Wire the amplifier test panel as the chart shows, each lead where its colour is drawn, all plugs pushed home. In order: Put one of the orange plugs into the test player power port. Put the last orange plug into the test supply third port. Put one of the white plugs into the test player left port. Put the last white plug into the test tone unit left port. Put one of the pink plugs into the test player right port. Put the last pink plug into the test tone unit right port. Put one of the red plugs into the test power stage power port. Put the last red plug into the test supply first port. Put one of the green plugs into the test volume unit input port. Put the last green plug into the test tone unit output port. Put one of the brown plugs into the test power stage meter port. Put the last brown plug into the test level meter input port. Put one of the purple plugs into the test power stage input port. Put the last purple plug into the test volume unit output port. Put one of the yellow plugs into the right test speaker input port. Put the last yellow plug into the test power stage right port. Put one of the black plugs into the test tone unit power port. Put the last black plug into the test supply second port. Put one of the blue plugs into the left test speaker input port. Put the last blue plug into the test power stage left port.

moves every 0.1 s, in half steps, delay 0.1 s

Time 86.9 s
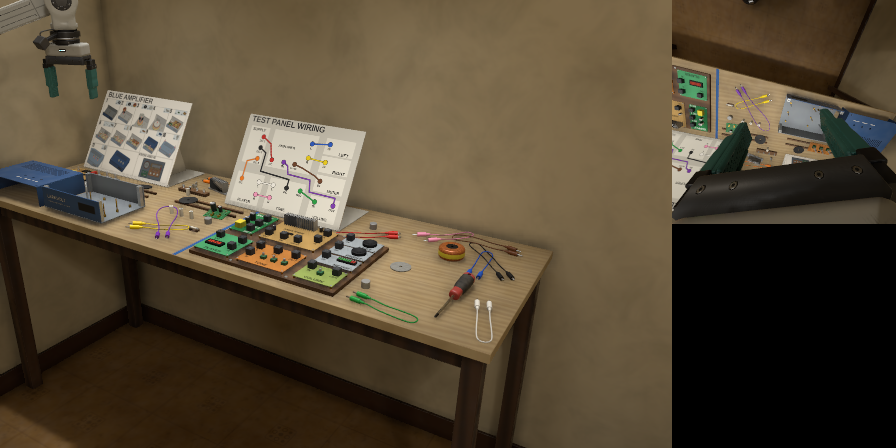C522 R332576641500600500400500509094e259546614

hold
R500494500
R500482500e500482500
R500464500e500464500
R500450500e500452500
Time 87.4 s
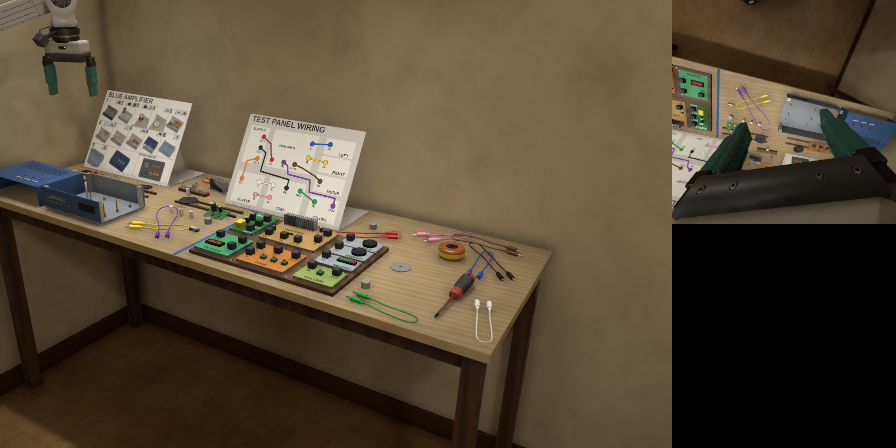C522 R332573641500600500400500509094e259544614

R500444500e501448502
R500450500e501454502
R501462497e500464500
R501464497e500464500
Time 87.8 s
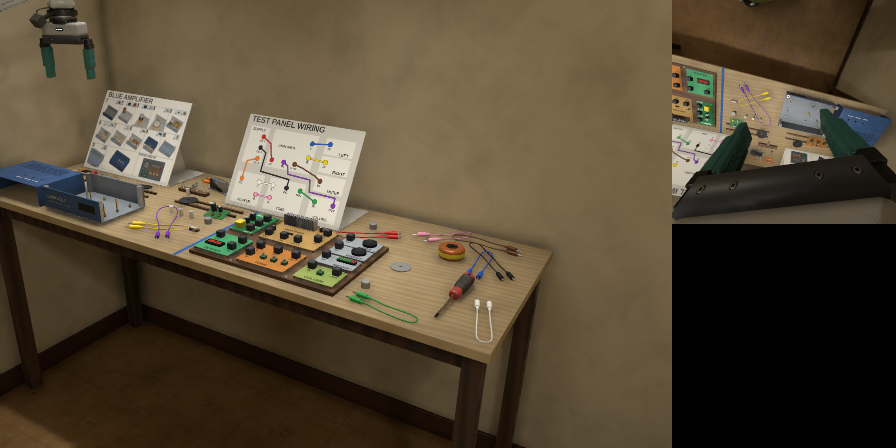C522 R332563641500600500400500509094e259534614

R500462500e500462500
R500468500e499468498
Re499478498
hold
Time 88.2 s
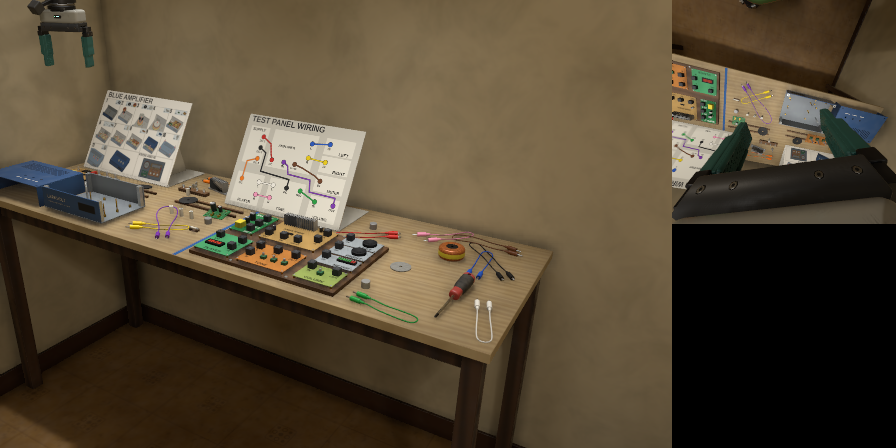C522 R332556641500600500400500509094e259527614

hold
hold
R500496500
hold
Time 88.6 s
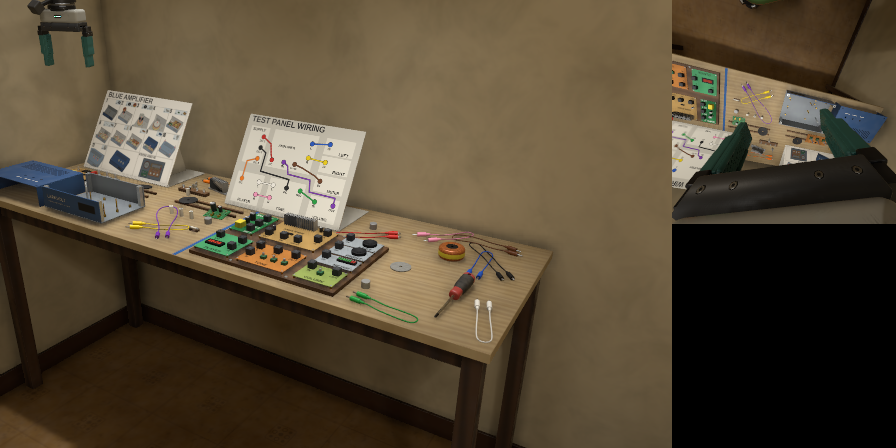C522 R332556641500600500400500509094e259526614

R500504504500500500460
R502516514500500500460e495486498
R504538531502500499460e495476498
R508560551504498500500e504480505
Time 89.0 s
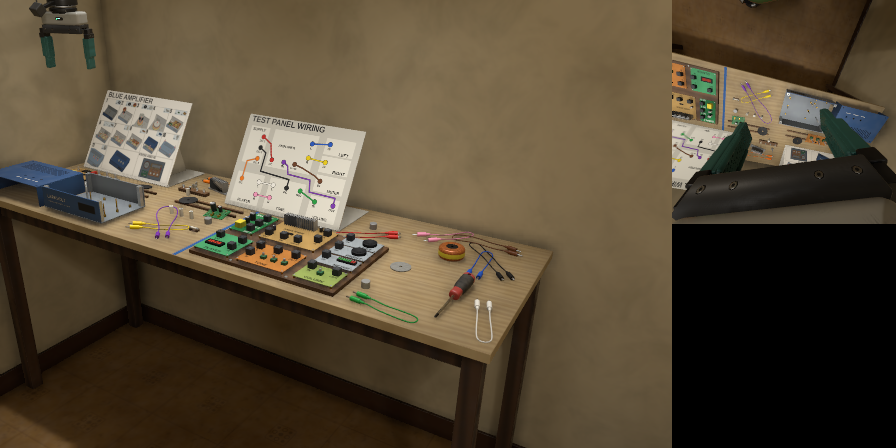C522 R332558643500600500400500509094e259525614

R515578563513492501500e515502511
R525578565528486504460e518518512
R533570558541480505460e523518514
R542560550548476506460e534518520
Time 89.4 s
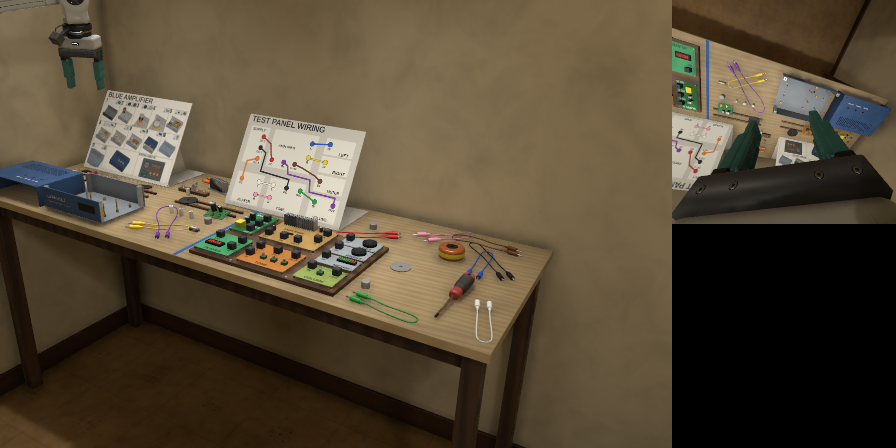C522 R336574656497599513400497502062e261524615

R554550541551474507465e546520528
R565542532550474505500e565518536
R576538523547476504500
R587536516544478506500
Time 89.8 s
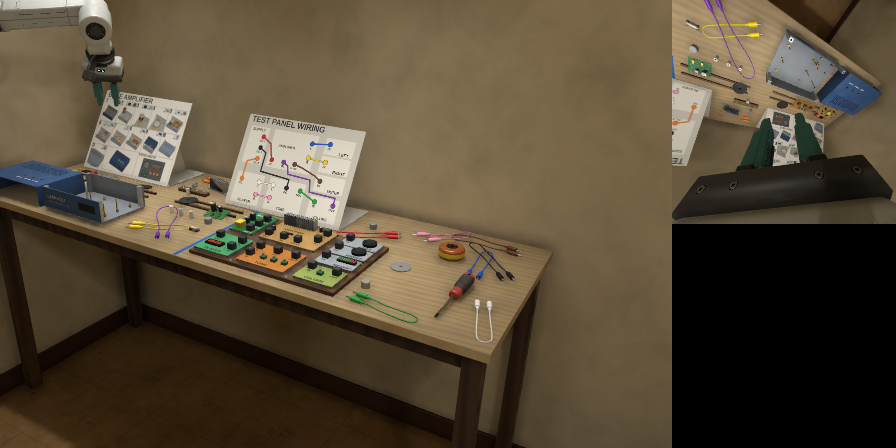C522 R347585664488589544402496482026e271528621

R599532509539482506500
R609530503532484504500e631528535
R611526497524488501500e634522525
R612522493516492502500e629522514
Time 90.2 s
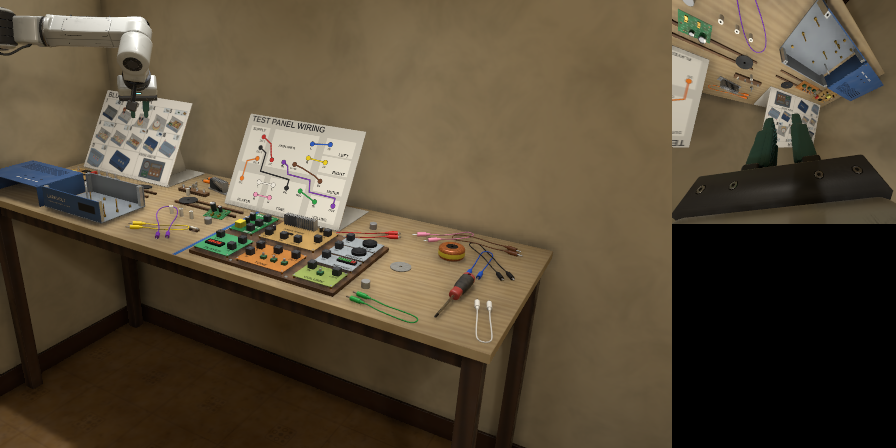C522 R368592666478575563405498469022e295533629

R598518490509496501500e610518504
R572512492504498500500
R541506494
R518502497
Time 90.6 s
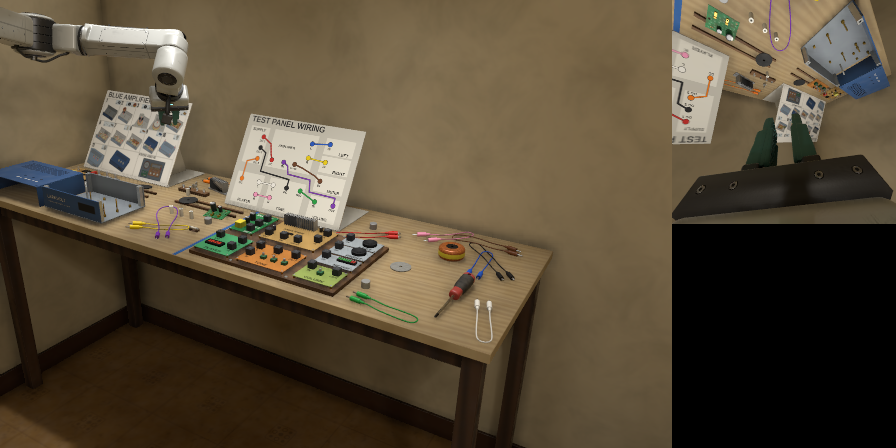C522 R385595664475571566406499466022e317537630

hold
hold
hold
Re494516496
Re488546487
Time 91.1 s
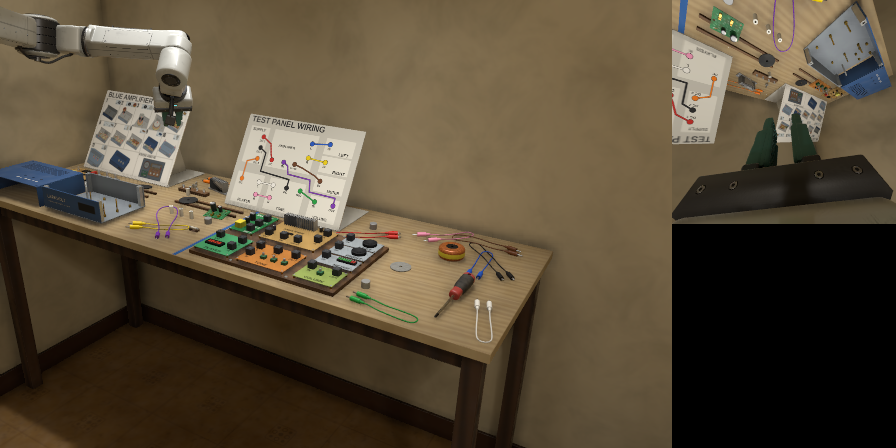C522 R387595664476571566406500466022e319538630

Re487568479
Re490578472
R500500500502500499500e495578467
Re498576464
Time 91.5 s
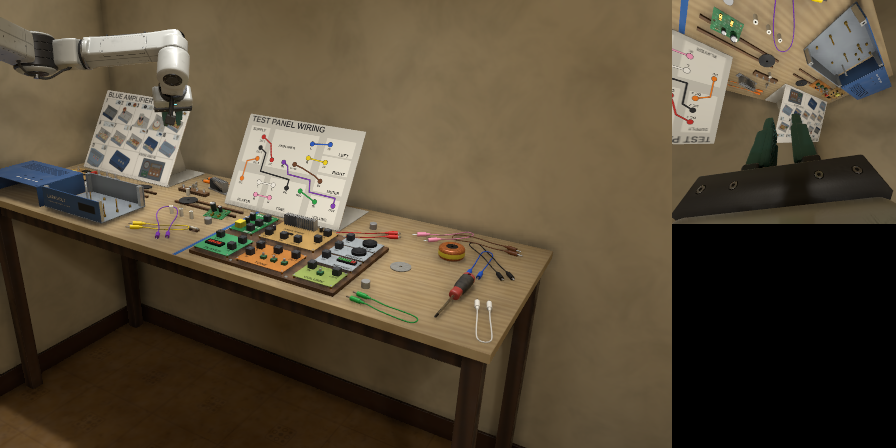C522 R387595664476571566406500466022e317550626

Re504574462
Re508572458
Re512568456
R502498499e518564454
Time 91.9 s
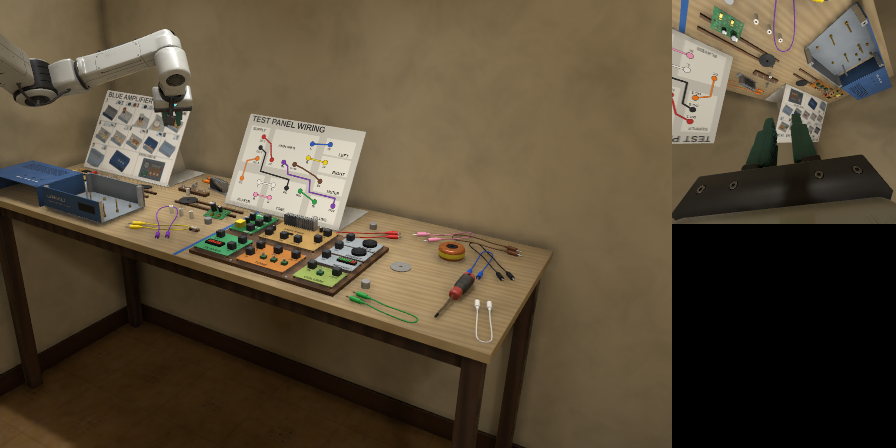C522 R387596664476571566406500466022e318565618

Re521562450
Re522558450
Re526554448
Re528548447
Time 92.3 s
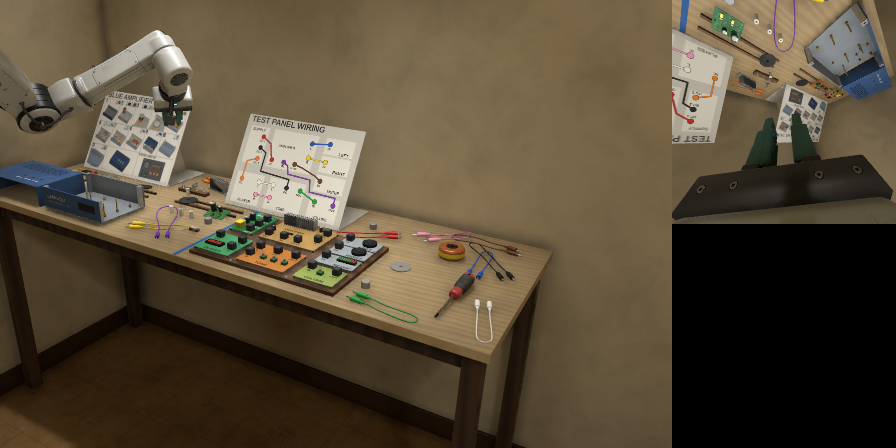C522 R387595664476571566406500466022e322578608

Re532544446
Re532540446
Re533536448
Re533530450
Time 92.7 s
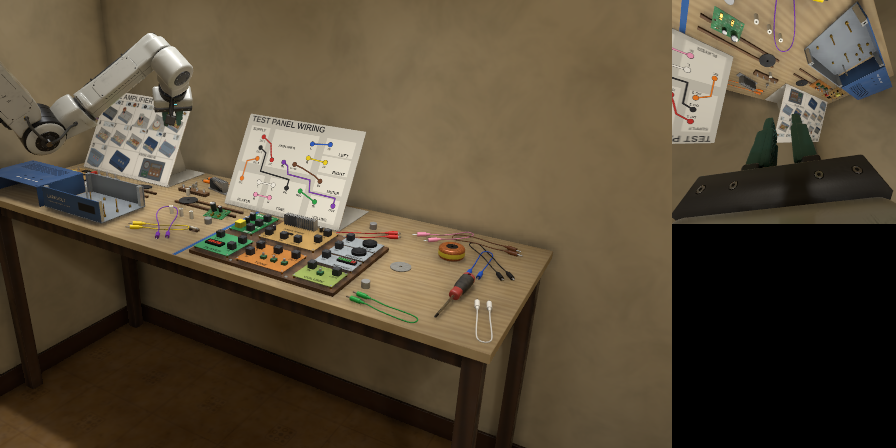C522 R387595664476571566406500466022e328587597

Re534526451
Re533522454
Re528516463
hold
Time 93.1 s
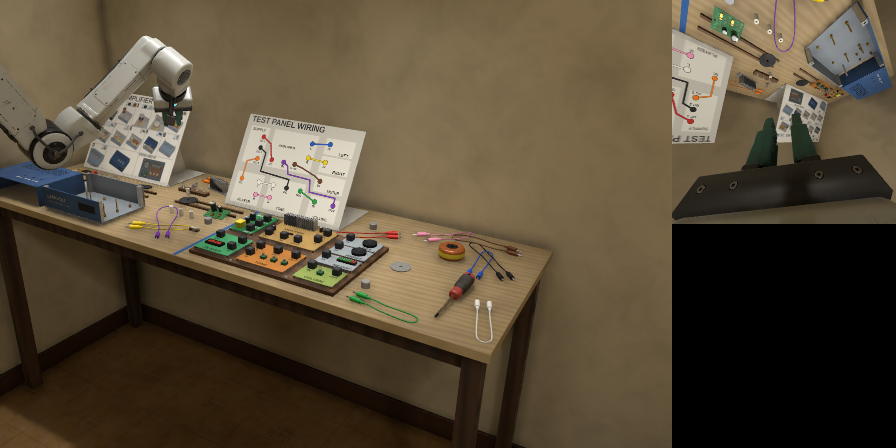C522 R387595664476571566406500466022e335593587

hold
R498500501
hold
hold
R495506493500492500500
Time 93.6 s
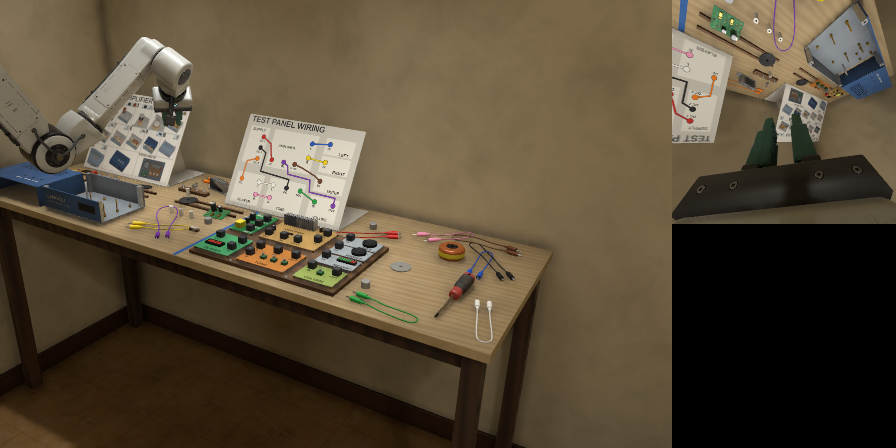C522 R387595664476571567406500466022e337594585

R489514485500484500500
R482528473499470498500
R474540463499456498500
R473542461499452498500e523506477
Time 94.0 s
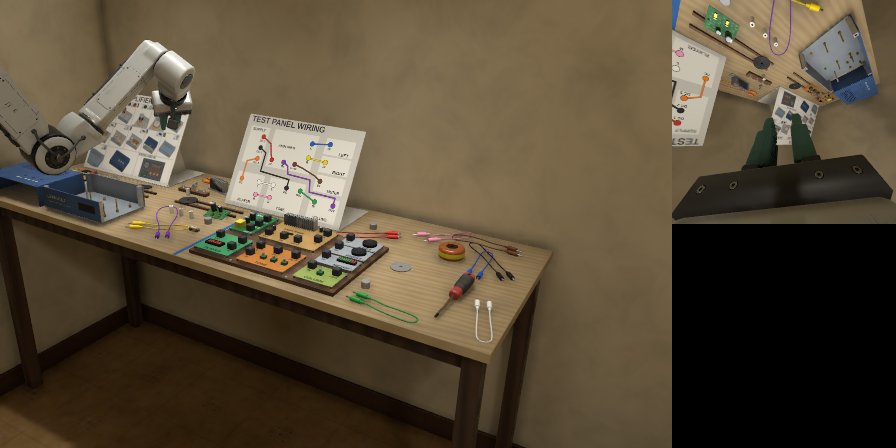C522 R384599661469571563411501455022e338594583

R476538462497456499500e539508458
R478536463497460499500e551508444
R478538463497460499500e551506444
R477536466499460498500e548502450
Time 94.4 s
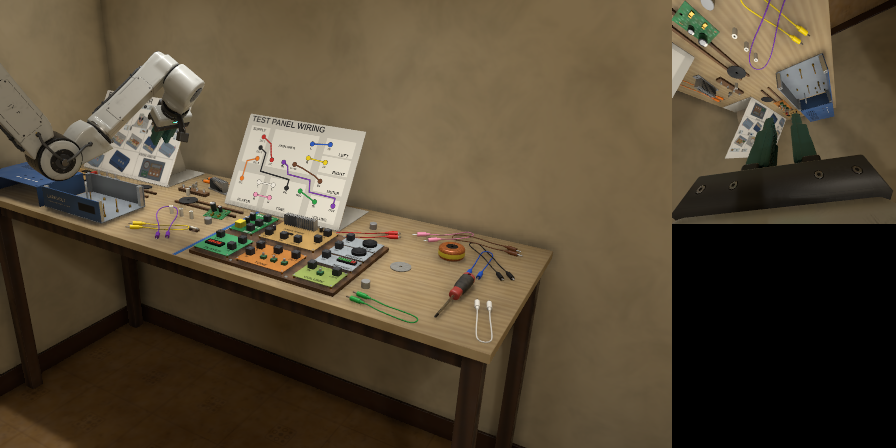C522 R379607653451572549430501429022e345596576

R477538464499458498500e547498452
R477540460499454498500e549492456
R475544456497452499500e550488460
R474546452497450499500e548486463
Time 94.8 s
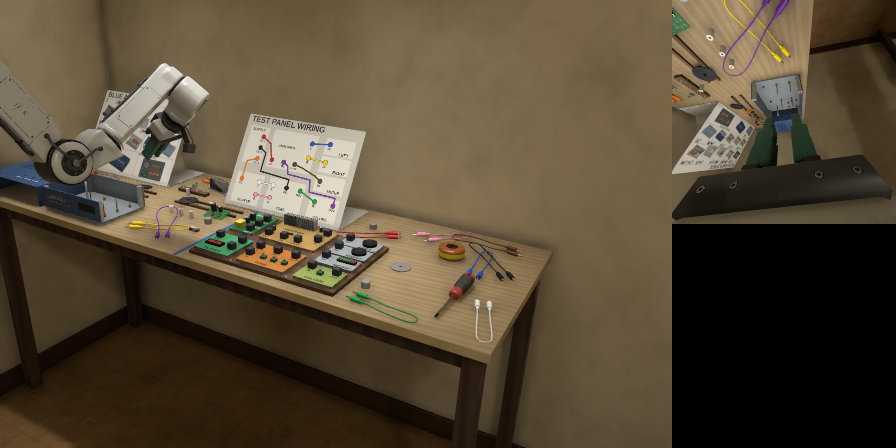C522 R374615646440573532455501411022e355596565

R475546454497450499500e544484471
R481534465499462498500e531486481
R491522478500476500500e520490490
R495510489500488500500e509494496
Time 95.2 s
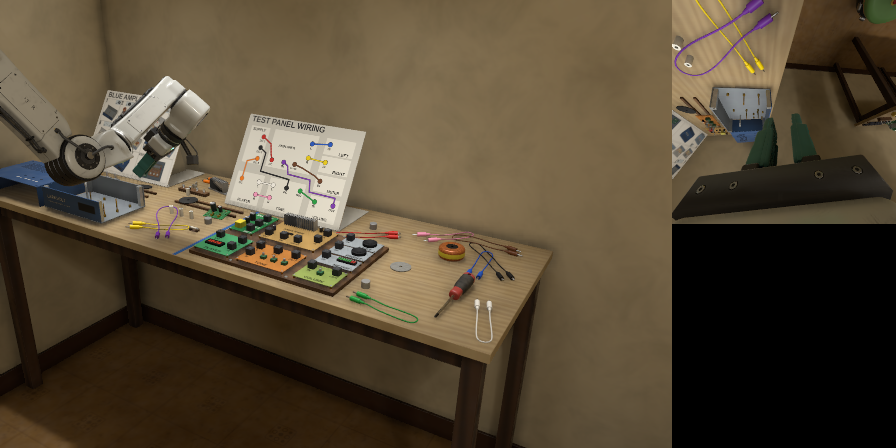C522 R369624637434574510486500401022e363593559

hold
hold
hold
hold
Re520492490
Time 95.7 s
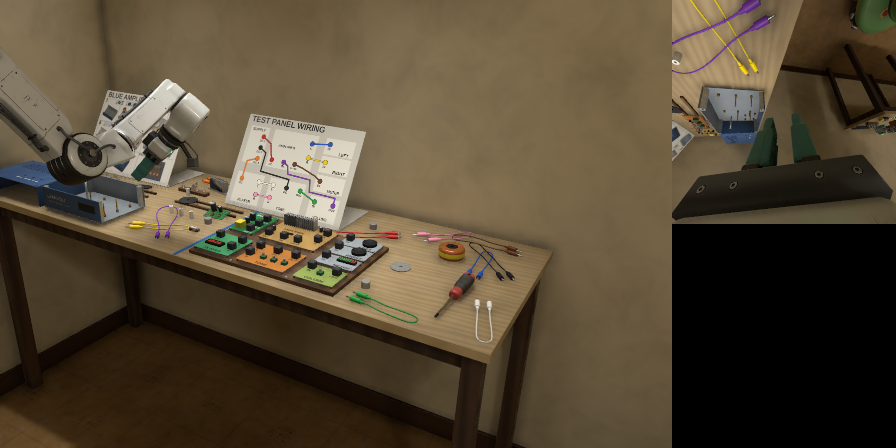C522 R369626636433574506491500400022e364592559

Re538480478
R502498499e548472474
Re550468475
Re551462477
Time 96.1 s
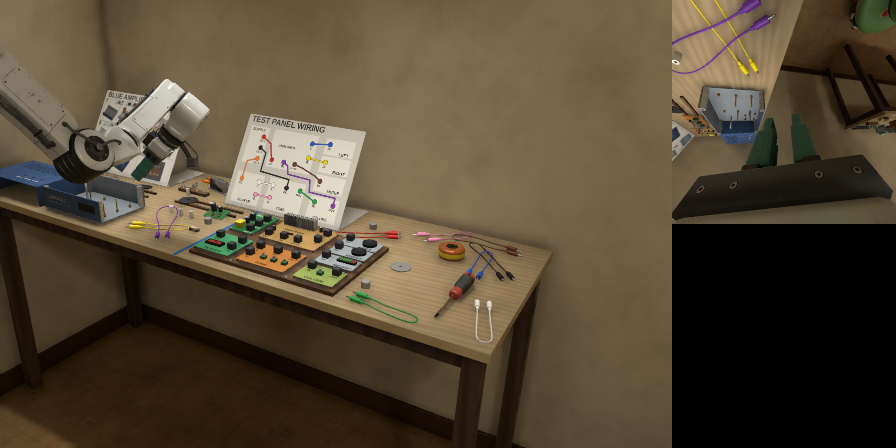C522 R369626636433574506491500400022e370589555

Re554456478
Re553452481
Re554448484
Re552444489
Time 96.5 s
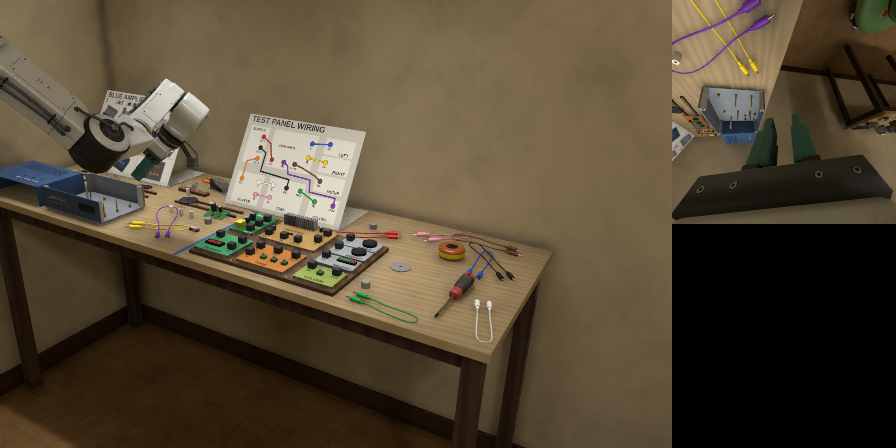C522 R369626636433574506491500400022e381580550

Re552438494
Re548436500
Re545432505
Re541430509
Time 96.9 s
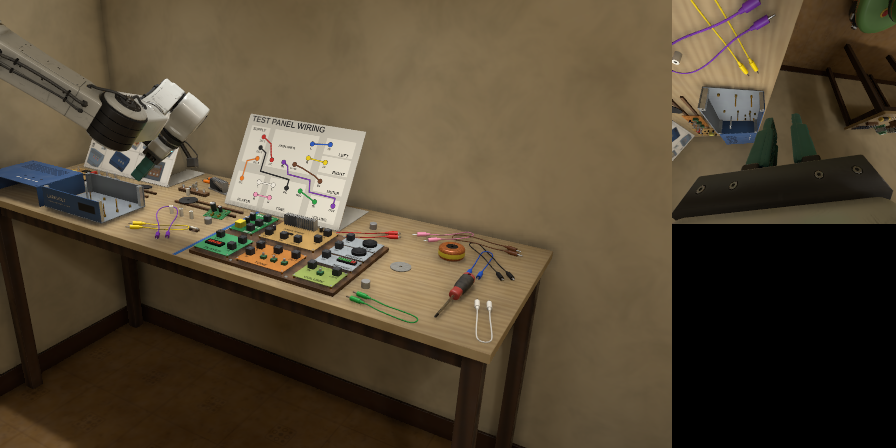C522 R369626636433574506491500400022e392567549

Re537428515
Re532430519
Re521450515
hold
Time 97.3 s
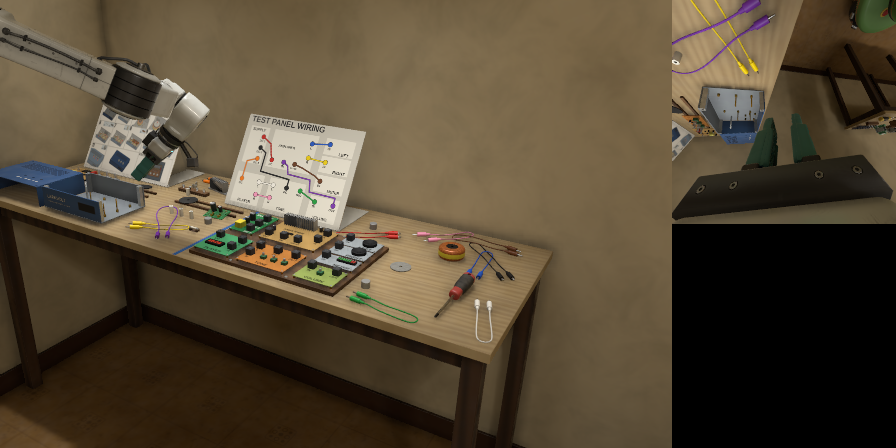C522 R369626636433574506491500400022e400552552

hold
hold
hold
B504500497
B508499494
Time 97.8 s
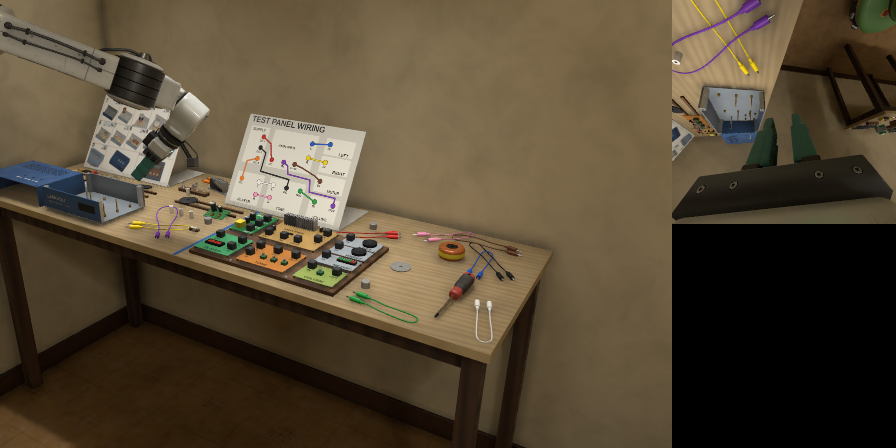C522 R369626636433574506491500400022e401550553

B512499491
B516499488
R500500500 B520499485
B523498482
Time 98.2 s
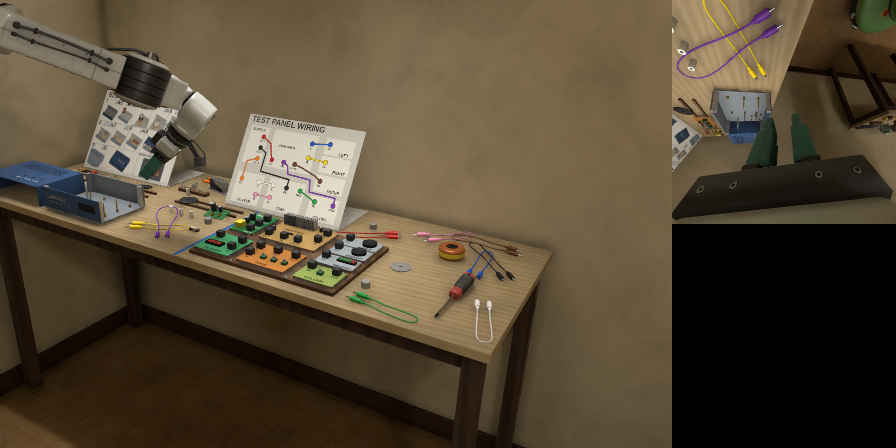C522 R374626639434574508488500401022e404550555

B527498479
B530498477
B533497475
B536497473
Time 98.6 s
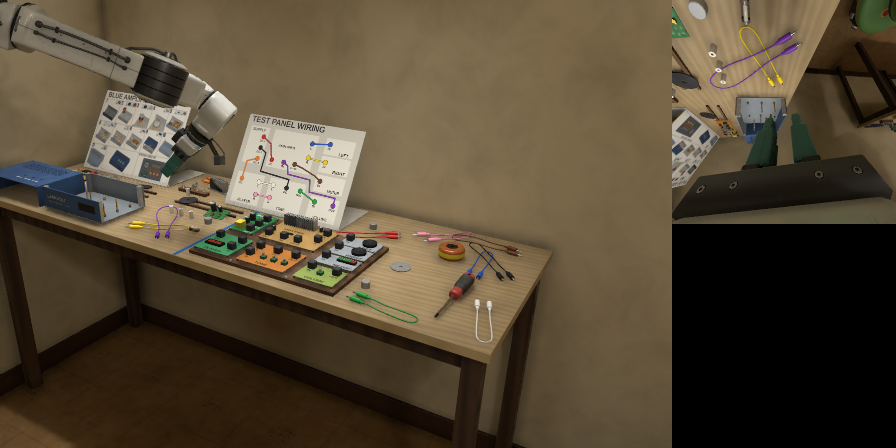C522 R388626646434574512482500402022e412550560

B537497472
B539497471
B540496469
B540496469
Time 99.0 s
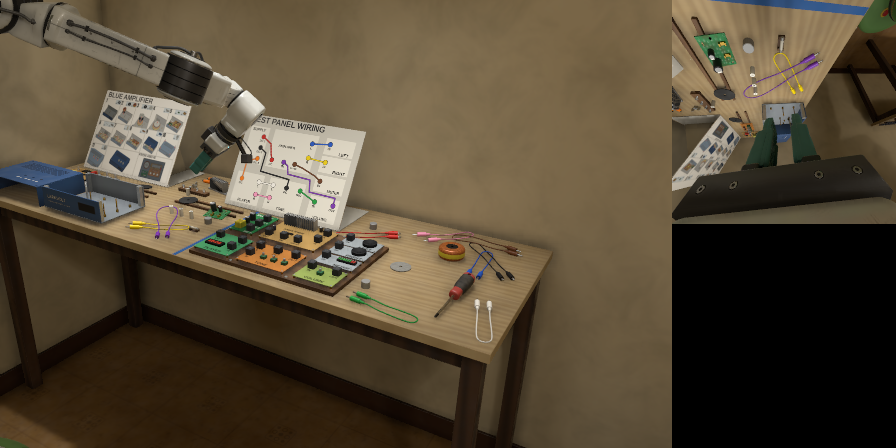C522 R406626654435574518474500403022e423550567

B541497469
B540497469
B539496470
B538496471
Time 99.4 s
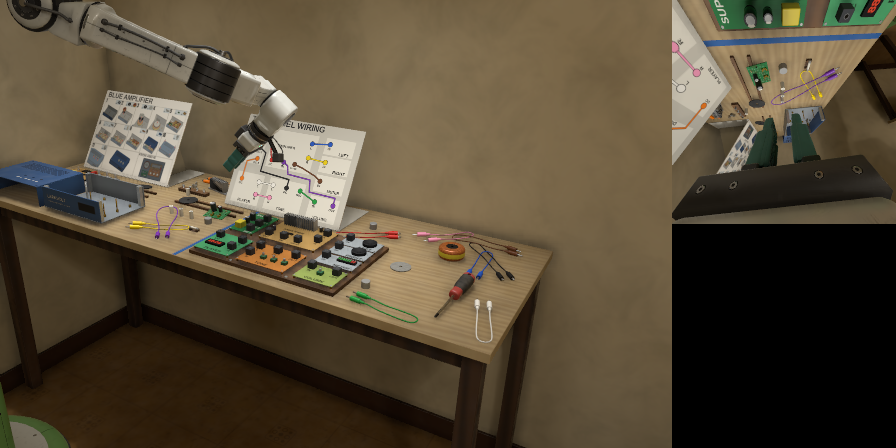C522 R428626662437574524465500406022e437550573

B537497472
B535498474
B531498476
B528497478
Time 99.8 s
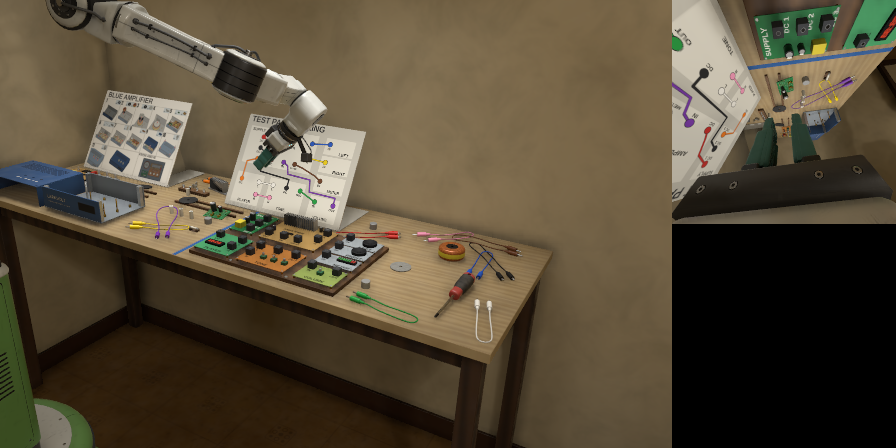C522 R448626667440574529457500410022e449550578

B526498481
B522499484
B518499486
B514499489
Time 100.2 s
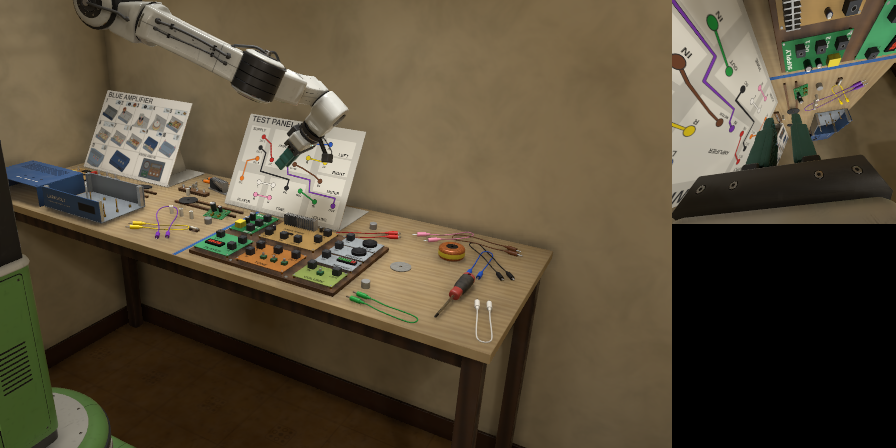C522 R463626669441574532452500412022e458550580

B510499493
B505499496
hold
hold
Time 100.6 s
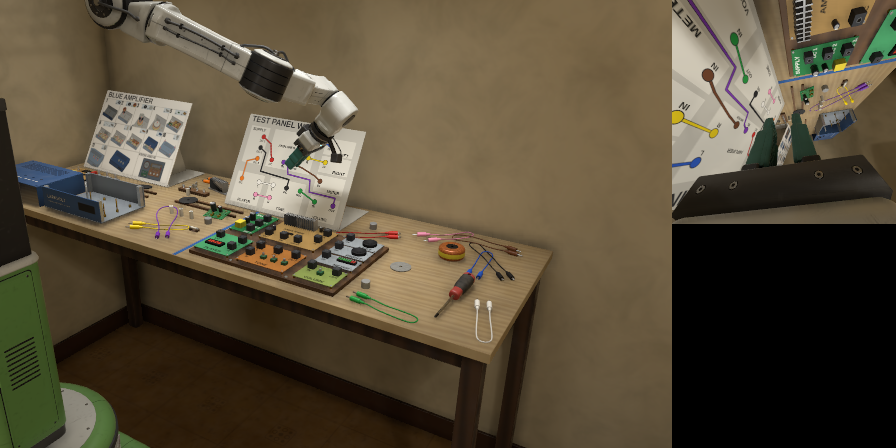C522 R468626670442574534449500414022e462550581

hold
hold
hold
R489496505500500500496
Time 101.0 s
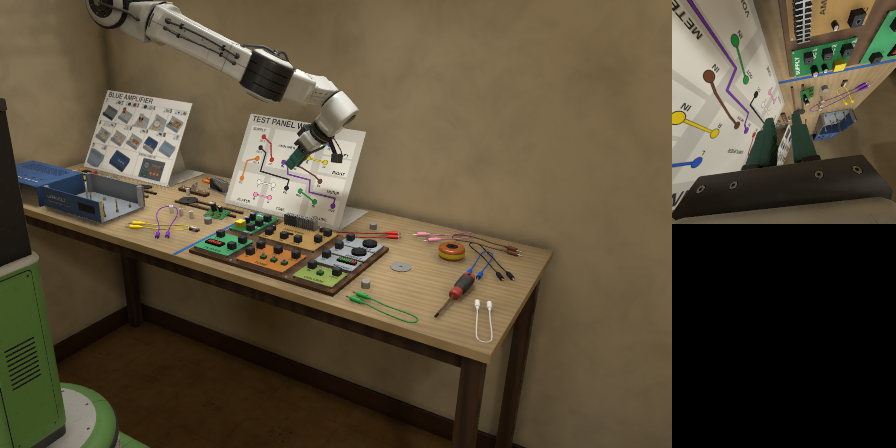C522 R469626669442574534449500414022e462550581

R472494510
R445500518498500496500
R418508527498500494500e498500494
R396516536497500493500e500504504
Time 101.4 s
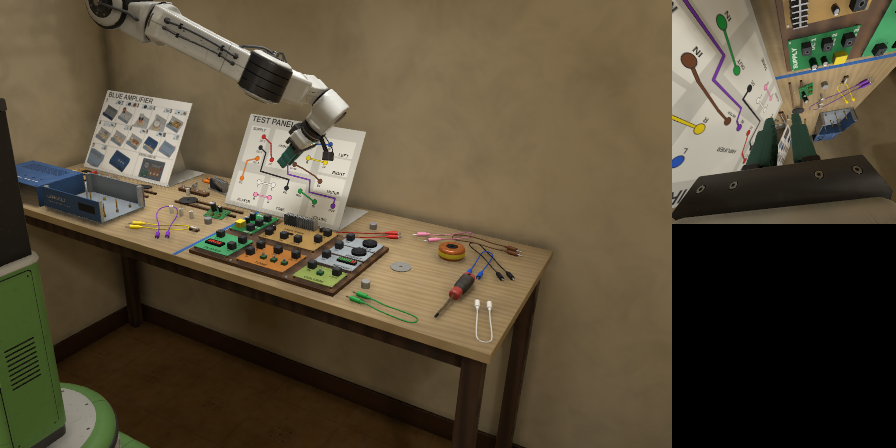C522 R460626672443575533449500414018e461550579

R387522540494498492500e502508514
R379526543494498492500e501518528
R379530543496500491500e500522537
R382532544495500489500e496530549
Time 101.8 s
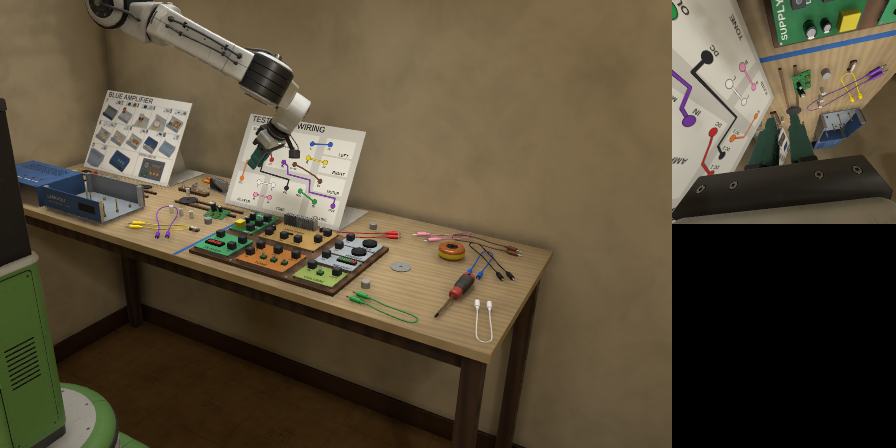C522 R437631681448580530450500413018e462552582

R384534548495498489500
R386534554495498489500
R388534559494500490500
R395534565493500488500
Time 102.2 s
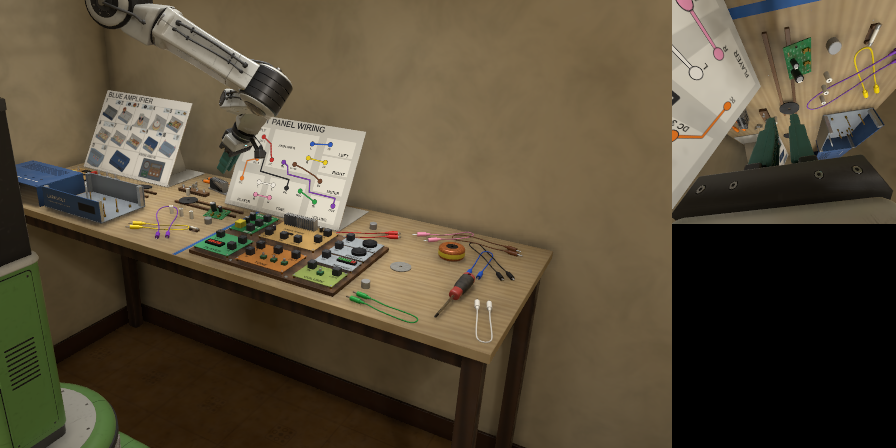C522 R413638692454585526451500413018e460560595

R403534575494500485500
R416528589494498485500
R430524603492498486500
R451520613491500484500
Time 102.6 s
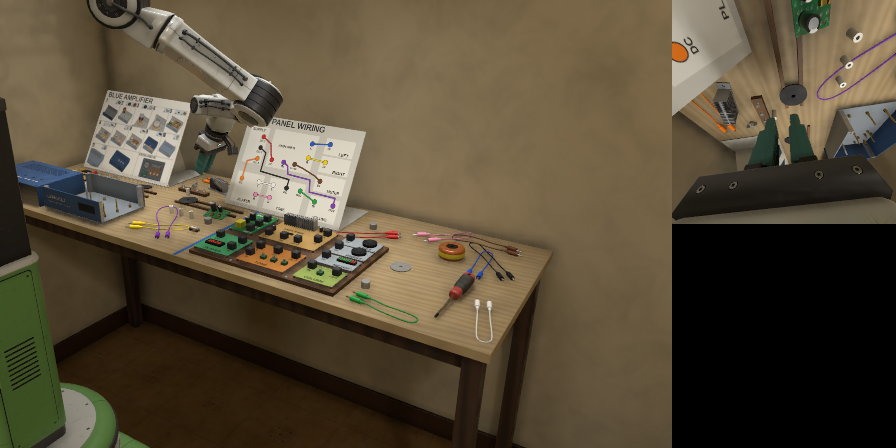C522 R393644709462590521452500412018e453571617

R470518621493500483500
R487518626493498483500e442476643
R499520628493498483500e434466640
R506524621494498485500e422468625
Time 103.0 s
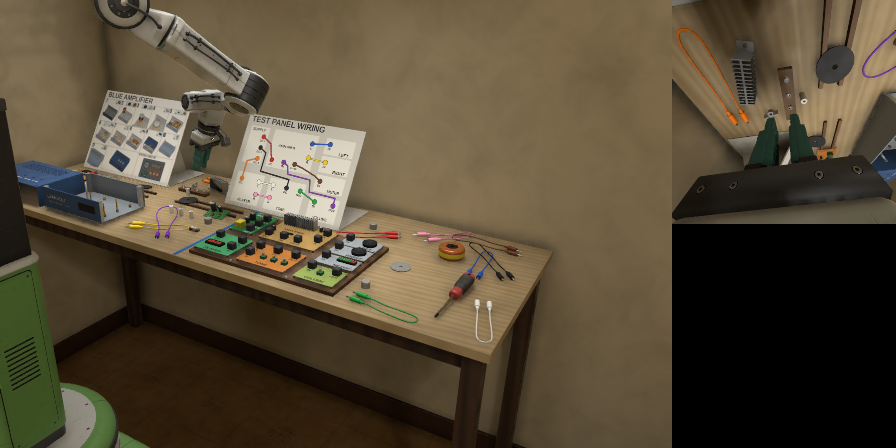C522 R388649734472595514454500411018e441571647

R507532607495498487500e408476607
R508538581497500493500e414486579
R505540554500500496500e429496553
R508534529
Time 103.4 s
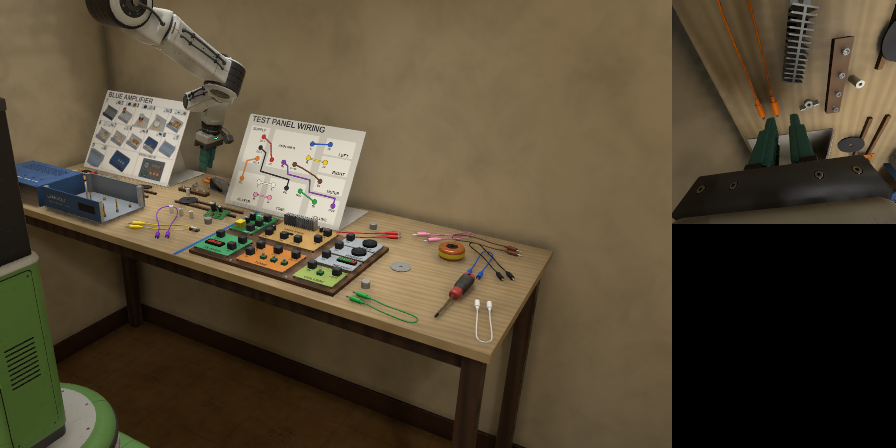C522 R388657753479597510454499411018e423566670

R505524513
R504512505500502500500
hold
hold
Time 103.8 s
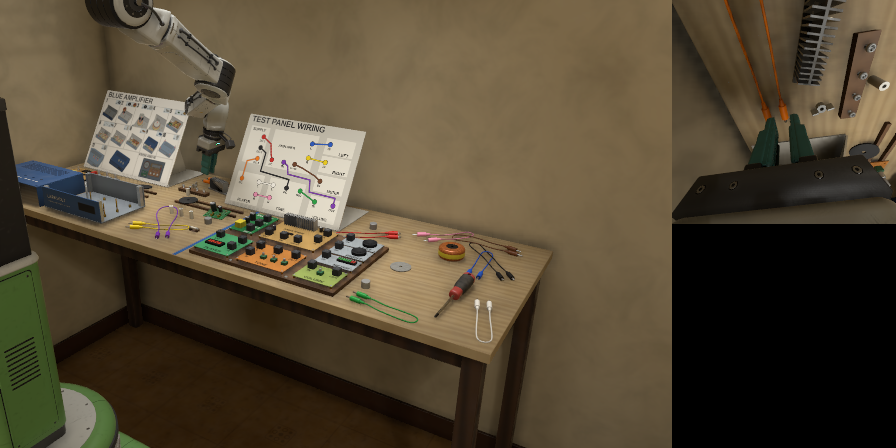C522 R389661756480597510454500411018e416566674

hold
hold
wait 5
R499512498501500502504
R498524496
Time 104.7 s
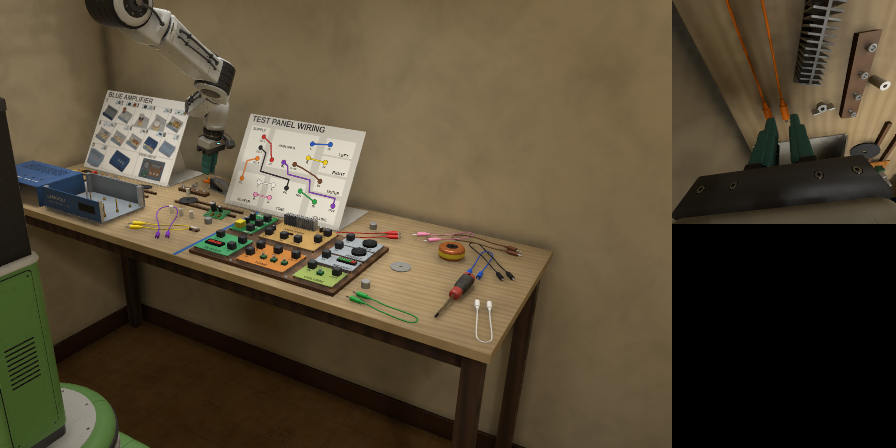C522 R389661756480597510454500411018e416566674

R498530496
R499528498
R499526498
R499518498
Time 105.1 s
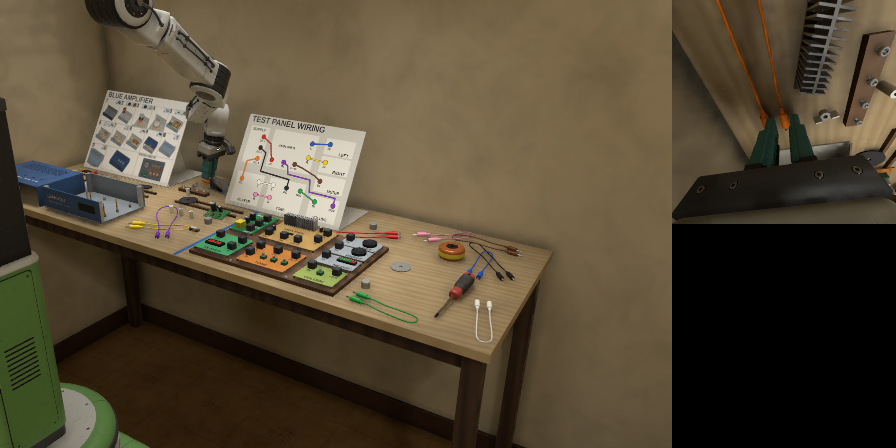C522 R389667756479597510454500411018e412569675

R500510500
R501506502
hold
hold
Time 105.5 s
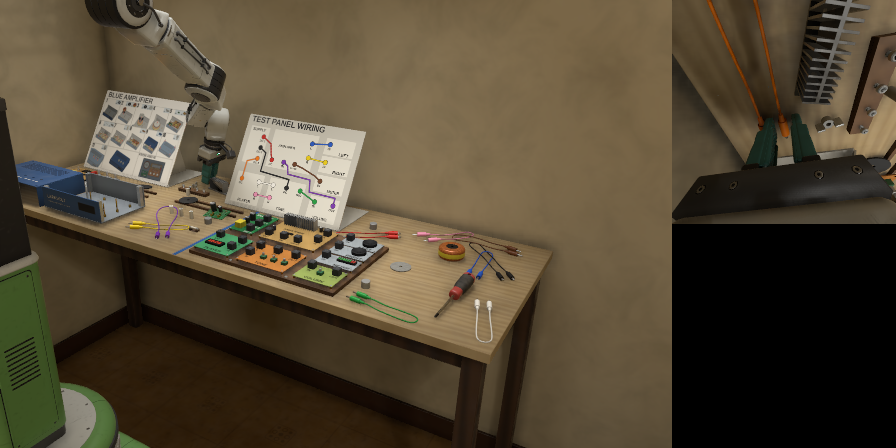C522 R389670756479597510454500411022e409570675

hold
R499500498500500500478
hold
hold
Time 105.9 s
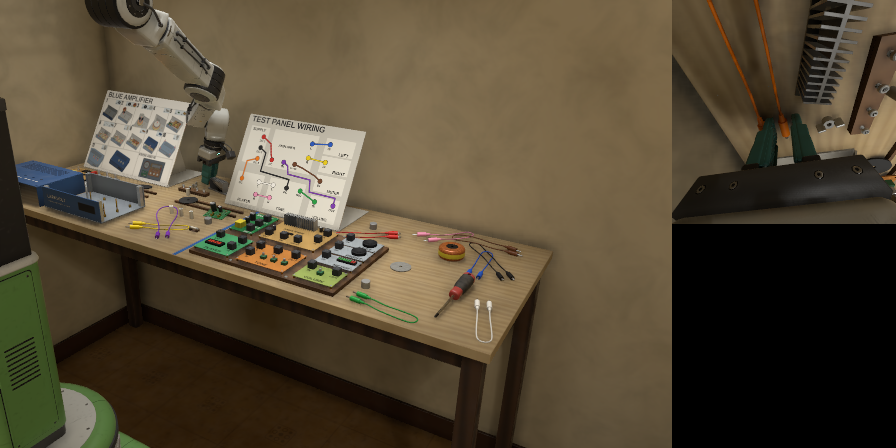C522 R389670756479597510454500411022e408570675

R500498500
hold
hold
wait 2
R500490500
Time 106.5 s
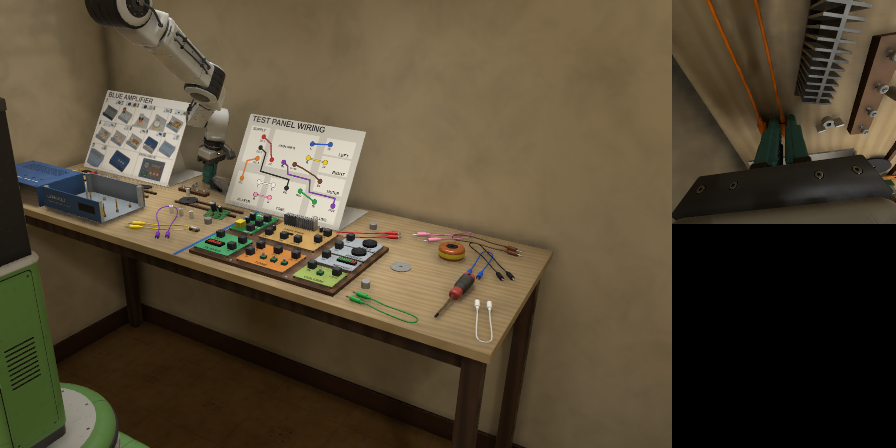C522 R389670756479597510454500411010e408570675

R500478500
R502458499502498499500
R499438498501496502500e556478490
R496414500501492502500e562466492
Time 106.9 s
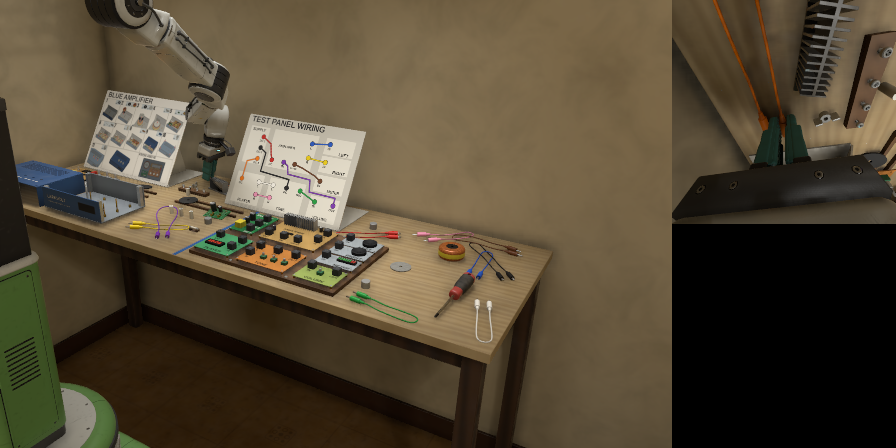C522 R389665756480597511454500411010e413569674

R492396501498490501500e557456496
R485380506498490501500e547450504
R479372513498488501500e536442513
R475368517500486500500e524438521
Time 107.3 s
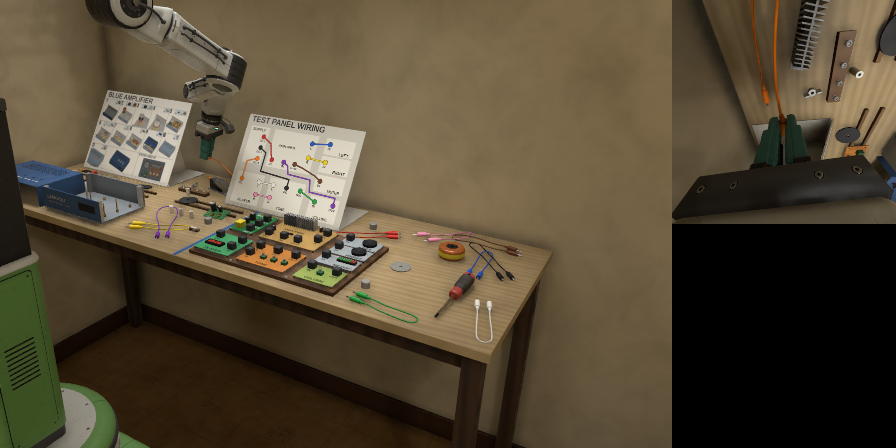C522 R387645756478597510460500408010e425560673

R469368519500486500500e513434527
R468368522498486501500e502430532
R466368523498484501500e493430535
R467368524499484503500e490426532
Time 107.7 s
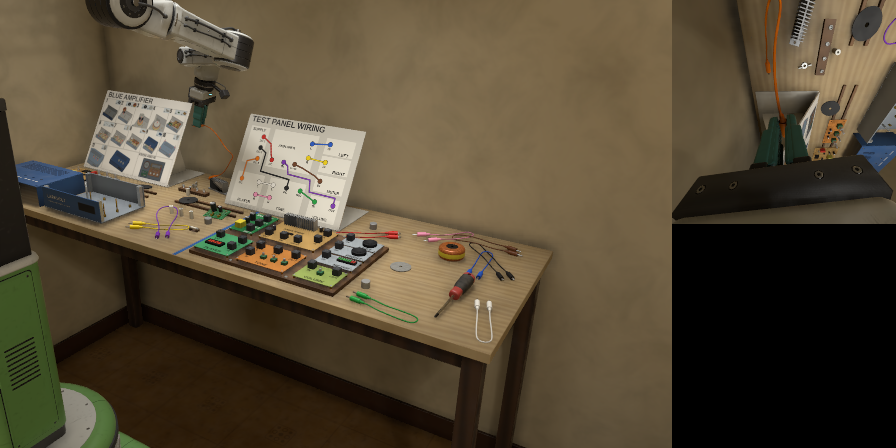C522 R382617760478597508469500405010e429547678

R468370522501486502500
R472372520500486500500
R474378515500486500500
R476394505500486500500e486440519
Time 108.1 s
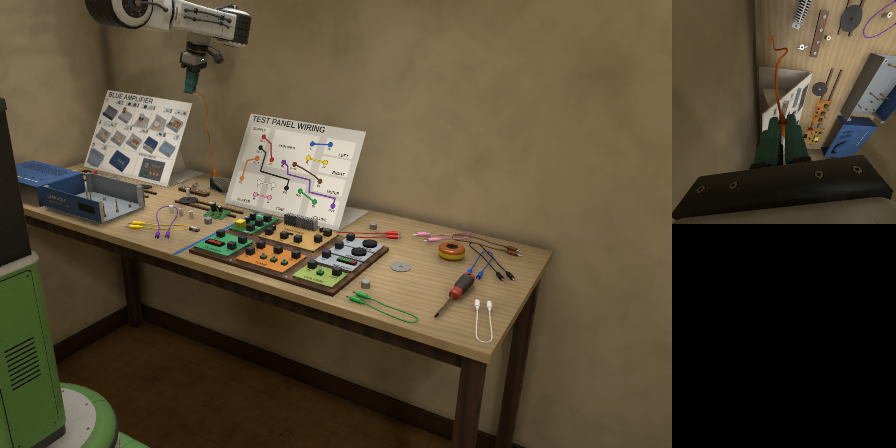C522 R375590765477597505479500402010e426532684

R476414490500486500500e497450508
R473438466498484501500e508470499
R468456444498482501500e521482489
R459478417500478500500e532496483
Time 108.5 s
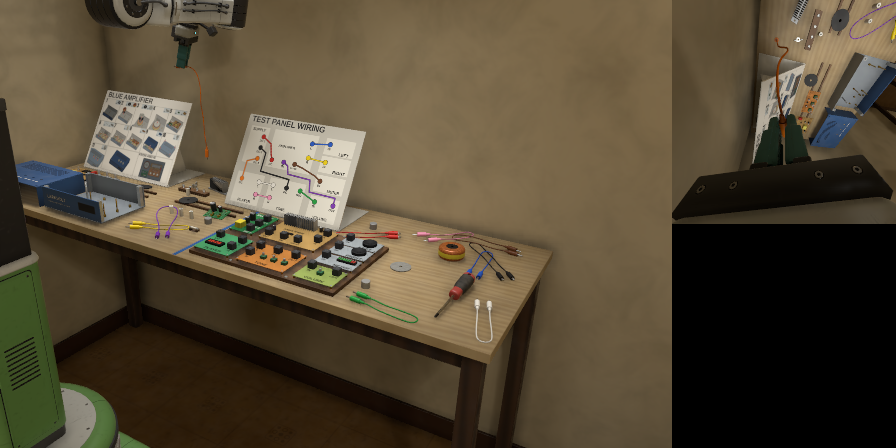C522 R370572763476597503490500401010e426522686

R451490397500474500500e538506476
R443500378498470501500e537512474
R440500369498468501500e527510480
R439502367498466501500e518508486
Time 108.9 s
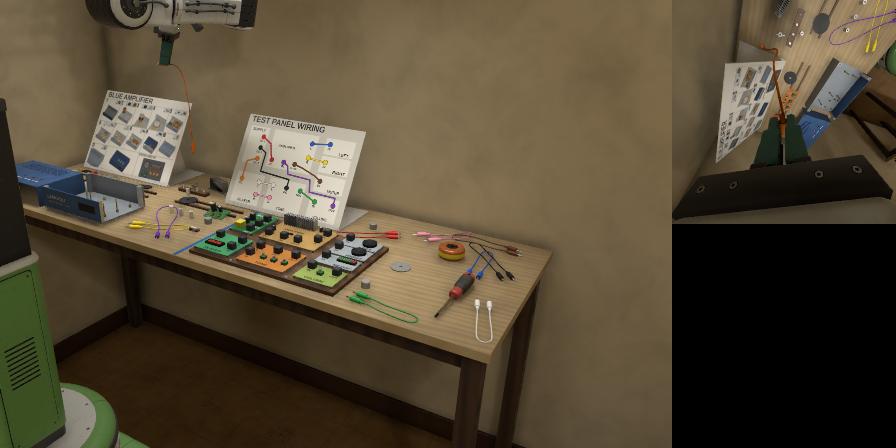C522 R360569743476597499508501400010e433523681

R441502373498468501500
R451502391498472501500
R458500409498476501500
R470500432498484501500
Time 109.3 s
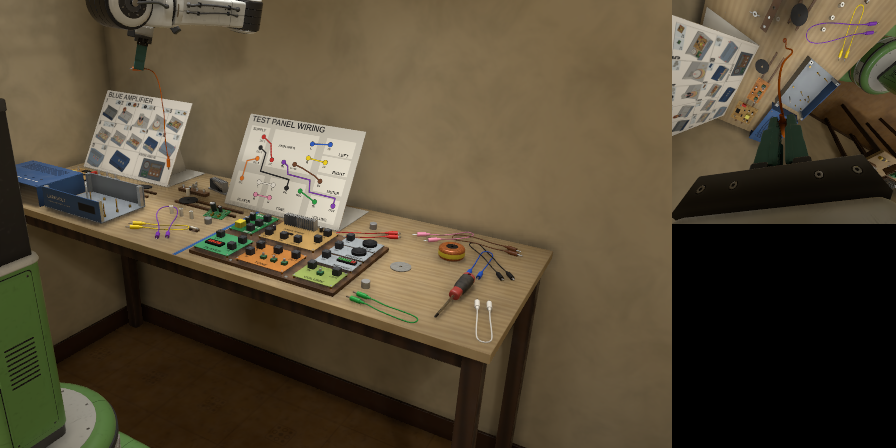C522 R348569717477597494530501405010e436524679

R479500455498490501500
R487500475500494500500
R494500490500496500500
Re502494499
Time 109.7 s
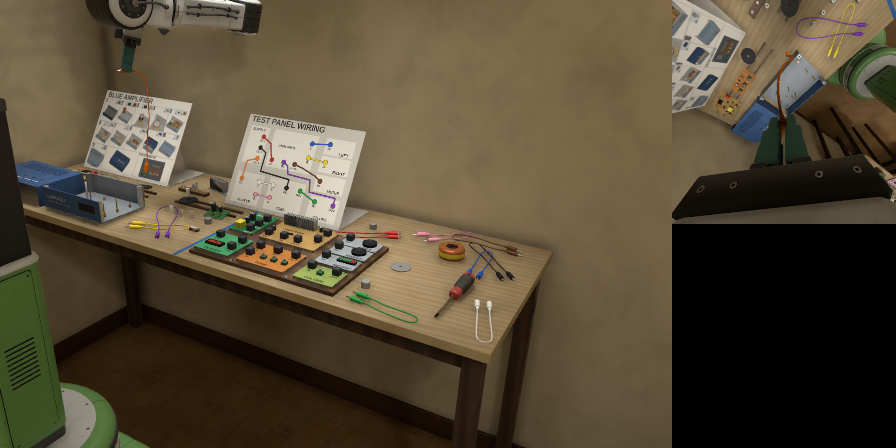C522 R343569707478597491538500407010e435526680

hold
R500498500
hold
hold
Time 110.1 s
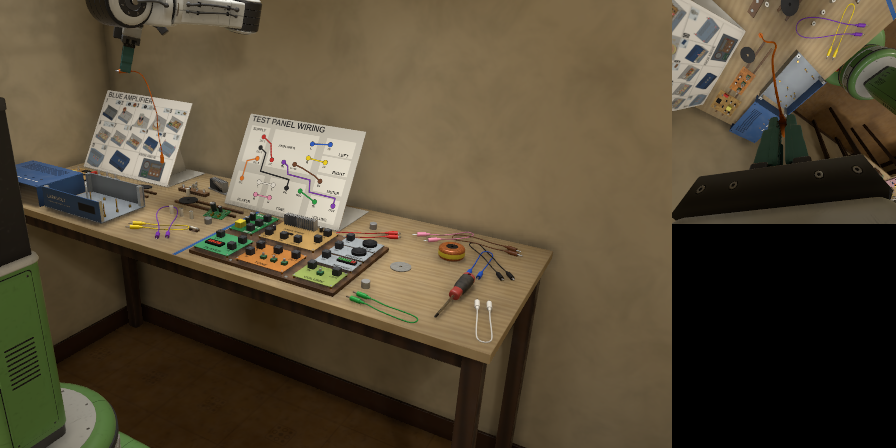C522 R343569707478597491539500408010e435525680

hold
hold
B496500500
B487500500
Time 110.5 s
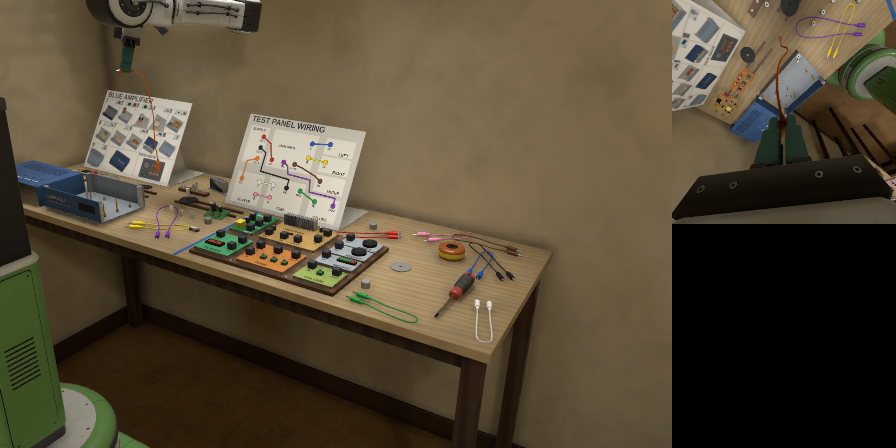C522 R343569707478597491539500408010e435525680

R498498496 B476501500
B465501500
B456501500
B448501500
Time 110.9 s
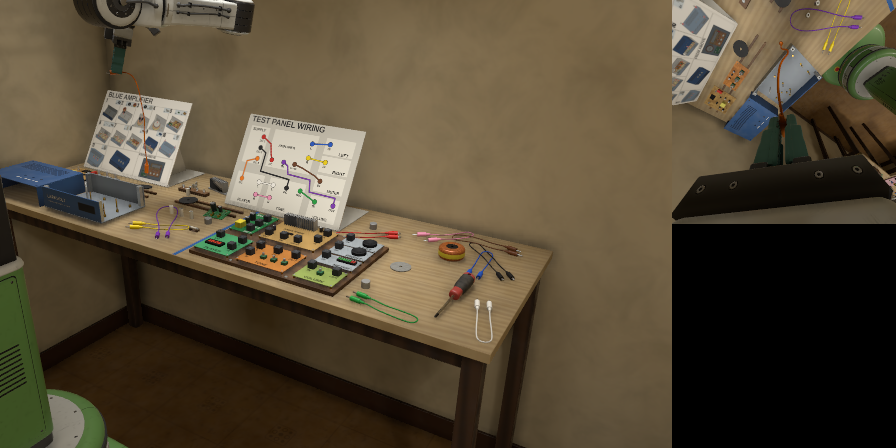C522 R338569698478597491539500408010e430525671

B441501500
B437502500
B435502500
B436501500
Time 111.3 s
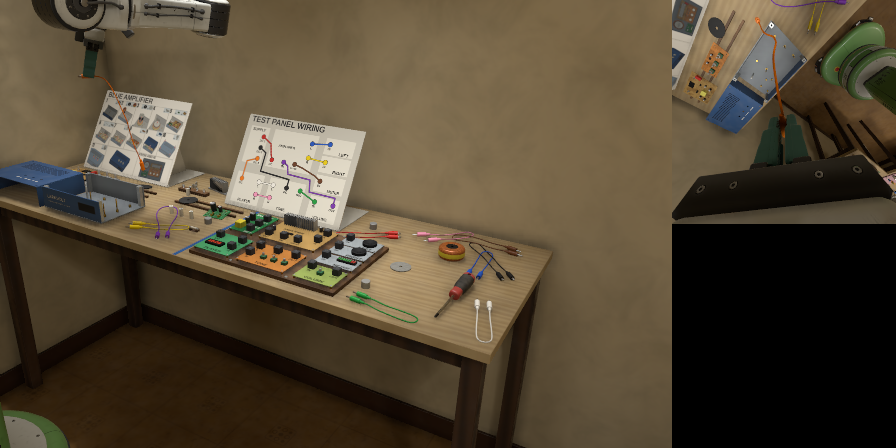C522 R325569677478597491539500408010e417525650

B439501500
B444501500
B451501500
B460501500
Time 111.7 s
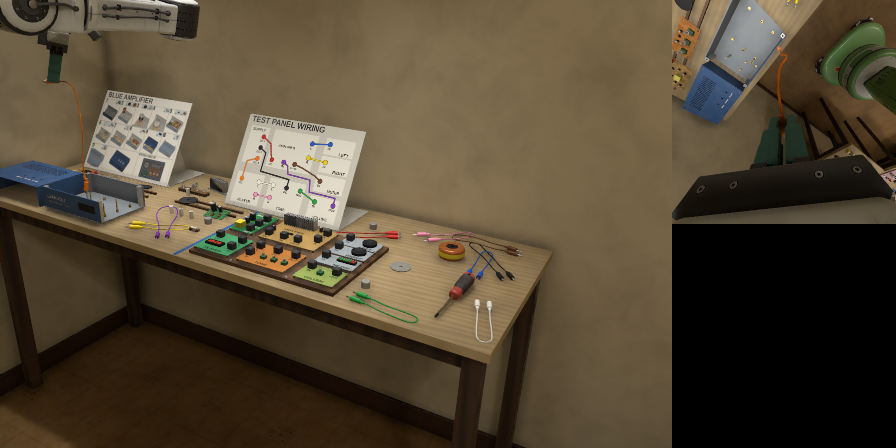C522 R311569654478597491539500408010e403525627

B471501500
B482501500
hold
hold
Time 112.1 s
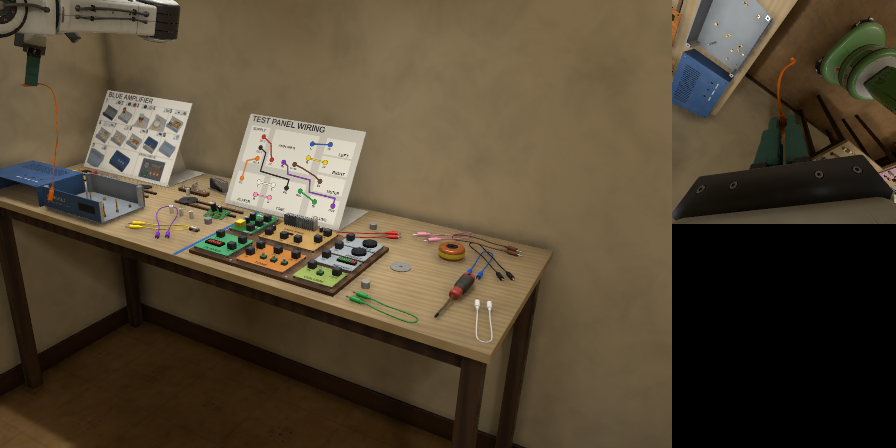C522 R304569643478597491539500408010e396525616

hold
hold
hold
hold
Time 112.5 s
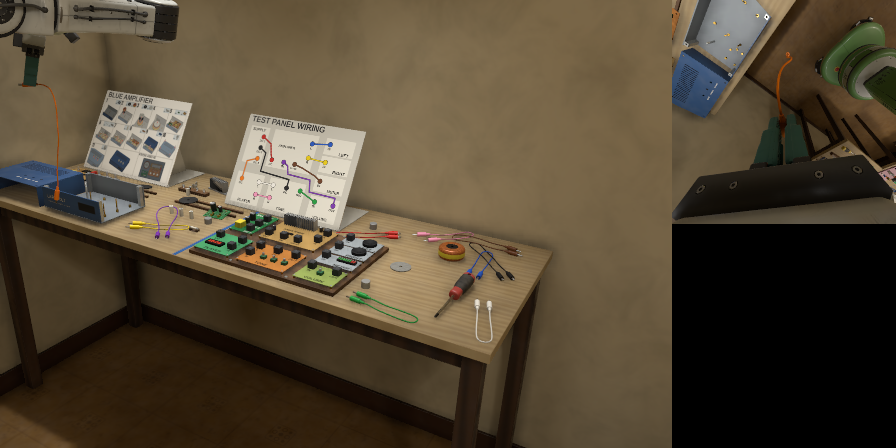C522 R304569642478597491539500408010e395525615

B500500500
hold
hold
hold
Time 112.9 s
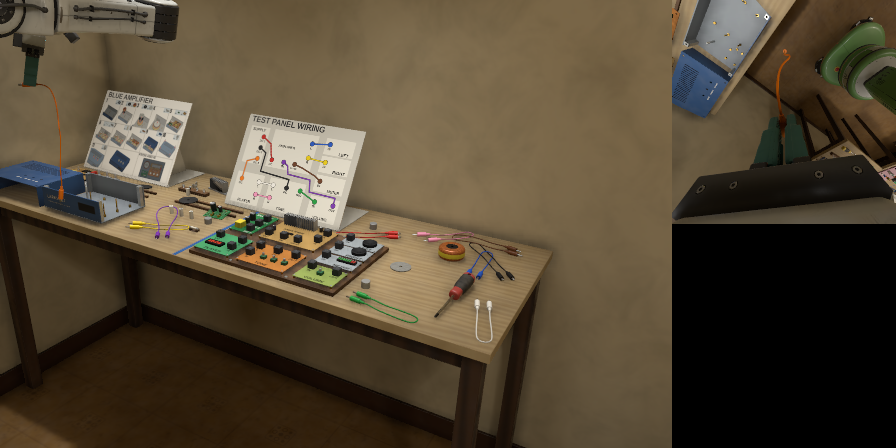C522 R304569642478597491539500408010e395525615

hold
hold
hold
hold
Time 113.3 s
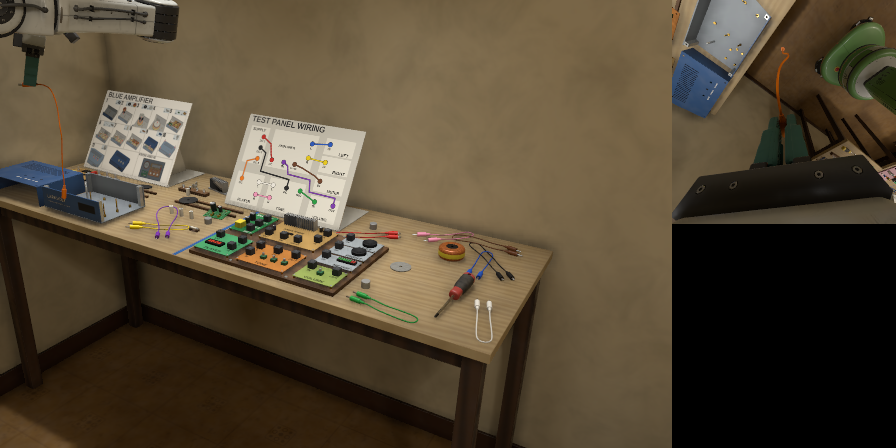C522 R304569643478597491539500408010e395525615

hold
hold
hold
hold
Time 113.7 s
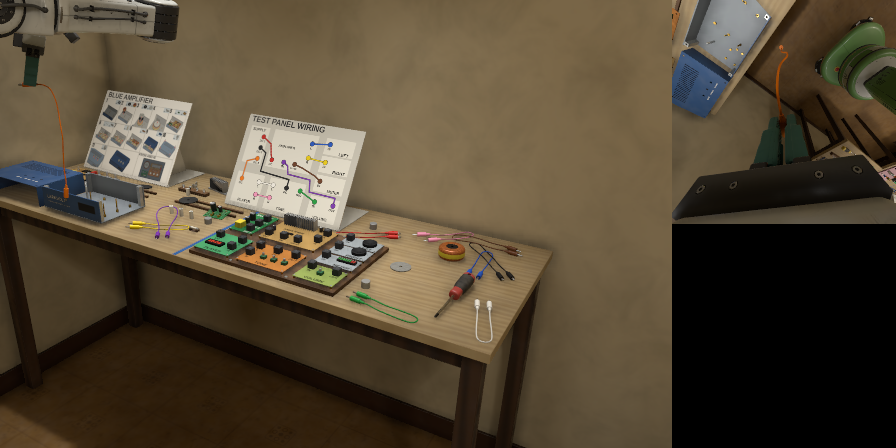C522 R304569643478597491539500408010e395525615

hold
hold
hold
hold
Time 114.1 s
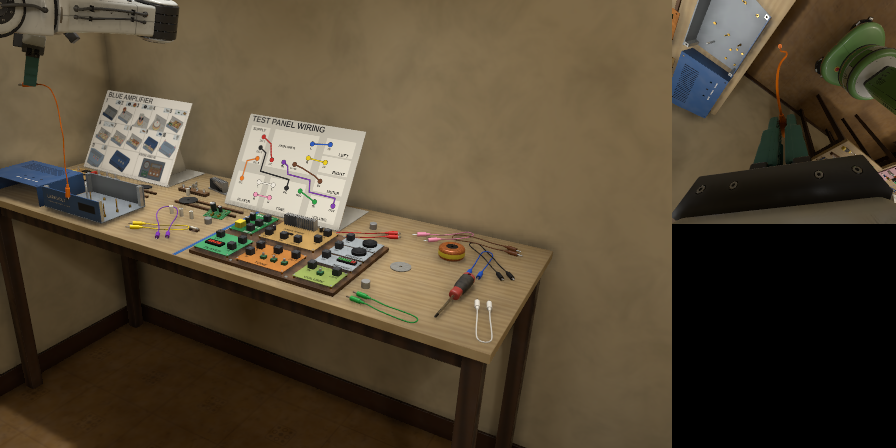C522 R304569643478597491539500408010e395525615

hold
hold
hold
hold
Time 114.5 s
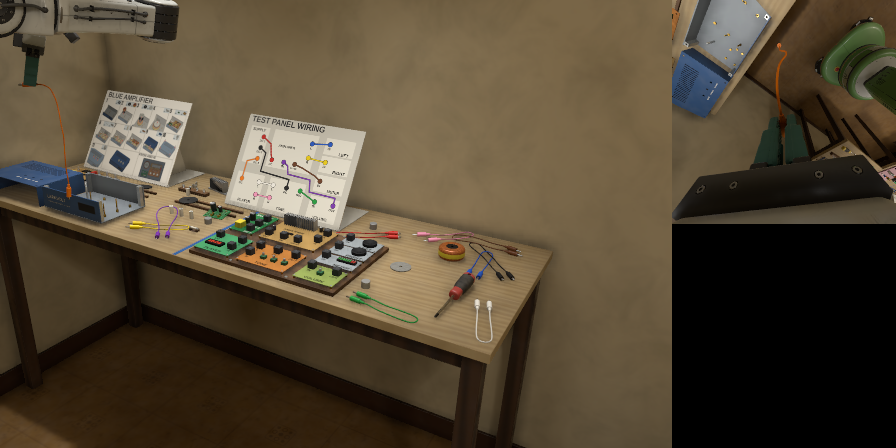C522 R304569643478597491539500408010e395525615

hold
R504500498
R507500497500496500500
R521498489500490500500
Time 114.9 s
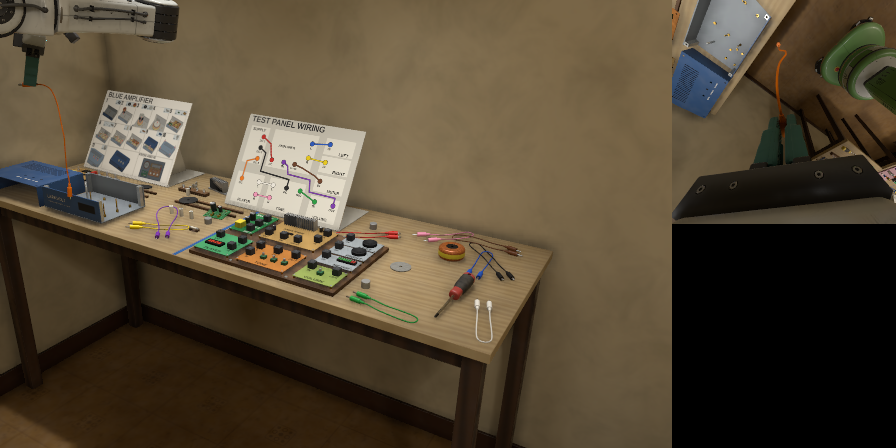C522 R304569642478597491539500408010e396525615

R538498482500482500500
R568500470500472500500
R594500459500462500500
R624498449500450500500e577498419
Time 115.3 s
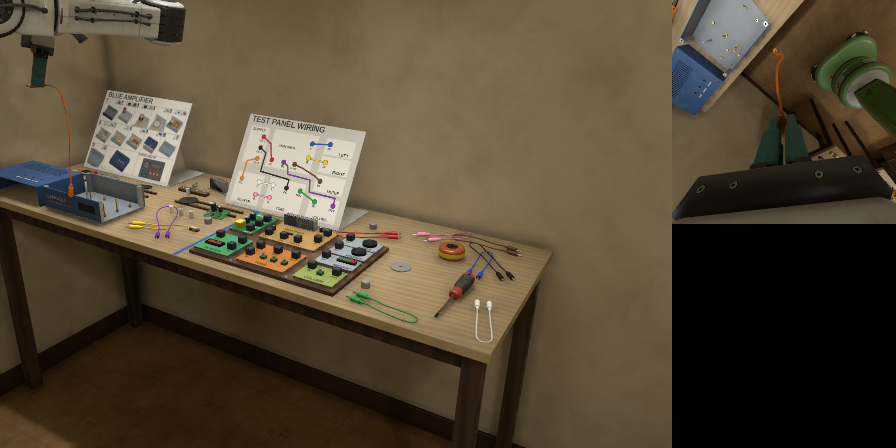C522 R312569639479597488550500413010e402526610

R646500444499440498500e587498397
R666500440499432498500e590470378
R677500440499430498500e583454366
R675498443499432498500e566436367
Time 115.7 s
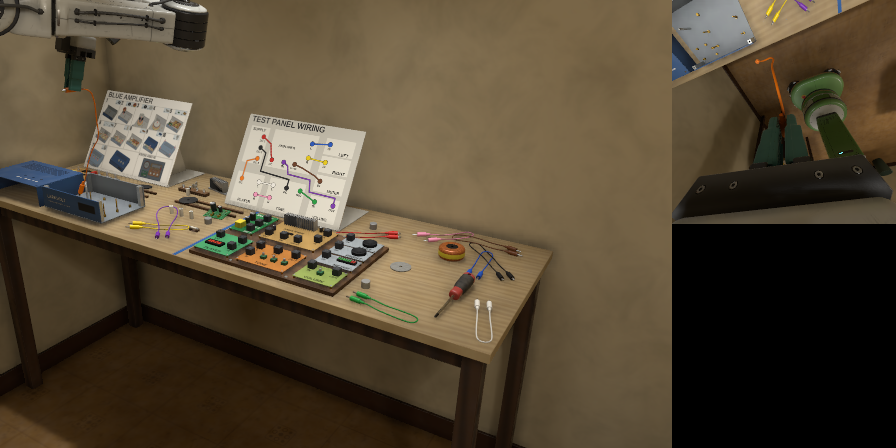C522 R341569628485597481580501441010e419525589

R664498452499436498500e549424378
R642500461499446498500e532436398
R615500470499456498500e517438420
R583498481499468498500e509456444
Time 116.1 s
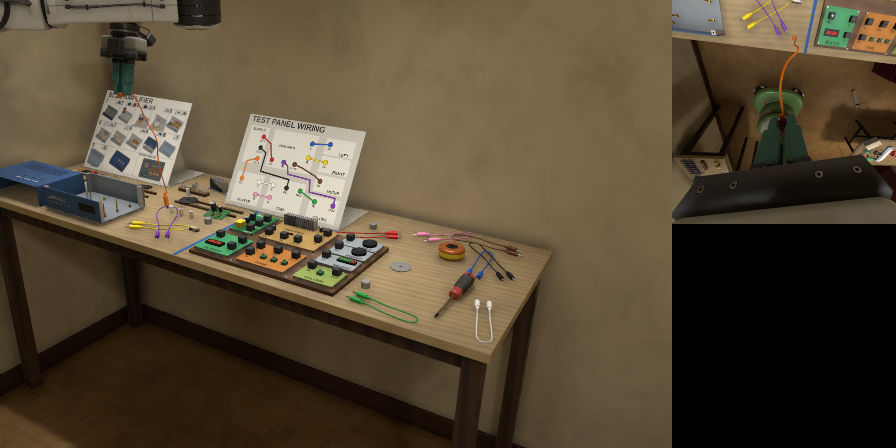C522 R374569617495597477598501481010e430512563

R556498488499478498500e505482465
R530498494500488500500e503498481
R514500497e501498491
hold
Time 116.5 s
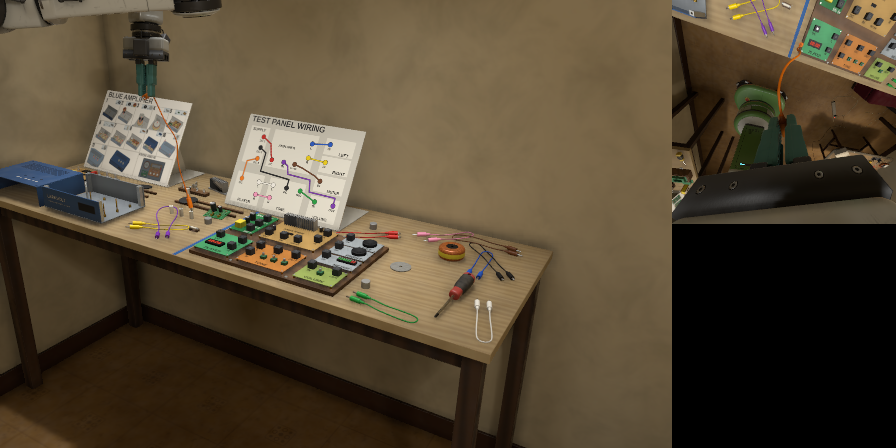C522 R387569614499597476600501499010e432507554

hold
hold
hold
hold
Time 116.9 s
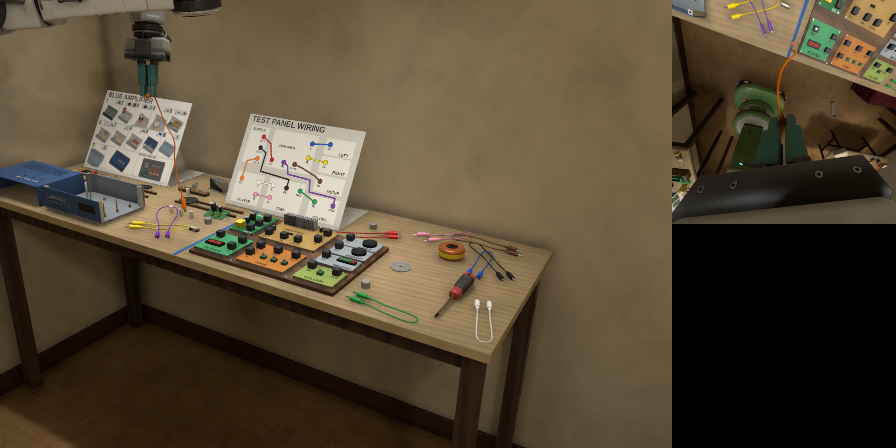C522 R388569614499597476600500499010e432506554

hold
R497500499
hold
hold
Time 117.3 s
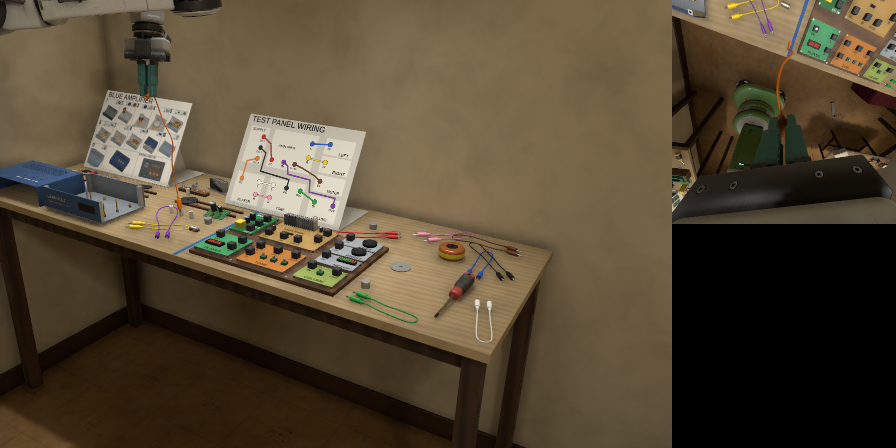C522 R387569614499597476600500499010e432506554

hold
hold
hold
hold
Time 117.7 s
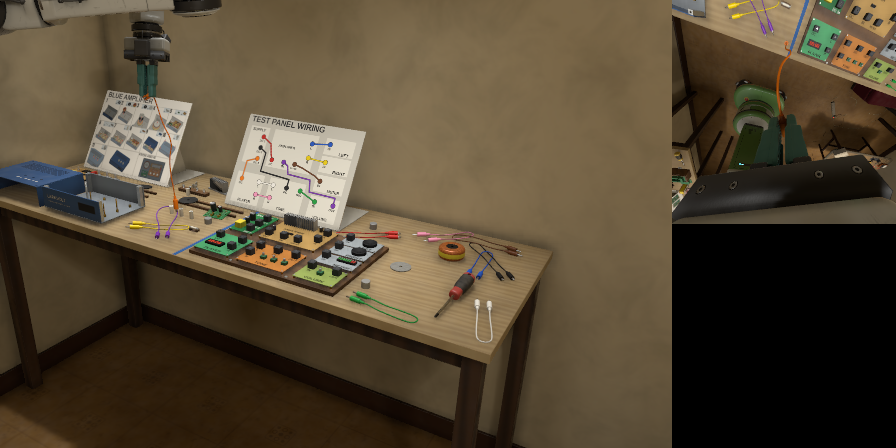C522 R387569614499597476600500499010e432506554

hold
hold
hold
hold
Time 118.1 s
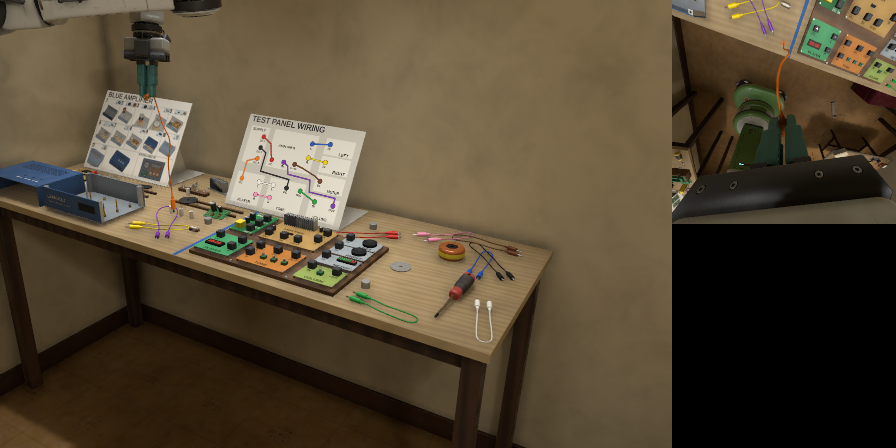C522 R387569614499597476600500499010e432506554

hold
hold
hold
hold
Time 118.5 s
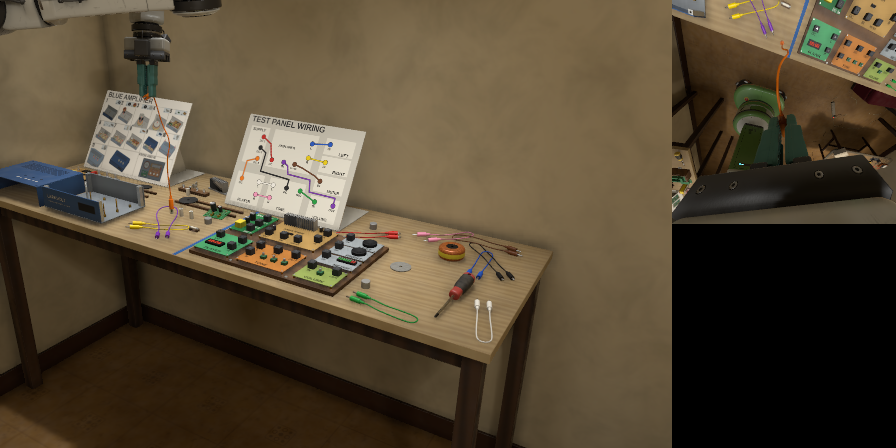C522 R387569614499597476600500499010e432506554

hold
hold
hold
hold
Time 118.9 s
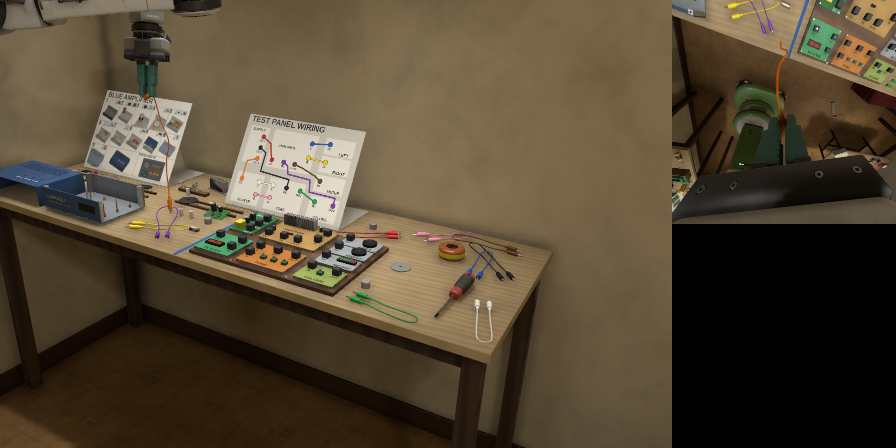C522 R387569614499597476600500499010e432506554

hold
hold
hold
hold
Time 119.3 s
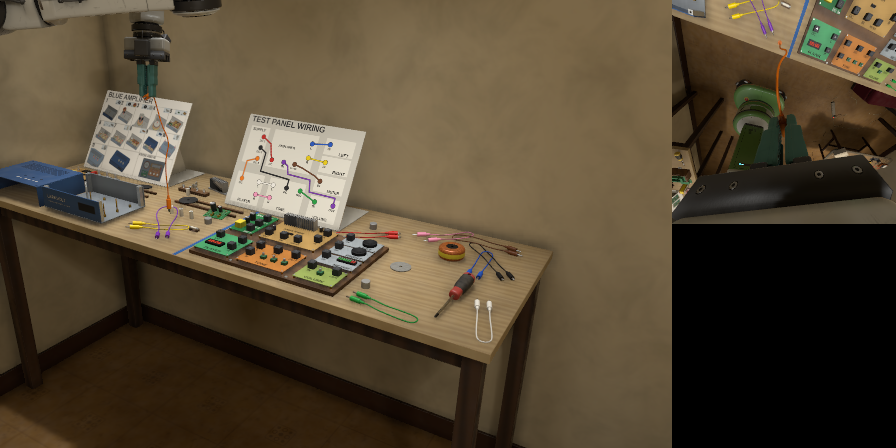C522 R387569614499597476600500499010e432506554

hold
hold
hold
hold
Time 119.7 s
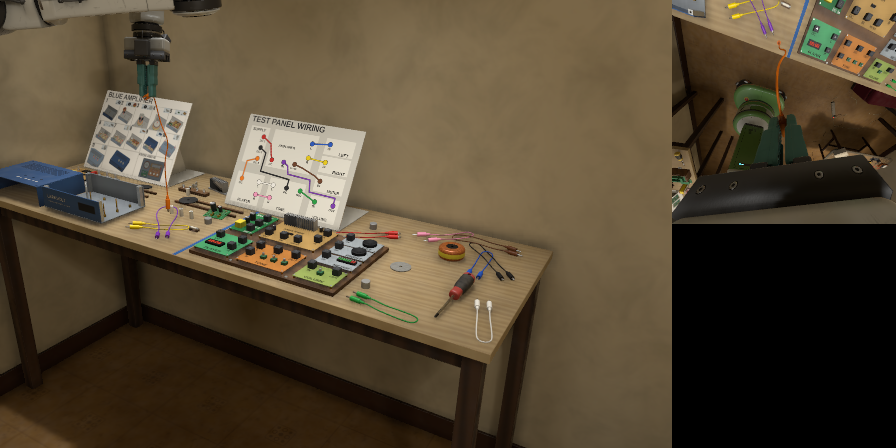C522 R387569614499597476600500499010e432506554

hold
R500508500
R500518500
R500538500
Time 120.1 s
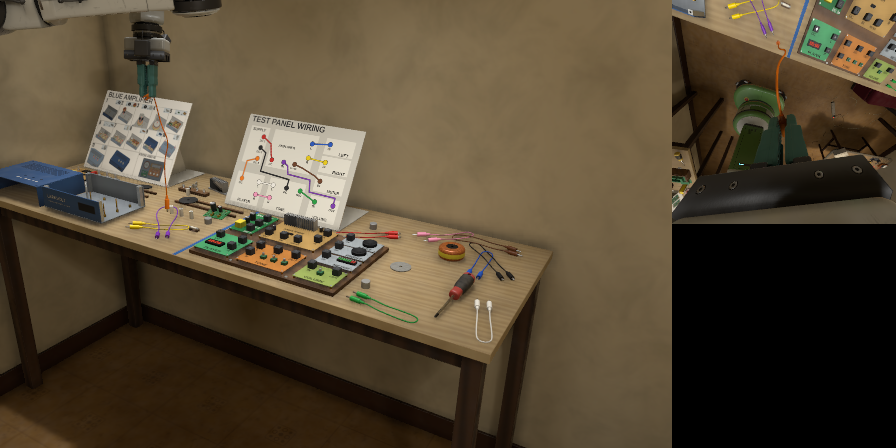C522 R387570614499597476600500499010e432507554

R500558500
R500572500
R503576501
R516572507e498540501
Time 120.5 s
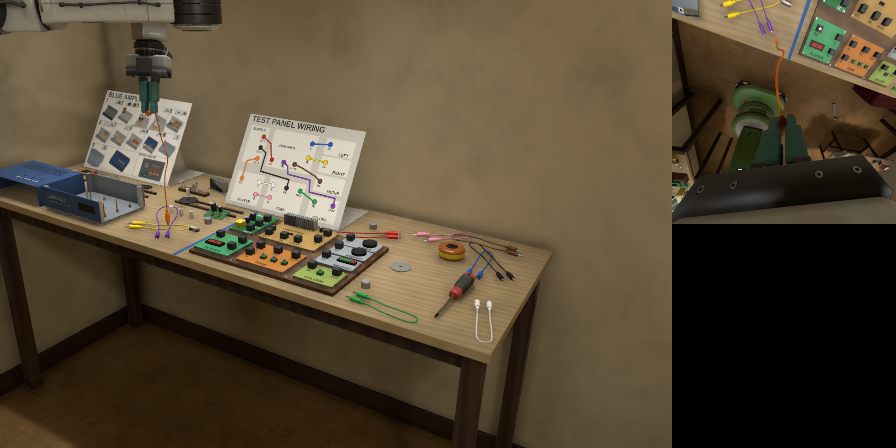C522 R387581614499597475600501499010e432515555

R534564514
R557552522
R574544528
R588544535
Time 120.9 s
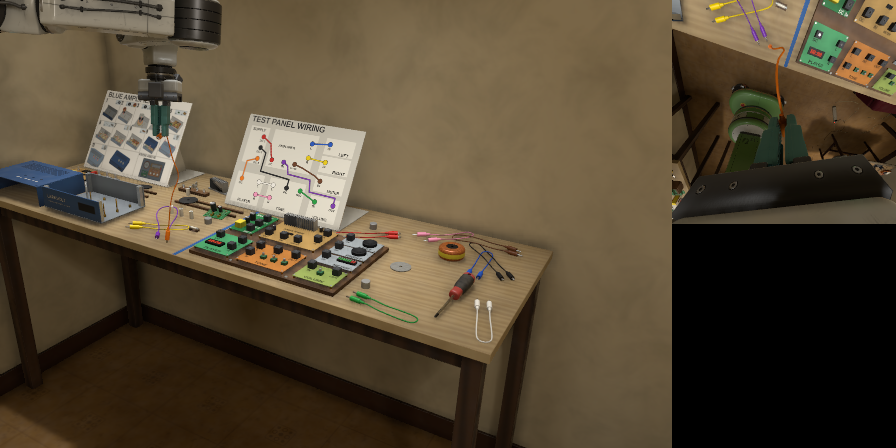C522 R394595617499597475600501499010e431522555

R597552540
R602560542504498498500
R604564542510498498500e495528513
R597564540523500497500
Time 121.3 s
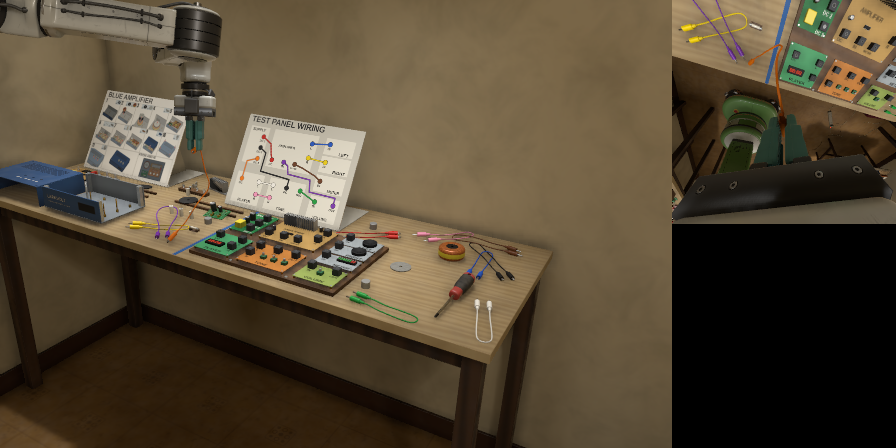C522 R414605624499597476600501499010e430528556

R588564535536500498500
R570562527552500500500
R548562521565500499500
R515560511575500499500
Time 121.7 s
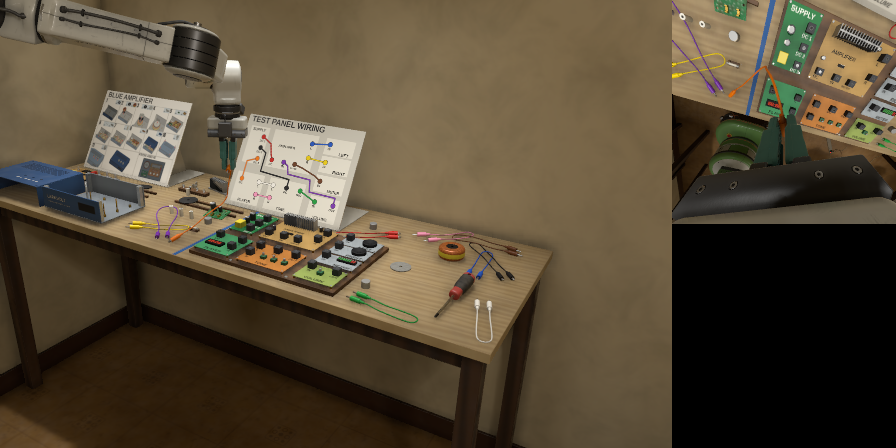C522 R432619631499600498600501499010e430537549

R488558503582500499500
R473554498582500501500
R468550496580500500500e412598381
R468550496576500501500e425568412
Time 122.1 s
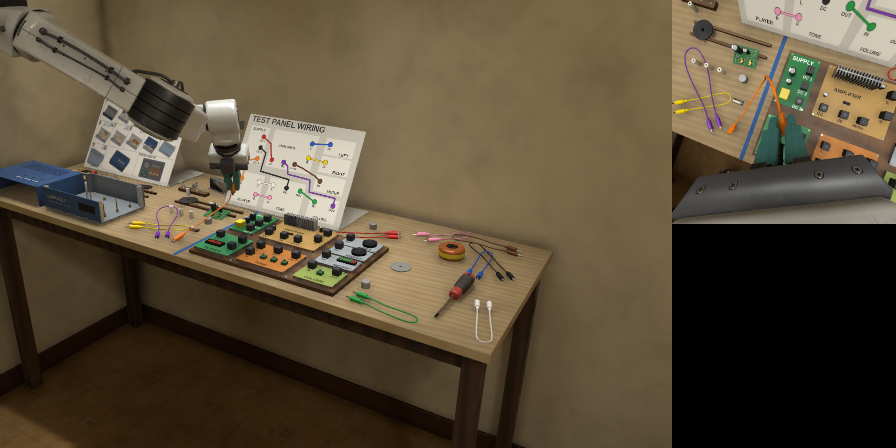C522 R432632632500587550600500500010e418560521

R465550493574500500500e433558441
R466550492570500501500
R468548491564500502500
R477544492550500501500
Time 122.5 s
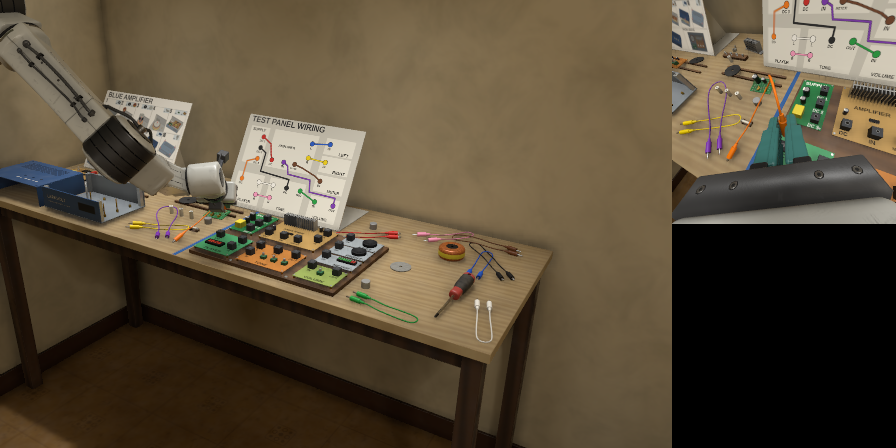C522 R426643631500551586600500500010e404573508

R482536494537500500500e457550522
R490526498522500500500e465538521
R495518498509500501500e477522514
R500508500e492508506
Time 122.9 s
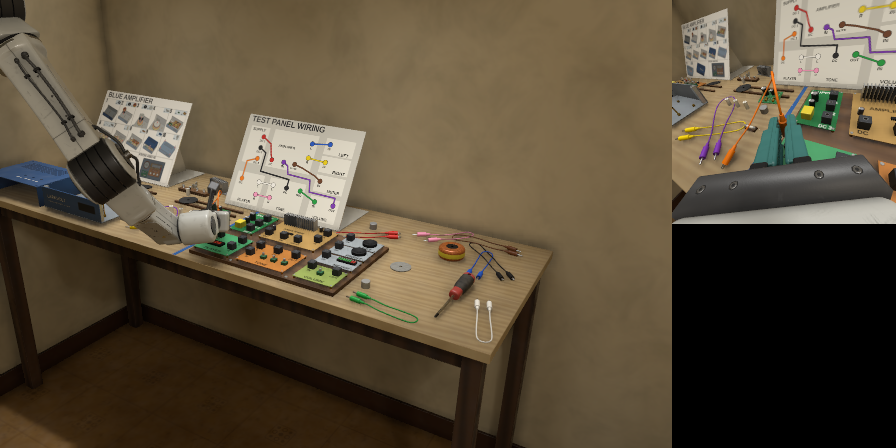C522 R422651630500525597600500500010e395584512

hold
hold
hold
hold
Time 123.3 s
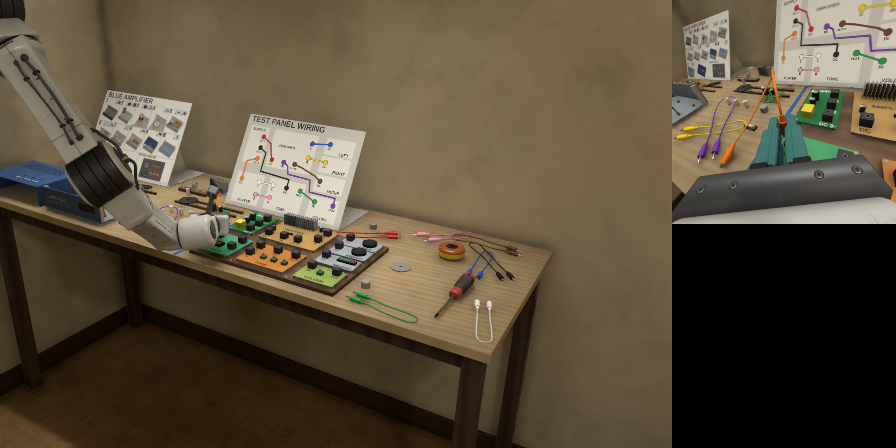C522 R422652630500524597600500500010e394585513

hold
hold
hold
hold
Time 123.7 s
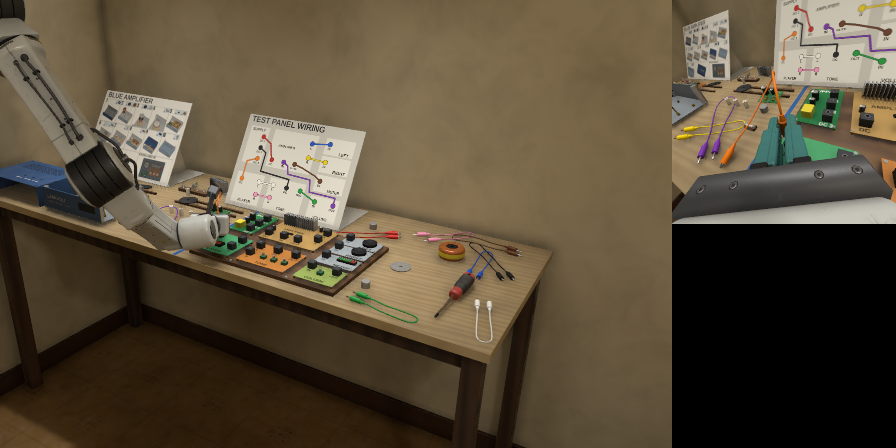C522 R422652630500524597600500500010e394585513

hold
hold
hold
R502502504502500499500
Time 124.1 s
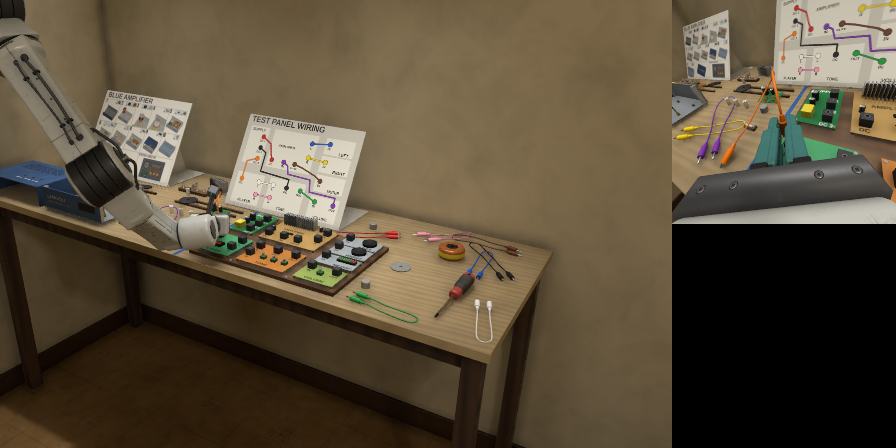C522 R422652630500524597600500500010e394585513

R505504507502498499500
R505506507502498499500e495508515
R503508501e489512509
R498510501e487512505
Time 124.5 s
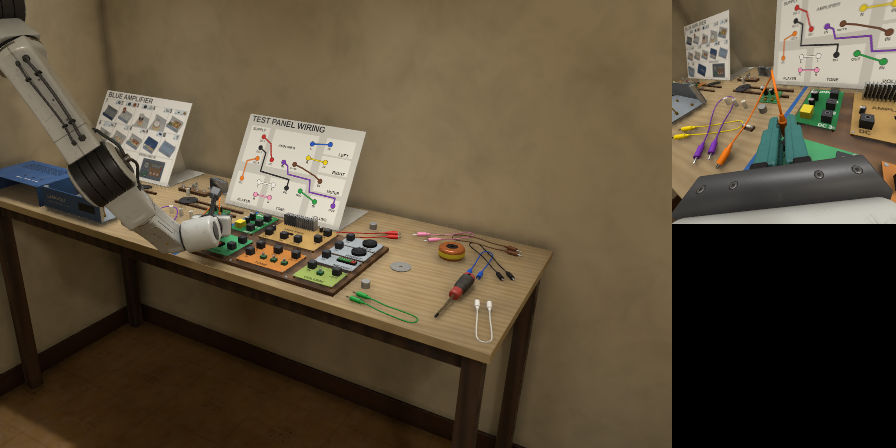C522 R423653631500523597600500501010e394585515

R500508500e492510506
R500506500e492508506
R500504500e491506504
R500506500e493506503
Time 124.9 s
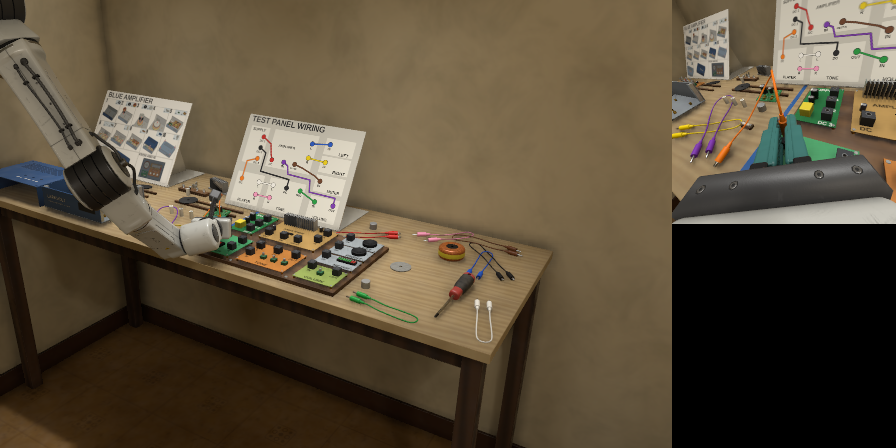C522 R423655631500523597600499500010e392588516

Re493506503
R500506500
hold
R498506501
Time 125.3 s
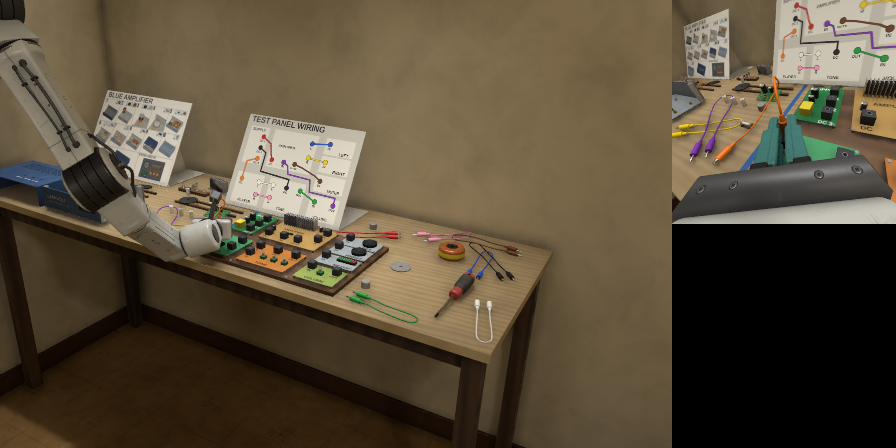C522 R423655631500523597600500500010e390589517

hold
hold
R500510500e492508506
R500516500e489512509
R500518500e489512511
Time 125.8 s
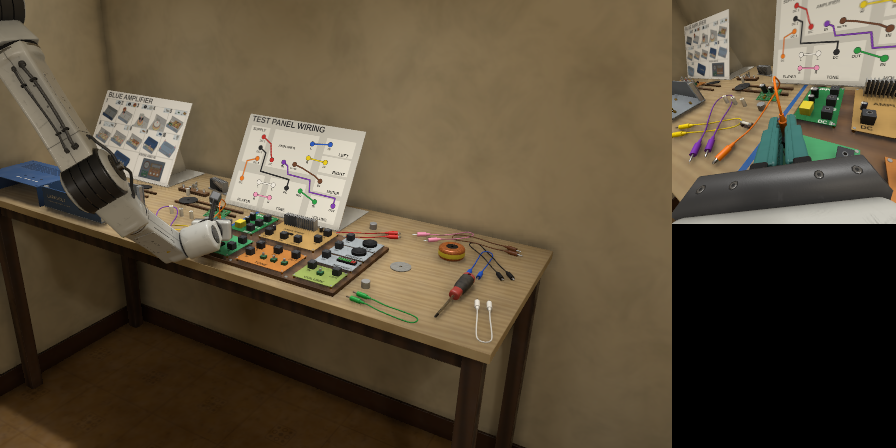C522 R423656631500522598600500501010e389589517

R498520501e491510510
R498518501e491508510
R498514501e492506508
R498510501e493504503
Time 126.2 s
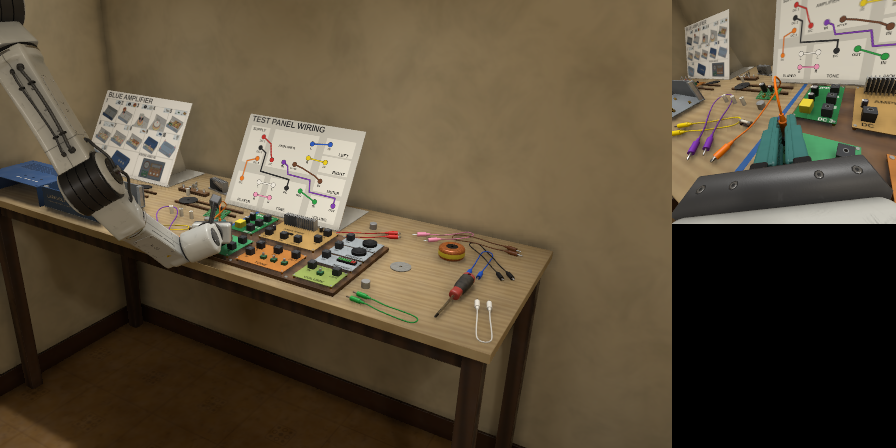C522 R423657631500521598600500500010e387591518

R498504501e495504498
hold
R498502501
hold
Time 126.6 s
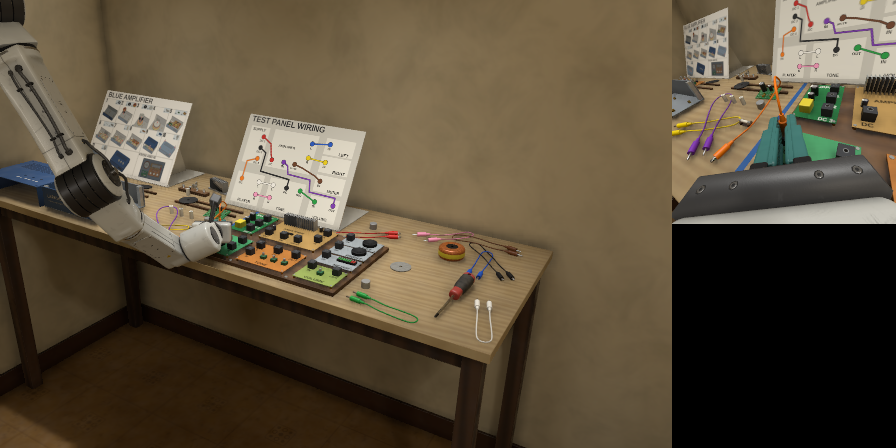C522 R423657631500522597600500500010e386592518

hold
R498502501498500501512
hold
hold
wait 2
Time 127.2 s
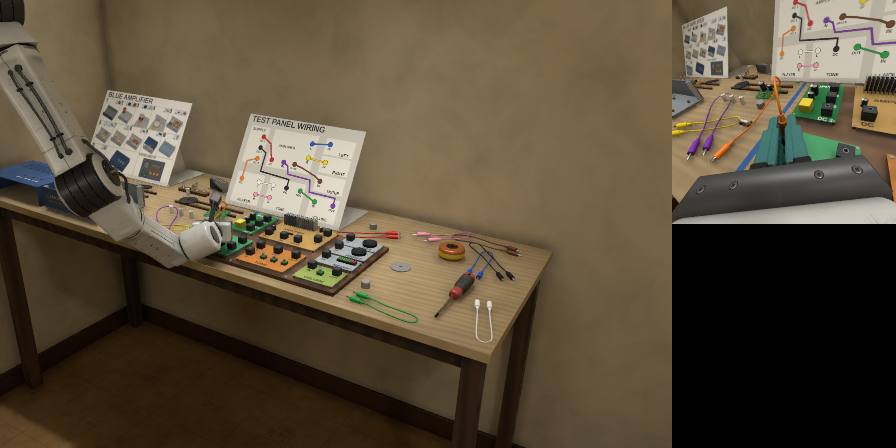C522 R423657631500523597600500500014e386592518

hold
hold
hold
R501492482
R500476463e486494460
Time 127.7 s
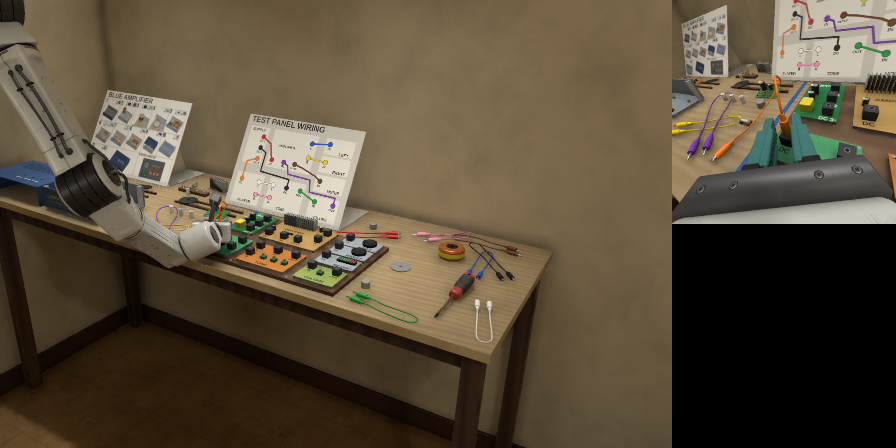C522 R423657631500523597600500500022e386592518

R502444447e481486432
R501416444
R502398452
R499396466
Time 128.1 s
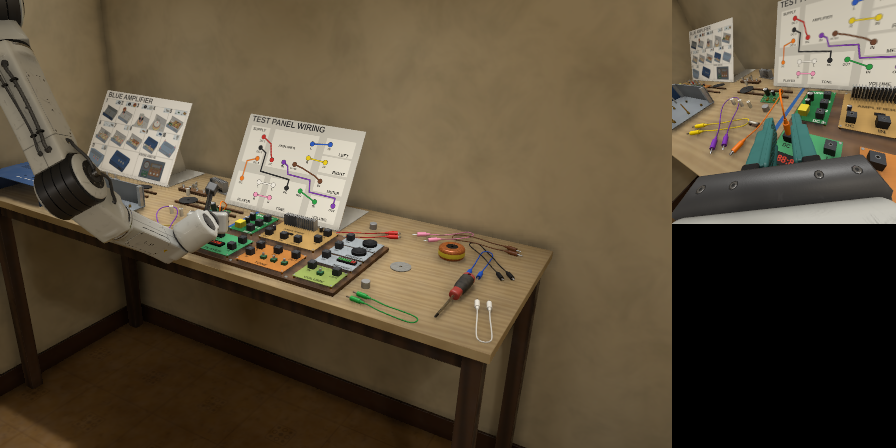C522 R423644620500524597600500500022e383588505

R499418481
R500446489
R498474496
hold
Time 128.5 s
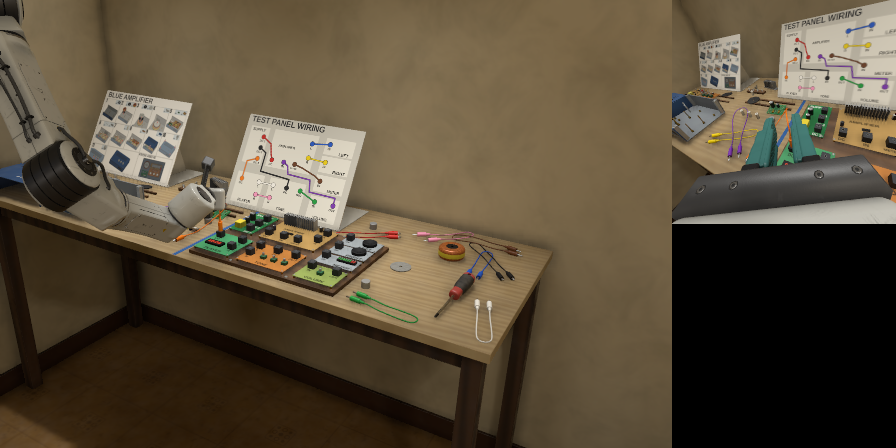C522 R423629616500524597600500500022e386580493

R500498500
hold
hold
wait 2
B503498500
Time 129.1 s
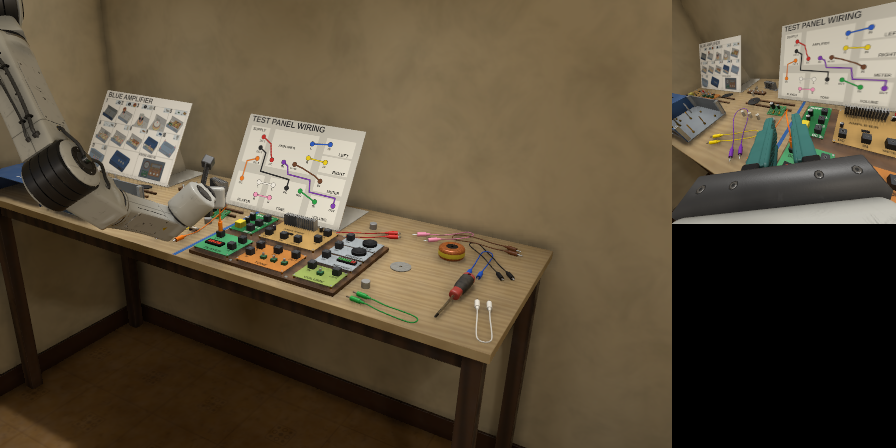C522 R423629616500523597600500500022e386579493

B510495500
B517491500
B522488501
B528485501
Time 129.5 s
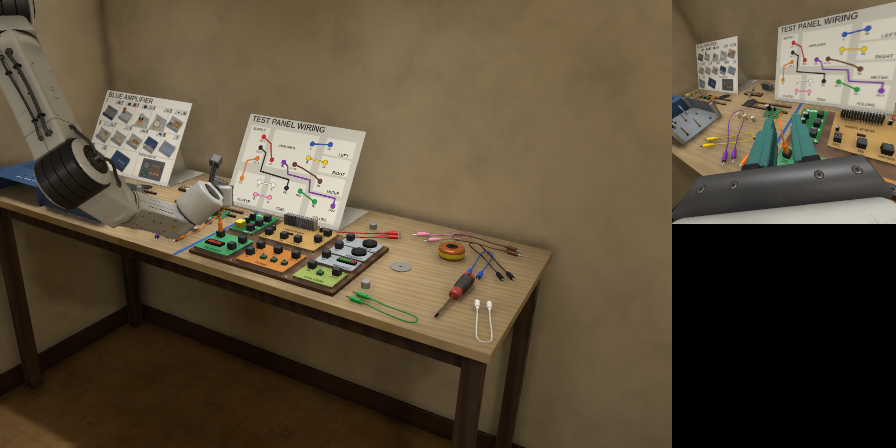C522 R428629619500523597600500500022e390579495

B533483501
B536481501
B539479501
B540478501
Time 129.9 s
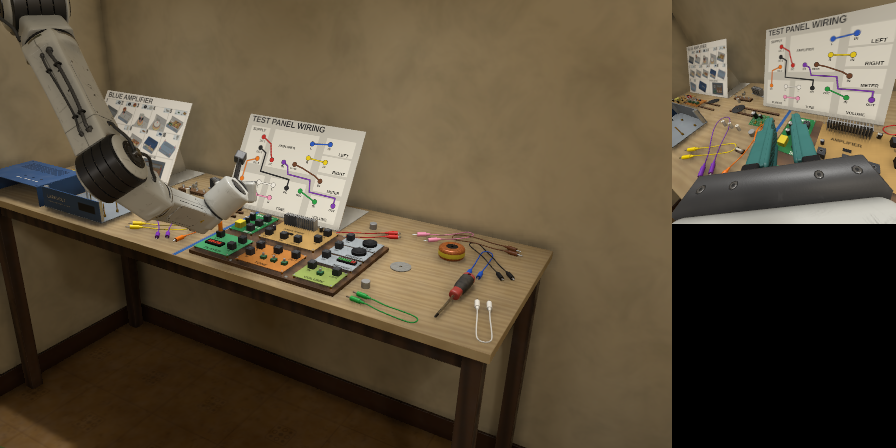C522 R442629628499523597600500501022e403579504

B540478500
B539480500
B536481501
B532483501
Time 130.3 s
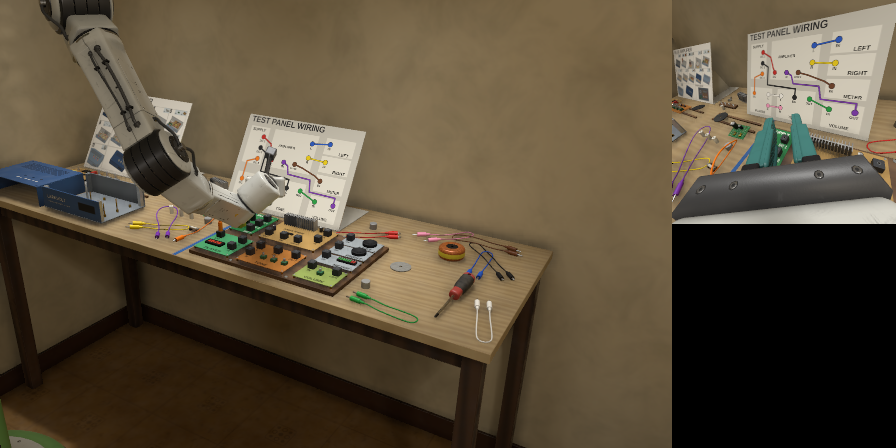C522 R458629639499523597600500501022e420579514

B527485501
B522488501
B516492500
B508496500
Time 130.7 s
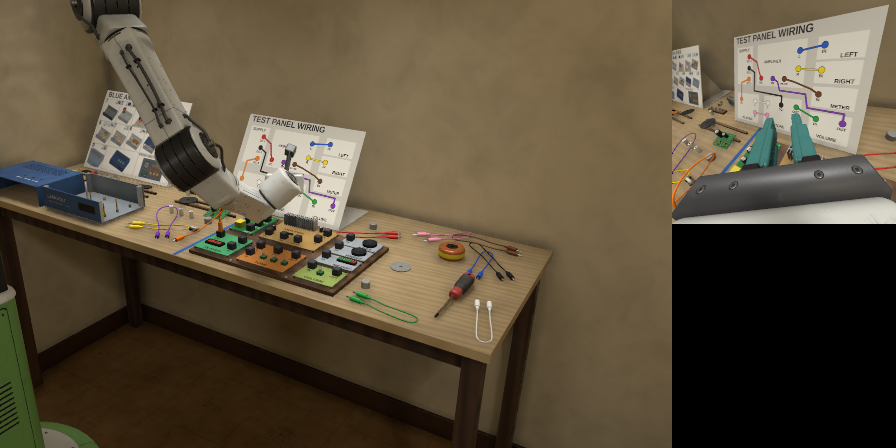C522 R469629646499523597600500501022e431579522

hold
hold
hold
R491494499498500501500
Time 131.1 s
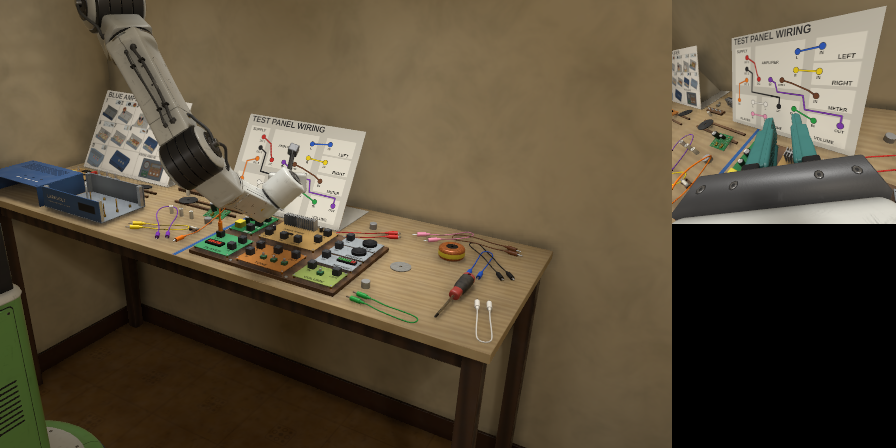C522 R470629647499523597600500501022e433579523

R480488498493502503500
R464490497481504506500
R454494498469506509500
R444496495457506511500
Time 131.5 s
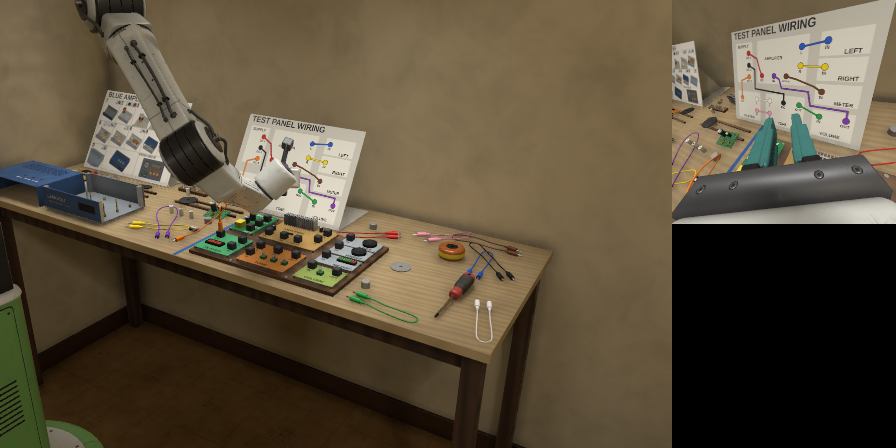C522 R464627646500532595600503499022e434576520

R439500493450508514500
R435502490446510516500
R432504487442510517500e615396569
R431506485440510516500e611400601
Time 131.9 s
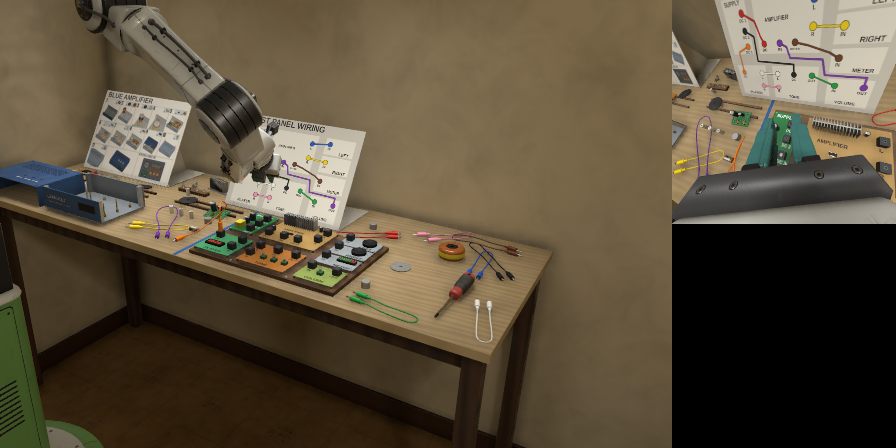C522 R451628645500564577599512490022e452558521

R429508486440510516500
R429508486440510516500
R429510484438510517500
R429512484440510516500e543442662
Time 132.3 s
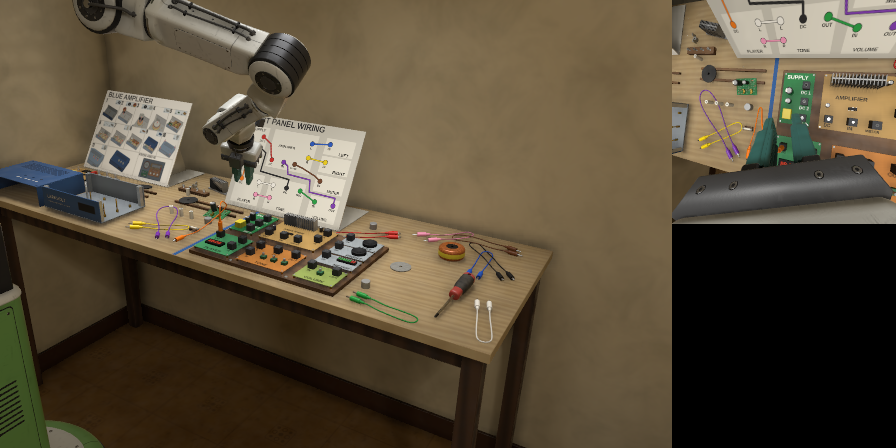C522 R436629642495590544596517476022e472539545

R429514486441512515500e520470648
R431516485442510517500e502500625
R433518484444510517500
R432524487446510516500
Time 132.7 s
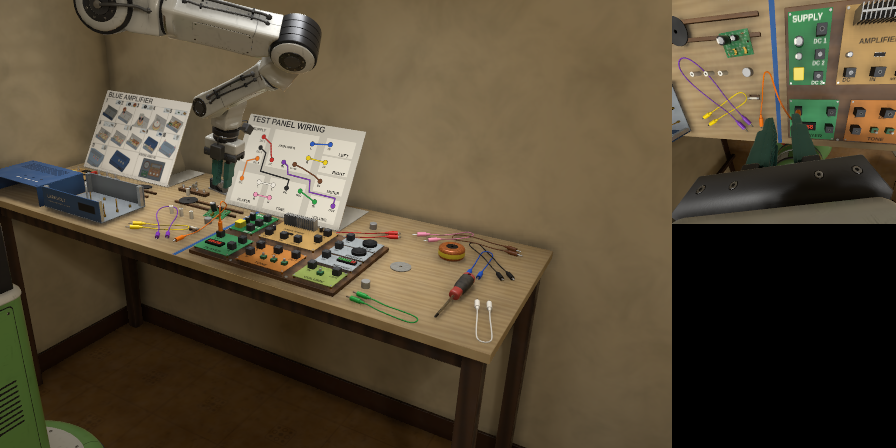C522 R422632638486599505591515463022e478532574

R433532489446510516500
R430542488444510517500
R430548488444510517500
R431558490448510515500
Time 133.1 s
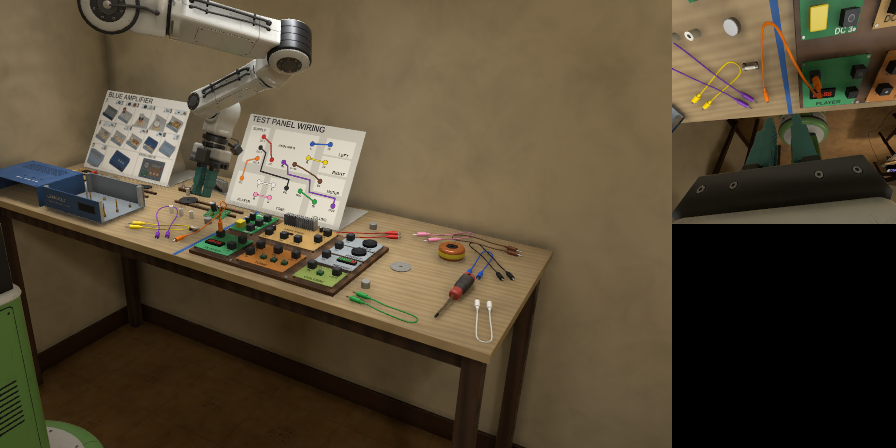C522 R408640635474591468587508452022e473537599

R435568490454508515500
R447570492467506509500
R463564494481504506500
R480548498
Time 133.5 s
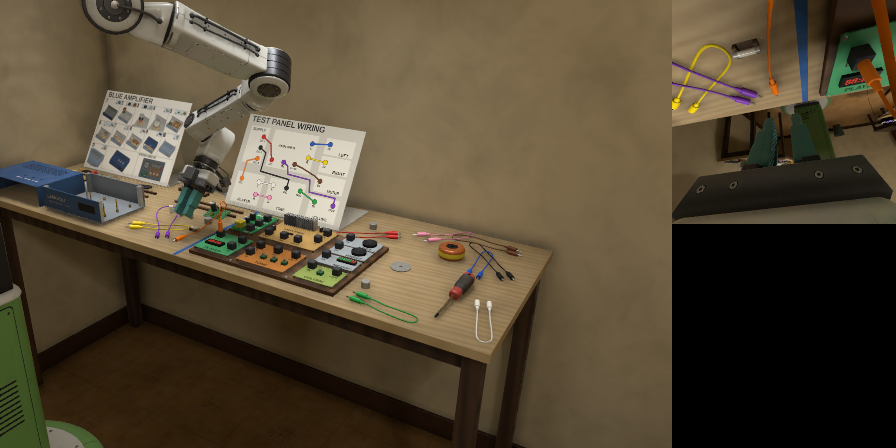C522 R396654633464576445584500446022e460553613

R491532499
R498516501
hold
hold
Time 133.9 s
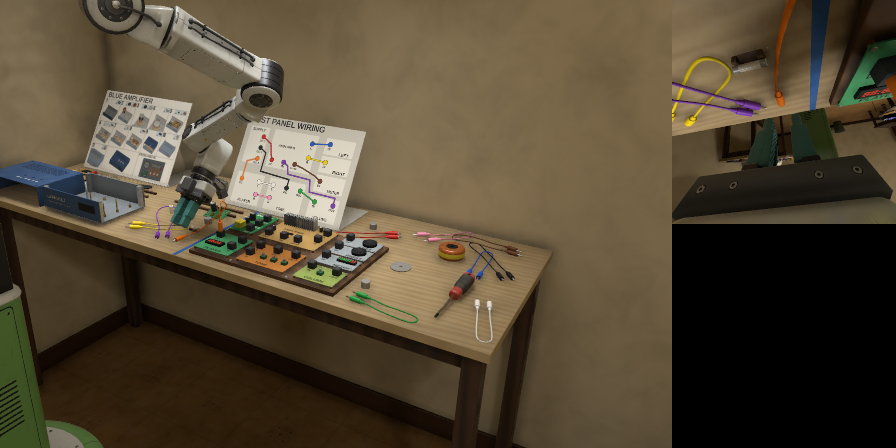C522 R394660633463574444584500445022e456560615

hold
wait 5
R499512498
R497524497e489512505
R496530495e485516506
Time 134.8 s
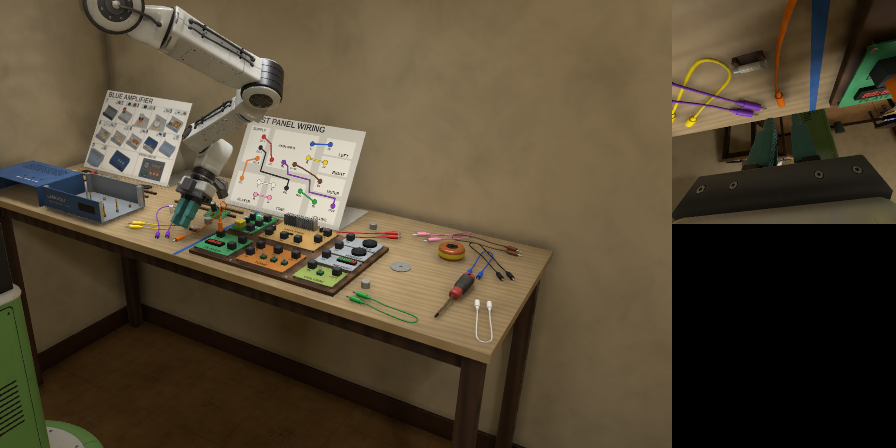C522 R394660633463575444584500445022e455560615

R497530497
R499526498
R500518500
R500510500
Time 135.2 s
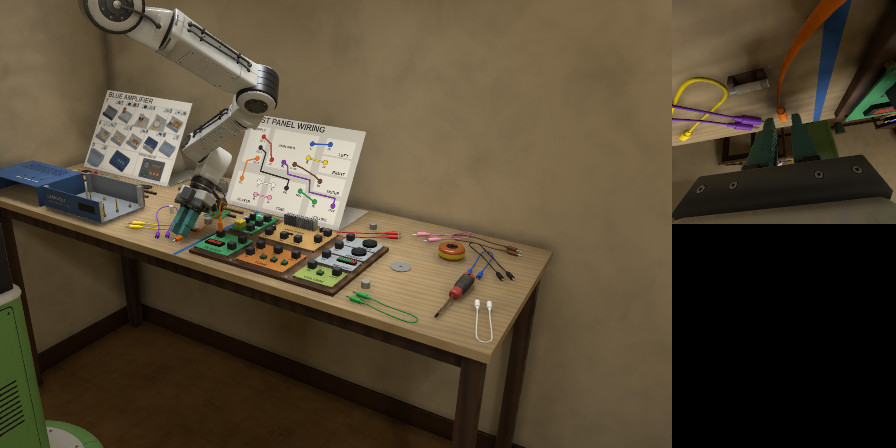C522 R393667633463574444584500445022e452564615

R500506500
R500504500
hold
hold
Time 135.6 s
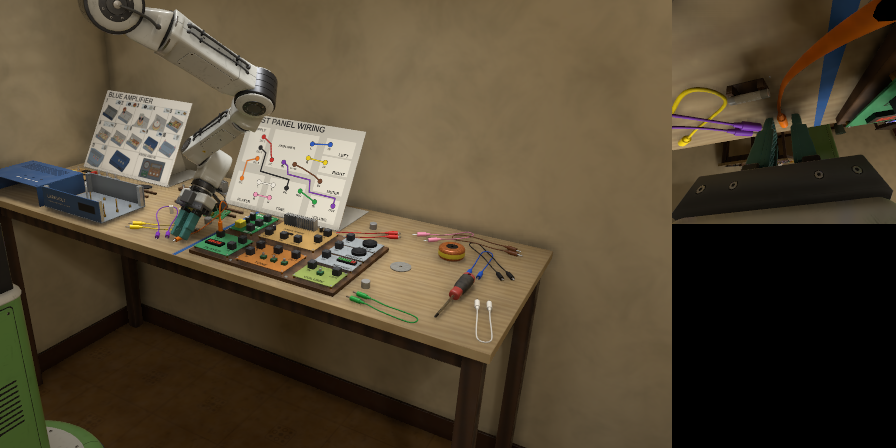C522 R393668633463574444584500445022e452565615

R500498500500500500478
hold
hold
hold
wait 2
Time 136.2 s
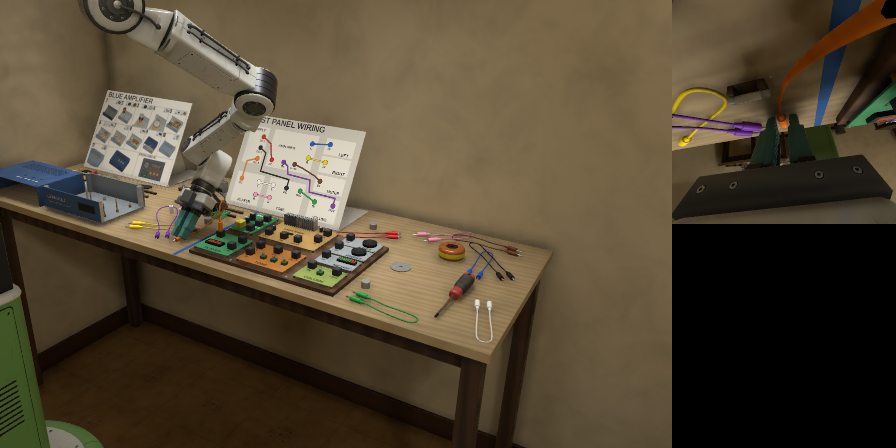C522 R393668633463574444584500445012e452565615

hold
hold
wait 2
R500488500
R503472501499502498500
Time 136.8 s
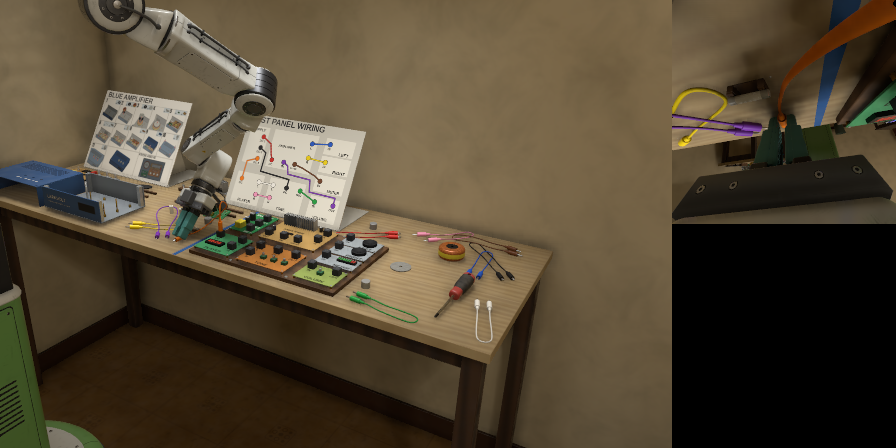C522 R393668633463574444584500445010e452565615

R510448502498506494500
R517430504495512489500e537446500
R526422506493522477500e540432503
R534424510489534468500e538428502
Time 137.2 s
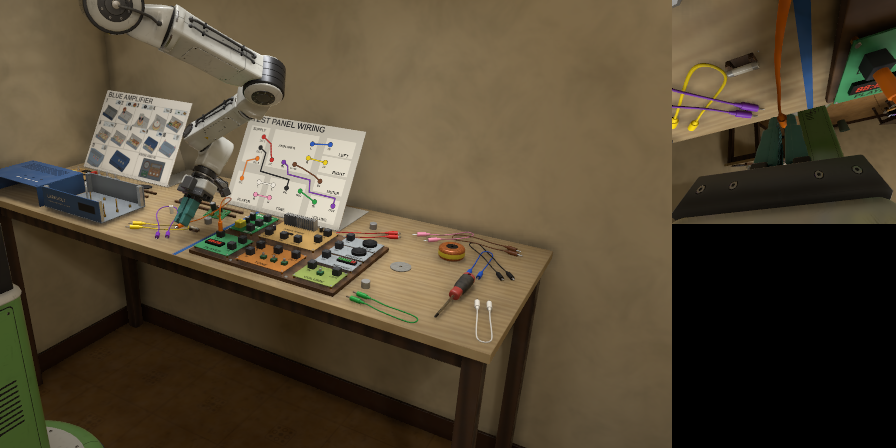C522 R396657634465576445580494440010e457558615

R537432511488540461500
R537442511487542458500
R537454511486544456500
R539464510485546454500
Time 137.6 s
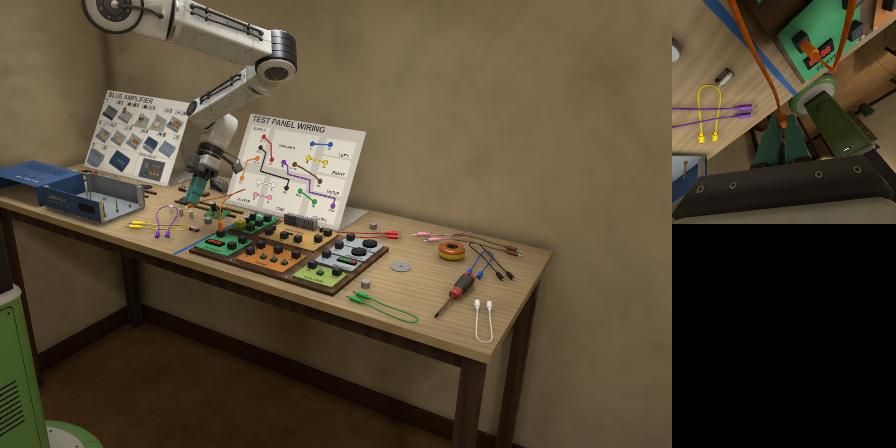C522 R404643636472580448554468422010e464544615

R539472510485546454500e505450517
R539476510485546454500
R538482508485546454500
R540486507487546453500
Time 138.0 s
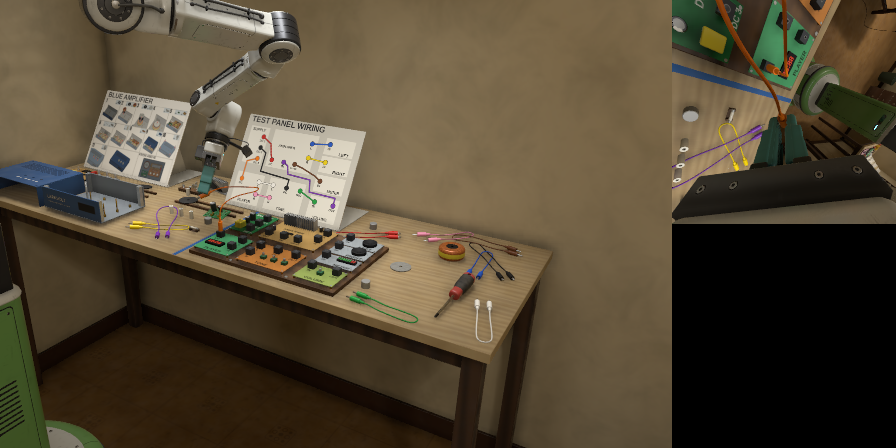C522 R412638638481583447512449415010e465534618

R540490507487546453500
R541492509485546452500
R538498508485546452500e492500512
R538500508487546453500e491510510
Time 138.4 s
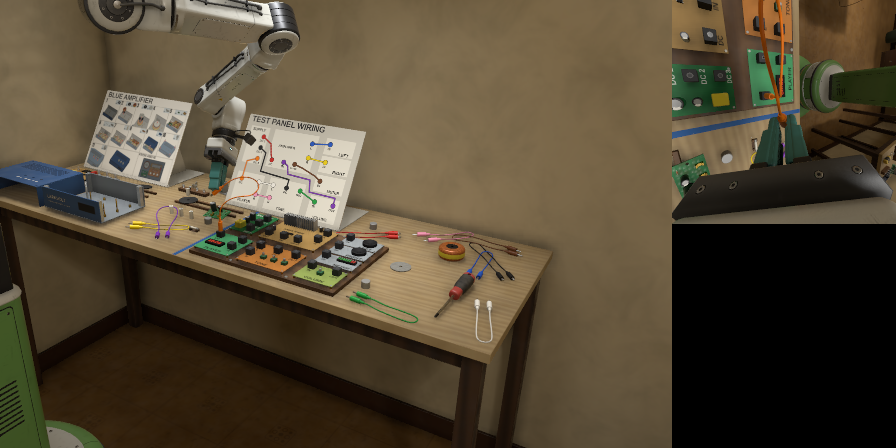C522 R420636639491582443466444425010e464529622

R537504506487546453500e492510508
R538506508487546453500e492522506
R537510506485546454500e491528504
R538512508485546454500e484526513
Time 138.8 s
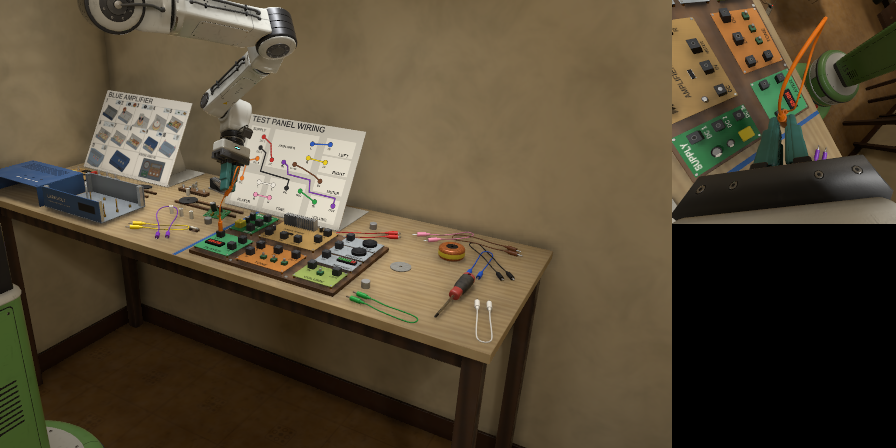C522 R428637641498578437427456448010e462532623

R538518508487544453500e485534506
R537522506487544453500e482540508
R536532504488544455500
R534540508487540458500
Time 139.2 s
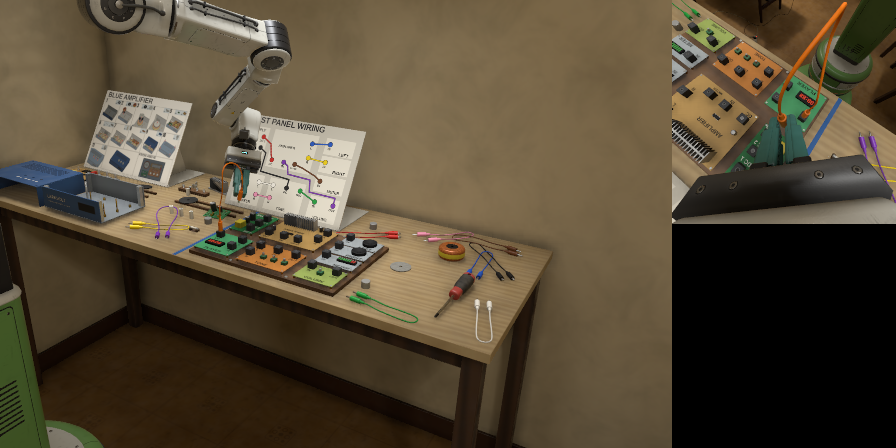C522 R436641642500571430404481480010e459539625

R528550506491528469500e469558509
R521552504496518480500e473562498
R513544501
R505530502
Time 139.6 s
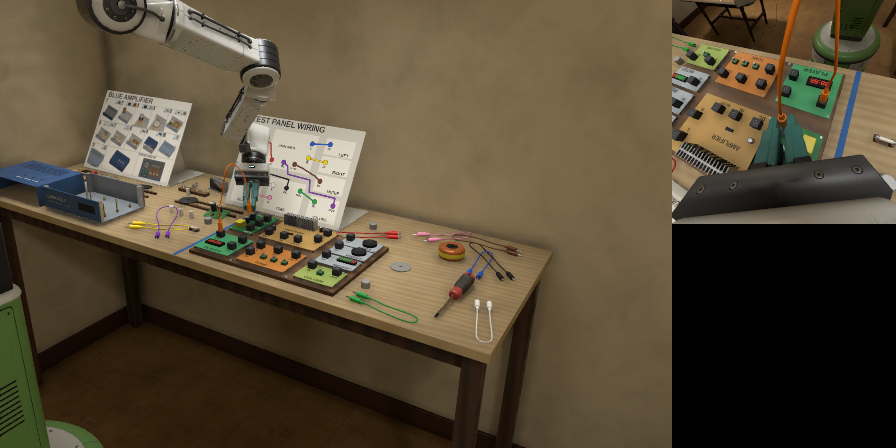C522 R442651643500567425400500500010e452550627

hold
R500504500
R500500500500500500500
hold
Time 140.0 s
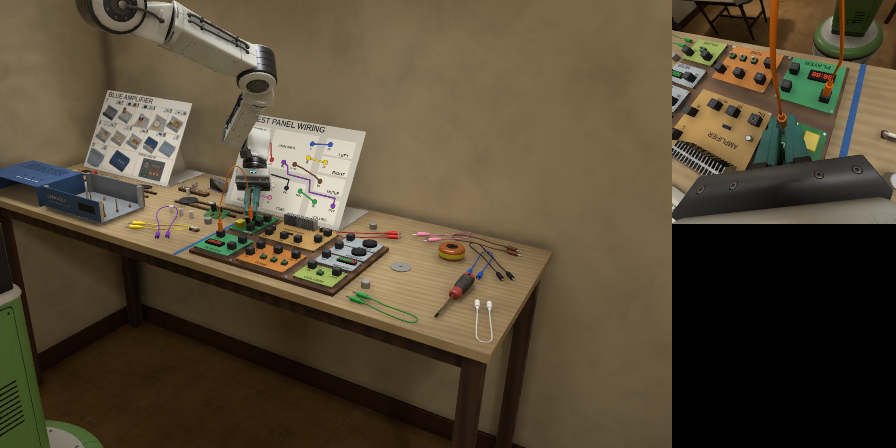C522 R442654644500567426400500499010e450553627

hold
hold
R498502501502500504500
R498504501500500506500
R498506501500500506500
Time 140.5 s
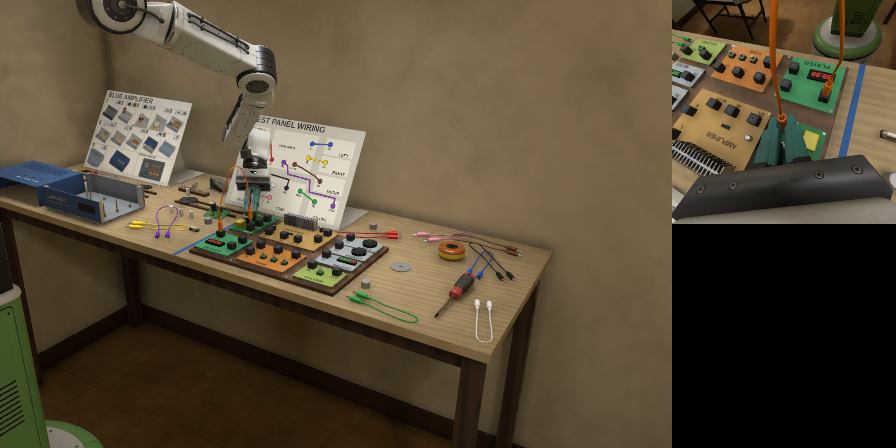C522 R442654644499567426400499500010e450554627

R500508500
R500510500
R500508500
R500506500
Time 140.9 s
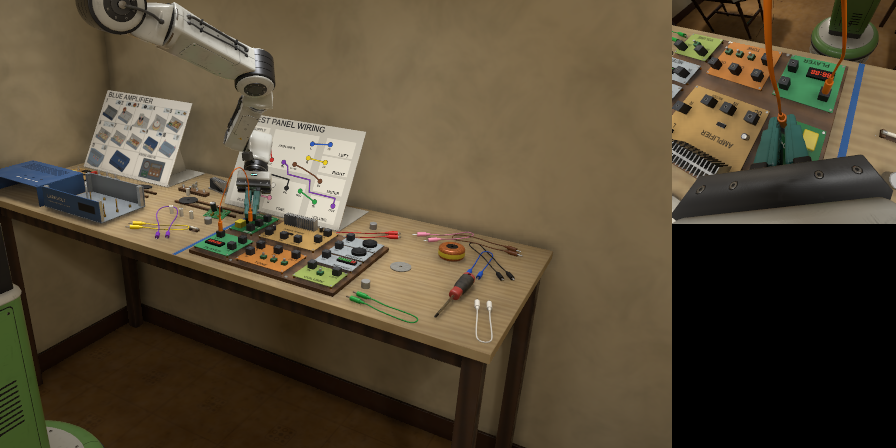C522 R442656644498567426400496500010e449555627

R500504500
R500504500
R500504500
R500506500502500499500
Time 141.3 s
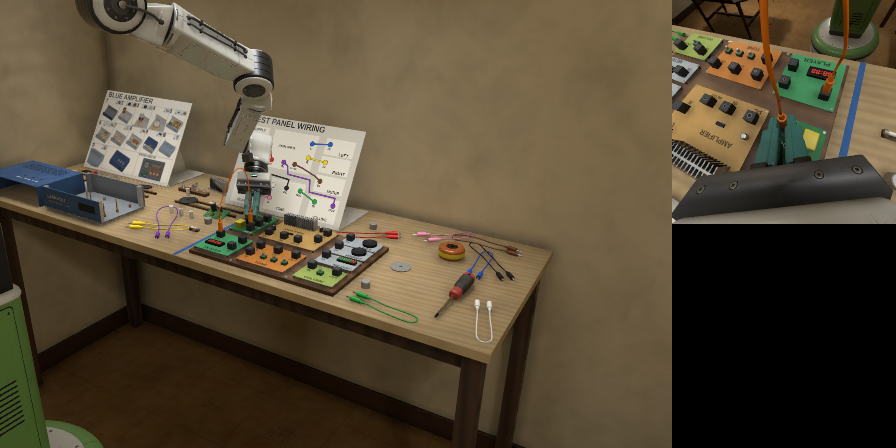C522 R442657644498567426400496500010e448556627

R500506500
hold
hold
R500510500
R500516500
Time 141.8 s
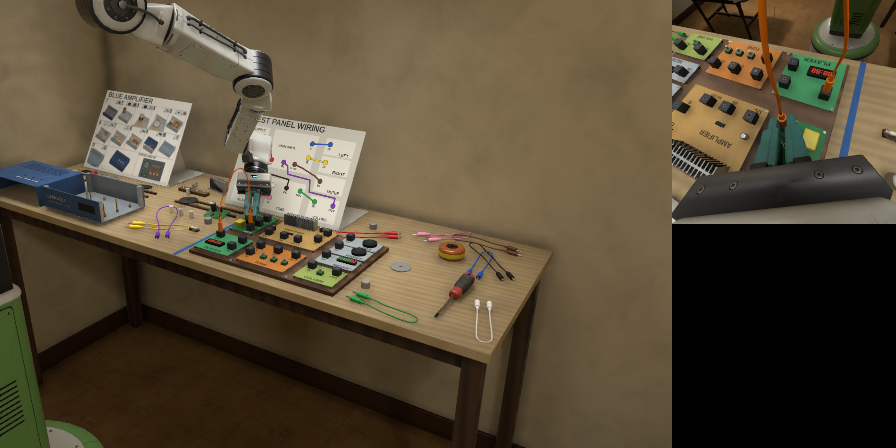C522 R442657644498567425400497500010e448557627

R500518500
R500520500
R500514500
R500514500
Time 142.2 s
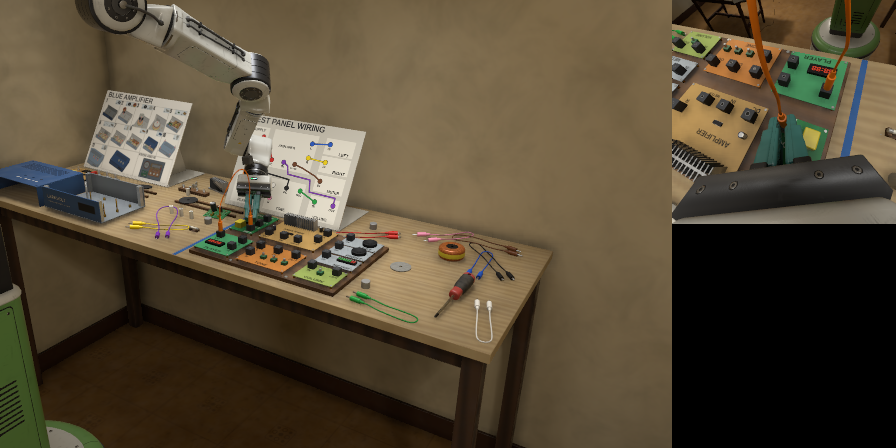C522 R442659644498566425400497500010e446558628

R500510500
R500504500
R500502500
hold
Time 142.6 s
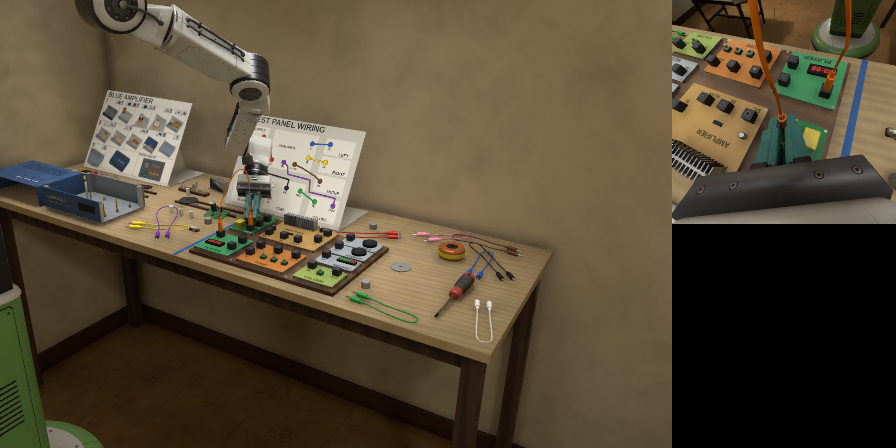C522 R442659644498566425400497500010e447558628

hold
hold
R500500500500500500500
hold
hold
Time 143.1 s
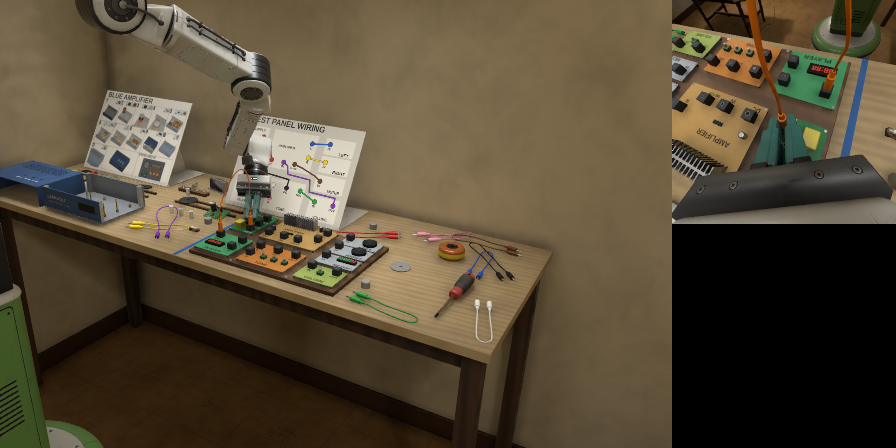C522 R442659644498567425400497500010e447558627

hold
R500500500500500500510
R500500500500500500508
hold
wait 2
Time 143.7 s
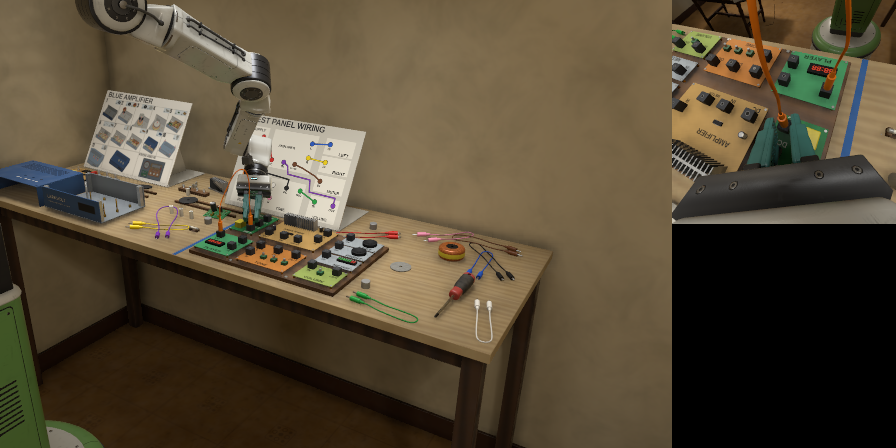C522 R442659644498566425400497500020e447558628

hold
hold
hold
R501482513503500501500
R500462526
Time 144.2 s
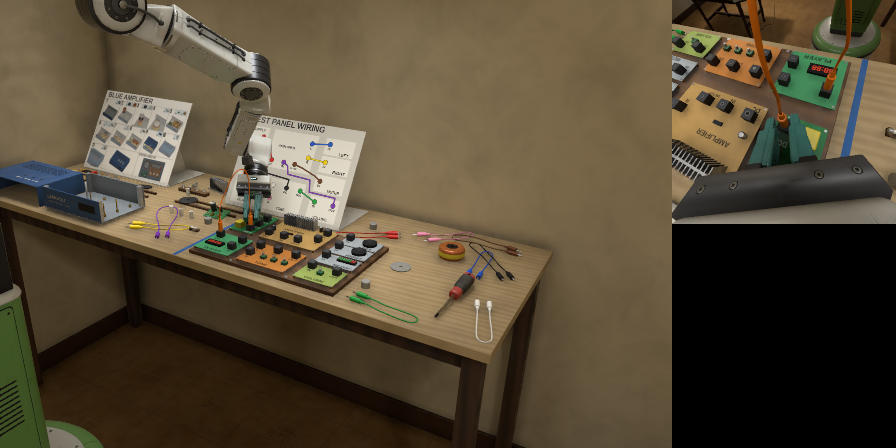C522 R442659644498567425400497499018e447558628

R501426534
R499396535e532430510
R502374532e539414506
R499370524e537414500
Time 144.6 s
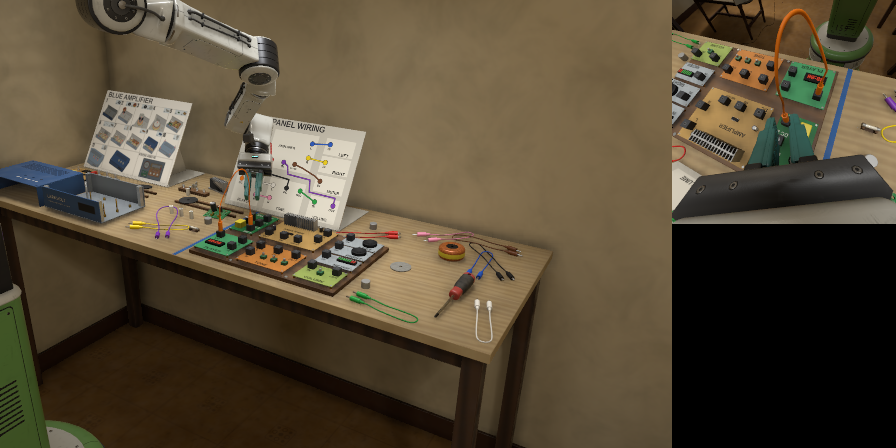C522 R442642651498568426400497499018e452549629

R501374517e533414497
R501382513
R499408509
R499440503
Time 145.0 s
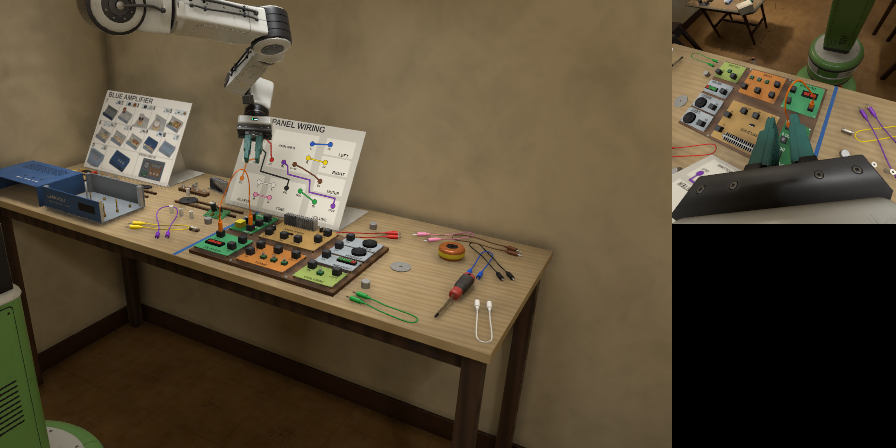C522 R442616655498568427400497499018e459531628

R498472501
R500490500
hold
hold
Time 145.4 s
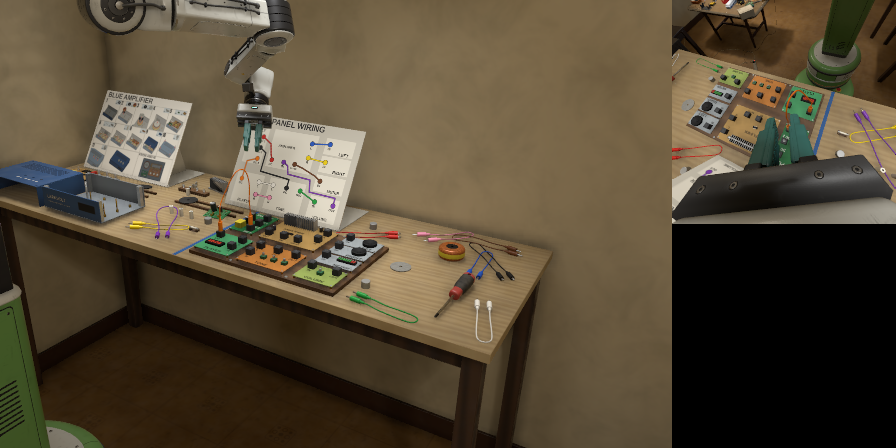C522 R442611655498567426400497499018e460526627

hold
hold
B499497500
B497490500
B496483500
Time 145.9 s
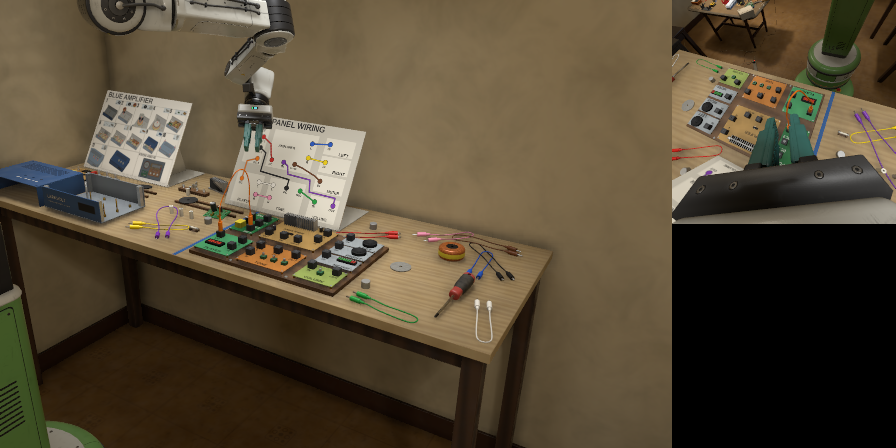C522 R443611654498567426400497499018e461526627

B494478500
B492472501
B490466501
B489460500
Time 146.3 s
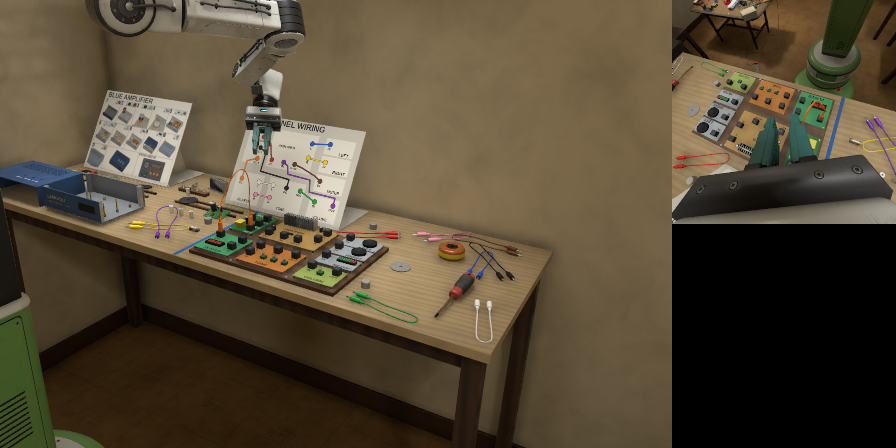C522 R450611646498567426400497499018e468526620

B488456500
B487453501
B486450501
B486448500
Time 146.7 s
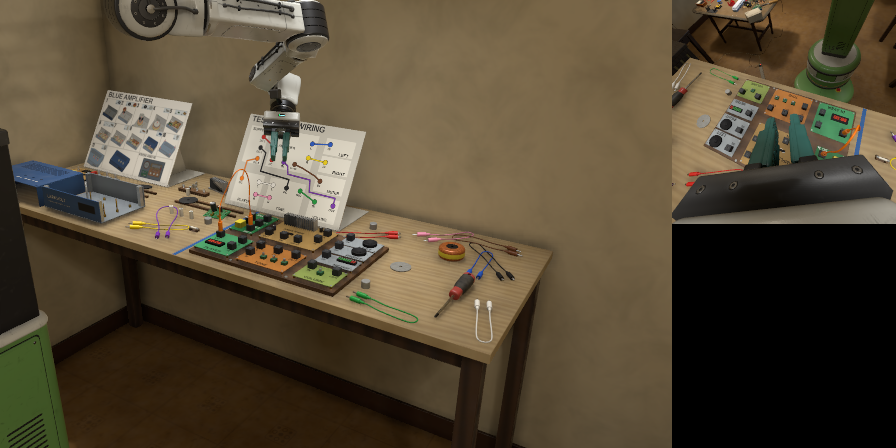C522 R465611632498567426400497499018e481526606

B486447500
B485447501
B485448501
B486450500
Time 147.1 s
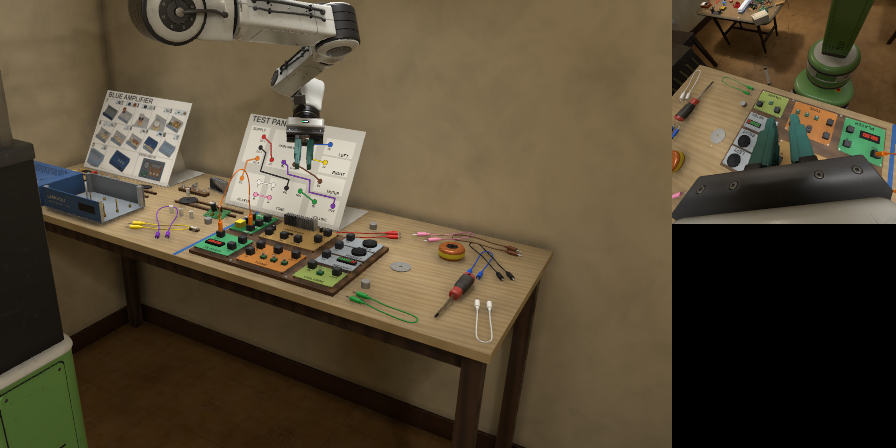C522 R481611615498567426400496499018e498526589

B487452500
B488456501
B489461501
B491466500
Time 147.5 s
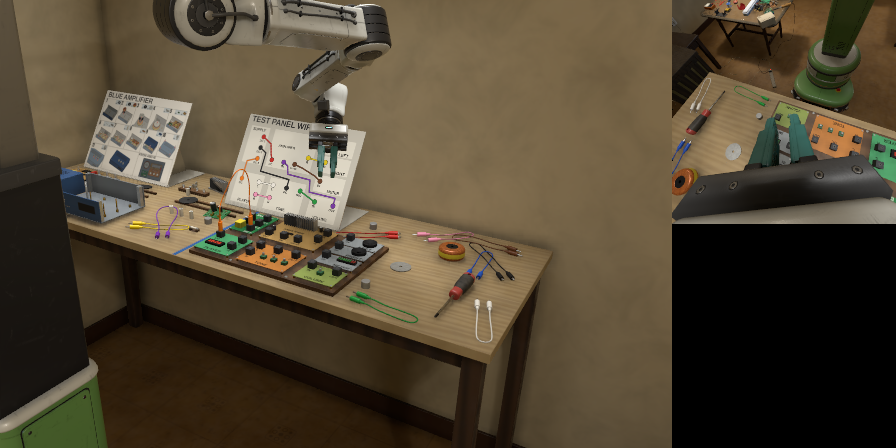C522 R496611600498567426400496499018e513526574

B492471500
B494477500
B496484500
B497491500
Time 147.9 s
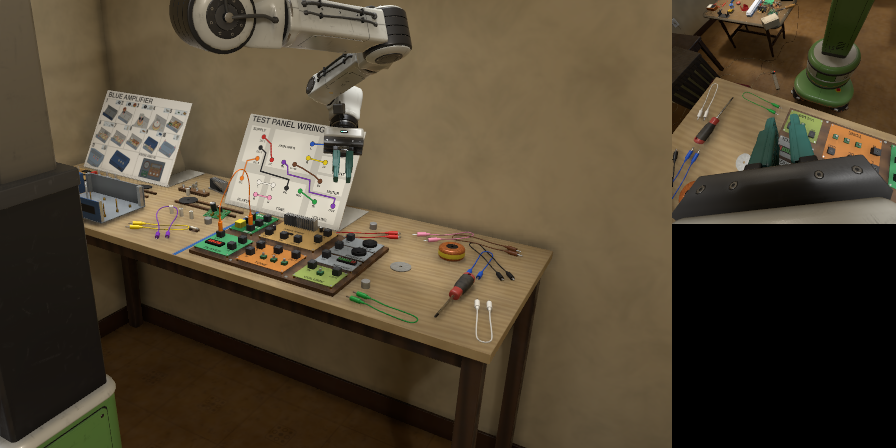C522 R505611592498567426400496499018e522526565

hold
hold
hold
hold
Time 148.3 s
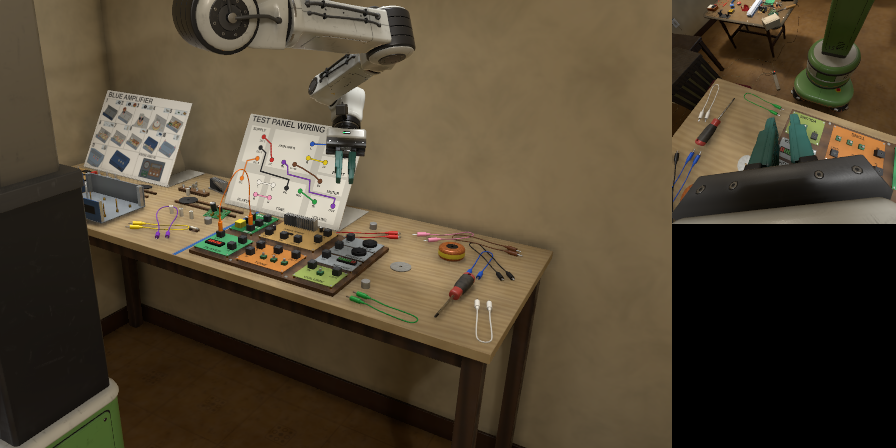C522 R506611591498567426400496499018e524526563

hold
hold
R508496494501500502500
R518494486505502507500
R532498478511508517500
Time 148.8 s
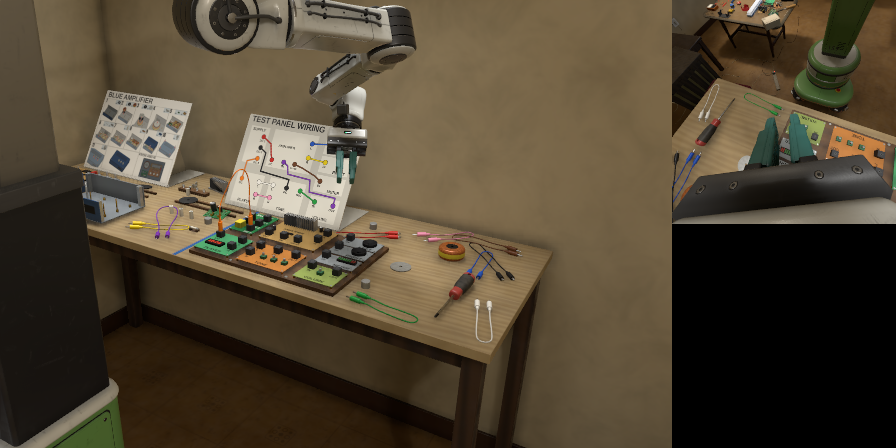C522 R507611590498568426400496499018e525526563

R542506472520514528500
R551514466529518538500
R555518466538518540500e554516380
R558524467544520538500e546516371
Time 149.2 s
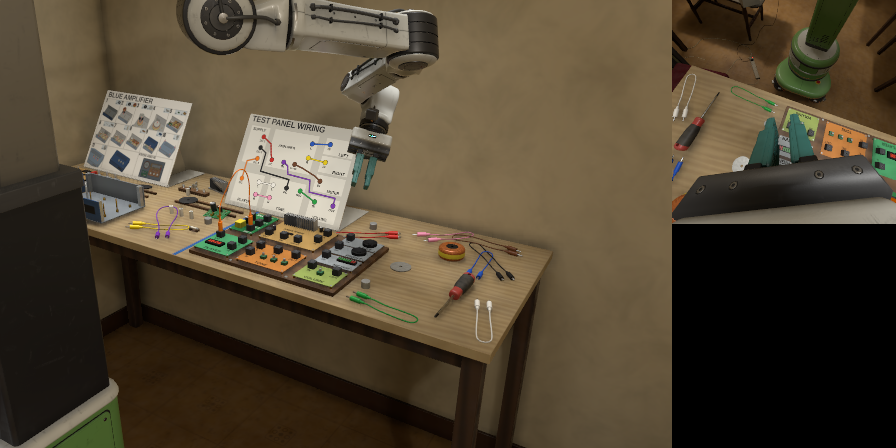C522 R516612584475576440404474506018e534527547

R558528467548520532500
R559530469550520527500
R561532470554520521500
R563534470555520512500
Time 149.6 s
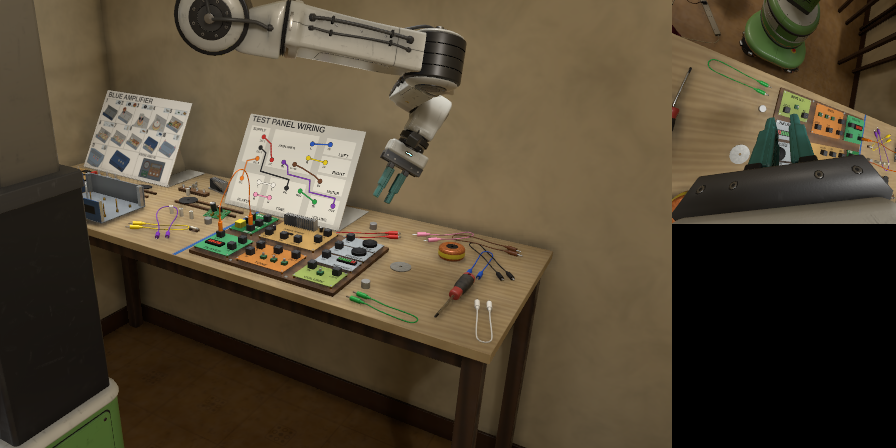C522 R528618578451583474413451506018e541532520

R566536471556520505500
R568538470556522499500e477546382
R572540470553524493500
R574540470550524486500
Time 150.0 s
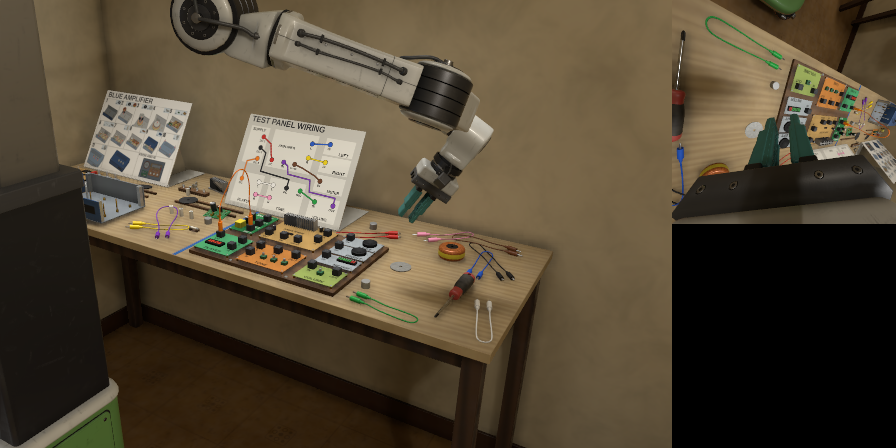C522 R542626571448584516415448498018e539542493

R574542470550524479500
R576544469547524472500
R578546468541526468500e439558430
R577548466535528464500e438556443
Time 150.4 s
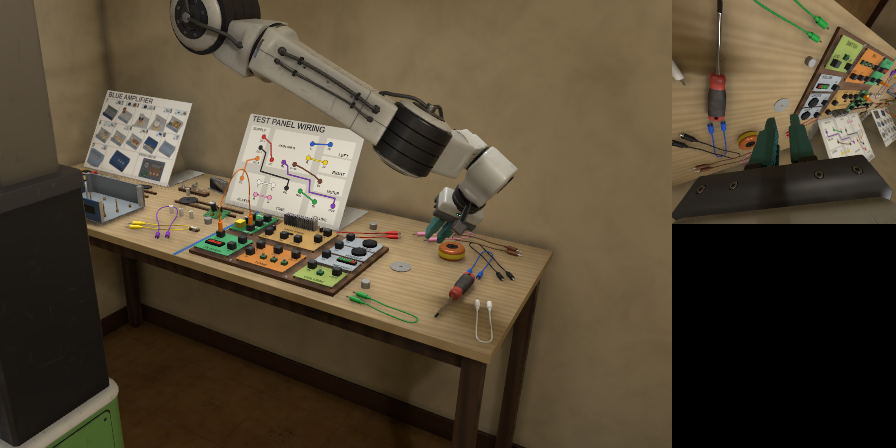C522 R558635565467579552407464497018e528555474

R578552464532528461500e437560457
R578558464524528460500e439562473
R574564465517528463500e447560492
R557566470510520472500e463550511
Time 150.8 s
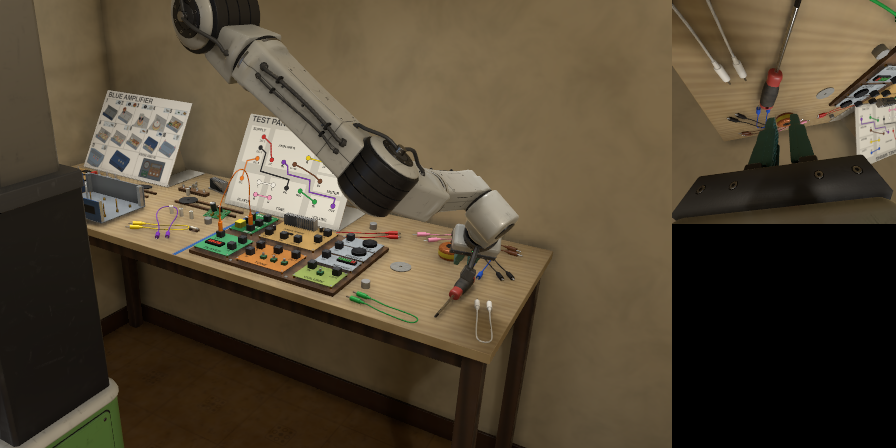C522 R574646557501571571401489511018e515567465

R540562477506512482500
R523550488
R509534496
R502516499
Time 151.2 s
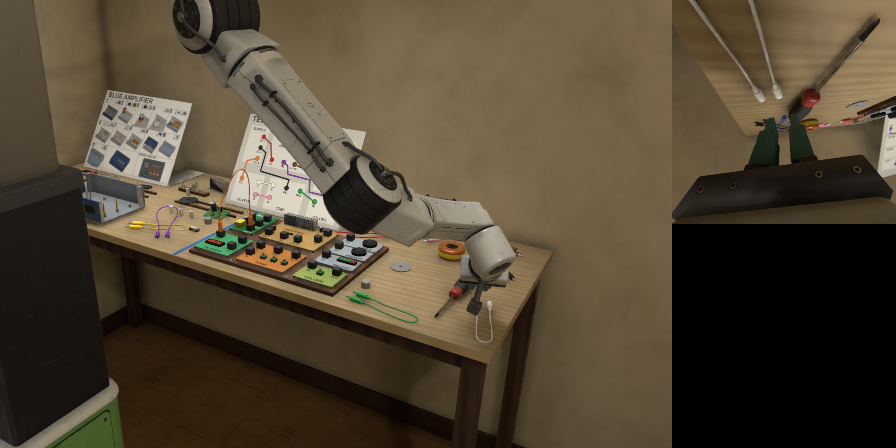C522 R582658553513567573402499519018e510576469

R502504499499502498500
R500500500
hold
hold
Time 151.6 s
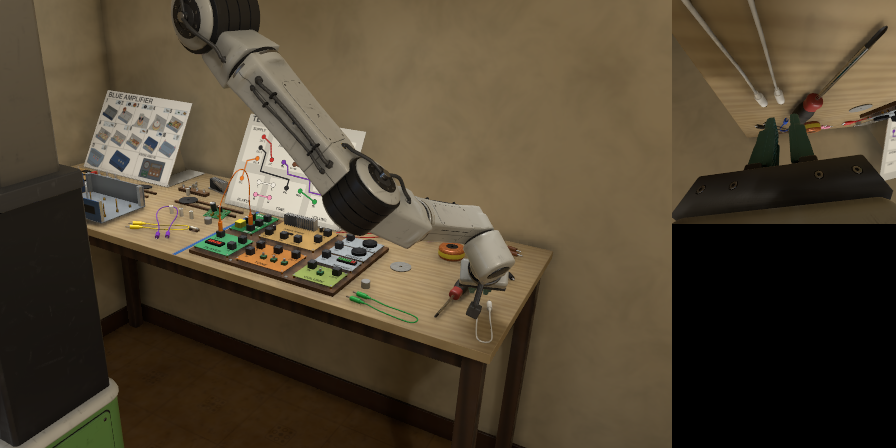C522 R582659553515567573402500519018e510577470

hold
R500512500
R501524502
R501530502
R500530500
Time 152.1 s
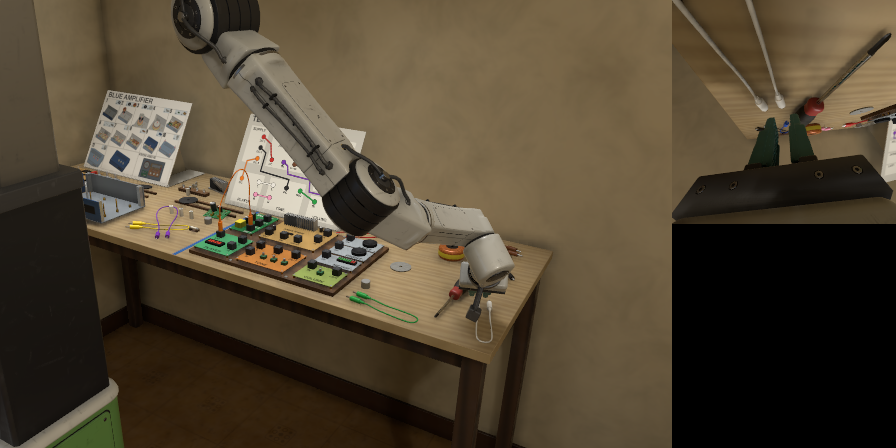C522 R582662553514567573402500519018e510578472

R500524500
R498520501
R502512499
R500506500
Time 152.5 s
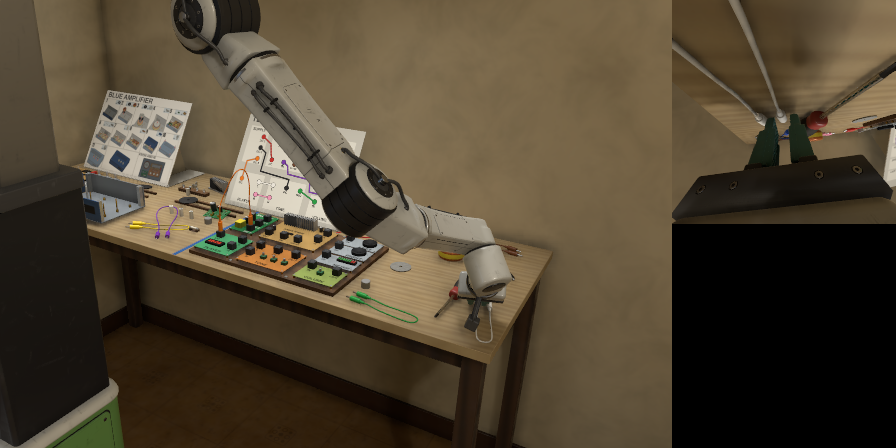C522 R582667553514567573402500519018e510581477

R500502500
hold
R500500500498500501482
hold
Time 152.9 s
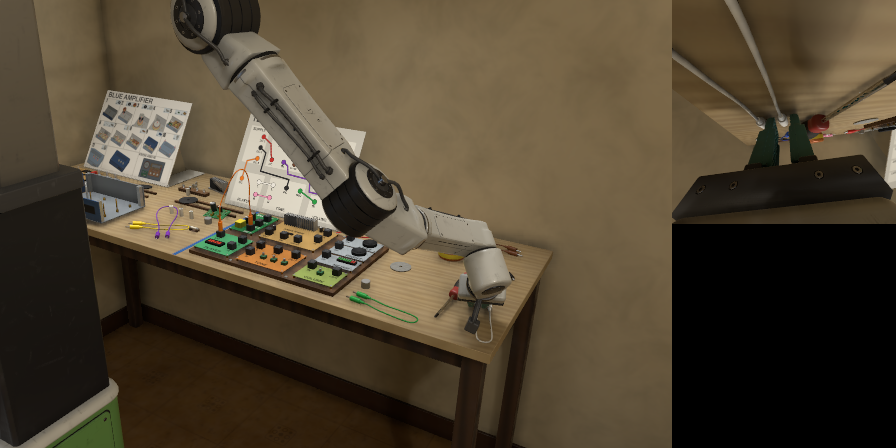C522 R582668553514567572402500519018e510581477

R500498500500500500500
hold
R500500500
hold
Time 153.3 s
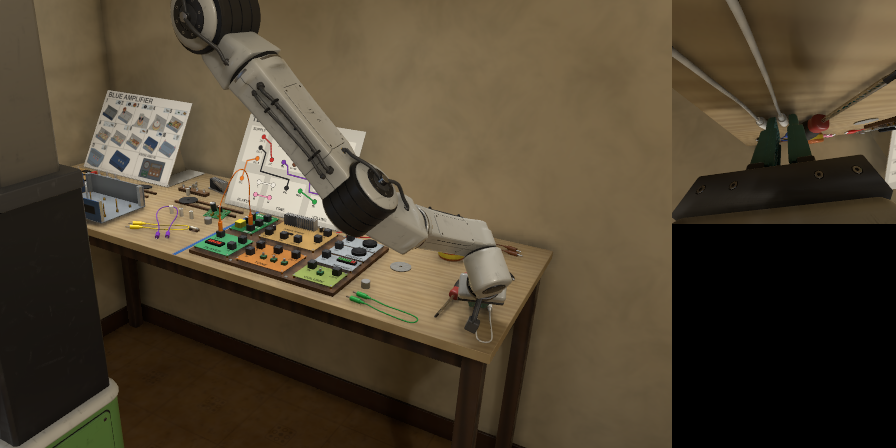C522 R582668553514568572402500519012e510581477

hold
hold
R500490500
R498476501500498500500e506486482
R496454500500490500500e511474469
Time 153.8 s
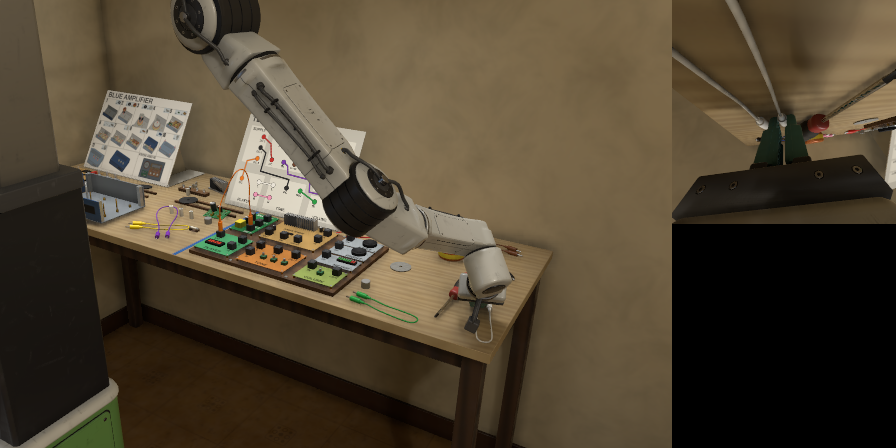C522 R582668553514568572402500519010e510581477

R490432502500482500500e515466463
R486408508500472500500e524456464
R485390517498462501500e535444475
R486380523498454501500e549438493
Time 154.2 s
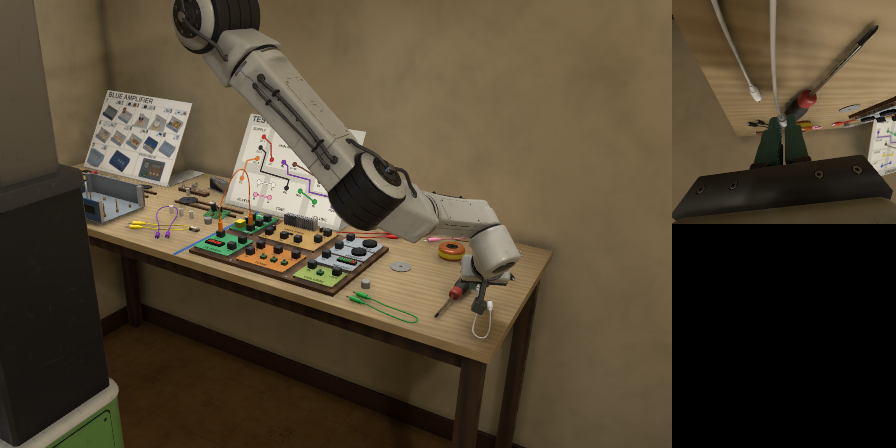C522 R580654554506568573400500508010e513574470

R486374529501446502500e557434511
R487372531501442502500e564430530
R487372531500438500500e566426544
R491372530500438500500e563424558
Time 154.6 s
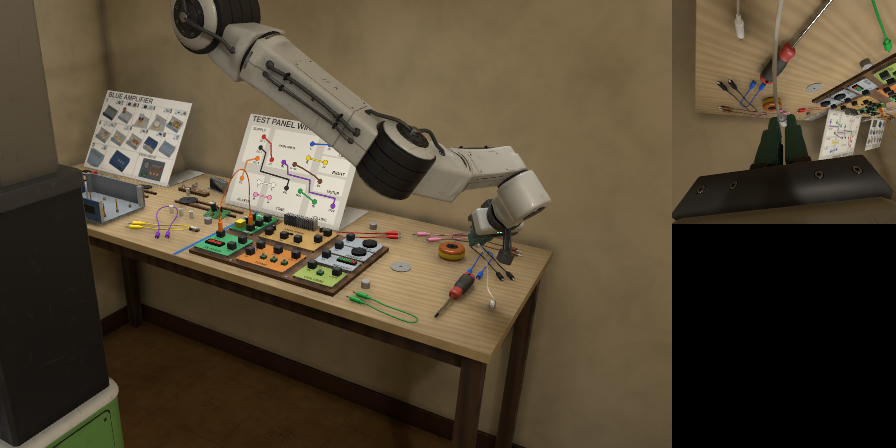C522 R578629559480569570404500472010e524560470

R492374527500438500500e561422568
R494374522500442500500e556424572
R493380516500446500500e546426570
R492396508500452500500
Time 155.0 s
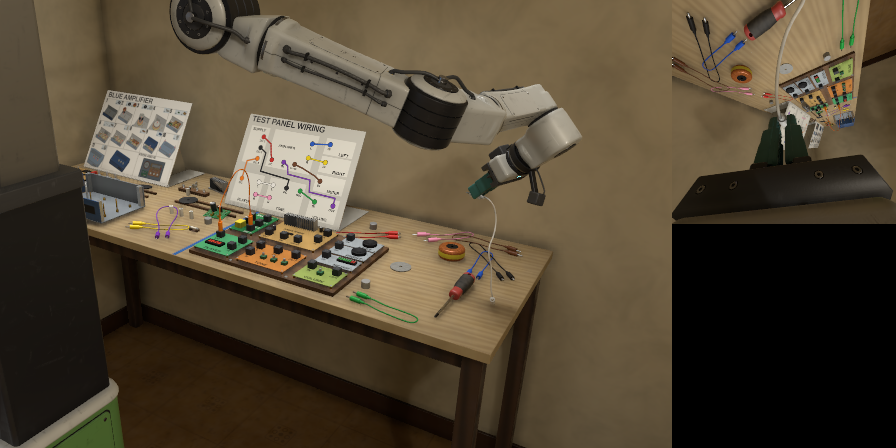C522 R576603564453569555424500435010e536544482

R488418503500458500500
R485444500499470503500
R482466499499480503500
R486484497500488500500
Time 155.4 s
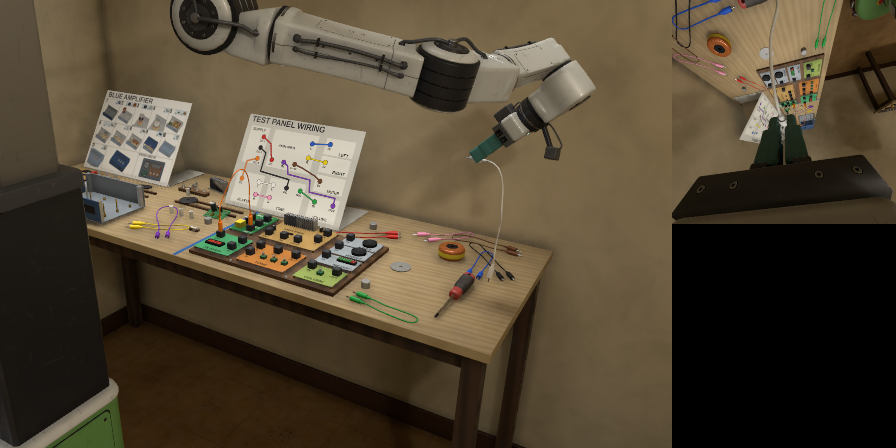C522 R574586565439570538447500415010e541534492

hold
hold
hold
hold
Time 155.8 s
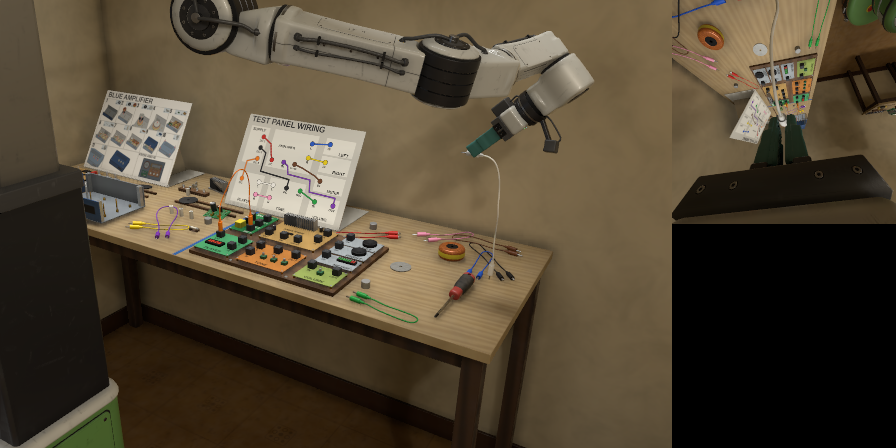C522 R572584565437569535451500413010e541533492

hold
hold
R484500504500496500500
R470500506500494500500e500500489
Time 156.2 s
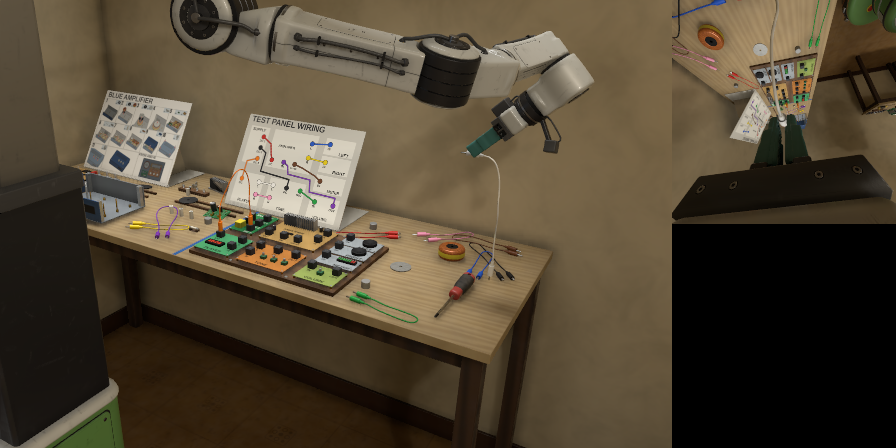C522 R572584565437569535451500413010e541533492

R456500509500490500500e498500486
R446498511500486500500e496502484
R433498515500484500500e496508484
R423498517501482502500e497506486
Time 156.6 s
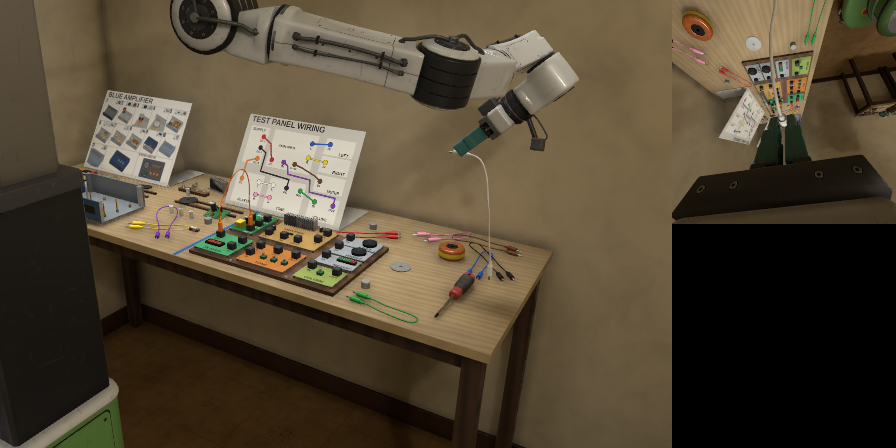C522 R564584567435570530458500409010e540533490

R410498518501478502500
R400498520500474500500
R388500522500472500500e499510503
R379500526500468500500e501506513
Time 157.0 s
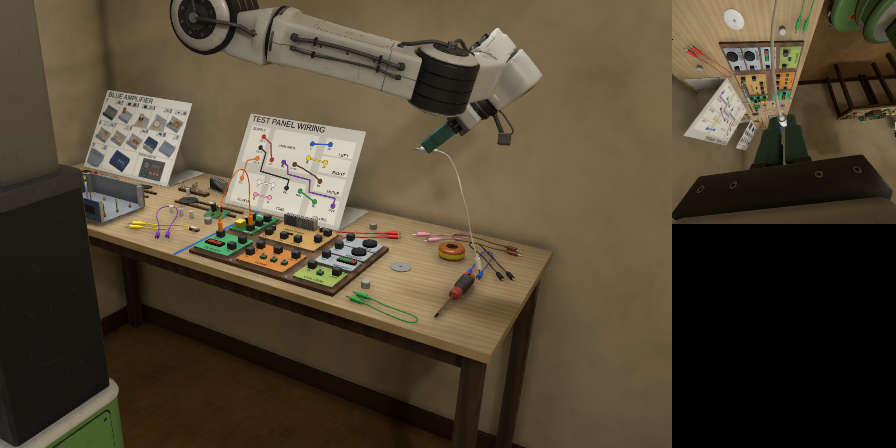C522 R545584571431570520472500404010e539535487

R369498528501466502500e503506523
R361498529501464502500e504508537
R353498531500462500500e505512554
R347498533500460500500e504512574
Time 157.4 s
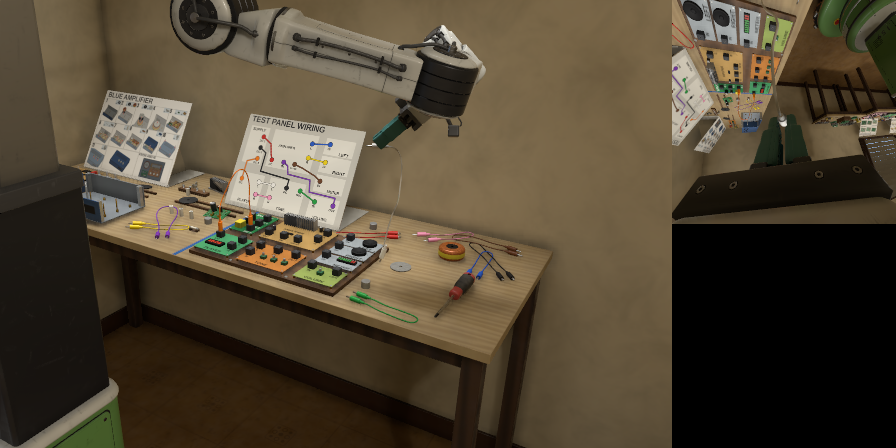C522 R518584577428569503496500400010e540537492

R343498534500458500500e503510592
R341498535501456502500e497512609
R340500536501456502500e488512628
R340500538500456500500e475510644
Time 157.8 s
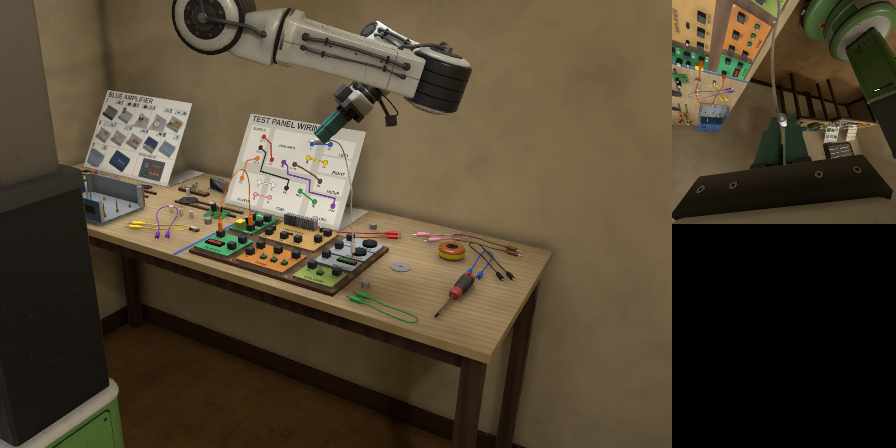C522 R486584584431570481526500404010e541539510

R343498539500458500500e460508655
R347498539500458500500e442510658
R352500539501458502500e426506656
R356500540501458502500e409500652
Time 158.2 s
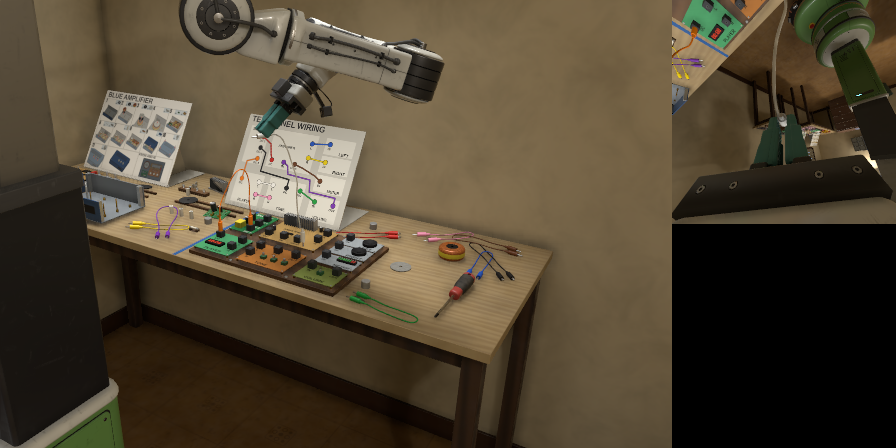C522 R453584592440570460555499417010e533541542

R364498539501462502500e397496640
R371498538500464500500e387494625
R382498538500466500500e381492610
R390498537503468501500e378492593
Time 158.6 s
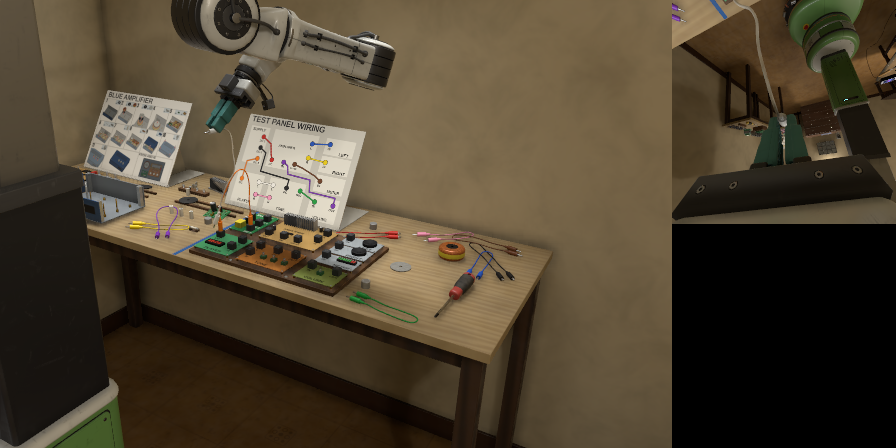C522 R425584600454569444577500436010e512540572

R400500535503470501500e382488577
R409500531502474499500
R421500528500476500500
R430498525500480500500
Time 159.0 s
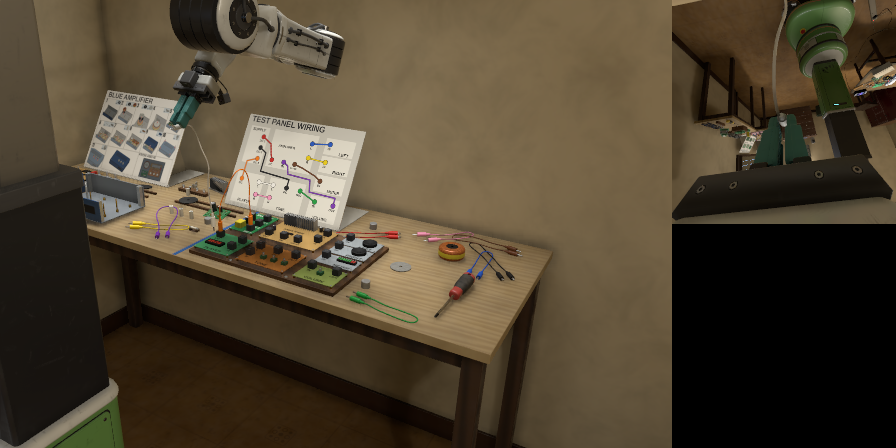C522 R403584608468569435589500455010e487538589

R440498523500482500500e414486527
R449500519502484499500e424484520
R460500514503488501500e439488514
R468498511501490502500
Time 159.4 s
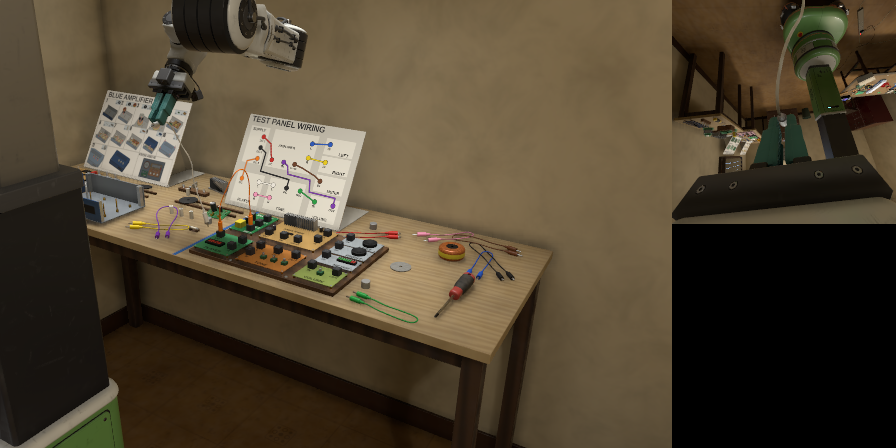C522 R390584612477569431595500468010e468536596

R476498510500494500500
R482500508500496500500
R489500505500496500500
R494500500
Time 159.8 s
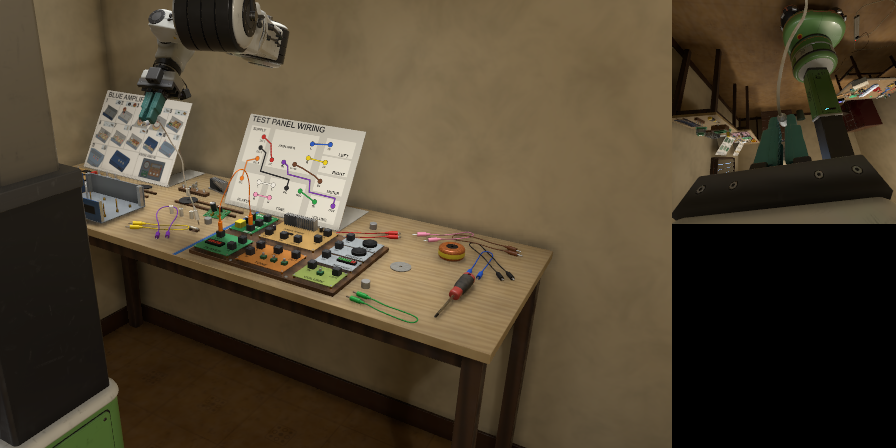C522 R385584615481569430596500473010e459535597

R496500502
hold
hold
R499498498
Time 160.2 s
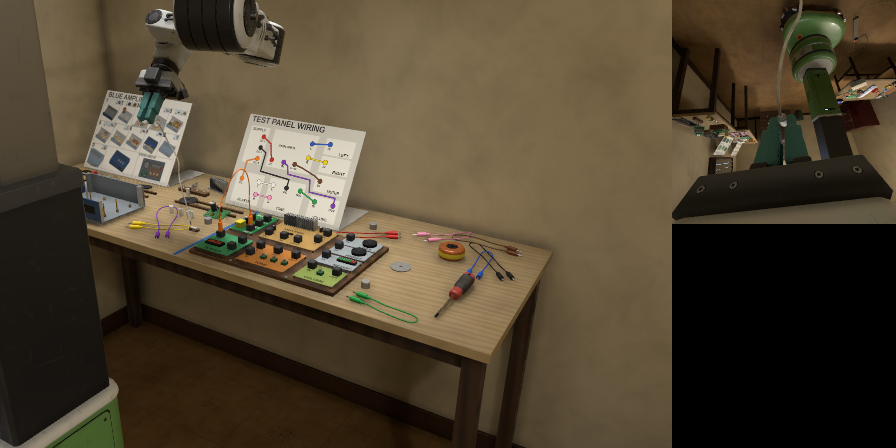C522 R384584615481569430597500474010e457535598

hold
hold
hold
hold
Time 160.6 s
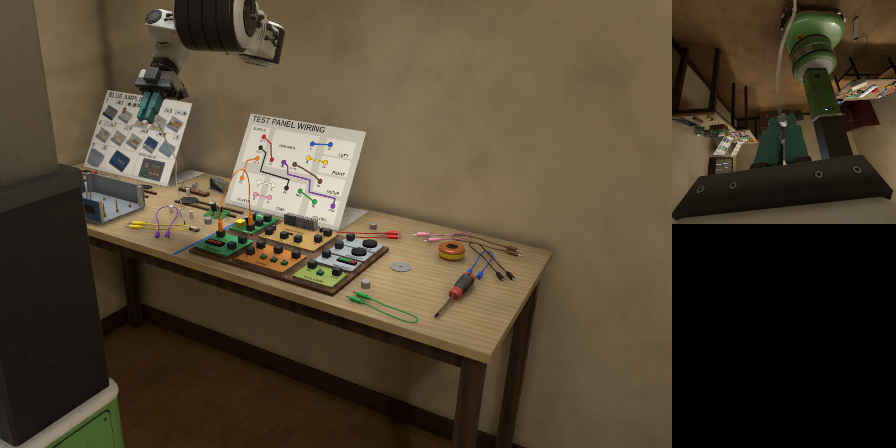C522 R384584615481569430597500474010e457535598

hold
R501500497
hold
hold
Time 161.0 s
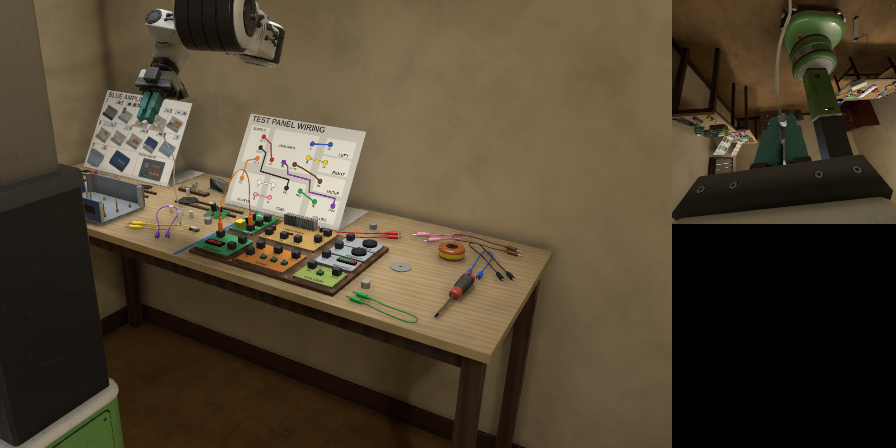C522 R384584615481569430597500474010e457535598

hold
hold
hold
hold
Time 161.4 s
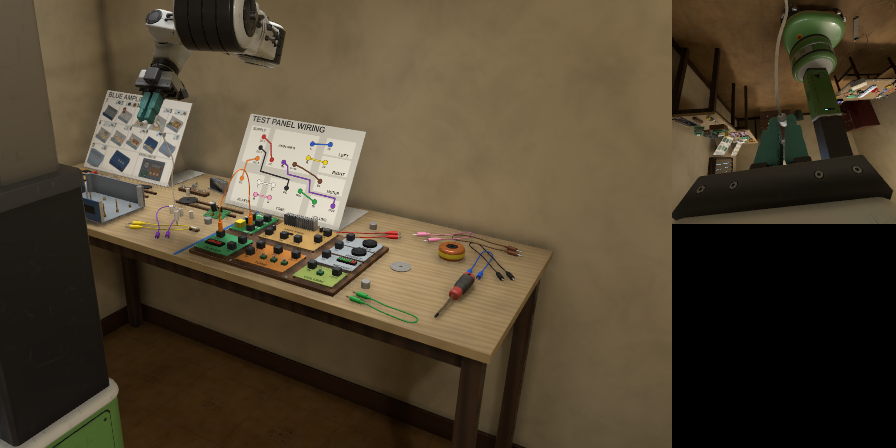C522 R384584615481569430597500474010e457535598

hold
hold
hold
hold
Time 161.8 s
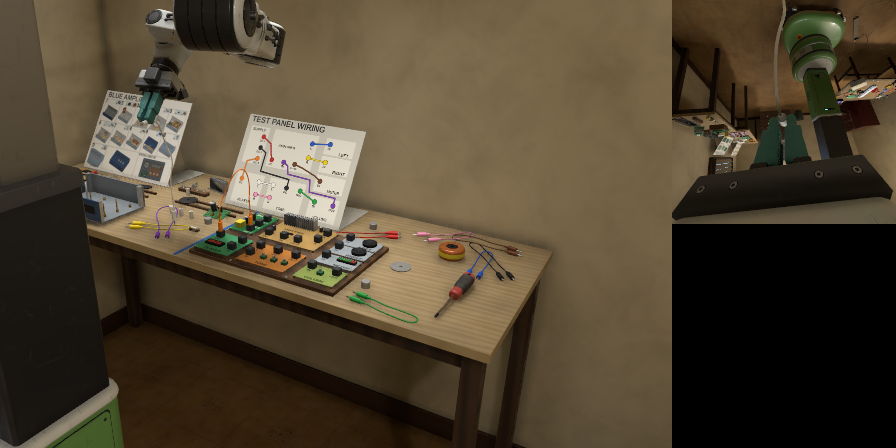C522 R384584615481569430597500474010e457535598

hold
hold
hold
hold
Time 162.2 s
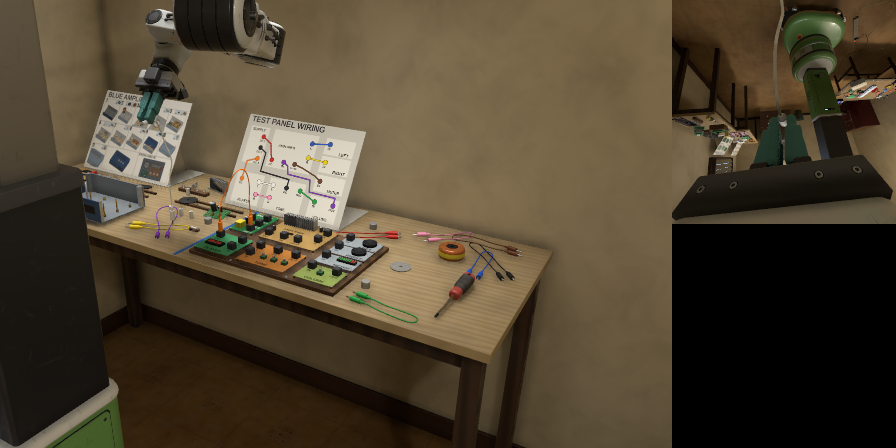C522 R384584615481569430597500474010e457535598

hold
hold
hold
hold
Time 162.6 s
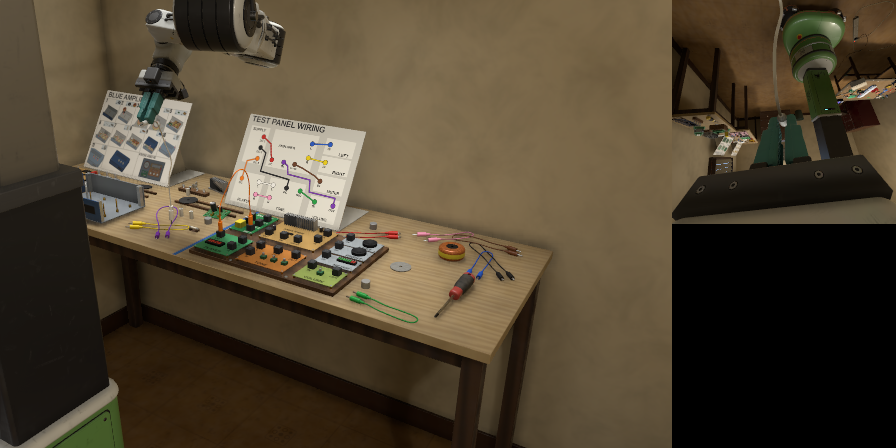C522 R384584615481569430597500474010e457535598

hold
hold
hold
hold
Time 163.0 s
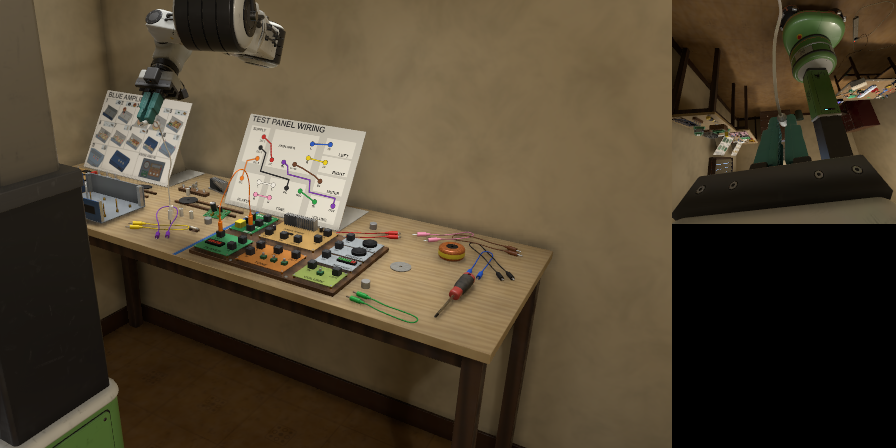C522 R384584615481569430597500474010e457535598

hold
hold
hold
hold
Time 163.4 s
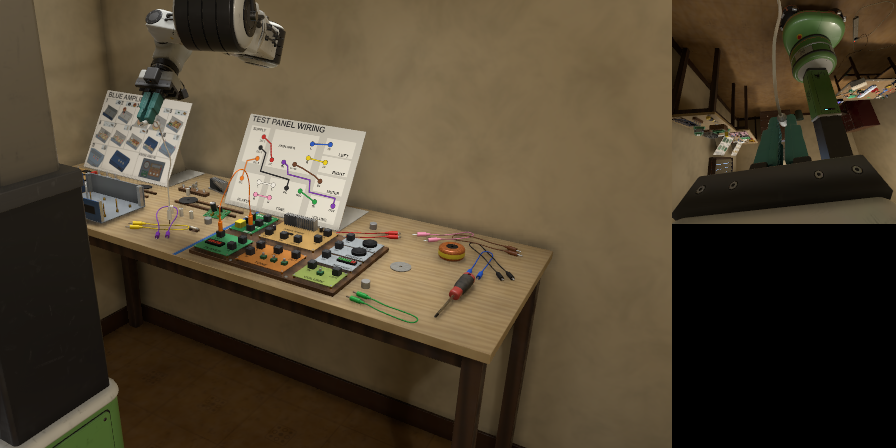C522 R384584615481569430597500474010e457535598

R500504500
R500510500
R500520500
R500530500
R499540498
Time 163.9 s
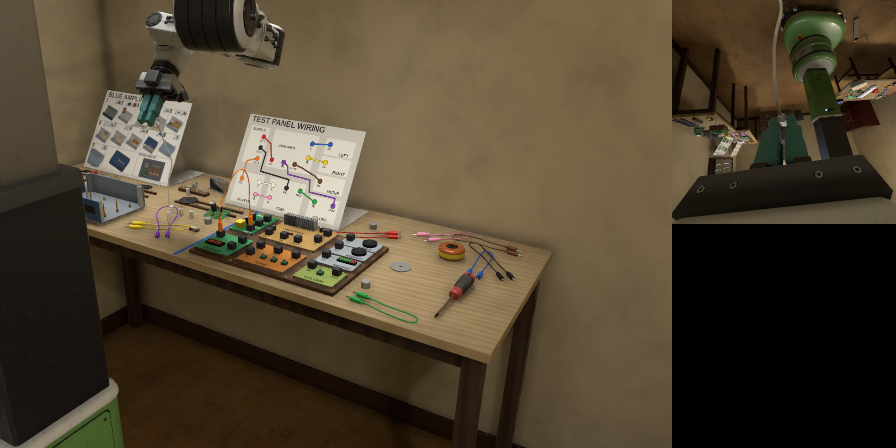C522 R384586615481569430597500474010e457536597

R502542499e496518495
R513540501e503514497
R528540504e515516494
R544538506e526518494
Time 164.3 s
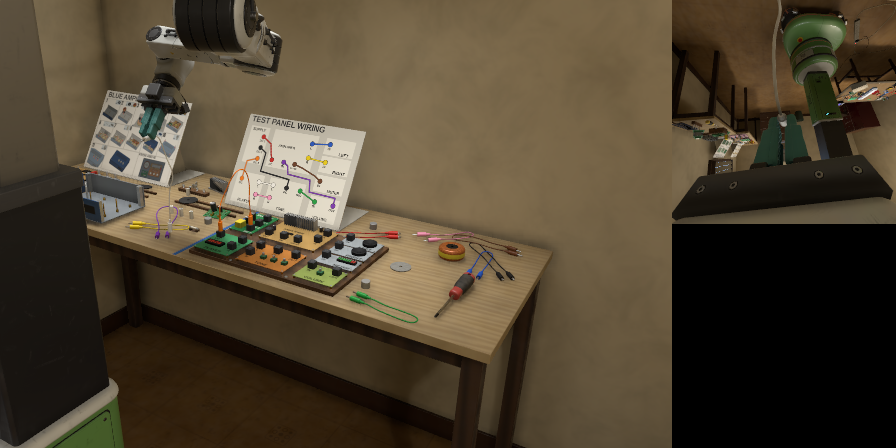C522 R385594615481569430597500475010e456540596

R556534509
R567538511
R578546511502500499500
R585554512504500498500
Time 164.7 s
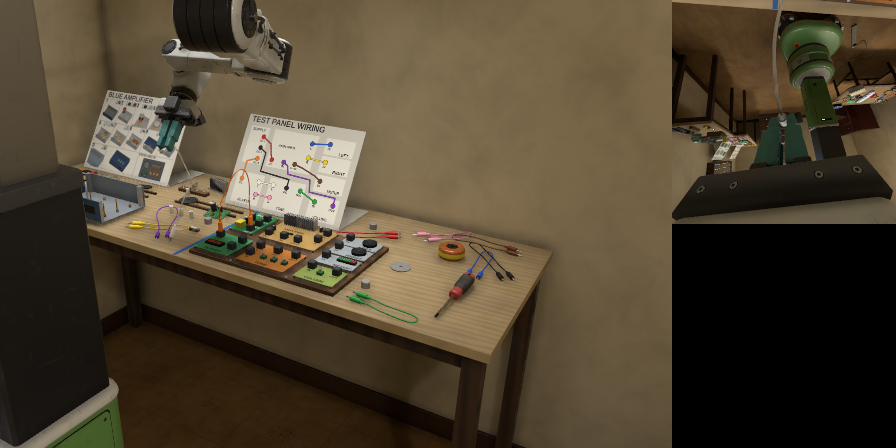C522 R396602617481569430597500474010e462544595

R590558515507500497500e550516484
R592560514519500494500e569510478
R592558514535500490500e590508472
R589558511550498486500e606506458
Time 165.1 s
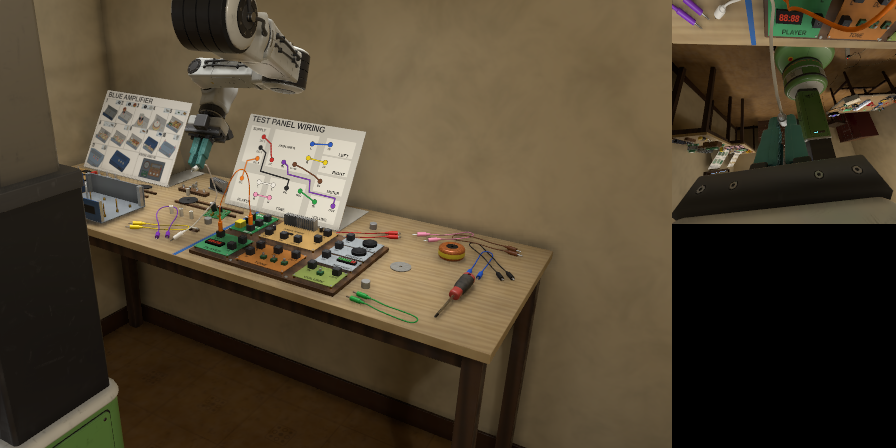C522 R414614619482574435597500474010e474548591

R584558509560498484500e612506447
R574556506570500482500e609506440
R562556503577500481500e597510436
R543552500575500482500e572510444
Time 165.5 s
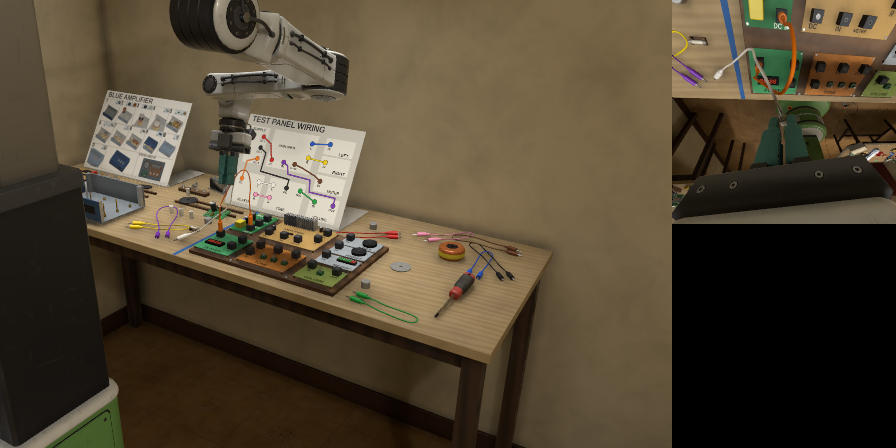C522 R432627621493595471597499474010e496549580

R530550499569500483500
R520550496567500483500
R508550494565500484500
R500550494565500484500
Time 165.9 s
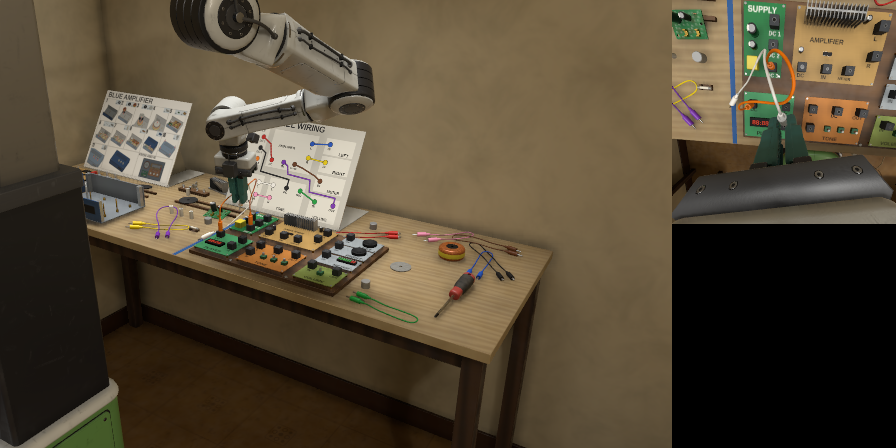C522 R439638621506598520597499474011e507555569

R498550496560500484500
R498548496553500487500
R498538496539500490500
R498528496526500494500
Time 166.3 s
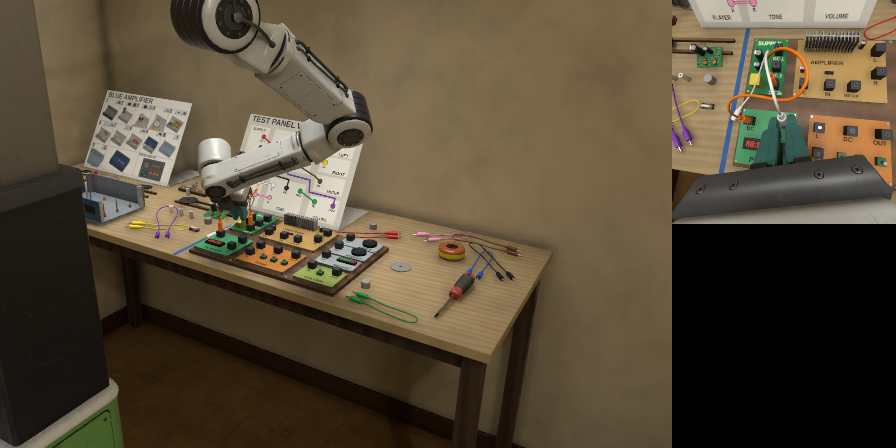C522 R439648620515580558597500474011e504569560

R500518500
R500512500504500498500
hold
hold
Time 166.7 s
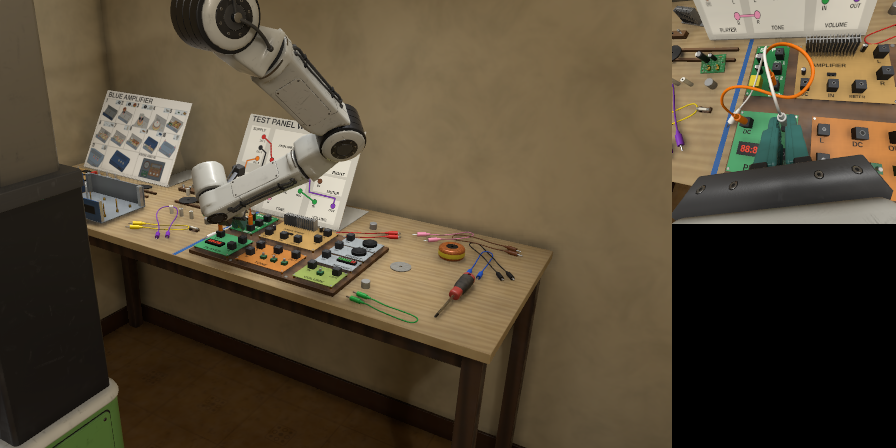C522 R439652619517572567597500475011e501574558

hold
R501506502
R502512504502500499500
R501514502
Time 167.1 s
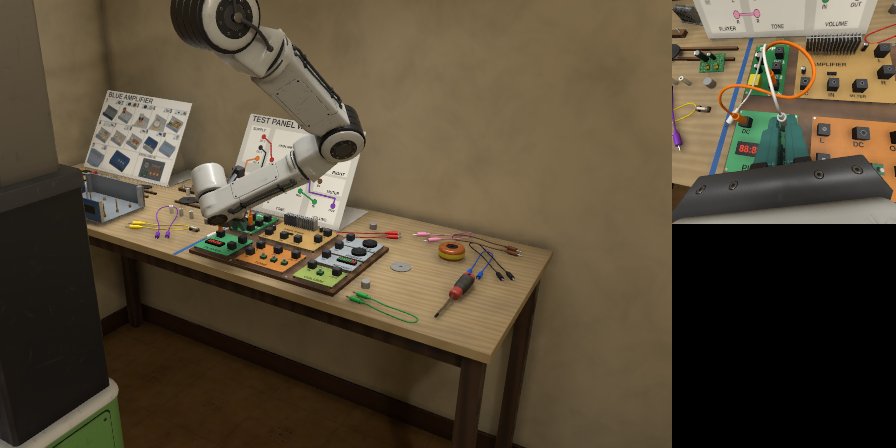C522 R439653619518572567597500475011e501574558

R500510500
R500508500
R500506500
R499506498
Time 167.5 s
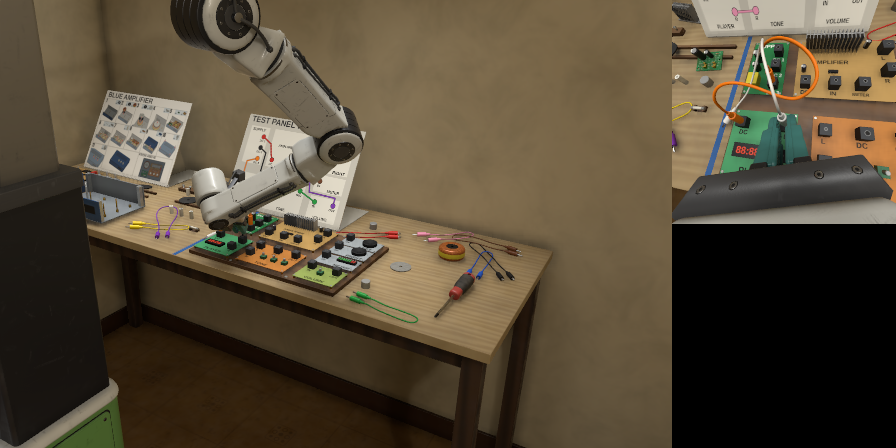C522 R439656620518572568597500475011e500575558

R499504498
R500506500
R500506500
hold
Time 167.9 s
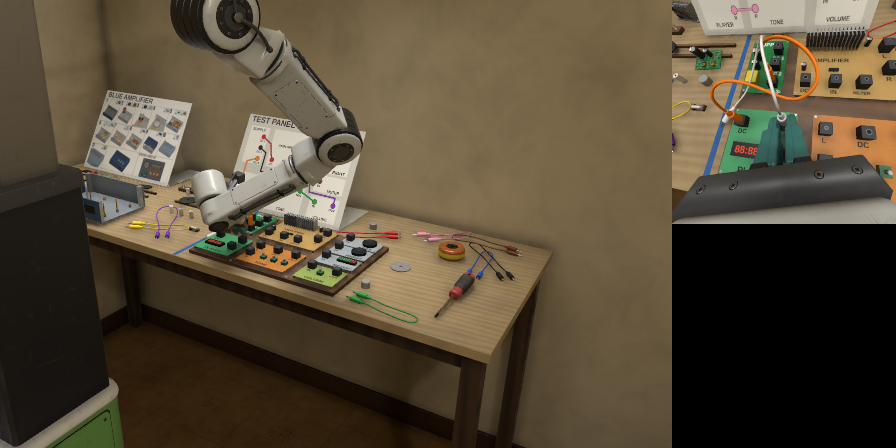C522 R439657619518571568597500475011e500576557

hold
hold
R500510500
R500518500
R500518500
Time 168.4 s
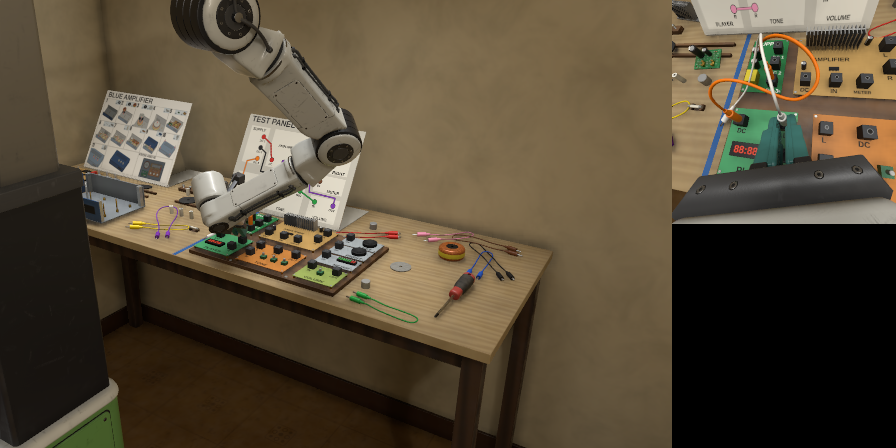C522 R439658619518571568597500475011e499576557

R500518500
R500518500
hold
R500506500
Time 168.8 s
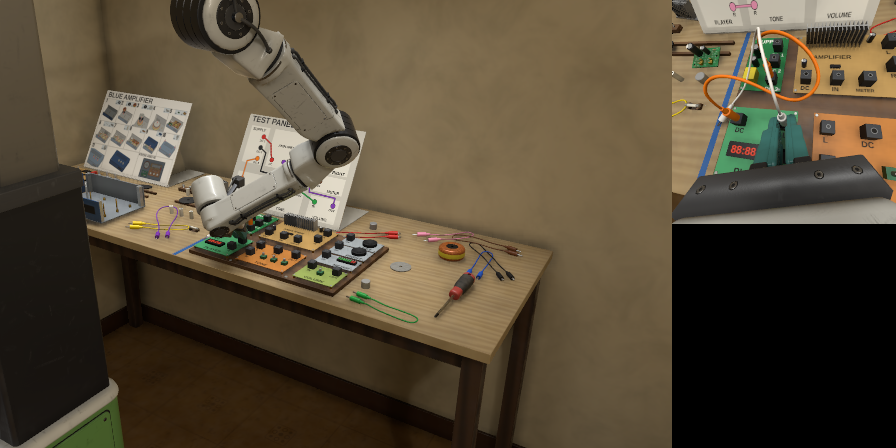C522 R439659620518571569597500475011e498577557

R500500500
hold
R500498500
hold
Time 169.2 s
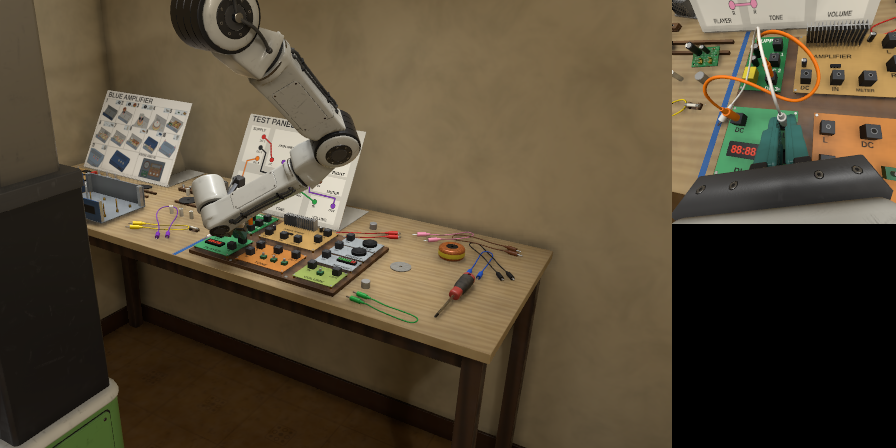C522 R439659620518571568597500475011e499577557

hold
R500498500500500500510
R500498500500500500509
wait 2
R502500499
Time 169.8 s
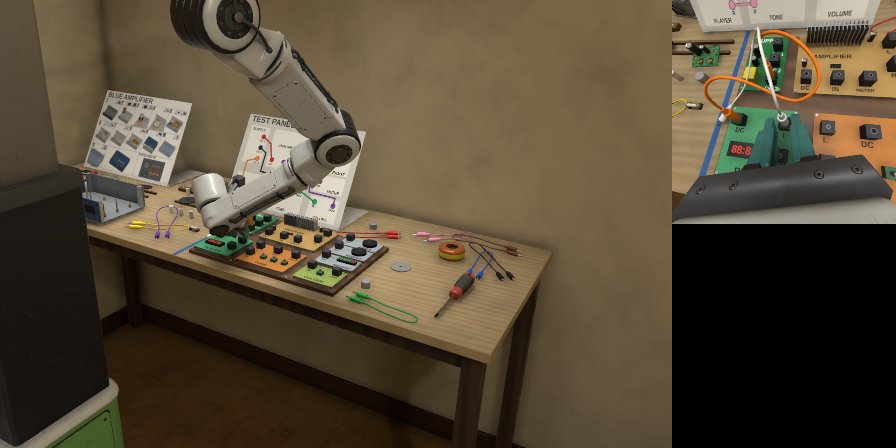C522 R439659620518572568597500475020e499577557

hold
hold
hold
R497482488
R493460477
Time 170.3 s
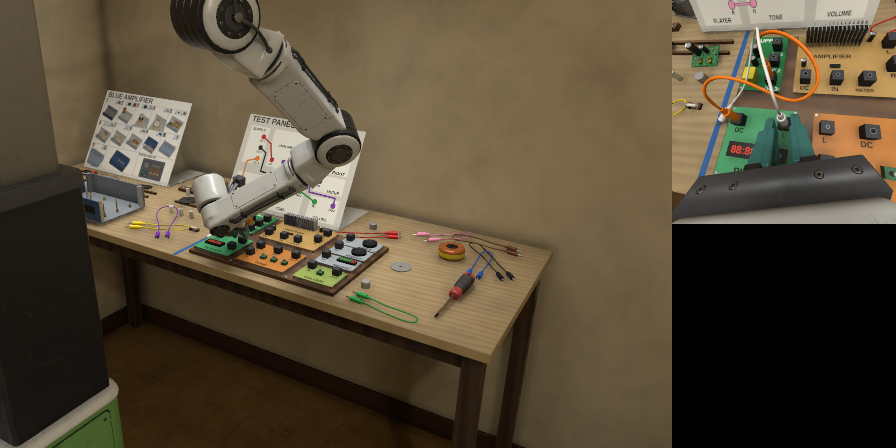C522 R439659620518572568597500475020e499577557

R491424469
R491396467
R492378471
R493374479
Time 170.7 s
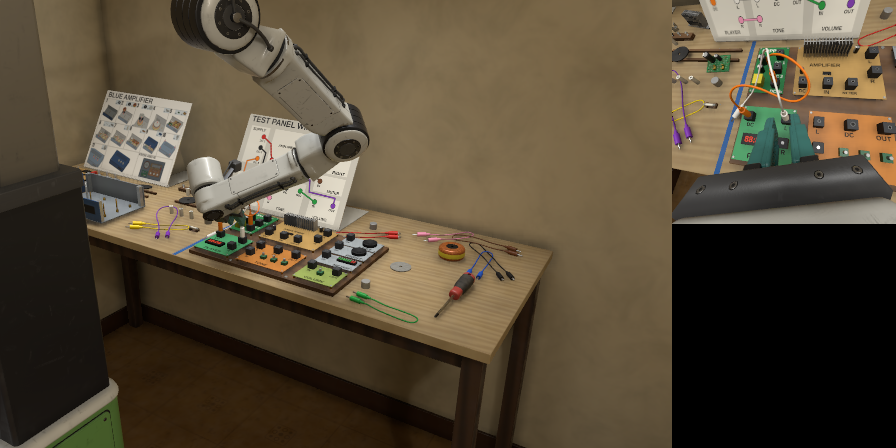C522 R438645614517572568597500475020e504573557

R496374484
R497382488
R499410492
R500442496
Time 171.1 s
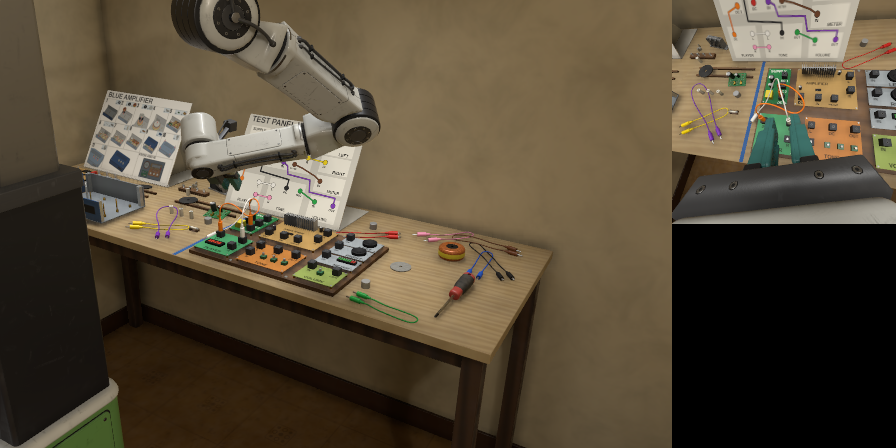C522 R437619610517572568597500475020e509565559

R499472498
hold
hold
hold
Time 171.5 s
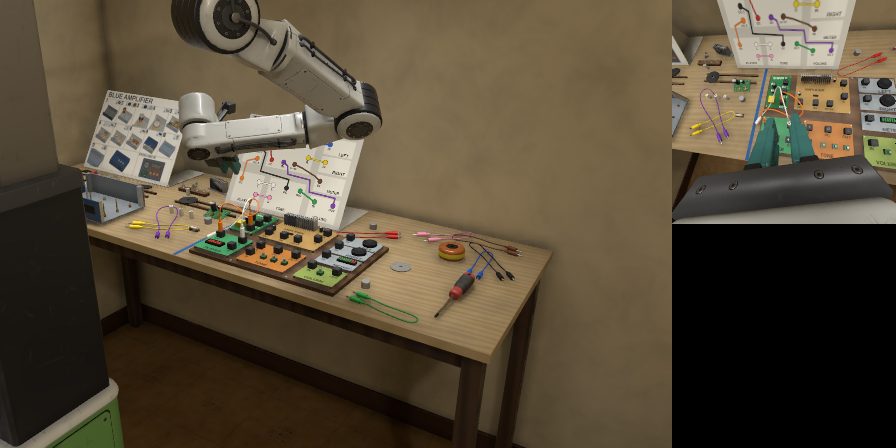C522 R436611609518572567597500475020e510563560

hold
B501504500
B504511500
B507519500
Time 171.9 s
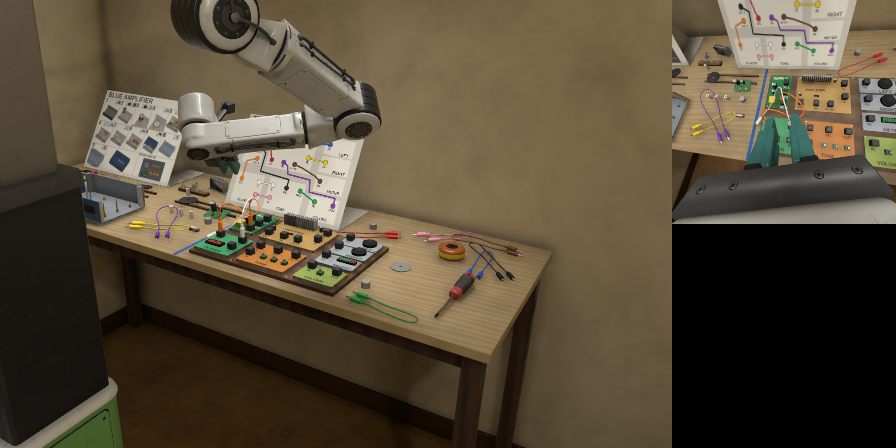C522 R436611610518572568597500475020e509563561

B509528499
B511535499
B514542499
B517548499
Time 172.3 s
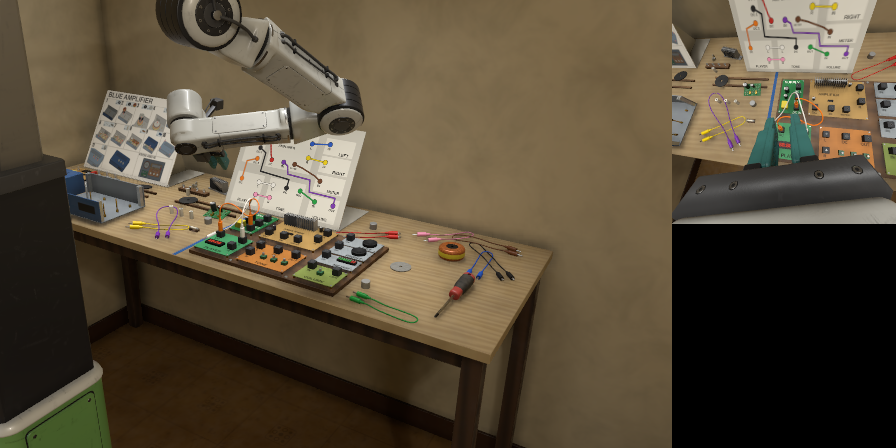C522 R426611621518572568597500475020e501563570

B518554499
B519559499
B521562499
B522564499
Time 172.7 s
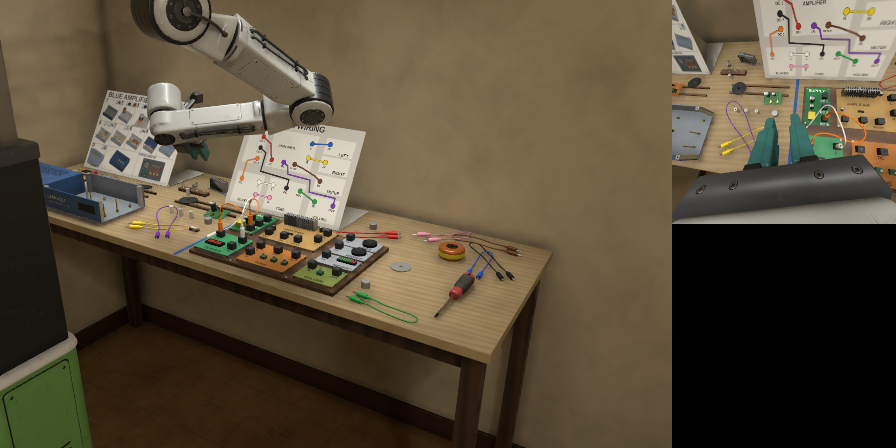C522 R410611640518572567597500474020e485563588

B522565499
B522566499
B522566499
B521564499
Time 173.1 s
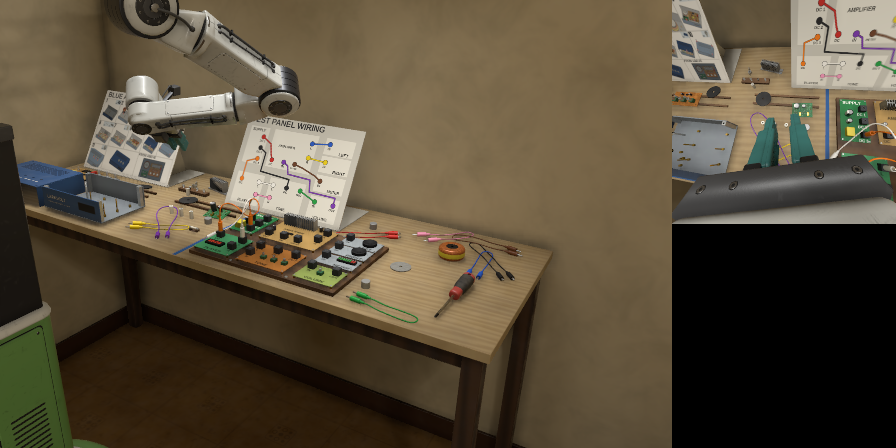C522 R390611662518572567597500474020e465563610

B520560499
B519556499
B517551500
B515545500
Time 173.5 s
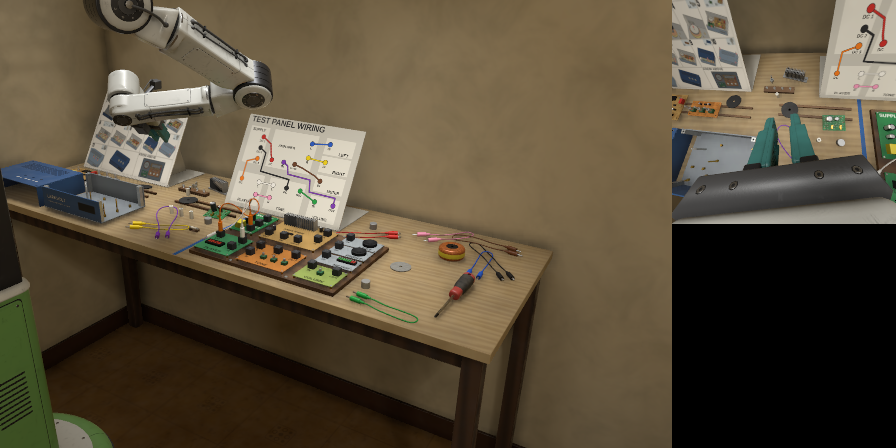C522 R373612683519572567596500474020e447563631

B513539499
B510532499
B508524500
B505515500
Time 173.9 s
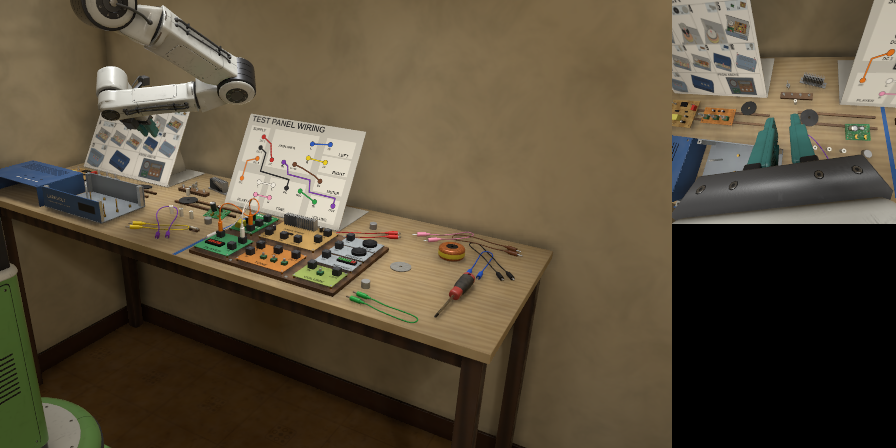C522 R362612695519572567596500473020e435563644

B502507500
hold
hold
hold
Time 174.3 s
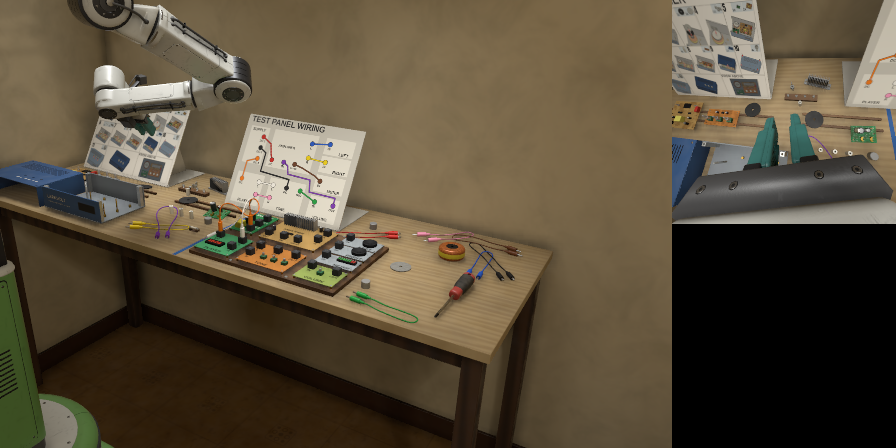C522 R360611697519572567596500473020e432563647

hold
R508498492498502501496
R518498482494504502500
R533504469487512505500
R545514458479522511500
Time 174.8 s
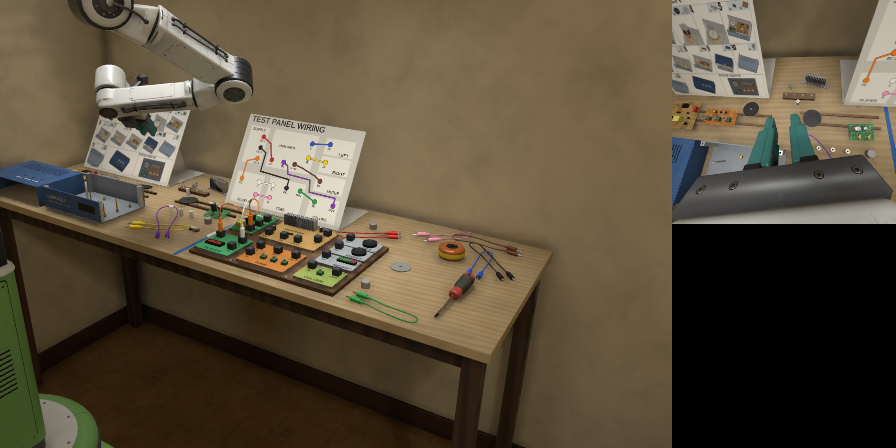C522 R362611696519573566596500472020e434563646

R554528447469530515500
R558536441463534515500
R555544439463536515500
R553550439464536517500
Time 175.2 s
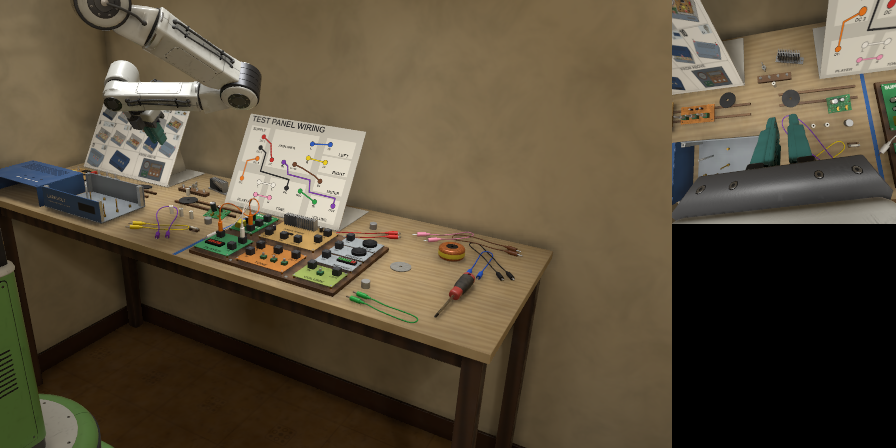C522 R372616685522586546589502454016e440566634

R554554441464536517500
R554556441463536515500e516518424
R552556442463534515500e511518426
R550556443464534517500
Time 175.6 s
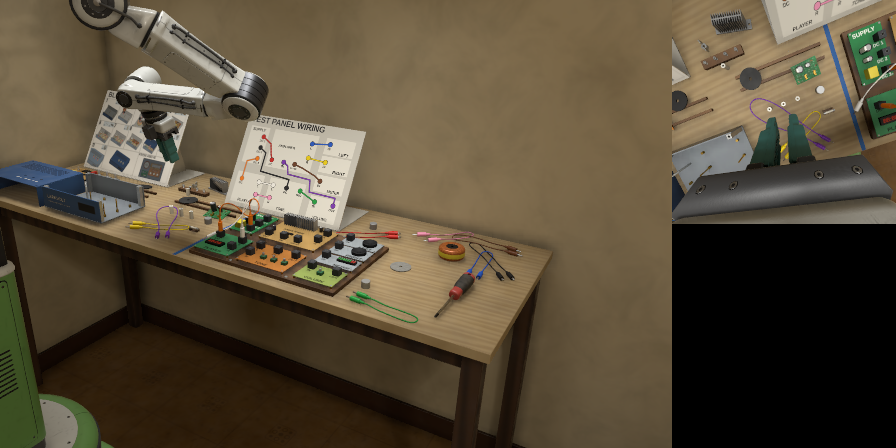C522 R383628673519597516574497433016e444569618

R550554443464534517500
R550554443464534517500
R549552441463536515500
R550550443463536515500
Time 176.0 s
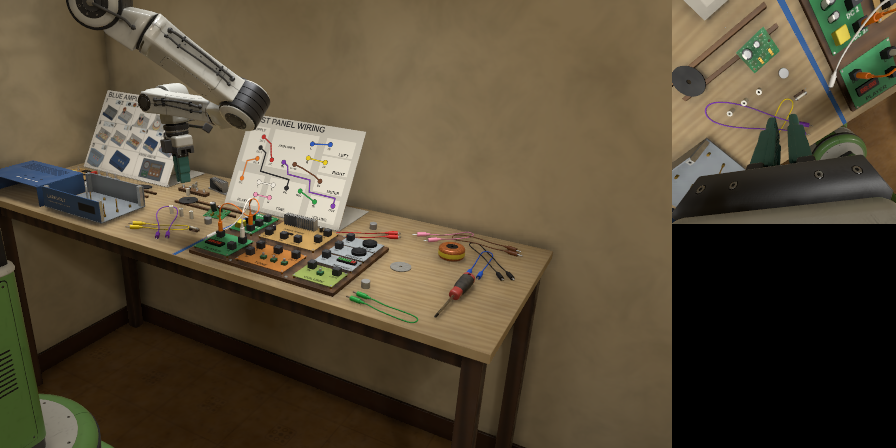C522 R394640661507599487556485419016e446571605

R548544443464534517500
R548540443464534517500
R550534443464536517500
R549530445466534516500
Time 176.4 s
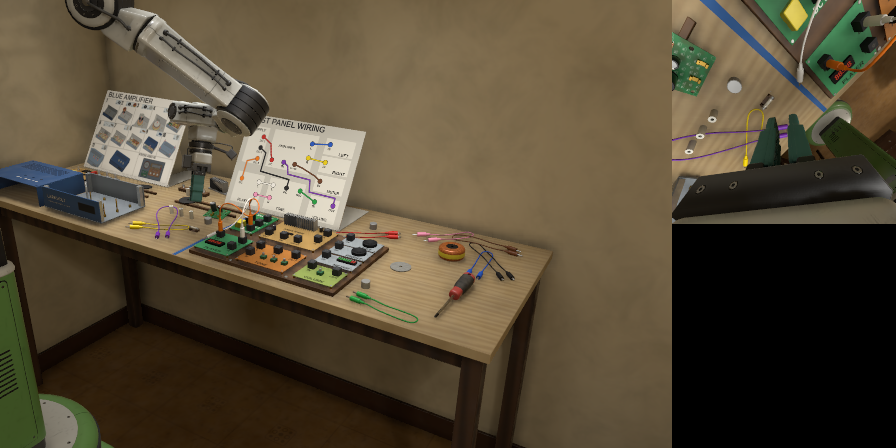C522 R404649648489592462537469413016e446572596

R543526452472526511500
R536526461480518508500
R524524475489510505500
R513522488
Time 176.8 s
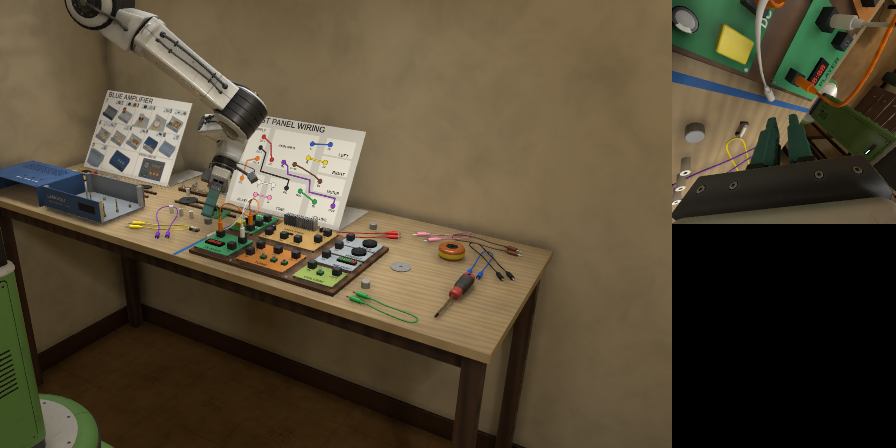C522 R413655638471581448524454415016e446573592

R503514497
hold
R500500500
hold
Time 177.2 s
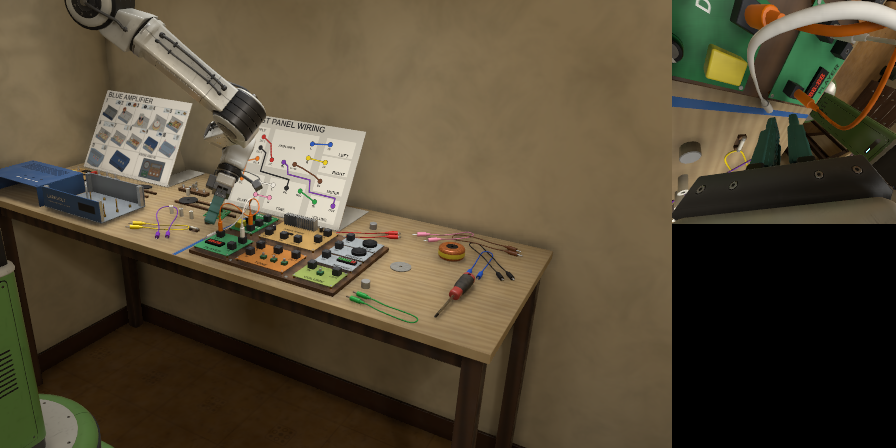C522 R414659637470580447523452415016e445573592

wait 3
R499498503
hold
R498500501
hold
hold
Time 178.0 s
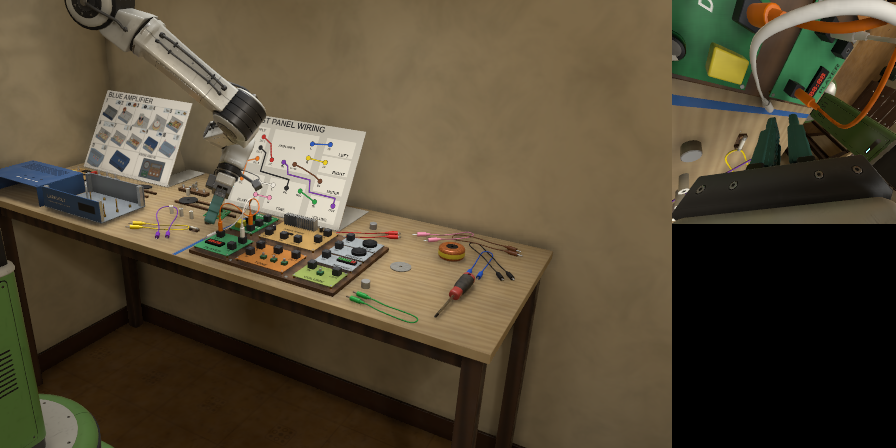C522 R414659637470580447523453415016e445574592

hold
R498510512499512498506
R498522520501520497500
R498530516501518497500
R502530506502512499500
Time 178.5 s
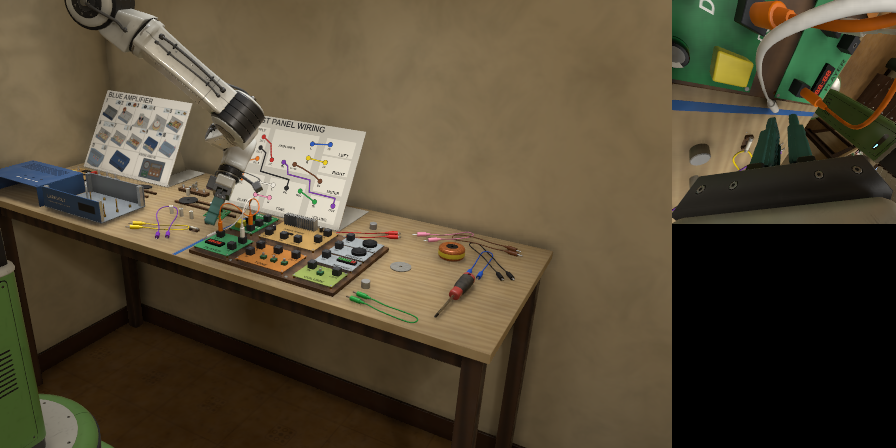C522 R414661639467580450516452414016e444575592

R501524497
R503518492
R501510493
R501506497
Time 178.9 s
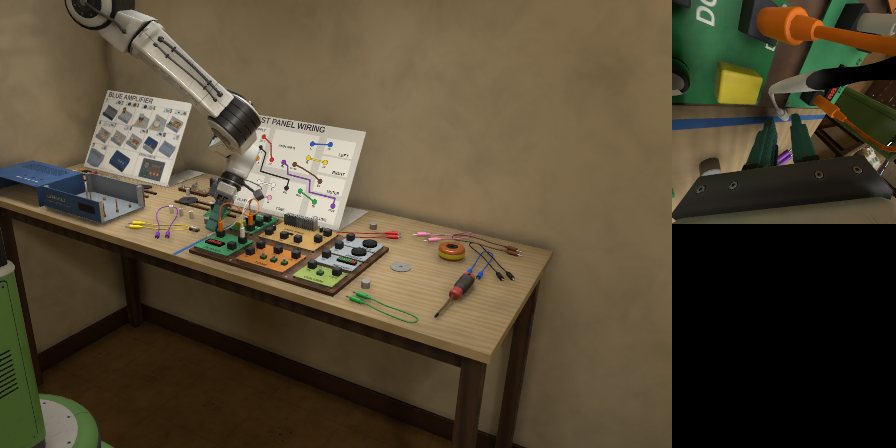C522 R414666639464580452511453413022e442577592

hold
hold
R500500500500500500478
hold
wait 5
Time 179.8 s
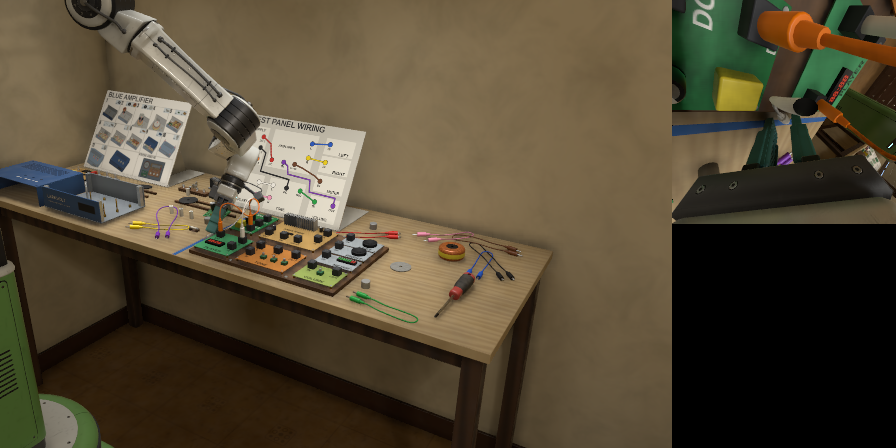C522 R414667639464580452511453413022e441578592

hold
hold
hold
hold
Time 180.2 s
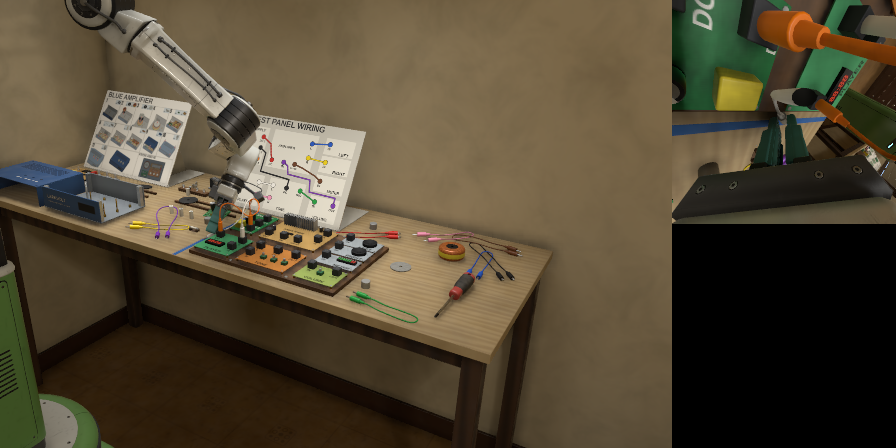C522 R414667639464580452511453413010e442578592

hold
R501488497
R501472497
R505446496499502498500
R508422494499506498500
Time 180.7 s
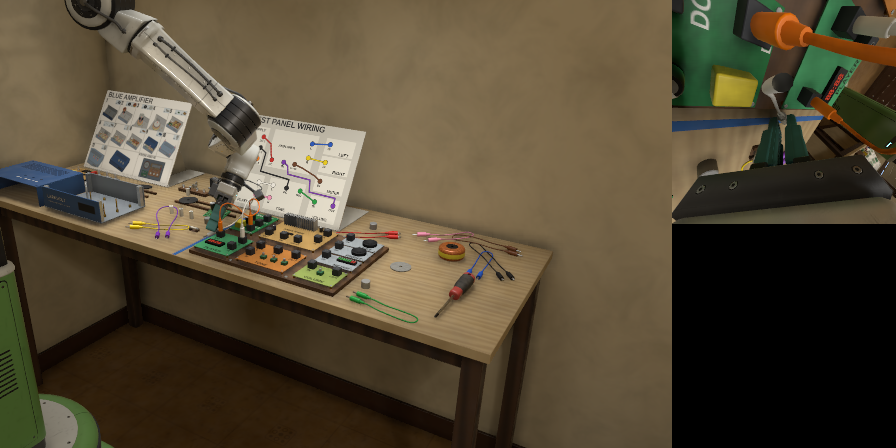C522 R414664639465580452511453412010e442577591

R512404493502516495500
R514396492503528492500
R515396489504536490500
R517400489503542486500e517454432
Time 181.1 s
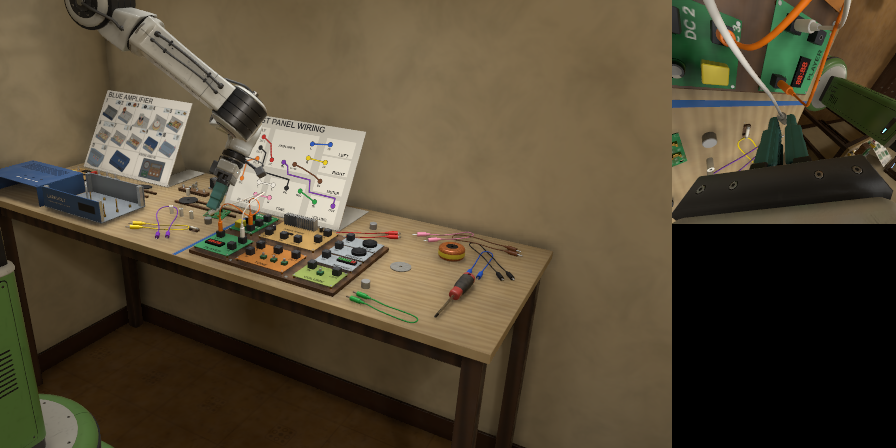C522 R417646637463583458499454411010e447570581

R518406491500548485500e522442437
R520412490500552485500e513446438
R521418489499554483500e500462437
R521424487497556482500
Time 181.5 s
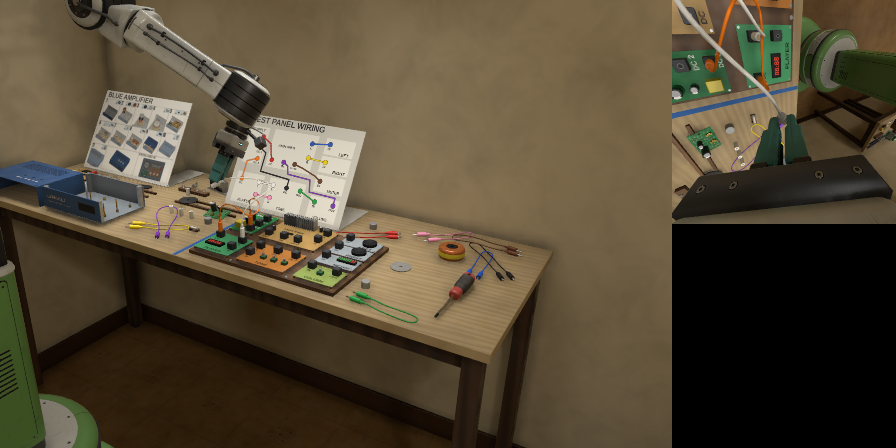C522 R420626635461588472466458416010e450559567

R523434488494558481500
R524442486492560482500
R526450485490560480500
R525456483488562481500
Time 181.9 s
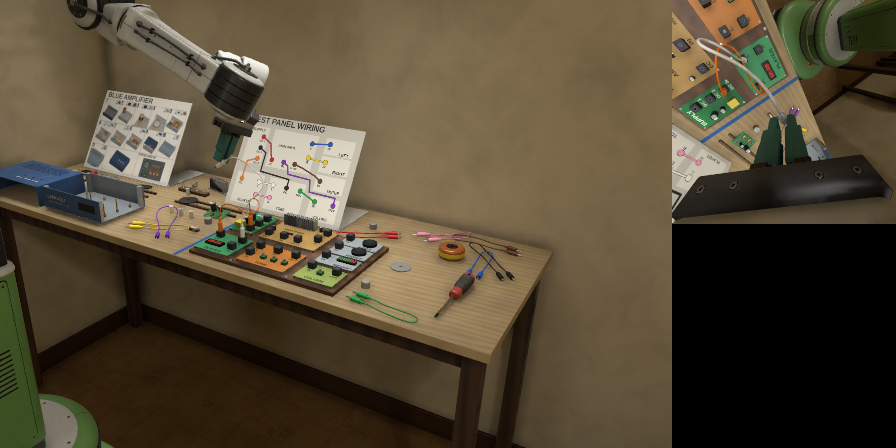C522 R425612633465592485429463440010e448554556

R525464483485562485500
R525470483483562485500e508452477
R525478483482562488500e512444482
R525482481480564489500
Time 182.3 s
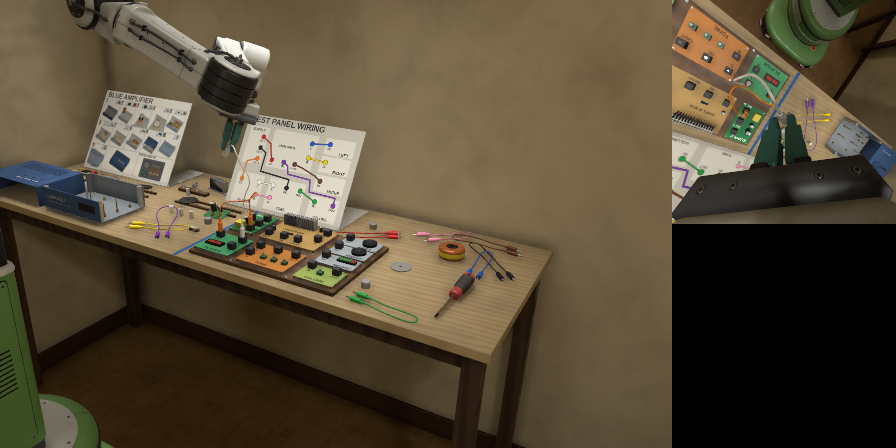C522 R431604629471595489407469481010e447548549

R524488479480564493500
R524494479478564494500
R522500480478562498500
R520502481477562501500
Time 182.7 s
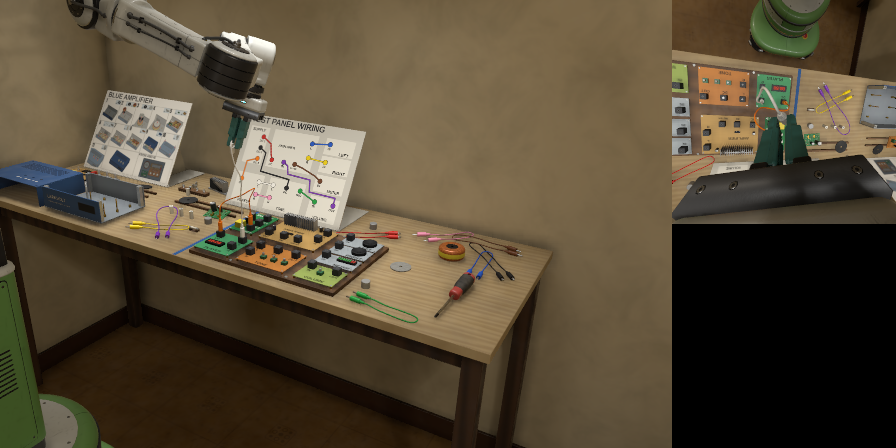C522 R436602625472595488407476529010e447543546

R523508482477564503500
R521514483478564505500
R519520483480562508500
R519524483480562510500
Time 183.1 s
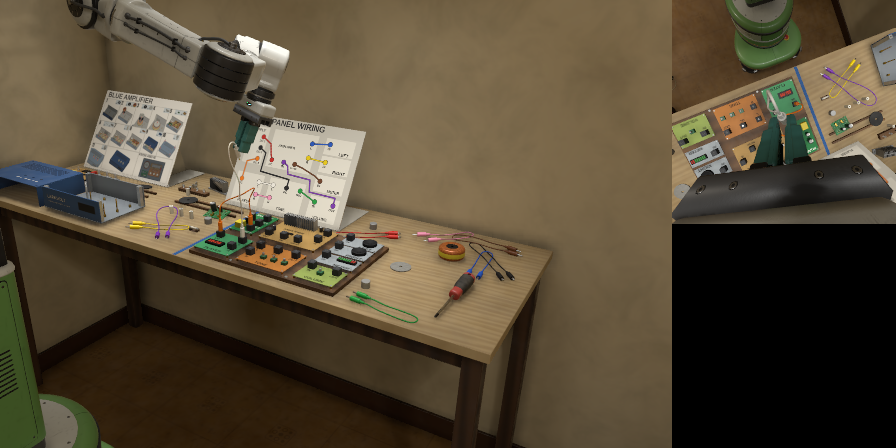C522 R440603621464592488431483571010e446543544

R519530483482562514500
R519536483485562515500
R518544486485560517500
R519550488488560518500e475528487
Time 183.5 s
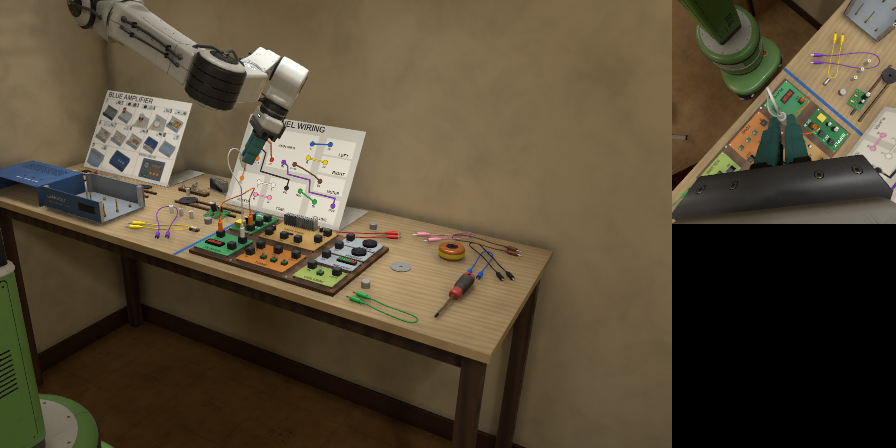C522 R444610618451587495471489595010e442547541

R520560490491558519500
R520566490494556518500
R520574490496554517500
R520580490498552516500e456560499
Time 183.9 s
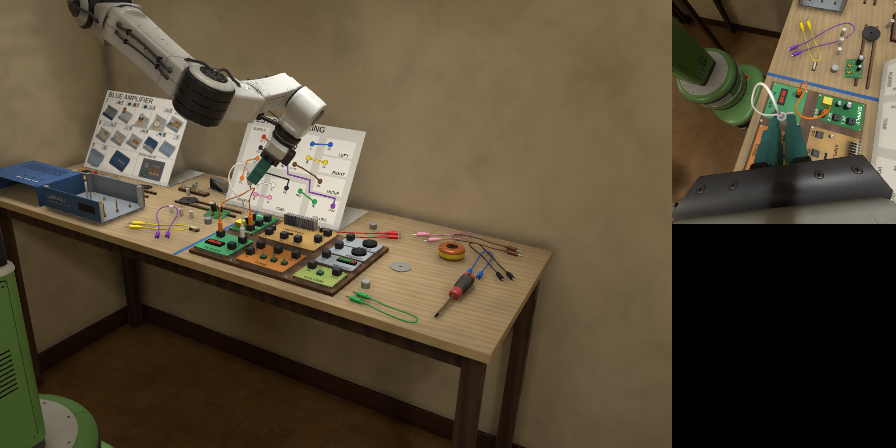C522 R448622615441580512514495599010e436555539

R518590492500546515500e458564509
R518594492500536511500e468558517
R514586492499522507500
R510572494499510503500
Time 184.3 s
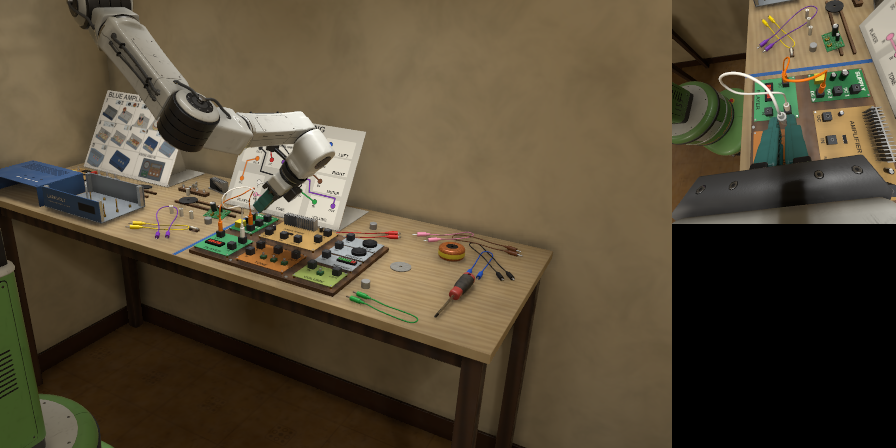C522 R452640613439573532546499589010e428567541

R505550496500504500500
R501530497
R501514497
hold
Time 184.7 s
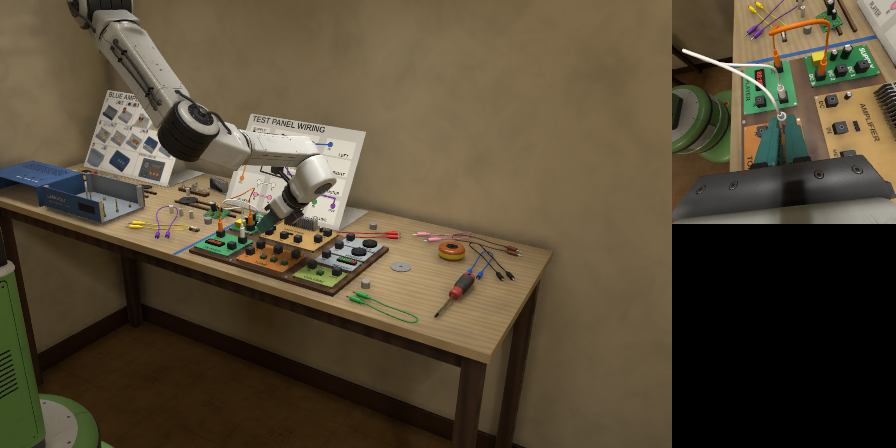C522 R454652612440572535550500587010e427572545

hold
hold
hold
hold
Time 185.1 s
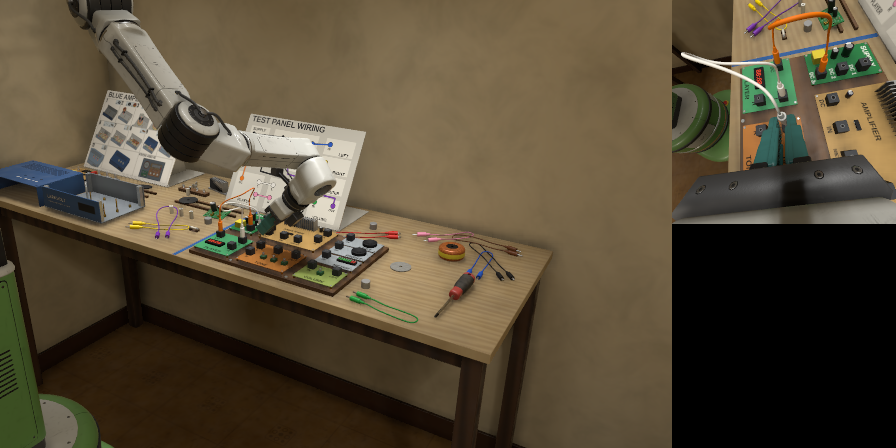C522 R454652612440572535550500587010e427572545

hold
hold
hold
hold
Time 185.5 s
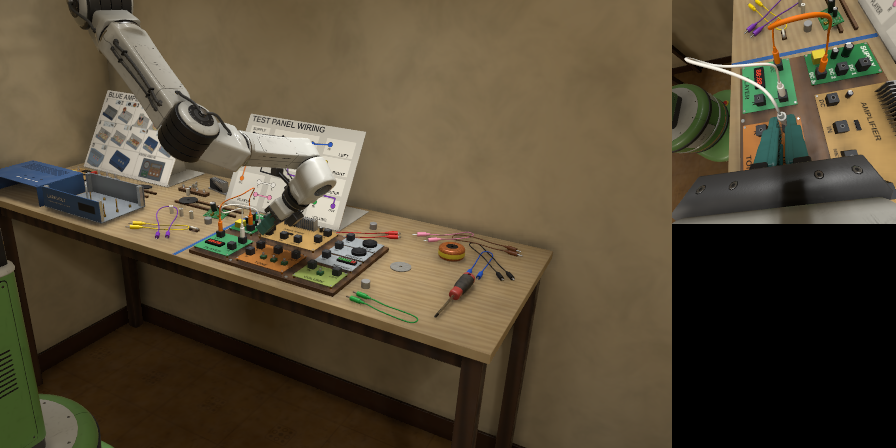C522 R454652612440572535550500587010e427572545

hold
hold
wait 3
R501506502497500499500
R503512501495500498500
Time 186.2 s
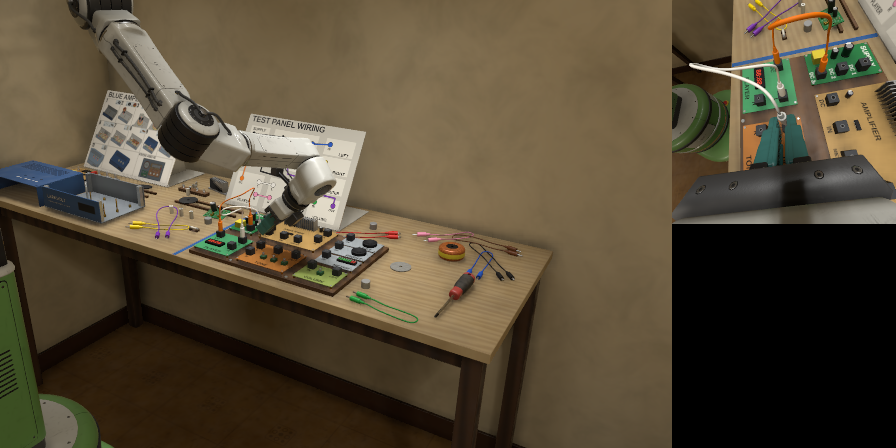C522 R454652612440572535550500587010e427572545

R501512502497500497500
R500510500
R500508500
R500506500
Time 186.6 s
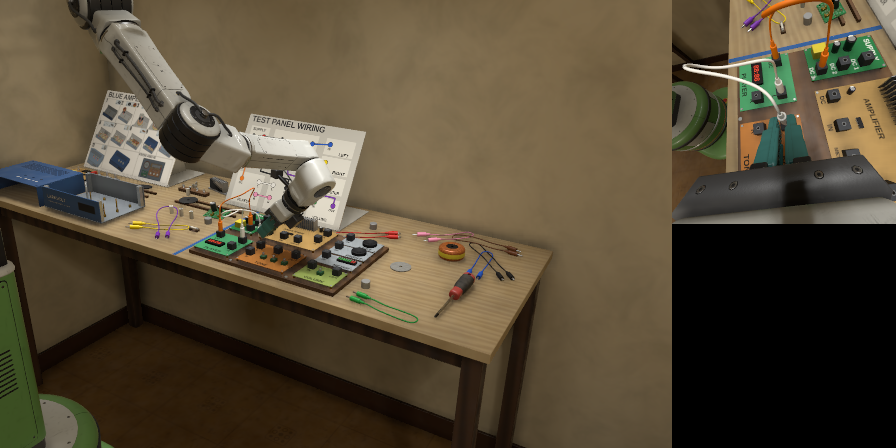C522 R454655612441574533550501587010e427573546

R500504500
R500506500
R500506500
R500506500
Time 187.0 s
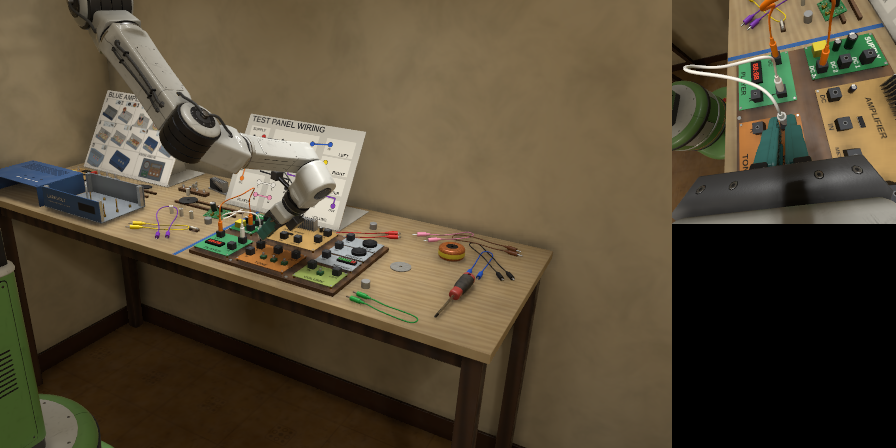C522 R454656612441573533550501587011e428573547

hold
hold
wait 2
R500510500
R500518500
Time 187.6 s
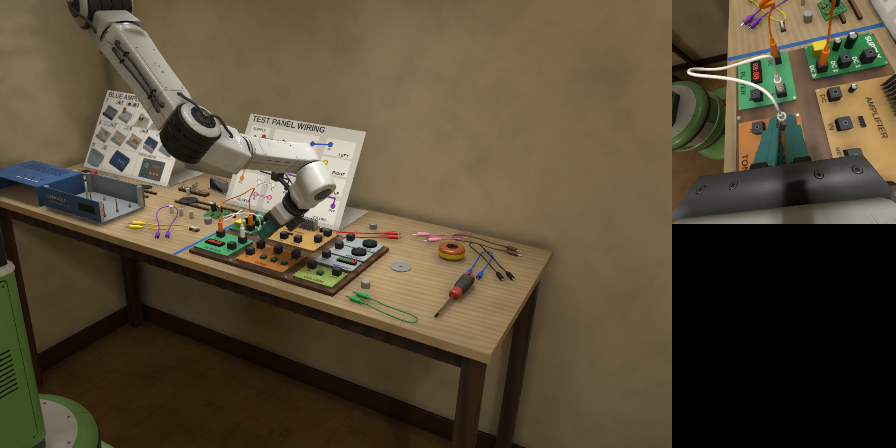C522 R454656612441573533550501587011e428574547

R500518500
R500518500
R498518501
hold
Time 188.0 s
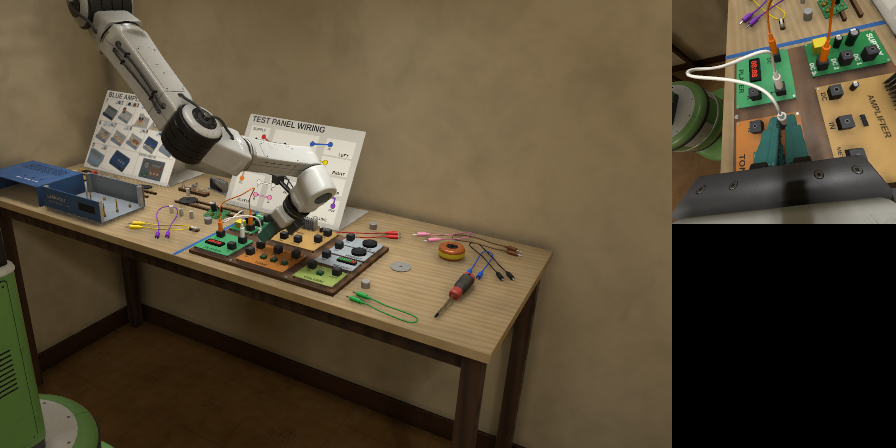C522 R454658612440573534550501587011e428575549

R500506500
R500502500
R500500500
hold
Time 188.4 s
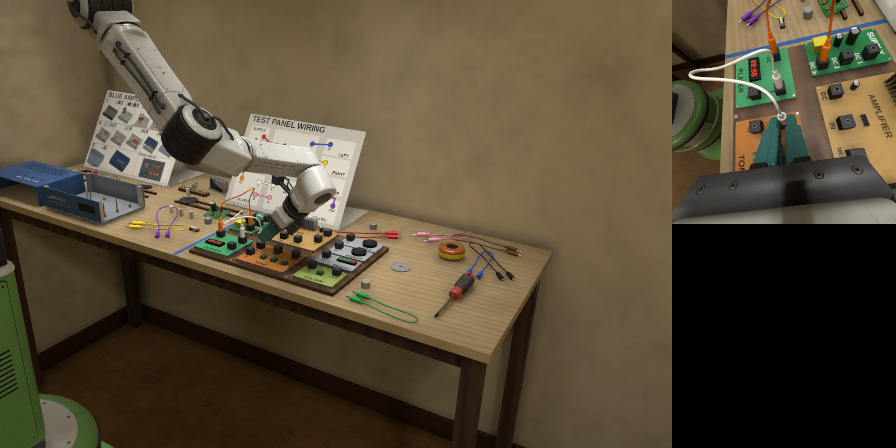C522 R454659613440573533550501587011e428575549

hold
R500500500500500500511
hold
hold
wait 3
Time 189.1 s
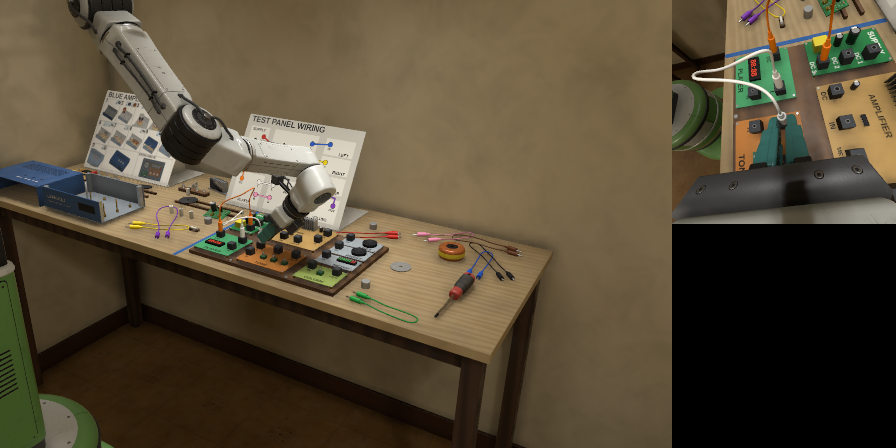C522 R454659613441573533550501587016e428575548

hold
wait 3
R507486495
R518468491
R526442485e515466479
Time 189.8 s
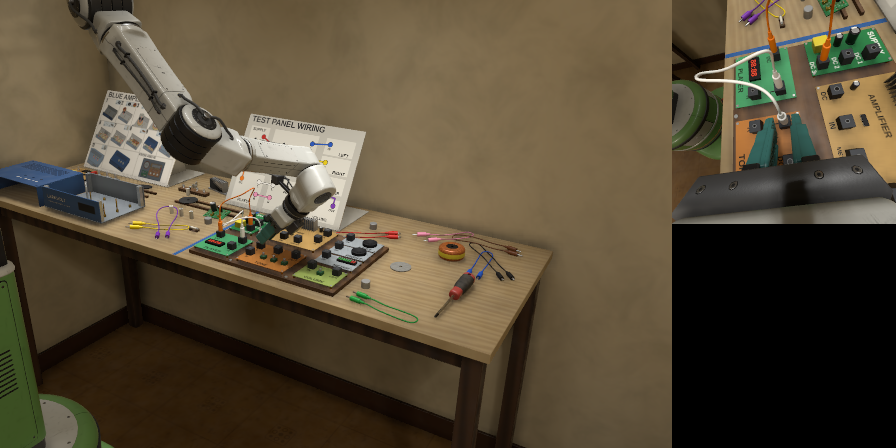C522 R455658612441573533550501587022e428574548

R528420484
R526404485
R521400489
R516402491
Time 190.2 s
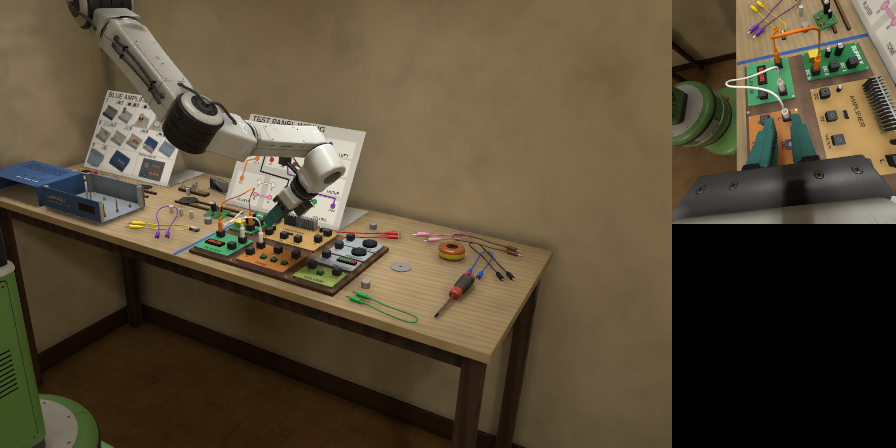C522 R460642609441574533550501587022e430567543

R512408493e510454472
R507430497
R504454498
R500480500
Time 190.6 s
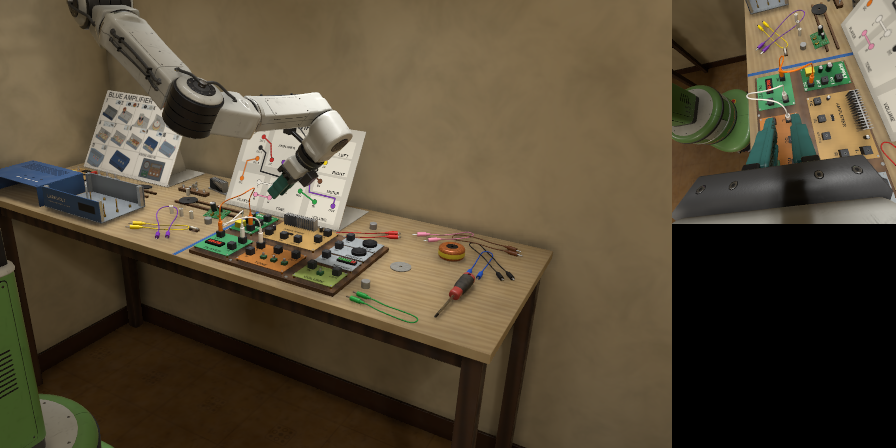C522 R463624608441574533550501587022e432558537

R500492500500500500500
hold
hold
hold
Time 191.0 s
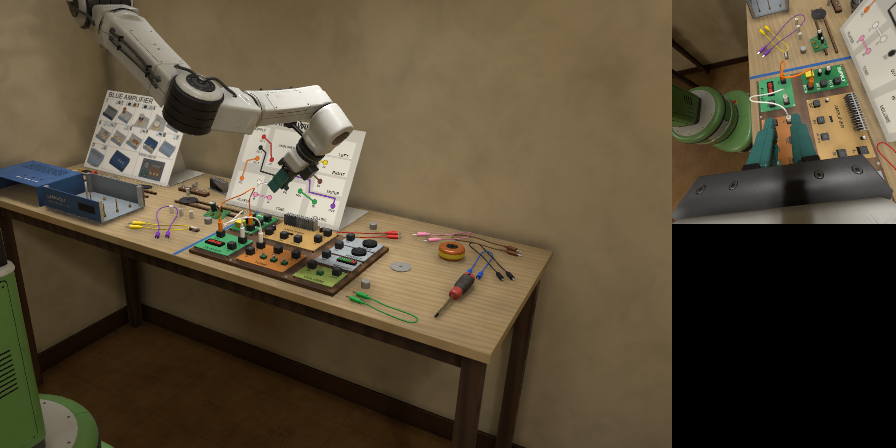C522 R463621608441574533550501587022e432557536

B501499500
B503493500
B505484500
B508476500
B511468500
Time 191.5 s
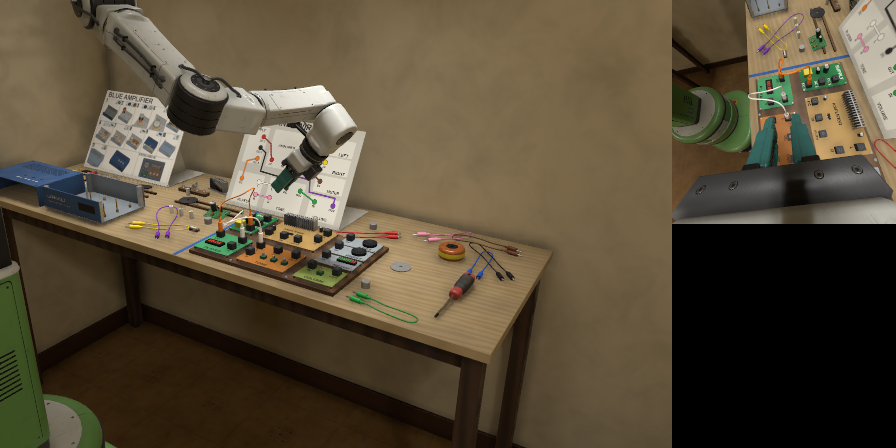C522 R467621607441574533550501587022e436557536

B513461501
B515455501
B517449500
B519443500
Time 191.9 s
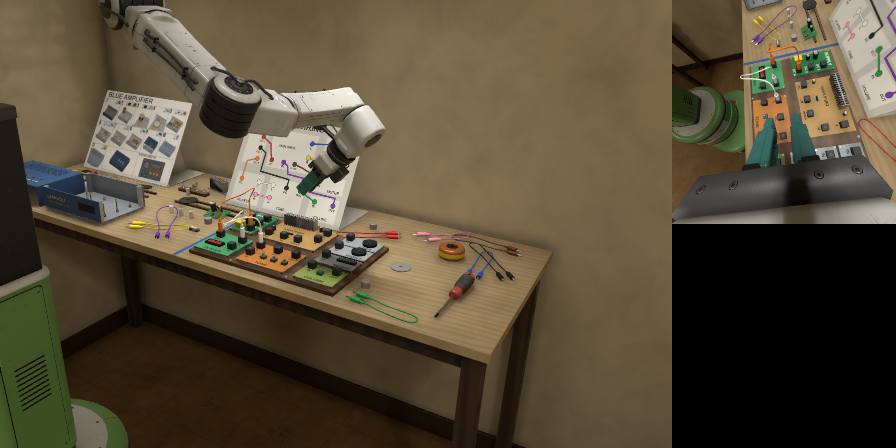C522 R484621604441574533550501587022e453557532

B521439500
B522437500
B522435501
B522434501
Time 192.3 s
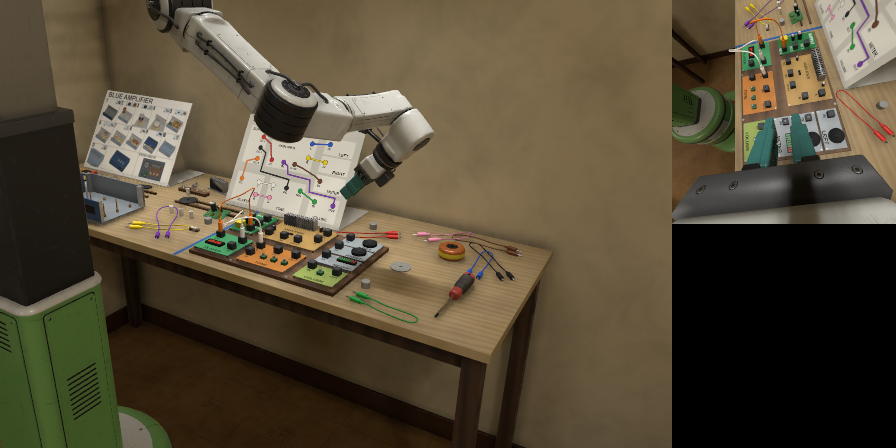C522 R511621598441574533550501587022e480557527

B522435500
B521437500
B520439501
B519443501
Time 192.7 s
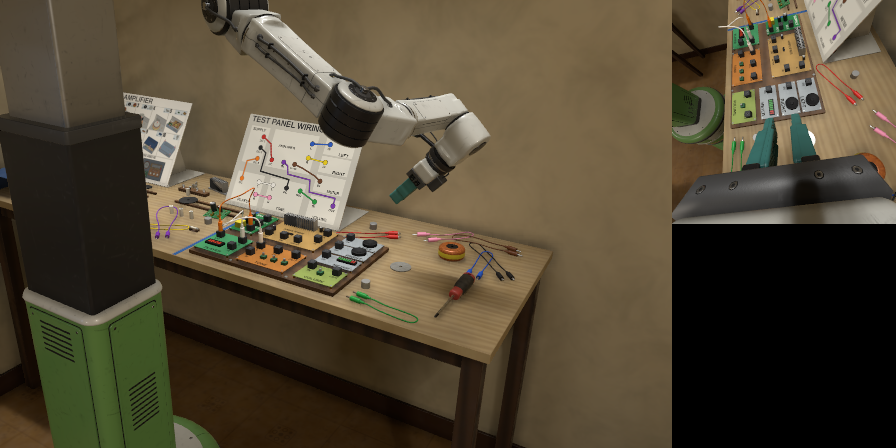C522 R540621593441574533550501587022e510557521

B518448500
B516454500
B513461500
B510468500
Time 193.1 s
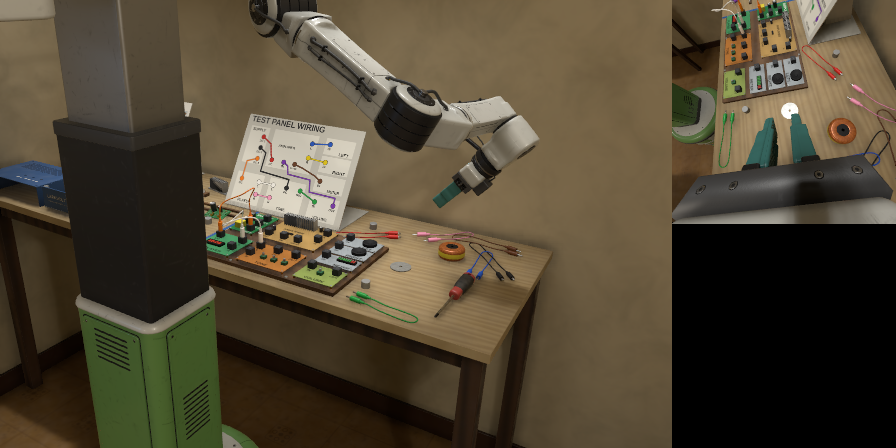C522 R564621588441574533550501587022e533557516

B508476500
B506484500
B503493500
hold
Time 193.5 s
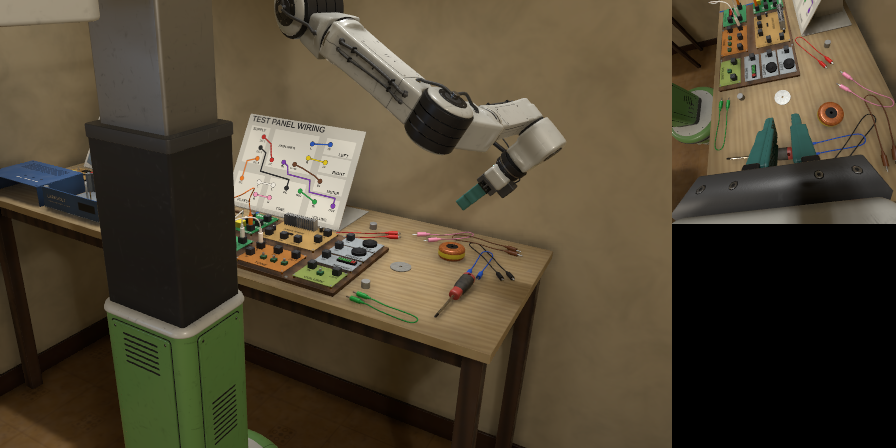C522 R575621586441574533550501587022e545557514

hold
hold
hold
hold
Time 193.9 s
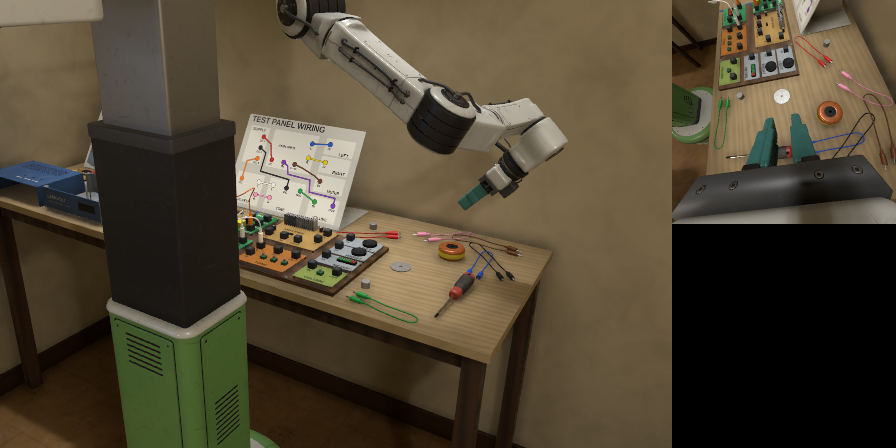C522 R576621586441574533550501587022e545557514

R499496507500502496500
R500494515500502489500
R503498523497504473500
R507506527498506458500
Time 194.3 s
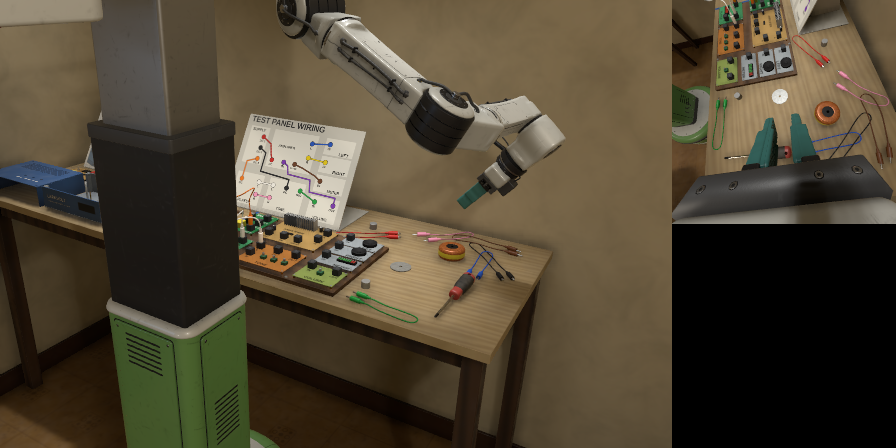C522 R575621587444576533550499586022e545557513

R509508531501506444500
R509510531500502437500
R510508530500498437500
R510506530501492439500
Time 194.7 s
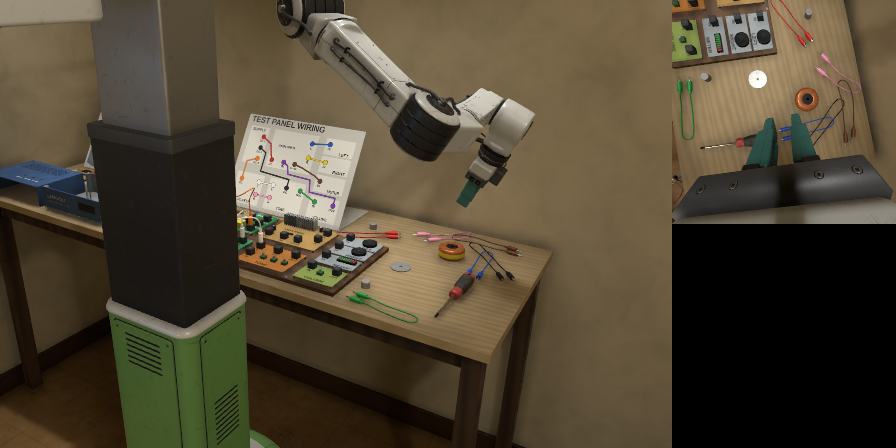C522 R577623593476591533550482585022e537559508

R510506528502488441500
R509504527502486441500
R509504527500482442500
R509504527500478442500
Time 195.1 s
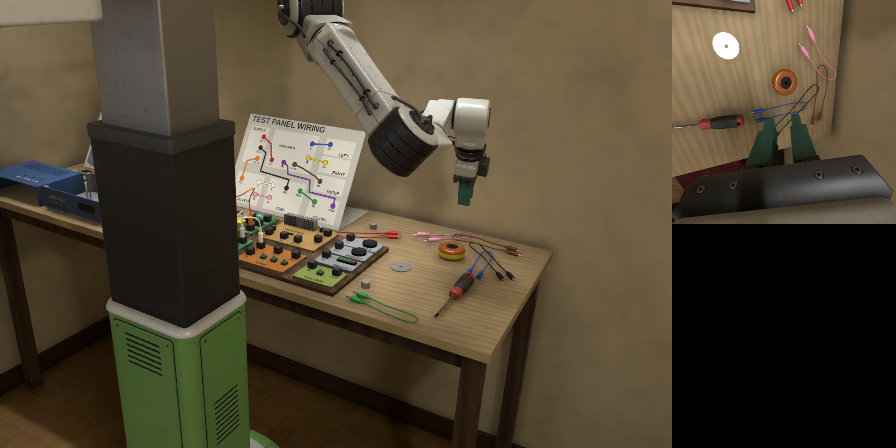C522 R579624599513593533531464588022e527566506

R509506527499474440500e453534502
R508504529499470440500e453530502
R506504530498466442500e453528502
R504502531496462443500
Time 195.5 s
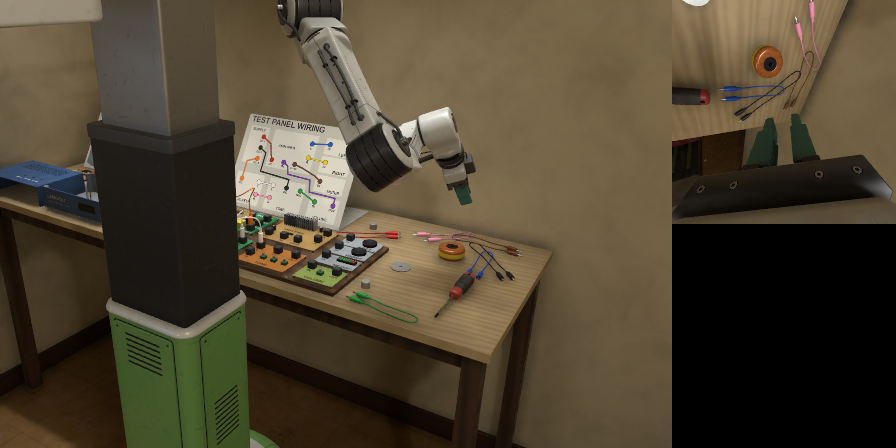C522 R581625605544581538497458591022e518573506

R501502530495460446500
R500502532496456448500
R498504531496454450500
R495506530495452450500
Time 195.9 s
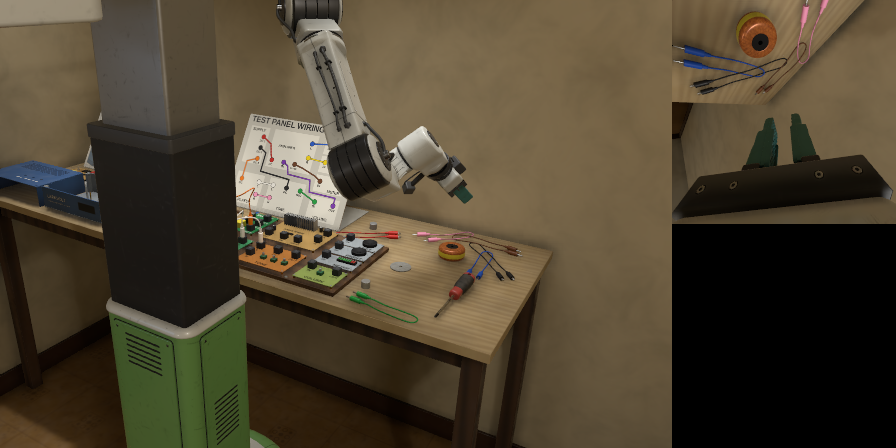C522 R581625612559562551457470585022e510577507

R493506531494450453500
R493508531493448457500
R493508531492446460500
R491508530490446461500
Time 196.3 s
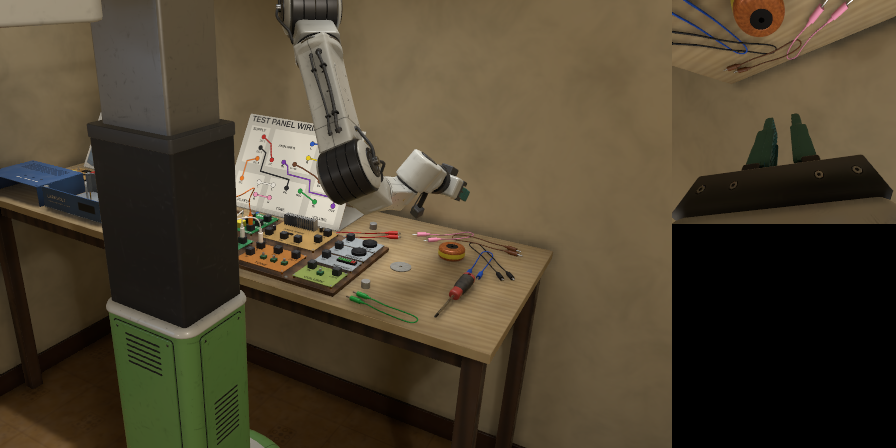C522 R580627618556545570423495564022e506579508

R489508531489444463500
R488510529488442466500
R487514527487442469500
R487514525486442471500
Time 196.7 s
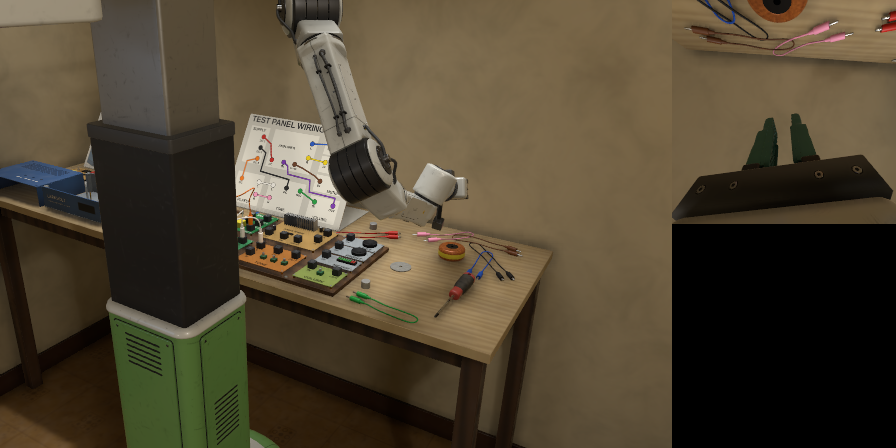C522 R578629625535539585407522528022e513579510

R487516525485440474500
R487518525483440475500
R486518523482440477500
R486520519481438480500e600454548
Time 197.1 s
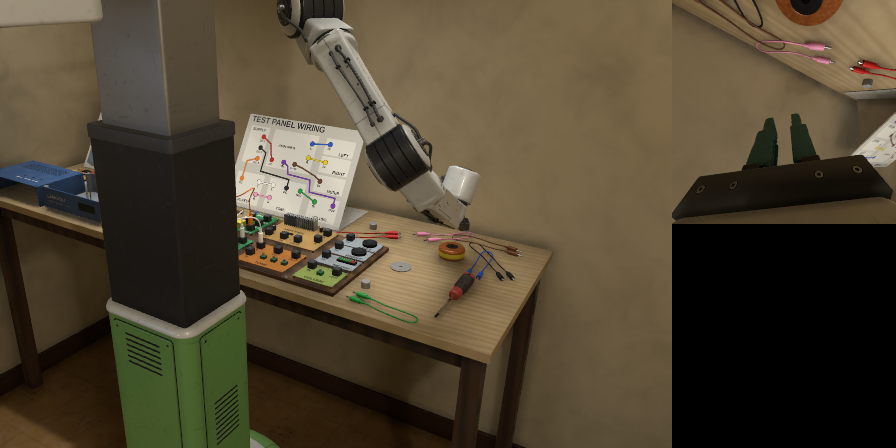C522 R575633630505545589410542484022e530573514

R488520518477438481500e598452559
R485522517476440484500e598448570
R487524516474440485500e597444583
R488526513471440488500e590444597
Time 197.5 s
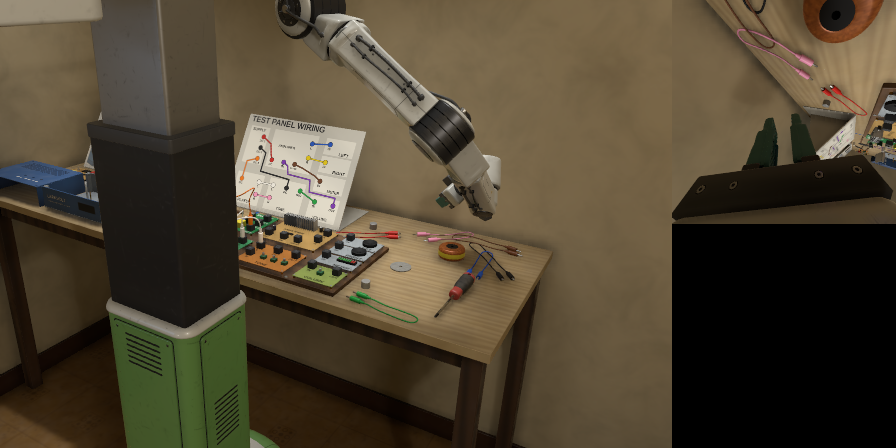C522 R572637634475559577433547442022e550563526

R490526513469440489500
R490526513468440491500
R491530510466442492500
R494532511463444494500e530484637
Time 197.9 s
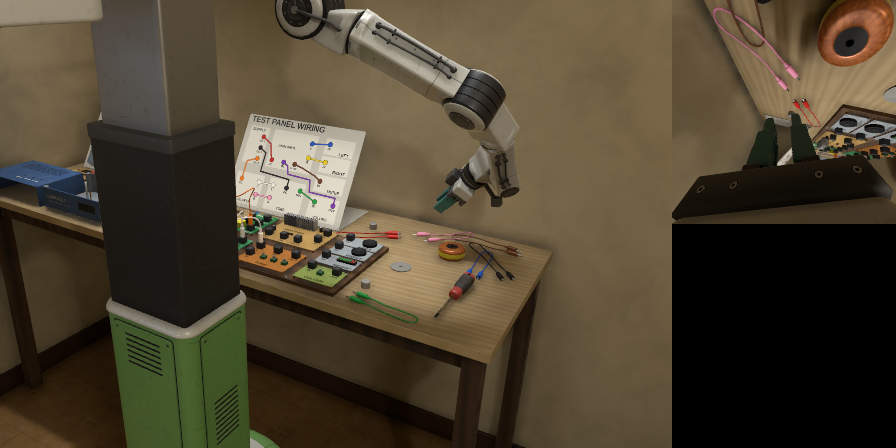C522 R570643637453575546470535411022e567552548

R494534511461446494500e510508639
R495540513462452496500e491522640
R496546512469464498500e476532625
R496550512480476498500e467542598
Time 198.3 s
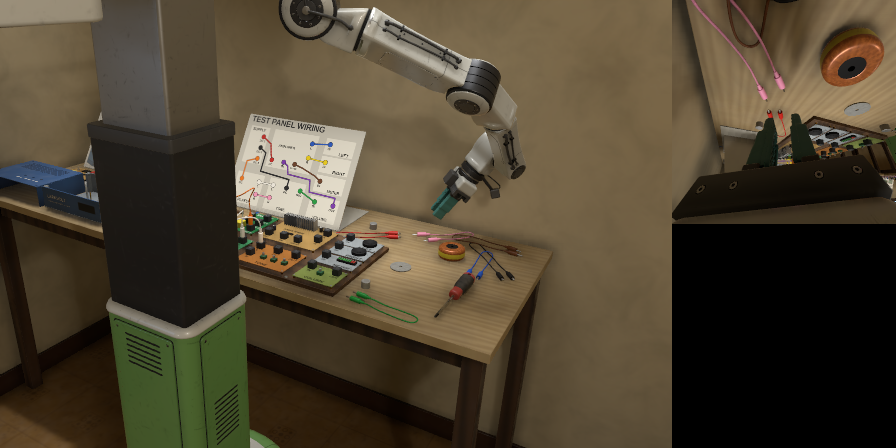C522 R569650639445584504507510401022e570553577

R498544510488488498500e466540559
R497532503e477530529
R500516500e490516506
Re497504499
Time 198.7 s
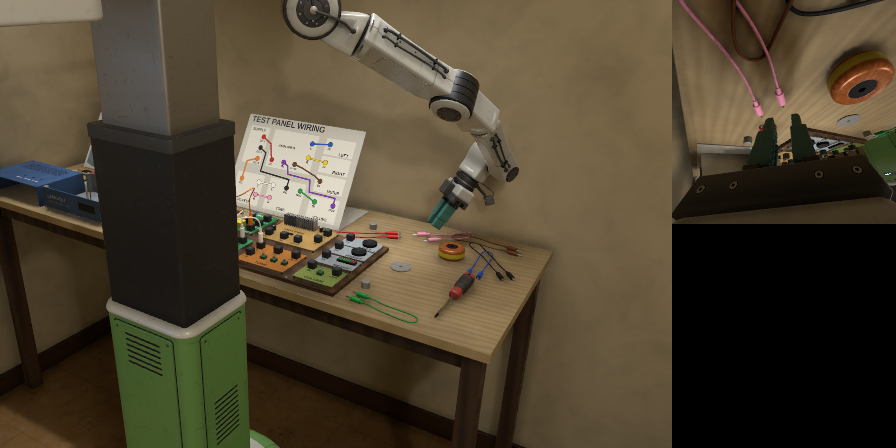C522 R569659641446583490518500402022e564560591

hold
hold
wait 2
R502500499
R504500498
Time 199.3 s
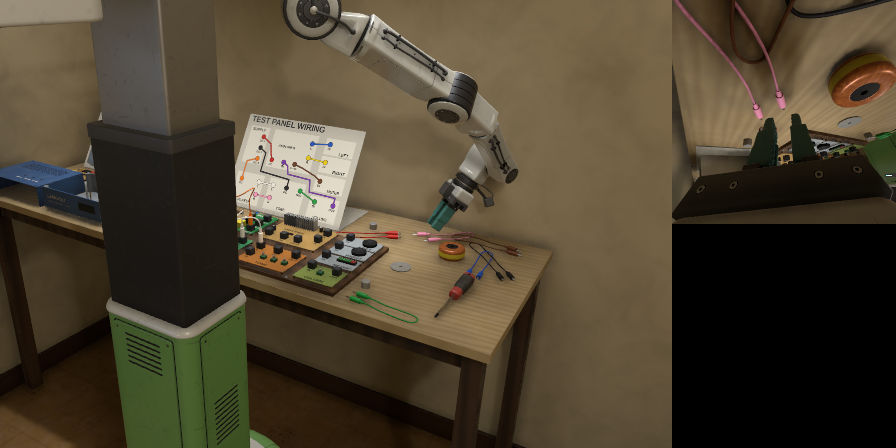C522 R569660641446584490518500402022e564561591

hold
hold
hold
R500484500
R500466500
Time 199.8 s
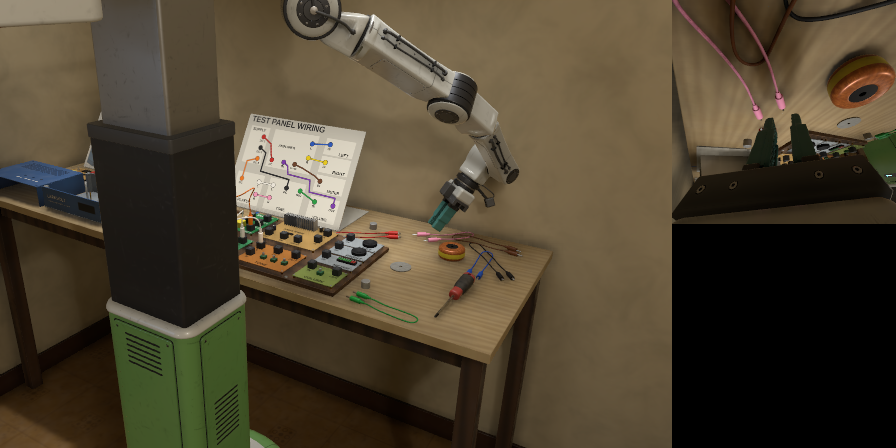C522 R569660641446584490518500402022e564561591

R502438499
R497420499
R499410498
R499414498
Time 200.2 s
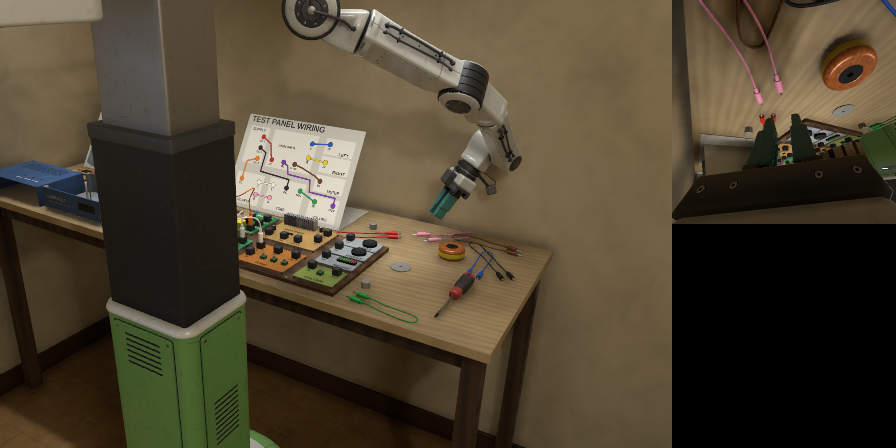C522 R569648641447584490518500402022e569553586

R500434500
R501458502
R500480500
R500492500
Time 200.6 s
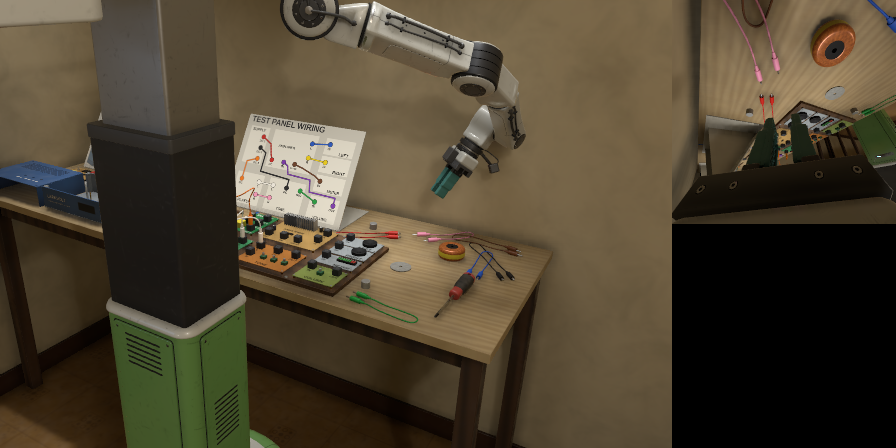C522 R569635641447584490518500402022e574543581

hold
hold
B500496500
B501486500
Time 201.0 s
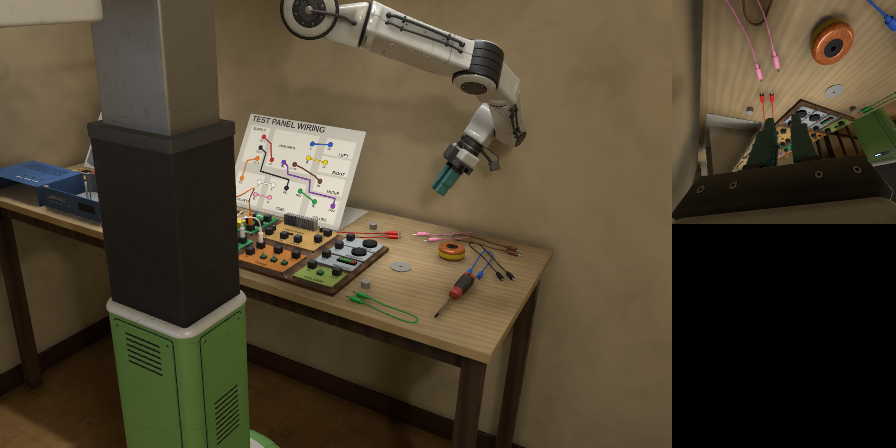C522 R569634641446584490518500402022e574543580

B501473500
B501463500
B502459500
B502459500
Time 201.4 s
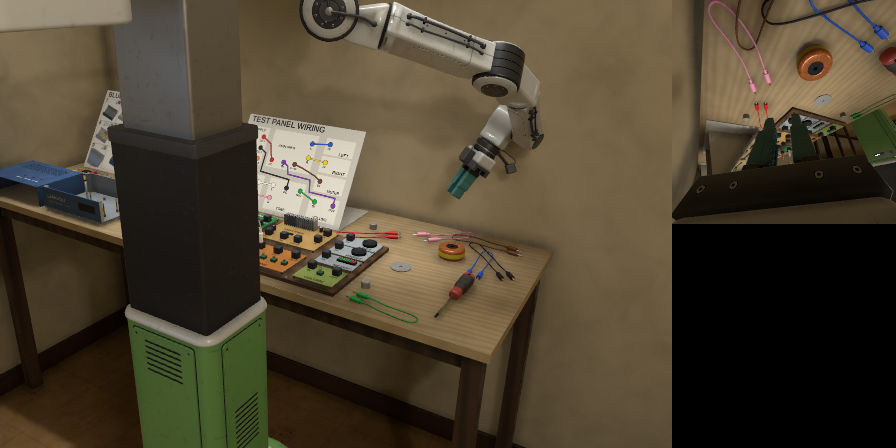C522 R581634635446584490518500402022e584543575

B501463500
B501473500
B500486500
hold
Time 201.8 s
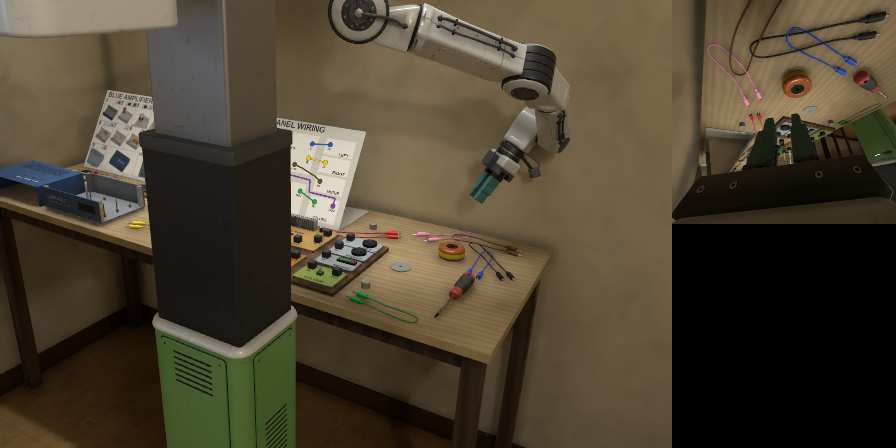C522 R593634628446584490518500402022e597543568

hold
hold
hold
hold
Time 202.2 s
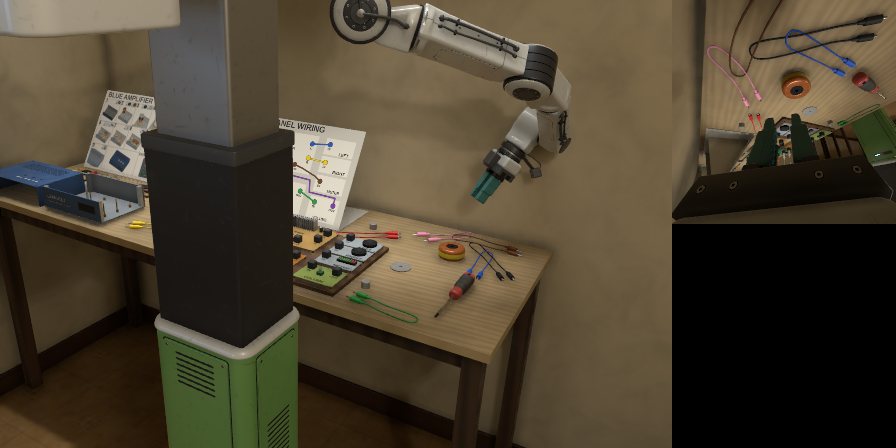C522 R593634628446584490518500402022e598543568

hold
R490494496503500501500
R478490489508500503500
R465492484520498507500
R453498480537498511500
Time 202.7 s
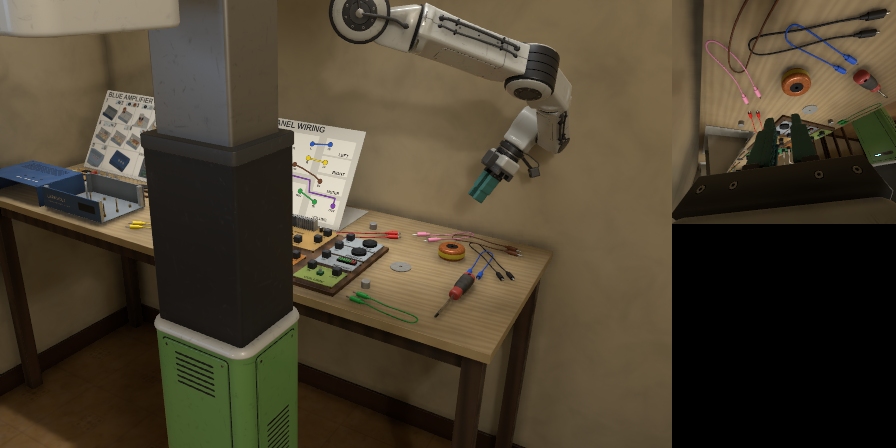C522 R591633627445583492518502402022e598542565

R440500479549500514500
R434498477558504515500
R430500477561506512500
R432500476561512507500
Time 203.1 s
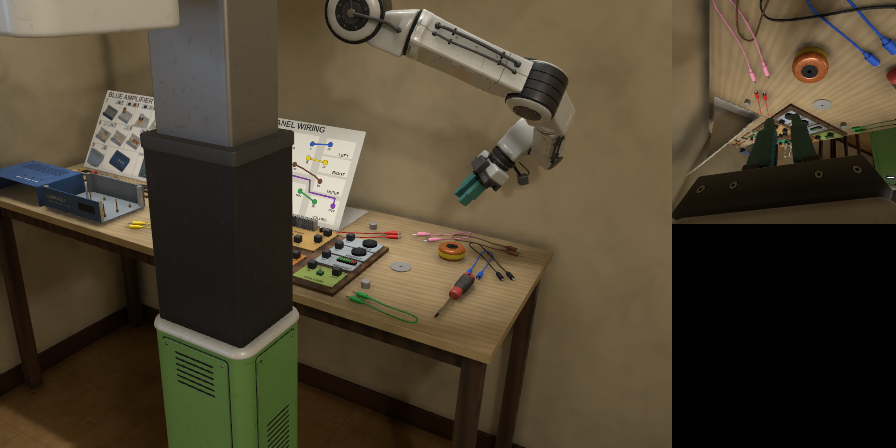C522 R579633623439577518517535408022e594550542

R430502477559518502500
R430502477556524499500
R433502480549530493500
R439504484540538486500
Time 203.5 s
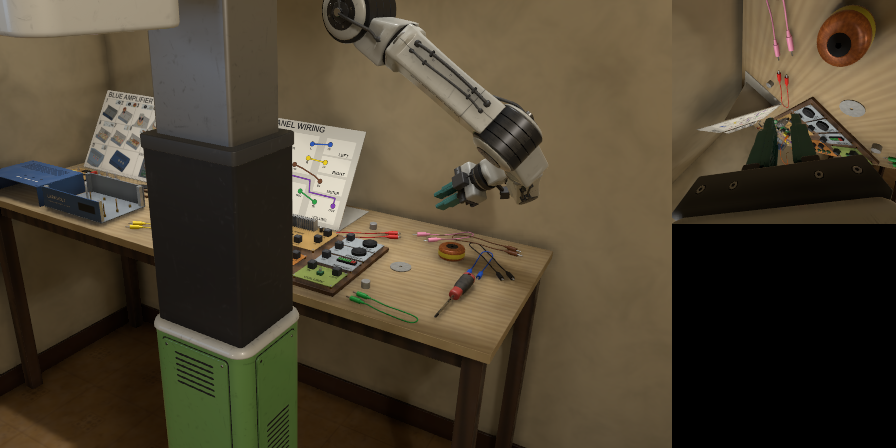C522 R565633618442561555507570429022e572566514

R452508494521544478500e381524421
R467510503505546476500
R484510509492536480500
R496506512485524485500
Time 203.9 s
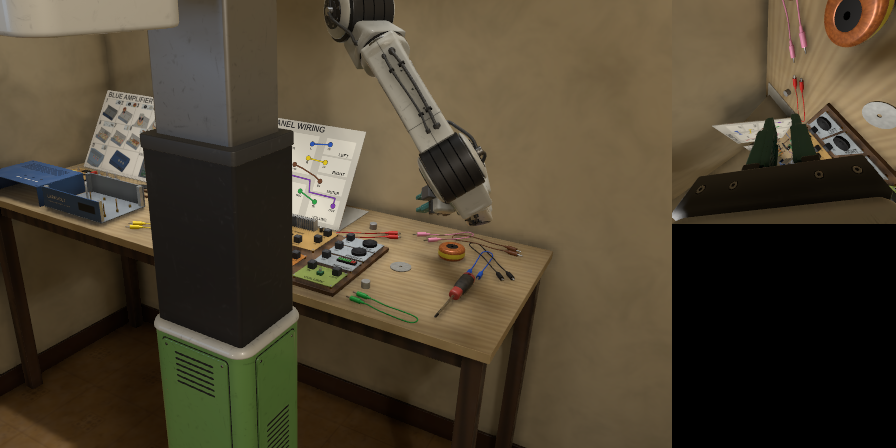C522 R555635617471555578499582442022e548573498

R503504512483514490500e579456519
R505504513484508493500e563472526
R507506517481506495500e531502528
R512508523474506494500e508530536
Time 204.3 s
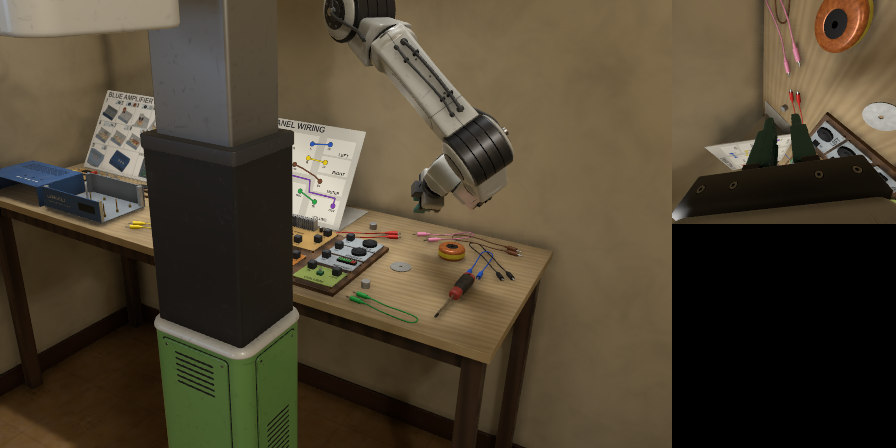C522 R554636620486565574498575434022e561565500

R521512530462504492500
R529516533452500494500
R533520538446494501500
R535524542442488507500
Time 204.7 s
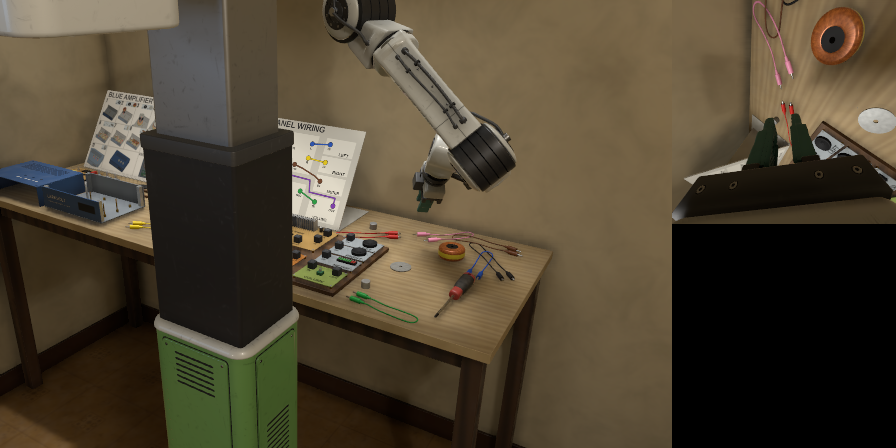C522 R558638626490582556500556417022e565572512

R531530543440482512500
R529534544444478517500
R526542541452476520500
R524548538462478522500
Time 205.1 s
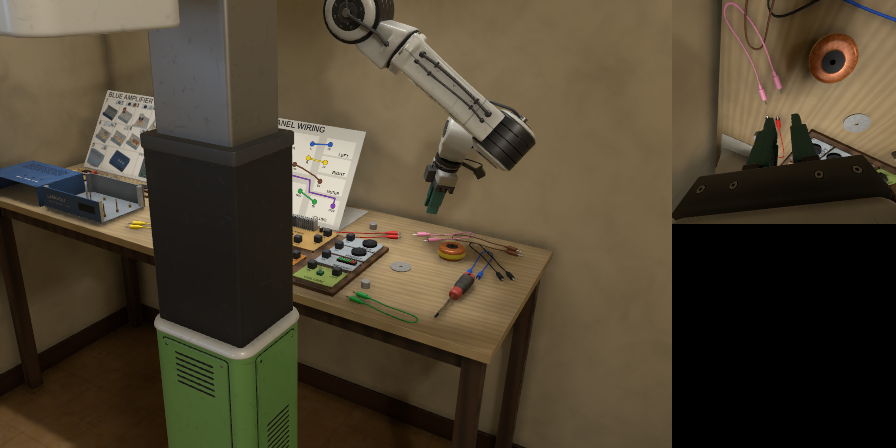C522 R565645634479596517508519402022e582571544

R517556530475484517500
R514562523487492510500
R509552511
R504536505
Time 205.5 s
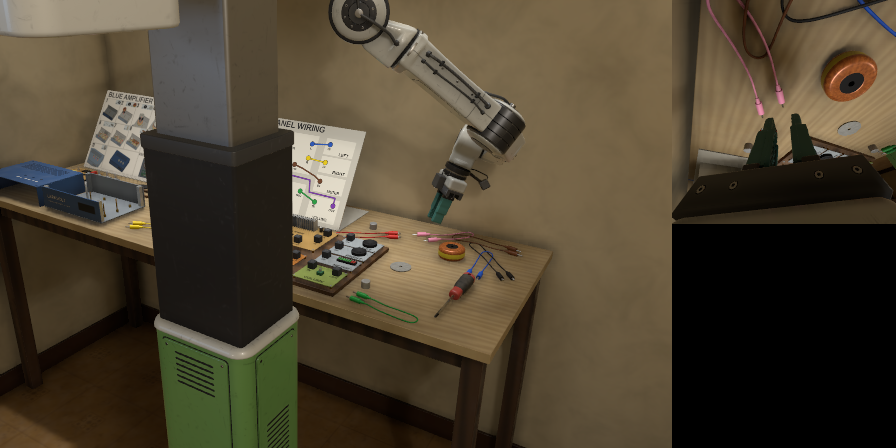C522 R569656641465594494519500402022e583571568

R503518501
hold
hold
hold
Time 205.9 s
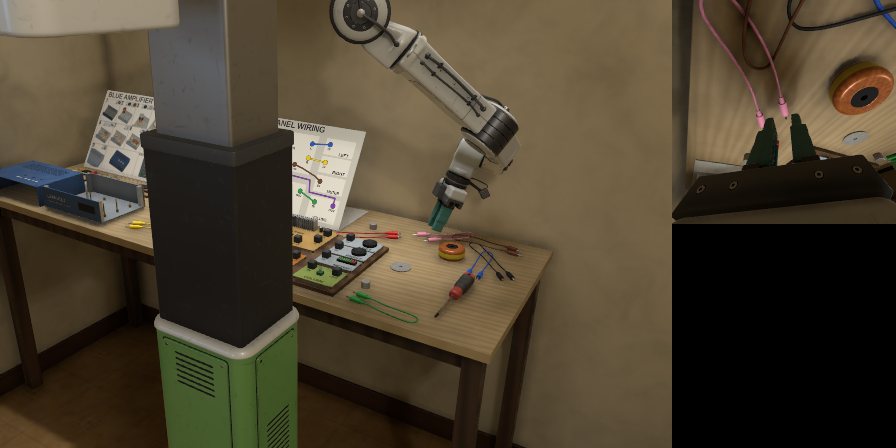C522 R570661642465594494519500402022e581573570

hold
R502512499
R502524499
R500530500
R500528500
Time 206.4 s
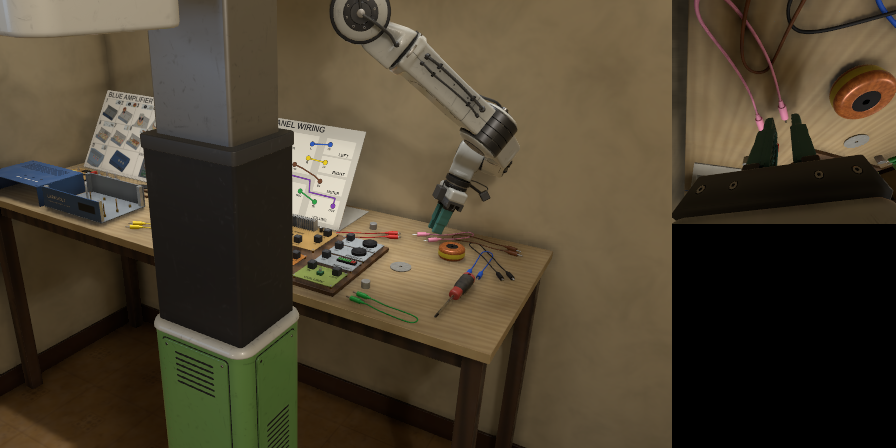C522 R570663641465594494518500402022e580574571

R500524500
R500520500
R500512500
R500506500
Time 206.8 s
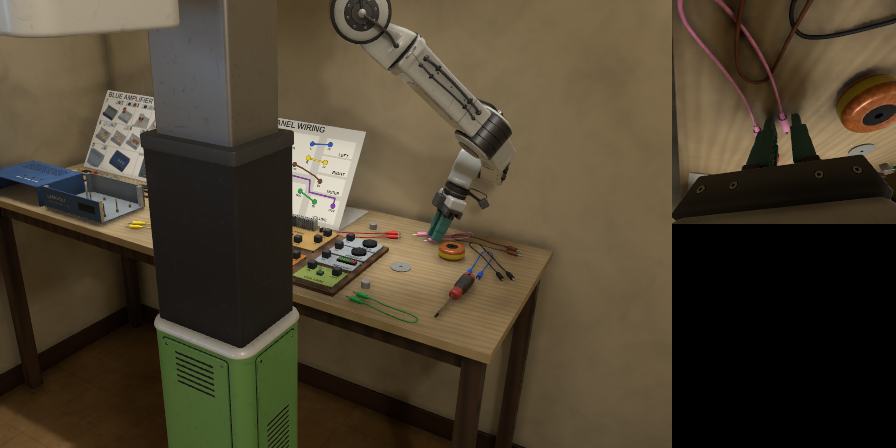C522 R570669641465594494519500402022e578576573

hold
hold
R500500500499500498478
hold
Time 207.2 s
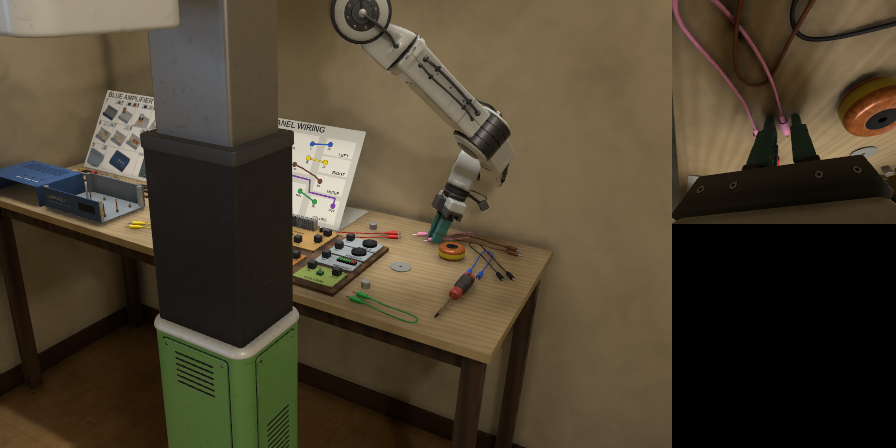C522 R570670641466594494518500402022e578576573

R500498500500500500500
hold
hold
hold
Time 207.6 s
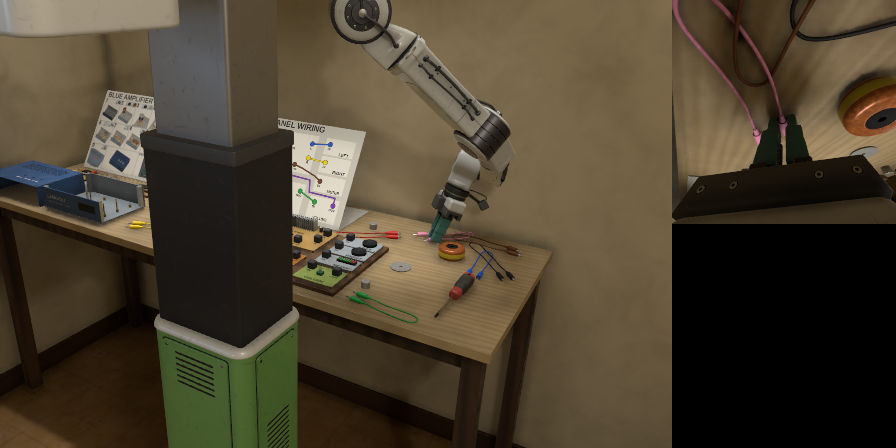C522 R570670641466594494518500402011e578576573

hold
R499500498
hold
hold
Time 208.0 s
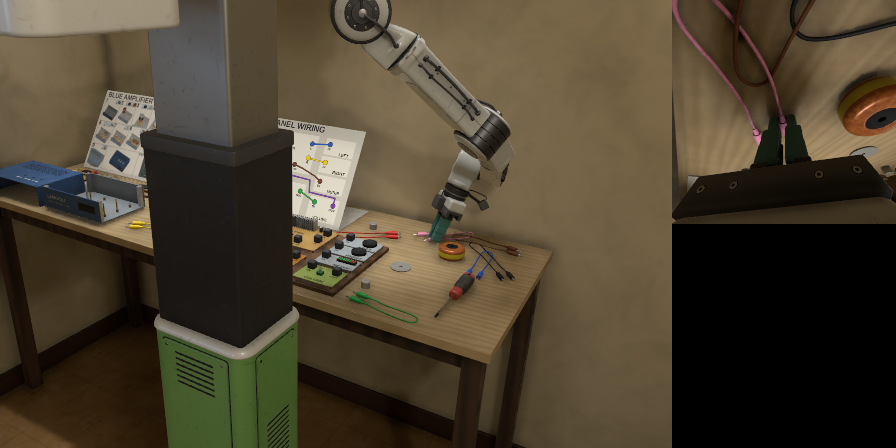C522 R570670641466594494518500402010e578576573

hold
hold
R500490500
R500478500
R502458499500498500500
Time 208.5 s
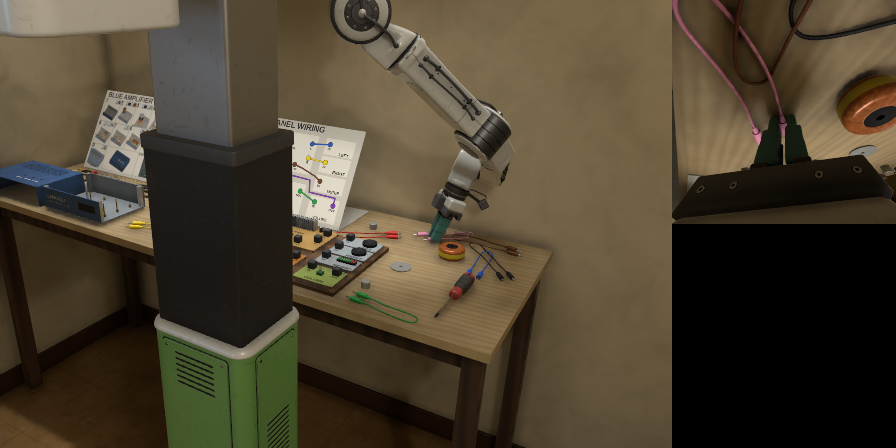C522 R570668641466594494518500402010e578576572

R499438498498496501500e518482482
R495414498499494503500e526472479
R488396498499492503500e532462478
R480380499499488503500e534454484
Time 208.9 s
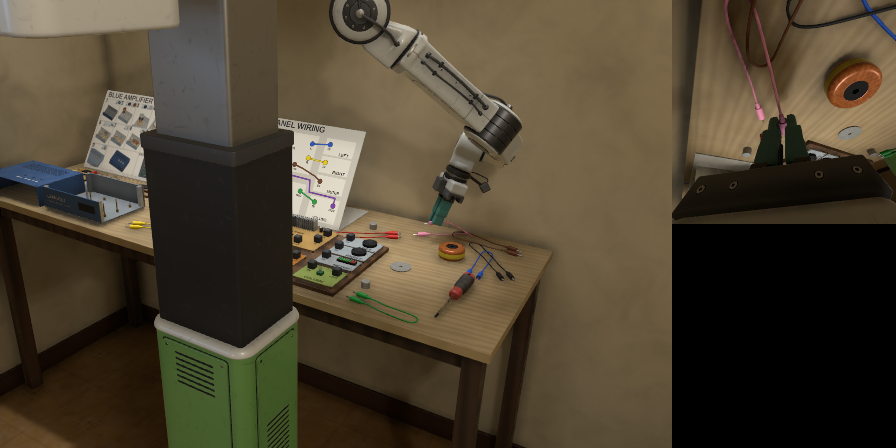C522 R569654641466594493521500402010e582572569

R470372500499488503500
R461370501499486503500
R455370501499486503500
R451368503498484501500
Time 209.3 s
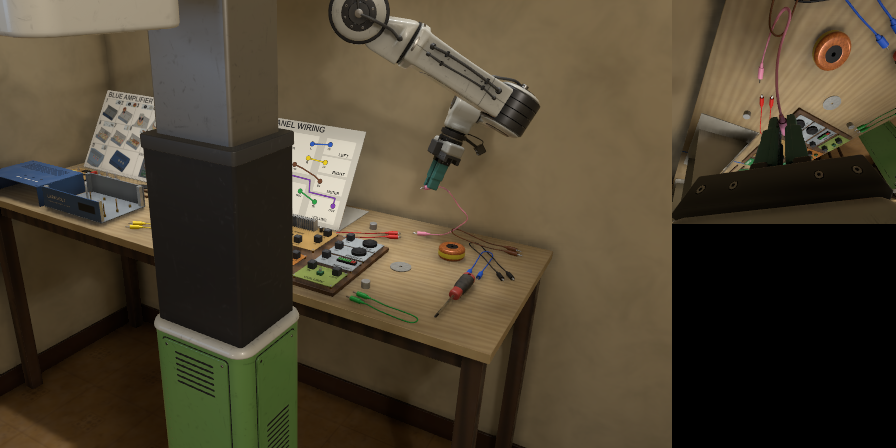C522 R563628641466593489530500405010e590562566

R450368504498484501500
R448368506499484503500e518450534
R450370505499486503500e514452535
R456372503499486503500e514444540
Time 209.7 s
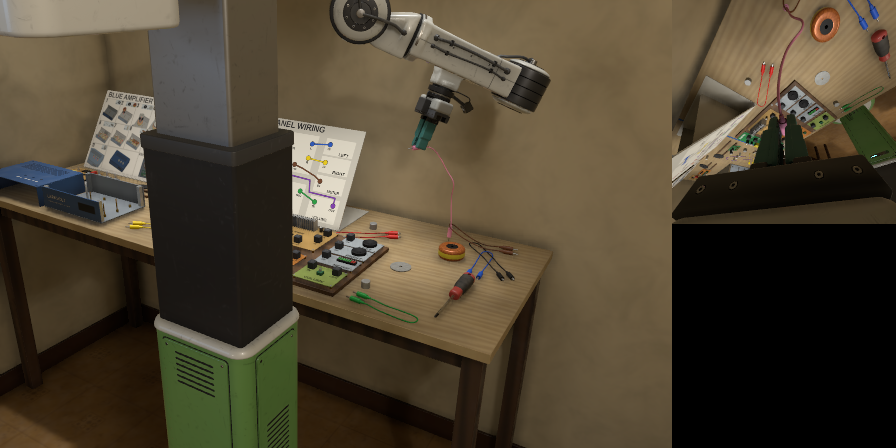C522 R553600642467593486540500409010e595550570

R461378501499486503500e519418540
R467394494499486503500e517418530
R470412484499486503500e512432519
R473438466499482503500e511442500
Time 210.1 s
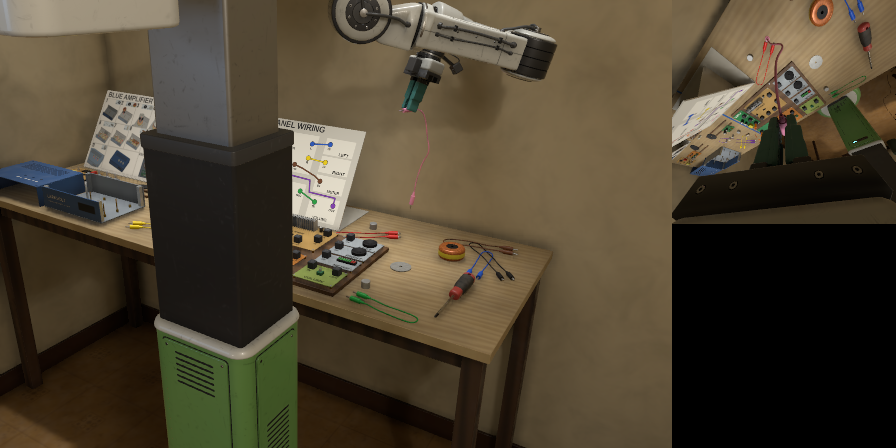C522 R545577641468593482549500413010e598535578

R476458447498478501500e511452485
R473478425500474500500e509472470
R467490410500470500500e508494462
R463496399498466501500e509486459
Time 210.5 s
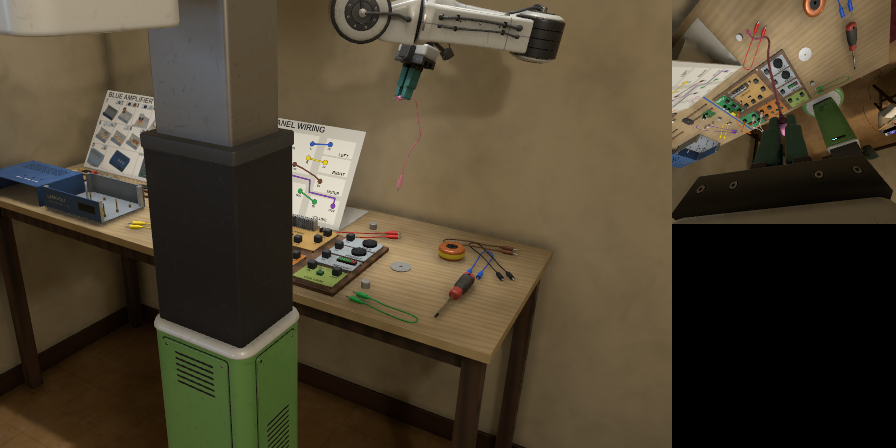C522 R540569629472593477563500422010e601526575

R460498393498464501500e508468462
R462500397498466501500e506476467
R466500408499470503500
R474500426499476503500
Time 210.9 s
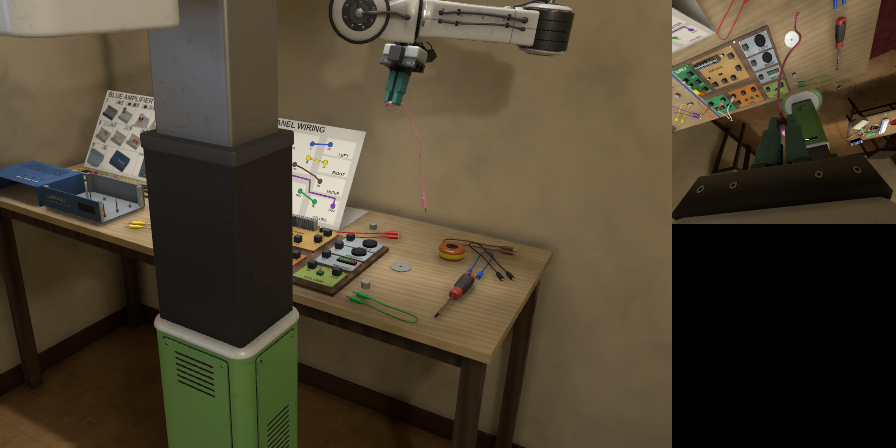C522 R531569608478593470580500440010e602522567

R481500443500480500500
R487500464500488500500
R492500480500494500500
hold
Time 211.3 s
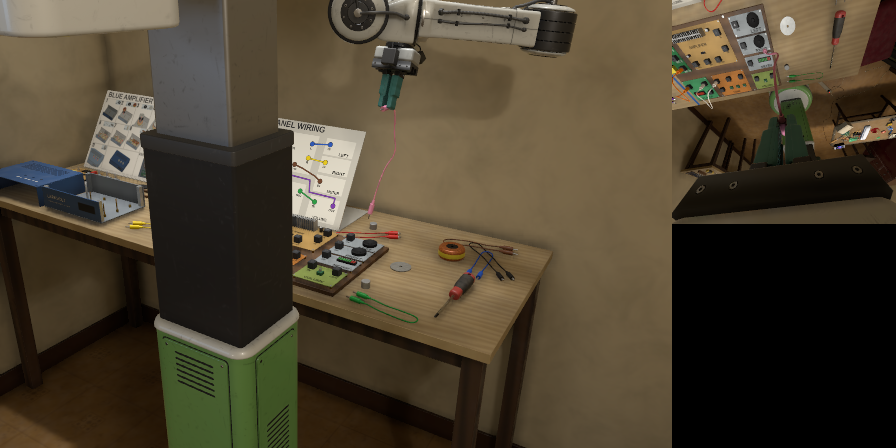C522 R528569597481593468587500450010e602522564

R499498498500498500500
hold
R500500500
hold
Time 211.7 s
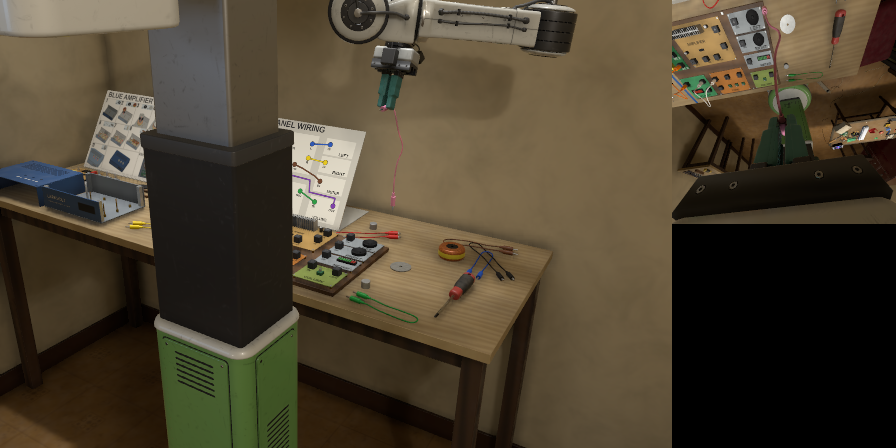C522 R528569596482593468587500451010e602522564

hold
hold
hold
hold
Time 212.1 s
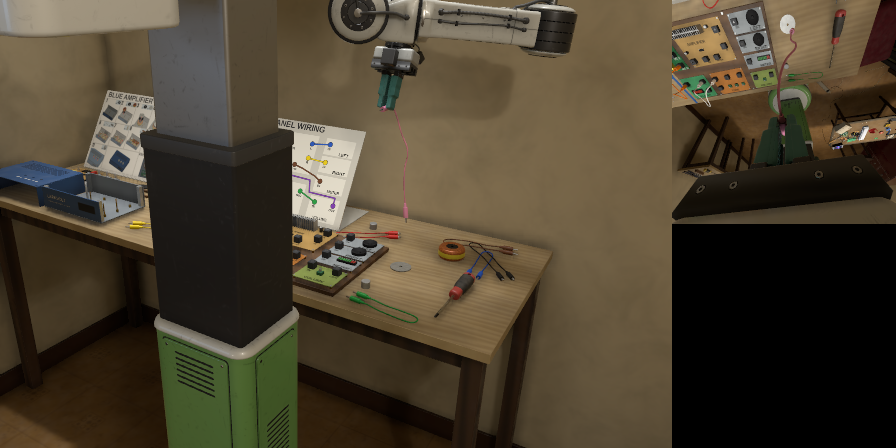C522 R528569596482593468587500451010e602522564

hold
hold
hold
hold
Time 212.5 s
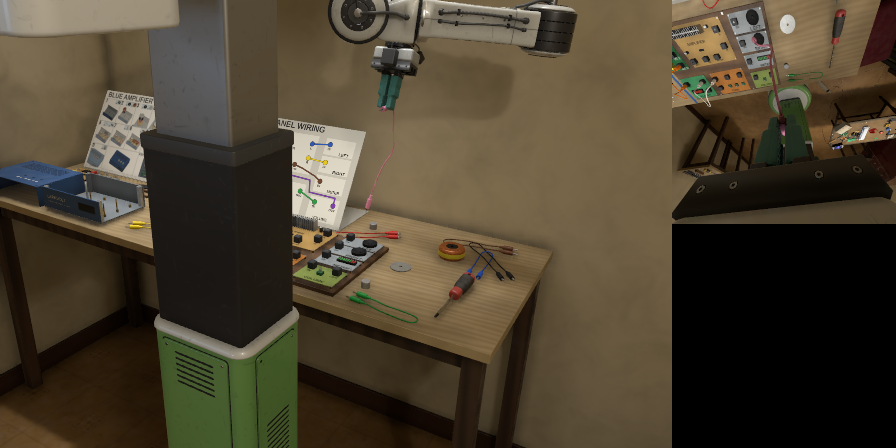C522 R528569596482593468587500451010e602522564

hold
hold
hold
hold
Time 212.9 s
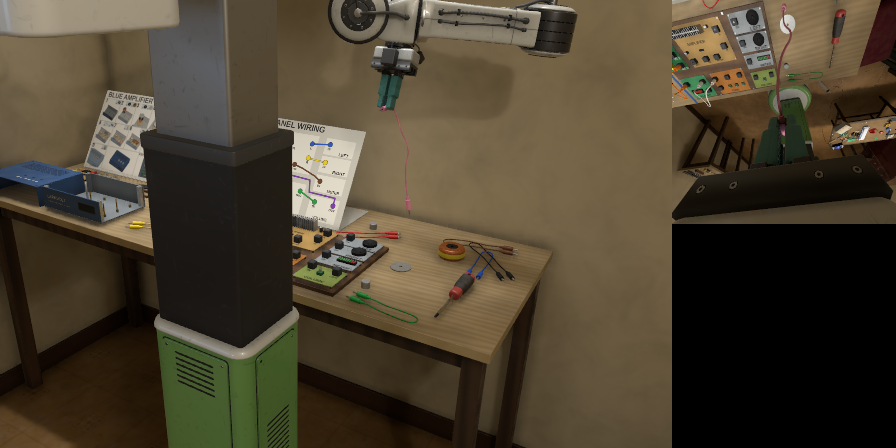C522 R528569596482593468587500451010e602522564

hold
hold
hold
hold
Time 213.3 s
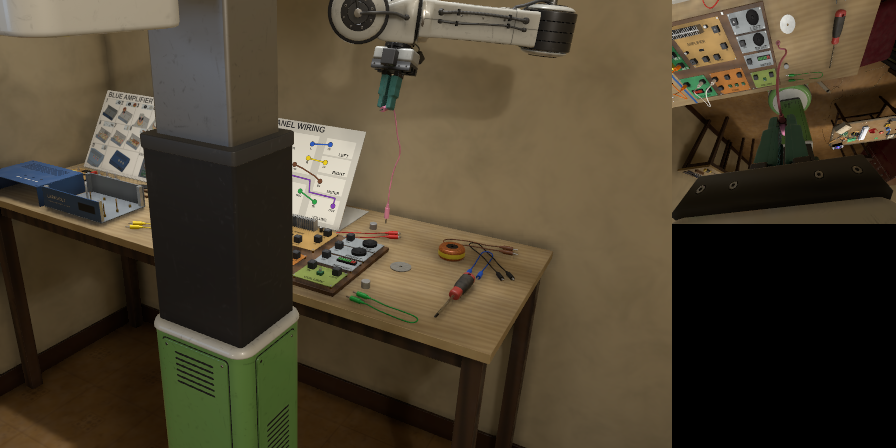C522 R528569596482593468587500451010e602522564

hold
hold
hold
hold
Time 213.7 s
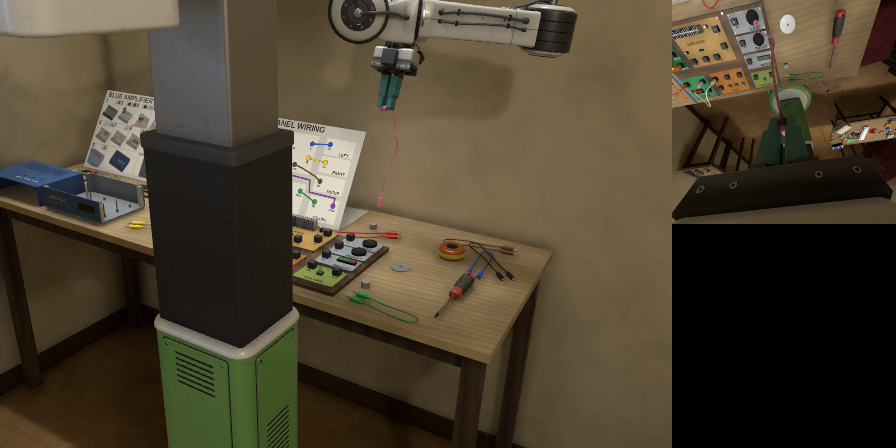C522 R528569596482593468587500451010e602522564

hold
hold
hold
hold
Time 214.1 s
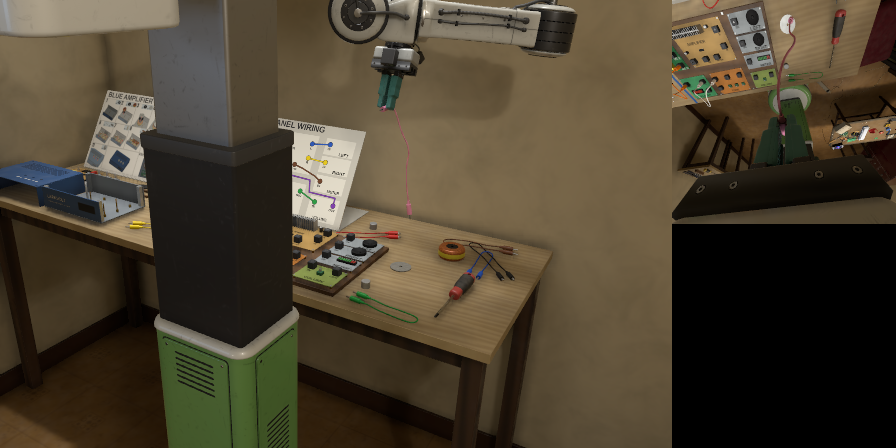C522 R528569596482593468587500451010e602522564

hold
hold
hold
hold
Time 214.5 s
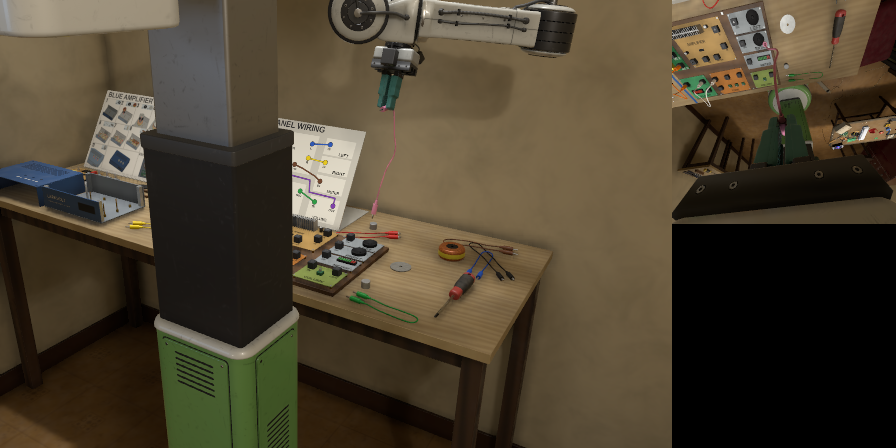C522 R528569596482593468587500451010e602522564

hold
hold
hold
hold
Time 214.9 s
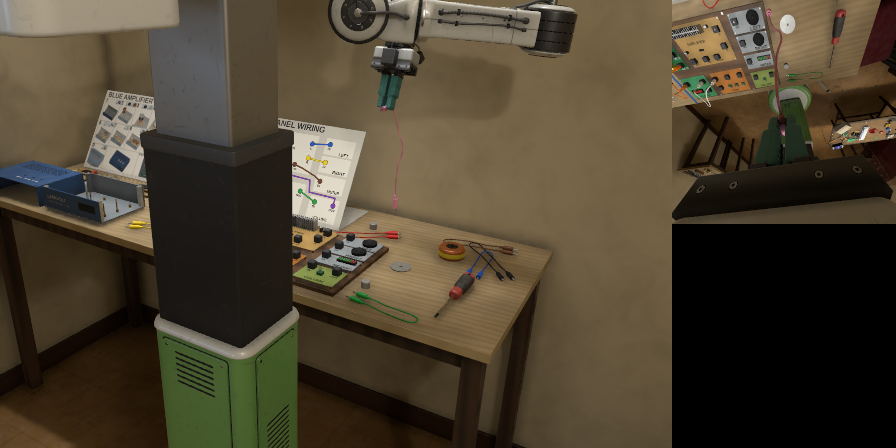C522 R528569596482593468587500451010e602522564

hold
hold
hold
hold
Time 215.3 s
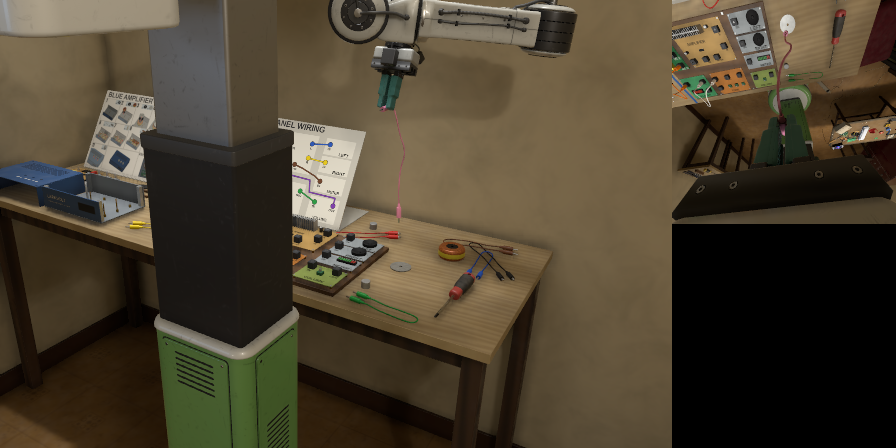C522 R528569596482593468587500451010e602522564

hold
hold
hold
hold
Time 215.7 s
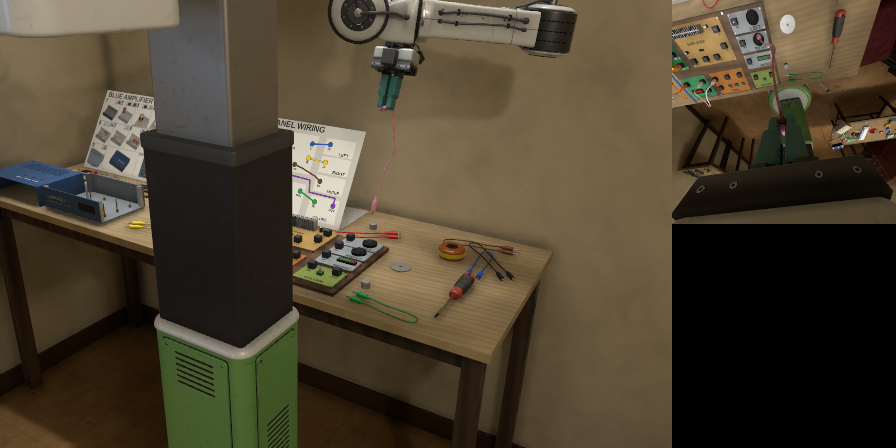C522 R528569596482593468587500451010e602522564

hold
hold
hold
hold
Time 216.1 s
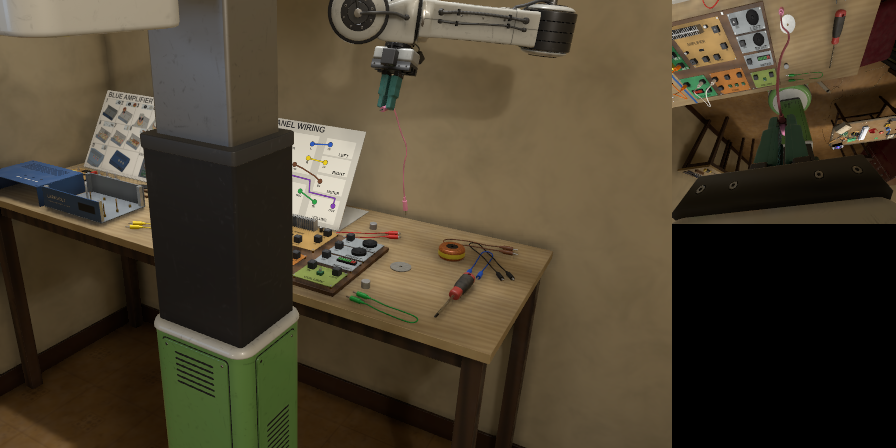C522 R528569596482593468587500451010e602522564

hold
hold
hold
hold
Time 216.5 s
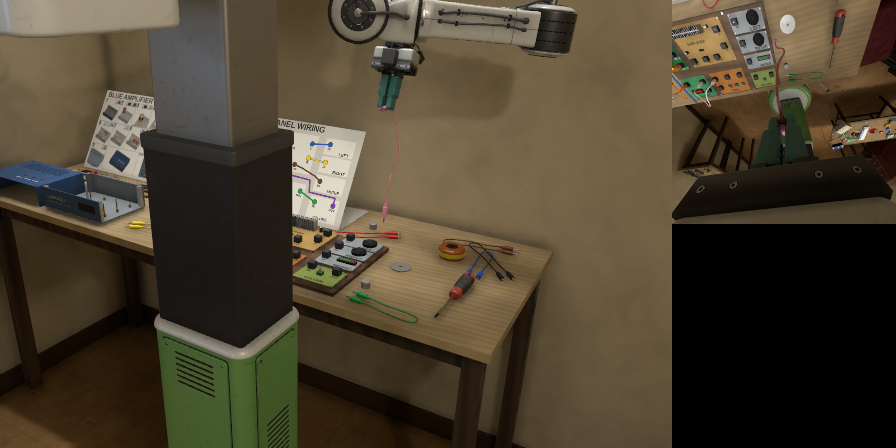C522 R528569596482593468587500451010e602522564

hold
hold
hold
hold
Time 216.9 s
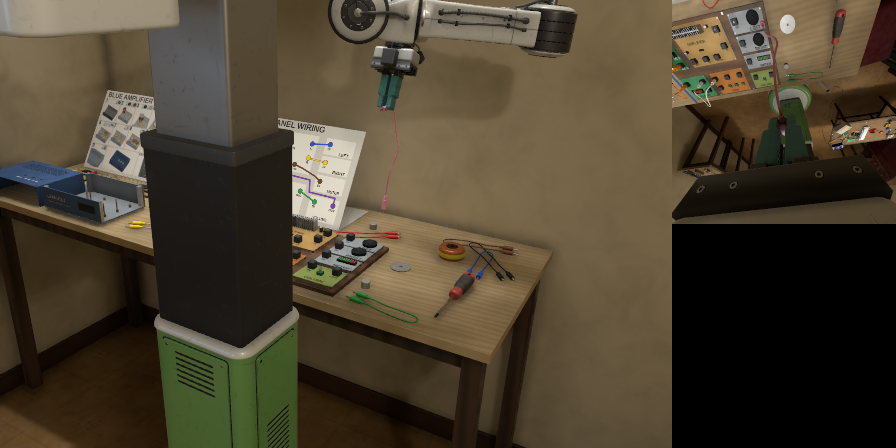C522 R528569596482593468587500451010e602522564

hold
hold
hold
hold
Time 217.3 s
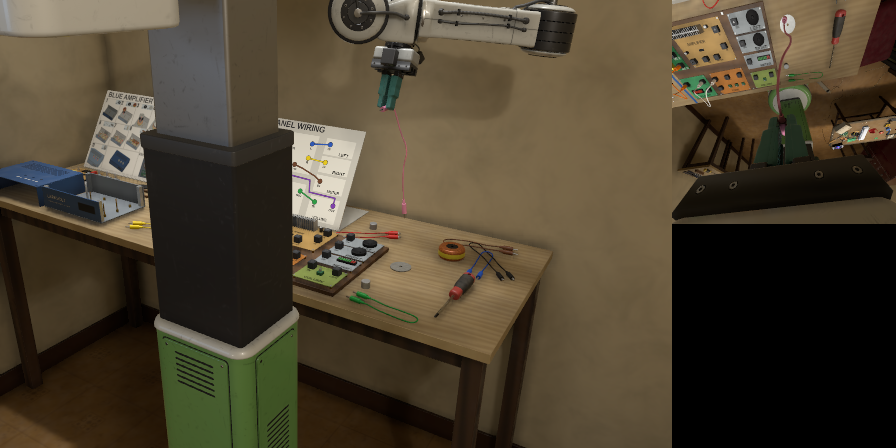C522 R528569596482593468587500451010e602522564

hold
hold
hold
hold
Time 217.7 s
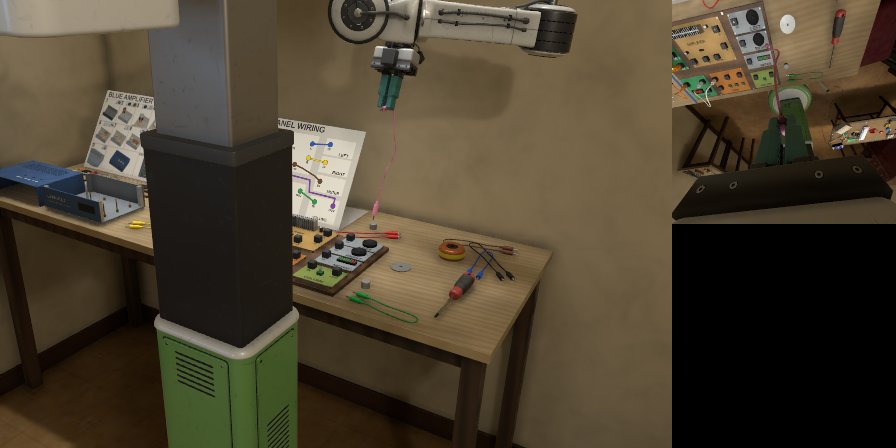C522 R528569596482593468587500451010e602522564

hold
hold
hold
hold
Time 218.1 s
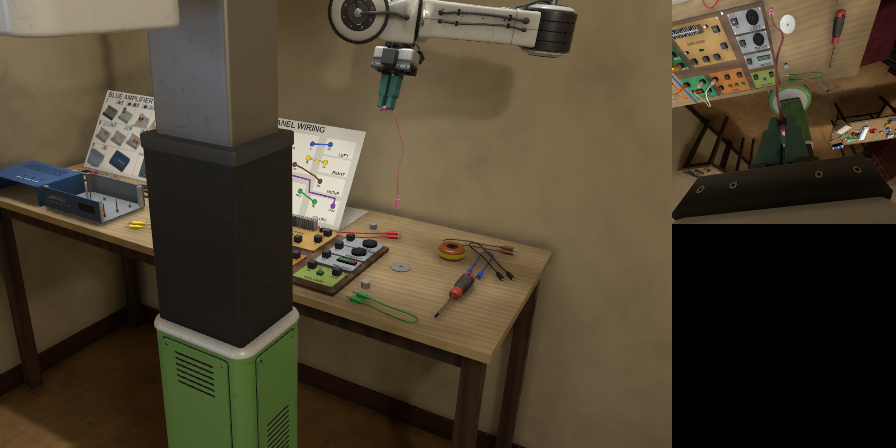C522 R528569596482593468587500451010e602522564

hold
hold
hold
hold
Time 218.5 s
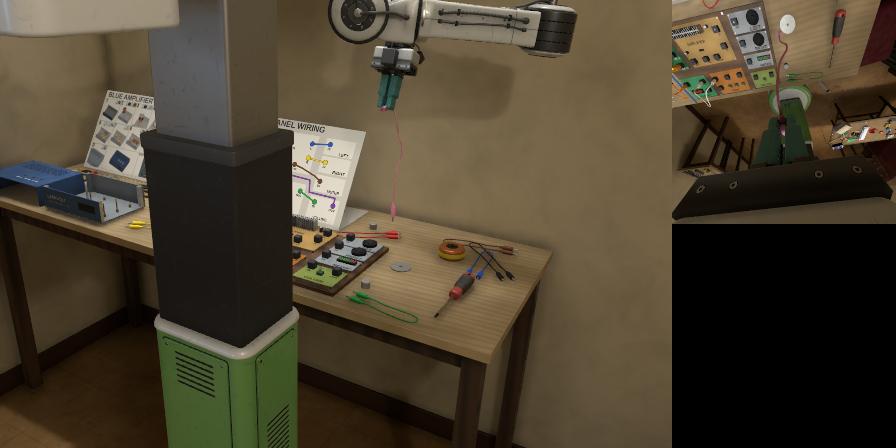C522 R528569596482593468587500451010e602522564

hold
hold
hold
hold
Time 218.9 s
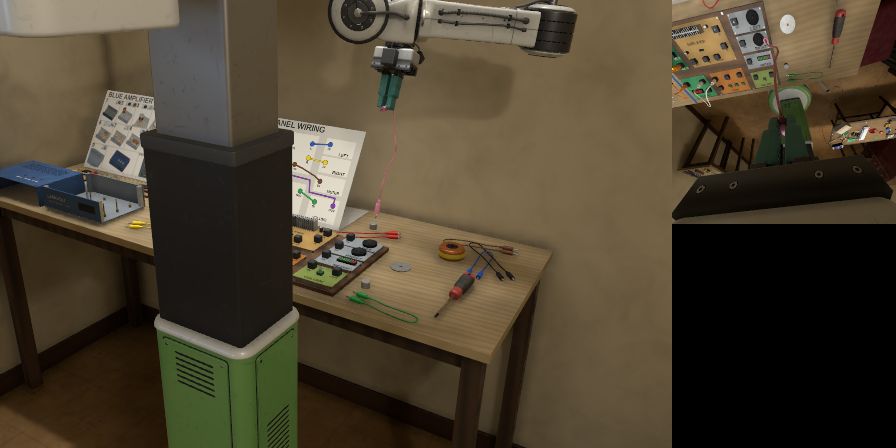C522 R528569596482593468587500451010e602522564

hold
hold
hold
hold
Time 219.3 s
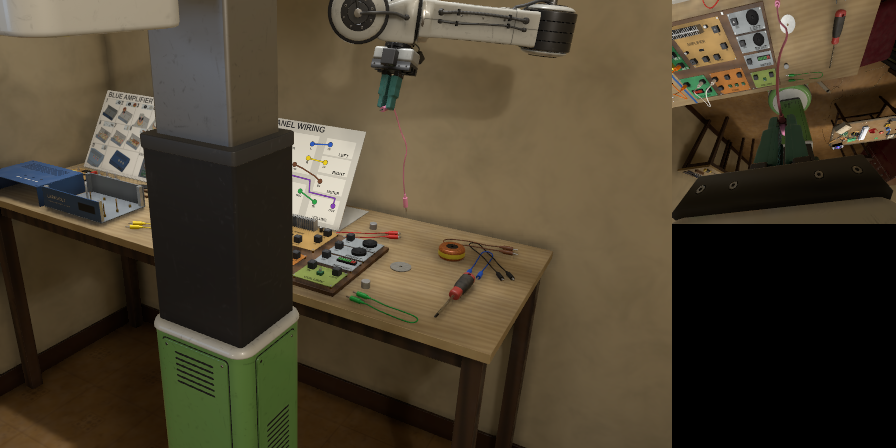C522 R528569596482593468587500451010e602522564

hold
hold
hold
hold
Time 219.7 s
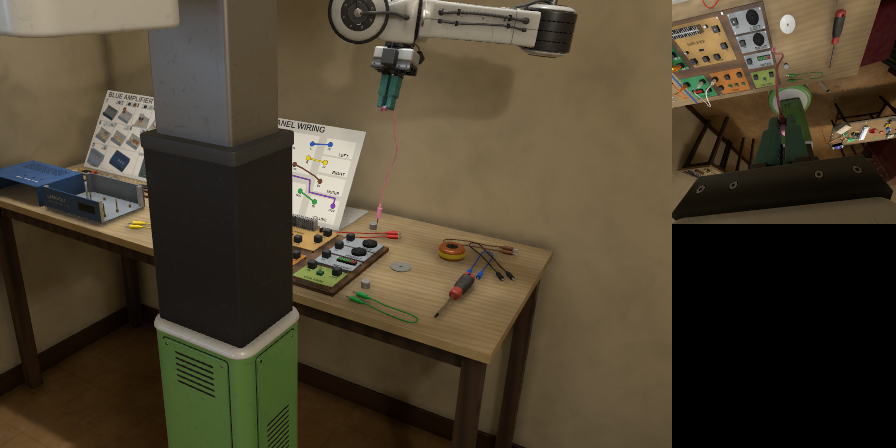C522 R528569596482593468587500451010e602522564

hold
hold
hold
hold
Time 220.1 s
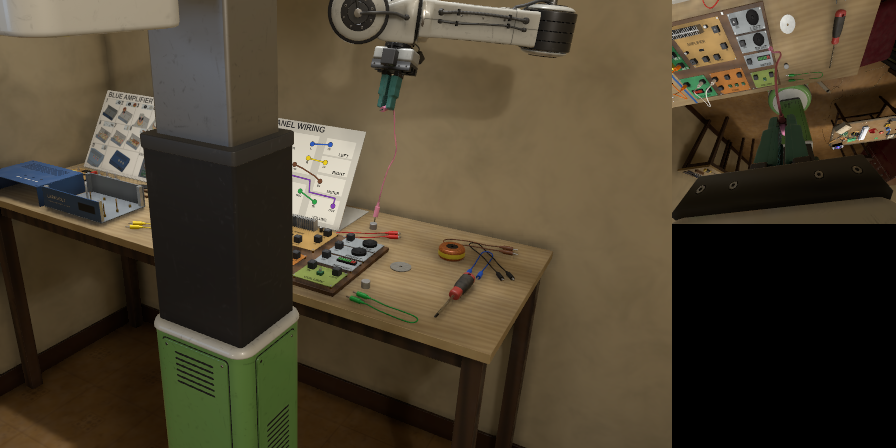C522 R528569596482593468587500451010e602522564

hold
hold
hold
hold
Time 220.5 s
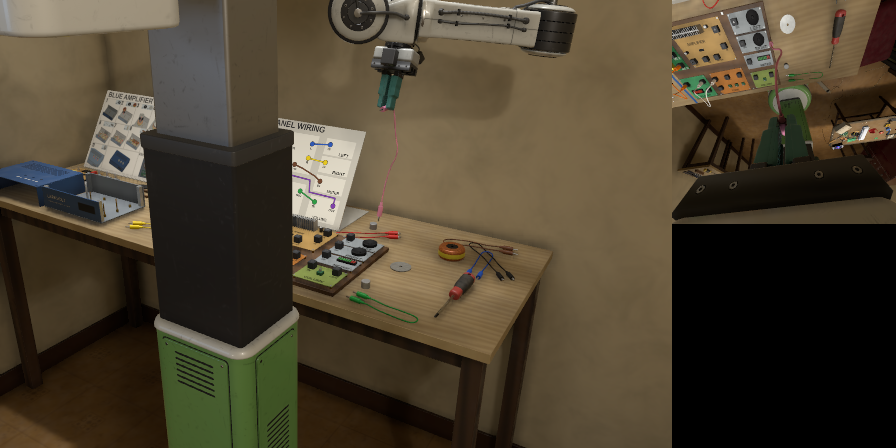C522 R528569596482593468587500451010e602522564

hold
hold
hold
hold
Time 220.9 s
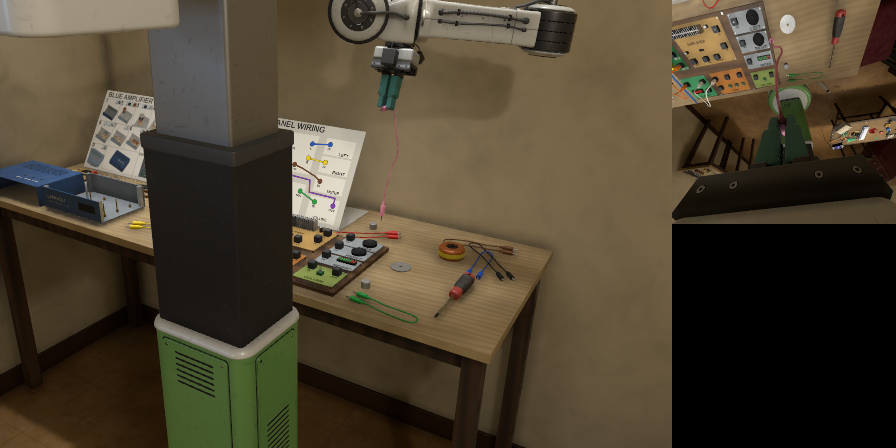C522 R528569596482593468587500451010e602522564

hold
hold
hold
hold
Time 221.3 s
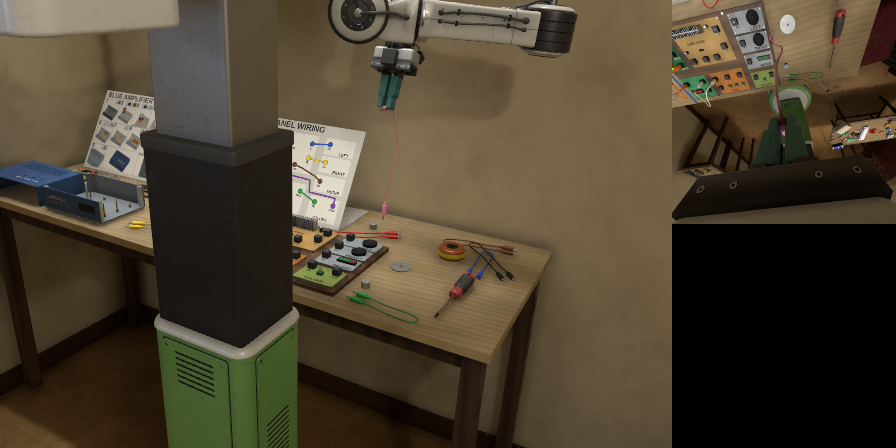C522 R528569596482593468587500451010e602522564

hold
hold
hold
hold
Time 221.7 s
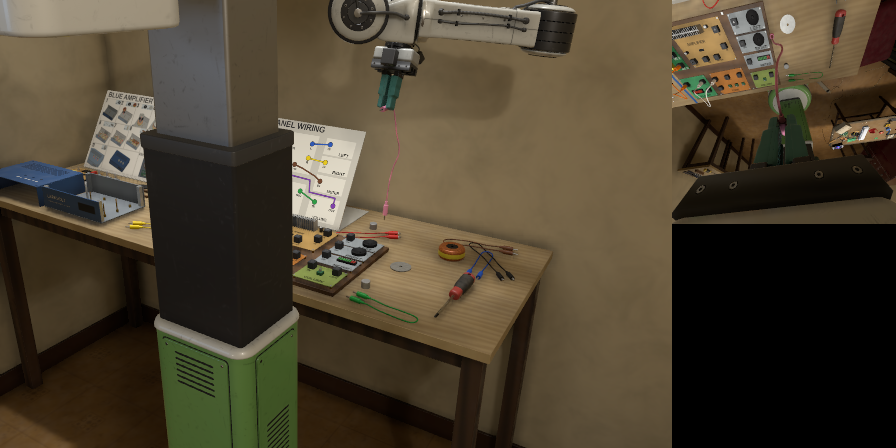C522 R528569596482593468587500451010e602522564

hold
hold
hold
hold
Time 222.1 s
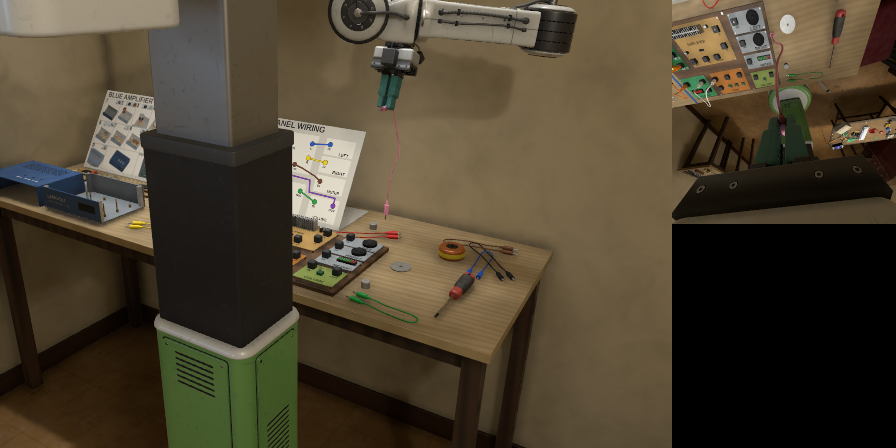C522 R528569596482593468587500451010e602522564

hold
hold
hold
hold
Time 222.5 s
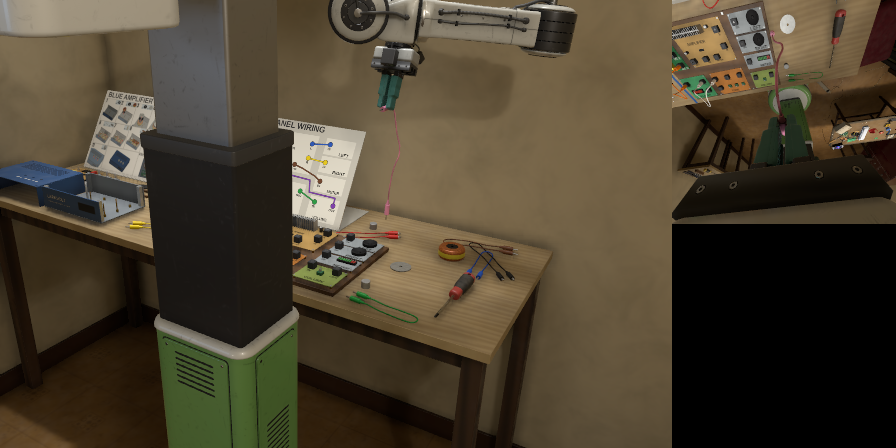C522 R528569596482593468587500451010e602522564

hold
hold
hold
hold
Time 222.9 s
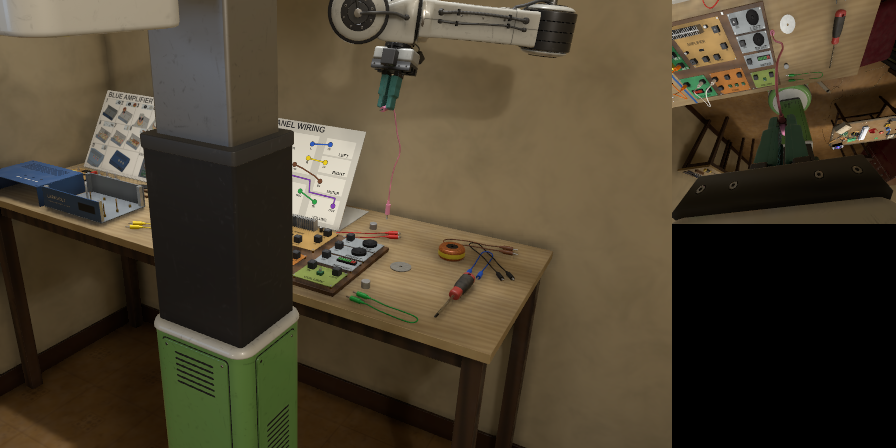C522 R528569596482593468587500451010e602522564

hold
hold
hold
hold
B499500500
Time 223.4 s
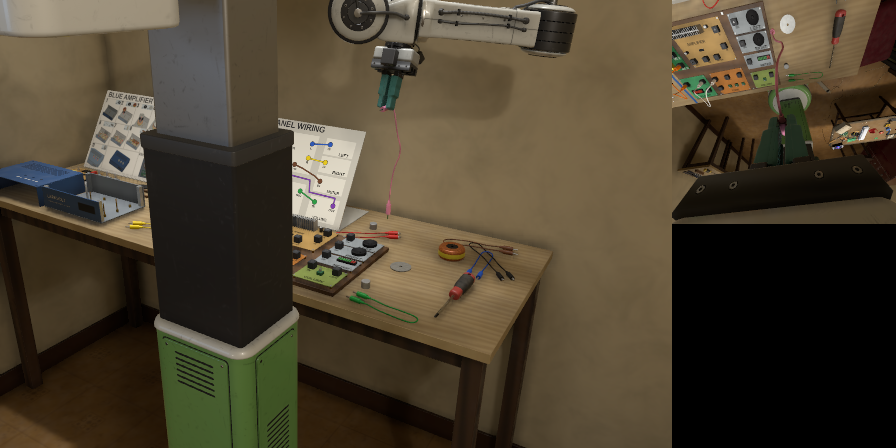C522 R528569596482593468587500451010e602522564

B495502500
B489506500
B483510500
B478513500
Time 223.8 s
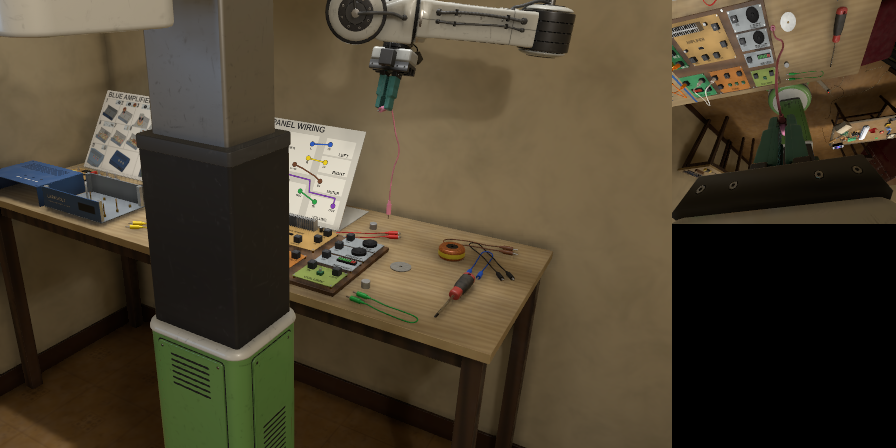C522 R525569595482593468587500451010e600522562

B472515500
B467518500
B463521500
B459523500
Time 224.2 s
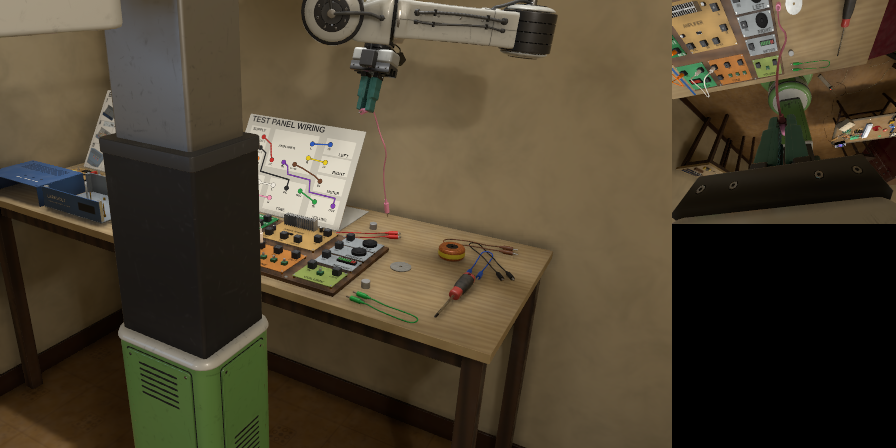C522 R514569588482593468587500451010e588522555

B455525500
B451527500
B448529500
B447530500
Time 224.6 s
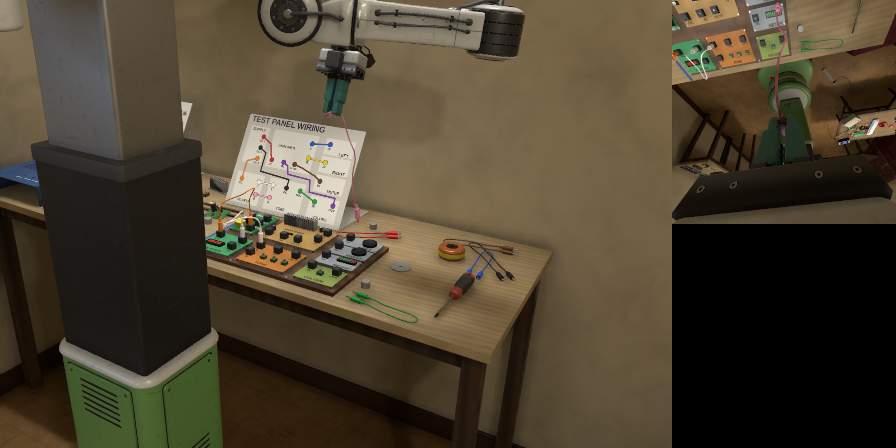C522 R494569576482593468587500451010e569522544

B446530500
B445530500
B445531500
B446531500
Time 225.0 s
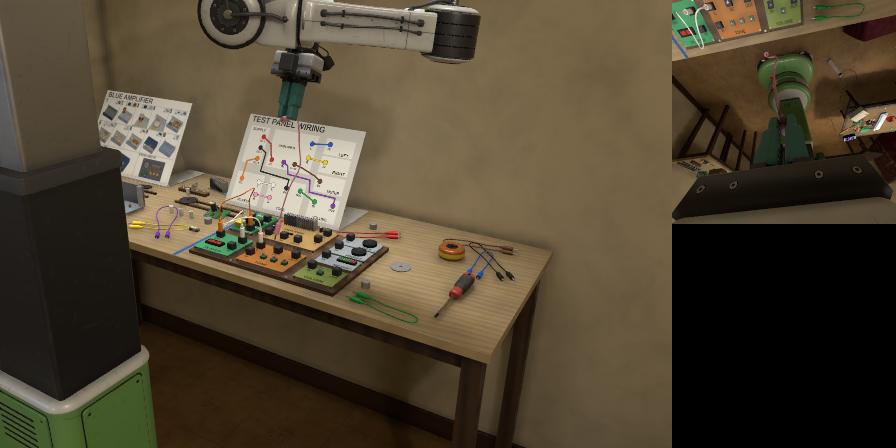C522 R471569562482593468587500451010e546522530

B447530500
B449528500
B452527500
B455525500
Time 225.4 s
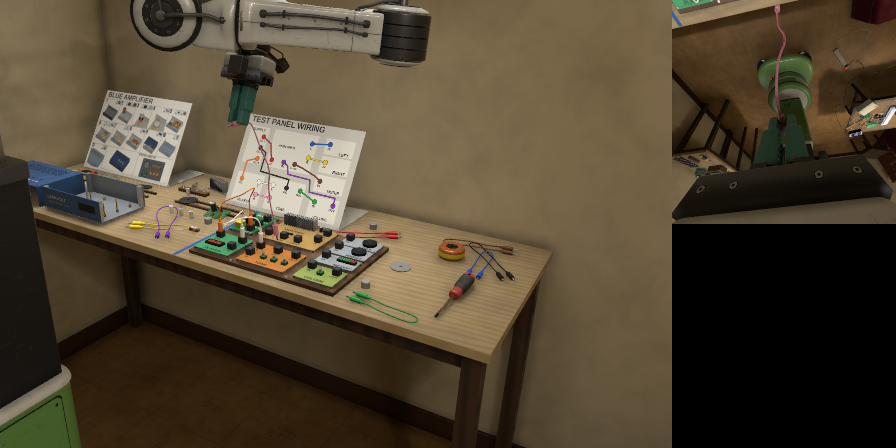C522 R448569549482593468587500451010e523522516

B458523500
B462521500
B467518500
B473516500
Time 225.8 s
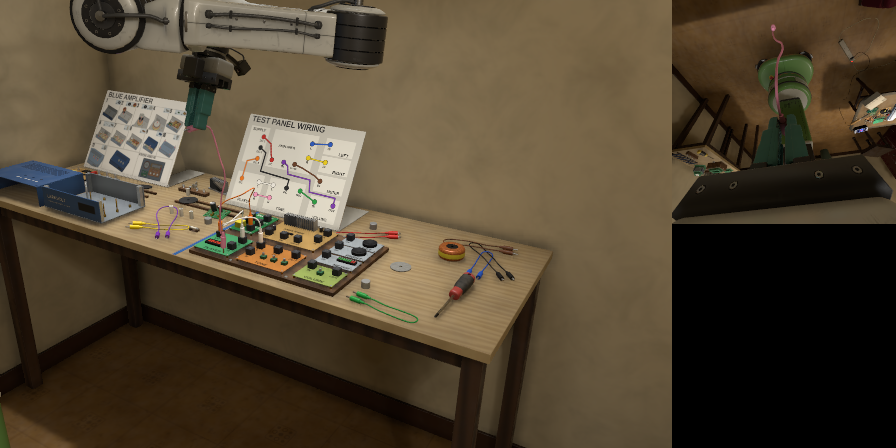C522 R430569538482593468587500451010e505522505

B478513500
B483509500
B489506500
hold
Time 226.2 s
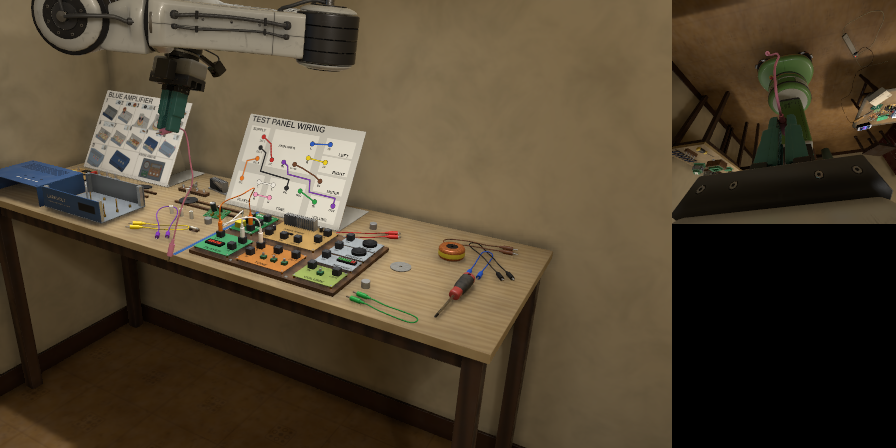C522 R420569532482593468587500451010e495522499

hold
hold
hold
hold
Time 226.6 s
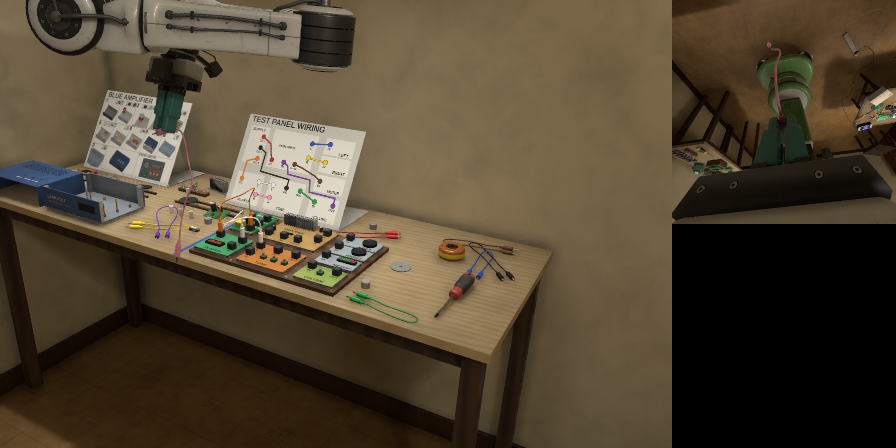C522 R419569531482593468587500451010e493522499

hold
hold
hold
hold
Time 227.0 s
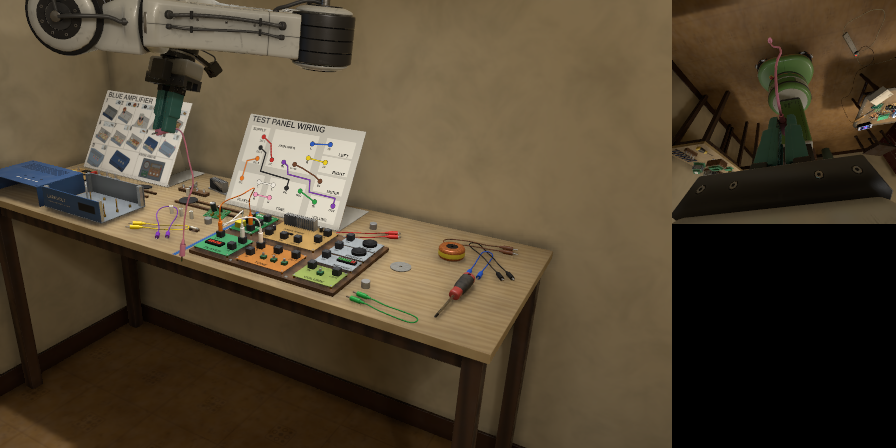C522 R419569531482593468587500451010e493522499

hold
hold
hold
hold
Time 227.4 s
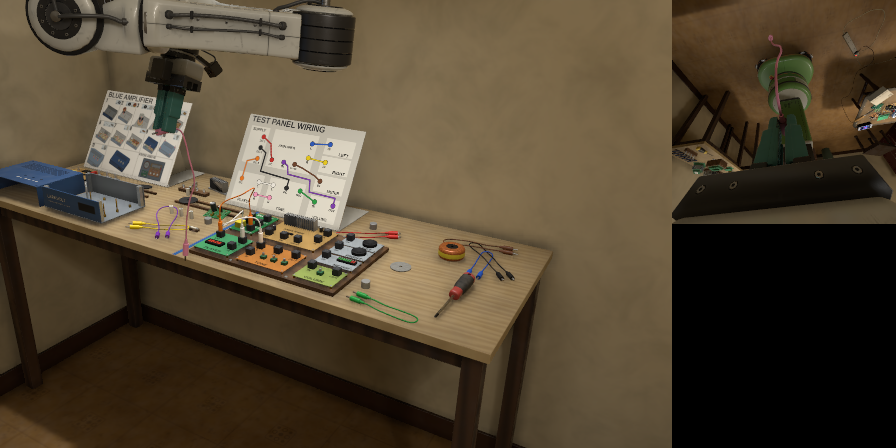C522 R419569531482593468587500451010e493522499

hold
hold
hold
hold
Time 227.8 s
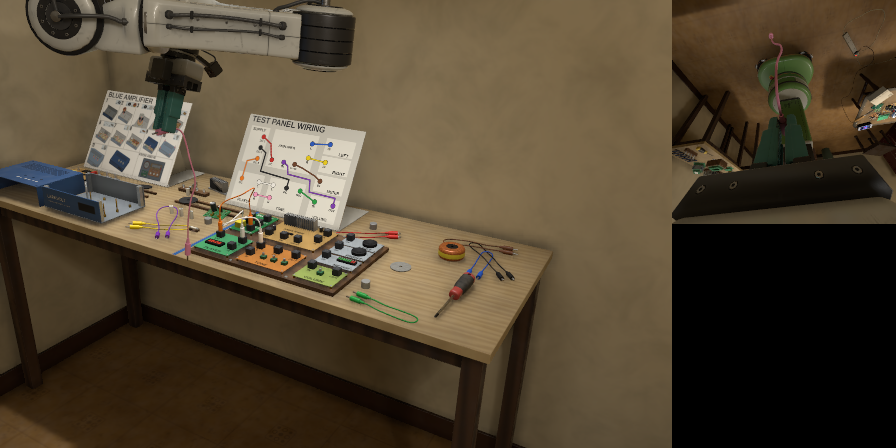C522 R419569531482593468587500451010e493522499

hold
hold
R499500503
R498500505500498500500
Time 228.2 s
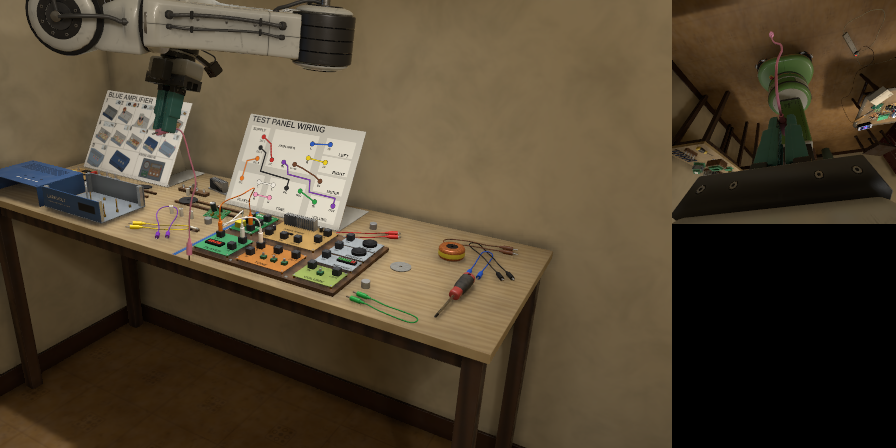C522 R419569531482593468587500451010e493522499

R493498516500494500500
R489498531500490500500
R481500553500486500500
R474500573500480500500
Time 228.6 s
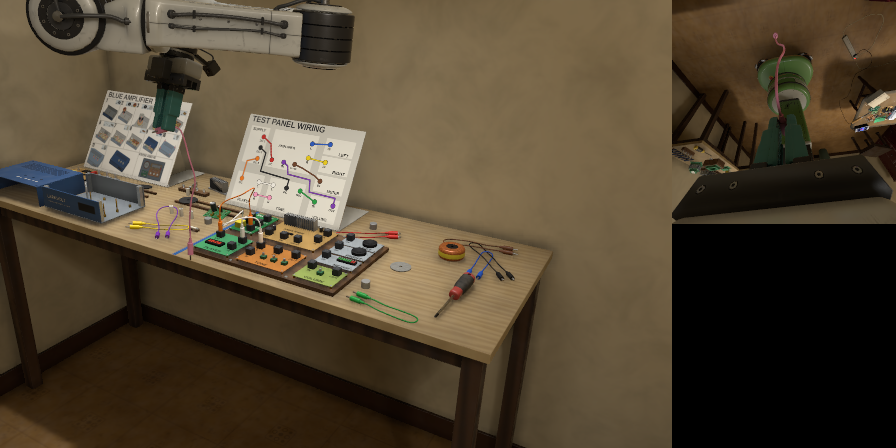C522 R418569535483593467589500455010e493521505

R465500599500472500500
R460500618500466500500
R453500638502462499500e431458654
R451500650502458499500e418456648
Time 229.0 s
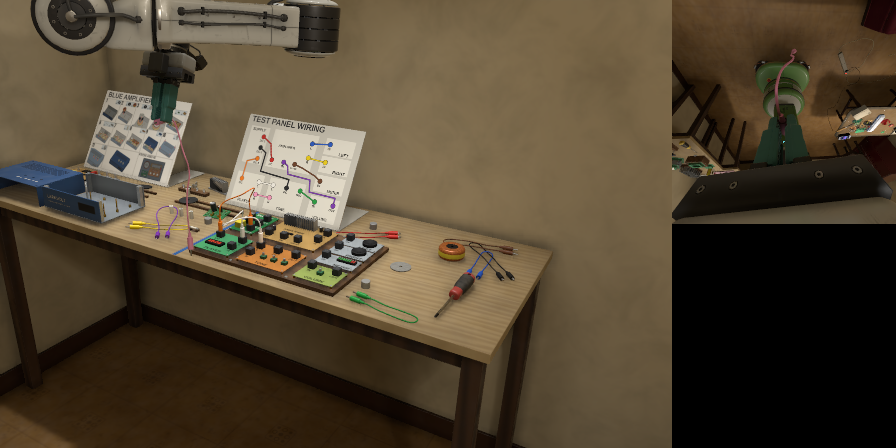C522 R411569554490592463596500472010e486520531

R449498655502456499500e406450634
R450500652503458501500e397460618
R457498641503462501500e400470598
R462498624502468499500e406472578
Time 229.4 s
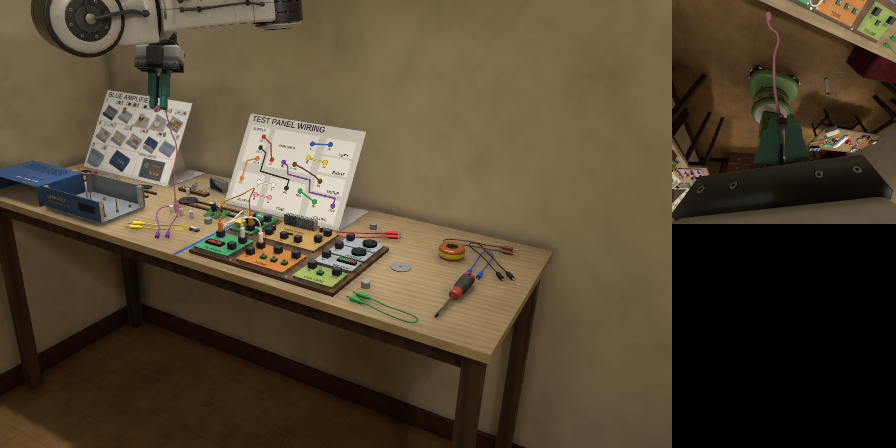C522 R401569586501592462600500502010e467511559

R469502599502474499500e418468558
R478498578502478499500
R487498553503486501500
R491500532503492501500
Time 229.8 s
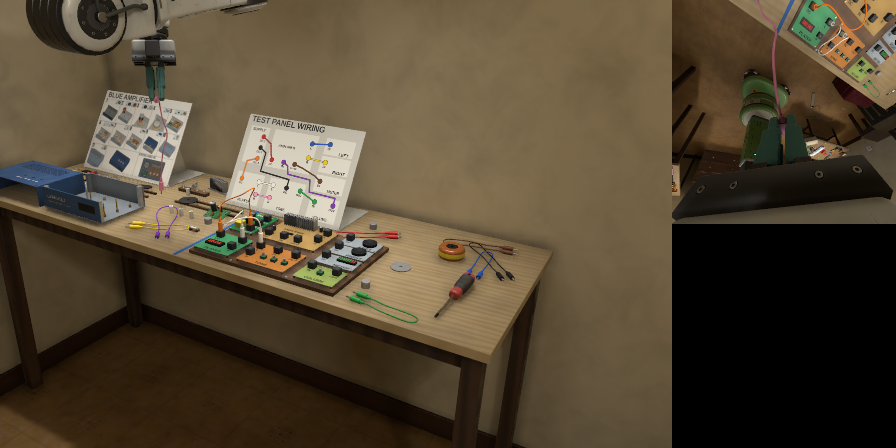C522 R394569608509592463597500522010e449506573

R497500514
R500500504
hold
hold
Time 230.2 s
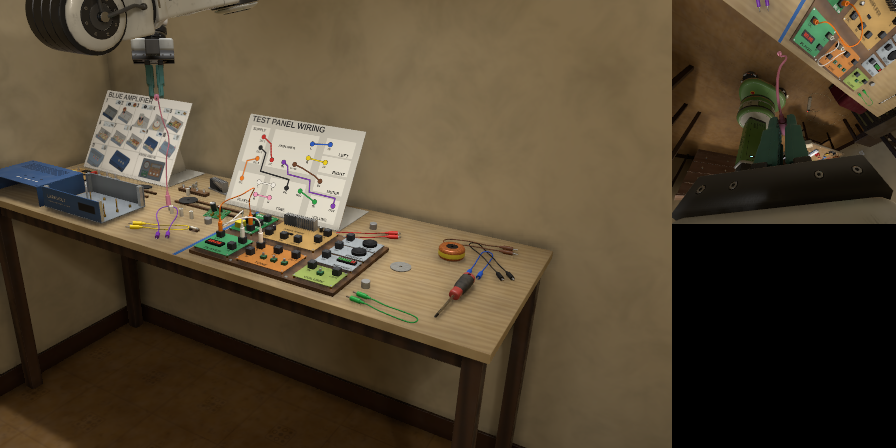C522 R393569612510593464597500526010e446506575

hold
hold
hold
hold
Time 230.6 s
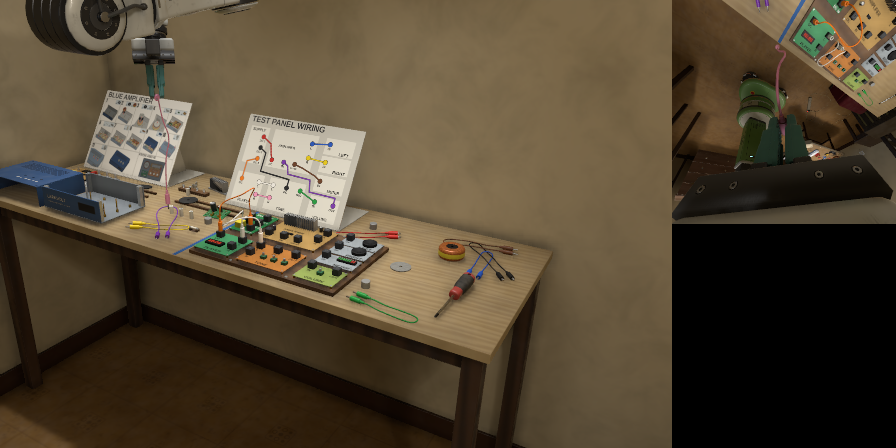C522 R393569612510593464597500526010e446506575

R497498499
hold
hold
hold
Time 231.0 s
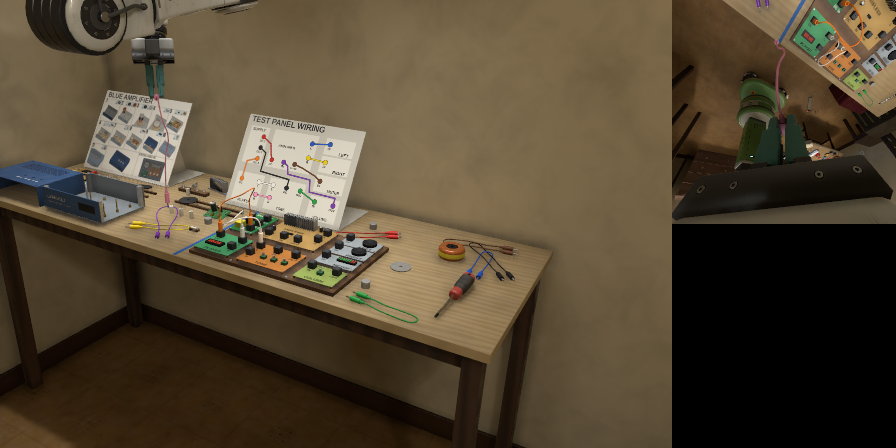C522 R393569612510593464597500526010e446506575

R500500500
hold
hold
hold
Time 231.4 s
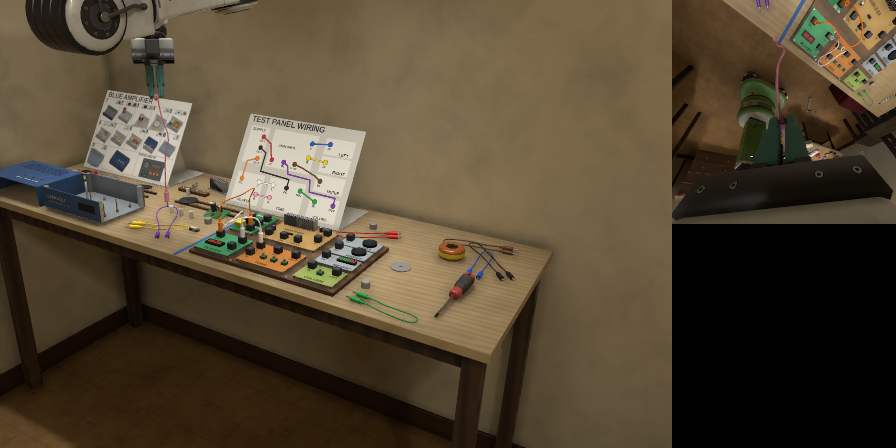C522 R393569612510593464597500526010e446506575

hold
hold
hold
hold
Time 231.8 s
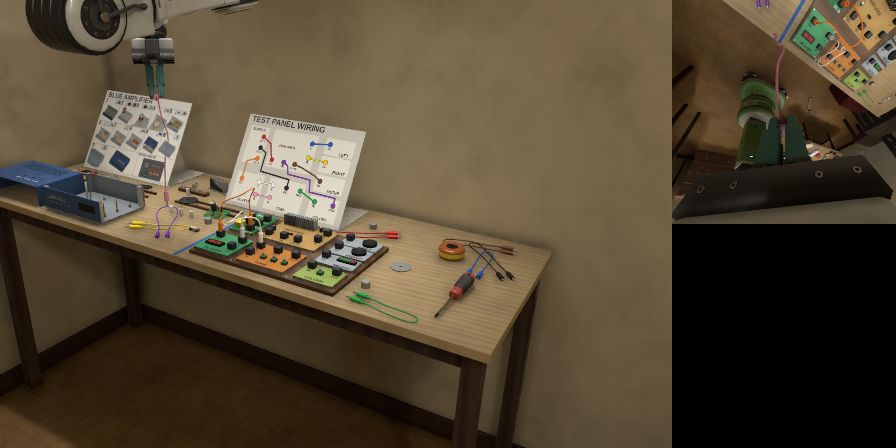C522 R393569612510593464597500526010e446506575

hold
hold
hold
hold
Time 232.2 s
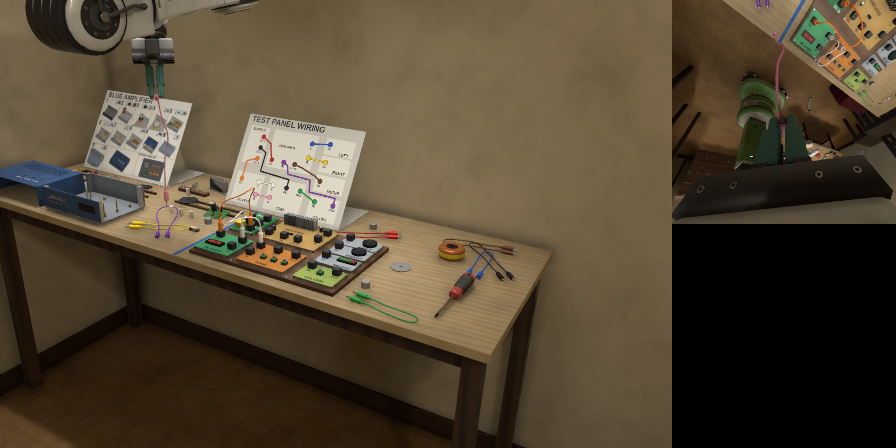C522 R393569612510593464597500526010e446506575

hold
hold
hold
hold
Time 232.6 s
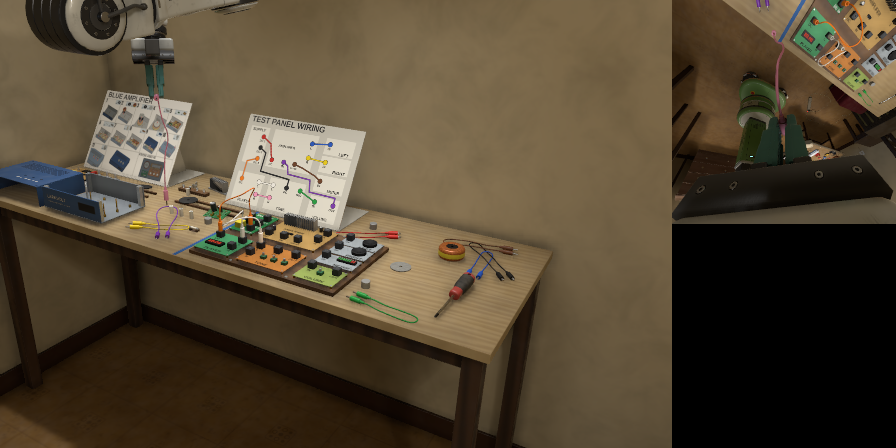C522 R393569612510593464597500526010e446506575

hold
hold
hold
hold
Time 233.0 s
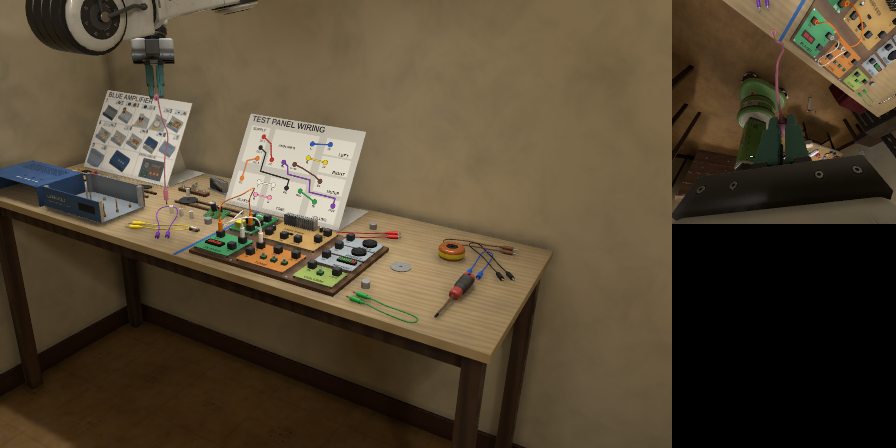C522 R393569612510593464597500526010e446506575

hold
hold
R500510500
R500524500
R499550498
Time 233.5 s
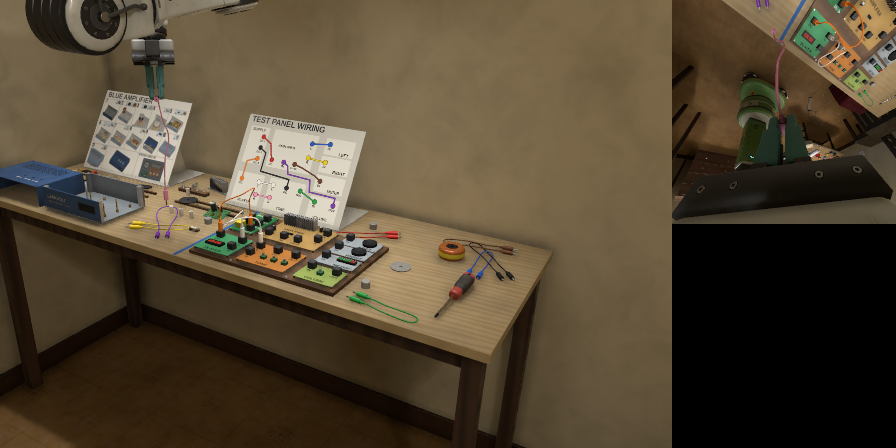C522 R393570612510593464597500526010e446506575

R499572498
R500590500
R503596501
R511590500
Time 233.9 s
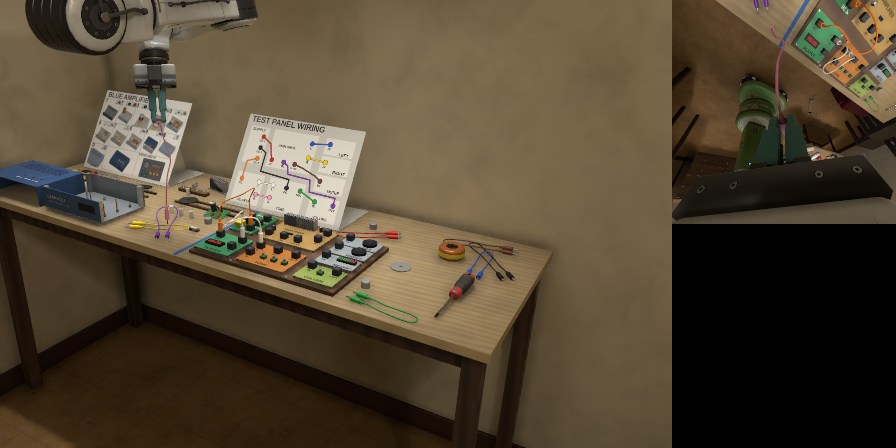C522 R393586612510593464597500526010e445514576

R522576502
R536558503
R547544504
R558540504
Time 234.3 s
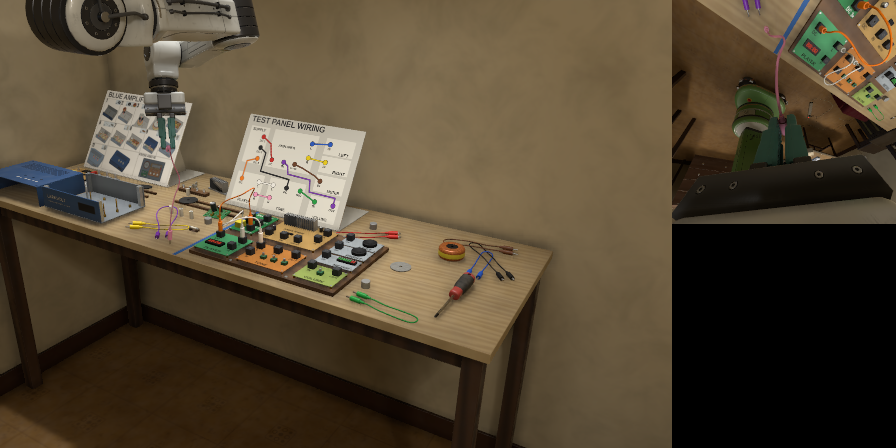C522 R399601613510593464597500526010e446523575

R564546504
R571552505503500501500
R574556506507500501500
R576558506521500504500
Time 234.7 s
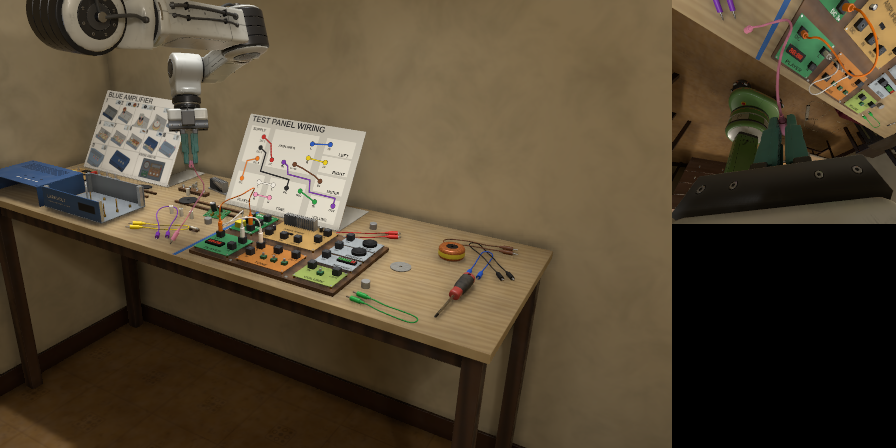C522 R413611614509593465597500526010e451527572

R571556505536500509500
R569554504549500514500
R560554503561500516500
R548552502570500519500
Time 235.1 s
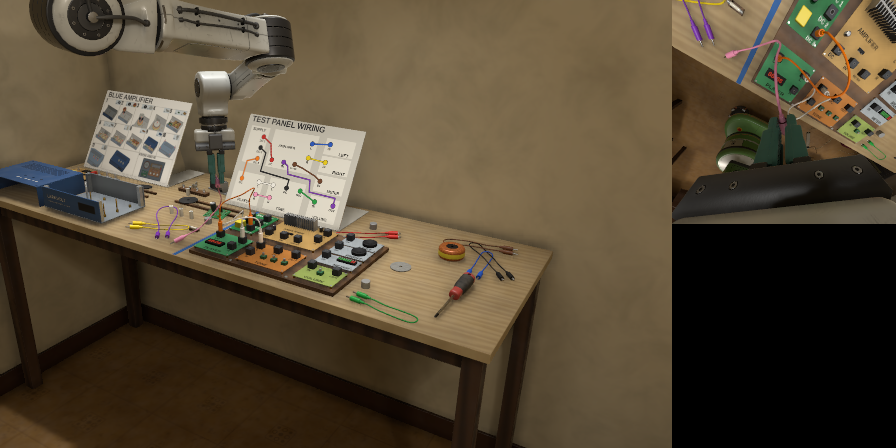C522 R428624615502600492597500526010e465531559

R537550500578500522500
R523552497581500523500e561582345
R509552496581500523500e532612335
R500552494579498524500
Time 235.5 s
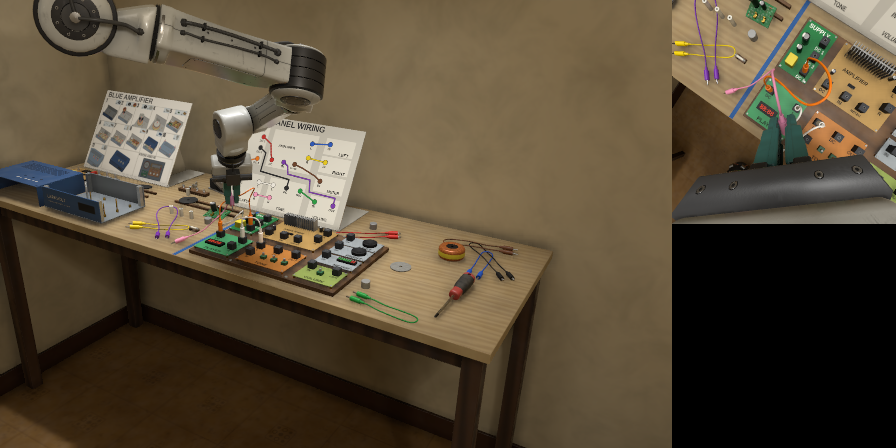C522 R435635614488589545597500526010e482542531

R495552493576498521500
R494550492568500517500
R495544493556502516500
R498538494541500511500
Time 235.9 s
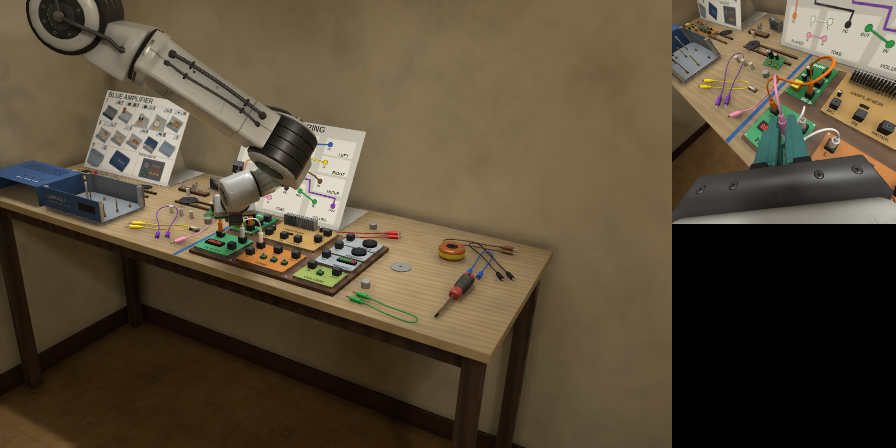C522 R434645613478553582597500526010e477567503

R498532494527500508500e472536494
R498520496514500503500
R502512499
R500504500500500500500
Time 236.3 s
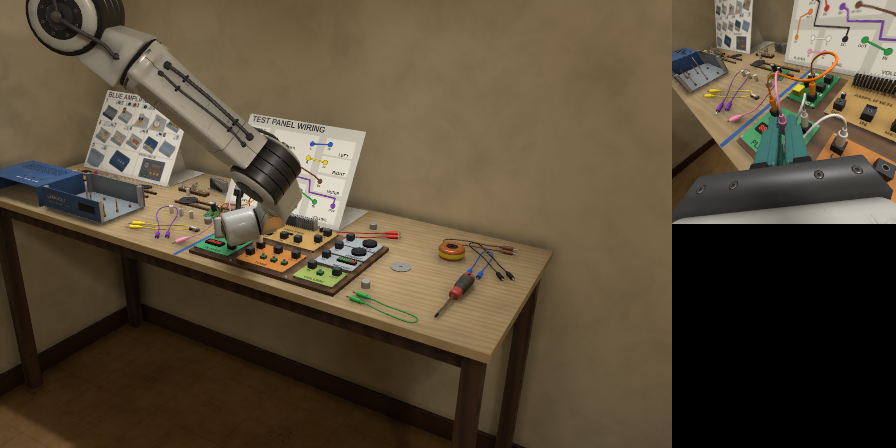C522 R433651612476537590597499526010e470577499

hold
R500500500
hold
hold
R502502495501500502500
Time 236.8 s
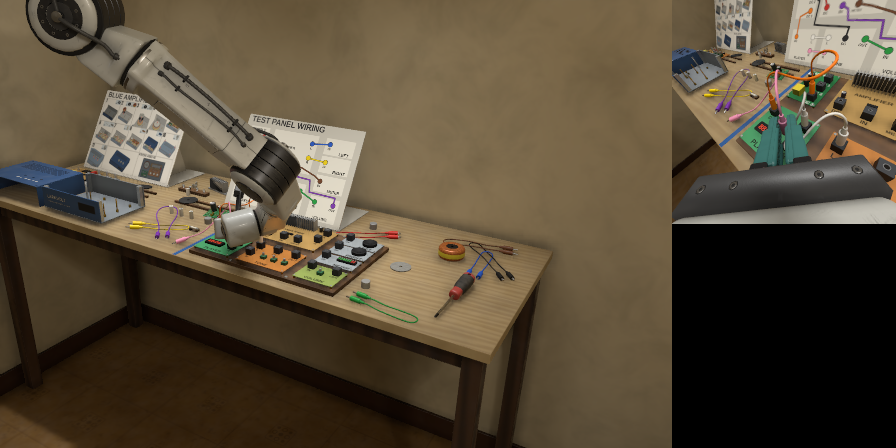C522 R434651612476537590597500526010e470577499

R501504493503500501500
R501508493503500501500
R499508498
R500508500
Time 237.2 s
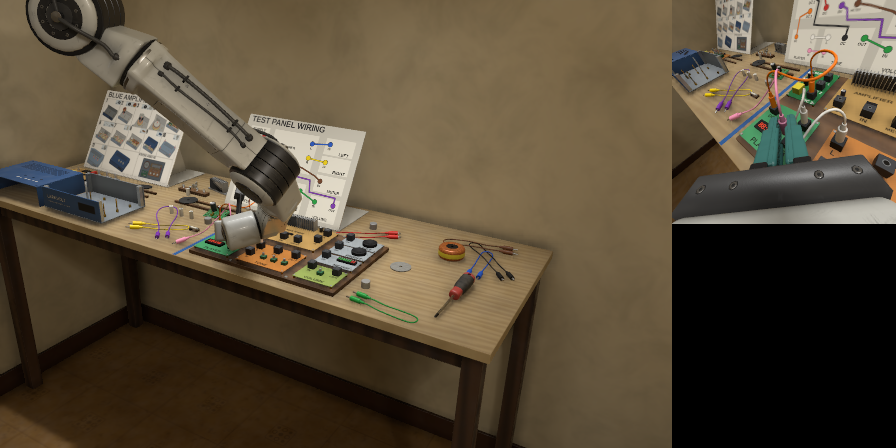C522 R434652611476536590597500526010e470577499

R500508500
R500508500
R498506501
R498504501
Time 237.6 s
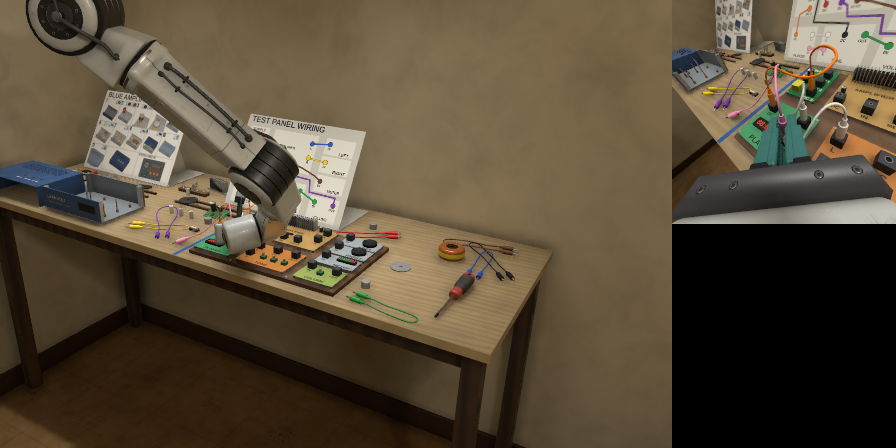C522 R434654611476536590597500526010e469578500

R500506500
R500508500
hold
R500506500
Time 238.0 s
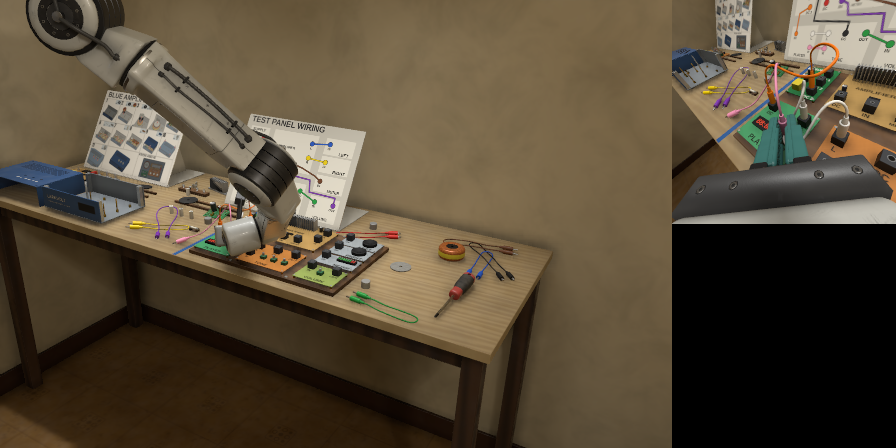C522 R434655611475536590596500526010e469578500

hold
hold
hold
hold
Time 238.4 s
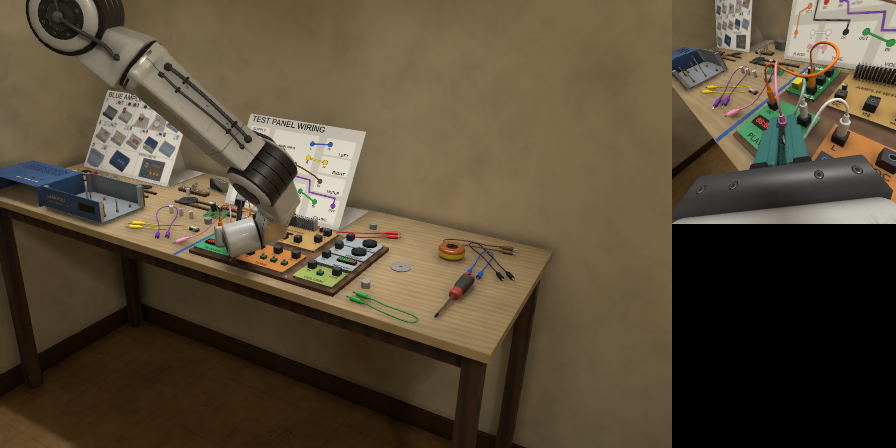C522 R434656611475536590596500526010e469578501

hold
R500508500
R500514500
R500518500
R500520500
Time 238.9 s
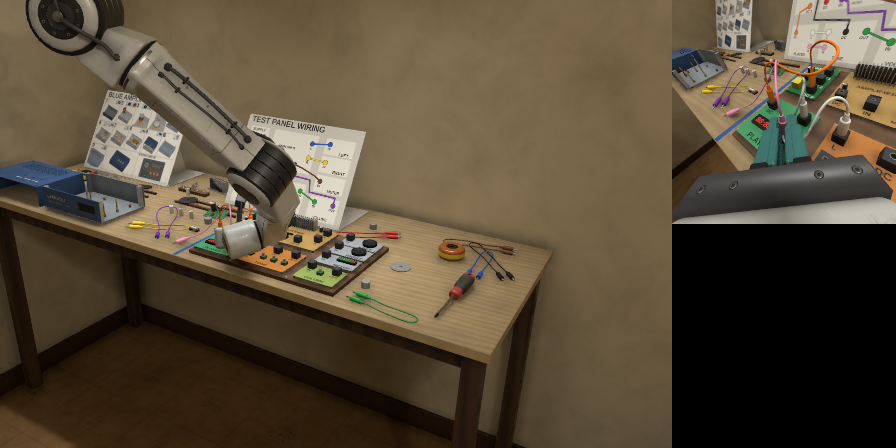C522 R434656611475535590596500526010e468579501

R500520500
hold
R500510500
R499502498
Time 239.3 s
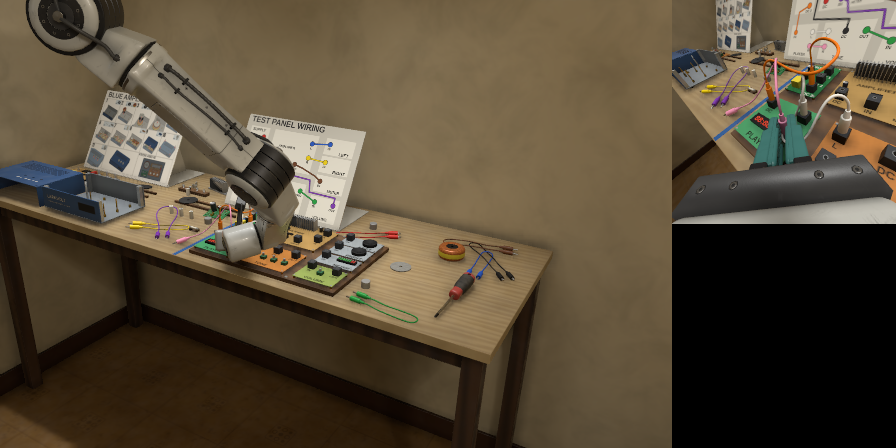C522 R434657612475534591597501526011e468579502

hold
hold
R500500500500500500500
hold
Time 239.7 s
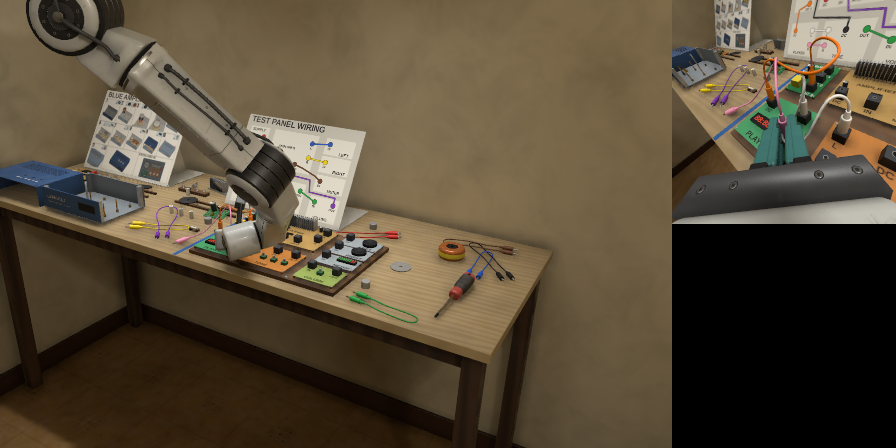C522 R434657612476535590597500526011e468579502

hold
hold
R500500500500500500511
hold
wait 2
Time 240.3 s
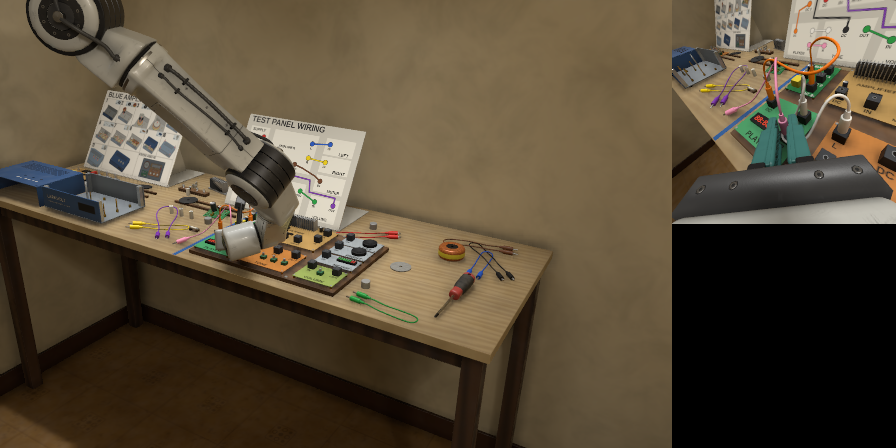C522 R434658612476535590597500526018e468579502

hold
hold
hold
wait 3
R504492488
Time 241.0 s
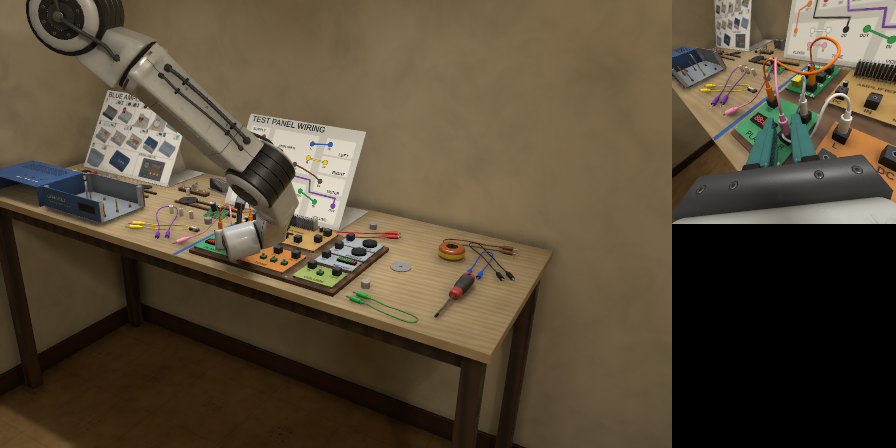C522 R434658612476535590597500526022e468579502

R505480474498500501500
R504450468494504502500
R499422470489508505500
R491410482482514509500
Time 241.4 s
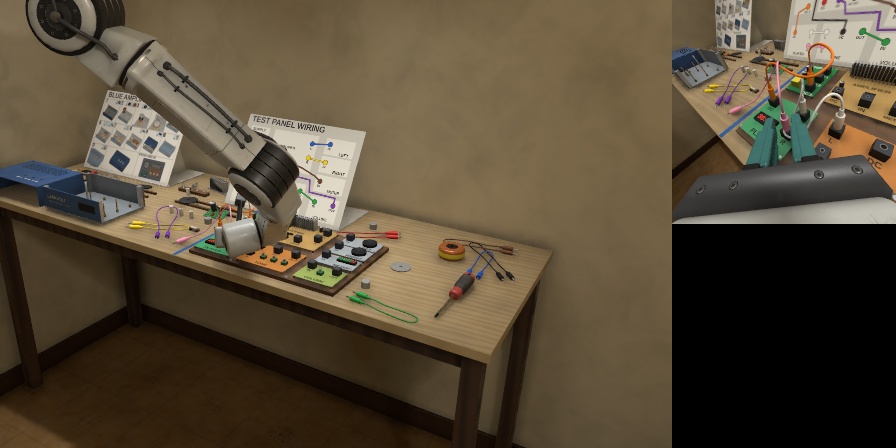C522 R434653607476537590597501525022e470577495

R481416497477518514500
R478428509476518516500e447546446
R481436512476520516500e438554471
R480446515474522515500e432558493
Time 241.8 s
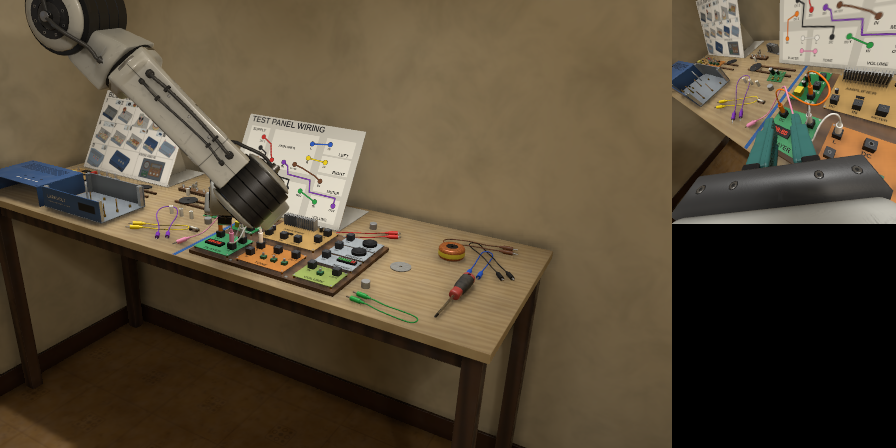C522 R431635606483548586598513512022e465581480

R479452517472524516500e429560516
R477458518469526519500e432554541
R475464519465528521500e435550562
R472470520462530522500
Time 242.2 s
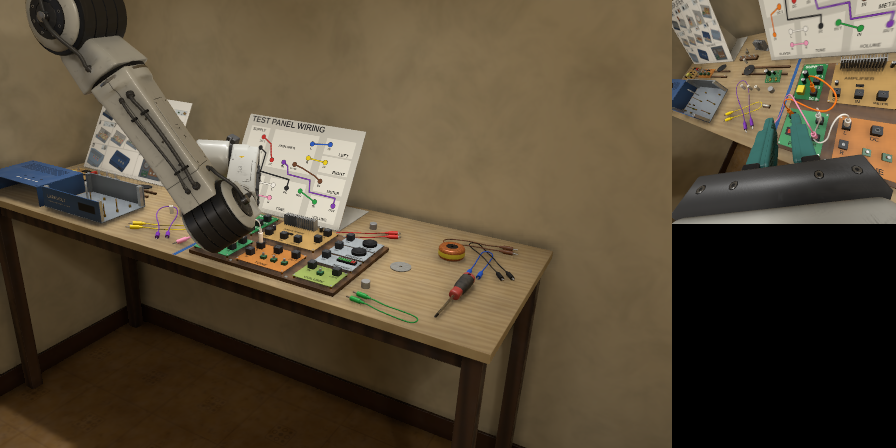C522 R427625609490562577596526492022e451592483

R467478520460532523500
R465488519460532523500
R466498516460532523500e506486599
R465504519458534524500e531466602
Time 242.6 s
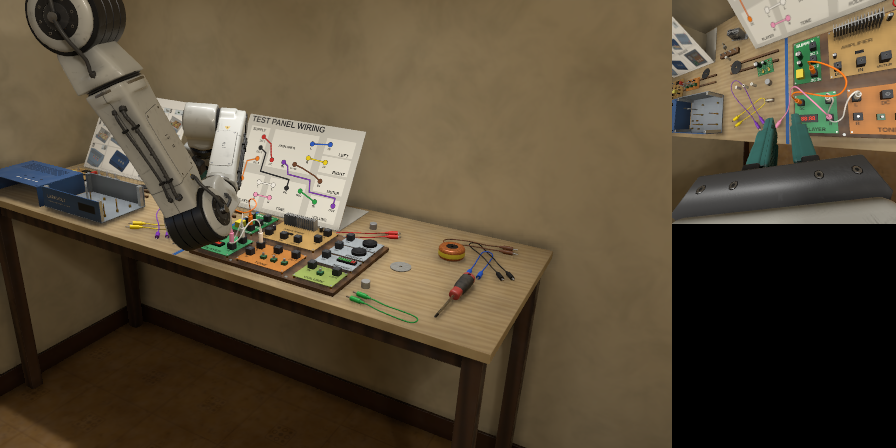C522 R421620614492580559586535463022e439600501

R464508523458536524500e524464605
R457518522456536525500
R457526522457536526500
R457536522457536526500
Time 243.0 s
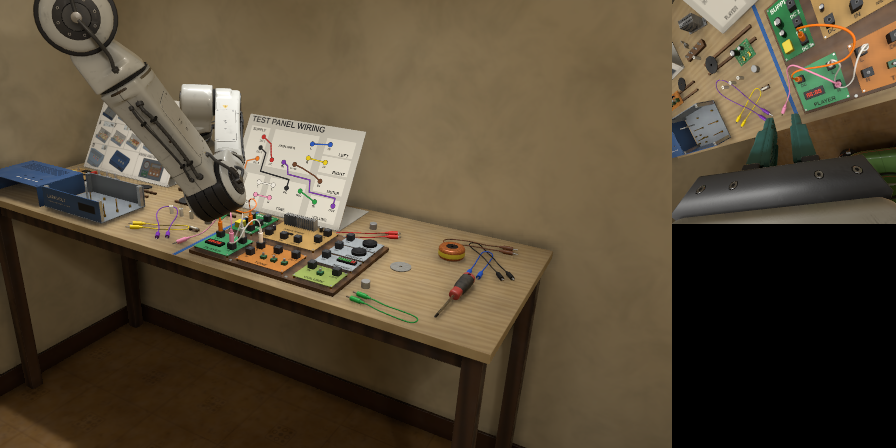C522 R413622618489593534566533433022e444593522

R457548522457536526500
R459562521459534526500
R461574520462532524500
R465584519465528521500
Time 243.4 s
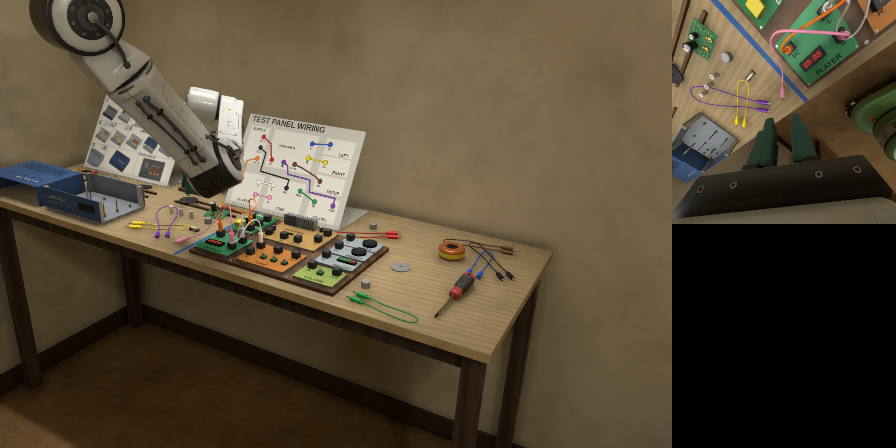C522 R404632623476597508541518410022e439588538

R466592518471526519500
R475588517481518512500
R481578512490510506500
R490556508
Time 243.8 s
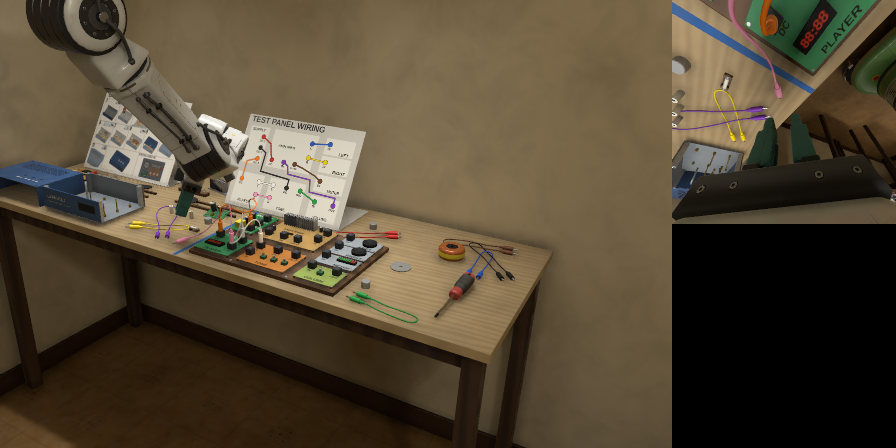C522 R397650627463593493522501403022e431583550

R497538503500502500500
R501518502
R503506501
hold
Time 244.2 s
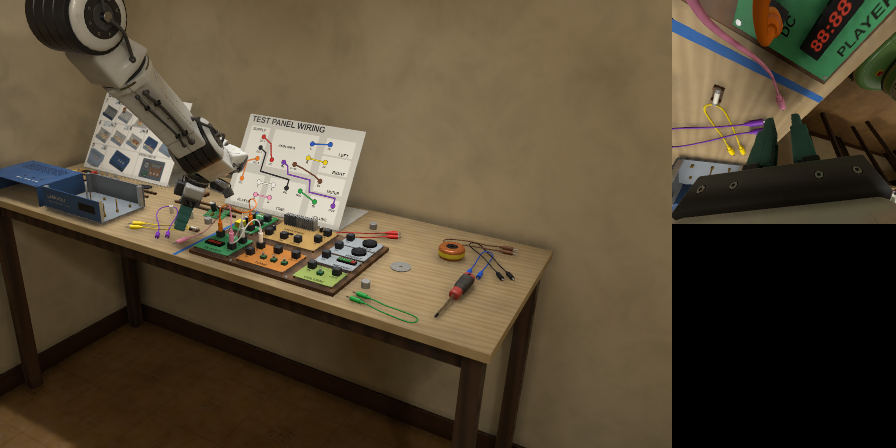C522 R396659628462592492520499402022e428582553

hold
R500500500
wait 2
R500512500
R498524501
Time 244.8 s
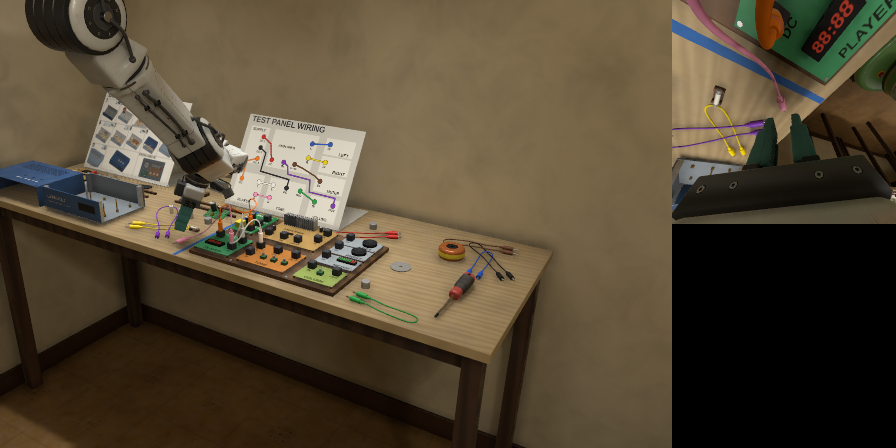C522 R396659628462592492520500402022e428582553

R498530501
R500528500
R500524500
R499518498
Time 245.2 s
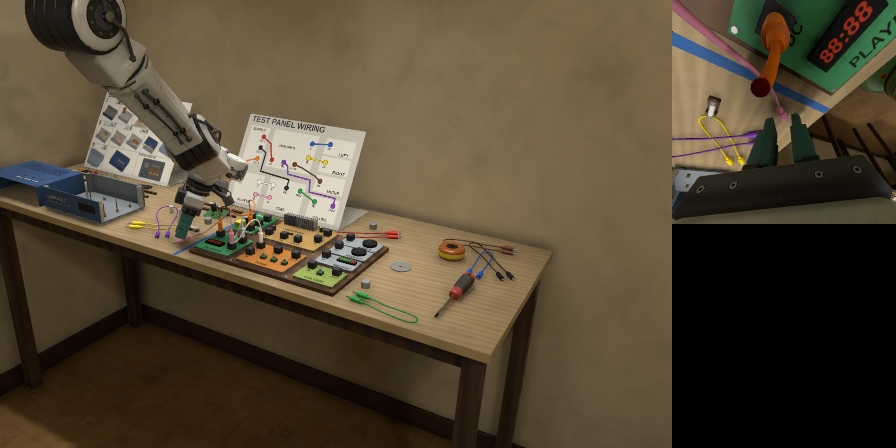C522 R396665628462592492520500402022e426581556

R500512500
hold
R498502501
hold
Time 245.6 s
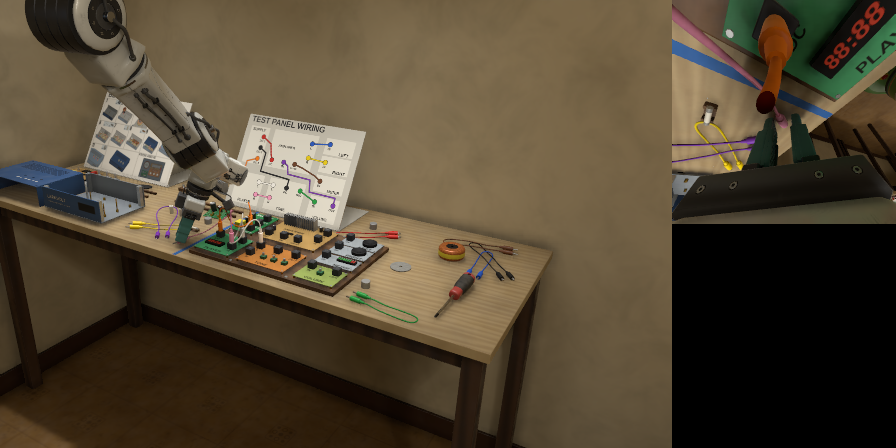C522 R396668628462592492520500402022e424580557

R500500500500500500478
hold
hold
hold
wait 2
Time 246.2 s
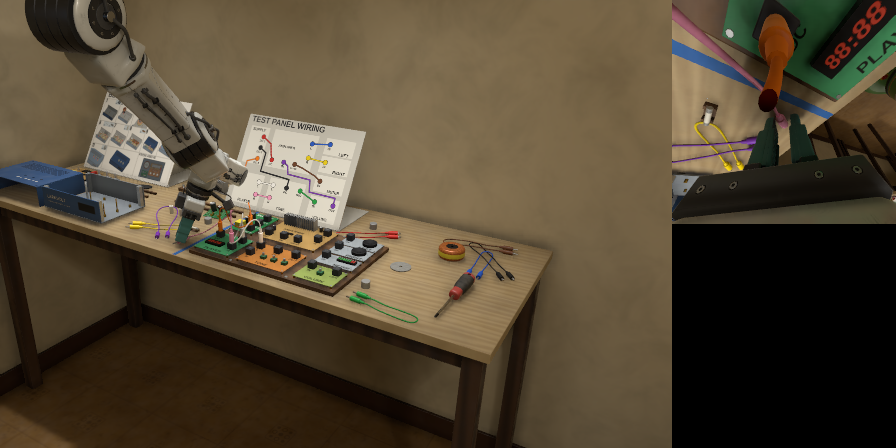C522 R396668628462592492520500402015e424580557

hold
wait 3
R500490500
R502476499
R507450495502500499500
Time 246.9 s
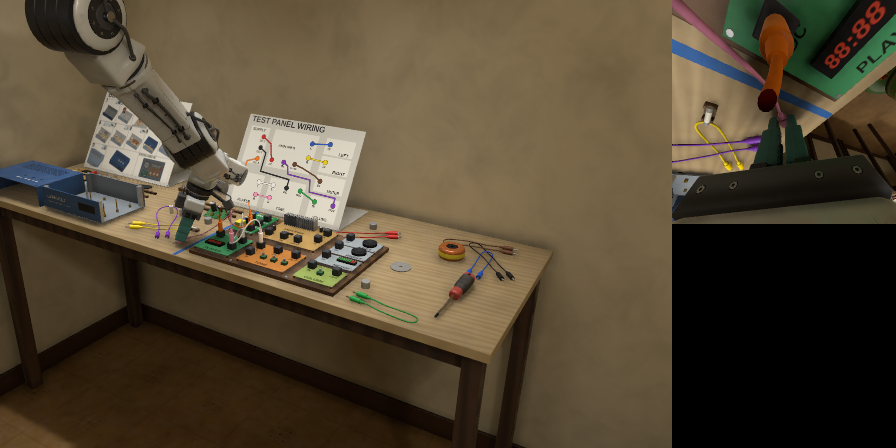C522 R396667628462592492520500402011e424580557

R511426491504496498500
R519406488507492495500
R526396485510486492500e538514461
R532394483514480488500
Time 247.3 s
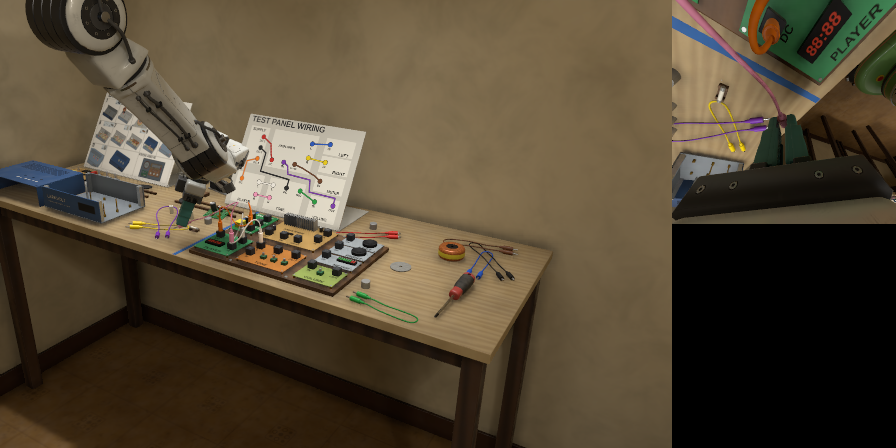C522 R398653627464593494523503403011e432584549

R536396483517476484500
R542404481523474482500
R547412478526470479500
R550424475529466475500
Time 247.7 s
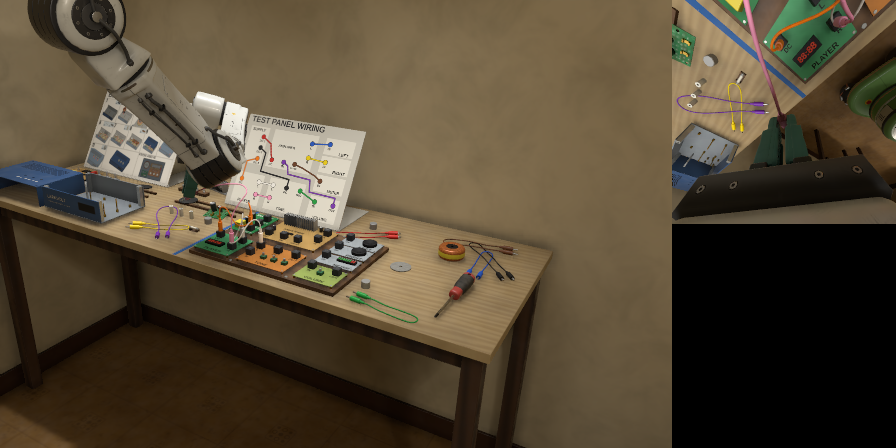C522 R406632623475597503538512408011e440585541

R553436476531462474500e551494455
R557452475532460474500
R559464476533460471500
R558480474535460470500
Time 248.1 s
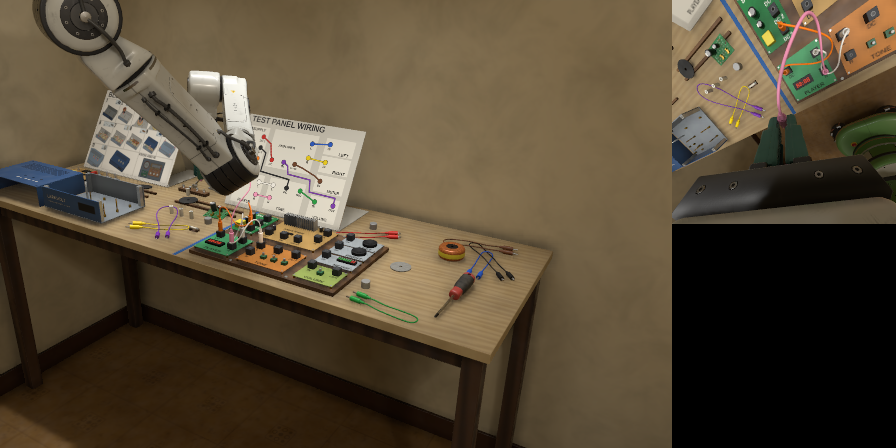C522 R417618618490597520563522426011e450585531

R558494474535458470500
R557510475535458470500
R555522475534460473500
R553538476534462473500
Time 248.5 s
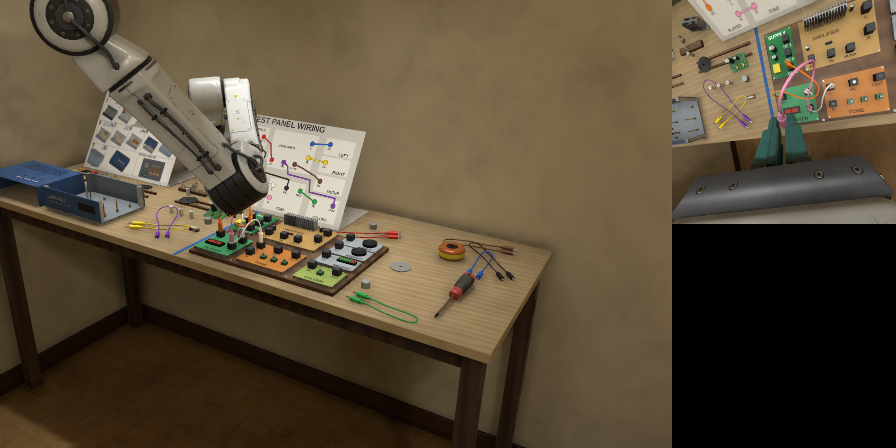C522 R429617612501590543586521454011e455588512

R550552475532462474500
R547566476531464476500
R543576478528468480500
R537586480523474482500
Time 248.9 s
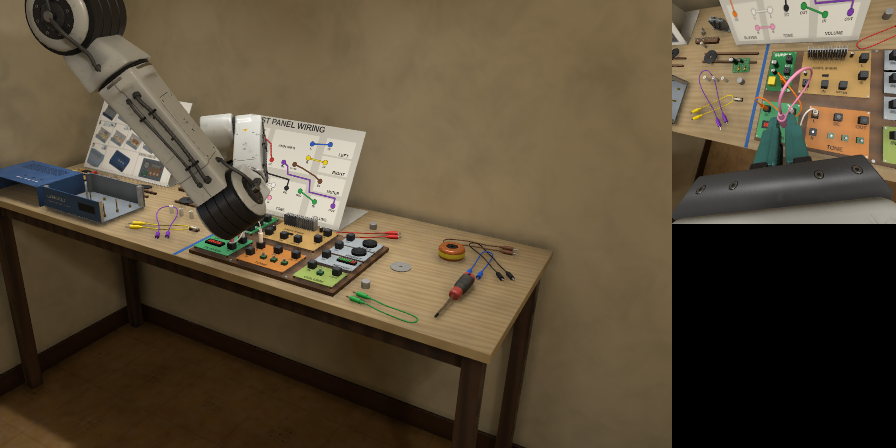C522 R439627607503577564598510484011e457589489

R531590481518480486500
R524584486511488491500
R518570491505494496500
R508548494
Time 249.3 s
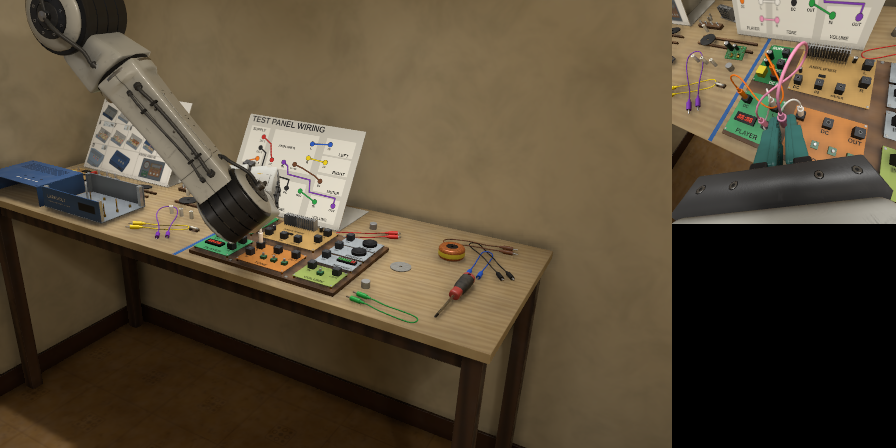C522 R446645604500567574600501499011e460586481

R503530497
R500514500
hold
hold
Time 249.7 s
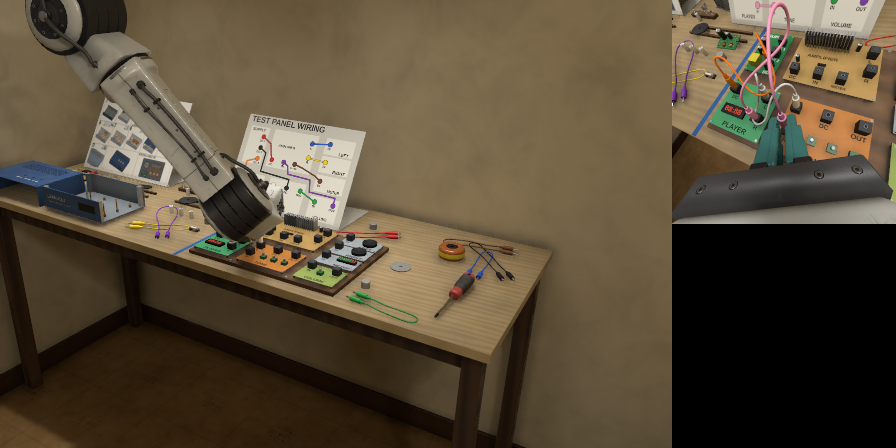C522 R447653603500567574600500500011e460586482

R500498500502500499500
hold
hold
R499500498504500500500
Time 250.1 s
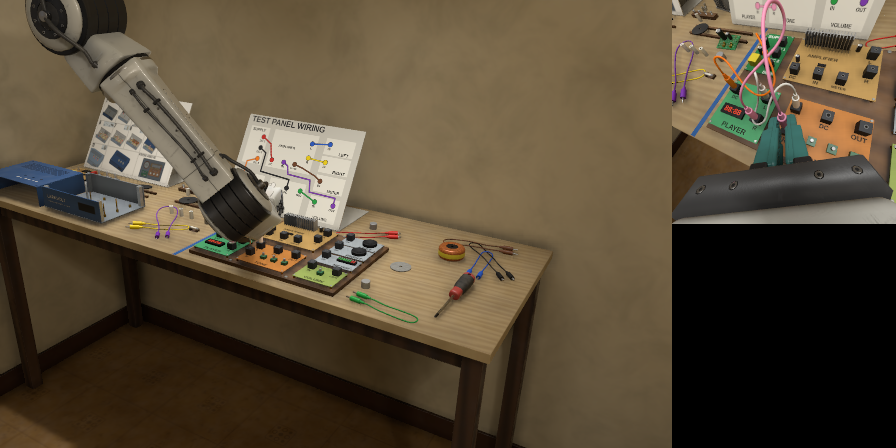C522 R447653603500567574600500500011e460586482

R499504498509500501500
R500506500507500501500
R500508500
R500510500
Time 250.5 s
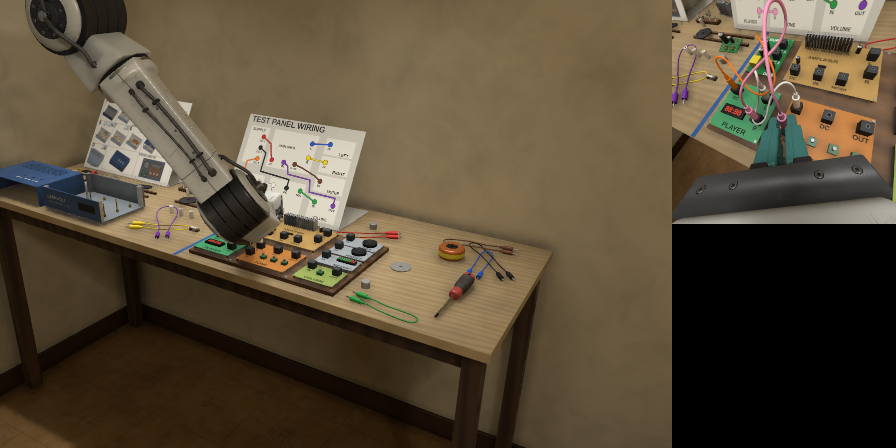C522 R447654603500564577600500500011e459586481

R500510500
R498508501
R499506498
R499504498
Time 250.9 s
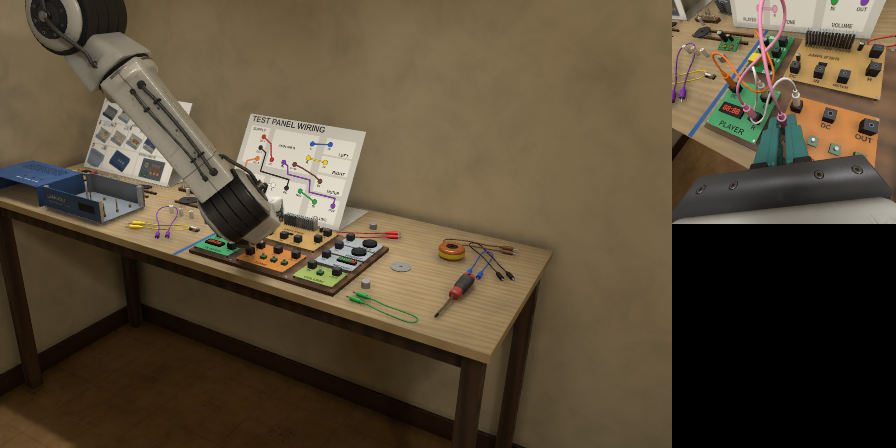C522 R447656603499564577600501500011e459586482

R500506500
R498506501
R498506501
R498506501
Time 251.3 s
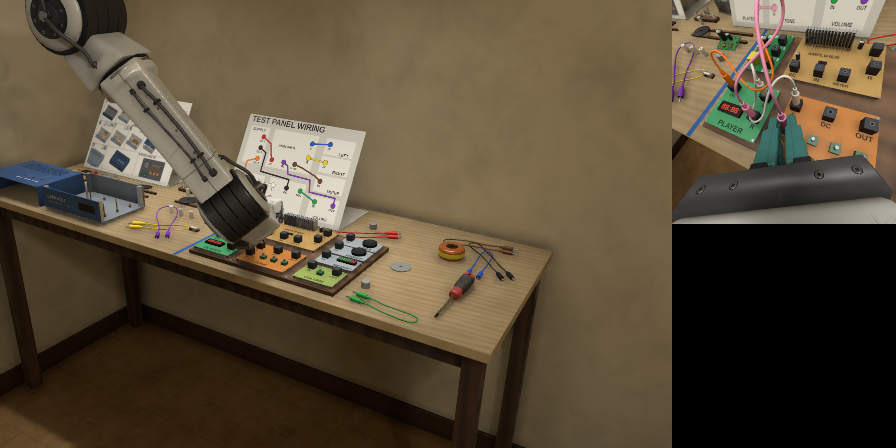C522 R447657603500563577600500500011e459586482

hold
hold
R498510501
R498514501
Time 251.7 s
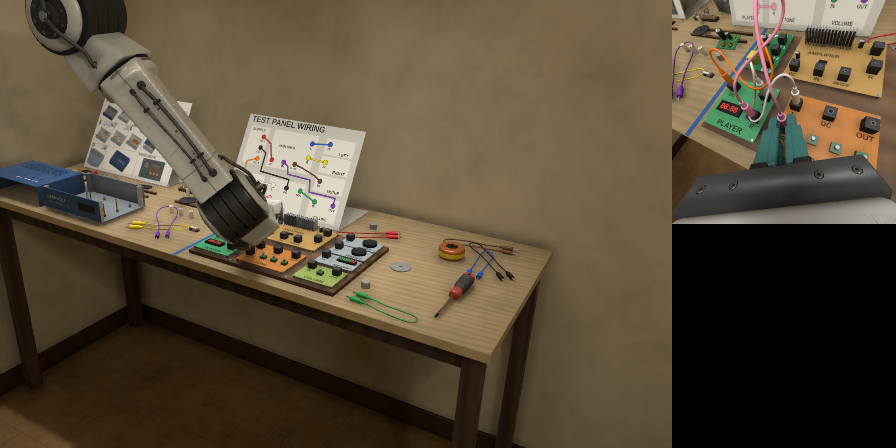C522 R447657603500563577600500500011e459587482

R498518501
R498520501
R498520501
hold
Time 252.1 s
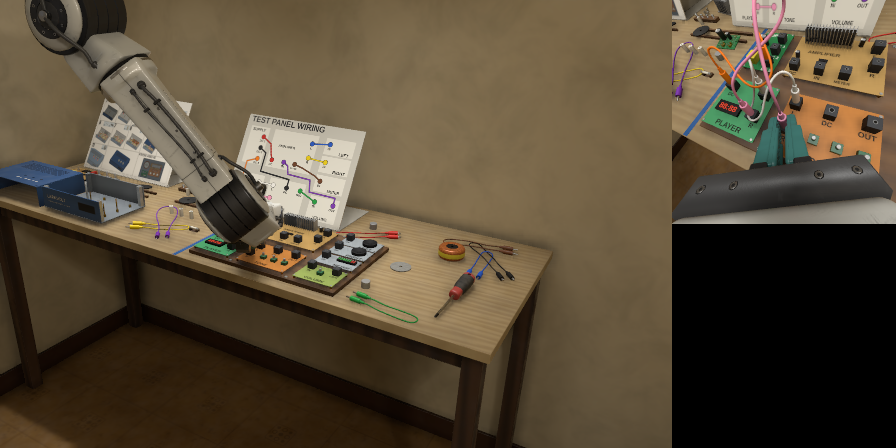C522 R447659603500562578600500500011e459587482

R498508501
R499502498
hold
hold
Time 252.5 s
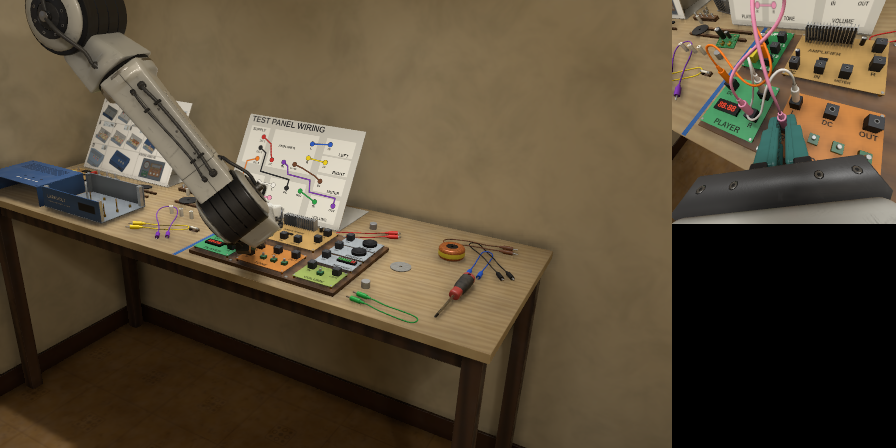C522 R447659603500563578600500500011e459587482

R500500500500500500500
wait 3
R500500500500500500510
R500500500500500500507
hold
hold
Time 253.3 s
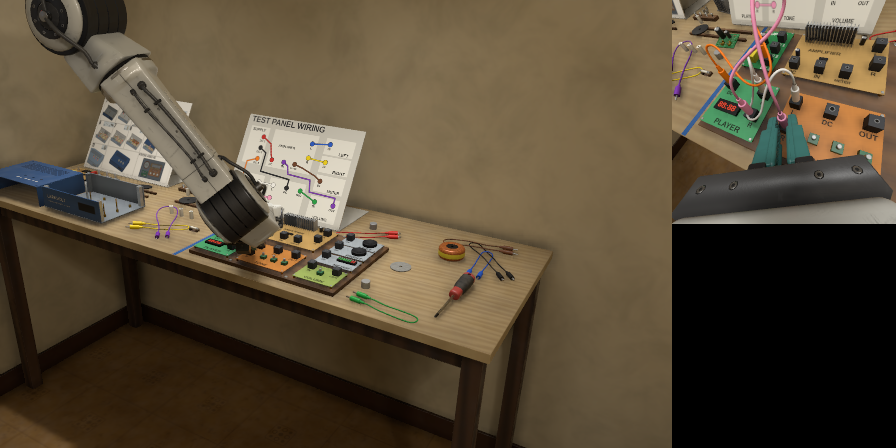C522 R447659603500563578600500500017e459587482

R500498500
hold
hold
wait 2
R499484487497500499500
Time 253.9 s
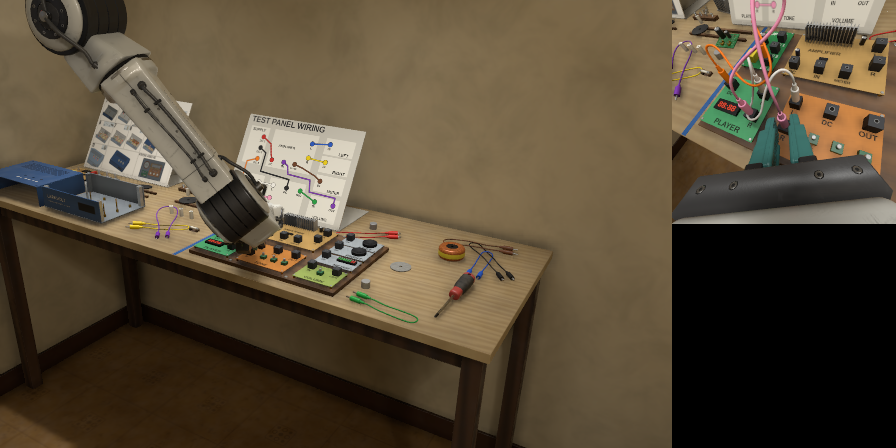C522 R447659603500563578600501500018e459587482

R499462472
R500424463
R500394463
R500376468e521464446
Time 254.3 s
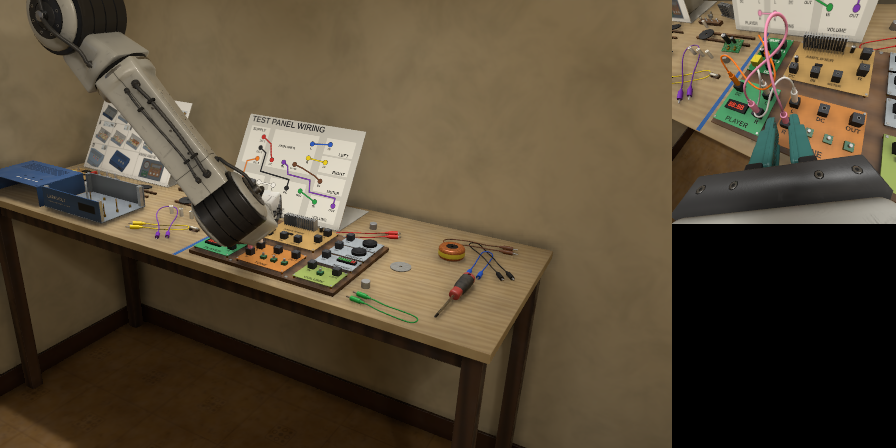C522 R447648597500563577600500500018e459585475

R500370474e526462459
R499372483e525466472
R499380487e523470482
R499408492e518476492
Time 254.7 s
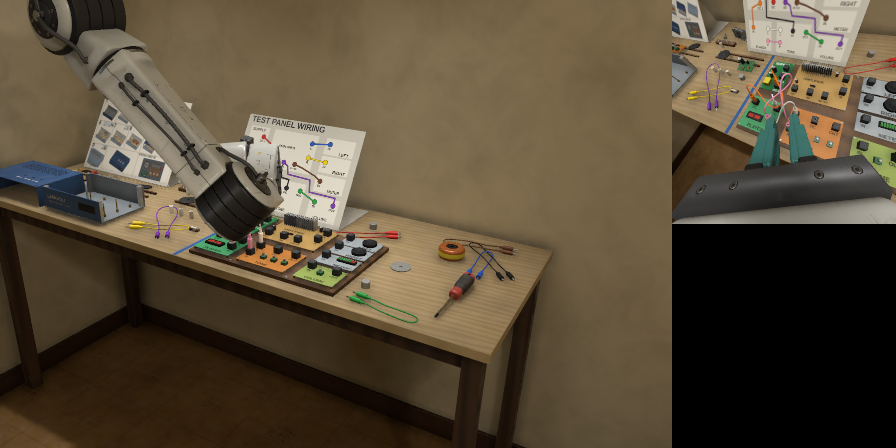C522 R447622592500564577600500500018e462579466

R500440496e514486497
R499470498e506494500
Re502498499
hold
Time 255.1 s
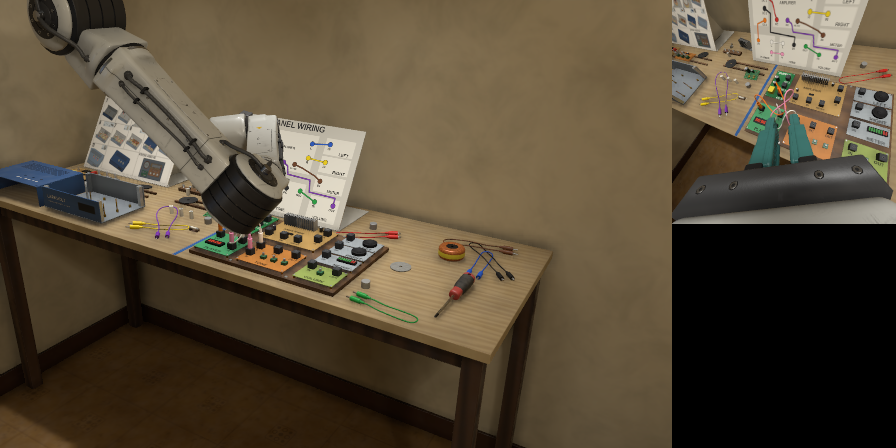C522 R447611591500564577600500500018e465575465

hold
hold
hold
B503501500
B507504500
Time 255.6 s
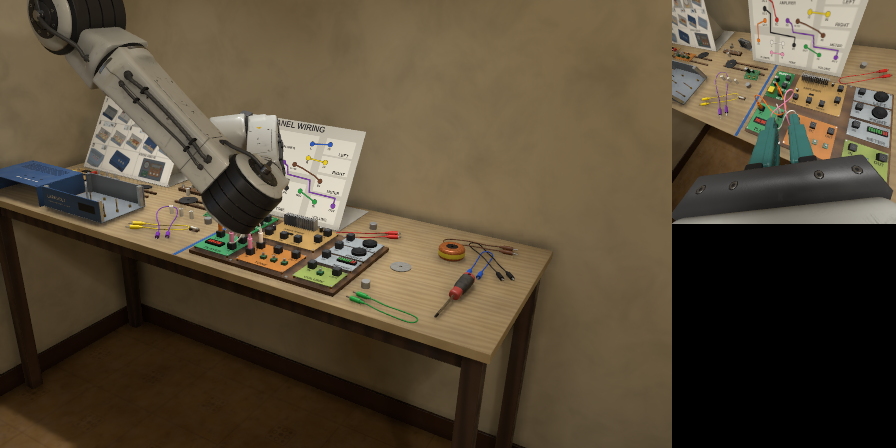C522 R447611591500563577600500500018e465575465

B512507500
B517509500
B521511500
B526514501
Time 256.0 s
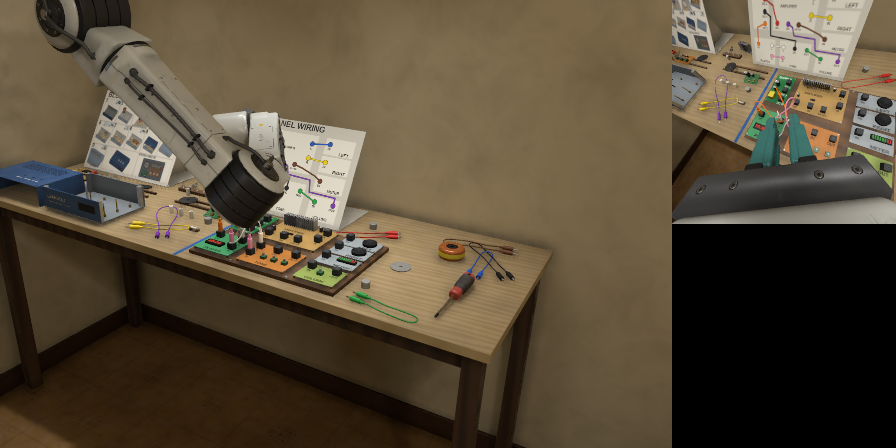C522 R447611598500563577600500500018e465575470

B530516501
B533517500
B536519500
B538520500
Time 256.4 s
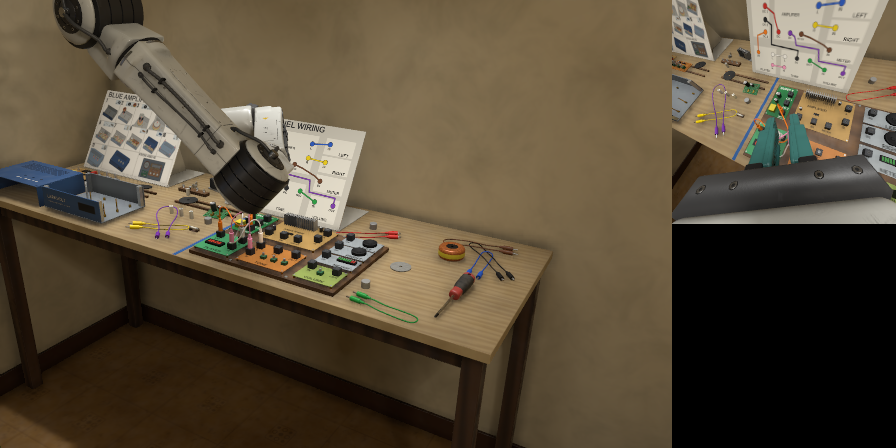C522 R447611613500563577600500500018e466575485

B540521500
B541522501
B541522501
B540522500
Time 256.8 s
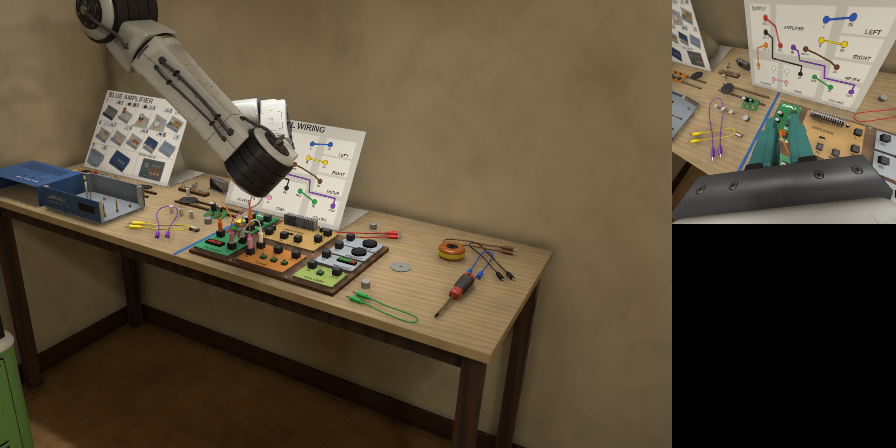C522 R448611634500564577600500500018e467575505

B539521500
B538520500
B536519500
B533517501
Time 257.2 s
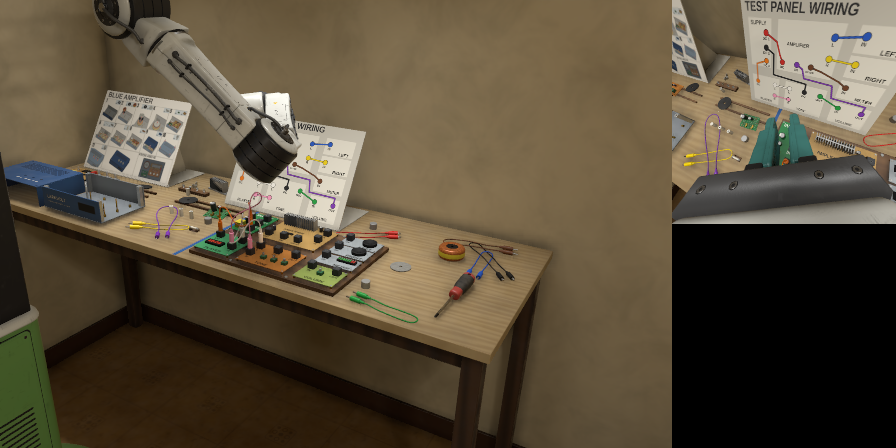C522 R448611653500564577600500500018e467575524

B529516501
B525514500
B521511500
B517508500
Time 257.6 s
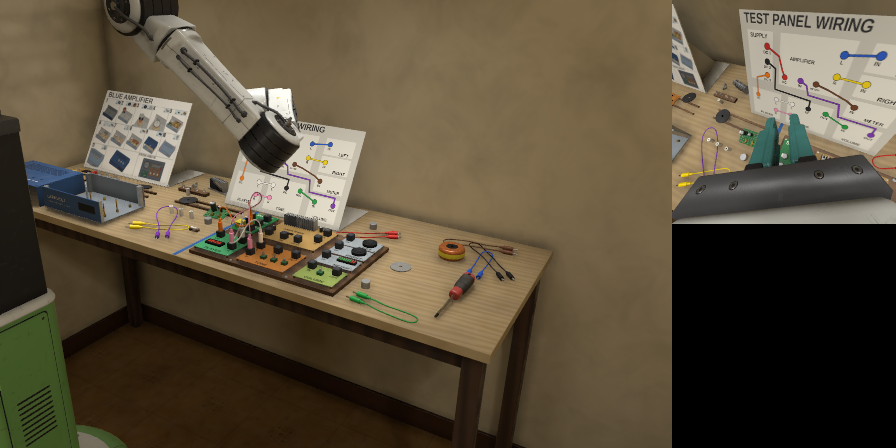C522 R448611667500564577600500500018e467575539

B512506500
B506504500
hold
hold
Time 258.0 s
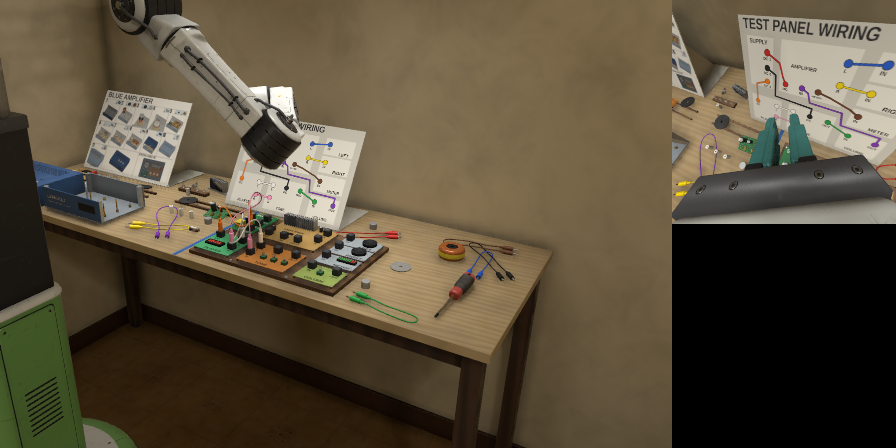C522 R448611672500564577600500500018e468575545

hold
hold
hold
R512498497499498498500
R526498494496496495500
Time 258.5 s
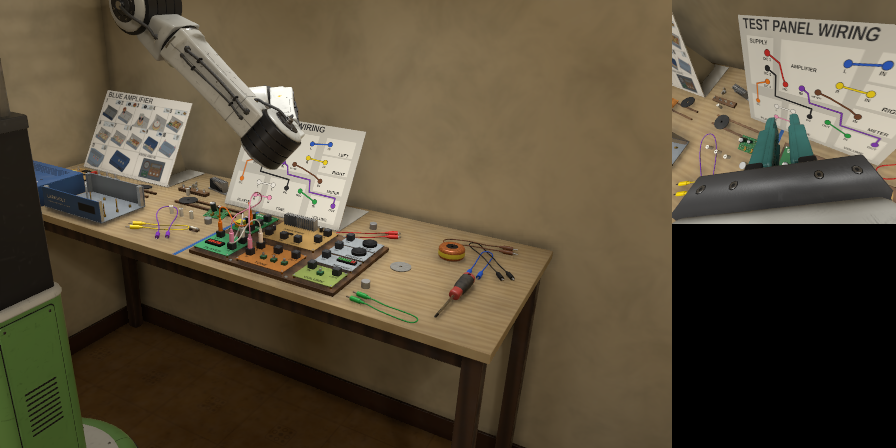C522 R449611672499564577600500501018e468575545

R544504486487490488500
R558514483479482481500
R571524479473474472500
R577532477468470470500
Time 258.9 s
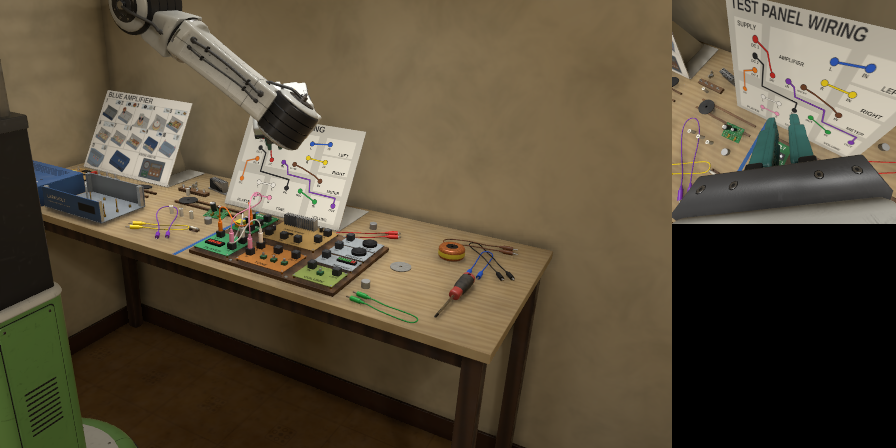C522 R459613669500572570599490511018e476565547

R581538475467468468500
R581544475467468466500
R581548475467468466500
R581550475465470467500
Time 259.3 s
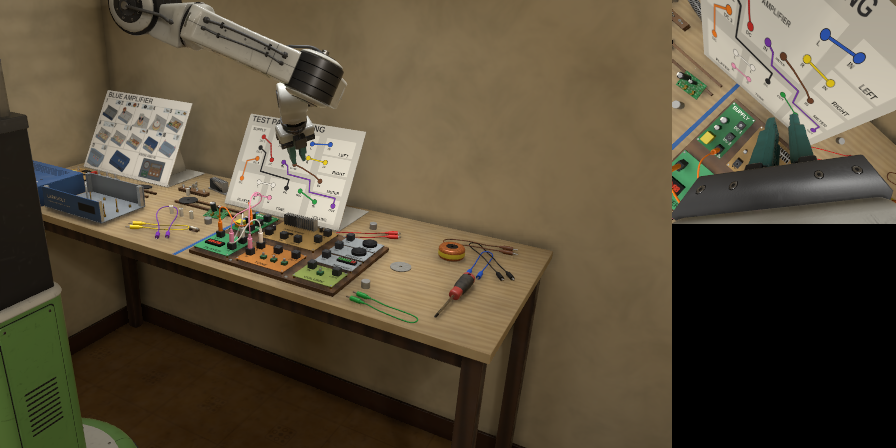C522 R475621663504586551589473537018e488546555

R581552475467470468500
R581554475467470468500
R581554475467470466500
R581552475467470466500
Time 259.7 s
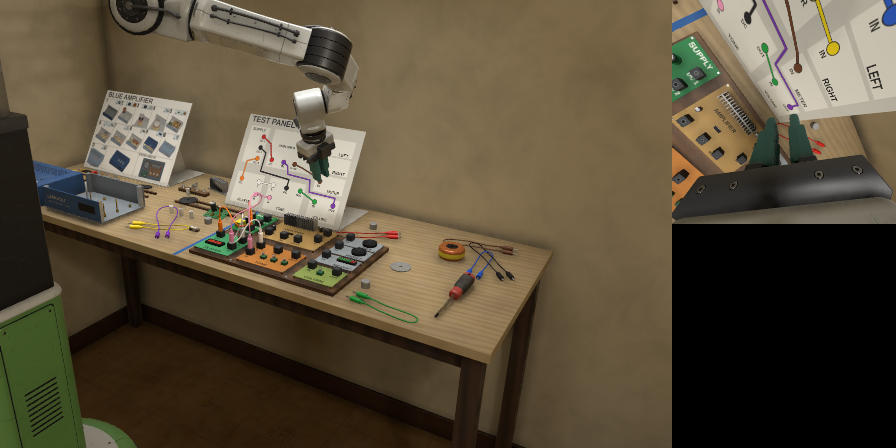C522 R492633658516594531571467562018e493537567

R581552475467470468500
R581550475467470468500
R581546477467470466500
R581544477467470466500
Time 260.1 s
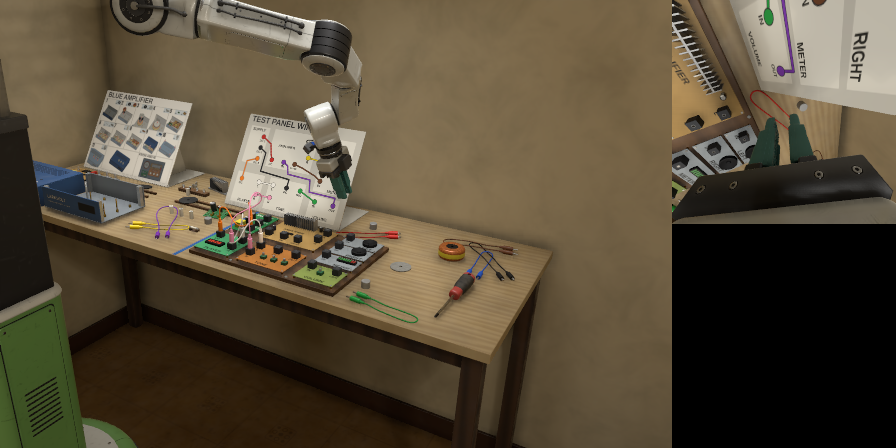C522 R509644653533593514547471583018e494535580

R584540478467470466500
R584536478467468466500e484532545
R584530478467468466500e483542531
R580528478467472468500e481540532
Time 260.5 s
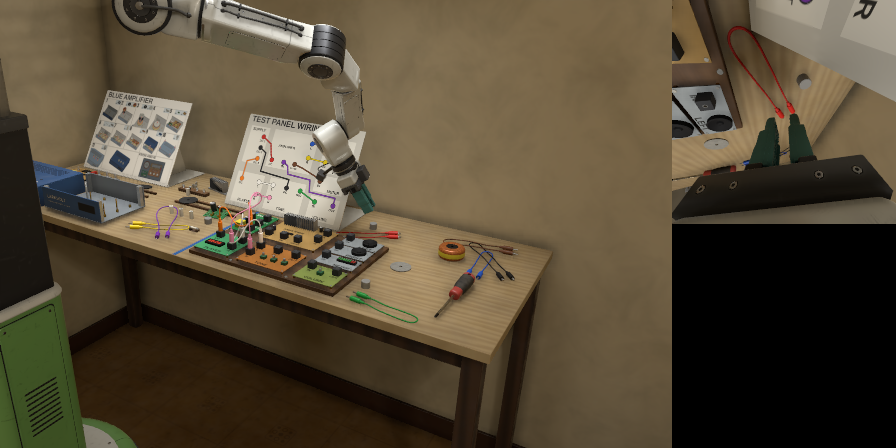C522 R527652649553585502520485597018e491538592

R573526483474478474500
R559526486482484482500
R537524489491490489500
R517522495
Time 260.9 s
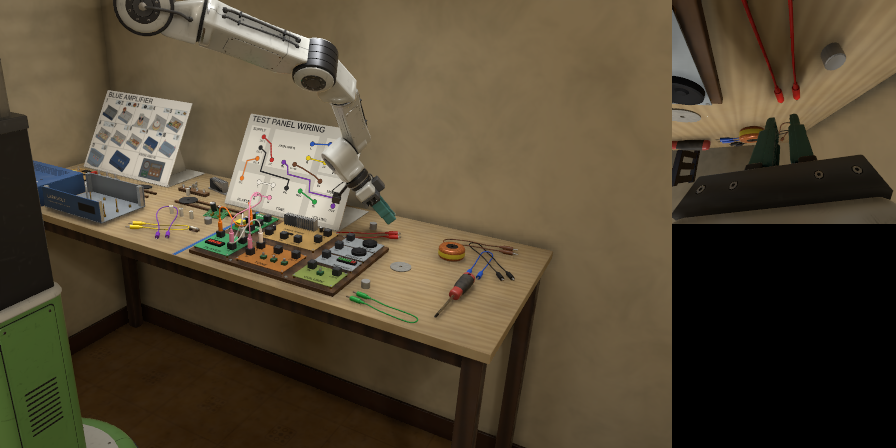C522 R542657645566575497504500600018e487546599

R504514498
hold
hold
R502512499
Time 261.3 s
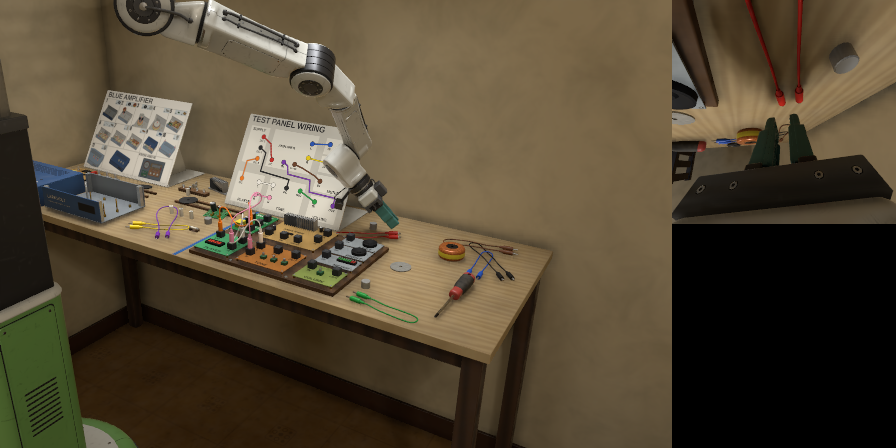C522 R543660645567574498503500600018e486549600

R502524499500502500500
R500532500
R501530502
R500524500
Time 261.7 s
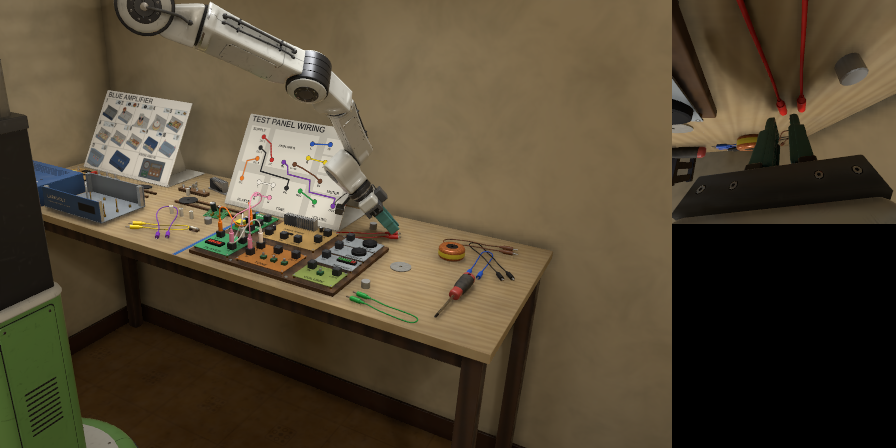C522 R543665645567574497504500600018e484553601

R500518500
R500512500
R500506500
hold
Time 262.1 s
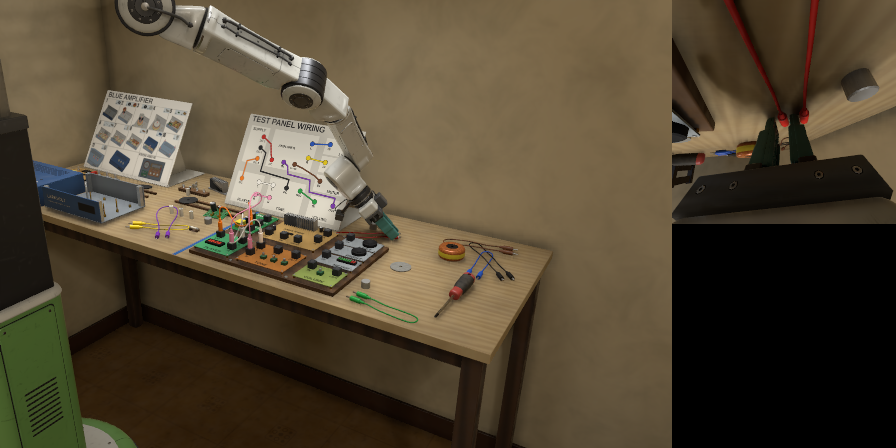C522 R543668645567574497504500600018e481557603

hold
R500500500500500500482
hold
hold
hold
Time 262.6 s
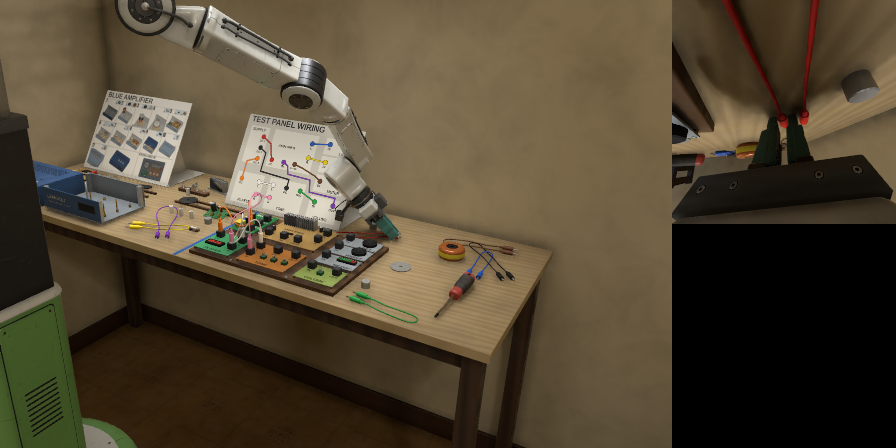C522 R543668645567574497504500600012e481558603

hold
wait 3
R497488499
R493474499501502502500
R477458497505504507500
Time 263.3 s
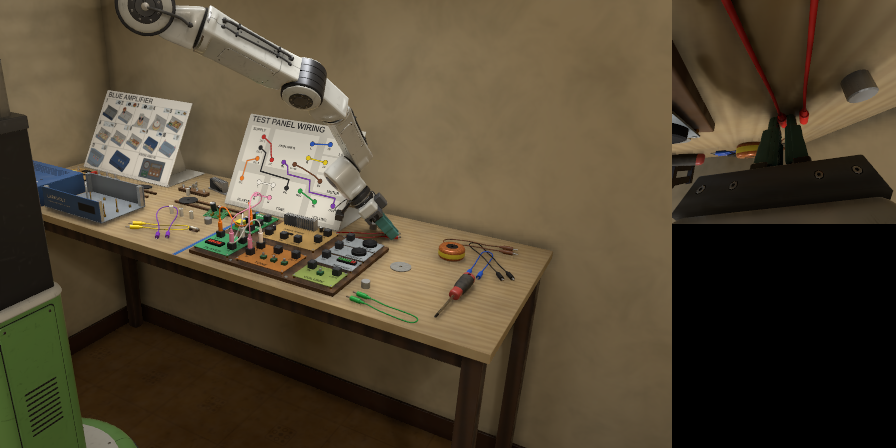C522 R543668645567574497504500600010e481557603

R456448492508508514500
R435452488515514526500
R419462486522520538500
R410472485525524544500
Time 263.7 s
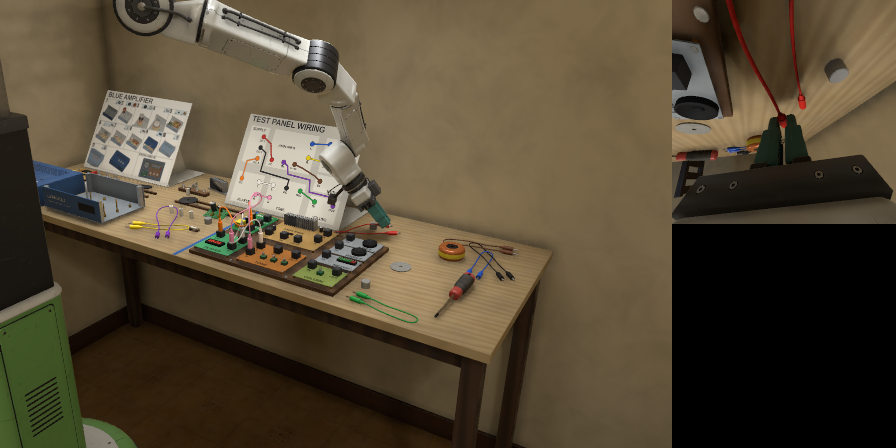C522 R535659643559580499510494599010e489545595

R408478486525526546500
R407484489528526547500e507498413
R407486491528526547500e499510408
R407488491528524547500
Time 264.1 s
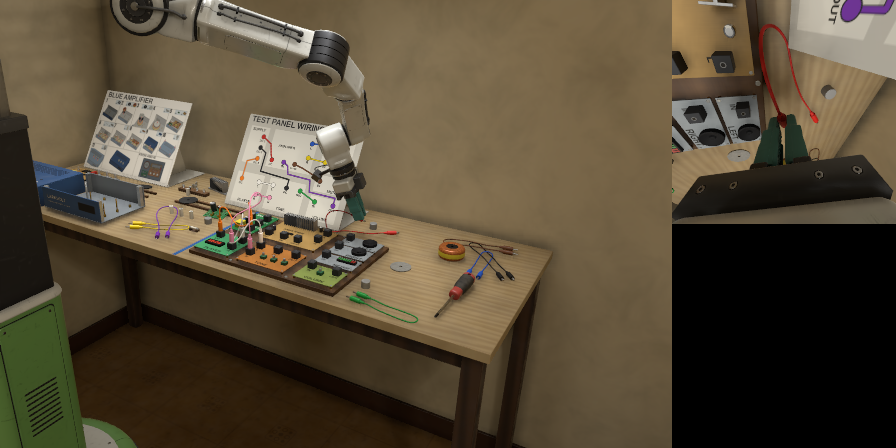C522 R516654641532594507531483593010e492540578

R406488491528524547500
R407488491528526547500
R408490492528526547500
R408490492528526547500
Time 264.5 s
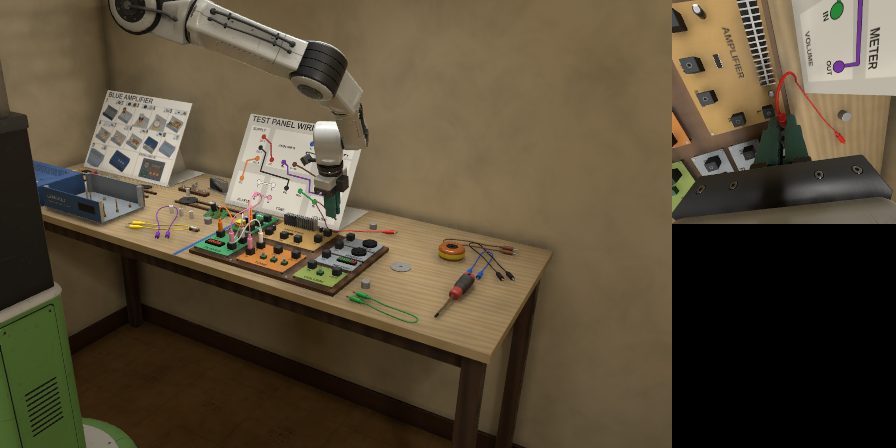C522 R497651639503597522553479582010e490545559

R408490492528526547500
R408488492528524547500
R408490492528524547500
R413494493527524545500
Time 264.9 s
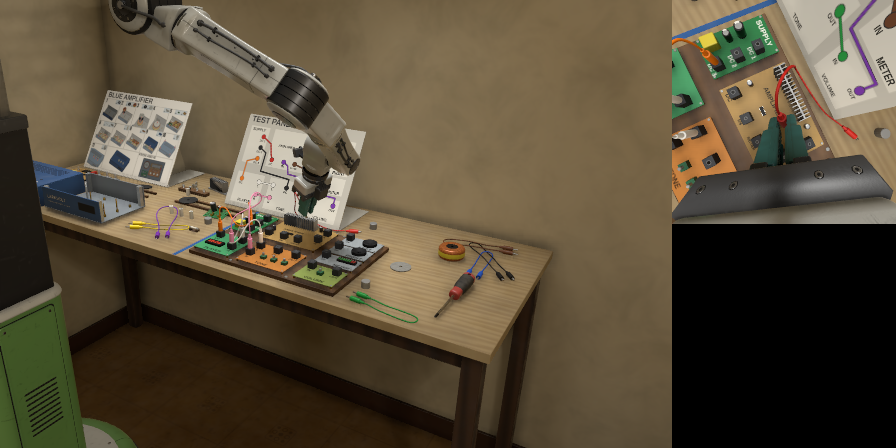C522 R478649637478588543573486567010e479556541

R415498494526524541500e398582436
R428512493519518531500
R446526494512510519500
R471530497506504510500
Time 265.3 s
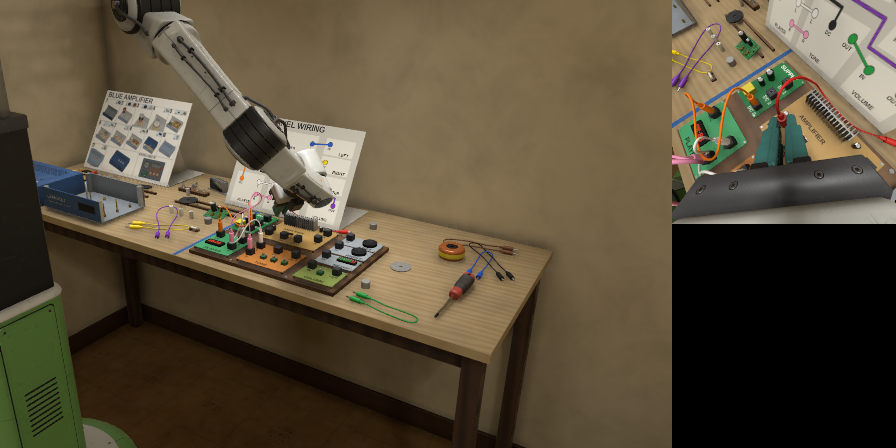C522 R460649636464570562585498552010e460572528

R486524497502502504500
R497514497
hold
hold
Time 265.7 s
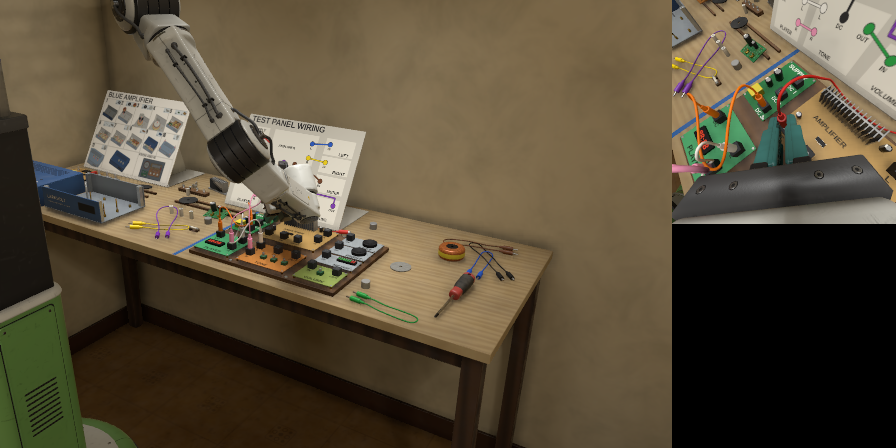C522 R456654635463567564587500550010e454577528

hold
hold
hold
hold
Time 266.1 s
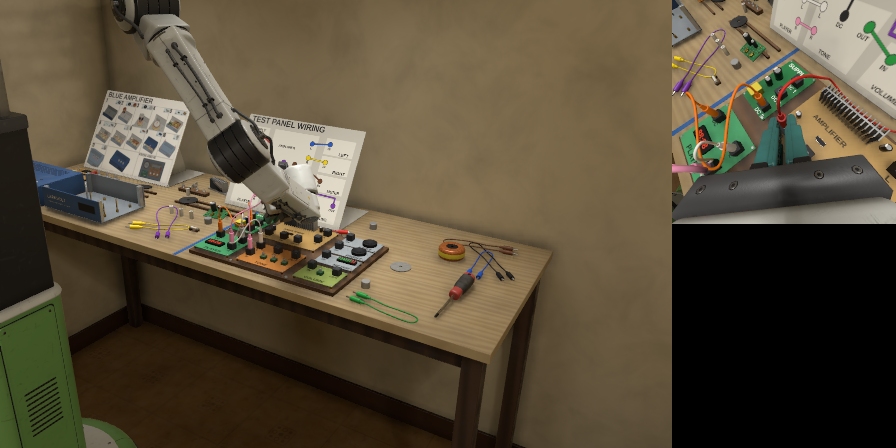C522 R456654635463567564587500550010e454577528

hold
hold
hold
hold
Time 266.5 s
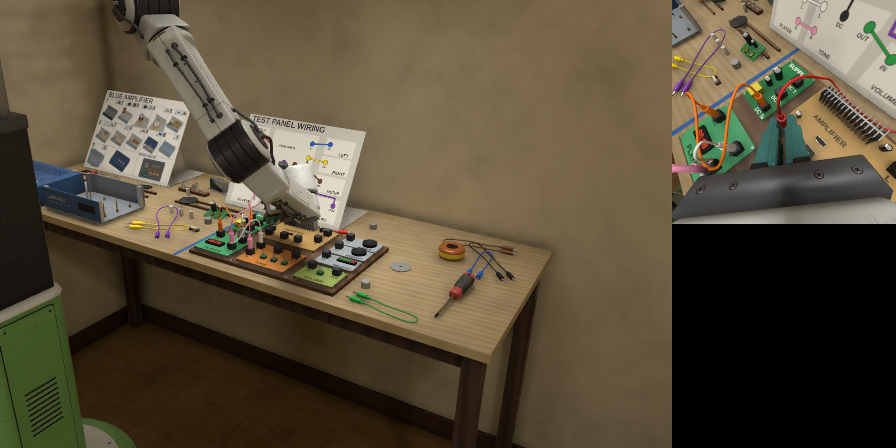C522 R456654635463567564587500550010e454577528

hold
hold
R498502501
R496504502501500502500
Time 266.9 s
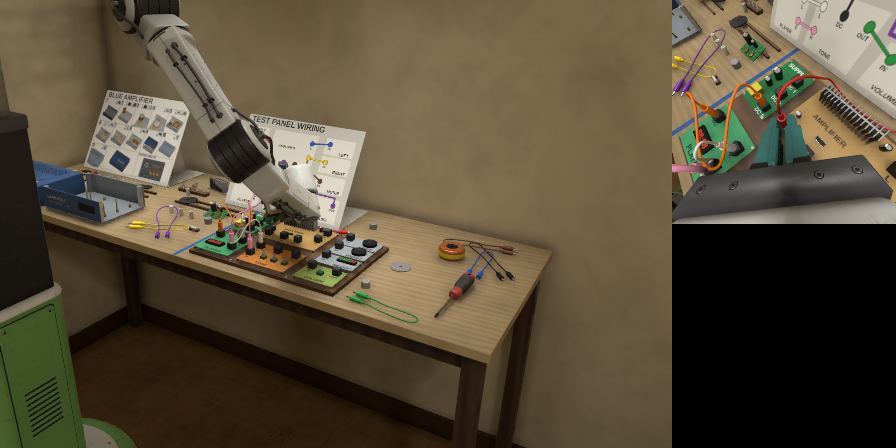C522 R456654635463567564587500550010e454577528

R496508502
R498508501
R498508501
R500508500
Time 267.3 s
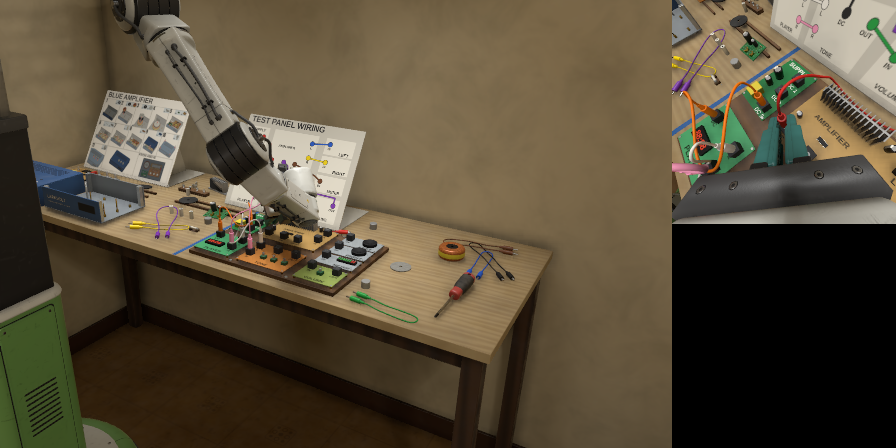C522 R456656635462566564586501550010e454578529

R500508500
hold
R500502500
R500504500
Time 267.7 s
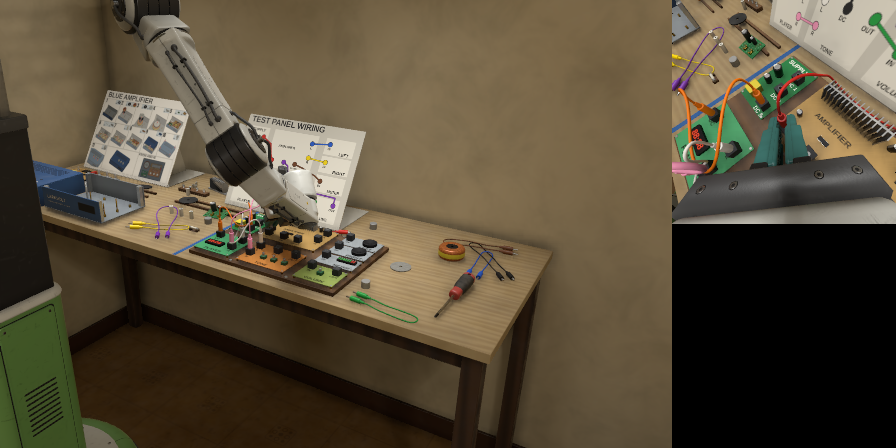C522 R456657635462566564587501550010e453579529

hold
R500504500
hold
hold
hold
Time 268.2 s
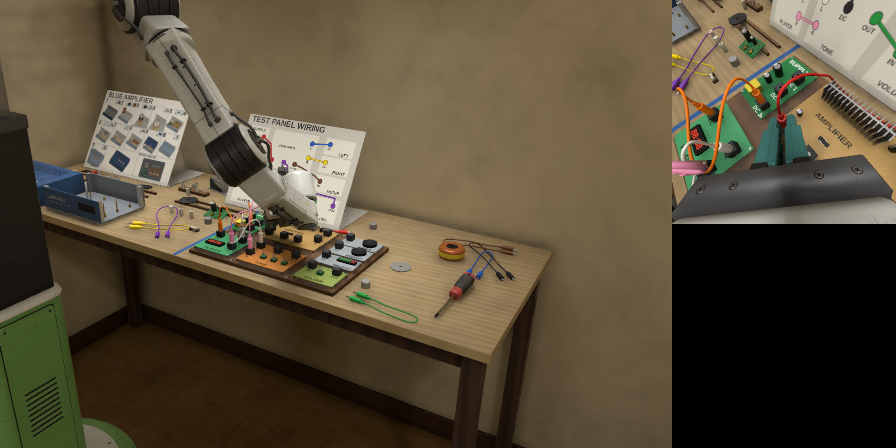C522 R456657635462566565586501550010e453579529

hold
R500508500
R500514500
R500516500
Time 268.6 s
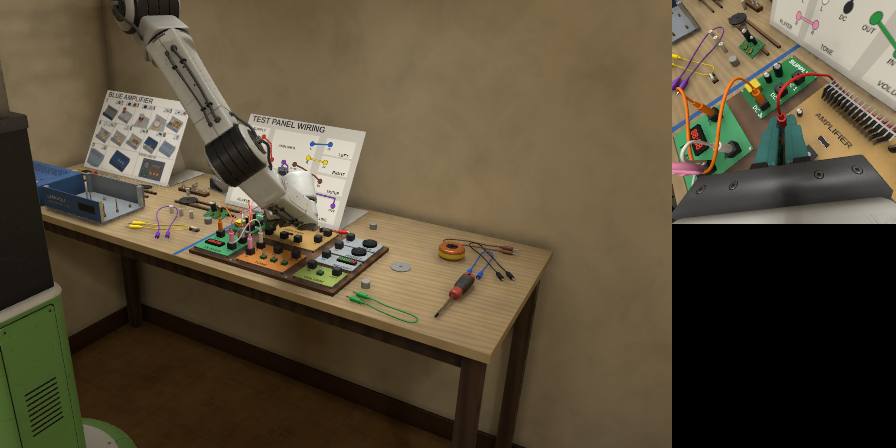C522 R456658635462566565586501550010e453579530

R500516500
R500518500
hold
R500504500
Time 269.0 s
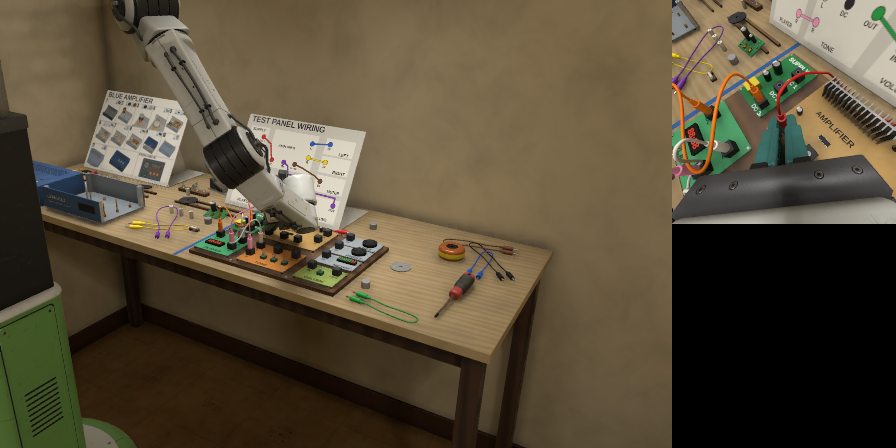C522 R456659635462565565586501550010e452581530

R500500500
R500498500
hold
hold
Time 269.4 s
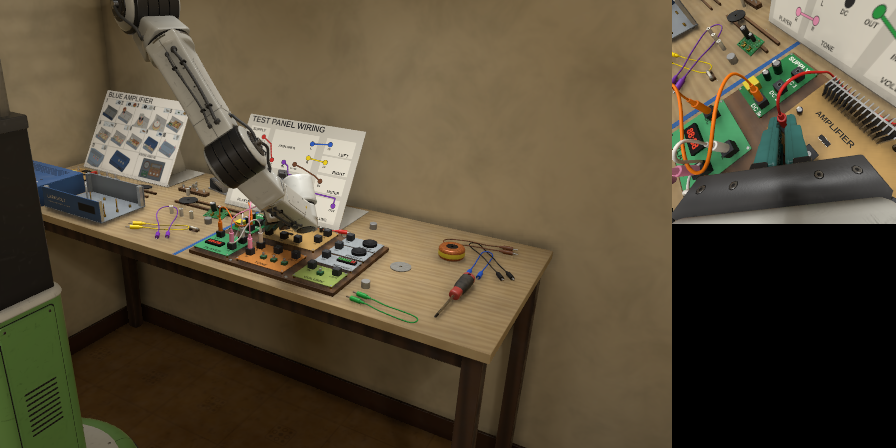C522 R456659636462566565587501550010e452580530

R500498500500500500510
R500498500502500499508
hold
R500498500500500500500
hold
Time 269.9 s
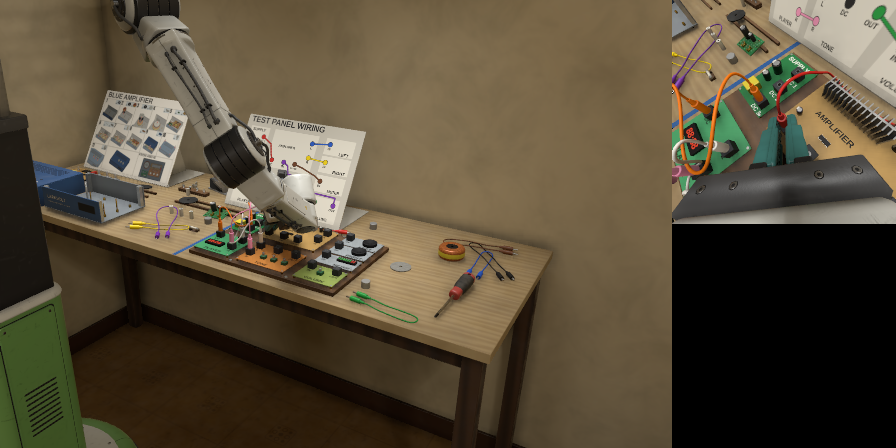C522 R456659636462566565587500550016e452580530

hold
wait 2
R505490491
R515478483
R534462477498494494500
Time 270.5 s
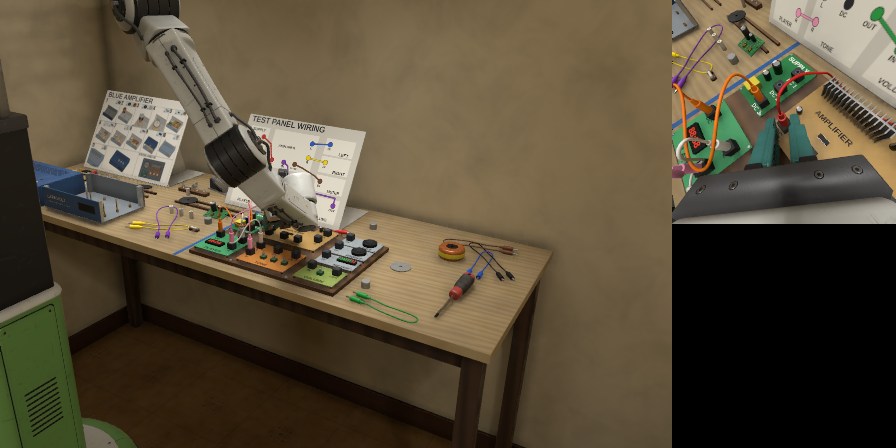C522 R457658634462566565587500550018e452580530

R550452479494488490500
R562456494487478479500
R565470512481470471500
R565482527480464467500e596436571
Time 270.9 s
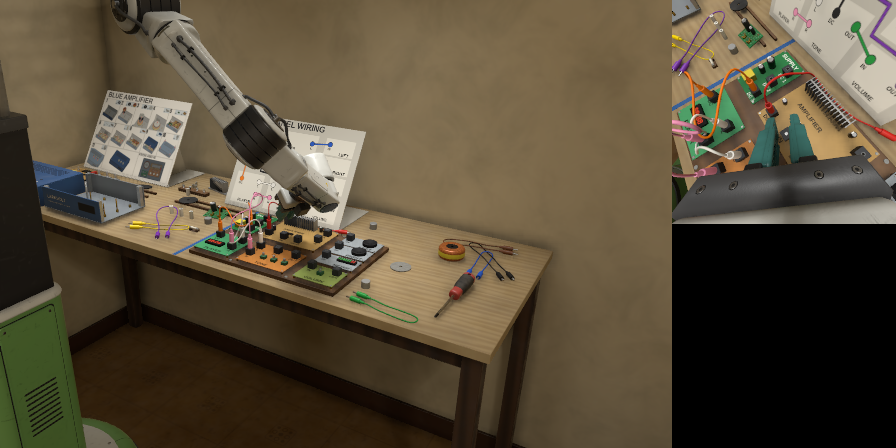C522 R467649632463574556580495560018e462570528

R566490529479464465500e586440583
R566496529477464466500e574440591
R568498528477464464500e563442595
R568504528478464463500e553448597
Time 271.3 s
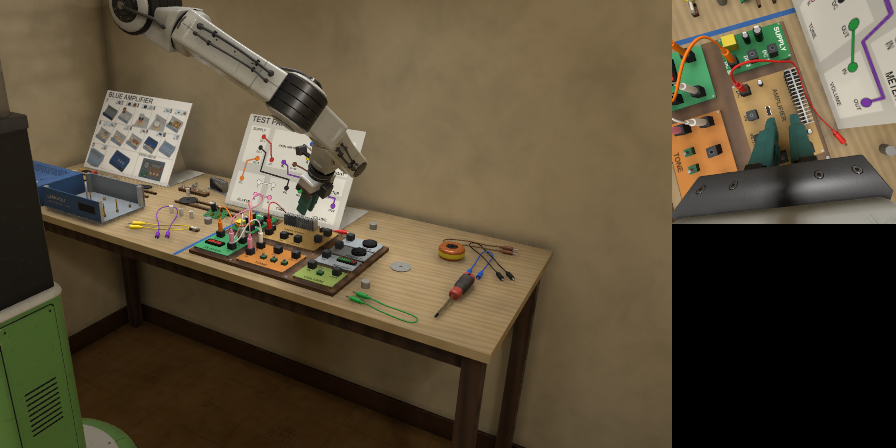C522 R481648638471590534559489580018e480557545

R569506530478462463500
R569510530479462465500
R569516530479464465500
R568524528479466465500
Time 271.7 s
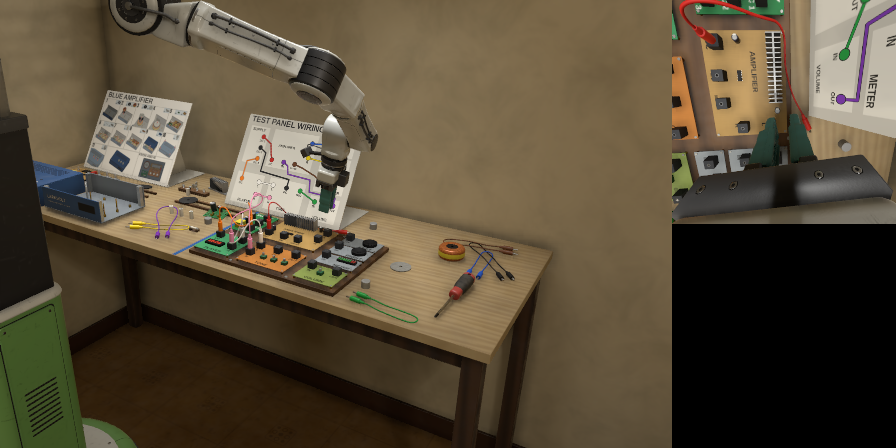C522 R496650644489598514533491594018e490547565

R566530529480468467500
R555538523485474474500
R540542518489484483500
R524538510494492492500
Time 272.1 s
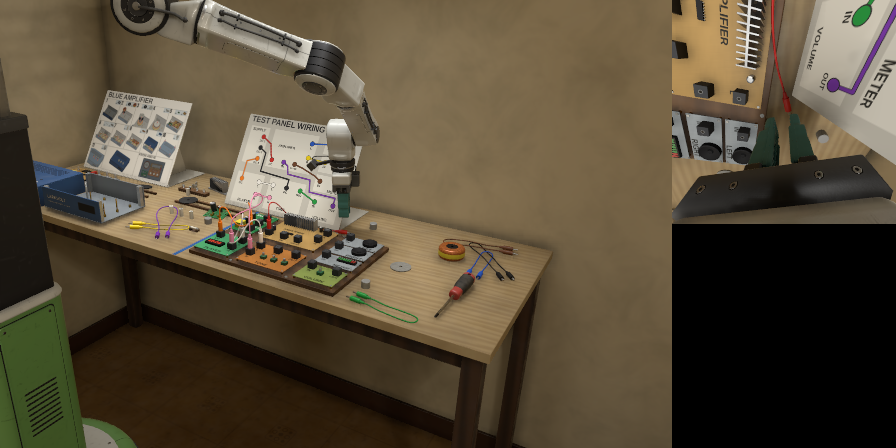C522 R508657649508600500511499599018e490546584

R509528505
R502514499
hold
hold
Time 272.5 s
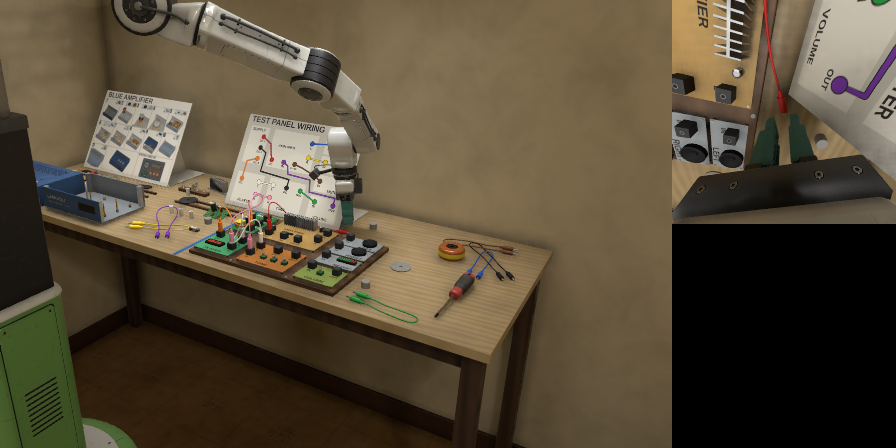C522 R510662650510599499509500600018e488550590

hold
R500512500
R502524499500502500500
R500530500
R500528500
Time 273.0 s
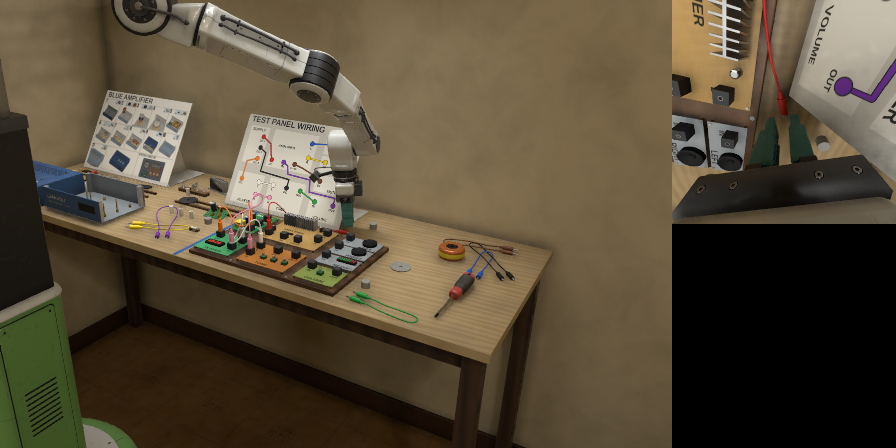C522 R510664650510599499509500600018e487552590

R500524500
R500518500
R500510500
R500506500
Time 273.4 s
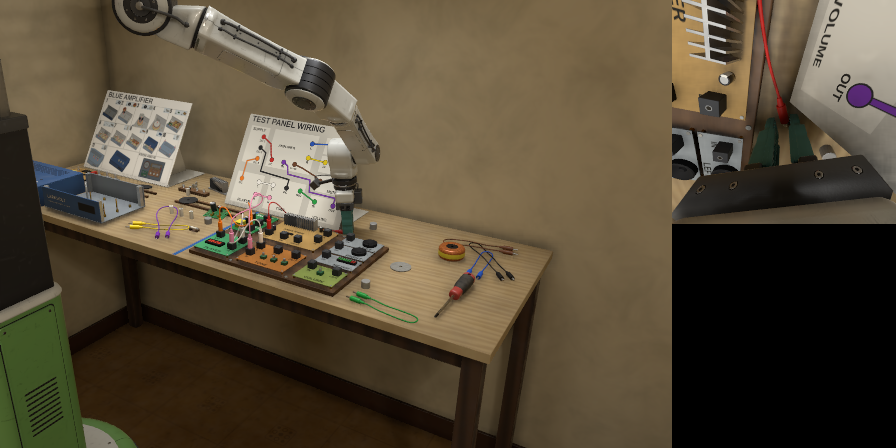C522 R510669650510599499510500600018e485556592

hold
hold
R500500500500500500482
hold
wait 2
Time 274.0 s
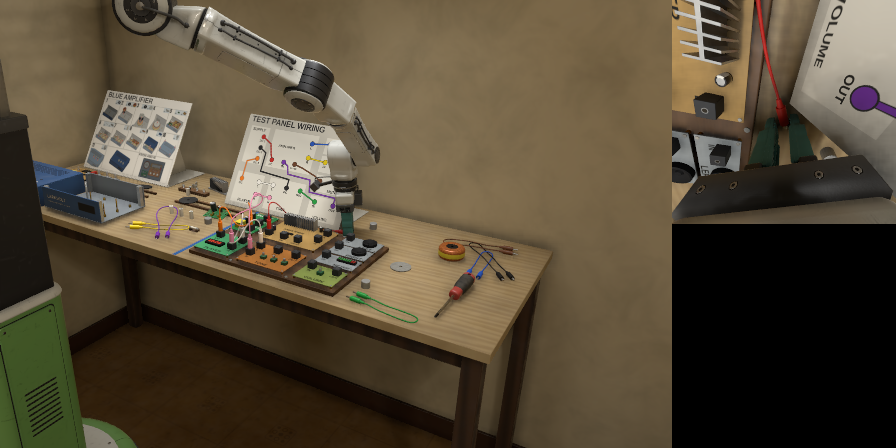C522 R511670650510599499510500600018e484557593

hold
hold
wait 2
R500492500
R500486500
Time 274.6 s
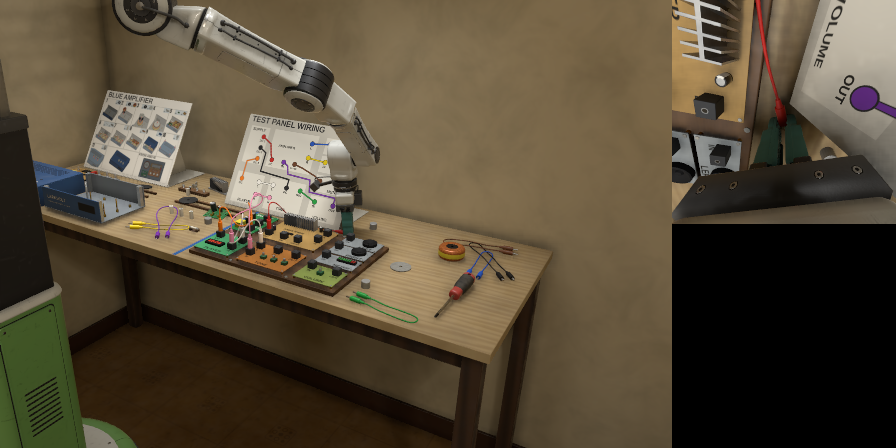C522 R511670650510599499510500600011e484557593

R500474500
R502462499
R502452499500496500500
R504450498500490500500
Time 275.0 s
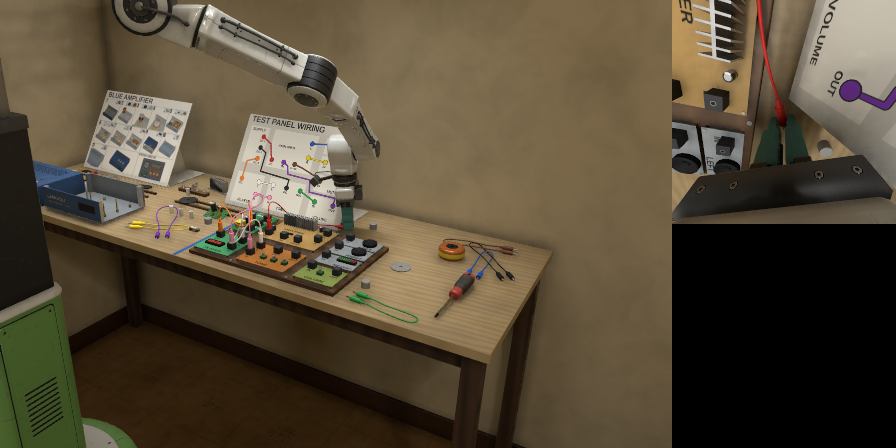C522 R511665650510599499510500600011e486553591

R512458497500474500500
R519470499500454500500
R523486499500442500500
R525500498500438500500
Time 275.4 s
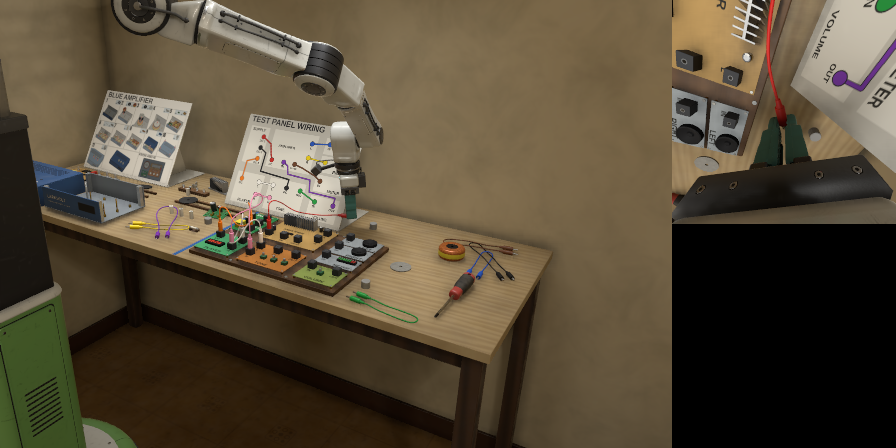C522 R513657650511599501491500600011e490546587

R523516497500440500500
R519526499500448500500
R514538498500464500500
R508546499500480500500
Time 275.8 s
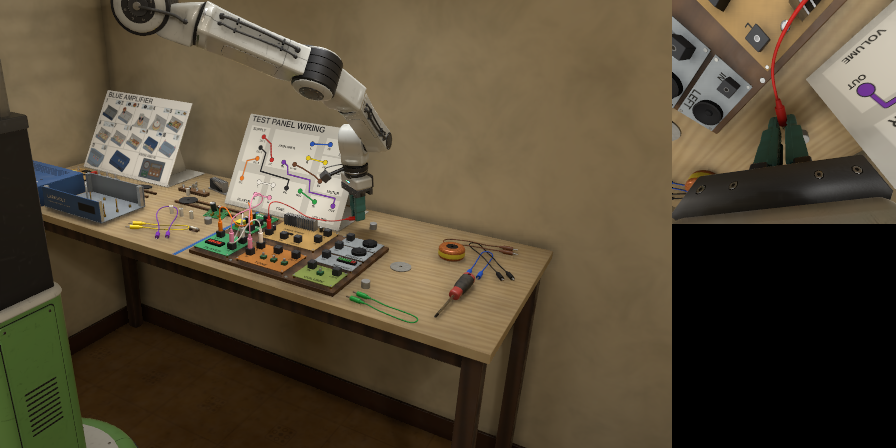C522 R518659650509599505451500587011e488550586

R502544499
R502536499
R502524499
R500514500502500499510
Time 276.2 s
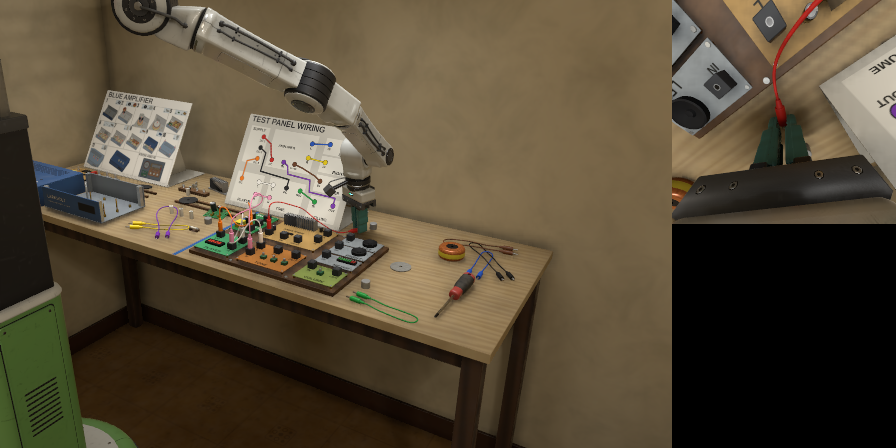C522 R519668649508600506444500583011e484557589

R500506500502500499507
hold
hold
hold
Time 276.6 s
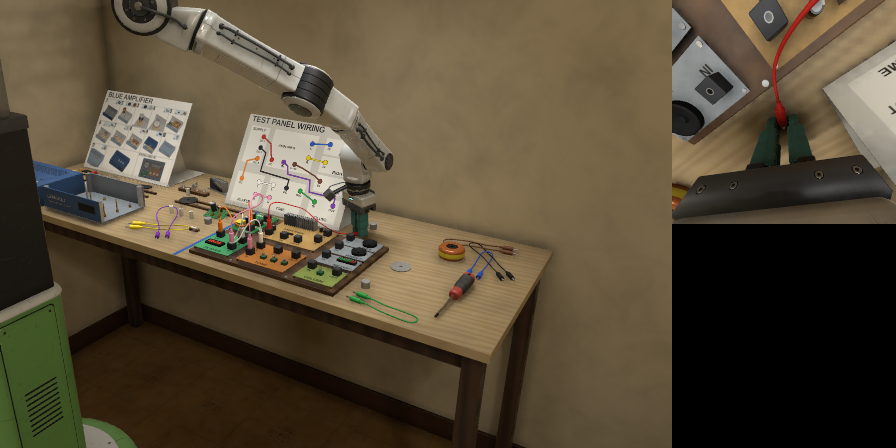C522 R519670649508599506444499583020e483559590

R500498500
hold
hold
hold
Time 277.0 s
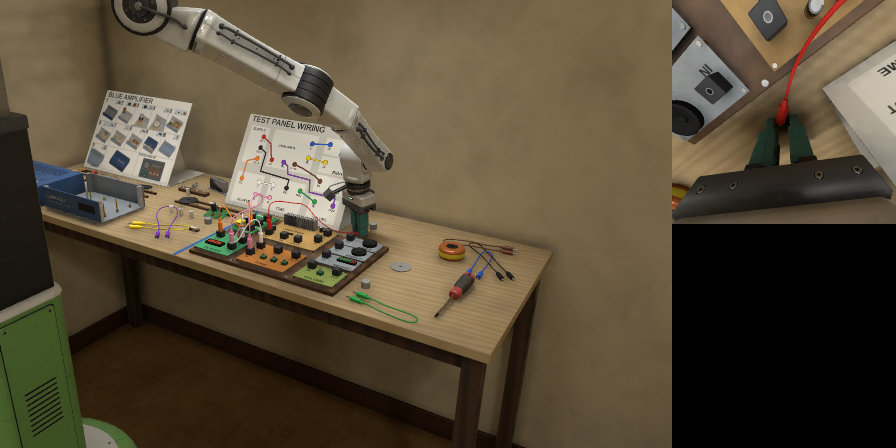C522 R519670649508599506444499583018e484559590

hold
hold
R500484500
R500470500
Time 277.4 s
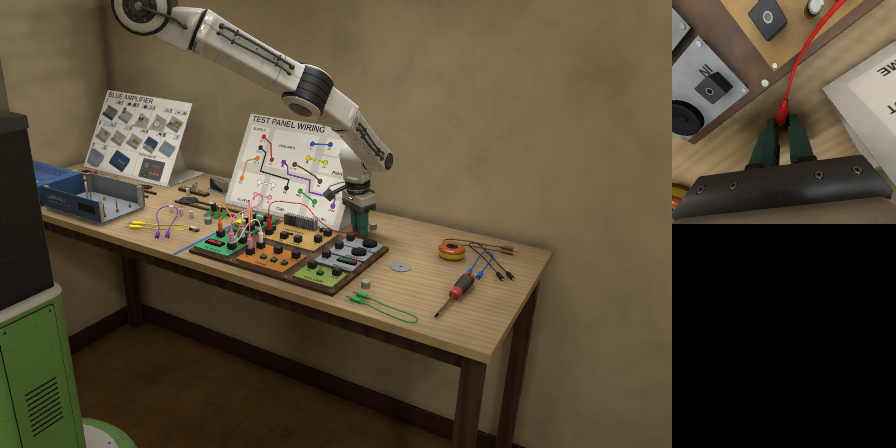C522 R519670649508599506444499583018e484559590

R500462500
R500466500
R500478500
hold
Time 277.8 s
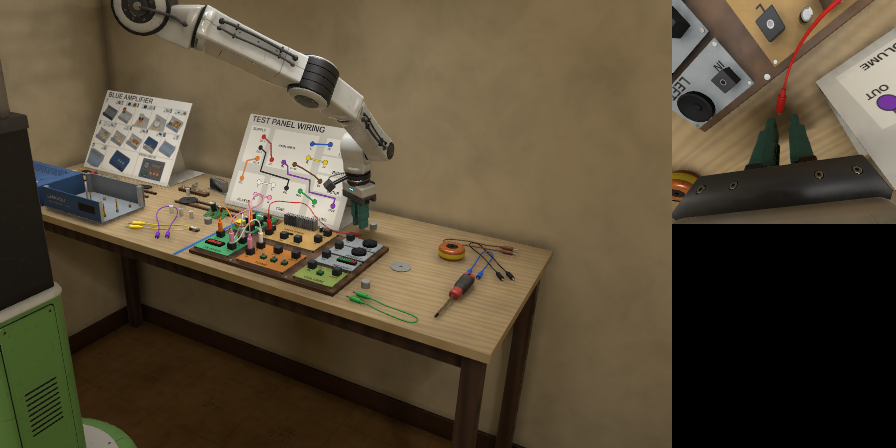C522 R519663649509599507444499583018e487554587

hold
hold
R499488498499500498504
R497478499501502497500
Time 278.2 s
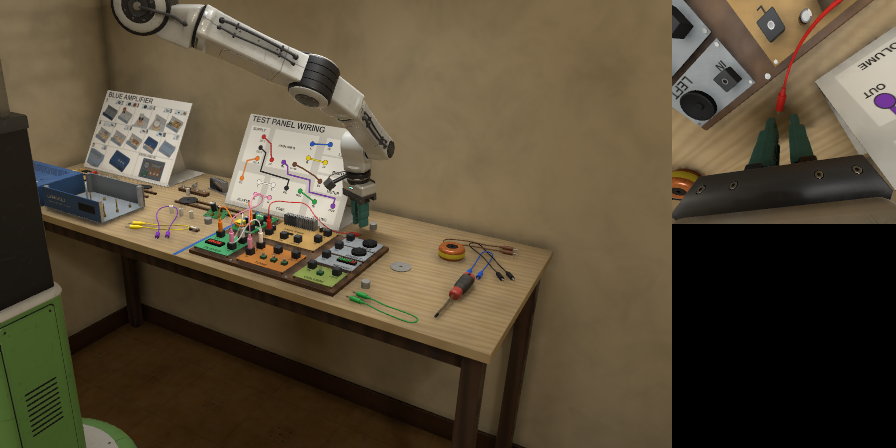C522 R519662649509599506444500583018e487553587

R497476497503508492500
R494484496507514486500
R494488496509518479500e513470488
R493490494509520479500e508480488
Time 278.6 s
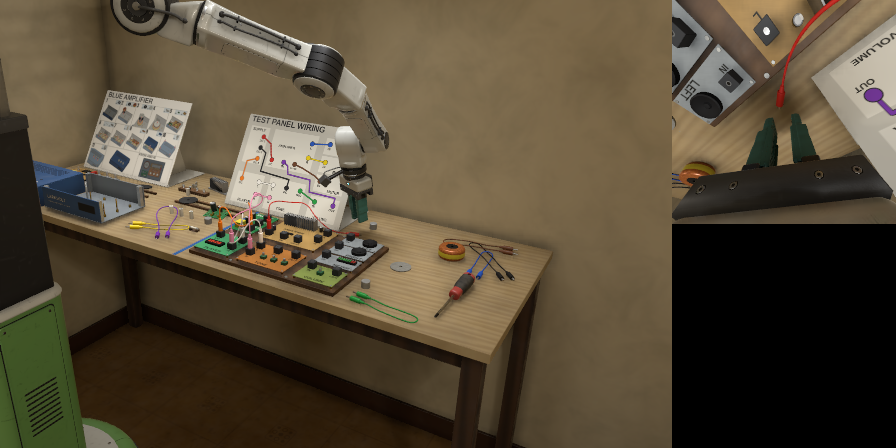C522 R518658649517598509450501586022e490548584

R494490496509520479500e505490485
R494488496511522478500e504494488
R493488494510522476500
R493490494510522476500
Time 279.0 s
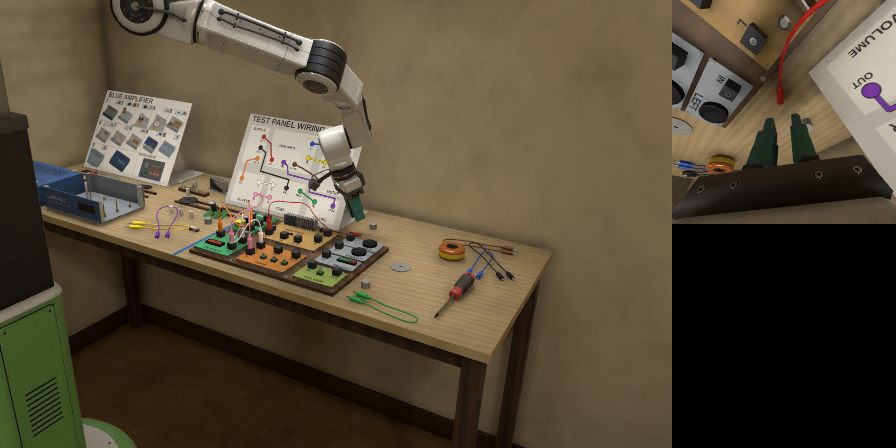C522 R517656648534593512463502593022e491545581

R493500494511522478500
R494508496509518481500
R497518497505512487500
R497522499
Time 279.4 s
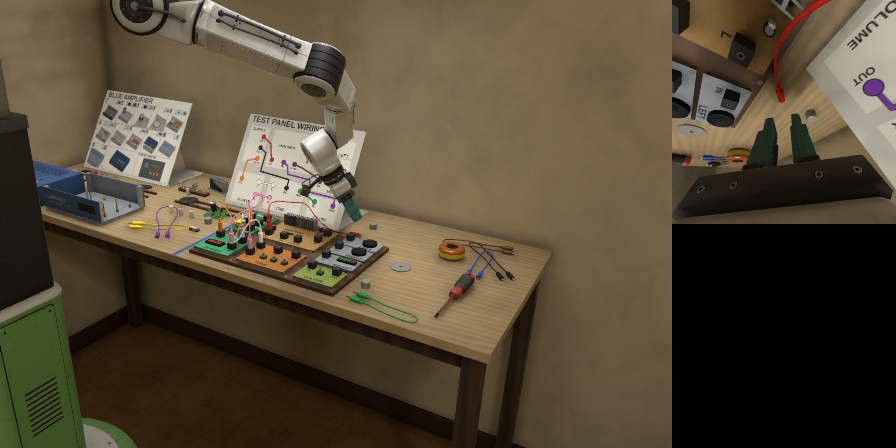C522 R515657647548587512476500597022e490546580

R500514500
hold
hold
R499500498
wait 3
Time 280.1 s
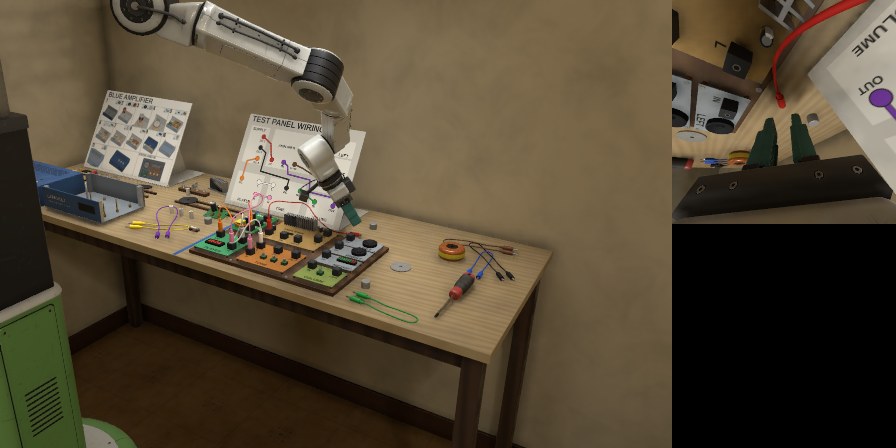C522 R515659647550586511478500597022e489549582

R500512500
R500524500
R498530501
R498528501500498500500
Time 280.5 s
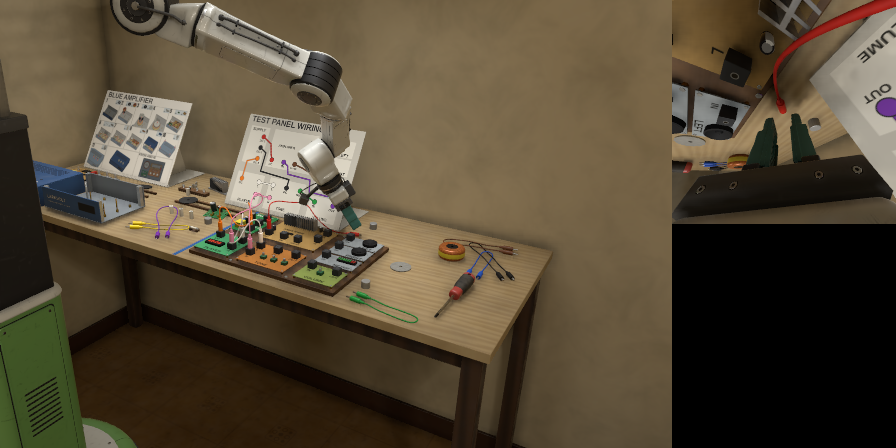C522 R515663647550586511478500597022e488551582

R497526499
R501518497
R500512500
R500506500
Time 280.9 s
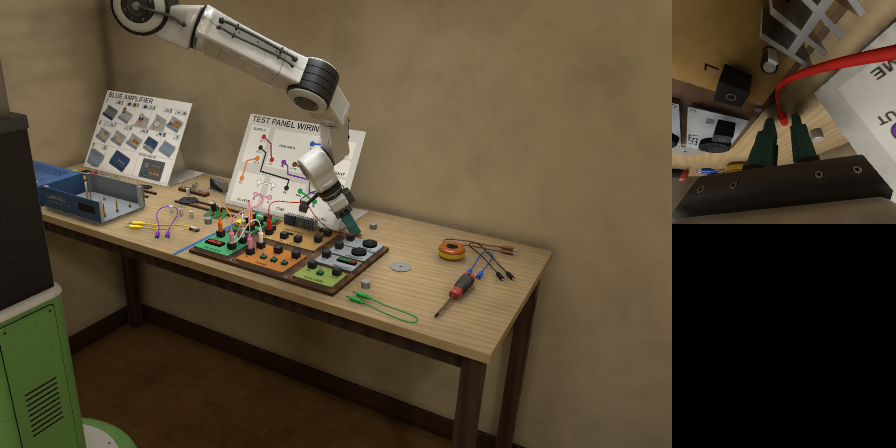C522 R515667647549586512477500597022e487555584

hold
hold
R500500500500500500478
hold
hold
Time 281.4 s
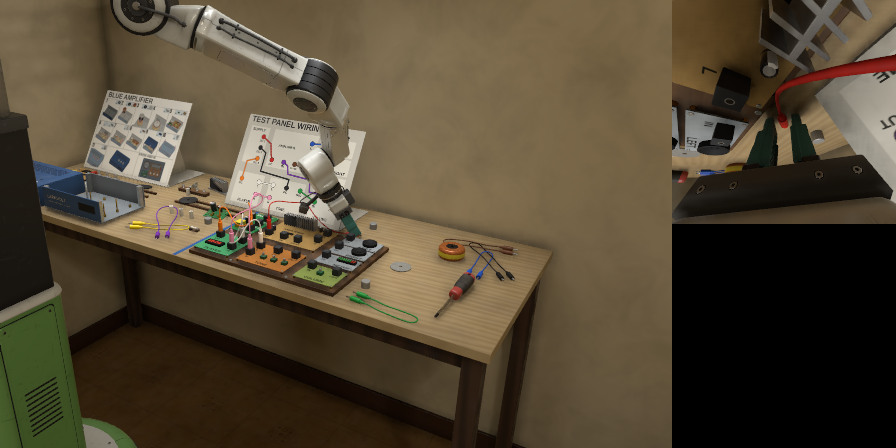C522 R515668647549586512477500597022e486555584

hold
hold
hold
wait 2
R498486501
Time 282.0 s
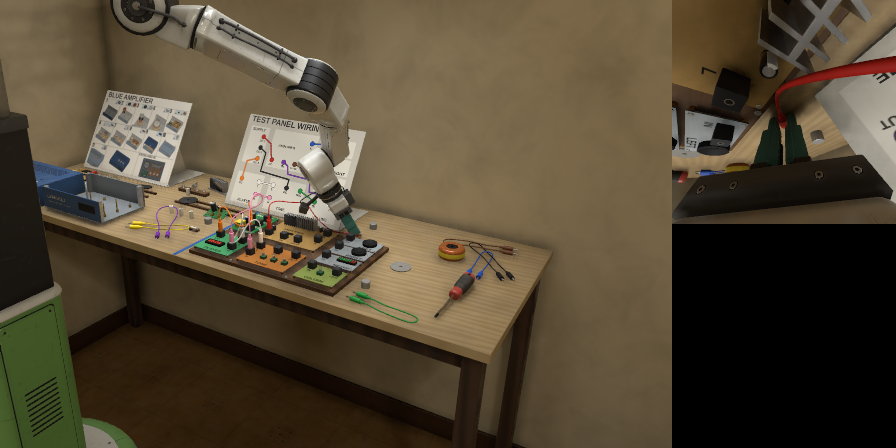C522 R515668647549586512477500597011e486555584

R496472500
R484450502499502507500
R468434507498502516500
R449428512497504529500e520450481
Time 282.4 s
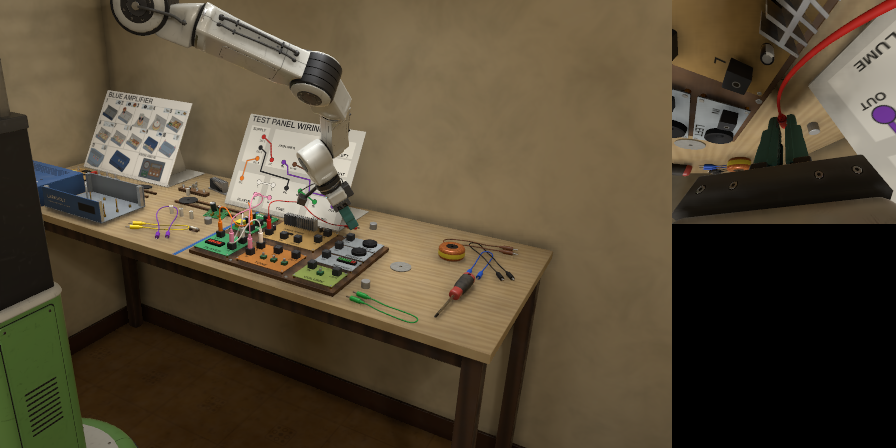C522 R513661647547588511478500597011e488551583

R432436513494506544500e516460481
R418448516493508552500e508478488
R413460519493508557500e501498493
R408472518493508561500e493522494
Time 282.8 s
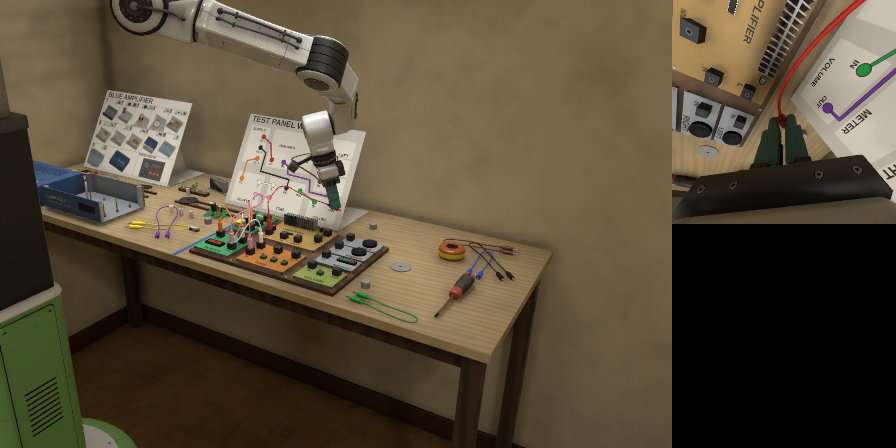C522 R498648650519598506483497598011e492543579

R408482518494508563500
R408488518494508563500
R408494518493508561500
R409498520493508561500
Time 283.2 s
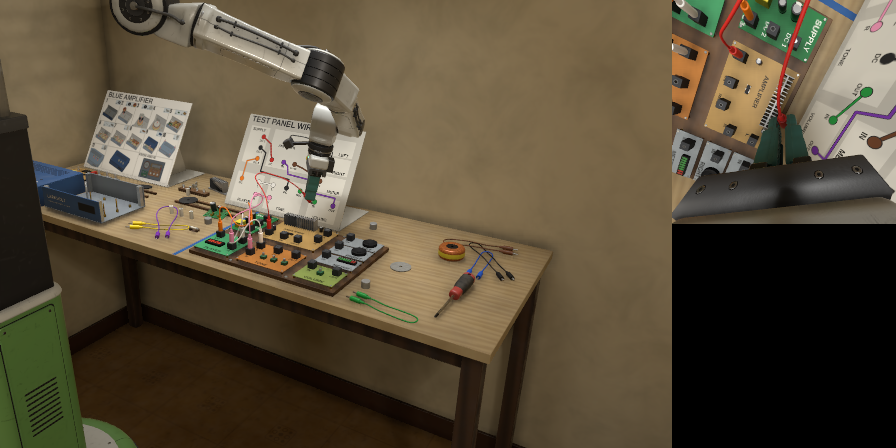C522 R480645654475597501490496599011e489549579

R409500520493508561500
R411506520494508559500
R417512519493508552500
R434528514494506539500
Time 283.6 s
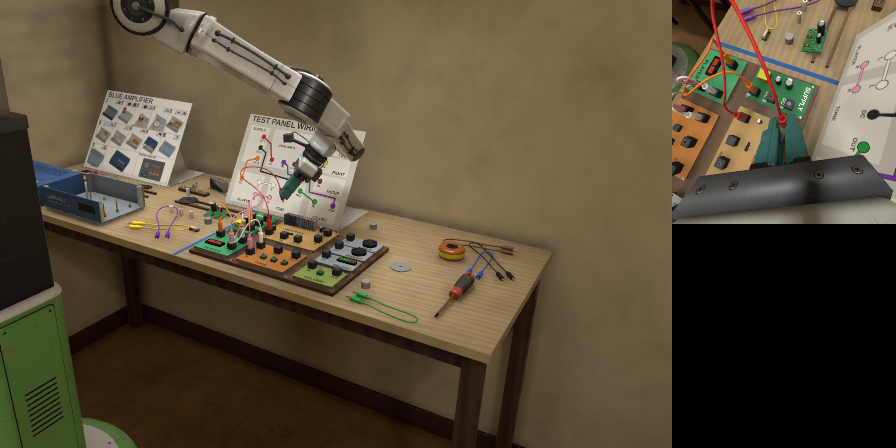C522 R461646658437578500497498600011e482562585

R454540510497504525500
R474538504498502512500
R490528502
R498514501
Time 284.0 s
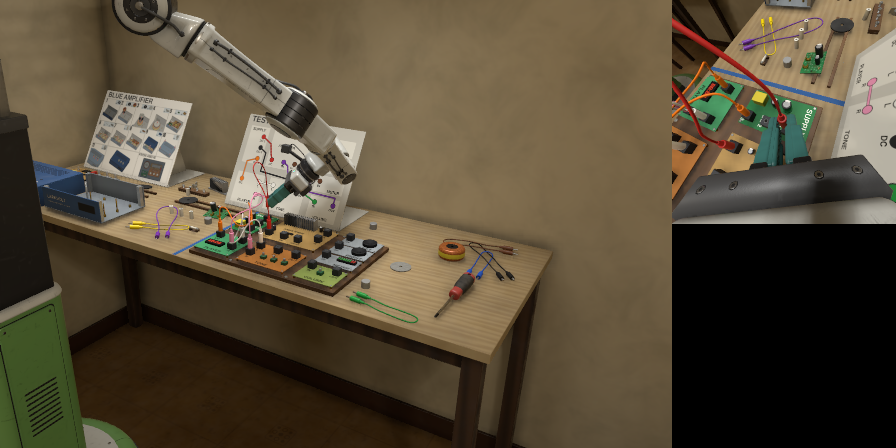C522 R453653660425567500500500600011e474572592

hold
hold
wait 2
R500506500
R500512500503500501500
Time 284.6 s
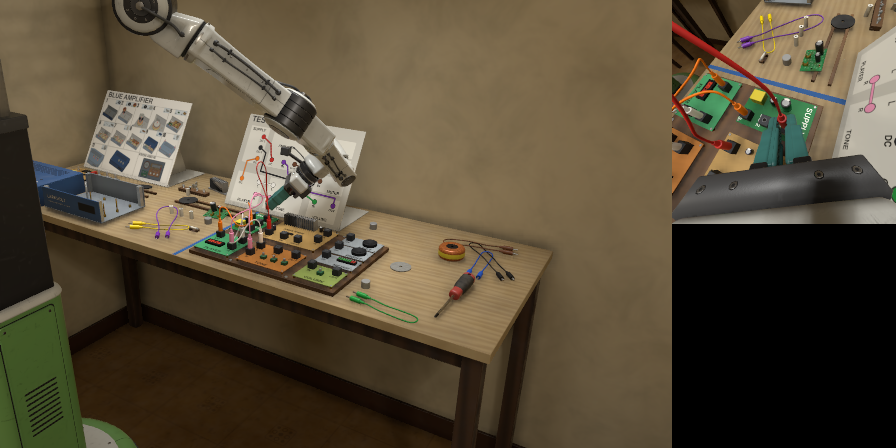C522 R453654660426567500500500600011e474573592

R498512501
R500508500
R500506500
R499506498
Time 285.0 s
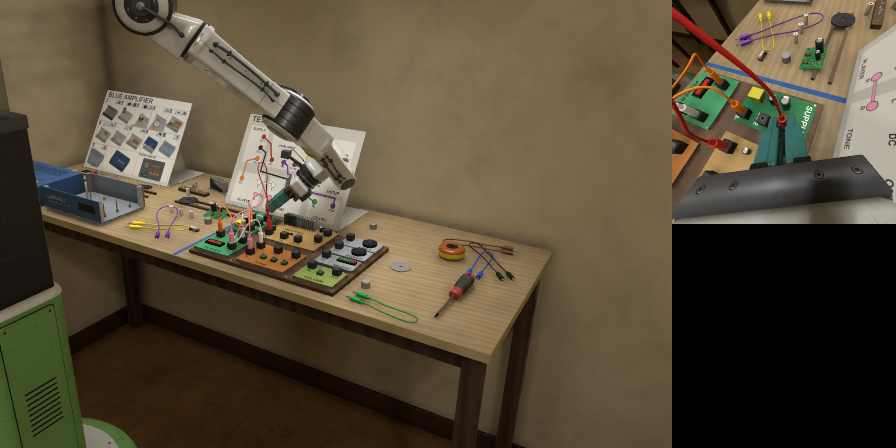C522 R453656660425567501500499600011e472574593

hold
R500504500
R500504500
R500506500
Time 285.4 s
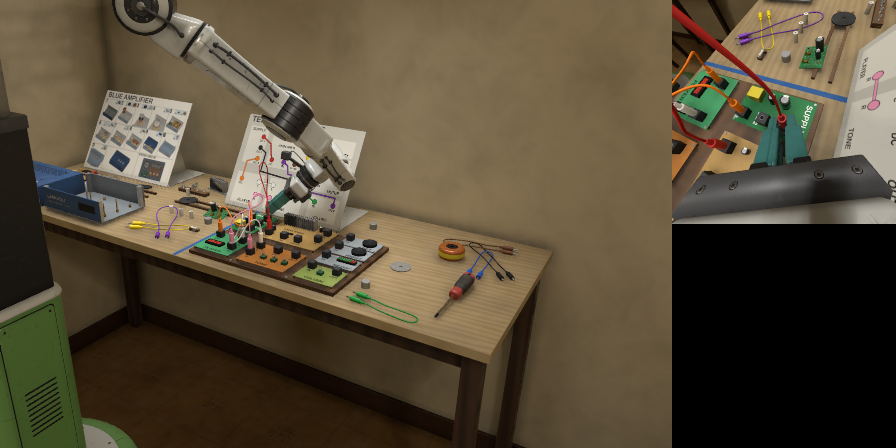C522 R453657660425566501500499600011e472574594

hold
hold
hold
R500508500
R500514500
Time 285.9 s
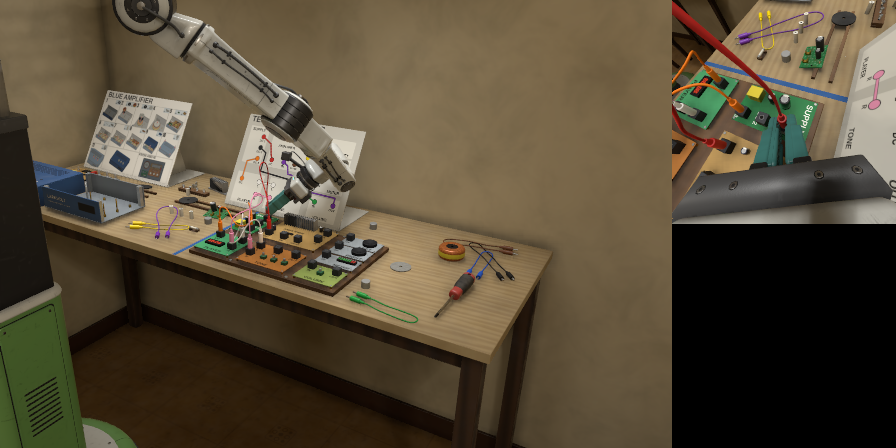C522 R453657660425566501500499600011e472574594

R500518500499500498500
R500518500
R499518498
R500512500
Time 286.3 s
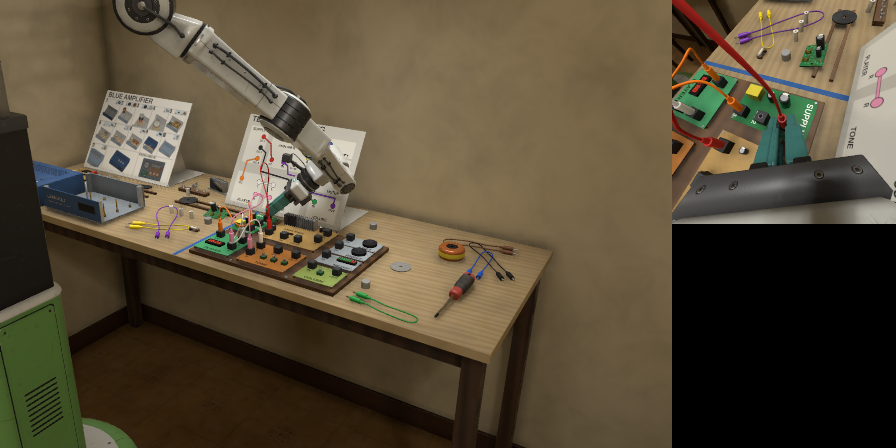C522 R453659660424565500500499600011e470575596

R500508500
R499502498
R499500498
hold
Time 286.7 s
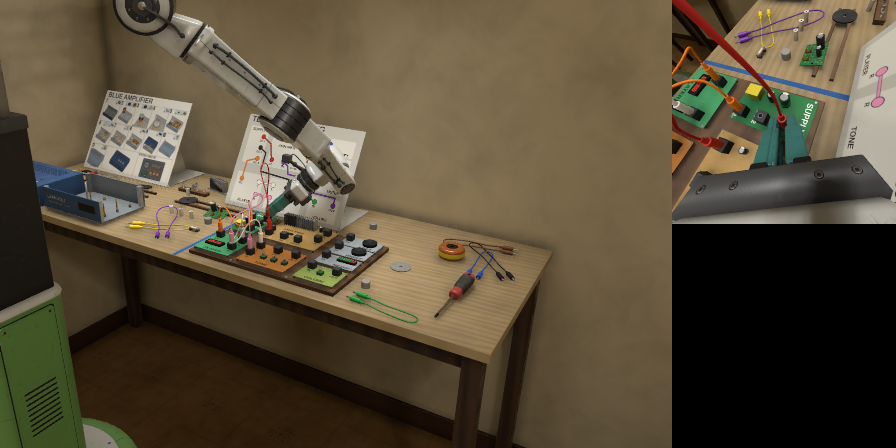C522 R453659660425566500500499600011e471575596

hold
R500500500500500500510
R500500500500500500507
hold
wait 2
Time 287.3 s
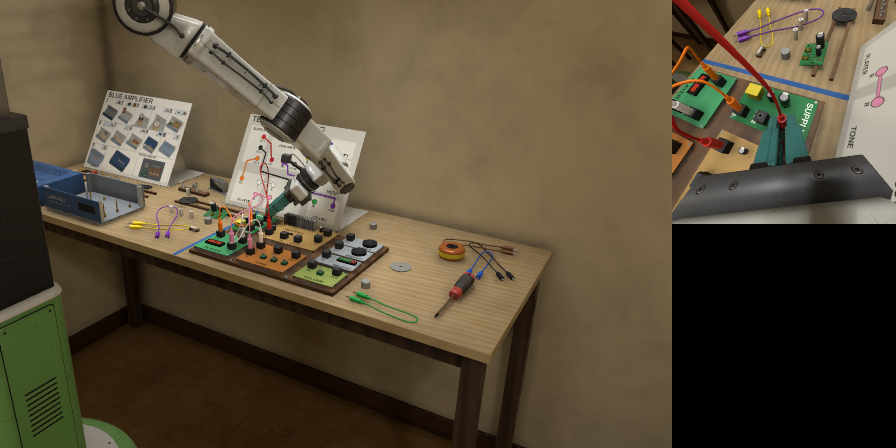C522 R453659660425566501500499600012e471575595

hold
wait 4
R498500501
hold
hold
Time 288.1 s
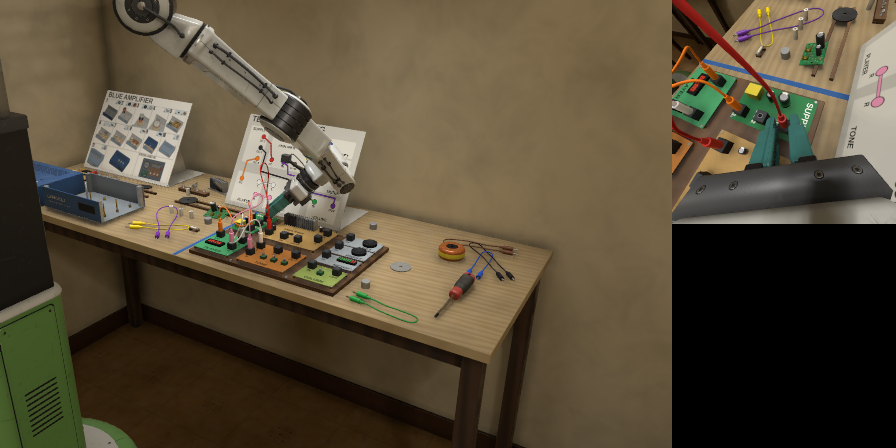C522 R452659660425566501500499600018e471575595

hold
R513482499
R526460500
R537424500
R537394500
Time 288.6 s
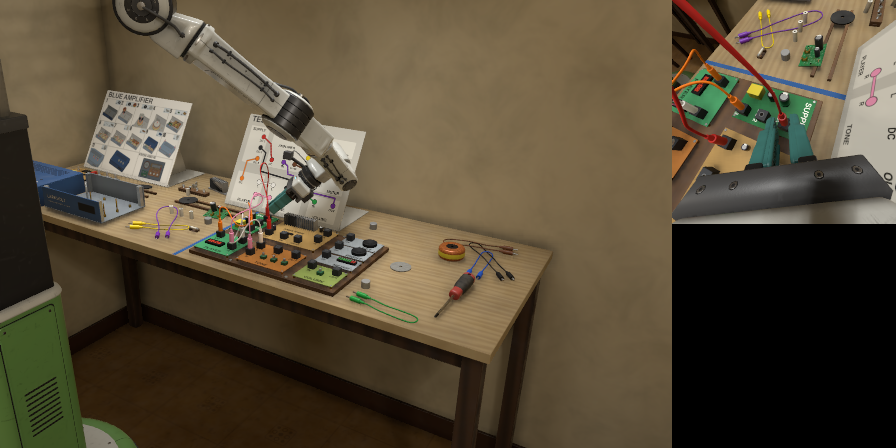C522 R455655660425566501500499600018e473573594

R532374500
R523370499
R517372499
R513382499
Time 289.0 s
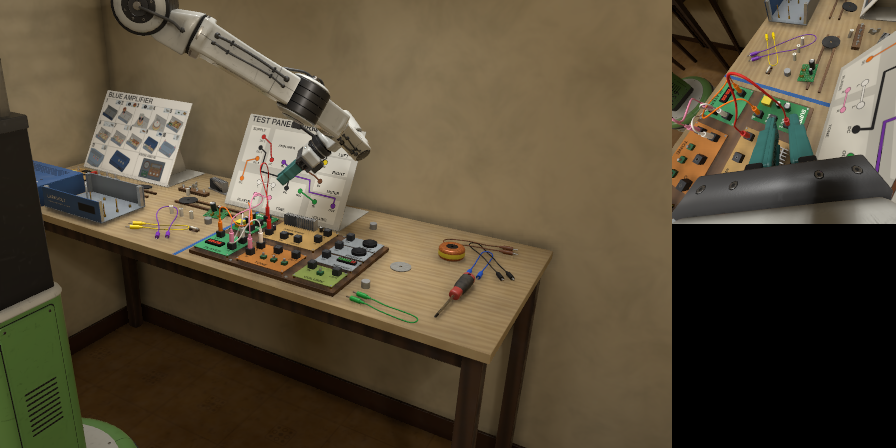C522 R462631660426567501500499600018e482562586

R509410501
R504440500
R500470500
hold
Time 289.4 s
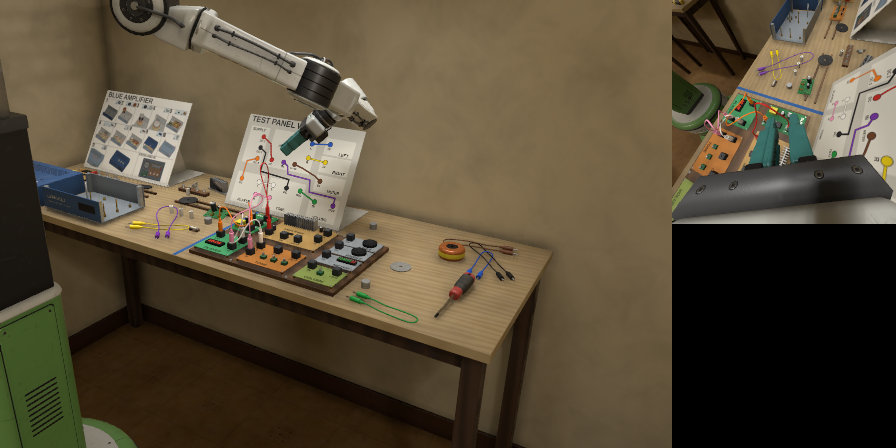C522 R464612660426567501500499600018e488553582

R500500500
hold
hold
B500499500
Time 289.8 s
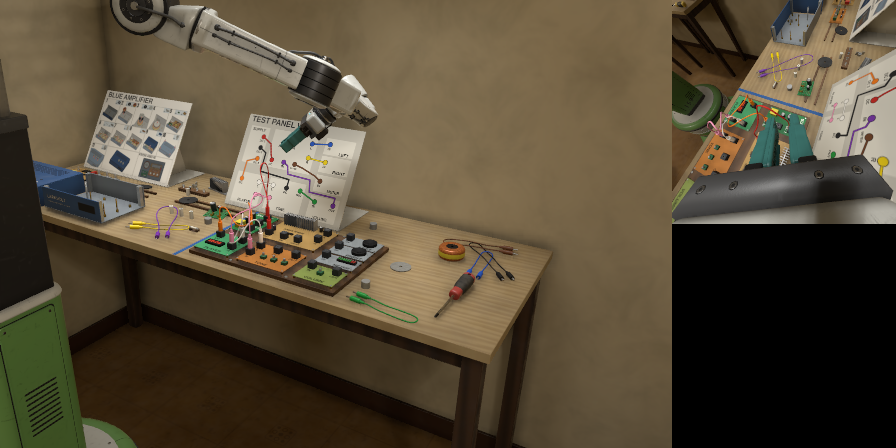C522 R464611660425566501500499600018e488553582

B498496500
B495492500
B493488500
B490484500
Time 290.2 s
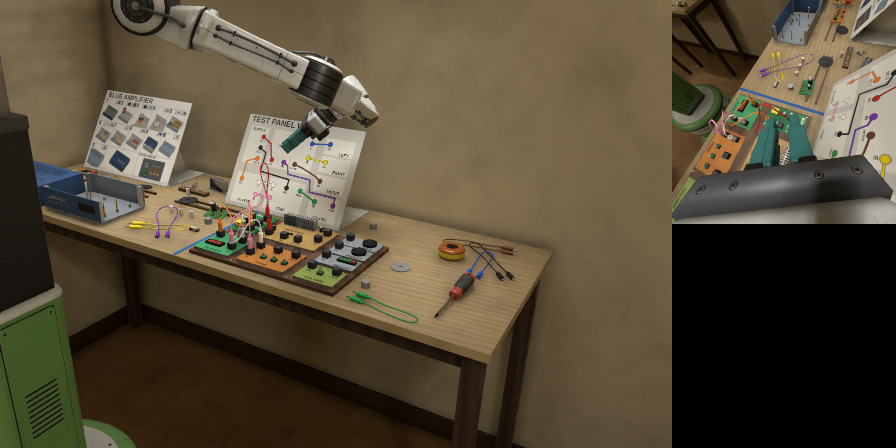C522 R465611658425566501500499600018e489553580

B488480500
B486476500
B483472499
B481469499
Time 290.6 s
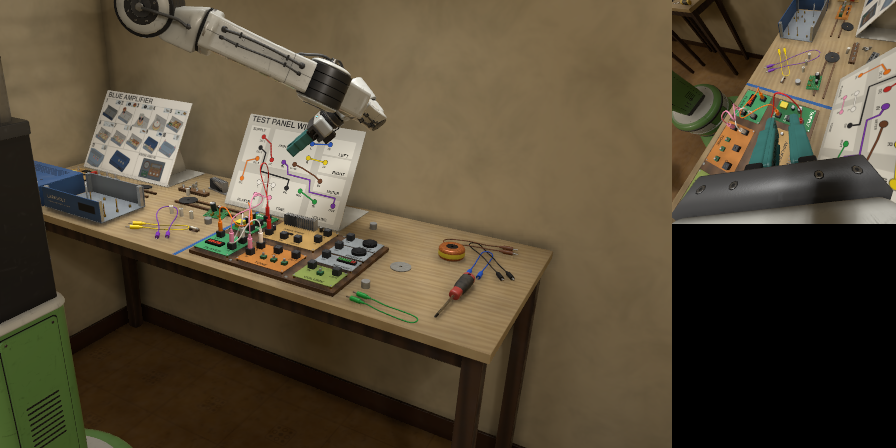C522 R470611650425566501500499600018e494553571

B479466500
B478463500
B477460500
B475459499
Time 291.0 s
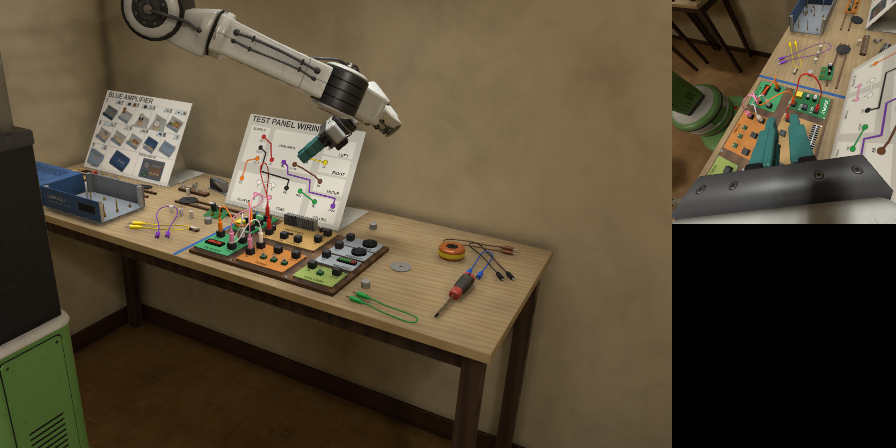C522 R478611634425566501500499600018e502553556

B474458499
B474456500
B474455500
B473456499
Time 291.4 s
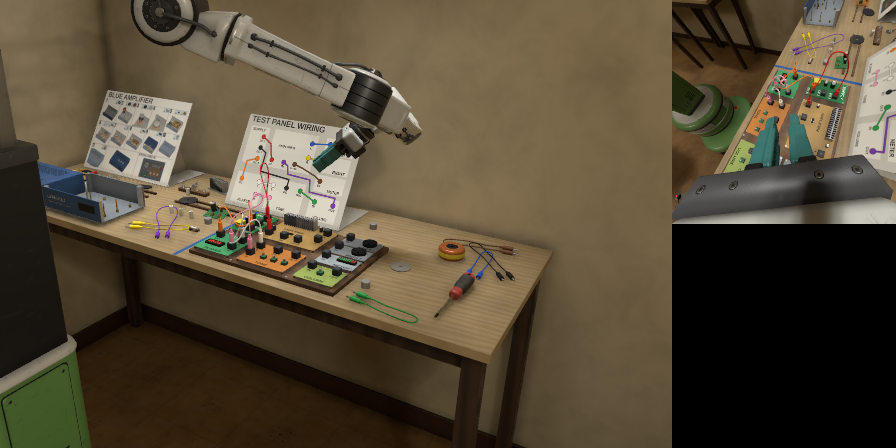C522 R489611615425566501500499600018e513553537

B473456499
B474456500
B475458500
B476459499
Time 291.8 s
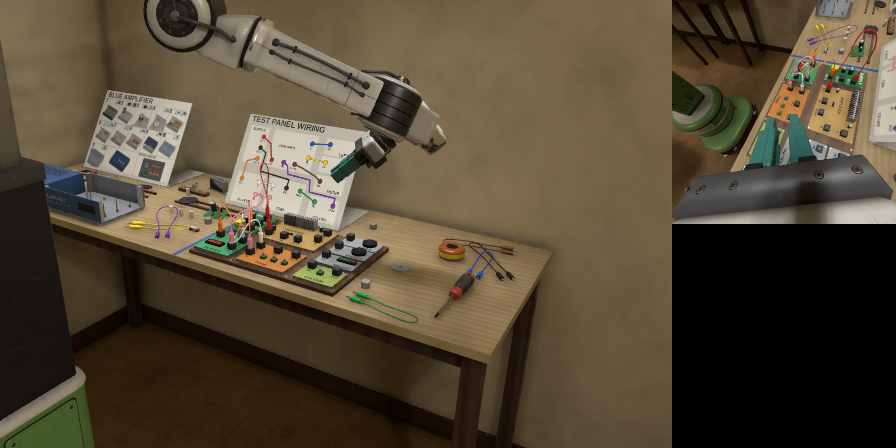C522 R501611595425566501500499600018e524553517

B476461499
B478463500
B480466500
B481469499
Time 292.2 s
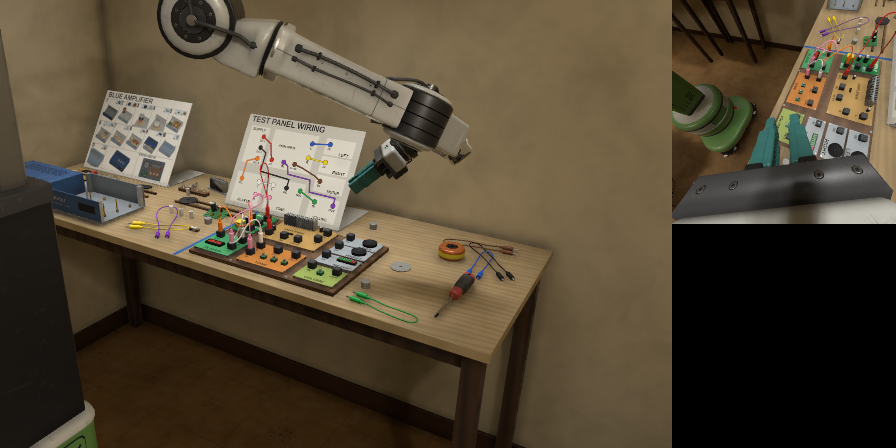C522 R511611577425566501501499600018e534553499

B483472499
B485476500
B488480500
B491484500
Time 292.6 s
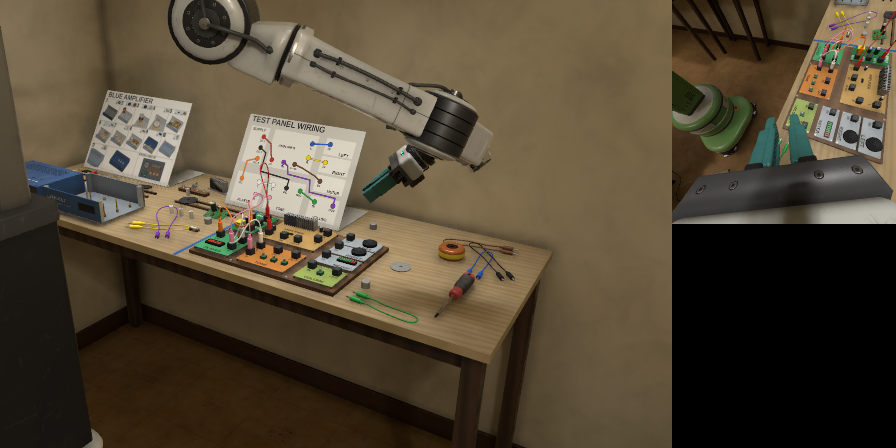C522 R518611565425566501501499600018e541553486

B493488500
B495492500
B497496500
hold
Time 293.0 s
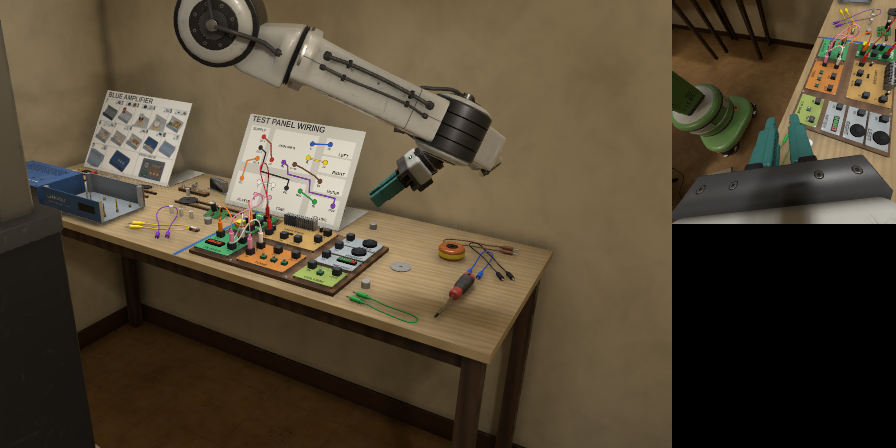C522 R521611559425566501501499600018e544553480

hold
R500498500499506498500
R499496503500512496500
R500500504500526489500
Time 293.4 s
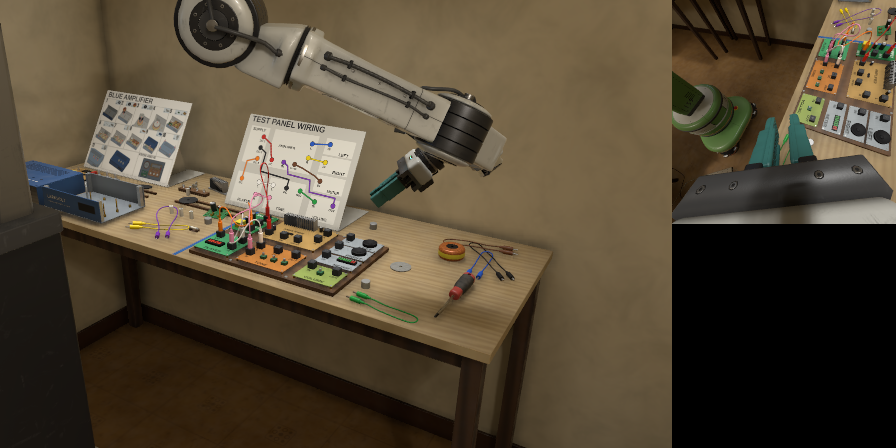C522 R521611559425567502502499600018e544553479

R502506506497538482500
R504512505495550478500
R504516505495556476500
R504520505491558478500
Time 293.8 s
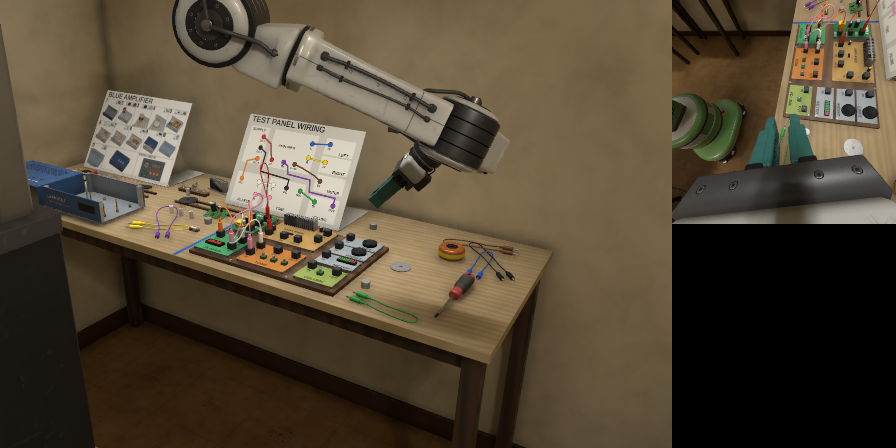C522 R521612560436575518527500596018e545552469

R506520504489558479500
R506520504488554481500
R506518500487550484500
R504520500485546485500
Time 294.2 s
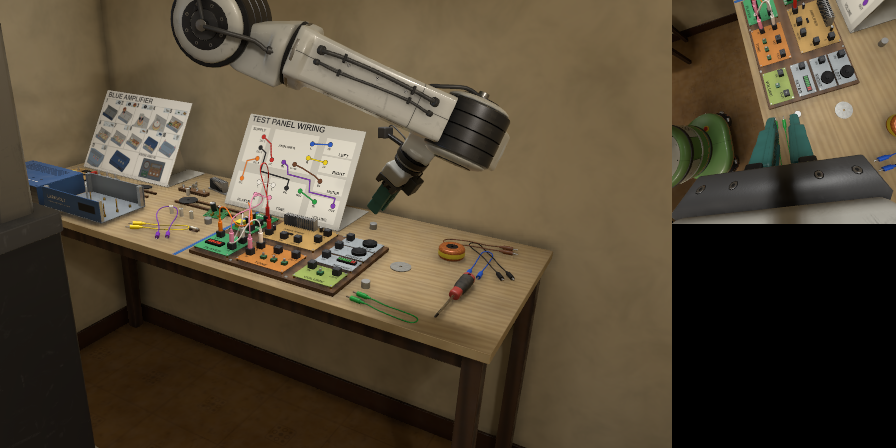C522 R522616561460585534563499578018e546548461

R504520498486544486500
R504520498485542489500
R505520496484542492500
R504520498484544492500
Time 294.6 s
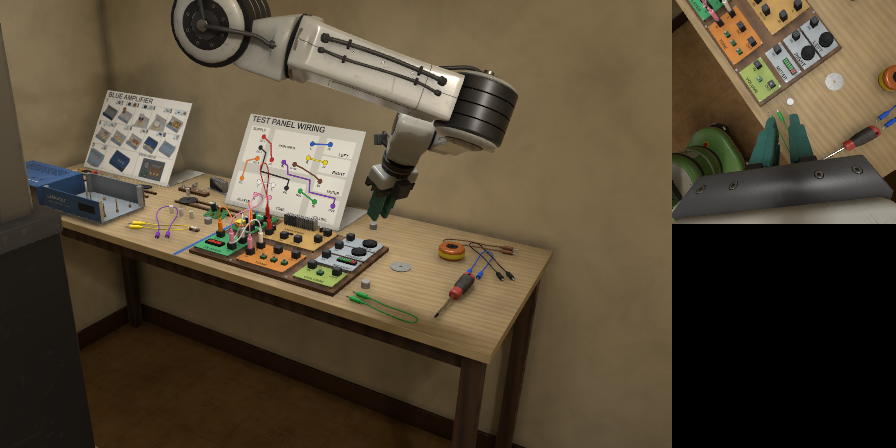C522 R523621560479592534584499554018e548541463

R503522497482548492500e504496535
R502526495478552494500e500504543
R501528493476554495500e498508548
R501530493474558495500e495514552
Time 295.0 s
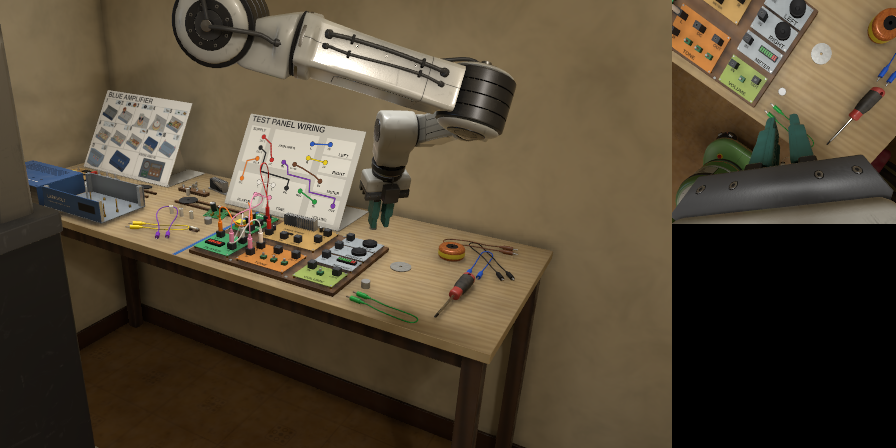C522 R524626560494597526597500523018e549540471

R501532491474560500500
R499532492473560503500
R497532493474560504500
R494530492475560508500
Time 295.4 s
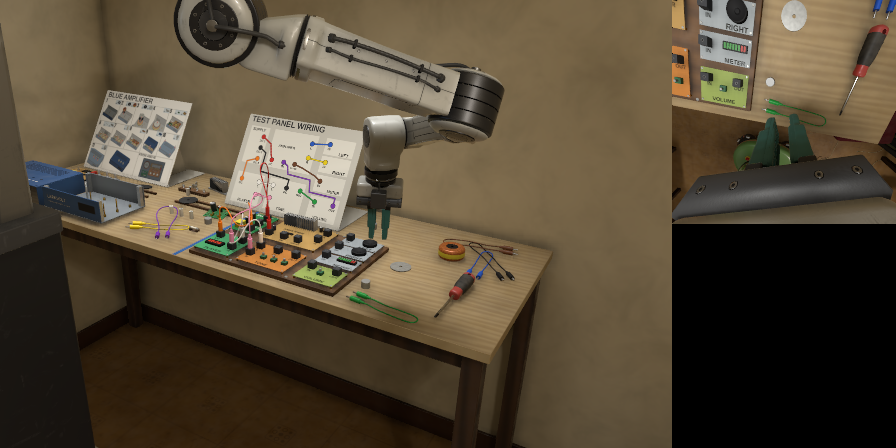C522 R524633558502600508598500481018e548544481

R492530492477560512500
R492530492477558514500
R491530495478558515500
R490530496482560518500
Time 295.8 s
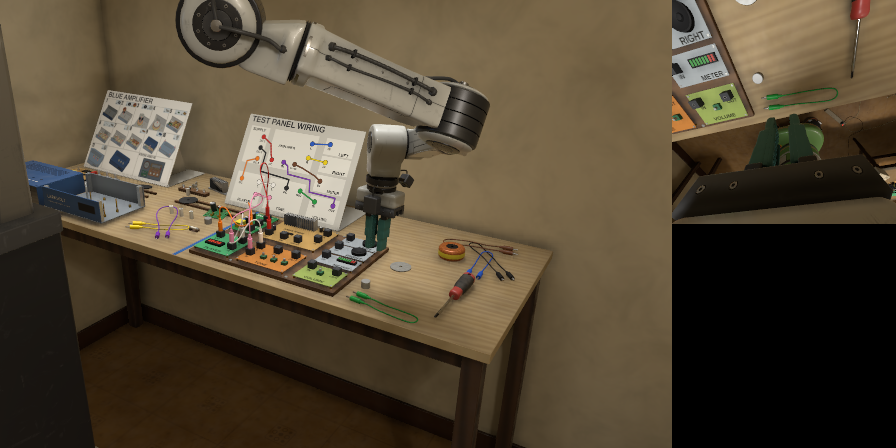C522 R523639557493599491581500441018e545550487

R488528498484560519500
R488528498485558521500
R489526500488558522500
R490524502490560524500
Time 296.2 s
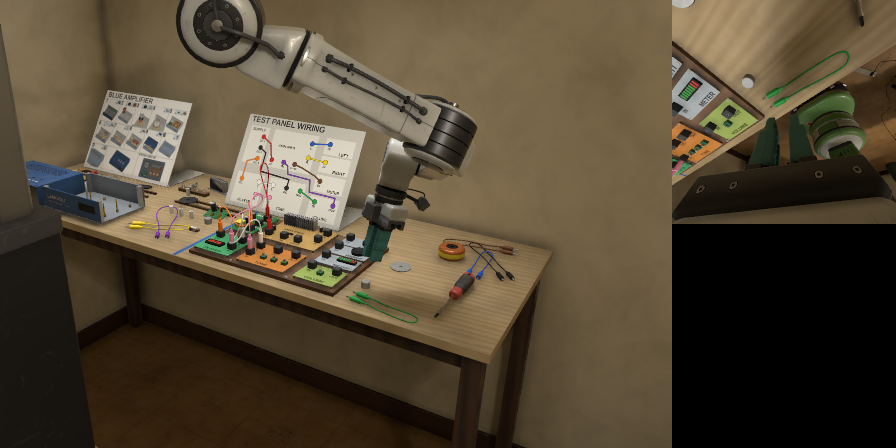C522 R521645556474595485549500413018e540559488

R491522504493560525500
R491522504497560525500
R492518506500558526500e468552455
R492516506503560527500
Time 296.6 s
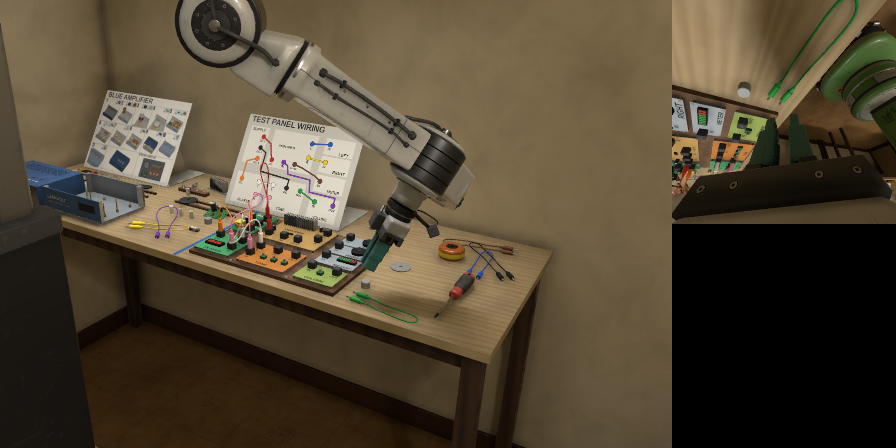C522 R519650557453588496507500400018e536568483

R492516508504560526500
R493514509508558525500
R495514509509556522500
R497516508509548518500
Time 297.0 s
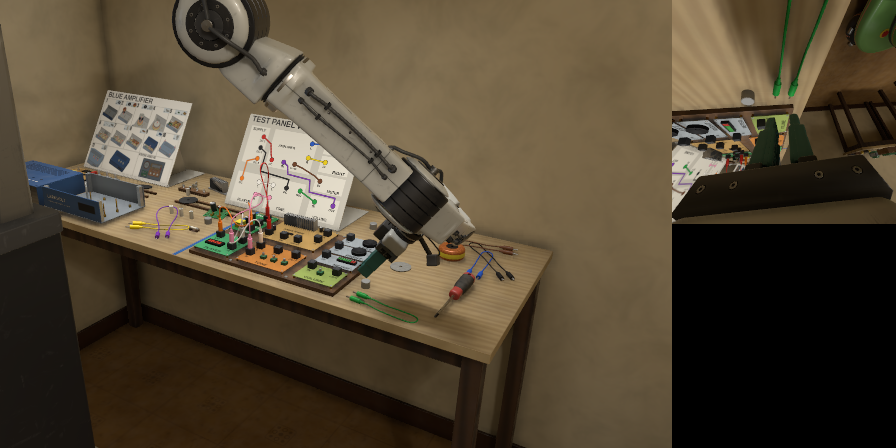C522 R517653558441577522465500406018e528579472

R499518507508538514500
R498522505506522508500
R498522501
R499514498
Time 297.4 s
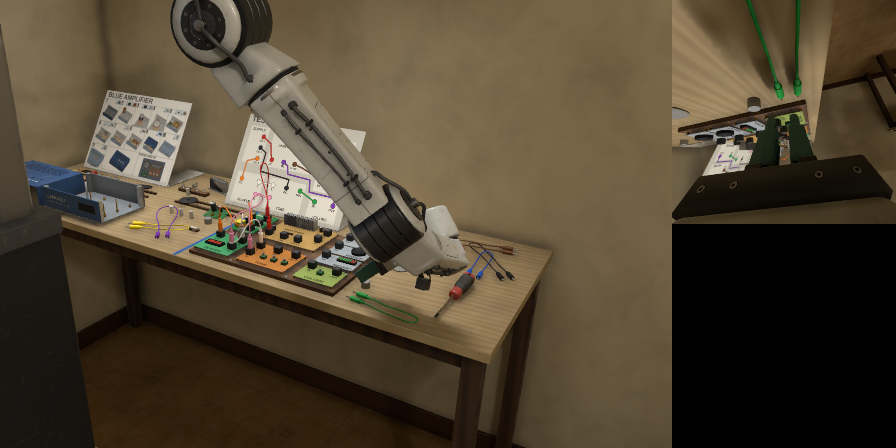C522 R517657560442569543441500420018e519586465

hold
R500500500
hold
R500500500
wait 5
R501498497
hold
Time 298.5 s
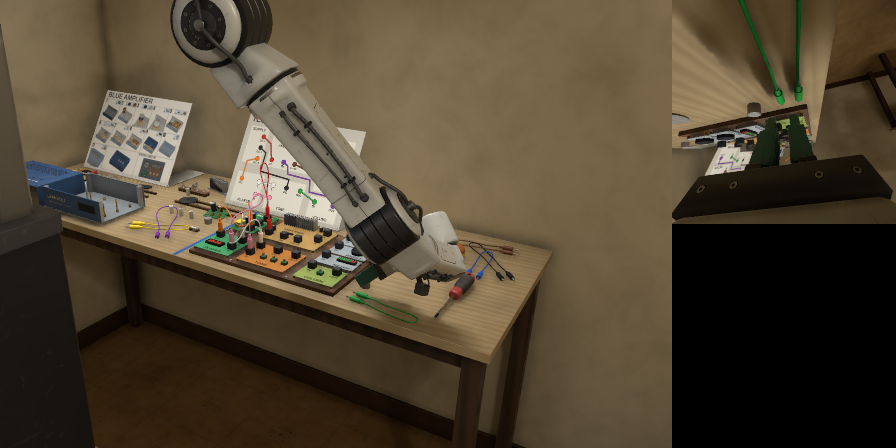C522 R517659560442569543440500420018e518587466

R500500500
hold
R500500500
R500506500
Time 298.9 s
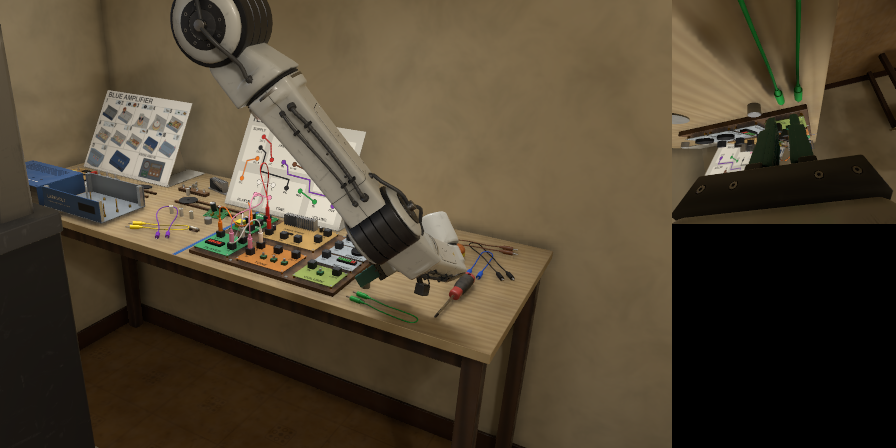C522 R517659560442569543440500420018e518587466

R500518500499498498500
R498528501
R498530501
R500528500
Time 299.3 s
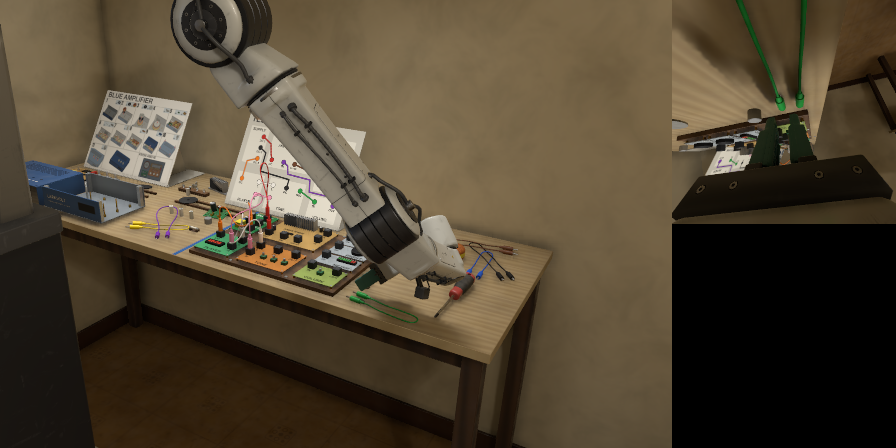C522 R517663560442570542441500419018e518587467

R500522500
R500516500
R500508500
R500504500
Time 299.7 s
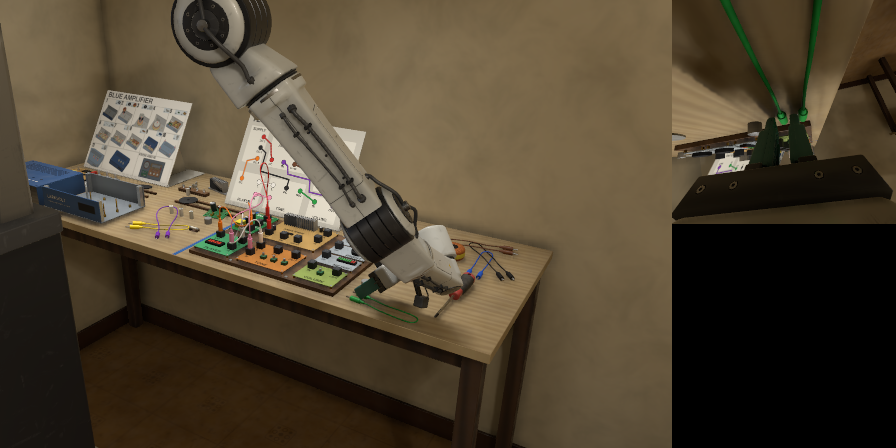C522 R517668560442570542441500419018e517588470

hold
hold
R500500500500500500482
hold
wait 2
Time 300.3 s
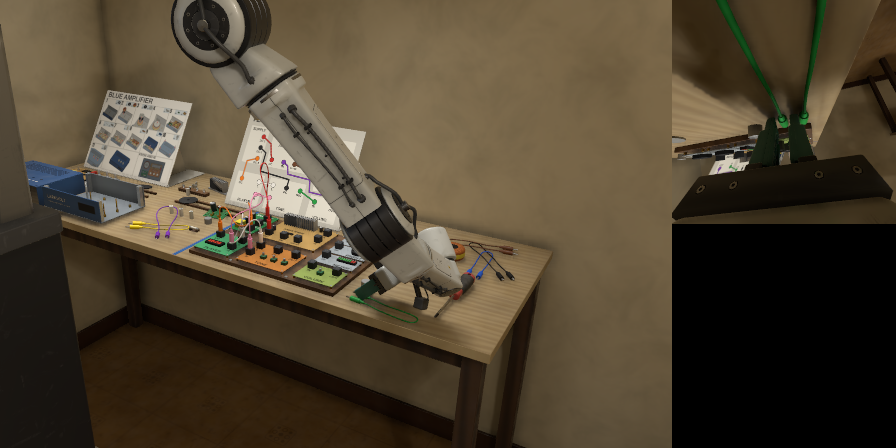C522 R517668560442570542441500419018e516589471

hold
hold
hold
hold
R498486501
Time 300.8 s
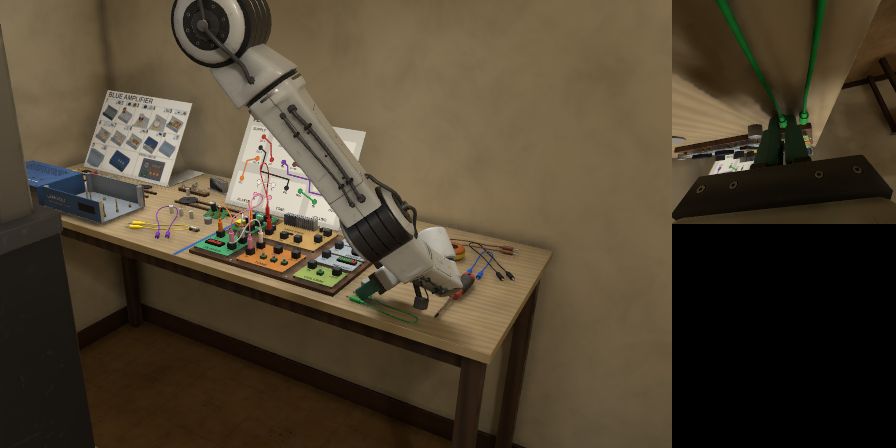C522 R517668560442570542441500419010e516589471

R497472503499500498500
R492450508495500493500
R484434513491498489500
R475432519486498477500e540462486
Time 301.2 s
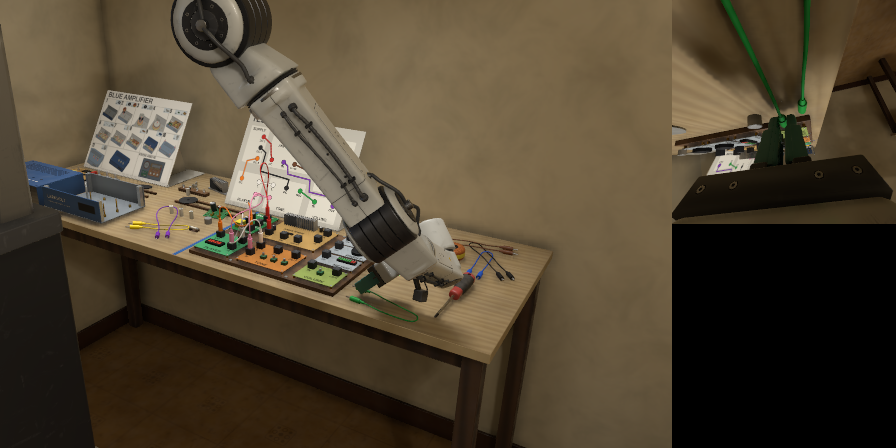C522 R516663561444572541441500419010e518587468

R471442523481498469500e551452507
R468454526476496462500e558442537
R468464526472496459500
R466472527471498456500
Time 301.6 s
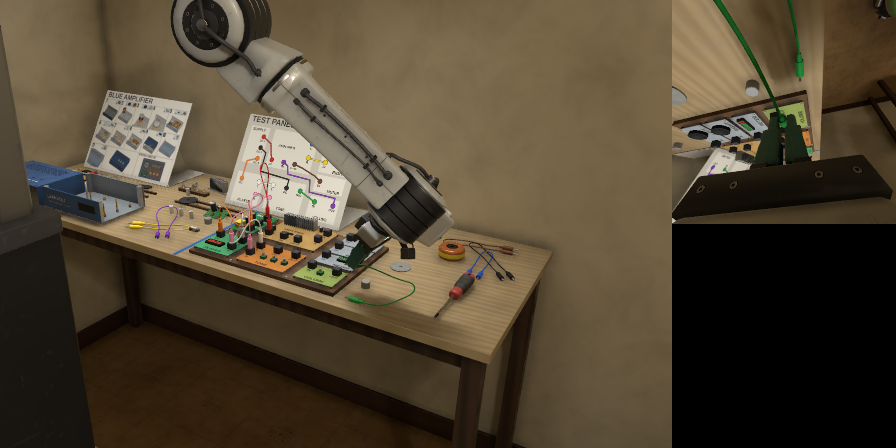C522 R510651565460586530443501418010e529577469

R465478530469498452500
R464484532469498450500
R462488535468498448500
R462492535465498447500
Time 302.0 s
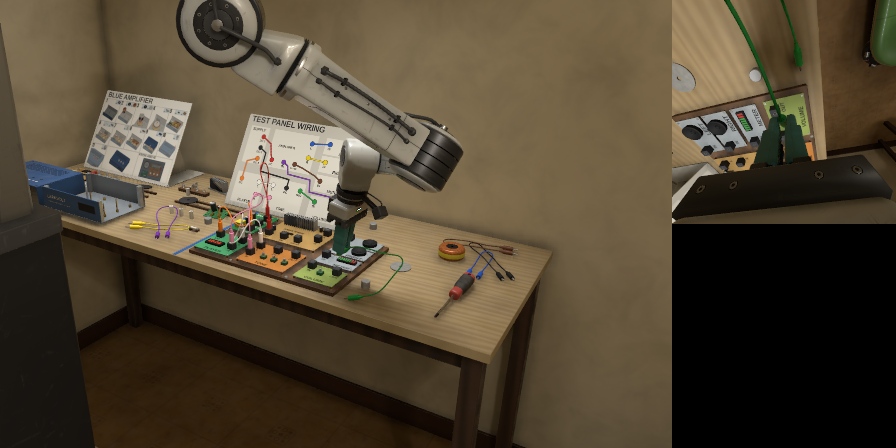C522 R503646571491599509445502416010e536565492

R462494535465496445500
R462496533465496445500
R462498533466496445500
R460504534468496448500
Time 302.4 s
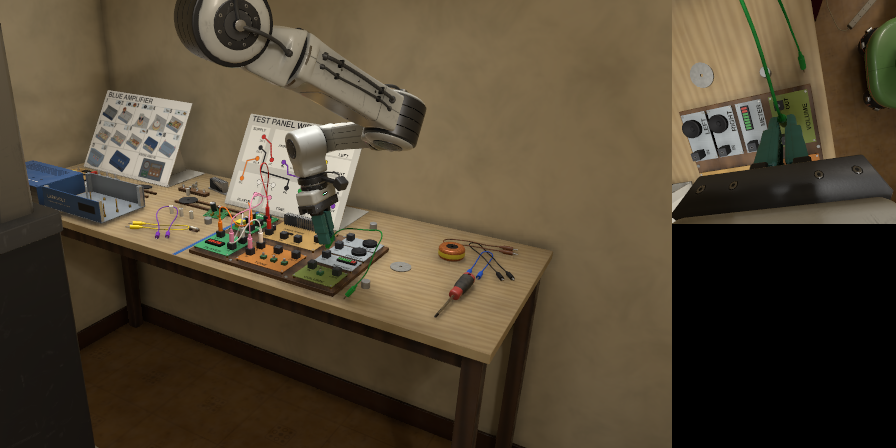C522 R496645579529594484448501415010e523558526

R462510533469498452500
R468522526479498465500
R473532520489498479500
R487532510
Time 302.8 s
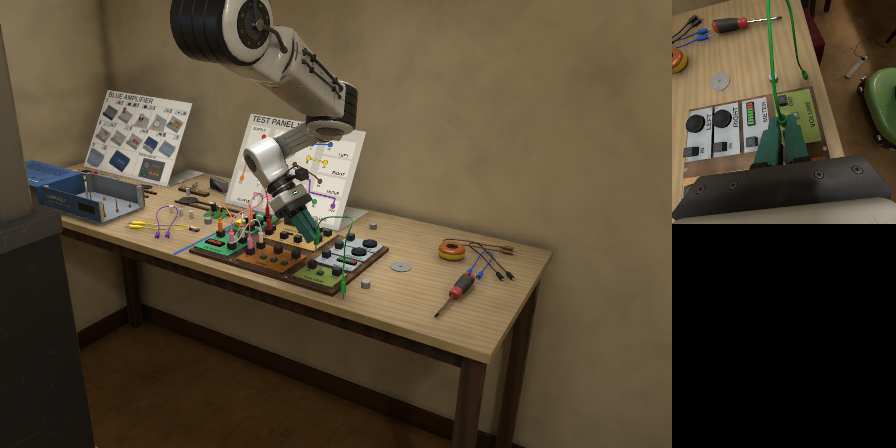C522 R488647586557575467450500414010e495560547

R495526504
R500514500
hold
R500500500
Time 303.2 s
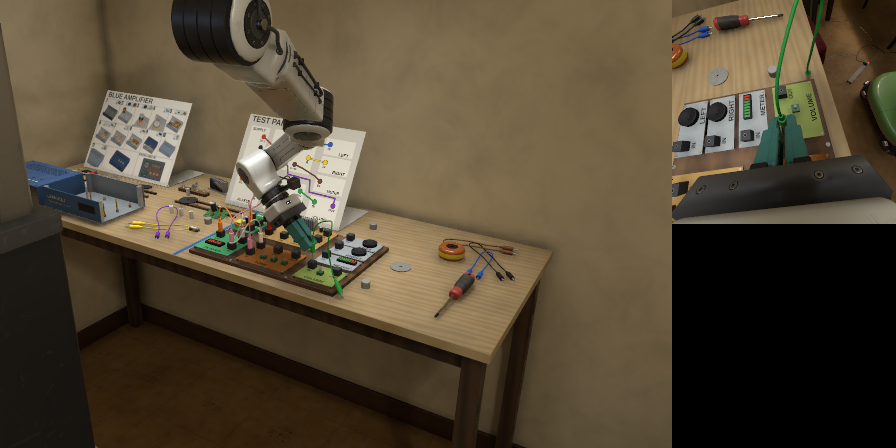C522 R486653587560572466450500413010e486563549

hold
hold
hold
hold
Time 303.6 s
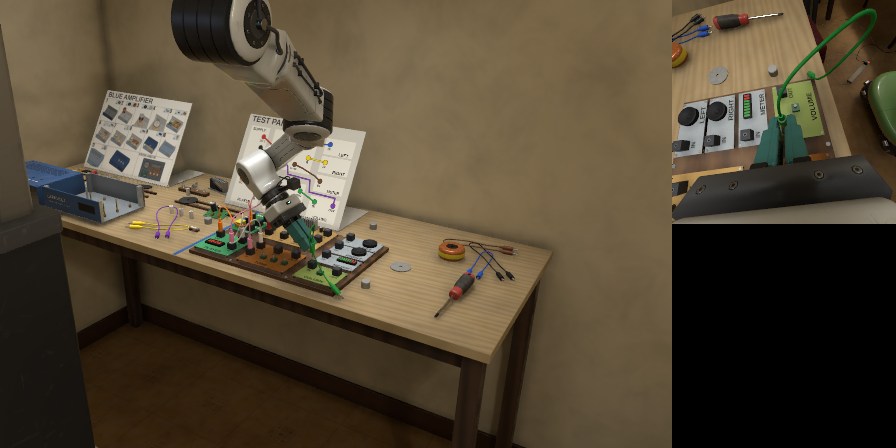C522 R486653587560572466450501413010e486563549

hold
hold
hold
R500504500497500499500
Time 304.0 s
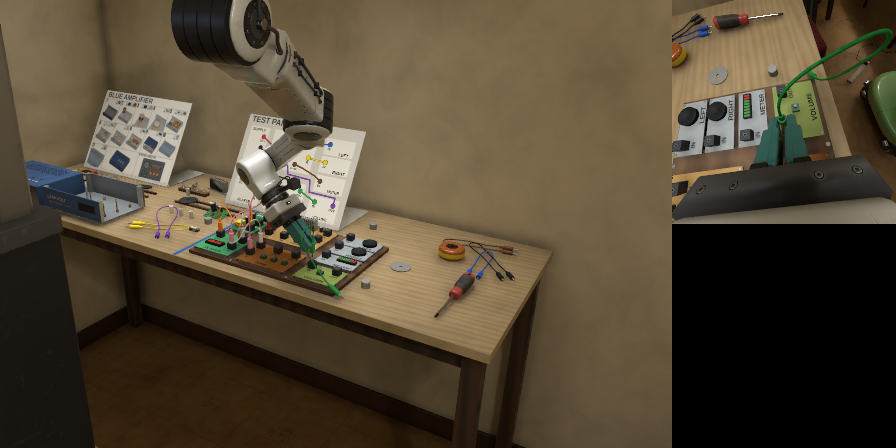C522 R486653587560572466450501413010e486563549

R502510499497500497500
R499512498
R499510498
R500508500
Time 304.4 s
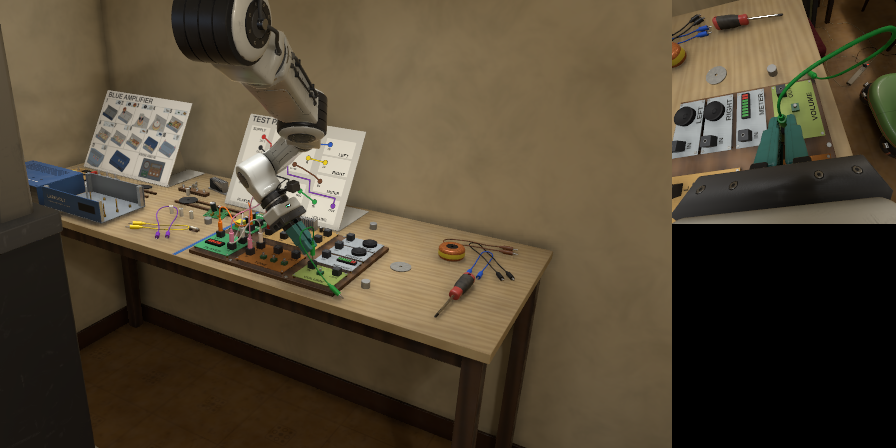C522 R486655587561571465450500413010e483564549

R500506500
R500506500
R500508500
R500508500
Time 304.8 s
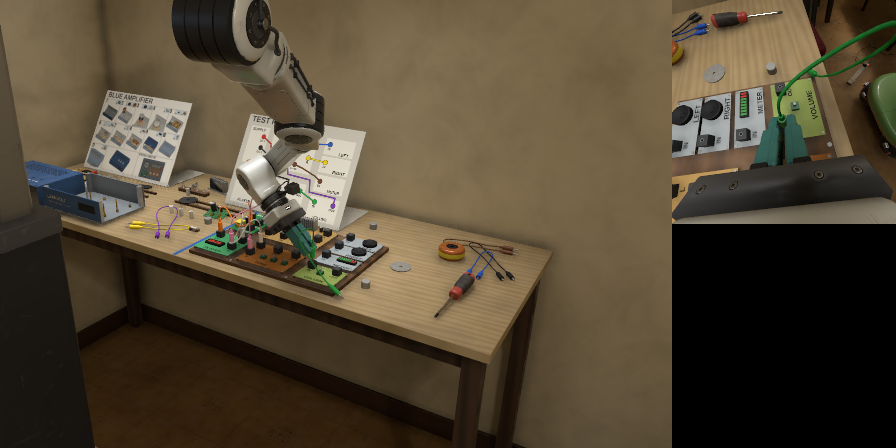C522 R486656587561571464450500413010e482564549

R500506500
hold
hold
hold
R500508500
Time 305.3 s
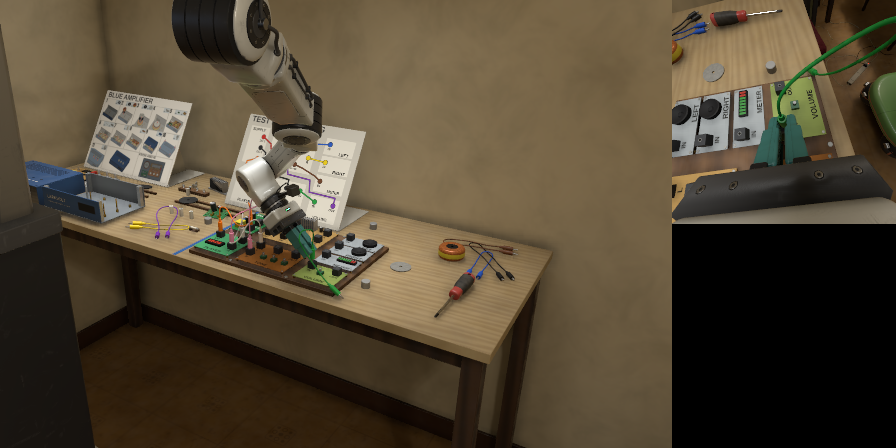C522 R486657587561571465450500413010e480565549

R500516500
R500518500
R500520500
R500518500
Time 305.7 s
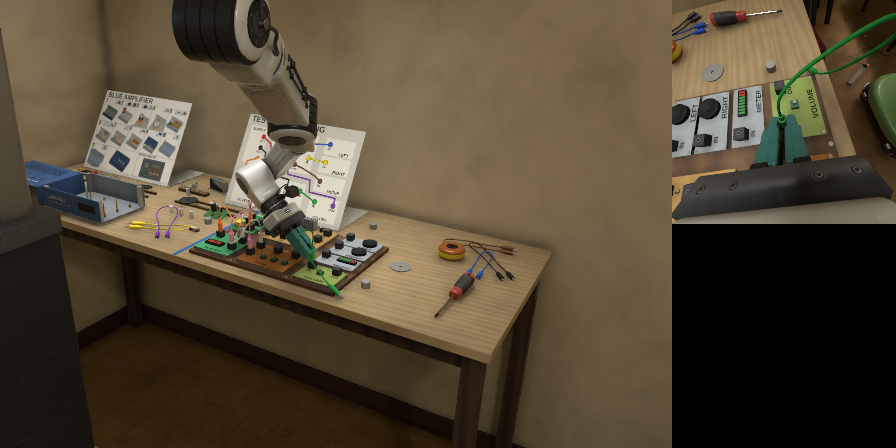C522 R486658587562570464450500413010e478565549

hold
R500508500
R502504499
R502502499
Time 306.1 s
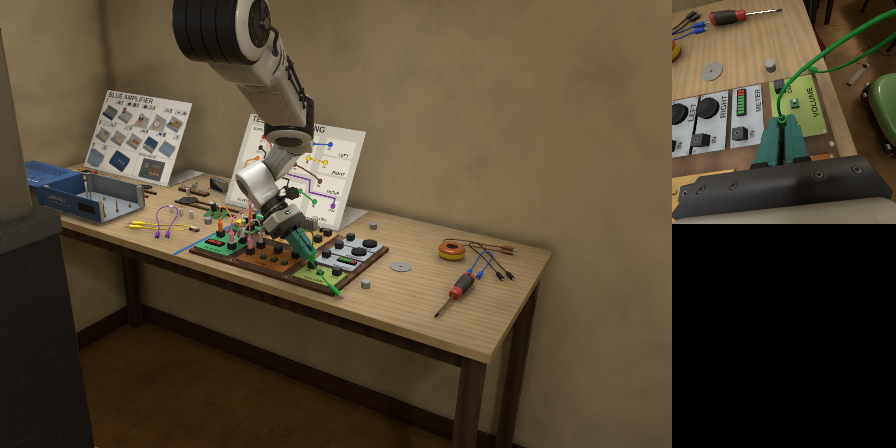C522 R486659587562570464450500413010e477566550

hold
hold
R500500500500500500500
hold
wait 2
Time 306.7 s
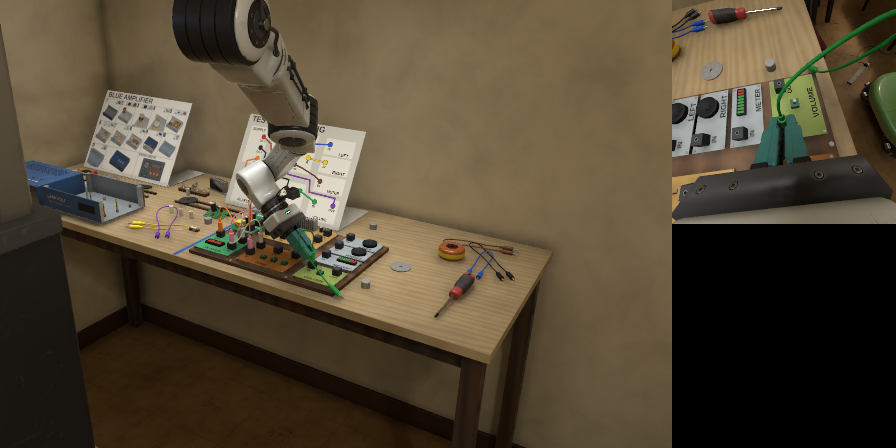C522 R486659587561570464450500413010e478566549

R500500500500500500512
hold
hold
hold
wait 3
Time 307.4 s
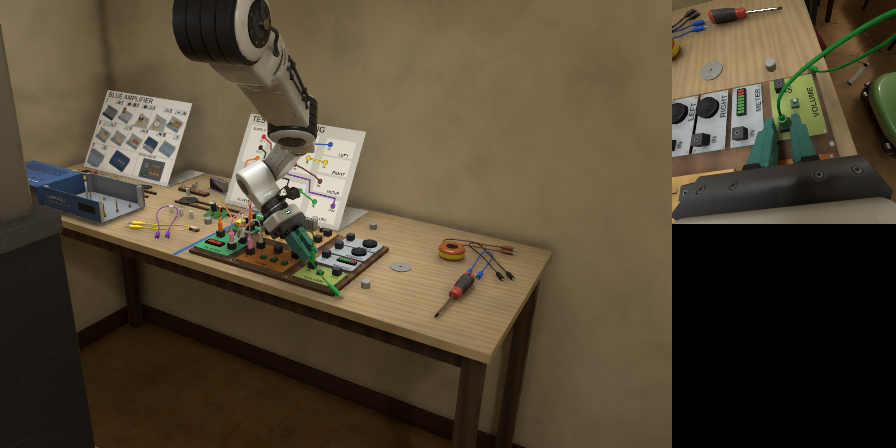C522 R486659587561570464450500413022e478566549

hold
R493488503501500502500
R483472507501498502500
R480444510502494504500
R480420510502488506500
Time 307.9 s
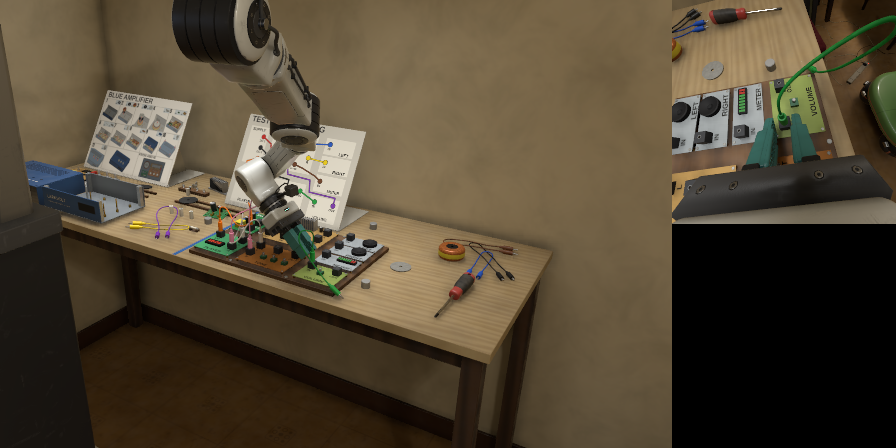C522 R485656588561571465451500413022e480564550

R490410506506476510500e584436509
R496414500507464517500e599426498
R503418492505454522500
R507424491504448526500
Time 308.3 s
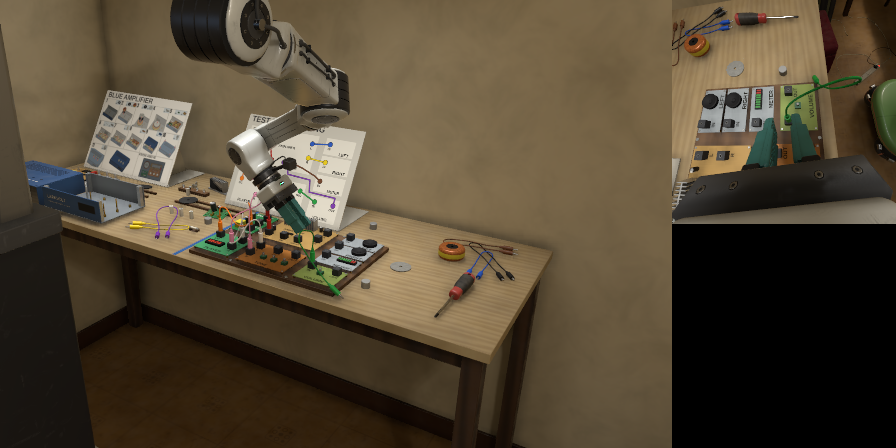C522 R482639589560577478466500406022e496552551

R508434488503444529500
R508444488500442530500
R507454486495442530500e586460441
R507460484493442531500e580472432
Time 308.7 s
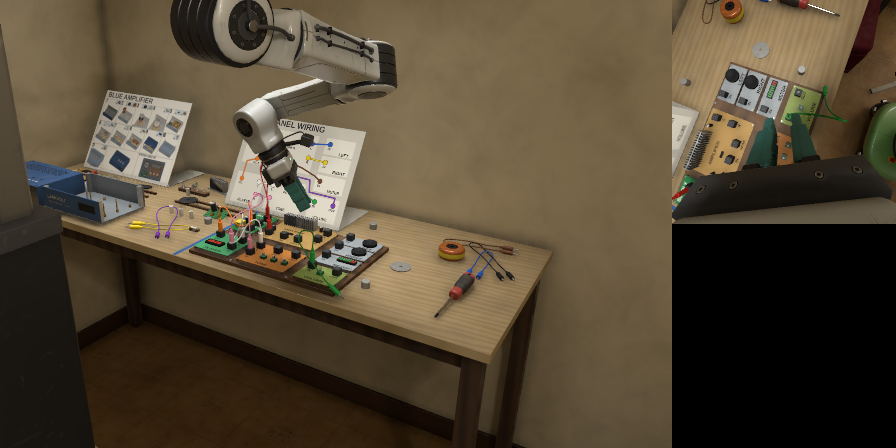C522 R483625587547588502505500400022e517539543

R508468482491440530500
R508474482488440529500
R507480480485442526500
R507484480482442525500
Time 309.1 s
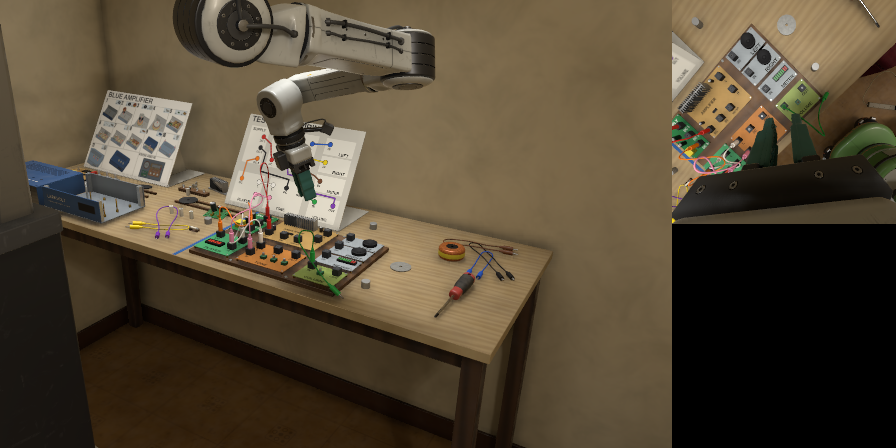C522 R485618583524596512547499412022e532533529

R506490478481444523500
R510494476479444522500
R509498475477444518500
R511502474474444515500
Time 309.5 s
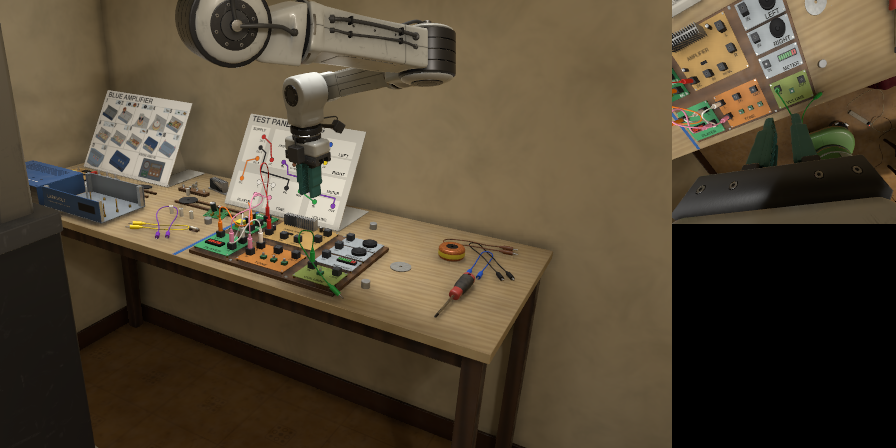C522 R486616579504600504578499438022e538530521

R513508473472442511500
R515512472470440510500
R516516472469438509500
R516520472469438504500
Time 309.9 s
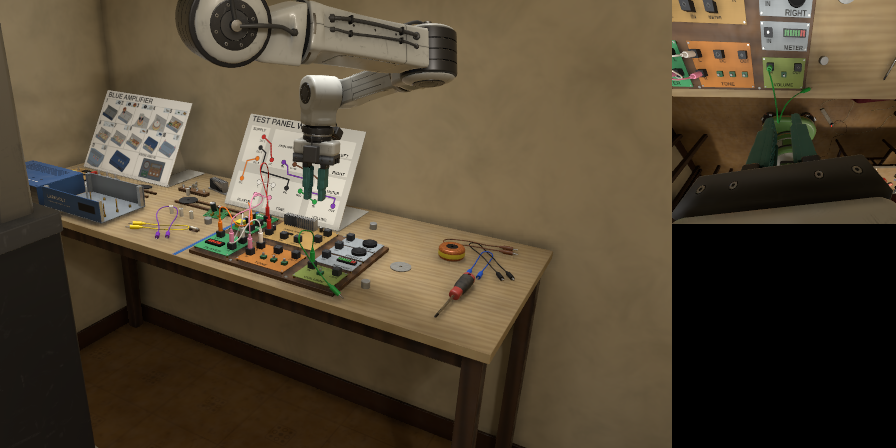C522 R489617573497599484597499475022e538530521

R518528471470440500500
R519534473471440497500
R523540473469440493500
R524548475470442491500
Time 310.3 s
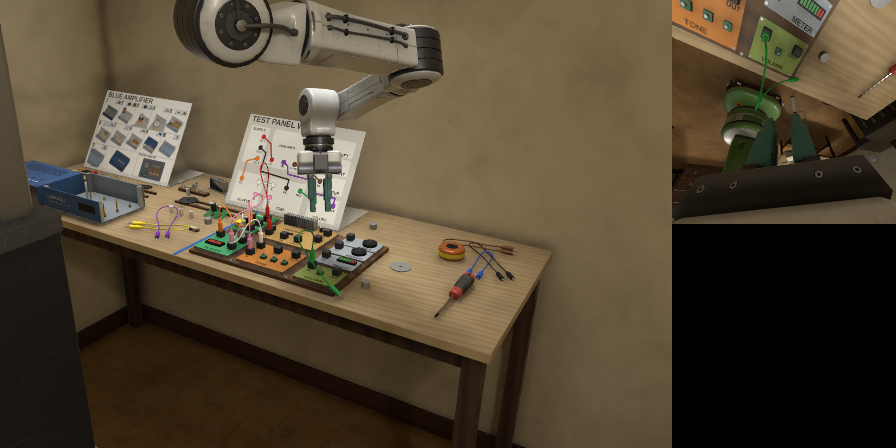C522 R493623567507593463598500519022e532532529

R523558477473442487500
R524566479476444484500
R524574479478446483500
R523582482483452485500
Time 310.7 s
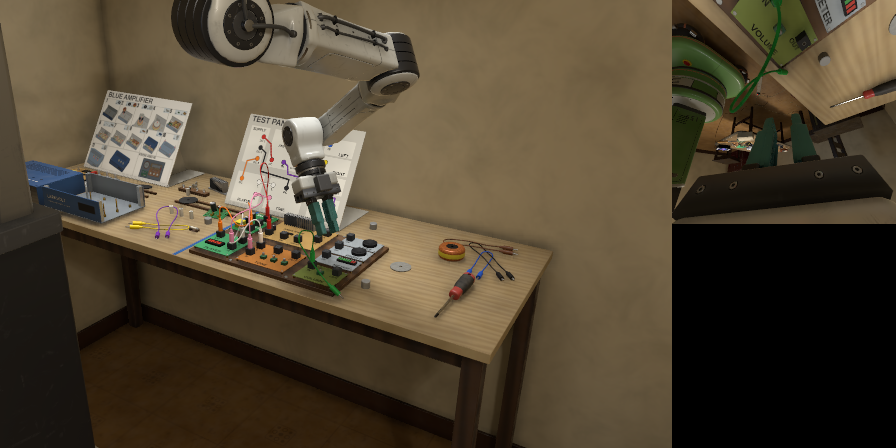C522 R498635562533582453582500557022e522537539

R518582486489466489500e456564509
R513574490494480492500e466564497
R508554492
R501534497
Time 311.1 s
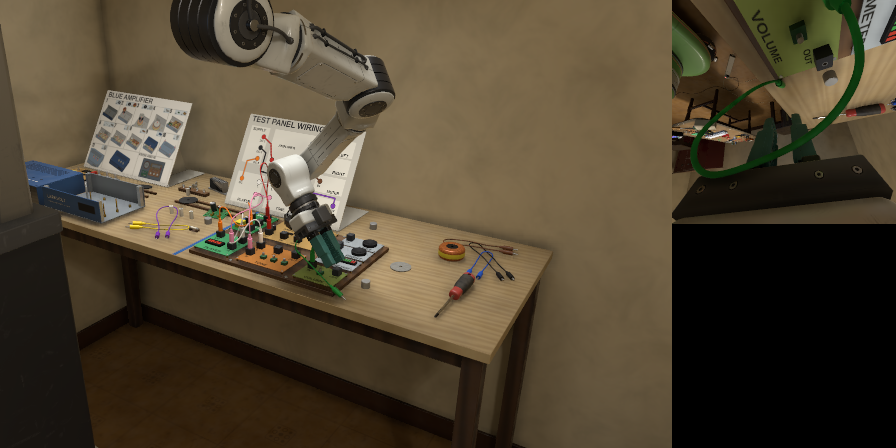C522 R502651559551574456565501576022e512549542

R499516498
R499506498
hold
hold
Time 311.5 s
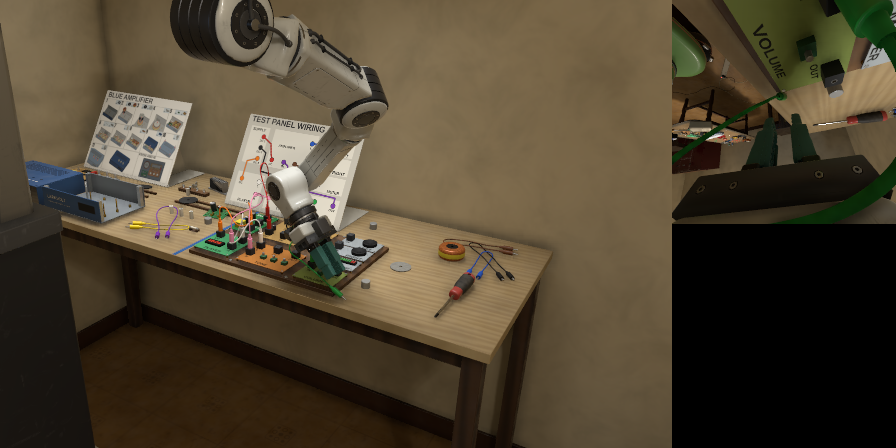C522 R502656559552574457564500577022e510553542

hold
R502504499505496507500
R504510498511492515500
R506514498517488525500
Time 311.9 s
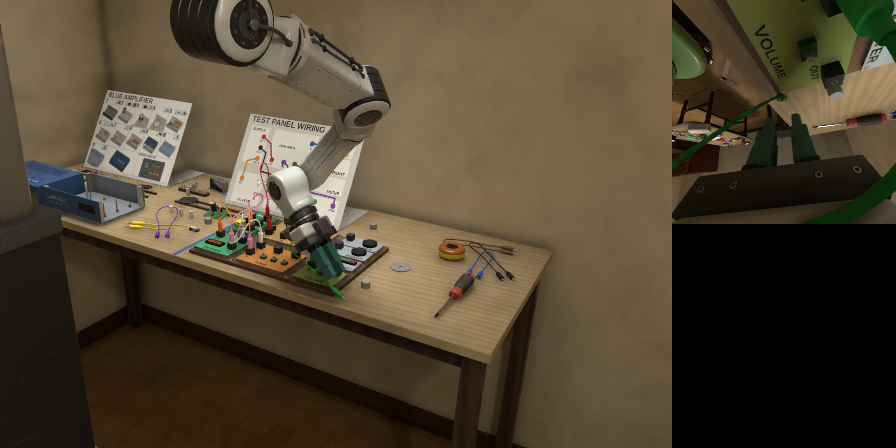C522 R502657559550577460562500578022e511552541

R506516498523484534500
R506514498523484534500
R506514498520486528500
R502520499514492518500
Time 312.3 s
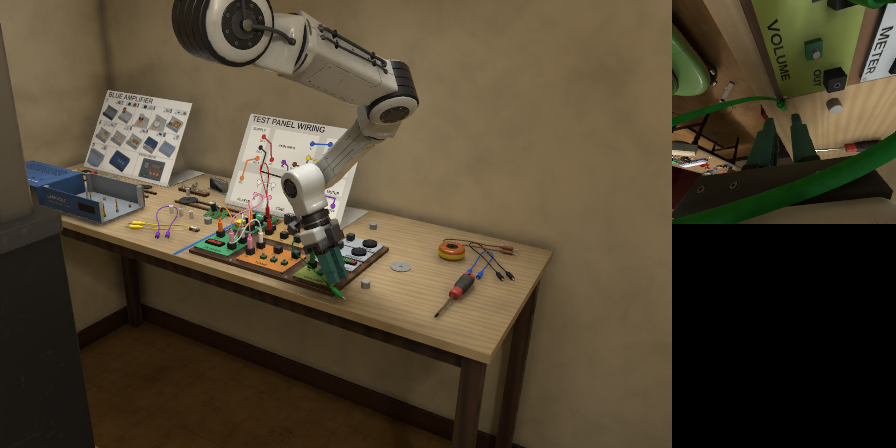C522 R503660558535591477554501584022e523548532

R502526499506496510500
R499524498e500524485
R499518498e500524485
R500512500e500522485
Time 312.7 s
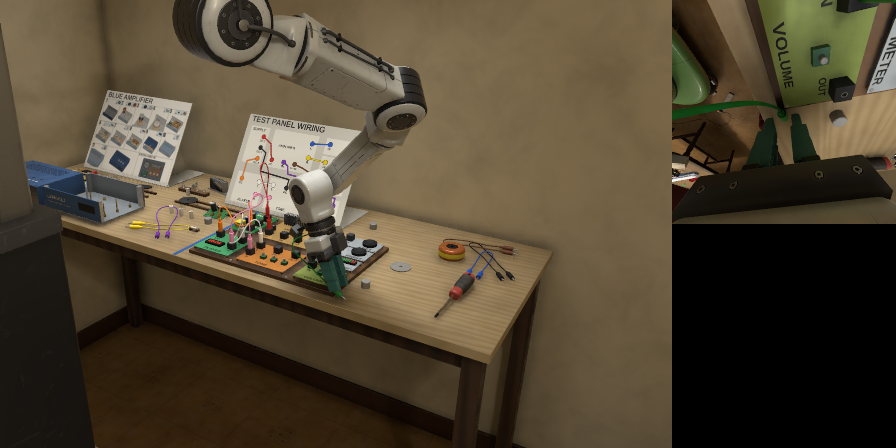C522 R504665558530594482551501586022e527550527

R500506500500500500478e501516487
hold
R500500500
hold
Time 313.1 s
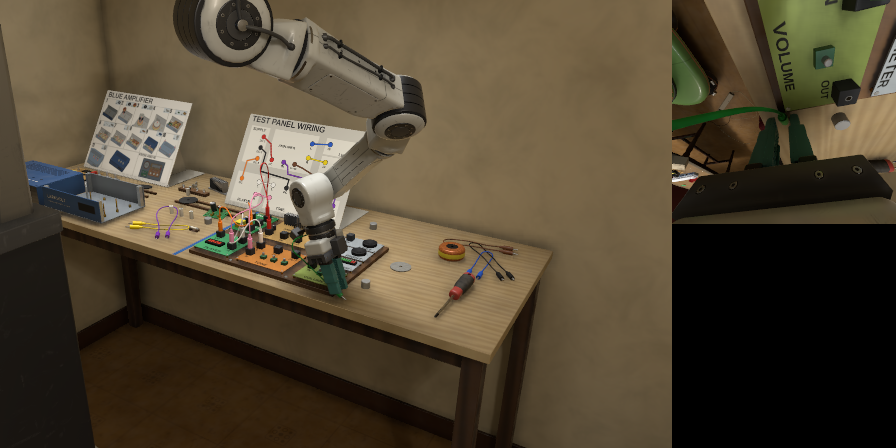C522 R504666558530594482551501586013e527554525

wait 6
R498500501
hold
hold
R498490501
R496474502
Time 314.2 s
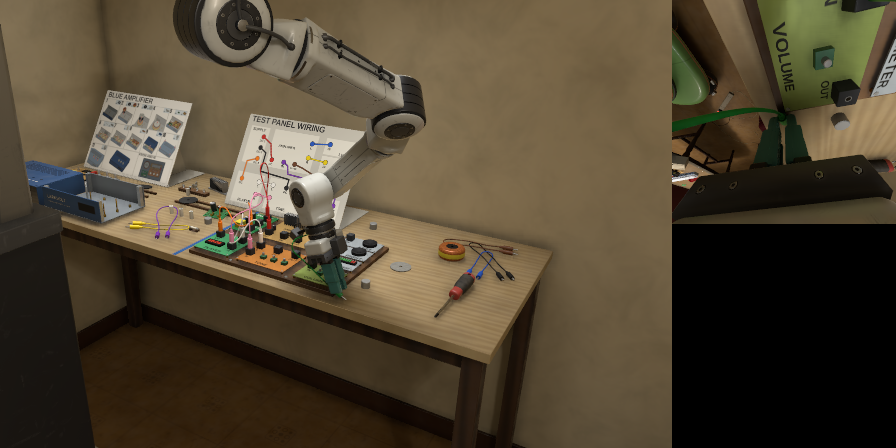C522 R504666558530594482551501586011e527554525

R494448507504504498500
R492428512506510500500
R486416519513522499500
R482412525518532497500
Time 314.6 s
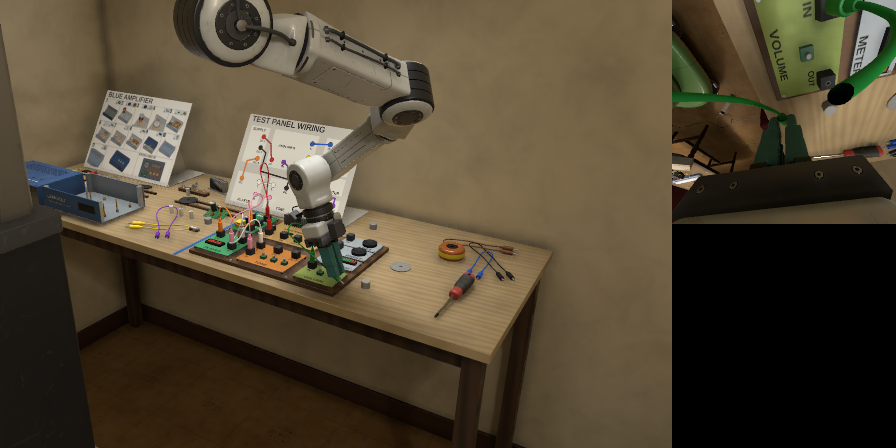C522 R502654560529594484555497583011e530548525

R478416531524540496500
R476426531528546495500e514476492
R475438534531548496500
R473448535533550495500
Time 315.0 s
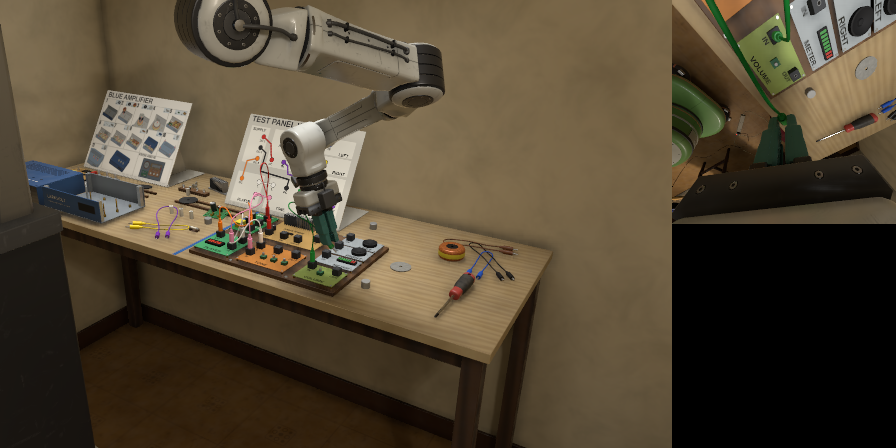C522 R497638566528596493577482561011e534539524

R476458536533552495500
R476466536533552495500
R476474536534554494500
R474480537535554496500
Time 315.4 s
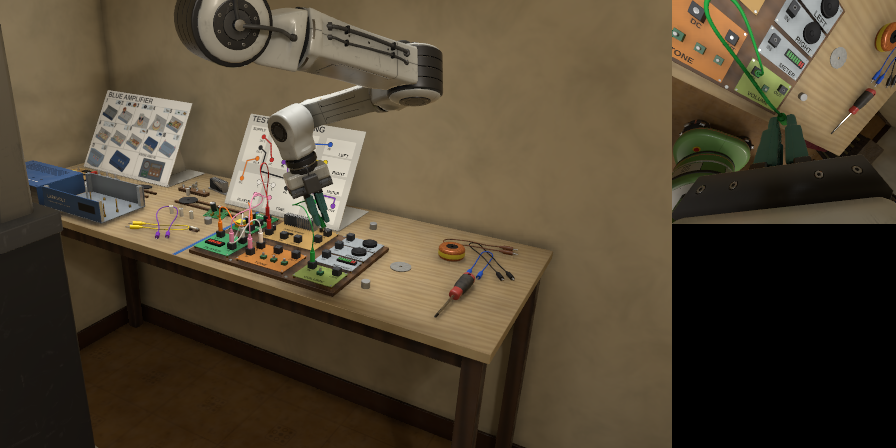C522 R492629574531595505592469523011e534539524

R476488536535554496500
R477492533534554494500
R475496534534554494500
R476502536534554494500
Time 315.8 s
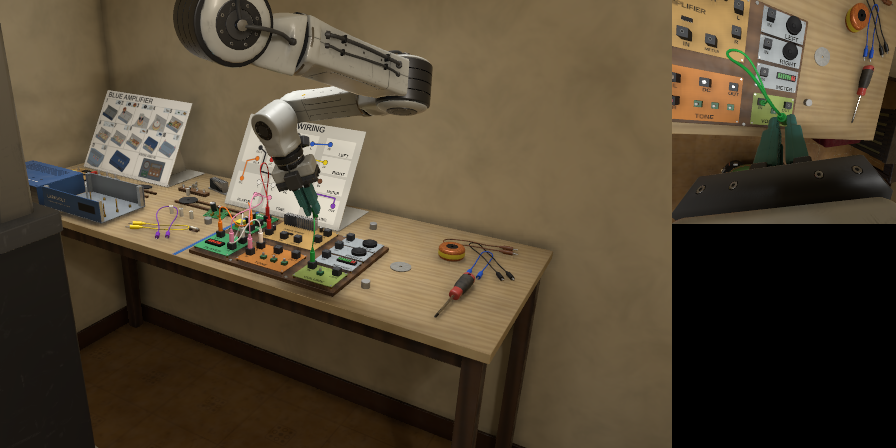C522 R487627581538591514591465478011e530544527

R477508533534554494500
R479512533534552494500e455526534
R478518531534552494500e451508544
R476524531534552494500e443494556
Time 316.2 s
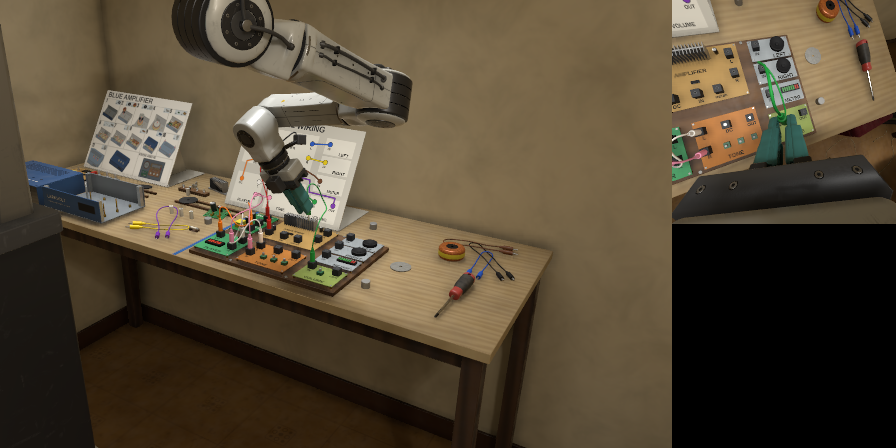C522 R483629588548585520573473438011e521551533

R476534531533552495500e434490560
R478542531533552497500e429500553
R478552531532548498500e424516542
R478562526527542497500e425534527
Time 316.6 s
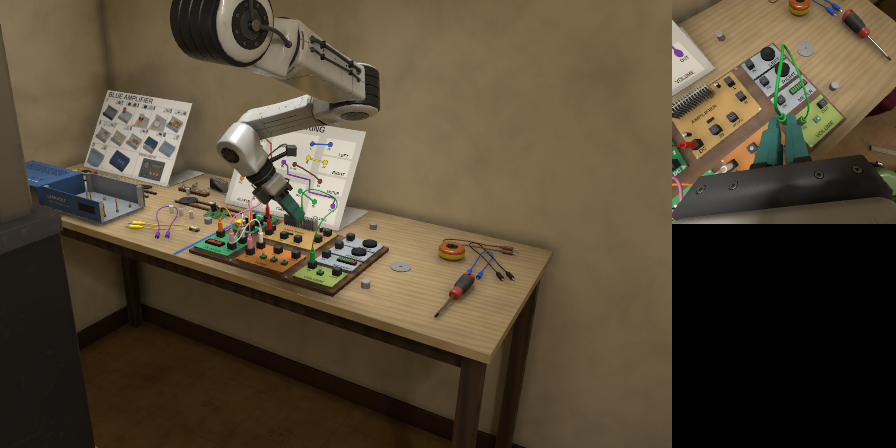C522 R478637595559579519543489411011e508551545

R482564520518528497500e434540514
R488560513511516500500
R492546508504506500500
R497530503
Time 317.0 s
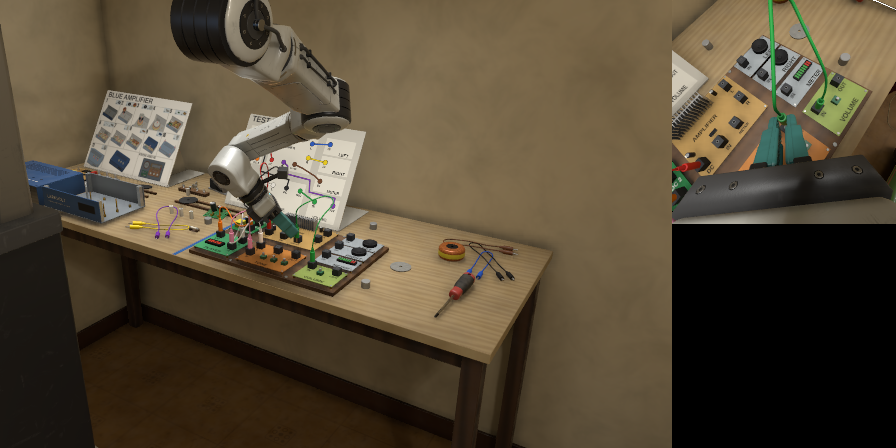C522 R475650599563576516526499403011e494558548

hold
hold
R499500498
hold
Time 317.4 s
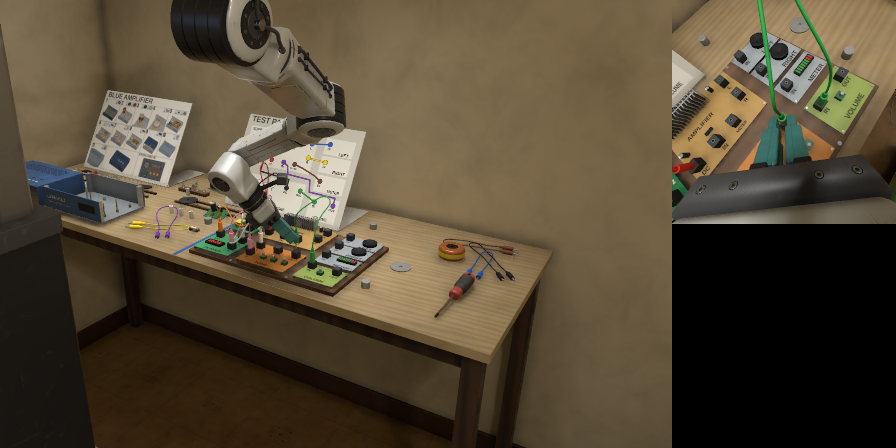C522 R475653600563576517526499403011e492560548

hold
R500498500
hold
R500502500502500499500
R500508500
R500512500
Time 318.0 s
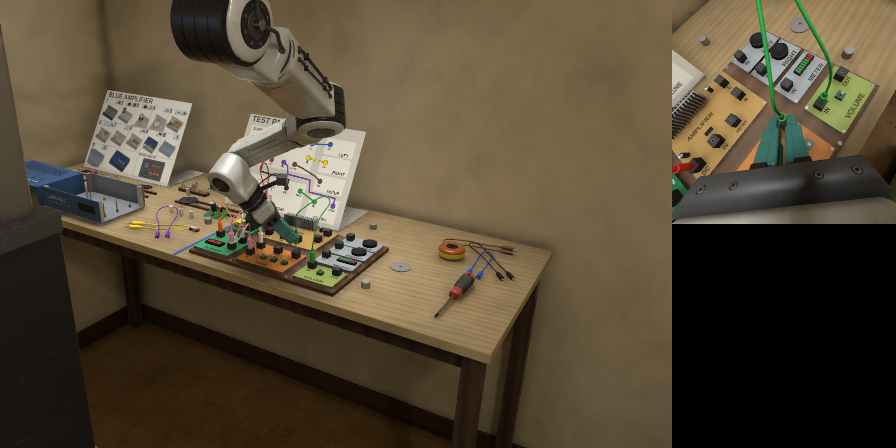C522 R475653599563575517526500403011e492561548

R500510500
R500508500
R500506500
R500506500
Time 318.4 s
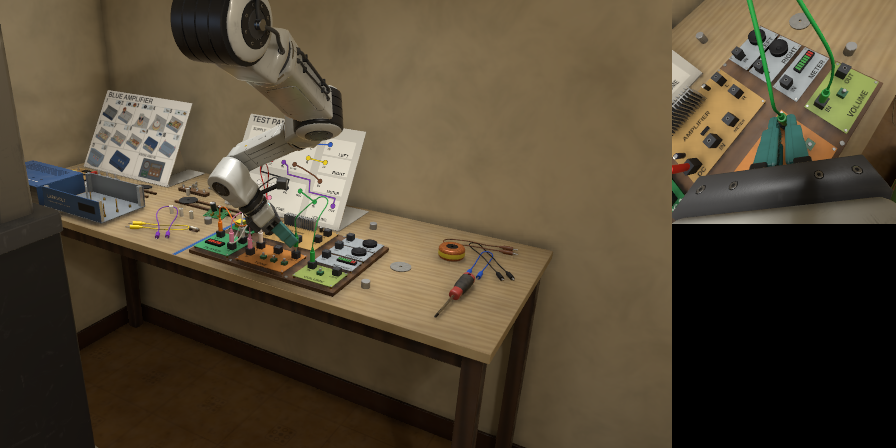C522 R475655599564575517526500403011e490562548

R500506500
R500506500
R500506500501500502500
R500506500
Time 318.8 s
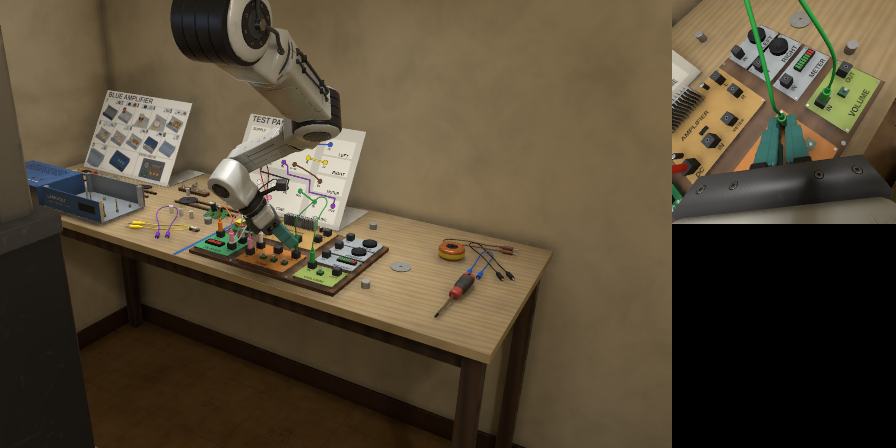C522 R475656600564575517526500403011e490562548

hold
hold
hold
hold
R500508500
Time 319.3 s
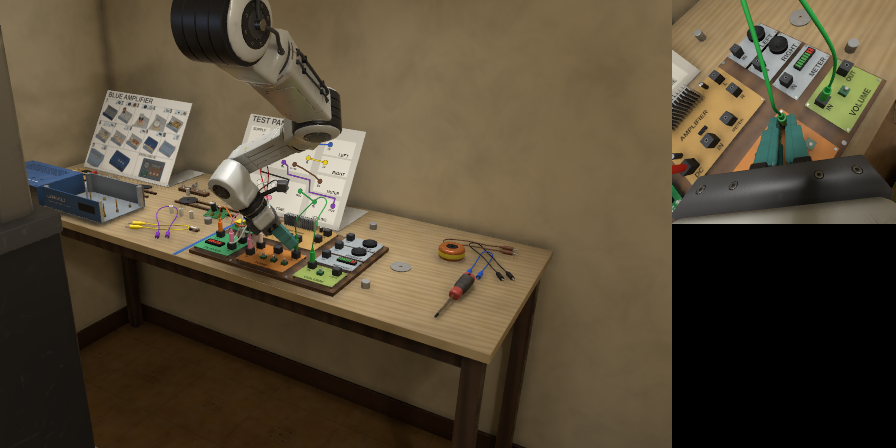C522 R475657600563576517526500403011e490563548

R500516500
R500518500
R500520500e488502503
R500518500e490496506
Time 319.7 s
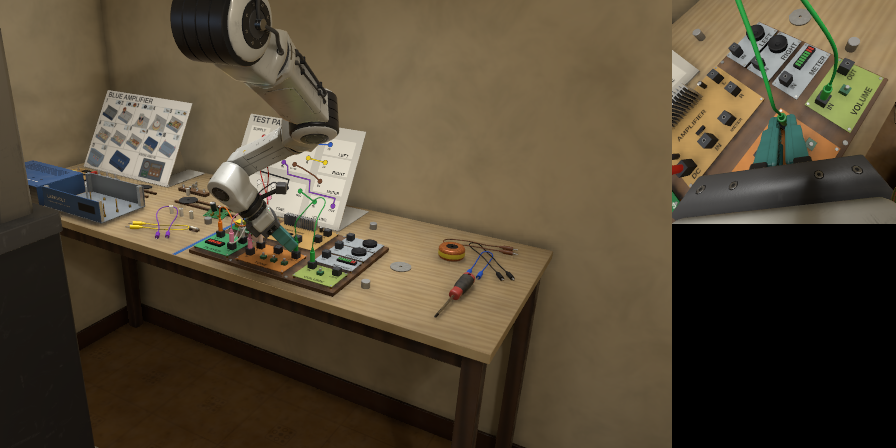C522 R475658600564575517526500403011e488564548

Re494494507
R500508500
R500502500
hold
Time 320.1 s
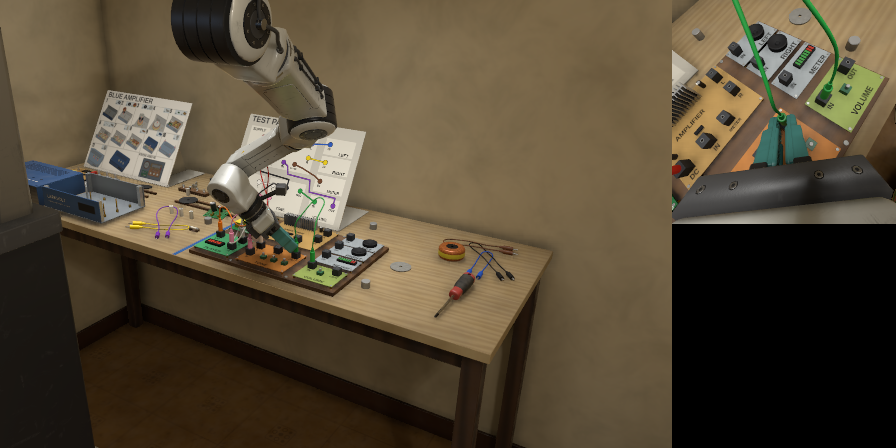C522 R475659600564575517526500403011e487562549

R500500500
hold
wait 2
R500500500500500500510
hold
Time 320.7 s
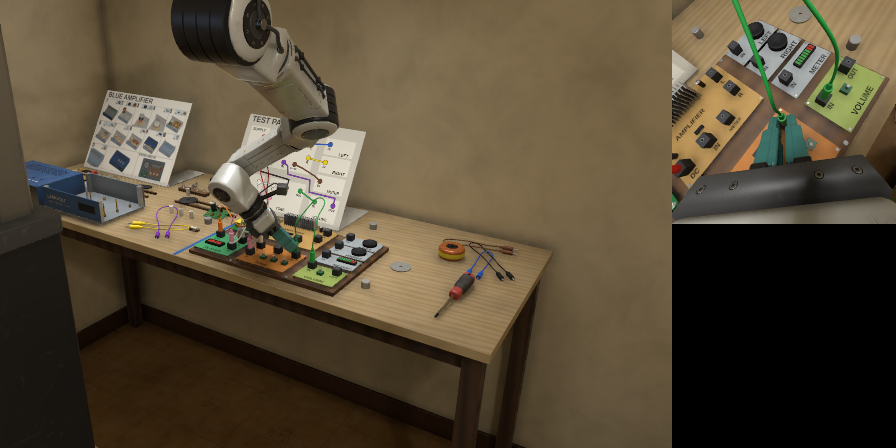C522 R475659599563575517526500403011e488562549

hold
hold
R500500500
hold
hold
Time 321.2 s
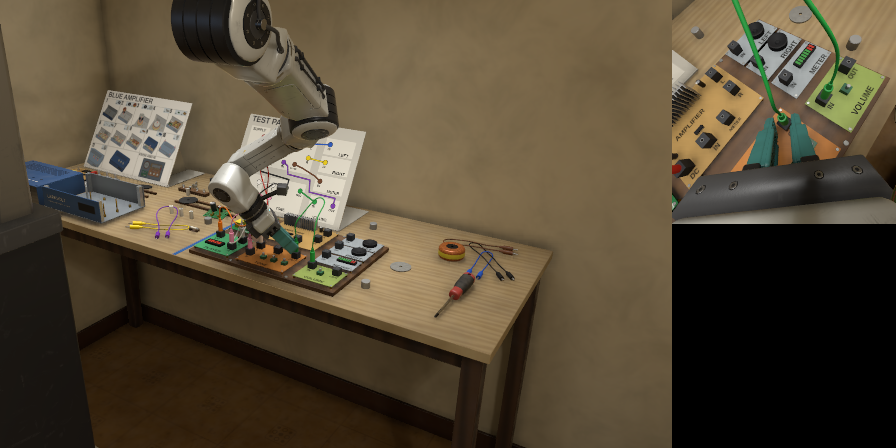C522 R475659600563575517526500403021e488562549

hold
R490482496
R478458494
R471424493
R470396491
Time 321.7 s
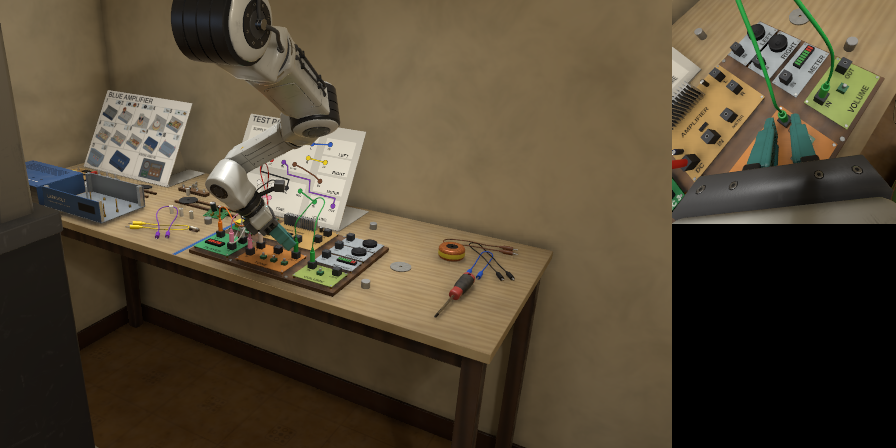C522 R472655599563575518526501404021e489560550

R475378491
R480374493
R485376495e522420521
R490384496e515414522
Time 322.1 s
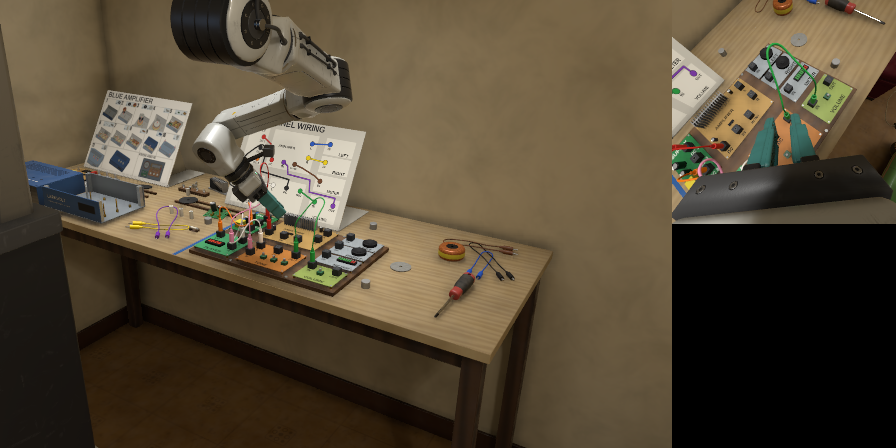C522 R467631597563576518526501404021e495547553

R493412499e509432516
R497442499
R500472500
R500490500
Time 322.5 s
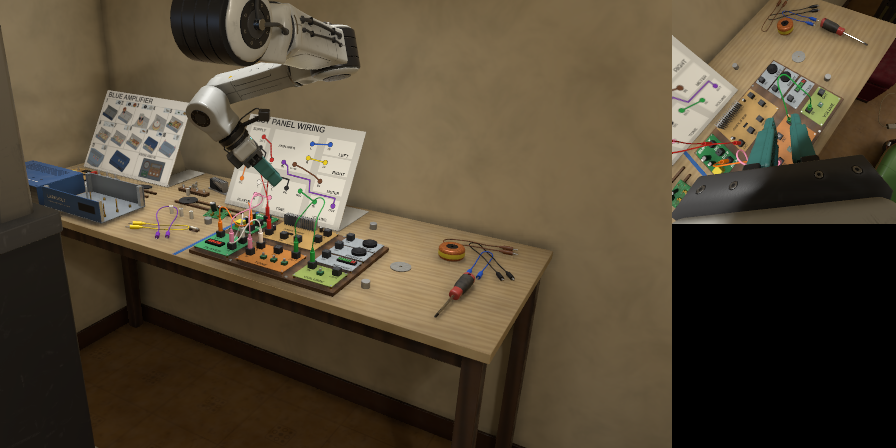C522 R465613597563576518526501404021e497534557

hold
hold
hold
B501500500
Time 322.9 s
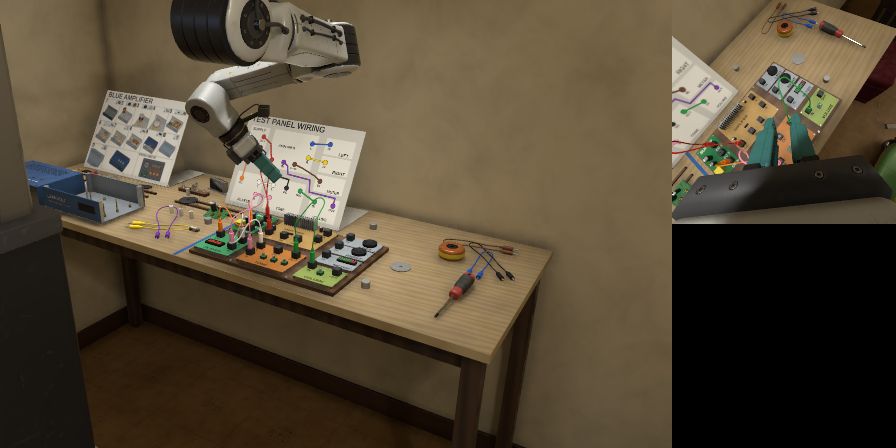C522 R465612597563575517526500403021e497533557

B504500500
B508500500
B512500500
B516500500
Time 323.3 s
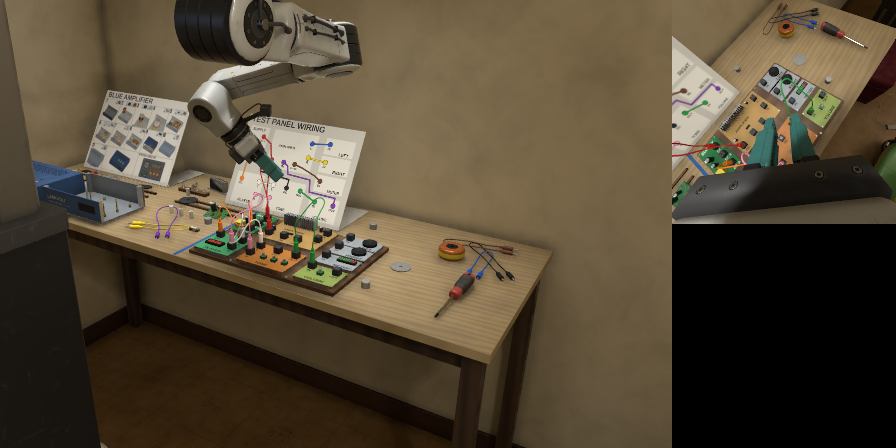C522 R466612599563575517526500403021e498533558

B519500500
B523500501
B527500501
R500500500 B529499500
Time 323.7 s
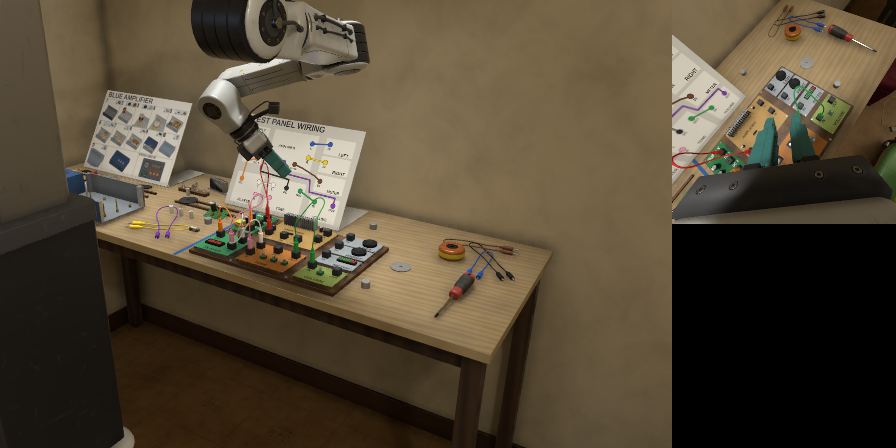C522 R471612607563575518526501404021e502533566

B532499500
B534500501
B536500501
B537500500
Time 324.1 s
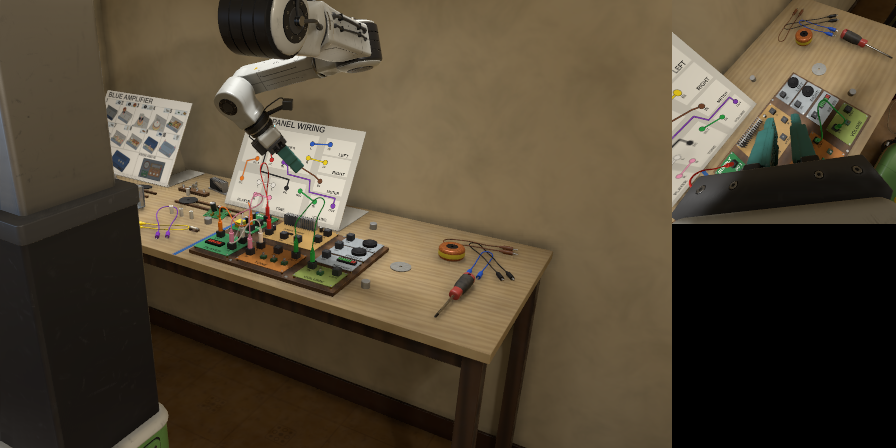C522 R478612619563575518526500404021e509533578

B537500500
B538499500
B538499500
B537500501
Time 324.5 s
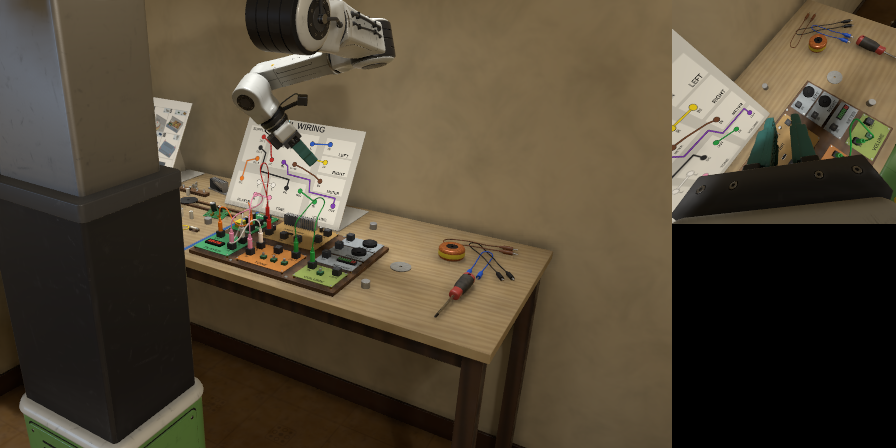C522 R486612634563575518526500404021e517533592

B535500501
B534500500
B532500500
B529500500
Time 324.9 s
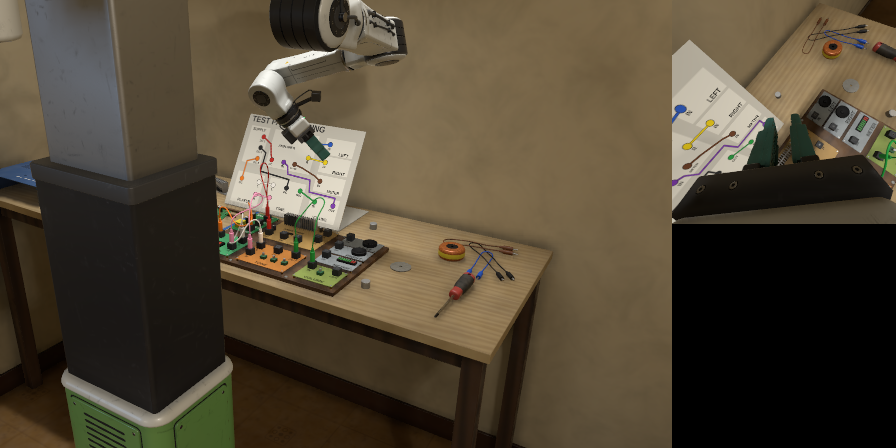C522 R494612647563575518526500404021e525533605

B526500500
B523499501
B520499501
B516500500
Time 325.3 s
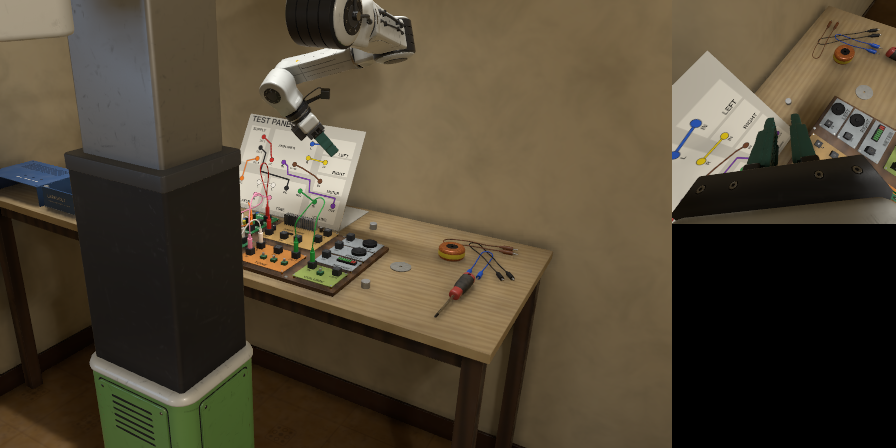C522 R499612657563575518527500404021e531533616

B512500500
B508500500
hold
hold
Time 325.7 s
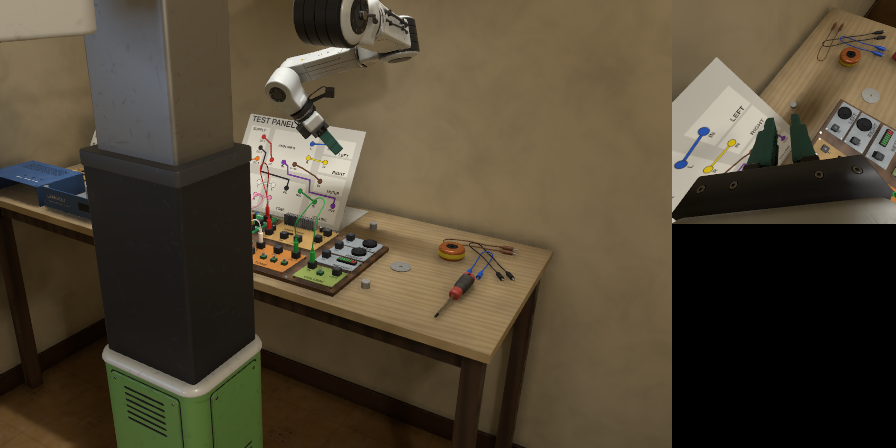C522 R501612661563575518527500404021e534533620

hold
hold
R511498495
R525496492496496500500
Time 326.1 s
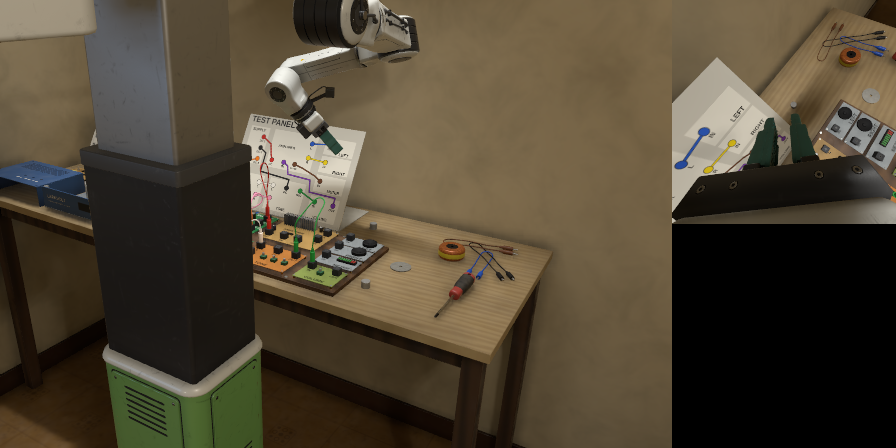C522 R501612660563575518527500404021e534533621

R545498488487486501500
R561506481479476502500
R574514476470468501500
R578520474464464502500
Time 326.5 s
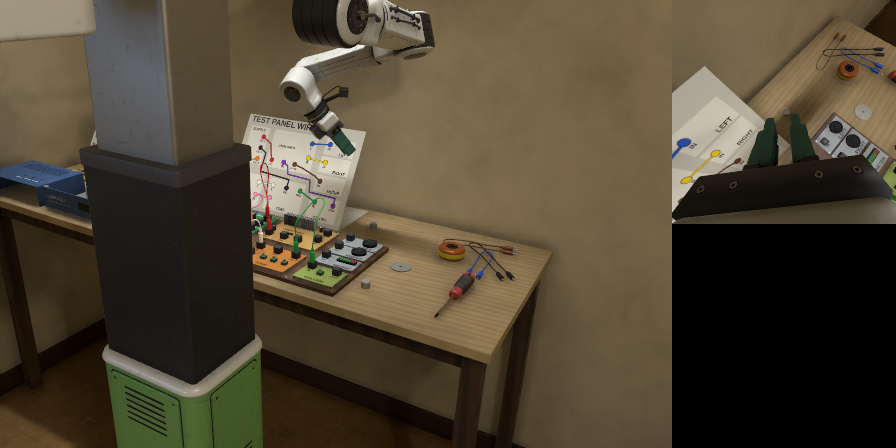C522 R512612657561578517538491408021e542530617

R578524474462460503500
R579526476462460503500
R578532474462460503500
R578534474462460503500
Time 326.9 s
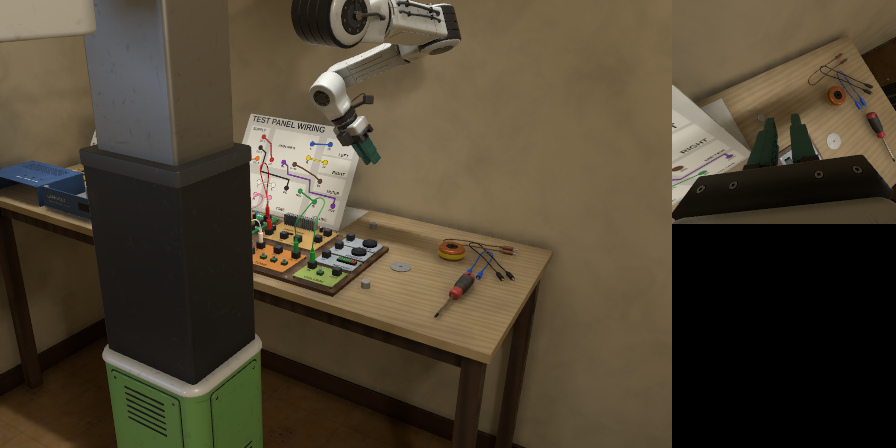C522 R528618652555583512562469428021e555526609

R578536474462460503500
R578538474462460503500
R578540474462460503500
R578540474462460503500
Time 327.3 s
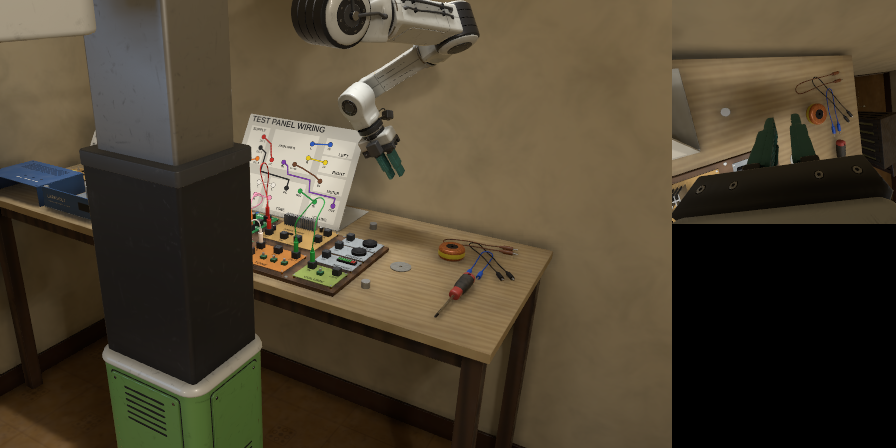C522 R544626646551586504580454460021e563525602

R576540475462460503500
R576540475462460503500
R576540475463458504500e519524473
R577540472463460504500e522534465
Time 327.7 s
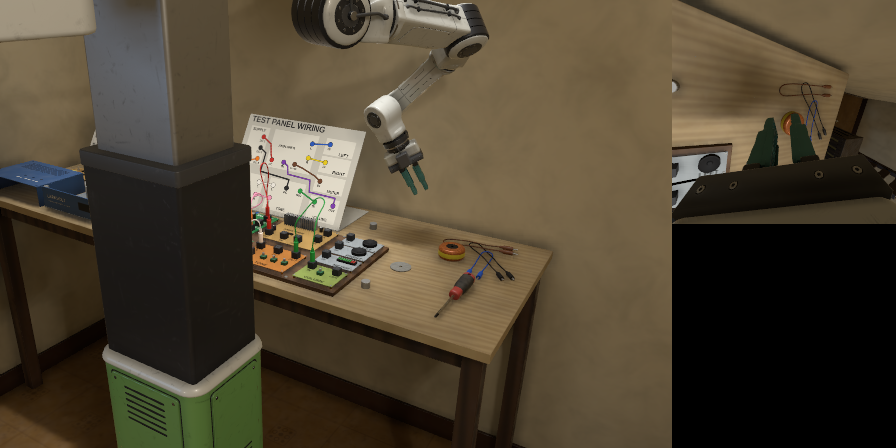C522 R561634641550587494587450498021e567526597

R579540472464460502500e520540464
R578538474464460502500e512542471
R579536476462458503500e508542473
R579536476462458503500e505544474
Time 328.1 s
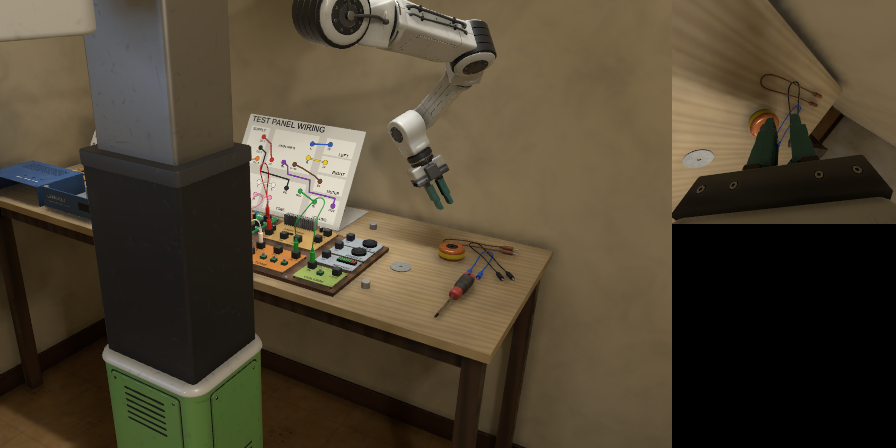C522 R577643635550585486583457535021e571534590

R580534474462458503500e501538482
R580530474464460502500e499536483
R583526475464458502500e497532488
R583526475462458503500e494534490
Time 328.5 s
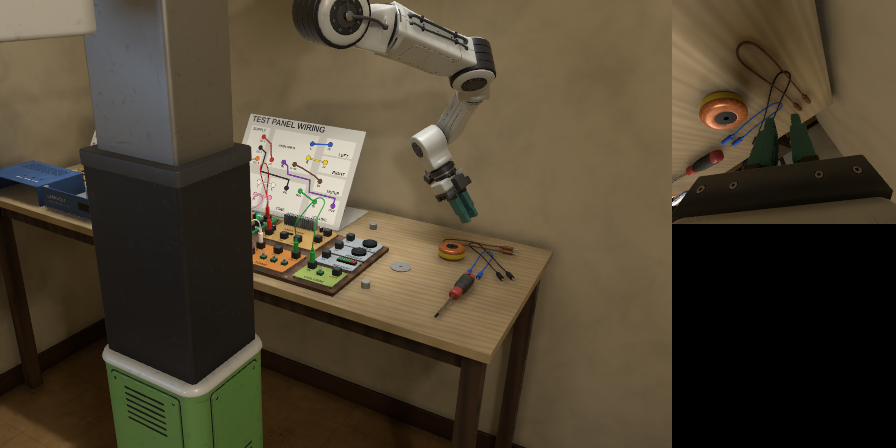C522 R594650630554581478569473568021e571542586

R581524475464460502500e492536490
R579522476466462501500e489532494
R573520478472470501500e488532496
R560524484481478501500e486536493
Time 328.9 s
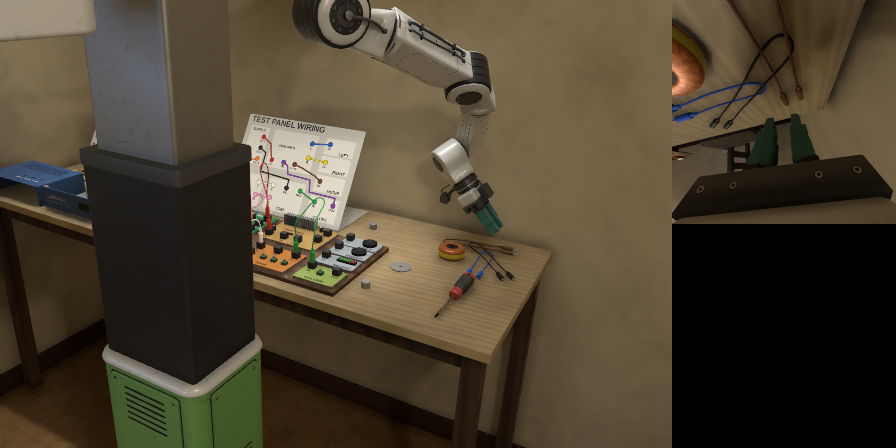C522 R611655625559576474547494588021e569549584

R539522488491488499500e487532495
R517520495497496499500e487522499
R504512500
hold
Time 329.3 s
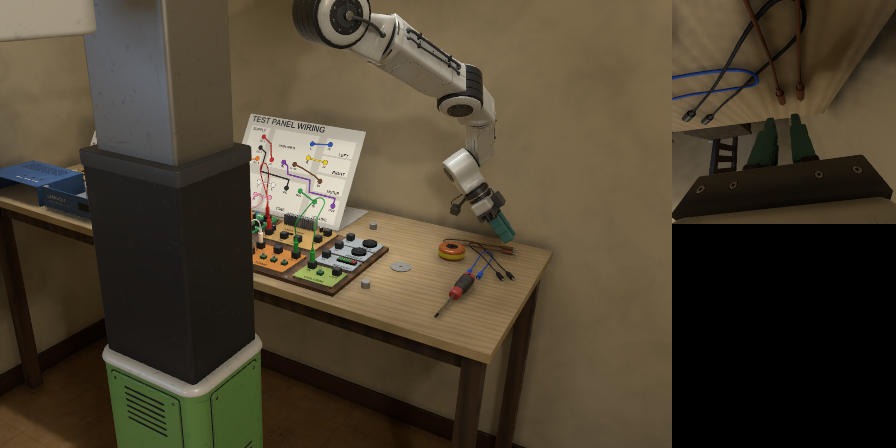C522 R618660623561575473540500591021e566556583

hold
hold
hold
R499510498498500494500
R499522498496500491500
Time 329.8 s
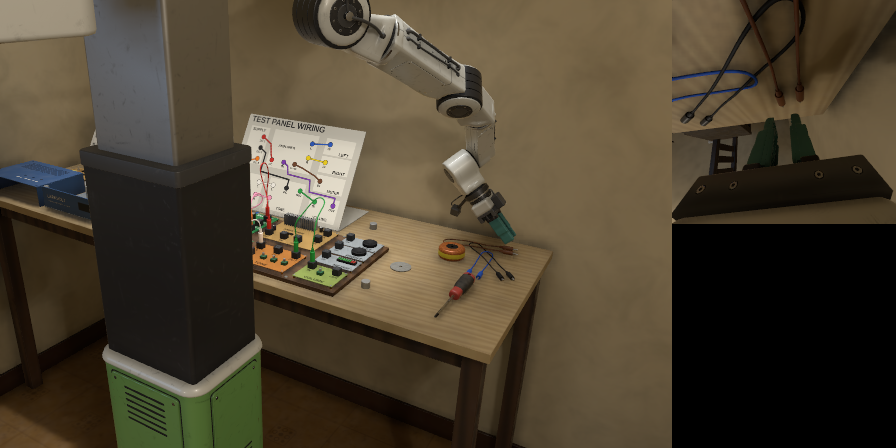C522 R618660623561575473540500591021e566556584

R497530499497500493500
R500528500498500494500
R498524501
R498518501
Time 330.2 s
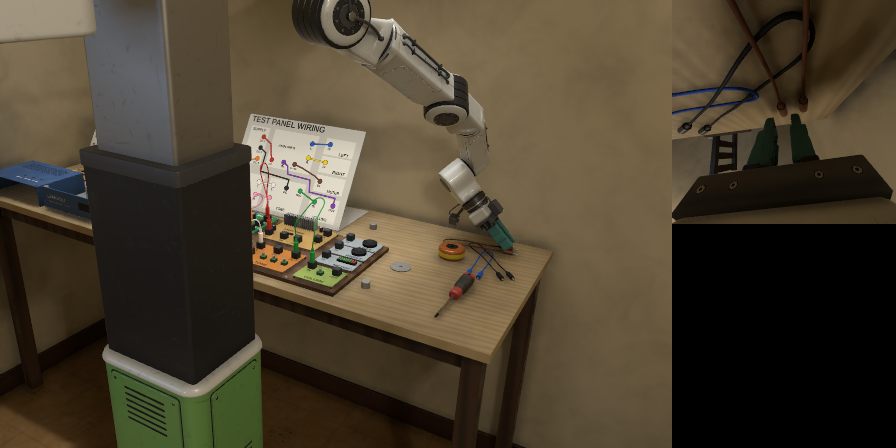C522 R618665622565571471541500591021e559562588

R502510499
R500508500
hold
hold
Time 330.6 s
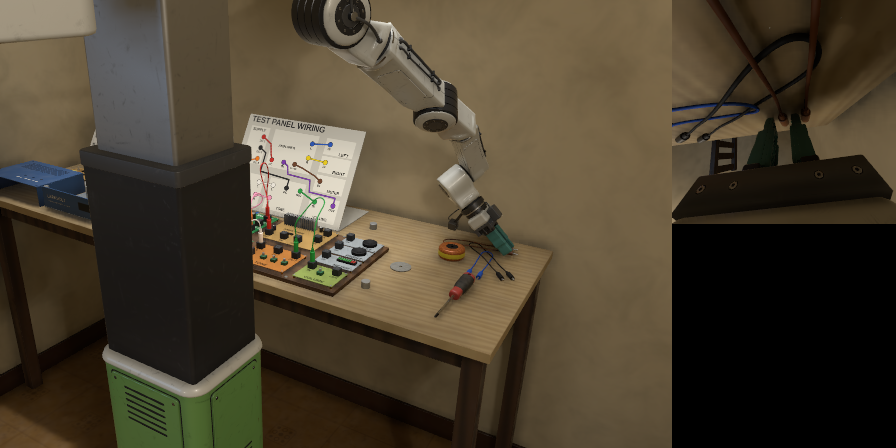C522 R618668623565570471540500591021e554566589

hold
R500498500500500500479
hold
hold
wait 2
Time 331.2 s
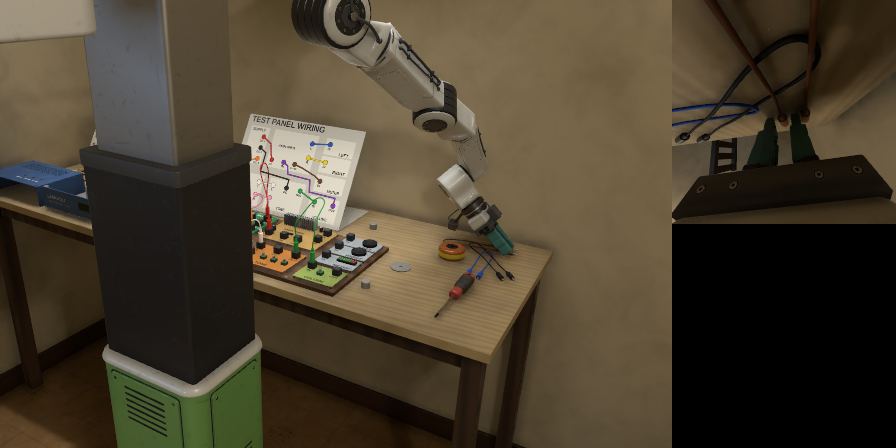C522 R618668623565570471540500591018e554566589

hold
hold
hold
hold
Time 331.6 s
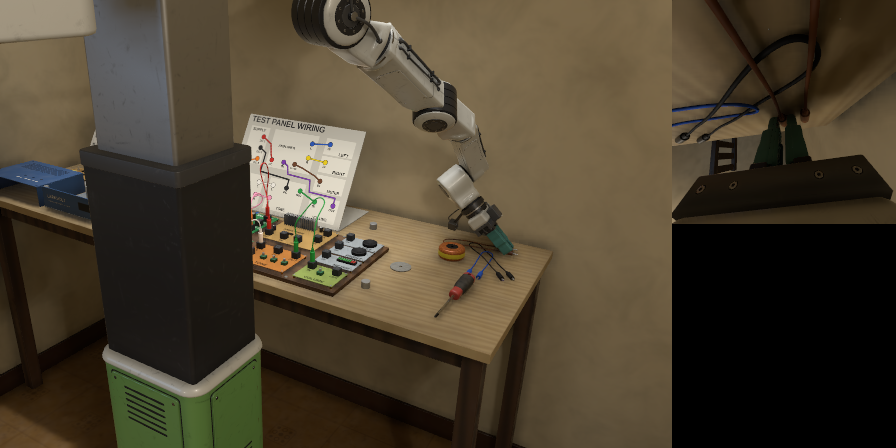C522 R618668623565570471540500591011e554566589

hold
hold
R498494501
R496486500
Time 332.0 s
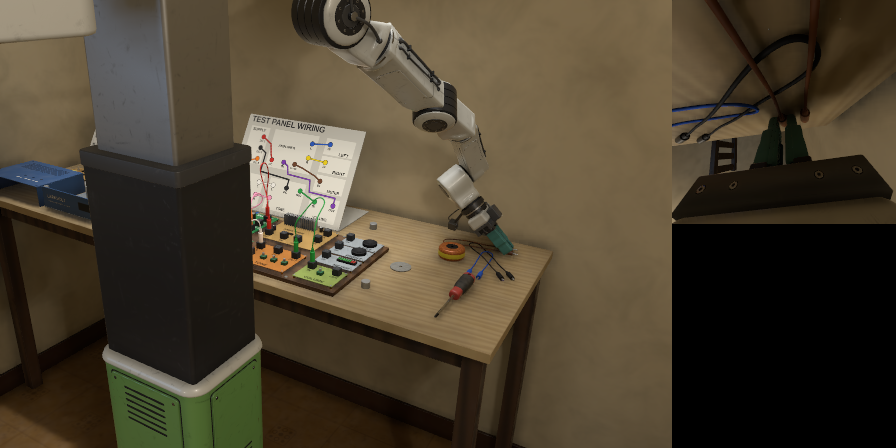C522 R618668623565570471540500591011e554566589

R489470500
R476458499501500502500
R454450498506502508500
R431446496511504515500
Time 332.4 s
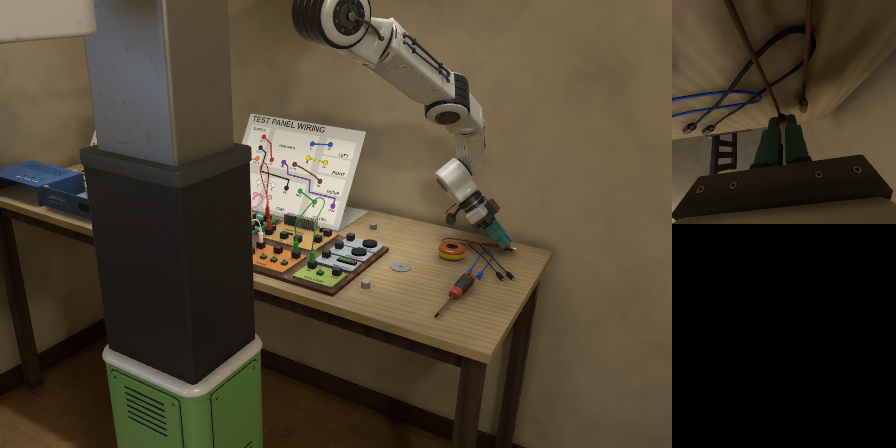C522 R615663623565571472540500592011e562559586

R413448495514506523500
R402456497515508526500
R395466498519508529500
R393472499519508531500
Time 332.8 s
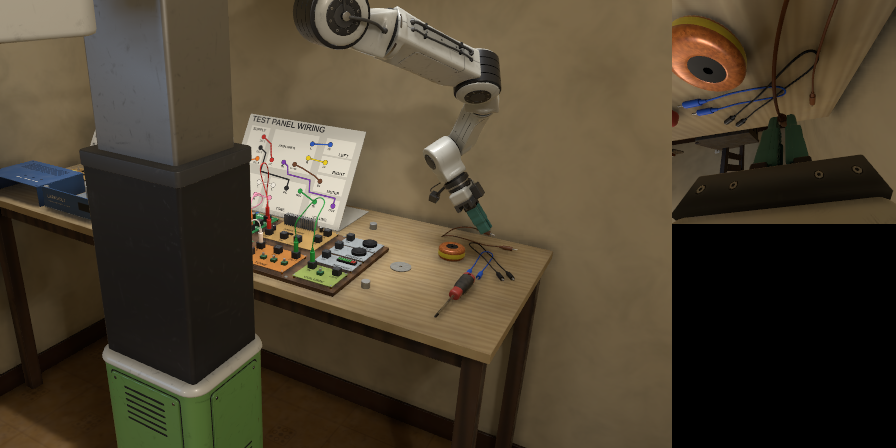C522 R599652622553581477543497590011e574546578

R393478499519508531500e525492446
R390482500520508533500e520502449
R390486502522506532500e515508453
R390488502522506532500
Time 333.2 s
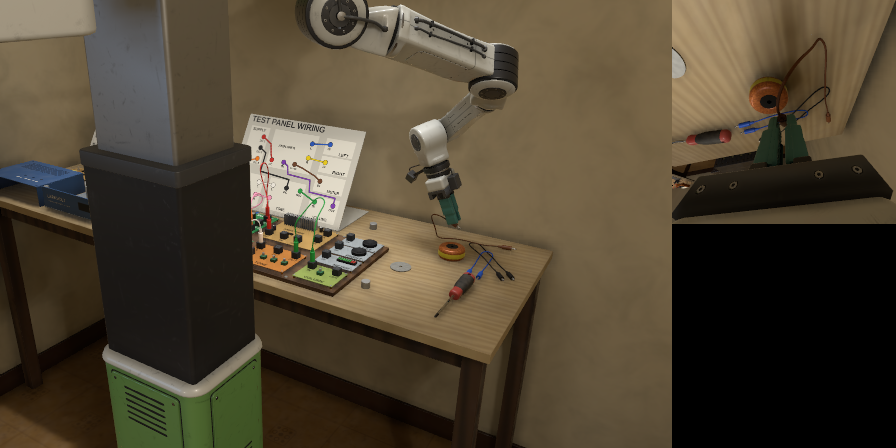C522 R576648622533593487549494587011e580543567

R388492501522508532500
R388492501520508533500
R390494500520506533500
R390496500522506532500
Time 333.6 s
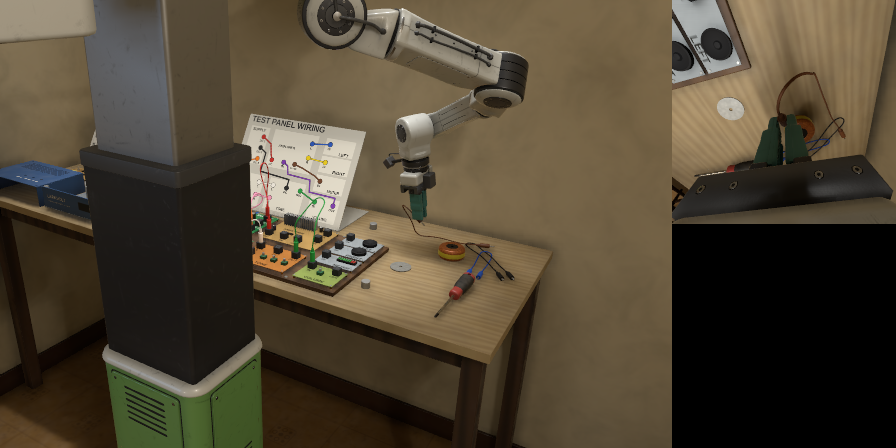C522 R553646623511599501555492583011e581547559

R390498502522508532500e487548453
R390498500522508532500e483554453
R390496500522506532500e479554455
R390498500521506530500e476556458
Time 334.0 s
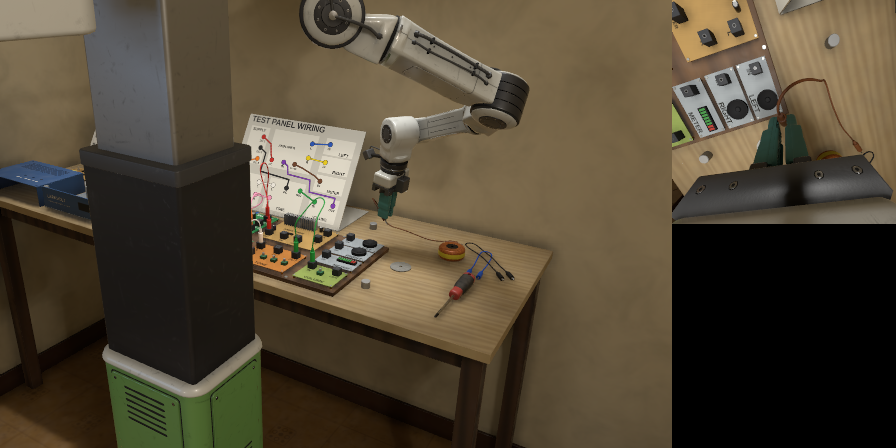C522 R530645623489598517561493579011e579556549

R392498501519506531500e470558458
R392500499520506533500e465560458
R392500501522508532500
R392502499521508530500
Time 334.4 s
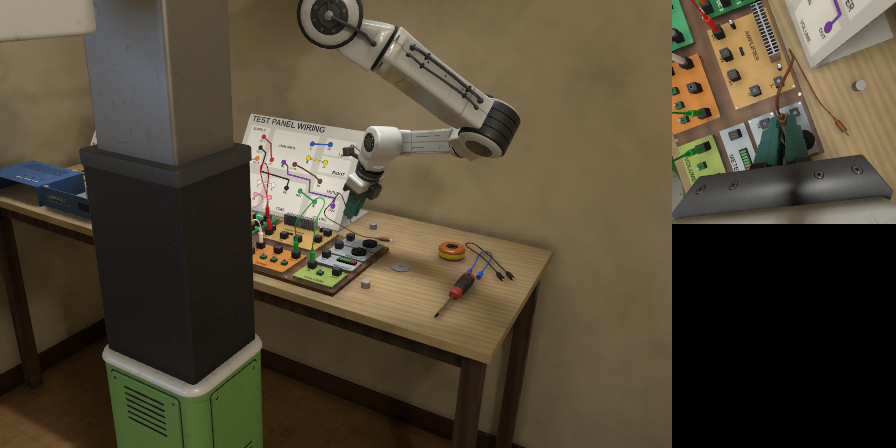C522 R508645623469590532566496575011e573568541

R394506500520506528500
R400512498518504527500
R418522499512504519500
R441530498506502510500
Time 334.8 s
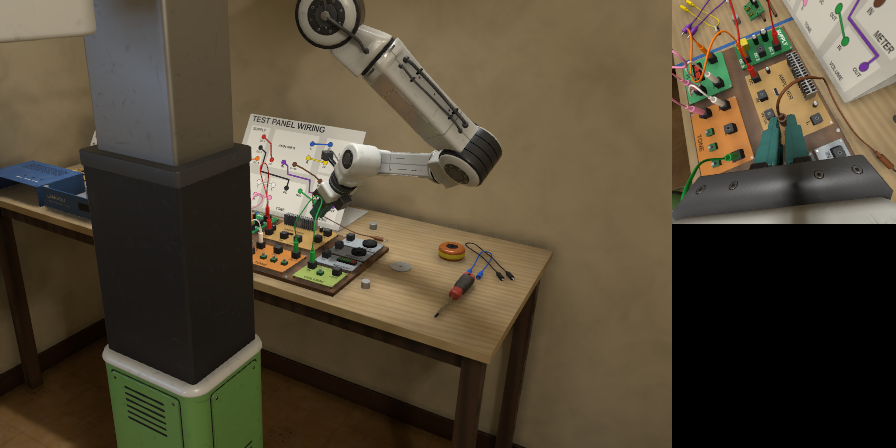C522 R485646624454576546569499572011e564579535

R467530498504502505500
R486524497
R497512499500500500500
hold
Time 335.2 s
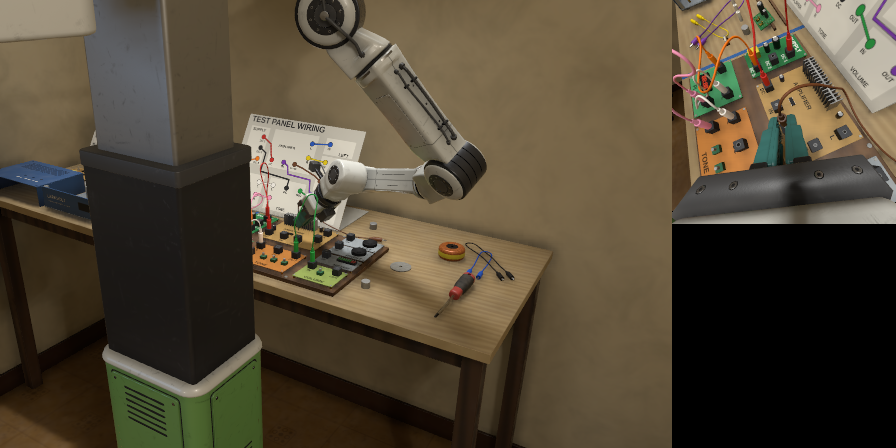C522 R477652623451572549571500571011e558585534

R500500500
hold
hold
hold
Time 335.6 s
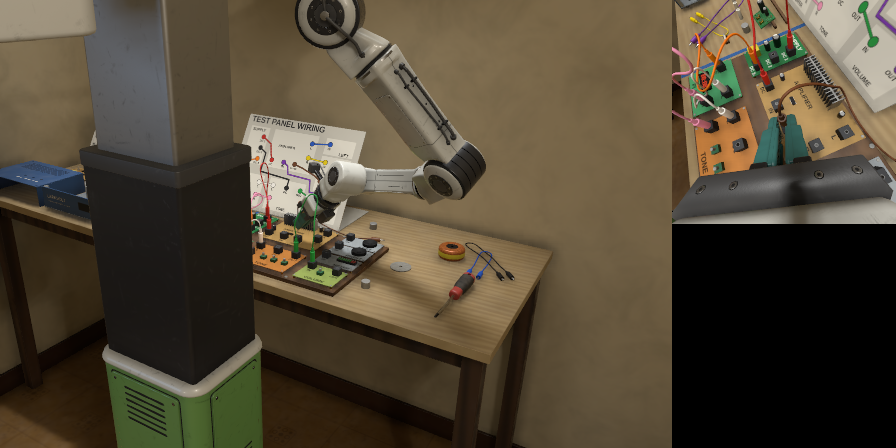C522 R477653623451572549570500571011e558585535

R500506500
R500512500497500499500
R500512500
R500510500
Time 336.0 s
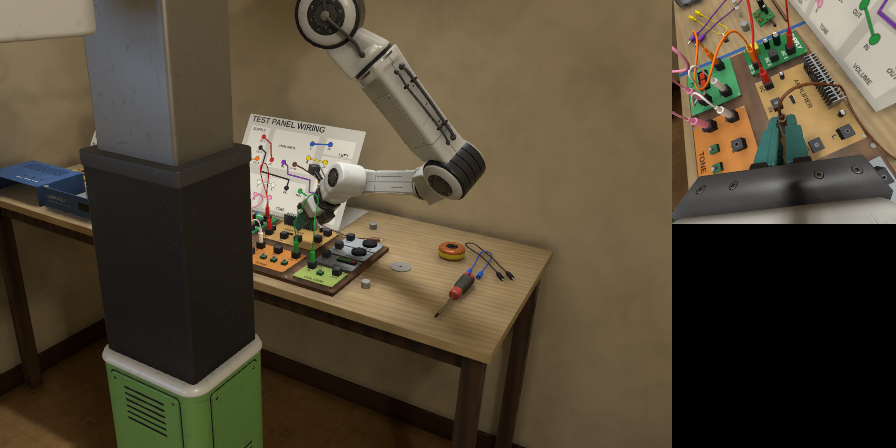C522 R477654623451572548570500571011e557585535

R500508500
R500506500
R500504500
R500506500
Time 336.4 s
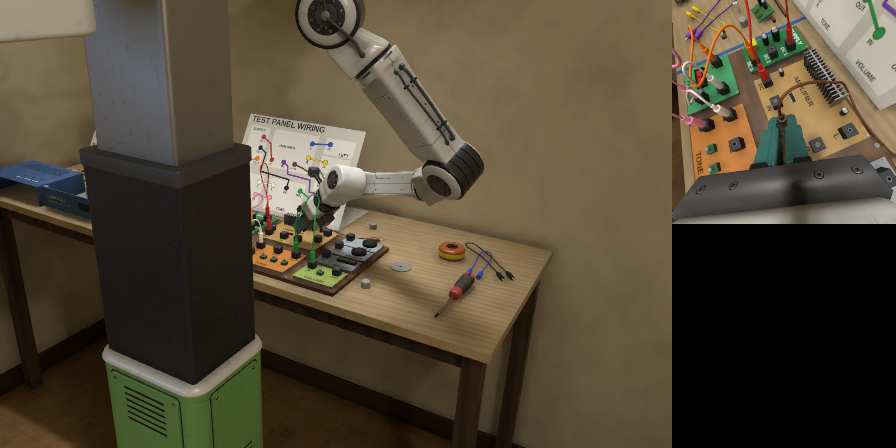C522 R477656624451573548570501571011e557586536

R500506500
R500506500
hold
hold
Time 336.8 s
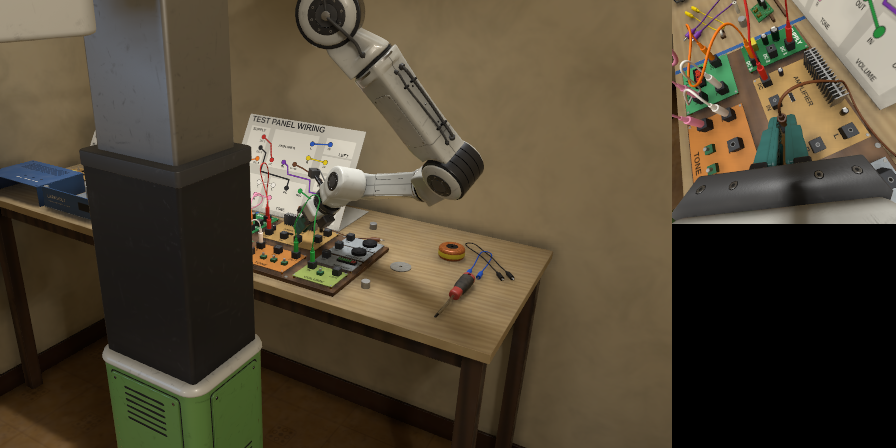C522 R477656624451572548571501571011e557586536

hold
R500512500
R500518500
R500520500
R499520498
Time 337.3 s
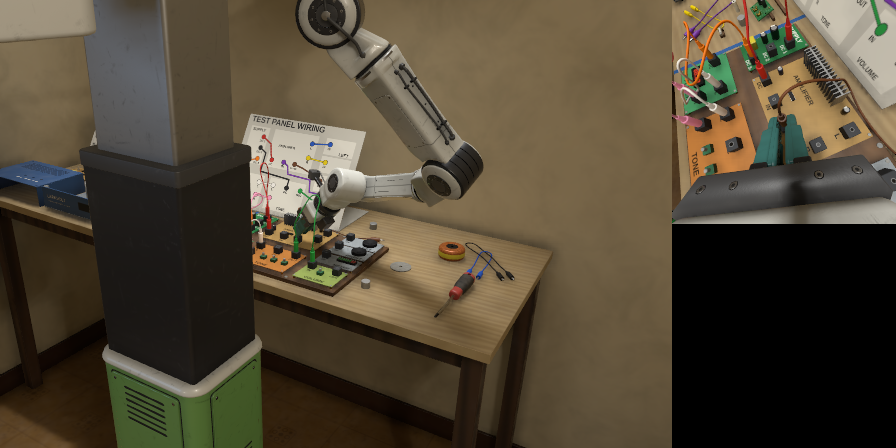C522 R477658624451572549571501571011e557586537

R499520498
hold
R502506499
R502502499
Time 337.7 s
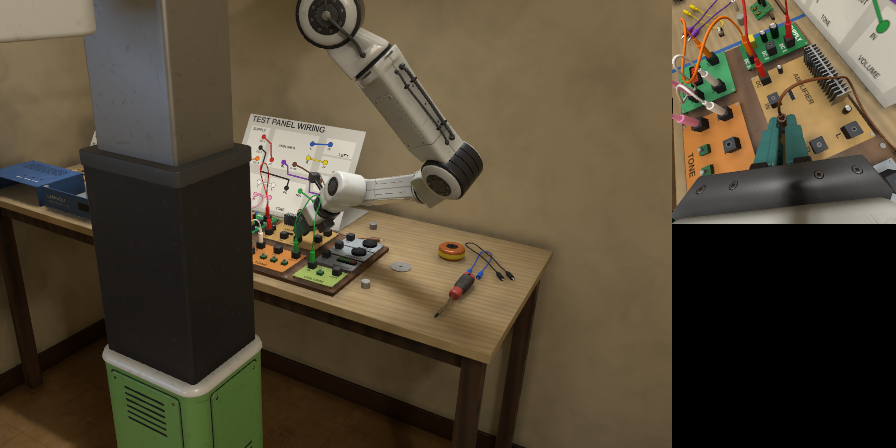C522 R477659624450571549571500571011e557586537

R501500497
hold
hold
R500500500499500498511
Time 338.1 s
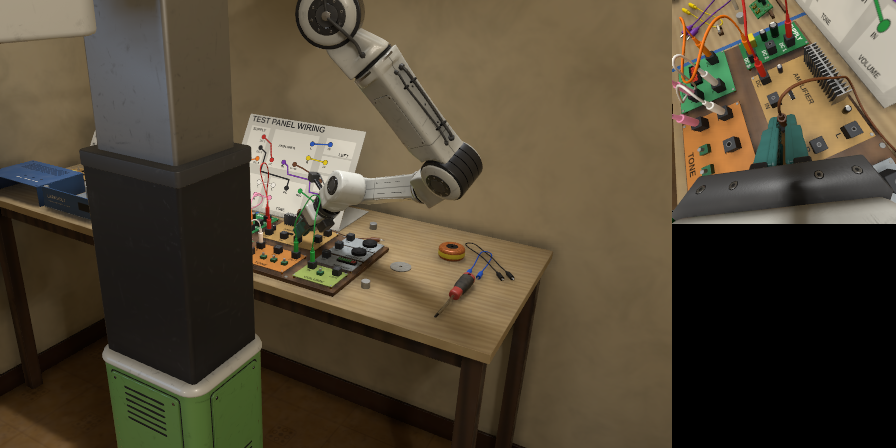C522 R477659624451572549571500571011e557586537

hold
hold
hold
hold
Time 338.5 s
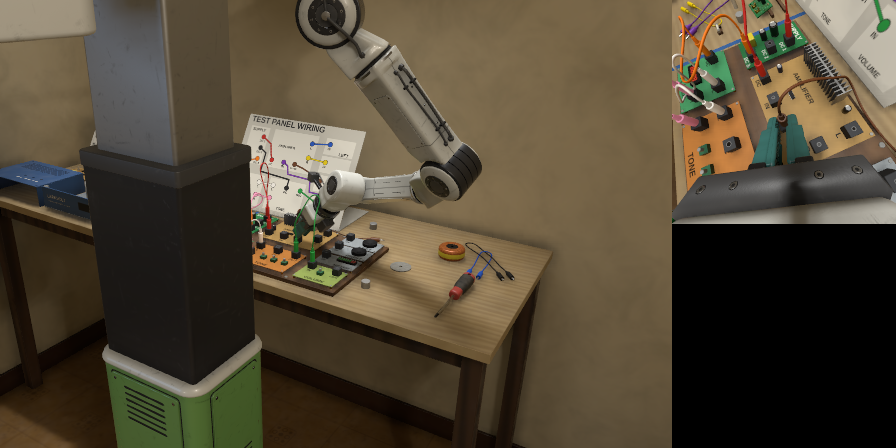C522 R477659624451573549571500571018e556586537

hold
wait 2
R508490492
R518478486499498498500
R540468486496496491500e529472486
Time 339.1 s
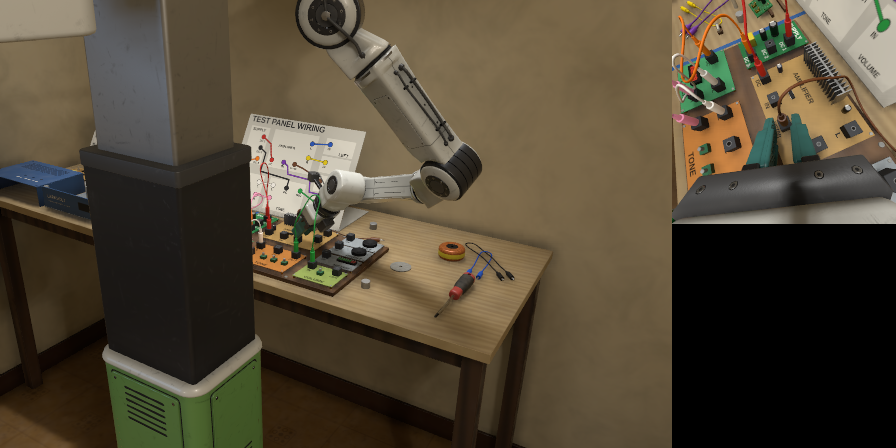C522 R477658623451573548571500571022e557586536

R558464489491492482500e536466498
R565476501484484467500
R563494515480478456500
R560504525478478451500
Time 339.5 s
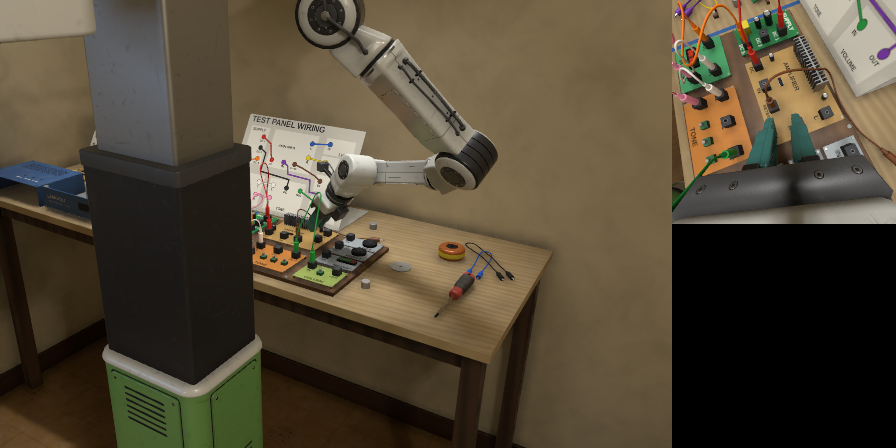C522 R488653621459582541566495575022e564580537

R563502526473478451500
R563498526471476451500
R563494528469478452500
R562492531466478455500
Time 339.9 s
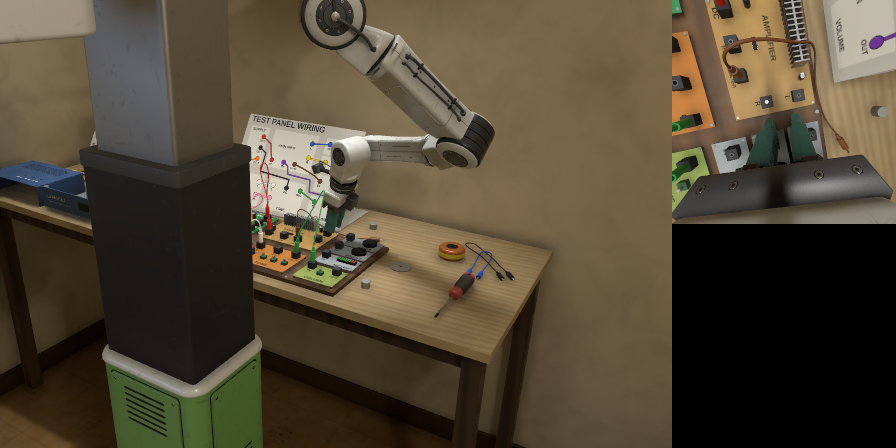C522 R500656625488596525548483586022e566574557

R563496528464478454500e476458616
R561504527469478452500e463468604
R560502525473478451500e457472596
R561502527476476452500
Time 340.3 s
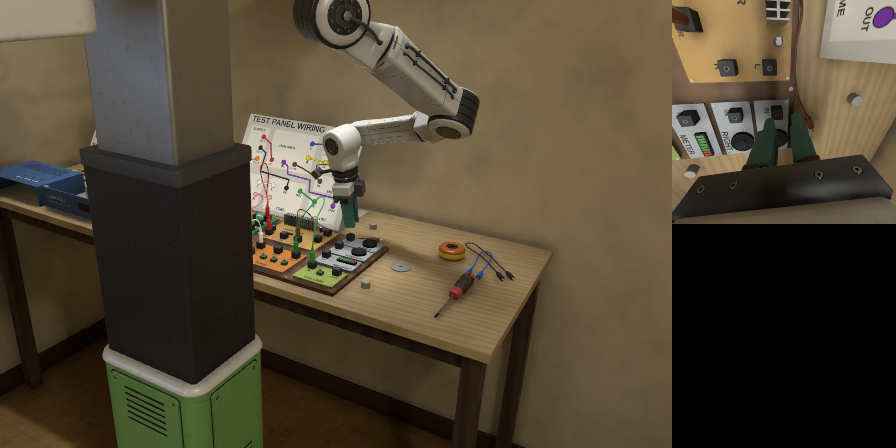C522 R514655632520598506529488595022e562566580

R558504526478478453500
R551508524481482460500
R541514522486486471500
R525518513493492483500
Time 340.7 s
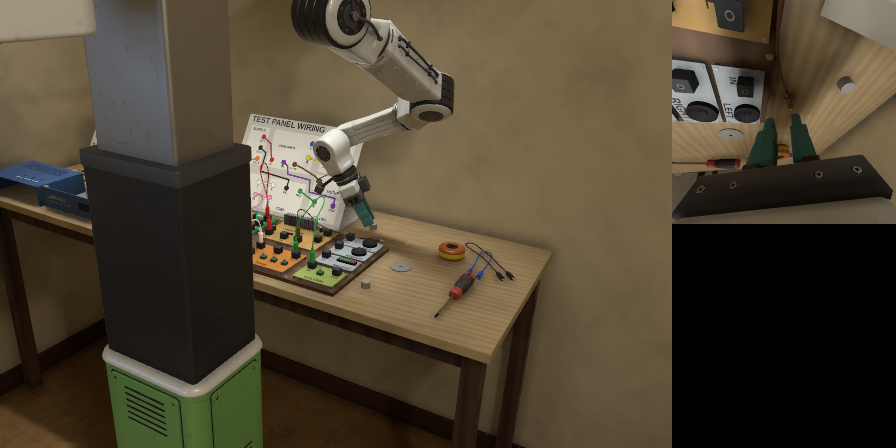C522 R526656637550587496512498599022e552561596

R511520506
R503514501
hold
hold
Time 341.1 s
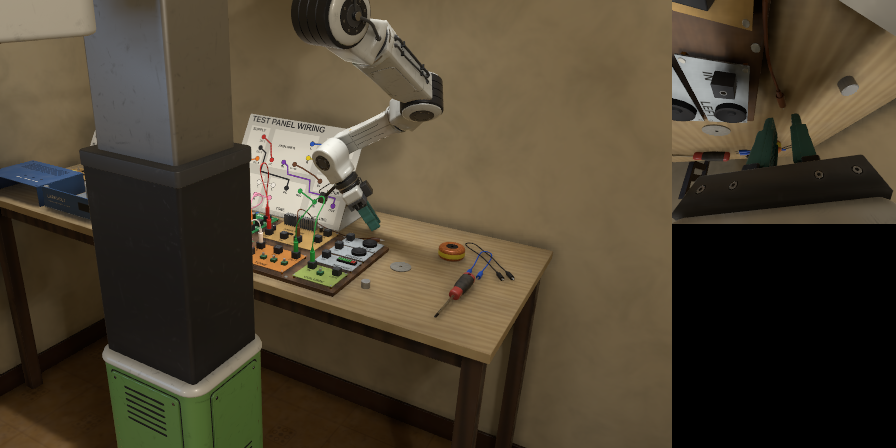C522 R529660639556582495508500600022e548562599

hold
hold
R500510500500500496500
R500522500500500494500
R500530500500498494500
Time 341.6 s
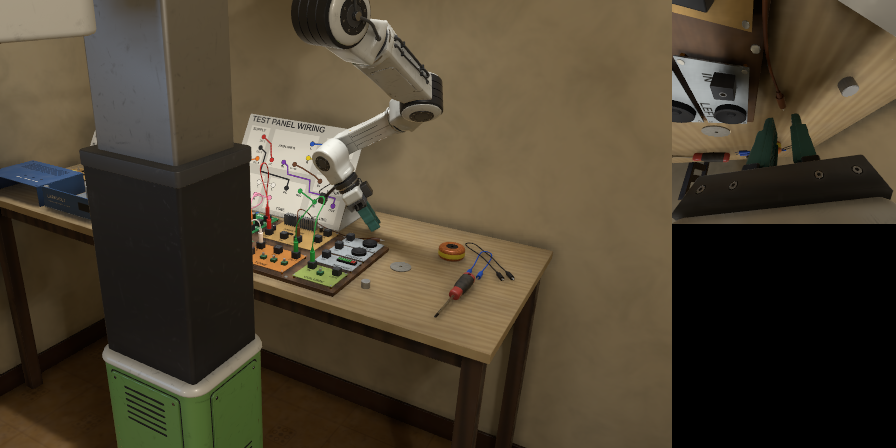C522 R529660639557582495508500600022e547563599

R502530499
R500526500499500498500
R500518500
R499512498
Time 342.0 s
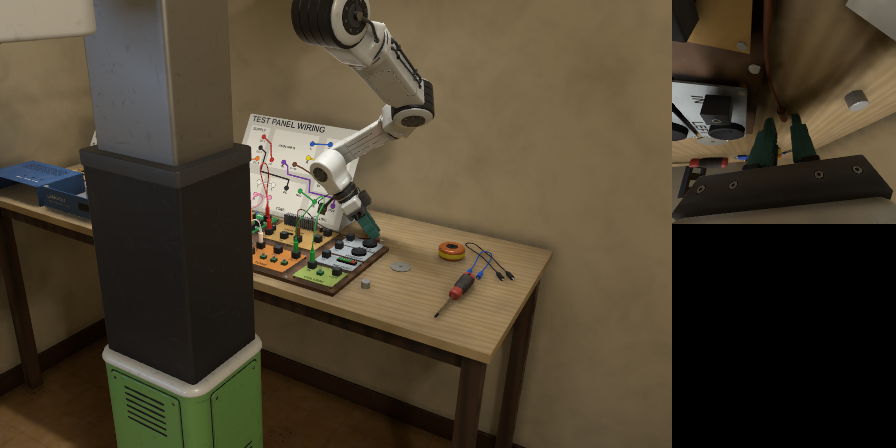C522 R530666639560580495508500600022e542566600

R500506500
R500502500
hold
R500500500500500500478
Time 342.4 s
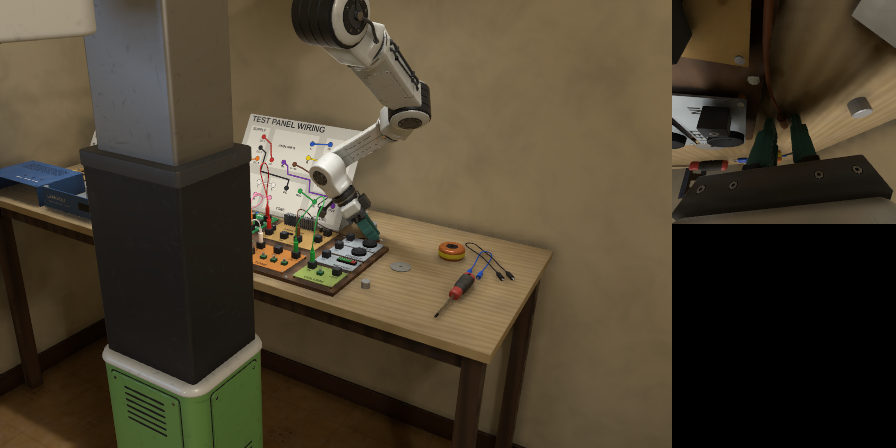C522 R529668639560580495508500600022e541567600

hold
hold
hold
hold
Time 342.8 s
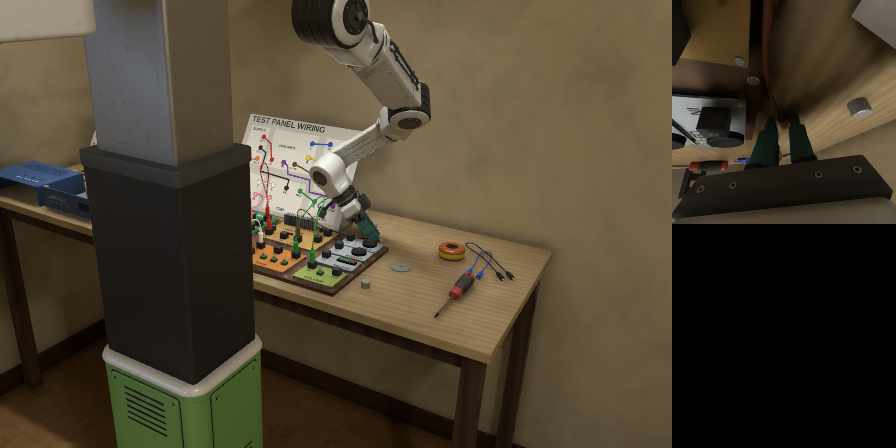C522 R529668639560580495508500600014e541567600

hold
hold
hold
R499488498
R498474496501500502500e518490492
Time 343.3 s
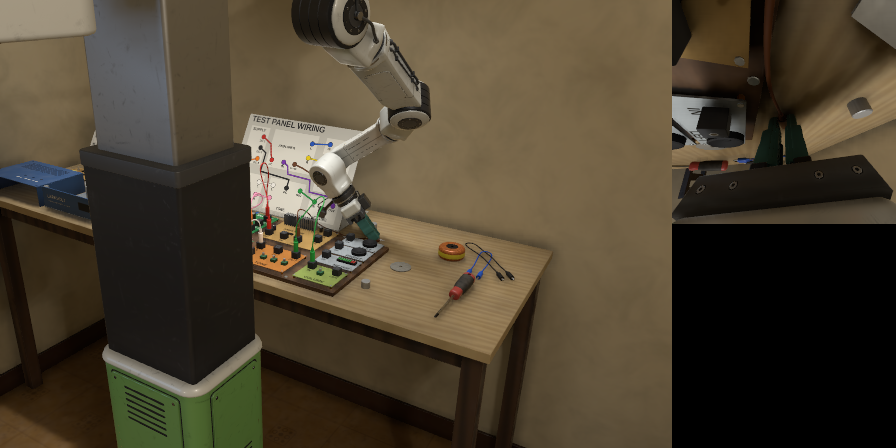C522 R529668639560580495508500600011e541567600

R493456488499498509500e538480487
R483448479494494518500e553470481
R473450470491490532500
R466460464489486546500
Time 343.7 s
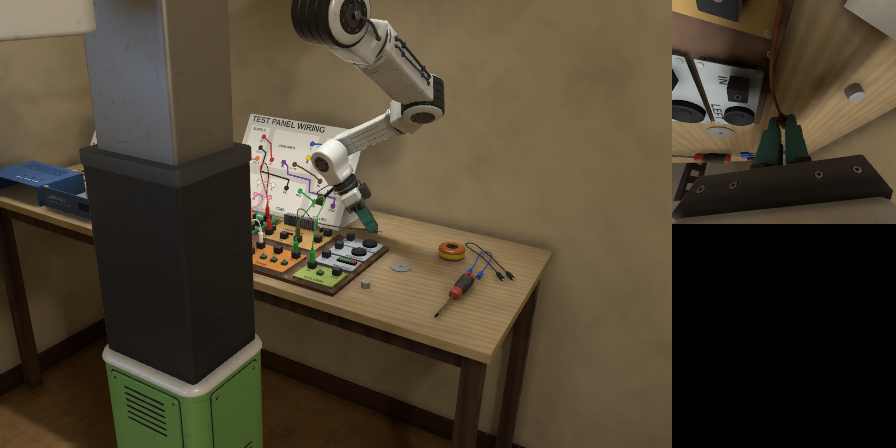C522 R527659636552585495505503600011e548563597

R464470459487484553500
R461476458486482555500
R459482458486482555500
R459484458487484557500e540512425
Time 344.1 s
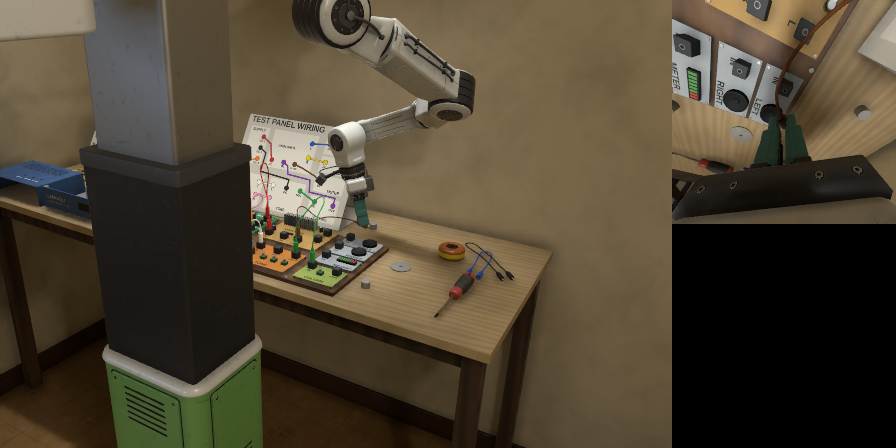C522 R519653628519598491490511599011e562559586

R458486457487484557500e532522424
R458484457487482557500e520528429
R458486457486482555500
R461486458486484555500
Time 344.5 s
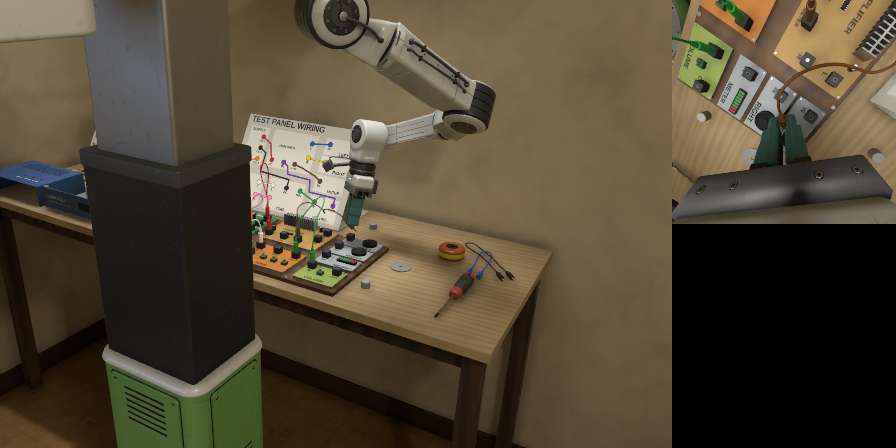C522 R510650619481596482473512596011e569562571

R462486455487484557500
R462486455487484557500
R462490455488482555500
R465496456488482550500
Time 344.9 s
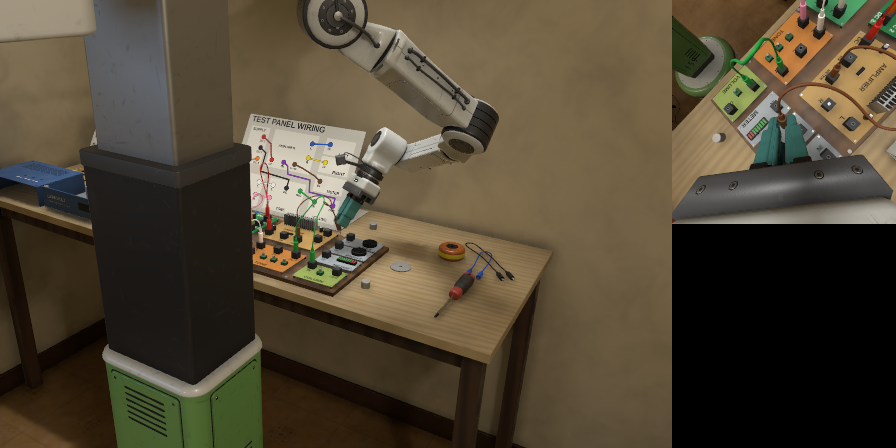C522 R502647610447579470458507591011e568569560

R471512462490488539500
R478526472494492526500
R489530483496496512500
R497524493
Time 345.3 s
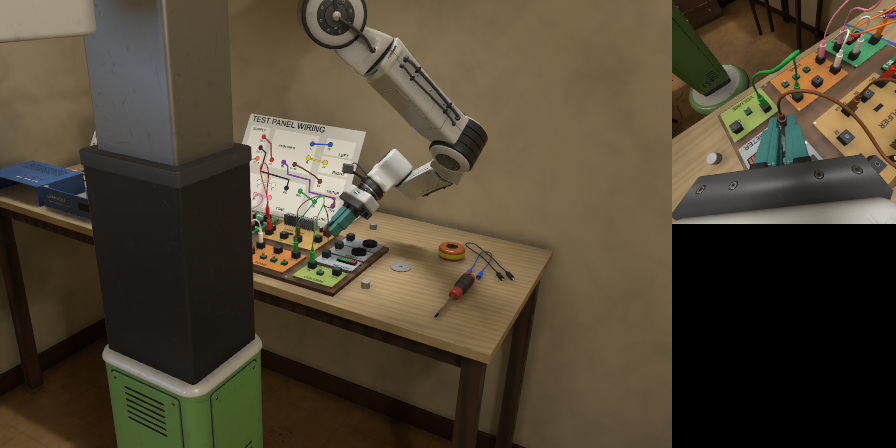C522 R497650603432562461450500587011e563578556

hold
R500504500
hold
hold
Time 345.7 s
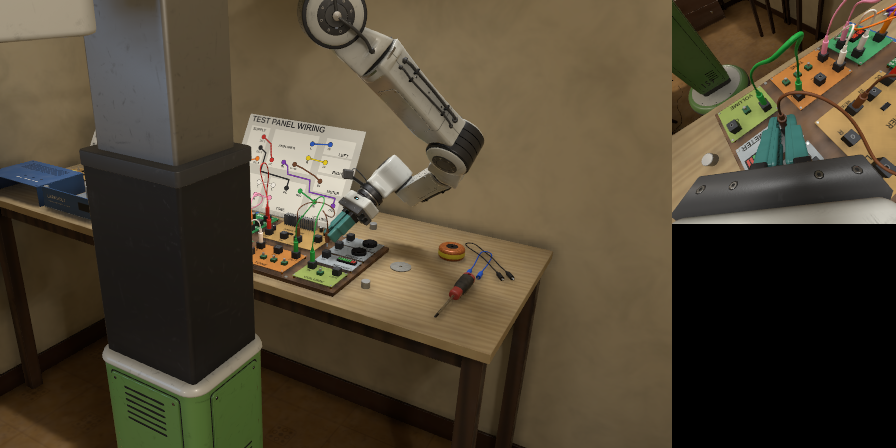C522 R497653602432562460450500587011e561579556

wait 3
R498506501503500501500
R497512499504500500500
R497512499504500500500
R498510501
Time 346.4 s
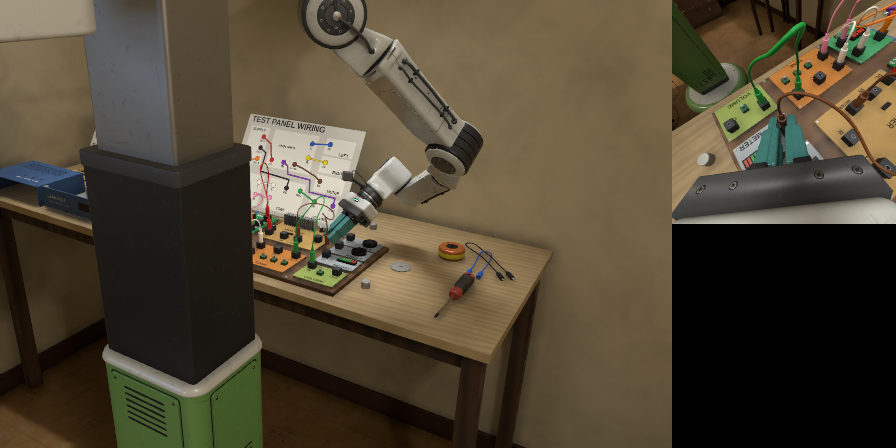C522 R496654602432562462450498586011e561580556

R500508500
R500506500
R500504500
R500506500
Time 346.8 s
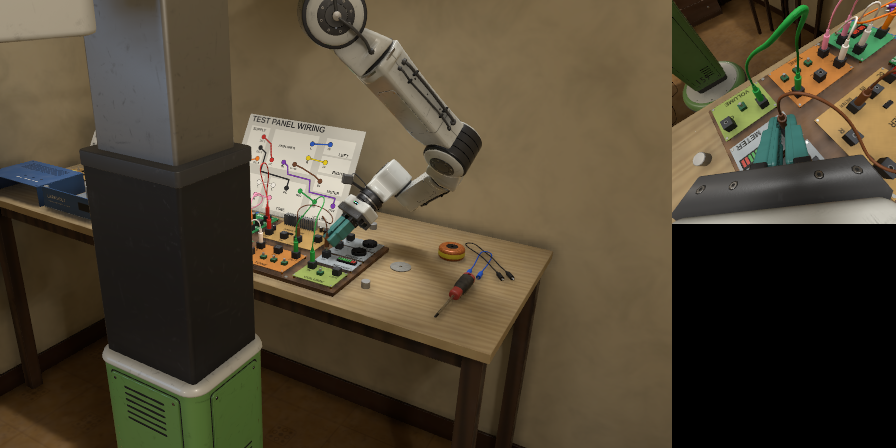C522 R496656602432562462450498586011e560580556

R500506500
R500508500
hold
hold
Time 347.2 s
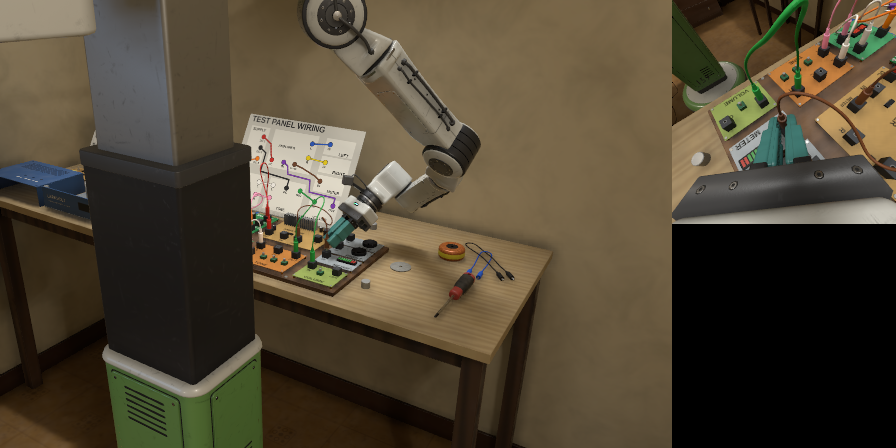C522 R496657602431562462450498586011e559581556

hold
hold
R500508500
R500516500
R500518500
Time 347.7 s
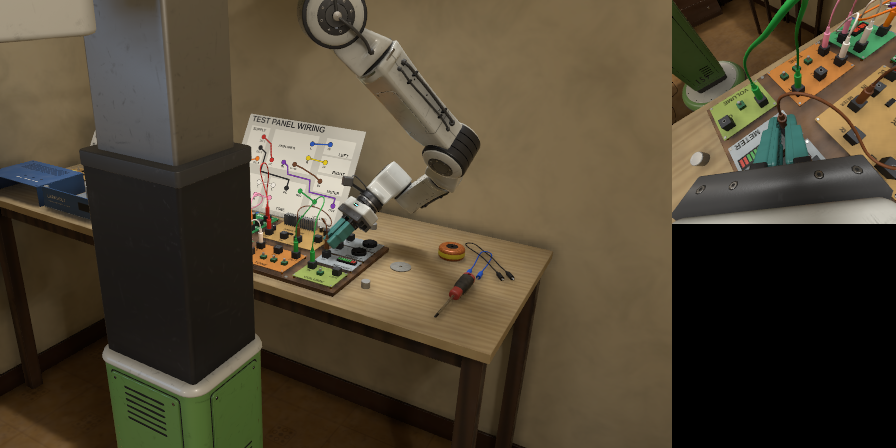C522 R496657602431562462450498586011e559581556

R499520498
R499518498
hold
R500508500
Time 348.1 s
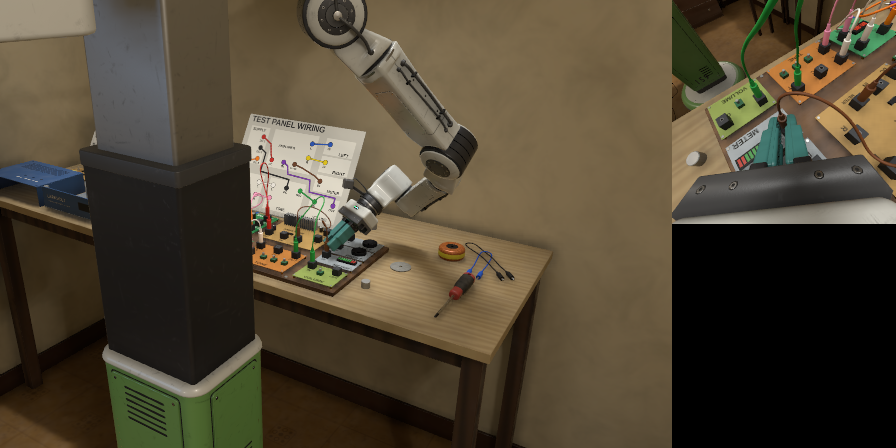C522 R496659603431561461450498586011e558582557

R500504500e498504494
R500502500
hold
hold
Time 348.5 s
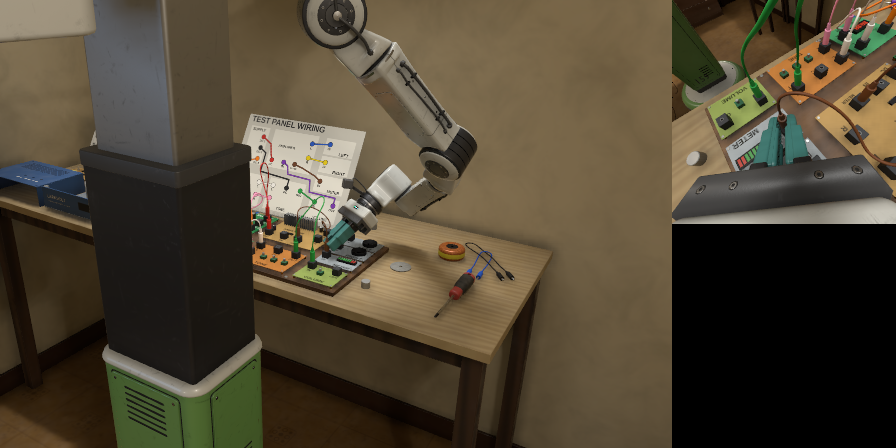C522 R496659602431562462450498586011e558582556

R500500500500500500500
hold
hold
hold
R500500500500500500510
R500500500500500500507
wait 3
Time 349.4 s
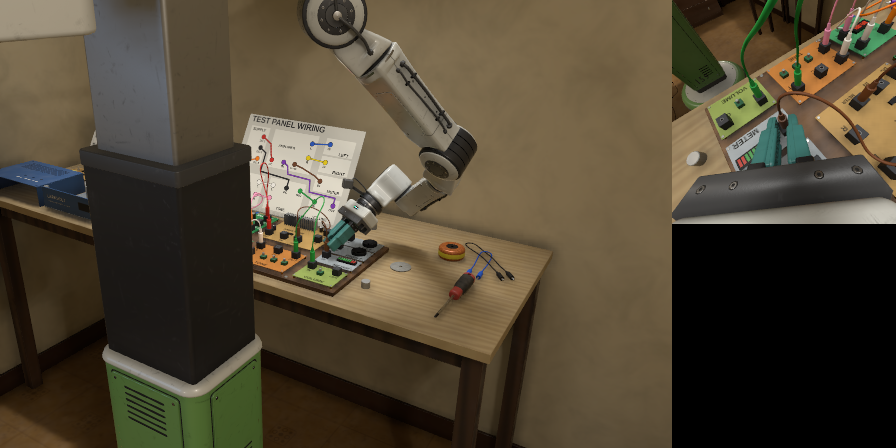C522 R496659603431562462450498586018e558582556

hold
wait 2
R511484506
R522462512501500497500
R532426519
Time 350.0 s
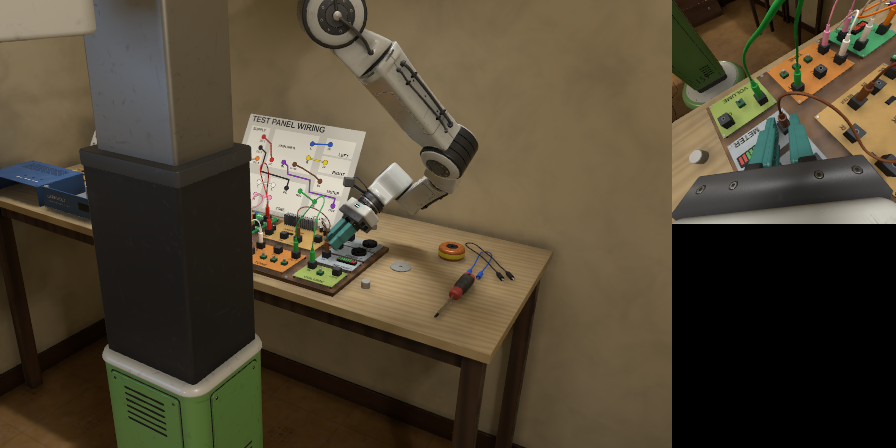C522 R498657603432562462450498586018e558582556

R534394519
R530376516
R522370512
R516372508
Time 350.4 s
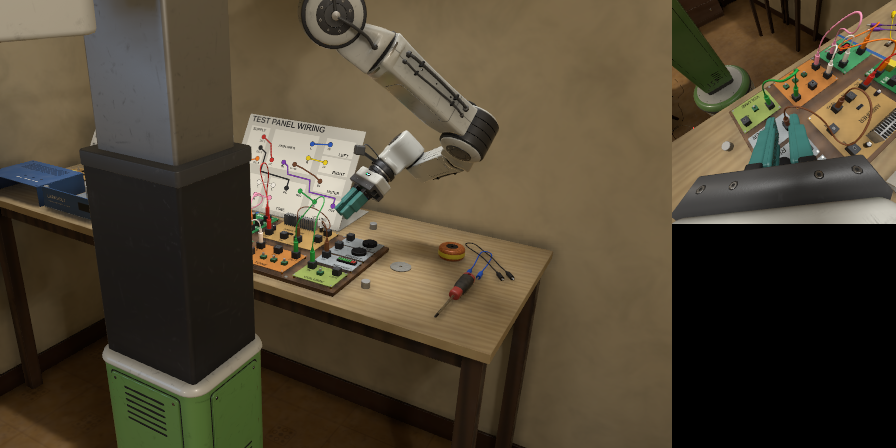C522 R504635607432563462450498586018e567572555

R511380506
R508408503
R503440503e510484498
R501472502e502498499
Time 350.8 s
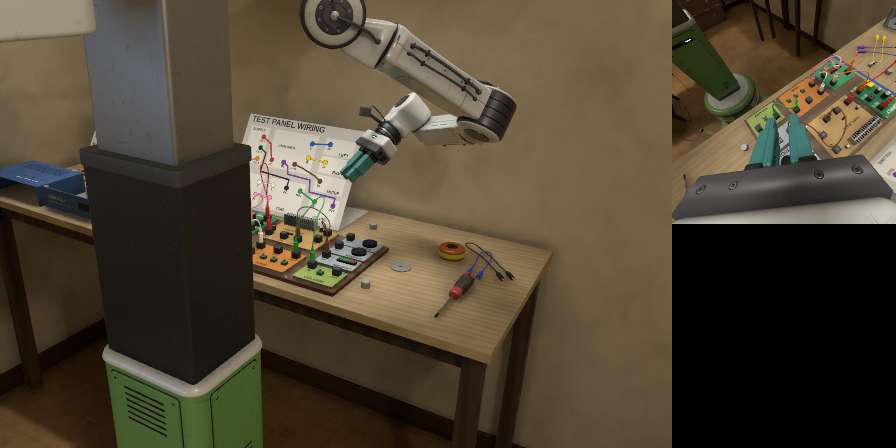C522 R507613608432563462450498586018e575562554

R500490500
hold
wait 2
B500501500
B499505500
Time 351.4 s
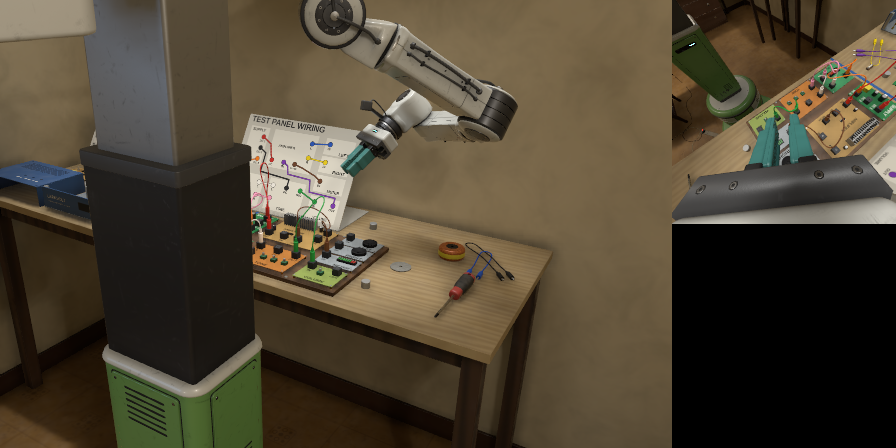C522 R507611608432563462450498586018e575561554

B498511500
B497516500
B496521500
B495527500
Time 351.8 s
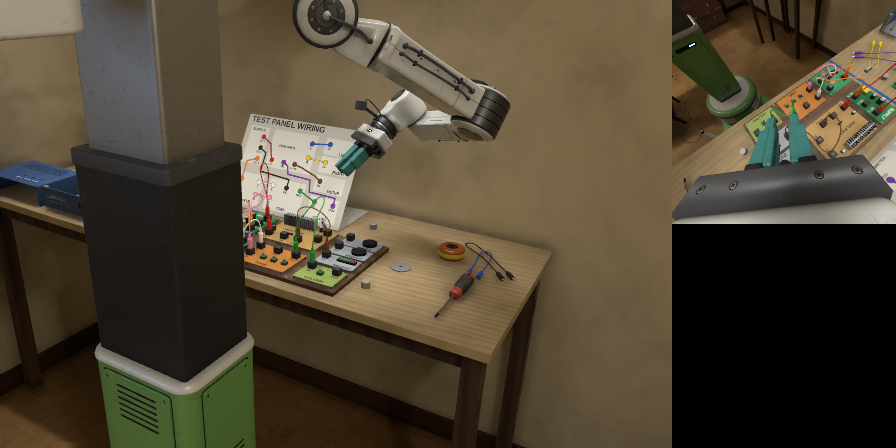C522 R503611610432563462450498586018e571562556

B493532500
B492536501
B492541501
B492545500
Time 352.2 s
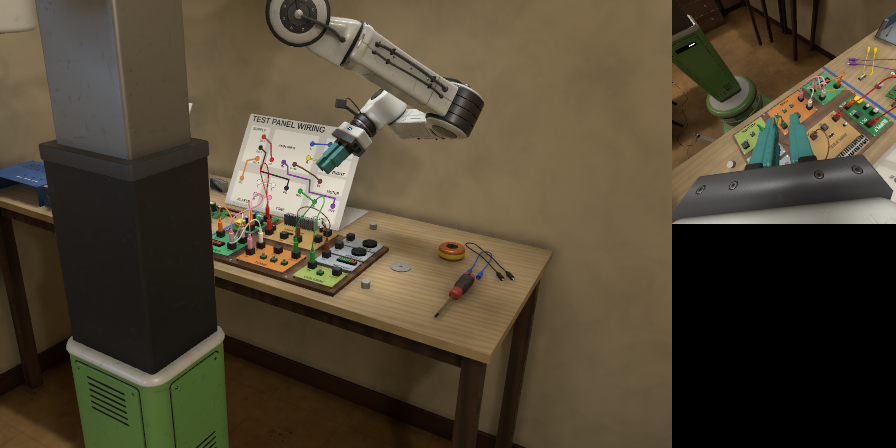C522 R489611614432563462450498586018e558562560

B491548500
B490551501
B490553501
B489555500
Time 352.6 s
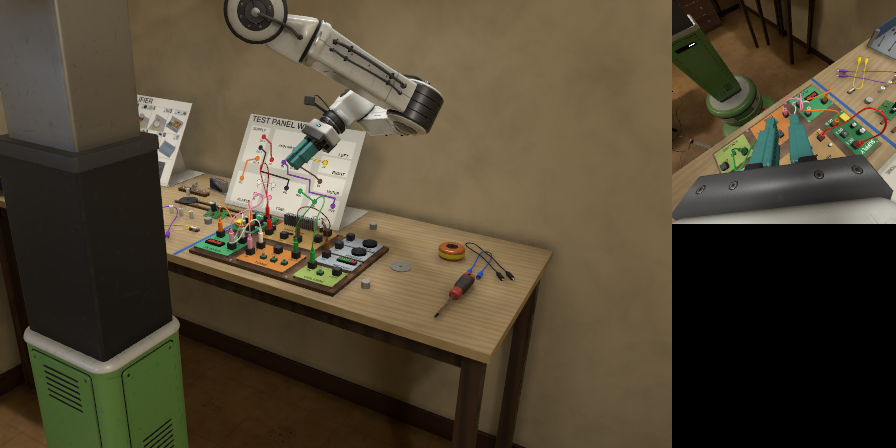C522 R469611621432563462449498586018e537562567

B489556500
B489557501
B489557501
B489556500
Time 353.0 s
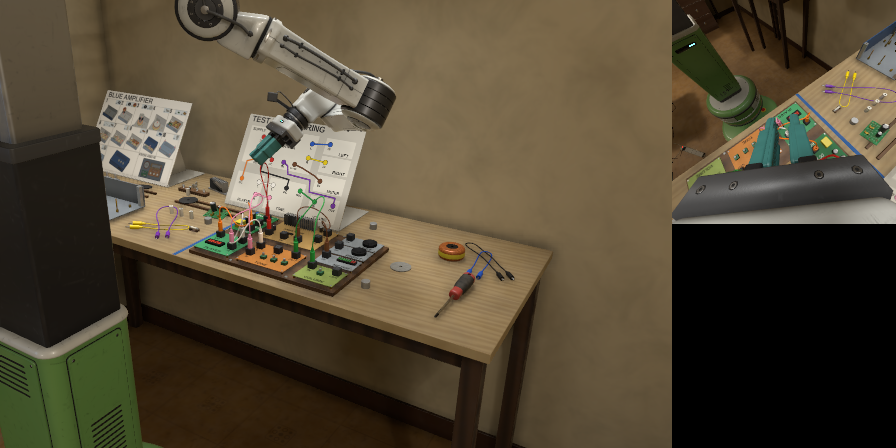C522 R445611629432563462449498586018e513562575

B489555500
B490554500
B490551501
B490548501
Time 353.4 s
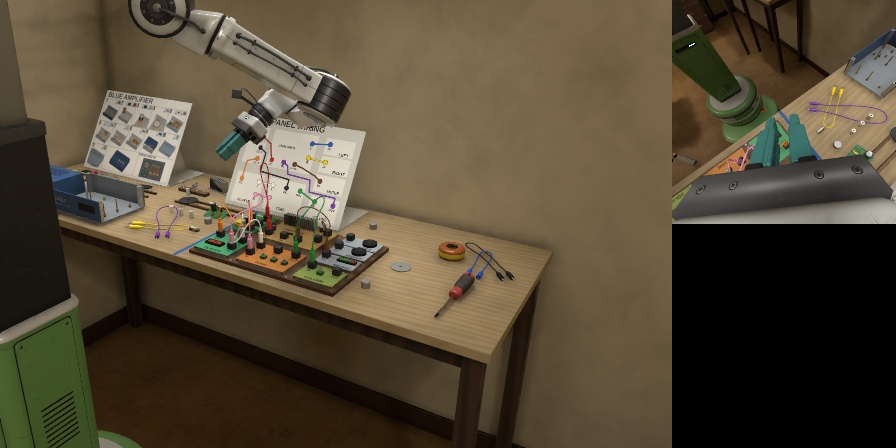C522 R421611637432563461449498586018e490562583

B491545500
B492542500
B493538500
B494533500
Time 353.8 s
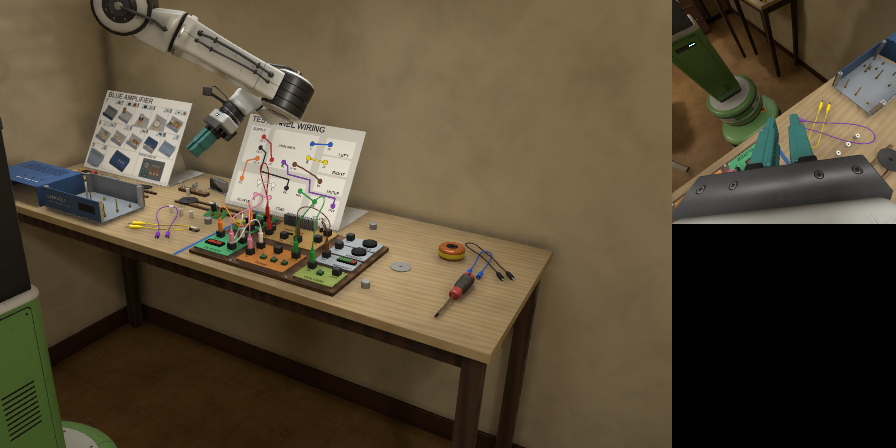C522 R402611644432563461449498586018e470562590

B494528501
B495522501
B497517500
B498512500
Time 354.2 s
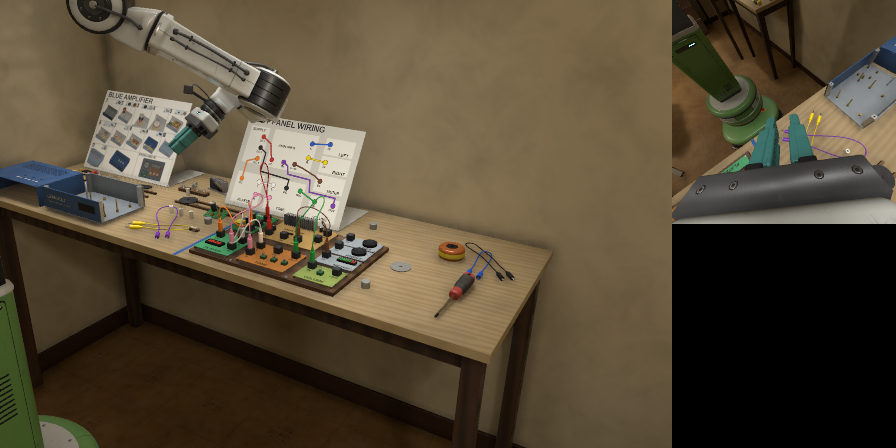C522 R389611648432563461449498586018e458562594

hold
hold
hold
hold
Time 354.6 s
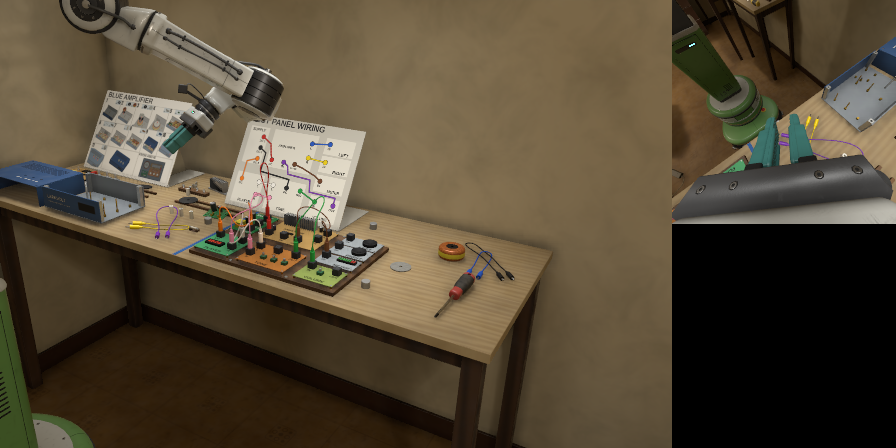C522 R387611649432563461449498586018e455562595

hold
hold
hold
R499498498498504496500
R497498497496508491500
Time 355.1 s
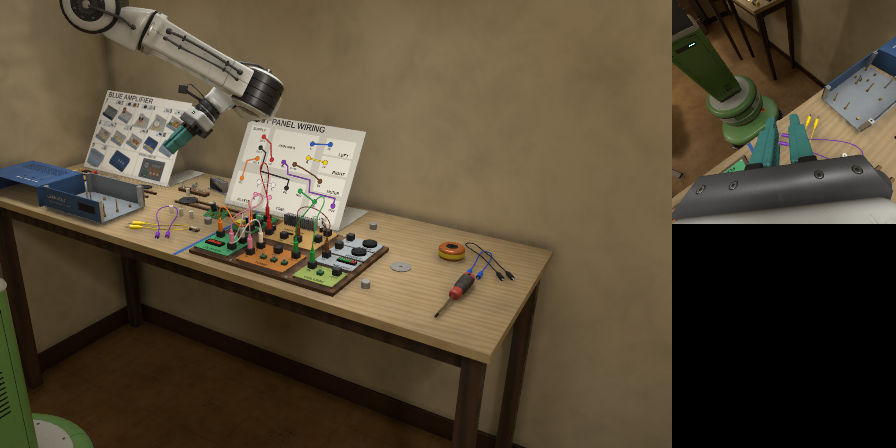C522 R386611649432563461449498586018e455562595

R497504497492516482500
R498514496486524471500
R498524496482532462500
R498534494481536458500
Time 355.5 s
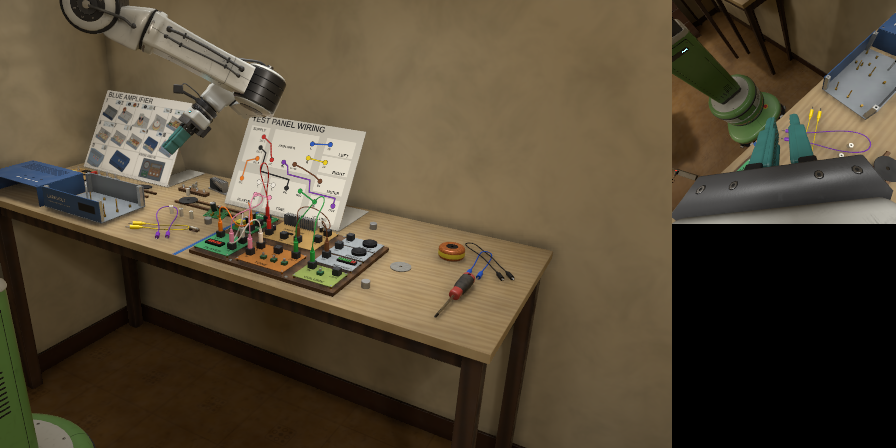C522 R386612648437569465459509591018e457559595

R500540494480538456500
R500544494480538456500
R500546494480538456500
R499550492480538456500
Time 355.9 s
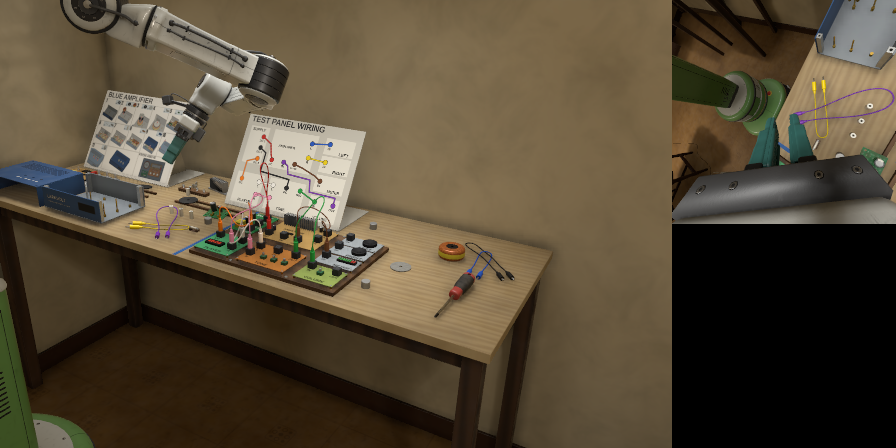C522 R386620647451581468491531595018e458554598

R501550491481538454500e489496541
R501552491481538454500
R499552492480538456500
R501552491480538456500
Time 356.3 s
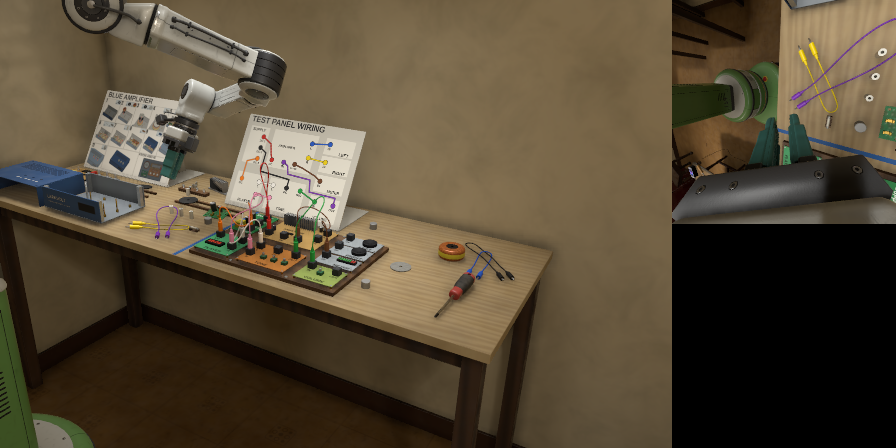C522 R386631645470589467528542586018e456553607

R501550491480538456500
R500550489480538456500
R500548489480538456500
R497544488482538456500e456528544
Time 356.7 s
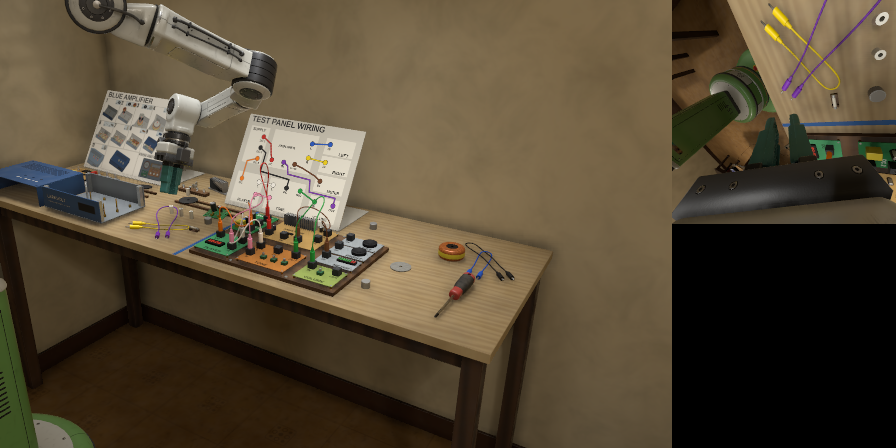C522 R386642643488590458562539567018e450556618

R497538488481536454500e452530541
R497534488479538455500
R497530488480538456500
R497528488481536458500
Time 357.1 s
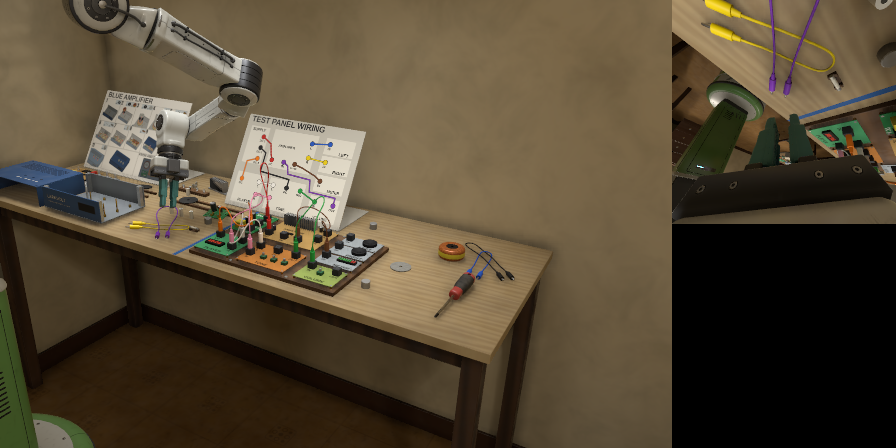C522 R385651641504584446588523542018e440562627

R497526488486530465500
R496526491489522472500
R498526494494512485500
R497524497498504494500
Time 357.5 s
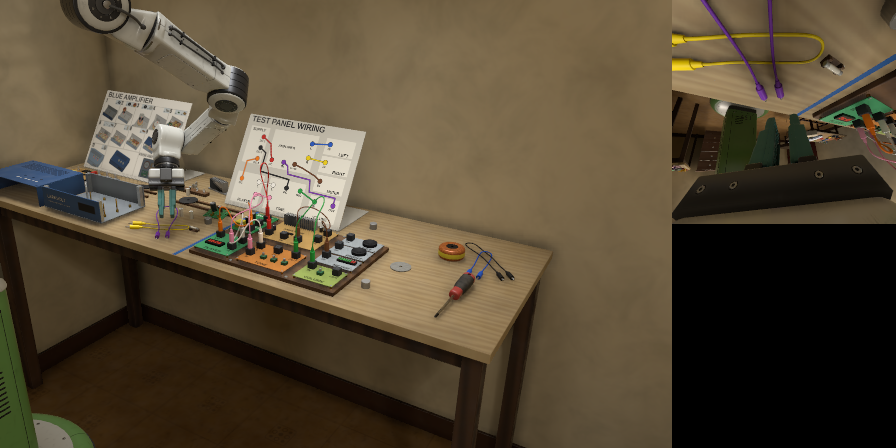C522 R385656639511575435598502519018e431567632

R499514498
hold
hold
hold
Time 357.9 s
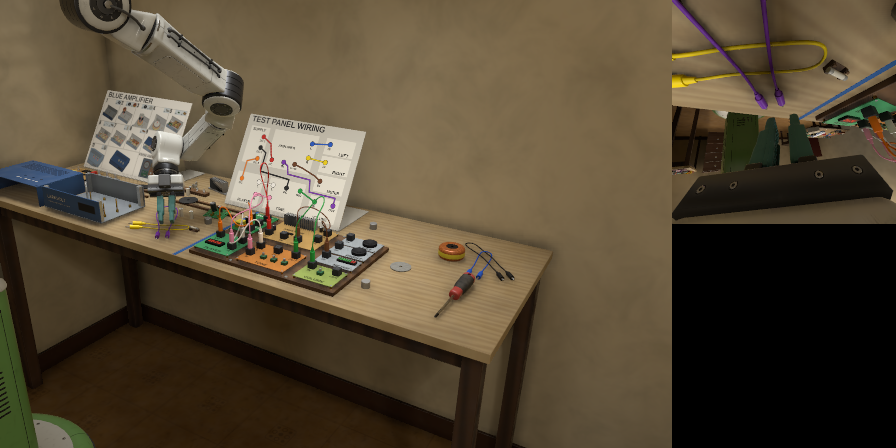C522 R384660638512574434598500517018e429569632

R500512500
R500524500498500501500
R499530498
R500528500
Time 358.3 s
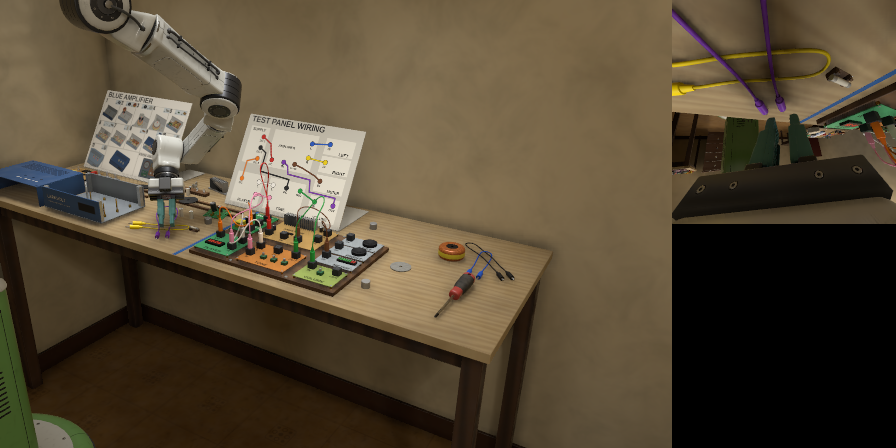C522 R384663638512574433598500517018e427570633

R500524500
R500520500
R500512500
R500506500
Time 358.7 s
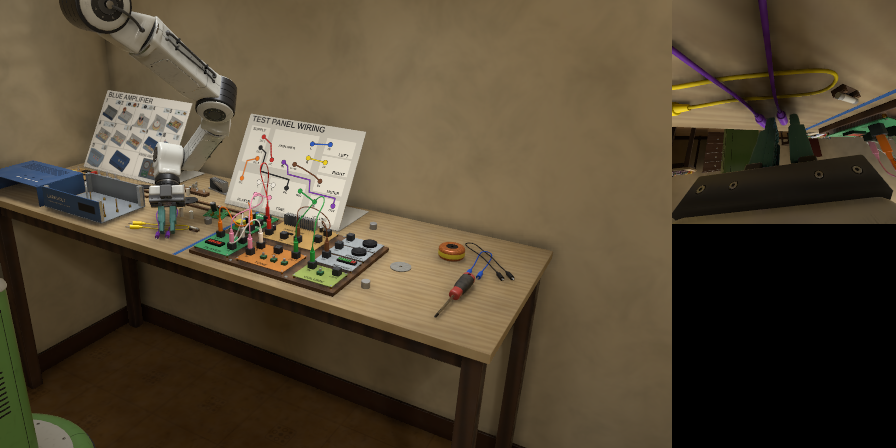C522 R384668638512574433598500517018e424573633

R500502500
hold
R499500498500500500482
hold
R500500500
hold
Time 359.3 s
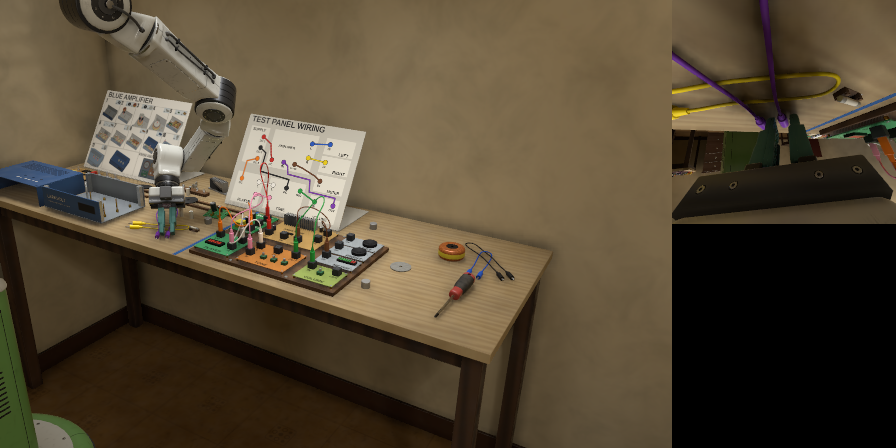C522 R384668638512574433598500517018e424573633

hold
hold
hold
hold
R498490501
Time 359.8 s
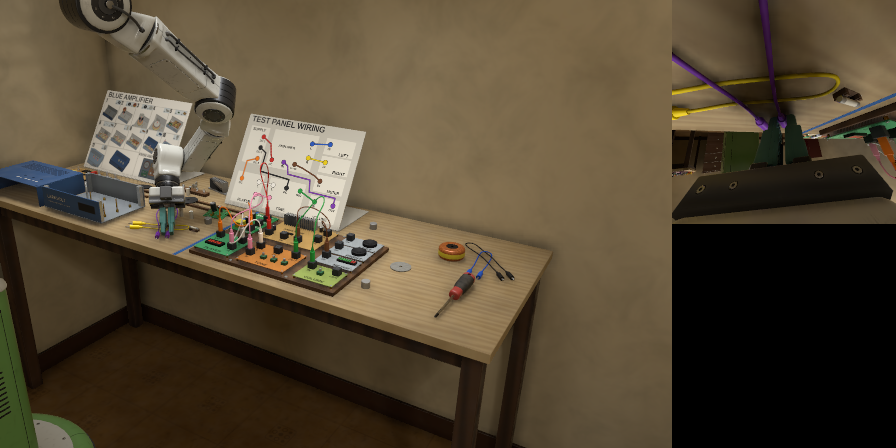C522 R384668638512574433598500517010e424573633

R496480502
R494464502500498500500
R493450505
R491434515500498500500e521472509
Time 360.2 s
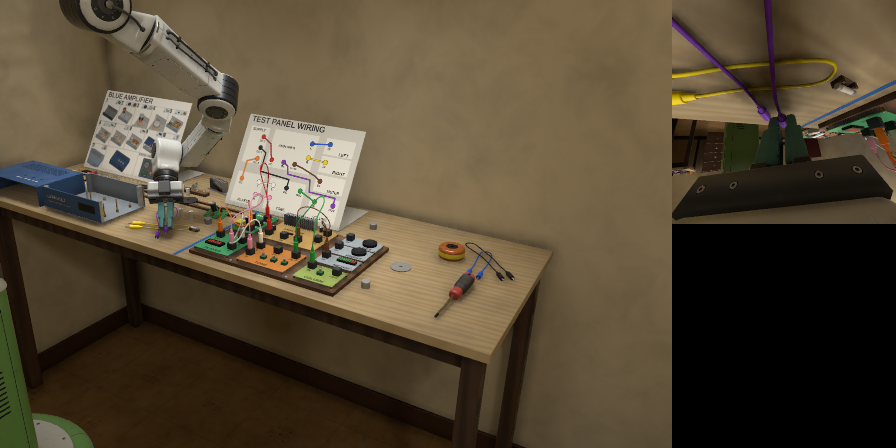C522 R384663639512574434598500518010e425571633

R490424524500498500500e519468514
R494422533500496500500e513464521
R497424540500494500500
R496428547
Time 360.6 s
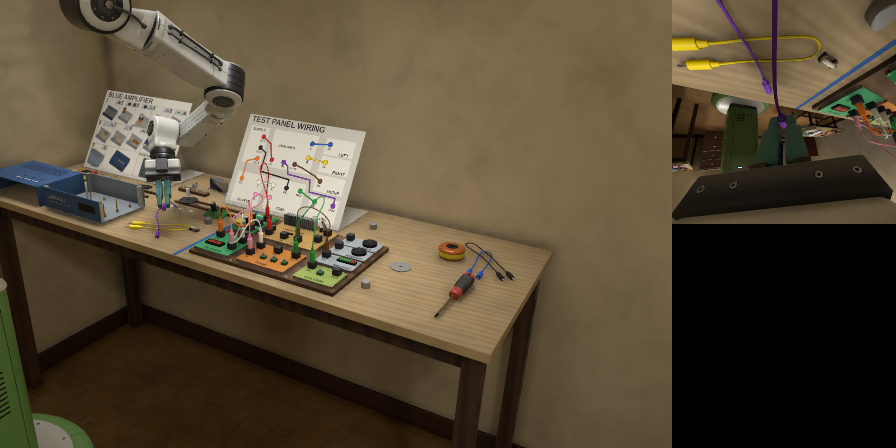C522 R382648644513574435598500520010e429565636

R496432554500496500500
R496436558500494500500
R495438561500494500500e481452543
R493440561500494500500e476444547
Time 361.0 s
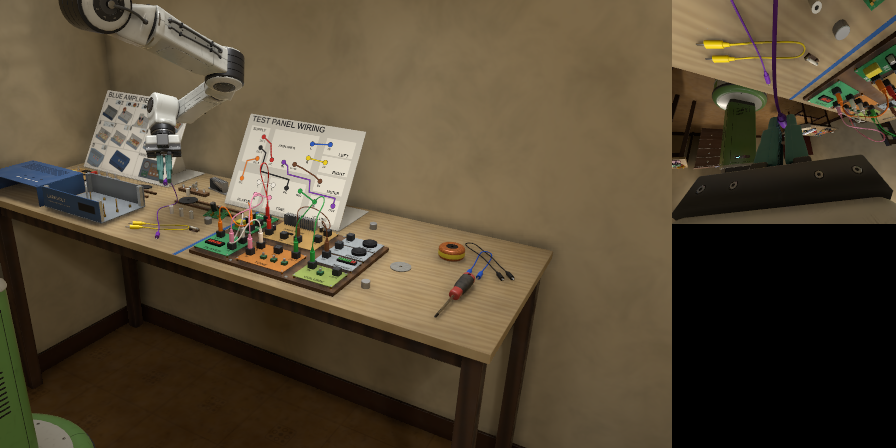C522 R381634656516575435597500524010e428556643

R492440560500494500500e473446546
R488440559500494500500e469442545
R483438559500494500500e466446542
R478436557500494500500e462446539
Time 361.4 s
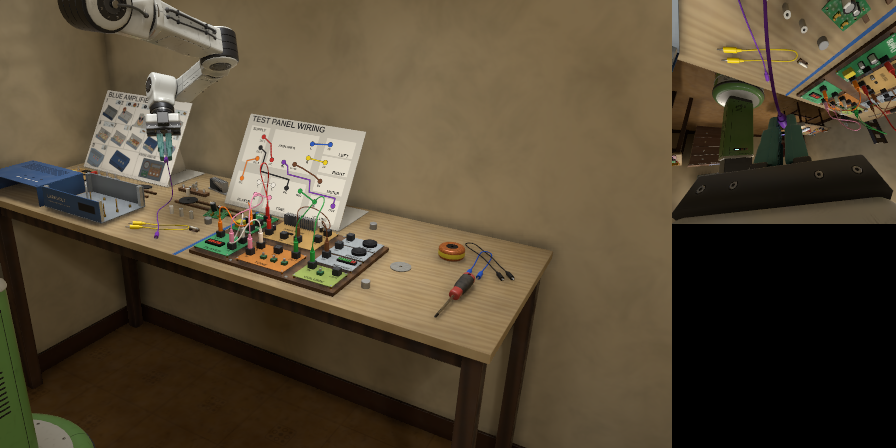C522 R379621668519574436596500528010e423545652

R476436551500494500500e460442538
R472434546e460444534
R467432542500496500500e458446530
R465428532500494500500e461442527
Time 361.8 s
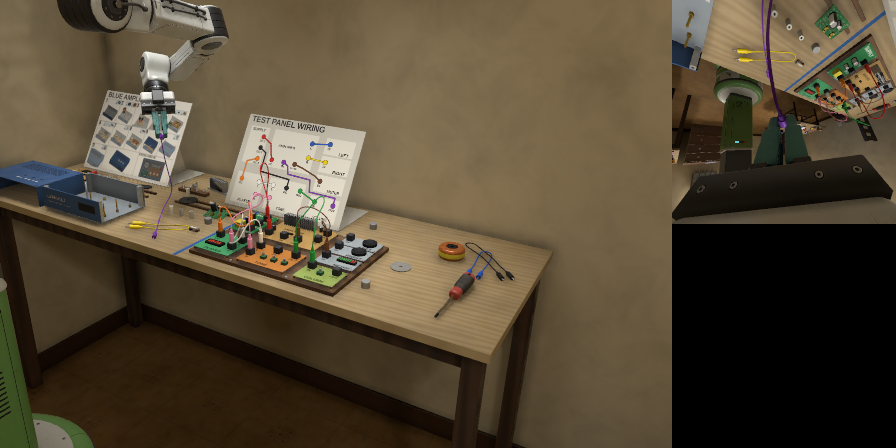C522 R374608679521574437595500532010e415533660

R463424520500494500500e466444523
R466424506500496500500e479440513
R468422491500496500500e487436510
R480424472500496500500
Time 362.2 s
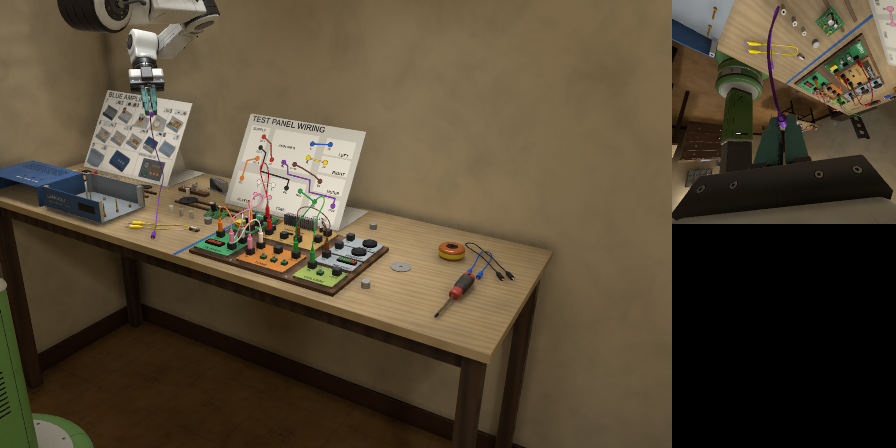C522 R367592682523575438594500535010e408521665

R491428456e522438491
R503436445498498501500e530428483
R508440436
R515446431
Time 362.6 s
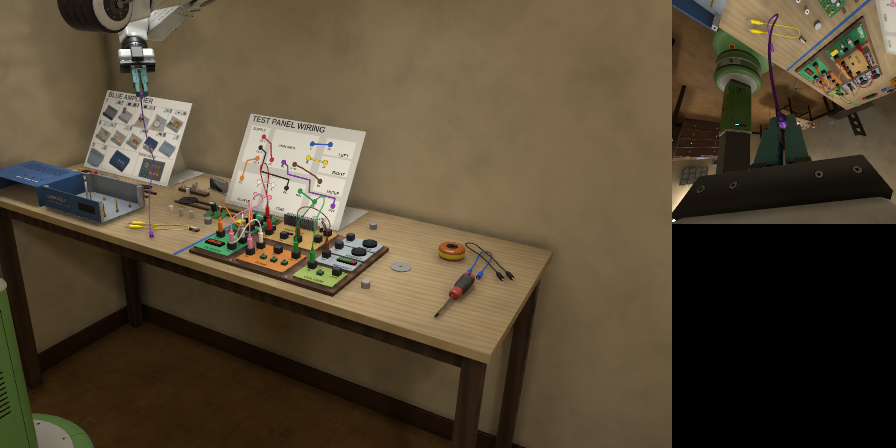C522 R365578673525575438593500538010e412507663

R519450431
R518466439
R515482448
R512492465
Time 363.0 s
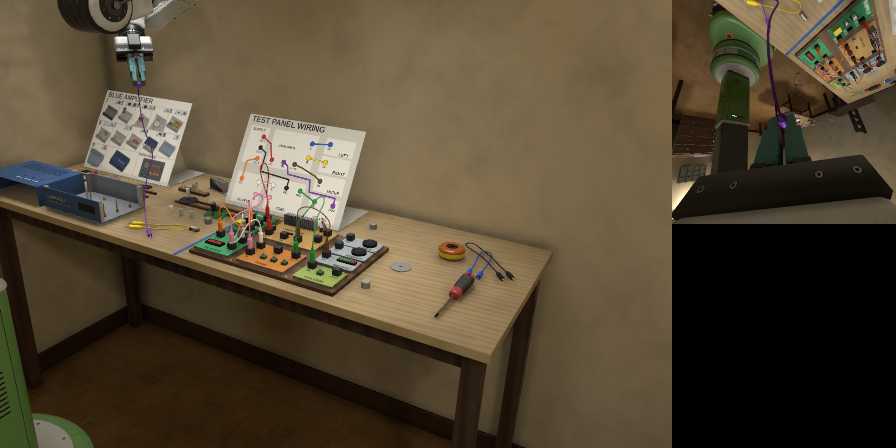C522 R368569660525575438593500538010e420498658

R507496480500498500500
R502498490
hold
hold
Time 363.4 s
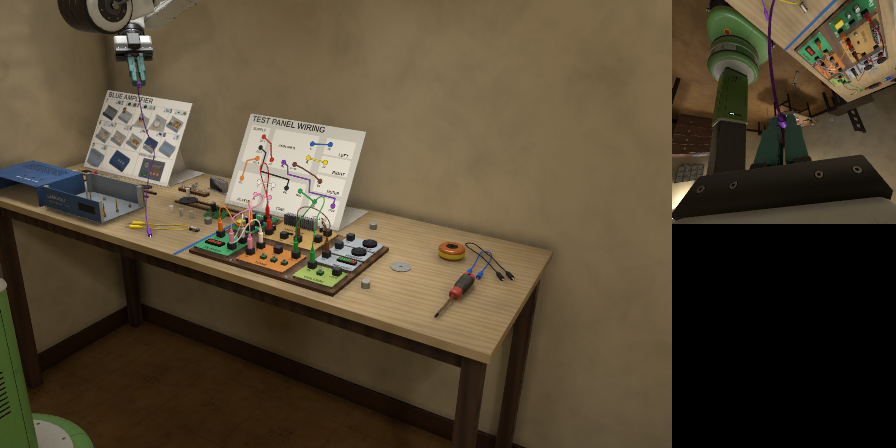C522 R369568656526574438592500539010e423496656

hold
hold
hold
hold
hold
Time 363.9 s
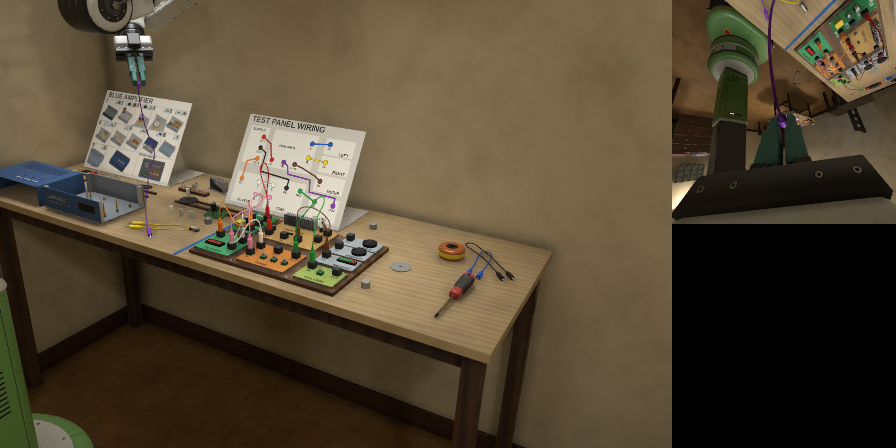C522 R370569656526574438592500539010e423496656

R508494492
R517488482
R533482465500502500500
R548476450500504500500
R567476438500506500500
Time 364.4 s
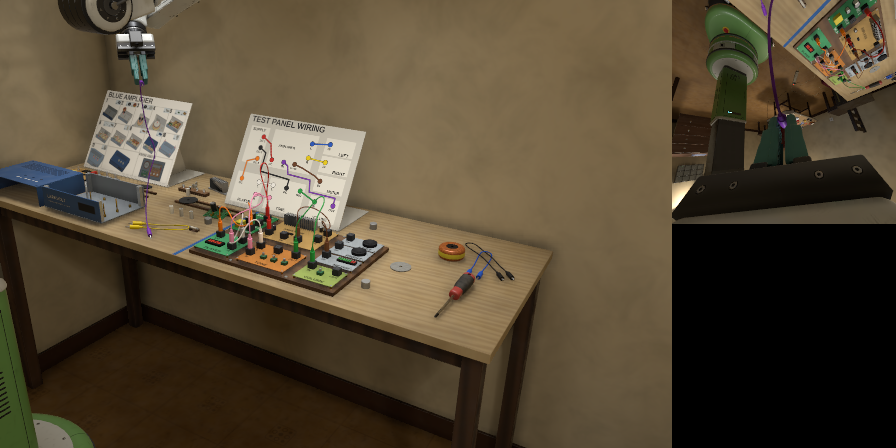C522 R373567652525575438592500538010e427494653

R579480435500506500500
R589488437503508501500
R594498444507510501500
R595510452515512505500
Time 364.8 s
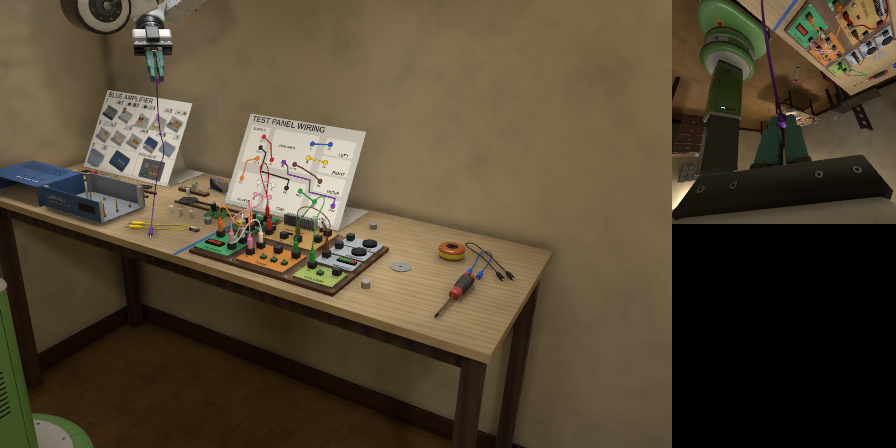C522 R389563639522576438594500534010e443488637

R592516460525512507500
R590522467532512509500e579510351
R588528472539512510500e571526337
R585532480543512510500
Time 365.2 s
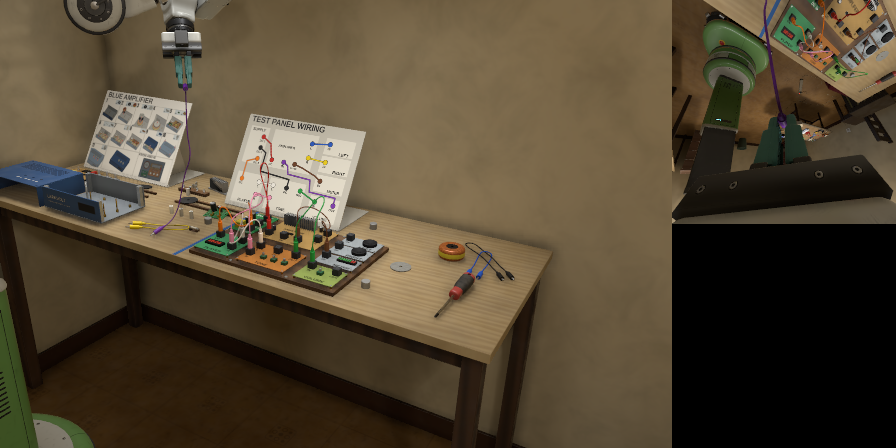C522 R408566630513585450597500525010e459486610

R582532484545512510500
R578536485547512509500
R577538488549512508500
R572540492551510507500
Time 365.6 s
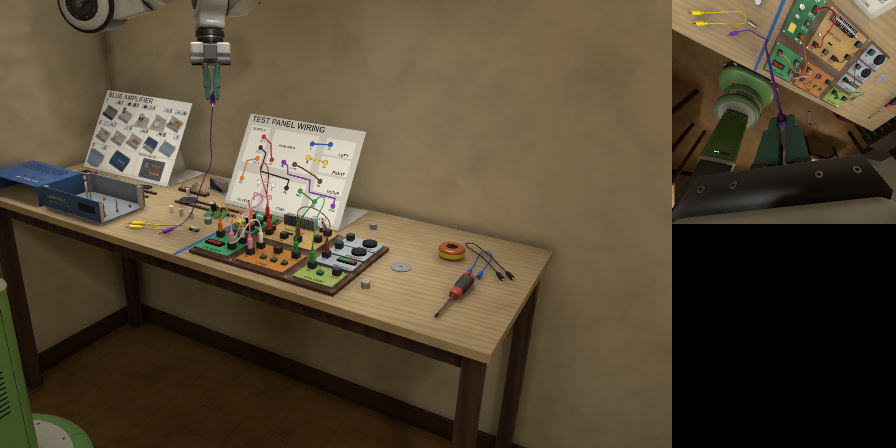C522 R425573626503598478599501517010e467491573

R569544495551510507500
R568548498552510505500
R566552499551512503500
R563558500551510503500
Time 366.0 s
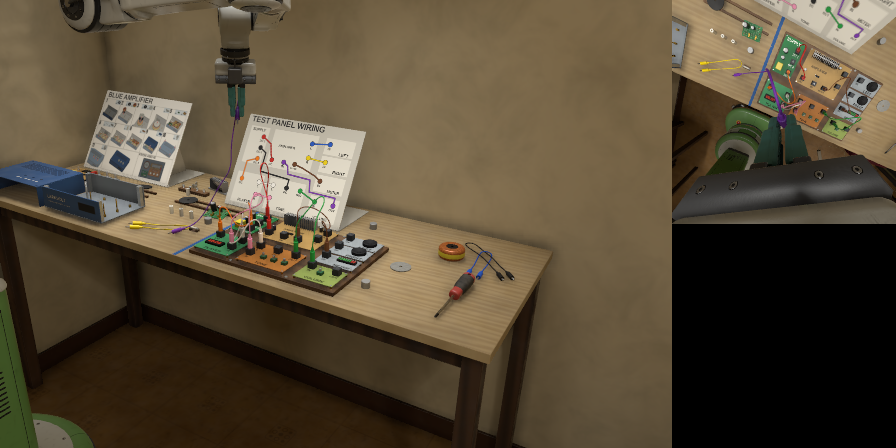C522 R440582625498599515600501510010e461505538

R560564503551508503500
R554570506548508502500
R550576505546508502500
R544582506542506502500
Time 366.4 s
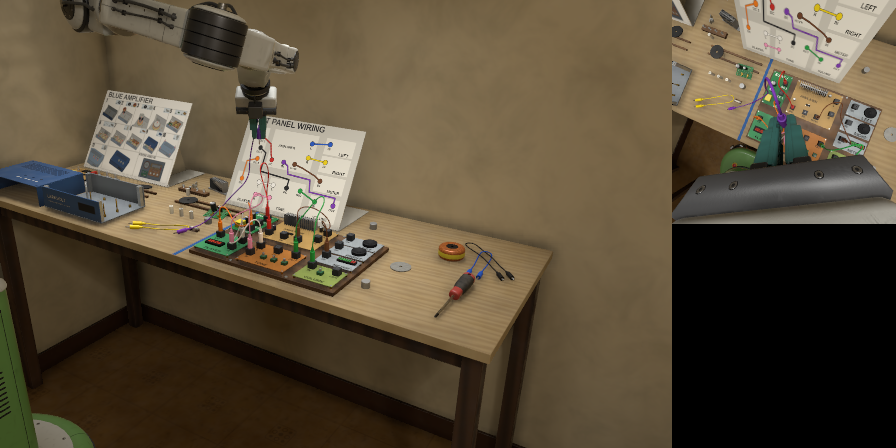C522 R453595625498587549600500503010e446528516

R538586508535504501500
R532592509528502499500e432620502
R527598508522500500500
R523606508513500501500
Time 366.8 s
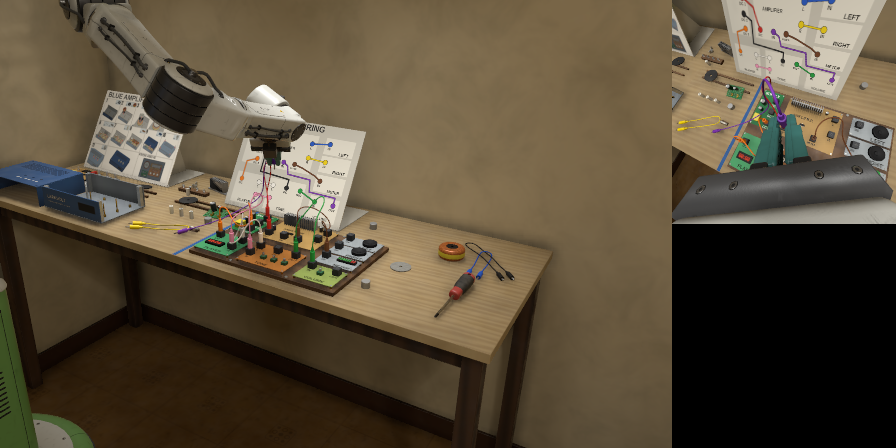C522 R461613627500572570600500500010e430553512

R518610508506500500500
R513608505
R508604503
R505590502
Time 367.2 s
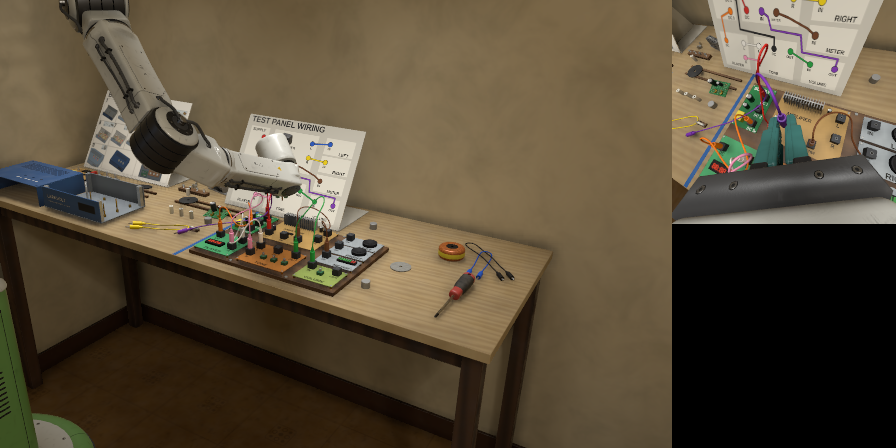C522 R466636628499567574600500501010e422571519

R501574502
R500550500
R500530500
R500512500
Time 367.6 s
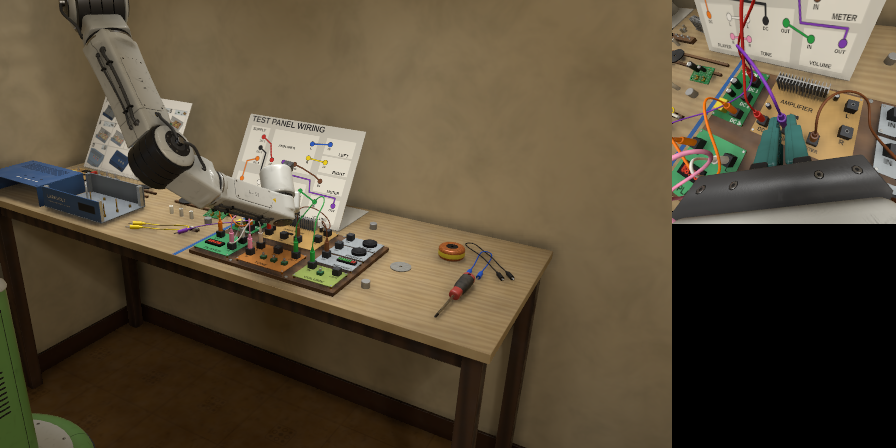C522 R466651629500567574600500501010e418580526

hold
R499500498
hold
hold
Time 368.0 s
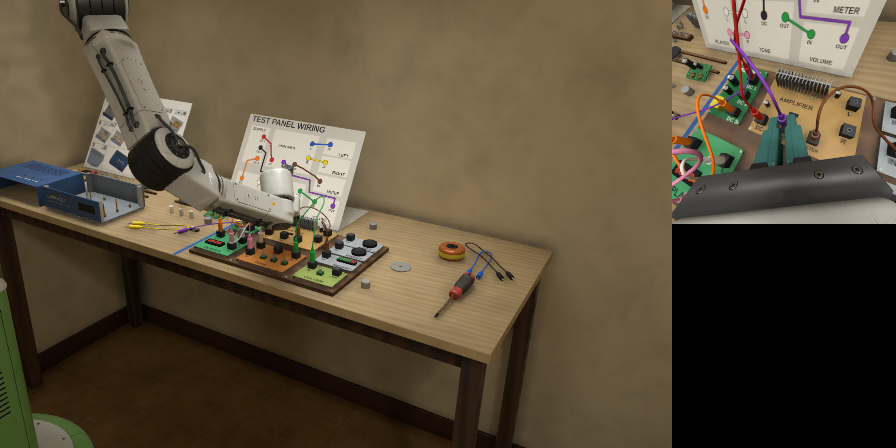C522 R466653629500567574600500500010e418581526

hold
hold
hold
R502500504501500502500
R502504506
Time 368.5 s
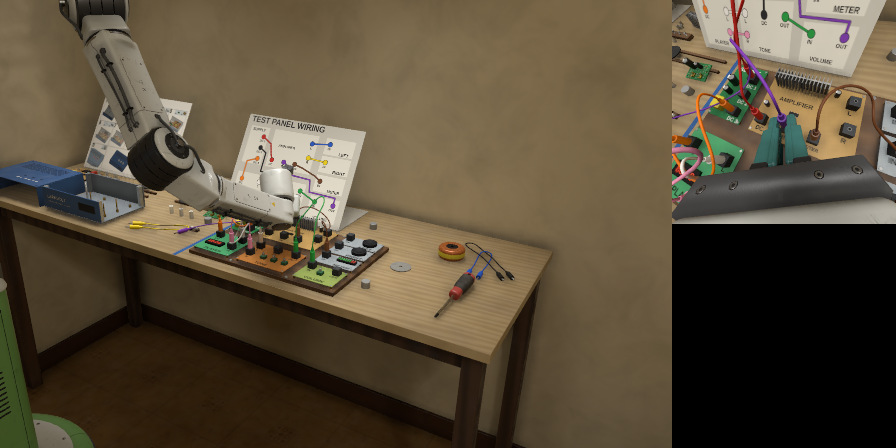C522 R466653628500567574600500500010e418581526

R502506504503500501500
R500508500
R498508501
R498508501
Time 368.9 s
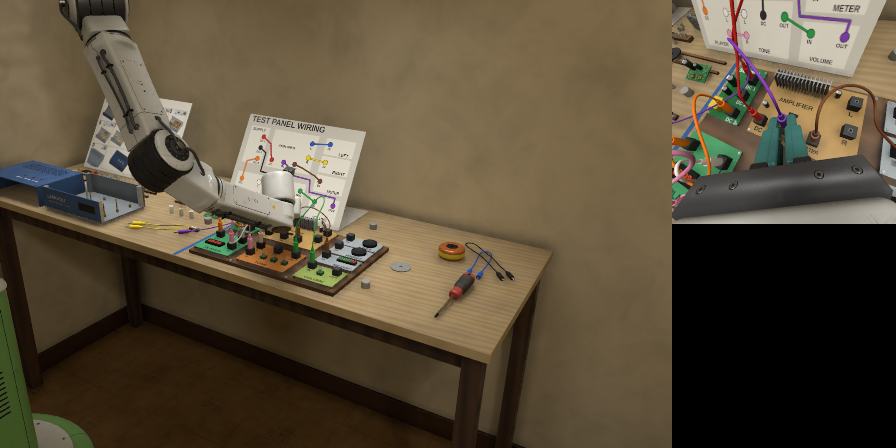C522 R466654629499566575600501500010e417582528

R500508500
R500506500
R500506500
hold
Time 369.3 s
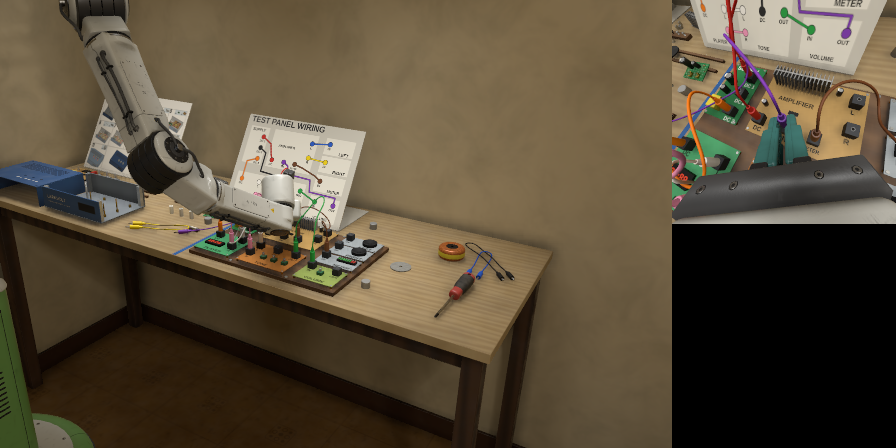C522 R466656629499566575600501500010e417583529

R500506500
R500508500
Re495506504
hold
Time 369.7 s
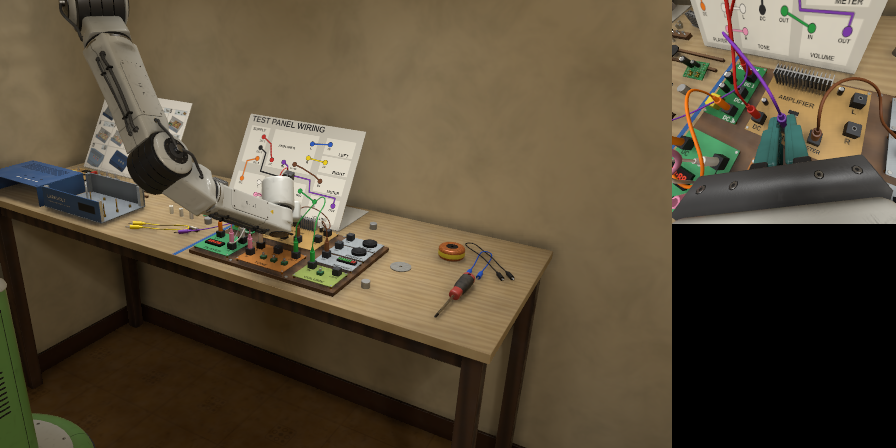C522 R466657629499566575600501501010e416584529

hold
hold
R500510500
R500518500
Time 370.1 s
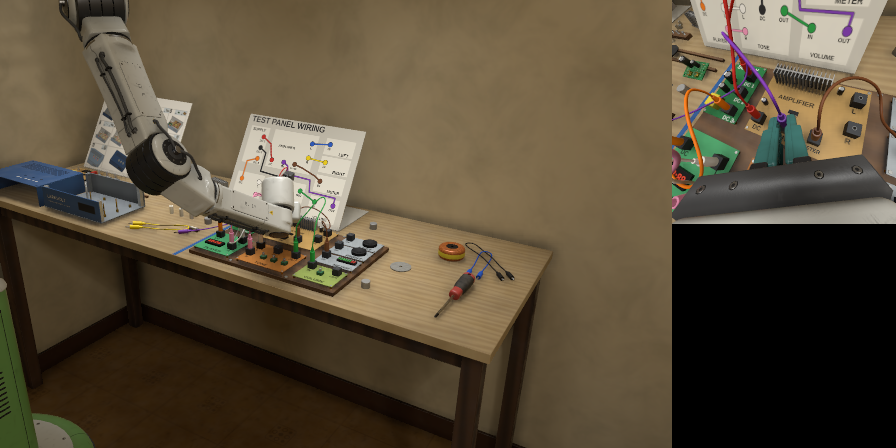C522 R466657629499566575600501500010e416584529

R500518500
R500518500
R500518500
R500516500
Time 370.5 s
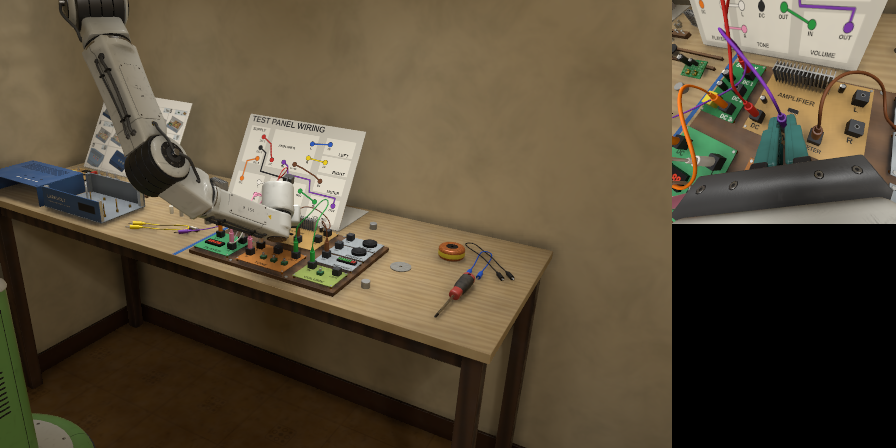C522 R466659629499565576600501500010e415586531

R500506500
R500500500
hold
hold
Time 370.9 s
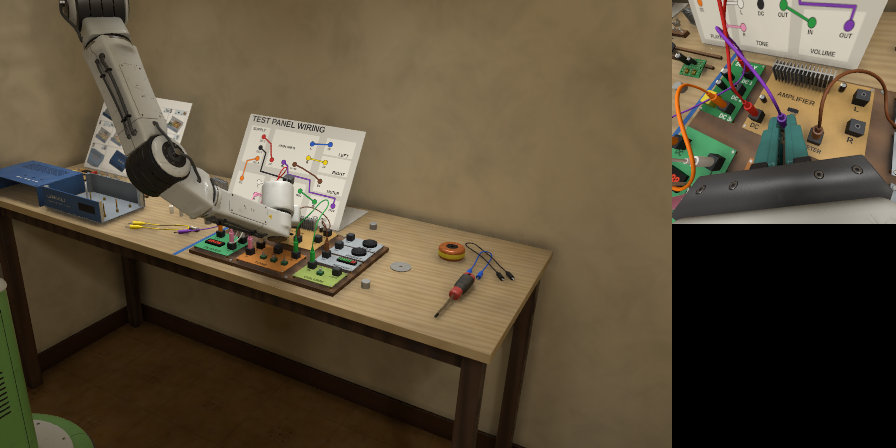C522 R466659629499566575600501500010e415586531

hold
R500500500498500501510
R500500500498500501509
hold
hold
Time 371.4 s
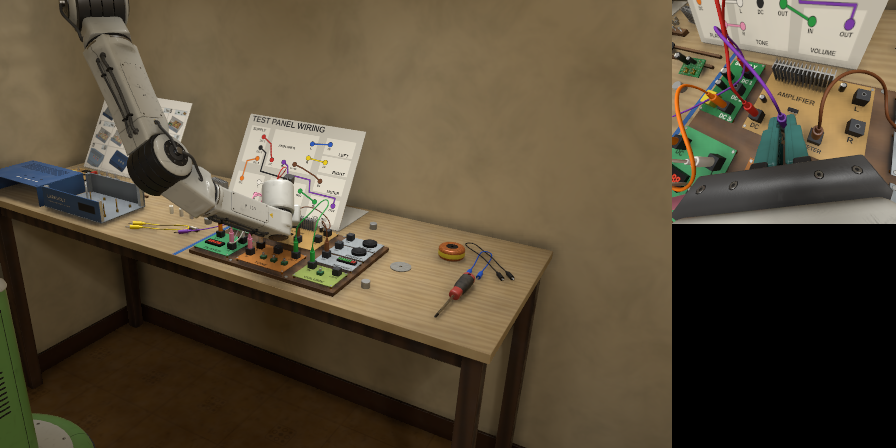C522 R466659629499566575600501500010e416585530

hold
hold
hold
hold
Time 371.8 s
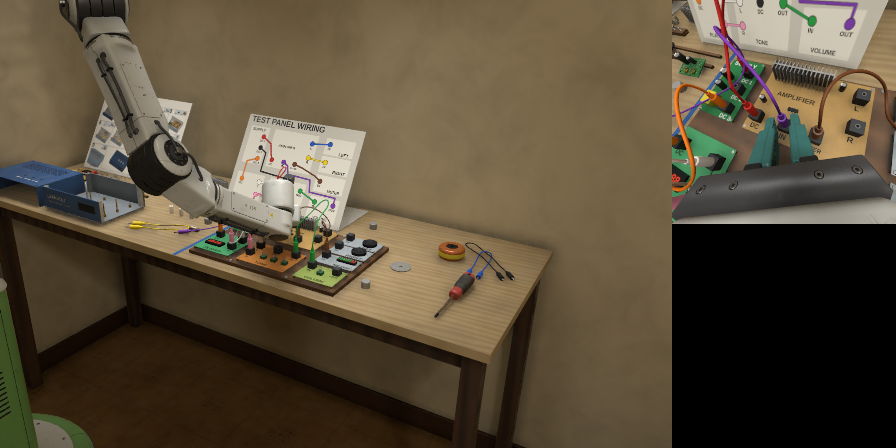C522 R466659629499567575600501500020e416585530

hold
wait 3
R501484497
R500466494
R499436487
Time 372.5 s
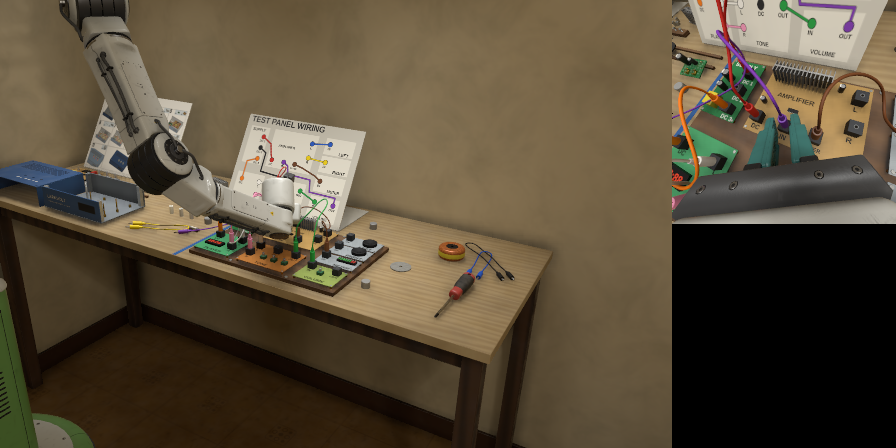C522 R466657629499567575600501500019e416584530

R495408483500500500497e509454449
R494388481e514438440
R488380481500502500500e521426440
R484388487496506500500e527416445
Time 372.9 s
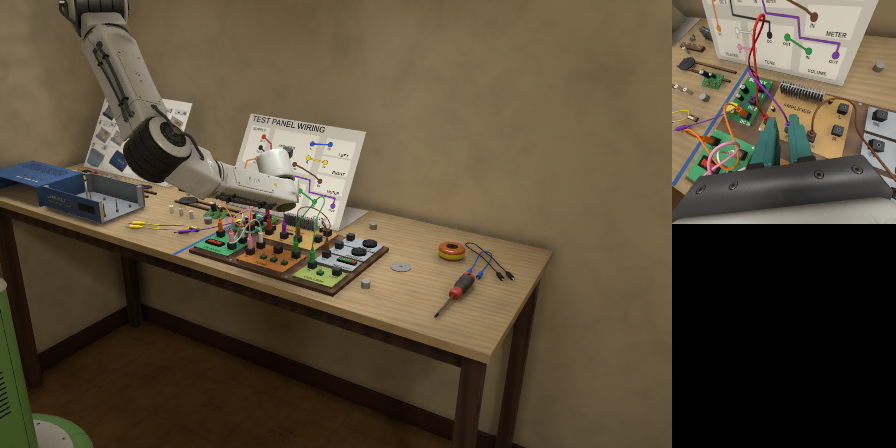C522 R465638625500567574600501500016e419575520

R479404491492510501500e532414457
R477428497488512503500e536422472
R477450501487514501500
R478464505486516502500
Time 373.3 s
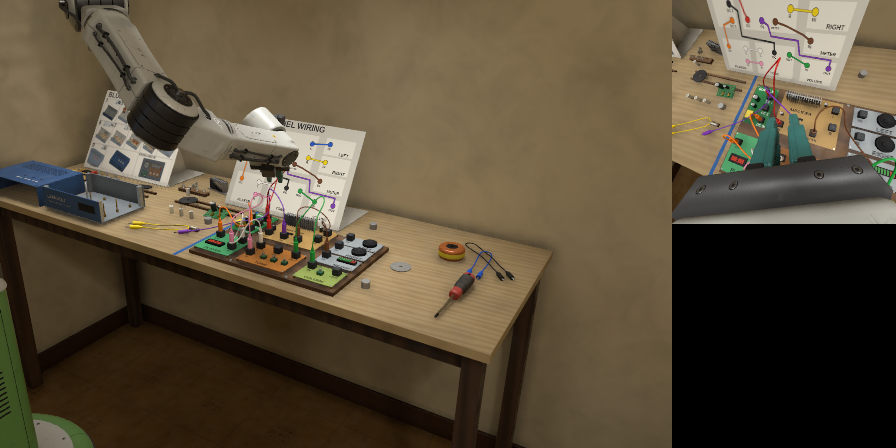C522 R461620623505572569600501492016e425557510

R476472505484516504500
R470478506483518505500
R466482507480522504500
R461486512474528506500
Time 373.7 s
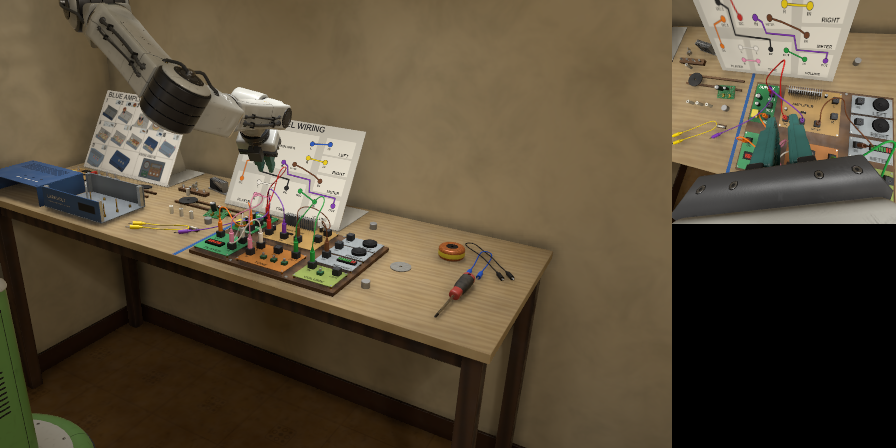C522 R455614625512580559598501480016e431550510

R458490513472534510500
R450492514469538513500
R443494513465540514500
R435496516465542519500
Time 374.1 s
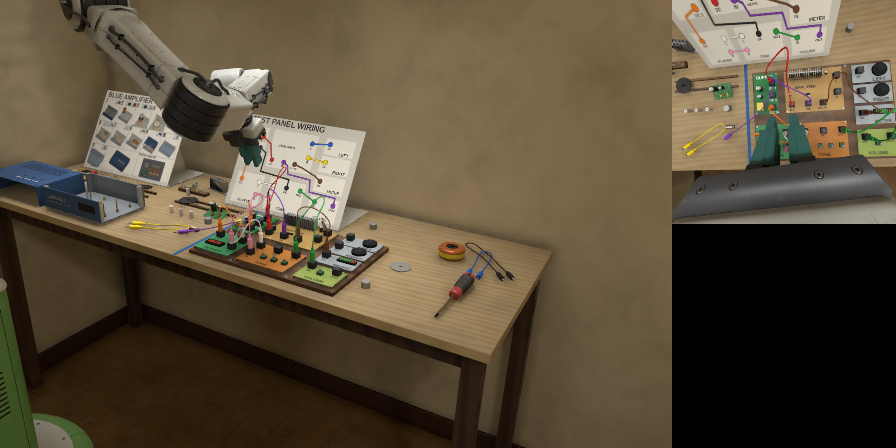C522 R446612627517591538590501456016e437556520

R430496518464544523500
R425498518466546527500
R423502519467546529500e540524618
R423504519470544532500e544494607
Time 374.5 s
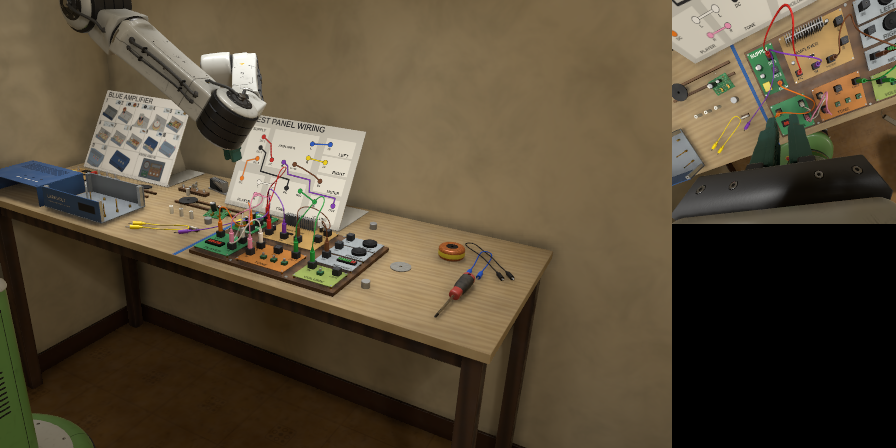C522 R432611631509599511571502430016e447565543

R424504520472544533500e543478593
R423504523476546536500e529482575
R421506524478546537500e503512555
R422512526484546539500
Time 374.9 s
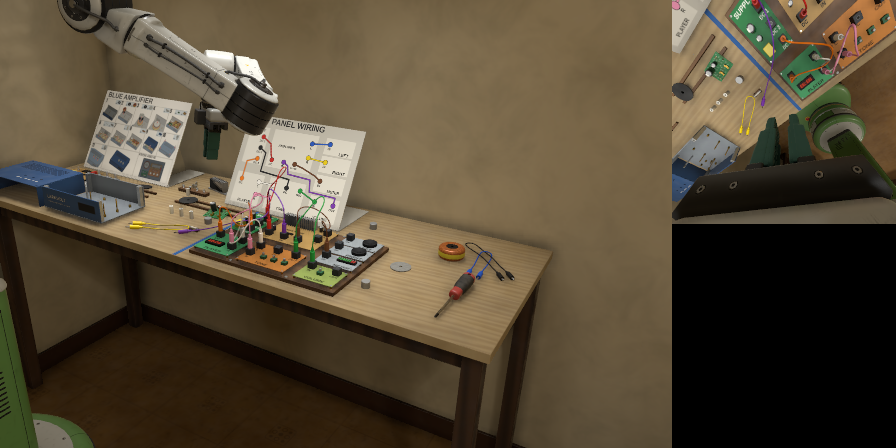C522 R416612636485599493545500411016e455563562

R423522528486544540500
R427542528490540539500
R435568527494536533500
R449594519497526523500
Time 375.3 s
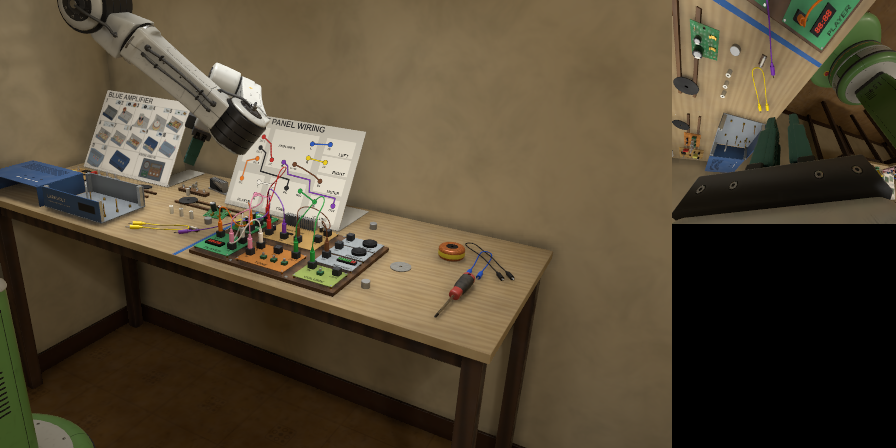C522 R400619641456590493516500401016e448574566

R465612514499516513500e443554487
R478620509500508506500e449544493
R487616505e460534502
R494600502e472524505
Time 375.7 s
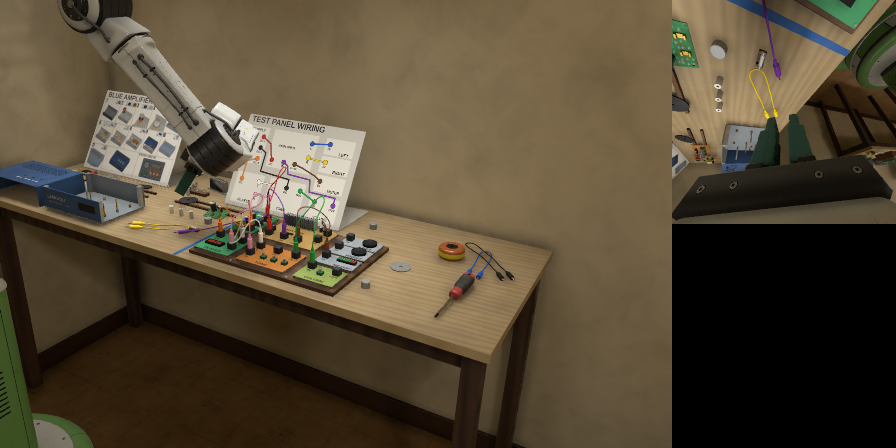C522 R393642644447585497505499400016e436586564

R498582501e477518507
R500556500
R500534500
R500516500
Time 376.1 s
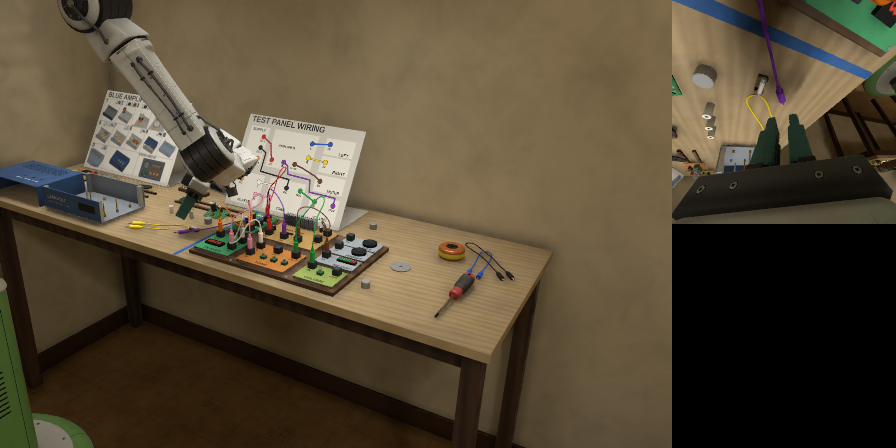C522 R393658645447585497505500400016e431590566

hold
hold
hold
R497510499501500513500
R495522498499498524500
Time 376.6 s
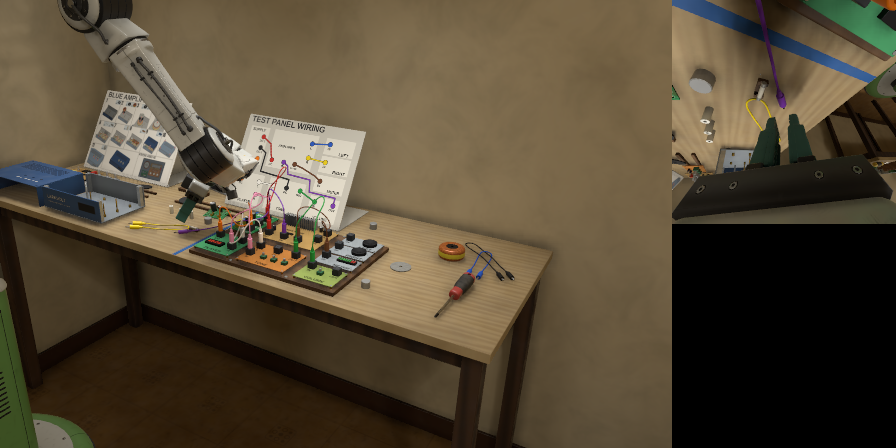C522 R393659645448585497505500400016e430590566

R496528500498498520500
R497530499498500512500
R499526498
R500520500501500502500
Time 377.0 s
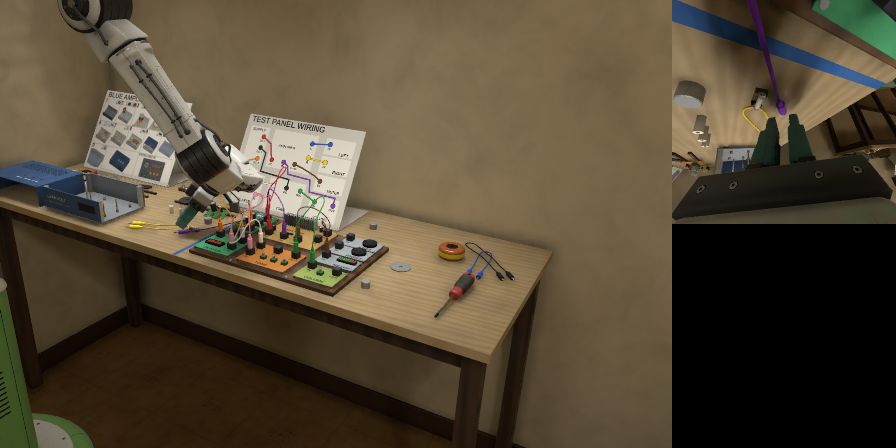C522 R392665644437578496506500400016e428592569

R500512500
R500506500
R500502500
hold
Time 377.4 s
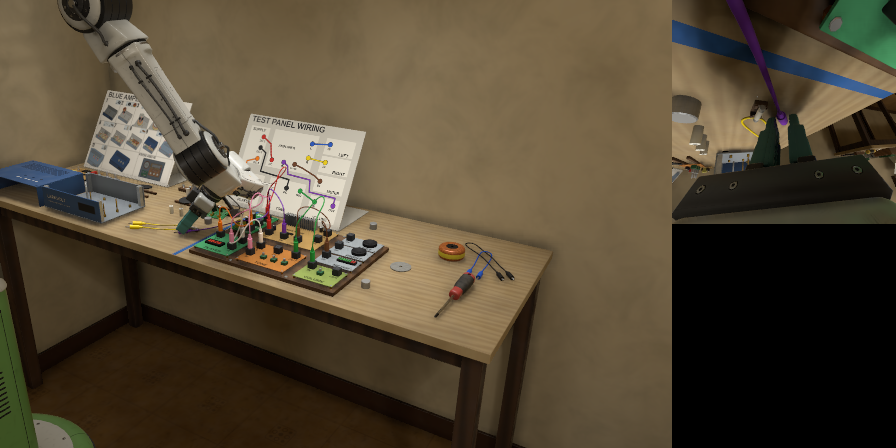C522 R392668644436577496506500400016e427593569

hold
R500500500500500500484
hold
hold
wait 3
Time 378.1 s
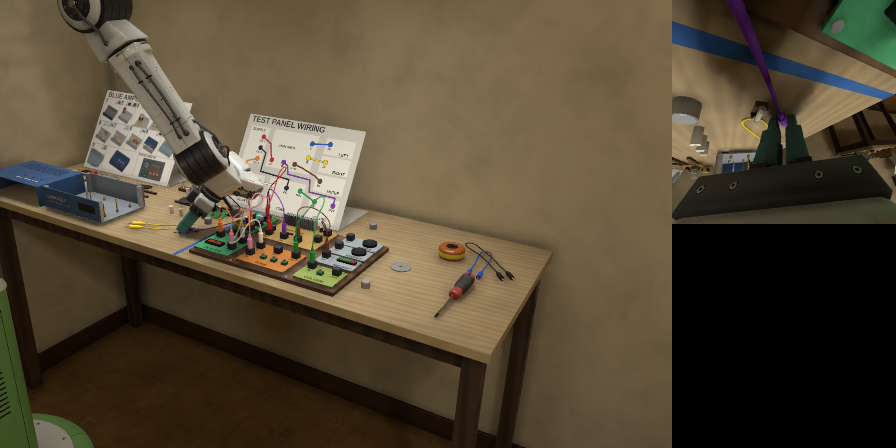C522 R392668644436577496506500400011e427593570

hold
hold
R499488498
R499472498e504498488
R502446499e510492483
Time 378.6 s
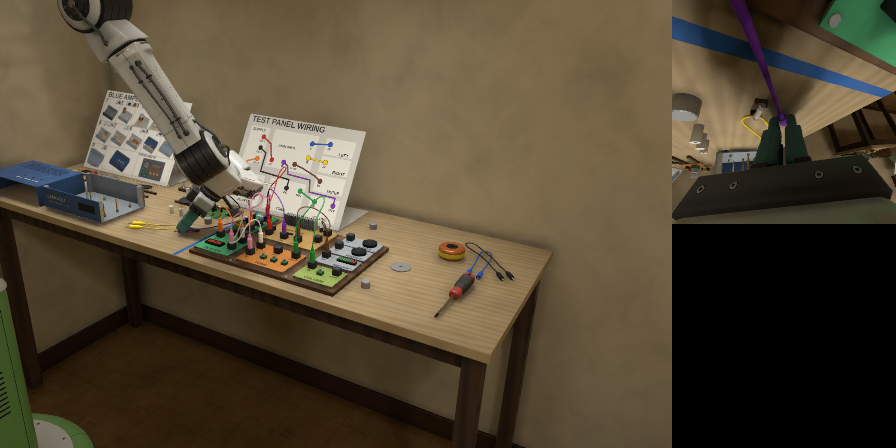C522 R392666644436577496506500400010e427593569

R504422498e520484481
R505402496e528478480
R507392495e530474479
R514386492500500500500e533472480
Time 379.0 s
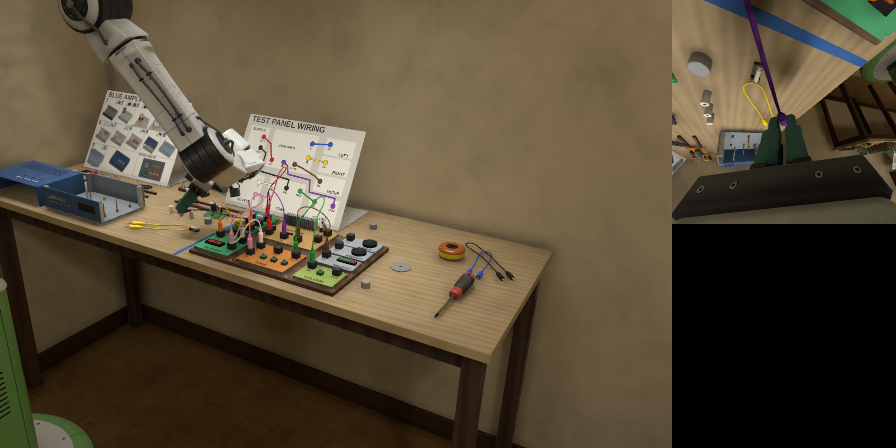C522 R393649644437577497506500400010e431590565

R521386487501498497500e535468481
R530392479501496493500e538462478
R541400472504496488500e539456475
R558416463505494481500e541448464
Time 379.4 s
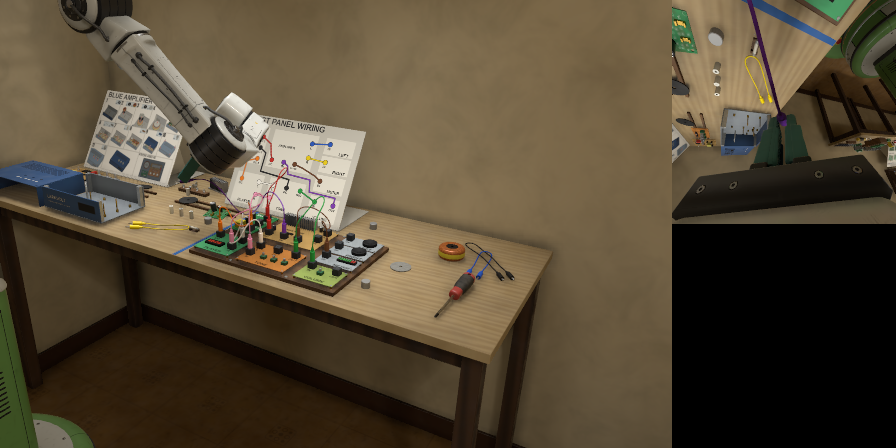C522 R398626640440580497507501400010e438583561

R574434454509492475500e539444454
R584454448509492468500e534440441
R591470443510490466500e523442434
R595482441511490463500
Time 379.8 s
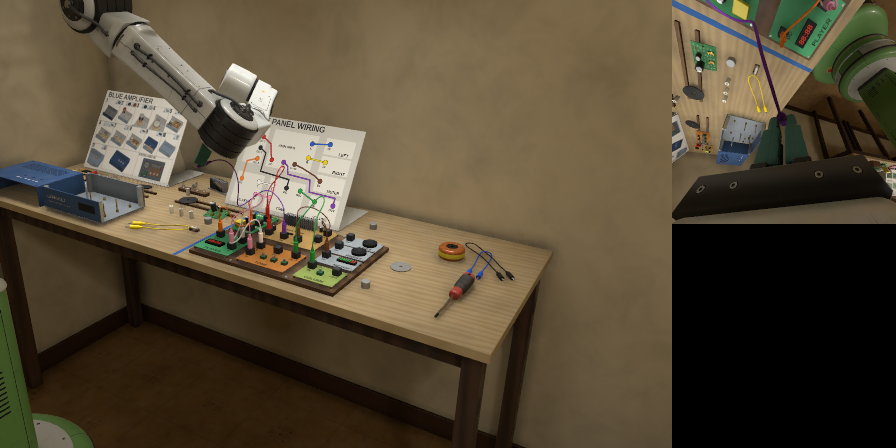C522 R414614631457591499513505401010e446572551

R596490443511490463500
R596492443511490463500
R596494443512490461500e482452419
R597496441512490461500e470458417
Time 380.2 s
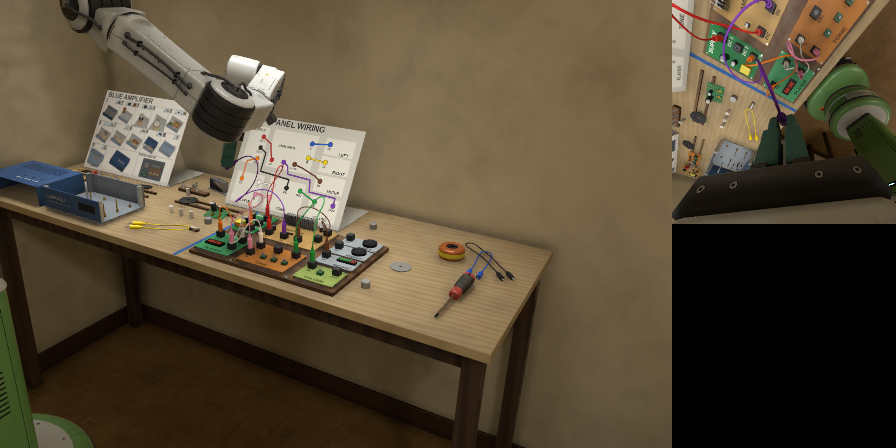C522 R434612618483598505522508403010e447560535

R597498441512490461500e462460423
R597498443511490463500e455464423
R596498443511490463500
R596500443512490461500
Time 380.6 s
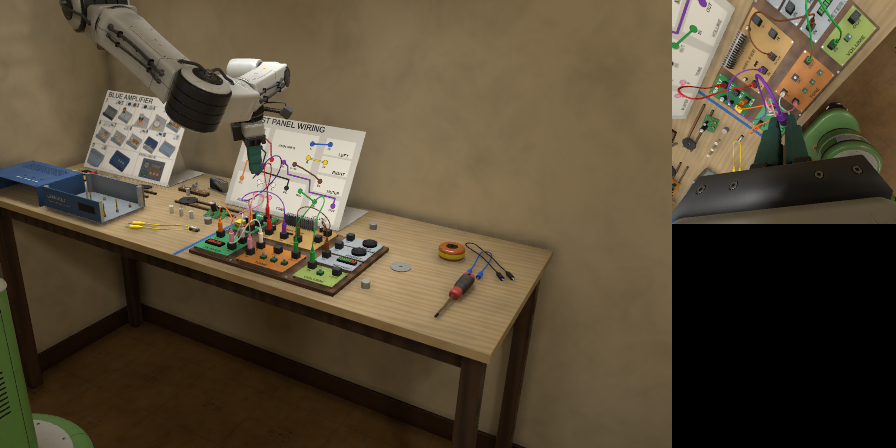C522 R454612606509599513532509406010e439551519

R596502443512490461500
R596504443513490462500
R596506443513490462500
R593512442513490462500
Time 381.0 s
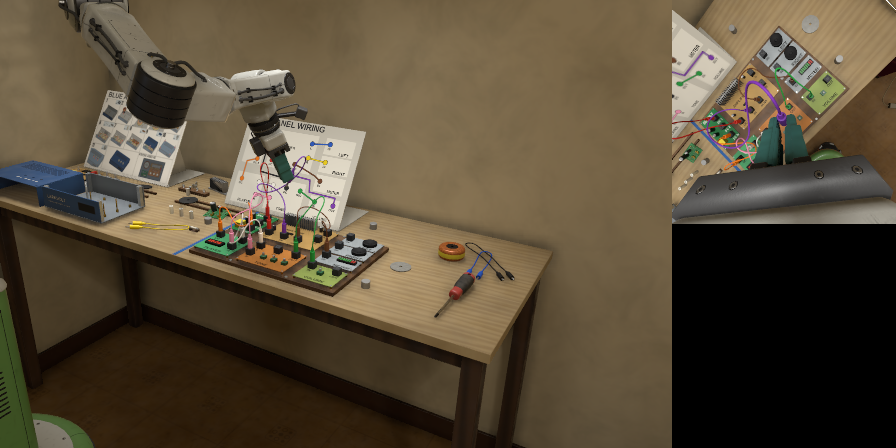C522 R474612594535591522541507409010e427546505

R592520445513490462500
R585540450510490466500
R574560454509492470500
R556582464507496480500
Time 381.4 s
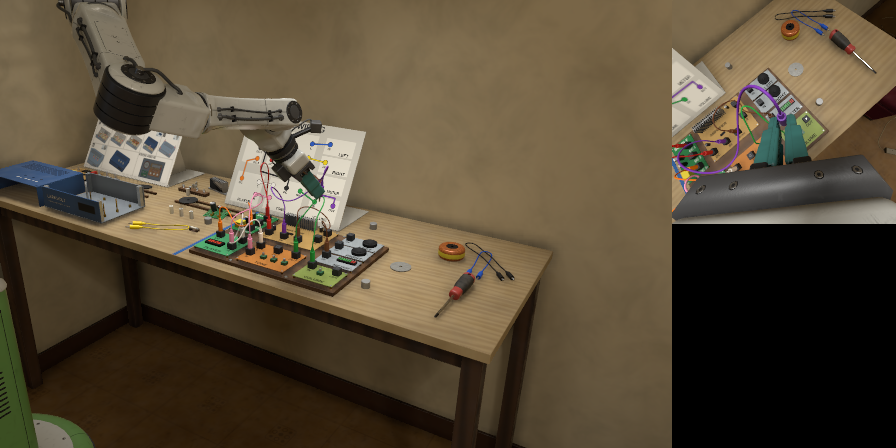C522 R492618583554578532549502413010e415548499

R543596474505498487500
R526606485
R516608491501500497500e516542533
R507596497
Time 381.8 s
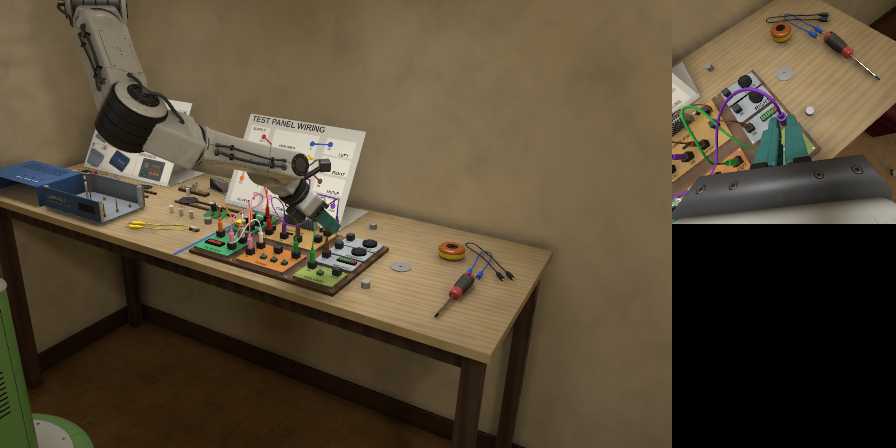C522 R500638577560572535550500414010e414556503

R504576498
R500552500
R498532501
R498514501
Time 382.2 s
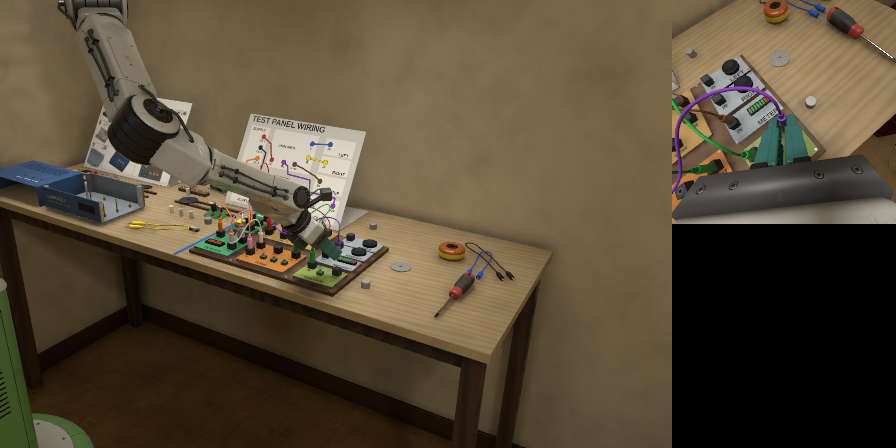C522 R501653577560572535550500414010e417563508

hold
hold
R501506502501500497500
R501510502
R500512500499500498500
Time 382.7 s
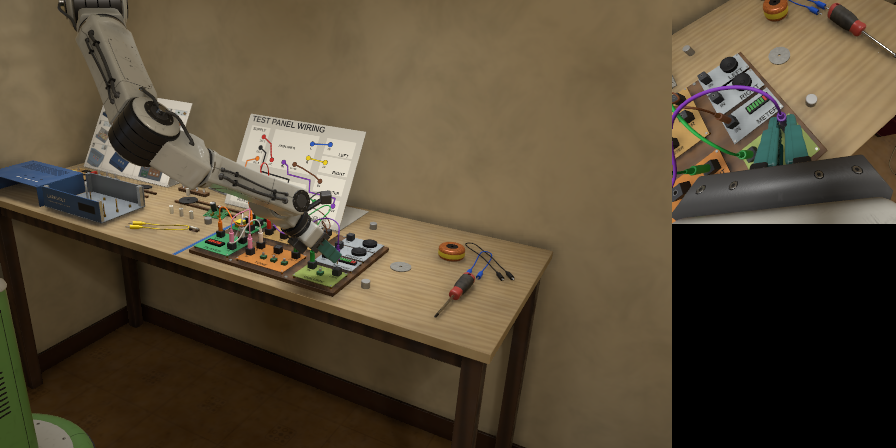C522 R501654577560572535550500414010e417564509

R499510498
R499508498
R500506500
R500506500
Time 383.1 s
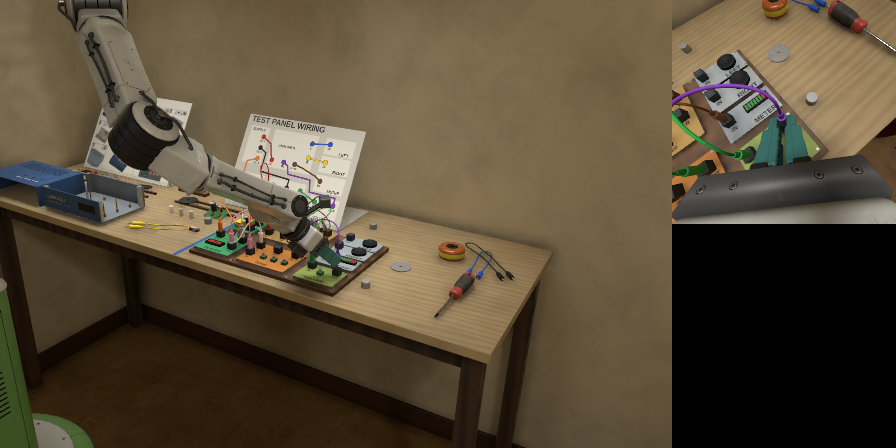C522 R501657577561571535550499413010e416566510

R500506500
R501508502
hold
R500506500
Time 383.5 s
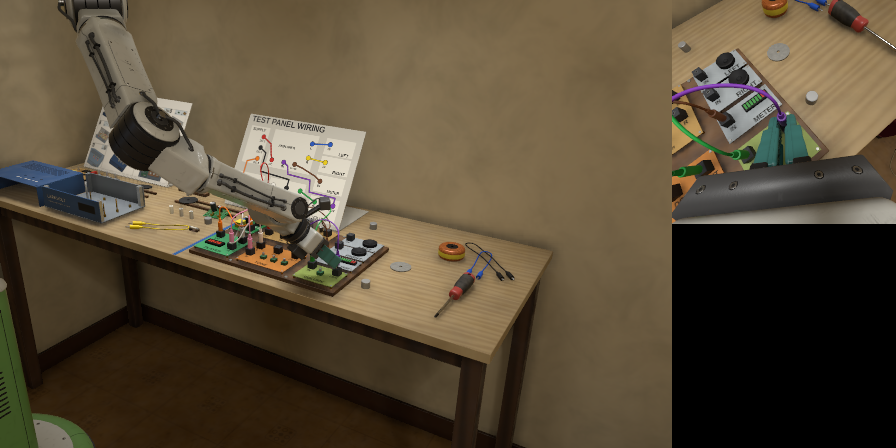C522 R501657577561571535550499414010e416566511

hold
hold
hold
hold
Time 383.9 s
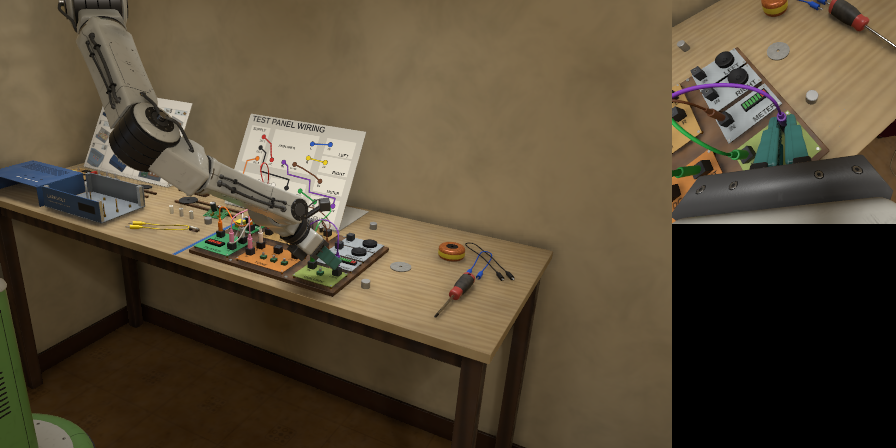C522 R501658577561571535550499414010e416567511

hold
R500500500500500500510
R500500500500500500509
hold
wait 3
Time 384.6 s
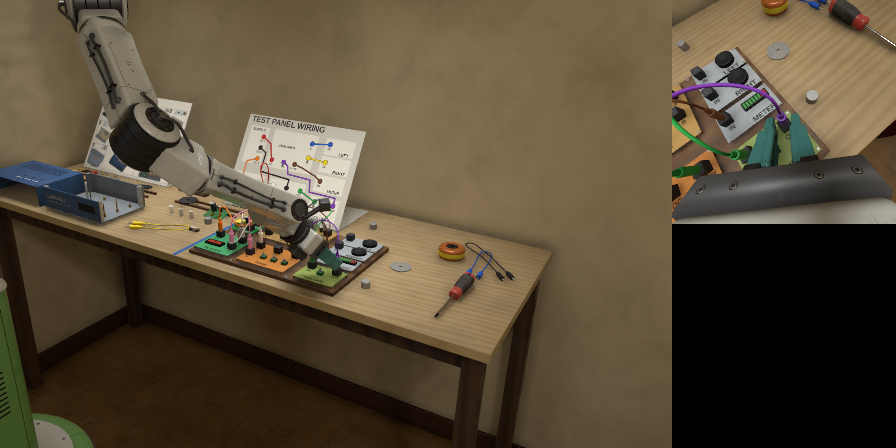C522 R501658577561571535550499414020e416567511

R500498500
R500496500
R500492500503500501481
hold
hold
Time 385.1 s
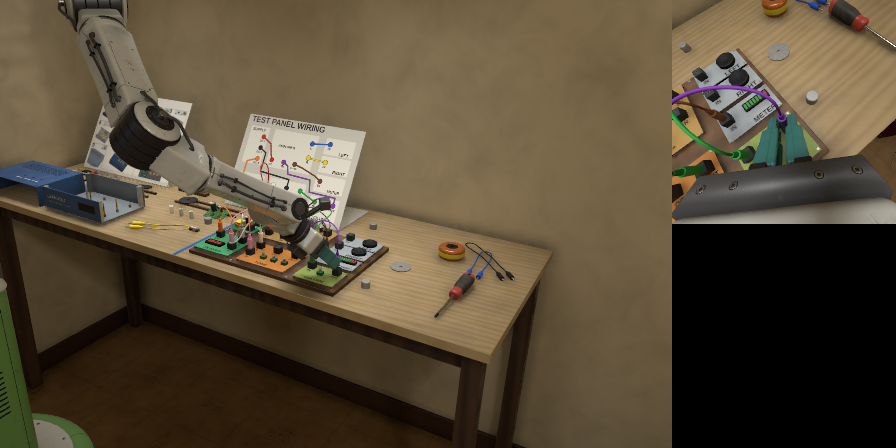C522 R501657577561571535550500414011e417566511

hold
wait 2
R501506502
R501512502
R501516502
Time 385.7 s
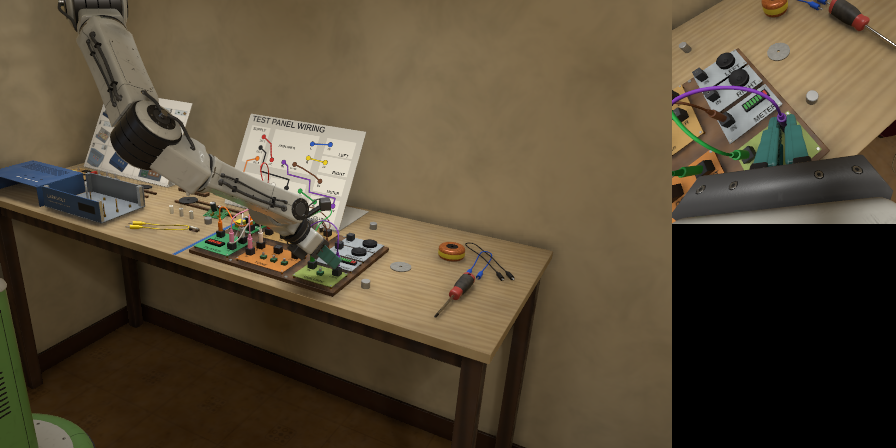C522 R501658577561571536550500414010e417566511

R500518500
R500518500
R498518501
R498506501
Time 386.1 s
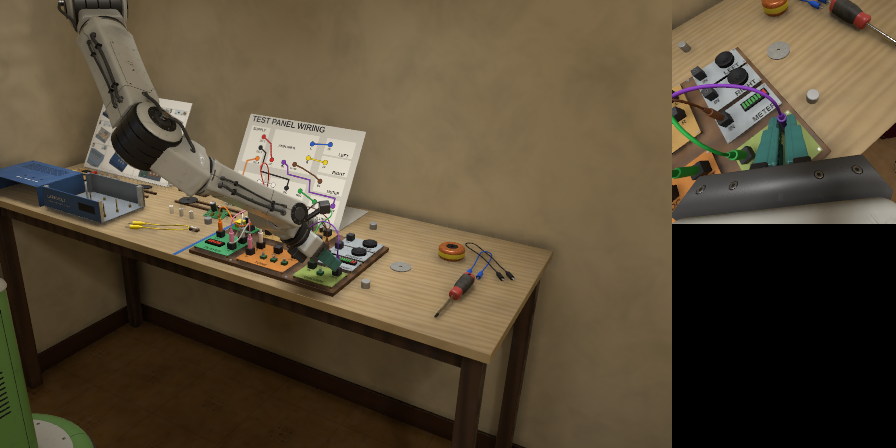C522 R501659577561570536550500414010e417567511

R500500500
R500498500
hold
hold
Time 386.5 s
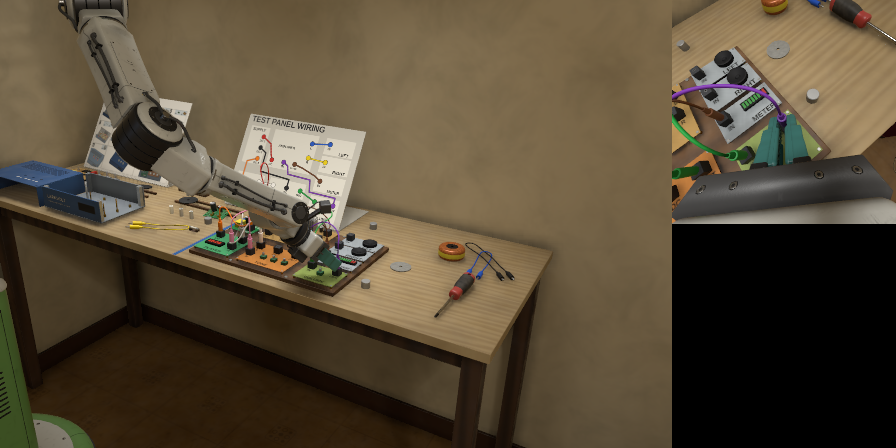C522 R501659577561571536550500414010e417567511

R500498500500500500510
R498498501500500500508
hold
hold
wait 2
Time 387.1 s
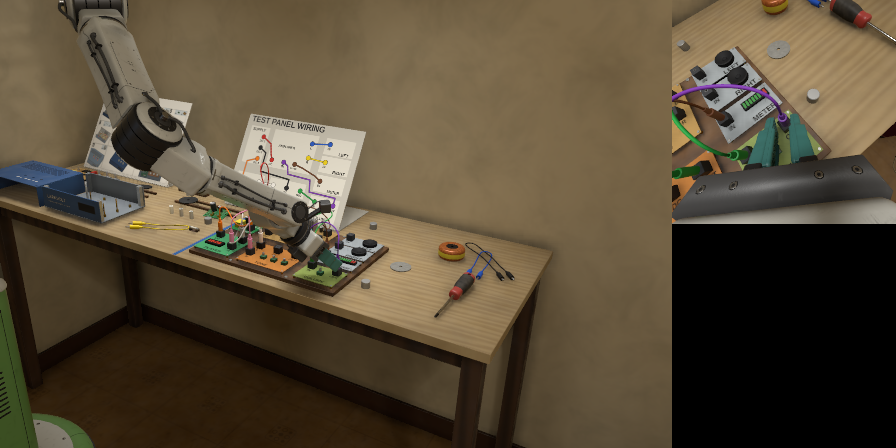C522 R501659577561571535550500414020e417567511

R500500500
hold
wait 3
R491484495
R482462488
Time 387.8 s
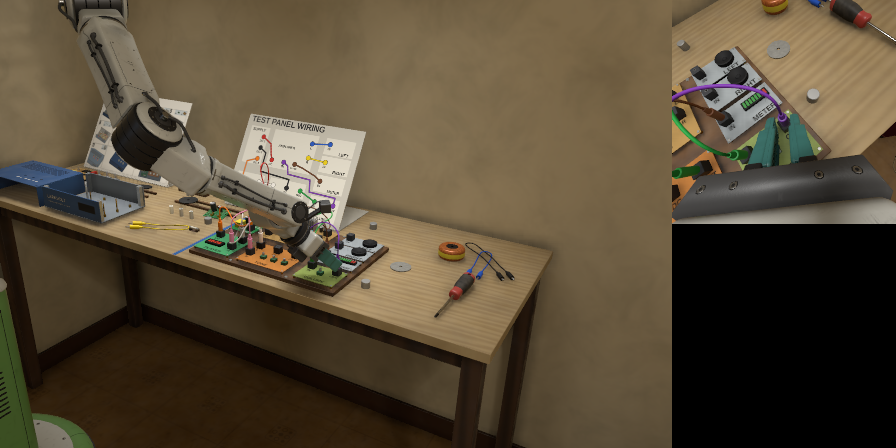C522 R501659577561571536550500414018e417567511

R476428484e468464455
R474400485e468448448
R477384486e470438448
R480380489e474432452
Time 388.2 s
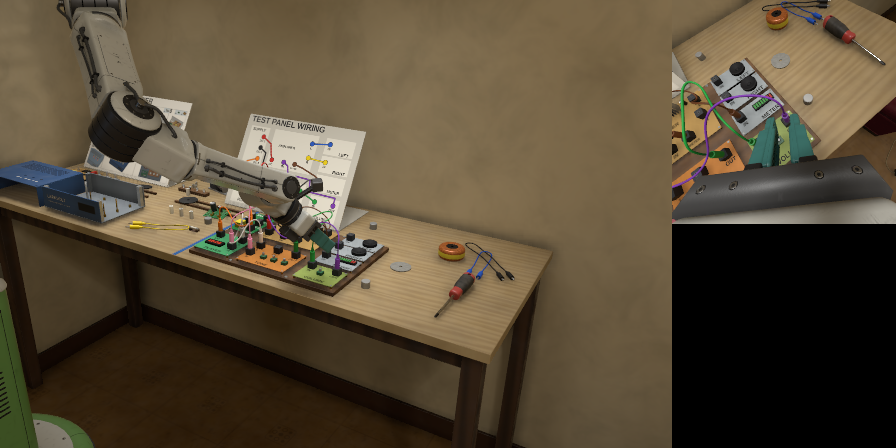C522 R496642574561571535550500413018e411560503

R485378491e483430459
R489378494e490424465
R491382495
R494390496
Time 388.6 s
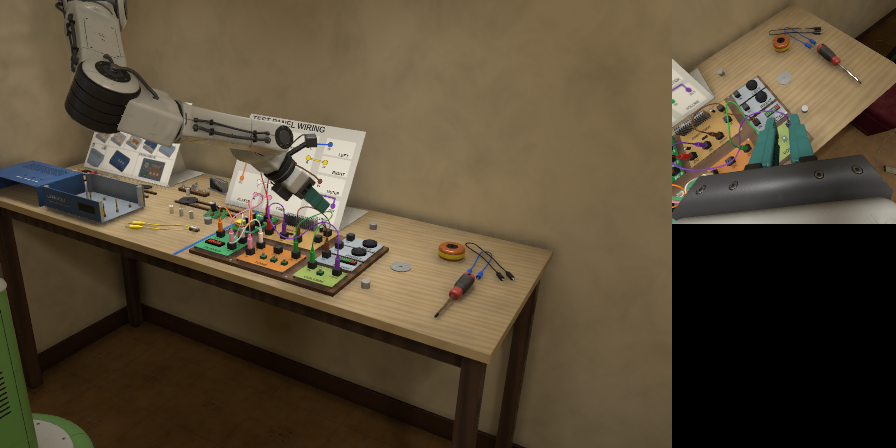C522 R493617572561571535550500413018e406546495

R495418498
R498446501
R500474500
hold
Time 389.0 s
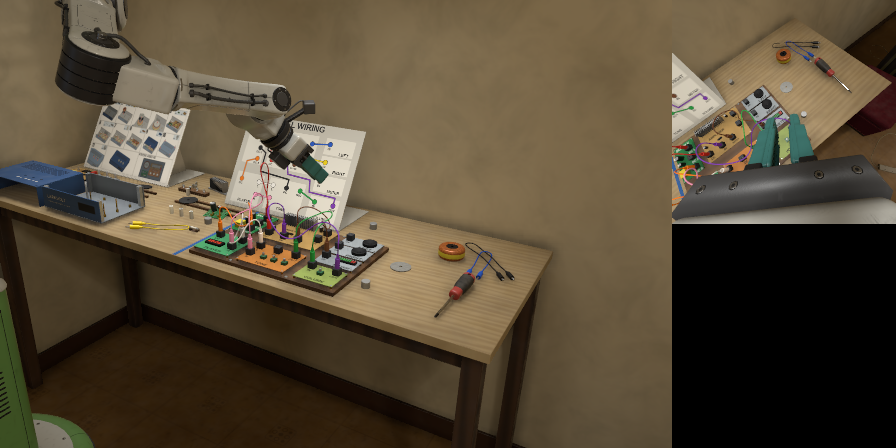C522 R492602572561571535550500413018e405535491

hold
hold
B500498500
B500490500
B500479499
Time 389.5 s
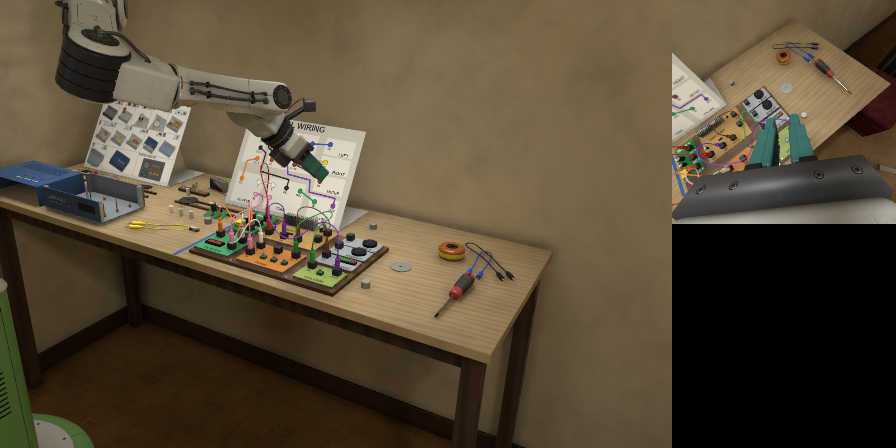C522 R493601571561571535550500414018e406534491

B500469499
B500462499
B500458499
B500457498
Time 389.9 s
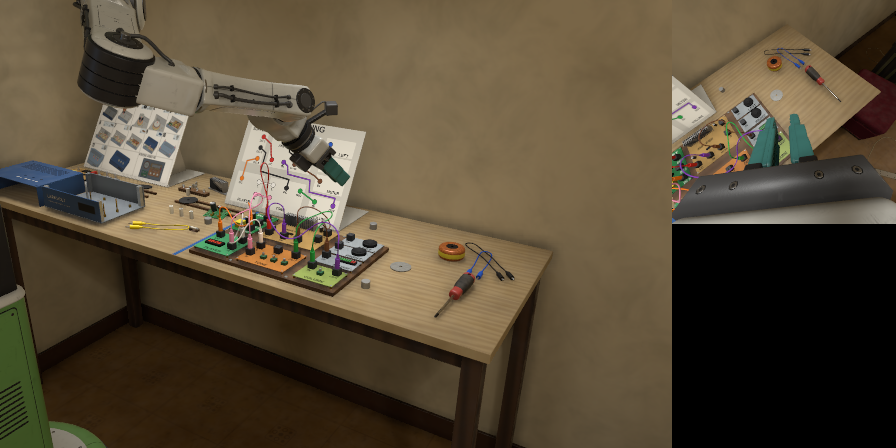C522 R506601564561571535550500413018e417534484

B500459498
B501464499
B501471499
B500481499
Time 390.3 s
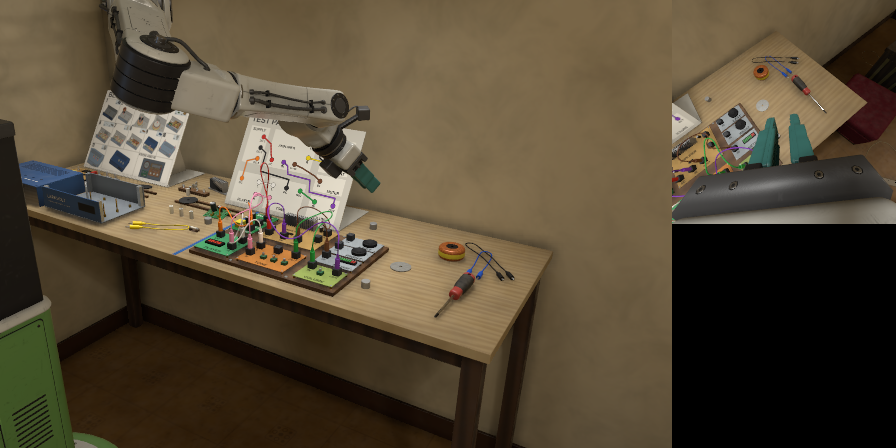C522 R521602555561571535550500413018e432534476

hold
hold
hold
hold
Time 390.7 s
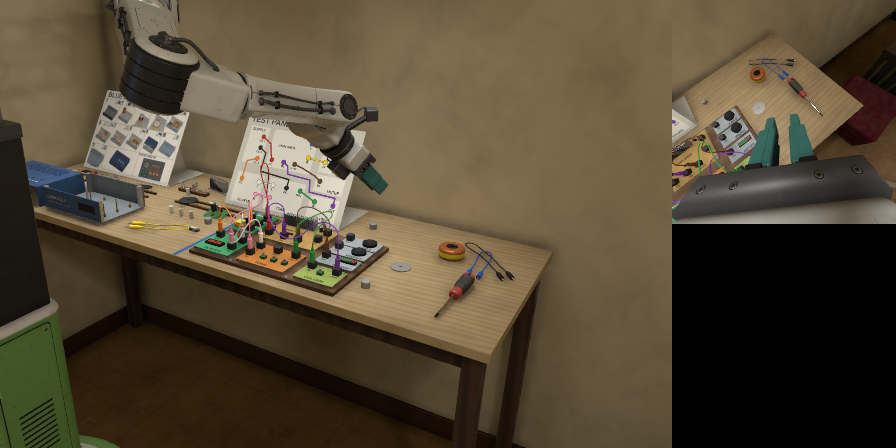C522 R523601553561571535550500413018e436534473

hold
hold
hold
R490496506
R475494517
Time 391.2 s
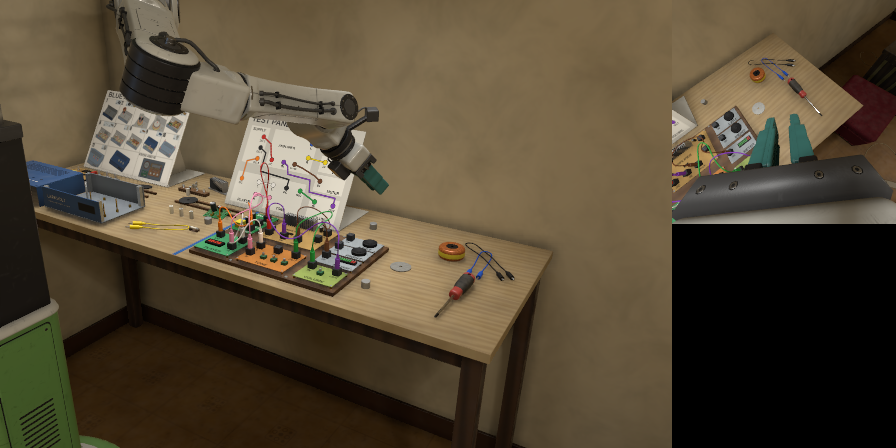C522 R524601553561571535549500413018e436534473

R448494532499502507500
R427496548495504515500
R408498560494506522500e513526512
R396500567494508526500e532528519
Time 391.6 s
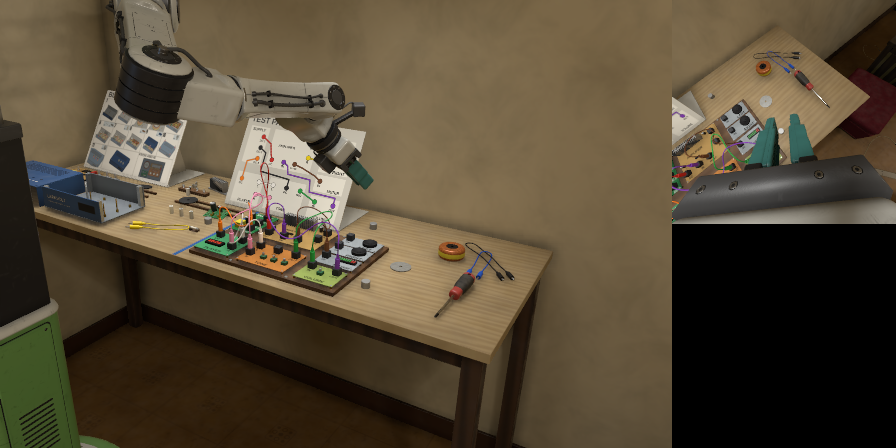C522 R514601559558575533548502412018e434538473

R388502570491508530500
R386502571491508530500
R386502569491508532500
R389504567491508532500
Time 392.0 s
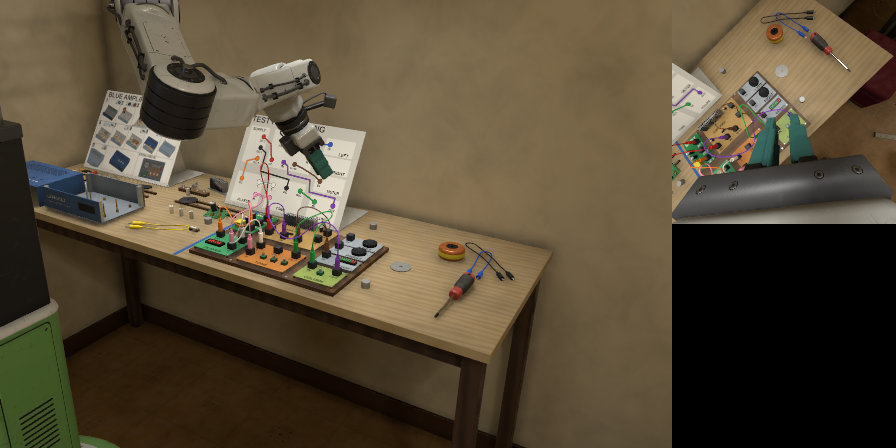C522 R491601574544586526543506410018e442545479

R406504556492506527500
R424502546493506520500
R434502540495506519500e565520564
R435504542495504519500e616442571
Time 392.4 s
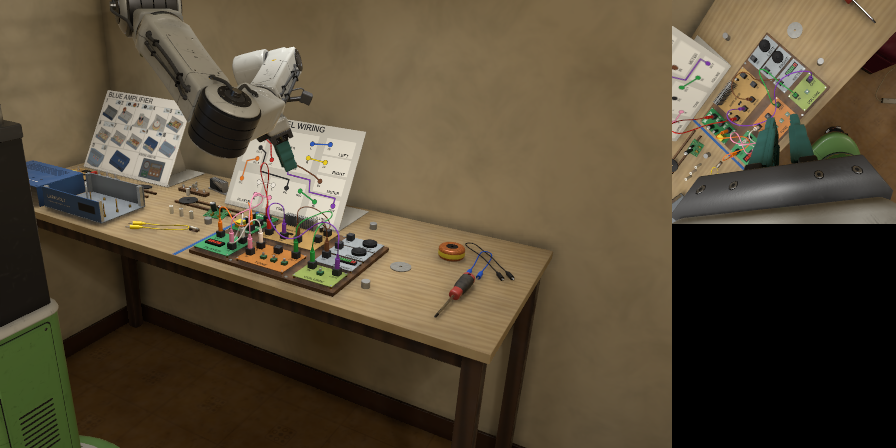C522 R472601585528594520536509407018e457555491

R436504539494504518500e639400585
R434502540494504518500e608442594
R429502542496506521500e558512593
R414506553493506525500
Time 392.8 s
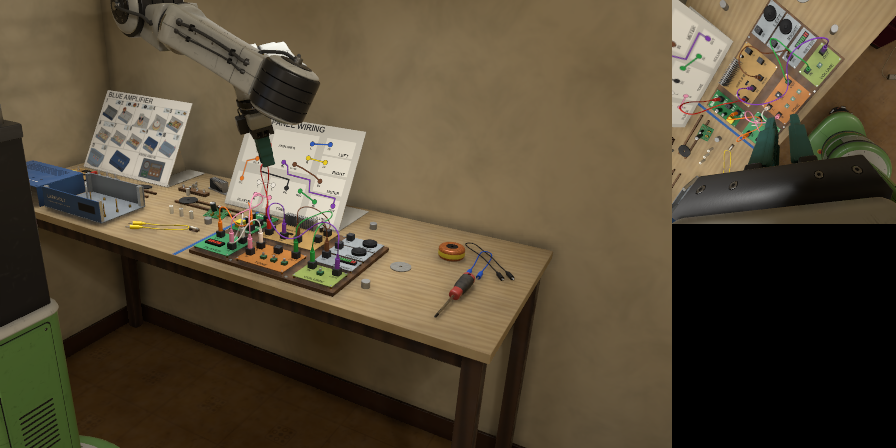C522 R459602594517597515532509406018e480544508

R398508562493506529500
R387512568491508532500e516580638
R386514569491508530500e503574639
R386518571493508529500
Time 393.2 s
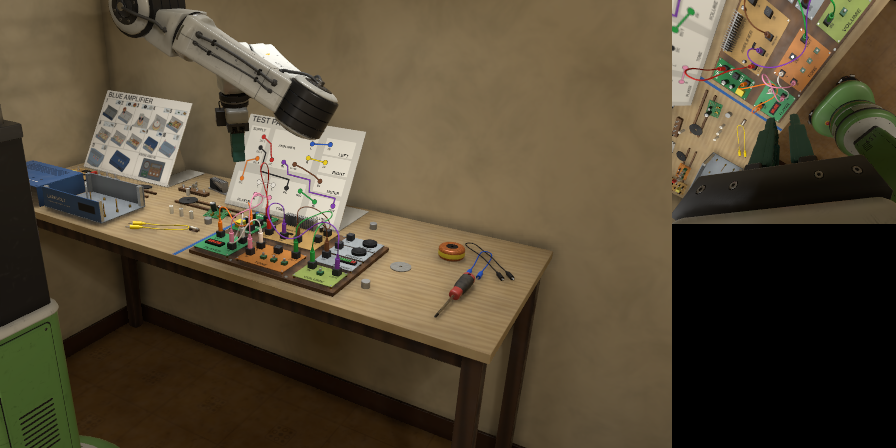C522 R438604606498599510525510404018e486558533

R387522568493508531500
R389528567493508531500
R389532567493508529500
R391540567493508529500
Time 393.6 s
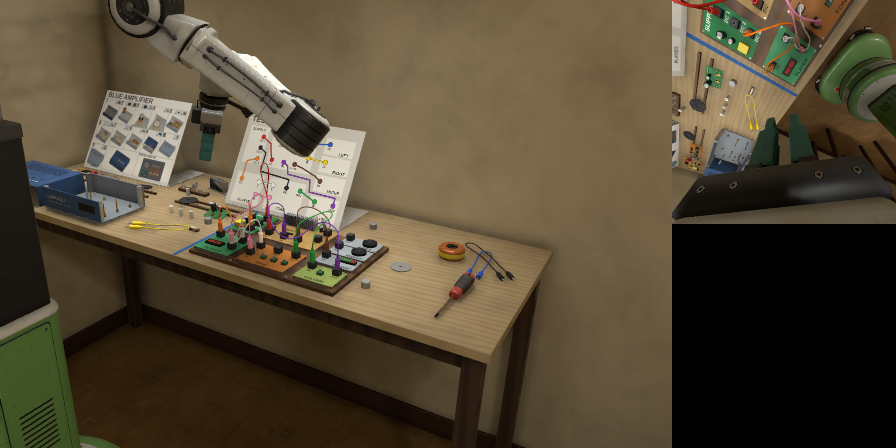C522 R415608621477597505517509402018e480573557

R395546565493508529500e429566553
R399554563494508528500e424562542
R402562562494508526500e425556533
R409570562495508526500e425548529
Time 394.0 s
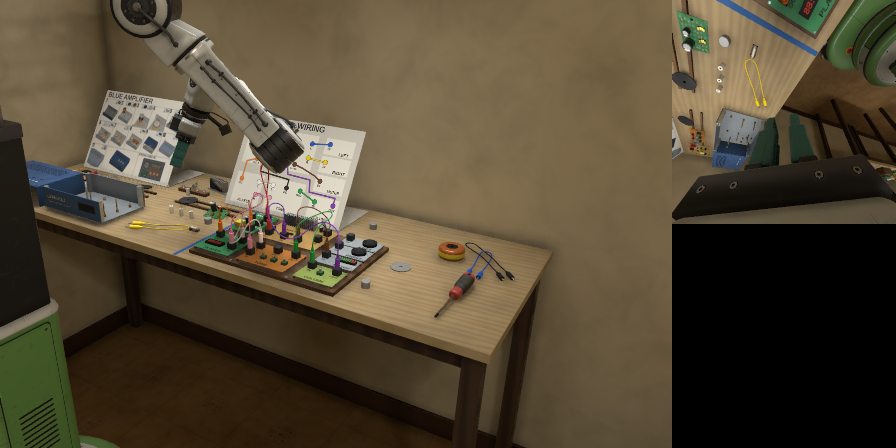C522 R393618635458591500510505401018e466587571

R412576560497508525500e425544522
R415582557497508523500e424540520
R421586554498506520500e423534523
R427590549498506516500
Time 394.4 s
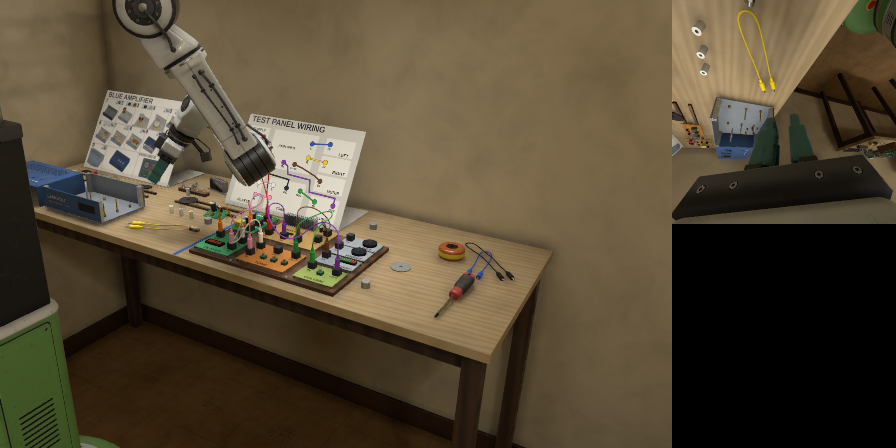C522 R374633647442581499504502400018e450596577

R437590546499506513500
R451584538499504509500
R465572530
R482552518
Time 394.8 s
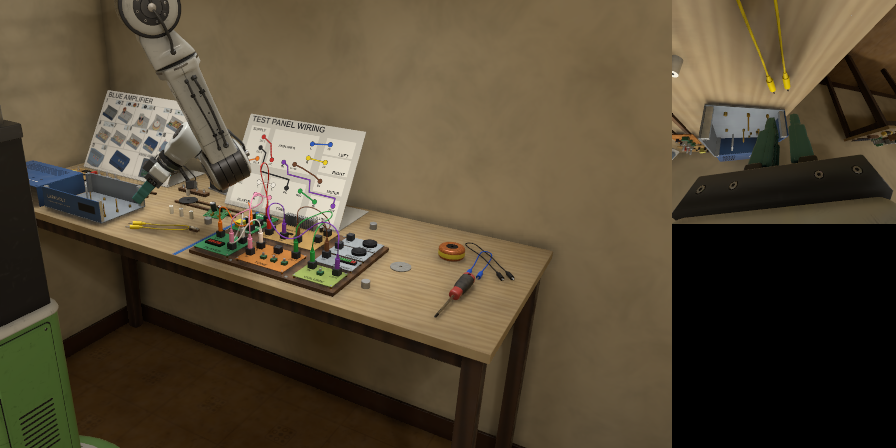C522 R359652656434575498502499400018e437600584

R494532511
R501514508
R502504506
hold
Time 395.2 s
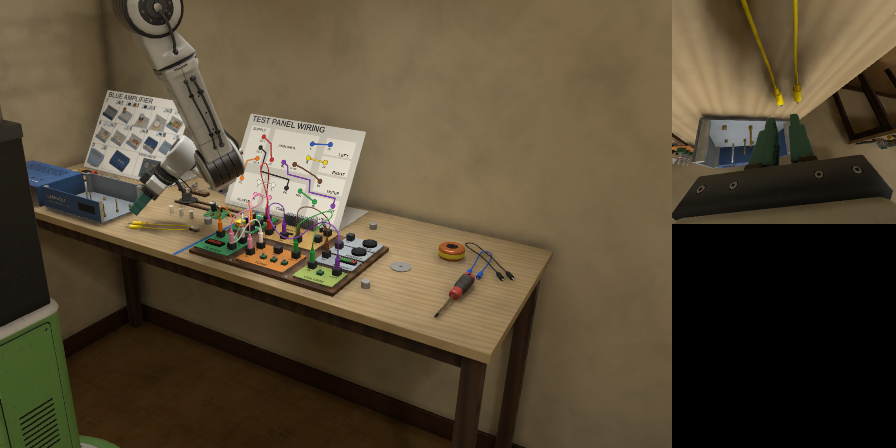C522 R356660658434575498501499400018e433600587

hold
hold
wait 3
R503500501
hold
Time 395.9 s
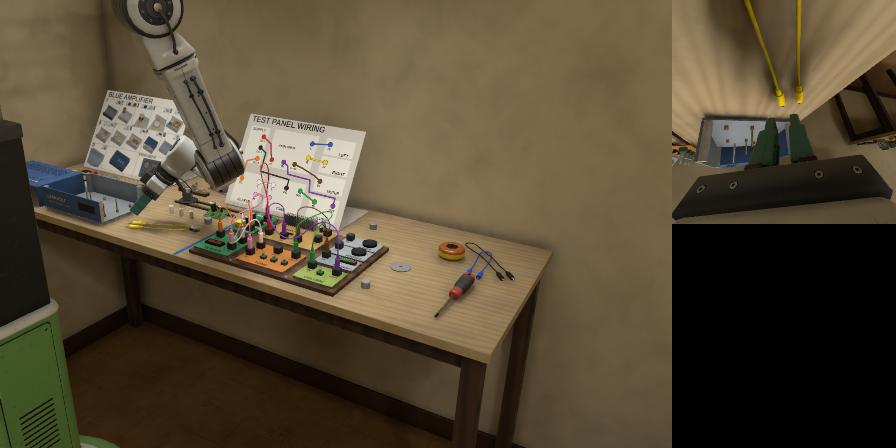C522 R357660658434575499501500400018e433600587

R502498499
hold
hold
R500512500501500502500
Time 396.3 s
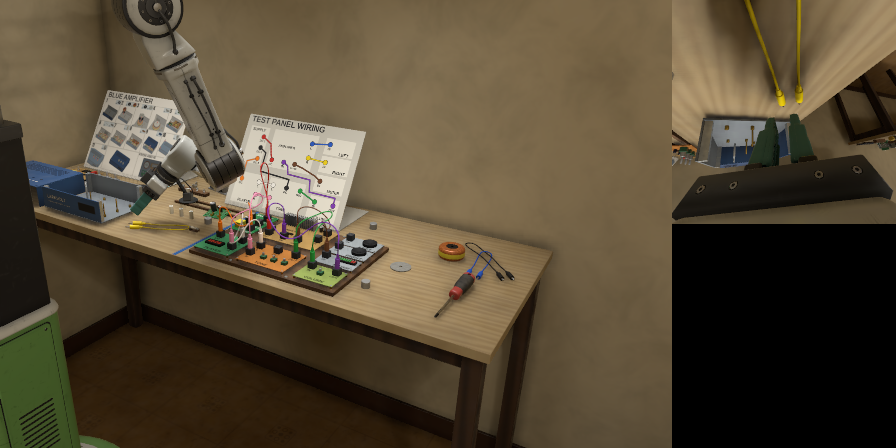C522 R357659658434575499501500400018e434600587

R497524499
R497532499
R499530498
R499526498
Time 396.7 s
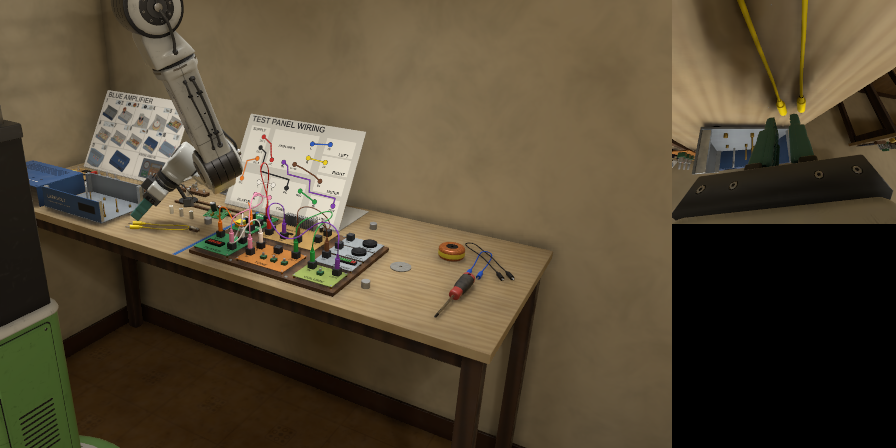C522 R357665658433574499501500400018e432600587

R500518500
R500512500
R500506500
hold
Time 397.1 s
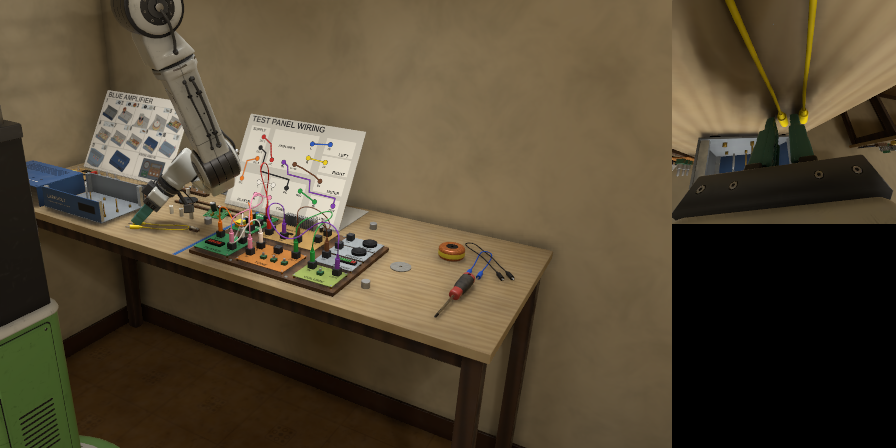C522 R357668658433574499501500400018e431601587

hold
R500500500500500500482
hold
hold
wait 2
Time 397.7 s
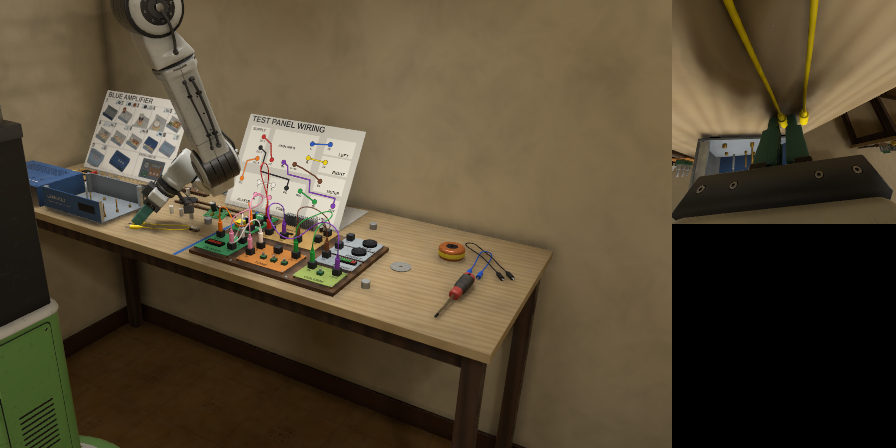C522 R357668658433574499501500400011e431601588

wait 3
R500490500
R499476498
R500456496500496500500
R500434494500490500500
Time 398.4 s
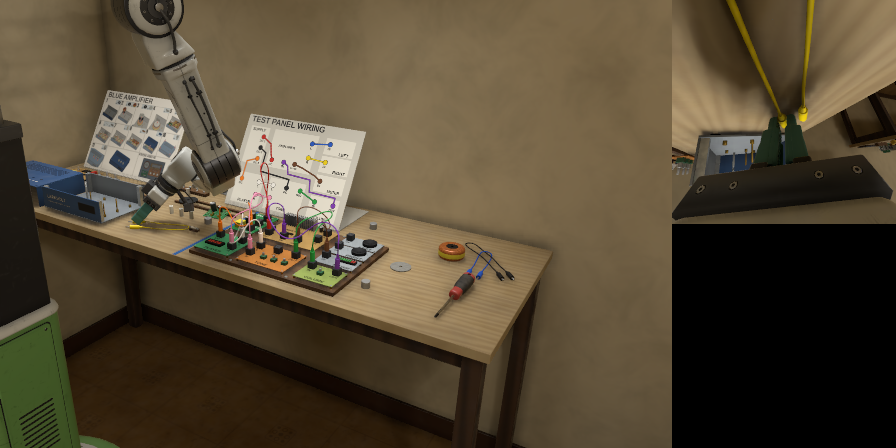C522 R357666658433574499501500400010e432601587

R495410489500484500500
R489392485498480501500
R480380478498474501500e523478536
R471374473498470501500
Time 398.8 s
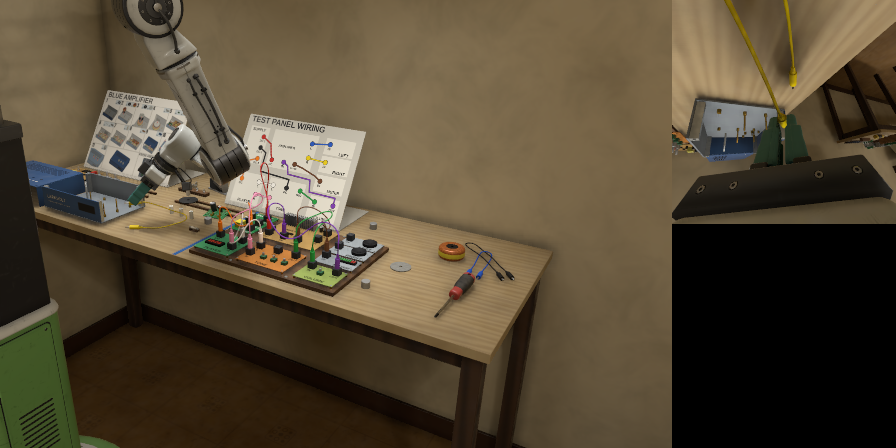C522 R356649656434575493511500401010e437598590

R465372467501468502500
R464372465501466502500
R462374466498466501500
R463374468498466501500
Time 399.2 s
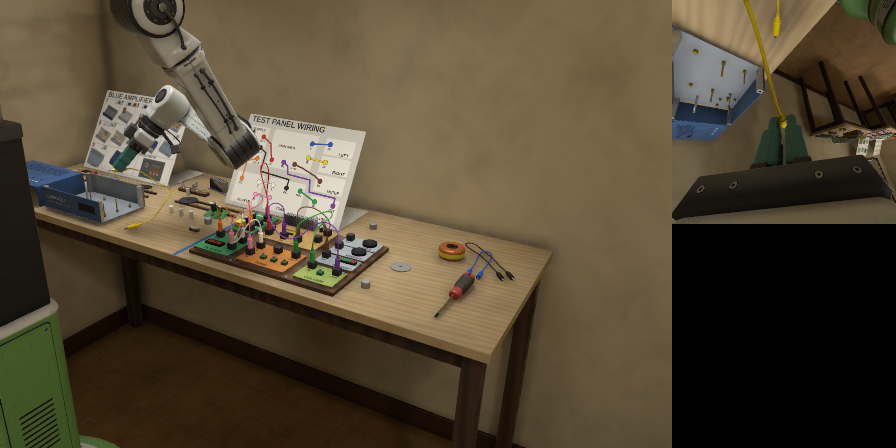C522 R349623650437575479533501406010e441591601

R465374469498466501500
R470374469499468503500
R477386475501472502500
R485404480500474500500e476452557
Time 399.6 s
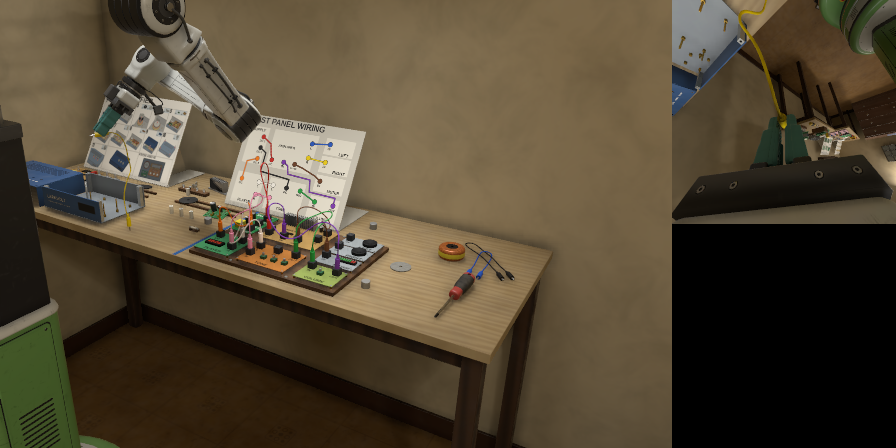C522 R342596643444575464554500416010e439580619

R495426489498480501500
R503448497498484501500
R507474501
R503490501
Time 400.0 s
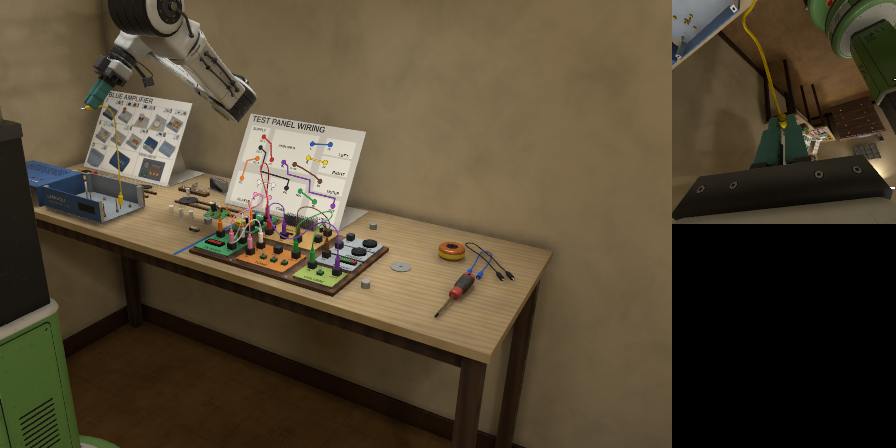C522 R341580641450574456566500425010e435571629

hold
hold
hold
hold
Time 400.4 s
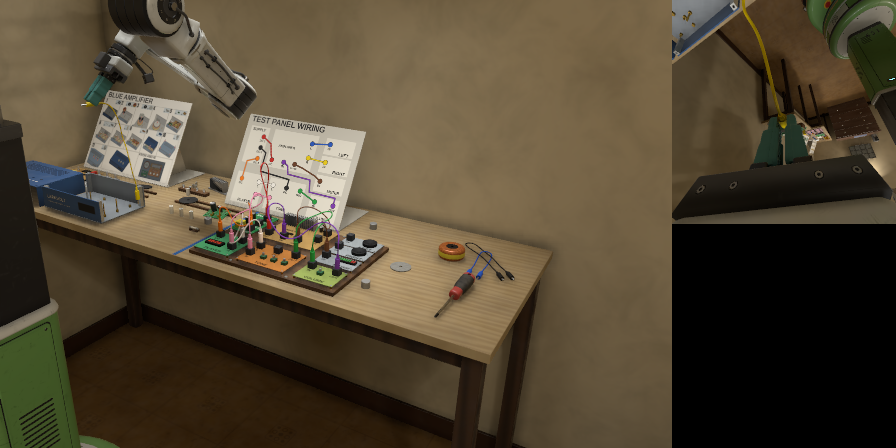C522 R341579641451574455567500426010e435570630

R507498506500498500500
R516498513500496500500
R524498522500494500500
R531498528500494500500
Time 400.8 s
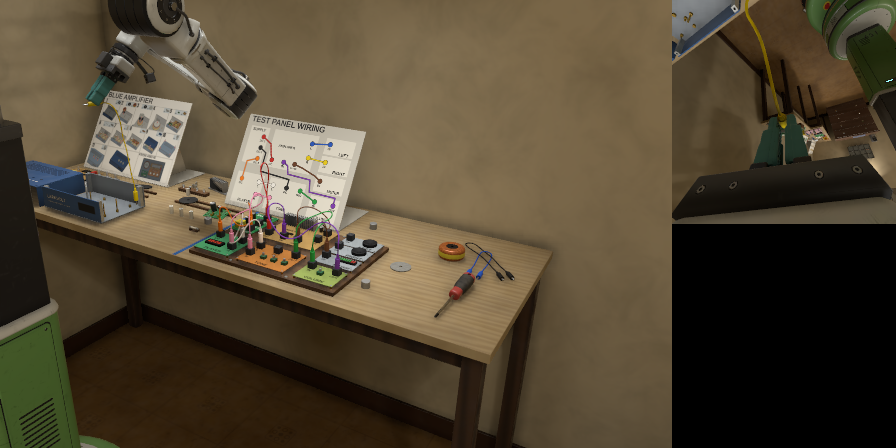C522 R343579642451574454568500427010e436569630

R539498536500492500500e524472512
R545500542500490500500e530462516
R556500551500490500500e535452518
R564500556500488500500e537446517
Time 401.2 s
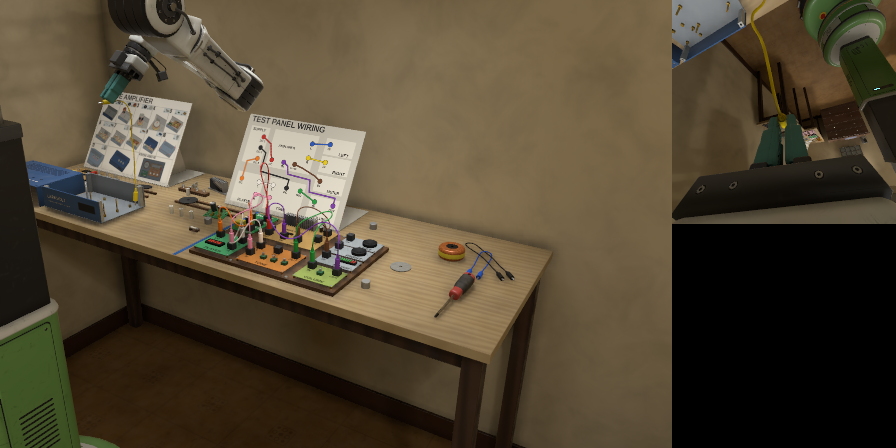C522 R351579649454574451572500431010e440564632

R578498563502486499500e540434518
R589500565502484499500e541428516
R608500562500484500500e550416512
R623500553500482500500e556408505
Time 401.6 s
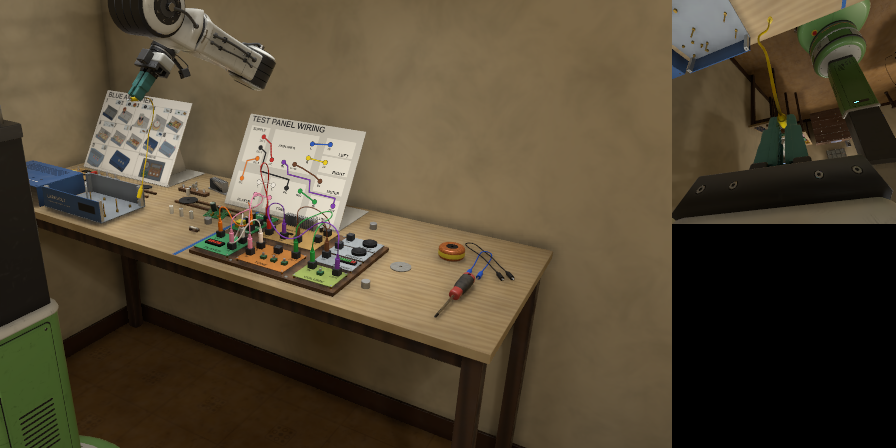C522 R366579662459574447579500439010e448551636

R643498536502480499500e564406493
R658498517502478499500e567408483
R671500494499478498500e571416468
R678500476499476498500e574416454
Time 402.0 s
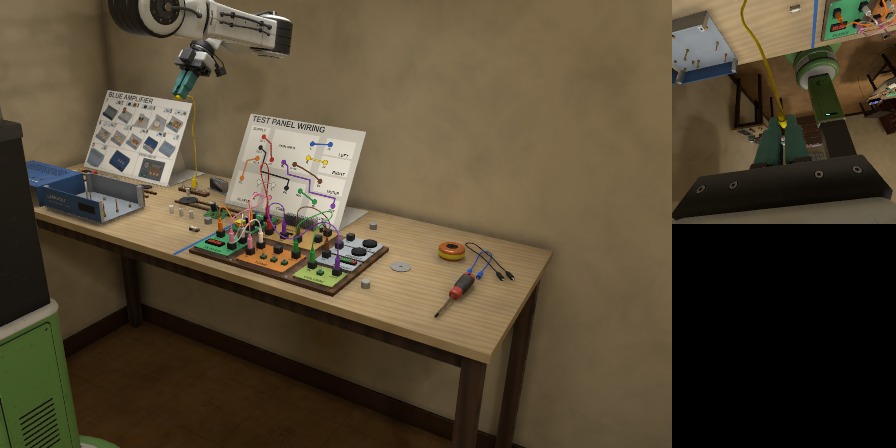C522 R395579670466574442587501450010e461532634

R682500459500474500500e571410447
R685498450500474500500e567420442
R686498443500474500500e560434436
R687502438499474498500e550444438
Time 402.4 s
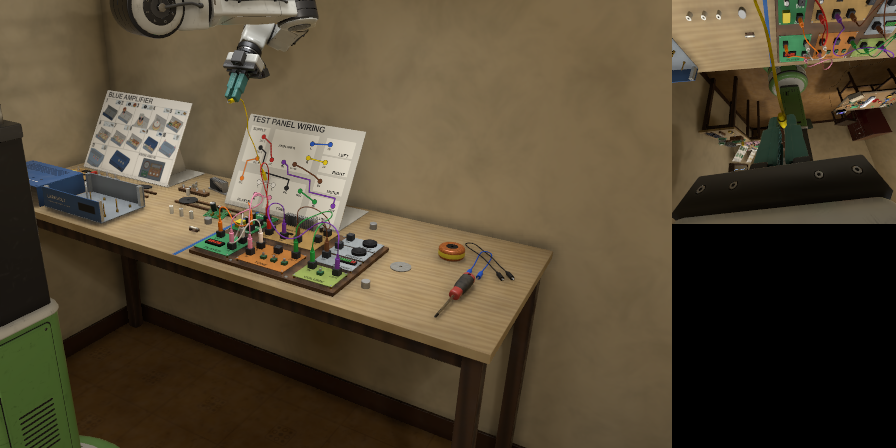C522 R433579662477574437594501466010e476515624

R684500437499474498500e544454439
R682500438499474498500
R678498438500474500500
R671500438502474499500
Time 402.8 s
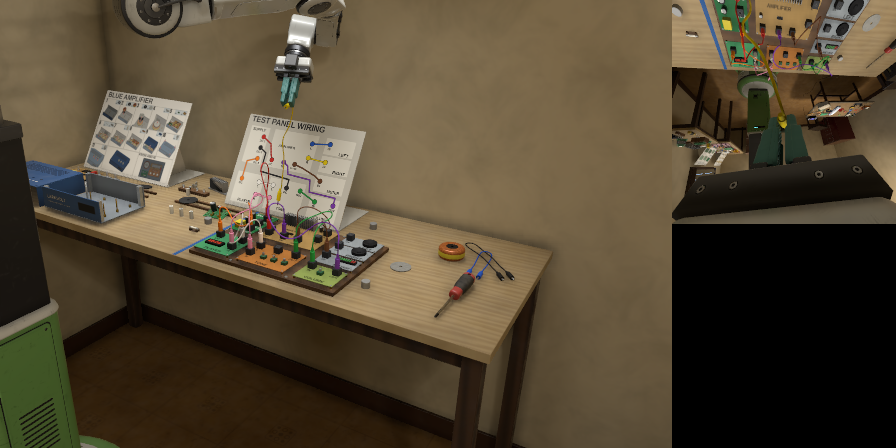C522 R472579649488574434599500483010e486506610

R664502441501476497500
R657502446499476498500
R648500450499478498500
R638500452501478497500
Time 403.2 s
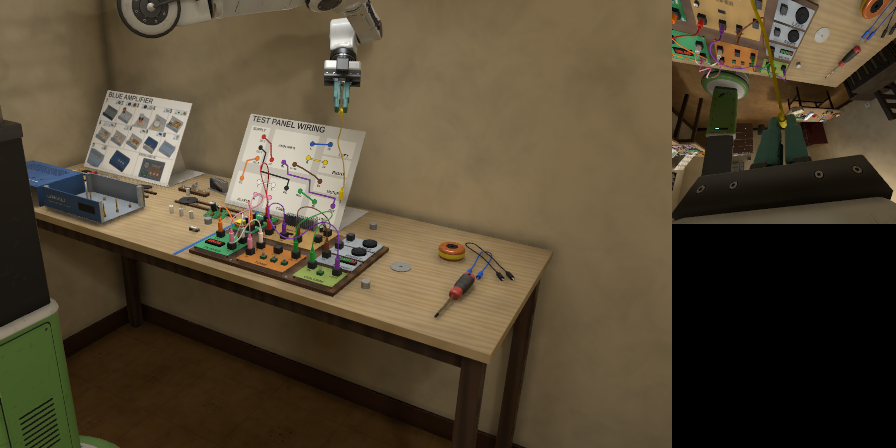C522 R506579636499574433600501499010e491503600

R627502456502480499500
R616502461500482500500
R603502466499484498500
R590502472501486497500
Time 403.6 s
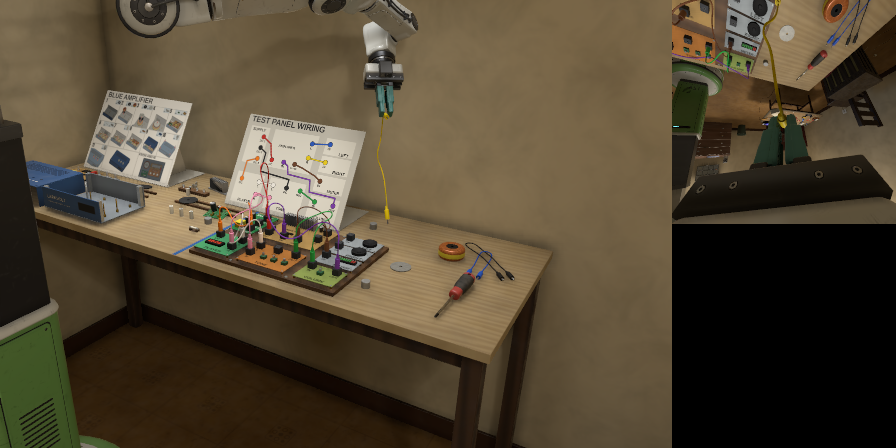C522 R534579625508574434599501512010e493505596

R577504477502488499500
R568504481502488499500
R554502484499490498500
R542502487499492498500
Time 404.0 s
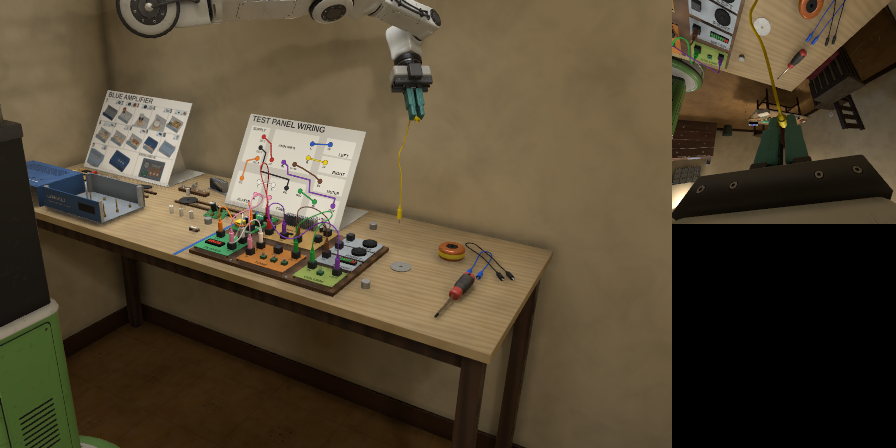C522 R551579619513575435598501521010e493509597

R533502491500494500500
R527500493502496499500
R517500495
R512500497499498498500
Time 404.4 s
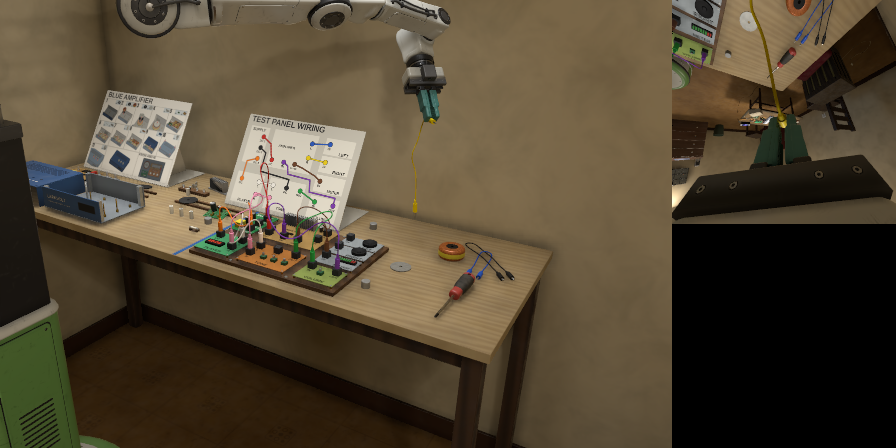C522 R559579617516575435597500525010e493513598

R506500498
R504500498500498500500
hold
hold
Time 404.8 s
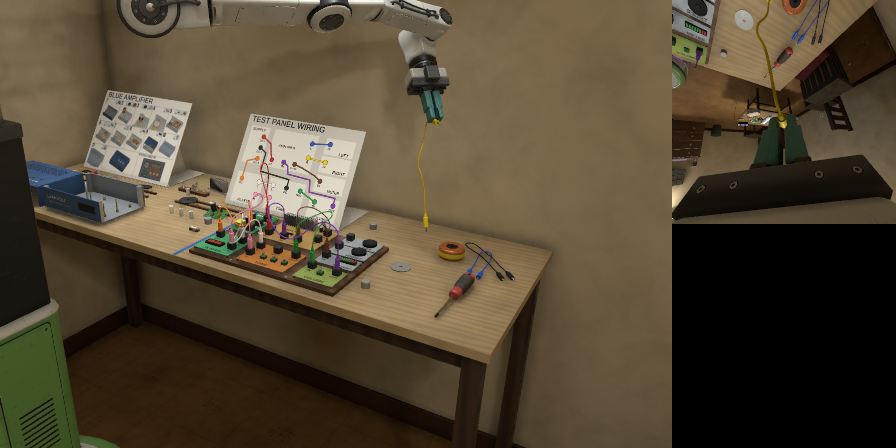C522 R560579616518574435597500526010e493514599

hold
hold
hold
hold
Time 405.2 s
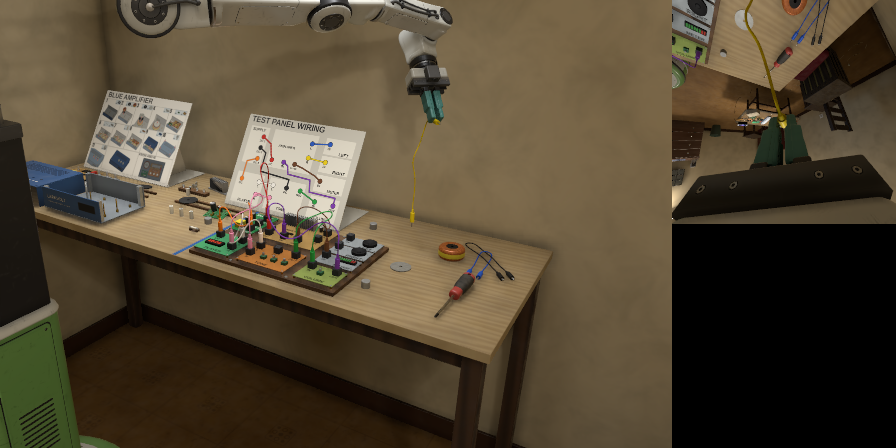C522 R560579616518574436596500526010e493514599

hold
hold
hold
hold
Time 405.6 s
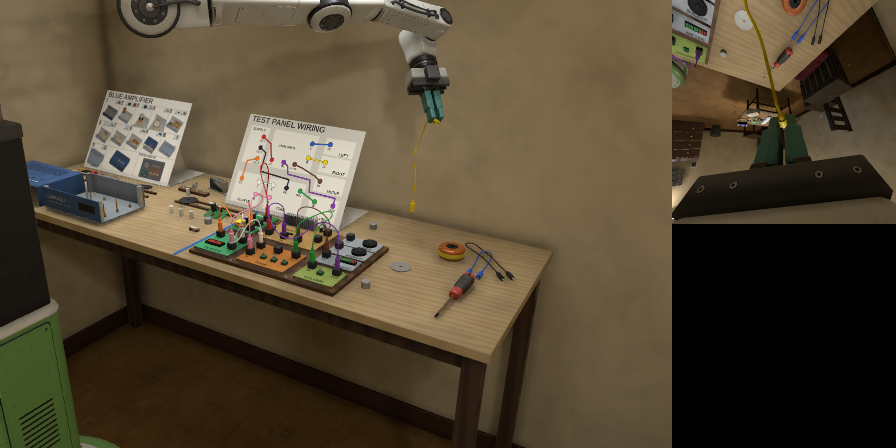C522 R560579616518574436596500526010e493514599

hold
hold
hold
hold
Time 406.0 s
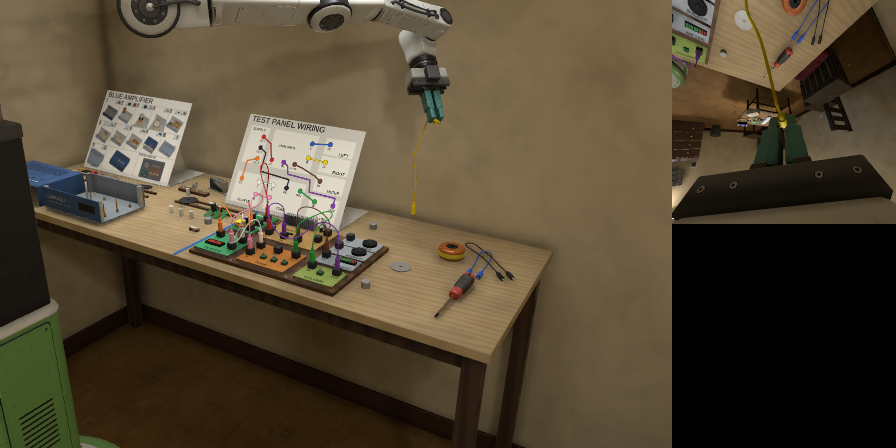C522 R560579616518574436596500526010e493514599

hold
hold
hold
hold
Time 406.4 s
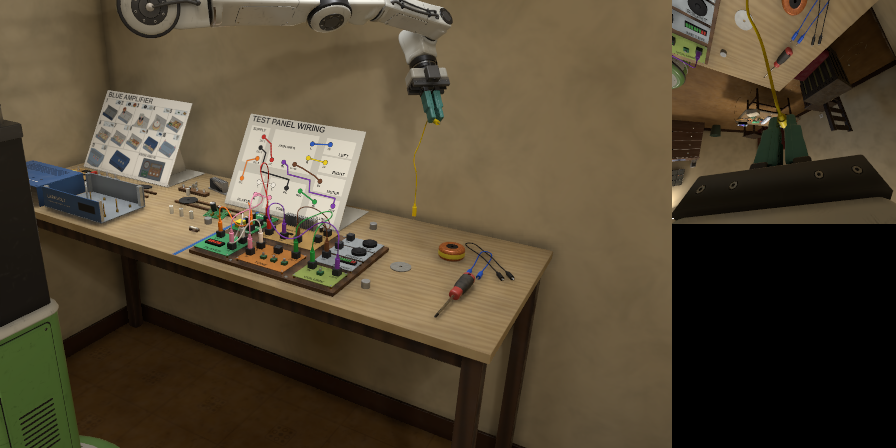C522 R560579616518574436596500526010e493514599

hold
hold
hold
hold
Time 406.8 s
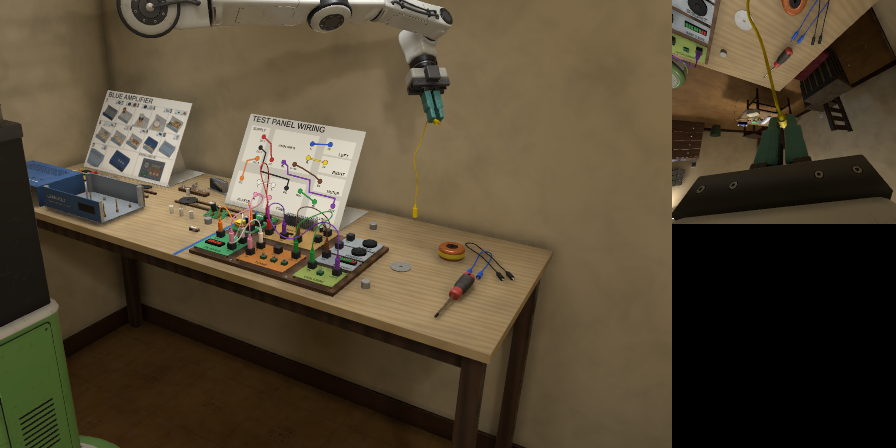C522 R560579616518574436596500526010e493514599

hold
hold
hold
hold
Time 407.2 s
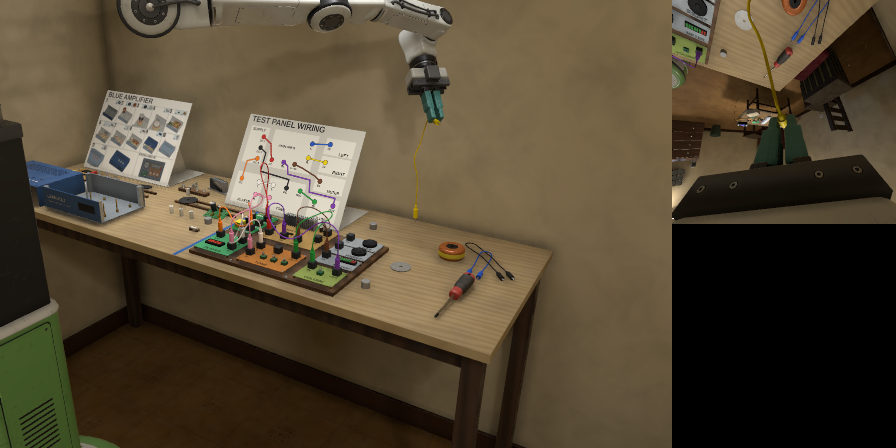C522 R560579616518574436596500526010e493514599

hold
hold
hold
hold
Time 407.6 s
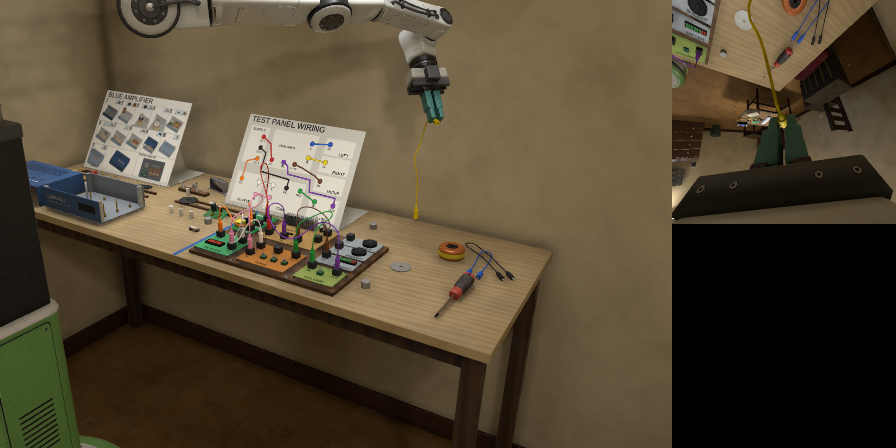C522 R560579616518574436596500526010e493514599

hold
hold
hold
hold
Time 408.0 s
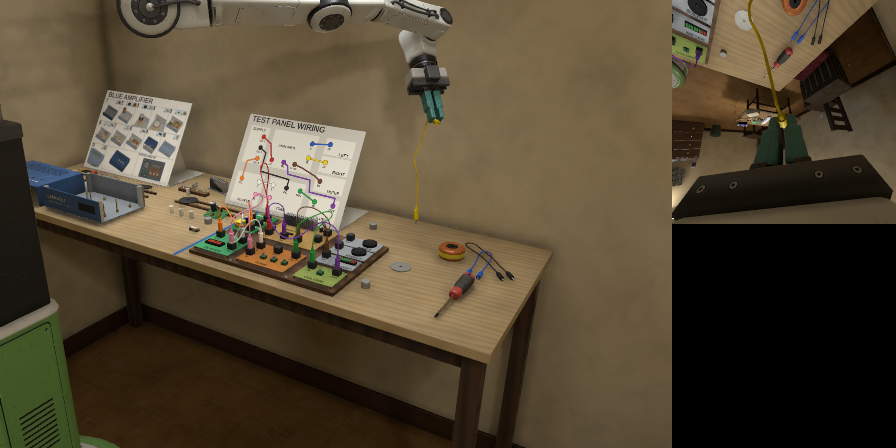C522 R560579616518574436596500526010e493514599

hold
hold
hold
hold
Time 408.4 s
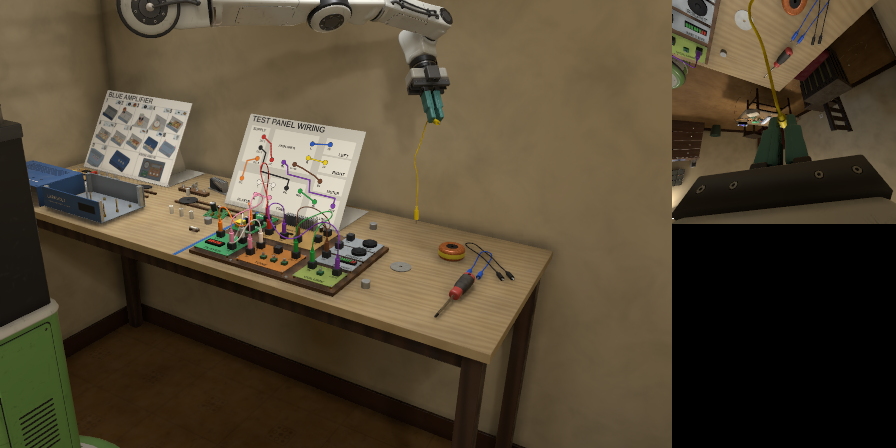C522 R560579616518574436596500526010e493514599

hold
hold
hold
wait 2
R500504500
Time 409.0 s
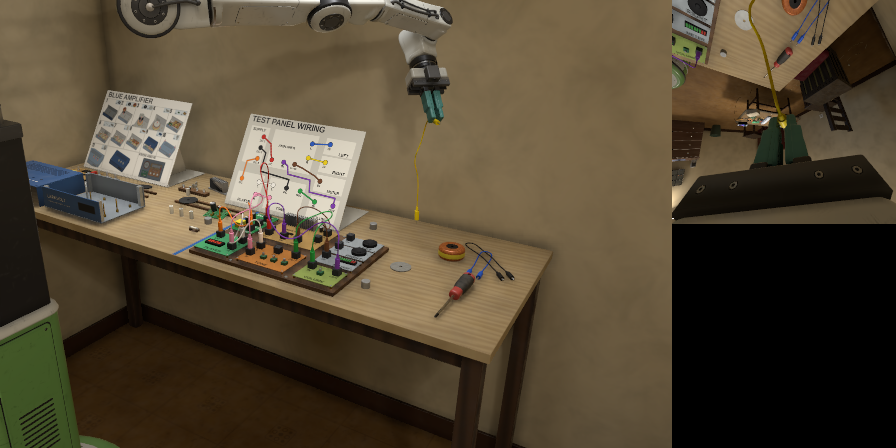C522 R560579616518574436596500526010e493514599

R500512500
R498528501
R498542501
R497550499
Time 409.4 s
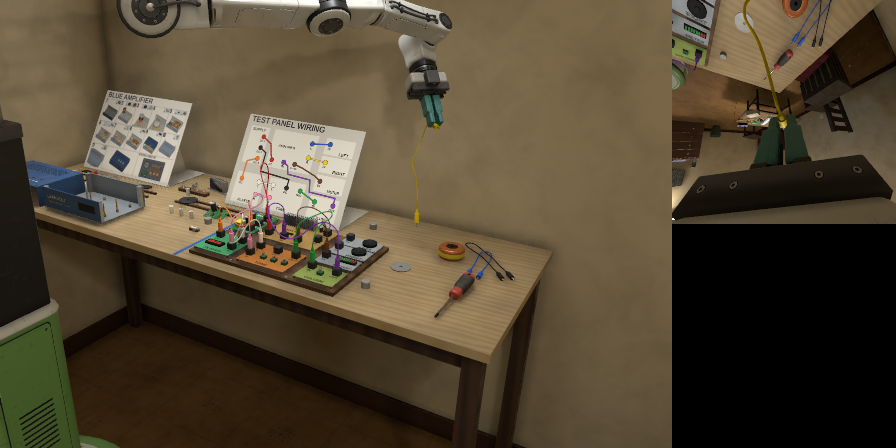C522 R560583616518575436596500526010e492516599

R497552499
R487552501
R475548502
R459540500e516496470
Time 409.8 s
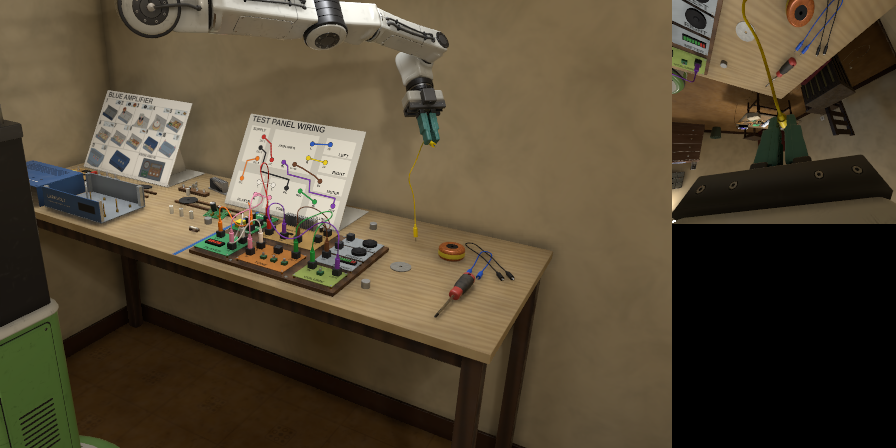C522 R558594617518574436596500526010e491523601

R444538499e521492461
R430540503
R419546503
R413554504503502503500
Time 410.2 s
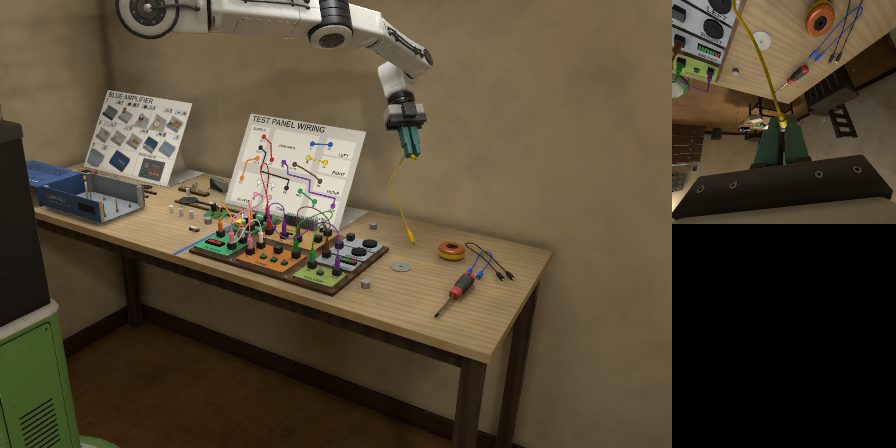C522 R546603617518574436596499527010e494522594

R408562501508502503500
R408562501520500507500
R408560501532500510500
R410560498549500514500
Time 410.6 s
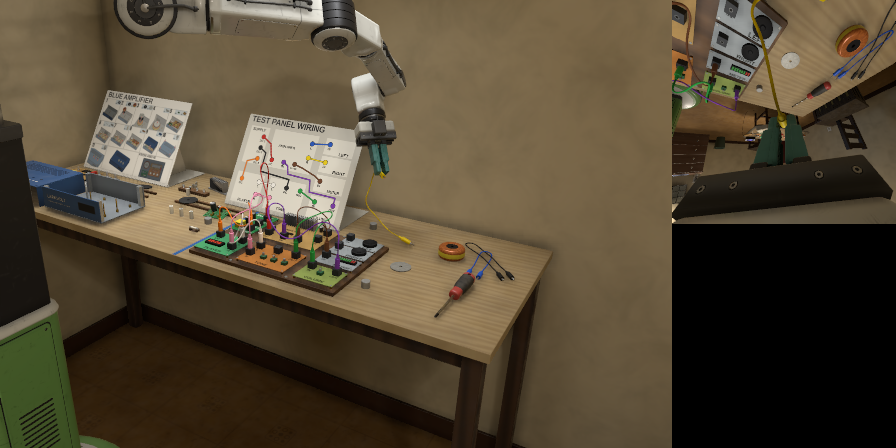C522 R527616618516581443596500527010e497523587

R415560498561500518500
R425560496572502522500
R436560496577502524500
R450560495582500525500
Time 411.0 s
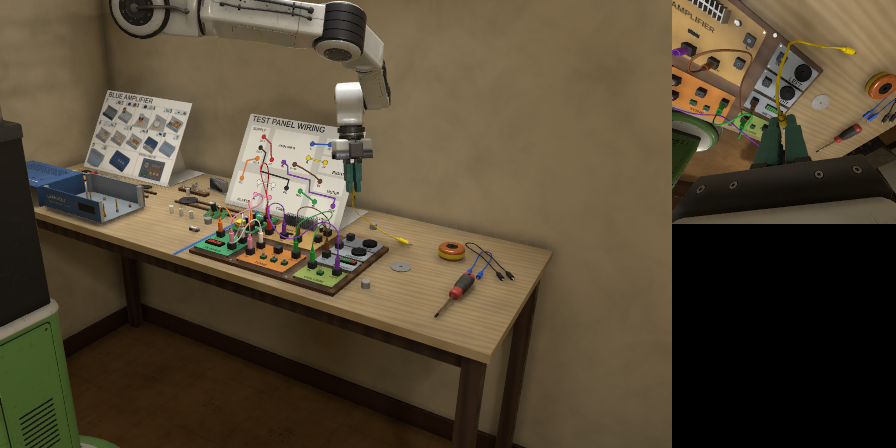C522 R510629617504599483597500526010e501525562

R464560496583500524500
R482558494578500522500
R496558495572500518500
R504556494564500515500
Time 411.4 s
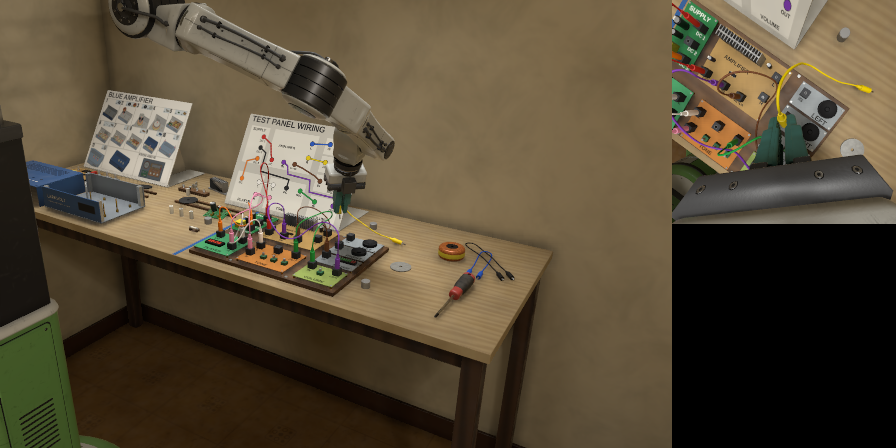C522 R503640616488592538596502527010e489546527

R506552493557502513500
R506544493545502510500
R502536495531502507500
R501526497517500504500
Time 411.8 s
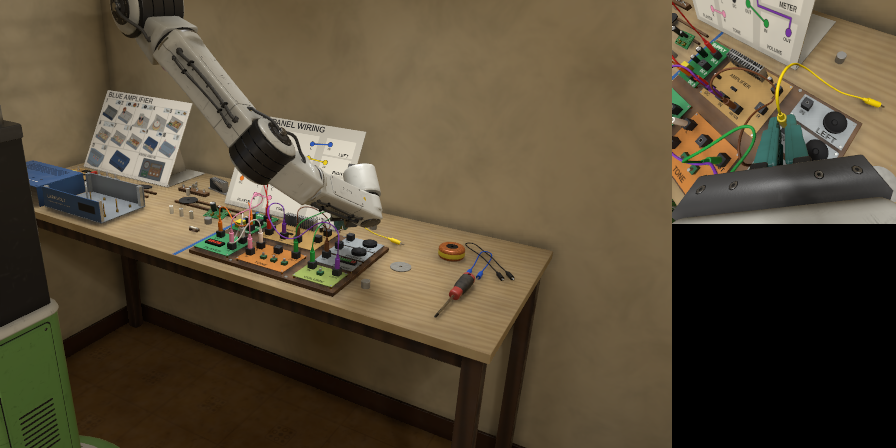C522 R504650615481570569596500526010e467574518

R499516498
R500508500500500500500
hold
hold
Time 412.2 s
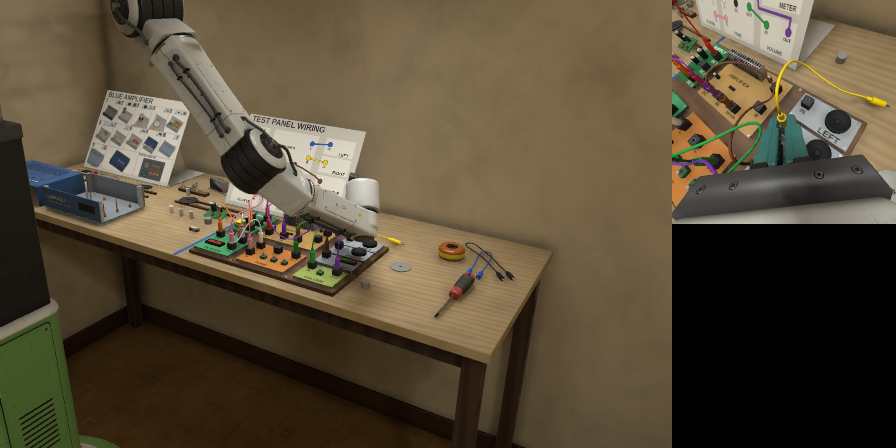C522 R504653615480567572596500526010e462579520

hold
R499504498
R499508498
R499510498
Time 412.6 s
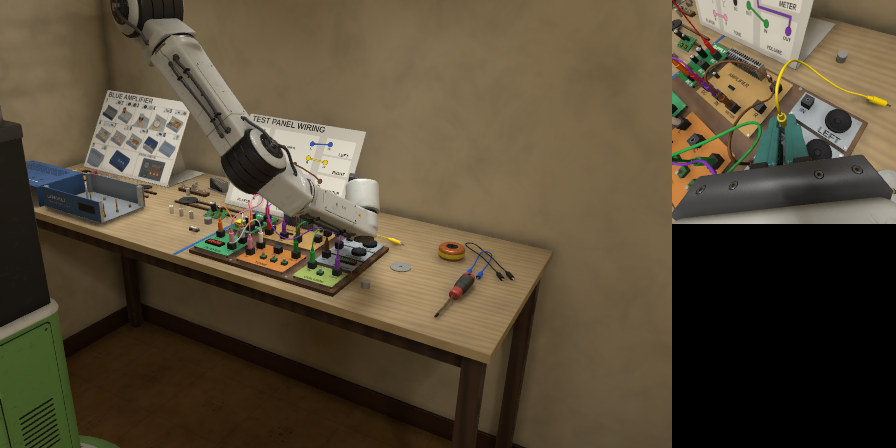C522 R504654615480567572596500526010e462579520

R500508500
R500508500
R500506500
R500506500
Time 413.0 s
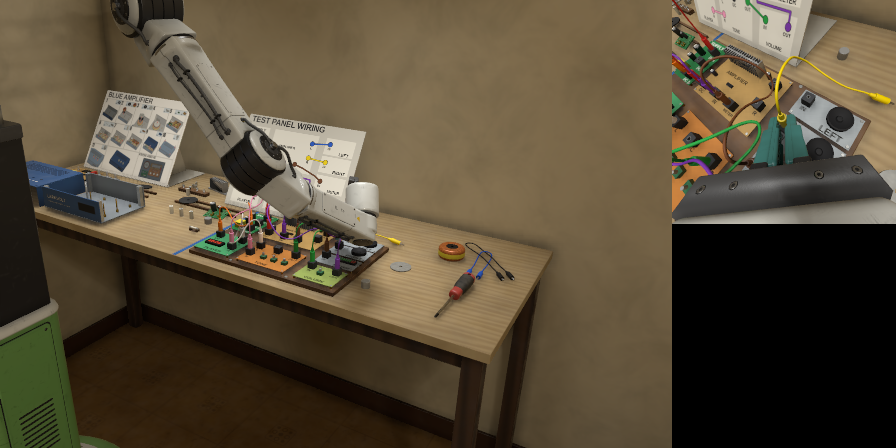C522 R504656615480567572596500526010e462580521

R500506500
R499506498
R499508498
hold
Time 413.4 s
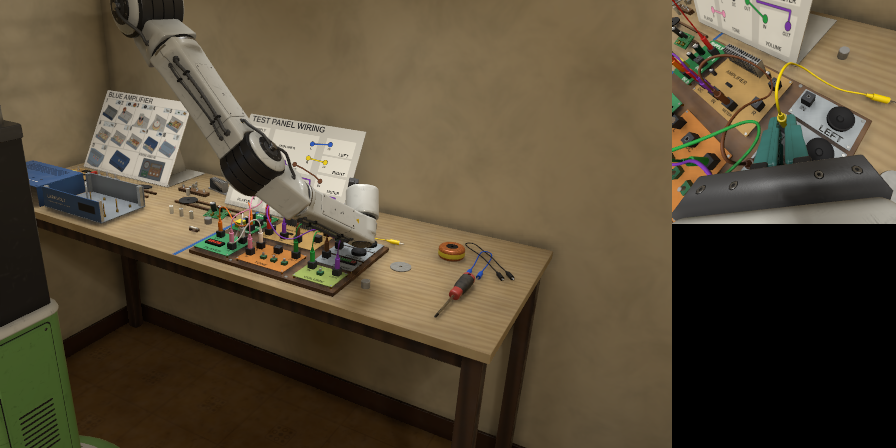C522 R504657615480566572596500526010e462581522

hold
R500502500498500501500
hold
hold
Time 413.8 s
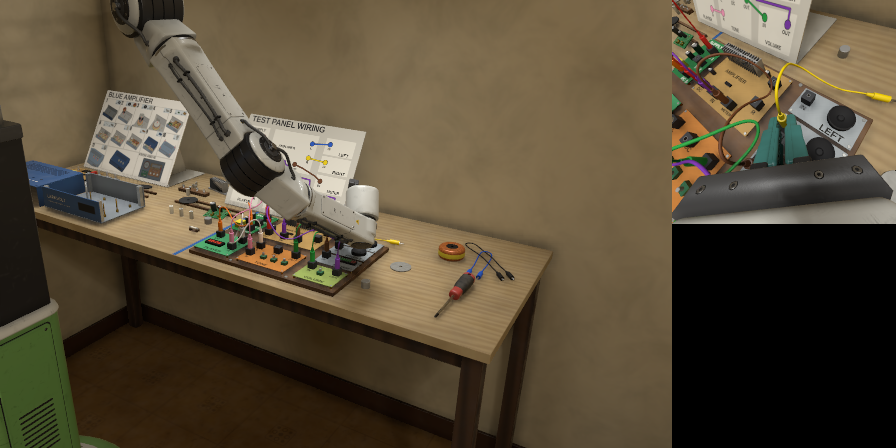C522 R504657615480566572597500526010e462581522

R499508498
R499516498
R499518498
R499520498
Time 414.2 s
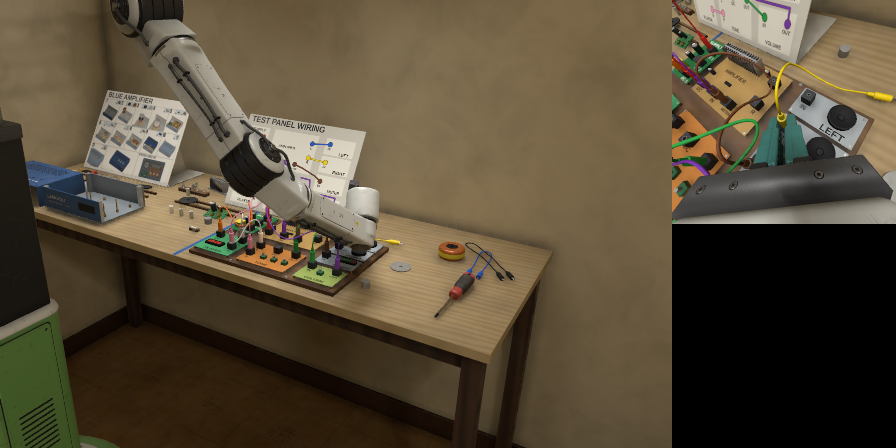C522 R504658615480565573597500526010e461582523

R500520500
hold
R499508498
R499504498
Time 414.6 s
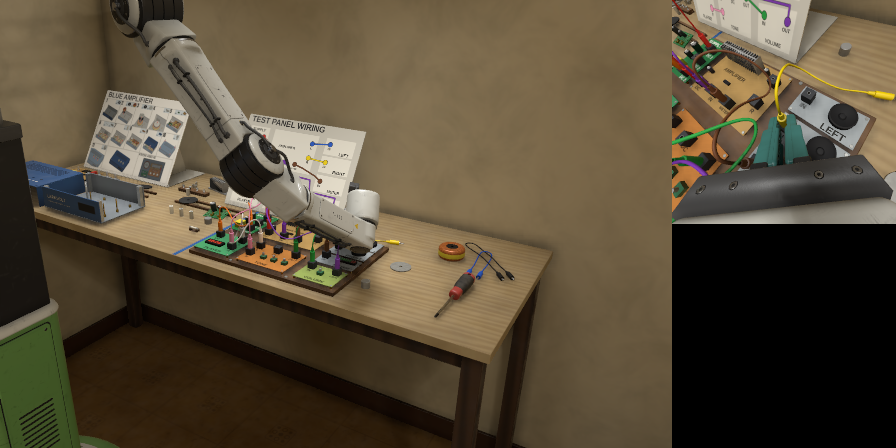C522 R504659615480565573596501526010e461582524

R499502498
hold
hold
hold
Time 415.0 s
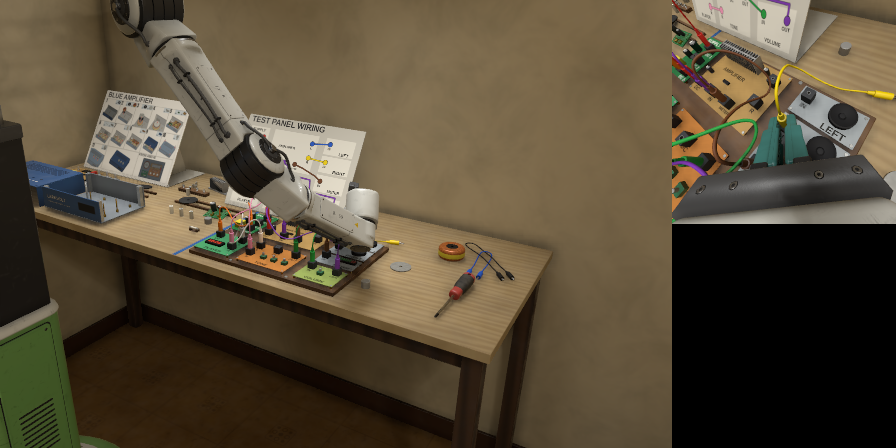C522 R504659615480566572597500526010e461582523

R499502498497500499512
hold
hold
hold
hold
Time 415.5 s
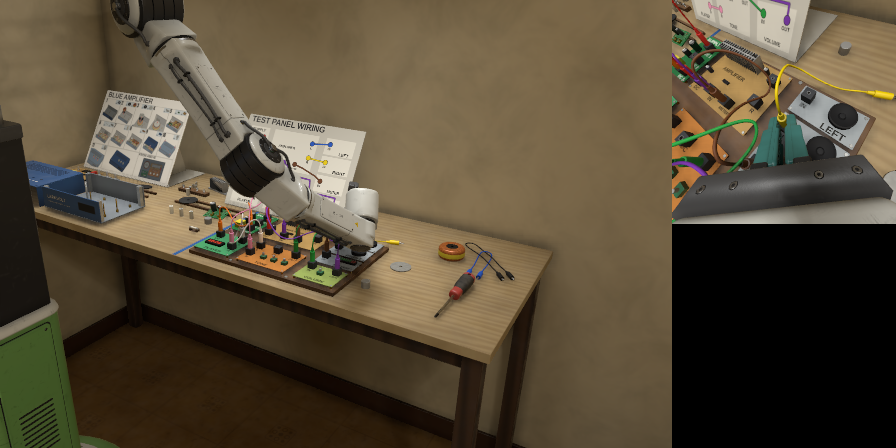C522 R504659615480566572597500526010e461582523

R500500500500500500500
hold
hold
R504482488
R508462477
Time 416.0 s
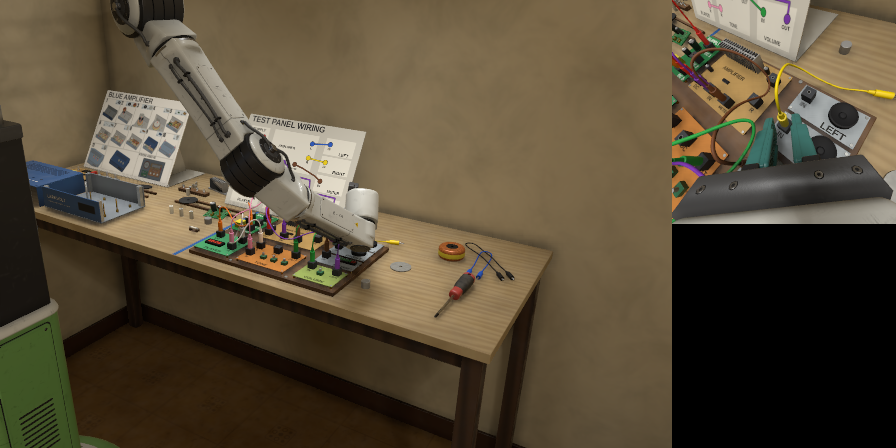C522 R504659615480567572597500526022e461582523

R509428470
R509400468
R507382471
R506378478
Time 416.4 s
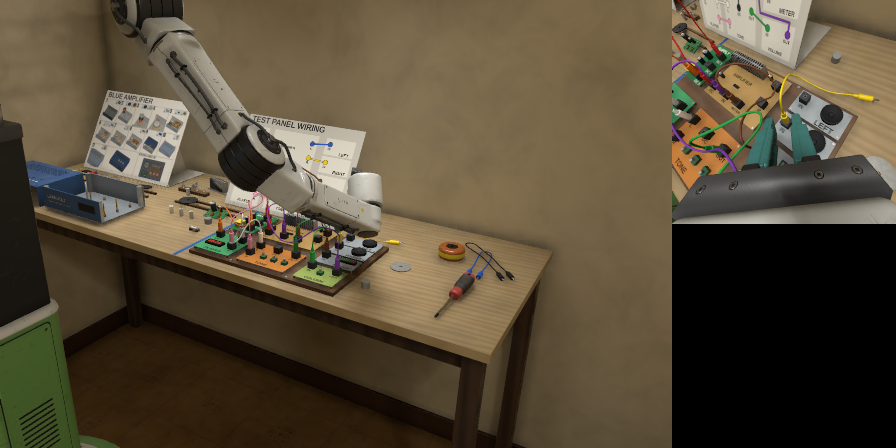C522 R506646609481567572597500526022e462575514

R505378485
R503378486
R502380490
R501388493
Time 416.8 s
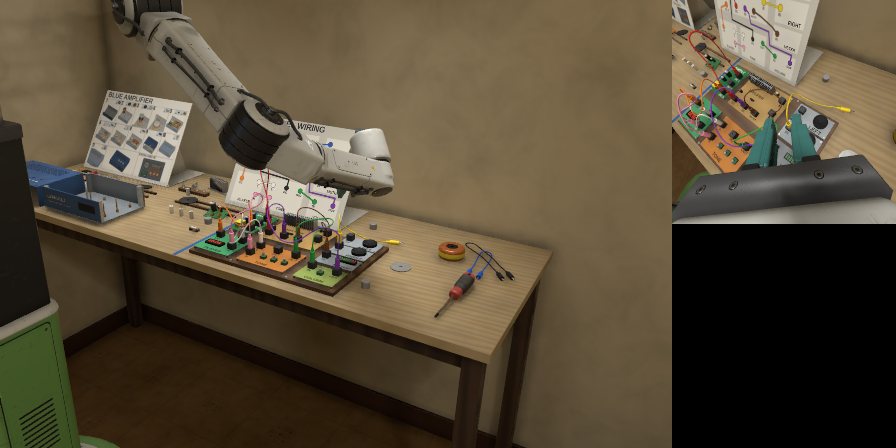C522 R507620606481567572597500526022e465561503

R502414495
R500446496
R500474500
hold
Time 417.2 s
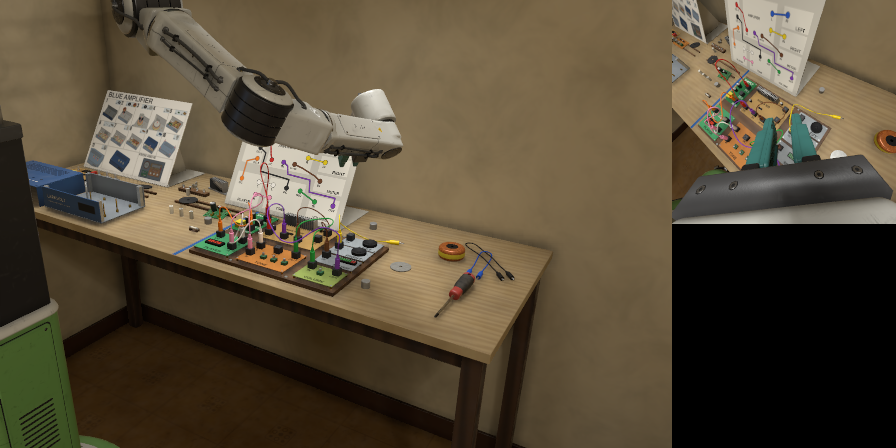C522 R507602604481567572597500526022e468551498

hold
hold
B501496500
B506488500
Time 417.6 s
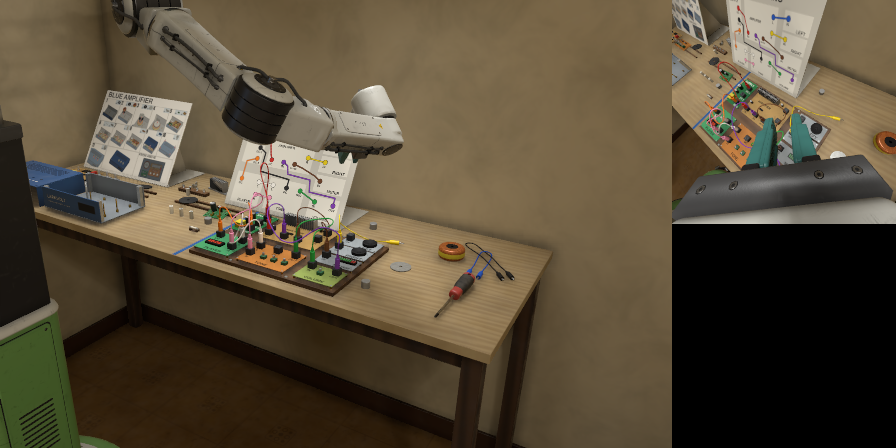C522 R507601604480567572597500526022e468550498

B512477500
B516466500
B520457500
R501500497 B524450500
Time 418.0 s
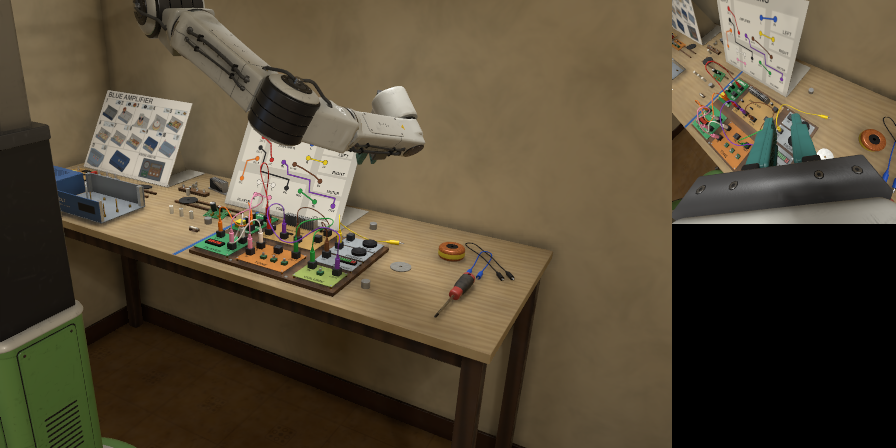C522 R520601603481567572597500526022e479550497

B526446500
B526446500
B525449500
B523454500
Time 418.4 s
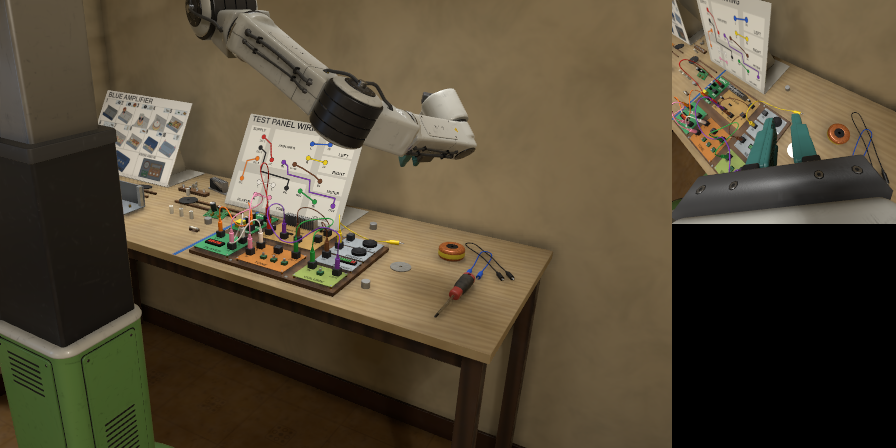C522 R546601601480567572597500526022e504550495

B519461500
B513472500
B507485500
hold
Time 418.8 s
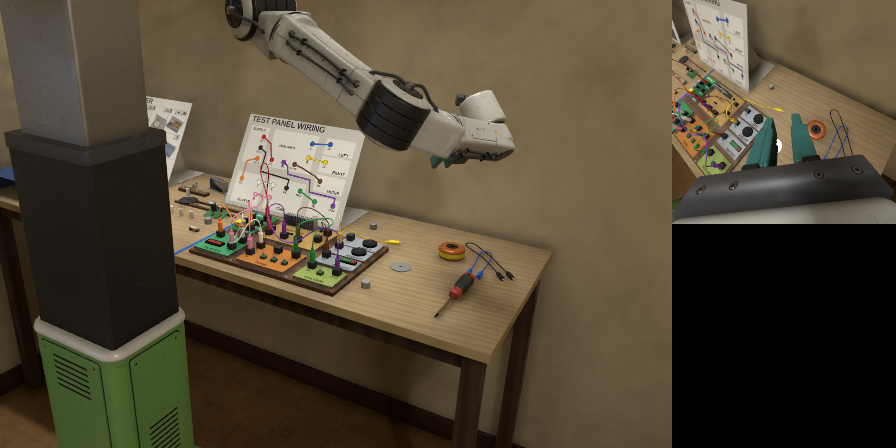C522 R562601600480567572597500526022e522550494

hold
hold
R496498506497498497500
R489500515492494492500
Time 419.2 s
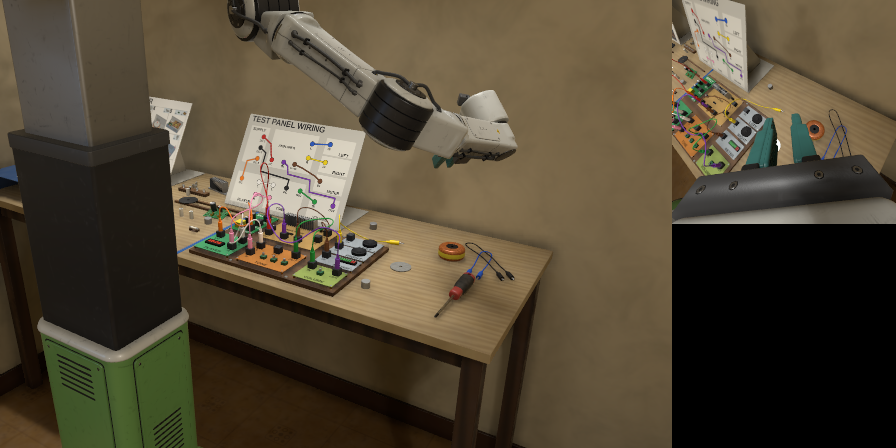C522 R563601600480567572597500526022e524550494

R484512524484488483500
R479528528476482473500
R476542531468476464500
R475554534464474459500
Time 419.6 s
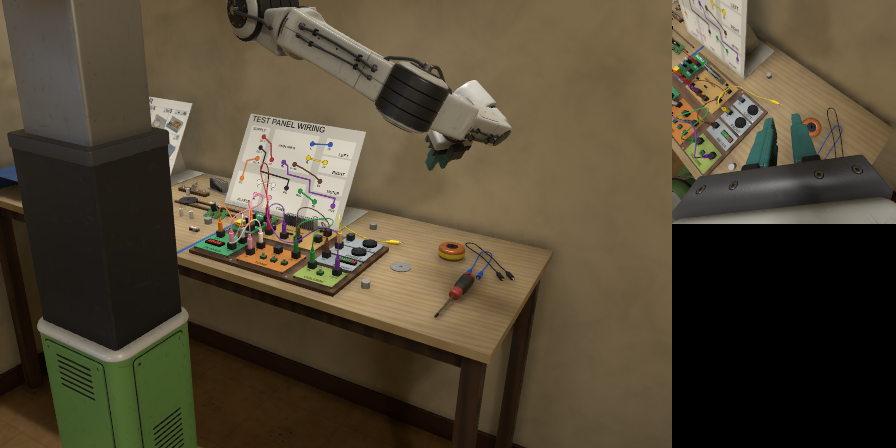C522 R559605605484578560593491536022e530544497

R475566534462472460500
R477572533462472460500
R479576533462472460500e564470619
R481576532464474459500e550496626
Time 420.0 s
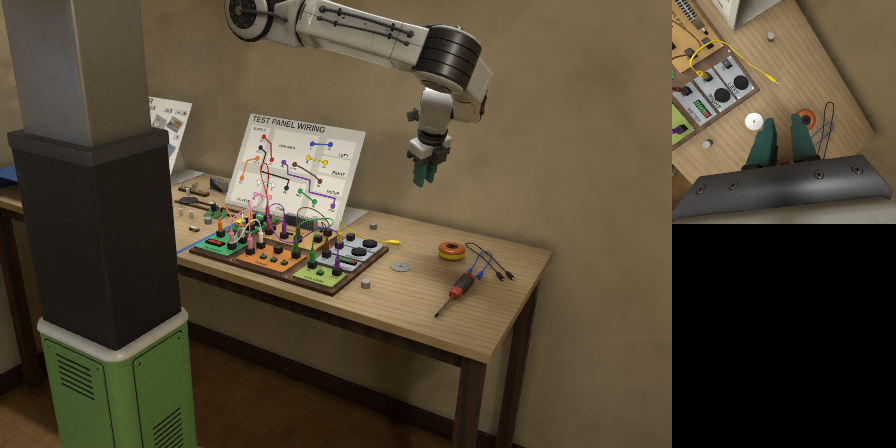C522 R554619613500594535578478558022e545531514

R481576532464474461500
R481574534464474459500
R481574534464474459500
R482572535464474459500
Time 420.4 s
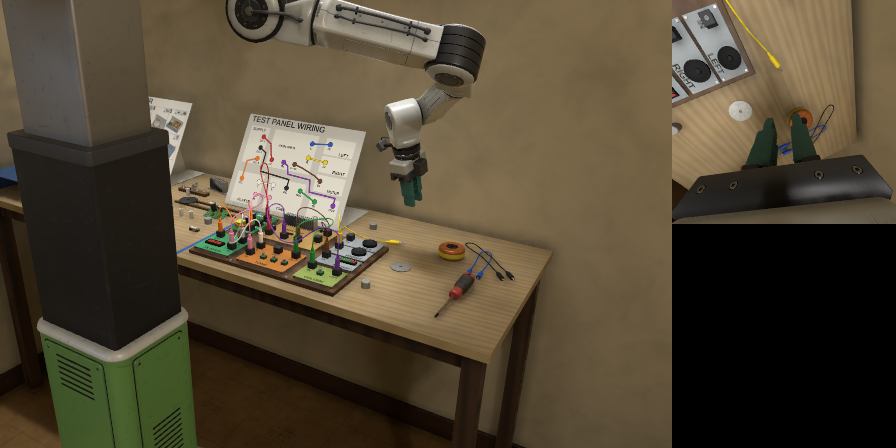C522 R550635620524596512558476578022e554532542

R482566535462474460500
R480560536461472458500
R478552537461472458500
R478544537462474460500
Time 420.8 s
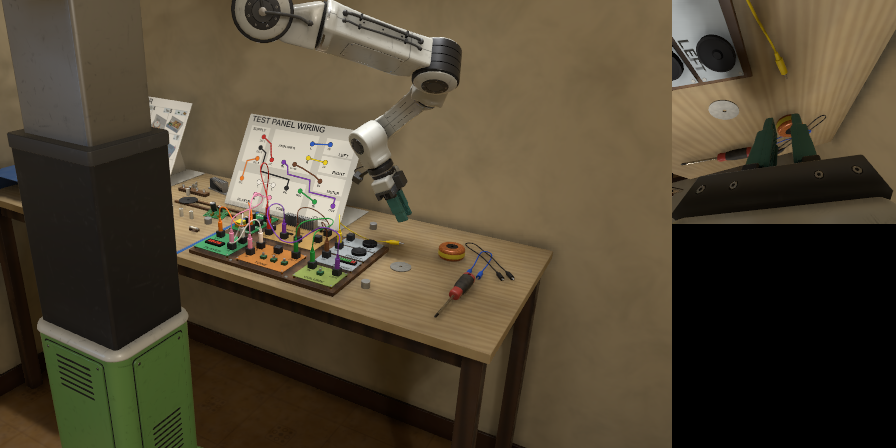C522 R547649627550586495535485592022e551542574

R480538534468478465500
R482534529476484473500
R487530516485492485500e457540542
R492524508
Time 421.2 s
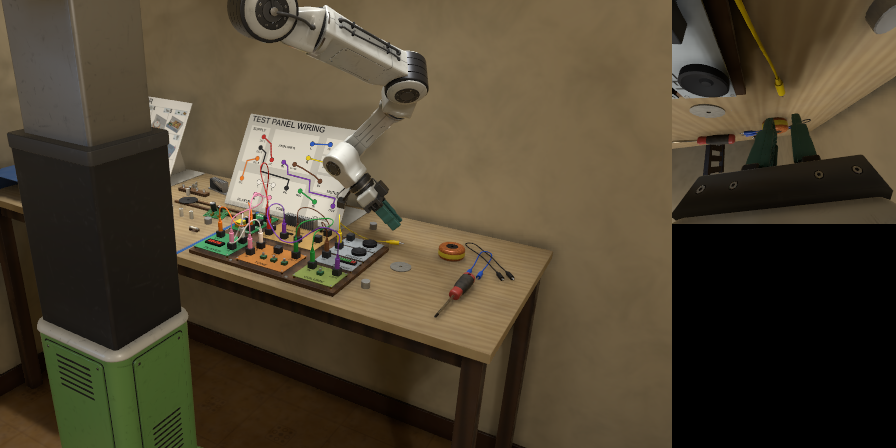C522 R543657635570571487520499598022e538552598

R498514501
hold
hold
R500500500
hold
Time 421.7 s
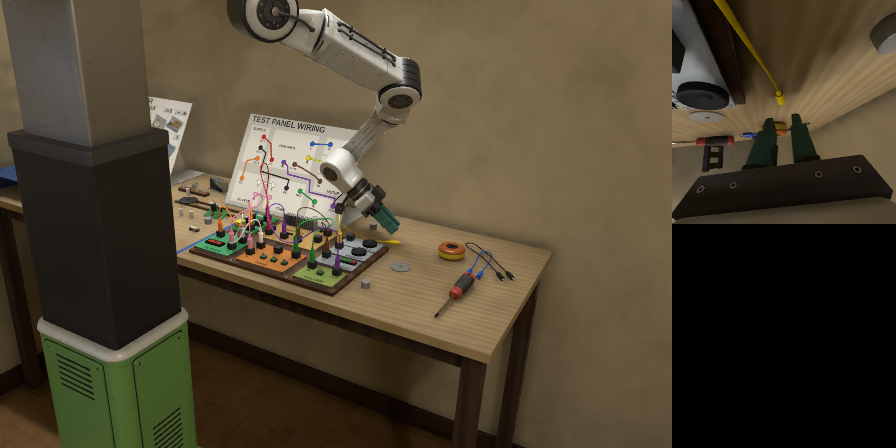C522 R543659635570570486519500598022e535555600

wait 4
R497500499
hold
hold
hold
R500510500
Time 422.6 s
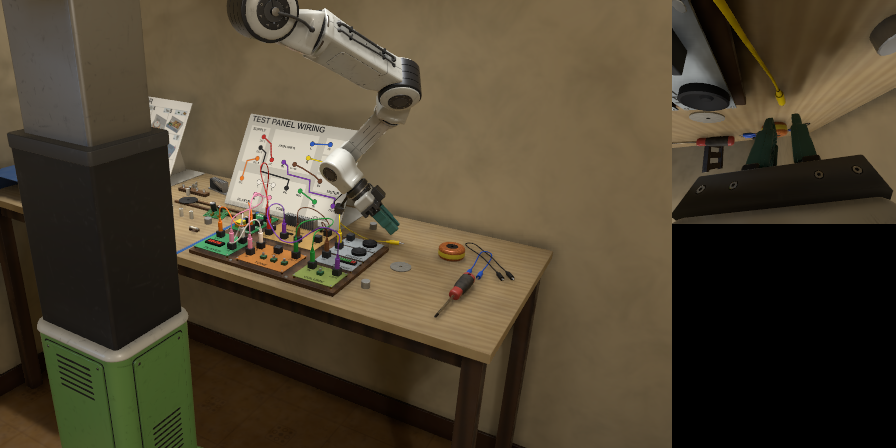C522 R542660635570570486519500598022e535556600

R502522499499500498500
R502530499
R502530499
R500524500
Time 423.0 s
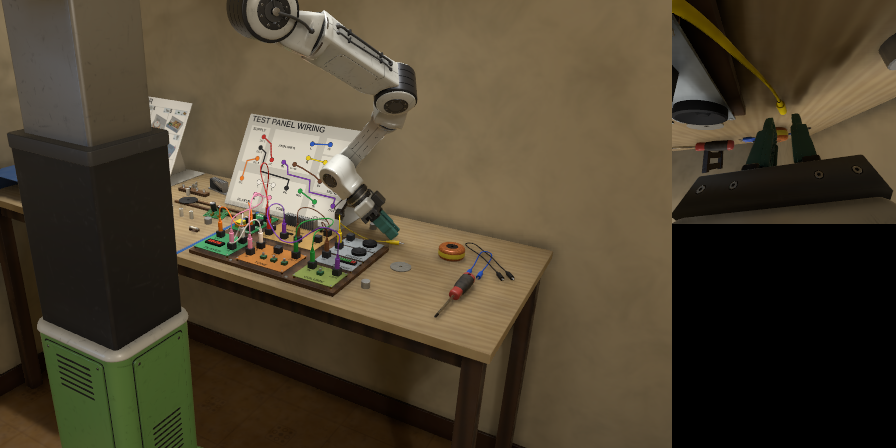C522 R543664635571569486520500598022e533558601

R500518500
R498512501
R500506500
hold
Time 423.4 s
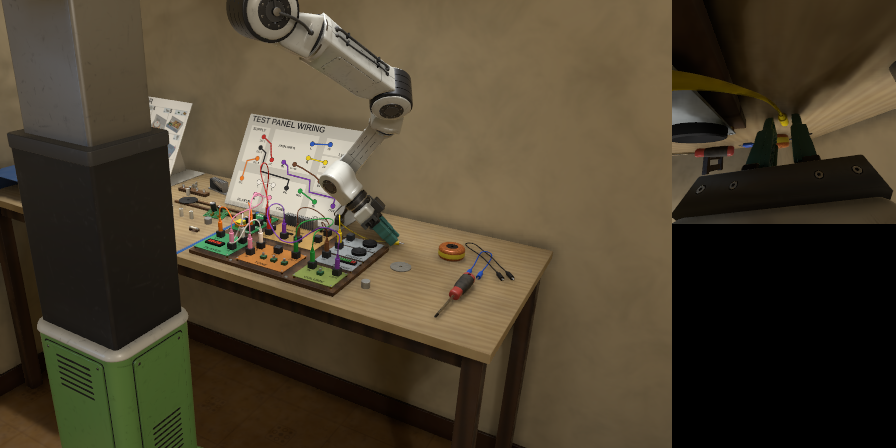C522 R543668635571569486520500598022e530561601

hold
R500500500500500500478
hold
hold
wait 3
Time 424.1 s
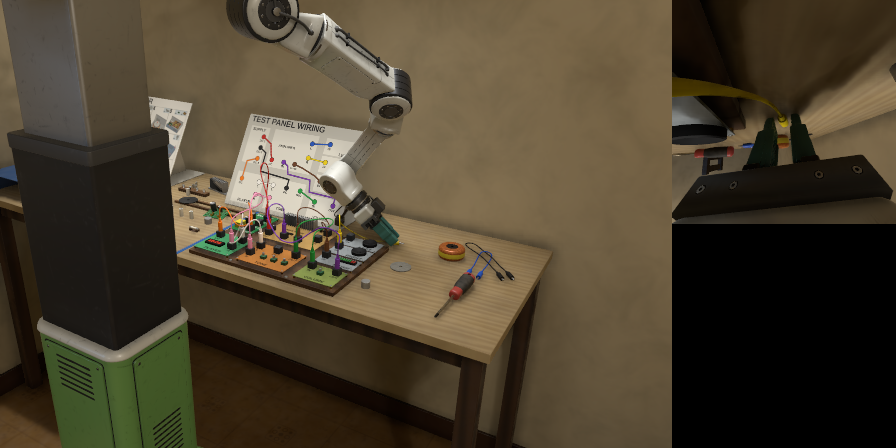C522 R543668635571569486520500598016e530562601

hold
hold
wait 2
R498486501
R496472500
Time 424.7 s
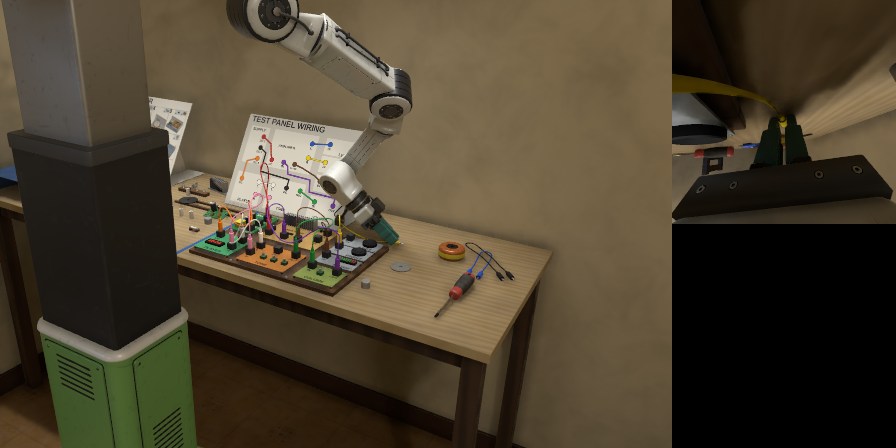C522 R543668635571569486520500598011e530562601

R486456497498496510500
R470446495493490520500
R456448494488484535500e548446469
R445460492485478547500e546452459
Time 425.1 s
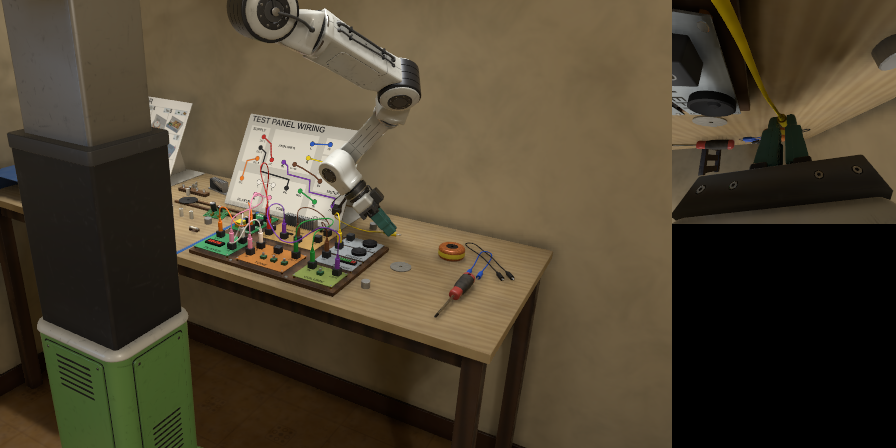C522 R539660635566574487516503599011e536554600

R440472492483474553500e541458457
R439478493483472554500e532468461
R438482491482474557500e526480459
R438484491482474557500e520492459
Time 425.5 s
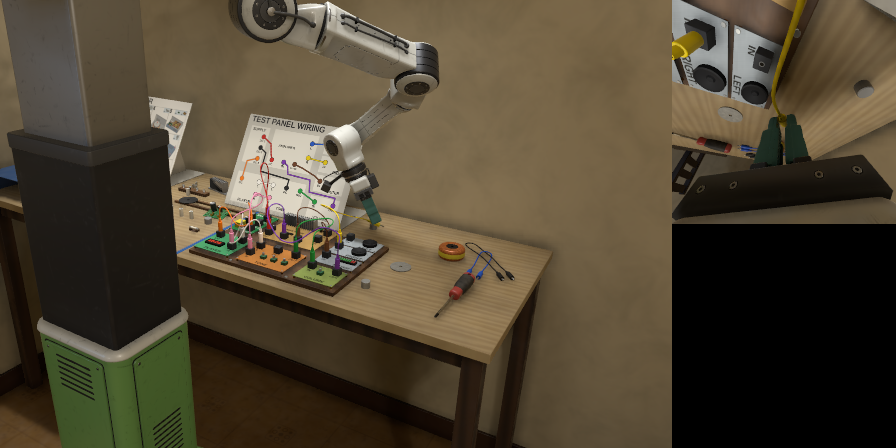C522 R527653633539591487494516599011e544546592

R438486491482472557500
R437488489482472557500
R437488489482472557500
R436488487482472557500
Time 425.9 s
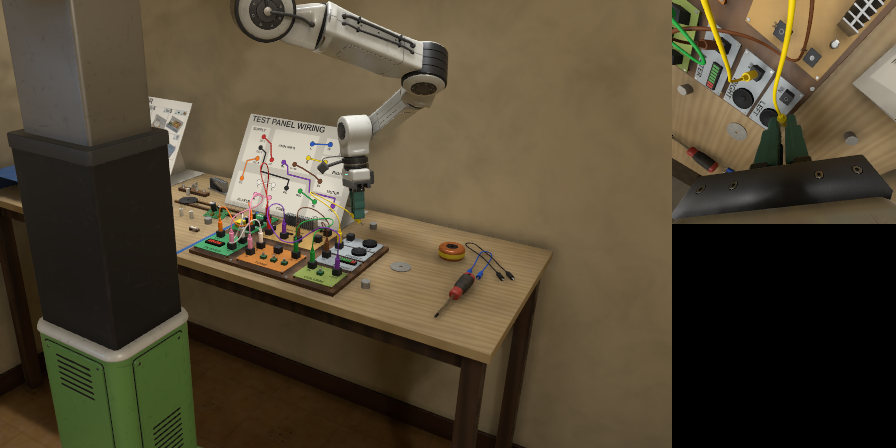C522 R514650631504598479468521592011e547545585

R438488487482474557500
R439488488482474557500
R441490488482472555500
R442496485483474553500
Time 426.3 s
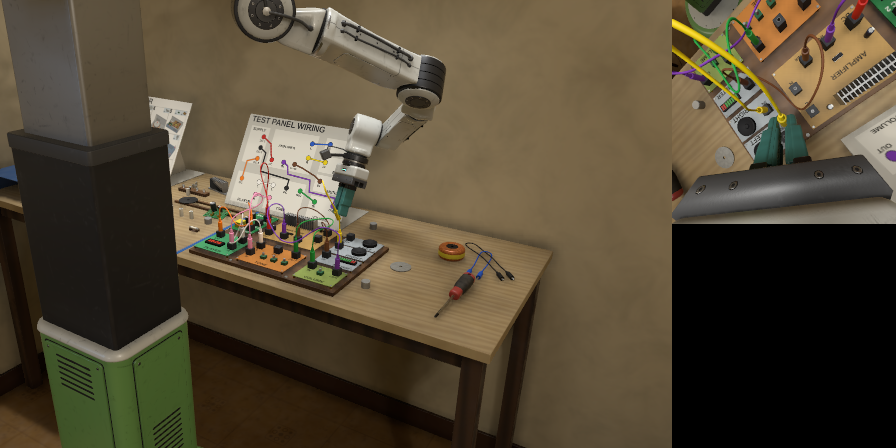C522 R502647629470589465443513581011e544553583

R452510488488480539500
R461526490492486527500
R478530494
R490526498498498505500
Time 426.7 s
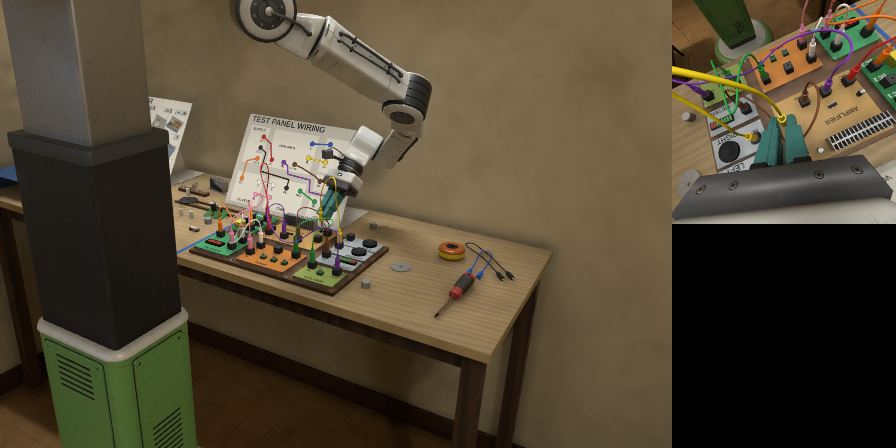C522 R491649627452573452430501571011e537562587

R500514500
hold
hold
hold
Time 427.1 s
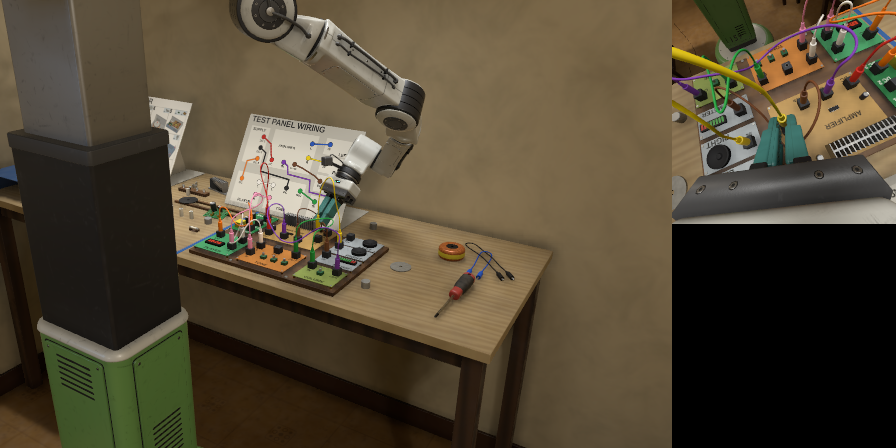C522 R490653626451572450429500570011e535565588

R500506500502500499500
R502510499
R502512499
R500510500
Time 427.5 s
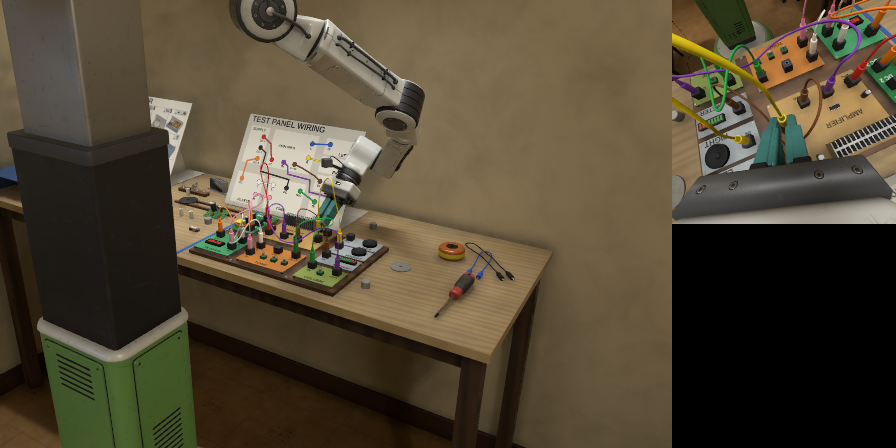C522 R491654626451572451429500570011e535565588

R498508501
R500506500
R500504500
R500506500
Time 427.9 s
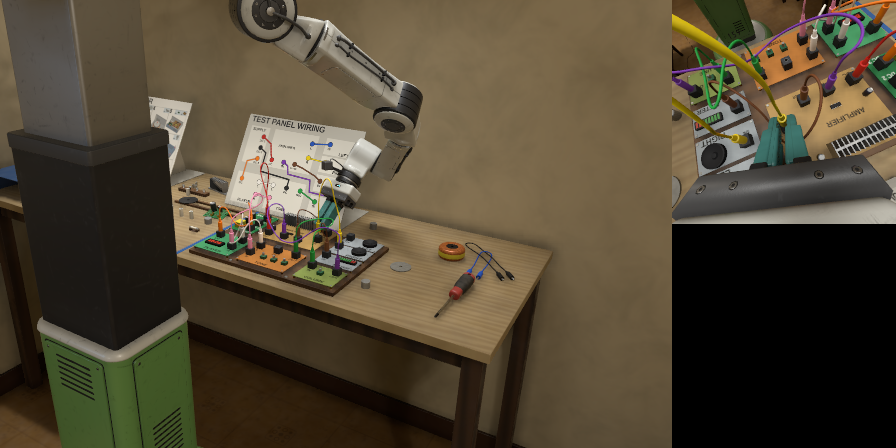C522 R490656626451572451429499570011e534566589

R500506500
R500506500
R502506499
hold
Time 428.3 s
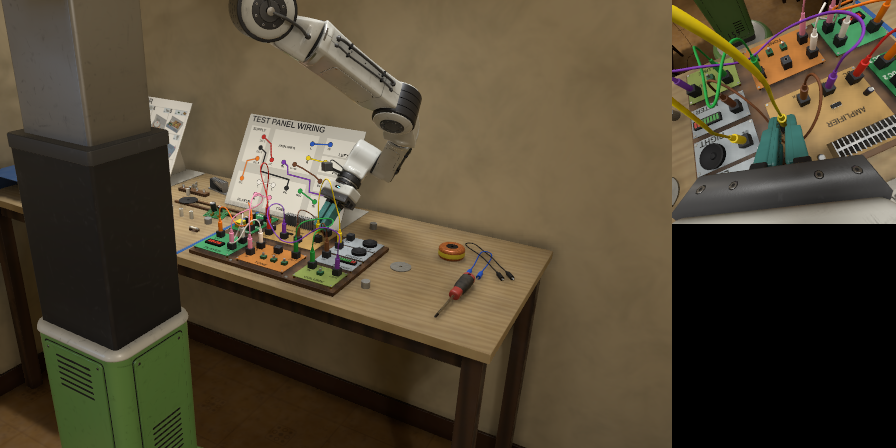C522 R490656626451572451429500570011e533567589

hold
R500500500501500497500
hold
hold
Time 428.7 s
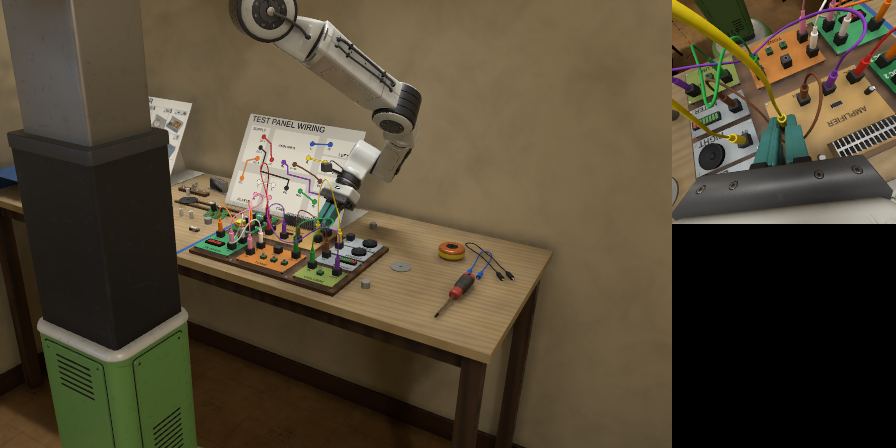C522 R490657626451572451429500570011e533567589

R502508499
R502514499
R502518499
R502520499
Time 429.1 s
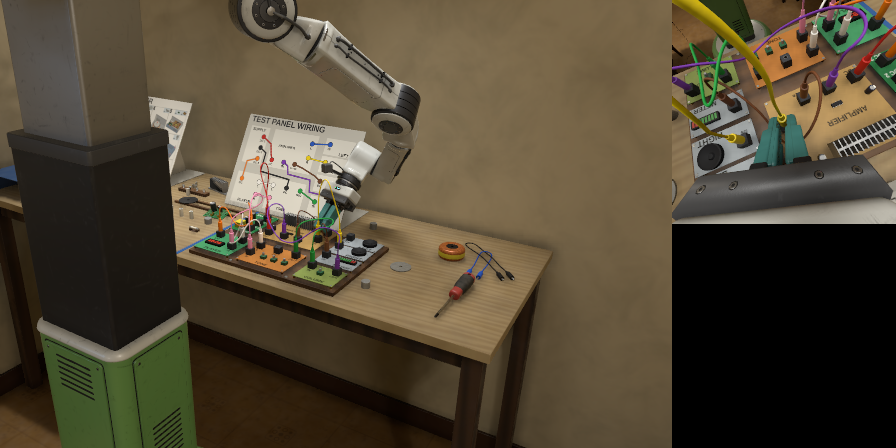C522 R490658626451572451429500571011e533568589

R500518500
hold
R500508500
R502502499
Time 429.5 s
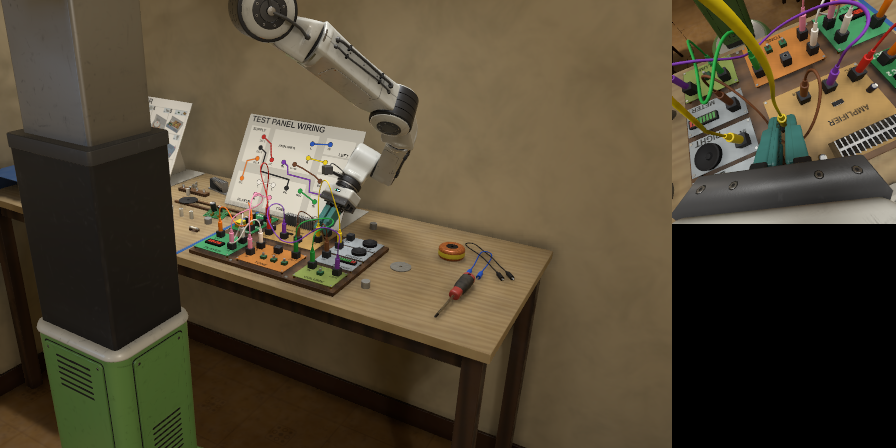C522 R490659626451571450429500570011e532568590

hold
hold
R500500500500500500500
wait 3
R500500500500500500510
R500500500500500500507
hold
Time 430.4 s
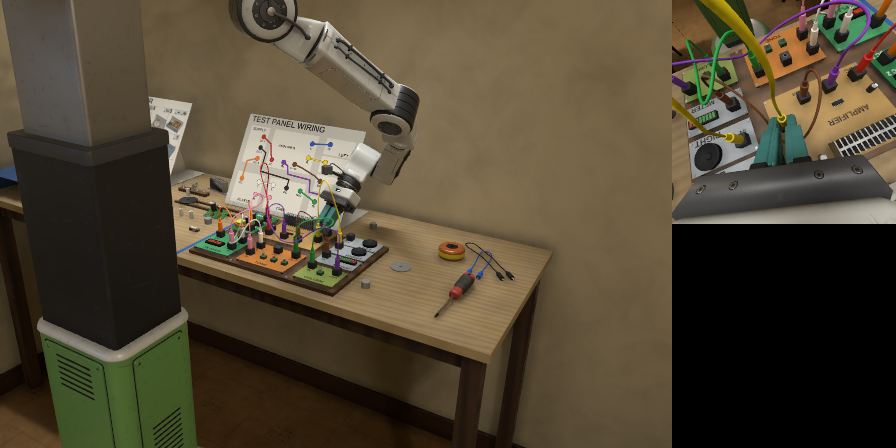C522 R490659626451572451429499571011e532568589

hold
hold
hold
hold
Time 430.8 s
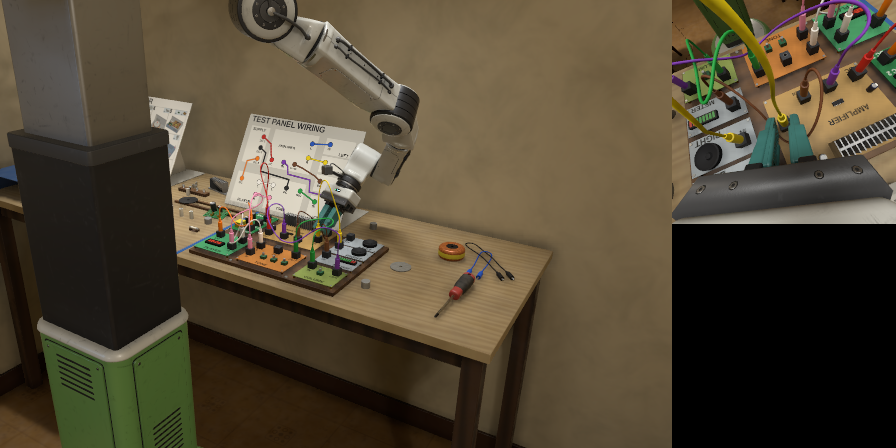C522 R490659626451572451429500571018e532568589

hold
R503484501501500497500
R506466504
R512434508
R517406510
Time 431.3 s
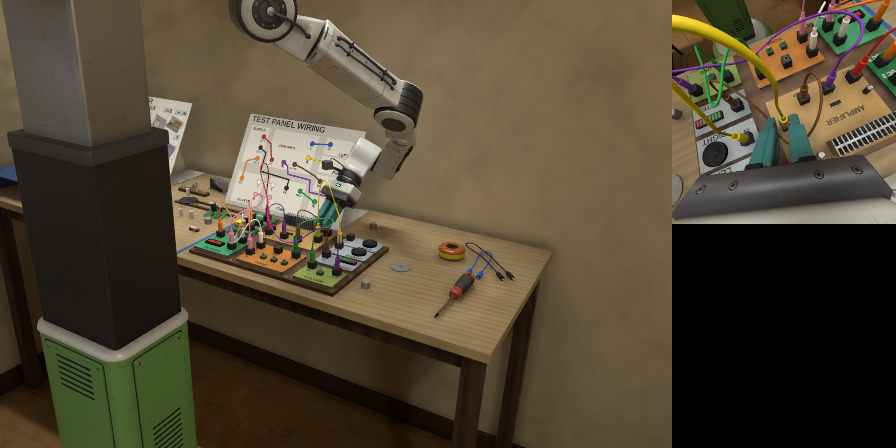C522 R491654627452573451429500571018e534566589

R525384509500502500500
R532378504502504499500
R542382498507514495500
R552394489511524489500
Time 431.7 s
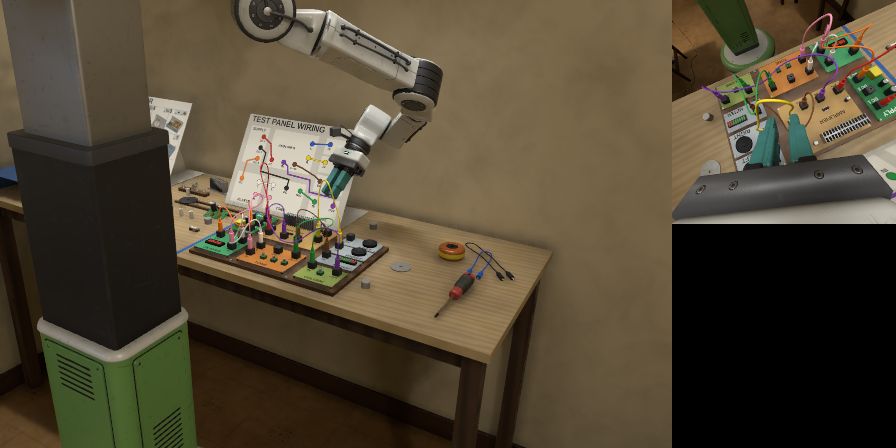C522 R497631628451574454431500572018e543553585

R561416481514536481500
R565440475516544476500
R569464469515548472500
R571478467514550471500
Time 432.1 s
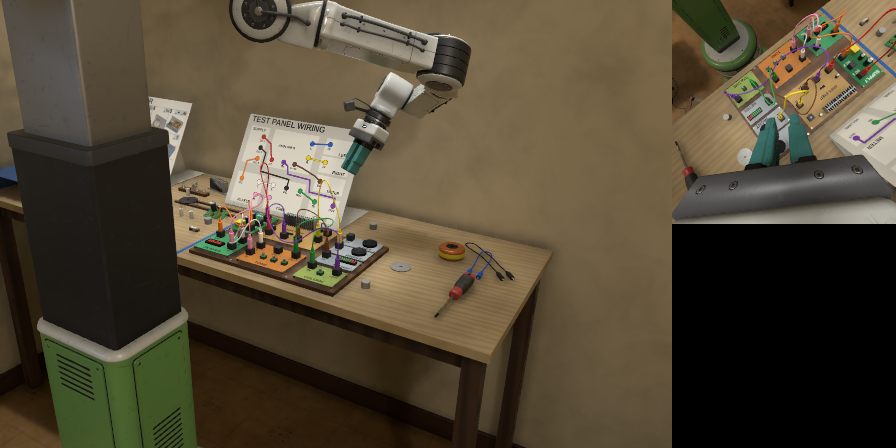C522 R510615624454585475453500588018e553539565

R572486464511550469500
R572490464510552466500
R573492461505552465500
R573494461503550464500
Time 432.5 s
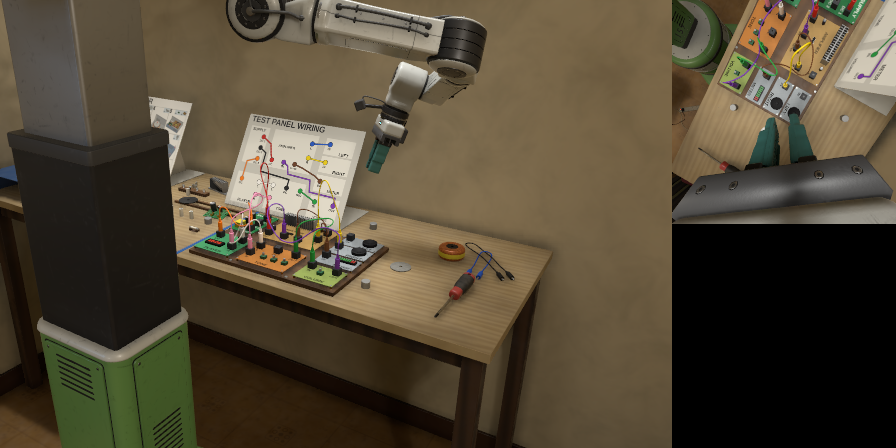C522 R525612617471595497488500599018e555529544

R574496459499550466500e494460448
R573498457496552465500
R574498454493552466500
R574498454488550466500
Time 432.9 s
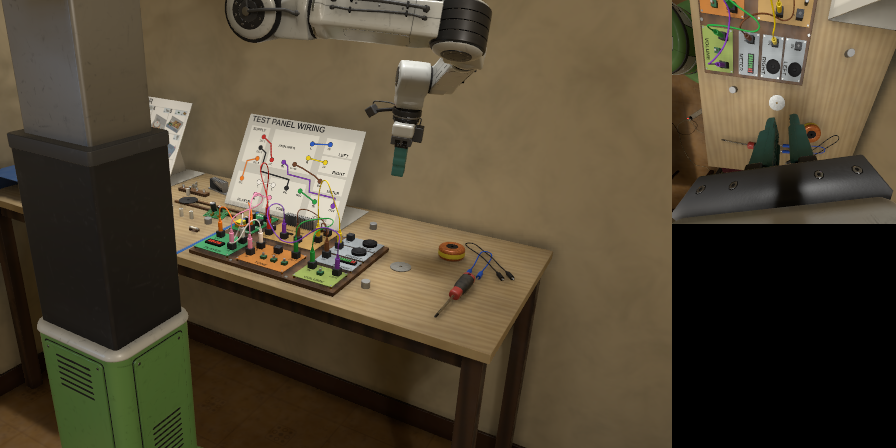C522 R540612608495600502525500597018e554520533

R573500452484552467500
R571500451483552468500
R572500449481552469500
R570502449478552472500e505496524
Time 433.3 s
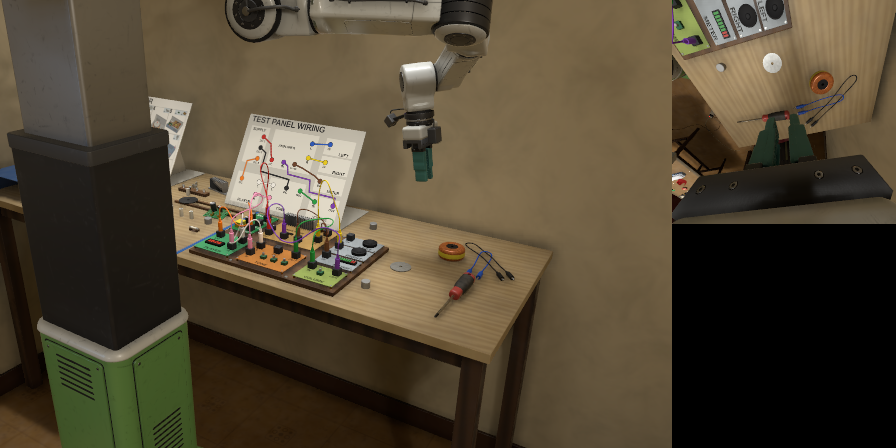C522 R555612597516598488559500581018e554513533

R567504448475552476500e507504532
R567506447473550477500e509512537
R565508447470550480500
R562510446469550483500
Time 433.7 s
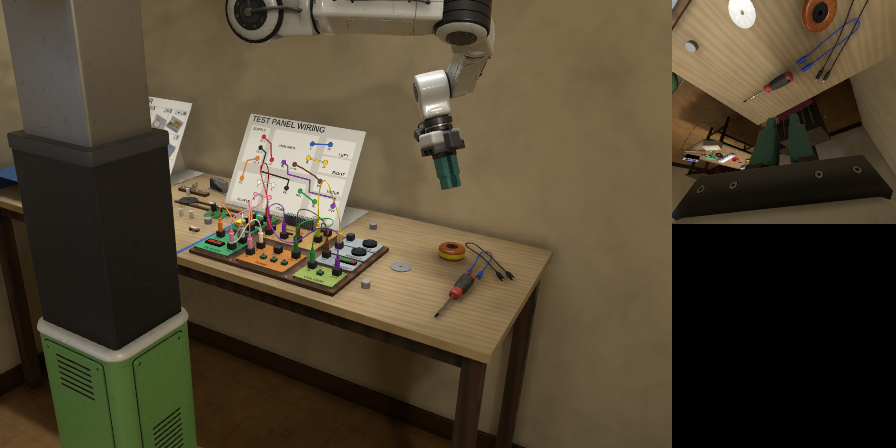C522 R570613586524590463584500554018e555514538

R560520447469550487500
R559526450471544488500
R548540459478532494500
R537548470486518497500
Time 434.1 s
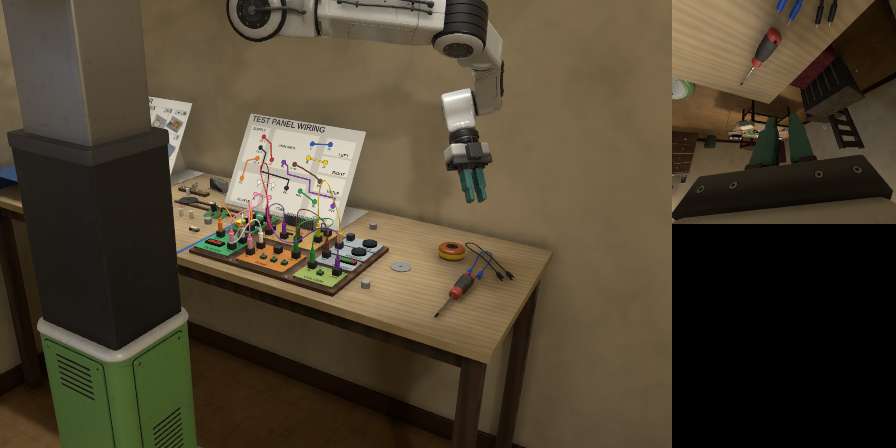C522 R582617576515577438597500523018e556520548

R521544483495508498500
R510532494
R502516499
hold
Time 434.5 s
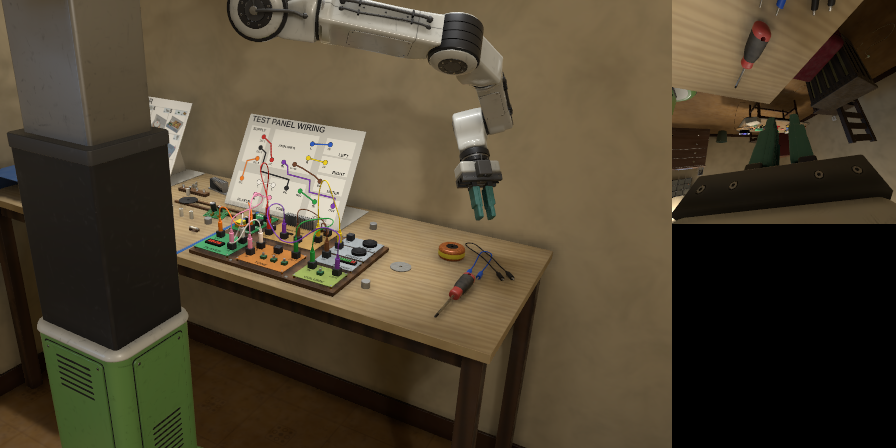C522 R586625572511575434599500517018e556528552

hold
hold
hold
B502499500
B508496500
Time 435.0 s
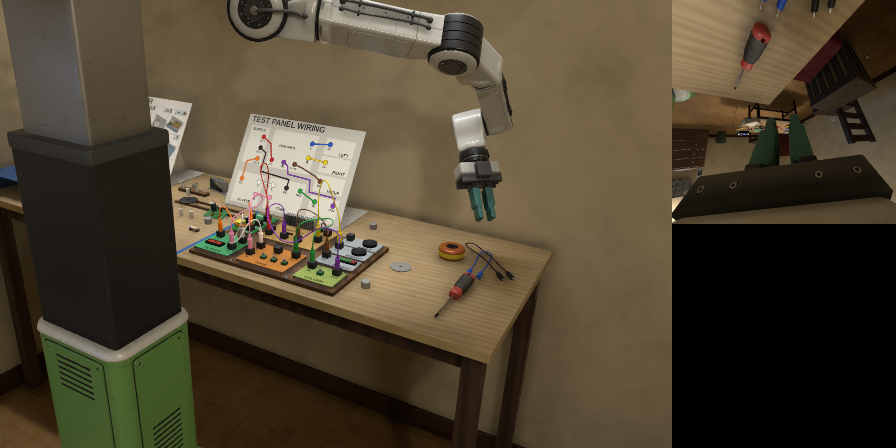C522 R586626572512575435599500517018e556529552

B516492500
B523488500
B528486500
B530485500
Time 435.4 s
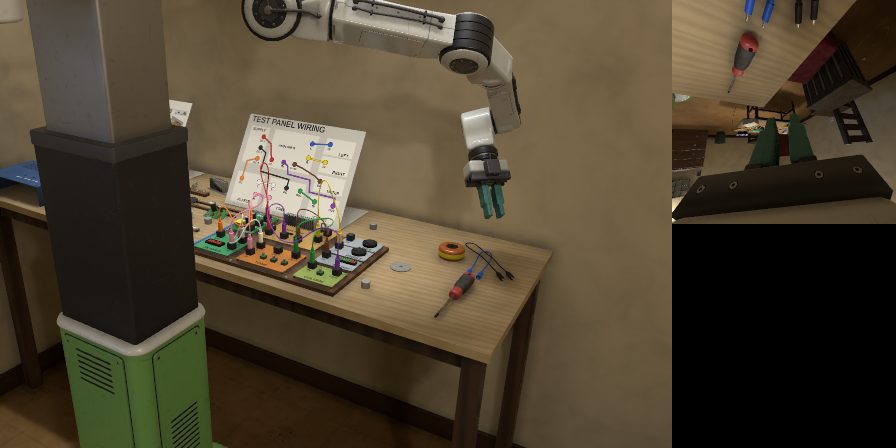C522 R594626577512575435598499517018e562529556

B531484500
B530485500
B526487500
B519490500
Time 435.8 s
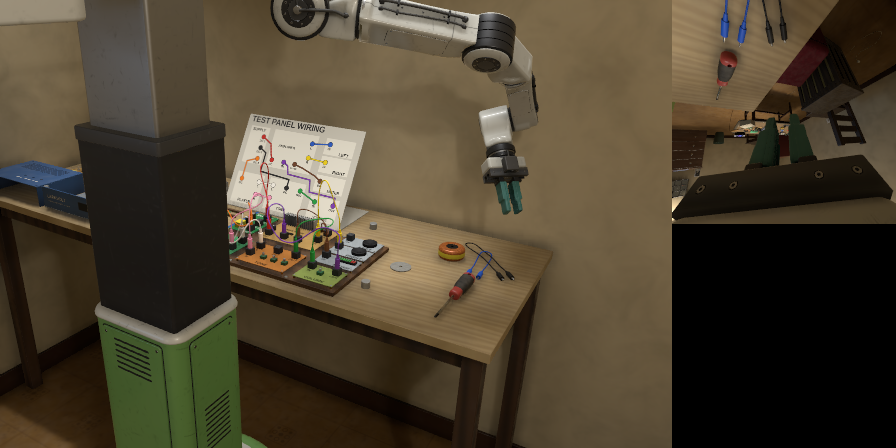C522 R606626586512575435599500517018e574529564

B511494500
hold
hold
hold
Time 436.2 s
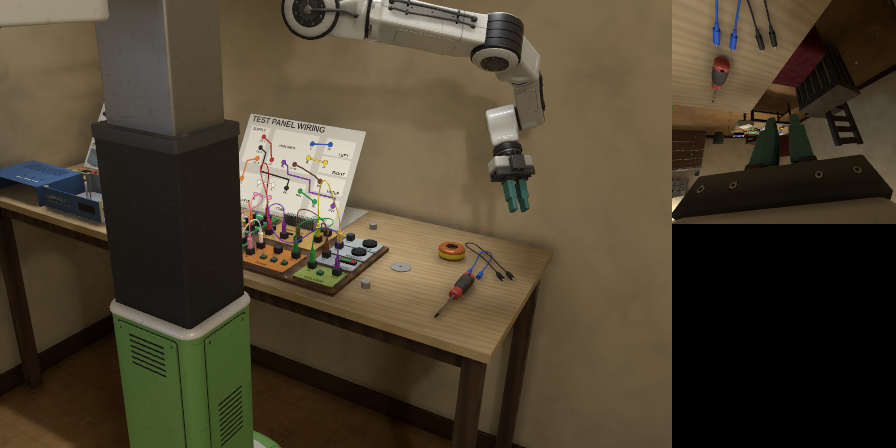C522 R610626588512575435599500517018e579529568

hold
hold
hold
R500506500
R500518500
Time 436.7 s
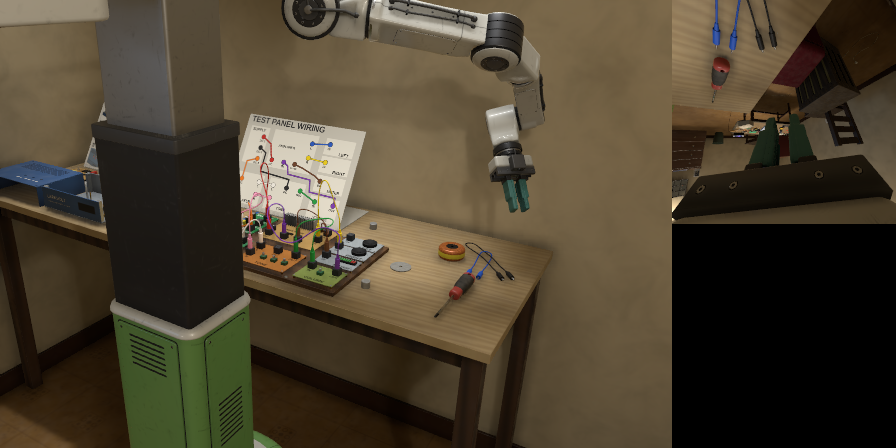C522 R610626588512575435599500517018e579529568

R500548500
R500576500
R500600500
R500608500e471596529
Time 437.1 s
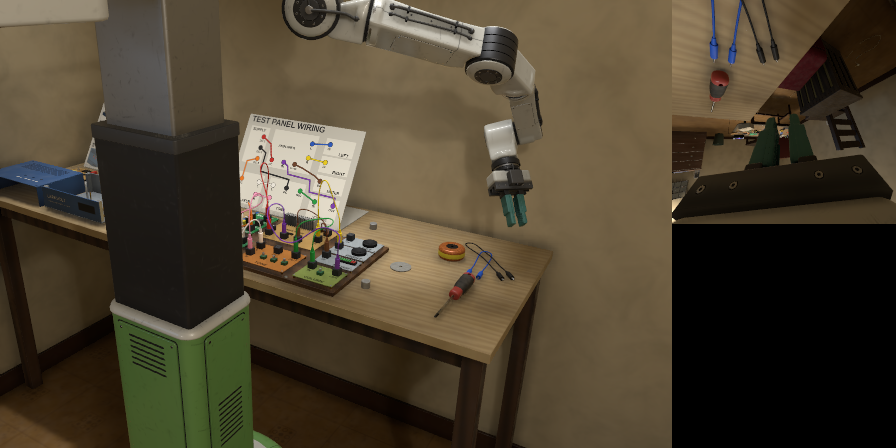C522 R610638588511575434599500517018e578536571

R500598500500500500500e468592526
R499580498
R500554500
R501532502
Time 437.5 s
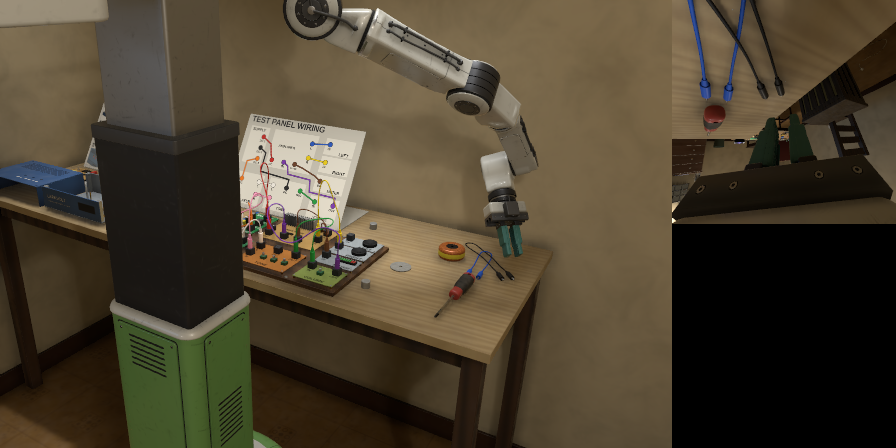C522 R610657588511574434599500517018e572553577

R501514502
R500504500
hold
hold
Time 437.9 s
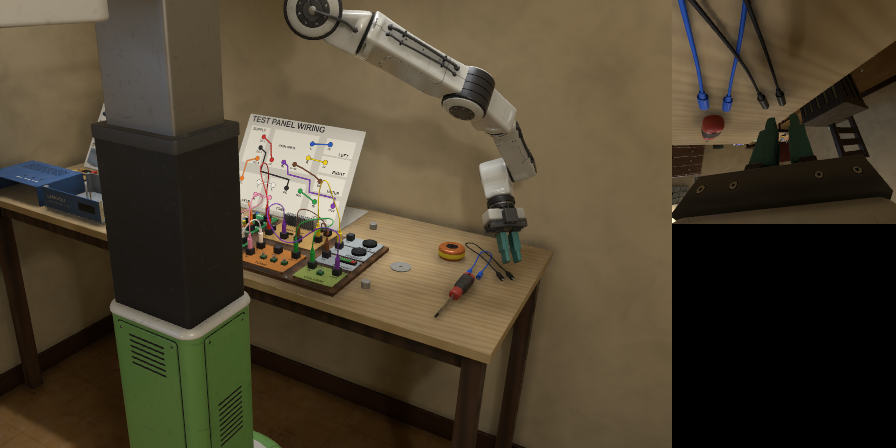C522 R610660588511575434599500517018e570556580

hold
hold
hold
R501500502
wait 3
R500510500498500501500
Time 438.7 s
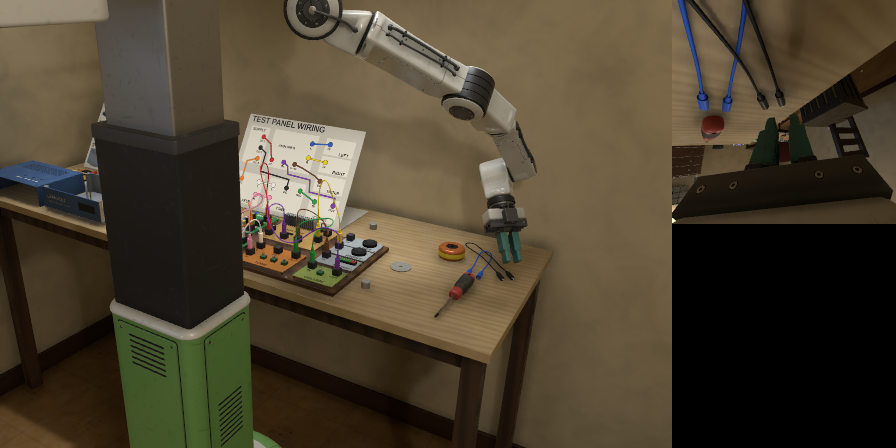C522 R610660588511575434599500517018e570556580

R500522500496500500500
R498530501
R500528500
R500524500
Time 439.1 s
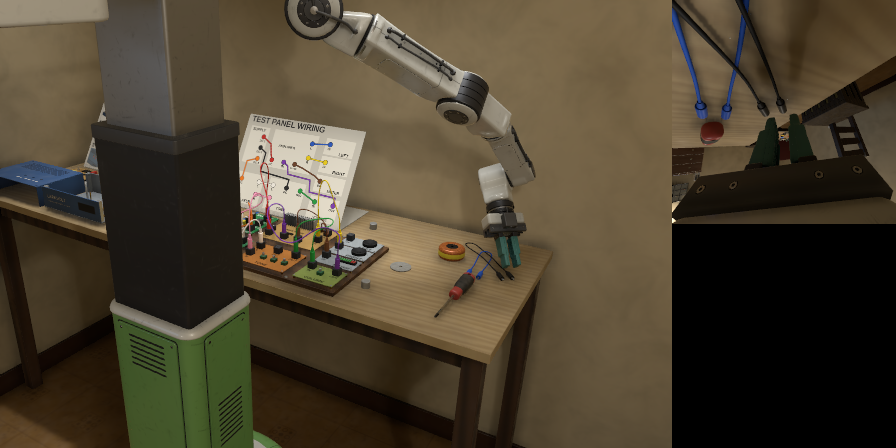C522 R610664588511573433599500517018e567560584

R500518500
R500512500
R500506500
hold
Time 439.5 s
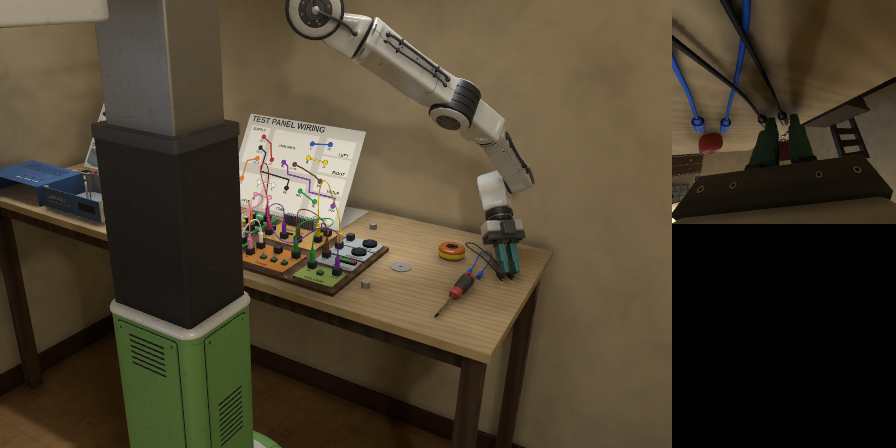C522 R610668588511573433599500517018e565564587

R500500500
R500500500500500500482
hold
hold
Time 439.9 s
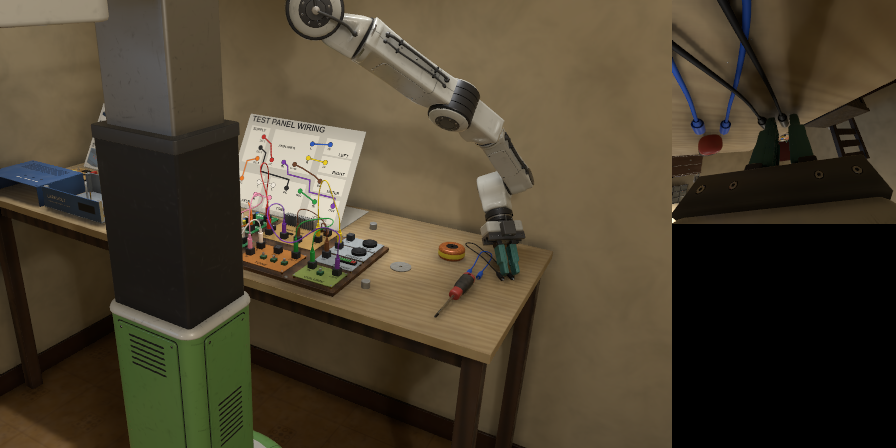C522 R610668588511573433599500517018e564564587

hold
hold
hold
hold
hold
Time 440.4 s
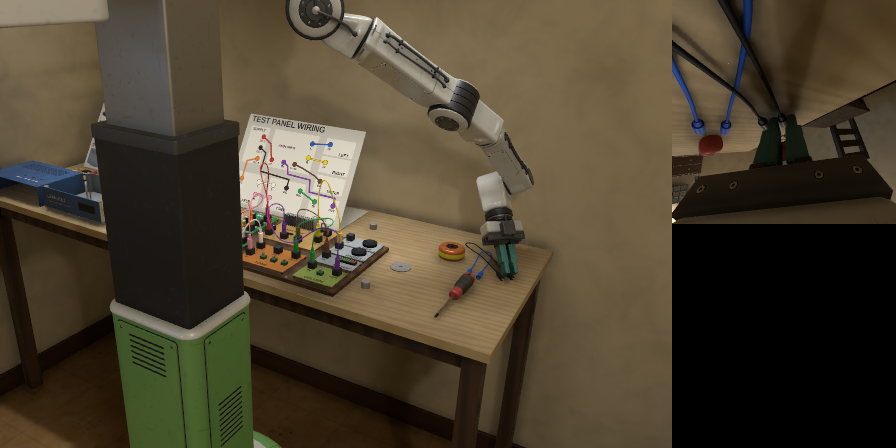C522 R610668588511573433599500517011e564564587

hold
hold
hold
R500492500
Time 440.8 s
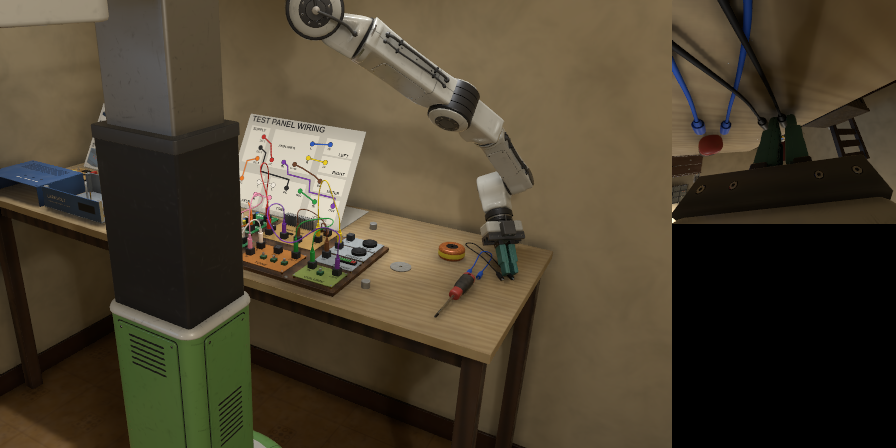C522 R610668588511573433599500517011e564564587

R500482500
R502464499
R502446499500498500500
R502424499500496500500
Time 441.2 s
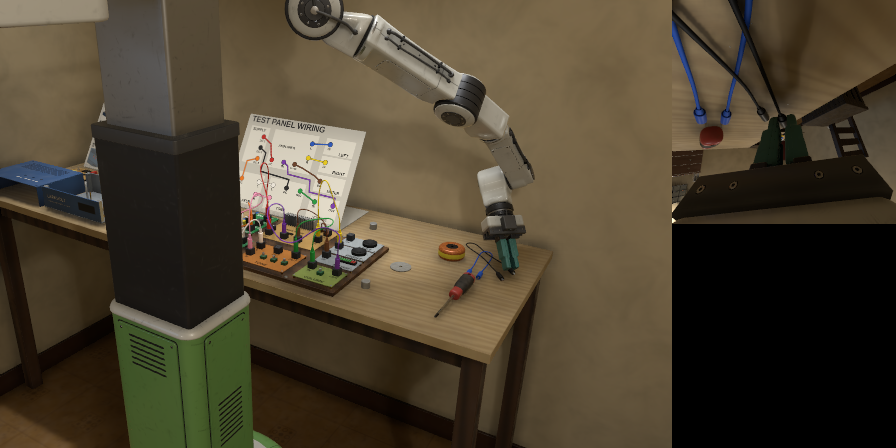C522 R610663588512573433598500517011e567561584

R503408497500494500500
R503388492498494501500
R504374488499494503500e533404439
R504364483501492502500e527398435
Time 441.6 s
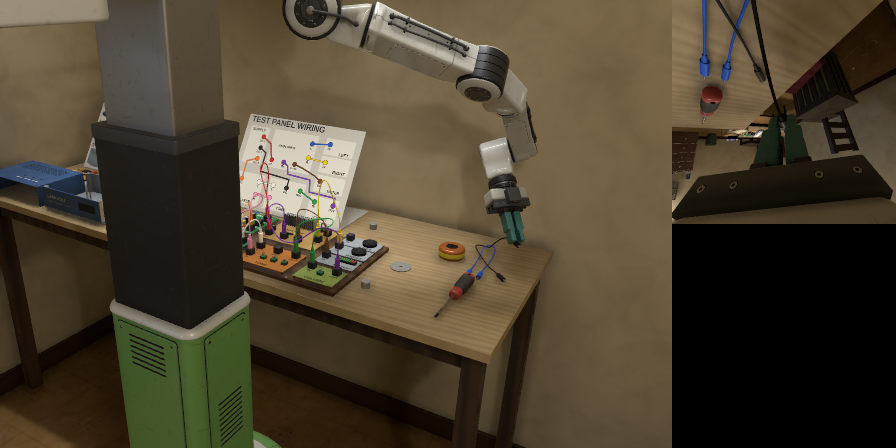C522 R611643588515573434598500522011e575545574

R503360477500492500500e519392436
R502360473498490501500e511388443
R504360472498490501500e502390443
R503360471500490500500
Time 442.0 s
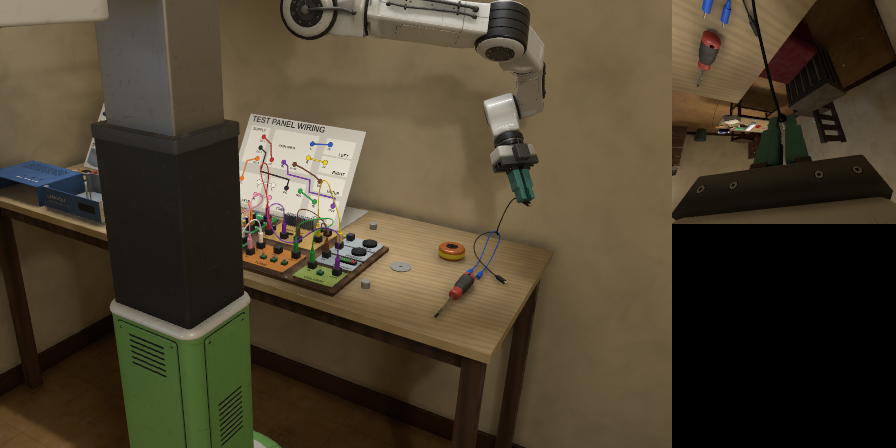C522 R611614583520574435596500529011e579523560

R502358469501490502500
R503360466501488502500
R503360466498488501500
R502360469498490501500
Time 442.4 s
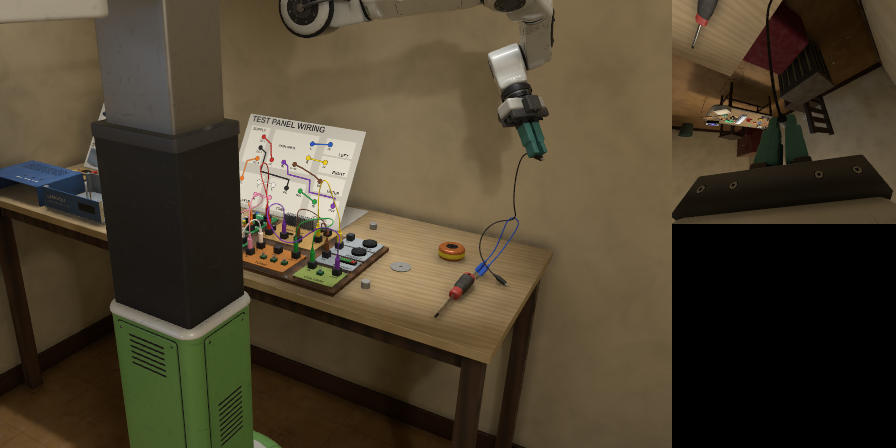C522 R612585576525574438593500537011e576499548

R501362471500490500500e453406454
R502366473500490500500e452430446
R503376477500490500500e455448449
R503390481500490500500e462464455
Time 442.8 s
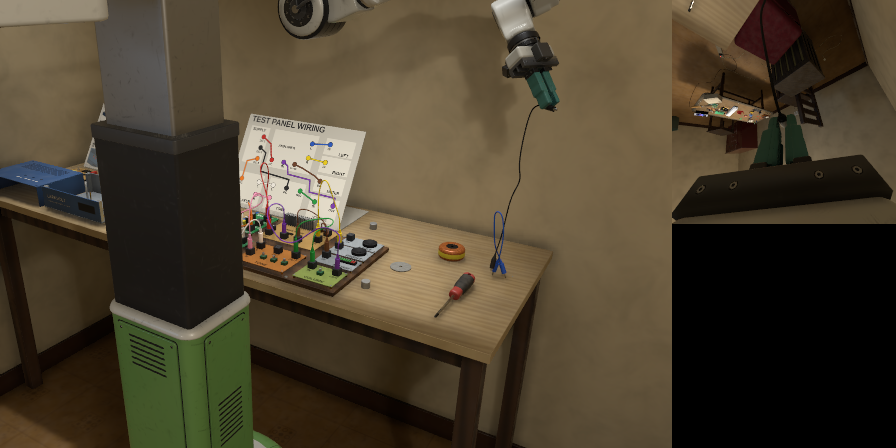C522 R612557570530574440590500544011e567479538

R503408486500490500500e469476461
R504430490498484501500e475488465
R508448492498476501500e477498464
R508468492500468500500e474500459
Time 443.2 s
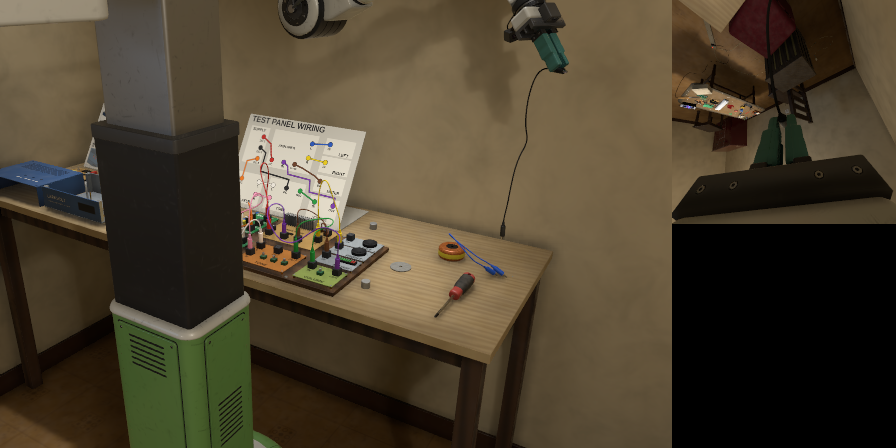C522 R613539568536574443584500554011e560473529

R505482491500464500500e472510449
R503494492500460500500e474526442
R503500492500460500500
R501500493500464500500e472526447
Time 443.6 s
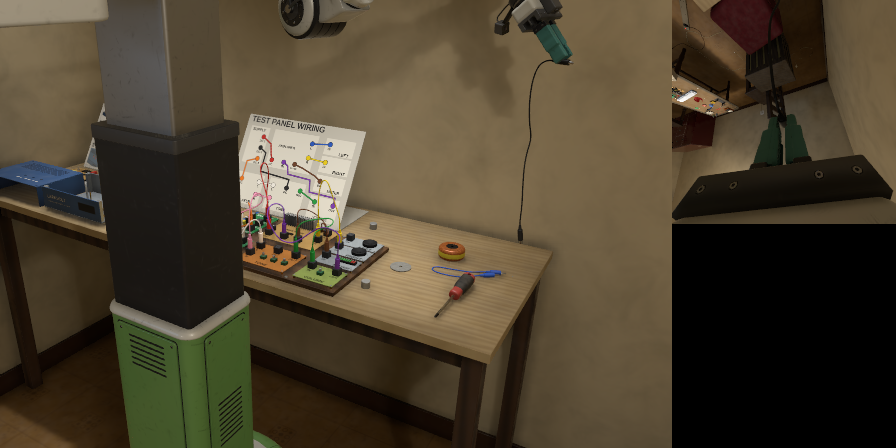C522 R614536566549574455567500574011e554476519

R500498496500470500500e478536453
R499500498502480499500
R499500498502488499500
R500500500500494500500
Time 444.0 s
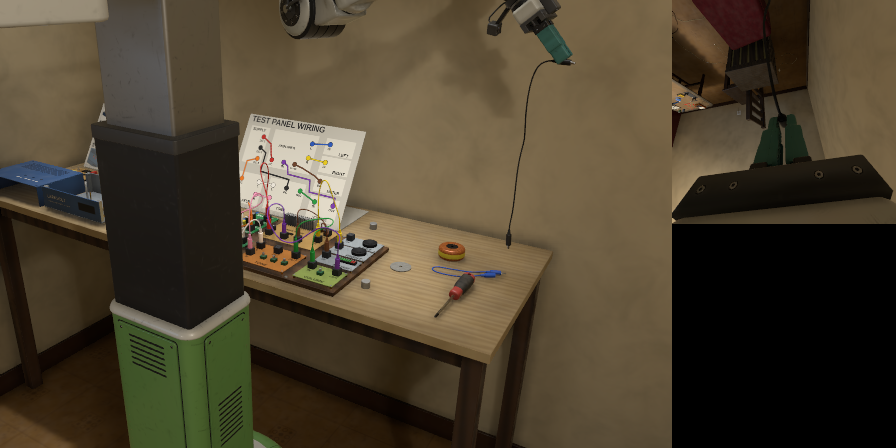C522 R614536565557574465552500585011e549482510

hold
hold
hold
hold
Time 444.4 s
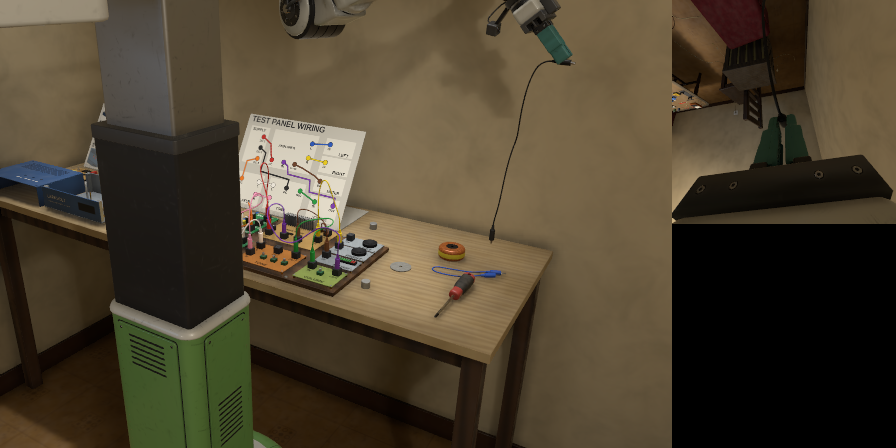C522 R614536565558574466550500586011e549482509

hold
hold
hold
hold
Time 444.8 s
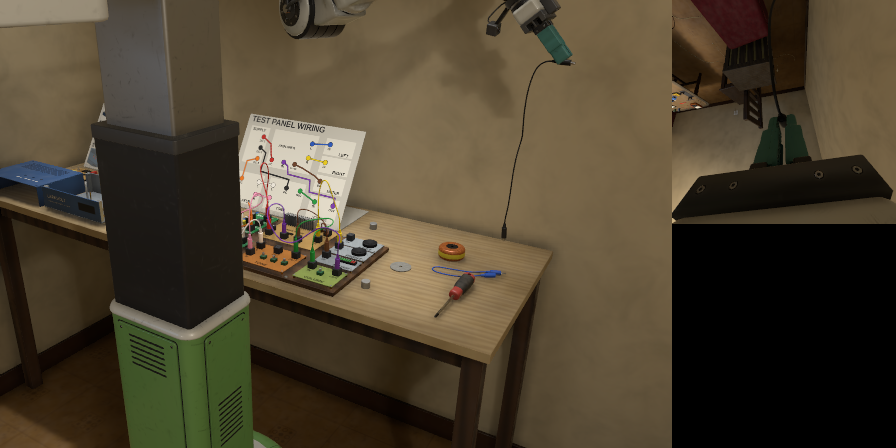C522 R614536565558574466550500586011e549482509

hold
hold
hold
hold
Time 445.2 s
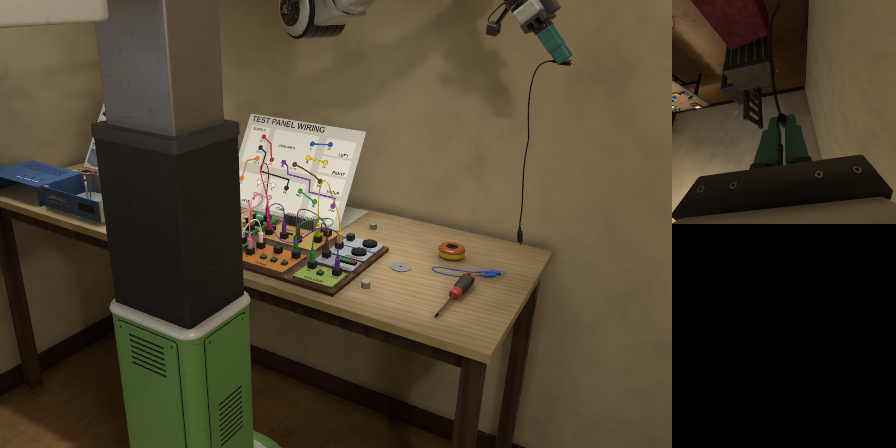C522 R614536565558574466550500586011e549482509

hold
hold
hold
hold
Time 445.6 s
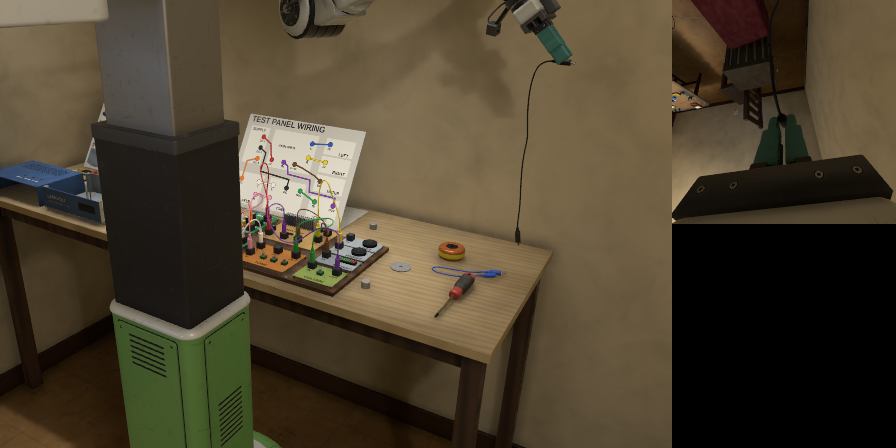C522 R614536565558574466550500586011e549482509

hold
hold
hold
hold
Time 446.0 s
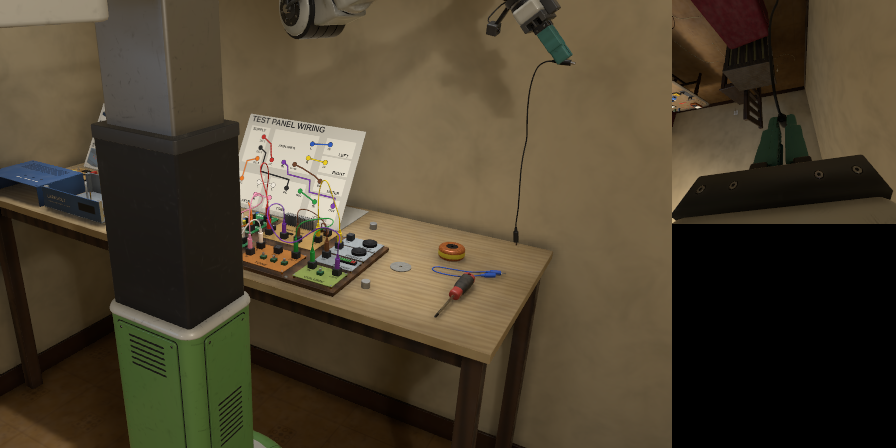C522 R614536565558574466550500586011e549482509

hold
hold
hold
hold
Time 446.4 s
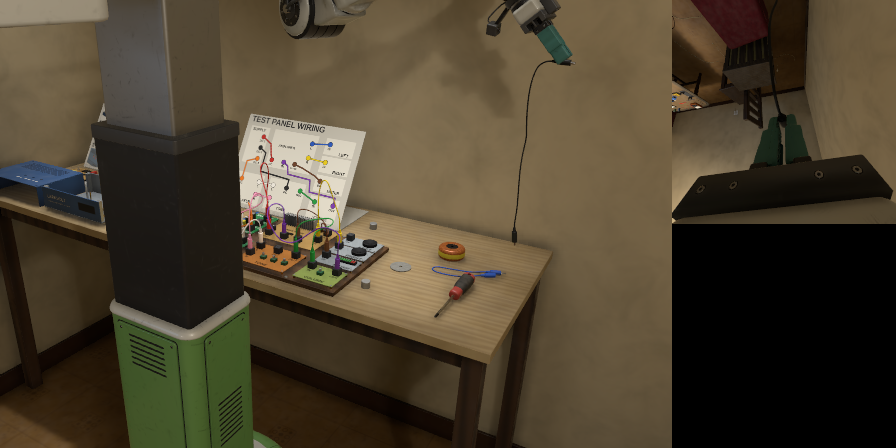C522 R614536565558574466550500586011e549482509

hold
hold
hold
hold
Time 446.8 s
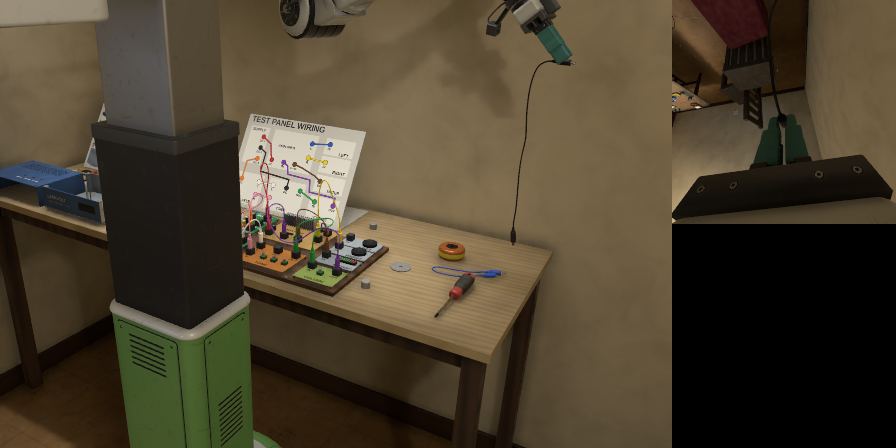C522 R614536565558574466550500586011e549482509

hold
hold
hold
hold
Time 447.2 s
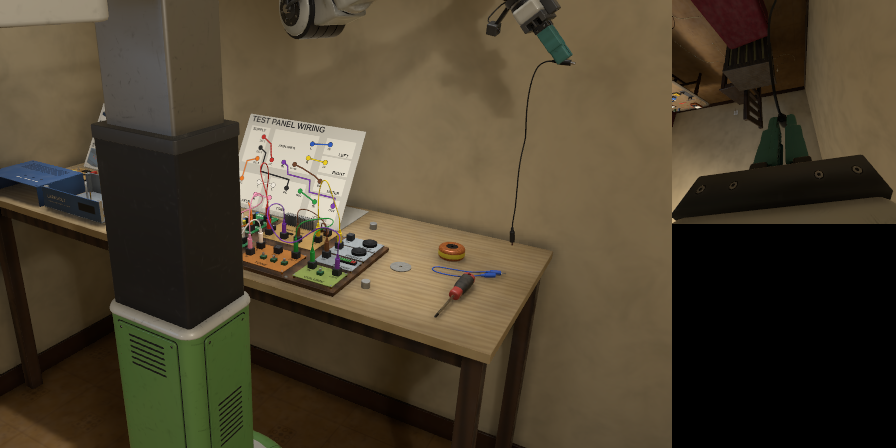C522 R614536565558574466550500586011e549482509

hold
hold
hold
hold
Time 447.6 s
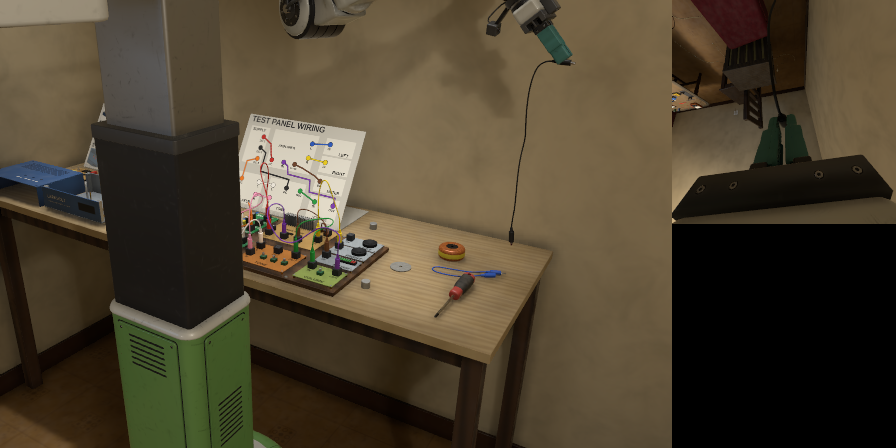C522 R614536565558574466550500586011e549482509

hold
hold
hold
hold
hold
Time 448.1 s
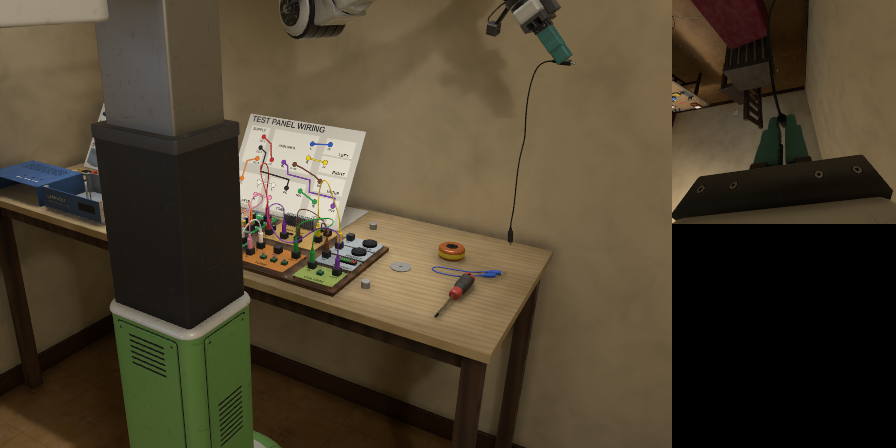C522 R614536565558574466550500586011e549482509

hold
hold
B497503500
B493508500
B490513500
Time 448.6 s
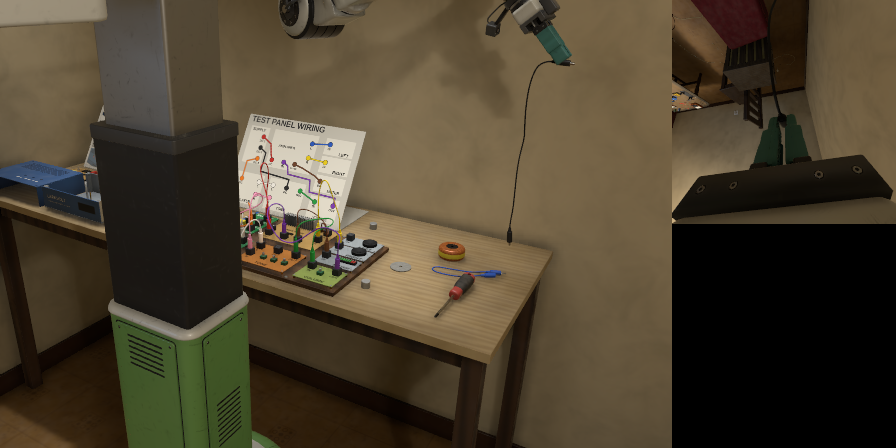C522 R613536565558574466551500586011e548482509

B486517500
B483520499
B479524499
B476528500
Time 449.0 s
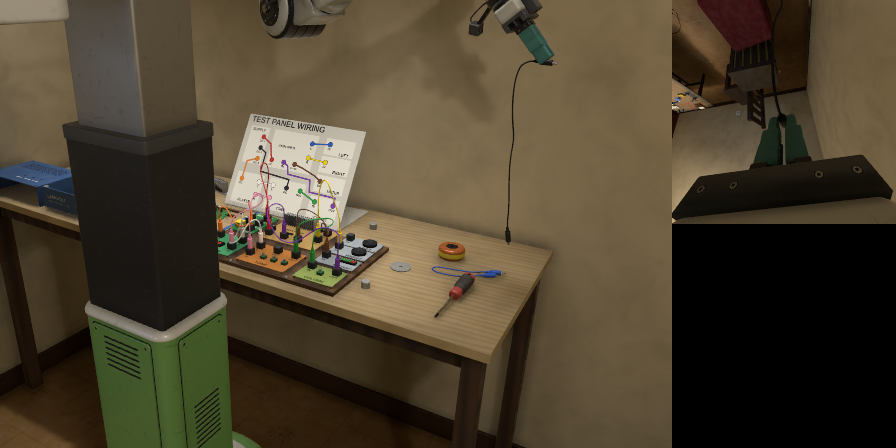C522 R603536563558574466551500586011e539482507

B473532500
B471535499
B469537499
B467539500
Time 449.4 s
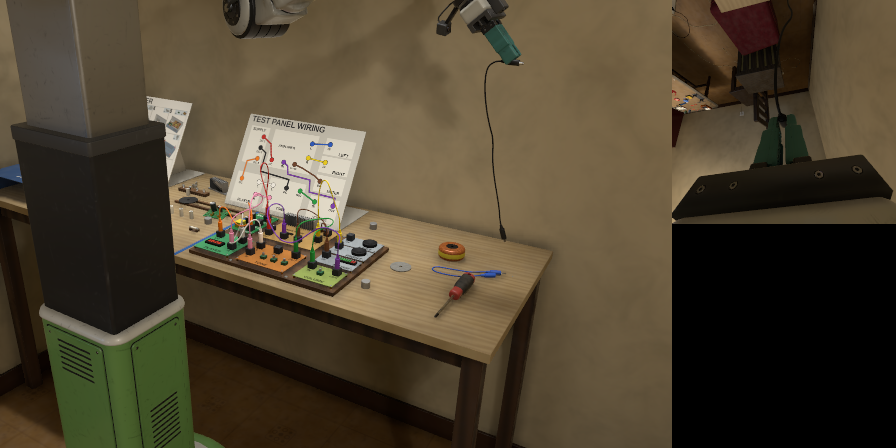C522 R584536559558574466551500586011e521482504

B465540500
B464542499
R499498498 B464543499
B464542500
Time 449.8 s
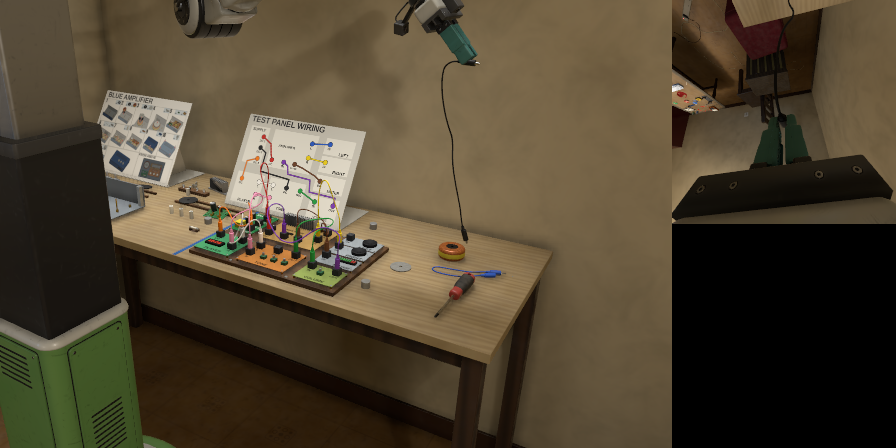C522 R561536554557574466551500586011e498482500

B465542500
B465541499
B466540499
B467539500
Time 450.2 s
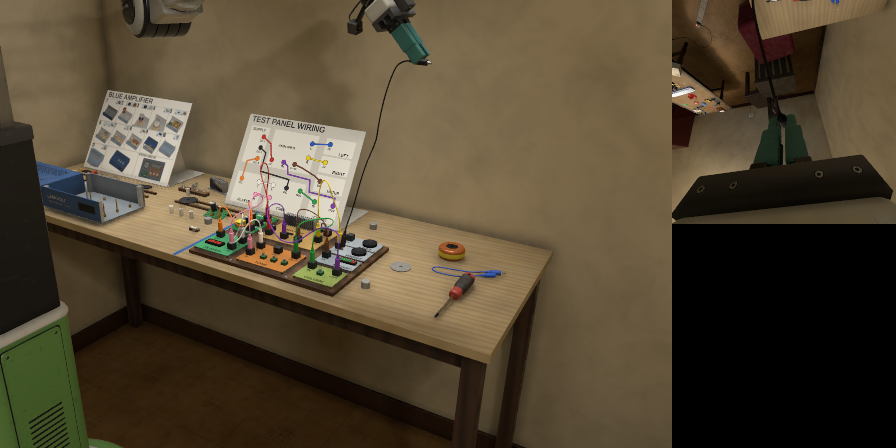C522 R537536550557574466551500586011e474482495

B469536500
B472533499
B474530499
B477527500
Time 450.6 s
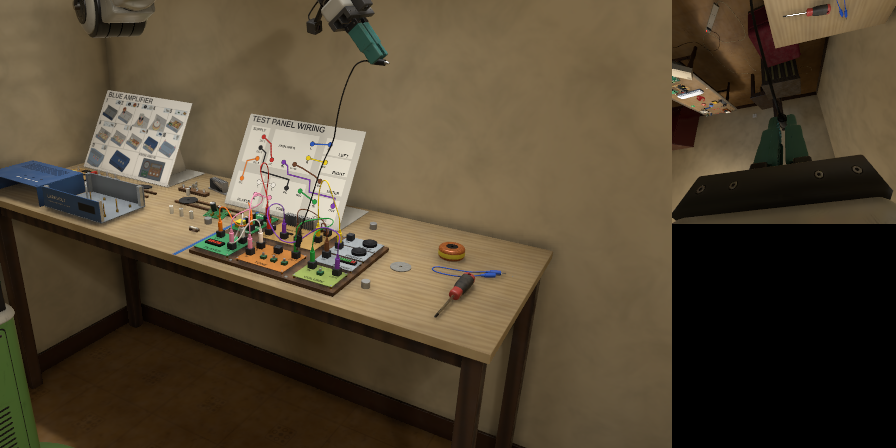C522 R518536546557574466551500586011e454482491

B480524500
B484520499
B487515500
B491511500
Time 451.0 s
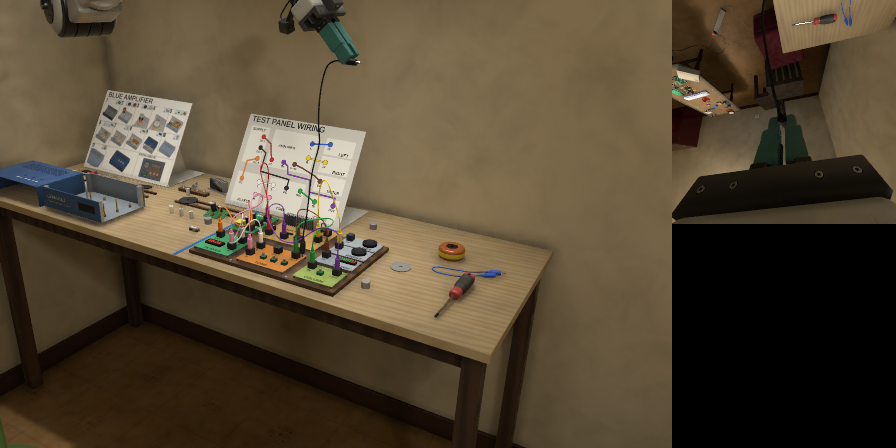C522 R505536544557574466551500586011e440482489

B495507500
hold
hold
hold
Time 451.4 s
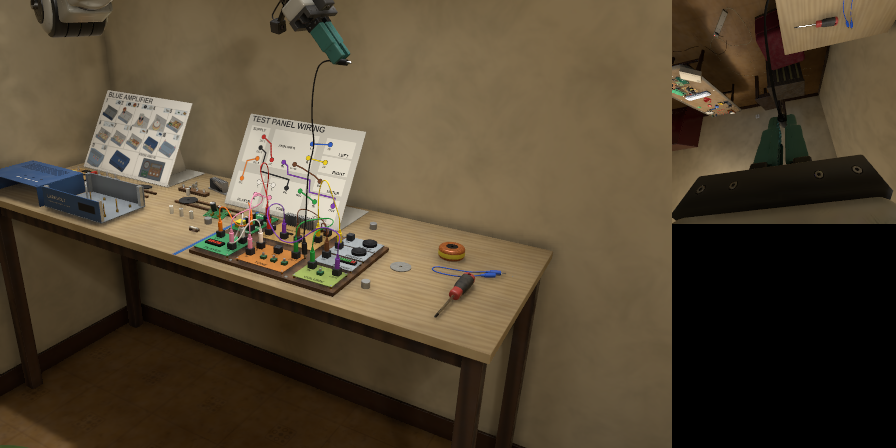C522 R502536543557574466551500586011e436482488

hold
hold
hold
hold
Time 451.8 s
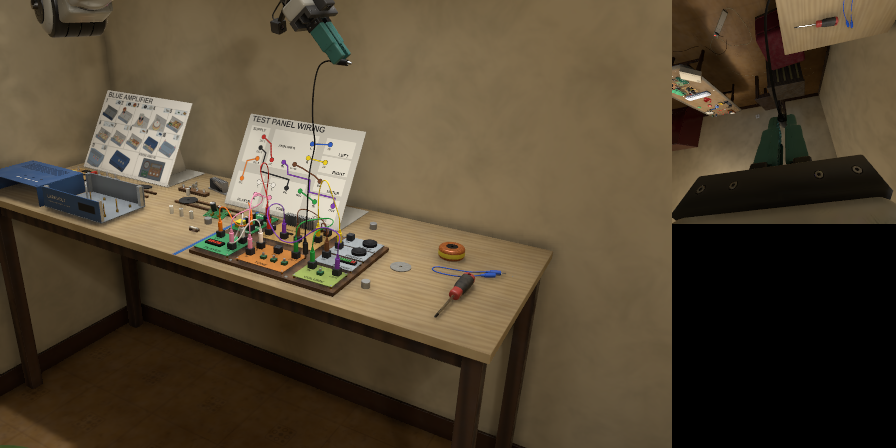C522 R502536543557574466551500586011e436482488

hold
hold
hold
hold
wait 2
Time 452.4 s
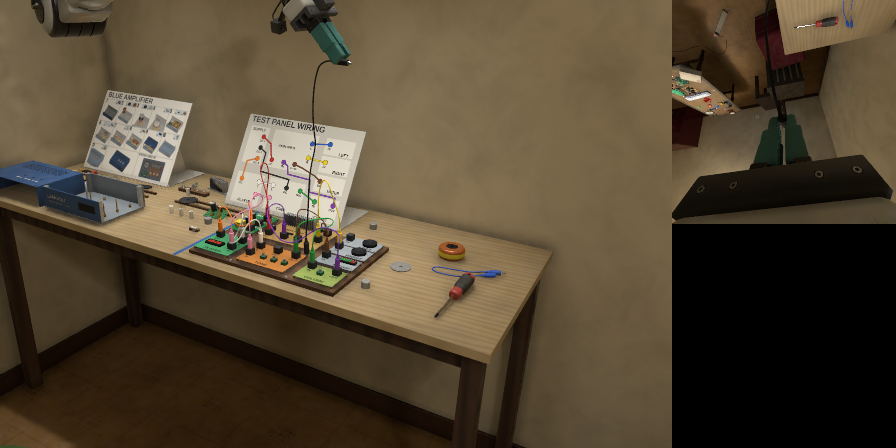C522 R502536543557574466551500586011e436482488

R497500497
R490500496500502500500
R481498497500506500500
R468498500500508500500
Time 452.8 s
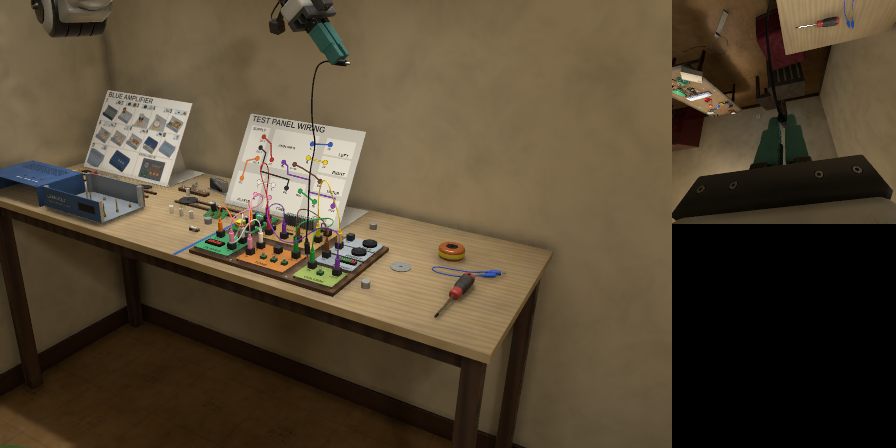C522 R501536543557574465552500585011e436482488

R455500506500512500500
R435500511500518500500
R420500520500522500500
R397500529500526500500
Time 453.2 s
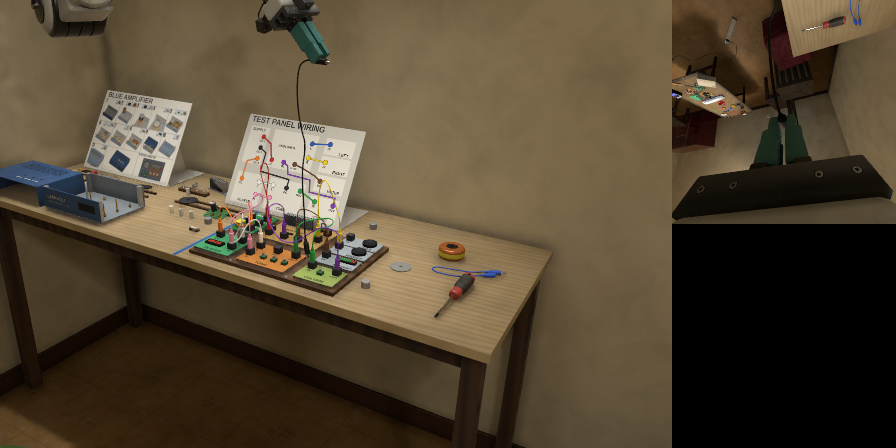C522 R490536545554574460560500580011e436479489

R382500538500532500500
R365500549499538503500
R351500557499542503500e558470610
R337500567499544503500e561468637
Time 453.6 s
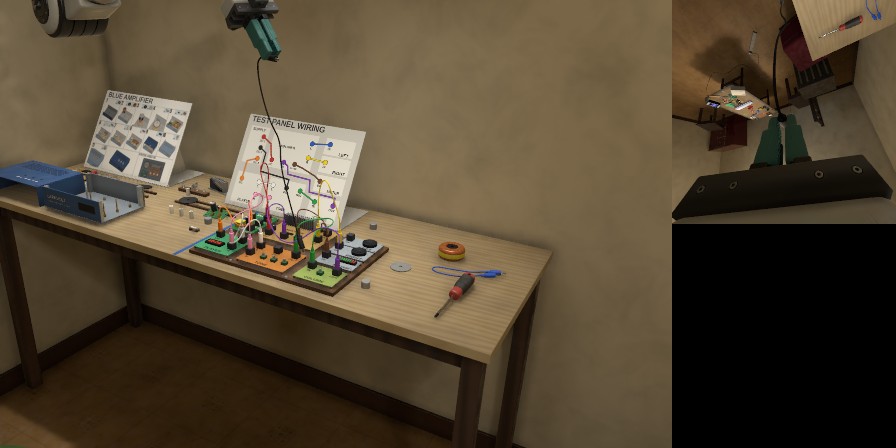C522 R464536554543574449577499564011e443475501

R329500573501546502500e554470662
R329500579501548502500e547484677
R333500584499548503500e536502682
R336500589499548503500e527526686
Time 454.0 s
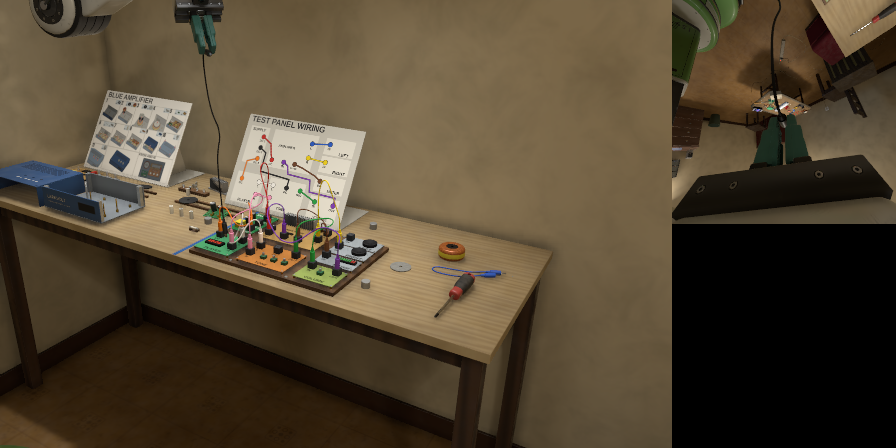C522 R430536569525574438593499536011e454469533

R338500595501548502500e513540683
R346500598501546502500e498550674
R359500599501542502500e481542653
R382500596501538502500e472536626
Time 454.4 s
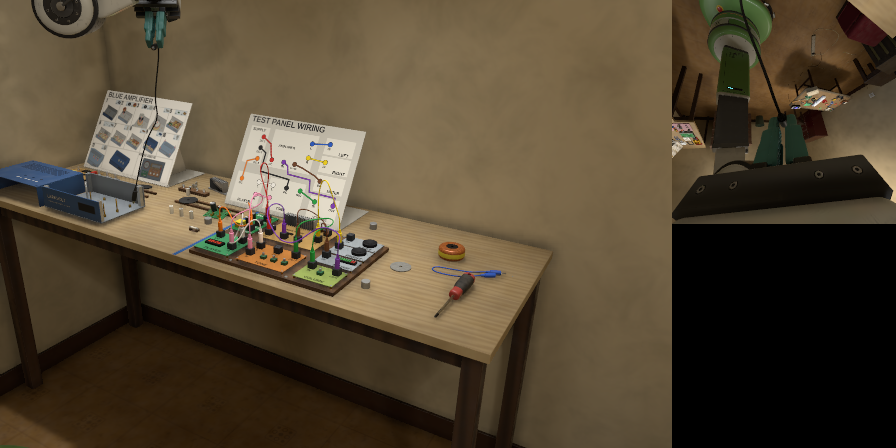C522 R398536589504574433600499505011e457475571

R402500592501534502500e472542605
R427502584501528502500e474534580
R451502574501524502500
R472500559501518502500
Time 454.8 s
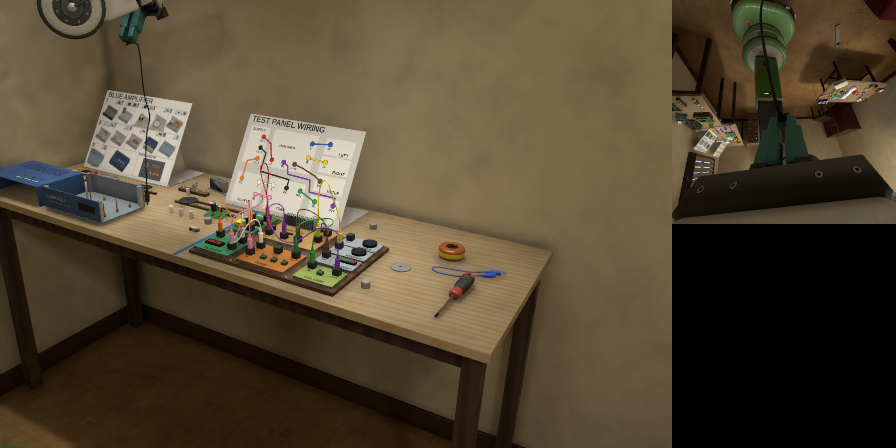C522 R380536608490574434599499484011e451482594

R489500546501514502500
R498500531
R501500517502506499500
R501500508
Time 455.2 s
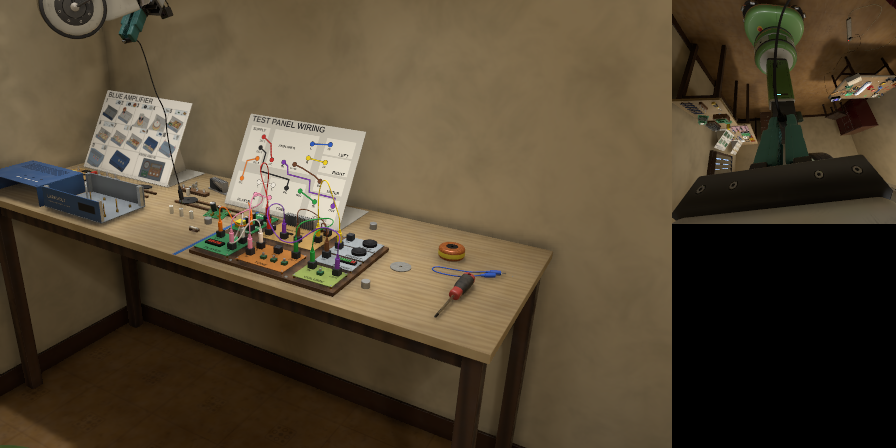C522 R378536616483574435597500475011e449484598

hold
hold
hold
hold
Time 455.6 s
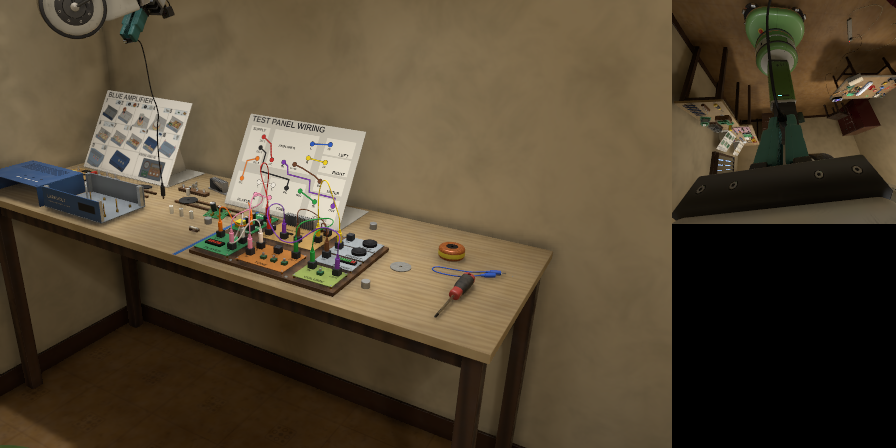C522 R378536617483575436597500474011e449484598

hold
R497500499
hold
hold
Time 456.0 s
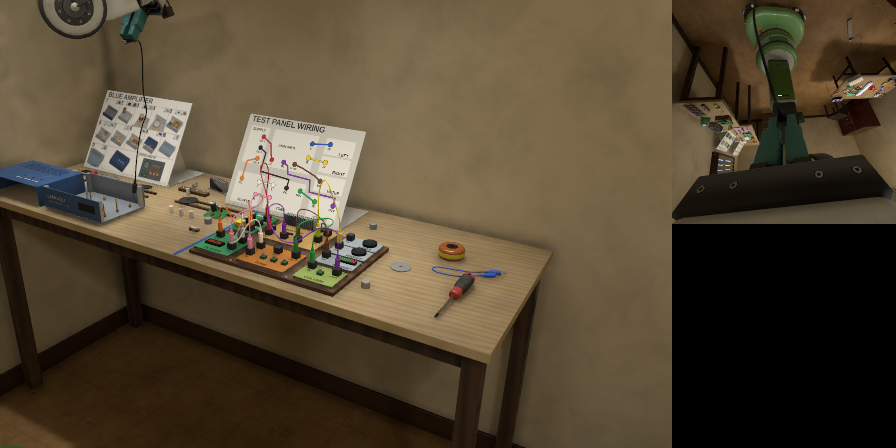C522 R378536617483575436597500474011e449484599

R499498498
hold
hold
hold
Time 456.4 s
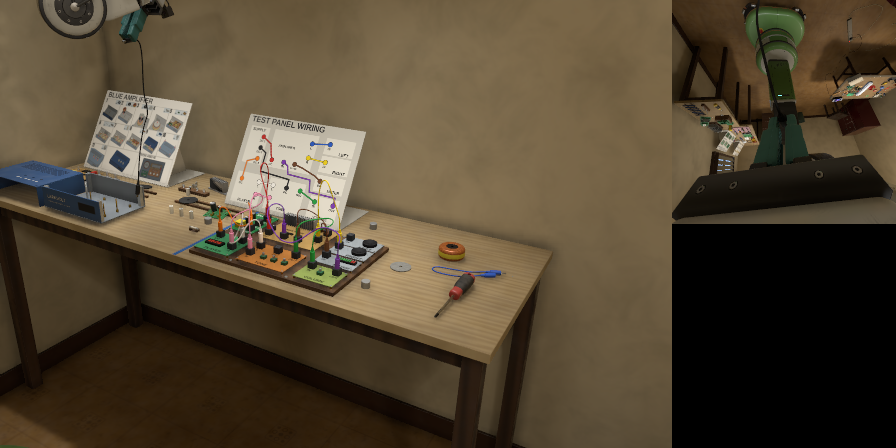C522 R378536617483575436597500474011e449484599

hold
hold
hold
hold
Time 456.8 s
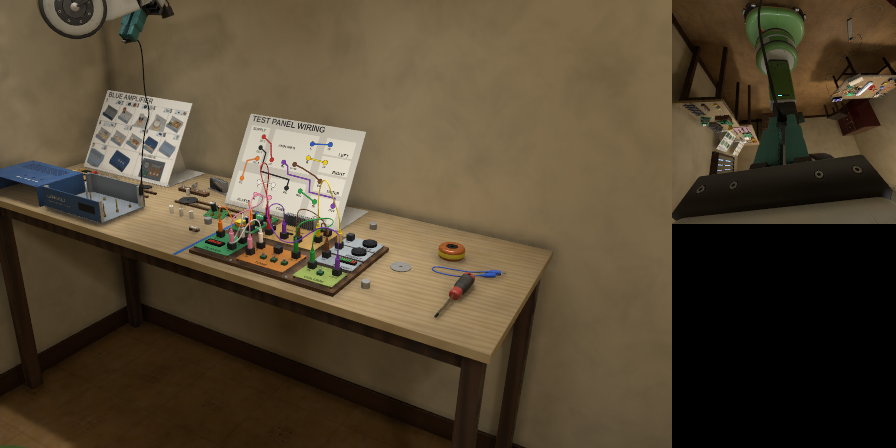C522 R378536617483575436597500474011e449483599

hold
hold
hold
hold
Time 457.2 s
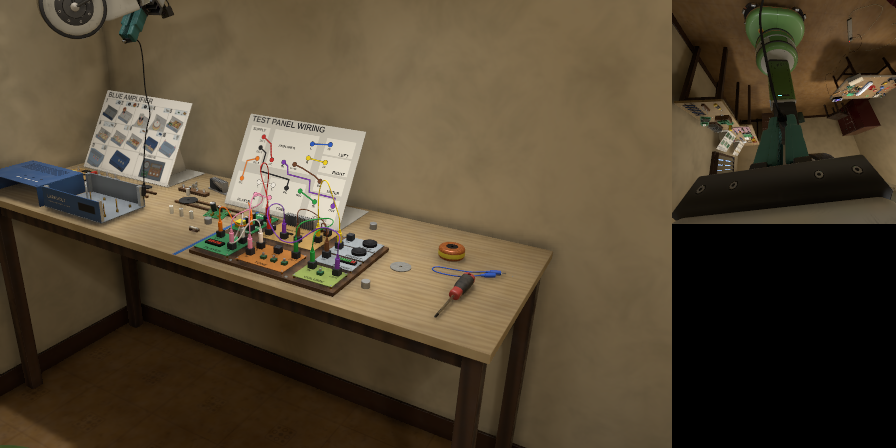C522 R378536617483575436597500474011e449483599

hold
hold
hold
hold
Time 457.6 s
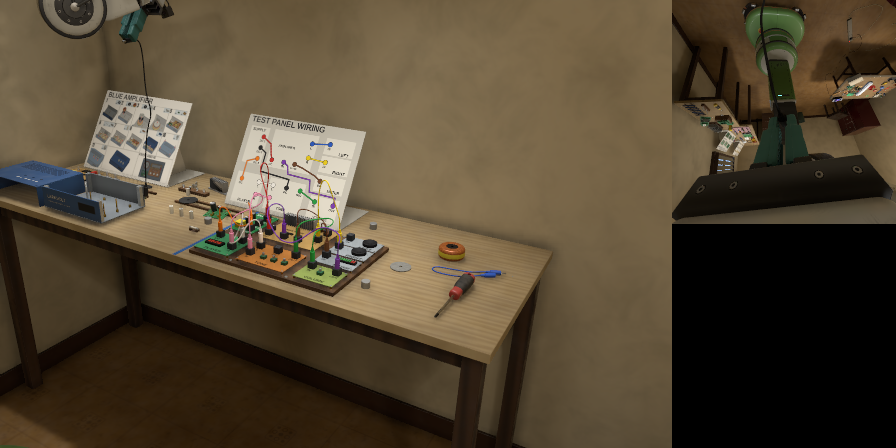C522 R378536617483575436597500474011e449483599

hold
hold
hold
hold
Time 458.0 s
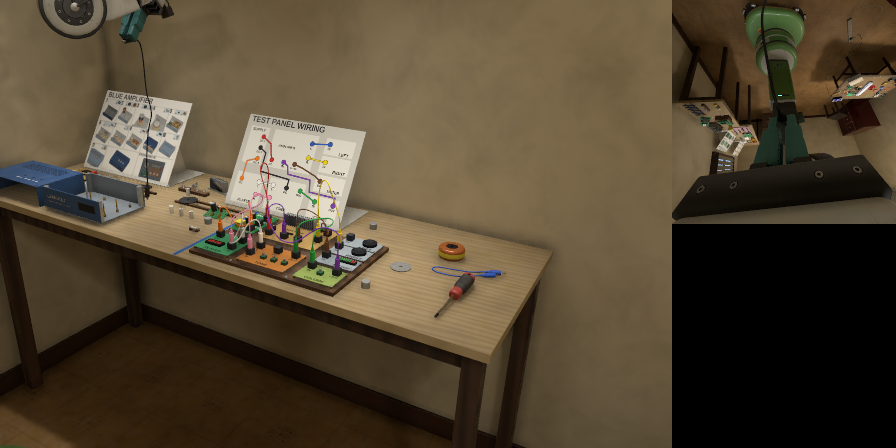C522 R378536617483575436597500474011e449483599

hold
hold
hold
hold
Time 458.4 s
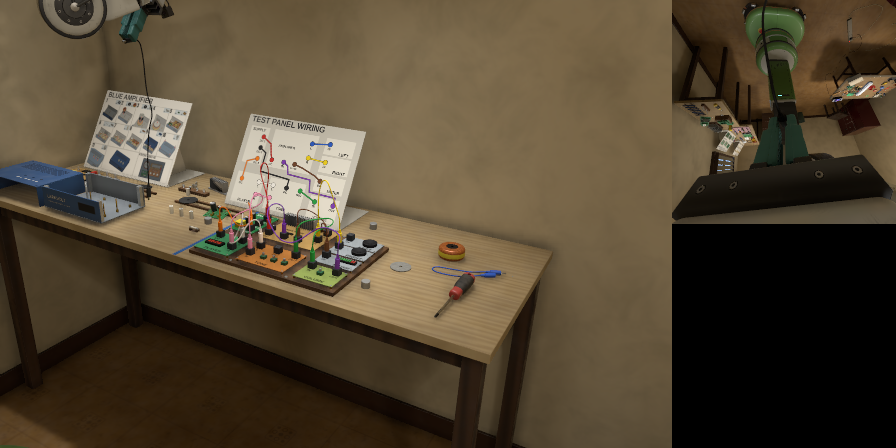C522 R378536617483575436597500474011e449483599

hold
hold
hold
hold
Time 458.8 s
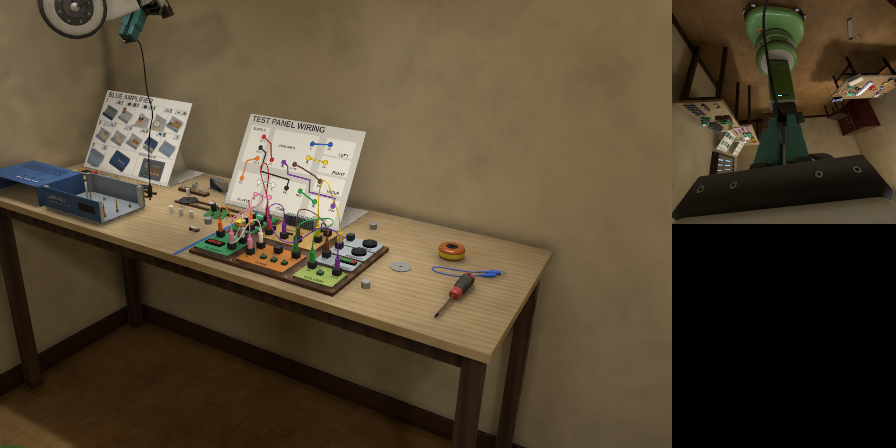C522 R378536617483575436597500474011e449483599

hold
hold
hold
hold
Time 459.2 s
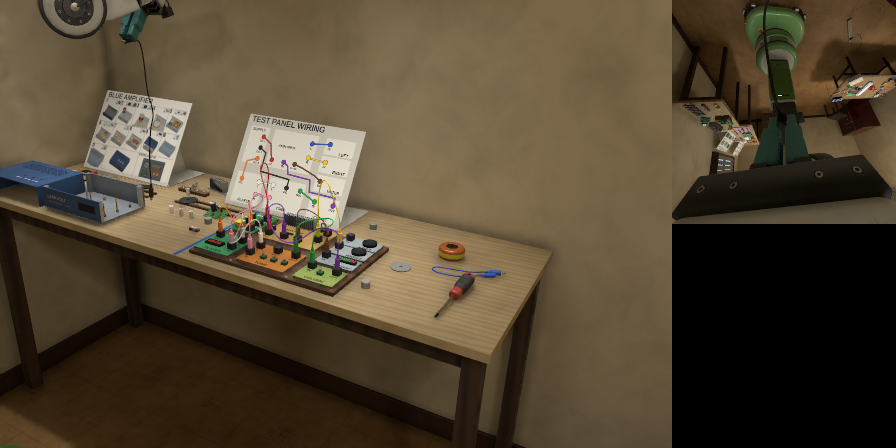C522 R378536617483575436597500474011e449483599

hold
hold
hold
hold
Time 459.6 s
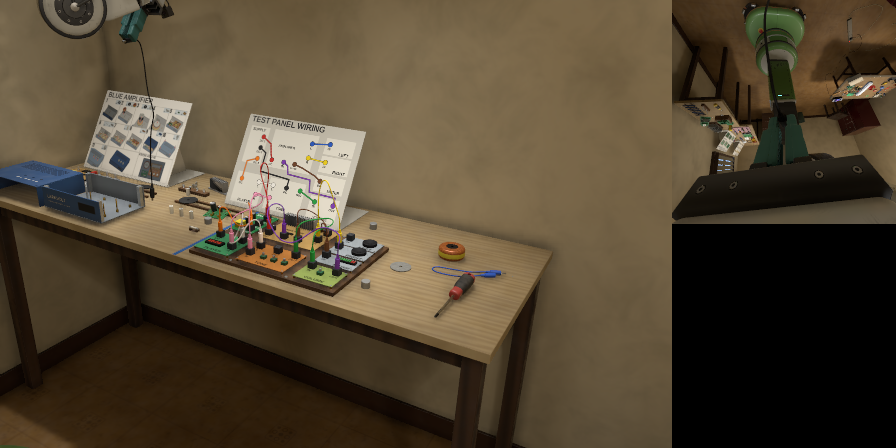C522 R378536617483575436597500474011e449483599

hold
hold
hold
hold
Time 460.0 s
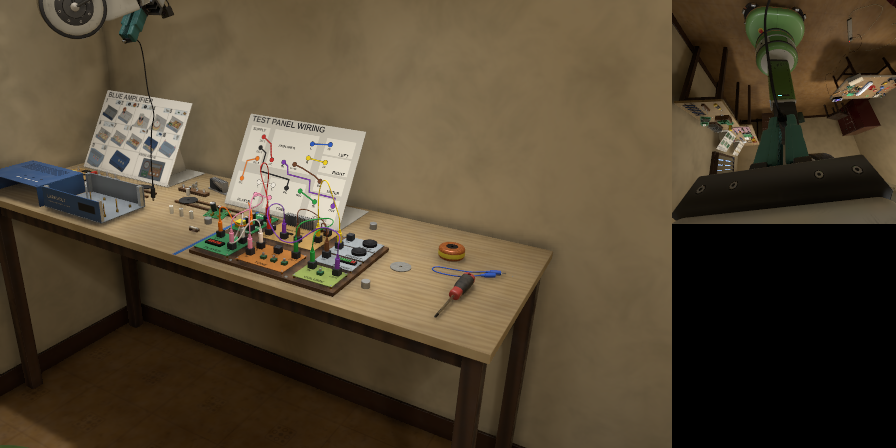C522 R378536617483575436597500474011e449483599

hold
hold
hold
hold
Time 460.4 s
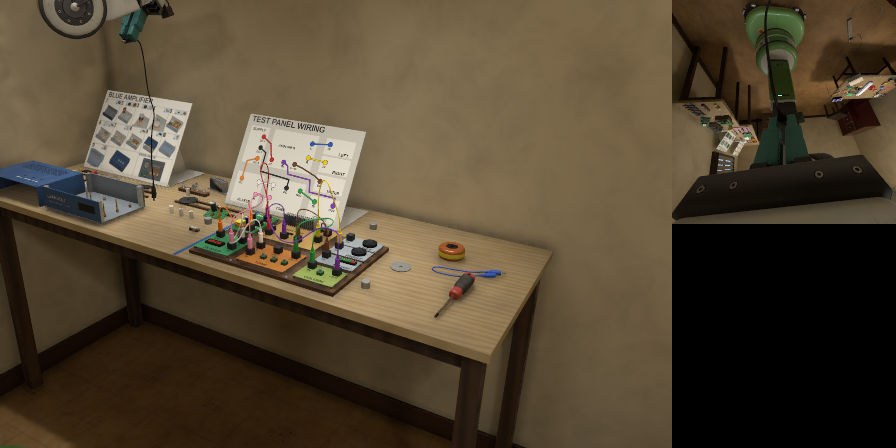C522 R378536617483575436597500474011e449483599

hold
hold
hold
R500510500
R500524500
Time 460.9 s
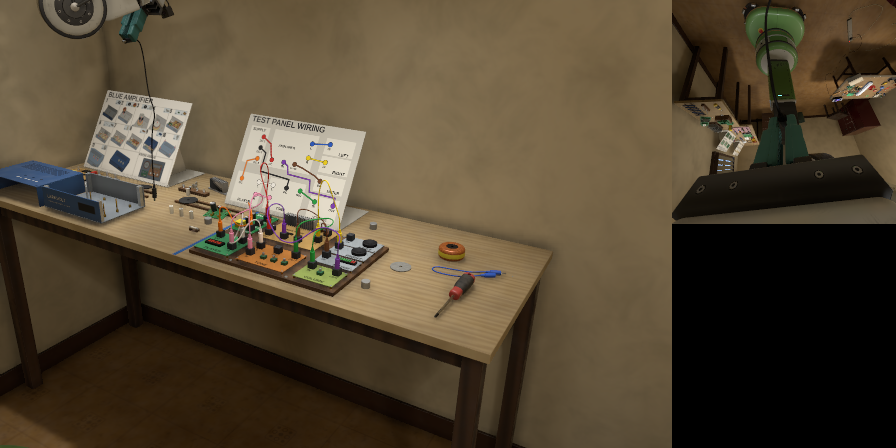C522 R378536617483575436597500474011e449483599

R500550500
R500574500
R500592500
R504596498500500500500
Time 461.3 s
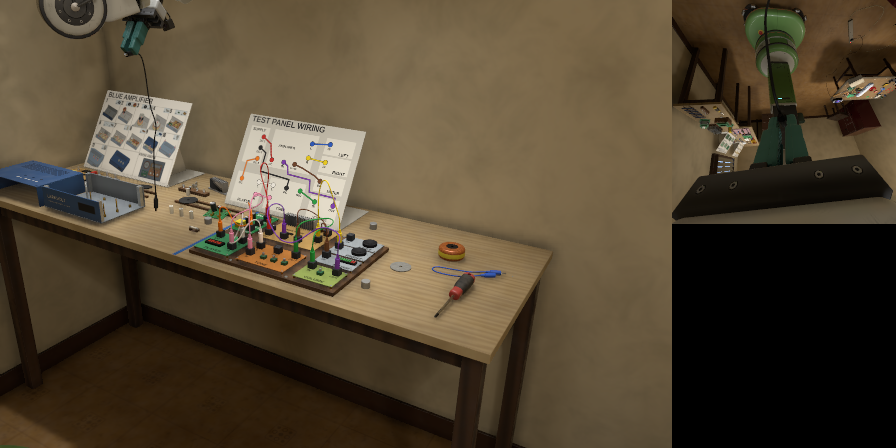C522 R378546617483574435597500474011e450489601

R516590498
R533580497
R555566497
R576554495
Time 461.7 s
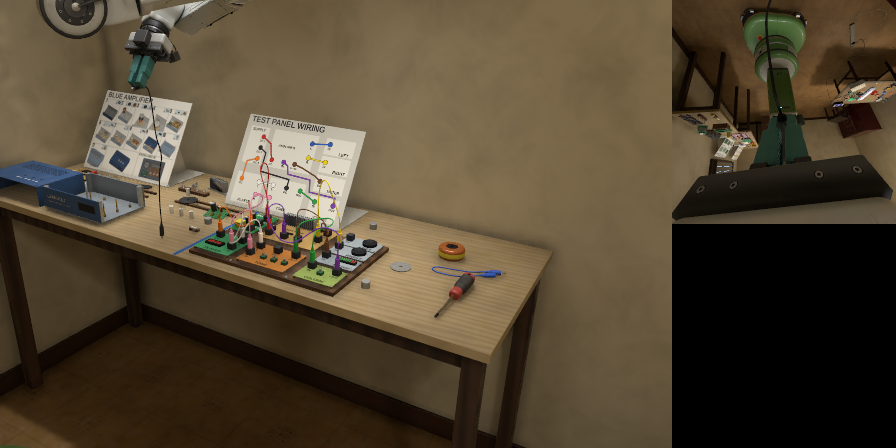C522 R381565616483574435597500474011e452500602

R595554493
R607562493
R617574491
R624582490504500498500
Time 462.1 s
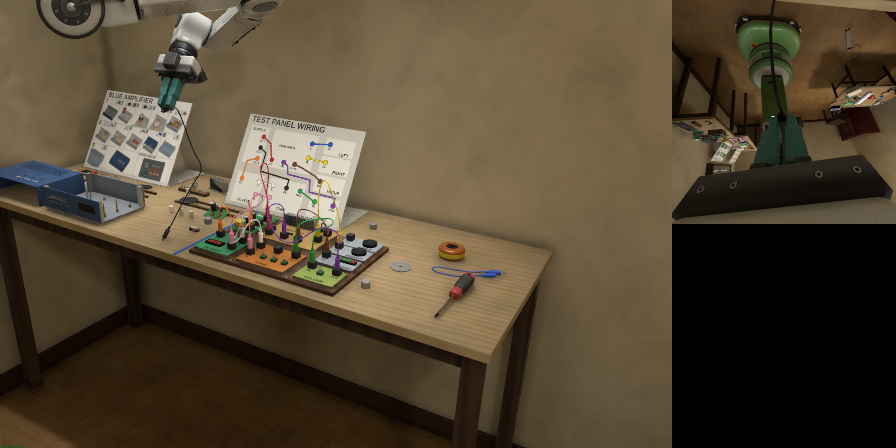C522 R400577615482574435597500474011e458506592

R628586490511500495500
R632588491523498493500
R632588489537498489500
R627586489549500486500
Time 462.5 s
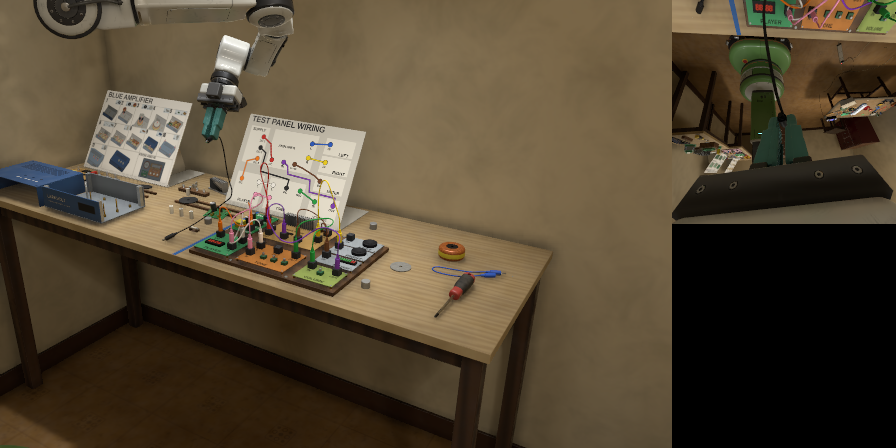C522 R426595613484579441597500474011e464512579

R618584488560500484500
R608584488569500483500
R591586489572500481500
R576586490576500480500
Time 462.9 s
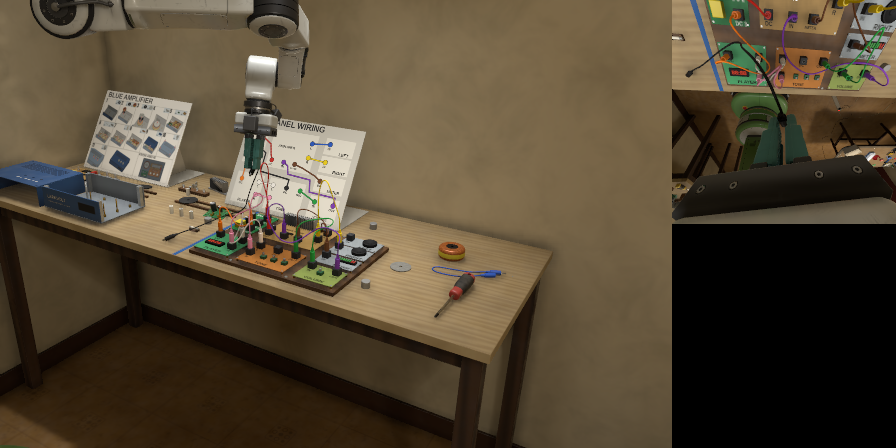C522 R451613610493597476597500474011e468515554

R553586493578500479500
R534584493578500479500
R513584495574500480500
R501580497569500483500
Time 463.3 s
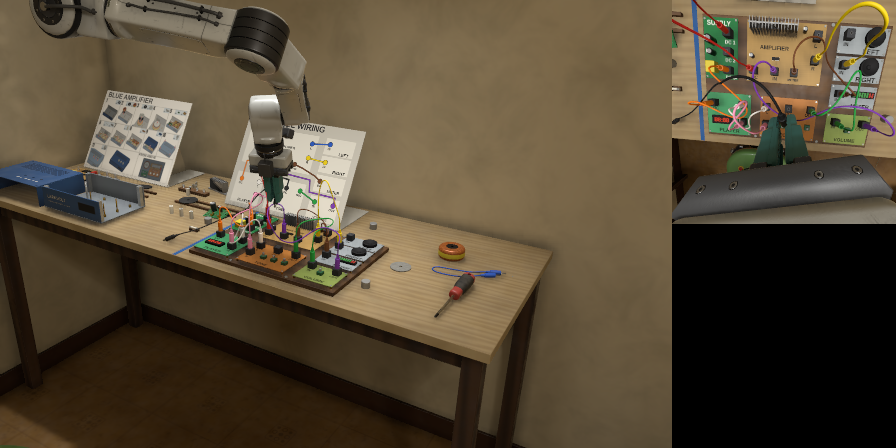C522 R464632607508596528597500474011e463529523

R496572500559500486500
R496562500549500488500
R497548499535500490500
R497538499523500493500
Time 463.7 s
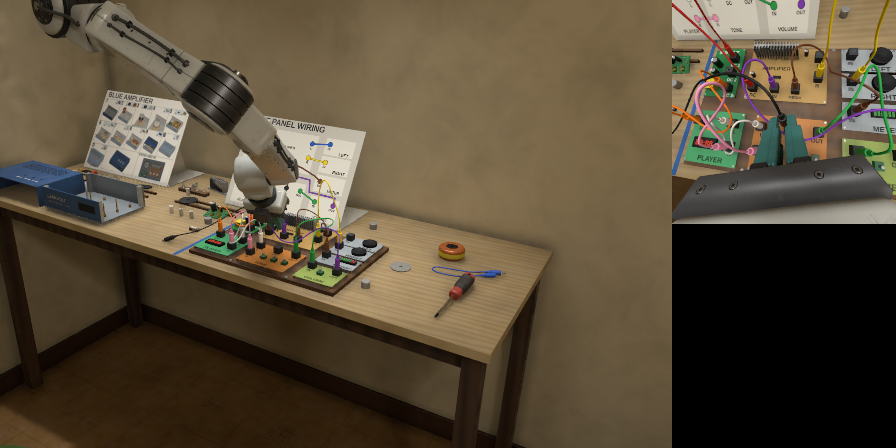C522 R464648606517575564597500474011e449550505

R500526500512500497500
R500516500
R500506500
hold
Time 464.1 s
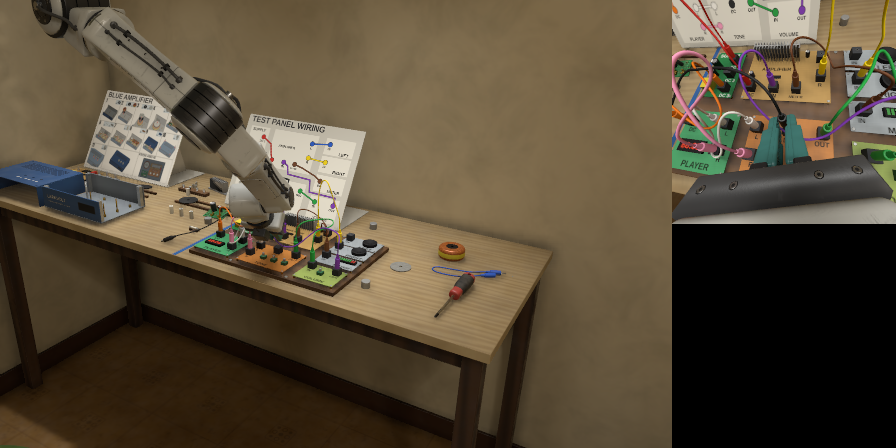C522 R464654606519567572597500474011e445556505

hold
hold
hold
hold
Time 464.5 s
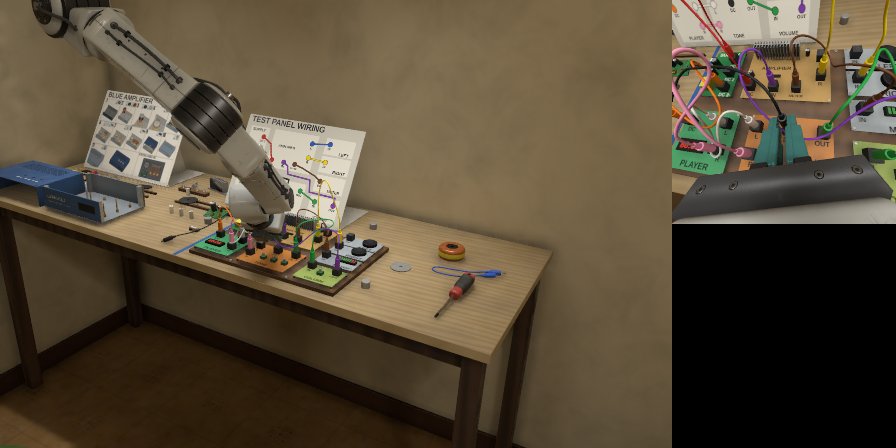C522 R464654606519567572597500474011e445556505

hold
hold
R501502497498500501500
R503504497496500502500
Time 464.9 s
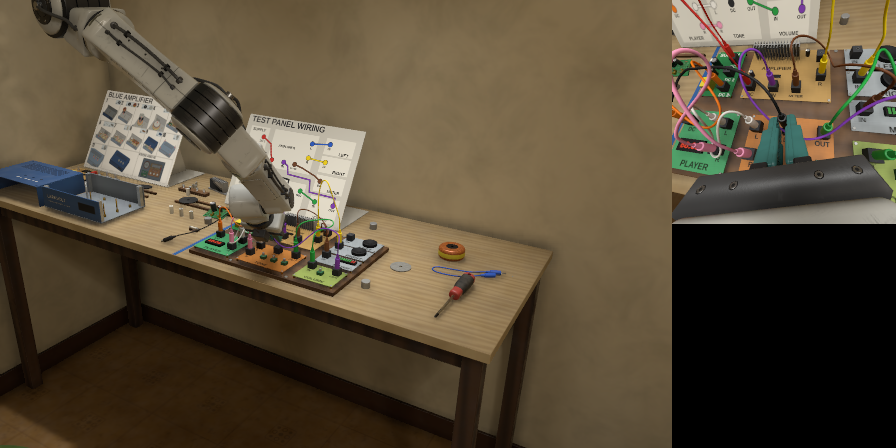C522 R464654606519567572597500474011e445556505

R503506497
R501508497
R499508498
R498508501
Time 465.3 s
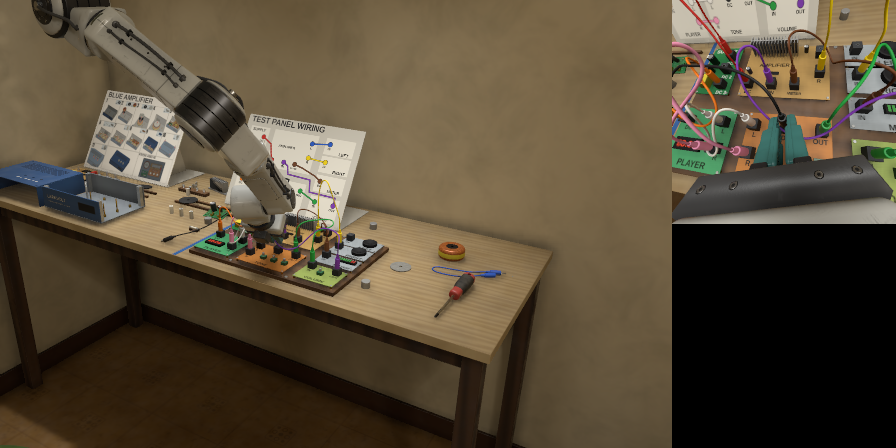C522 R464656605519568571597500474011e446556507

R500508500
hold
R500504500
R500506500
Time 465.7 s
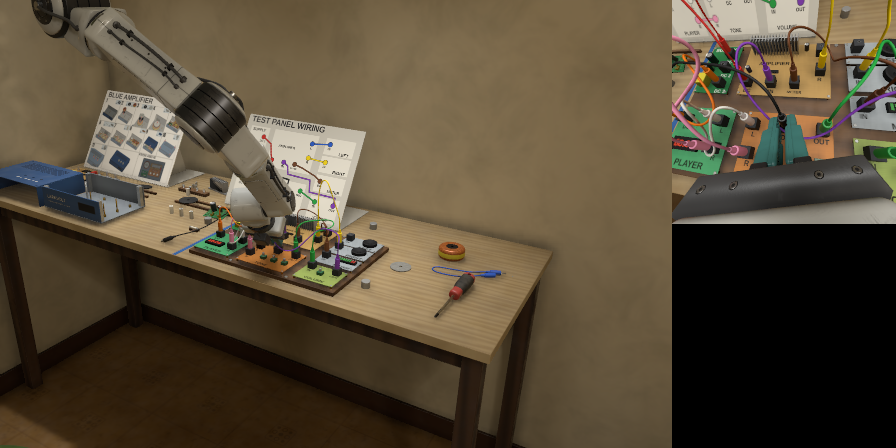C522 R464657605519568571597500474011e446556507

hold
R500506500
R500506500498500501500
hold
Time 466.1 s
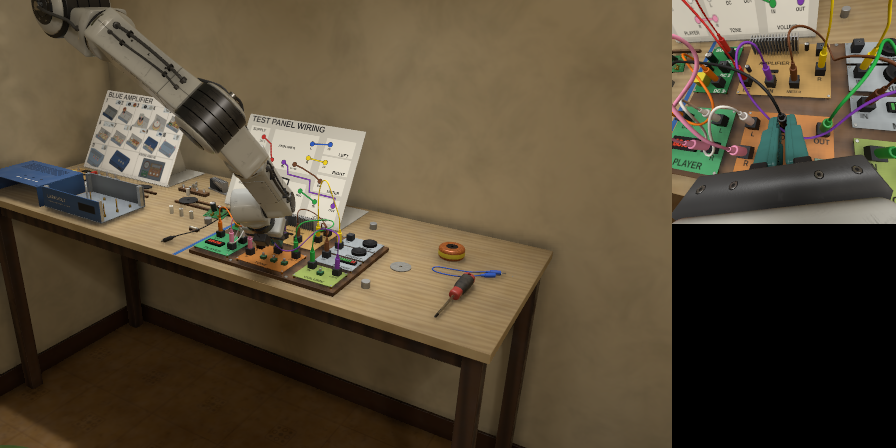C522 R464657605519568571597500474011e446557507

hold
hold
R500510500
R500514500
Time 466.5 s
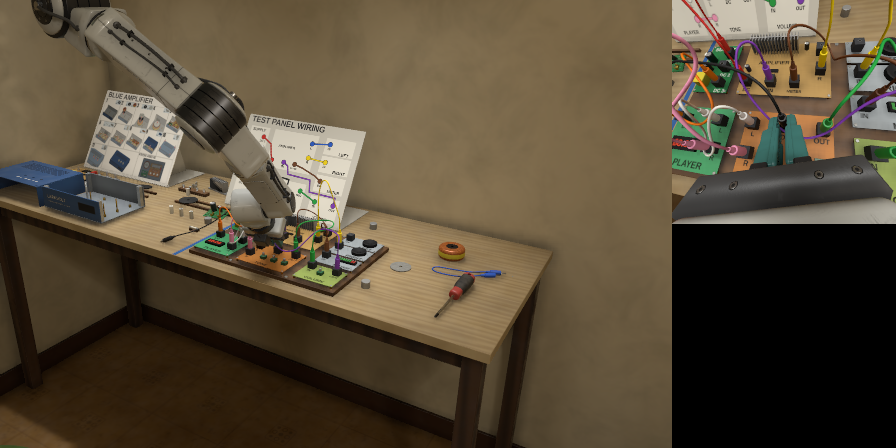C522 R464657605519568571597500474011e447557508

R500518500
R500520500
R500520500
hold
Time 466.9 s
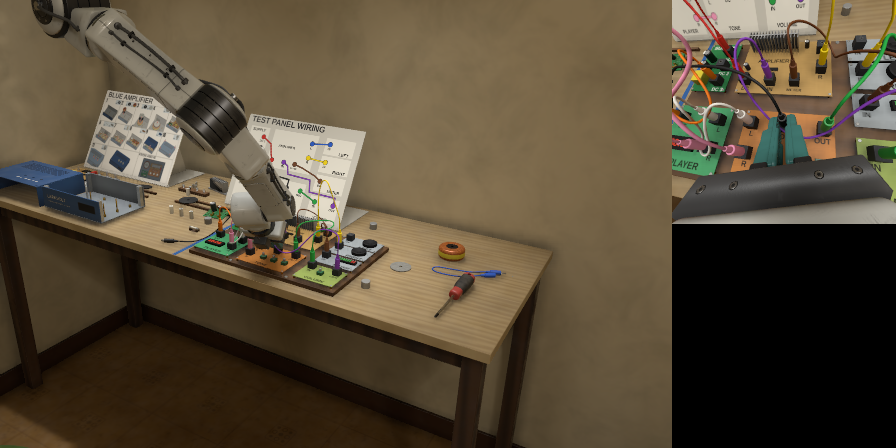C522 R464659606519567572597500474011e447558508

R499510498
R499504498
hold
hold
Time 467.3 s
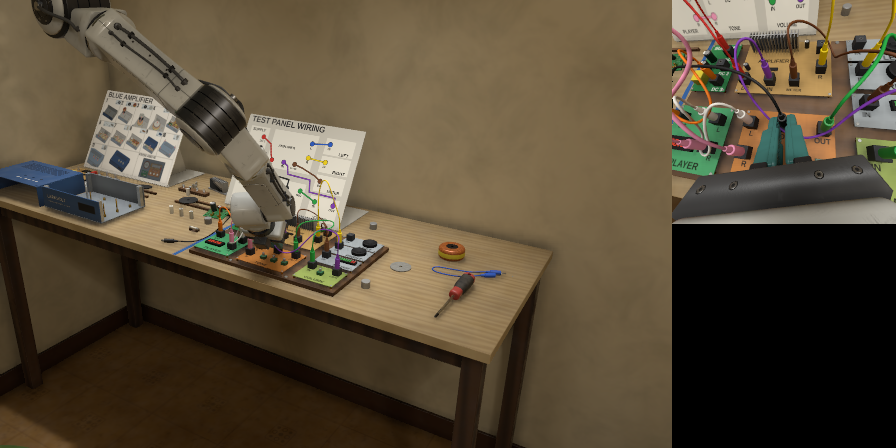C522 R464659606519568571597500474011e446558508

R500500500500500500500
hold
hold
hold
R500500500500500500511
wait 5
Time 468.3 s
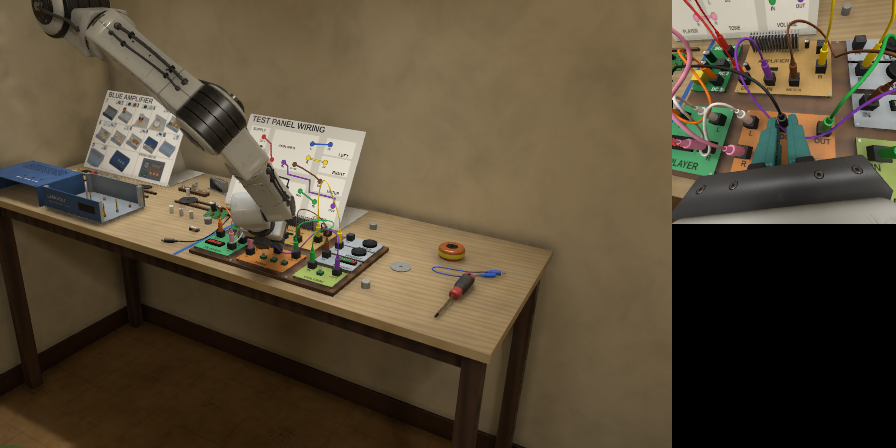C522 R464659606519567571597500474018e446558508

hold
hold
R495484489498500501500
R493464477
R493430468498500501500
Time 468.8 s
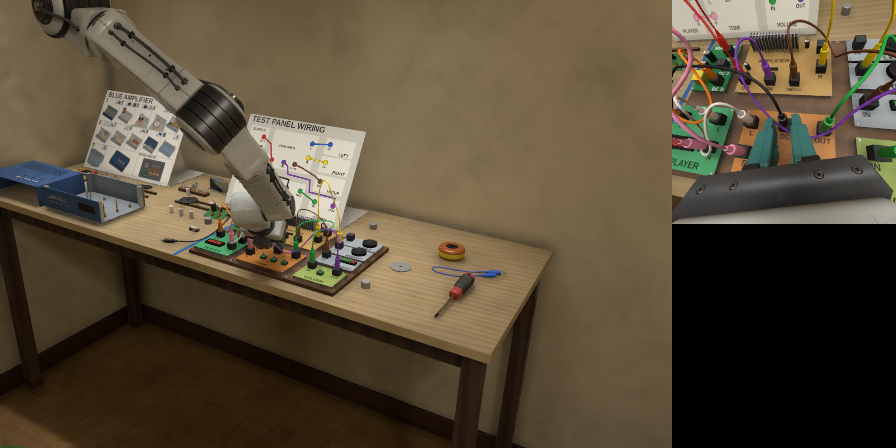C522 R464658605519568571597500474022e446557507

R493402468
R493384473
R493380479
R496376484e503404466
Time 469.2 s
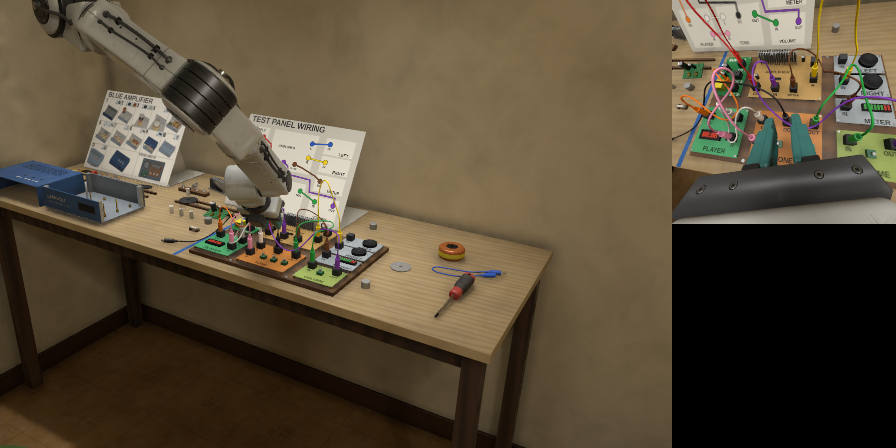C522 R462640598519569570597500474022e444544495

R495378489
R496380491
R497390493
R498416496
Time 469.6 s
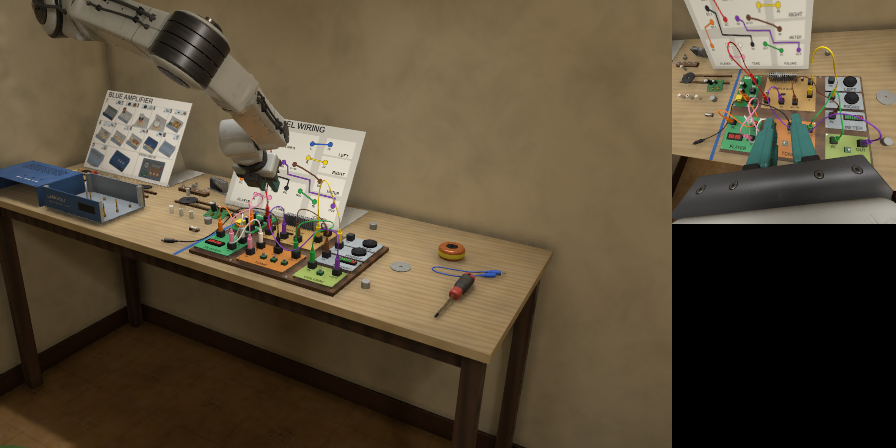C522 R461614595519569570597500474022e444524488

R499446498
R500474500
hold
hold
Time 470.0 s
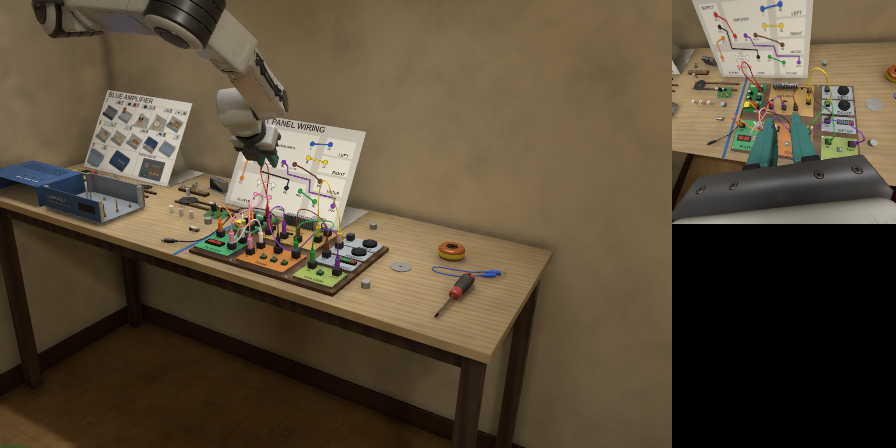C522 R461601595518569570597500474022e443512487

R500500500
hold
B502504500
B507515501
B513529501
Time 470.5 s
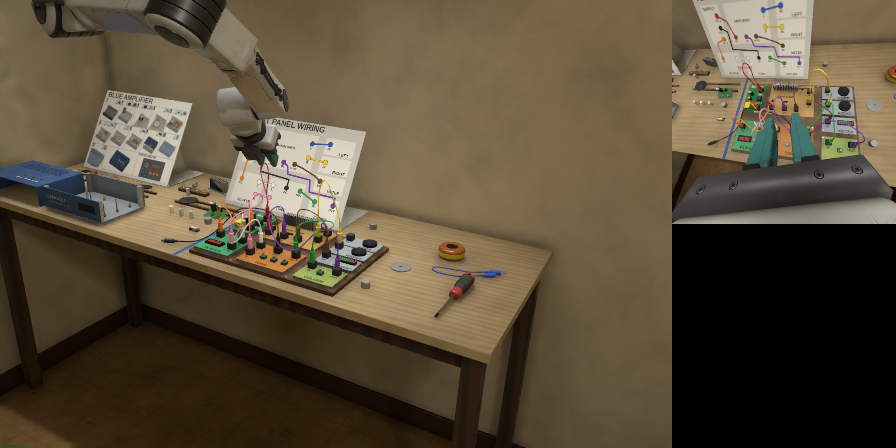C522 R461601595518568571597501474022e443512488

B518539501
B520542502
B518539502
B514530501
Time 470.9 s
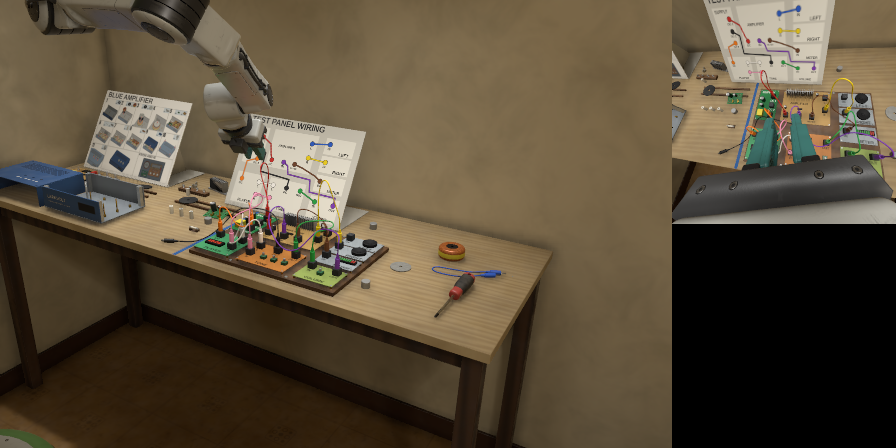C522 R450601610518569571597501475022e433512503

B508517500
hold
hold
hold
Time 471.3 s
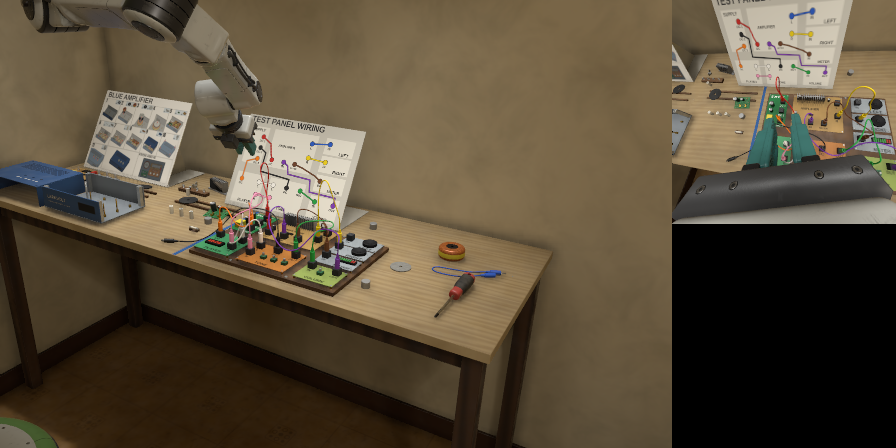C522 R445601617518569571597500475022e428512510

hold
hold
R492498501499502503500
R484496504496504506500
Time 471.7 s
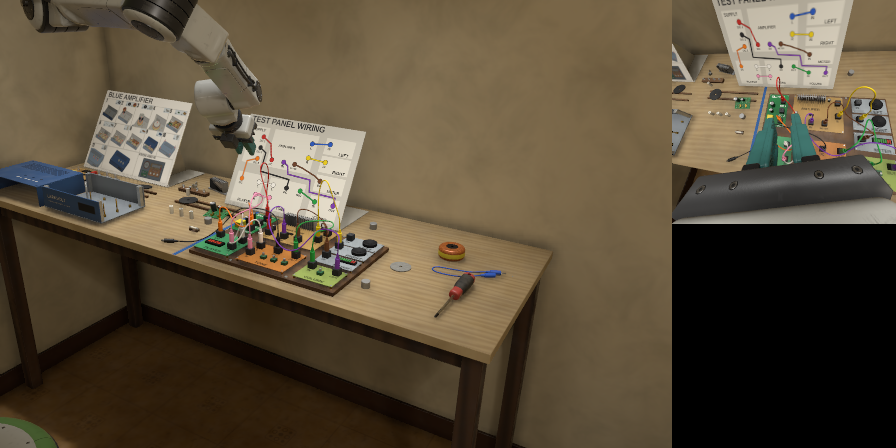C522 R445601618518569571597501475022e428512510

R474502506490510513500
R464512506482518520500
R452524509478528531500
R446532509472532537500e519564531
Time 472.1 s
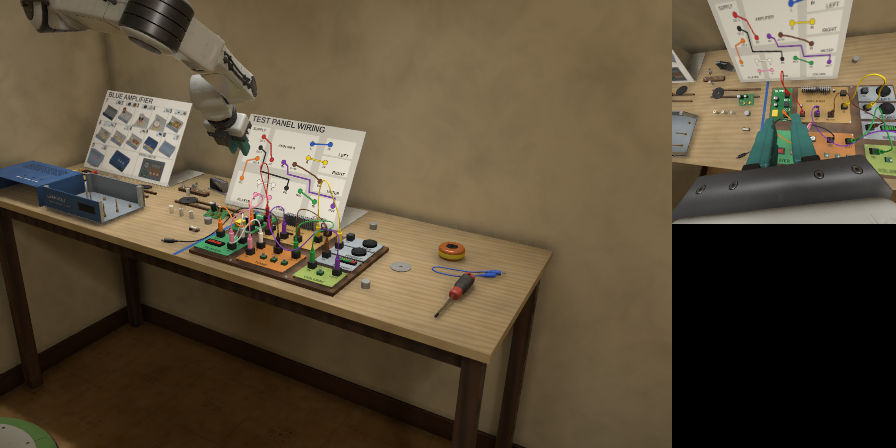C522 R440602619516575564594507468022e426519508

R443542508469534541500e534554551
R441546509468534539500e540548559
R443550508468534539500
R443552508470534538500
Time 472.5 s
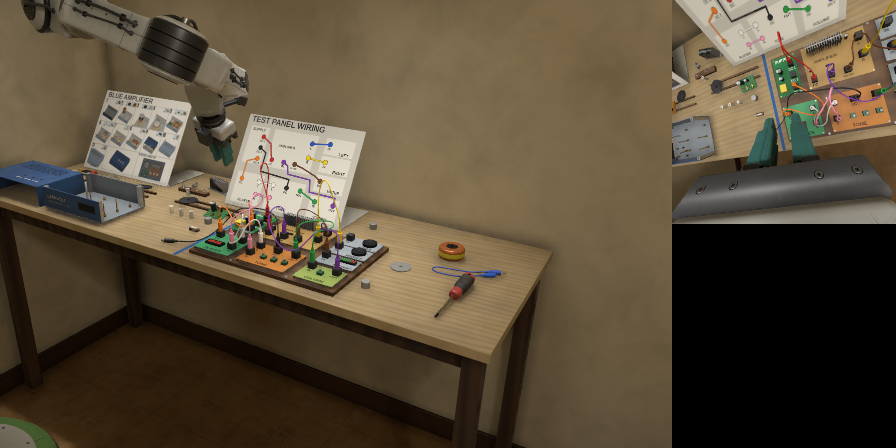C522 R428610621506589545579523443022e432531516

R441556509470534538500
R441558509470532538500
R441560509471532540500
R441560509471532540500
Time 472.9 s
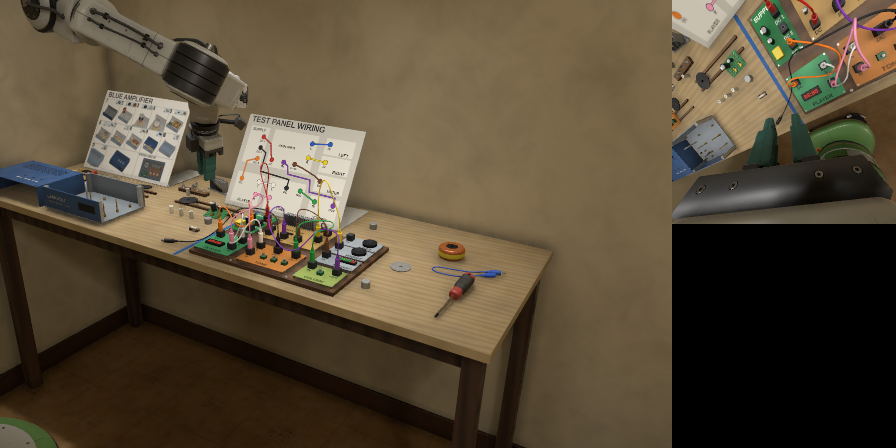C522 R416622623489596525555527421022e437543530

R442560511470532538500
R442560511470532538500
R442562511472532537500
R442564511471532536500
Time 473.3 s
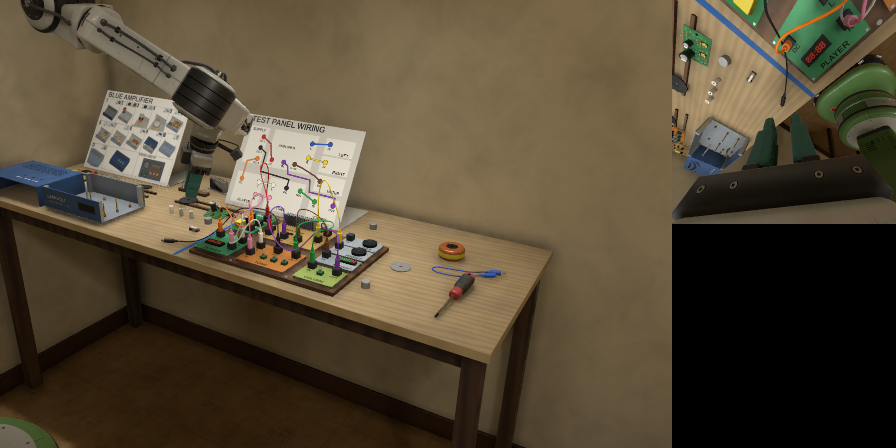C522 R404635625465593510527521406022e437556541

R444568512473530535500
R447570513476528531500e462570533
R457568511482522525500e461562527
R467562509489514515500e466548523
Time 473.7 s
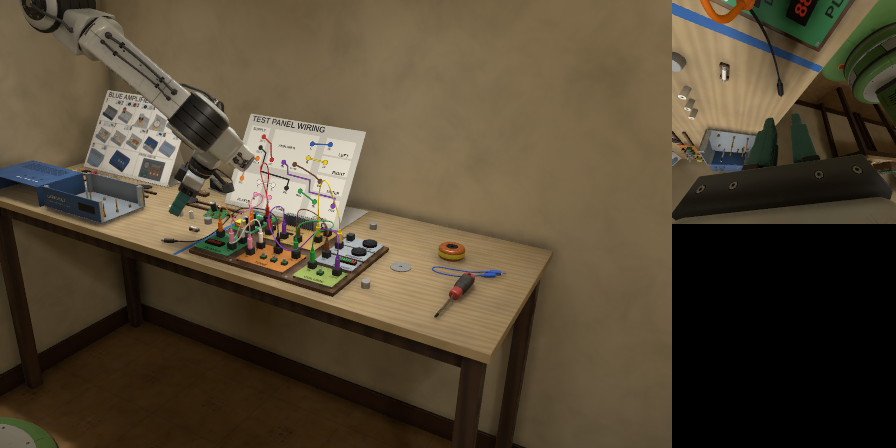C522 R392649628444583503502505400022e430570549

R481546506e478530515
R490530502498502501500
R497514499
R500504500
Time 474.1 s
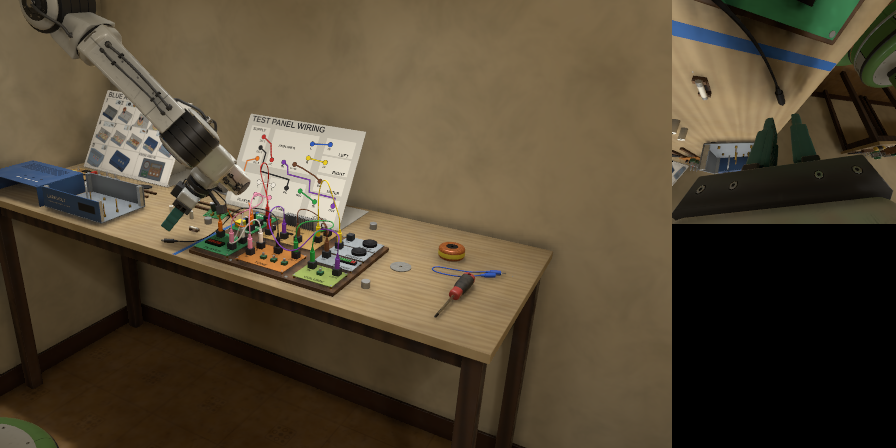C522 R387659629438579503496500400022e425578553

R500500500
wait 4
R501498502
hold
hold
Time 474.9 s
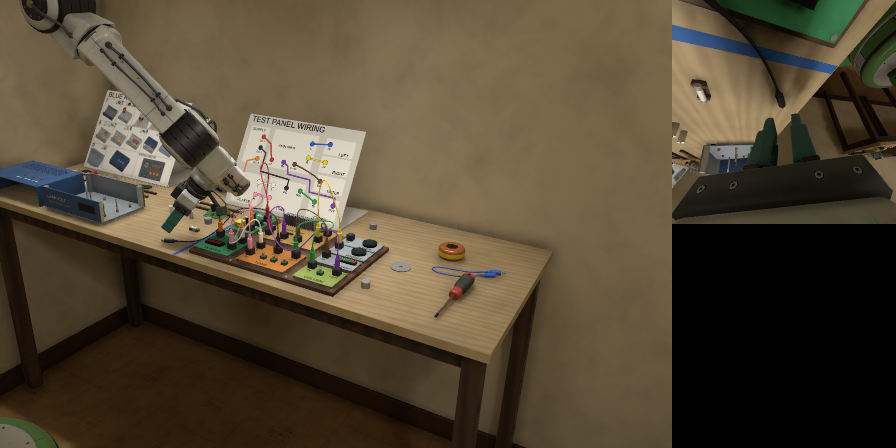C522 R387660629439579503496500400022e425578553

R500500500
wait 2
R500512500501500502500
R500524500502500504500
R497530499500498504500
R497530499
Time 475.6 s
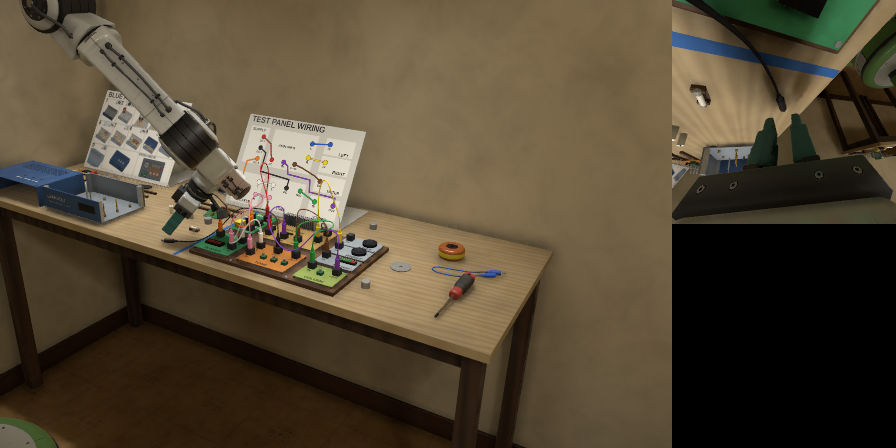C522 R388662629438578503496500400022e424579554

R500526500
R500518500
R500512500
R500506500
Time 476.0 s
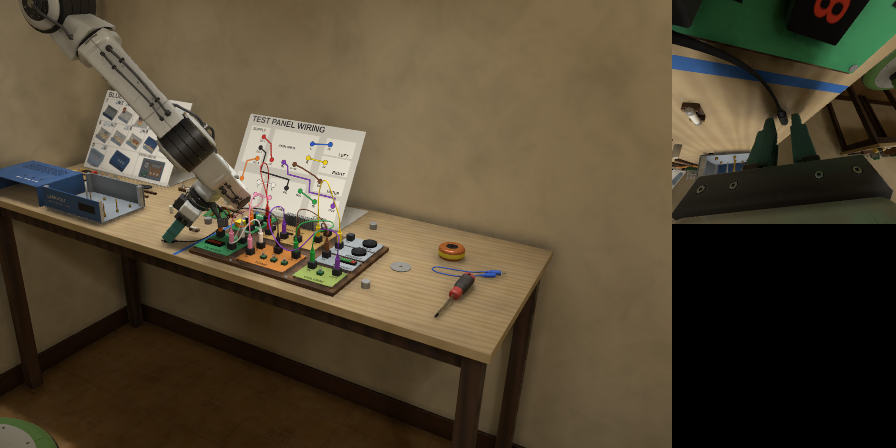C522 R387668629437577502497500400022e423581556

hold
hold
R500500500500500500478
hold
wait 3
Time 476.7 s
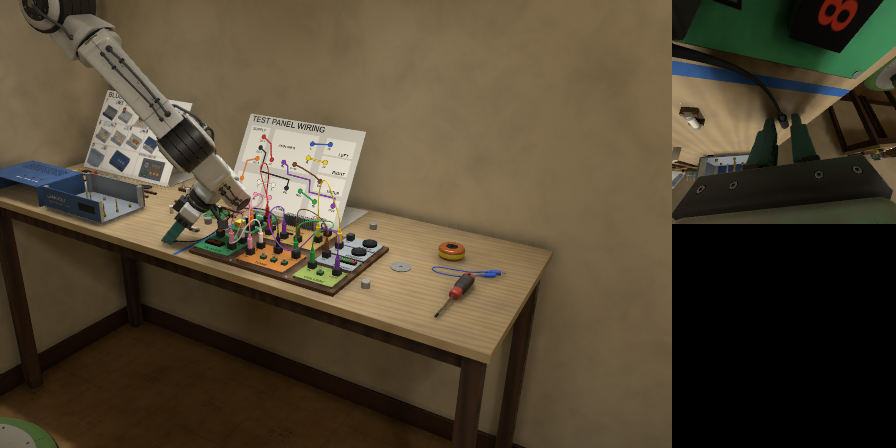C522 R387668629437577502496500400022e422582557

hold
hold
hold
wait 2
R502488499
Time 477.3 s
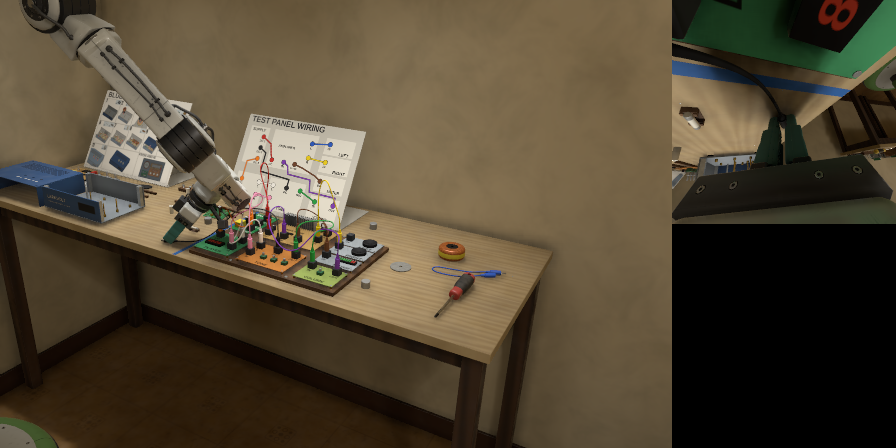C522 R387668629437577502496500400010e422582557

R503474501
R510452504500502496500
R519432509499502492500e529468486
R534420514494504481500e541452494
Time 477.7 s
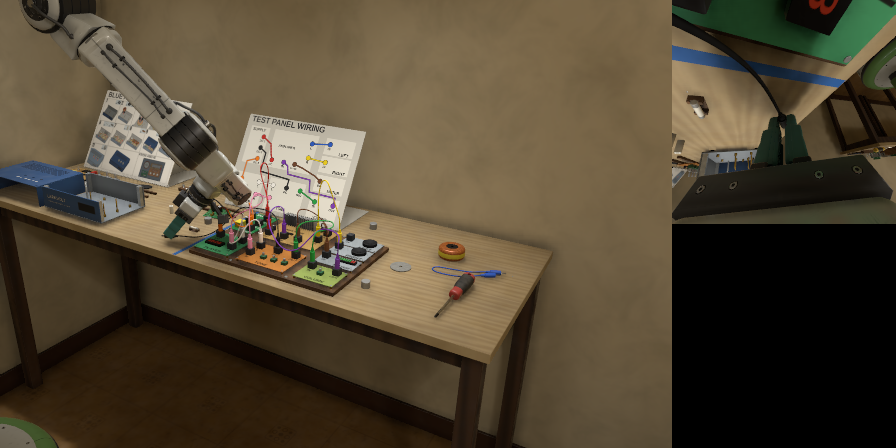C522 R388663630438578502496500400010e425579555

R544418518490508470500
R553426524488510460500
R557438524488512455500
R563450526486512450500
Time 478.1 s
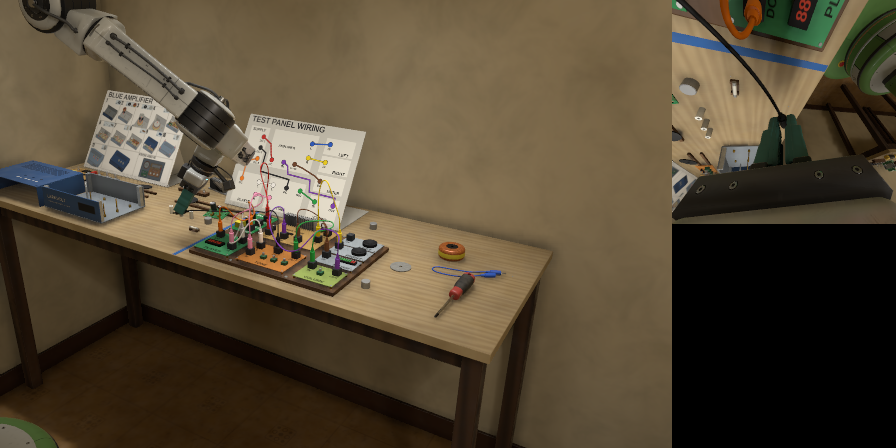C522 R397647633455589500490495401010e435567556

R566462525485512448500
R568472528484514446500e530452578
R570480527485514443500e519462583
R569488526485514443500
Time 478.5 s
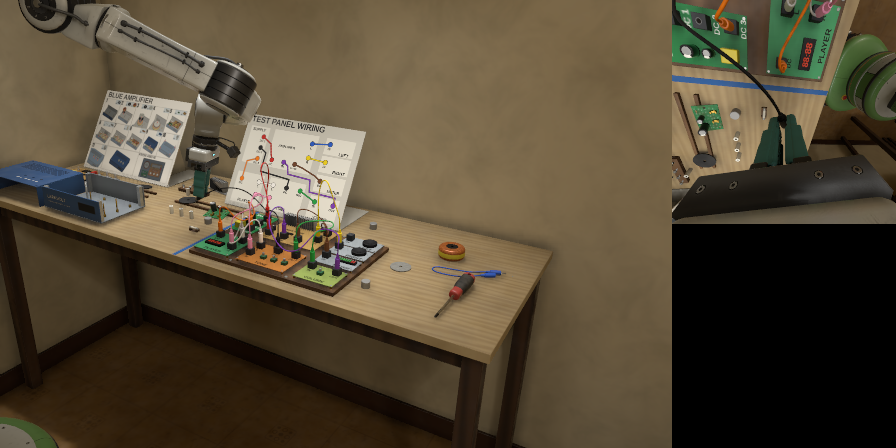C522 R411639638490599492479490403010e444554569

R569494526483514444500
R569502526483514442500
R569508526483514442500
R568514524483514444500
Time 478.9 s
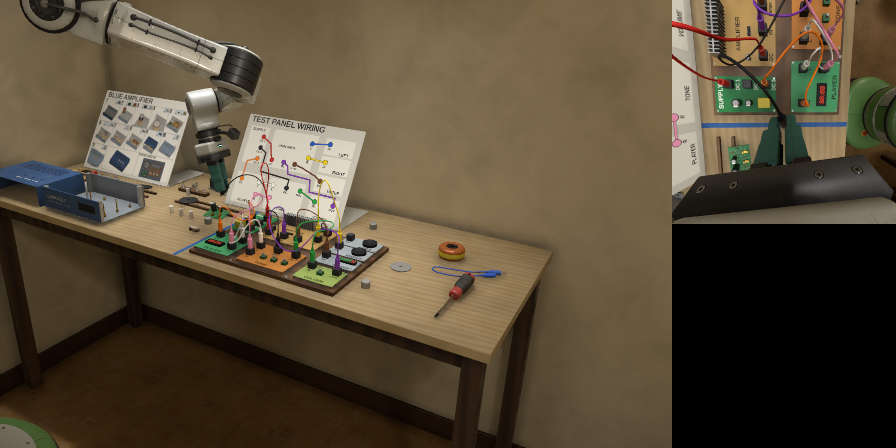C522 R425637644528594480465491407010e445549589

R566522523484512446500
R561534522485512448500
R556546520487510453500
R543554515491506467500
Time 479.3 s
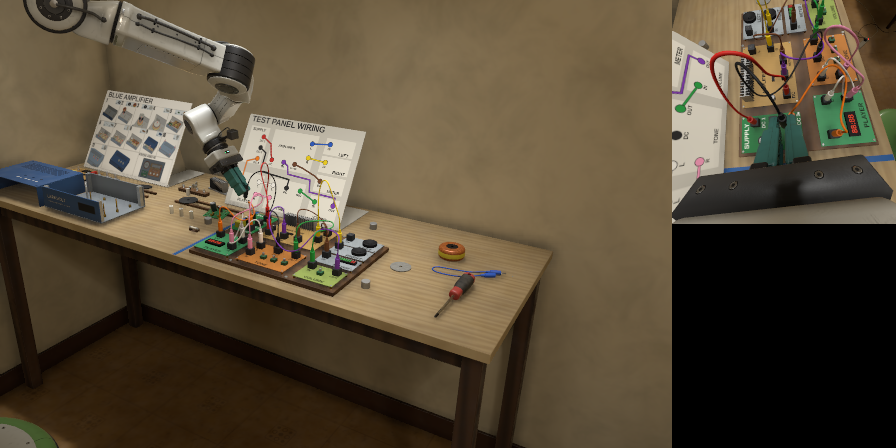C522 R439642649559574466454497412010e437552609

R527556508495504483500
R514544503498502494500
R506530500
R501516497
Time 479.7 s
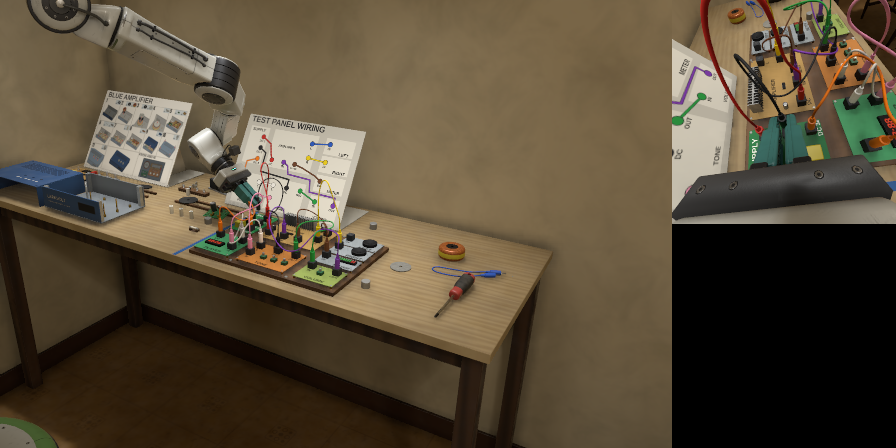C522 R446652652568562461450500413010e428560618

hold
hold
hold
R500504500
R500510500
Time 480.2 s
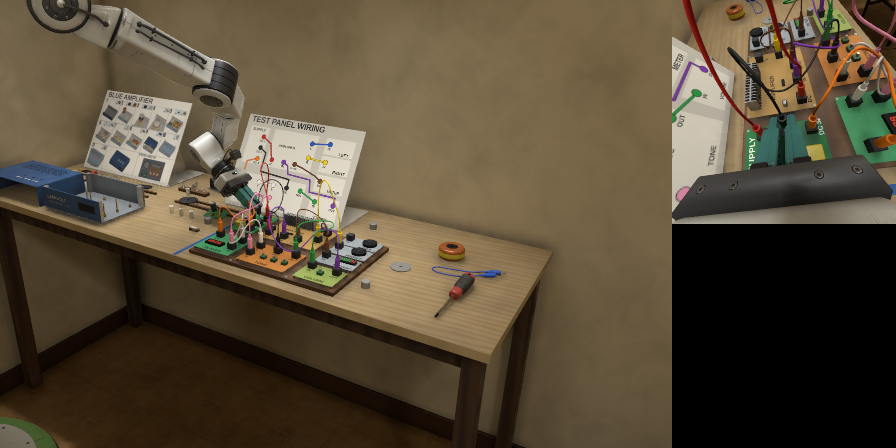C522 R446654652568562461450500413010e427561618

R500512500
R500510500
R500506500
R500504500
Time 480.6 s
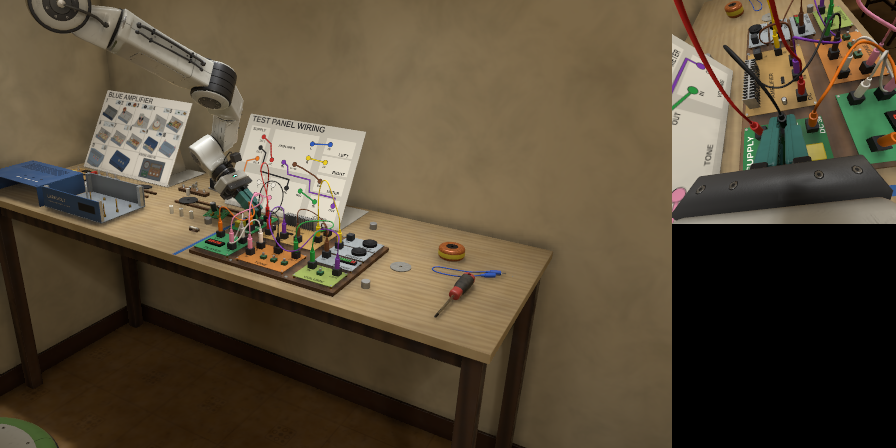C522 R446656652568562461450500413010e426562618

R500504500
R500504500
R500504500
R500506500
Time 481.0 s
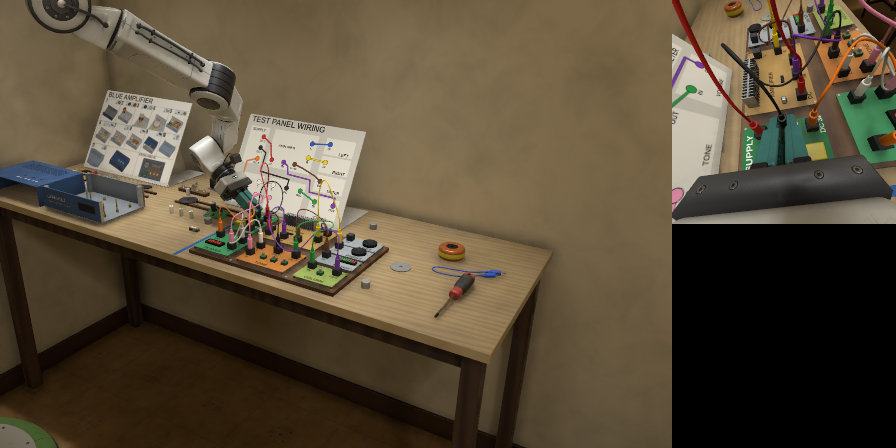C522 R446657652568562461450500413010e425563618

hold
hold
R500508500
R500514500
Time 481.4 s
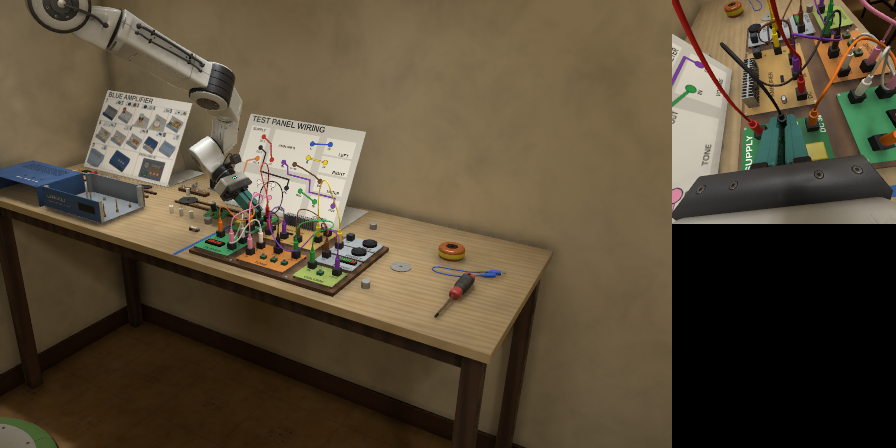C522 R446657652568562460450500413010e425563619

R500518500
R500518500501498502500
R500518500
hold
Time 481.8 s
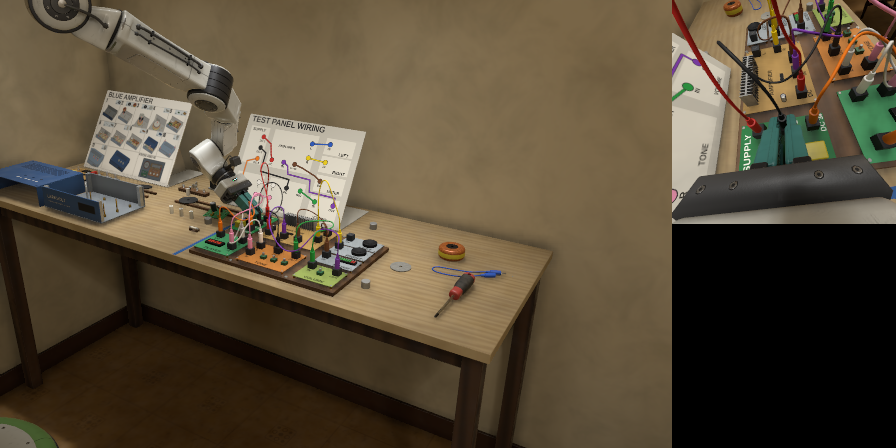C522 R446659652569561460450500413010e424564619

R500508500
R499502498
hold
hold
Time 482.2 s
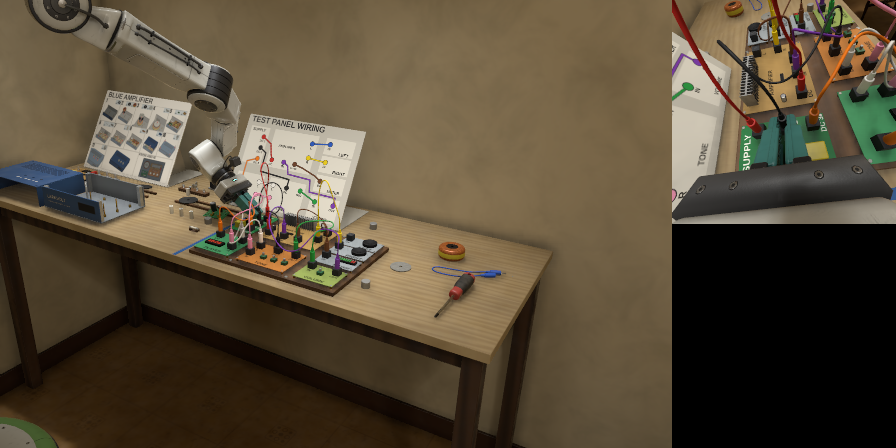C522 R446659652569561461450500413010e424564619

R500500500500500500500
hold
hold
hold
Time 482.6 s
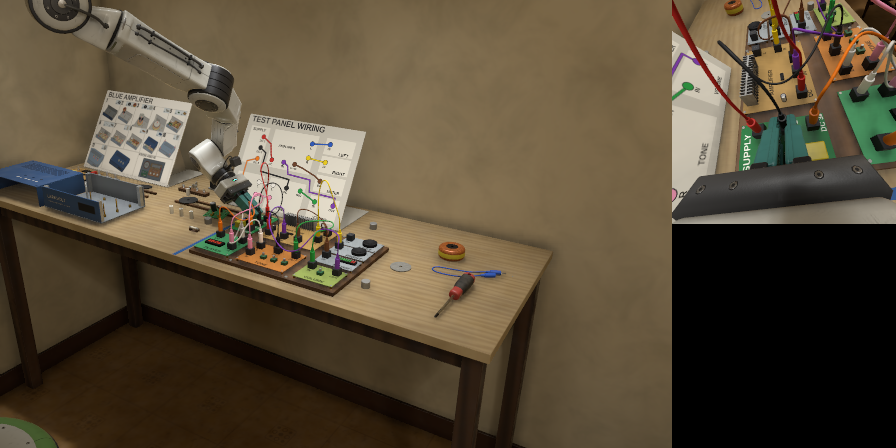C522 R446659652569561461450500413010e424564619

R500500500500500500510
hold
hold
hold
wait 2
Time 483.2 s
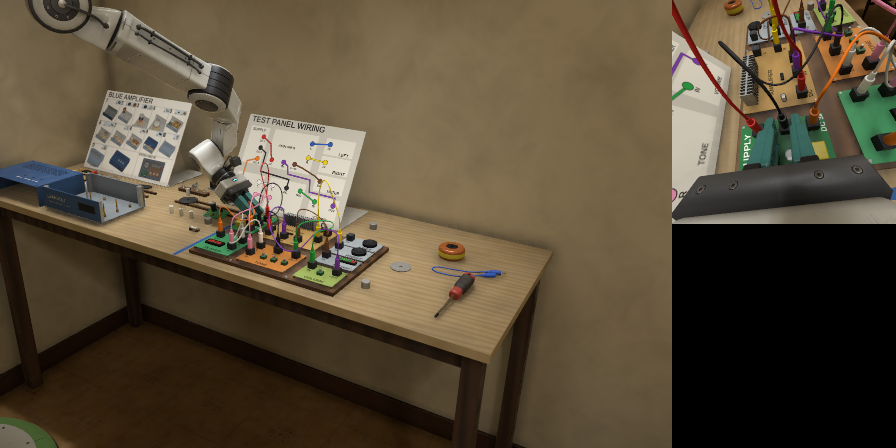C522 R446659652569561461450500413020e424564619

hold
hold
R499498498
R499498498501500502500
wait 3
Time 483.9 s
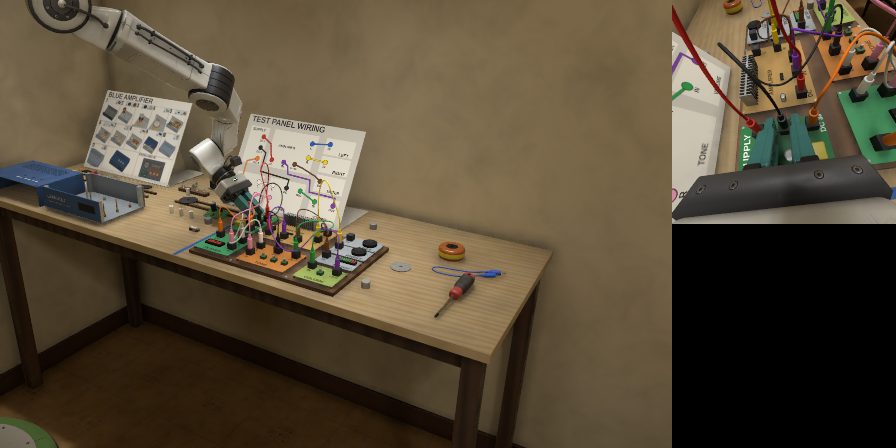C522 R446659652568562461450500413020e425564619

R490486506
R479464513
R470430517
R470400517
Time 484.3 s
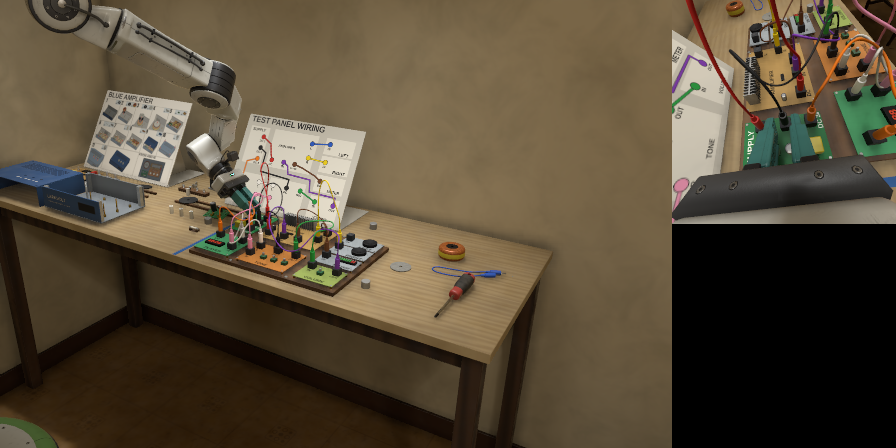C522 R443654653568562461451500413020e425562619

R474382515
R479378511e534418514
R484376509e530410516
R488374507e524398521
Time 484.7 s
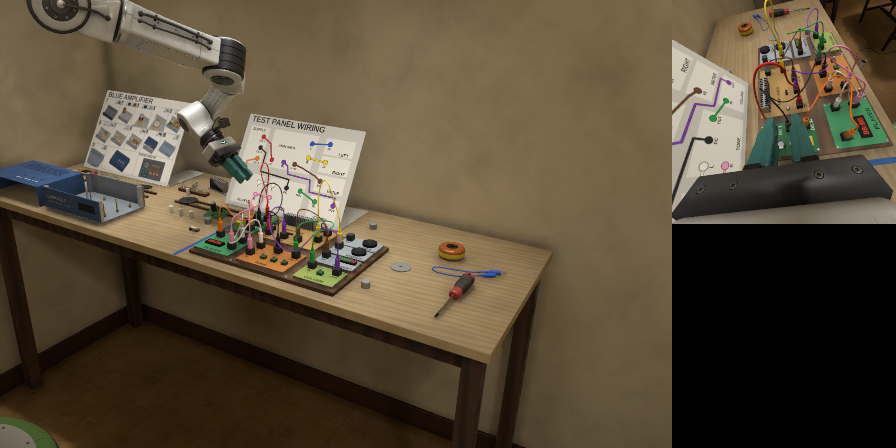C522 R438630656568562462451500413020e432548620

R491378504e517390521
R493388503e506386526
R494414502e498404522
R496442502e498438512
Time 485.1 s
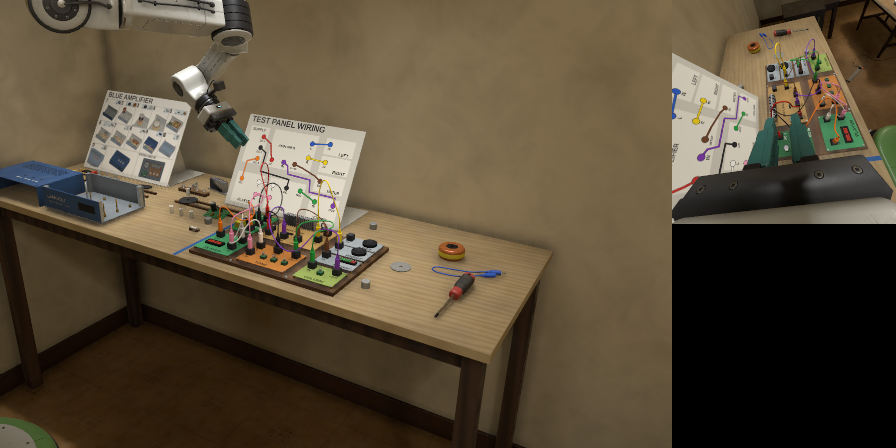C522 R436606658568562462451500413020e437526624

R498472501
hold
hold
hold
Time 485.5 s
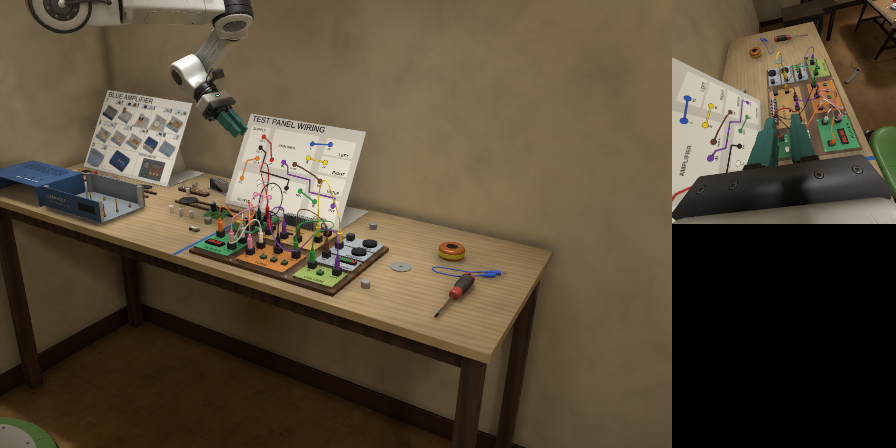C522 R435601658568562461450500413020e436518626

hold
B503497500
B508491500
B513485500
B518480500
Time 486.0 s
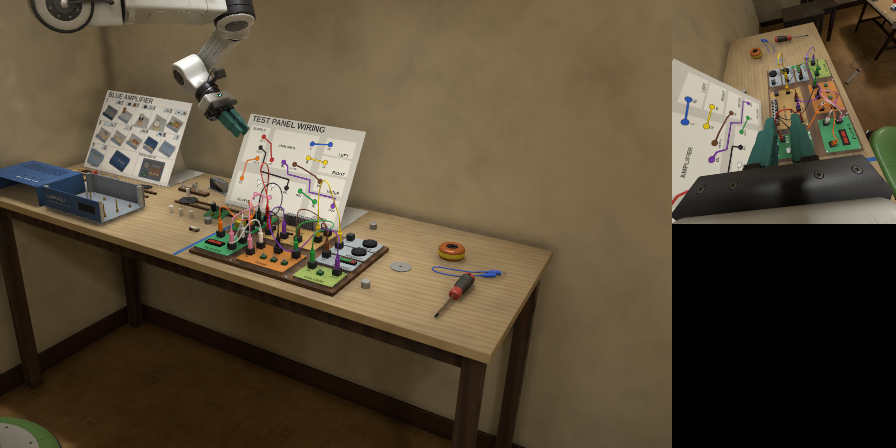C522 R438601658568562461450500413020e439518626

B522476500
B526471500
B530466500
B533463500
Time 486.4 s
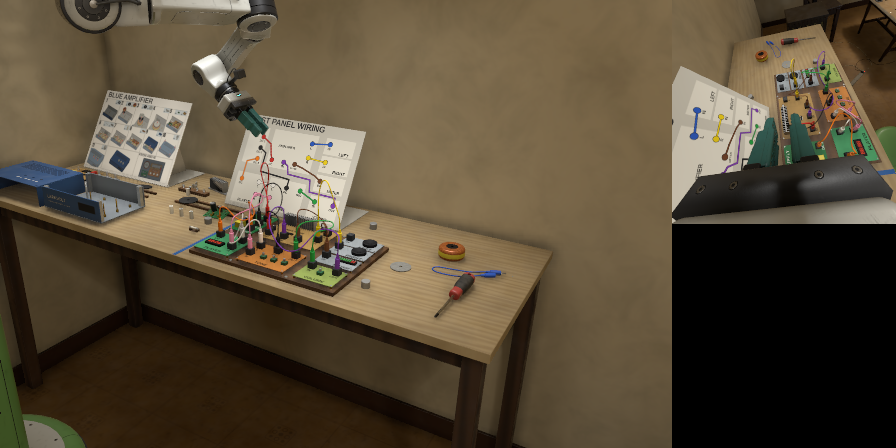C522 R452601661568562461450500413020e453518629

B534462500
B535461500
B535460500
B535461500
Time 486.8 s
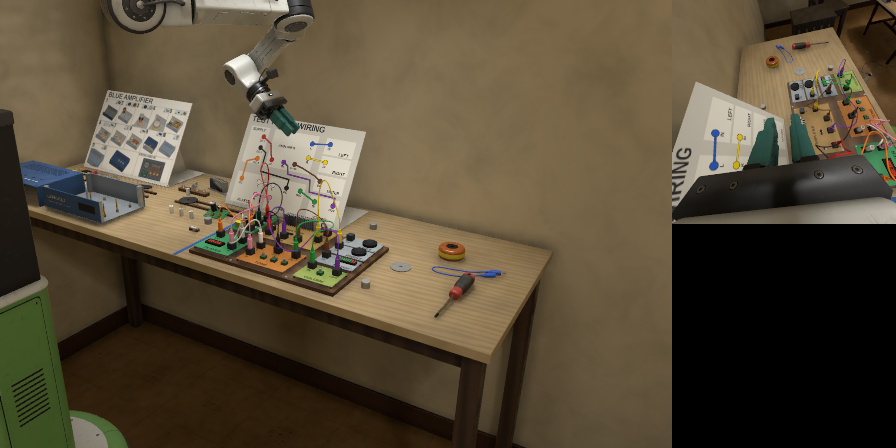C522 R473601666568562461450500413020e474518634

B533463500
B530466500
B527470500
B523474500
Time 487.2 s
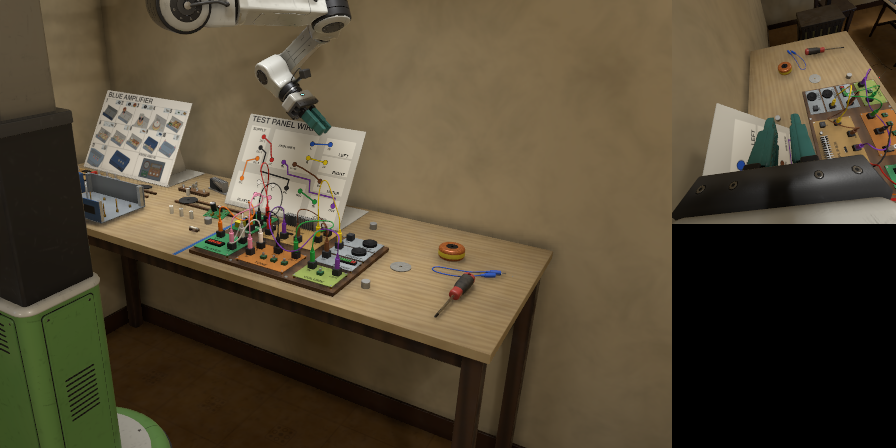C522 R495601670568562461450500413020e496518638

B519479500
B514485500
B508491500
hold
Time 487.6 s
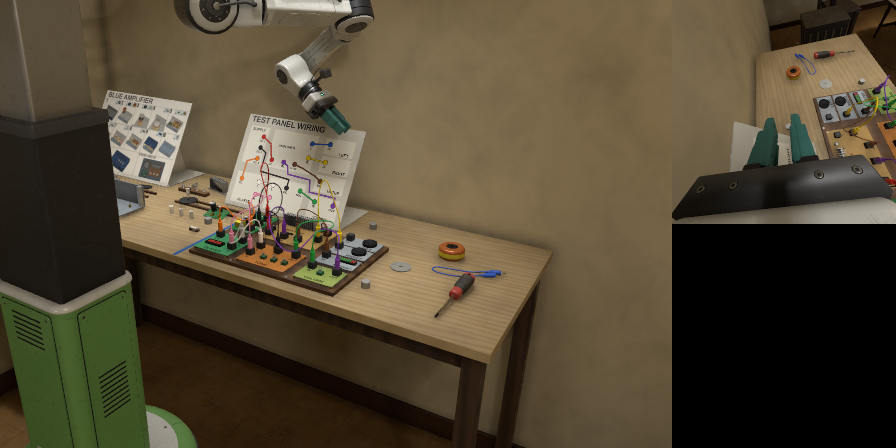C522 R507601673568562461450500413020e508518641

hold
hold
hold
hold
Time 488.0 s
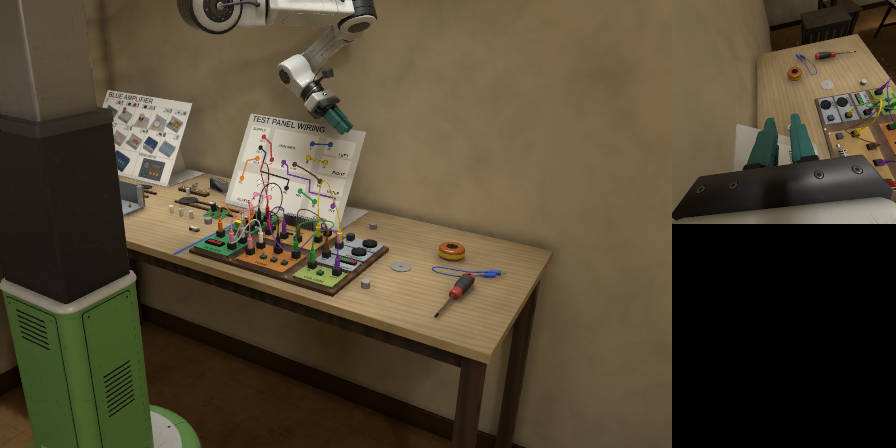C522 R508601673568562461450500413020e509518641

hold
R508496492499498503500
R517494482496496506500
R525496472487490516500
R528502467477482527500
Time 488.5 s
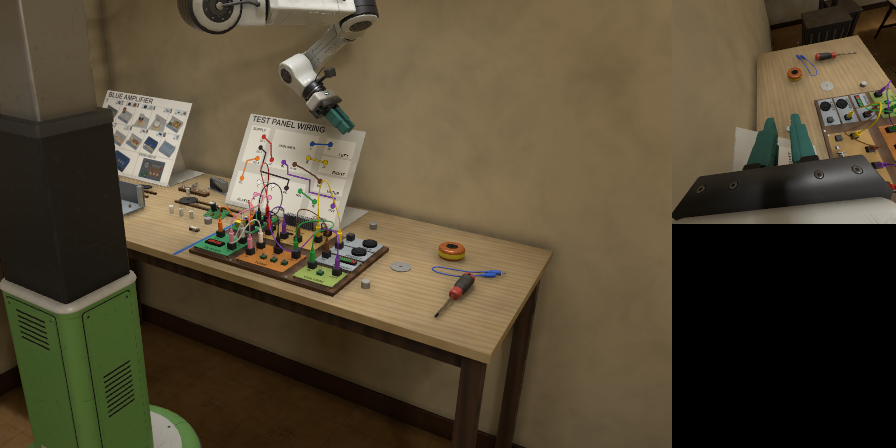C522 R510600671567563461452498413020e510517639

R532506463472476537500
R534510462470470543500
R534512462470466547500
R532514463472464548500
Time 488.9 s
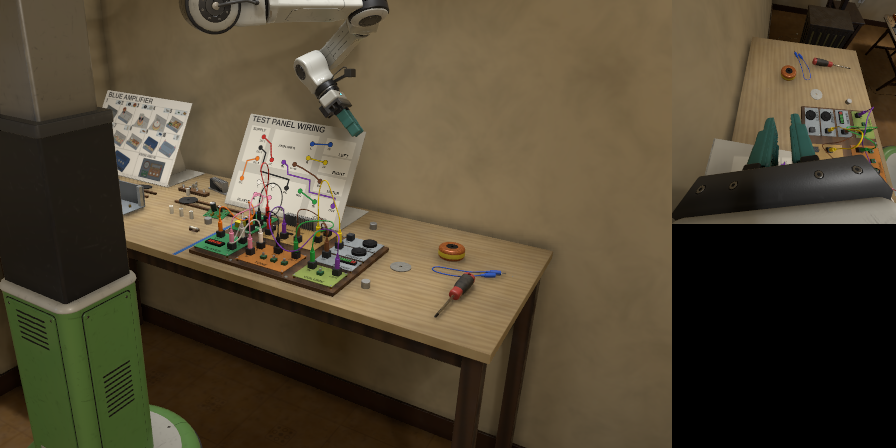C522 R516601664558571459470471409020e516513629

R534514462476462547500
R534514462480460547500
R532516463482458546500
R532518463486458545500
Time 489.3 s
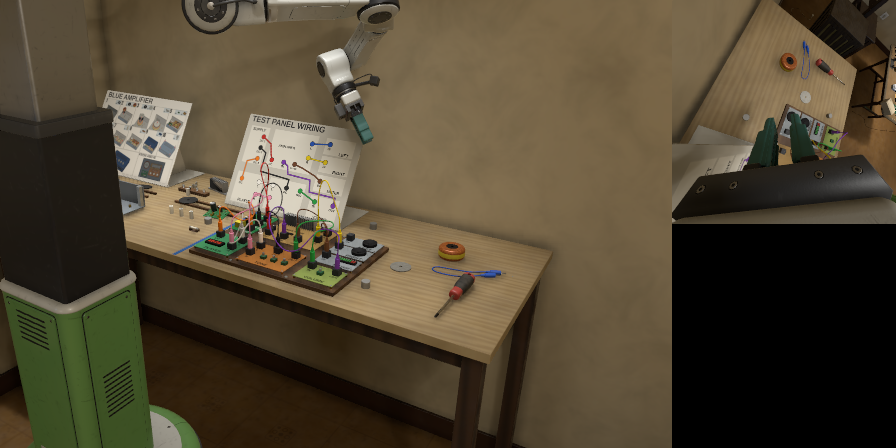C522 R523604656542581459509452413020e521510616

R533520465490456543500
R533520465493454542500
R533520465497454540500
R533520465500452537500
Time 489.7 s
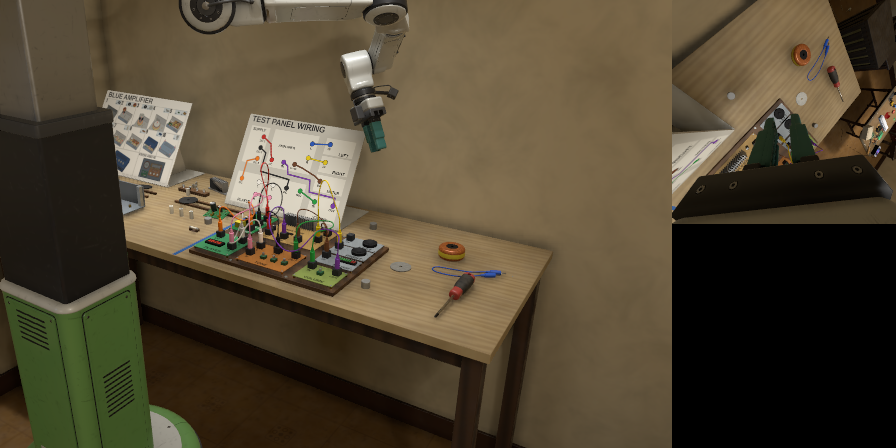C522 R530609649528589464550454426020e524511602

R533522465503452533500
R533522465506450530500
R536522466509450527500
R538522465510450524500
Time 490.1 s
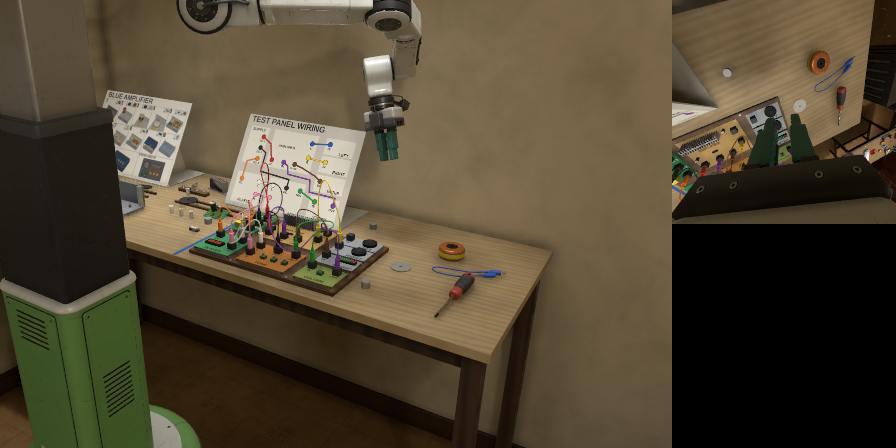C522 R537613641516595473581472449020e525513588

R538524465513448521500
R538526465513446516500
R538526467515446511500
R540526466516446508500
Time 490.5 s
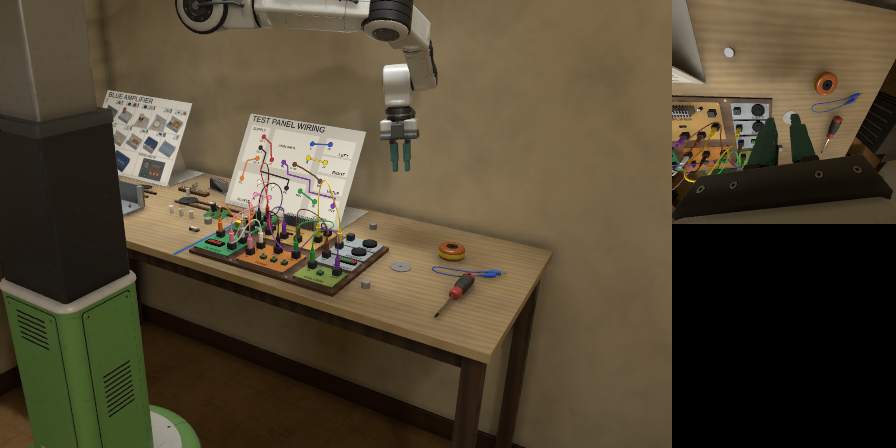C522 R545618634509599485597488481020e524517574

R541526464517446504500
R543526463514444498500
R544528465515444494500
R546528464515444489500
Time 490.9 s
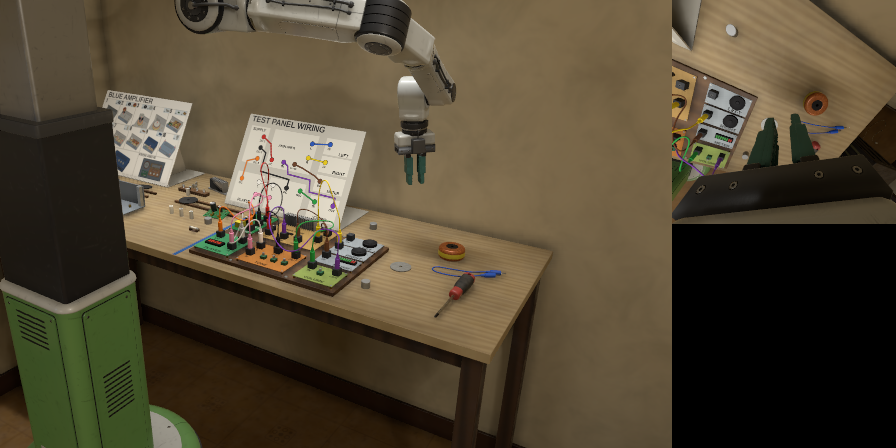C522 R553624627509600500598491519020e521522562

R545528462513442484500
R547528461511442478500
R549528460506442474500
R548530459503444471500
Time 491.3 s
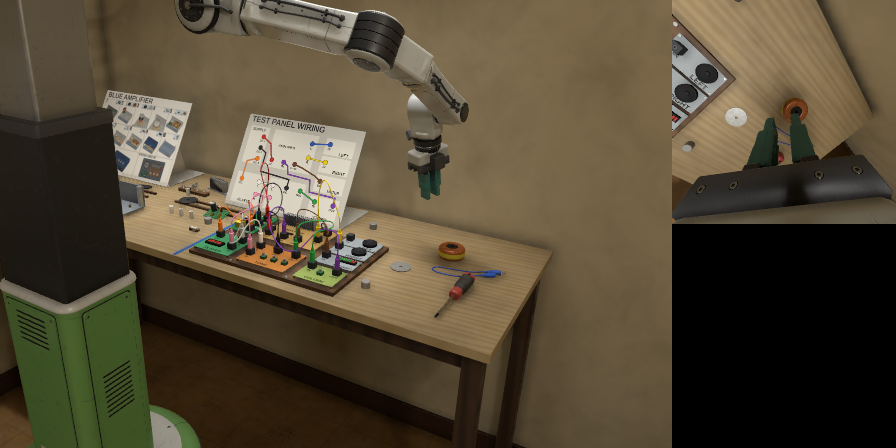C522 R563630619516598514581478555020e516529551

R549530460499446466500
R549530460496448463500
R549526460493450462500
R549526460488452460500
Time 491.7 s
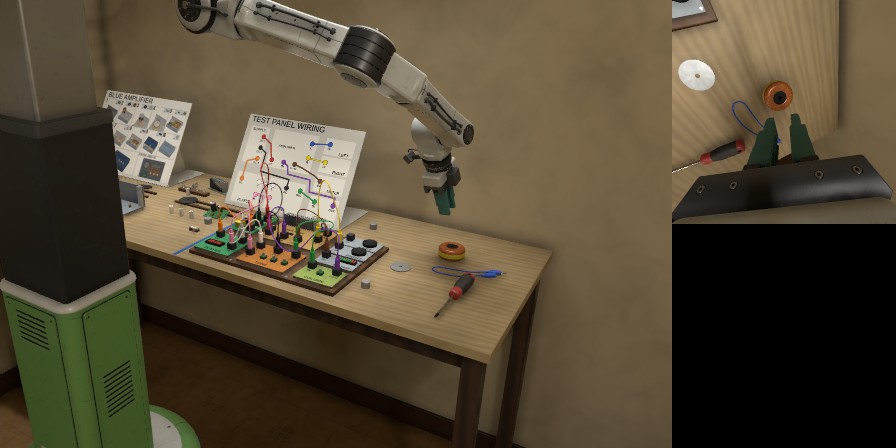C522 R573636611531592523546464581020e512535544

R548528459482454457500
R546530459478456457500e494522500
R546530459474460459500e493524503
R546532459472464459500
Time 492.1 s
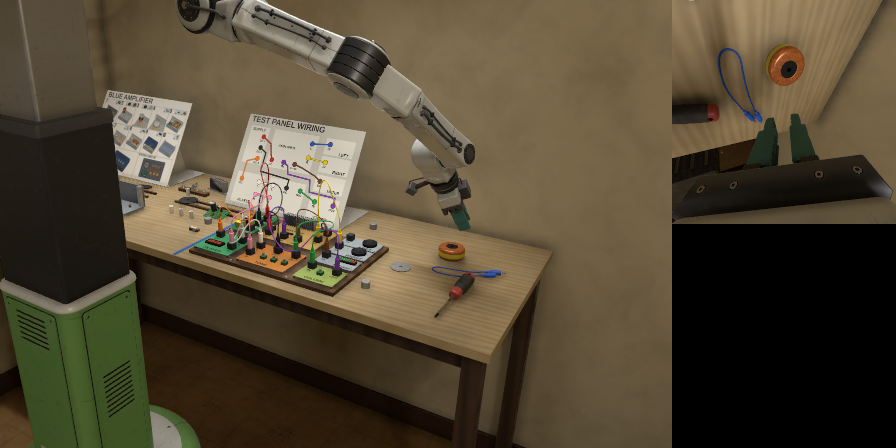C522 R583643602549583526506467594020e509540543

R549536460469466461500
R548540459470470463500
R541544464475480471500
R532548467484490483500
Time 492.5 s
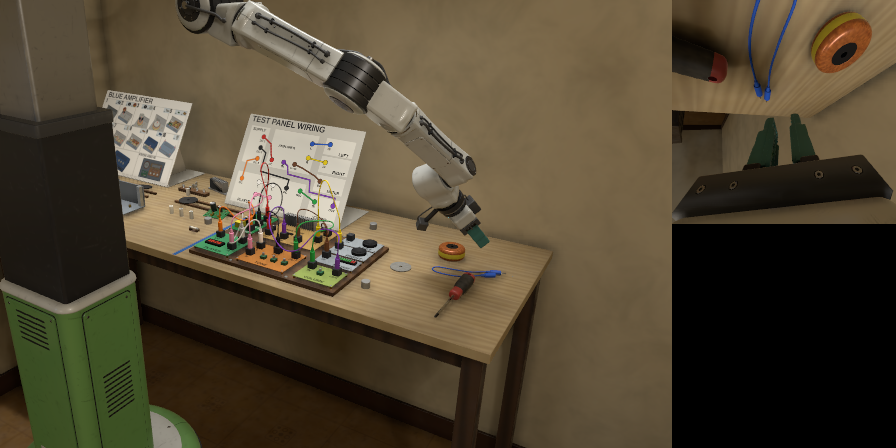C522 R593650594564573524475490596020e508548545

R520540481492496492500
R510528492
R501514497
hold
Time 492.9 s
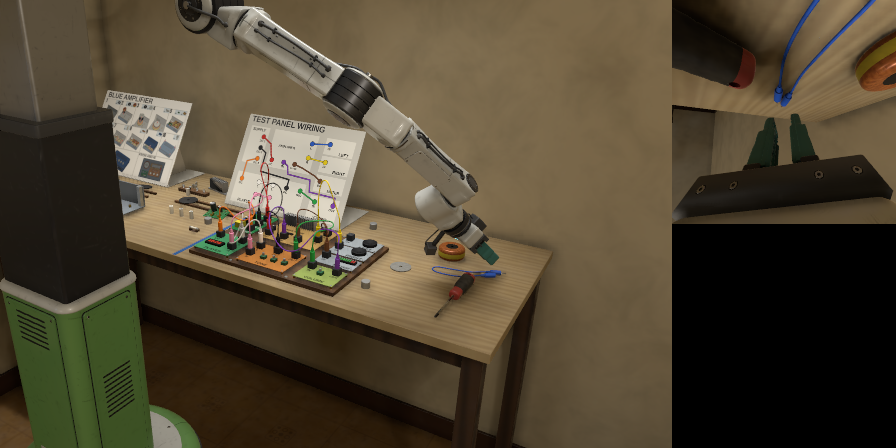C522 R597659589568569523469500595020e508555552

R502500499
hold
hold
hold
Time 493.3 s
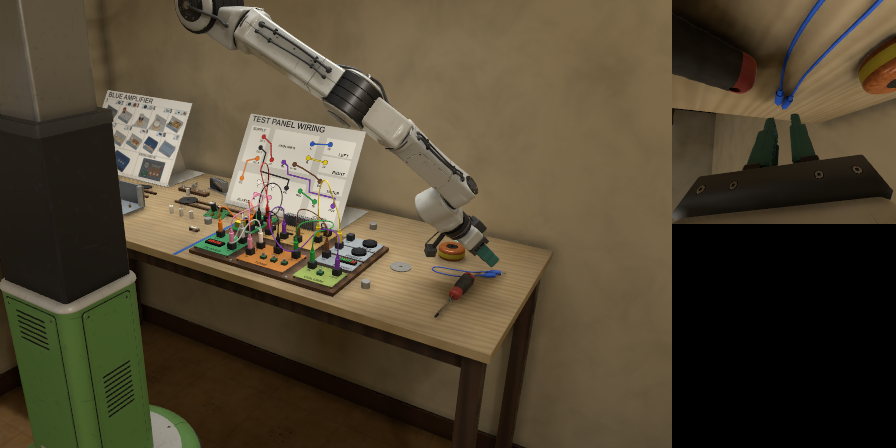C522 R597659589568569522469500595020e508556552

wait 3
R500510500499512498500
R501522497499522498500
R500532496498520501500
R502530495498512501500
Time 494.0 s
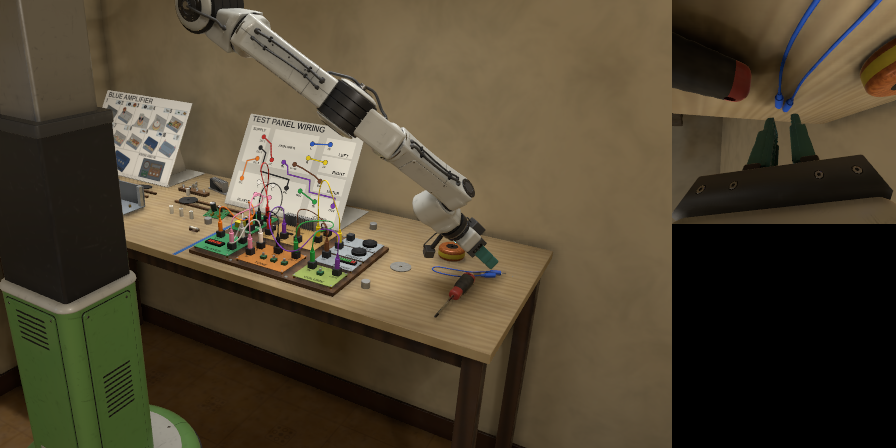C522 R597661589570569517477500597020e504562552

R500524500
R498518501
R500510500
R500506500
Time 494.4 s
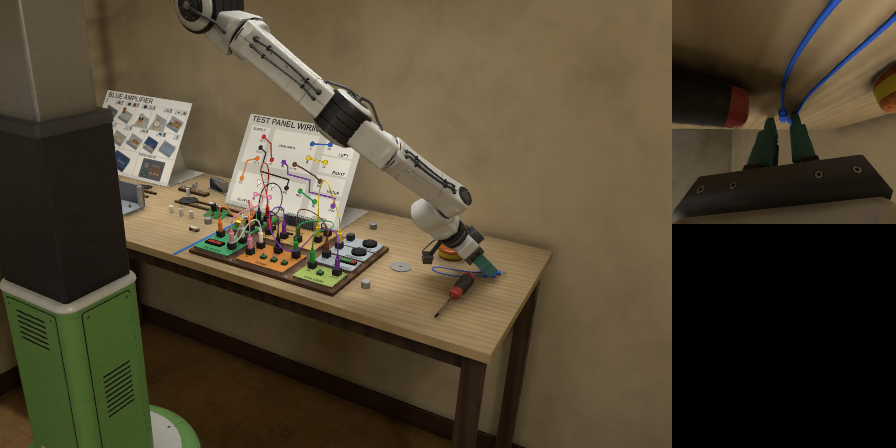C522 R598667589571569513482500598020e503566557

hold
hold
R500500500500500500480
hold
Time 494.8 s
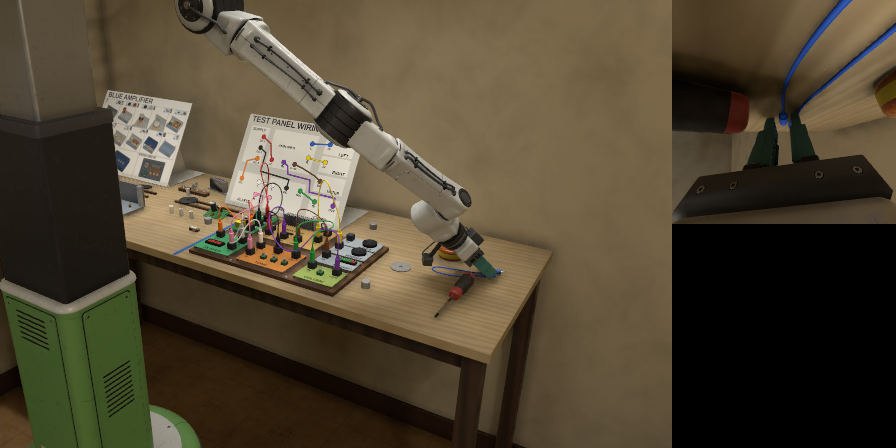C522 R598667589571569513482500598020e503567557

hold
hold
hold
hold
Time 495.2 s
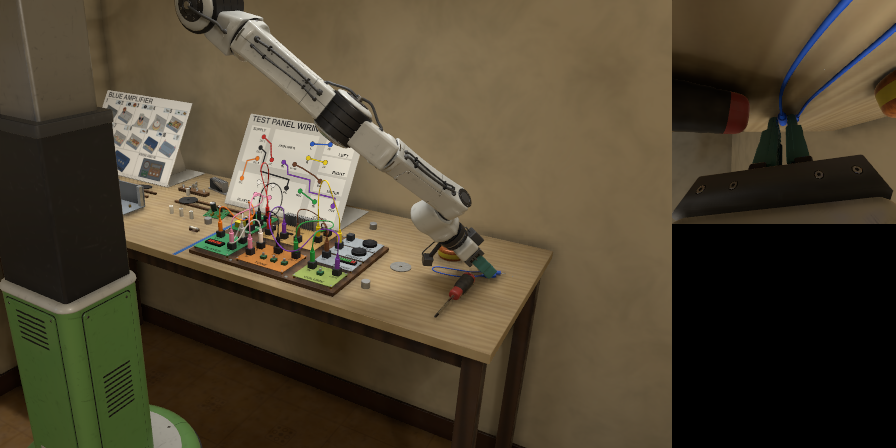C522 R598668589571569513482500598011e503567558

hold
hold
R498490501
R494478502
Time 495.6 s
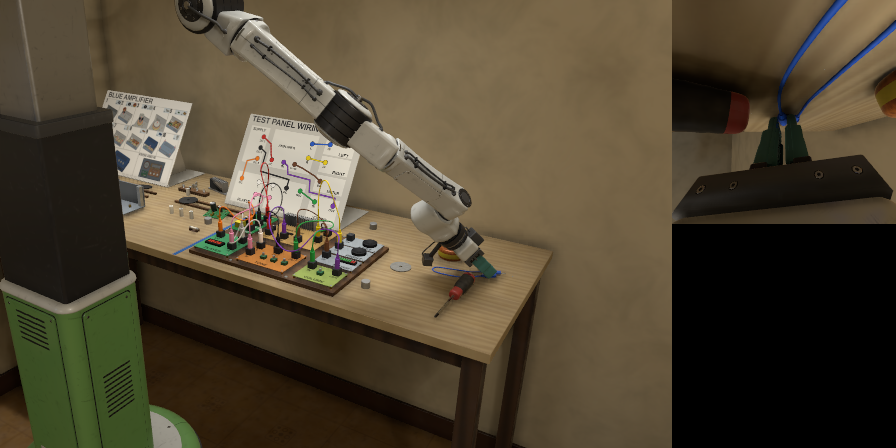C522 R598668589571569513482500598011e503567558

R480460510500500504500
R465450521496498512500
R442452533491494525500
R422462541486492538500
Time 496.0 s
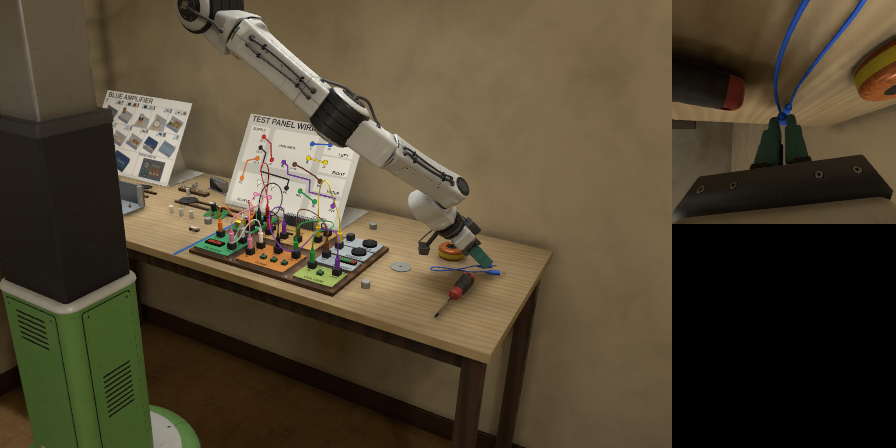C522 R594660591568572512482501598010e501563549

R410472544482492546500e539430499
R407480543481492549500e537444515
R406484545482490551500e533460528
R408484544480490551500e530472537
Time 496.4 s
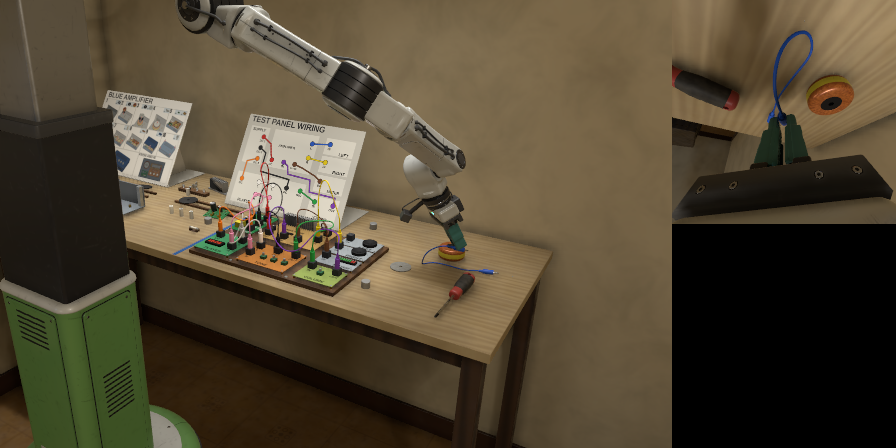C522 R577654599544590506476505597010e508550547

R406486545480490551500
R408488544482492551500
R408488544482492551500
R406488545482492551500
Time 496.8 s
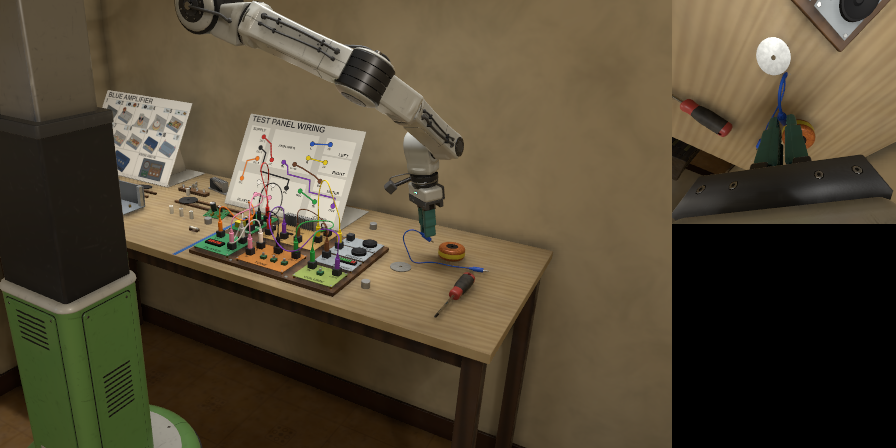C522 R558651608510599496467508594010e514545555

R406488545482490551500
R407488543480490551500
R407486543479492550500
R408488544481492549500
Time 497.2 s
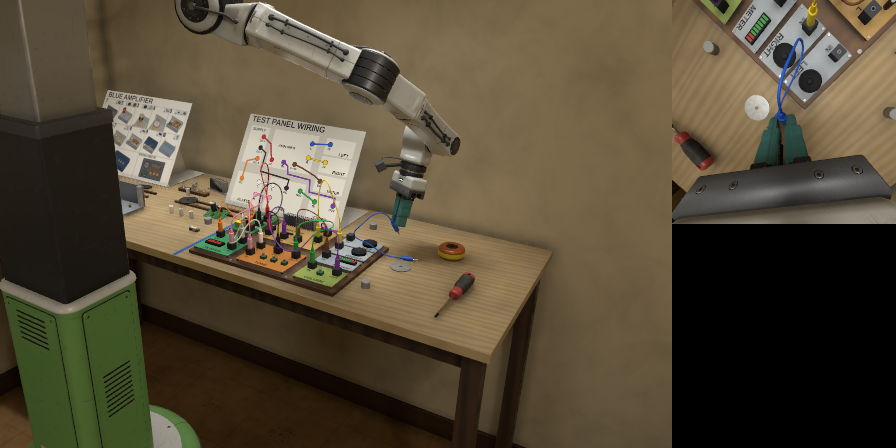C522 R539648618475595482458506591010e517548569

R410492544483492548500
R415498541483492544500
R429512533488494533500
R446526527491496521500
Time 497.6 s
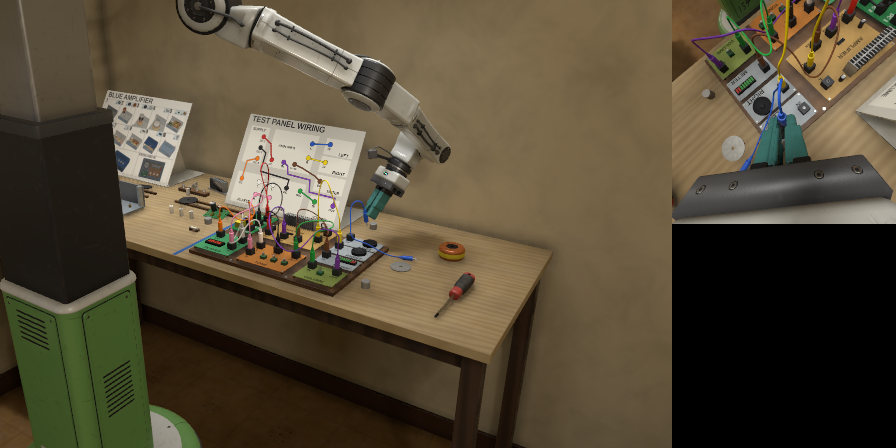C522 R520647627447579469452502587010e516555586

R469530515496498510500
R487524505
R498512501
R500504500
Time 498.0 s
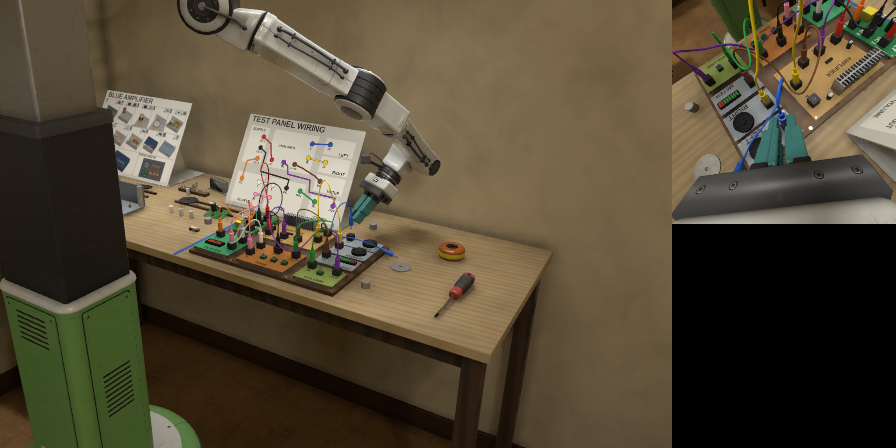C522 R513652630440572465450500586010e513561594

hold
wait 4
R501500502
hold
R500500500
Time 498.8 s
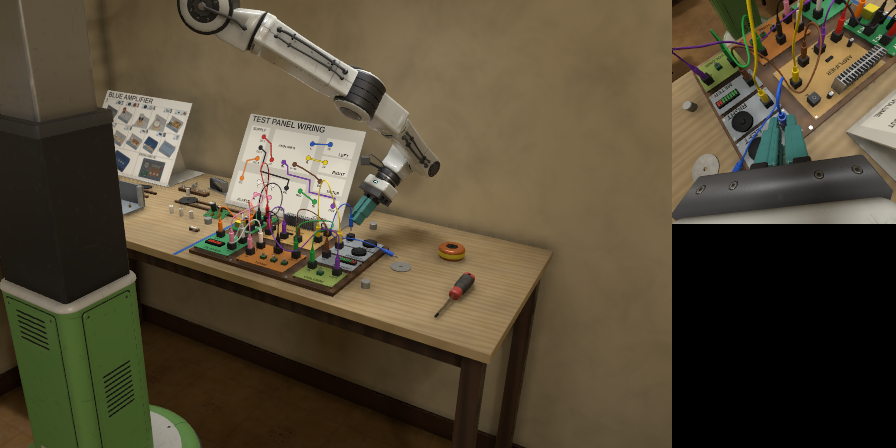C522 R513653631440572465450500586010e512562595

hold
hold
R499504498
R499508498499500503500
R500510500
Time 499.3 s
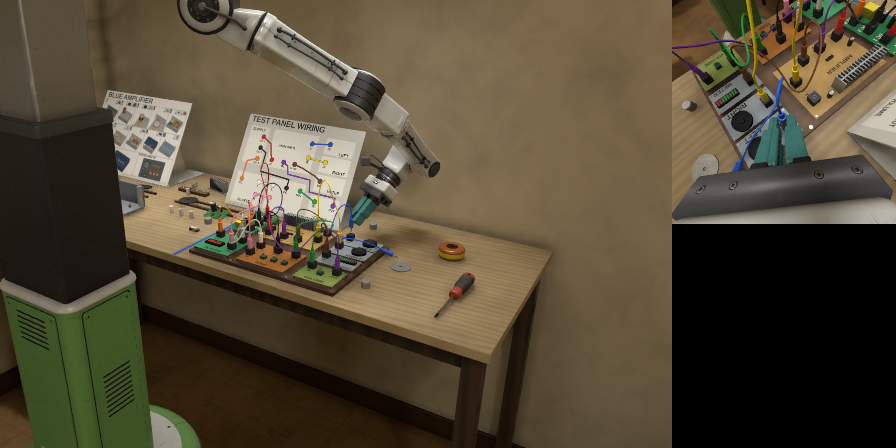C522 R513653630440572465450500587010e512562595

R500510500
R500508500
R500506500
R500506500
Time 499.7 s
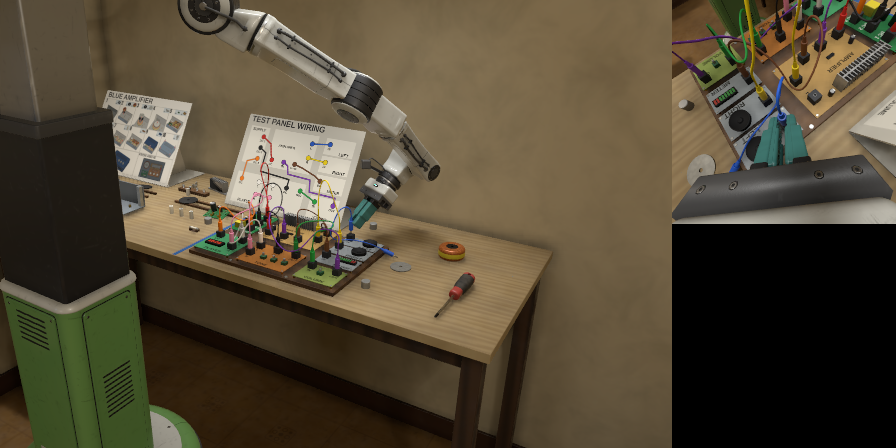C522 R513655630439571465450500587010e511564597

R499508498
R499508498
R499508498
hold
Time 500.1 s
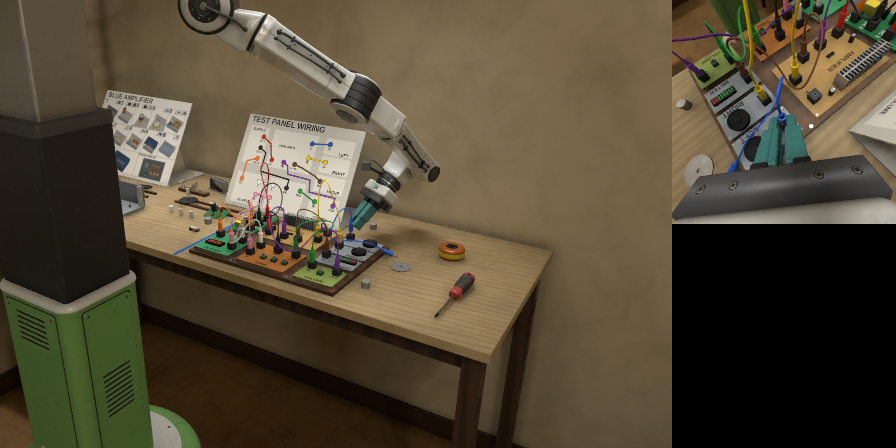C522 R513656631439571465450500587010e511564598

hold
hold
R499508498
R499516498
R499520498
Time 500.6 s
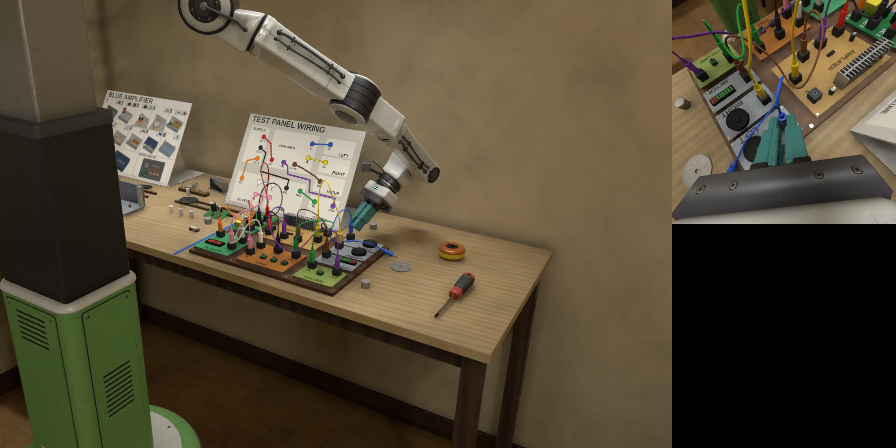C522 R513657631439571465450500587010e510565598

R499520498
R499516498
hold
R499510498
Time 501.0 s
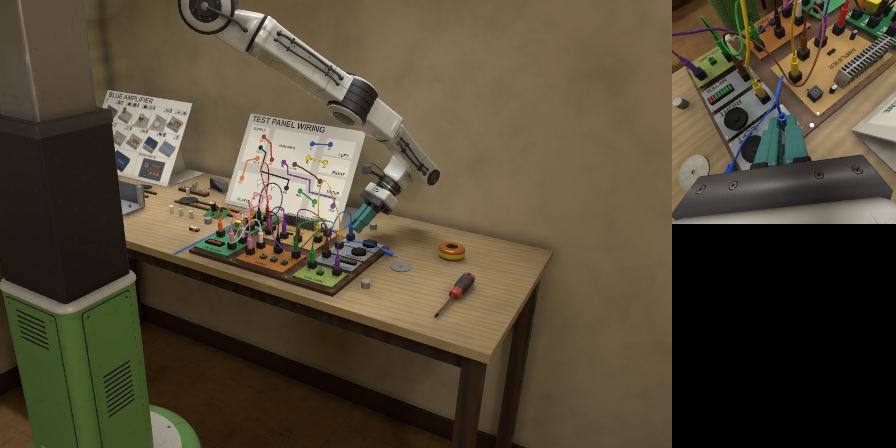C522 R513658631438570464450500587010e509566601

R499504498
hold
hold
R500500500500500500500
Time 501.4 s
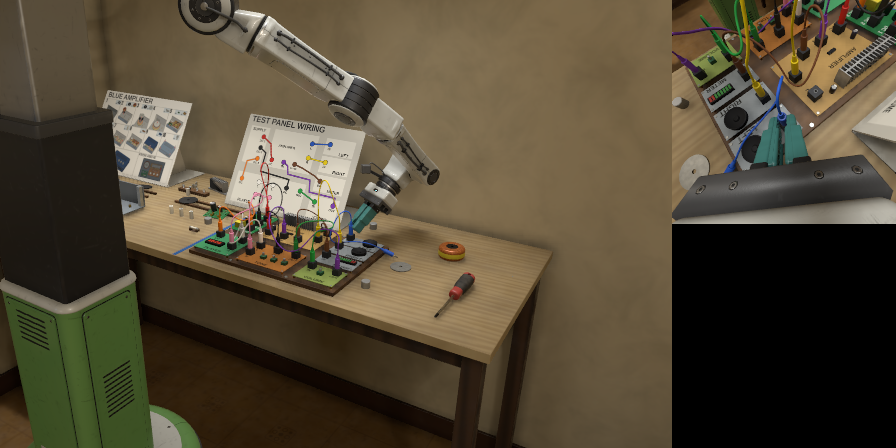C522 R513658631439570464450500587010e509566600

hold
hold
hold
R500500500500500500512
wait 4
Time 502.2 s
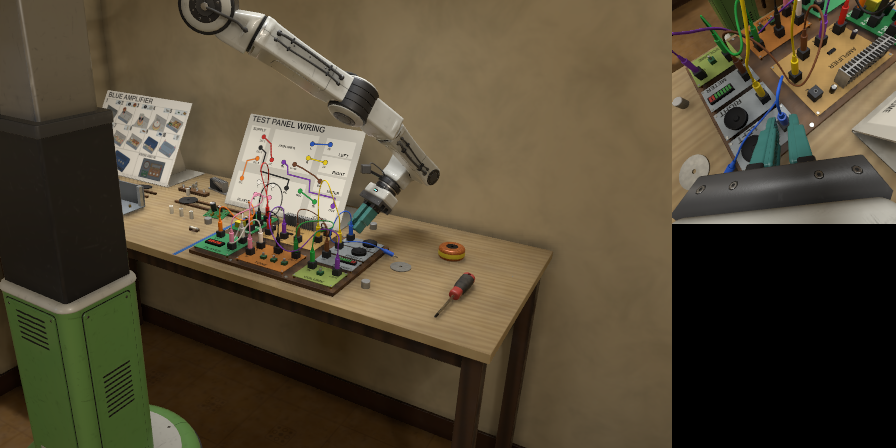C522 R513658631439570464450500587021e509566600

hold
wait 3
R497500499501500497500
hold
hold
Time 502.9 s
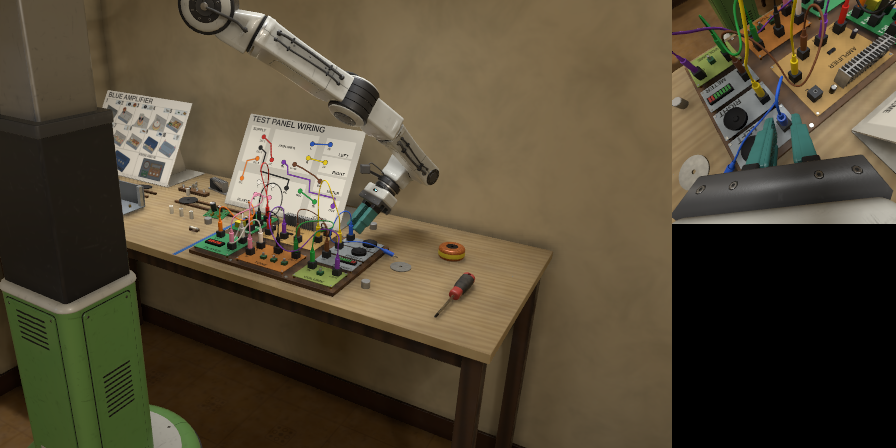C522 R513658630439571465450500587022e509566599

hold
R510490504
R523480508
R536468509500508489500
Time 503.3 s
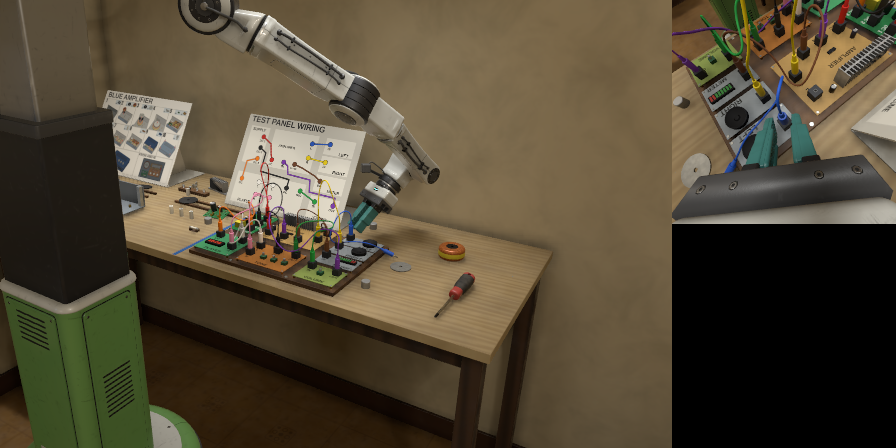C522 R514657631439571465450500587022e510565599

R545464505501518476500
R543476493502528462500
R532494483502534454500
R525504477501538450500
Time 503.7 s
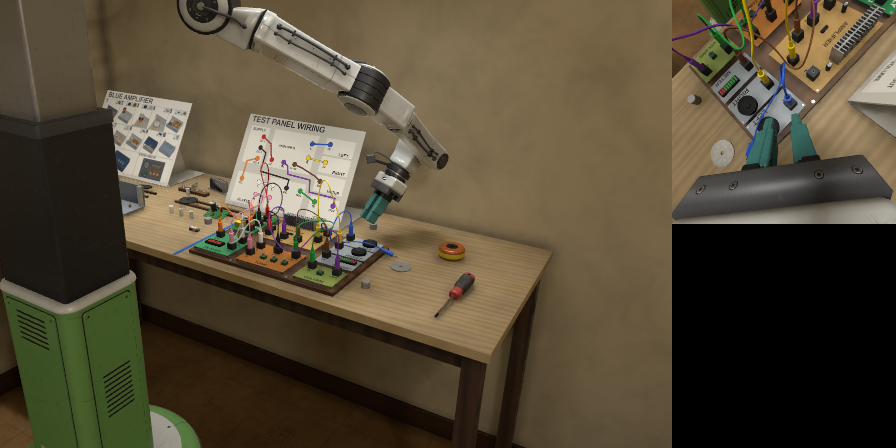C522 R523652631450582473464509593022e515558592

R524506475502538447500
R524506475502538447500
R524504475501536450500
R525502477502536454500
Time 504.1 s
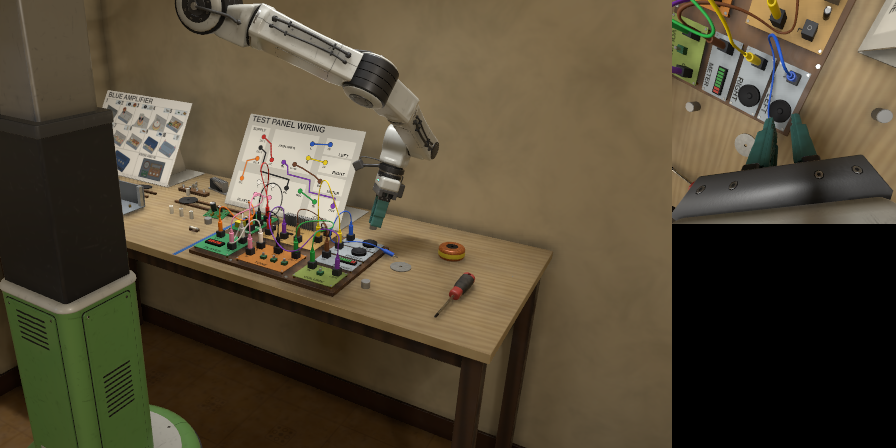C522 R528653626479596484495516599022e517550573

R523502477503534455500
R522500476501532456500e502476473
R521500476500530459500e501488487
R521500476500530459500
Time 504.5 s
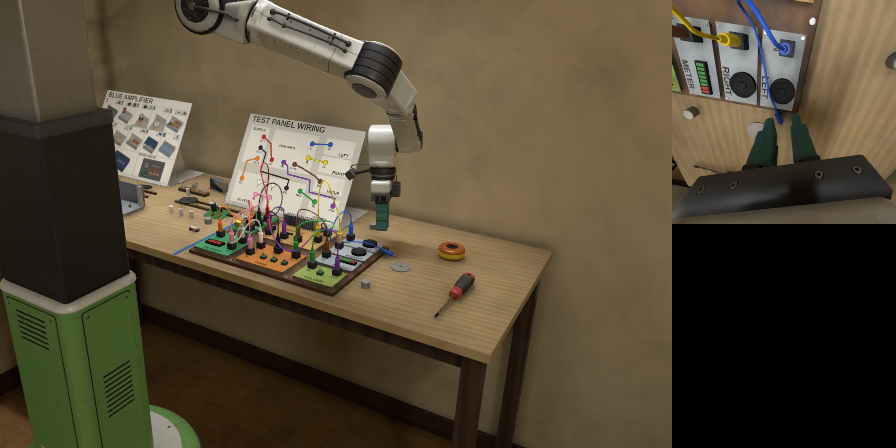C522 R532654621507599486523512597022e518544566

R520502475500530459500
R519508477500528463500
R516514481501522471500
R509520485499512483500
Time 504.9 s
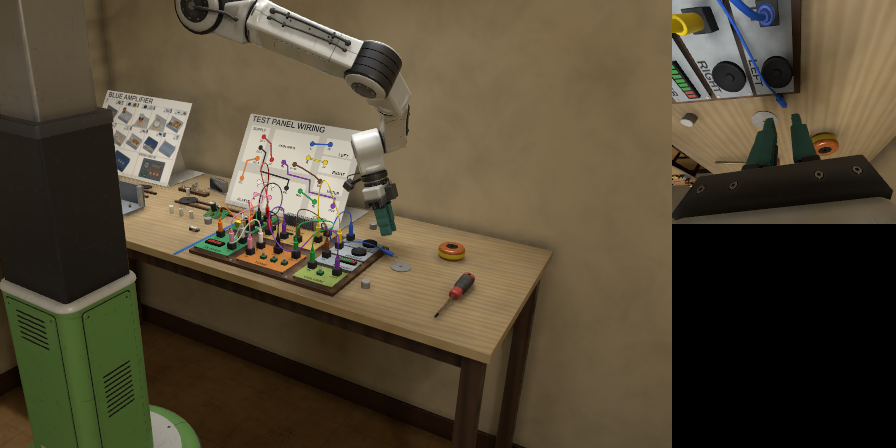C522 R537655616531594483544502590022e518543565

R503522492500504494500
R501514497
hold
hold
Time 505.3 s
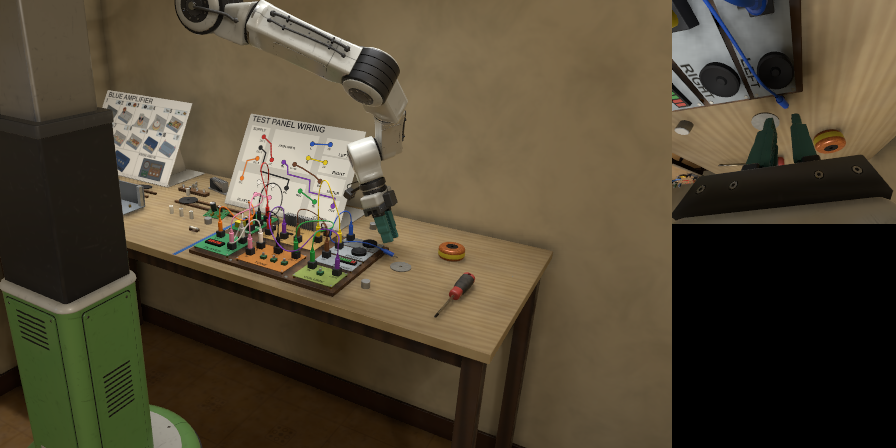C522 R537658614535592481547500588022e517547565

R498512501
R498524501
R498530501
R500528500
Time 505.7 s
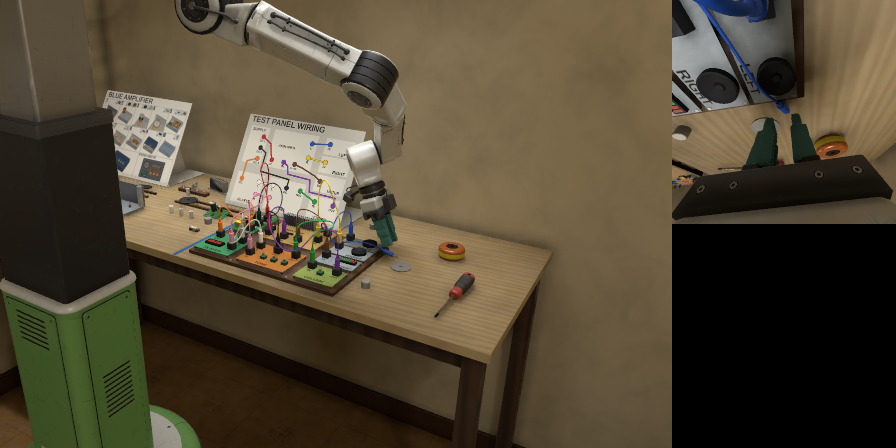C522 R537662614534592481547500588022e516548566

R500524500
R500518500
R500512500
R500506500
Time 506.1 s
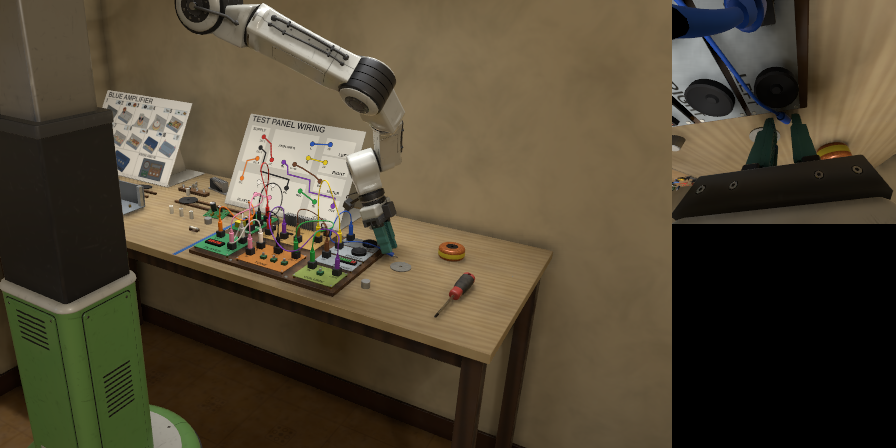C522 R537666614535592481547500588022e515552568

R500502500
hold
R500500500500500500478
hold
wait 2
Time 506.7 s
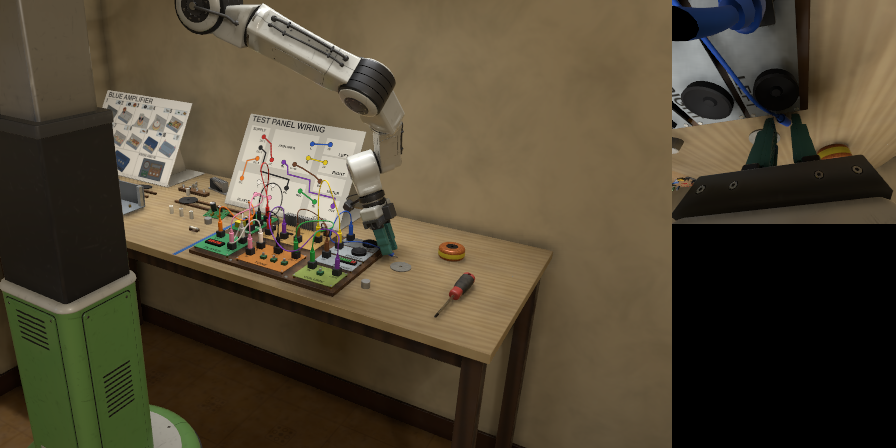C522 R537667614535592481547500588022e515552568

hold
hold
hold
hold
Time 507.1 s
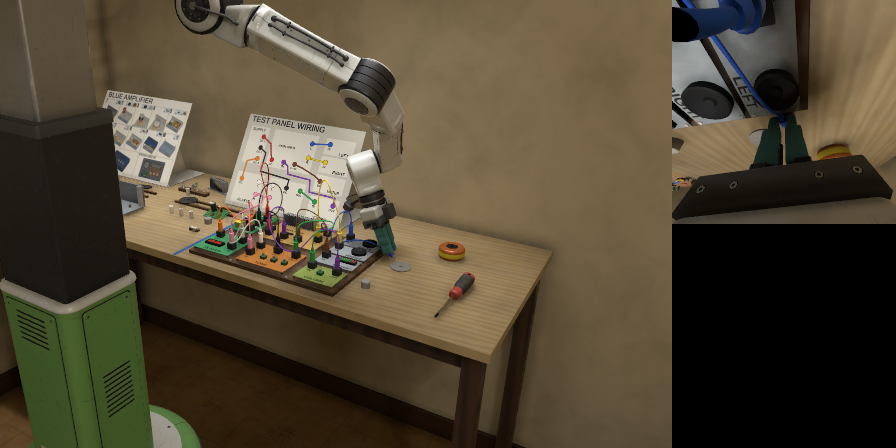C522 R537667614535592481547500588011e515552568

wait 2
R498488501e499498492
R498474501
R497450503
R493430509499498503500
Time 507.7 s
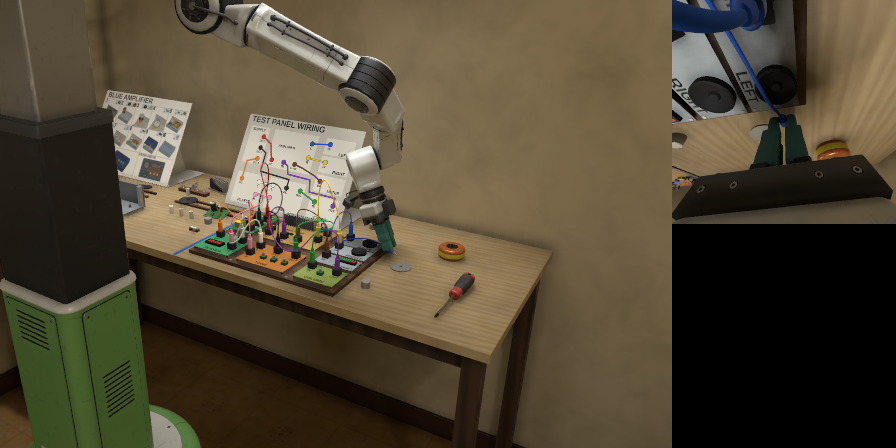C522 R537664615535592482547500588011e515551567

R484414519499492509500
R477410529499486518500e518438491
R468418539500482526500
R461432546499476535500
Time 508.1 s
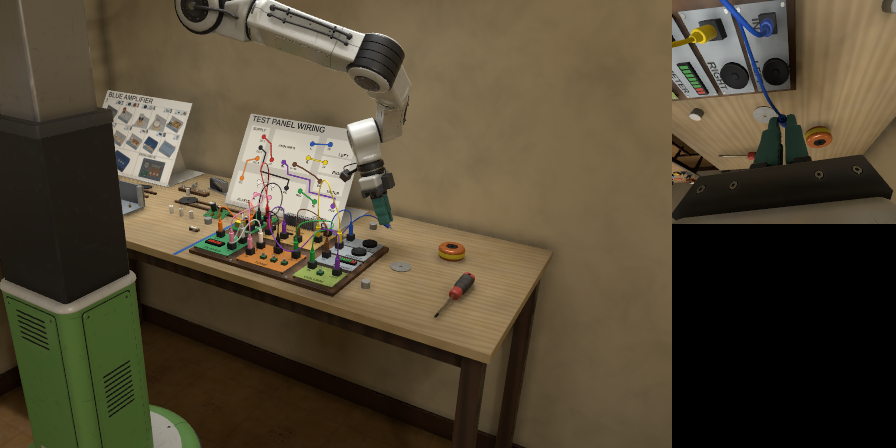C522 R533646619528595484540504591011e519540565

R452450552499472539500
R449468554499470544500
R448482552499468546500
R447490545500466548500e499530529
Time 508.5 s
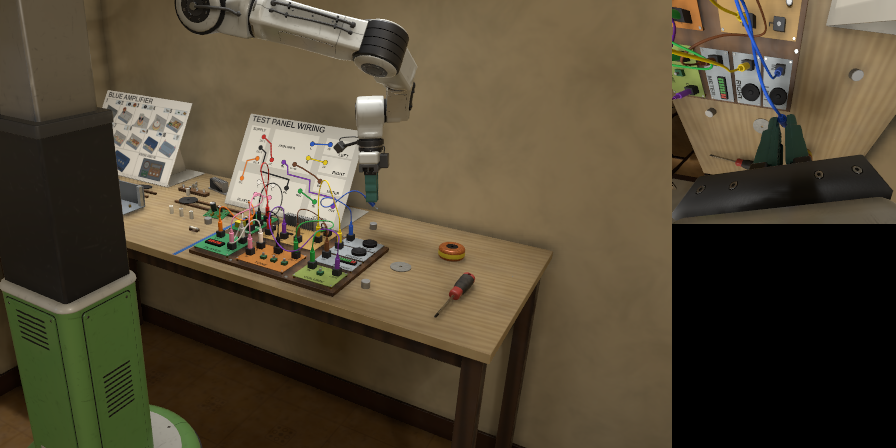C522 R524637630503599486519513597011e521533568

R448496537498466548500
R447498528498464548500
R447500518498464548500
R446500511498464548500
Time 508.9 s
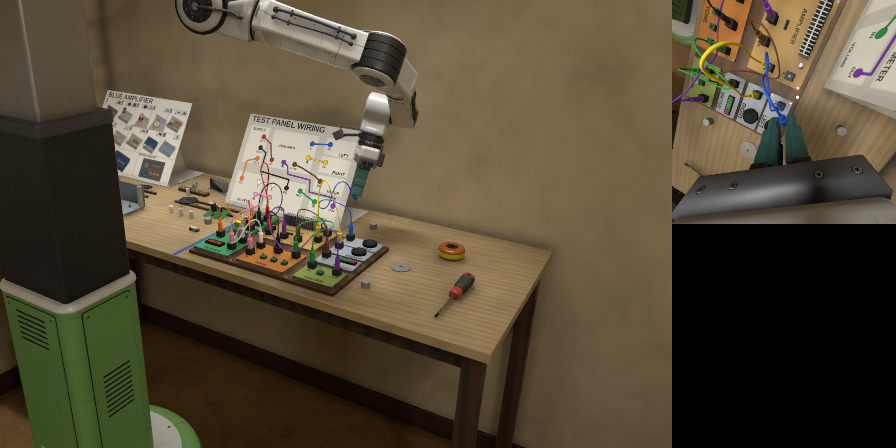C522 R513636637473595482488515598011e521539575

R447506502498464548500
R449516497498466548500
R454536493499468546500
R460552493500472537500
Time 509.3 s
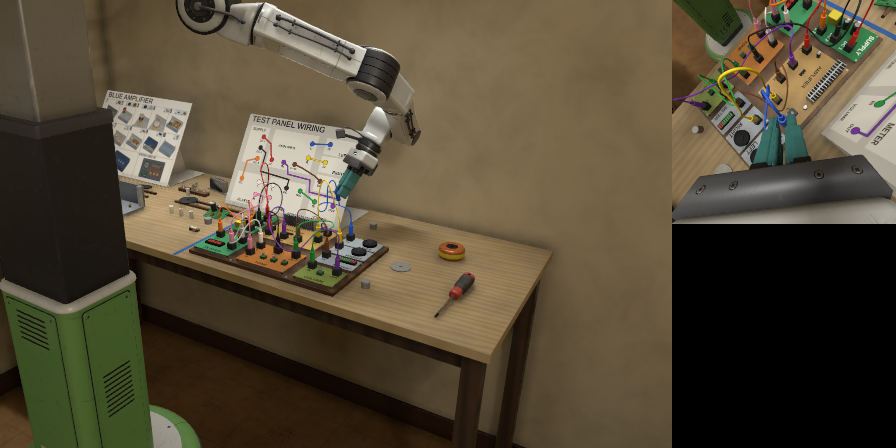C522 R502638638448580471460507591011e519548583

R472560494498482522500
R484560498499492509500
R495546498501498502500
R497530499
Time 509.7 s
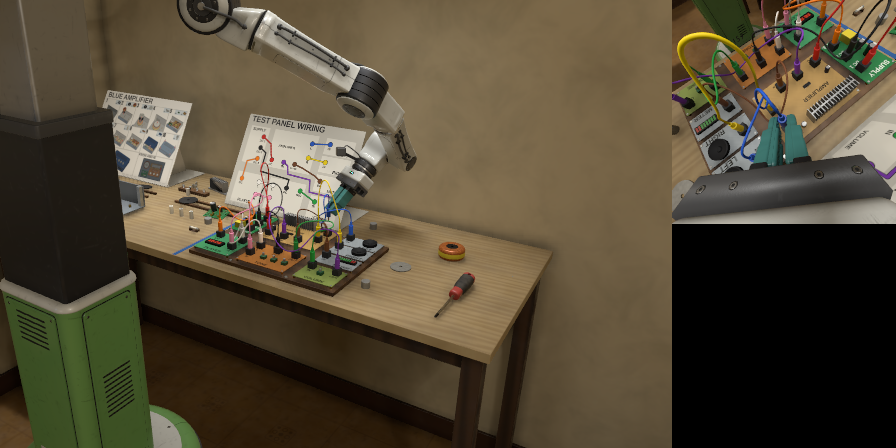C522 R497650637440572465450500586011e514560592

hold
R500504500
hold
hold
hold
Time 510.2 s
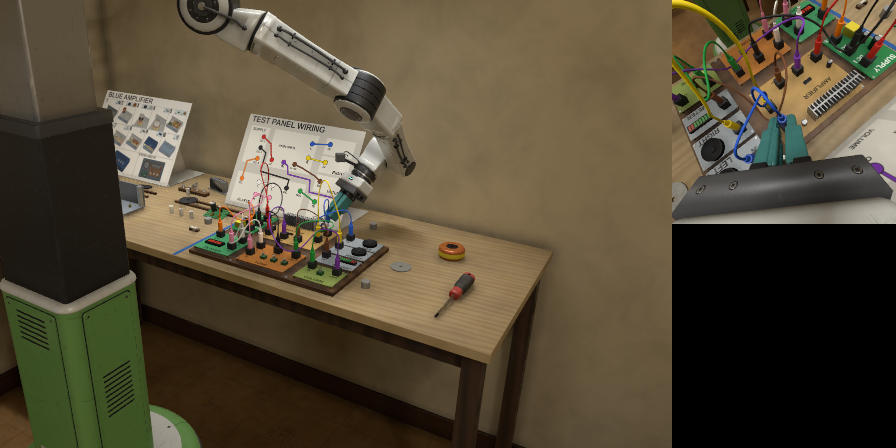C522 R497653637440572465450500586011e513562593

R498506501
R498510501
R498512501
R500510500
R500508500
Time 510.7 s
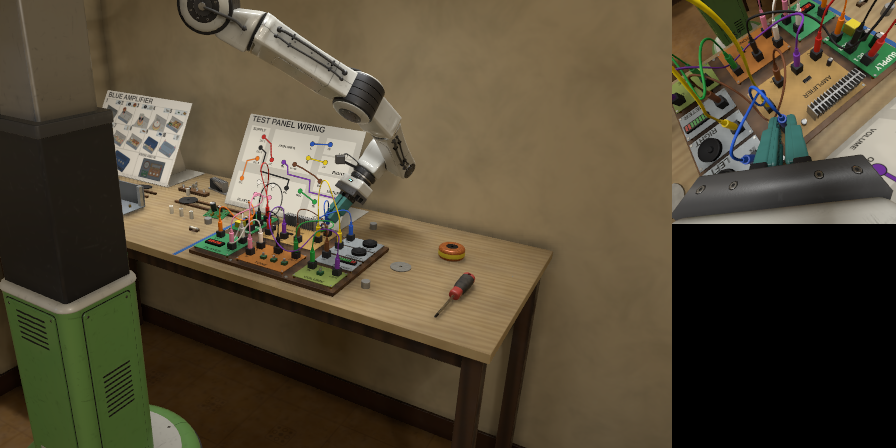C522 R497654637440572465450500586011e512563594

R500506500
R500506500500500500500
R500506500
R500508500
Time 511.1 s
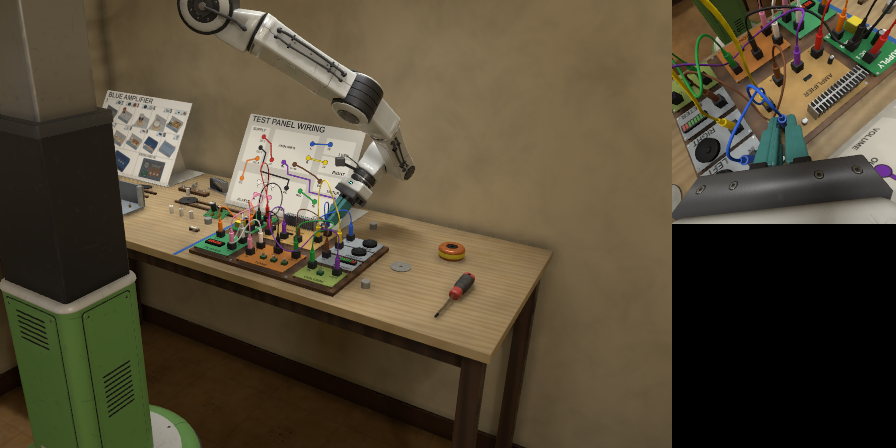C522 R497656637440572465450500586011e511564595

R500508500
hold
hold
R500510500
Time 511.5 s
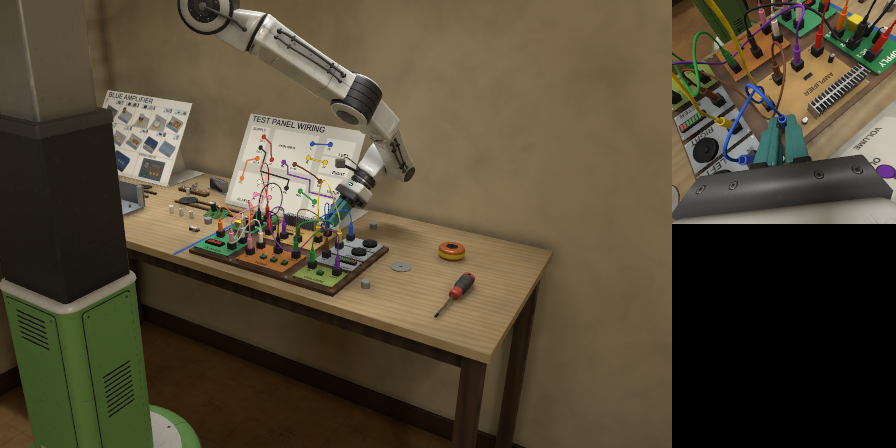C522 R497657637440572465450500586011e511564596

R500516500
R500520500
R500520500
R500516500
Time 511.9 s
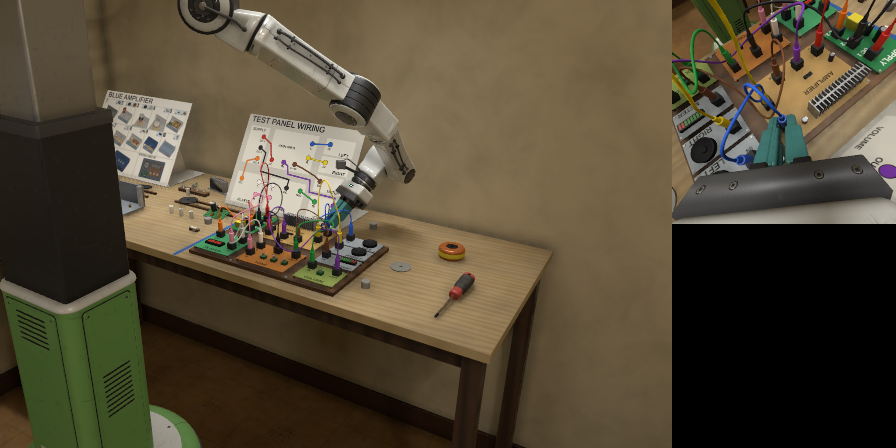C522 R497658637439571465450500587011e510565597

hold
R500510500
R500504500
hold
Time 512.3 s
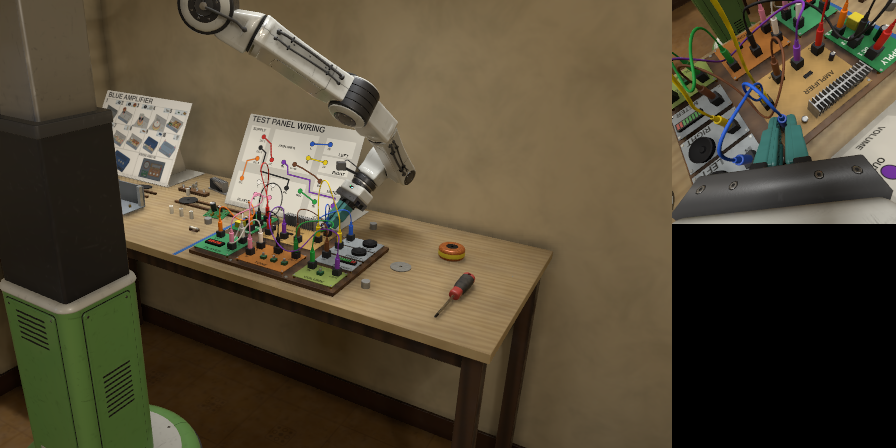C522 R497658637439570464450500586011e510566598

hold
R500500500500500500500
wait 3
R500500500500500500510
R500500500500500500508
hold
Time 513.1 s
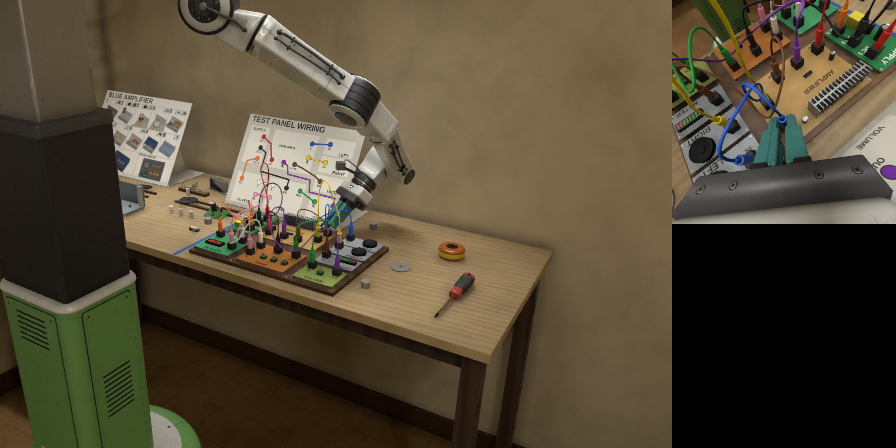C522 R497658637439571464450500586011e510566597

hold
hold
hold
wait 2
R509484505501500497500
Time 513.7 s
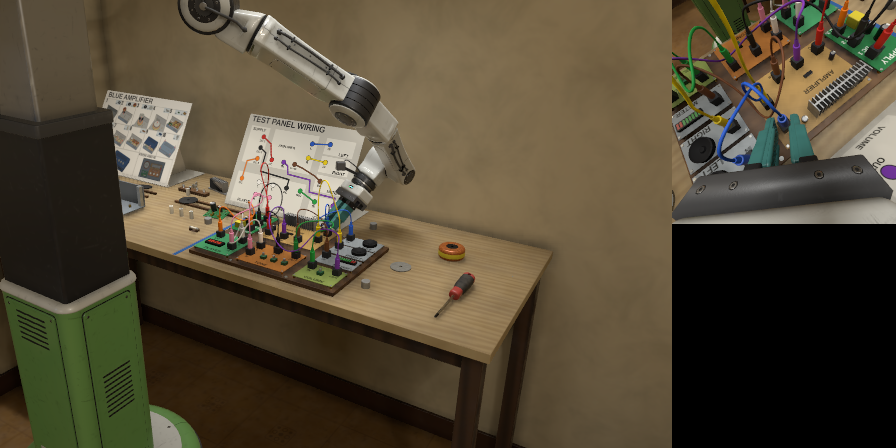C522 R497659637439571464450500586019e510566597

R520462511
R528426516
R529396518
R526378515
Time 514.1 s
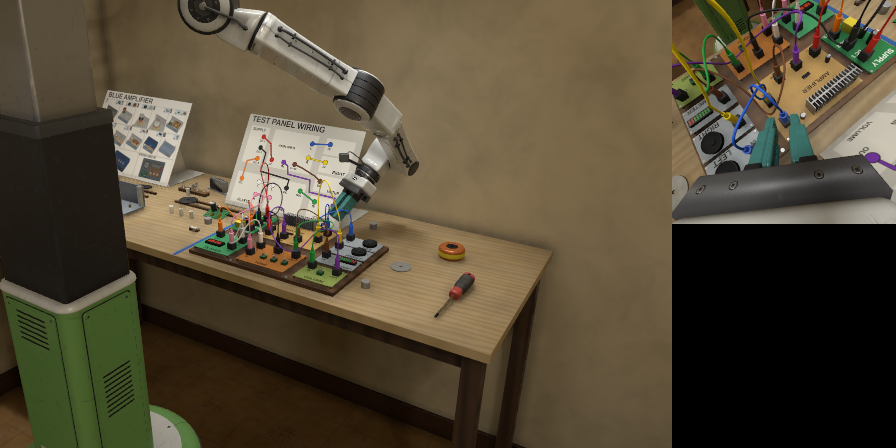C522 R500651639440572465450500586019e513561596

R520372511
R514374507
R511382506
R506412504
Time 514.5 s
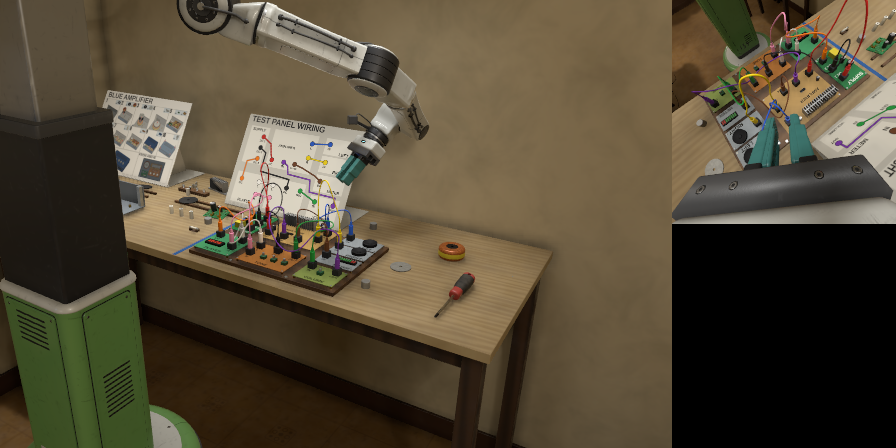C522 R505625642440572465450500586019e520546591

R503442501
R500472500
hold
hold
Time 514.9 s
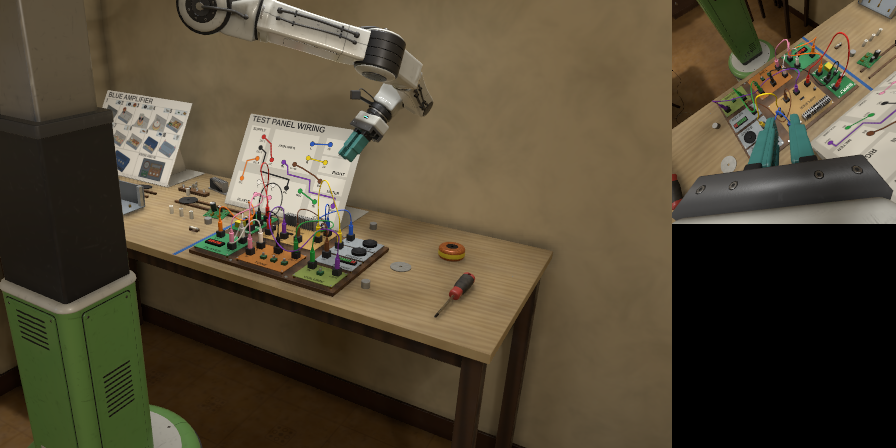C522 R506611642440572465450500586019e522538588

hold
hold
B500494500
B500483500
B501472500
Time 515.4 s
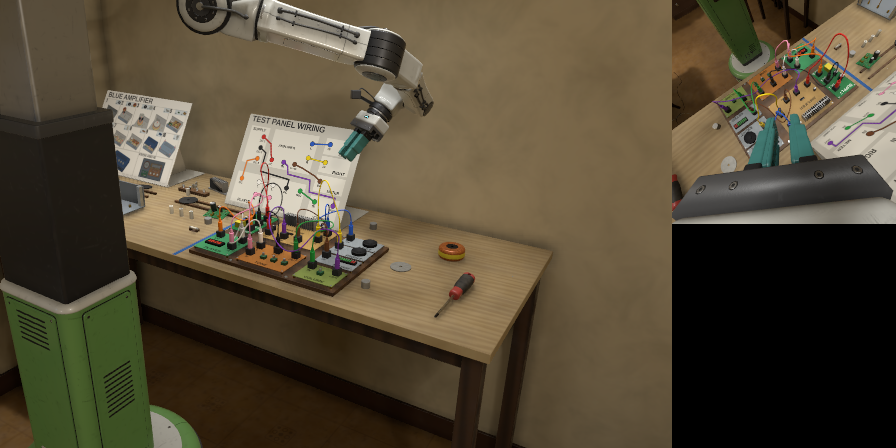C522 R506611642440572465450500586019e523539588

B501463500
B501457501
B501452501
B500451500
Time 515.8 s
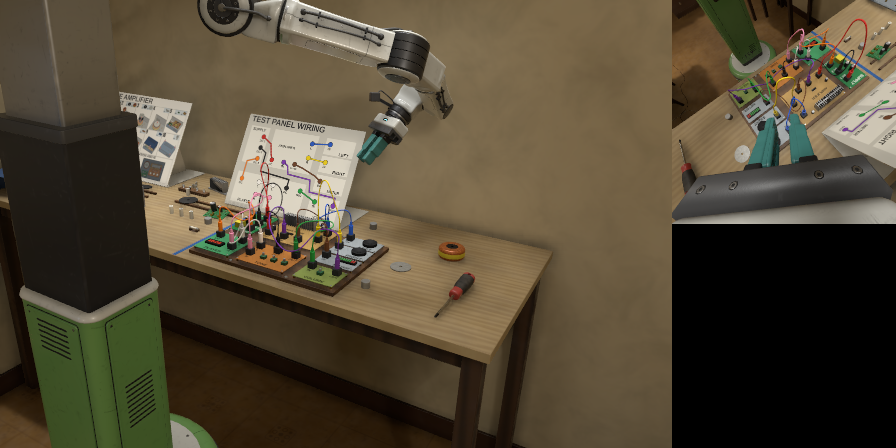C522 R520611634440572465450500586019e537539581

B500453500
B501458501
B501466501
B501476500
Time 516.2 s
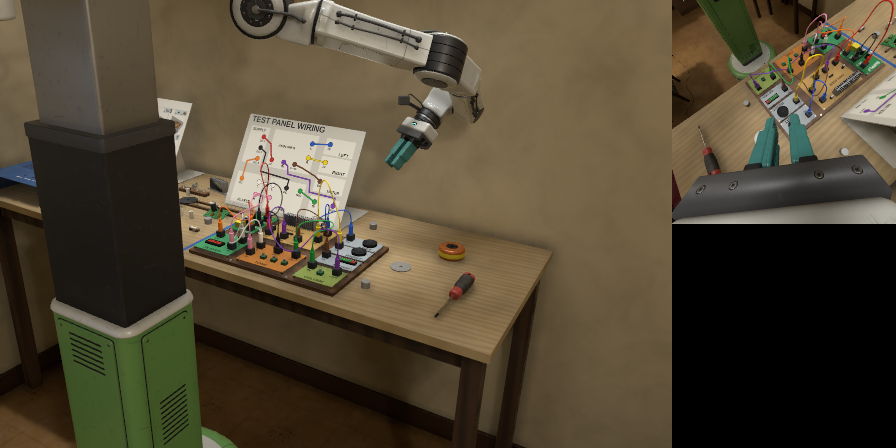C522 R537611625440572465450500586019e554539571

B500488500
hold
hold
hold
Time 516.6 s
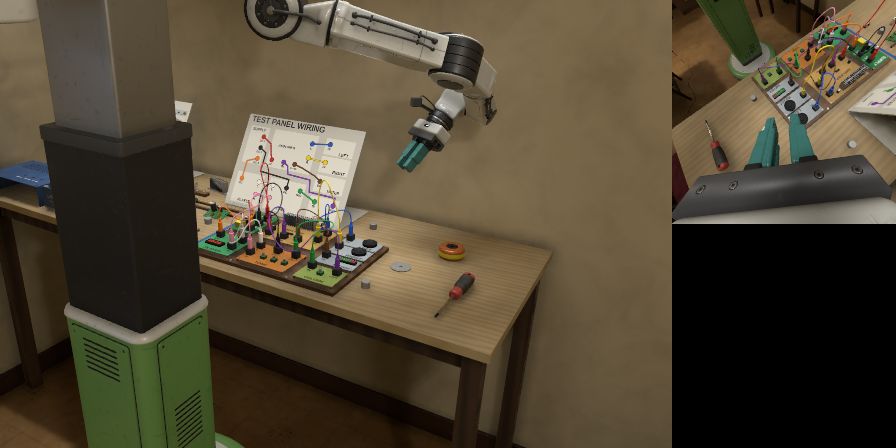C522 R543611622440572465449500586019e559539568

hold
hold
R493488499 B500500500
R483476496500498500500
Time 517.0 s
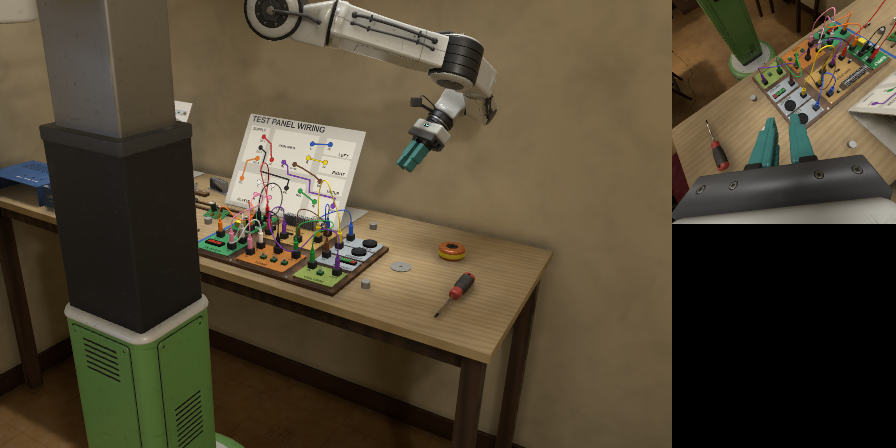C522 R543611622440572465449500586019e560539568

R468458491500488500500
R452444489501474502500
R442436485503460501500
R437436483503452503500
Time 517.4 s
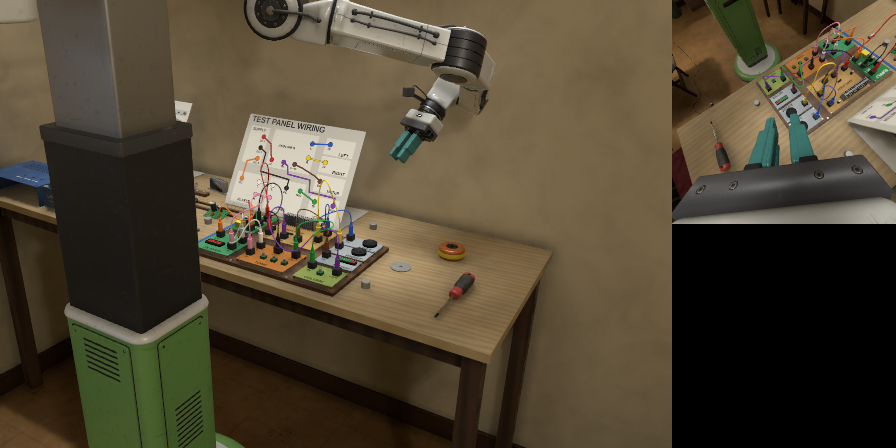C522 R537604620443572460442500581019e561534567

R435442484503446503500e506452536
R435448484503444503500e504442552
R435456484502444504500e500448558
R436460485502442504500e497460560
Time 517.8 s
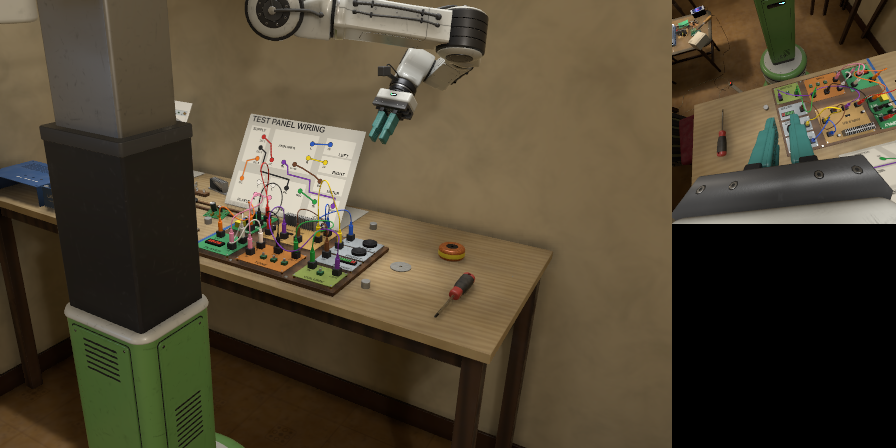C522 R523592617461573443416497554019e562524573

R436466487503442503500e493456572
R435472488503442503500
R434478486503440503500e480466584
R435482488503440503500
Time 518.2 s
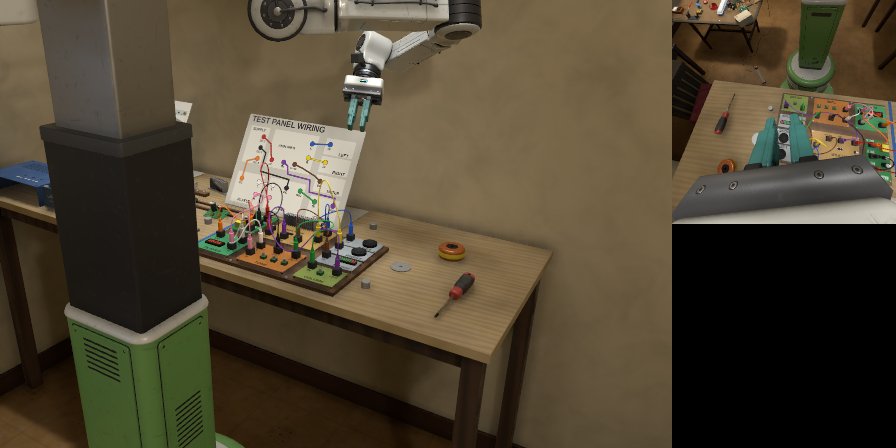C522 R510585614486574434401495515019e561515587

R435486490503442503500
R436492492503442503500
R436496492503440503500e444486610
R434500493503440503500e426476619
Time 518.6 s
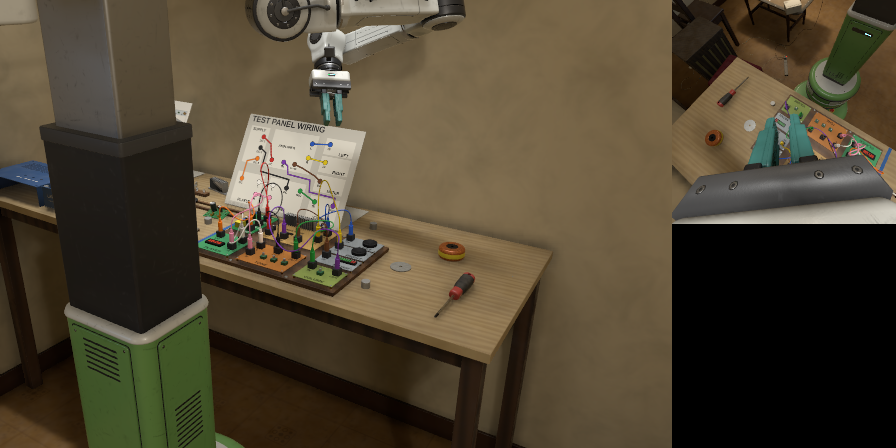C522 R496582612514575436404494472019e554513606

R434504493503440501500e419490618
R432510493503442503500e409518609
R433514495503442503500e400524604
R431520496503442503500
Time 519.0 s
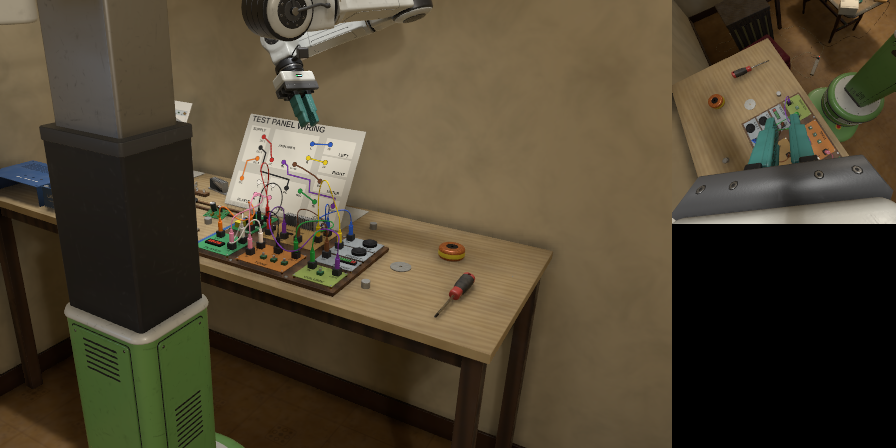C522 R482583611538577449425494434019e538511631

R432526498503442503500e368518595
R431532496503442503500e352506587
R432540498503442503500
R430546499503442503500
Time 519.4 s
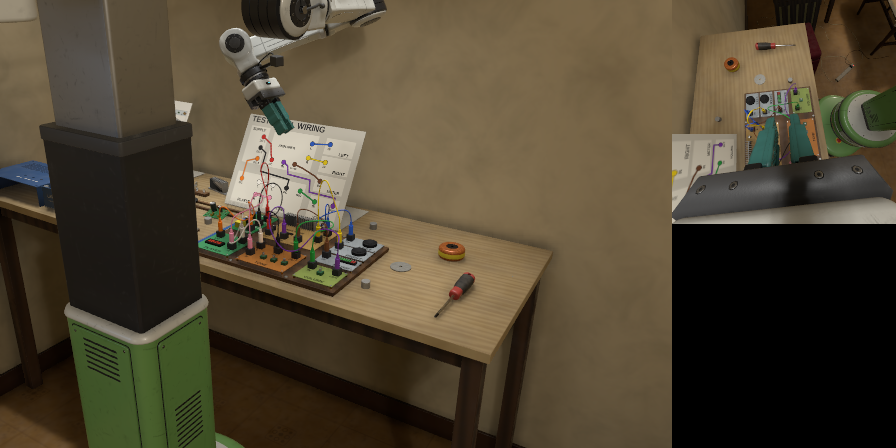C522 R468588610555579471460495409019e510515651

R430552499503444503500
R432560498503446503500
R434570497503448503500
R434576497503450503500
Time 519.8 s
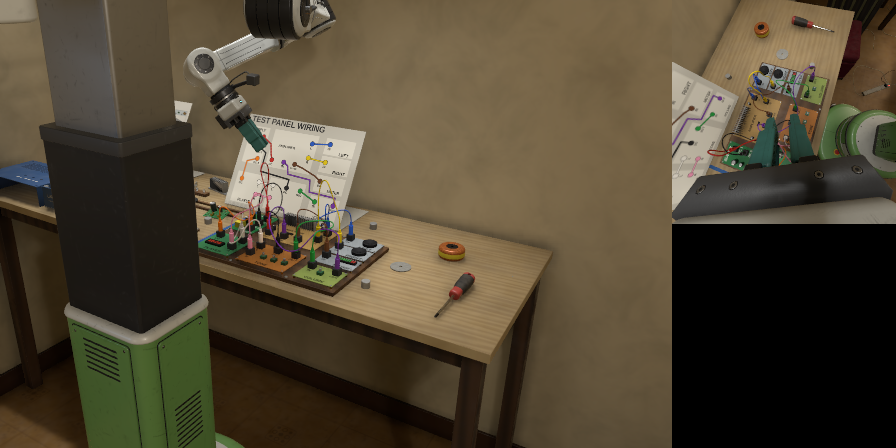C522 R454599610560580497500496400019e480524660

R435582499503452503500
R436588498503456503500
R440594497502460504500
R445596497501466502500e424558467
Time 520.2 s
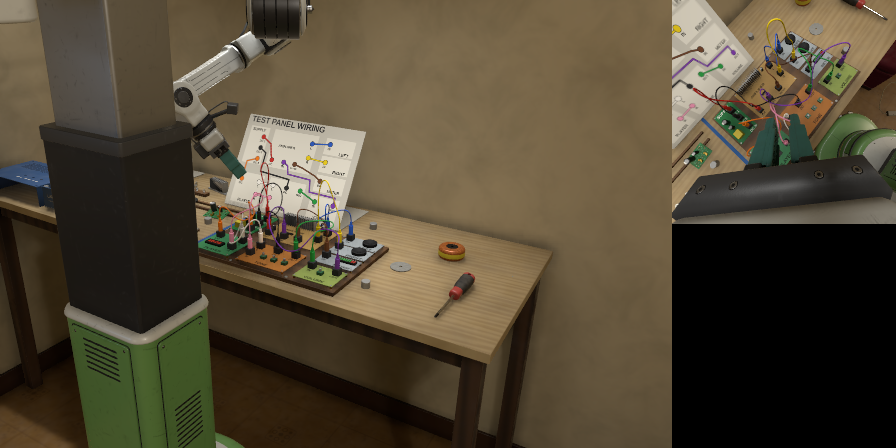C522 R440617610556580519534499406019e454535657

R455588497501478502500e448556467
R468574496501490502500
R481550497501496502500
R490532498
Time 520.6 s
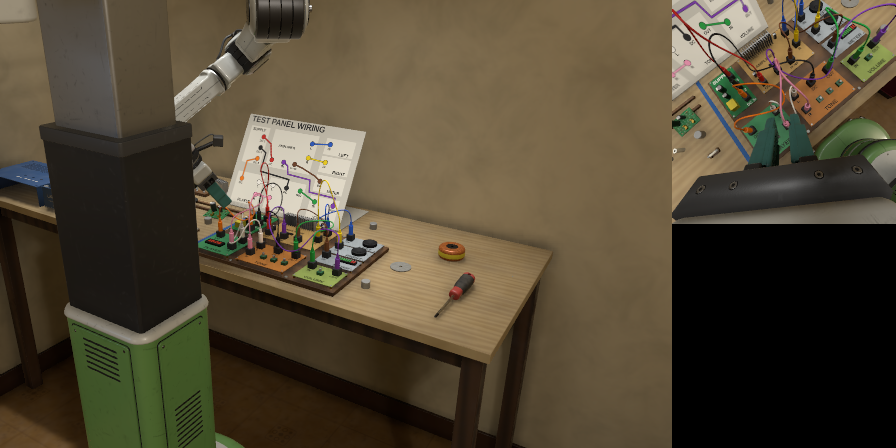C522 R431635609552581529549499413019e442547651

R497514499
R500504500
hold
hold
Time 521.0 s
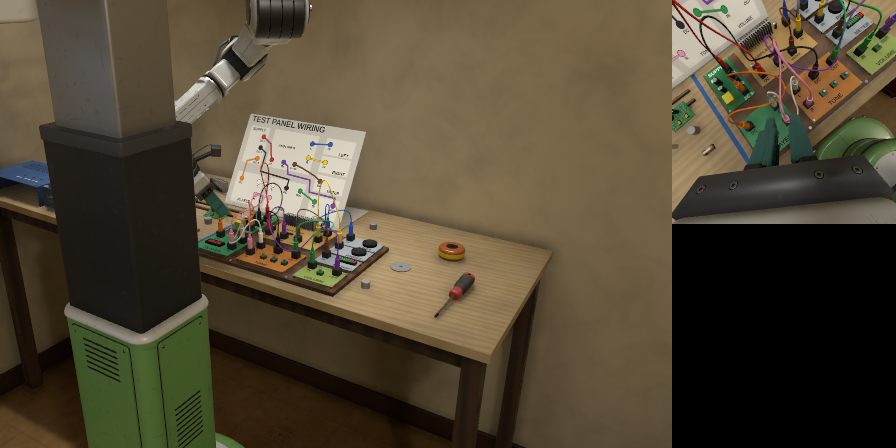C522 R430639609551581529550500414019e440549649

hold
R499510498
R497522499
R497538499
R500550500
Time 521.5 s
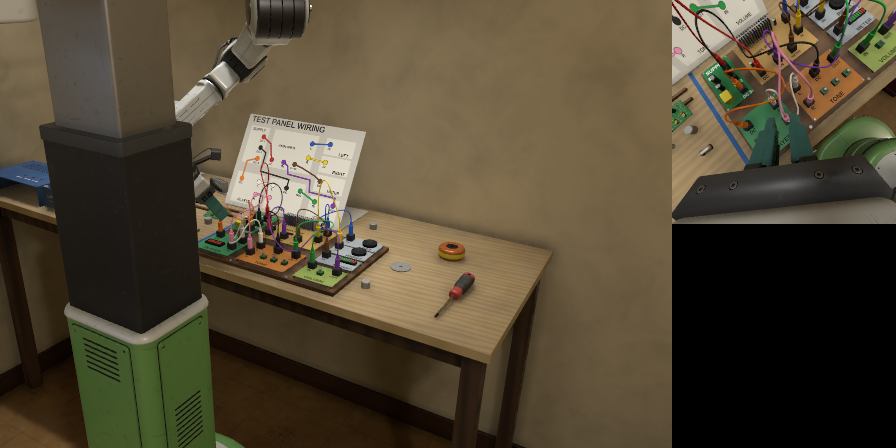C522 R429642609551581529550500413019e440550649

R505556502e505534485
R508554503e507534486
R509544505e509526490
R509536507
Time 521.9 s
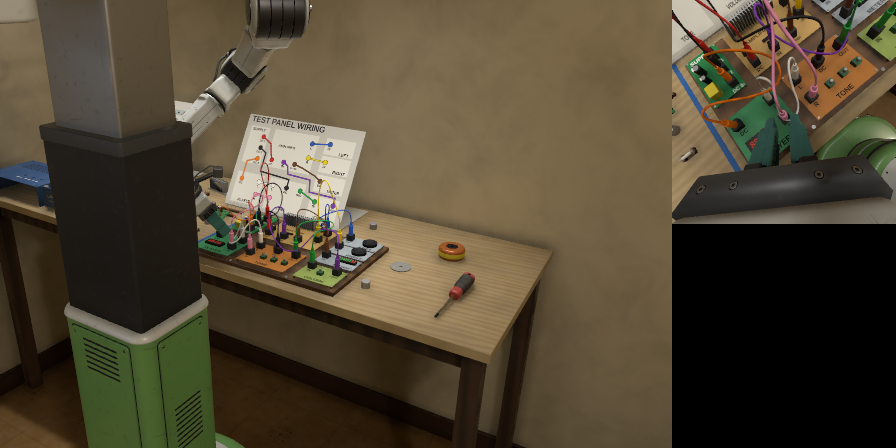C522 R431654609551581529550500413019e440557646

R509524505
R508514503
hold
hold
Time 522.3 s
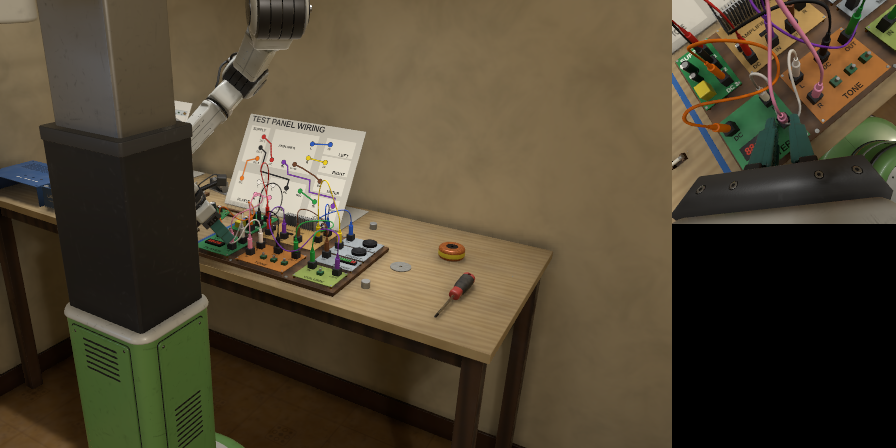C522 R432658610551581529550500413019e441559644

hold
R500500500500500500481
hold
hold
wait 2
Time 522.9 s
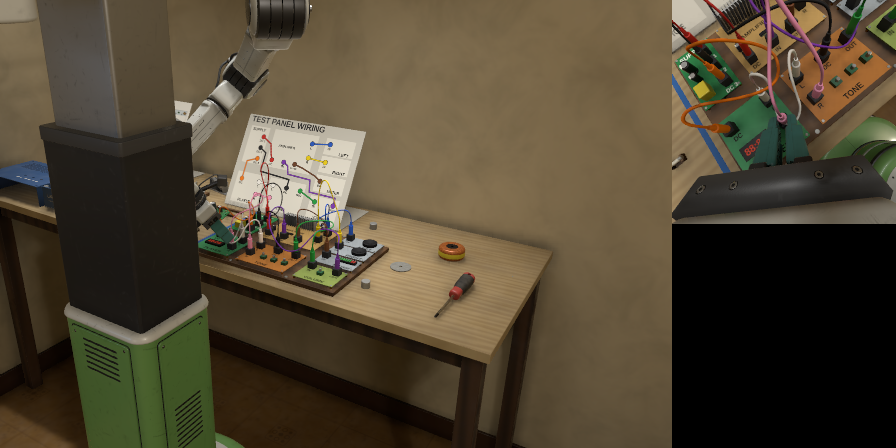C522 R432658610551581529550500413011e442559645

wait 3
R500500500
R500504500
R500508500
R500512500
R500516500
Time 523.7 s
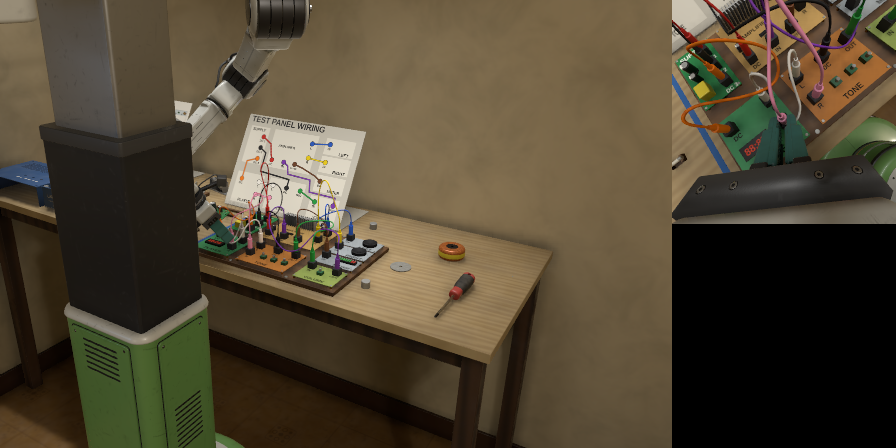C522 R432658610552580530550500413010e441560644

R500500500500500500500
R500498500499500503500
hold
hold
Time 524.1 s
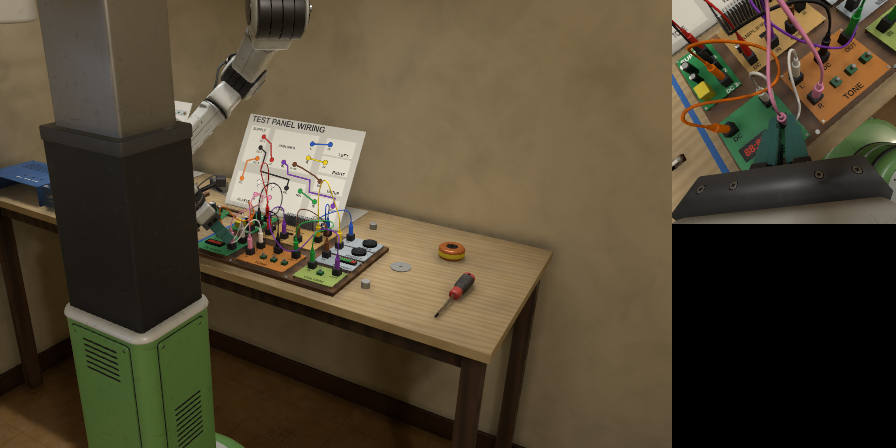C522 R432659610552580530550500413010e441560644

hold
hold
R500498500499498503500
R500496500
R500496500499500503500
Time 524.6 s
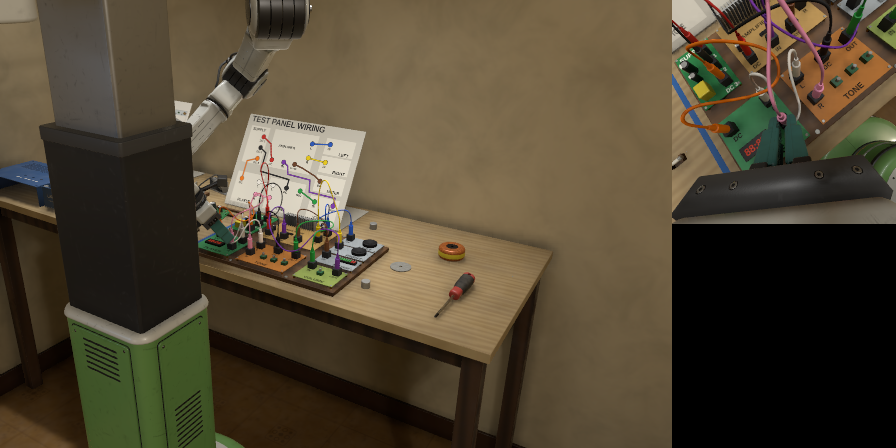C522 R432659610550581530551500414010e441559644

hold
hold
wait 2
R497494499
hold
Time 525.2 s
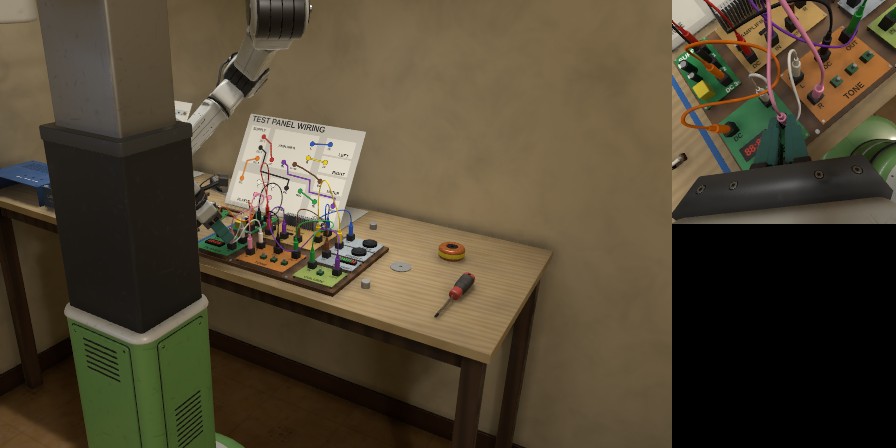C522 R432659610550582529550500414010e442559645

hold
hold
R498490501
R500486500
R500484500
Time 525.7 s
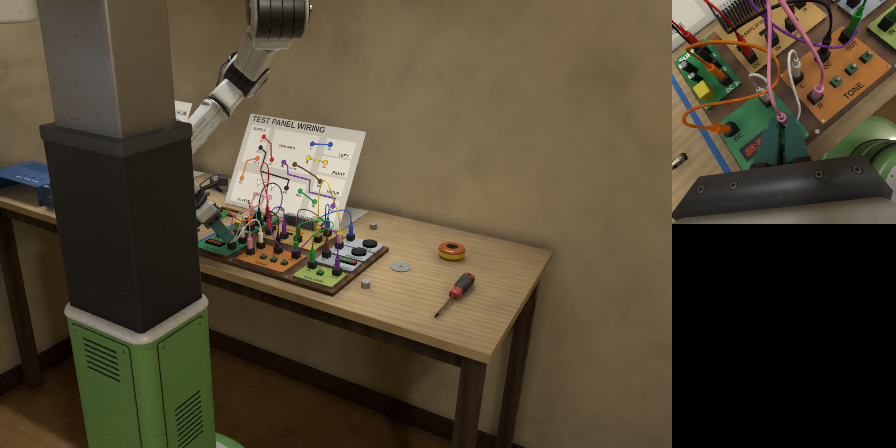C522 R432658610550582529550500414010e442559645

R500486500
R498486501
R500488500
R500488500
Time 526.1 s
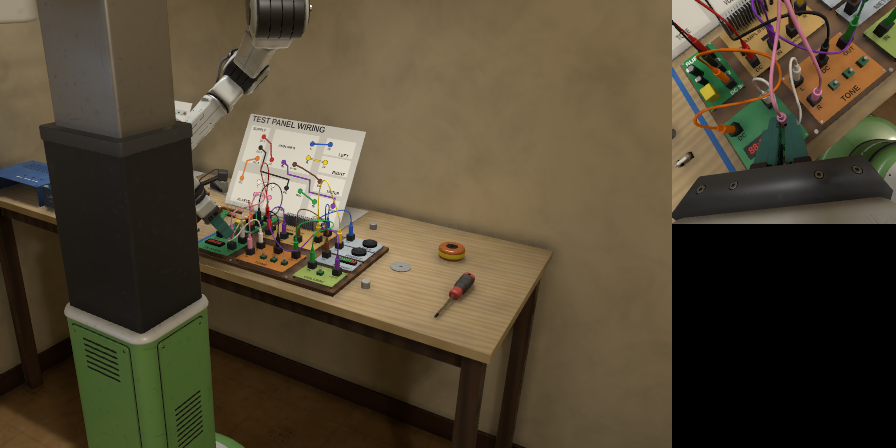C522 R432655610550582529550500414010e442557646

R500488500
R500492500
hold
hold
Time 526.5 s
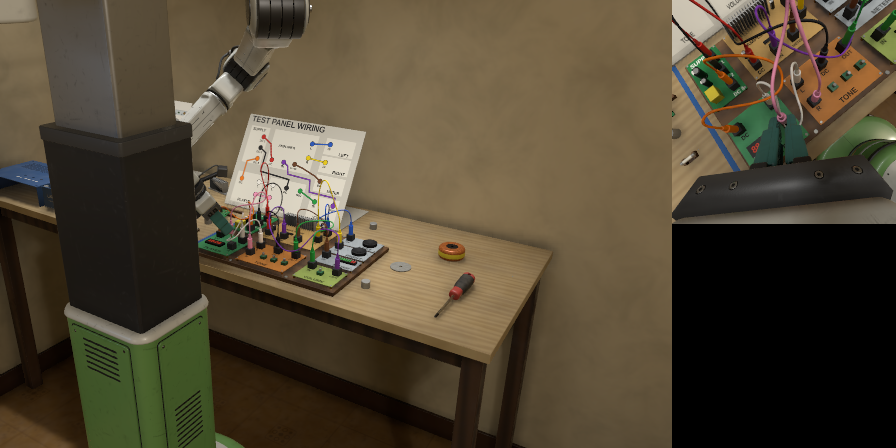C522 R432653611550582529550500414010e442555647

hold
hold
hold
R502502499
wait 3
R495492498
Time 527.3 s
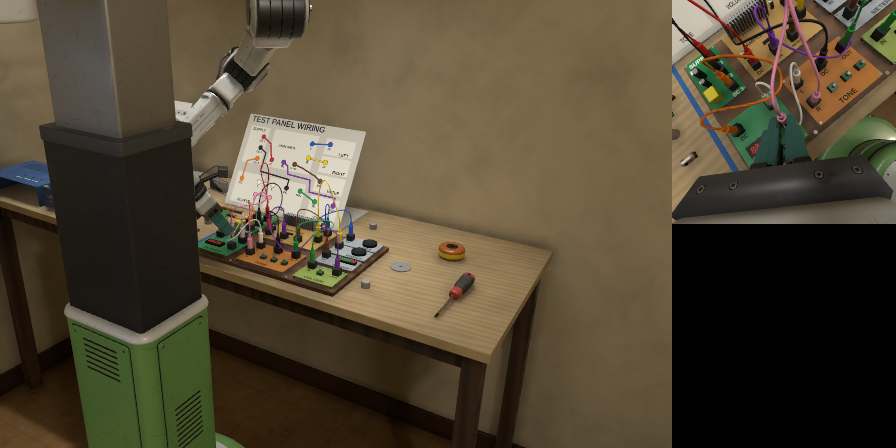C522 R432653611550581529550500414010e442555647

R490488496
R480492493501500497500
R475498491500500496500
R482510494
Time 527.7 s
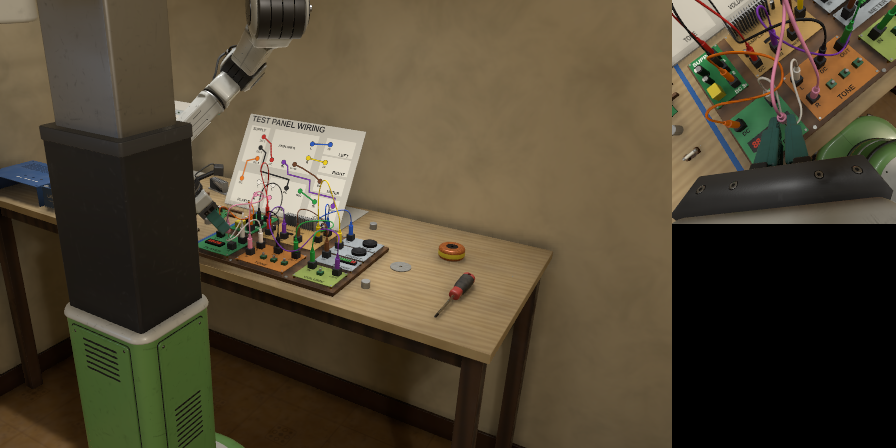C522 R429652610551581529550500414010e440555646

R497518499
R515516505e515510500
R529506507e525504507
R536500509
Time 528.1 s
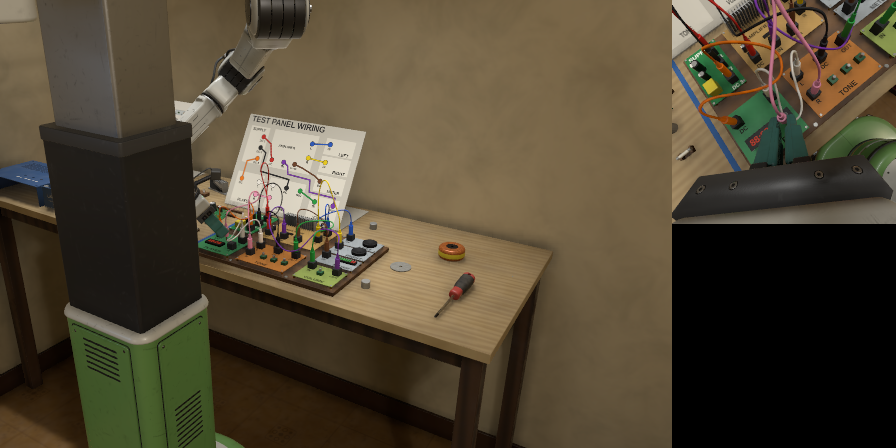C522 R430654610552580529550499414010e439557645

R537500511
R535498512
R532500510
R526500506
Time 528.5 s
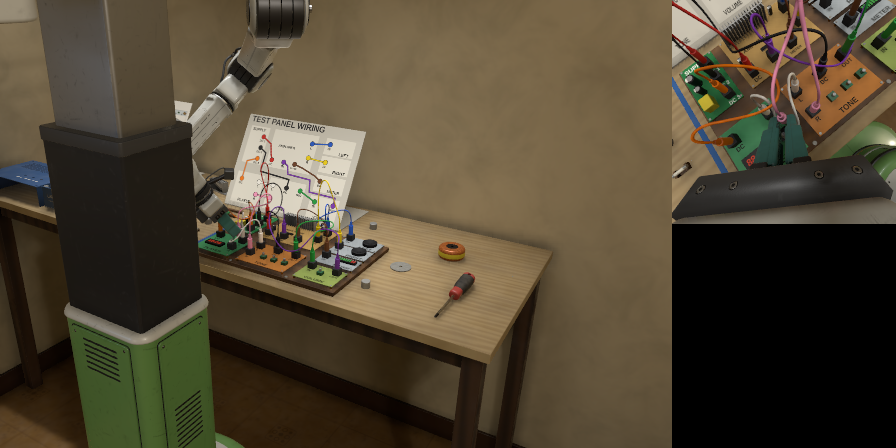C522 R437654612551581529550499414010e444556647

R517500504
R500496500
R487496495
R480496493
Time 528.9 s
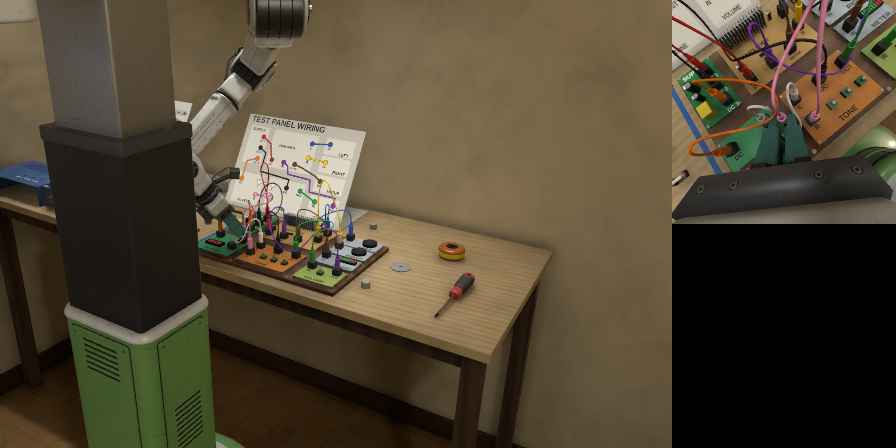C522 R440654612551581529550499414010e446555648

R480496493
R478496494
R478496494
R480496493
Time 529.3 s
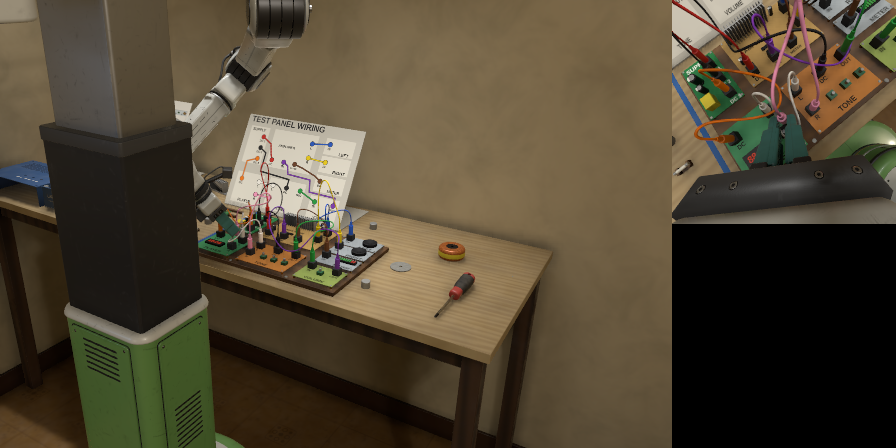C522 R435654611552580529550499414010e443555647

R482496494e493506494
R488498496
hold
hold
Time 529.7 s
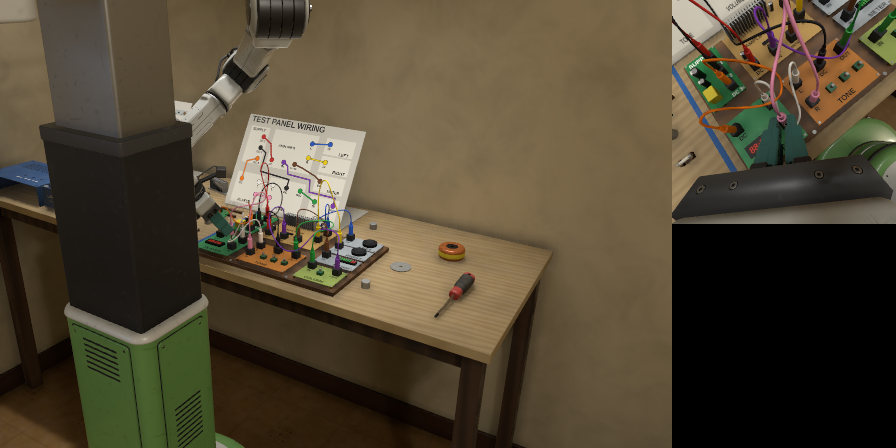C522 R432653610552580529550499414010e441556646

R500498500
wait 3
R503502497
R505506496501500502500
R501510497
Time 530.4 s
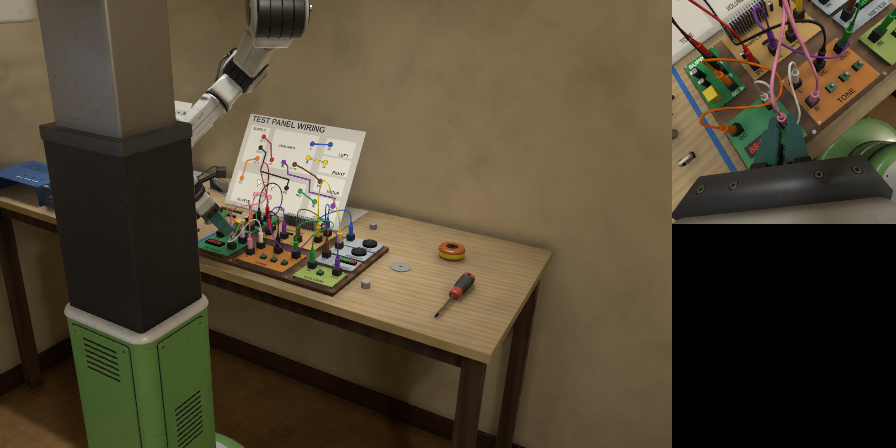C522 R432653610551581529550499414010e441556646

R496512502
R489508505
R483502507
R480498508
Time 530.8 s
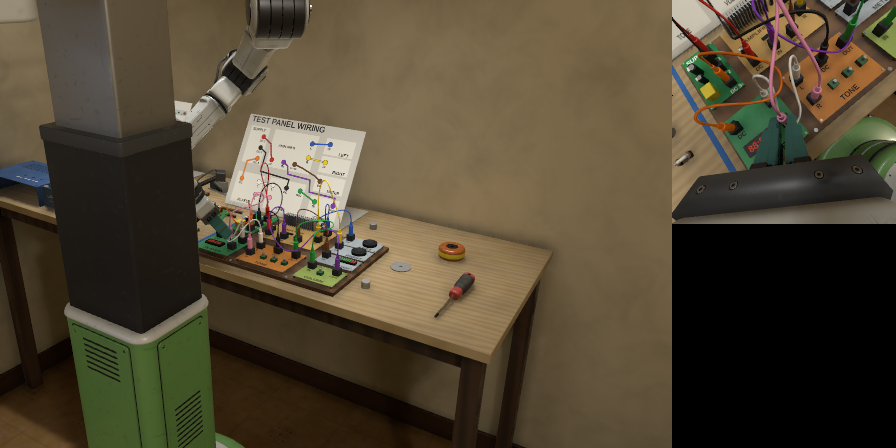C522 R431655610551581530550500414010e441557645

R479498507
R479500507
R482500508
R485500506
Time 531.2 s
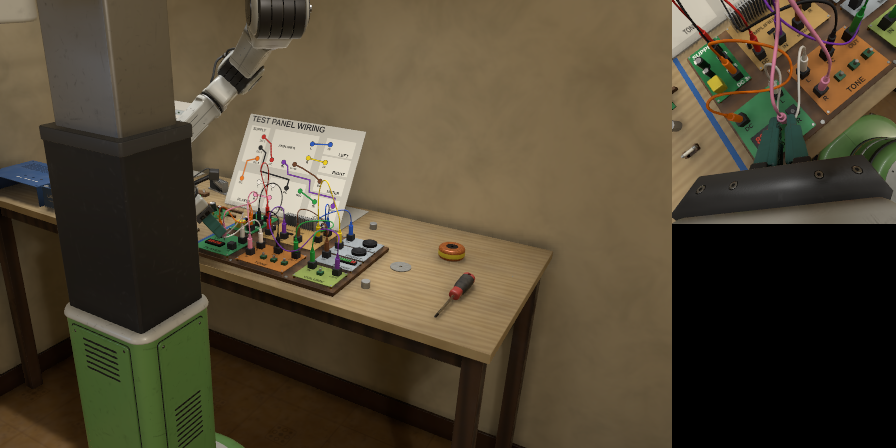C522 R427655612551581529550500414010e439557645

R490500502
R502498499
R516498496
R523498493
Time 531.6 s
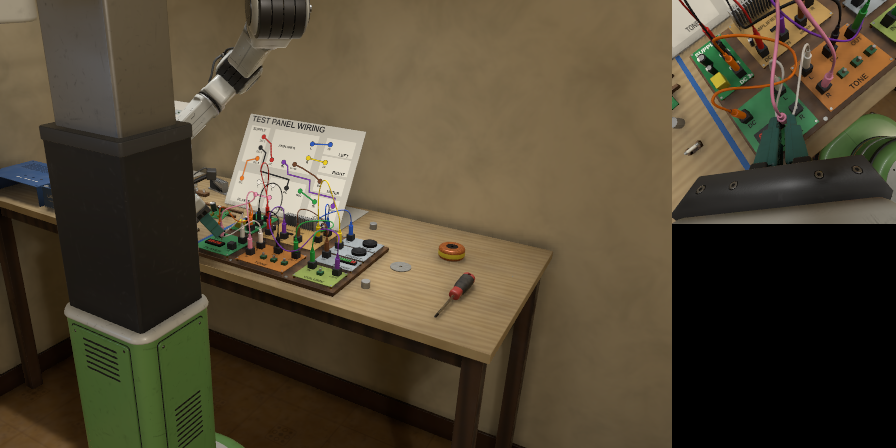C522 R426655612551581530550500414010e438556645

R525498492e517504504
R524498495
R523498493
R515498494
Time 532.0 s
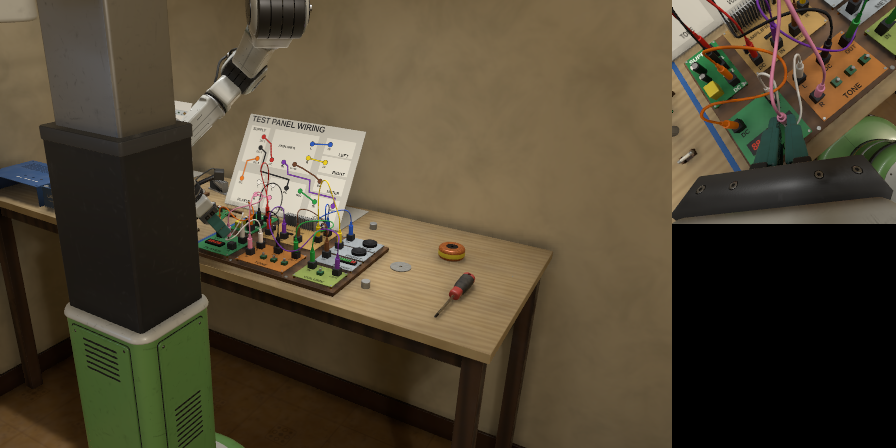C522 R431655611551581530550500414010e441557645

R506498498
hold
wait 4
R500502500
R500506500
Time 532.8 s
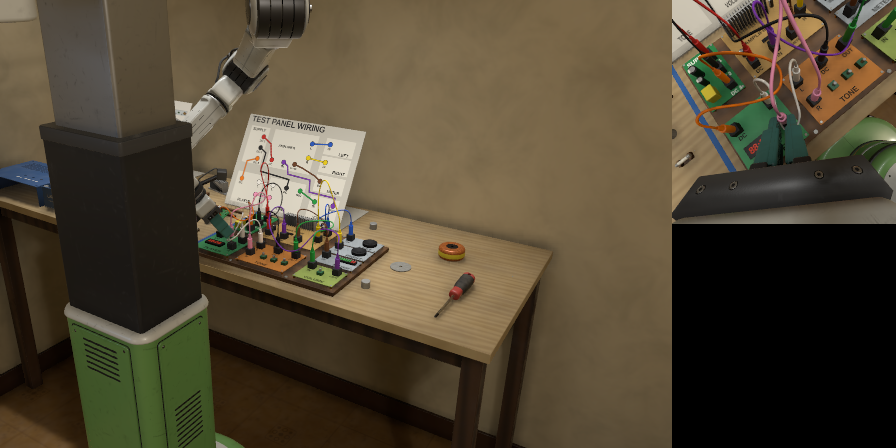C522 R432655610551581530550500414010e441557646

R500508500
R500508500
R500506500
R500506500
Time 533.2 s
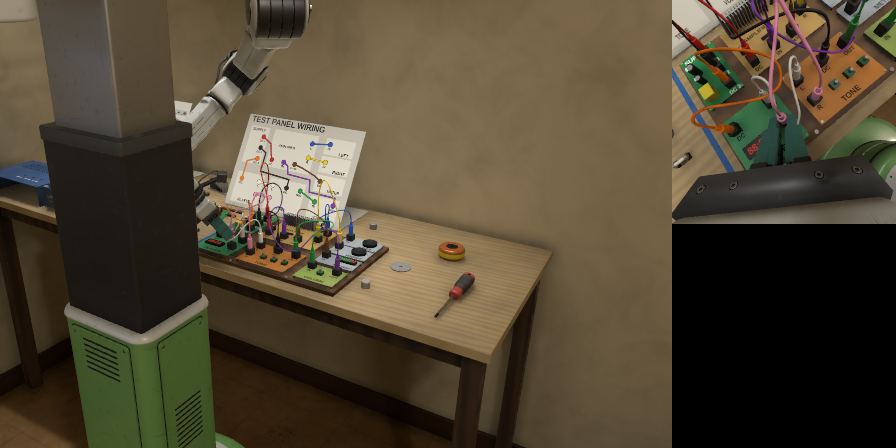C522 R432656610551581529550500414010e441558645

R500506500
R500506500
hold
hold
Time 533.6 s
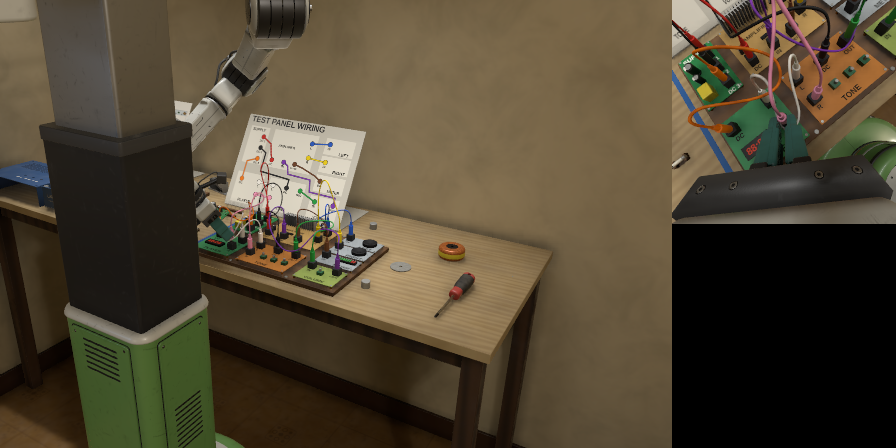C522 R432657610551580530550500414010e441558645

hold
R500508500
R500512500
R500512500
R498514501
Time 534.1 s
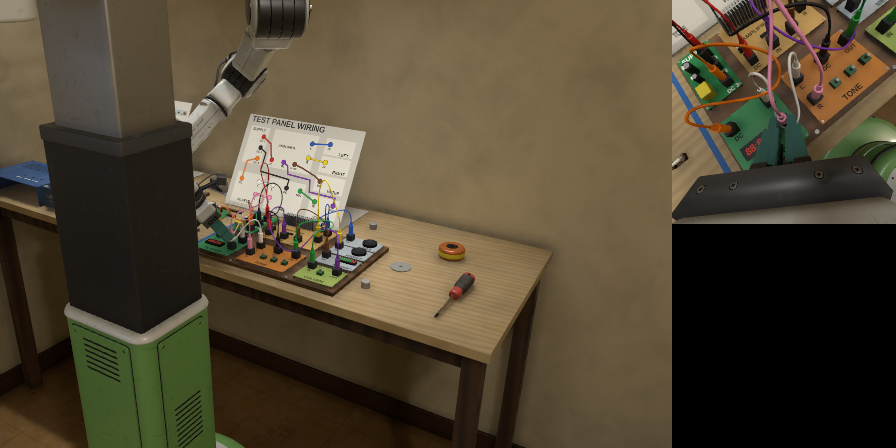C522 R432658610552580530550500414010e441559644

R498516501
R500516500
R500512500
hold
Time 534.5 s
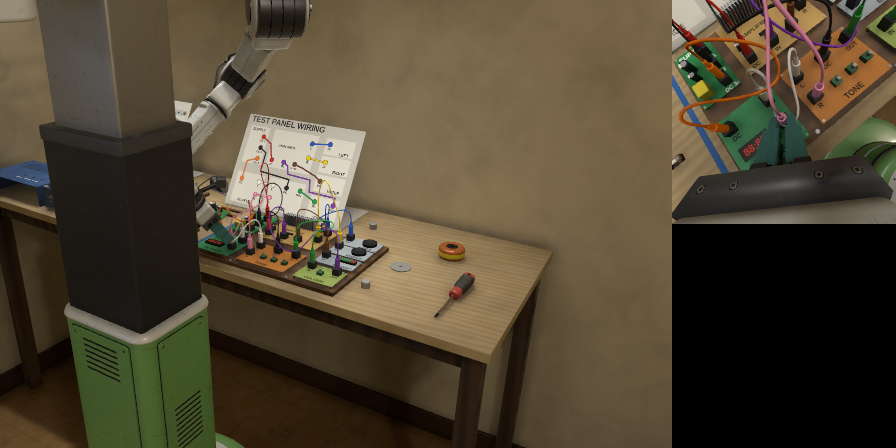C522 R432659610552580530550500414010e440560644

R500506500
R500502500
R500500500
hold
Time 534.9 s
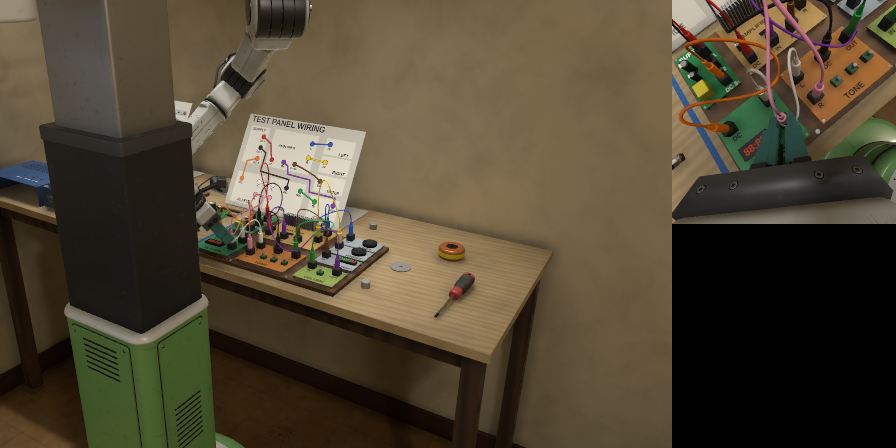C522 R432659610551580530550500414010e440559644

hold
R498500501501500502510
R498500501501500502509
hold
R500500500
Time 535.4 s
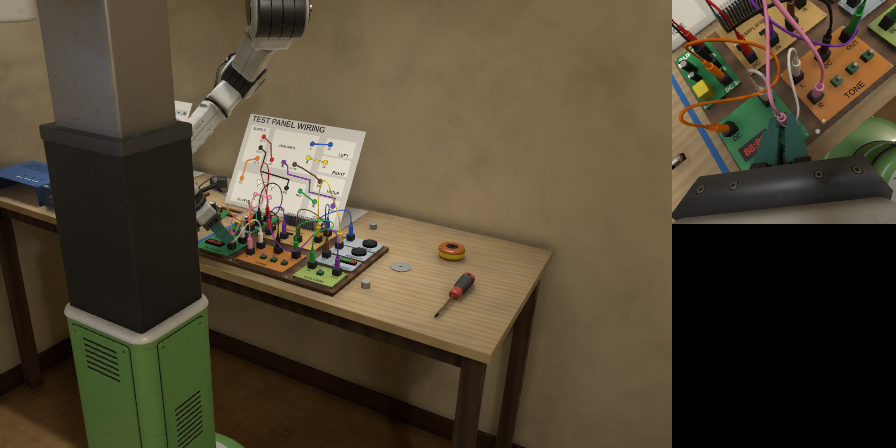C522 R432659610551581530550500414013e440559644

hold
hold
hold
hold
R491482495
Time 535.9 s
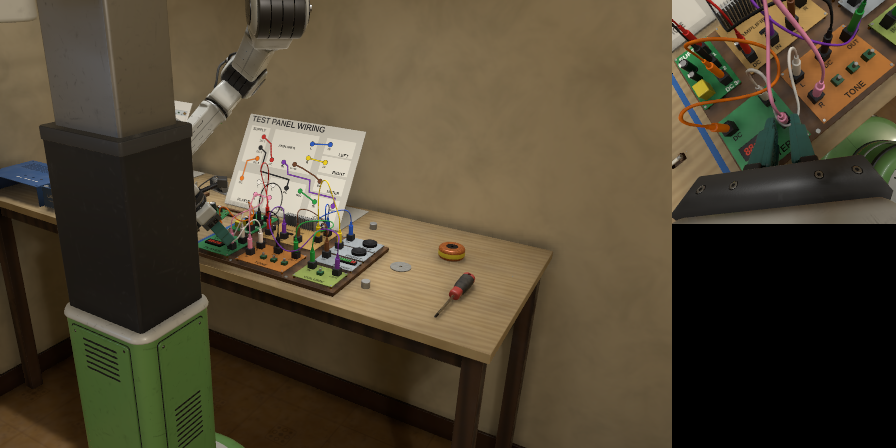C522 R432659610551581530550501414019e440559644

R483458490e495484509
R478422488e493466516
R477396486e489450522
R478380488e488438524
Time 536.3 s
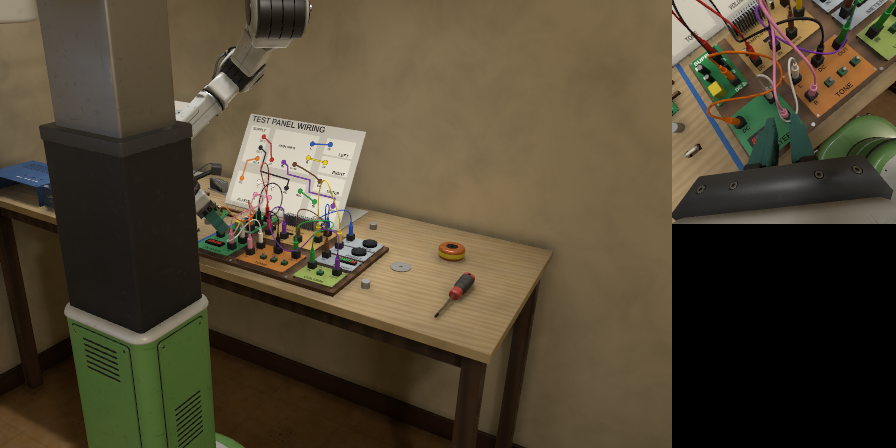C522 R429648608550581530550501414019e440556646

R485376489e486430523
R488376492e474410521
R491386493e475410517
R494412496
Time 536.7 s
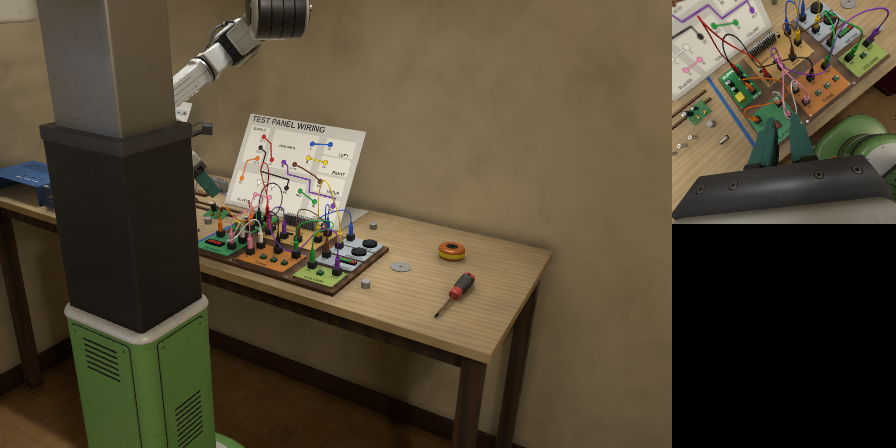C522 R425622606550581530551501414019e436540651

R499444498
R499472498
hold
hold
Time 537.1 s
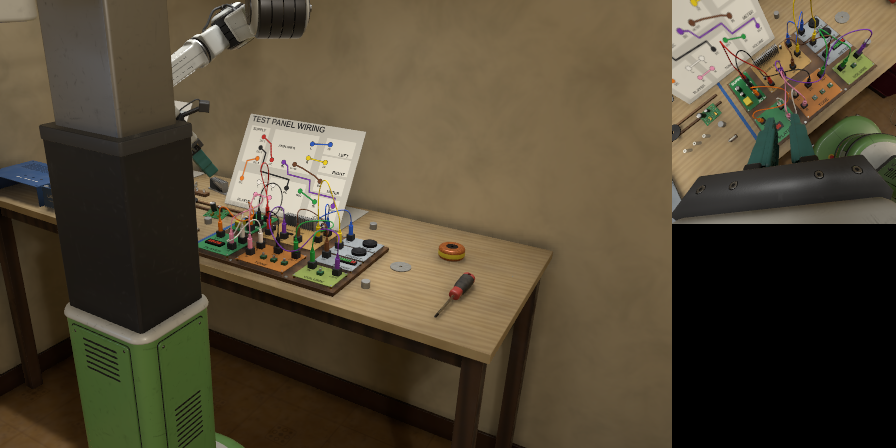C522 R424612606550581530550501414019e435531652

hold
R500500500500500500540
R500500500500500500540
R500500500500500500540
R500500500500500500540
R500500500500500500540
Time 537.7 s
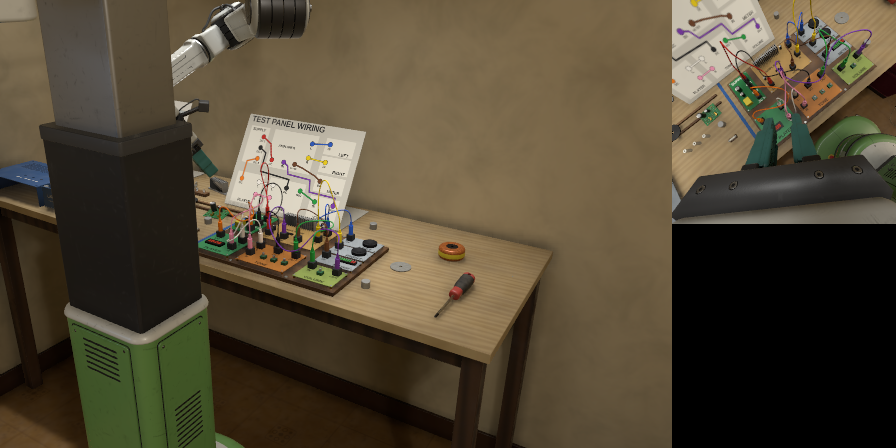C522 R424612606550581530550501414027e434531652

R500500500500500500540
R500500500500500500540
R502500499500500500536
hold
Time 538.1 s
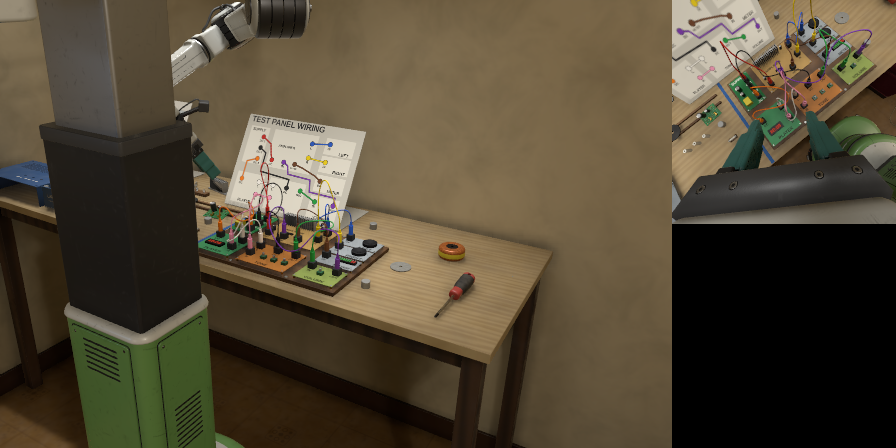C522 R424612606551581530550500414059e434531652

hold
hold
hold
hold
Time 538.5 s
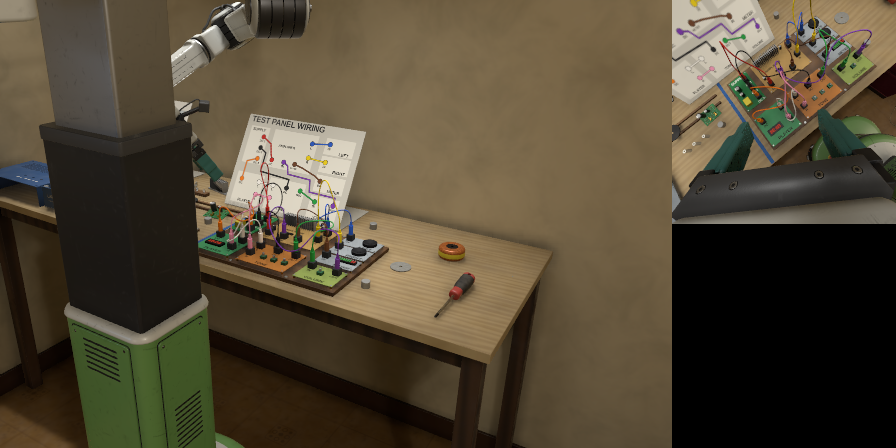C522 R425612606550581530550500414090e434531652

hold
hold
hold
hold
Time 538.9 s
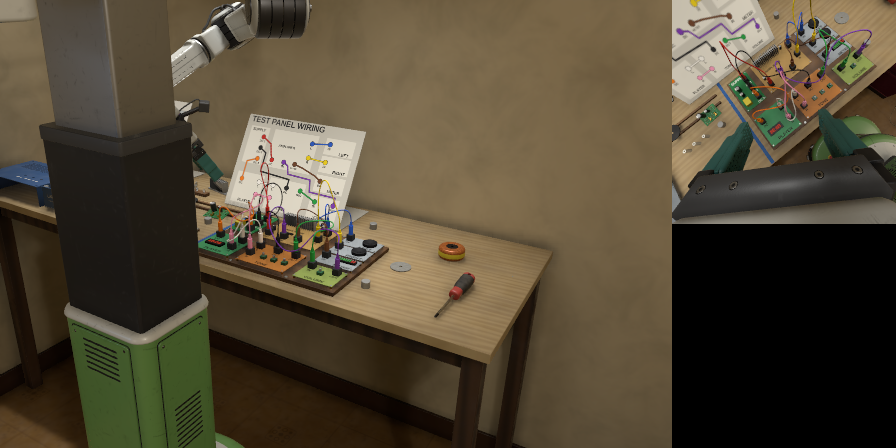C522 R425612606551581530550500414090e434531652

hold
hold
hold
hold
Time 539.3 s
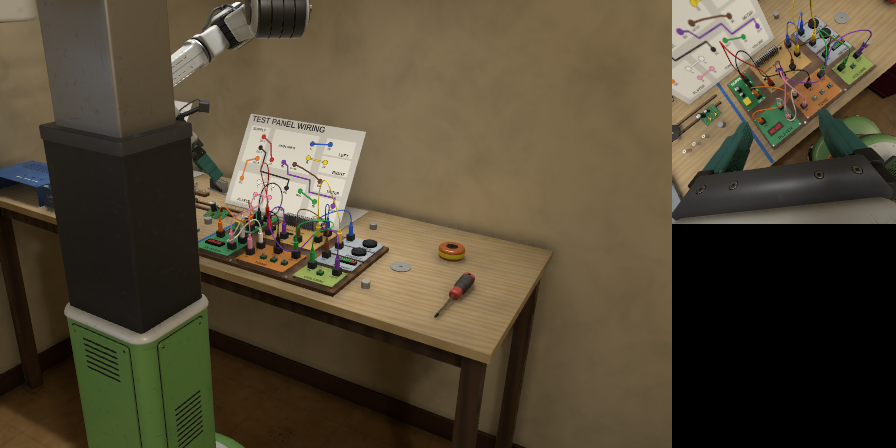C522 R425612606551581530550500414090e434531652

done
